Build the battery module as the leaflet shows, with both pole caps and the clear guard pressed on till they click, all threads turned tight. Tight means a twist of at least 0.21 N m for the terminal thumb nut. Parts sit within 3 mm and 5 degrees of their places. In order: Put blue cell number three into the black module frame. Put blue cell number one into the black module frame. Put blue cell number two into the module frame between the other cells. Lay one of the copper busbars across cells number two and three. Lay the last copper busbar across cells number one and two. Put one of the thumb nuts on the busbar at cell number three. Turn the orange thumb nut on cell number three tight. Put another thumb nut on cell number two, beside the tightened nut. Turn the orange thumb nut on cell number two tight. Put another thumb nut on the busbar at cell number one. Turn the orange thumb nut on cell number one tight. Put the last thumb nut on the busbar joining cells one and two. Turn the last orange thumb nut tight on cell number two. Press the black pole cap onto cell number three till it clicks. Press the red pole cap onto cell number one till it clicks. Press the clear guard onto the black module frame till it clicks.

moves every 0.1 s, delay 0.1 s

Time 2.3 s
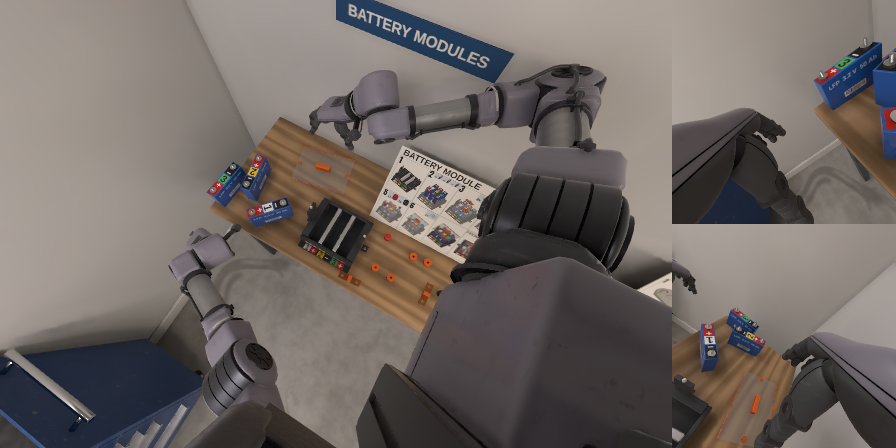C571 R494654367500600500413500549096t515488623i526605624m505606625r484606622l460602603e596593341 L401708305500600500587500451096t515512623i526395624m505394625r484394622l460398603e458623227 E440572

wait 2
Lr501511501l500502501
Lr504542494l505524507
Lr505564467l511553495
Lr504553447l512561468
Lr501525456l508541453
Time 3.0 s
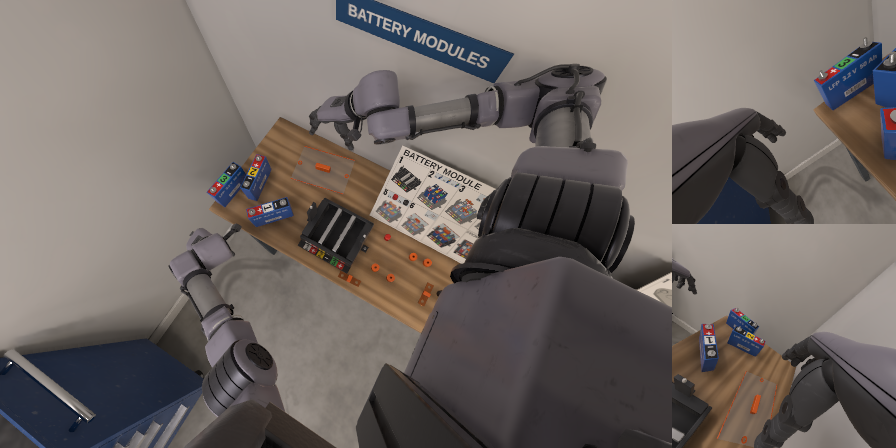C571 R494654367500600500413500549096t515488623i526605624m505606625r484606622l460602603e596593341 L401708305500600500587500451096t515512623i526395624m505394625r489457593l471450599e458623227 E440572

Lr500505477l502513464
Lr500501493l499499484
Lr500500495l500499494
R499500498 Lr500499496l500500496
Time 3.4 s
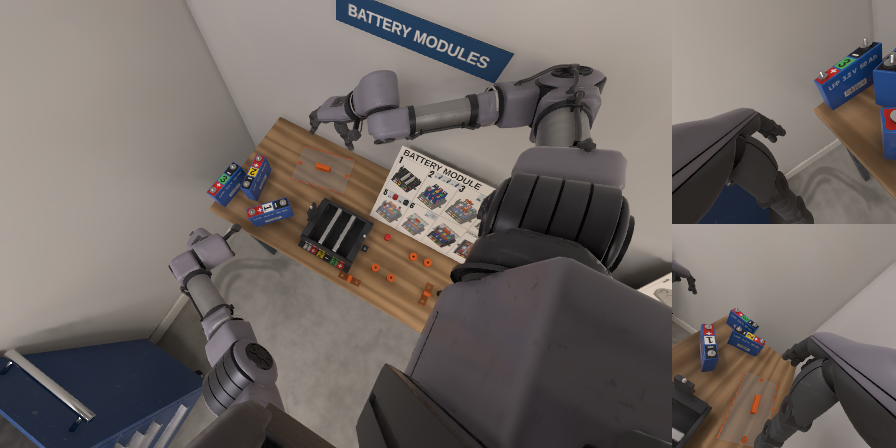C571 R494654367500600500413500549096t515488623i526605624m505606625r484606622l460602603e596593341 L401708305500600500587500451096t515512623i526395624m505394625r489461569l473462562e458623228 E440572

R496500493
R490499485
R484498476
R479498468
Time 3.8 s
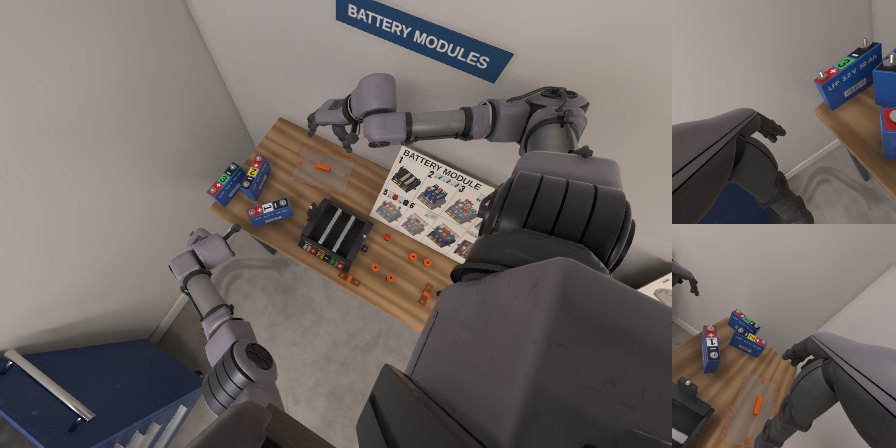C571 R490654361500600500413500549096t515488623i526605624m505606625r484606622l460602603e591614331 L401708305500600500587500451096t515512623i526395624m505394625r489460566l473463560e458623228 E440572

R477498463
R474498460
R474497459
R475497461
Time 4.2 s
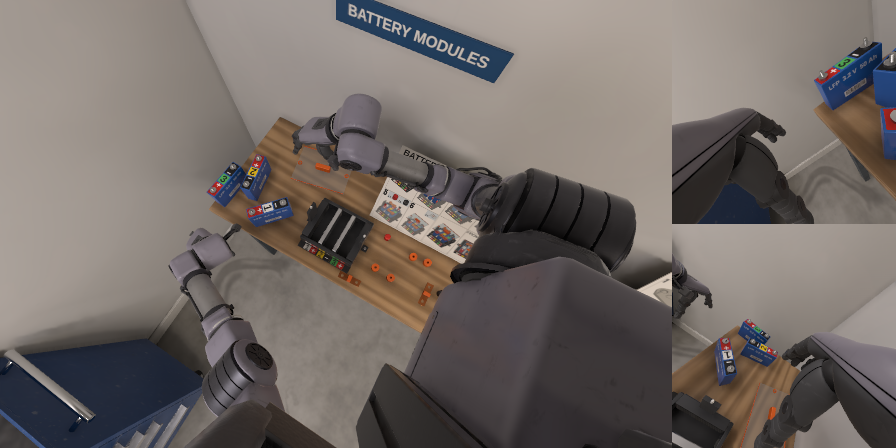C571 R481653346500600500413500549096t515488623i526605624m505606625r484606622l460602603e565644302 L401708305500600500587500451096t515512623i526395624m505394625r489460566l473463560e458623228 E440572

R479498466
R484499475
R490499484
R495500492
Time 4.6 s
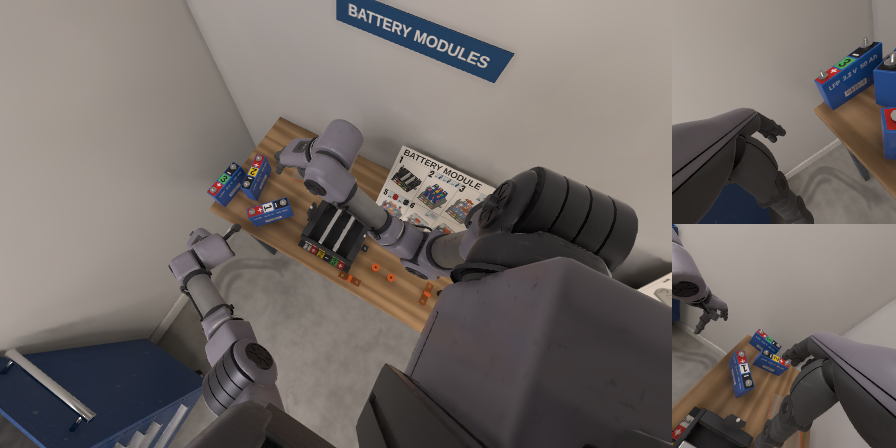C571 R472652333500600500413500549096t515488623i526605624m505606625r484606622l460602603e544650280 L401708305500600500587500451096t515512623i526395624m505394625r489460566l473463560e458623228 E440572

hold
R499500500
hold
hold
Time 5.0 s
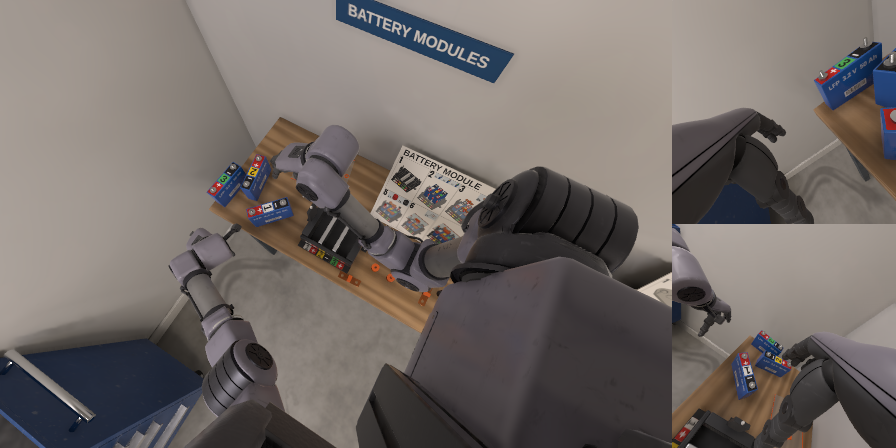C571 R472652332500600500413500549096t515488623i526605624m505606625r484606622l460602603e542650278 L401708305500600500587500451096t515512623i526395624m505394625r489460566l473463560e458623228 E440572

hold
L498500500501499501500
L496500500502498502500
L493500499503497503500
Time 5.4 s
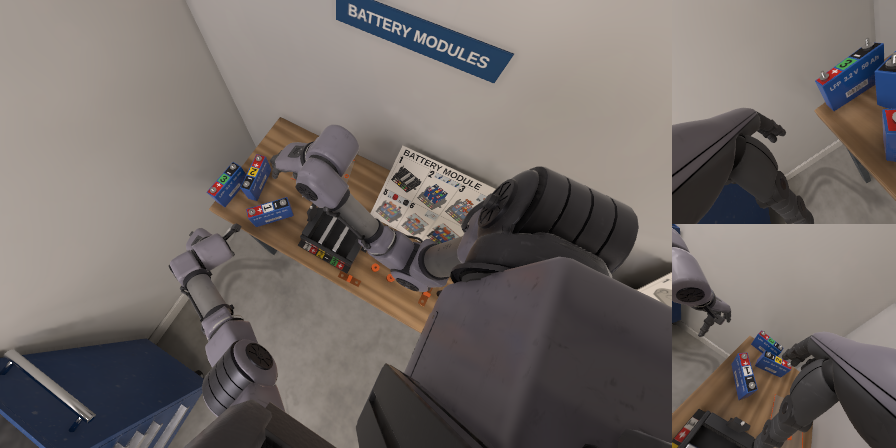C571 R472652332500600500413500549096t515488623i526605624m505606625r484606622l460602603e542650278 L400708305499600501588502452096t515512623i526395624m505394625r489460566l473463560e458623227 E440572

L490499499505496505500
L488498500507495506500
L487498500508494507500
L486496500510494508500
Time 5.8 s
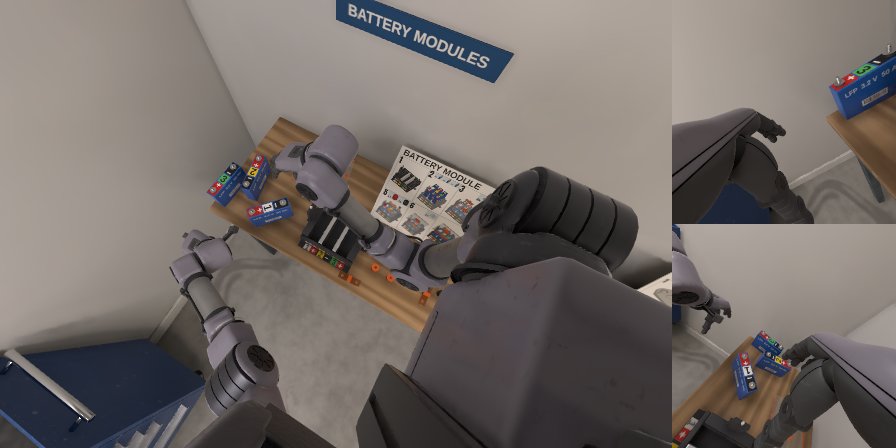C571 R472652332500600500413500549096t515488623i526605624m505606625r484606622l460602603e542650278 L395707305489599511590514460096t515512623i526395624m505394625r489460566l473463560e459624226 E440572

L486495500512494508500
L486494501514495509500
L487492502516497508500
L490491503517498507500
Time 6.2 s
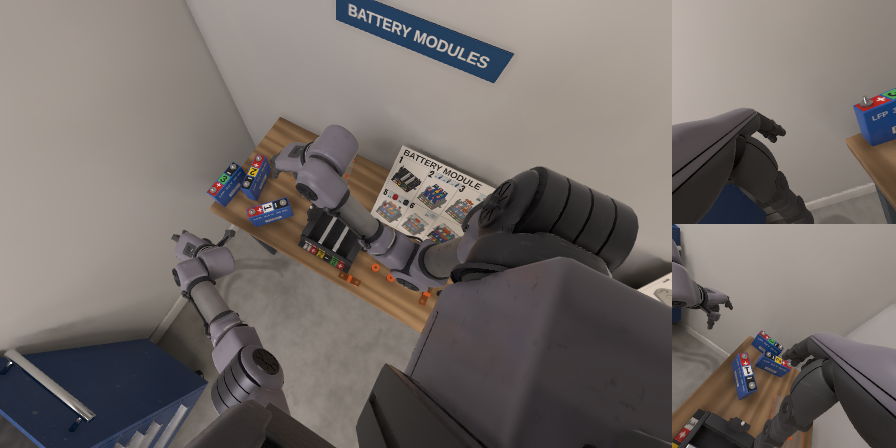C571 R472652332500600500413500549096t515488623i526605624m505606625r484606622l460602603e542650278 L388704306476593530590532471096t515512623i526395624m505394625r489460566l473463560e461627224 E440572

L493491502518500506500
L498490504519503505500
L499490500517506505500
L497487495514510507500e509512488
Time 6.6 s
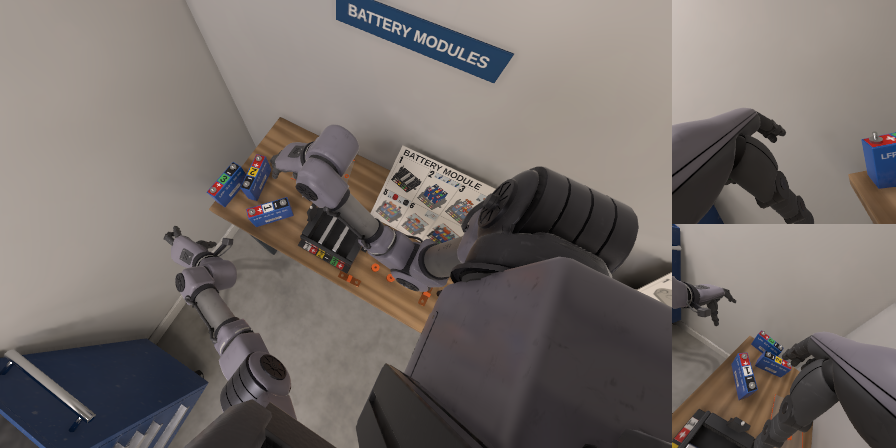C571 R472652332500600500413500549096t515488623i526605624m505606625r484606622l460602603e542650278 L386700308471579554586546478096t515512623i526395624m505394625r489460566l473463560e464631221 E440572

L495486488511513507500e509513485
L496489482508513505500e509514483
L498493477504513502500e509514482
L501498474500513498500
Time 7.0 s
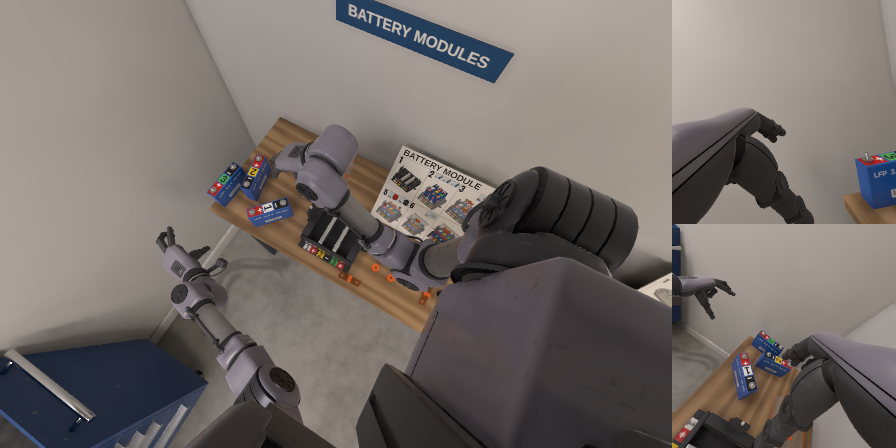C571 R472652332500600500413500549096t515488623i526605624m505606625r484606622l460602603e542650278 L385695301478570568576556467096t515512623i526395624m505394625r489460566l473463560e468637214 E440572

L504501470497512495500
L504506465493510493500
L504509459489507490500
L502510454486503489500
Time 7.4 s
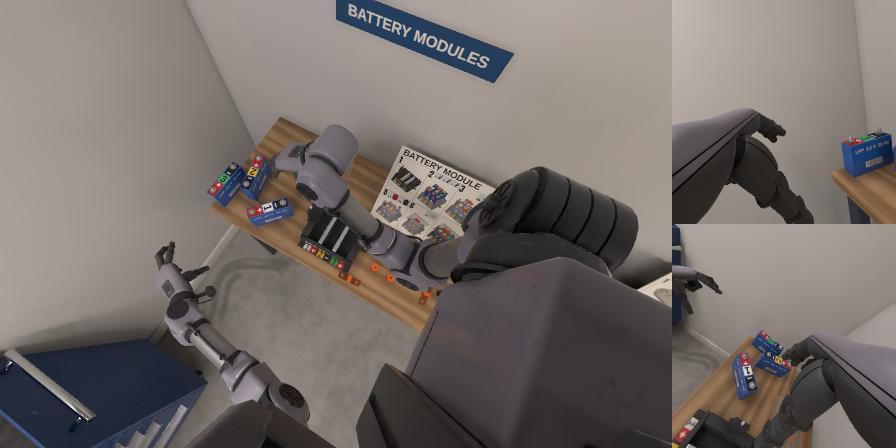C571 R471652332500600500413500549096t515488623i526605624m505606625r484606622l460602603e542650278 L387697286496578563575543451096t515512623i526395624m505394625r489460566l473463560e472642206 E440572

L501510450484499488500
L499508448483495488500
L496506445482491489500
L495503443481487490500
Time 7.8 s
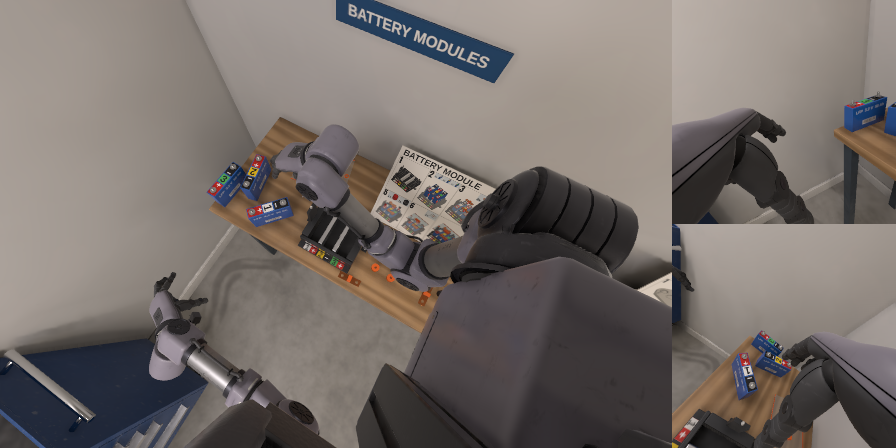C571 R472652332500600500413500549096t515488623i526605624m505606625r484606622l460602603e542650278 L387701259509592539586513450096t515512623i526395624m505394625r489460566l473463560e476646197 E440572

L495499444482484492500
L495495445483482494500
L495491446484480497500
L495488450486480499500
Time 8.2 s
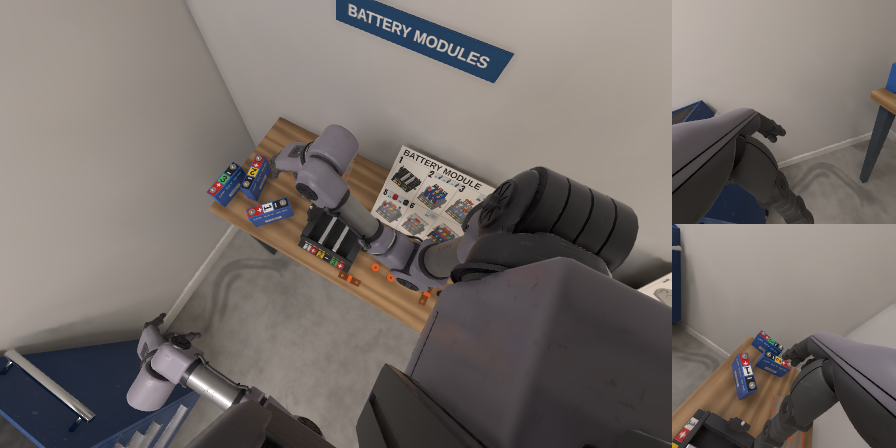C571 R471652332500600500413500549096t515488623i526605624m505606625r484606622l460602603e542650278 L386698234508598518597496476096t515512623i526395624m505394625r489460566l473463560e480648191 E440572

L496487456488481500500
L497486460490482501500
L498485464491483502500
L499487471493486502500
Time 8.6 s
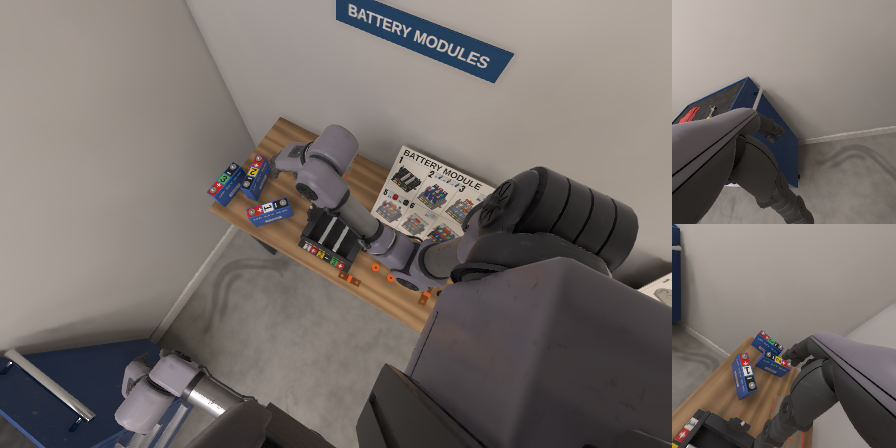C571 R472652332500600500413500549096t515488623i526605624m505606625r484606622l460602603e542650278 L385693217504600507600496500096t515512623i526395624m505394625r489460566l473463560e483649186 E440572

L499489478494489503500
L499490483496491503500
L500494489497494501500
L500497494498497500500
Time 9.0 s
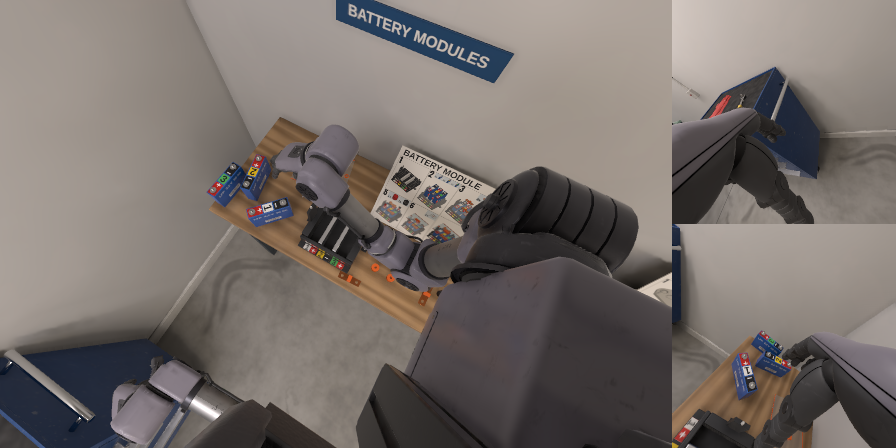C571 R472652332500600500413500549096t515488623i526605624m505606625r484606622l460602603e542650278 L384689209500600501599500515096t515512623i526395624m505394625r489460566l473463560e484649184 E440572

hold
L500500500
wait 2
B500500499
B500500495
B500500488
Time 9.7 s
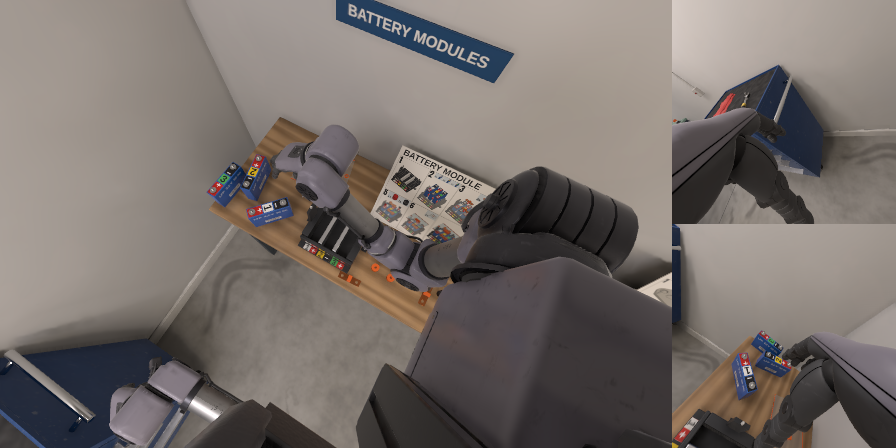C571 R472652332500600500413500550096t515488623i526605624m505606625r484606622l460602603e543650278 L384688209500600500599500515096t515512623i526395624m505394625r489460566l473463560e484649184 E440572

B501500480
B501501473
B501501466
B501501459
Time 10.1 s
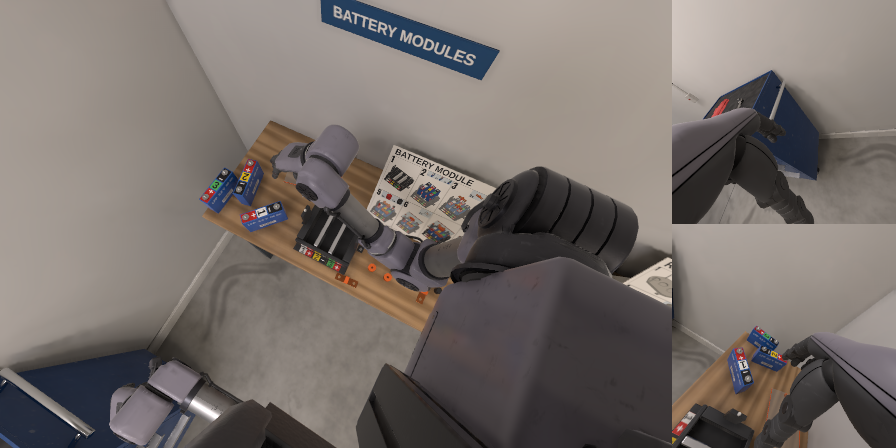C571 R477653330500600500414500552096t515488623i526605624m505606625r484606622l460602603e548651274 L387689210500600500599500512096t515512623i526395624m505394625r489460566l473463560e485650183 E440572

B501501452
B501501446
B501501440
B501501435
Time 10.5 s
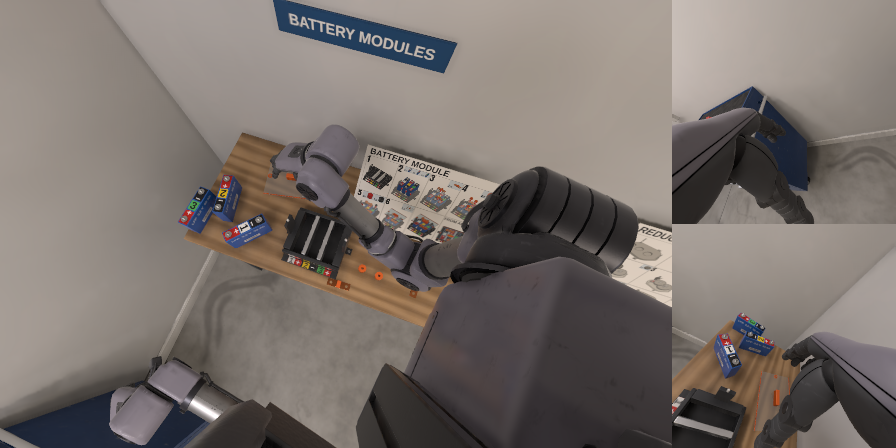C572 R482654333500600500416500554096t515488623i526605624m505606625r484606622l460602603e549652275 L387690215500600500600500509096t515512623i526395624m505394625r489460566l473463560e486651184 E440572

B502501431
B502501427
R500500500 B502501424
B502502422
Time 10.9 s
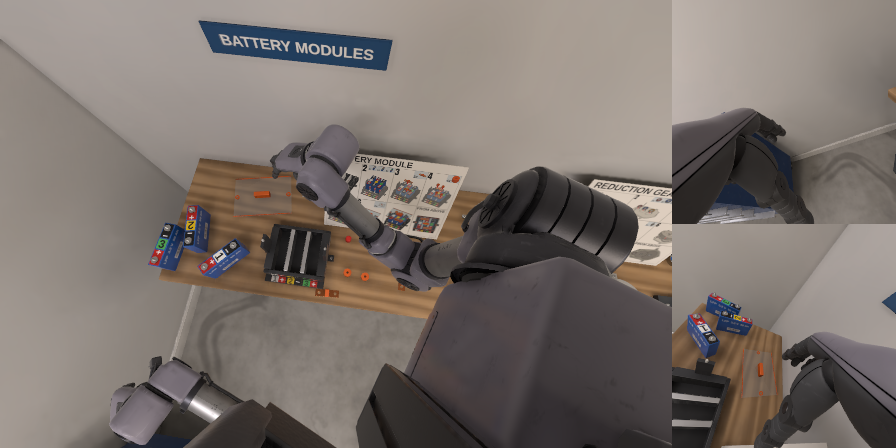C571 R480650336500600500417500556096t515488623i526605624m505606625r484606622l460602603e546648277 L383687220500600500600500508096t515512623i526395624m505394625r489460566l473463560e481648187 E440572

B502502419
B502502417
B502501418
B502501418
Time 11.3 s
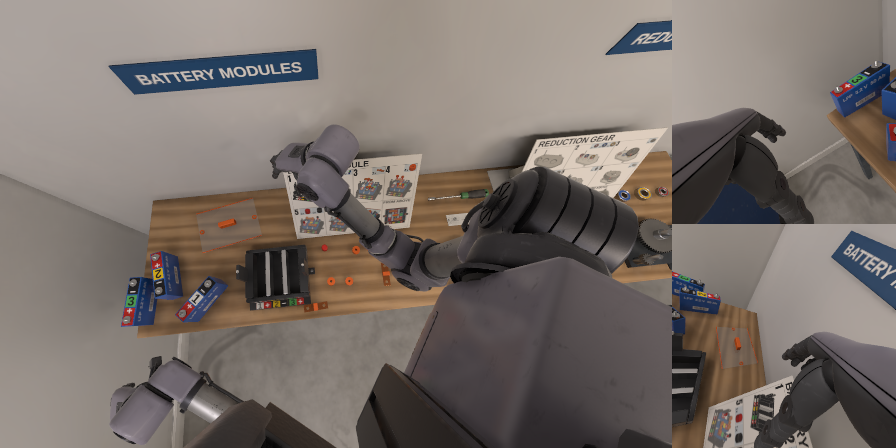C572 R486652334500600500419500558096t515488623i526605624m505606625r484606622l460602603e551650273 L386689221501600500600500505096t515512623i526395624m505394625r489460566l473463560e482649186 E440572

B502501419
B502502420
B502502420
B502501425
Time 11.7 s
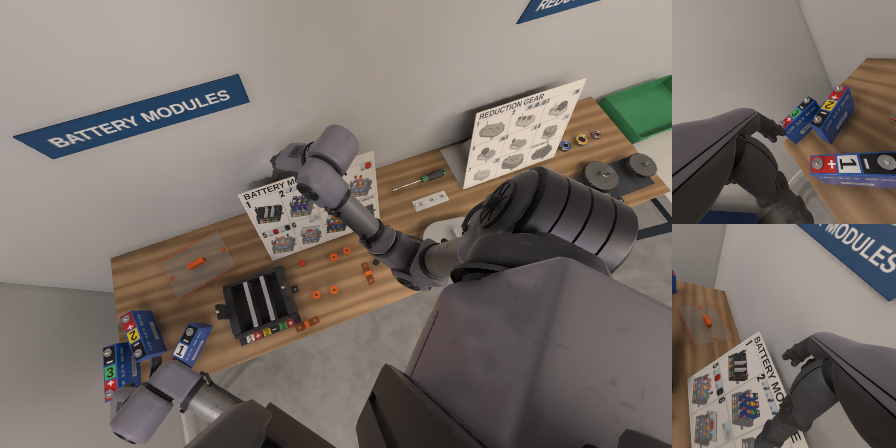C572 R482655332500600500416500554096t515488623i526605624m505606625r484606622l460602603e551652274 L387691215501600500600500509096t515512623i526395624m505394625r489460566l473463560e484652185 E440572

B502501429
B501501432
B501501438
B501501442
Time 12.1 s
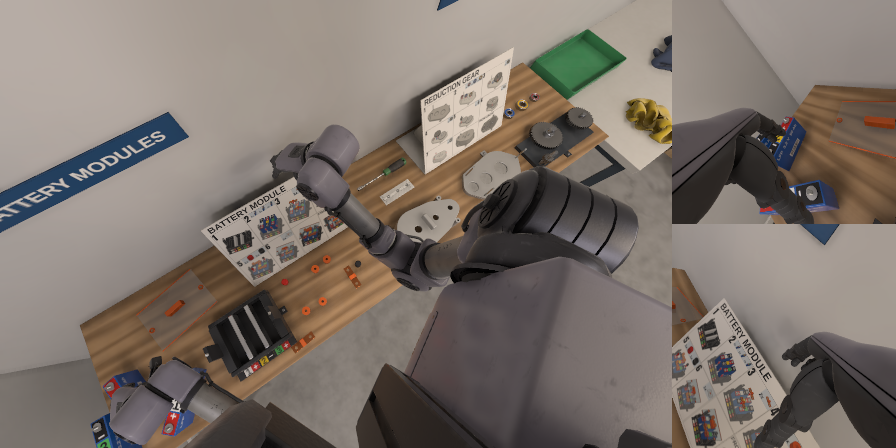C572 R479654332500600500415500553096t515488623i526605624m505606625r484606622l460602603e548651274 L385690213501600500599500510096t515512623i526395624m505394625r489460566l473463560e483651184 E440572

B502501448
B501501454
B501501460
B501501466
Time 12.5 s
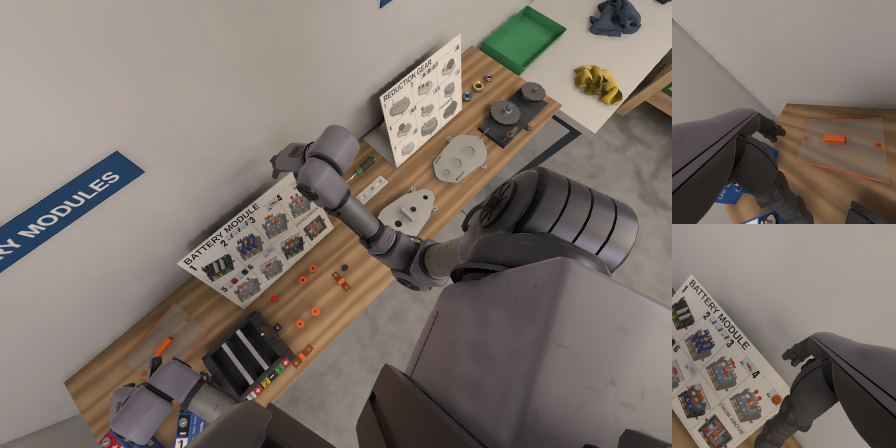C571 R482654331500600500414500552096t515488623i526605624m505606625r484606622l460602603e552652275 L391691211500600500599500512096t515512623i526395624m505394625r489460566l473463560e490652184 E440572

B501500475
B500500482
B500500489
hold
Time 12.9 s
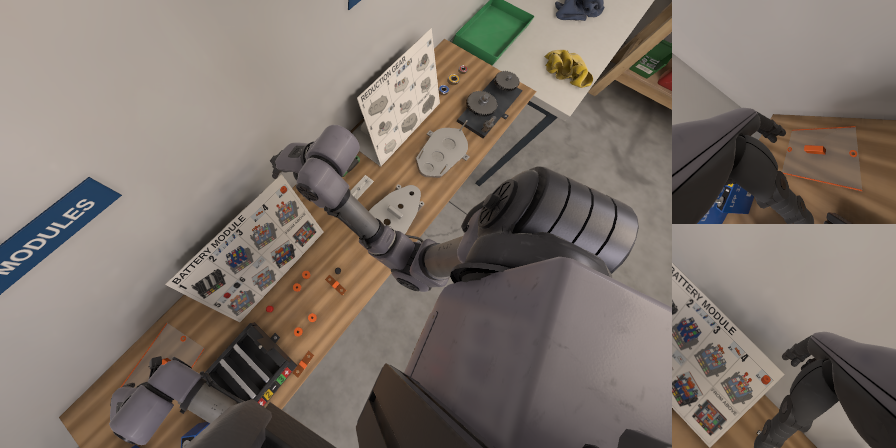C572 R477657334500600500414500551096t515488623i526605624m505606625r484606622l460602603e547654279 L387693212501600500599500513096t515512623i526395624m505394625r489460566l473463560e487654186 E440572

hold
hold
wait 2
R500501500 L500501500
R500507500e500507500 L500507500e500507500
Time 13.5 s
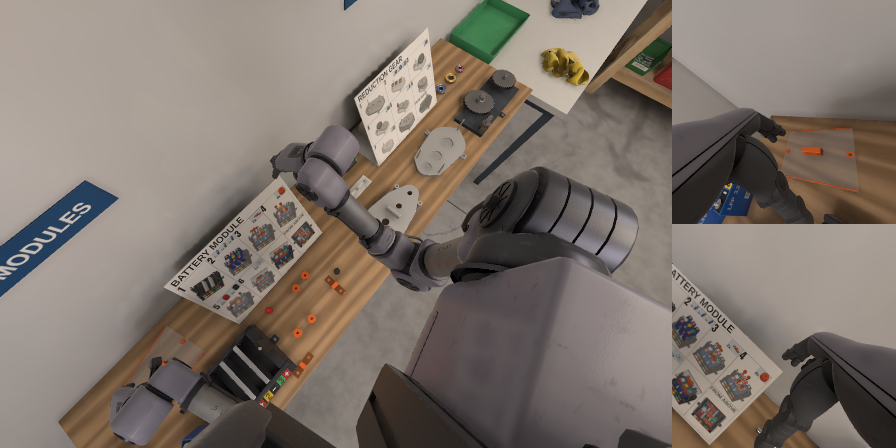C571 R474655328500600500413500550096t515488623i526605624m505606625r484606622l460602603e545653274 L386691206500600500599500515096t515512623i526395624m505394625r489460566l473463560e486652180 E440572

R500515500e500515500 L500515500e500515500
R500522500e501520500 L500522500e500520500
R500523500e502520499 L500523500e500520500
R500523500e502520499 L500522500e500520500
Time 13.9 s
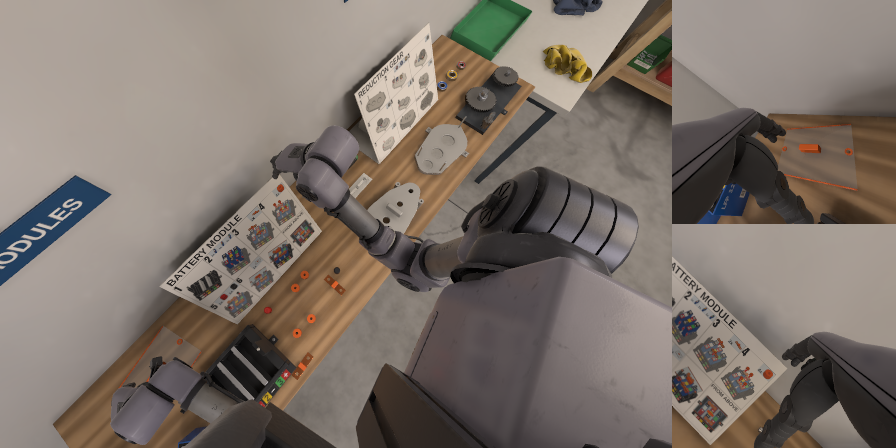C571 R476655330500600500413500549096t515488623i526605624m505606625r484606622l460602603e547652276 L389691207500600500599500515096t515512623i526395624m505394625r489460566l473463560e489651182 E440572

R500518500e499520500 L500518500e500520500
R500510500e497516502 L500510500e500516500
hold
R500500500
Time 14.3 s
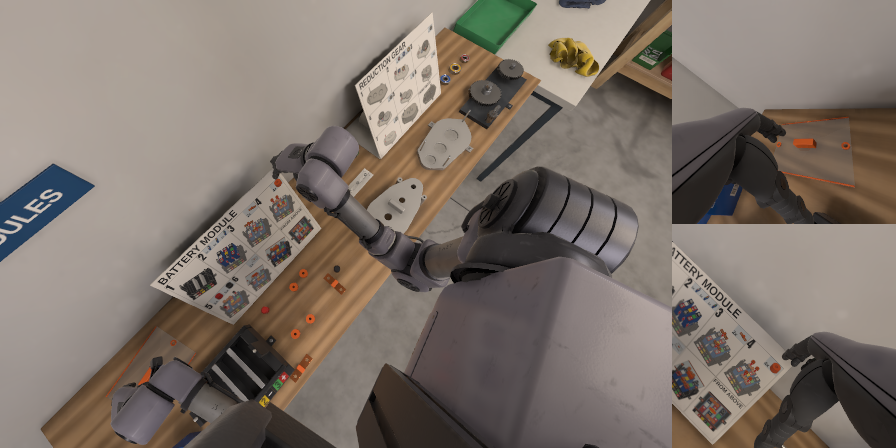C572 R475653328500600500414500551096t515488623i526605624m505606625r484606622l460602603e544651273 L385689207500600500599500513096t515512623i526395624m505394625r489460566l473463560e484650180 E440572

hold
hold
L500501500
E507504
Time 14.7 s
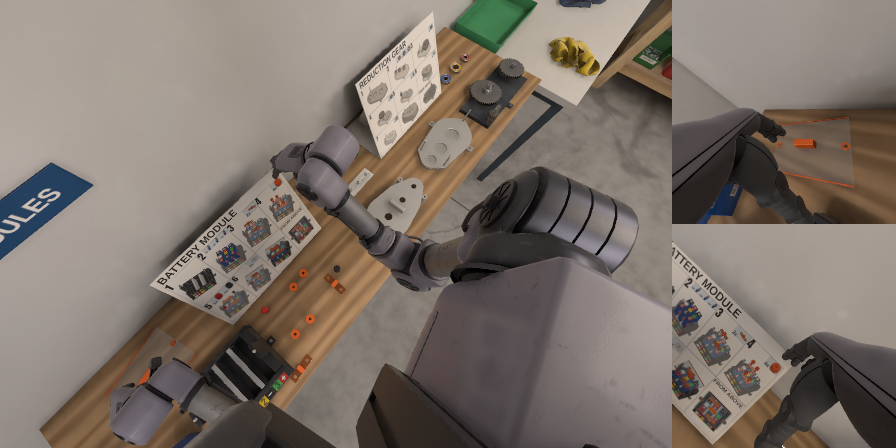C572 R475652328500600500414500551096t515488623i526605624m505606625r484606622l460602603e544650273 L385689207500600500599500513096t515512623i526395624m505394625r489460566l473463560e484649180 E440572

E524503
E550502
E579501
E607499
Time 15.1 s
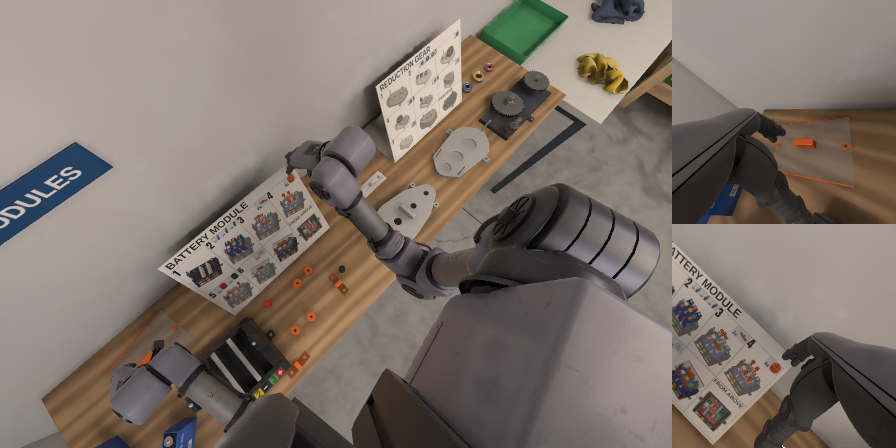C572 R482656330500600500418500557096t515488623i526605624m505606625r484606622l460602603e548653269 L384692215500600500600500506096t515512623i526395624m505394625r489460566l473463560e481653181 E450572

E630497
E648494
E659493
E666493
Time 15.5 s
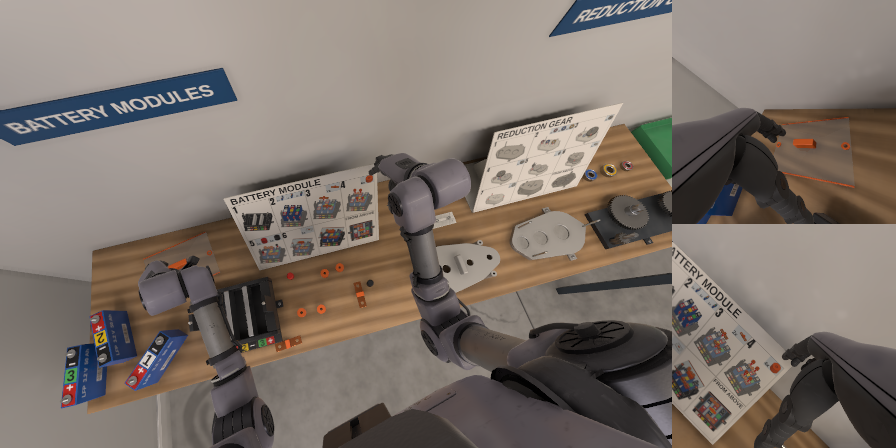C571 R532654328500600500457500590096t515488623i526605624m505606625r484606622l460602603e558651243 L389690277500600500590500456096t515512623i526395624m505394625r489460566l473463560e457651200 E485571

E664493
E655493
E640494
E619495
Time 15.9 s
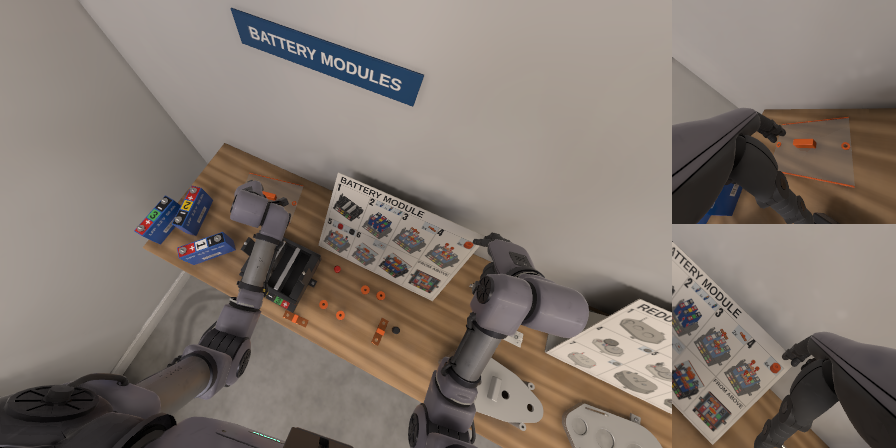C569 R581649281500600500528500596096t515488623i526605624m505606625r484606622l460602603e544647200 L441685338500600500537500407096t515512623i526395624m505394625r489460566l473463560e439646235 E525569

E594496
E564497
hold
hold
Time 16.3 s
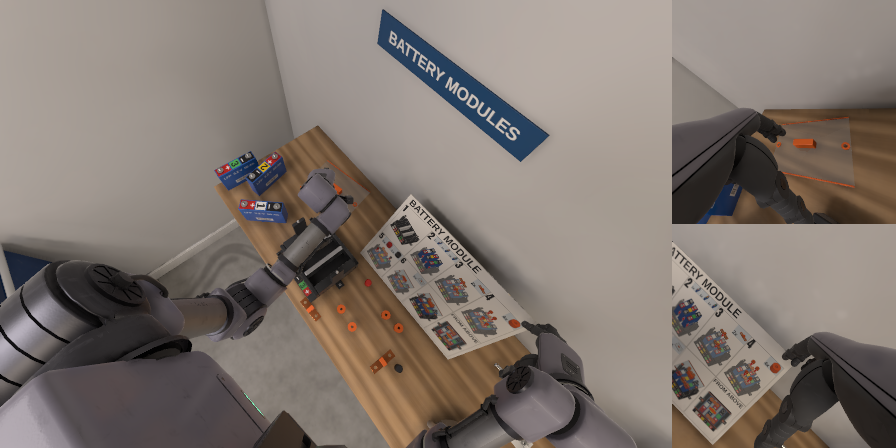C568 R597654240500600500567500574096t515488623i526605624m505606625r484606622l460602603e529652183 L496690353500600500493500400096t515512623i526395624m505394625r489460566l473463560e450651260 E544568

hold
hold
hold
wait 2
L494500503500499500500t500497501i500502501m500503500
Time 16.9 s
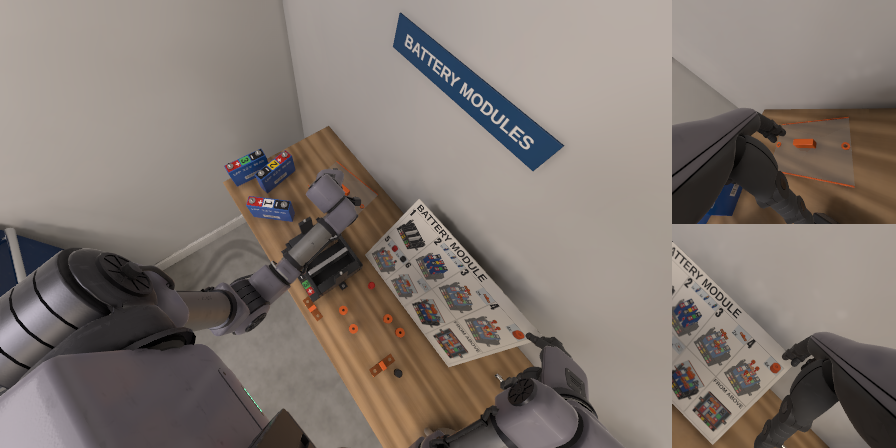C568 R596655237500600500570500572096t515488623i526605624m505606625r484606622l460602603e526653182 L499691353500600500490500401096t515512623i526395624m505394625r489460566l473463560e450652262 E545568

L487500506499497500500t500494501i499506501m500506500
L475500512498494499500t500491501i499509501m500509500
L465500518498492499500t500490501i499510500m500511500
L457500522498491499500t500490500i499510500m500511500
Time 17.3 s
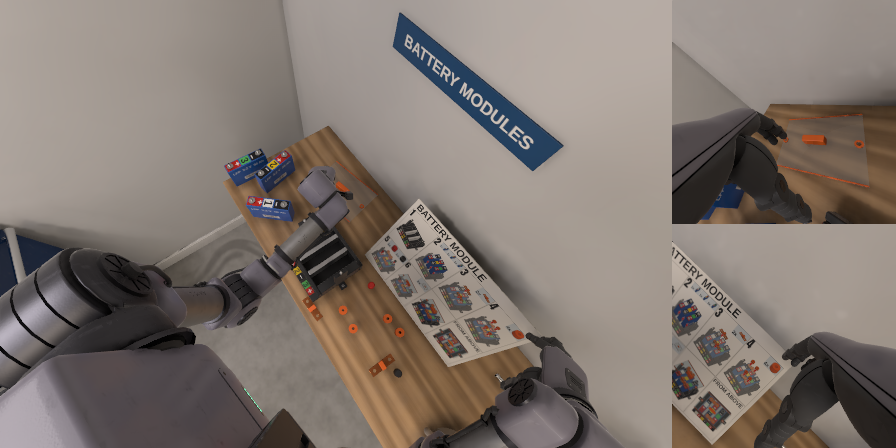C568 R596655237500600500570500572096t515488623i526605624m505606625r484606622l460602603e526653182 L489691357501600497498497400085t515503624i525404626m505403625r489460566l473463560e441652268 E545568

L453500524498490499500t500489500i499510500m500511500
L451500524497489499500t500489500i499511500m500511500
L452500524497489499500t500498500i500500499m500501500
L451500524497490499500t500487500i500506500m500506500r500500498l500500499
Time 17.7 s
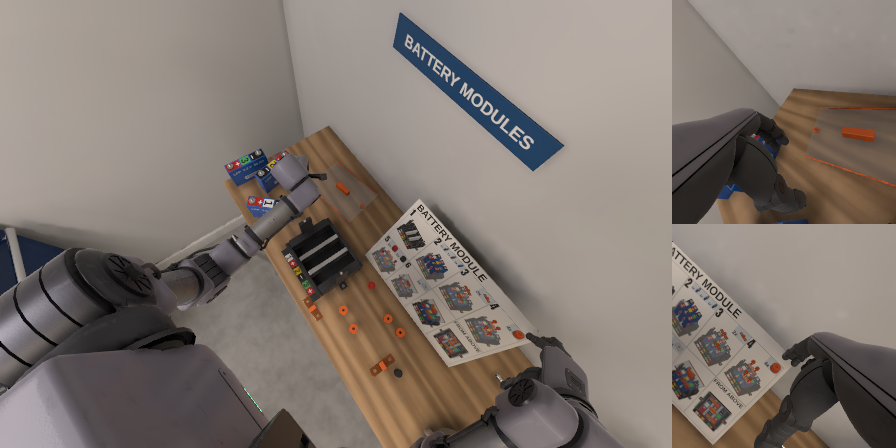C568 R596655237500600500570500572096t515488623i526605624m505606625r484606622l460602603e527653182 L468692367504600494514493401062t515492625i524415625m505415625r489460566l473463560e422647279 E545568

L451500524497490499500t499500500i500501500m500501500r500499500l500499500
L451501524497489500500t500497500i499505500m500505500r500499500
L452501525497489500500t500492499i500506500m500506499
L451500525497489500500t502473495i499513499m500513497r500500497l500500498
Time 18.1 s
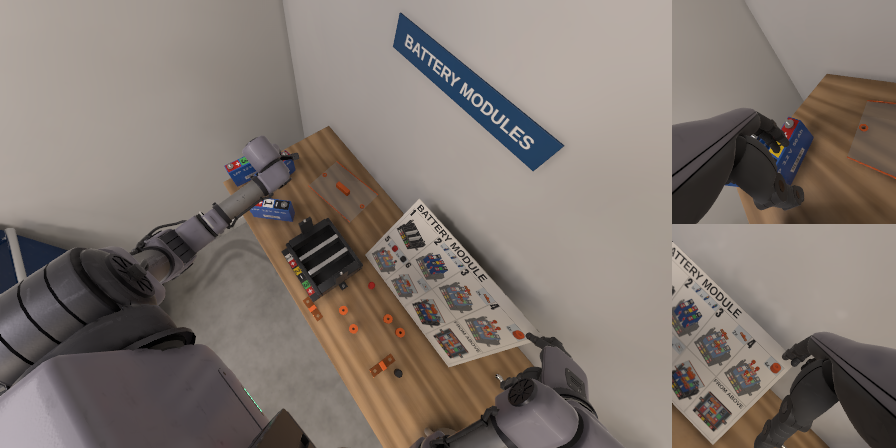C568 R596655237500600500570500572096t515488623i526605624m505606625r484606622l460602603e527653182 L444692379507599489531487406049t515484624i523420625m505420625r489459566l473462560e406637289 E545568

L452500524497490500500t500500499i500501500m500501500r500501500l500501500
L451500524497490500500t500508501i500497500
L451500524497489500500l500500501
L456502522497490500500
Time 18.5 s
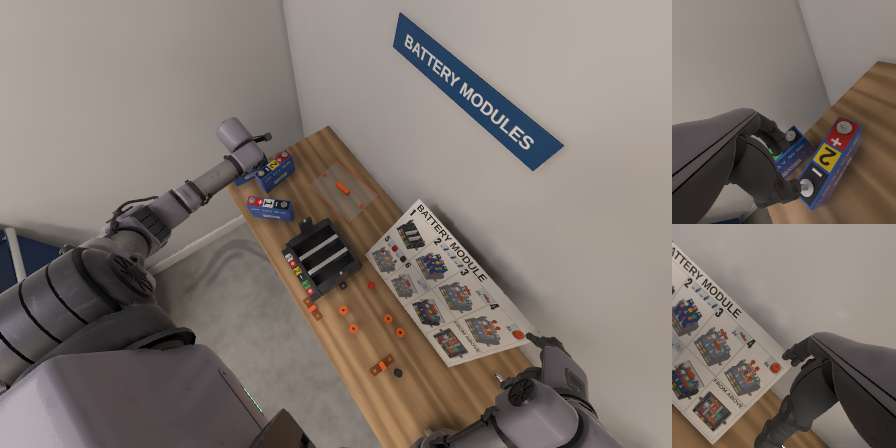C568 R596655237500600500569500572096t515488623i526605624m505606625r484606622l460602603e527653182 L422692389509598485546482413051t515486625i523420625m505420625r489460566l473463559e398627298 E545568

L462505519497492500500t500502500i500499500m500499500
L476508512499495501500
L490510505500497501500
L497508501
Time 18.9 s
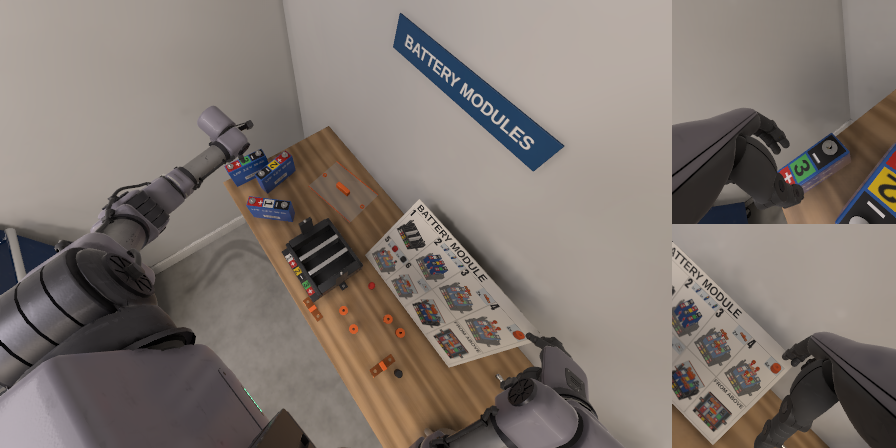C568 R597655237500600500570500572096t515488623i526605624m505606625r484606622l460602603e526653182 L413696393511598483552480417053t515487625i524420625m505419625r489460566l473462559e400625302 E545568

hold
L500500500
hold
hold
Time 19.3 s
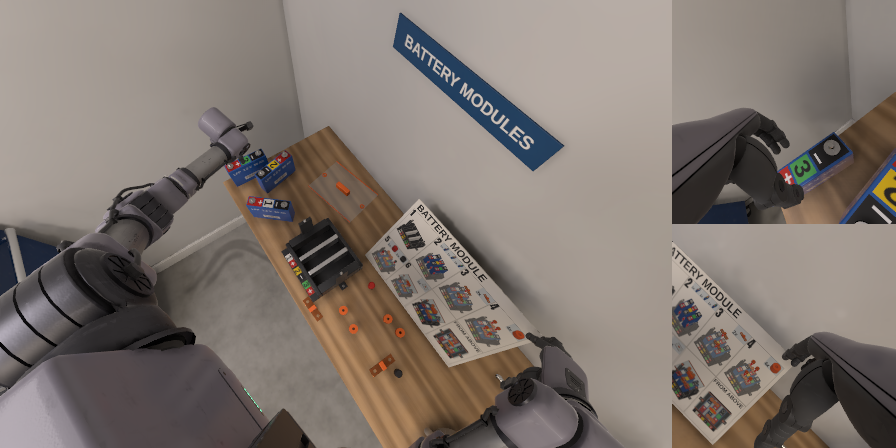C568 R596655237500600500570500572096t515488623i526605624m505606625r484606622l460602603e526653182 L413696393510598484552481417053t515487625i524420625m505419625r489460566l473462559e401626302 E545568

hold
L502506500
L504512501
L504517501
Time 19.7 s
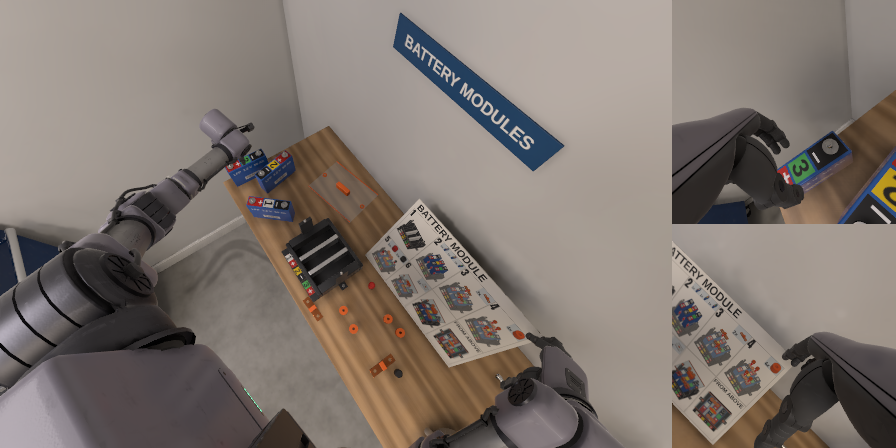C568 R597655237500600500570500572096t515488623i526605624m505606625r484606622l460602603e526653182 L414699394510598484552481417053t515487625i524420625m505419625r489460566l473462559e403627302 E545568

L501518501t500498500i500502500m500502500
L500517500t500495500i500505500m500505500
L500514500
L500510500t500495500i500505500m500505500
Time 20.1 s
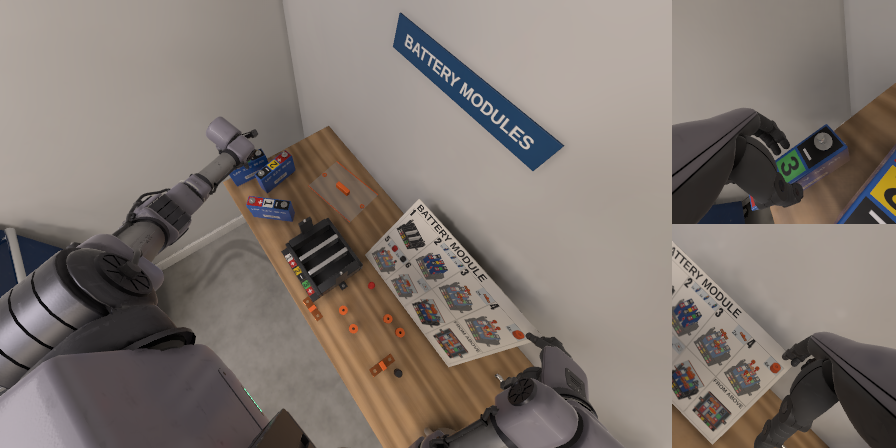C568 R596655237500600500570500572096t515488623i526605624m505606625r484606622l460602603e526653182 L414706394510598484552481417046t515485625i523423625m505423625r489460566l473462559e409630302 E545568

L500506500t500501500i500505500m500505500
L499503500t500501500i500505500m500505500
Li500505500m500505500
Li500505500m500505500
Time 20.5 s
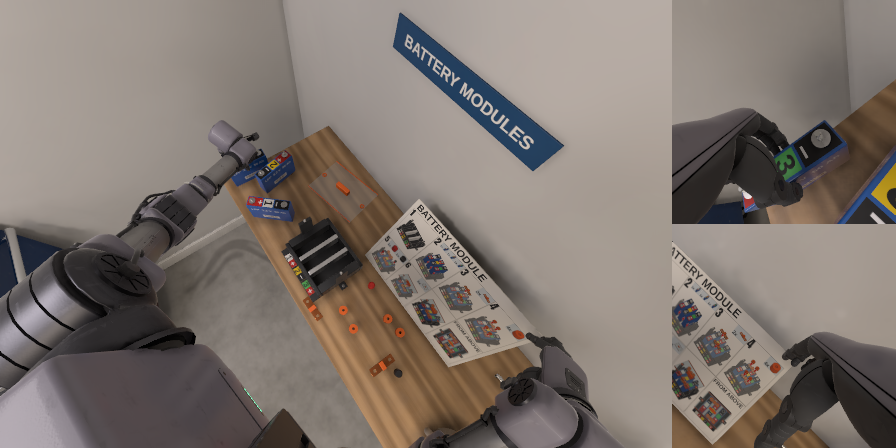C568 R596655237500600500570500572096t515488623i526605624m505606625r484606622l460602603e526653182 L414708394510598484552481417041t515485625i523429625m505429625r489460566l473462559e411631303 E545568

Li500505500m500505500
Li500505500m500505500
Lt500492499i500503499m500502499
Lt501477495i499509497m500508496r500499498l500500498
Lt503464490i499515495m500514494r500500497
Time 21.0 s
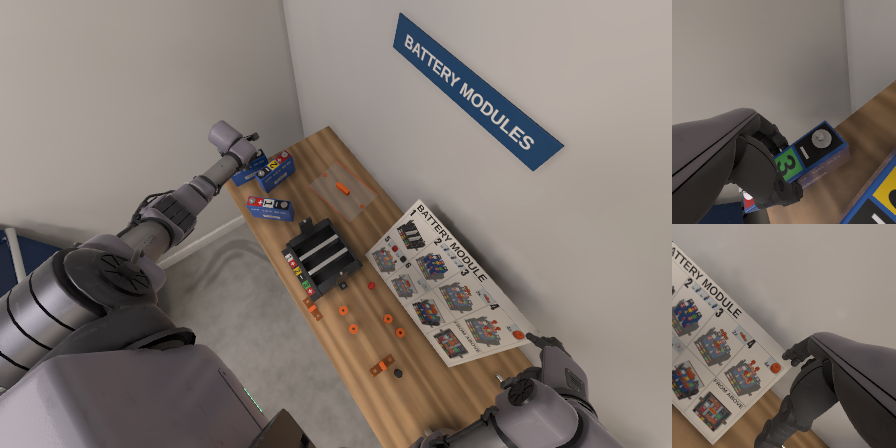C568 R596655237500600500570500572096t515488623i526605624m505606625r484606622l460602603e526653182 L414708394510598484552481417036t515483624i522433625m505433625r489460566l473462559e411631302 E545568

Lt504461488i499518494m500517493l500500497
Lt504461488i498520494m500518493r500500497
Lr500500497l500500498
Lt504461487l500500498
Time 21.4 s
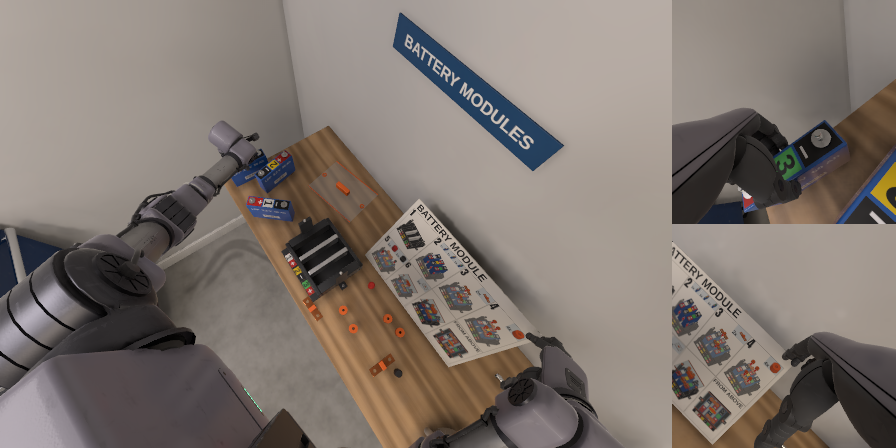C568 R596655237500600500570500572096t515488623i526605624m505606625r484606622l460602603e526653182 L414708394510598484552481417034t514483624i522434625m505434625r489460562l473462556e411631302 E545568

L499499501r500500497l500500498
L499494501
L499486501r500499497l500499498
L499472502
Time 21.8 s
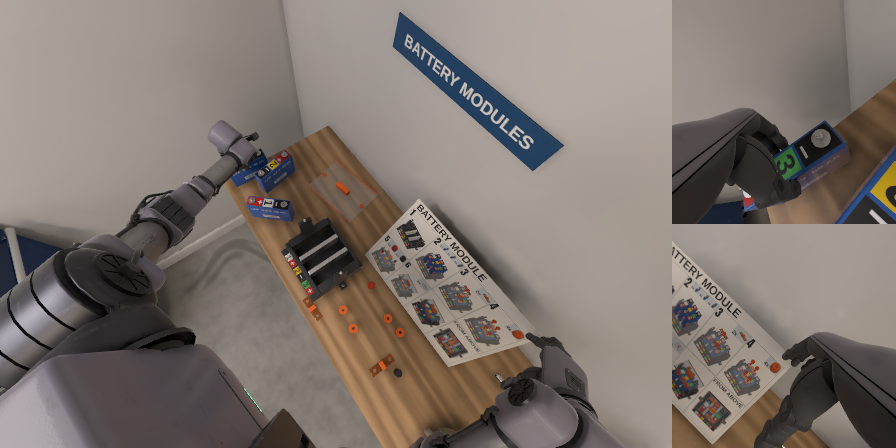C568 R597655237500600500570500572096t515488623i526605624m505606625r484606622l460602603e526653182 L414706393510598484552481417034t514482624i522433626m505433626r489460559l473462554e409630302 E545568

L499458504
L500444504t505462487m500519491r500499499l500499498
L500440503
L502444501
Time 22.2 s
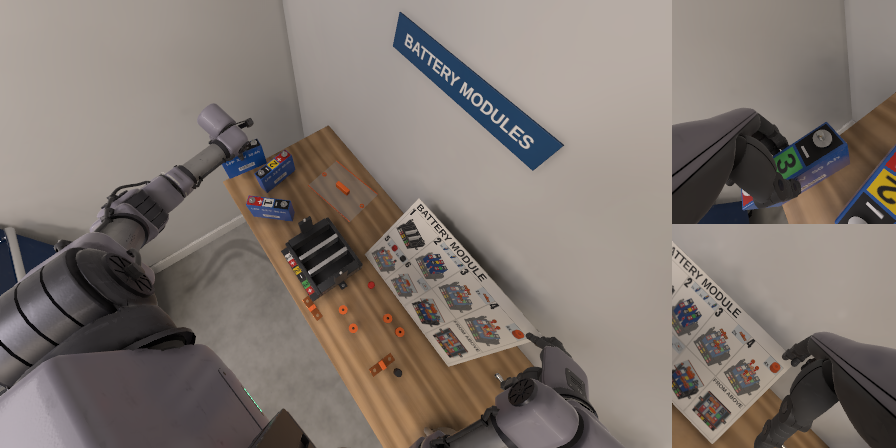C568 R596655237500600500570500572096t515488623i526605624m505606625r484606622l460602603e527653182 L414684394510598484552482417033t515481624i522433626m505433626r488458557l472461552e395620303 E545568

L506452496i498520492r500499499l500499499
L517464485
L526479476500500500500
L531488472
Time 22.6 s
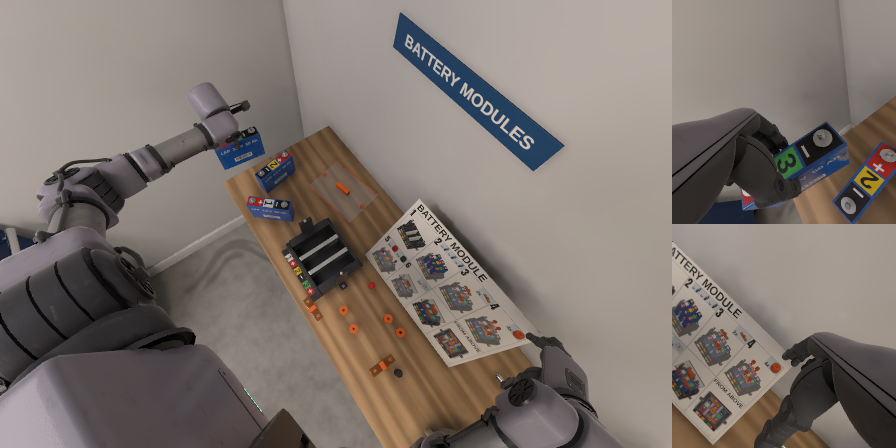C568 R597655237500600500570500572096t515488623i526605624m505606625r484606622l460602603e527653182 L423672385509598485552482417033t515481624i522433625m505433626r488457556l472460551e384608304 E545568

L529491474
L521493482500500500500
L513495490
L506495497
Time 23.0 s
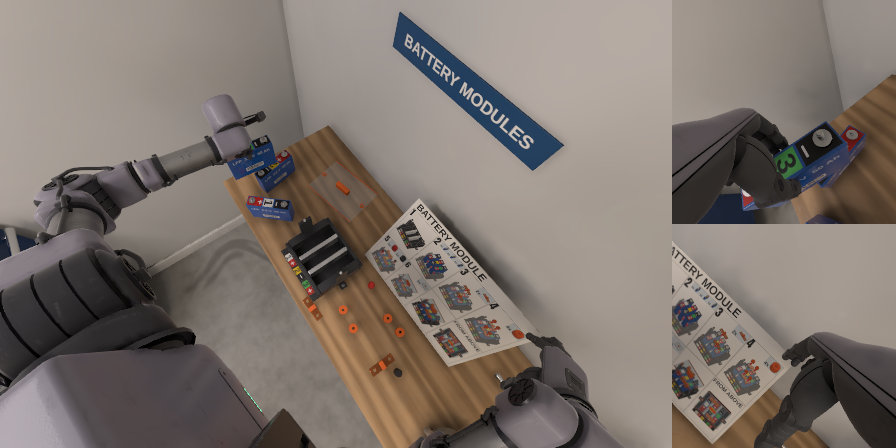C568 R597655237500600500570500572096t515488623i526605624m505606625r484606622l460602603e526653182 L431671378509598485552482417033t515481624i522433625m505433626r488457556l472460551e385611302 E545568

hold
L500496502
hold
B500499500
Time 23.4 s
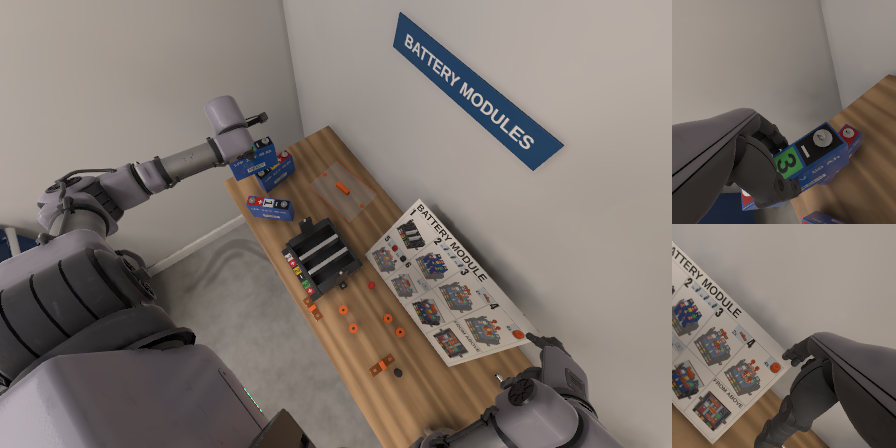C568 R597655237500600500570500572096t515488623i526605624m505606625r484606622l460602603e526653182 L431670378509598485552482417033t515481624i522433625m505433626r488457556l472460551e385611302 E545568

B496492500
B490479500
B484466500
B480455500
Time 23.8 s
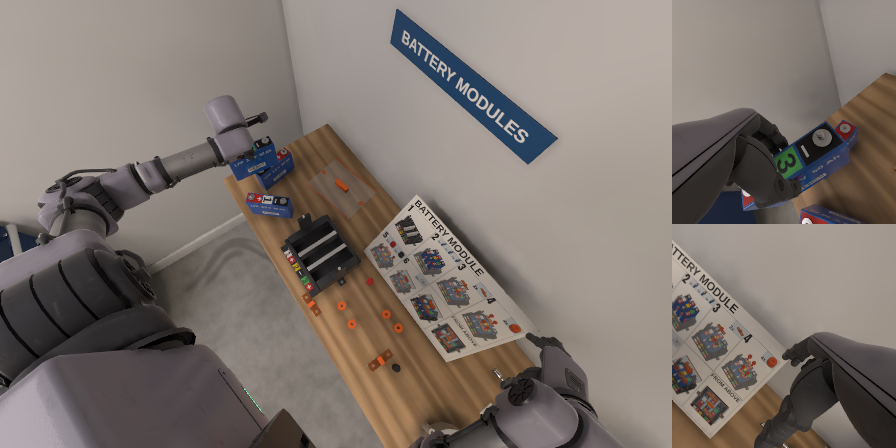C568 R600656229500600500571500571096t515488623i526605624m505606625r484606622l460602603e528654179 L437671373509598485551482416033t515481624i522433625m505433626r488457556l472460551e388612300 E545568

B478451500
L500497502 B478452500
B481458500
B486469500
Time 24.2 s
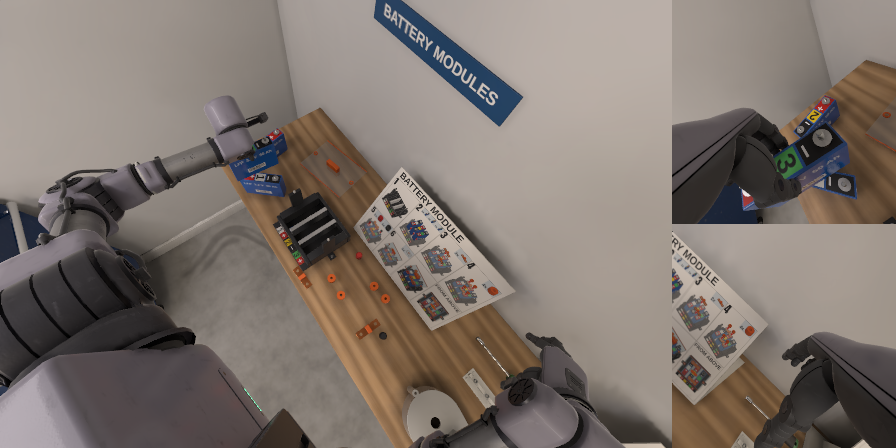C568 R595654230500600500570500571096t515488623i526605624m505606625r484606622l460602603e524652177 L431670373509598484551482416033t515481624i522433625m505433626r488457556l472460551e384611298 E545568

B492483500
hold
hold
hold
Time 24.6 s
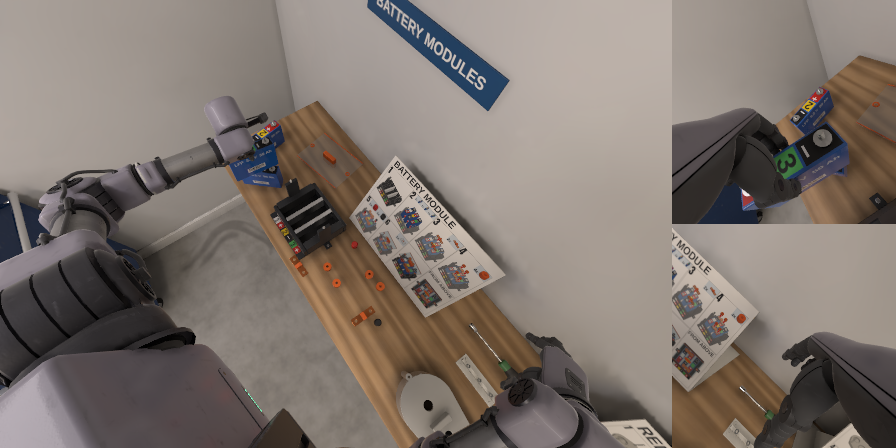C569 R594656234500600500570500571096t515488623i526605624m505606625r484606622l460602603e524654180 L431672377509598485551482416033t515481624i522433625m505433626r488457556l472460551e383613301 E545568

hold
hold
hold
hold
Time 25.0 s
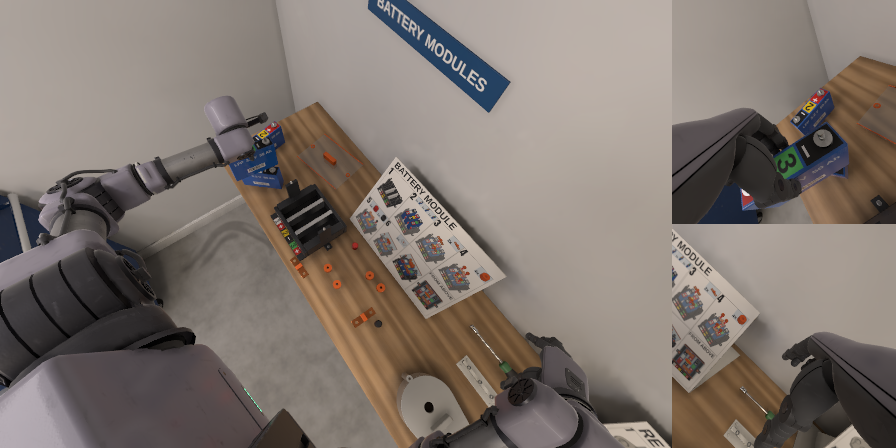C568 R597657236500600500571500570096t515488623i526605624m505606625r484606622l460602603e525655183 L435673381509598485550482415033t515481624i522433625m505433626r488457556l472460551e387614306 E545568

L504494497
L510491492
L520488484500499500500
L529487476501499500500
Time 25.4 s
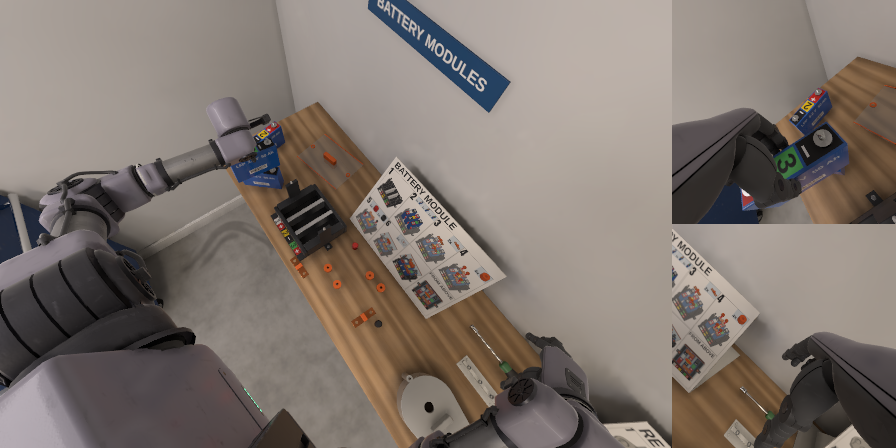C568 R597657236500600500571500570096t515488623i526605624m505606625r484606622l460602603e526655183 L439670377509598485551483416033t515481624i522433625m505433626r488457556l472460551e388616305 E545568

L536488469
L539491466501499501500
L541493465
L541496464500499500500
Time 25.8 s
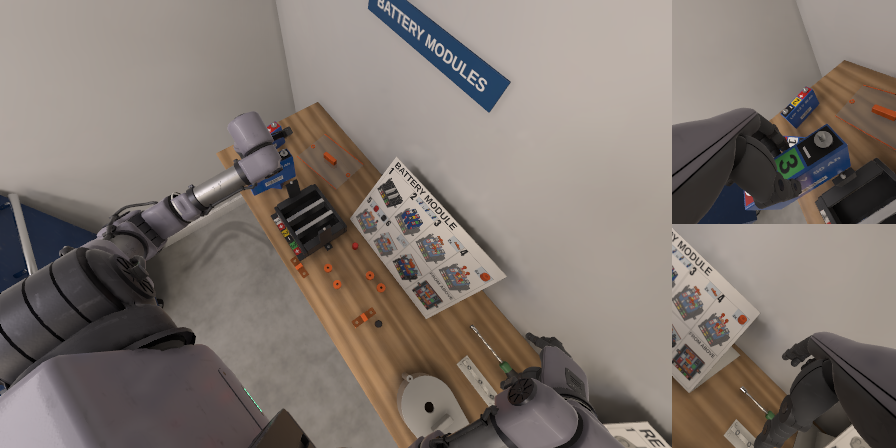C568 R597657237500600500571500570096t515488623i526605624m505606625r484606622l460602603e525655183 L455666363508599488552486416000t516458618i521447620m505445620r488457556l472460551e405637294 E545568

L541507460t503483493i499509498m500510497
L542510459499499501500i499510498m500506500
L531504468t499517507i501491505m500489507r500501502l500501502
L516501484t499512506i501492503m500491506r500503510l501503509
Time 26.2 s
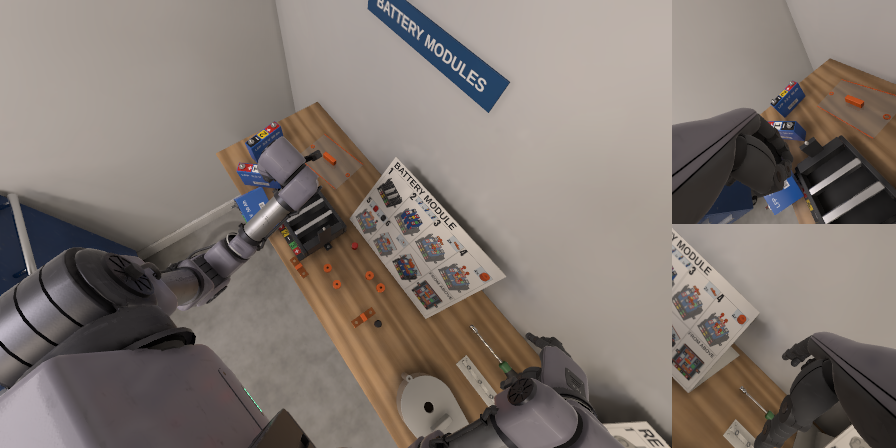C568 R597657236500600500571500570096t515488623i526605624m505606625r484606622l460602603e525655183 L471667347508599488554486417000t516456619i521447623m505450621r488458556l472460551e434653275 E545568

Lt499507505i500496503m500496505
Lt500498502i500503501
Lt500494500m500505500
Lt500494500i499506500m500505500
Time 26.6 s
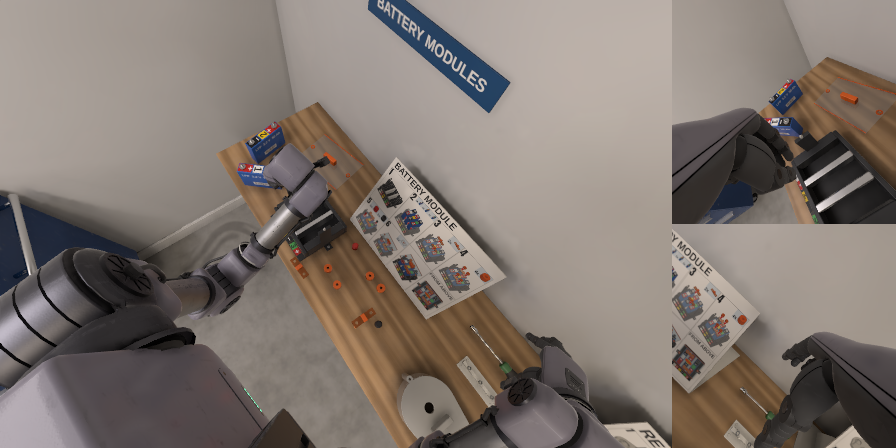C568 R597657236500600500571500570096t515488623i526605624m505606625r484606622l460602603e525655183 L472668346507599488554486417003t515463625i521444626m505446626r489460566l473463560e436653274 E545568

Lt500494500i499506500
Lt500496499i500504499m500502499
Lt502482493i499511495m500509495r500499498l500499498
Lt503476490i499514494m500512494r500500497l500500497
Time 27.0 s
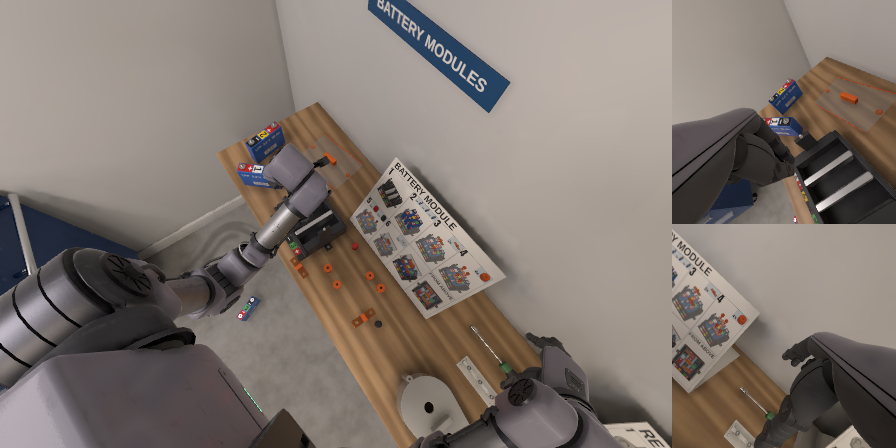C568 R597657236500600500571500570096t515488623i526605624m505606625r484606622l460602603e525655183 L472668346507599488554486417000t514458624i521450625m505451624r489460565l473462559e436653274 E545568

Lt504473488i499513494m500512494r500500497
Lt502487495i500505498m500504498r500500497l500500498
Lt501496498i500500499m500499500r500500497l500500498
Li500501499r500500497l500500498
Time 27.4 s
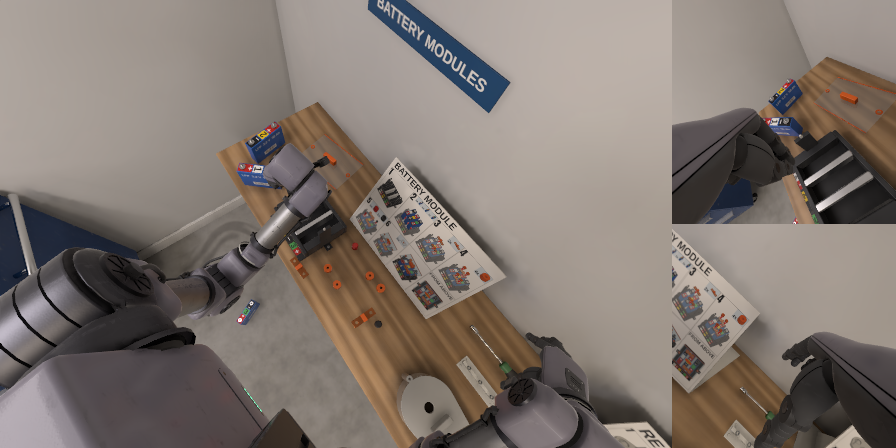C568 R597657236500600500571500570096t515488623i526605624m505606625r484606622l460602603e526655183 L472668346507599488554486417000t514457624i521449626m505451625r489460561l473462556e436653274 E545568

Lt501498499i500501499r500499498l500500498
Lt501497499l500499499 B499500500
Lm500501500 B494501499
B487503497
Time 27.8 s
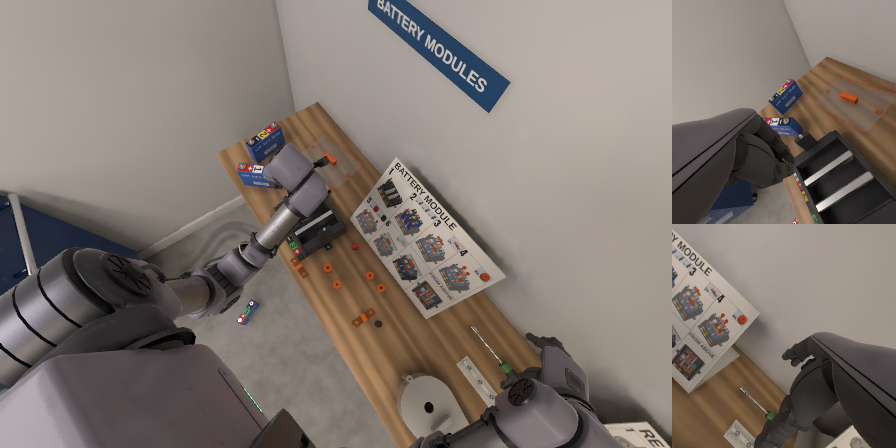C568 R596657236500600500571500570096t515488623i526605624m505606625r484606622l460602603e525655183 L472668346507599488553486417000t515458624i521448625m505450625r488459559l473462554e435653274 E545568

Lr500500501 B478505495
B470506493
B462507491
Li500503499 B455509490
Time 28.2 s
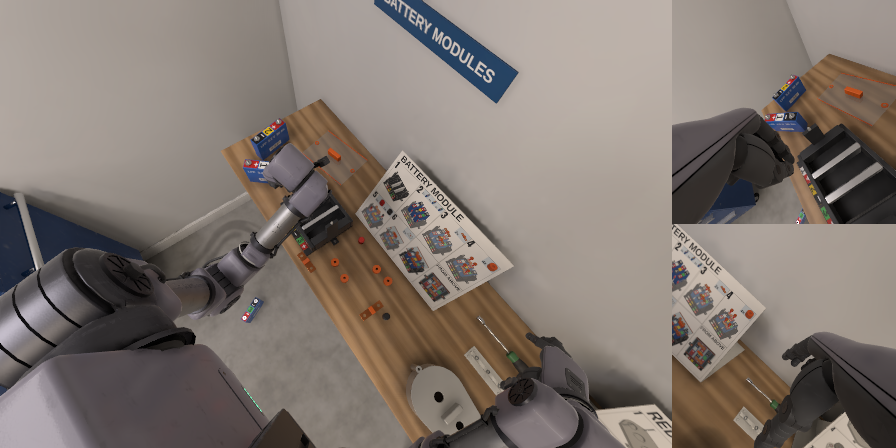C567 R593654235500600500572500570096t515488623i526605624m505606625r484606622l460602603e521652182 L469665345507599488553486416000t515458624i521447625m505450625r488459560l473462554e432650274 E545568

B449511489
B443512487
B439513486
B436513486
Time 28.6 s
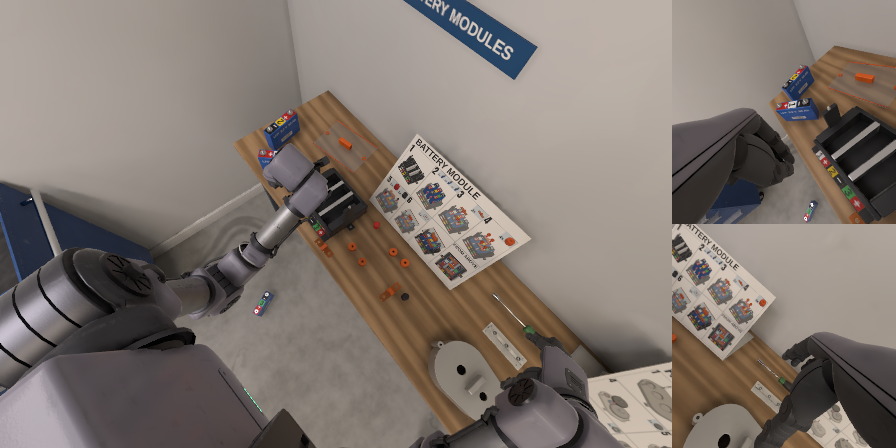C568 R588654227500600500571500570096t515488623i526605624m505606625r484606622l460602603e520652177 L464665337507599488553486417000t515458624i521448625m505450625r488459560l473462554e430650268 E545568

B434514486
B433514485
B431515484
B433514485
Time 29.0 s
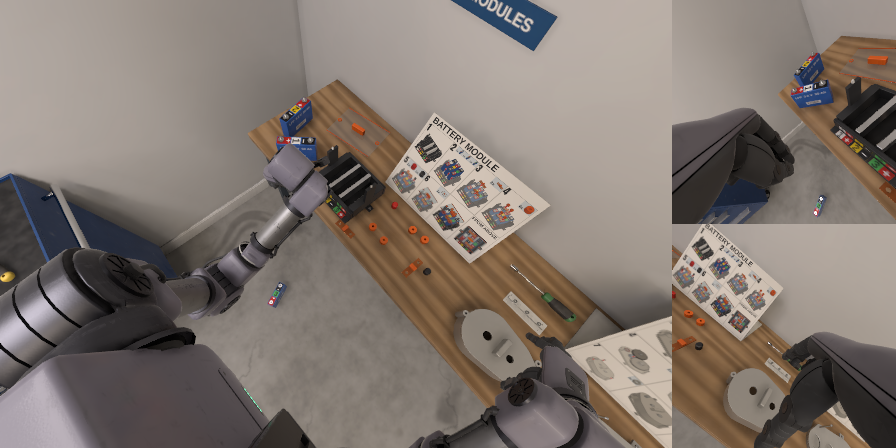C568 R587655229500600500572500570096t515488623i526605624m505606625r484606622l460602603e515653177 L463666340507599488553486416000t515458624i521448625m505450625r488459560l473462554e426651268 E545568

Lm500502499 B436513486
B438513486
B443512487
B447511488
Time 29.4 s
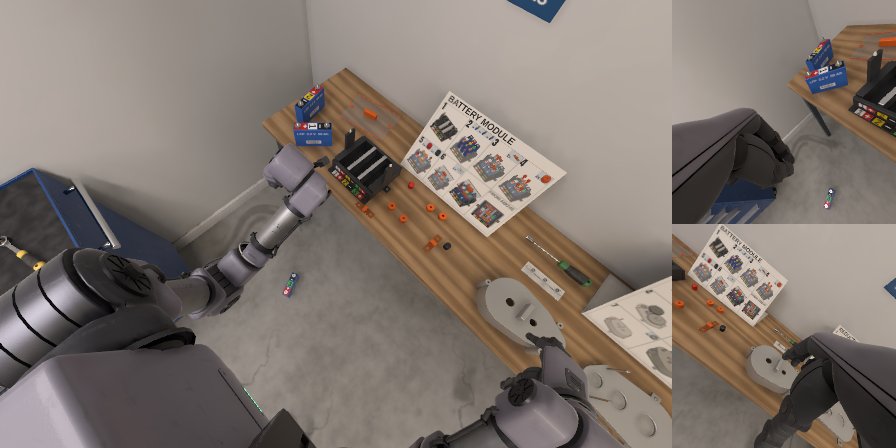C568 R588654234500600500573500569096t515488623i526605624m505606625r484606622l460602603e516651182 L465664346507599487552486416000t515458624i521448625m505450625r488459560l473462554e428650275 E545568

B452510489
B458509490
B467507492
B475505494
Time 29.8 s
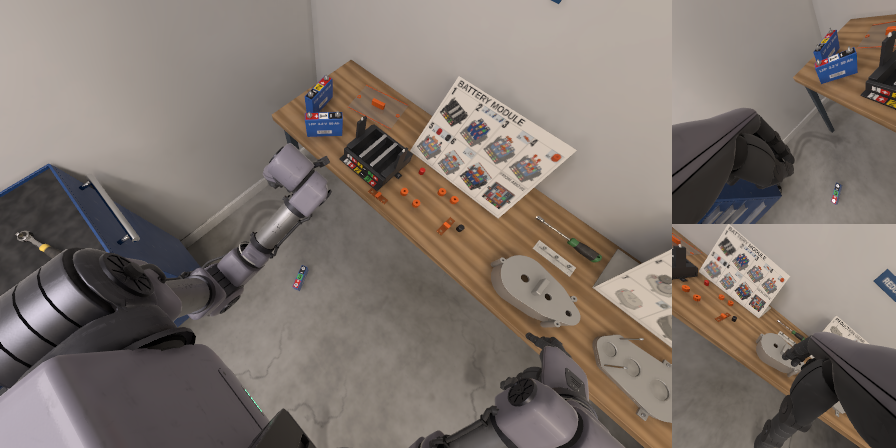C568 R594655234500600500571500571096t515488623i526605624m505606625r484606622l460602603e524652180 L468666343507599488554486417000t515458624i521448625m505450625r488459560l473462554e433651271 E545568

B482503496
B491502498
hold
hold
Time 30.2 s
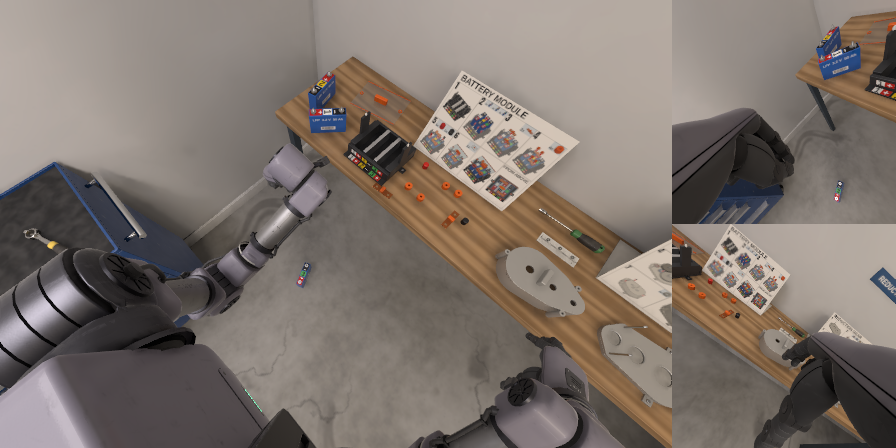C568 R588650236500600500571500570096t515488623i526605624m505606625r484606622l460602603e517648183 L463661346507599488553486417000t515458624i521448625m505450625r488459560l473462554e427646275 E545568

hold
hold
hold
hold
R500501500 L500501500
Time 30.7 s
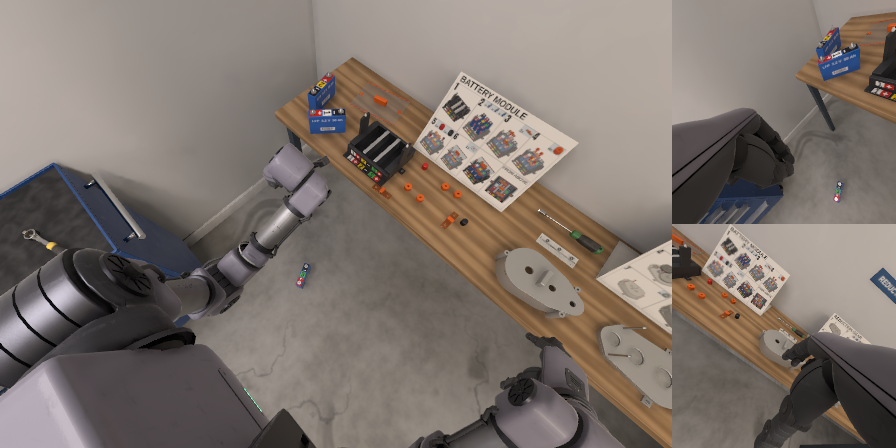C568 R588650236500600500571500570096t515488623i526605624m505606625r484606622l460602603e517648183 L463661346507599488553486417000t515458624i521448625m505450625r488459560l473462554e427646274 E545568

R500503500 L500503500
R500506500e500507500 L500506500e500507500
R500510500e501512501 L500510500e500512501
R500512500e501514501 L500512500e500514501
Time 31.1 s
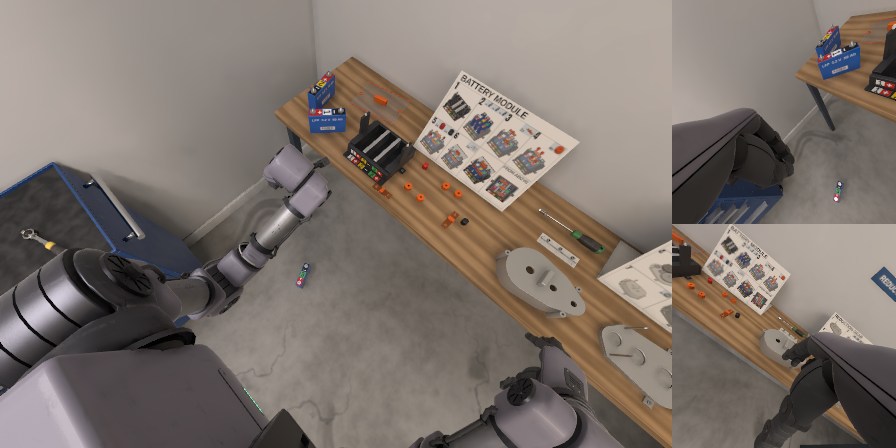C568 R588653236500600500571500570096t515488623i526605624m505606625r484606622l460602603e517650183 L463664346507599488553486417000t515458624i521448625m505450625r488459560l473462554e427648274 E545568

R500515500e500516500 L500514500e500516500
R500519500e500519500 L500519500e500519500
R500521500e500520499 L500521500e500520499
R500524500e498521498 L500524500e499521498
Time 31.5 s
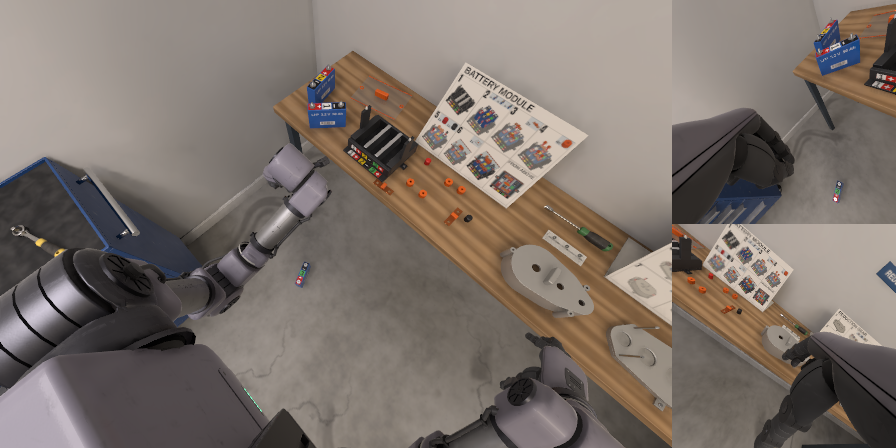C568 R600657234500600500571500571096t515488623i526605624m505606625r484606622l460602603e529653180 L474667343507599488554486417000t515458624i521448625m505450625r488459560l473462554e439651271 E545568

R500526500e497521497 L500526500e499521498
R500522500e499520499 L500523500e500520499
R500519500e500520500 L500519500e500520500
R500520500e500520500 L500519500e500520500
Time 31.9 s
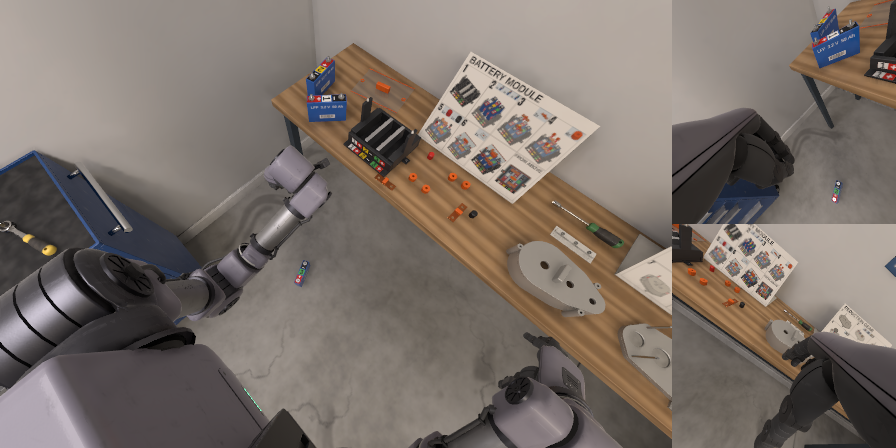C568 R594659236500600500571500570096t515488623i526605624m505606625r484606622l460602603e521655182 L469669346507599488553486417000t515458624i521448625m505450625r488459560l473462554e432653273 E545568

R500521500e500521500 L500521499e500521500
R500521500e500521500 L500521499e500521500
R500520500e500521500 L500521500e500521500
R500519500e500520500 L500519500e500520501
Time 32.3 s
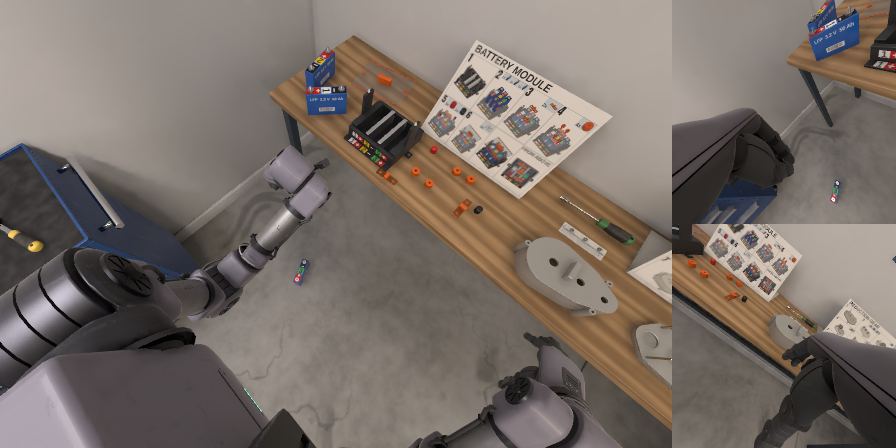C568 R594659235500600500571500570096t515488623i526605624m505606625r484606622l460602603e522655181 L469669344507599488554486417000t515458624i521448625m505450625r488459560l473462554e432653272 E545568

R500520500e500520500 L500520500e500520500
R500520500e500521500 L500520500e500520500
R500520500e500521500 L500520500e500520501
R500520500e500520500 L500520500e499520500
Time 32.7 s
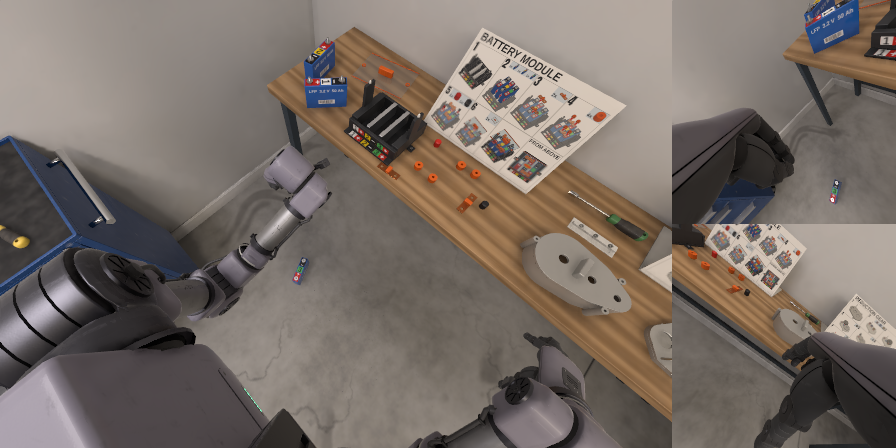C568 R595658241500600500570500571096t515488623i526605624m505606625r484606622l460602603e524653185 L469669348508599488555486418000t515458624i521448625m505450625r488459560l473462554e433651275 E545568

R500521500e500521500 L500521500e499521500
R500520500e500521500 L500520500e500520500
R500520500e500520500 L500520500e500520501
R500519500e500520500 L500519500e500520501
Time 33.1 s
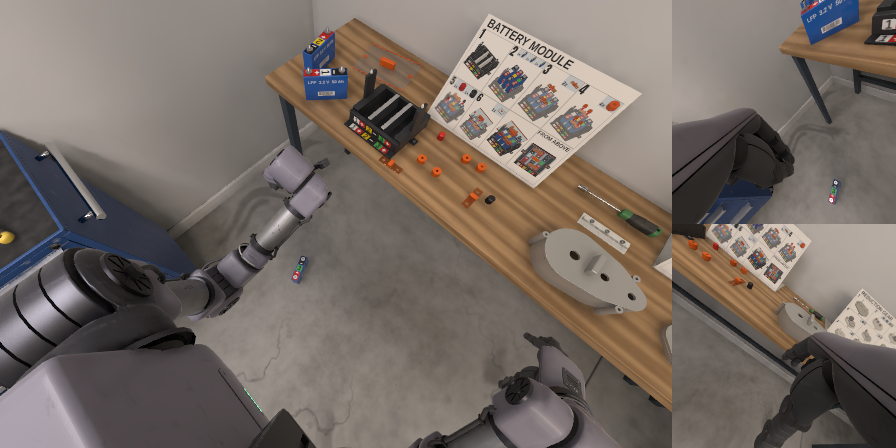C568 R595661235500600500571500571096t515488623i526605624m505606625r484606622l460602603e523656181 L470671344507599488554486417000t515458624i521448625m505450625r488459560l473462554e433654271 E545568

R500521500e500521500 L500521500e500521500
R500521500e500521500 L500521500e500521500
R500520500e500520500 L500520500e500520500
R500519500e500520500 L500519500e500520500
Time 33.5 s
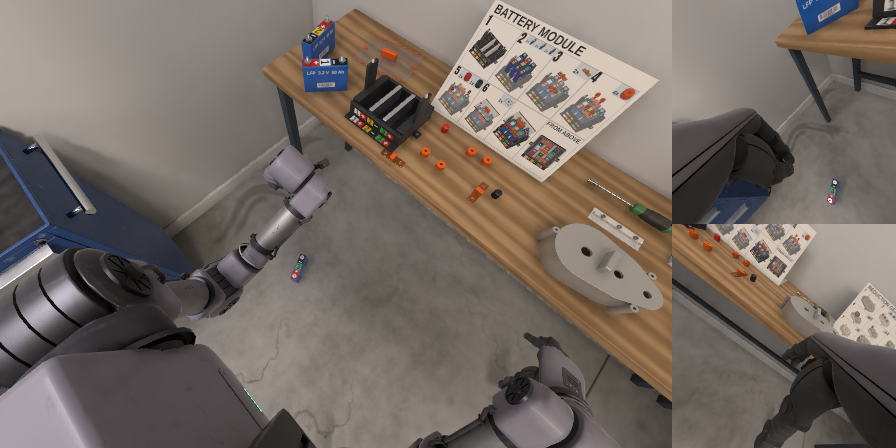C568 R594661236500600500570500571096t515488623i526605624m505606625r484606622l460602603e523656181 L468671344508599488555486418000t515458624i521448625m505450625r488459560l473462554e432654271 E545568

R500521500e499520500 L500521500e500520500
R500520500e500520500 L500520500e500520500
R500519500e500520500 L500520500e500520500
R500520500e500520500 L500520500e500520500
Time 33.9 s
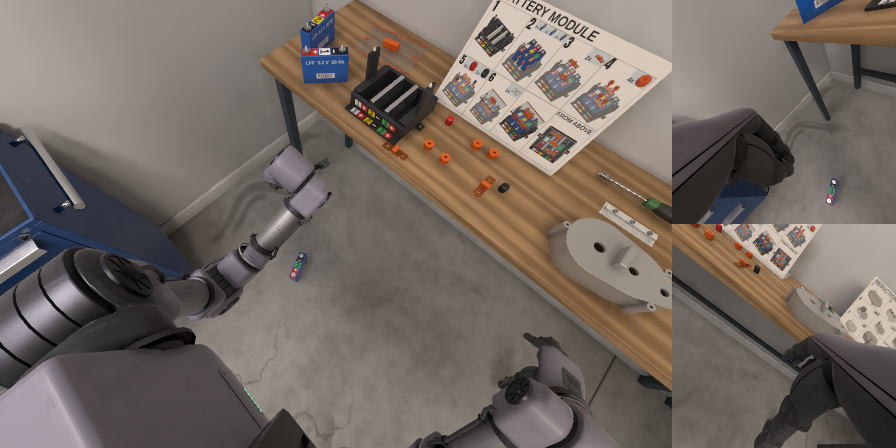C568 R595663236500600500570500571096t515488623i526605624m505606625r484606622l460602603e524659182 L469674345507599488554486417000t515458624i521448625m505450625r488459560l473462554e433657272 E545568

R500520500e500520500 L500520500e500520501
R500520500e500520500 L500520500e500520500
R500520500e500520500 L500519500e500519500
R500520500e500520500 L500520500e500520500
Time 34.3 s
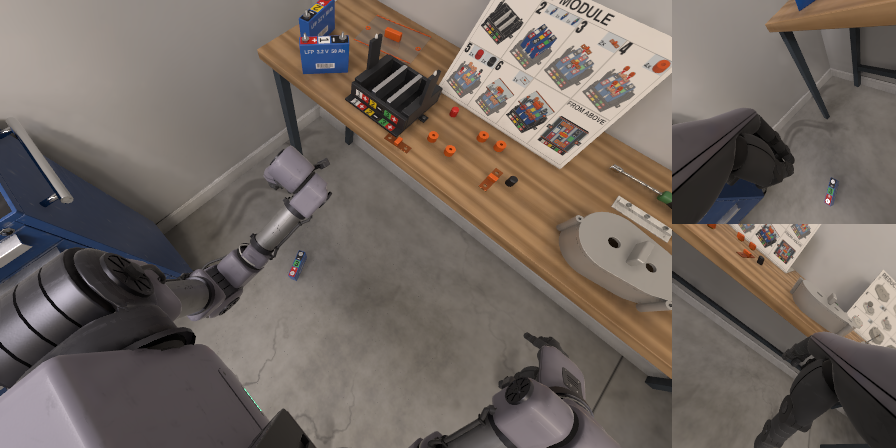C568 R596658236500600500570500571096t515488623i526605624m505606625r484606622l460602603e525653181 L470669344508599488555486417000t515458624i521448625m505450625r488459560l473462554e435651271 E545568

R500520500e500520500 L500520500e500520500
R500519500e500520501 L500520500e500520500
R500519500e500520500 L500519500e500520500
R500519500e500520500 L500519500e500520500
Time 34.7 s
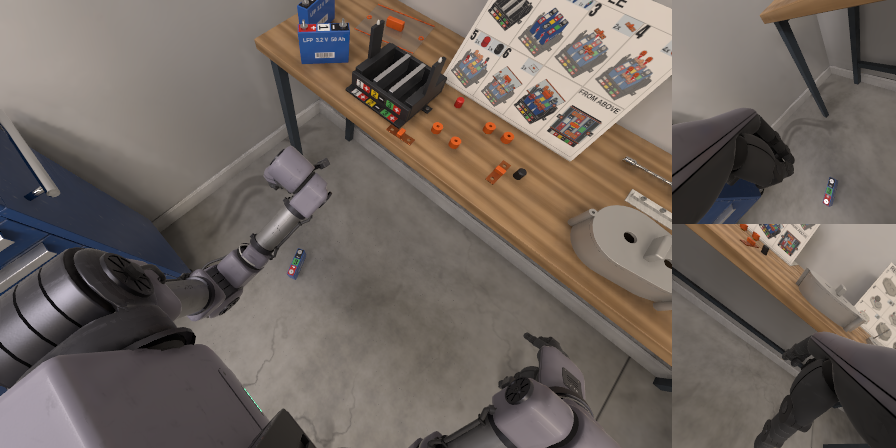C567 R592663235500600500571500570096t515488623i526605624m505606625r484606622l460602603e520658182 L468674345507599488553486417000t515458624i521448625m505450625r488459560l473462554e431657273 E545568

R500521500e500520500 L500520500e500520500
R500520500e500520500 L500520500e500520500
R500519500e500520500 L500519500e500520500
R500519500e500520501 L500519500e500520501
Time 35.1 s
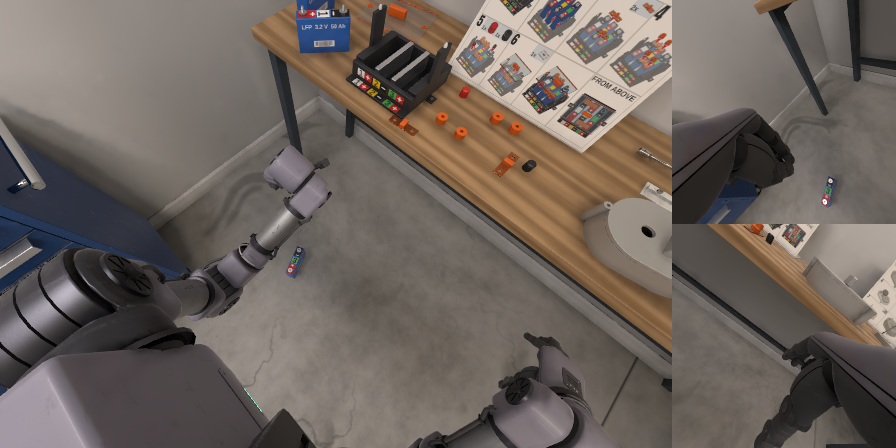C568 R592660237500600500570500572096t515488623i526605624m505606625r484606622l460602603e521656181 L465671344508599488555486418000t515458624i521448625m505450625r488459560l473462554e430654270 E545568

R500518500e501520501 L500518500e500520501
R500515500e503520503 L500515500e501520503
R500511500e502515502 L500511500e501515502
R500508500e501510501 L500508501e500510501
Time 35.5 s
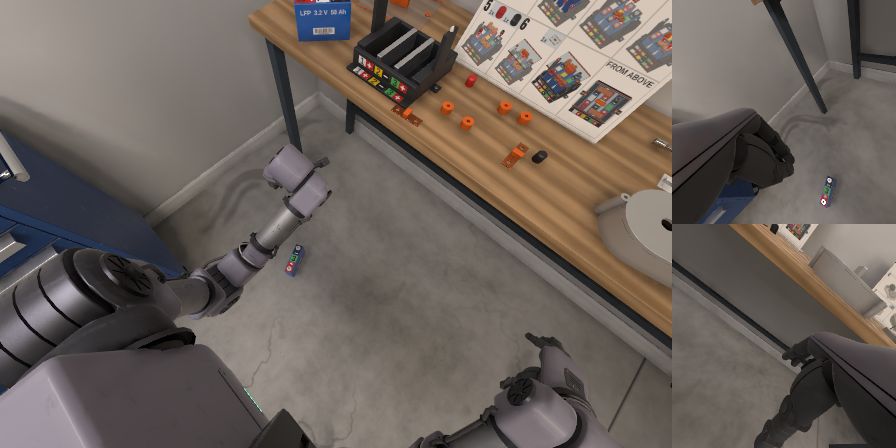C568 R596659237500600500571500571096t515488623i526605624m505606625r484606622l460602603e525656183 L470669345507599488554486417000t515458624i521448625m505450625r488459560l473462554e435655273 E545568

R500504500e500504500 L500504501e500504500
hold
hold
R500501500 L500502500
R500504500e500503500 L500504499e500503499
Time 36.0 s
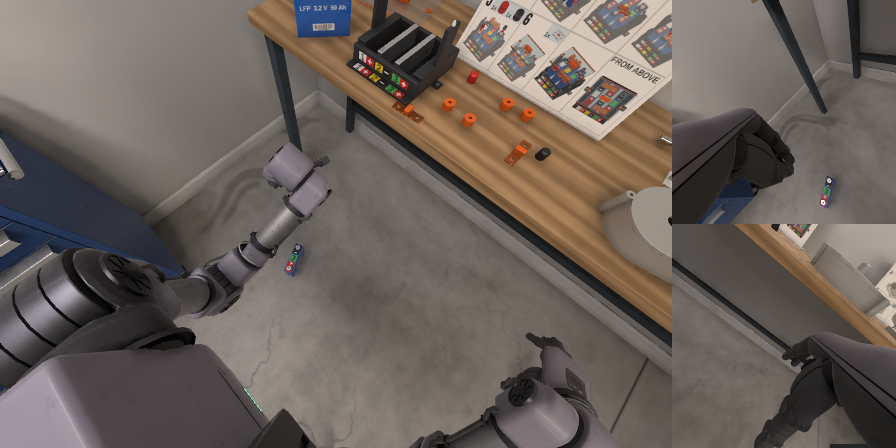C567 R598655238500600500570500571096t515488623i526605624m505606625r484606622l460602603e528653184 L471666346508599488555486418000t515458624i521448625m505450625r488459560l473462554e436651273 E545568

R500508500e500508500 L500508499e500508500
R500512500e500513500 L500512500e500513500
R500516500e500517500 L500516500e500517500
R500520500e500519500 L500520500e500519500
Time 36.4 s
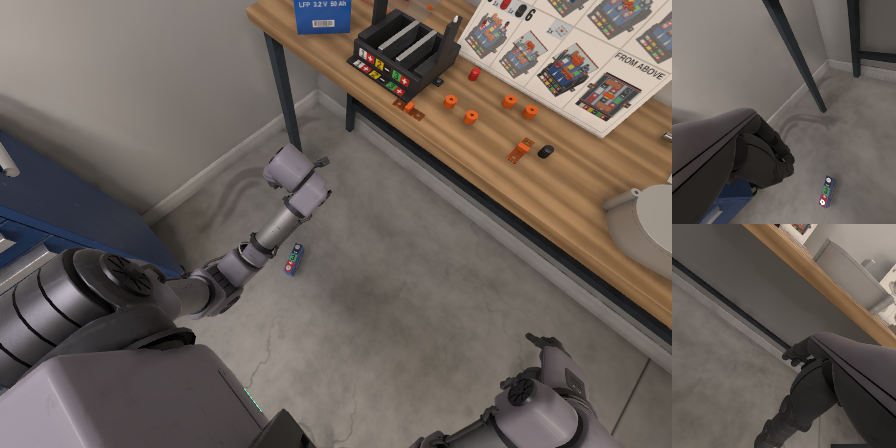C567 R596654237500600500570500571096t515488623i526605624m505606625r484606622l460602603e525653183 L469665345508599488555486418000t515458624i521448625m505450625r488459560l473462554e434651272 E545568

R500524500e498521498 L500524500e499521499
R500526500e498521498 L500526500e499521498
R500525500e498521498 L500525500e499521498
R500522500e499520499 L500522500e500521499
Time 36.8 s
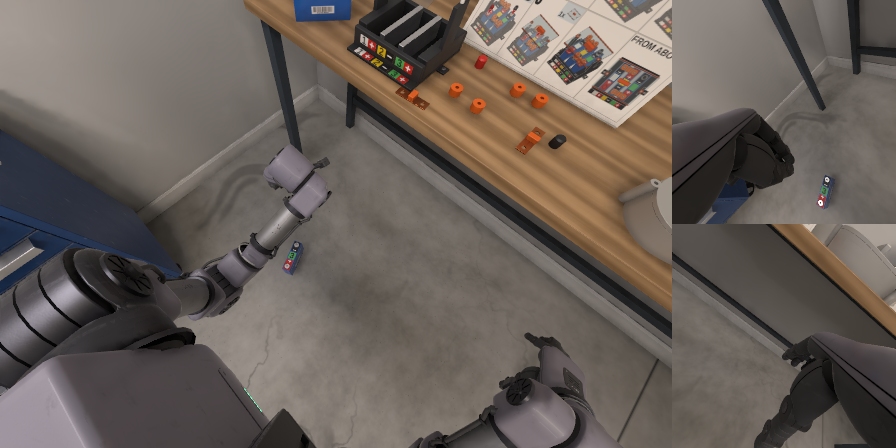C568 R595658236500600500571500571096t515488623i526605624m505606625r484606622l460602603e523656181 L470669345507599488554486417000t515458624i521448625m505450625r488459560l473462554e433654272 E545568

R500520500e500520500 L500520500e500520500
R500519500e500520500 L500519500e500520500
R500520500e500520500 L500520500e500520500
R500519500e500520500 L500519500e500520500
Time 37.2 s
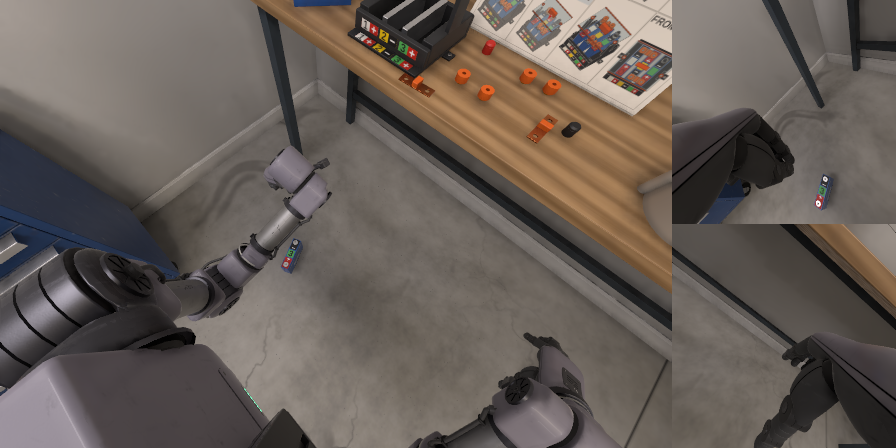C567 R596660239500600500571500570096t515488623i526605624m505606625r484606622l460602603e524657184 L471671348507599488554486417000t515458624i521448625m505450625r488459560l473462554e434656275 E545568

R500521500e500520500 L500521500e500520500
R500520500e500520500 L500520500e500520500
R500520500e500520500 L500519500e500520500
R500520500e500520500 L500520500e500520500
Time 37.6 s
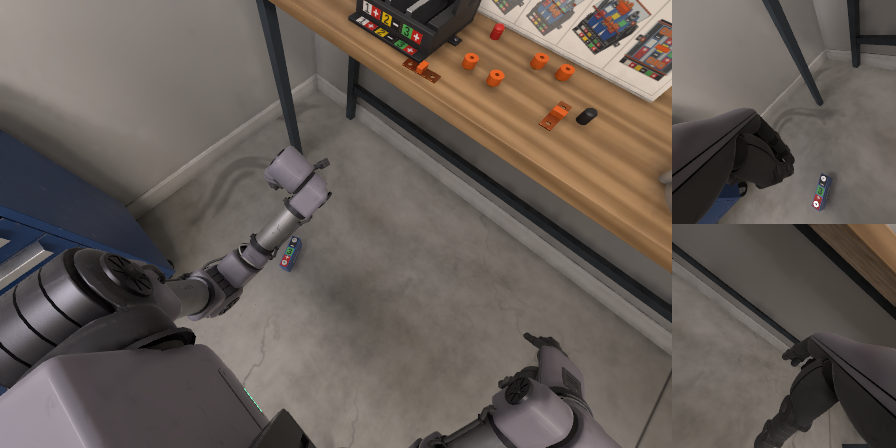C568 R595661235500600500571500571096t515488623i526605624m505606625r484606622l460602603e523657180 L469671343507599488554486417000t515458624i521448625m505450625r488459560l473462554e433655271 E545568

R500520500e500520500 L500520500e500520500
R500520500e500520500 L500521500e500520500
R500520500e500520500 L500520500e500520500
R500520500e500520500 L500520500e500520500
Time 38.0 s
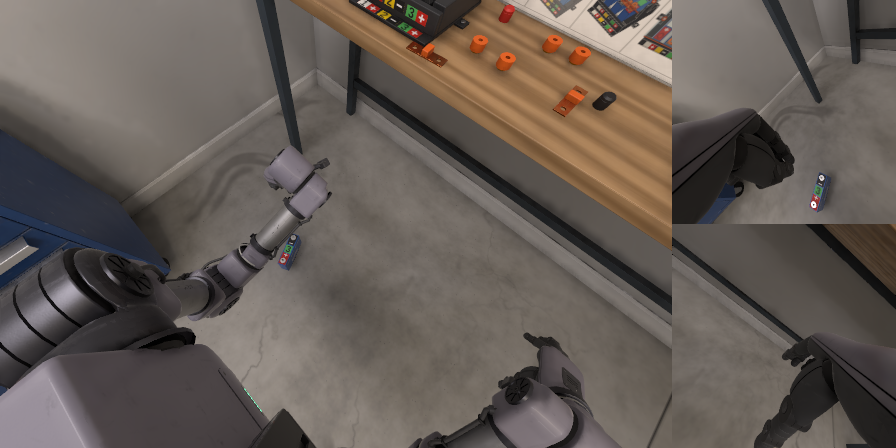C568 R594656238500600500571500570096t515488623i526605624m505606625r484606622l460602603e522653184 L469667348507599488553486417000t515458624i521448625m505450625r488459560l473462554e432652276 E545568

R500520500e500520500 L500520500e500520500
R500520500e500520500 L500520500e500520500
R500519500e500520500 L500519500e500520500
R500520500e500520500 L500520500e500520500
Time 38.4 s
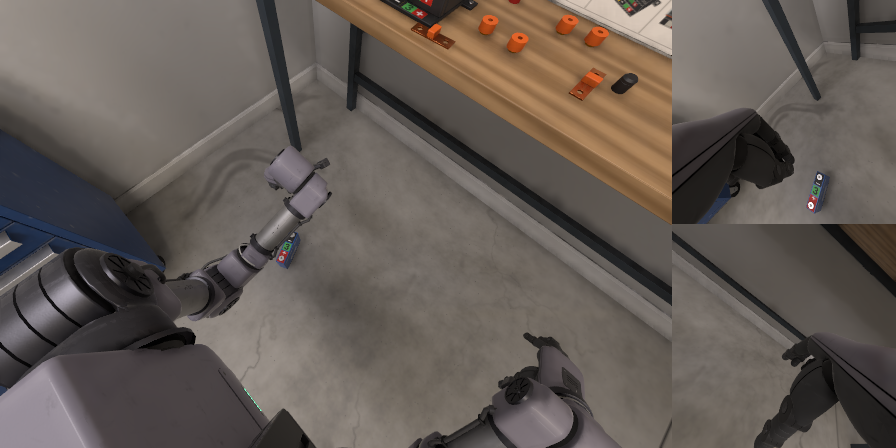C568 R598656239500600500571500570096t515488623i526605624m505606625r484606622l460602603e526653185 L473666348507599488554486417000t515458624i521448625m505450625r488459560l473462554e436651275 E545568

R500519500e500520500 L500519500e500520500
R500520500e500520500 L500519500e500520500
R500520500e500520501 L500519500e500520500
R500518500e501520501 L500518500e500520501
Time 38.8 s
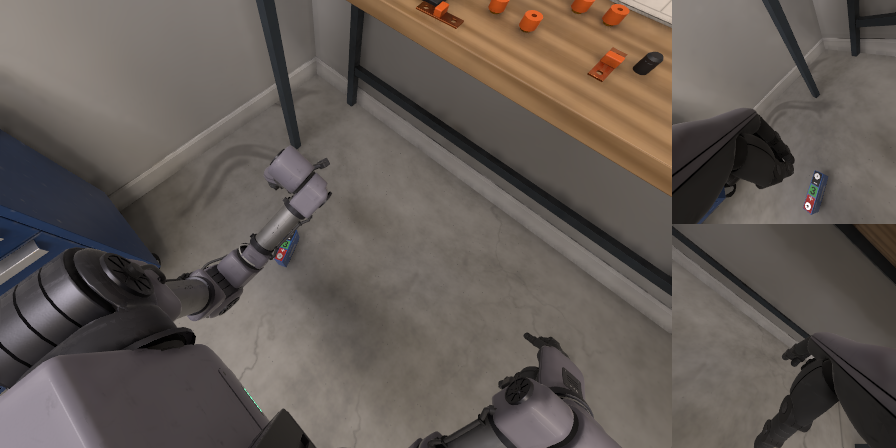C568 R595659237500600500571500571096t515488623i526605624m505606625r484606622l460602603e523656183 L470669346507599488554486417000t515458624i521448625m505450625r488459560l473462554e434654274 E545568

R500515500e503520503 L500516500e501520502
R500511500e503517503 L500512500e501517502
R500507500e501510502 L500507500e500510501
hold
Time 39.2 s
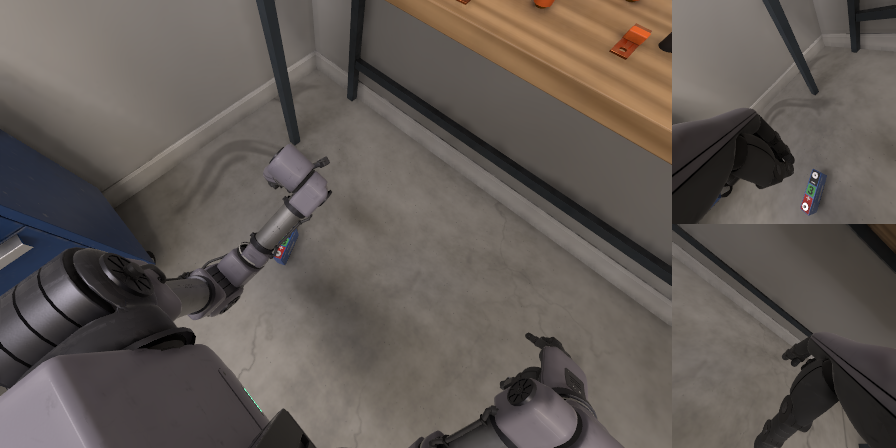C568 R592656234500600500571500570096t515488623i526605624m505606625r484606622l460602603e521654181 L467667344507599488553486417000t515458624i521448625m505450625r488459560l473462554e431652272 E545568

hold
L498506499500498500500
L495513498500496500500t500501500i500498500m500497500r500500501l500500501
L491524496500494500500t500515502i501485502m500484502r500501503l500500503
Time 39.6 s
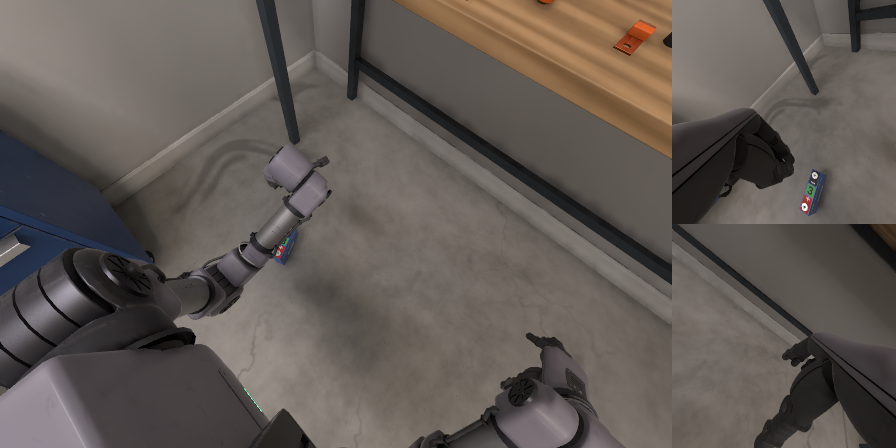C568 R595656232500600500571500570096t515488623i526605624m505606625r484606622l460602603e524654179 L469668341508599488555486418000t515458624i521448625m505450625r488459560l473462554e433652268 E545568

L487535495500491499500t500527501i502474501m500474501r500501505l500501504
L484543493500488499500t500528500i502479500m500473500r500501505l500501504
L482546493500487499500i502483499r500500503
L482548493500487499500t500508499i501492499
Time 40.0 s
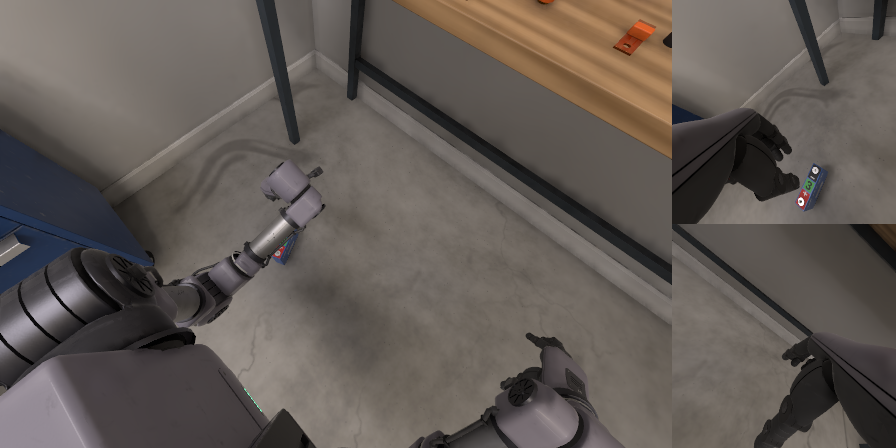C568 R595656232500600500571500570096t515488623i526605624m505606625r484606622l460602603e524654179 L464684339510599489567485427044t515483625i523425626m505424626r489460566l473463559e425652262 E545568

L482549493500486499500
L482550492500486499500i500499499
L482550492499486499500
L482550492499486499500
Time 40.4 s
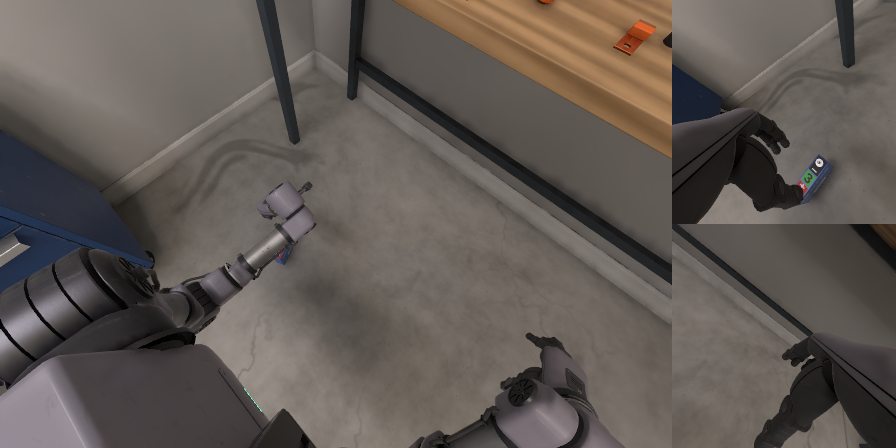C568 R595656232500600500571500570096t515488623i526605624m505606625r484606622l460602603e524654179 L456706336514599491580483443054t515488624i524419625m505419625r489460566l473463559e421652258 E545568

L482547493500487499500
L483550493499487499500
L485549494499489499500
L490546495500493500500
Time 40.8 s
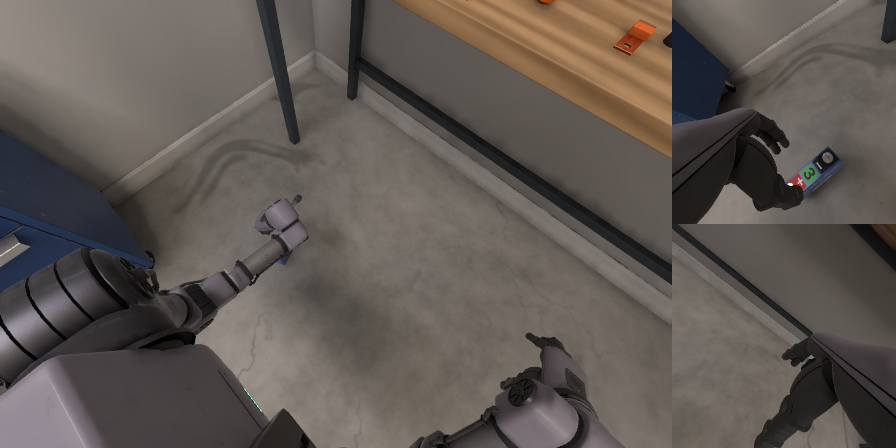C568 R595656232500600500571500570096t515488623i526605624m505606625r484606622l460602603e524654179 L447730332518598492590481462054t515488624i524419625m505419625r489460566l473463559e423652259 E545568

L495540498500496500500
L499530499
L501517500
L500508500
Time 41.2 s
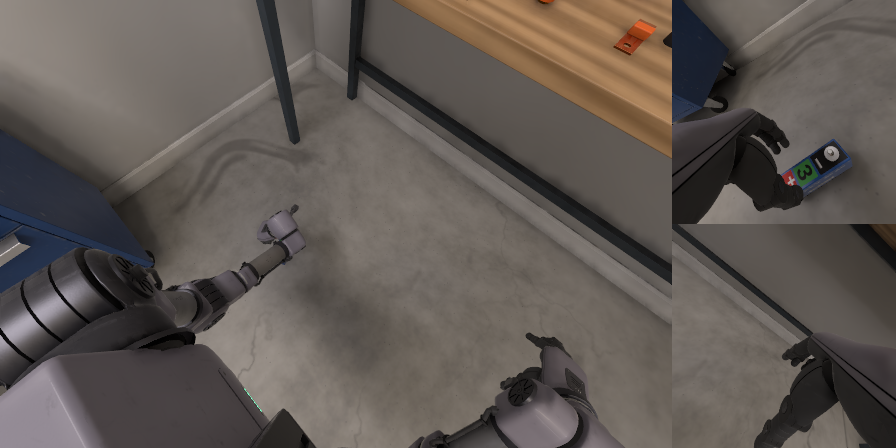C568 R595656232500600500571500570096t515488623i526605624m505606625r484606622l460602603e524654179 L446743332518598493592481465054t515488624i524419625m505419625r489460566l473463559e428653261 E545568

hold
hold
hold
hold
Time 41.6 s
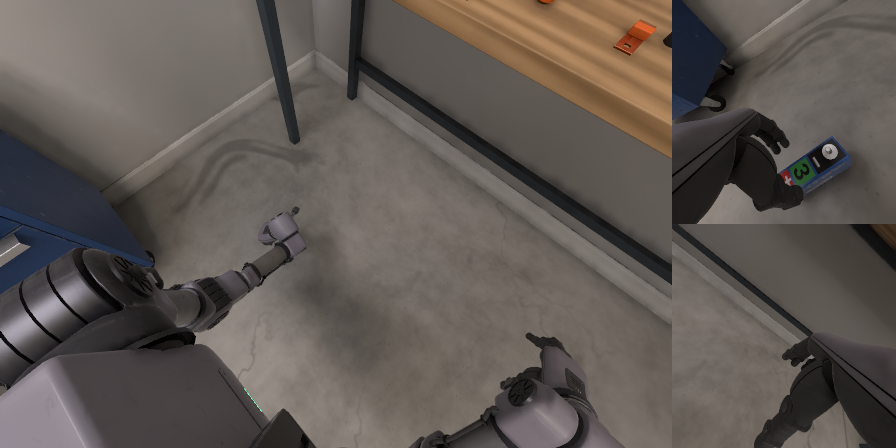C568 R595656232500600500571500570096t515488623i526605624m505606625r484606622l460602603e524654179 L446744332518598493592481465054t515488624i524419625m505419625r489460566l473463559e429653262 E545568

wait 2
L501507499
L502515498
L502520498
L502521500t500498500i500502500m500502500
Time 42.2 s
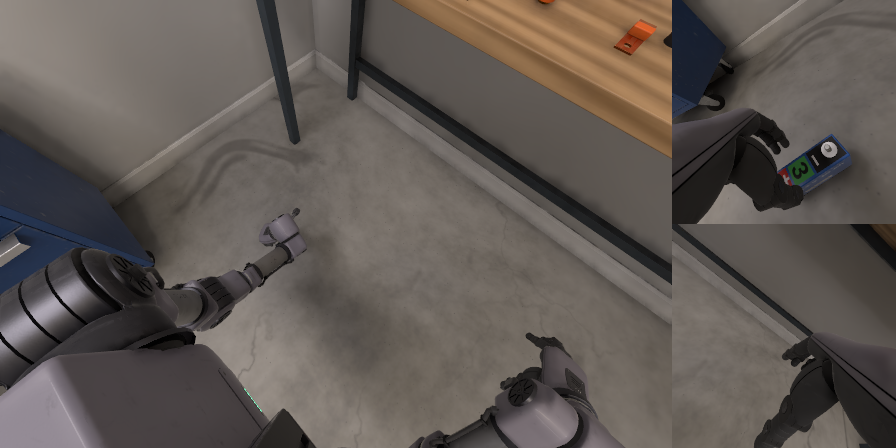C568 R595656232500600500571500570096t515488623i526605624m505606625r484606622l460602603e524654179 L447748331518598493592481465054t515488624i524419625m505419625r489460566l473463559e432653263 E545568

L501520500t500494500i500505500m500505500
L500516500
L499511500i500505500m500505500
L499507500t500501500i500504500m500505500
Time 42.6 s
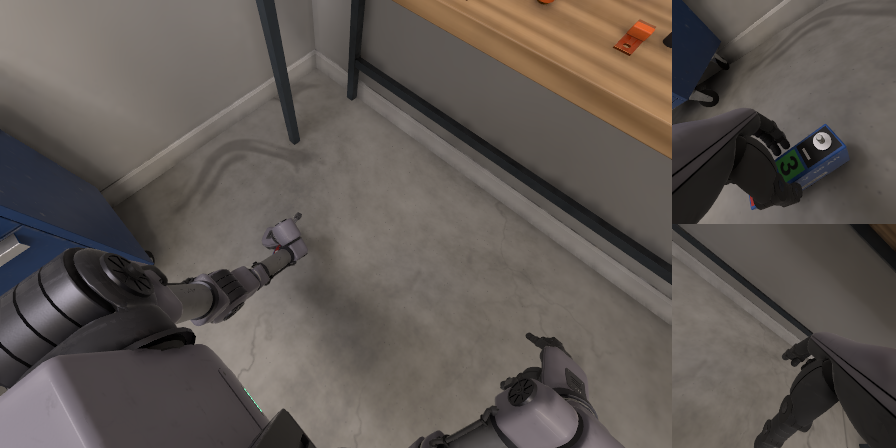C568 R595656232500600500571500570096t515488623i526605624m505606625r484606622l460602603e524654179 L447756331518598493592481465045t515484624i523423625m505424625r489460566l473463559e438653267 E545568

L499504500i500504500m500505500
Li500504500m500505500
Li500504500m500505500
Li500504500m500505500
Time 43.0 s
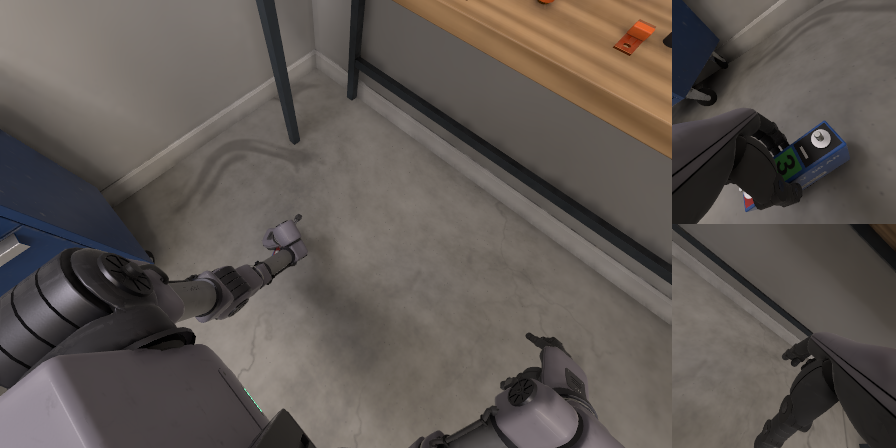C568 R595656232500600500571500570096t515488623i526605624m505606625r484606622l460602603e524654179 L447758331518598493592481465041t514485624i523429625m505431625r489460566l473463559e439652268 E545568

Li500504500m500505500
Li500504500m500500499
Li500504500m500499500
Li500504500
Lt501483498i500506499m500508498r500500499l500500499
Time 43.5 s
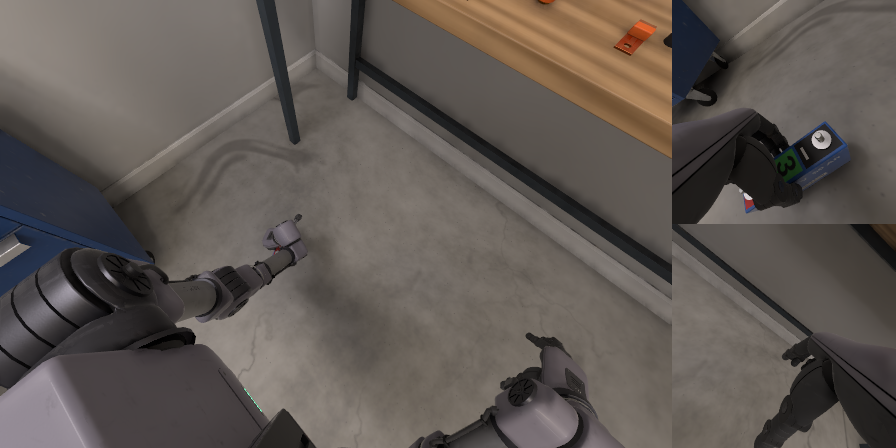C568 R595656232500600500571500570096t515488623i526605624m505606625r484606622l460602603e524654179 L447758331518598493592481465039t514486624i522433625m505431625r489460566l473463559e439652268 E545568

Lt503467492i499513496m500516494r500500497l500500498
Lt505456485i498520493m500521491l500500497
Li498520492r500500497
Lt505457485i498522492m500522491r500500497l500500498
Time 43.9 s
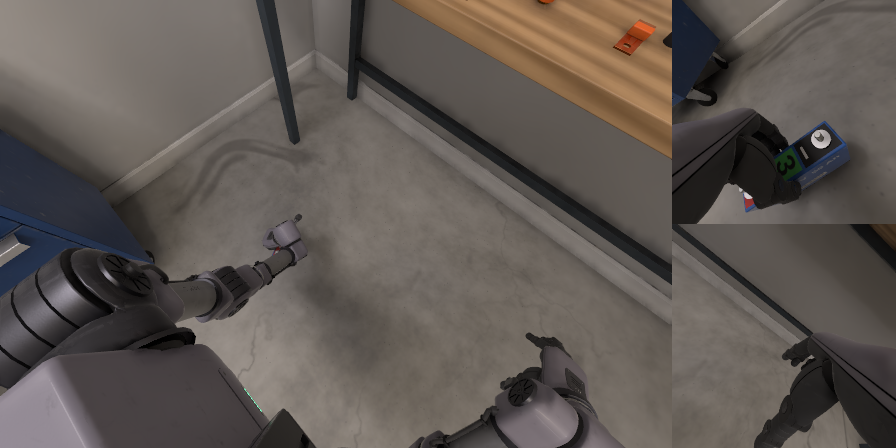C568 R595656232500600500571500570096t515488623i526605624m505606625r484606622l460602603e524654179 L447758331518598493592481465034t514482624i522433625m505434625r489460563l473463557e439652268 E545568

Ll500500498
Lt505457484r500500497l500500498
hold
Lr500499497l500499498
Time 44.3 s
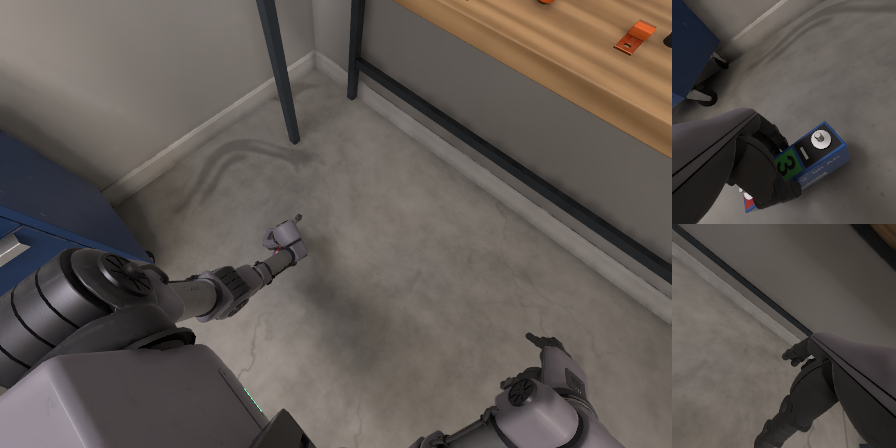C568 R595656232500600500571500570096t515488623i526605624m505606625r484606622l460602603e524654179 L447758331517598493592481465033t514482624i522434625m505434625r489460560l473463555e439652268 E545568

hold
hold
L500496500r500499498l500499498
L500491500
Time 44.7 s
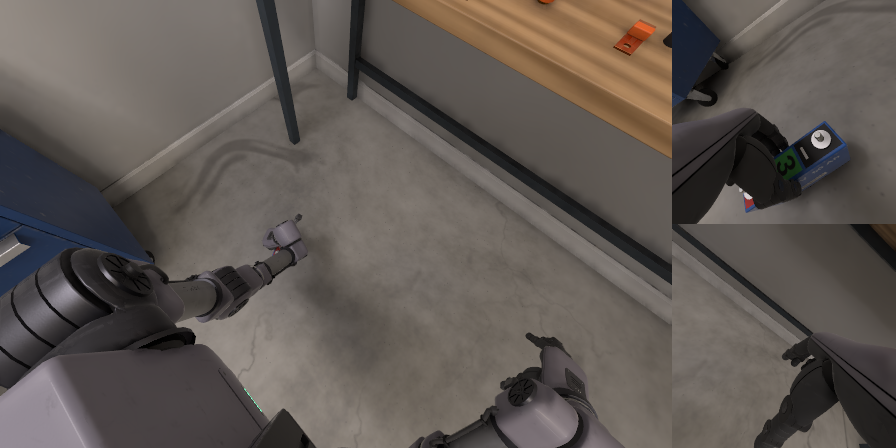C568 R595656232500600500571500570096t515488623i526605624m505606625r484606622l460602603e524654179 L447757331517598493592481465033t515482624i522433626m505433626r488459557l473461552e438653267 E545568

L500483501
L500475503i498523491m500523489r500499499l500499499
L500471504
L499468504
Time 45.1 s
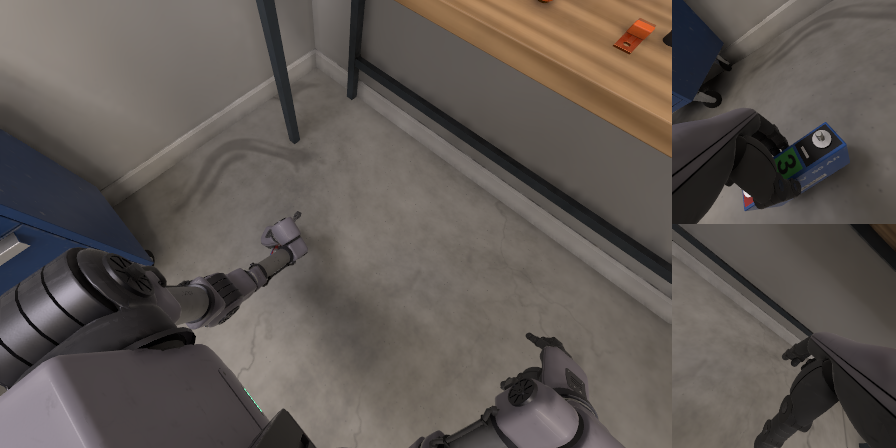C568 R595656232500600500571500570096t515488623i526605624m505606625r484606622l460602603e524653179 L447749331517598493592481465033t515481624i522433625m505433626r488458556l472460551e432653263 E545568

L499475502
L500484501
L500492501
hold
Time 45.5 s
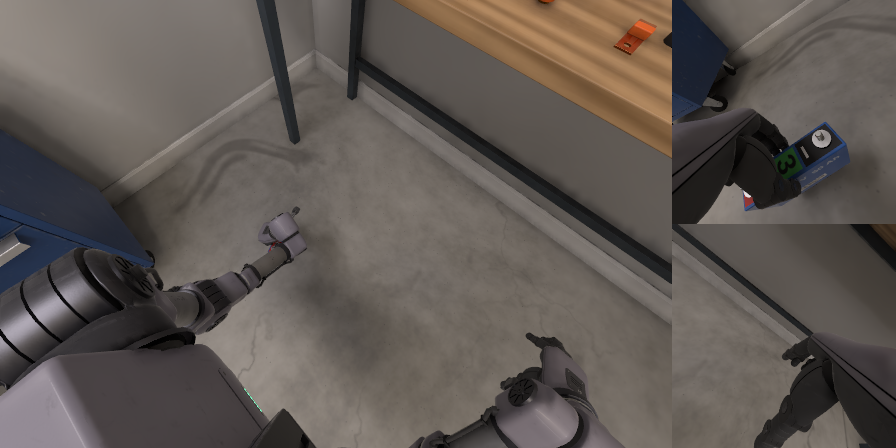C568 R595656232500600500571500570096t515488623i526605624m505606625r484606622l460602603e524653179 L447742331518598493592481465033t515481624i522433625m505433626r488457556l472460551e428653261 E545568

hold
hold
L502491502501501499500
L505484502501503499500
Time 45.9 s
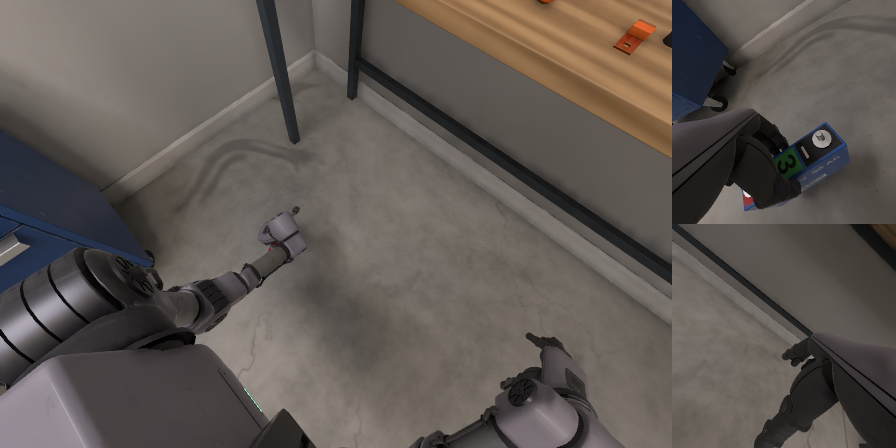C568 R595656232500600500571500570096t515488623i526605624m505606625r484606622l460602603e524654179 L447741331518598493591481464033t515481624i522433625m505433626r488457556l472460551e427653260 E545568

L510474502501505500500
L514466502501507500500
L518458503501509500500
L519457503501510500500
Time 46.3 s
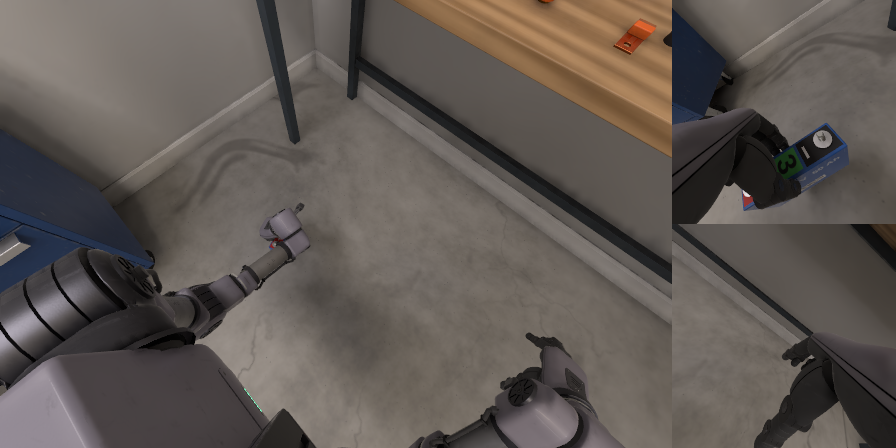C568 R595656232500600500571500570096t515488623i526605624m505606625r484606622l460602603e524653179 L454726331517598493587482453033t515481624i522433625m505433626r488457556l472460551e426653256 E545568

L520453503501510500500
L519454503501509500500
L519454503501510500500
L519453503501510500500
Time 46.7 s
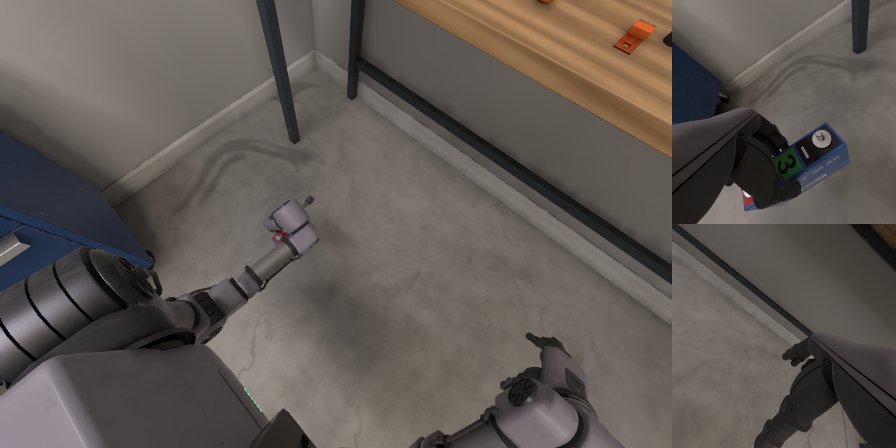C568 R595656232500600500571500570096t515488623i526605624m505606625r484606622l460602603e524653179 L461710332515599492580483442033t515481624i522433625m505433626r488457556l472460551e427653254 E545568

L519454503501510499500
L520453503501510499500
L519455503501509500500
L519455503501510500500
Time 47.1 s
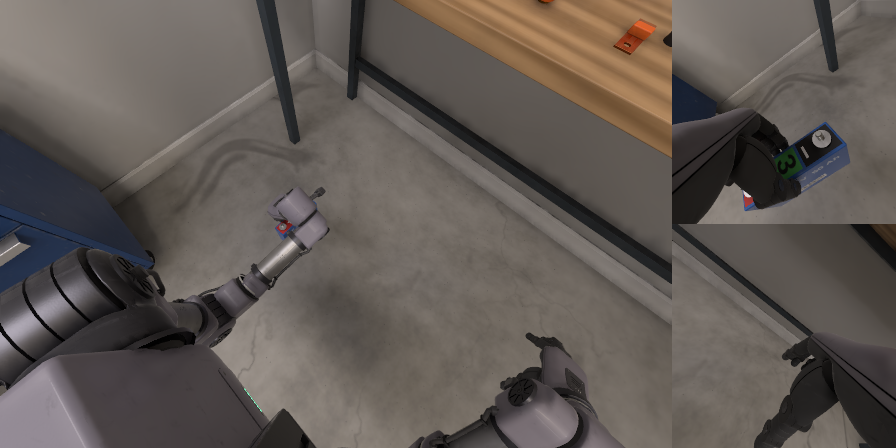C568 R595656232500600500571500570096t515488623i526605624m505606625r484606622l460602603e524654179 L470688332513599491569484429033t515481624i522433625m505433626r488457556l472460551e434654253 E545568

L520454503501510500500
L519455503501509499500
L518457503501509499500
L516461502501509500500
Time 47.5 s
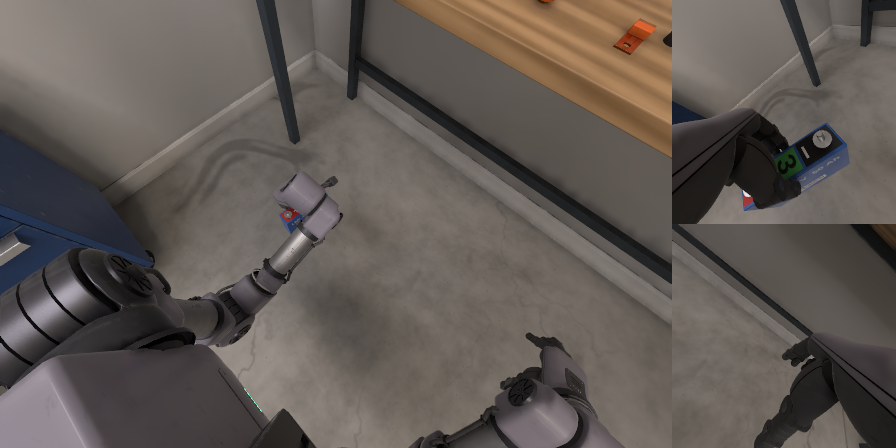C568 R595656232500600500571500570096t515488623i526605624m505606625r484606622l460602603e524653179 L478672333513599491560485421033t514481624i522433625m505433626r488457556l472460551e444654255 E545568

L512471502501506500500
L507481502500504499500
L503490501
L500495501500500500500
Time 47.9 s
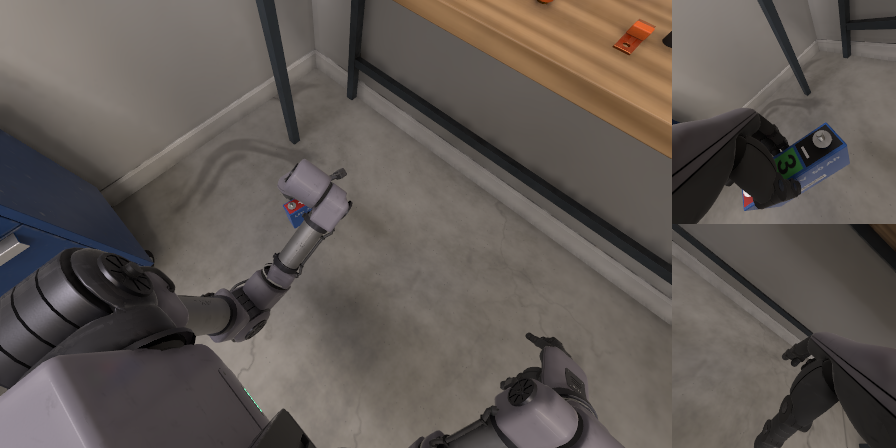C568 R595656232500600500571500570096t515488623i526605624m505606625r484606622l460602603e524654179 L481665333512599490554485417033t514481624i522433625m505433626r488457556l472460551e450653257 E545568

hold
hold
hold
R501498502 L500495502
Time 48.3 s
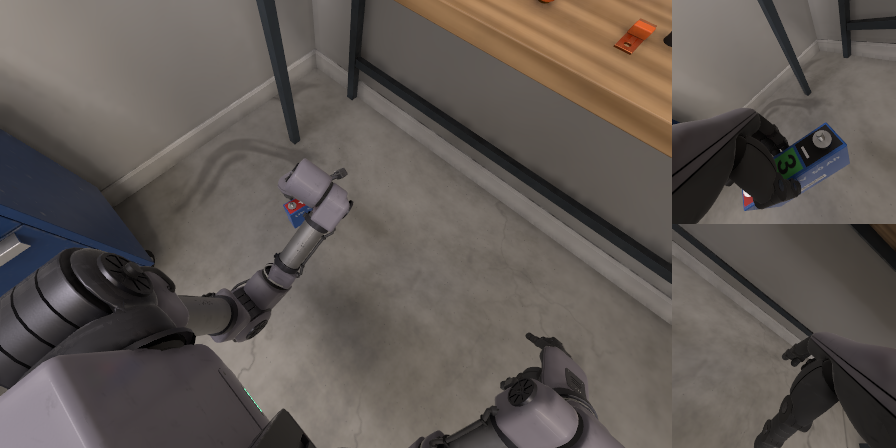C568 R595656232500600500571500570096t515488623i526605624m505606625r484606622l460602603e524653179 L481665333512599491554486417033t514481624i522433625m505433626r488457556l472460551e450653257 E545568

R500495501e500495500 L500492502e500495502
R500492501e499491499 L500488501e500491501
R500489501e499487499 L500485501e500487501
R500486501e499485500 L500483501e500485501
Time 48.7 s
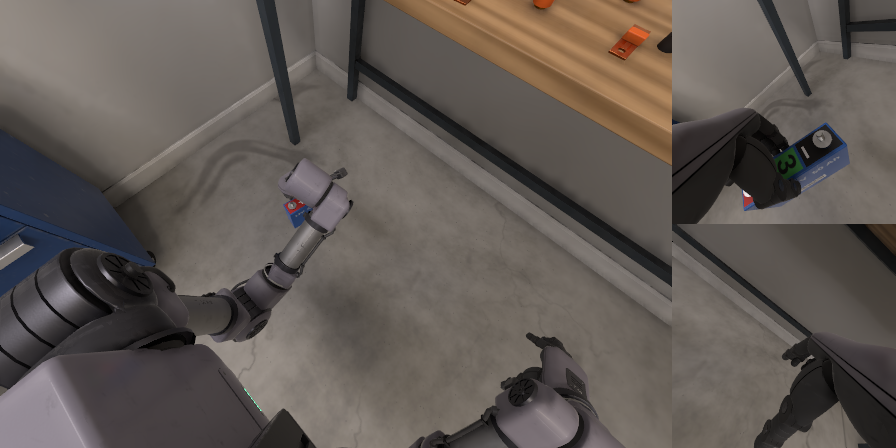C568 R592652234500600500571500570096t515488623i526605624m505606625r484606622l460602603e521651181 L479661335512599491554486417033t514481624i522433625m505433626r488457556l472460551e447650260 E545568

R500483501e499482500 L500480502t504458485m500523488e500482501
R500480501e500480500 L500477502e500480502
R500477502e501479501 L500474501e501479502
R500474502e503479503 L500470501e503478503
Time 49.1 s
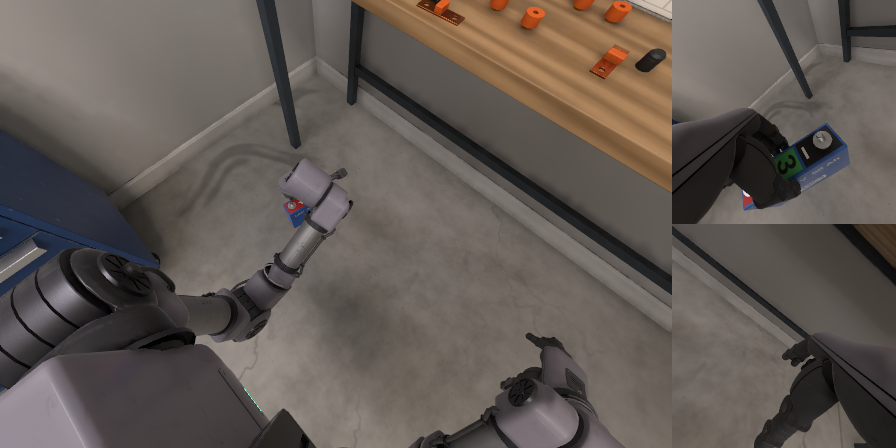C568 R595652237500600500571500571096t515488623i526605624m505606625r484606622l460602603e524650184 L481661338512599491554486417033t514482624i522433625m505433626r488457556l472460551e450650262 E545568

R500475501e502479502 L500471501e503479504
R500479501e501480500 L500475502e501479503
R500479501e501479500 L500475502e501479502
R500480501e500480500 L500477501e501480502
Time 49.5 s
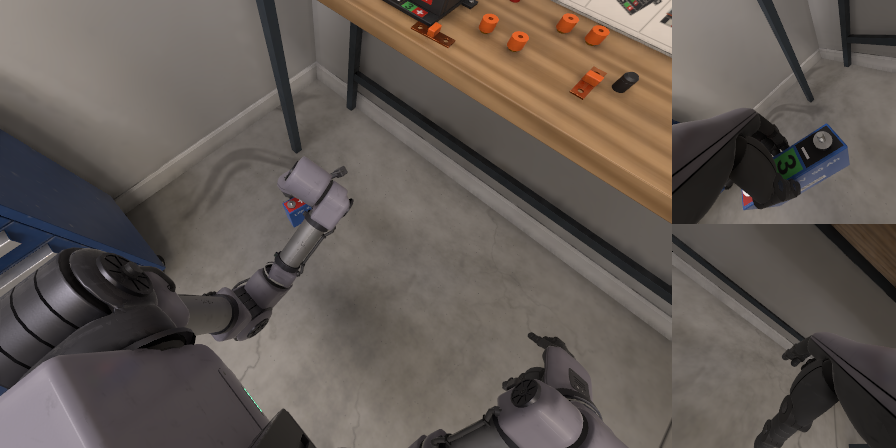C568 R598648239500600500571500570096t515488623i526605624m505606625r484606622l460602603e528647187 L484657339512599491554486417033t514482624i522433625m505433626r488457556l472460551e454647264 E545568

R500480501e500480500 L500476501e501480501
R500481501e499480499 L500478501e500480501
R500481501e500480499 L500477501e500480501
R500481501e500480499 L500477501e500480501
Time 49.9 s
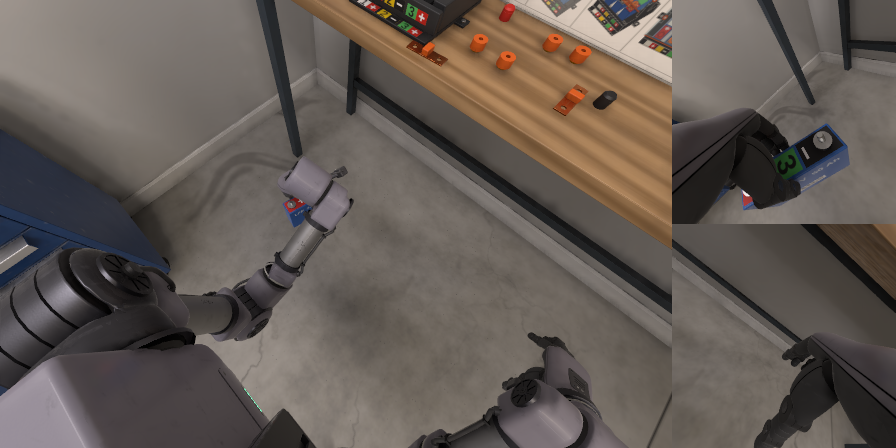C568 R594647238500600500571500570096t515488623i526605624m505606625r484606622l460602603e523648186 L480657339512599491554486417033t514482624i522433625m505433626r488457556l472460551e450647264 E545568

R500479501e500480500 L500475501e501479502
R500479501e500479499 L500476502e500479502
R500479501e500479500 L500475502e500479502
R500480501e500480500 L500476501e500479502
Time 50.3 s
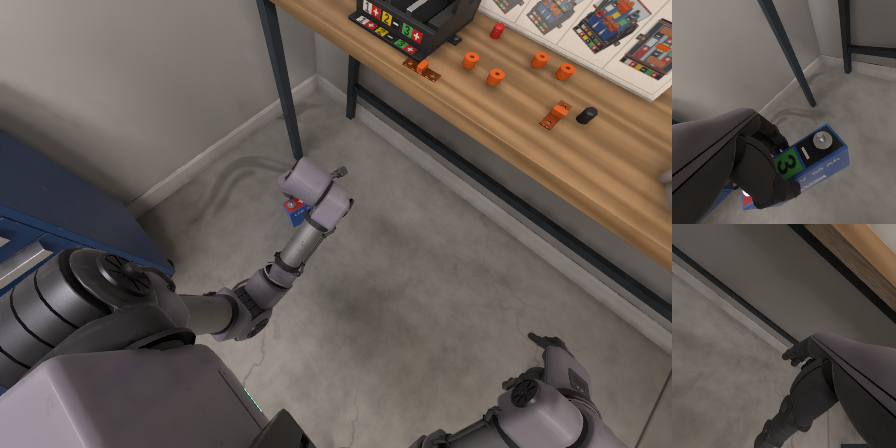C568 R595652235500600500571500571096t515488623i526605624m505606625r484606622l460602603e525651182 L480661335512599491554486417033t514482624i522433625m505433626r488457556l472460551e450651260 E545568

R500480501e500480500 L500476501e501479501
R500480501e500479499 L500477501e500479501
R500479501e500479500 L500475501e500479502
R500479501e500480500 L500476501e501480502
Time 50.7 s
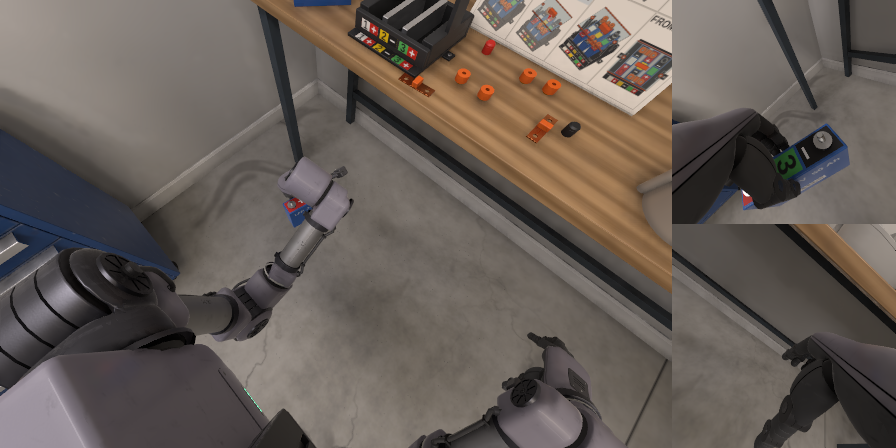C567 R596651239500600500571500570096t515488623i526605624m505606625r484606622l460602603e525651186 L482660339512599491554486417033t514482624i522433625m505433626r488457556l472460551e452651264 E545568

R500479501e501480500 L500476502t506458485e501480502
R500480501e500480499 L500477501e500480502
R500480501e500479499 L500477501e500479501
R500480501e500480500 L500476501e500479502
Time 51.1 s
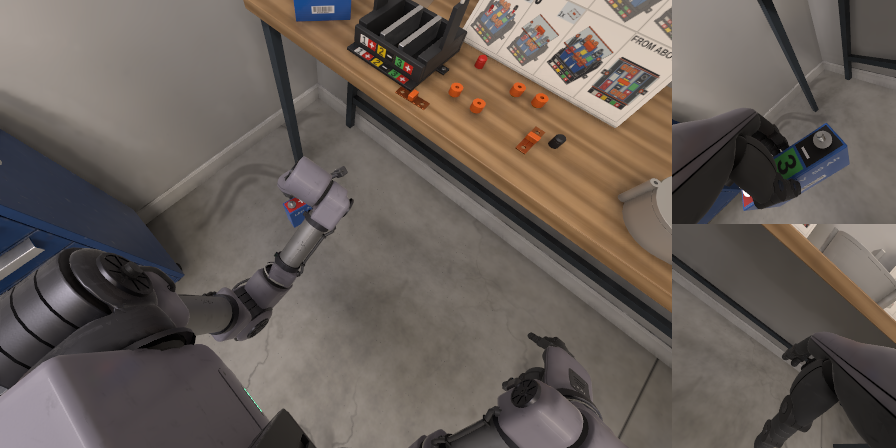C568 R595649236500600500571500571096t515488623i526605624m505606625r484606622l460602603e525650183 L481659336512599491554486417033t514482624i522433625m505433626r488457556l472460551e451649261 E545568

R500480501e500480500 L500476501e501480502
R500479501e501480500 L500475502e501480503
R500480501e500480500 L500476501e500480502
R501479501e500479500 L500475501e501479502
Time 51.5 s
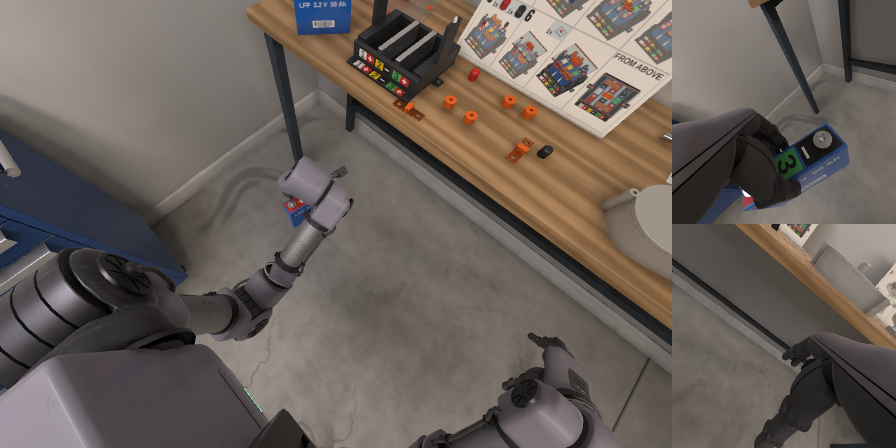C567 R596647237500600500570500571096t515488623i526605624m505606625r484606622l460602603e526648184 L480656336512599491555486418033t514482624i522433625m505433626r488457556l472460551e451647261 E545568

R500479501e500479500 L500475501e501479502
R500480501e500480499 L500477501e500479502
R500481501e499480499 L500478501e500480501
R500481501e500480499 L500478501e500480501
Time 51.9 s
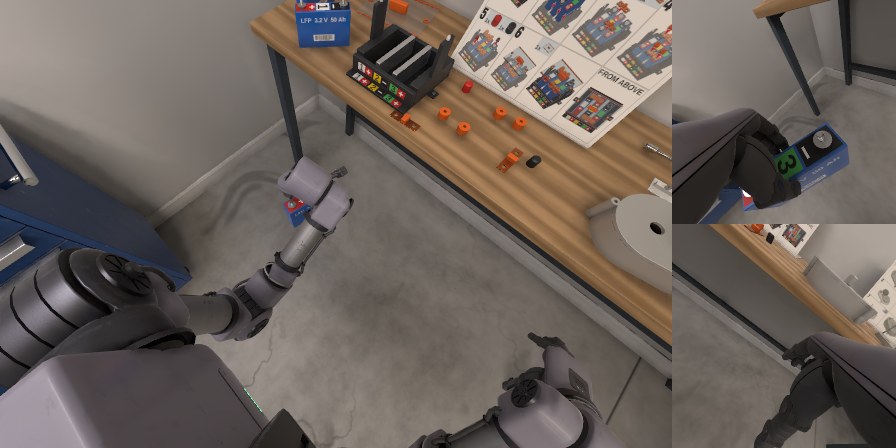C568 R594654235500600500570500571096t515488623i526605624m505606625r484606622l460602603e525653182 L479663334512599491555486418033t514482624i522433625m505433626r488457556l472460551e450653259 E545568

R500479501e500479500 L500476501e500479502
R500479501e500479500 L500475502e500479502
R500479501e500480500 L500474502e501479503
R500480501e500480500 L500476501e501480502
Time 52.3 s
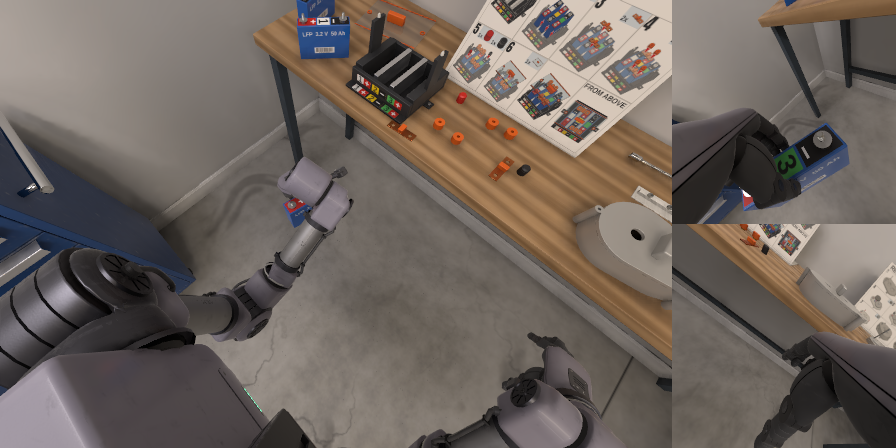C568 R599653234500600500571500571096t515488623i526605624m505606625r484606622l460602603e529653181 L485662334512599491555486418033t514482624i522433625m505433626r488457556l472460551e455653259 E545568

R500479501e501479500 L500476501e501479502
R500480501e500480500 L500477501e500480501
R500480501e500480499 L500477501e500480501
R500482501e499480498 L500479501e499480500
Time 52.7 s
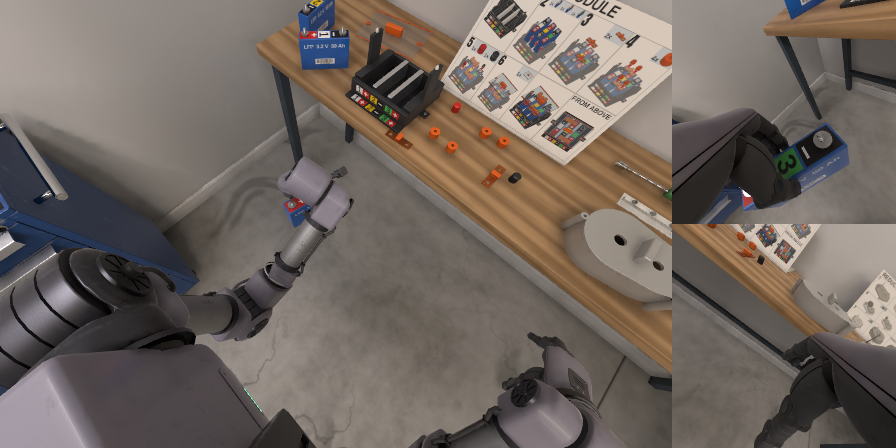C568 R590650237500600500571500571096t515488623i526605624m505606625r484606622l460602603e520649184 L476659337512599491554486417033t514482624i522433625m505433626r488457556l472460551e446649262 E545568

R500485500e497480497 L500481501e498479499
R500489500e498485497 L500485501e498485500
R500492501e500491499 L499489501e499491500
R500495501e500496501 L499492501e499496500
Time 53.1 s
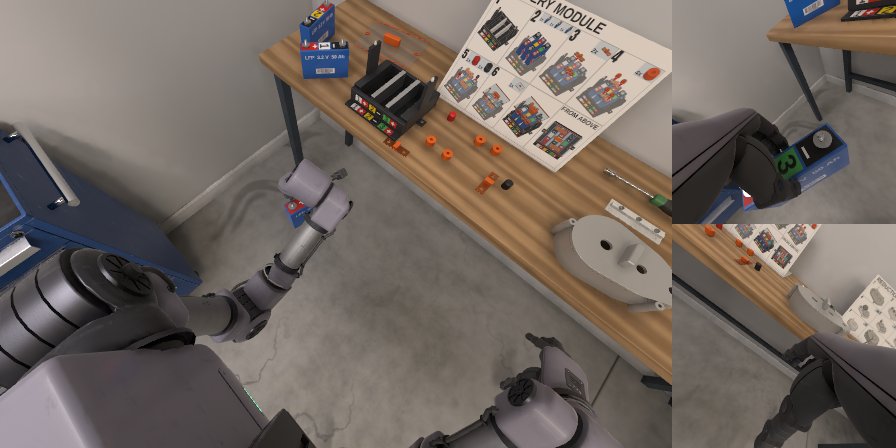C567 R595653238500600500571500571096t515488623i526605624m505606625r484606622l460602603e524651185 L480662339512599491554486417033t514482624i522433625m505433626r488457556l472460551e449651263 E545568

L500494501
hold
hold
L500495501
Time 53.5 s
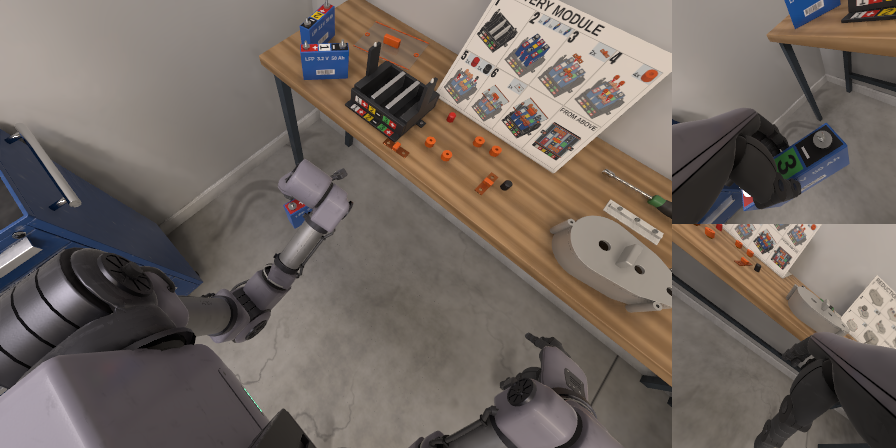C567 R595654238500600500571500571096t515488623i526605624m505606625r484606622l460602603e523652185 L480663339512599491554486417033t514482624i522433625m505433626r488457556l472460551e449651263 E545568

R500497501 L500494501
R500494501e501495501 L500491501e501495502
R501490501e500489500 L500486501e500489502
R501485501e500484500 L500481502e500484502
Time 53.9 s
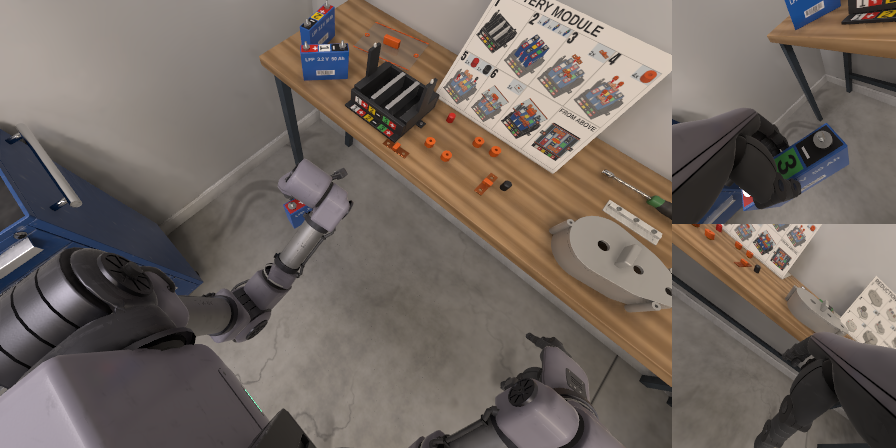C567 R595651238500600500571500571096t515488623i526605624m505606625r484606622l460602603e524650185 L480661339512599491554486417033t514482624i522433625m505433626r488457556l472460551e450650263 E545568

R500482501e500481500 L500478502e500481502
R500478501e500479501 L500474501e501479502
R500474501e502478503 L500470501e503478503
R500474501e502479503 L500471501e503479504
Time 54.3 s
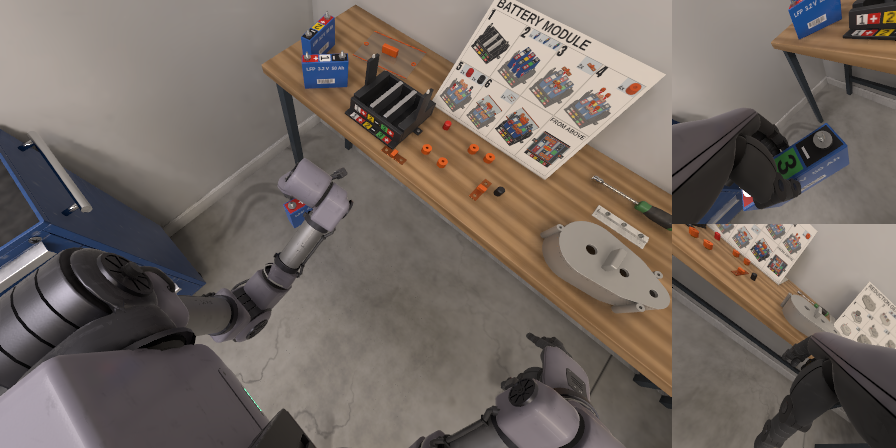C568 R592646233500600500570500571096t515488623i526605624m505606625r484606622l460602603e522645180 L477656333512599491555486418033t514482624i522433625m505433626r488457556l472460551e447645257 E545568

R500477501e501479501 L500473501e502479503
R500480501e500480500 L500476501e501480502
R500480500e500480500 L500477501e501480502
R500481501e500480499 L500477501e500480502
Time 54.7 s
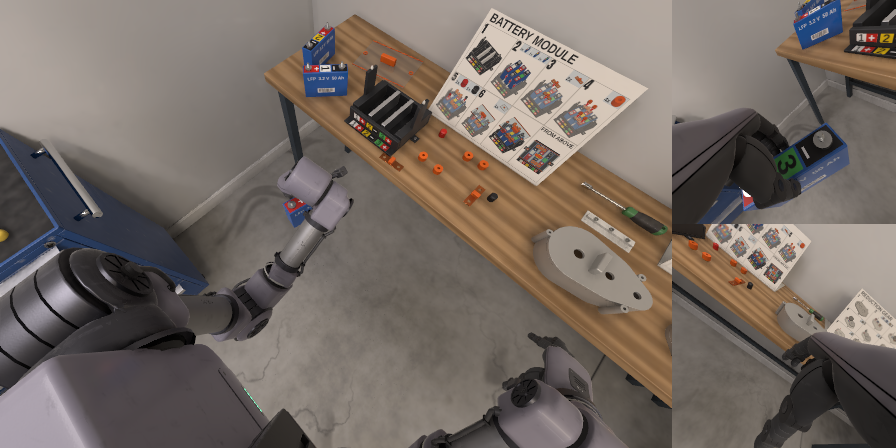C568 R594651233500600500571500570096t515488623i526605624m505606625r484606622l460602603e524651181 L480660334512599491554486417033t514482624i522433625m505433626r488457556l472460551e450650259 E545568

R500480501e500480500 L500476501e500480502
R500480501e500480500 L500477501e500479501
R500479501e500479500 L500476501e501479502
R500481501e499480500 L500477501e500480502
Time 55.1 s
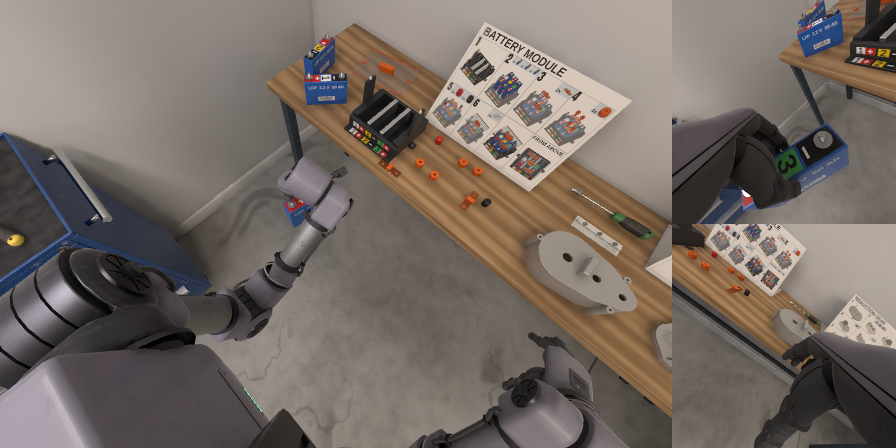C568 R592647234500600500571500571096t515488623i526605624m505606625r484606622l460602603e522646181 L477656334512599491555486418033t514482624i522433625m505433626r488457556l472460551e447646259 E545568

R500479500e500480500 L500475501e501479502
R500479500e500480499 L500476501e500479502
R500478501e500479500 L500475501e501479502
R500480501e499479500 L500477501e500479502
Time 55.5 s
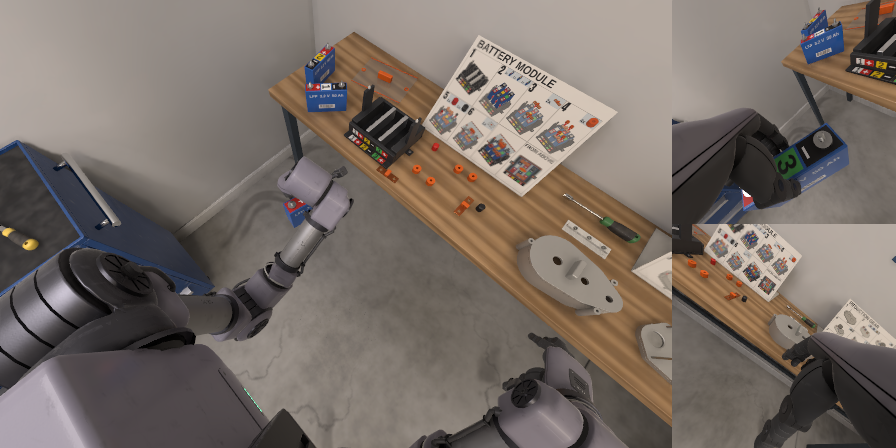C568 R596651236500600500571500571096t515488623i526605624m505606625r484606622l460602603e526650183 L482660336512599491555486417033t514482624i522433625m505433626r488457556l472460551e452650261 E545568

R500481501e499480500 L500477501e500480502
R500480501e500480500 L500476501e501480502
R500480501e500480500 L500476501e501480502
R500479501e500480500 L500475501e501479502
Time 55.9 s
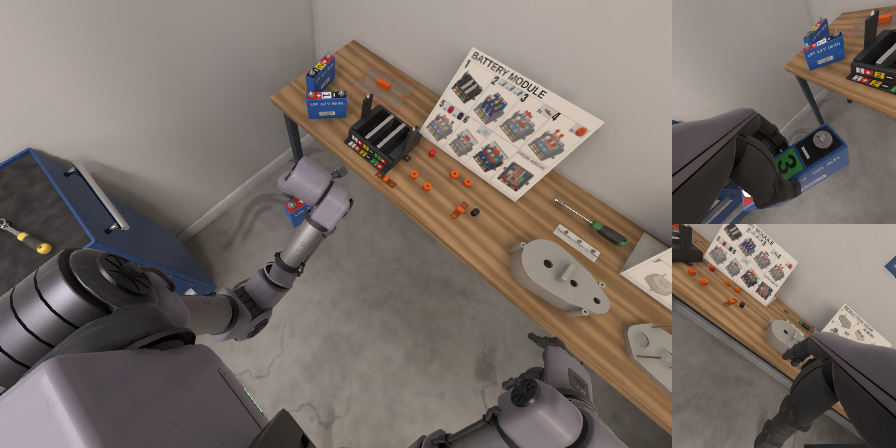C567 R597648238500600500570500572096t515488623i526605624m505606625r484606622l460602603e527649185 L481658337512599491556486418033t514482624i522433625m505433626r488457556l472460551e452648261 E545568

R500479500e500480500 L500476501e500479502
R500480500e500479499 L500476501e500479502
R500481501e500480499 L500477501e500480501
R500480501e500480500 L499476501e500480502
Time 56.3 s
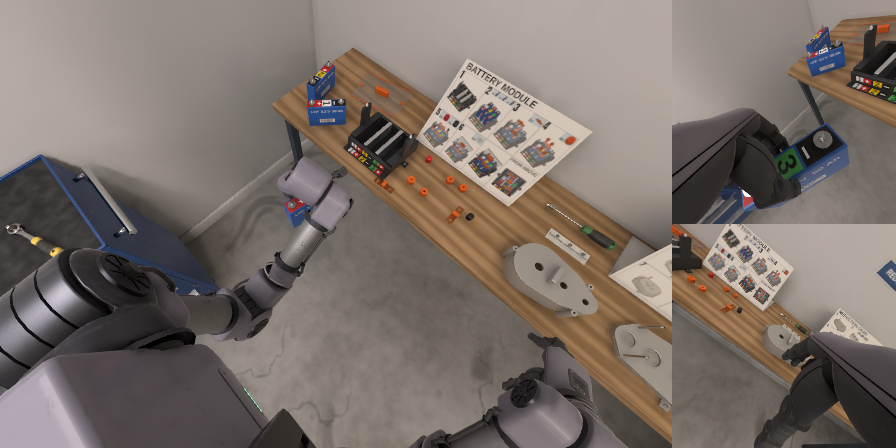C568 R596649238500600500570500571096t515488623i526605624m505606625r484606622l460602603e526650185 L481658337512599491555486418033t514482624i522433625m505433626r488457556l472460551e451649262 E545568

R500480501e500480500 L500477501e500480501
R500484501e498480498 L500480501e499480500
R500488500e497483497 L500485501m500524488e498483499
R500493500e498490498 L500490501e498490499
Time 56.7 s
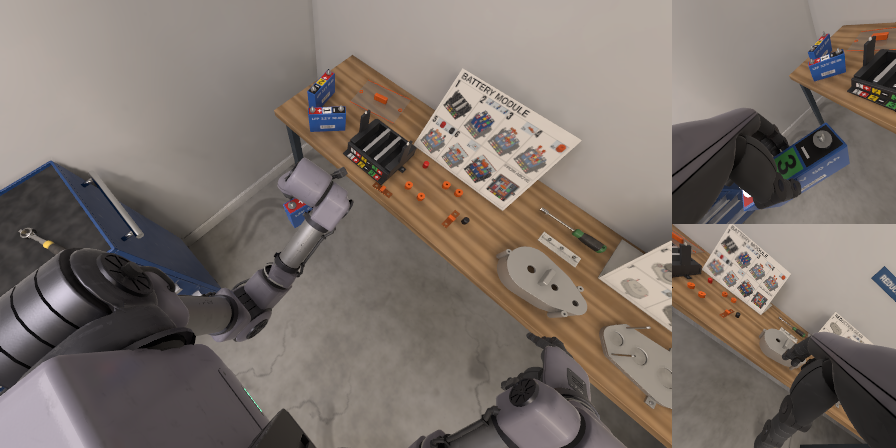C568 R589652233500600500571500571096t515488623i526605624m505606625r484606622l460602603e519650179 L475661333512599491555486418033t514482624i522433625m505433626r488457556l472460551e444650257 E545568

hold
hold
hold
hold
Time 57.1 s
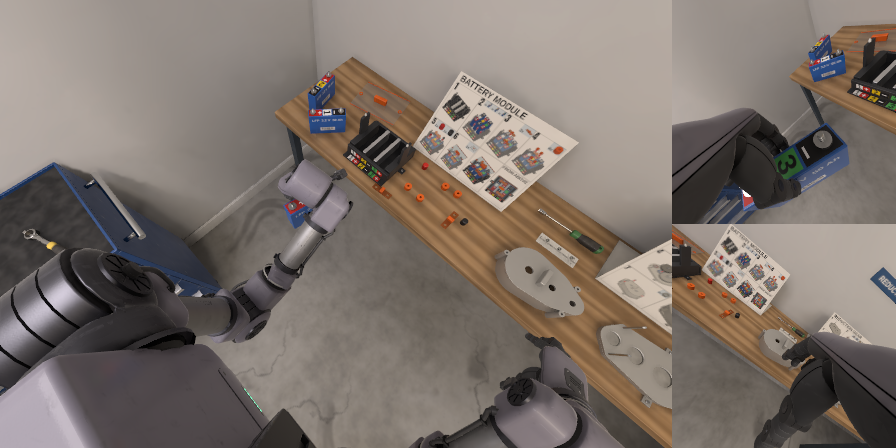C568 R588651236500600500571500570096t515488623i526605624m505606625r484606622l460602603e517648183 L475660337512599491554486417033t514482624i522433625m505433626r488457556l472460551e443648261 E545568

B501500500
R500499501 B506499501
B514497503
L501495502 B522496505
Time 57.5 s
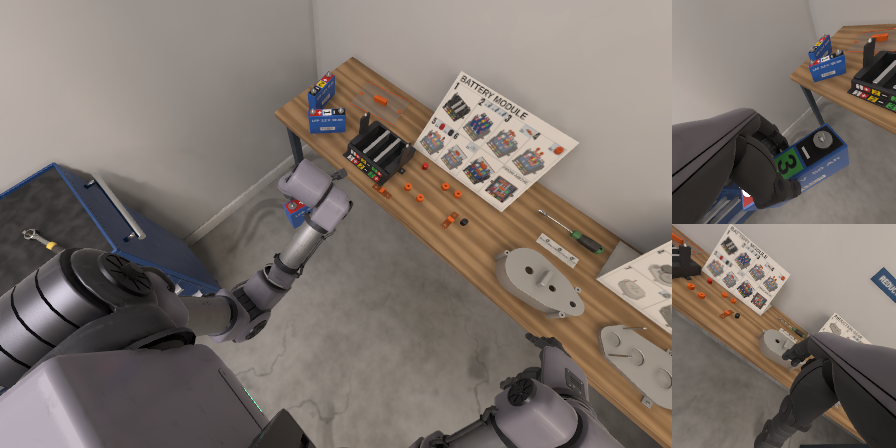C568 R589651237500600500571500570096t515488623i526605624m505606625r484606622l460602603e518648184 L476660338512599491554486417033t514482624i522433625m505433626r488457556l472460551e445648262 E545568

B531494507
B538493509
B545492510
B551491512
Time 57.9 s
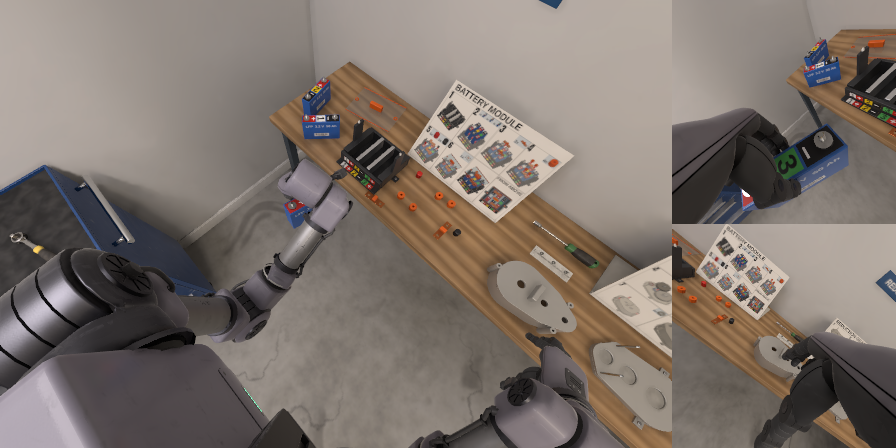C568 R602654240500600500570500572096t515488623i526605624m505606625r484606622l460602603e529651184 L486663338512599491556486418033t514482624i522433625m505433626r488457556l472460551e454651261 E545568

B557490513
B562489514
B565488514
B568488515
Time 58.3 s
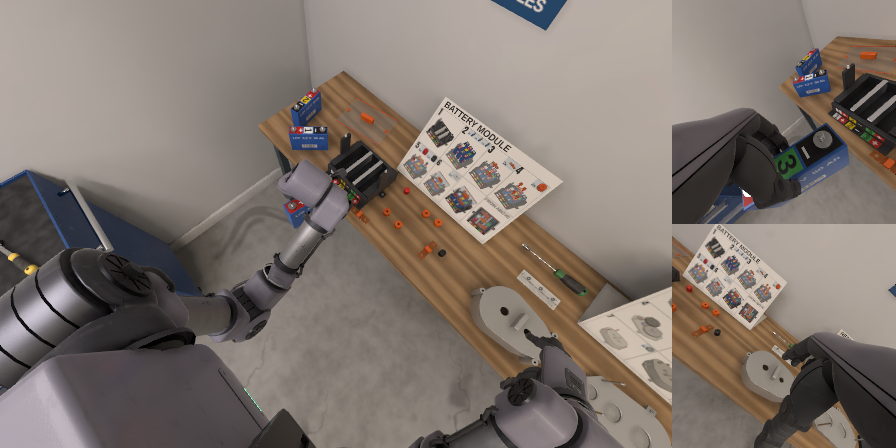C569 R602653242500600500571500571096t515488623i526605624m505606625r484606622l460602603e528651186 L488662342512599491555486418033t514482624i522434625m505433626r488457556l472460551e454651264 E545568

B568488516
B567488516
B566488515
B567488515
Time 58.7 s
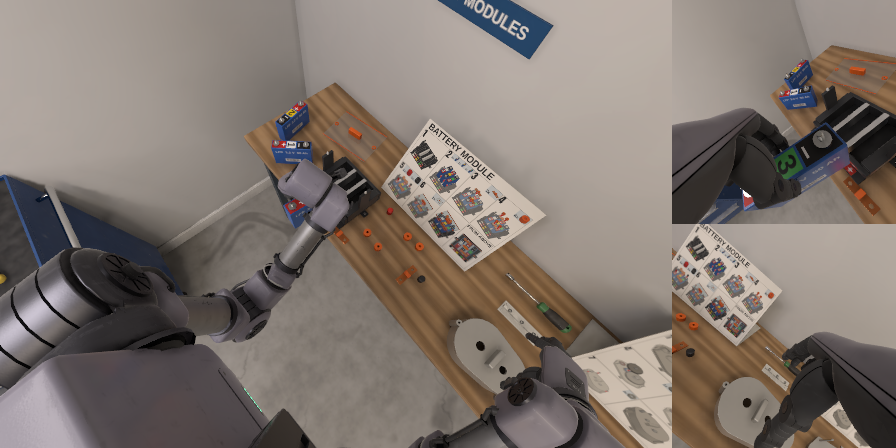C568 R604655242500600500570500572096t515488623i526605624m505606625r484606622l460602603e534652188 L488664340512599491556486418033t515482624i522434625m505433626r488457556l472460551e458652264 E545568

B564489514
B560490513
B554491512
B549491511
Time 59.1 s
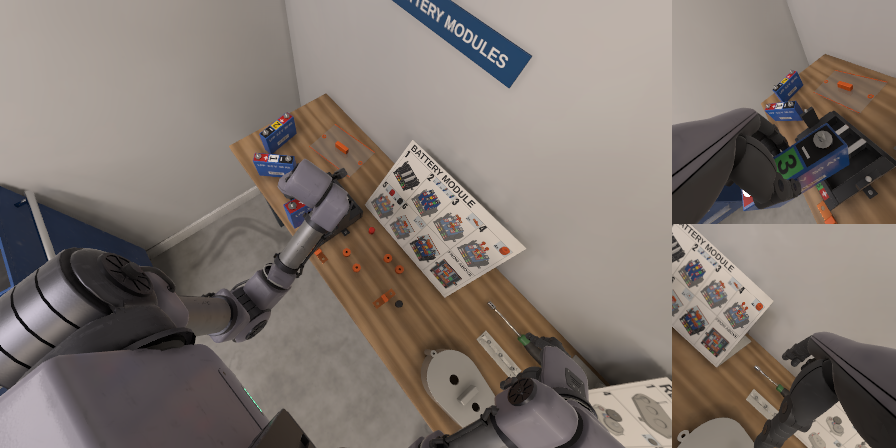C568 R600656238500600500570500571096t515488623i526605624m505606625r484606622l460602603e530653184 L485665337512599491555486418033t515482624i522434625m505433626r488457556l472460551e455653261 E545568

B541492510
B534494508
B526495506
B518497504
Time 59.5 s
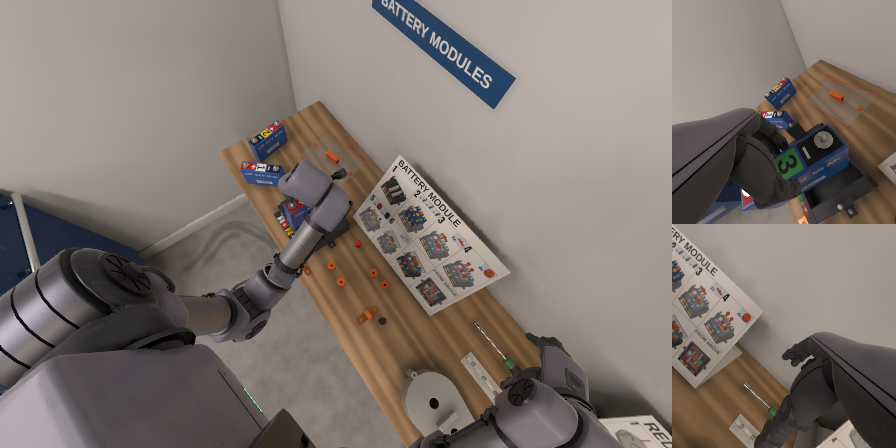C568 R597653239500600500570500571096t515488623i526605624m505606625r484606622l460602603e526651185 L482662338512599491555486418033t515482624i522434625m505433626r488457556l472460551e451650262 E545568

B510498502
hold
hold
hold
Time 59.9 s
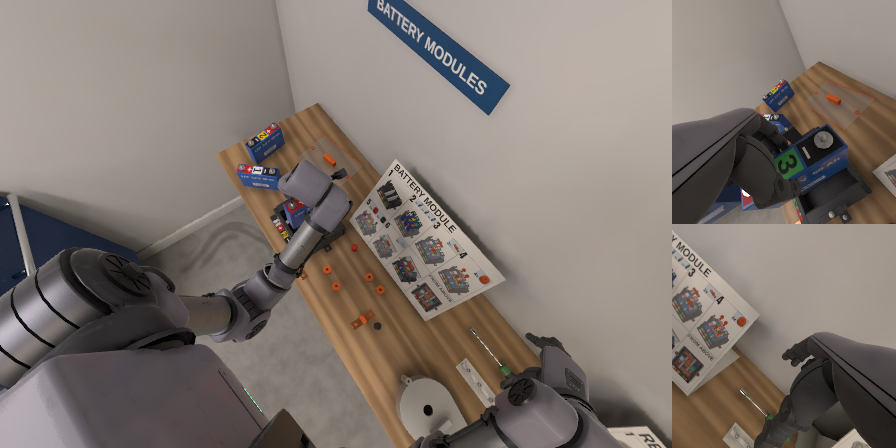C568 R596657236500600500571500570096t515488623i526605624m505606625r484606622l460602603e525655183 L483666337512599491554486417033t515482624i522434625m505433626r488457556l472460551e452654261 E545568

hold
hold
L501498497
L503502493
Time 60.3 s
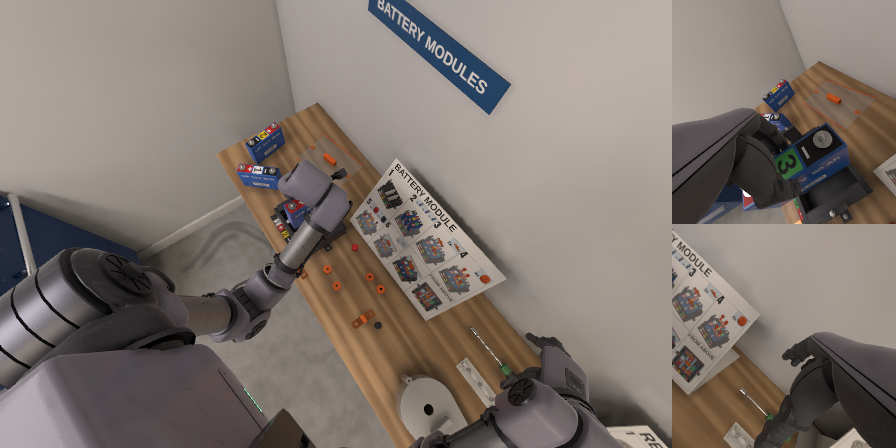C568 R597657236500600500571500570096t515488623i526605624m505606625r484606622l460602603e525655183 L483667336512599491554486417033t515482624i522434625m505433626r488457556l472460551e452654261 E545568

L504512490500499500500
L504522490
L502528494501499500500
L500532499
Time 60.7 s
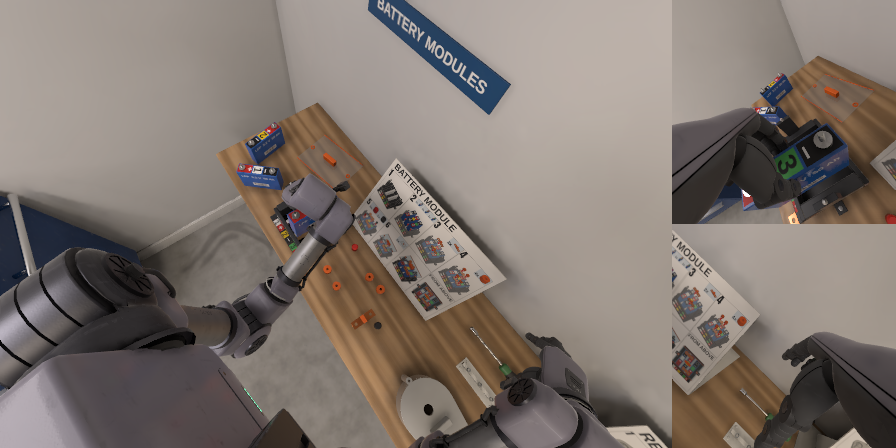C568 R597657236500600500571500570096t515488623i526605624m505606625r484606622l460602603e525655183 L485676333511599491555486418033t515482624i522434625m505433626r488457556l472460551e452654252 E545568

L500532501500500500500
L500528501
L500518501
L500509501
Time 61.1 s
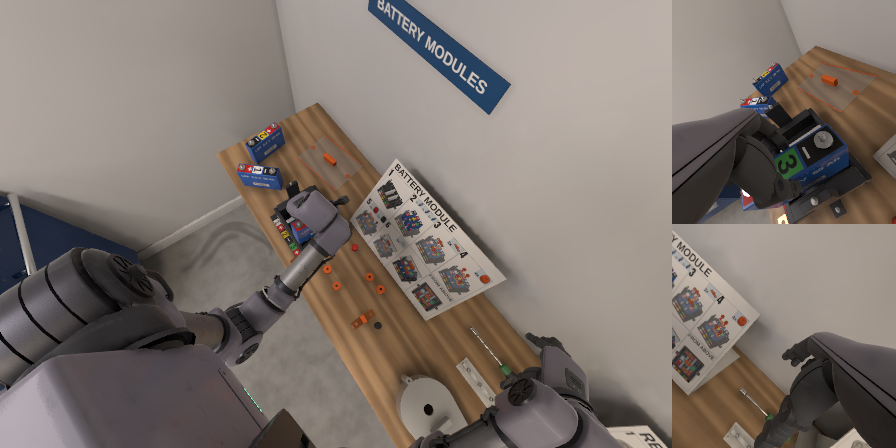C568 R597657236500600500571500570096t515488623i526605624m505606625r484606622l460602603e525655183 L485690332511599491555486418033t515482624i522434625m505434626r488457556l472460551e448655250 E545568

L500502501
hold
hold
hold
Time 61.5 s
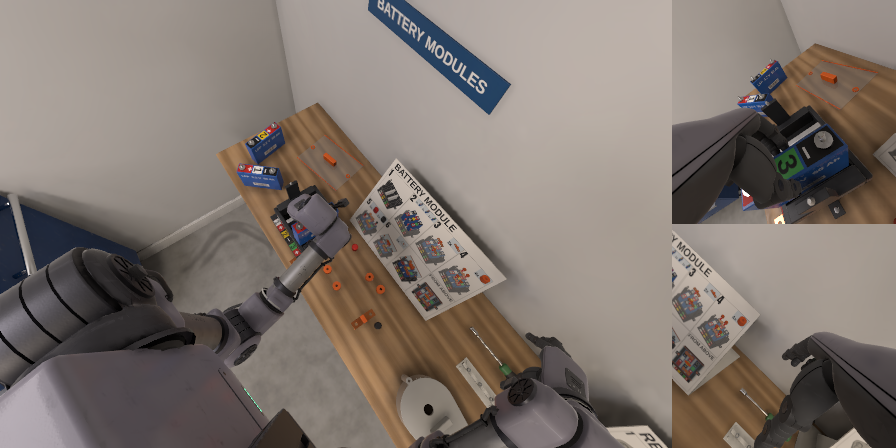C568 R597657236500600500571500570096t515488623i526605624m505606625r484606622l460602603e525655183 L485691332511599491555486418033t515482624i522434625m505433626r488457556l472460551e448655250 E545568

hold
hold
hold
L500496502
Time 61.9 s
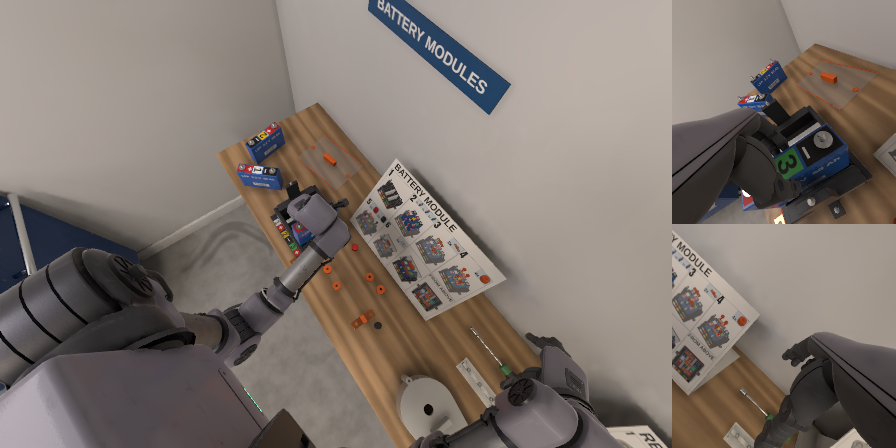C568 R597657236500600500571500570096t515488623i526605624m505606625r484606622l460602603e525655183 L485691332511599491555486418033t515482624i522434625m505434626r488457556l472460551e448655250 E545568

hold
L500496502
hold
Lt504458485i498522492m500524487
hold
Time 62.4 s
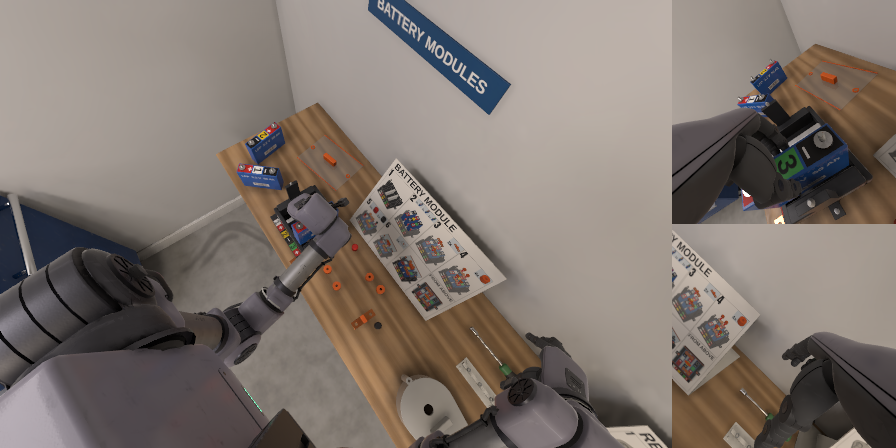C568 R597657236500600500571500570096t515488623i526605624m505606625r484606622l460602603e525655183 L485691333511599491555486418033t515482624i522434625m505434626r488457556l472460551e448655250 E545568

L501497502501500499500
L502499503
L502501503500500500500
L502501502499500501500
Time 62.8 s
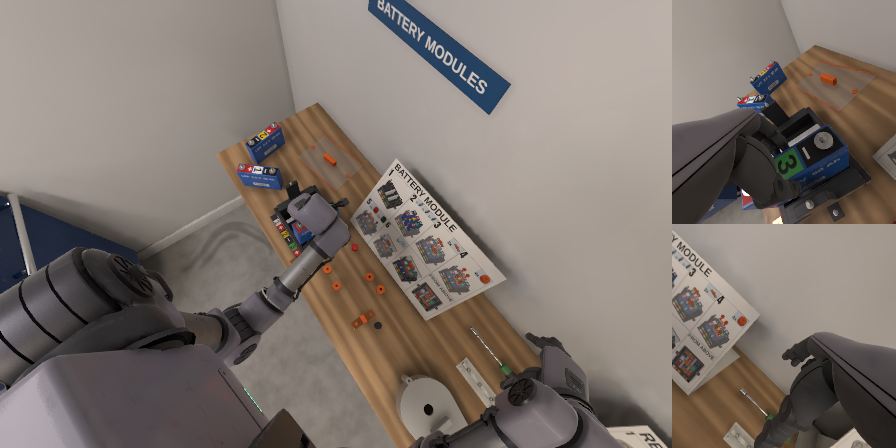C568 R597657236500600500571500570096t515488623i526605624m505606625r484606622l460602603e525655183 L485692333512599492555487418033t514482624i522434625m505433626r488457556l472460551e448655250 E545568

L501501501
L501502501
L500503501
L500503501
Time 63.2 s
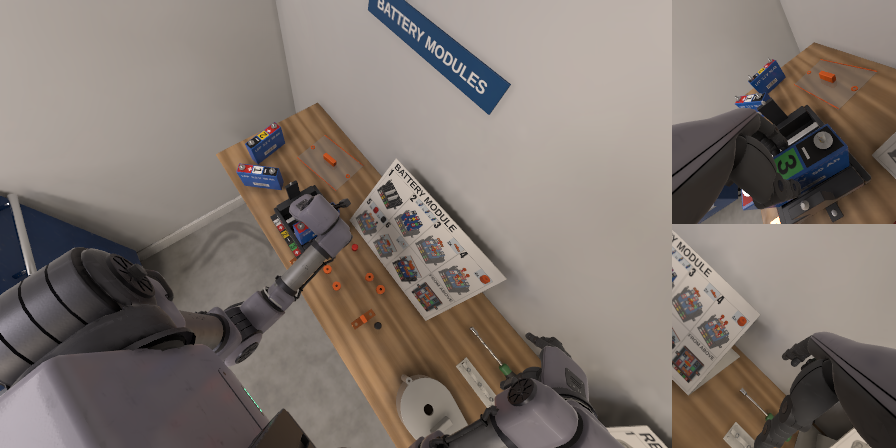C568 R597657236500600500571500570096t515488623i526605624m505606625r484606622l460602603e525655183 L486694333511599491555487418033t514482624i522434625m505433626r488457556l472460551e448655250 E545568

L500502501
L500501502
L501500503
L502498503
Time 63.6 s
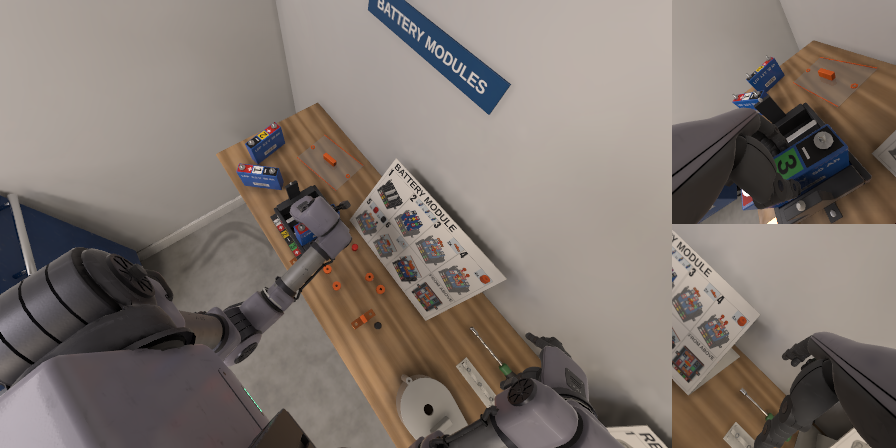C568 R597657236500600500571500570096t515488623i526605624m505606625r484606622l460602603e525655183 L486697334511599491555487418033t514482624i522434625m505434626r488457556l472460551e448655251 E545568

L501498501501501499500
L499499500502501497500
L497501499502500497500
L496502499502500497500
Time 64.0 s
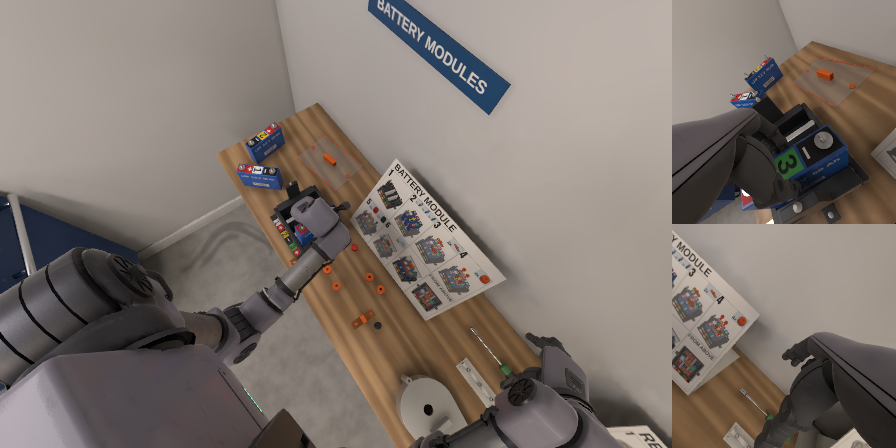C568 R597657236500600500571500570096t515488623i526605624m505606625r484606622l460602603e525655183 L486698334514599493554486417033t514482624i522434625m505434626r488457556l472460551e446655249 E545568

L497505500
L498508500
L499510500
L499509501
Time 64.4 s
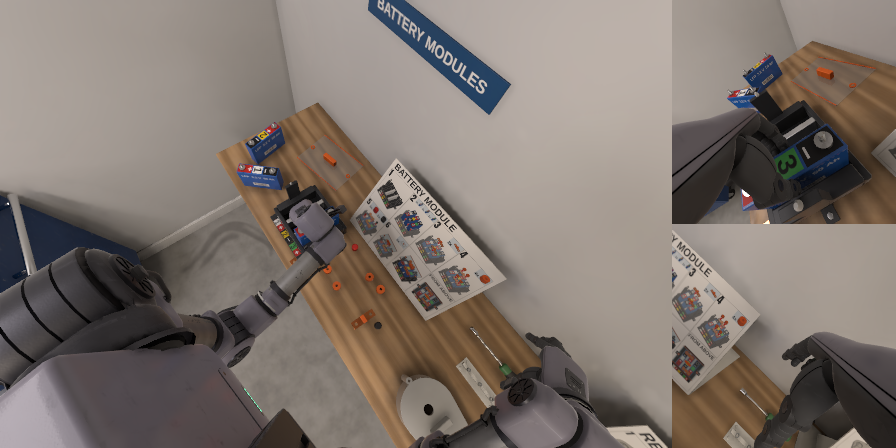C568 R597657236500600500571500570096t515488623i526605624m505606625r484606622l460602603e525655183 L485702333515599494554486417033t514482624i522434625m505434626r488457556l472460551e444655248 E545568

L499507501
L500504501
L500501501
L500499501
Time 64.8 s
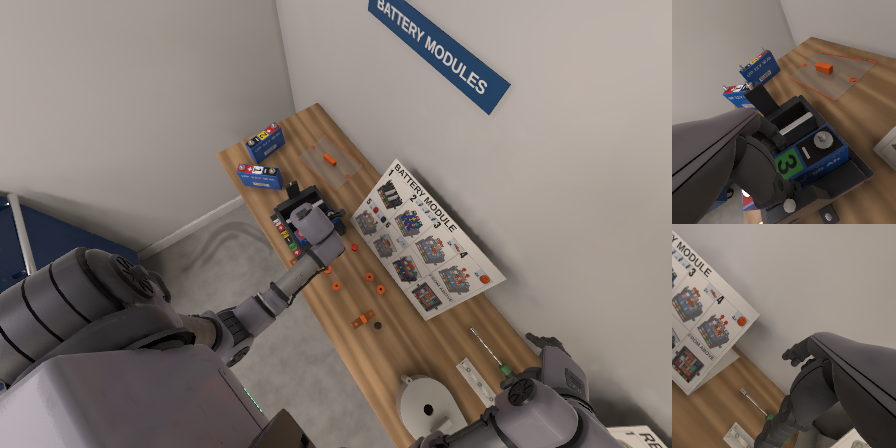C568 R597657236500600500571500570096t515488623i526605624m505606625r484606622l460602603e525655183 L485706333515599494554486417033t514482624i522434625m505434626r488457556l472460551e444655249 E545568

hold
hold
L499501501499500499500t502478496i499511497m500513495
Lt500501500i500501500m500501500
L499500501498500498500i500499500m500499500
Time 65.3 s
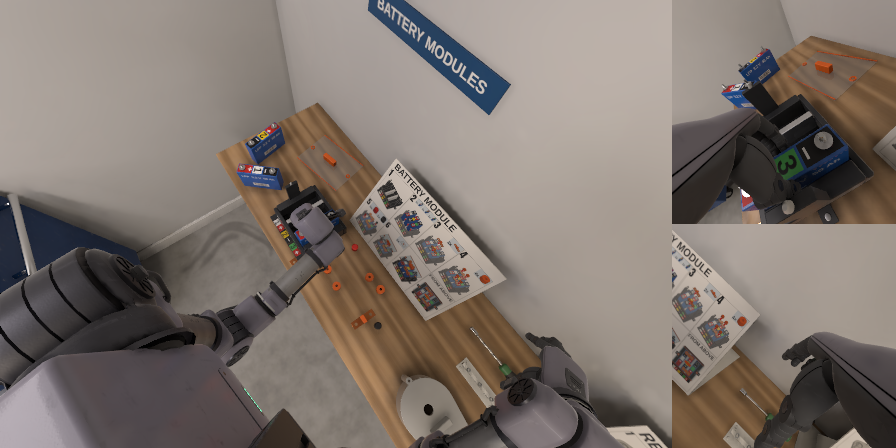C568 R597657236500600500571500570096t515488623i526605624m505606625r484606622l460602603e525655183 L485707334516598493554485417035t514484625i522434625m505434626r488457556l472460551e443655249 E545568

L499501501497501498500i500498500
L499501501496501498500t500499500m500499500
L499500501497500498500i500498500m500498500
L499500502497500498500t500502499i500495500m500494500
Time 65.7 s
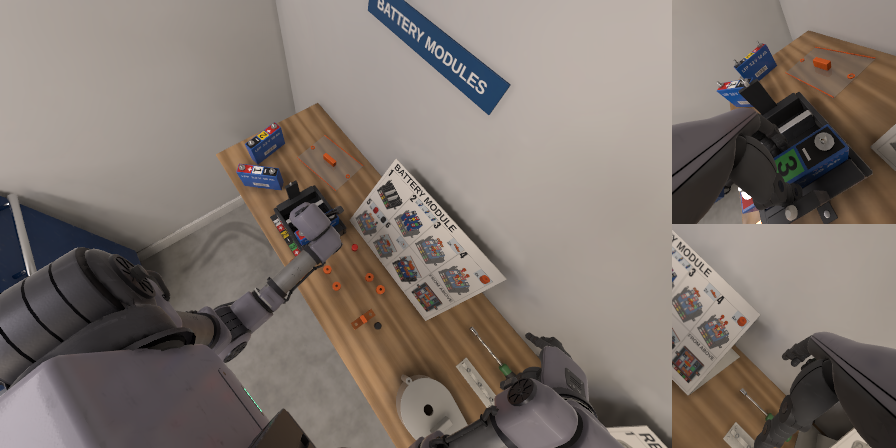C568 R597657236500600500571500570096t515488623i526605624m505606625r484606622l460602603e525655183 L485707334520597488553479418040t514487625i522432625m505432626r488457556l472460551e441655251 E545568

L499500501497500498500t501502499i501491500m500490500r500502505l500501504
L499499501497501498500t501501500i501492500r500501505
L499498501t501498500r500500506l500501504
L500494501t501497500r500501506l500501504
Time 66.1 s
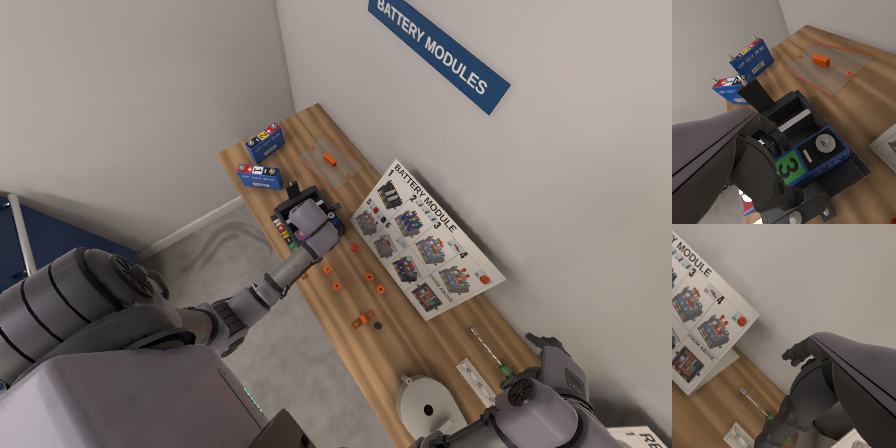C568 R597657236500600500571500570096t515488623i526605624m505606625r484606622l460602603e525655183 L485706334521596485552475418051t515489624i523423625m505422626r488458561l473461555e440655253 E545568

L500488500t501496500l500501504
L500477500t501496500l500501504
L499468500t500499500i500497500m500497499r500500502
L499464501500502500500t500502500i500496500r500500501
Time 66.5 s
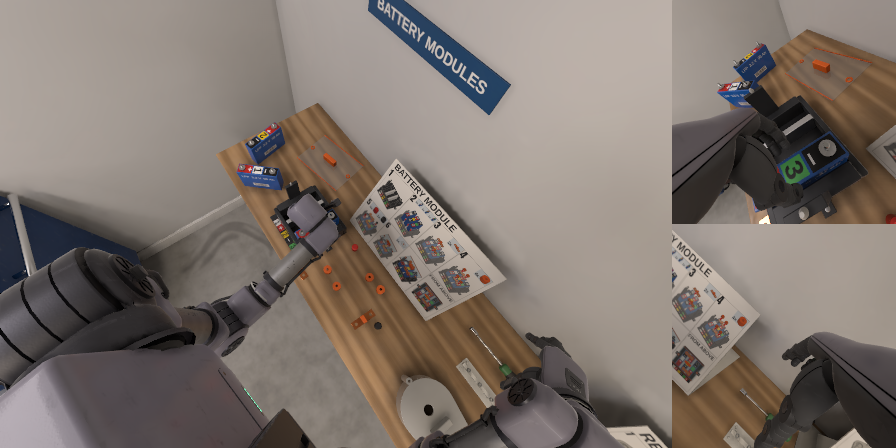C568 R597657236500600500571500570096t515488623i526605624m505606625r484606622l460602603e525655183 L484695334522596485552476418049t515486624i523422625m505421625r489460566l473462559e440655254 E545568

L497467501501506499500t500502500m500497500
L490478503505517498500
L483489504508527498500
L479494505510534498500
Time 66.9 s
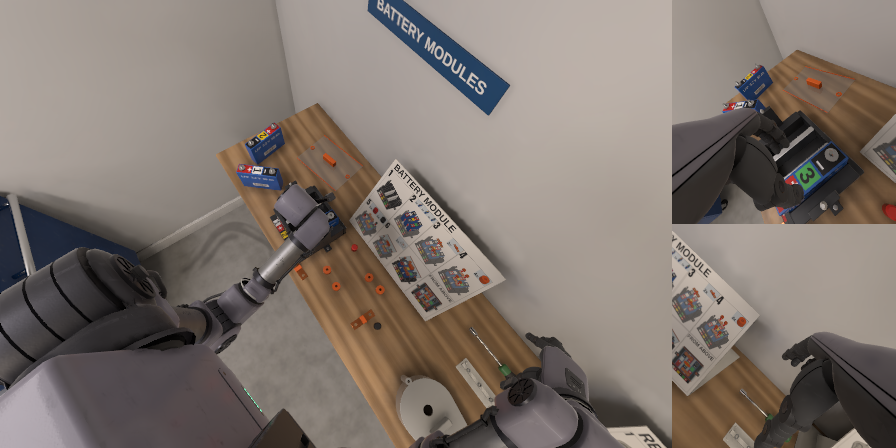C568 R597657236500600500571500570096t515488623i526605624m505606625r484606622l460602603e525655183 L480687335520597486530481407053t515487624i524419625m505419625r489460566l473462560e430654254 E545568

L479495506511537498500
L479496505510535498500
L481497504509532498500
L488498503506523498500
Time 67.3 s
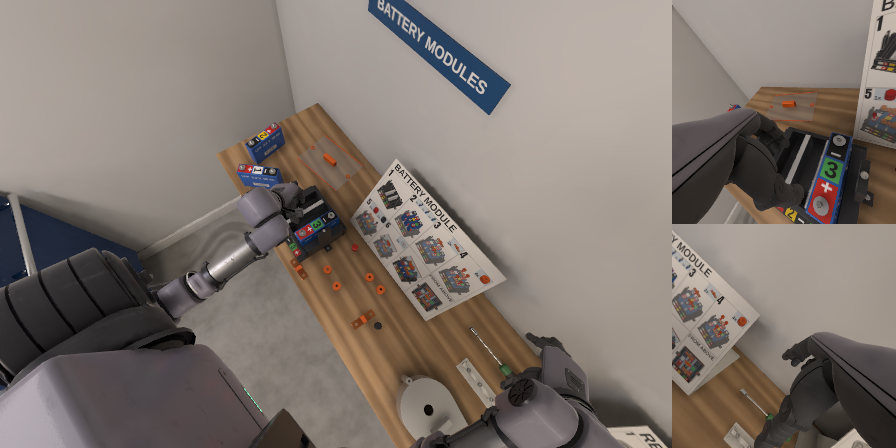C568 R597657236500600500571500570096t515488623i526605624m505606625r484606622l460602603e526655183 L471685338516598492478495403053t515487624i524419625m505419626r489460566l473462560e398644262 E545568

L493499502503513499500
L497500501502506499500
hold
L500500500500500500500
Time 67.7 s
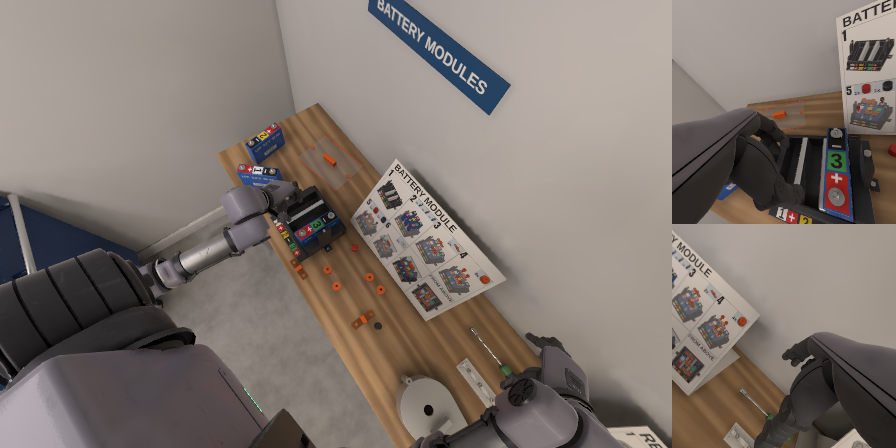C568 R597657236500600500571500570096t515488623i526605624m505606625r484606622l460602603e525655183 L470685338516598493466499406053t515487624i524419625m505419626r489460566l473462560e390638266 E545568

L500500500
hold
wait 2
L500501500
L499501499
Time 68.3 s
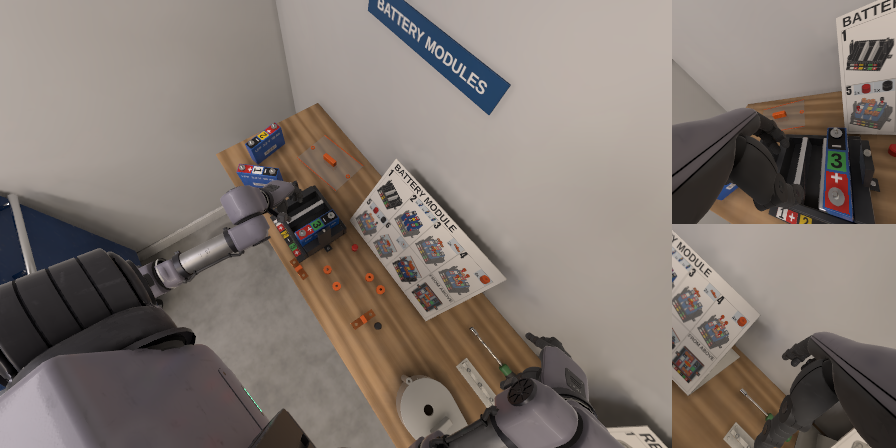C568 R597657236500600500571500570096t515488623i526605624m505606625r484606622l460602603e525655183 L470685338516598493466499406053t515487624i524419625m505419626r489460566l473462560e390638266 E545568

hold
hold
hold
B500501499
B501509494
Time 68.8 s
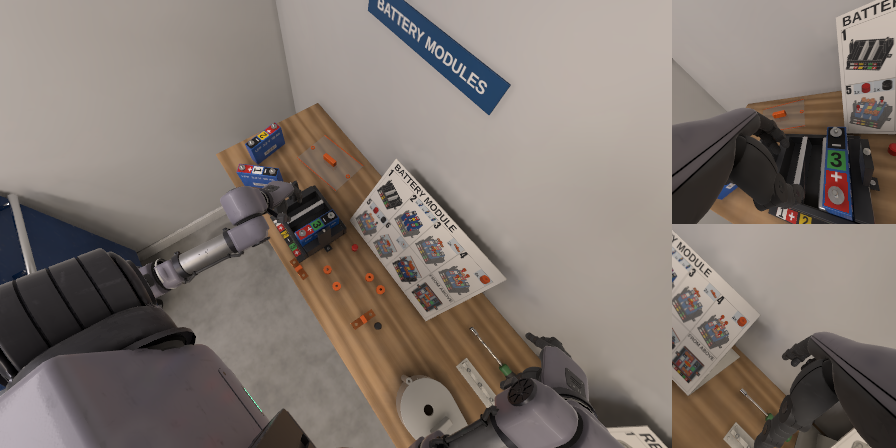C568 R597657236500600500571500570096t515488623i526605624m505606625r484606622l460602603e525655183 L470685338516598493466499406053t515487624i524419625m505419626r489460566l473462560e390638266 E545568

B502523484
B504538473
B506549464
B507552462
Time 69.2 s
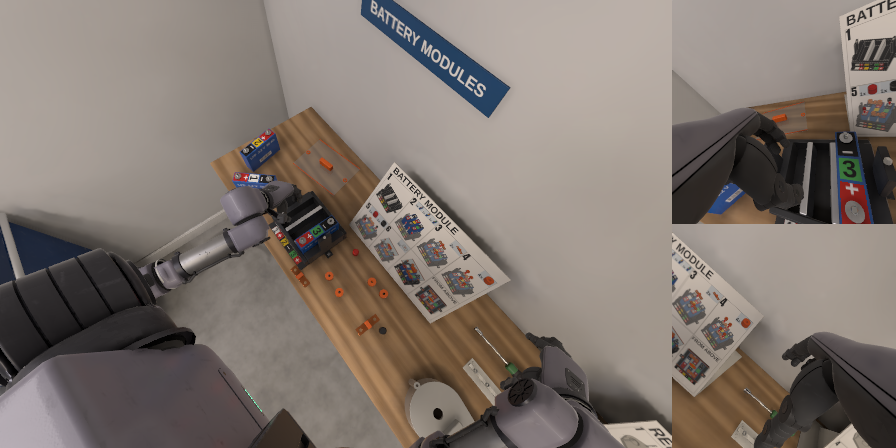C568 R591658234500600500573500569096t515488623i526605624m505606625r484606622l460602603e519656182 L466687338516598493465499406053t515487624i524419625m505419626r489460566l473462560e385639267 E545568

L501500500 B507552463
B506543469
B504531477
B502515489
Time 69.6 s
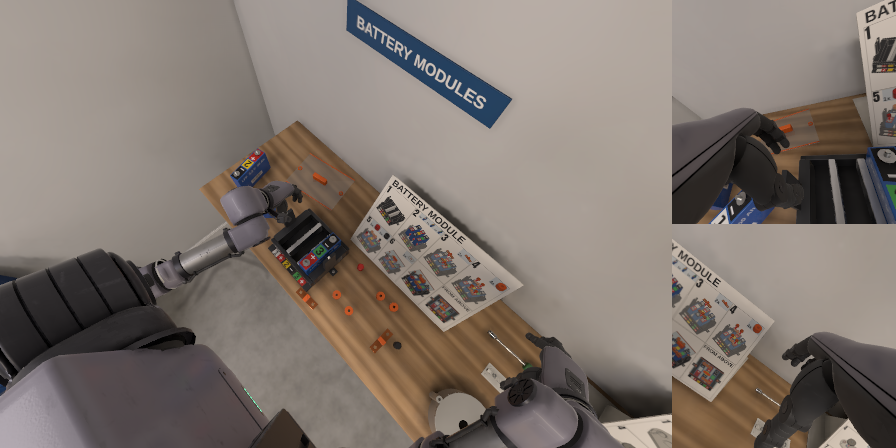C568 R592655234500600500572500569096t515488623i526605624m505606625r484606622l460602603e520653181 L466683337516598493465499406053t515487624i524419625m505419626r489460566l473462560e386636265 E545568

hold
hold
hold
hold
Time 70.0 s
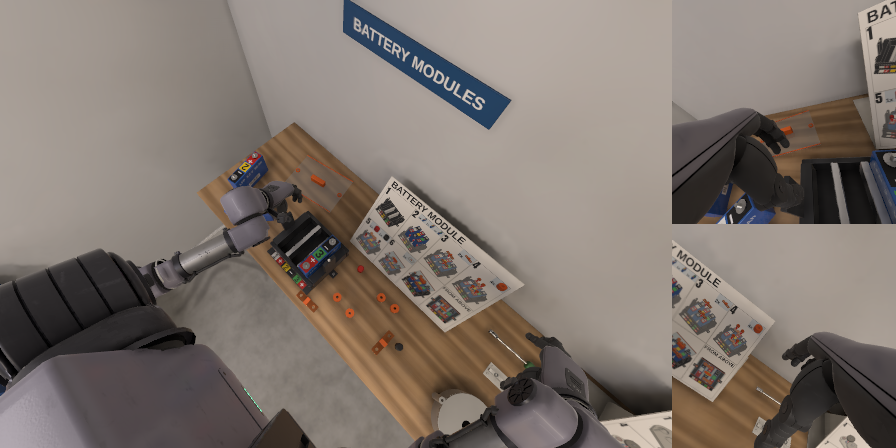C568 R595655235500600500571500571096t515488623i526605624m505606625r484606622l460602603e524652181 L467683335516598493467499406053t515487624i524419625m505419626r489460566l473462560e388636262 E545568

hold
L498500500501505500500
L496501501503512500500
L491501503506521500500
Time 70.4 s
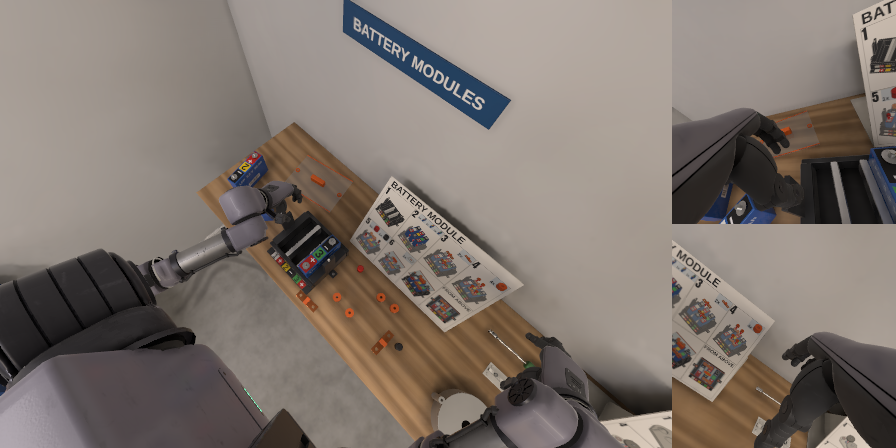C568 R595655235500600500571500571096t515488623i526605624m505606625r484606622l460602603e524652181 L466683335516599494459501409053t515487624i524419625m505419626r489460566l473462560e385632264 E545568

L488502503507530500500
L486502504508537501500
L485502504509540501500
L485501504509540502500
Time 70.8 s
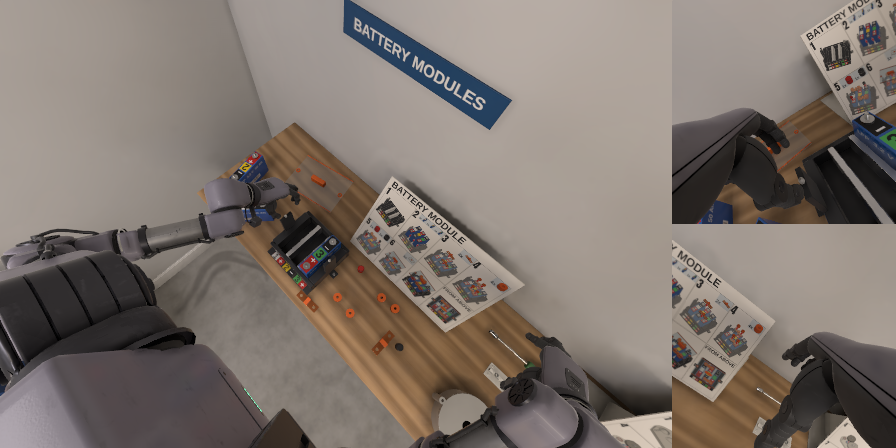C568 R595655235500600500571500571096t515488623i526605624m505606625r484606622l460602603e524652181 L459684337512599500415510448053t515487624i524419625m505419626r489460566l473462560e371610282 E545568

L486501504508538502500
L489501504506532502500
L491501503504525502500
L492502502504521502500
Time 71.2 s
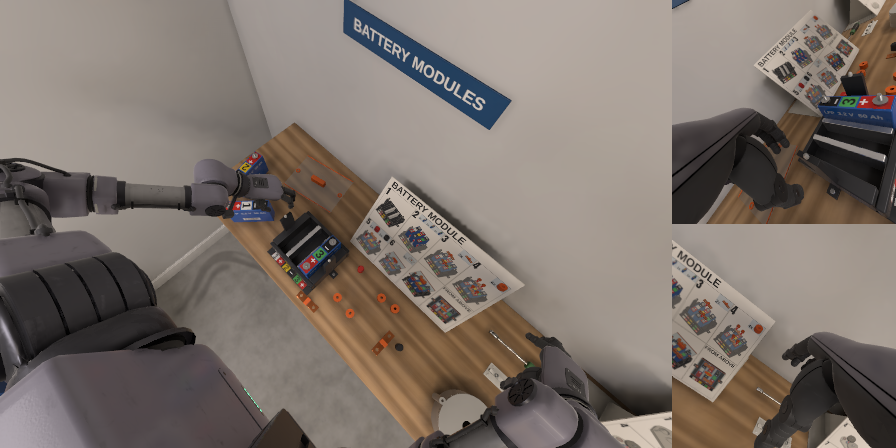C568 R595655235500600500571500571096t515488623i526605624m505606625r484606622l460602603e524652181 L455685338510599504401510486053t515487624i524419625m505419626r489460566l473462560e372588302 E545568

L492502502504520503500
L491501502504525504500
L489501502504531504500
L488501502505535504500
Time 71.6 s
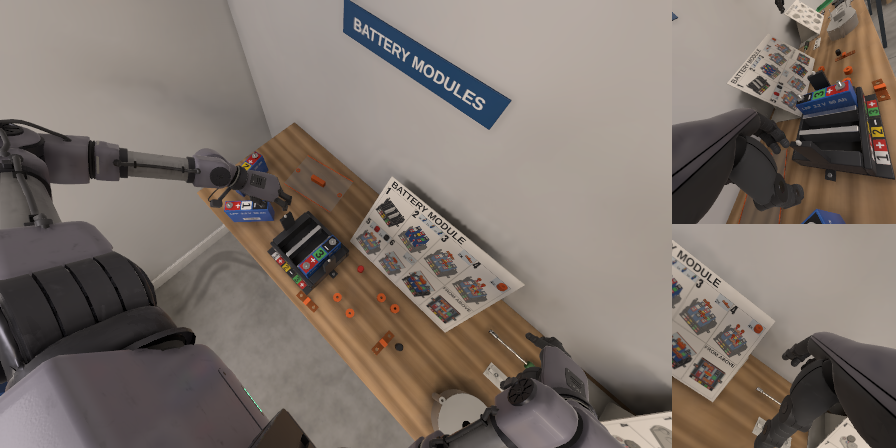C568 R595655235500600500571500571096t515488623i526605624m505606625r484606622l460602603e524652181 L450686340507599508405504530053t515487624i524419625m505419626r489460566l473462560e376585308 E545568

L485502502505538506500
L480503504505541507500
L475505507505541508500
L469507508505541509500
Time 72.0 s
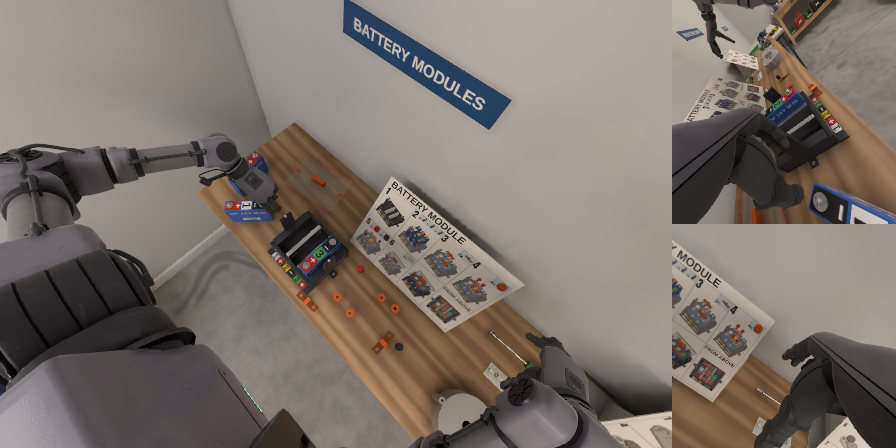C568 R595655235500600500571500571096t515488623i526605624m505606625r484606622l460602603e524652181 L442687342504599513433493574053t515487624i524419625m505419626r489460566l473462560e378599304 E545568

L462508510505540509500
L460509511505537509500
L463511510504532509500
L473512507502524508500
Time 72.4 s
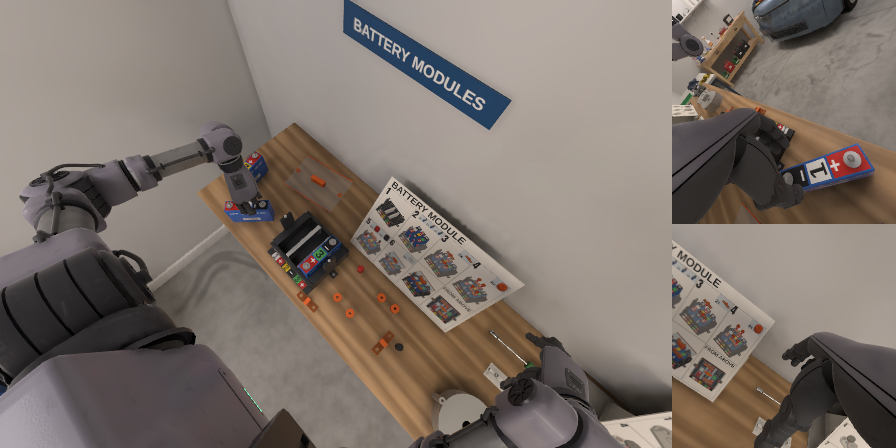C568 R595655235500600500571500571096t515488623i526605624m505606625r484606622l460602603e524652181 L426690347501598518483482597053t515487624i524419625m505419626r489460566l473462560e382609302 E545568

L485513503502513505500
L494511501501505503500
L498507500
hold
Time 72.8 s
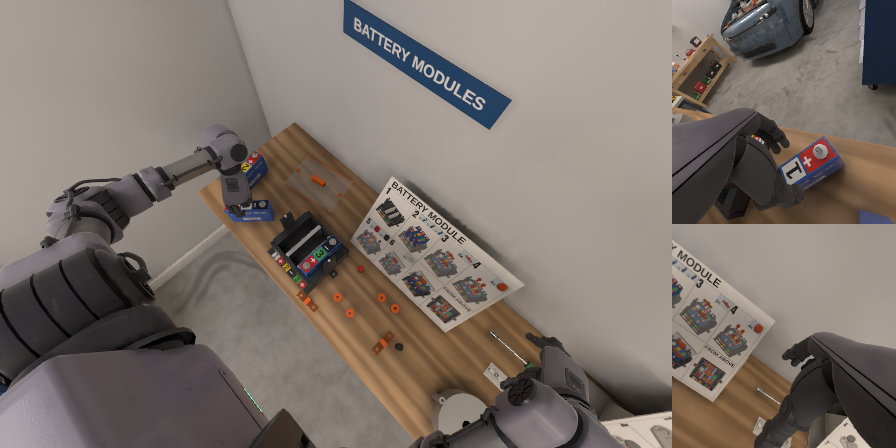C568 R595655234500600500571500571096t515488623i526605624m505606625r484606622l460602603e524652181 L422695348499598519496481598053t515487624i524419625m505419626r489460566l473462560e386616299 E545568

L499500500
L499500500501500500500
L500500500
hold
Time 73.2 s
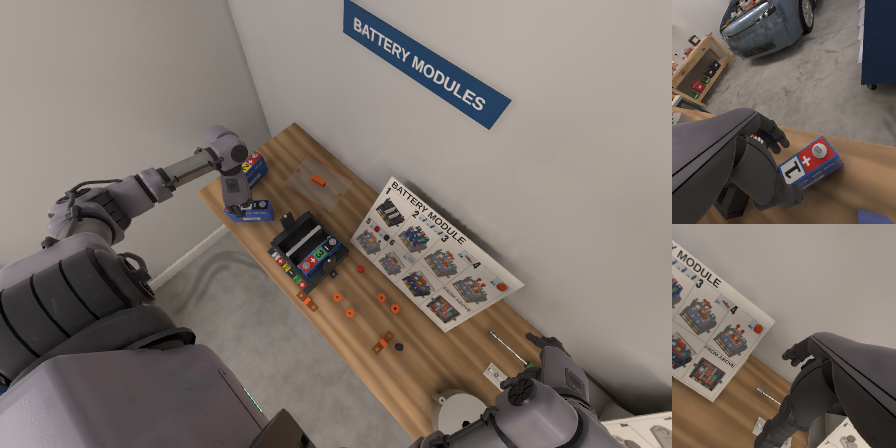C568 R595655235500600500571500571096t515488623i526605624m505606625r484606622l460602603e524652181 L422695348499598520496480598053t515487624i524419625m505419626r489460566l473462560e385615299 E545568

hold
R500500497500503500500 L501496501
R500500492500508500500 L503492502
R500501485500515500500 L506487504
R501501477500521500500 L510484506
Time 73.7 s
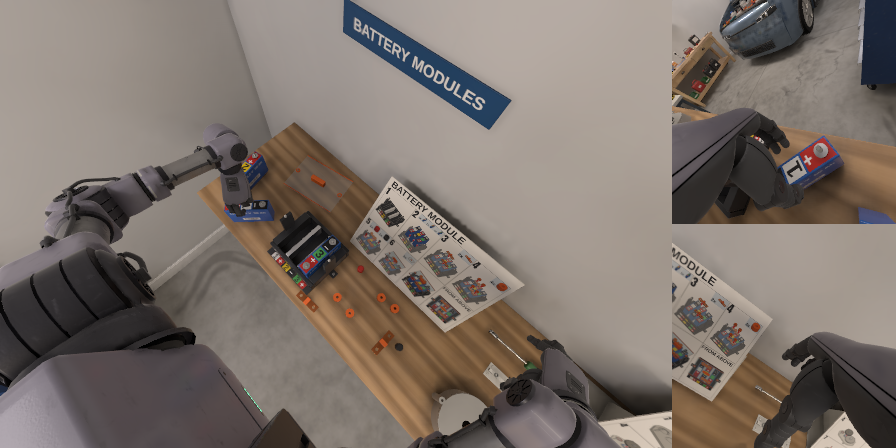C568 R595655232500600500576500565096t515488623i526605624m505606625r484606622l460602603e522653180 L423692348499598520496480598053t515487624i524419625m505419626r489460566l473462560e385614301 E545568

R501502470500528500500 L509487506
R501502464499533500500 L506492503
R501502459499536500500 L503496501
R502502457500536500500
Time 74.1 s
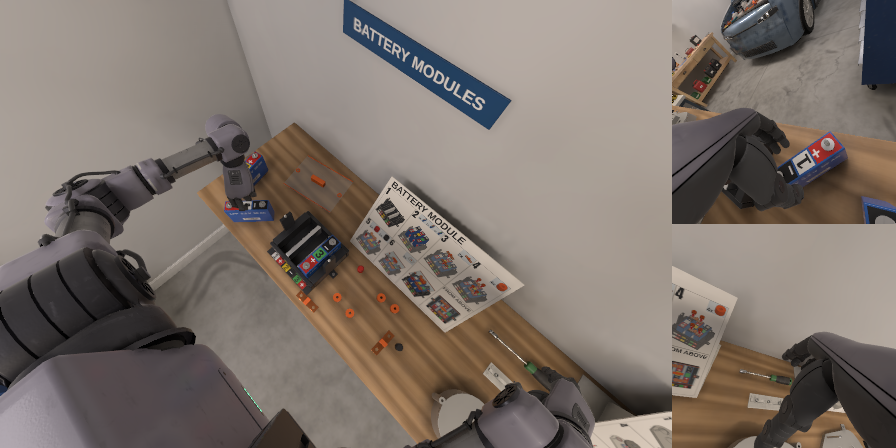C568 R595655218500600500597500525096t515488623i526605624m505606625r484606622l460602603e516653175 L426687350499598520496480598053t515487624i524419625m505419626r489460566l473462560e386613302 E545568

R502502454500531500500 L500500500
R502504451499525500500
R502511453499519500500
R502520457499515500500
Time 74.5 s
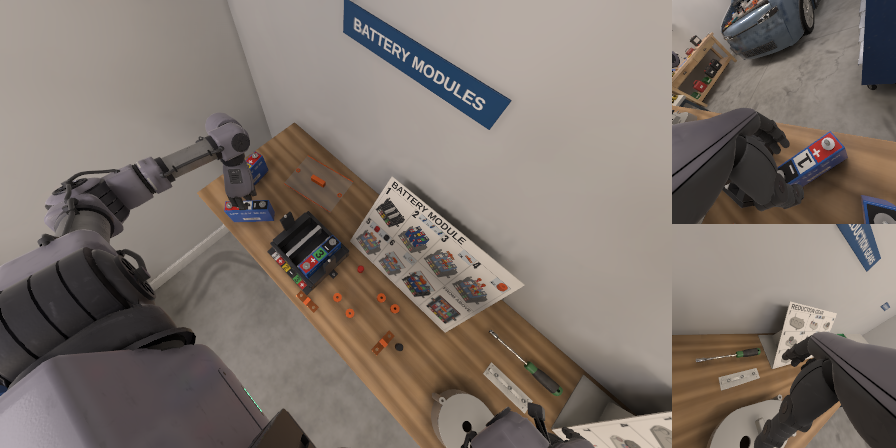C568 R596657198500600501598500482096t515488623i526605624m505606625r484606622l460602603e520650152 L426687350499598520496480598053t515487624i524419625m505419626r489460566l473462560e386613302 E545568

R501526466499511500500
R500528476500508500500
R500523486500505500500
R500515493
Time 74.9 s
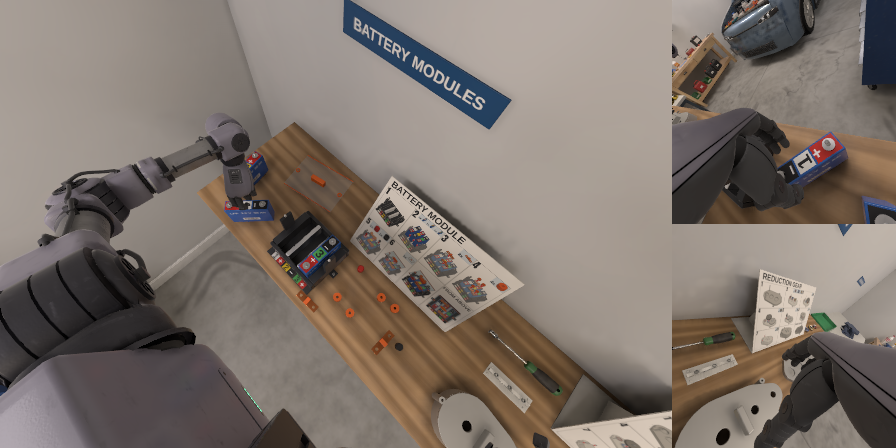C568 R597669184500600500594500467096t515488623i526605624m505606625r484606622l460602603e520643134 L426687350499598520496480598053t515487624i524419625m505419626r489460566l473462560e386613302 E545568

R500507497
R500501499500500500500
hold
hold
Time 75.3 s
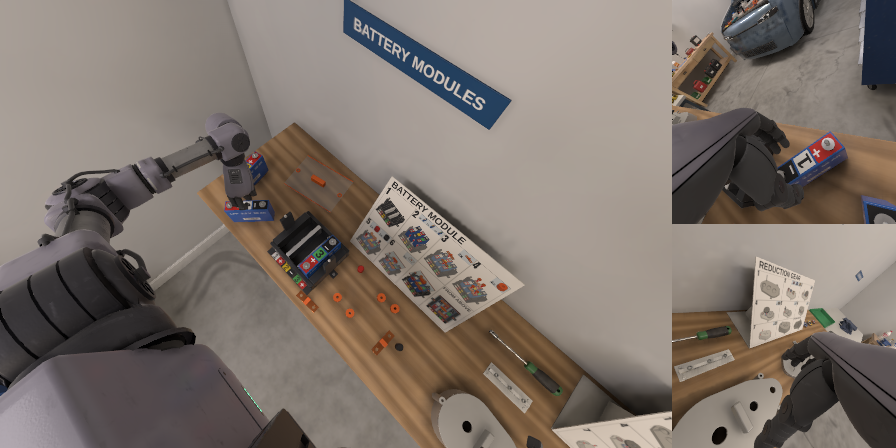C568 R597671183500600500594500466096t515488623i526605624m505606625r484606622l460602603e520642133 L426687350499598520496480598053t515487624i524419625m505419626r489460566l473462560e386613302 E545568

hold
R500500500
L501500500
hold
hold
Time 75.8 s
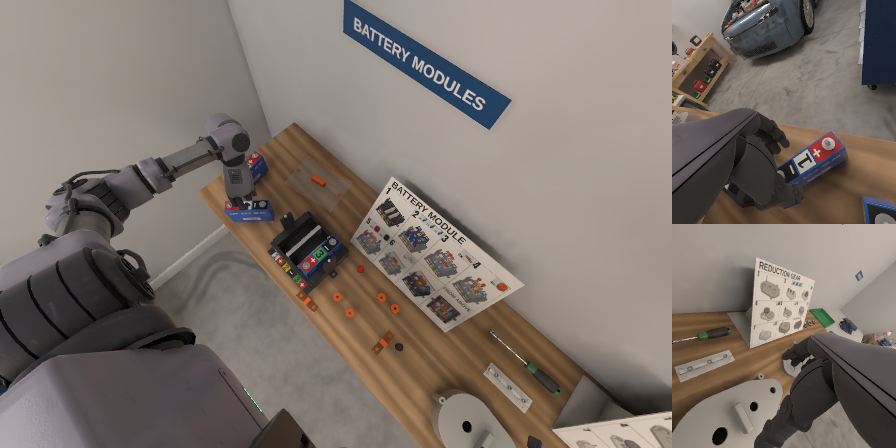C568 R597671183500600500594500466096t515488623i526605624m505606625r484606622l460602603e520642133 L427687350499598520496480598053t515487624i524419625m505419626r489460566l473462560e386613302 E545568

hold
B496499500
B486499500
B477499500
B476499500
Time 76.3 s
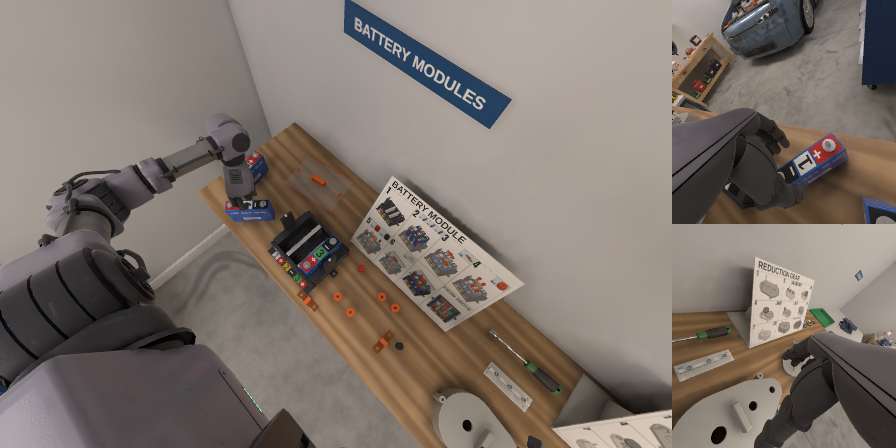C568 R594671180500600500594500466096t515488623i526605624m505606625r484606622l460602603e517642130 L424687347499598520496480598053t515487624i524419625m505419626r489460566l473462560e383613299 E545568

B486499500
hold
hold
hold
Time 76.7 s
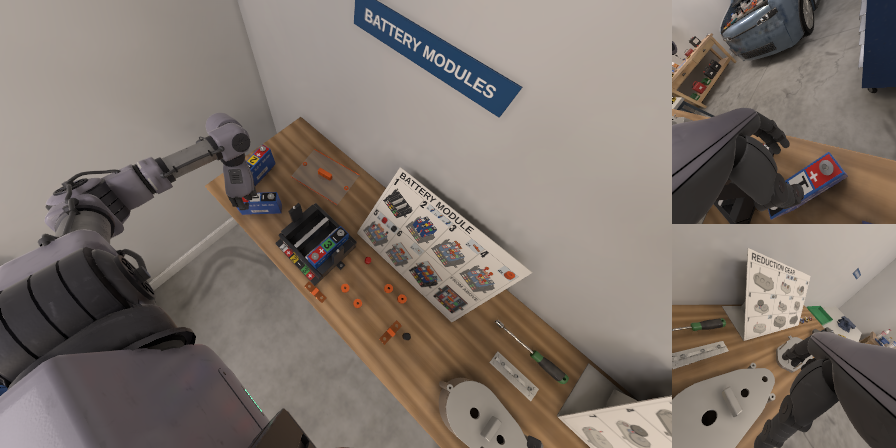C568 R601670186500600500594500467096t515488623i526605624m505606625r484606622l460602603e524642134 L429687351499598520495480598053t515487624i524419625m505419626r489460566l473462560e389612302 E545568

hold
hold
L502503502
L504507503
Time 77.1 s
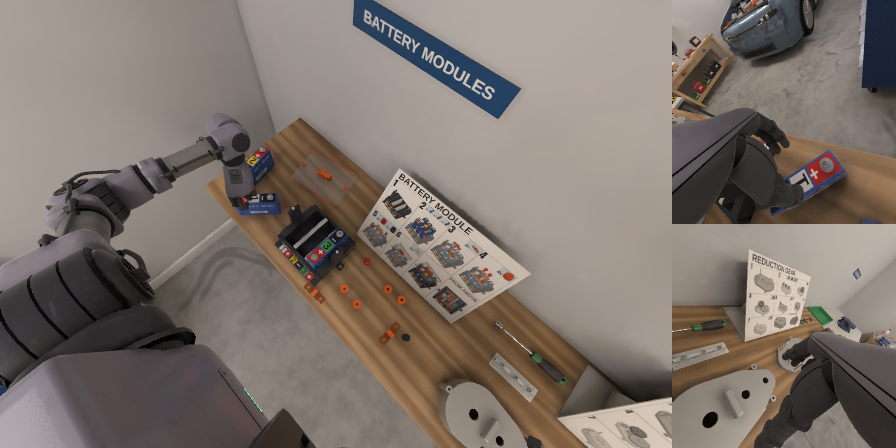C568 R599669186500600500594500467096t515488623i526605624m505606625r484606622l460602603e522641135 L428686353499598520496480598053t515487624i524419625m505419626r489460566l473462560e388613304 E545568

L507512505
L509516506
L508514505
L505509503
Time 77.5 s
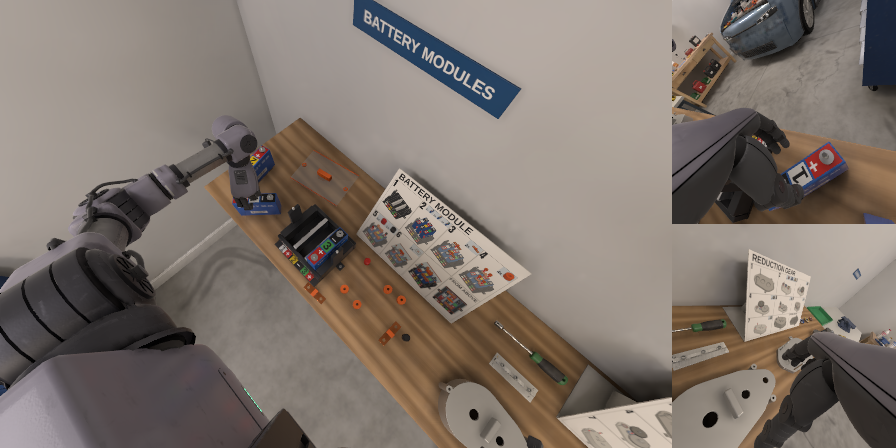C568 R599669186500600500594500467096t515488623i526605624m505606625r484606622l460602603e522641135 L431692355500598519496481598053t515487624i524419625m505419626r489460566l473462560e397622302 E545568

L502504502
hold
hold
hold
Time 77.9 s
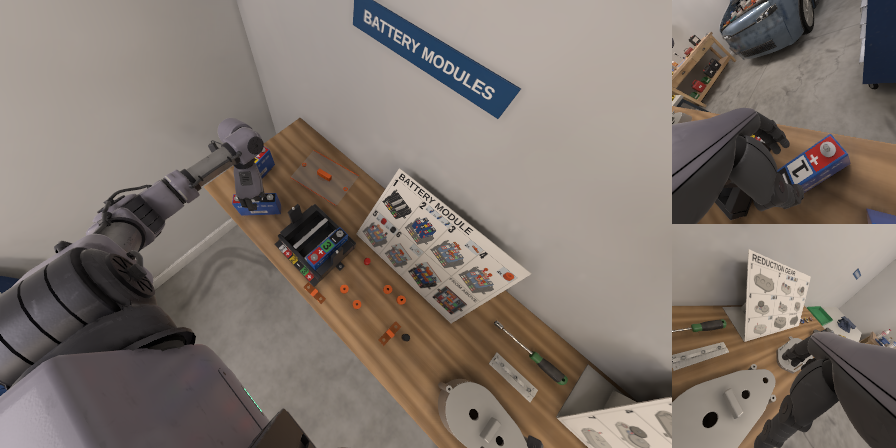C568 R599669186500600500594500467096t515488623i526605624m505606625r484606622l460602603e522641135 L432693355499598520496480598053t515487624i524419625m505419626r489460566l473462560e398623302 E545568

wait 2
L500507500
L500514500
L501518499
L500518500t500498500i500502500m500502500
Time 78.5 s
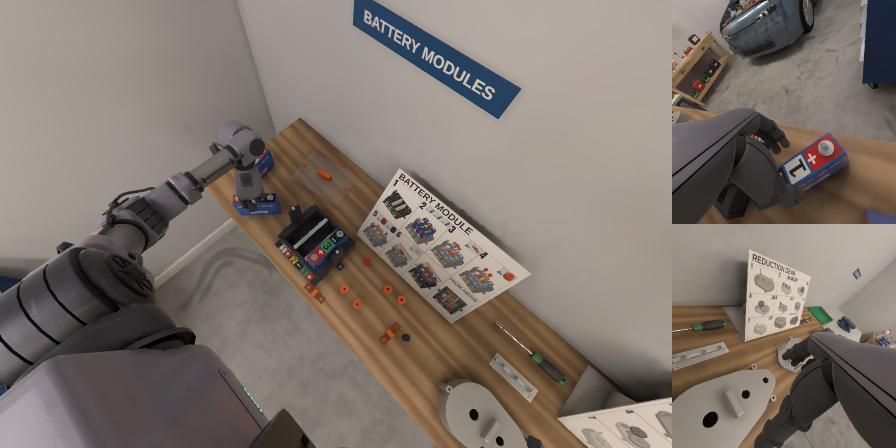C568 R599669186500600500594500467096t515488623i526605624m505606625r484606622l460602603e522641135 L432697355499598519496481598053t515487624i524419625m505419626r489460566l473462560e402627301 E545568

L500517500t500494500i500505500m500505500
L500514500m500505500
L500510500i500505500m500505500
L501506500t500501500i500505500m500505500
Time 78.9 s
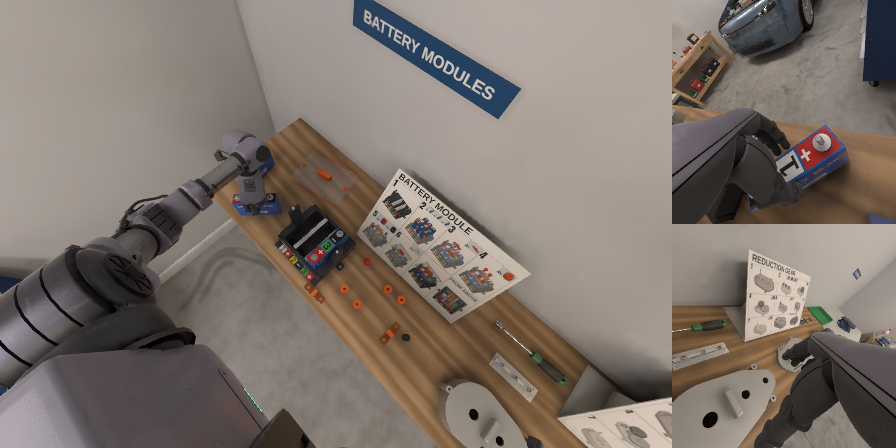C568 R599669186500600500594500467096t515488623i526605624m505606625r484606622l460602603e522641135 L432704356499598520496480598045t515484624i523423625m505423626r489460566l473462560e406630300 E545568

L500504499i500505500m500505500
Li500505500m500505500
Li500505500m500506500
Li499505500m500505500
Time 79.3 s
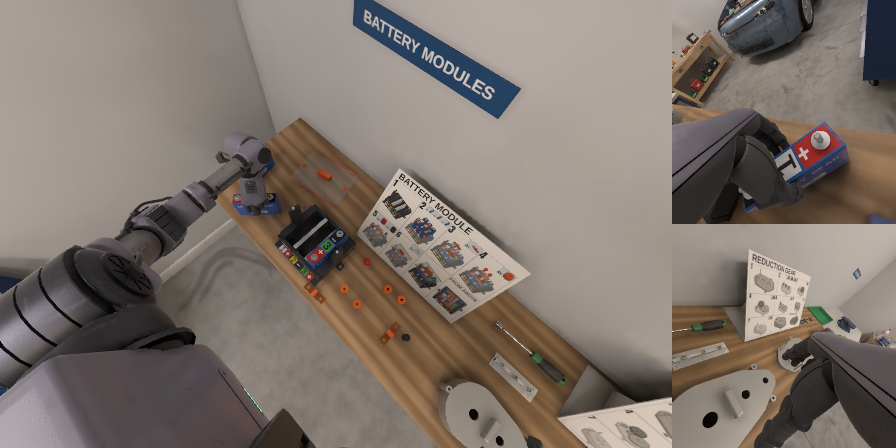C568 R599669186500600500594500467096t515488623i526605624m505606625r484606622l460602603e522641135 L432705355499598520496480598041t515485624i523429625m505429626r489460566l473462560e407630300 E545568

Li499505500m500506500
Li499506500m500501500
Lt501483498i499507498m500507497r500500499l500500499
Lt502467492i499513495m500514494r500500497l500500497
Lt504456485i498520492m500520491
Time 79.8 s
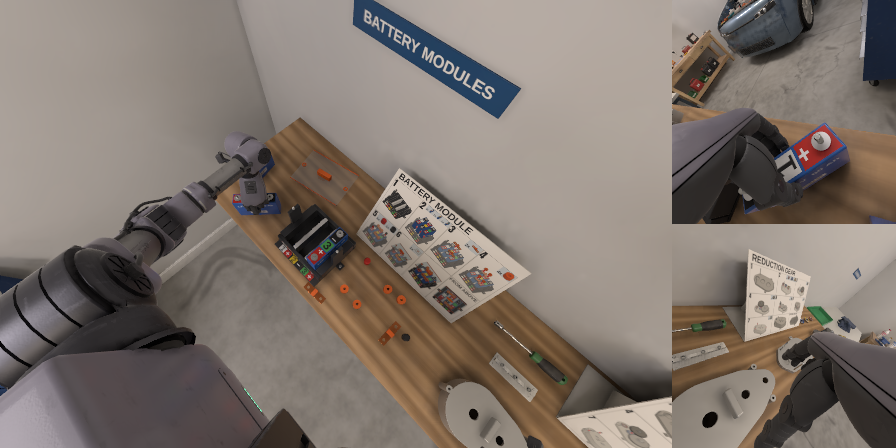C568 R599669186500600500594500467096t515488623i526605624m505606625r484606622l460602603e522641135 L432705355499598520496480598034t515483624i522434625m505434625r489460564l473462558e407630300 E545568

Lr500500497
Lt505457484i498522492m500521490r500500497l500500498
Ll500500498
L500499499r500500497l500500498
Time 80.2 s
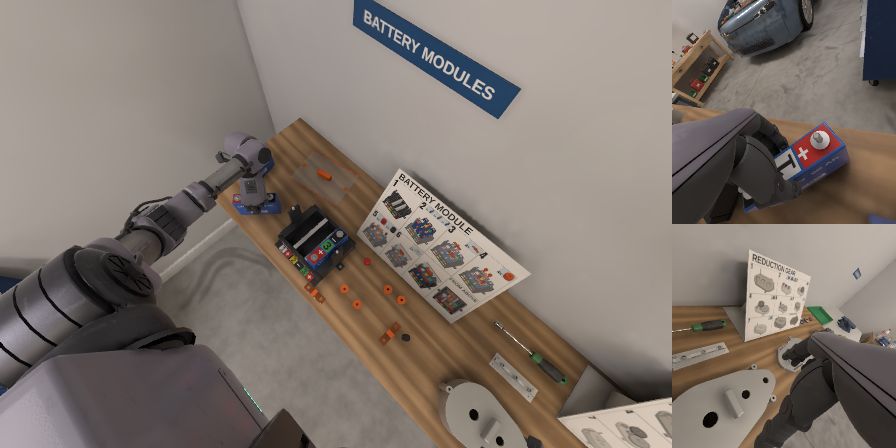C568 R599669186500600500594500467096t515488623i526605624m505606625r484606622l460602603e522641135 L432705356499598520496480598033t515482624i522434625m505434625r489460561l473462556e407630300 E545568

R500497504500497500500 L500495499r500499497l500500498
R500493510500494500500 L500489498
R499488519500488500500 L498479493500498500500m500522490r500499497l500499498
R498483529500483500500 L496470488500496499500
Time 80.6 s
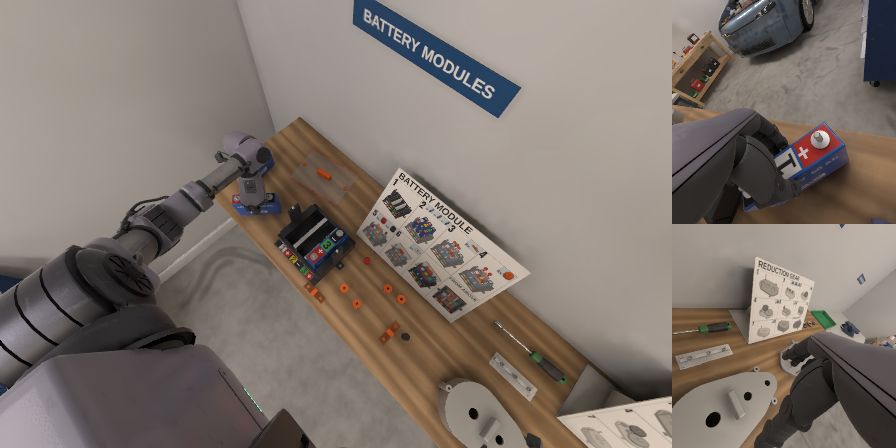C568 R599666190500600500597500476096t515488623i526605624m505606625r484606622l460602603e521643139 L432702354499598519495481598033t515481624i522433626m505433626r488459558l473462553e402628300 E545568

R497478538500477500500 L493462477500493499500
R498477544500473500500 L493462470499491499500t504459485r500499499l500499498
R498479549500469500500 L494466469498492499500
R498484551500468500500 L496473474498493499500
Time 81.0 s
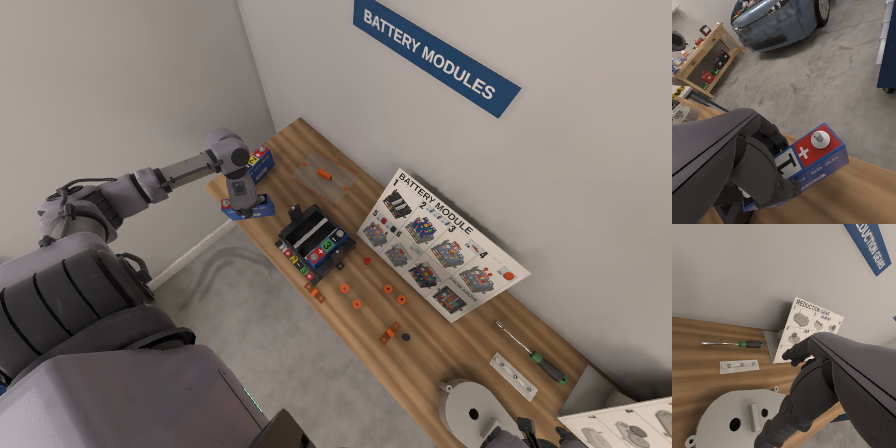C568 R598657208500600499599500515096t515488623i526605624m505606625r484606622l460602603e521650158 L429688342498598519484481597033t515481624i522433626m505433626r488458556l472461551e381604303 E545568

R498489553501467500500 L498480482498495499500
R498495550501468500500 L500487490499497500500
R499497544500471500500 L501493494
R498498537500477500500
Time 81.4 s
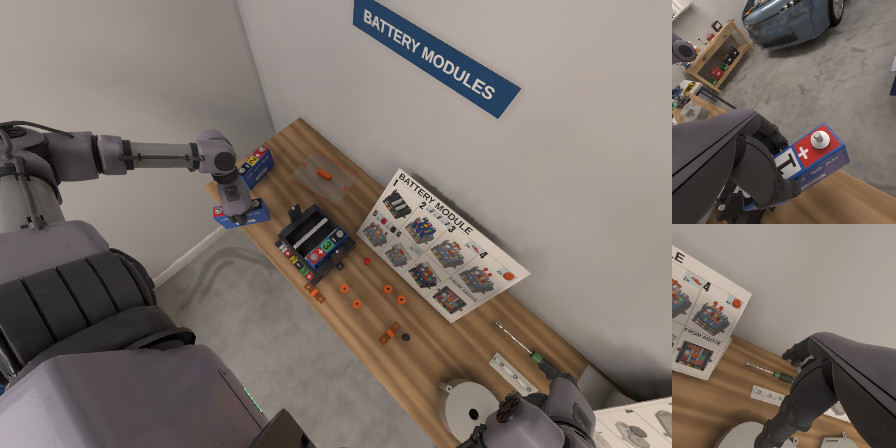C568 R597653232500600500578500562096t515488623i526605624m505606625r484606622l460602603e524651178 L429683336497598518479482596033t515481624i522433626m505433626r488458556l472461551e379582312 E545568

R498499526500484500500
R499500515501491500500
R500500506501496500500
R500500502
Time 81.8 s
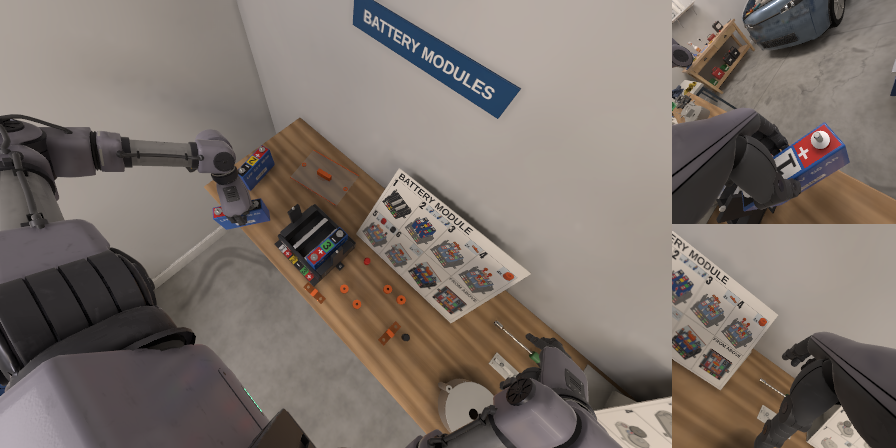C568 R597653237500600500570500571096t515488623i526605624m505606625r484606622l460602603e526651184 L428683336497598517478483596033t515481624i522433626m505433626r488458556l472461551e379582312 E545568

hold
hold
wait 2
L501498503
hold
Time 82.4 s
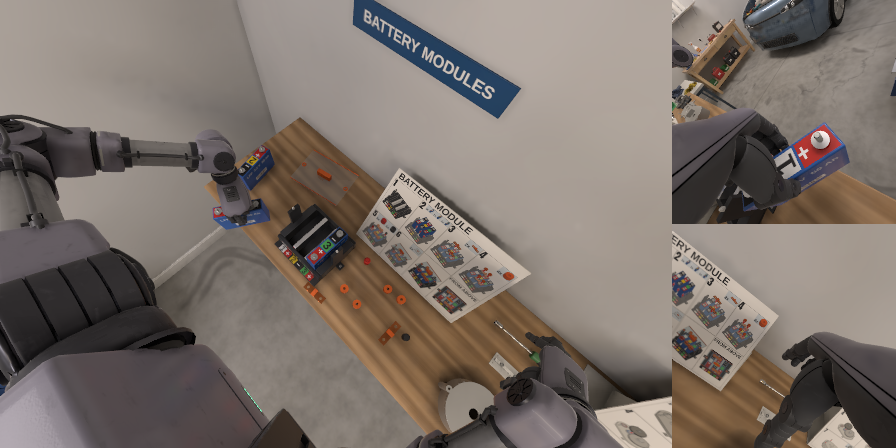C568 R597653237500600500570500571096t515488623i526605624m505606625r484606622l460602603e526651184 L428683336497598517478483596033t515481624i522433626m505433626r488458556l472461551e378583311 E545568

hold
hold
hold
L501497502 B507500500
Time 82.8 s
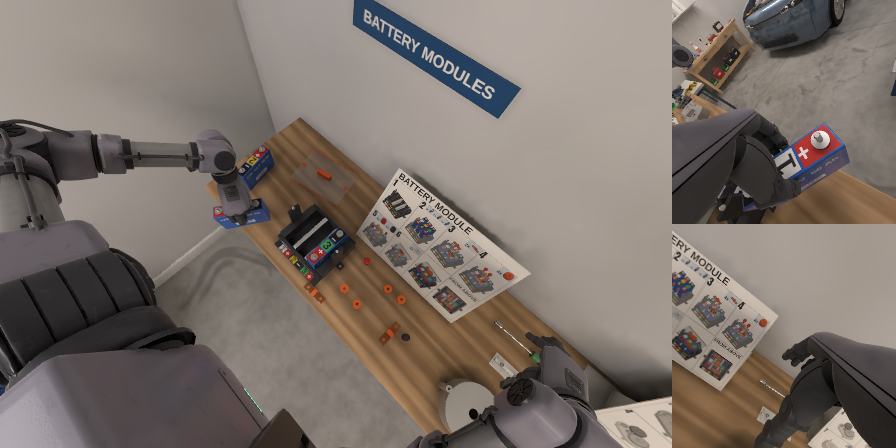C568 R597653237500600500570500571096t515488623i526605624m505606625r484606622l460602603e526651184 L428683336497598517478483596033t515481624i522433626m505433626r488458556l472461551e378584311 E545568

B519500500
B526500500
Lt506459485m500523489r500499500l500499500 B521500500
hold
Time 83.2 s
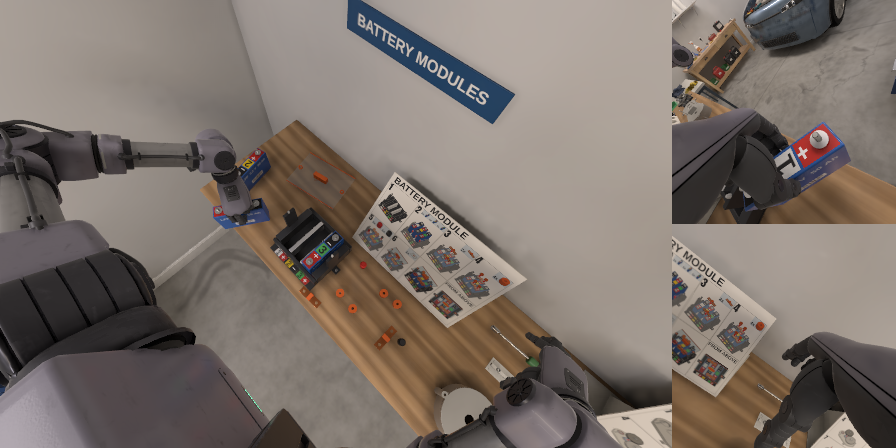C568 R599653241501600500571499571096t515488623i526605624m505606625r484606622l460602603e527651187 L431683341497598518479482596033t515481624i522433625m505433626r488457556l472460551e380584315 E545568

hold
hold
hold
hold
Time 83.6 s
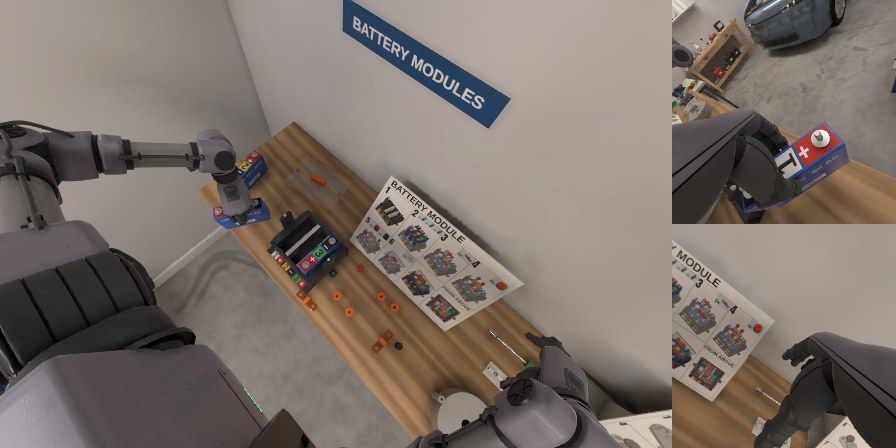C568 R593655233500600500571500571096t515488623i526605624m505606625r484606622l460602603e522653180 L426685334497598517479483596033t516481624i522433625m505433626r488457556l472460551e375586309 E545568

hold
L503494502500497500500
L509492504500494500500
L517488507500489499500
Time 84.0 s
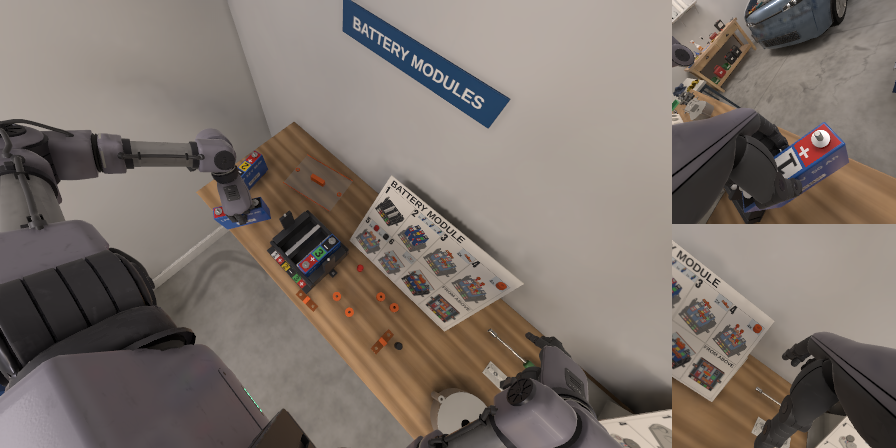C568 R593655233500600500571499570096t515488623i526605624m505606625r484606622l460602603e522653180 L427683334496598517475483595033t516481624i522433625m505433626r488457556l472460551e376585309 E545568

L524485508499485498500
L525479514499485499500
L524476515499487500500t503459485
L524471512499487500500
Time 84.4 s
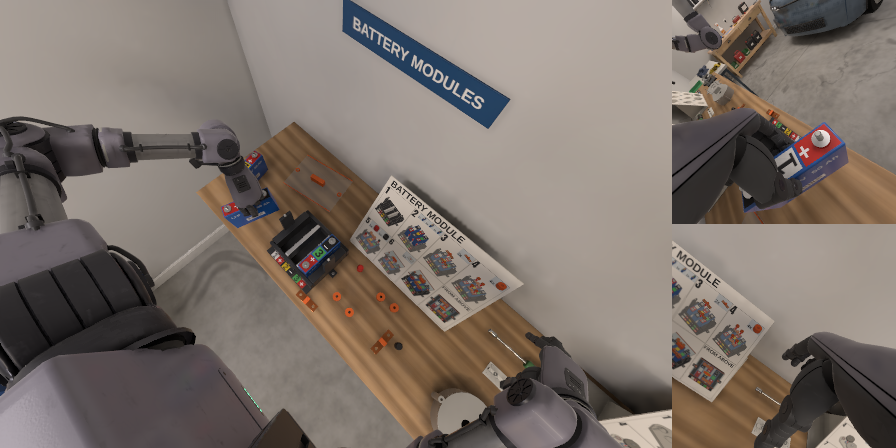C568 R593655233500600500571500570096t515488623i526605624m505606625r484606622l460602603e522653180 L436677338495599515457485589033t516481624i522433625m505433626r488457556l472460551e377587310 E545568

L527468507499485500500
L527469505500484500500
L525473503500485500500
L517481502499490500500
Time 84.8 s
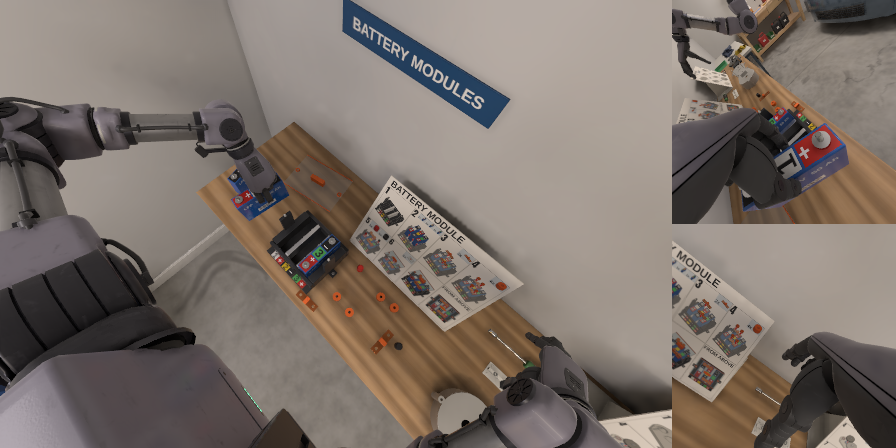C568 R593655233500600500571499570096t515488623i526605624m505606625r484606622l460602603e522653180 L448664340491599512436485576033t515481624i522433625m505433626r488457556l472460551e380576316 E545568

L511487501499494500500
L505493501500497500500
hold
L501497501
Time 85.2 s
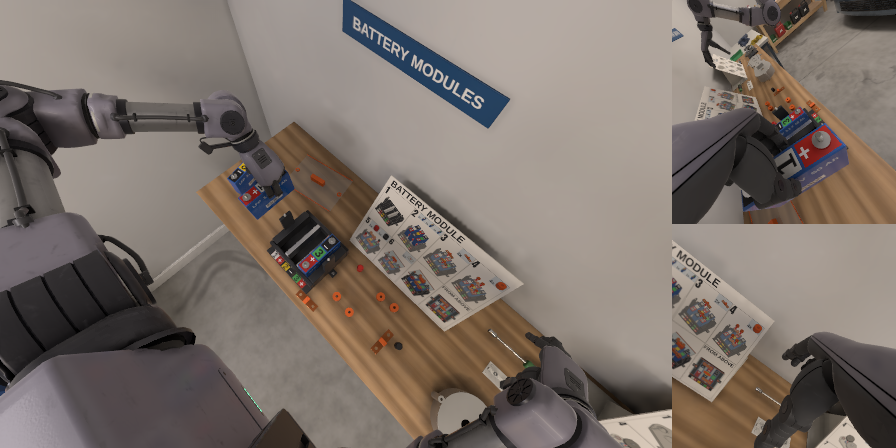C568 R593655233500600500571500570096t515488623i526605624m505606625r484606622l460602603e522653180 L451662340490599510432486572033t515481624i522433625m505433626r488457556l472460551e381574316 E545568

hold
B499500499
B490499491
B475499477
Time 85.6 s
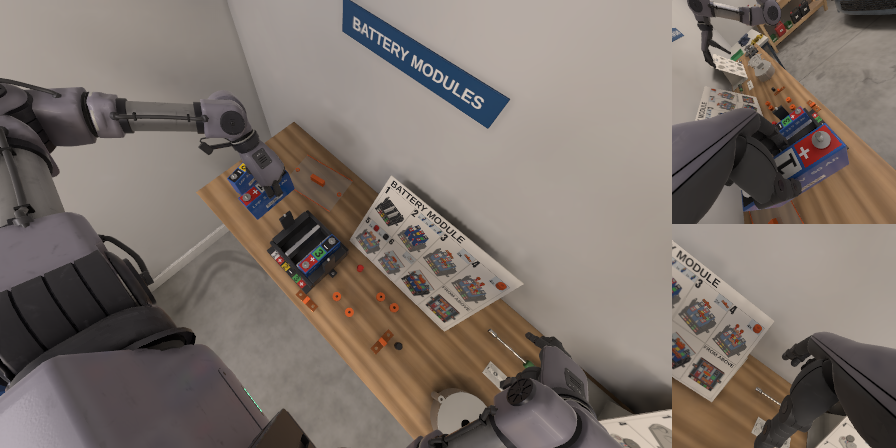C568 R593654232501600500572499570096t515488623i526605624m505606625r484606622l460602603e521653178 L452661340491599511433486573033t515481624i522433625m505433626r488457556l472460551e381575316 E545568

B461499463
B453499455
B453499456
B461499464
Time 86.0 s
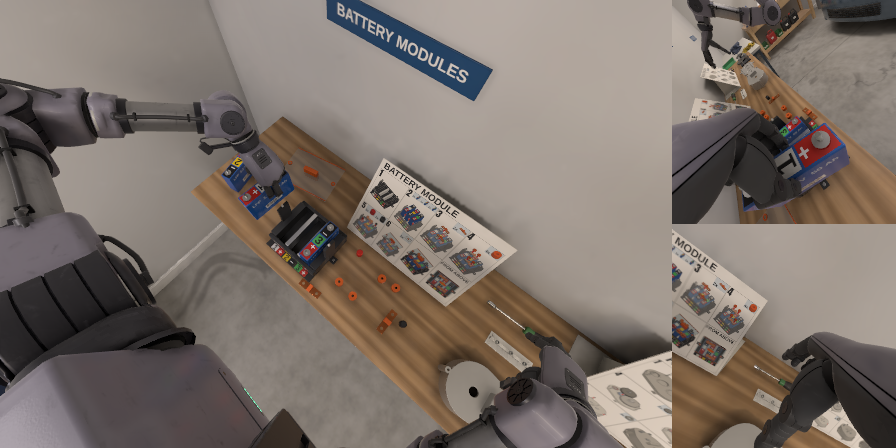C568 R593654222500600500574500567096t515488623i526605624m505606625r484606622l460602603e519652173 L456661336491599511435486575033t515481624i522433625m505433626r488457556l472460551e384574315 E545568

B476499478
L502496504
hold
hold
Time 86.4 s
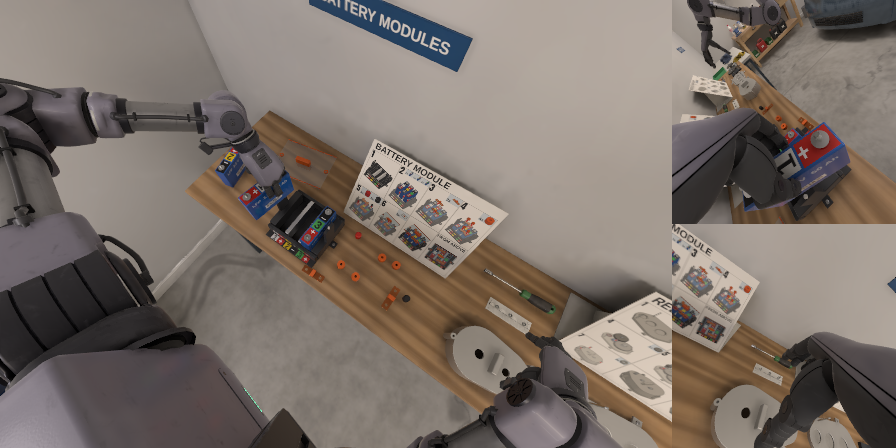C568 R596655238500600501569499573096t515488623i526605624m505606625r484606622l460602603e526653183 L451662341490599510430486570033t515481624i522433625m505433626r488457556l472460551e381576315 E545568

hold
hold
hold
L504498502500497500500
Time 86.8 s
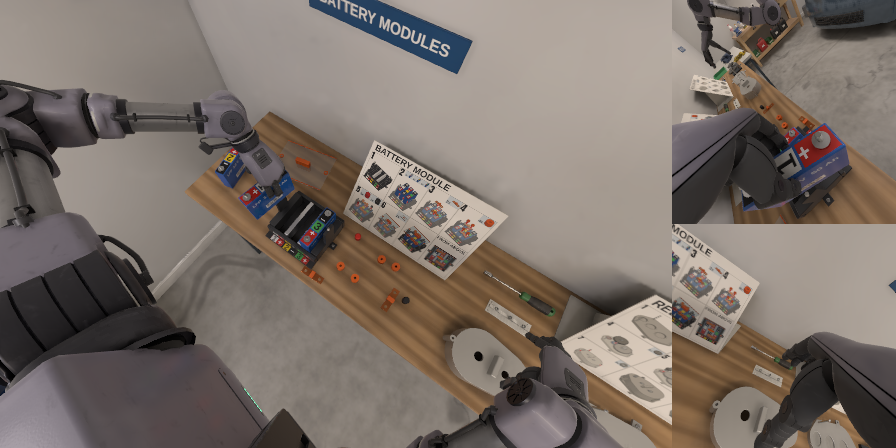C568 R596655238500600500569500572096t515488623i526605624m505606625r484606622l460602603e526653183 L451662341490599510430486570033t515481624i522433625m505433626r488457556l472460551e381576315 E545568

L510501504500494500500
L518509506500490500500
L523517507500487501500
L518528505500490501500
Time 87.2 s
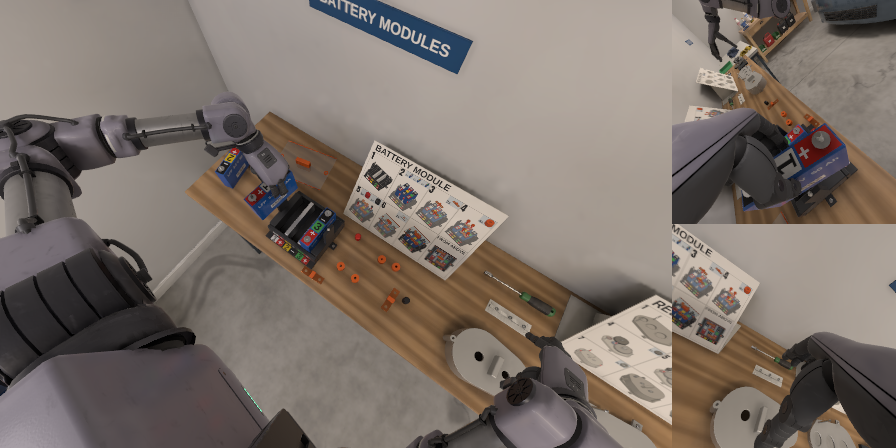C568 R596655237500600500569500572096t515488623i526605624m505606625r484606622l460602603e526653183 L457667343489599508421486560033t515481624i522433625m505433626r488457556l472460551e383603306 E545568

L509536503501495500500
L502539502
L500537501
L500526500
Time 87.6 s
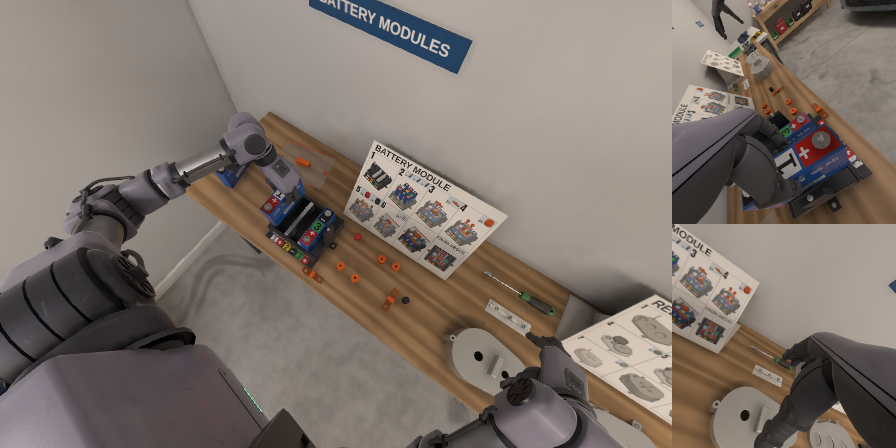C568 R596655238500600500569500572096t515488623i526605624m505606625r484606622l460602603e526653183 L459683344489599507418486556033t515481624i522433625m505433626r488457556l472460551e393625297 E545568

L500515501
L500504502
hold
L500496501
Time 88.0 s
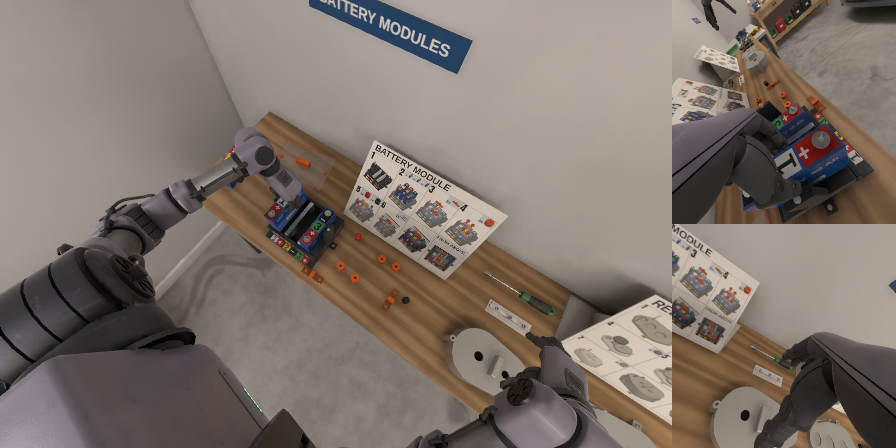C568 R596655238500600500569500572096t515488623i526605624m505606625r484606622l460602603e526653183 L459690344489599508418486556033t515481624i522433625m505433626r488457556l472460551e396628295 E545568

hold
hold
hold
hold
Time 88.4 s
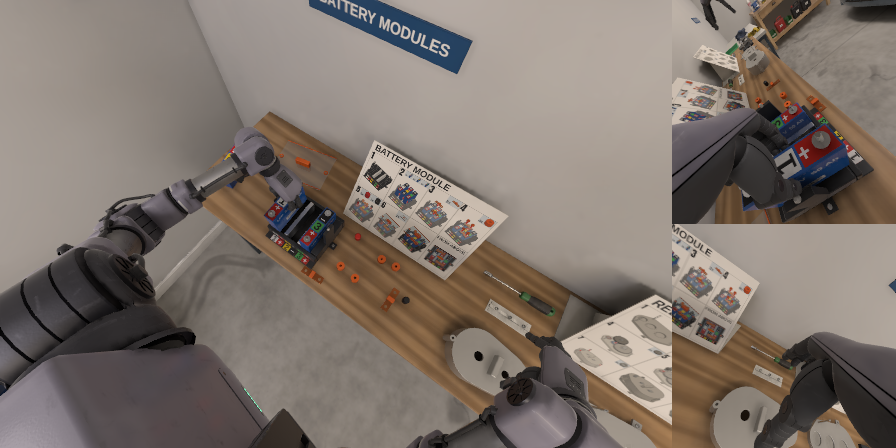C568 R596655238500600500569500572096t515488623i526605624m505606625r484606622l460602603e526653183 L459690344489599508419486556033t515481624i522433625m505433626r488457556l472460551e396628295 E545568

hold
L499495501m500524488
hold
hold
hold
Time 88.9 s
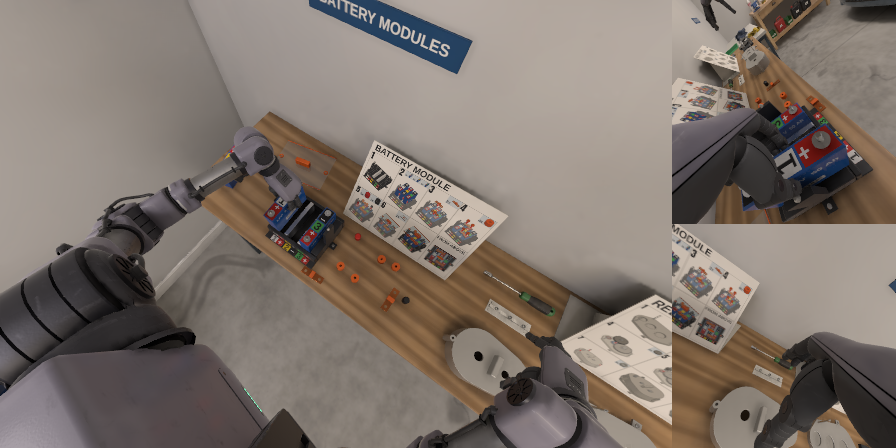C568 R596655238500600500569500572096t515488623i526605624m505606625r484606622l460602603e526653183 L459689344489599508419486556033t515481624i522433625m505433626r488457556l472460551e395628295 E545568

L501499503499500501500
L502501504498500501500
L502501502
L500501501501500500500
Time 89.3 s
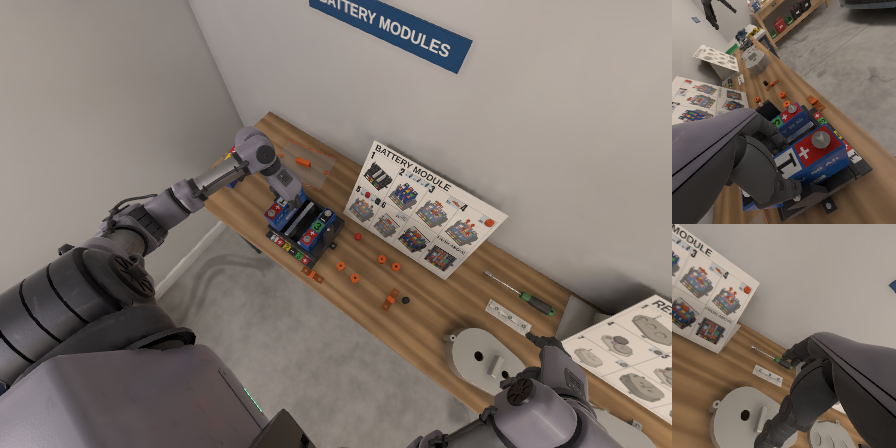C568 R596655238500600500569499572096t515488623i526605624m505606625r484606622l460602603e526653183 L459691344488599506419487557033t515481624i522433625m505433626r488457556l472460551e398630295 E545568

L499502500
L499504500
L498507501
L498510500
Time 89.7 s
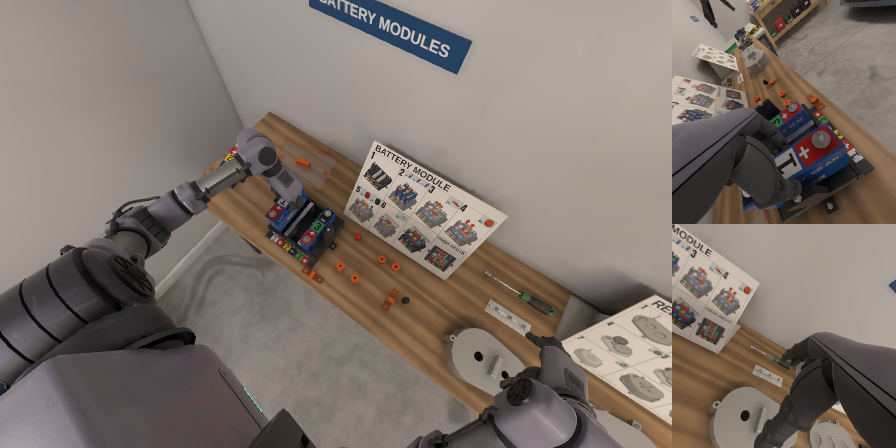C568 R596655238500600500569499572096t515488623i526605624m505606625r484606622l460602603e526653182 L460691344487599508419485556033t516481624i522433626m505433626r488457556l472460551e399630294 E545568

L498512499t503459485m500522490
L497513498
L496514497
L495514496
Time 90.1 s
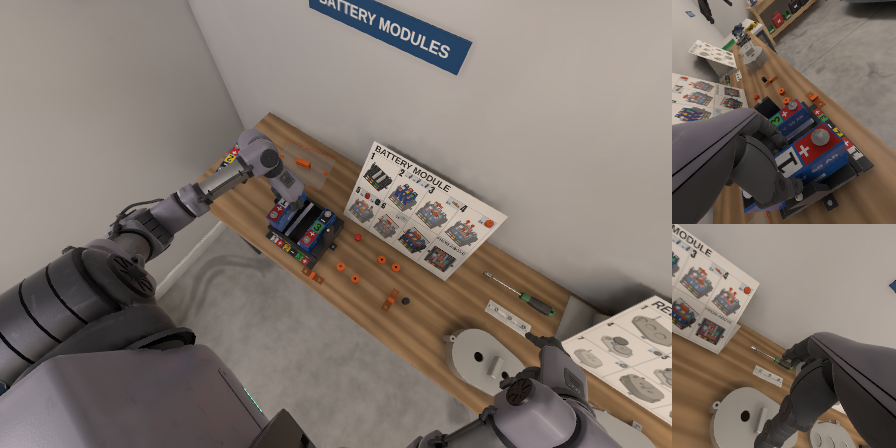C568 R596656238500600500569499572096t515488623i526605624m505606625r484606622l460602603e526653182 L460692345485598510419482556033t517481624i522432626m505433626r488457556l472460551e399632293 E545568

L496516497496500498500
L497517499495500498500
L498520500494500499500
L498522500494500499500
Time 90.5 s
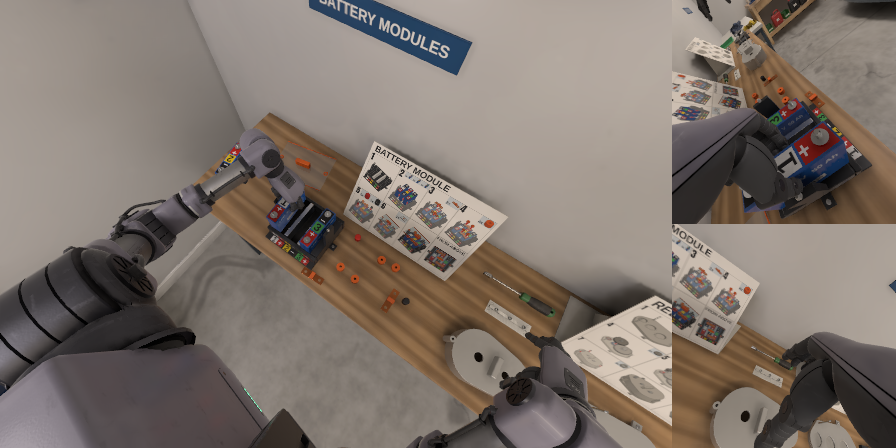C568 R596656238500600500569499572096t515488623i526605624m505606625r484606622l460602603e526653182 L460694345484598507419482556032t517479624i522431626m505432627r488457556l472460551e403634293 E545568

L497520501495500498500
L493522502
L493526500
L492528500
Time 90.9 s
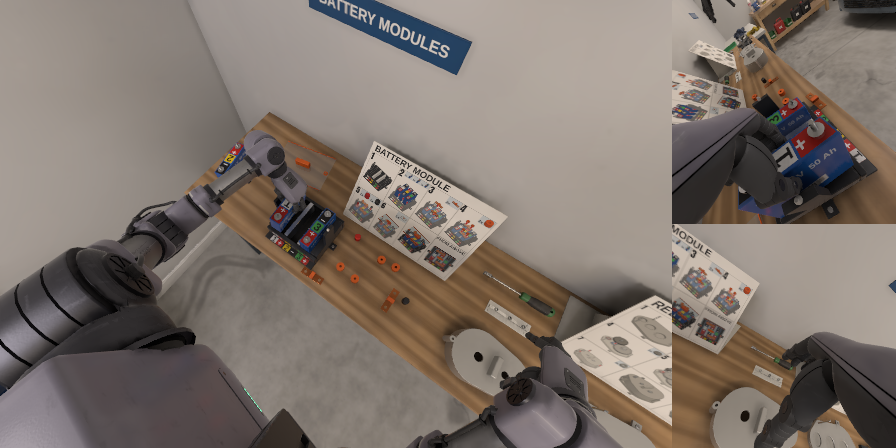C568 R596655238500600500569499572096t515488623i526605624m505606625r484606622l460602603e526653182 L462696345486599505419486557032t518480624i522432625m505434625r488457556l472459550e405635293 E545568

L491530500
L499497499499500500500
L498495499498499501500
hold
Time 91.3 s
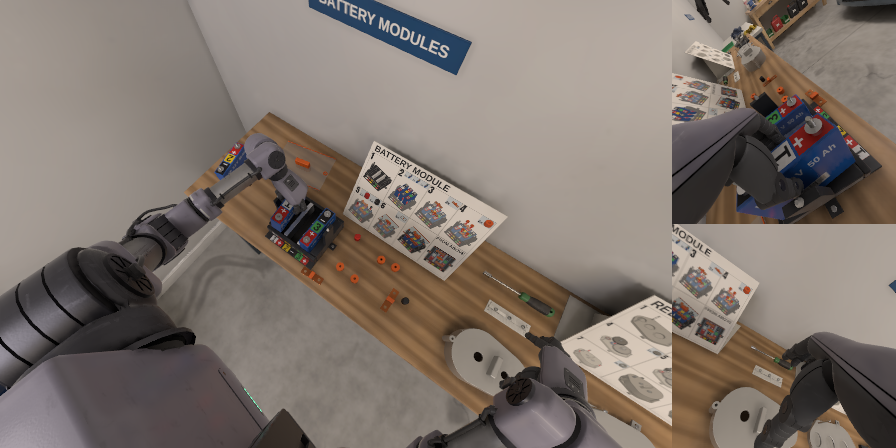C568 R596656237500600500569500572096t515488623i526605624m505606625r484606622l460602603e526654182 L461696344487599508420485558032t517481624i522433625m505434625r488457556l472460551e405635293 E545568

hold
hold
L500493500
L501488500498500499500t504458484m500521490
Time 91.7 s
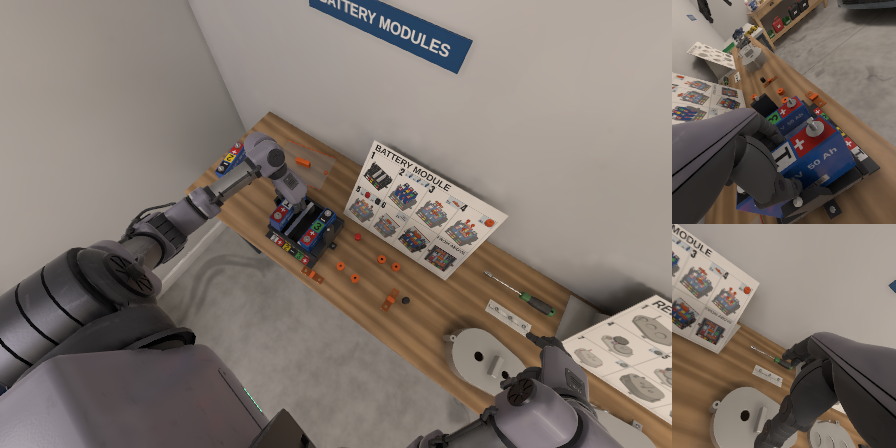C568 R596655237500600500569500572096t515488623i526605624m505606625r484606622l460602603e526653183 L462696344487599506419486558032t516481624i522433625m505434625r488457556l472460551e405635293 E545568

L500482501494502495500
L498476503492503491500
L496466504492503490500
L496459503493502491500
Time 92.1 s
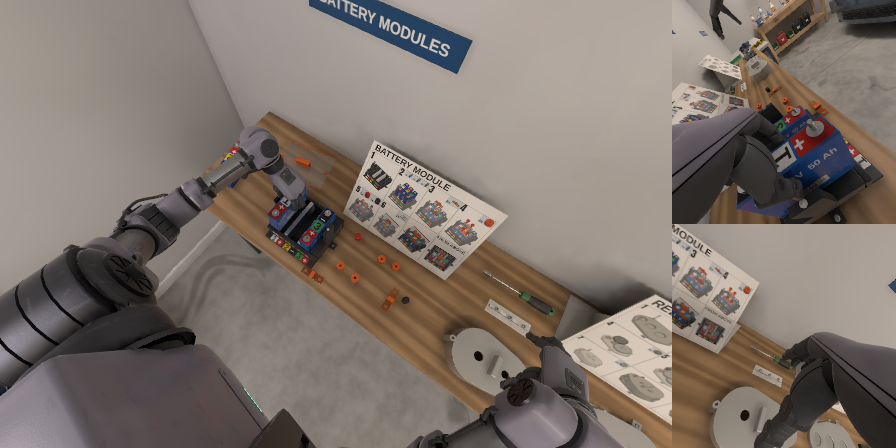C568 R596655238500600500569500572096t515488623i526605624m505606625r484606622l460602603e526653183 L461687345498600497421501561032t516481624i522433625m505434625r488457556l472460551e398626300 E545568

L498455503495501494500
L500456502t505458484
L500465501
L500478500
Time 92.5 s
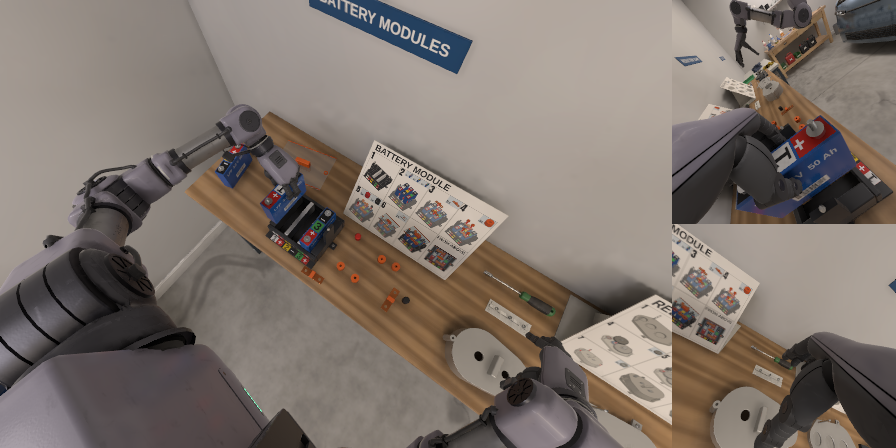C568 R596655238500600500569500572096t515488623i526605624m505606625r484606622l460602603e526653182 L461671345504600493422507562032t517481624i522434625m505434625r488457556l472460551e390613306 E545568

L500489500
hold
hold
hold
L494497504500503501500
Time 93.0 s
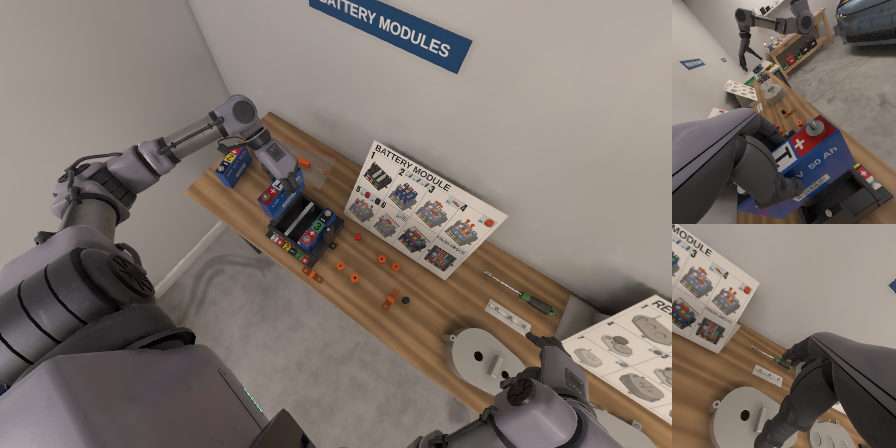C568 R596655238500600500569500572096t515488623i526605624m505606625r484606622l460602603e526653183 L461668345504600493422508562032t517482624i522434625m505435625r488457556l472460551e389611307 E545568

L487497507500506501500
L475496511501510500500
L464496514501514500500
L454497518500518501500
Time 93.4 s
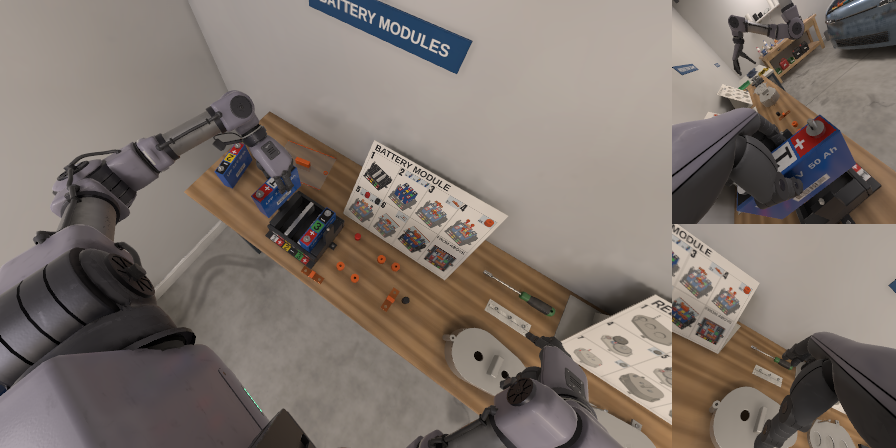C568 R596655238500600500569500572096t515488623i526605624m505606625r484606622l460602603e526653182 L451668348503600493431507572032t517482624i522434625m505435625r488457556l472460551e388607309 E545568

L451499520500520501500t505457484
L457507518501517501500
L466518513500514501500
L482530507500508501500
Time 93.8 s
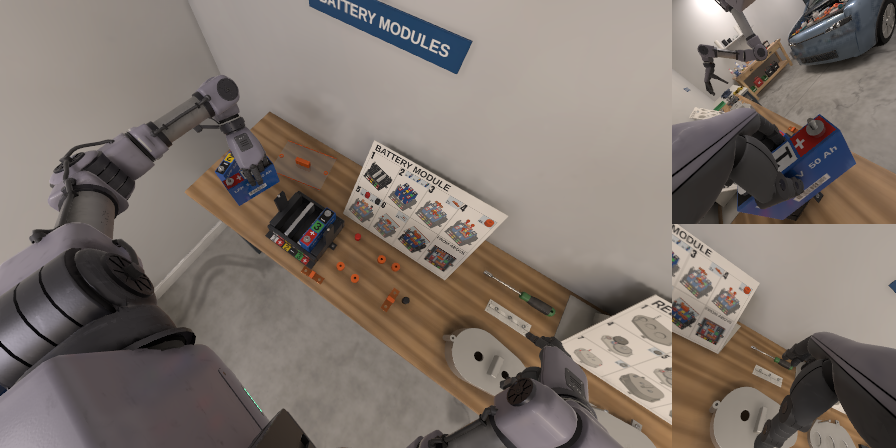C568 R596655238500600500569500572096t515488623i526605624m505606625r484606622l460602603e526653182 L433671355501600493450507586032t519482624i522434625m505435625r488457556l472460551e392610310 E545568

L495539503
L499544501
L500543501
L500541502
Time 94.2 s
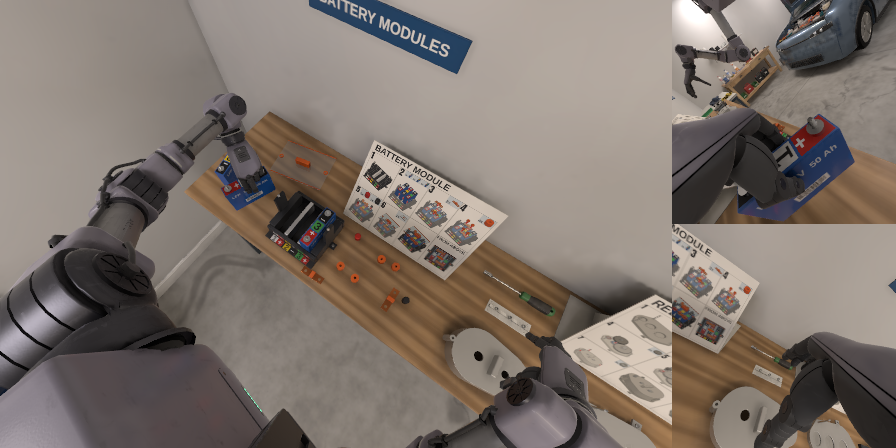C568 R596655237500600500569500572096t515488623i526605624m505606625r484606622l460602603e526653183 L430692355501600492454507588032t519482624i522434625m505436625r488457556l472460551e405623308 E545568

L501539502
L501528501
L501516501
L500506502
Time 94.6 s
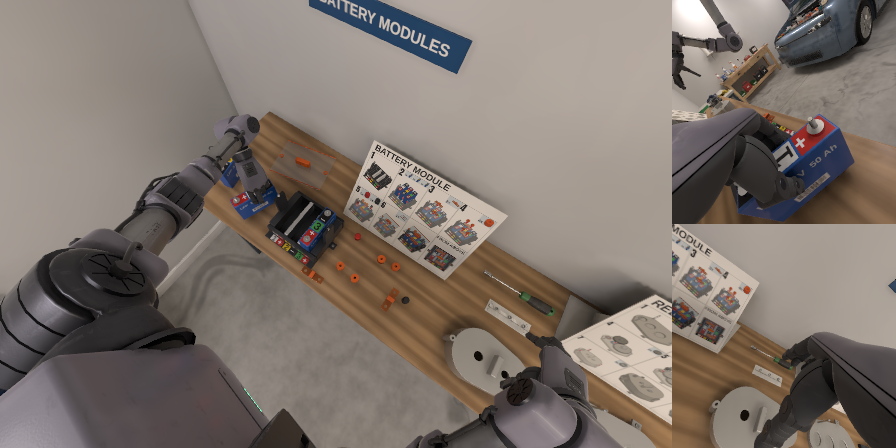C568 R596655238501600500569499572096t515488623i526605624m505606625r484606622l460602603e526653183 L430705355501600492454507588032t520482624i522433625m505436625r488457556l472460551e417627310 E545568

L500500502500501501500
hold
Lt502457484i498522492
hold
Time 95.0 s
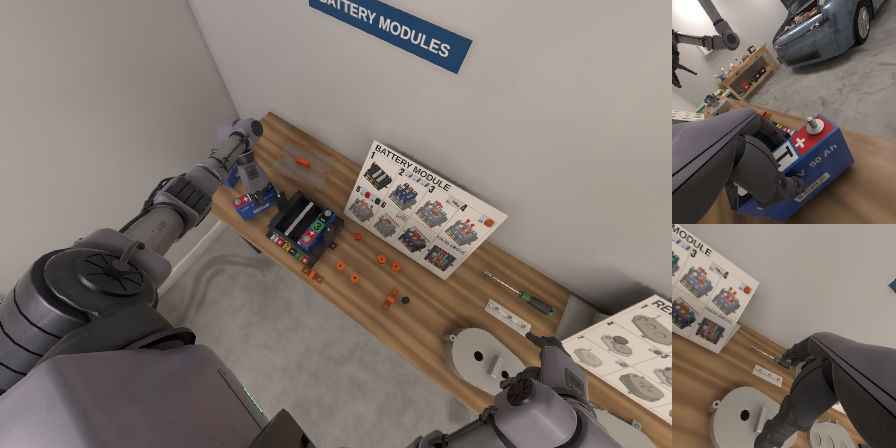C568 R596655238500600500569500572096t515488623i526605624m505606625r484606622l460602603e526653183 L430707355500600492455507589032t519482624i522433625m505436625r488457556l472460551e419628310 E545568

hold
L501499502501502501500
L502502502501505502500
L502503502
L501502502
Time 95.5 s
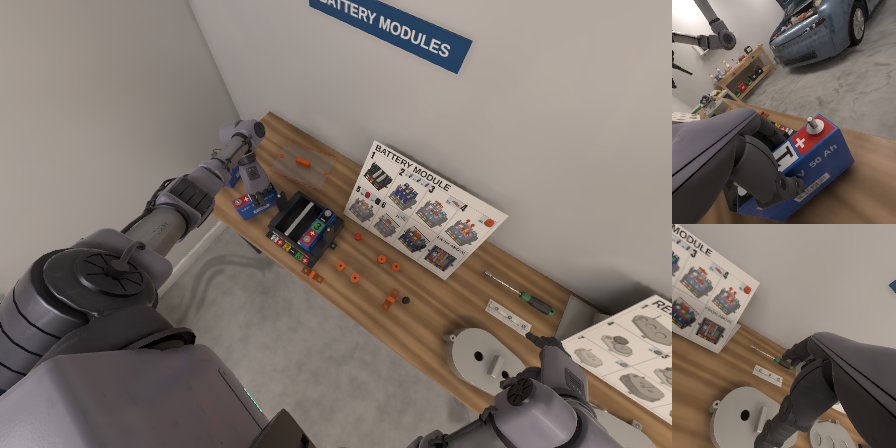C568 R596655238500600500569500572096t515488623i526605624m505606625r484606622l460602603e526653183 L431708355499600493458506591032t519482624i522433625m505435625r488457556l472460551e422628311 E545568

L499501502
L499500502
L500499502
L500499502
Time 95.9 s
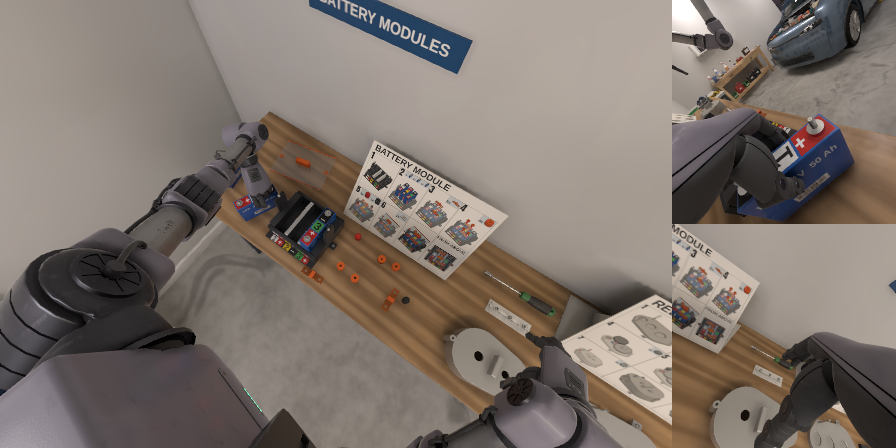C568 R596655238500600500569500572096t515488623i526605624m505606625r484606622l460602603e526653183 L431710355499600493458506591032t519482624i522433625m505435625r488457556l472460551e424628312 E545568

Lt501458484
hold
hold
L500501501t500477495i499511497m500511496
Lt501500500i500500501m500501500
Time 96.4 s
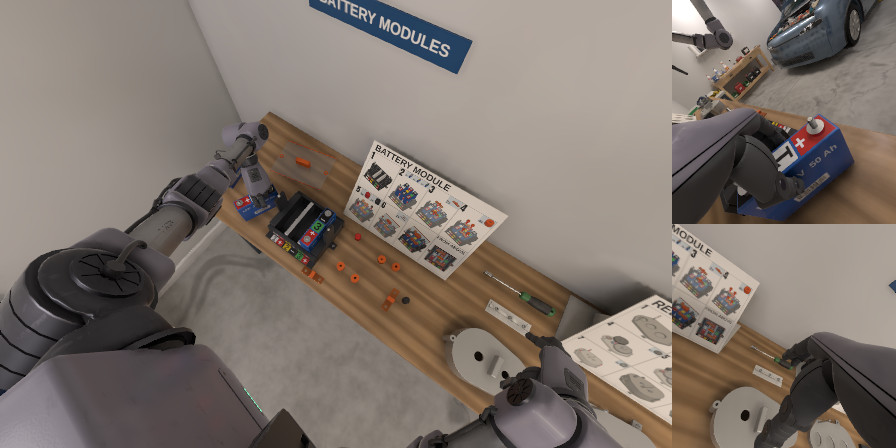C568 R596655238500600500569500572096t515488623i526605624m505606625r484606622l460602603e526653182 L431710356499600493459505591032t519482624i522433625m505435625r488457556l472460550e424628312 E545568

L500501501t500501500i500499500m500499500
L500501501
L500501501t500500499i500500499m500499499
L500500502i500499500m500499500
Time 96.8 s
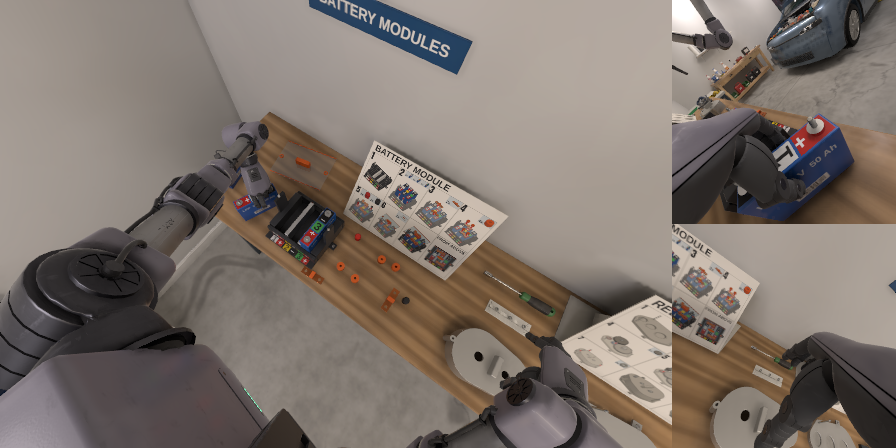C568 R596656238500600500569500572096t515488623i526605624m505606625r484606622l460602603e526653182 L431710356499600494459505591037t520484624i522431626m505433625r488457556l472460550e425627313 E545568

L500500502t499504500i500496500m500496500
L499500502500500501500t498505500i501491499m500489500r500502504l500501502
L498499502503499502500t497506501i501488499m500485500r500501505l501502507
L498496499506497503500t497503500m500489500r500501505l501502506
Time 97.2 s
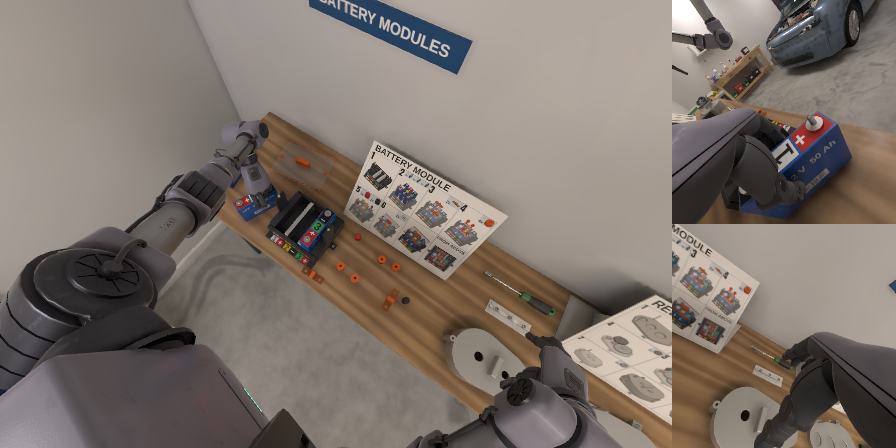C568 R596655238500600500569500572096t515488623i526605624m505606625r484606622l460602603e526653182 L430710357498600495459504591047t518487624i523425625m505426625r488458558l472460551e424628312 E545568

L498495495507495503500t497500500i500496500m500496500r500501505l501502509
L498494494508495503500t498498500r500501504
L499493496508495502500i500502500r500502504l500500503
L499492496508495502500l500500499
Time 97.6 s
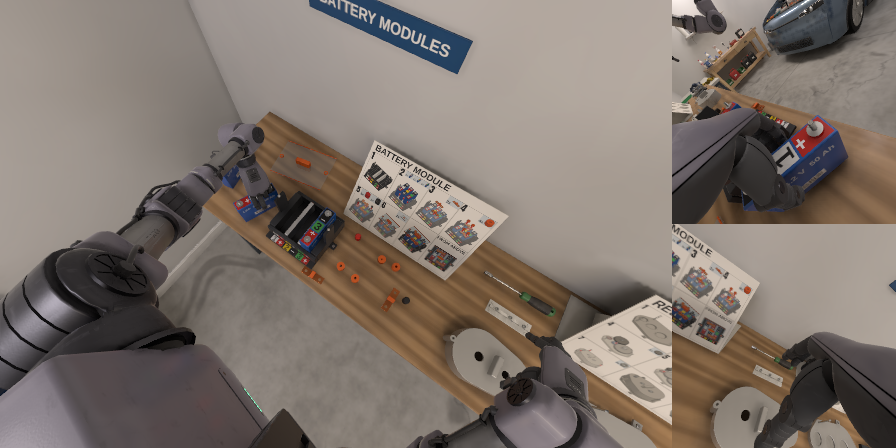C568 R596655238500600500569500572096t515488623i526605624m505606625r484606622l460602603e526653182 L430707356493599508452490587054t515488624i524418625m505419625r489459564l473463561e407629303 E545568

L498493497508496502500
L499495497507497501500
L500497498504498500500
hold
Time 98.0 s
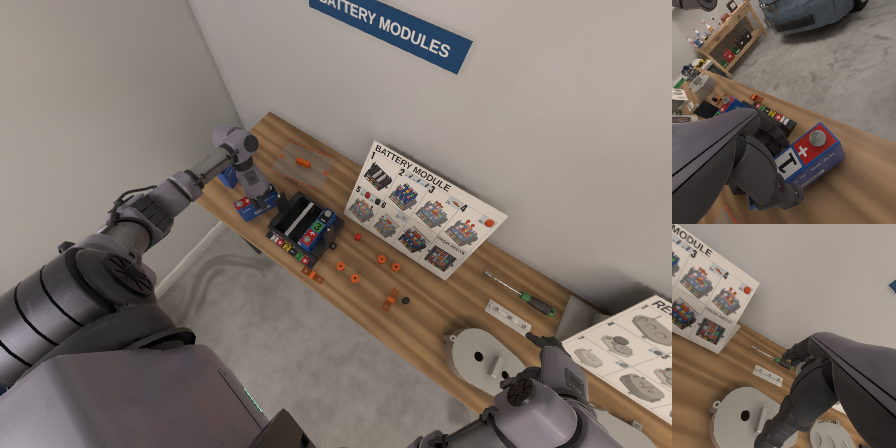C568 R596655238500600500569500572096t515488623i526605624m505606625r484606622l460602603e526653182 L429704355490598516449481584053t515488624i524419625m505419625r489460566l473463560e398626299 E545568

hold
hold
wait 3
L500501499
hold
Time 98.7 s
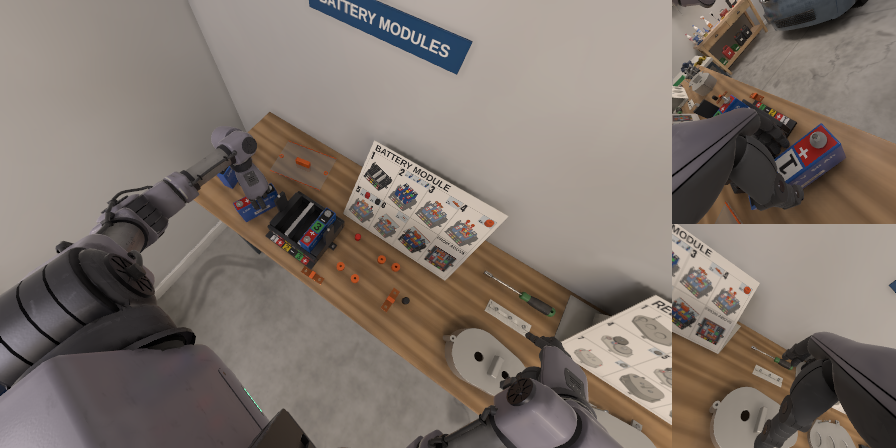C568 R596655238500600500569499572096t515488623i526605624m505606625r484606622l460602603e526653182 L429704355490598517448480583053t515488624i524419625m505419625r489460566l473463559e398626299 E545568

hold
hold
L500502500500497500500t500497500i500504500m500503500
L500503500500495500500t500495500i500505500m500505500
L500503500m500505500
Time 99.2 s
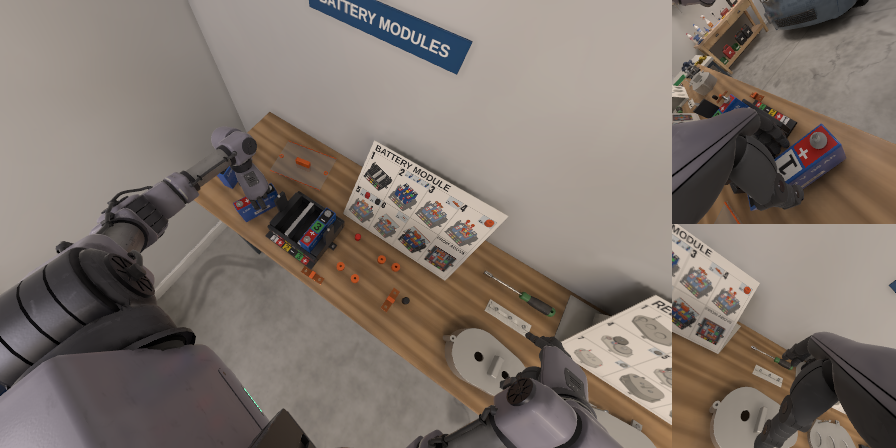C568 R596655238500600500569499572096t515488623i526605624m505606625r484606622l460602603e526653182 L429705355489598516446480582051t515487624i523421625m505420625r489460566l473463559e397627299 E545568

L500502500t500496500i500504500m500505500
L500501500t500496500i500504500m500505500
Lt500496500i500504500m500505500
Lt500496500i500504500m500505500
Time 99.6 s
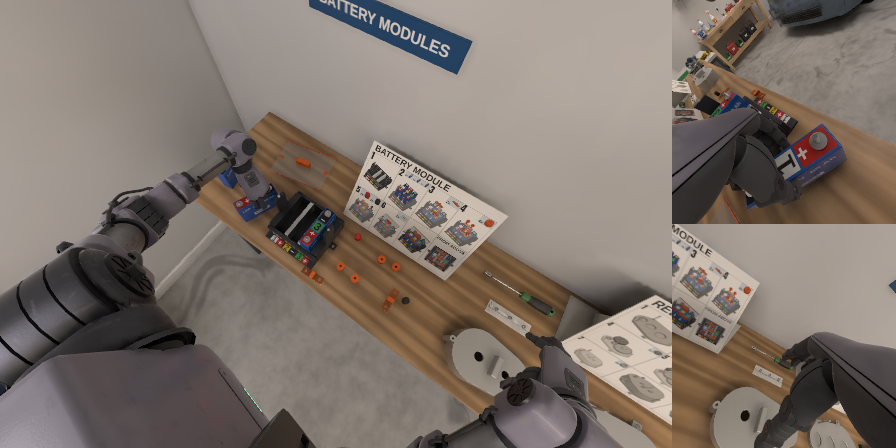C568 R596655238500600500569500572096t515488623i526605624m505606625r484606622l460602603e526653182 L429706355489598516445480581040t515482624i523427625m505427625r489460566l473463559e398627299 E545568

Lt500501500i500504500m500505500
Lt500499500i500499500m500501500
Lt501483497i500506499m500507498r500499499l500500499
Lt503466490i499513497m500514495r500500497l500500497
Lt504458483i498520494m500520491
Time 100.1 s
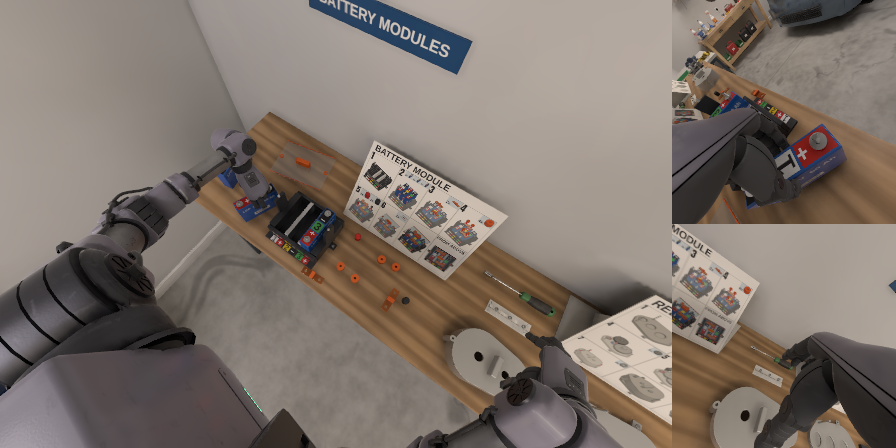C568 R596655238500600500569499572096t515488623i526605624m505606625r484606622l460602603e526653182 L429706355489598516445480581035t515479624i523429625m505429626r489460565l473463558e398627299 E545568

Lt505460484r500500497
Lt505459484i498522494m500522491r500500497l500500498
Ll500500498
Lt505460483r500500497l500500498
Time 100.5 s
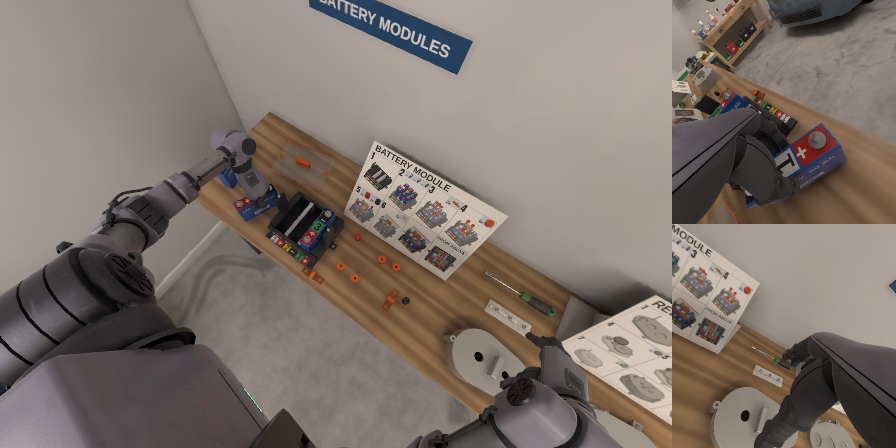C568 R596655238500600500569499572096t515488623i526605624m505606625r484606622l460602603e526653182 L429706355489598516445480581033t514478624i523430625m505429625r489460561l473463555e398627299 E545568

Lt505459483r500499497l500500498
L500495500499500500500
L500487500499500499500i498521493r500499498l500499498
L499471503498500498500
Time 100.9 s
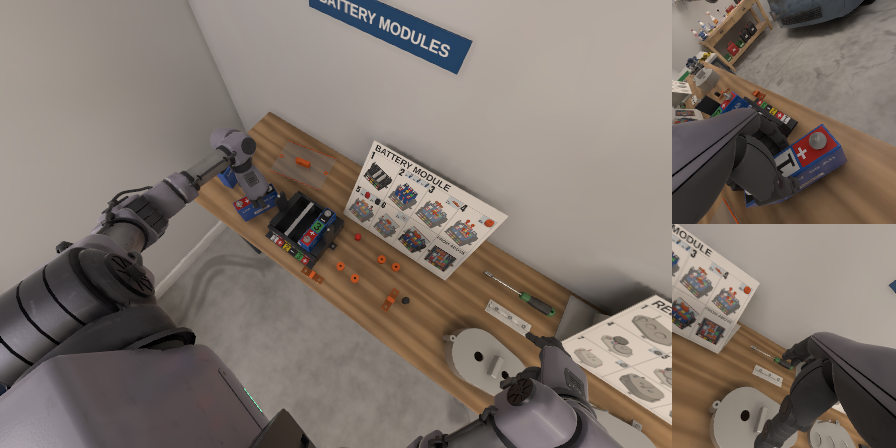C568 R596655237500600500569500572096t515488623i526605624m505606625r484606622l460602603e526653182 L429703354490598515444482581033t514477624i523429626m505429626r488459558l473462553e397626299 E545568

L497456507497500498500
L500445510m500523490r500499499l500499499
L505442510498500499500
L509443511
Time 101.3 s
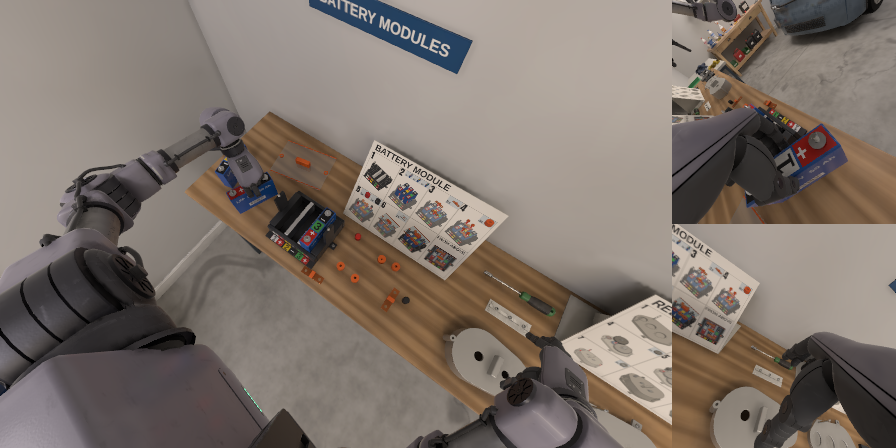C568 R596655238500600500569500572096t515488623i526605624m505606625r484606622l460602603e526653182 L430681358492599511444486582033t514477624i523429626m505429626r488458556l473461552e388611306 E545568

L512446510t506460483r500499499l500499499
L515452506500499500500
L521463499500497500500
L530479487500494500500
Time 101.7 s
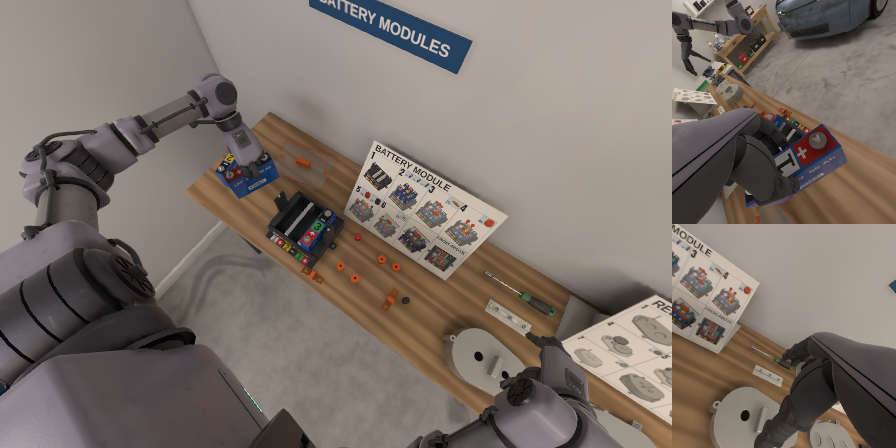C568 R596655238500600500569500572096t515488623i526605624m505606625r484606622l460602603e526653182 L438664359491599511441485580033t515477624i523429626m505429626r488457556l472460551e385598311 E545568

L539491477500491499500
L543497472499490499500
L542499473499490500500
L537503478500490500500
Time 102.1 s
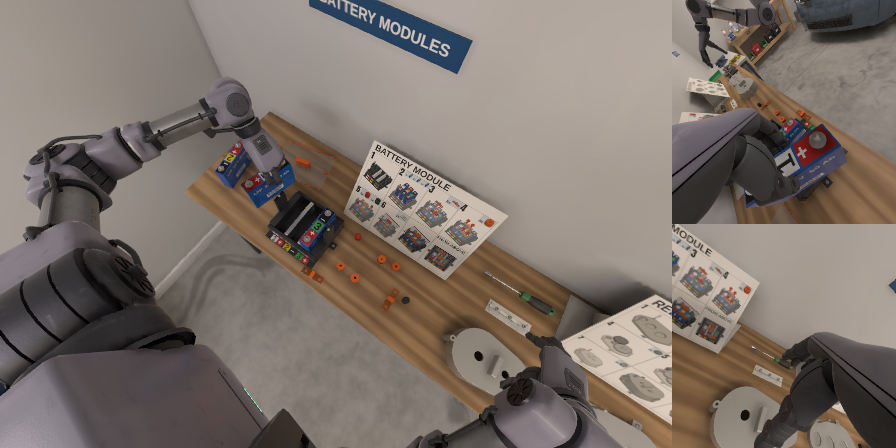C568 R596655238500600500569500572096t515488623i526605624m505606625r484606622l460602603e526653183 L456664347489599509430486570033t515477624i523429626m505429626r488457556l472460551e387605309 E545568

L527511484501491499500
L514523492500492499500
L505534497500493500500
L501538500500493500500
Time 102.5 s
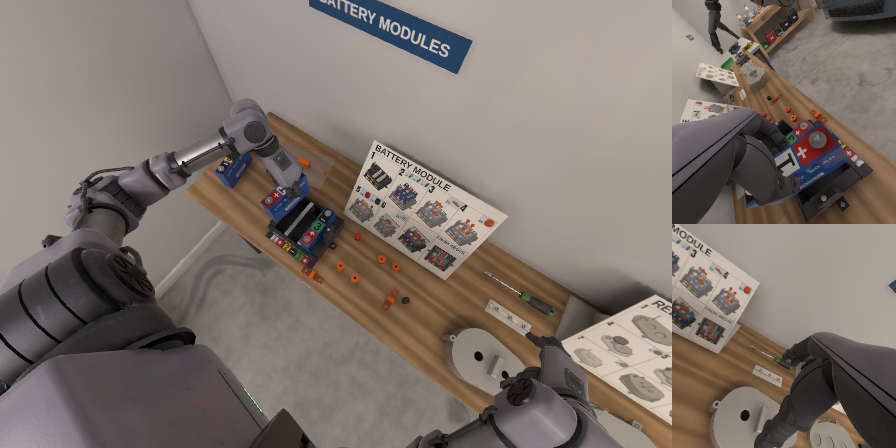C568 R596655238500600500569500572096t515488623i526605624m505606625r484606622l460602603e526653183 L461677344489599508422486561033t515477624i523429626m505429626r488457556l472460551e393621301 E545568

L500536501500493500500
L500526501501495500500
L500514501501497500500
L500504501
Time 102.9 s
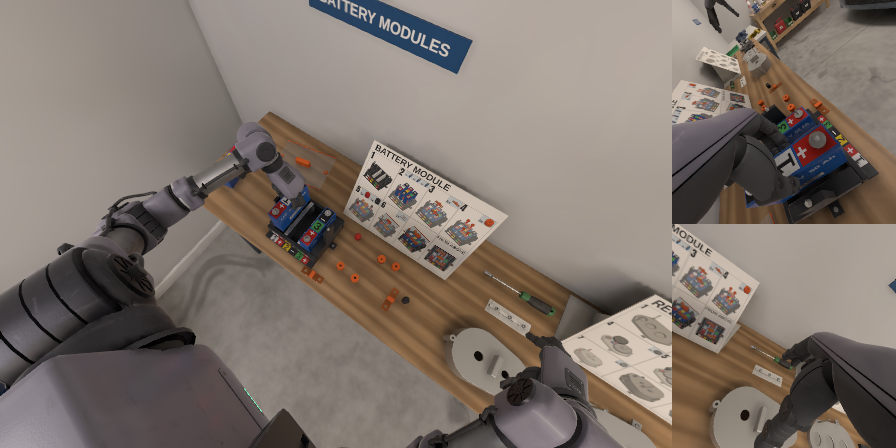C568 R596655238500600500569500572096t515488623i526605624m505606625r484606622l460602603e526653183 L461688344488599507418486556033t515477624i523429626m505429626r488457556l472460551e398629295 E545568

L500498501
hold
hold
hold
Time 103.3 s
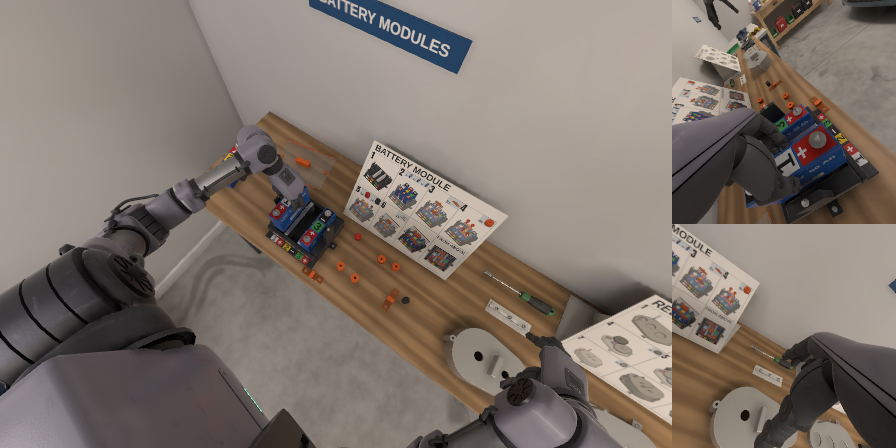C568 R596655238500600500569500572096t515488623i526605624m505606625r484606622l460602603e526653183 L461688344488599508418486556033t515477624i523429626m505429626r488457556l472460551e398629295 E545568

hold
hold
L501496502
L501495503
hold
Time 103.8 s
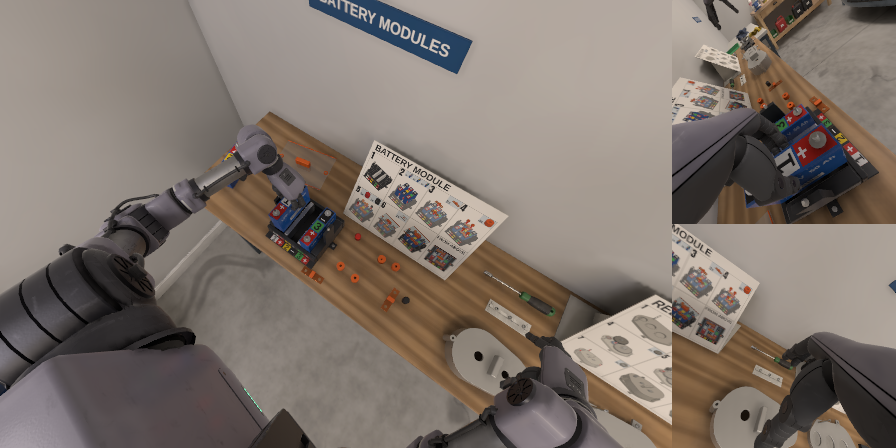C568 R596655238500600500569500572096t515488623i526605624m505606625r484606622l460602603e526653182 L461688344488599508418486556033t515477624i523429626m505429626r488457556l472460551e398629295 E545568

L500496501
hold
hold
L499498501501500499500
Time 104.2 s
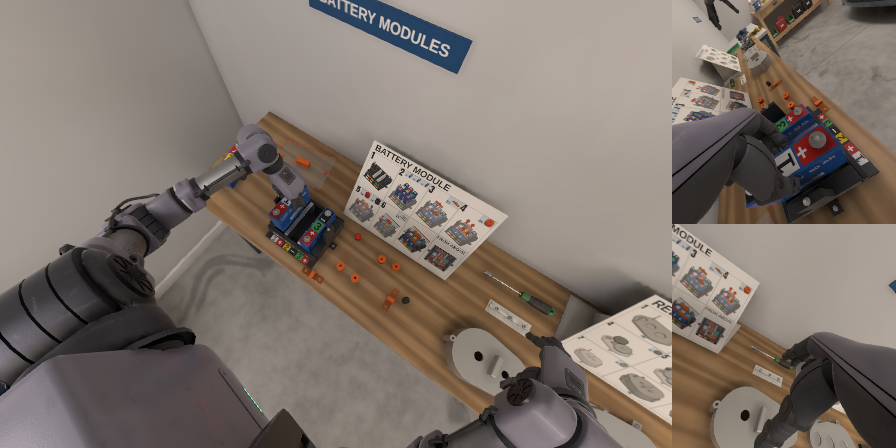C568 R596655238500600500569500572096t515488623i526605624m505606625r484606622l460602603e526653182 L461688344488599508418486556033t515477624i523429626m505429626r488457556l472460551e398629296 E545568

L499500501503501499500
L499501500503501499500
L500501499502500499500
L500501500
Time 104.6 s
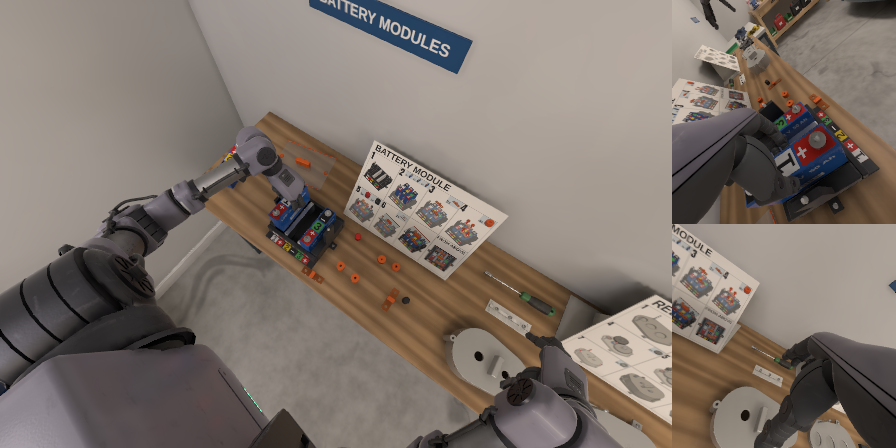C568 R596655238500600500569500572096t515488623i526605624m505606625r484606622l460602603e526653182 L461690344490599511418485556033t515477624i523429626m505429626r488457556l472460551e396629294 E545568

L500503500
L500504500
L500504501
L500502501
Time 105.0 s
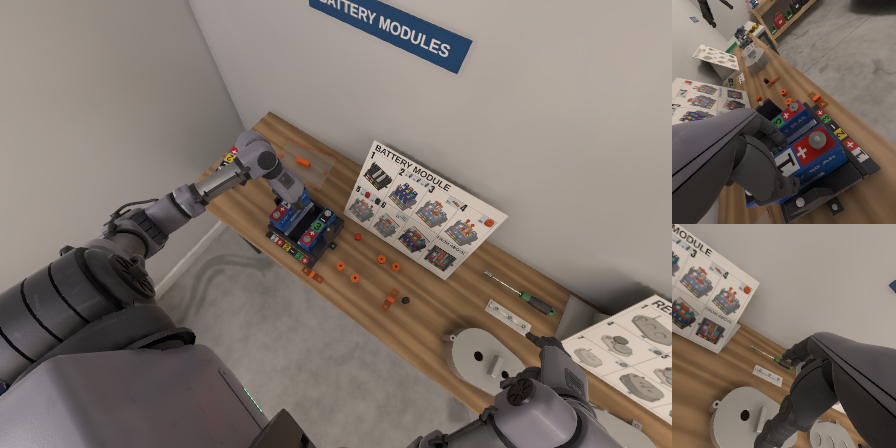C568 R596655238500600500569500572096t515488623i526605624m505606625r484606622l460602603e526653183 L461693344490599511418485556033t515477624i523429626m505429626r488457556l472460551e398631293 E545568

L500500500
L499499500
L499498499
L500498500499500501500
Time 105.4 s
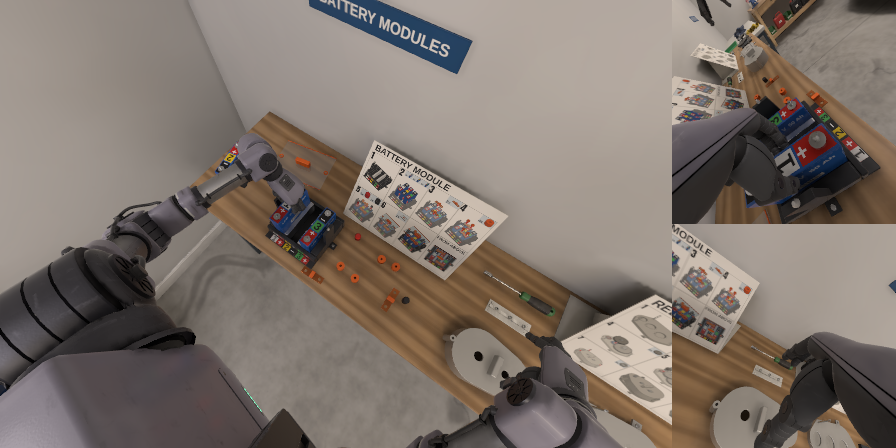C568 R596655238500600500569500572096t515488623i526605624m505606625r484606622l460602603e526653183 L460694343490599511418485556033t515477624i523429626m505429626r488457556l472460551e398631292 E545568

L501500502498500501500
L502501504498500502500
L503502504497500502500
L502505503
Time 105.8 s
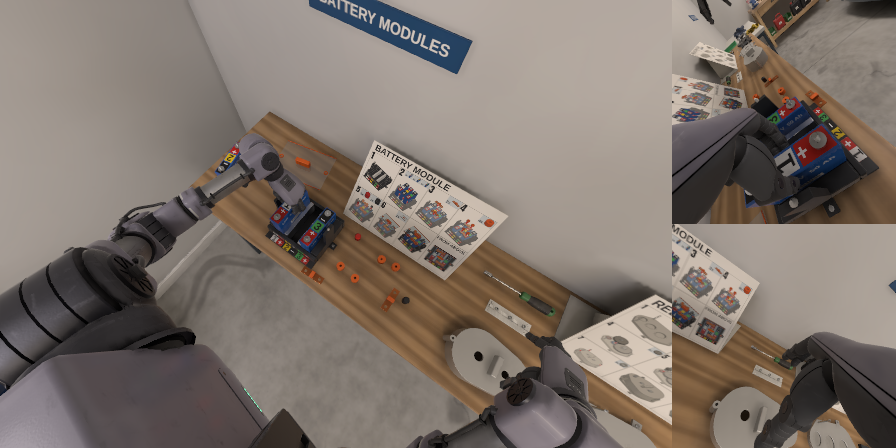C568 R596655238500600500569500572096t515488623i526605624m505606625r484606622l460602603e526653183 L461696344488599508419485556033t515477624i523429626m505429626r488457556l472460551e403634293 E545568

L501508502
L501509501
L501509501t505461484i498523492m500523489
L500507501
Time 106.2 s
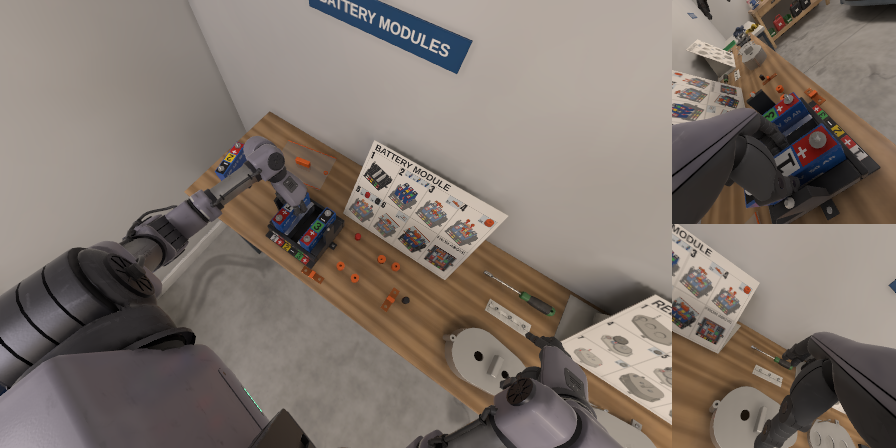C568 R596655238500600500569500572096t515488623i526605624m505606625r484606622l460602603e526653183 L461702344487599507419485556033t515477624i523429626m505429626r488457556l472460551e407637292 E545568

L499504501
L499501501
L499500502
hold
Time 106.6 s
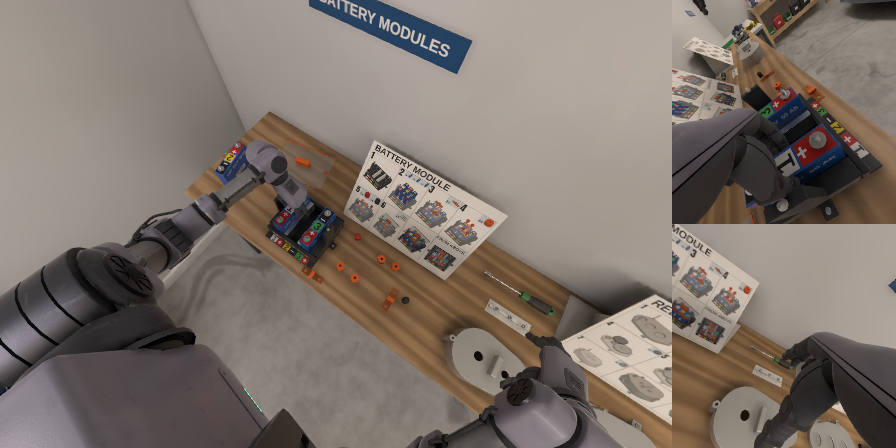C568 R596655238500600500569500572096t515488623i526605624m505606625r484606622l460602603e526653183 L461704344487599507419485556033t515477624i523429625m505429626r488457556l472460551e408638291 E545568

hold
L499501501500500501500t504469490i499517495m500518493
L500501501501500502500t501489498i500506499m500506498
L500501501502500502500t500501500i500499500m500499500
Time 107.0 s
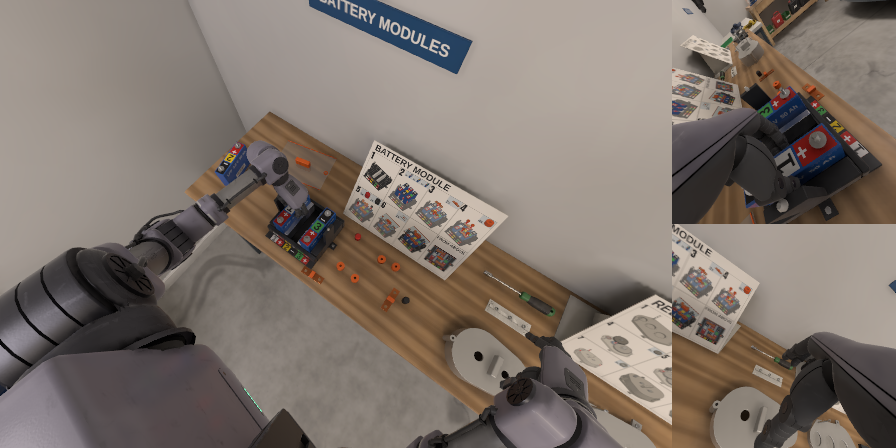C568 R596655238500600500569500572096t515488623i526605624m505606625r484606622l460602603e526653182 L461704345485598509419482556035t515478625i523429625m505429626r488457556l472460551e409638290 E545568

L500501500502500502500
L500501500502500503500i500499500m500499500
L500501500502500503500t499500500i500499500m500499500
L501501499502500503500t499502499i500497500m500497500
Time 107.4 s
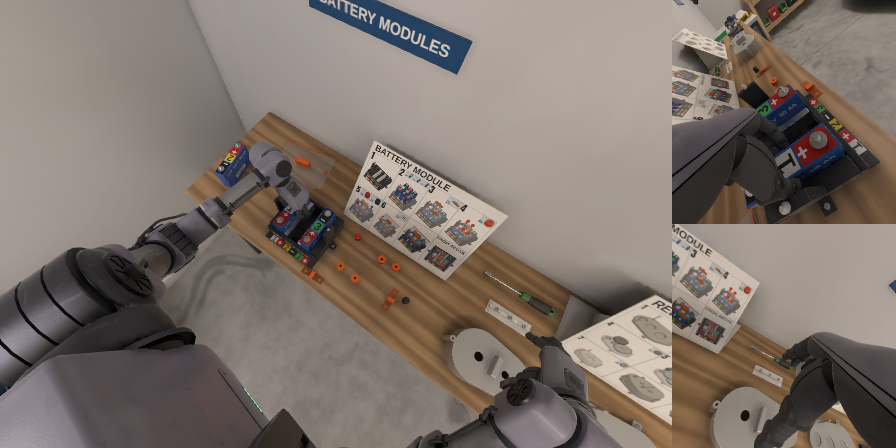C568 R596655238500600500569500572096t515488623i526605624m505606625r484606622l460602603e526653182 L462704344481597512420477556038t516480625i523427626m505427626r488457556l472460551e410640289 E545568

L501501499502500503500t499507499i501493500m500493500r500501503l500501502
L501499499501500502500t499508499r500501505l500501504
L500497500501500502500i500497500m500497500r500501505l500501504
L499493501t500504500i500501500m500501500r500501505l500501505
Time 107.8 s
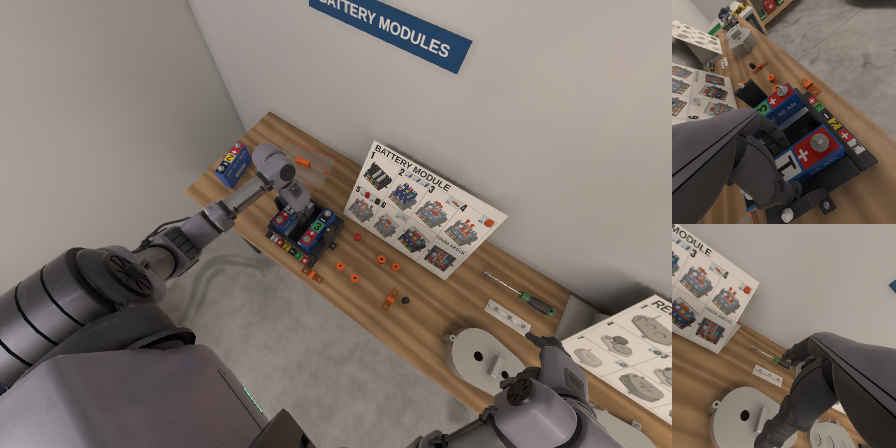C568 R596655238500600500569500572096t515488623i526605624m505606625r484606622l460602603e526653182 L462704344478597514421474555048t515484624i523421626m505420626r488458560l473461554e412641288 E545568

L499488501r500501505l500501504
L499478501r500501504l500501504
L499468501r500501503
L500461500500498499500t500501501
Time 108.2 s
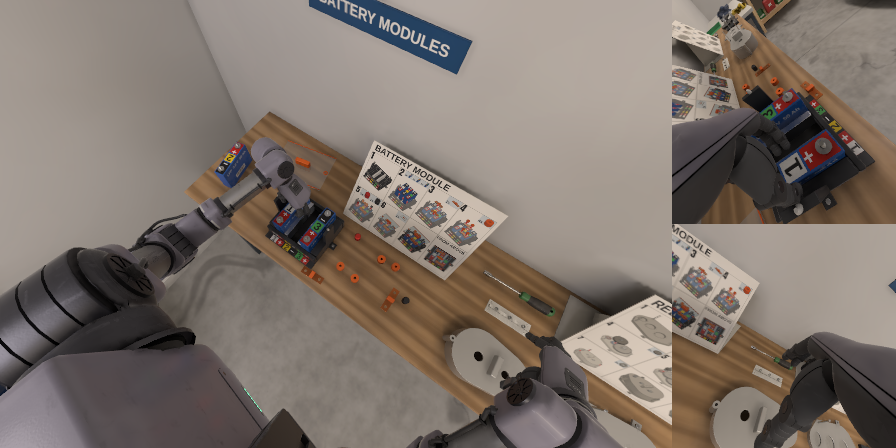C568 R596655238500600500569499572096t515488623i526605624m505606625r484606622l460602603e526653182 L462695344477596514421473555049t515486624i523422626m505422626r489459565l473462559e407638290 E545568

L504461498500494498500t500499501
L514466494501484495500t500497501
L524471490502474492500t500497500
L530473487502467491500
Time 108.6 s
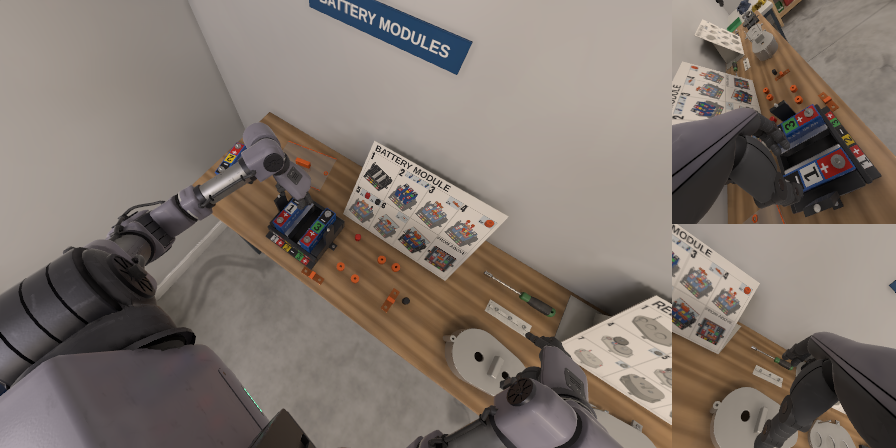C568 R596655238500600500569500572096t515488623i526605624m505606625r484606622l460602603e526653182 L468680342481597512409478535047t515484625i523422626m505422626r489460566l473462559e398631292 E545568

L533473487502463490500
L534473487501462490500
L534473486500461490500
L534473487500461491500
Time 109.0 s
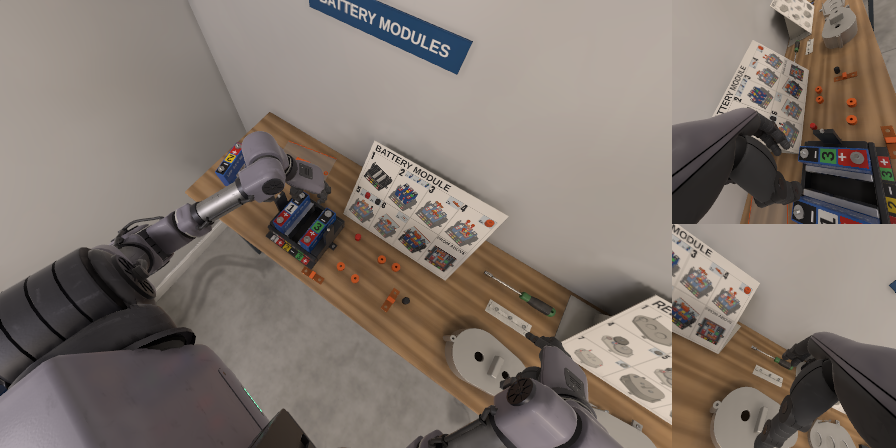C568 R596655238500600500569500572096t515488623i526605624m505606625r484606622l460602603e526653182 L485666336492600505404493472046t515483625i523422626m505422626r489460566l473462559e403640282 E545568

L533474488499463492500
L529478489498468494500
L524482490498473496500
L516487493499481498500
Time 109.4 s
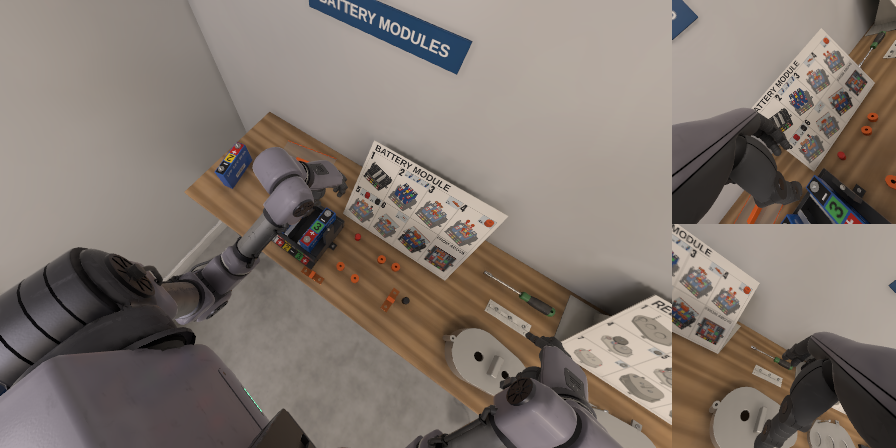C568 R596655238501600500569499572096t515488623i526605624m505606625r484606622l460602603e526653183 L497657331500600501426501433046t515483625i523422626m505422626r489460566l473462559e436653263 E545568

L510492496499489499500
L505497498499495500500
hold
hold
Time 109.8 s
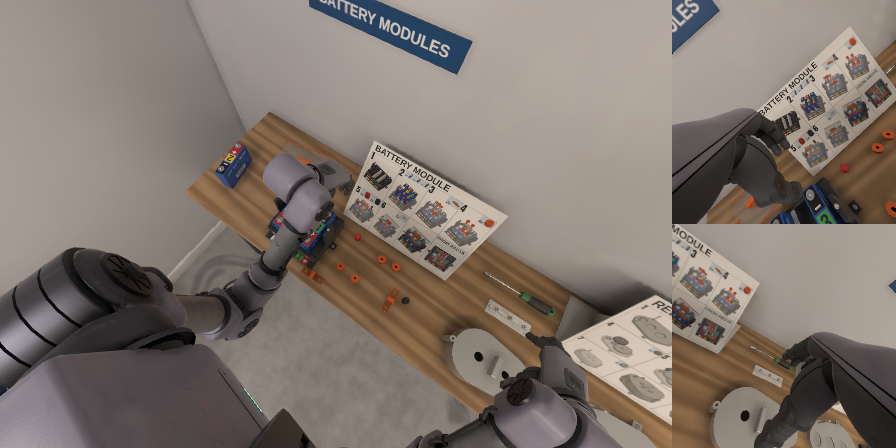C568 R596655238500600500569499572096t515488623i526605624m505606625r484606622l460602603e526653182 L499655330500600500431500428046t515483625i523422626m505422626r489460566l473462559e446653258 E545568

hold
hold
L500500500
hold
L500501499
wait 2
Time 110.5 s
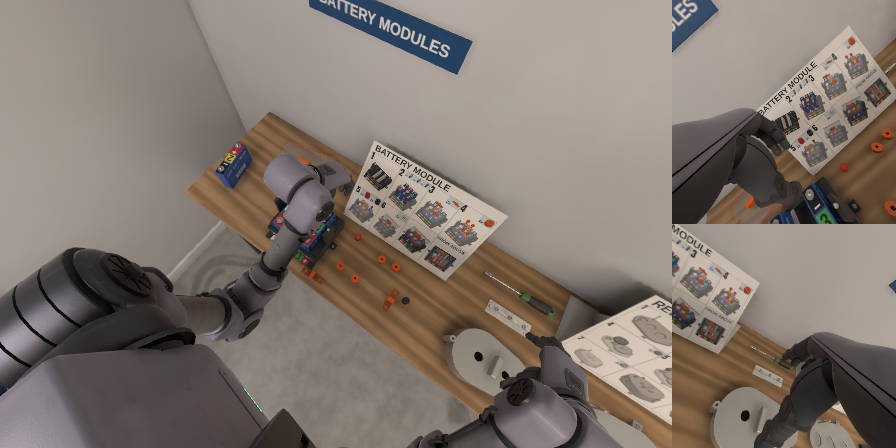C568 R596655238500600500569500572096t515488623i526605624m505606625r484606622l460602603e526653182 L499656330500600500431500428046t515483625i523422626m505422626r489460566l473462559e446653258 E545568

hold
hold
B499500505
B498500515
L499500500 B497500526
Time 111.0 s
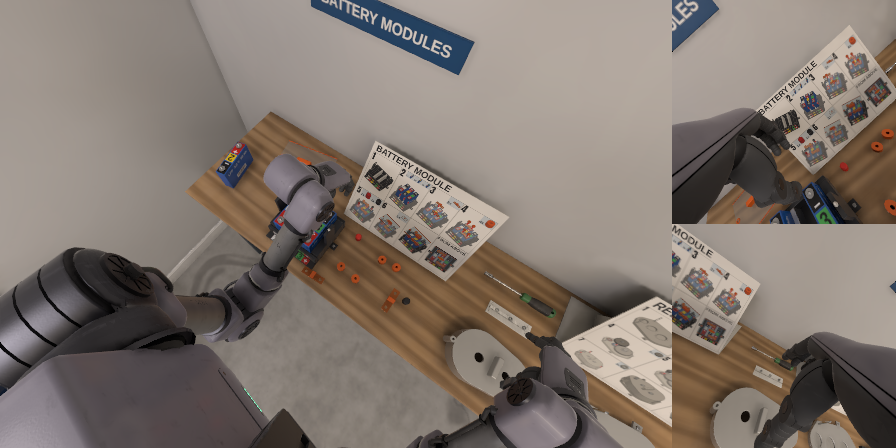C568 R595655240500600500567500574096t515488623i526605624m505606625r484606622l460602603e526653183 L495656330500600500433500426046t515483625i523422626m505422626r489460566l473462559e445653257 E545568

B496501535
B495501544
B494501553
B494501560
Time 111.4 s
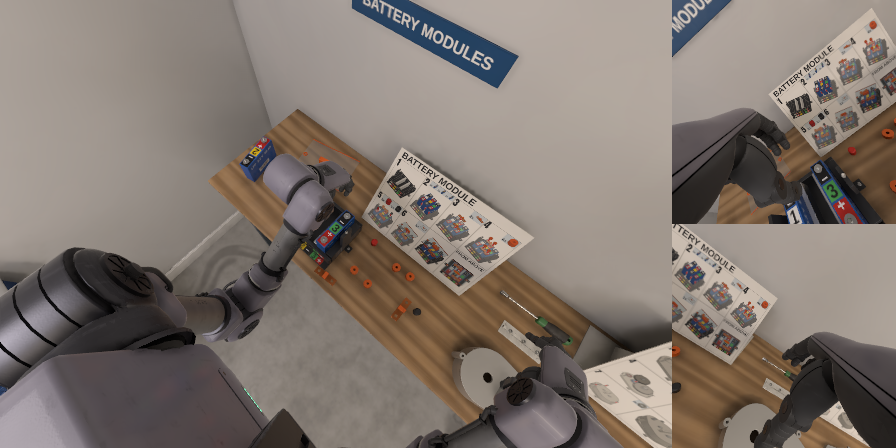C568 R595655243500600500568500573096t515488623i526605624m505606625r484606622l460602603e526653187 L497655334500600500432500427046t515483625i523422626m505422626r489460566l473462559e445653261 E545568

B493501566
B492500571
B491500576
B491501577
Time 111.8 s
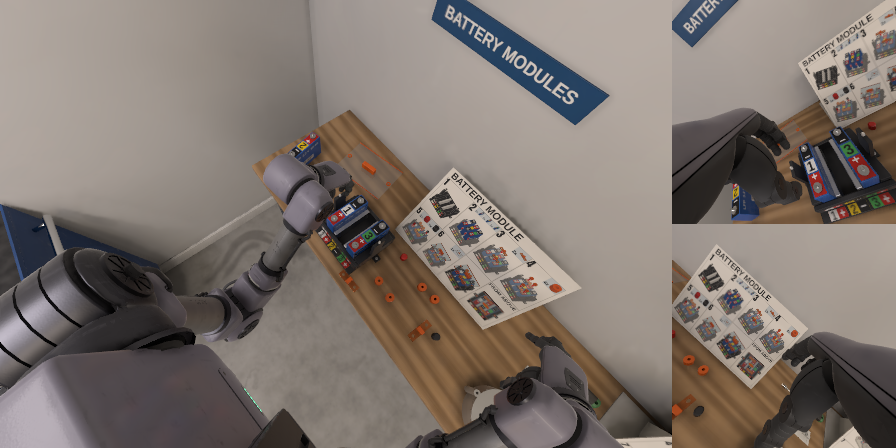C567 R589656244500600500566500575096t515488623i526605624m505606625r484606622l460602603e522654187 L489656333501600500434500425046t515483625i523422626m505422626r489460566l473462559e439654259 E545568

B491501580
B492501580
B492501577
B492501575
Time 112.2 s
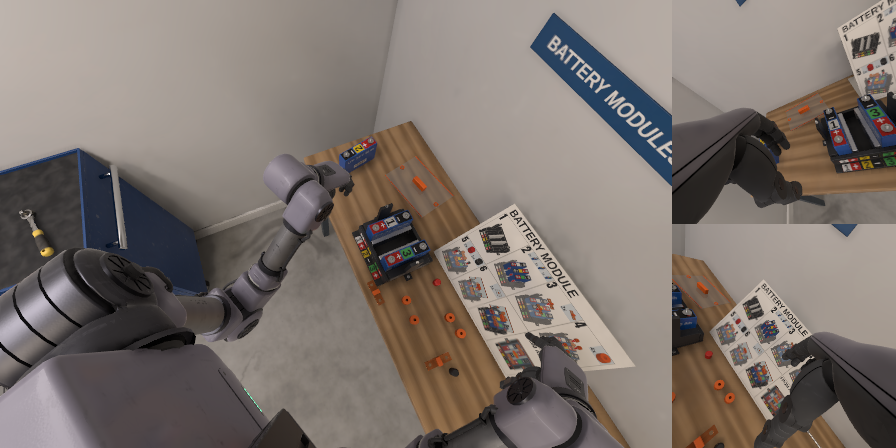C568 R594652249500600500563500577096t515488623i526605624m505606625r484606622l460602603e528650188 L490653334501600500437500423046t515483625i523422626m505422626r489460566l473462559e445650259 E545568

B492501568
B493501564
B494500557
B495500548
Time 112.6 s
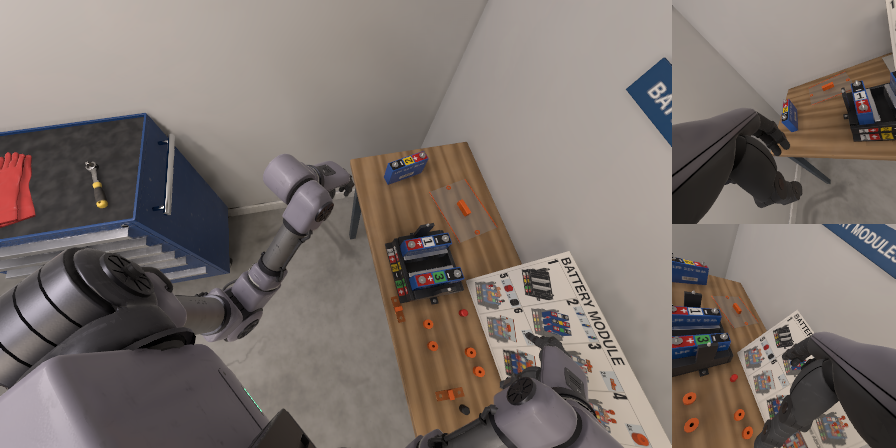C568 R590656242500600500568500573096t515488623i526605624m505606625r484606622l460602603e521654186 L491656333501600500432500427046t515483625i523422626m505422626r489460566l473462559e440654260 E545568

B495501539
B496501529
B498500520
B499500510
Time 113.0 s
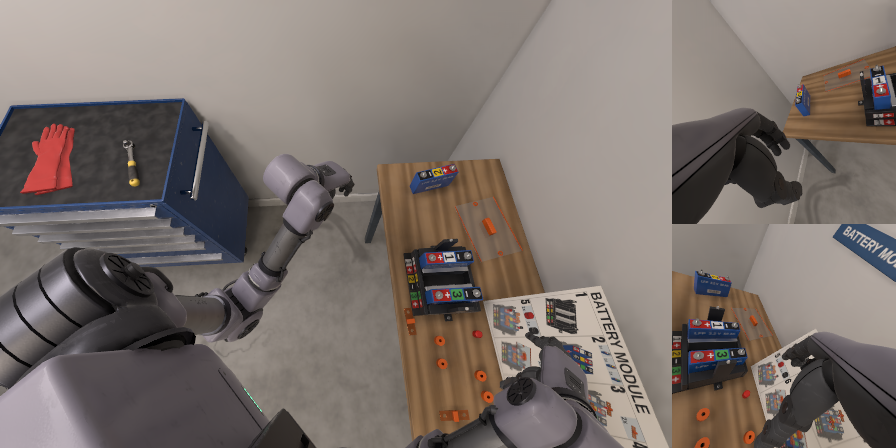C568 R591654239500600500570500571096t515488623i526605624m505606625r484606622l460602603e520652185 L495654333500600500430500429046t515483625i523422626m505422626r489460566l473462559e442652262 E545568

B500499506
B501498511
B503495521
B504493532
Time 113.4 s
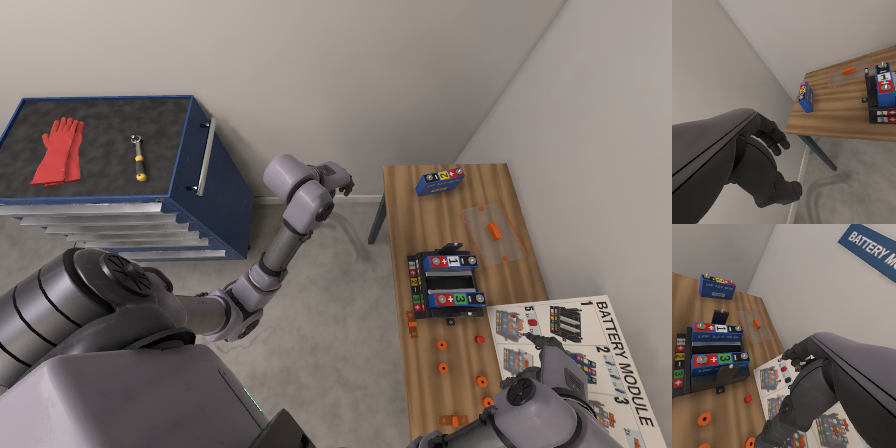C568 R592654240500600500570500572096t515488623i526605624m505606625r484606622l460602603e521652185 L495654333500600500430500428046t515483625i523422626m505422626r489460566l473462559e442652261 E545568

B505491542
B506489551
B506487559
B507485566
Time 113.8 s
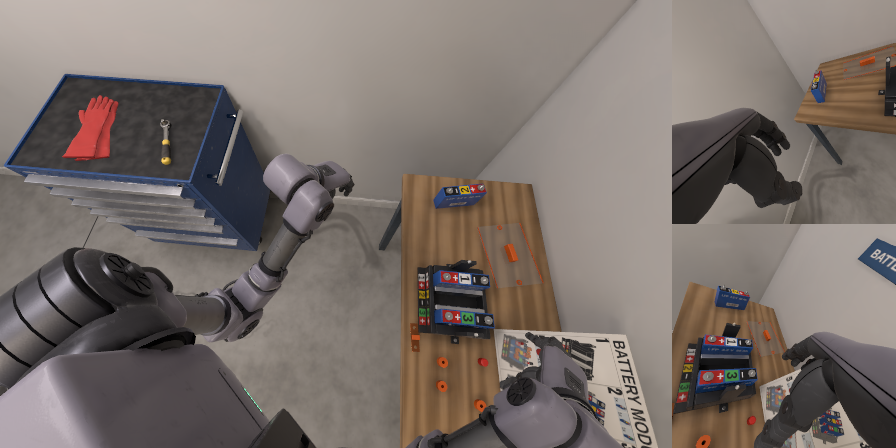C568 R595657240500600500565500576096t515488623i526605624m505606625r484606622l460602603e526655180 L492657327501600500435500424046t515483625i523422626m505422626r489460566l473462559e444655254 E545568

B508485570
B509484573
B509483576
B509483579
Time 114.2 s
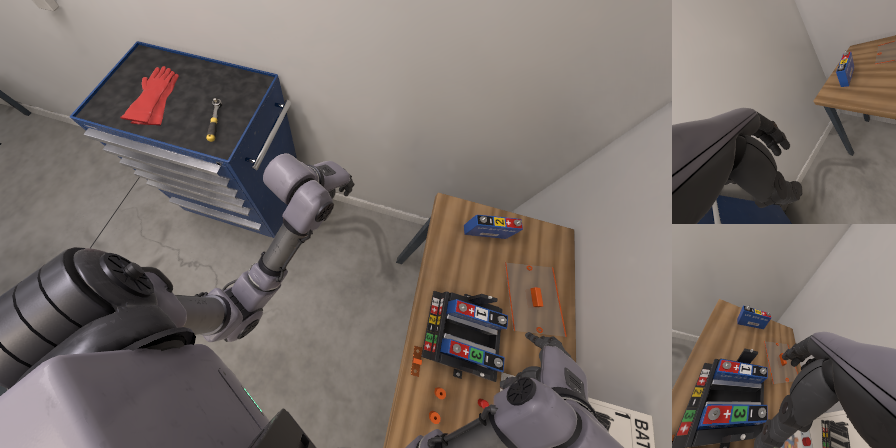C567 R593655244500600500566500575096t515488623i526605624m505606625r484606622l460602603e525653186 L493655333501600500433500425046t515483625i523422626m505422626r489460566l473462559e443653259 E545568

B509483580
B509483577
B509483576
B509484572
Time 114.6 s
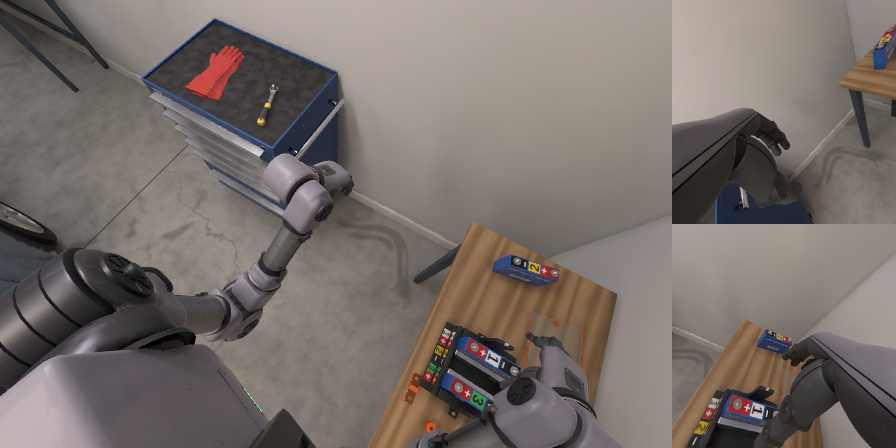C568 R595650246500600500566500575096t515488623i526605624m505606625r484606622l460602603e527648188 L493651334501600500434500425046t515483625i523422626m505422626r489460566l473462559e444648260 E545568

B508486564
B507488558
B506489552
B505491543
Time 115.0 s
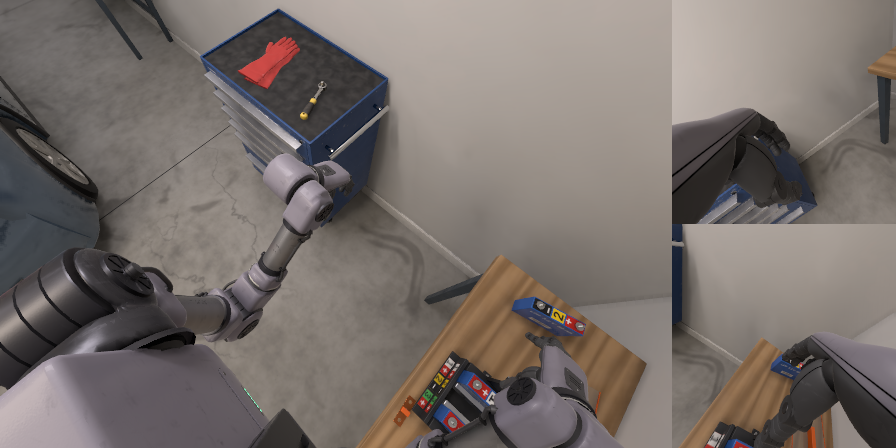C568 R600653245500600500568500574096t515488623i526605624m505606625r484606622l460602603e531651188 L501654335501600500432500426046t515483625i523422626m505422626r489460566l473462559e449651262 E545568

B503493532
B502495523
B501497513
hold
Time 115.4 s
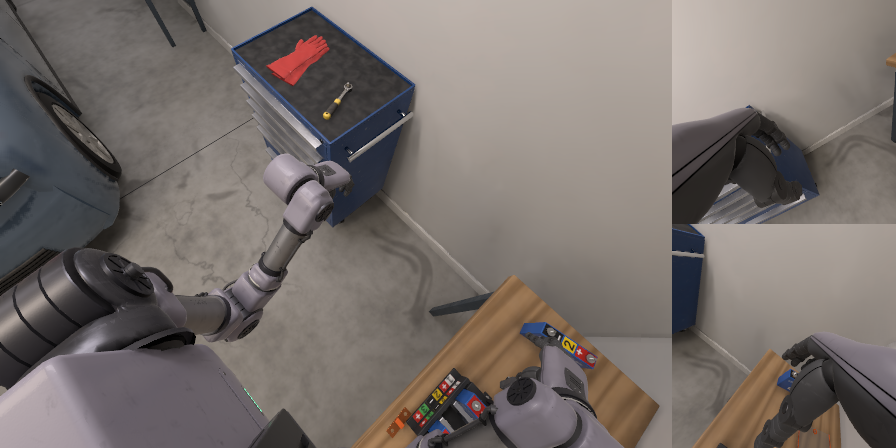C568 R596655237500600500570500572096t515488623i526605624m505606625r484606622l460602603e526653183 L500655331500600500430500429046t515483625i523422626m505422626r489460566l473462559e447653260 E545568

hold
hold
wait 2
E489500
E466500
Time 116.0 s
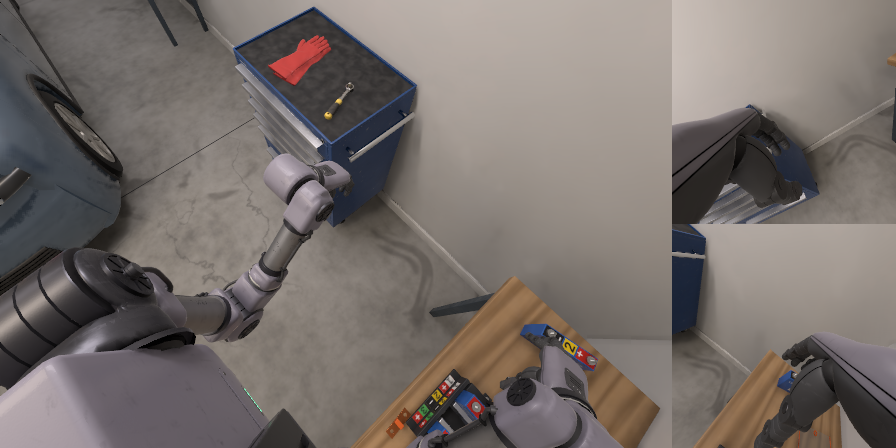C568 R596655237500600500570499571096t515488623i526605624m505606625r484606622l460602603e525653183 L501655331500600500429500429046t515483625i523422626m505422626r489460566l473462559e447653260 E545568

E436500
E406500
E379500
E359500
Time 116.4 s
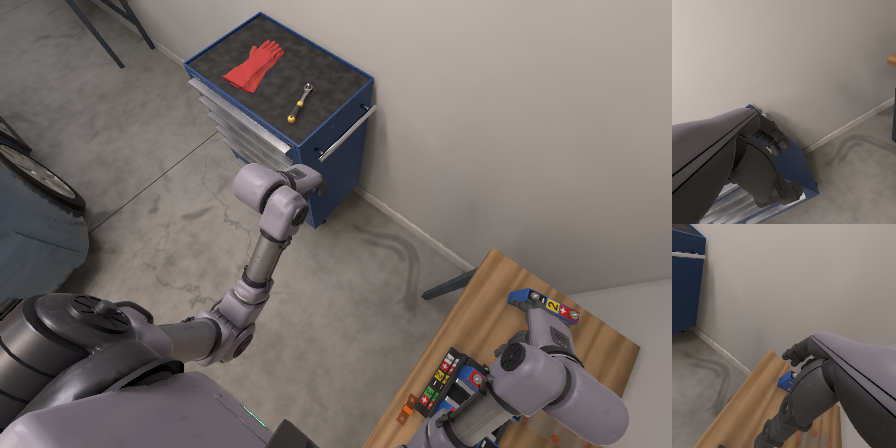C568 R596653249500600500558500581096t515488623i526605624m505606625r484606622l460602603e535651185 L487653327500600500441500419046t515483625i523422626m505422626r489460566l473462559e445651249 E524568

E346500
E341500
E343500
E355500
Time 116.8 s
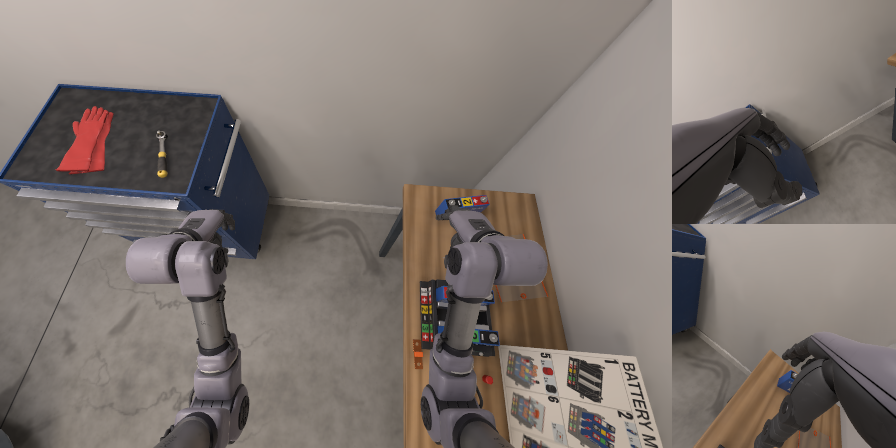C567 R566654304500600500500500600096t515488623i526605624m505606625r484606622l460602603e553652216 L432654304500600500500500400046t515483625i523422626m505422626r489460566l473462559e444652216 E485568

E376500
E402500
E434500
hold
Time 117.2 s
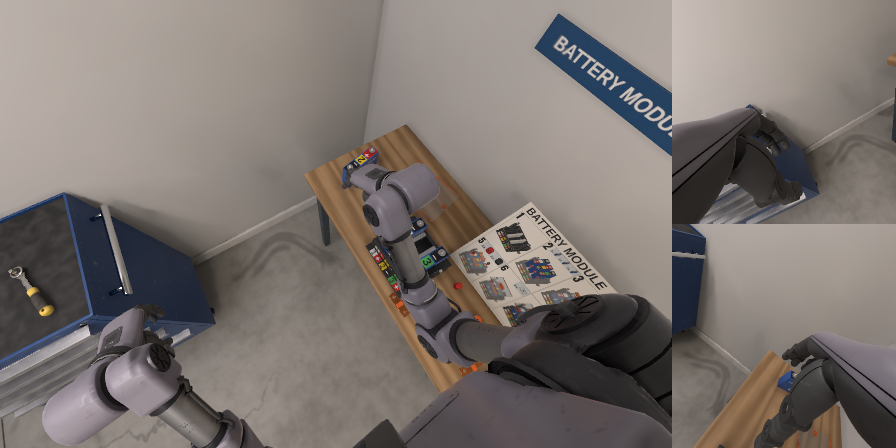C567 R512654331500600500443500582096t515488623i526605624m505606625r484606622l460602603e553652251 L402654254500600500557500418046t515483625i523422626m505422626r489460566l473462559e463652188 E460568

hold
hold
hold
hold
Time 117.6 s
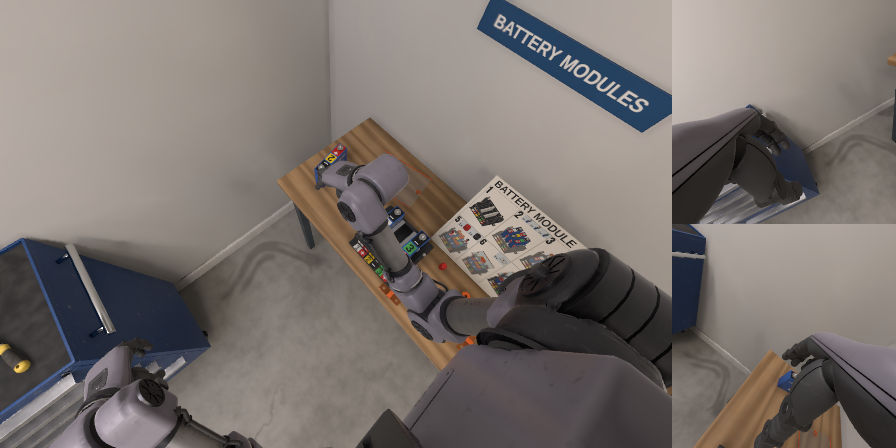C568 R498659332500600500429500570096t515488623i526605624m505606625r484606622l460602603e552657261 L404659236500600500571500430046t515483625i523422626m505422626r489460566l473462559e475657183 E455568

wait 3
Rr501494501l500499500
Rr503467498l504482506
Rr505439474l510452499
Rr504444453l512438474
Rr502468449l508456454
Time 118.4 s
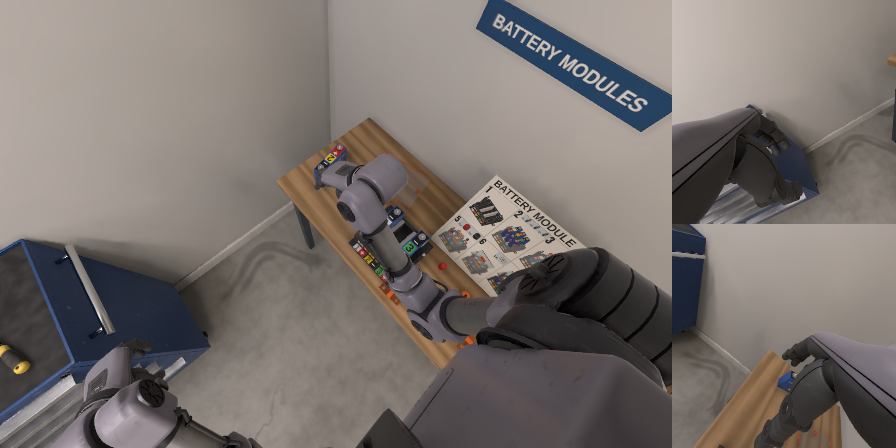C568 R498659332500600500428500570096t515488623i526605624m505606625r488558610l467569608e552657262 L404659236500600500571500430046t515483625i523422626m505422626r489460566l473462559e476657183 E455568

Rr500492468l503482458
hold
Rr500500496l500500493
R500501502t500503501i500497501m500497500r500500498
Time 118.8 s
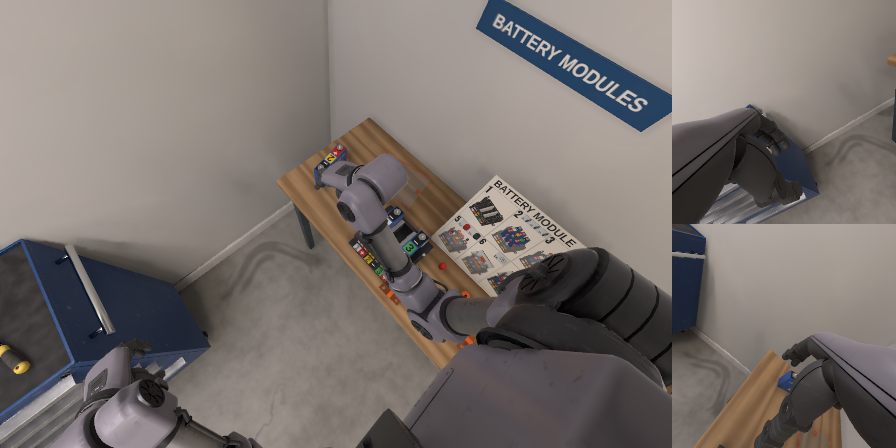C568 R498659332500600500428499570096t515488623i526605624m505606625r489540568l473538561e552657262 L404659236500600500571500430046t515483625i523422626m505422626r489460566l473462559e476657183 E455568

R500503507t500506501i499494501m500493500
R499507515500499500500t500509501i499491501m500490500
R498513525t500511501i499490500m500489500
R497517534500498500500t500511500i499490500m500489500
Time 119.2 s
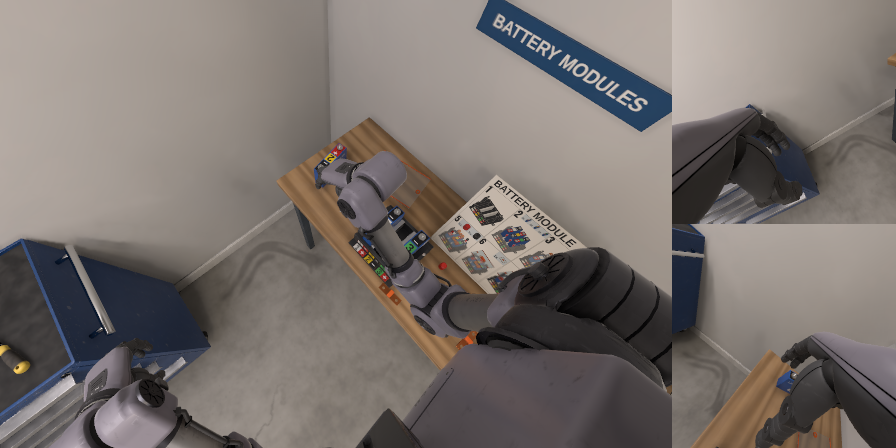C568 R497663339500600500428500569084t515497624i525596626m505597625r489540566l473537560e557657269 L404659236500600500571500430046t515483625i523422626m505422626r489460566l473462559e476657183 E455568

R497519539t500511500i499490500m500489500
R496521543500498501500t500511500i499489500m500489500
R496522544501497501500t500504500i500499500m500498500
R497523546501498500500t501519499i499492500m500491499r500500498l500501498
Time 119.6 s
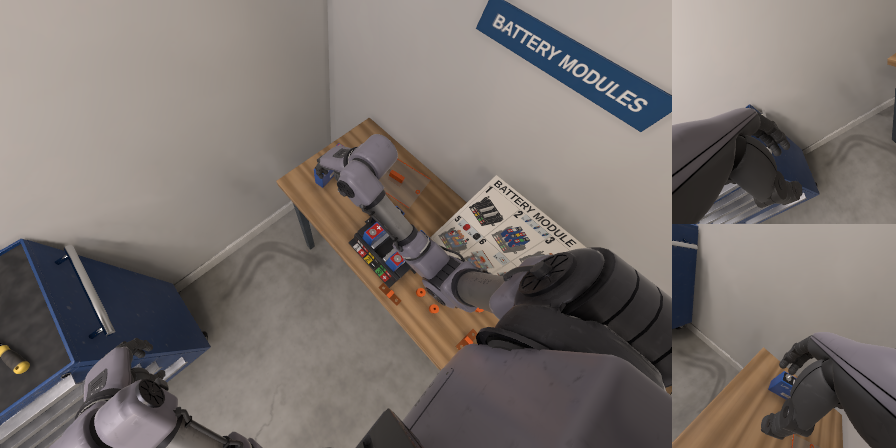C568 R496672357500600500425500566060t515509625i524584626m505584625r489540566l473537560e563653284 L404659236500600500571500430046t515483625i523422626m505422626r489460566l473462559e476657183 E455568

R496522545501498500500t500501500i500499500m500498500r500499500l500500499
R496522544501498500500t500502500i500497500m500496500r500500501
R496523545501498501500i500499500r500500501l500500501
R496522544501497501500l500500501
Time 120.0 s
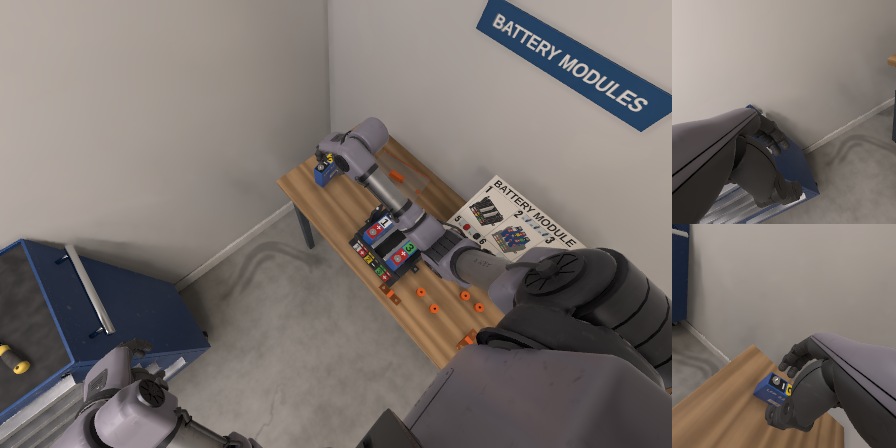C568 R494680374500600500424500565053t515513625i524582626m505581625r489540566l473537559e559647297 L404659236500600500571500430046t515483625i523422626m505422626r489460566l473462559e476657183 E455568

R496522545501497500500
R496521541501498500500
R497522536
R498520526501499500500
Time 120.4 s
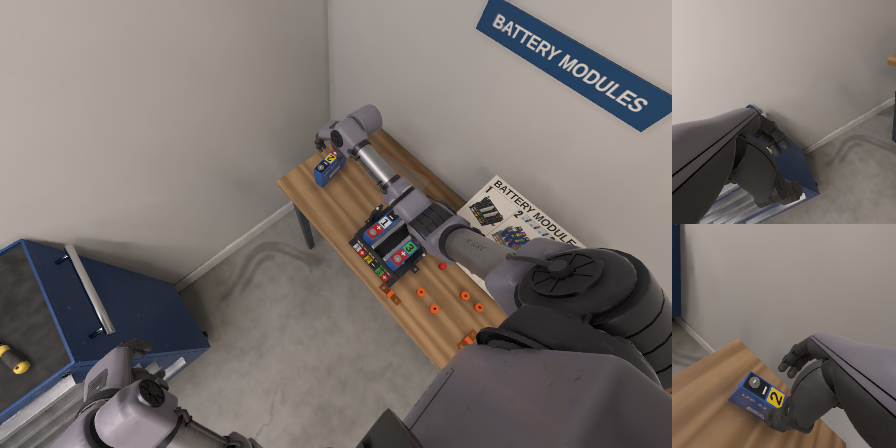C568 R492691394500600500421500562053t515513625i524581626m505581625r489540566l473538560e548639309 L404659236500600500571500430046t515483625i523422626m505422626r489460566l473462559e476657183 E455568

R498516513
R498511504
R499506500
hold
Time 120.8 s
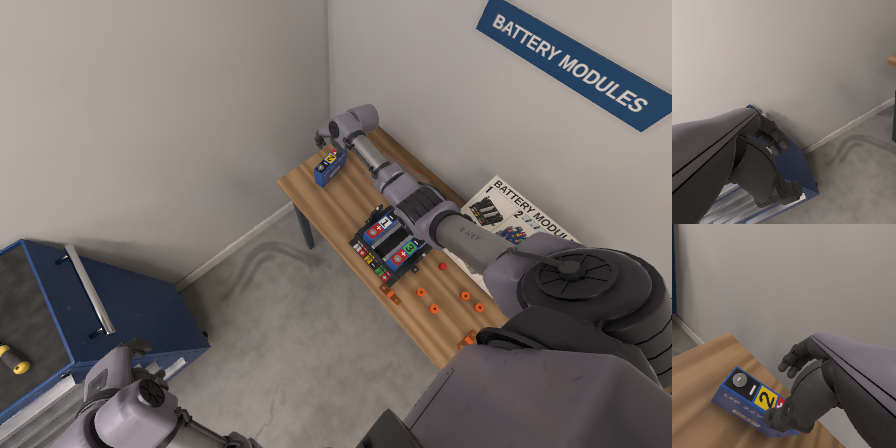C568 R492696398500600500421500561053t515513625i524581626m505581625r489540566l473538560e544636312 L404660236500600500571500430046t515483625i523422626m505422626r489460566l473462559e476657183 E455568

hold
R500500500
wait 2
R501507501
R503515502
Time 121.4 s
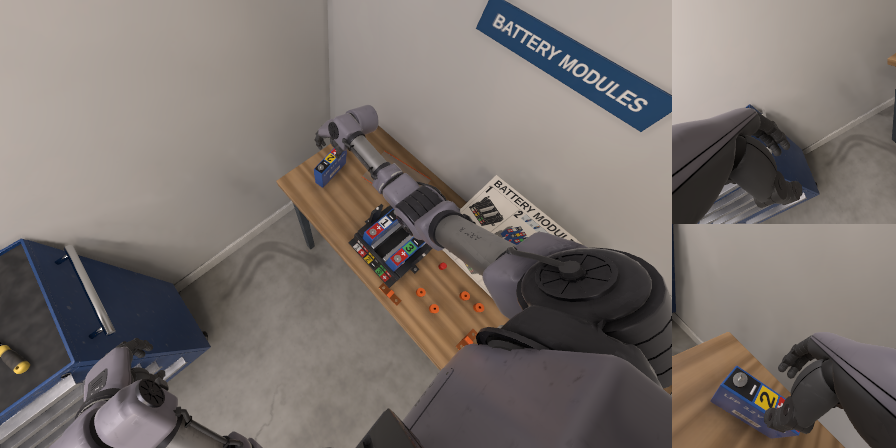C568 R492696398500600501421499561053t515513625i524581626m505581625r489540566l473538560e544635312 L404659236500600500571500430046t515483625i523422626m505422626r489460566l473462559e476657183 E455568

R502519501499500499500
R500519500t500501500i500498500m500498500
R499516500t500505500i500495500m500495500
R501514500
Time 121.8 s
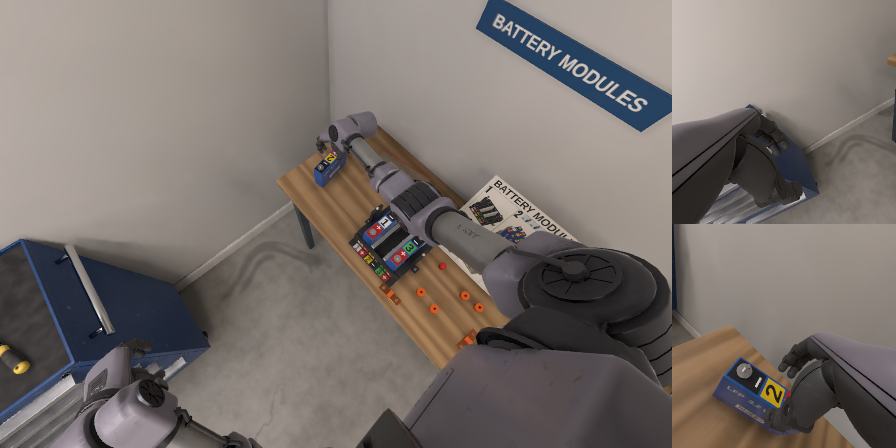C568 R492705398500600500421501561050t515514625i523579626m505579625r489540566l473538560e540633314 L404659236500600500571500430046t515483625i523422626m505422626r489460566l473462559e476657183 E455568

R501510501t500505500i499494500m500495500
R500506500t500504500i499494500m500495500
R499503500t500504500i499494500m500495500
Rt500504500i499493500m500495500
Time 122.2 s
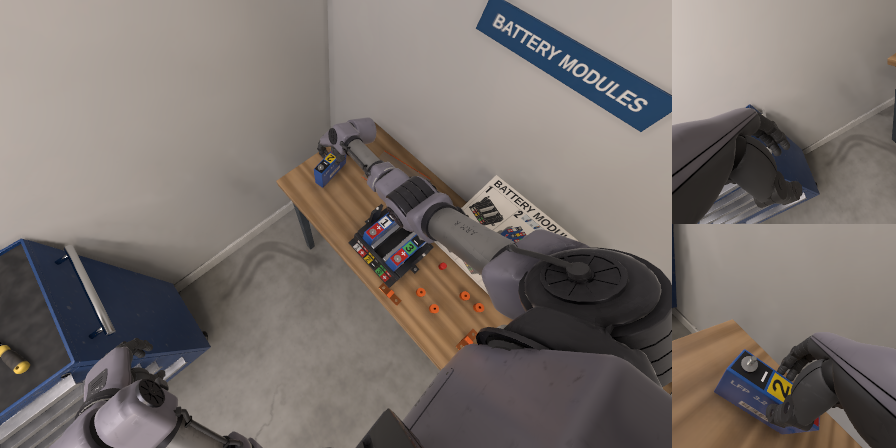C568 R492708399500600500421500561038t515520625i523573626m505573625r489540566l473538560e538631315 L404659236500600500571500430046t515483625i523422626m505422626r489460566l473462559e476657183 E455568

Rt500505500i500499499m500501500
Rt500508498i500494498m500497499
Rt502524493i499486496m500489496r500500497l500500498
Rt503536486i498478494m500481493
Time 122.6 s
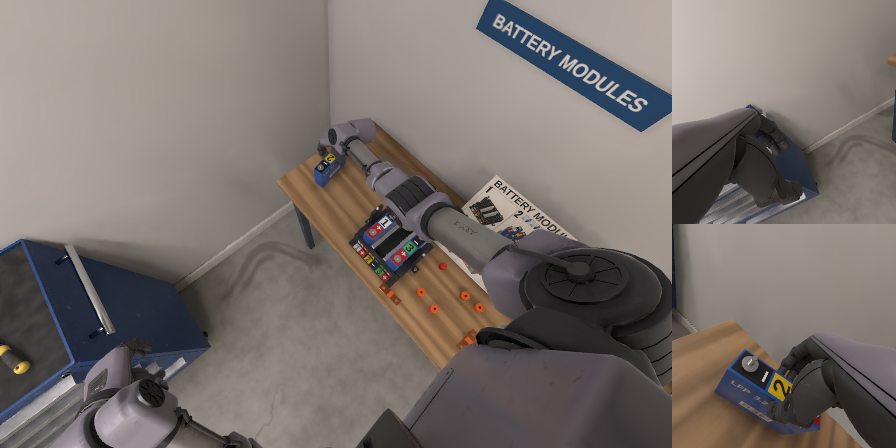C568 R492708399500600500421500561034t515523624i523572625m505572625r489540565l473538559e538631315 L404659236500600500571500430046t515483625i523422626m505422626r489460566l473462559e476657183 E455568

Rt504539484i498476493m500479492r500500497l500500497
Ri498475492m500479492r500500497
Rr500500497l500500498
Rt505539484r500500497l500500498
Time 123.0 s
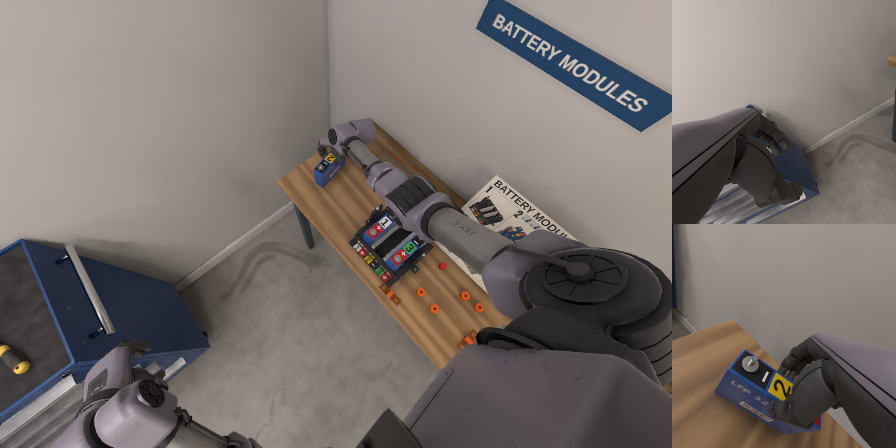C568 R492708399500600500421500561032t515524624i523571625m505571625r489540561l473538556e538631315 L404659236500600500571500430046t515483625i523422626m505422626r489460566l473462559e476657183 E455568

Rr500500497l500500498
hold
R501499500r500501497l500501498
R501495500
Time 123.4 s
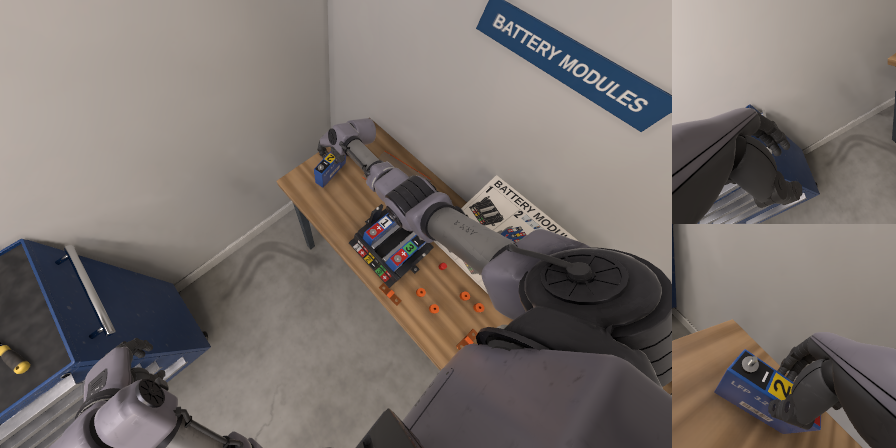C568 R493708398500600500421501561033t515524624i523571625m505571625r488541558l473538554e538631315 L404659236500600500571500430046t515483625i523422626m505422626r489460566l473462559e476657183 E455568

R501487499
R499473497r500501499l500501498
R497458497501501501500
R497450493501502501500
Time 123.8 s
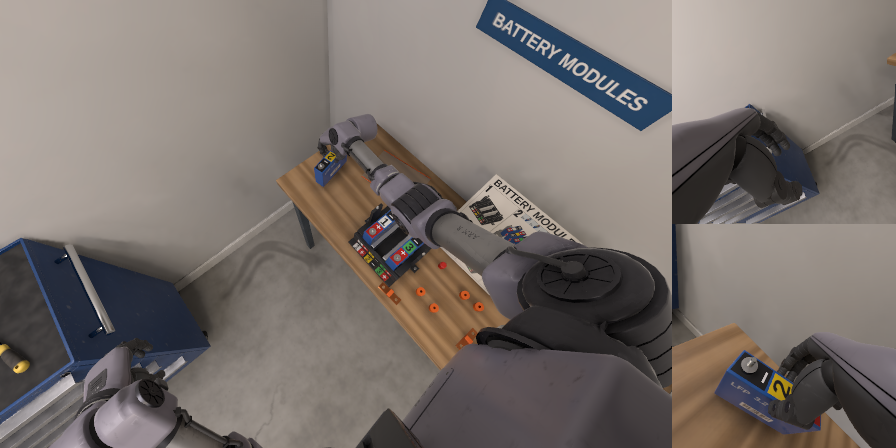C568 R499689395500600500422500563033t514523624i523570625m505571625r488542556l472539552e550629309 L409652236500600500571500429046t515483625i523422626m505422626r489460566l473462559e479650182 E455568

R498442489500502500500t506540483i498477493r500501499l500501499
R498442487500502500500
R497444488500503501500
R497452489
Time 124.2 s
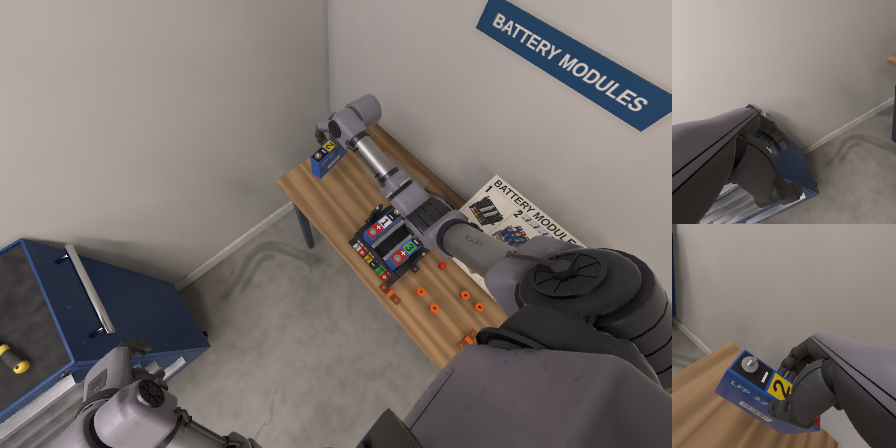C568 R498670389500600500424500566033t515523624i523571626m505571625r488543556l472540551e557633305 L409652236500600500571500429046t515483625i523422626m505422626r489460566l473462559e479650182 E455568

R498456491500502500500
R498468494
R498478497
R499489499
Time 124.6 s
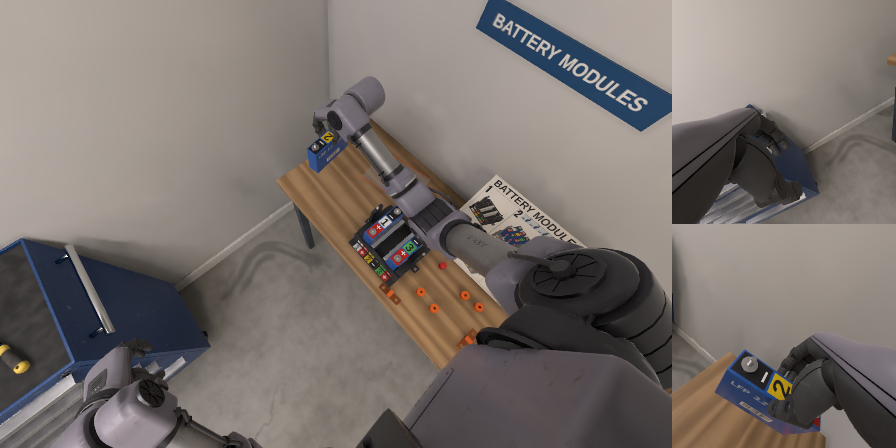C568 R498657386500600500426500567033t515523624i523571626m505571625r488543556l472540551e558633306 L409652236500600500571500429046t515483625i523422626m505422626r489460566l473462559e480650182 E455568

hold
hold
hold
hold
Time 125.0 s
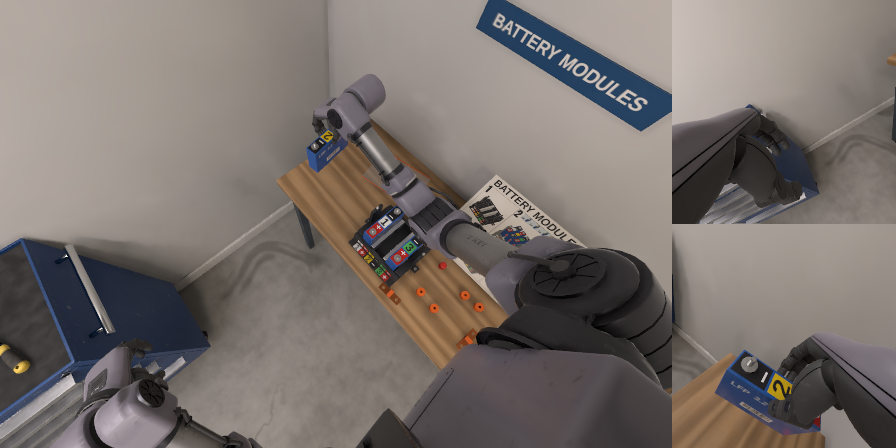C568 R498657386500600500426500567033t515523624i523571626m505571625r488543556l472540551e558633306 L409652236500600500571500429046t515483625i523422626m505422626r489460566l473462559e480650182 E455568

B494500499
B483501498
B470502496
B459502494
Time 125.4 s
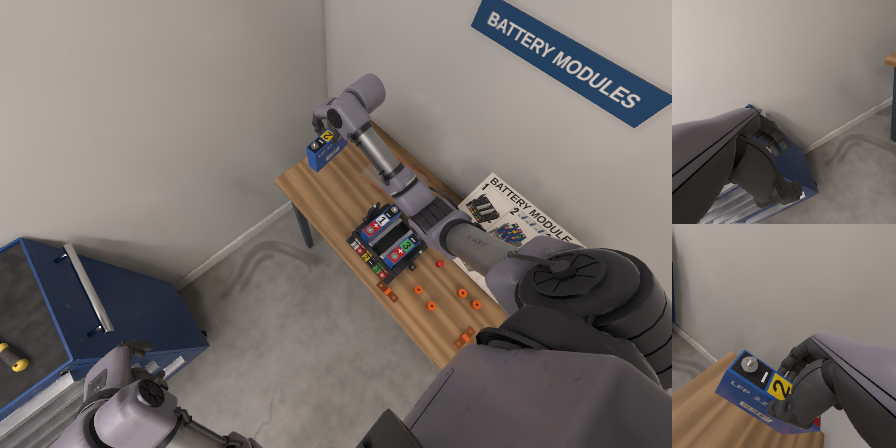C567 R502660386500600500426500568033t515523624i523571626m505571625r488543556l472540551e562636306 L412655238500600500570500428046t515483625i523422626m505422626r489460566l473462559e482653183 E455568

B451502493
B444503493
B438503492
B436503491
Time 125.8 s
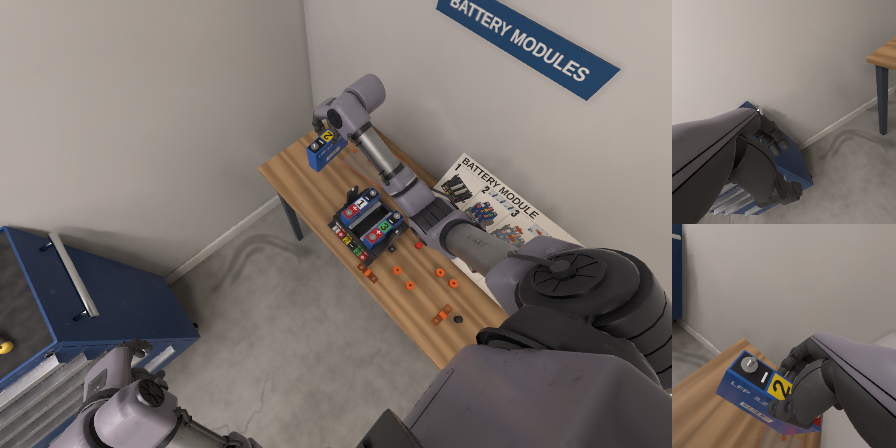C568 R501658379500600500426500568033t515523624i523571626m505571625r488543556l472540551e560634299 L410653230500600500570500428046t515483625i523422626m505422626r489460566l473462559e480651176 E455568

B436503491
B439504492
B444503493
B452502494
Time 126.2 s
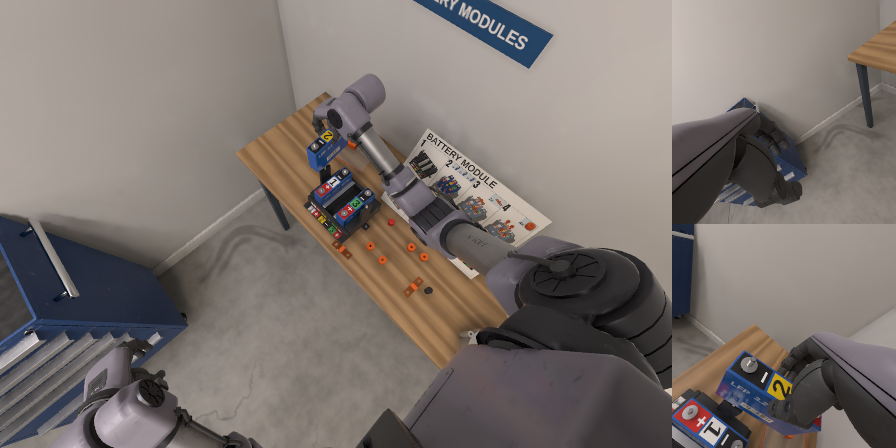C568 R500660380500600500426500567033t515523624i523571626m505571625r488543556l472540551e560636301 L410655231500600500570500429046t515483625i523422626m505422626r489460566l473462559e481652177 E455568

R499496502 B463502495
B472502496
B484501498
hold
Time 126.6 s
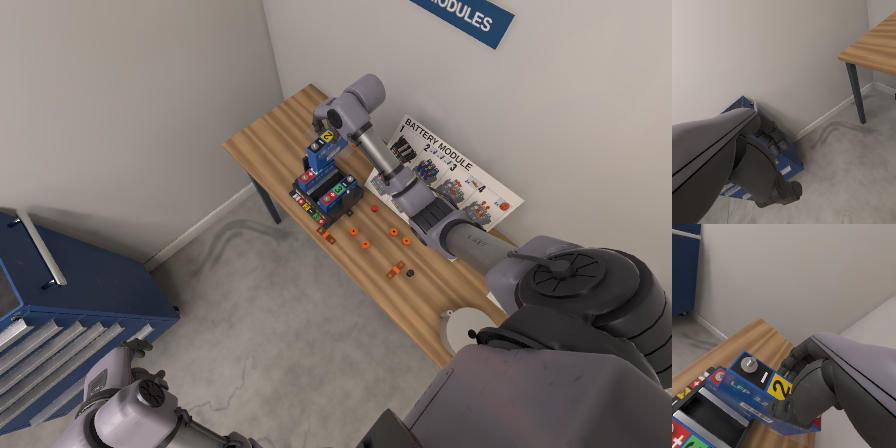C569 R499659382500600500426501567033t515523624i523571626m505571625r488543556l472540551e559634303 L410654233500600500570500429046t515483625i523422626m505422626r489460566l473462559e480651179 E455568

hold
hold
hold
hold
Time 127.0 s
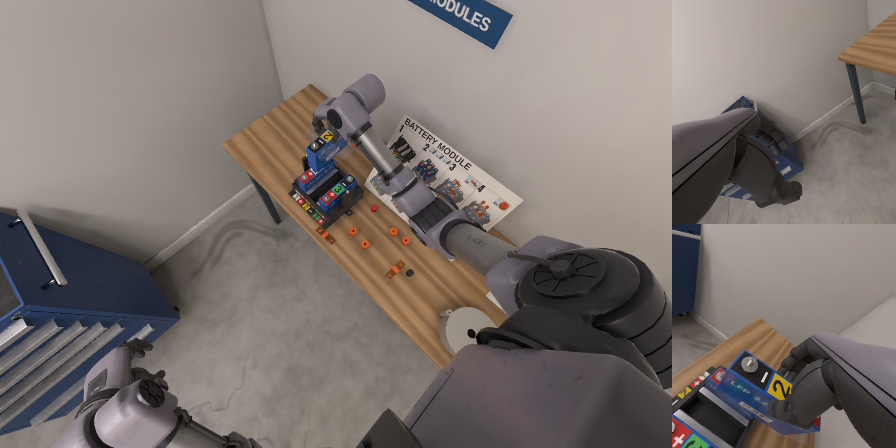C569 R498659383500600500426500567033t515523624i523571626m505571625r488543556l472540551e558634304 L408654234500600500571500429046t515483625i523422626m505422626r489460566l473462559e479651180 E455568

hold
R499498497500501500500
R499502491500502500500
R498510482500503500500
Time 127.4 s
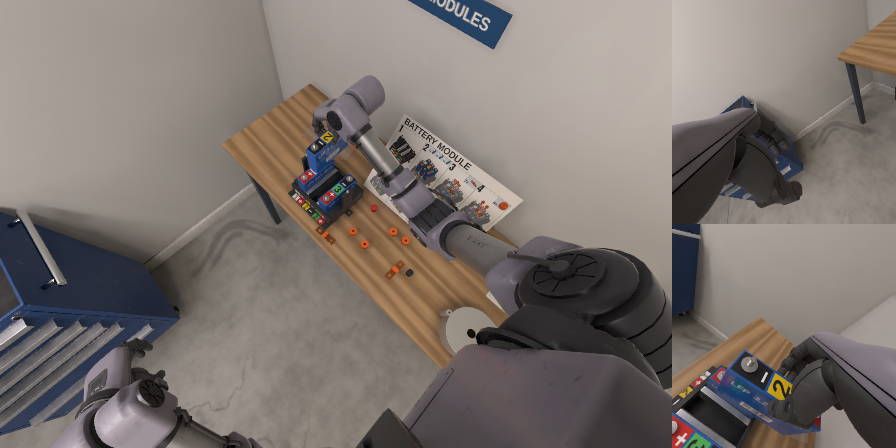C569 R497660380500600500427500568033t515523624i523571626m505571625r488543556l472540551e558636302 L408654234500600500571500429046t515483625i523422626m505422626r489460566l473462559e479651180 E455568

R498517477500504500500
R498528478500504500500
R498535485
R499536493500501500500
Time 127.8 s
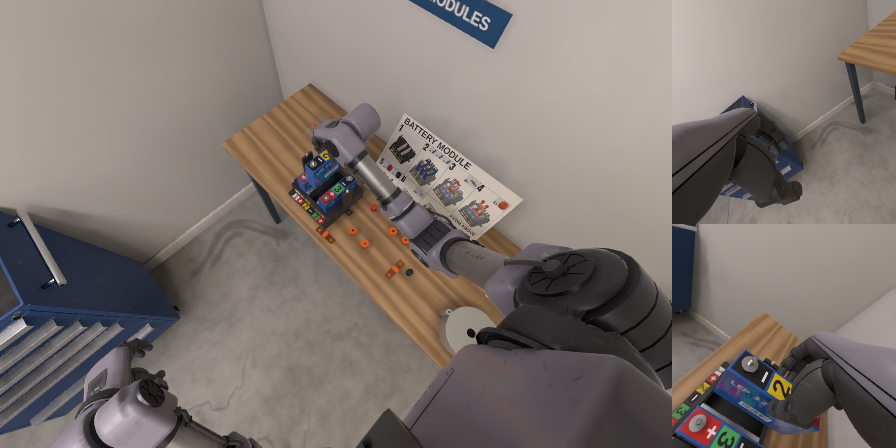C569 R496675372500600500430500572033t515523624i523571626m505571625r488543556l472540551e559642291 L408654234500600500571500429046t515483625i523422626m505422626r489460566l473462559e479651180 E455568

R499532499
R500521501
R500511501
hold
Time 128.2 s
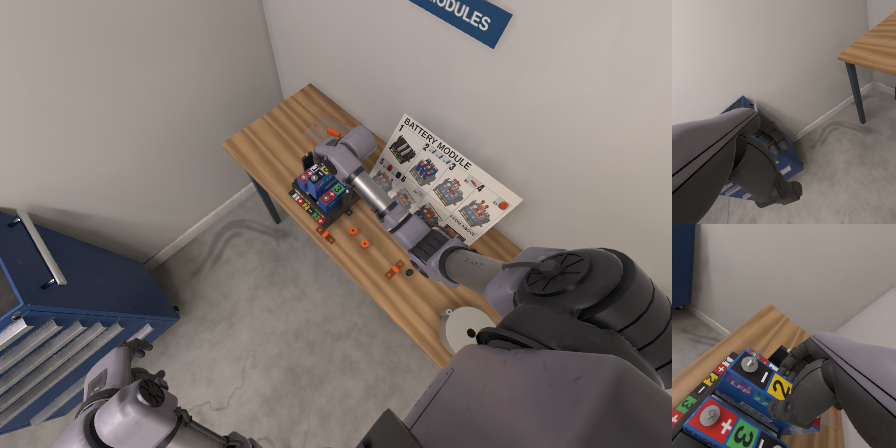C569 R497684372500600500430501572033t515523624i523571626m505571625r488543556l472540551e558644288 L408654234500600500571500429046t515483625i523422626m505422626r489460566l473462559e479651180 E455568

R499498501
hold
hold
hold
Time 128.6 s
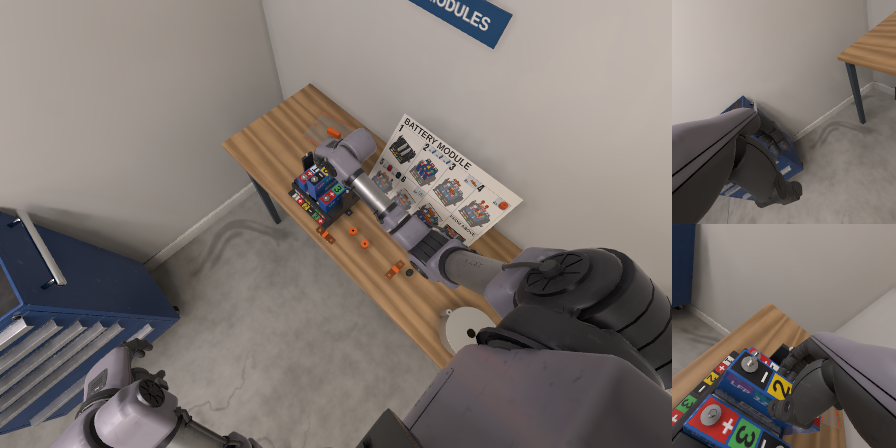C569 R496685372500600500430500572033t515523624i523571626m505571625r488543556l472540551e558644288 L408654234500600500571500429046t515483625i523422626m505422626r489460566l473462559e479651180 E455568

hold
hold
R499495503
R499494503
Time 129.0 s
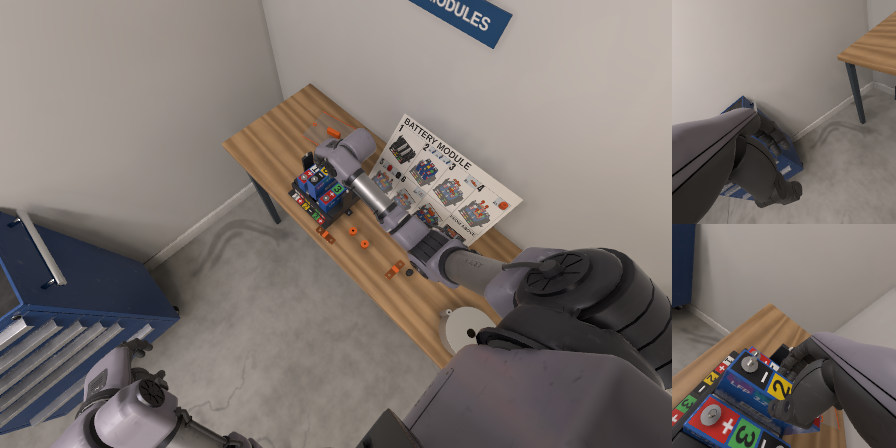C569 R496685372500600500430500572033t515523624i523571626m505571625r488543556l472540551e558643288 L408654234500600500571500429046t515483625i523422626m505422626r489460566l473462559e479651180 E455568

hold
hold
hold
R498497502501500499500
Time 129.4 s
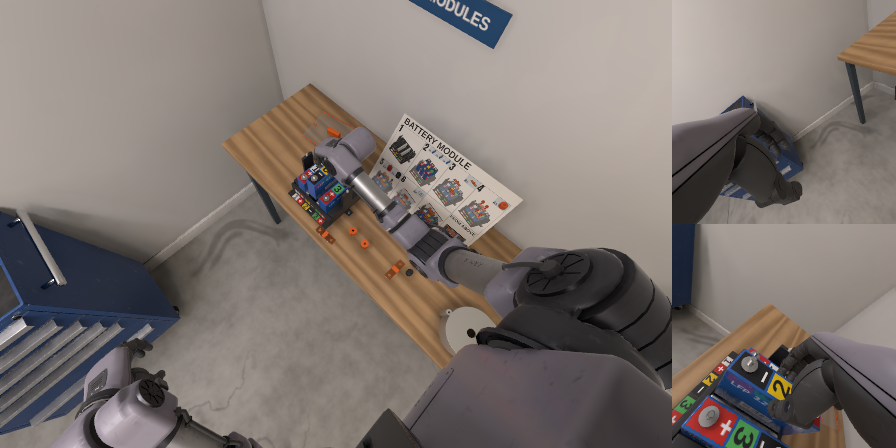C569 R496684372500600500430500572033t515523624i523571626m505571625r488543556l472540551e558643289 L408654234500600500571500429046t515483625i523422626m505422626r489460566l473462559e479651180 E455568

R496499502502500498500
R496500501503500498500
R497501500502500498500
R499502500
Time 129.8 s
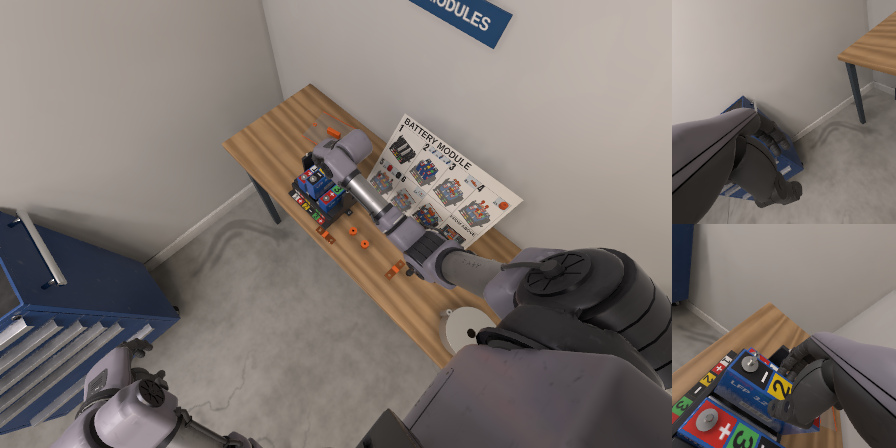C569 R495686372503600502430501572033t515523624i523571626m505571625r488543556l472540551e555644287 L408654234500600500571500429046t515483625i523422626m505422626r489460566l473462559e479651180 E455568

R499502501
R500502502
R500503501
R500503501
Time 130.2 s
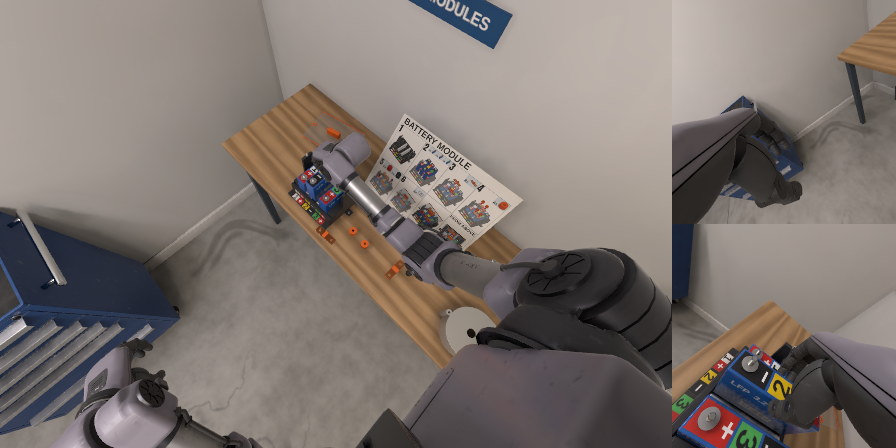C569 R495689372504600502430501572033t515523624i523571626m505571625r488543556l472540551e555644287 L408654234500600500571500429046t515483625i523422626m505422626r489460566l473462559e479651180 E455568

R499501501
R498498500
R498497500
R499498501500500501500
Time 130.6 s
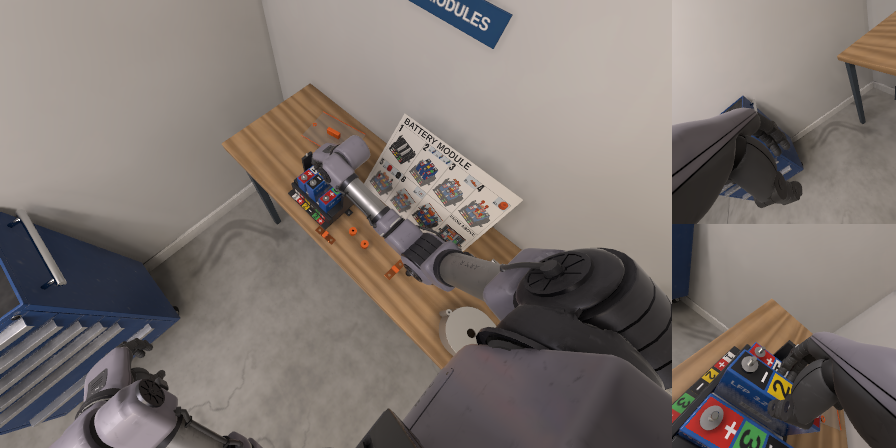C569 R495690372504600502430501572033t515523624i523571626m505571625r488543556l472540551e554644286 L408654234500600500571500429046t515483625i523422626m505422626r489460566l473462559e479651180 E455568

R501499503499500502500
R502501504498500503500
R502502504498500503500
R501504503
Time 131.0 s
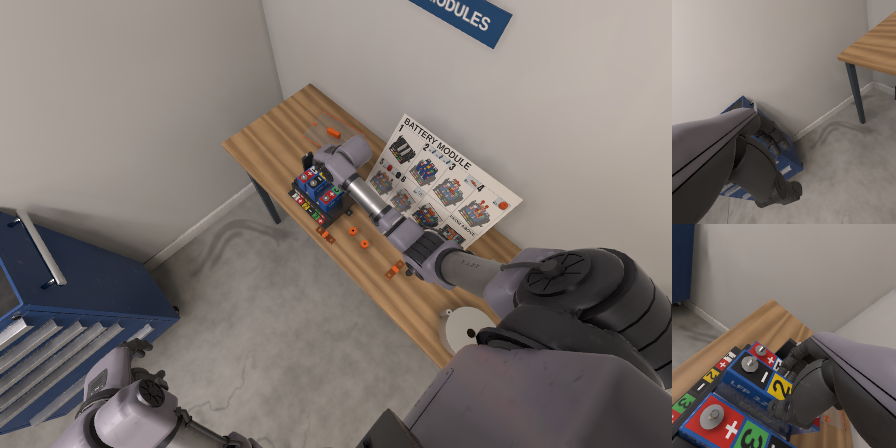C569 R495693372500600500430500572033t515523624i523571626m505571625r488543556l472540551e556644288 L408654234500600500571500429046t515483625i523422626m505422626r489460566l473462559e479651180 E455568

R501507503
R500509502
R499509501
R499507501
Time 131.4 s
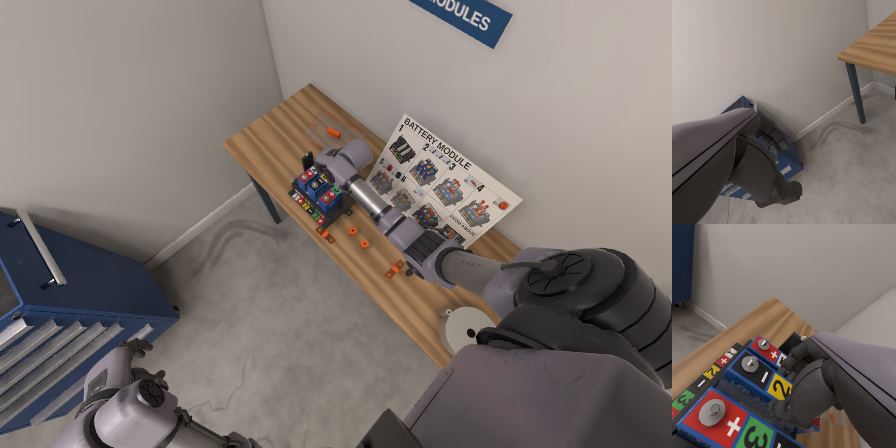C569 R496698373500600499430500572033t515523624i523571626m505571625r488543556l472540551e555643288 L408654234500600500571500429046t515483625i523422626m505422626r489460566l473462559e479651180 E455568

R499504502
R499500502
R500499501
hold
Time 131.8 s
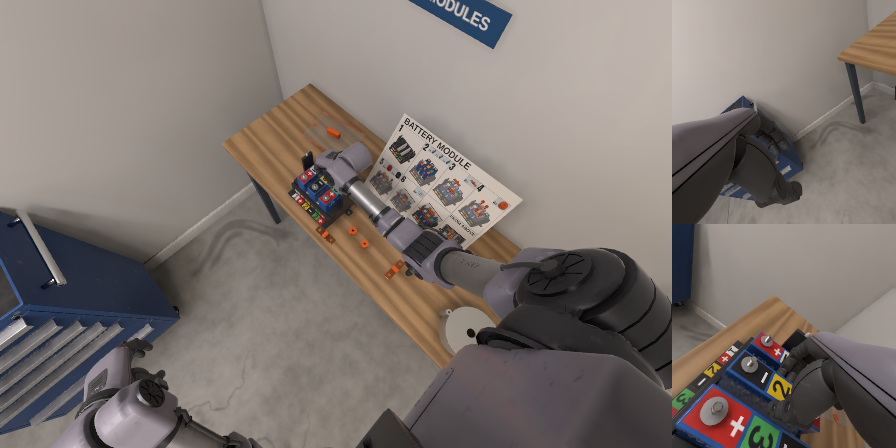C569 R496699373500600500430500572032t515522624i523570626m505570625r488543556l472540551e555644288 L408654234500600500571500429046t515483625i523422626m505422626r489460566l473462559e479651180 E455568

hold
R500502501t502522494i499489497m500490496
Rt499500500i500499500m500499500
R500501501t500500499i500501500m500501500
R500500501t500501500i500502500m500502500
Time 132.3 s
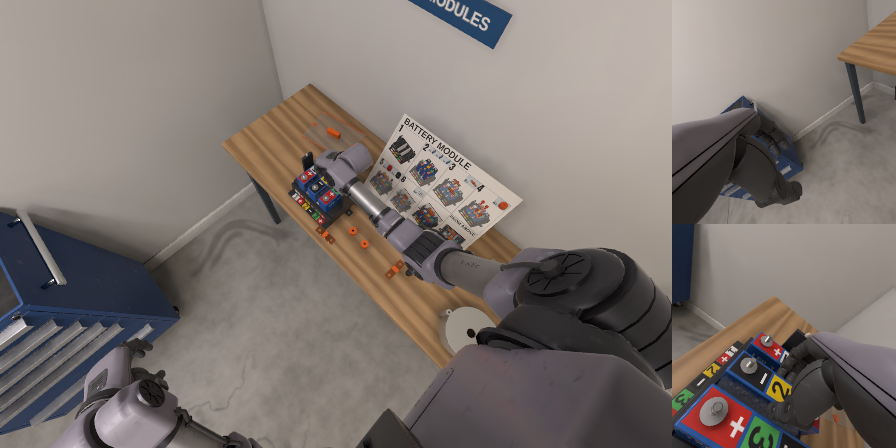C569 R495700373499600501430499572036t515518625i523570626m505568625r488543556l472540551e555644288 L408654234500600500571500429046t515483625i523422626m505422626r489460566l473462559e479651180 E455568

R501500501498500499500t500502499i500502500m500503500
R501500500t500502500i500502500m500504501
R501496499t500498500i500505500m500508501r500500501
R501490499t500500499i500502500r500499503l500499502
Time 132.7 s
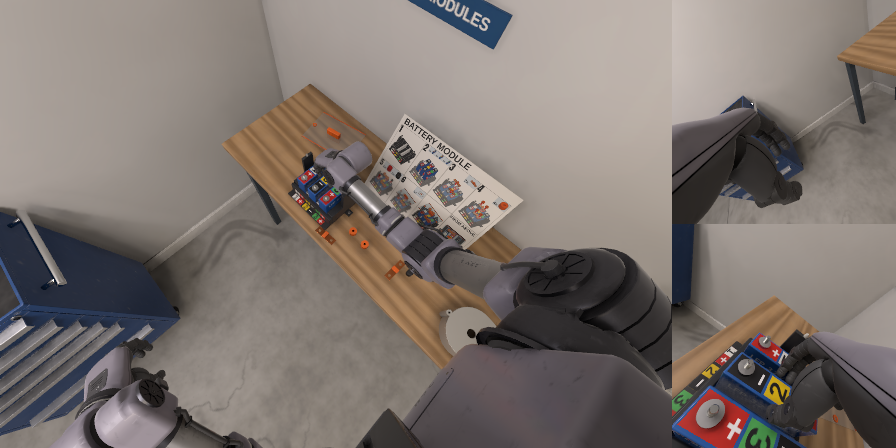C569 R495697373500600500430500572042t515517625i523574626m505574625r488543556l472540551e555643288 L408654234500600500571500429046t515483625i523422626m505422626r489460566l473462559e479651180 E455568

R501481498500499500500m500503500l500499503
R501476495500496500500t500502500i500498500m500498500r500499505l500498505
R500479485499485499500t500503501m500496500r500499505l500499505
R500484476499474499500r500499505l500499504
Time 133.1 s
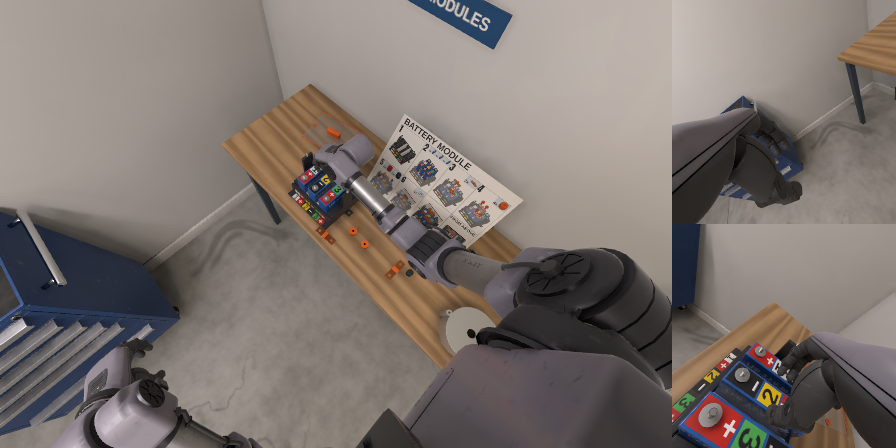C569 R495689370500600500423500564040t515519624i523573626m505574625r488541561l473538556e558644288 L408654234500600500571500429046t515483625i523422626m505422626r489460566l473462559e479651180 E455568

R500489468500466500500r500499505l500499503
R500493464500462500500t500501500
R499495462499459500500l500500502
R499499463499459500500
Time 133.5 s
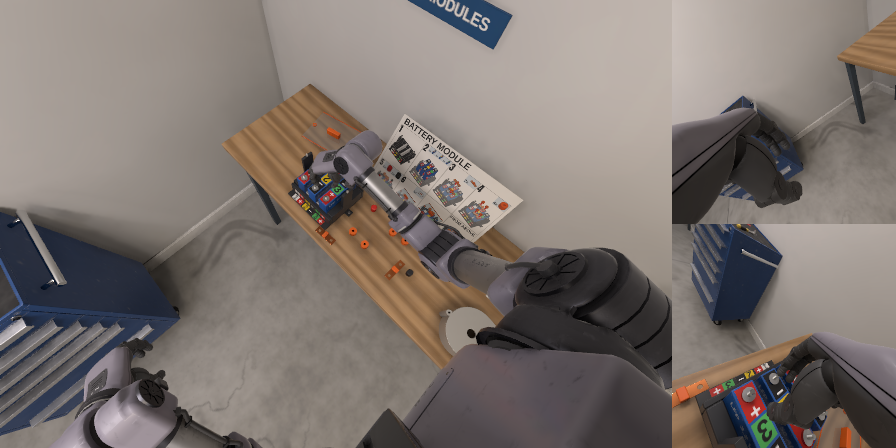C569 R495685356501600501401501515037t515521625i523573626m505573625r489540566l473537559e565644289 L408654234500600500571500429046t515483625i523422626m505422626r489460566l473462559e479651180 E455568

R499502461499458501500t500501500
R499507462499459500500
R499513462499458500500
R498520463498460500500
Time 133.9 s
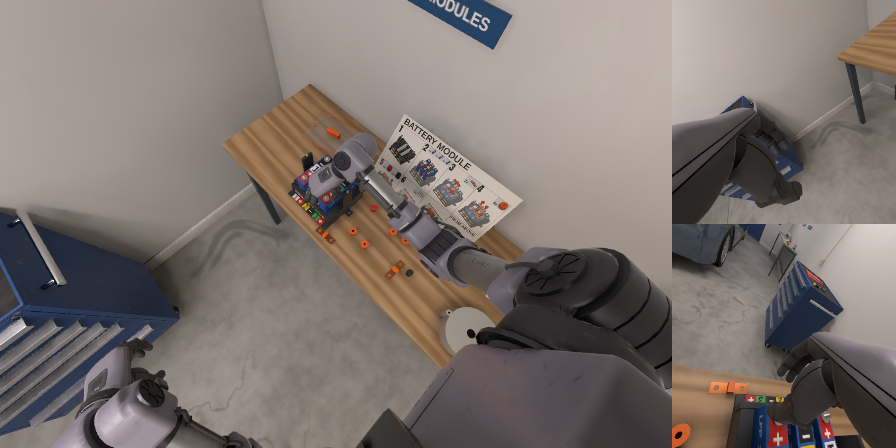C569 R495688339500600501411501454036t515521625i523573626m505573625r489540566l473538560e562644288 L408654234500600500571500429046t515483625i523422626m505422626r489460566l473462559e479651180 E455568

R499527470499469500500
R499535478499477500500
R500541488499487499500
R500541496
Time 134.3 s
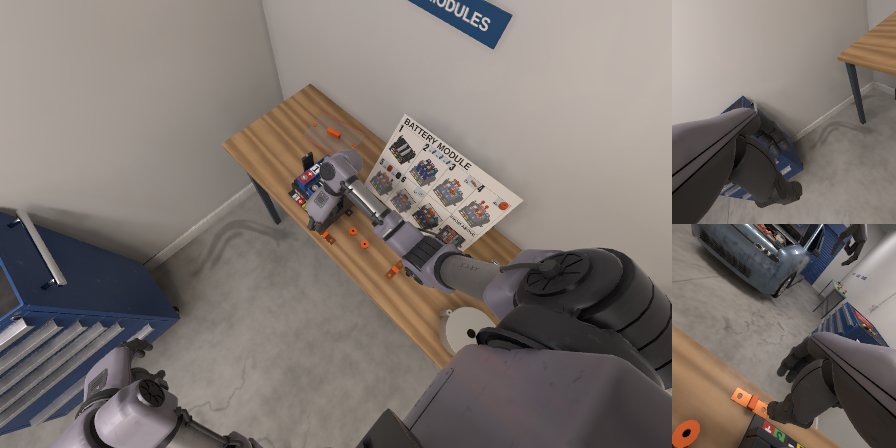C569 R494702330500600500433500426036t515521625i523573626m505573625r489540566l473538560e553644285 L408654234500600500571500429046t515483625i523422626m505422626r489460566l473462559e479651180 E455568

R500532500
R500521500
R499509500
hold
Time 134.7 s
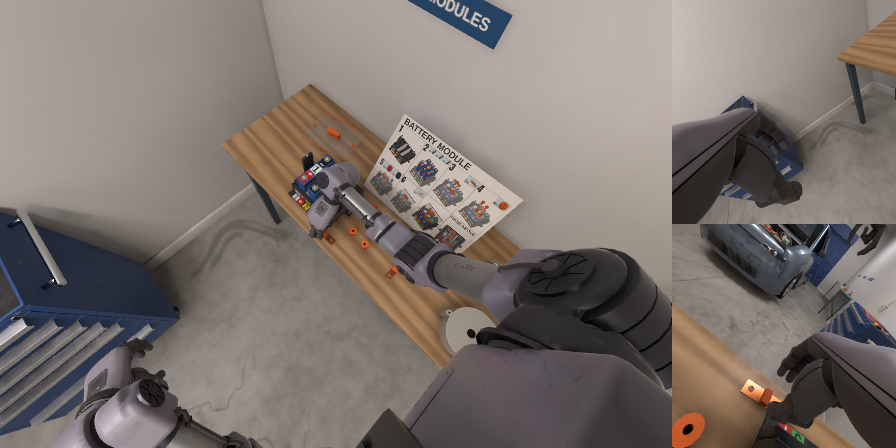C569 R494712330500600500433500426036t515521625i523573626m505573625r489540566l473538560e550644286 L408654234500600500571500429046t515483625i523422626m505422626r489460566l473462559e479651180 E455568

hold
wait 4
R501501499
hold
hold
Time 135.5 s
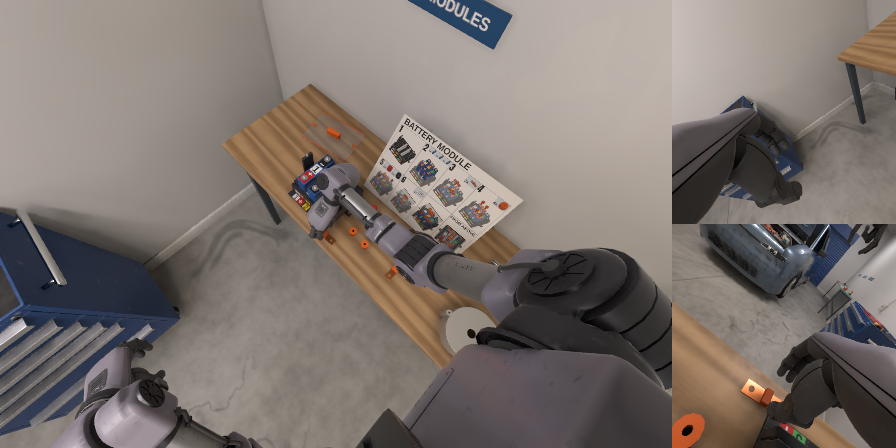C569 R495713329500600500433500426036t515521625i523573626m505573625r489540566l473538560e550644285 L408654234500600500571500429046t515483625i523422626m505422626r489460566l473462559e479651180 E455568

hold
R500505500
R501510500
R501513499
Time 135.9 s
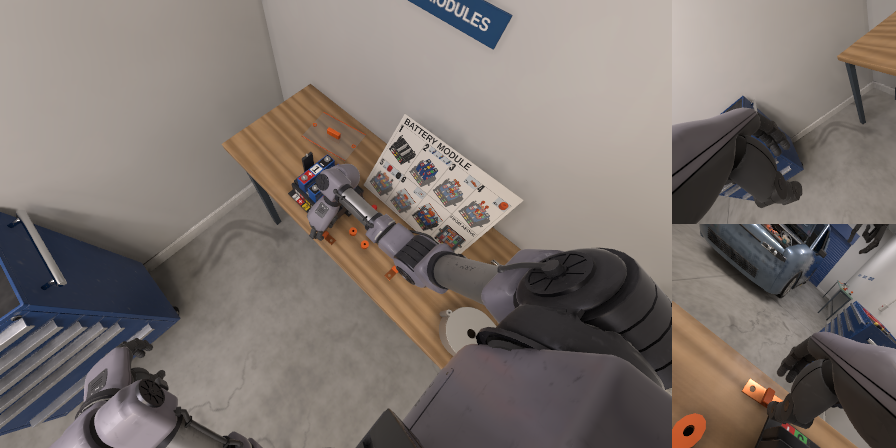C569 R495715329500600500433500426036t515521625i523573626m505573625r489540566l473538560e549644285 L408654234500600500571500429046t515483625i523422626m505422626r489460566l473462559e479651180 E455568

R501515500t500503500i500497500m500498500
R500514500t500506500i499494500m500495500
R500512500i499494500m500495500
R500508500t500506500i499494500m500495500
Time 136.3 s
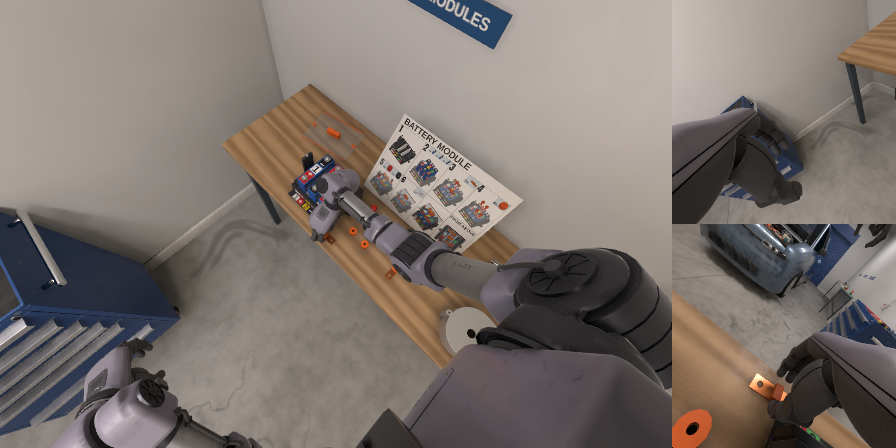C569 R495721329500600500433500426027t515526625i522568626m505569625r489540566l473538560e547643287 L408654234500600500571500429046t515483625i523422626m505422626r489460566l473462559e479651180 E455568

R500505500t500505500i499493500m500495500
R500502500t500505500i499494500m500495500
R500501500t500501499i500498499m500499499
Rt500509497i500495498m500497498r500500499l500500499
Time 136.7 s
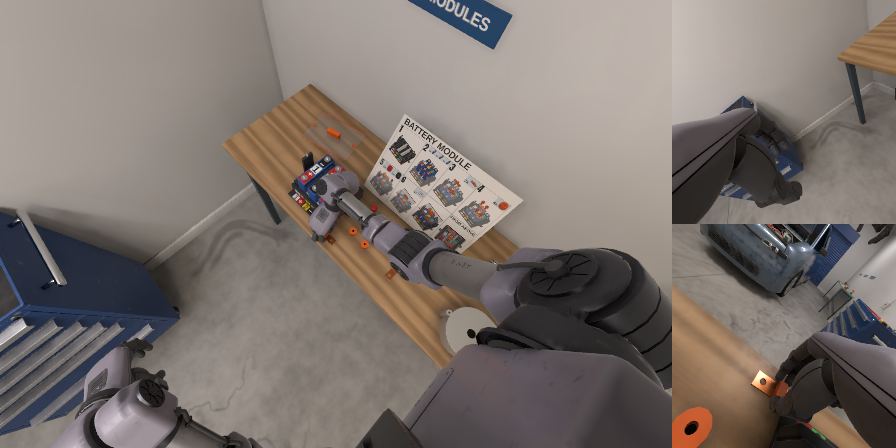C569 R495722329500600500433500426022t515528625i522564626m505565625r489540566l473538560e546642287 L408654234500600500571500429046t515483625i523422626m505422626r489460566l473462559e479651180 E455568

Rt501518494i499491497m500493497r500500497l500500497
Rt502523492i499488496m500490496
Rr500500497
Rt502519494i499493498m500488496r500500497l500500498
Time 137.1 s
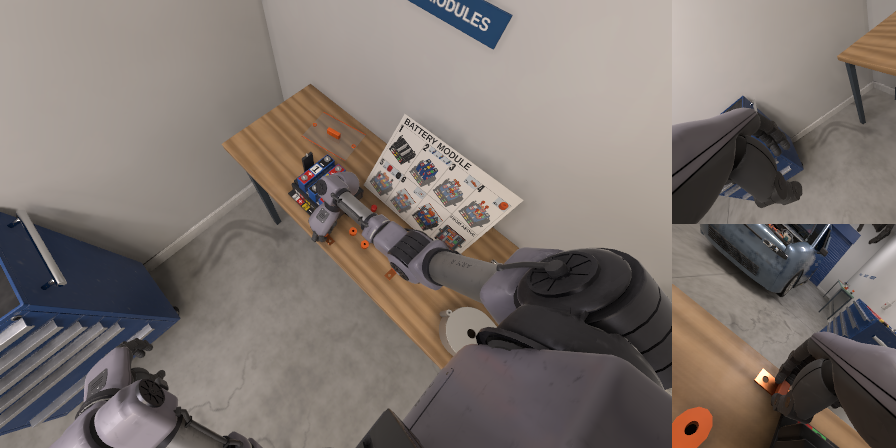C569 R495722329500600500433500426014t515533623i521558624m505567625r489540562l473538557e546642287 L408654234500600500571500429046t515483625i523422626m505422626r489460566l473462559e479651180 E455568

Ri500496499m500486495l500500498
R500499501t502517494r500500497l500500498
R500494500r500501497l500500498
R500485500
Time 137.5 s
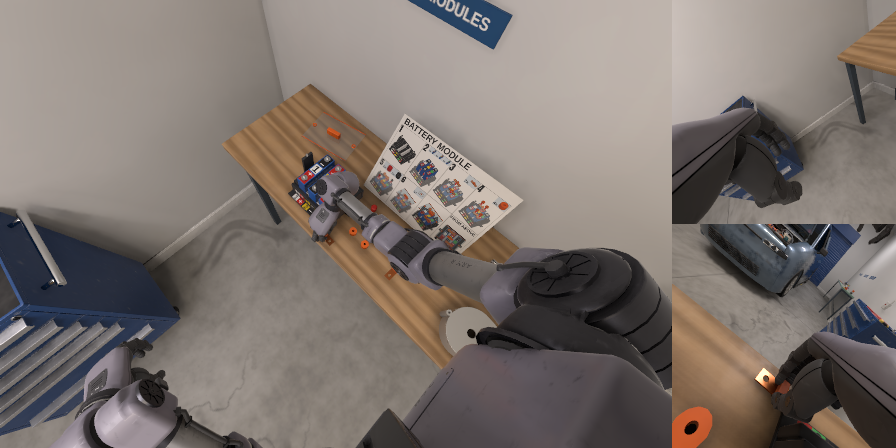C569 R495721329500600500433500426014t515533623i521558624m505567626r489541559l473538555e547643287 L408654234500600500571500429046t515483625i523422626m505422626r489460566l473462559e479651180 E455568

R501472500m500485494r500501497l500501498
R501459500
R500449500
R499447501t500517494r500501499l500501498
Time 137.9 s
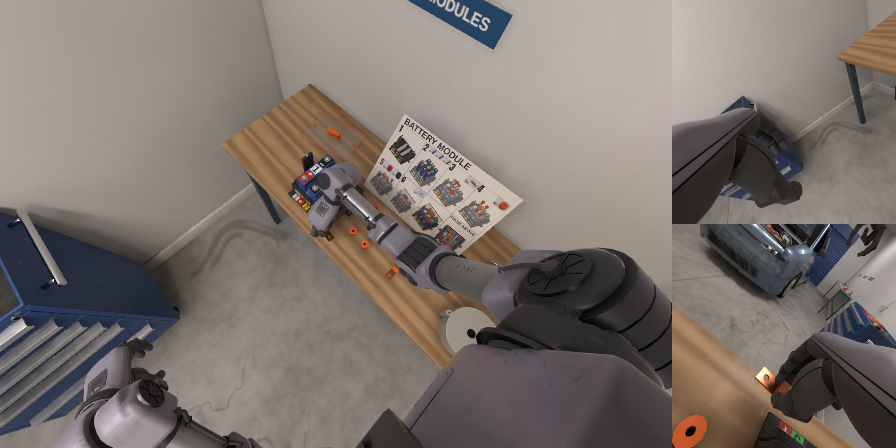C569 R495704329500600500433500426014t516534623i521558624m505566626r488541556l473539553e553645284 L408654234500600500571500429046t515483625i523422626m505422626r489460566l473462559e479651180 E455568

R499452509500501500500
R497457519500502500500
R494470535499503500500
R491486546499503500500
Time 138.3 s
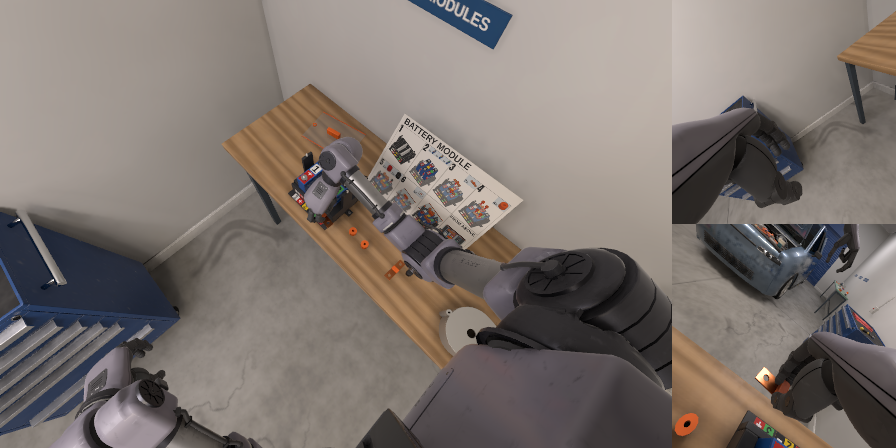C569 R494687337500600500431501428014t516534623i521558624m505567626r488542556l472539551e553641292 L408654234500600500571500429046t515483625i523422626m505422626r489460566l473462559e479651180 E455568

R491495550500503500500
R492501545500503500500
R495506530
R497508515501501500500
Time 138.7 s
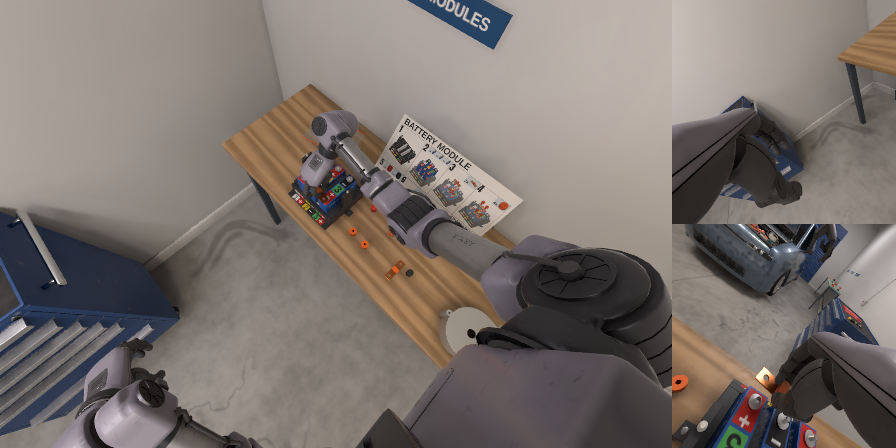C569 R490687356500600499428500430014t516534623i521558624m505567626r488542556l472539551e543630306 L408654234500600500571500429046t515483625i523422626m505422626r489460566l473462559e479651180 E455568

R499507505
hold
hold
hold
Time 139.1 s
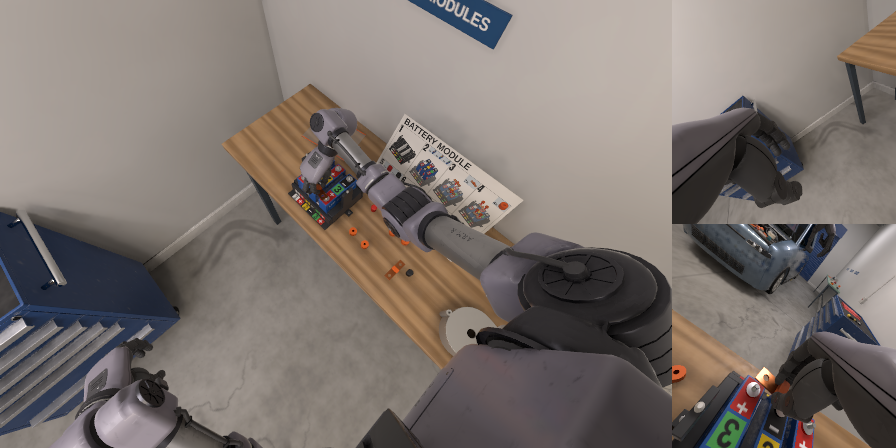C569 R490688357500600500428500431014t516534623i521558624m505567626r488542556l472539551e542629307 L408654234500600500571500429046t515483625i523422626m505422626r489460566l473462559e479651180 E455568

hold
R501501501500498501500
R502502502499496502500
R503502502499494503500
R504501502499492503500t500516494i500497499m500485493r500501500l500501500
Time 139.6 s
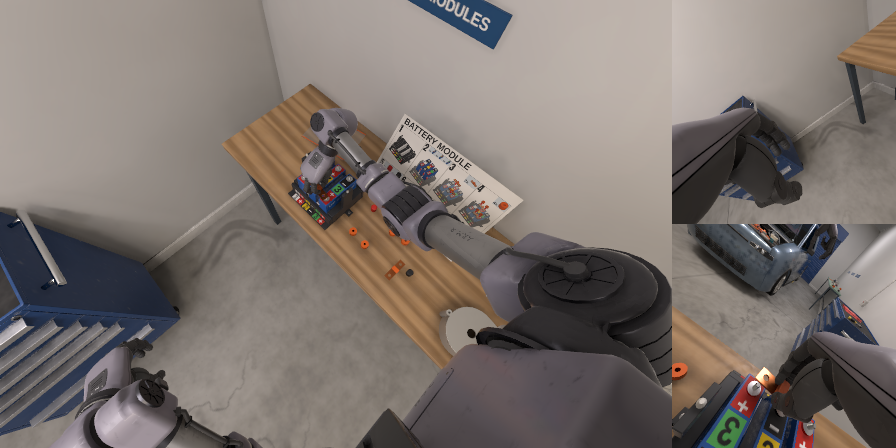C569 R491689358497600499432498427014t516534623i521558624m505567626r488542556l472539551e541627308 L408654234500600500571500429046t515483625i523422626m505422626r489460566l473462559e479651180 E455568

R504502501499492503500
R502501502500494502500
R501501501500497501500
R500500500
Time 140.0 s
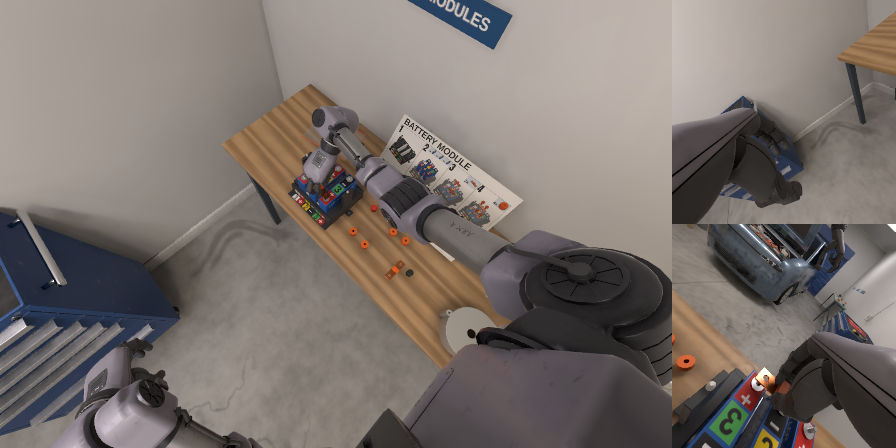C569 R492690358494600498439495421014t516533623i521558624m505566625r488543556l472540551e540624310 L408654234500600500571500429046t515483625i523422626m505422626r489460566l473462559e479651180 E455568

hold
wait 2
R500500499
hold
R500502499
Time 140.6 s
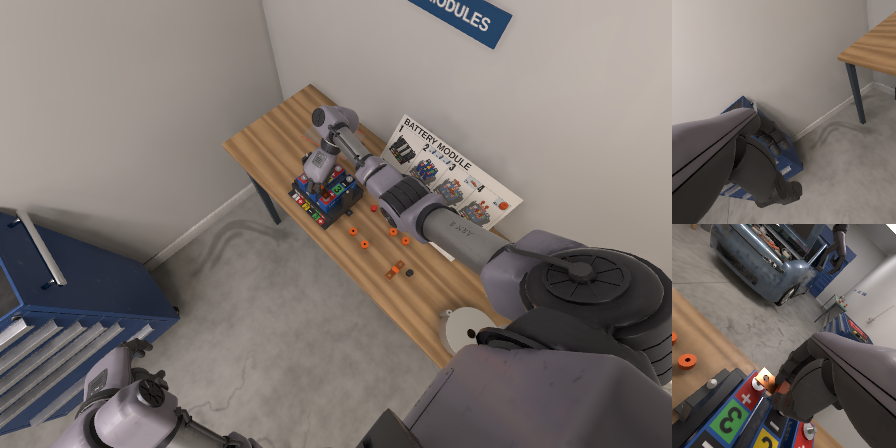C569 R492690358494600498439495421014t516533623i521558624m505566625r488543556l472540551e540625310 L408654234500600500571500429046t515483625i523422626m505422626r489460566l473462559e479651180 E455568

R500503500
R500503500
R500503500
R500503500
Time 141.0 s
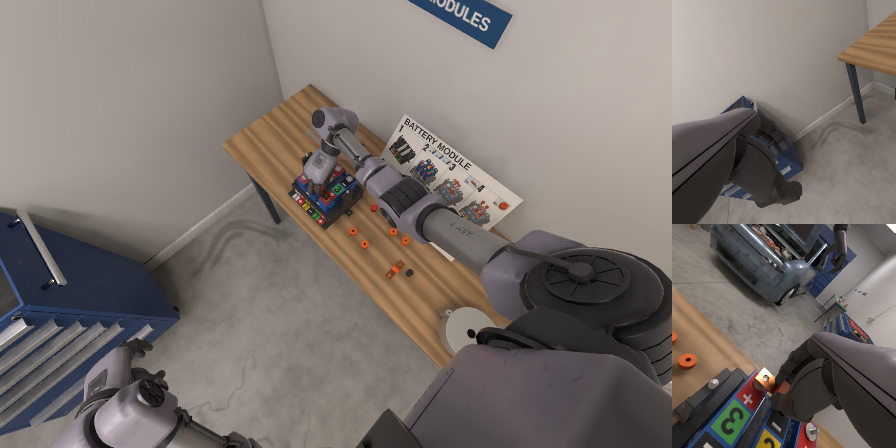C569 R492691358494600498439495421014t516533623i521558624m505566625r488543556l472540551e540625310 L408654234500600500571500429046t515483625i523422626m505422626r489460566l473462559e479651180 E455568

R500504500
R500504500
R499504500
R500505500
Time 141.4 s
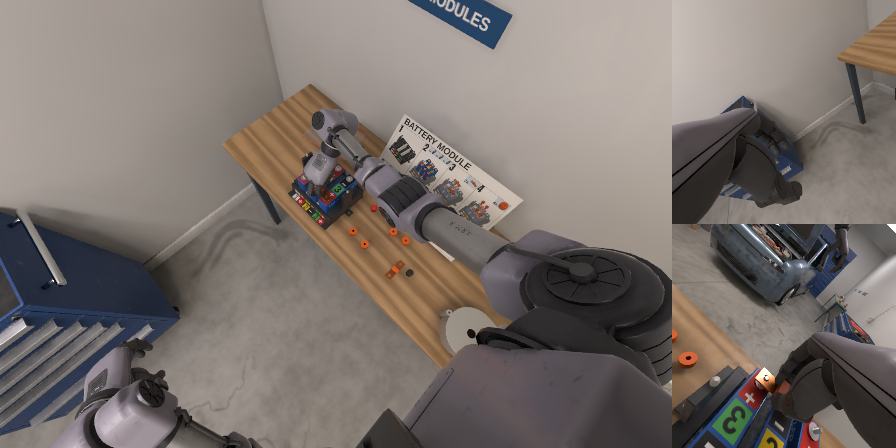C569 R492693357494600498439495421014t516533623i521558624m505566625r488543556l472540551e539624311 L408654234500600500571500429046t515483625i523422626m505422626r489460566l473462559e479651180 E455568

R500505500
R500505500t499516495m500484493
R500504500
hold
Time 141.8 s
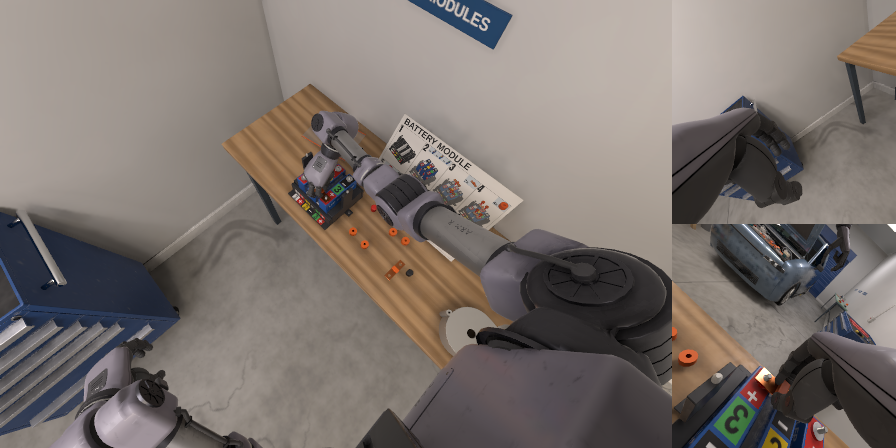C569 R492695357494600498439495421014t515533624i521558624m505566625r488543556l472540551e538623311 L408654234500600500571500429046t515483625i523422626m505422626r489460566l473462559e479651180 E455568

R500501500
hold
Ri500498499
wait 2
Rt500509498i500499500m500492497
Rt500499500i500500501m500499500
Ri500501500m500501500
Rt500499500
Ri500502500m500501500
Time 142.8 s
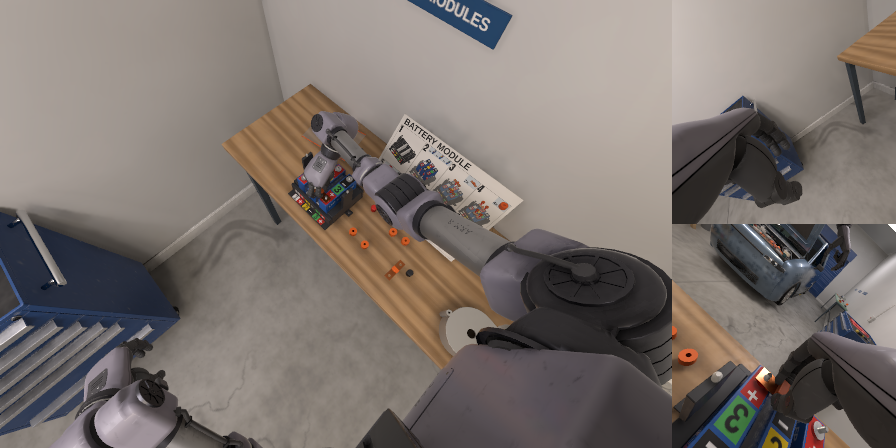C569 R492695357494600498439495421018t515531624i522559624m505568625r488543556l472540551e538623311 L408654234500600500571500429046t515483625i523422626m505422626r489460566l473462559e479651180 E455568

Rt500499500i500502500
Rt500495500i501507501m500505500
Rt500492500i501512501m500506500r500498504l500498504
R500500500t500494500i501514501m500504499r500499505l501497505
Ri501513501m500501500r500499505l501498506
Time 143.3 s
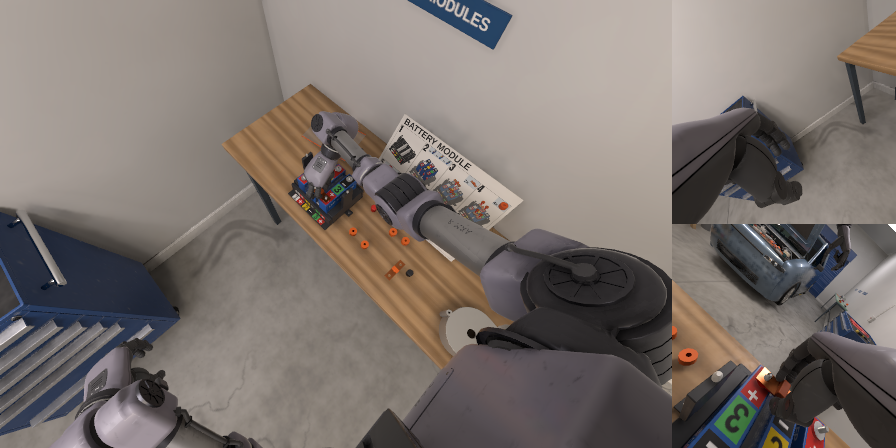C569 R492695357494600498439495421032t515524624i522569625m505573625r488542559l473538554e538623311 L408654234500600500571500429046t515483625i523422626m505422626r489460566l473462559e479651180 E455568

Ri500503500m500498500r500499505l500499505
Ri500498500m500497500r500499505
Rr500499504
Rr500499503l500500501
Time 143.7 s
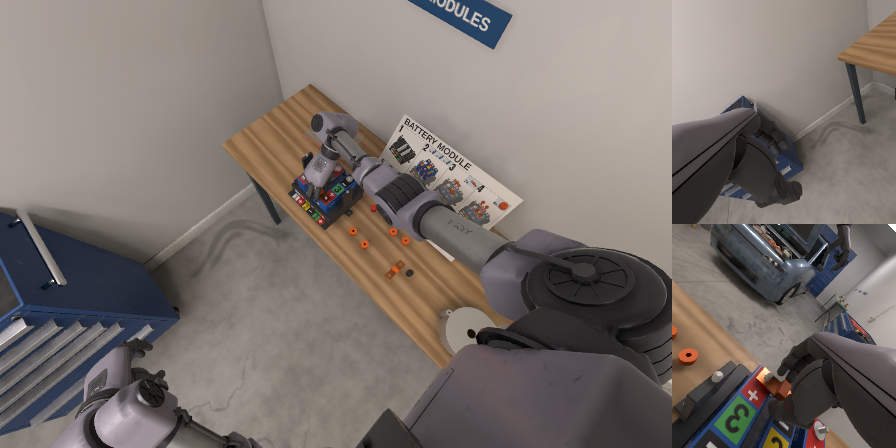C569 R492695357494600498439495421033t515523624i523571625m505571625r489541565l473538559e538623311 L408654234500600500571500429046t515483625i523422626m505422626r489460566l473462559e479651180 E455568

R500496500
R500490500
R501483499500501499500t500498500i500501500m500502500
R503475497500503499500
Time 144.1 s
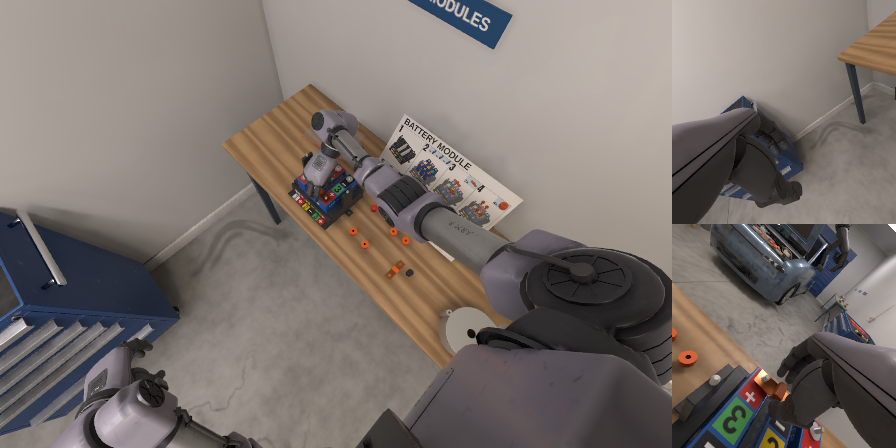C569 R492691357495600499438496421032t515523624i523571625m505571625r489540566l473538559e540625310 L408654234500600500571500429046t515483625i523422626m505422626r489460566l473462559e479651180 E455568

R510476491500508500500
R521485482499516500500
R530494472498523499500
R536499465498528499500
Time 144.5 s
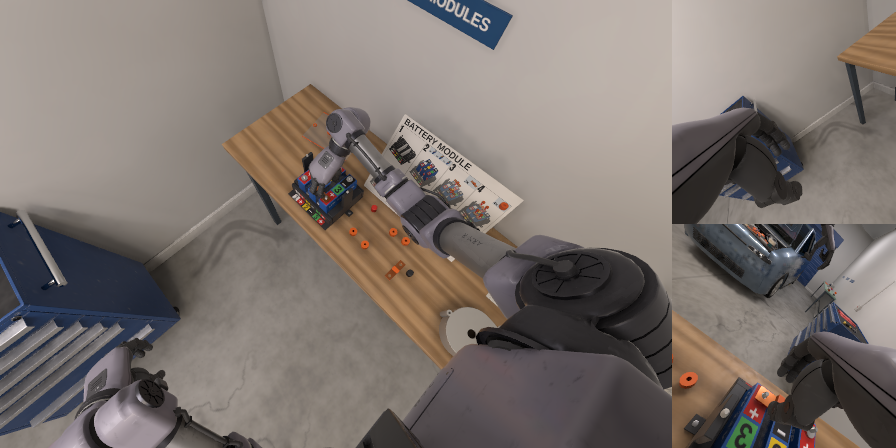C569 R500684350496600500422497437035t515522624i523572625m505572625r489540566l473538559e561637301 L408654234500600500570500429046t515483625i523422626m505422626r489460566l473462559e479651180 E455568

R538503462498531499500
R540508461498532499500
R538513462499531500500
R537518463499530500500
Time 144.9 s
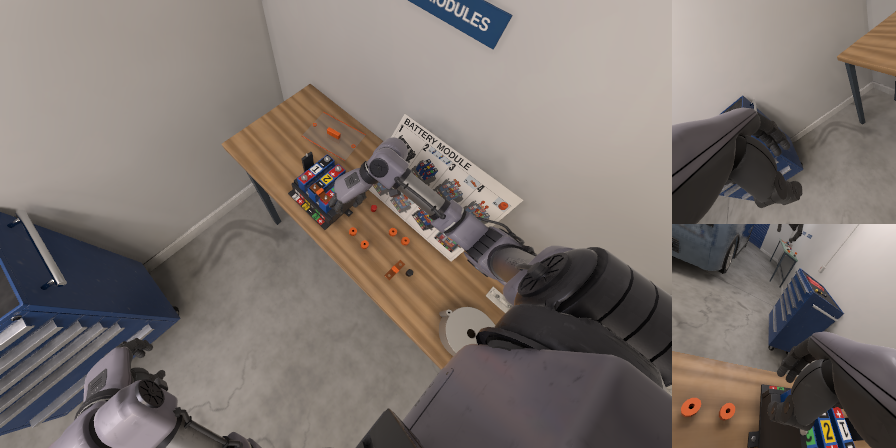C569 R517686334498600500402498479035t515522624i523572625m505572625r489540566l473538559e597638284 L408654234500600500570500429046t515483625i523422626m505422626r489460566l473462559e479651180 E455568

R536521464499529500500
R535522466499528500500
R535523466499528499500
R536523465500529499500
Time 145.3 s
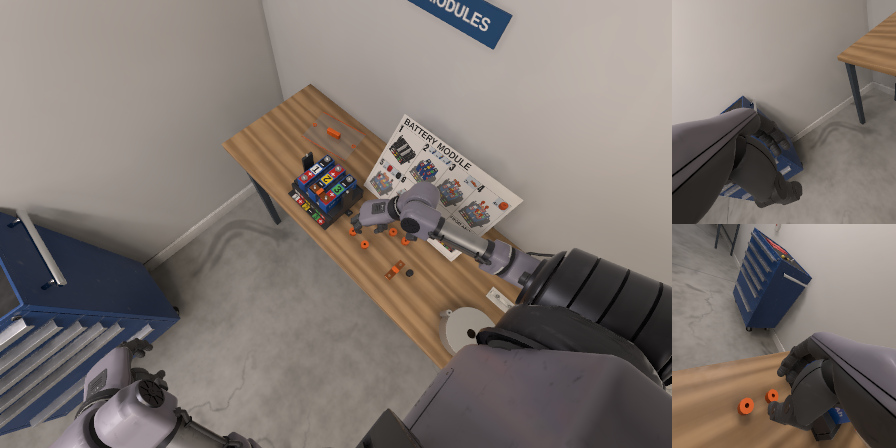C569 R533696319498600499403498523035t515522624i523572625m505572625r489540566l473538559e617633263 L408654234500600500570500429046t515483625i523422626m505422626r489460566l473462559e479651180 E455568

R536522465500529499500
R536523465500529499500
R533523468500527499500
R529522472500524499500
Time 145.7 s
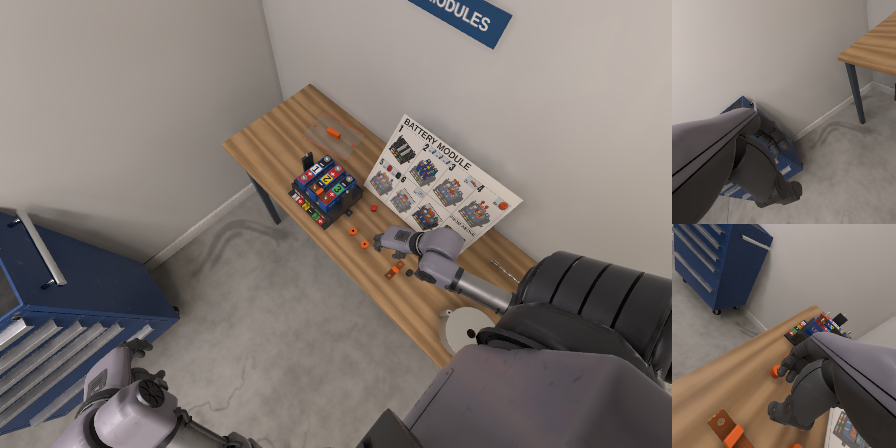C569 R549706302499600499424499565035t515522624i523572625m505572625r489540566l473538559e620629235 L408654234500600500570500429046t515483625i523422626m505422626r489460566l473462559e479651180 E455568

R521520479500517499500
R510517489501509499500
R504513496501504499500
hold
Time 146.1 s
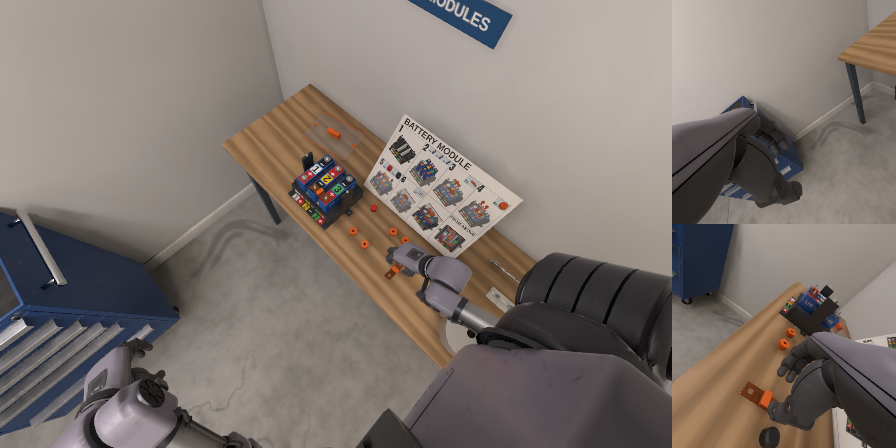C569 R554713298500600500433500574035t515522624i523572625m505572625r489540566l473538559e616628224 L408654234500600500571500429046t515483625i523422626m505422626r489460566l473462559e479651180 E455568

hold
hold
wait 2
R500505500
R500510500499500500500
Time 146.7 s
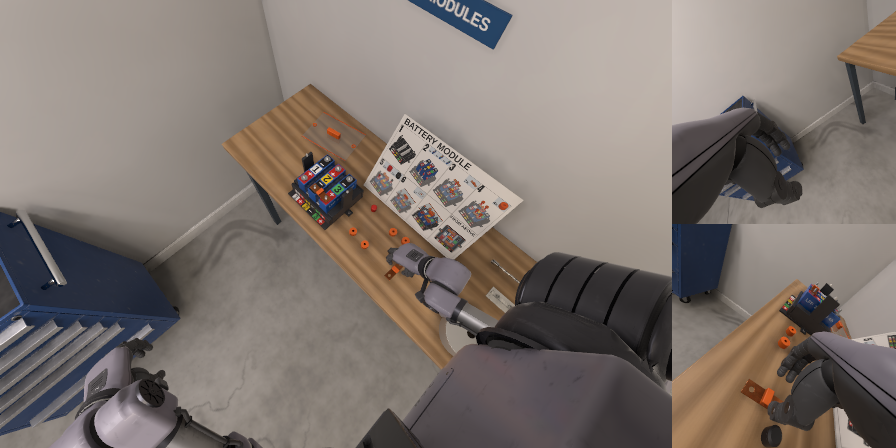C569 R554713298500600501432500574035t515522624i523572625m505572625r489540566l473538559e616629224 L408654234500600500571500429046t515483625i523422626m505422626r489460566l473462559e479651180 E455568

R499514500
R500515500t500501500m500499500
R500515500t500504500i500496500m500495500
R500512500
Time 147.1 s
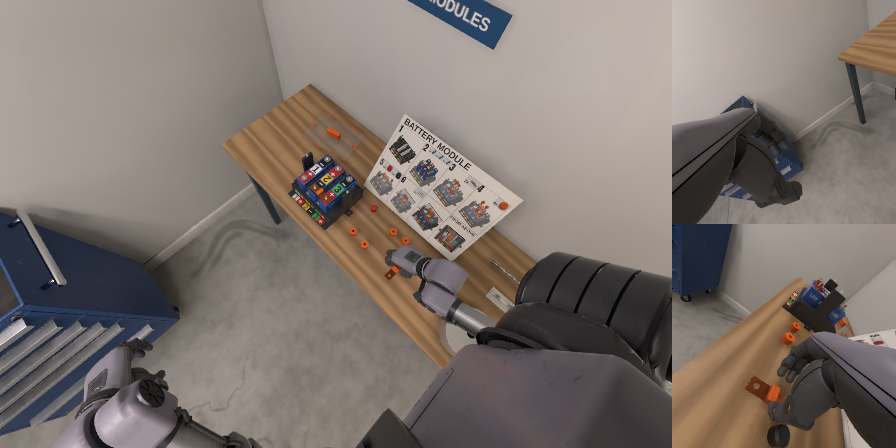C569 R554720298500600500432500574034t515523624i523571625m505571625r489540566l473538559e613631225 L408654234500600500571500429046t515483625i523422626m505422626r489460566l473462559e479651180 E455568

R500508500t500504500m500495500
R500505500t500503500i500496500m500495500
Rt500503500m500495500
R500501500t500503500i500496500m500495500
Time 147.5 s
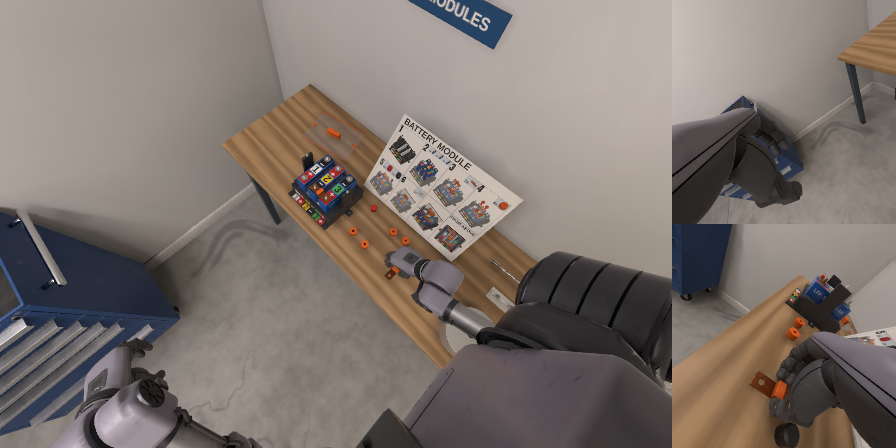C569 R554722298500600500432500574025t515526624i522567625m505566625r489540566l473538559e612632225 L408654234500600500571500429046t515483625i523422626m505422626r489460566l473462559e479651180 E455568

Rt500499500i500496500m500501500
Ri500496500m500501500
Rt500501500i500501500m500498499
Rt501510498i500498499m500494498r500500498l500500499
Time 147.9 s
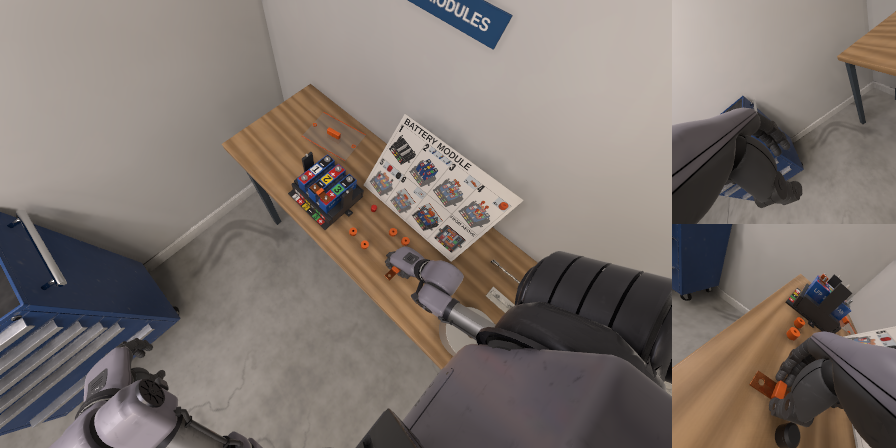C569 R554722298500600500432500574024t515525624i522563625m505565625r489540566l473538559e611632225 L408654234500600500571500429046t515483625i523422626m505422626r489460566l473462559e479651180 E455568

Rt502518495i500495498m500491497r500500497l500500497
Rt502519495i499492498m500491497
R500499500r500500497
R500494500i499491497m500490496r500500497l500500498
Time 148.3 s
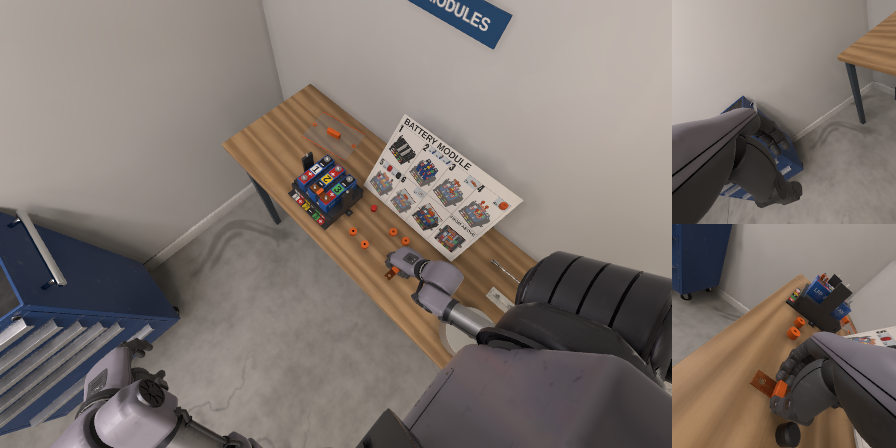C569 R554722298500600500432500574020t515529624i522564625m505563625r489540564l473538557e612632225 L408654234500600500571500429046t515483625i523422626m505422626r489460566l473462559e479651180 E455568

R500487501t501517495l500500498
R498476503500501500500r500500497l500500498
R496467508500504500500t501518494l500500498
R489467519500509500500t502520494m500489496r500501497l500501498
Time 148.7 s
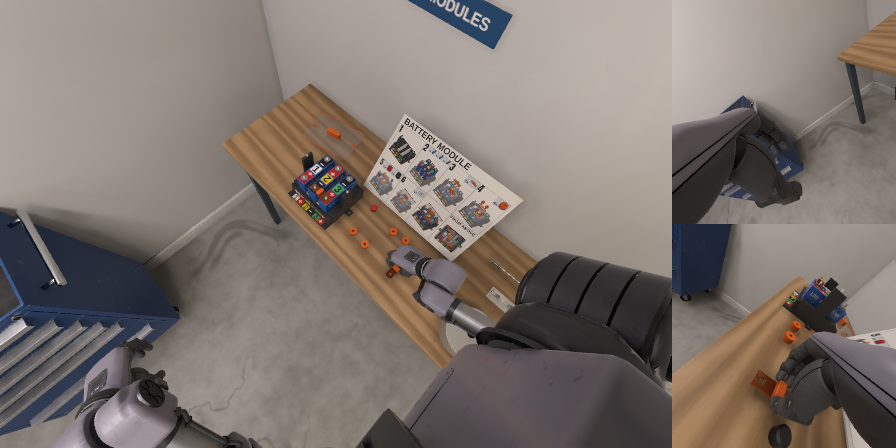C569 R553713299500600500434500576019t515529624i522563625m505563625r489540560l473538554e615629225 L408654234500600500571500429046t515483625i523422626m505422626r489460566l473462559e479651180 E455568

R482469531500515500500r500501497l500501498
R477472538500518500500l500501498
R477474539500519500500
R477474539500519500500i499491497r500501499l500501499
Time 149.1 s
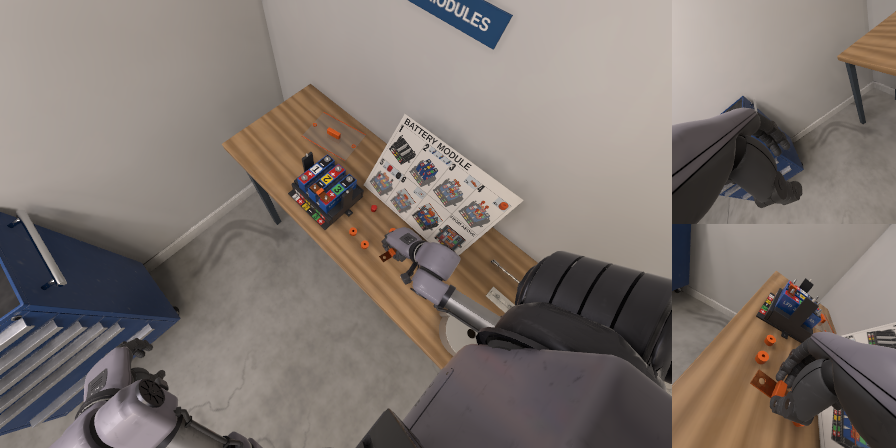C569 R545701312500600499452500588019t515529624i522563625m505563625r488541557l473539552e608637232 L408654234500600500571500429046t515483625i523422626m505422626r489460566l473462559e479651180 E455568

R477474538500519499500
R477474538501519499500
R476475539501519500500
R476475540500520500500
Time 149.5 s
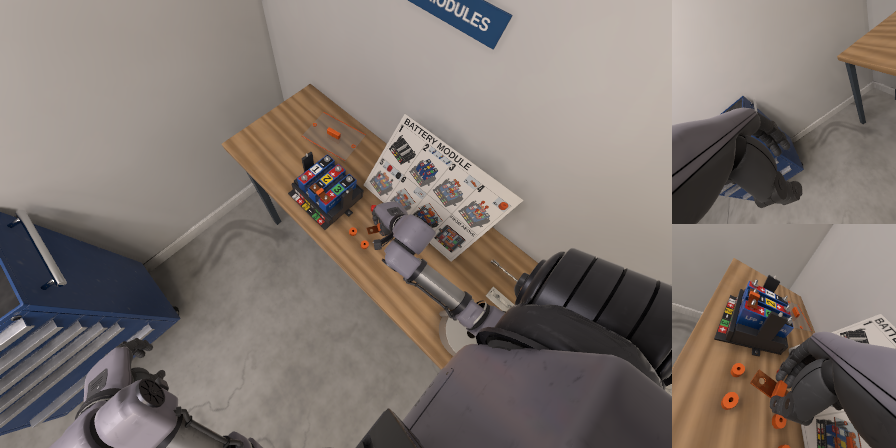C569 R535690329500600500480500598019t515529624i522563625m505563625r488542556l472539551e591647244 L408654234500600500571500429046t515483625i523422626m505422626r489460566l473462559e479651180 E455568

R476477541500520500500
R476482541500520499500
R475486543500521499500
R473491544500521500500
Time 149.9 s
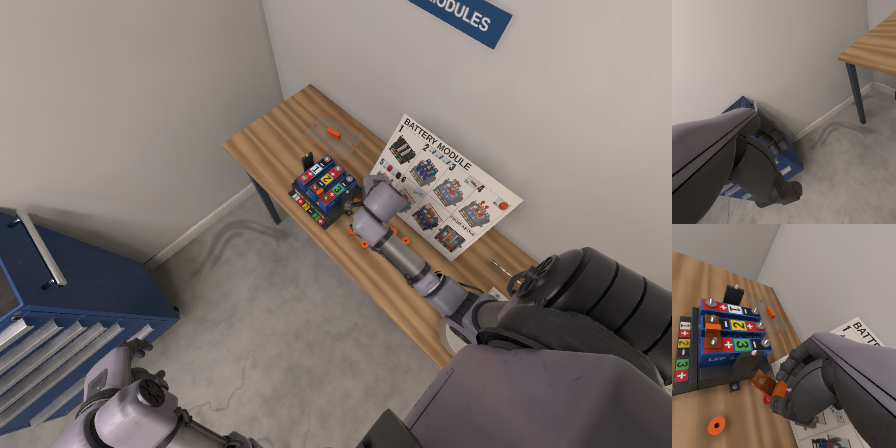C569 R525681347500600499511501599019t515529624i522563625m505563625r488542556l472539551e568651262 L408654234500600500571500429046t515483625i523422626m505422626r489460566l473462559e479651180 E455568

R473497545500522500500
R474501545500522499500
R474504544501522499500
R474508544501522500500
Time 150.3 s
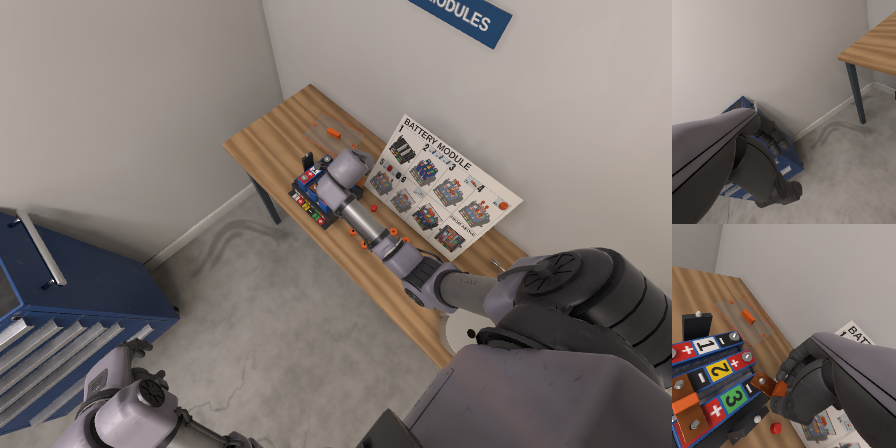C569 R512680369500600499547501588019t515529624i522563625m505563625r488542556l472539551e547645281 L408654234500600500571500429046t515483625i523422626m505422626r489460566l473462559e479651180 E455568

R474511543501521500500
R478513538500518500500
R482514531500515500500
R489514519501509500500
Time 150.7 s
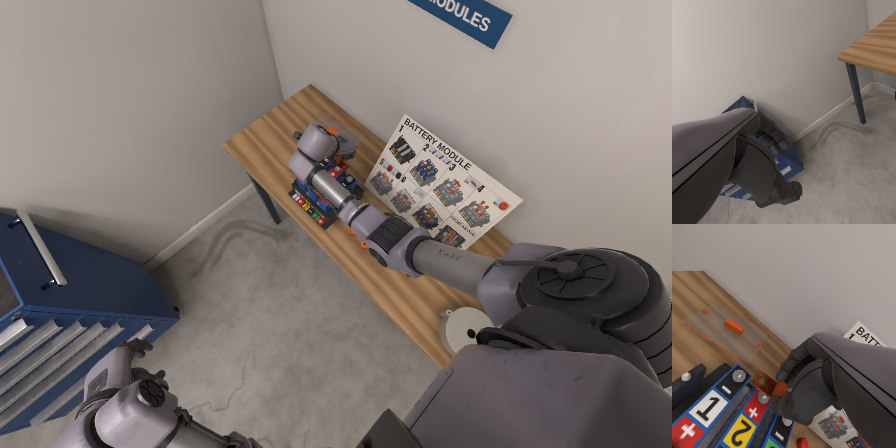C569 R502685386500600499570501572019t515529624i522563625m505563625r488542556l472539551e528629299 L408654234500600500571500429046t515483625i523422626m505422626r489460566l473462559e479651180 E455568

R495513508501504500500
R499509501
R500503500
hold
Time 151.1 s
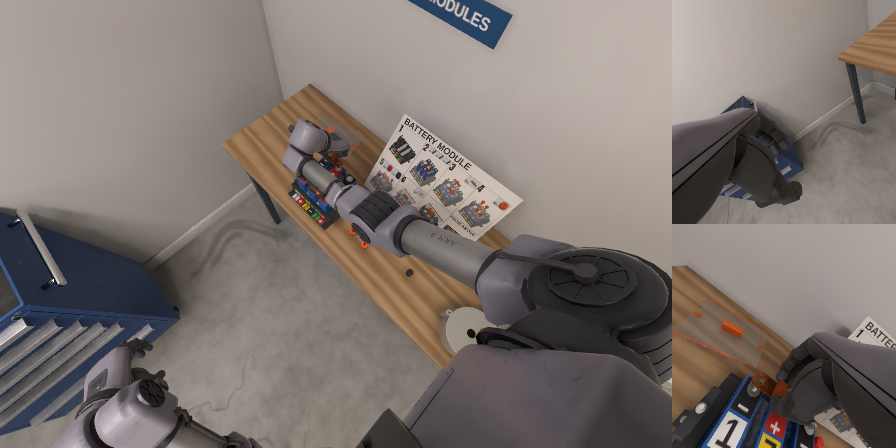C569 R501689388500600500572500569019t515529624i522563625m505563625r488542556l472539551e524624302 L408654234500600500571500429046t515483625i523422626m505422626r489460566l473462559e479651180 E455568

hold
hold
R499502499502498497500
R498503497504495495500
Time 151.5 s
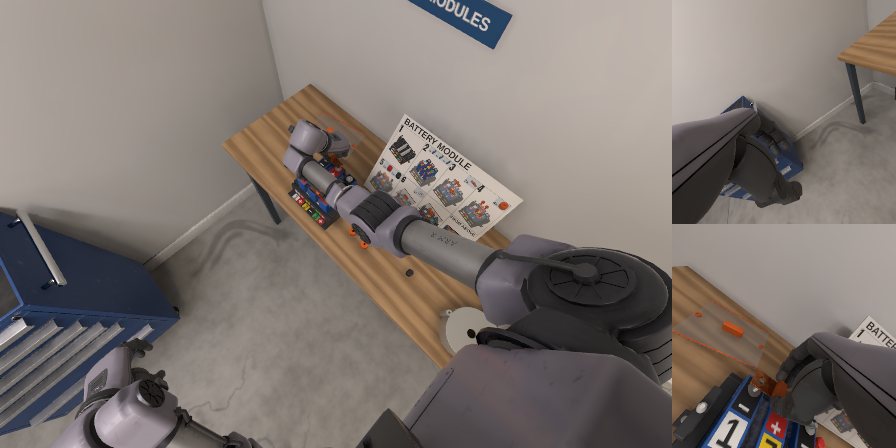C569 R501689388501600501571498570019t515529624i522563625m505563625r488542556l472539551e524624301 L408654234500600500571500429046t515483625i523422626m505422626r489460566l473462559e479651180 E455568

R498505497503496496500
R500505499
R500503501
R500503500
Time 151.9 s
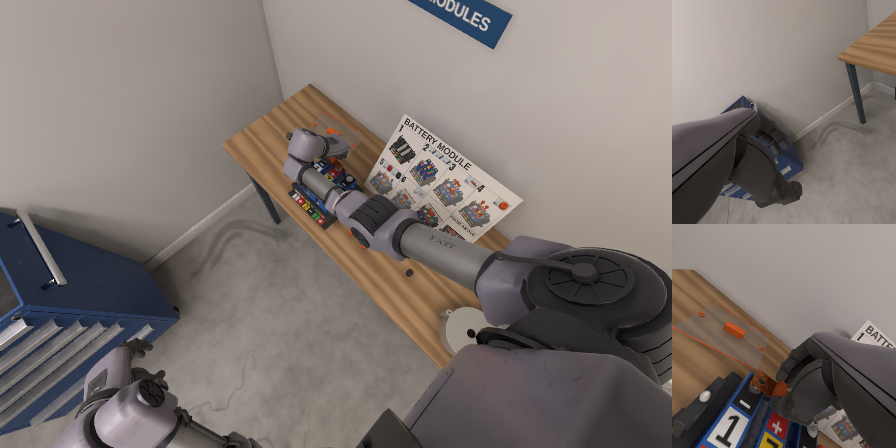C569 R501691388505600504569494573019t515529624i522563625m505563625r488542556l472539551e524625300 L408654234500600500571500429046t515483625i523422626m505422626r489460566l473462559e479651180 E455568

R500503499
R500503500
R500504500
R500504500
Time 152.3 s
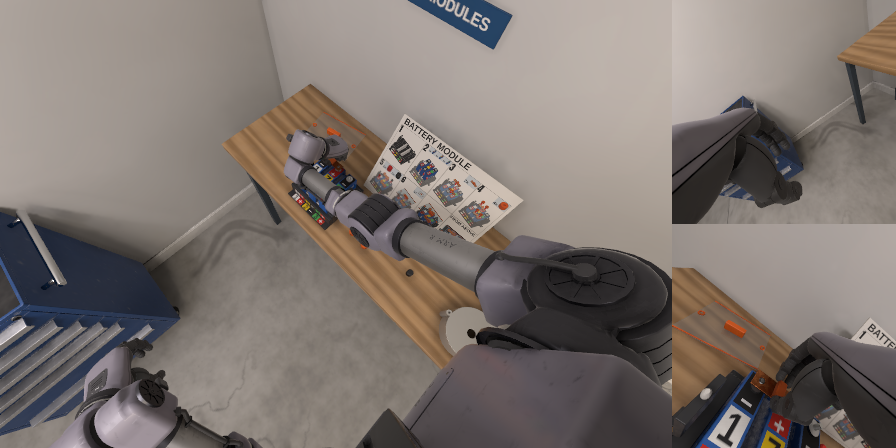C569 R501693387505600504569494573019t515529624i522563625m505563625r488542556l472539551e524624301 L408654234500600500571500429046t515483625i523422626m505422626r489460566l473462559e479651180 E455568

R500505500
R500506500
R499505500
R499503500t501519494i499492498m500489495r500501500l500501499
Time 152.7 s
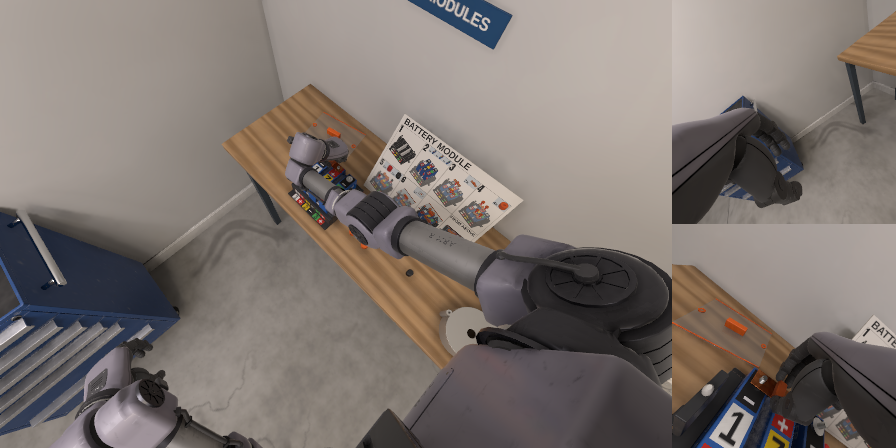C569 R501695387505600504569494573019t515529624i522563625m505563625r488542556l472539551e523623301 L408654234500600500571500429046t515483625i523422626m505422626r489460566l473462559e479651180 E455568

R500503500
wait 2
Rt501515496i500494498m500491496
Rt500505499i500498500m500497499
Rt500499500i500501500m500501500
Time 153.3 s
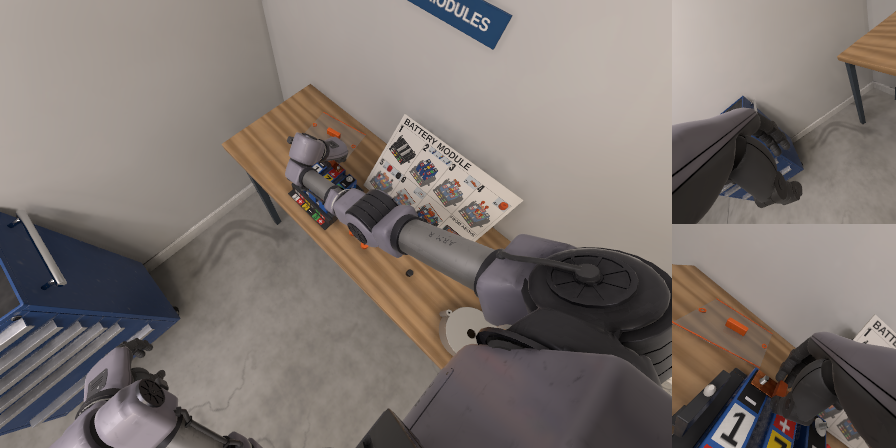C569 R500695388505600504569494572019t514529624i522564625m505563625r488543556l472540551e522623302 L408654234500600500571500429046t515483625i523422626m505422626r489460566l473462559e479651180 E455568

hold
Rt500499500i500501500
Rt500499500i500501500m500501500
R500500500t500497500i500503500m500503500
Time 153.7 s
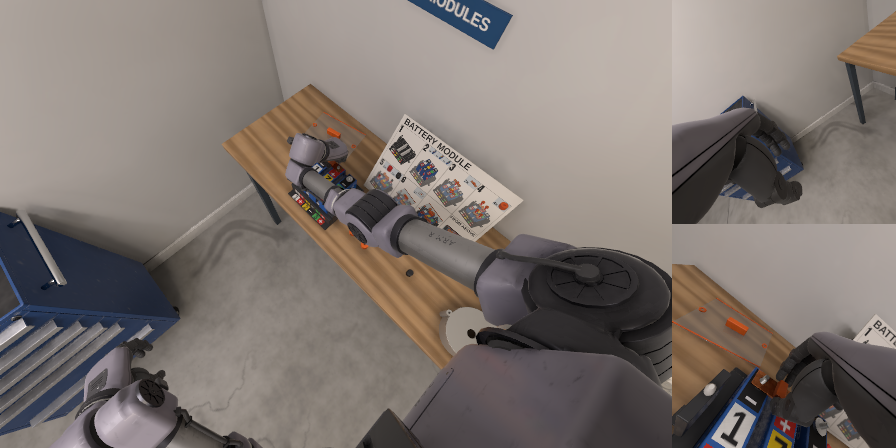C569 R501696387505600504569494572024t514526624i522566625m505565626r488543556l472540551e522623302 L408654234500600500571500429046t515483625i523422626m505422626r489460566l473462559e479651180 E455568

Rt500496500i500504500m500505500
Rr500499501l500499501
Rt501499500m500503500r500498505l500499504
Ri500501500r500499505l501498506
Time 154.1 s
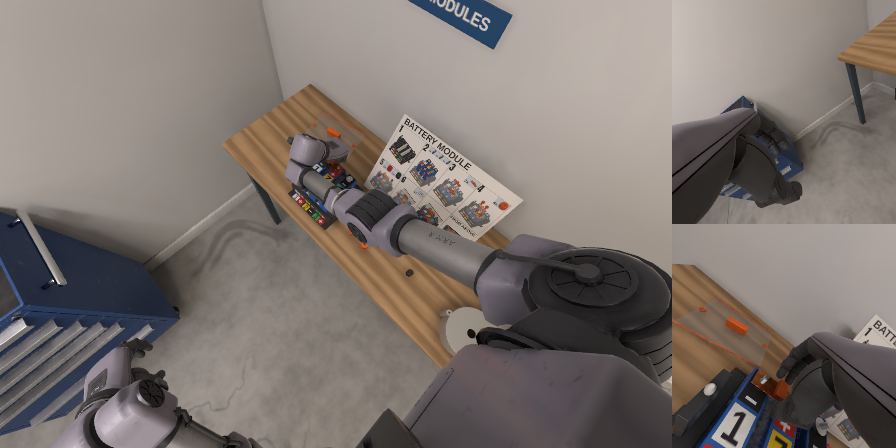C569 R501695387505600504569494573031t514523624i522569625m505570626r488542557l472539552e522622302 L408654234500600500571500429046t515483625i523422626m505422626r489460566l473462559e479651180 E455568

Ri500501500r500499505l500498506
R500498500r500499505l500499504
R500493500r500499505l500499503
R501488499t500498500i500502500m500502500l500500502
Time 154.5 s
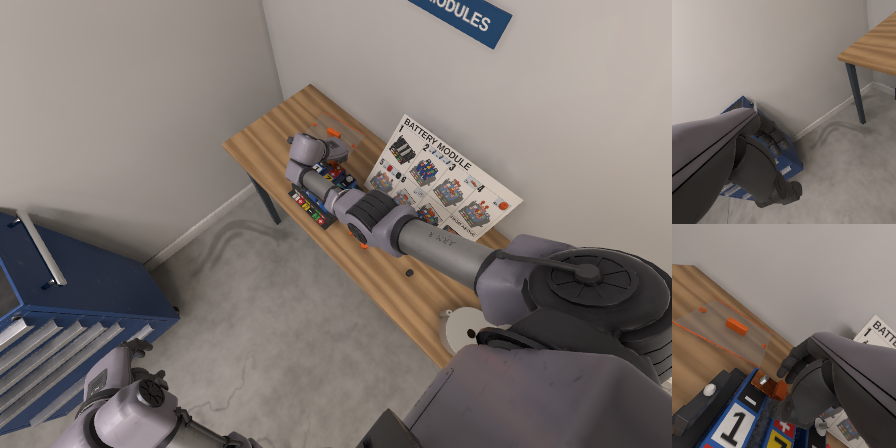C569 R501694387505600504569494573032t515524624i523570625m505570626r489540564l473538558e523623301 L408654234500600500571500429046t515483625i523422626m505422626r489460566l473462559e479651180 E455568

R502483498500499500500t500497500i500503500m500503500
R506480494500497500500
R514484485499493500500
R523490476499489500500
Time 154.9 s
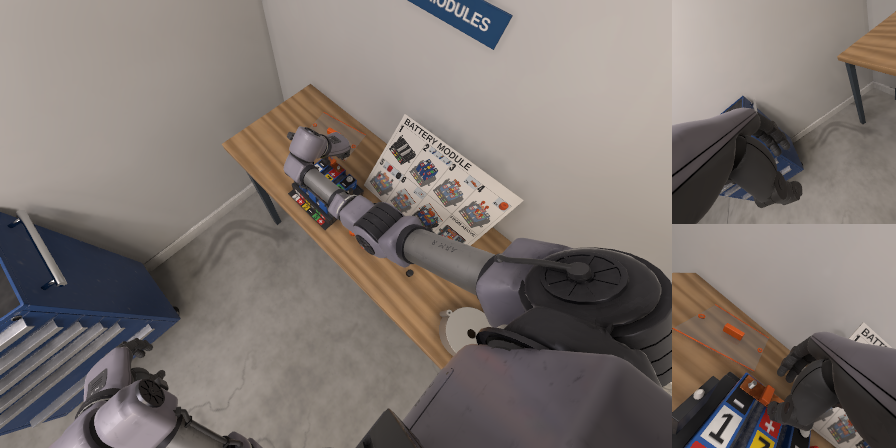C569 R505686383504600504563495578037t515521624i523573625m505573626r489540566l473538559e530632295 L408654234500600500570500429046t515483625i523422626m505422626r489460566l473462559e479651180 E455568

R531493469499485500500
R535494465498482500500
R538496462498481500500
R538498461498481500500
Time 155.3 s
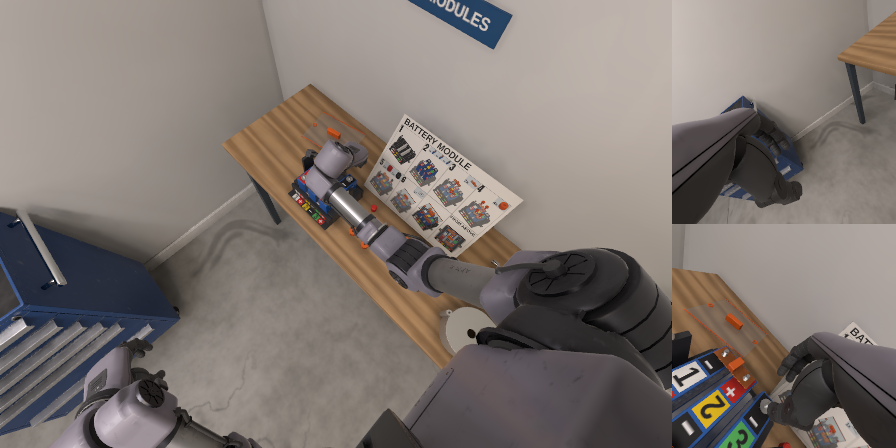C569 R520684367503600503540496592037t515521624i523573625m505573626r489540566l473538559e552647279 L408654234500600500570500429046t515483625i523422626m505422626r489460566l473462559e479651180 E455568

R534500465499482501500
R529503470499484501500
R526510473499486500500
R524517475499488500500
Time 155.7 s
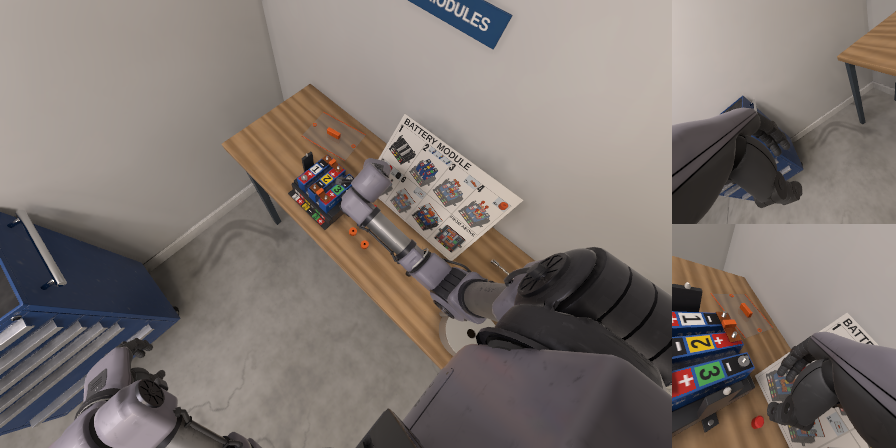C569 R532687354502600502517498598037t515521624i523573625m505573626r489540566l473538559e575650266 L408654234500600500570500429046t515483625i523422626m505422626r489460566l473462559e479651180 E455568

R526524473498487501500
R529528471499486501500
R532530468499484501500
R531530467499484501500
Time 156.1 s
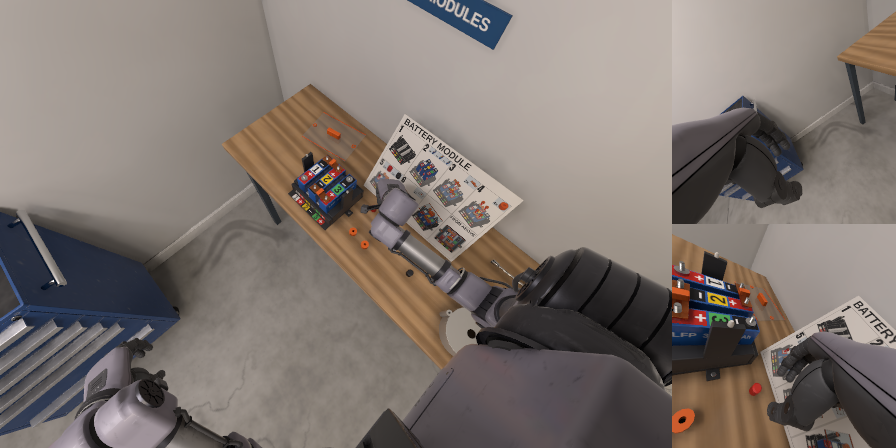C569 R545699340501600500495500600037t515521624i523573625m505573626r489540566l473538559e597645255 L408654234500600500570500429046t515483625i523422626m505422626r489460566l473462559e479651180 E455568

R527527472499486501500
R523526476499488501500
R516523484500492501500
R508517492500496500500
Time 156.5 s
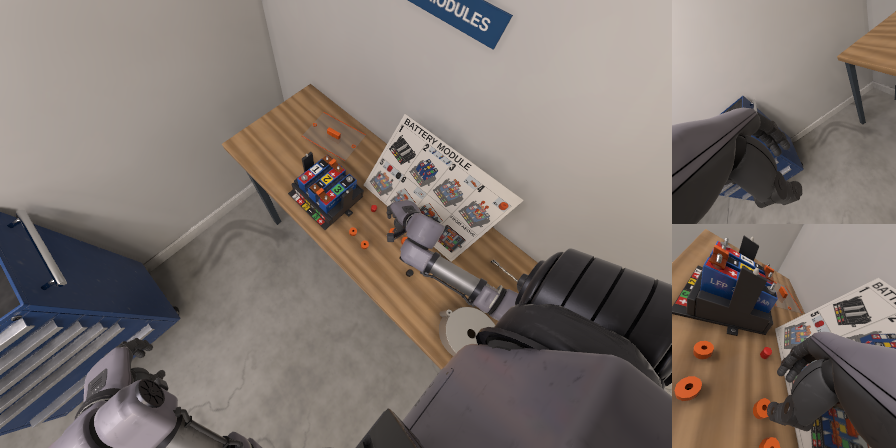C569 R554709332500600500480500598037t515521624i523573625m505573626r489540566l473538559e609639248 L409654234500600500570500429046t515483625i523422626m505422626r489460566l473462559e479651180 E455568

R501509498
hold
hold
hold
hold
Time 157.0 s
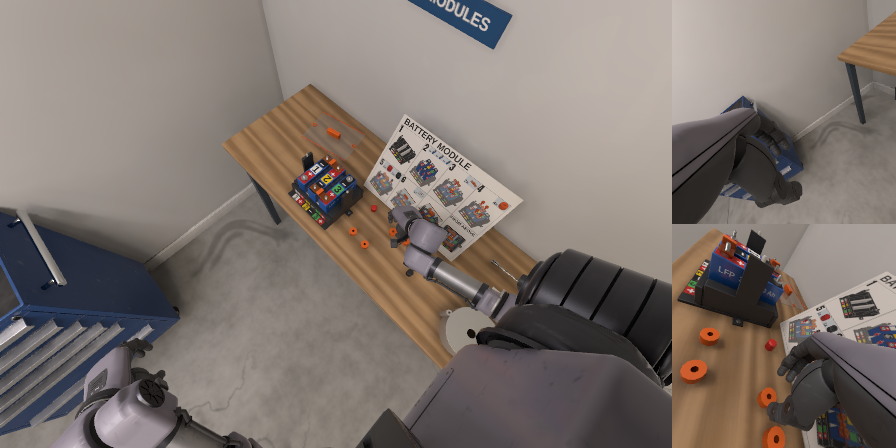C569 R554711331500600500479500598037t515521624i523573625m505573626r489540566l473538559e609639247 L408654234500600500571500429046t515483625i523422626m505422626r489460566l473462559e479651180 E455568

R500505501
R501510501500500501500
R500514500
R500516499t500502500i500498500m500498500
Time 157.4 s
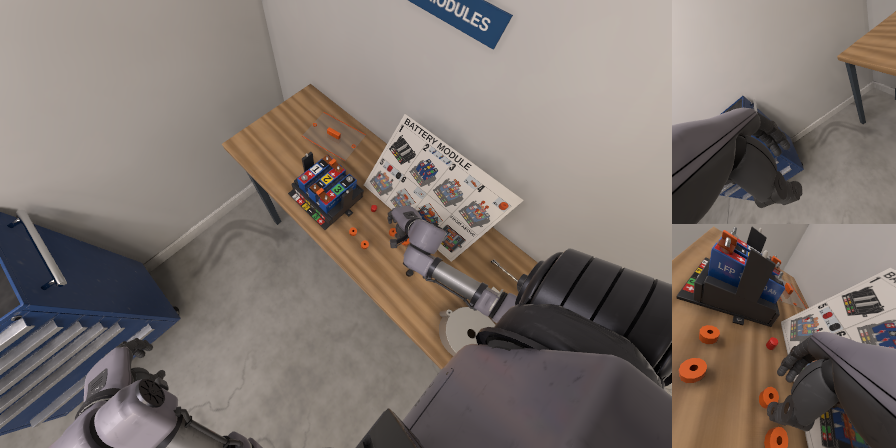C569 R554715332499600500479500598037t515521624i523573625m505573626r489540566l473538559e607640247 L408654234500600500571500429046t515483625i523422626m505422626r489460566l473462559e479651180 E455568

R500514499t500505500i500495500m500494500
R500511500
R500508501t500504500i500495500m500494500
R500506500t500503500i500495500m500494499
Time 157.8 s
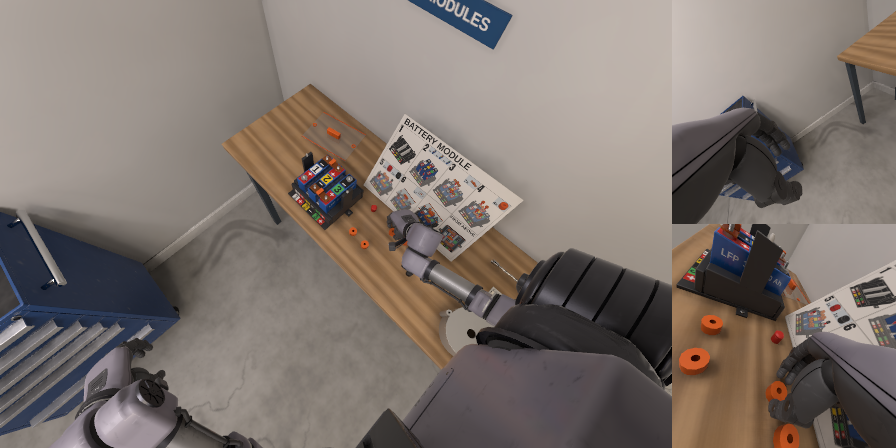C569 R554720332499600500479500598027t515525624i522568625m505567626r489540566l473538559e605641247 L408654234500600500571500429046t515483625i523422626m505422626r489460566l473462559e479651180 E455568

Rt500503500i500495500m500494500
R500501500t500503500i500495500m500494500
Rt500499500i500497500m500501500
Rt501508498i500497499m500497498r500500499
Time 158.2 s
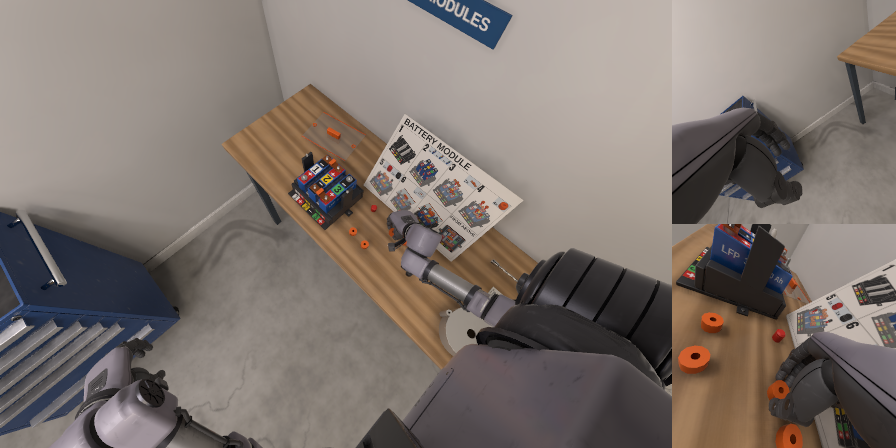C569 R554720332499600500479500598023t515525625i522564626m505563626r489540566l473538559e604642247 L408654234500600500571500429046t515483625i523422626m505422626r489460566l473462559e479651180 E455568

Rt501518495i500494497m500494496r500500497l500500497
Rt502521494i499492497m500491496
Rt501515496i499493498m500493497r500500497
Rr500500497l500500498
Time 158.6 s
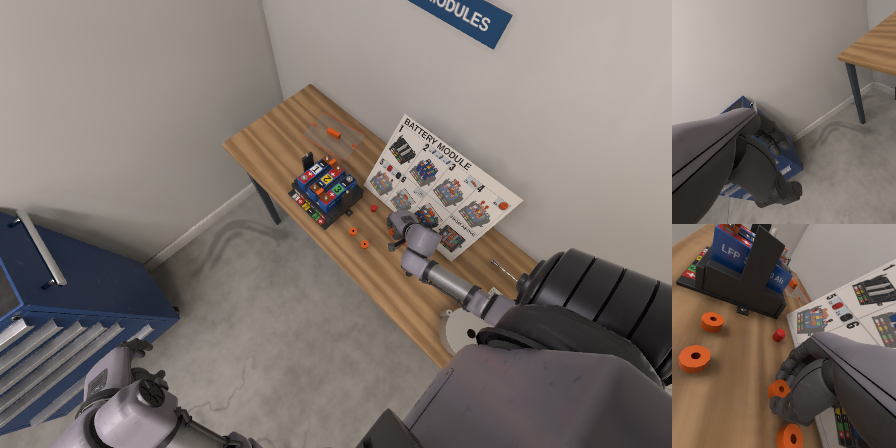C569 R554721332499600500479500598020t515528624i522564625m505563625r489540563l473538556e604642247 L408654234500600500571500429046t515483625i523422626m505422626r489460566l473462559e479651180 E455568

R500499500l500500498
R500493500r500500497l500500498
R500486500500499500500
R496476502500494500500r500501497l500501498
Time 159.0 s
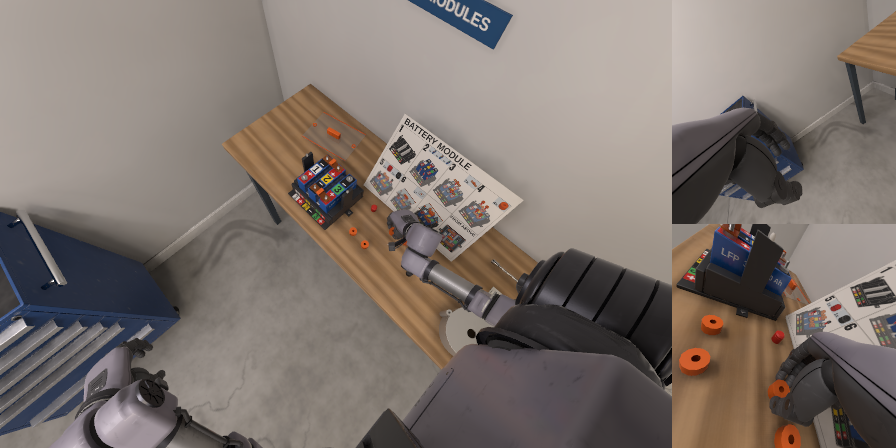C569 R554716331499600500478500597020t515528624i522564625m505563625r489541559l473538554e606641247 L408654234500600500571500429046t515483625i523422626m505422626r489460566l473462559e479651180 E455568

R489467505500487500500
R479463508500476500500
R471464510500466499500r500501498l500501498
R467465512500461500500t501517495i499491497m500492497
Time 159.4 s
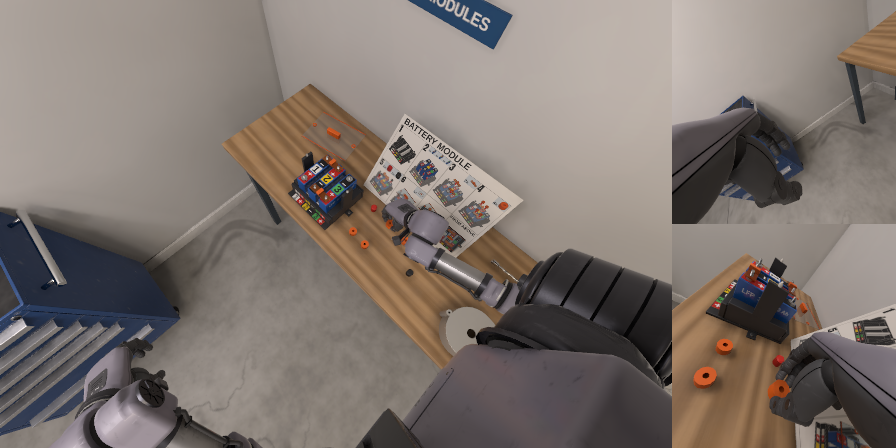C569 R546703334500600500447500585020t515528624i522564625m505563625r488542557l473539553e613637255 L408654234500600500571500429046t515483625i523422626m505422626r489460566l473462559e479651180 E455568

R466464513500460500500t501519494i499490497m500491496
R466464513500460500500t502521493i499489497m500489496r500501499l500501499
R465464513499459501500
R466469513499459501500
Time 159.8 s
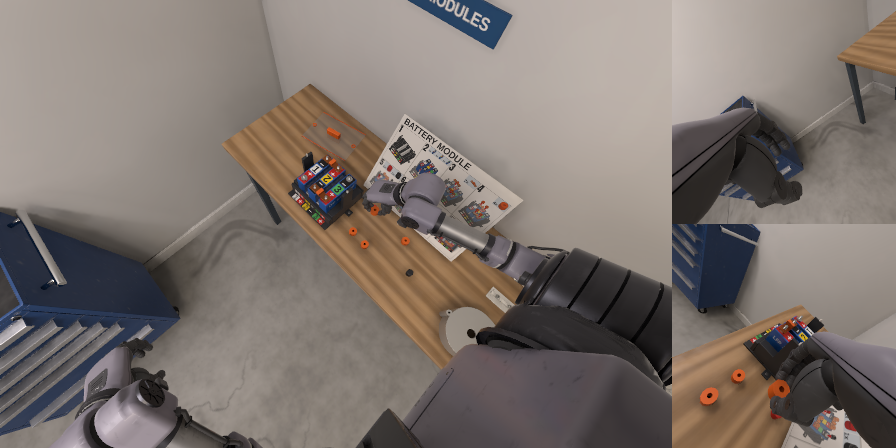C569 R529686340500600500405500532020t515529624i522564625m505563625r488543556l472540551e614631278 L408654234500600500571500429046t515483625i523422626m505422626r489460566l473462559e479651180 E455568

R467476514500460500500
R466484513500460500500
R465490513499459501500
R465495514499459501500
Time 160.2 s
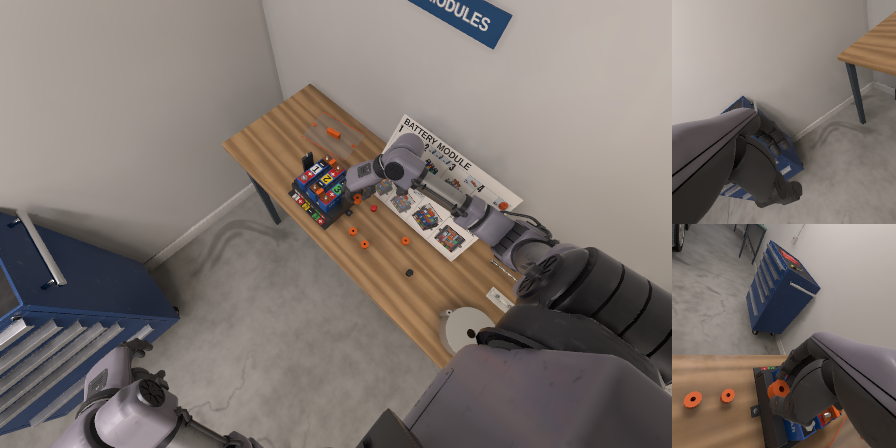C569 R514680346500600500404500472020t515529624i522564625m505563625r488543555l472540551e593635293 L408654234500600500571500429046t515483625i523422626m505422626r489460566l473462559e479651180 E455568

R465498513500460500500
R464499512500460500500
R467501512500462499500
R473507510501468499500
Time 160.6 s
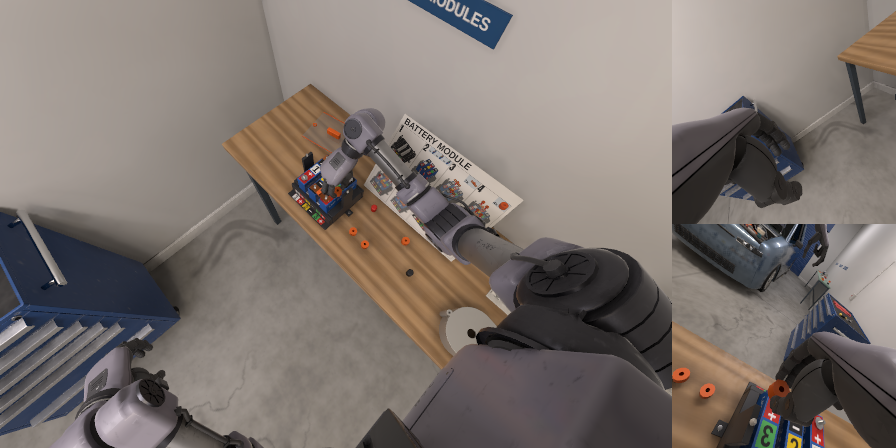C569 R500680351499600500436499423020t515529624i522564625m505563625r488543555l472540551e558635303 L408654234500600500571500429046t515483625i523422626m505422626r489460566l473462559e479651180 E455568

R479513506501476500500
R490516502500487499500
R497514501
R499509500
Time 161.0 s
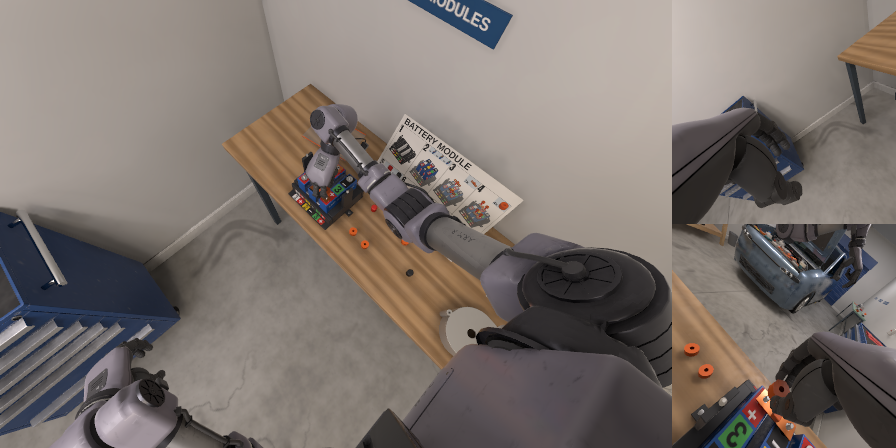C569 R496685352500600499450499413020t515529624i522564625m505563625r488543555l472540551e542629306 L408654234500600500571500429046t515483625i523422626m505422626r489460566l473462559e479651180 E455568

hold
hold
hold
hold
R500503501
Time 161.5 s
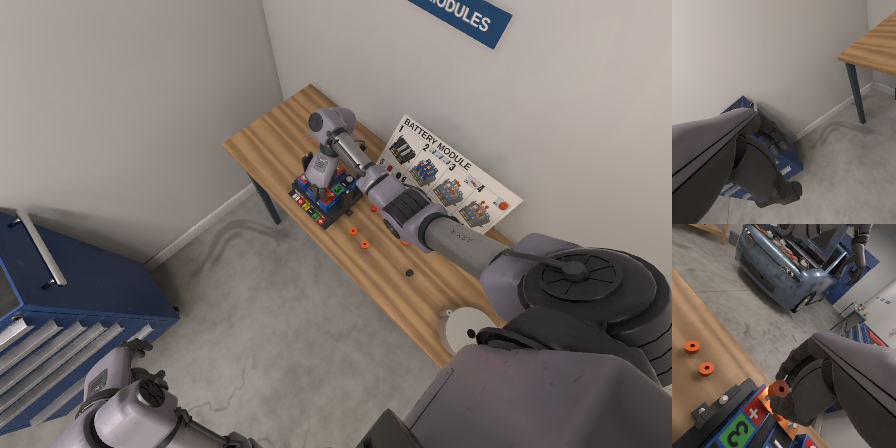C569 R496686352500600500450500414020t515529624i522564625m505563625r488543555l472540551e542629306 L408654234500600500571500429046t515483625i523422626m505422626r489460566l473462559e479651180 E455568

R500506501501500500500
R500506500
R500506499
R500505500
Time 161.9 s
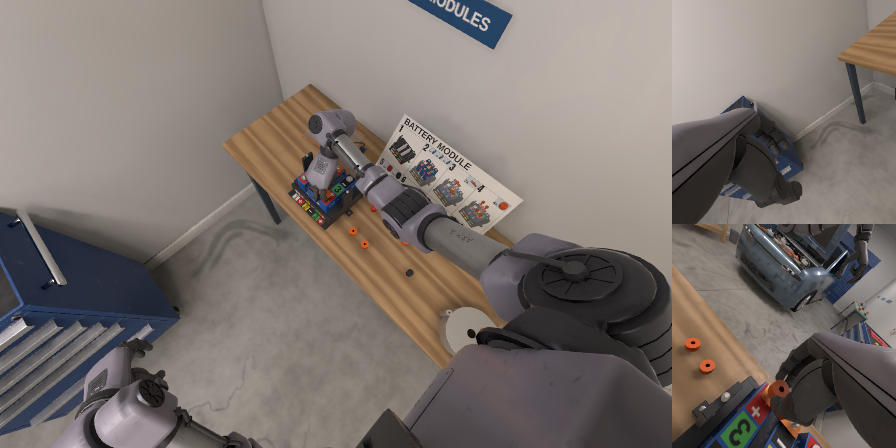C569 R496689352500600500450500414020t515529624i522564625m505563625r488543555l472540551e542629306 L408654234500600500571500429046t515483625i523422626m505422626r489460566l473462559e479651180 E455568

R500504501
R500503500
R500503500
R500503500
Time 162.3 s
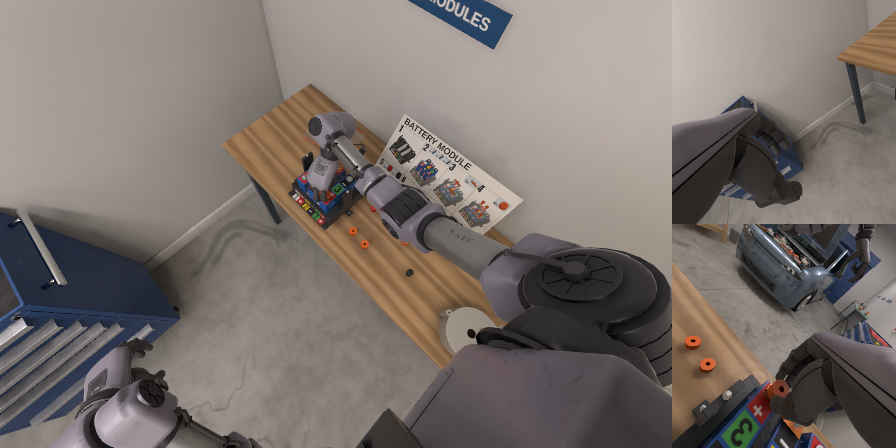C569 R496691353500600500450500414019t515529624i522564625m505563625r488543555l472540551e541629306 L408654234500600500571500429046t515483625i523422626m505422626r489460566l473462559e479651180 E455568

R500503500
R500503500
R500503501
hold
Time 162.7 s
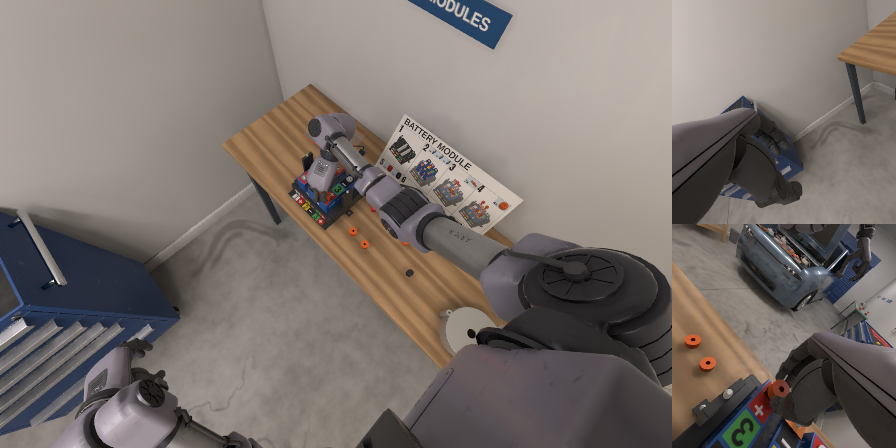C569 R496692353500600500450500414019t515529624i522564625m505563625r488543555l472540551e541629306 L408654234500600500571500429046t515483625i523422626m505422626r489460566l473462559e479651180 E455568

hold
R500501500500508500500t501519494i499489496
R500501500500517500500t501518495m500490496
R500501500500528500500
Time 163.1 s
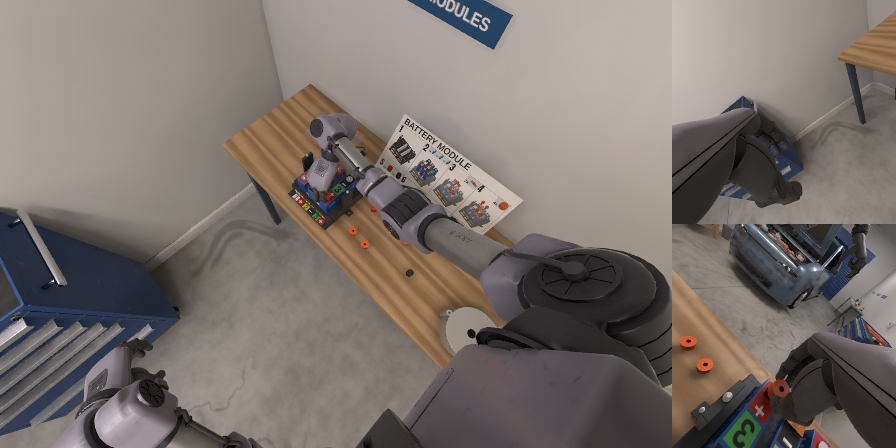C569 R496692352500600500440500420020t515529624i522563625m505563625r488543555l472540551e544631305 L408654234500600500570500429046t515483625i523422626m505422626r489460566l473462559e479651180 E455568

R500501500500536500500t502517495i499491497m500491496
R500501500500544501500m500492497
R500501501500549501500t502516496
R500501500500551500500
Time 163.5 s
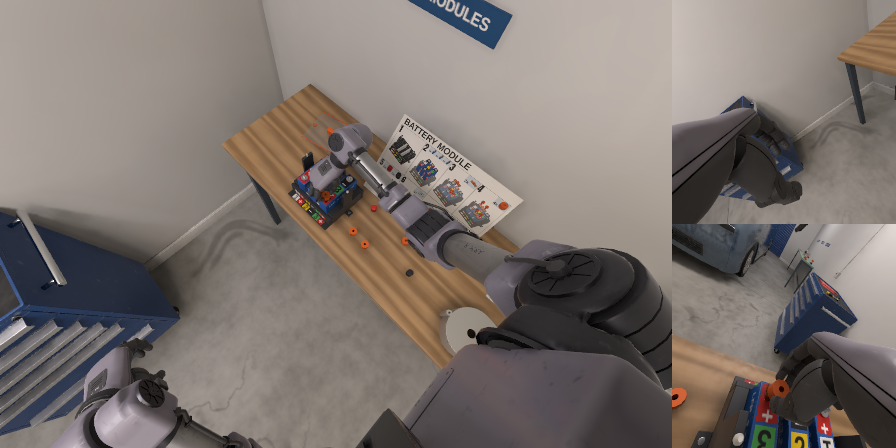C569 R495692352501600500402500480020t516528624i522564625m505563625r488543555l472540551e560640295 L408654234500600500571500429046t515483625i523422626m505422626r489460566l473462559e479651180 E455568

R500501500500552500500
R500501500501551501500
R500501501501551501500
R500501501500551500500t501516495i499492498
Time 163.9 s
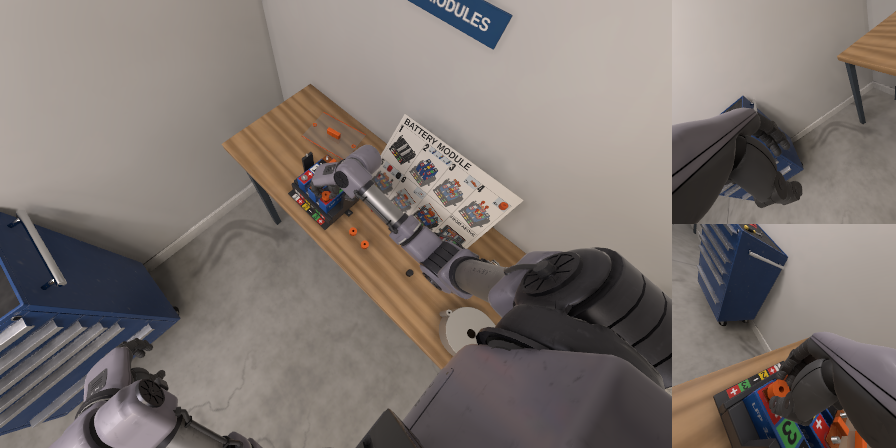C569 R495692353500600499415500553020t516528624i522563625m505562625r488543555l472540551e564648278 L408654234500600500571500429046t515483625i523422626m505422626r489460566l473462559e479651180 E455568

R500501501500553500500
R500501501501552500500m500493497
R500501500501551500500
R500501501501551499500
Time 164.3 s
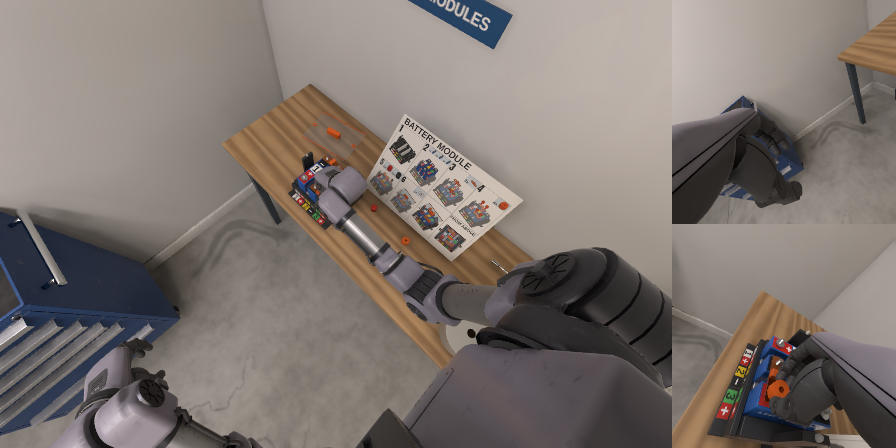C569 R495692353499600499477501597020t515528624i522563625m505562625r488543555l472540551e551650265 L408654234500600500571500429046t515483625i523422626m505422626r489460566l473462559e479651180 E455568

R500501501500552499500
R500500501500551499500
R501500500501551499500
R500500500501552499500
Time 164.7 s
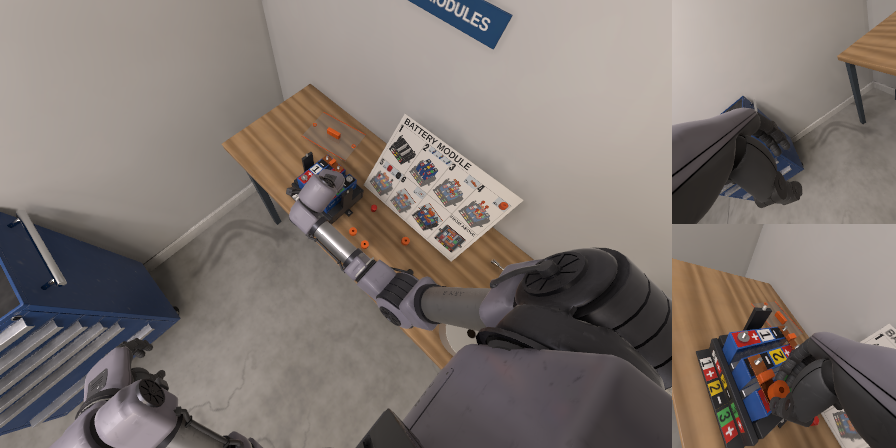C569 R495692353499600500543500590020t515527624i522563625m505562625r488543555l472540551e536646266 L408654234500600500571500429046t515483625i523422626m505422626r489460566l473462559e479651180 E455568

R500501501500551500500
R501500501500552500500
R501500500499551499500
R501500500499546499500
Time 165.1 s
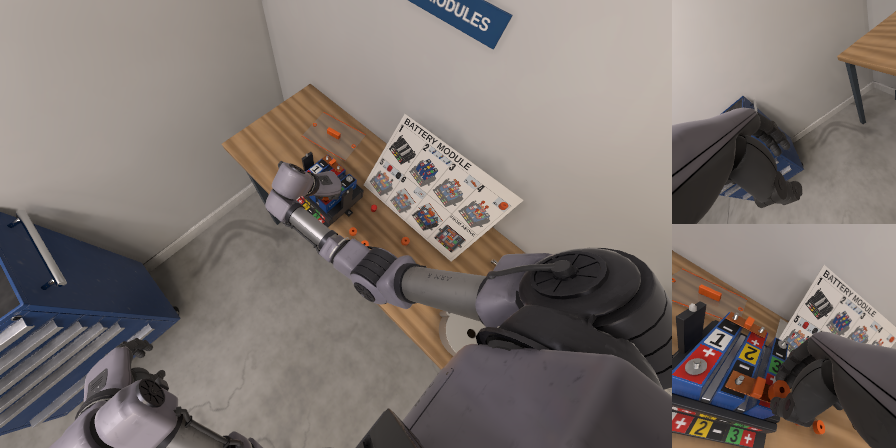C569 R495692353499600500593501536020t514528624i522563625m505563625r488543555l472540551e522636280 L408654234500600500571500429046t515483625i523422626m505422626r489460566l473462559e479651180 E455568

R501500500500541500500
R501500500500532500500
R500500500499523500500
R500500500499513500500
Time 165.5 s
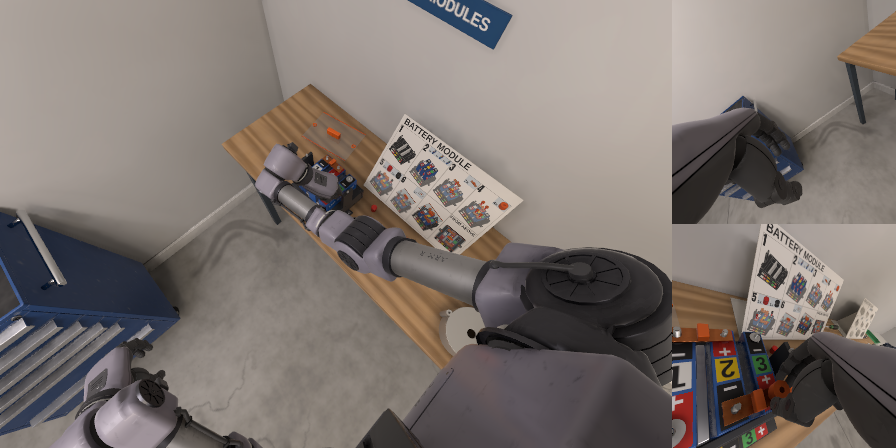C569 R496692353500600501599500488020t514528624i522563625m505563625r488543555l472540551e516625291 L408654234500600500571500429046t515483625i523422626m505422626r489460566l473462559e479651180 E455568

hold
hold
hold
Rt503512497i500494498m500494498
R499499501500499500500t501504499i500498499m500498499
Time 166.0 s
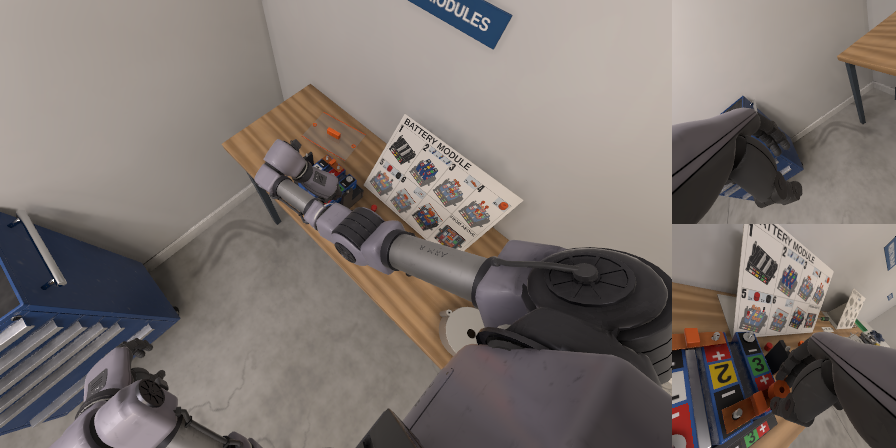C569 R496692353500600500599500485020t514528624i522563625m505563625r488543555l472540551e516624293 L408654234500600500571500429046t515483625i523422626m505422626r489460566l473462559e479651180 E455568

R499498501500491500500t500499500i500501500m500501500
R499497501500482500500
R499498500500472500500t499499500m500501500
R499499500501463500500t500499500i500501500
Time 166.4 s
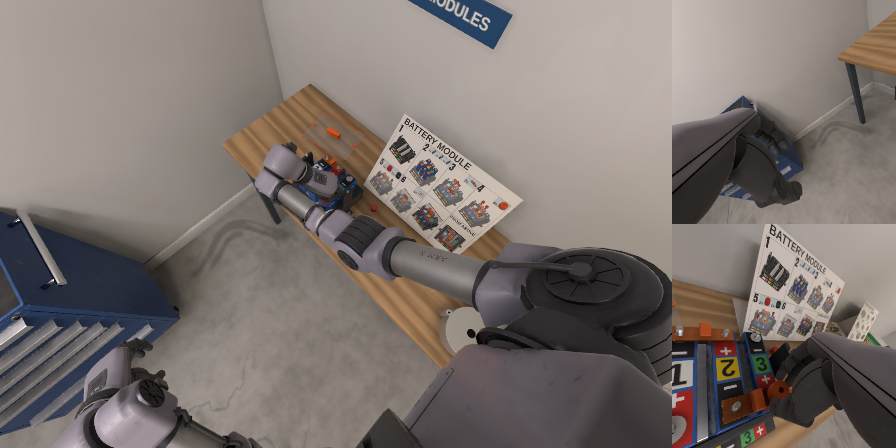C569 R495691353500600500598501517024t514526624i522565625m505565625r488543555l472540551e518630287 L408653234500600500571500429046t515483625i523422626m505422626r489460566l473462559e479651180 E455568

R500500499501455500500t500497500i500503500m500502500
R500501499500449500500t500496500i500504500m500503499
R500501499500448500500t500498500m500503499
R500500499501446500500i500503500m500503500r500498504l500499503
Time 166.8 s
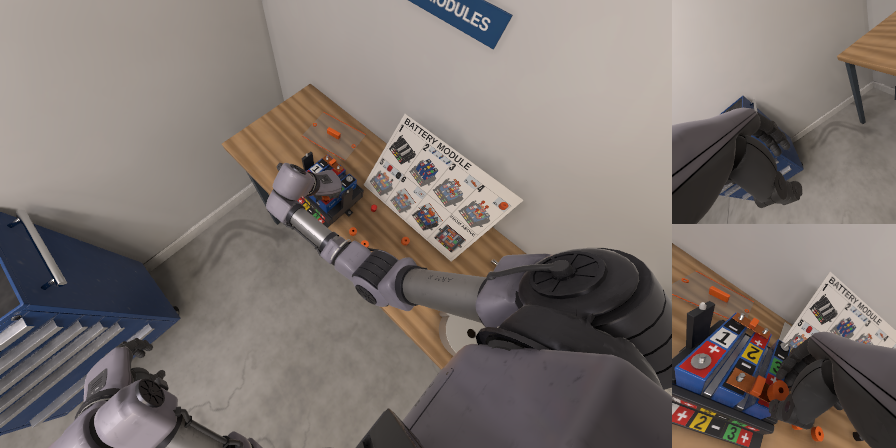C569 R495691353500600499567501574030t514523624i522569625m505568625r488543555l472540551e530642271 L408654234500600500571500429046t515483625i523422626m505422626r489460566l473462559e479651180 E455568

R500500499501446500500r500499505l501498505
R500501499501447500500t501500500r500500506l501498506
R501501500500447501500r500499506l500499505
R501501500500446501500l500499504
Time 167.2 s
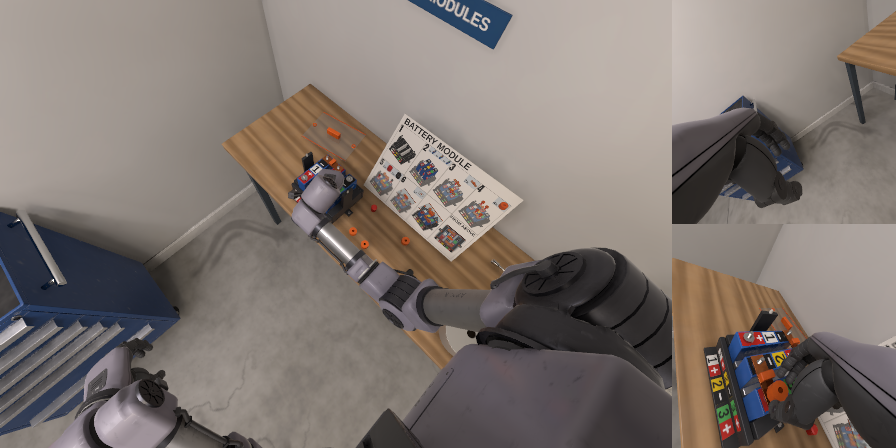C569 R495691353501600500483500598032t515523624i523570625m505570625r489541563l473538557e546649263 L408654234500600500570500429046t515483625i523422626m505422626r489460566l473462559e479651180 E455568

R501500500500447501500r500498504
R500500499500447501500
R500500500500446501500
R500501500499445501500
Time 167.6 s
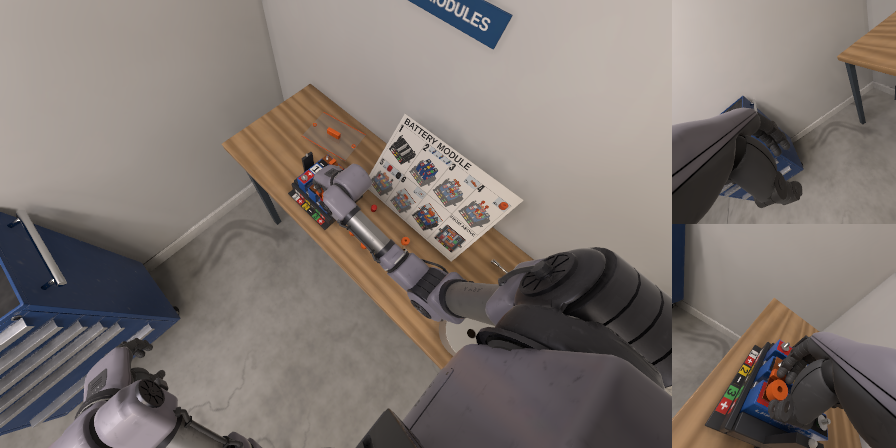C569 R496691352501600501417500556032t515523624i523570625m505570625r489540566l473537559e561649272 L408654234500600500570500429046t515483625i523422626m505422626r489460566l473462559e479651180 E455568

R500500500498446500500
R500499501498447500500
R501500501499446501500
R501500501499447501500
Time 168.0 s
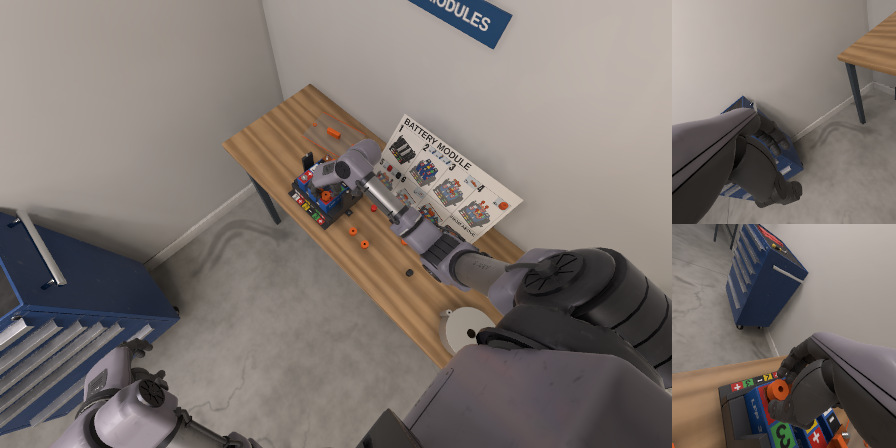C569 R496691353500600502402501479032t515523624i523570625m505570625r489540566l473537559e564643291 L408654234500600500571500429046t515483625i523422626m505422626r489460566l473462559e479651180 E455568

R500499500498446500500
R499498501498448500500t500501500i500498500m500499500
R500499501498451500500t500504500i500495500m500495500
R500501499499458499500
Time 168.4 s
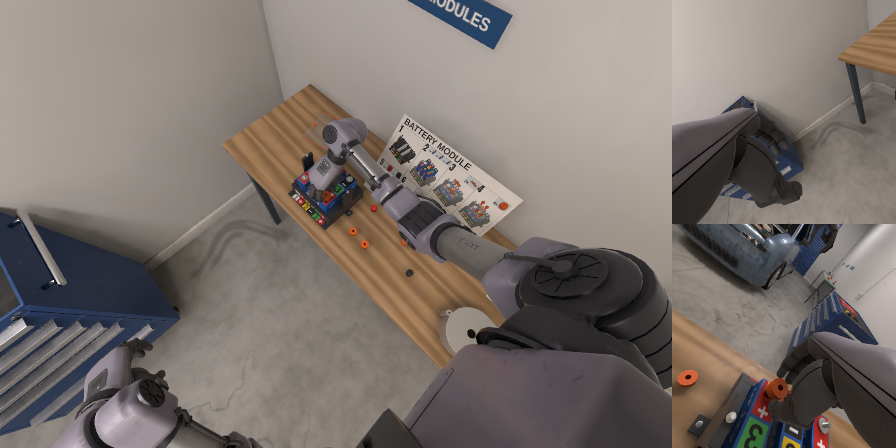C569 R496691353499600501437500422029t515524624i522569625m505569625r489540566l473537559e546632304 L408654234500600500571500429046t515483625i523422626m505422626r489460566l473462559e479651180 E455568

R500501499499468499500t500504500i500499500m500495500
R500500499499476499500t500503500i500501500m500501500
R501500500499487499500t500503500
R501500500500497499500t500499500i500499500m500499500
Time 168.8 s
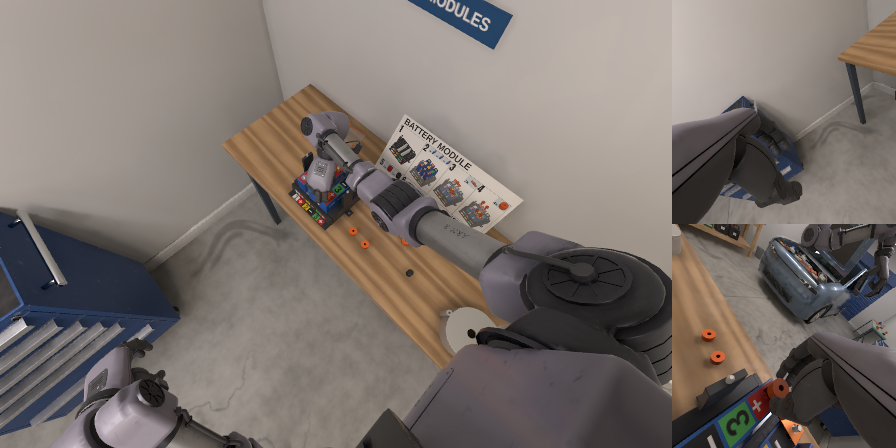C569 R496692353499600500469500405024t515528624i522568626m505567625r489540566l473537559e534623309 L408654234500600500571500429046t515483625i523422626m505422626r489460566l473462559e479651180 E455568

R500501499500508499500t500503499i500496499m500495499r500500499
R500502499500516500500t500506499i500495499r500500497l500500498
R501501500500525500500t500507498i500495499m500495498
R501500500500535500500t501509498r500500497l500500497
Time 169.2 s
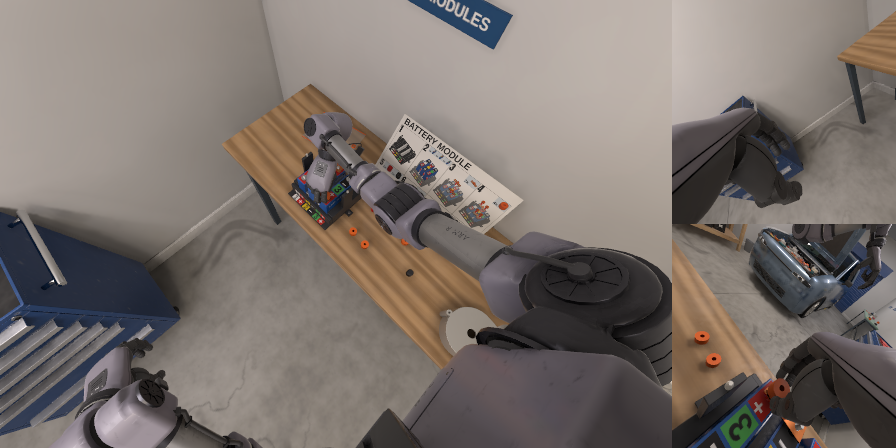C569 R496692353500600501443501418021t514529624i522566625m505565625r489540563l473537557e541629306 L408654234500600500571500429046t515483625i523422626m505422626r489460566l473462559e479651180 E455568

R500501500500544500500t502509498i500495499m500494498r500500497
R500501500500550501500t502511497i500494498l500500498
R500500499500554501500t502513496i499493498m500493497r500500497l500500498
R500500499500555501500t502514496i499492498m500492497r500501497l500500498
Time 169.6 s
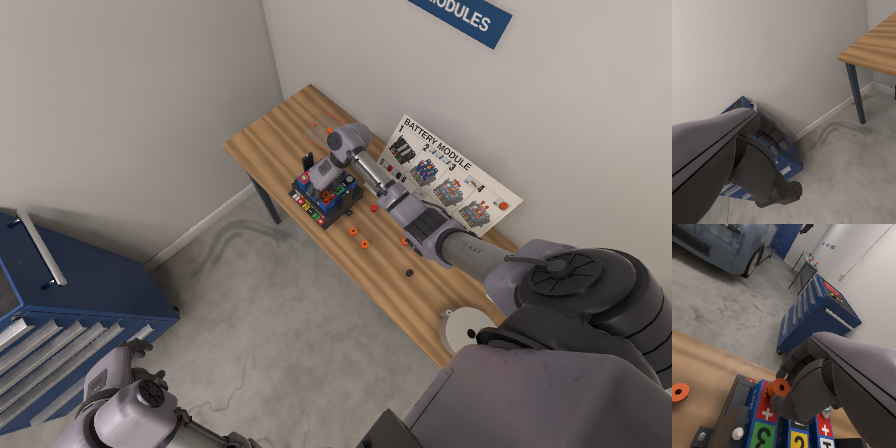C569 R496692353501600500405501470020t515529624i522565625m505565625r489540560l473537555e560640295 L408654234500600500570500429046t515483625i523422626m505422626r489460566l473462559e479651180 E455568

R499500500500554501500l500501498
R499500500500554501500r500501498l500501498
R499500500501554501500r500501498l500501498
R499500500501554501500
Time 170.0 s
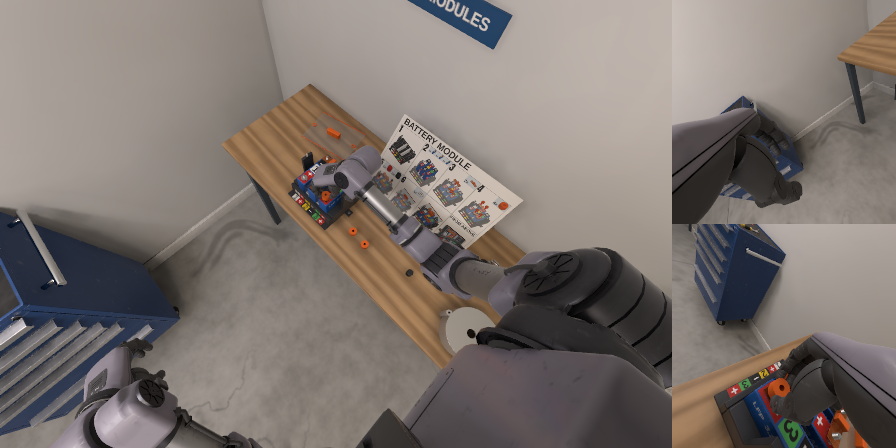C569 R496692352500600499412500548020t515529624i522565625m505564625r488541557l473538553e564648277 L408654234500600500571500429046t515483625i523422626m505422626r489460566l473462559e479651180 E455568

R499500500501555500500
R499500501500554499500m500493498r500501499l500501499
R499500501500554499500
R499500501501555499500
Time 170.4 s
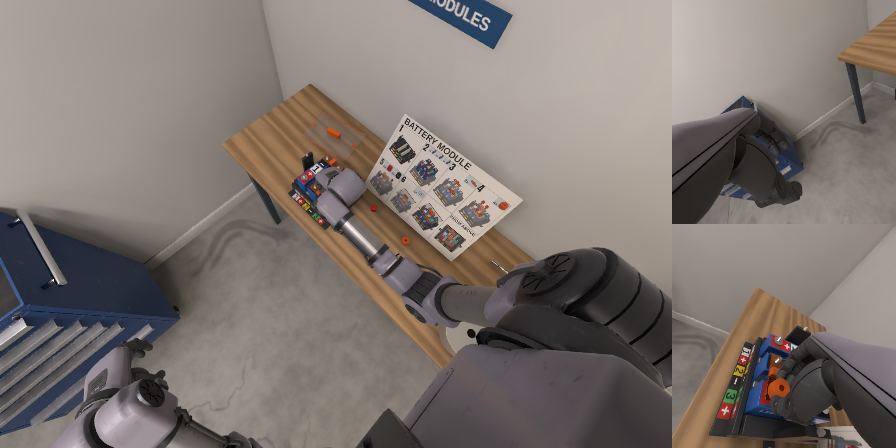C569 R496692353499600499475501597020t515529624i522565625m505564625r488542556l472539551e550650264 L408654234500600500571500429046t515483625i523422626m505422626r489460566l473462559e479651180 E455568

R498500501501555499500
R499500501501555499500
R499500502500555499500
R499500502500554499500
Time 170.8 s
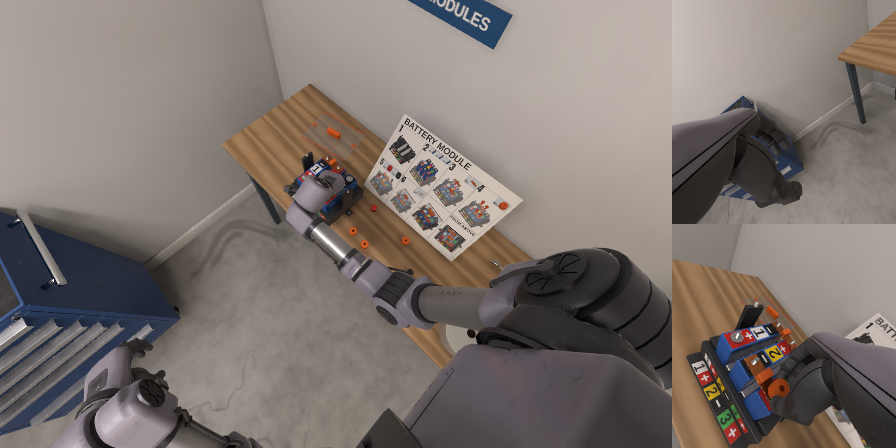C569 R495692353499600500562501578020t515529624i522564625m505563625r488543556l472539551e534645268 L408654234500600500571500429046t515483625i523422626m505422626r489460566l473462559e479651180 E455568

R499500502500555499500
R500500501499553499500
R500499501499550499500
R500499501499544499500
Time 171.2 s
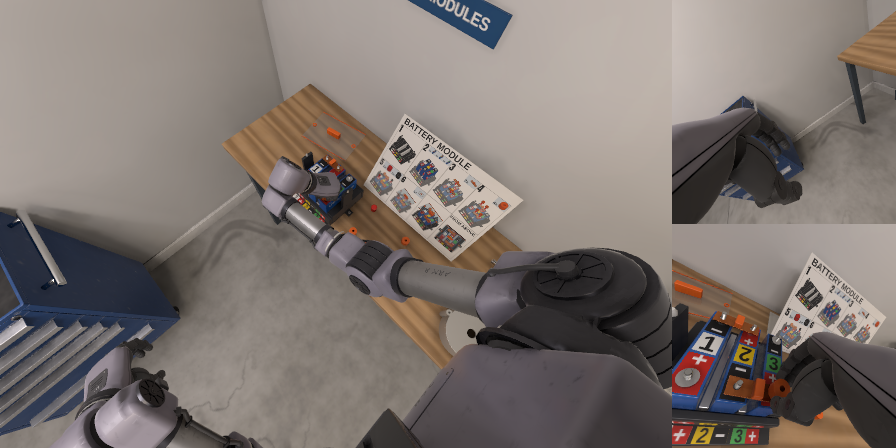C569 R495692353499600501599501514020t514529624i522564625m505564625r488543556l472539551e520633283 L408654234500600500571500429046t515483625i523422626m505422626r489460566l473462559e479651180 E455568

R501499501499534499500
R501499501499524500500
R501499501500513500500
hold
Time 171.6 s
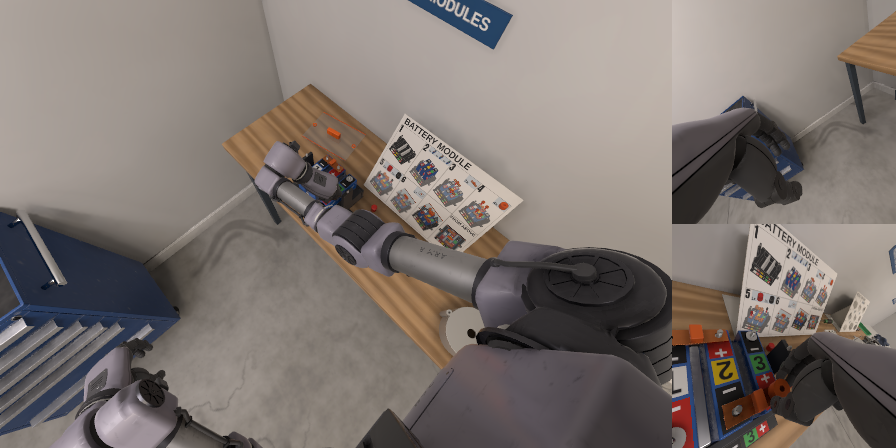C569 R495692353500600500599500485020t514529624i522564625m505564625r488543556l472539551e516624292 L408654234500600500571500429046t515483625i523422626m505422626r489460566l473462559e479651180 E455568

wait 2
R500499501t502508498i500497499m500497499
R500498501500498500500t501500500i500499500m500499500
R500497501500491500500t500499500i500501500m500501500
R500496501500483500500
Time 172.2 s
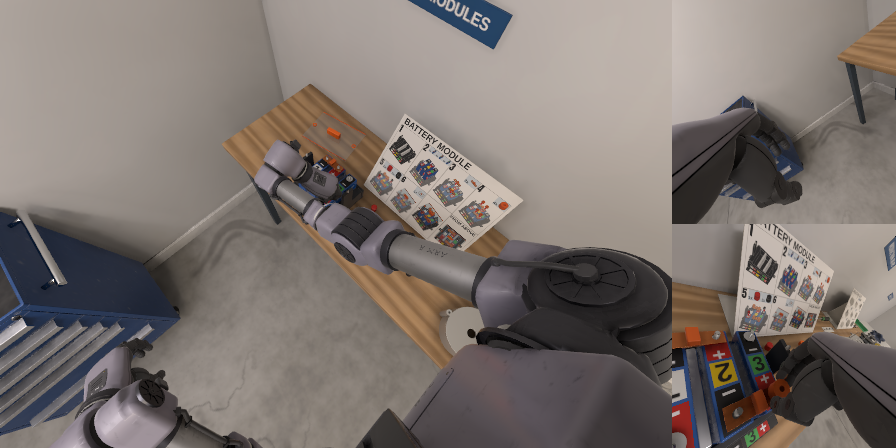C569 R495692353500600500600500490023t515527624i522565625m505565626r488543556l472539551e516626291 L408654234500600500571500429046t515483625i523422626m505422626r489460566l473462559e479651180 E455568

R499497501500472500500t500500499i500501500m500501500
R499499500500462500500t500499500i500502500m500501500
R500501499500455500500t500496500i500504500m500503499
R500501499501450500500t500497500i500503500m500504499
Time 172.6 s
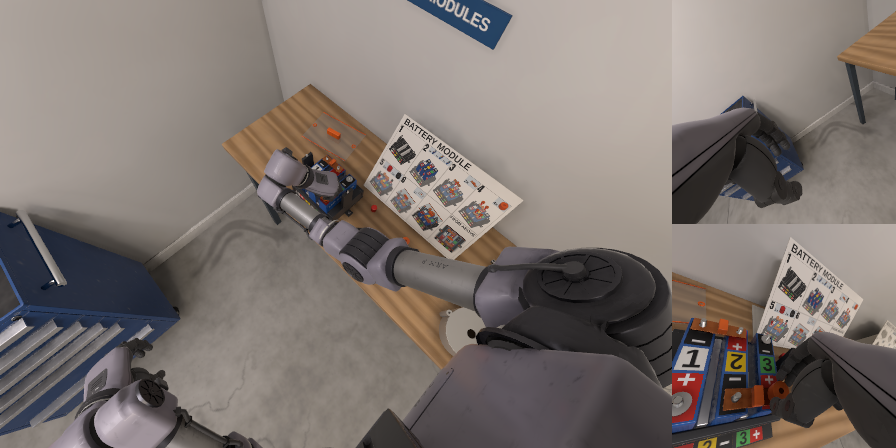C569 R495691353499600499591501543026t514526624i522567625m505567626r488543556l472539551e523637279 L408654234500600500571500429046t515483625i523422626m505422626r489460566l473462559e479651180 E455568

R500500499501447500500
R500500498501447500500i500501500r500498504l500499504
R500501499501447500500i500501500r500497506l500498505
R500501499500447500500r500497507l501498505
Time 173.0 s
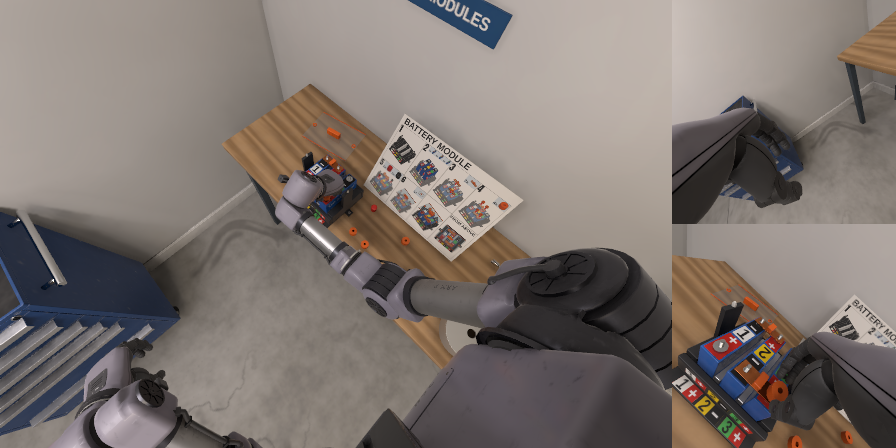C569 R495691353500600500532500595031t514524624i522569625m505570625r488541559l473538554e538646265 L408654234500600500570500429046t515483625i523422626m505422626r489460566l473462559e479651180 E455568

R500500500500447500500t500499501i500501500r500499506l500499504
R500500500500447501500r500500504l500500503
R500501500500448501500r500501503
R500500500500447501500
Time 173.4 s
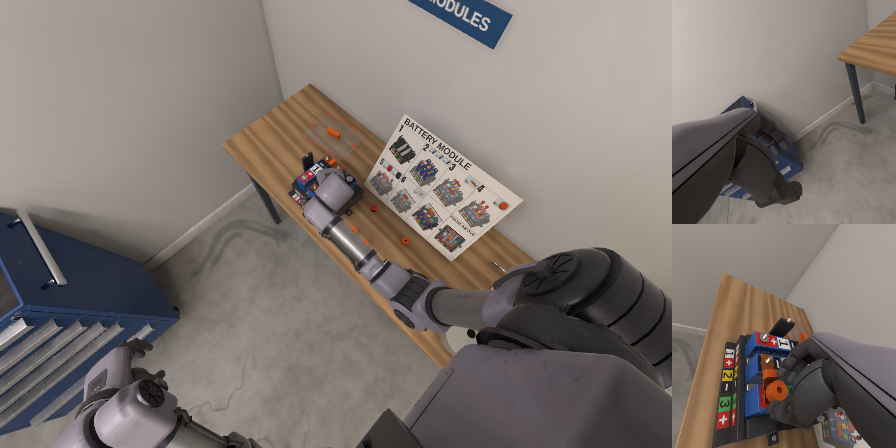C569 R495691353501600500454500589032t514523624i523570625m505570625r489540565l473537559e554650266 L408654234500600500570500429046t515483625i523422626m505422626r489460566l473462559e479651180 E455568

R500500500499447501500t501500500l500500501
R500500500499446501500
R500500500499445501500
R500500500499446501500
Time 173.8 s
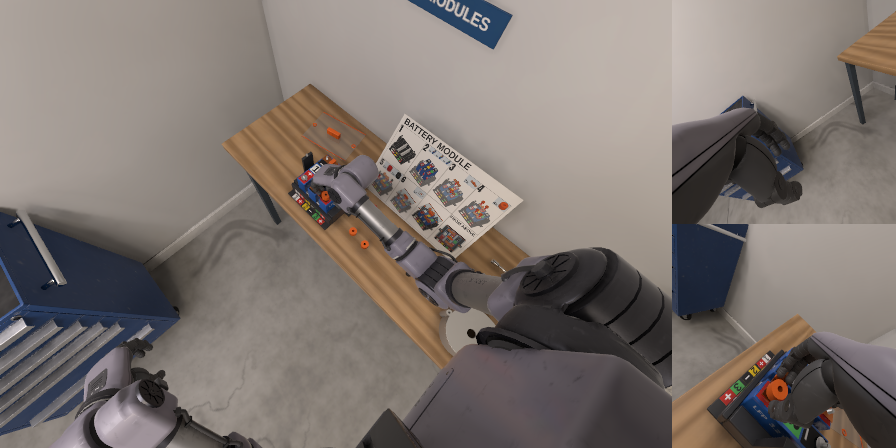C569 R496691352501600502404500529032t515523624i523570625m505570625r489540566l473537559e565647281 L408654234500600500571500429046t515483625i523422626m505422626r489460566l473462559e479651180 E455568

R501500501498446501500
R501499501498446500500
R500498501498447500500
R499499500498447500500t500502500i500499500m500499500
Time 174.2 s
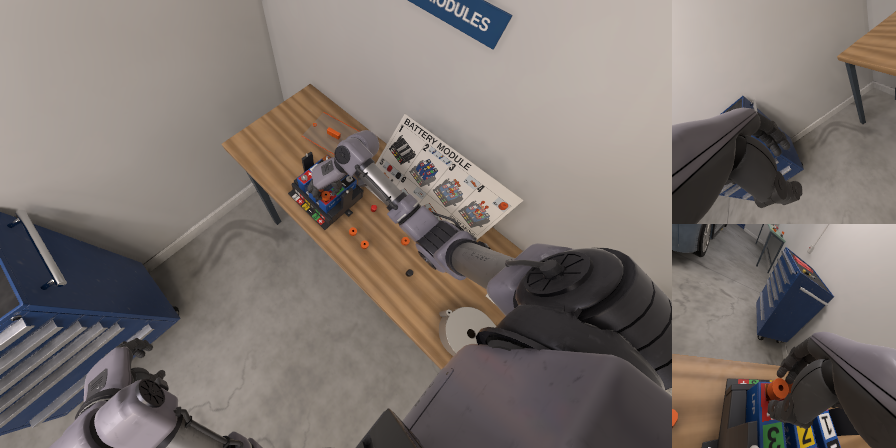C569 R496691353500600502413501451032t515523624i523570625m505570625r489540566l473537559e557638298 L408654234500600500571500429046t515483625i523422626m505422626r489460566l473462559e479651180 E455568

R499500500499452500500t500505500i500496500m500496500
R499500500499458500500t500505500
R500500499498467499500t500505500i500496500m500496500
R500500499499477499500t500505500i500501500m500501500
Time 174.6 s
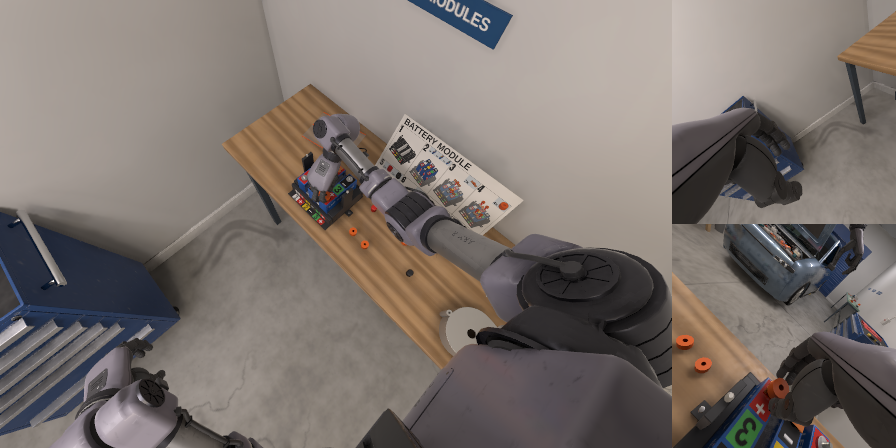C569 R496692353499600501454500411025t515527624i522568625m505567625r489540566l473537559e538626307 L408654234500600500571500429046t515483625i523422626m505422626r489460566l473462559e479651180 E455568

R500500499500487499500t500502500i500501500
R501501500500497499500t500506498i500497499m500498499r500500499
R500501499499507499500t501512496i499493498m500494498r500500497l500500498
R500501499499516500500t501516495i499491498m500491498
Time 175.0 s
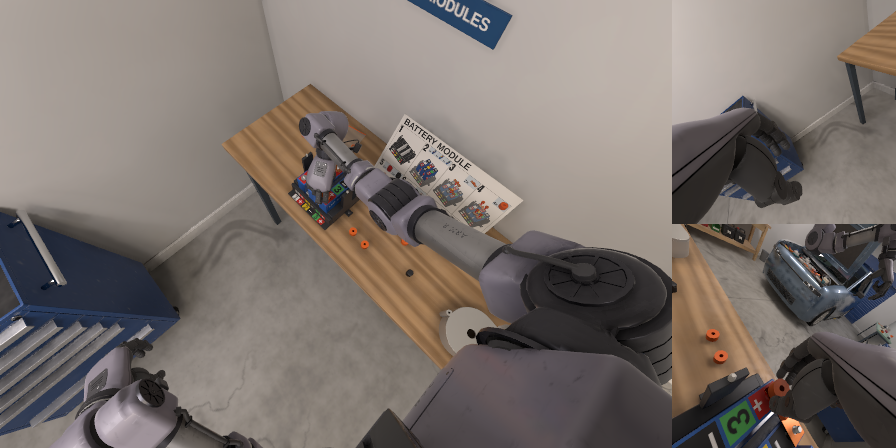C569 R496692353500600500465500406022t515530624i522567625m505567625r489540565l473537559e535624308 L408654234500600500571500429046t515483625i523422626m505422626r489460566l473462559e479651180 E455568

R500501499500526500500r500500497l500500497
R499501499500535500500t502516495m500493498r500500497
R499501499500543501500l500500498
R500501499500550501500r500500497l500500498
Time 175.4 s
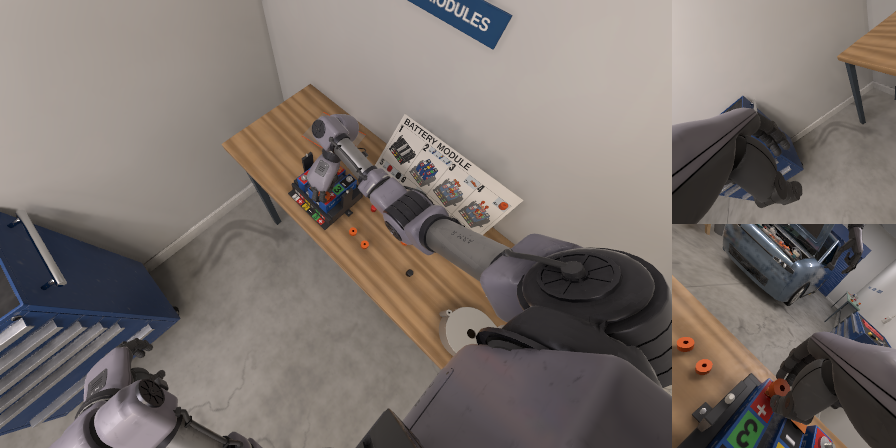C569 R496692353501600500431501428020t515530624i522566625m505565625r489540561l473537556e550635302 L408654234500600500571500429046t515483625i523422626m505422626r489460566l473462559e479651180 E455568

R500501499500555501500r500501497l500500498
R499501499500555501500
R499501500500554501500r500501497l500501498
R498501500500554501500
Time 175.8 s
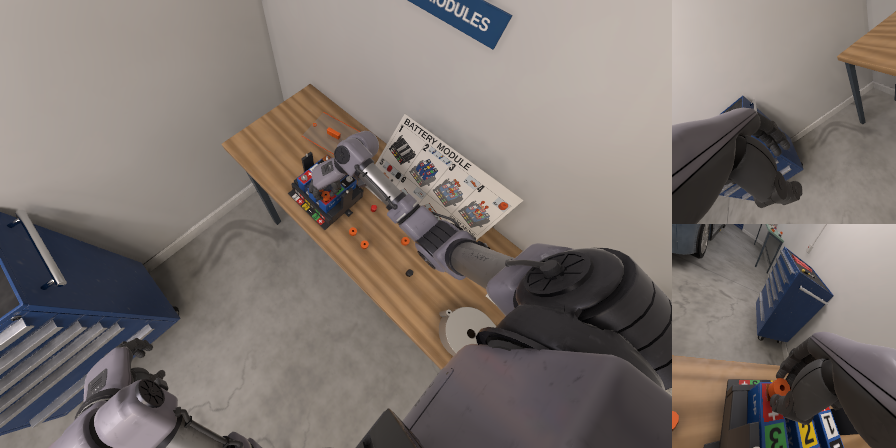C569 R496692352500600500400500499020t515530624i522566625m505565625r488541558l473537554e565644287 L408654234500600500571500429046t515483625i523422626m505422626r489460566l473462559e479651180 E455568

R498500500500555500500
R499500501501554500500r500501499l500501498
R499501501501555500500
R499500501501555500500
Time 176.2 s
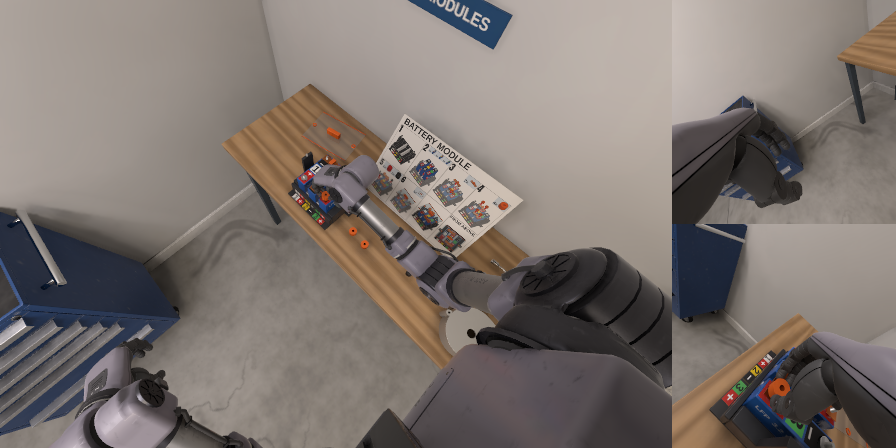C569 R496692352499600499431500572020t516530624i522566625m505565625r488542556l473539552e558650269 L408654234500600500571500429046t515483625i523422626m505422626r489460566l473462559e479651180 E455568

R499500502501555499500
R499501502500553499500l500501499
R499500502500553499500
R500500502500554498500
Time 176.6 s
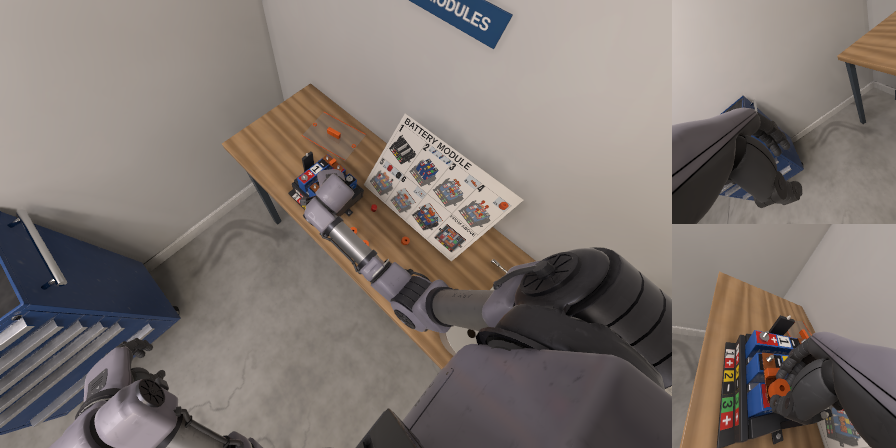C569 R495692352498600499515501599020t515530624i522565625m505565625r488543556l472540551e542648264 L408654234500600500571500429046t515483625i523422626m505422626r489460566l473462559e479651180 E455568

R500500502500555498500
R500500502500555499500
R501500502500555499500
R501500502500554499500
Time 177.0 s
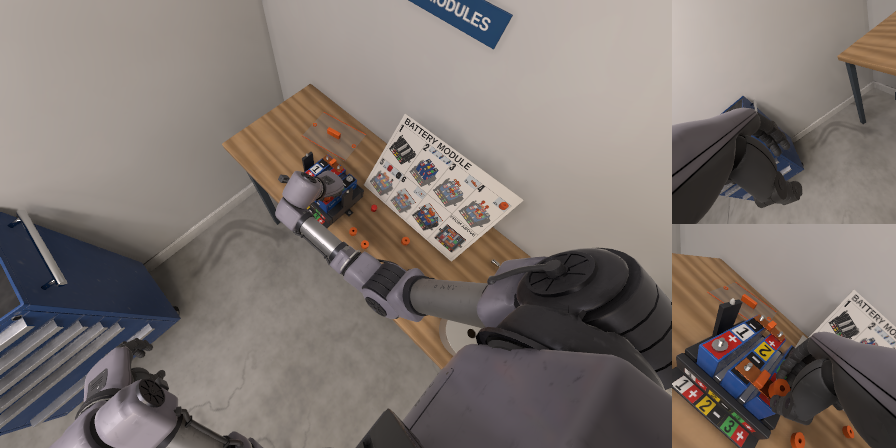C569 R495692353498600500582501557020t515530624i522565625m505565625r488543556l472540550e526640275 L408654234500600500571500429046t515483625i523422626m505422626r489460566l473462559e479651180 E455568

R501500501499550499500
R501500501499544499500
R502499501499533499500
R502499500499524499500
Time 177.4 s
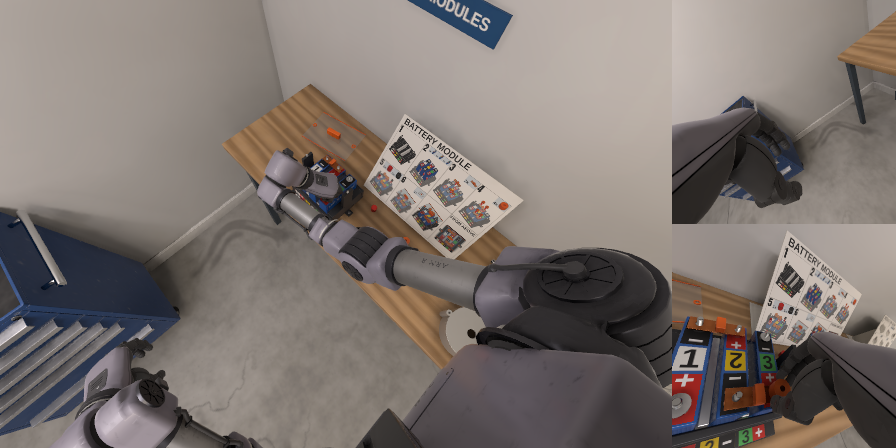C569 R495692353499600501600501496020t515530624i522565625m505565625r488543556l472540550e517627290 L408654234500600500571500429046t515483625i523422626m505422626r489460566l473462559e479651180 E455568

R501500500499513499500
R501500500499505500500
hold
hold
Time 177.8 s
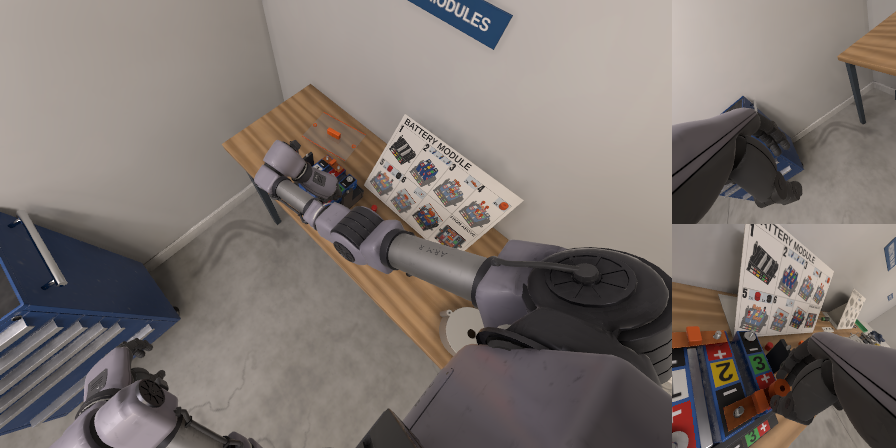C569 R495692353499600500599501484020t515530624i522565625m505565625r488543556l472540550e515624293 L408654234500600500571500429046t515483625i523422626m505422626r489460566l473462559e479651180 E455568

hold
R501499501t501510498i500496499m500496499
R501498501500499500500t500502500i500499500m500499500
R501497500500492500500t500499500i500501500m500501500
R500496500500482500500
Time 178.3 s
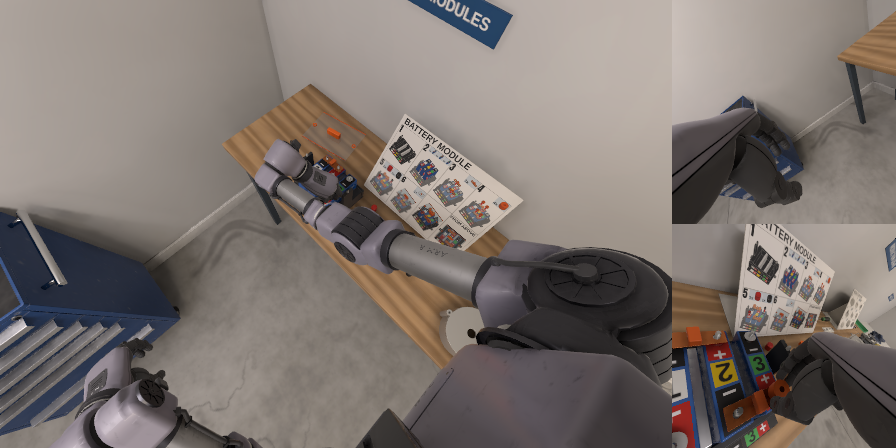C569 R495691353499600500599501489023t514528625i522565625m505566625r488543556l472540550e516625292 L408654234500600500571500429046t515483625i523422626m505422626r489460566l473462559e479651180 E455568

R500497500501471500500i500502500m500501500
R499500500501463500500t500500499i500502500m500502500
R499501498500455500500t500497500i500503500m500503500
R500501499500450500500i500502500
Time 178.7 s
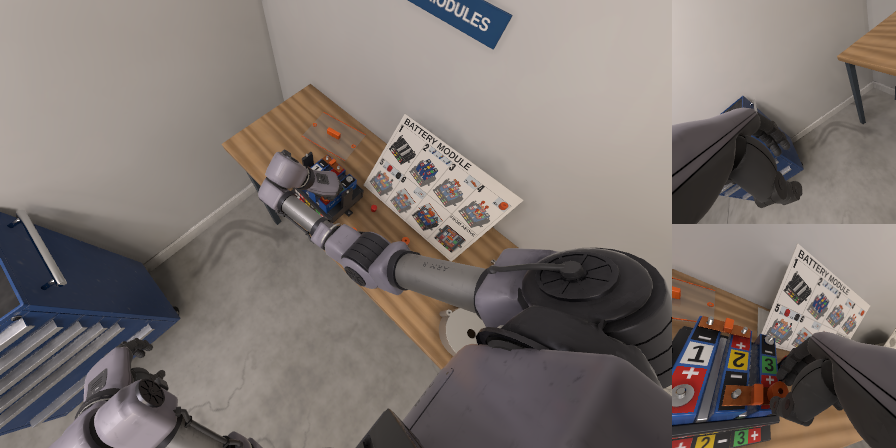C569 R495691353499600499586501551027t515527624i522568625m505568625r488543556l472540550e523637279 L408654234500600500571500429046t515483625i523422626m505422626r489460566l473462559e479651180 E455568

R501501499501448500500t500497500r500499502l500499502
R500501499501447500500t500498500i500501500m500501500r500499505l501498505
R499500499501445500500r500499505
R500500499501446501500t500499500i500501500r500499506l500499505
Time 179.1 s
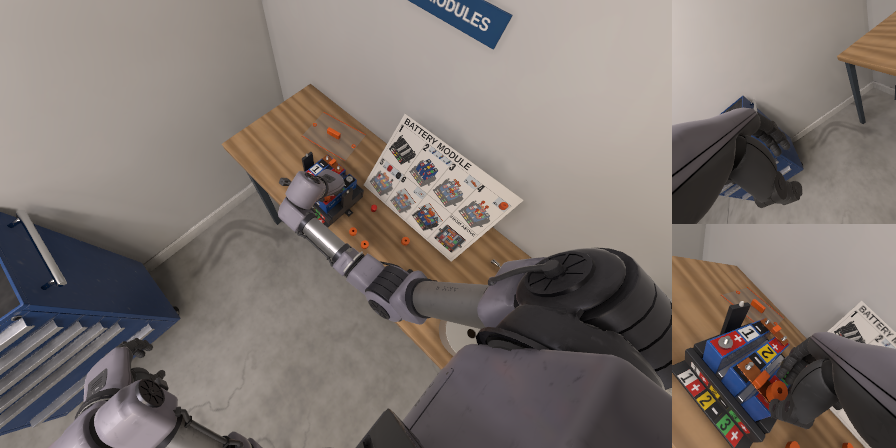C569 R495691353501600499523501597030t515524624i522569625m505570625r488541561l473538555e537646265 L408654234500600500570500429046t515483625i523422626m505422626r489460566l473462559e479651180 E455568

R500500500501447501500r500499505l500500504
R500500500501446501500r500499504
R500500500500446501500l500500502
R500500500500446501500r500500501
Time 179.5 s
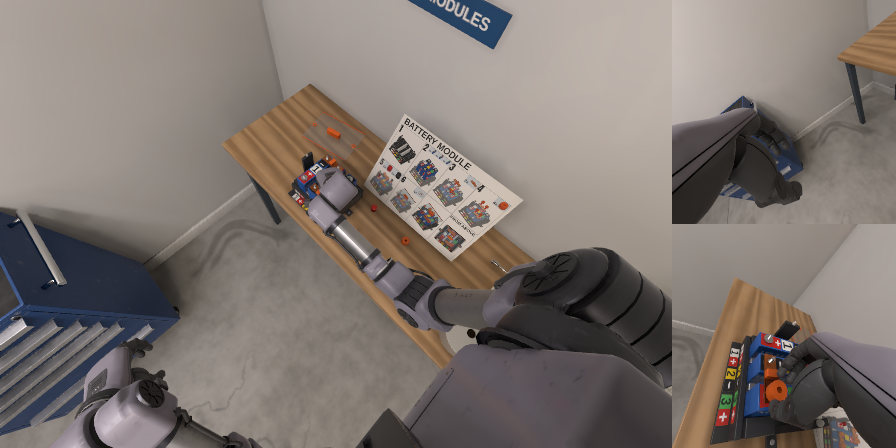C569 R495691352501600500455500589031t515524624i523570625m505570625r489540565l473538558e554650266 L408654234500600500570500429046t515483625i523422626m505422626r489460566l473462559e479651180 E455568

R500499500500446501500r500500501
R500500500499447501500
R500500500499447501500l500500501
R500499501499446501500
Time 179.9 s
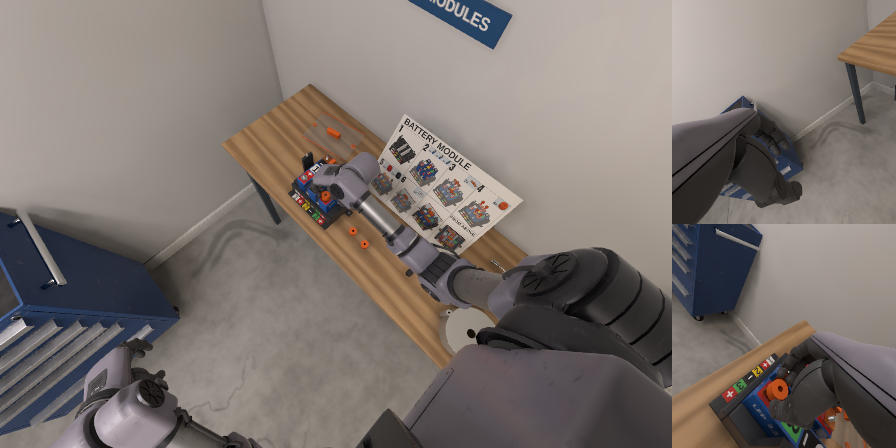C569 R496691352501600501402501519031t515524624i523570625m505570625r489540566l473538559e565647281 L408654234500600500571500429046t515483625i523422626m505422626r489460566l473462559e479651180 E455568

R500499501499446501500
R500499501498446501500
R500499501498446500500
R500498501499447500500i500499500m500499500
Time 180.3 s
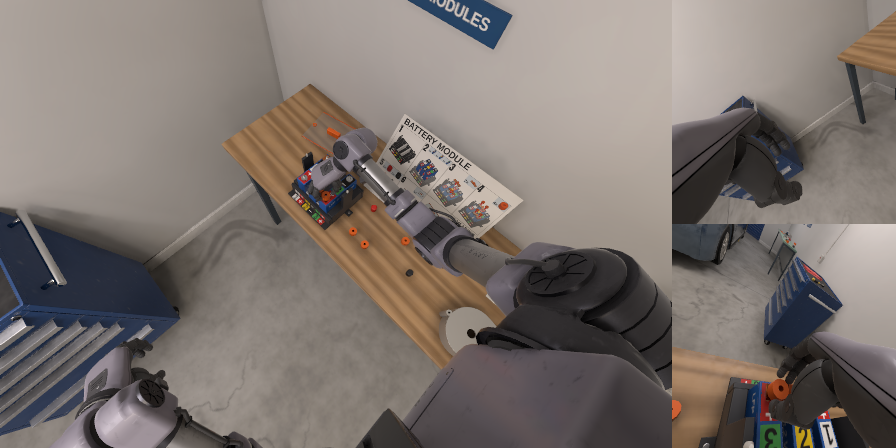C569 R496691353500600501413501451031t515524624i523570625m505570625r489540566l473538560e556638299 L408654234500600500571500429046t515483625i523422626m505422626r489460566l473462559e479651180 E455568

R499499500499451500500t500504500i500496500m500496500
R499501500499458500500
R499501499499467499500i500496500m500496500
R500500499499477499500t500503500i500501500m500501500
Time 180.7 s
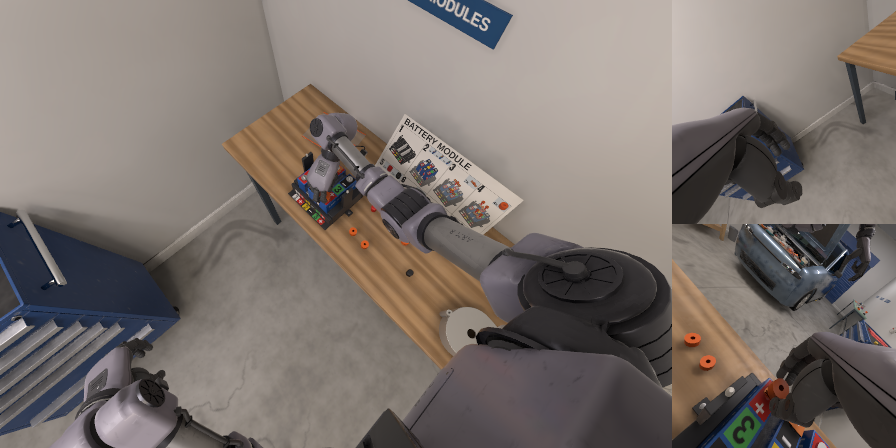C569 R496692353499600501459500409024t515527624i522567625m505566625r489540566l473538560e538626307 L408654234500600500571500429046t515483625i523422626m505422626r489460566l473462559e479651180 E455568

R500500500499488499500t500503500
R500501500500497499500i500499500m500498500
R500501499500507500500t501508498i500494499m500494498r500500498l500500498
R500502499500516500500t501514496i499491498m500491497r500500497
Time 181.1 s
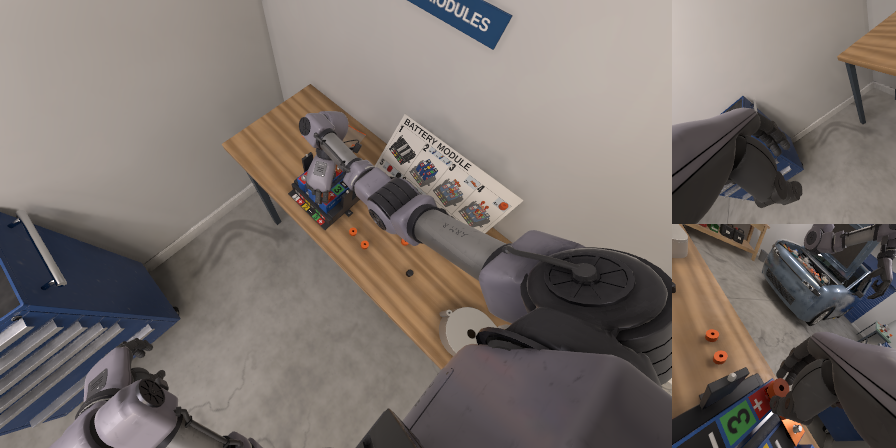C569 R496692353500600500461500408022t515529624i522566625m505566625r489540565l473538559e535625308 L408654234500600500571500429046t515483625i523422626m505422626r489460566l473462559e479651180 E455568

R500501500500525500500t502515495l500500497
R500501500500534500500t502515495i499492498m500492497r500500497
R500501499500544500500t502515496m500492498r500500497l500500498
R500501499500550501500l500500498
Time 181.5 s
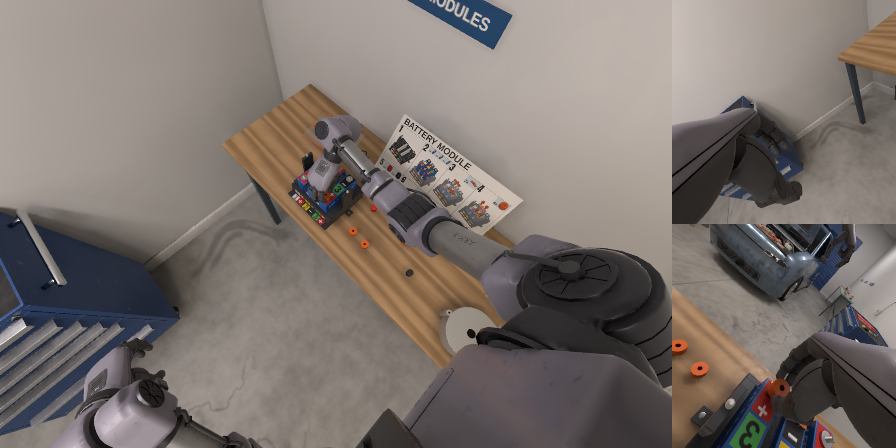C569 R496692353501600501425501434020t514530623i522565625m505565625r489540562l473538557e550634302 L408654234500600500571500429046t515483625i523422626m505422626r489460566l473462559e479651180 E455568

R500501499500555501500r500500497l500500498
R499501499500555501500
R499501500500555501500r500501497l500501498
R499501500500554501500
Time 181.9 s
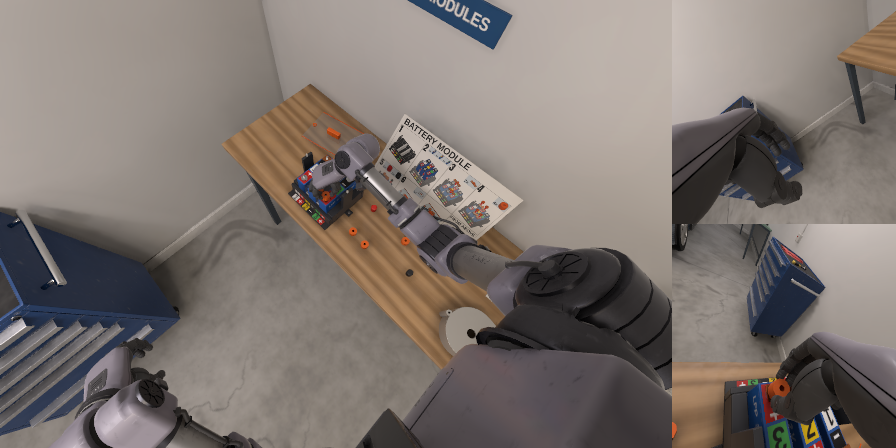C569 R496692352501600500401501510020t514530624i522565625m505565625r489540559l473538554e565645286 L408654234500600500571500429046t515483625i523422626m505422626r489460566l473462559e479651180 E455568

R499501500501554501500
R499501500501556500500r500501498l500501498
R499501501500554500500
R499501501501555500500
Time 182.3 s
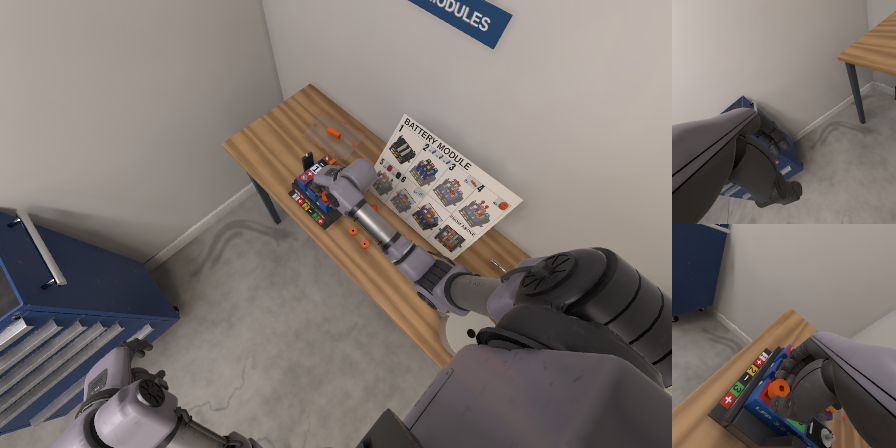C569 R495692352499600499448501585020t514529624i522565625m505565625r488542556l472540552e558650269 L408654234500600500571500429046t515483625i523422626m505422626r489460566l473462559e479651180 E455568

R499500501501554499500
R499501501500554499500
R500501501500554499500
R500500501501554499500
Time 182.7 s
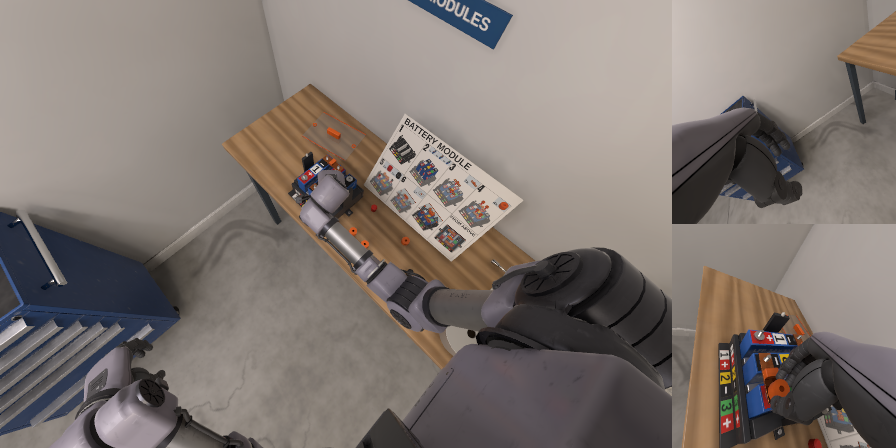C569 R495692353499600499526501597020t514529624i522565625m505565625r488542556l472540552e541648264 L408654234500600500571500429046t515483625i523422626m505422626r489460566l473462559e479651180 E455568

R500501502501554499500
R500501502500554499500
R500500501499555499500
R500500501499553499500t504516495i500494499r500501500l500501499
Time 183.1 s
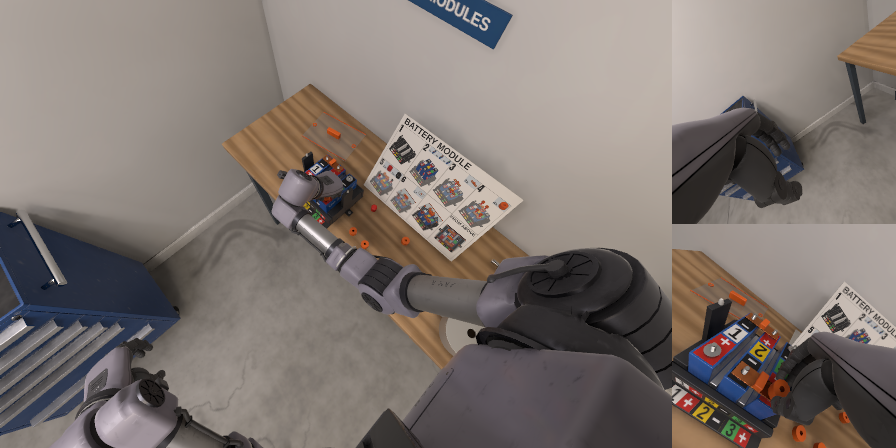C569 R495692353499600500588501547020t513529624i522564625m505565625r488542556l472540552e526639275 L408654234500600500571500429046t515483625i523422626m505422626r489460566l473462559e479651180 E455568

R501500501500548499500
R501500501500543499500
R501500501499534500500
R501500501499523500500
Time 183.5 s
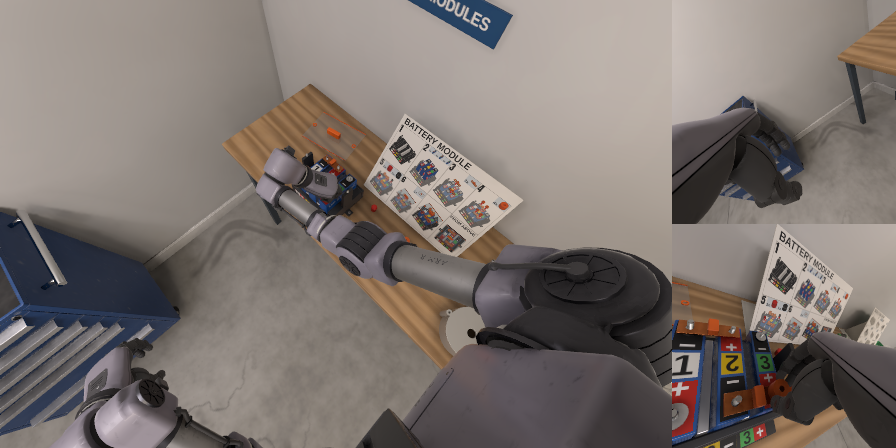C569 R495692353500600500600500492020t514530624i522565625m505565625r488543556l472541551e517627290 L408654234500600500571500429046t515483625i523422626m505422626r489460566l473462559e479651180 E455568

R501500501499513500500
hold
hold
Rt503512497i500495498m500495498
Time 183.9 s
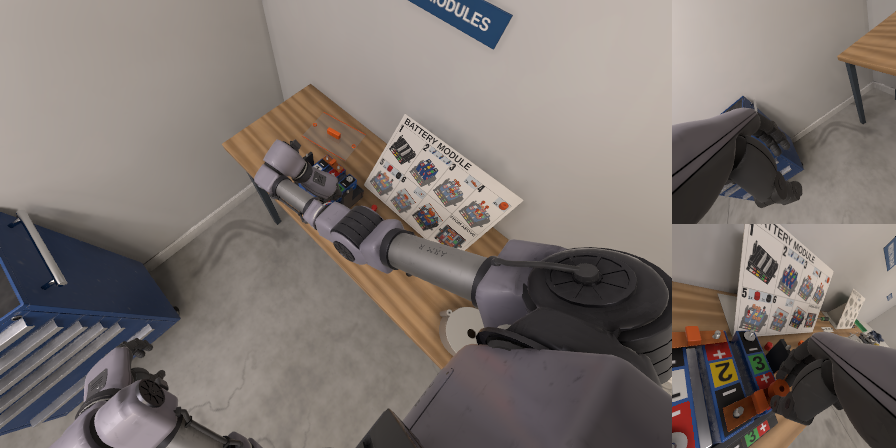C569 R495692353500600500599500484020t515530624i522565625m505565625r488543556l472541551e515624293 L408654234500600500571500429046t515483625i523422626m505422626r489460566l473462559e479651180 E455568

R501499501500499500500t501504499i500498499m500498499
R501497501500493500500t500499500i500501500m500501500
R500495500501484500500
R500496500501475500500i500501500m500501500
R500500500500467500500t500499500i500502500m500501500
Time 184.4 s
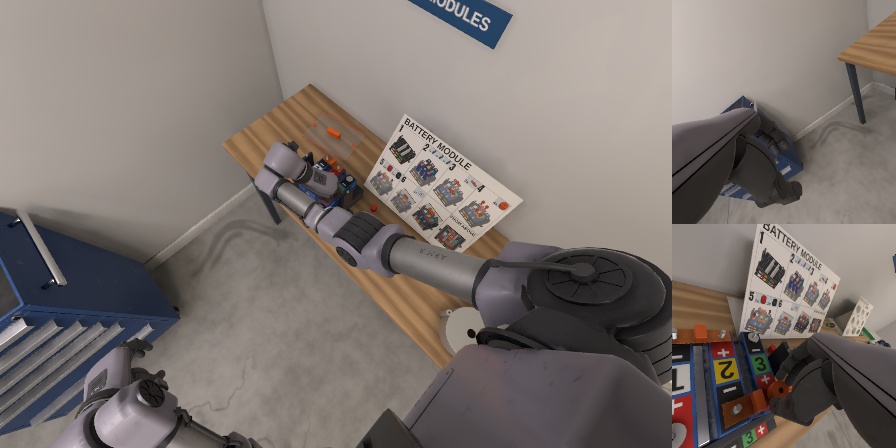C569 R495691353500600500600500507023t515528624i522566625m505566625r488543556l472541551e518630287 L408653234500600500570500429046t515483625i523422626m505422626r489460566l473462559e479651180 E455568

R500501499500460500500t500497500i500504500m500504500r500499502l500499502
R499501499500455500500t500495500i500505500m500504500
R500501499500453500500i500503500r500498504l500498503
R500500499501453500500t500498500r500499505l500499504
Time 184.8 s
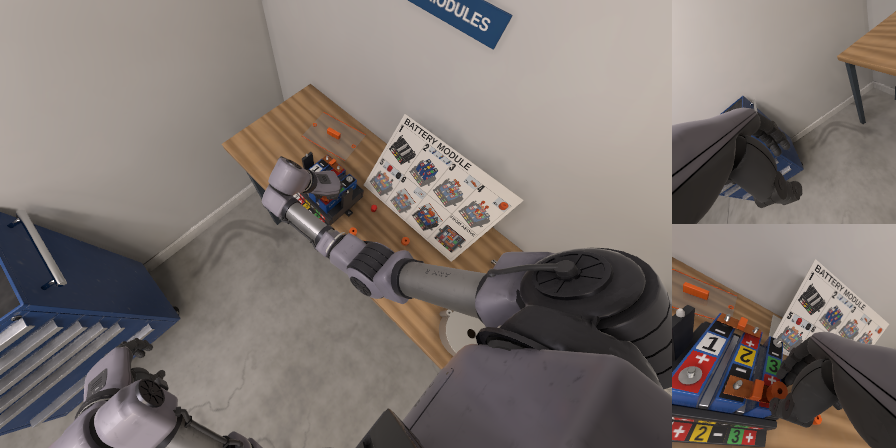C569 R495691353500600499575501566031t515524624i523570625m505570625r488542558l472539553e528641273 L408654234500600500571500429046t515483625i523422626m505422626r489460566l473462559e479651180 E455568

R500500499501453500500r500499506l500498505
R500501499501453501500r500499505l500499505
R500501499501453501500r500499504
R500500499500453500500l500500502
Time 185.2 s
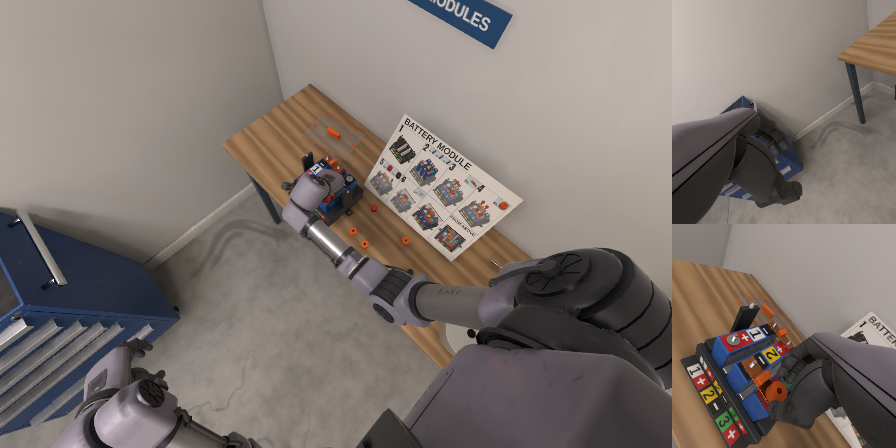C569 R495691353500600500523500597032t515523624i523570625m505570625r489540564l473538558e541648263 L408654234500600500570500429046t515483625i523422626m505422626r489460566l473462559e479651180 E455568

R500500500500453501500
R500500501500453501500t500501500i500498500m500498500
R500501500500458501500t500504500i500495500m500495500
R499502500500463501500m500495500
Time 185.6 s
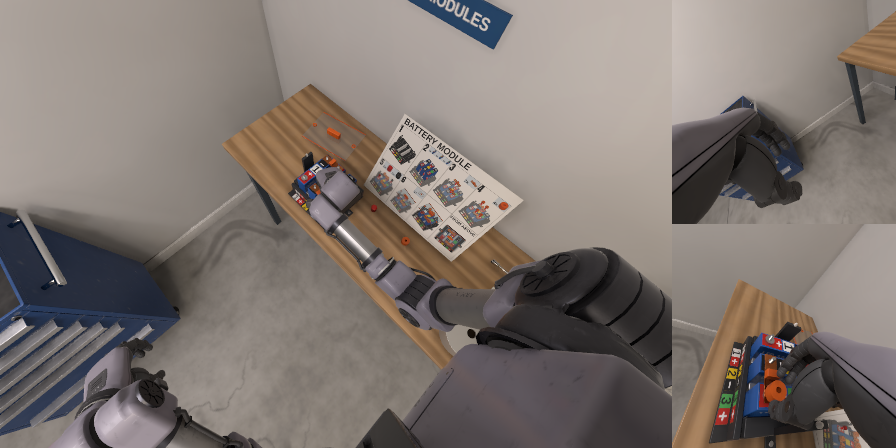C569 R496691353501600500455500589031t515524624i522570625m505569625r489540566l473538559e555650266 L409654234500600500570500429046t515483625i523422626m505422626r489460566l473462559e479651180 E455568

R500503499500471501500t500504500i500495500m500495500
R500502499499480501500t500503500i500495500m500495500
R500502499499489501500t500503500i500499500m500495500
R500502500499497501500i500498499m500498499
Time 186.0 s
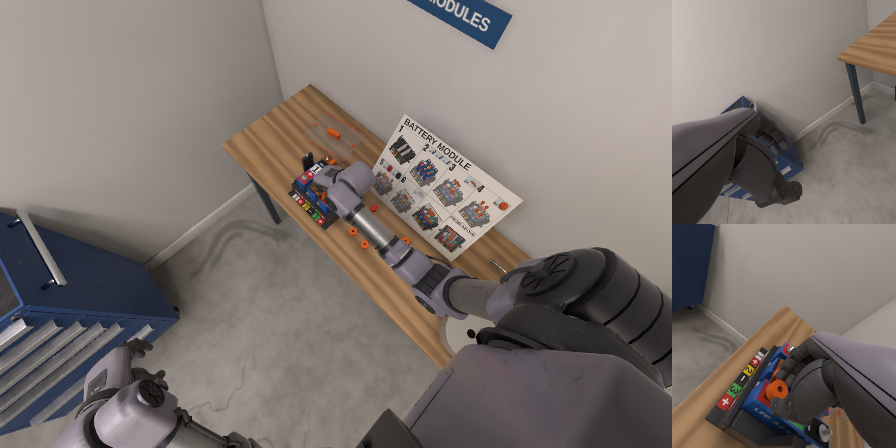C569 R495691353500600501424499565022t515527624i522565626m505563626r489540566l473538559e561649272 L408654234500600500571500429046t515483625i523422626m505422626r489460566l473462559e479651180 E455568

R500502499499506500500t501510498i500495499m500497498r500500498l500500498
R500502499499513500500t501516496i499492498m500494497r500500497
R499502499499521500500t502516495i499492498m500493497l500500497
R500502500500528500500t502517495i499490497m500491497r500500497
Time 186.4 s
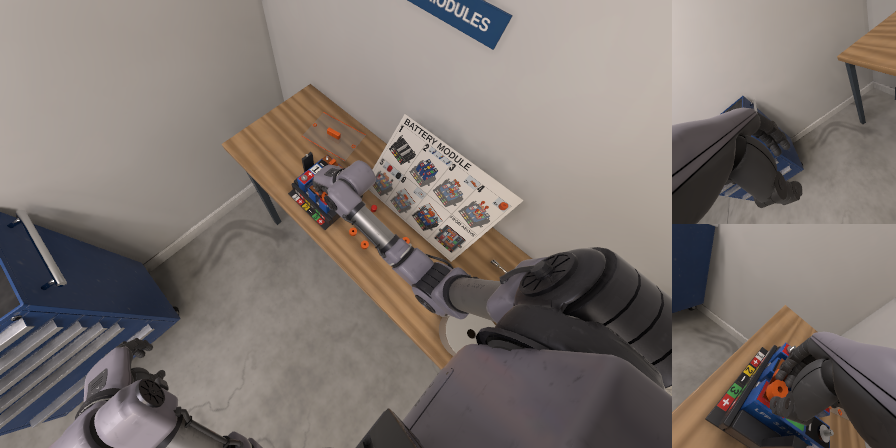C569 R495692353500600500437500578020t514529624i522564625m505563625r489540563l473538557e558650269 L408654234500600500571500429046t515483625i523422626m505422626r489460566l473462559e479651180 E455568

R499502500500536500500t503517495r500500497l500500498
R499502500500542500500l500500498
R499502500500544500500r500500497l500500498
R499502500500545500500
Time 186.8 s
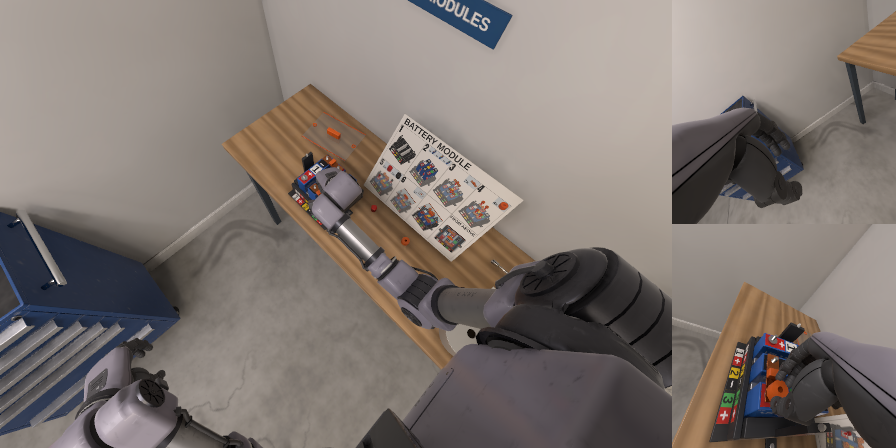C569 R495692353499600500482500598020t514529624i522564625m505563625r489540560l473538555e547649263 L408654234500600500571500429046t515483625i523422626m505422626r489460566l473462559e479651180 E455568

R499502500500541499500r500501497l500501498
R499502500500536499500
R499502500500528500500
R500501500500520500500r500501499l500501498
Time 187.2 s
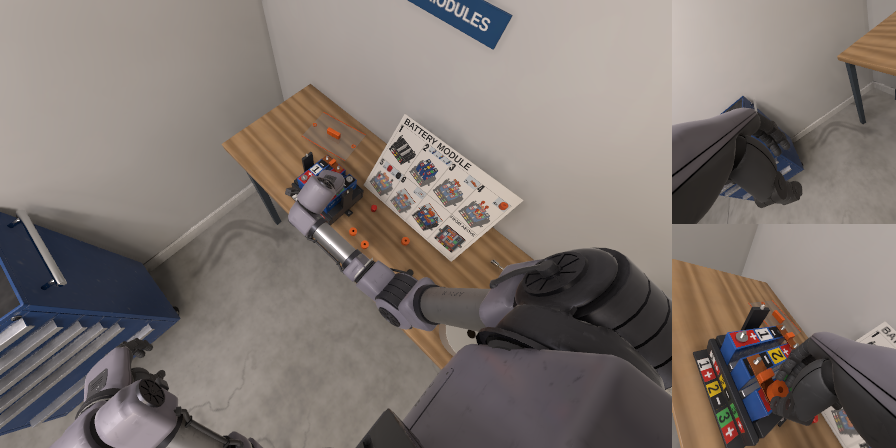C569 R495692353500600500538500593020t514528624i522564625m505563625r488541557l473539553e536646266 L408654234500600500571500429046t515483625i523422626m505422626r489460566l473462559e479651180 E455568

R500501500500511500500
hold
Rr500501499l500501499
hold
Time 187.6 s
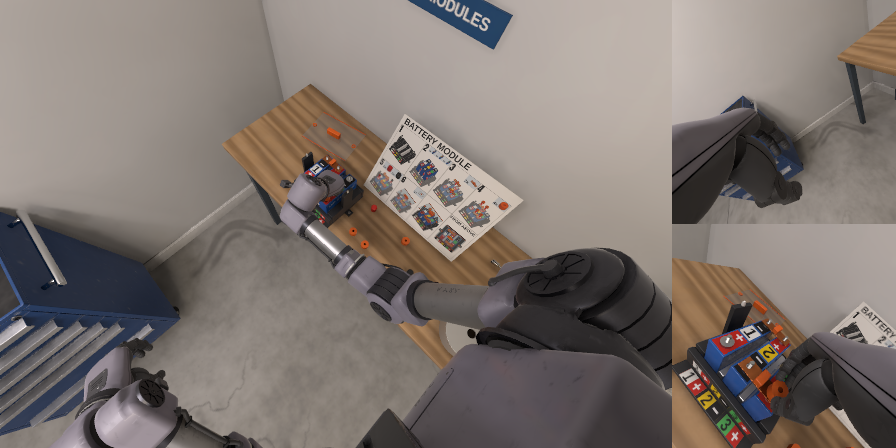C569 R495692353500600500550500587021t514527624i522564625m505563625r488542556l472540551e534645267 L408654234500600500571500429046t515483625i523422626m505422626r489460566l473462559e479651180 E455568

Rt503513497i499494499m500494498
Rt501504499i500498499m500498499
Rt500499500i500501500m500501500r500499501l500499501
hold
Ri500501500m500501500
Rt500499500i500501500m500501500
R499501500t500497500i500503500m500503500
Rt500496500i500505500m500505500
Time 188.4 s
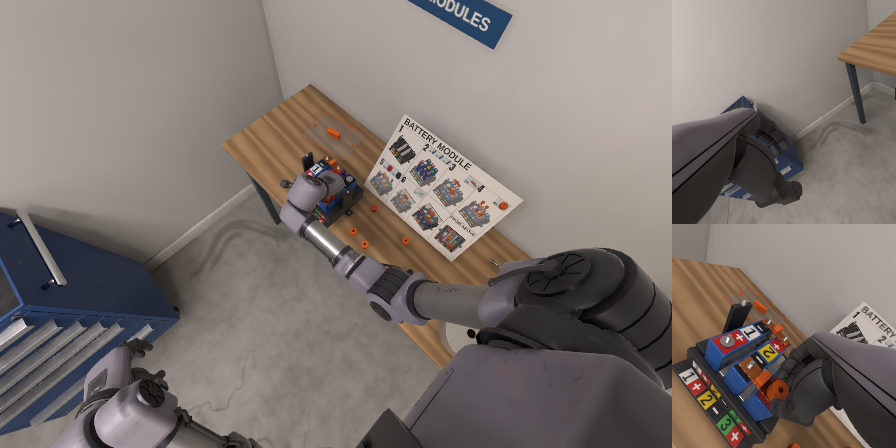C569 R495692353500600500550500587025t514526624i522566625m505565625r488542557l472539552e534645267 L408654234500600500571500429046t515483625i523422626m505422626r489460566l473462559e479651180 E455568

Ri500503500
Rt501499500i500502500m500503500r500499503l500499502
Rt501501500r500499505l500499504
R500502500r500499506l500498505
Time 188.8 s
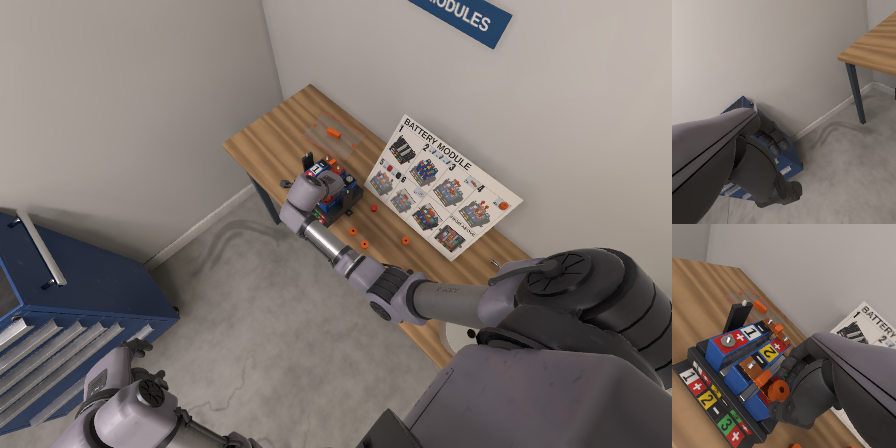C569 R495692353500600500550500587031t514523624i522569625m505570625r489541559l473538553e534645267 L408654234500600500571500429046t515483625i523422626m505422626r489460566l473462559e479651180 E455568

R500503500t501502500i500498500m500498500r500499507l500499506
R500503500t501505500i500495500m500495500
Rr500500503
Rt500504500i500495500m500495500
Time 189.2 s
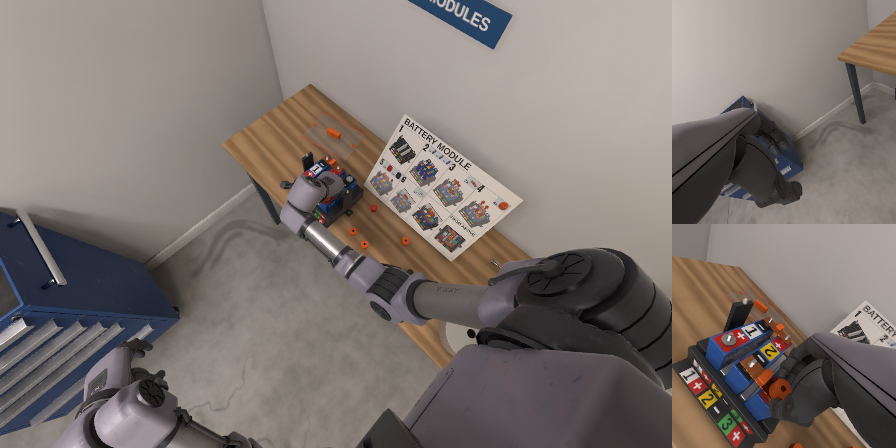C569 R495693353500600500550500587024t515527624i522566625m505566625r489540566l473537559e534645267 L408654234500600500571500429046t515483625i523422626m505422626r489460566l473462559e479651180 E455568

Rt500499500i500495500m500495500
Rt500505499i500497499m500497499
Rt502518494i499492497m500492496r500500498l500500498
Rt503531489i499487495m500488494r500500497
R500500500t504534486i499485494m500486493l500500497
Rt504532487i499484494m500485493r500500497
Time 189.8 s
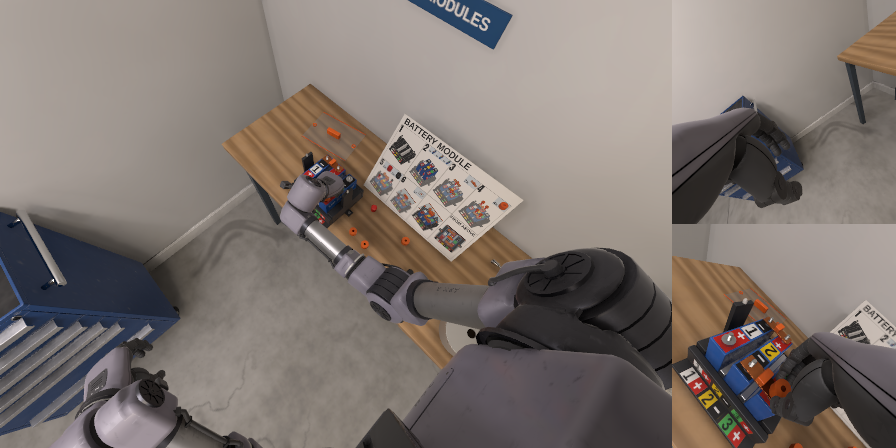C569 R495693353499600500550500587019t515529624i522563625m505564625r489540564l473538558e534645267 L408654234500600500571500429046t515483625i523422626m505422626r489460566l473462559e479651180 E455568

Rt504532487r500500497l500500498
Rl500500498
Rr500500497l500500498
hold
R500500500500501500500r500501497l500501498
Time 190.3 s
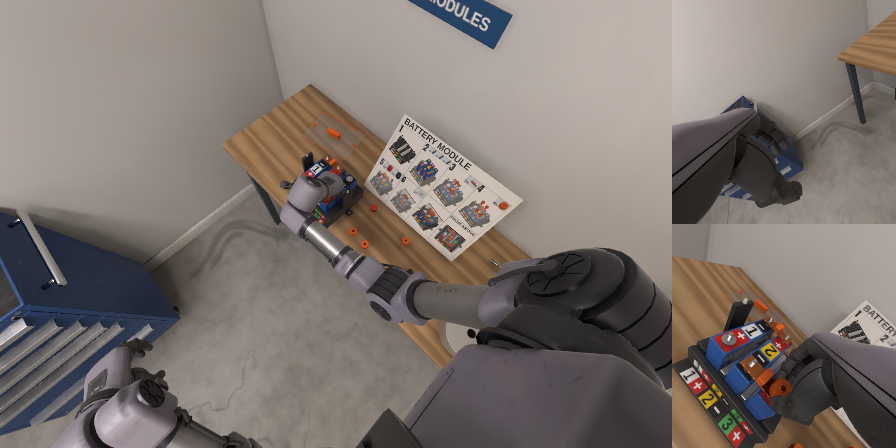C569 R495693353499600500550500587019t515529624i522563625m505564625r489540559l473538554e534645267 L408654234500600500571500429046t515483625i523422626m505422626r489460566l473462559e479651180 E455568

R500500500500506500500
R500500500500512500500
R501500500500519500500r500501498l500501498
R501500500500525500500
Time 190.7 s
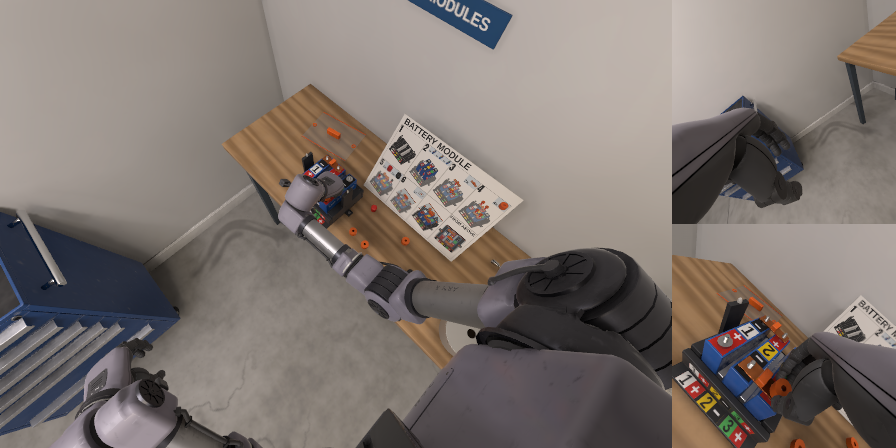C569 R495693353499600501564500577019t514530624i522563625m505564625r488541557l473539552e531643270 L408654234500600500571500429046t515483625i523422626m505422626r489460566l473462559e479651180 E455568

R500500501499527500500
R500500501499527500500
R500500500500527499500
R501500500500527499500t507532487m500484493r500501500l500501500
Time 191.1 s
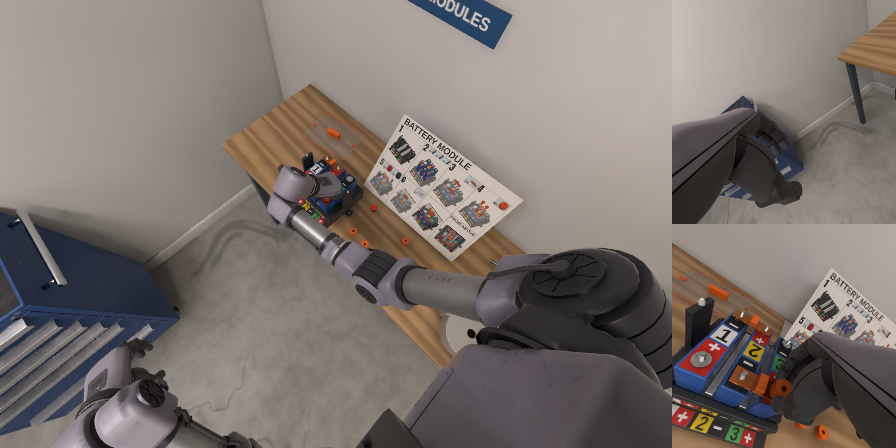C569 R495693353500600501589500545019t513530624i522563625m505564625r488542556l472539551e524637278 L408654234500600500571500429046t515483625i523422626m505422626r489460566l473462559e479651180 E455568

R501500500499526500500
R501500500499524500500
R501500500500519500500
R500500499500514500500t509532487
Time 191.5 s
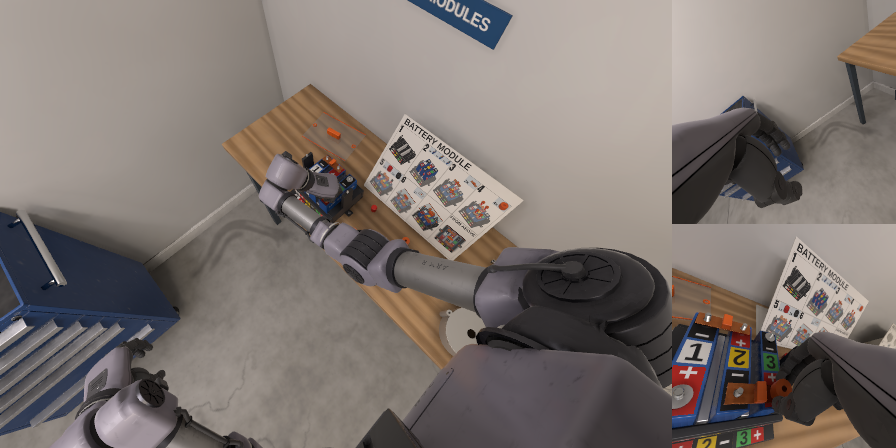C569 R495693353500600500599500514019t512529624i522563625m505564625r488543556l472540551e518630287 L408654234500600500571500429046t515483625i523422626m505422626r489460566l473462559e479651180 E455568

hold
R500500499
R501500499500501500500t511533486i499485495
hold
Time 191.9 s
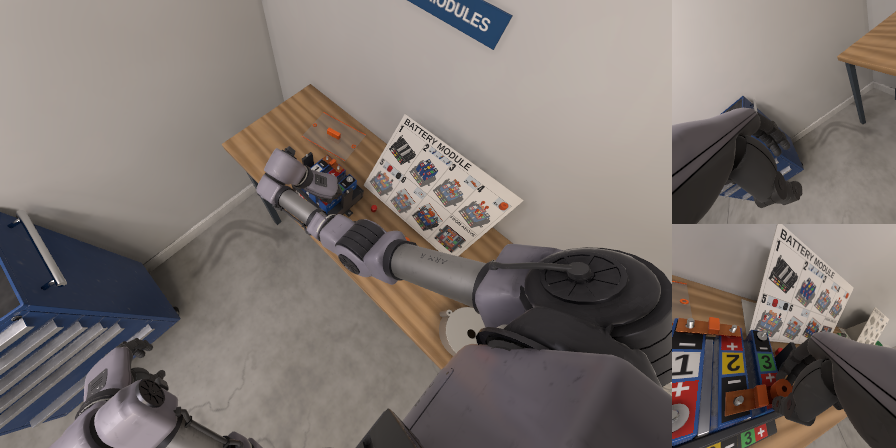C569 R495693353500600500600500506019t512529624i522563625m505564625r488543556l472540551e518629288 L408654234500600500571500429046t515483625i523422626m505422626r489460566l473462559e479651180 E455568

hold
Rt508525491i499488496m500487495
R500499499500499500500t502509498i500496499m500496499
R500499499500494500500t499500500i500501500m500501500
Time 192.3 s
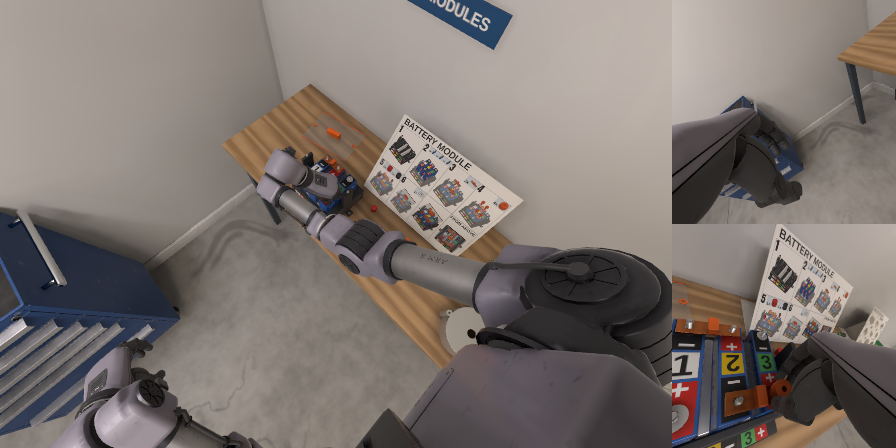C569 R495693353500600501600500506020t513529624i522563625m505565625r488543556l472540551e518629288 L408654234500600500571500429046t515483625i523422626m505422626r489460566l473462559e479651180 E455568

R500499499500487500500t499500500
R500500500500479500500t500500499i500501500
R500500500500472500500t500500499i500501500m500501500
R500500500500466500500t500498500i500503500m500503500
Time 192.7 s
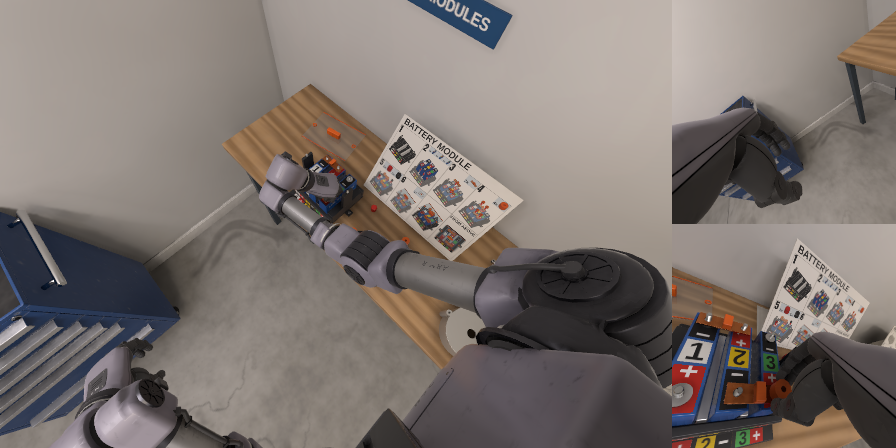C569 R495693353500600500591500541024t513526624i522565625m505566625r488543556l472540551e522635281 L408654234500600500571500429046t515483625i523422626m505422626r489460566l473462559e479651180 E455568

R500500499500463500500t500495500i501505500m500506500r500499503l500499502
R500501499500464500500t501495500m500505500r500498506l501498505
R500501499501469500500t503501500i500498500m500497500r500498510l501498508
R499500500501476501500t502505500i500495500
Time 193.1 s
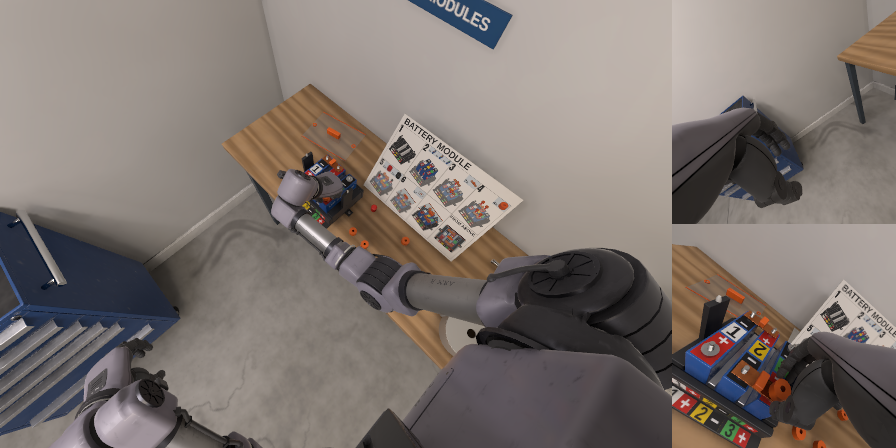C569 R495693353500600500563500577032t514522624i522569625m505571625r489541562l473538556e531643270 L408654234500600500571500429046t515483625i523422626m505422626r489460566l473462559e479651180 E455568

R500500500501483501500
R500500500500491500500t500504500i500495500m500495500r500500501
R500501500t500499500i500495500m500495500
R500501500500500500500i500499500m500494500
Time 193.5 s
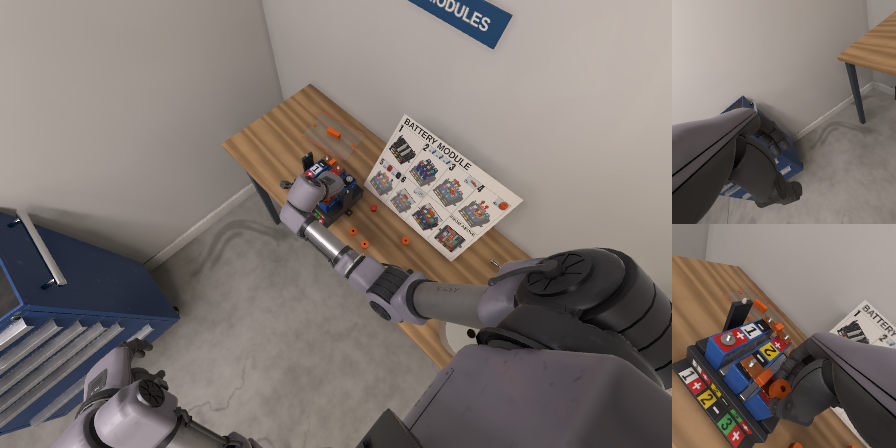C569 R495693353500600500550500586023t515525624i522563626m505564626r489540566l473538559e534645267 L408654234500600500570500429046t515483625i523422626m505422626r489460566l473462559e479651180 E455568

Rt501512497i500494498m500495497r500500499l500500499
Rt502526492i499490496m500491495r500500497l500500497
R499501499500501500500t503535486i499484494m500486492
R500500500500506500500t503532487r500500497
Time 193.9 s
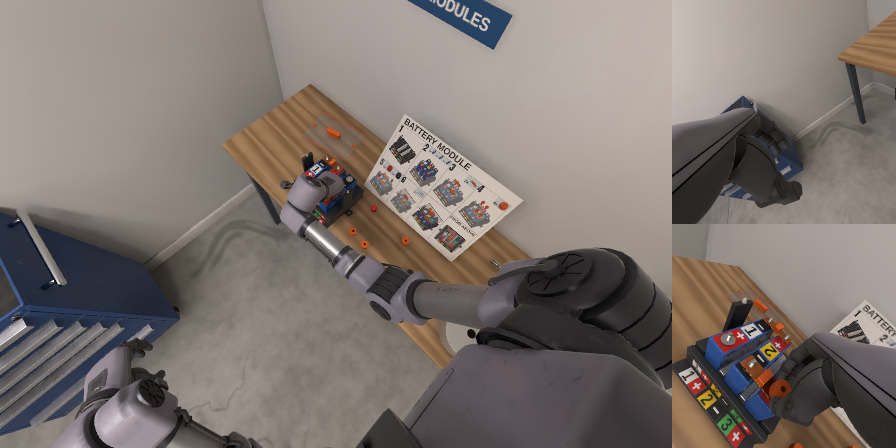C569 R495693353500600500551500586020t515529624i522563625m505564625r489540564l473538557e534645267 L408654234500600500571500429046t515483625i523422626m505422626r489460566l473462559e479651180 E455568

R500500500500512500500i499483494m500484493r500500497l500500498
R500500500500519500500l500500498
R501500500500524500500r500500497l500500498
R501500500500527500500r500501497l500501498
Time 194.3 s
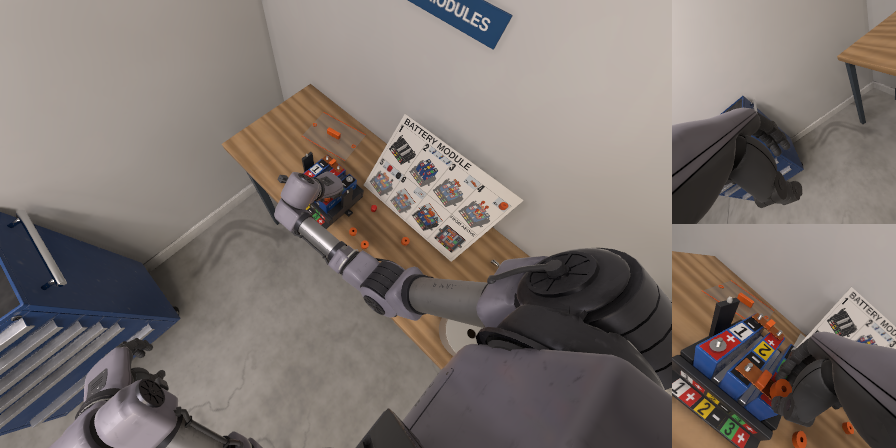C569 R495693353500600501575500566019t510529623i522561625m505564625r489540560l473538555e529642272 L408654234500600500571500429046t515483625i523422626m505422626r489460566l473462559e479651180 E455568

R501500500499528500500t509531487m500483492l500501498
R501500500499528500500r500501497l500501498
R501500499499528500500t513532487i499487495l500501498
R501500499499526500500
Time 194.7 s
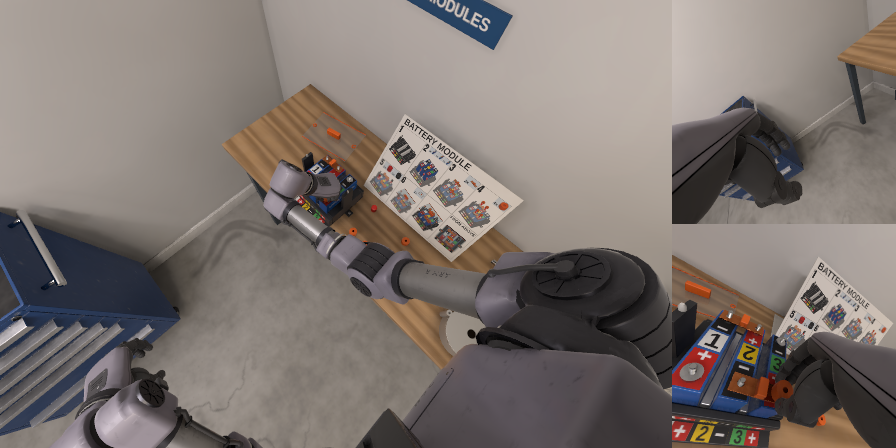C569 R495693353500600500593500536018t508529623i522560625m505564625r488542557l473539552e522635280 L408654234500600500571500429046t515483625i523422626m505422626r489460566l473462559e479651180 E455568

R500500499500524500500t515532487i499487495r500501499
R500500499500520500500
R500500498499515500500t517532487r500501499l500501499
R500500498499508500500
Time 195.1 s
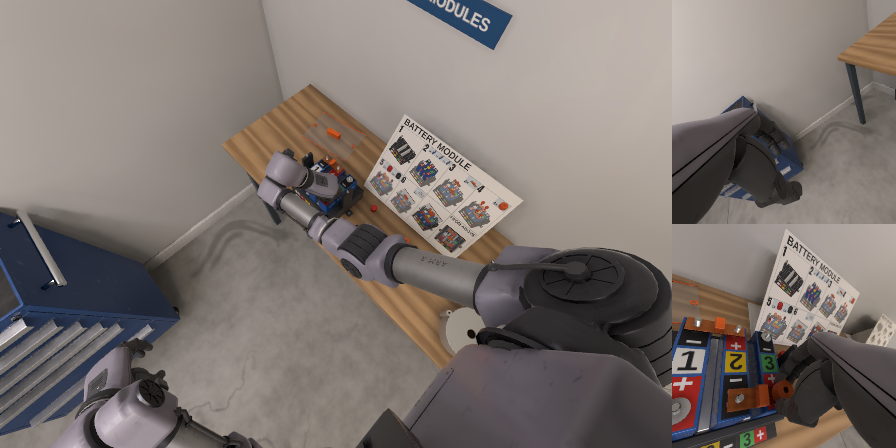C569 R496693354500600501600500507017t513530623i522559624m505565626r488543556l472540551e518629287 L408654234500600500571500429046t515483625i523422626m505422626r489460566l473462559e479651180 E455568

Rt515531487m500480491
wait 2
Rt509524492i499492497m500485494
Rt503508498i500497499m500495498
R499500498t500499500i500501500m500501500
hold
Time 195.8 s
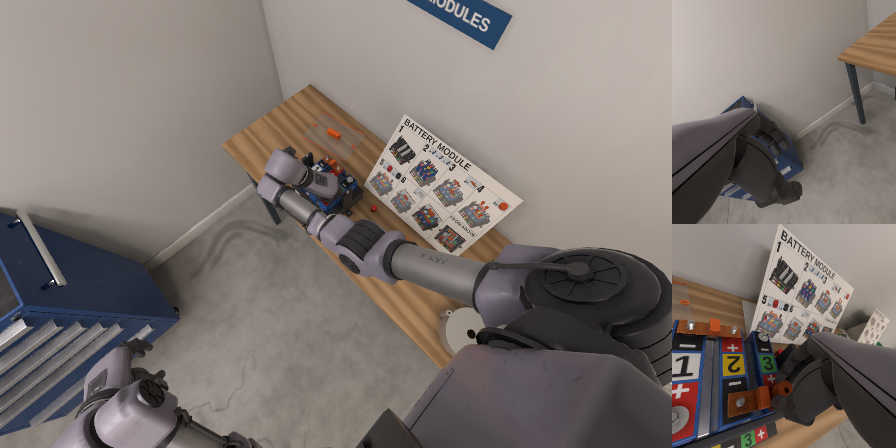C569 R496693354500600500600500506018t513530624i522560624m505566626r488543556l472540551e518629288 L408654234500600500571500429046t515483625i523422626m505422626r489460566l473462559e479651180 E455568

Rt501499500i500501500
Rt501499500m500500499
Rt501497500i500502500m500502500
Rt502494500i501507500m500504499r500499503l500499502
Rt503494501i501509500r500499505l501498505
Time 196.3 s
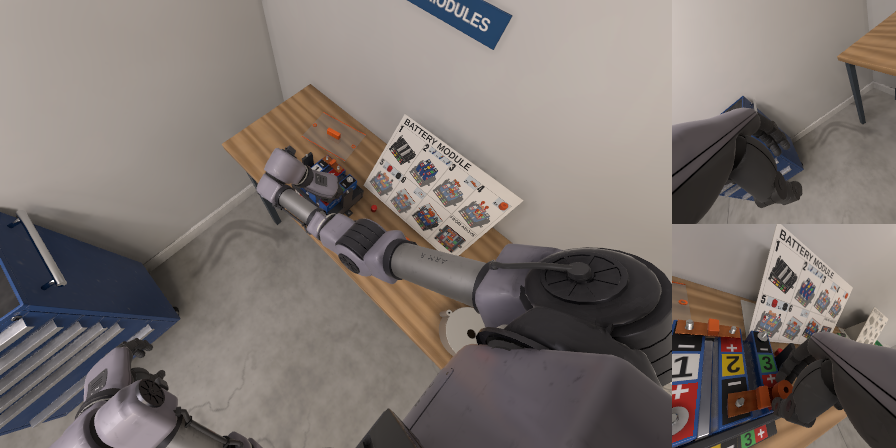C569 R496693353500600500600500505025t513526623i522564625m505569626r488543556l472540551e517628288 L408654234500600500571500429046t515483625i523422626m505422626r489460566l473462559e479651180 E455568

Rt503496501i501508500m500501500r500499505l501498506
Rt501500500i500503500m500499500r500499506l500498506
R500499500t500502500m500498500r500499505
R500498500t500502500i500498501r500499505l500500503
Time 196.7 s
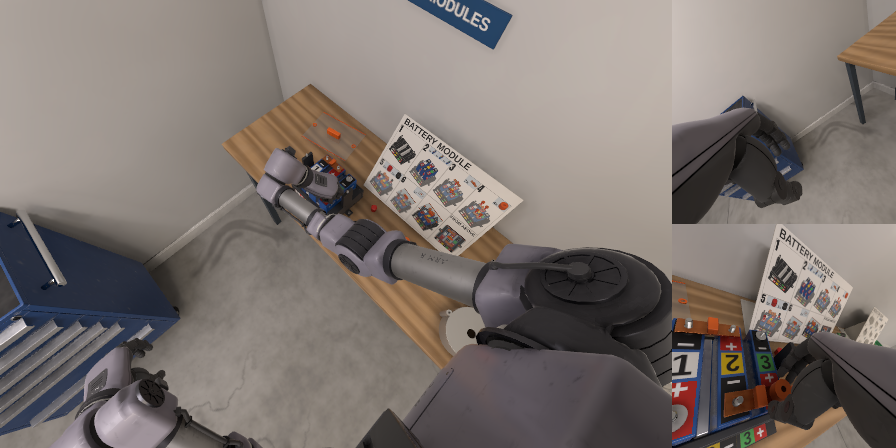C569 R495693353500600500600500505031t515524624i523570625m505570625r489541564l473538558e518629288 L408654234500600500571500429046t515483625i523422626m505422626r489460566l473462559e479651180 E455568

R500494500
R500488500t500497500i500502500m500503500l500500501
R501481500500499500500t500496500i500504500m500504500
R504477498500496500500
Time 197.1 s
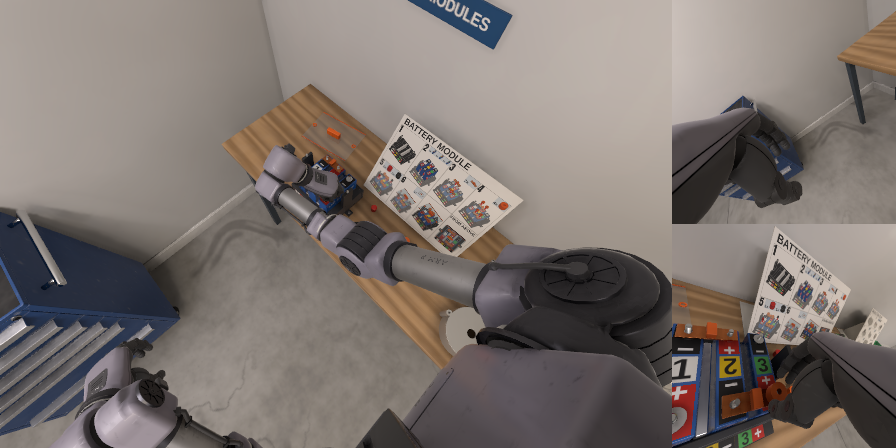C569 R496686353500600500600500507036t515521624i523572625m505572625r489540566l473538560e518630287 L408654234500600500571500429046t515483625i523422626m505422626r489460566l473462559e479651180 E455568

R513484494500488500500
R523493490500479500500
R533498486500470500500
R538500483500464500500
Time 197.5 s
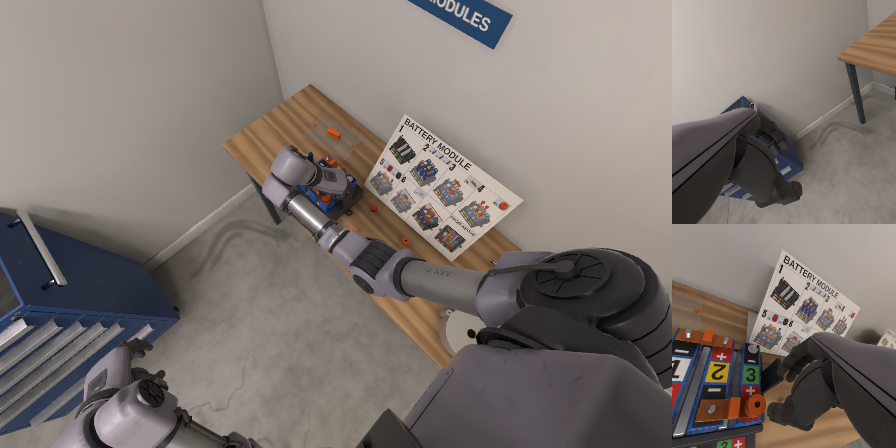C569 R505683349499600500594501535038t515520624i523573626m505573625r489540566l473538560e530641275 L408654234500600500571500429046t515483625i523422626m505422626r489460566l473462559e479651180 E455568

R541502482500461499500
R542504482501462499500
R541509483501463500500
R541514483500465500500
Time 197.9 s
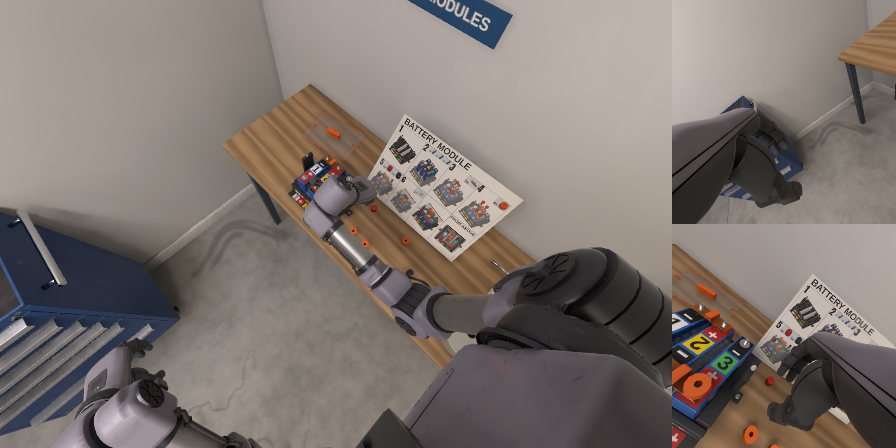C569 R523685341499600500559500581038t515520624i523573626m505573625r489540566l473538560e555651255 L408654234500600500570500429046t515483625i523422626m505422626r489460566l473462559e479651180 E455568

R542518482500471500500
R543522481501477500500
R542524481501483500500
R542524482500486500500
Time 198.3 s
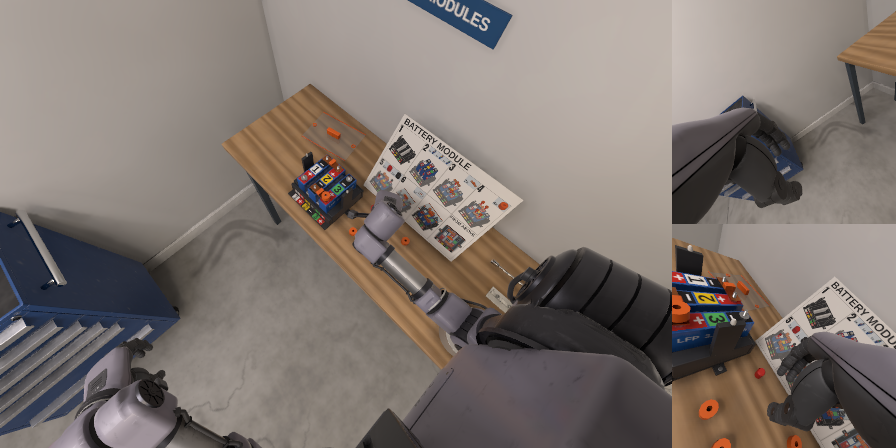C569 R541694333500600500525500597038t515520624i523573626m505573625r489540566l473538560e586649244 L408654234500600500570500429046t515483625i523422626m505422626r489460566l473462559e479651180 E455568

R543523482500487500500
R543524482500487500500
R538524483500488500500
R531522487500490500500
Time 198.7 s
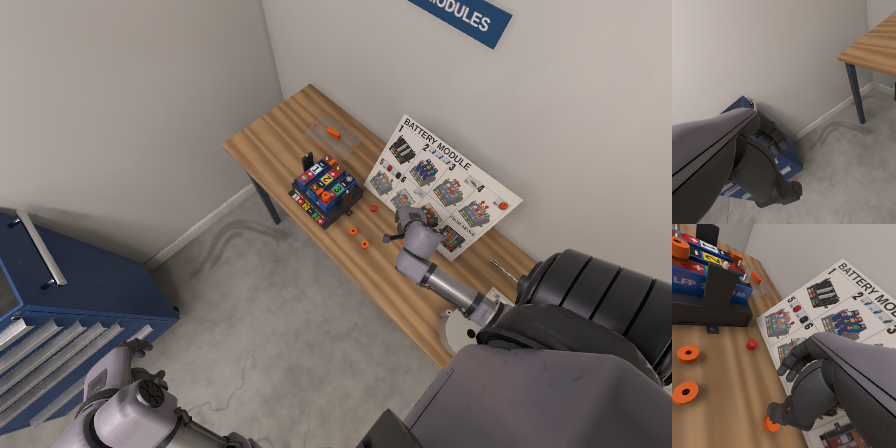C569 R559705325500600500505500600038t515520624i523573626m505573625r489540566l473538560e610637241 L408654234500600500570500429046t515483625i523422626m505422626r489460566l473462559e479651180 E455568

R518518492500494501500
R509515496
R502508499500500500500
hold
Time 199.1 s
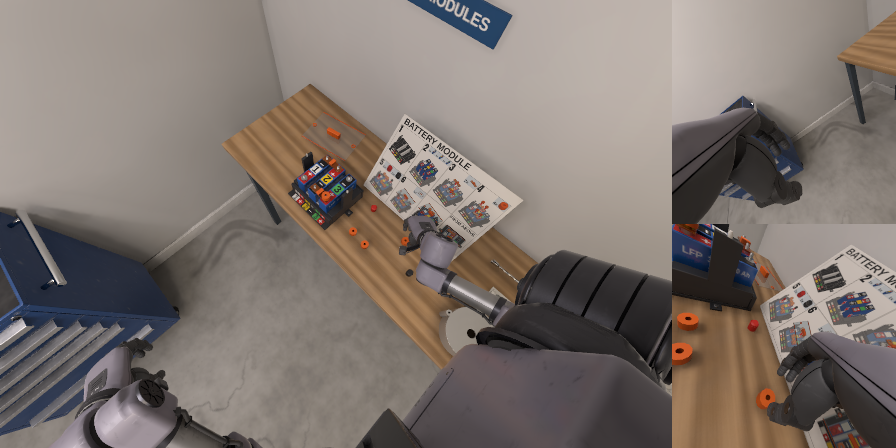C569 R564711323499600500500500600038t515520624i523573626m505573625r489540566l473538560e615634240 L408654234500600500571500429046t515483625i523422626m505422626r489460566l473462559e479651180 E455568

hold
hold
hold
R500505500
R500510500
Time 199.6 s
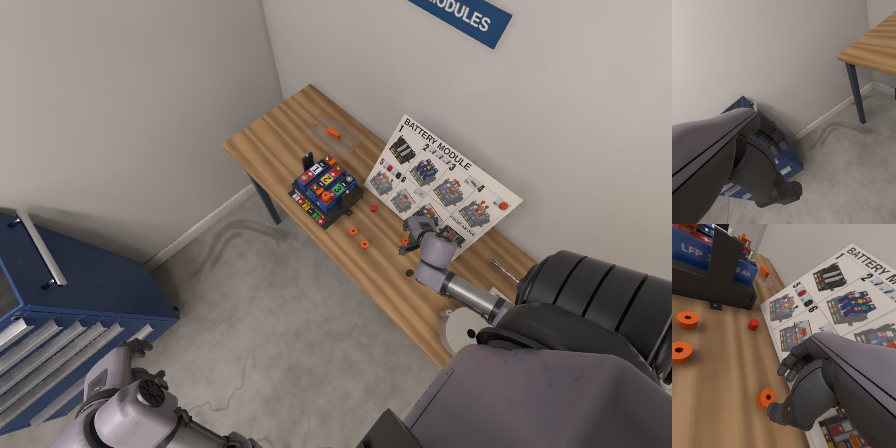C569 R564712323500600500500500600038t515520624i523573626m505573625r489540566l473538560e614635240 L408654234500600500571500429046t515483625i523422626m505422626r489460566l473462559e479651180 E455568

R499514500
R500515500t500502500i500498500m500498500
R500514500t500506500i499494500m500495500
R500512500
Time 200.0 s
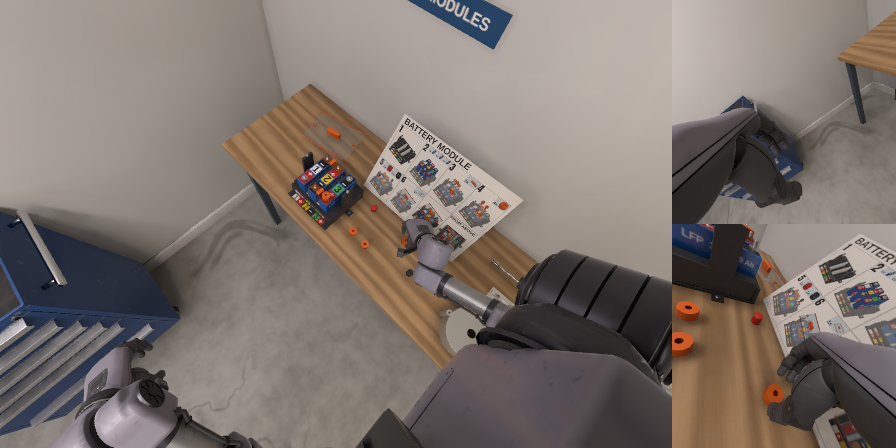C569 R564718323500600500500500600034t515522624i523571626m505572625r489540566l473538560e611637240 L408654234500600500571500429046t515483625i523422626m505422626r489460566l473462559e479651180 E455568

R500508500i499494500m500495500
R500505500t500504500i499494500m500495500
Ri499494500m500495500
Rt500504500i499494500m500495500
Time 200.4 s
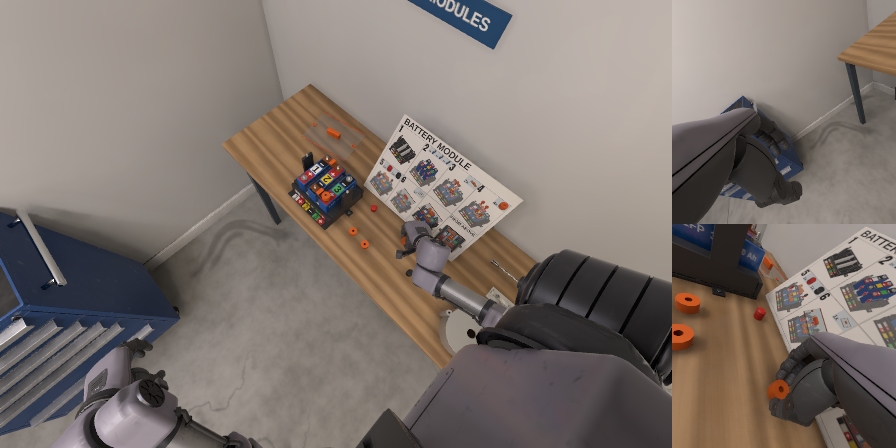C569 R564720323500600500500500600023t515527624i522565626m505565625r489540566l473538560e609638240 L408654234500600500571500429046t515483625i523422626m505422626r489460566l473462559e479651180 E455568

Rt500499500i500499499m500495500
Rt501505499i500496499m500498499
Rt502514497i499493498m500496498r500500498l500500498
Rt502523493i499489497m500493496r500500497
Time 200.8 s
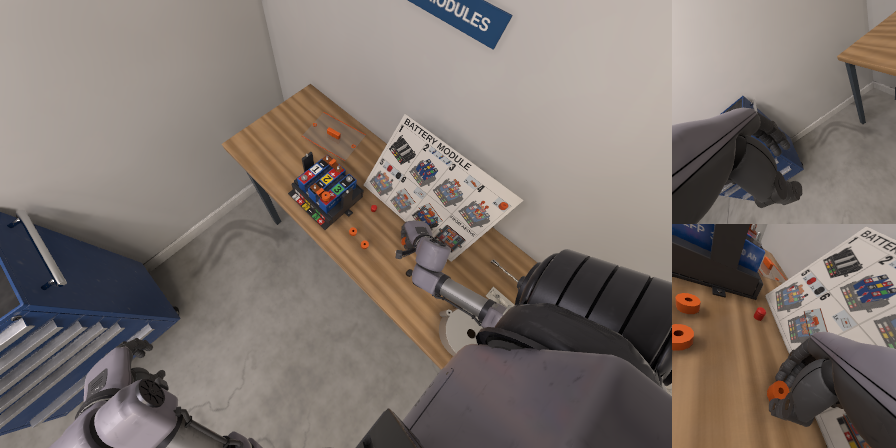C569 R564720323500600500500500600021t515527624i522563626m505563625r489540566l473538559e610638240 L408654234500600500571500429046t515483625i523422626m505422626r489460566l473462559e479651180 E455568

Rt502517495i499491497m500494497l500500497
Rt502517495i499489497m500493497r500500497
Rr500500497l500500498
R500494501500499500500l500500498
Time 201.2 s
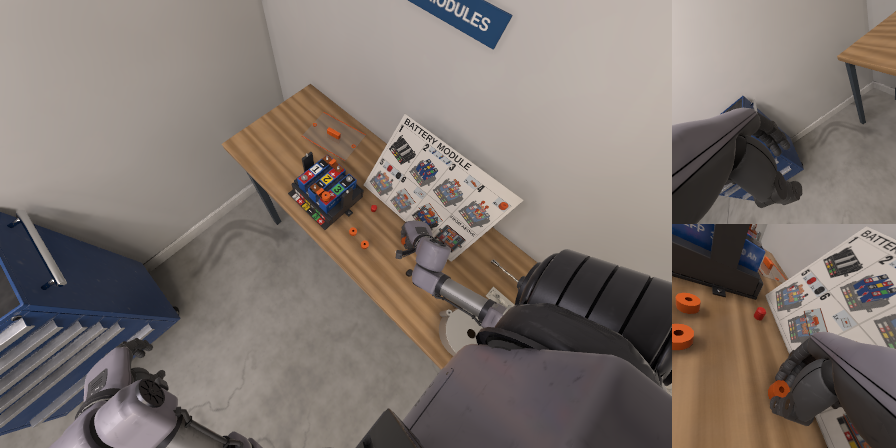C569 R564720323500600500500500600020t515528624i522563626m505563625r489540562l473538556e610638240 L408654234500600500571500429046t515483625i523422626m505422626r489460566l473462559e479651180 E455568

R498487501500497500500r500500497l500500498
R494478504500490500500
R490471507500482499500r500501497l500501498
R485465511500472499500
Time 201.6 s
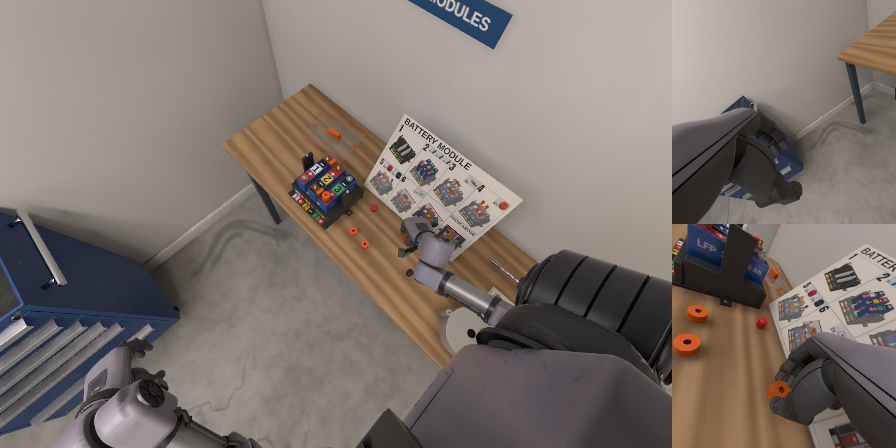C569 R561710326500600500480500598020t515528624i522563626m505563625r488541558l473538554e615634243 L408654234500600500571500429046t515483625i523422626m505422626r489460566l473462559e479651180 E455568

R480463513500465500500
R477460515500462501500t502518495m500492497r500501498l500501498
R476459515500461501500t502520494i499487496m500491497
R477460514499461500500t503522493i499486495m500490496r500501499
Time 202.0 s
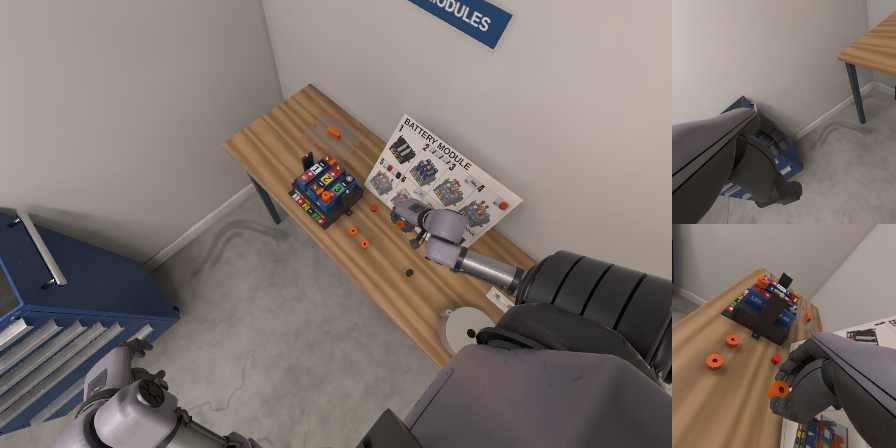C569 R552695331500600501435499576020t514528624i522563626m505563625r488542556l472539552e628622262 L408654234500600500570500429046t515483625i523422626m505422626r489460566l473462559e479651180 E455568

R478460514499461500500t503523492l500501499
R481465513500466500500m500490496
R485473510500474500500
R489482506499482500500
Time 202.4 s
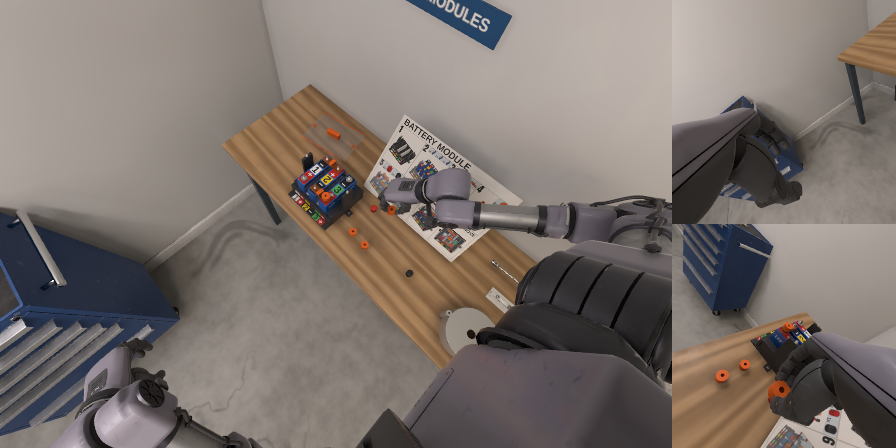C569 R544680336500600501407500535019t514528624i522562626m505563625r488543556l472540551e633598293 L408654234500600500570500429046t515483625i523422626m505422626r489460566l473462559e479651180 E455568

R493488505499489500500
R497495502
hold
R500500500
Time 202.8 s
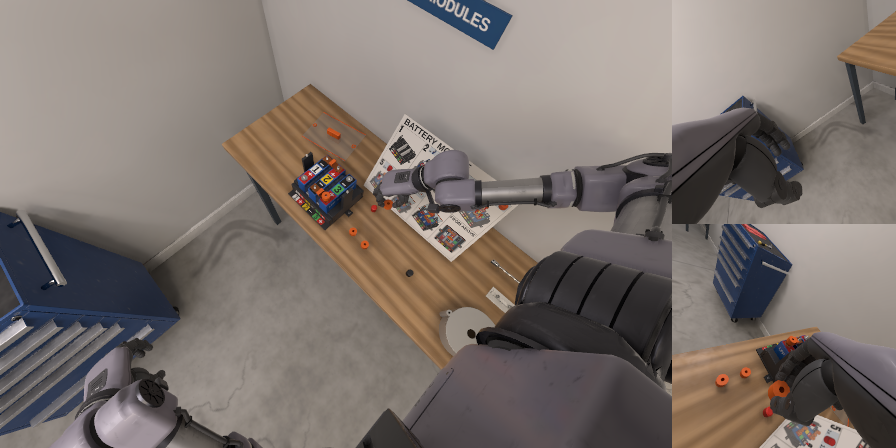C569 R542677337500600500403500526019t514528624i522562626m505563625r488543556l472540551e631591300 L408654234500600500571500429046t515483625i523422626m505422626r489460566l473462559e479651180 E455568

hold
B502500500
B510502503
B523507508
B537511513
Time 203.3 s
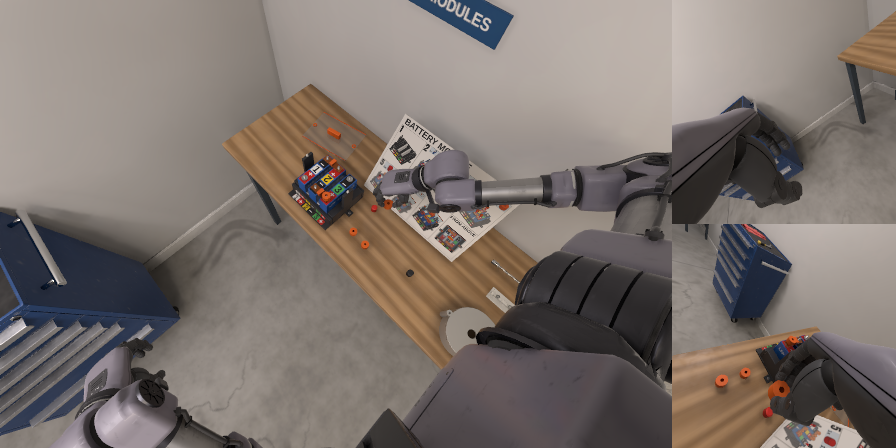C569 R538677339500600500403500525019t514528624i522562626m505563625r488543556l472540551e627591303 L405654235500600500571500430046t515483625i523422626m505422626r489460566l473462559e476651181 E455568

B546513516
B547513517
B541511515
B528508510
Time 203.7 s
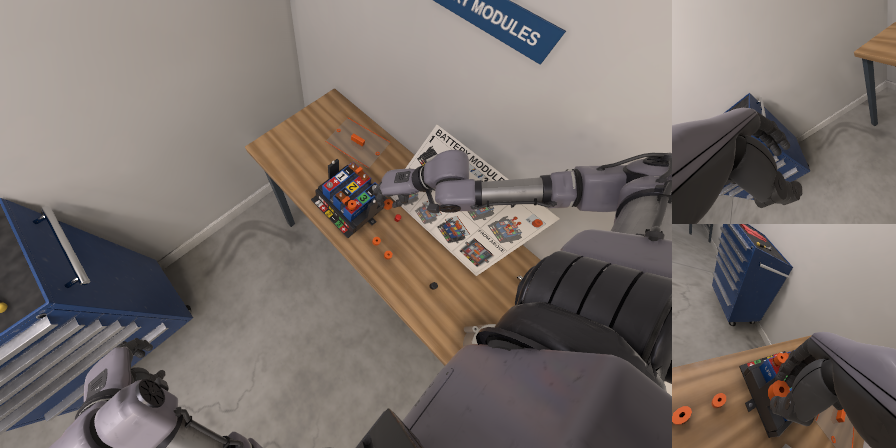C568 R529678343500600500403500524019t514528624i522562626m505563625r488543556l472540551e619593309 L398655237500600500572500431046t515483625i523422626m505422626r489460566l473462559e470653185 E455568

hold
hold
hold
hold
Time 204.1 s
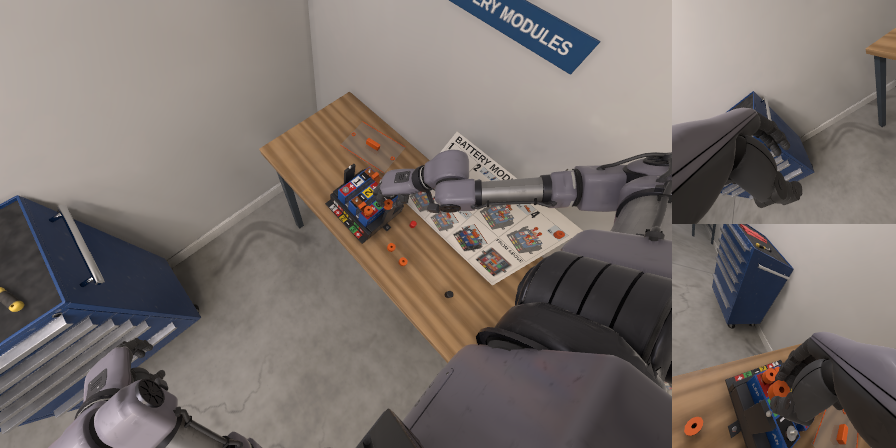C568 R541676337501600500404501528019t514528624i522562626m505563625r488543556l472540551e629590299 L405653236500600500570500428046t515483625i523422626m505422626r489460566l473462559e475650181 E455568

hold
hold
R499501502500497500500
R495501504500492500500
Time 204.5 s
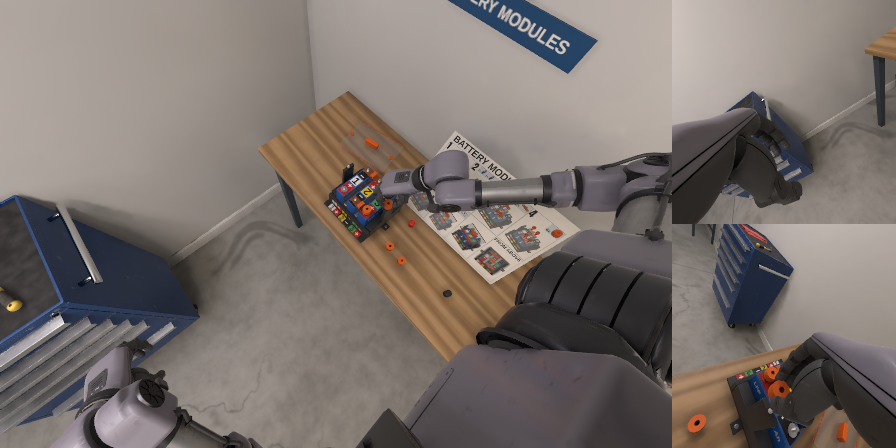C568 R540676337500600500404500527019t514528624i522562626m505563625r488543556l472540551e628591299 L404652236500600500570500428046t515483625i523422626m505422626r489460566l473462559e474650181 E455568

R490502507500484500500
R487503509500477499500
R482503511500470500500
R479503512500465500500
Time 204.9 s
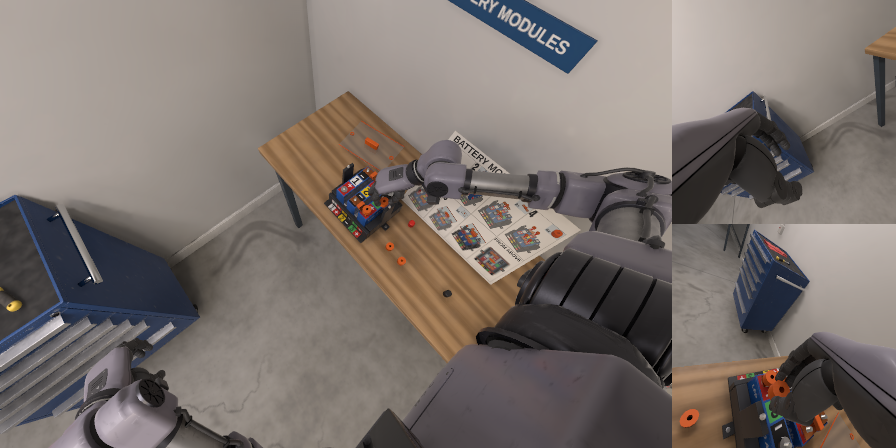C568 R535677341501600500400501500019t514528624i522562626m505563625r488543556l472540551e619608297 L404652236500600500570500428046t515483625i523422626m505422626r489460566l473462559e475650181 E455568

R477504512500463500500
R477506513500462500500
R478507514500463499500
R479508514500464499500
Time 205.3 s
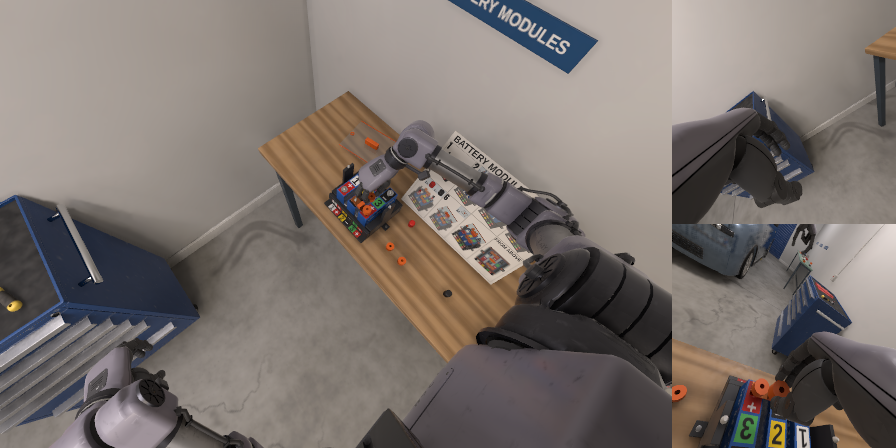C568 R524680347500600500419500441019t514528624i522562626m505563625r488543556l472540551e590629300 L404652236500600500570500428046t515483625i523422626m505422626r489460566l473462559e475650181 E455568

R482509511500469499500
R486510509500474499500
R493511506501484498500
R497510503501492498500
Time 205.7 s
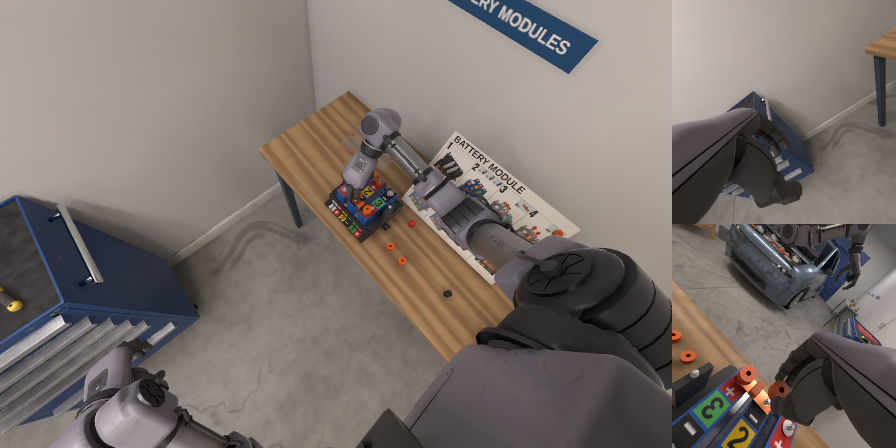C568 R517683351499600499447499415019t514528624i522562626m505563625r488543556l472540551e566633304 L404652236500600500570500428046t515483625i523422626m505422626r489460566l473462559e475650181 E455568

R500507501
hold
hold
hold
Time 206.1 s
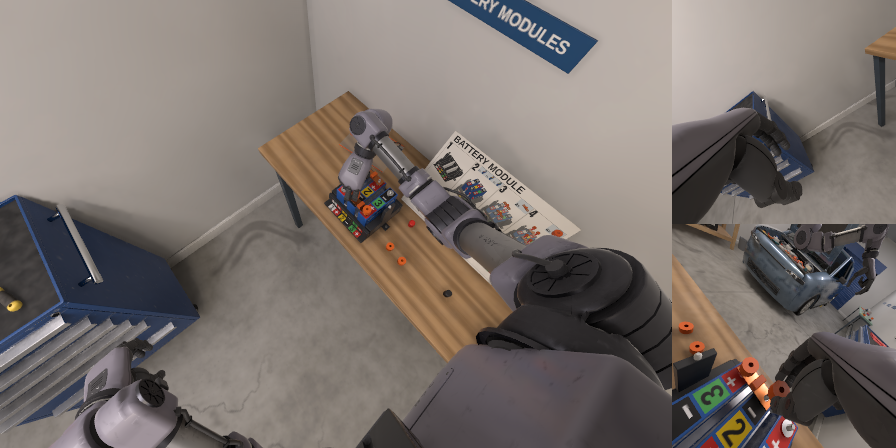C568 R517685351500600500448500414019t514528624i522562626m505563625r488543556l472540551e564633304 L404652236500600500570500428046t515483625i523422626m505422626r489460566l473462559e475650181 E455568

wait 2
R501500500
R502500500
hold
Rt504523493i499486495
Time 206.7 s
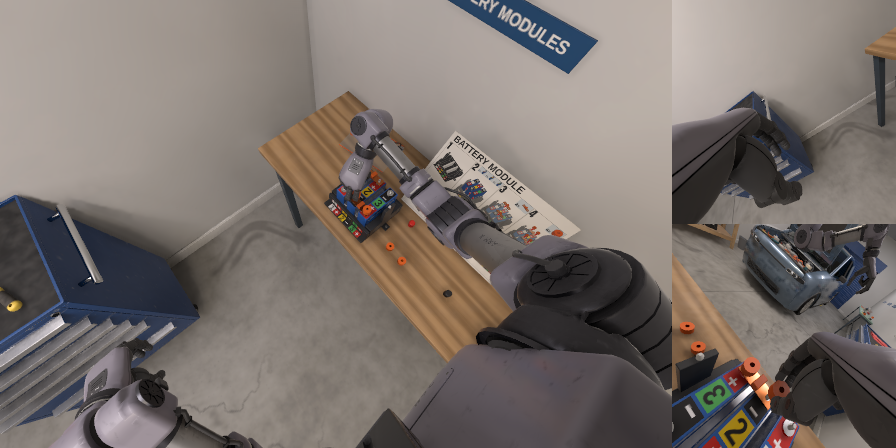C568 R518685351501600500448500414019t514528624i522562626m505563625r488543556l472540551e564633304 L404652236500600500570500428046t515483625i523422626m505422626r489460566l473462559e474650181 E455568

hold
hold
R500502499500499500500
R500505498500498501500
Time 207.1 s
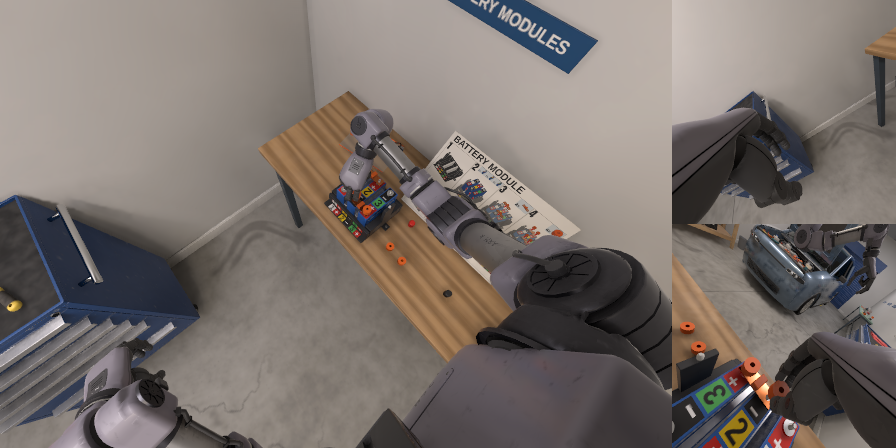C568 R518686351500600500449500414019t515528624i522562626m505563625r488543556l472540551e564633304 L404652236500600500570500428046t515483625i523422626m505422626r489460566l473462559e474650181 E455568

R500506498
R501506499
R500505500
R500504500
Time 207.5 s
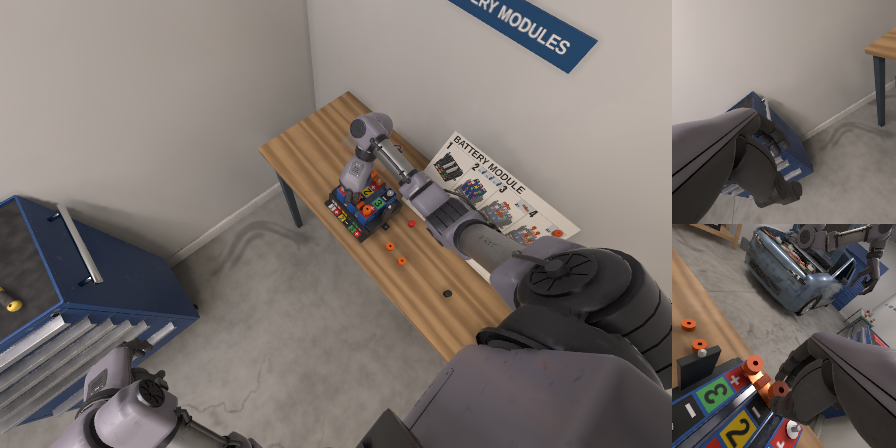C568 R518688351500600500450500414019t515528624i522562626m505563625r488543556l472540551e564634303 L404652236500600500570500428046t515483625i523422626m505422626r489460566l473462559e475650181 E455568

R500503500
R500503500
R500503500
R500503500
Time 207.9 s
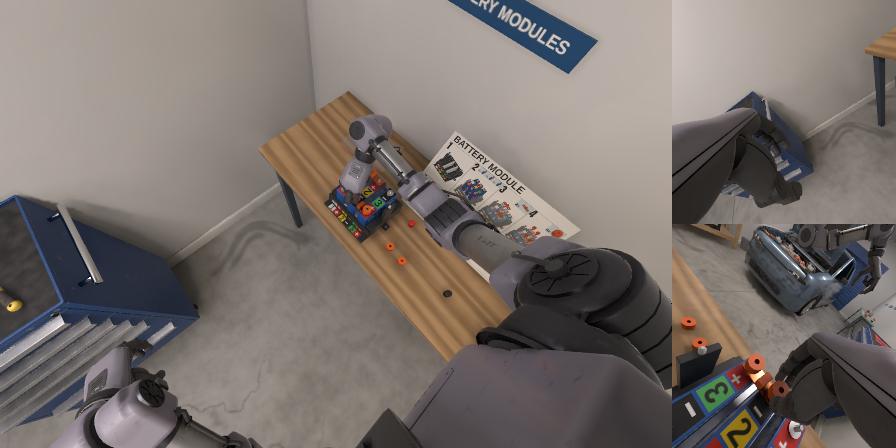C568 R518690351500600500450500414019t515528624i522562626m505563625r488543556l472540551e563634303 L404652236500600500570500428046t515483625i523422626m505422626r489460566l473462559e475650181 E455568

R500503500
R500503500
hold
hold
R501501499500509500500
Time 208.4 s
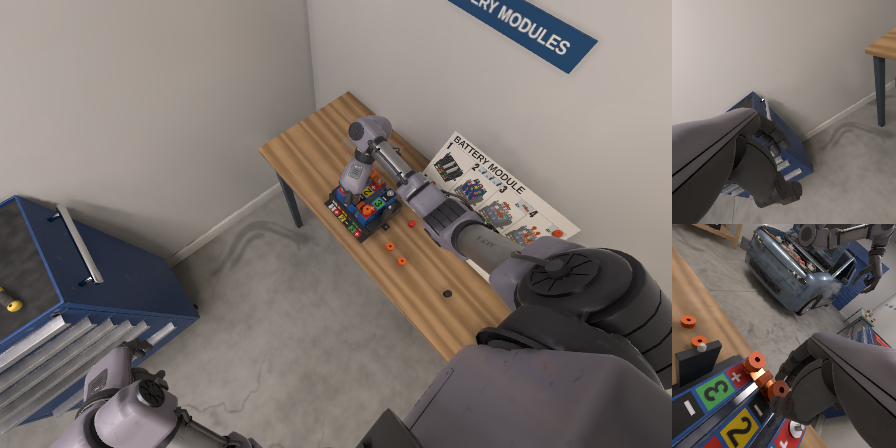C568 R518690351500600500450500413019t515528624i522562626m505563625r488543556l472540551e562634303 L404652236500600500570500428046t515483625i523422626m505422626r489460566l473462559e475650181 E455568

R501501499500519500500t503521493i499487496m500492497
R501501499500528500500
R500501499500537500500t503520494i499488496m500493497
R500501499500546500500t503519494
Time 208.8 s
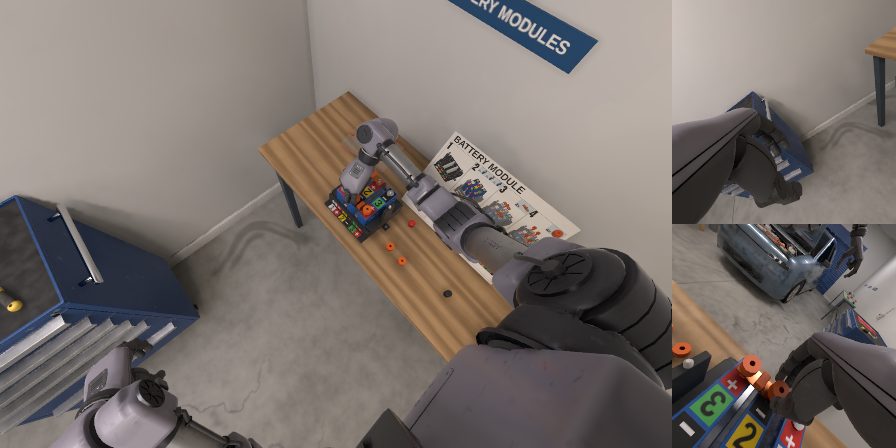C568 R517690351500600500425500434019t514528624i522562626m505563625r488543556l472540551e575635299 L404652236500600500570500428046t515483625i523422626m505422626r489460566l473462559e474650181 E455568

R500501499500551500500i499488496
R500501499500552501500
R500501500500552501500
R500501500500553501500
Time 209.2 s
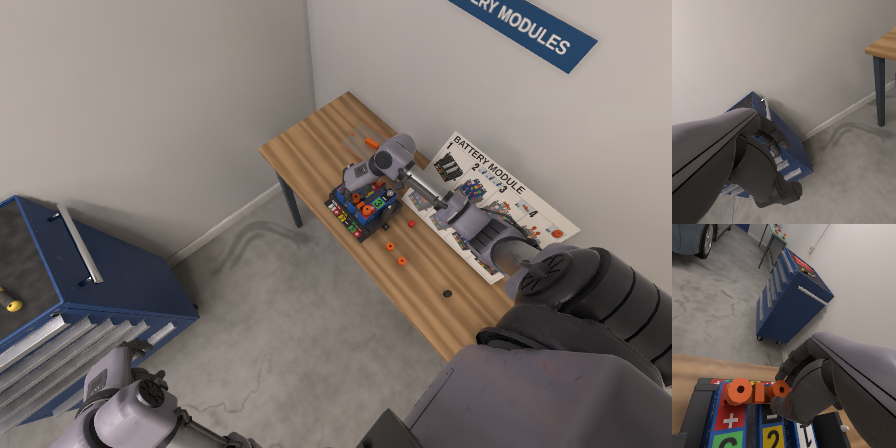C568 R517690351501600500400501502020t514528624i522563626m505563625r488543556l472540551e591637287 L404652236500600500570500428046t515483625i523422626m505422626r489460566l473462559e474650181 E455568

R499501500500554501500t504518495
R499501500501553500500m500493498
R499501500501554500500t503518495
R500501500501553500500
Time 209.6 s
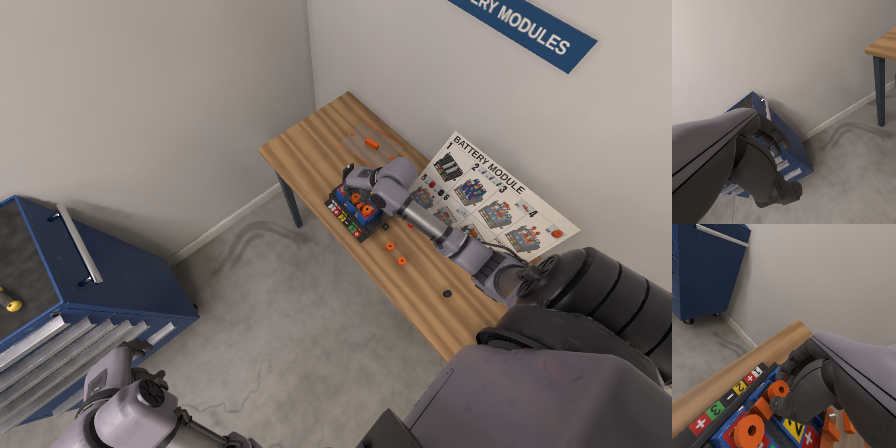C568 R517690351500600499432500573020t515528624i522562626m505563625r488543556l472540551e583646269 L404652236500600500570500428046t515483625i523422626m505422626r489460566l473462559e474650181 E455568

R500501500500553499500
R500501500500554499500
R500501501500554499500
R500501501500554499500
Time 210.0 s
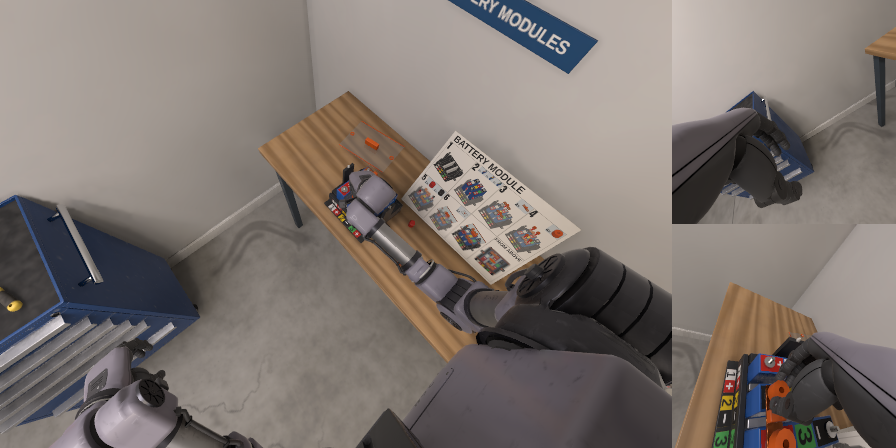C568 R517690352499600499504501600020t515528624i522562626m505563625r488543556l472540551e562650261 L404652236500600500570500428046t515483625i523422626m505422626r489460566l473462559e475650181 E455568

R500501500500553499500
R500501500500553499500
R501500500500553499500
R501500500500549499500
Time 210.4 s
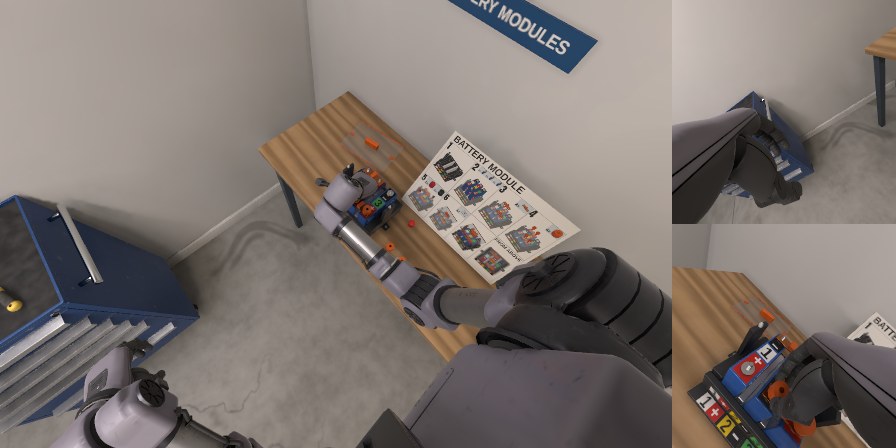C568 R517690352499600500581501559020t514528624i522562626m505563625r488543556l472540551e544647269 L404652236500600500570500428046t515483625i523422626m505422626r489460566l473462559e475650181 E455568

R501500500499541499500
R500500500499534499500
R500500500500524500500
R501500500500512500500
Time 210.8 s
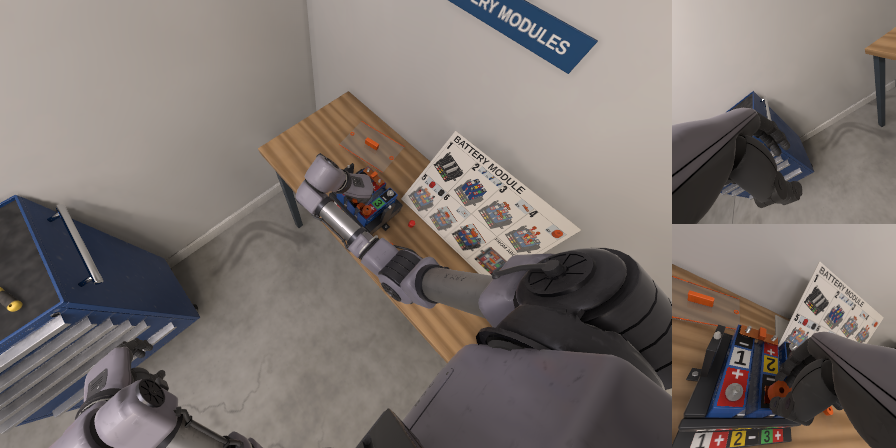C568 R517690352500600500599500513020t514528624i522562626m505563625r488543556l472540551e536642279 L404652236500600500570500428046t515483625i523422626m505422626r489460566l473462559e475650181 E455568

hold
hold
hold
R499500500t502509498i500495499m500497499
R499499499500499500500t499500500i500500501m500499500
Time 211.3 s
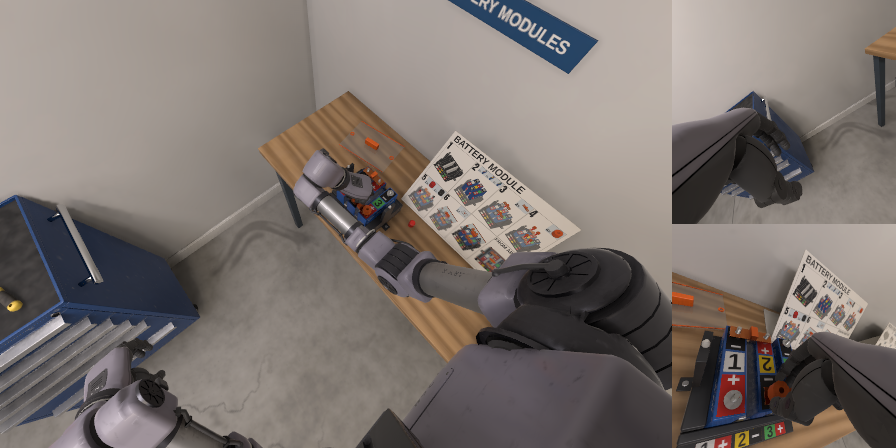C568 R517690352500600500599500510020t514528624i522562626m505563625r488543556l472540551e535642280 L404652236500600500570500428046t515483625i523422626m505422626r489460566l473462559e475650181 E455568

R499498499500492500500t500499500i500501500m500501500
R499498499500482500500t500499500
R499499499500471500500t500499500i500500499m500501500
R499499500500462501500i500500499m500501499
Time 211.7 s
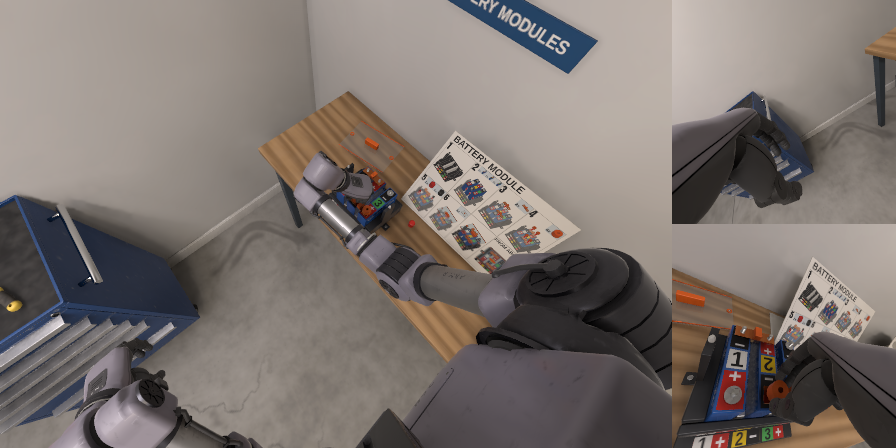C568 R517690352500600500593500536024t514526625i522565626m505565626r488543556l472540551e539645275 L404652236500600500570500428046t515483625i523422626m505422626r489460566l473462559e474650181 E455568

R500500500500455501500t500495499i500504499m500505499
R500500499500450500500t500496500i501507499m500506499r500498505l500499504
R500500498501447500500t501498500i501506500m500505500r500497506
R500500499501446501500i500503500m500502500r500498507l500499504
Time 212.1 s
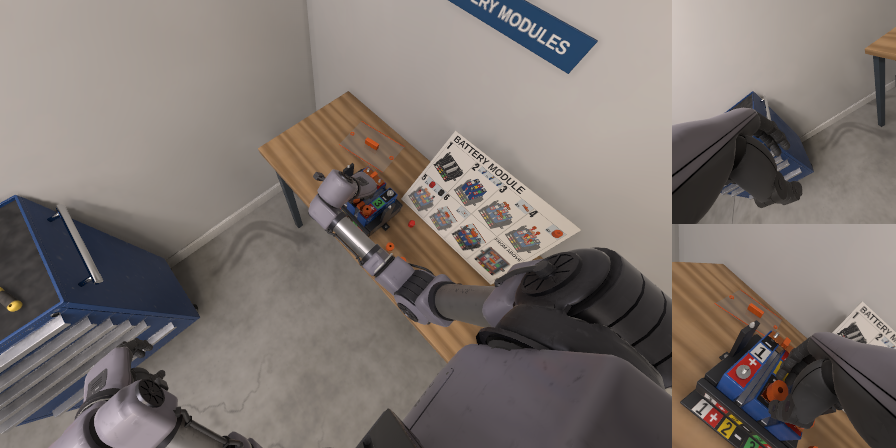C568 R517689351500600499554501584033t514522624i523570625m505570625r488541558l472539553e553649263 L404652236500600500570500428046t515483625i523422626m505422626r489460566l473462559e474650181 E455568

R501500500500446501500r500500505l500499504
R501500500500446501500i500499500r500500504l500499504
R501500500500446501500l500499504
R501500499500446501500
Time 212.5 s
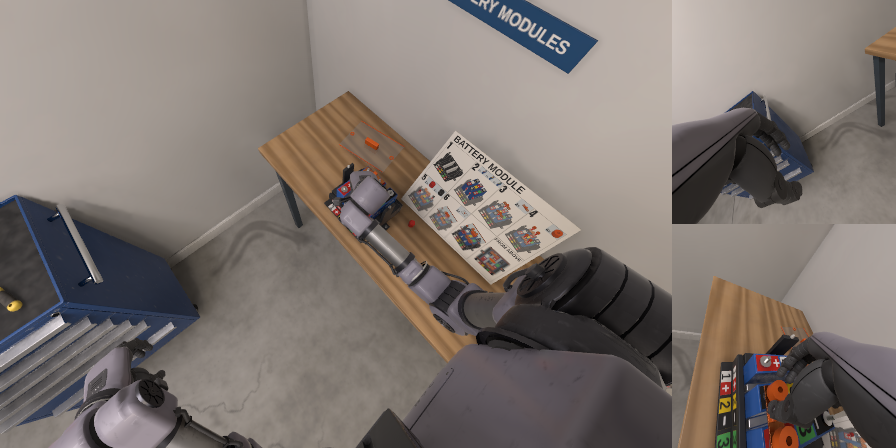C568 R517689351501600500476501597033t515523625i523571625m505571625r489540565l473538558e575648264 L404652236500600500570500428046t515483625i523422626m505422626r489460566l473462559e474650181 E455568

R501500500500447501500
R501500500500446501500
R501500500499447501500
R501500500498447501500
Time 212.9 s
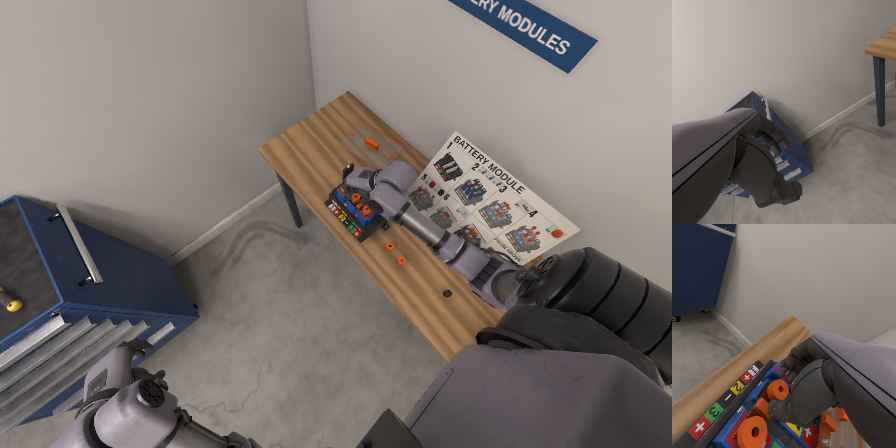C568 R517690351501600501413500549033t515523625i523571625m505571625r489540566l473538560e591640280 L404652236500600500570500428046t515483625i523422626m505422626r489460566l473462559e474650181 E455568

R501499501498446501500
R501499502499447500500
R500499501499447500500
R500499500498447500500t500502500i500498500m500499500
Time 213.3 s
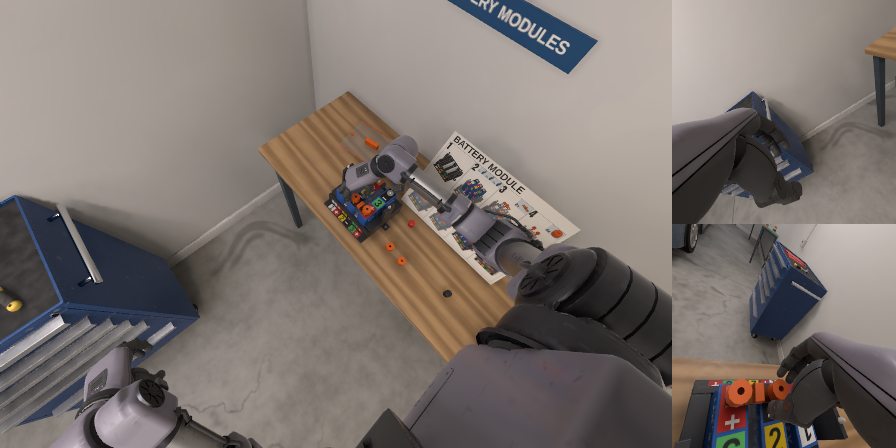C568 R518690351501600501404501471033t515523625i523571625m505571625r489540566l473538560e583635296 L404652236500600500570500428046t515483625i523422626m505422626r489460566l473462559e475650181 E455568

R500500501498451500500t500505500i500495500m500496500
R500500500499457500500t500505500
R500501499499467499500t500505500i500495500m500496500
R500501500499477499500t500505500i499495500m500495500
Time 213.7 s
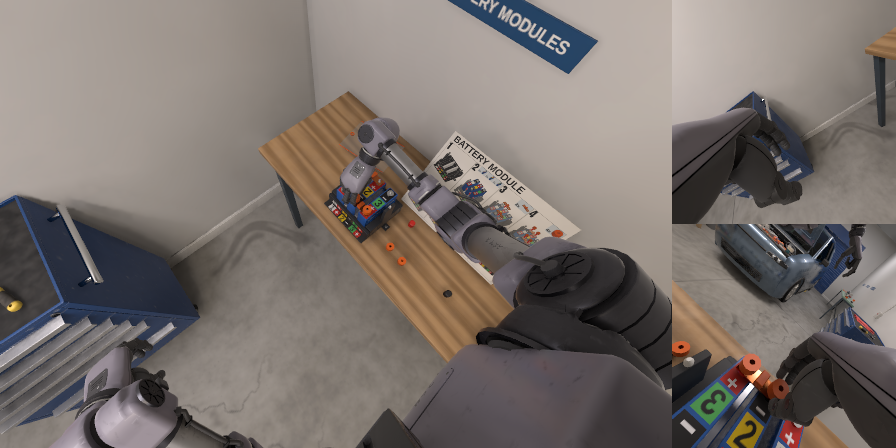C568 R518690351499600501445500417025t515527625i522567625m505567625r489540566l473538560e564634303 L404652236500600500570500428046t515483625i523422626m505422626r489460566l473462559e475650181 E455568

R500500500499487499500t500499500i500499500
R501500500499497499500m500495500
R501501500499507499500t500507498i500495499m500499499l500500499
R501501500500515499500t500514496i499492498m500496498r500500497l500500497
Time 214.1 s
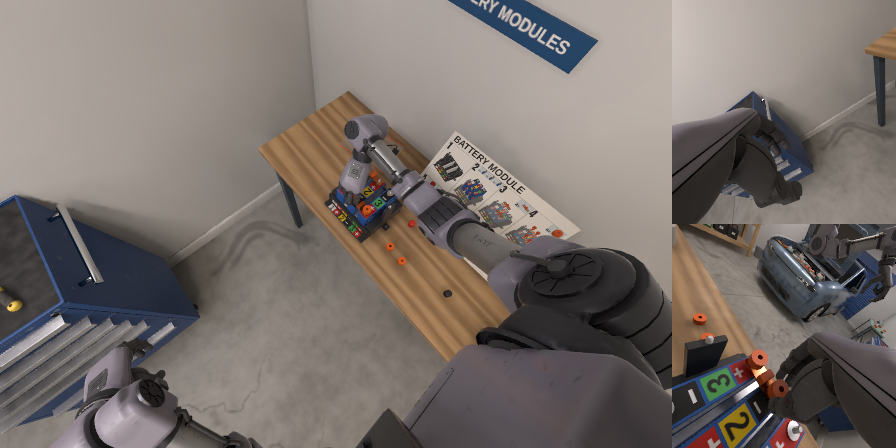C568 R517690351499600500457499410024t516526625i522566626m505564626r489540566l473538560e560633304 L404652236500600500570500428046t515483625i523422626m505422626r489460566l473462559e475650181 E455568

R501501500500523499500t501519495i499490497m500494497
R500501499500532500500m500492497r500500497
R500500499500540500500t503517495r500500497l500500498
R500500499500546500500r500500497l500500498
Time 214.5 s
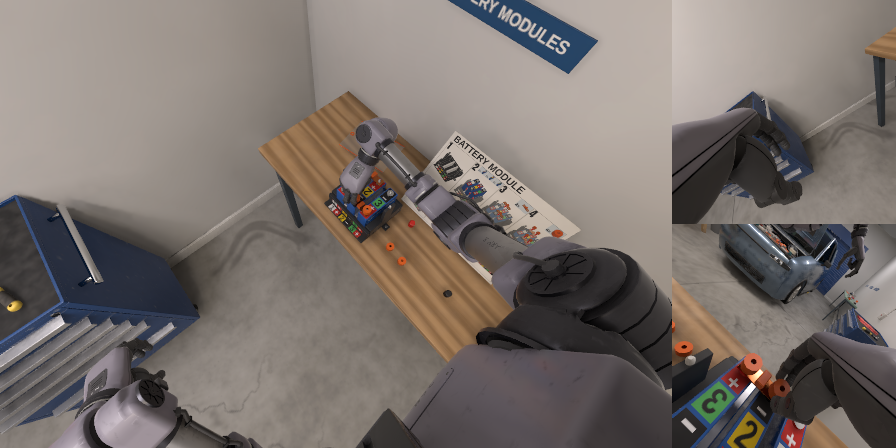C568 R518691351501600500420501440020t514529624i522564625m505564625r489540562l473538556e575635300 L404652236500600500570500428046t515483625i523422626m505422626r489460566l473462559e474650181 E455568

R500501500500550501500l500500498
R500500500500550501500r500501497l500500498
R500500499500550501500
R500501499500549501500i499490497r500501497l500501498
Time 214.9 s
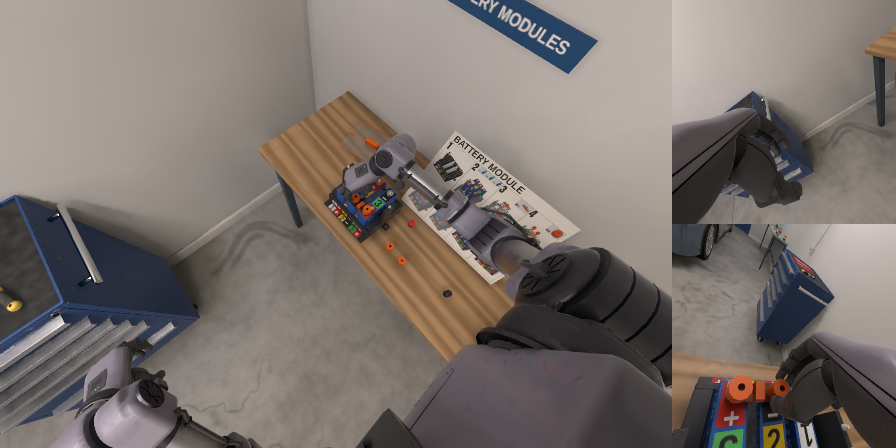C568 R518691351501600499400501500020t515529624i522564625m505564625r489540559l473538554e591637288 L404652236500600500570500428046t515483625i523422626m505422626r489460566l473462559e474650181 E455568

R500500500500551500500
R499500500501550500500
R499500500501551500500t503516495r500501499l500501498
R500500500500550499500
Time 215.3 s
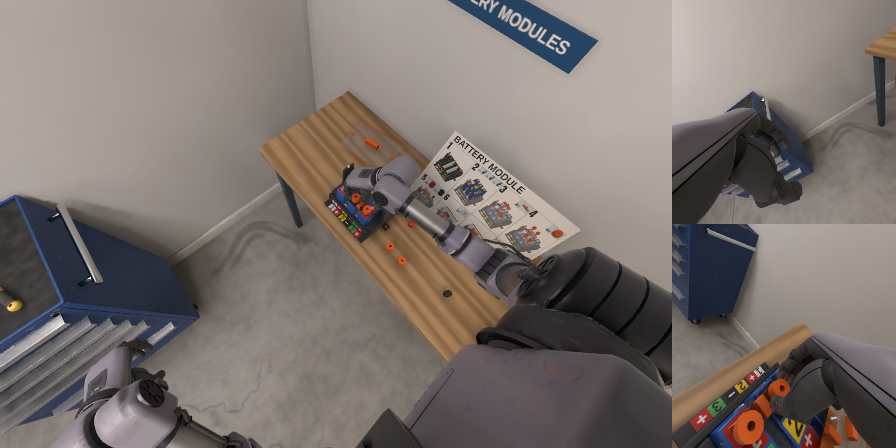C568 R517691351499600499434500575020t515529624i522565625m505564625r488541557l473539552e585645270 L404652236500600500570500428046t515483625i523422626m505422626r489460566l473462559e475650181 E455568

R500500501500550499500
R500500500501550499500
R500500500501550499500
R499500501500551499500
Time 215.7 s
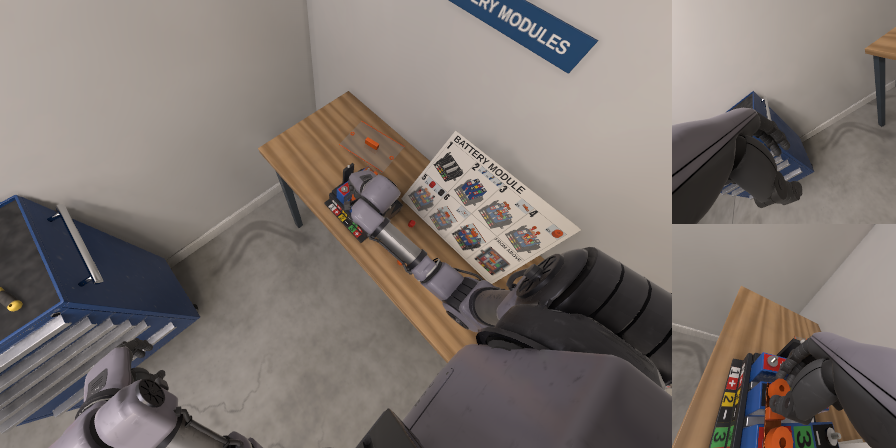C568 R517691351499600500502500600020t516529624i522564625m505564625r488542556l472540551e565650261 L404652236500600500570500428046t515483625i523422626m505422626r489460566l473462559e475650181 E455568

R500500501499551499500
R500500501500550499500
R500500501500550498500
R500500500499549499500
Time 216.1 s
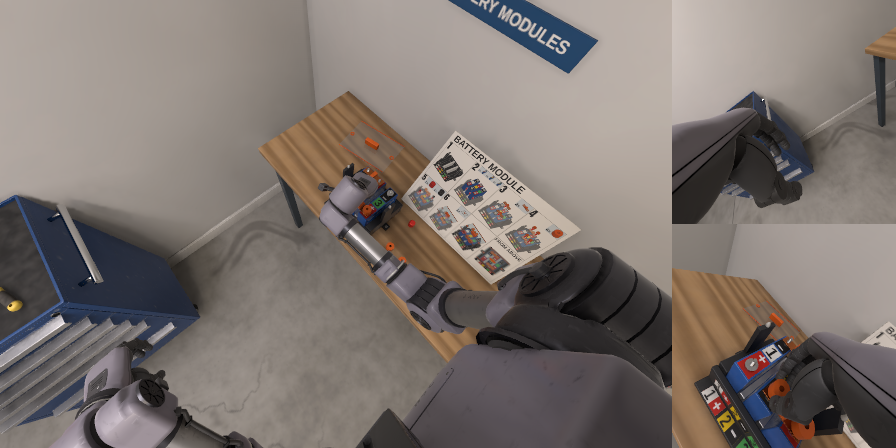C568 R517691351499600500563501577020t516529624i522564625m505564625r488542556l472540551e547648266 L404652236500600500570500428046t515483625i523422626m505422626r489460566l473462559e475650181 E455568

R500500500499545499500
R500499500499540499500
R500499500499531499500
R500499500499521499500
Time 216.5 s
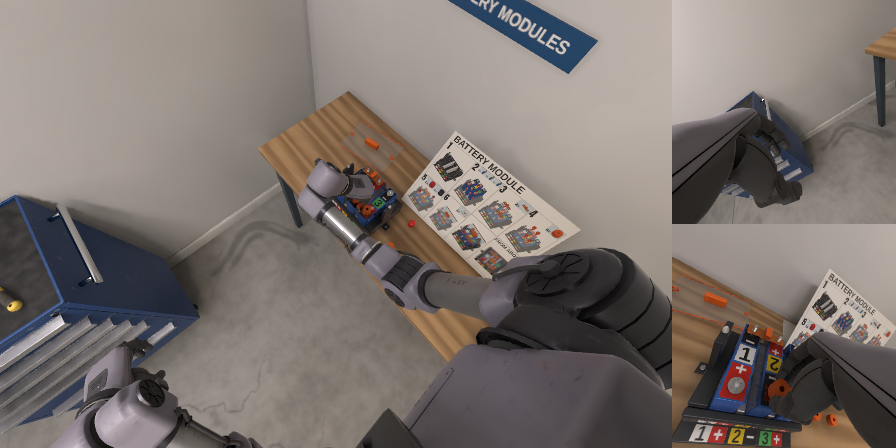C568 R517691352499600500597501525020t516529624i522564625m505564625r488542556l472540551e537643278 L404652236500600500570500428046t515483625i523422626m505422626r489460566l473462559e475650181 E455568

R500499500499512499500
hold
hold
hold
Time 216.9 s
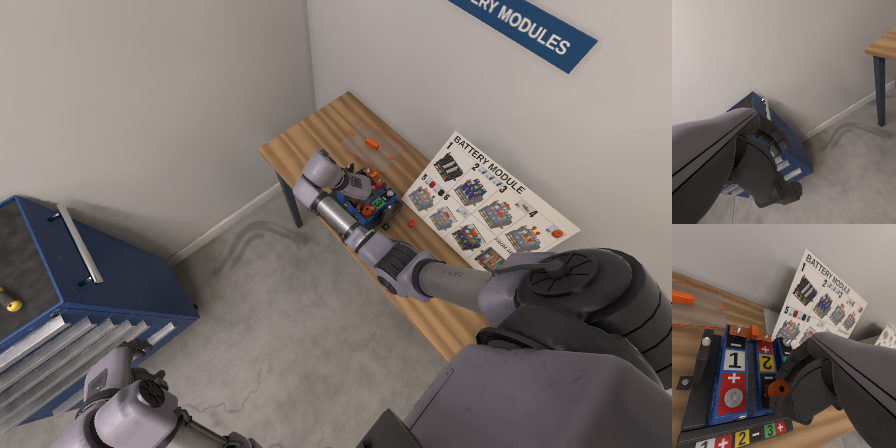C568 R517691352500600499600500510020t516529624i522564625m505564625r488542556l472540551e535642280 L404652236500600500570500428046t515483625i523422626m505422626r489460566l473462559e475650181 E455568

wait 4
R500498500t501509498i500495499m500497499
R500498500500499500500t499500500i500499500m500499500
R500497500501492500500t500499500i500501500m500501500
R500495500501482500500
R500497499500471500500t500499500i500501500m500501500
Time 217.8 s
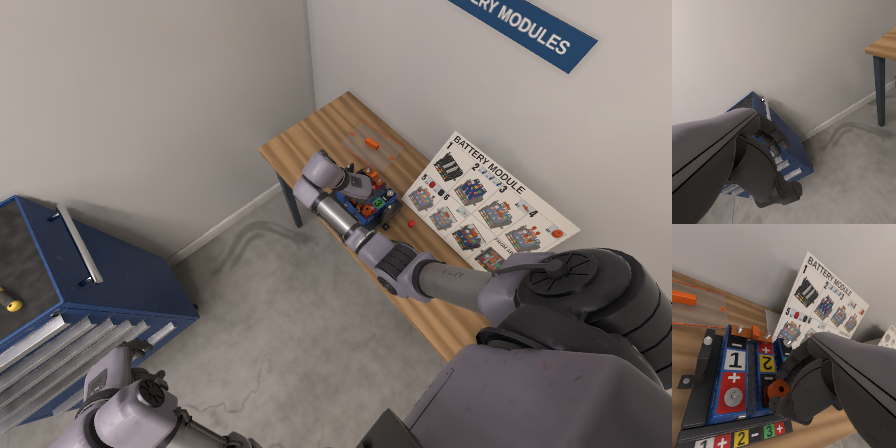C568 R517689352500600500597500523023t516527624i522566626m505565625r488542556l472540551e537643277 L404652236500600500570500428046t515483625i523422626m505422626r489460566l473462559e474650181 E455568

R499499499500462500500i500501500m500501500
R499501499500454501500t500496500i500504500m500504500
R500501499500449501500
R501500499500447500500
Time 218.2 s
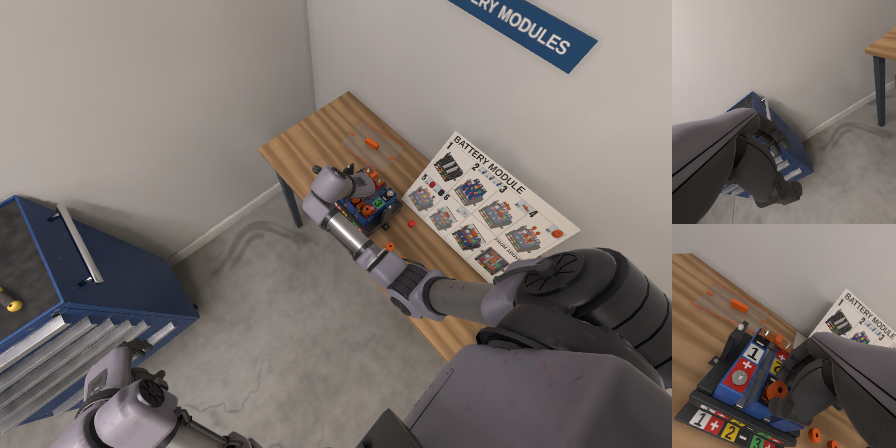C568 R517689351500600499570501571027t516525624i522568626m505567625r488542556l472540551e548649265 L404652236500600500570500428046t515483625i523422626m505422626r489460566l473462559e474650181 E455568

R500500499501446500500i500502500m500502500r500499503l500499503
R500501499501446501500r500499505l500499504
R501501500500447501500r500498506l500499505
R501500500500445501500r500499506l500499505
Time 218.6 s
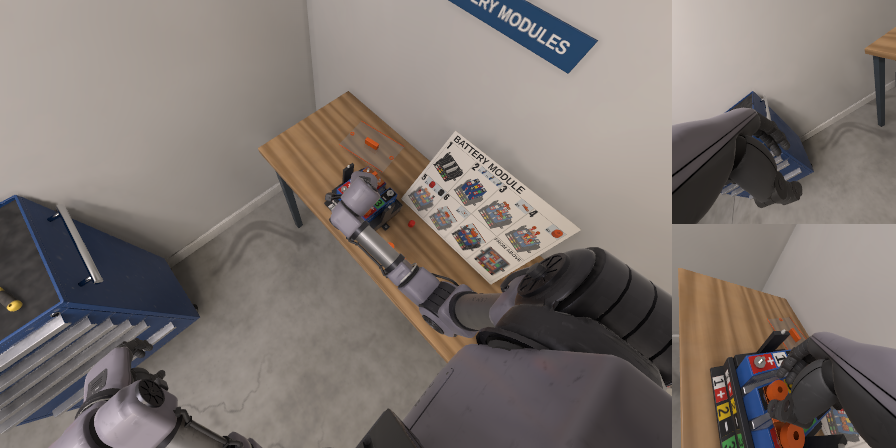C568 R517689351501600500496500600032t516523624i523570626m505570625r488541560l473539554e568650262 L404652236500600500570500428046t515483625i523422626m505422626r489460566l473462559e474650181 E455568

R501499500500446501500t499500500r500499505l500499504
R501500499499446501500l500499503
R501500500499447501500
R500500500499446501500l500500501
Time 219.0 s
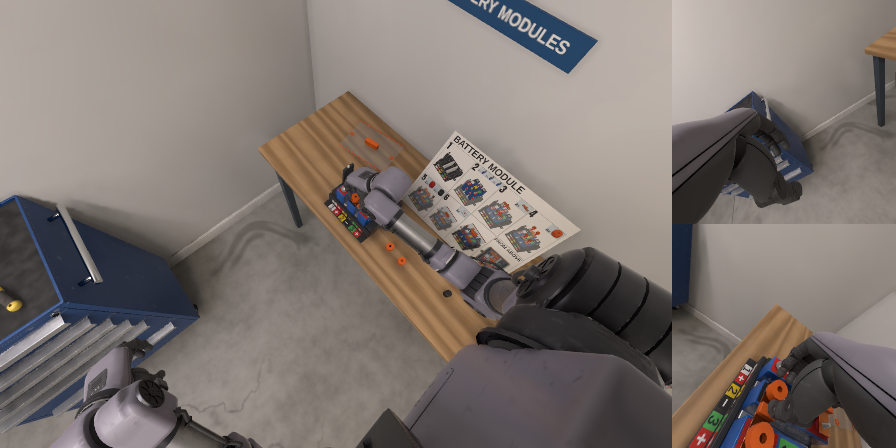C568 R517689351501600500425501566032t515523624i523570626m505570625r489540565l473537559e589642275 L404652236500600500570500428046t515483625i523422626m505422626r489460566l473462559e474650181 E455568

R501500500499447501500
R501499501498447501500
R501499501498447501500
R500499501499446501500
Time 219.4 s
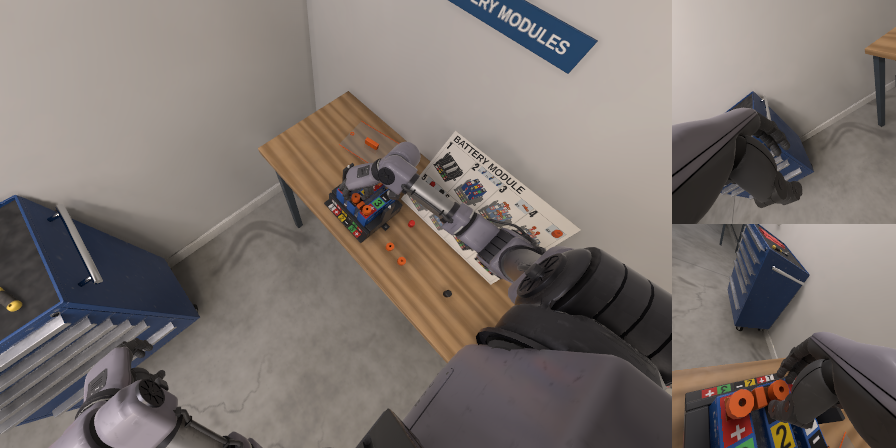C568 R518690351501600501400501490032t515523624i523570626m505570625r489540566l473538559e588635293 L404652236500600500570500428046t515483625i523422626m505422626r489460566l473462559e475650181 E455568

R500499500499447500500t500502500i500498500m500499500
R499499500498451500500t500505500i499494500m500495500
R499501501498457499500
R500501500499468499500t500505500i499494500m500495500
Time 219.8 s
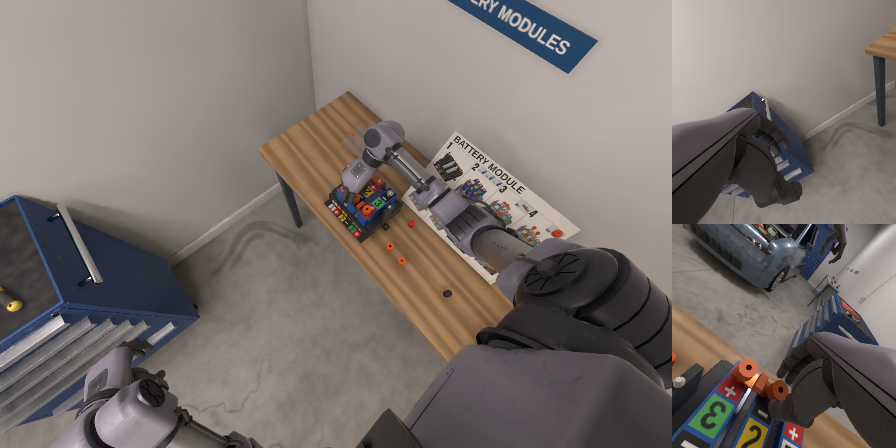C568 R518690351499600501439500421025t515527624i522566626m505567625r489540566l473538559e567634302 L404652236500600500570500428046t515483625i523422626m505422626r489460566l473462559e475650181 E455568

R500501499499476499500t500501500i500499500m500495500
R501501499499487499500t500499500m500495500
R500500500500497499500t500504499i500496499m500499499
R501501500500507499500t501511497i499493498m500498498r500501498l500500498
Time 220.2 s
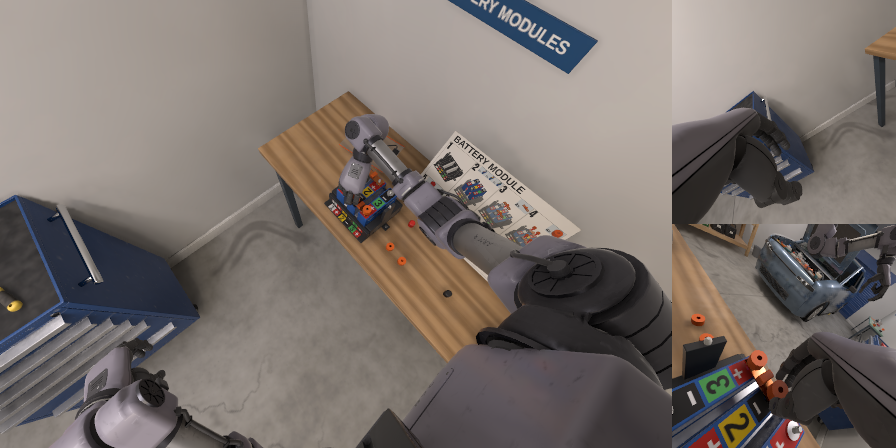C568 R517690351499600500458500409023t515526625i522565626m505563626r489540566l473538559e559633304 L404652236500600500570500428046t515483625i523422626m505422626r489460566l473462559e475650181 E455568

R501501500500515499500t501514496i499492498m500497498r500500497
R501501500500523500500t501514496m500495498l500500497
R500501499500531500500t502514496i499492498m500494498r500500497
R500501499500540500500t503516496i499490498m500493498r500500497l500500498
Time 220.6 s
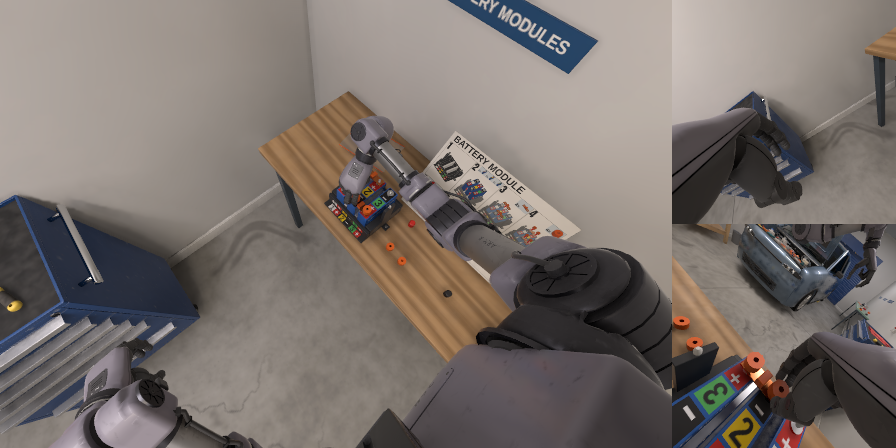C568 R518690351500600500436500423020t514529624i522564626m505564625r489540563l473538557e570635301 L404652236500600500570500428046t515483625i523422626m505422626r489460566l473462559e474650181 E455568

R500501499500547501500i499490497l500500498
R500501499500549501500r500500497l500500498
R500501499500550501500m500493497l500500498
R500501499500550501500
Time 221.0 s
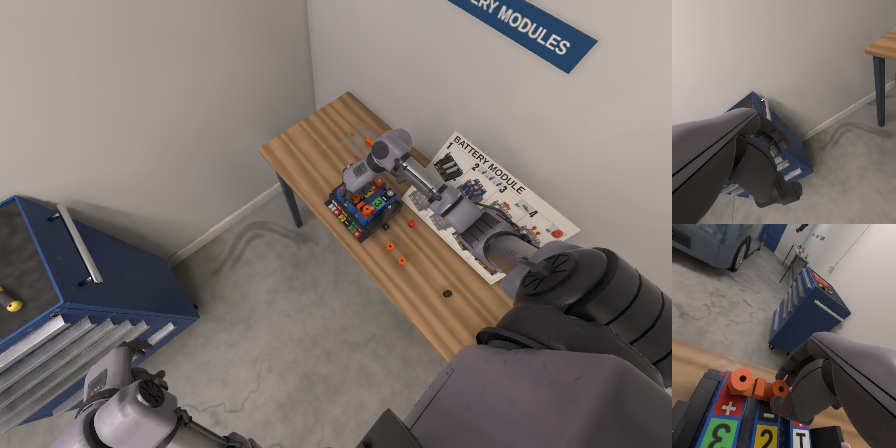C568 R517690351501600500402501482020t514529624i522564626m505564625r489540559l473538554e588636291 L404652236500600500570500428046t515483625i523422626m505422626r489460566l473462559e474650181 E455568

R500501499500551501500t502517495r500501498l500501498
R500501499500551500500
R500501499500551500500
R499501499501551500500t503516495r500501499l500501499
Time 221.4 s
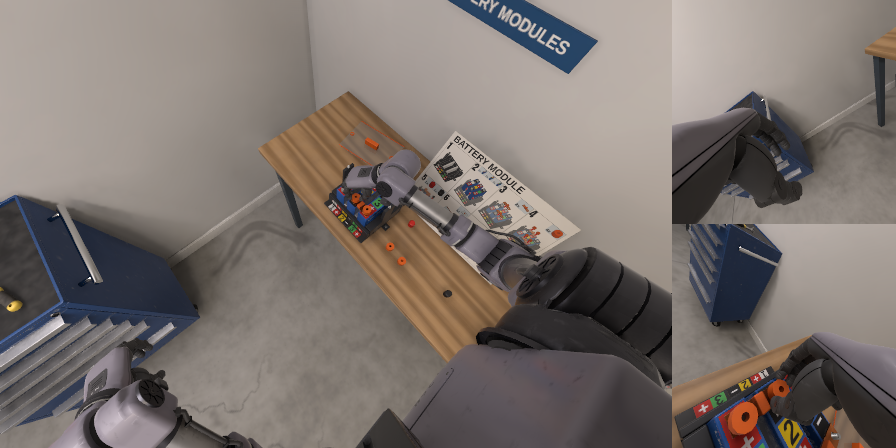C568 R517690351500600499416501554020t514529624i522564626m505564625r488541557l473538552e588643275 L404652236500600500570500428046t515483625i523422626m505422626r489460566l473462559e474650181 E455568

R500501500501550500500
R500500500500550499500
R499500500500551499500r500501499l500501499
R499501500500550499500
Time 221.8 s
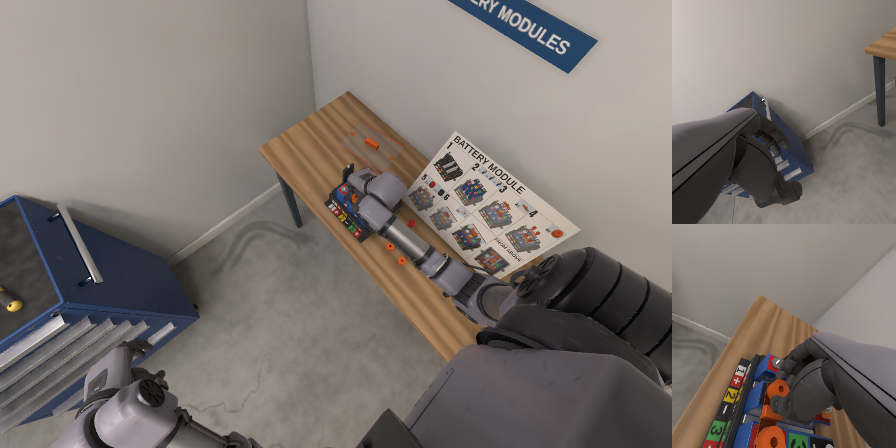C568 R517690351499600499475501597020t515529624i522564626m505564625r488542556l472539552e570649262 L404652236500600500570500428046t515483625i523422626m505422626r489460566l473462559e475650181 E455568

R499500500500550499500
R499500500500550499500
R500500500500550499500
R500500500500549499500
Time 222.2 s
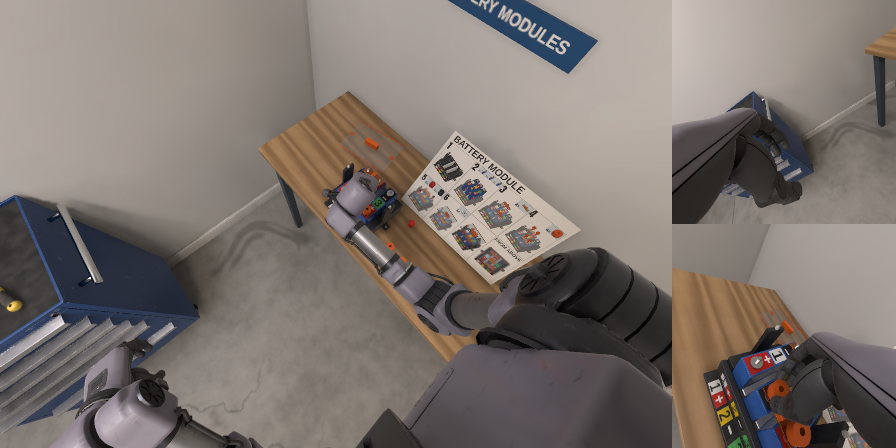C568 R517690351499600500556501583020t515529624i522564626m505564624r488543556l472540551e551649264 L404652236500600500570500428046t515483625i523422626m505422626r489460566l473462559e475650181 E455568

R500500500499549499500
R500500500499545499500
R500500500499540499500
R500500500499531499500
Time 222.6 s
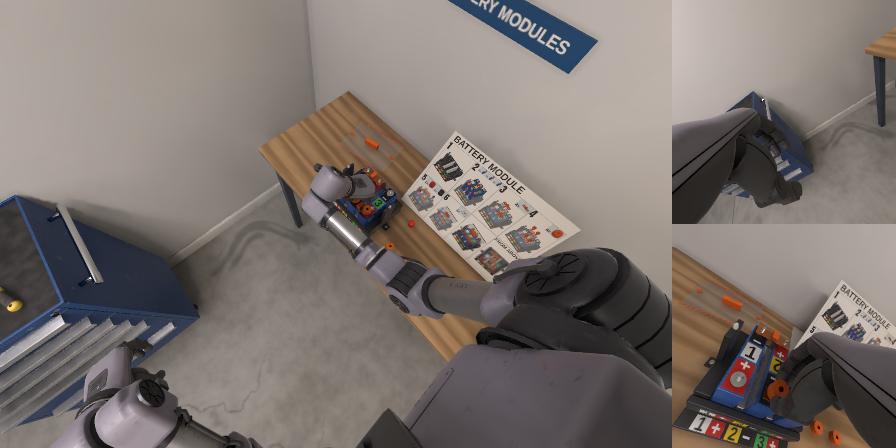C568 R517691351499600500595501530020t515529624i522564626m505564624r488543556l472540551e538644275 L404652236500600500570500428046t515483625i523422626m505422626r489460566l473462559e475650181 E455568

R500500500499522499500
R500500500500511500500
hold
hold
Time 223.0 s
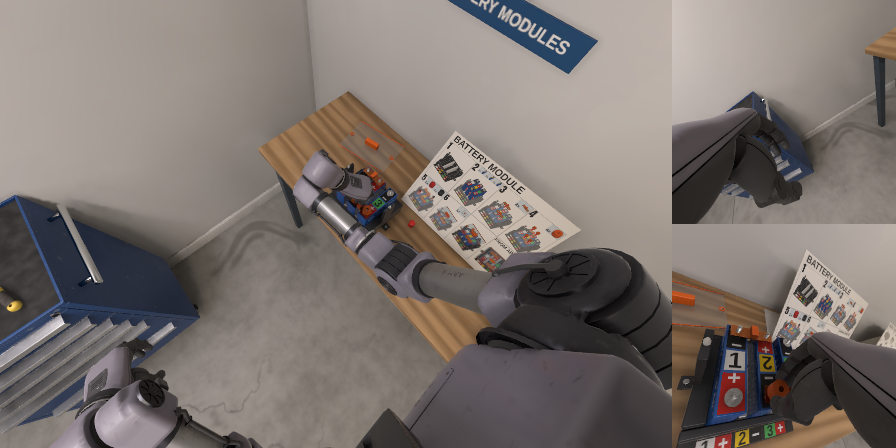C568 R517690351500600500600500510020t515529624i522564626m505564624r488543556l472540551e535642280 L404652236500600500570500428046t515483625i523422626m505422626r489460566l473462559e475650181 E455568

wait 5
Rt501508498i500495499m500497499
R500499500500499500500t499500500i500499500m500499500
R500498500500492500500t500499500i500501500m500501500
R500497500500482500500
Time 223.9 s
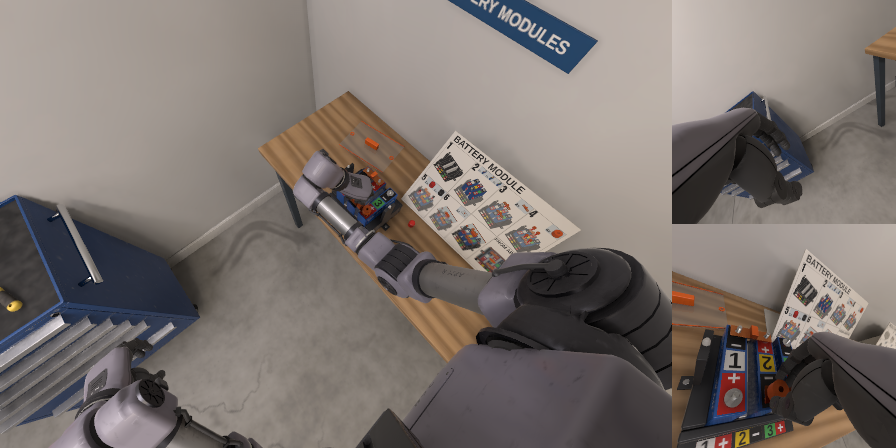C568 R517690352500600500599500515023t515527624i522565626m505565625r488543556l472540551e536643279 L404652236500600500570500428046t515483625i523422626m505422626r489460566l473462559e474650181 E455568

R499497500500471500500t500499500i500501500m500501500
R499499500500462500500i500501500m500501500
R500501499500454500500t500496500i500504500m500505500
R500501498500450500500t500497500
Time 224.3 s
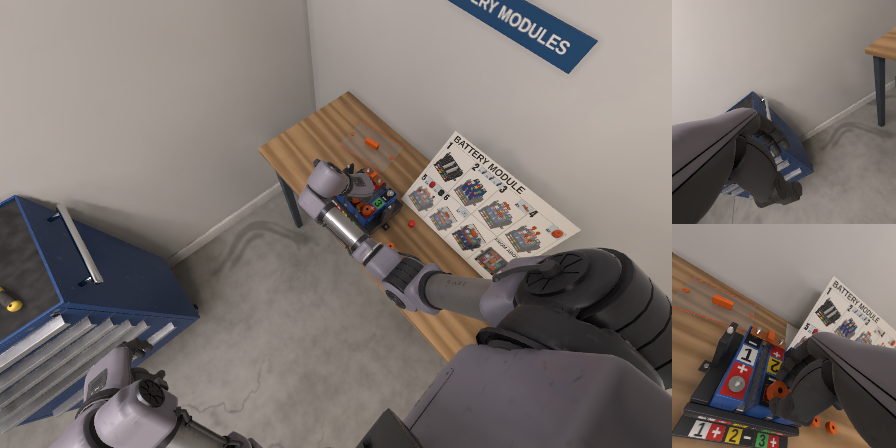C568 R517690351500600499576501565026t515526624i522567626m505567625r488543556l472540551e544647268 L404652236500600500570500428046t515483625i523422626m505422626r489460566l473462559e474650181 E455568

R500500499501447500500i500503500m500503500r500500501l500500501
R500500499501447501500i500502500r500499505l500499504
R501500499500446501500r500497506l501498505
R501500500500445501500r500497507l501498506
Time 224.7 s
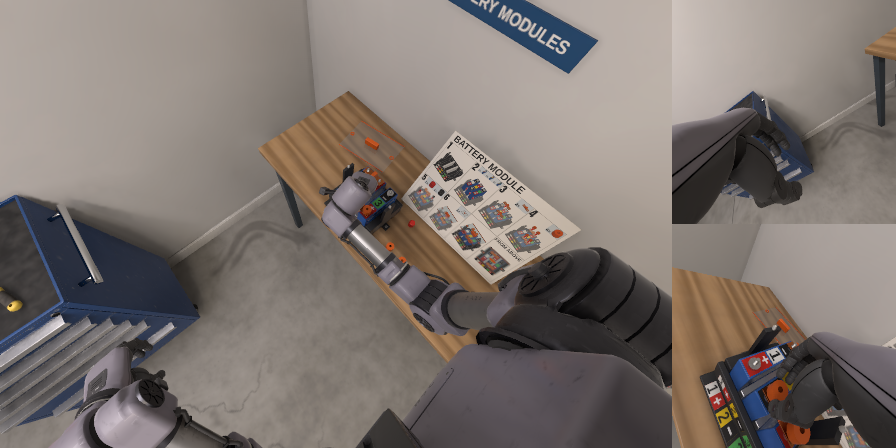C568 R517690351501600499507501600031t515524624i523570626m505570625r488541560l473539554e563650261 L404652236500600500570500428046t515483625i523422626m505422626r489460566l473462559e474650181 E455568

R501499500500445501500m500501500r500499505
R501499500500446501500r500500504l500500503
R500500500500447501500l500500502
R500500500499447501500
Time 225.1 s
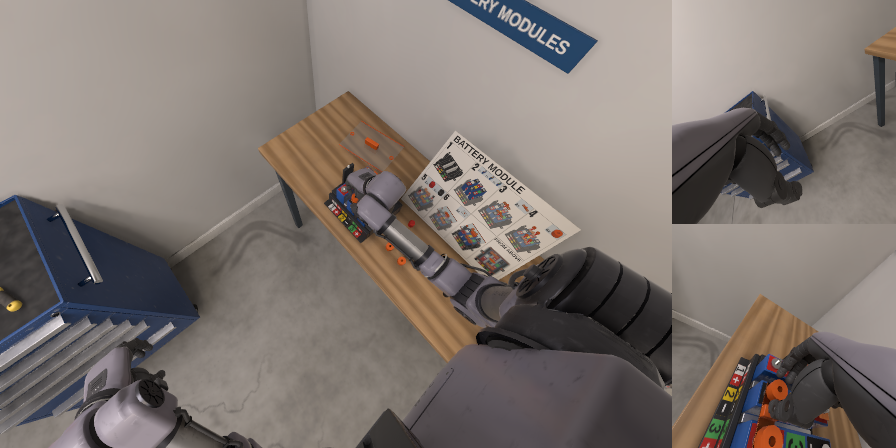C568 R517690351501600501431500573032t515524624i523571626m505571625r489540565l473538559e585645270 L404652236500600500570500428046t515483625i523422626m505422626r489460566l473462559e474650181 E455568

R501500500498447501500r500500501
R501499500499446501500
R501499501499447501500
R500499501498447501500
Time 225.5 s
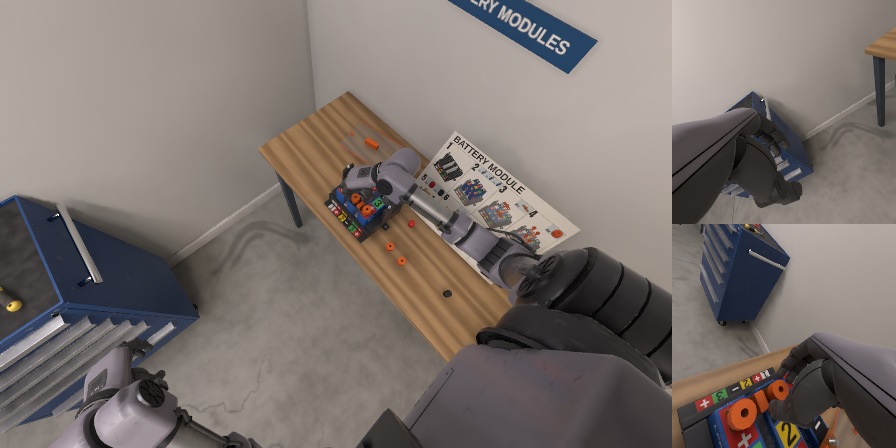C568 R518690351501600501401501511032t515524624i523571626m505571625r489540566l473538559e590636289 L404652236500600500570500428046t515483625i523422626m505422626r489460566l473462559e474650181 E455568

R500499501498446501500
R500499501499446500500t500501500i500496499m500499500
R500500500499452500500t500505500i499493499m500496500
R500501500498458499500
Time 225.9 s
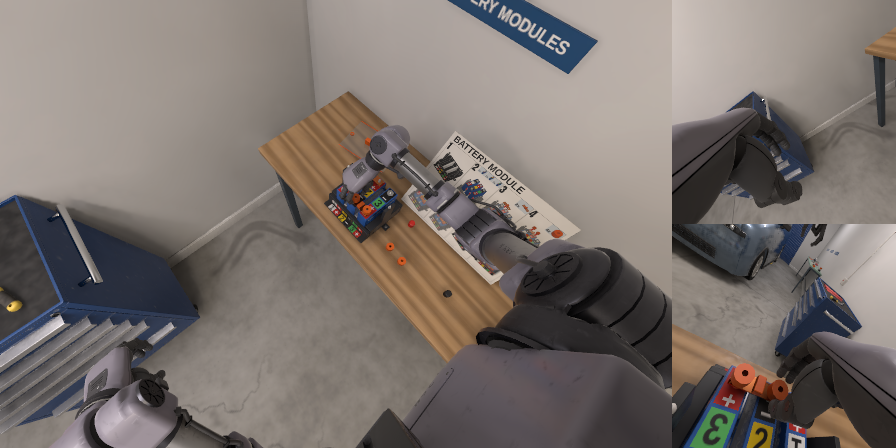C568 R518690351499600502422500437030t515524624i522569625m505570625r489540566l473538559e572635301 L404652236500600500570500428046t515483625i523422626m505422626r489460566l473462559e475650181 E455568

R500501500498466499500m500496500
R500500500499476499500t500499500i500501500m500496500
R501500499500488499500m500496500
R500501499500497499500m500499500
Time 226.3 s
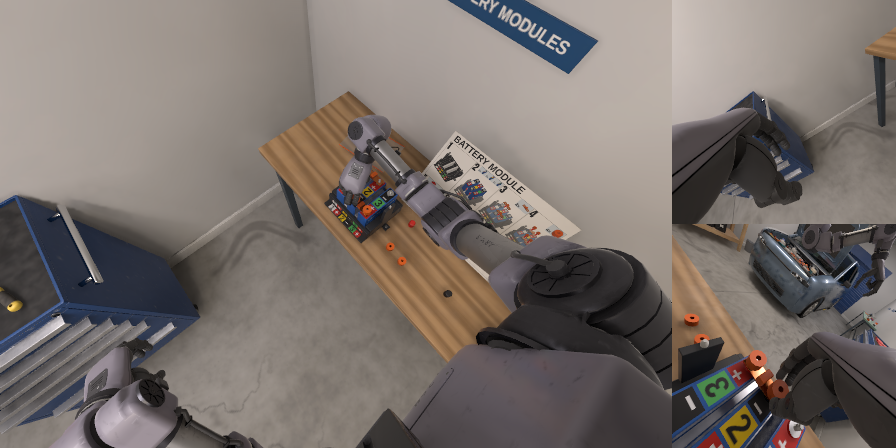C568 R518690351499600500458500409024t515526624i522566625m505565625r489540566l473538559e560633304 L404652236500600500570500428046t515483625i523422626m505422626r489460566l473462559e475650181 E455568

R500501500499507499500t501507499i500497500r500500499
R500501500499515499500t501512497i500495499m500498499r500500497l500500497
R501501500500523500500t501509498i500496499
R500501499500532500500i500496499m500496498r500500497
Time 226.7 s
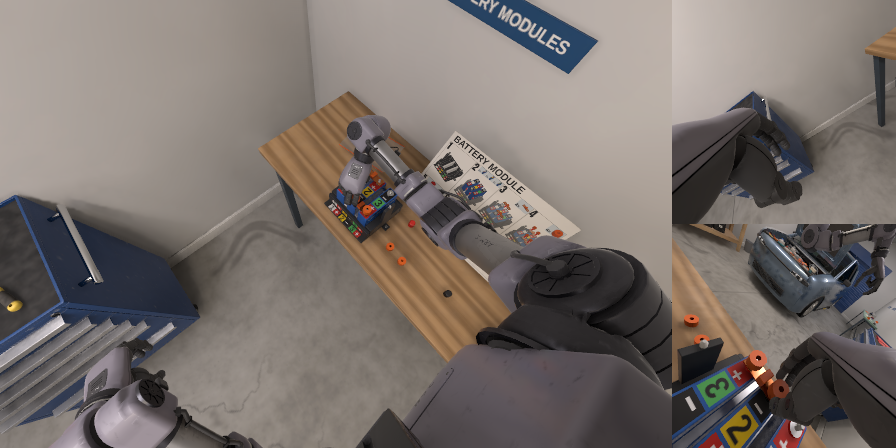C568 R518691351500600500445500417022t515528624i522565625m505565625r489540564l473538558e566634303 L404652236500600500570500428046t515483625i523422626m505422626r489460566l473462559e474650181 E455568

R500500499500540500500t501509498i500495499r500500497l500500498
R500500499500547500500t502511497m500495498l500500498
R500500499500549501500t502513497i499494498m500495498r500500497l500500498
R500500499500550501500t502514496i499493498m500493498r500500497l500500498
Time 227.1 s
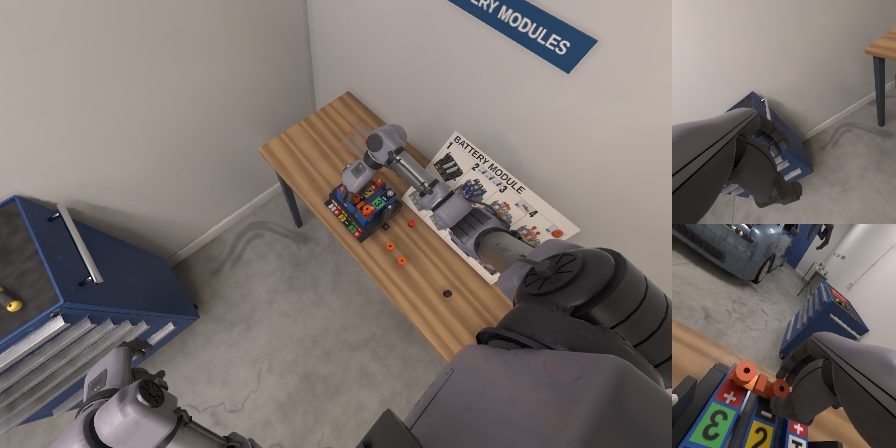C568 R518691351501600500407501464021t514529624i522565625m505565624r489540561l473538555e585635294 L404652236500600500570500428046t515483625i523422626m505422626r489460566l473462559e474650181 E455568

R500501499500550501500t503515496i499492498l500501498
R499500499500550501500r500501497l500501498
R499500499501551501500l500501498
R499501499501550500500m500493497
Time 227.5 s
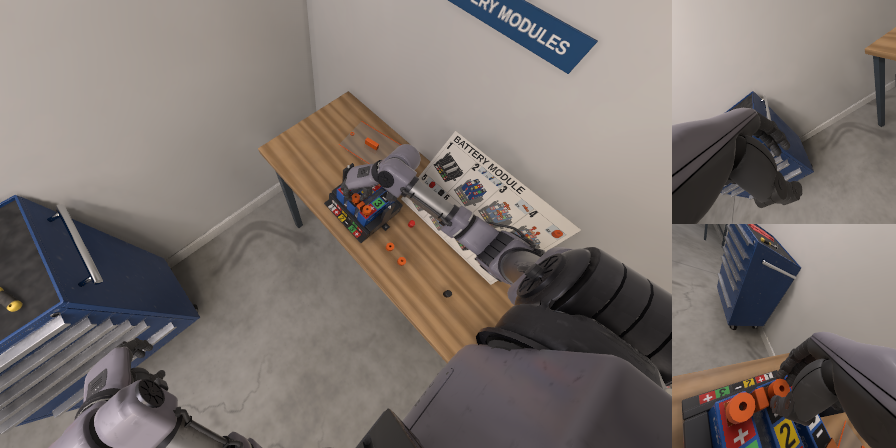C568 R517691351500600499411500546021t514529624i522565625m505565625r488541557l473539552e591640279 L404652236500600500570500428046t515483625i523422626m505422626r489460566l473462559e474650181 E455568

R499501499500550500500r500501499l500501499
R499501500500550500500
R499501500501551499500
R499501500501550499500
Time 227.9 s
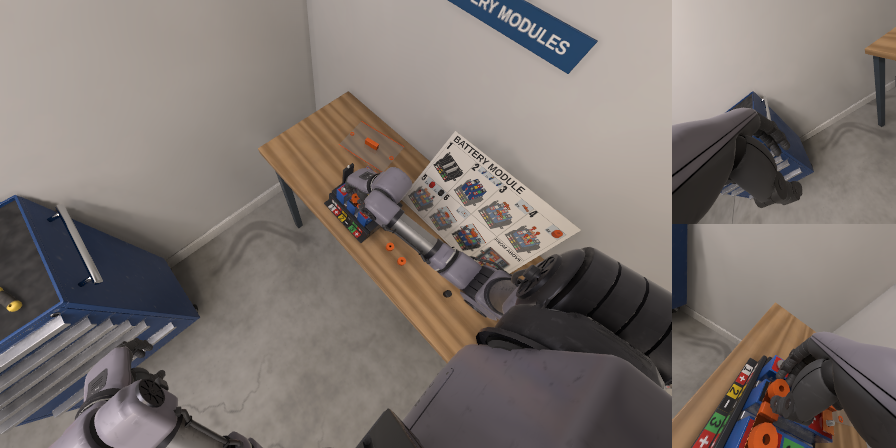C568 R517691351499600499457501590021t514529624i522565625m505565625r488542556l472539551e575648264 L404652236500600500570500428046t515483625i523422626m505422626r489460566l473462559e475650181 E455568

R499501500500551499500
R499500500500550499500
R499500500500550499500
R500500501500550499500
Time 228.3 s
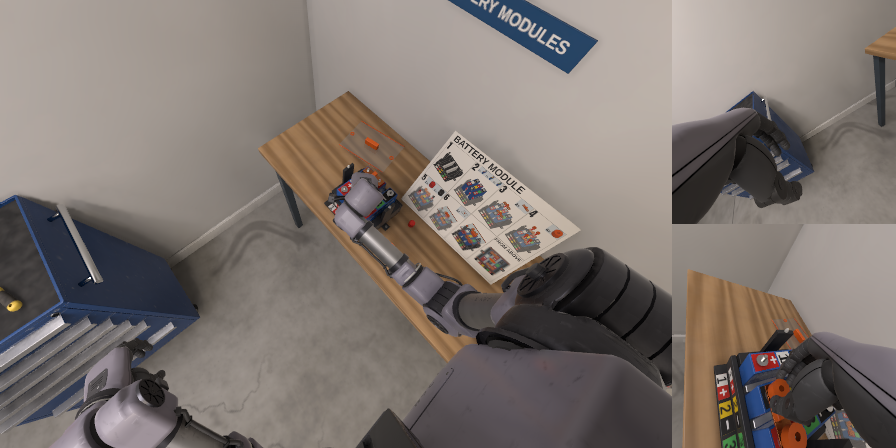C568 R517691351499600499539501592021t515529624i522565625m505564624r488542556l472540551e555650262 L404652236500600500570500428046t515483625i523422626m505422626r489460566l473462559e475650181 E455568

R500500501500550498500r500501500l500501499
R500500501500549498500
R500500500499546499500
R500499500499540499500
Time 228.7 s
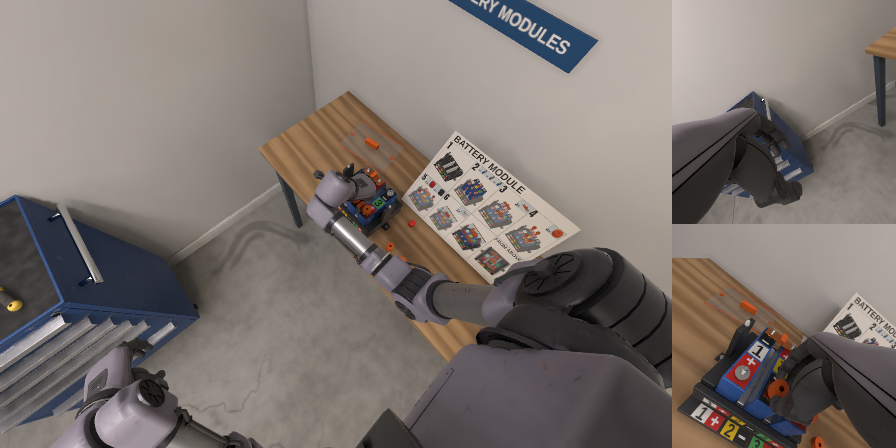C568 R517691351499600500586501550020t515529624i522565625m505564624r488543556l472540551e540646273 L404652236500600500570500428046t515483625i523422626m505422626r489460566l473462559e475650181 E455568

R500499500499531499500
R500500500500522499500
R500500500500512500500t501512497m500495499
Rt501510497i500494498m500496499
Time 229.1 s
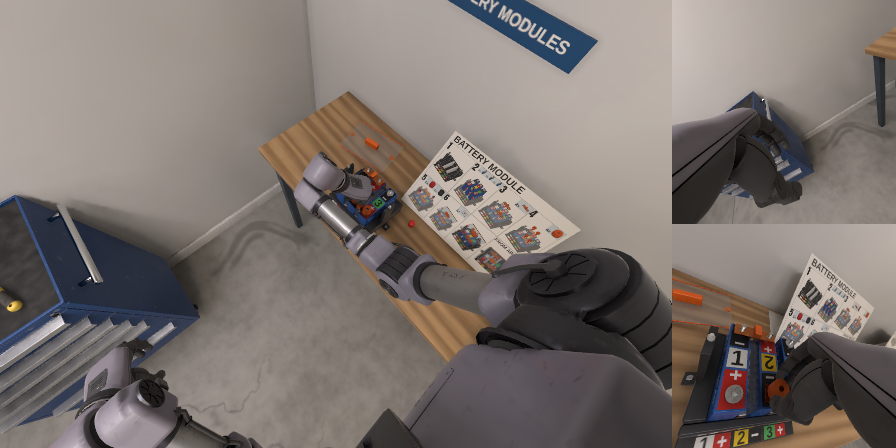C568 R517691351500600501599500511020t515529624i522565625m505564624r488543556l472540550e535642280 L404652236500600500570500428046t515483625i523422626m505422626r489460566l473462559e475650181 E455568

hold
hold
R500499500t500505499i500497499m500498499
R500498500500498500500t500500501i500500501m500499500
R500497500500491500500t500499500i500501500m500501500
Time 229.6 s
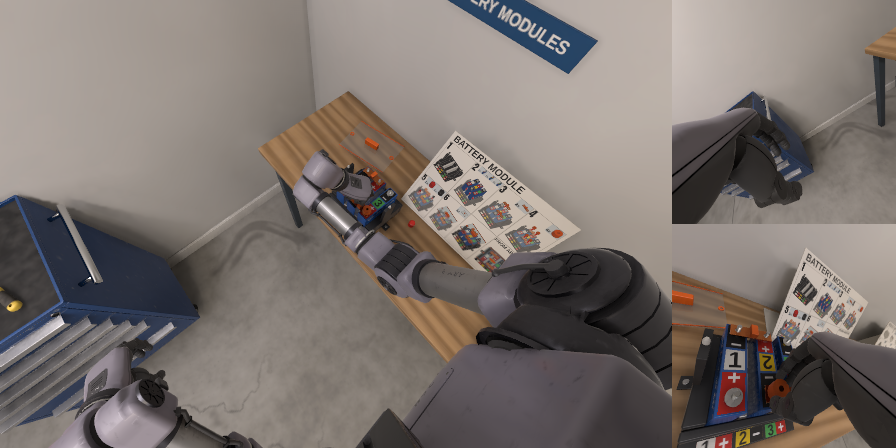C568 R517691351500600500599500510022t515528624i522566625m505565625r488543556l472540550e535642280 L404652236500600500570500428046t515483625i523422626m505422626r489460566l473462559e474650181 E455568

R500496500500482500500
R500497500500472500500t500499499i500501499m500501499
R500499500500463500500m500502500
R500500499500454500500t500496500i500504500m500504500
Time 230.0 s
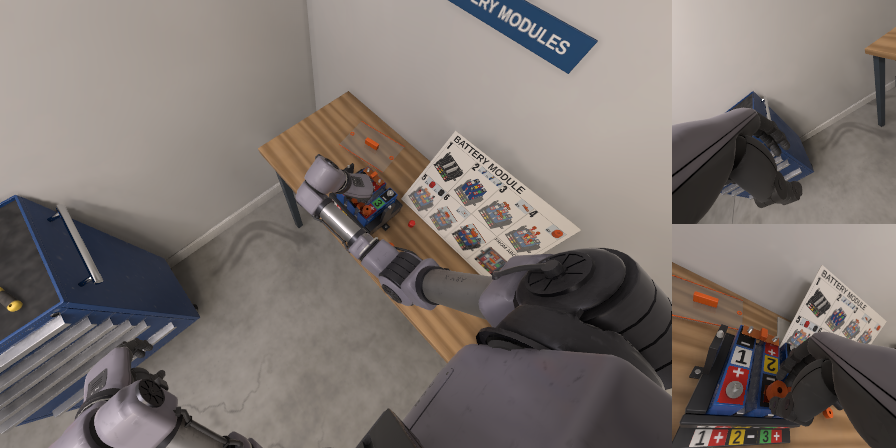C568 R517689352500600500587500549025t515527624i522567625m505566625r488543556l472540550e541646272 L404652236500600500570500428046t515483625i523422626m505422626r489460566l473462559e474650181 E455568

R500500498500449500500r500498504l500499504
R500500499501447501500m500503500r500499505
R500501499501445501500r500499505l500499504
R501500499501446501500r500499506l500499504
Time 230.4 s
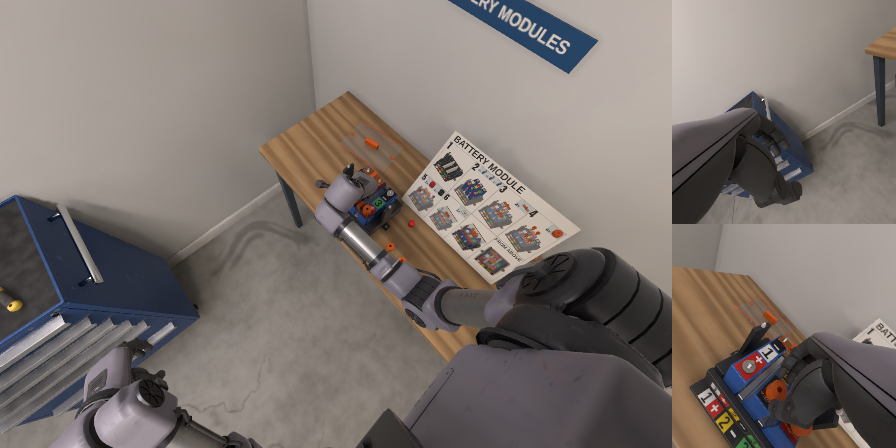C568 R517690351500600499526500597031t515524624i523570625m505570625r488541561l472539554e558650261 L404652236500600500570500428046t515483625i523422626m505422626r489460566l473462559e474650181 E455568

R500500500500446501500l500499504
R500500500500445501500r500499504l500499504
R501500500500445501500l500499503
R501500499500446501500
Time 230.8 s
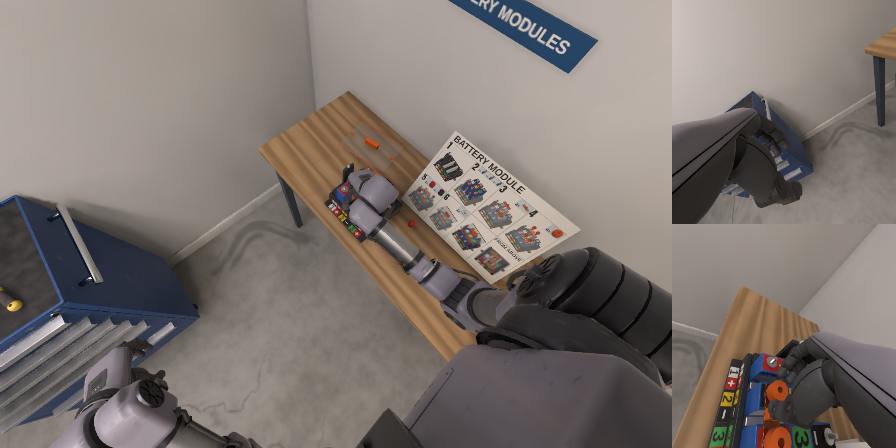C568 R517690351501600500456500590032t515523624i523570625m505570625r489540565l473538558e580647267 L404652236500600500570500428046t515483625i523422626m505422626r489460566l473462559e474650181 E455568

R500499500499446501500
R500499500499446501500
R501499501499447501500
R501500500498446501500
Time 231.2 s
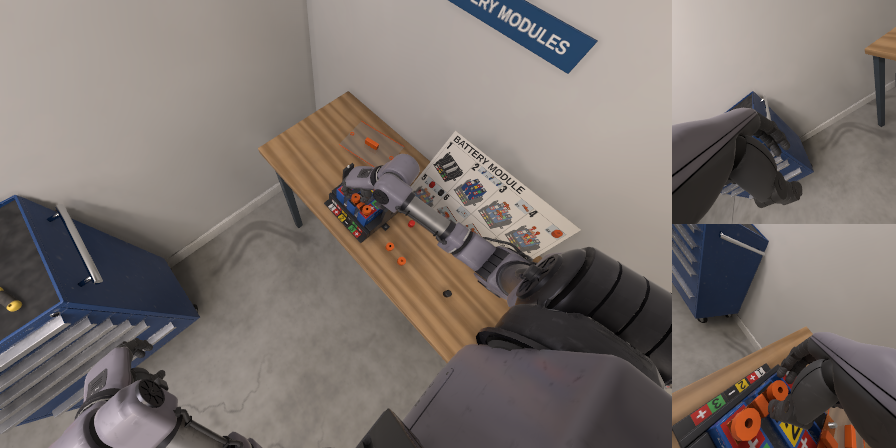C568 R517690351501600501405501530032t515523624i523570625m505570625r489540566l473538560e592638285 L404652236500600500570500428046t515483625i523422626m505422626r489460566l473462559e474650181 E455568

R501499501498446501500t500501500i500499500m500499500
R500500501499451501500t500504500i500496500m500496500
R500501500499457501500
R500501500498466500500i500496500m500496500
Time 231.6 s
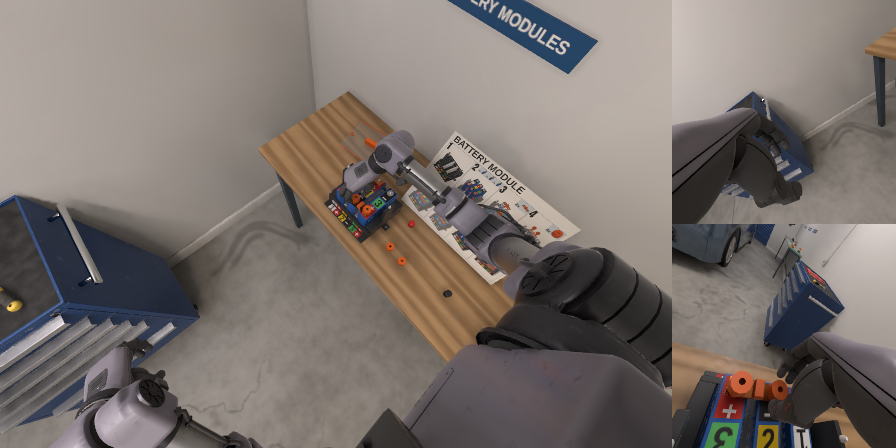C568 R518690351499600501414500449026t515526624i522567625m505567625r489540566l473538560e579635298 L404652236500600500570500428046t515483625i523422626m505422626r489460566l473462559e475650181 E455568

R499501500498476499500t500503500i500496500m500496500
R500501500499488499500t500498500i500496500m500496500
Ri500496500m500501500
R501501500500507500500t500503500i500499500m500499500
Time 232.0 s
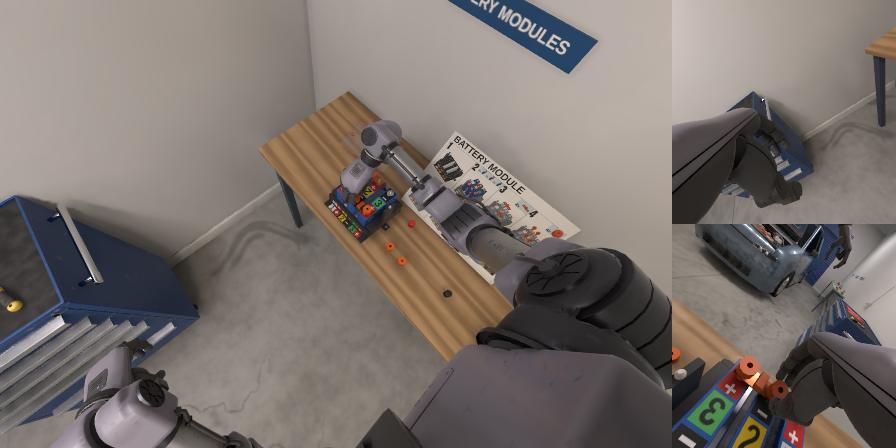C568 R518691351499600500427500431024t515525624i522564625m505565625r489540566l473538560e572635301 L404652236500600500570500428046t515483625i523422626m505422626r489460566l473462559e475650181 E455568

R500501500500516500500t500510498i500497499m500497499r500500498l500500498
R501501500500525500500t501516497i500494498m500493498r500500497
R500501500500534500500t502516495i499492497m500492497l500500497
R500501500500542500500t502515496r500500497
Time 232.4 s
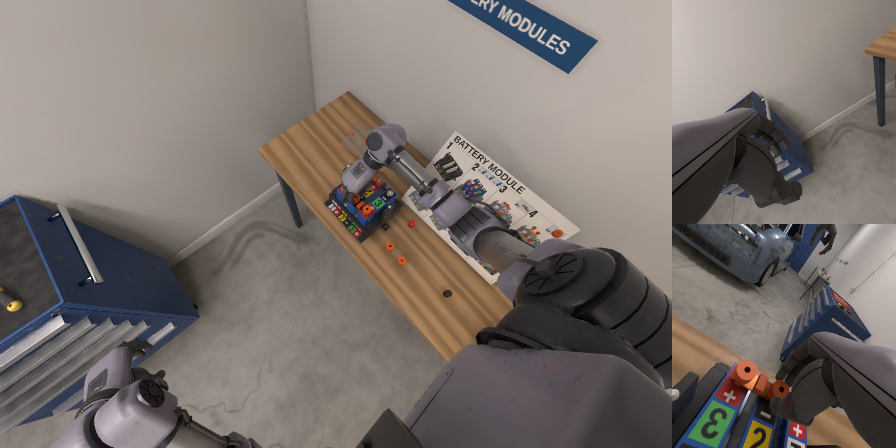C568 R518691351500600500408500462020t515529624i522564625m505564625r489540563l473538558e582635296 L404652236500600500570500428046t515483625i523422626m505422626r489460566l473462559e474650181 E455568

R500501499500549500500t502516496i499491498m500491497r500500497l500500498
R500500499500553500500i499491498l500500498
R499500499500553500500r500500497l500500498
R499501500500552500500
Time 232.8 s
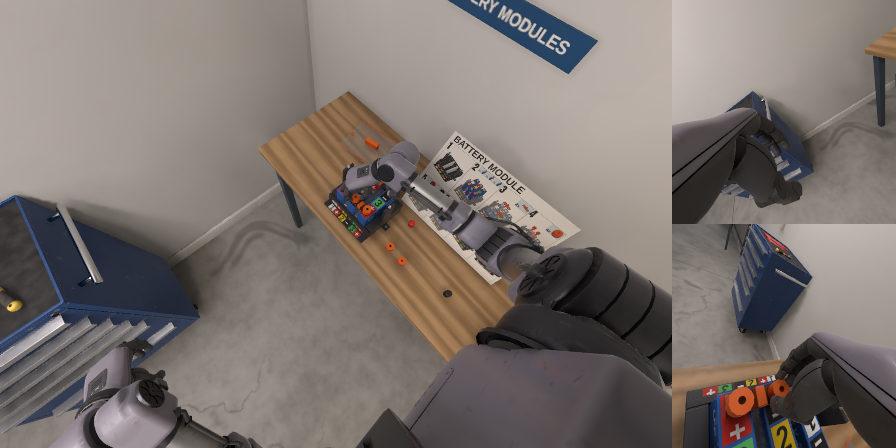C568 R517691351501600499404501527020t514529624i522564625m505565625r489540561l473538555e591639281 L404652236500600500570500428046t515483625i523422626m505422626r489460566l473462559e474650181 E455568

R500501500501553500500r500501497l500501498
R500501500501555500500
R500501500500553499500
R500501500500548499500t503515495r500501498l500501498
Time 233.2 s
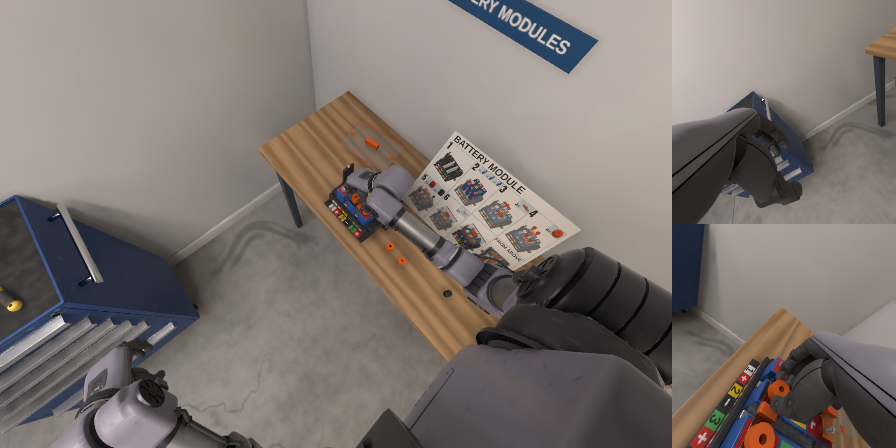C568 R517691351499600499452500588020t515529624i522564625m505564625r488541557l473539553e577648265 L404652236500600500570500428046t515483625i523422626m505422626r489460566l473462559e475650181 E455568

R500501500501543499500
R500500500501533499500
R500500499500524499500
R500500499500513499500
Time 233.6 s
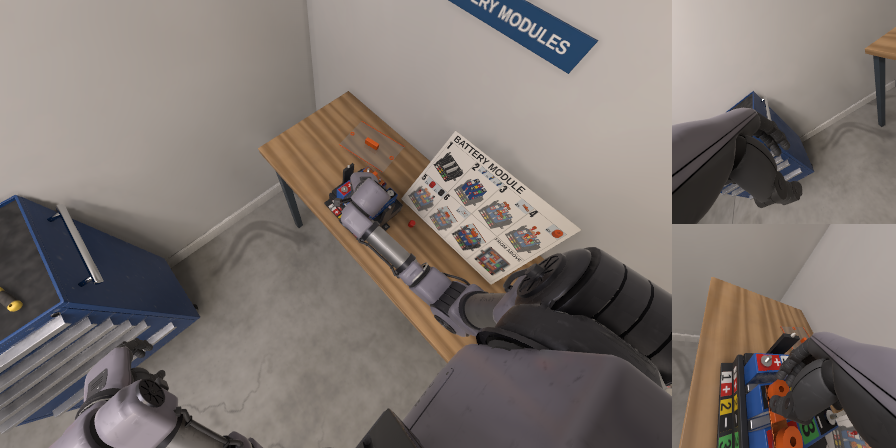C568 R517691351499600500510500599020t516529624i522564625m505564625r488542556l472539552e563650260 L404652236500600500570500428046t515483625i523422626m505422626r489460566l473462559e475650181 E455568

hold
hold
R500500499499500499500t501512497i499493498m500493497r500501500l500501499
Rt500504499i500498499m500498499l500501500
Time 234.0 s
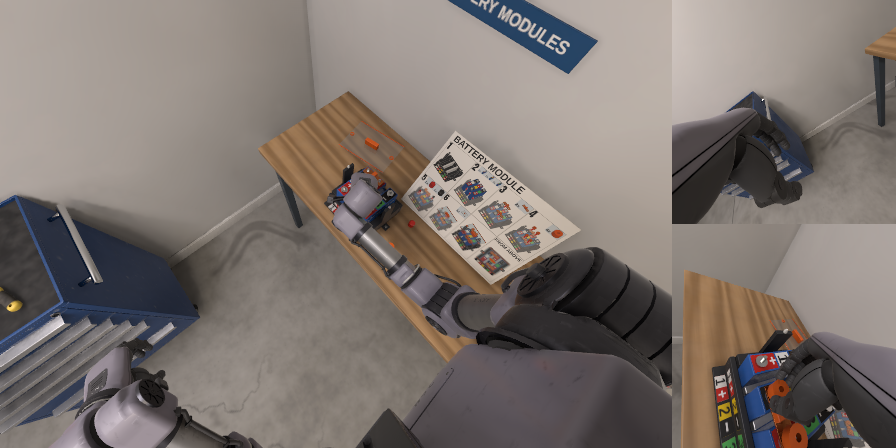C568 R517691351499600501514500599020t516529624i522564625m505564625r488542556l472539552e561650260 L404652236500600500570500428046t515483625i523422626m505422626r489460566l473462559e475650181 E455568

Rt500499500i500501500m500501500r500499500l500499500
Rr500499500l500499501
R500500500t500499500
Rt500499500i500501500m500501500
Rt500497500i500503500m500503500
Rt500496500i500504500m500504500
Rt500497500
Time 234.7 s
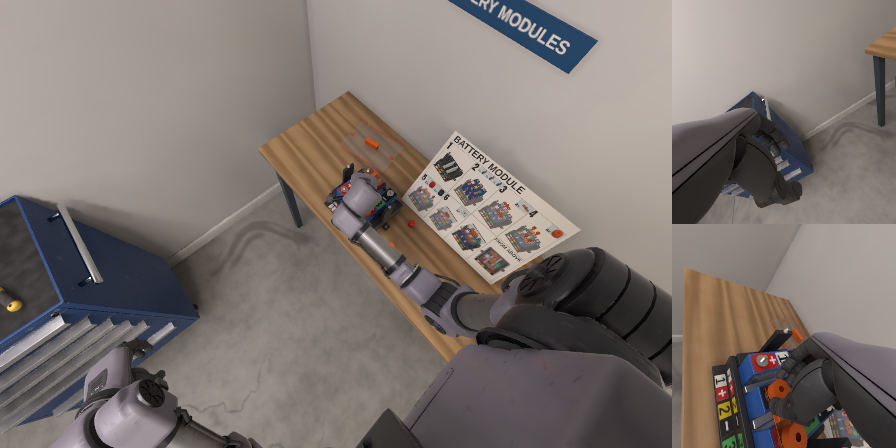C568 R517691351500600500514500599028t515525624i522569626m505568626r488542556l472539552e561650260 L404652236500600500570500428046t515483625i523422626m505422626r489460566l473462559e474650181 E455568

Rt500499500r500499504l500499503
Rr500499506l500499505
R500502500r500500507l500498505
R500504500t500501500i500497499m500497499r500499507l500499505
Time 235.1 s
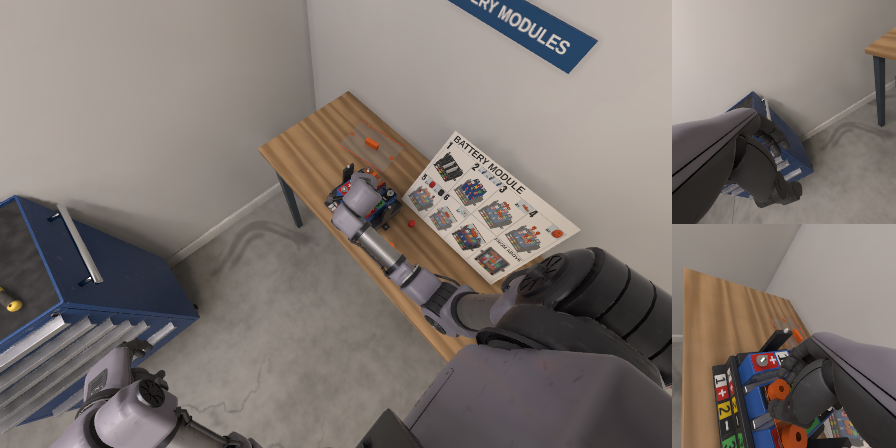C568 R517691351500600500514500599031t515524624i523570626m505570626r489541560l473538555e561650260 L404652236500600500570500428046t515483625i523422626m505422626r489460566l473462559e474650181 E455568

Rt500504500i499494499m500494499
Ri499494500
R500501500t500504500m500496500r500500501
Rt500504500i500502500m500501500
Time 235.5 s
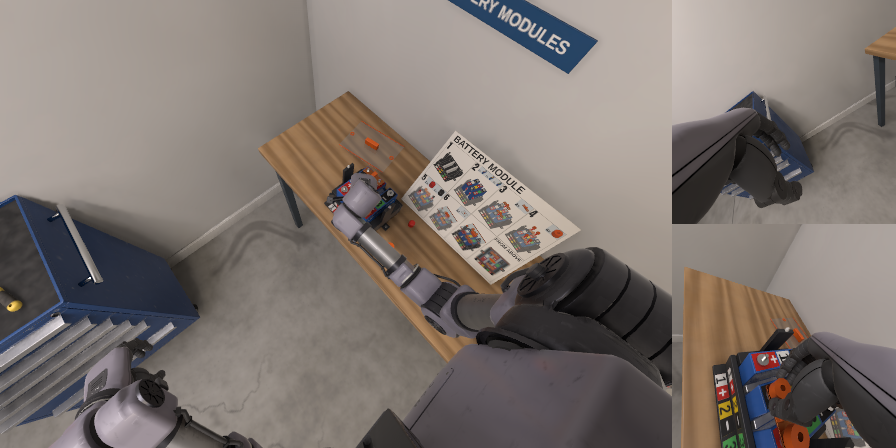C568 R517692351500600500514500599024t515527624i522566625m505566625r489540566l473537559e561650260 L404652236500600500570500428046t515483625i523422626m505422626r489460566l473462559e475650181 E455568

Rt500505499i500497499m500498499
Rt501517495i499491497m500492497r500501498l500501498
Rt503528489i499483495m500485494r500500497l500500497
Rt503530487i499483494m500484493
Rt504531487i499483494m500484493r500500497l500500498
Rr500500497l500500498
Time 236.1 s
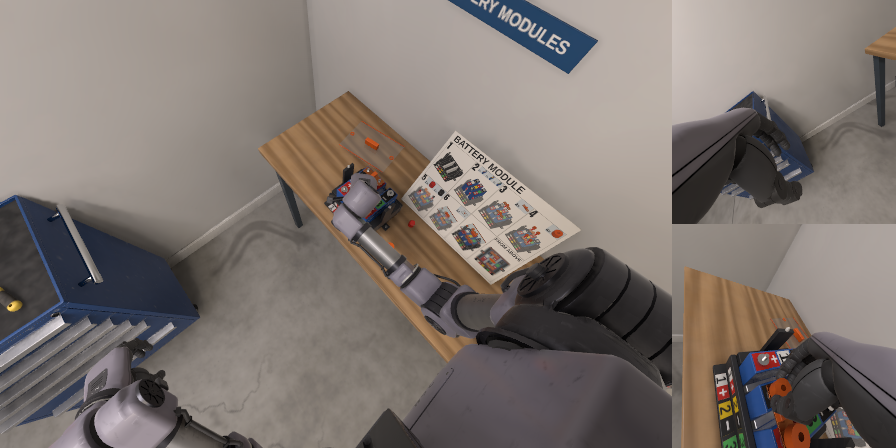C568 R517692351500600500514500599019t515530624i522564625m505564625r489540562l473538556e561650260 L404652236500600500570500428046t515483625i523422626m505422626r489460566l473462559e475650181 E455568

Ri499483494l500500498
Rr500500497l500500498
hold
R501500500500501500500r500501497l500501498
R501500500500506500500
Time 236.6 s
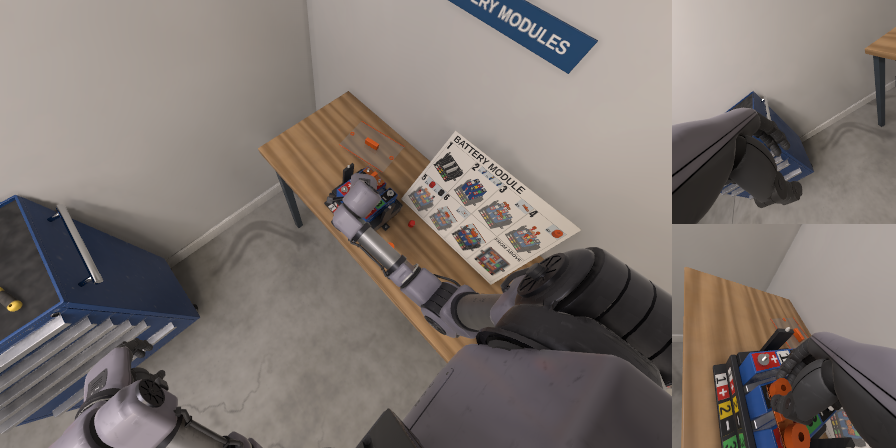C568 R517692351500600500515500599019t515530624i522564625m505564625r489540559l473538554e561650260 L404652236500600500570500428046t515483625i523422626m505422626r489460566l473462559e475650181 E455568

R500500500500512500500
R500500500500519500500r500501498l500501498
R500500500500525500500
R500500500500527500500
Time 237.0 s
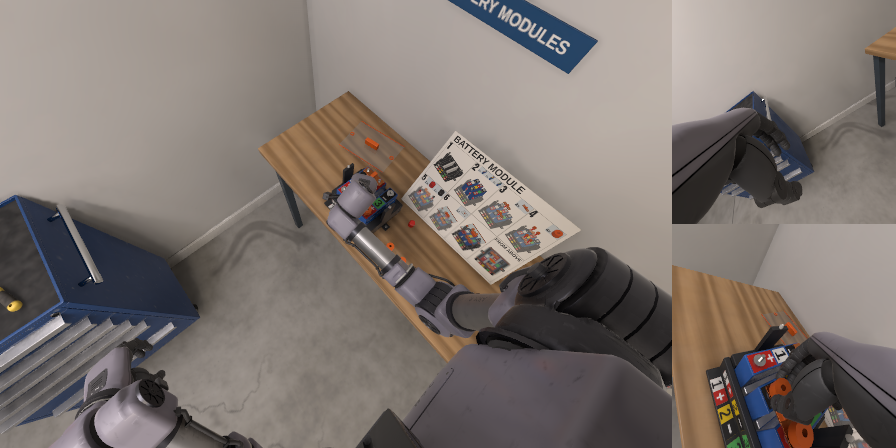C568 R517692351500600500541500591019t515530624i522564625m505564625r488542556l472539551e554650262 L404652236500600500570500428046t515483625i523422626m505422626r489460566l473462559e475650181 E455568

R501500500500527500500
R501500500499528500500
R501500500499527500500
R501500500500525499500
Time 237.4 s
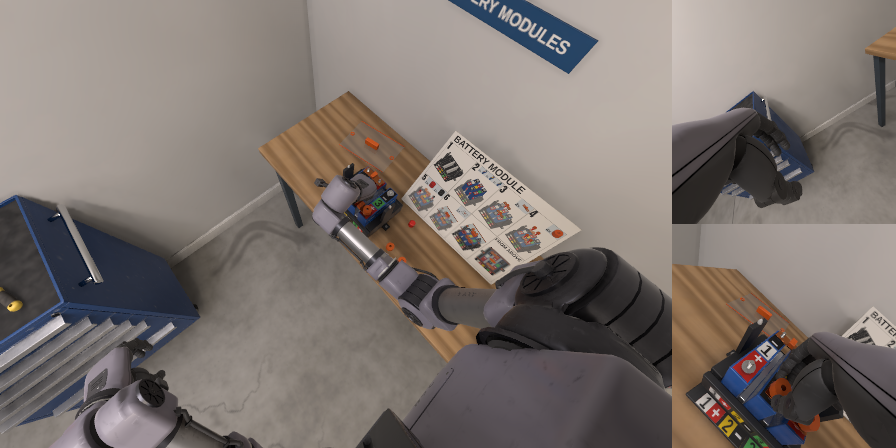C568 R517692351499600500570501571019t513530624i522564625m505564625r488542556l472539551e545648267 L404652236500600500570500428046t515483625i523422626m505422626r489460566l473462559e475650181 E455568

R501500500500524499500
R501500499499519500500t508531487r500501500l500501500
R501500499499513500500
R501500499500507500500
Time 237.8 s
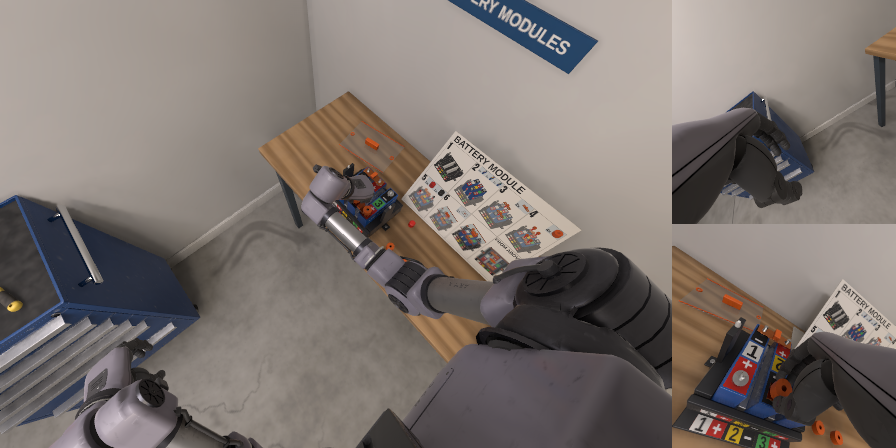C568 R517692352500600500589500546019t512530624i522563625m505565625r488542556l472540551e540646273 L404652236500600500570500428046t515483625i523422626m505422626r489460566l473462559e475650181 E455568

hold
hold
Rt508524491i499488496m500487495
R501499499499499500500t503508498i500496499m500496499
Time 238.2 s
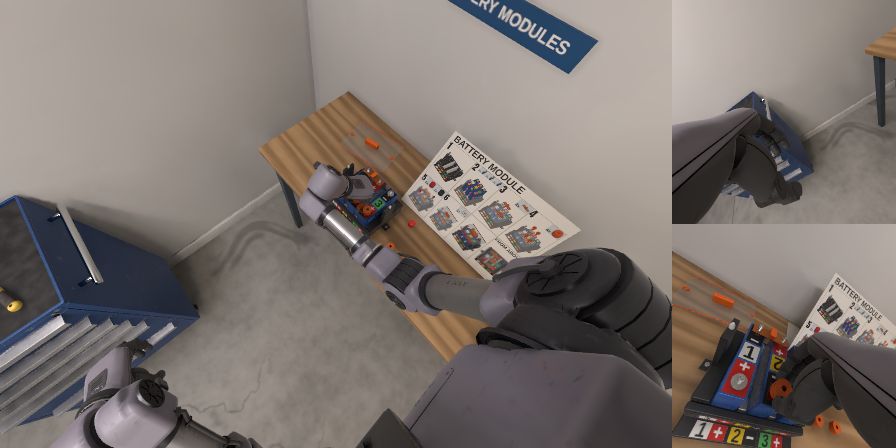C568 R517692352500600500591500542019t512530624i522563625m505565625r488543556l472540551e540645273 L404652236500600500570500428046t515483625i523422626m505422626r489460566l473462559e475650181 E455568

R501499499499494500500t500499500i500501500m500501500
R500499499500487500500
R500500498500479500500i500501500m500501500
R500500499500472500500t500500499i500501500m500501500
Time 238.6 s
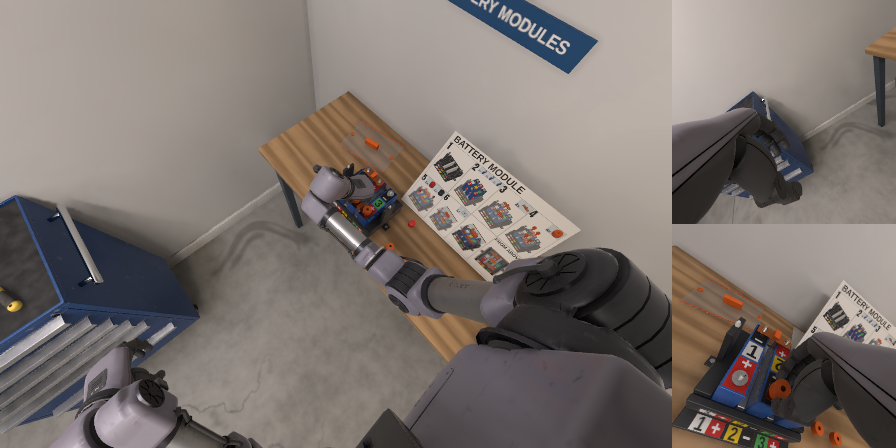C568 R517692351500600499581500558023t512528624i522566625m505566625r488543556l472540551e543647269 L404652236500600500570500428046t515483625i523422626m505422626r489460566l473462559e474650181 E455568

R500500500500465500500t500498500i500502500m500503500
R500500500501461501500t500494500i500505500m500505500r500499503l500499502
R500500499501463501500t502494501m500505500r500499505l500499504
R500499499501468500500t503501501i500498500m500498500r500497510l501498508
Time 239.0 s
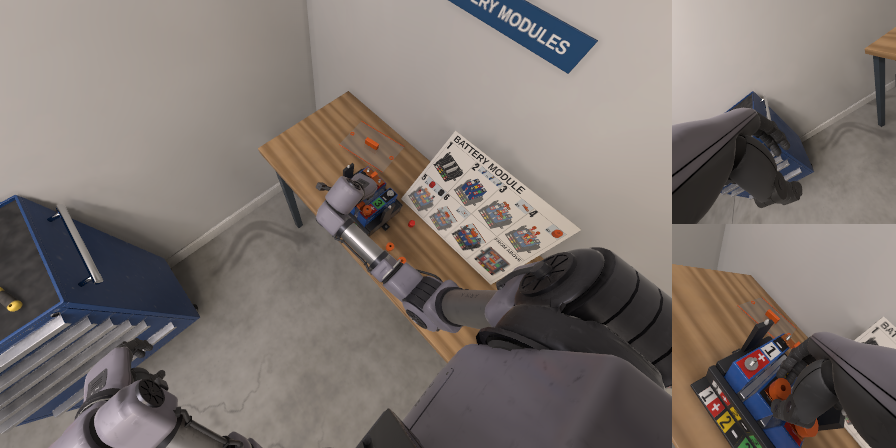C568 R517692351500600500536500593033t513522624i523570625m505571625r488542559l473539554e554650262 L404652236500600500570500428046t515483625i523422626m505422626r489460566l473462559e474650181 E455568

R500499500501475500500t503505500m500495500
R500500500500482501500t501507500m500495500r500499505
R500500500500490501500t500506500i500495500m500495500
R499500500i500499500m500495500
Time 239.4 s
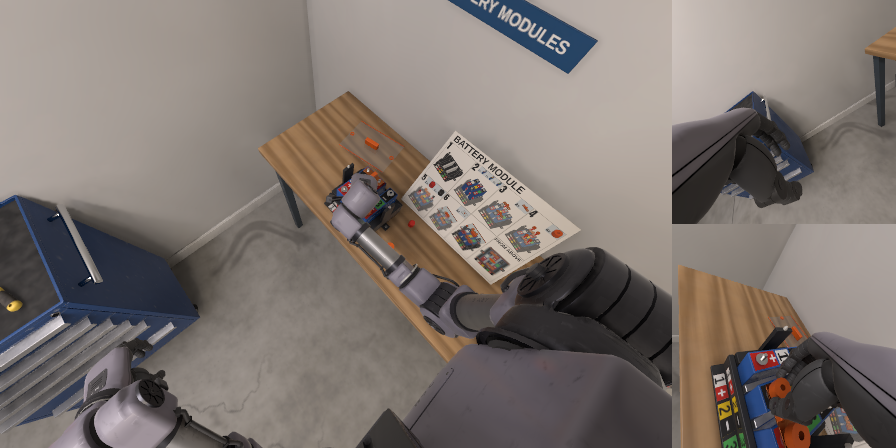C568 R517692351500600500514500599023t515528625i522566626m505566626r489540566l473538559e561650260 L404652236500600500570500428046t515483625i523422626m505422626r489460566l473462559e474650181 E455568

Rt501505498i500497499m500498499
Rt502518494i499492497m500492496r500500498l500500498
Rt503529488i499485495m500487493r500500497
R500500500500501500500t504532487i499484495m500484493l500500497
R500500500500506500500i499484495r500500497
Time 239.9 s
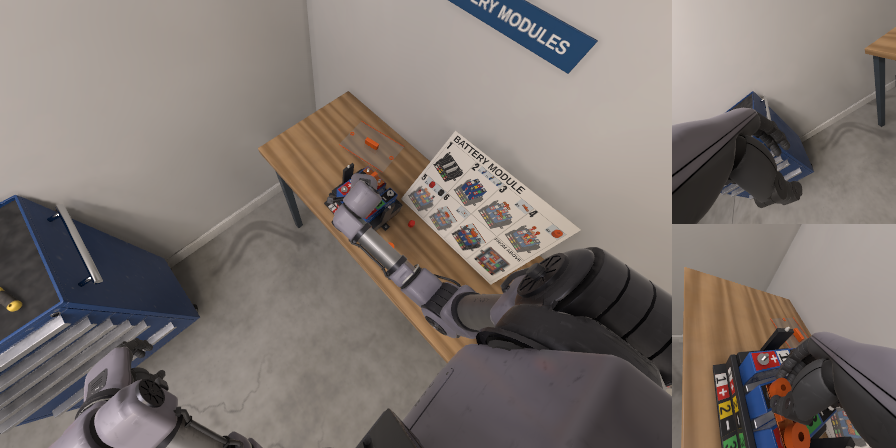C568 R517692351500600500514500599020t515530624i522565625m505565625r489540564l473538557e561650260 L404652236500600500570500428046t515483625i523422626m505422626r489460566l473462559e474650181 E455568

R500499501500512500500t503531487r500500497l500500498
R500499501500519500500l500500498
R500500501500524500500r500500497l500500498
R500500500500527499500
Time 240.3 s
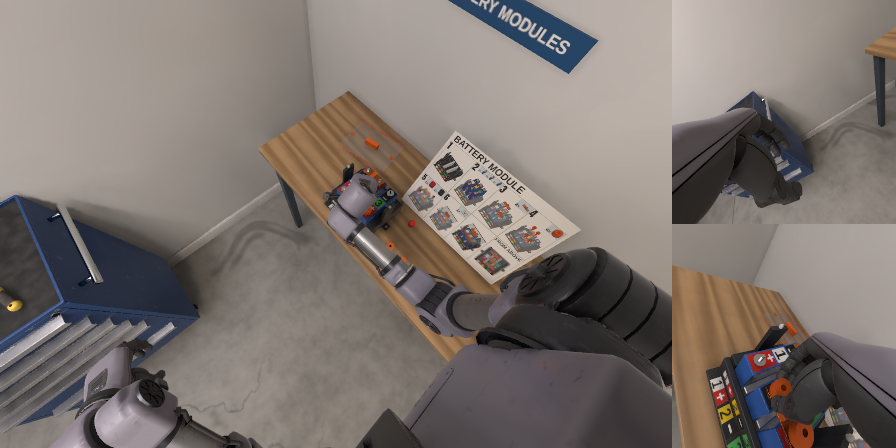C568 R517692351499600500540500592019t511530624i522563625m505565625r489540560l473538555e555650262 L404652236500600500570500428046t515483625i523422626m505422626r489460566l473462559e475650181 E455568

R501500500499528499500t509531487r500501497l500501498
R502500500499528500500
R502500499500528500500t514531487m500483493r500501498l500501498
R502500499500526499500
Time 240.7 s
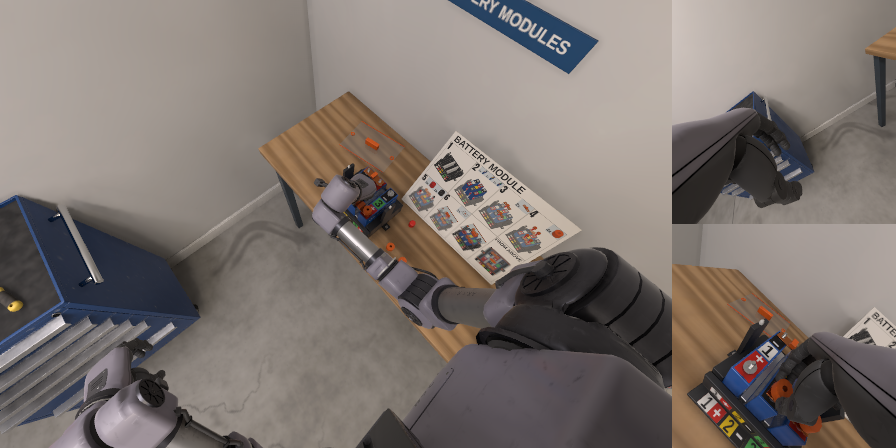C568 R517692352499600500570500572018t507531623i522562625m505565625r488541558l473539553e546648267 L404652236500600500570500428046t515483625i523422626m505422626r489460566l473462559e475650181 E455568

R502500499499525499500
R502500498499520500500t516532487i499488496r500501499l500501499
R502500498499515500500
Rt517532486m500482492r500501499
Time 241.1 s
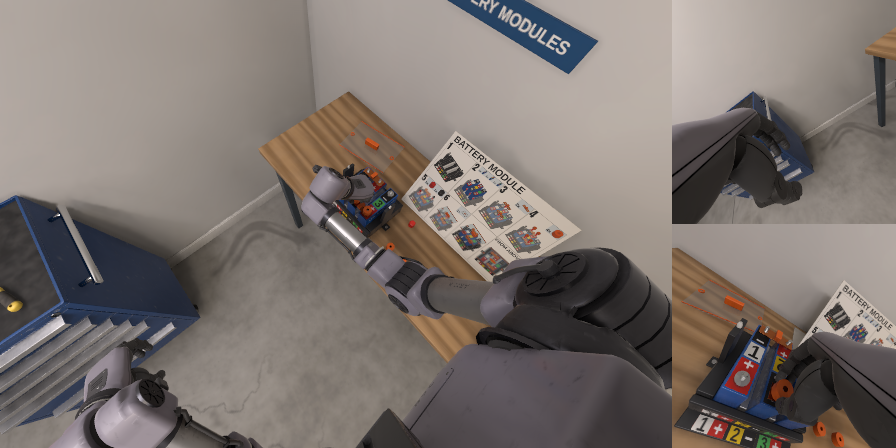C568 R517692352499600501589500546018t507530623i522562625m505566625r488542556l472540551e540646272 L404652236500600500570500428046t515483625i523422626m505422626r489460566l473462559e475650181 E455568

hold
R502500497499502500500t518533486r500501500
hold
Rt507524491i499492497m500486494
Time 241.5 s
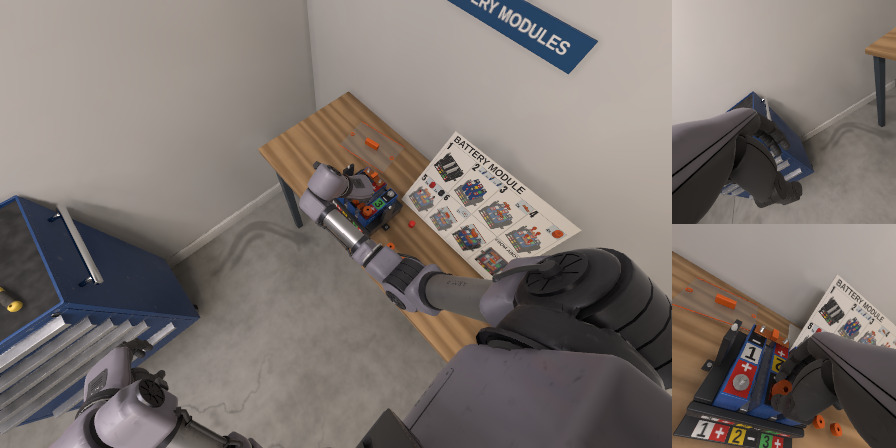C568 R517692352499600501590500543016t517532624i522561624m505566625r488543556l472540551e540645273 L404652236500600500570500428046t515483625i523422626m505422626r489460566l473462559e475650181 E455568

Rt496504498i500498499m500495498
R502500496t494494501i500501500m500501500r500499500
Rt494494501i500501500
Rt494496501i500501500m500501500
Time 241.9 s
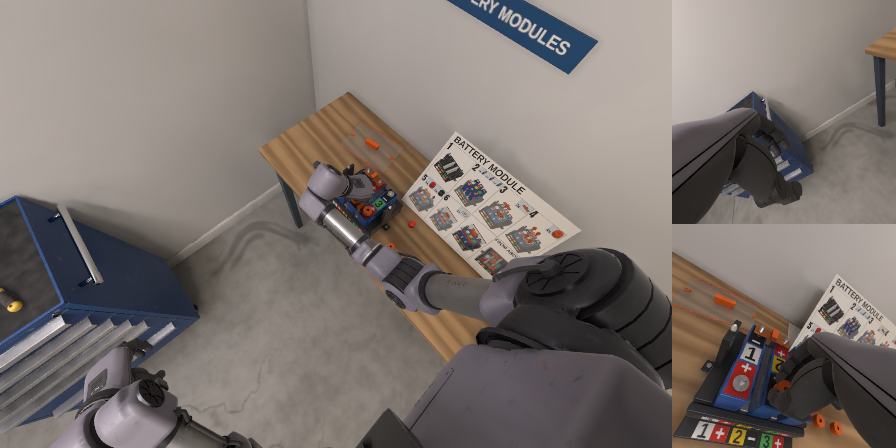C568 R517692352499600501591500542017t521532623i522562625m505567626r488543556l472540551e540645273 L404652236500600500570500428046t515483625i523422626m505422626r489460566l473462559e475650181 E455568

Rt495498500i500501500m500501500
Rt496497500i500503500m500503500
Rt497496499i500504500m500504500
Rm500502500
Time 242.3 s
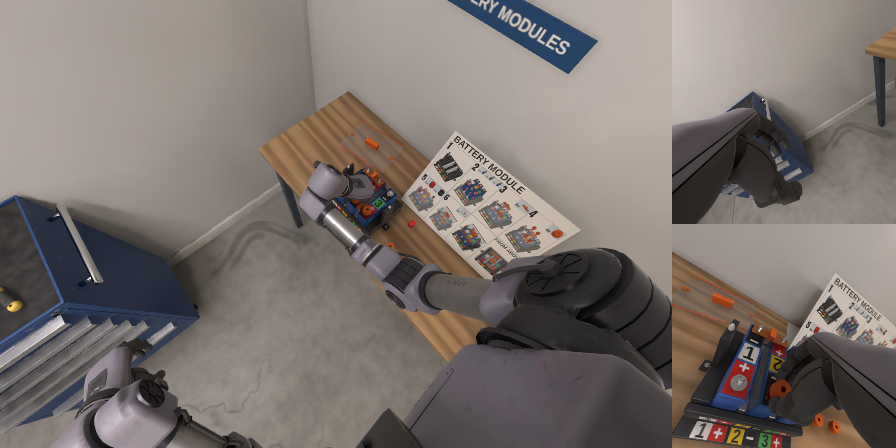C568 R517692352500600500591500542025t515527624i522565625m505569626r488542556l472540551e540645273 L404652236500600500570500428046t515483625i523422626m505422626r489460566l473462559e475650181 E455568

Rm500499500
Rt501499501m500499500r500499503l500499503
Ri500501500m500499500r500498506l501498505
R500498500r500498508l501498506
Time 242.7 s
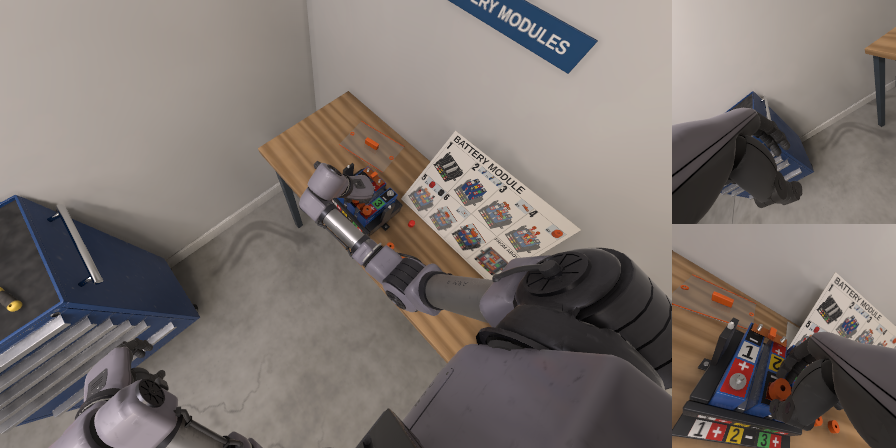C568 R517692351500600500591500542030t515524624i522568625m505570626r488541559l473539554e540645273 L404652236500600500570500428046t515483625i523422626m505422626r489460566l473462559e475650181 E455568

R500494500l500499505
R500489500t500498500i500503501m500502500r500500504
R502483498500499500500t500496500i500505501m500504500l500500502
R505480495500497500500i500504500r500500502
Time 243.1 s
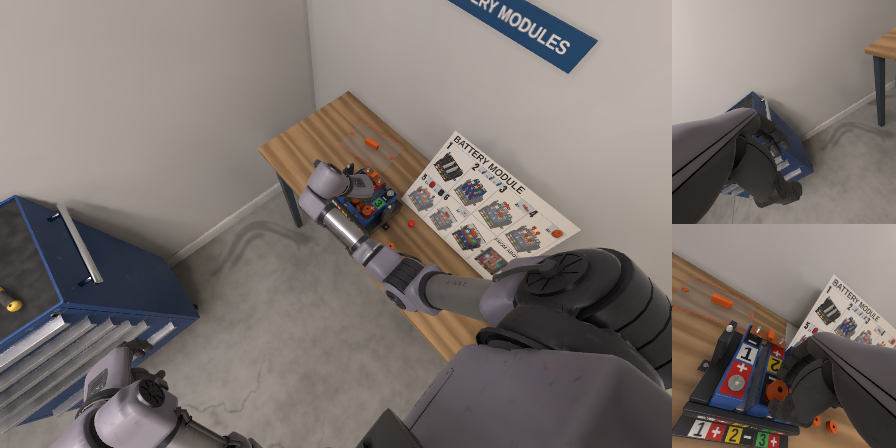C568 R517688351499600500591501542032t515523624i523570625m505571626r489540565l473538558e540646273 L404652236500600500570500428046t515483625i523422626m505422626r489460566l473462559e474650181 E455568

R512485486500491500500
R520491476500485500500
R529496467500479499500
R532498464500476499500
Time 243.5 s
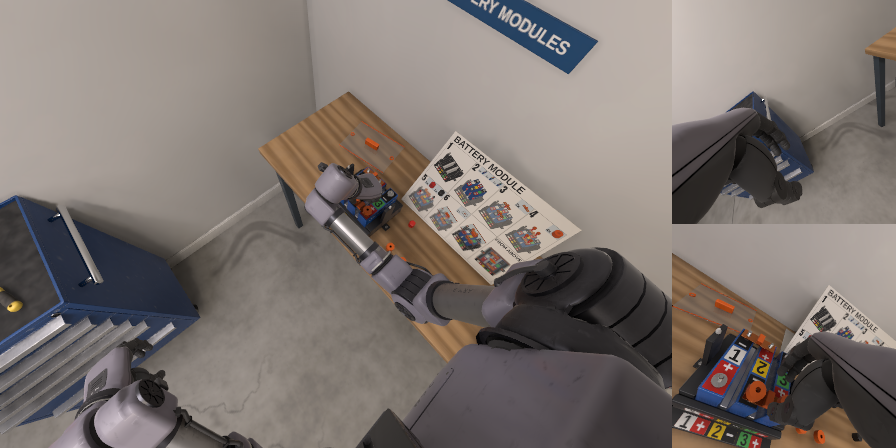C568 R524682343499600500582501557038t515520624i523573625m505574626r489540566l473538559e551650260 L404652236500600500570500428046t515483625i523422626m505422626r489460566l473462559e474650181 E455568

R534500461500475500500
R534501461500476500500
R529505468500480500500
R524510473500482500500
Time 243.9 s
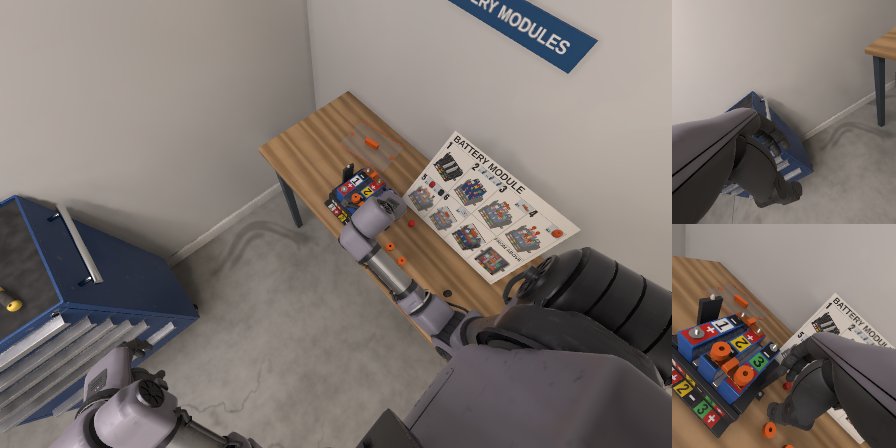C568 R538682327500600500556500583038t515520624i523573625m505574626r489540566l473538559e572648238 L404652236500600500570500428046t515483625i523422626m505422626r489460566l473462559e474650181 E455568

R522520475500483500500
R523530473500483500500
R524535473500483500500
R523536473500483501500
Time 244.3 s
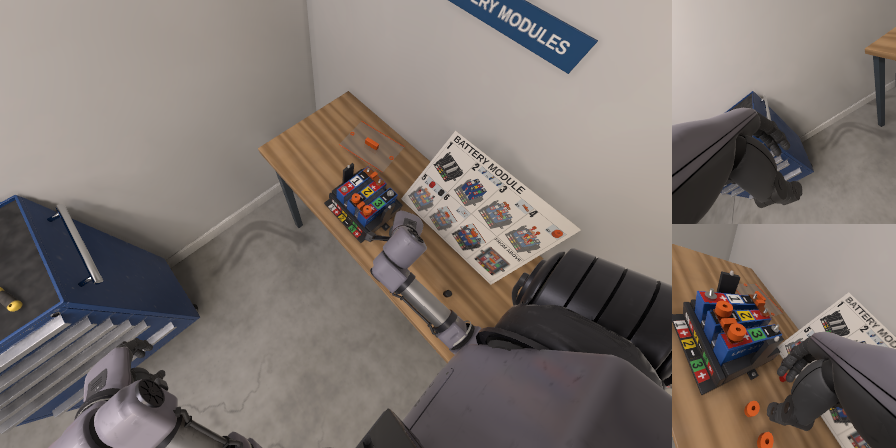C568 R548692315501600500532500595038t515520624i523573625m505574626r489540566l473538559e590640224 L404652236500600500570500428046t515483625i523422626m505422626r489460566l473462559e474650181 E455568

R520534477500486501500
R516530482500489501500
R510523489500493501500
R504516495500497500500
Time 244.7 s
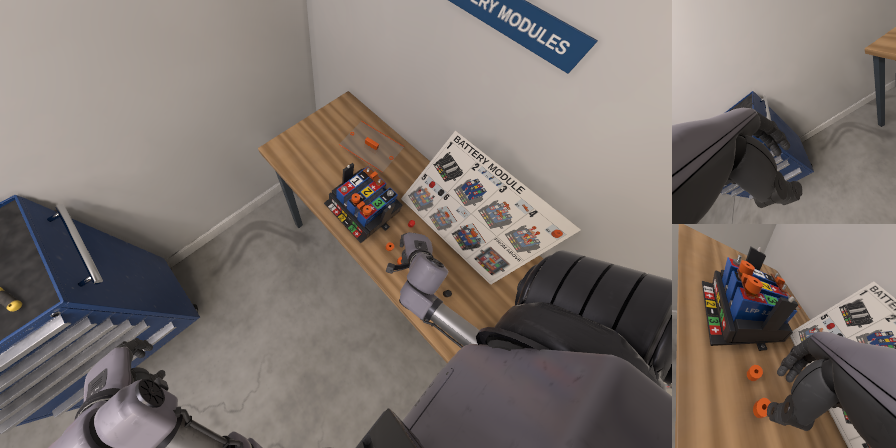C568 R556707305500600500512500599038t515520624i523573625m505574626r489540566l473538559e600633219 L404652236500600500570500428046t515483625i523422626m505422626r489460566l473462559e474650181 E455568

R500508499500499500500
hold
R501500500
hold
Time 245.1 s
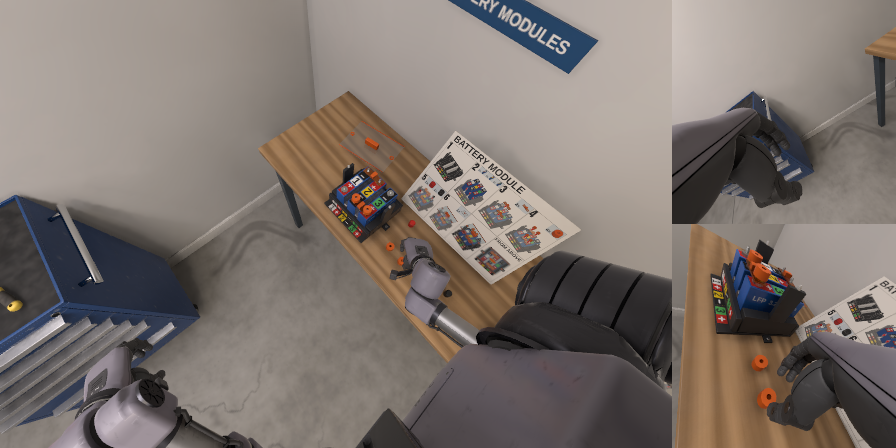C568 R556709305500600500511500599038t515520624i523573625m505574626r489540566l473538559e600633219 L404652236500600500570500428046t515483625i523422626m505422626r489460566l473462559e475650181 E455568

hold
hold
R500505500
R500511500
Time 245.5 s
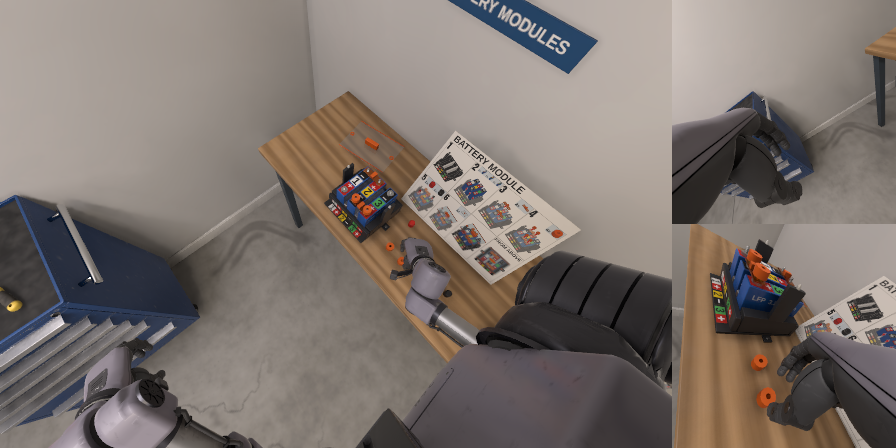C568 R556710305500600500511500599038t515520624i523573625m505574626r489540566l473538559e600633219 L404652236500600500570500428046t515483625i523422626m505422626r489460566l473462559e475650181 E455568

R500514501
R500516500t500503500i500499500m500498500
R500514500t500506500i500496500m500494500
R500511500
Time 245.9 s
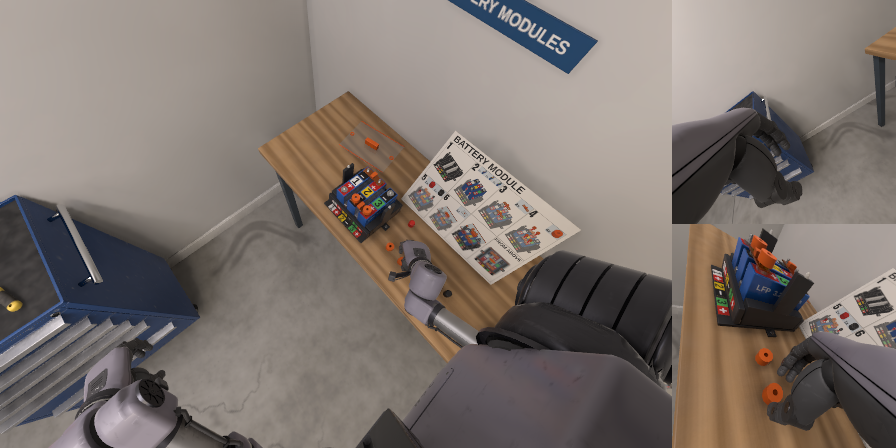C568 R556717305500600500511500599032t515524624i523571625m505570626r489540566l473538559e598635221 L404652236500600500570500428046t515483625i523422626m505422626r489460566l473462559e475650181 E455568

R500508500t500505500i500496500m500494500
R500505500t500504500i500496500m500494500
R500503500t500504500i500496500m500494500
Rt500501500i500496500m500499499
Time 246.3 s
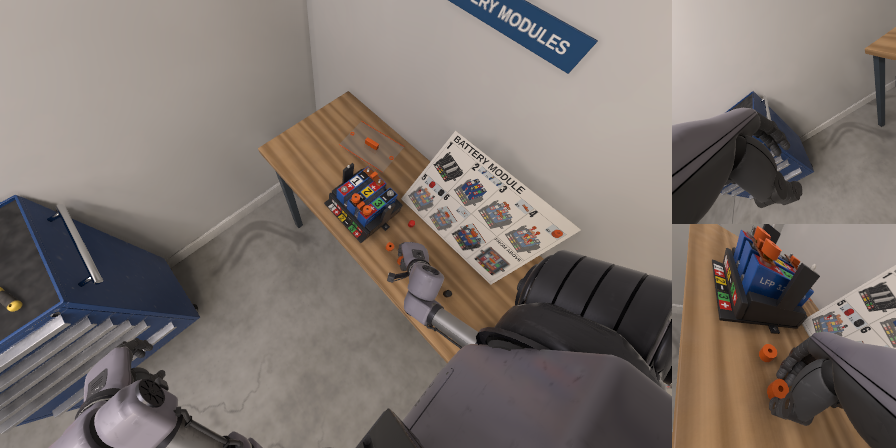C568 R556719305500600500511500599024t515527625i522567625m505565626r489540566l473538559e598636222 L404652236500600500570500428046t515483625i523422626m505422626r489460566l473462559e475650181 E455568

Rt500499500i500496500m500500499
Rt500501499i500501500m500498499
Rt501510497i500497499m500494498r500500499
Rt502518495i500494498m500491497r500500497l500500497
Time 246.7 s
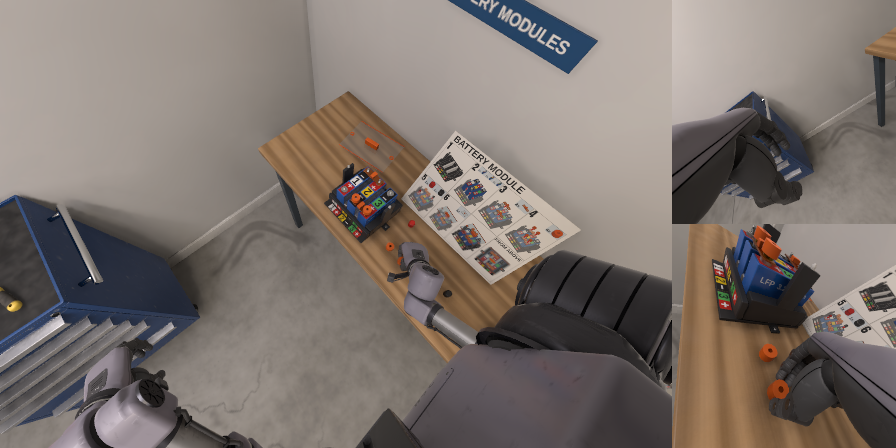C568 R556719305500600500511500599022t515528624i522565625m505564625r489540566l473538559e598636222 L404652236500600500570500428046t515483625i523422626m505422626r489460566l473462559e475650181 E455568

Ri499492498
Rt501516496m500491497r500500497
R500499500r500500497l500500498
R500494500l500500498
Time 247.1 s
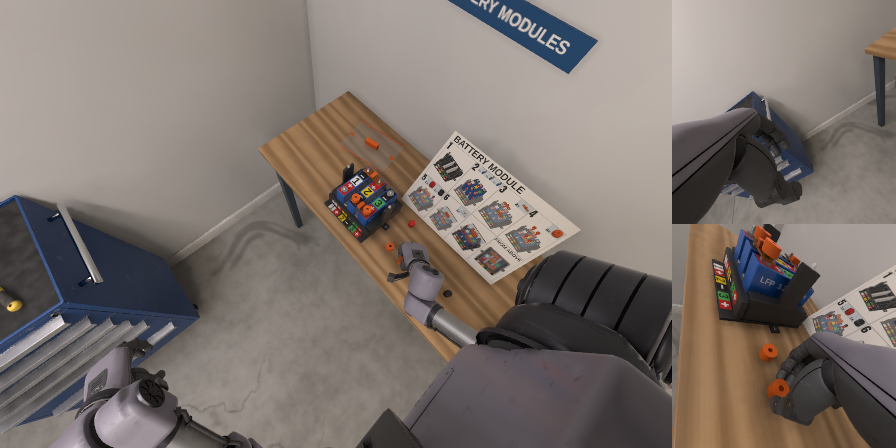C568 R556719305500600500511500599020t515529624i522565625m505564625r489540562l473538556e598636222 L404652236500600500570500428046t515483625i523422626m505422626r489460566l473462559e474650181 E455568

R500487501r500500497l500500498
R499476504500497500500
R497466508500493500500r500501497l500501498
R494459517500486500500
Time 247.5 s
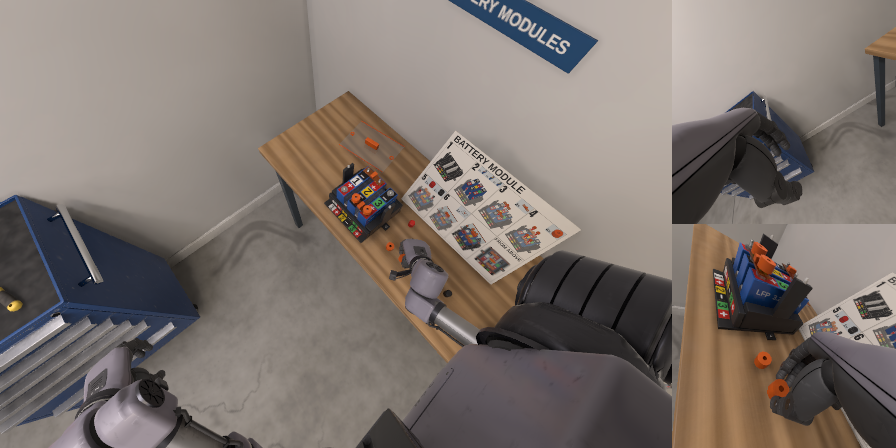C568 R556707308500600500503500600020t515529624i522565625m505564625r488541559l473538553e601633221 L404652236500600500570500428046t515483625i523422626m505422626r489460566l473462559e474650181 E455568

R492457524500480500500
R490456528500476500500r500501498l500501498
R489458528500475500500
R490463527500475500500
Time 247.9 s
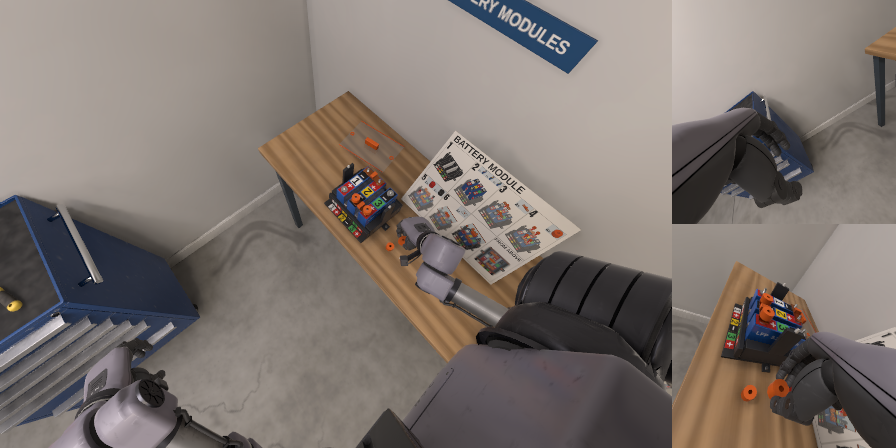C568 R552690318500600500472500596020t515529624i522565625m505564625r488542557l472539551e617628239 L404652236500600500570500428046t515483625i523422626m505422626r489460566l473462559e474650181 E455568

R490467528500475500500r500501499l500501499
R488475532500472500500
R486484537500468500500
R485490538500467500500t502518494i499491497m500490496
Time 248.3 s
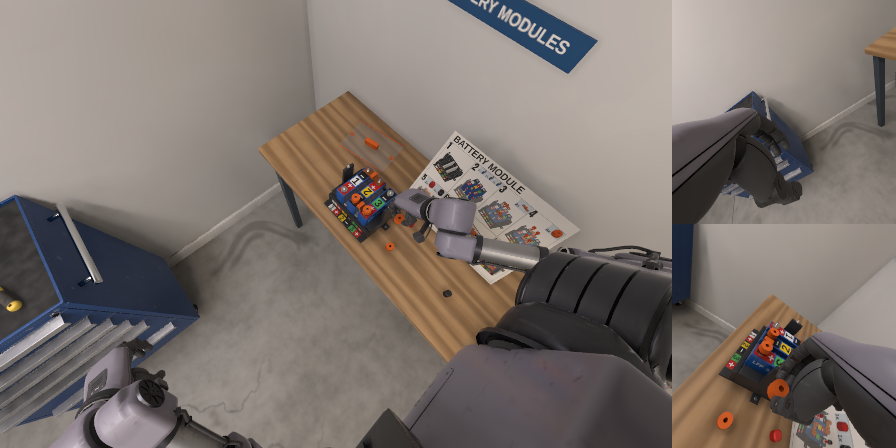C568 R547679332500600500434501575020t515529624i522565625m505564625r488543556l472540551e632606277 L404652236500600500570500428046t515483625i523422626m505422626r489460566l473462559e474650181 E455568

R486495536500469500500t503520494i499490497m500489496
R488500532500472500500t503522493
R490501530500474500500i499490497
R490500531500474500500
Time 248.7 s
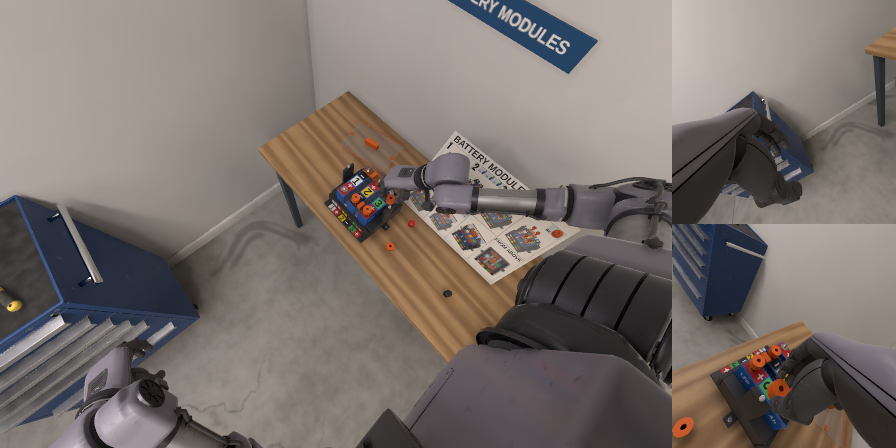C568 R541678349501600500407501536020t515529624i522565625m505564625r488543556l472540551e626599295 L404652236500600500570500428046t515483625i523422626m505422626r489460566l473462559e475650181 E455568

R489500531500473500500m500488495
R486502533500470500500
R485502536500466500500
R483501538500463501500
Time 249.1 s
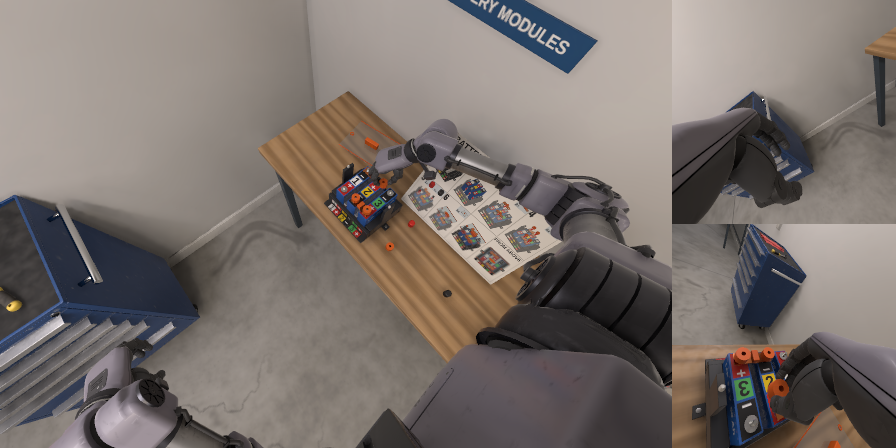C568 R536679364501600500401501488020t515529624i522565625m505564625r488543556l472540551e608616302 L404652236500600500570500428046t515483625i523422626m505422626r489460566l473462559e475650181 E455568

R484502538500465501500
R486505534500469500500
R488507529501474499500
R492509520501481498500
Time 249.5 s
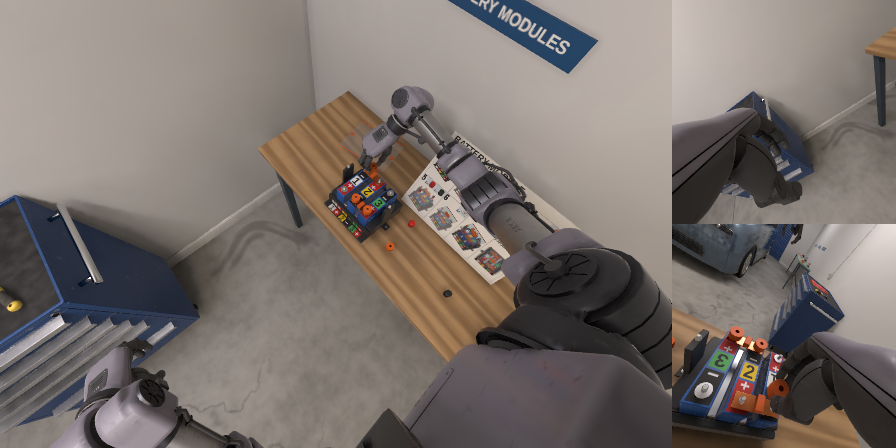C568 R530681378498600500415498448020t515529624i522565625m505564625r488543556l472540551e572621316 L404652236500600500570500428046t515483625i523422626m505422626r489460566l473462559e475650181 E455568

R497512510501489498500
R499512504
hold
R501502501500500499500
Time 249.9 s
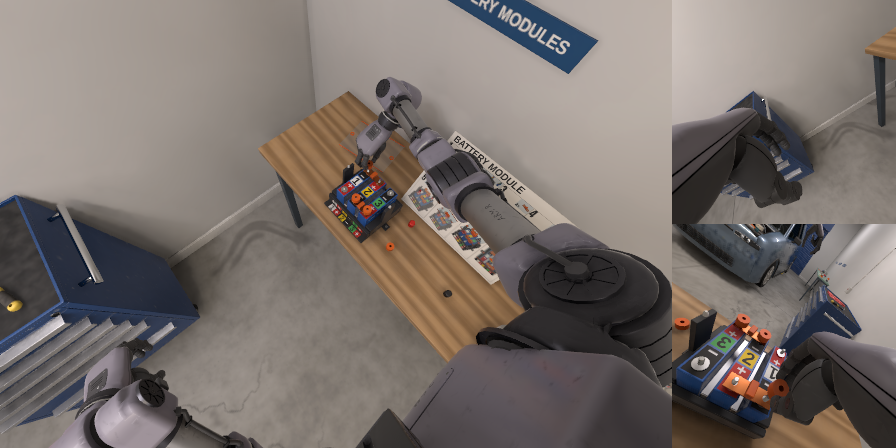C568 R529685380500600500418500442020t515529624i522565625m505564625r488543556l472540551e561617321 L404652236500600500570500428046t515483625i523422626m505422626r489460566l473462559e475650181 E455568

hold
hold
hold
R502503500
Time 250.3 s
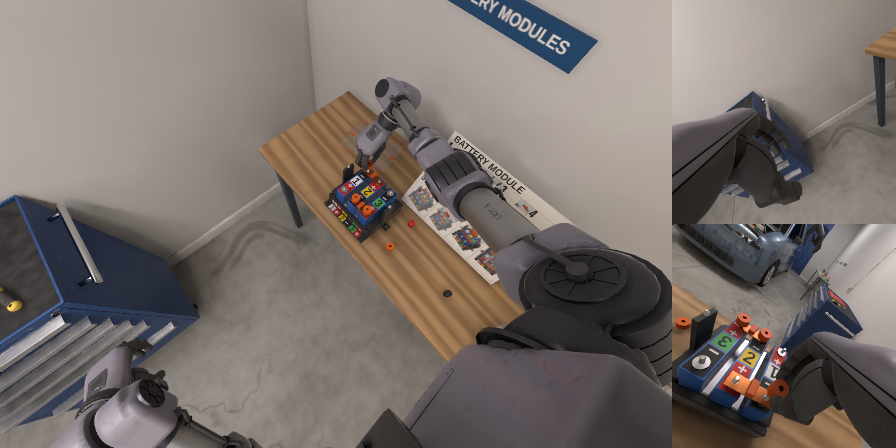C568 R529685380500600500419500442020t515529624i522565625m505564625r488543556l472540551e560616321 L404652236500600500570500428046t515483625i523422626m505422626r489460566l473462559e475650181 E455568

R502506500501500499500
R501506500
R500506500
R500504501
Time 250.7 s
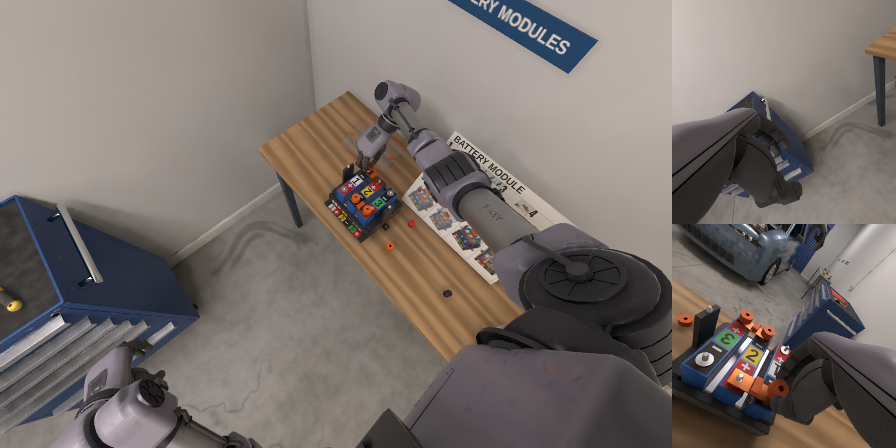C568 R530688380501600500419501442020t515529624i522565625m505564625r488543556l472540551e559616321 L404652236500600500570500428046t515483625i523422626m505422626r489460566l473462559e474650181 E455568

R500503501
R501503500
R501504500
R501504500
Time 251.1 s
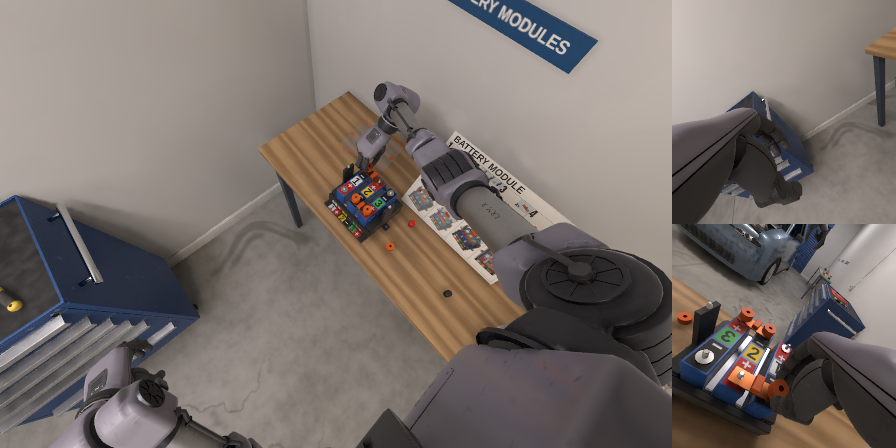C568 R530689380501600500419501442020t515529624i522565625m505564625r488543556l472540551e558615322 L404652236500600500570500428046t515483625i523422626m505422626r489460566l473462559e475650181 E455568

R500504500
R500504500
hold
R501502500
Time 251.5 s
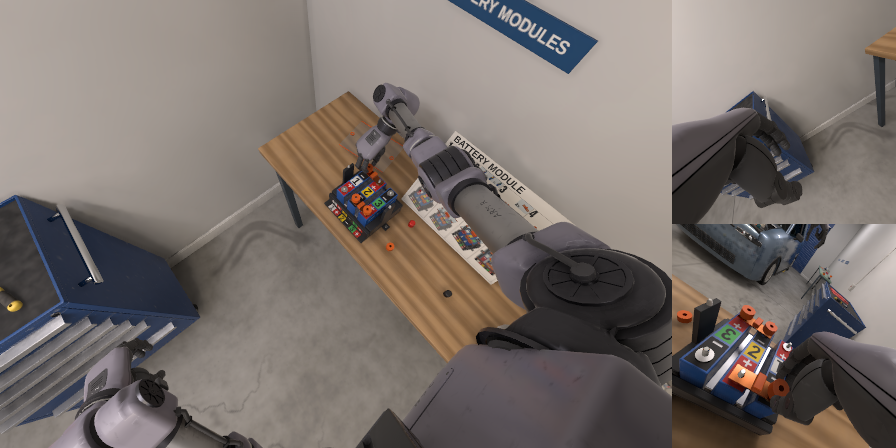C568 R530690380500600500419501442020t515529624i522565625m505563625r488543556l472540551e556614322 L404652236500600500570500428046t515483625i523422626m505422626r489460566l473462559e475650181 E455568

hold
hold
R501502500500509500500t502520494m500489496
R501501500500518500500
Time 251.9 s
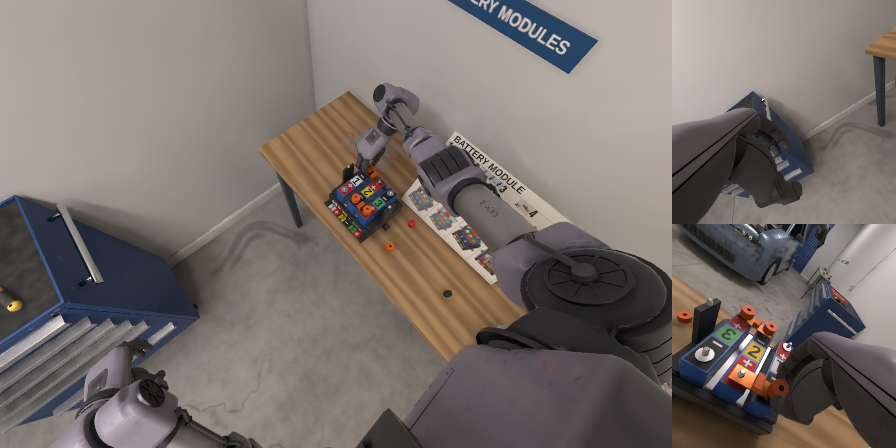C568 R530690380500600500416500446020t515529624i522565625m505563625r488543556l472540551e559616321 L404652236500600500570500428046t515483625i523422626m505422626r489460566l473462559e475650181 E455568

R502501500501527500500t501518495i499490497m500491497
R502501500501535500500t501517495i499491497
R502501500500543500500
R501501500500548501500t502516495
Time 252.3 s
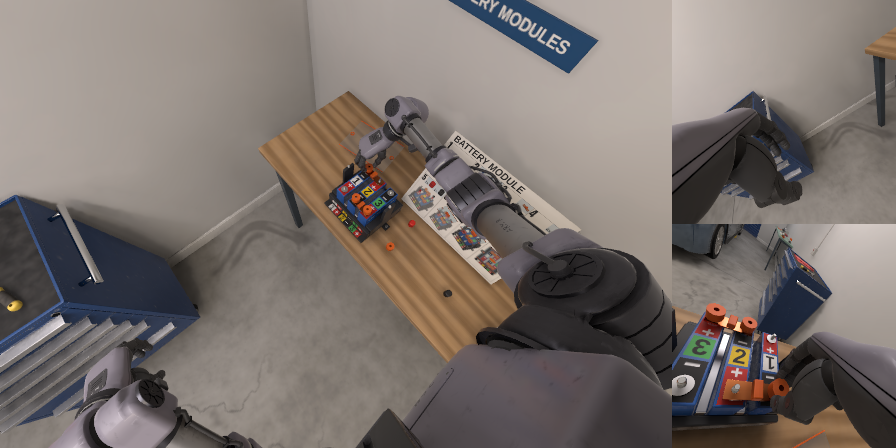C568 R530690380501600500400501493020t515530624i522565625m505564626r488543556l472540551e579626310 L404652236500600500570500428046t515483625i523422626m505422626r489460566l473462559e474650181 E455568

R501501499501550501500
R501501499501550501500
R501501500501551501500t501515495
R501501500501550500500
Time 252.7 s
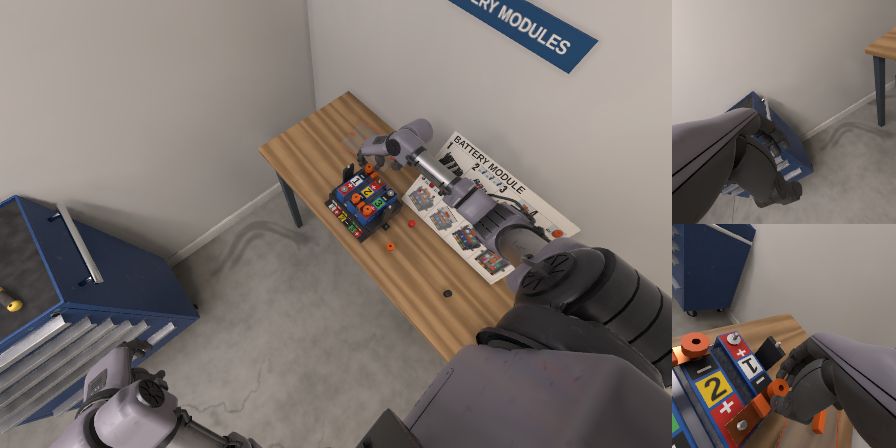C568 R530690380501600500422501563020t515529624i522565625m505564626r488543556l472540551e589633296 L404652236500600500570500428046t515483625i523422626m505422626r489460566l473462559e474650181 E455568

R500501500501551500500
R501501500501551500500
R501501500501551500500
R501501500500551500500
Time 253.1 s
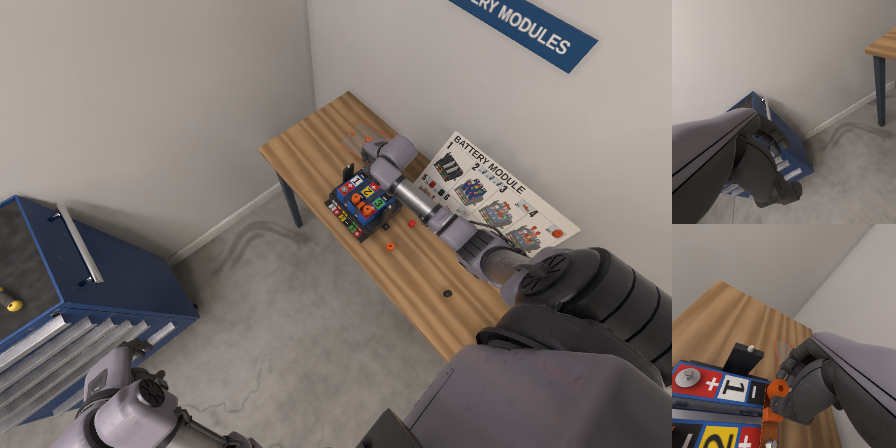C568 R530690380500600500487500599020t515529624i522564625m505563625r488543556l472540551e577642286 L404652236500600500570500428046t515483625i523422626m505422626r489460566l473462559e475650181 E455568

R501501500500550499500
R501501500500550499500
R501501500501550499500t502517495i499493498m500493497
R501500500500551499500
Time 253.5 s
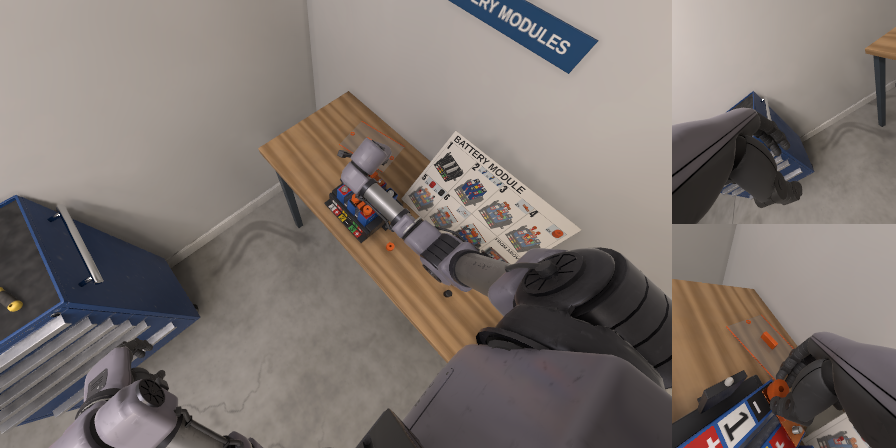C568 R530690380500600500565500576020t514528624i522564624m505563625r488543556l472540551e557643288 L404652236500600500570500428046t515483625i523422626m505422626r489460566l473462559e475650181 E455568

R501500499500550499500
R501501500500549499500
R501500500500544499500
R501500500500539500500
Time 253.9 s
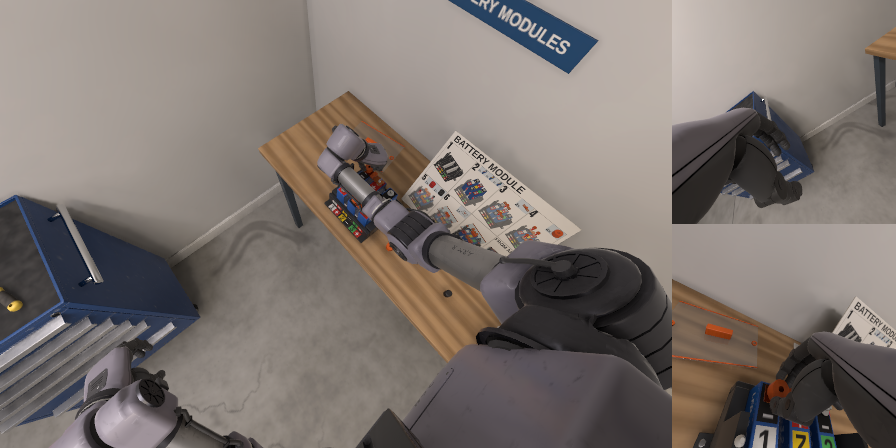C568 R530690380500600501597500522020t514528624i522564624m505563625r488543556l472540551e539633300 L404652236500600500570500428046t515483625i523422626m505422626r489460566l473462559e475650181 E455568

R501500499500530500500
R501500500500521500500
R501500500500511500500
hold
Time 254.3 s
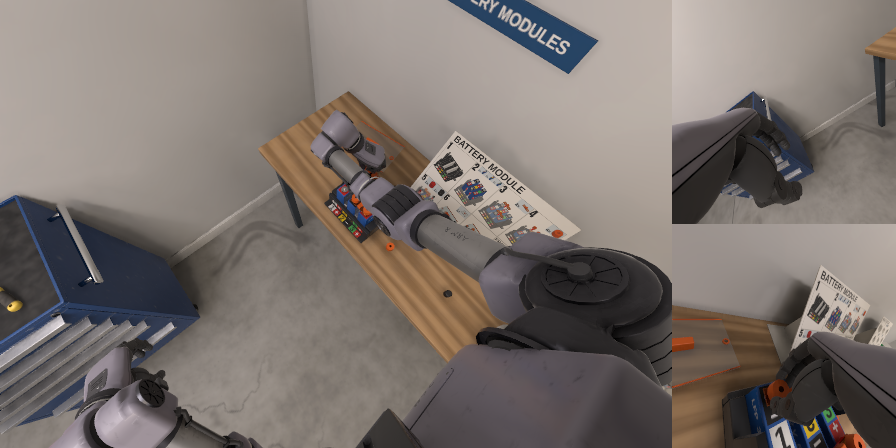C568 R530690380500600501599500489020t514528624i522564624m505563625r488543556l472540551e533624308 L404652236500600500570500428046t515483625i523422626m505422626r489460566l473462559e475650181 E455568

hold
Rt502513497i500495499m500495498
R500499501500499500500t501505499i500498499m500498499
R500498501500492500500t500499500i500501500m500501500
R500497501500483500500
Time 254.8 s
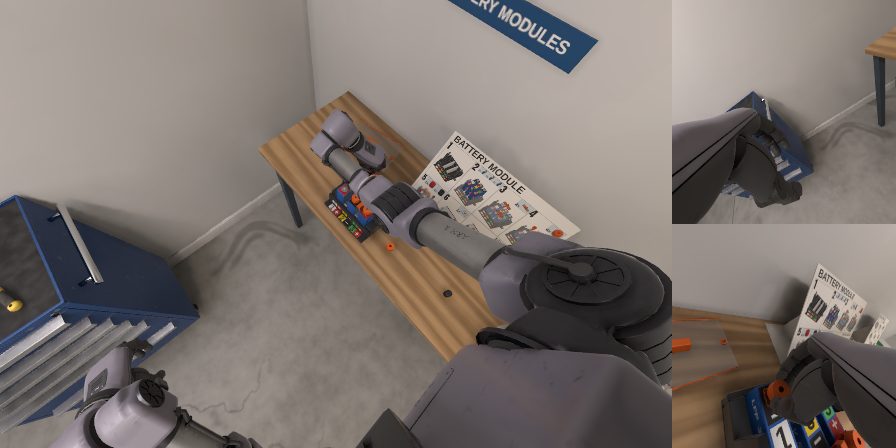C568 R530690380500600500600500493022t514527624i522565625m505564625r488543556l472540551e533625307 L404652236500600500570500428046t515483625i523422626m505422626r489460566l473462559e475650181 E455568

R500498501500473500500t500499500i500501500m500501500
R500499500500465500500i500501500
R500501499500458500500t500498500i500503500m500503500
R500501499500454500500t500497500m500503500
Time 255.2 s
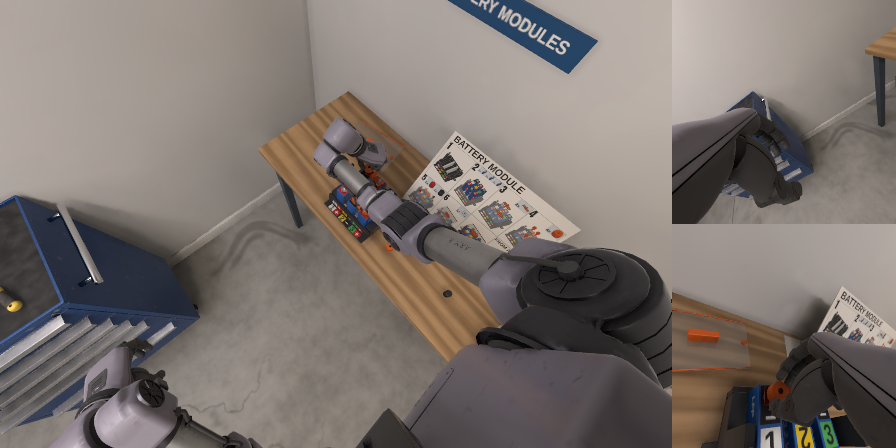C568 R530690380500600500590500543025t514525624i522566625m505565625r488543556l472540551e544637296 L404652236500600500570500428046t515483625i523422626m505422626r489460566l473462559e474650181 E455568

R500500499500452500500
R500500499500450500500t500499500m500503500r500499502l500499502
R500500500500451500500i500502501r500499505l501498505
R500500500500451501500m500502500r500499505l501497506
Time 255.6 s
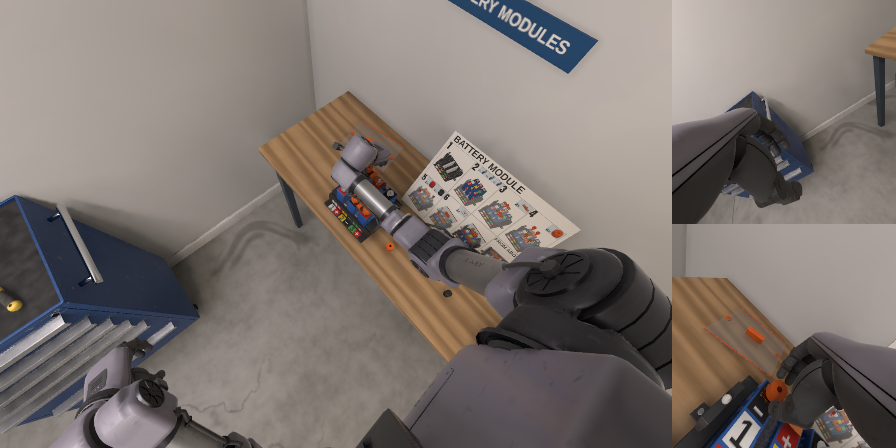C568 R530690380501600500546500589030t514523624i522568625m505569625r488542557l472540551e562643286 L404652236500600500570500428046t515483625i523422626m505422626r489460566l473462559e474650181 E455568

R500500500500450501500t501500500r500499505l500498505
R501501499500450501500i500501500r500499505l500500504
R501500500500451501500r500499505
R501500500500450501500l500500502
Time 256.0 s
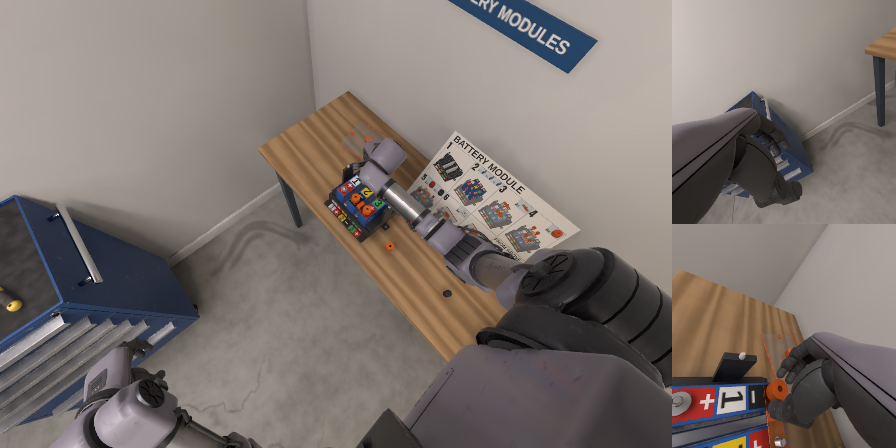C568 R529690379501600500473500596032t515523624i523570625m505570625r489541563l473538558e582640287 L404652236500600500570500428046t515483625i523422626m505422626r489460566l473462559e474650181 E455568

R501500501499450501500
R501500501499451501500
R501499501499451501500
R501499501499452500500
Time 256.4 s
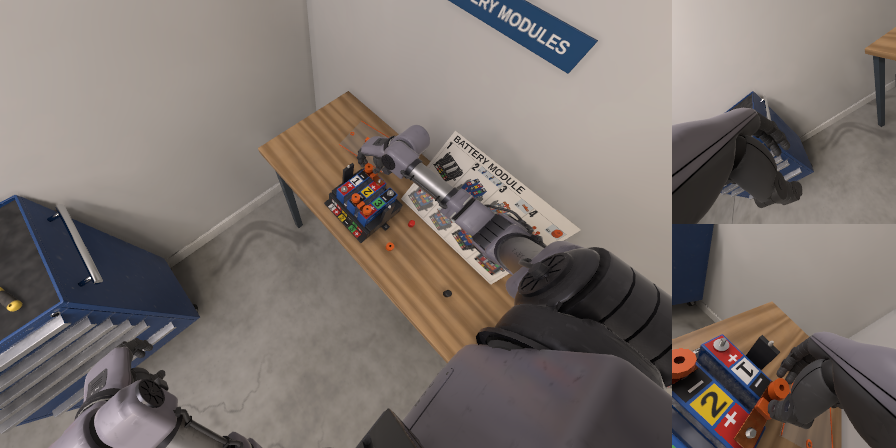C568 R530690379502600501414501551032t515523624i523570625m505570625r489540566l473537559e589631299 L404652236500600500570500428046t515483625i523422626m505422626r489460566l473462559e474650181 E455568

R500499502498451500500
R500499502498451500500t500502500i500498500m500498500
R500499501498454501500t500505500i500495500m500495500
R500500500498460501500m500495500
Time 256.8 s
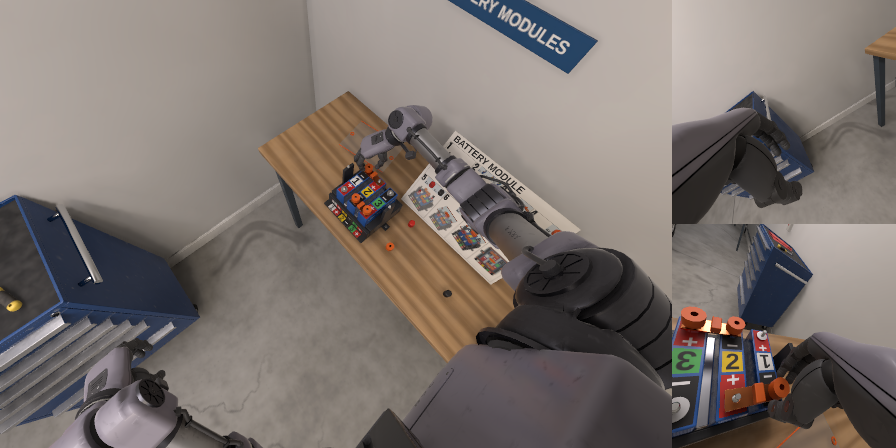C568 R530690380501600502404501473029t515525624i522569626m505568626r489540566l473537559e573624313 L404652236500600500570500428046t515483625i523422626m505422626r489460566l473462559e475650181 E455568

R499501499498470500500t500504500i500499500m500497500
R500501499499479499500t500504500i500501500m500501500
R501501498499488499500t500504500
R500500499499497499500t500504499i500495499m500496499
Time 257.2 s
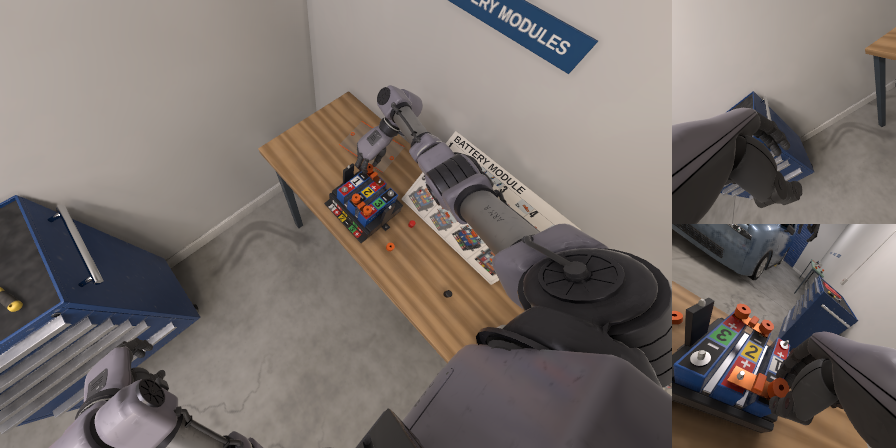C568 R530690380500600501418500443024t515529624i522569626m505567626r489540566l473537559e558615322 L404652236500600500570500428046t515483625i523422626m505422626r489460566l473462559e475650181 E455568

R500501500500507500500t501509497i499491498m500491497r500500497l500500498
R500502500500515500500t501507498i499493499m500492498
R501501500500524500500t501509498m500493498r500500497l500500497
R501501500500532500500t502511497i500495499m500493498r500500497
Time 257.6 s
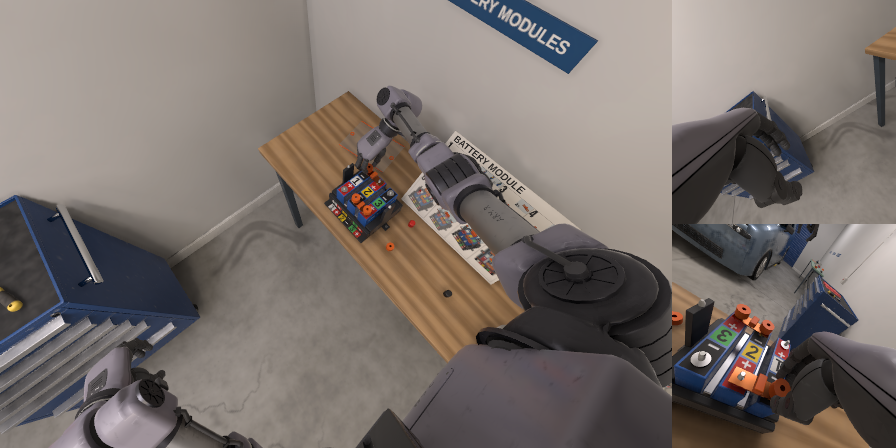C568 R530691380501600500410501456021t515529624i522566625m505566625r489540563l473537558e567621317 L404652236500600500570500428046t515483625i523422626m505422626r489460566l473462559e474650181 E455568

R501501499501541500500t501513496i500494498m500492497l500500498
R500501499501549500500t502514496i499492498m500491497r500500497l500500498
R500501499500551501500t501514495m500490496r500500497l500500498
R500501500500551502500t502514496l500500498
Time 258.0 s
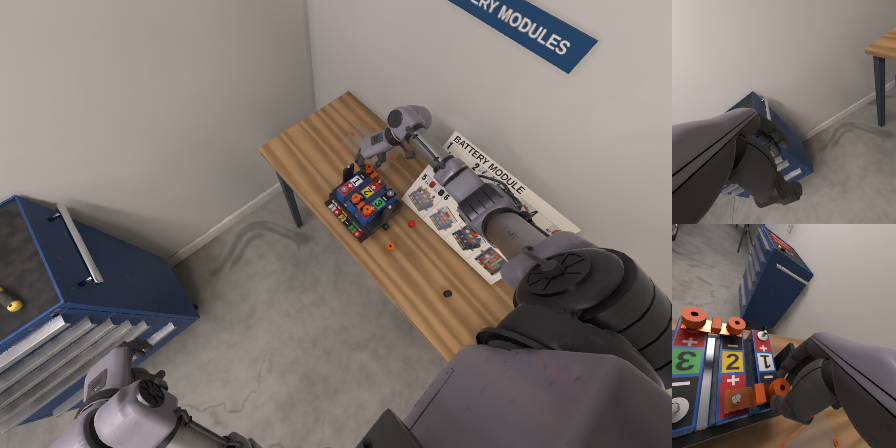C568 R530691379502600500401502517021t515530624i522566625m505566625r489540560l473537555e586629303 L404652236500600500570500428046t515483625i523422626m505422626r489460566l473462559e474650181 E455568

R500501500501551501500r500501497l500501498
R500500500501551500500
R500500500501551500500
R500501500501552500500m500491497r500501499l500501498
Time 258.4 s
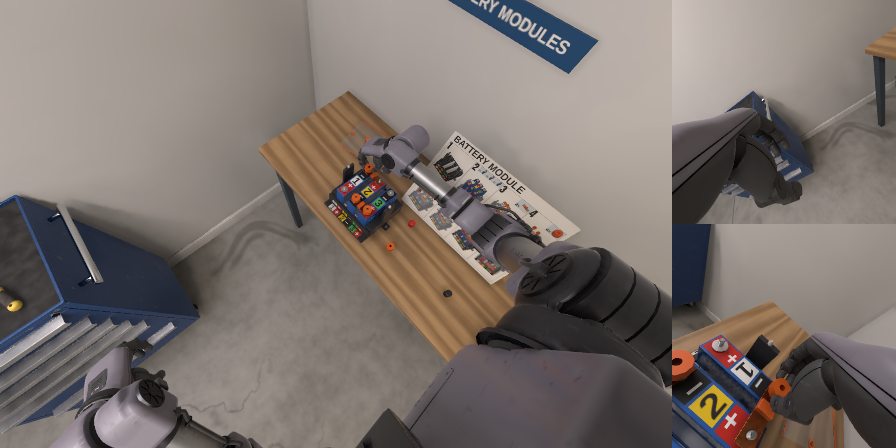C568 R530691379501600499440501580021t516530624i522565625m505565625r488541557l473538553e585638290 L404652236500600500570500428046t515483625i523422626m505422626r489460566l473462559e475650181 E455568

R500500501501551500500
R500500501501551500500
R500500501501552499500
R501500501501551499500r500501499l500501500
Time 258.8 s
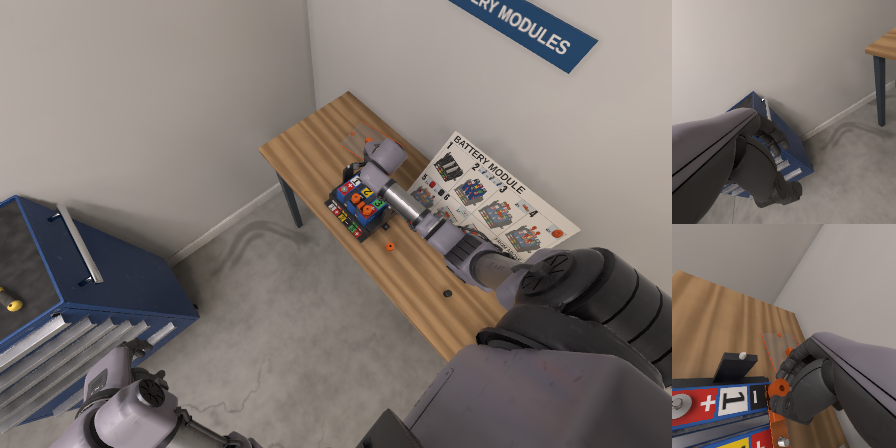C568 R529691380499600500513500599021t516529624i522565625m505565625r488542556l472539551e567644285 L404652236500600500570500428046t515483625i523422626m505422626r489460566l473462559e475650181 E455568

R501500501500551499500
R501500501500550499500
R501500501500550499500t500511497i500496499m500495498
R501500501500550500500t500513497m500494498
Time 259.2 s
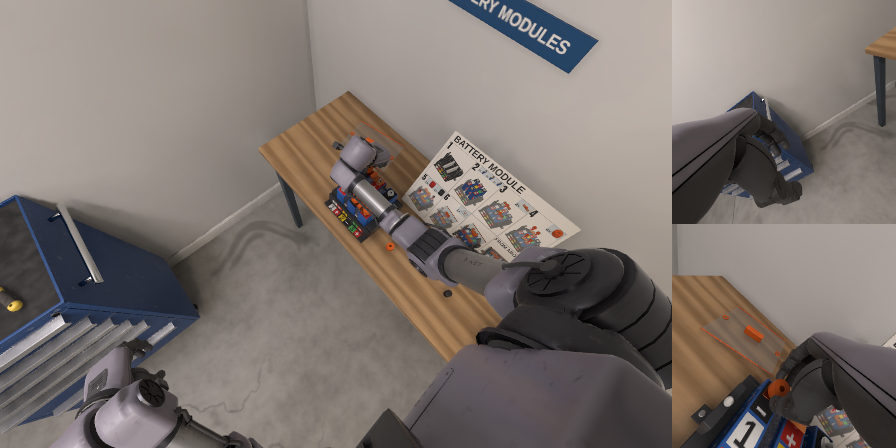C568 R529691380500600500578500562021t516529624i522564625m505564625r488543555l472540551e547639293 L404652236500600500570500428046t515483625i523422626m505422626r489460566l473462559e475650181 E455568

R501500501500545500500t501515495i500495498
R501500500500540499500t502517495i500494498m500492497
R501500500500530499500
R502500500500522500500t502511497i500497499m500494498
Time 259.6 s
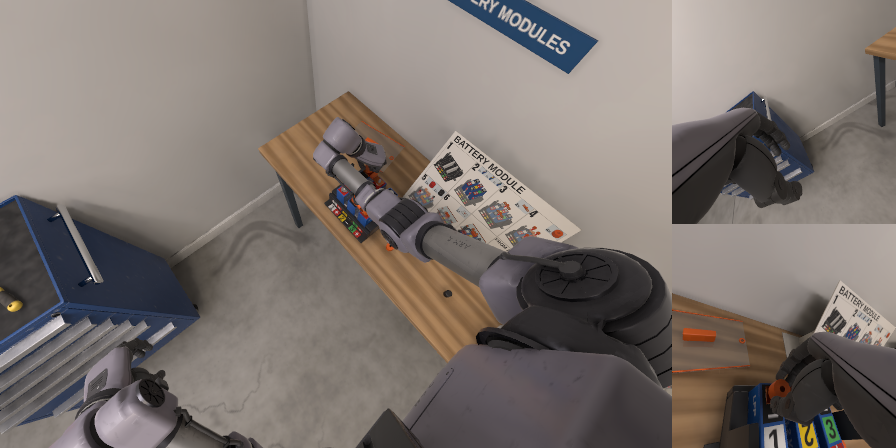C568 R529691380500600501600500503021t514529624i522564625m505565625r488543555l472540551e534627306 L404652236500600500570500428046t515483625i523422626m505422626r489460566l473462559e475650181 E455568

R502500500500512500500
Rt502513496i500496499m500494497
Rt502515496i500495499m500493497
R501500500t503517495i500494499m500492497
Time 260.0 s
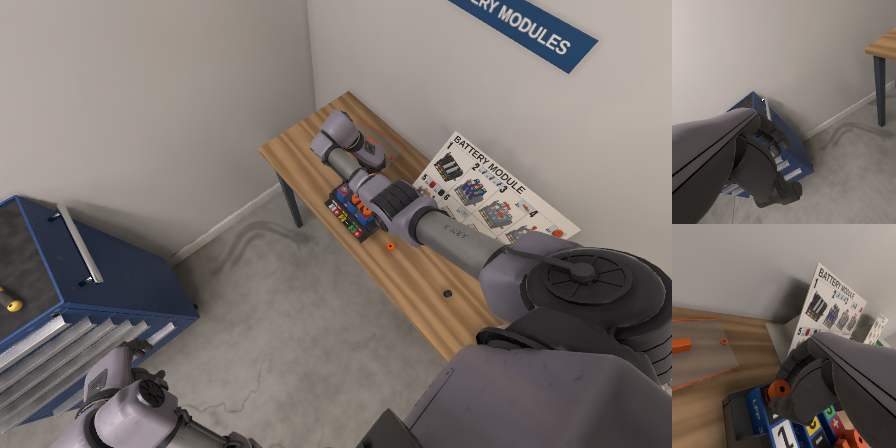C568 R530691380500600501599500488021t515528624i522564625m505564625r488543555l472540551e532623309 L404652236500600500570500428046t515483625i523422626m505422626r489460566l473462559e475650181 E455568

Rt502513497i500496499m500494498
R501499500t501504499i500499499m500498499
R501499500500498500500t500499500i500501500m500501500
R501497500500492500500
R500496500500483500500t500499500i500501500m500501500
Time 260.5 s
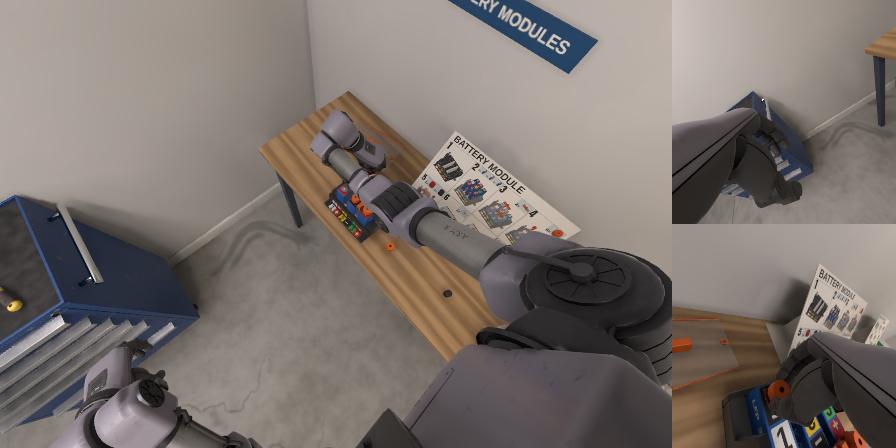C568 R530690380500600501600500493024t515526624i522565625m505565625r488543555l472540551e533625307 L404652236500600500570500428046t515483625i523422626m505422626r489460566l473462559e475650181 E455568

R500498500500473500500i500502500m500502500
R500500499500465500500t500498500i500504500m500504500
R500501499500458500500t500497500i500503500
R499501499500453500500
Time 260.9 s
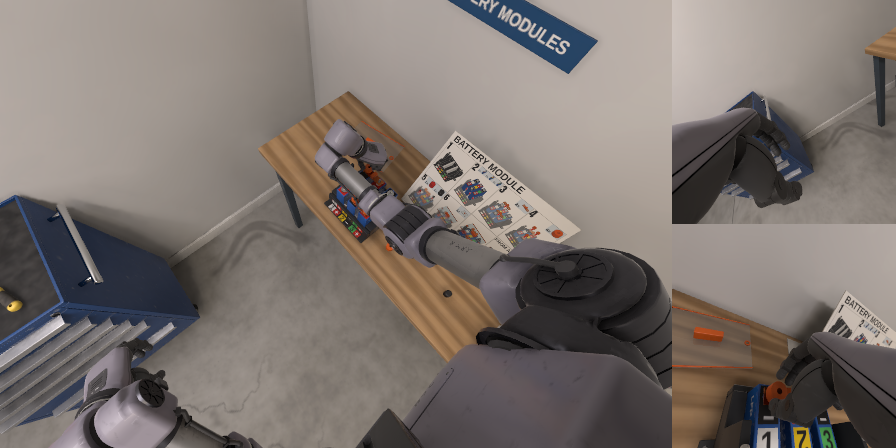C568 R530690380500600500591500542029t515524624i522568625m505569625r488543555l472540551e544637296 L404652236500600500570500428046t515483625i523422626m505422626r489460566l473462559e474650181 E455568

R500500499500451500500t500499500i500501500m500502500r500499503l500499503
R500500500500450500500i500501500r500499505l501498505
R500500500500450500500r500499505l501498506
R500500500500450501500i500501500r500499505l500499505
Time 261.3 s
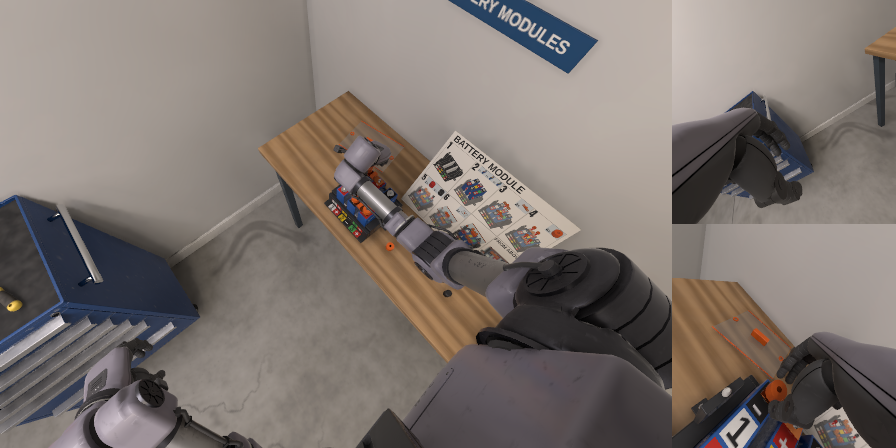C568 R529690380501600500529500596032t515523624i522569625m505570625r488542560l473538556e562643286 L404652236500600500570500428046t515483625i523422626m505422626r489460566l473462559e474650181 E455568

R500500500500450501500r500499505
R501500500500451501500r500499505l500500502
R500500500500451501500r500499503
R500500500500450501500r500499502
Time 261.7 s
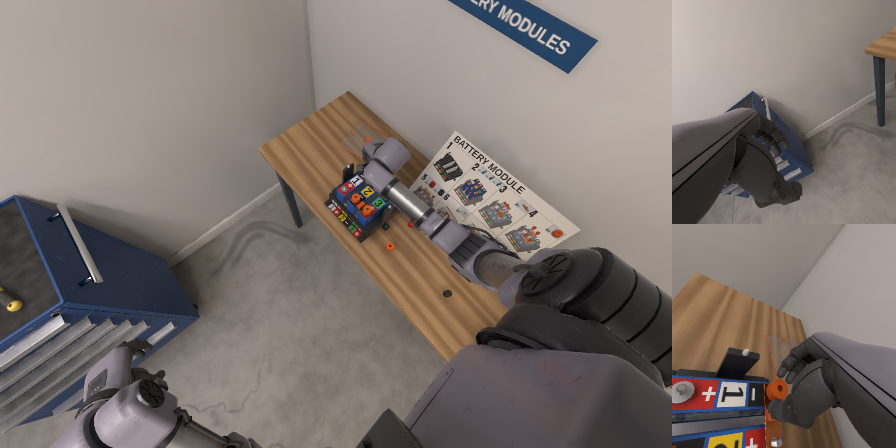C568 R530690379502600501455500589032t515523624i523570625m505571625r489540565l473538559e582640287 L404652236500600500570500428046t515483625i523422626m505422626r489460566l473462559e474650181 E455568

R501499501499450501500
R501499501499451501500
R501499501499450501500
R501499501499451501500
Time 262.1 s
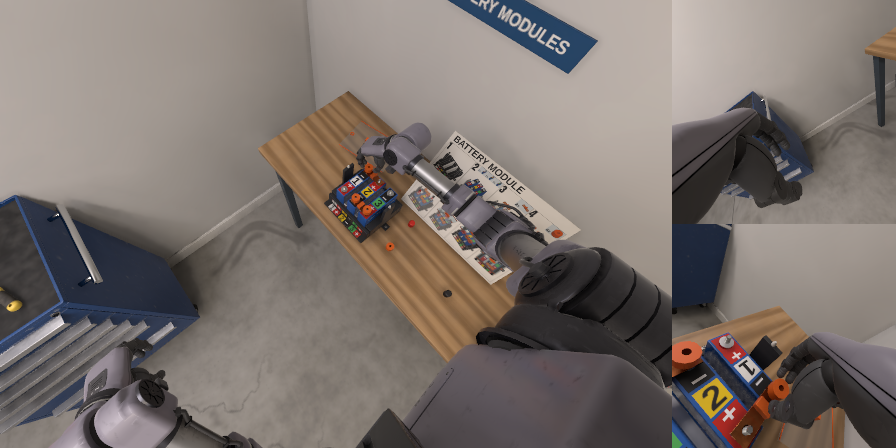C568 R530690379502600501406501535032t515523624i523570625m505571625r489540566l473538559e589631299 L404652236500600500570500428046t515483625i523422626m505422626r489460566l473462559e474650181 E455568

R500498502498450501500
R500498502498451500500t500502500i500499500m500498500
R499499501499455501500t500505500i500496500m500495500
R500501500499461500500
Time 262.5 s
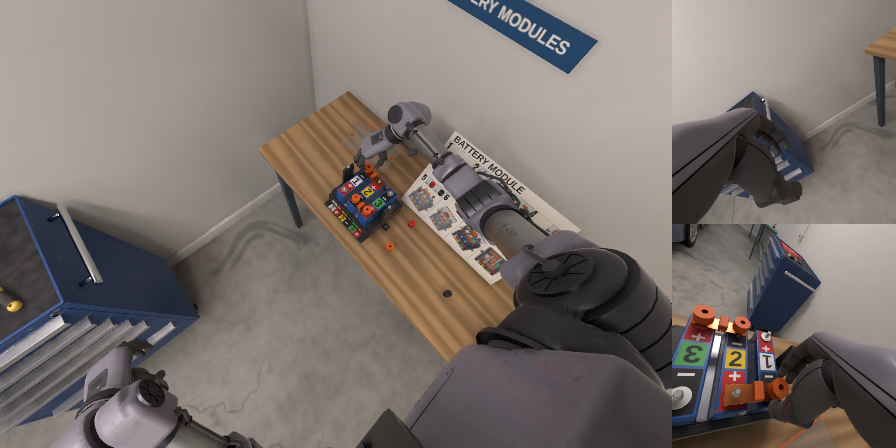C568 R530690380500600502406501467027t515526624i522568625m505568625r489540566l473538559e574624313 L404652236500600500570500428046t515483625i523422626m505422626r489460566l473462559e475650181 E455568

R499501500498469500500t500504500i500496500m500495500
R499501499498478499500t500504500i500501500m500501500
R501500498499488499500t500504500
R501500499t501503499i500498499m500498499
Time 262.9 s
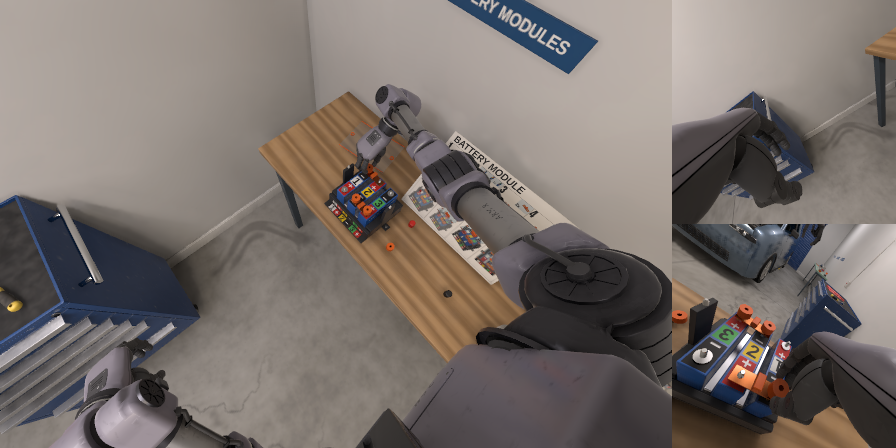C568 R530690380500600500418500443024t514529625i522568625m505567625r489540566l473538559e558615322 L404652236500600500570500428046t515483625i523422626m505422626r489460566l473462559e475650181 E455568

R500501500500507500500t501509497i499494499m500493498r500500498l500500498
R499502500500515500500t502514495i499491498m500489497r500500497
R501502499500524500500t501516495l500500497
R501501500500533500500r500500497
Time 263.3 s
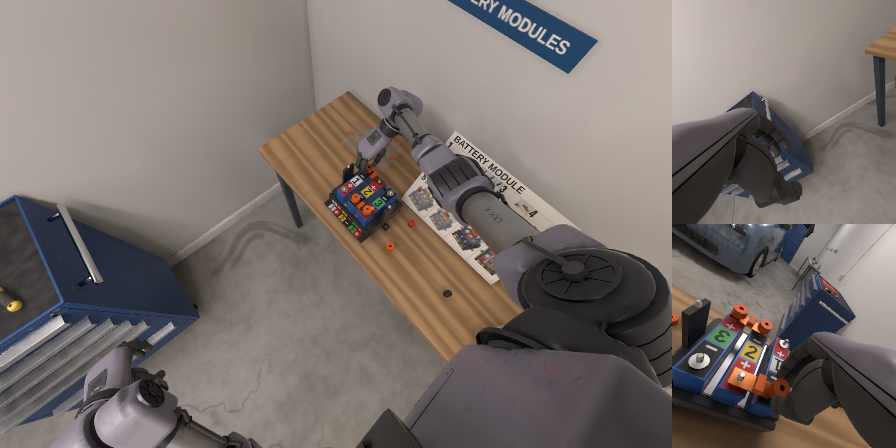C568 R530691380501600500406501467020t515530624i522566625m505565625r489540563l473538557e567621317 L404652236500600500570500428046t515483625i523422626m505422626r489460566l473462559e474650181 E455568

R501501499500542500500r500500497l500500498
R500501499501547501500l500500498
R500501499501549501500r500500497l500500498
R500501499501552501500
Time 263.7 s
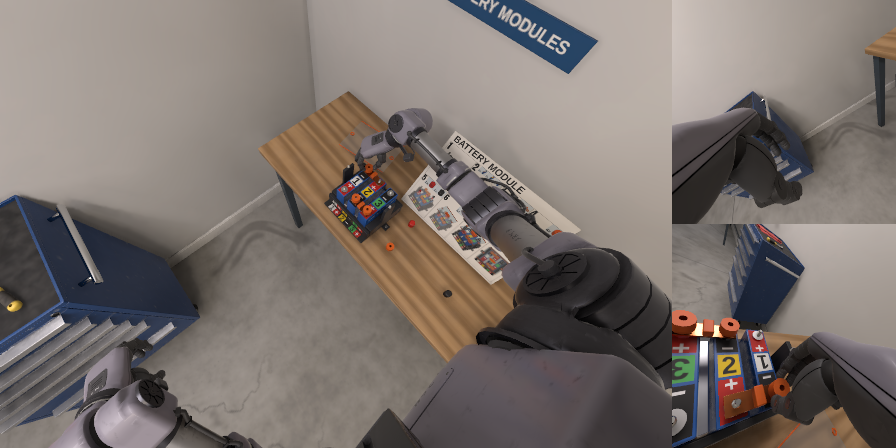C568 R530691379501600500404501526020t515530624i522566625m505565625r489540560l473538555e587629303 L404652236500600500570500428046t515483625i523422626m505422626r489460566l473462559e474650181 E455568

R499501500501551501500r500501497l500501498
R499501500501551501500
R500501501501550501500
R500501501501551500500r500501498l500501498
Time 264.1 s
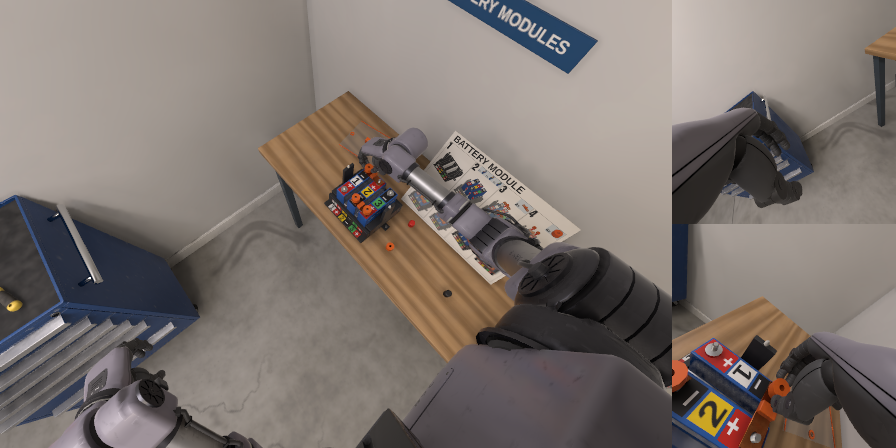C568 R530691379500600500449500586020t515530624i522566625m505565625r488541558l473539553e585638290 L404652236500600500570500428046t515483625i523422626m505422626r489460566l473462559e475650181 E455568

R500500501500551499500
R500500501501552500500
R500501502501550499500i499493498r500502499l500501499
R500501502500551499500
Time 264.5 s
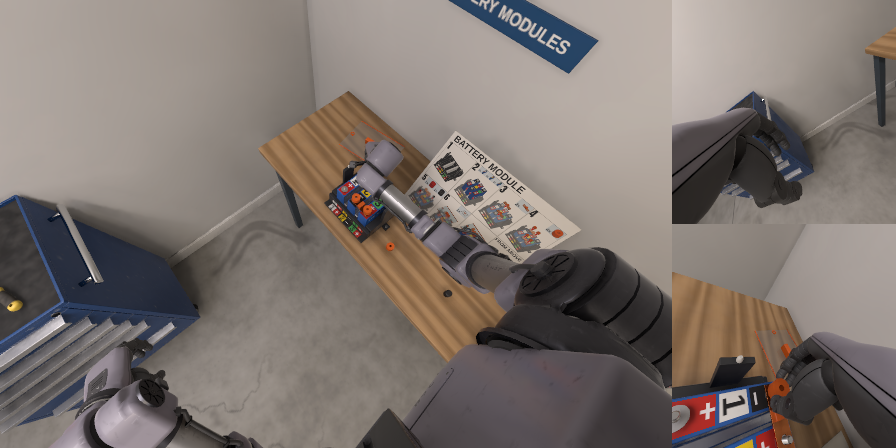C568 R529691380500600500532500595020t515530624i522566625m505564625r488543556l472540551e567644285 L404652236500600500570500428046t515483625i523422626m505422626r489460566l473462559e475650181 E455568

R501500501500550499500
R501500501500550499500
R501500501500552499500
R501500501500550499500
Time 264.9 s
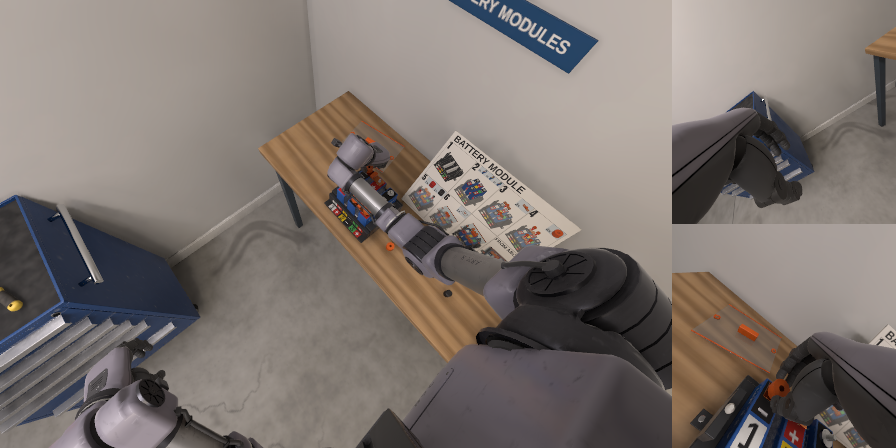C568 R529691380499600500583500555020t514529624i522565624m505564625r488543555l472540550e547639293 L404652236500600500570500428046t515483625i523422626m505422626r489460566l473462559e475650181 E455568

R502500501500546499500
R502500501500539499500
R502500500500531500500
R502500500499523500500
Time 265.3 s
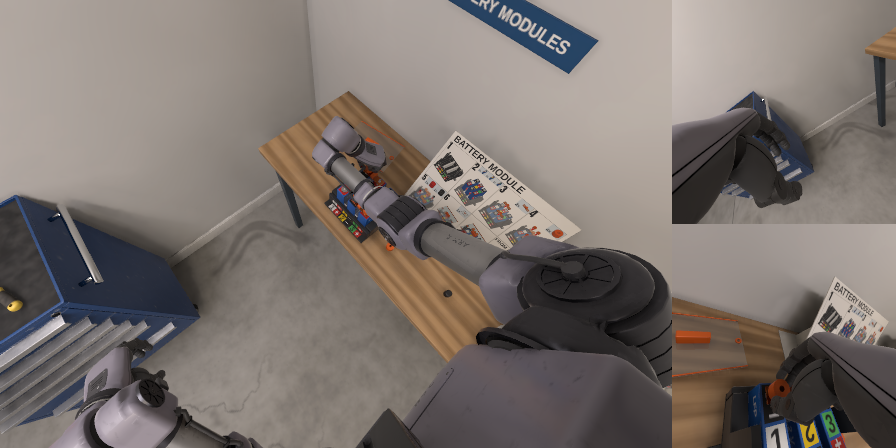C568 R529691380500600501600500499020t514529624i522565624m505564625r488543555l472540550e534627305 L404652236500600500570500428046t515483625i523422626m505422626r489460566l473462559e475650181 E455568

R502500500499512500500
hold
hold
hold
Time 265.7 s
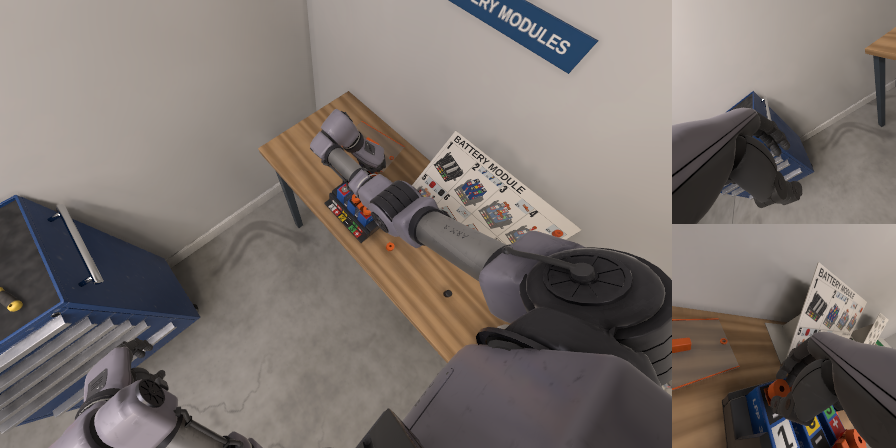C568 R530691380500600501599500488020t514529624i522565624m505564625r488543555l472540550e532623308 L404652236500600500570500428046t515483625i523422626m505422626r489460566l473462559e475650181 E455568

Rt502512497i500496499m500495498
R501499501500498500500t501504499i500499500m500498499
R501497501500492500500t500499500i500501500m500501500
R501496500500483500500
R500497500500473500500i500501500m500501500
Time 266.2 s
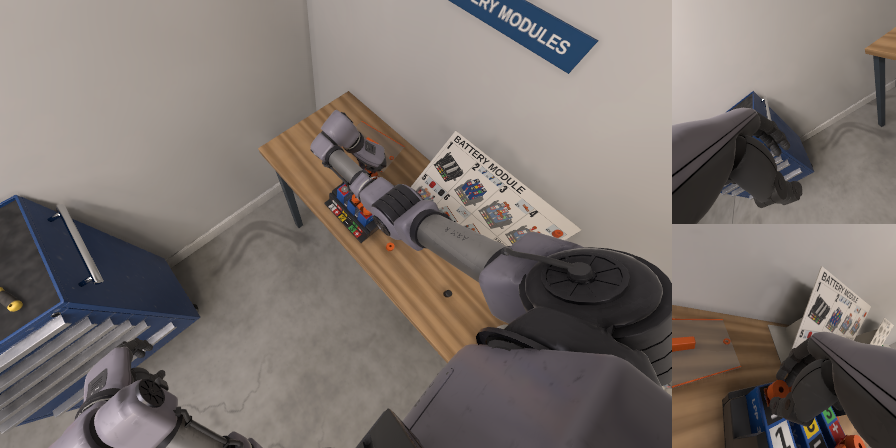C568 R530690380500600501600500501024t514527624i522566625m505565625r488543555l472540550e535628305 L404652236500600500570500428046t515483625i523422626m505422626r489460566l473462559e475650181 E455568

R500500500500465500500t500500499i500502500m500502500
R500501499500458500500t500498500i500504500m500503500
R500501499500453500500t499497500i500502500m500503500
R500501499500449500500
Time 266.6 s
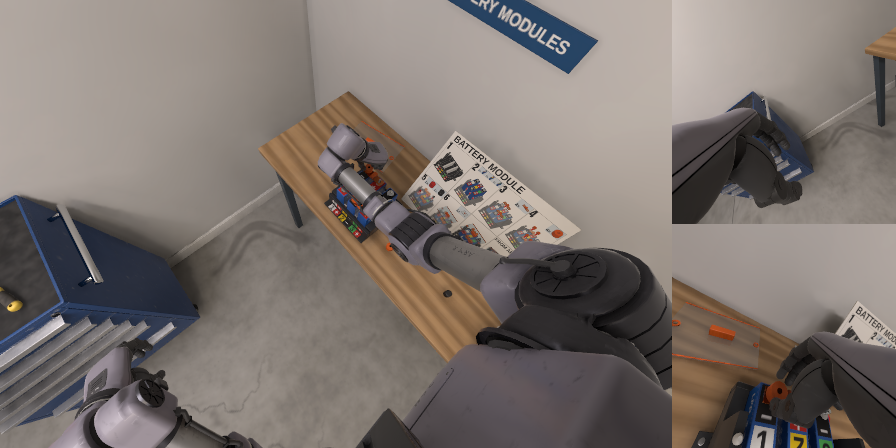C568 R530690380500600500581499558028t514526624i522569625m505568625r488543555l472540550e548639293 L404652236500600500570500428046t515483625i523422626m505422626r489460566l473462559e474650181 E455568

R500500499500450500500t500498500m500502500r500498504l500499504
R500500500500450500500t501499500i500501500m500502500r500497506l501497505
R500500500500450501500i500501501r500498507l501498506
R500500500500450501500r500499506l500499505
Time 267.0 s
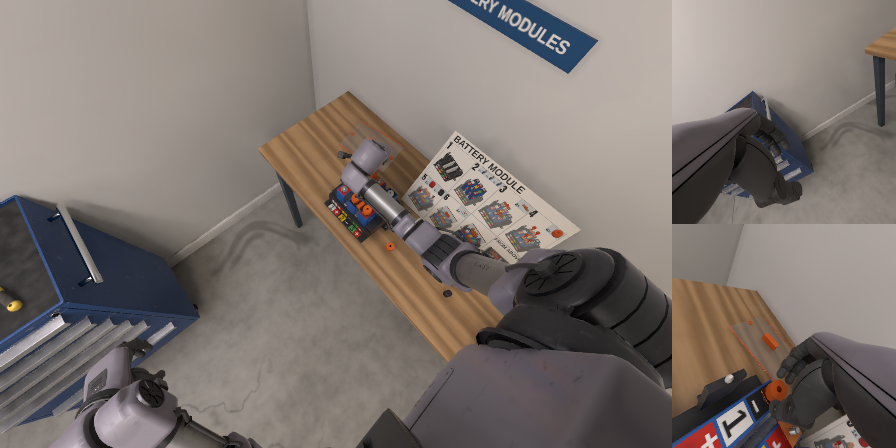C568 R530690380501600500519500598031t514524624i522569625m505570625r489541561l473538555e568644285 L404652236500600500570500428046t515483625i523422626m505422626r489460566l473462559e474650181 E455568

R500500500500451501500i500501501r500499505l500500504
R500500500500450501500
R501499500500451501500
R500499500499451501500
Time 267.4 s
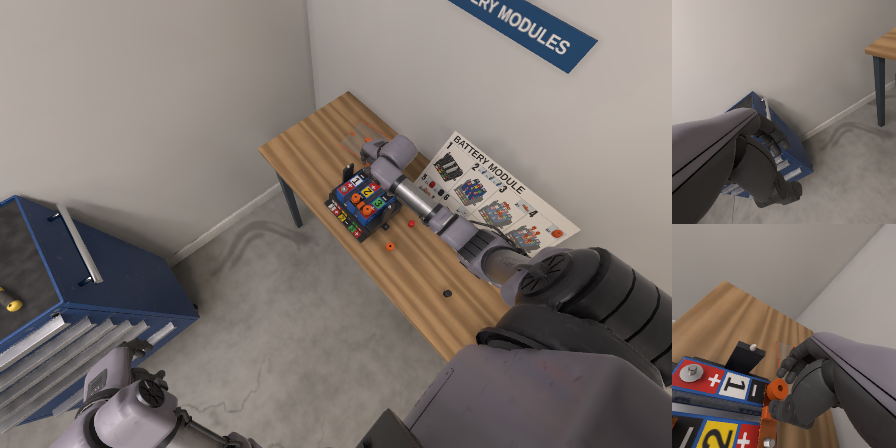C568 R530690379502600500440501580031t515524624i523570626m505570625r489540566l473538559e585638290 L404652236500600500570500428046t515483625i523422626m505422626r489460566l473462559e474650181 E455568

R501499501499450501500
R500499502499449501500
R501499501499451501500
R500498501499451501500
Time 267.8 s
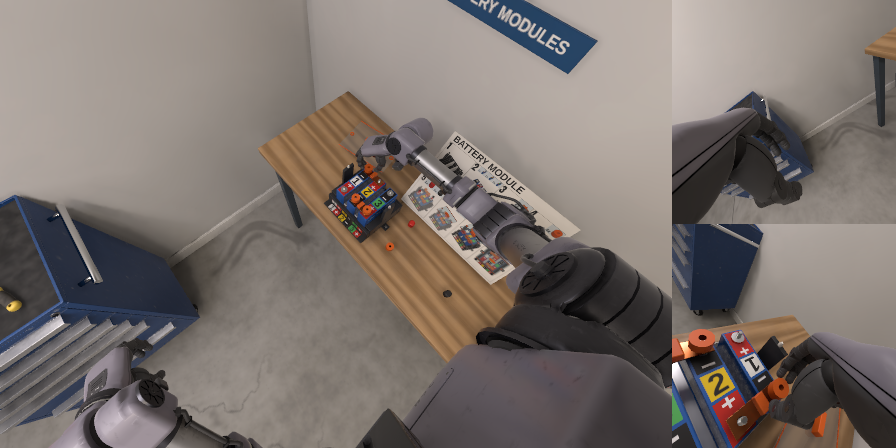C568 R530690379502600501402502517031t515524624i523570626m505570625r489540566l473538559e587629303 L404652236500600500570500428046t515483625i523422626m505422626r489460566l473462559e474650181 E455568

R500498502499451501500i500497500m500498500
R499500502499455501500t500504501i499493500m500495500
R499501501499461500500
R499501499499469500500i500498499m500495500
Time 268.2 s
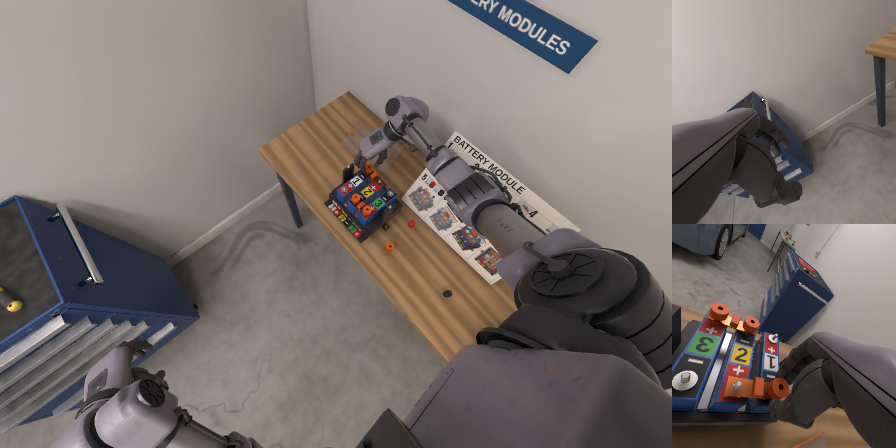C568 R530690380500600501408501460026t515526625i522568626m505567625r489540566l473538559e567621316 L404652236500600500570500428046t515483625i523422626m505422626r489460566l473462559e475650181 E455568

R500501499499478500500t500505500m500501500
R501501499499488499500t500506500
R500500500500497499500t500503500
R500501499500507499500t501505498i500496499m500494498
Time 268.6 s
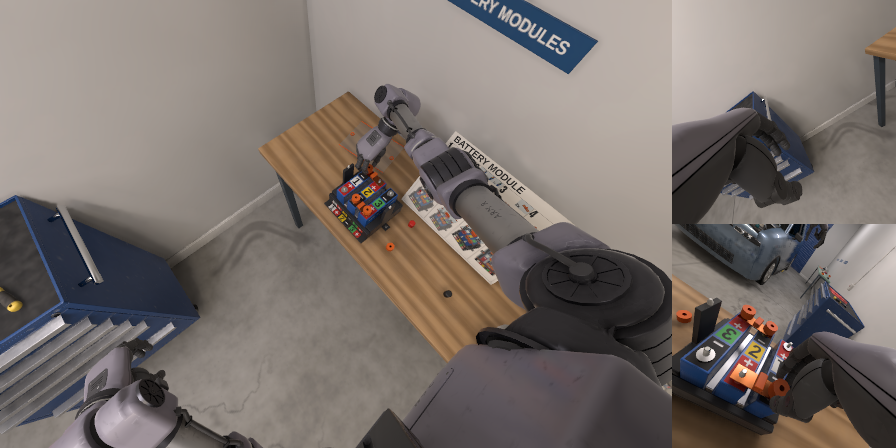C568 R530691380500600501418501443023t515529625i522567625m505568626r489540566l473538559e557615322 L404652236500600500570500428046t515483625i523422626m505422626r489460566l473462559e475650181 E455568

R500501499500515500500t501509497i499494499m500491498r500500497l500500497
R500501500500524500500t501508497m500494498
R501501500500532500500t501510497m500495499r500500497
R501501500500542501500t502512497i500494499r500500497l500500498
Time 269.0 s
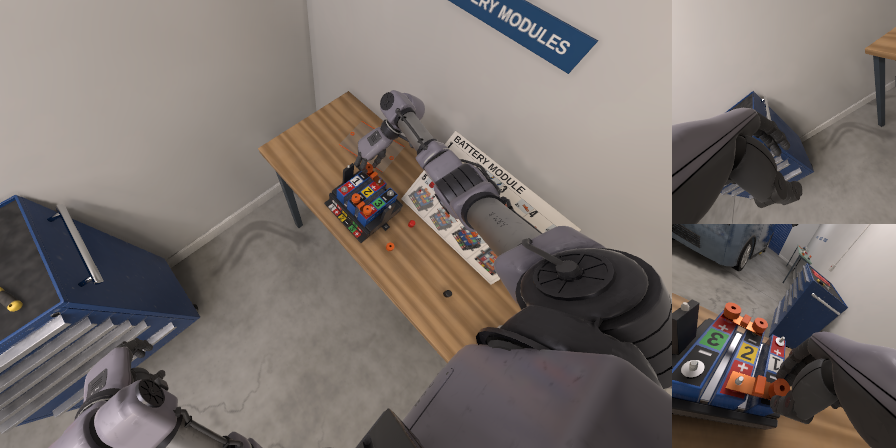C568 R530691380502600500402502480021t515530624i522566625m505566625r489540563l473538556e572624314 L404652236500600500570500428046t515483625i523422626m505422626r489460566l473462559e474650181 E455568

R500501500501548501500t502513496m500493498l500500498
R500500499501551501500t502514496i499492498m500492497r500500497l500500498
R500500499501551501500t501516495i499491497m500491497r500501497l500501498
R499501500501551501500l500501498
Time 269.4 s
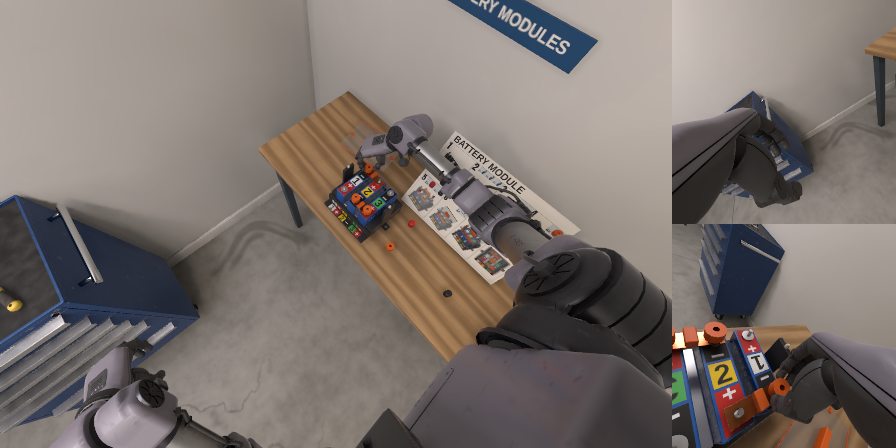C568 R530691379501600500415501553020t514531624i522566625m505566625r489540559l473538554e589631299 L404652236500600500570500428046t515483625i523422626m505422626r489460566l473462559e474650181 E455568

R499501500501550501500r500501498l500501498
R500500501501551501500t503515495r500501498l500501498
R500501501501551500500
R500500501501551500500
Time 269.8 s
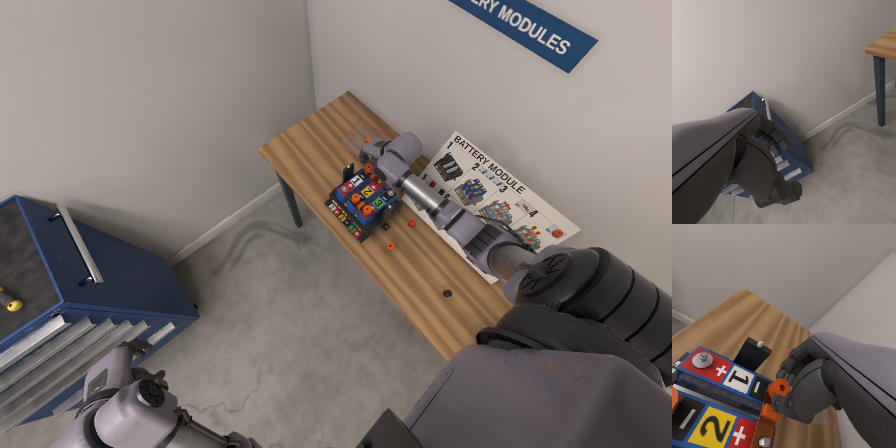C568 R530691379500600499466501594020t515530624i522565625m505565625r488541557l472539552e581640288 L404652236500600500570500428046t515483625i523422626m505422626r489460566l473462559e475650181 E455568

R500500501501551500500t502516495r500501499l500501499
R500500502501550499500
R500500502500551499500
R501500501500550499500
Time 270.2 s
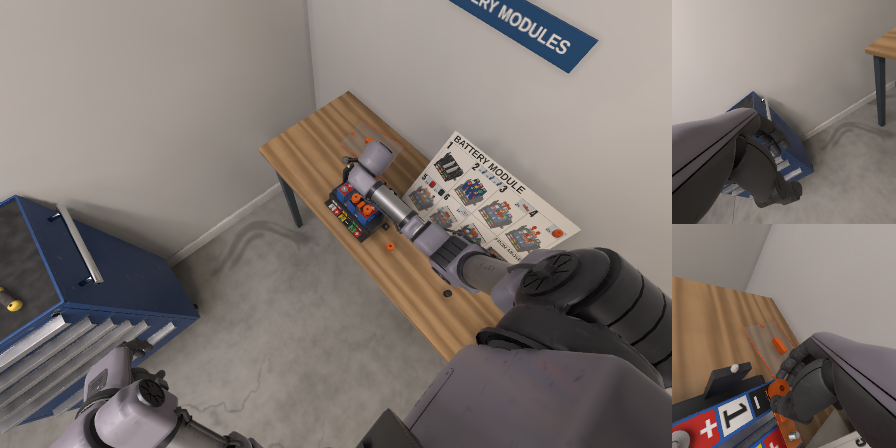C568 R529691380499600500541500591020t515530624i522565625m505564625r488542556l472540551e562643286 L404652236500600500570500428046t515483625i523422626m505422626r489460566l473462559e475650181 E455568

R501500501500550499500
R501500501500551499500
R501500501500550499500
R502500501500545500500
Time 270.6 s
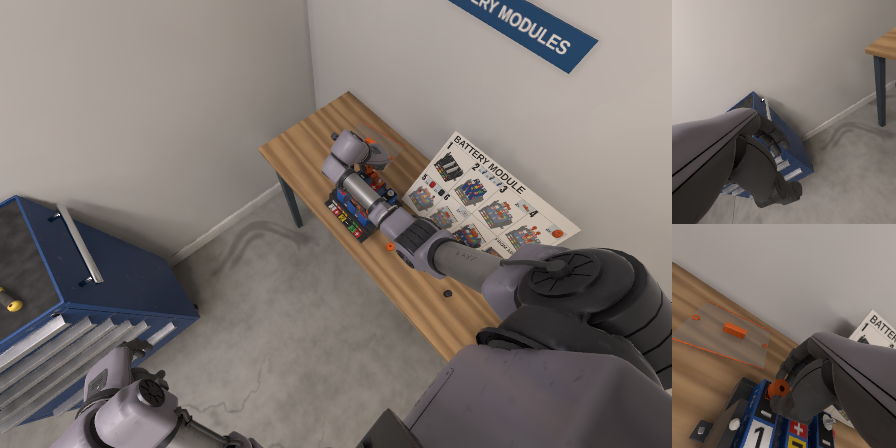C568 R529691380500600500592500538020t515530624i522565625m505564625r488542556l472540551e542636297 L404652236500600500570500428046t515483625i523422626m505422626r489460566l473462559e475650181 E455568

R502499501500539500500
R502499500500531499500
R501500500500522499500
R501500500500512500500t502515496i500494499m500494498r500501500
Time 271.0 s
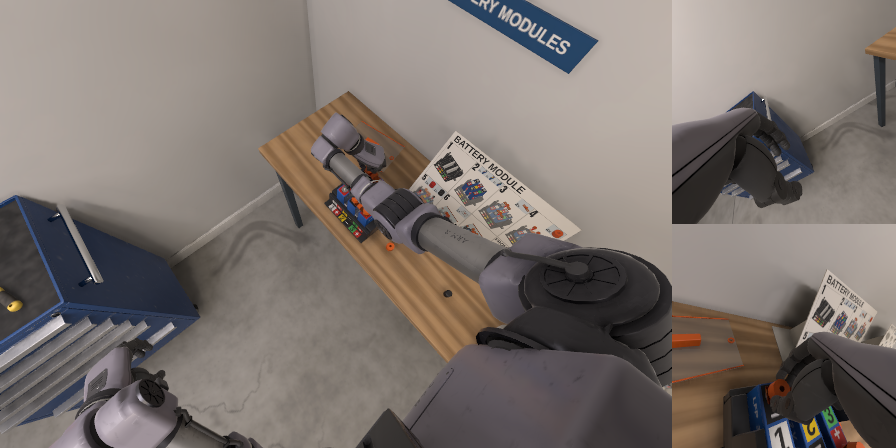C568 R530691380501600500600499491020t515529624i522564625m505564625r488542556l472540551e532624308 L404652236500600500570500428046t515483625i523422626m505422626r489460566l473462559e475650181 E455568

Rt501513497i500495499m500495498
hold
Rt502515496
R501500500t502512497m500496498
R501499501t501504499i500498499m500498499
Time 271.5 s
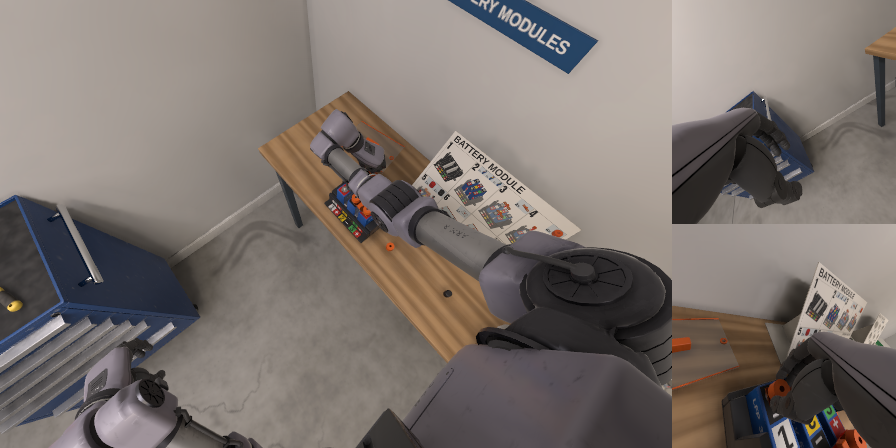C568 R530691380500600500599500488021t515529624i522565625m505565625r488543556l472540551e532623308 L404652236500600500570500428046t515483625i523422626m505422626r489460566l473462559e475650181 E455568

R501499501500499500500t500499500i500501500m500501500
R501497500500492500500
R501495500500483500500t500499500i500501500m500501500
R500497500500474500500i500502500m500501500
R499500500500465500500t500498499i500504500m500503500
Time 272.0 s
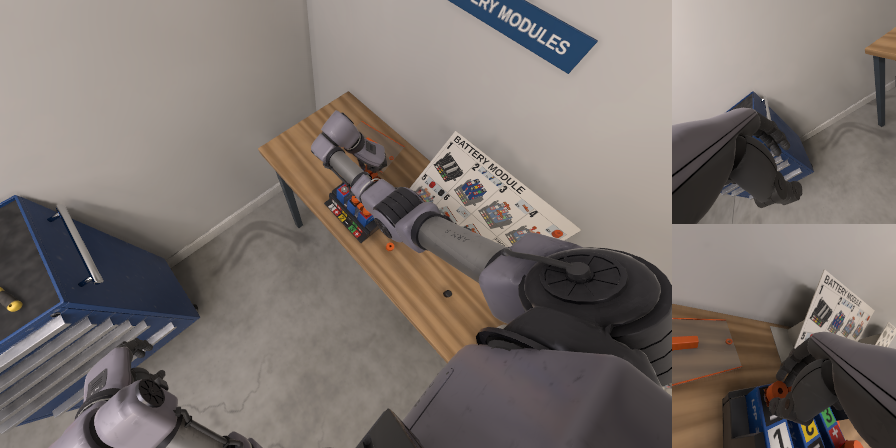C568 R530689380500600500600500506024t514526625i522566625m505566625r488543556l472540551e537630303 L404652236500600500570500428046t515483625i523422626m505422626r489460566l473462559e474650181 E455568

R499501499500458500500t500497499m500504500
R500501499500453500500t500496500
R500500499500451500500t500498500m500502500r500498504l500499503
R500500499500451500500i500501500m500501500r500497506l500499504
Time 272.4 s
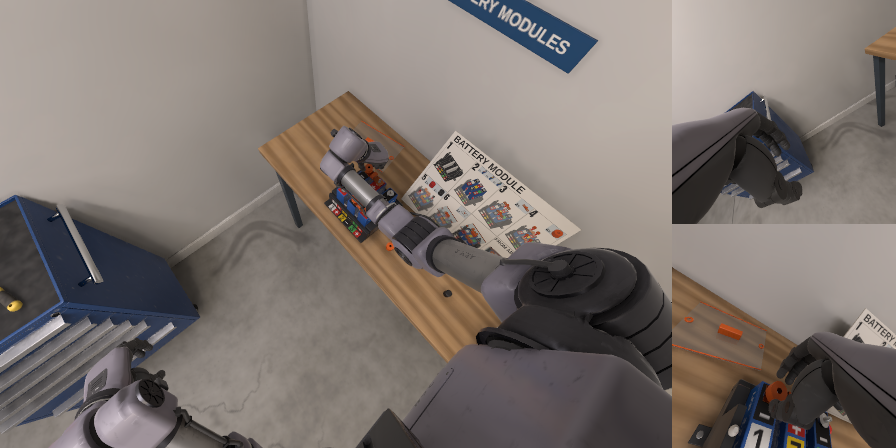C568 R530690380501600500575500566031t514523624i522569625m505569625r488543556l472540551e552641290 L404652236500600500570500428046t515483625i523422626m505422626r489460566l473462559e474650181 E455568

R500500500501451501500r500497507l500499504
R500500500500449501500r500499505l500499505
R500500500500450501500r500500504l500499504
R500500500500450501500r500500503l500499504
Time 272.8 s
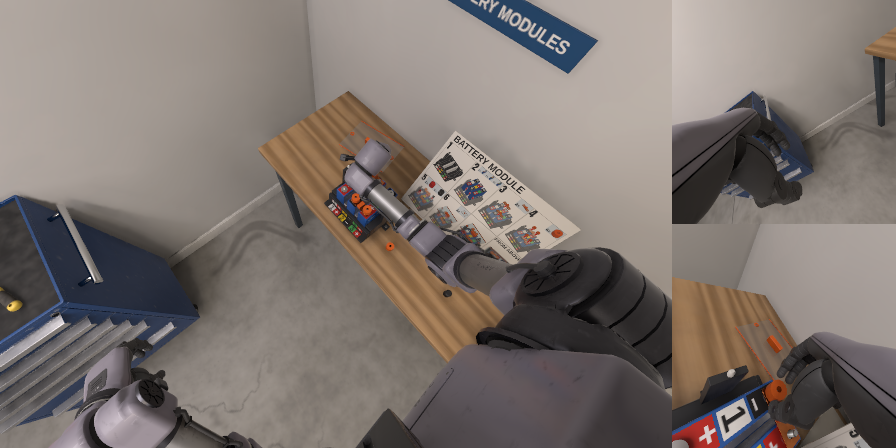C568 R530690380501600500501500600032t515523624i523570625m505570625r489540564l473538557e572643285 L404652236500600500570500428046t515483625i523422626m505422626r489460566l473462559e474650181 E455568

R501500500500450501500
R501500500500450501500
R500499501499451501500
R500499501499450501500
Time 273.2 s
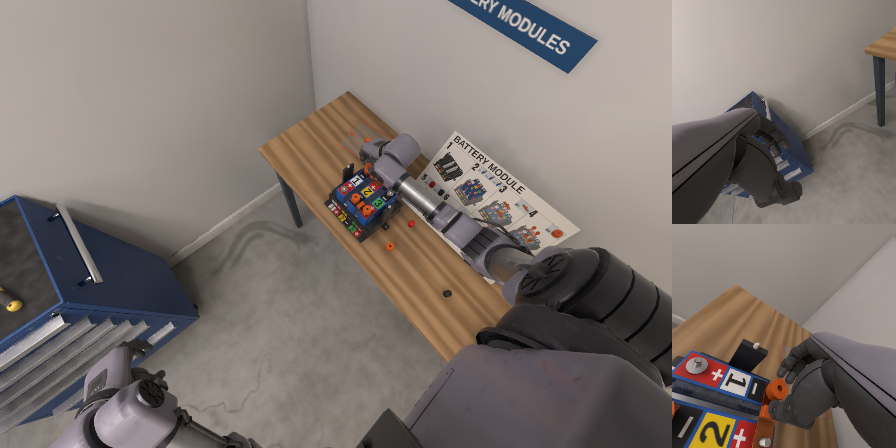C568 R530690379502600501433501574032t515523624i523570625m505570625r489540566l473538559e588635292 L404652236500600500570500428046t515483625i523422626m505422626r489460566l473462559e474650181 E455568

R501498502499450501500
R501499501499451501500
R500499501499451501500
R500499502499452500500t500501500m500498500
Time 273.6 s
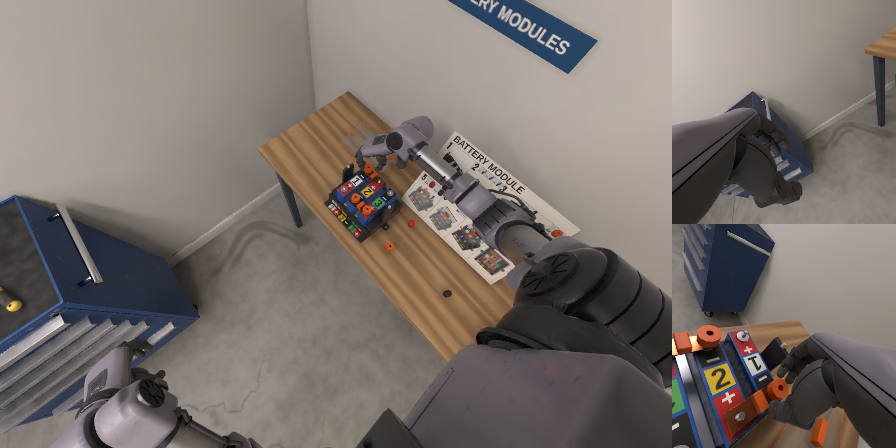C568 R530690379501600502400501507032t515523624i523570625m505570625r489540566l473538559e584627306 L404652236500600500570500428046t515483625i523422626m505422626r489460566l473462559e475650181 E455568

R500500501498455500500t500504500i500496500m500495500
R499501500498460500500
R499501500498469500500t500504500m500501500
R500501499499479500500t500503500i500501500m500502500
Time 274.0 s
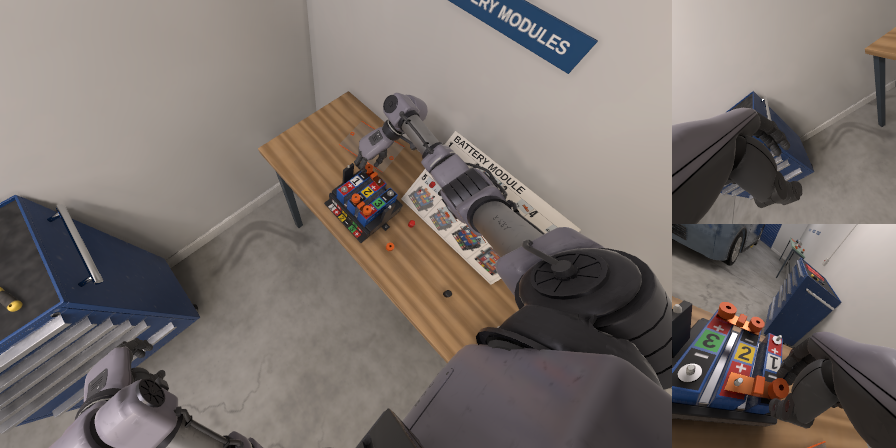C568 R530690380500600501411501455026t515526624i522568625m505566625r489540566l473538559e563619319 L404652236500600500570500428046t515483625i523422626m505422626r489460566l473462559e475650181 E455568

R500500499499488500500t500503500
R500500499499497499500t500503500
R500500500500507499500t500503500
R500502500500516500500t501503499i500498500m500498499
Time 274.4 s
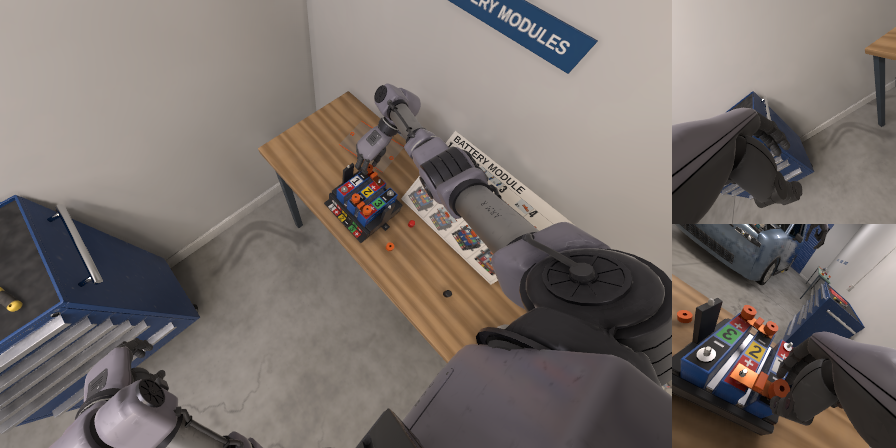C568 R530691380500600500417500444025t515529624i522569625m505569625r489540566l473538559e559617321 L404652236500600500570500428046t515483625i523422626m505422626r489460566l473462559e475650181 E455568

R500501499500526500500t501509497i500495499m500495498r500500498l500500498
R499500500500534500500t502514495i499492498m500492497r500500497
R500501499500544500500t502515496l500500497
R499500499501551501500i499493498m500493498r500500497
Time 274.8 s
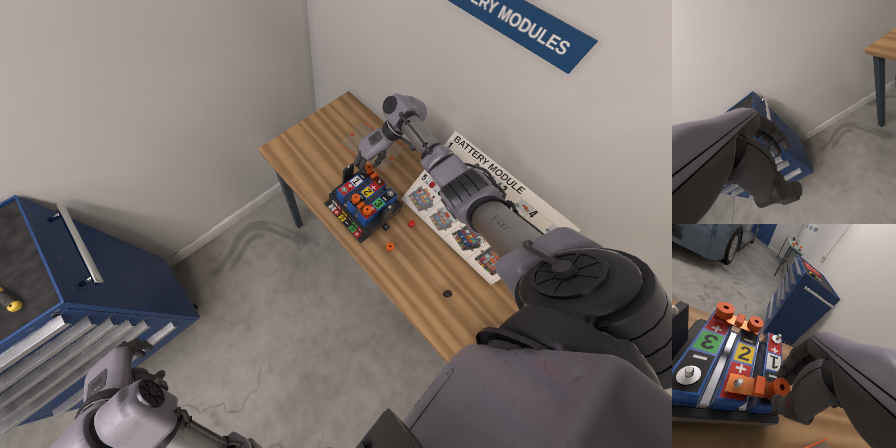C568 R530691380502600500401502484020t515531623i522567625m505567624r489540564l473538558e578626310 L404652236500600500570500428046t515483625i523422626m505422626r489460566l473462559e474650181 E455568

R499500499501552501500r500500497l500500498
R499500500501552502500l500500498
R498500500501552502500r500500497l500500498
R498500500501552501500
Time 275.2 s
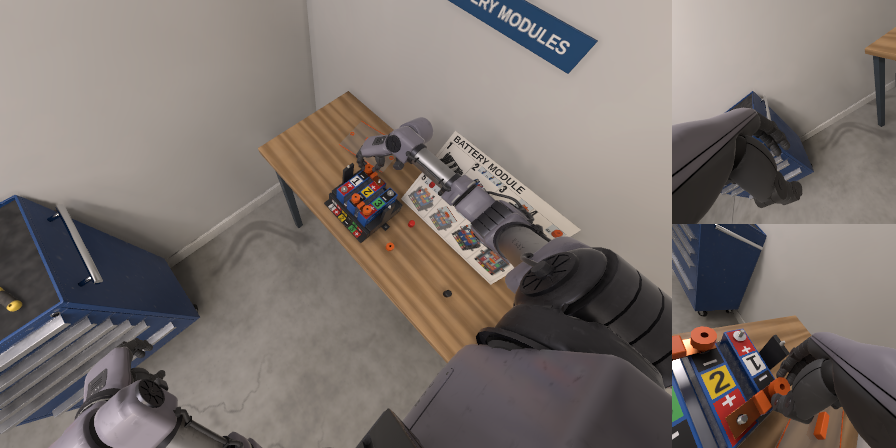C568 R530691379501600499424501565020t514532623i522567625m505567625r489540560l473538555e589634295 L404652236500600500570500428046t515483625i523422626m505422626r489460566l473462559e474650181 E455568

R499500501501553500500r500501497l500501498
R499500502502554500500
R499500502502555500500
R499499502501555499500r500501499l500501498
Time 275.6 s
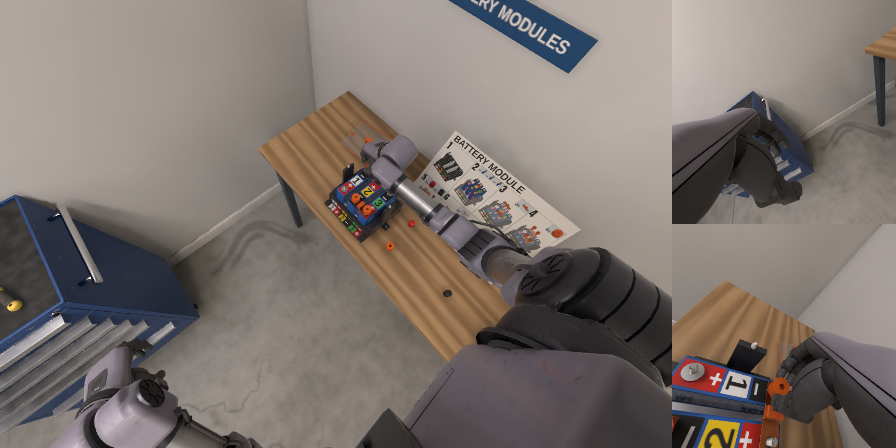C568 R530691379500600499484500599020t515531624i522567625m505566625r488541557l473539553e575642285 L404652236500600500570500428046t515483625i523422626m505422626r489460566l473462559e475650181 E455568

R500499503501555499500
R500500503501554499500
R501499503500555499500t501515495m500495498r500501499l500501499
R501499502500554499500
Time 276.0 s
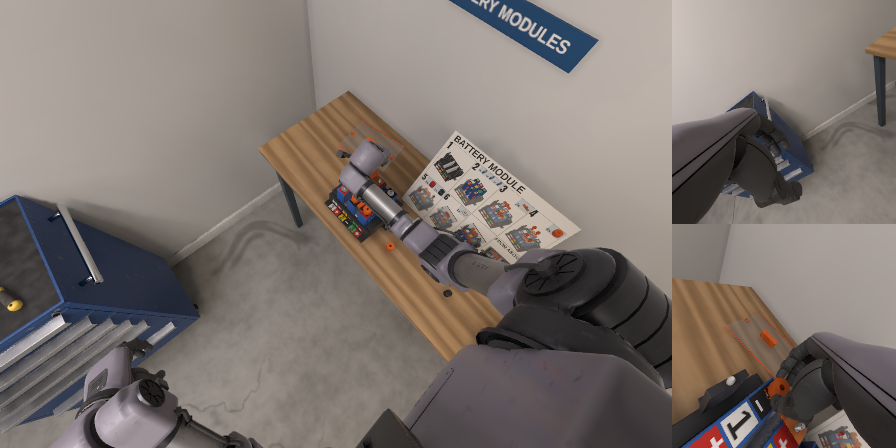C568 R529691380499600500561501579020t515531624i522566624m505565624r488542557l472540551e553641290 L404652236500600500570500428046t515483625i523422626m505422626r489460566l473462559e475650181 E455568

R502499502500550498500
R502499502500545498500
R502499501500535499500
R502499501500526499500
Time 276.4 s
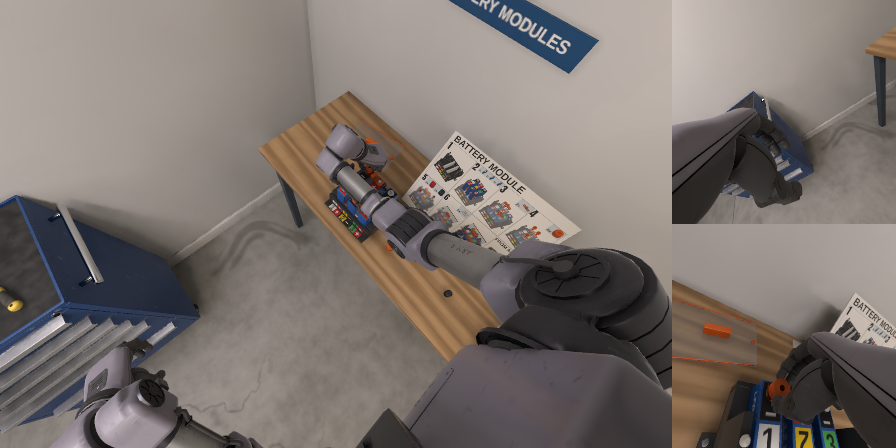C568 R529691380500600500598500520020t513530624i522566624m505566624r488543556l472540551e538631302 L404652236500600500570500428046t515483625i523422626m505422626r489460566l473462559e475650181 E455568

R503499500500515499500
hold
hold
R502499501
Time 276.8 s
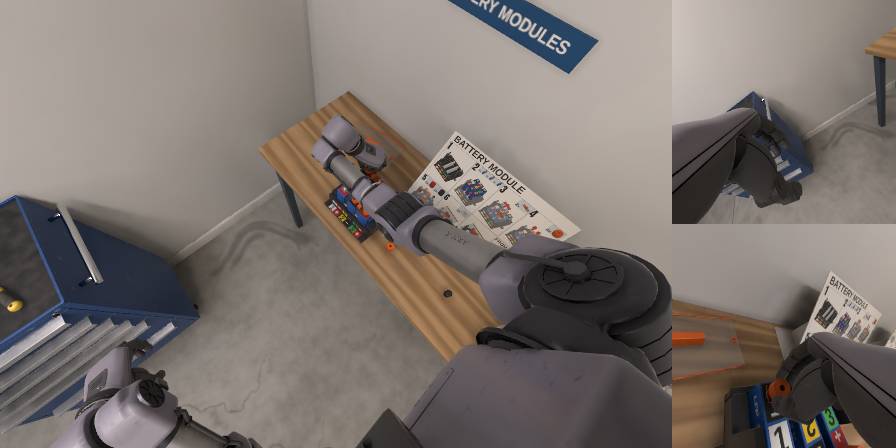C568 R529691380500600501600500502020t513530624i522566624m505566624r488543556l472540551e535628305 L404652236500600500570500428046t515483625i523422626m505422626r489460566l473462559e475650181 E455568

Rt504515495m500495499
Rt504513496i500496499m500496499
R502498501t501506499i500498500m500498500
Rt499500500i500501500m500500499
R502496501500495499500t499499500m500501500
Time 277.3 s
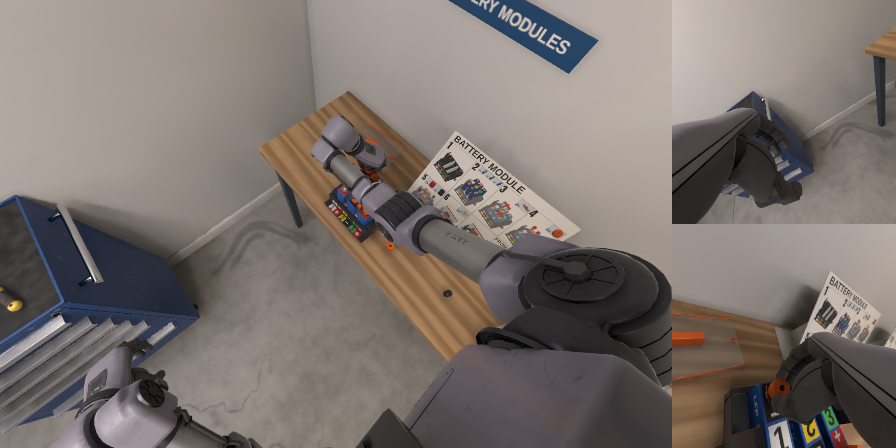C568 R529691380500600501600500502021t514530624i522566625m505566625r488543556l472540551e535628305 L404652236500600500570500428046t515483625i523422626m505422626r489460566l473462559e475650181 E455568

R501495501500488499500i500501500
R500497500500479500500t500501499i500502500m500502500
R500499499500471500500t500499500i500503500m500503500
R500500499500464500500t500498500i500502500m500502500
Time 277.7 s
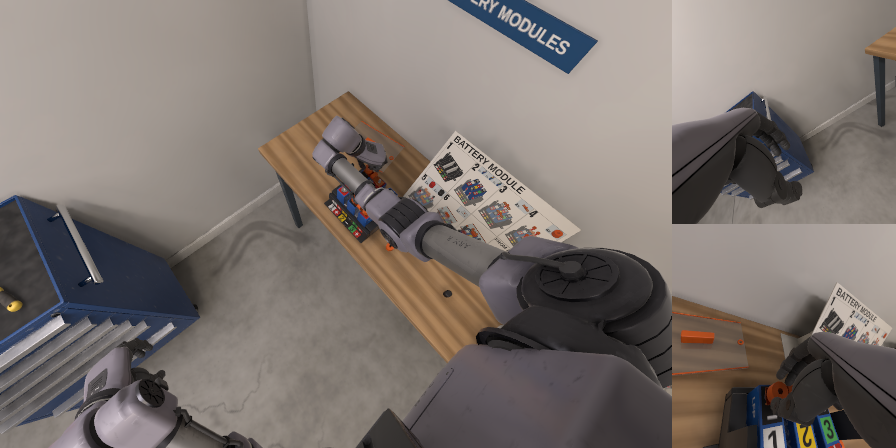C568 R530689380500600501597499526024t513528624i522568625m505567625r488543556l472540551e541635298 L404652236500600500570500428046t515483625i523422626m505422626r489460566l473462559e474650181 E455568

R500501499500460500500i500499500
R500501499500458500500t500497500i500499500r500499502l500499502
R500500499500457500500t501497500i500500501m500501500r500499505l501498505
R500501500500460500500i500502500r500497506l501497505
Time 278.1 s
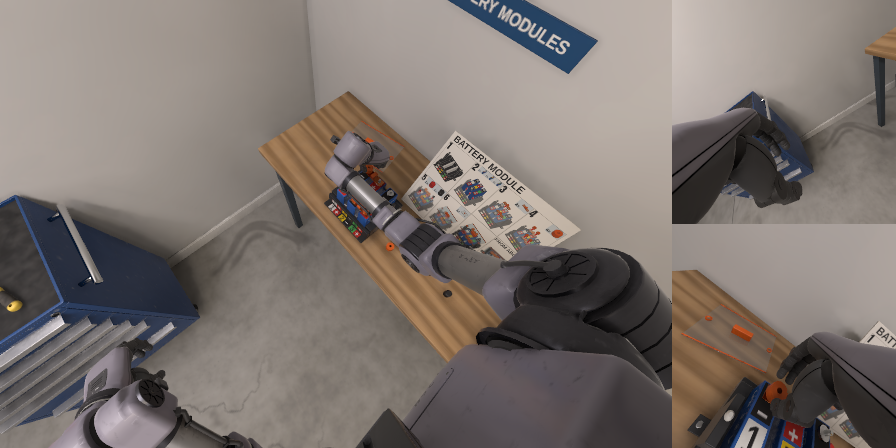C568 R529690380501600500558499581029t513525624i522568625m505569625r488542558l472539553e556643288 L404652236500600500570500428046t515483625i523422626m505422626r489460566l473462559e474650181 E455568

R500504500500465500500t502500501i500501501m500500501r500498508l501498507
R500506500500472501500t501504500i500497500m500496500
R500506500500480501500m500496500r500500504
R500504501500488501500t500505500i499495500m500495500
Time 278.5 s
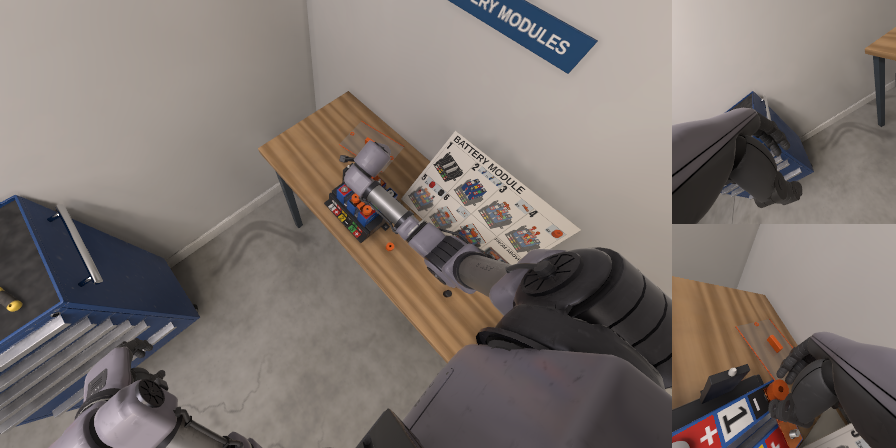C568 R529692379501600500519499598025t515526624i522567625m505567625r489540566l473537559e567644285 L404652236500600500570500428046t515483625i523422626m505422626r489460566l473462559e474650181 E455568

Rt500499500i500495500m500496500
R501501500i500495500m500496500
Rt501504499i500498499m500499499
Rt502519495i499493497m500494497r500500498l500501498
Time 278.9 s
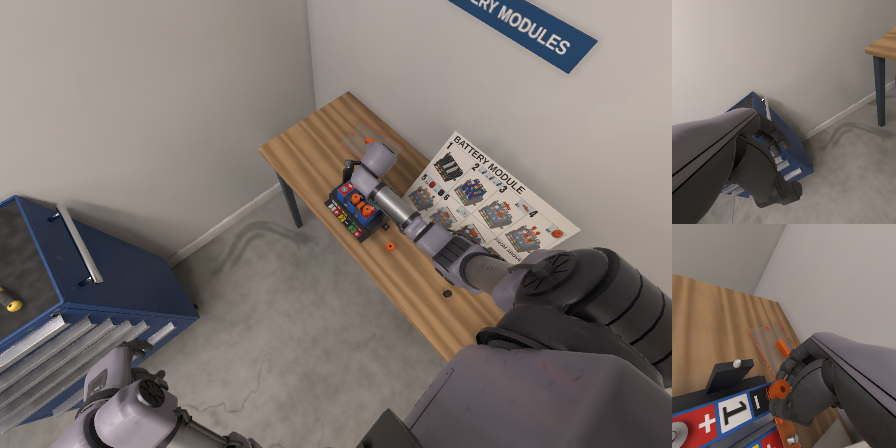C568 R529692380500600501515499599024t515525624i522564626m505564625r489540566l473537559e569644285 L404652236500600500570500428046t515483625i523422626m505422626r489460566l473462559e474650181 E455568

Rt503530490i499487496m500489495r500500497l500500497
R500500500500505500500t503534486i499484494m500485493
R500500501500511500500t504532487r500500497l500500498
R501500501500518499500t504532487i499483494r500500497l500500498
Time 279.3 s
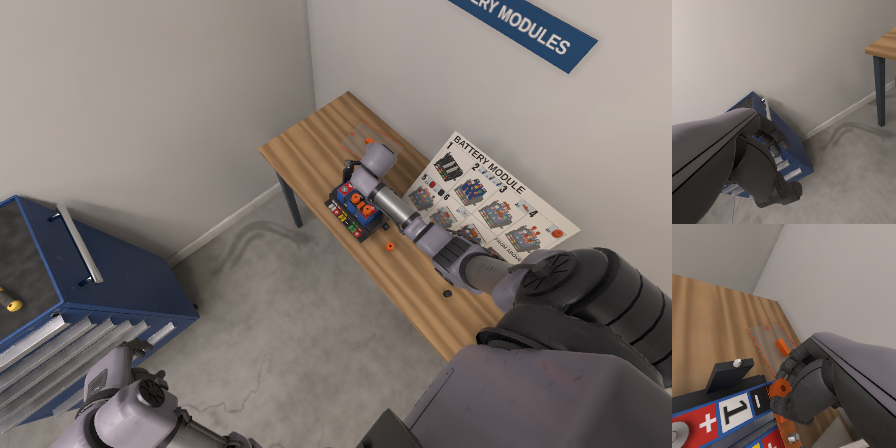C568 R529692380500600500523500597019t514529624i522564625m505564624r489540563l473537557e566644285 L404652236500600500570500428046t515483625i523422626m505422626r489460566l473462559e475650181 E455568

R501500501500524499500l500500498
R500500501500526500500r500500497l500500498
R501500501500527500500
R501500501500527500500m500485494r500501497l500501498
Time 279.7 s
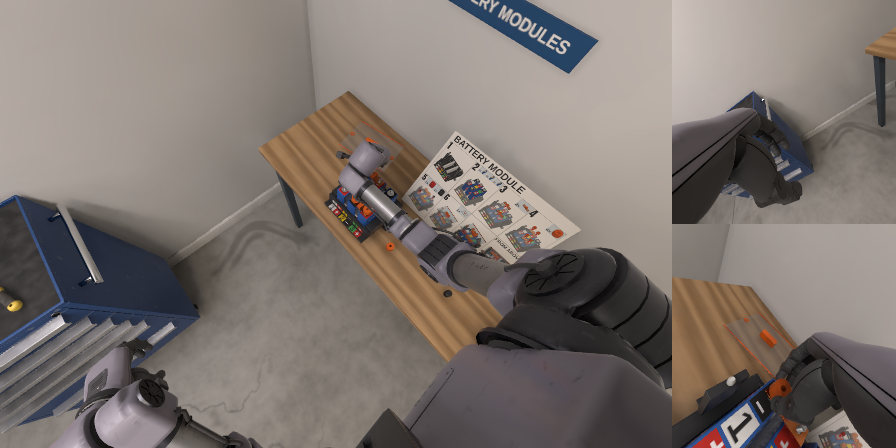C568 R529692380500600500553500585019t514529624i522563625m505563624r489540560l473537554e556643288 L404652236500600500570500428046t515483625i523422626m505422626r489460566l473462559e475650181 E455568

R501500500500527500500
R501500500500526499500
R501500500500524499500t506533486r500501498l500501498
R501500500500520500500
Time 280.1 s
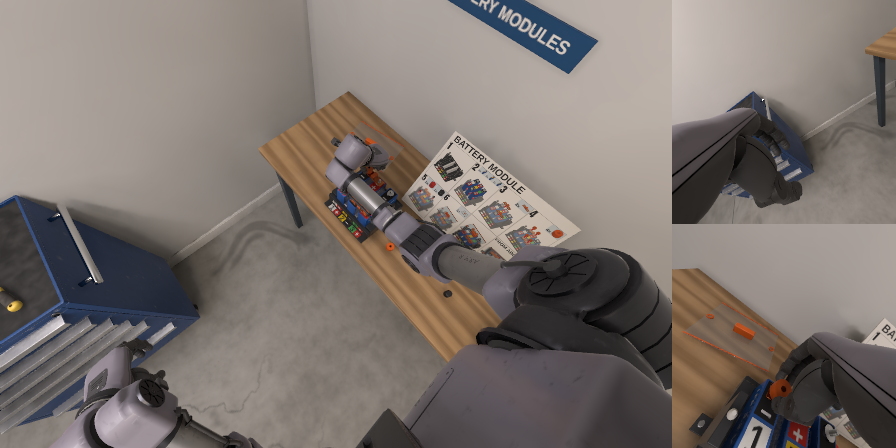C568 R529692380500600501584499554019t511529624i522562625m505564625r488541557l473539552e546639293 L404652236500600500570500428046t515483625i523422626m505422626r489460566l473462559e475650181 E455568

R501500499500515500500
R501500499499509500500t510533487i499485495m500484493r500501499l500501499
R501500499499503500500
hold
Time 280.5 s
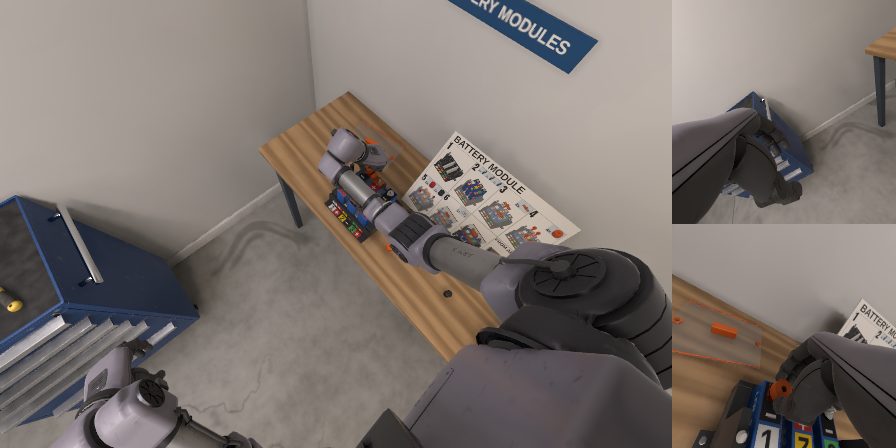C568 R529692380500600500591500541019t511529624i522562625m505564625r488542556l472540551e543636296 L404652236500600500570500428046t515483625i523422626m505422626r489460566l473462559e475650181 E455568

hold
Rt508528489i499487495m500486494
R501499500500499500500t503512497i500494498m500494498
R501499500500493500500t500499500i500501500m500500501
R501500499500486500500m500501500
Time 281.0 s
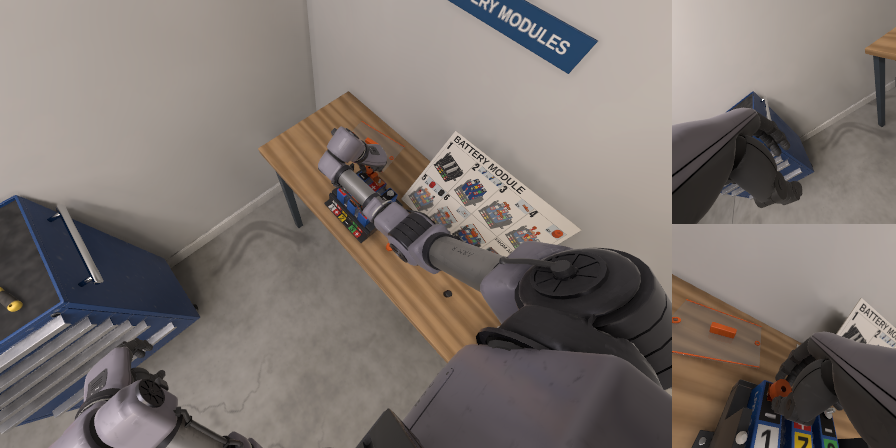C568 R530692380500600501589499545021t512527624i522563625m505565625r488543555l472540551e544637295 L404652236500600500570500428046t515483625i523422626m505422626r489460566l473462559e475650181 E455568

R500500499500479500500i500501500
R500500499500472500500t500501499i500501500m500501499
R500500499500465500500t500499500i500502500m500503500
R500500500500461500500t500495500i501505500m500506500r500499502l500499502
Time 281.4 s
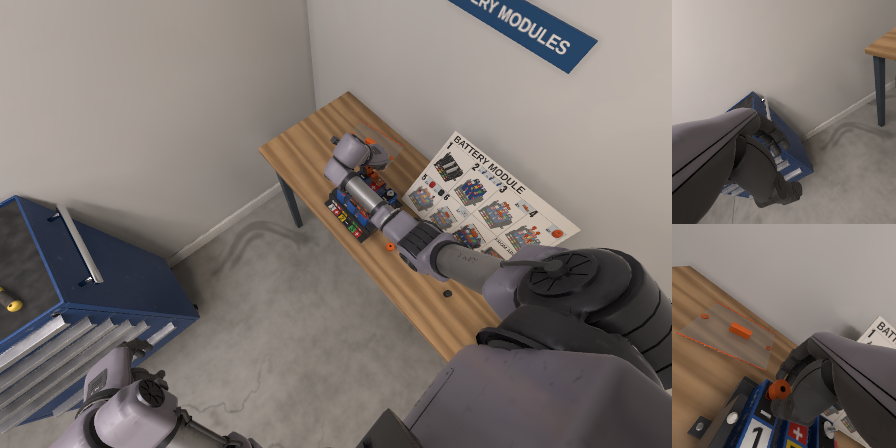C568 R530692380501600500565499576025t512526624i522566625m505566625r488543555l472540551e553642289 L404652236500600500570500428046t515483625i523422626m505422626r489460566l473462559e474650181 E455568

R500500500500463500500t501495500i501506500m500504500r500499505l500499504
R500500500500468500500t503502500i500498500m500498500r500498510l501498509
R499500500500475501500t503506500i500495500m500495500
R500500500500483501500t502506500r500499506
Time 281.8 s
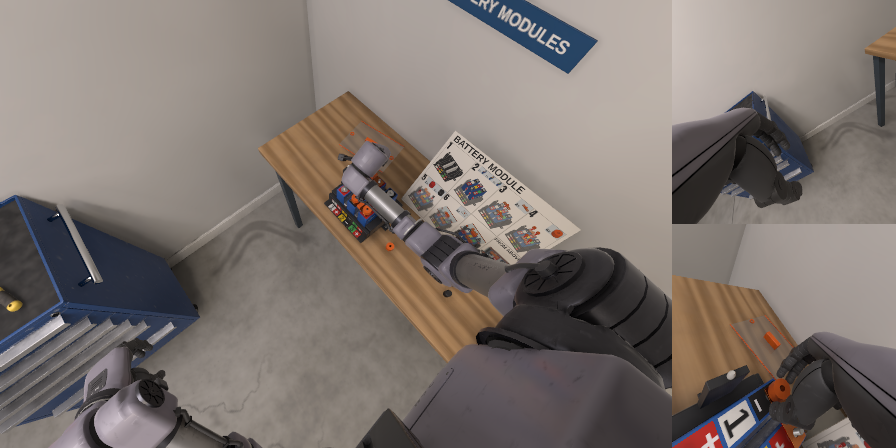C568 R530692380501600500523500597027t515525624i522567626m505567625r489540564l473538558e566644285 L404652236500600500570500428046t515483625i523422626m505422626r489460566l473462559e474650181 E455568

R500500500500490501500t500505500i499494500m500495500
Rt500499500i500499500m500495500
R500500500500500500500m500495500
Rt500507499i500495499m500498499
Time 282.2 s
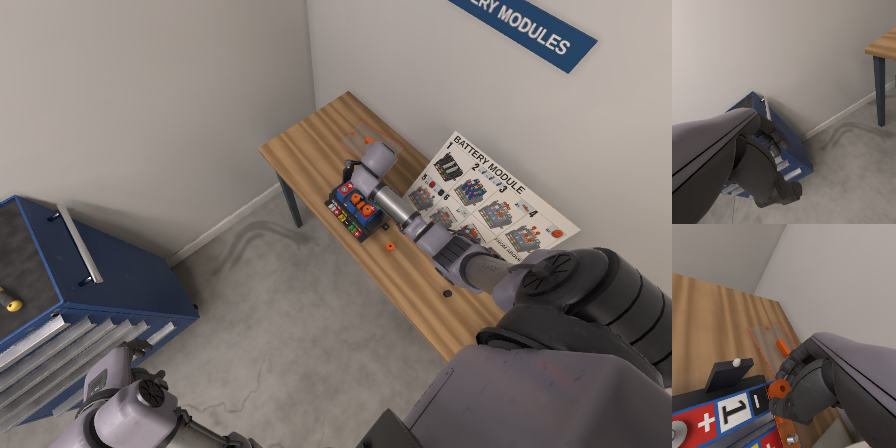C568 R530692380500600500515500599023t515525625i522565626m505563626r489540566l473538560e569644285 L404652236500600500570500428046t515483625i523422626m505422626r489460566l473462559e474650181 E455568

Rt501521495i499489497m500493497r500500497l500500498
R500500499500501500500t502527492i499486496m500490495
R500500500500506500500r500500497l500500497
R500500500500512500500t503525491i499485495m500488495r500500497
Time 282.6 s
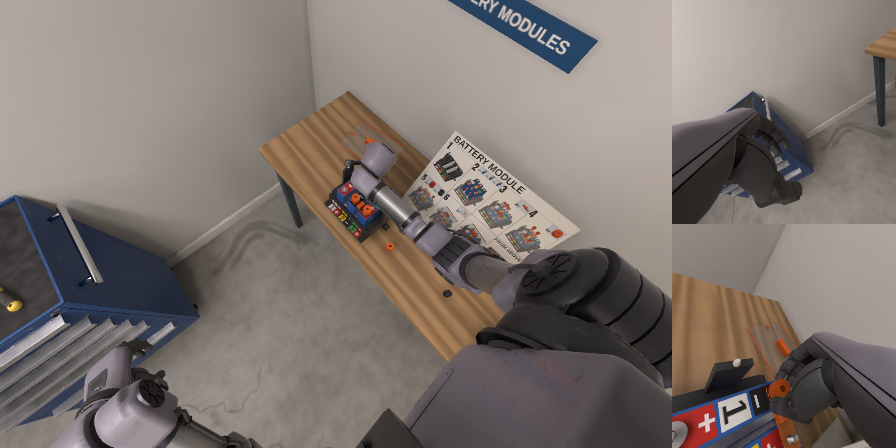C568 R529692380500600500519500598019t514529625i522563626m505563625r489540563l473538558e567644285 L404652236500600500570500428046t515483625i523422626m505422626r489460566l473462559e475650181 E455568

R500500500500519500500r500500497l500500498
R500500500500525500500t505526490i499485495m500487494l500500498
R501500500500527500500t507530488i499483494m500485493r500500497l500500498
R501500500500527500500t509533486i499482493m500483492l500500498
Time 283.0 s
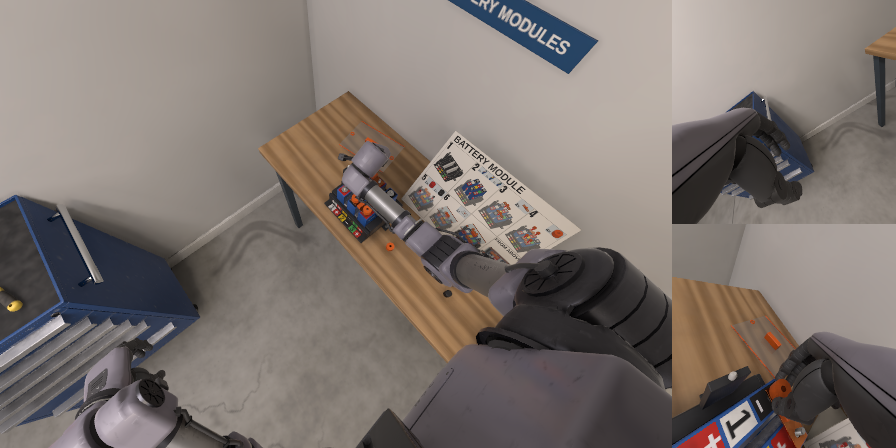C568 R529692380500600500546500589019t511529624i522562626m505563625r489540561l473538556e559643287 L404652236500600500570500428046t515483625i523422626m505422626r489460566l473462559e475650181 E455568

R501500500500528499500t510534486r500501497l500501498
R501500500500527499500l500501498
R501500499500526500500t512534486r500501498l500501498
R501500499500524500500
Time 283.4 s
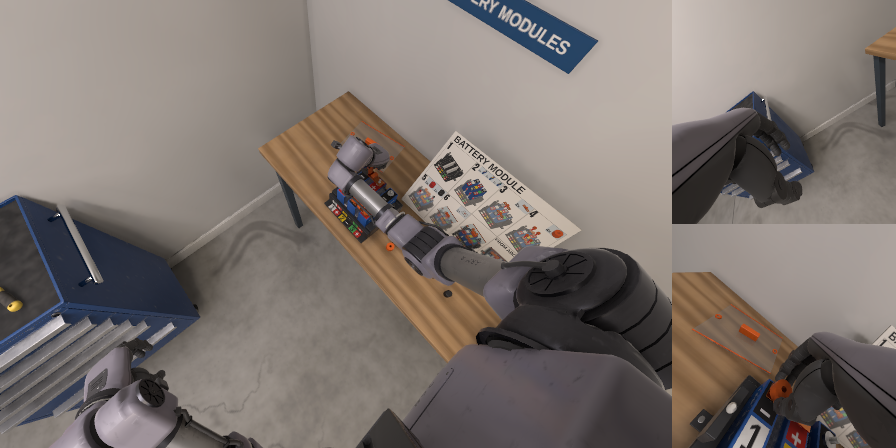C568 R529692380500600501577499564019t509529624i522562625m505563625r488541557l473539553e548640292 L404652236500600500570500428046t515483625i523422626m505422626r489460566l473462559e475650181 E455568

R501500499499519500500t514535486r500501499l500501498
R500500500499514500500
R500500500500508500500t516535485r500502499l500501499
hold
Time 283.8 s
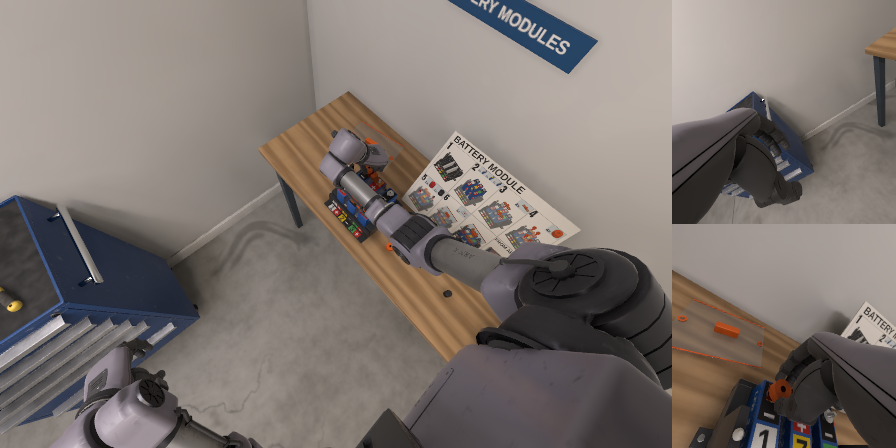C568 R530692380500600501591500543018t509529624i522562625m505563625r488542556l472540551e543637296 L404652236500600500570500428046t515483625i523422626m505422626r489460566l473462559e475650181 E455568

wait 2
Rt507519494i499491497m500491496
Rt499500500i500499500m500499500
R500499499t499499500i500501500m500501500
hold
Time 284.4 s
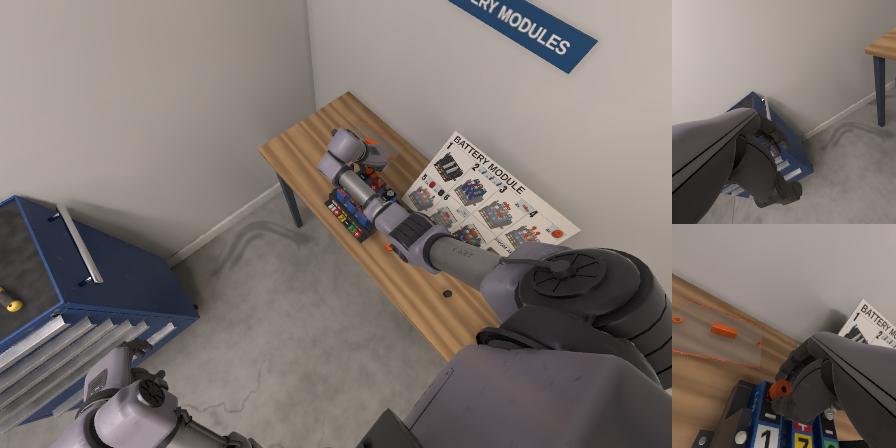C568 R530692380500600501591499542022t510526625i522563626m505564626r488543556l472540551e543637296 L404652236500600500570500428046t515483625i523422626m505422626r489460566l473462559e474650181 E455568

R500500499t501500500i500501500
Rt501500500i500501500m500501500
Rt501495500i500504500m500504500r500499501
Rt503495499i501506499m500506499r500498504l500499504
Rt503497499i501506499m500504499r500497506
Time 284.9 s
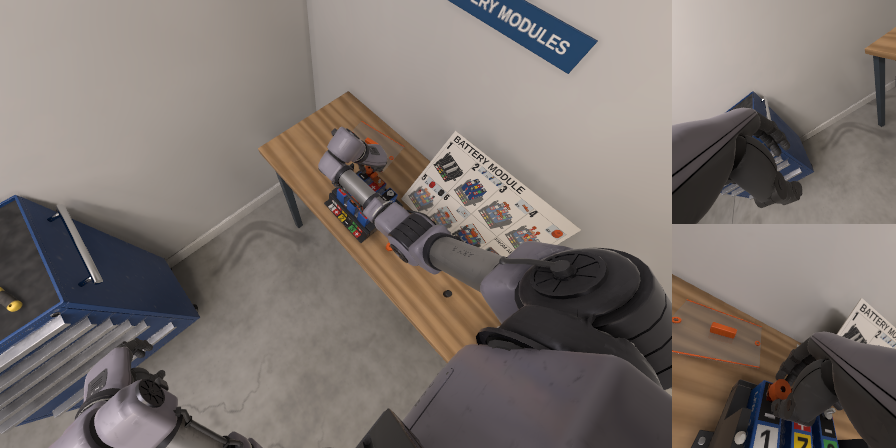C568 R530692380500600501591500542027t511524625i522566626m505567626r488543556l472540551e543637296 L404652236500600500570500428046t515483625i523422626m505422626r489460566l473462559e474650181 E455568

Rt503501500i500503500m500501500r500497507l500499504
Rr500499506l500499505
Ri500499500r500500504
R500496500i500499500r500500503
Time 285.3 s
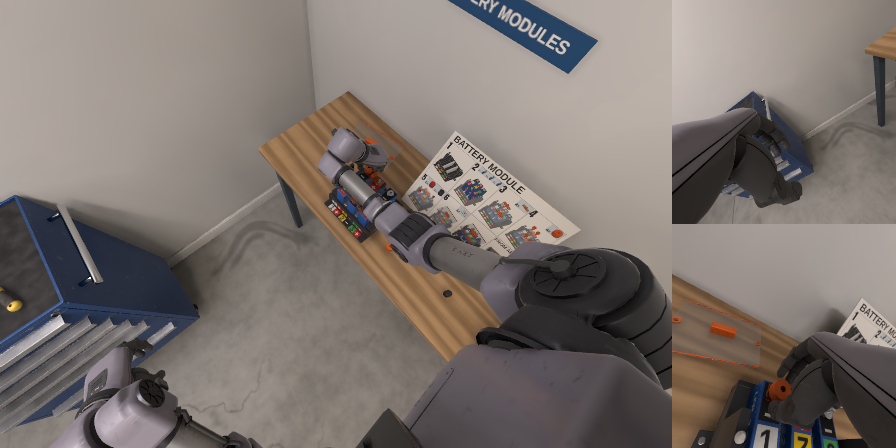C568 R530692380500600501591500542031t515524624i523570625m505570625r489540564l473538557e543637296 L404652236500600500570500428046t515483625i523422626m505422626r489460566l473462559e474650181 E455568

R500491500l500500502
R501486499t500496500i500504500m500504500r500500501
R501481497500498500500
R503482491499493500500t500497500
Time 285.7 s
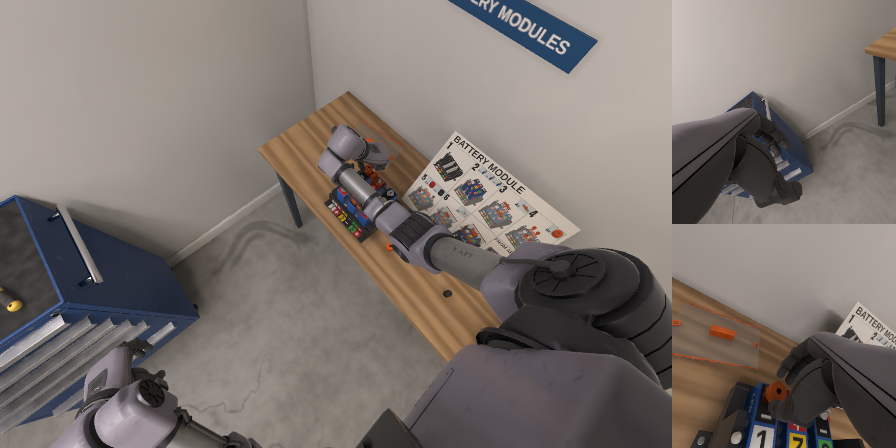C568 R530687380500600501591500542034t515522624i523571625m505571625r489540566l473538560e545637295 L404652236500600500570500428046t515483625i523422626m505422626r489460566l473462559e475650181 E455568

R506489481500485500500
R509496470500476499500
R512498461500468499500
R513498456500464500500
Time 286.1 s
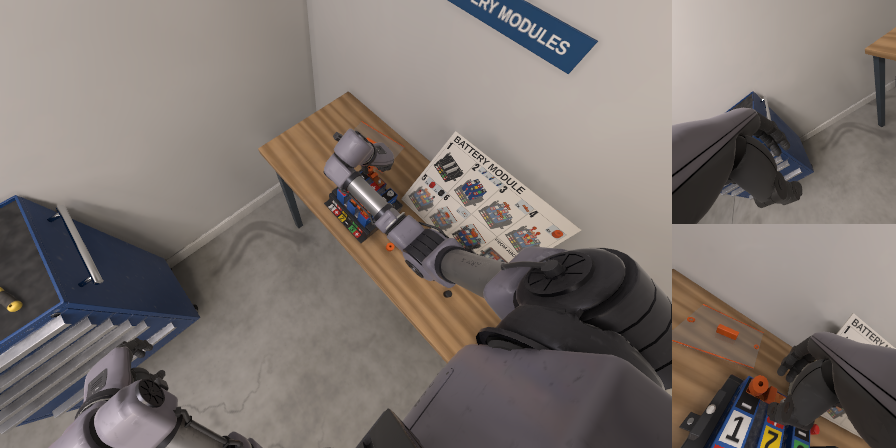C568 R532683370501600501575499566038t515520624i523574625m505573625r489540566l473538560e560646281 L404652236500600500570500428046t515483625i523422626m505422626r489460566l473462559e474650181 E455568

R515499454499463500500
R515499454499463500500
R514499454500462500500
R514500454500461501500
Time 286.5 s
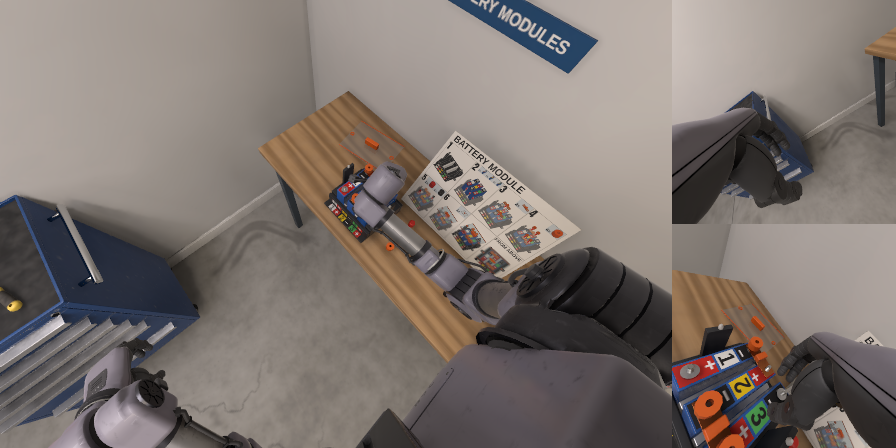C568 R538682350501600501529499596038t515520624i523574625m505573625r489540566l473538560e586646260 L404652236500600500570500428046t515483625i523422626m505422626r489460566l473462559e474650181 E455568

R514501453499461501500
R514507456499464500500
R512517458499466501500
R511529463499470501500
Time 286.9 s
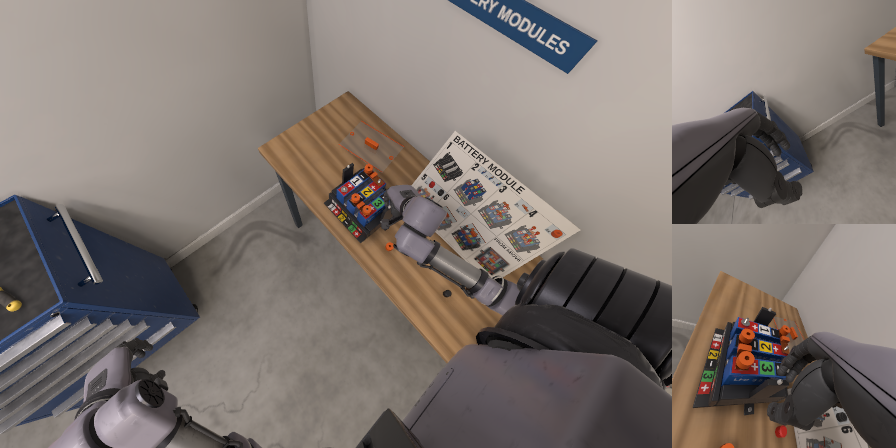C568 R545685328501600501467500594038t515520624i523574625m505573625r489540566l473538560e613633249 L404652236500600500570500428046t515483625i523422626m505422626r489460566l473462559e474650181 E455568

R509541474499478501500
R505546483499486501500
R503543489500491501500
R503535493500494500500
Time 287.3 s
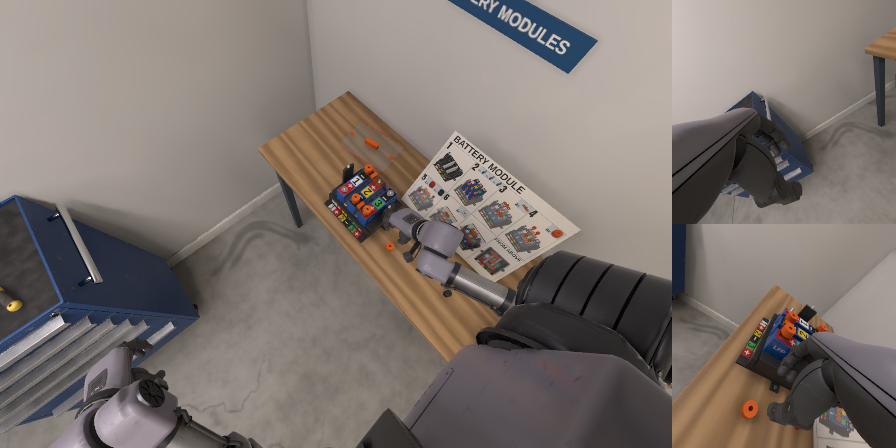C568 R547701319501600500446500584038t515520624i523574625m505573625r489540566l473538560e613631241 L404652236500600500570500428046t515483625i523422626m505422626r489460566l473462559e474650181 E455568

R502523497
R500512499
R500505500
hold
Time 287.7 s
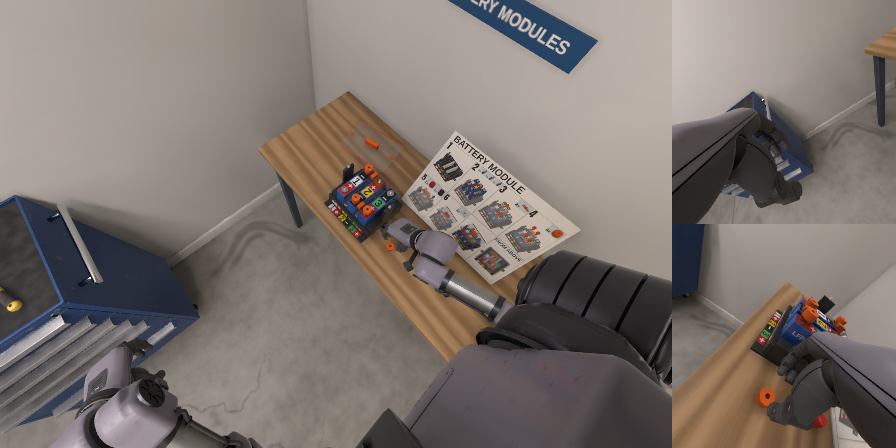C568 R548710318501600500443500582038t515520624i523574625m505573625r489540566l473538560e610633239 L404652236500600500570500428046t515483625i523422626m505422626r489460566l473462559e475650181 E455568

hold
hold
hold
R500505500500499501500
R499510501
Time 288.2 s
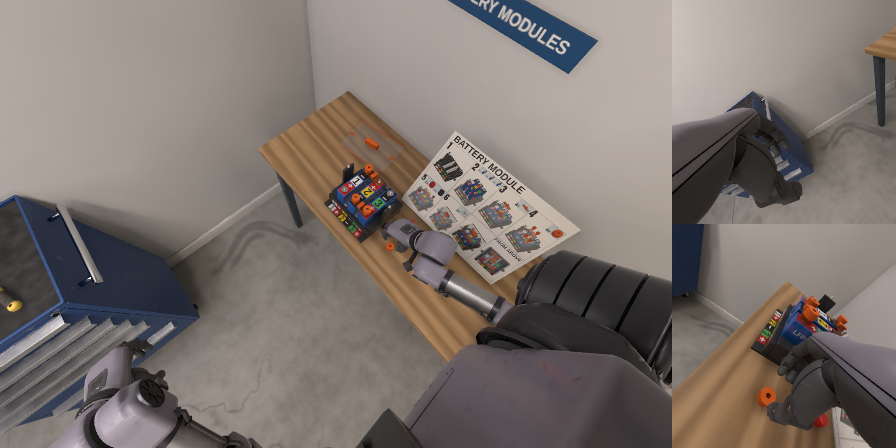C568 R548710318500600500443500582038t515520624i523574625m505573625r489540566l473538560e610633240 L404652236500600500570500428046t515483625i523422626m505422626r489460566l473462559e475650181 E455568

R499514501
R499515500t500503500i500499500m500498500
R500514500t500506500i500496500m500495500
R501512500m500495500
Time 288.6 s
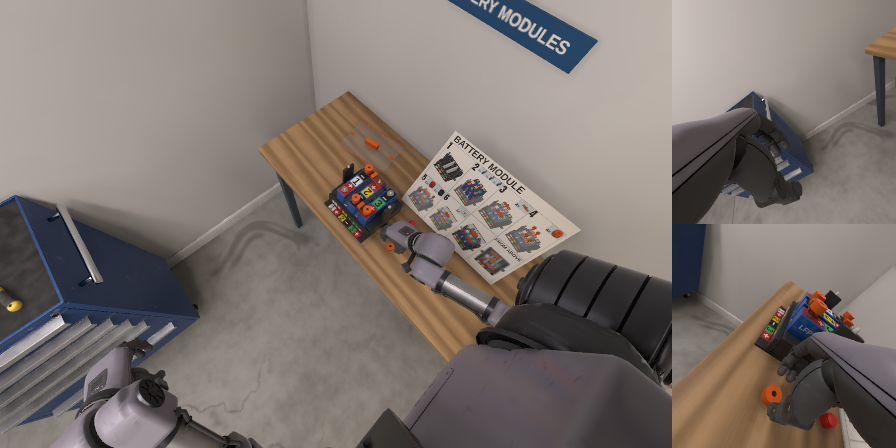C568 R547716318500600500442499581034t515523624i523572625m505572625r489540566l473538560e607636240 L404652236500600500570500428046t515483625i523422626m505422626r489460566l473462559e475650181 E455568

R501509500t500505500i500496500m500495500
R500505500t500504500i500496500m500495500
Rt500504500i500496500m500495500
R500501500t500504500i500496500m500494500
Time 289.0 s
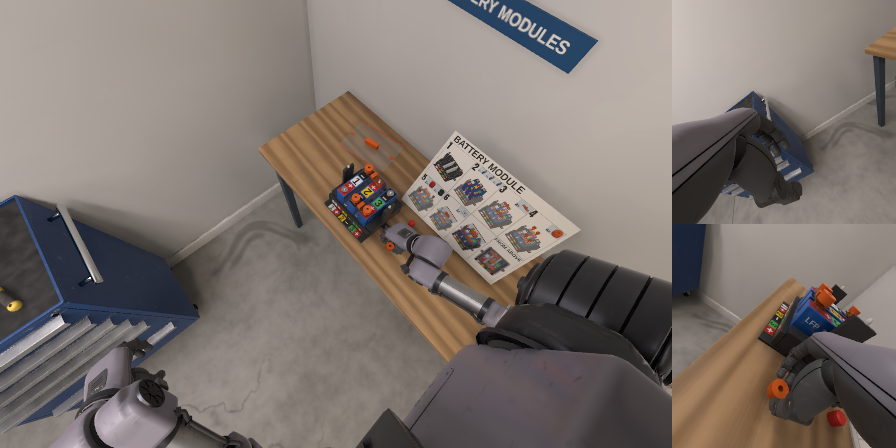C568 R548719318500600500442500581024t515528625i522567625m505566626r489540566l473538560e606636240 L404652236500600500570500428046t515483625i523422626m505422626r489460566l473462559e475650181 E455568

Rt500499500i500496500m500500499
Rt500502499i500501500m500498499
Rt501511497i500497499m500495498r500500499l500500499
R500500500t502519494i500494498m500491497r500500497l500500497
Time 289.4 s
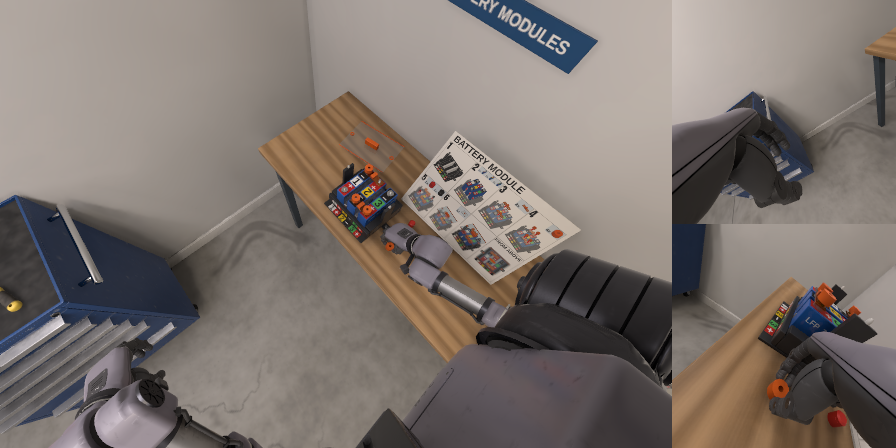C568 R548719318500600500442499581023t515527624i522566625m505565625r489540566l473538560e606636239 L404652236500600500570500428046t515483625i523422626m505422626r489460566l473462559e475650181 E455568

Rt502517495i499493498
Rr500500497
R500499500t501514496i499492498r500500497l500500498
R500494500l500500498
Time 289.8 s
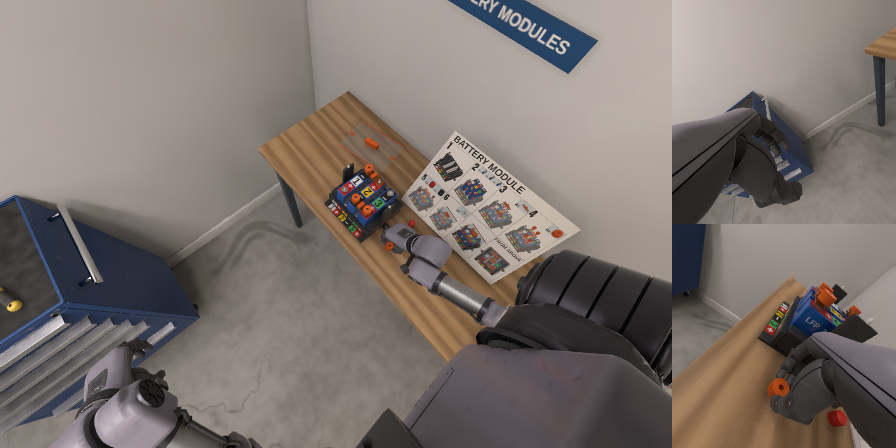C568 R548719318500600500442500581020t515530624i522566625m505565625r489540563l473538557e606636239 L404652236500600500570500428046t515483625i523422626m505422626r489460566l473462559e474650181 E455568

R500487500r500500497l500500498
R500474502500499500500r500500497l500500498
R500462504500498500500
R499454506500497500500r500501497l500501498
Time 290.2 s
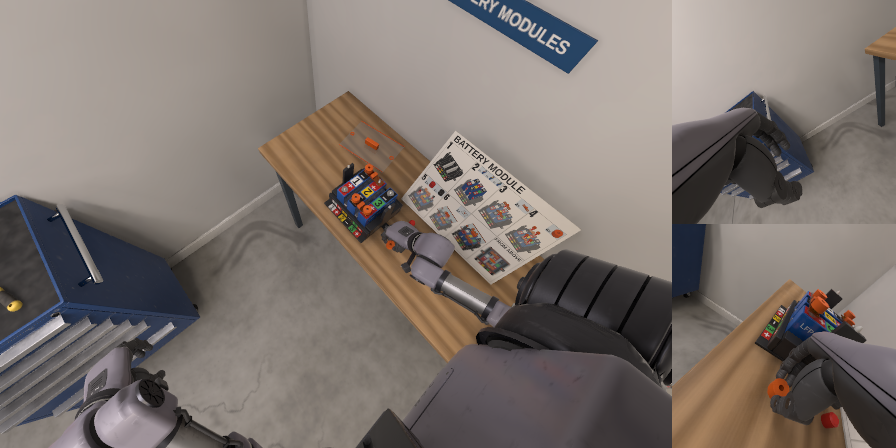C568 R547711319500600501441499581020t515530624i522566625m505564625r489540559l473538554e612632241 L404652236500600500570500428046t515483625i523422626m505422626r489460566l473462559e474650181 E455568

R499450508499496500500
R499450510499494500500t502516496m500491497l500501498
R498452513500492500500t502518495i499491498m500490496r500501499l500501498
R496461520500488500500t502520493i499490497m500489495r500502499
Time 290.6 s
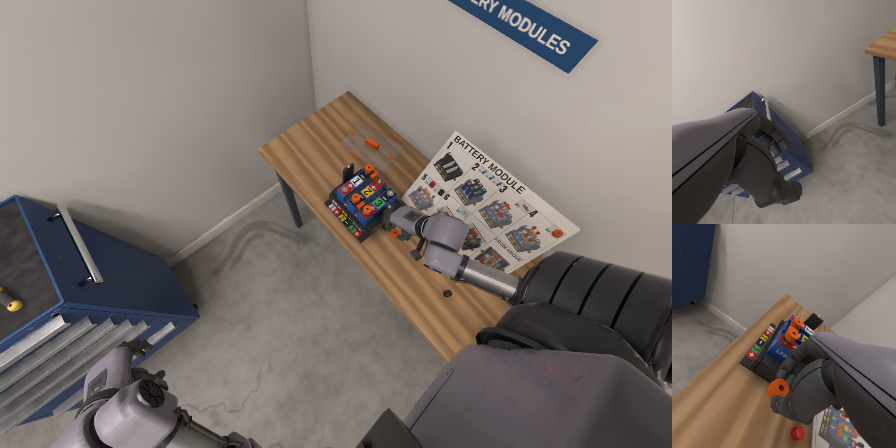C568 R547686323500600500434500575020t515530624i522566625m505564625r488541557l472539552e628618259 L404652236500600500570500428046t515483625i523422626m505422626r489460566l473462559e474650181 E455568

R494473528500485500500t502521493m500488495l500501499
R493482532500481500500t502518494i499491497m500490496
R494492532500478500500t502514496i500493498m500492497
R494498532500477500500t502516495m500491497
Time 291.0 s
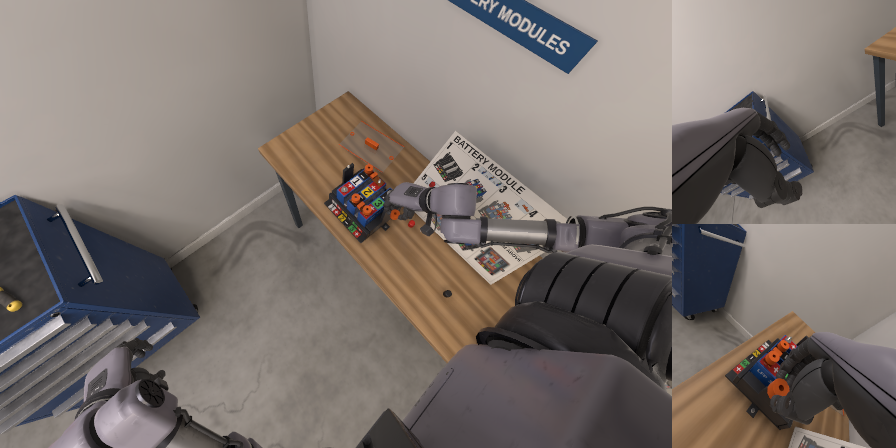C568 R545678334500600500418500558020t515530624i522565625m505564625r488543556l472540551e631594291 L404652236500600500570500428046t515483625i523422626m505422626r489460566l473462559e474650181 E455568

R494500530500476500500t502518494i499492497m500490496
R495500525500476500500t502520493i499490497m500489496
R497500521500476500500t502521493
R496500519500474500500
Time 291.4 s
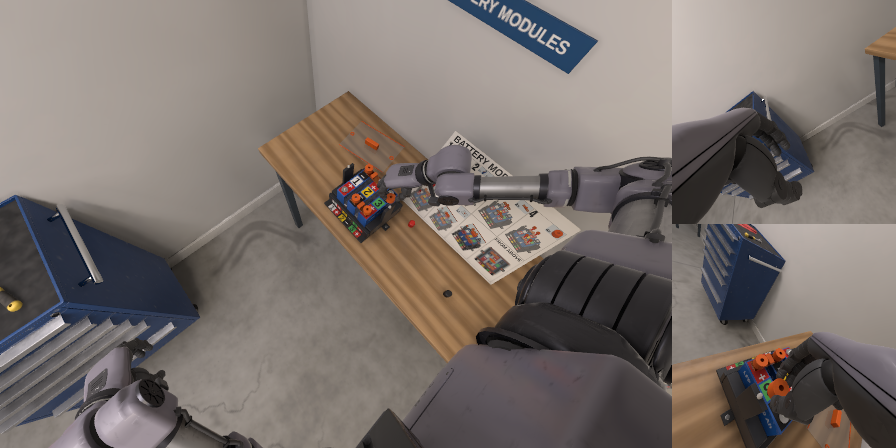C568 R543678347500600500403500525020t515530624i522565625m505564625r488543556l472540551e625594301 L404652236500600500570500428046t515483625i523422626m505422626r489460566l473462559e475650181 E455568

R496500519500469500500
R495501519500464500500
R495502520500462500500
R494503521500461500500
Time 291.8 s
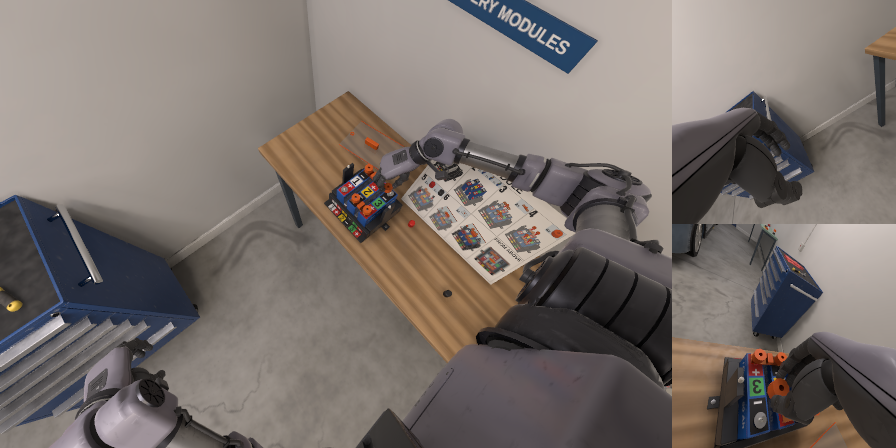C568 R541679356500600501403500477020t514530624i522565625m505564626r488543556l472540551e610612304 L404652236500600500570500428046t515483625i523422626m505422626r489460566l473462559e475650181 E455568

R495506523500461499500
R495508522500462499500
R496509519500465498500
R497510515500472498500
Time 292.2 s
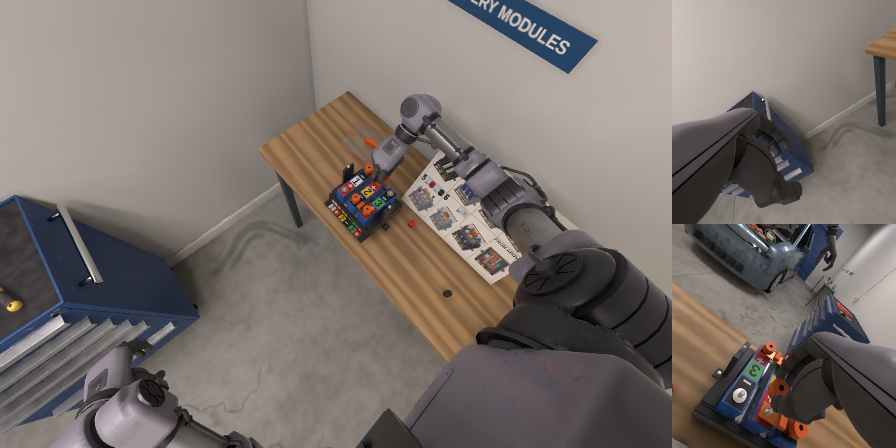C568 R539681365498600500431499428020t514530624i522565625m505564626r488543556l472540551e579623313 L404652236500600500570500428046t515483625i523422626m505422626r489460566l473462559e475650181 E455568

R499511509500483498500
R500510504501492498500
R502507501t503517495i499492498m500490496
Rt502514496i499493498m500491496
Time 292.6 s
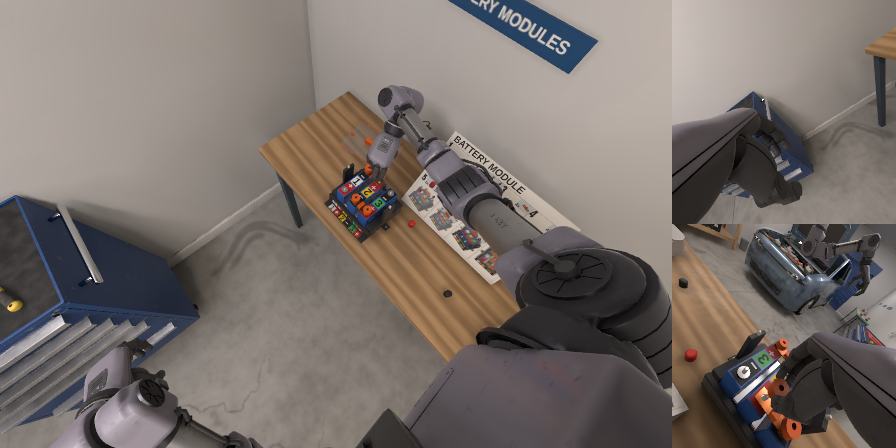C568 R538685369499600500449499414020t514530624i522565625m505564626r488543556l472540551e567622316 L404652236500600500570500428046t515483625i523422626m505422626r489460566l473462559e475650181 E455568

hold
hold
Rm500492497
hold
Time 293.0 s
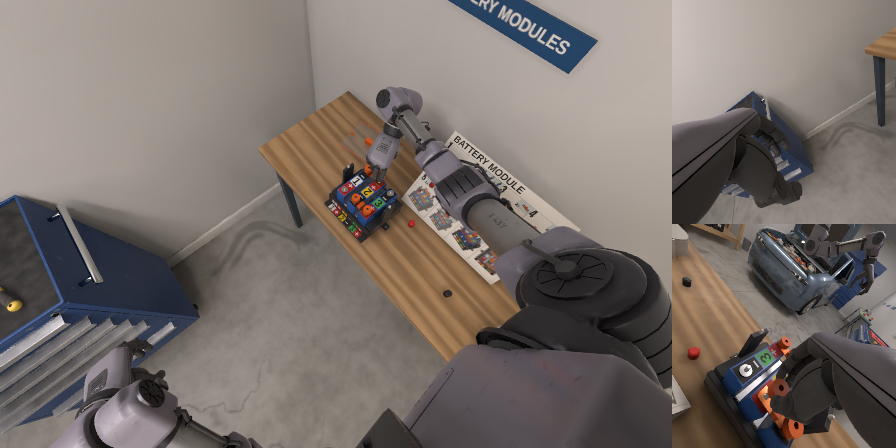C568 R539685369500600500449500414020t515530624i522566625m505564625r488543556l472540551e567622316 L404652236500600500570500428046t515483625i523422626m505422626r489460566l473462559e474650181 E455568

hold
R500504500
R500507500500500499500
R500507500
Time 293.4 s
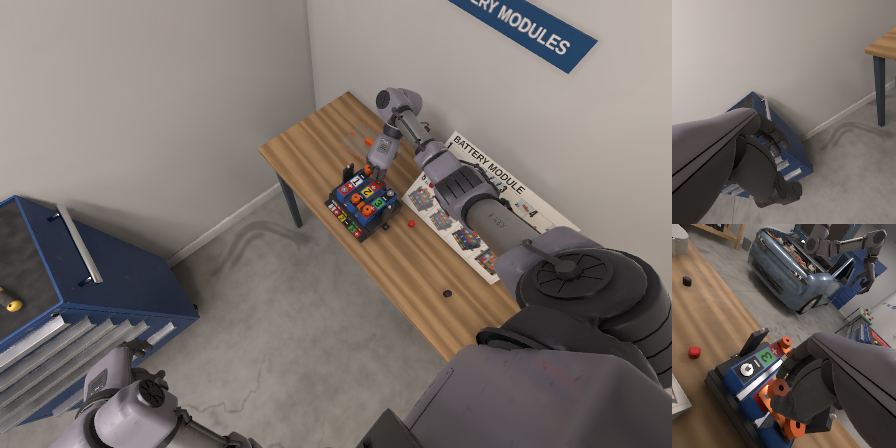C568 R539687369500600500449500414020t515530624i522566625m505564625r488543556l472540551e566622316 L404652236500600500570500428046t515483625i523422626m505422626r489460566l473462559e474650181 E455568

R500505500
R500504500
R500504500
R500503500
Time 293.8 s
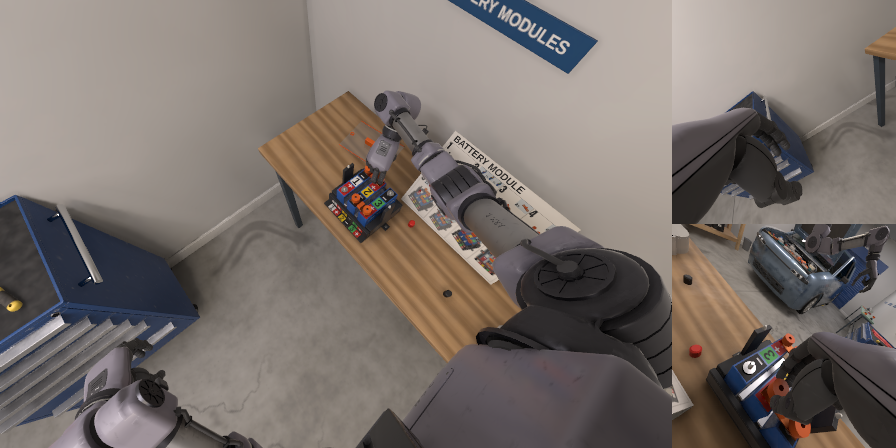C568 R539689369501600500449500414020t515530624i522566625m505564625r488543556l472540551e564622316 L404652236500600500570500428046t515483625i523422626m505422626r489460566l473462559e475650181 E455568

R500503500
R500504500
R500504500
R500503500
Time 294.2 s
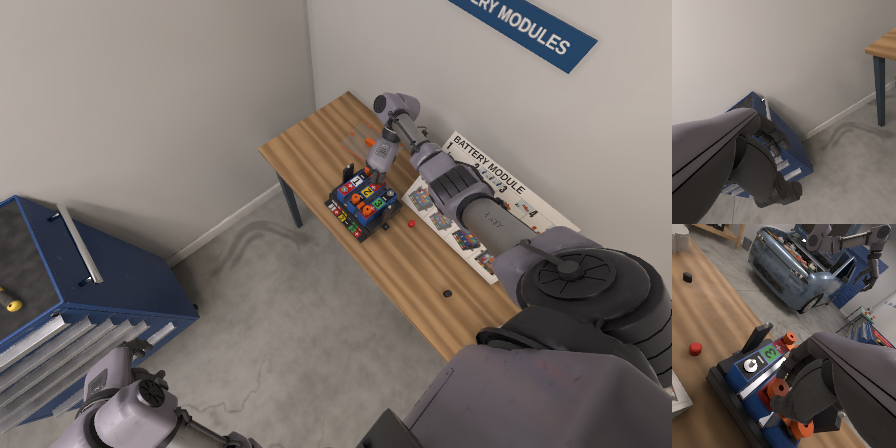C568 R539690369501600500449500414020t515529624i522565625m505564625r488543556l472540551e563622317 L404652236500600500570500428046t515483625i523422626m505422626r489460566l473462559e475650181 E455568

R500503500
Rt502517495i499492498m500491497
Rt502519494i499491498m500490496
Rt502521493i499490497m500489496
hold
R500502499500501500500
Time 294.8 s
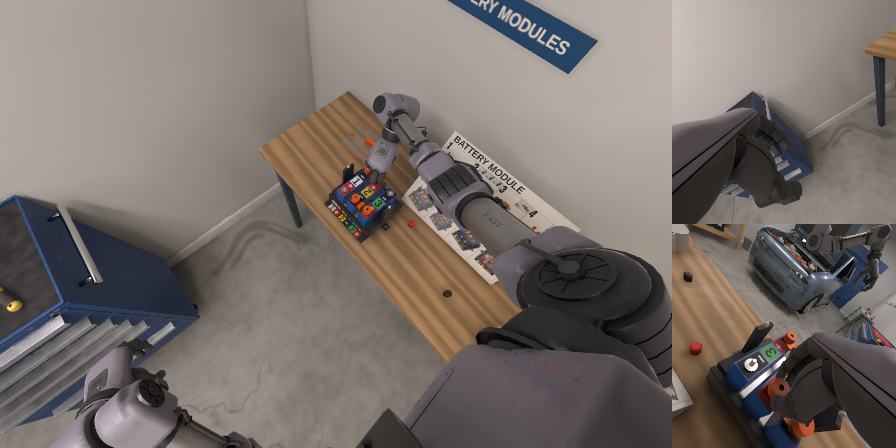C568 R539690369500600500449500414019t515530624i522565625m505564625r488543556l472540551e563621317 L404652236500600500570500428046t515483625i523422626m505422626r489460566l473462559e475650181 E455568

R500501499500508500500t502519494m500490496
R500501500500517500500t502518495i499491498
R500501500500527500500i499492498m500491497
R501501500500536501500t502517495
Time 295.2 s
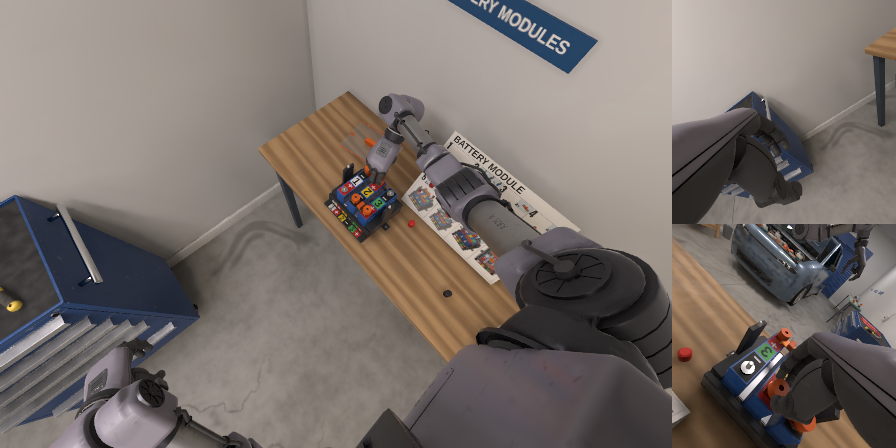C568 R539690369501600500430501429020t515530624i522565625m505564625r488543556l472540551e572624314 L404652236500600500570500428046t515483625i523422626m505422626r489460566l473462559e474650181 E455568

R501501500501544501500
R501501500500550500500t501516495m500491497
R501501499500551501500
R501501499501552501500
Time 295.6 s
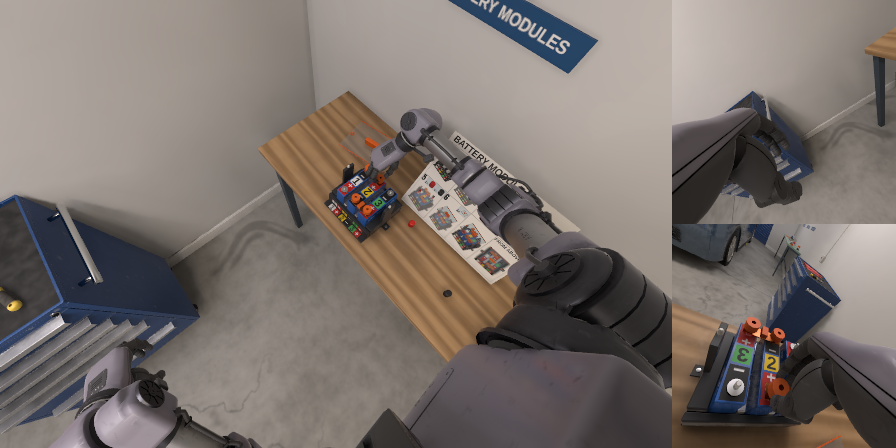C568 R539690369501600500400501490020t515530624i522566625m505564625r488543556l472540551e596624303 L404652236500600500570500428046t515483625i523422626m505422626r489460566l473462559e474650181 E455568

R501502499501551500500
R500501500500550501500
R500501500501548501500
R500501499501549501500m500492497
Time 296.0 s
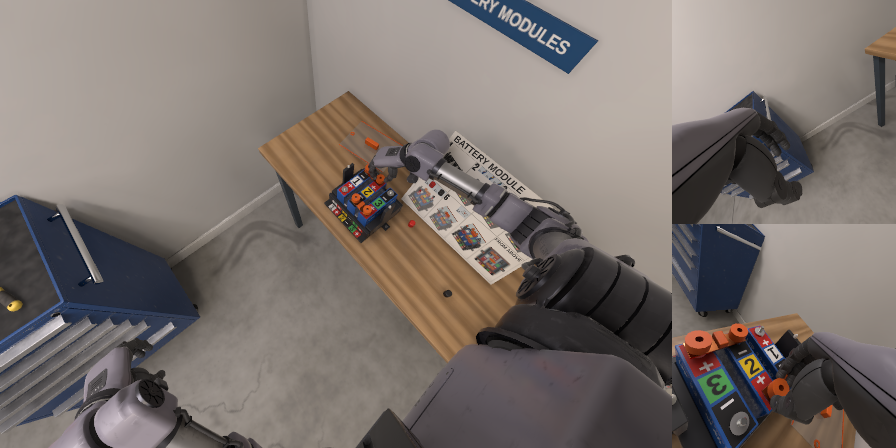C568 R539690369501600499420501560020t515530624i522565625m505564625r488543556l472540551e605627291 L404652236500600500570500428046t515483625i523422626m505422626r489460566l473462559e474650181 E455568

R500501499501550500500
R500501500501552500500
R500501500501551500500
R500501500500551499500
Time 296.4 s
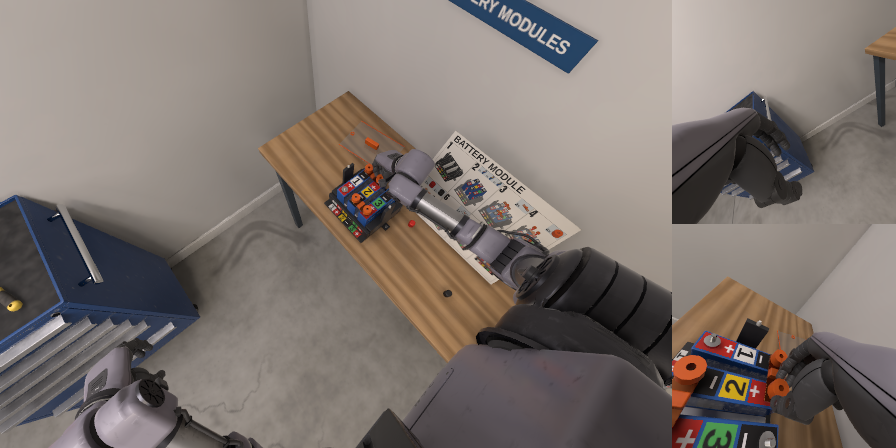C568 R539690368499600500484500599020t514529624i522565625m505564625r488543556l472540551e593640279 L404652236500600500570500428046t515483625i523422626m505422626r489460566l473462559e475650181 E455568

R500501500500551499500
R500501500500551499500
R500501500500551499500
R500501500500552499500
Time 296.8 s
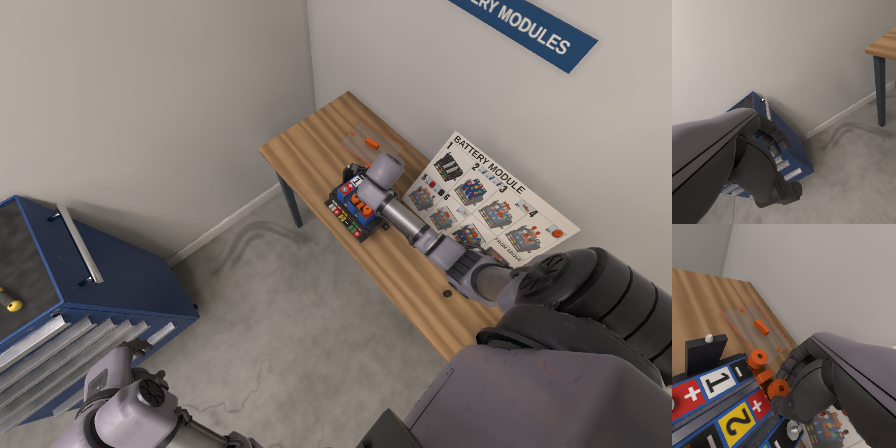C568 R538690369499600500557501582020t514529624i522565625m505564625r488543556l472540551e570646279 L404652236500600500570500428046t515483625i523422626m505422626r489460566l473462559e475650181 E455568

R500501500500552499500
R500500500500551499500
R500500500499547499500
R500500500499542499500
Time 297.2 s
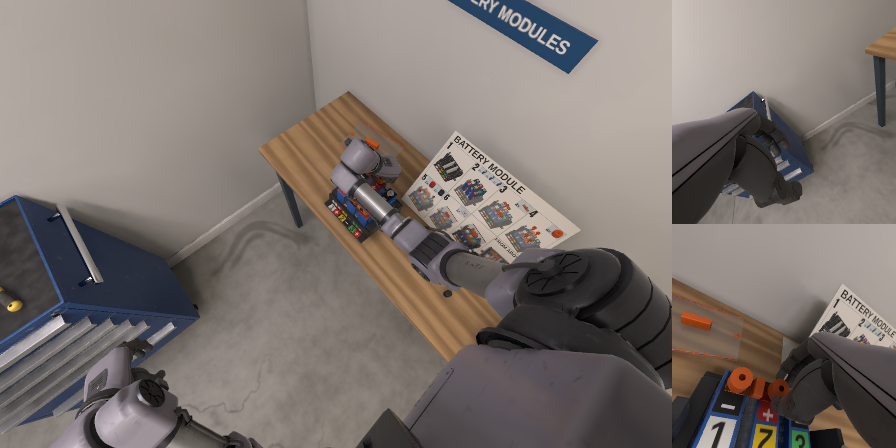C568 R538690369500600500599500514020t514529624i522565625m505564625r488543556l472540551e552641290 L404652236500600500570500428046t515483625i523422626m505422626r489460566l473462559e475650181 E455568

R500500500500533499500
R500500499500524500500t504517495i500493498
R500500499499514500500t504515496i500494498m500493497
Rt503511497i500496499m500495498
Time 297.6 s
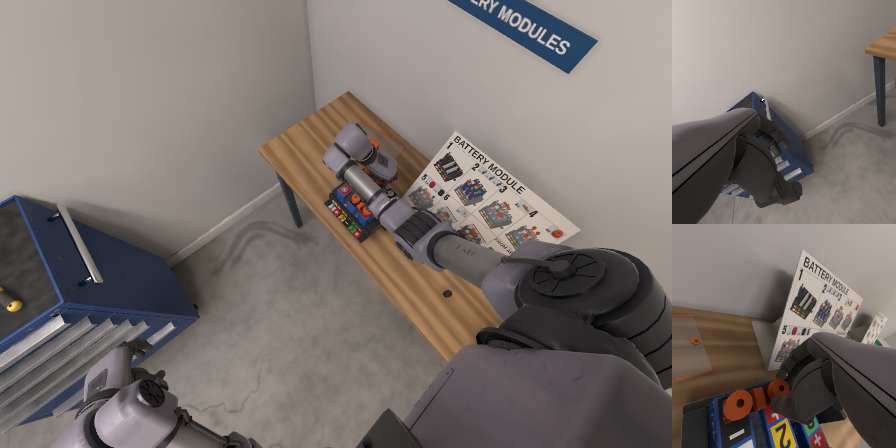C568 R538690369500600500599500483020t515529624i522565625m505564625r488543556l472540551e545636298 L404652236500600500570500428046t515483625i523422626m505422626r489460566l473462559e475650181 E455568

hold
hold
R501500501t501510498
R501499501500499500500t500504499i500498499m500498499
R501498501500492500500t500499500i500501500m500501500
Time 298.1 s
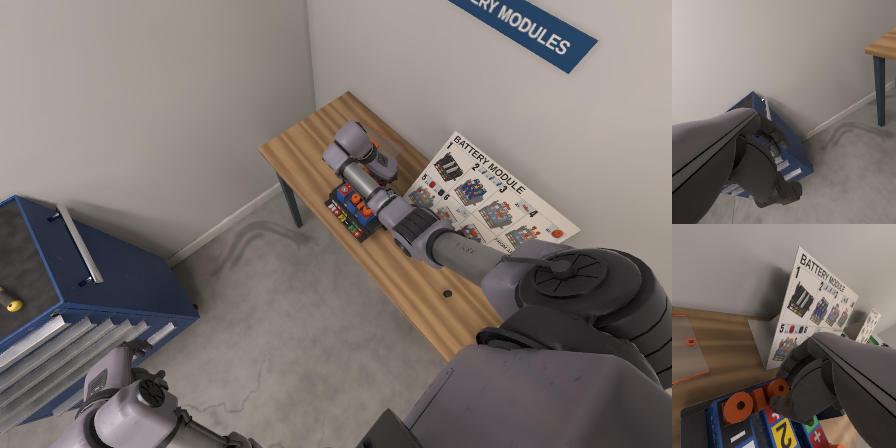C568 R538690369500600499599500484021t515528624i522565625m505564625r488543556l472540551e545636298 L404652236500600500570500428046t515483625i523422626m505422626r489460566l473462559e475650181 E455568

R500498501501483500500
R500498501501472500500i500501500m500501500
R500499501500464500500t500500499i500501500m500501500
R500500499500457500500t500498500i500503500m500502500
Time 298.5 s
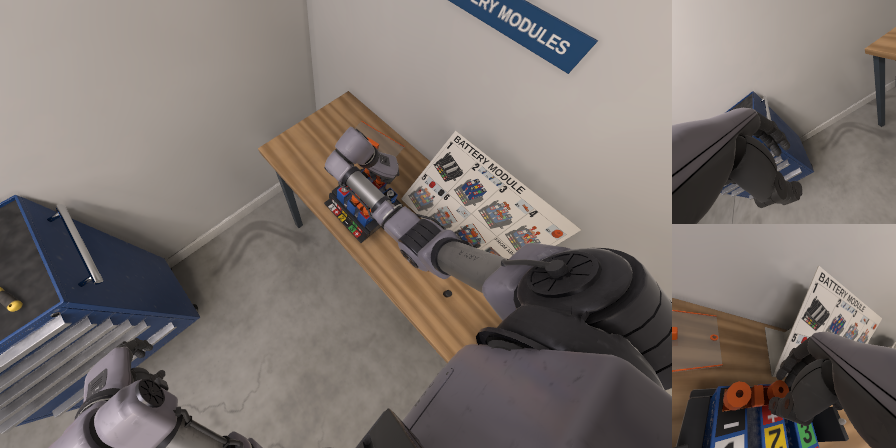C568 R538690369500600500595500531025t515527624i522567625m505566626r488543556l472540551e552641291 L404652236500600500570500428046t515483625i523422626m505422626r489460566l473462559e474650181 E455568

R500500499500451500500t500496500i500504500m500504500
R500500499500449500500t500497500i500502500
R500500500500449501500t500498500m500503500r500498504l500499503
R500500499500448501500r500499505l500499504
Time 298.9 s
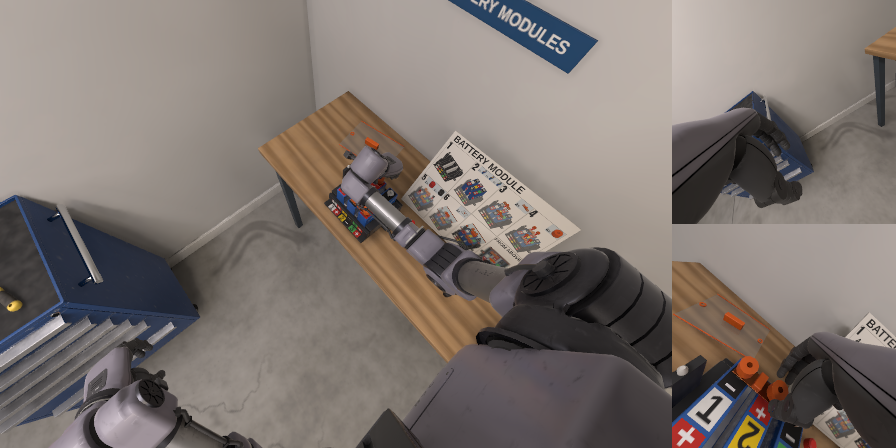C568 R538690369501600499547500588031t515524624i523570625m505570626r488542558l472540552e569646279 L404652236500600500570500428046t515483625i523422626m505422626r489460566l473462559e474650181 E455568

R500500499500448501500r500499505l500499504
R500500499500449501500i500501500r500499506l500499505
R501500500500450501500
R501500500500448501500r500499504l500499504
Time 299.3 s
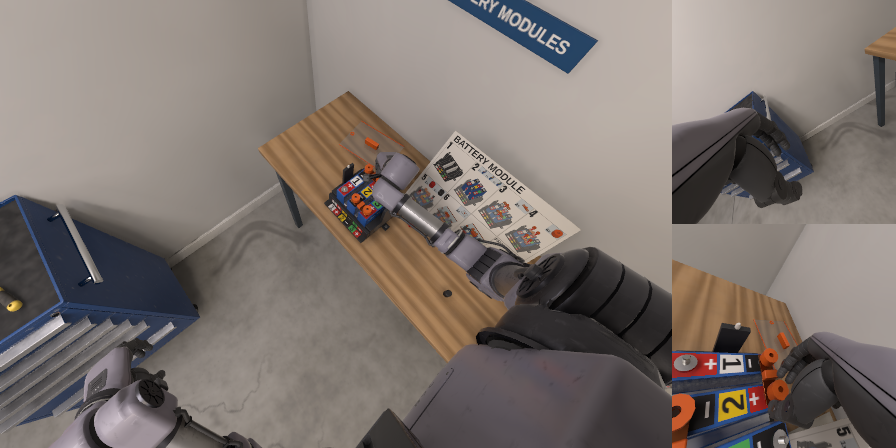C568 R538690368502600500472500596032t515523624i523570625m505570626r489540564l473538558e592640279 L404652236500600500570500428046t515483625i523422626m505422626r489460566l473462559e474650181 E455568

R501500500499448502500l500499502
R501500500499450502500
R501499501499452501500
R501500501499454501500
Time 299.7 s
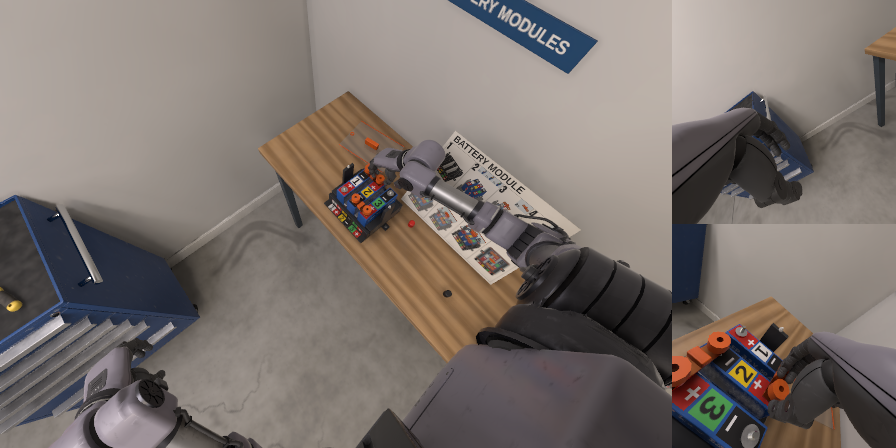C568 R539690368501600501414501551032t515523624i523570625m505570626r489540566l473538559e605627290 L404652236500600500570500428046t515483625i523422626m505422626r489460566l473462559e474650181 E455568

R501499501499454501500
R501499501499452501500
R500499501499450501500
R499498500498449501500
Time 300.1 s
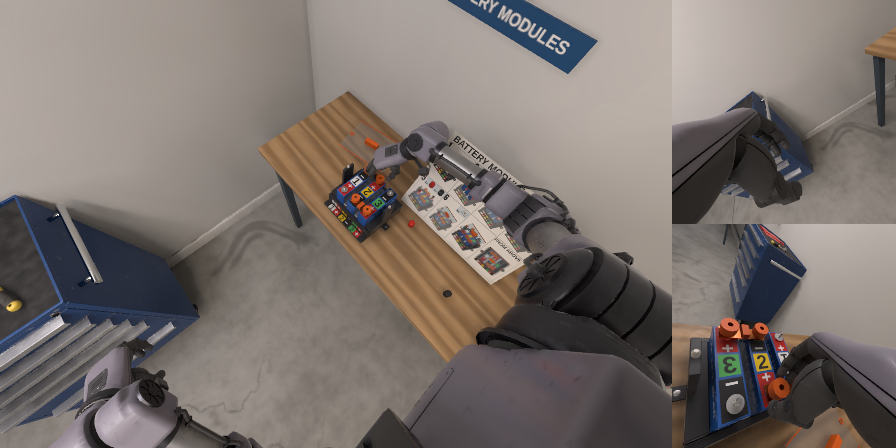C568 R539690369501600502401501490032t515523624i523570625m505571626r489540566l473538559e597624303 L404652236500600500570500428046t515483625i523422626m505422626r489460566l473462559e475650181 E455568

R499498501498449500500i500501500m500499499
R499500501499452499500t500504500i500498500m500495499
R499501499499456499500t500505500i500497500m500495500
R499500498498465499500
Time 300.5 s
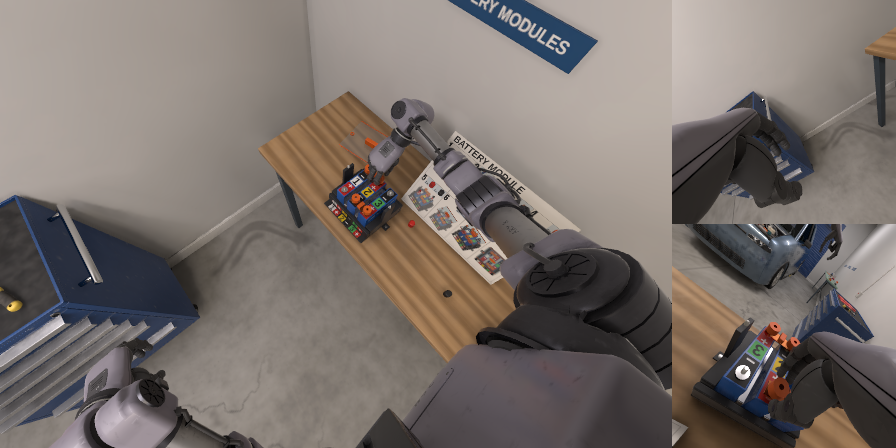C568 R539690369500600502432501427027t515526624i522569625m505567625r489540566l473538559e573624313 L404652236500600500570500428046t515483625i523422626m505422626r489460566l473462559e475650181 E455568

R499500499498473499500t500504500i500497500m500501500
R500500499499484499500t500504500i500497500
R500500499t500499500i500497501
R500501499499503499500i500496500
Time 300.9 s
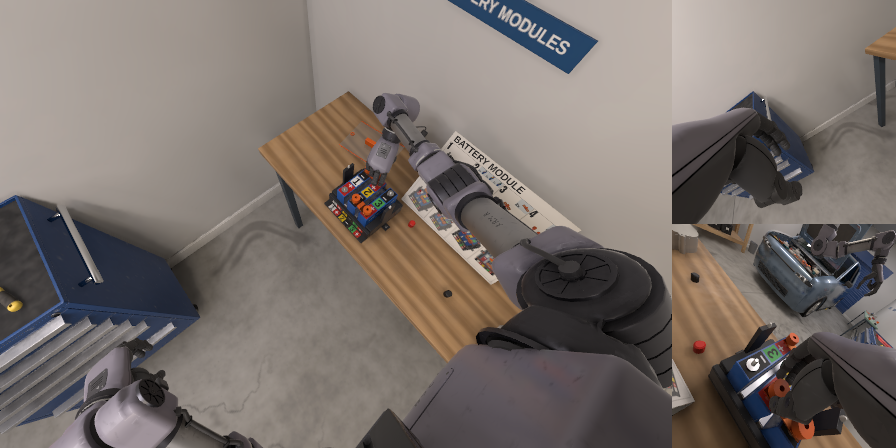C568 R539690369500600500454500411024t515528625i522566625m505568625r489540566l473538559e562621317 L404652236500600500570500428046t515483625i523422626m505422626r489460566l473462559e475650181 E455568

R499501500500512500500t500504499i500499500m500498500
R500501500500522500500t501512497i500498499m500495499r500500498l500500498
R501501500500530500500t501519495i500495498m500493498r500500497
R500501500500538500500i499493498m500493497l500500497
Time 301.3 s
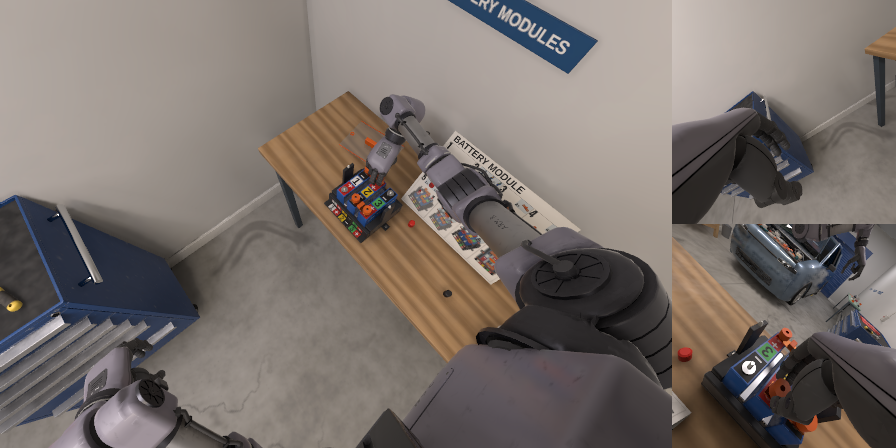C568 R539691369501600500424501435020t515531624i522566625m505566625r489540563l473538558e572624314 L404652236500600500570500428046t515483625i523422626m505422626r489460566l473462559e474650181 E455568

R499500499500546501500i499492497m500492497r500500497
R499500499500550501500r500500497l500500498
R499500499500553501500i499492498l500500498
R499500500501552501500t503515495r500500497l500500498
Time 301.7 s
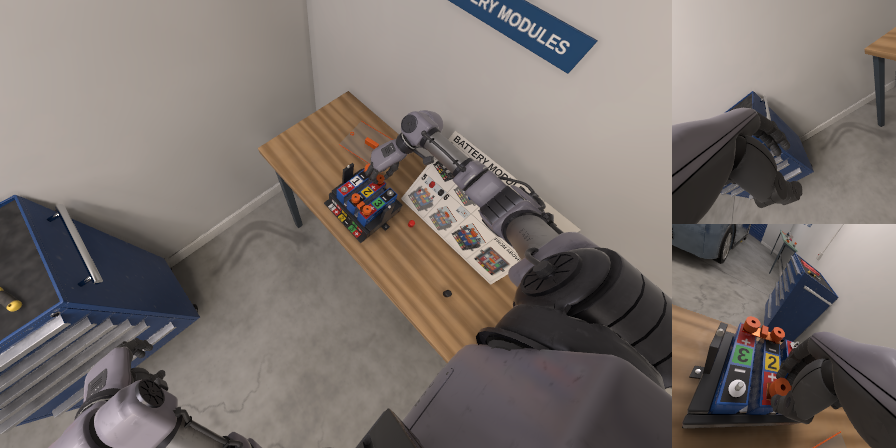C568 R539691368502600499400502495020t514531624i522566625m505566625r489540560l473538555e597624302 L404652236500600500570500428046t515483625i523422626m505422626r489460566l473462559e474650181 E455568

R499500500501549501500
R499500500501549501500t503516495m500493498r500501497l500501498
R498500500501547501500
R498500500501547500500
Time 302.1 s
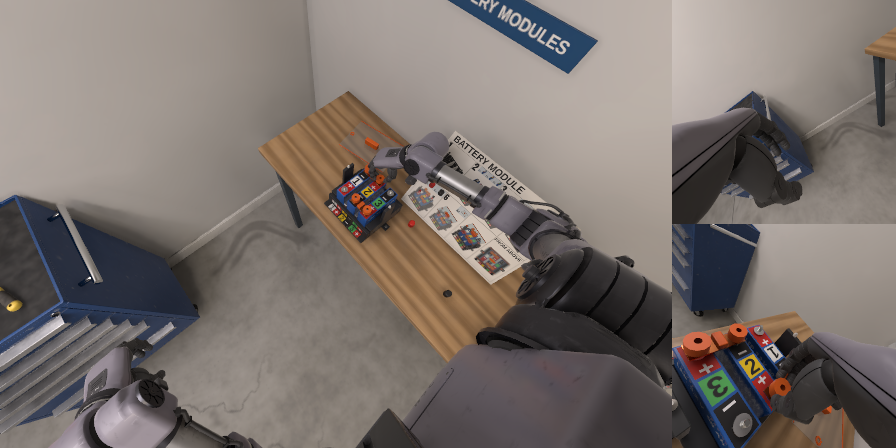C568 R539691368500600499422501562020t515531624i522566625m505566625r488541557l473538553e605628290 L404652236500600500570500428046t515483625i523422626m505422626r489460566l473462559e474650181 E455568

R499500501501550500500r500501499l500501498
R499500502501551500500
R499500502501552499500
R499500502501553498500
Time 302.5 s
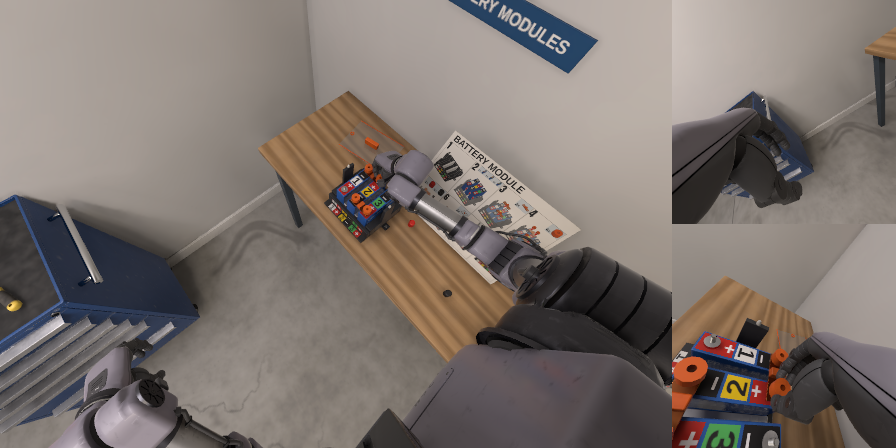C568 R538691368499600499496501600020t515530624i522565625m505566625r488542556l472539551e591640278 L404652236500600500570500428046t515483625i523422626m505422626r489460566l473462559e475650181 E455568

R500500502500552498500
R500500502500553499500
R500500502500553499500
R501500502500553498500
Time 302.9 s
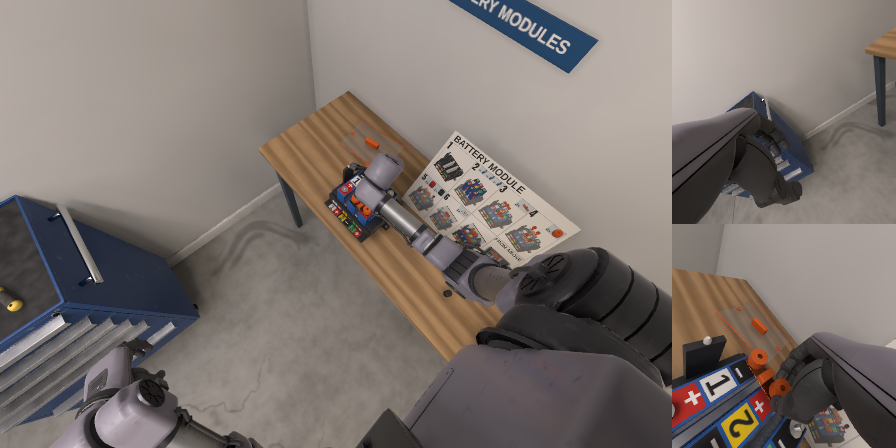C568 R538691369498600500568501573020t515530624i522565625m505565625r488542556l472539551e568646279 L404652236500600500570500428046t515483625i523422626m505422626r489460566l473462559e475650181 E455568

R501499502499553498500
R501499501499551498500
R501499501499546499500
R501499501499539499500
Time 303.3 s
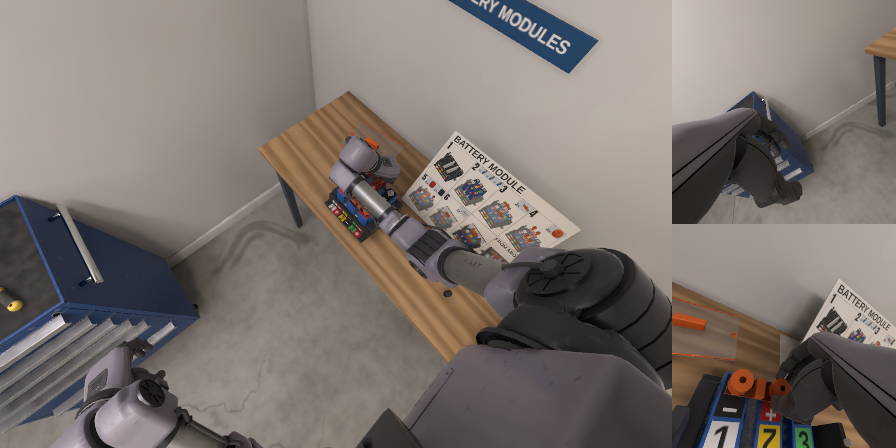C568 R538691369499600501600501509020t515530624i522565625m505565625r488542556l472539551e551641291 L404652236500600500570500428046t515483625i523422626m505422626r489460566l473462559e475650181 E455568

R501499500499531499500
R501499500499521499500
R501499500499511499500t504515496r500501499l500501500
Ri499494498m500494498
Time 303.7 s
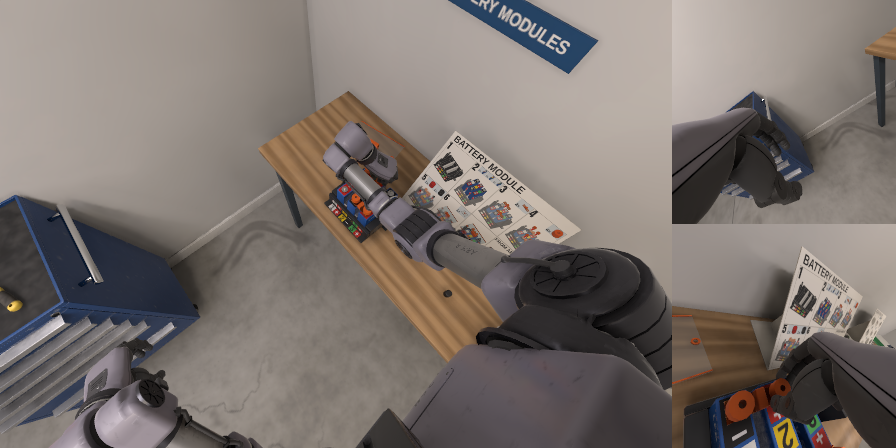C568 R538691369500600501599500484020t515530624i522565625m505565625r488542556l472539551e545636298 L404652236500600500570500428046t515483625i523422626m505422626r489460566l473462559e475650181 E455568

Rt504516495i499493498
Rt503517495
Rt502511497i500495498m500496498
R501499500t500503500i500499500m500499500
R501498500500498500500t500499500i500501500m500501500
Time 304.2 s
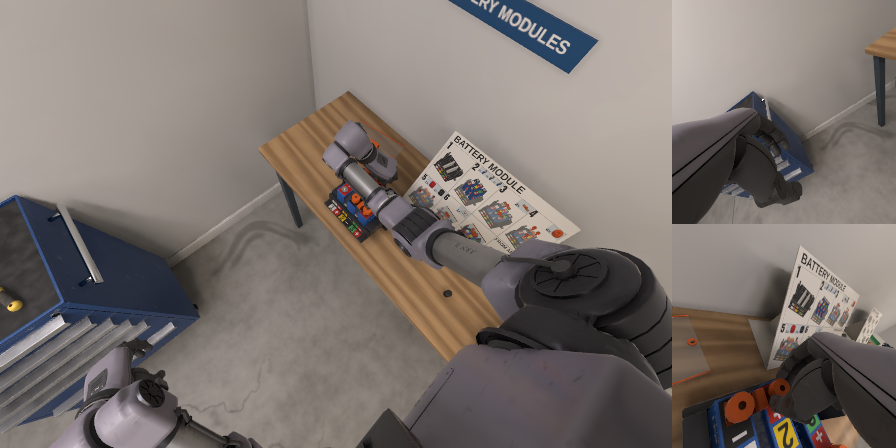C568 R538691369500600500599500484022t515529625i522566625m505566625r488543556l472540551e545635299 L404652236500600500570500428046t515483625i523422626m505422626r489460566l473462559e475650181 E455568

R501496500500490500500
R500496500500481500500t500500499i500501500m500501500
R500499500500471500500t500500499i500502500m500501500
R500501499500462500500t500497500i500504500m500504500
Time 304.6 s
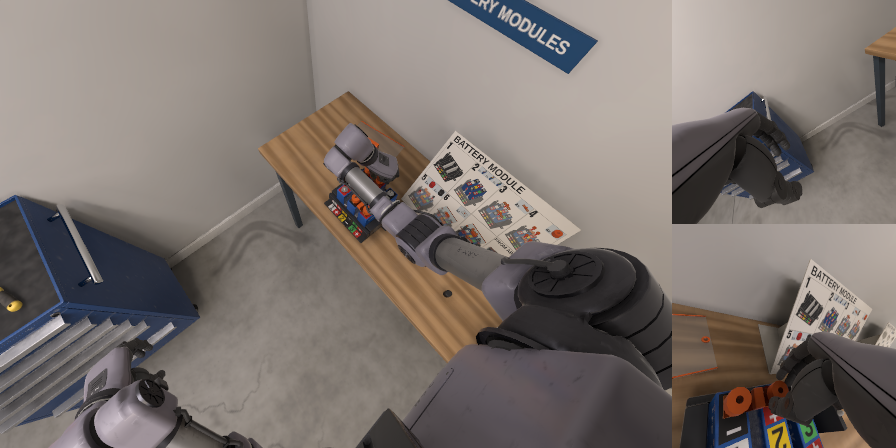C568 R538689369500600500599500511024t516527624i522567625m505567625r488543556l472540551e550639293 L404652236500600500570500428046t515483625i523422626m505422626r489460566l473462559e474650181 E455568

R500501498500455500500i500502500m500503500
R500500499500450500500t500497500
R500500500500448500500i500501500r500498504l500499503
R500500500500448500500r500499505l500499504
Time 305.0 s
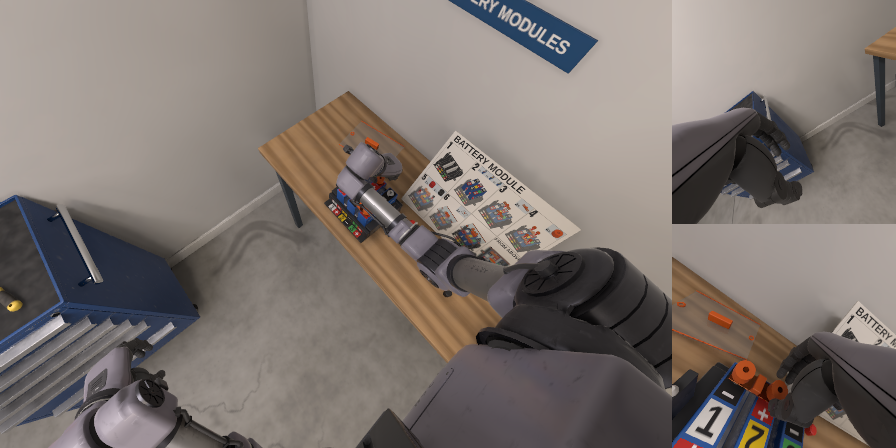C568 R538690369501600499567500574030t516524624i522569625m505570625r488543556l472540552e565645281 L404652236500600500570500428046t515483625i523422626m505422626r489460566l473462559e474650181 E455568

R500500499500449501500r500500506l500499504
R500500499500448501500m500501500r500499506l500499504
R500500499500448501500l500499504
R500500500500448502500t499499500r500498504l500499504
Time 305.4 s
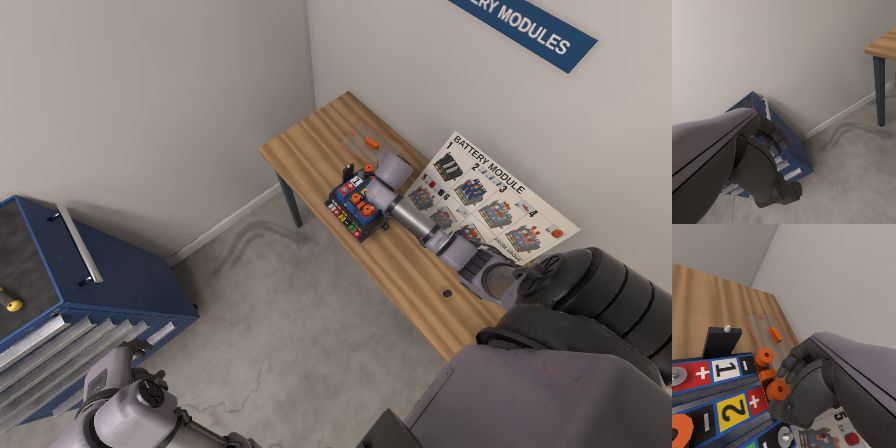C568 R538690368502600500486501599031t516524624i523570625m505570625r489541564l473538558e588642278 L404652236500600500570500428046t515483625i523422626m505422626r489460566l473462559e474650181 E455568

R501500500500449502500
R501499500500449501500
R500499500499450501500
R501499501499452501500
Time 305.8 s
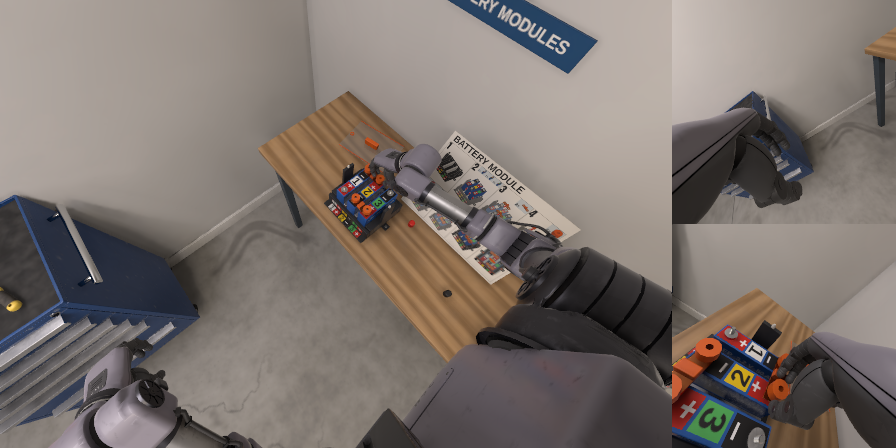C568 R538690368502600500428501569032t515523624i523570625m505571625r489540566l473538560e604629288 L404652236500600500570500428046t515483625i523422626m505422626r489460566l473462559e474650181 E455568

R501499501499454501500
R501499501499453501500
R500499501499452501500
R500499501499450501500
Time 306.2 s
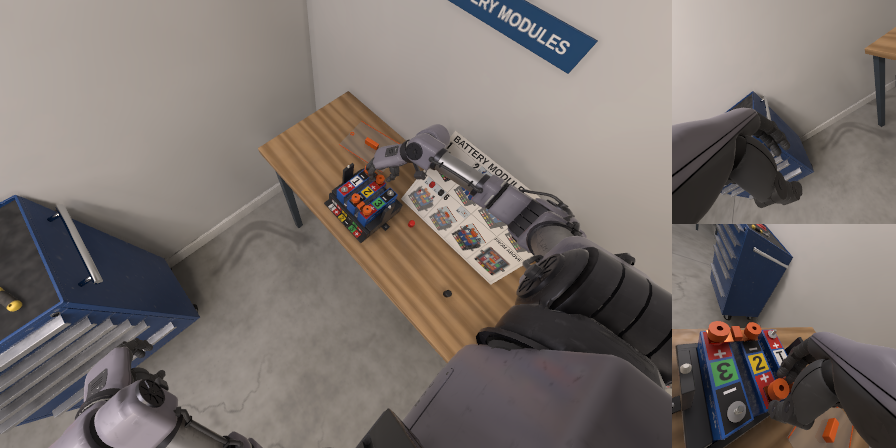C568 R539690369501600501400502496032t515523624i523570625m505571625r489540566l473538560e601623300 L404652236500600500570500428046t515483625i523422626m505422626r489460566l473462559e475650181 E455568

R499499500498449501500
R499498501498449500500m500499500
R499499501499453500500t500504500i500497500m500496500
R499501500499457500500i500496500m500495500
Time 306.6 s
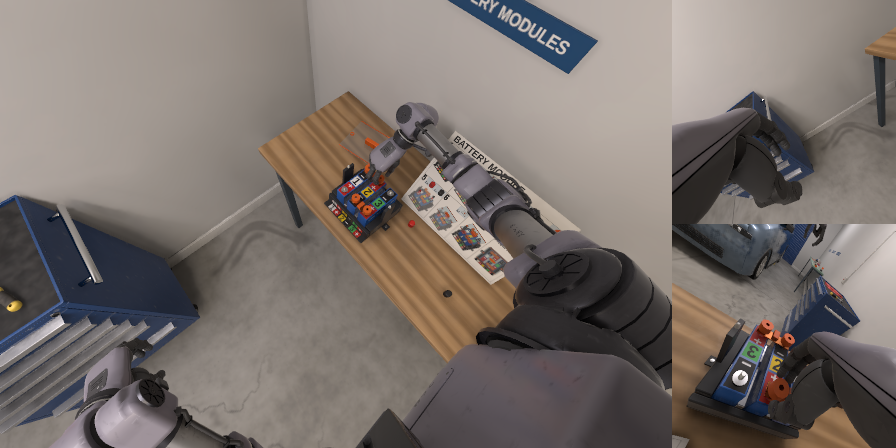C568 R539690369500600501423501436031t515523624i523570625m505570625r489540566l473538560e578624312 L404652236500600500570500428046t515483625i523422626m505422626r489460566l473462559e475650181 E455568

R499501499498466499500t500504500m500495500
R499500499498475499500t500503500i500501500m500501500
R500500499499486499500t500503500m500502500
Rt500503500
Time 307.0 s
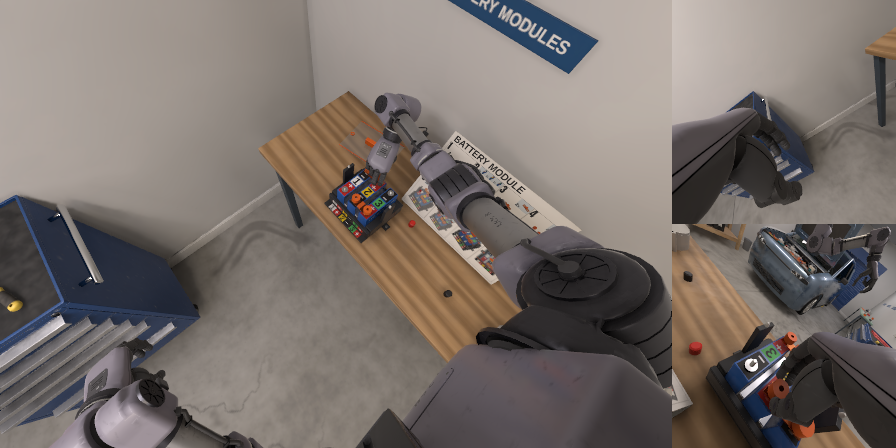C568 R539690369499600500453500412026t515527624i522568625m505568625r489540566l473538560e562621317 L404652236500600500570500428046t515483625i523422626m505422626r489460566l473462559e475650181 E455568

R500501499500505499500i500497499m500496499
R499501499500514500500t501509497i499494499m500493498r500500498l500500498
R500501499500523500500t502515495i499491498m500490497r500500497
R501501500500531500500l500500497
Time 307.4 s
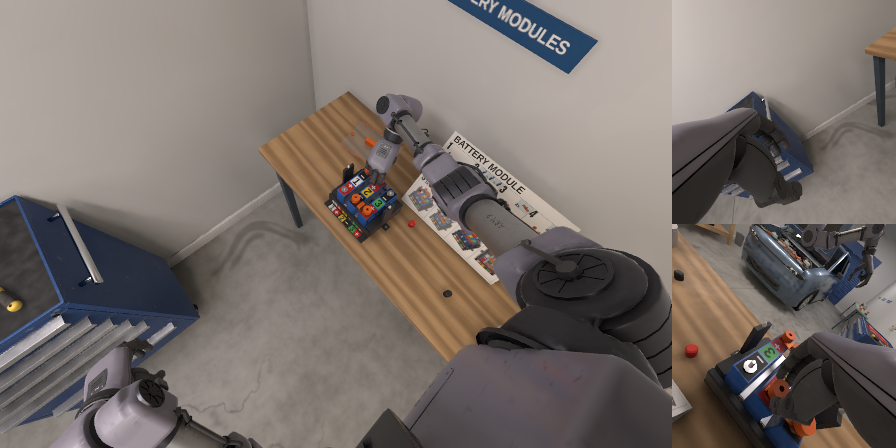C568 R539691369501600500433501426021t514529623i522565624m505565625r489540564l473538558e569623315 L404652236500600500570500428046t515483625i523422626m505422626r489460566l473462559e474650181 E455568

R500501500500540500500t502515496r500500497
R500500499500548500500r500500497l500500498
R500500499500552501500l500500498
R500501499501553501500t502514496r500500497l500500498
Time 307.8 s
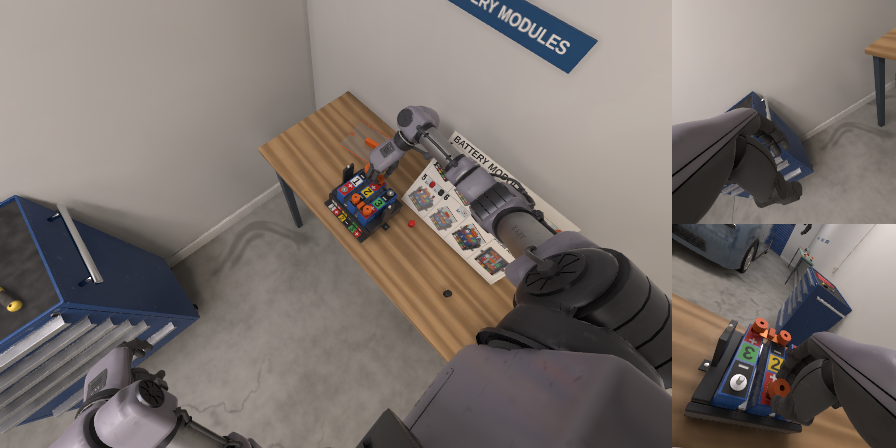C568 R539691369502600500401502489020t514530624i522566624m505565625r489540560l473538555e592625305 L404652236500600500570500428046t515483625i523422626m505422626r489460566l473462559e474650181 E455568

R500501499501551501500
R500501500500548501500r500501497l500501498
R499500500500548501500
R499500500501549501500
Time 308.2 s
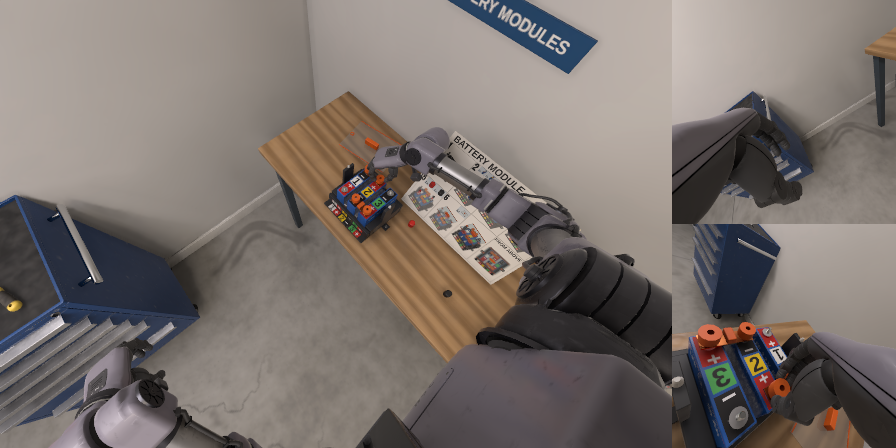C568 R539691368501600499414502551021t515530624i522566624m505565625r488541558l473539553e605626293 L404652236500600500570500428046t515483625i523422626m505422626r489460566l473462559e474650181 E455568

R499500500501548500500i499493498r500501499l500501498
R499500500501551500500
R499500501501552500500
R499500501501554499500m500492497r500501499l500501499
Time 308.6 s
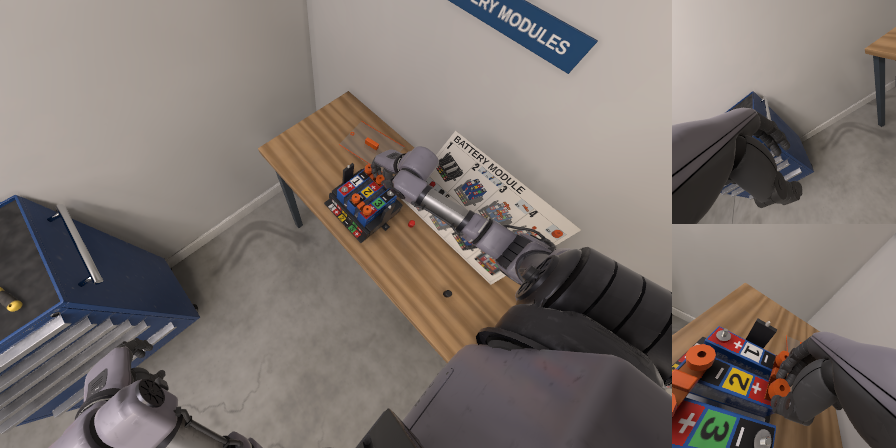C568 R538691368499600499470501595020t514530624i522565624m505565625r488542557l472540552e596638280 L404652236500600500570500428046t515483625i523422626m505422626r489460566l473462559e475650181 E455568

R499500502501554499500
R500500502501552499500
R500500501500552499500
R500500501500552499500
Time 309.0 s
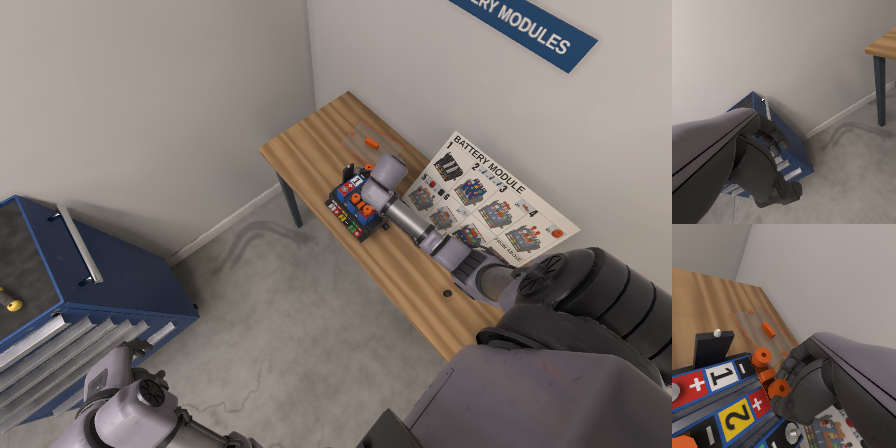C568 R538691369499600500547501588020t514529624i522565624m505565625r488543556l472540551e573645278 L404652236500600500570500428046t515483625i523422626m505422626r489460566l473462559e475650181 E455568

R500500501500553499500
R500500501500553498500
R501500501499551498500
R501499501499545499500
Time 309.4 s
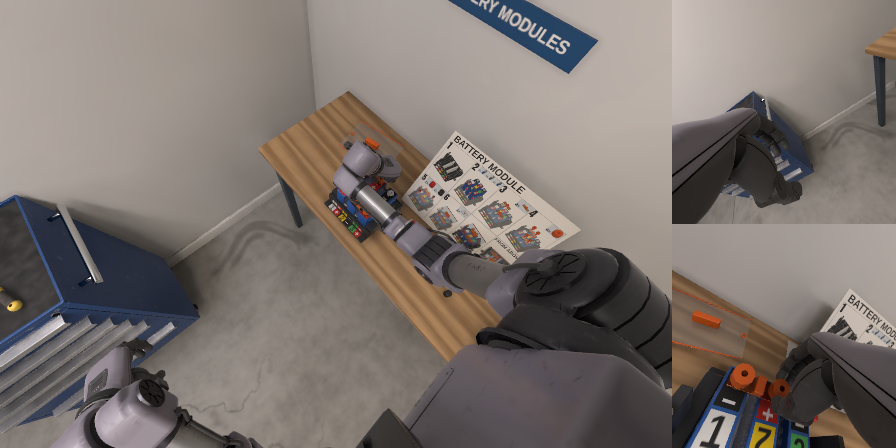C568 R538691369499600500596500530020t514529624i522565624m505565625r488543556l472540551e553642289 L404652236500600500570500428046t515483625i523422626m505422626r489460566l473462559e475650181 E455568

R501499501500538499500
R501499500500529499500
R501499500499519500500
hold
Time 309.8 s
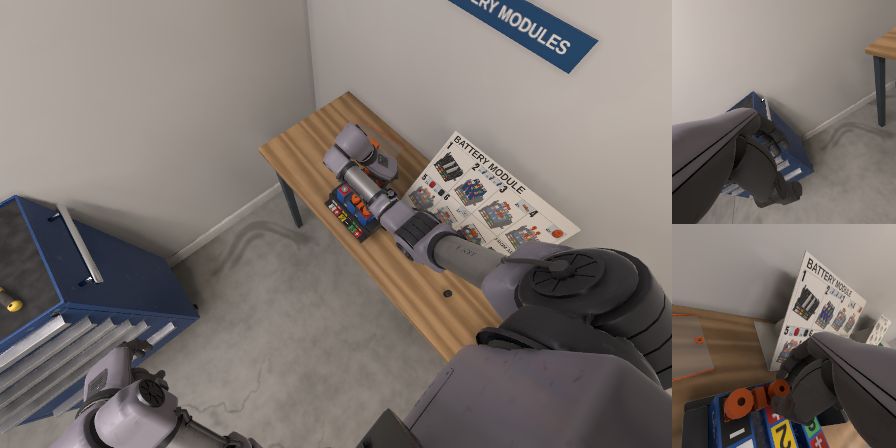C568 R538691369500600500599500485020t514529624i522565624m505565625r488543556l472540551e546636298 L404652236500600500570500428046t515483625i523422626m505422626r489460566l473462559e475650181 E455568

hold
R500499500500500499500t503512497i500496499m500494498
R501498500500499499500t501505499i500498500m500498499
R501497500500492500500t499500500i500501500m500501500
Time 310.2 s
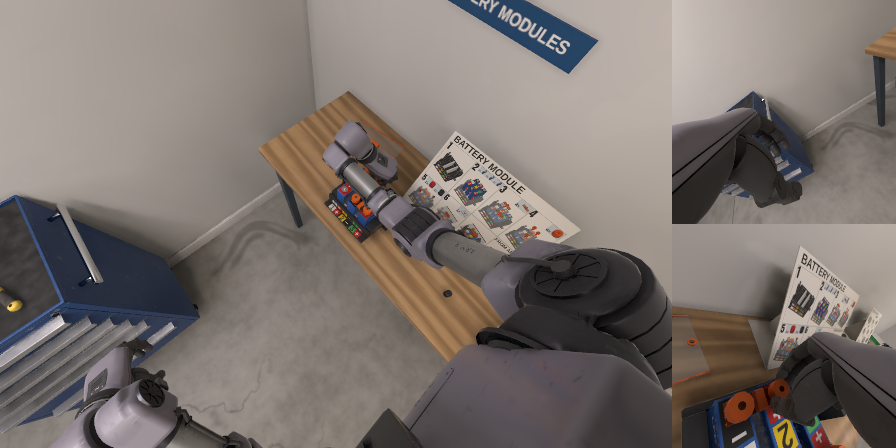C568 R538691369500600500599500484021t515529624i522565624m505565625r488543556l472540551e545636298 L404652236500600500570500428046t515483625i523422626m505422626r489460566l473462559e475650181 E455568

R500496500500483500500t499499500
R500497500500473500500i500501500m500501500
R500499500500464501500t500500499i500501500m500501500
R500501499500456500500t500498500i500502500m500503500
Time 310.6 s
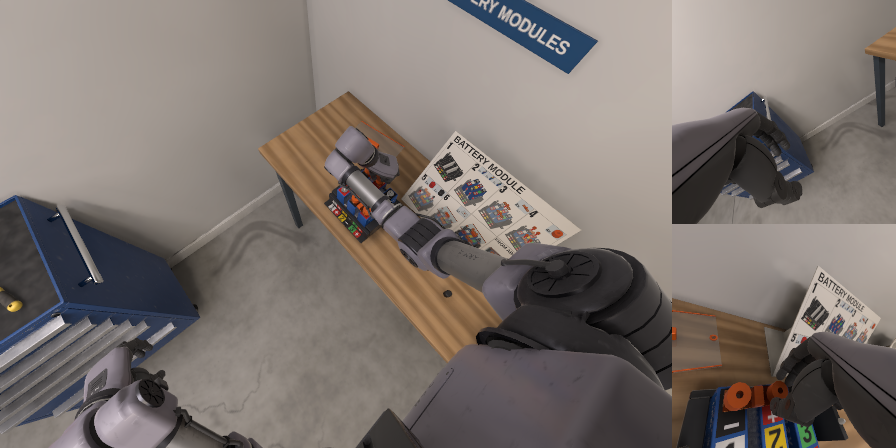C568 R538690369500600499595500531024t514527624i522566625m505566625r488543556l472540551e552641291 L404652236500600500570500428046t515483625i523422626m505422626r489460566l473462559e474650181 E455568

R500501499500452500500t500498500
R500500499500448500500i500500499
R500500499501449501500t501498500i500501500m500501500r500499504l500499503
R500500500501448501500i500502501m500501500r500498506l501498505
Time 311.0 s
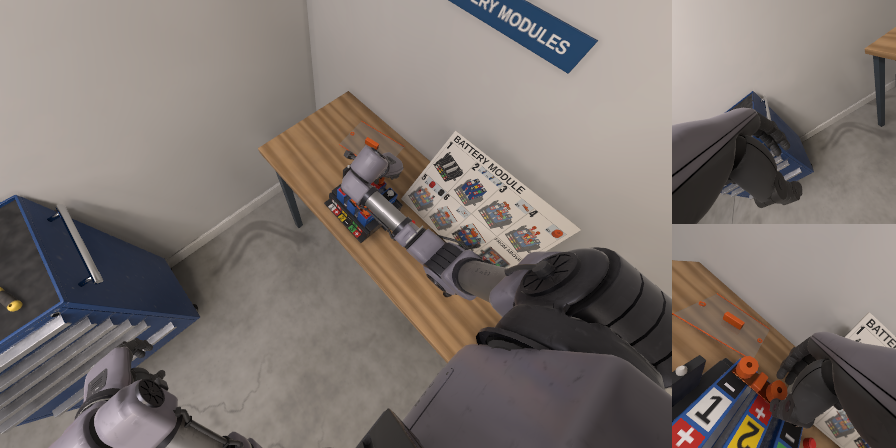C568 R538690369501600500556500583028t514525624i522567624m505569625r488542556l472540551e569646279 L404652236500600500570500428046t515483625i523422626m505422626r489460566l473462559e474650181 E455568

R500500499500448501500r500498508l501498506
R500500499500448501500i500502501l500498505
R500500500500448501500m500501500r500500504l500499504
R501500500499448501500r500500502
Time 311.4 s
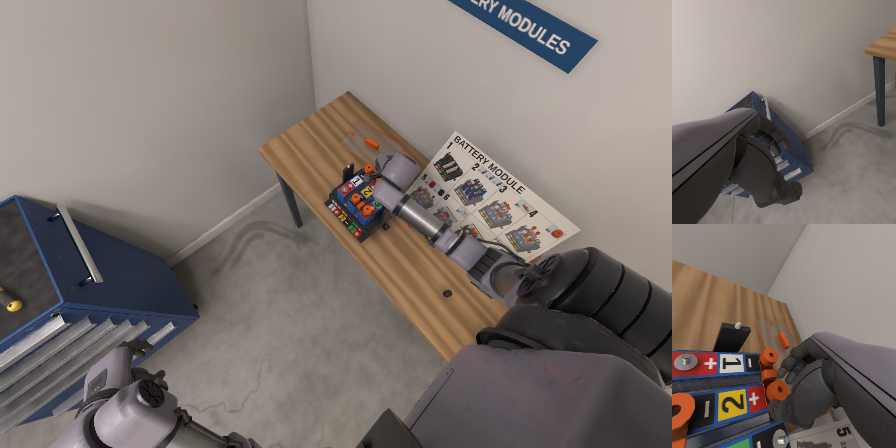C568 R538690368502600500471500596031t515524624i523570625m505570625r489540565l473537559e592640279 L404652236500600500570500428046t515483625i523422626m505422626r489460566l473462559e474650181 E455568

R500500500499449502500t500499501
R500499500499450502500
R501499500499453501500r500500501
R501499501499454501500
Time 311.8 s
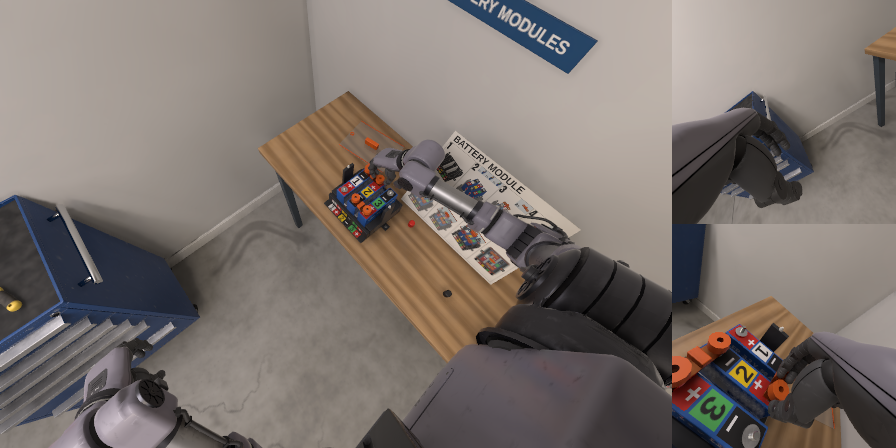C568 R539690368502600500419501558032t515523625i523570625m505570625r489540566l473537559e605627290 L404652236500600500570500428046t515483625i523422626m505422626r489460566l473462559e474650181 E455568

R501500501499454501500
R501499501499453501500
R500498501499450501500
R499498501499449501500
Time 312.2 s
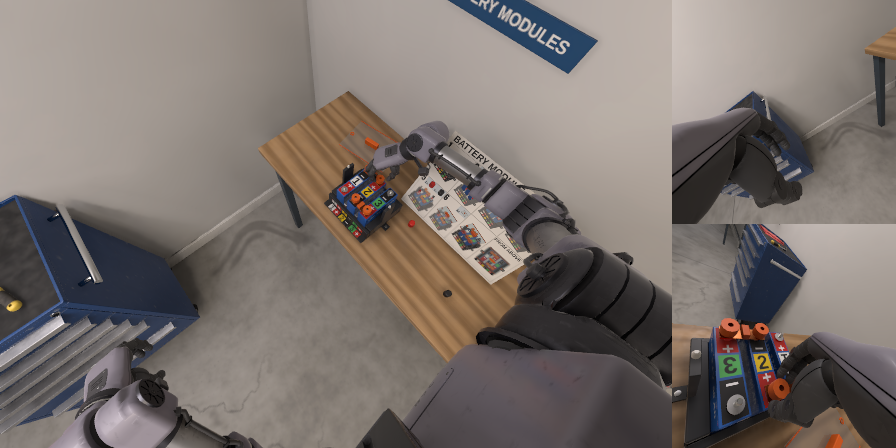C568 R539690369501600501402501481032t515523625i523570625m505570625r489540566l473537559e597623303 L404652236500600500570500428046t515483625i523422626m505422626r489460566l473462559e475650181 E455568

R499499501498449500500t500502500i500499500
R499500500498451500500t500505500i500496500m500497501
R499501500498456500500t500507500i500495500m500496501
R499501499499464499500t500506500i500495500m500495500
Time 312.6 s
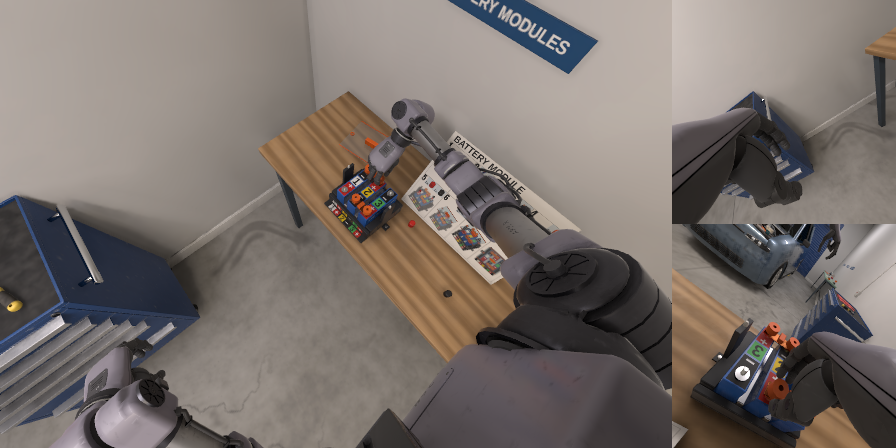C568 R539690369499600501432500427026t515527625i522568626m505568626r489540566l473537559e573624314 L404652236500600500570500428046t515483625i523422626m505422626r489460566l473462559e475650181 E455568

R498500499499473499500t500506500i500499500m500499500
R500500499499484499500t500504499i500497499m500498499
R500500500499493499500t501510496i500495498m500495498r500500498l500500498
R499501499499503499500t501516495i499491498m500492497r500500497
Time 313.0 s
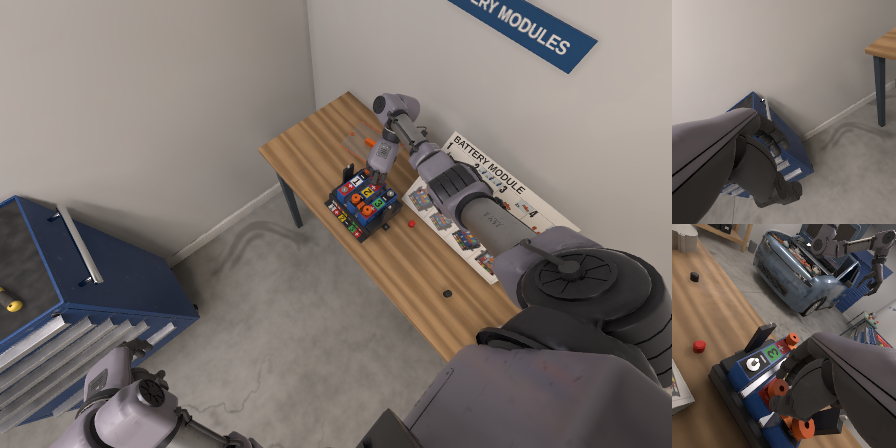C568 R539691369500600500453500412022t515529624i522566625m505566625r489540565l473538558e562621317 L404652236500600500570500428046t515483625i523422626m505422626r489460566l473462559e475650181 E455568

R499501499500512499500t501518494i499491498m500491497l500500497
R500501499500521500500r500500497
R500501500500530500500r500500497l500500498
R500501500500539500500t503517495l500500498
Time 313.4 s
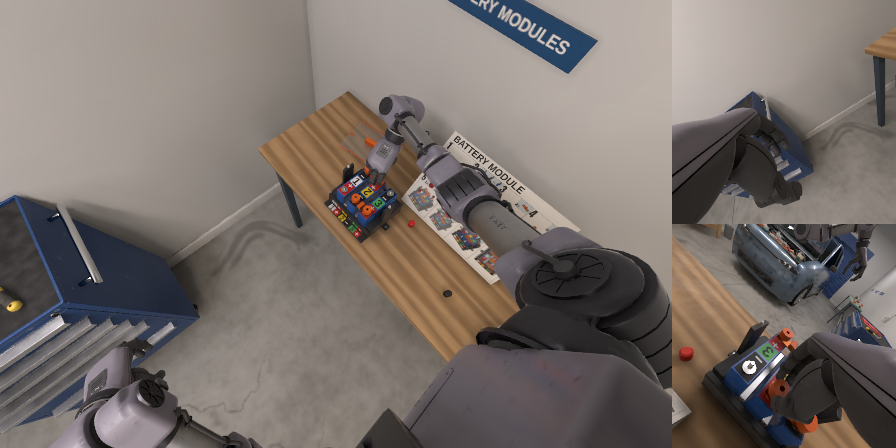C568 R539691369501600500430501429020t514530624i522565625m505566625r489540562l473538556e572624314 L404652236500600500570500428046t515483625i523422626m505422626r489460566l473462559e474650181 E455568

R500501499500546501500r500500497l500500498
R500501499500551501500
R500501500500553501500r500501497l500501498
R500501500501551501500
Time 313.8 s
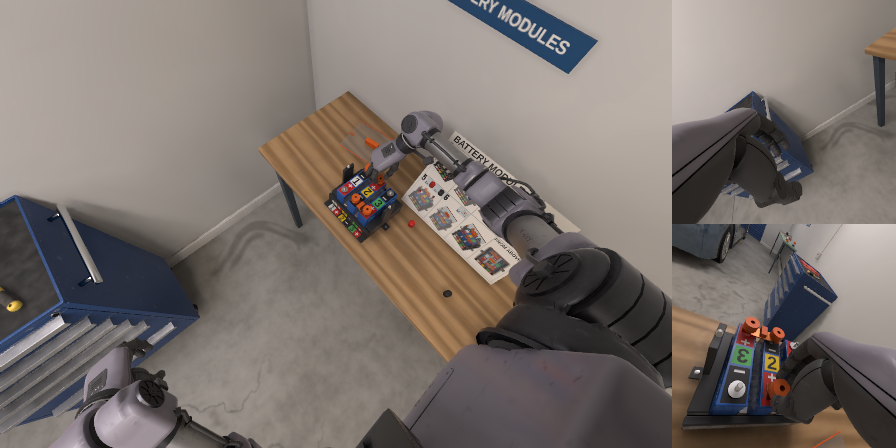C568 R539691368501600499400501495020t514530624i522565625m505565625r488541559l473538554e597624302 L404652236500600500570500428046t515483625i523422626m505422626r489460566l473462559e474650181 E455568

R500501500501549500500
R499501500501548501500r500501498l500501498
R499501500501548501500
R499501500501548500500
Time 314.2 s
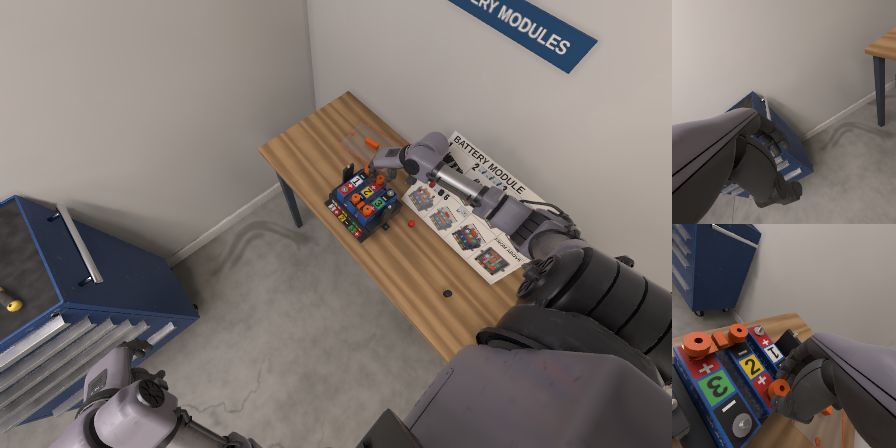C568 R539691368500600499427501569020t514530624i522565625m505565625r488542556l472539551e605628290 L404652236500600500570500428046t515483625i523422626m505422626r489460566l473462559e474650181 E455568

R499501501501551500500
R499501501501553500500
R500501501501552499500
R500501502500553499500
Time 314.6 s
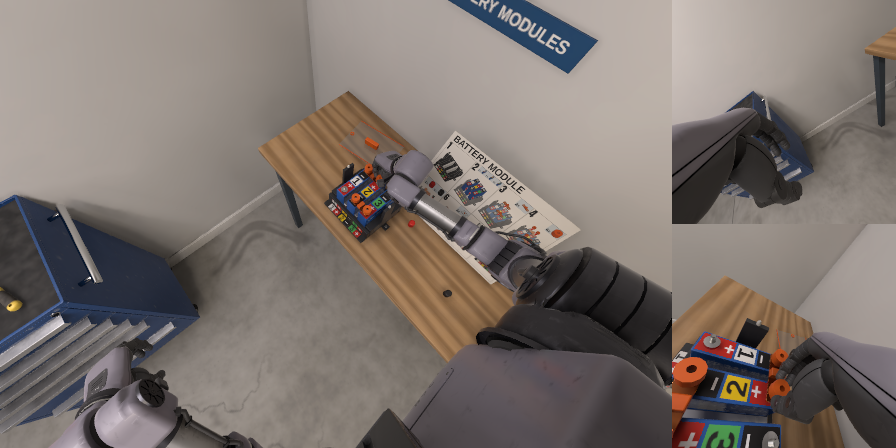C568 R538691368499600499496500600020t514530624i522564625m505565625r488542556l472539551e591640278 L404652236500600500570500428046t515483625i523422626m505422626r489460566l473462559e475650181 E455568

R500501502500554499500
R500501501500554498500
R501500501500552498500
R501500501500553499500
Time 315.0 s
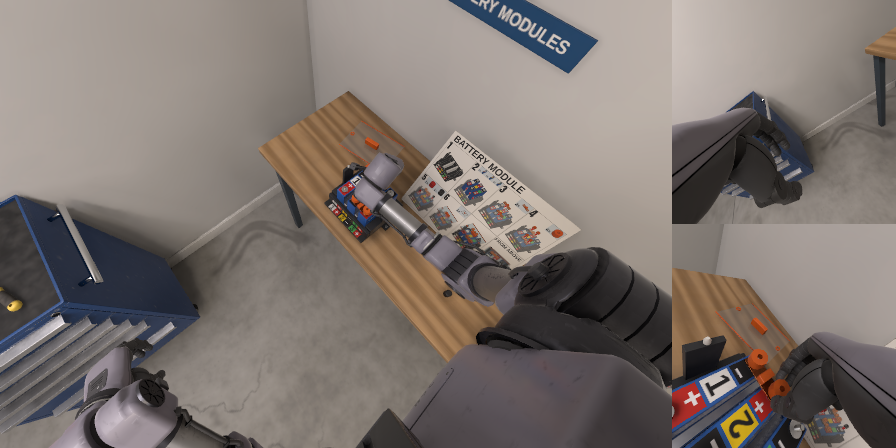C568 R538691369499600500568501573020t514530624i522564625m505565625r488542556l472539551e568646280 L404652236500600500570500428046t515483625i523422626m505422626r489460566l473462559e475650181 E455568

R501501501500553499500
R501500501499551498500
R501500500499546499500
R501500500499540499500
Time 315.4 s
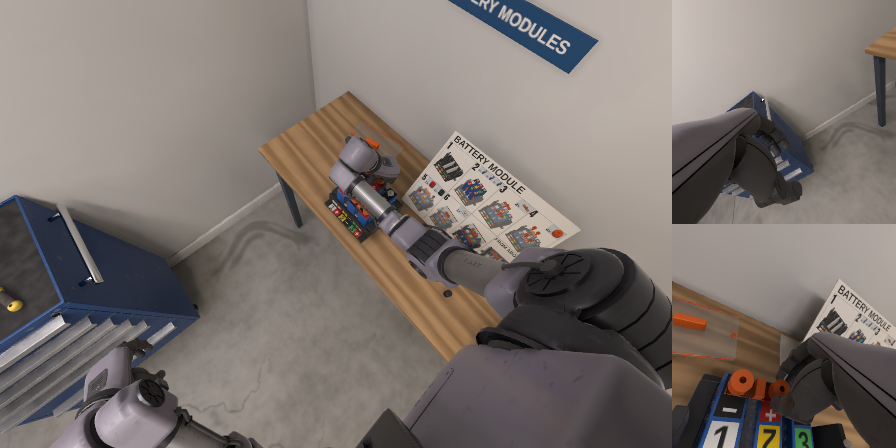C568 R538691369499600501599501510020t514530624i522564625m505565625r488542556l472539551e551641291 L404652236500600500570500428046t515483625i523422626m505422626r489460566l473462559e475650181 E455568

R501500500499531499500
R501500500499521499500t503514496i500494498m500495498r500501499l500501499
R501500500500510500500t503512497i500495499m500496499
R501500500500503500500
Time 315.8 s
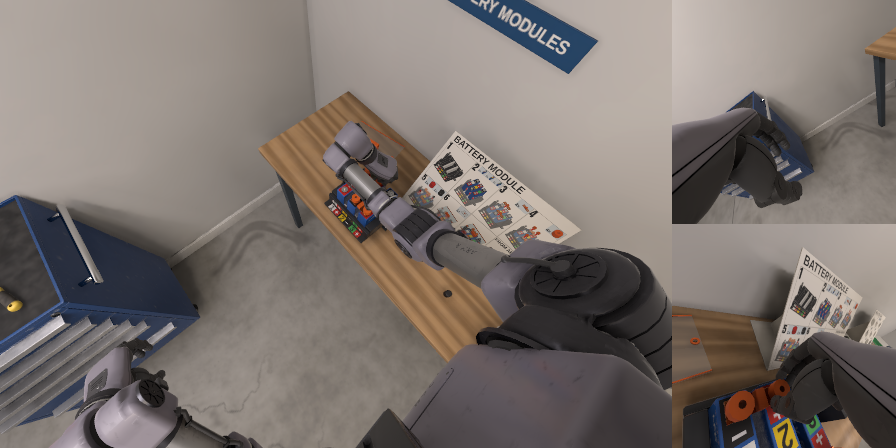C568 R538691369500600500599500484020t514530624i522565625m505565625r488543555l472540551e546636298 L404652236500600500570500428046t515483625i523422626m505422626r489460566l473462559e475650181 E455568

hold
Rt503514496i500494498m500495498
Rt502509498i500496499m500496499
Rt500502500i500499500m500499500
R500498500500498500500t500499500i500501500m500501500
R500497500500490500500i500501500
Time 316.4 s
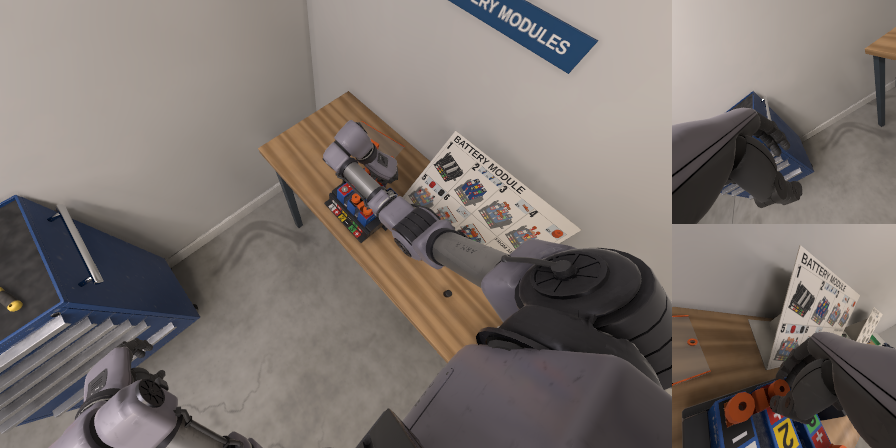C568 R539691369500600500599500484022t514528625i522565626m505566626r488543555l472540550e546636298 L404652236500600500570500428046t515483625i523422626m505422626r489460566l473462559e475650181 E455568

R500496500500481500500t500500499i500501500m500501500
R500498499500471500500t500500499i500501500m500501500
R500500499500462500500t500497500i500504500m500504500
R500501499500455500500t500495500i500505500m500504500r500498504l500499503
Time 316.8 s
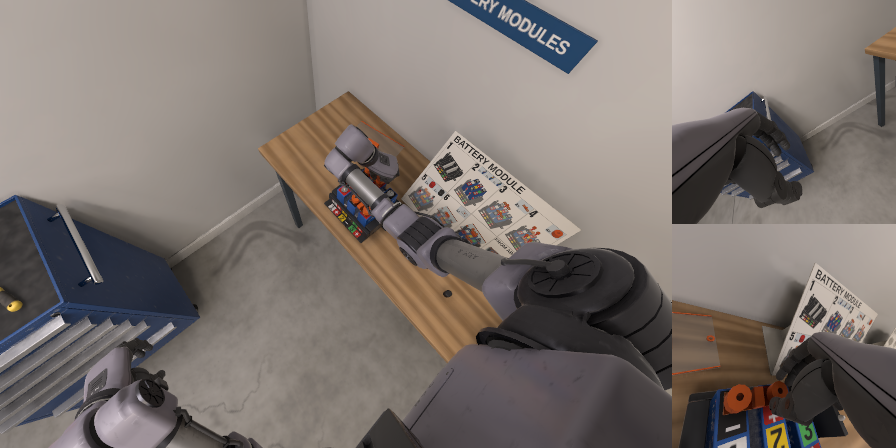C568 R538690369500600500598500519024t515527624i522566626m505567625r488543555l472540550e552641290 L404652236500600500570500428046t515483625i523422626m505422626r489460566l473462559e474650181 E455568

R500500500500451500500t500496500r500497506l500499504
R500500499500449500500m500501500r500497507l500499506
R500500499501449501500r500499506l500499505
R500500500501449501500r500500505l500499504
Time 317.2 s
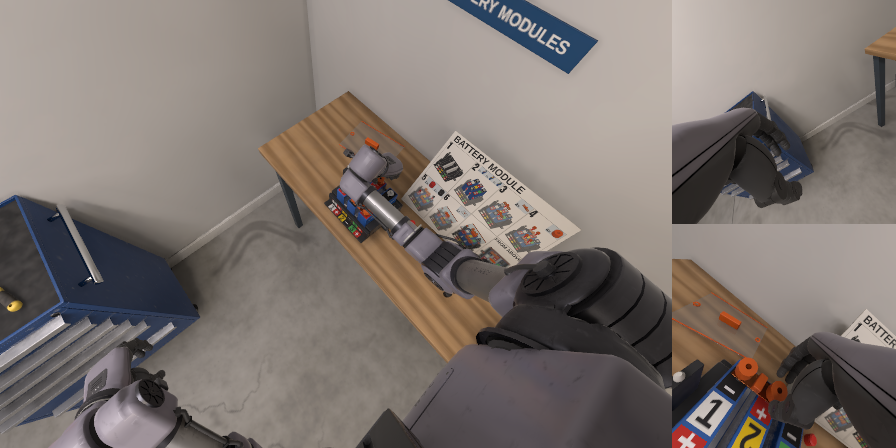C568 R538690369501600500552500586033t515523624i523571626m505571625r489540562l473539556e571646279 L404652236500600500570500428046t515483625i523422626m505422626r489460566l473462559e474650181 E455568

R500500500500449501500i500499500l500499503
R500500499500448501500
R500499500500449501500r500500501
R501500500499449501500
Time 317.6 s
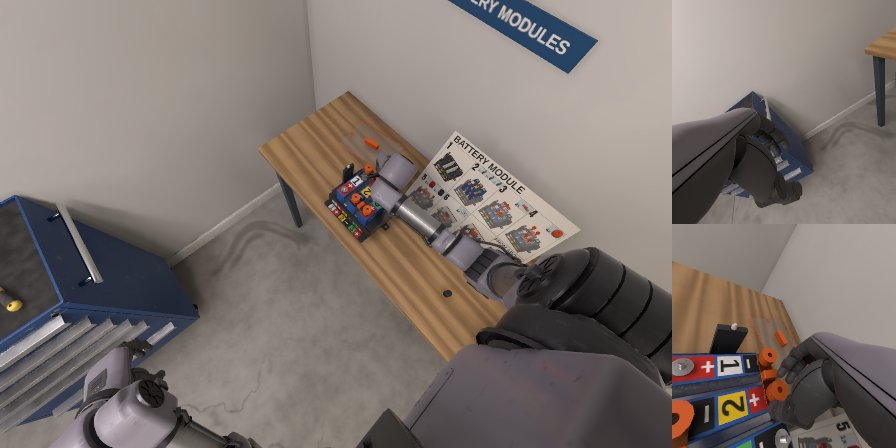C568 R538690368501600500477500597032t515523624i523570626m505571625r489540566l473538559e593639279 L404652236500600500570500428046t515483625i523422626m505422626r489460566l473462559e474650181 E455568

R501500500499449501500
R501499500499451502500
R501499501499453502500t500501500i500498500m500498500
R501500502499457501500t500504500i499494500m500495500
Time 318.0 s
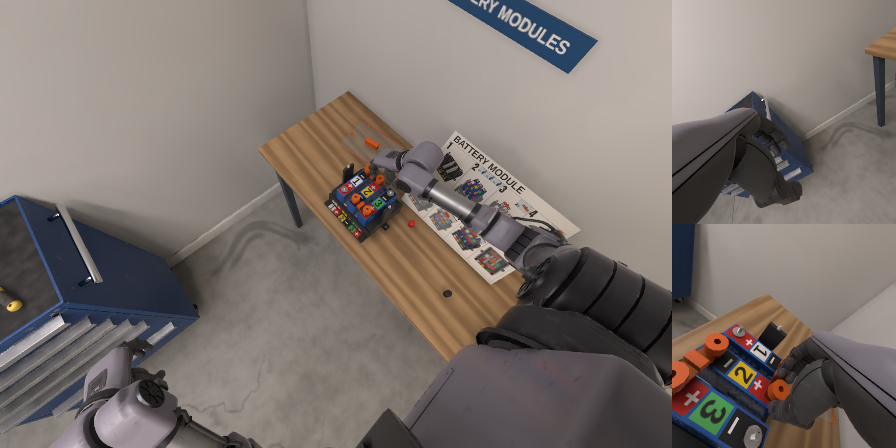C568 R539690368501600500416501555032t515523624i523570626m505570625r489540566l473538559e606626291 L404652236500600500570500428046t515483625i523422626m505422626r489460566l473462559e474650181 E455568

R500501501499462501500m500495500
R500501500499468501500t500504501i499494500m500495500
R500501500499477501500t500503501i500499500m500495500
R500501500499488501500t500504500m500500499
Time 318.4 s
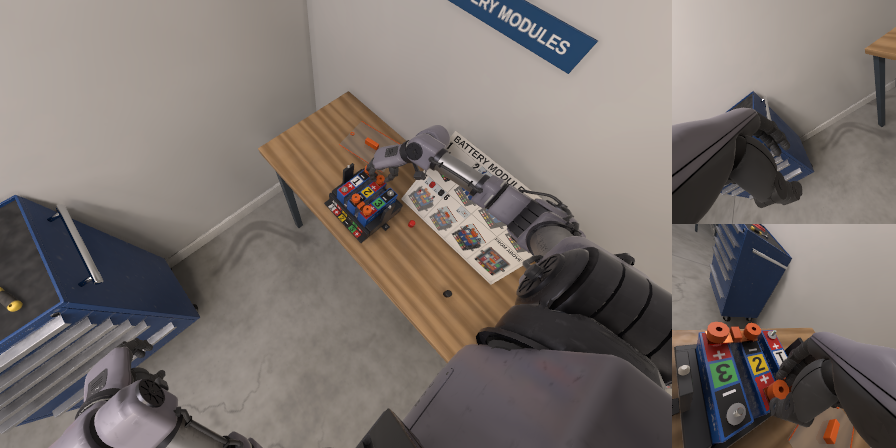C568 R539690368500600500401500511023t515527625i522565626m505565626r489540566l473538559e601623300 L404652236500600500570500428046t515483625i523422626m505422626r489460566l473462559e475650181 E455568

R501501500499498500500i500496499m500498499
R501501500500507500500t501511497i499492498m500496498r500500498l500500499
R500502499500516500500t501515495i499489497m500491497r500500497l500500497
R500502499500526499500t502517495i499489497
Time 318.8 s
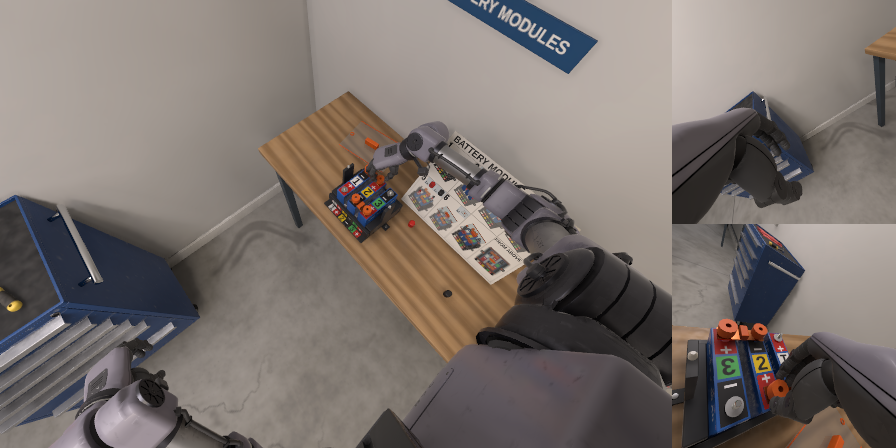C568 R539691368500600500401500516021t515528625i522564626m505565625r489540565l473538559e603624298 L404652236500600500570500428046t515483625i523422626m505422626r489460566l473462559e474650181 E455568

R500501500500533500500r500500497
R500501500500540500500r500500497l500500498
R500501500500545500500l500500498
R500501500500549500500r500500497l500500498
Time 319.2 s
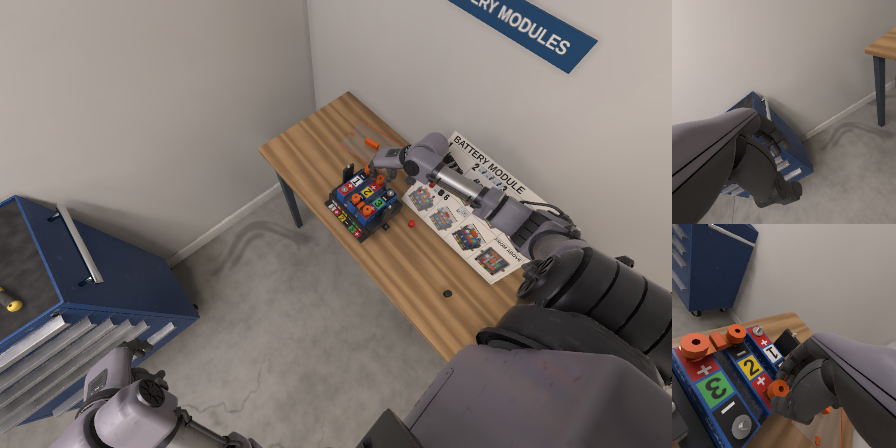C568 R538691368500600499428501570020t514529624i522564626m505564625r489540561l473538555e604630288 L404652236500600500570500428046t515483625i523422626m505422626r489460566l473462559e475650181 E455568

R500501500501552500500l500501498
R500501500501555499500
R500501500500553499500r500501497l500501498
R500501500500550499500
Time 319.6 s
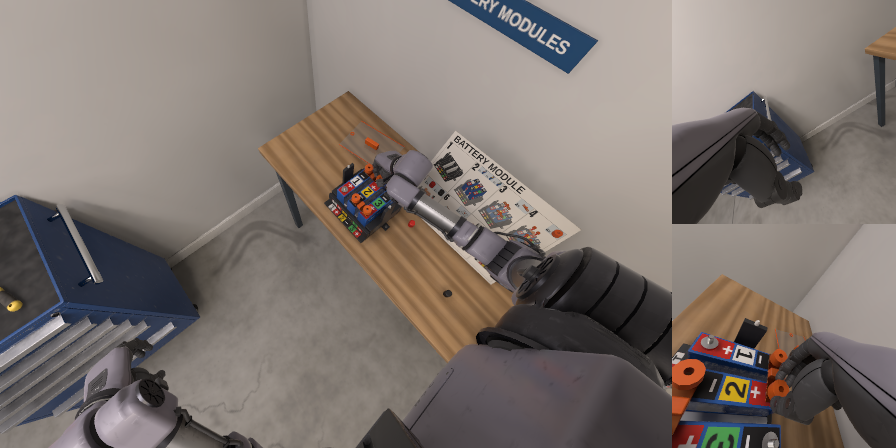C568 R538691369499600499499501600020t514529624i522563626m505564625r489540558l473539553e587642278 L404652236500600500570500428046t515483625i523422626m505422626r489460566l473462559e475650181 E455568

R500501500501545499500
R500501500500536499500r500501499l500501499
R500501500500527499500
R500501500500516499500
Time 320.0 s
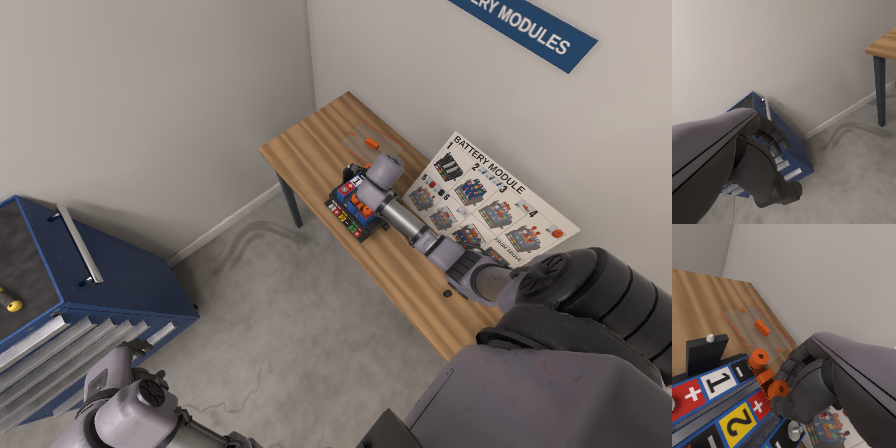C568 R538691369499600500548500588020t514529624i522564626m505564625r488542556l472539552e571646278 L404652236500600500570500428046t515483625i523422626m505422626r489460566l473462559e475650181 E455568

hold
hold
Rt503515495i499491497m500494498r500501500
Rt501507498i500496499m500497499
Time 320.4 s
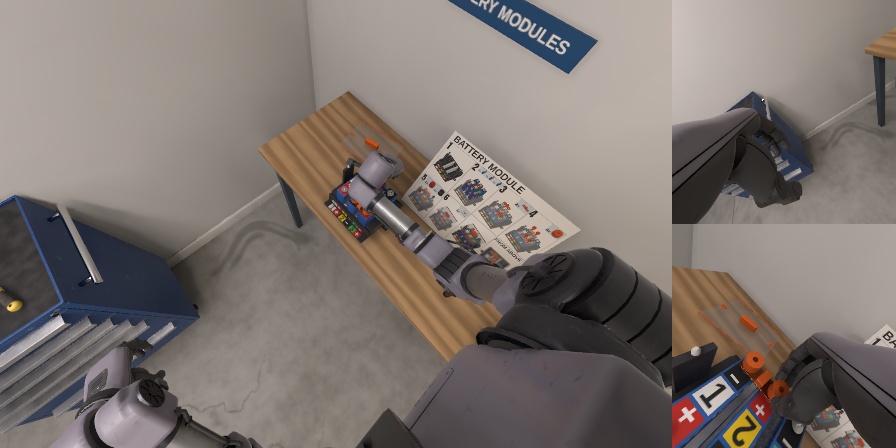C568 R538691369500600500556500583022t514527624i522565626m505565625r488542556l472540551e569646279 L404652236500600500570500428046t515483625i523422626m505422626r489460566l473462559e475650181 E455568

Rt500499500i500501500m500501500r500499500
Rr500499500
Ri500501500m500501500
R500500500t500499500i500501500m500501500
Rt500498500i500502500m500502500
Rt500495500i501506500m500505500r500500502l500499501
Rt501496500r500499505l500499504
Rt501499500i500503500m500503500r500499506l501498505
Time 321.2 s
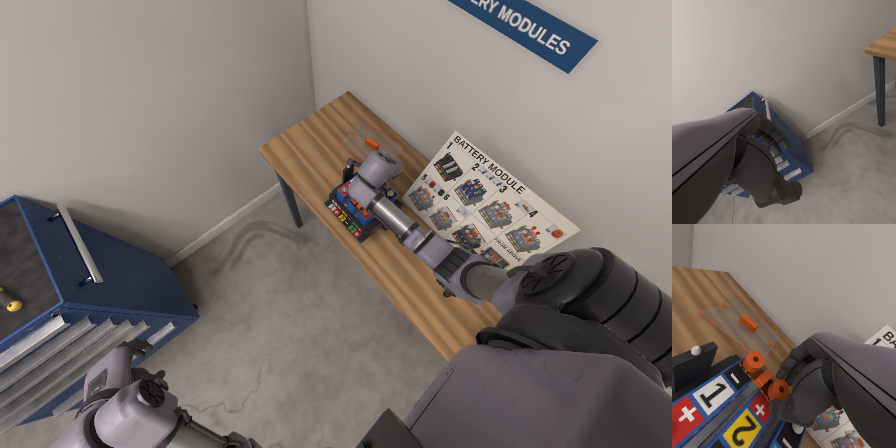C568 R538691369500600500556500583032t514523624i523570626m505569625r488541558l473539553e569646279 L404652236500600500570500428046t515483625i523422626m505422626r489460566l473462559e474650181 E455568

Rr500499506l500498505
R500501500r500499505l500499504
R500503500t501501500i500498499r500500504l500500503
R500503500t500505500i499494499m500496500
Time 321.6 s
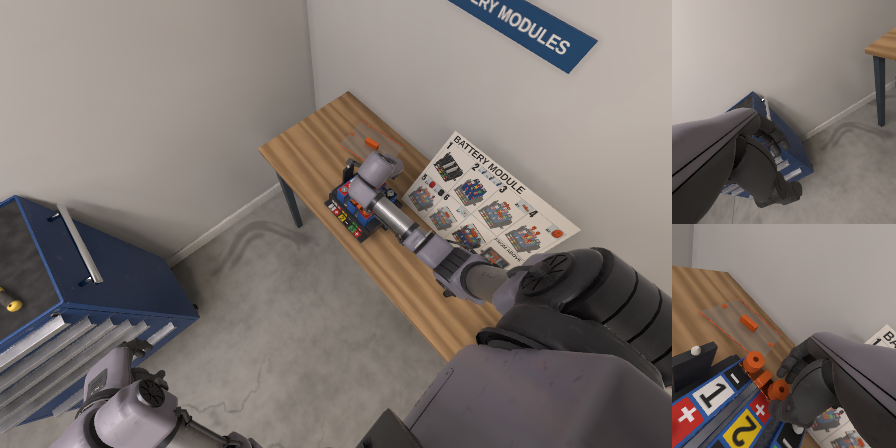C568 R538691369500600500556500583031t515524624i523570626m505570625r489540565l473537558e569646279 L404652236500600500570500428046t515483625i523422626m505422626r489460566l473462559e474650181 E455568

R500502500m500495500r500500501
Rt500505500
Rt500499500i500497500m500495500
Ri500501500m500495500
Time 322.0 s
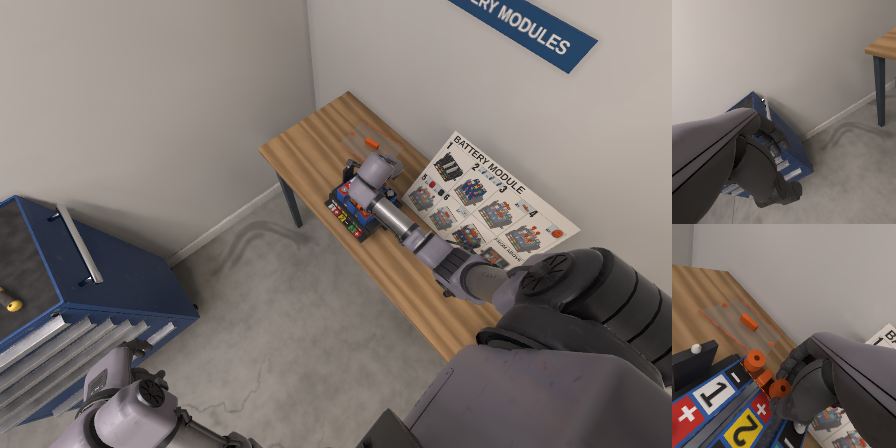C568 R538692369500600500556500583024t515526625i522565625m505564626r489540566l473538559e569646279 L404652236500600500570500428046t515483625i523422626m505422626r489460566l473462559e475650181 E455568

Rt500502499m500499500
Rt502516496i500495499m500495498r500500499l500500499
Rt502523493i499490497m500491495r500500497l500500497
Rt501516496i499493499m500493497
R500500500t502518495i499492498m500491496r500500497
Rt502521493i499490497m500490496r500500497l500500498
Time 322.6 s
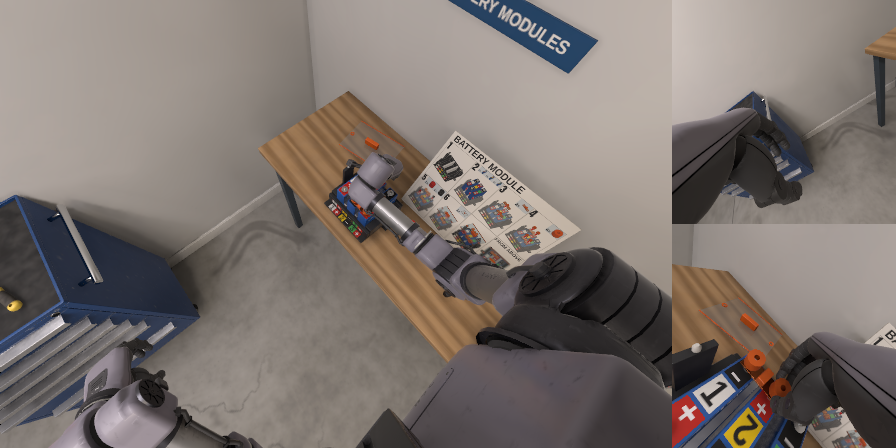C568 R538692369500600500556500583020t515529624i522564625m505564625r489540563l473538556e569646279 L404652236500600500570500428046t515483625i523422626m505422626r489460566l473462559e475650181 E455568

Rt502523492i499489496m500489495l500500498
Rt502525492i499488496m500488495r500500497l500500498
Rt503525491m500487495r500501497l500501498
R500500500500504500500t503526491i499487496l500501498
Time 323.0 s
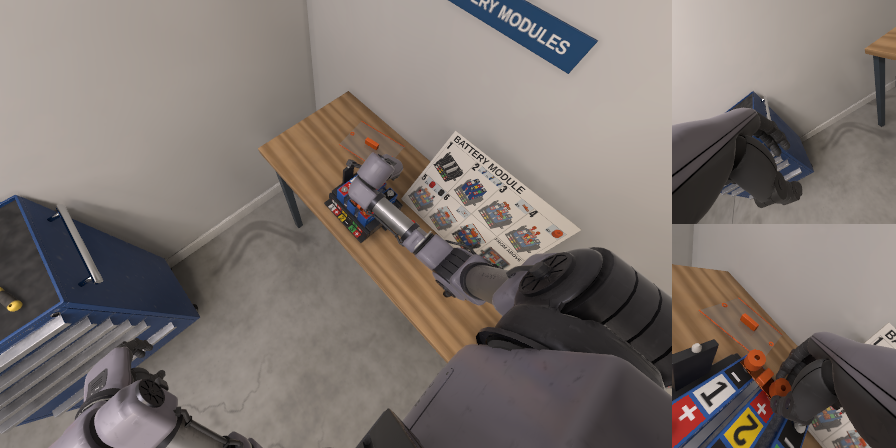C568 R538692369500600500556500583019t515529624i522564625m505564625r489540560l473538554e569646279 L404652236500600500570500428046t515483625i523422626m505422626r489460566l473462559e475650181 E455568

R500500500500510500500r500501497l500501498
R500500500500518500500t503527490m500487494r500501498l500501498
R500500500500524500500m500486494
R501500501500526500500t504528489i499486495r500501499l500501499
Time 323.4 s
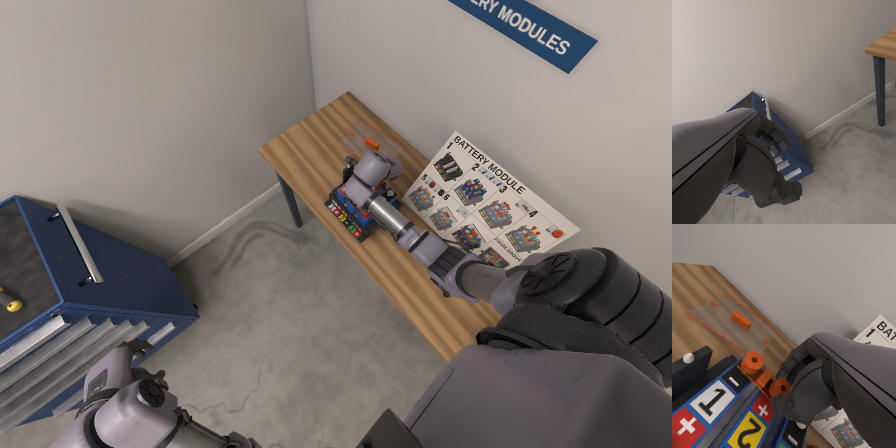C568 R538692369500600500575500566019t514530624i522564625m505564625r488542557l472539552e562645282 L404652236500600500570500428046t515483625i523422626m505422626r489460566l473462559e475650181 E455568

R501500500500527500500r500501499l500501499
R501500500499527499500t505529488i499486495m500485493
R501500500499527499500t505530488
R501500500500526500500t506532487i499484495m500484493
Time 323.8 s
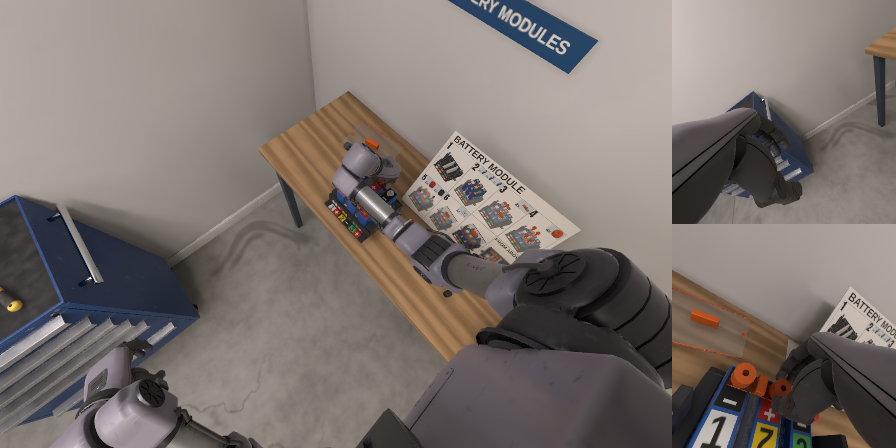C568 R538692369500600500593500536019t513530624i522563625m505564625r488543556l472540551e553642289 L404652236500600500570500428046t515483625i523422626m505422626r489460566l473462559e475650181 E455568

R501500500500525500500
R501500500500521500500
R501500499499515500500t508533486
R500500499499508500500
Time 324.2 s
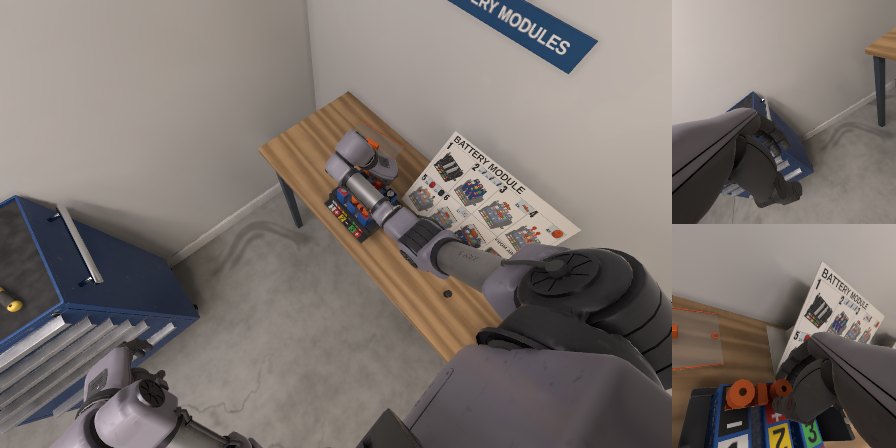C568 R538692369500600500600500501019t511529624i522563625m505564625r488543556l472540551e548638295 L404652236500600500570500428046t515483625i523422626m505422626r489460566l473462559e475650181 E455568

hold
R500500499500501500500t511533486m500483492
hold
Rt510530488i499487495m500485493
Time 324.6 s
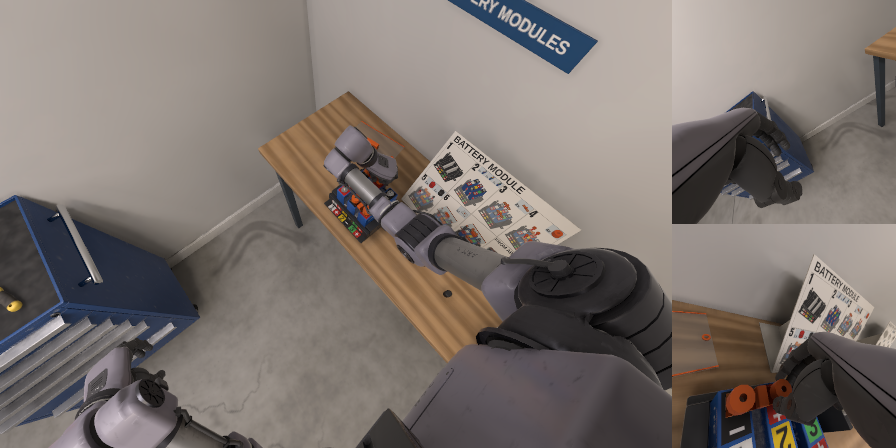C568 R538692369500600500600500498019t512529624i522563625m505564625r488543556l472540551e547638296 L404652236500600500570500428046t515483625i523422626m505422626r489460566l473462559e475650181 E455568

Rt504514496i499494498m500493497
Rt499500500i500499500m500500501
R500499499500496500500t499499500i500501500m500501500
R500500499500489500500
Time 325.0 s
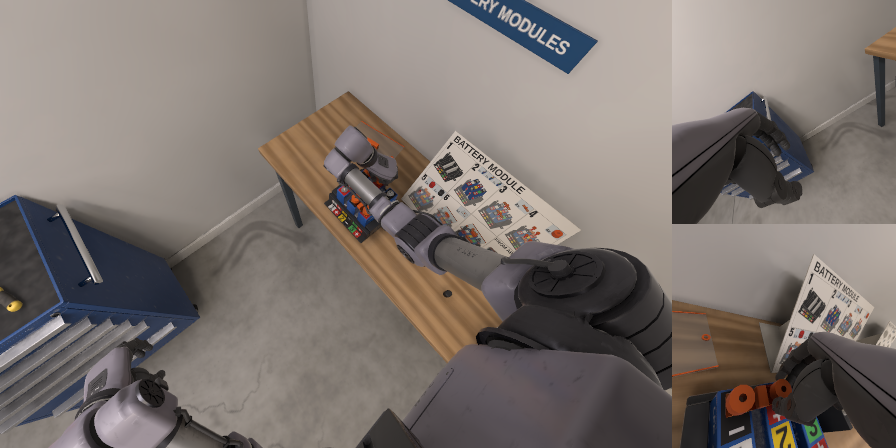C568 R539692369500600500600500503023t511527624i522564625m505566626r488543556l472540551e547638295 L404652236500600500570500428046t515483625i523422626m505422626r489460566l473462559e474650181 E455568

R500500499500481500500t500500499i500501499m500501499
R500500499500474500500t500499500i500502500m500502500
R500500499500468500500t500495500i501505500m500506500r500499502l500499501
R500500500500464500500t503495500i501507500r500499505l500499504
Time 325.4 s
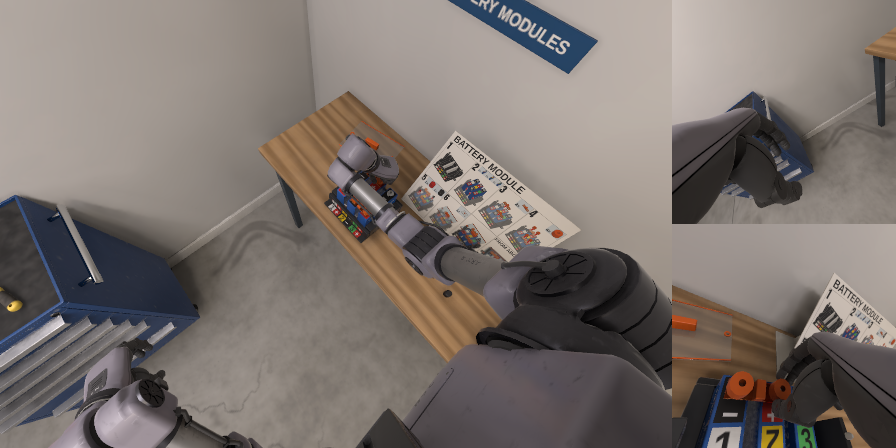C568 R538692369500600500593500537027t511526624i522567625m505568626r488542556l472540551e554643288 L404652236500600500570500428046t515483625i523422626m505422626r489460566l473462559e474650181 E455568

R500500500500464500500t503497500i500504500m500503500r500499505l501498506
R500500500500467501500t504502500i500500501m500499500r500498509l501498508
R500500499500473501500t502506500i500496500m500495500
R500500500501481500500i500495500m500495500
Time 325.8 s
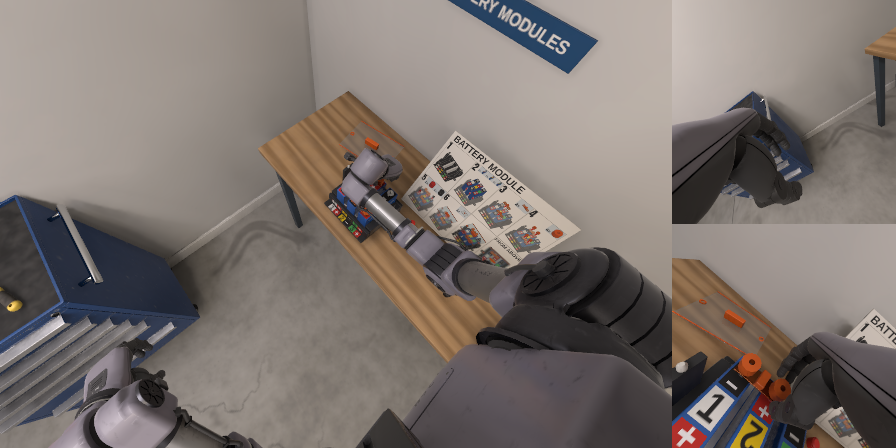C568 R538692369500600499564500577030t515525624i522570626m505569626r489540565l473537559e566646280 L404652236500600500570500428046t515483625i523422626m505422626r489460566l473462559e474650181 E455568

R499501500501489500500t500504500i499494500m500494500r500500501
Rt500499500i500495500m500494500
Ri500499500m500497500
Rt501509498i500496498m500496498r500500499l500500499
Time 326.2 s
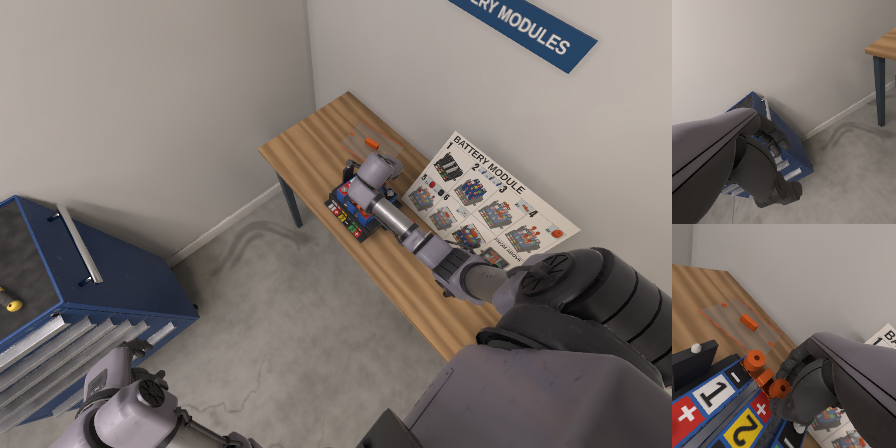C568 R538692369500600500556500583023t515526624i522565625m505564626r489540566l473537560e569646279 L404652236500600500570500428046t515483625i523422626m505422626r489460566l473462559e474650181 E455568

Rt502523493i499490496m500491495r500500497l500500498
Rt504533487i499484494m500485492l500500497
R500500500500504500500i499484495m500484493r500500497
R500500500500510500500i499483495m500484493r500500497l500500497
R500500501500517500500
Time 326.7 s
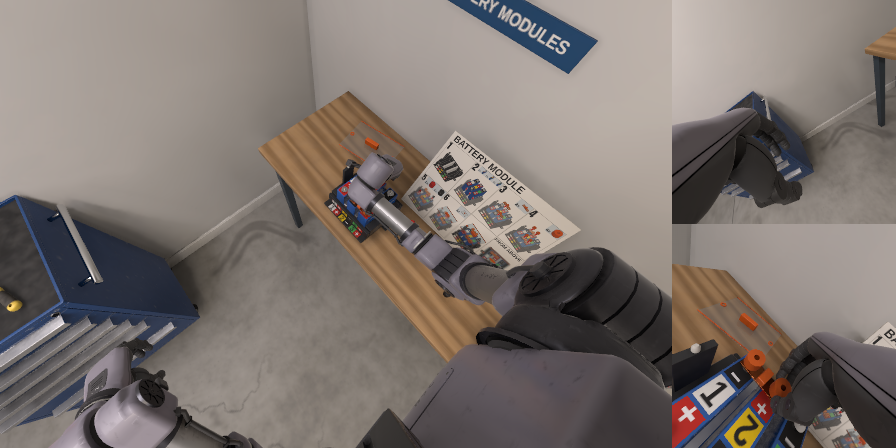C568 R538692369500600500560500580020t514529624i522564625m505564625r489540563l473537557e567646279 L404652236500600500570500428046t515483625i523422626m505422626r489460566l473462559e475650181 E455568

R500500501500524500500r500500497l500500498
R501500500500527500500t505531488r500500497l500500498
R501500500500527500500
R501500499499527500500t510531488i499486495r500501497l500501498
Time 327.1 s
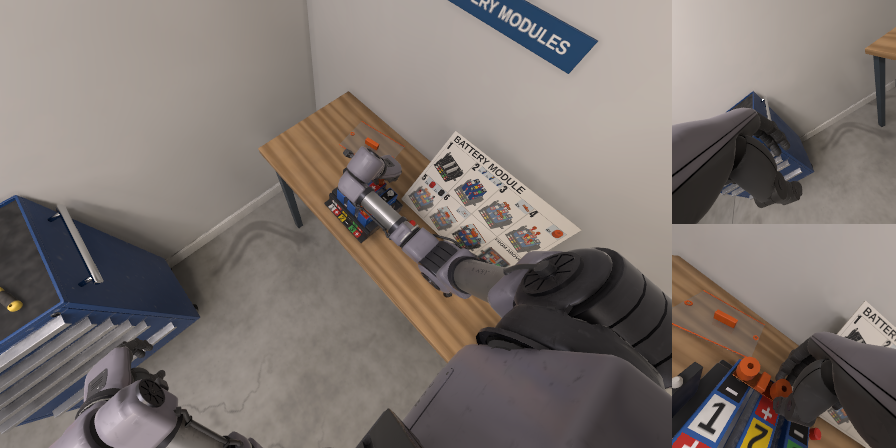C568 R538692369500600501584500554019t510529623i522562625m505564625r489540559l473537554e557644285 L404652236500600500570500428046t515483625i523422626m505422626r489460566l473462559e475650181 E455568

R501500498499528500500
R501500498499527499500t513531487m500483492l500501498
R501500498499525499500t514531487r500501499l500501499
R501500498499521500500
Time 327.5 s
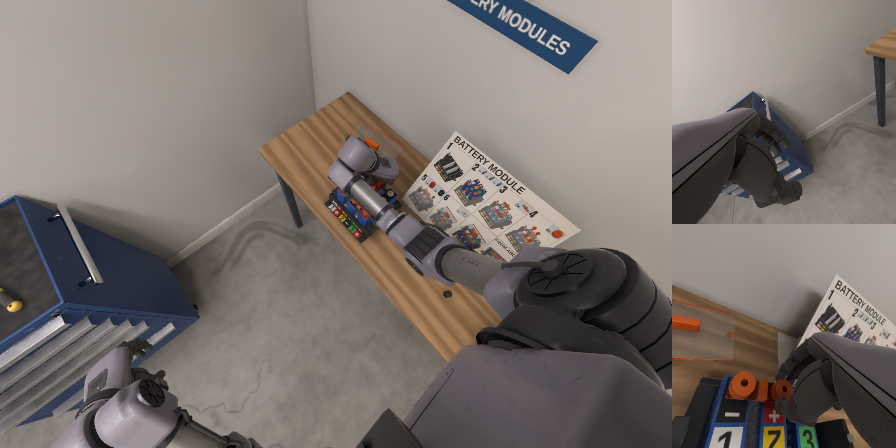C568 R538692370500600500599500514018t508530623i522561625m505564625r488541557l473539552e549640292 L404652236500600500570500428046t515483625i523422626m505422626r489460566l473462559e475650181 E455568

R501500498499516500500
R501500498500510500500t515531487r500502499l500501499
R500500497500505500500
Rt516532487l500501499
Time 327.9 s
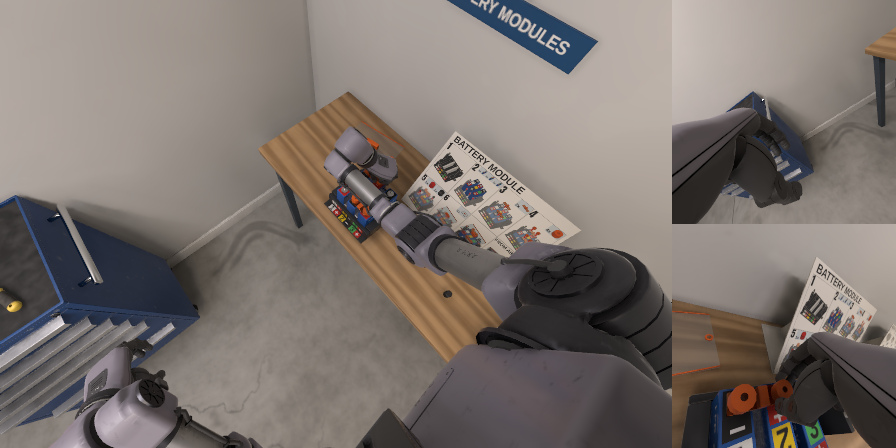C568 R538692370500600501600500499018t508529623i522561625m505565625r488543555l472540551e547638295 L404652236500600500570500428046t515483625i523422626m505422626r489460566l473462559e475650181 E455568

hold
Rt514529489i499489496m500484493
Rt507514496i499495498m500493497
Rt499500500i500501500m500499500
Rt500499500m500501500
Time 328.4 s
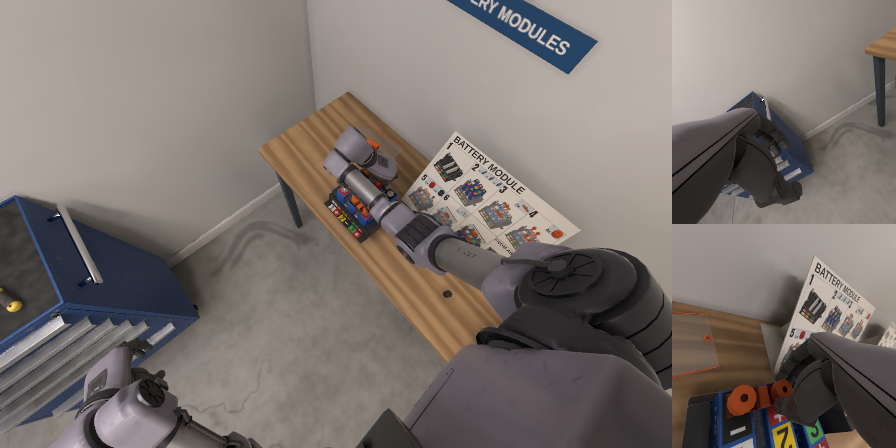C568 R538692370500600501600500499019t509529623i522562625m505565625r488544555l472540551e547638295 L404652236500600500570500428046t515483625i523422626m505422626r489460566l473462559e474650181 E455568

Rt500499500
R500500498t501500500i500500499m500501500
Rt500499500i500501500m500502500
Rt501495500i500504500m500505500r500499502l500499501
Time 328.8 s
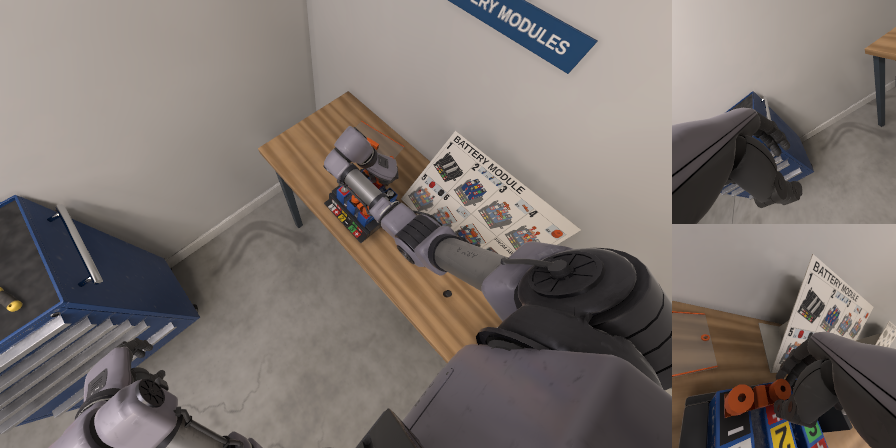C568 R539692369500600500600500498025t508527624i522565625m505567626r488543555l472540551e547638295 L404652236500600500570500428046t515483625i523422626m505422626r489460566l473462559e474650181 E455568

Rt504496500i500505500m500503500r500498506l500499504
Rt505498501r500497506l500499505
Rt505500501r500498507l500499505
Rr500499505l500499504
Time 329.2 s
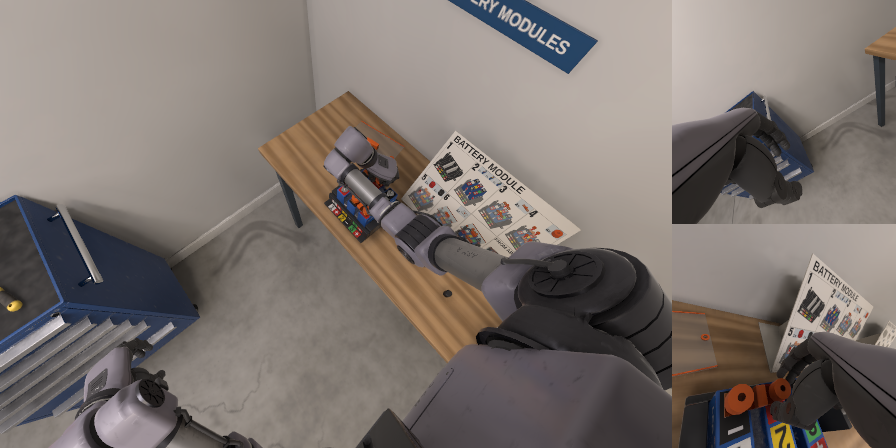C568 R539692369500600500600500498031t513523624i523570625m505570626r489541562l473539555e547638295 L404652236500600500570500428046t515483625i523422626m505422626r489460566l473462559e475650181 E455568

R500499501t502501500l500499504
R500495501r500500502
R500491500t501500500m500501500
R501485499t500498500i500502501m500502500
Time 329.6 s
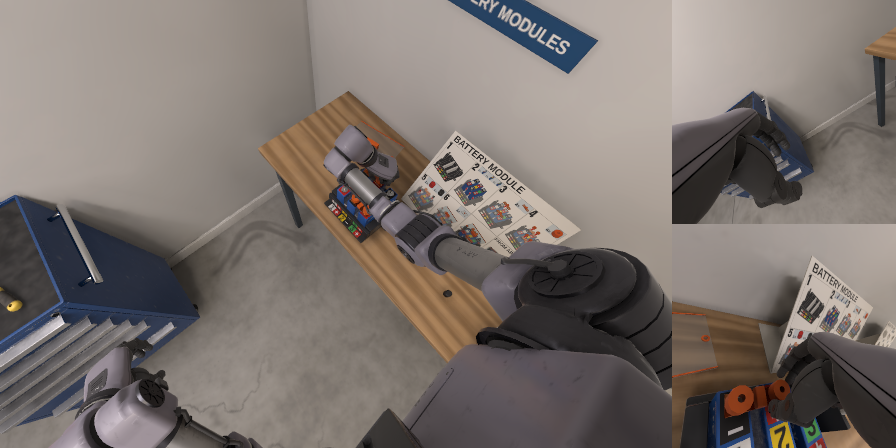C568 R538690369500600500600500498031t515524624i523570625m505570626r489540565l473538559e547638296 L404652236500600500570500428046t515483625i523422626m505422626r489460566l473462559e474650181 E455568

R501481497499498500500t500498500
R502482491499492500500i500501500
R505487482500484500500
R509492473500477500500
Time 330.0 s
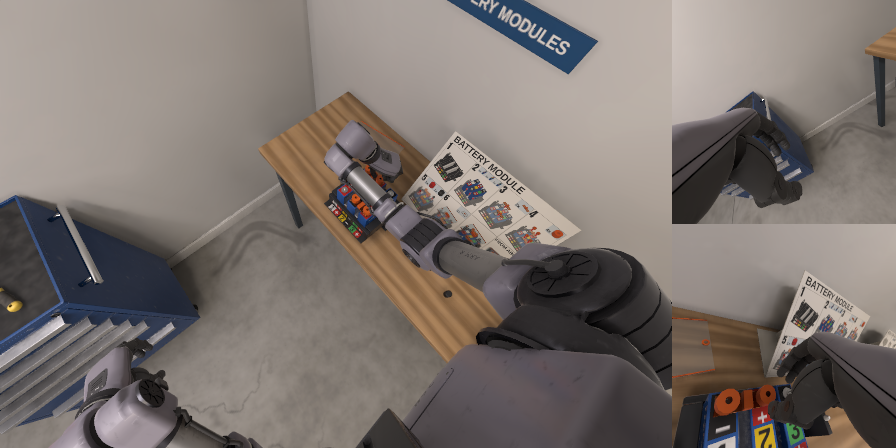C568 R540682365500600500599500511034t515522624i523571625m505572626r489540566l473538559e553641290 L404652236500600500570500428046t515483625i523422626m505422626r489460566l473462559e474650181 E455568

R510494469500473500500
R510495466500474500500
R512496462500477500500
R512496463500483500500
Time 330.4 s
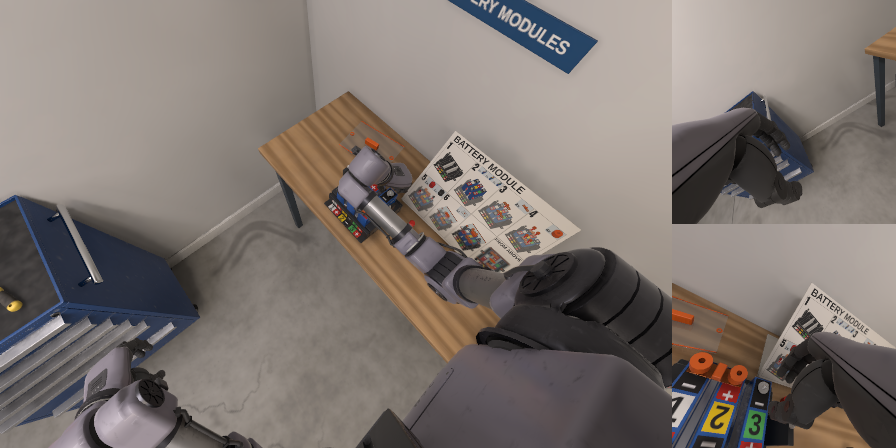C568 R545680348500600501587500550034t515522624i523571625m505572626r489540566l473538559e568648272 L404652236500600500570500428046t515483625i523422626m505422626r489460566l473462559e474650181 E455568

R511496466499487500500
R508497474499492500500
R505498483500495500500
R502499492
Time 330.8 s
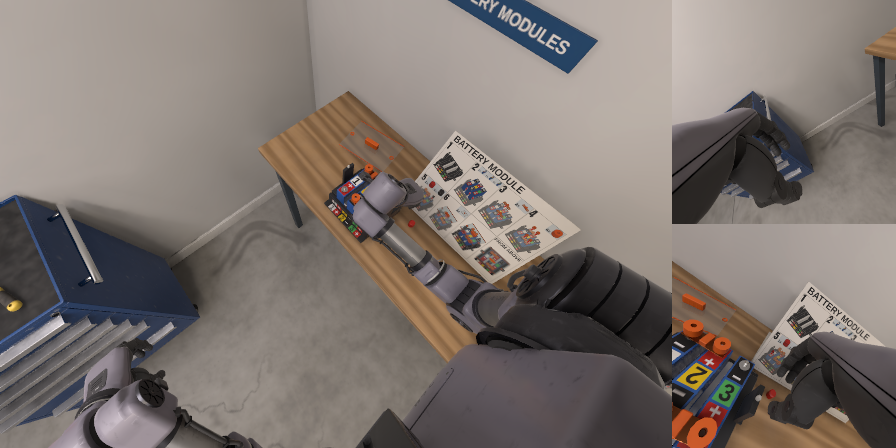C568 R548678338500600500581500559034t515522624i523571625m505572626r489540566l473538559e575649260 L404652236500600500570500428046t515483625i523422626m505422626r489460566l473462559e474650181 E455568

R501500497
hold
hold
hold
B494499500
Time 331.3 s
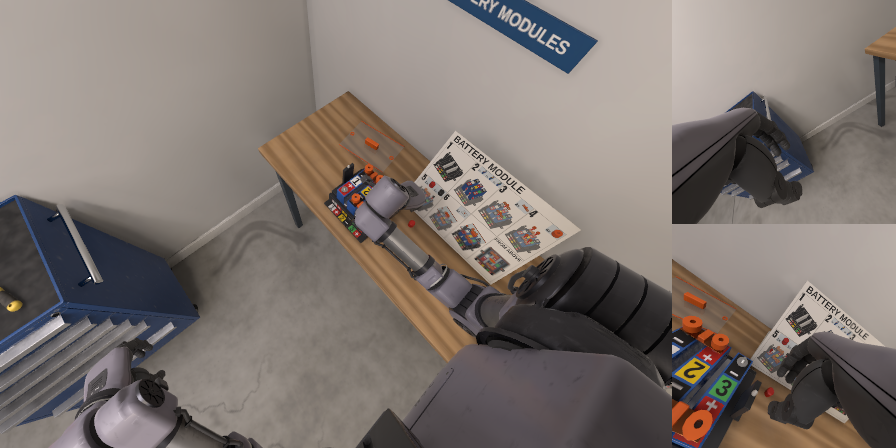C568 R548678337500600500581500559034t515522624i523571625m505572626r489540566l473538559e576649259 L404652236500600500570500428046t515483625i523422626m505422626r489460566l473462559e474650181 E455568

B483498500
B468497500
B455495500
B446494500
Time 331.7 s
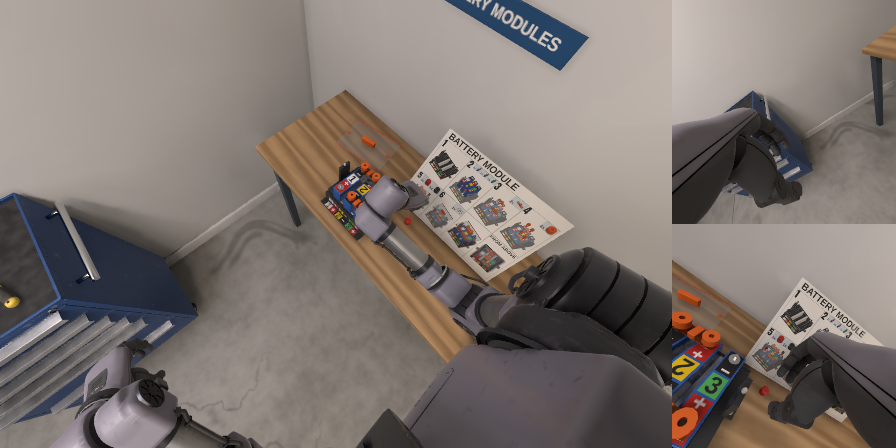C568 R552681329500600500580500560034t515522624i523571625m505572626r489540566l473538559e581652251 L410655226500600500570500429046t515483625i523422626m505422626r489460566l473462559e481653172 E455568

B444493500
B445494500
B448494500
B457495500
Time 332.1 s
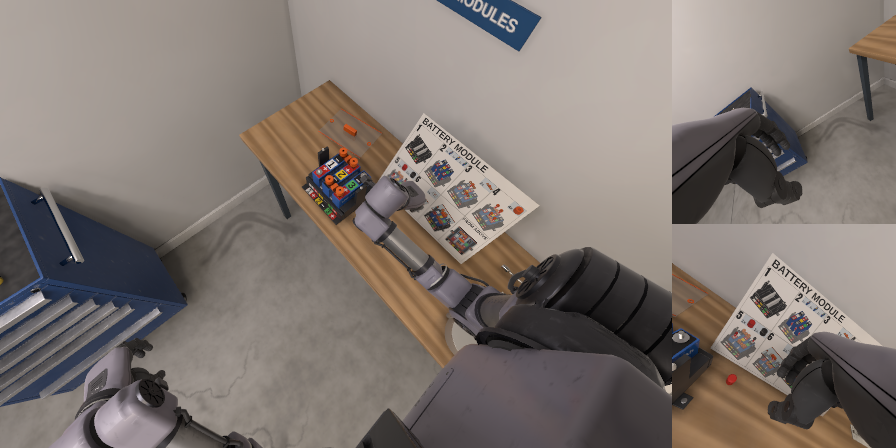C568 R551679336500600500580500560034t515522624i523571625m505572626r489540566l473538559e582650256 L409653232500600500571500429046t515483625i523422626m505422626r489460566l473462559e482651176 E455568

B471497500
B486498500
hold
hold
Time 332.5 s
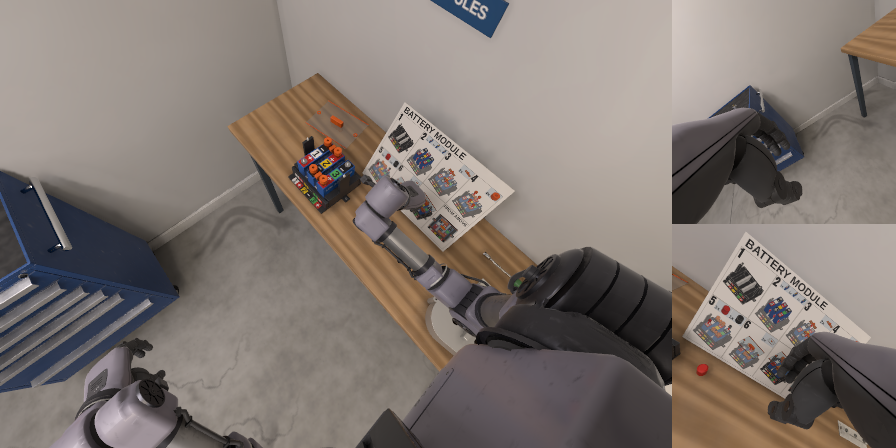C569 R547681336500600500580500559034t515522624i523571625m505572626r489540566l473538559e575651258 L404655234500600500570500428046t515483625i523422626m505422626r489460566l473462559e474652180 E455568

hold
hold
hold
hold
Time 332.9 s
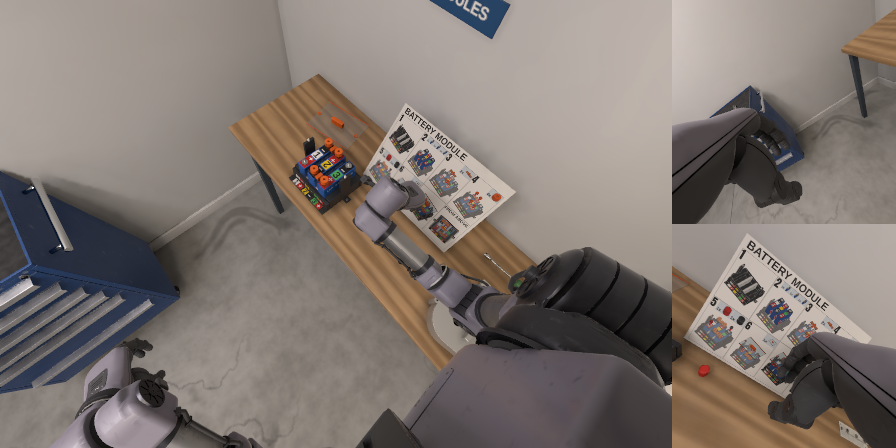C569 R546681337500600500580500559034t515522624i523571625m505572626r489540566l473538559e575651258 L403655235500600500570500428046t515483625i523422626m505422626r489460566l473462559e473652180 E455568

R501503496500498500500
R503508491500494500500
R505516482500489500500
R508522474500485500500
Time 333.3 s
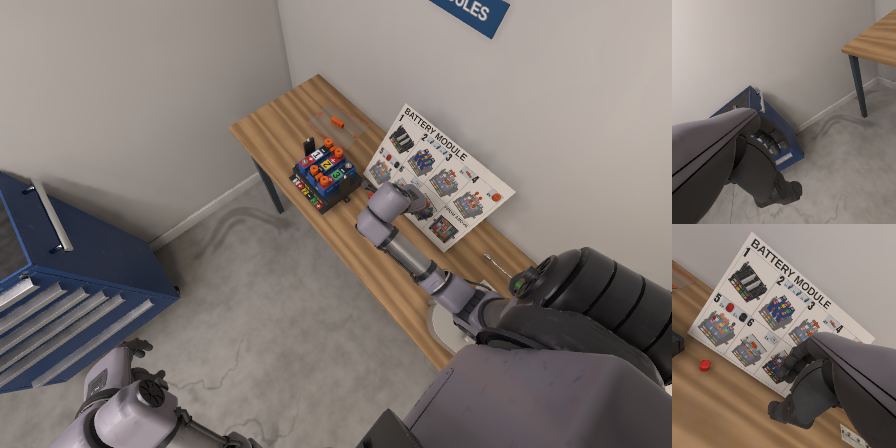C569 R548684332500600500575500567034t515522624i523571625m505572626r489540566l473538559e578651251 L403655235500600500570500428046t515483625i523422626m505422626r489460566l473462559e473652180 E455568

R510528467500481500500
R512532463500478500500
R512534461500477501500
R511533462501477501500
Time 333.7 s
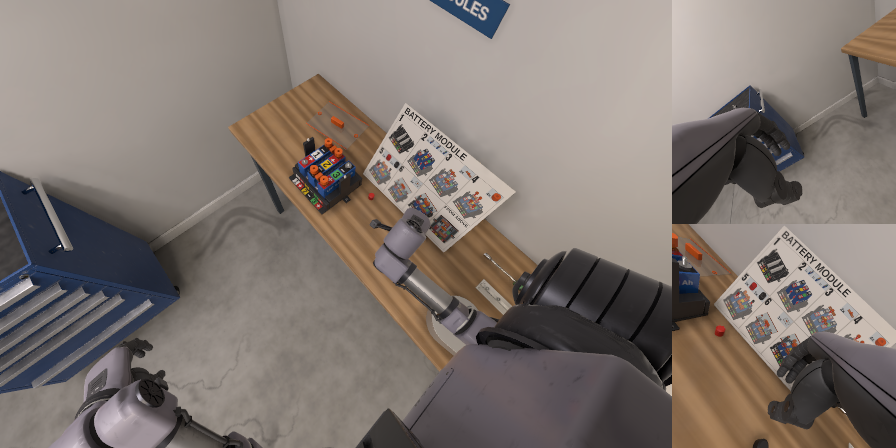C569 R553700315500600500546500589034t515522624i523571625m505572626r489540566l473538559e588645230 L403655235500600500570500428046t515483625i523422626m505422626r489460566l473462559e473652180 E455568

R510532466501480501500
R508528473500484501500
R505522484500490500500
R502516493500496500500
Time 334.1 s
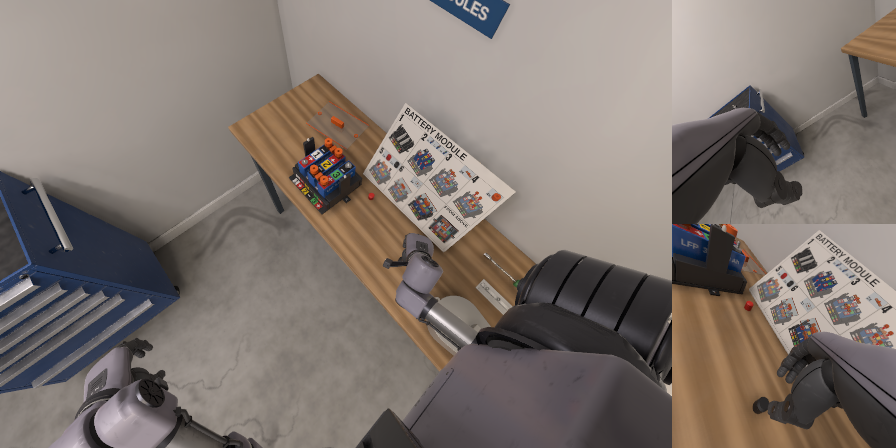C569 R556710305501600500527500596034t515522624i523571625m505572626r489540566l473538559e595638218 L403655235500600500570500428046t515483625i523422626m505422626r489460566l473462559e473652180 E455568

R500509498
hold
hold
hold
hold
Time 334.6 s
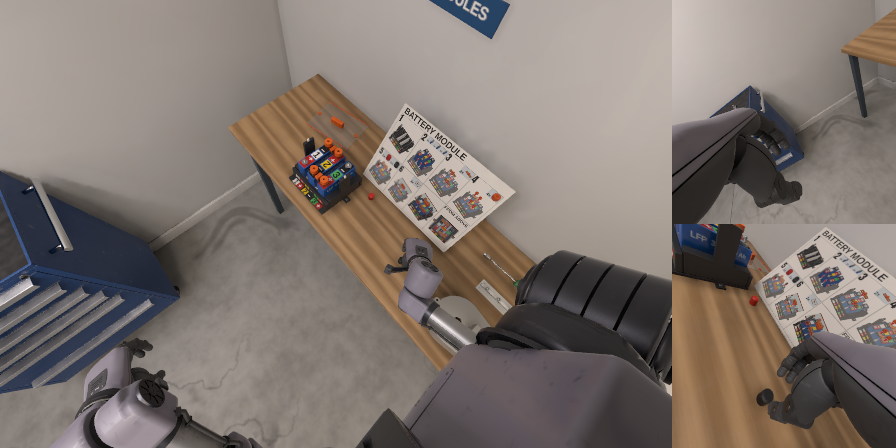C569 R556712305500600500527500596034t515522624i523571625m505572626r489540566l473538559e595638218 L403655235500600500570500428046t515483625i523422626m505422626r489460566l473462559e473652180 E455568

hold
hold
R499499501
R499499502
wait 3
R499506500
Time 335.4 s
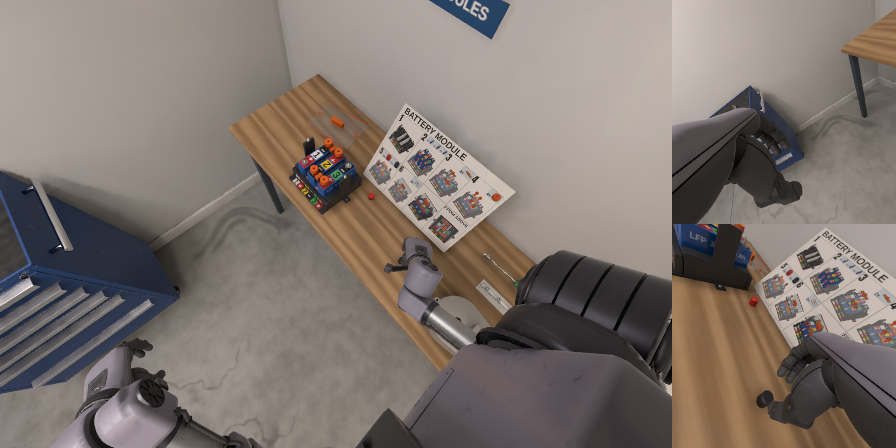C569 R555712305500600500527500596034t515522624i523571625m505572626r489540566l473538559e595638219 L403655235500600500570500428046t515483625i523422626m505422626r489460566l473462559e473652180 E455568

R499512501500499500500
R499515501
R500515501t500502500i500499500m500498500
R500514500t500506500i500496500m500494500
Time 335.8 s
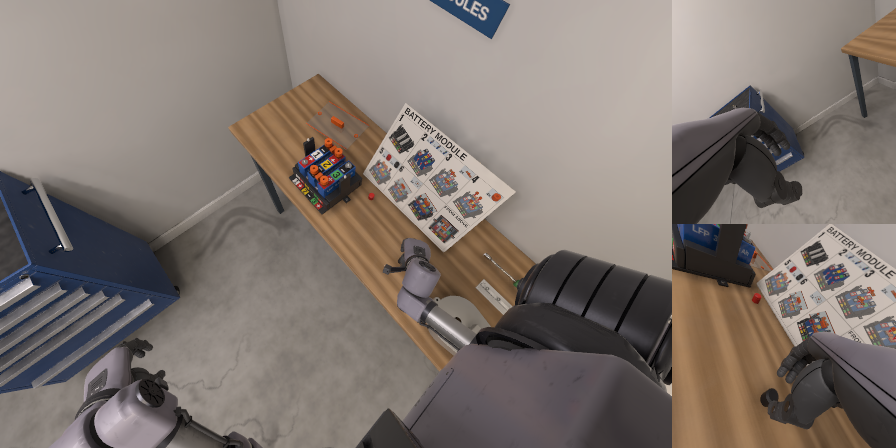C569 R555718306500600500526500596034t515522624i523571625m505571626r489540566l473538559e593639220 L403655235500600500570500428046t515483625i523422626m505422626r489460566l473462559e474652180 E455568

R500512499
R500508499t500505500i500496500m500494500
R500505500t500505500i500496500m500494500
Rt500504500i500496500m500494500
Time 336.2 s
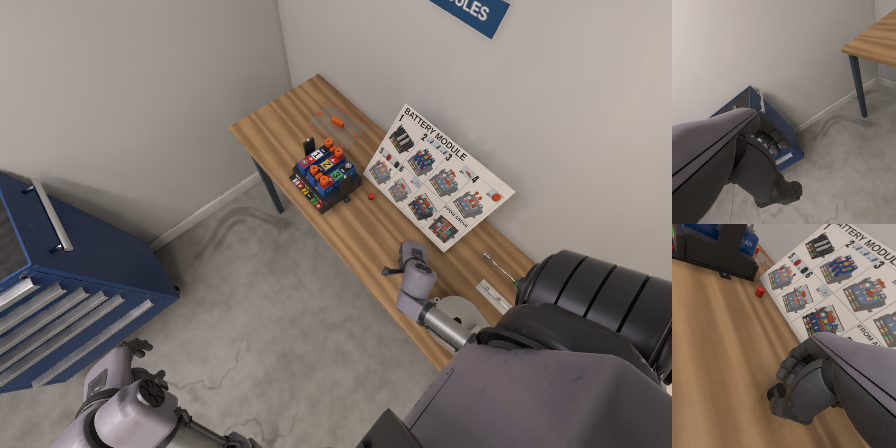C569 R555721305500600500526500596023t515528624i522567625m505565626r489540566l473538559e592640221 L403655235500600500570500428046t515483625i523422626m505422626r489460566l473462559e473652180 E455568

R500501501t500504500i500496500m500494500
R500501500t500500499i500496500m500499499
Ri500496500m500500499
Ri500496500
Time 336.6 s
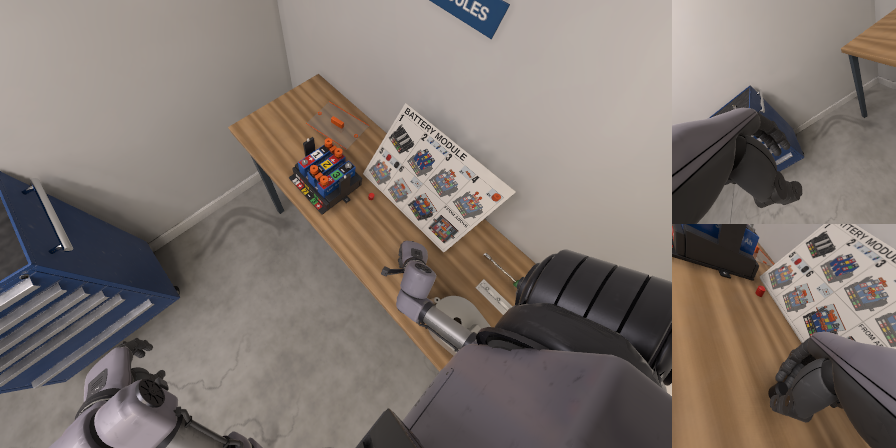C569 R555722305500600500526500596017t515529625i522562625m505561626r489540566l473538559e592640221 L403655235500600500570500428046t515483625i523422626m505422626r489460566l473462559e473652180 E455568

Rt501505499i500499499m500497499
Rt502516496i500495498m500492497r500500498l500500498
Rt502517496i500494498m500492497r500500497
R500499500t502520494i499491497m500491496l500500497
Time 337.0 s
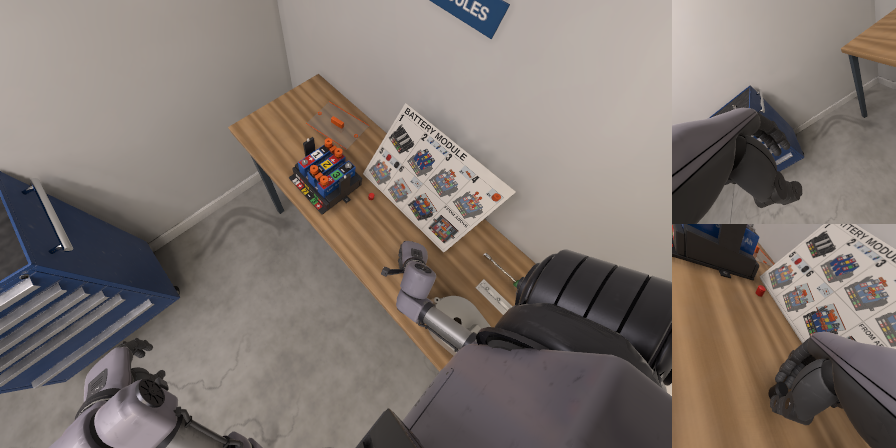C569 R555722305500600500526500596014t515531624i522561625m505561625r489540564l473538558e592640221 L403655235500600500570500428046t515483625i523422626m505422626r489460566l473462559e473652180 E455568

R499493501t501519494m500490496r500500497
R498487504i499490496m500489495r500500497l500500498
R492479514500501501500t501520493l500500498
R485474526i499490497r500500497l500500498
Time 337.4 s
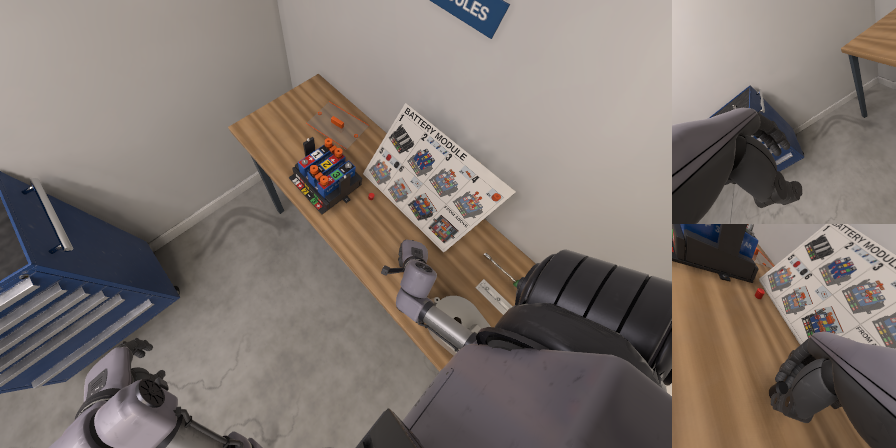C569 R554717308500600500527500596014t515532624i522561625m505561625r489540560l473538555e593640222 L403655234500600500570500428046t515483625i523422626m505422626r489460566l473462559e473652180 E455568

R479472536500501500500t502521492m500488495l500500498
R477473540500502499500i499490497r500501497l500501498
R476473542t502522492i499489496l500501498
R476474542500501500500m500487494r500501498l500501498
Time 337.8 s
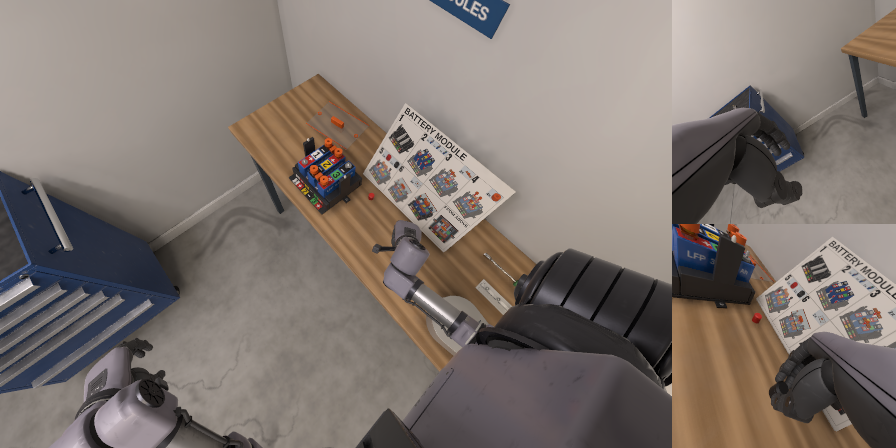C569 R545706322500600500529500596013t515532624i522561625m505561625r488541558l473538553e586647236 L403655235500600500570500428046t515483625i523422626m505422626r489460566l473462559e474652180 E455568

R476474541500502500500t502522492i499488496r500501499
R476474541t502523491r500501499l500501499
R475474542500501500500m500486494r500501499l500501499
R476473542500502500500t503524491
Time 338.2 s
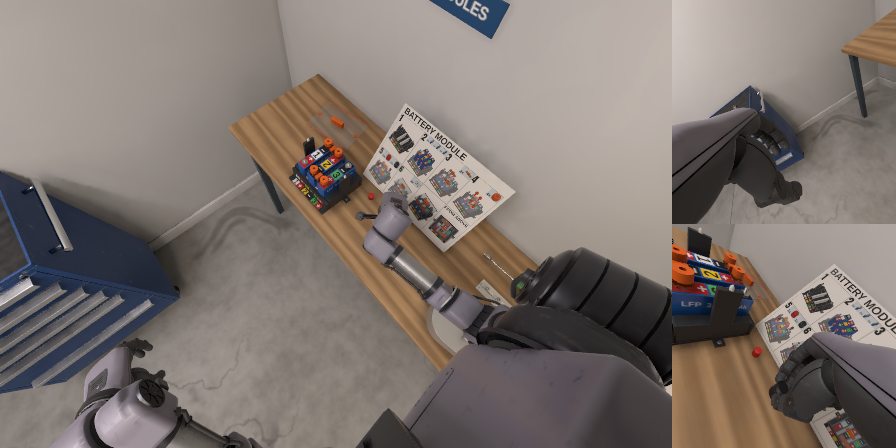C569 R535695341500600500531500595013t515532624i522561625m505561625r488542556l472539551e576651254 L403655235500600500570500428046t515483625i523422626m505422626r489460566l473462559e474652180 E455568

R476474542i499488495m500486493
R476477542500501499500t503525490i499487495
R475480543500502499500t503526490m500485493
R474484545501502500500
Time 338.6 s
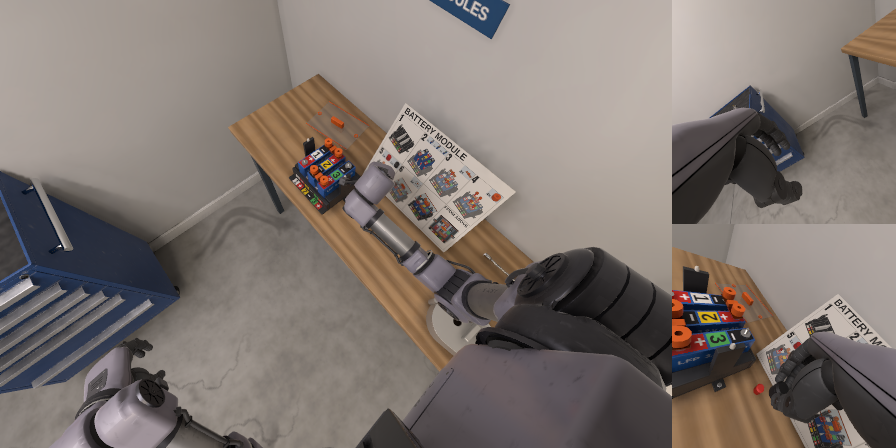C569 R525684359500600499533500594013t515532624i522560625m505560625r488543556l472540551e562650273 L403655235500600500570500428046t515483625i523422626m505422626r489460566l473462559e474652180 E455568

R473490547501502500500
R474497545
R478507537500501500500
R483515528
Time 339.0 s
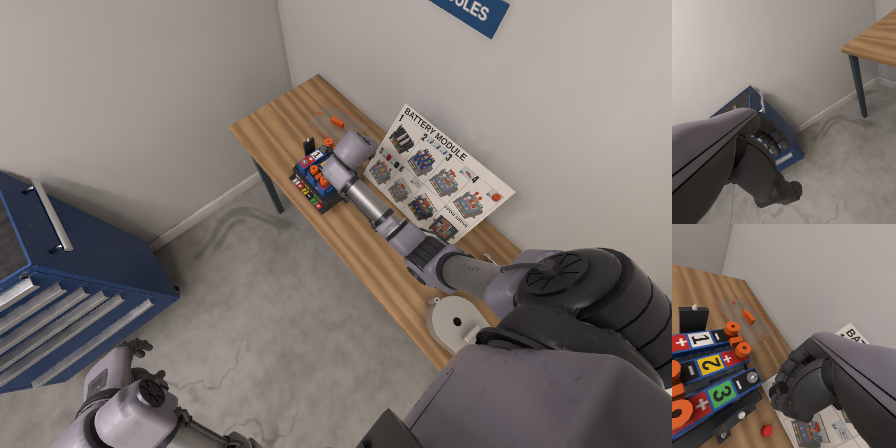C569 R512682381500600499536501593013t515532624i522560625m505560625r488543556l472540551e546643289 L403655235500600500570500428046t515483625i523422626m505422626r489460566l473462559e474652180 E455568

R491518515501501501500
R497516505
R500510500501500500500
R500504499
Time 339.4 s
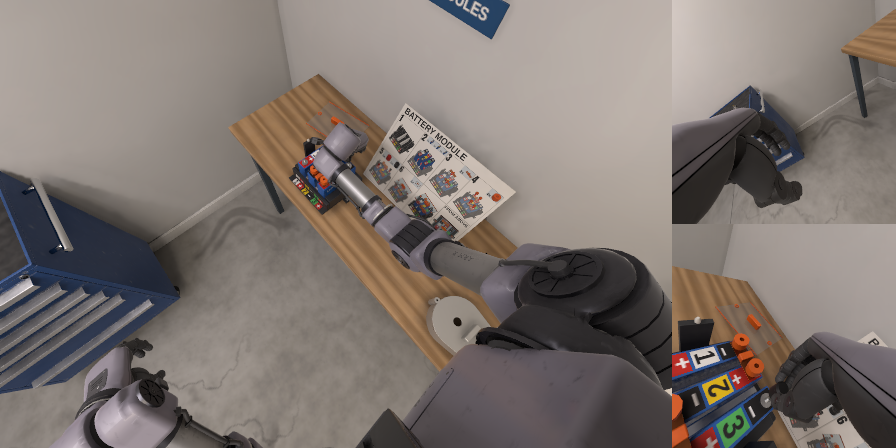C569 R510688385500600500537500593013t515532624i522560625m505560625r488543556l472540551e543641292 L403655234500600500570500428046t515483625i523422626m505422626r489460566l473462559e474652180 E455568

hold
hold
hold
hold
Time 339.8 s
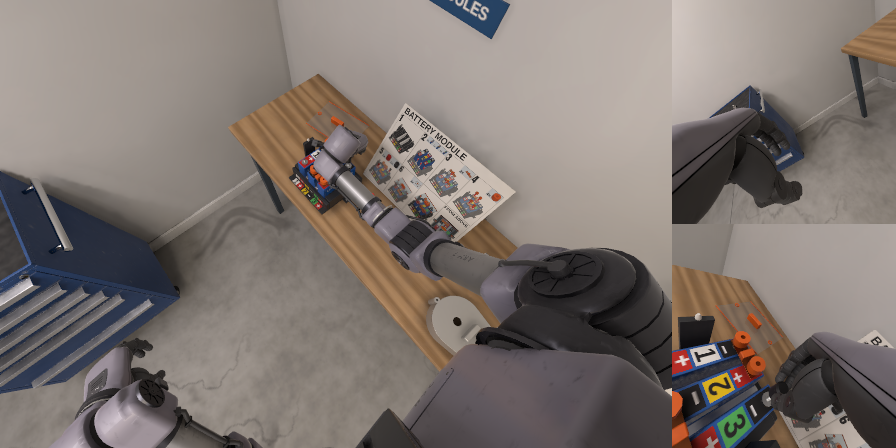C569 R510688385500600500537500593013t515532624i522560625m505560625r488543556l472540551e543641291 L403655235500600500570500428046t515483625i523422626m505422626r489460566l473462559e473652180 E455568

R501503499t505537481i499482492m500480489
R503506498t506542477i498479491m500477487
R502507499t506544475i498477490m500476486
R501506500t506543476
R500505500m500475486
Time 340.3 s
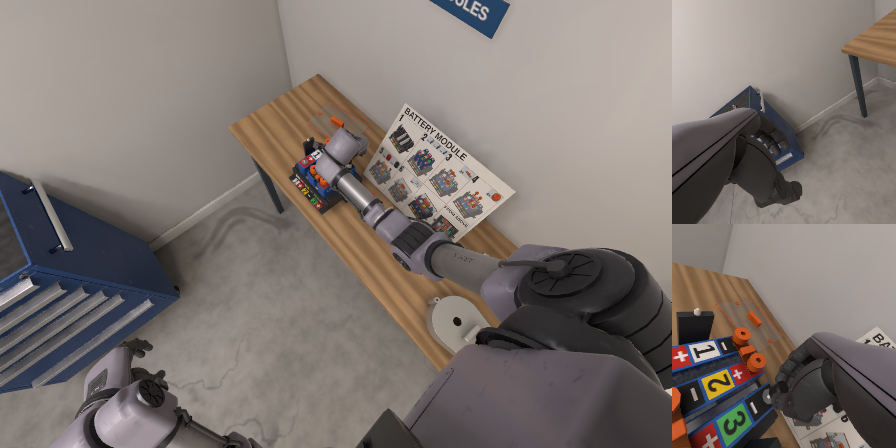C569 R511690385500600500537500593012t515533624i522560625m505560625r488543556l472540551e543641291 L403655235500600500570500428046t515483625i523422626m505422626r489460566l473462559e473652180 E455568

R500505500
R500505500
R500506500
R500506499
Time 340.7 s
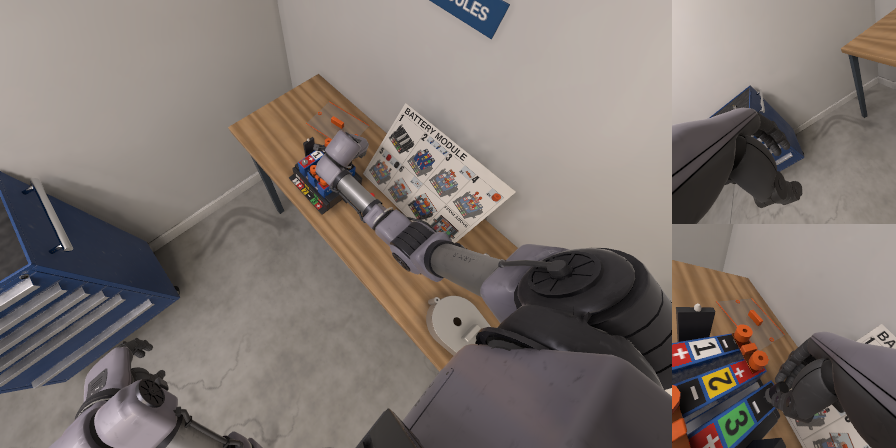C569 R511692385500600500537500593012t514533624i522560625m505560625r488543556l472540551e543641291 L403655235500600500570500428046t515483625i523422626m505422626r489460566l473462559e473652180 E455568

R500506500
R500504500
hold
hold
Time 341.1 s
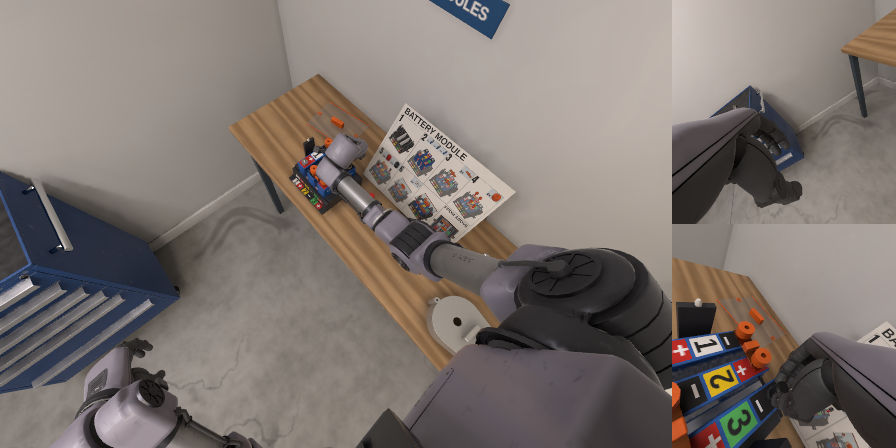C569 R510694385500600500537500593012t514533624i522560625m505560625r488543556l472540551e543641291 L403655235500600500570500428046t515483625i523422626m505422626r489460566l473462559e473652180 E455568

R500505499
R501509499
R501512499
R501515498
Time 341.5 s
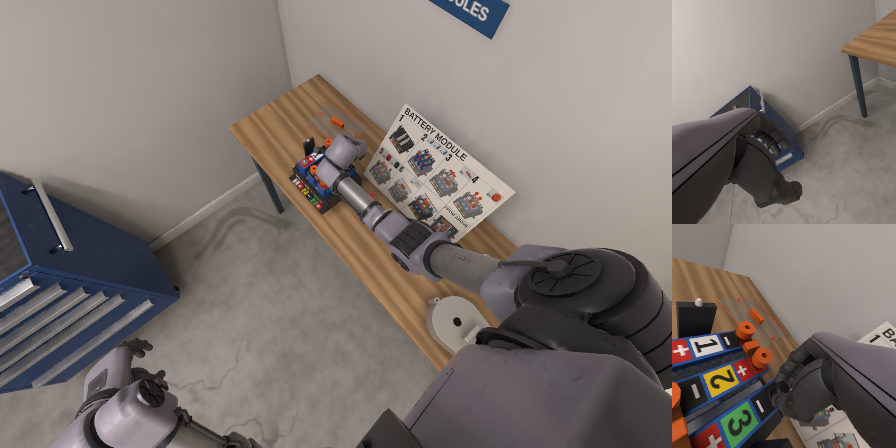C569 R510695385500600501537499593011t514532624i521558624m505559624r488543556l472540551e542641291 L403655235500600500570500428046t515483625i523422626m505422626r489460566l473462559e474652180 E455568

R501516497t507545474m500478488
R501518497
hold
hold
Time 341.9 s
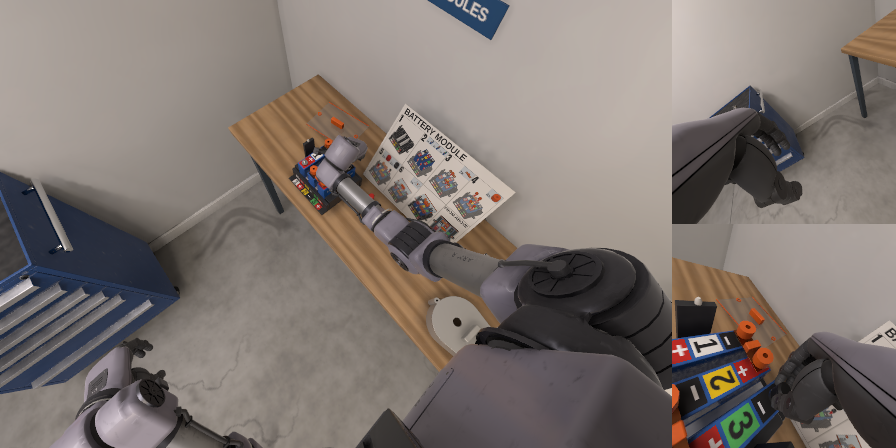C569 R510696386500600501537499593011t514530624i521555623m505558623r488543556l472540551e542641291 L403655235500600500570500428046t515483625i523422626m505422626r489460566l473462559e474652180 E455568

hold
R502511495
R502505495
R502501496
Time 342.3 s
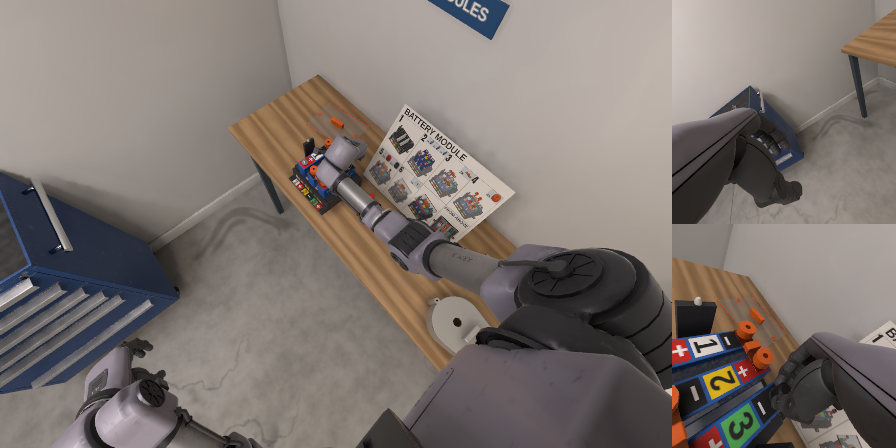C569 R510695386500600501537499593011t514531624i521556624m505558624r488543556l472540551e542641291 L403655235500600500570500428046t515483625i523422626m505422626r489460566l473462559e473652180 E455568

R501498497
R501498497
R501498498t507544475i498479490m500477488
hold
hold
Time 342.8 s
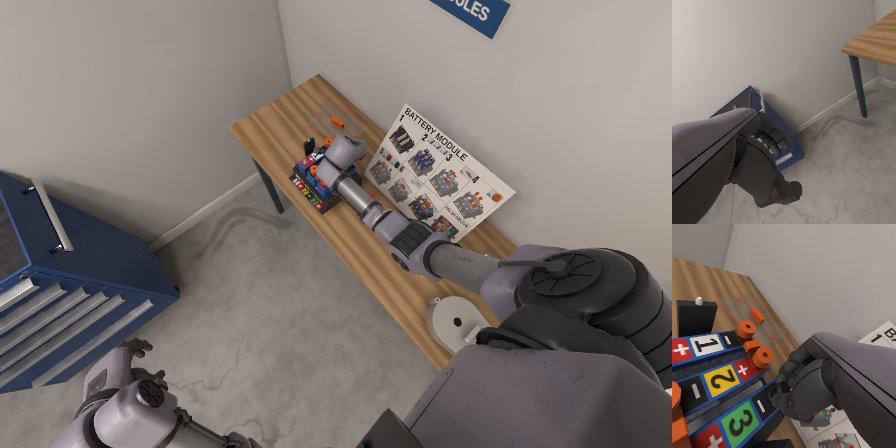C569 R510695385500600501536499593011t514532624i521558624m505560625r488543556l472540551e542641291 L403654235500600500570500428046t515483625i523422626m505422626r489460566l473462559e473652180 E455568

R501500498
R501501498t505534485i499483493m500482491
Rt501513496i500494498m500493497
Rt500499500i500501500m500500501
Rm500501500
Ri500501500
Rt500500499m500500499
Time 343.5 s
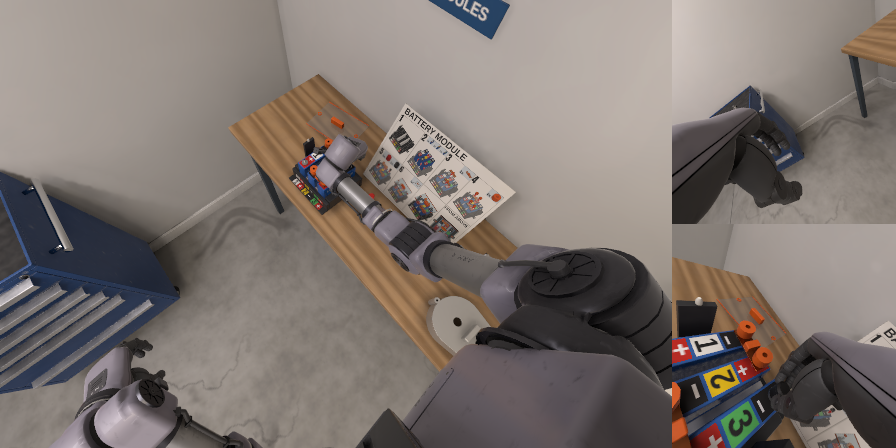C569 R510695385500600501537500593016t514530624i522560625m505562625r488543556l472540551e542641291 L403655235500600500570500428046t515483625i523422626m505422626r489460566l473462559e474652180 E455568

Rt500498500i500502500m500502500
Rt500493500i501506500m500506500r500499503l500499502
Rt501493500i501510500m500509500r500498506l500498505
Rt501495500i501510500r500498508l501498506
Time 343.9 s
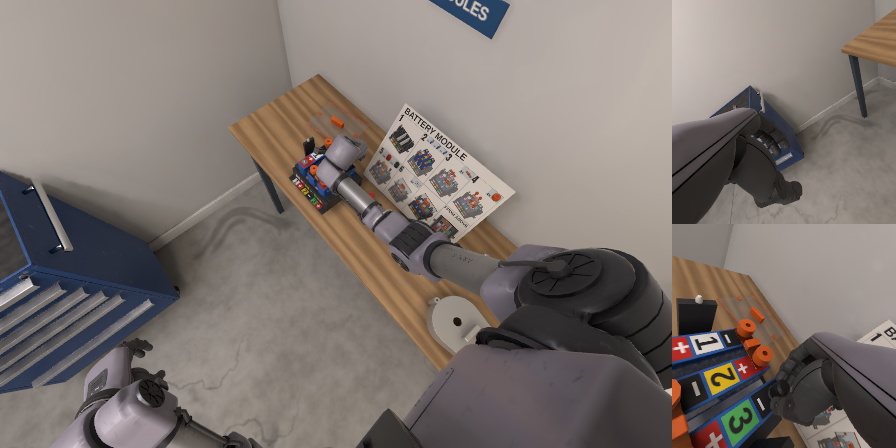C569 R511695385500600500537500593030t514524624i522568625m505569625r488541560l473538554e542641291 L403655235500600500570500428046t515483625i523422626m505422626r489460566l473462559e474652180 E455568

Rt501499500i500504500m500502500l500499505
Rr500499504l500500504
R500499500i500498500r500500503
R500495500l500500502
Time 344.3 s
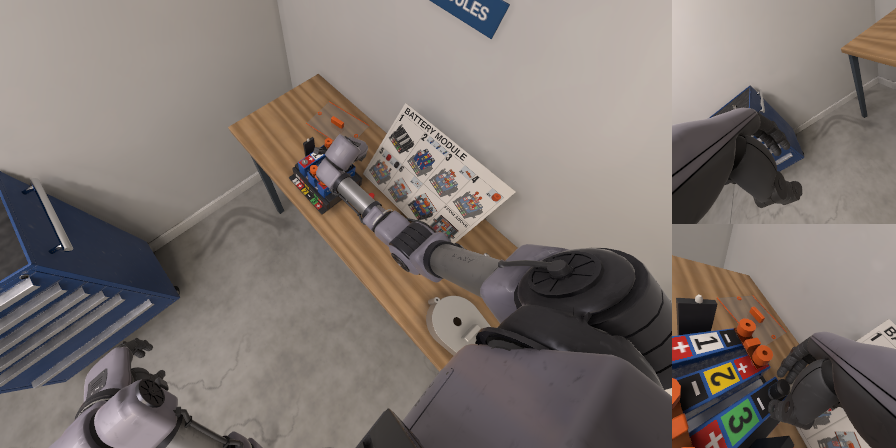C569 R510695385500600500537500593031t515524624i523570625m505570625r489540565l473538559e542641291 L403655235500600500570500428046t515483625i523422626m505422626r489460566l473462559e473652180 E455568

R500489500t500499500i500501500m500502500
R500481500
R501476500500498500500
R505481497500491500500
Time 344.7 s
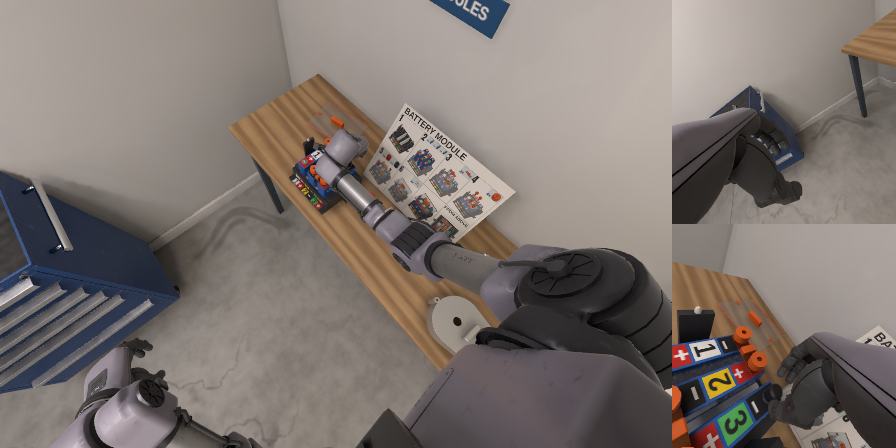C569 R511686385500600500534500594033t515523624i523571625m505571625r489540566l473538560e544642291 L403655235500600500570500428046t515483625i523422626m505422626r489460566l473462559e473652180 E455568

R509487493500482500500
R514494489499473500500
R516498488500466500500
R518500487500463500500
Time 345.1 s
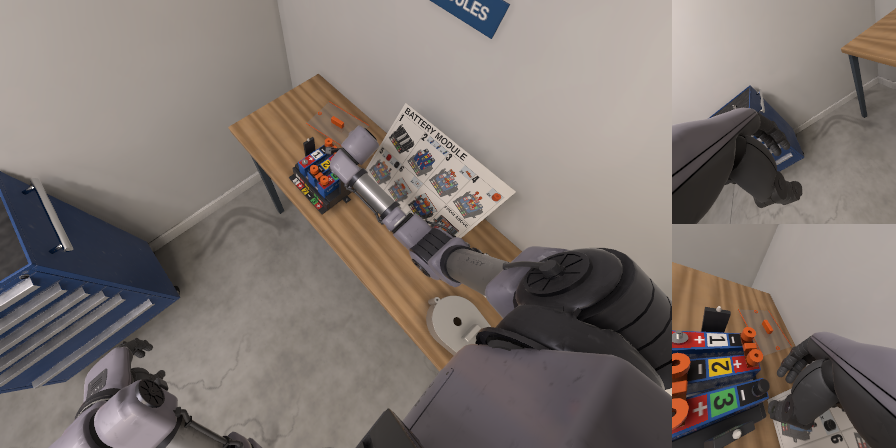C569 R516684381500600500499500600033t515523624i523571625m505572625r489540566l473538560e560645287 L403655235500600500570500428046t515483625i523422626m505422626r489460566l473462559e473652180 E455568

R519501485500461500500
R518502486500461501500
R518505486499461501500
R518513486499461500500
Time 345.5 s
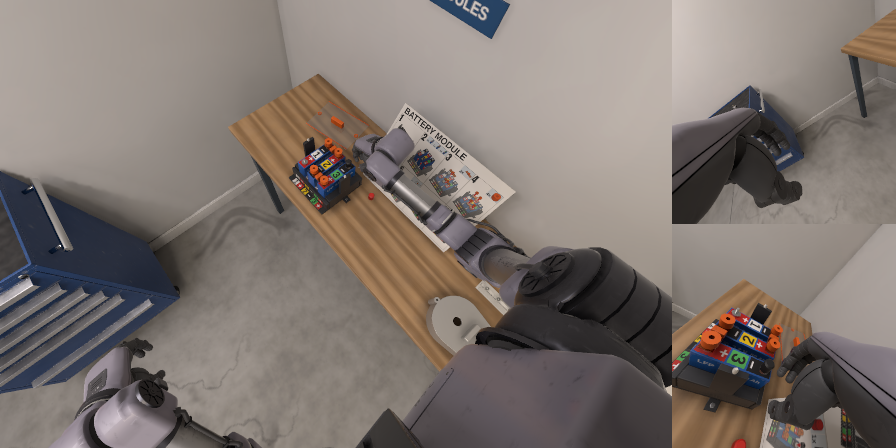C569 R524686373501600500437500578033t515523624i523571625m505572625r489540566l473538560e585640288 L403655235500600500570500428046t515483625i523422626m505422626r489460566l473462559e473652180 E455568

R518523486499462501500
R517535487499465501500
R515542490500471501500
R511542492500477501500
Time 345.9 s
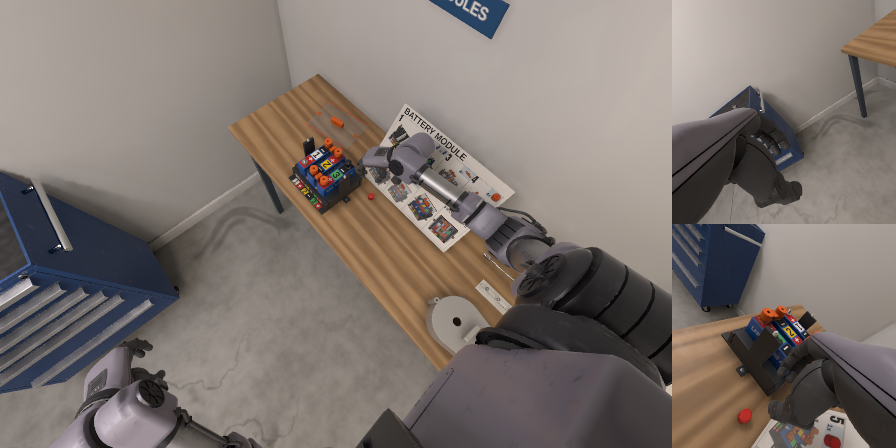C569 R531702368500600500408500539033t515523624i523571625m505572625r489540566l473538560e593635291 L403655235500600500570500428046t515483625i523422626m505422626r489460566l473462559e473652180 E455568

R508535494500483500500
R505526496500490500500
R502517499500496500500
R501509500
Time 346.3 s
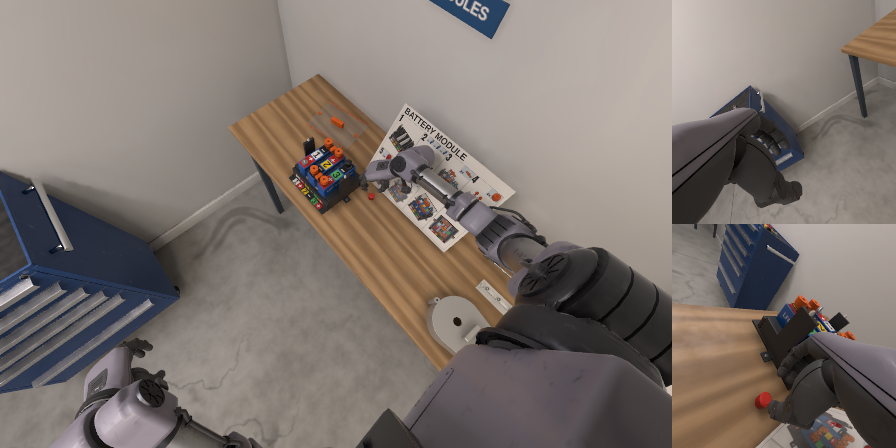C569 R533711366500600500404500527033t515523624i523571625m505572625r489540566l473538560e588636293 L403655235500600500570500428046t515483625i523422626m505422626r489460566l473462559e474652180 E455568

hold
R500500500
hold
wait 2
R500505500
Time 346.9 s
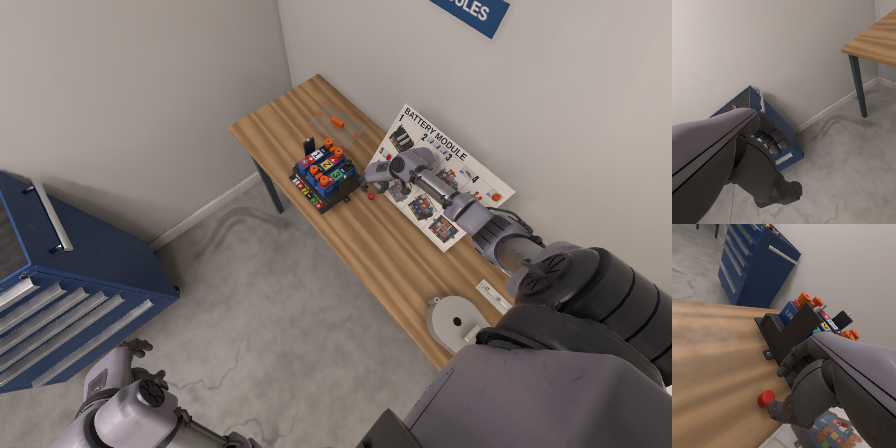C569 R533712367500600500404500527033t515523624i523571625m505572625r489540566l473538560e588636293 L403655235500600500570500428046t515483625i523422626m505422626r489460566l473462559e473652180 E455568

R500511499
R500514499
R500516500t500501500i500499500m500499500
R500514500t500504500i500496500m500495500
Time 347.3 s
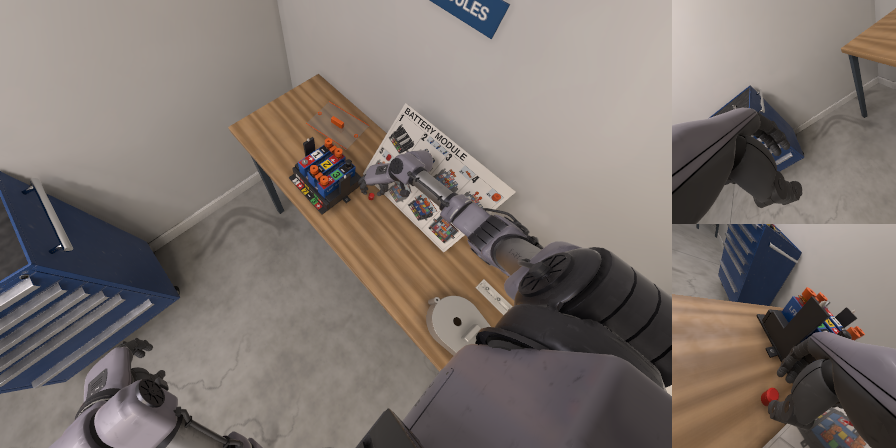C569 R533718366500600500404500527033t515523624i523571625m505571625r489540566l473538560e584638293 L403655235500600500570500428046t515483625i523422626m505422626r489460566l473462559e474652180 E455568

R500512500
R500508500t500504500i500496500m500495500
R500505500t500503500i500496500m500495500
Rt500503500i500496500m500495500
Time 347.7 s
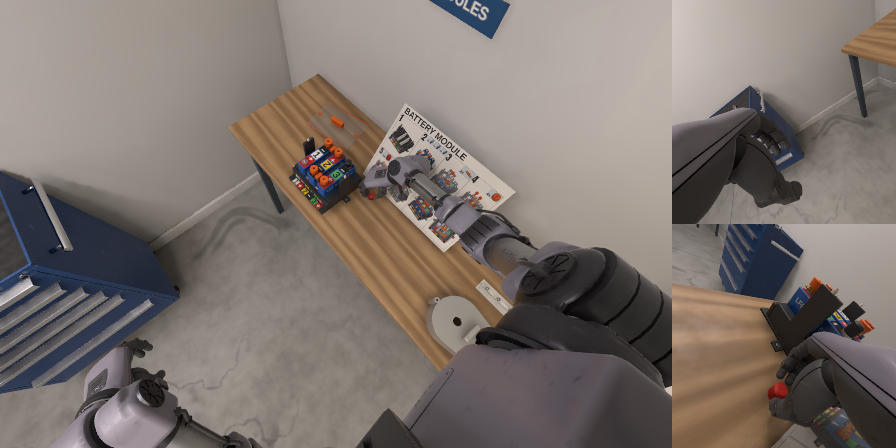C569 R533721366500600500404500527024t515527624i522567625m505566625r489540566l473538560e581638294 L403655235500600500570500428046t515483625i523422626m505422626r489460566l473462559e473652180 E455568

R500501500t500503500i500496500m500495500
Rt500503500i500496500m500495500
Rt500499500i500496500m500498500
Ri500496500m500501500
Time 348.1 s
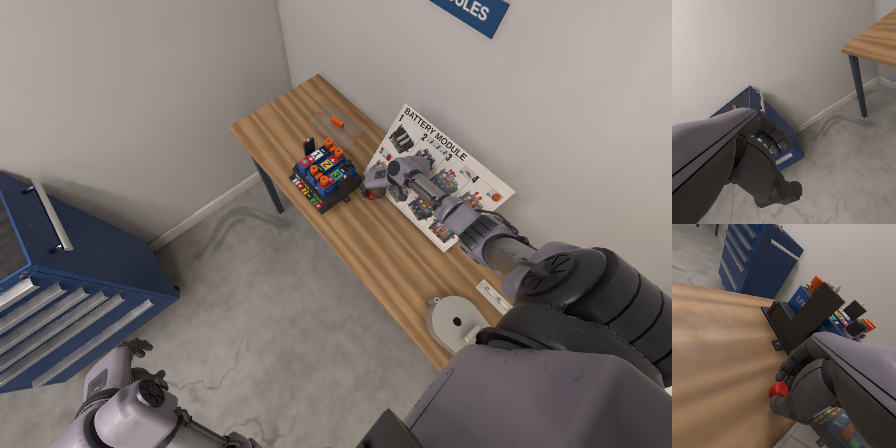C569 R533722366500600500404500527018t515529624i522562625m505561626r489540566l473538560e581638294 L403655235500600500570500428046t515483625i523422626m505422626r489460566l473462559e473652180 E455568

Ri500495500
Ri500495500m500501500
Rt501506499i500498499m500496499
Rt501514497i500497498m500493498r500500497l500500497
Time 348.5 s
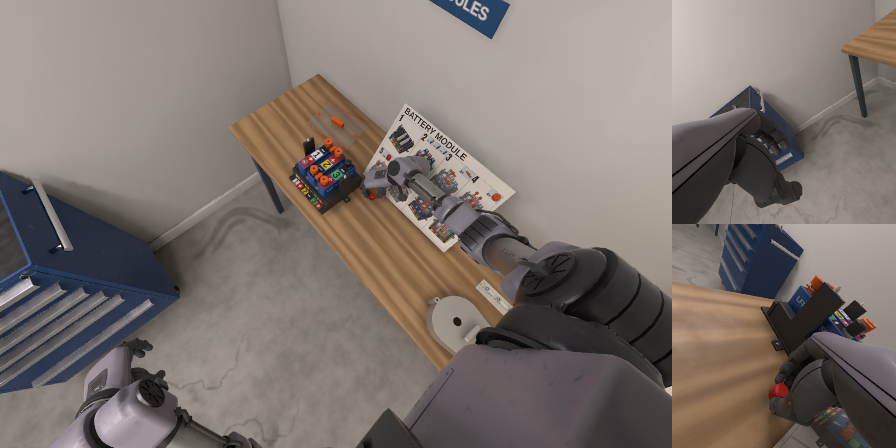C569 R533722366500600500404500527018t515527624i521558626m505562625r489540566l473538560e581638294 L403655235500600500570500428046t515483625i523422626m505422626r489460566l473462559e473652180 E455568

R500495500t501516496i500497498m500493497
R500488500i500494498m500494497r500500497
R501478500t501516495i499492497m500492496r500500497l500500498
R500469499t502518495i499490497m500490496r500500497l500500498
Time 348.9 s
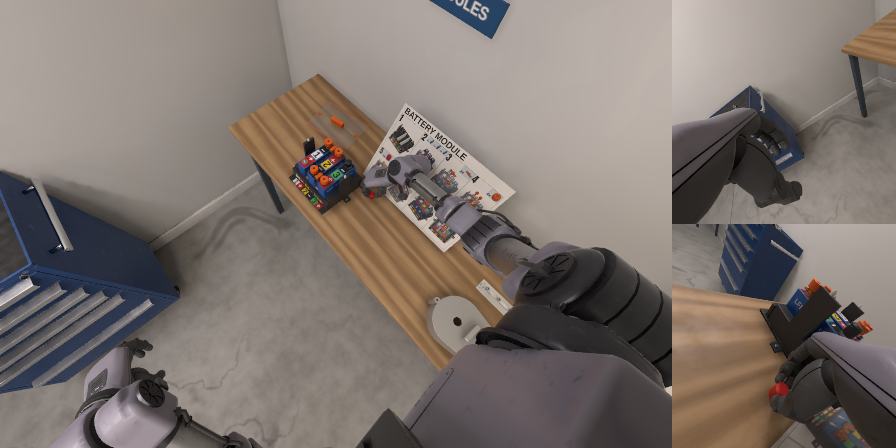C569 R533718366500600500404500527015t515530624i522559625m505561625r489540563l473538557e585638293 L403655235500600500570500428046t515483625i523422626m505422626r489460566l473462559e473652180 E455568

R498462495t502518494i499491497l500500498
R496458489t503521493i499490496m500489495r500500497l500500498
R493459480499499500500t503523491i499489495m500488494l500501498
R490462474499498500500t503526490i499487495m500487494r500501497l500501498
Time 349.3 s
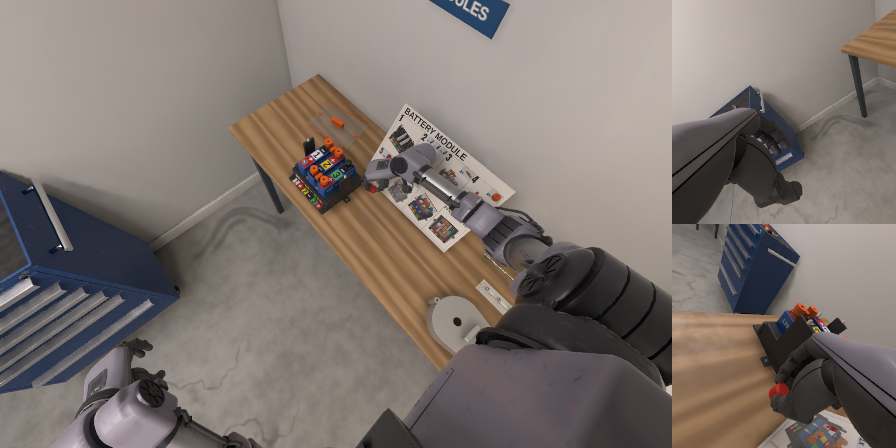C569 R532701363500600500404500527014t515531624i521559625m505560625r489540559l473538554e598633291 L403655235500600500570500428046t515483625i523422626m505422626r489460566l473462559e473652180 E455568

R488464471l500501498
R489466471r500501498l500501498
R491469474500499500500r500501499
R492474478
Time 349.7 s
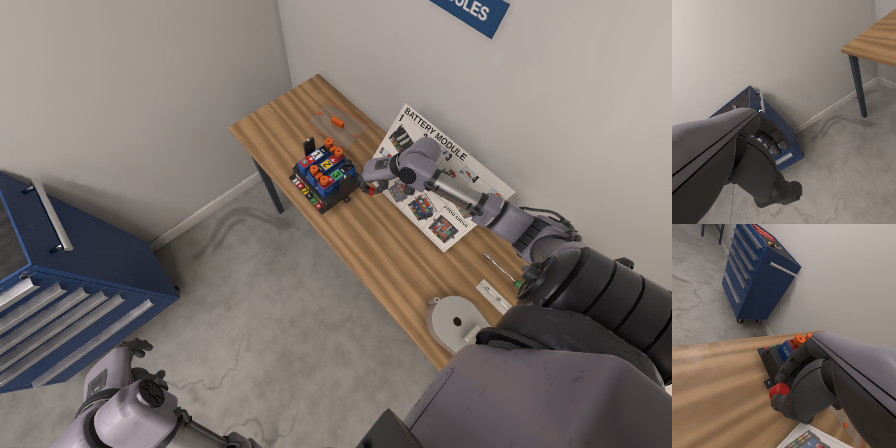C569 R526684349501600501403500525013t515531624i521559625m505560625r488542557l472539552e608627289 L403655235500600500570500428046t515483625i523422626m505422626r489460566l473462559e473652180 E455568

R494481484499499501500
R496489490
R498495496t503522492i499489496m500488494r500501499l500501499
Rt502517495i499491497m500490496
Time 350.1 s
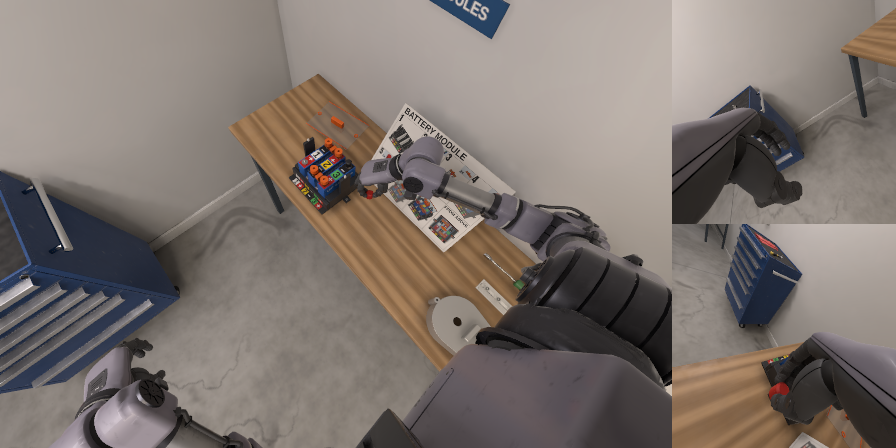C569 R524678344500600500403500524013t515531624i521559625m505560625r488542556l472540551e611624289 L403655235500600500570500428046t515483625i523422626m505422626r489460566l473462559e473652180 E455568

hold
R500500500
Rt502518494i499492497 B501500500
B506499500
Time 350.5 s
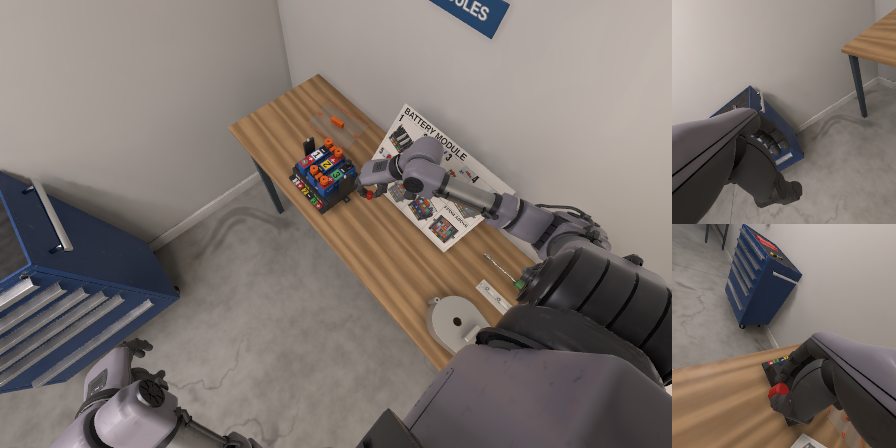C569 R524678344500600500403500524014t515530624i521558625m505560625r488543555l472540550e611624289 L403655235500600500570500428046t515483625i523422626m505422626r489460566l473462559e473652180 E455568

B516497500
B528494500
B538492500
B547491500
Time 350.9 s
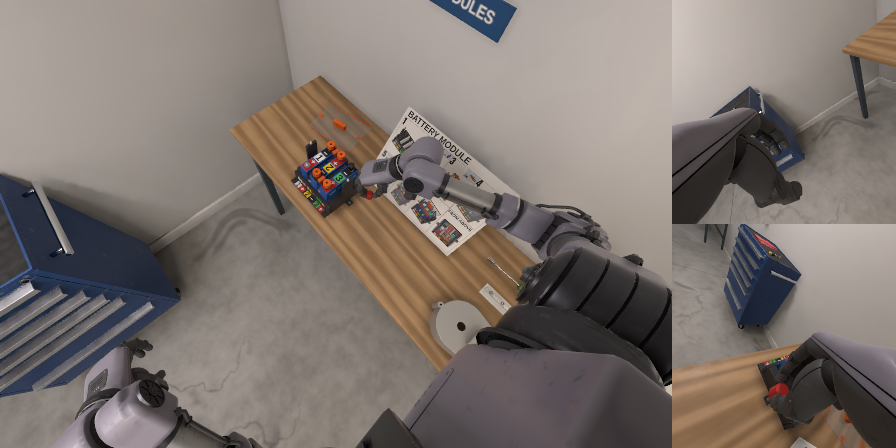C568 R517679351500600500403500523014t515530624i521559625m505560625r488543555l472540550e604625297 L397656240500600500571500429046t515483625i523422626m505422626r489460566l473462559e468653186 E455568

B554489500
B558488500
B562487500
B563487500
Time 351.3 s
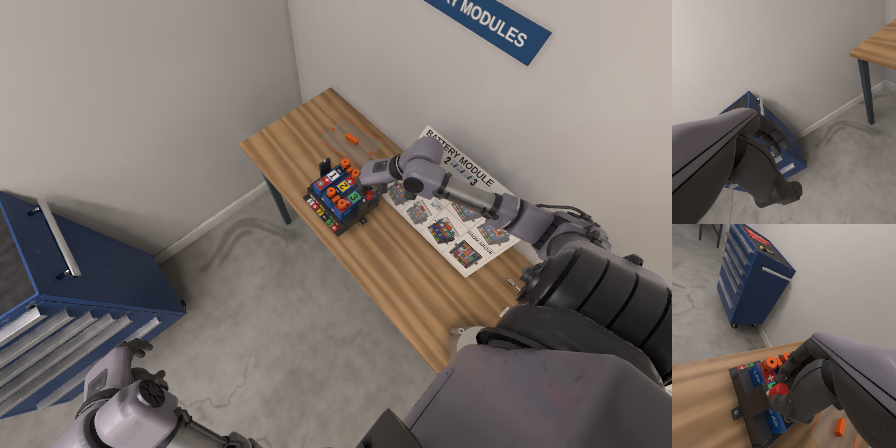C568 R518680354500600500403500524014t515530624i521559625m505560625r488543555l472540550e605626299 L397657244500600500570500429046t515483625i523422626m505422626r489460566l473462559e468654190 E455568

B563488500
B561488500
B556489500
B549490500
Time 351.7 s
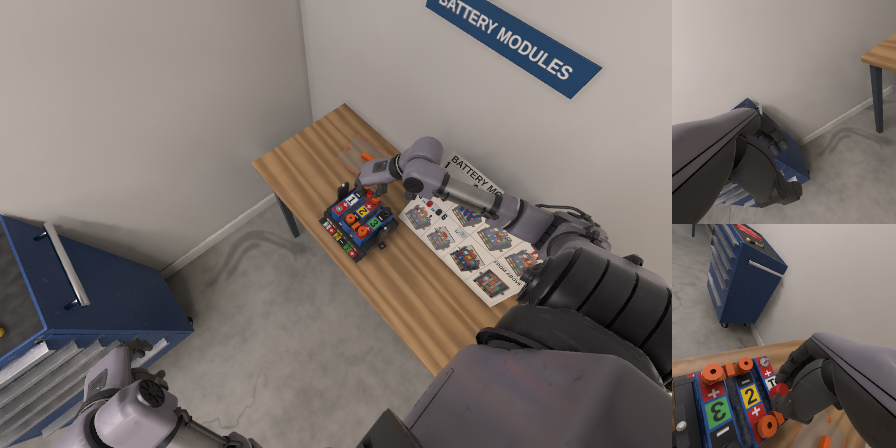C567 R521678352500600500403500523014t515530624i521559625m505560625r488543555l472540550e607624300 L402654241500600500571500429046t515483625i523422626m505422626r489460566l473462559e471652189 E455568

B541492500
B531494500
B520496500
B509498500
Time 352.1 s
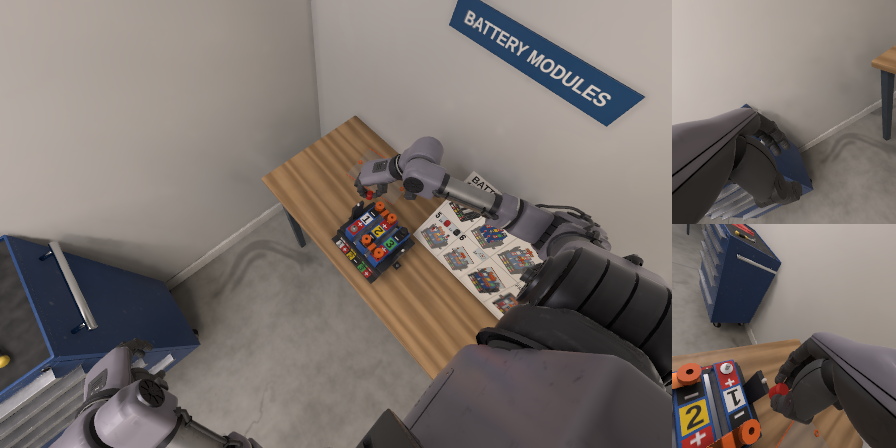C568 R520679348500600500403500523014t515530624i521559625m505560625r488543555l472540550e608625293 L400655237500600500571500429046t515483625i523422626m505422626r489460566l473462559e472653183 E455568

hold
hold
hold
hold
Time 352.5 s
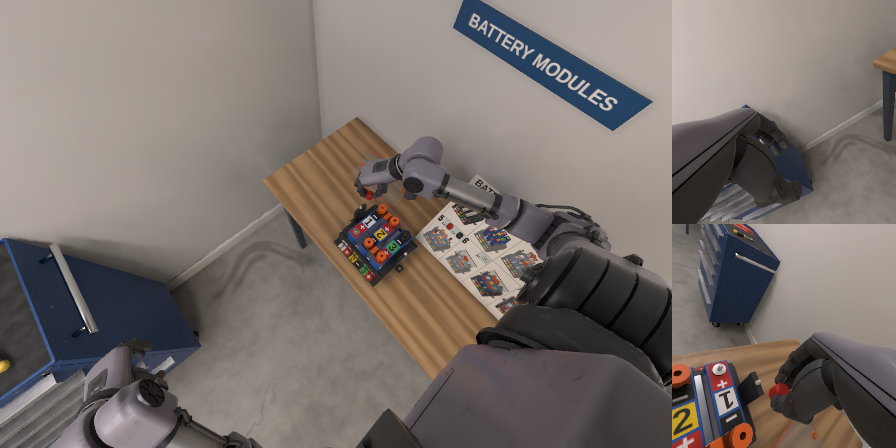C569 R524680347500600500403500523014t515530624i521559625m505560625r488543555l472540550e611626293 L404657236500600500571500429046t515483625i523422626m505422626r489460566l473462559e475654182 E455568

hold
hold
R498500496
R496501490
R492502480500499500500
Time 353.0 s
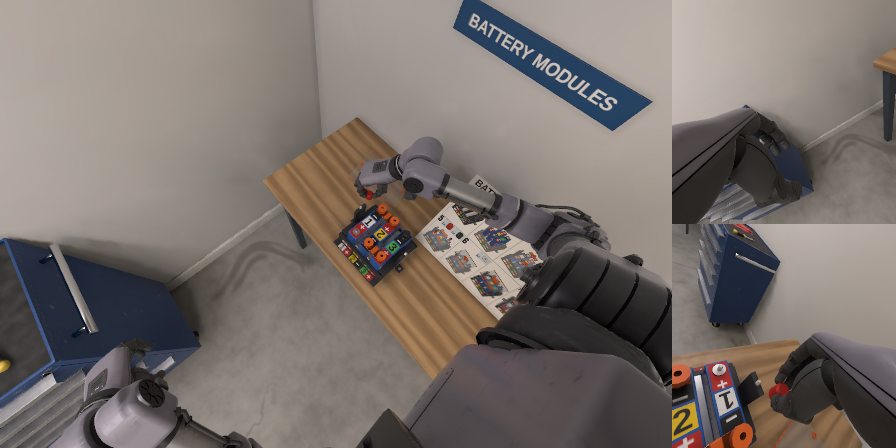C569 R523680346500600500403500523014t515530624i521559625m505560625r488543555l472540550e611627291 L404657236500600500571500429046t515483625i523422626m505422626r489460566l473462559e475654182 E455568

R489503471
R485505464500499500500
R484507462500498500500
R487512469
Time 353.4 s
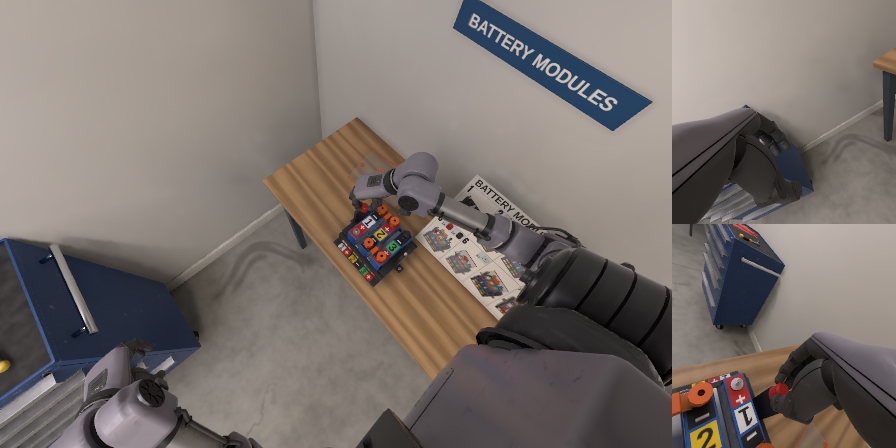C569 R518682333500600500402500521014t515530624i521559625m505560625r488543555l472540550e605638277 L404657236500600500571500429046t515483625i523422626m505422626r489460566l473462559e475654182 E455568

R492518479
R496518489
R498513496
R500507500
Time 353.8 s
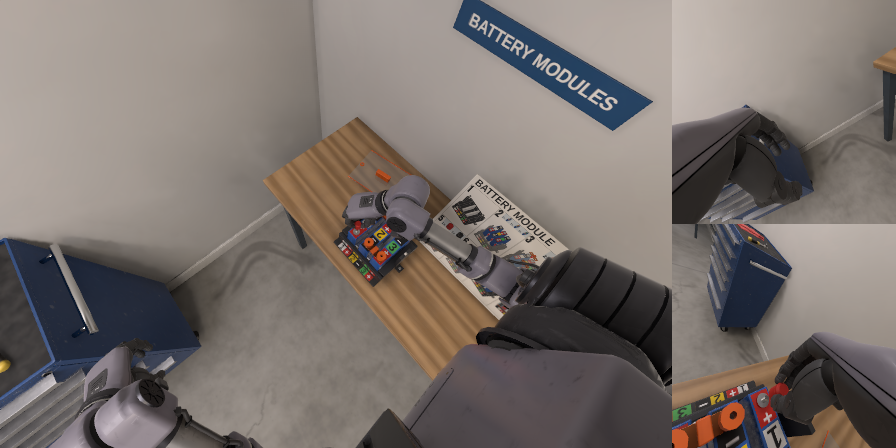C569 R515688325500600500402500520014t515530624i521559625m505560625r488543555l472540550e598645267 L404656236500600500571500429046t515483625i523422626m505422626r489460566l473462559e475654182 E455568

hold
hold
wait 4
R501500499
hold
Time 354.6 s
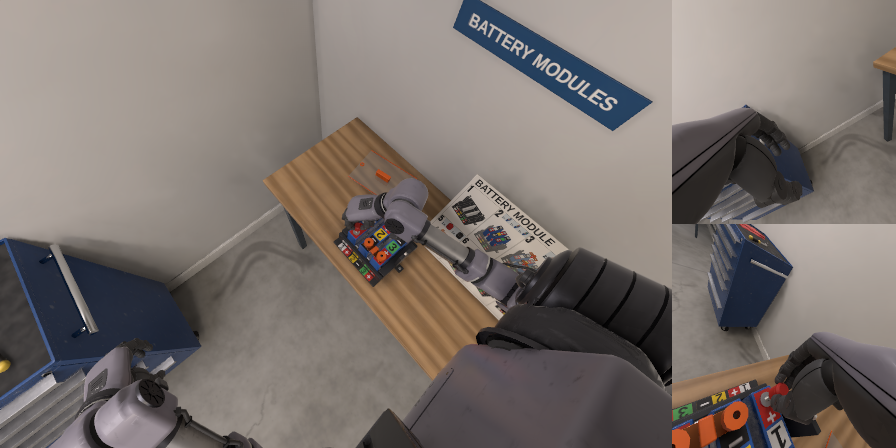C569 R515689325500600500402500520014t515530624i521559625m505560625r488543555l472540550e598645266 L404656236500600500571500429046t515483625i523422626m505422626r489460566l473462559e475654182 E455568

hold
hold
R500502500t503521492i499490496m500488494
R500505500500499499500t504530487i499486494m500484491
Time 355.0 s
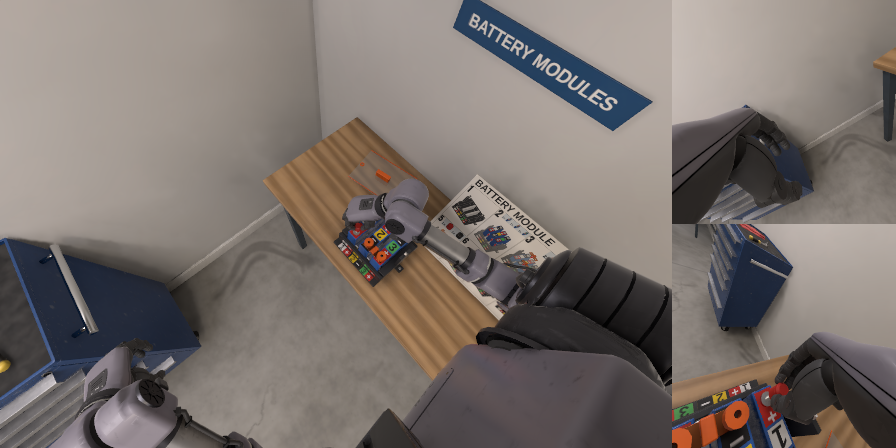C569 R515690324500600500402500520014t515531624i521559625m505560625r488543555l472540550e598645266 L404657236500600500571500429046t515483625i523422626m505422626r489460566l473462559e475654182 E455568

R499506499t504531487i499485494
R499506500500500500500t504532486i499484494m500482491
R500506500
R500505500
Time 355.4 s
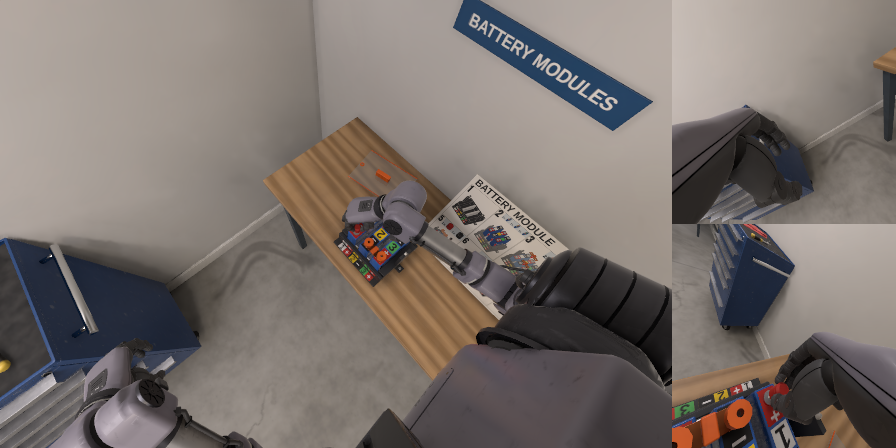C569 R515692324500600500402500520013t515531624i521558625m505560625r488543555l472540550e596646265 L404657236500600500571500429046t515483625i523422626m505422626r489460566l473462559e475654182 E455568

R500505500
R500505500
R500506500
R500506500
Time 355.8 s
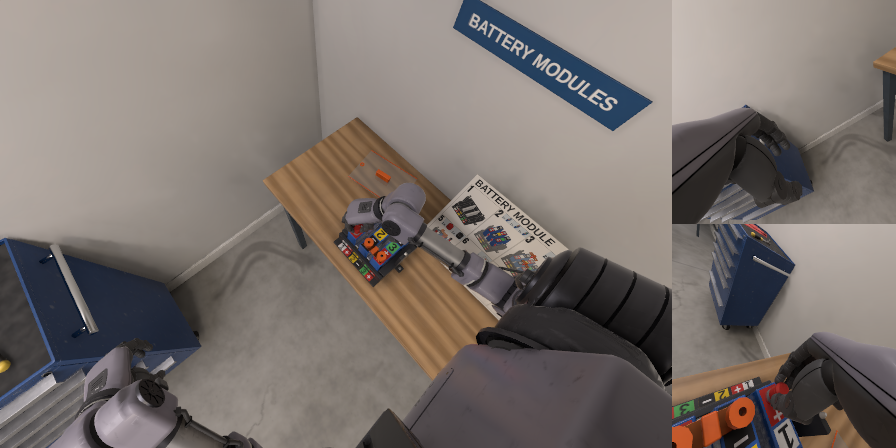C569 R515695324500600500402500520013t515531624i521558625m505560625r488543555l472540550e595646264 L404657236500600500571500429046t515483625i523422626m505422626r489460566l473462559e475654182 E455568

R500504499
hold
hold
R501500500
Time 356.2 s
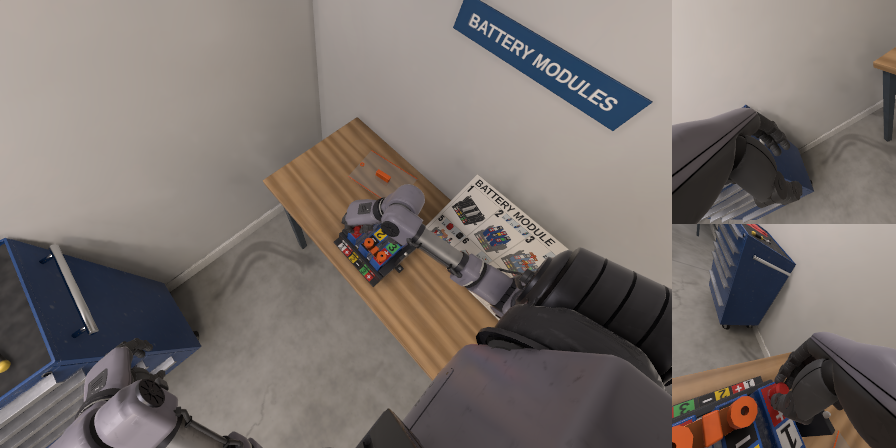C569 R515696324500600500402500520013t515531624i521558625m505560625r488543555l472540550e595646264 L404656236500600500571500429046t515483625i523422626m505422626r489460566l473462559e475654182 E455568

hold
R500501500
R500504500
R500507500
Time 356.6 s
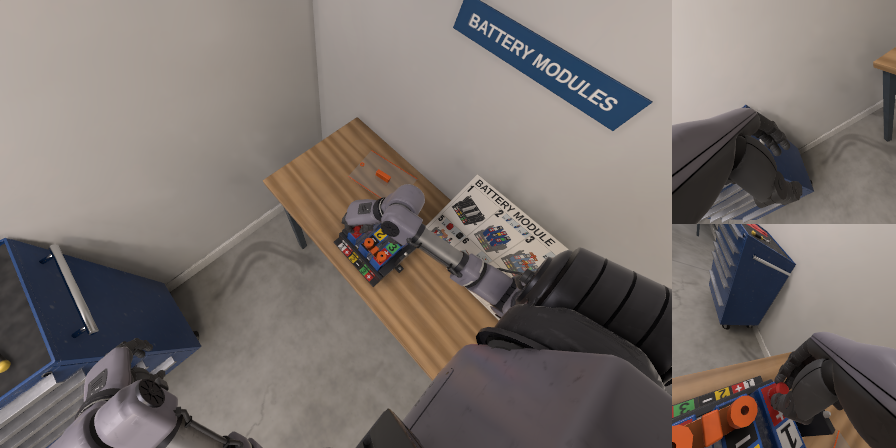C569 R515696324500600500402500520013t515531624i521558625m505560625r488543555l472540550e595646264 L404656236500600500571500429046t515483625i523422626m505422626r489460566l473462559e475654182 E455568

R501510499t504534485i499482492m500481490
R501513499t505538481i498480491m500480489
R501515499t506542477i498479490m500479489
R502516499t506544476i498478490m500479489
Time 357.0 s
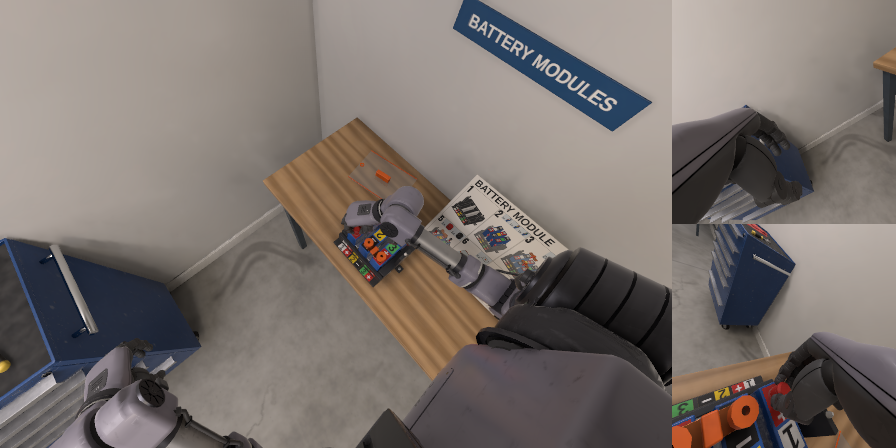C569 R514698325499600500402499520011t516531624i521556624m505558623r488543555l472540550e594647263 L404657236500600500571500429046t515483625i523422626m505422626r489460566l473462559e475654182 E455568

Ri498479490
hold
hold
R503509499
R503504499
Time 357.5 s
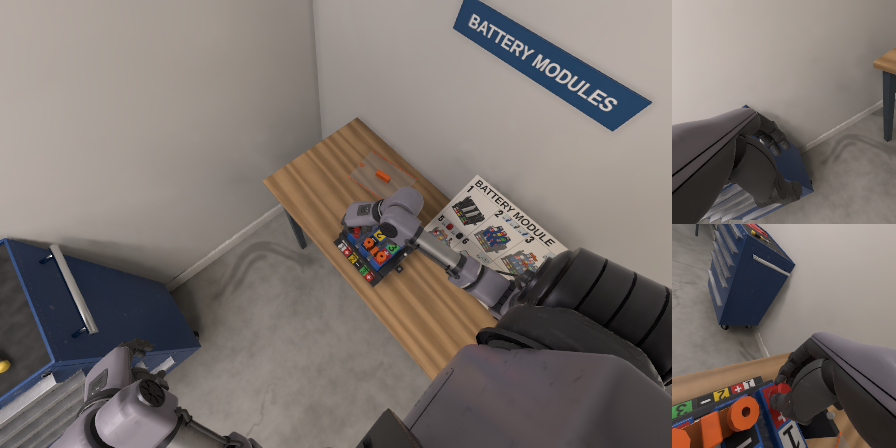C569 R514698324499600500402499520011t516531624i521555624m505557623r488543555l472540550e594647263 L404657236500600500571500429046t515483625i523422626m505422626r489460566l473462559e475654182 E455568

R503500499
R502497500
R502497500
Rm500478487
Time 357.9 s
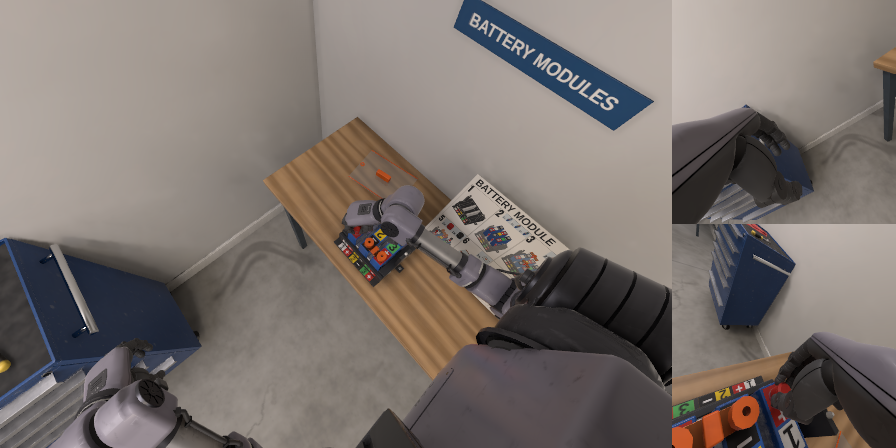C569 R515697324500600500402500520011t515531624i521556624m505559625r488543555l472540550e595646264 L404656236500600500571500429046t515483625i523422626m505422626r489460566l473462559e475654182 E455568

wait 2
R501499500
R501501500t505534485i499484493m500482491
Rt501513496i500494498m500494497
Rt500499500i500501500m500501500
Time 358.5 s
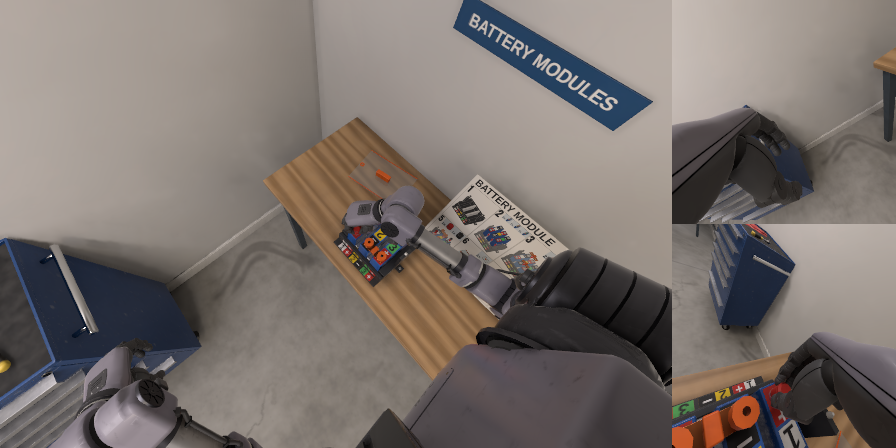C569 R514697324500600500402500520012t515530624i521557624m505559625r488543555l472540550e595647263 L404656236500600500571500429046t515483625i523422626m505422626r489460566l473462559e475654182 E455568

hold
Ri500501500m500501500
Rt500500499
Rt500498500i500502500m500502500
R501500500t500494500i501507500m500506500r500499503l500499502
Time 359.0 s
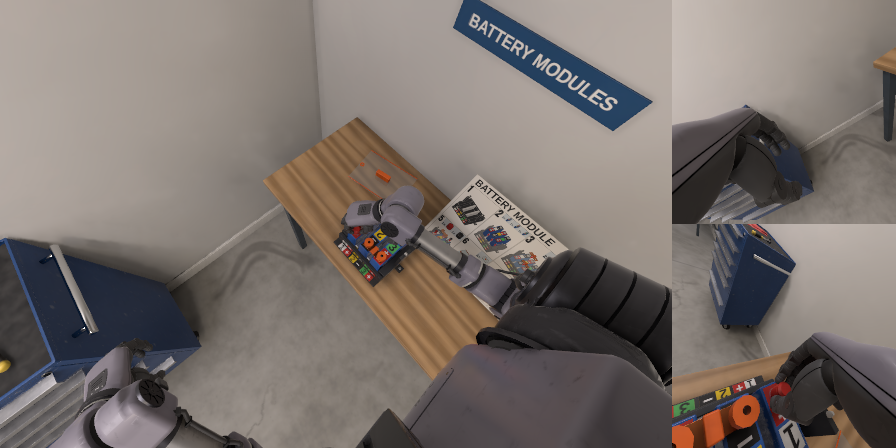C569 R515697324500600500402500520018t515528624i522560625m505562625r488543555l472540550e595647263 L404656236500600500571500429046t515483625i523422626m505422626r489460566l473462559e475654182 E455568

Rt500494500i501511500m500510500r500497506l501498505
Rt500496500m500508500r500497507l501498506
Rt500499500i500505500m500503500r500498506l501498506
Rr500500505l500499504
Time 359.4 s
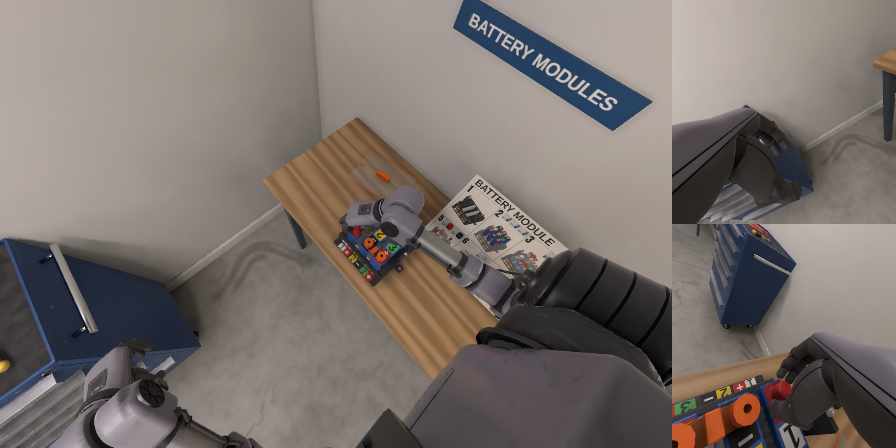C569 R515697324500600500402500520032t515523624i523570625m505571625r489540562l473538556e595647263 L404656236500600500571500429046t515483625i523422626m505422626r489460566l473462559e475654182 E455568

R500499500l500500503
R500494500
R500488500m500501500r500500501l500500501
R500480501
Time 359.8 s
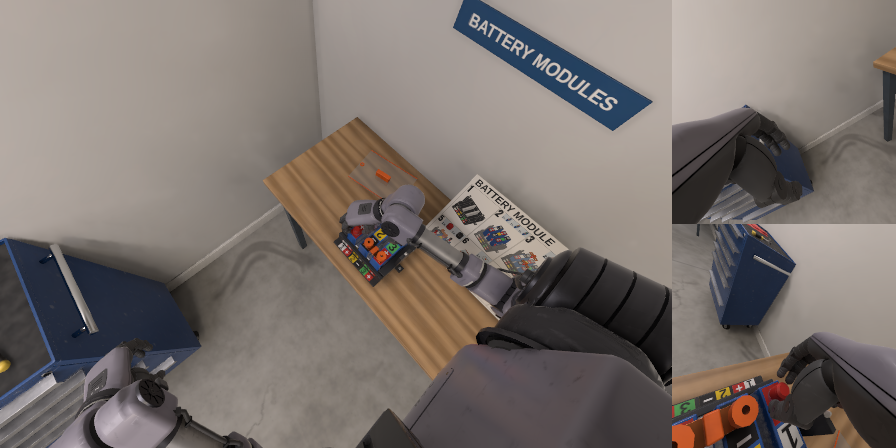C569 R515693324500600500402500520031t515524624i523570625m505570625r489540566l473538559e596646264 L404656236500600500571500429046t515483625i523422626m505422626r489460566l473462559e475654182 E455568

R501476502500502500500
R505480511500509500500
R509488521500518500500
R514495532500527500500
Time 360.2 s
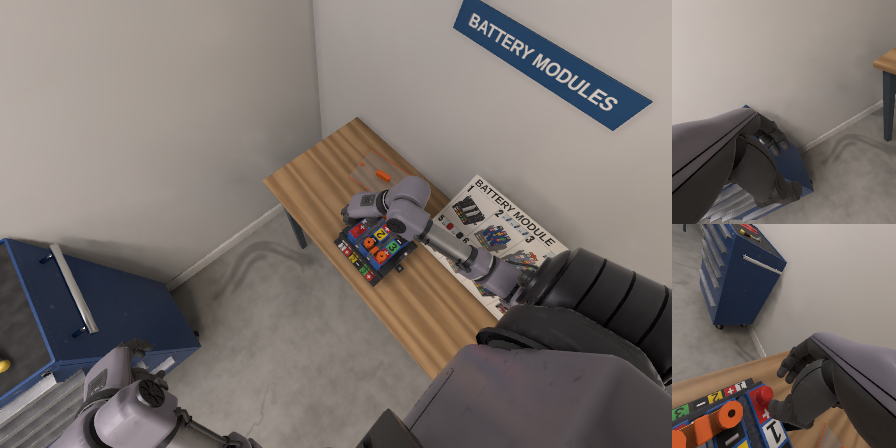C569 R518686331500600500408500538032t515524624i523570625m505571625r489540566l473538560e600643269 L404656236500600500571500429046t515483625i523422626m505422626r489460566l473462559e475654182 E455568

R517499539500534500500
R519501544500539500500
R519501546500540500500
R519503545501539500500
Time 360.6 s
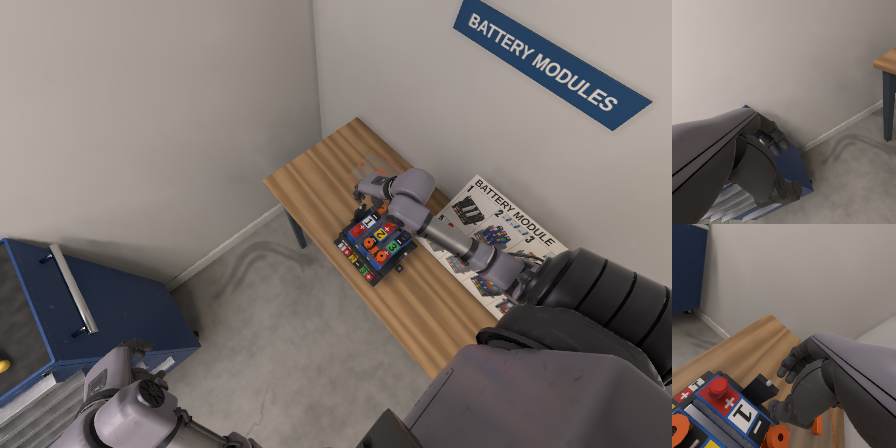C569 R526686350499600499443501582032t515524624i523570625m505571625r489540566l473538560e599643273 L404656236500600500571500429046t515483625i523422626m505422626r489460566l473462559e475654182 E455568

R518507542501536499500
R517515539501534499500
R517522540501535499500
R517527541500536499500
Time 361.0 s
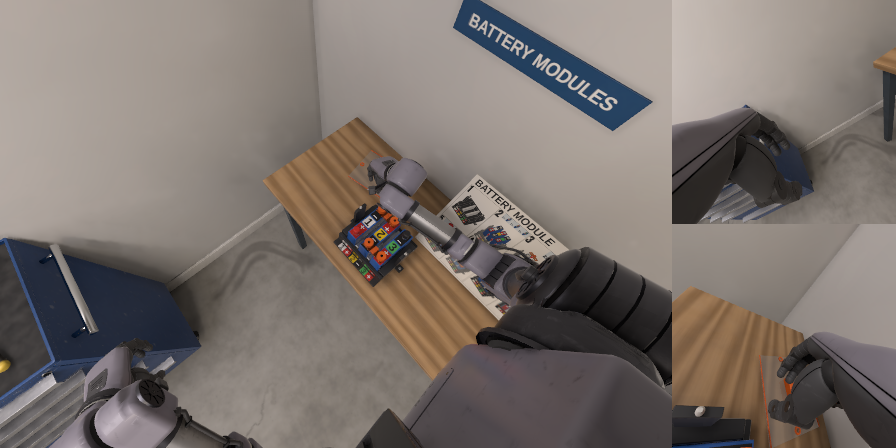C569 R533692365499600499486501599032t515524624i523570625m505571625r489540566l473538560e589646278 L404656236500600500571500429046t515483625i523422626m505422626r489460566l473462559e475654182 E455568

R517529543500537499500
R517529542501537499500
R517529541501536499500
R514527534501531499500
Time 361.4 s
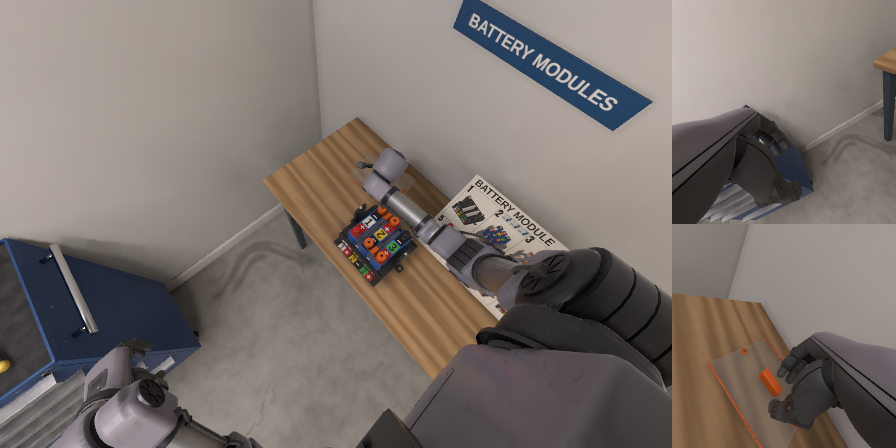C569 R540704384499600499540501592032t515524624i523570625m505571625r489540566l473538560e570646289 L404656236500600500571500429046t515483625i523422626m505422626r489460566l473462559e475654182 E455568

R511523527500524499500
R506520515500515499500
R502516506500507499500
R501510501
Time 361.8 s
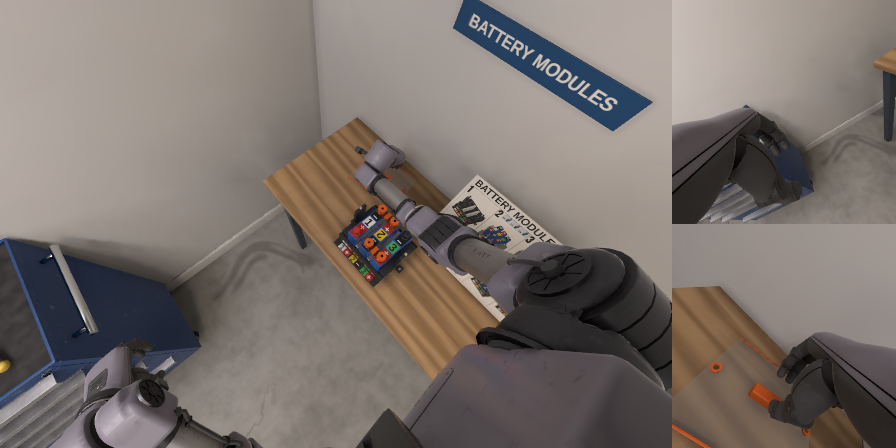C569 R544713392500600499561501579032t515524624i523570625m505571625r489540566l473538560e558643298 L404657236500600500571500429046t515483625i523422626m505422626r489460566l473462559e475654182 E455568

hold
hold
hold
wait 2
R500506499
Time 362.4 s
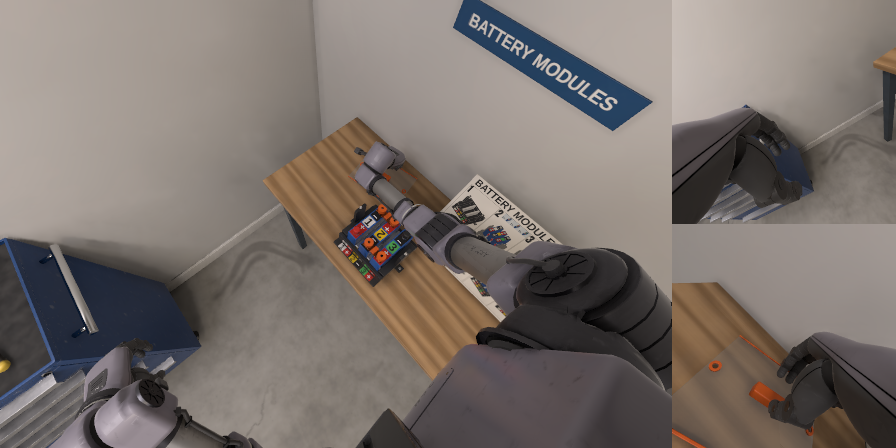C569 R544713392500600499561500579032t515524624i523570625m505571625r489540566l473538560e557642299 L404656236500600500571500429046t515483625i523422626m505422626r489460566l473462559e475654182 E455568

R500512499501501500500
R500515499
R500515500t500501500m500499500
R500514501t500504500i500497500m500495500
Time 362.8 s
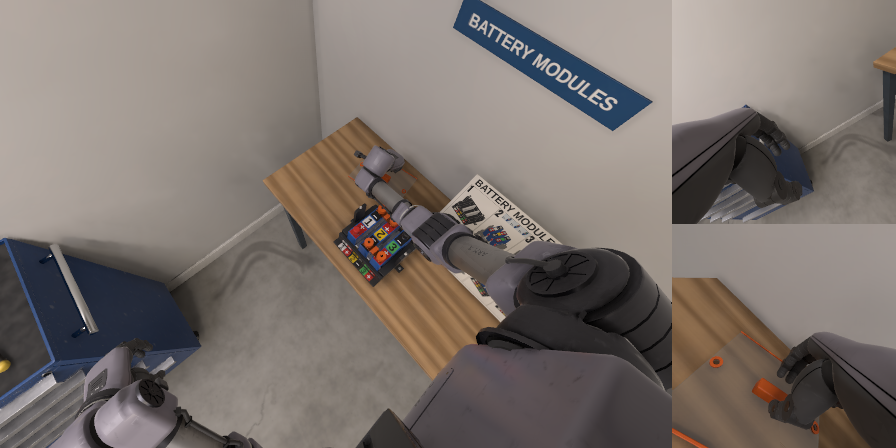C569 R544719392500600500562500579032t515524624i523570625m505571625r489540566l473538560e554642300 L404656236500600500571500429046t515483625i523422626m505422626r489460566l473462559e475654182 E455568

R500512500
R500508500t500504500m500495500
R500505500t500503500i500497500m500495500
R500502500t500503500m500495500
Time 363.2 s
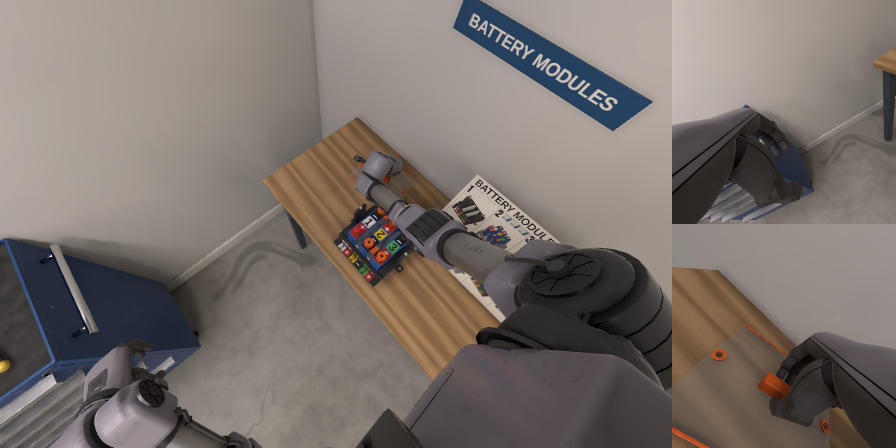C569 R544723392500600500562500579022t515528624i522567625m505565625r489540566l473538560e551640301 L404657236500600500571500429046t515483625i523422626m505422626r489460566l473462559e475654182 E455568

R500501500t500503500i500497500m500495500
Rt500503500i500497500m500499500
Rt500503501i500497501m500501500
Rt500498501i500497501
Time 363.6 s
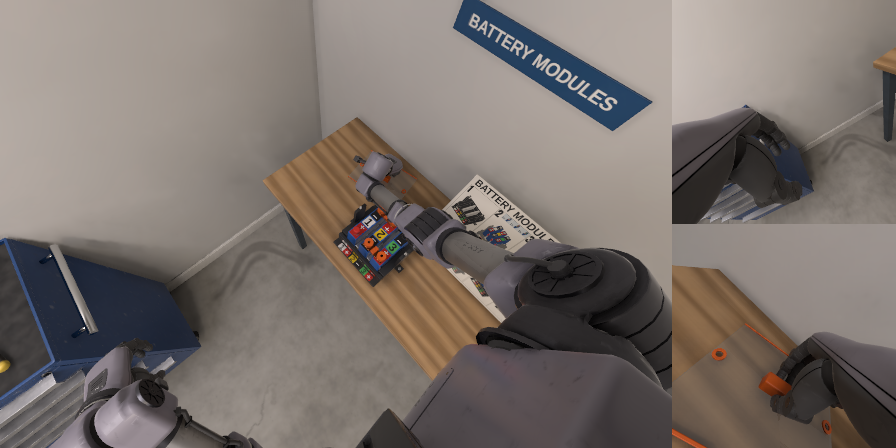C569 R544724392500600500562500579017t515530624i522564625m505562625r489540566l473538560e551640301 L404657236500600500571500429046t515483625i523422626m505422626r489460566l473462559e475654182 E455568

Rt500498500i500496500
Ri499494500
Rt500509498i500496499m500497499
Rt502520495i499492497m500492497r500500498l500500498
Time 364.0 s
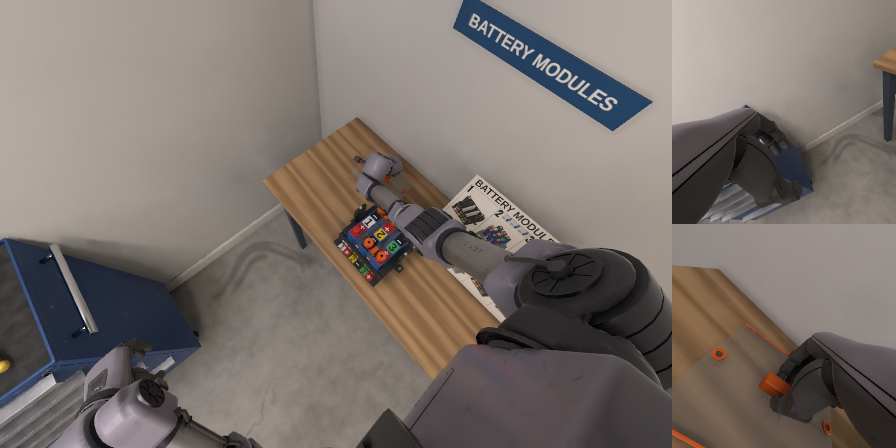C569 R544724392500600500562500579017t515529624i522560626m505563625r489540566l473538560e551640301 L404657236500600500571500429046t515483625i523422626m505422626r489460566l473462559e475654182 E455568

R500499500t503529490i499488495m500488495r500500497
R500494500t503529489i499485494m500488495l500500497
R500485501i499484493m500487494r500500497
R500471501t504527489r500500497l500500498
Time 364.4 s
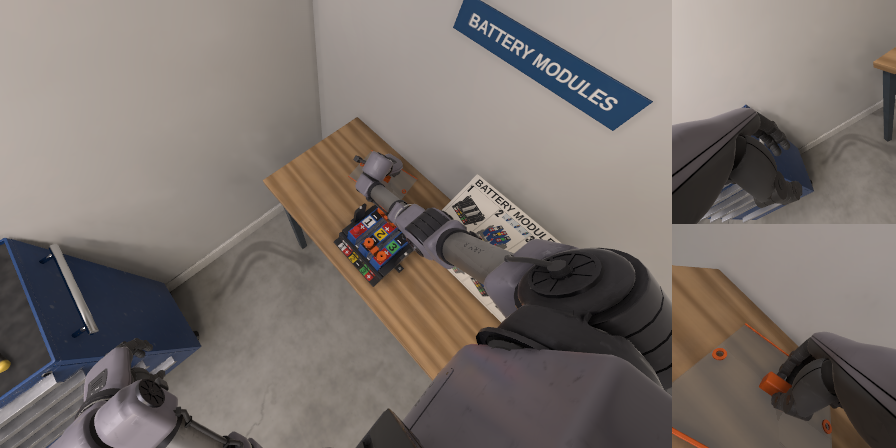C569 R544721392500600500562500579012t514533624i522560625m505561625r489540563l473538557e553641300 L404656236500600500571500429046t515483625i523422626m505422626r489460566l473462559e475654182 E455568

R500459500i499484494l500500498
R499452494r500500497l500500498
R497448487500501500500
R496450480499502500500r500501497l500501498
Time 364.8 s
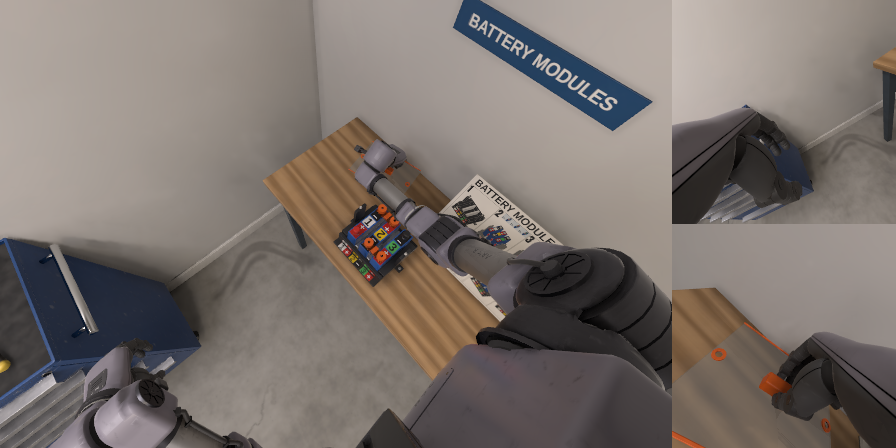C569 R543701389500600501562499578012t514533624i522560625m505561625r489540559l473538554e564644295 L404656236500600500571500429046t515483625i523422626m505422626r489460566l473462559e475654182 E455568

R494453474499502500500
R492461468499503500500
R490467461499504500500r500501498l500501498
R489476458500504500500
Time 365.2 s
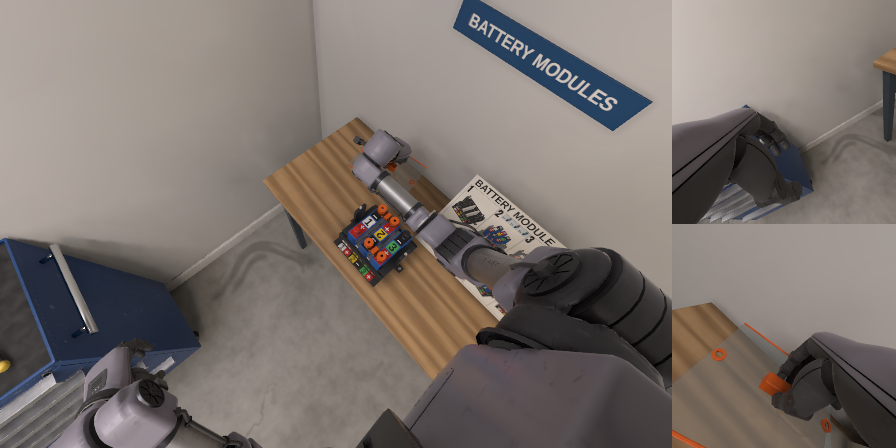C569 R541685377500600501565500576012t514533624i522560625m505561625r488541557l473539553e569647288 L404657236500600500571500429046t515483625i523422626m505422626r489460566l473462559e475654182 E455568

R490484461500504500500
R493490470499503500500
R496495482499502500500
R498497492
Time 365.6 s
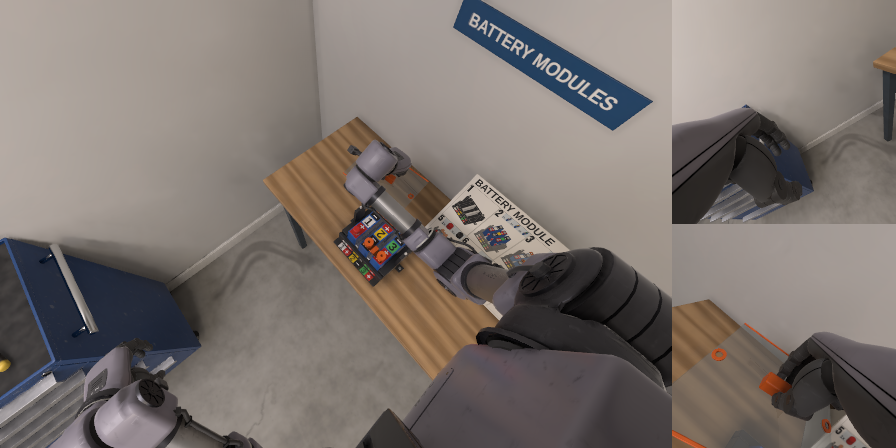C569 R537679362500600501569500572012t514533624i522560625m505561625r488542556l472539551e568650280 L404656236500600500571500429046t515483625i523422626m505422626r489460566l473462559e475654182 E455568

hold
hold
hold
B498500500
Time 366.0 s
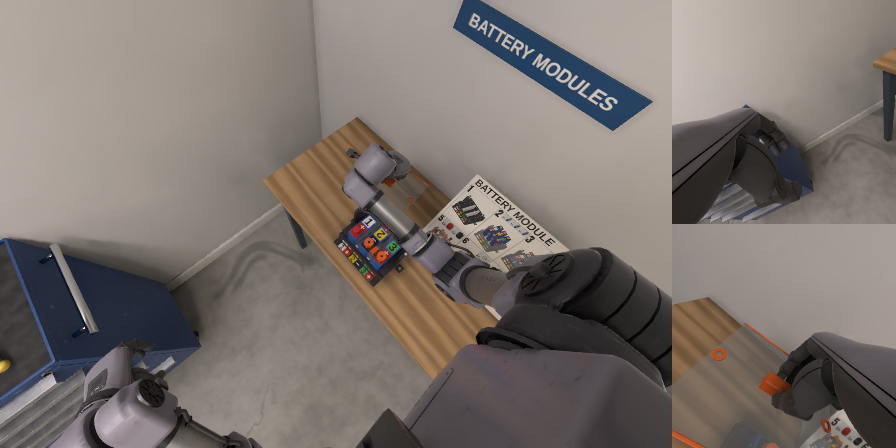C569 R537679361500600500569500572012t514533624i522560625m505561625r488542556l472539551e567651279 L404656236500600500571500429046t515483625i523422626m505422626r489460566l473462559e475654182 E455568

Rt505528488r500501500l500501499 B491501500
B481502500
B475503500
B481502500
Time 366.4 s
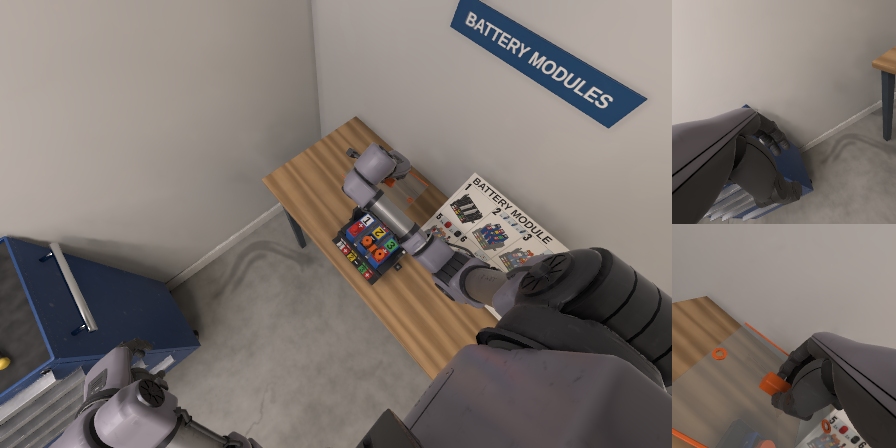C568 R540679357500600500570500572012t515534624i522561625m505561625r488543556l472540551e571651274 L406657233500600500570500429046t515483625i523422626m505422626r489460566l473462559e478655177 E455568

hold
hold
hold
hold
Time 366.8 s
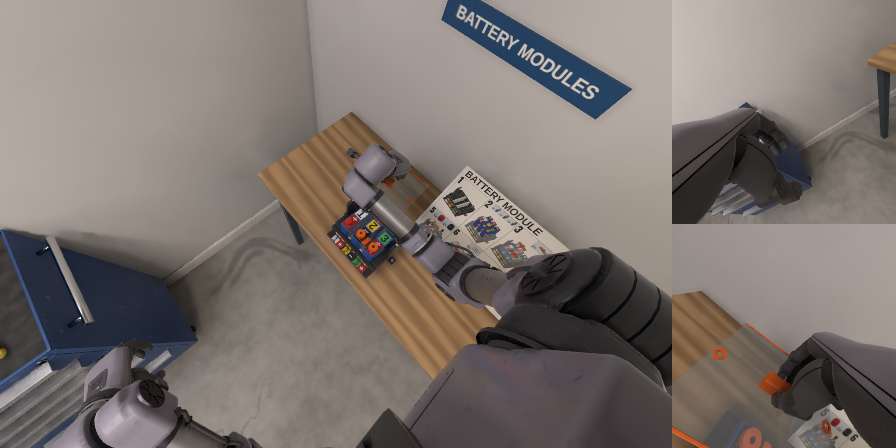C568 R538677361500600501569500573012t515534624i522561625m505561625r488543556l472540550e569649279 L406655235500600500571500430046t515483625i523422626m505422626r489460566l473462559e477653182 E455568

hold
hold
R499500495t505531486i499482493m500485493
R497500488500501500500t505534484i498480492m500484492
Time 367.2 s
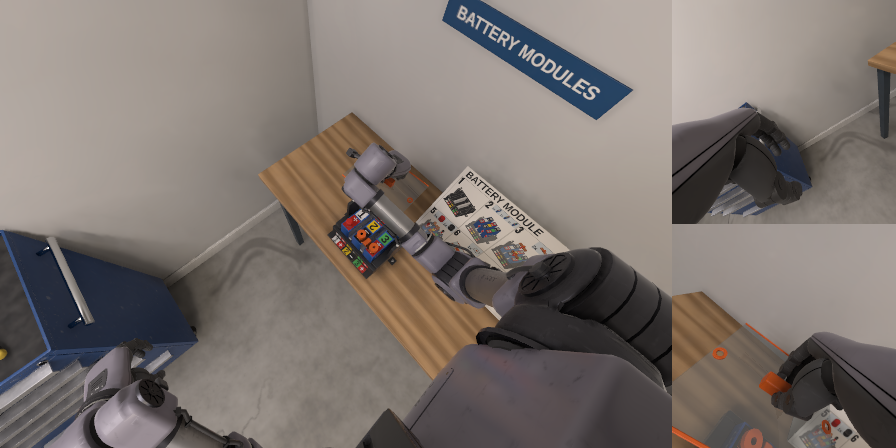C568 R538677360500600500569500573012t515534624i522561625m505561625r488543556l472540550e569649278 L406655235500600500571500430046t515483625i523422626m505422626r489460566l473462559e478653181 E455568

R495501478500502500500t506535483
R492502468500503500500m500483492
R490503460500504500500
R489504456500505500500
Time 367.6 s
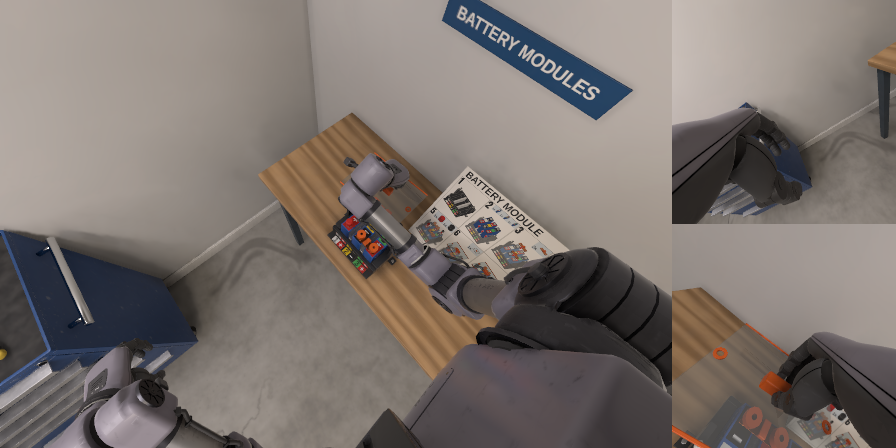C568 R536678349500600501571500570012t515534624i522561626m505561625r488543556l472540550e565652266 L406655235500600500571500430046t515483625i523422626m505422626r489460566l473462559e478653181 E455568

R490504458500504500500
R491504464499503500500
R494504476499503500500
R496505487
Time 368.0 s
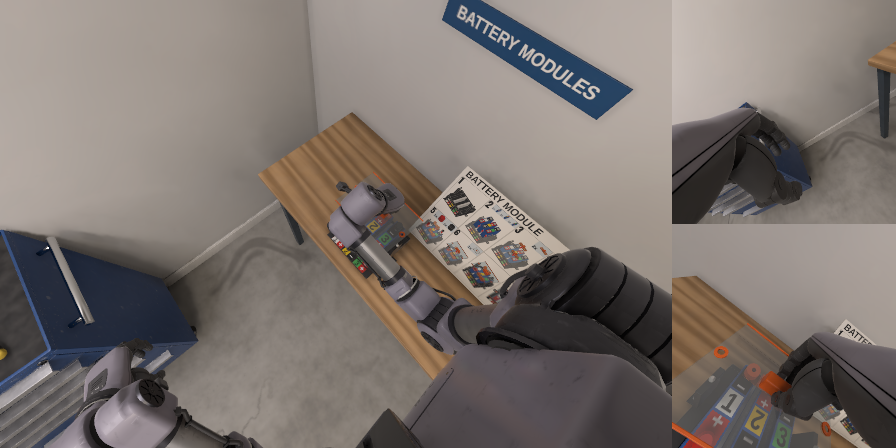C568 R532680332500600500576500565012t515534624i522561626m505560625r488543556l472540550e558653250 L406655235500600500571500430046t515483625i523422626m505422626r489460566l473462559e478653181 E455568

R499503496
R500501499
hold
hold
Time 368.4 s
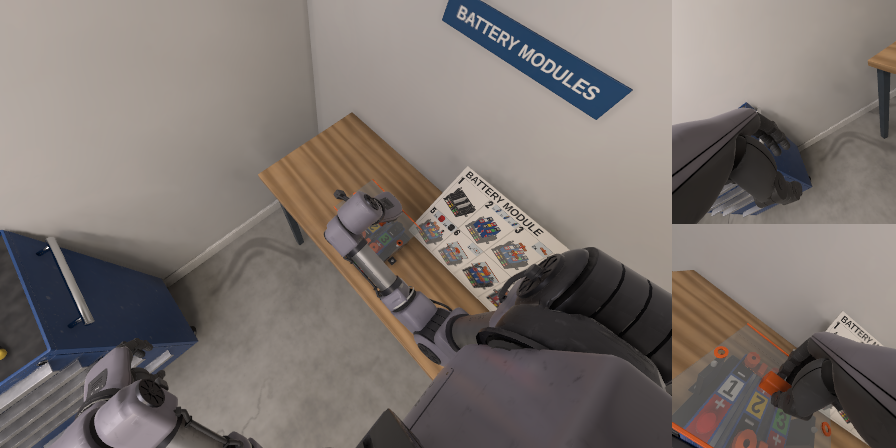C568 R531681330500600500576500565012t515534624i522561626m505560625r488543556l472540550e557653248 L406655235500600500571500430046t515483625i523422626m505422626r489460566l473462559e478653181 E455568

hold
hold
hold
R500500501
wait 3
R498502500500498499500
R497505500501497498500
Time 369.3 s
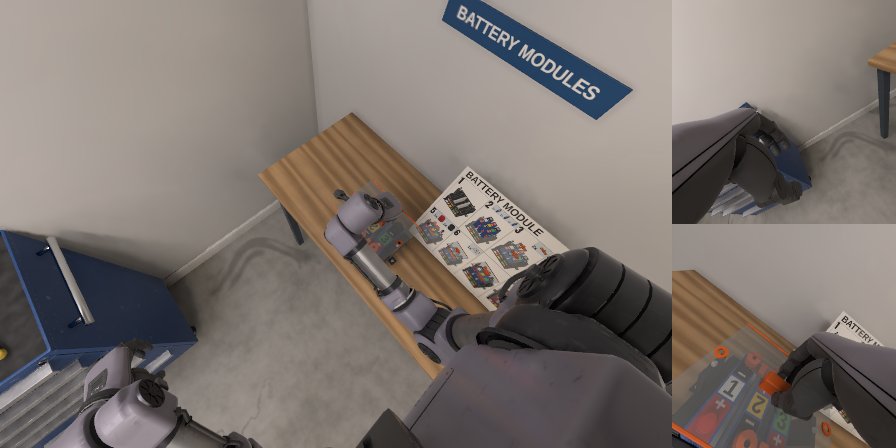C568 R531681331500600500576500565012t515534624i522561626m505560625r488543556l472540550e557653248 L406655235500600500571500430046t515483625i523422626m505422626r489460566l473462559e478653181 E455568

R498507499501498499500
R500506499500499500500
R500505500
R500504501t504534483m500483491
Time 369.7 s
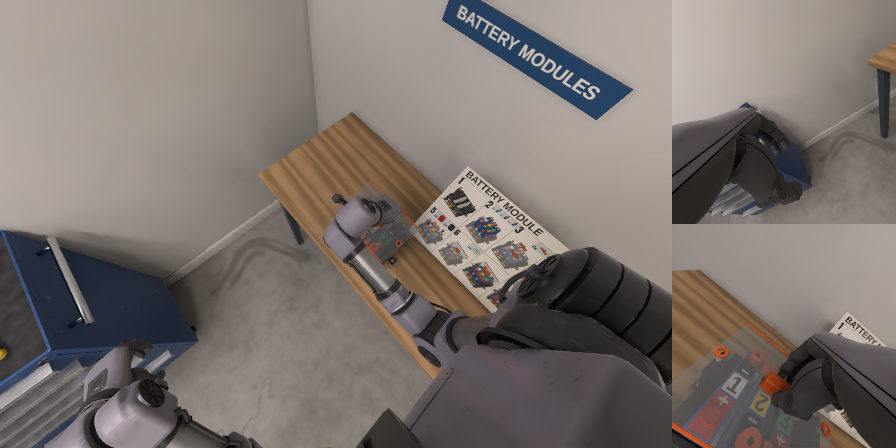C568 R531684330501600501574499568012t515534624i522561626m505560625r488543556l472540550e557653247 L406655235500600500571500430046t515483625i523422626m505422626r489460566l473462559e478653181 E455568

R500504500
R500503500
R500503500
R500503501
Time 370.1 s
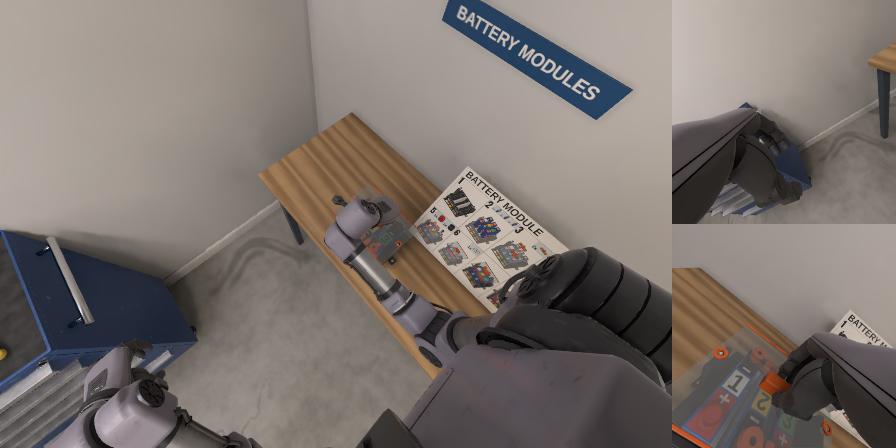C568 R531686330501600501574499567012t515534624i522561626m505560625r488543556l472540550e557653247 L406655235500600500571500430046t515483625i523422626m505422626r489460566l473462559e478653181 E455568

R500503500
hold
hold
R500504500
R500508500
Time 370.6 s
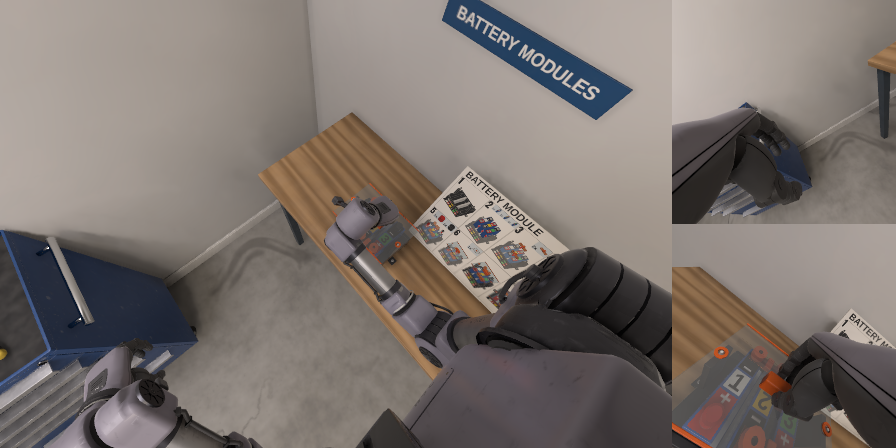C568 R531687330501600501574498567012t515534624i522560625m505560624r488543556l472540550e558653247 L406655235500600500571500430046t515483625i523422626m505422626r489460566l473462559e478653181 E455568

R500511500
R500514500t505536483i499482492m500485493
R500517499
R499518499
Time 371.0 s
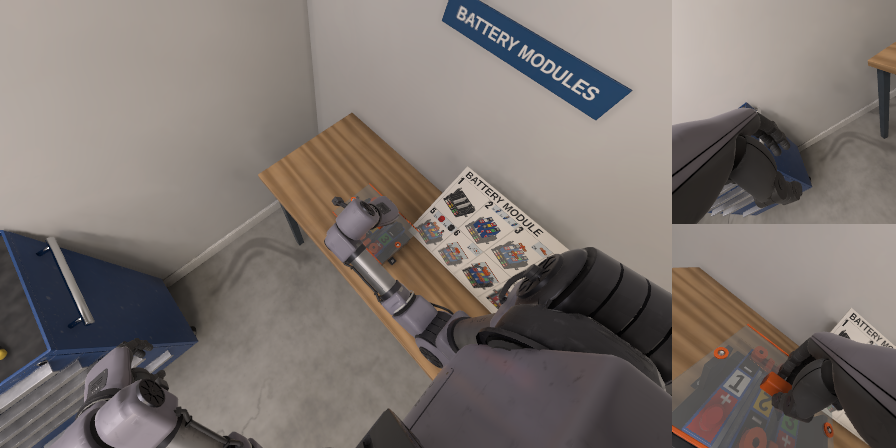C568 R531688331501600502574498567011t514533624i522559625m505559623r488543556l472540550e558653247 L406655235500600500571500430046t515483625i523422626m505422626r489460566l473462559e478653181 E455568

R499518499
hold
hold
R500511499
R500504499
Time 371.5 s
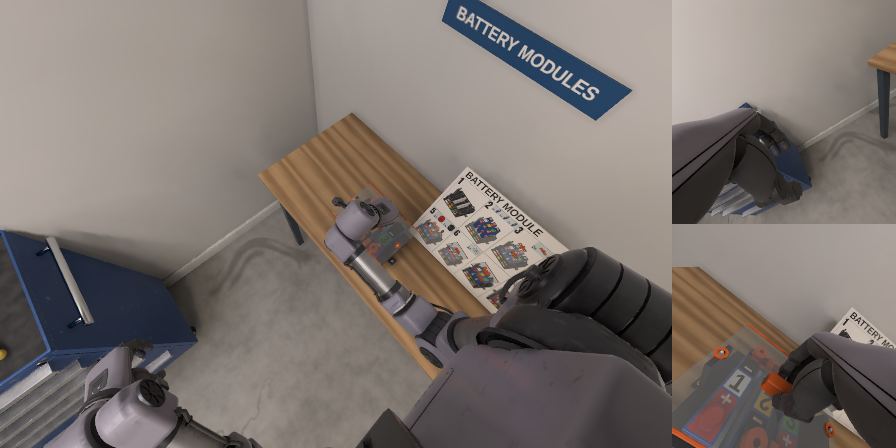C568 R531688331501600501574498567011t514533624i522559624m505559623r488543556l472540550e558653247 L406655235500600500571500430046t515483625i523422626m505422626r489460566l473462559e478653181 E455568

R499500500
R499497500
R500496500
hold
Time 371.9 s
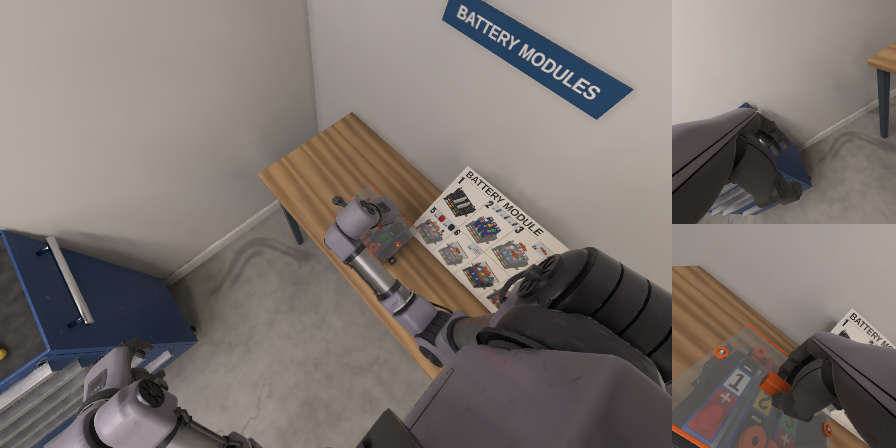C568 R531687330501600501574499567012t515533624i522560625m505560625r488543556l472540550e558653247 L406655235500600500571500430046t515483625i523422626m505422626r489460566l473462559e478653181 E455568

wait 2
R500499501
R500501501t503527489i499486495m500488494
Rt501510497i500495498m500496498
Rt500499500i500501500m500501500
hold
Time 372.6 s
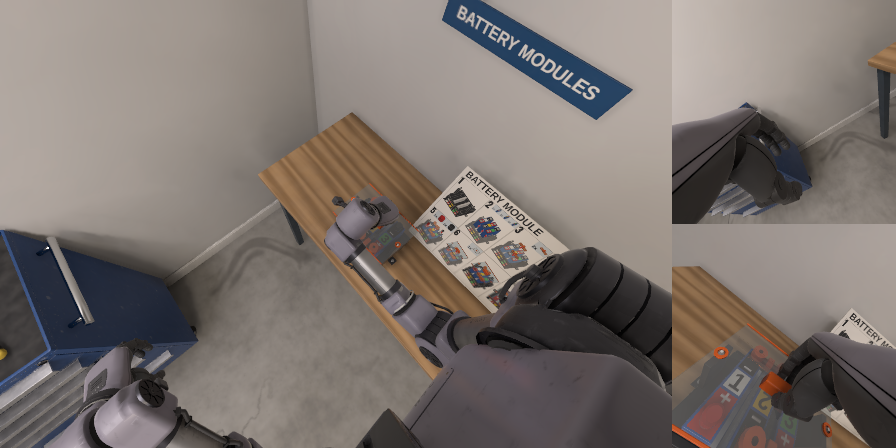C568 R531687330501600501574498567014t515532624i522561625m505561625r488543556l472540550e558653247 L406655235500600500571500430046t515483625i523422626m505422626r489460566l473462559e478653181 E455568

Ri500501500m500501500
Rt500500499i500501500m500501500
Rt500498500i500503500m500503500
Rt500494499i501507500m500507500r500499503l500499503
Rt501492500i501507500m500507500r500499505l500499504
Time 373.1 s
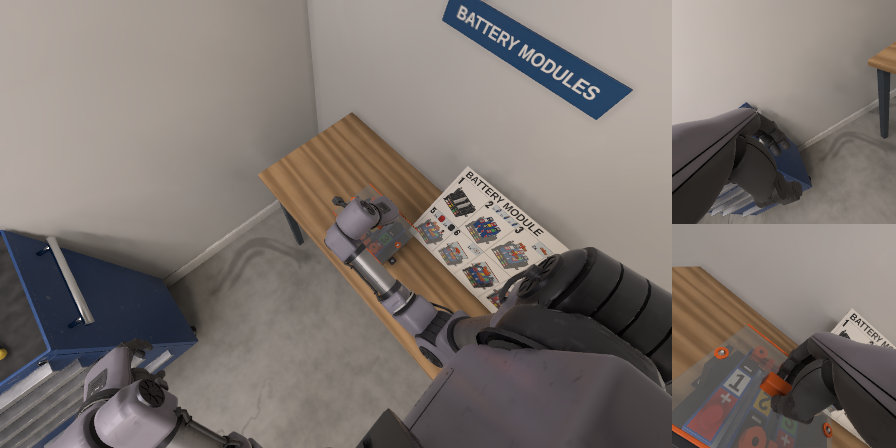C568 R531687331501600501574499567024t514527624i522566625m505566625r488542557l472540552e558653247 L406655235500600500571500430046t515483625i523422626m505422626r489460566l473462559e478653181 E455568

Rt501495500r500499505l500499504
Rr500499506l500499505
Rr500499505l500499504
R500499500t500501500r500499504l500499504
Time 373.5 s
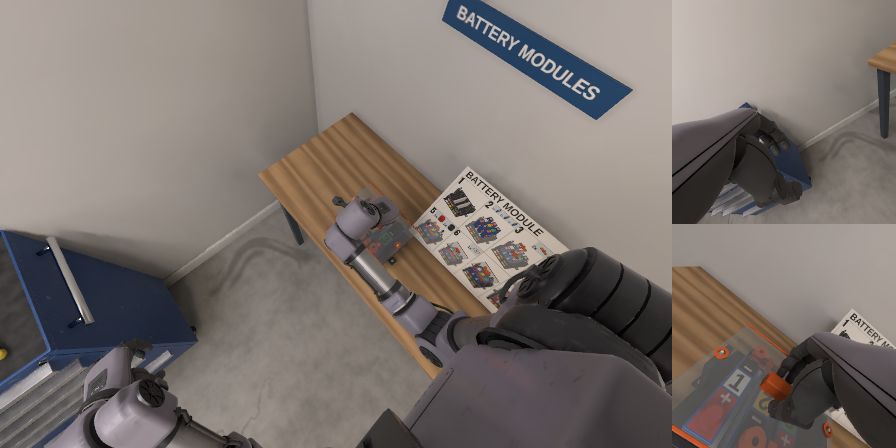C568 R531687330501600501574499568031t515523624i523570625m505569625r489541564l473538557e558653247 L406655235500600500571500430046t515483625i523422626m505422626r489460566l473462559e478653181 E455568

R500496500
R500491500r500499501
R499486500
R499481500t500497500i500502500m500503500
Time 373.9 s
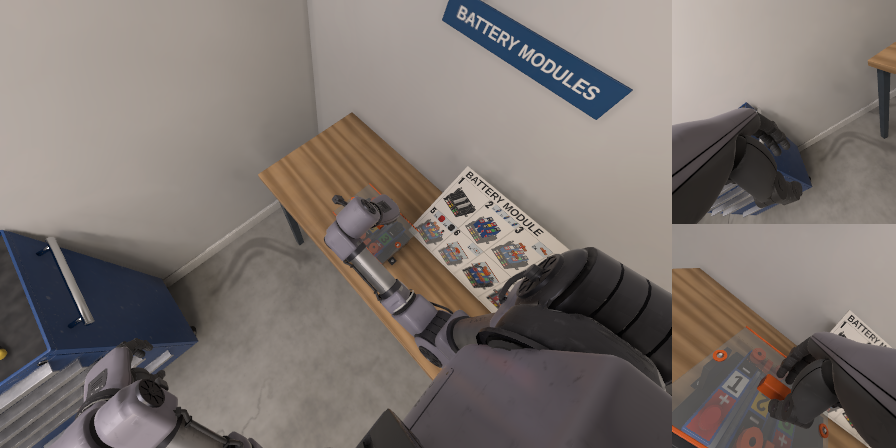C568 R531683330501600501574499568030t515524624i523570625m505569625r489540566l473538559e557653247 L406655235500600500571500430046t515483625i523422626m505422626r489460566l473462559e478653181 E455568

R500474500t500494500i501506500m500506500
R501469500t500491500i501509500m500509500
R500468500500500501500t500489500i501511500m500511500
R500470500t500490500i501509500m500510500
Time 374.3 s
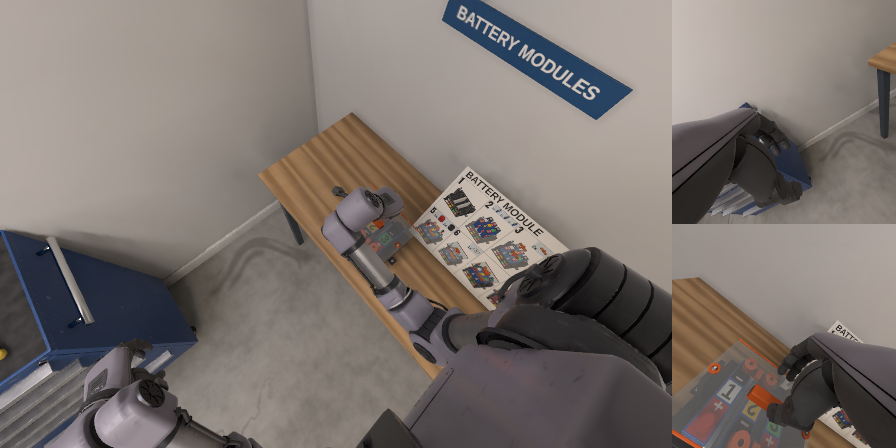C568 R531671330500600501574499568047t515516624i523578625m505578625r489540566l473538559e554653250 L406655235500600500571500430046t515483625i523422626m505422626r489460566l473462559e478653181 E455568

R500478500499500500500
R500487500499500500500
R500494500
R500498500
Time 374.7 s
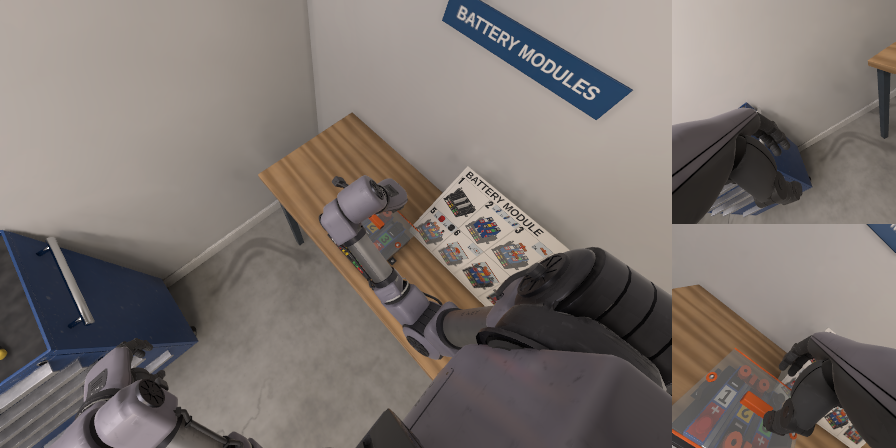C568 R531664330500600500574500568060t515509624i524584625m505584625r489540566l473538559e551652252 L406655235500600500571500430046t515483625i523422626m505422626r489460566l473462559e478653181 E455568

hold
hold
hold
hold
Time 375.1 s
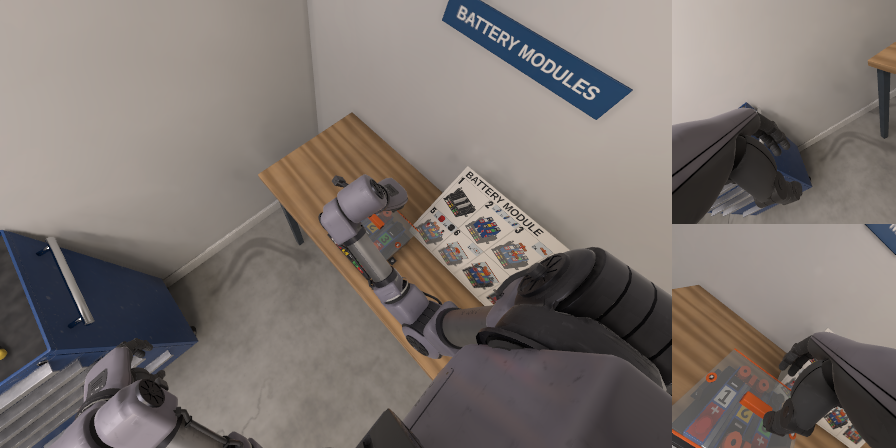C568 R531664330500600500574500567060t515509624i524584625m505585625r489540566l473538559e551652252 L406655235500600500571500430046t515483625i523422626m505422626r489460566l473462559e478653181 E455568

hold
hold
hold
hold
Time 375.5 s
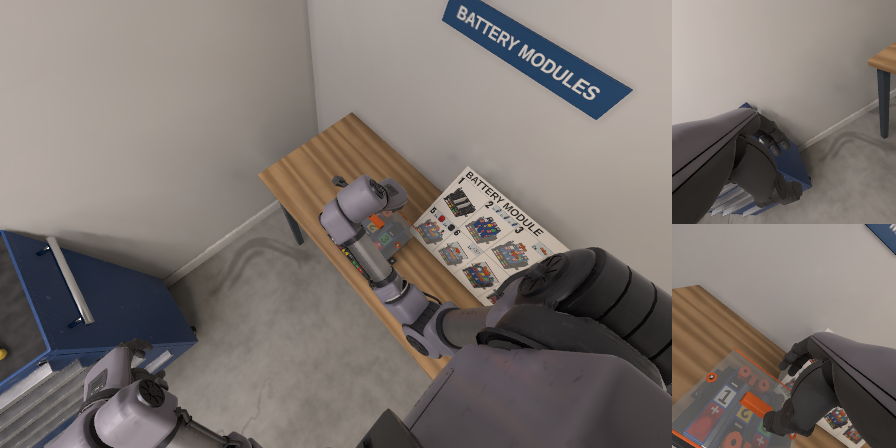C568 R531664330500600500574500567060t515509624i524584625m505585625r489540566l473538559e551652252 L406655235500600500571500430046t515483625i523422626m505422626r489460566l473462559e478653181 E455568

done
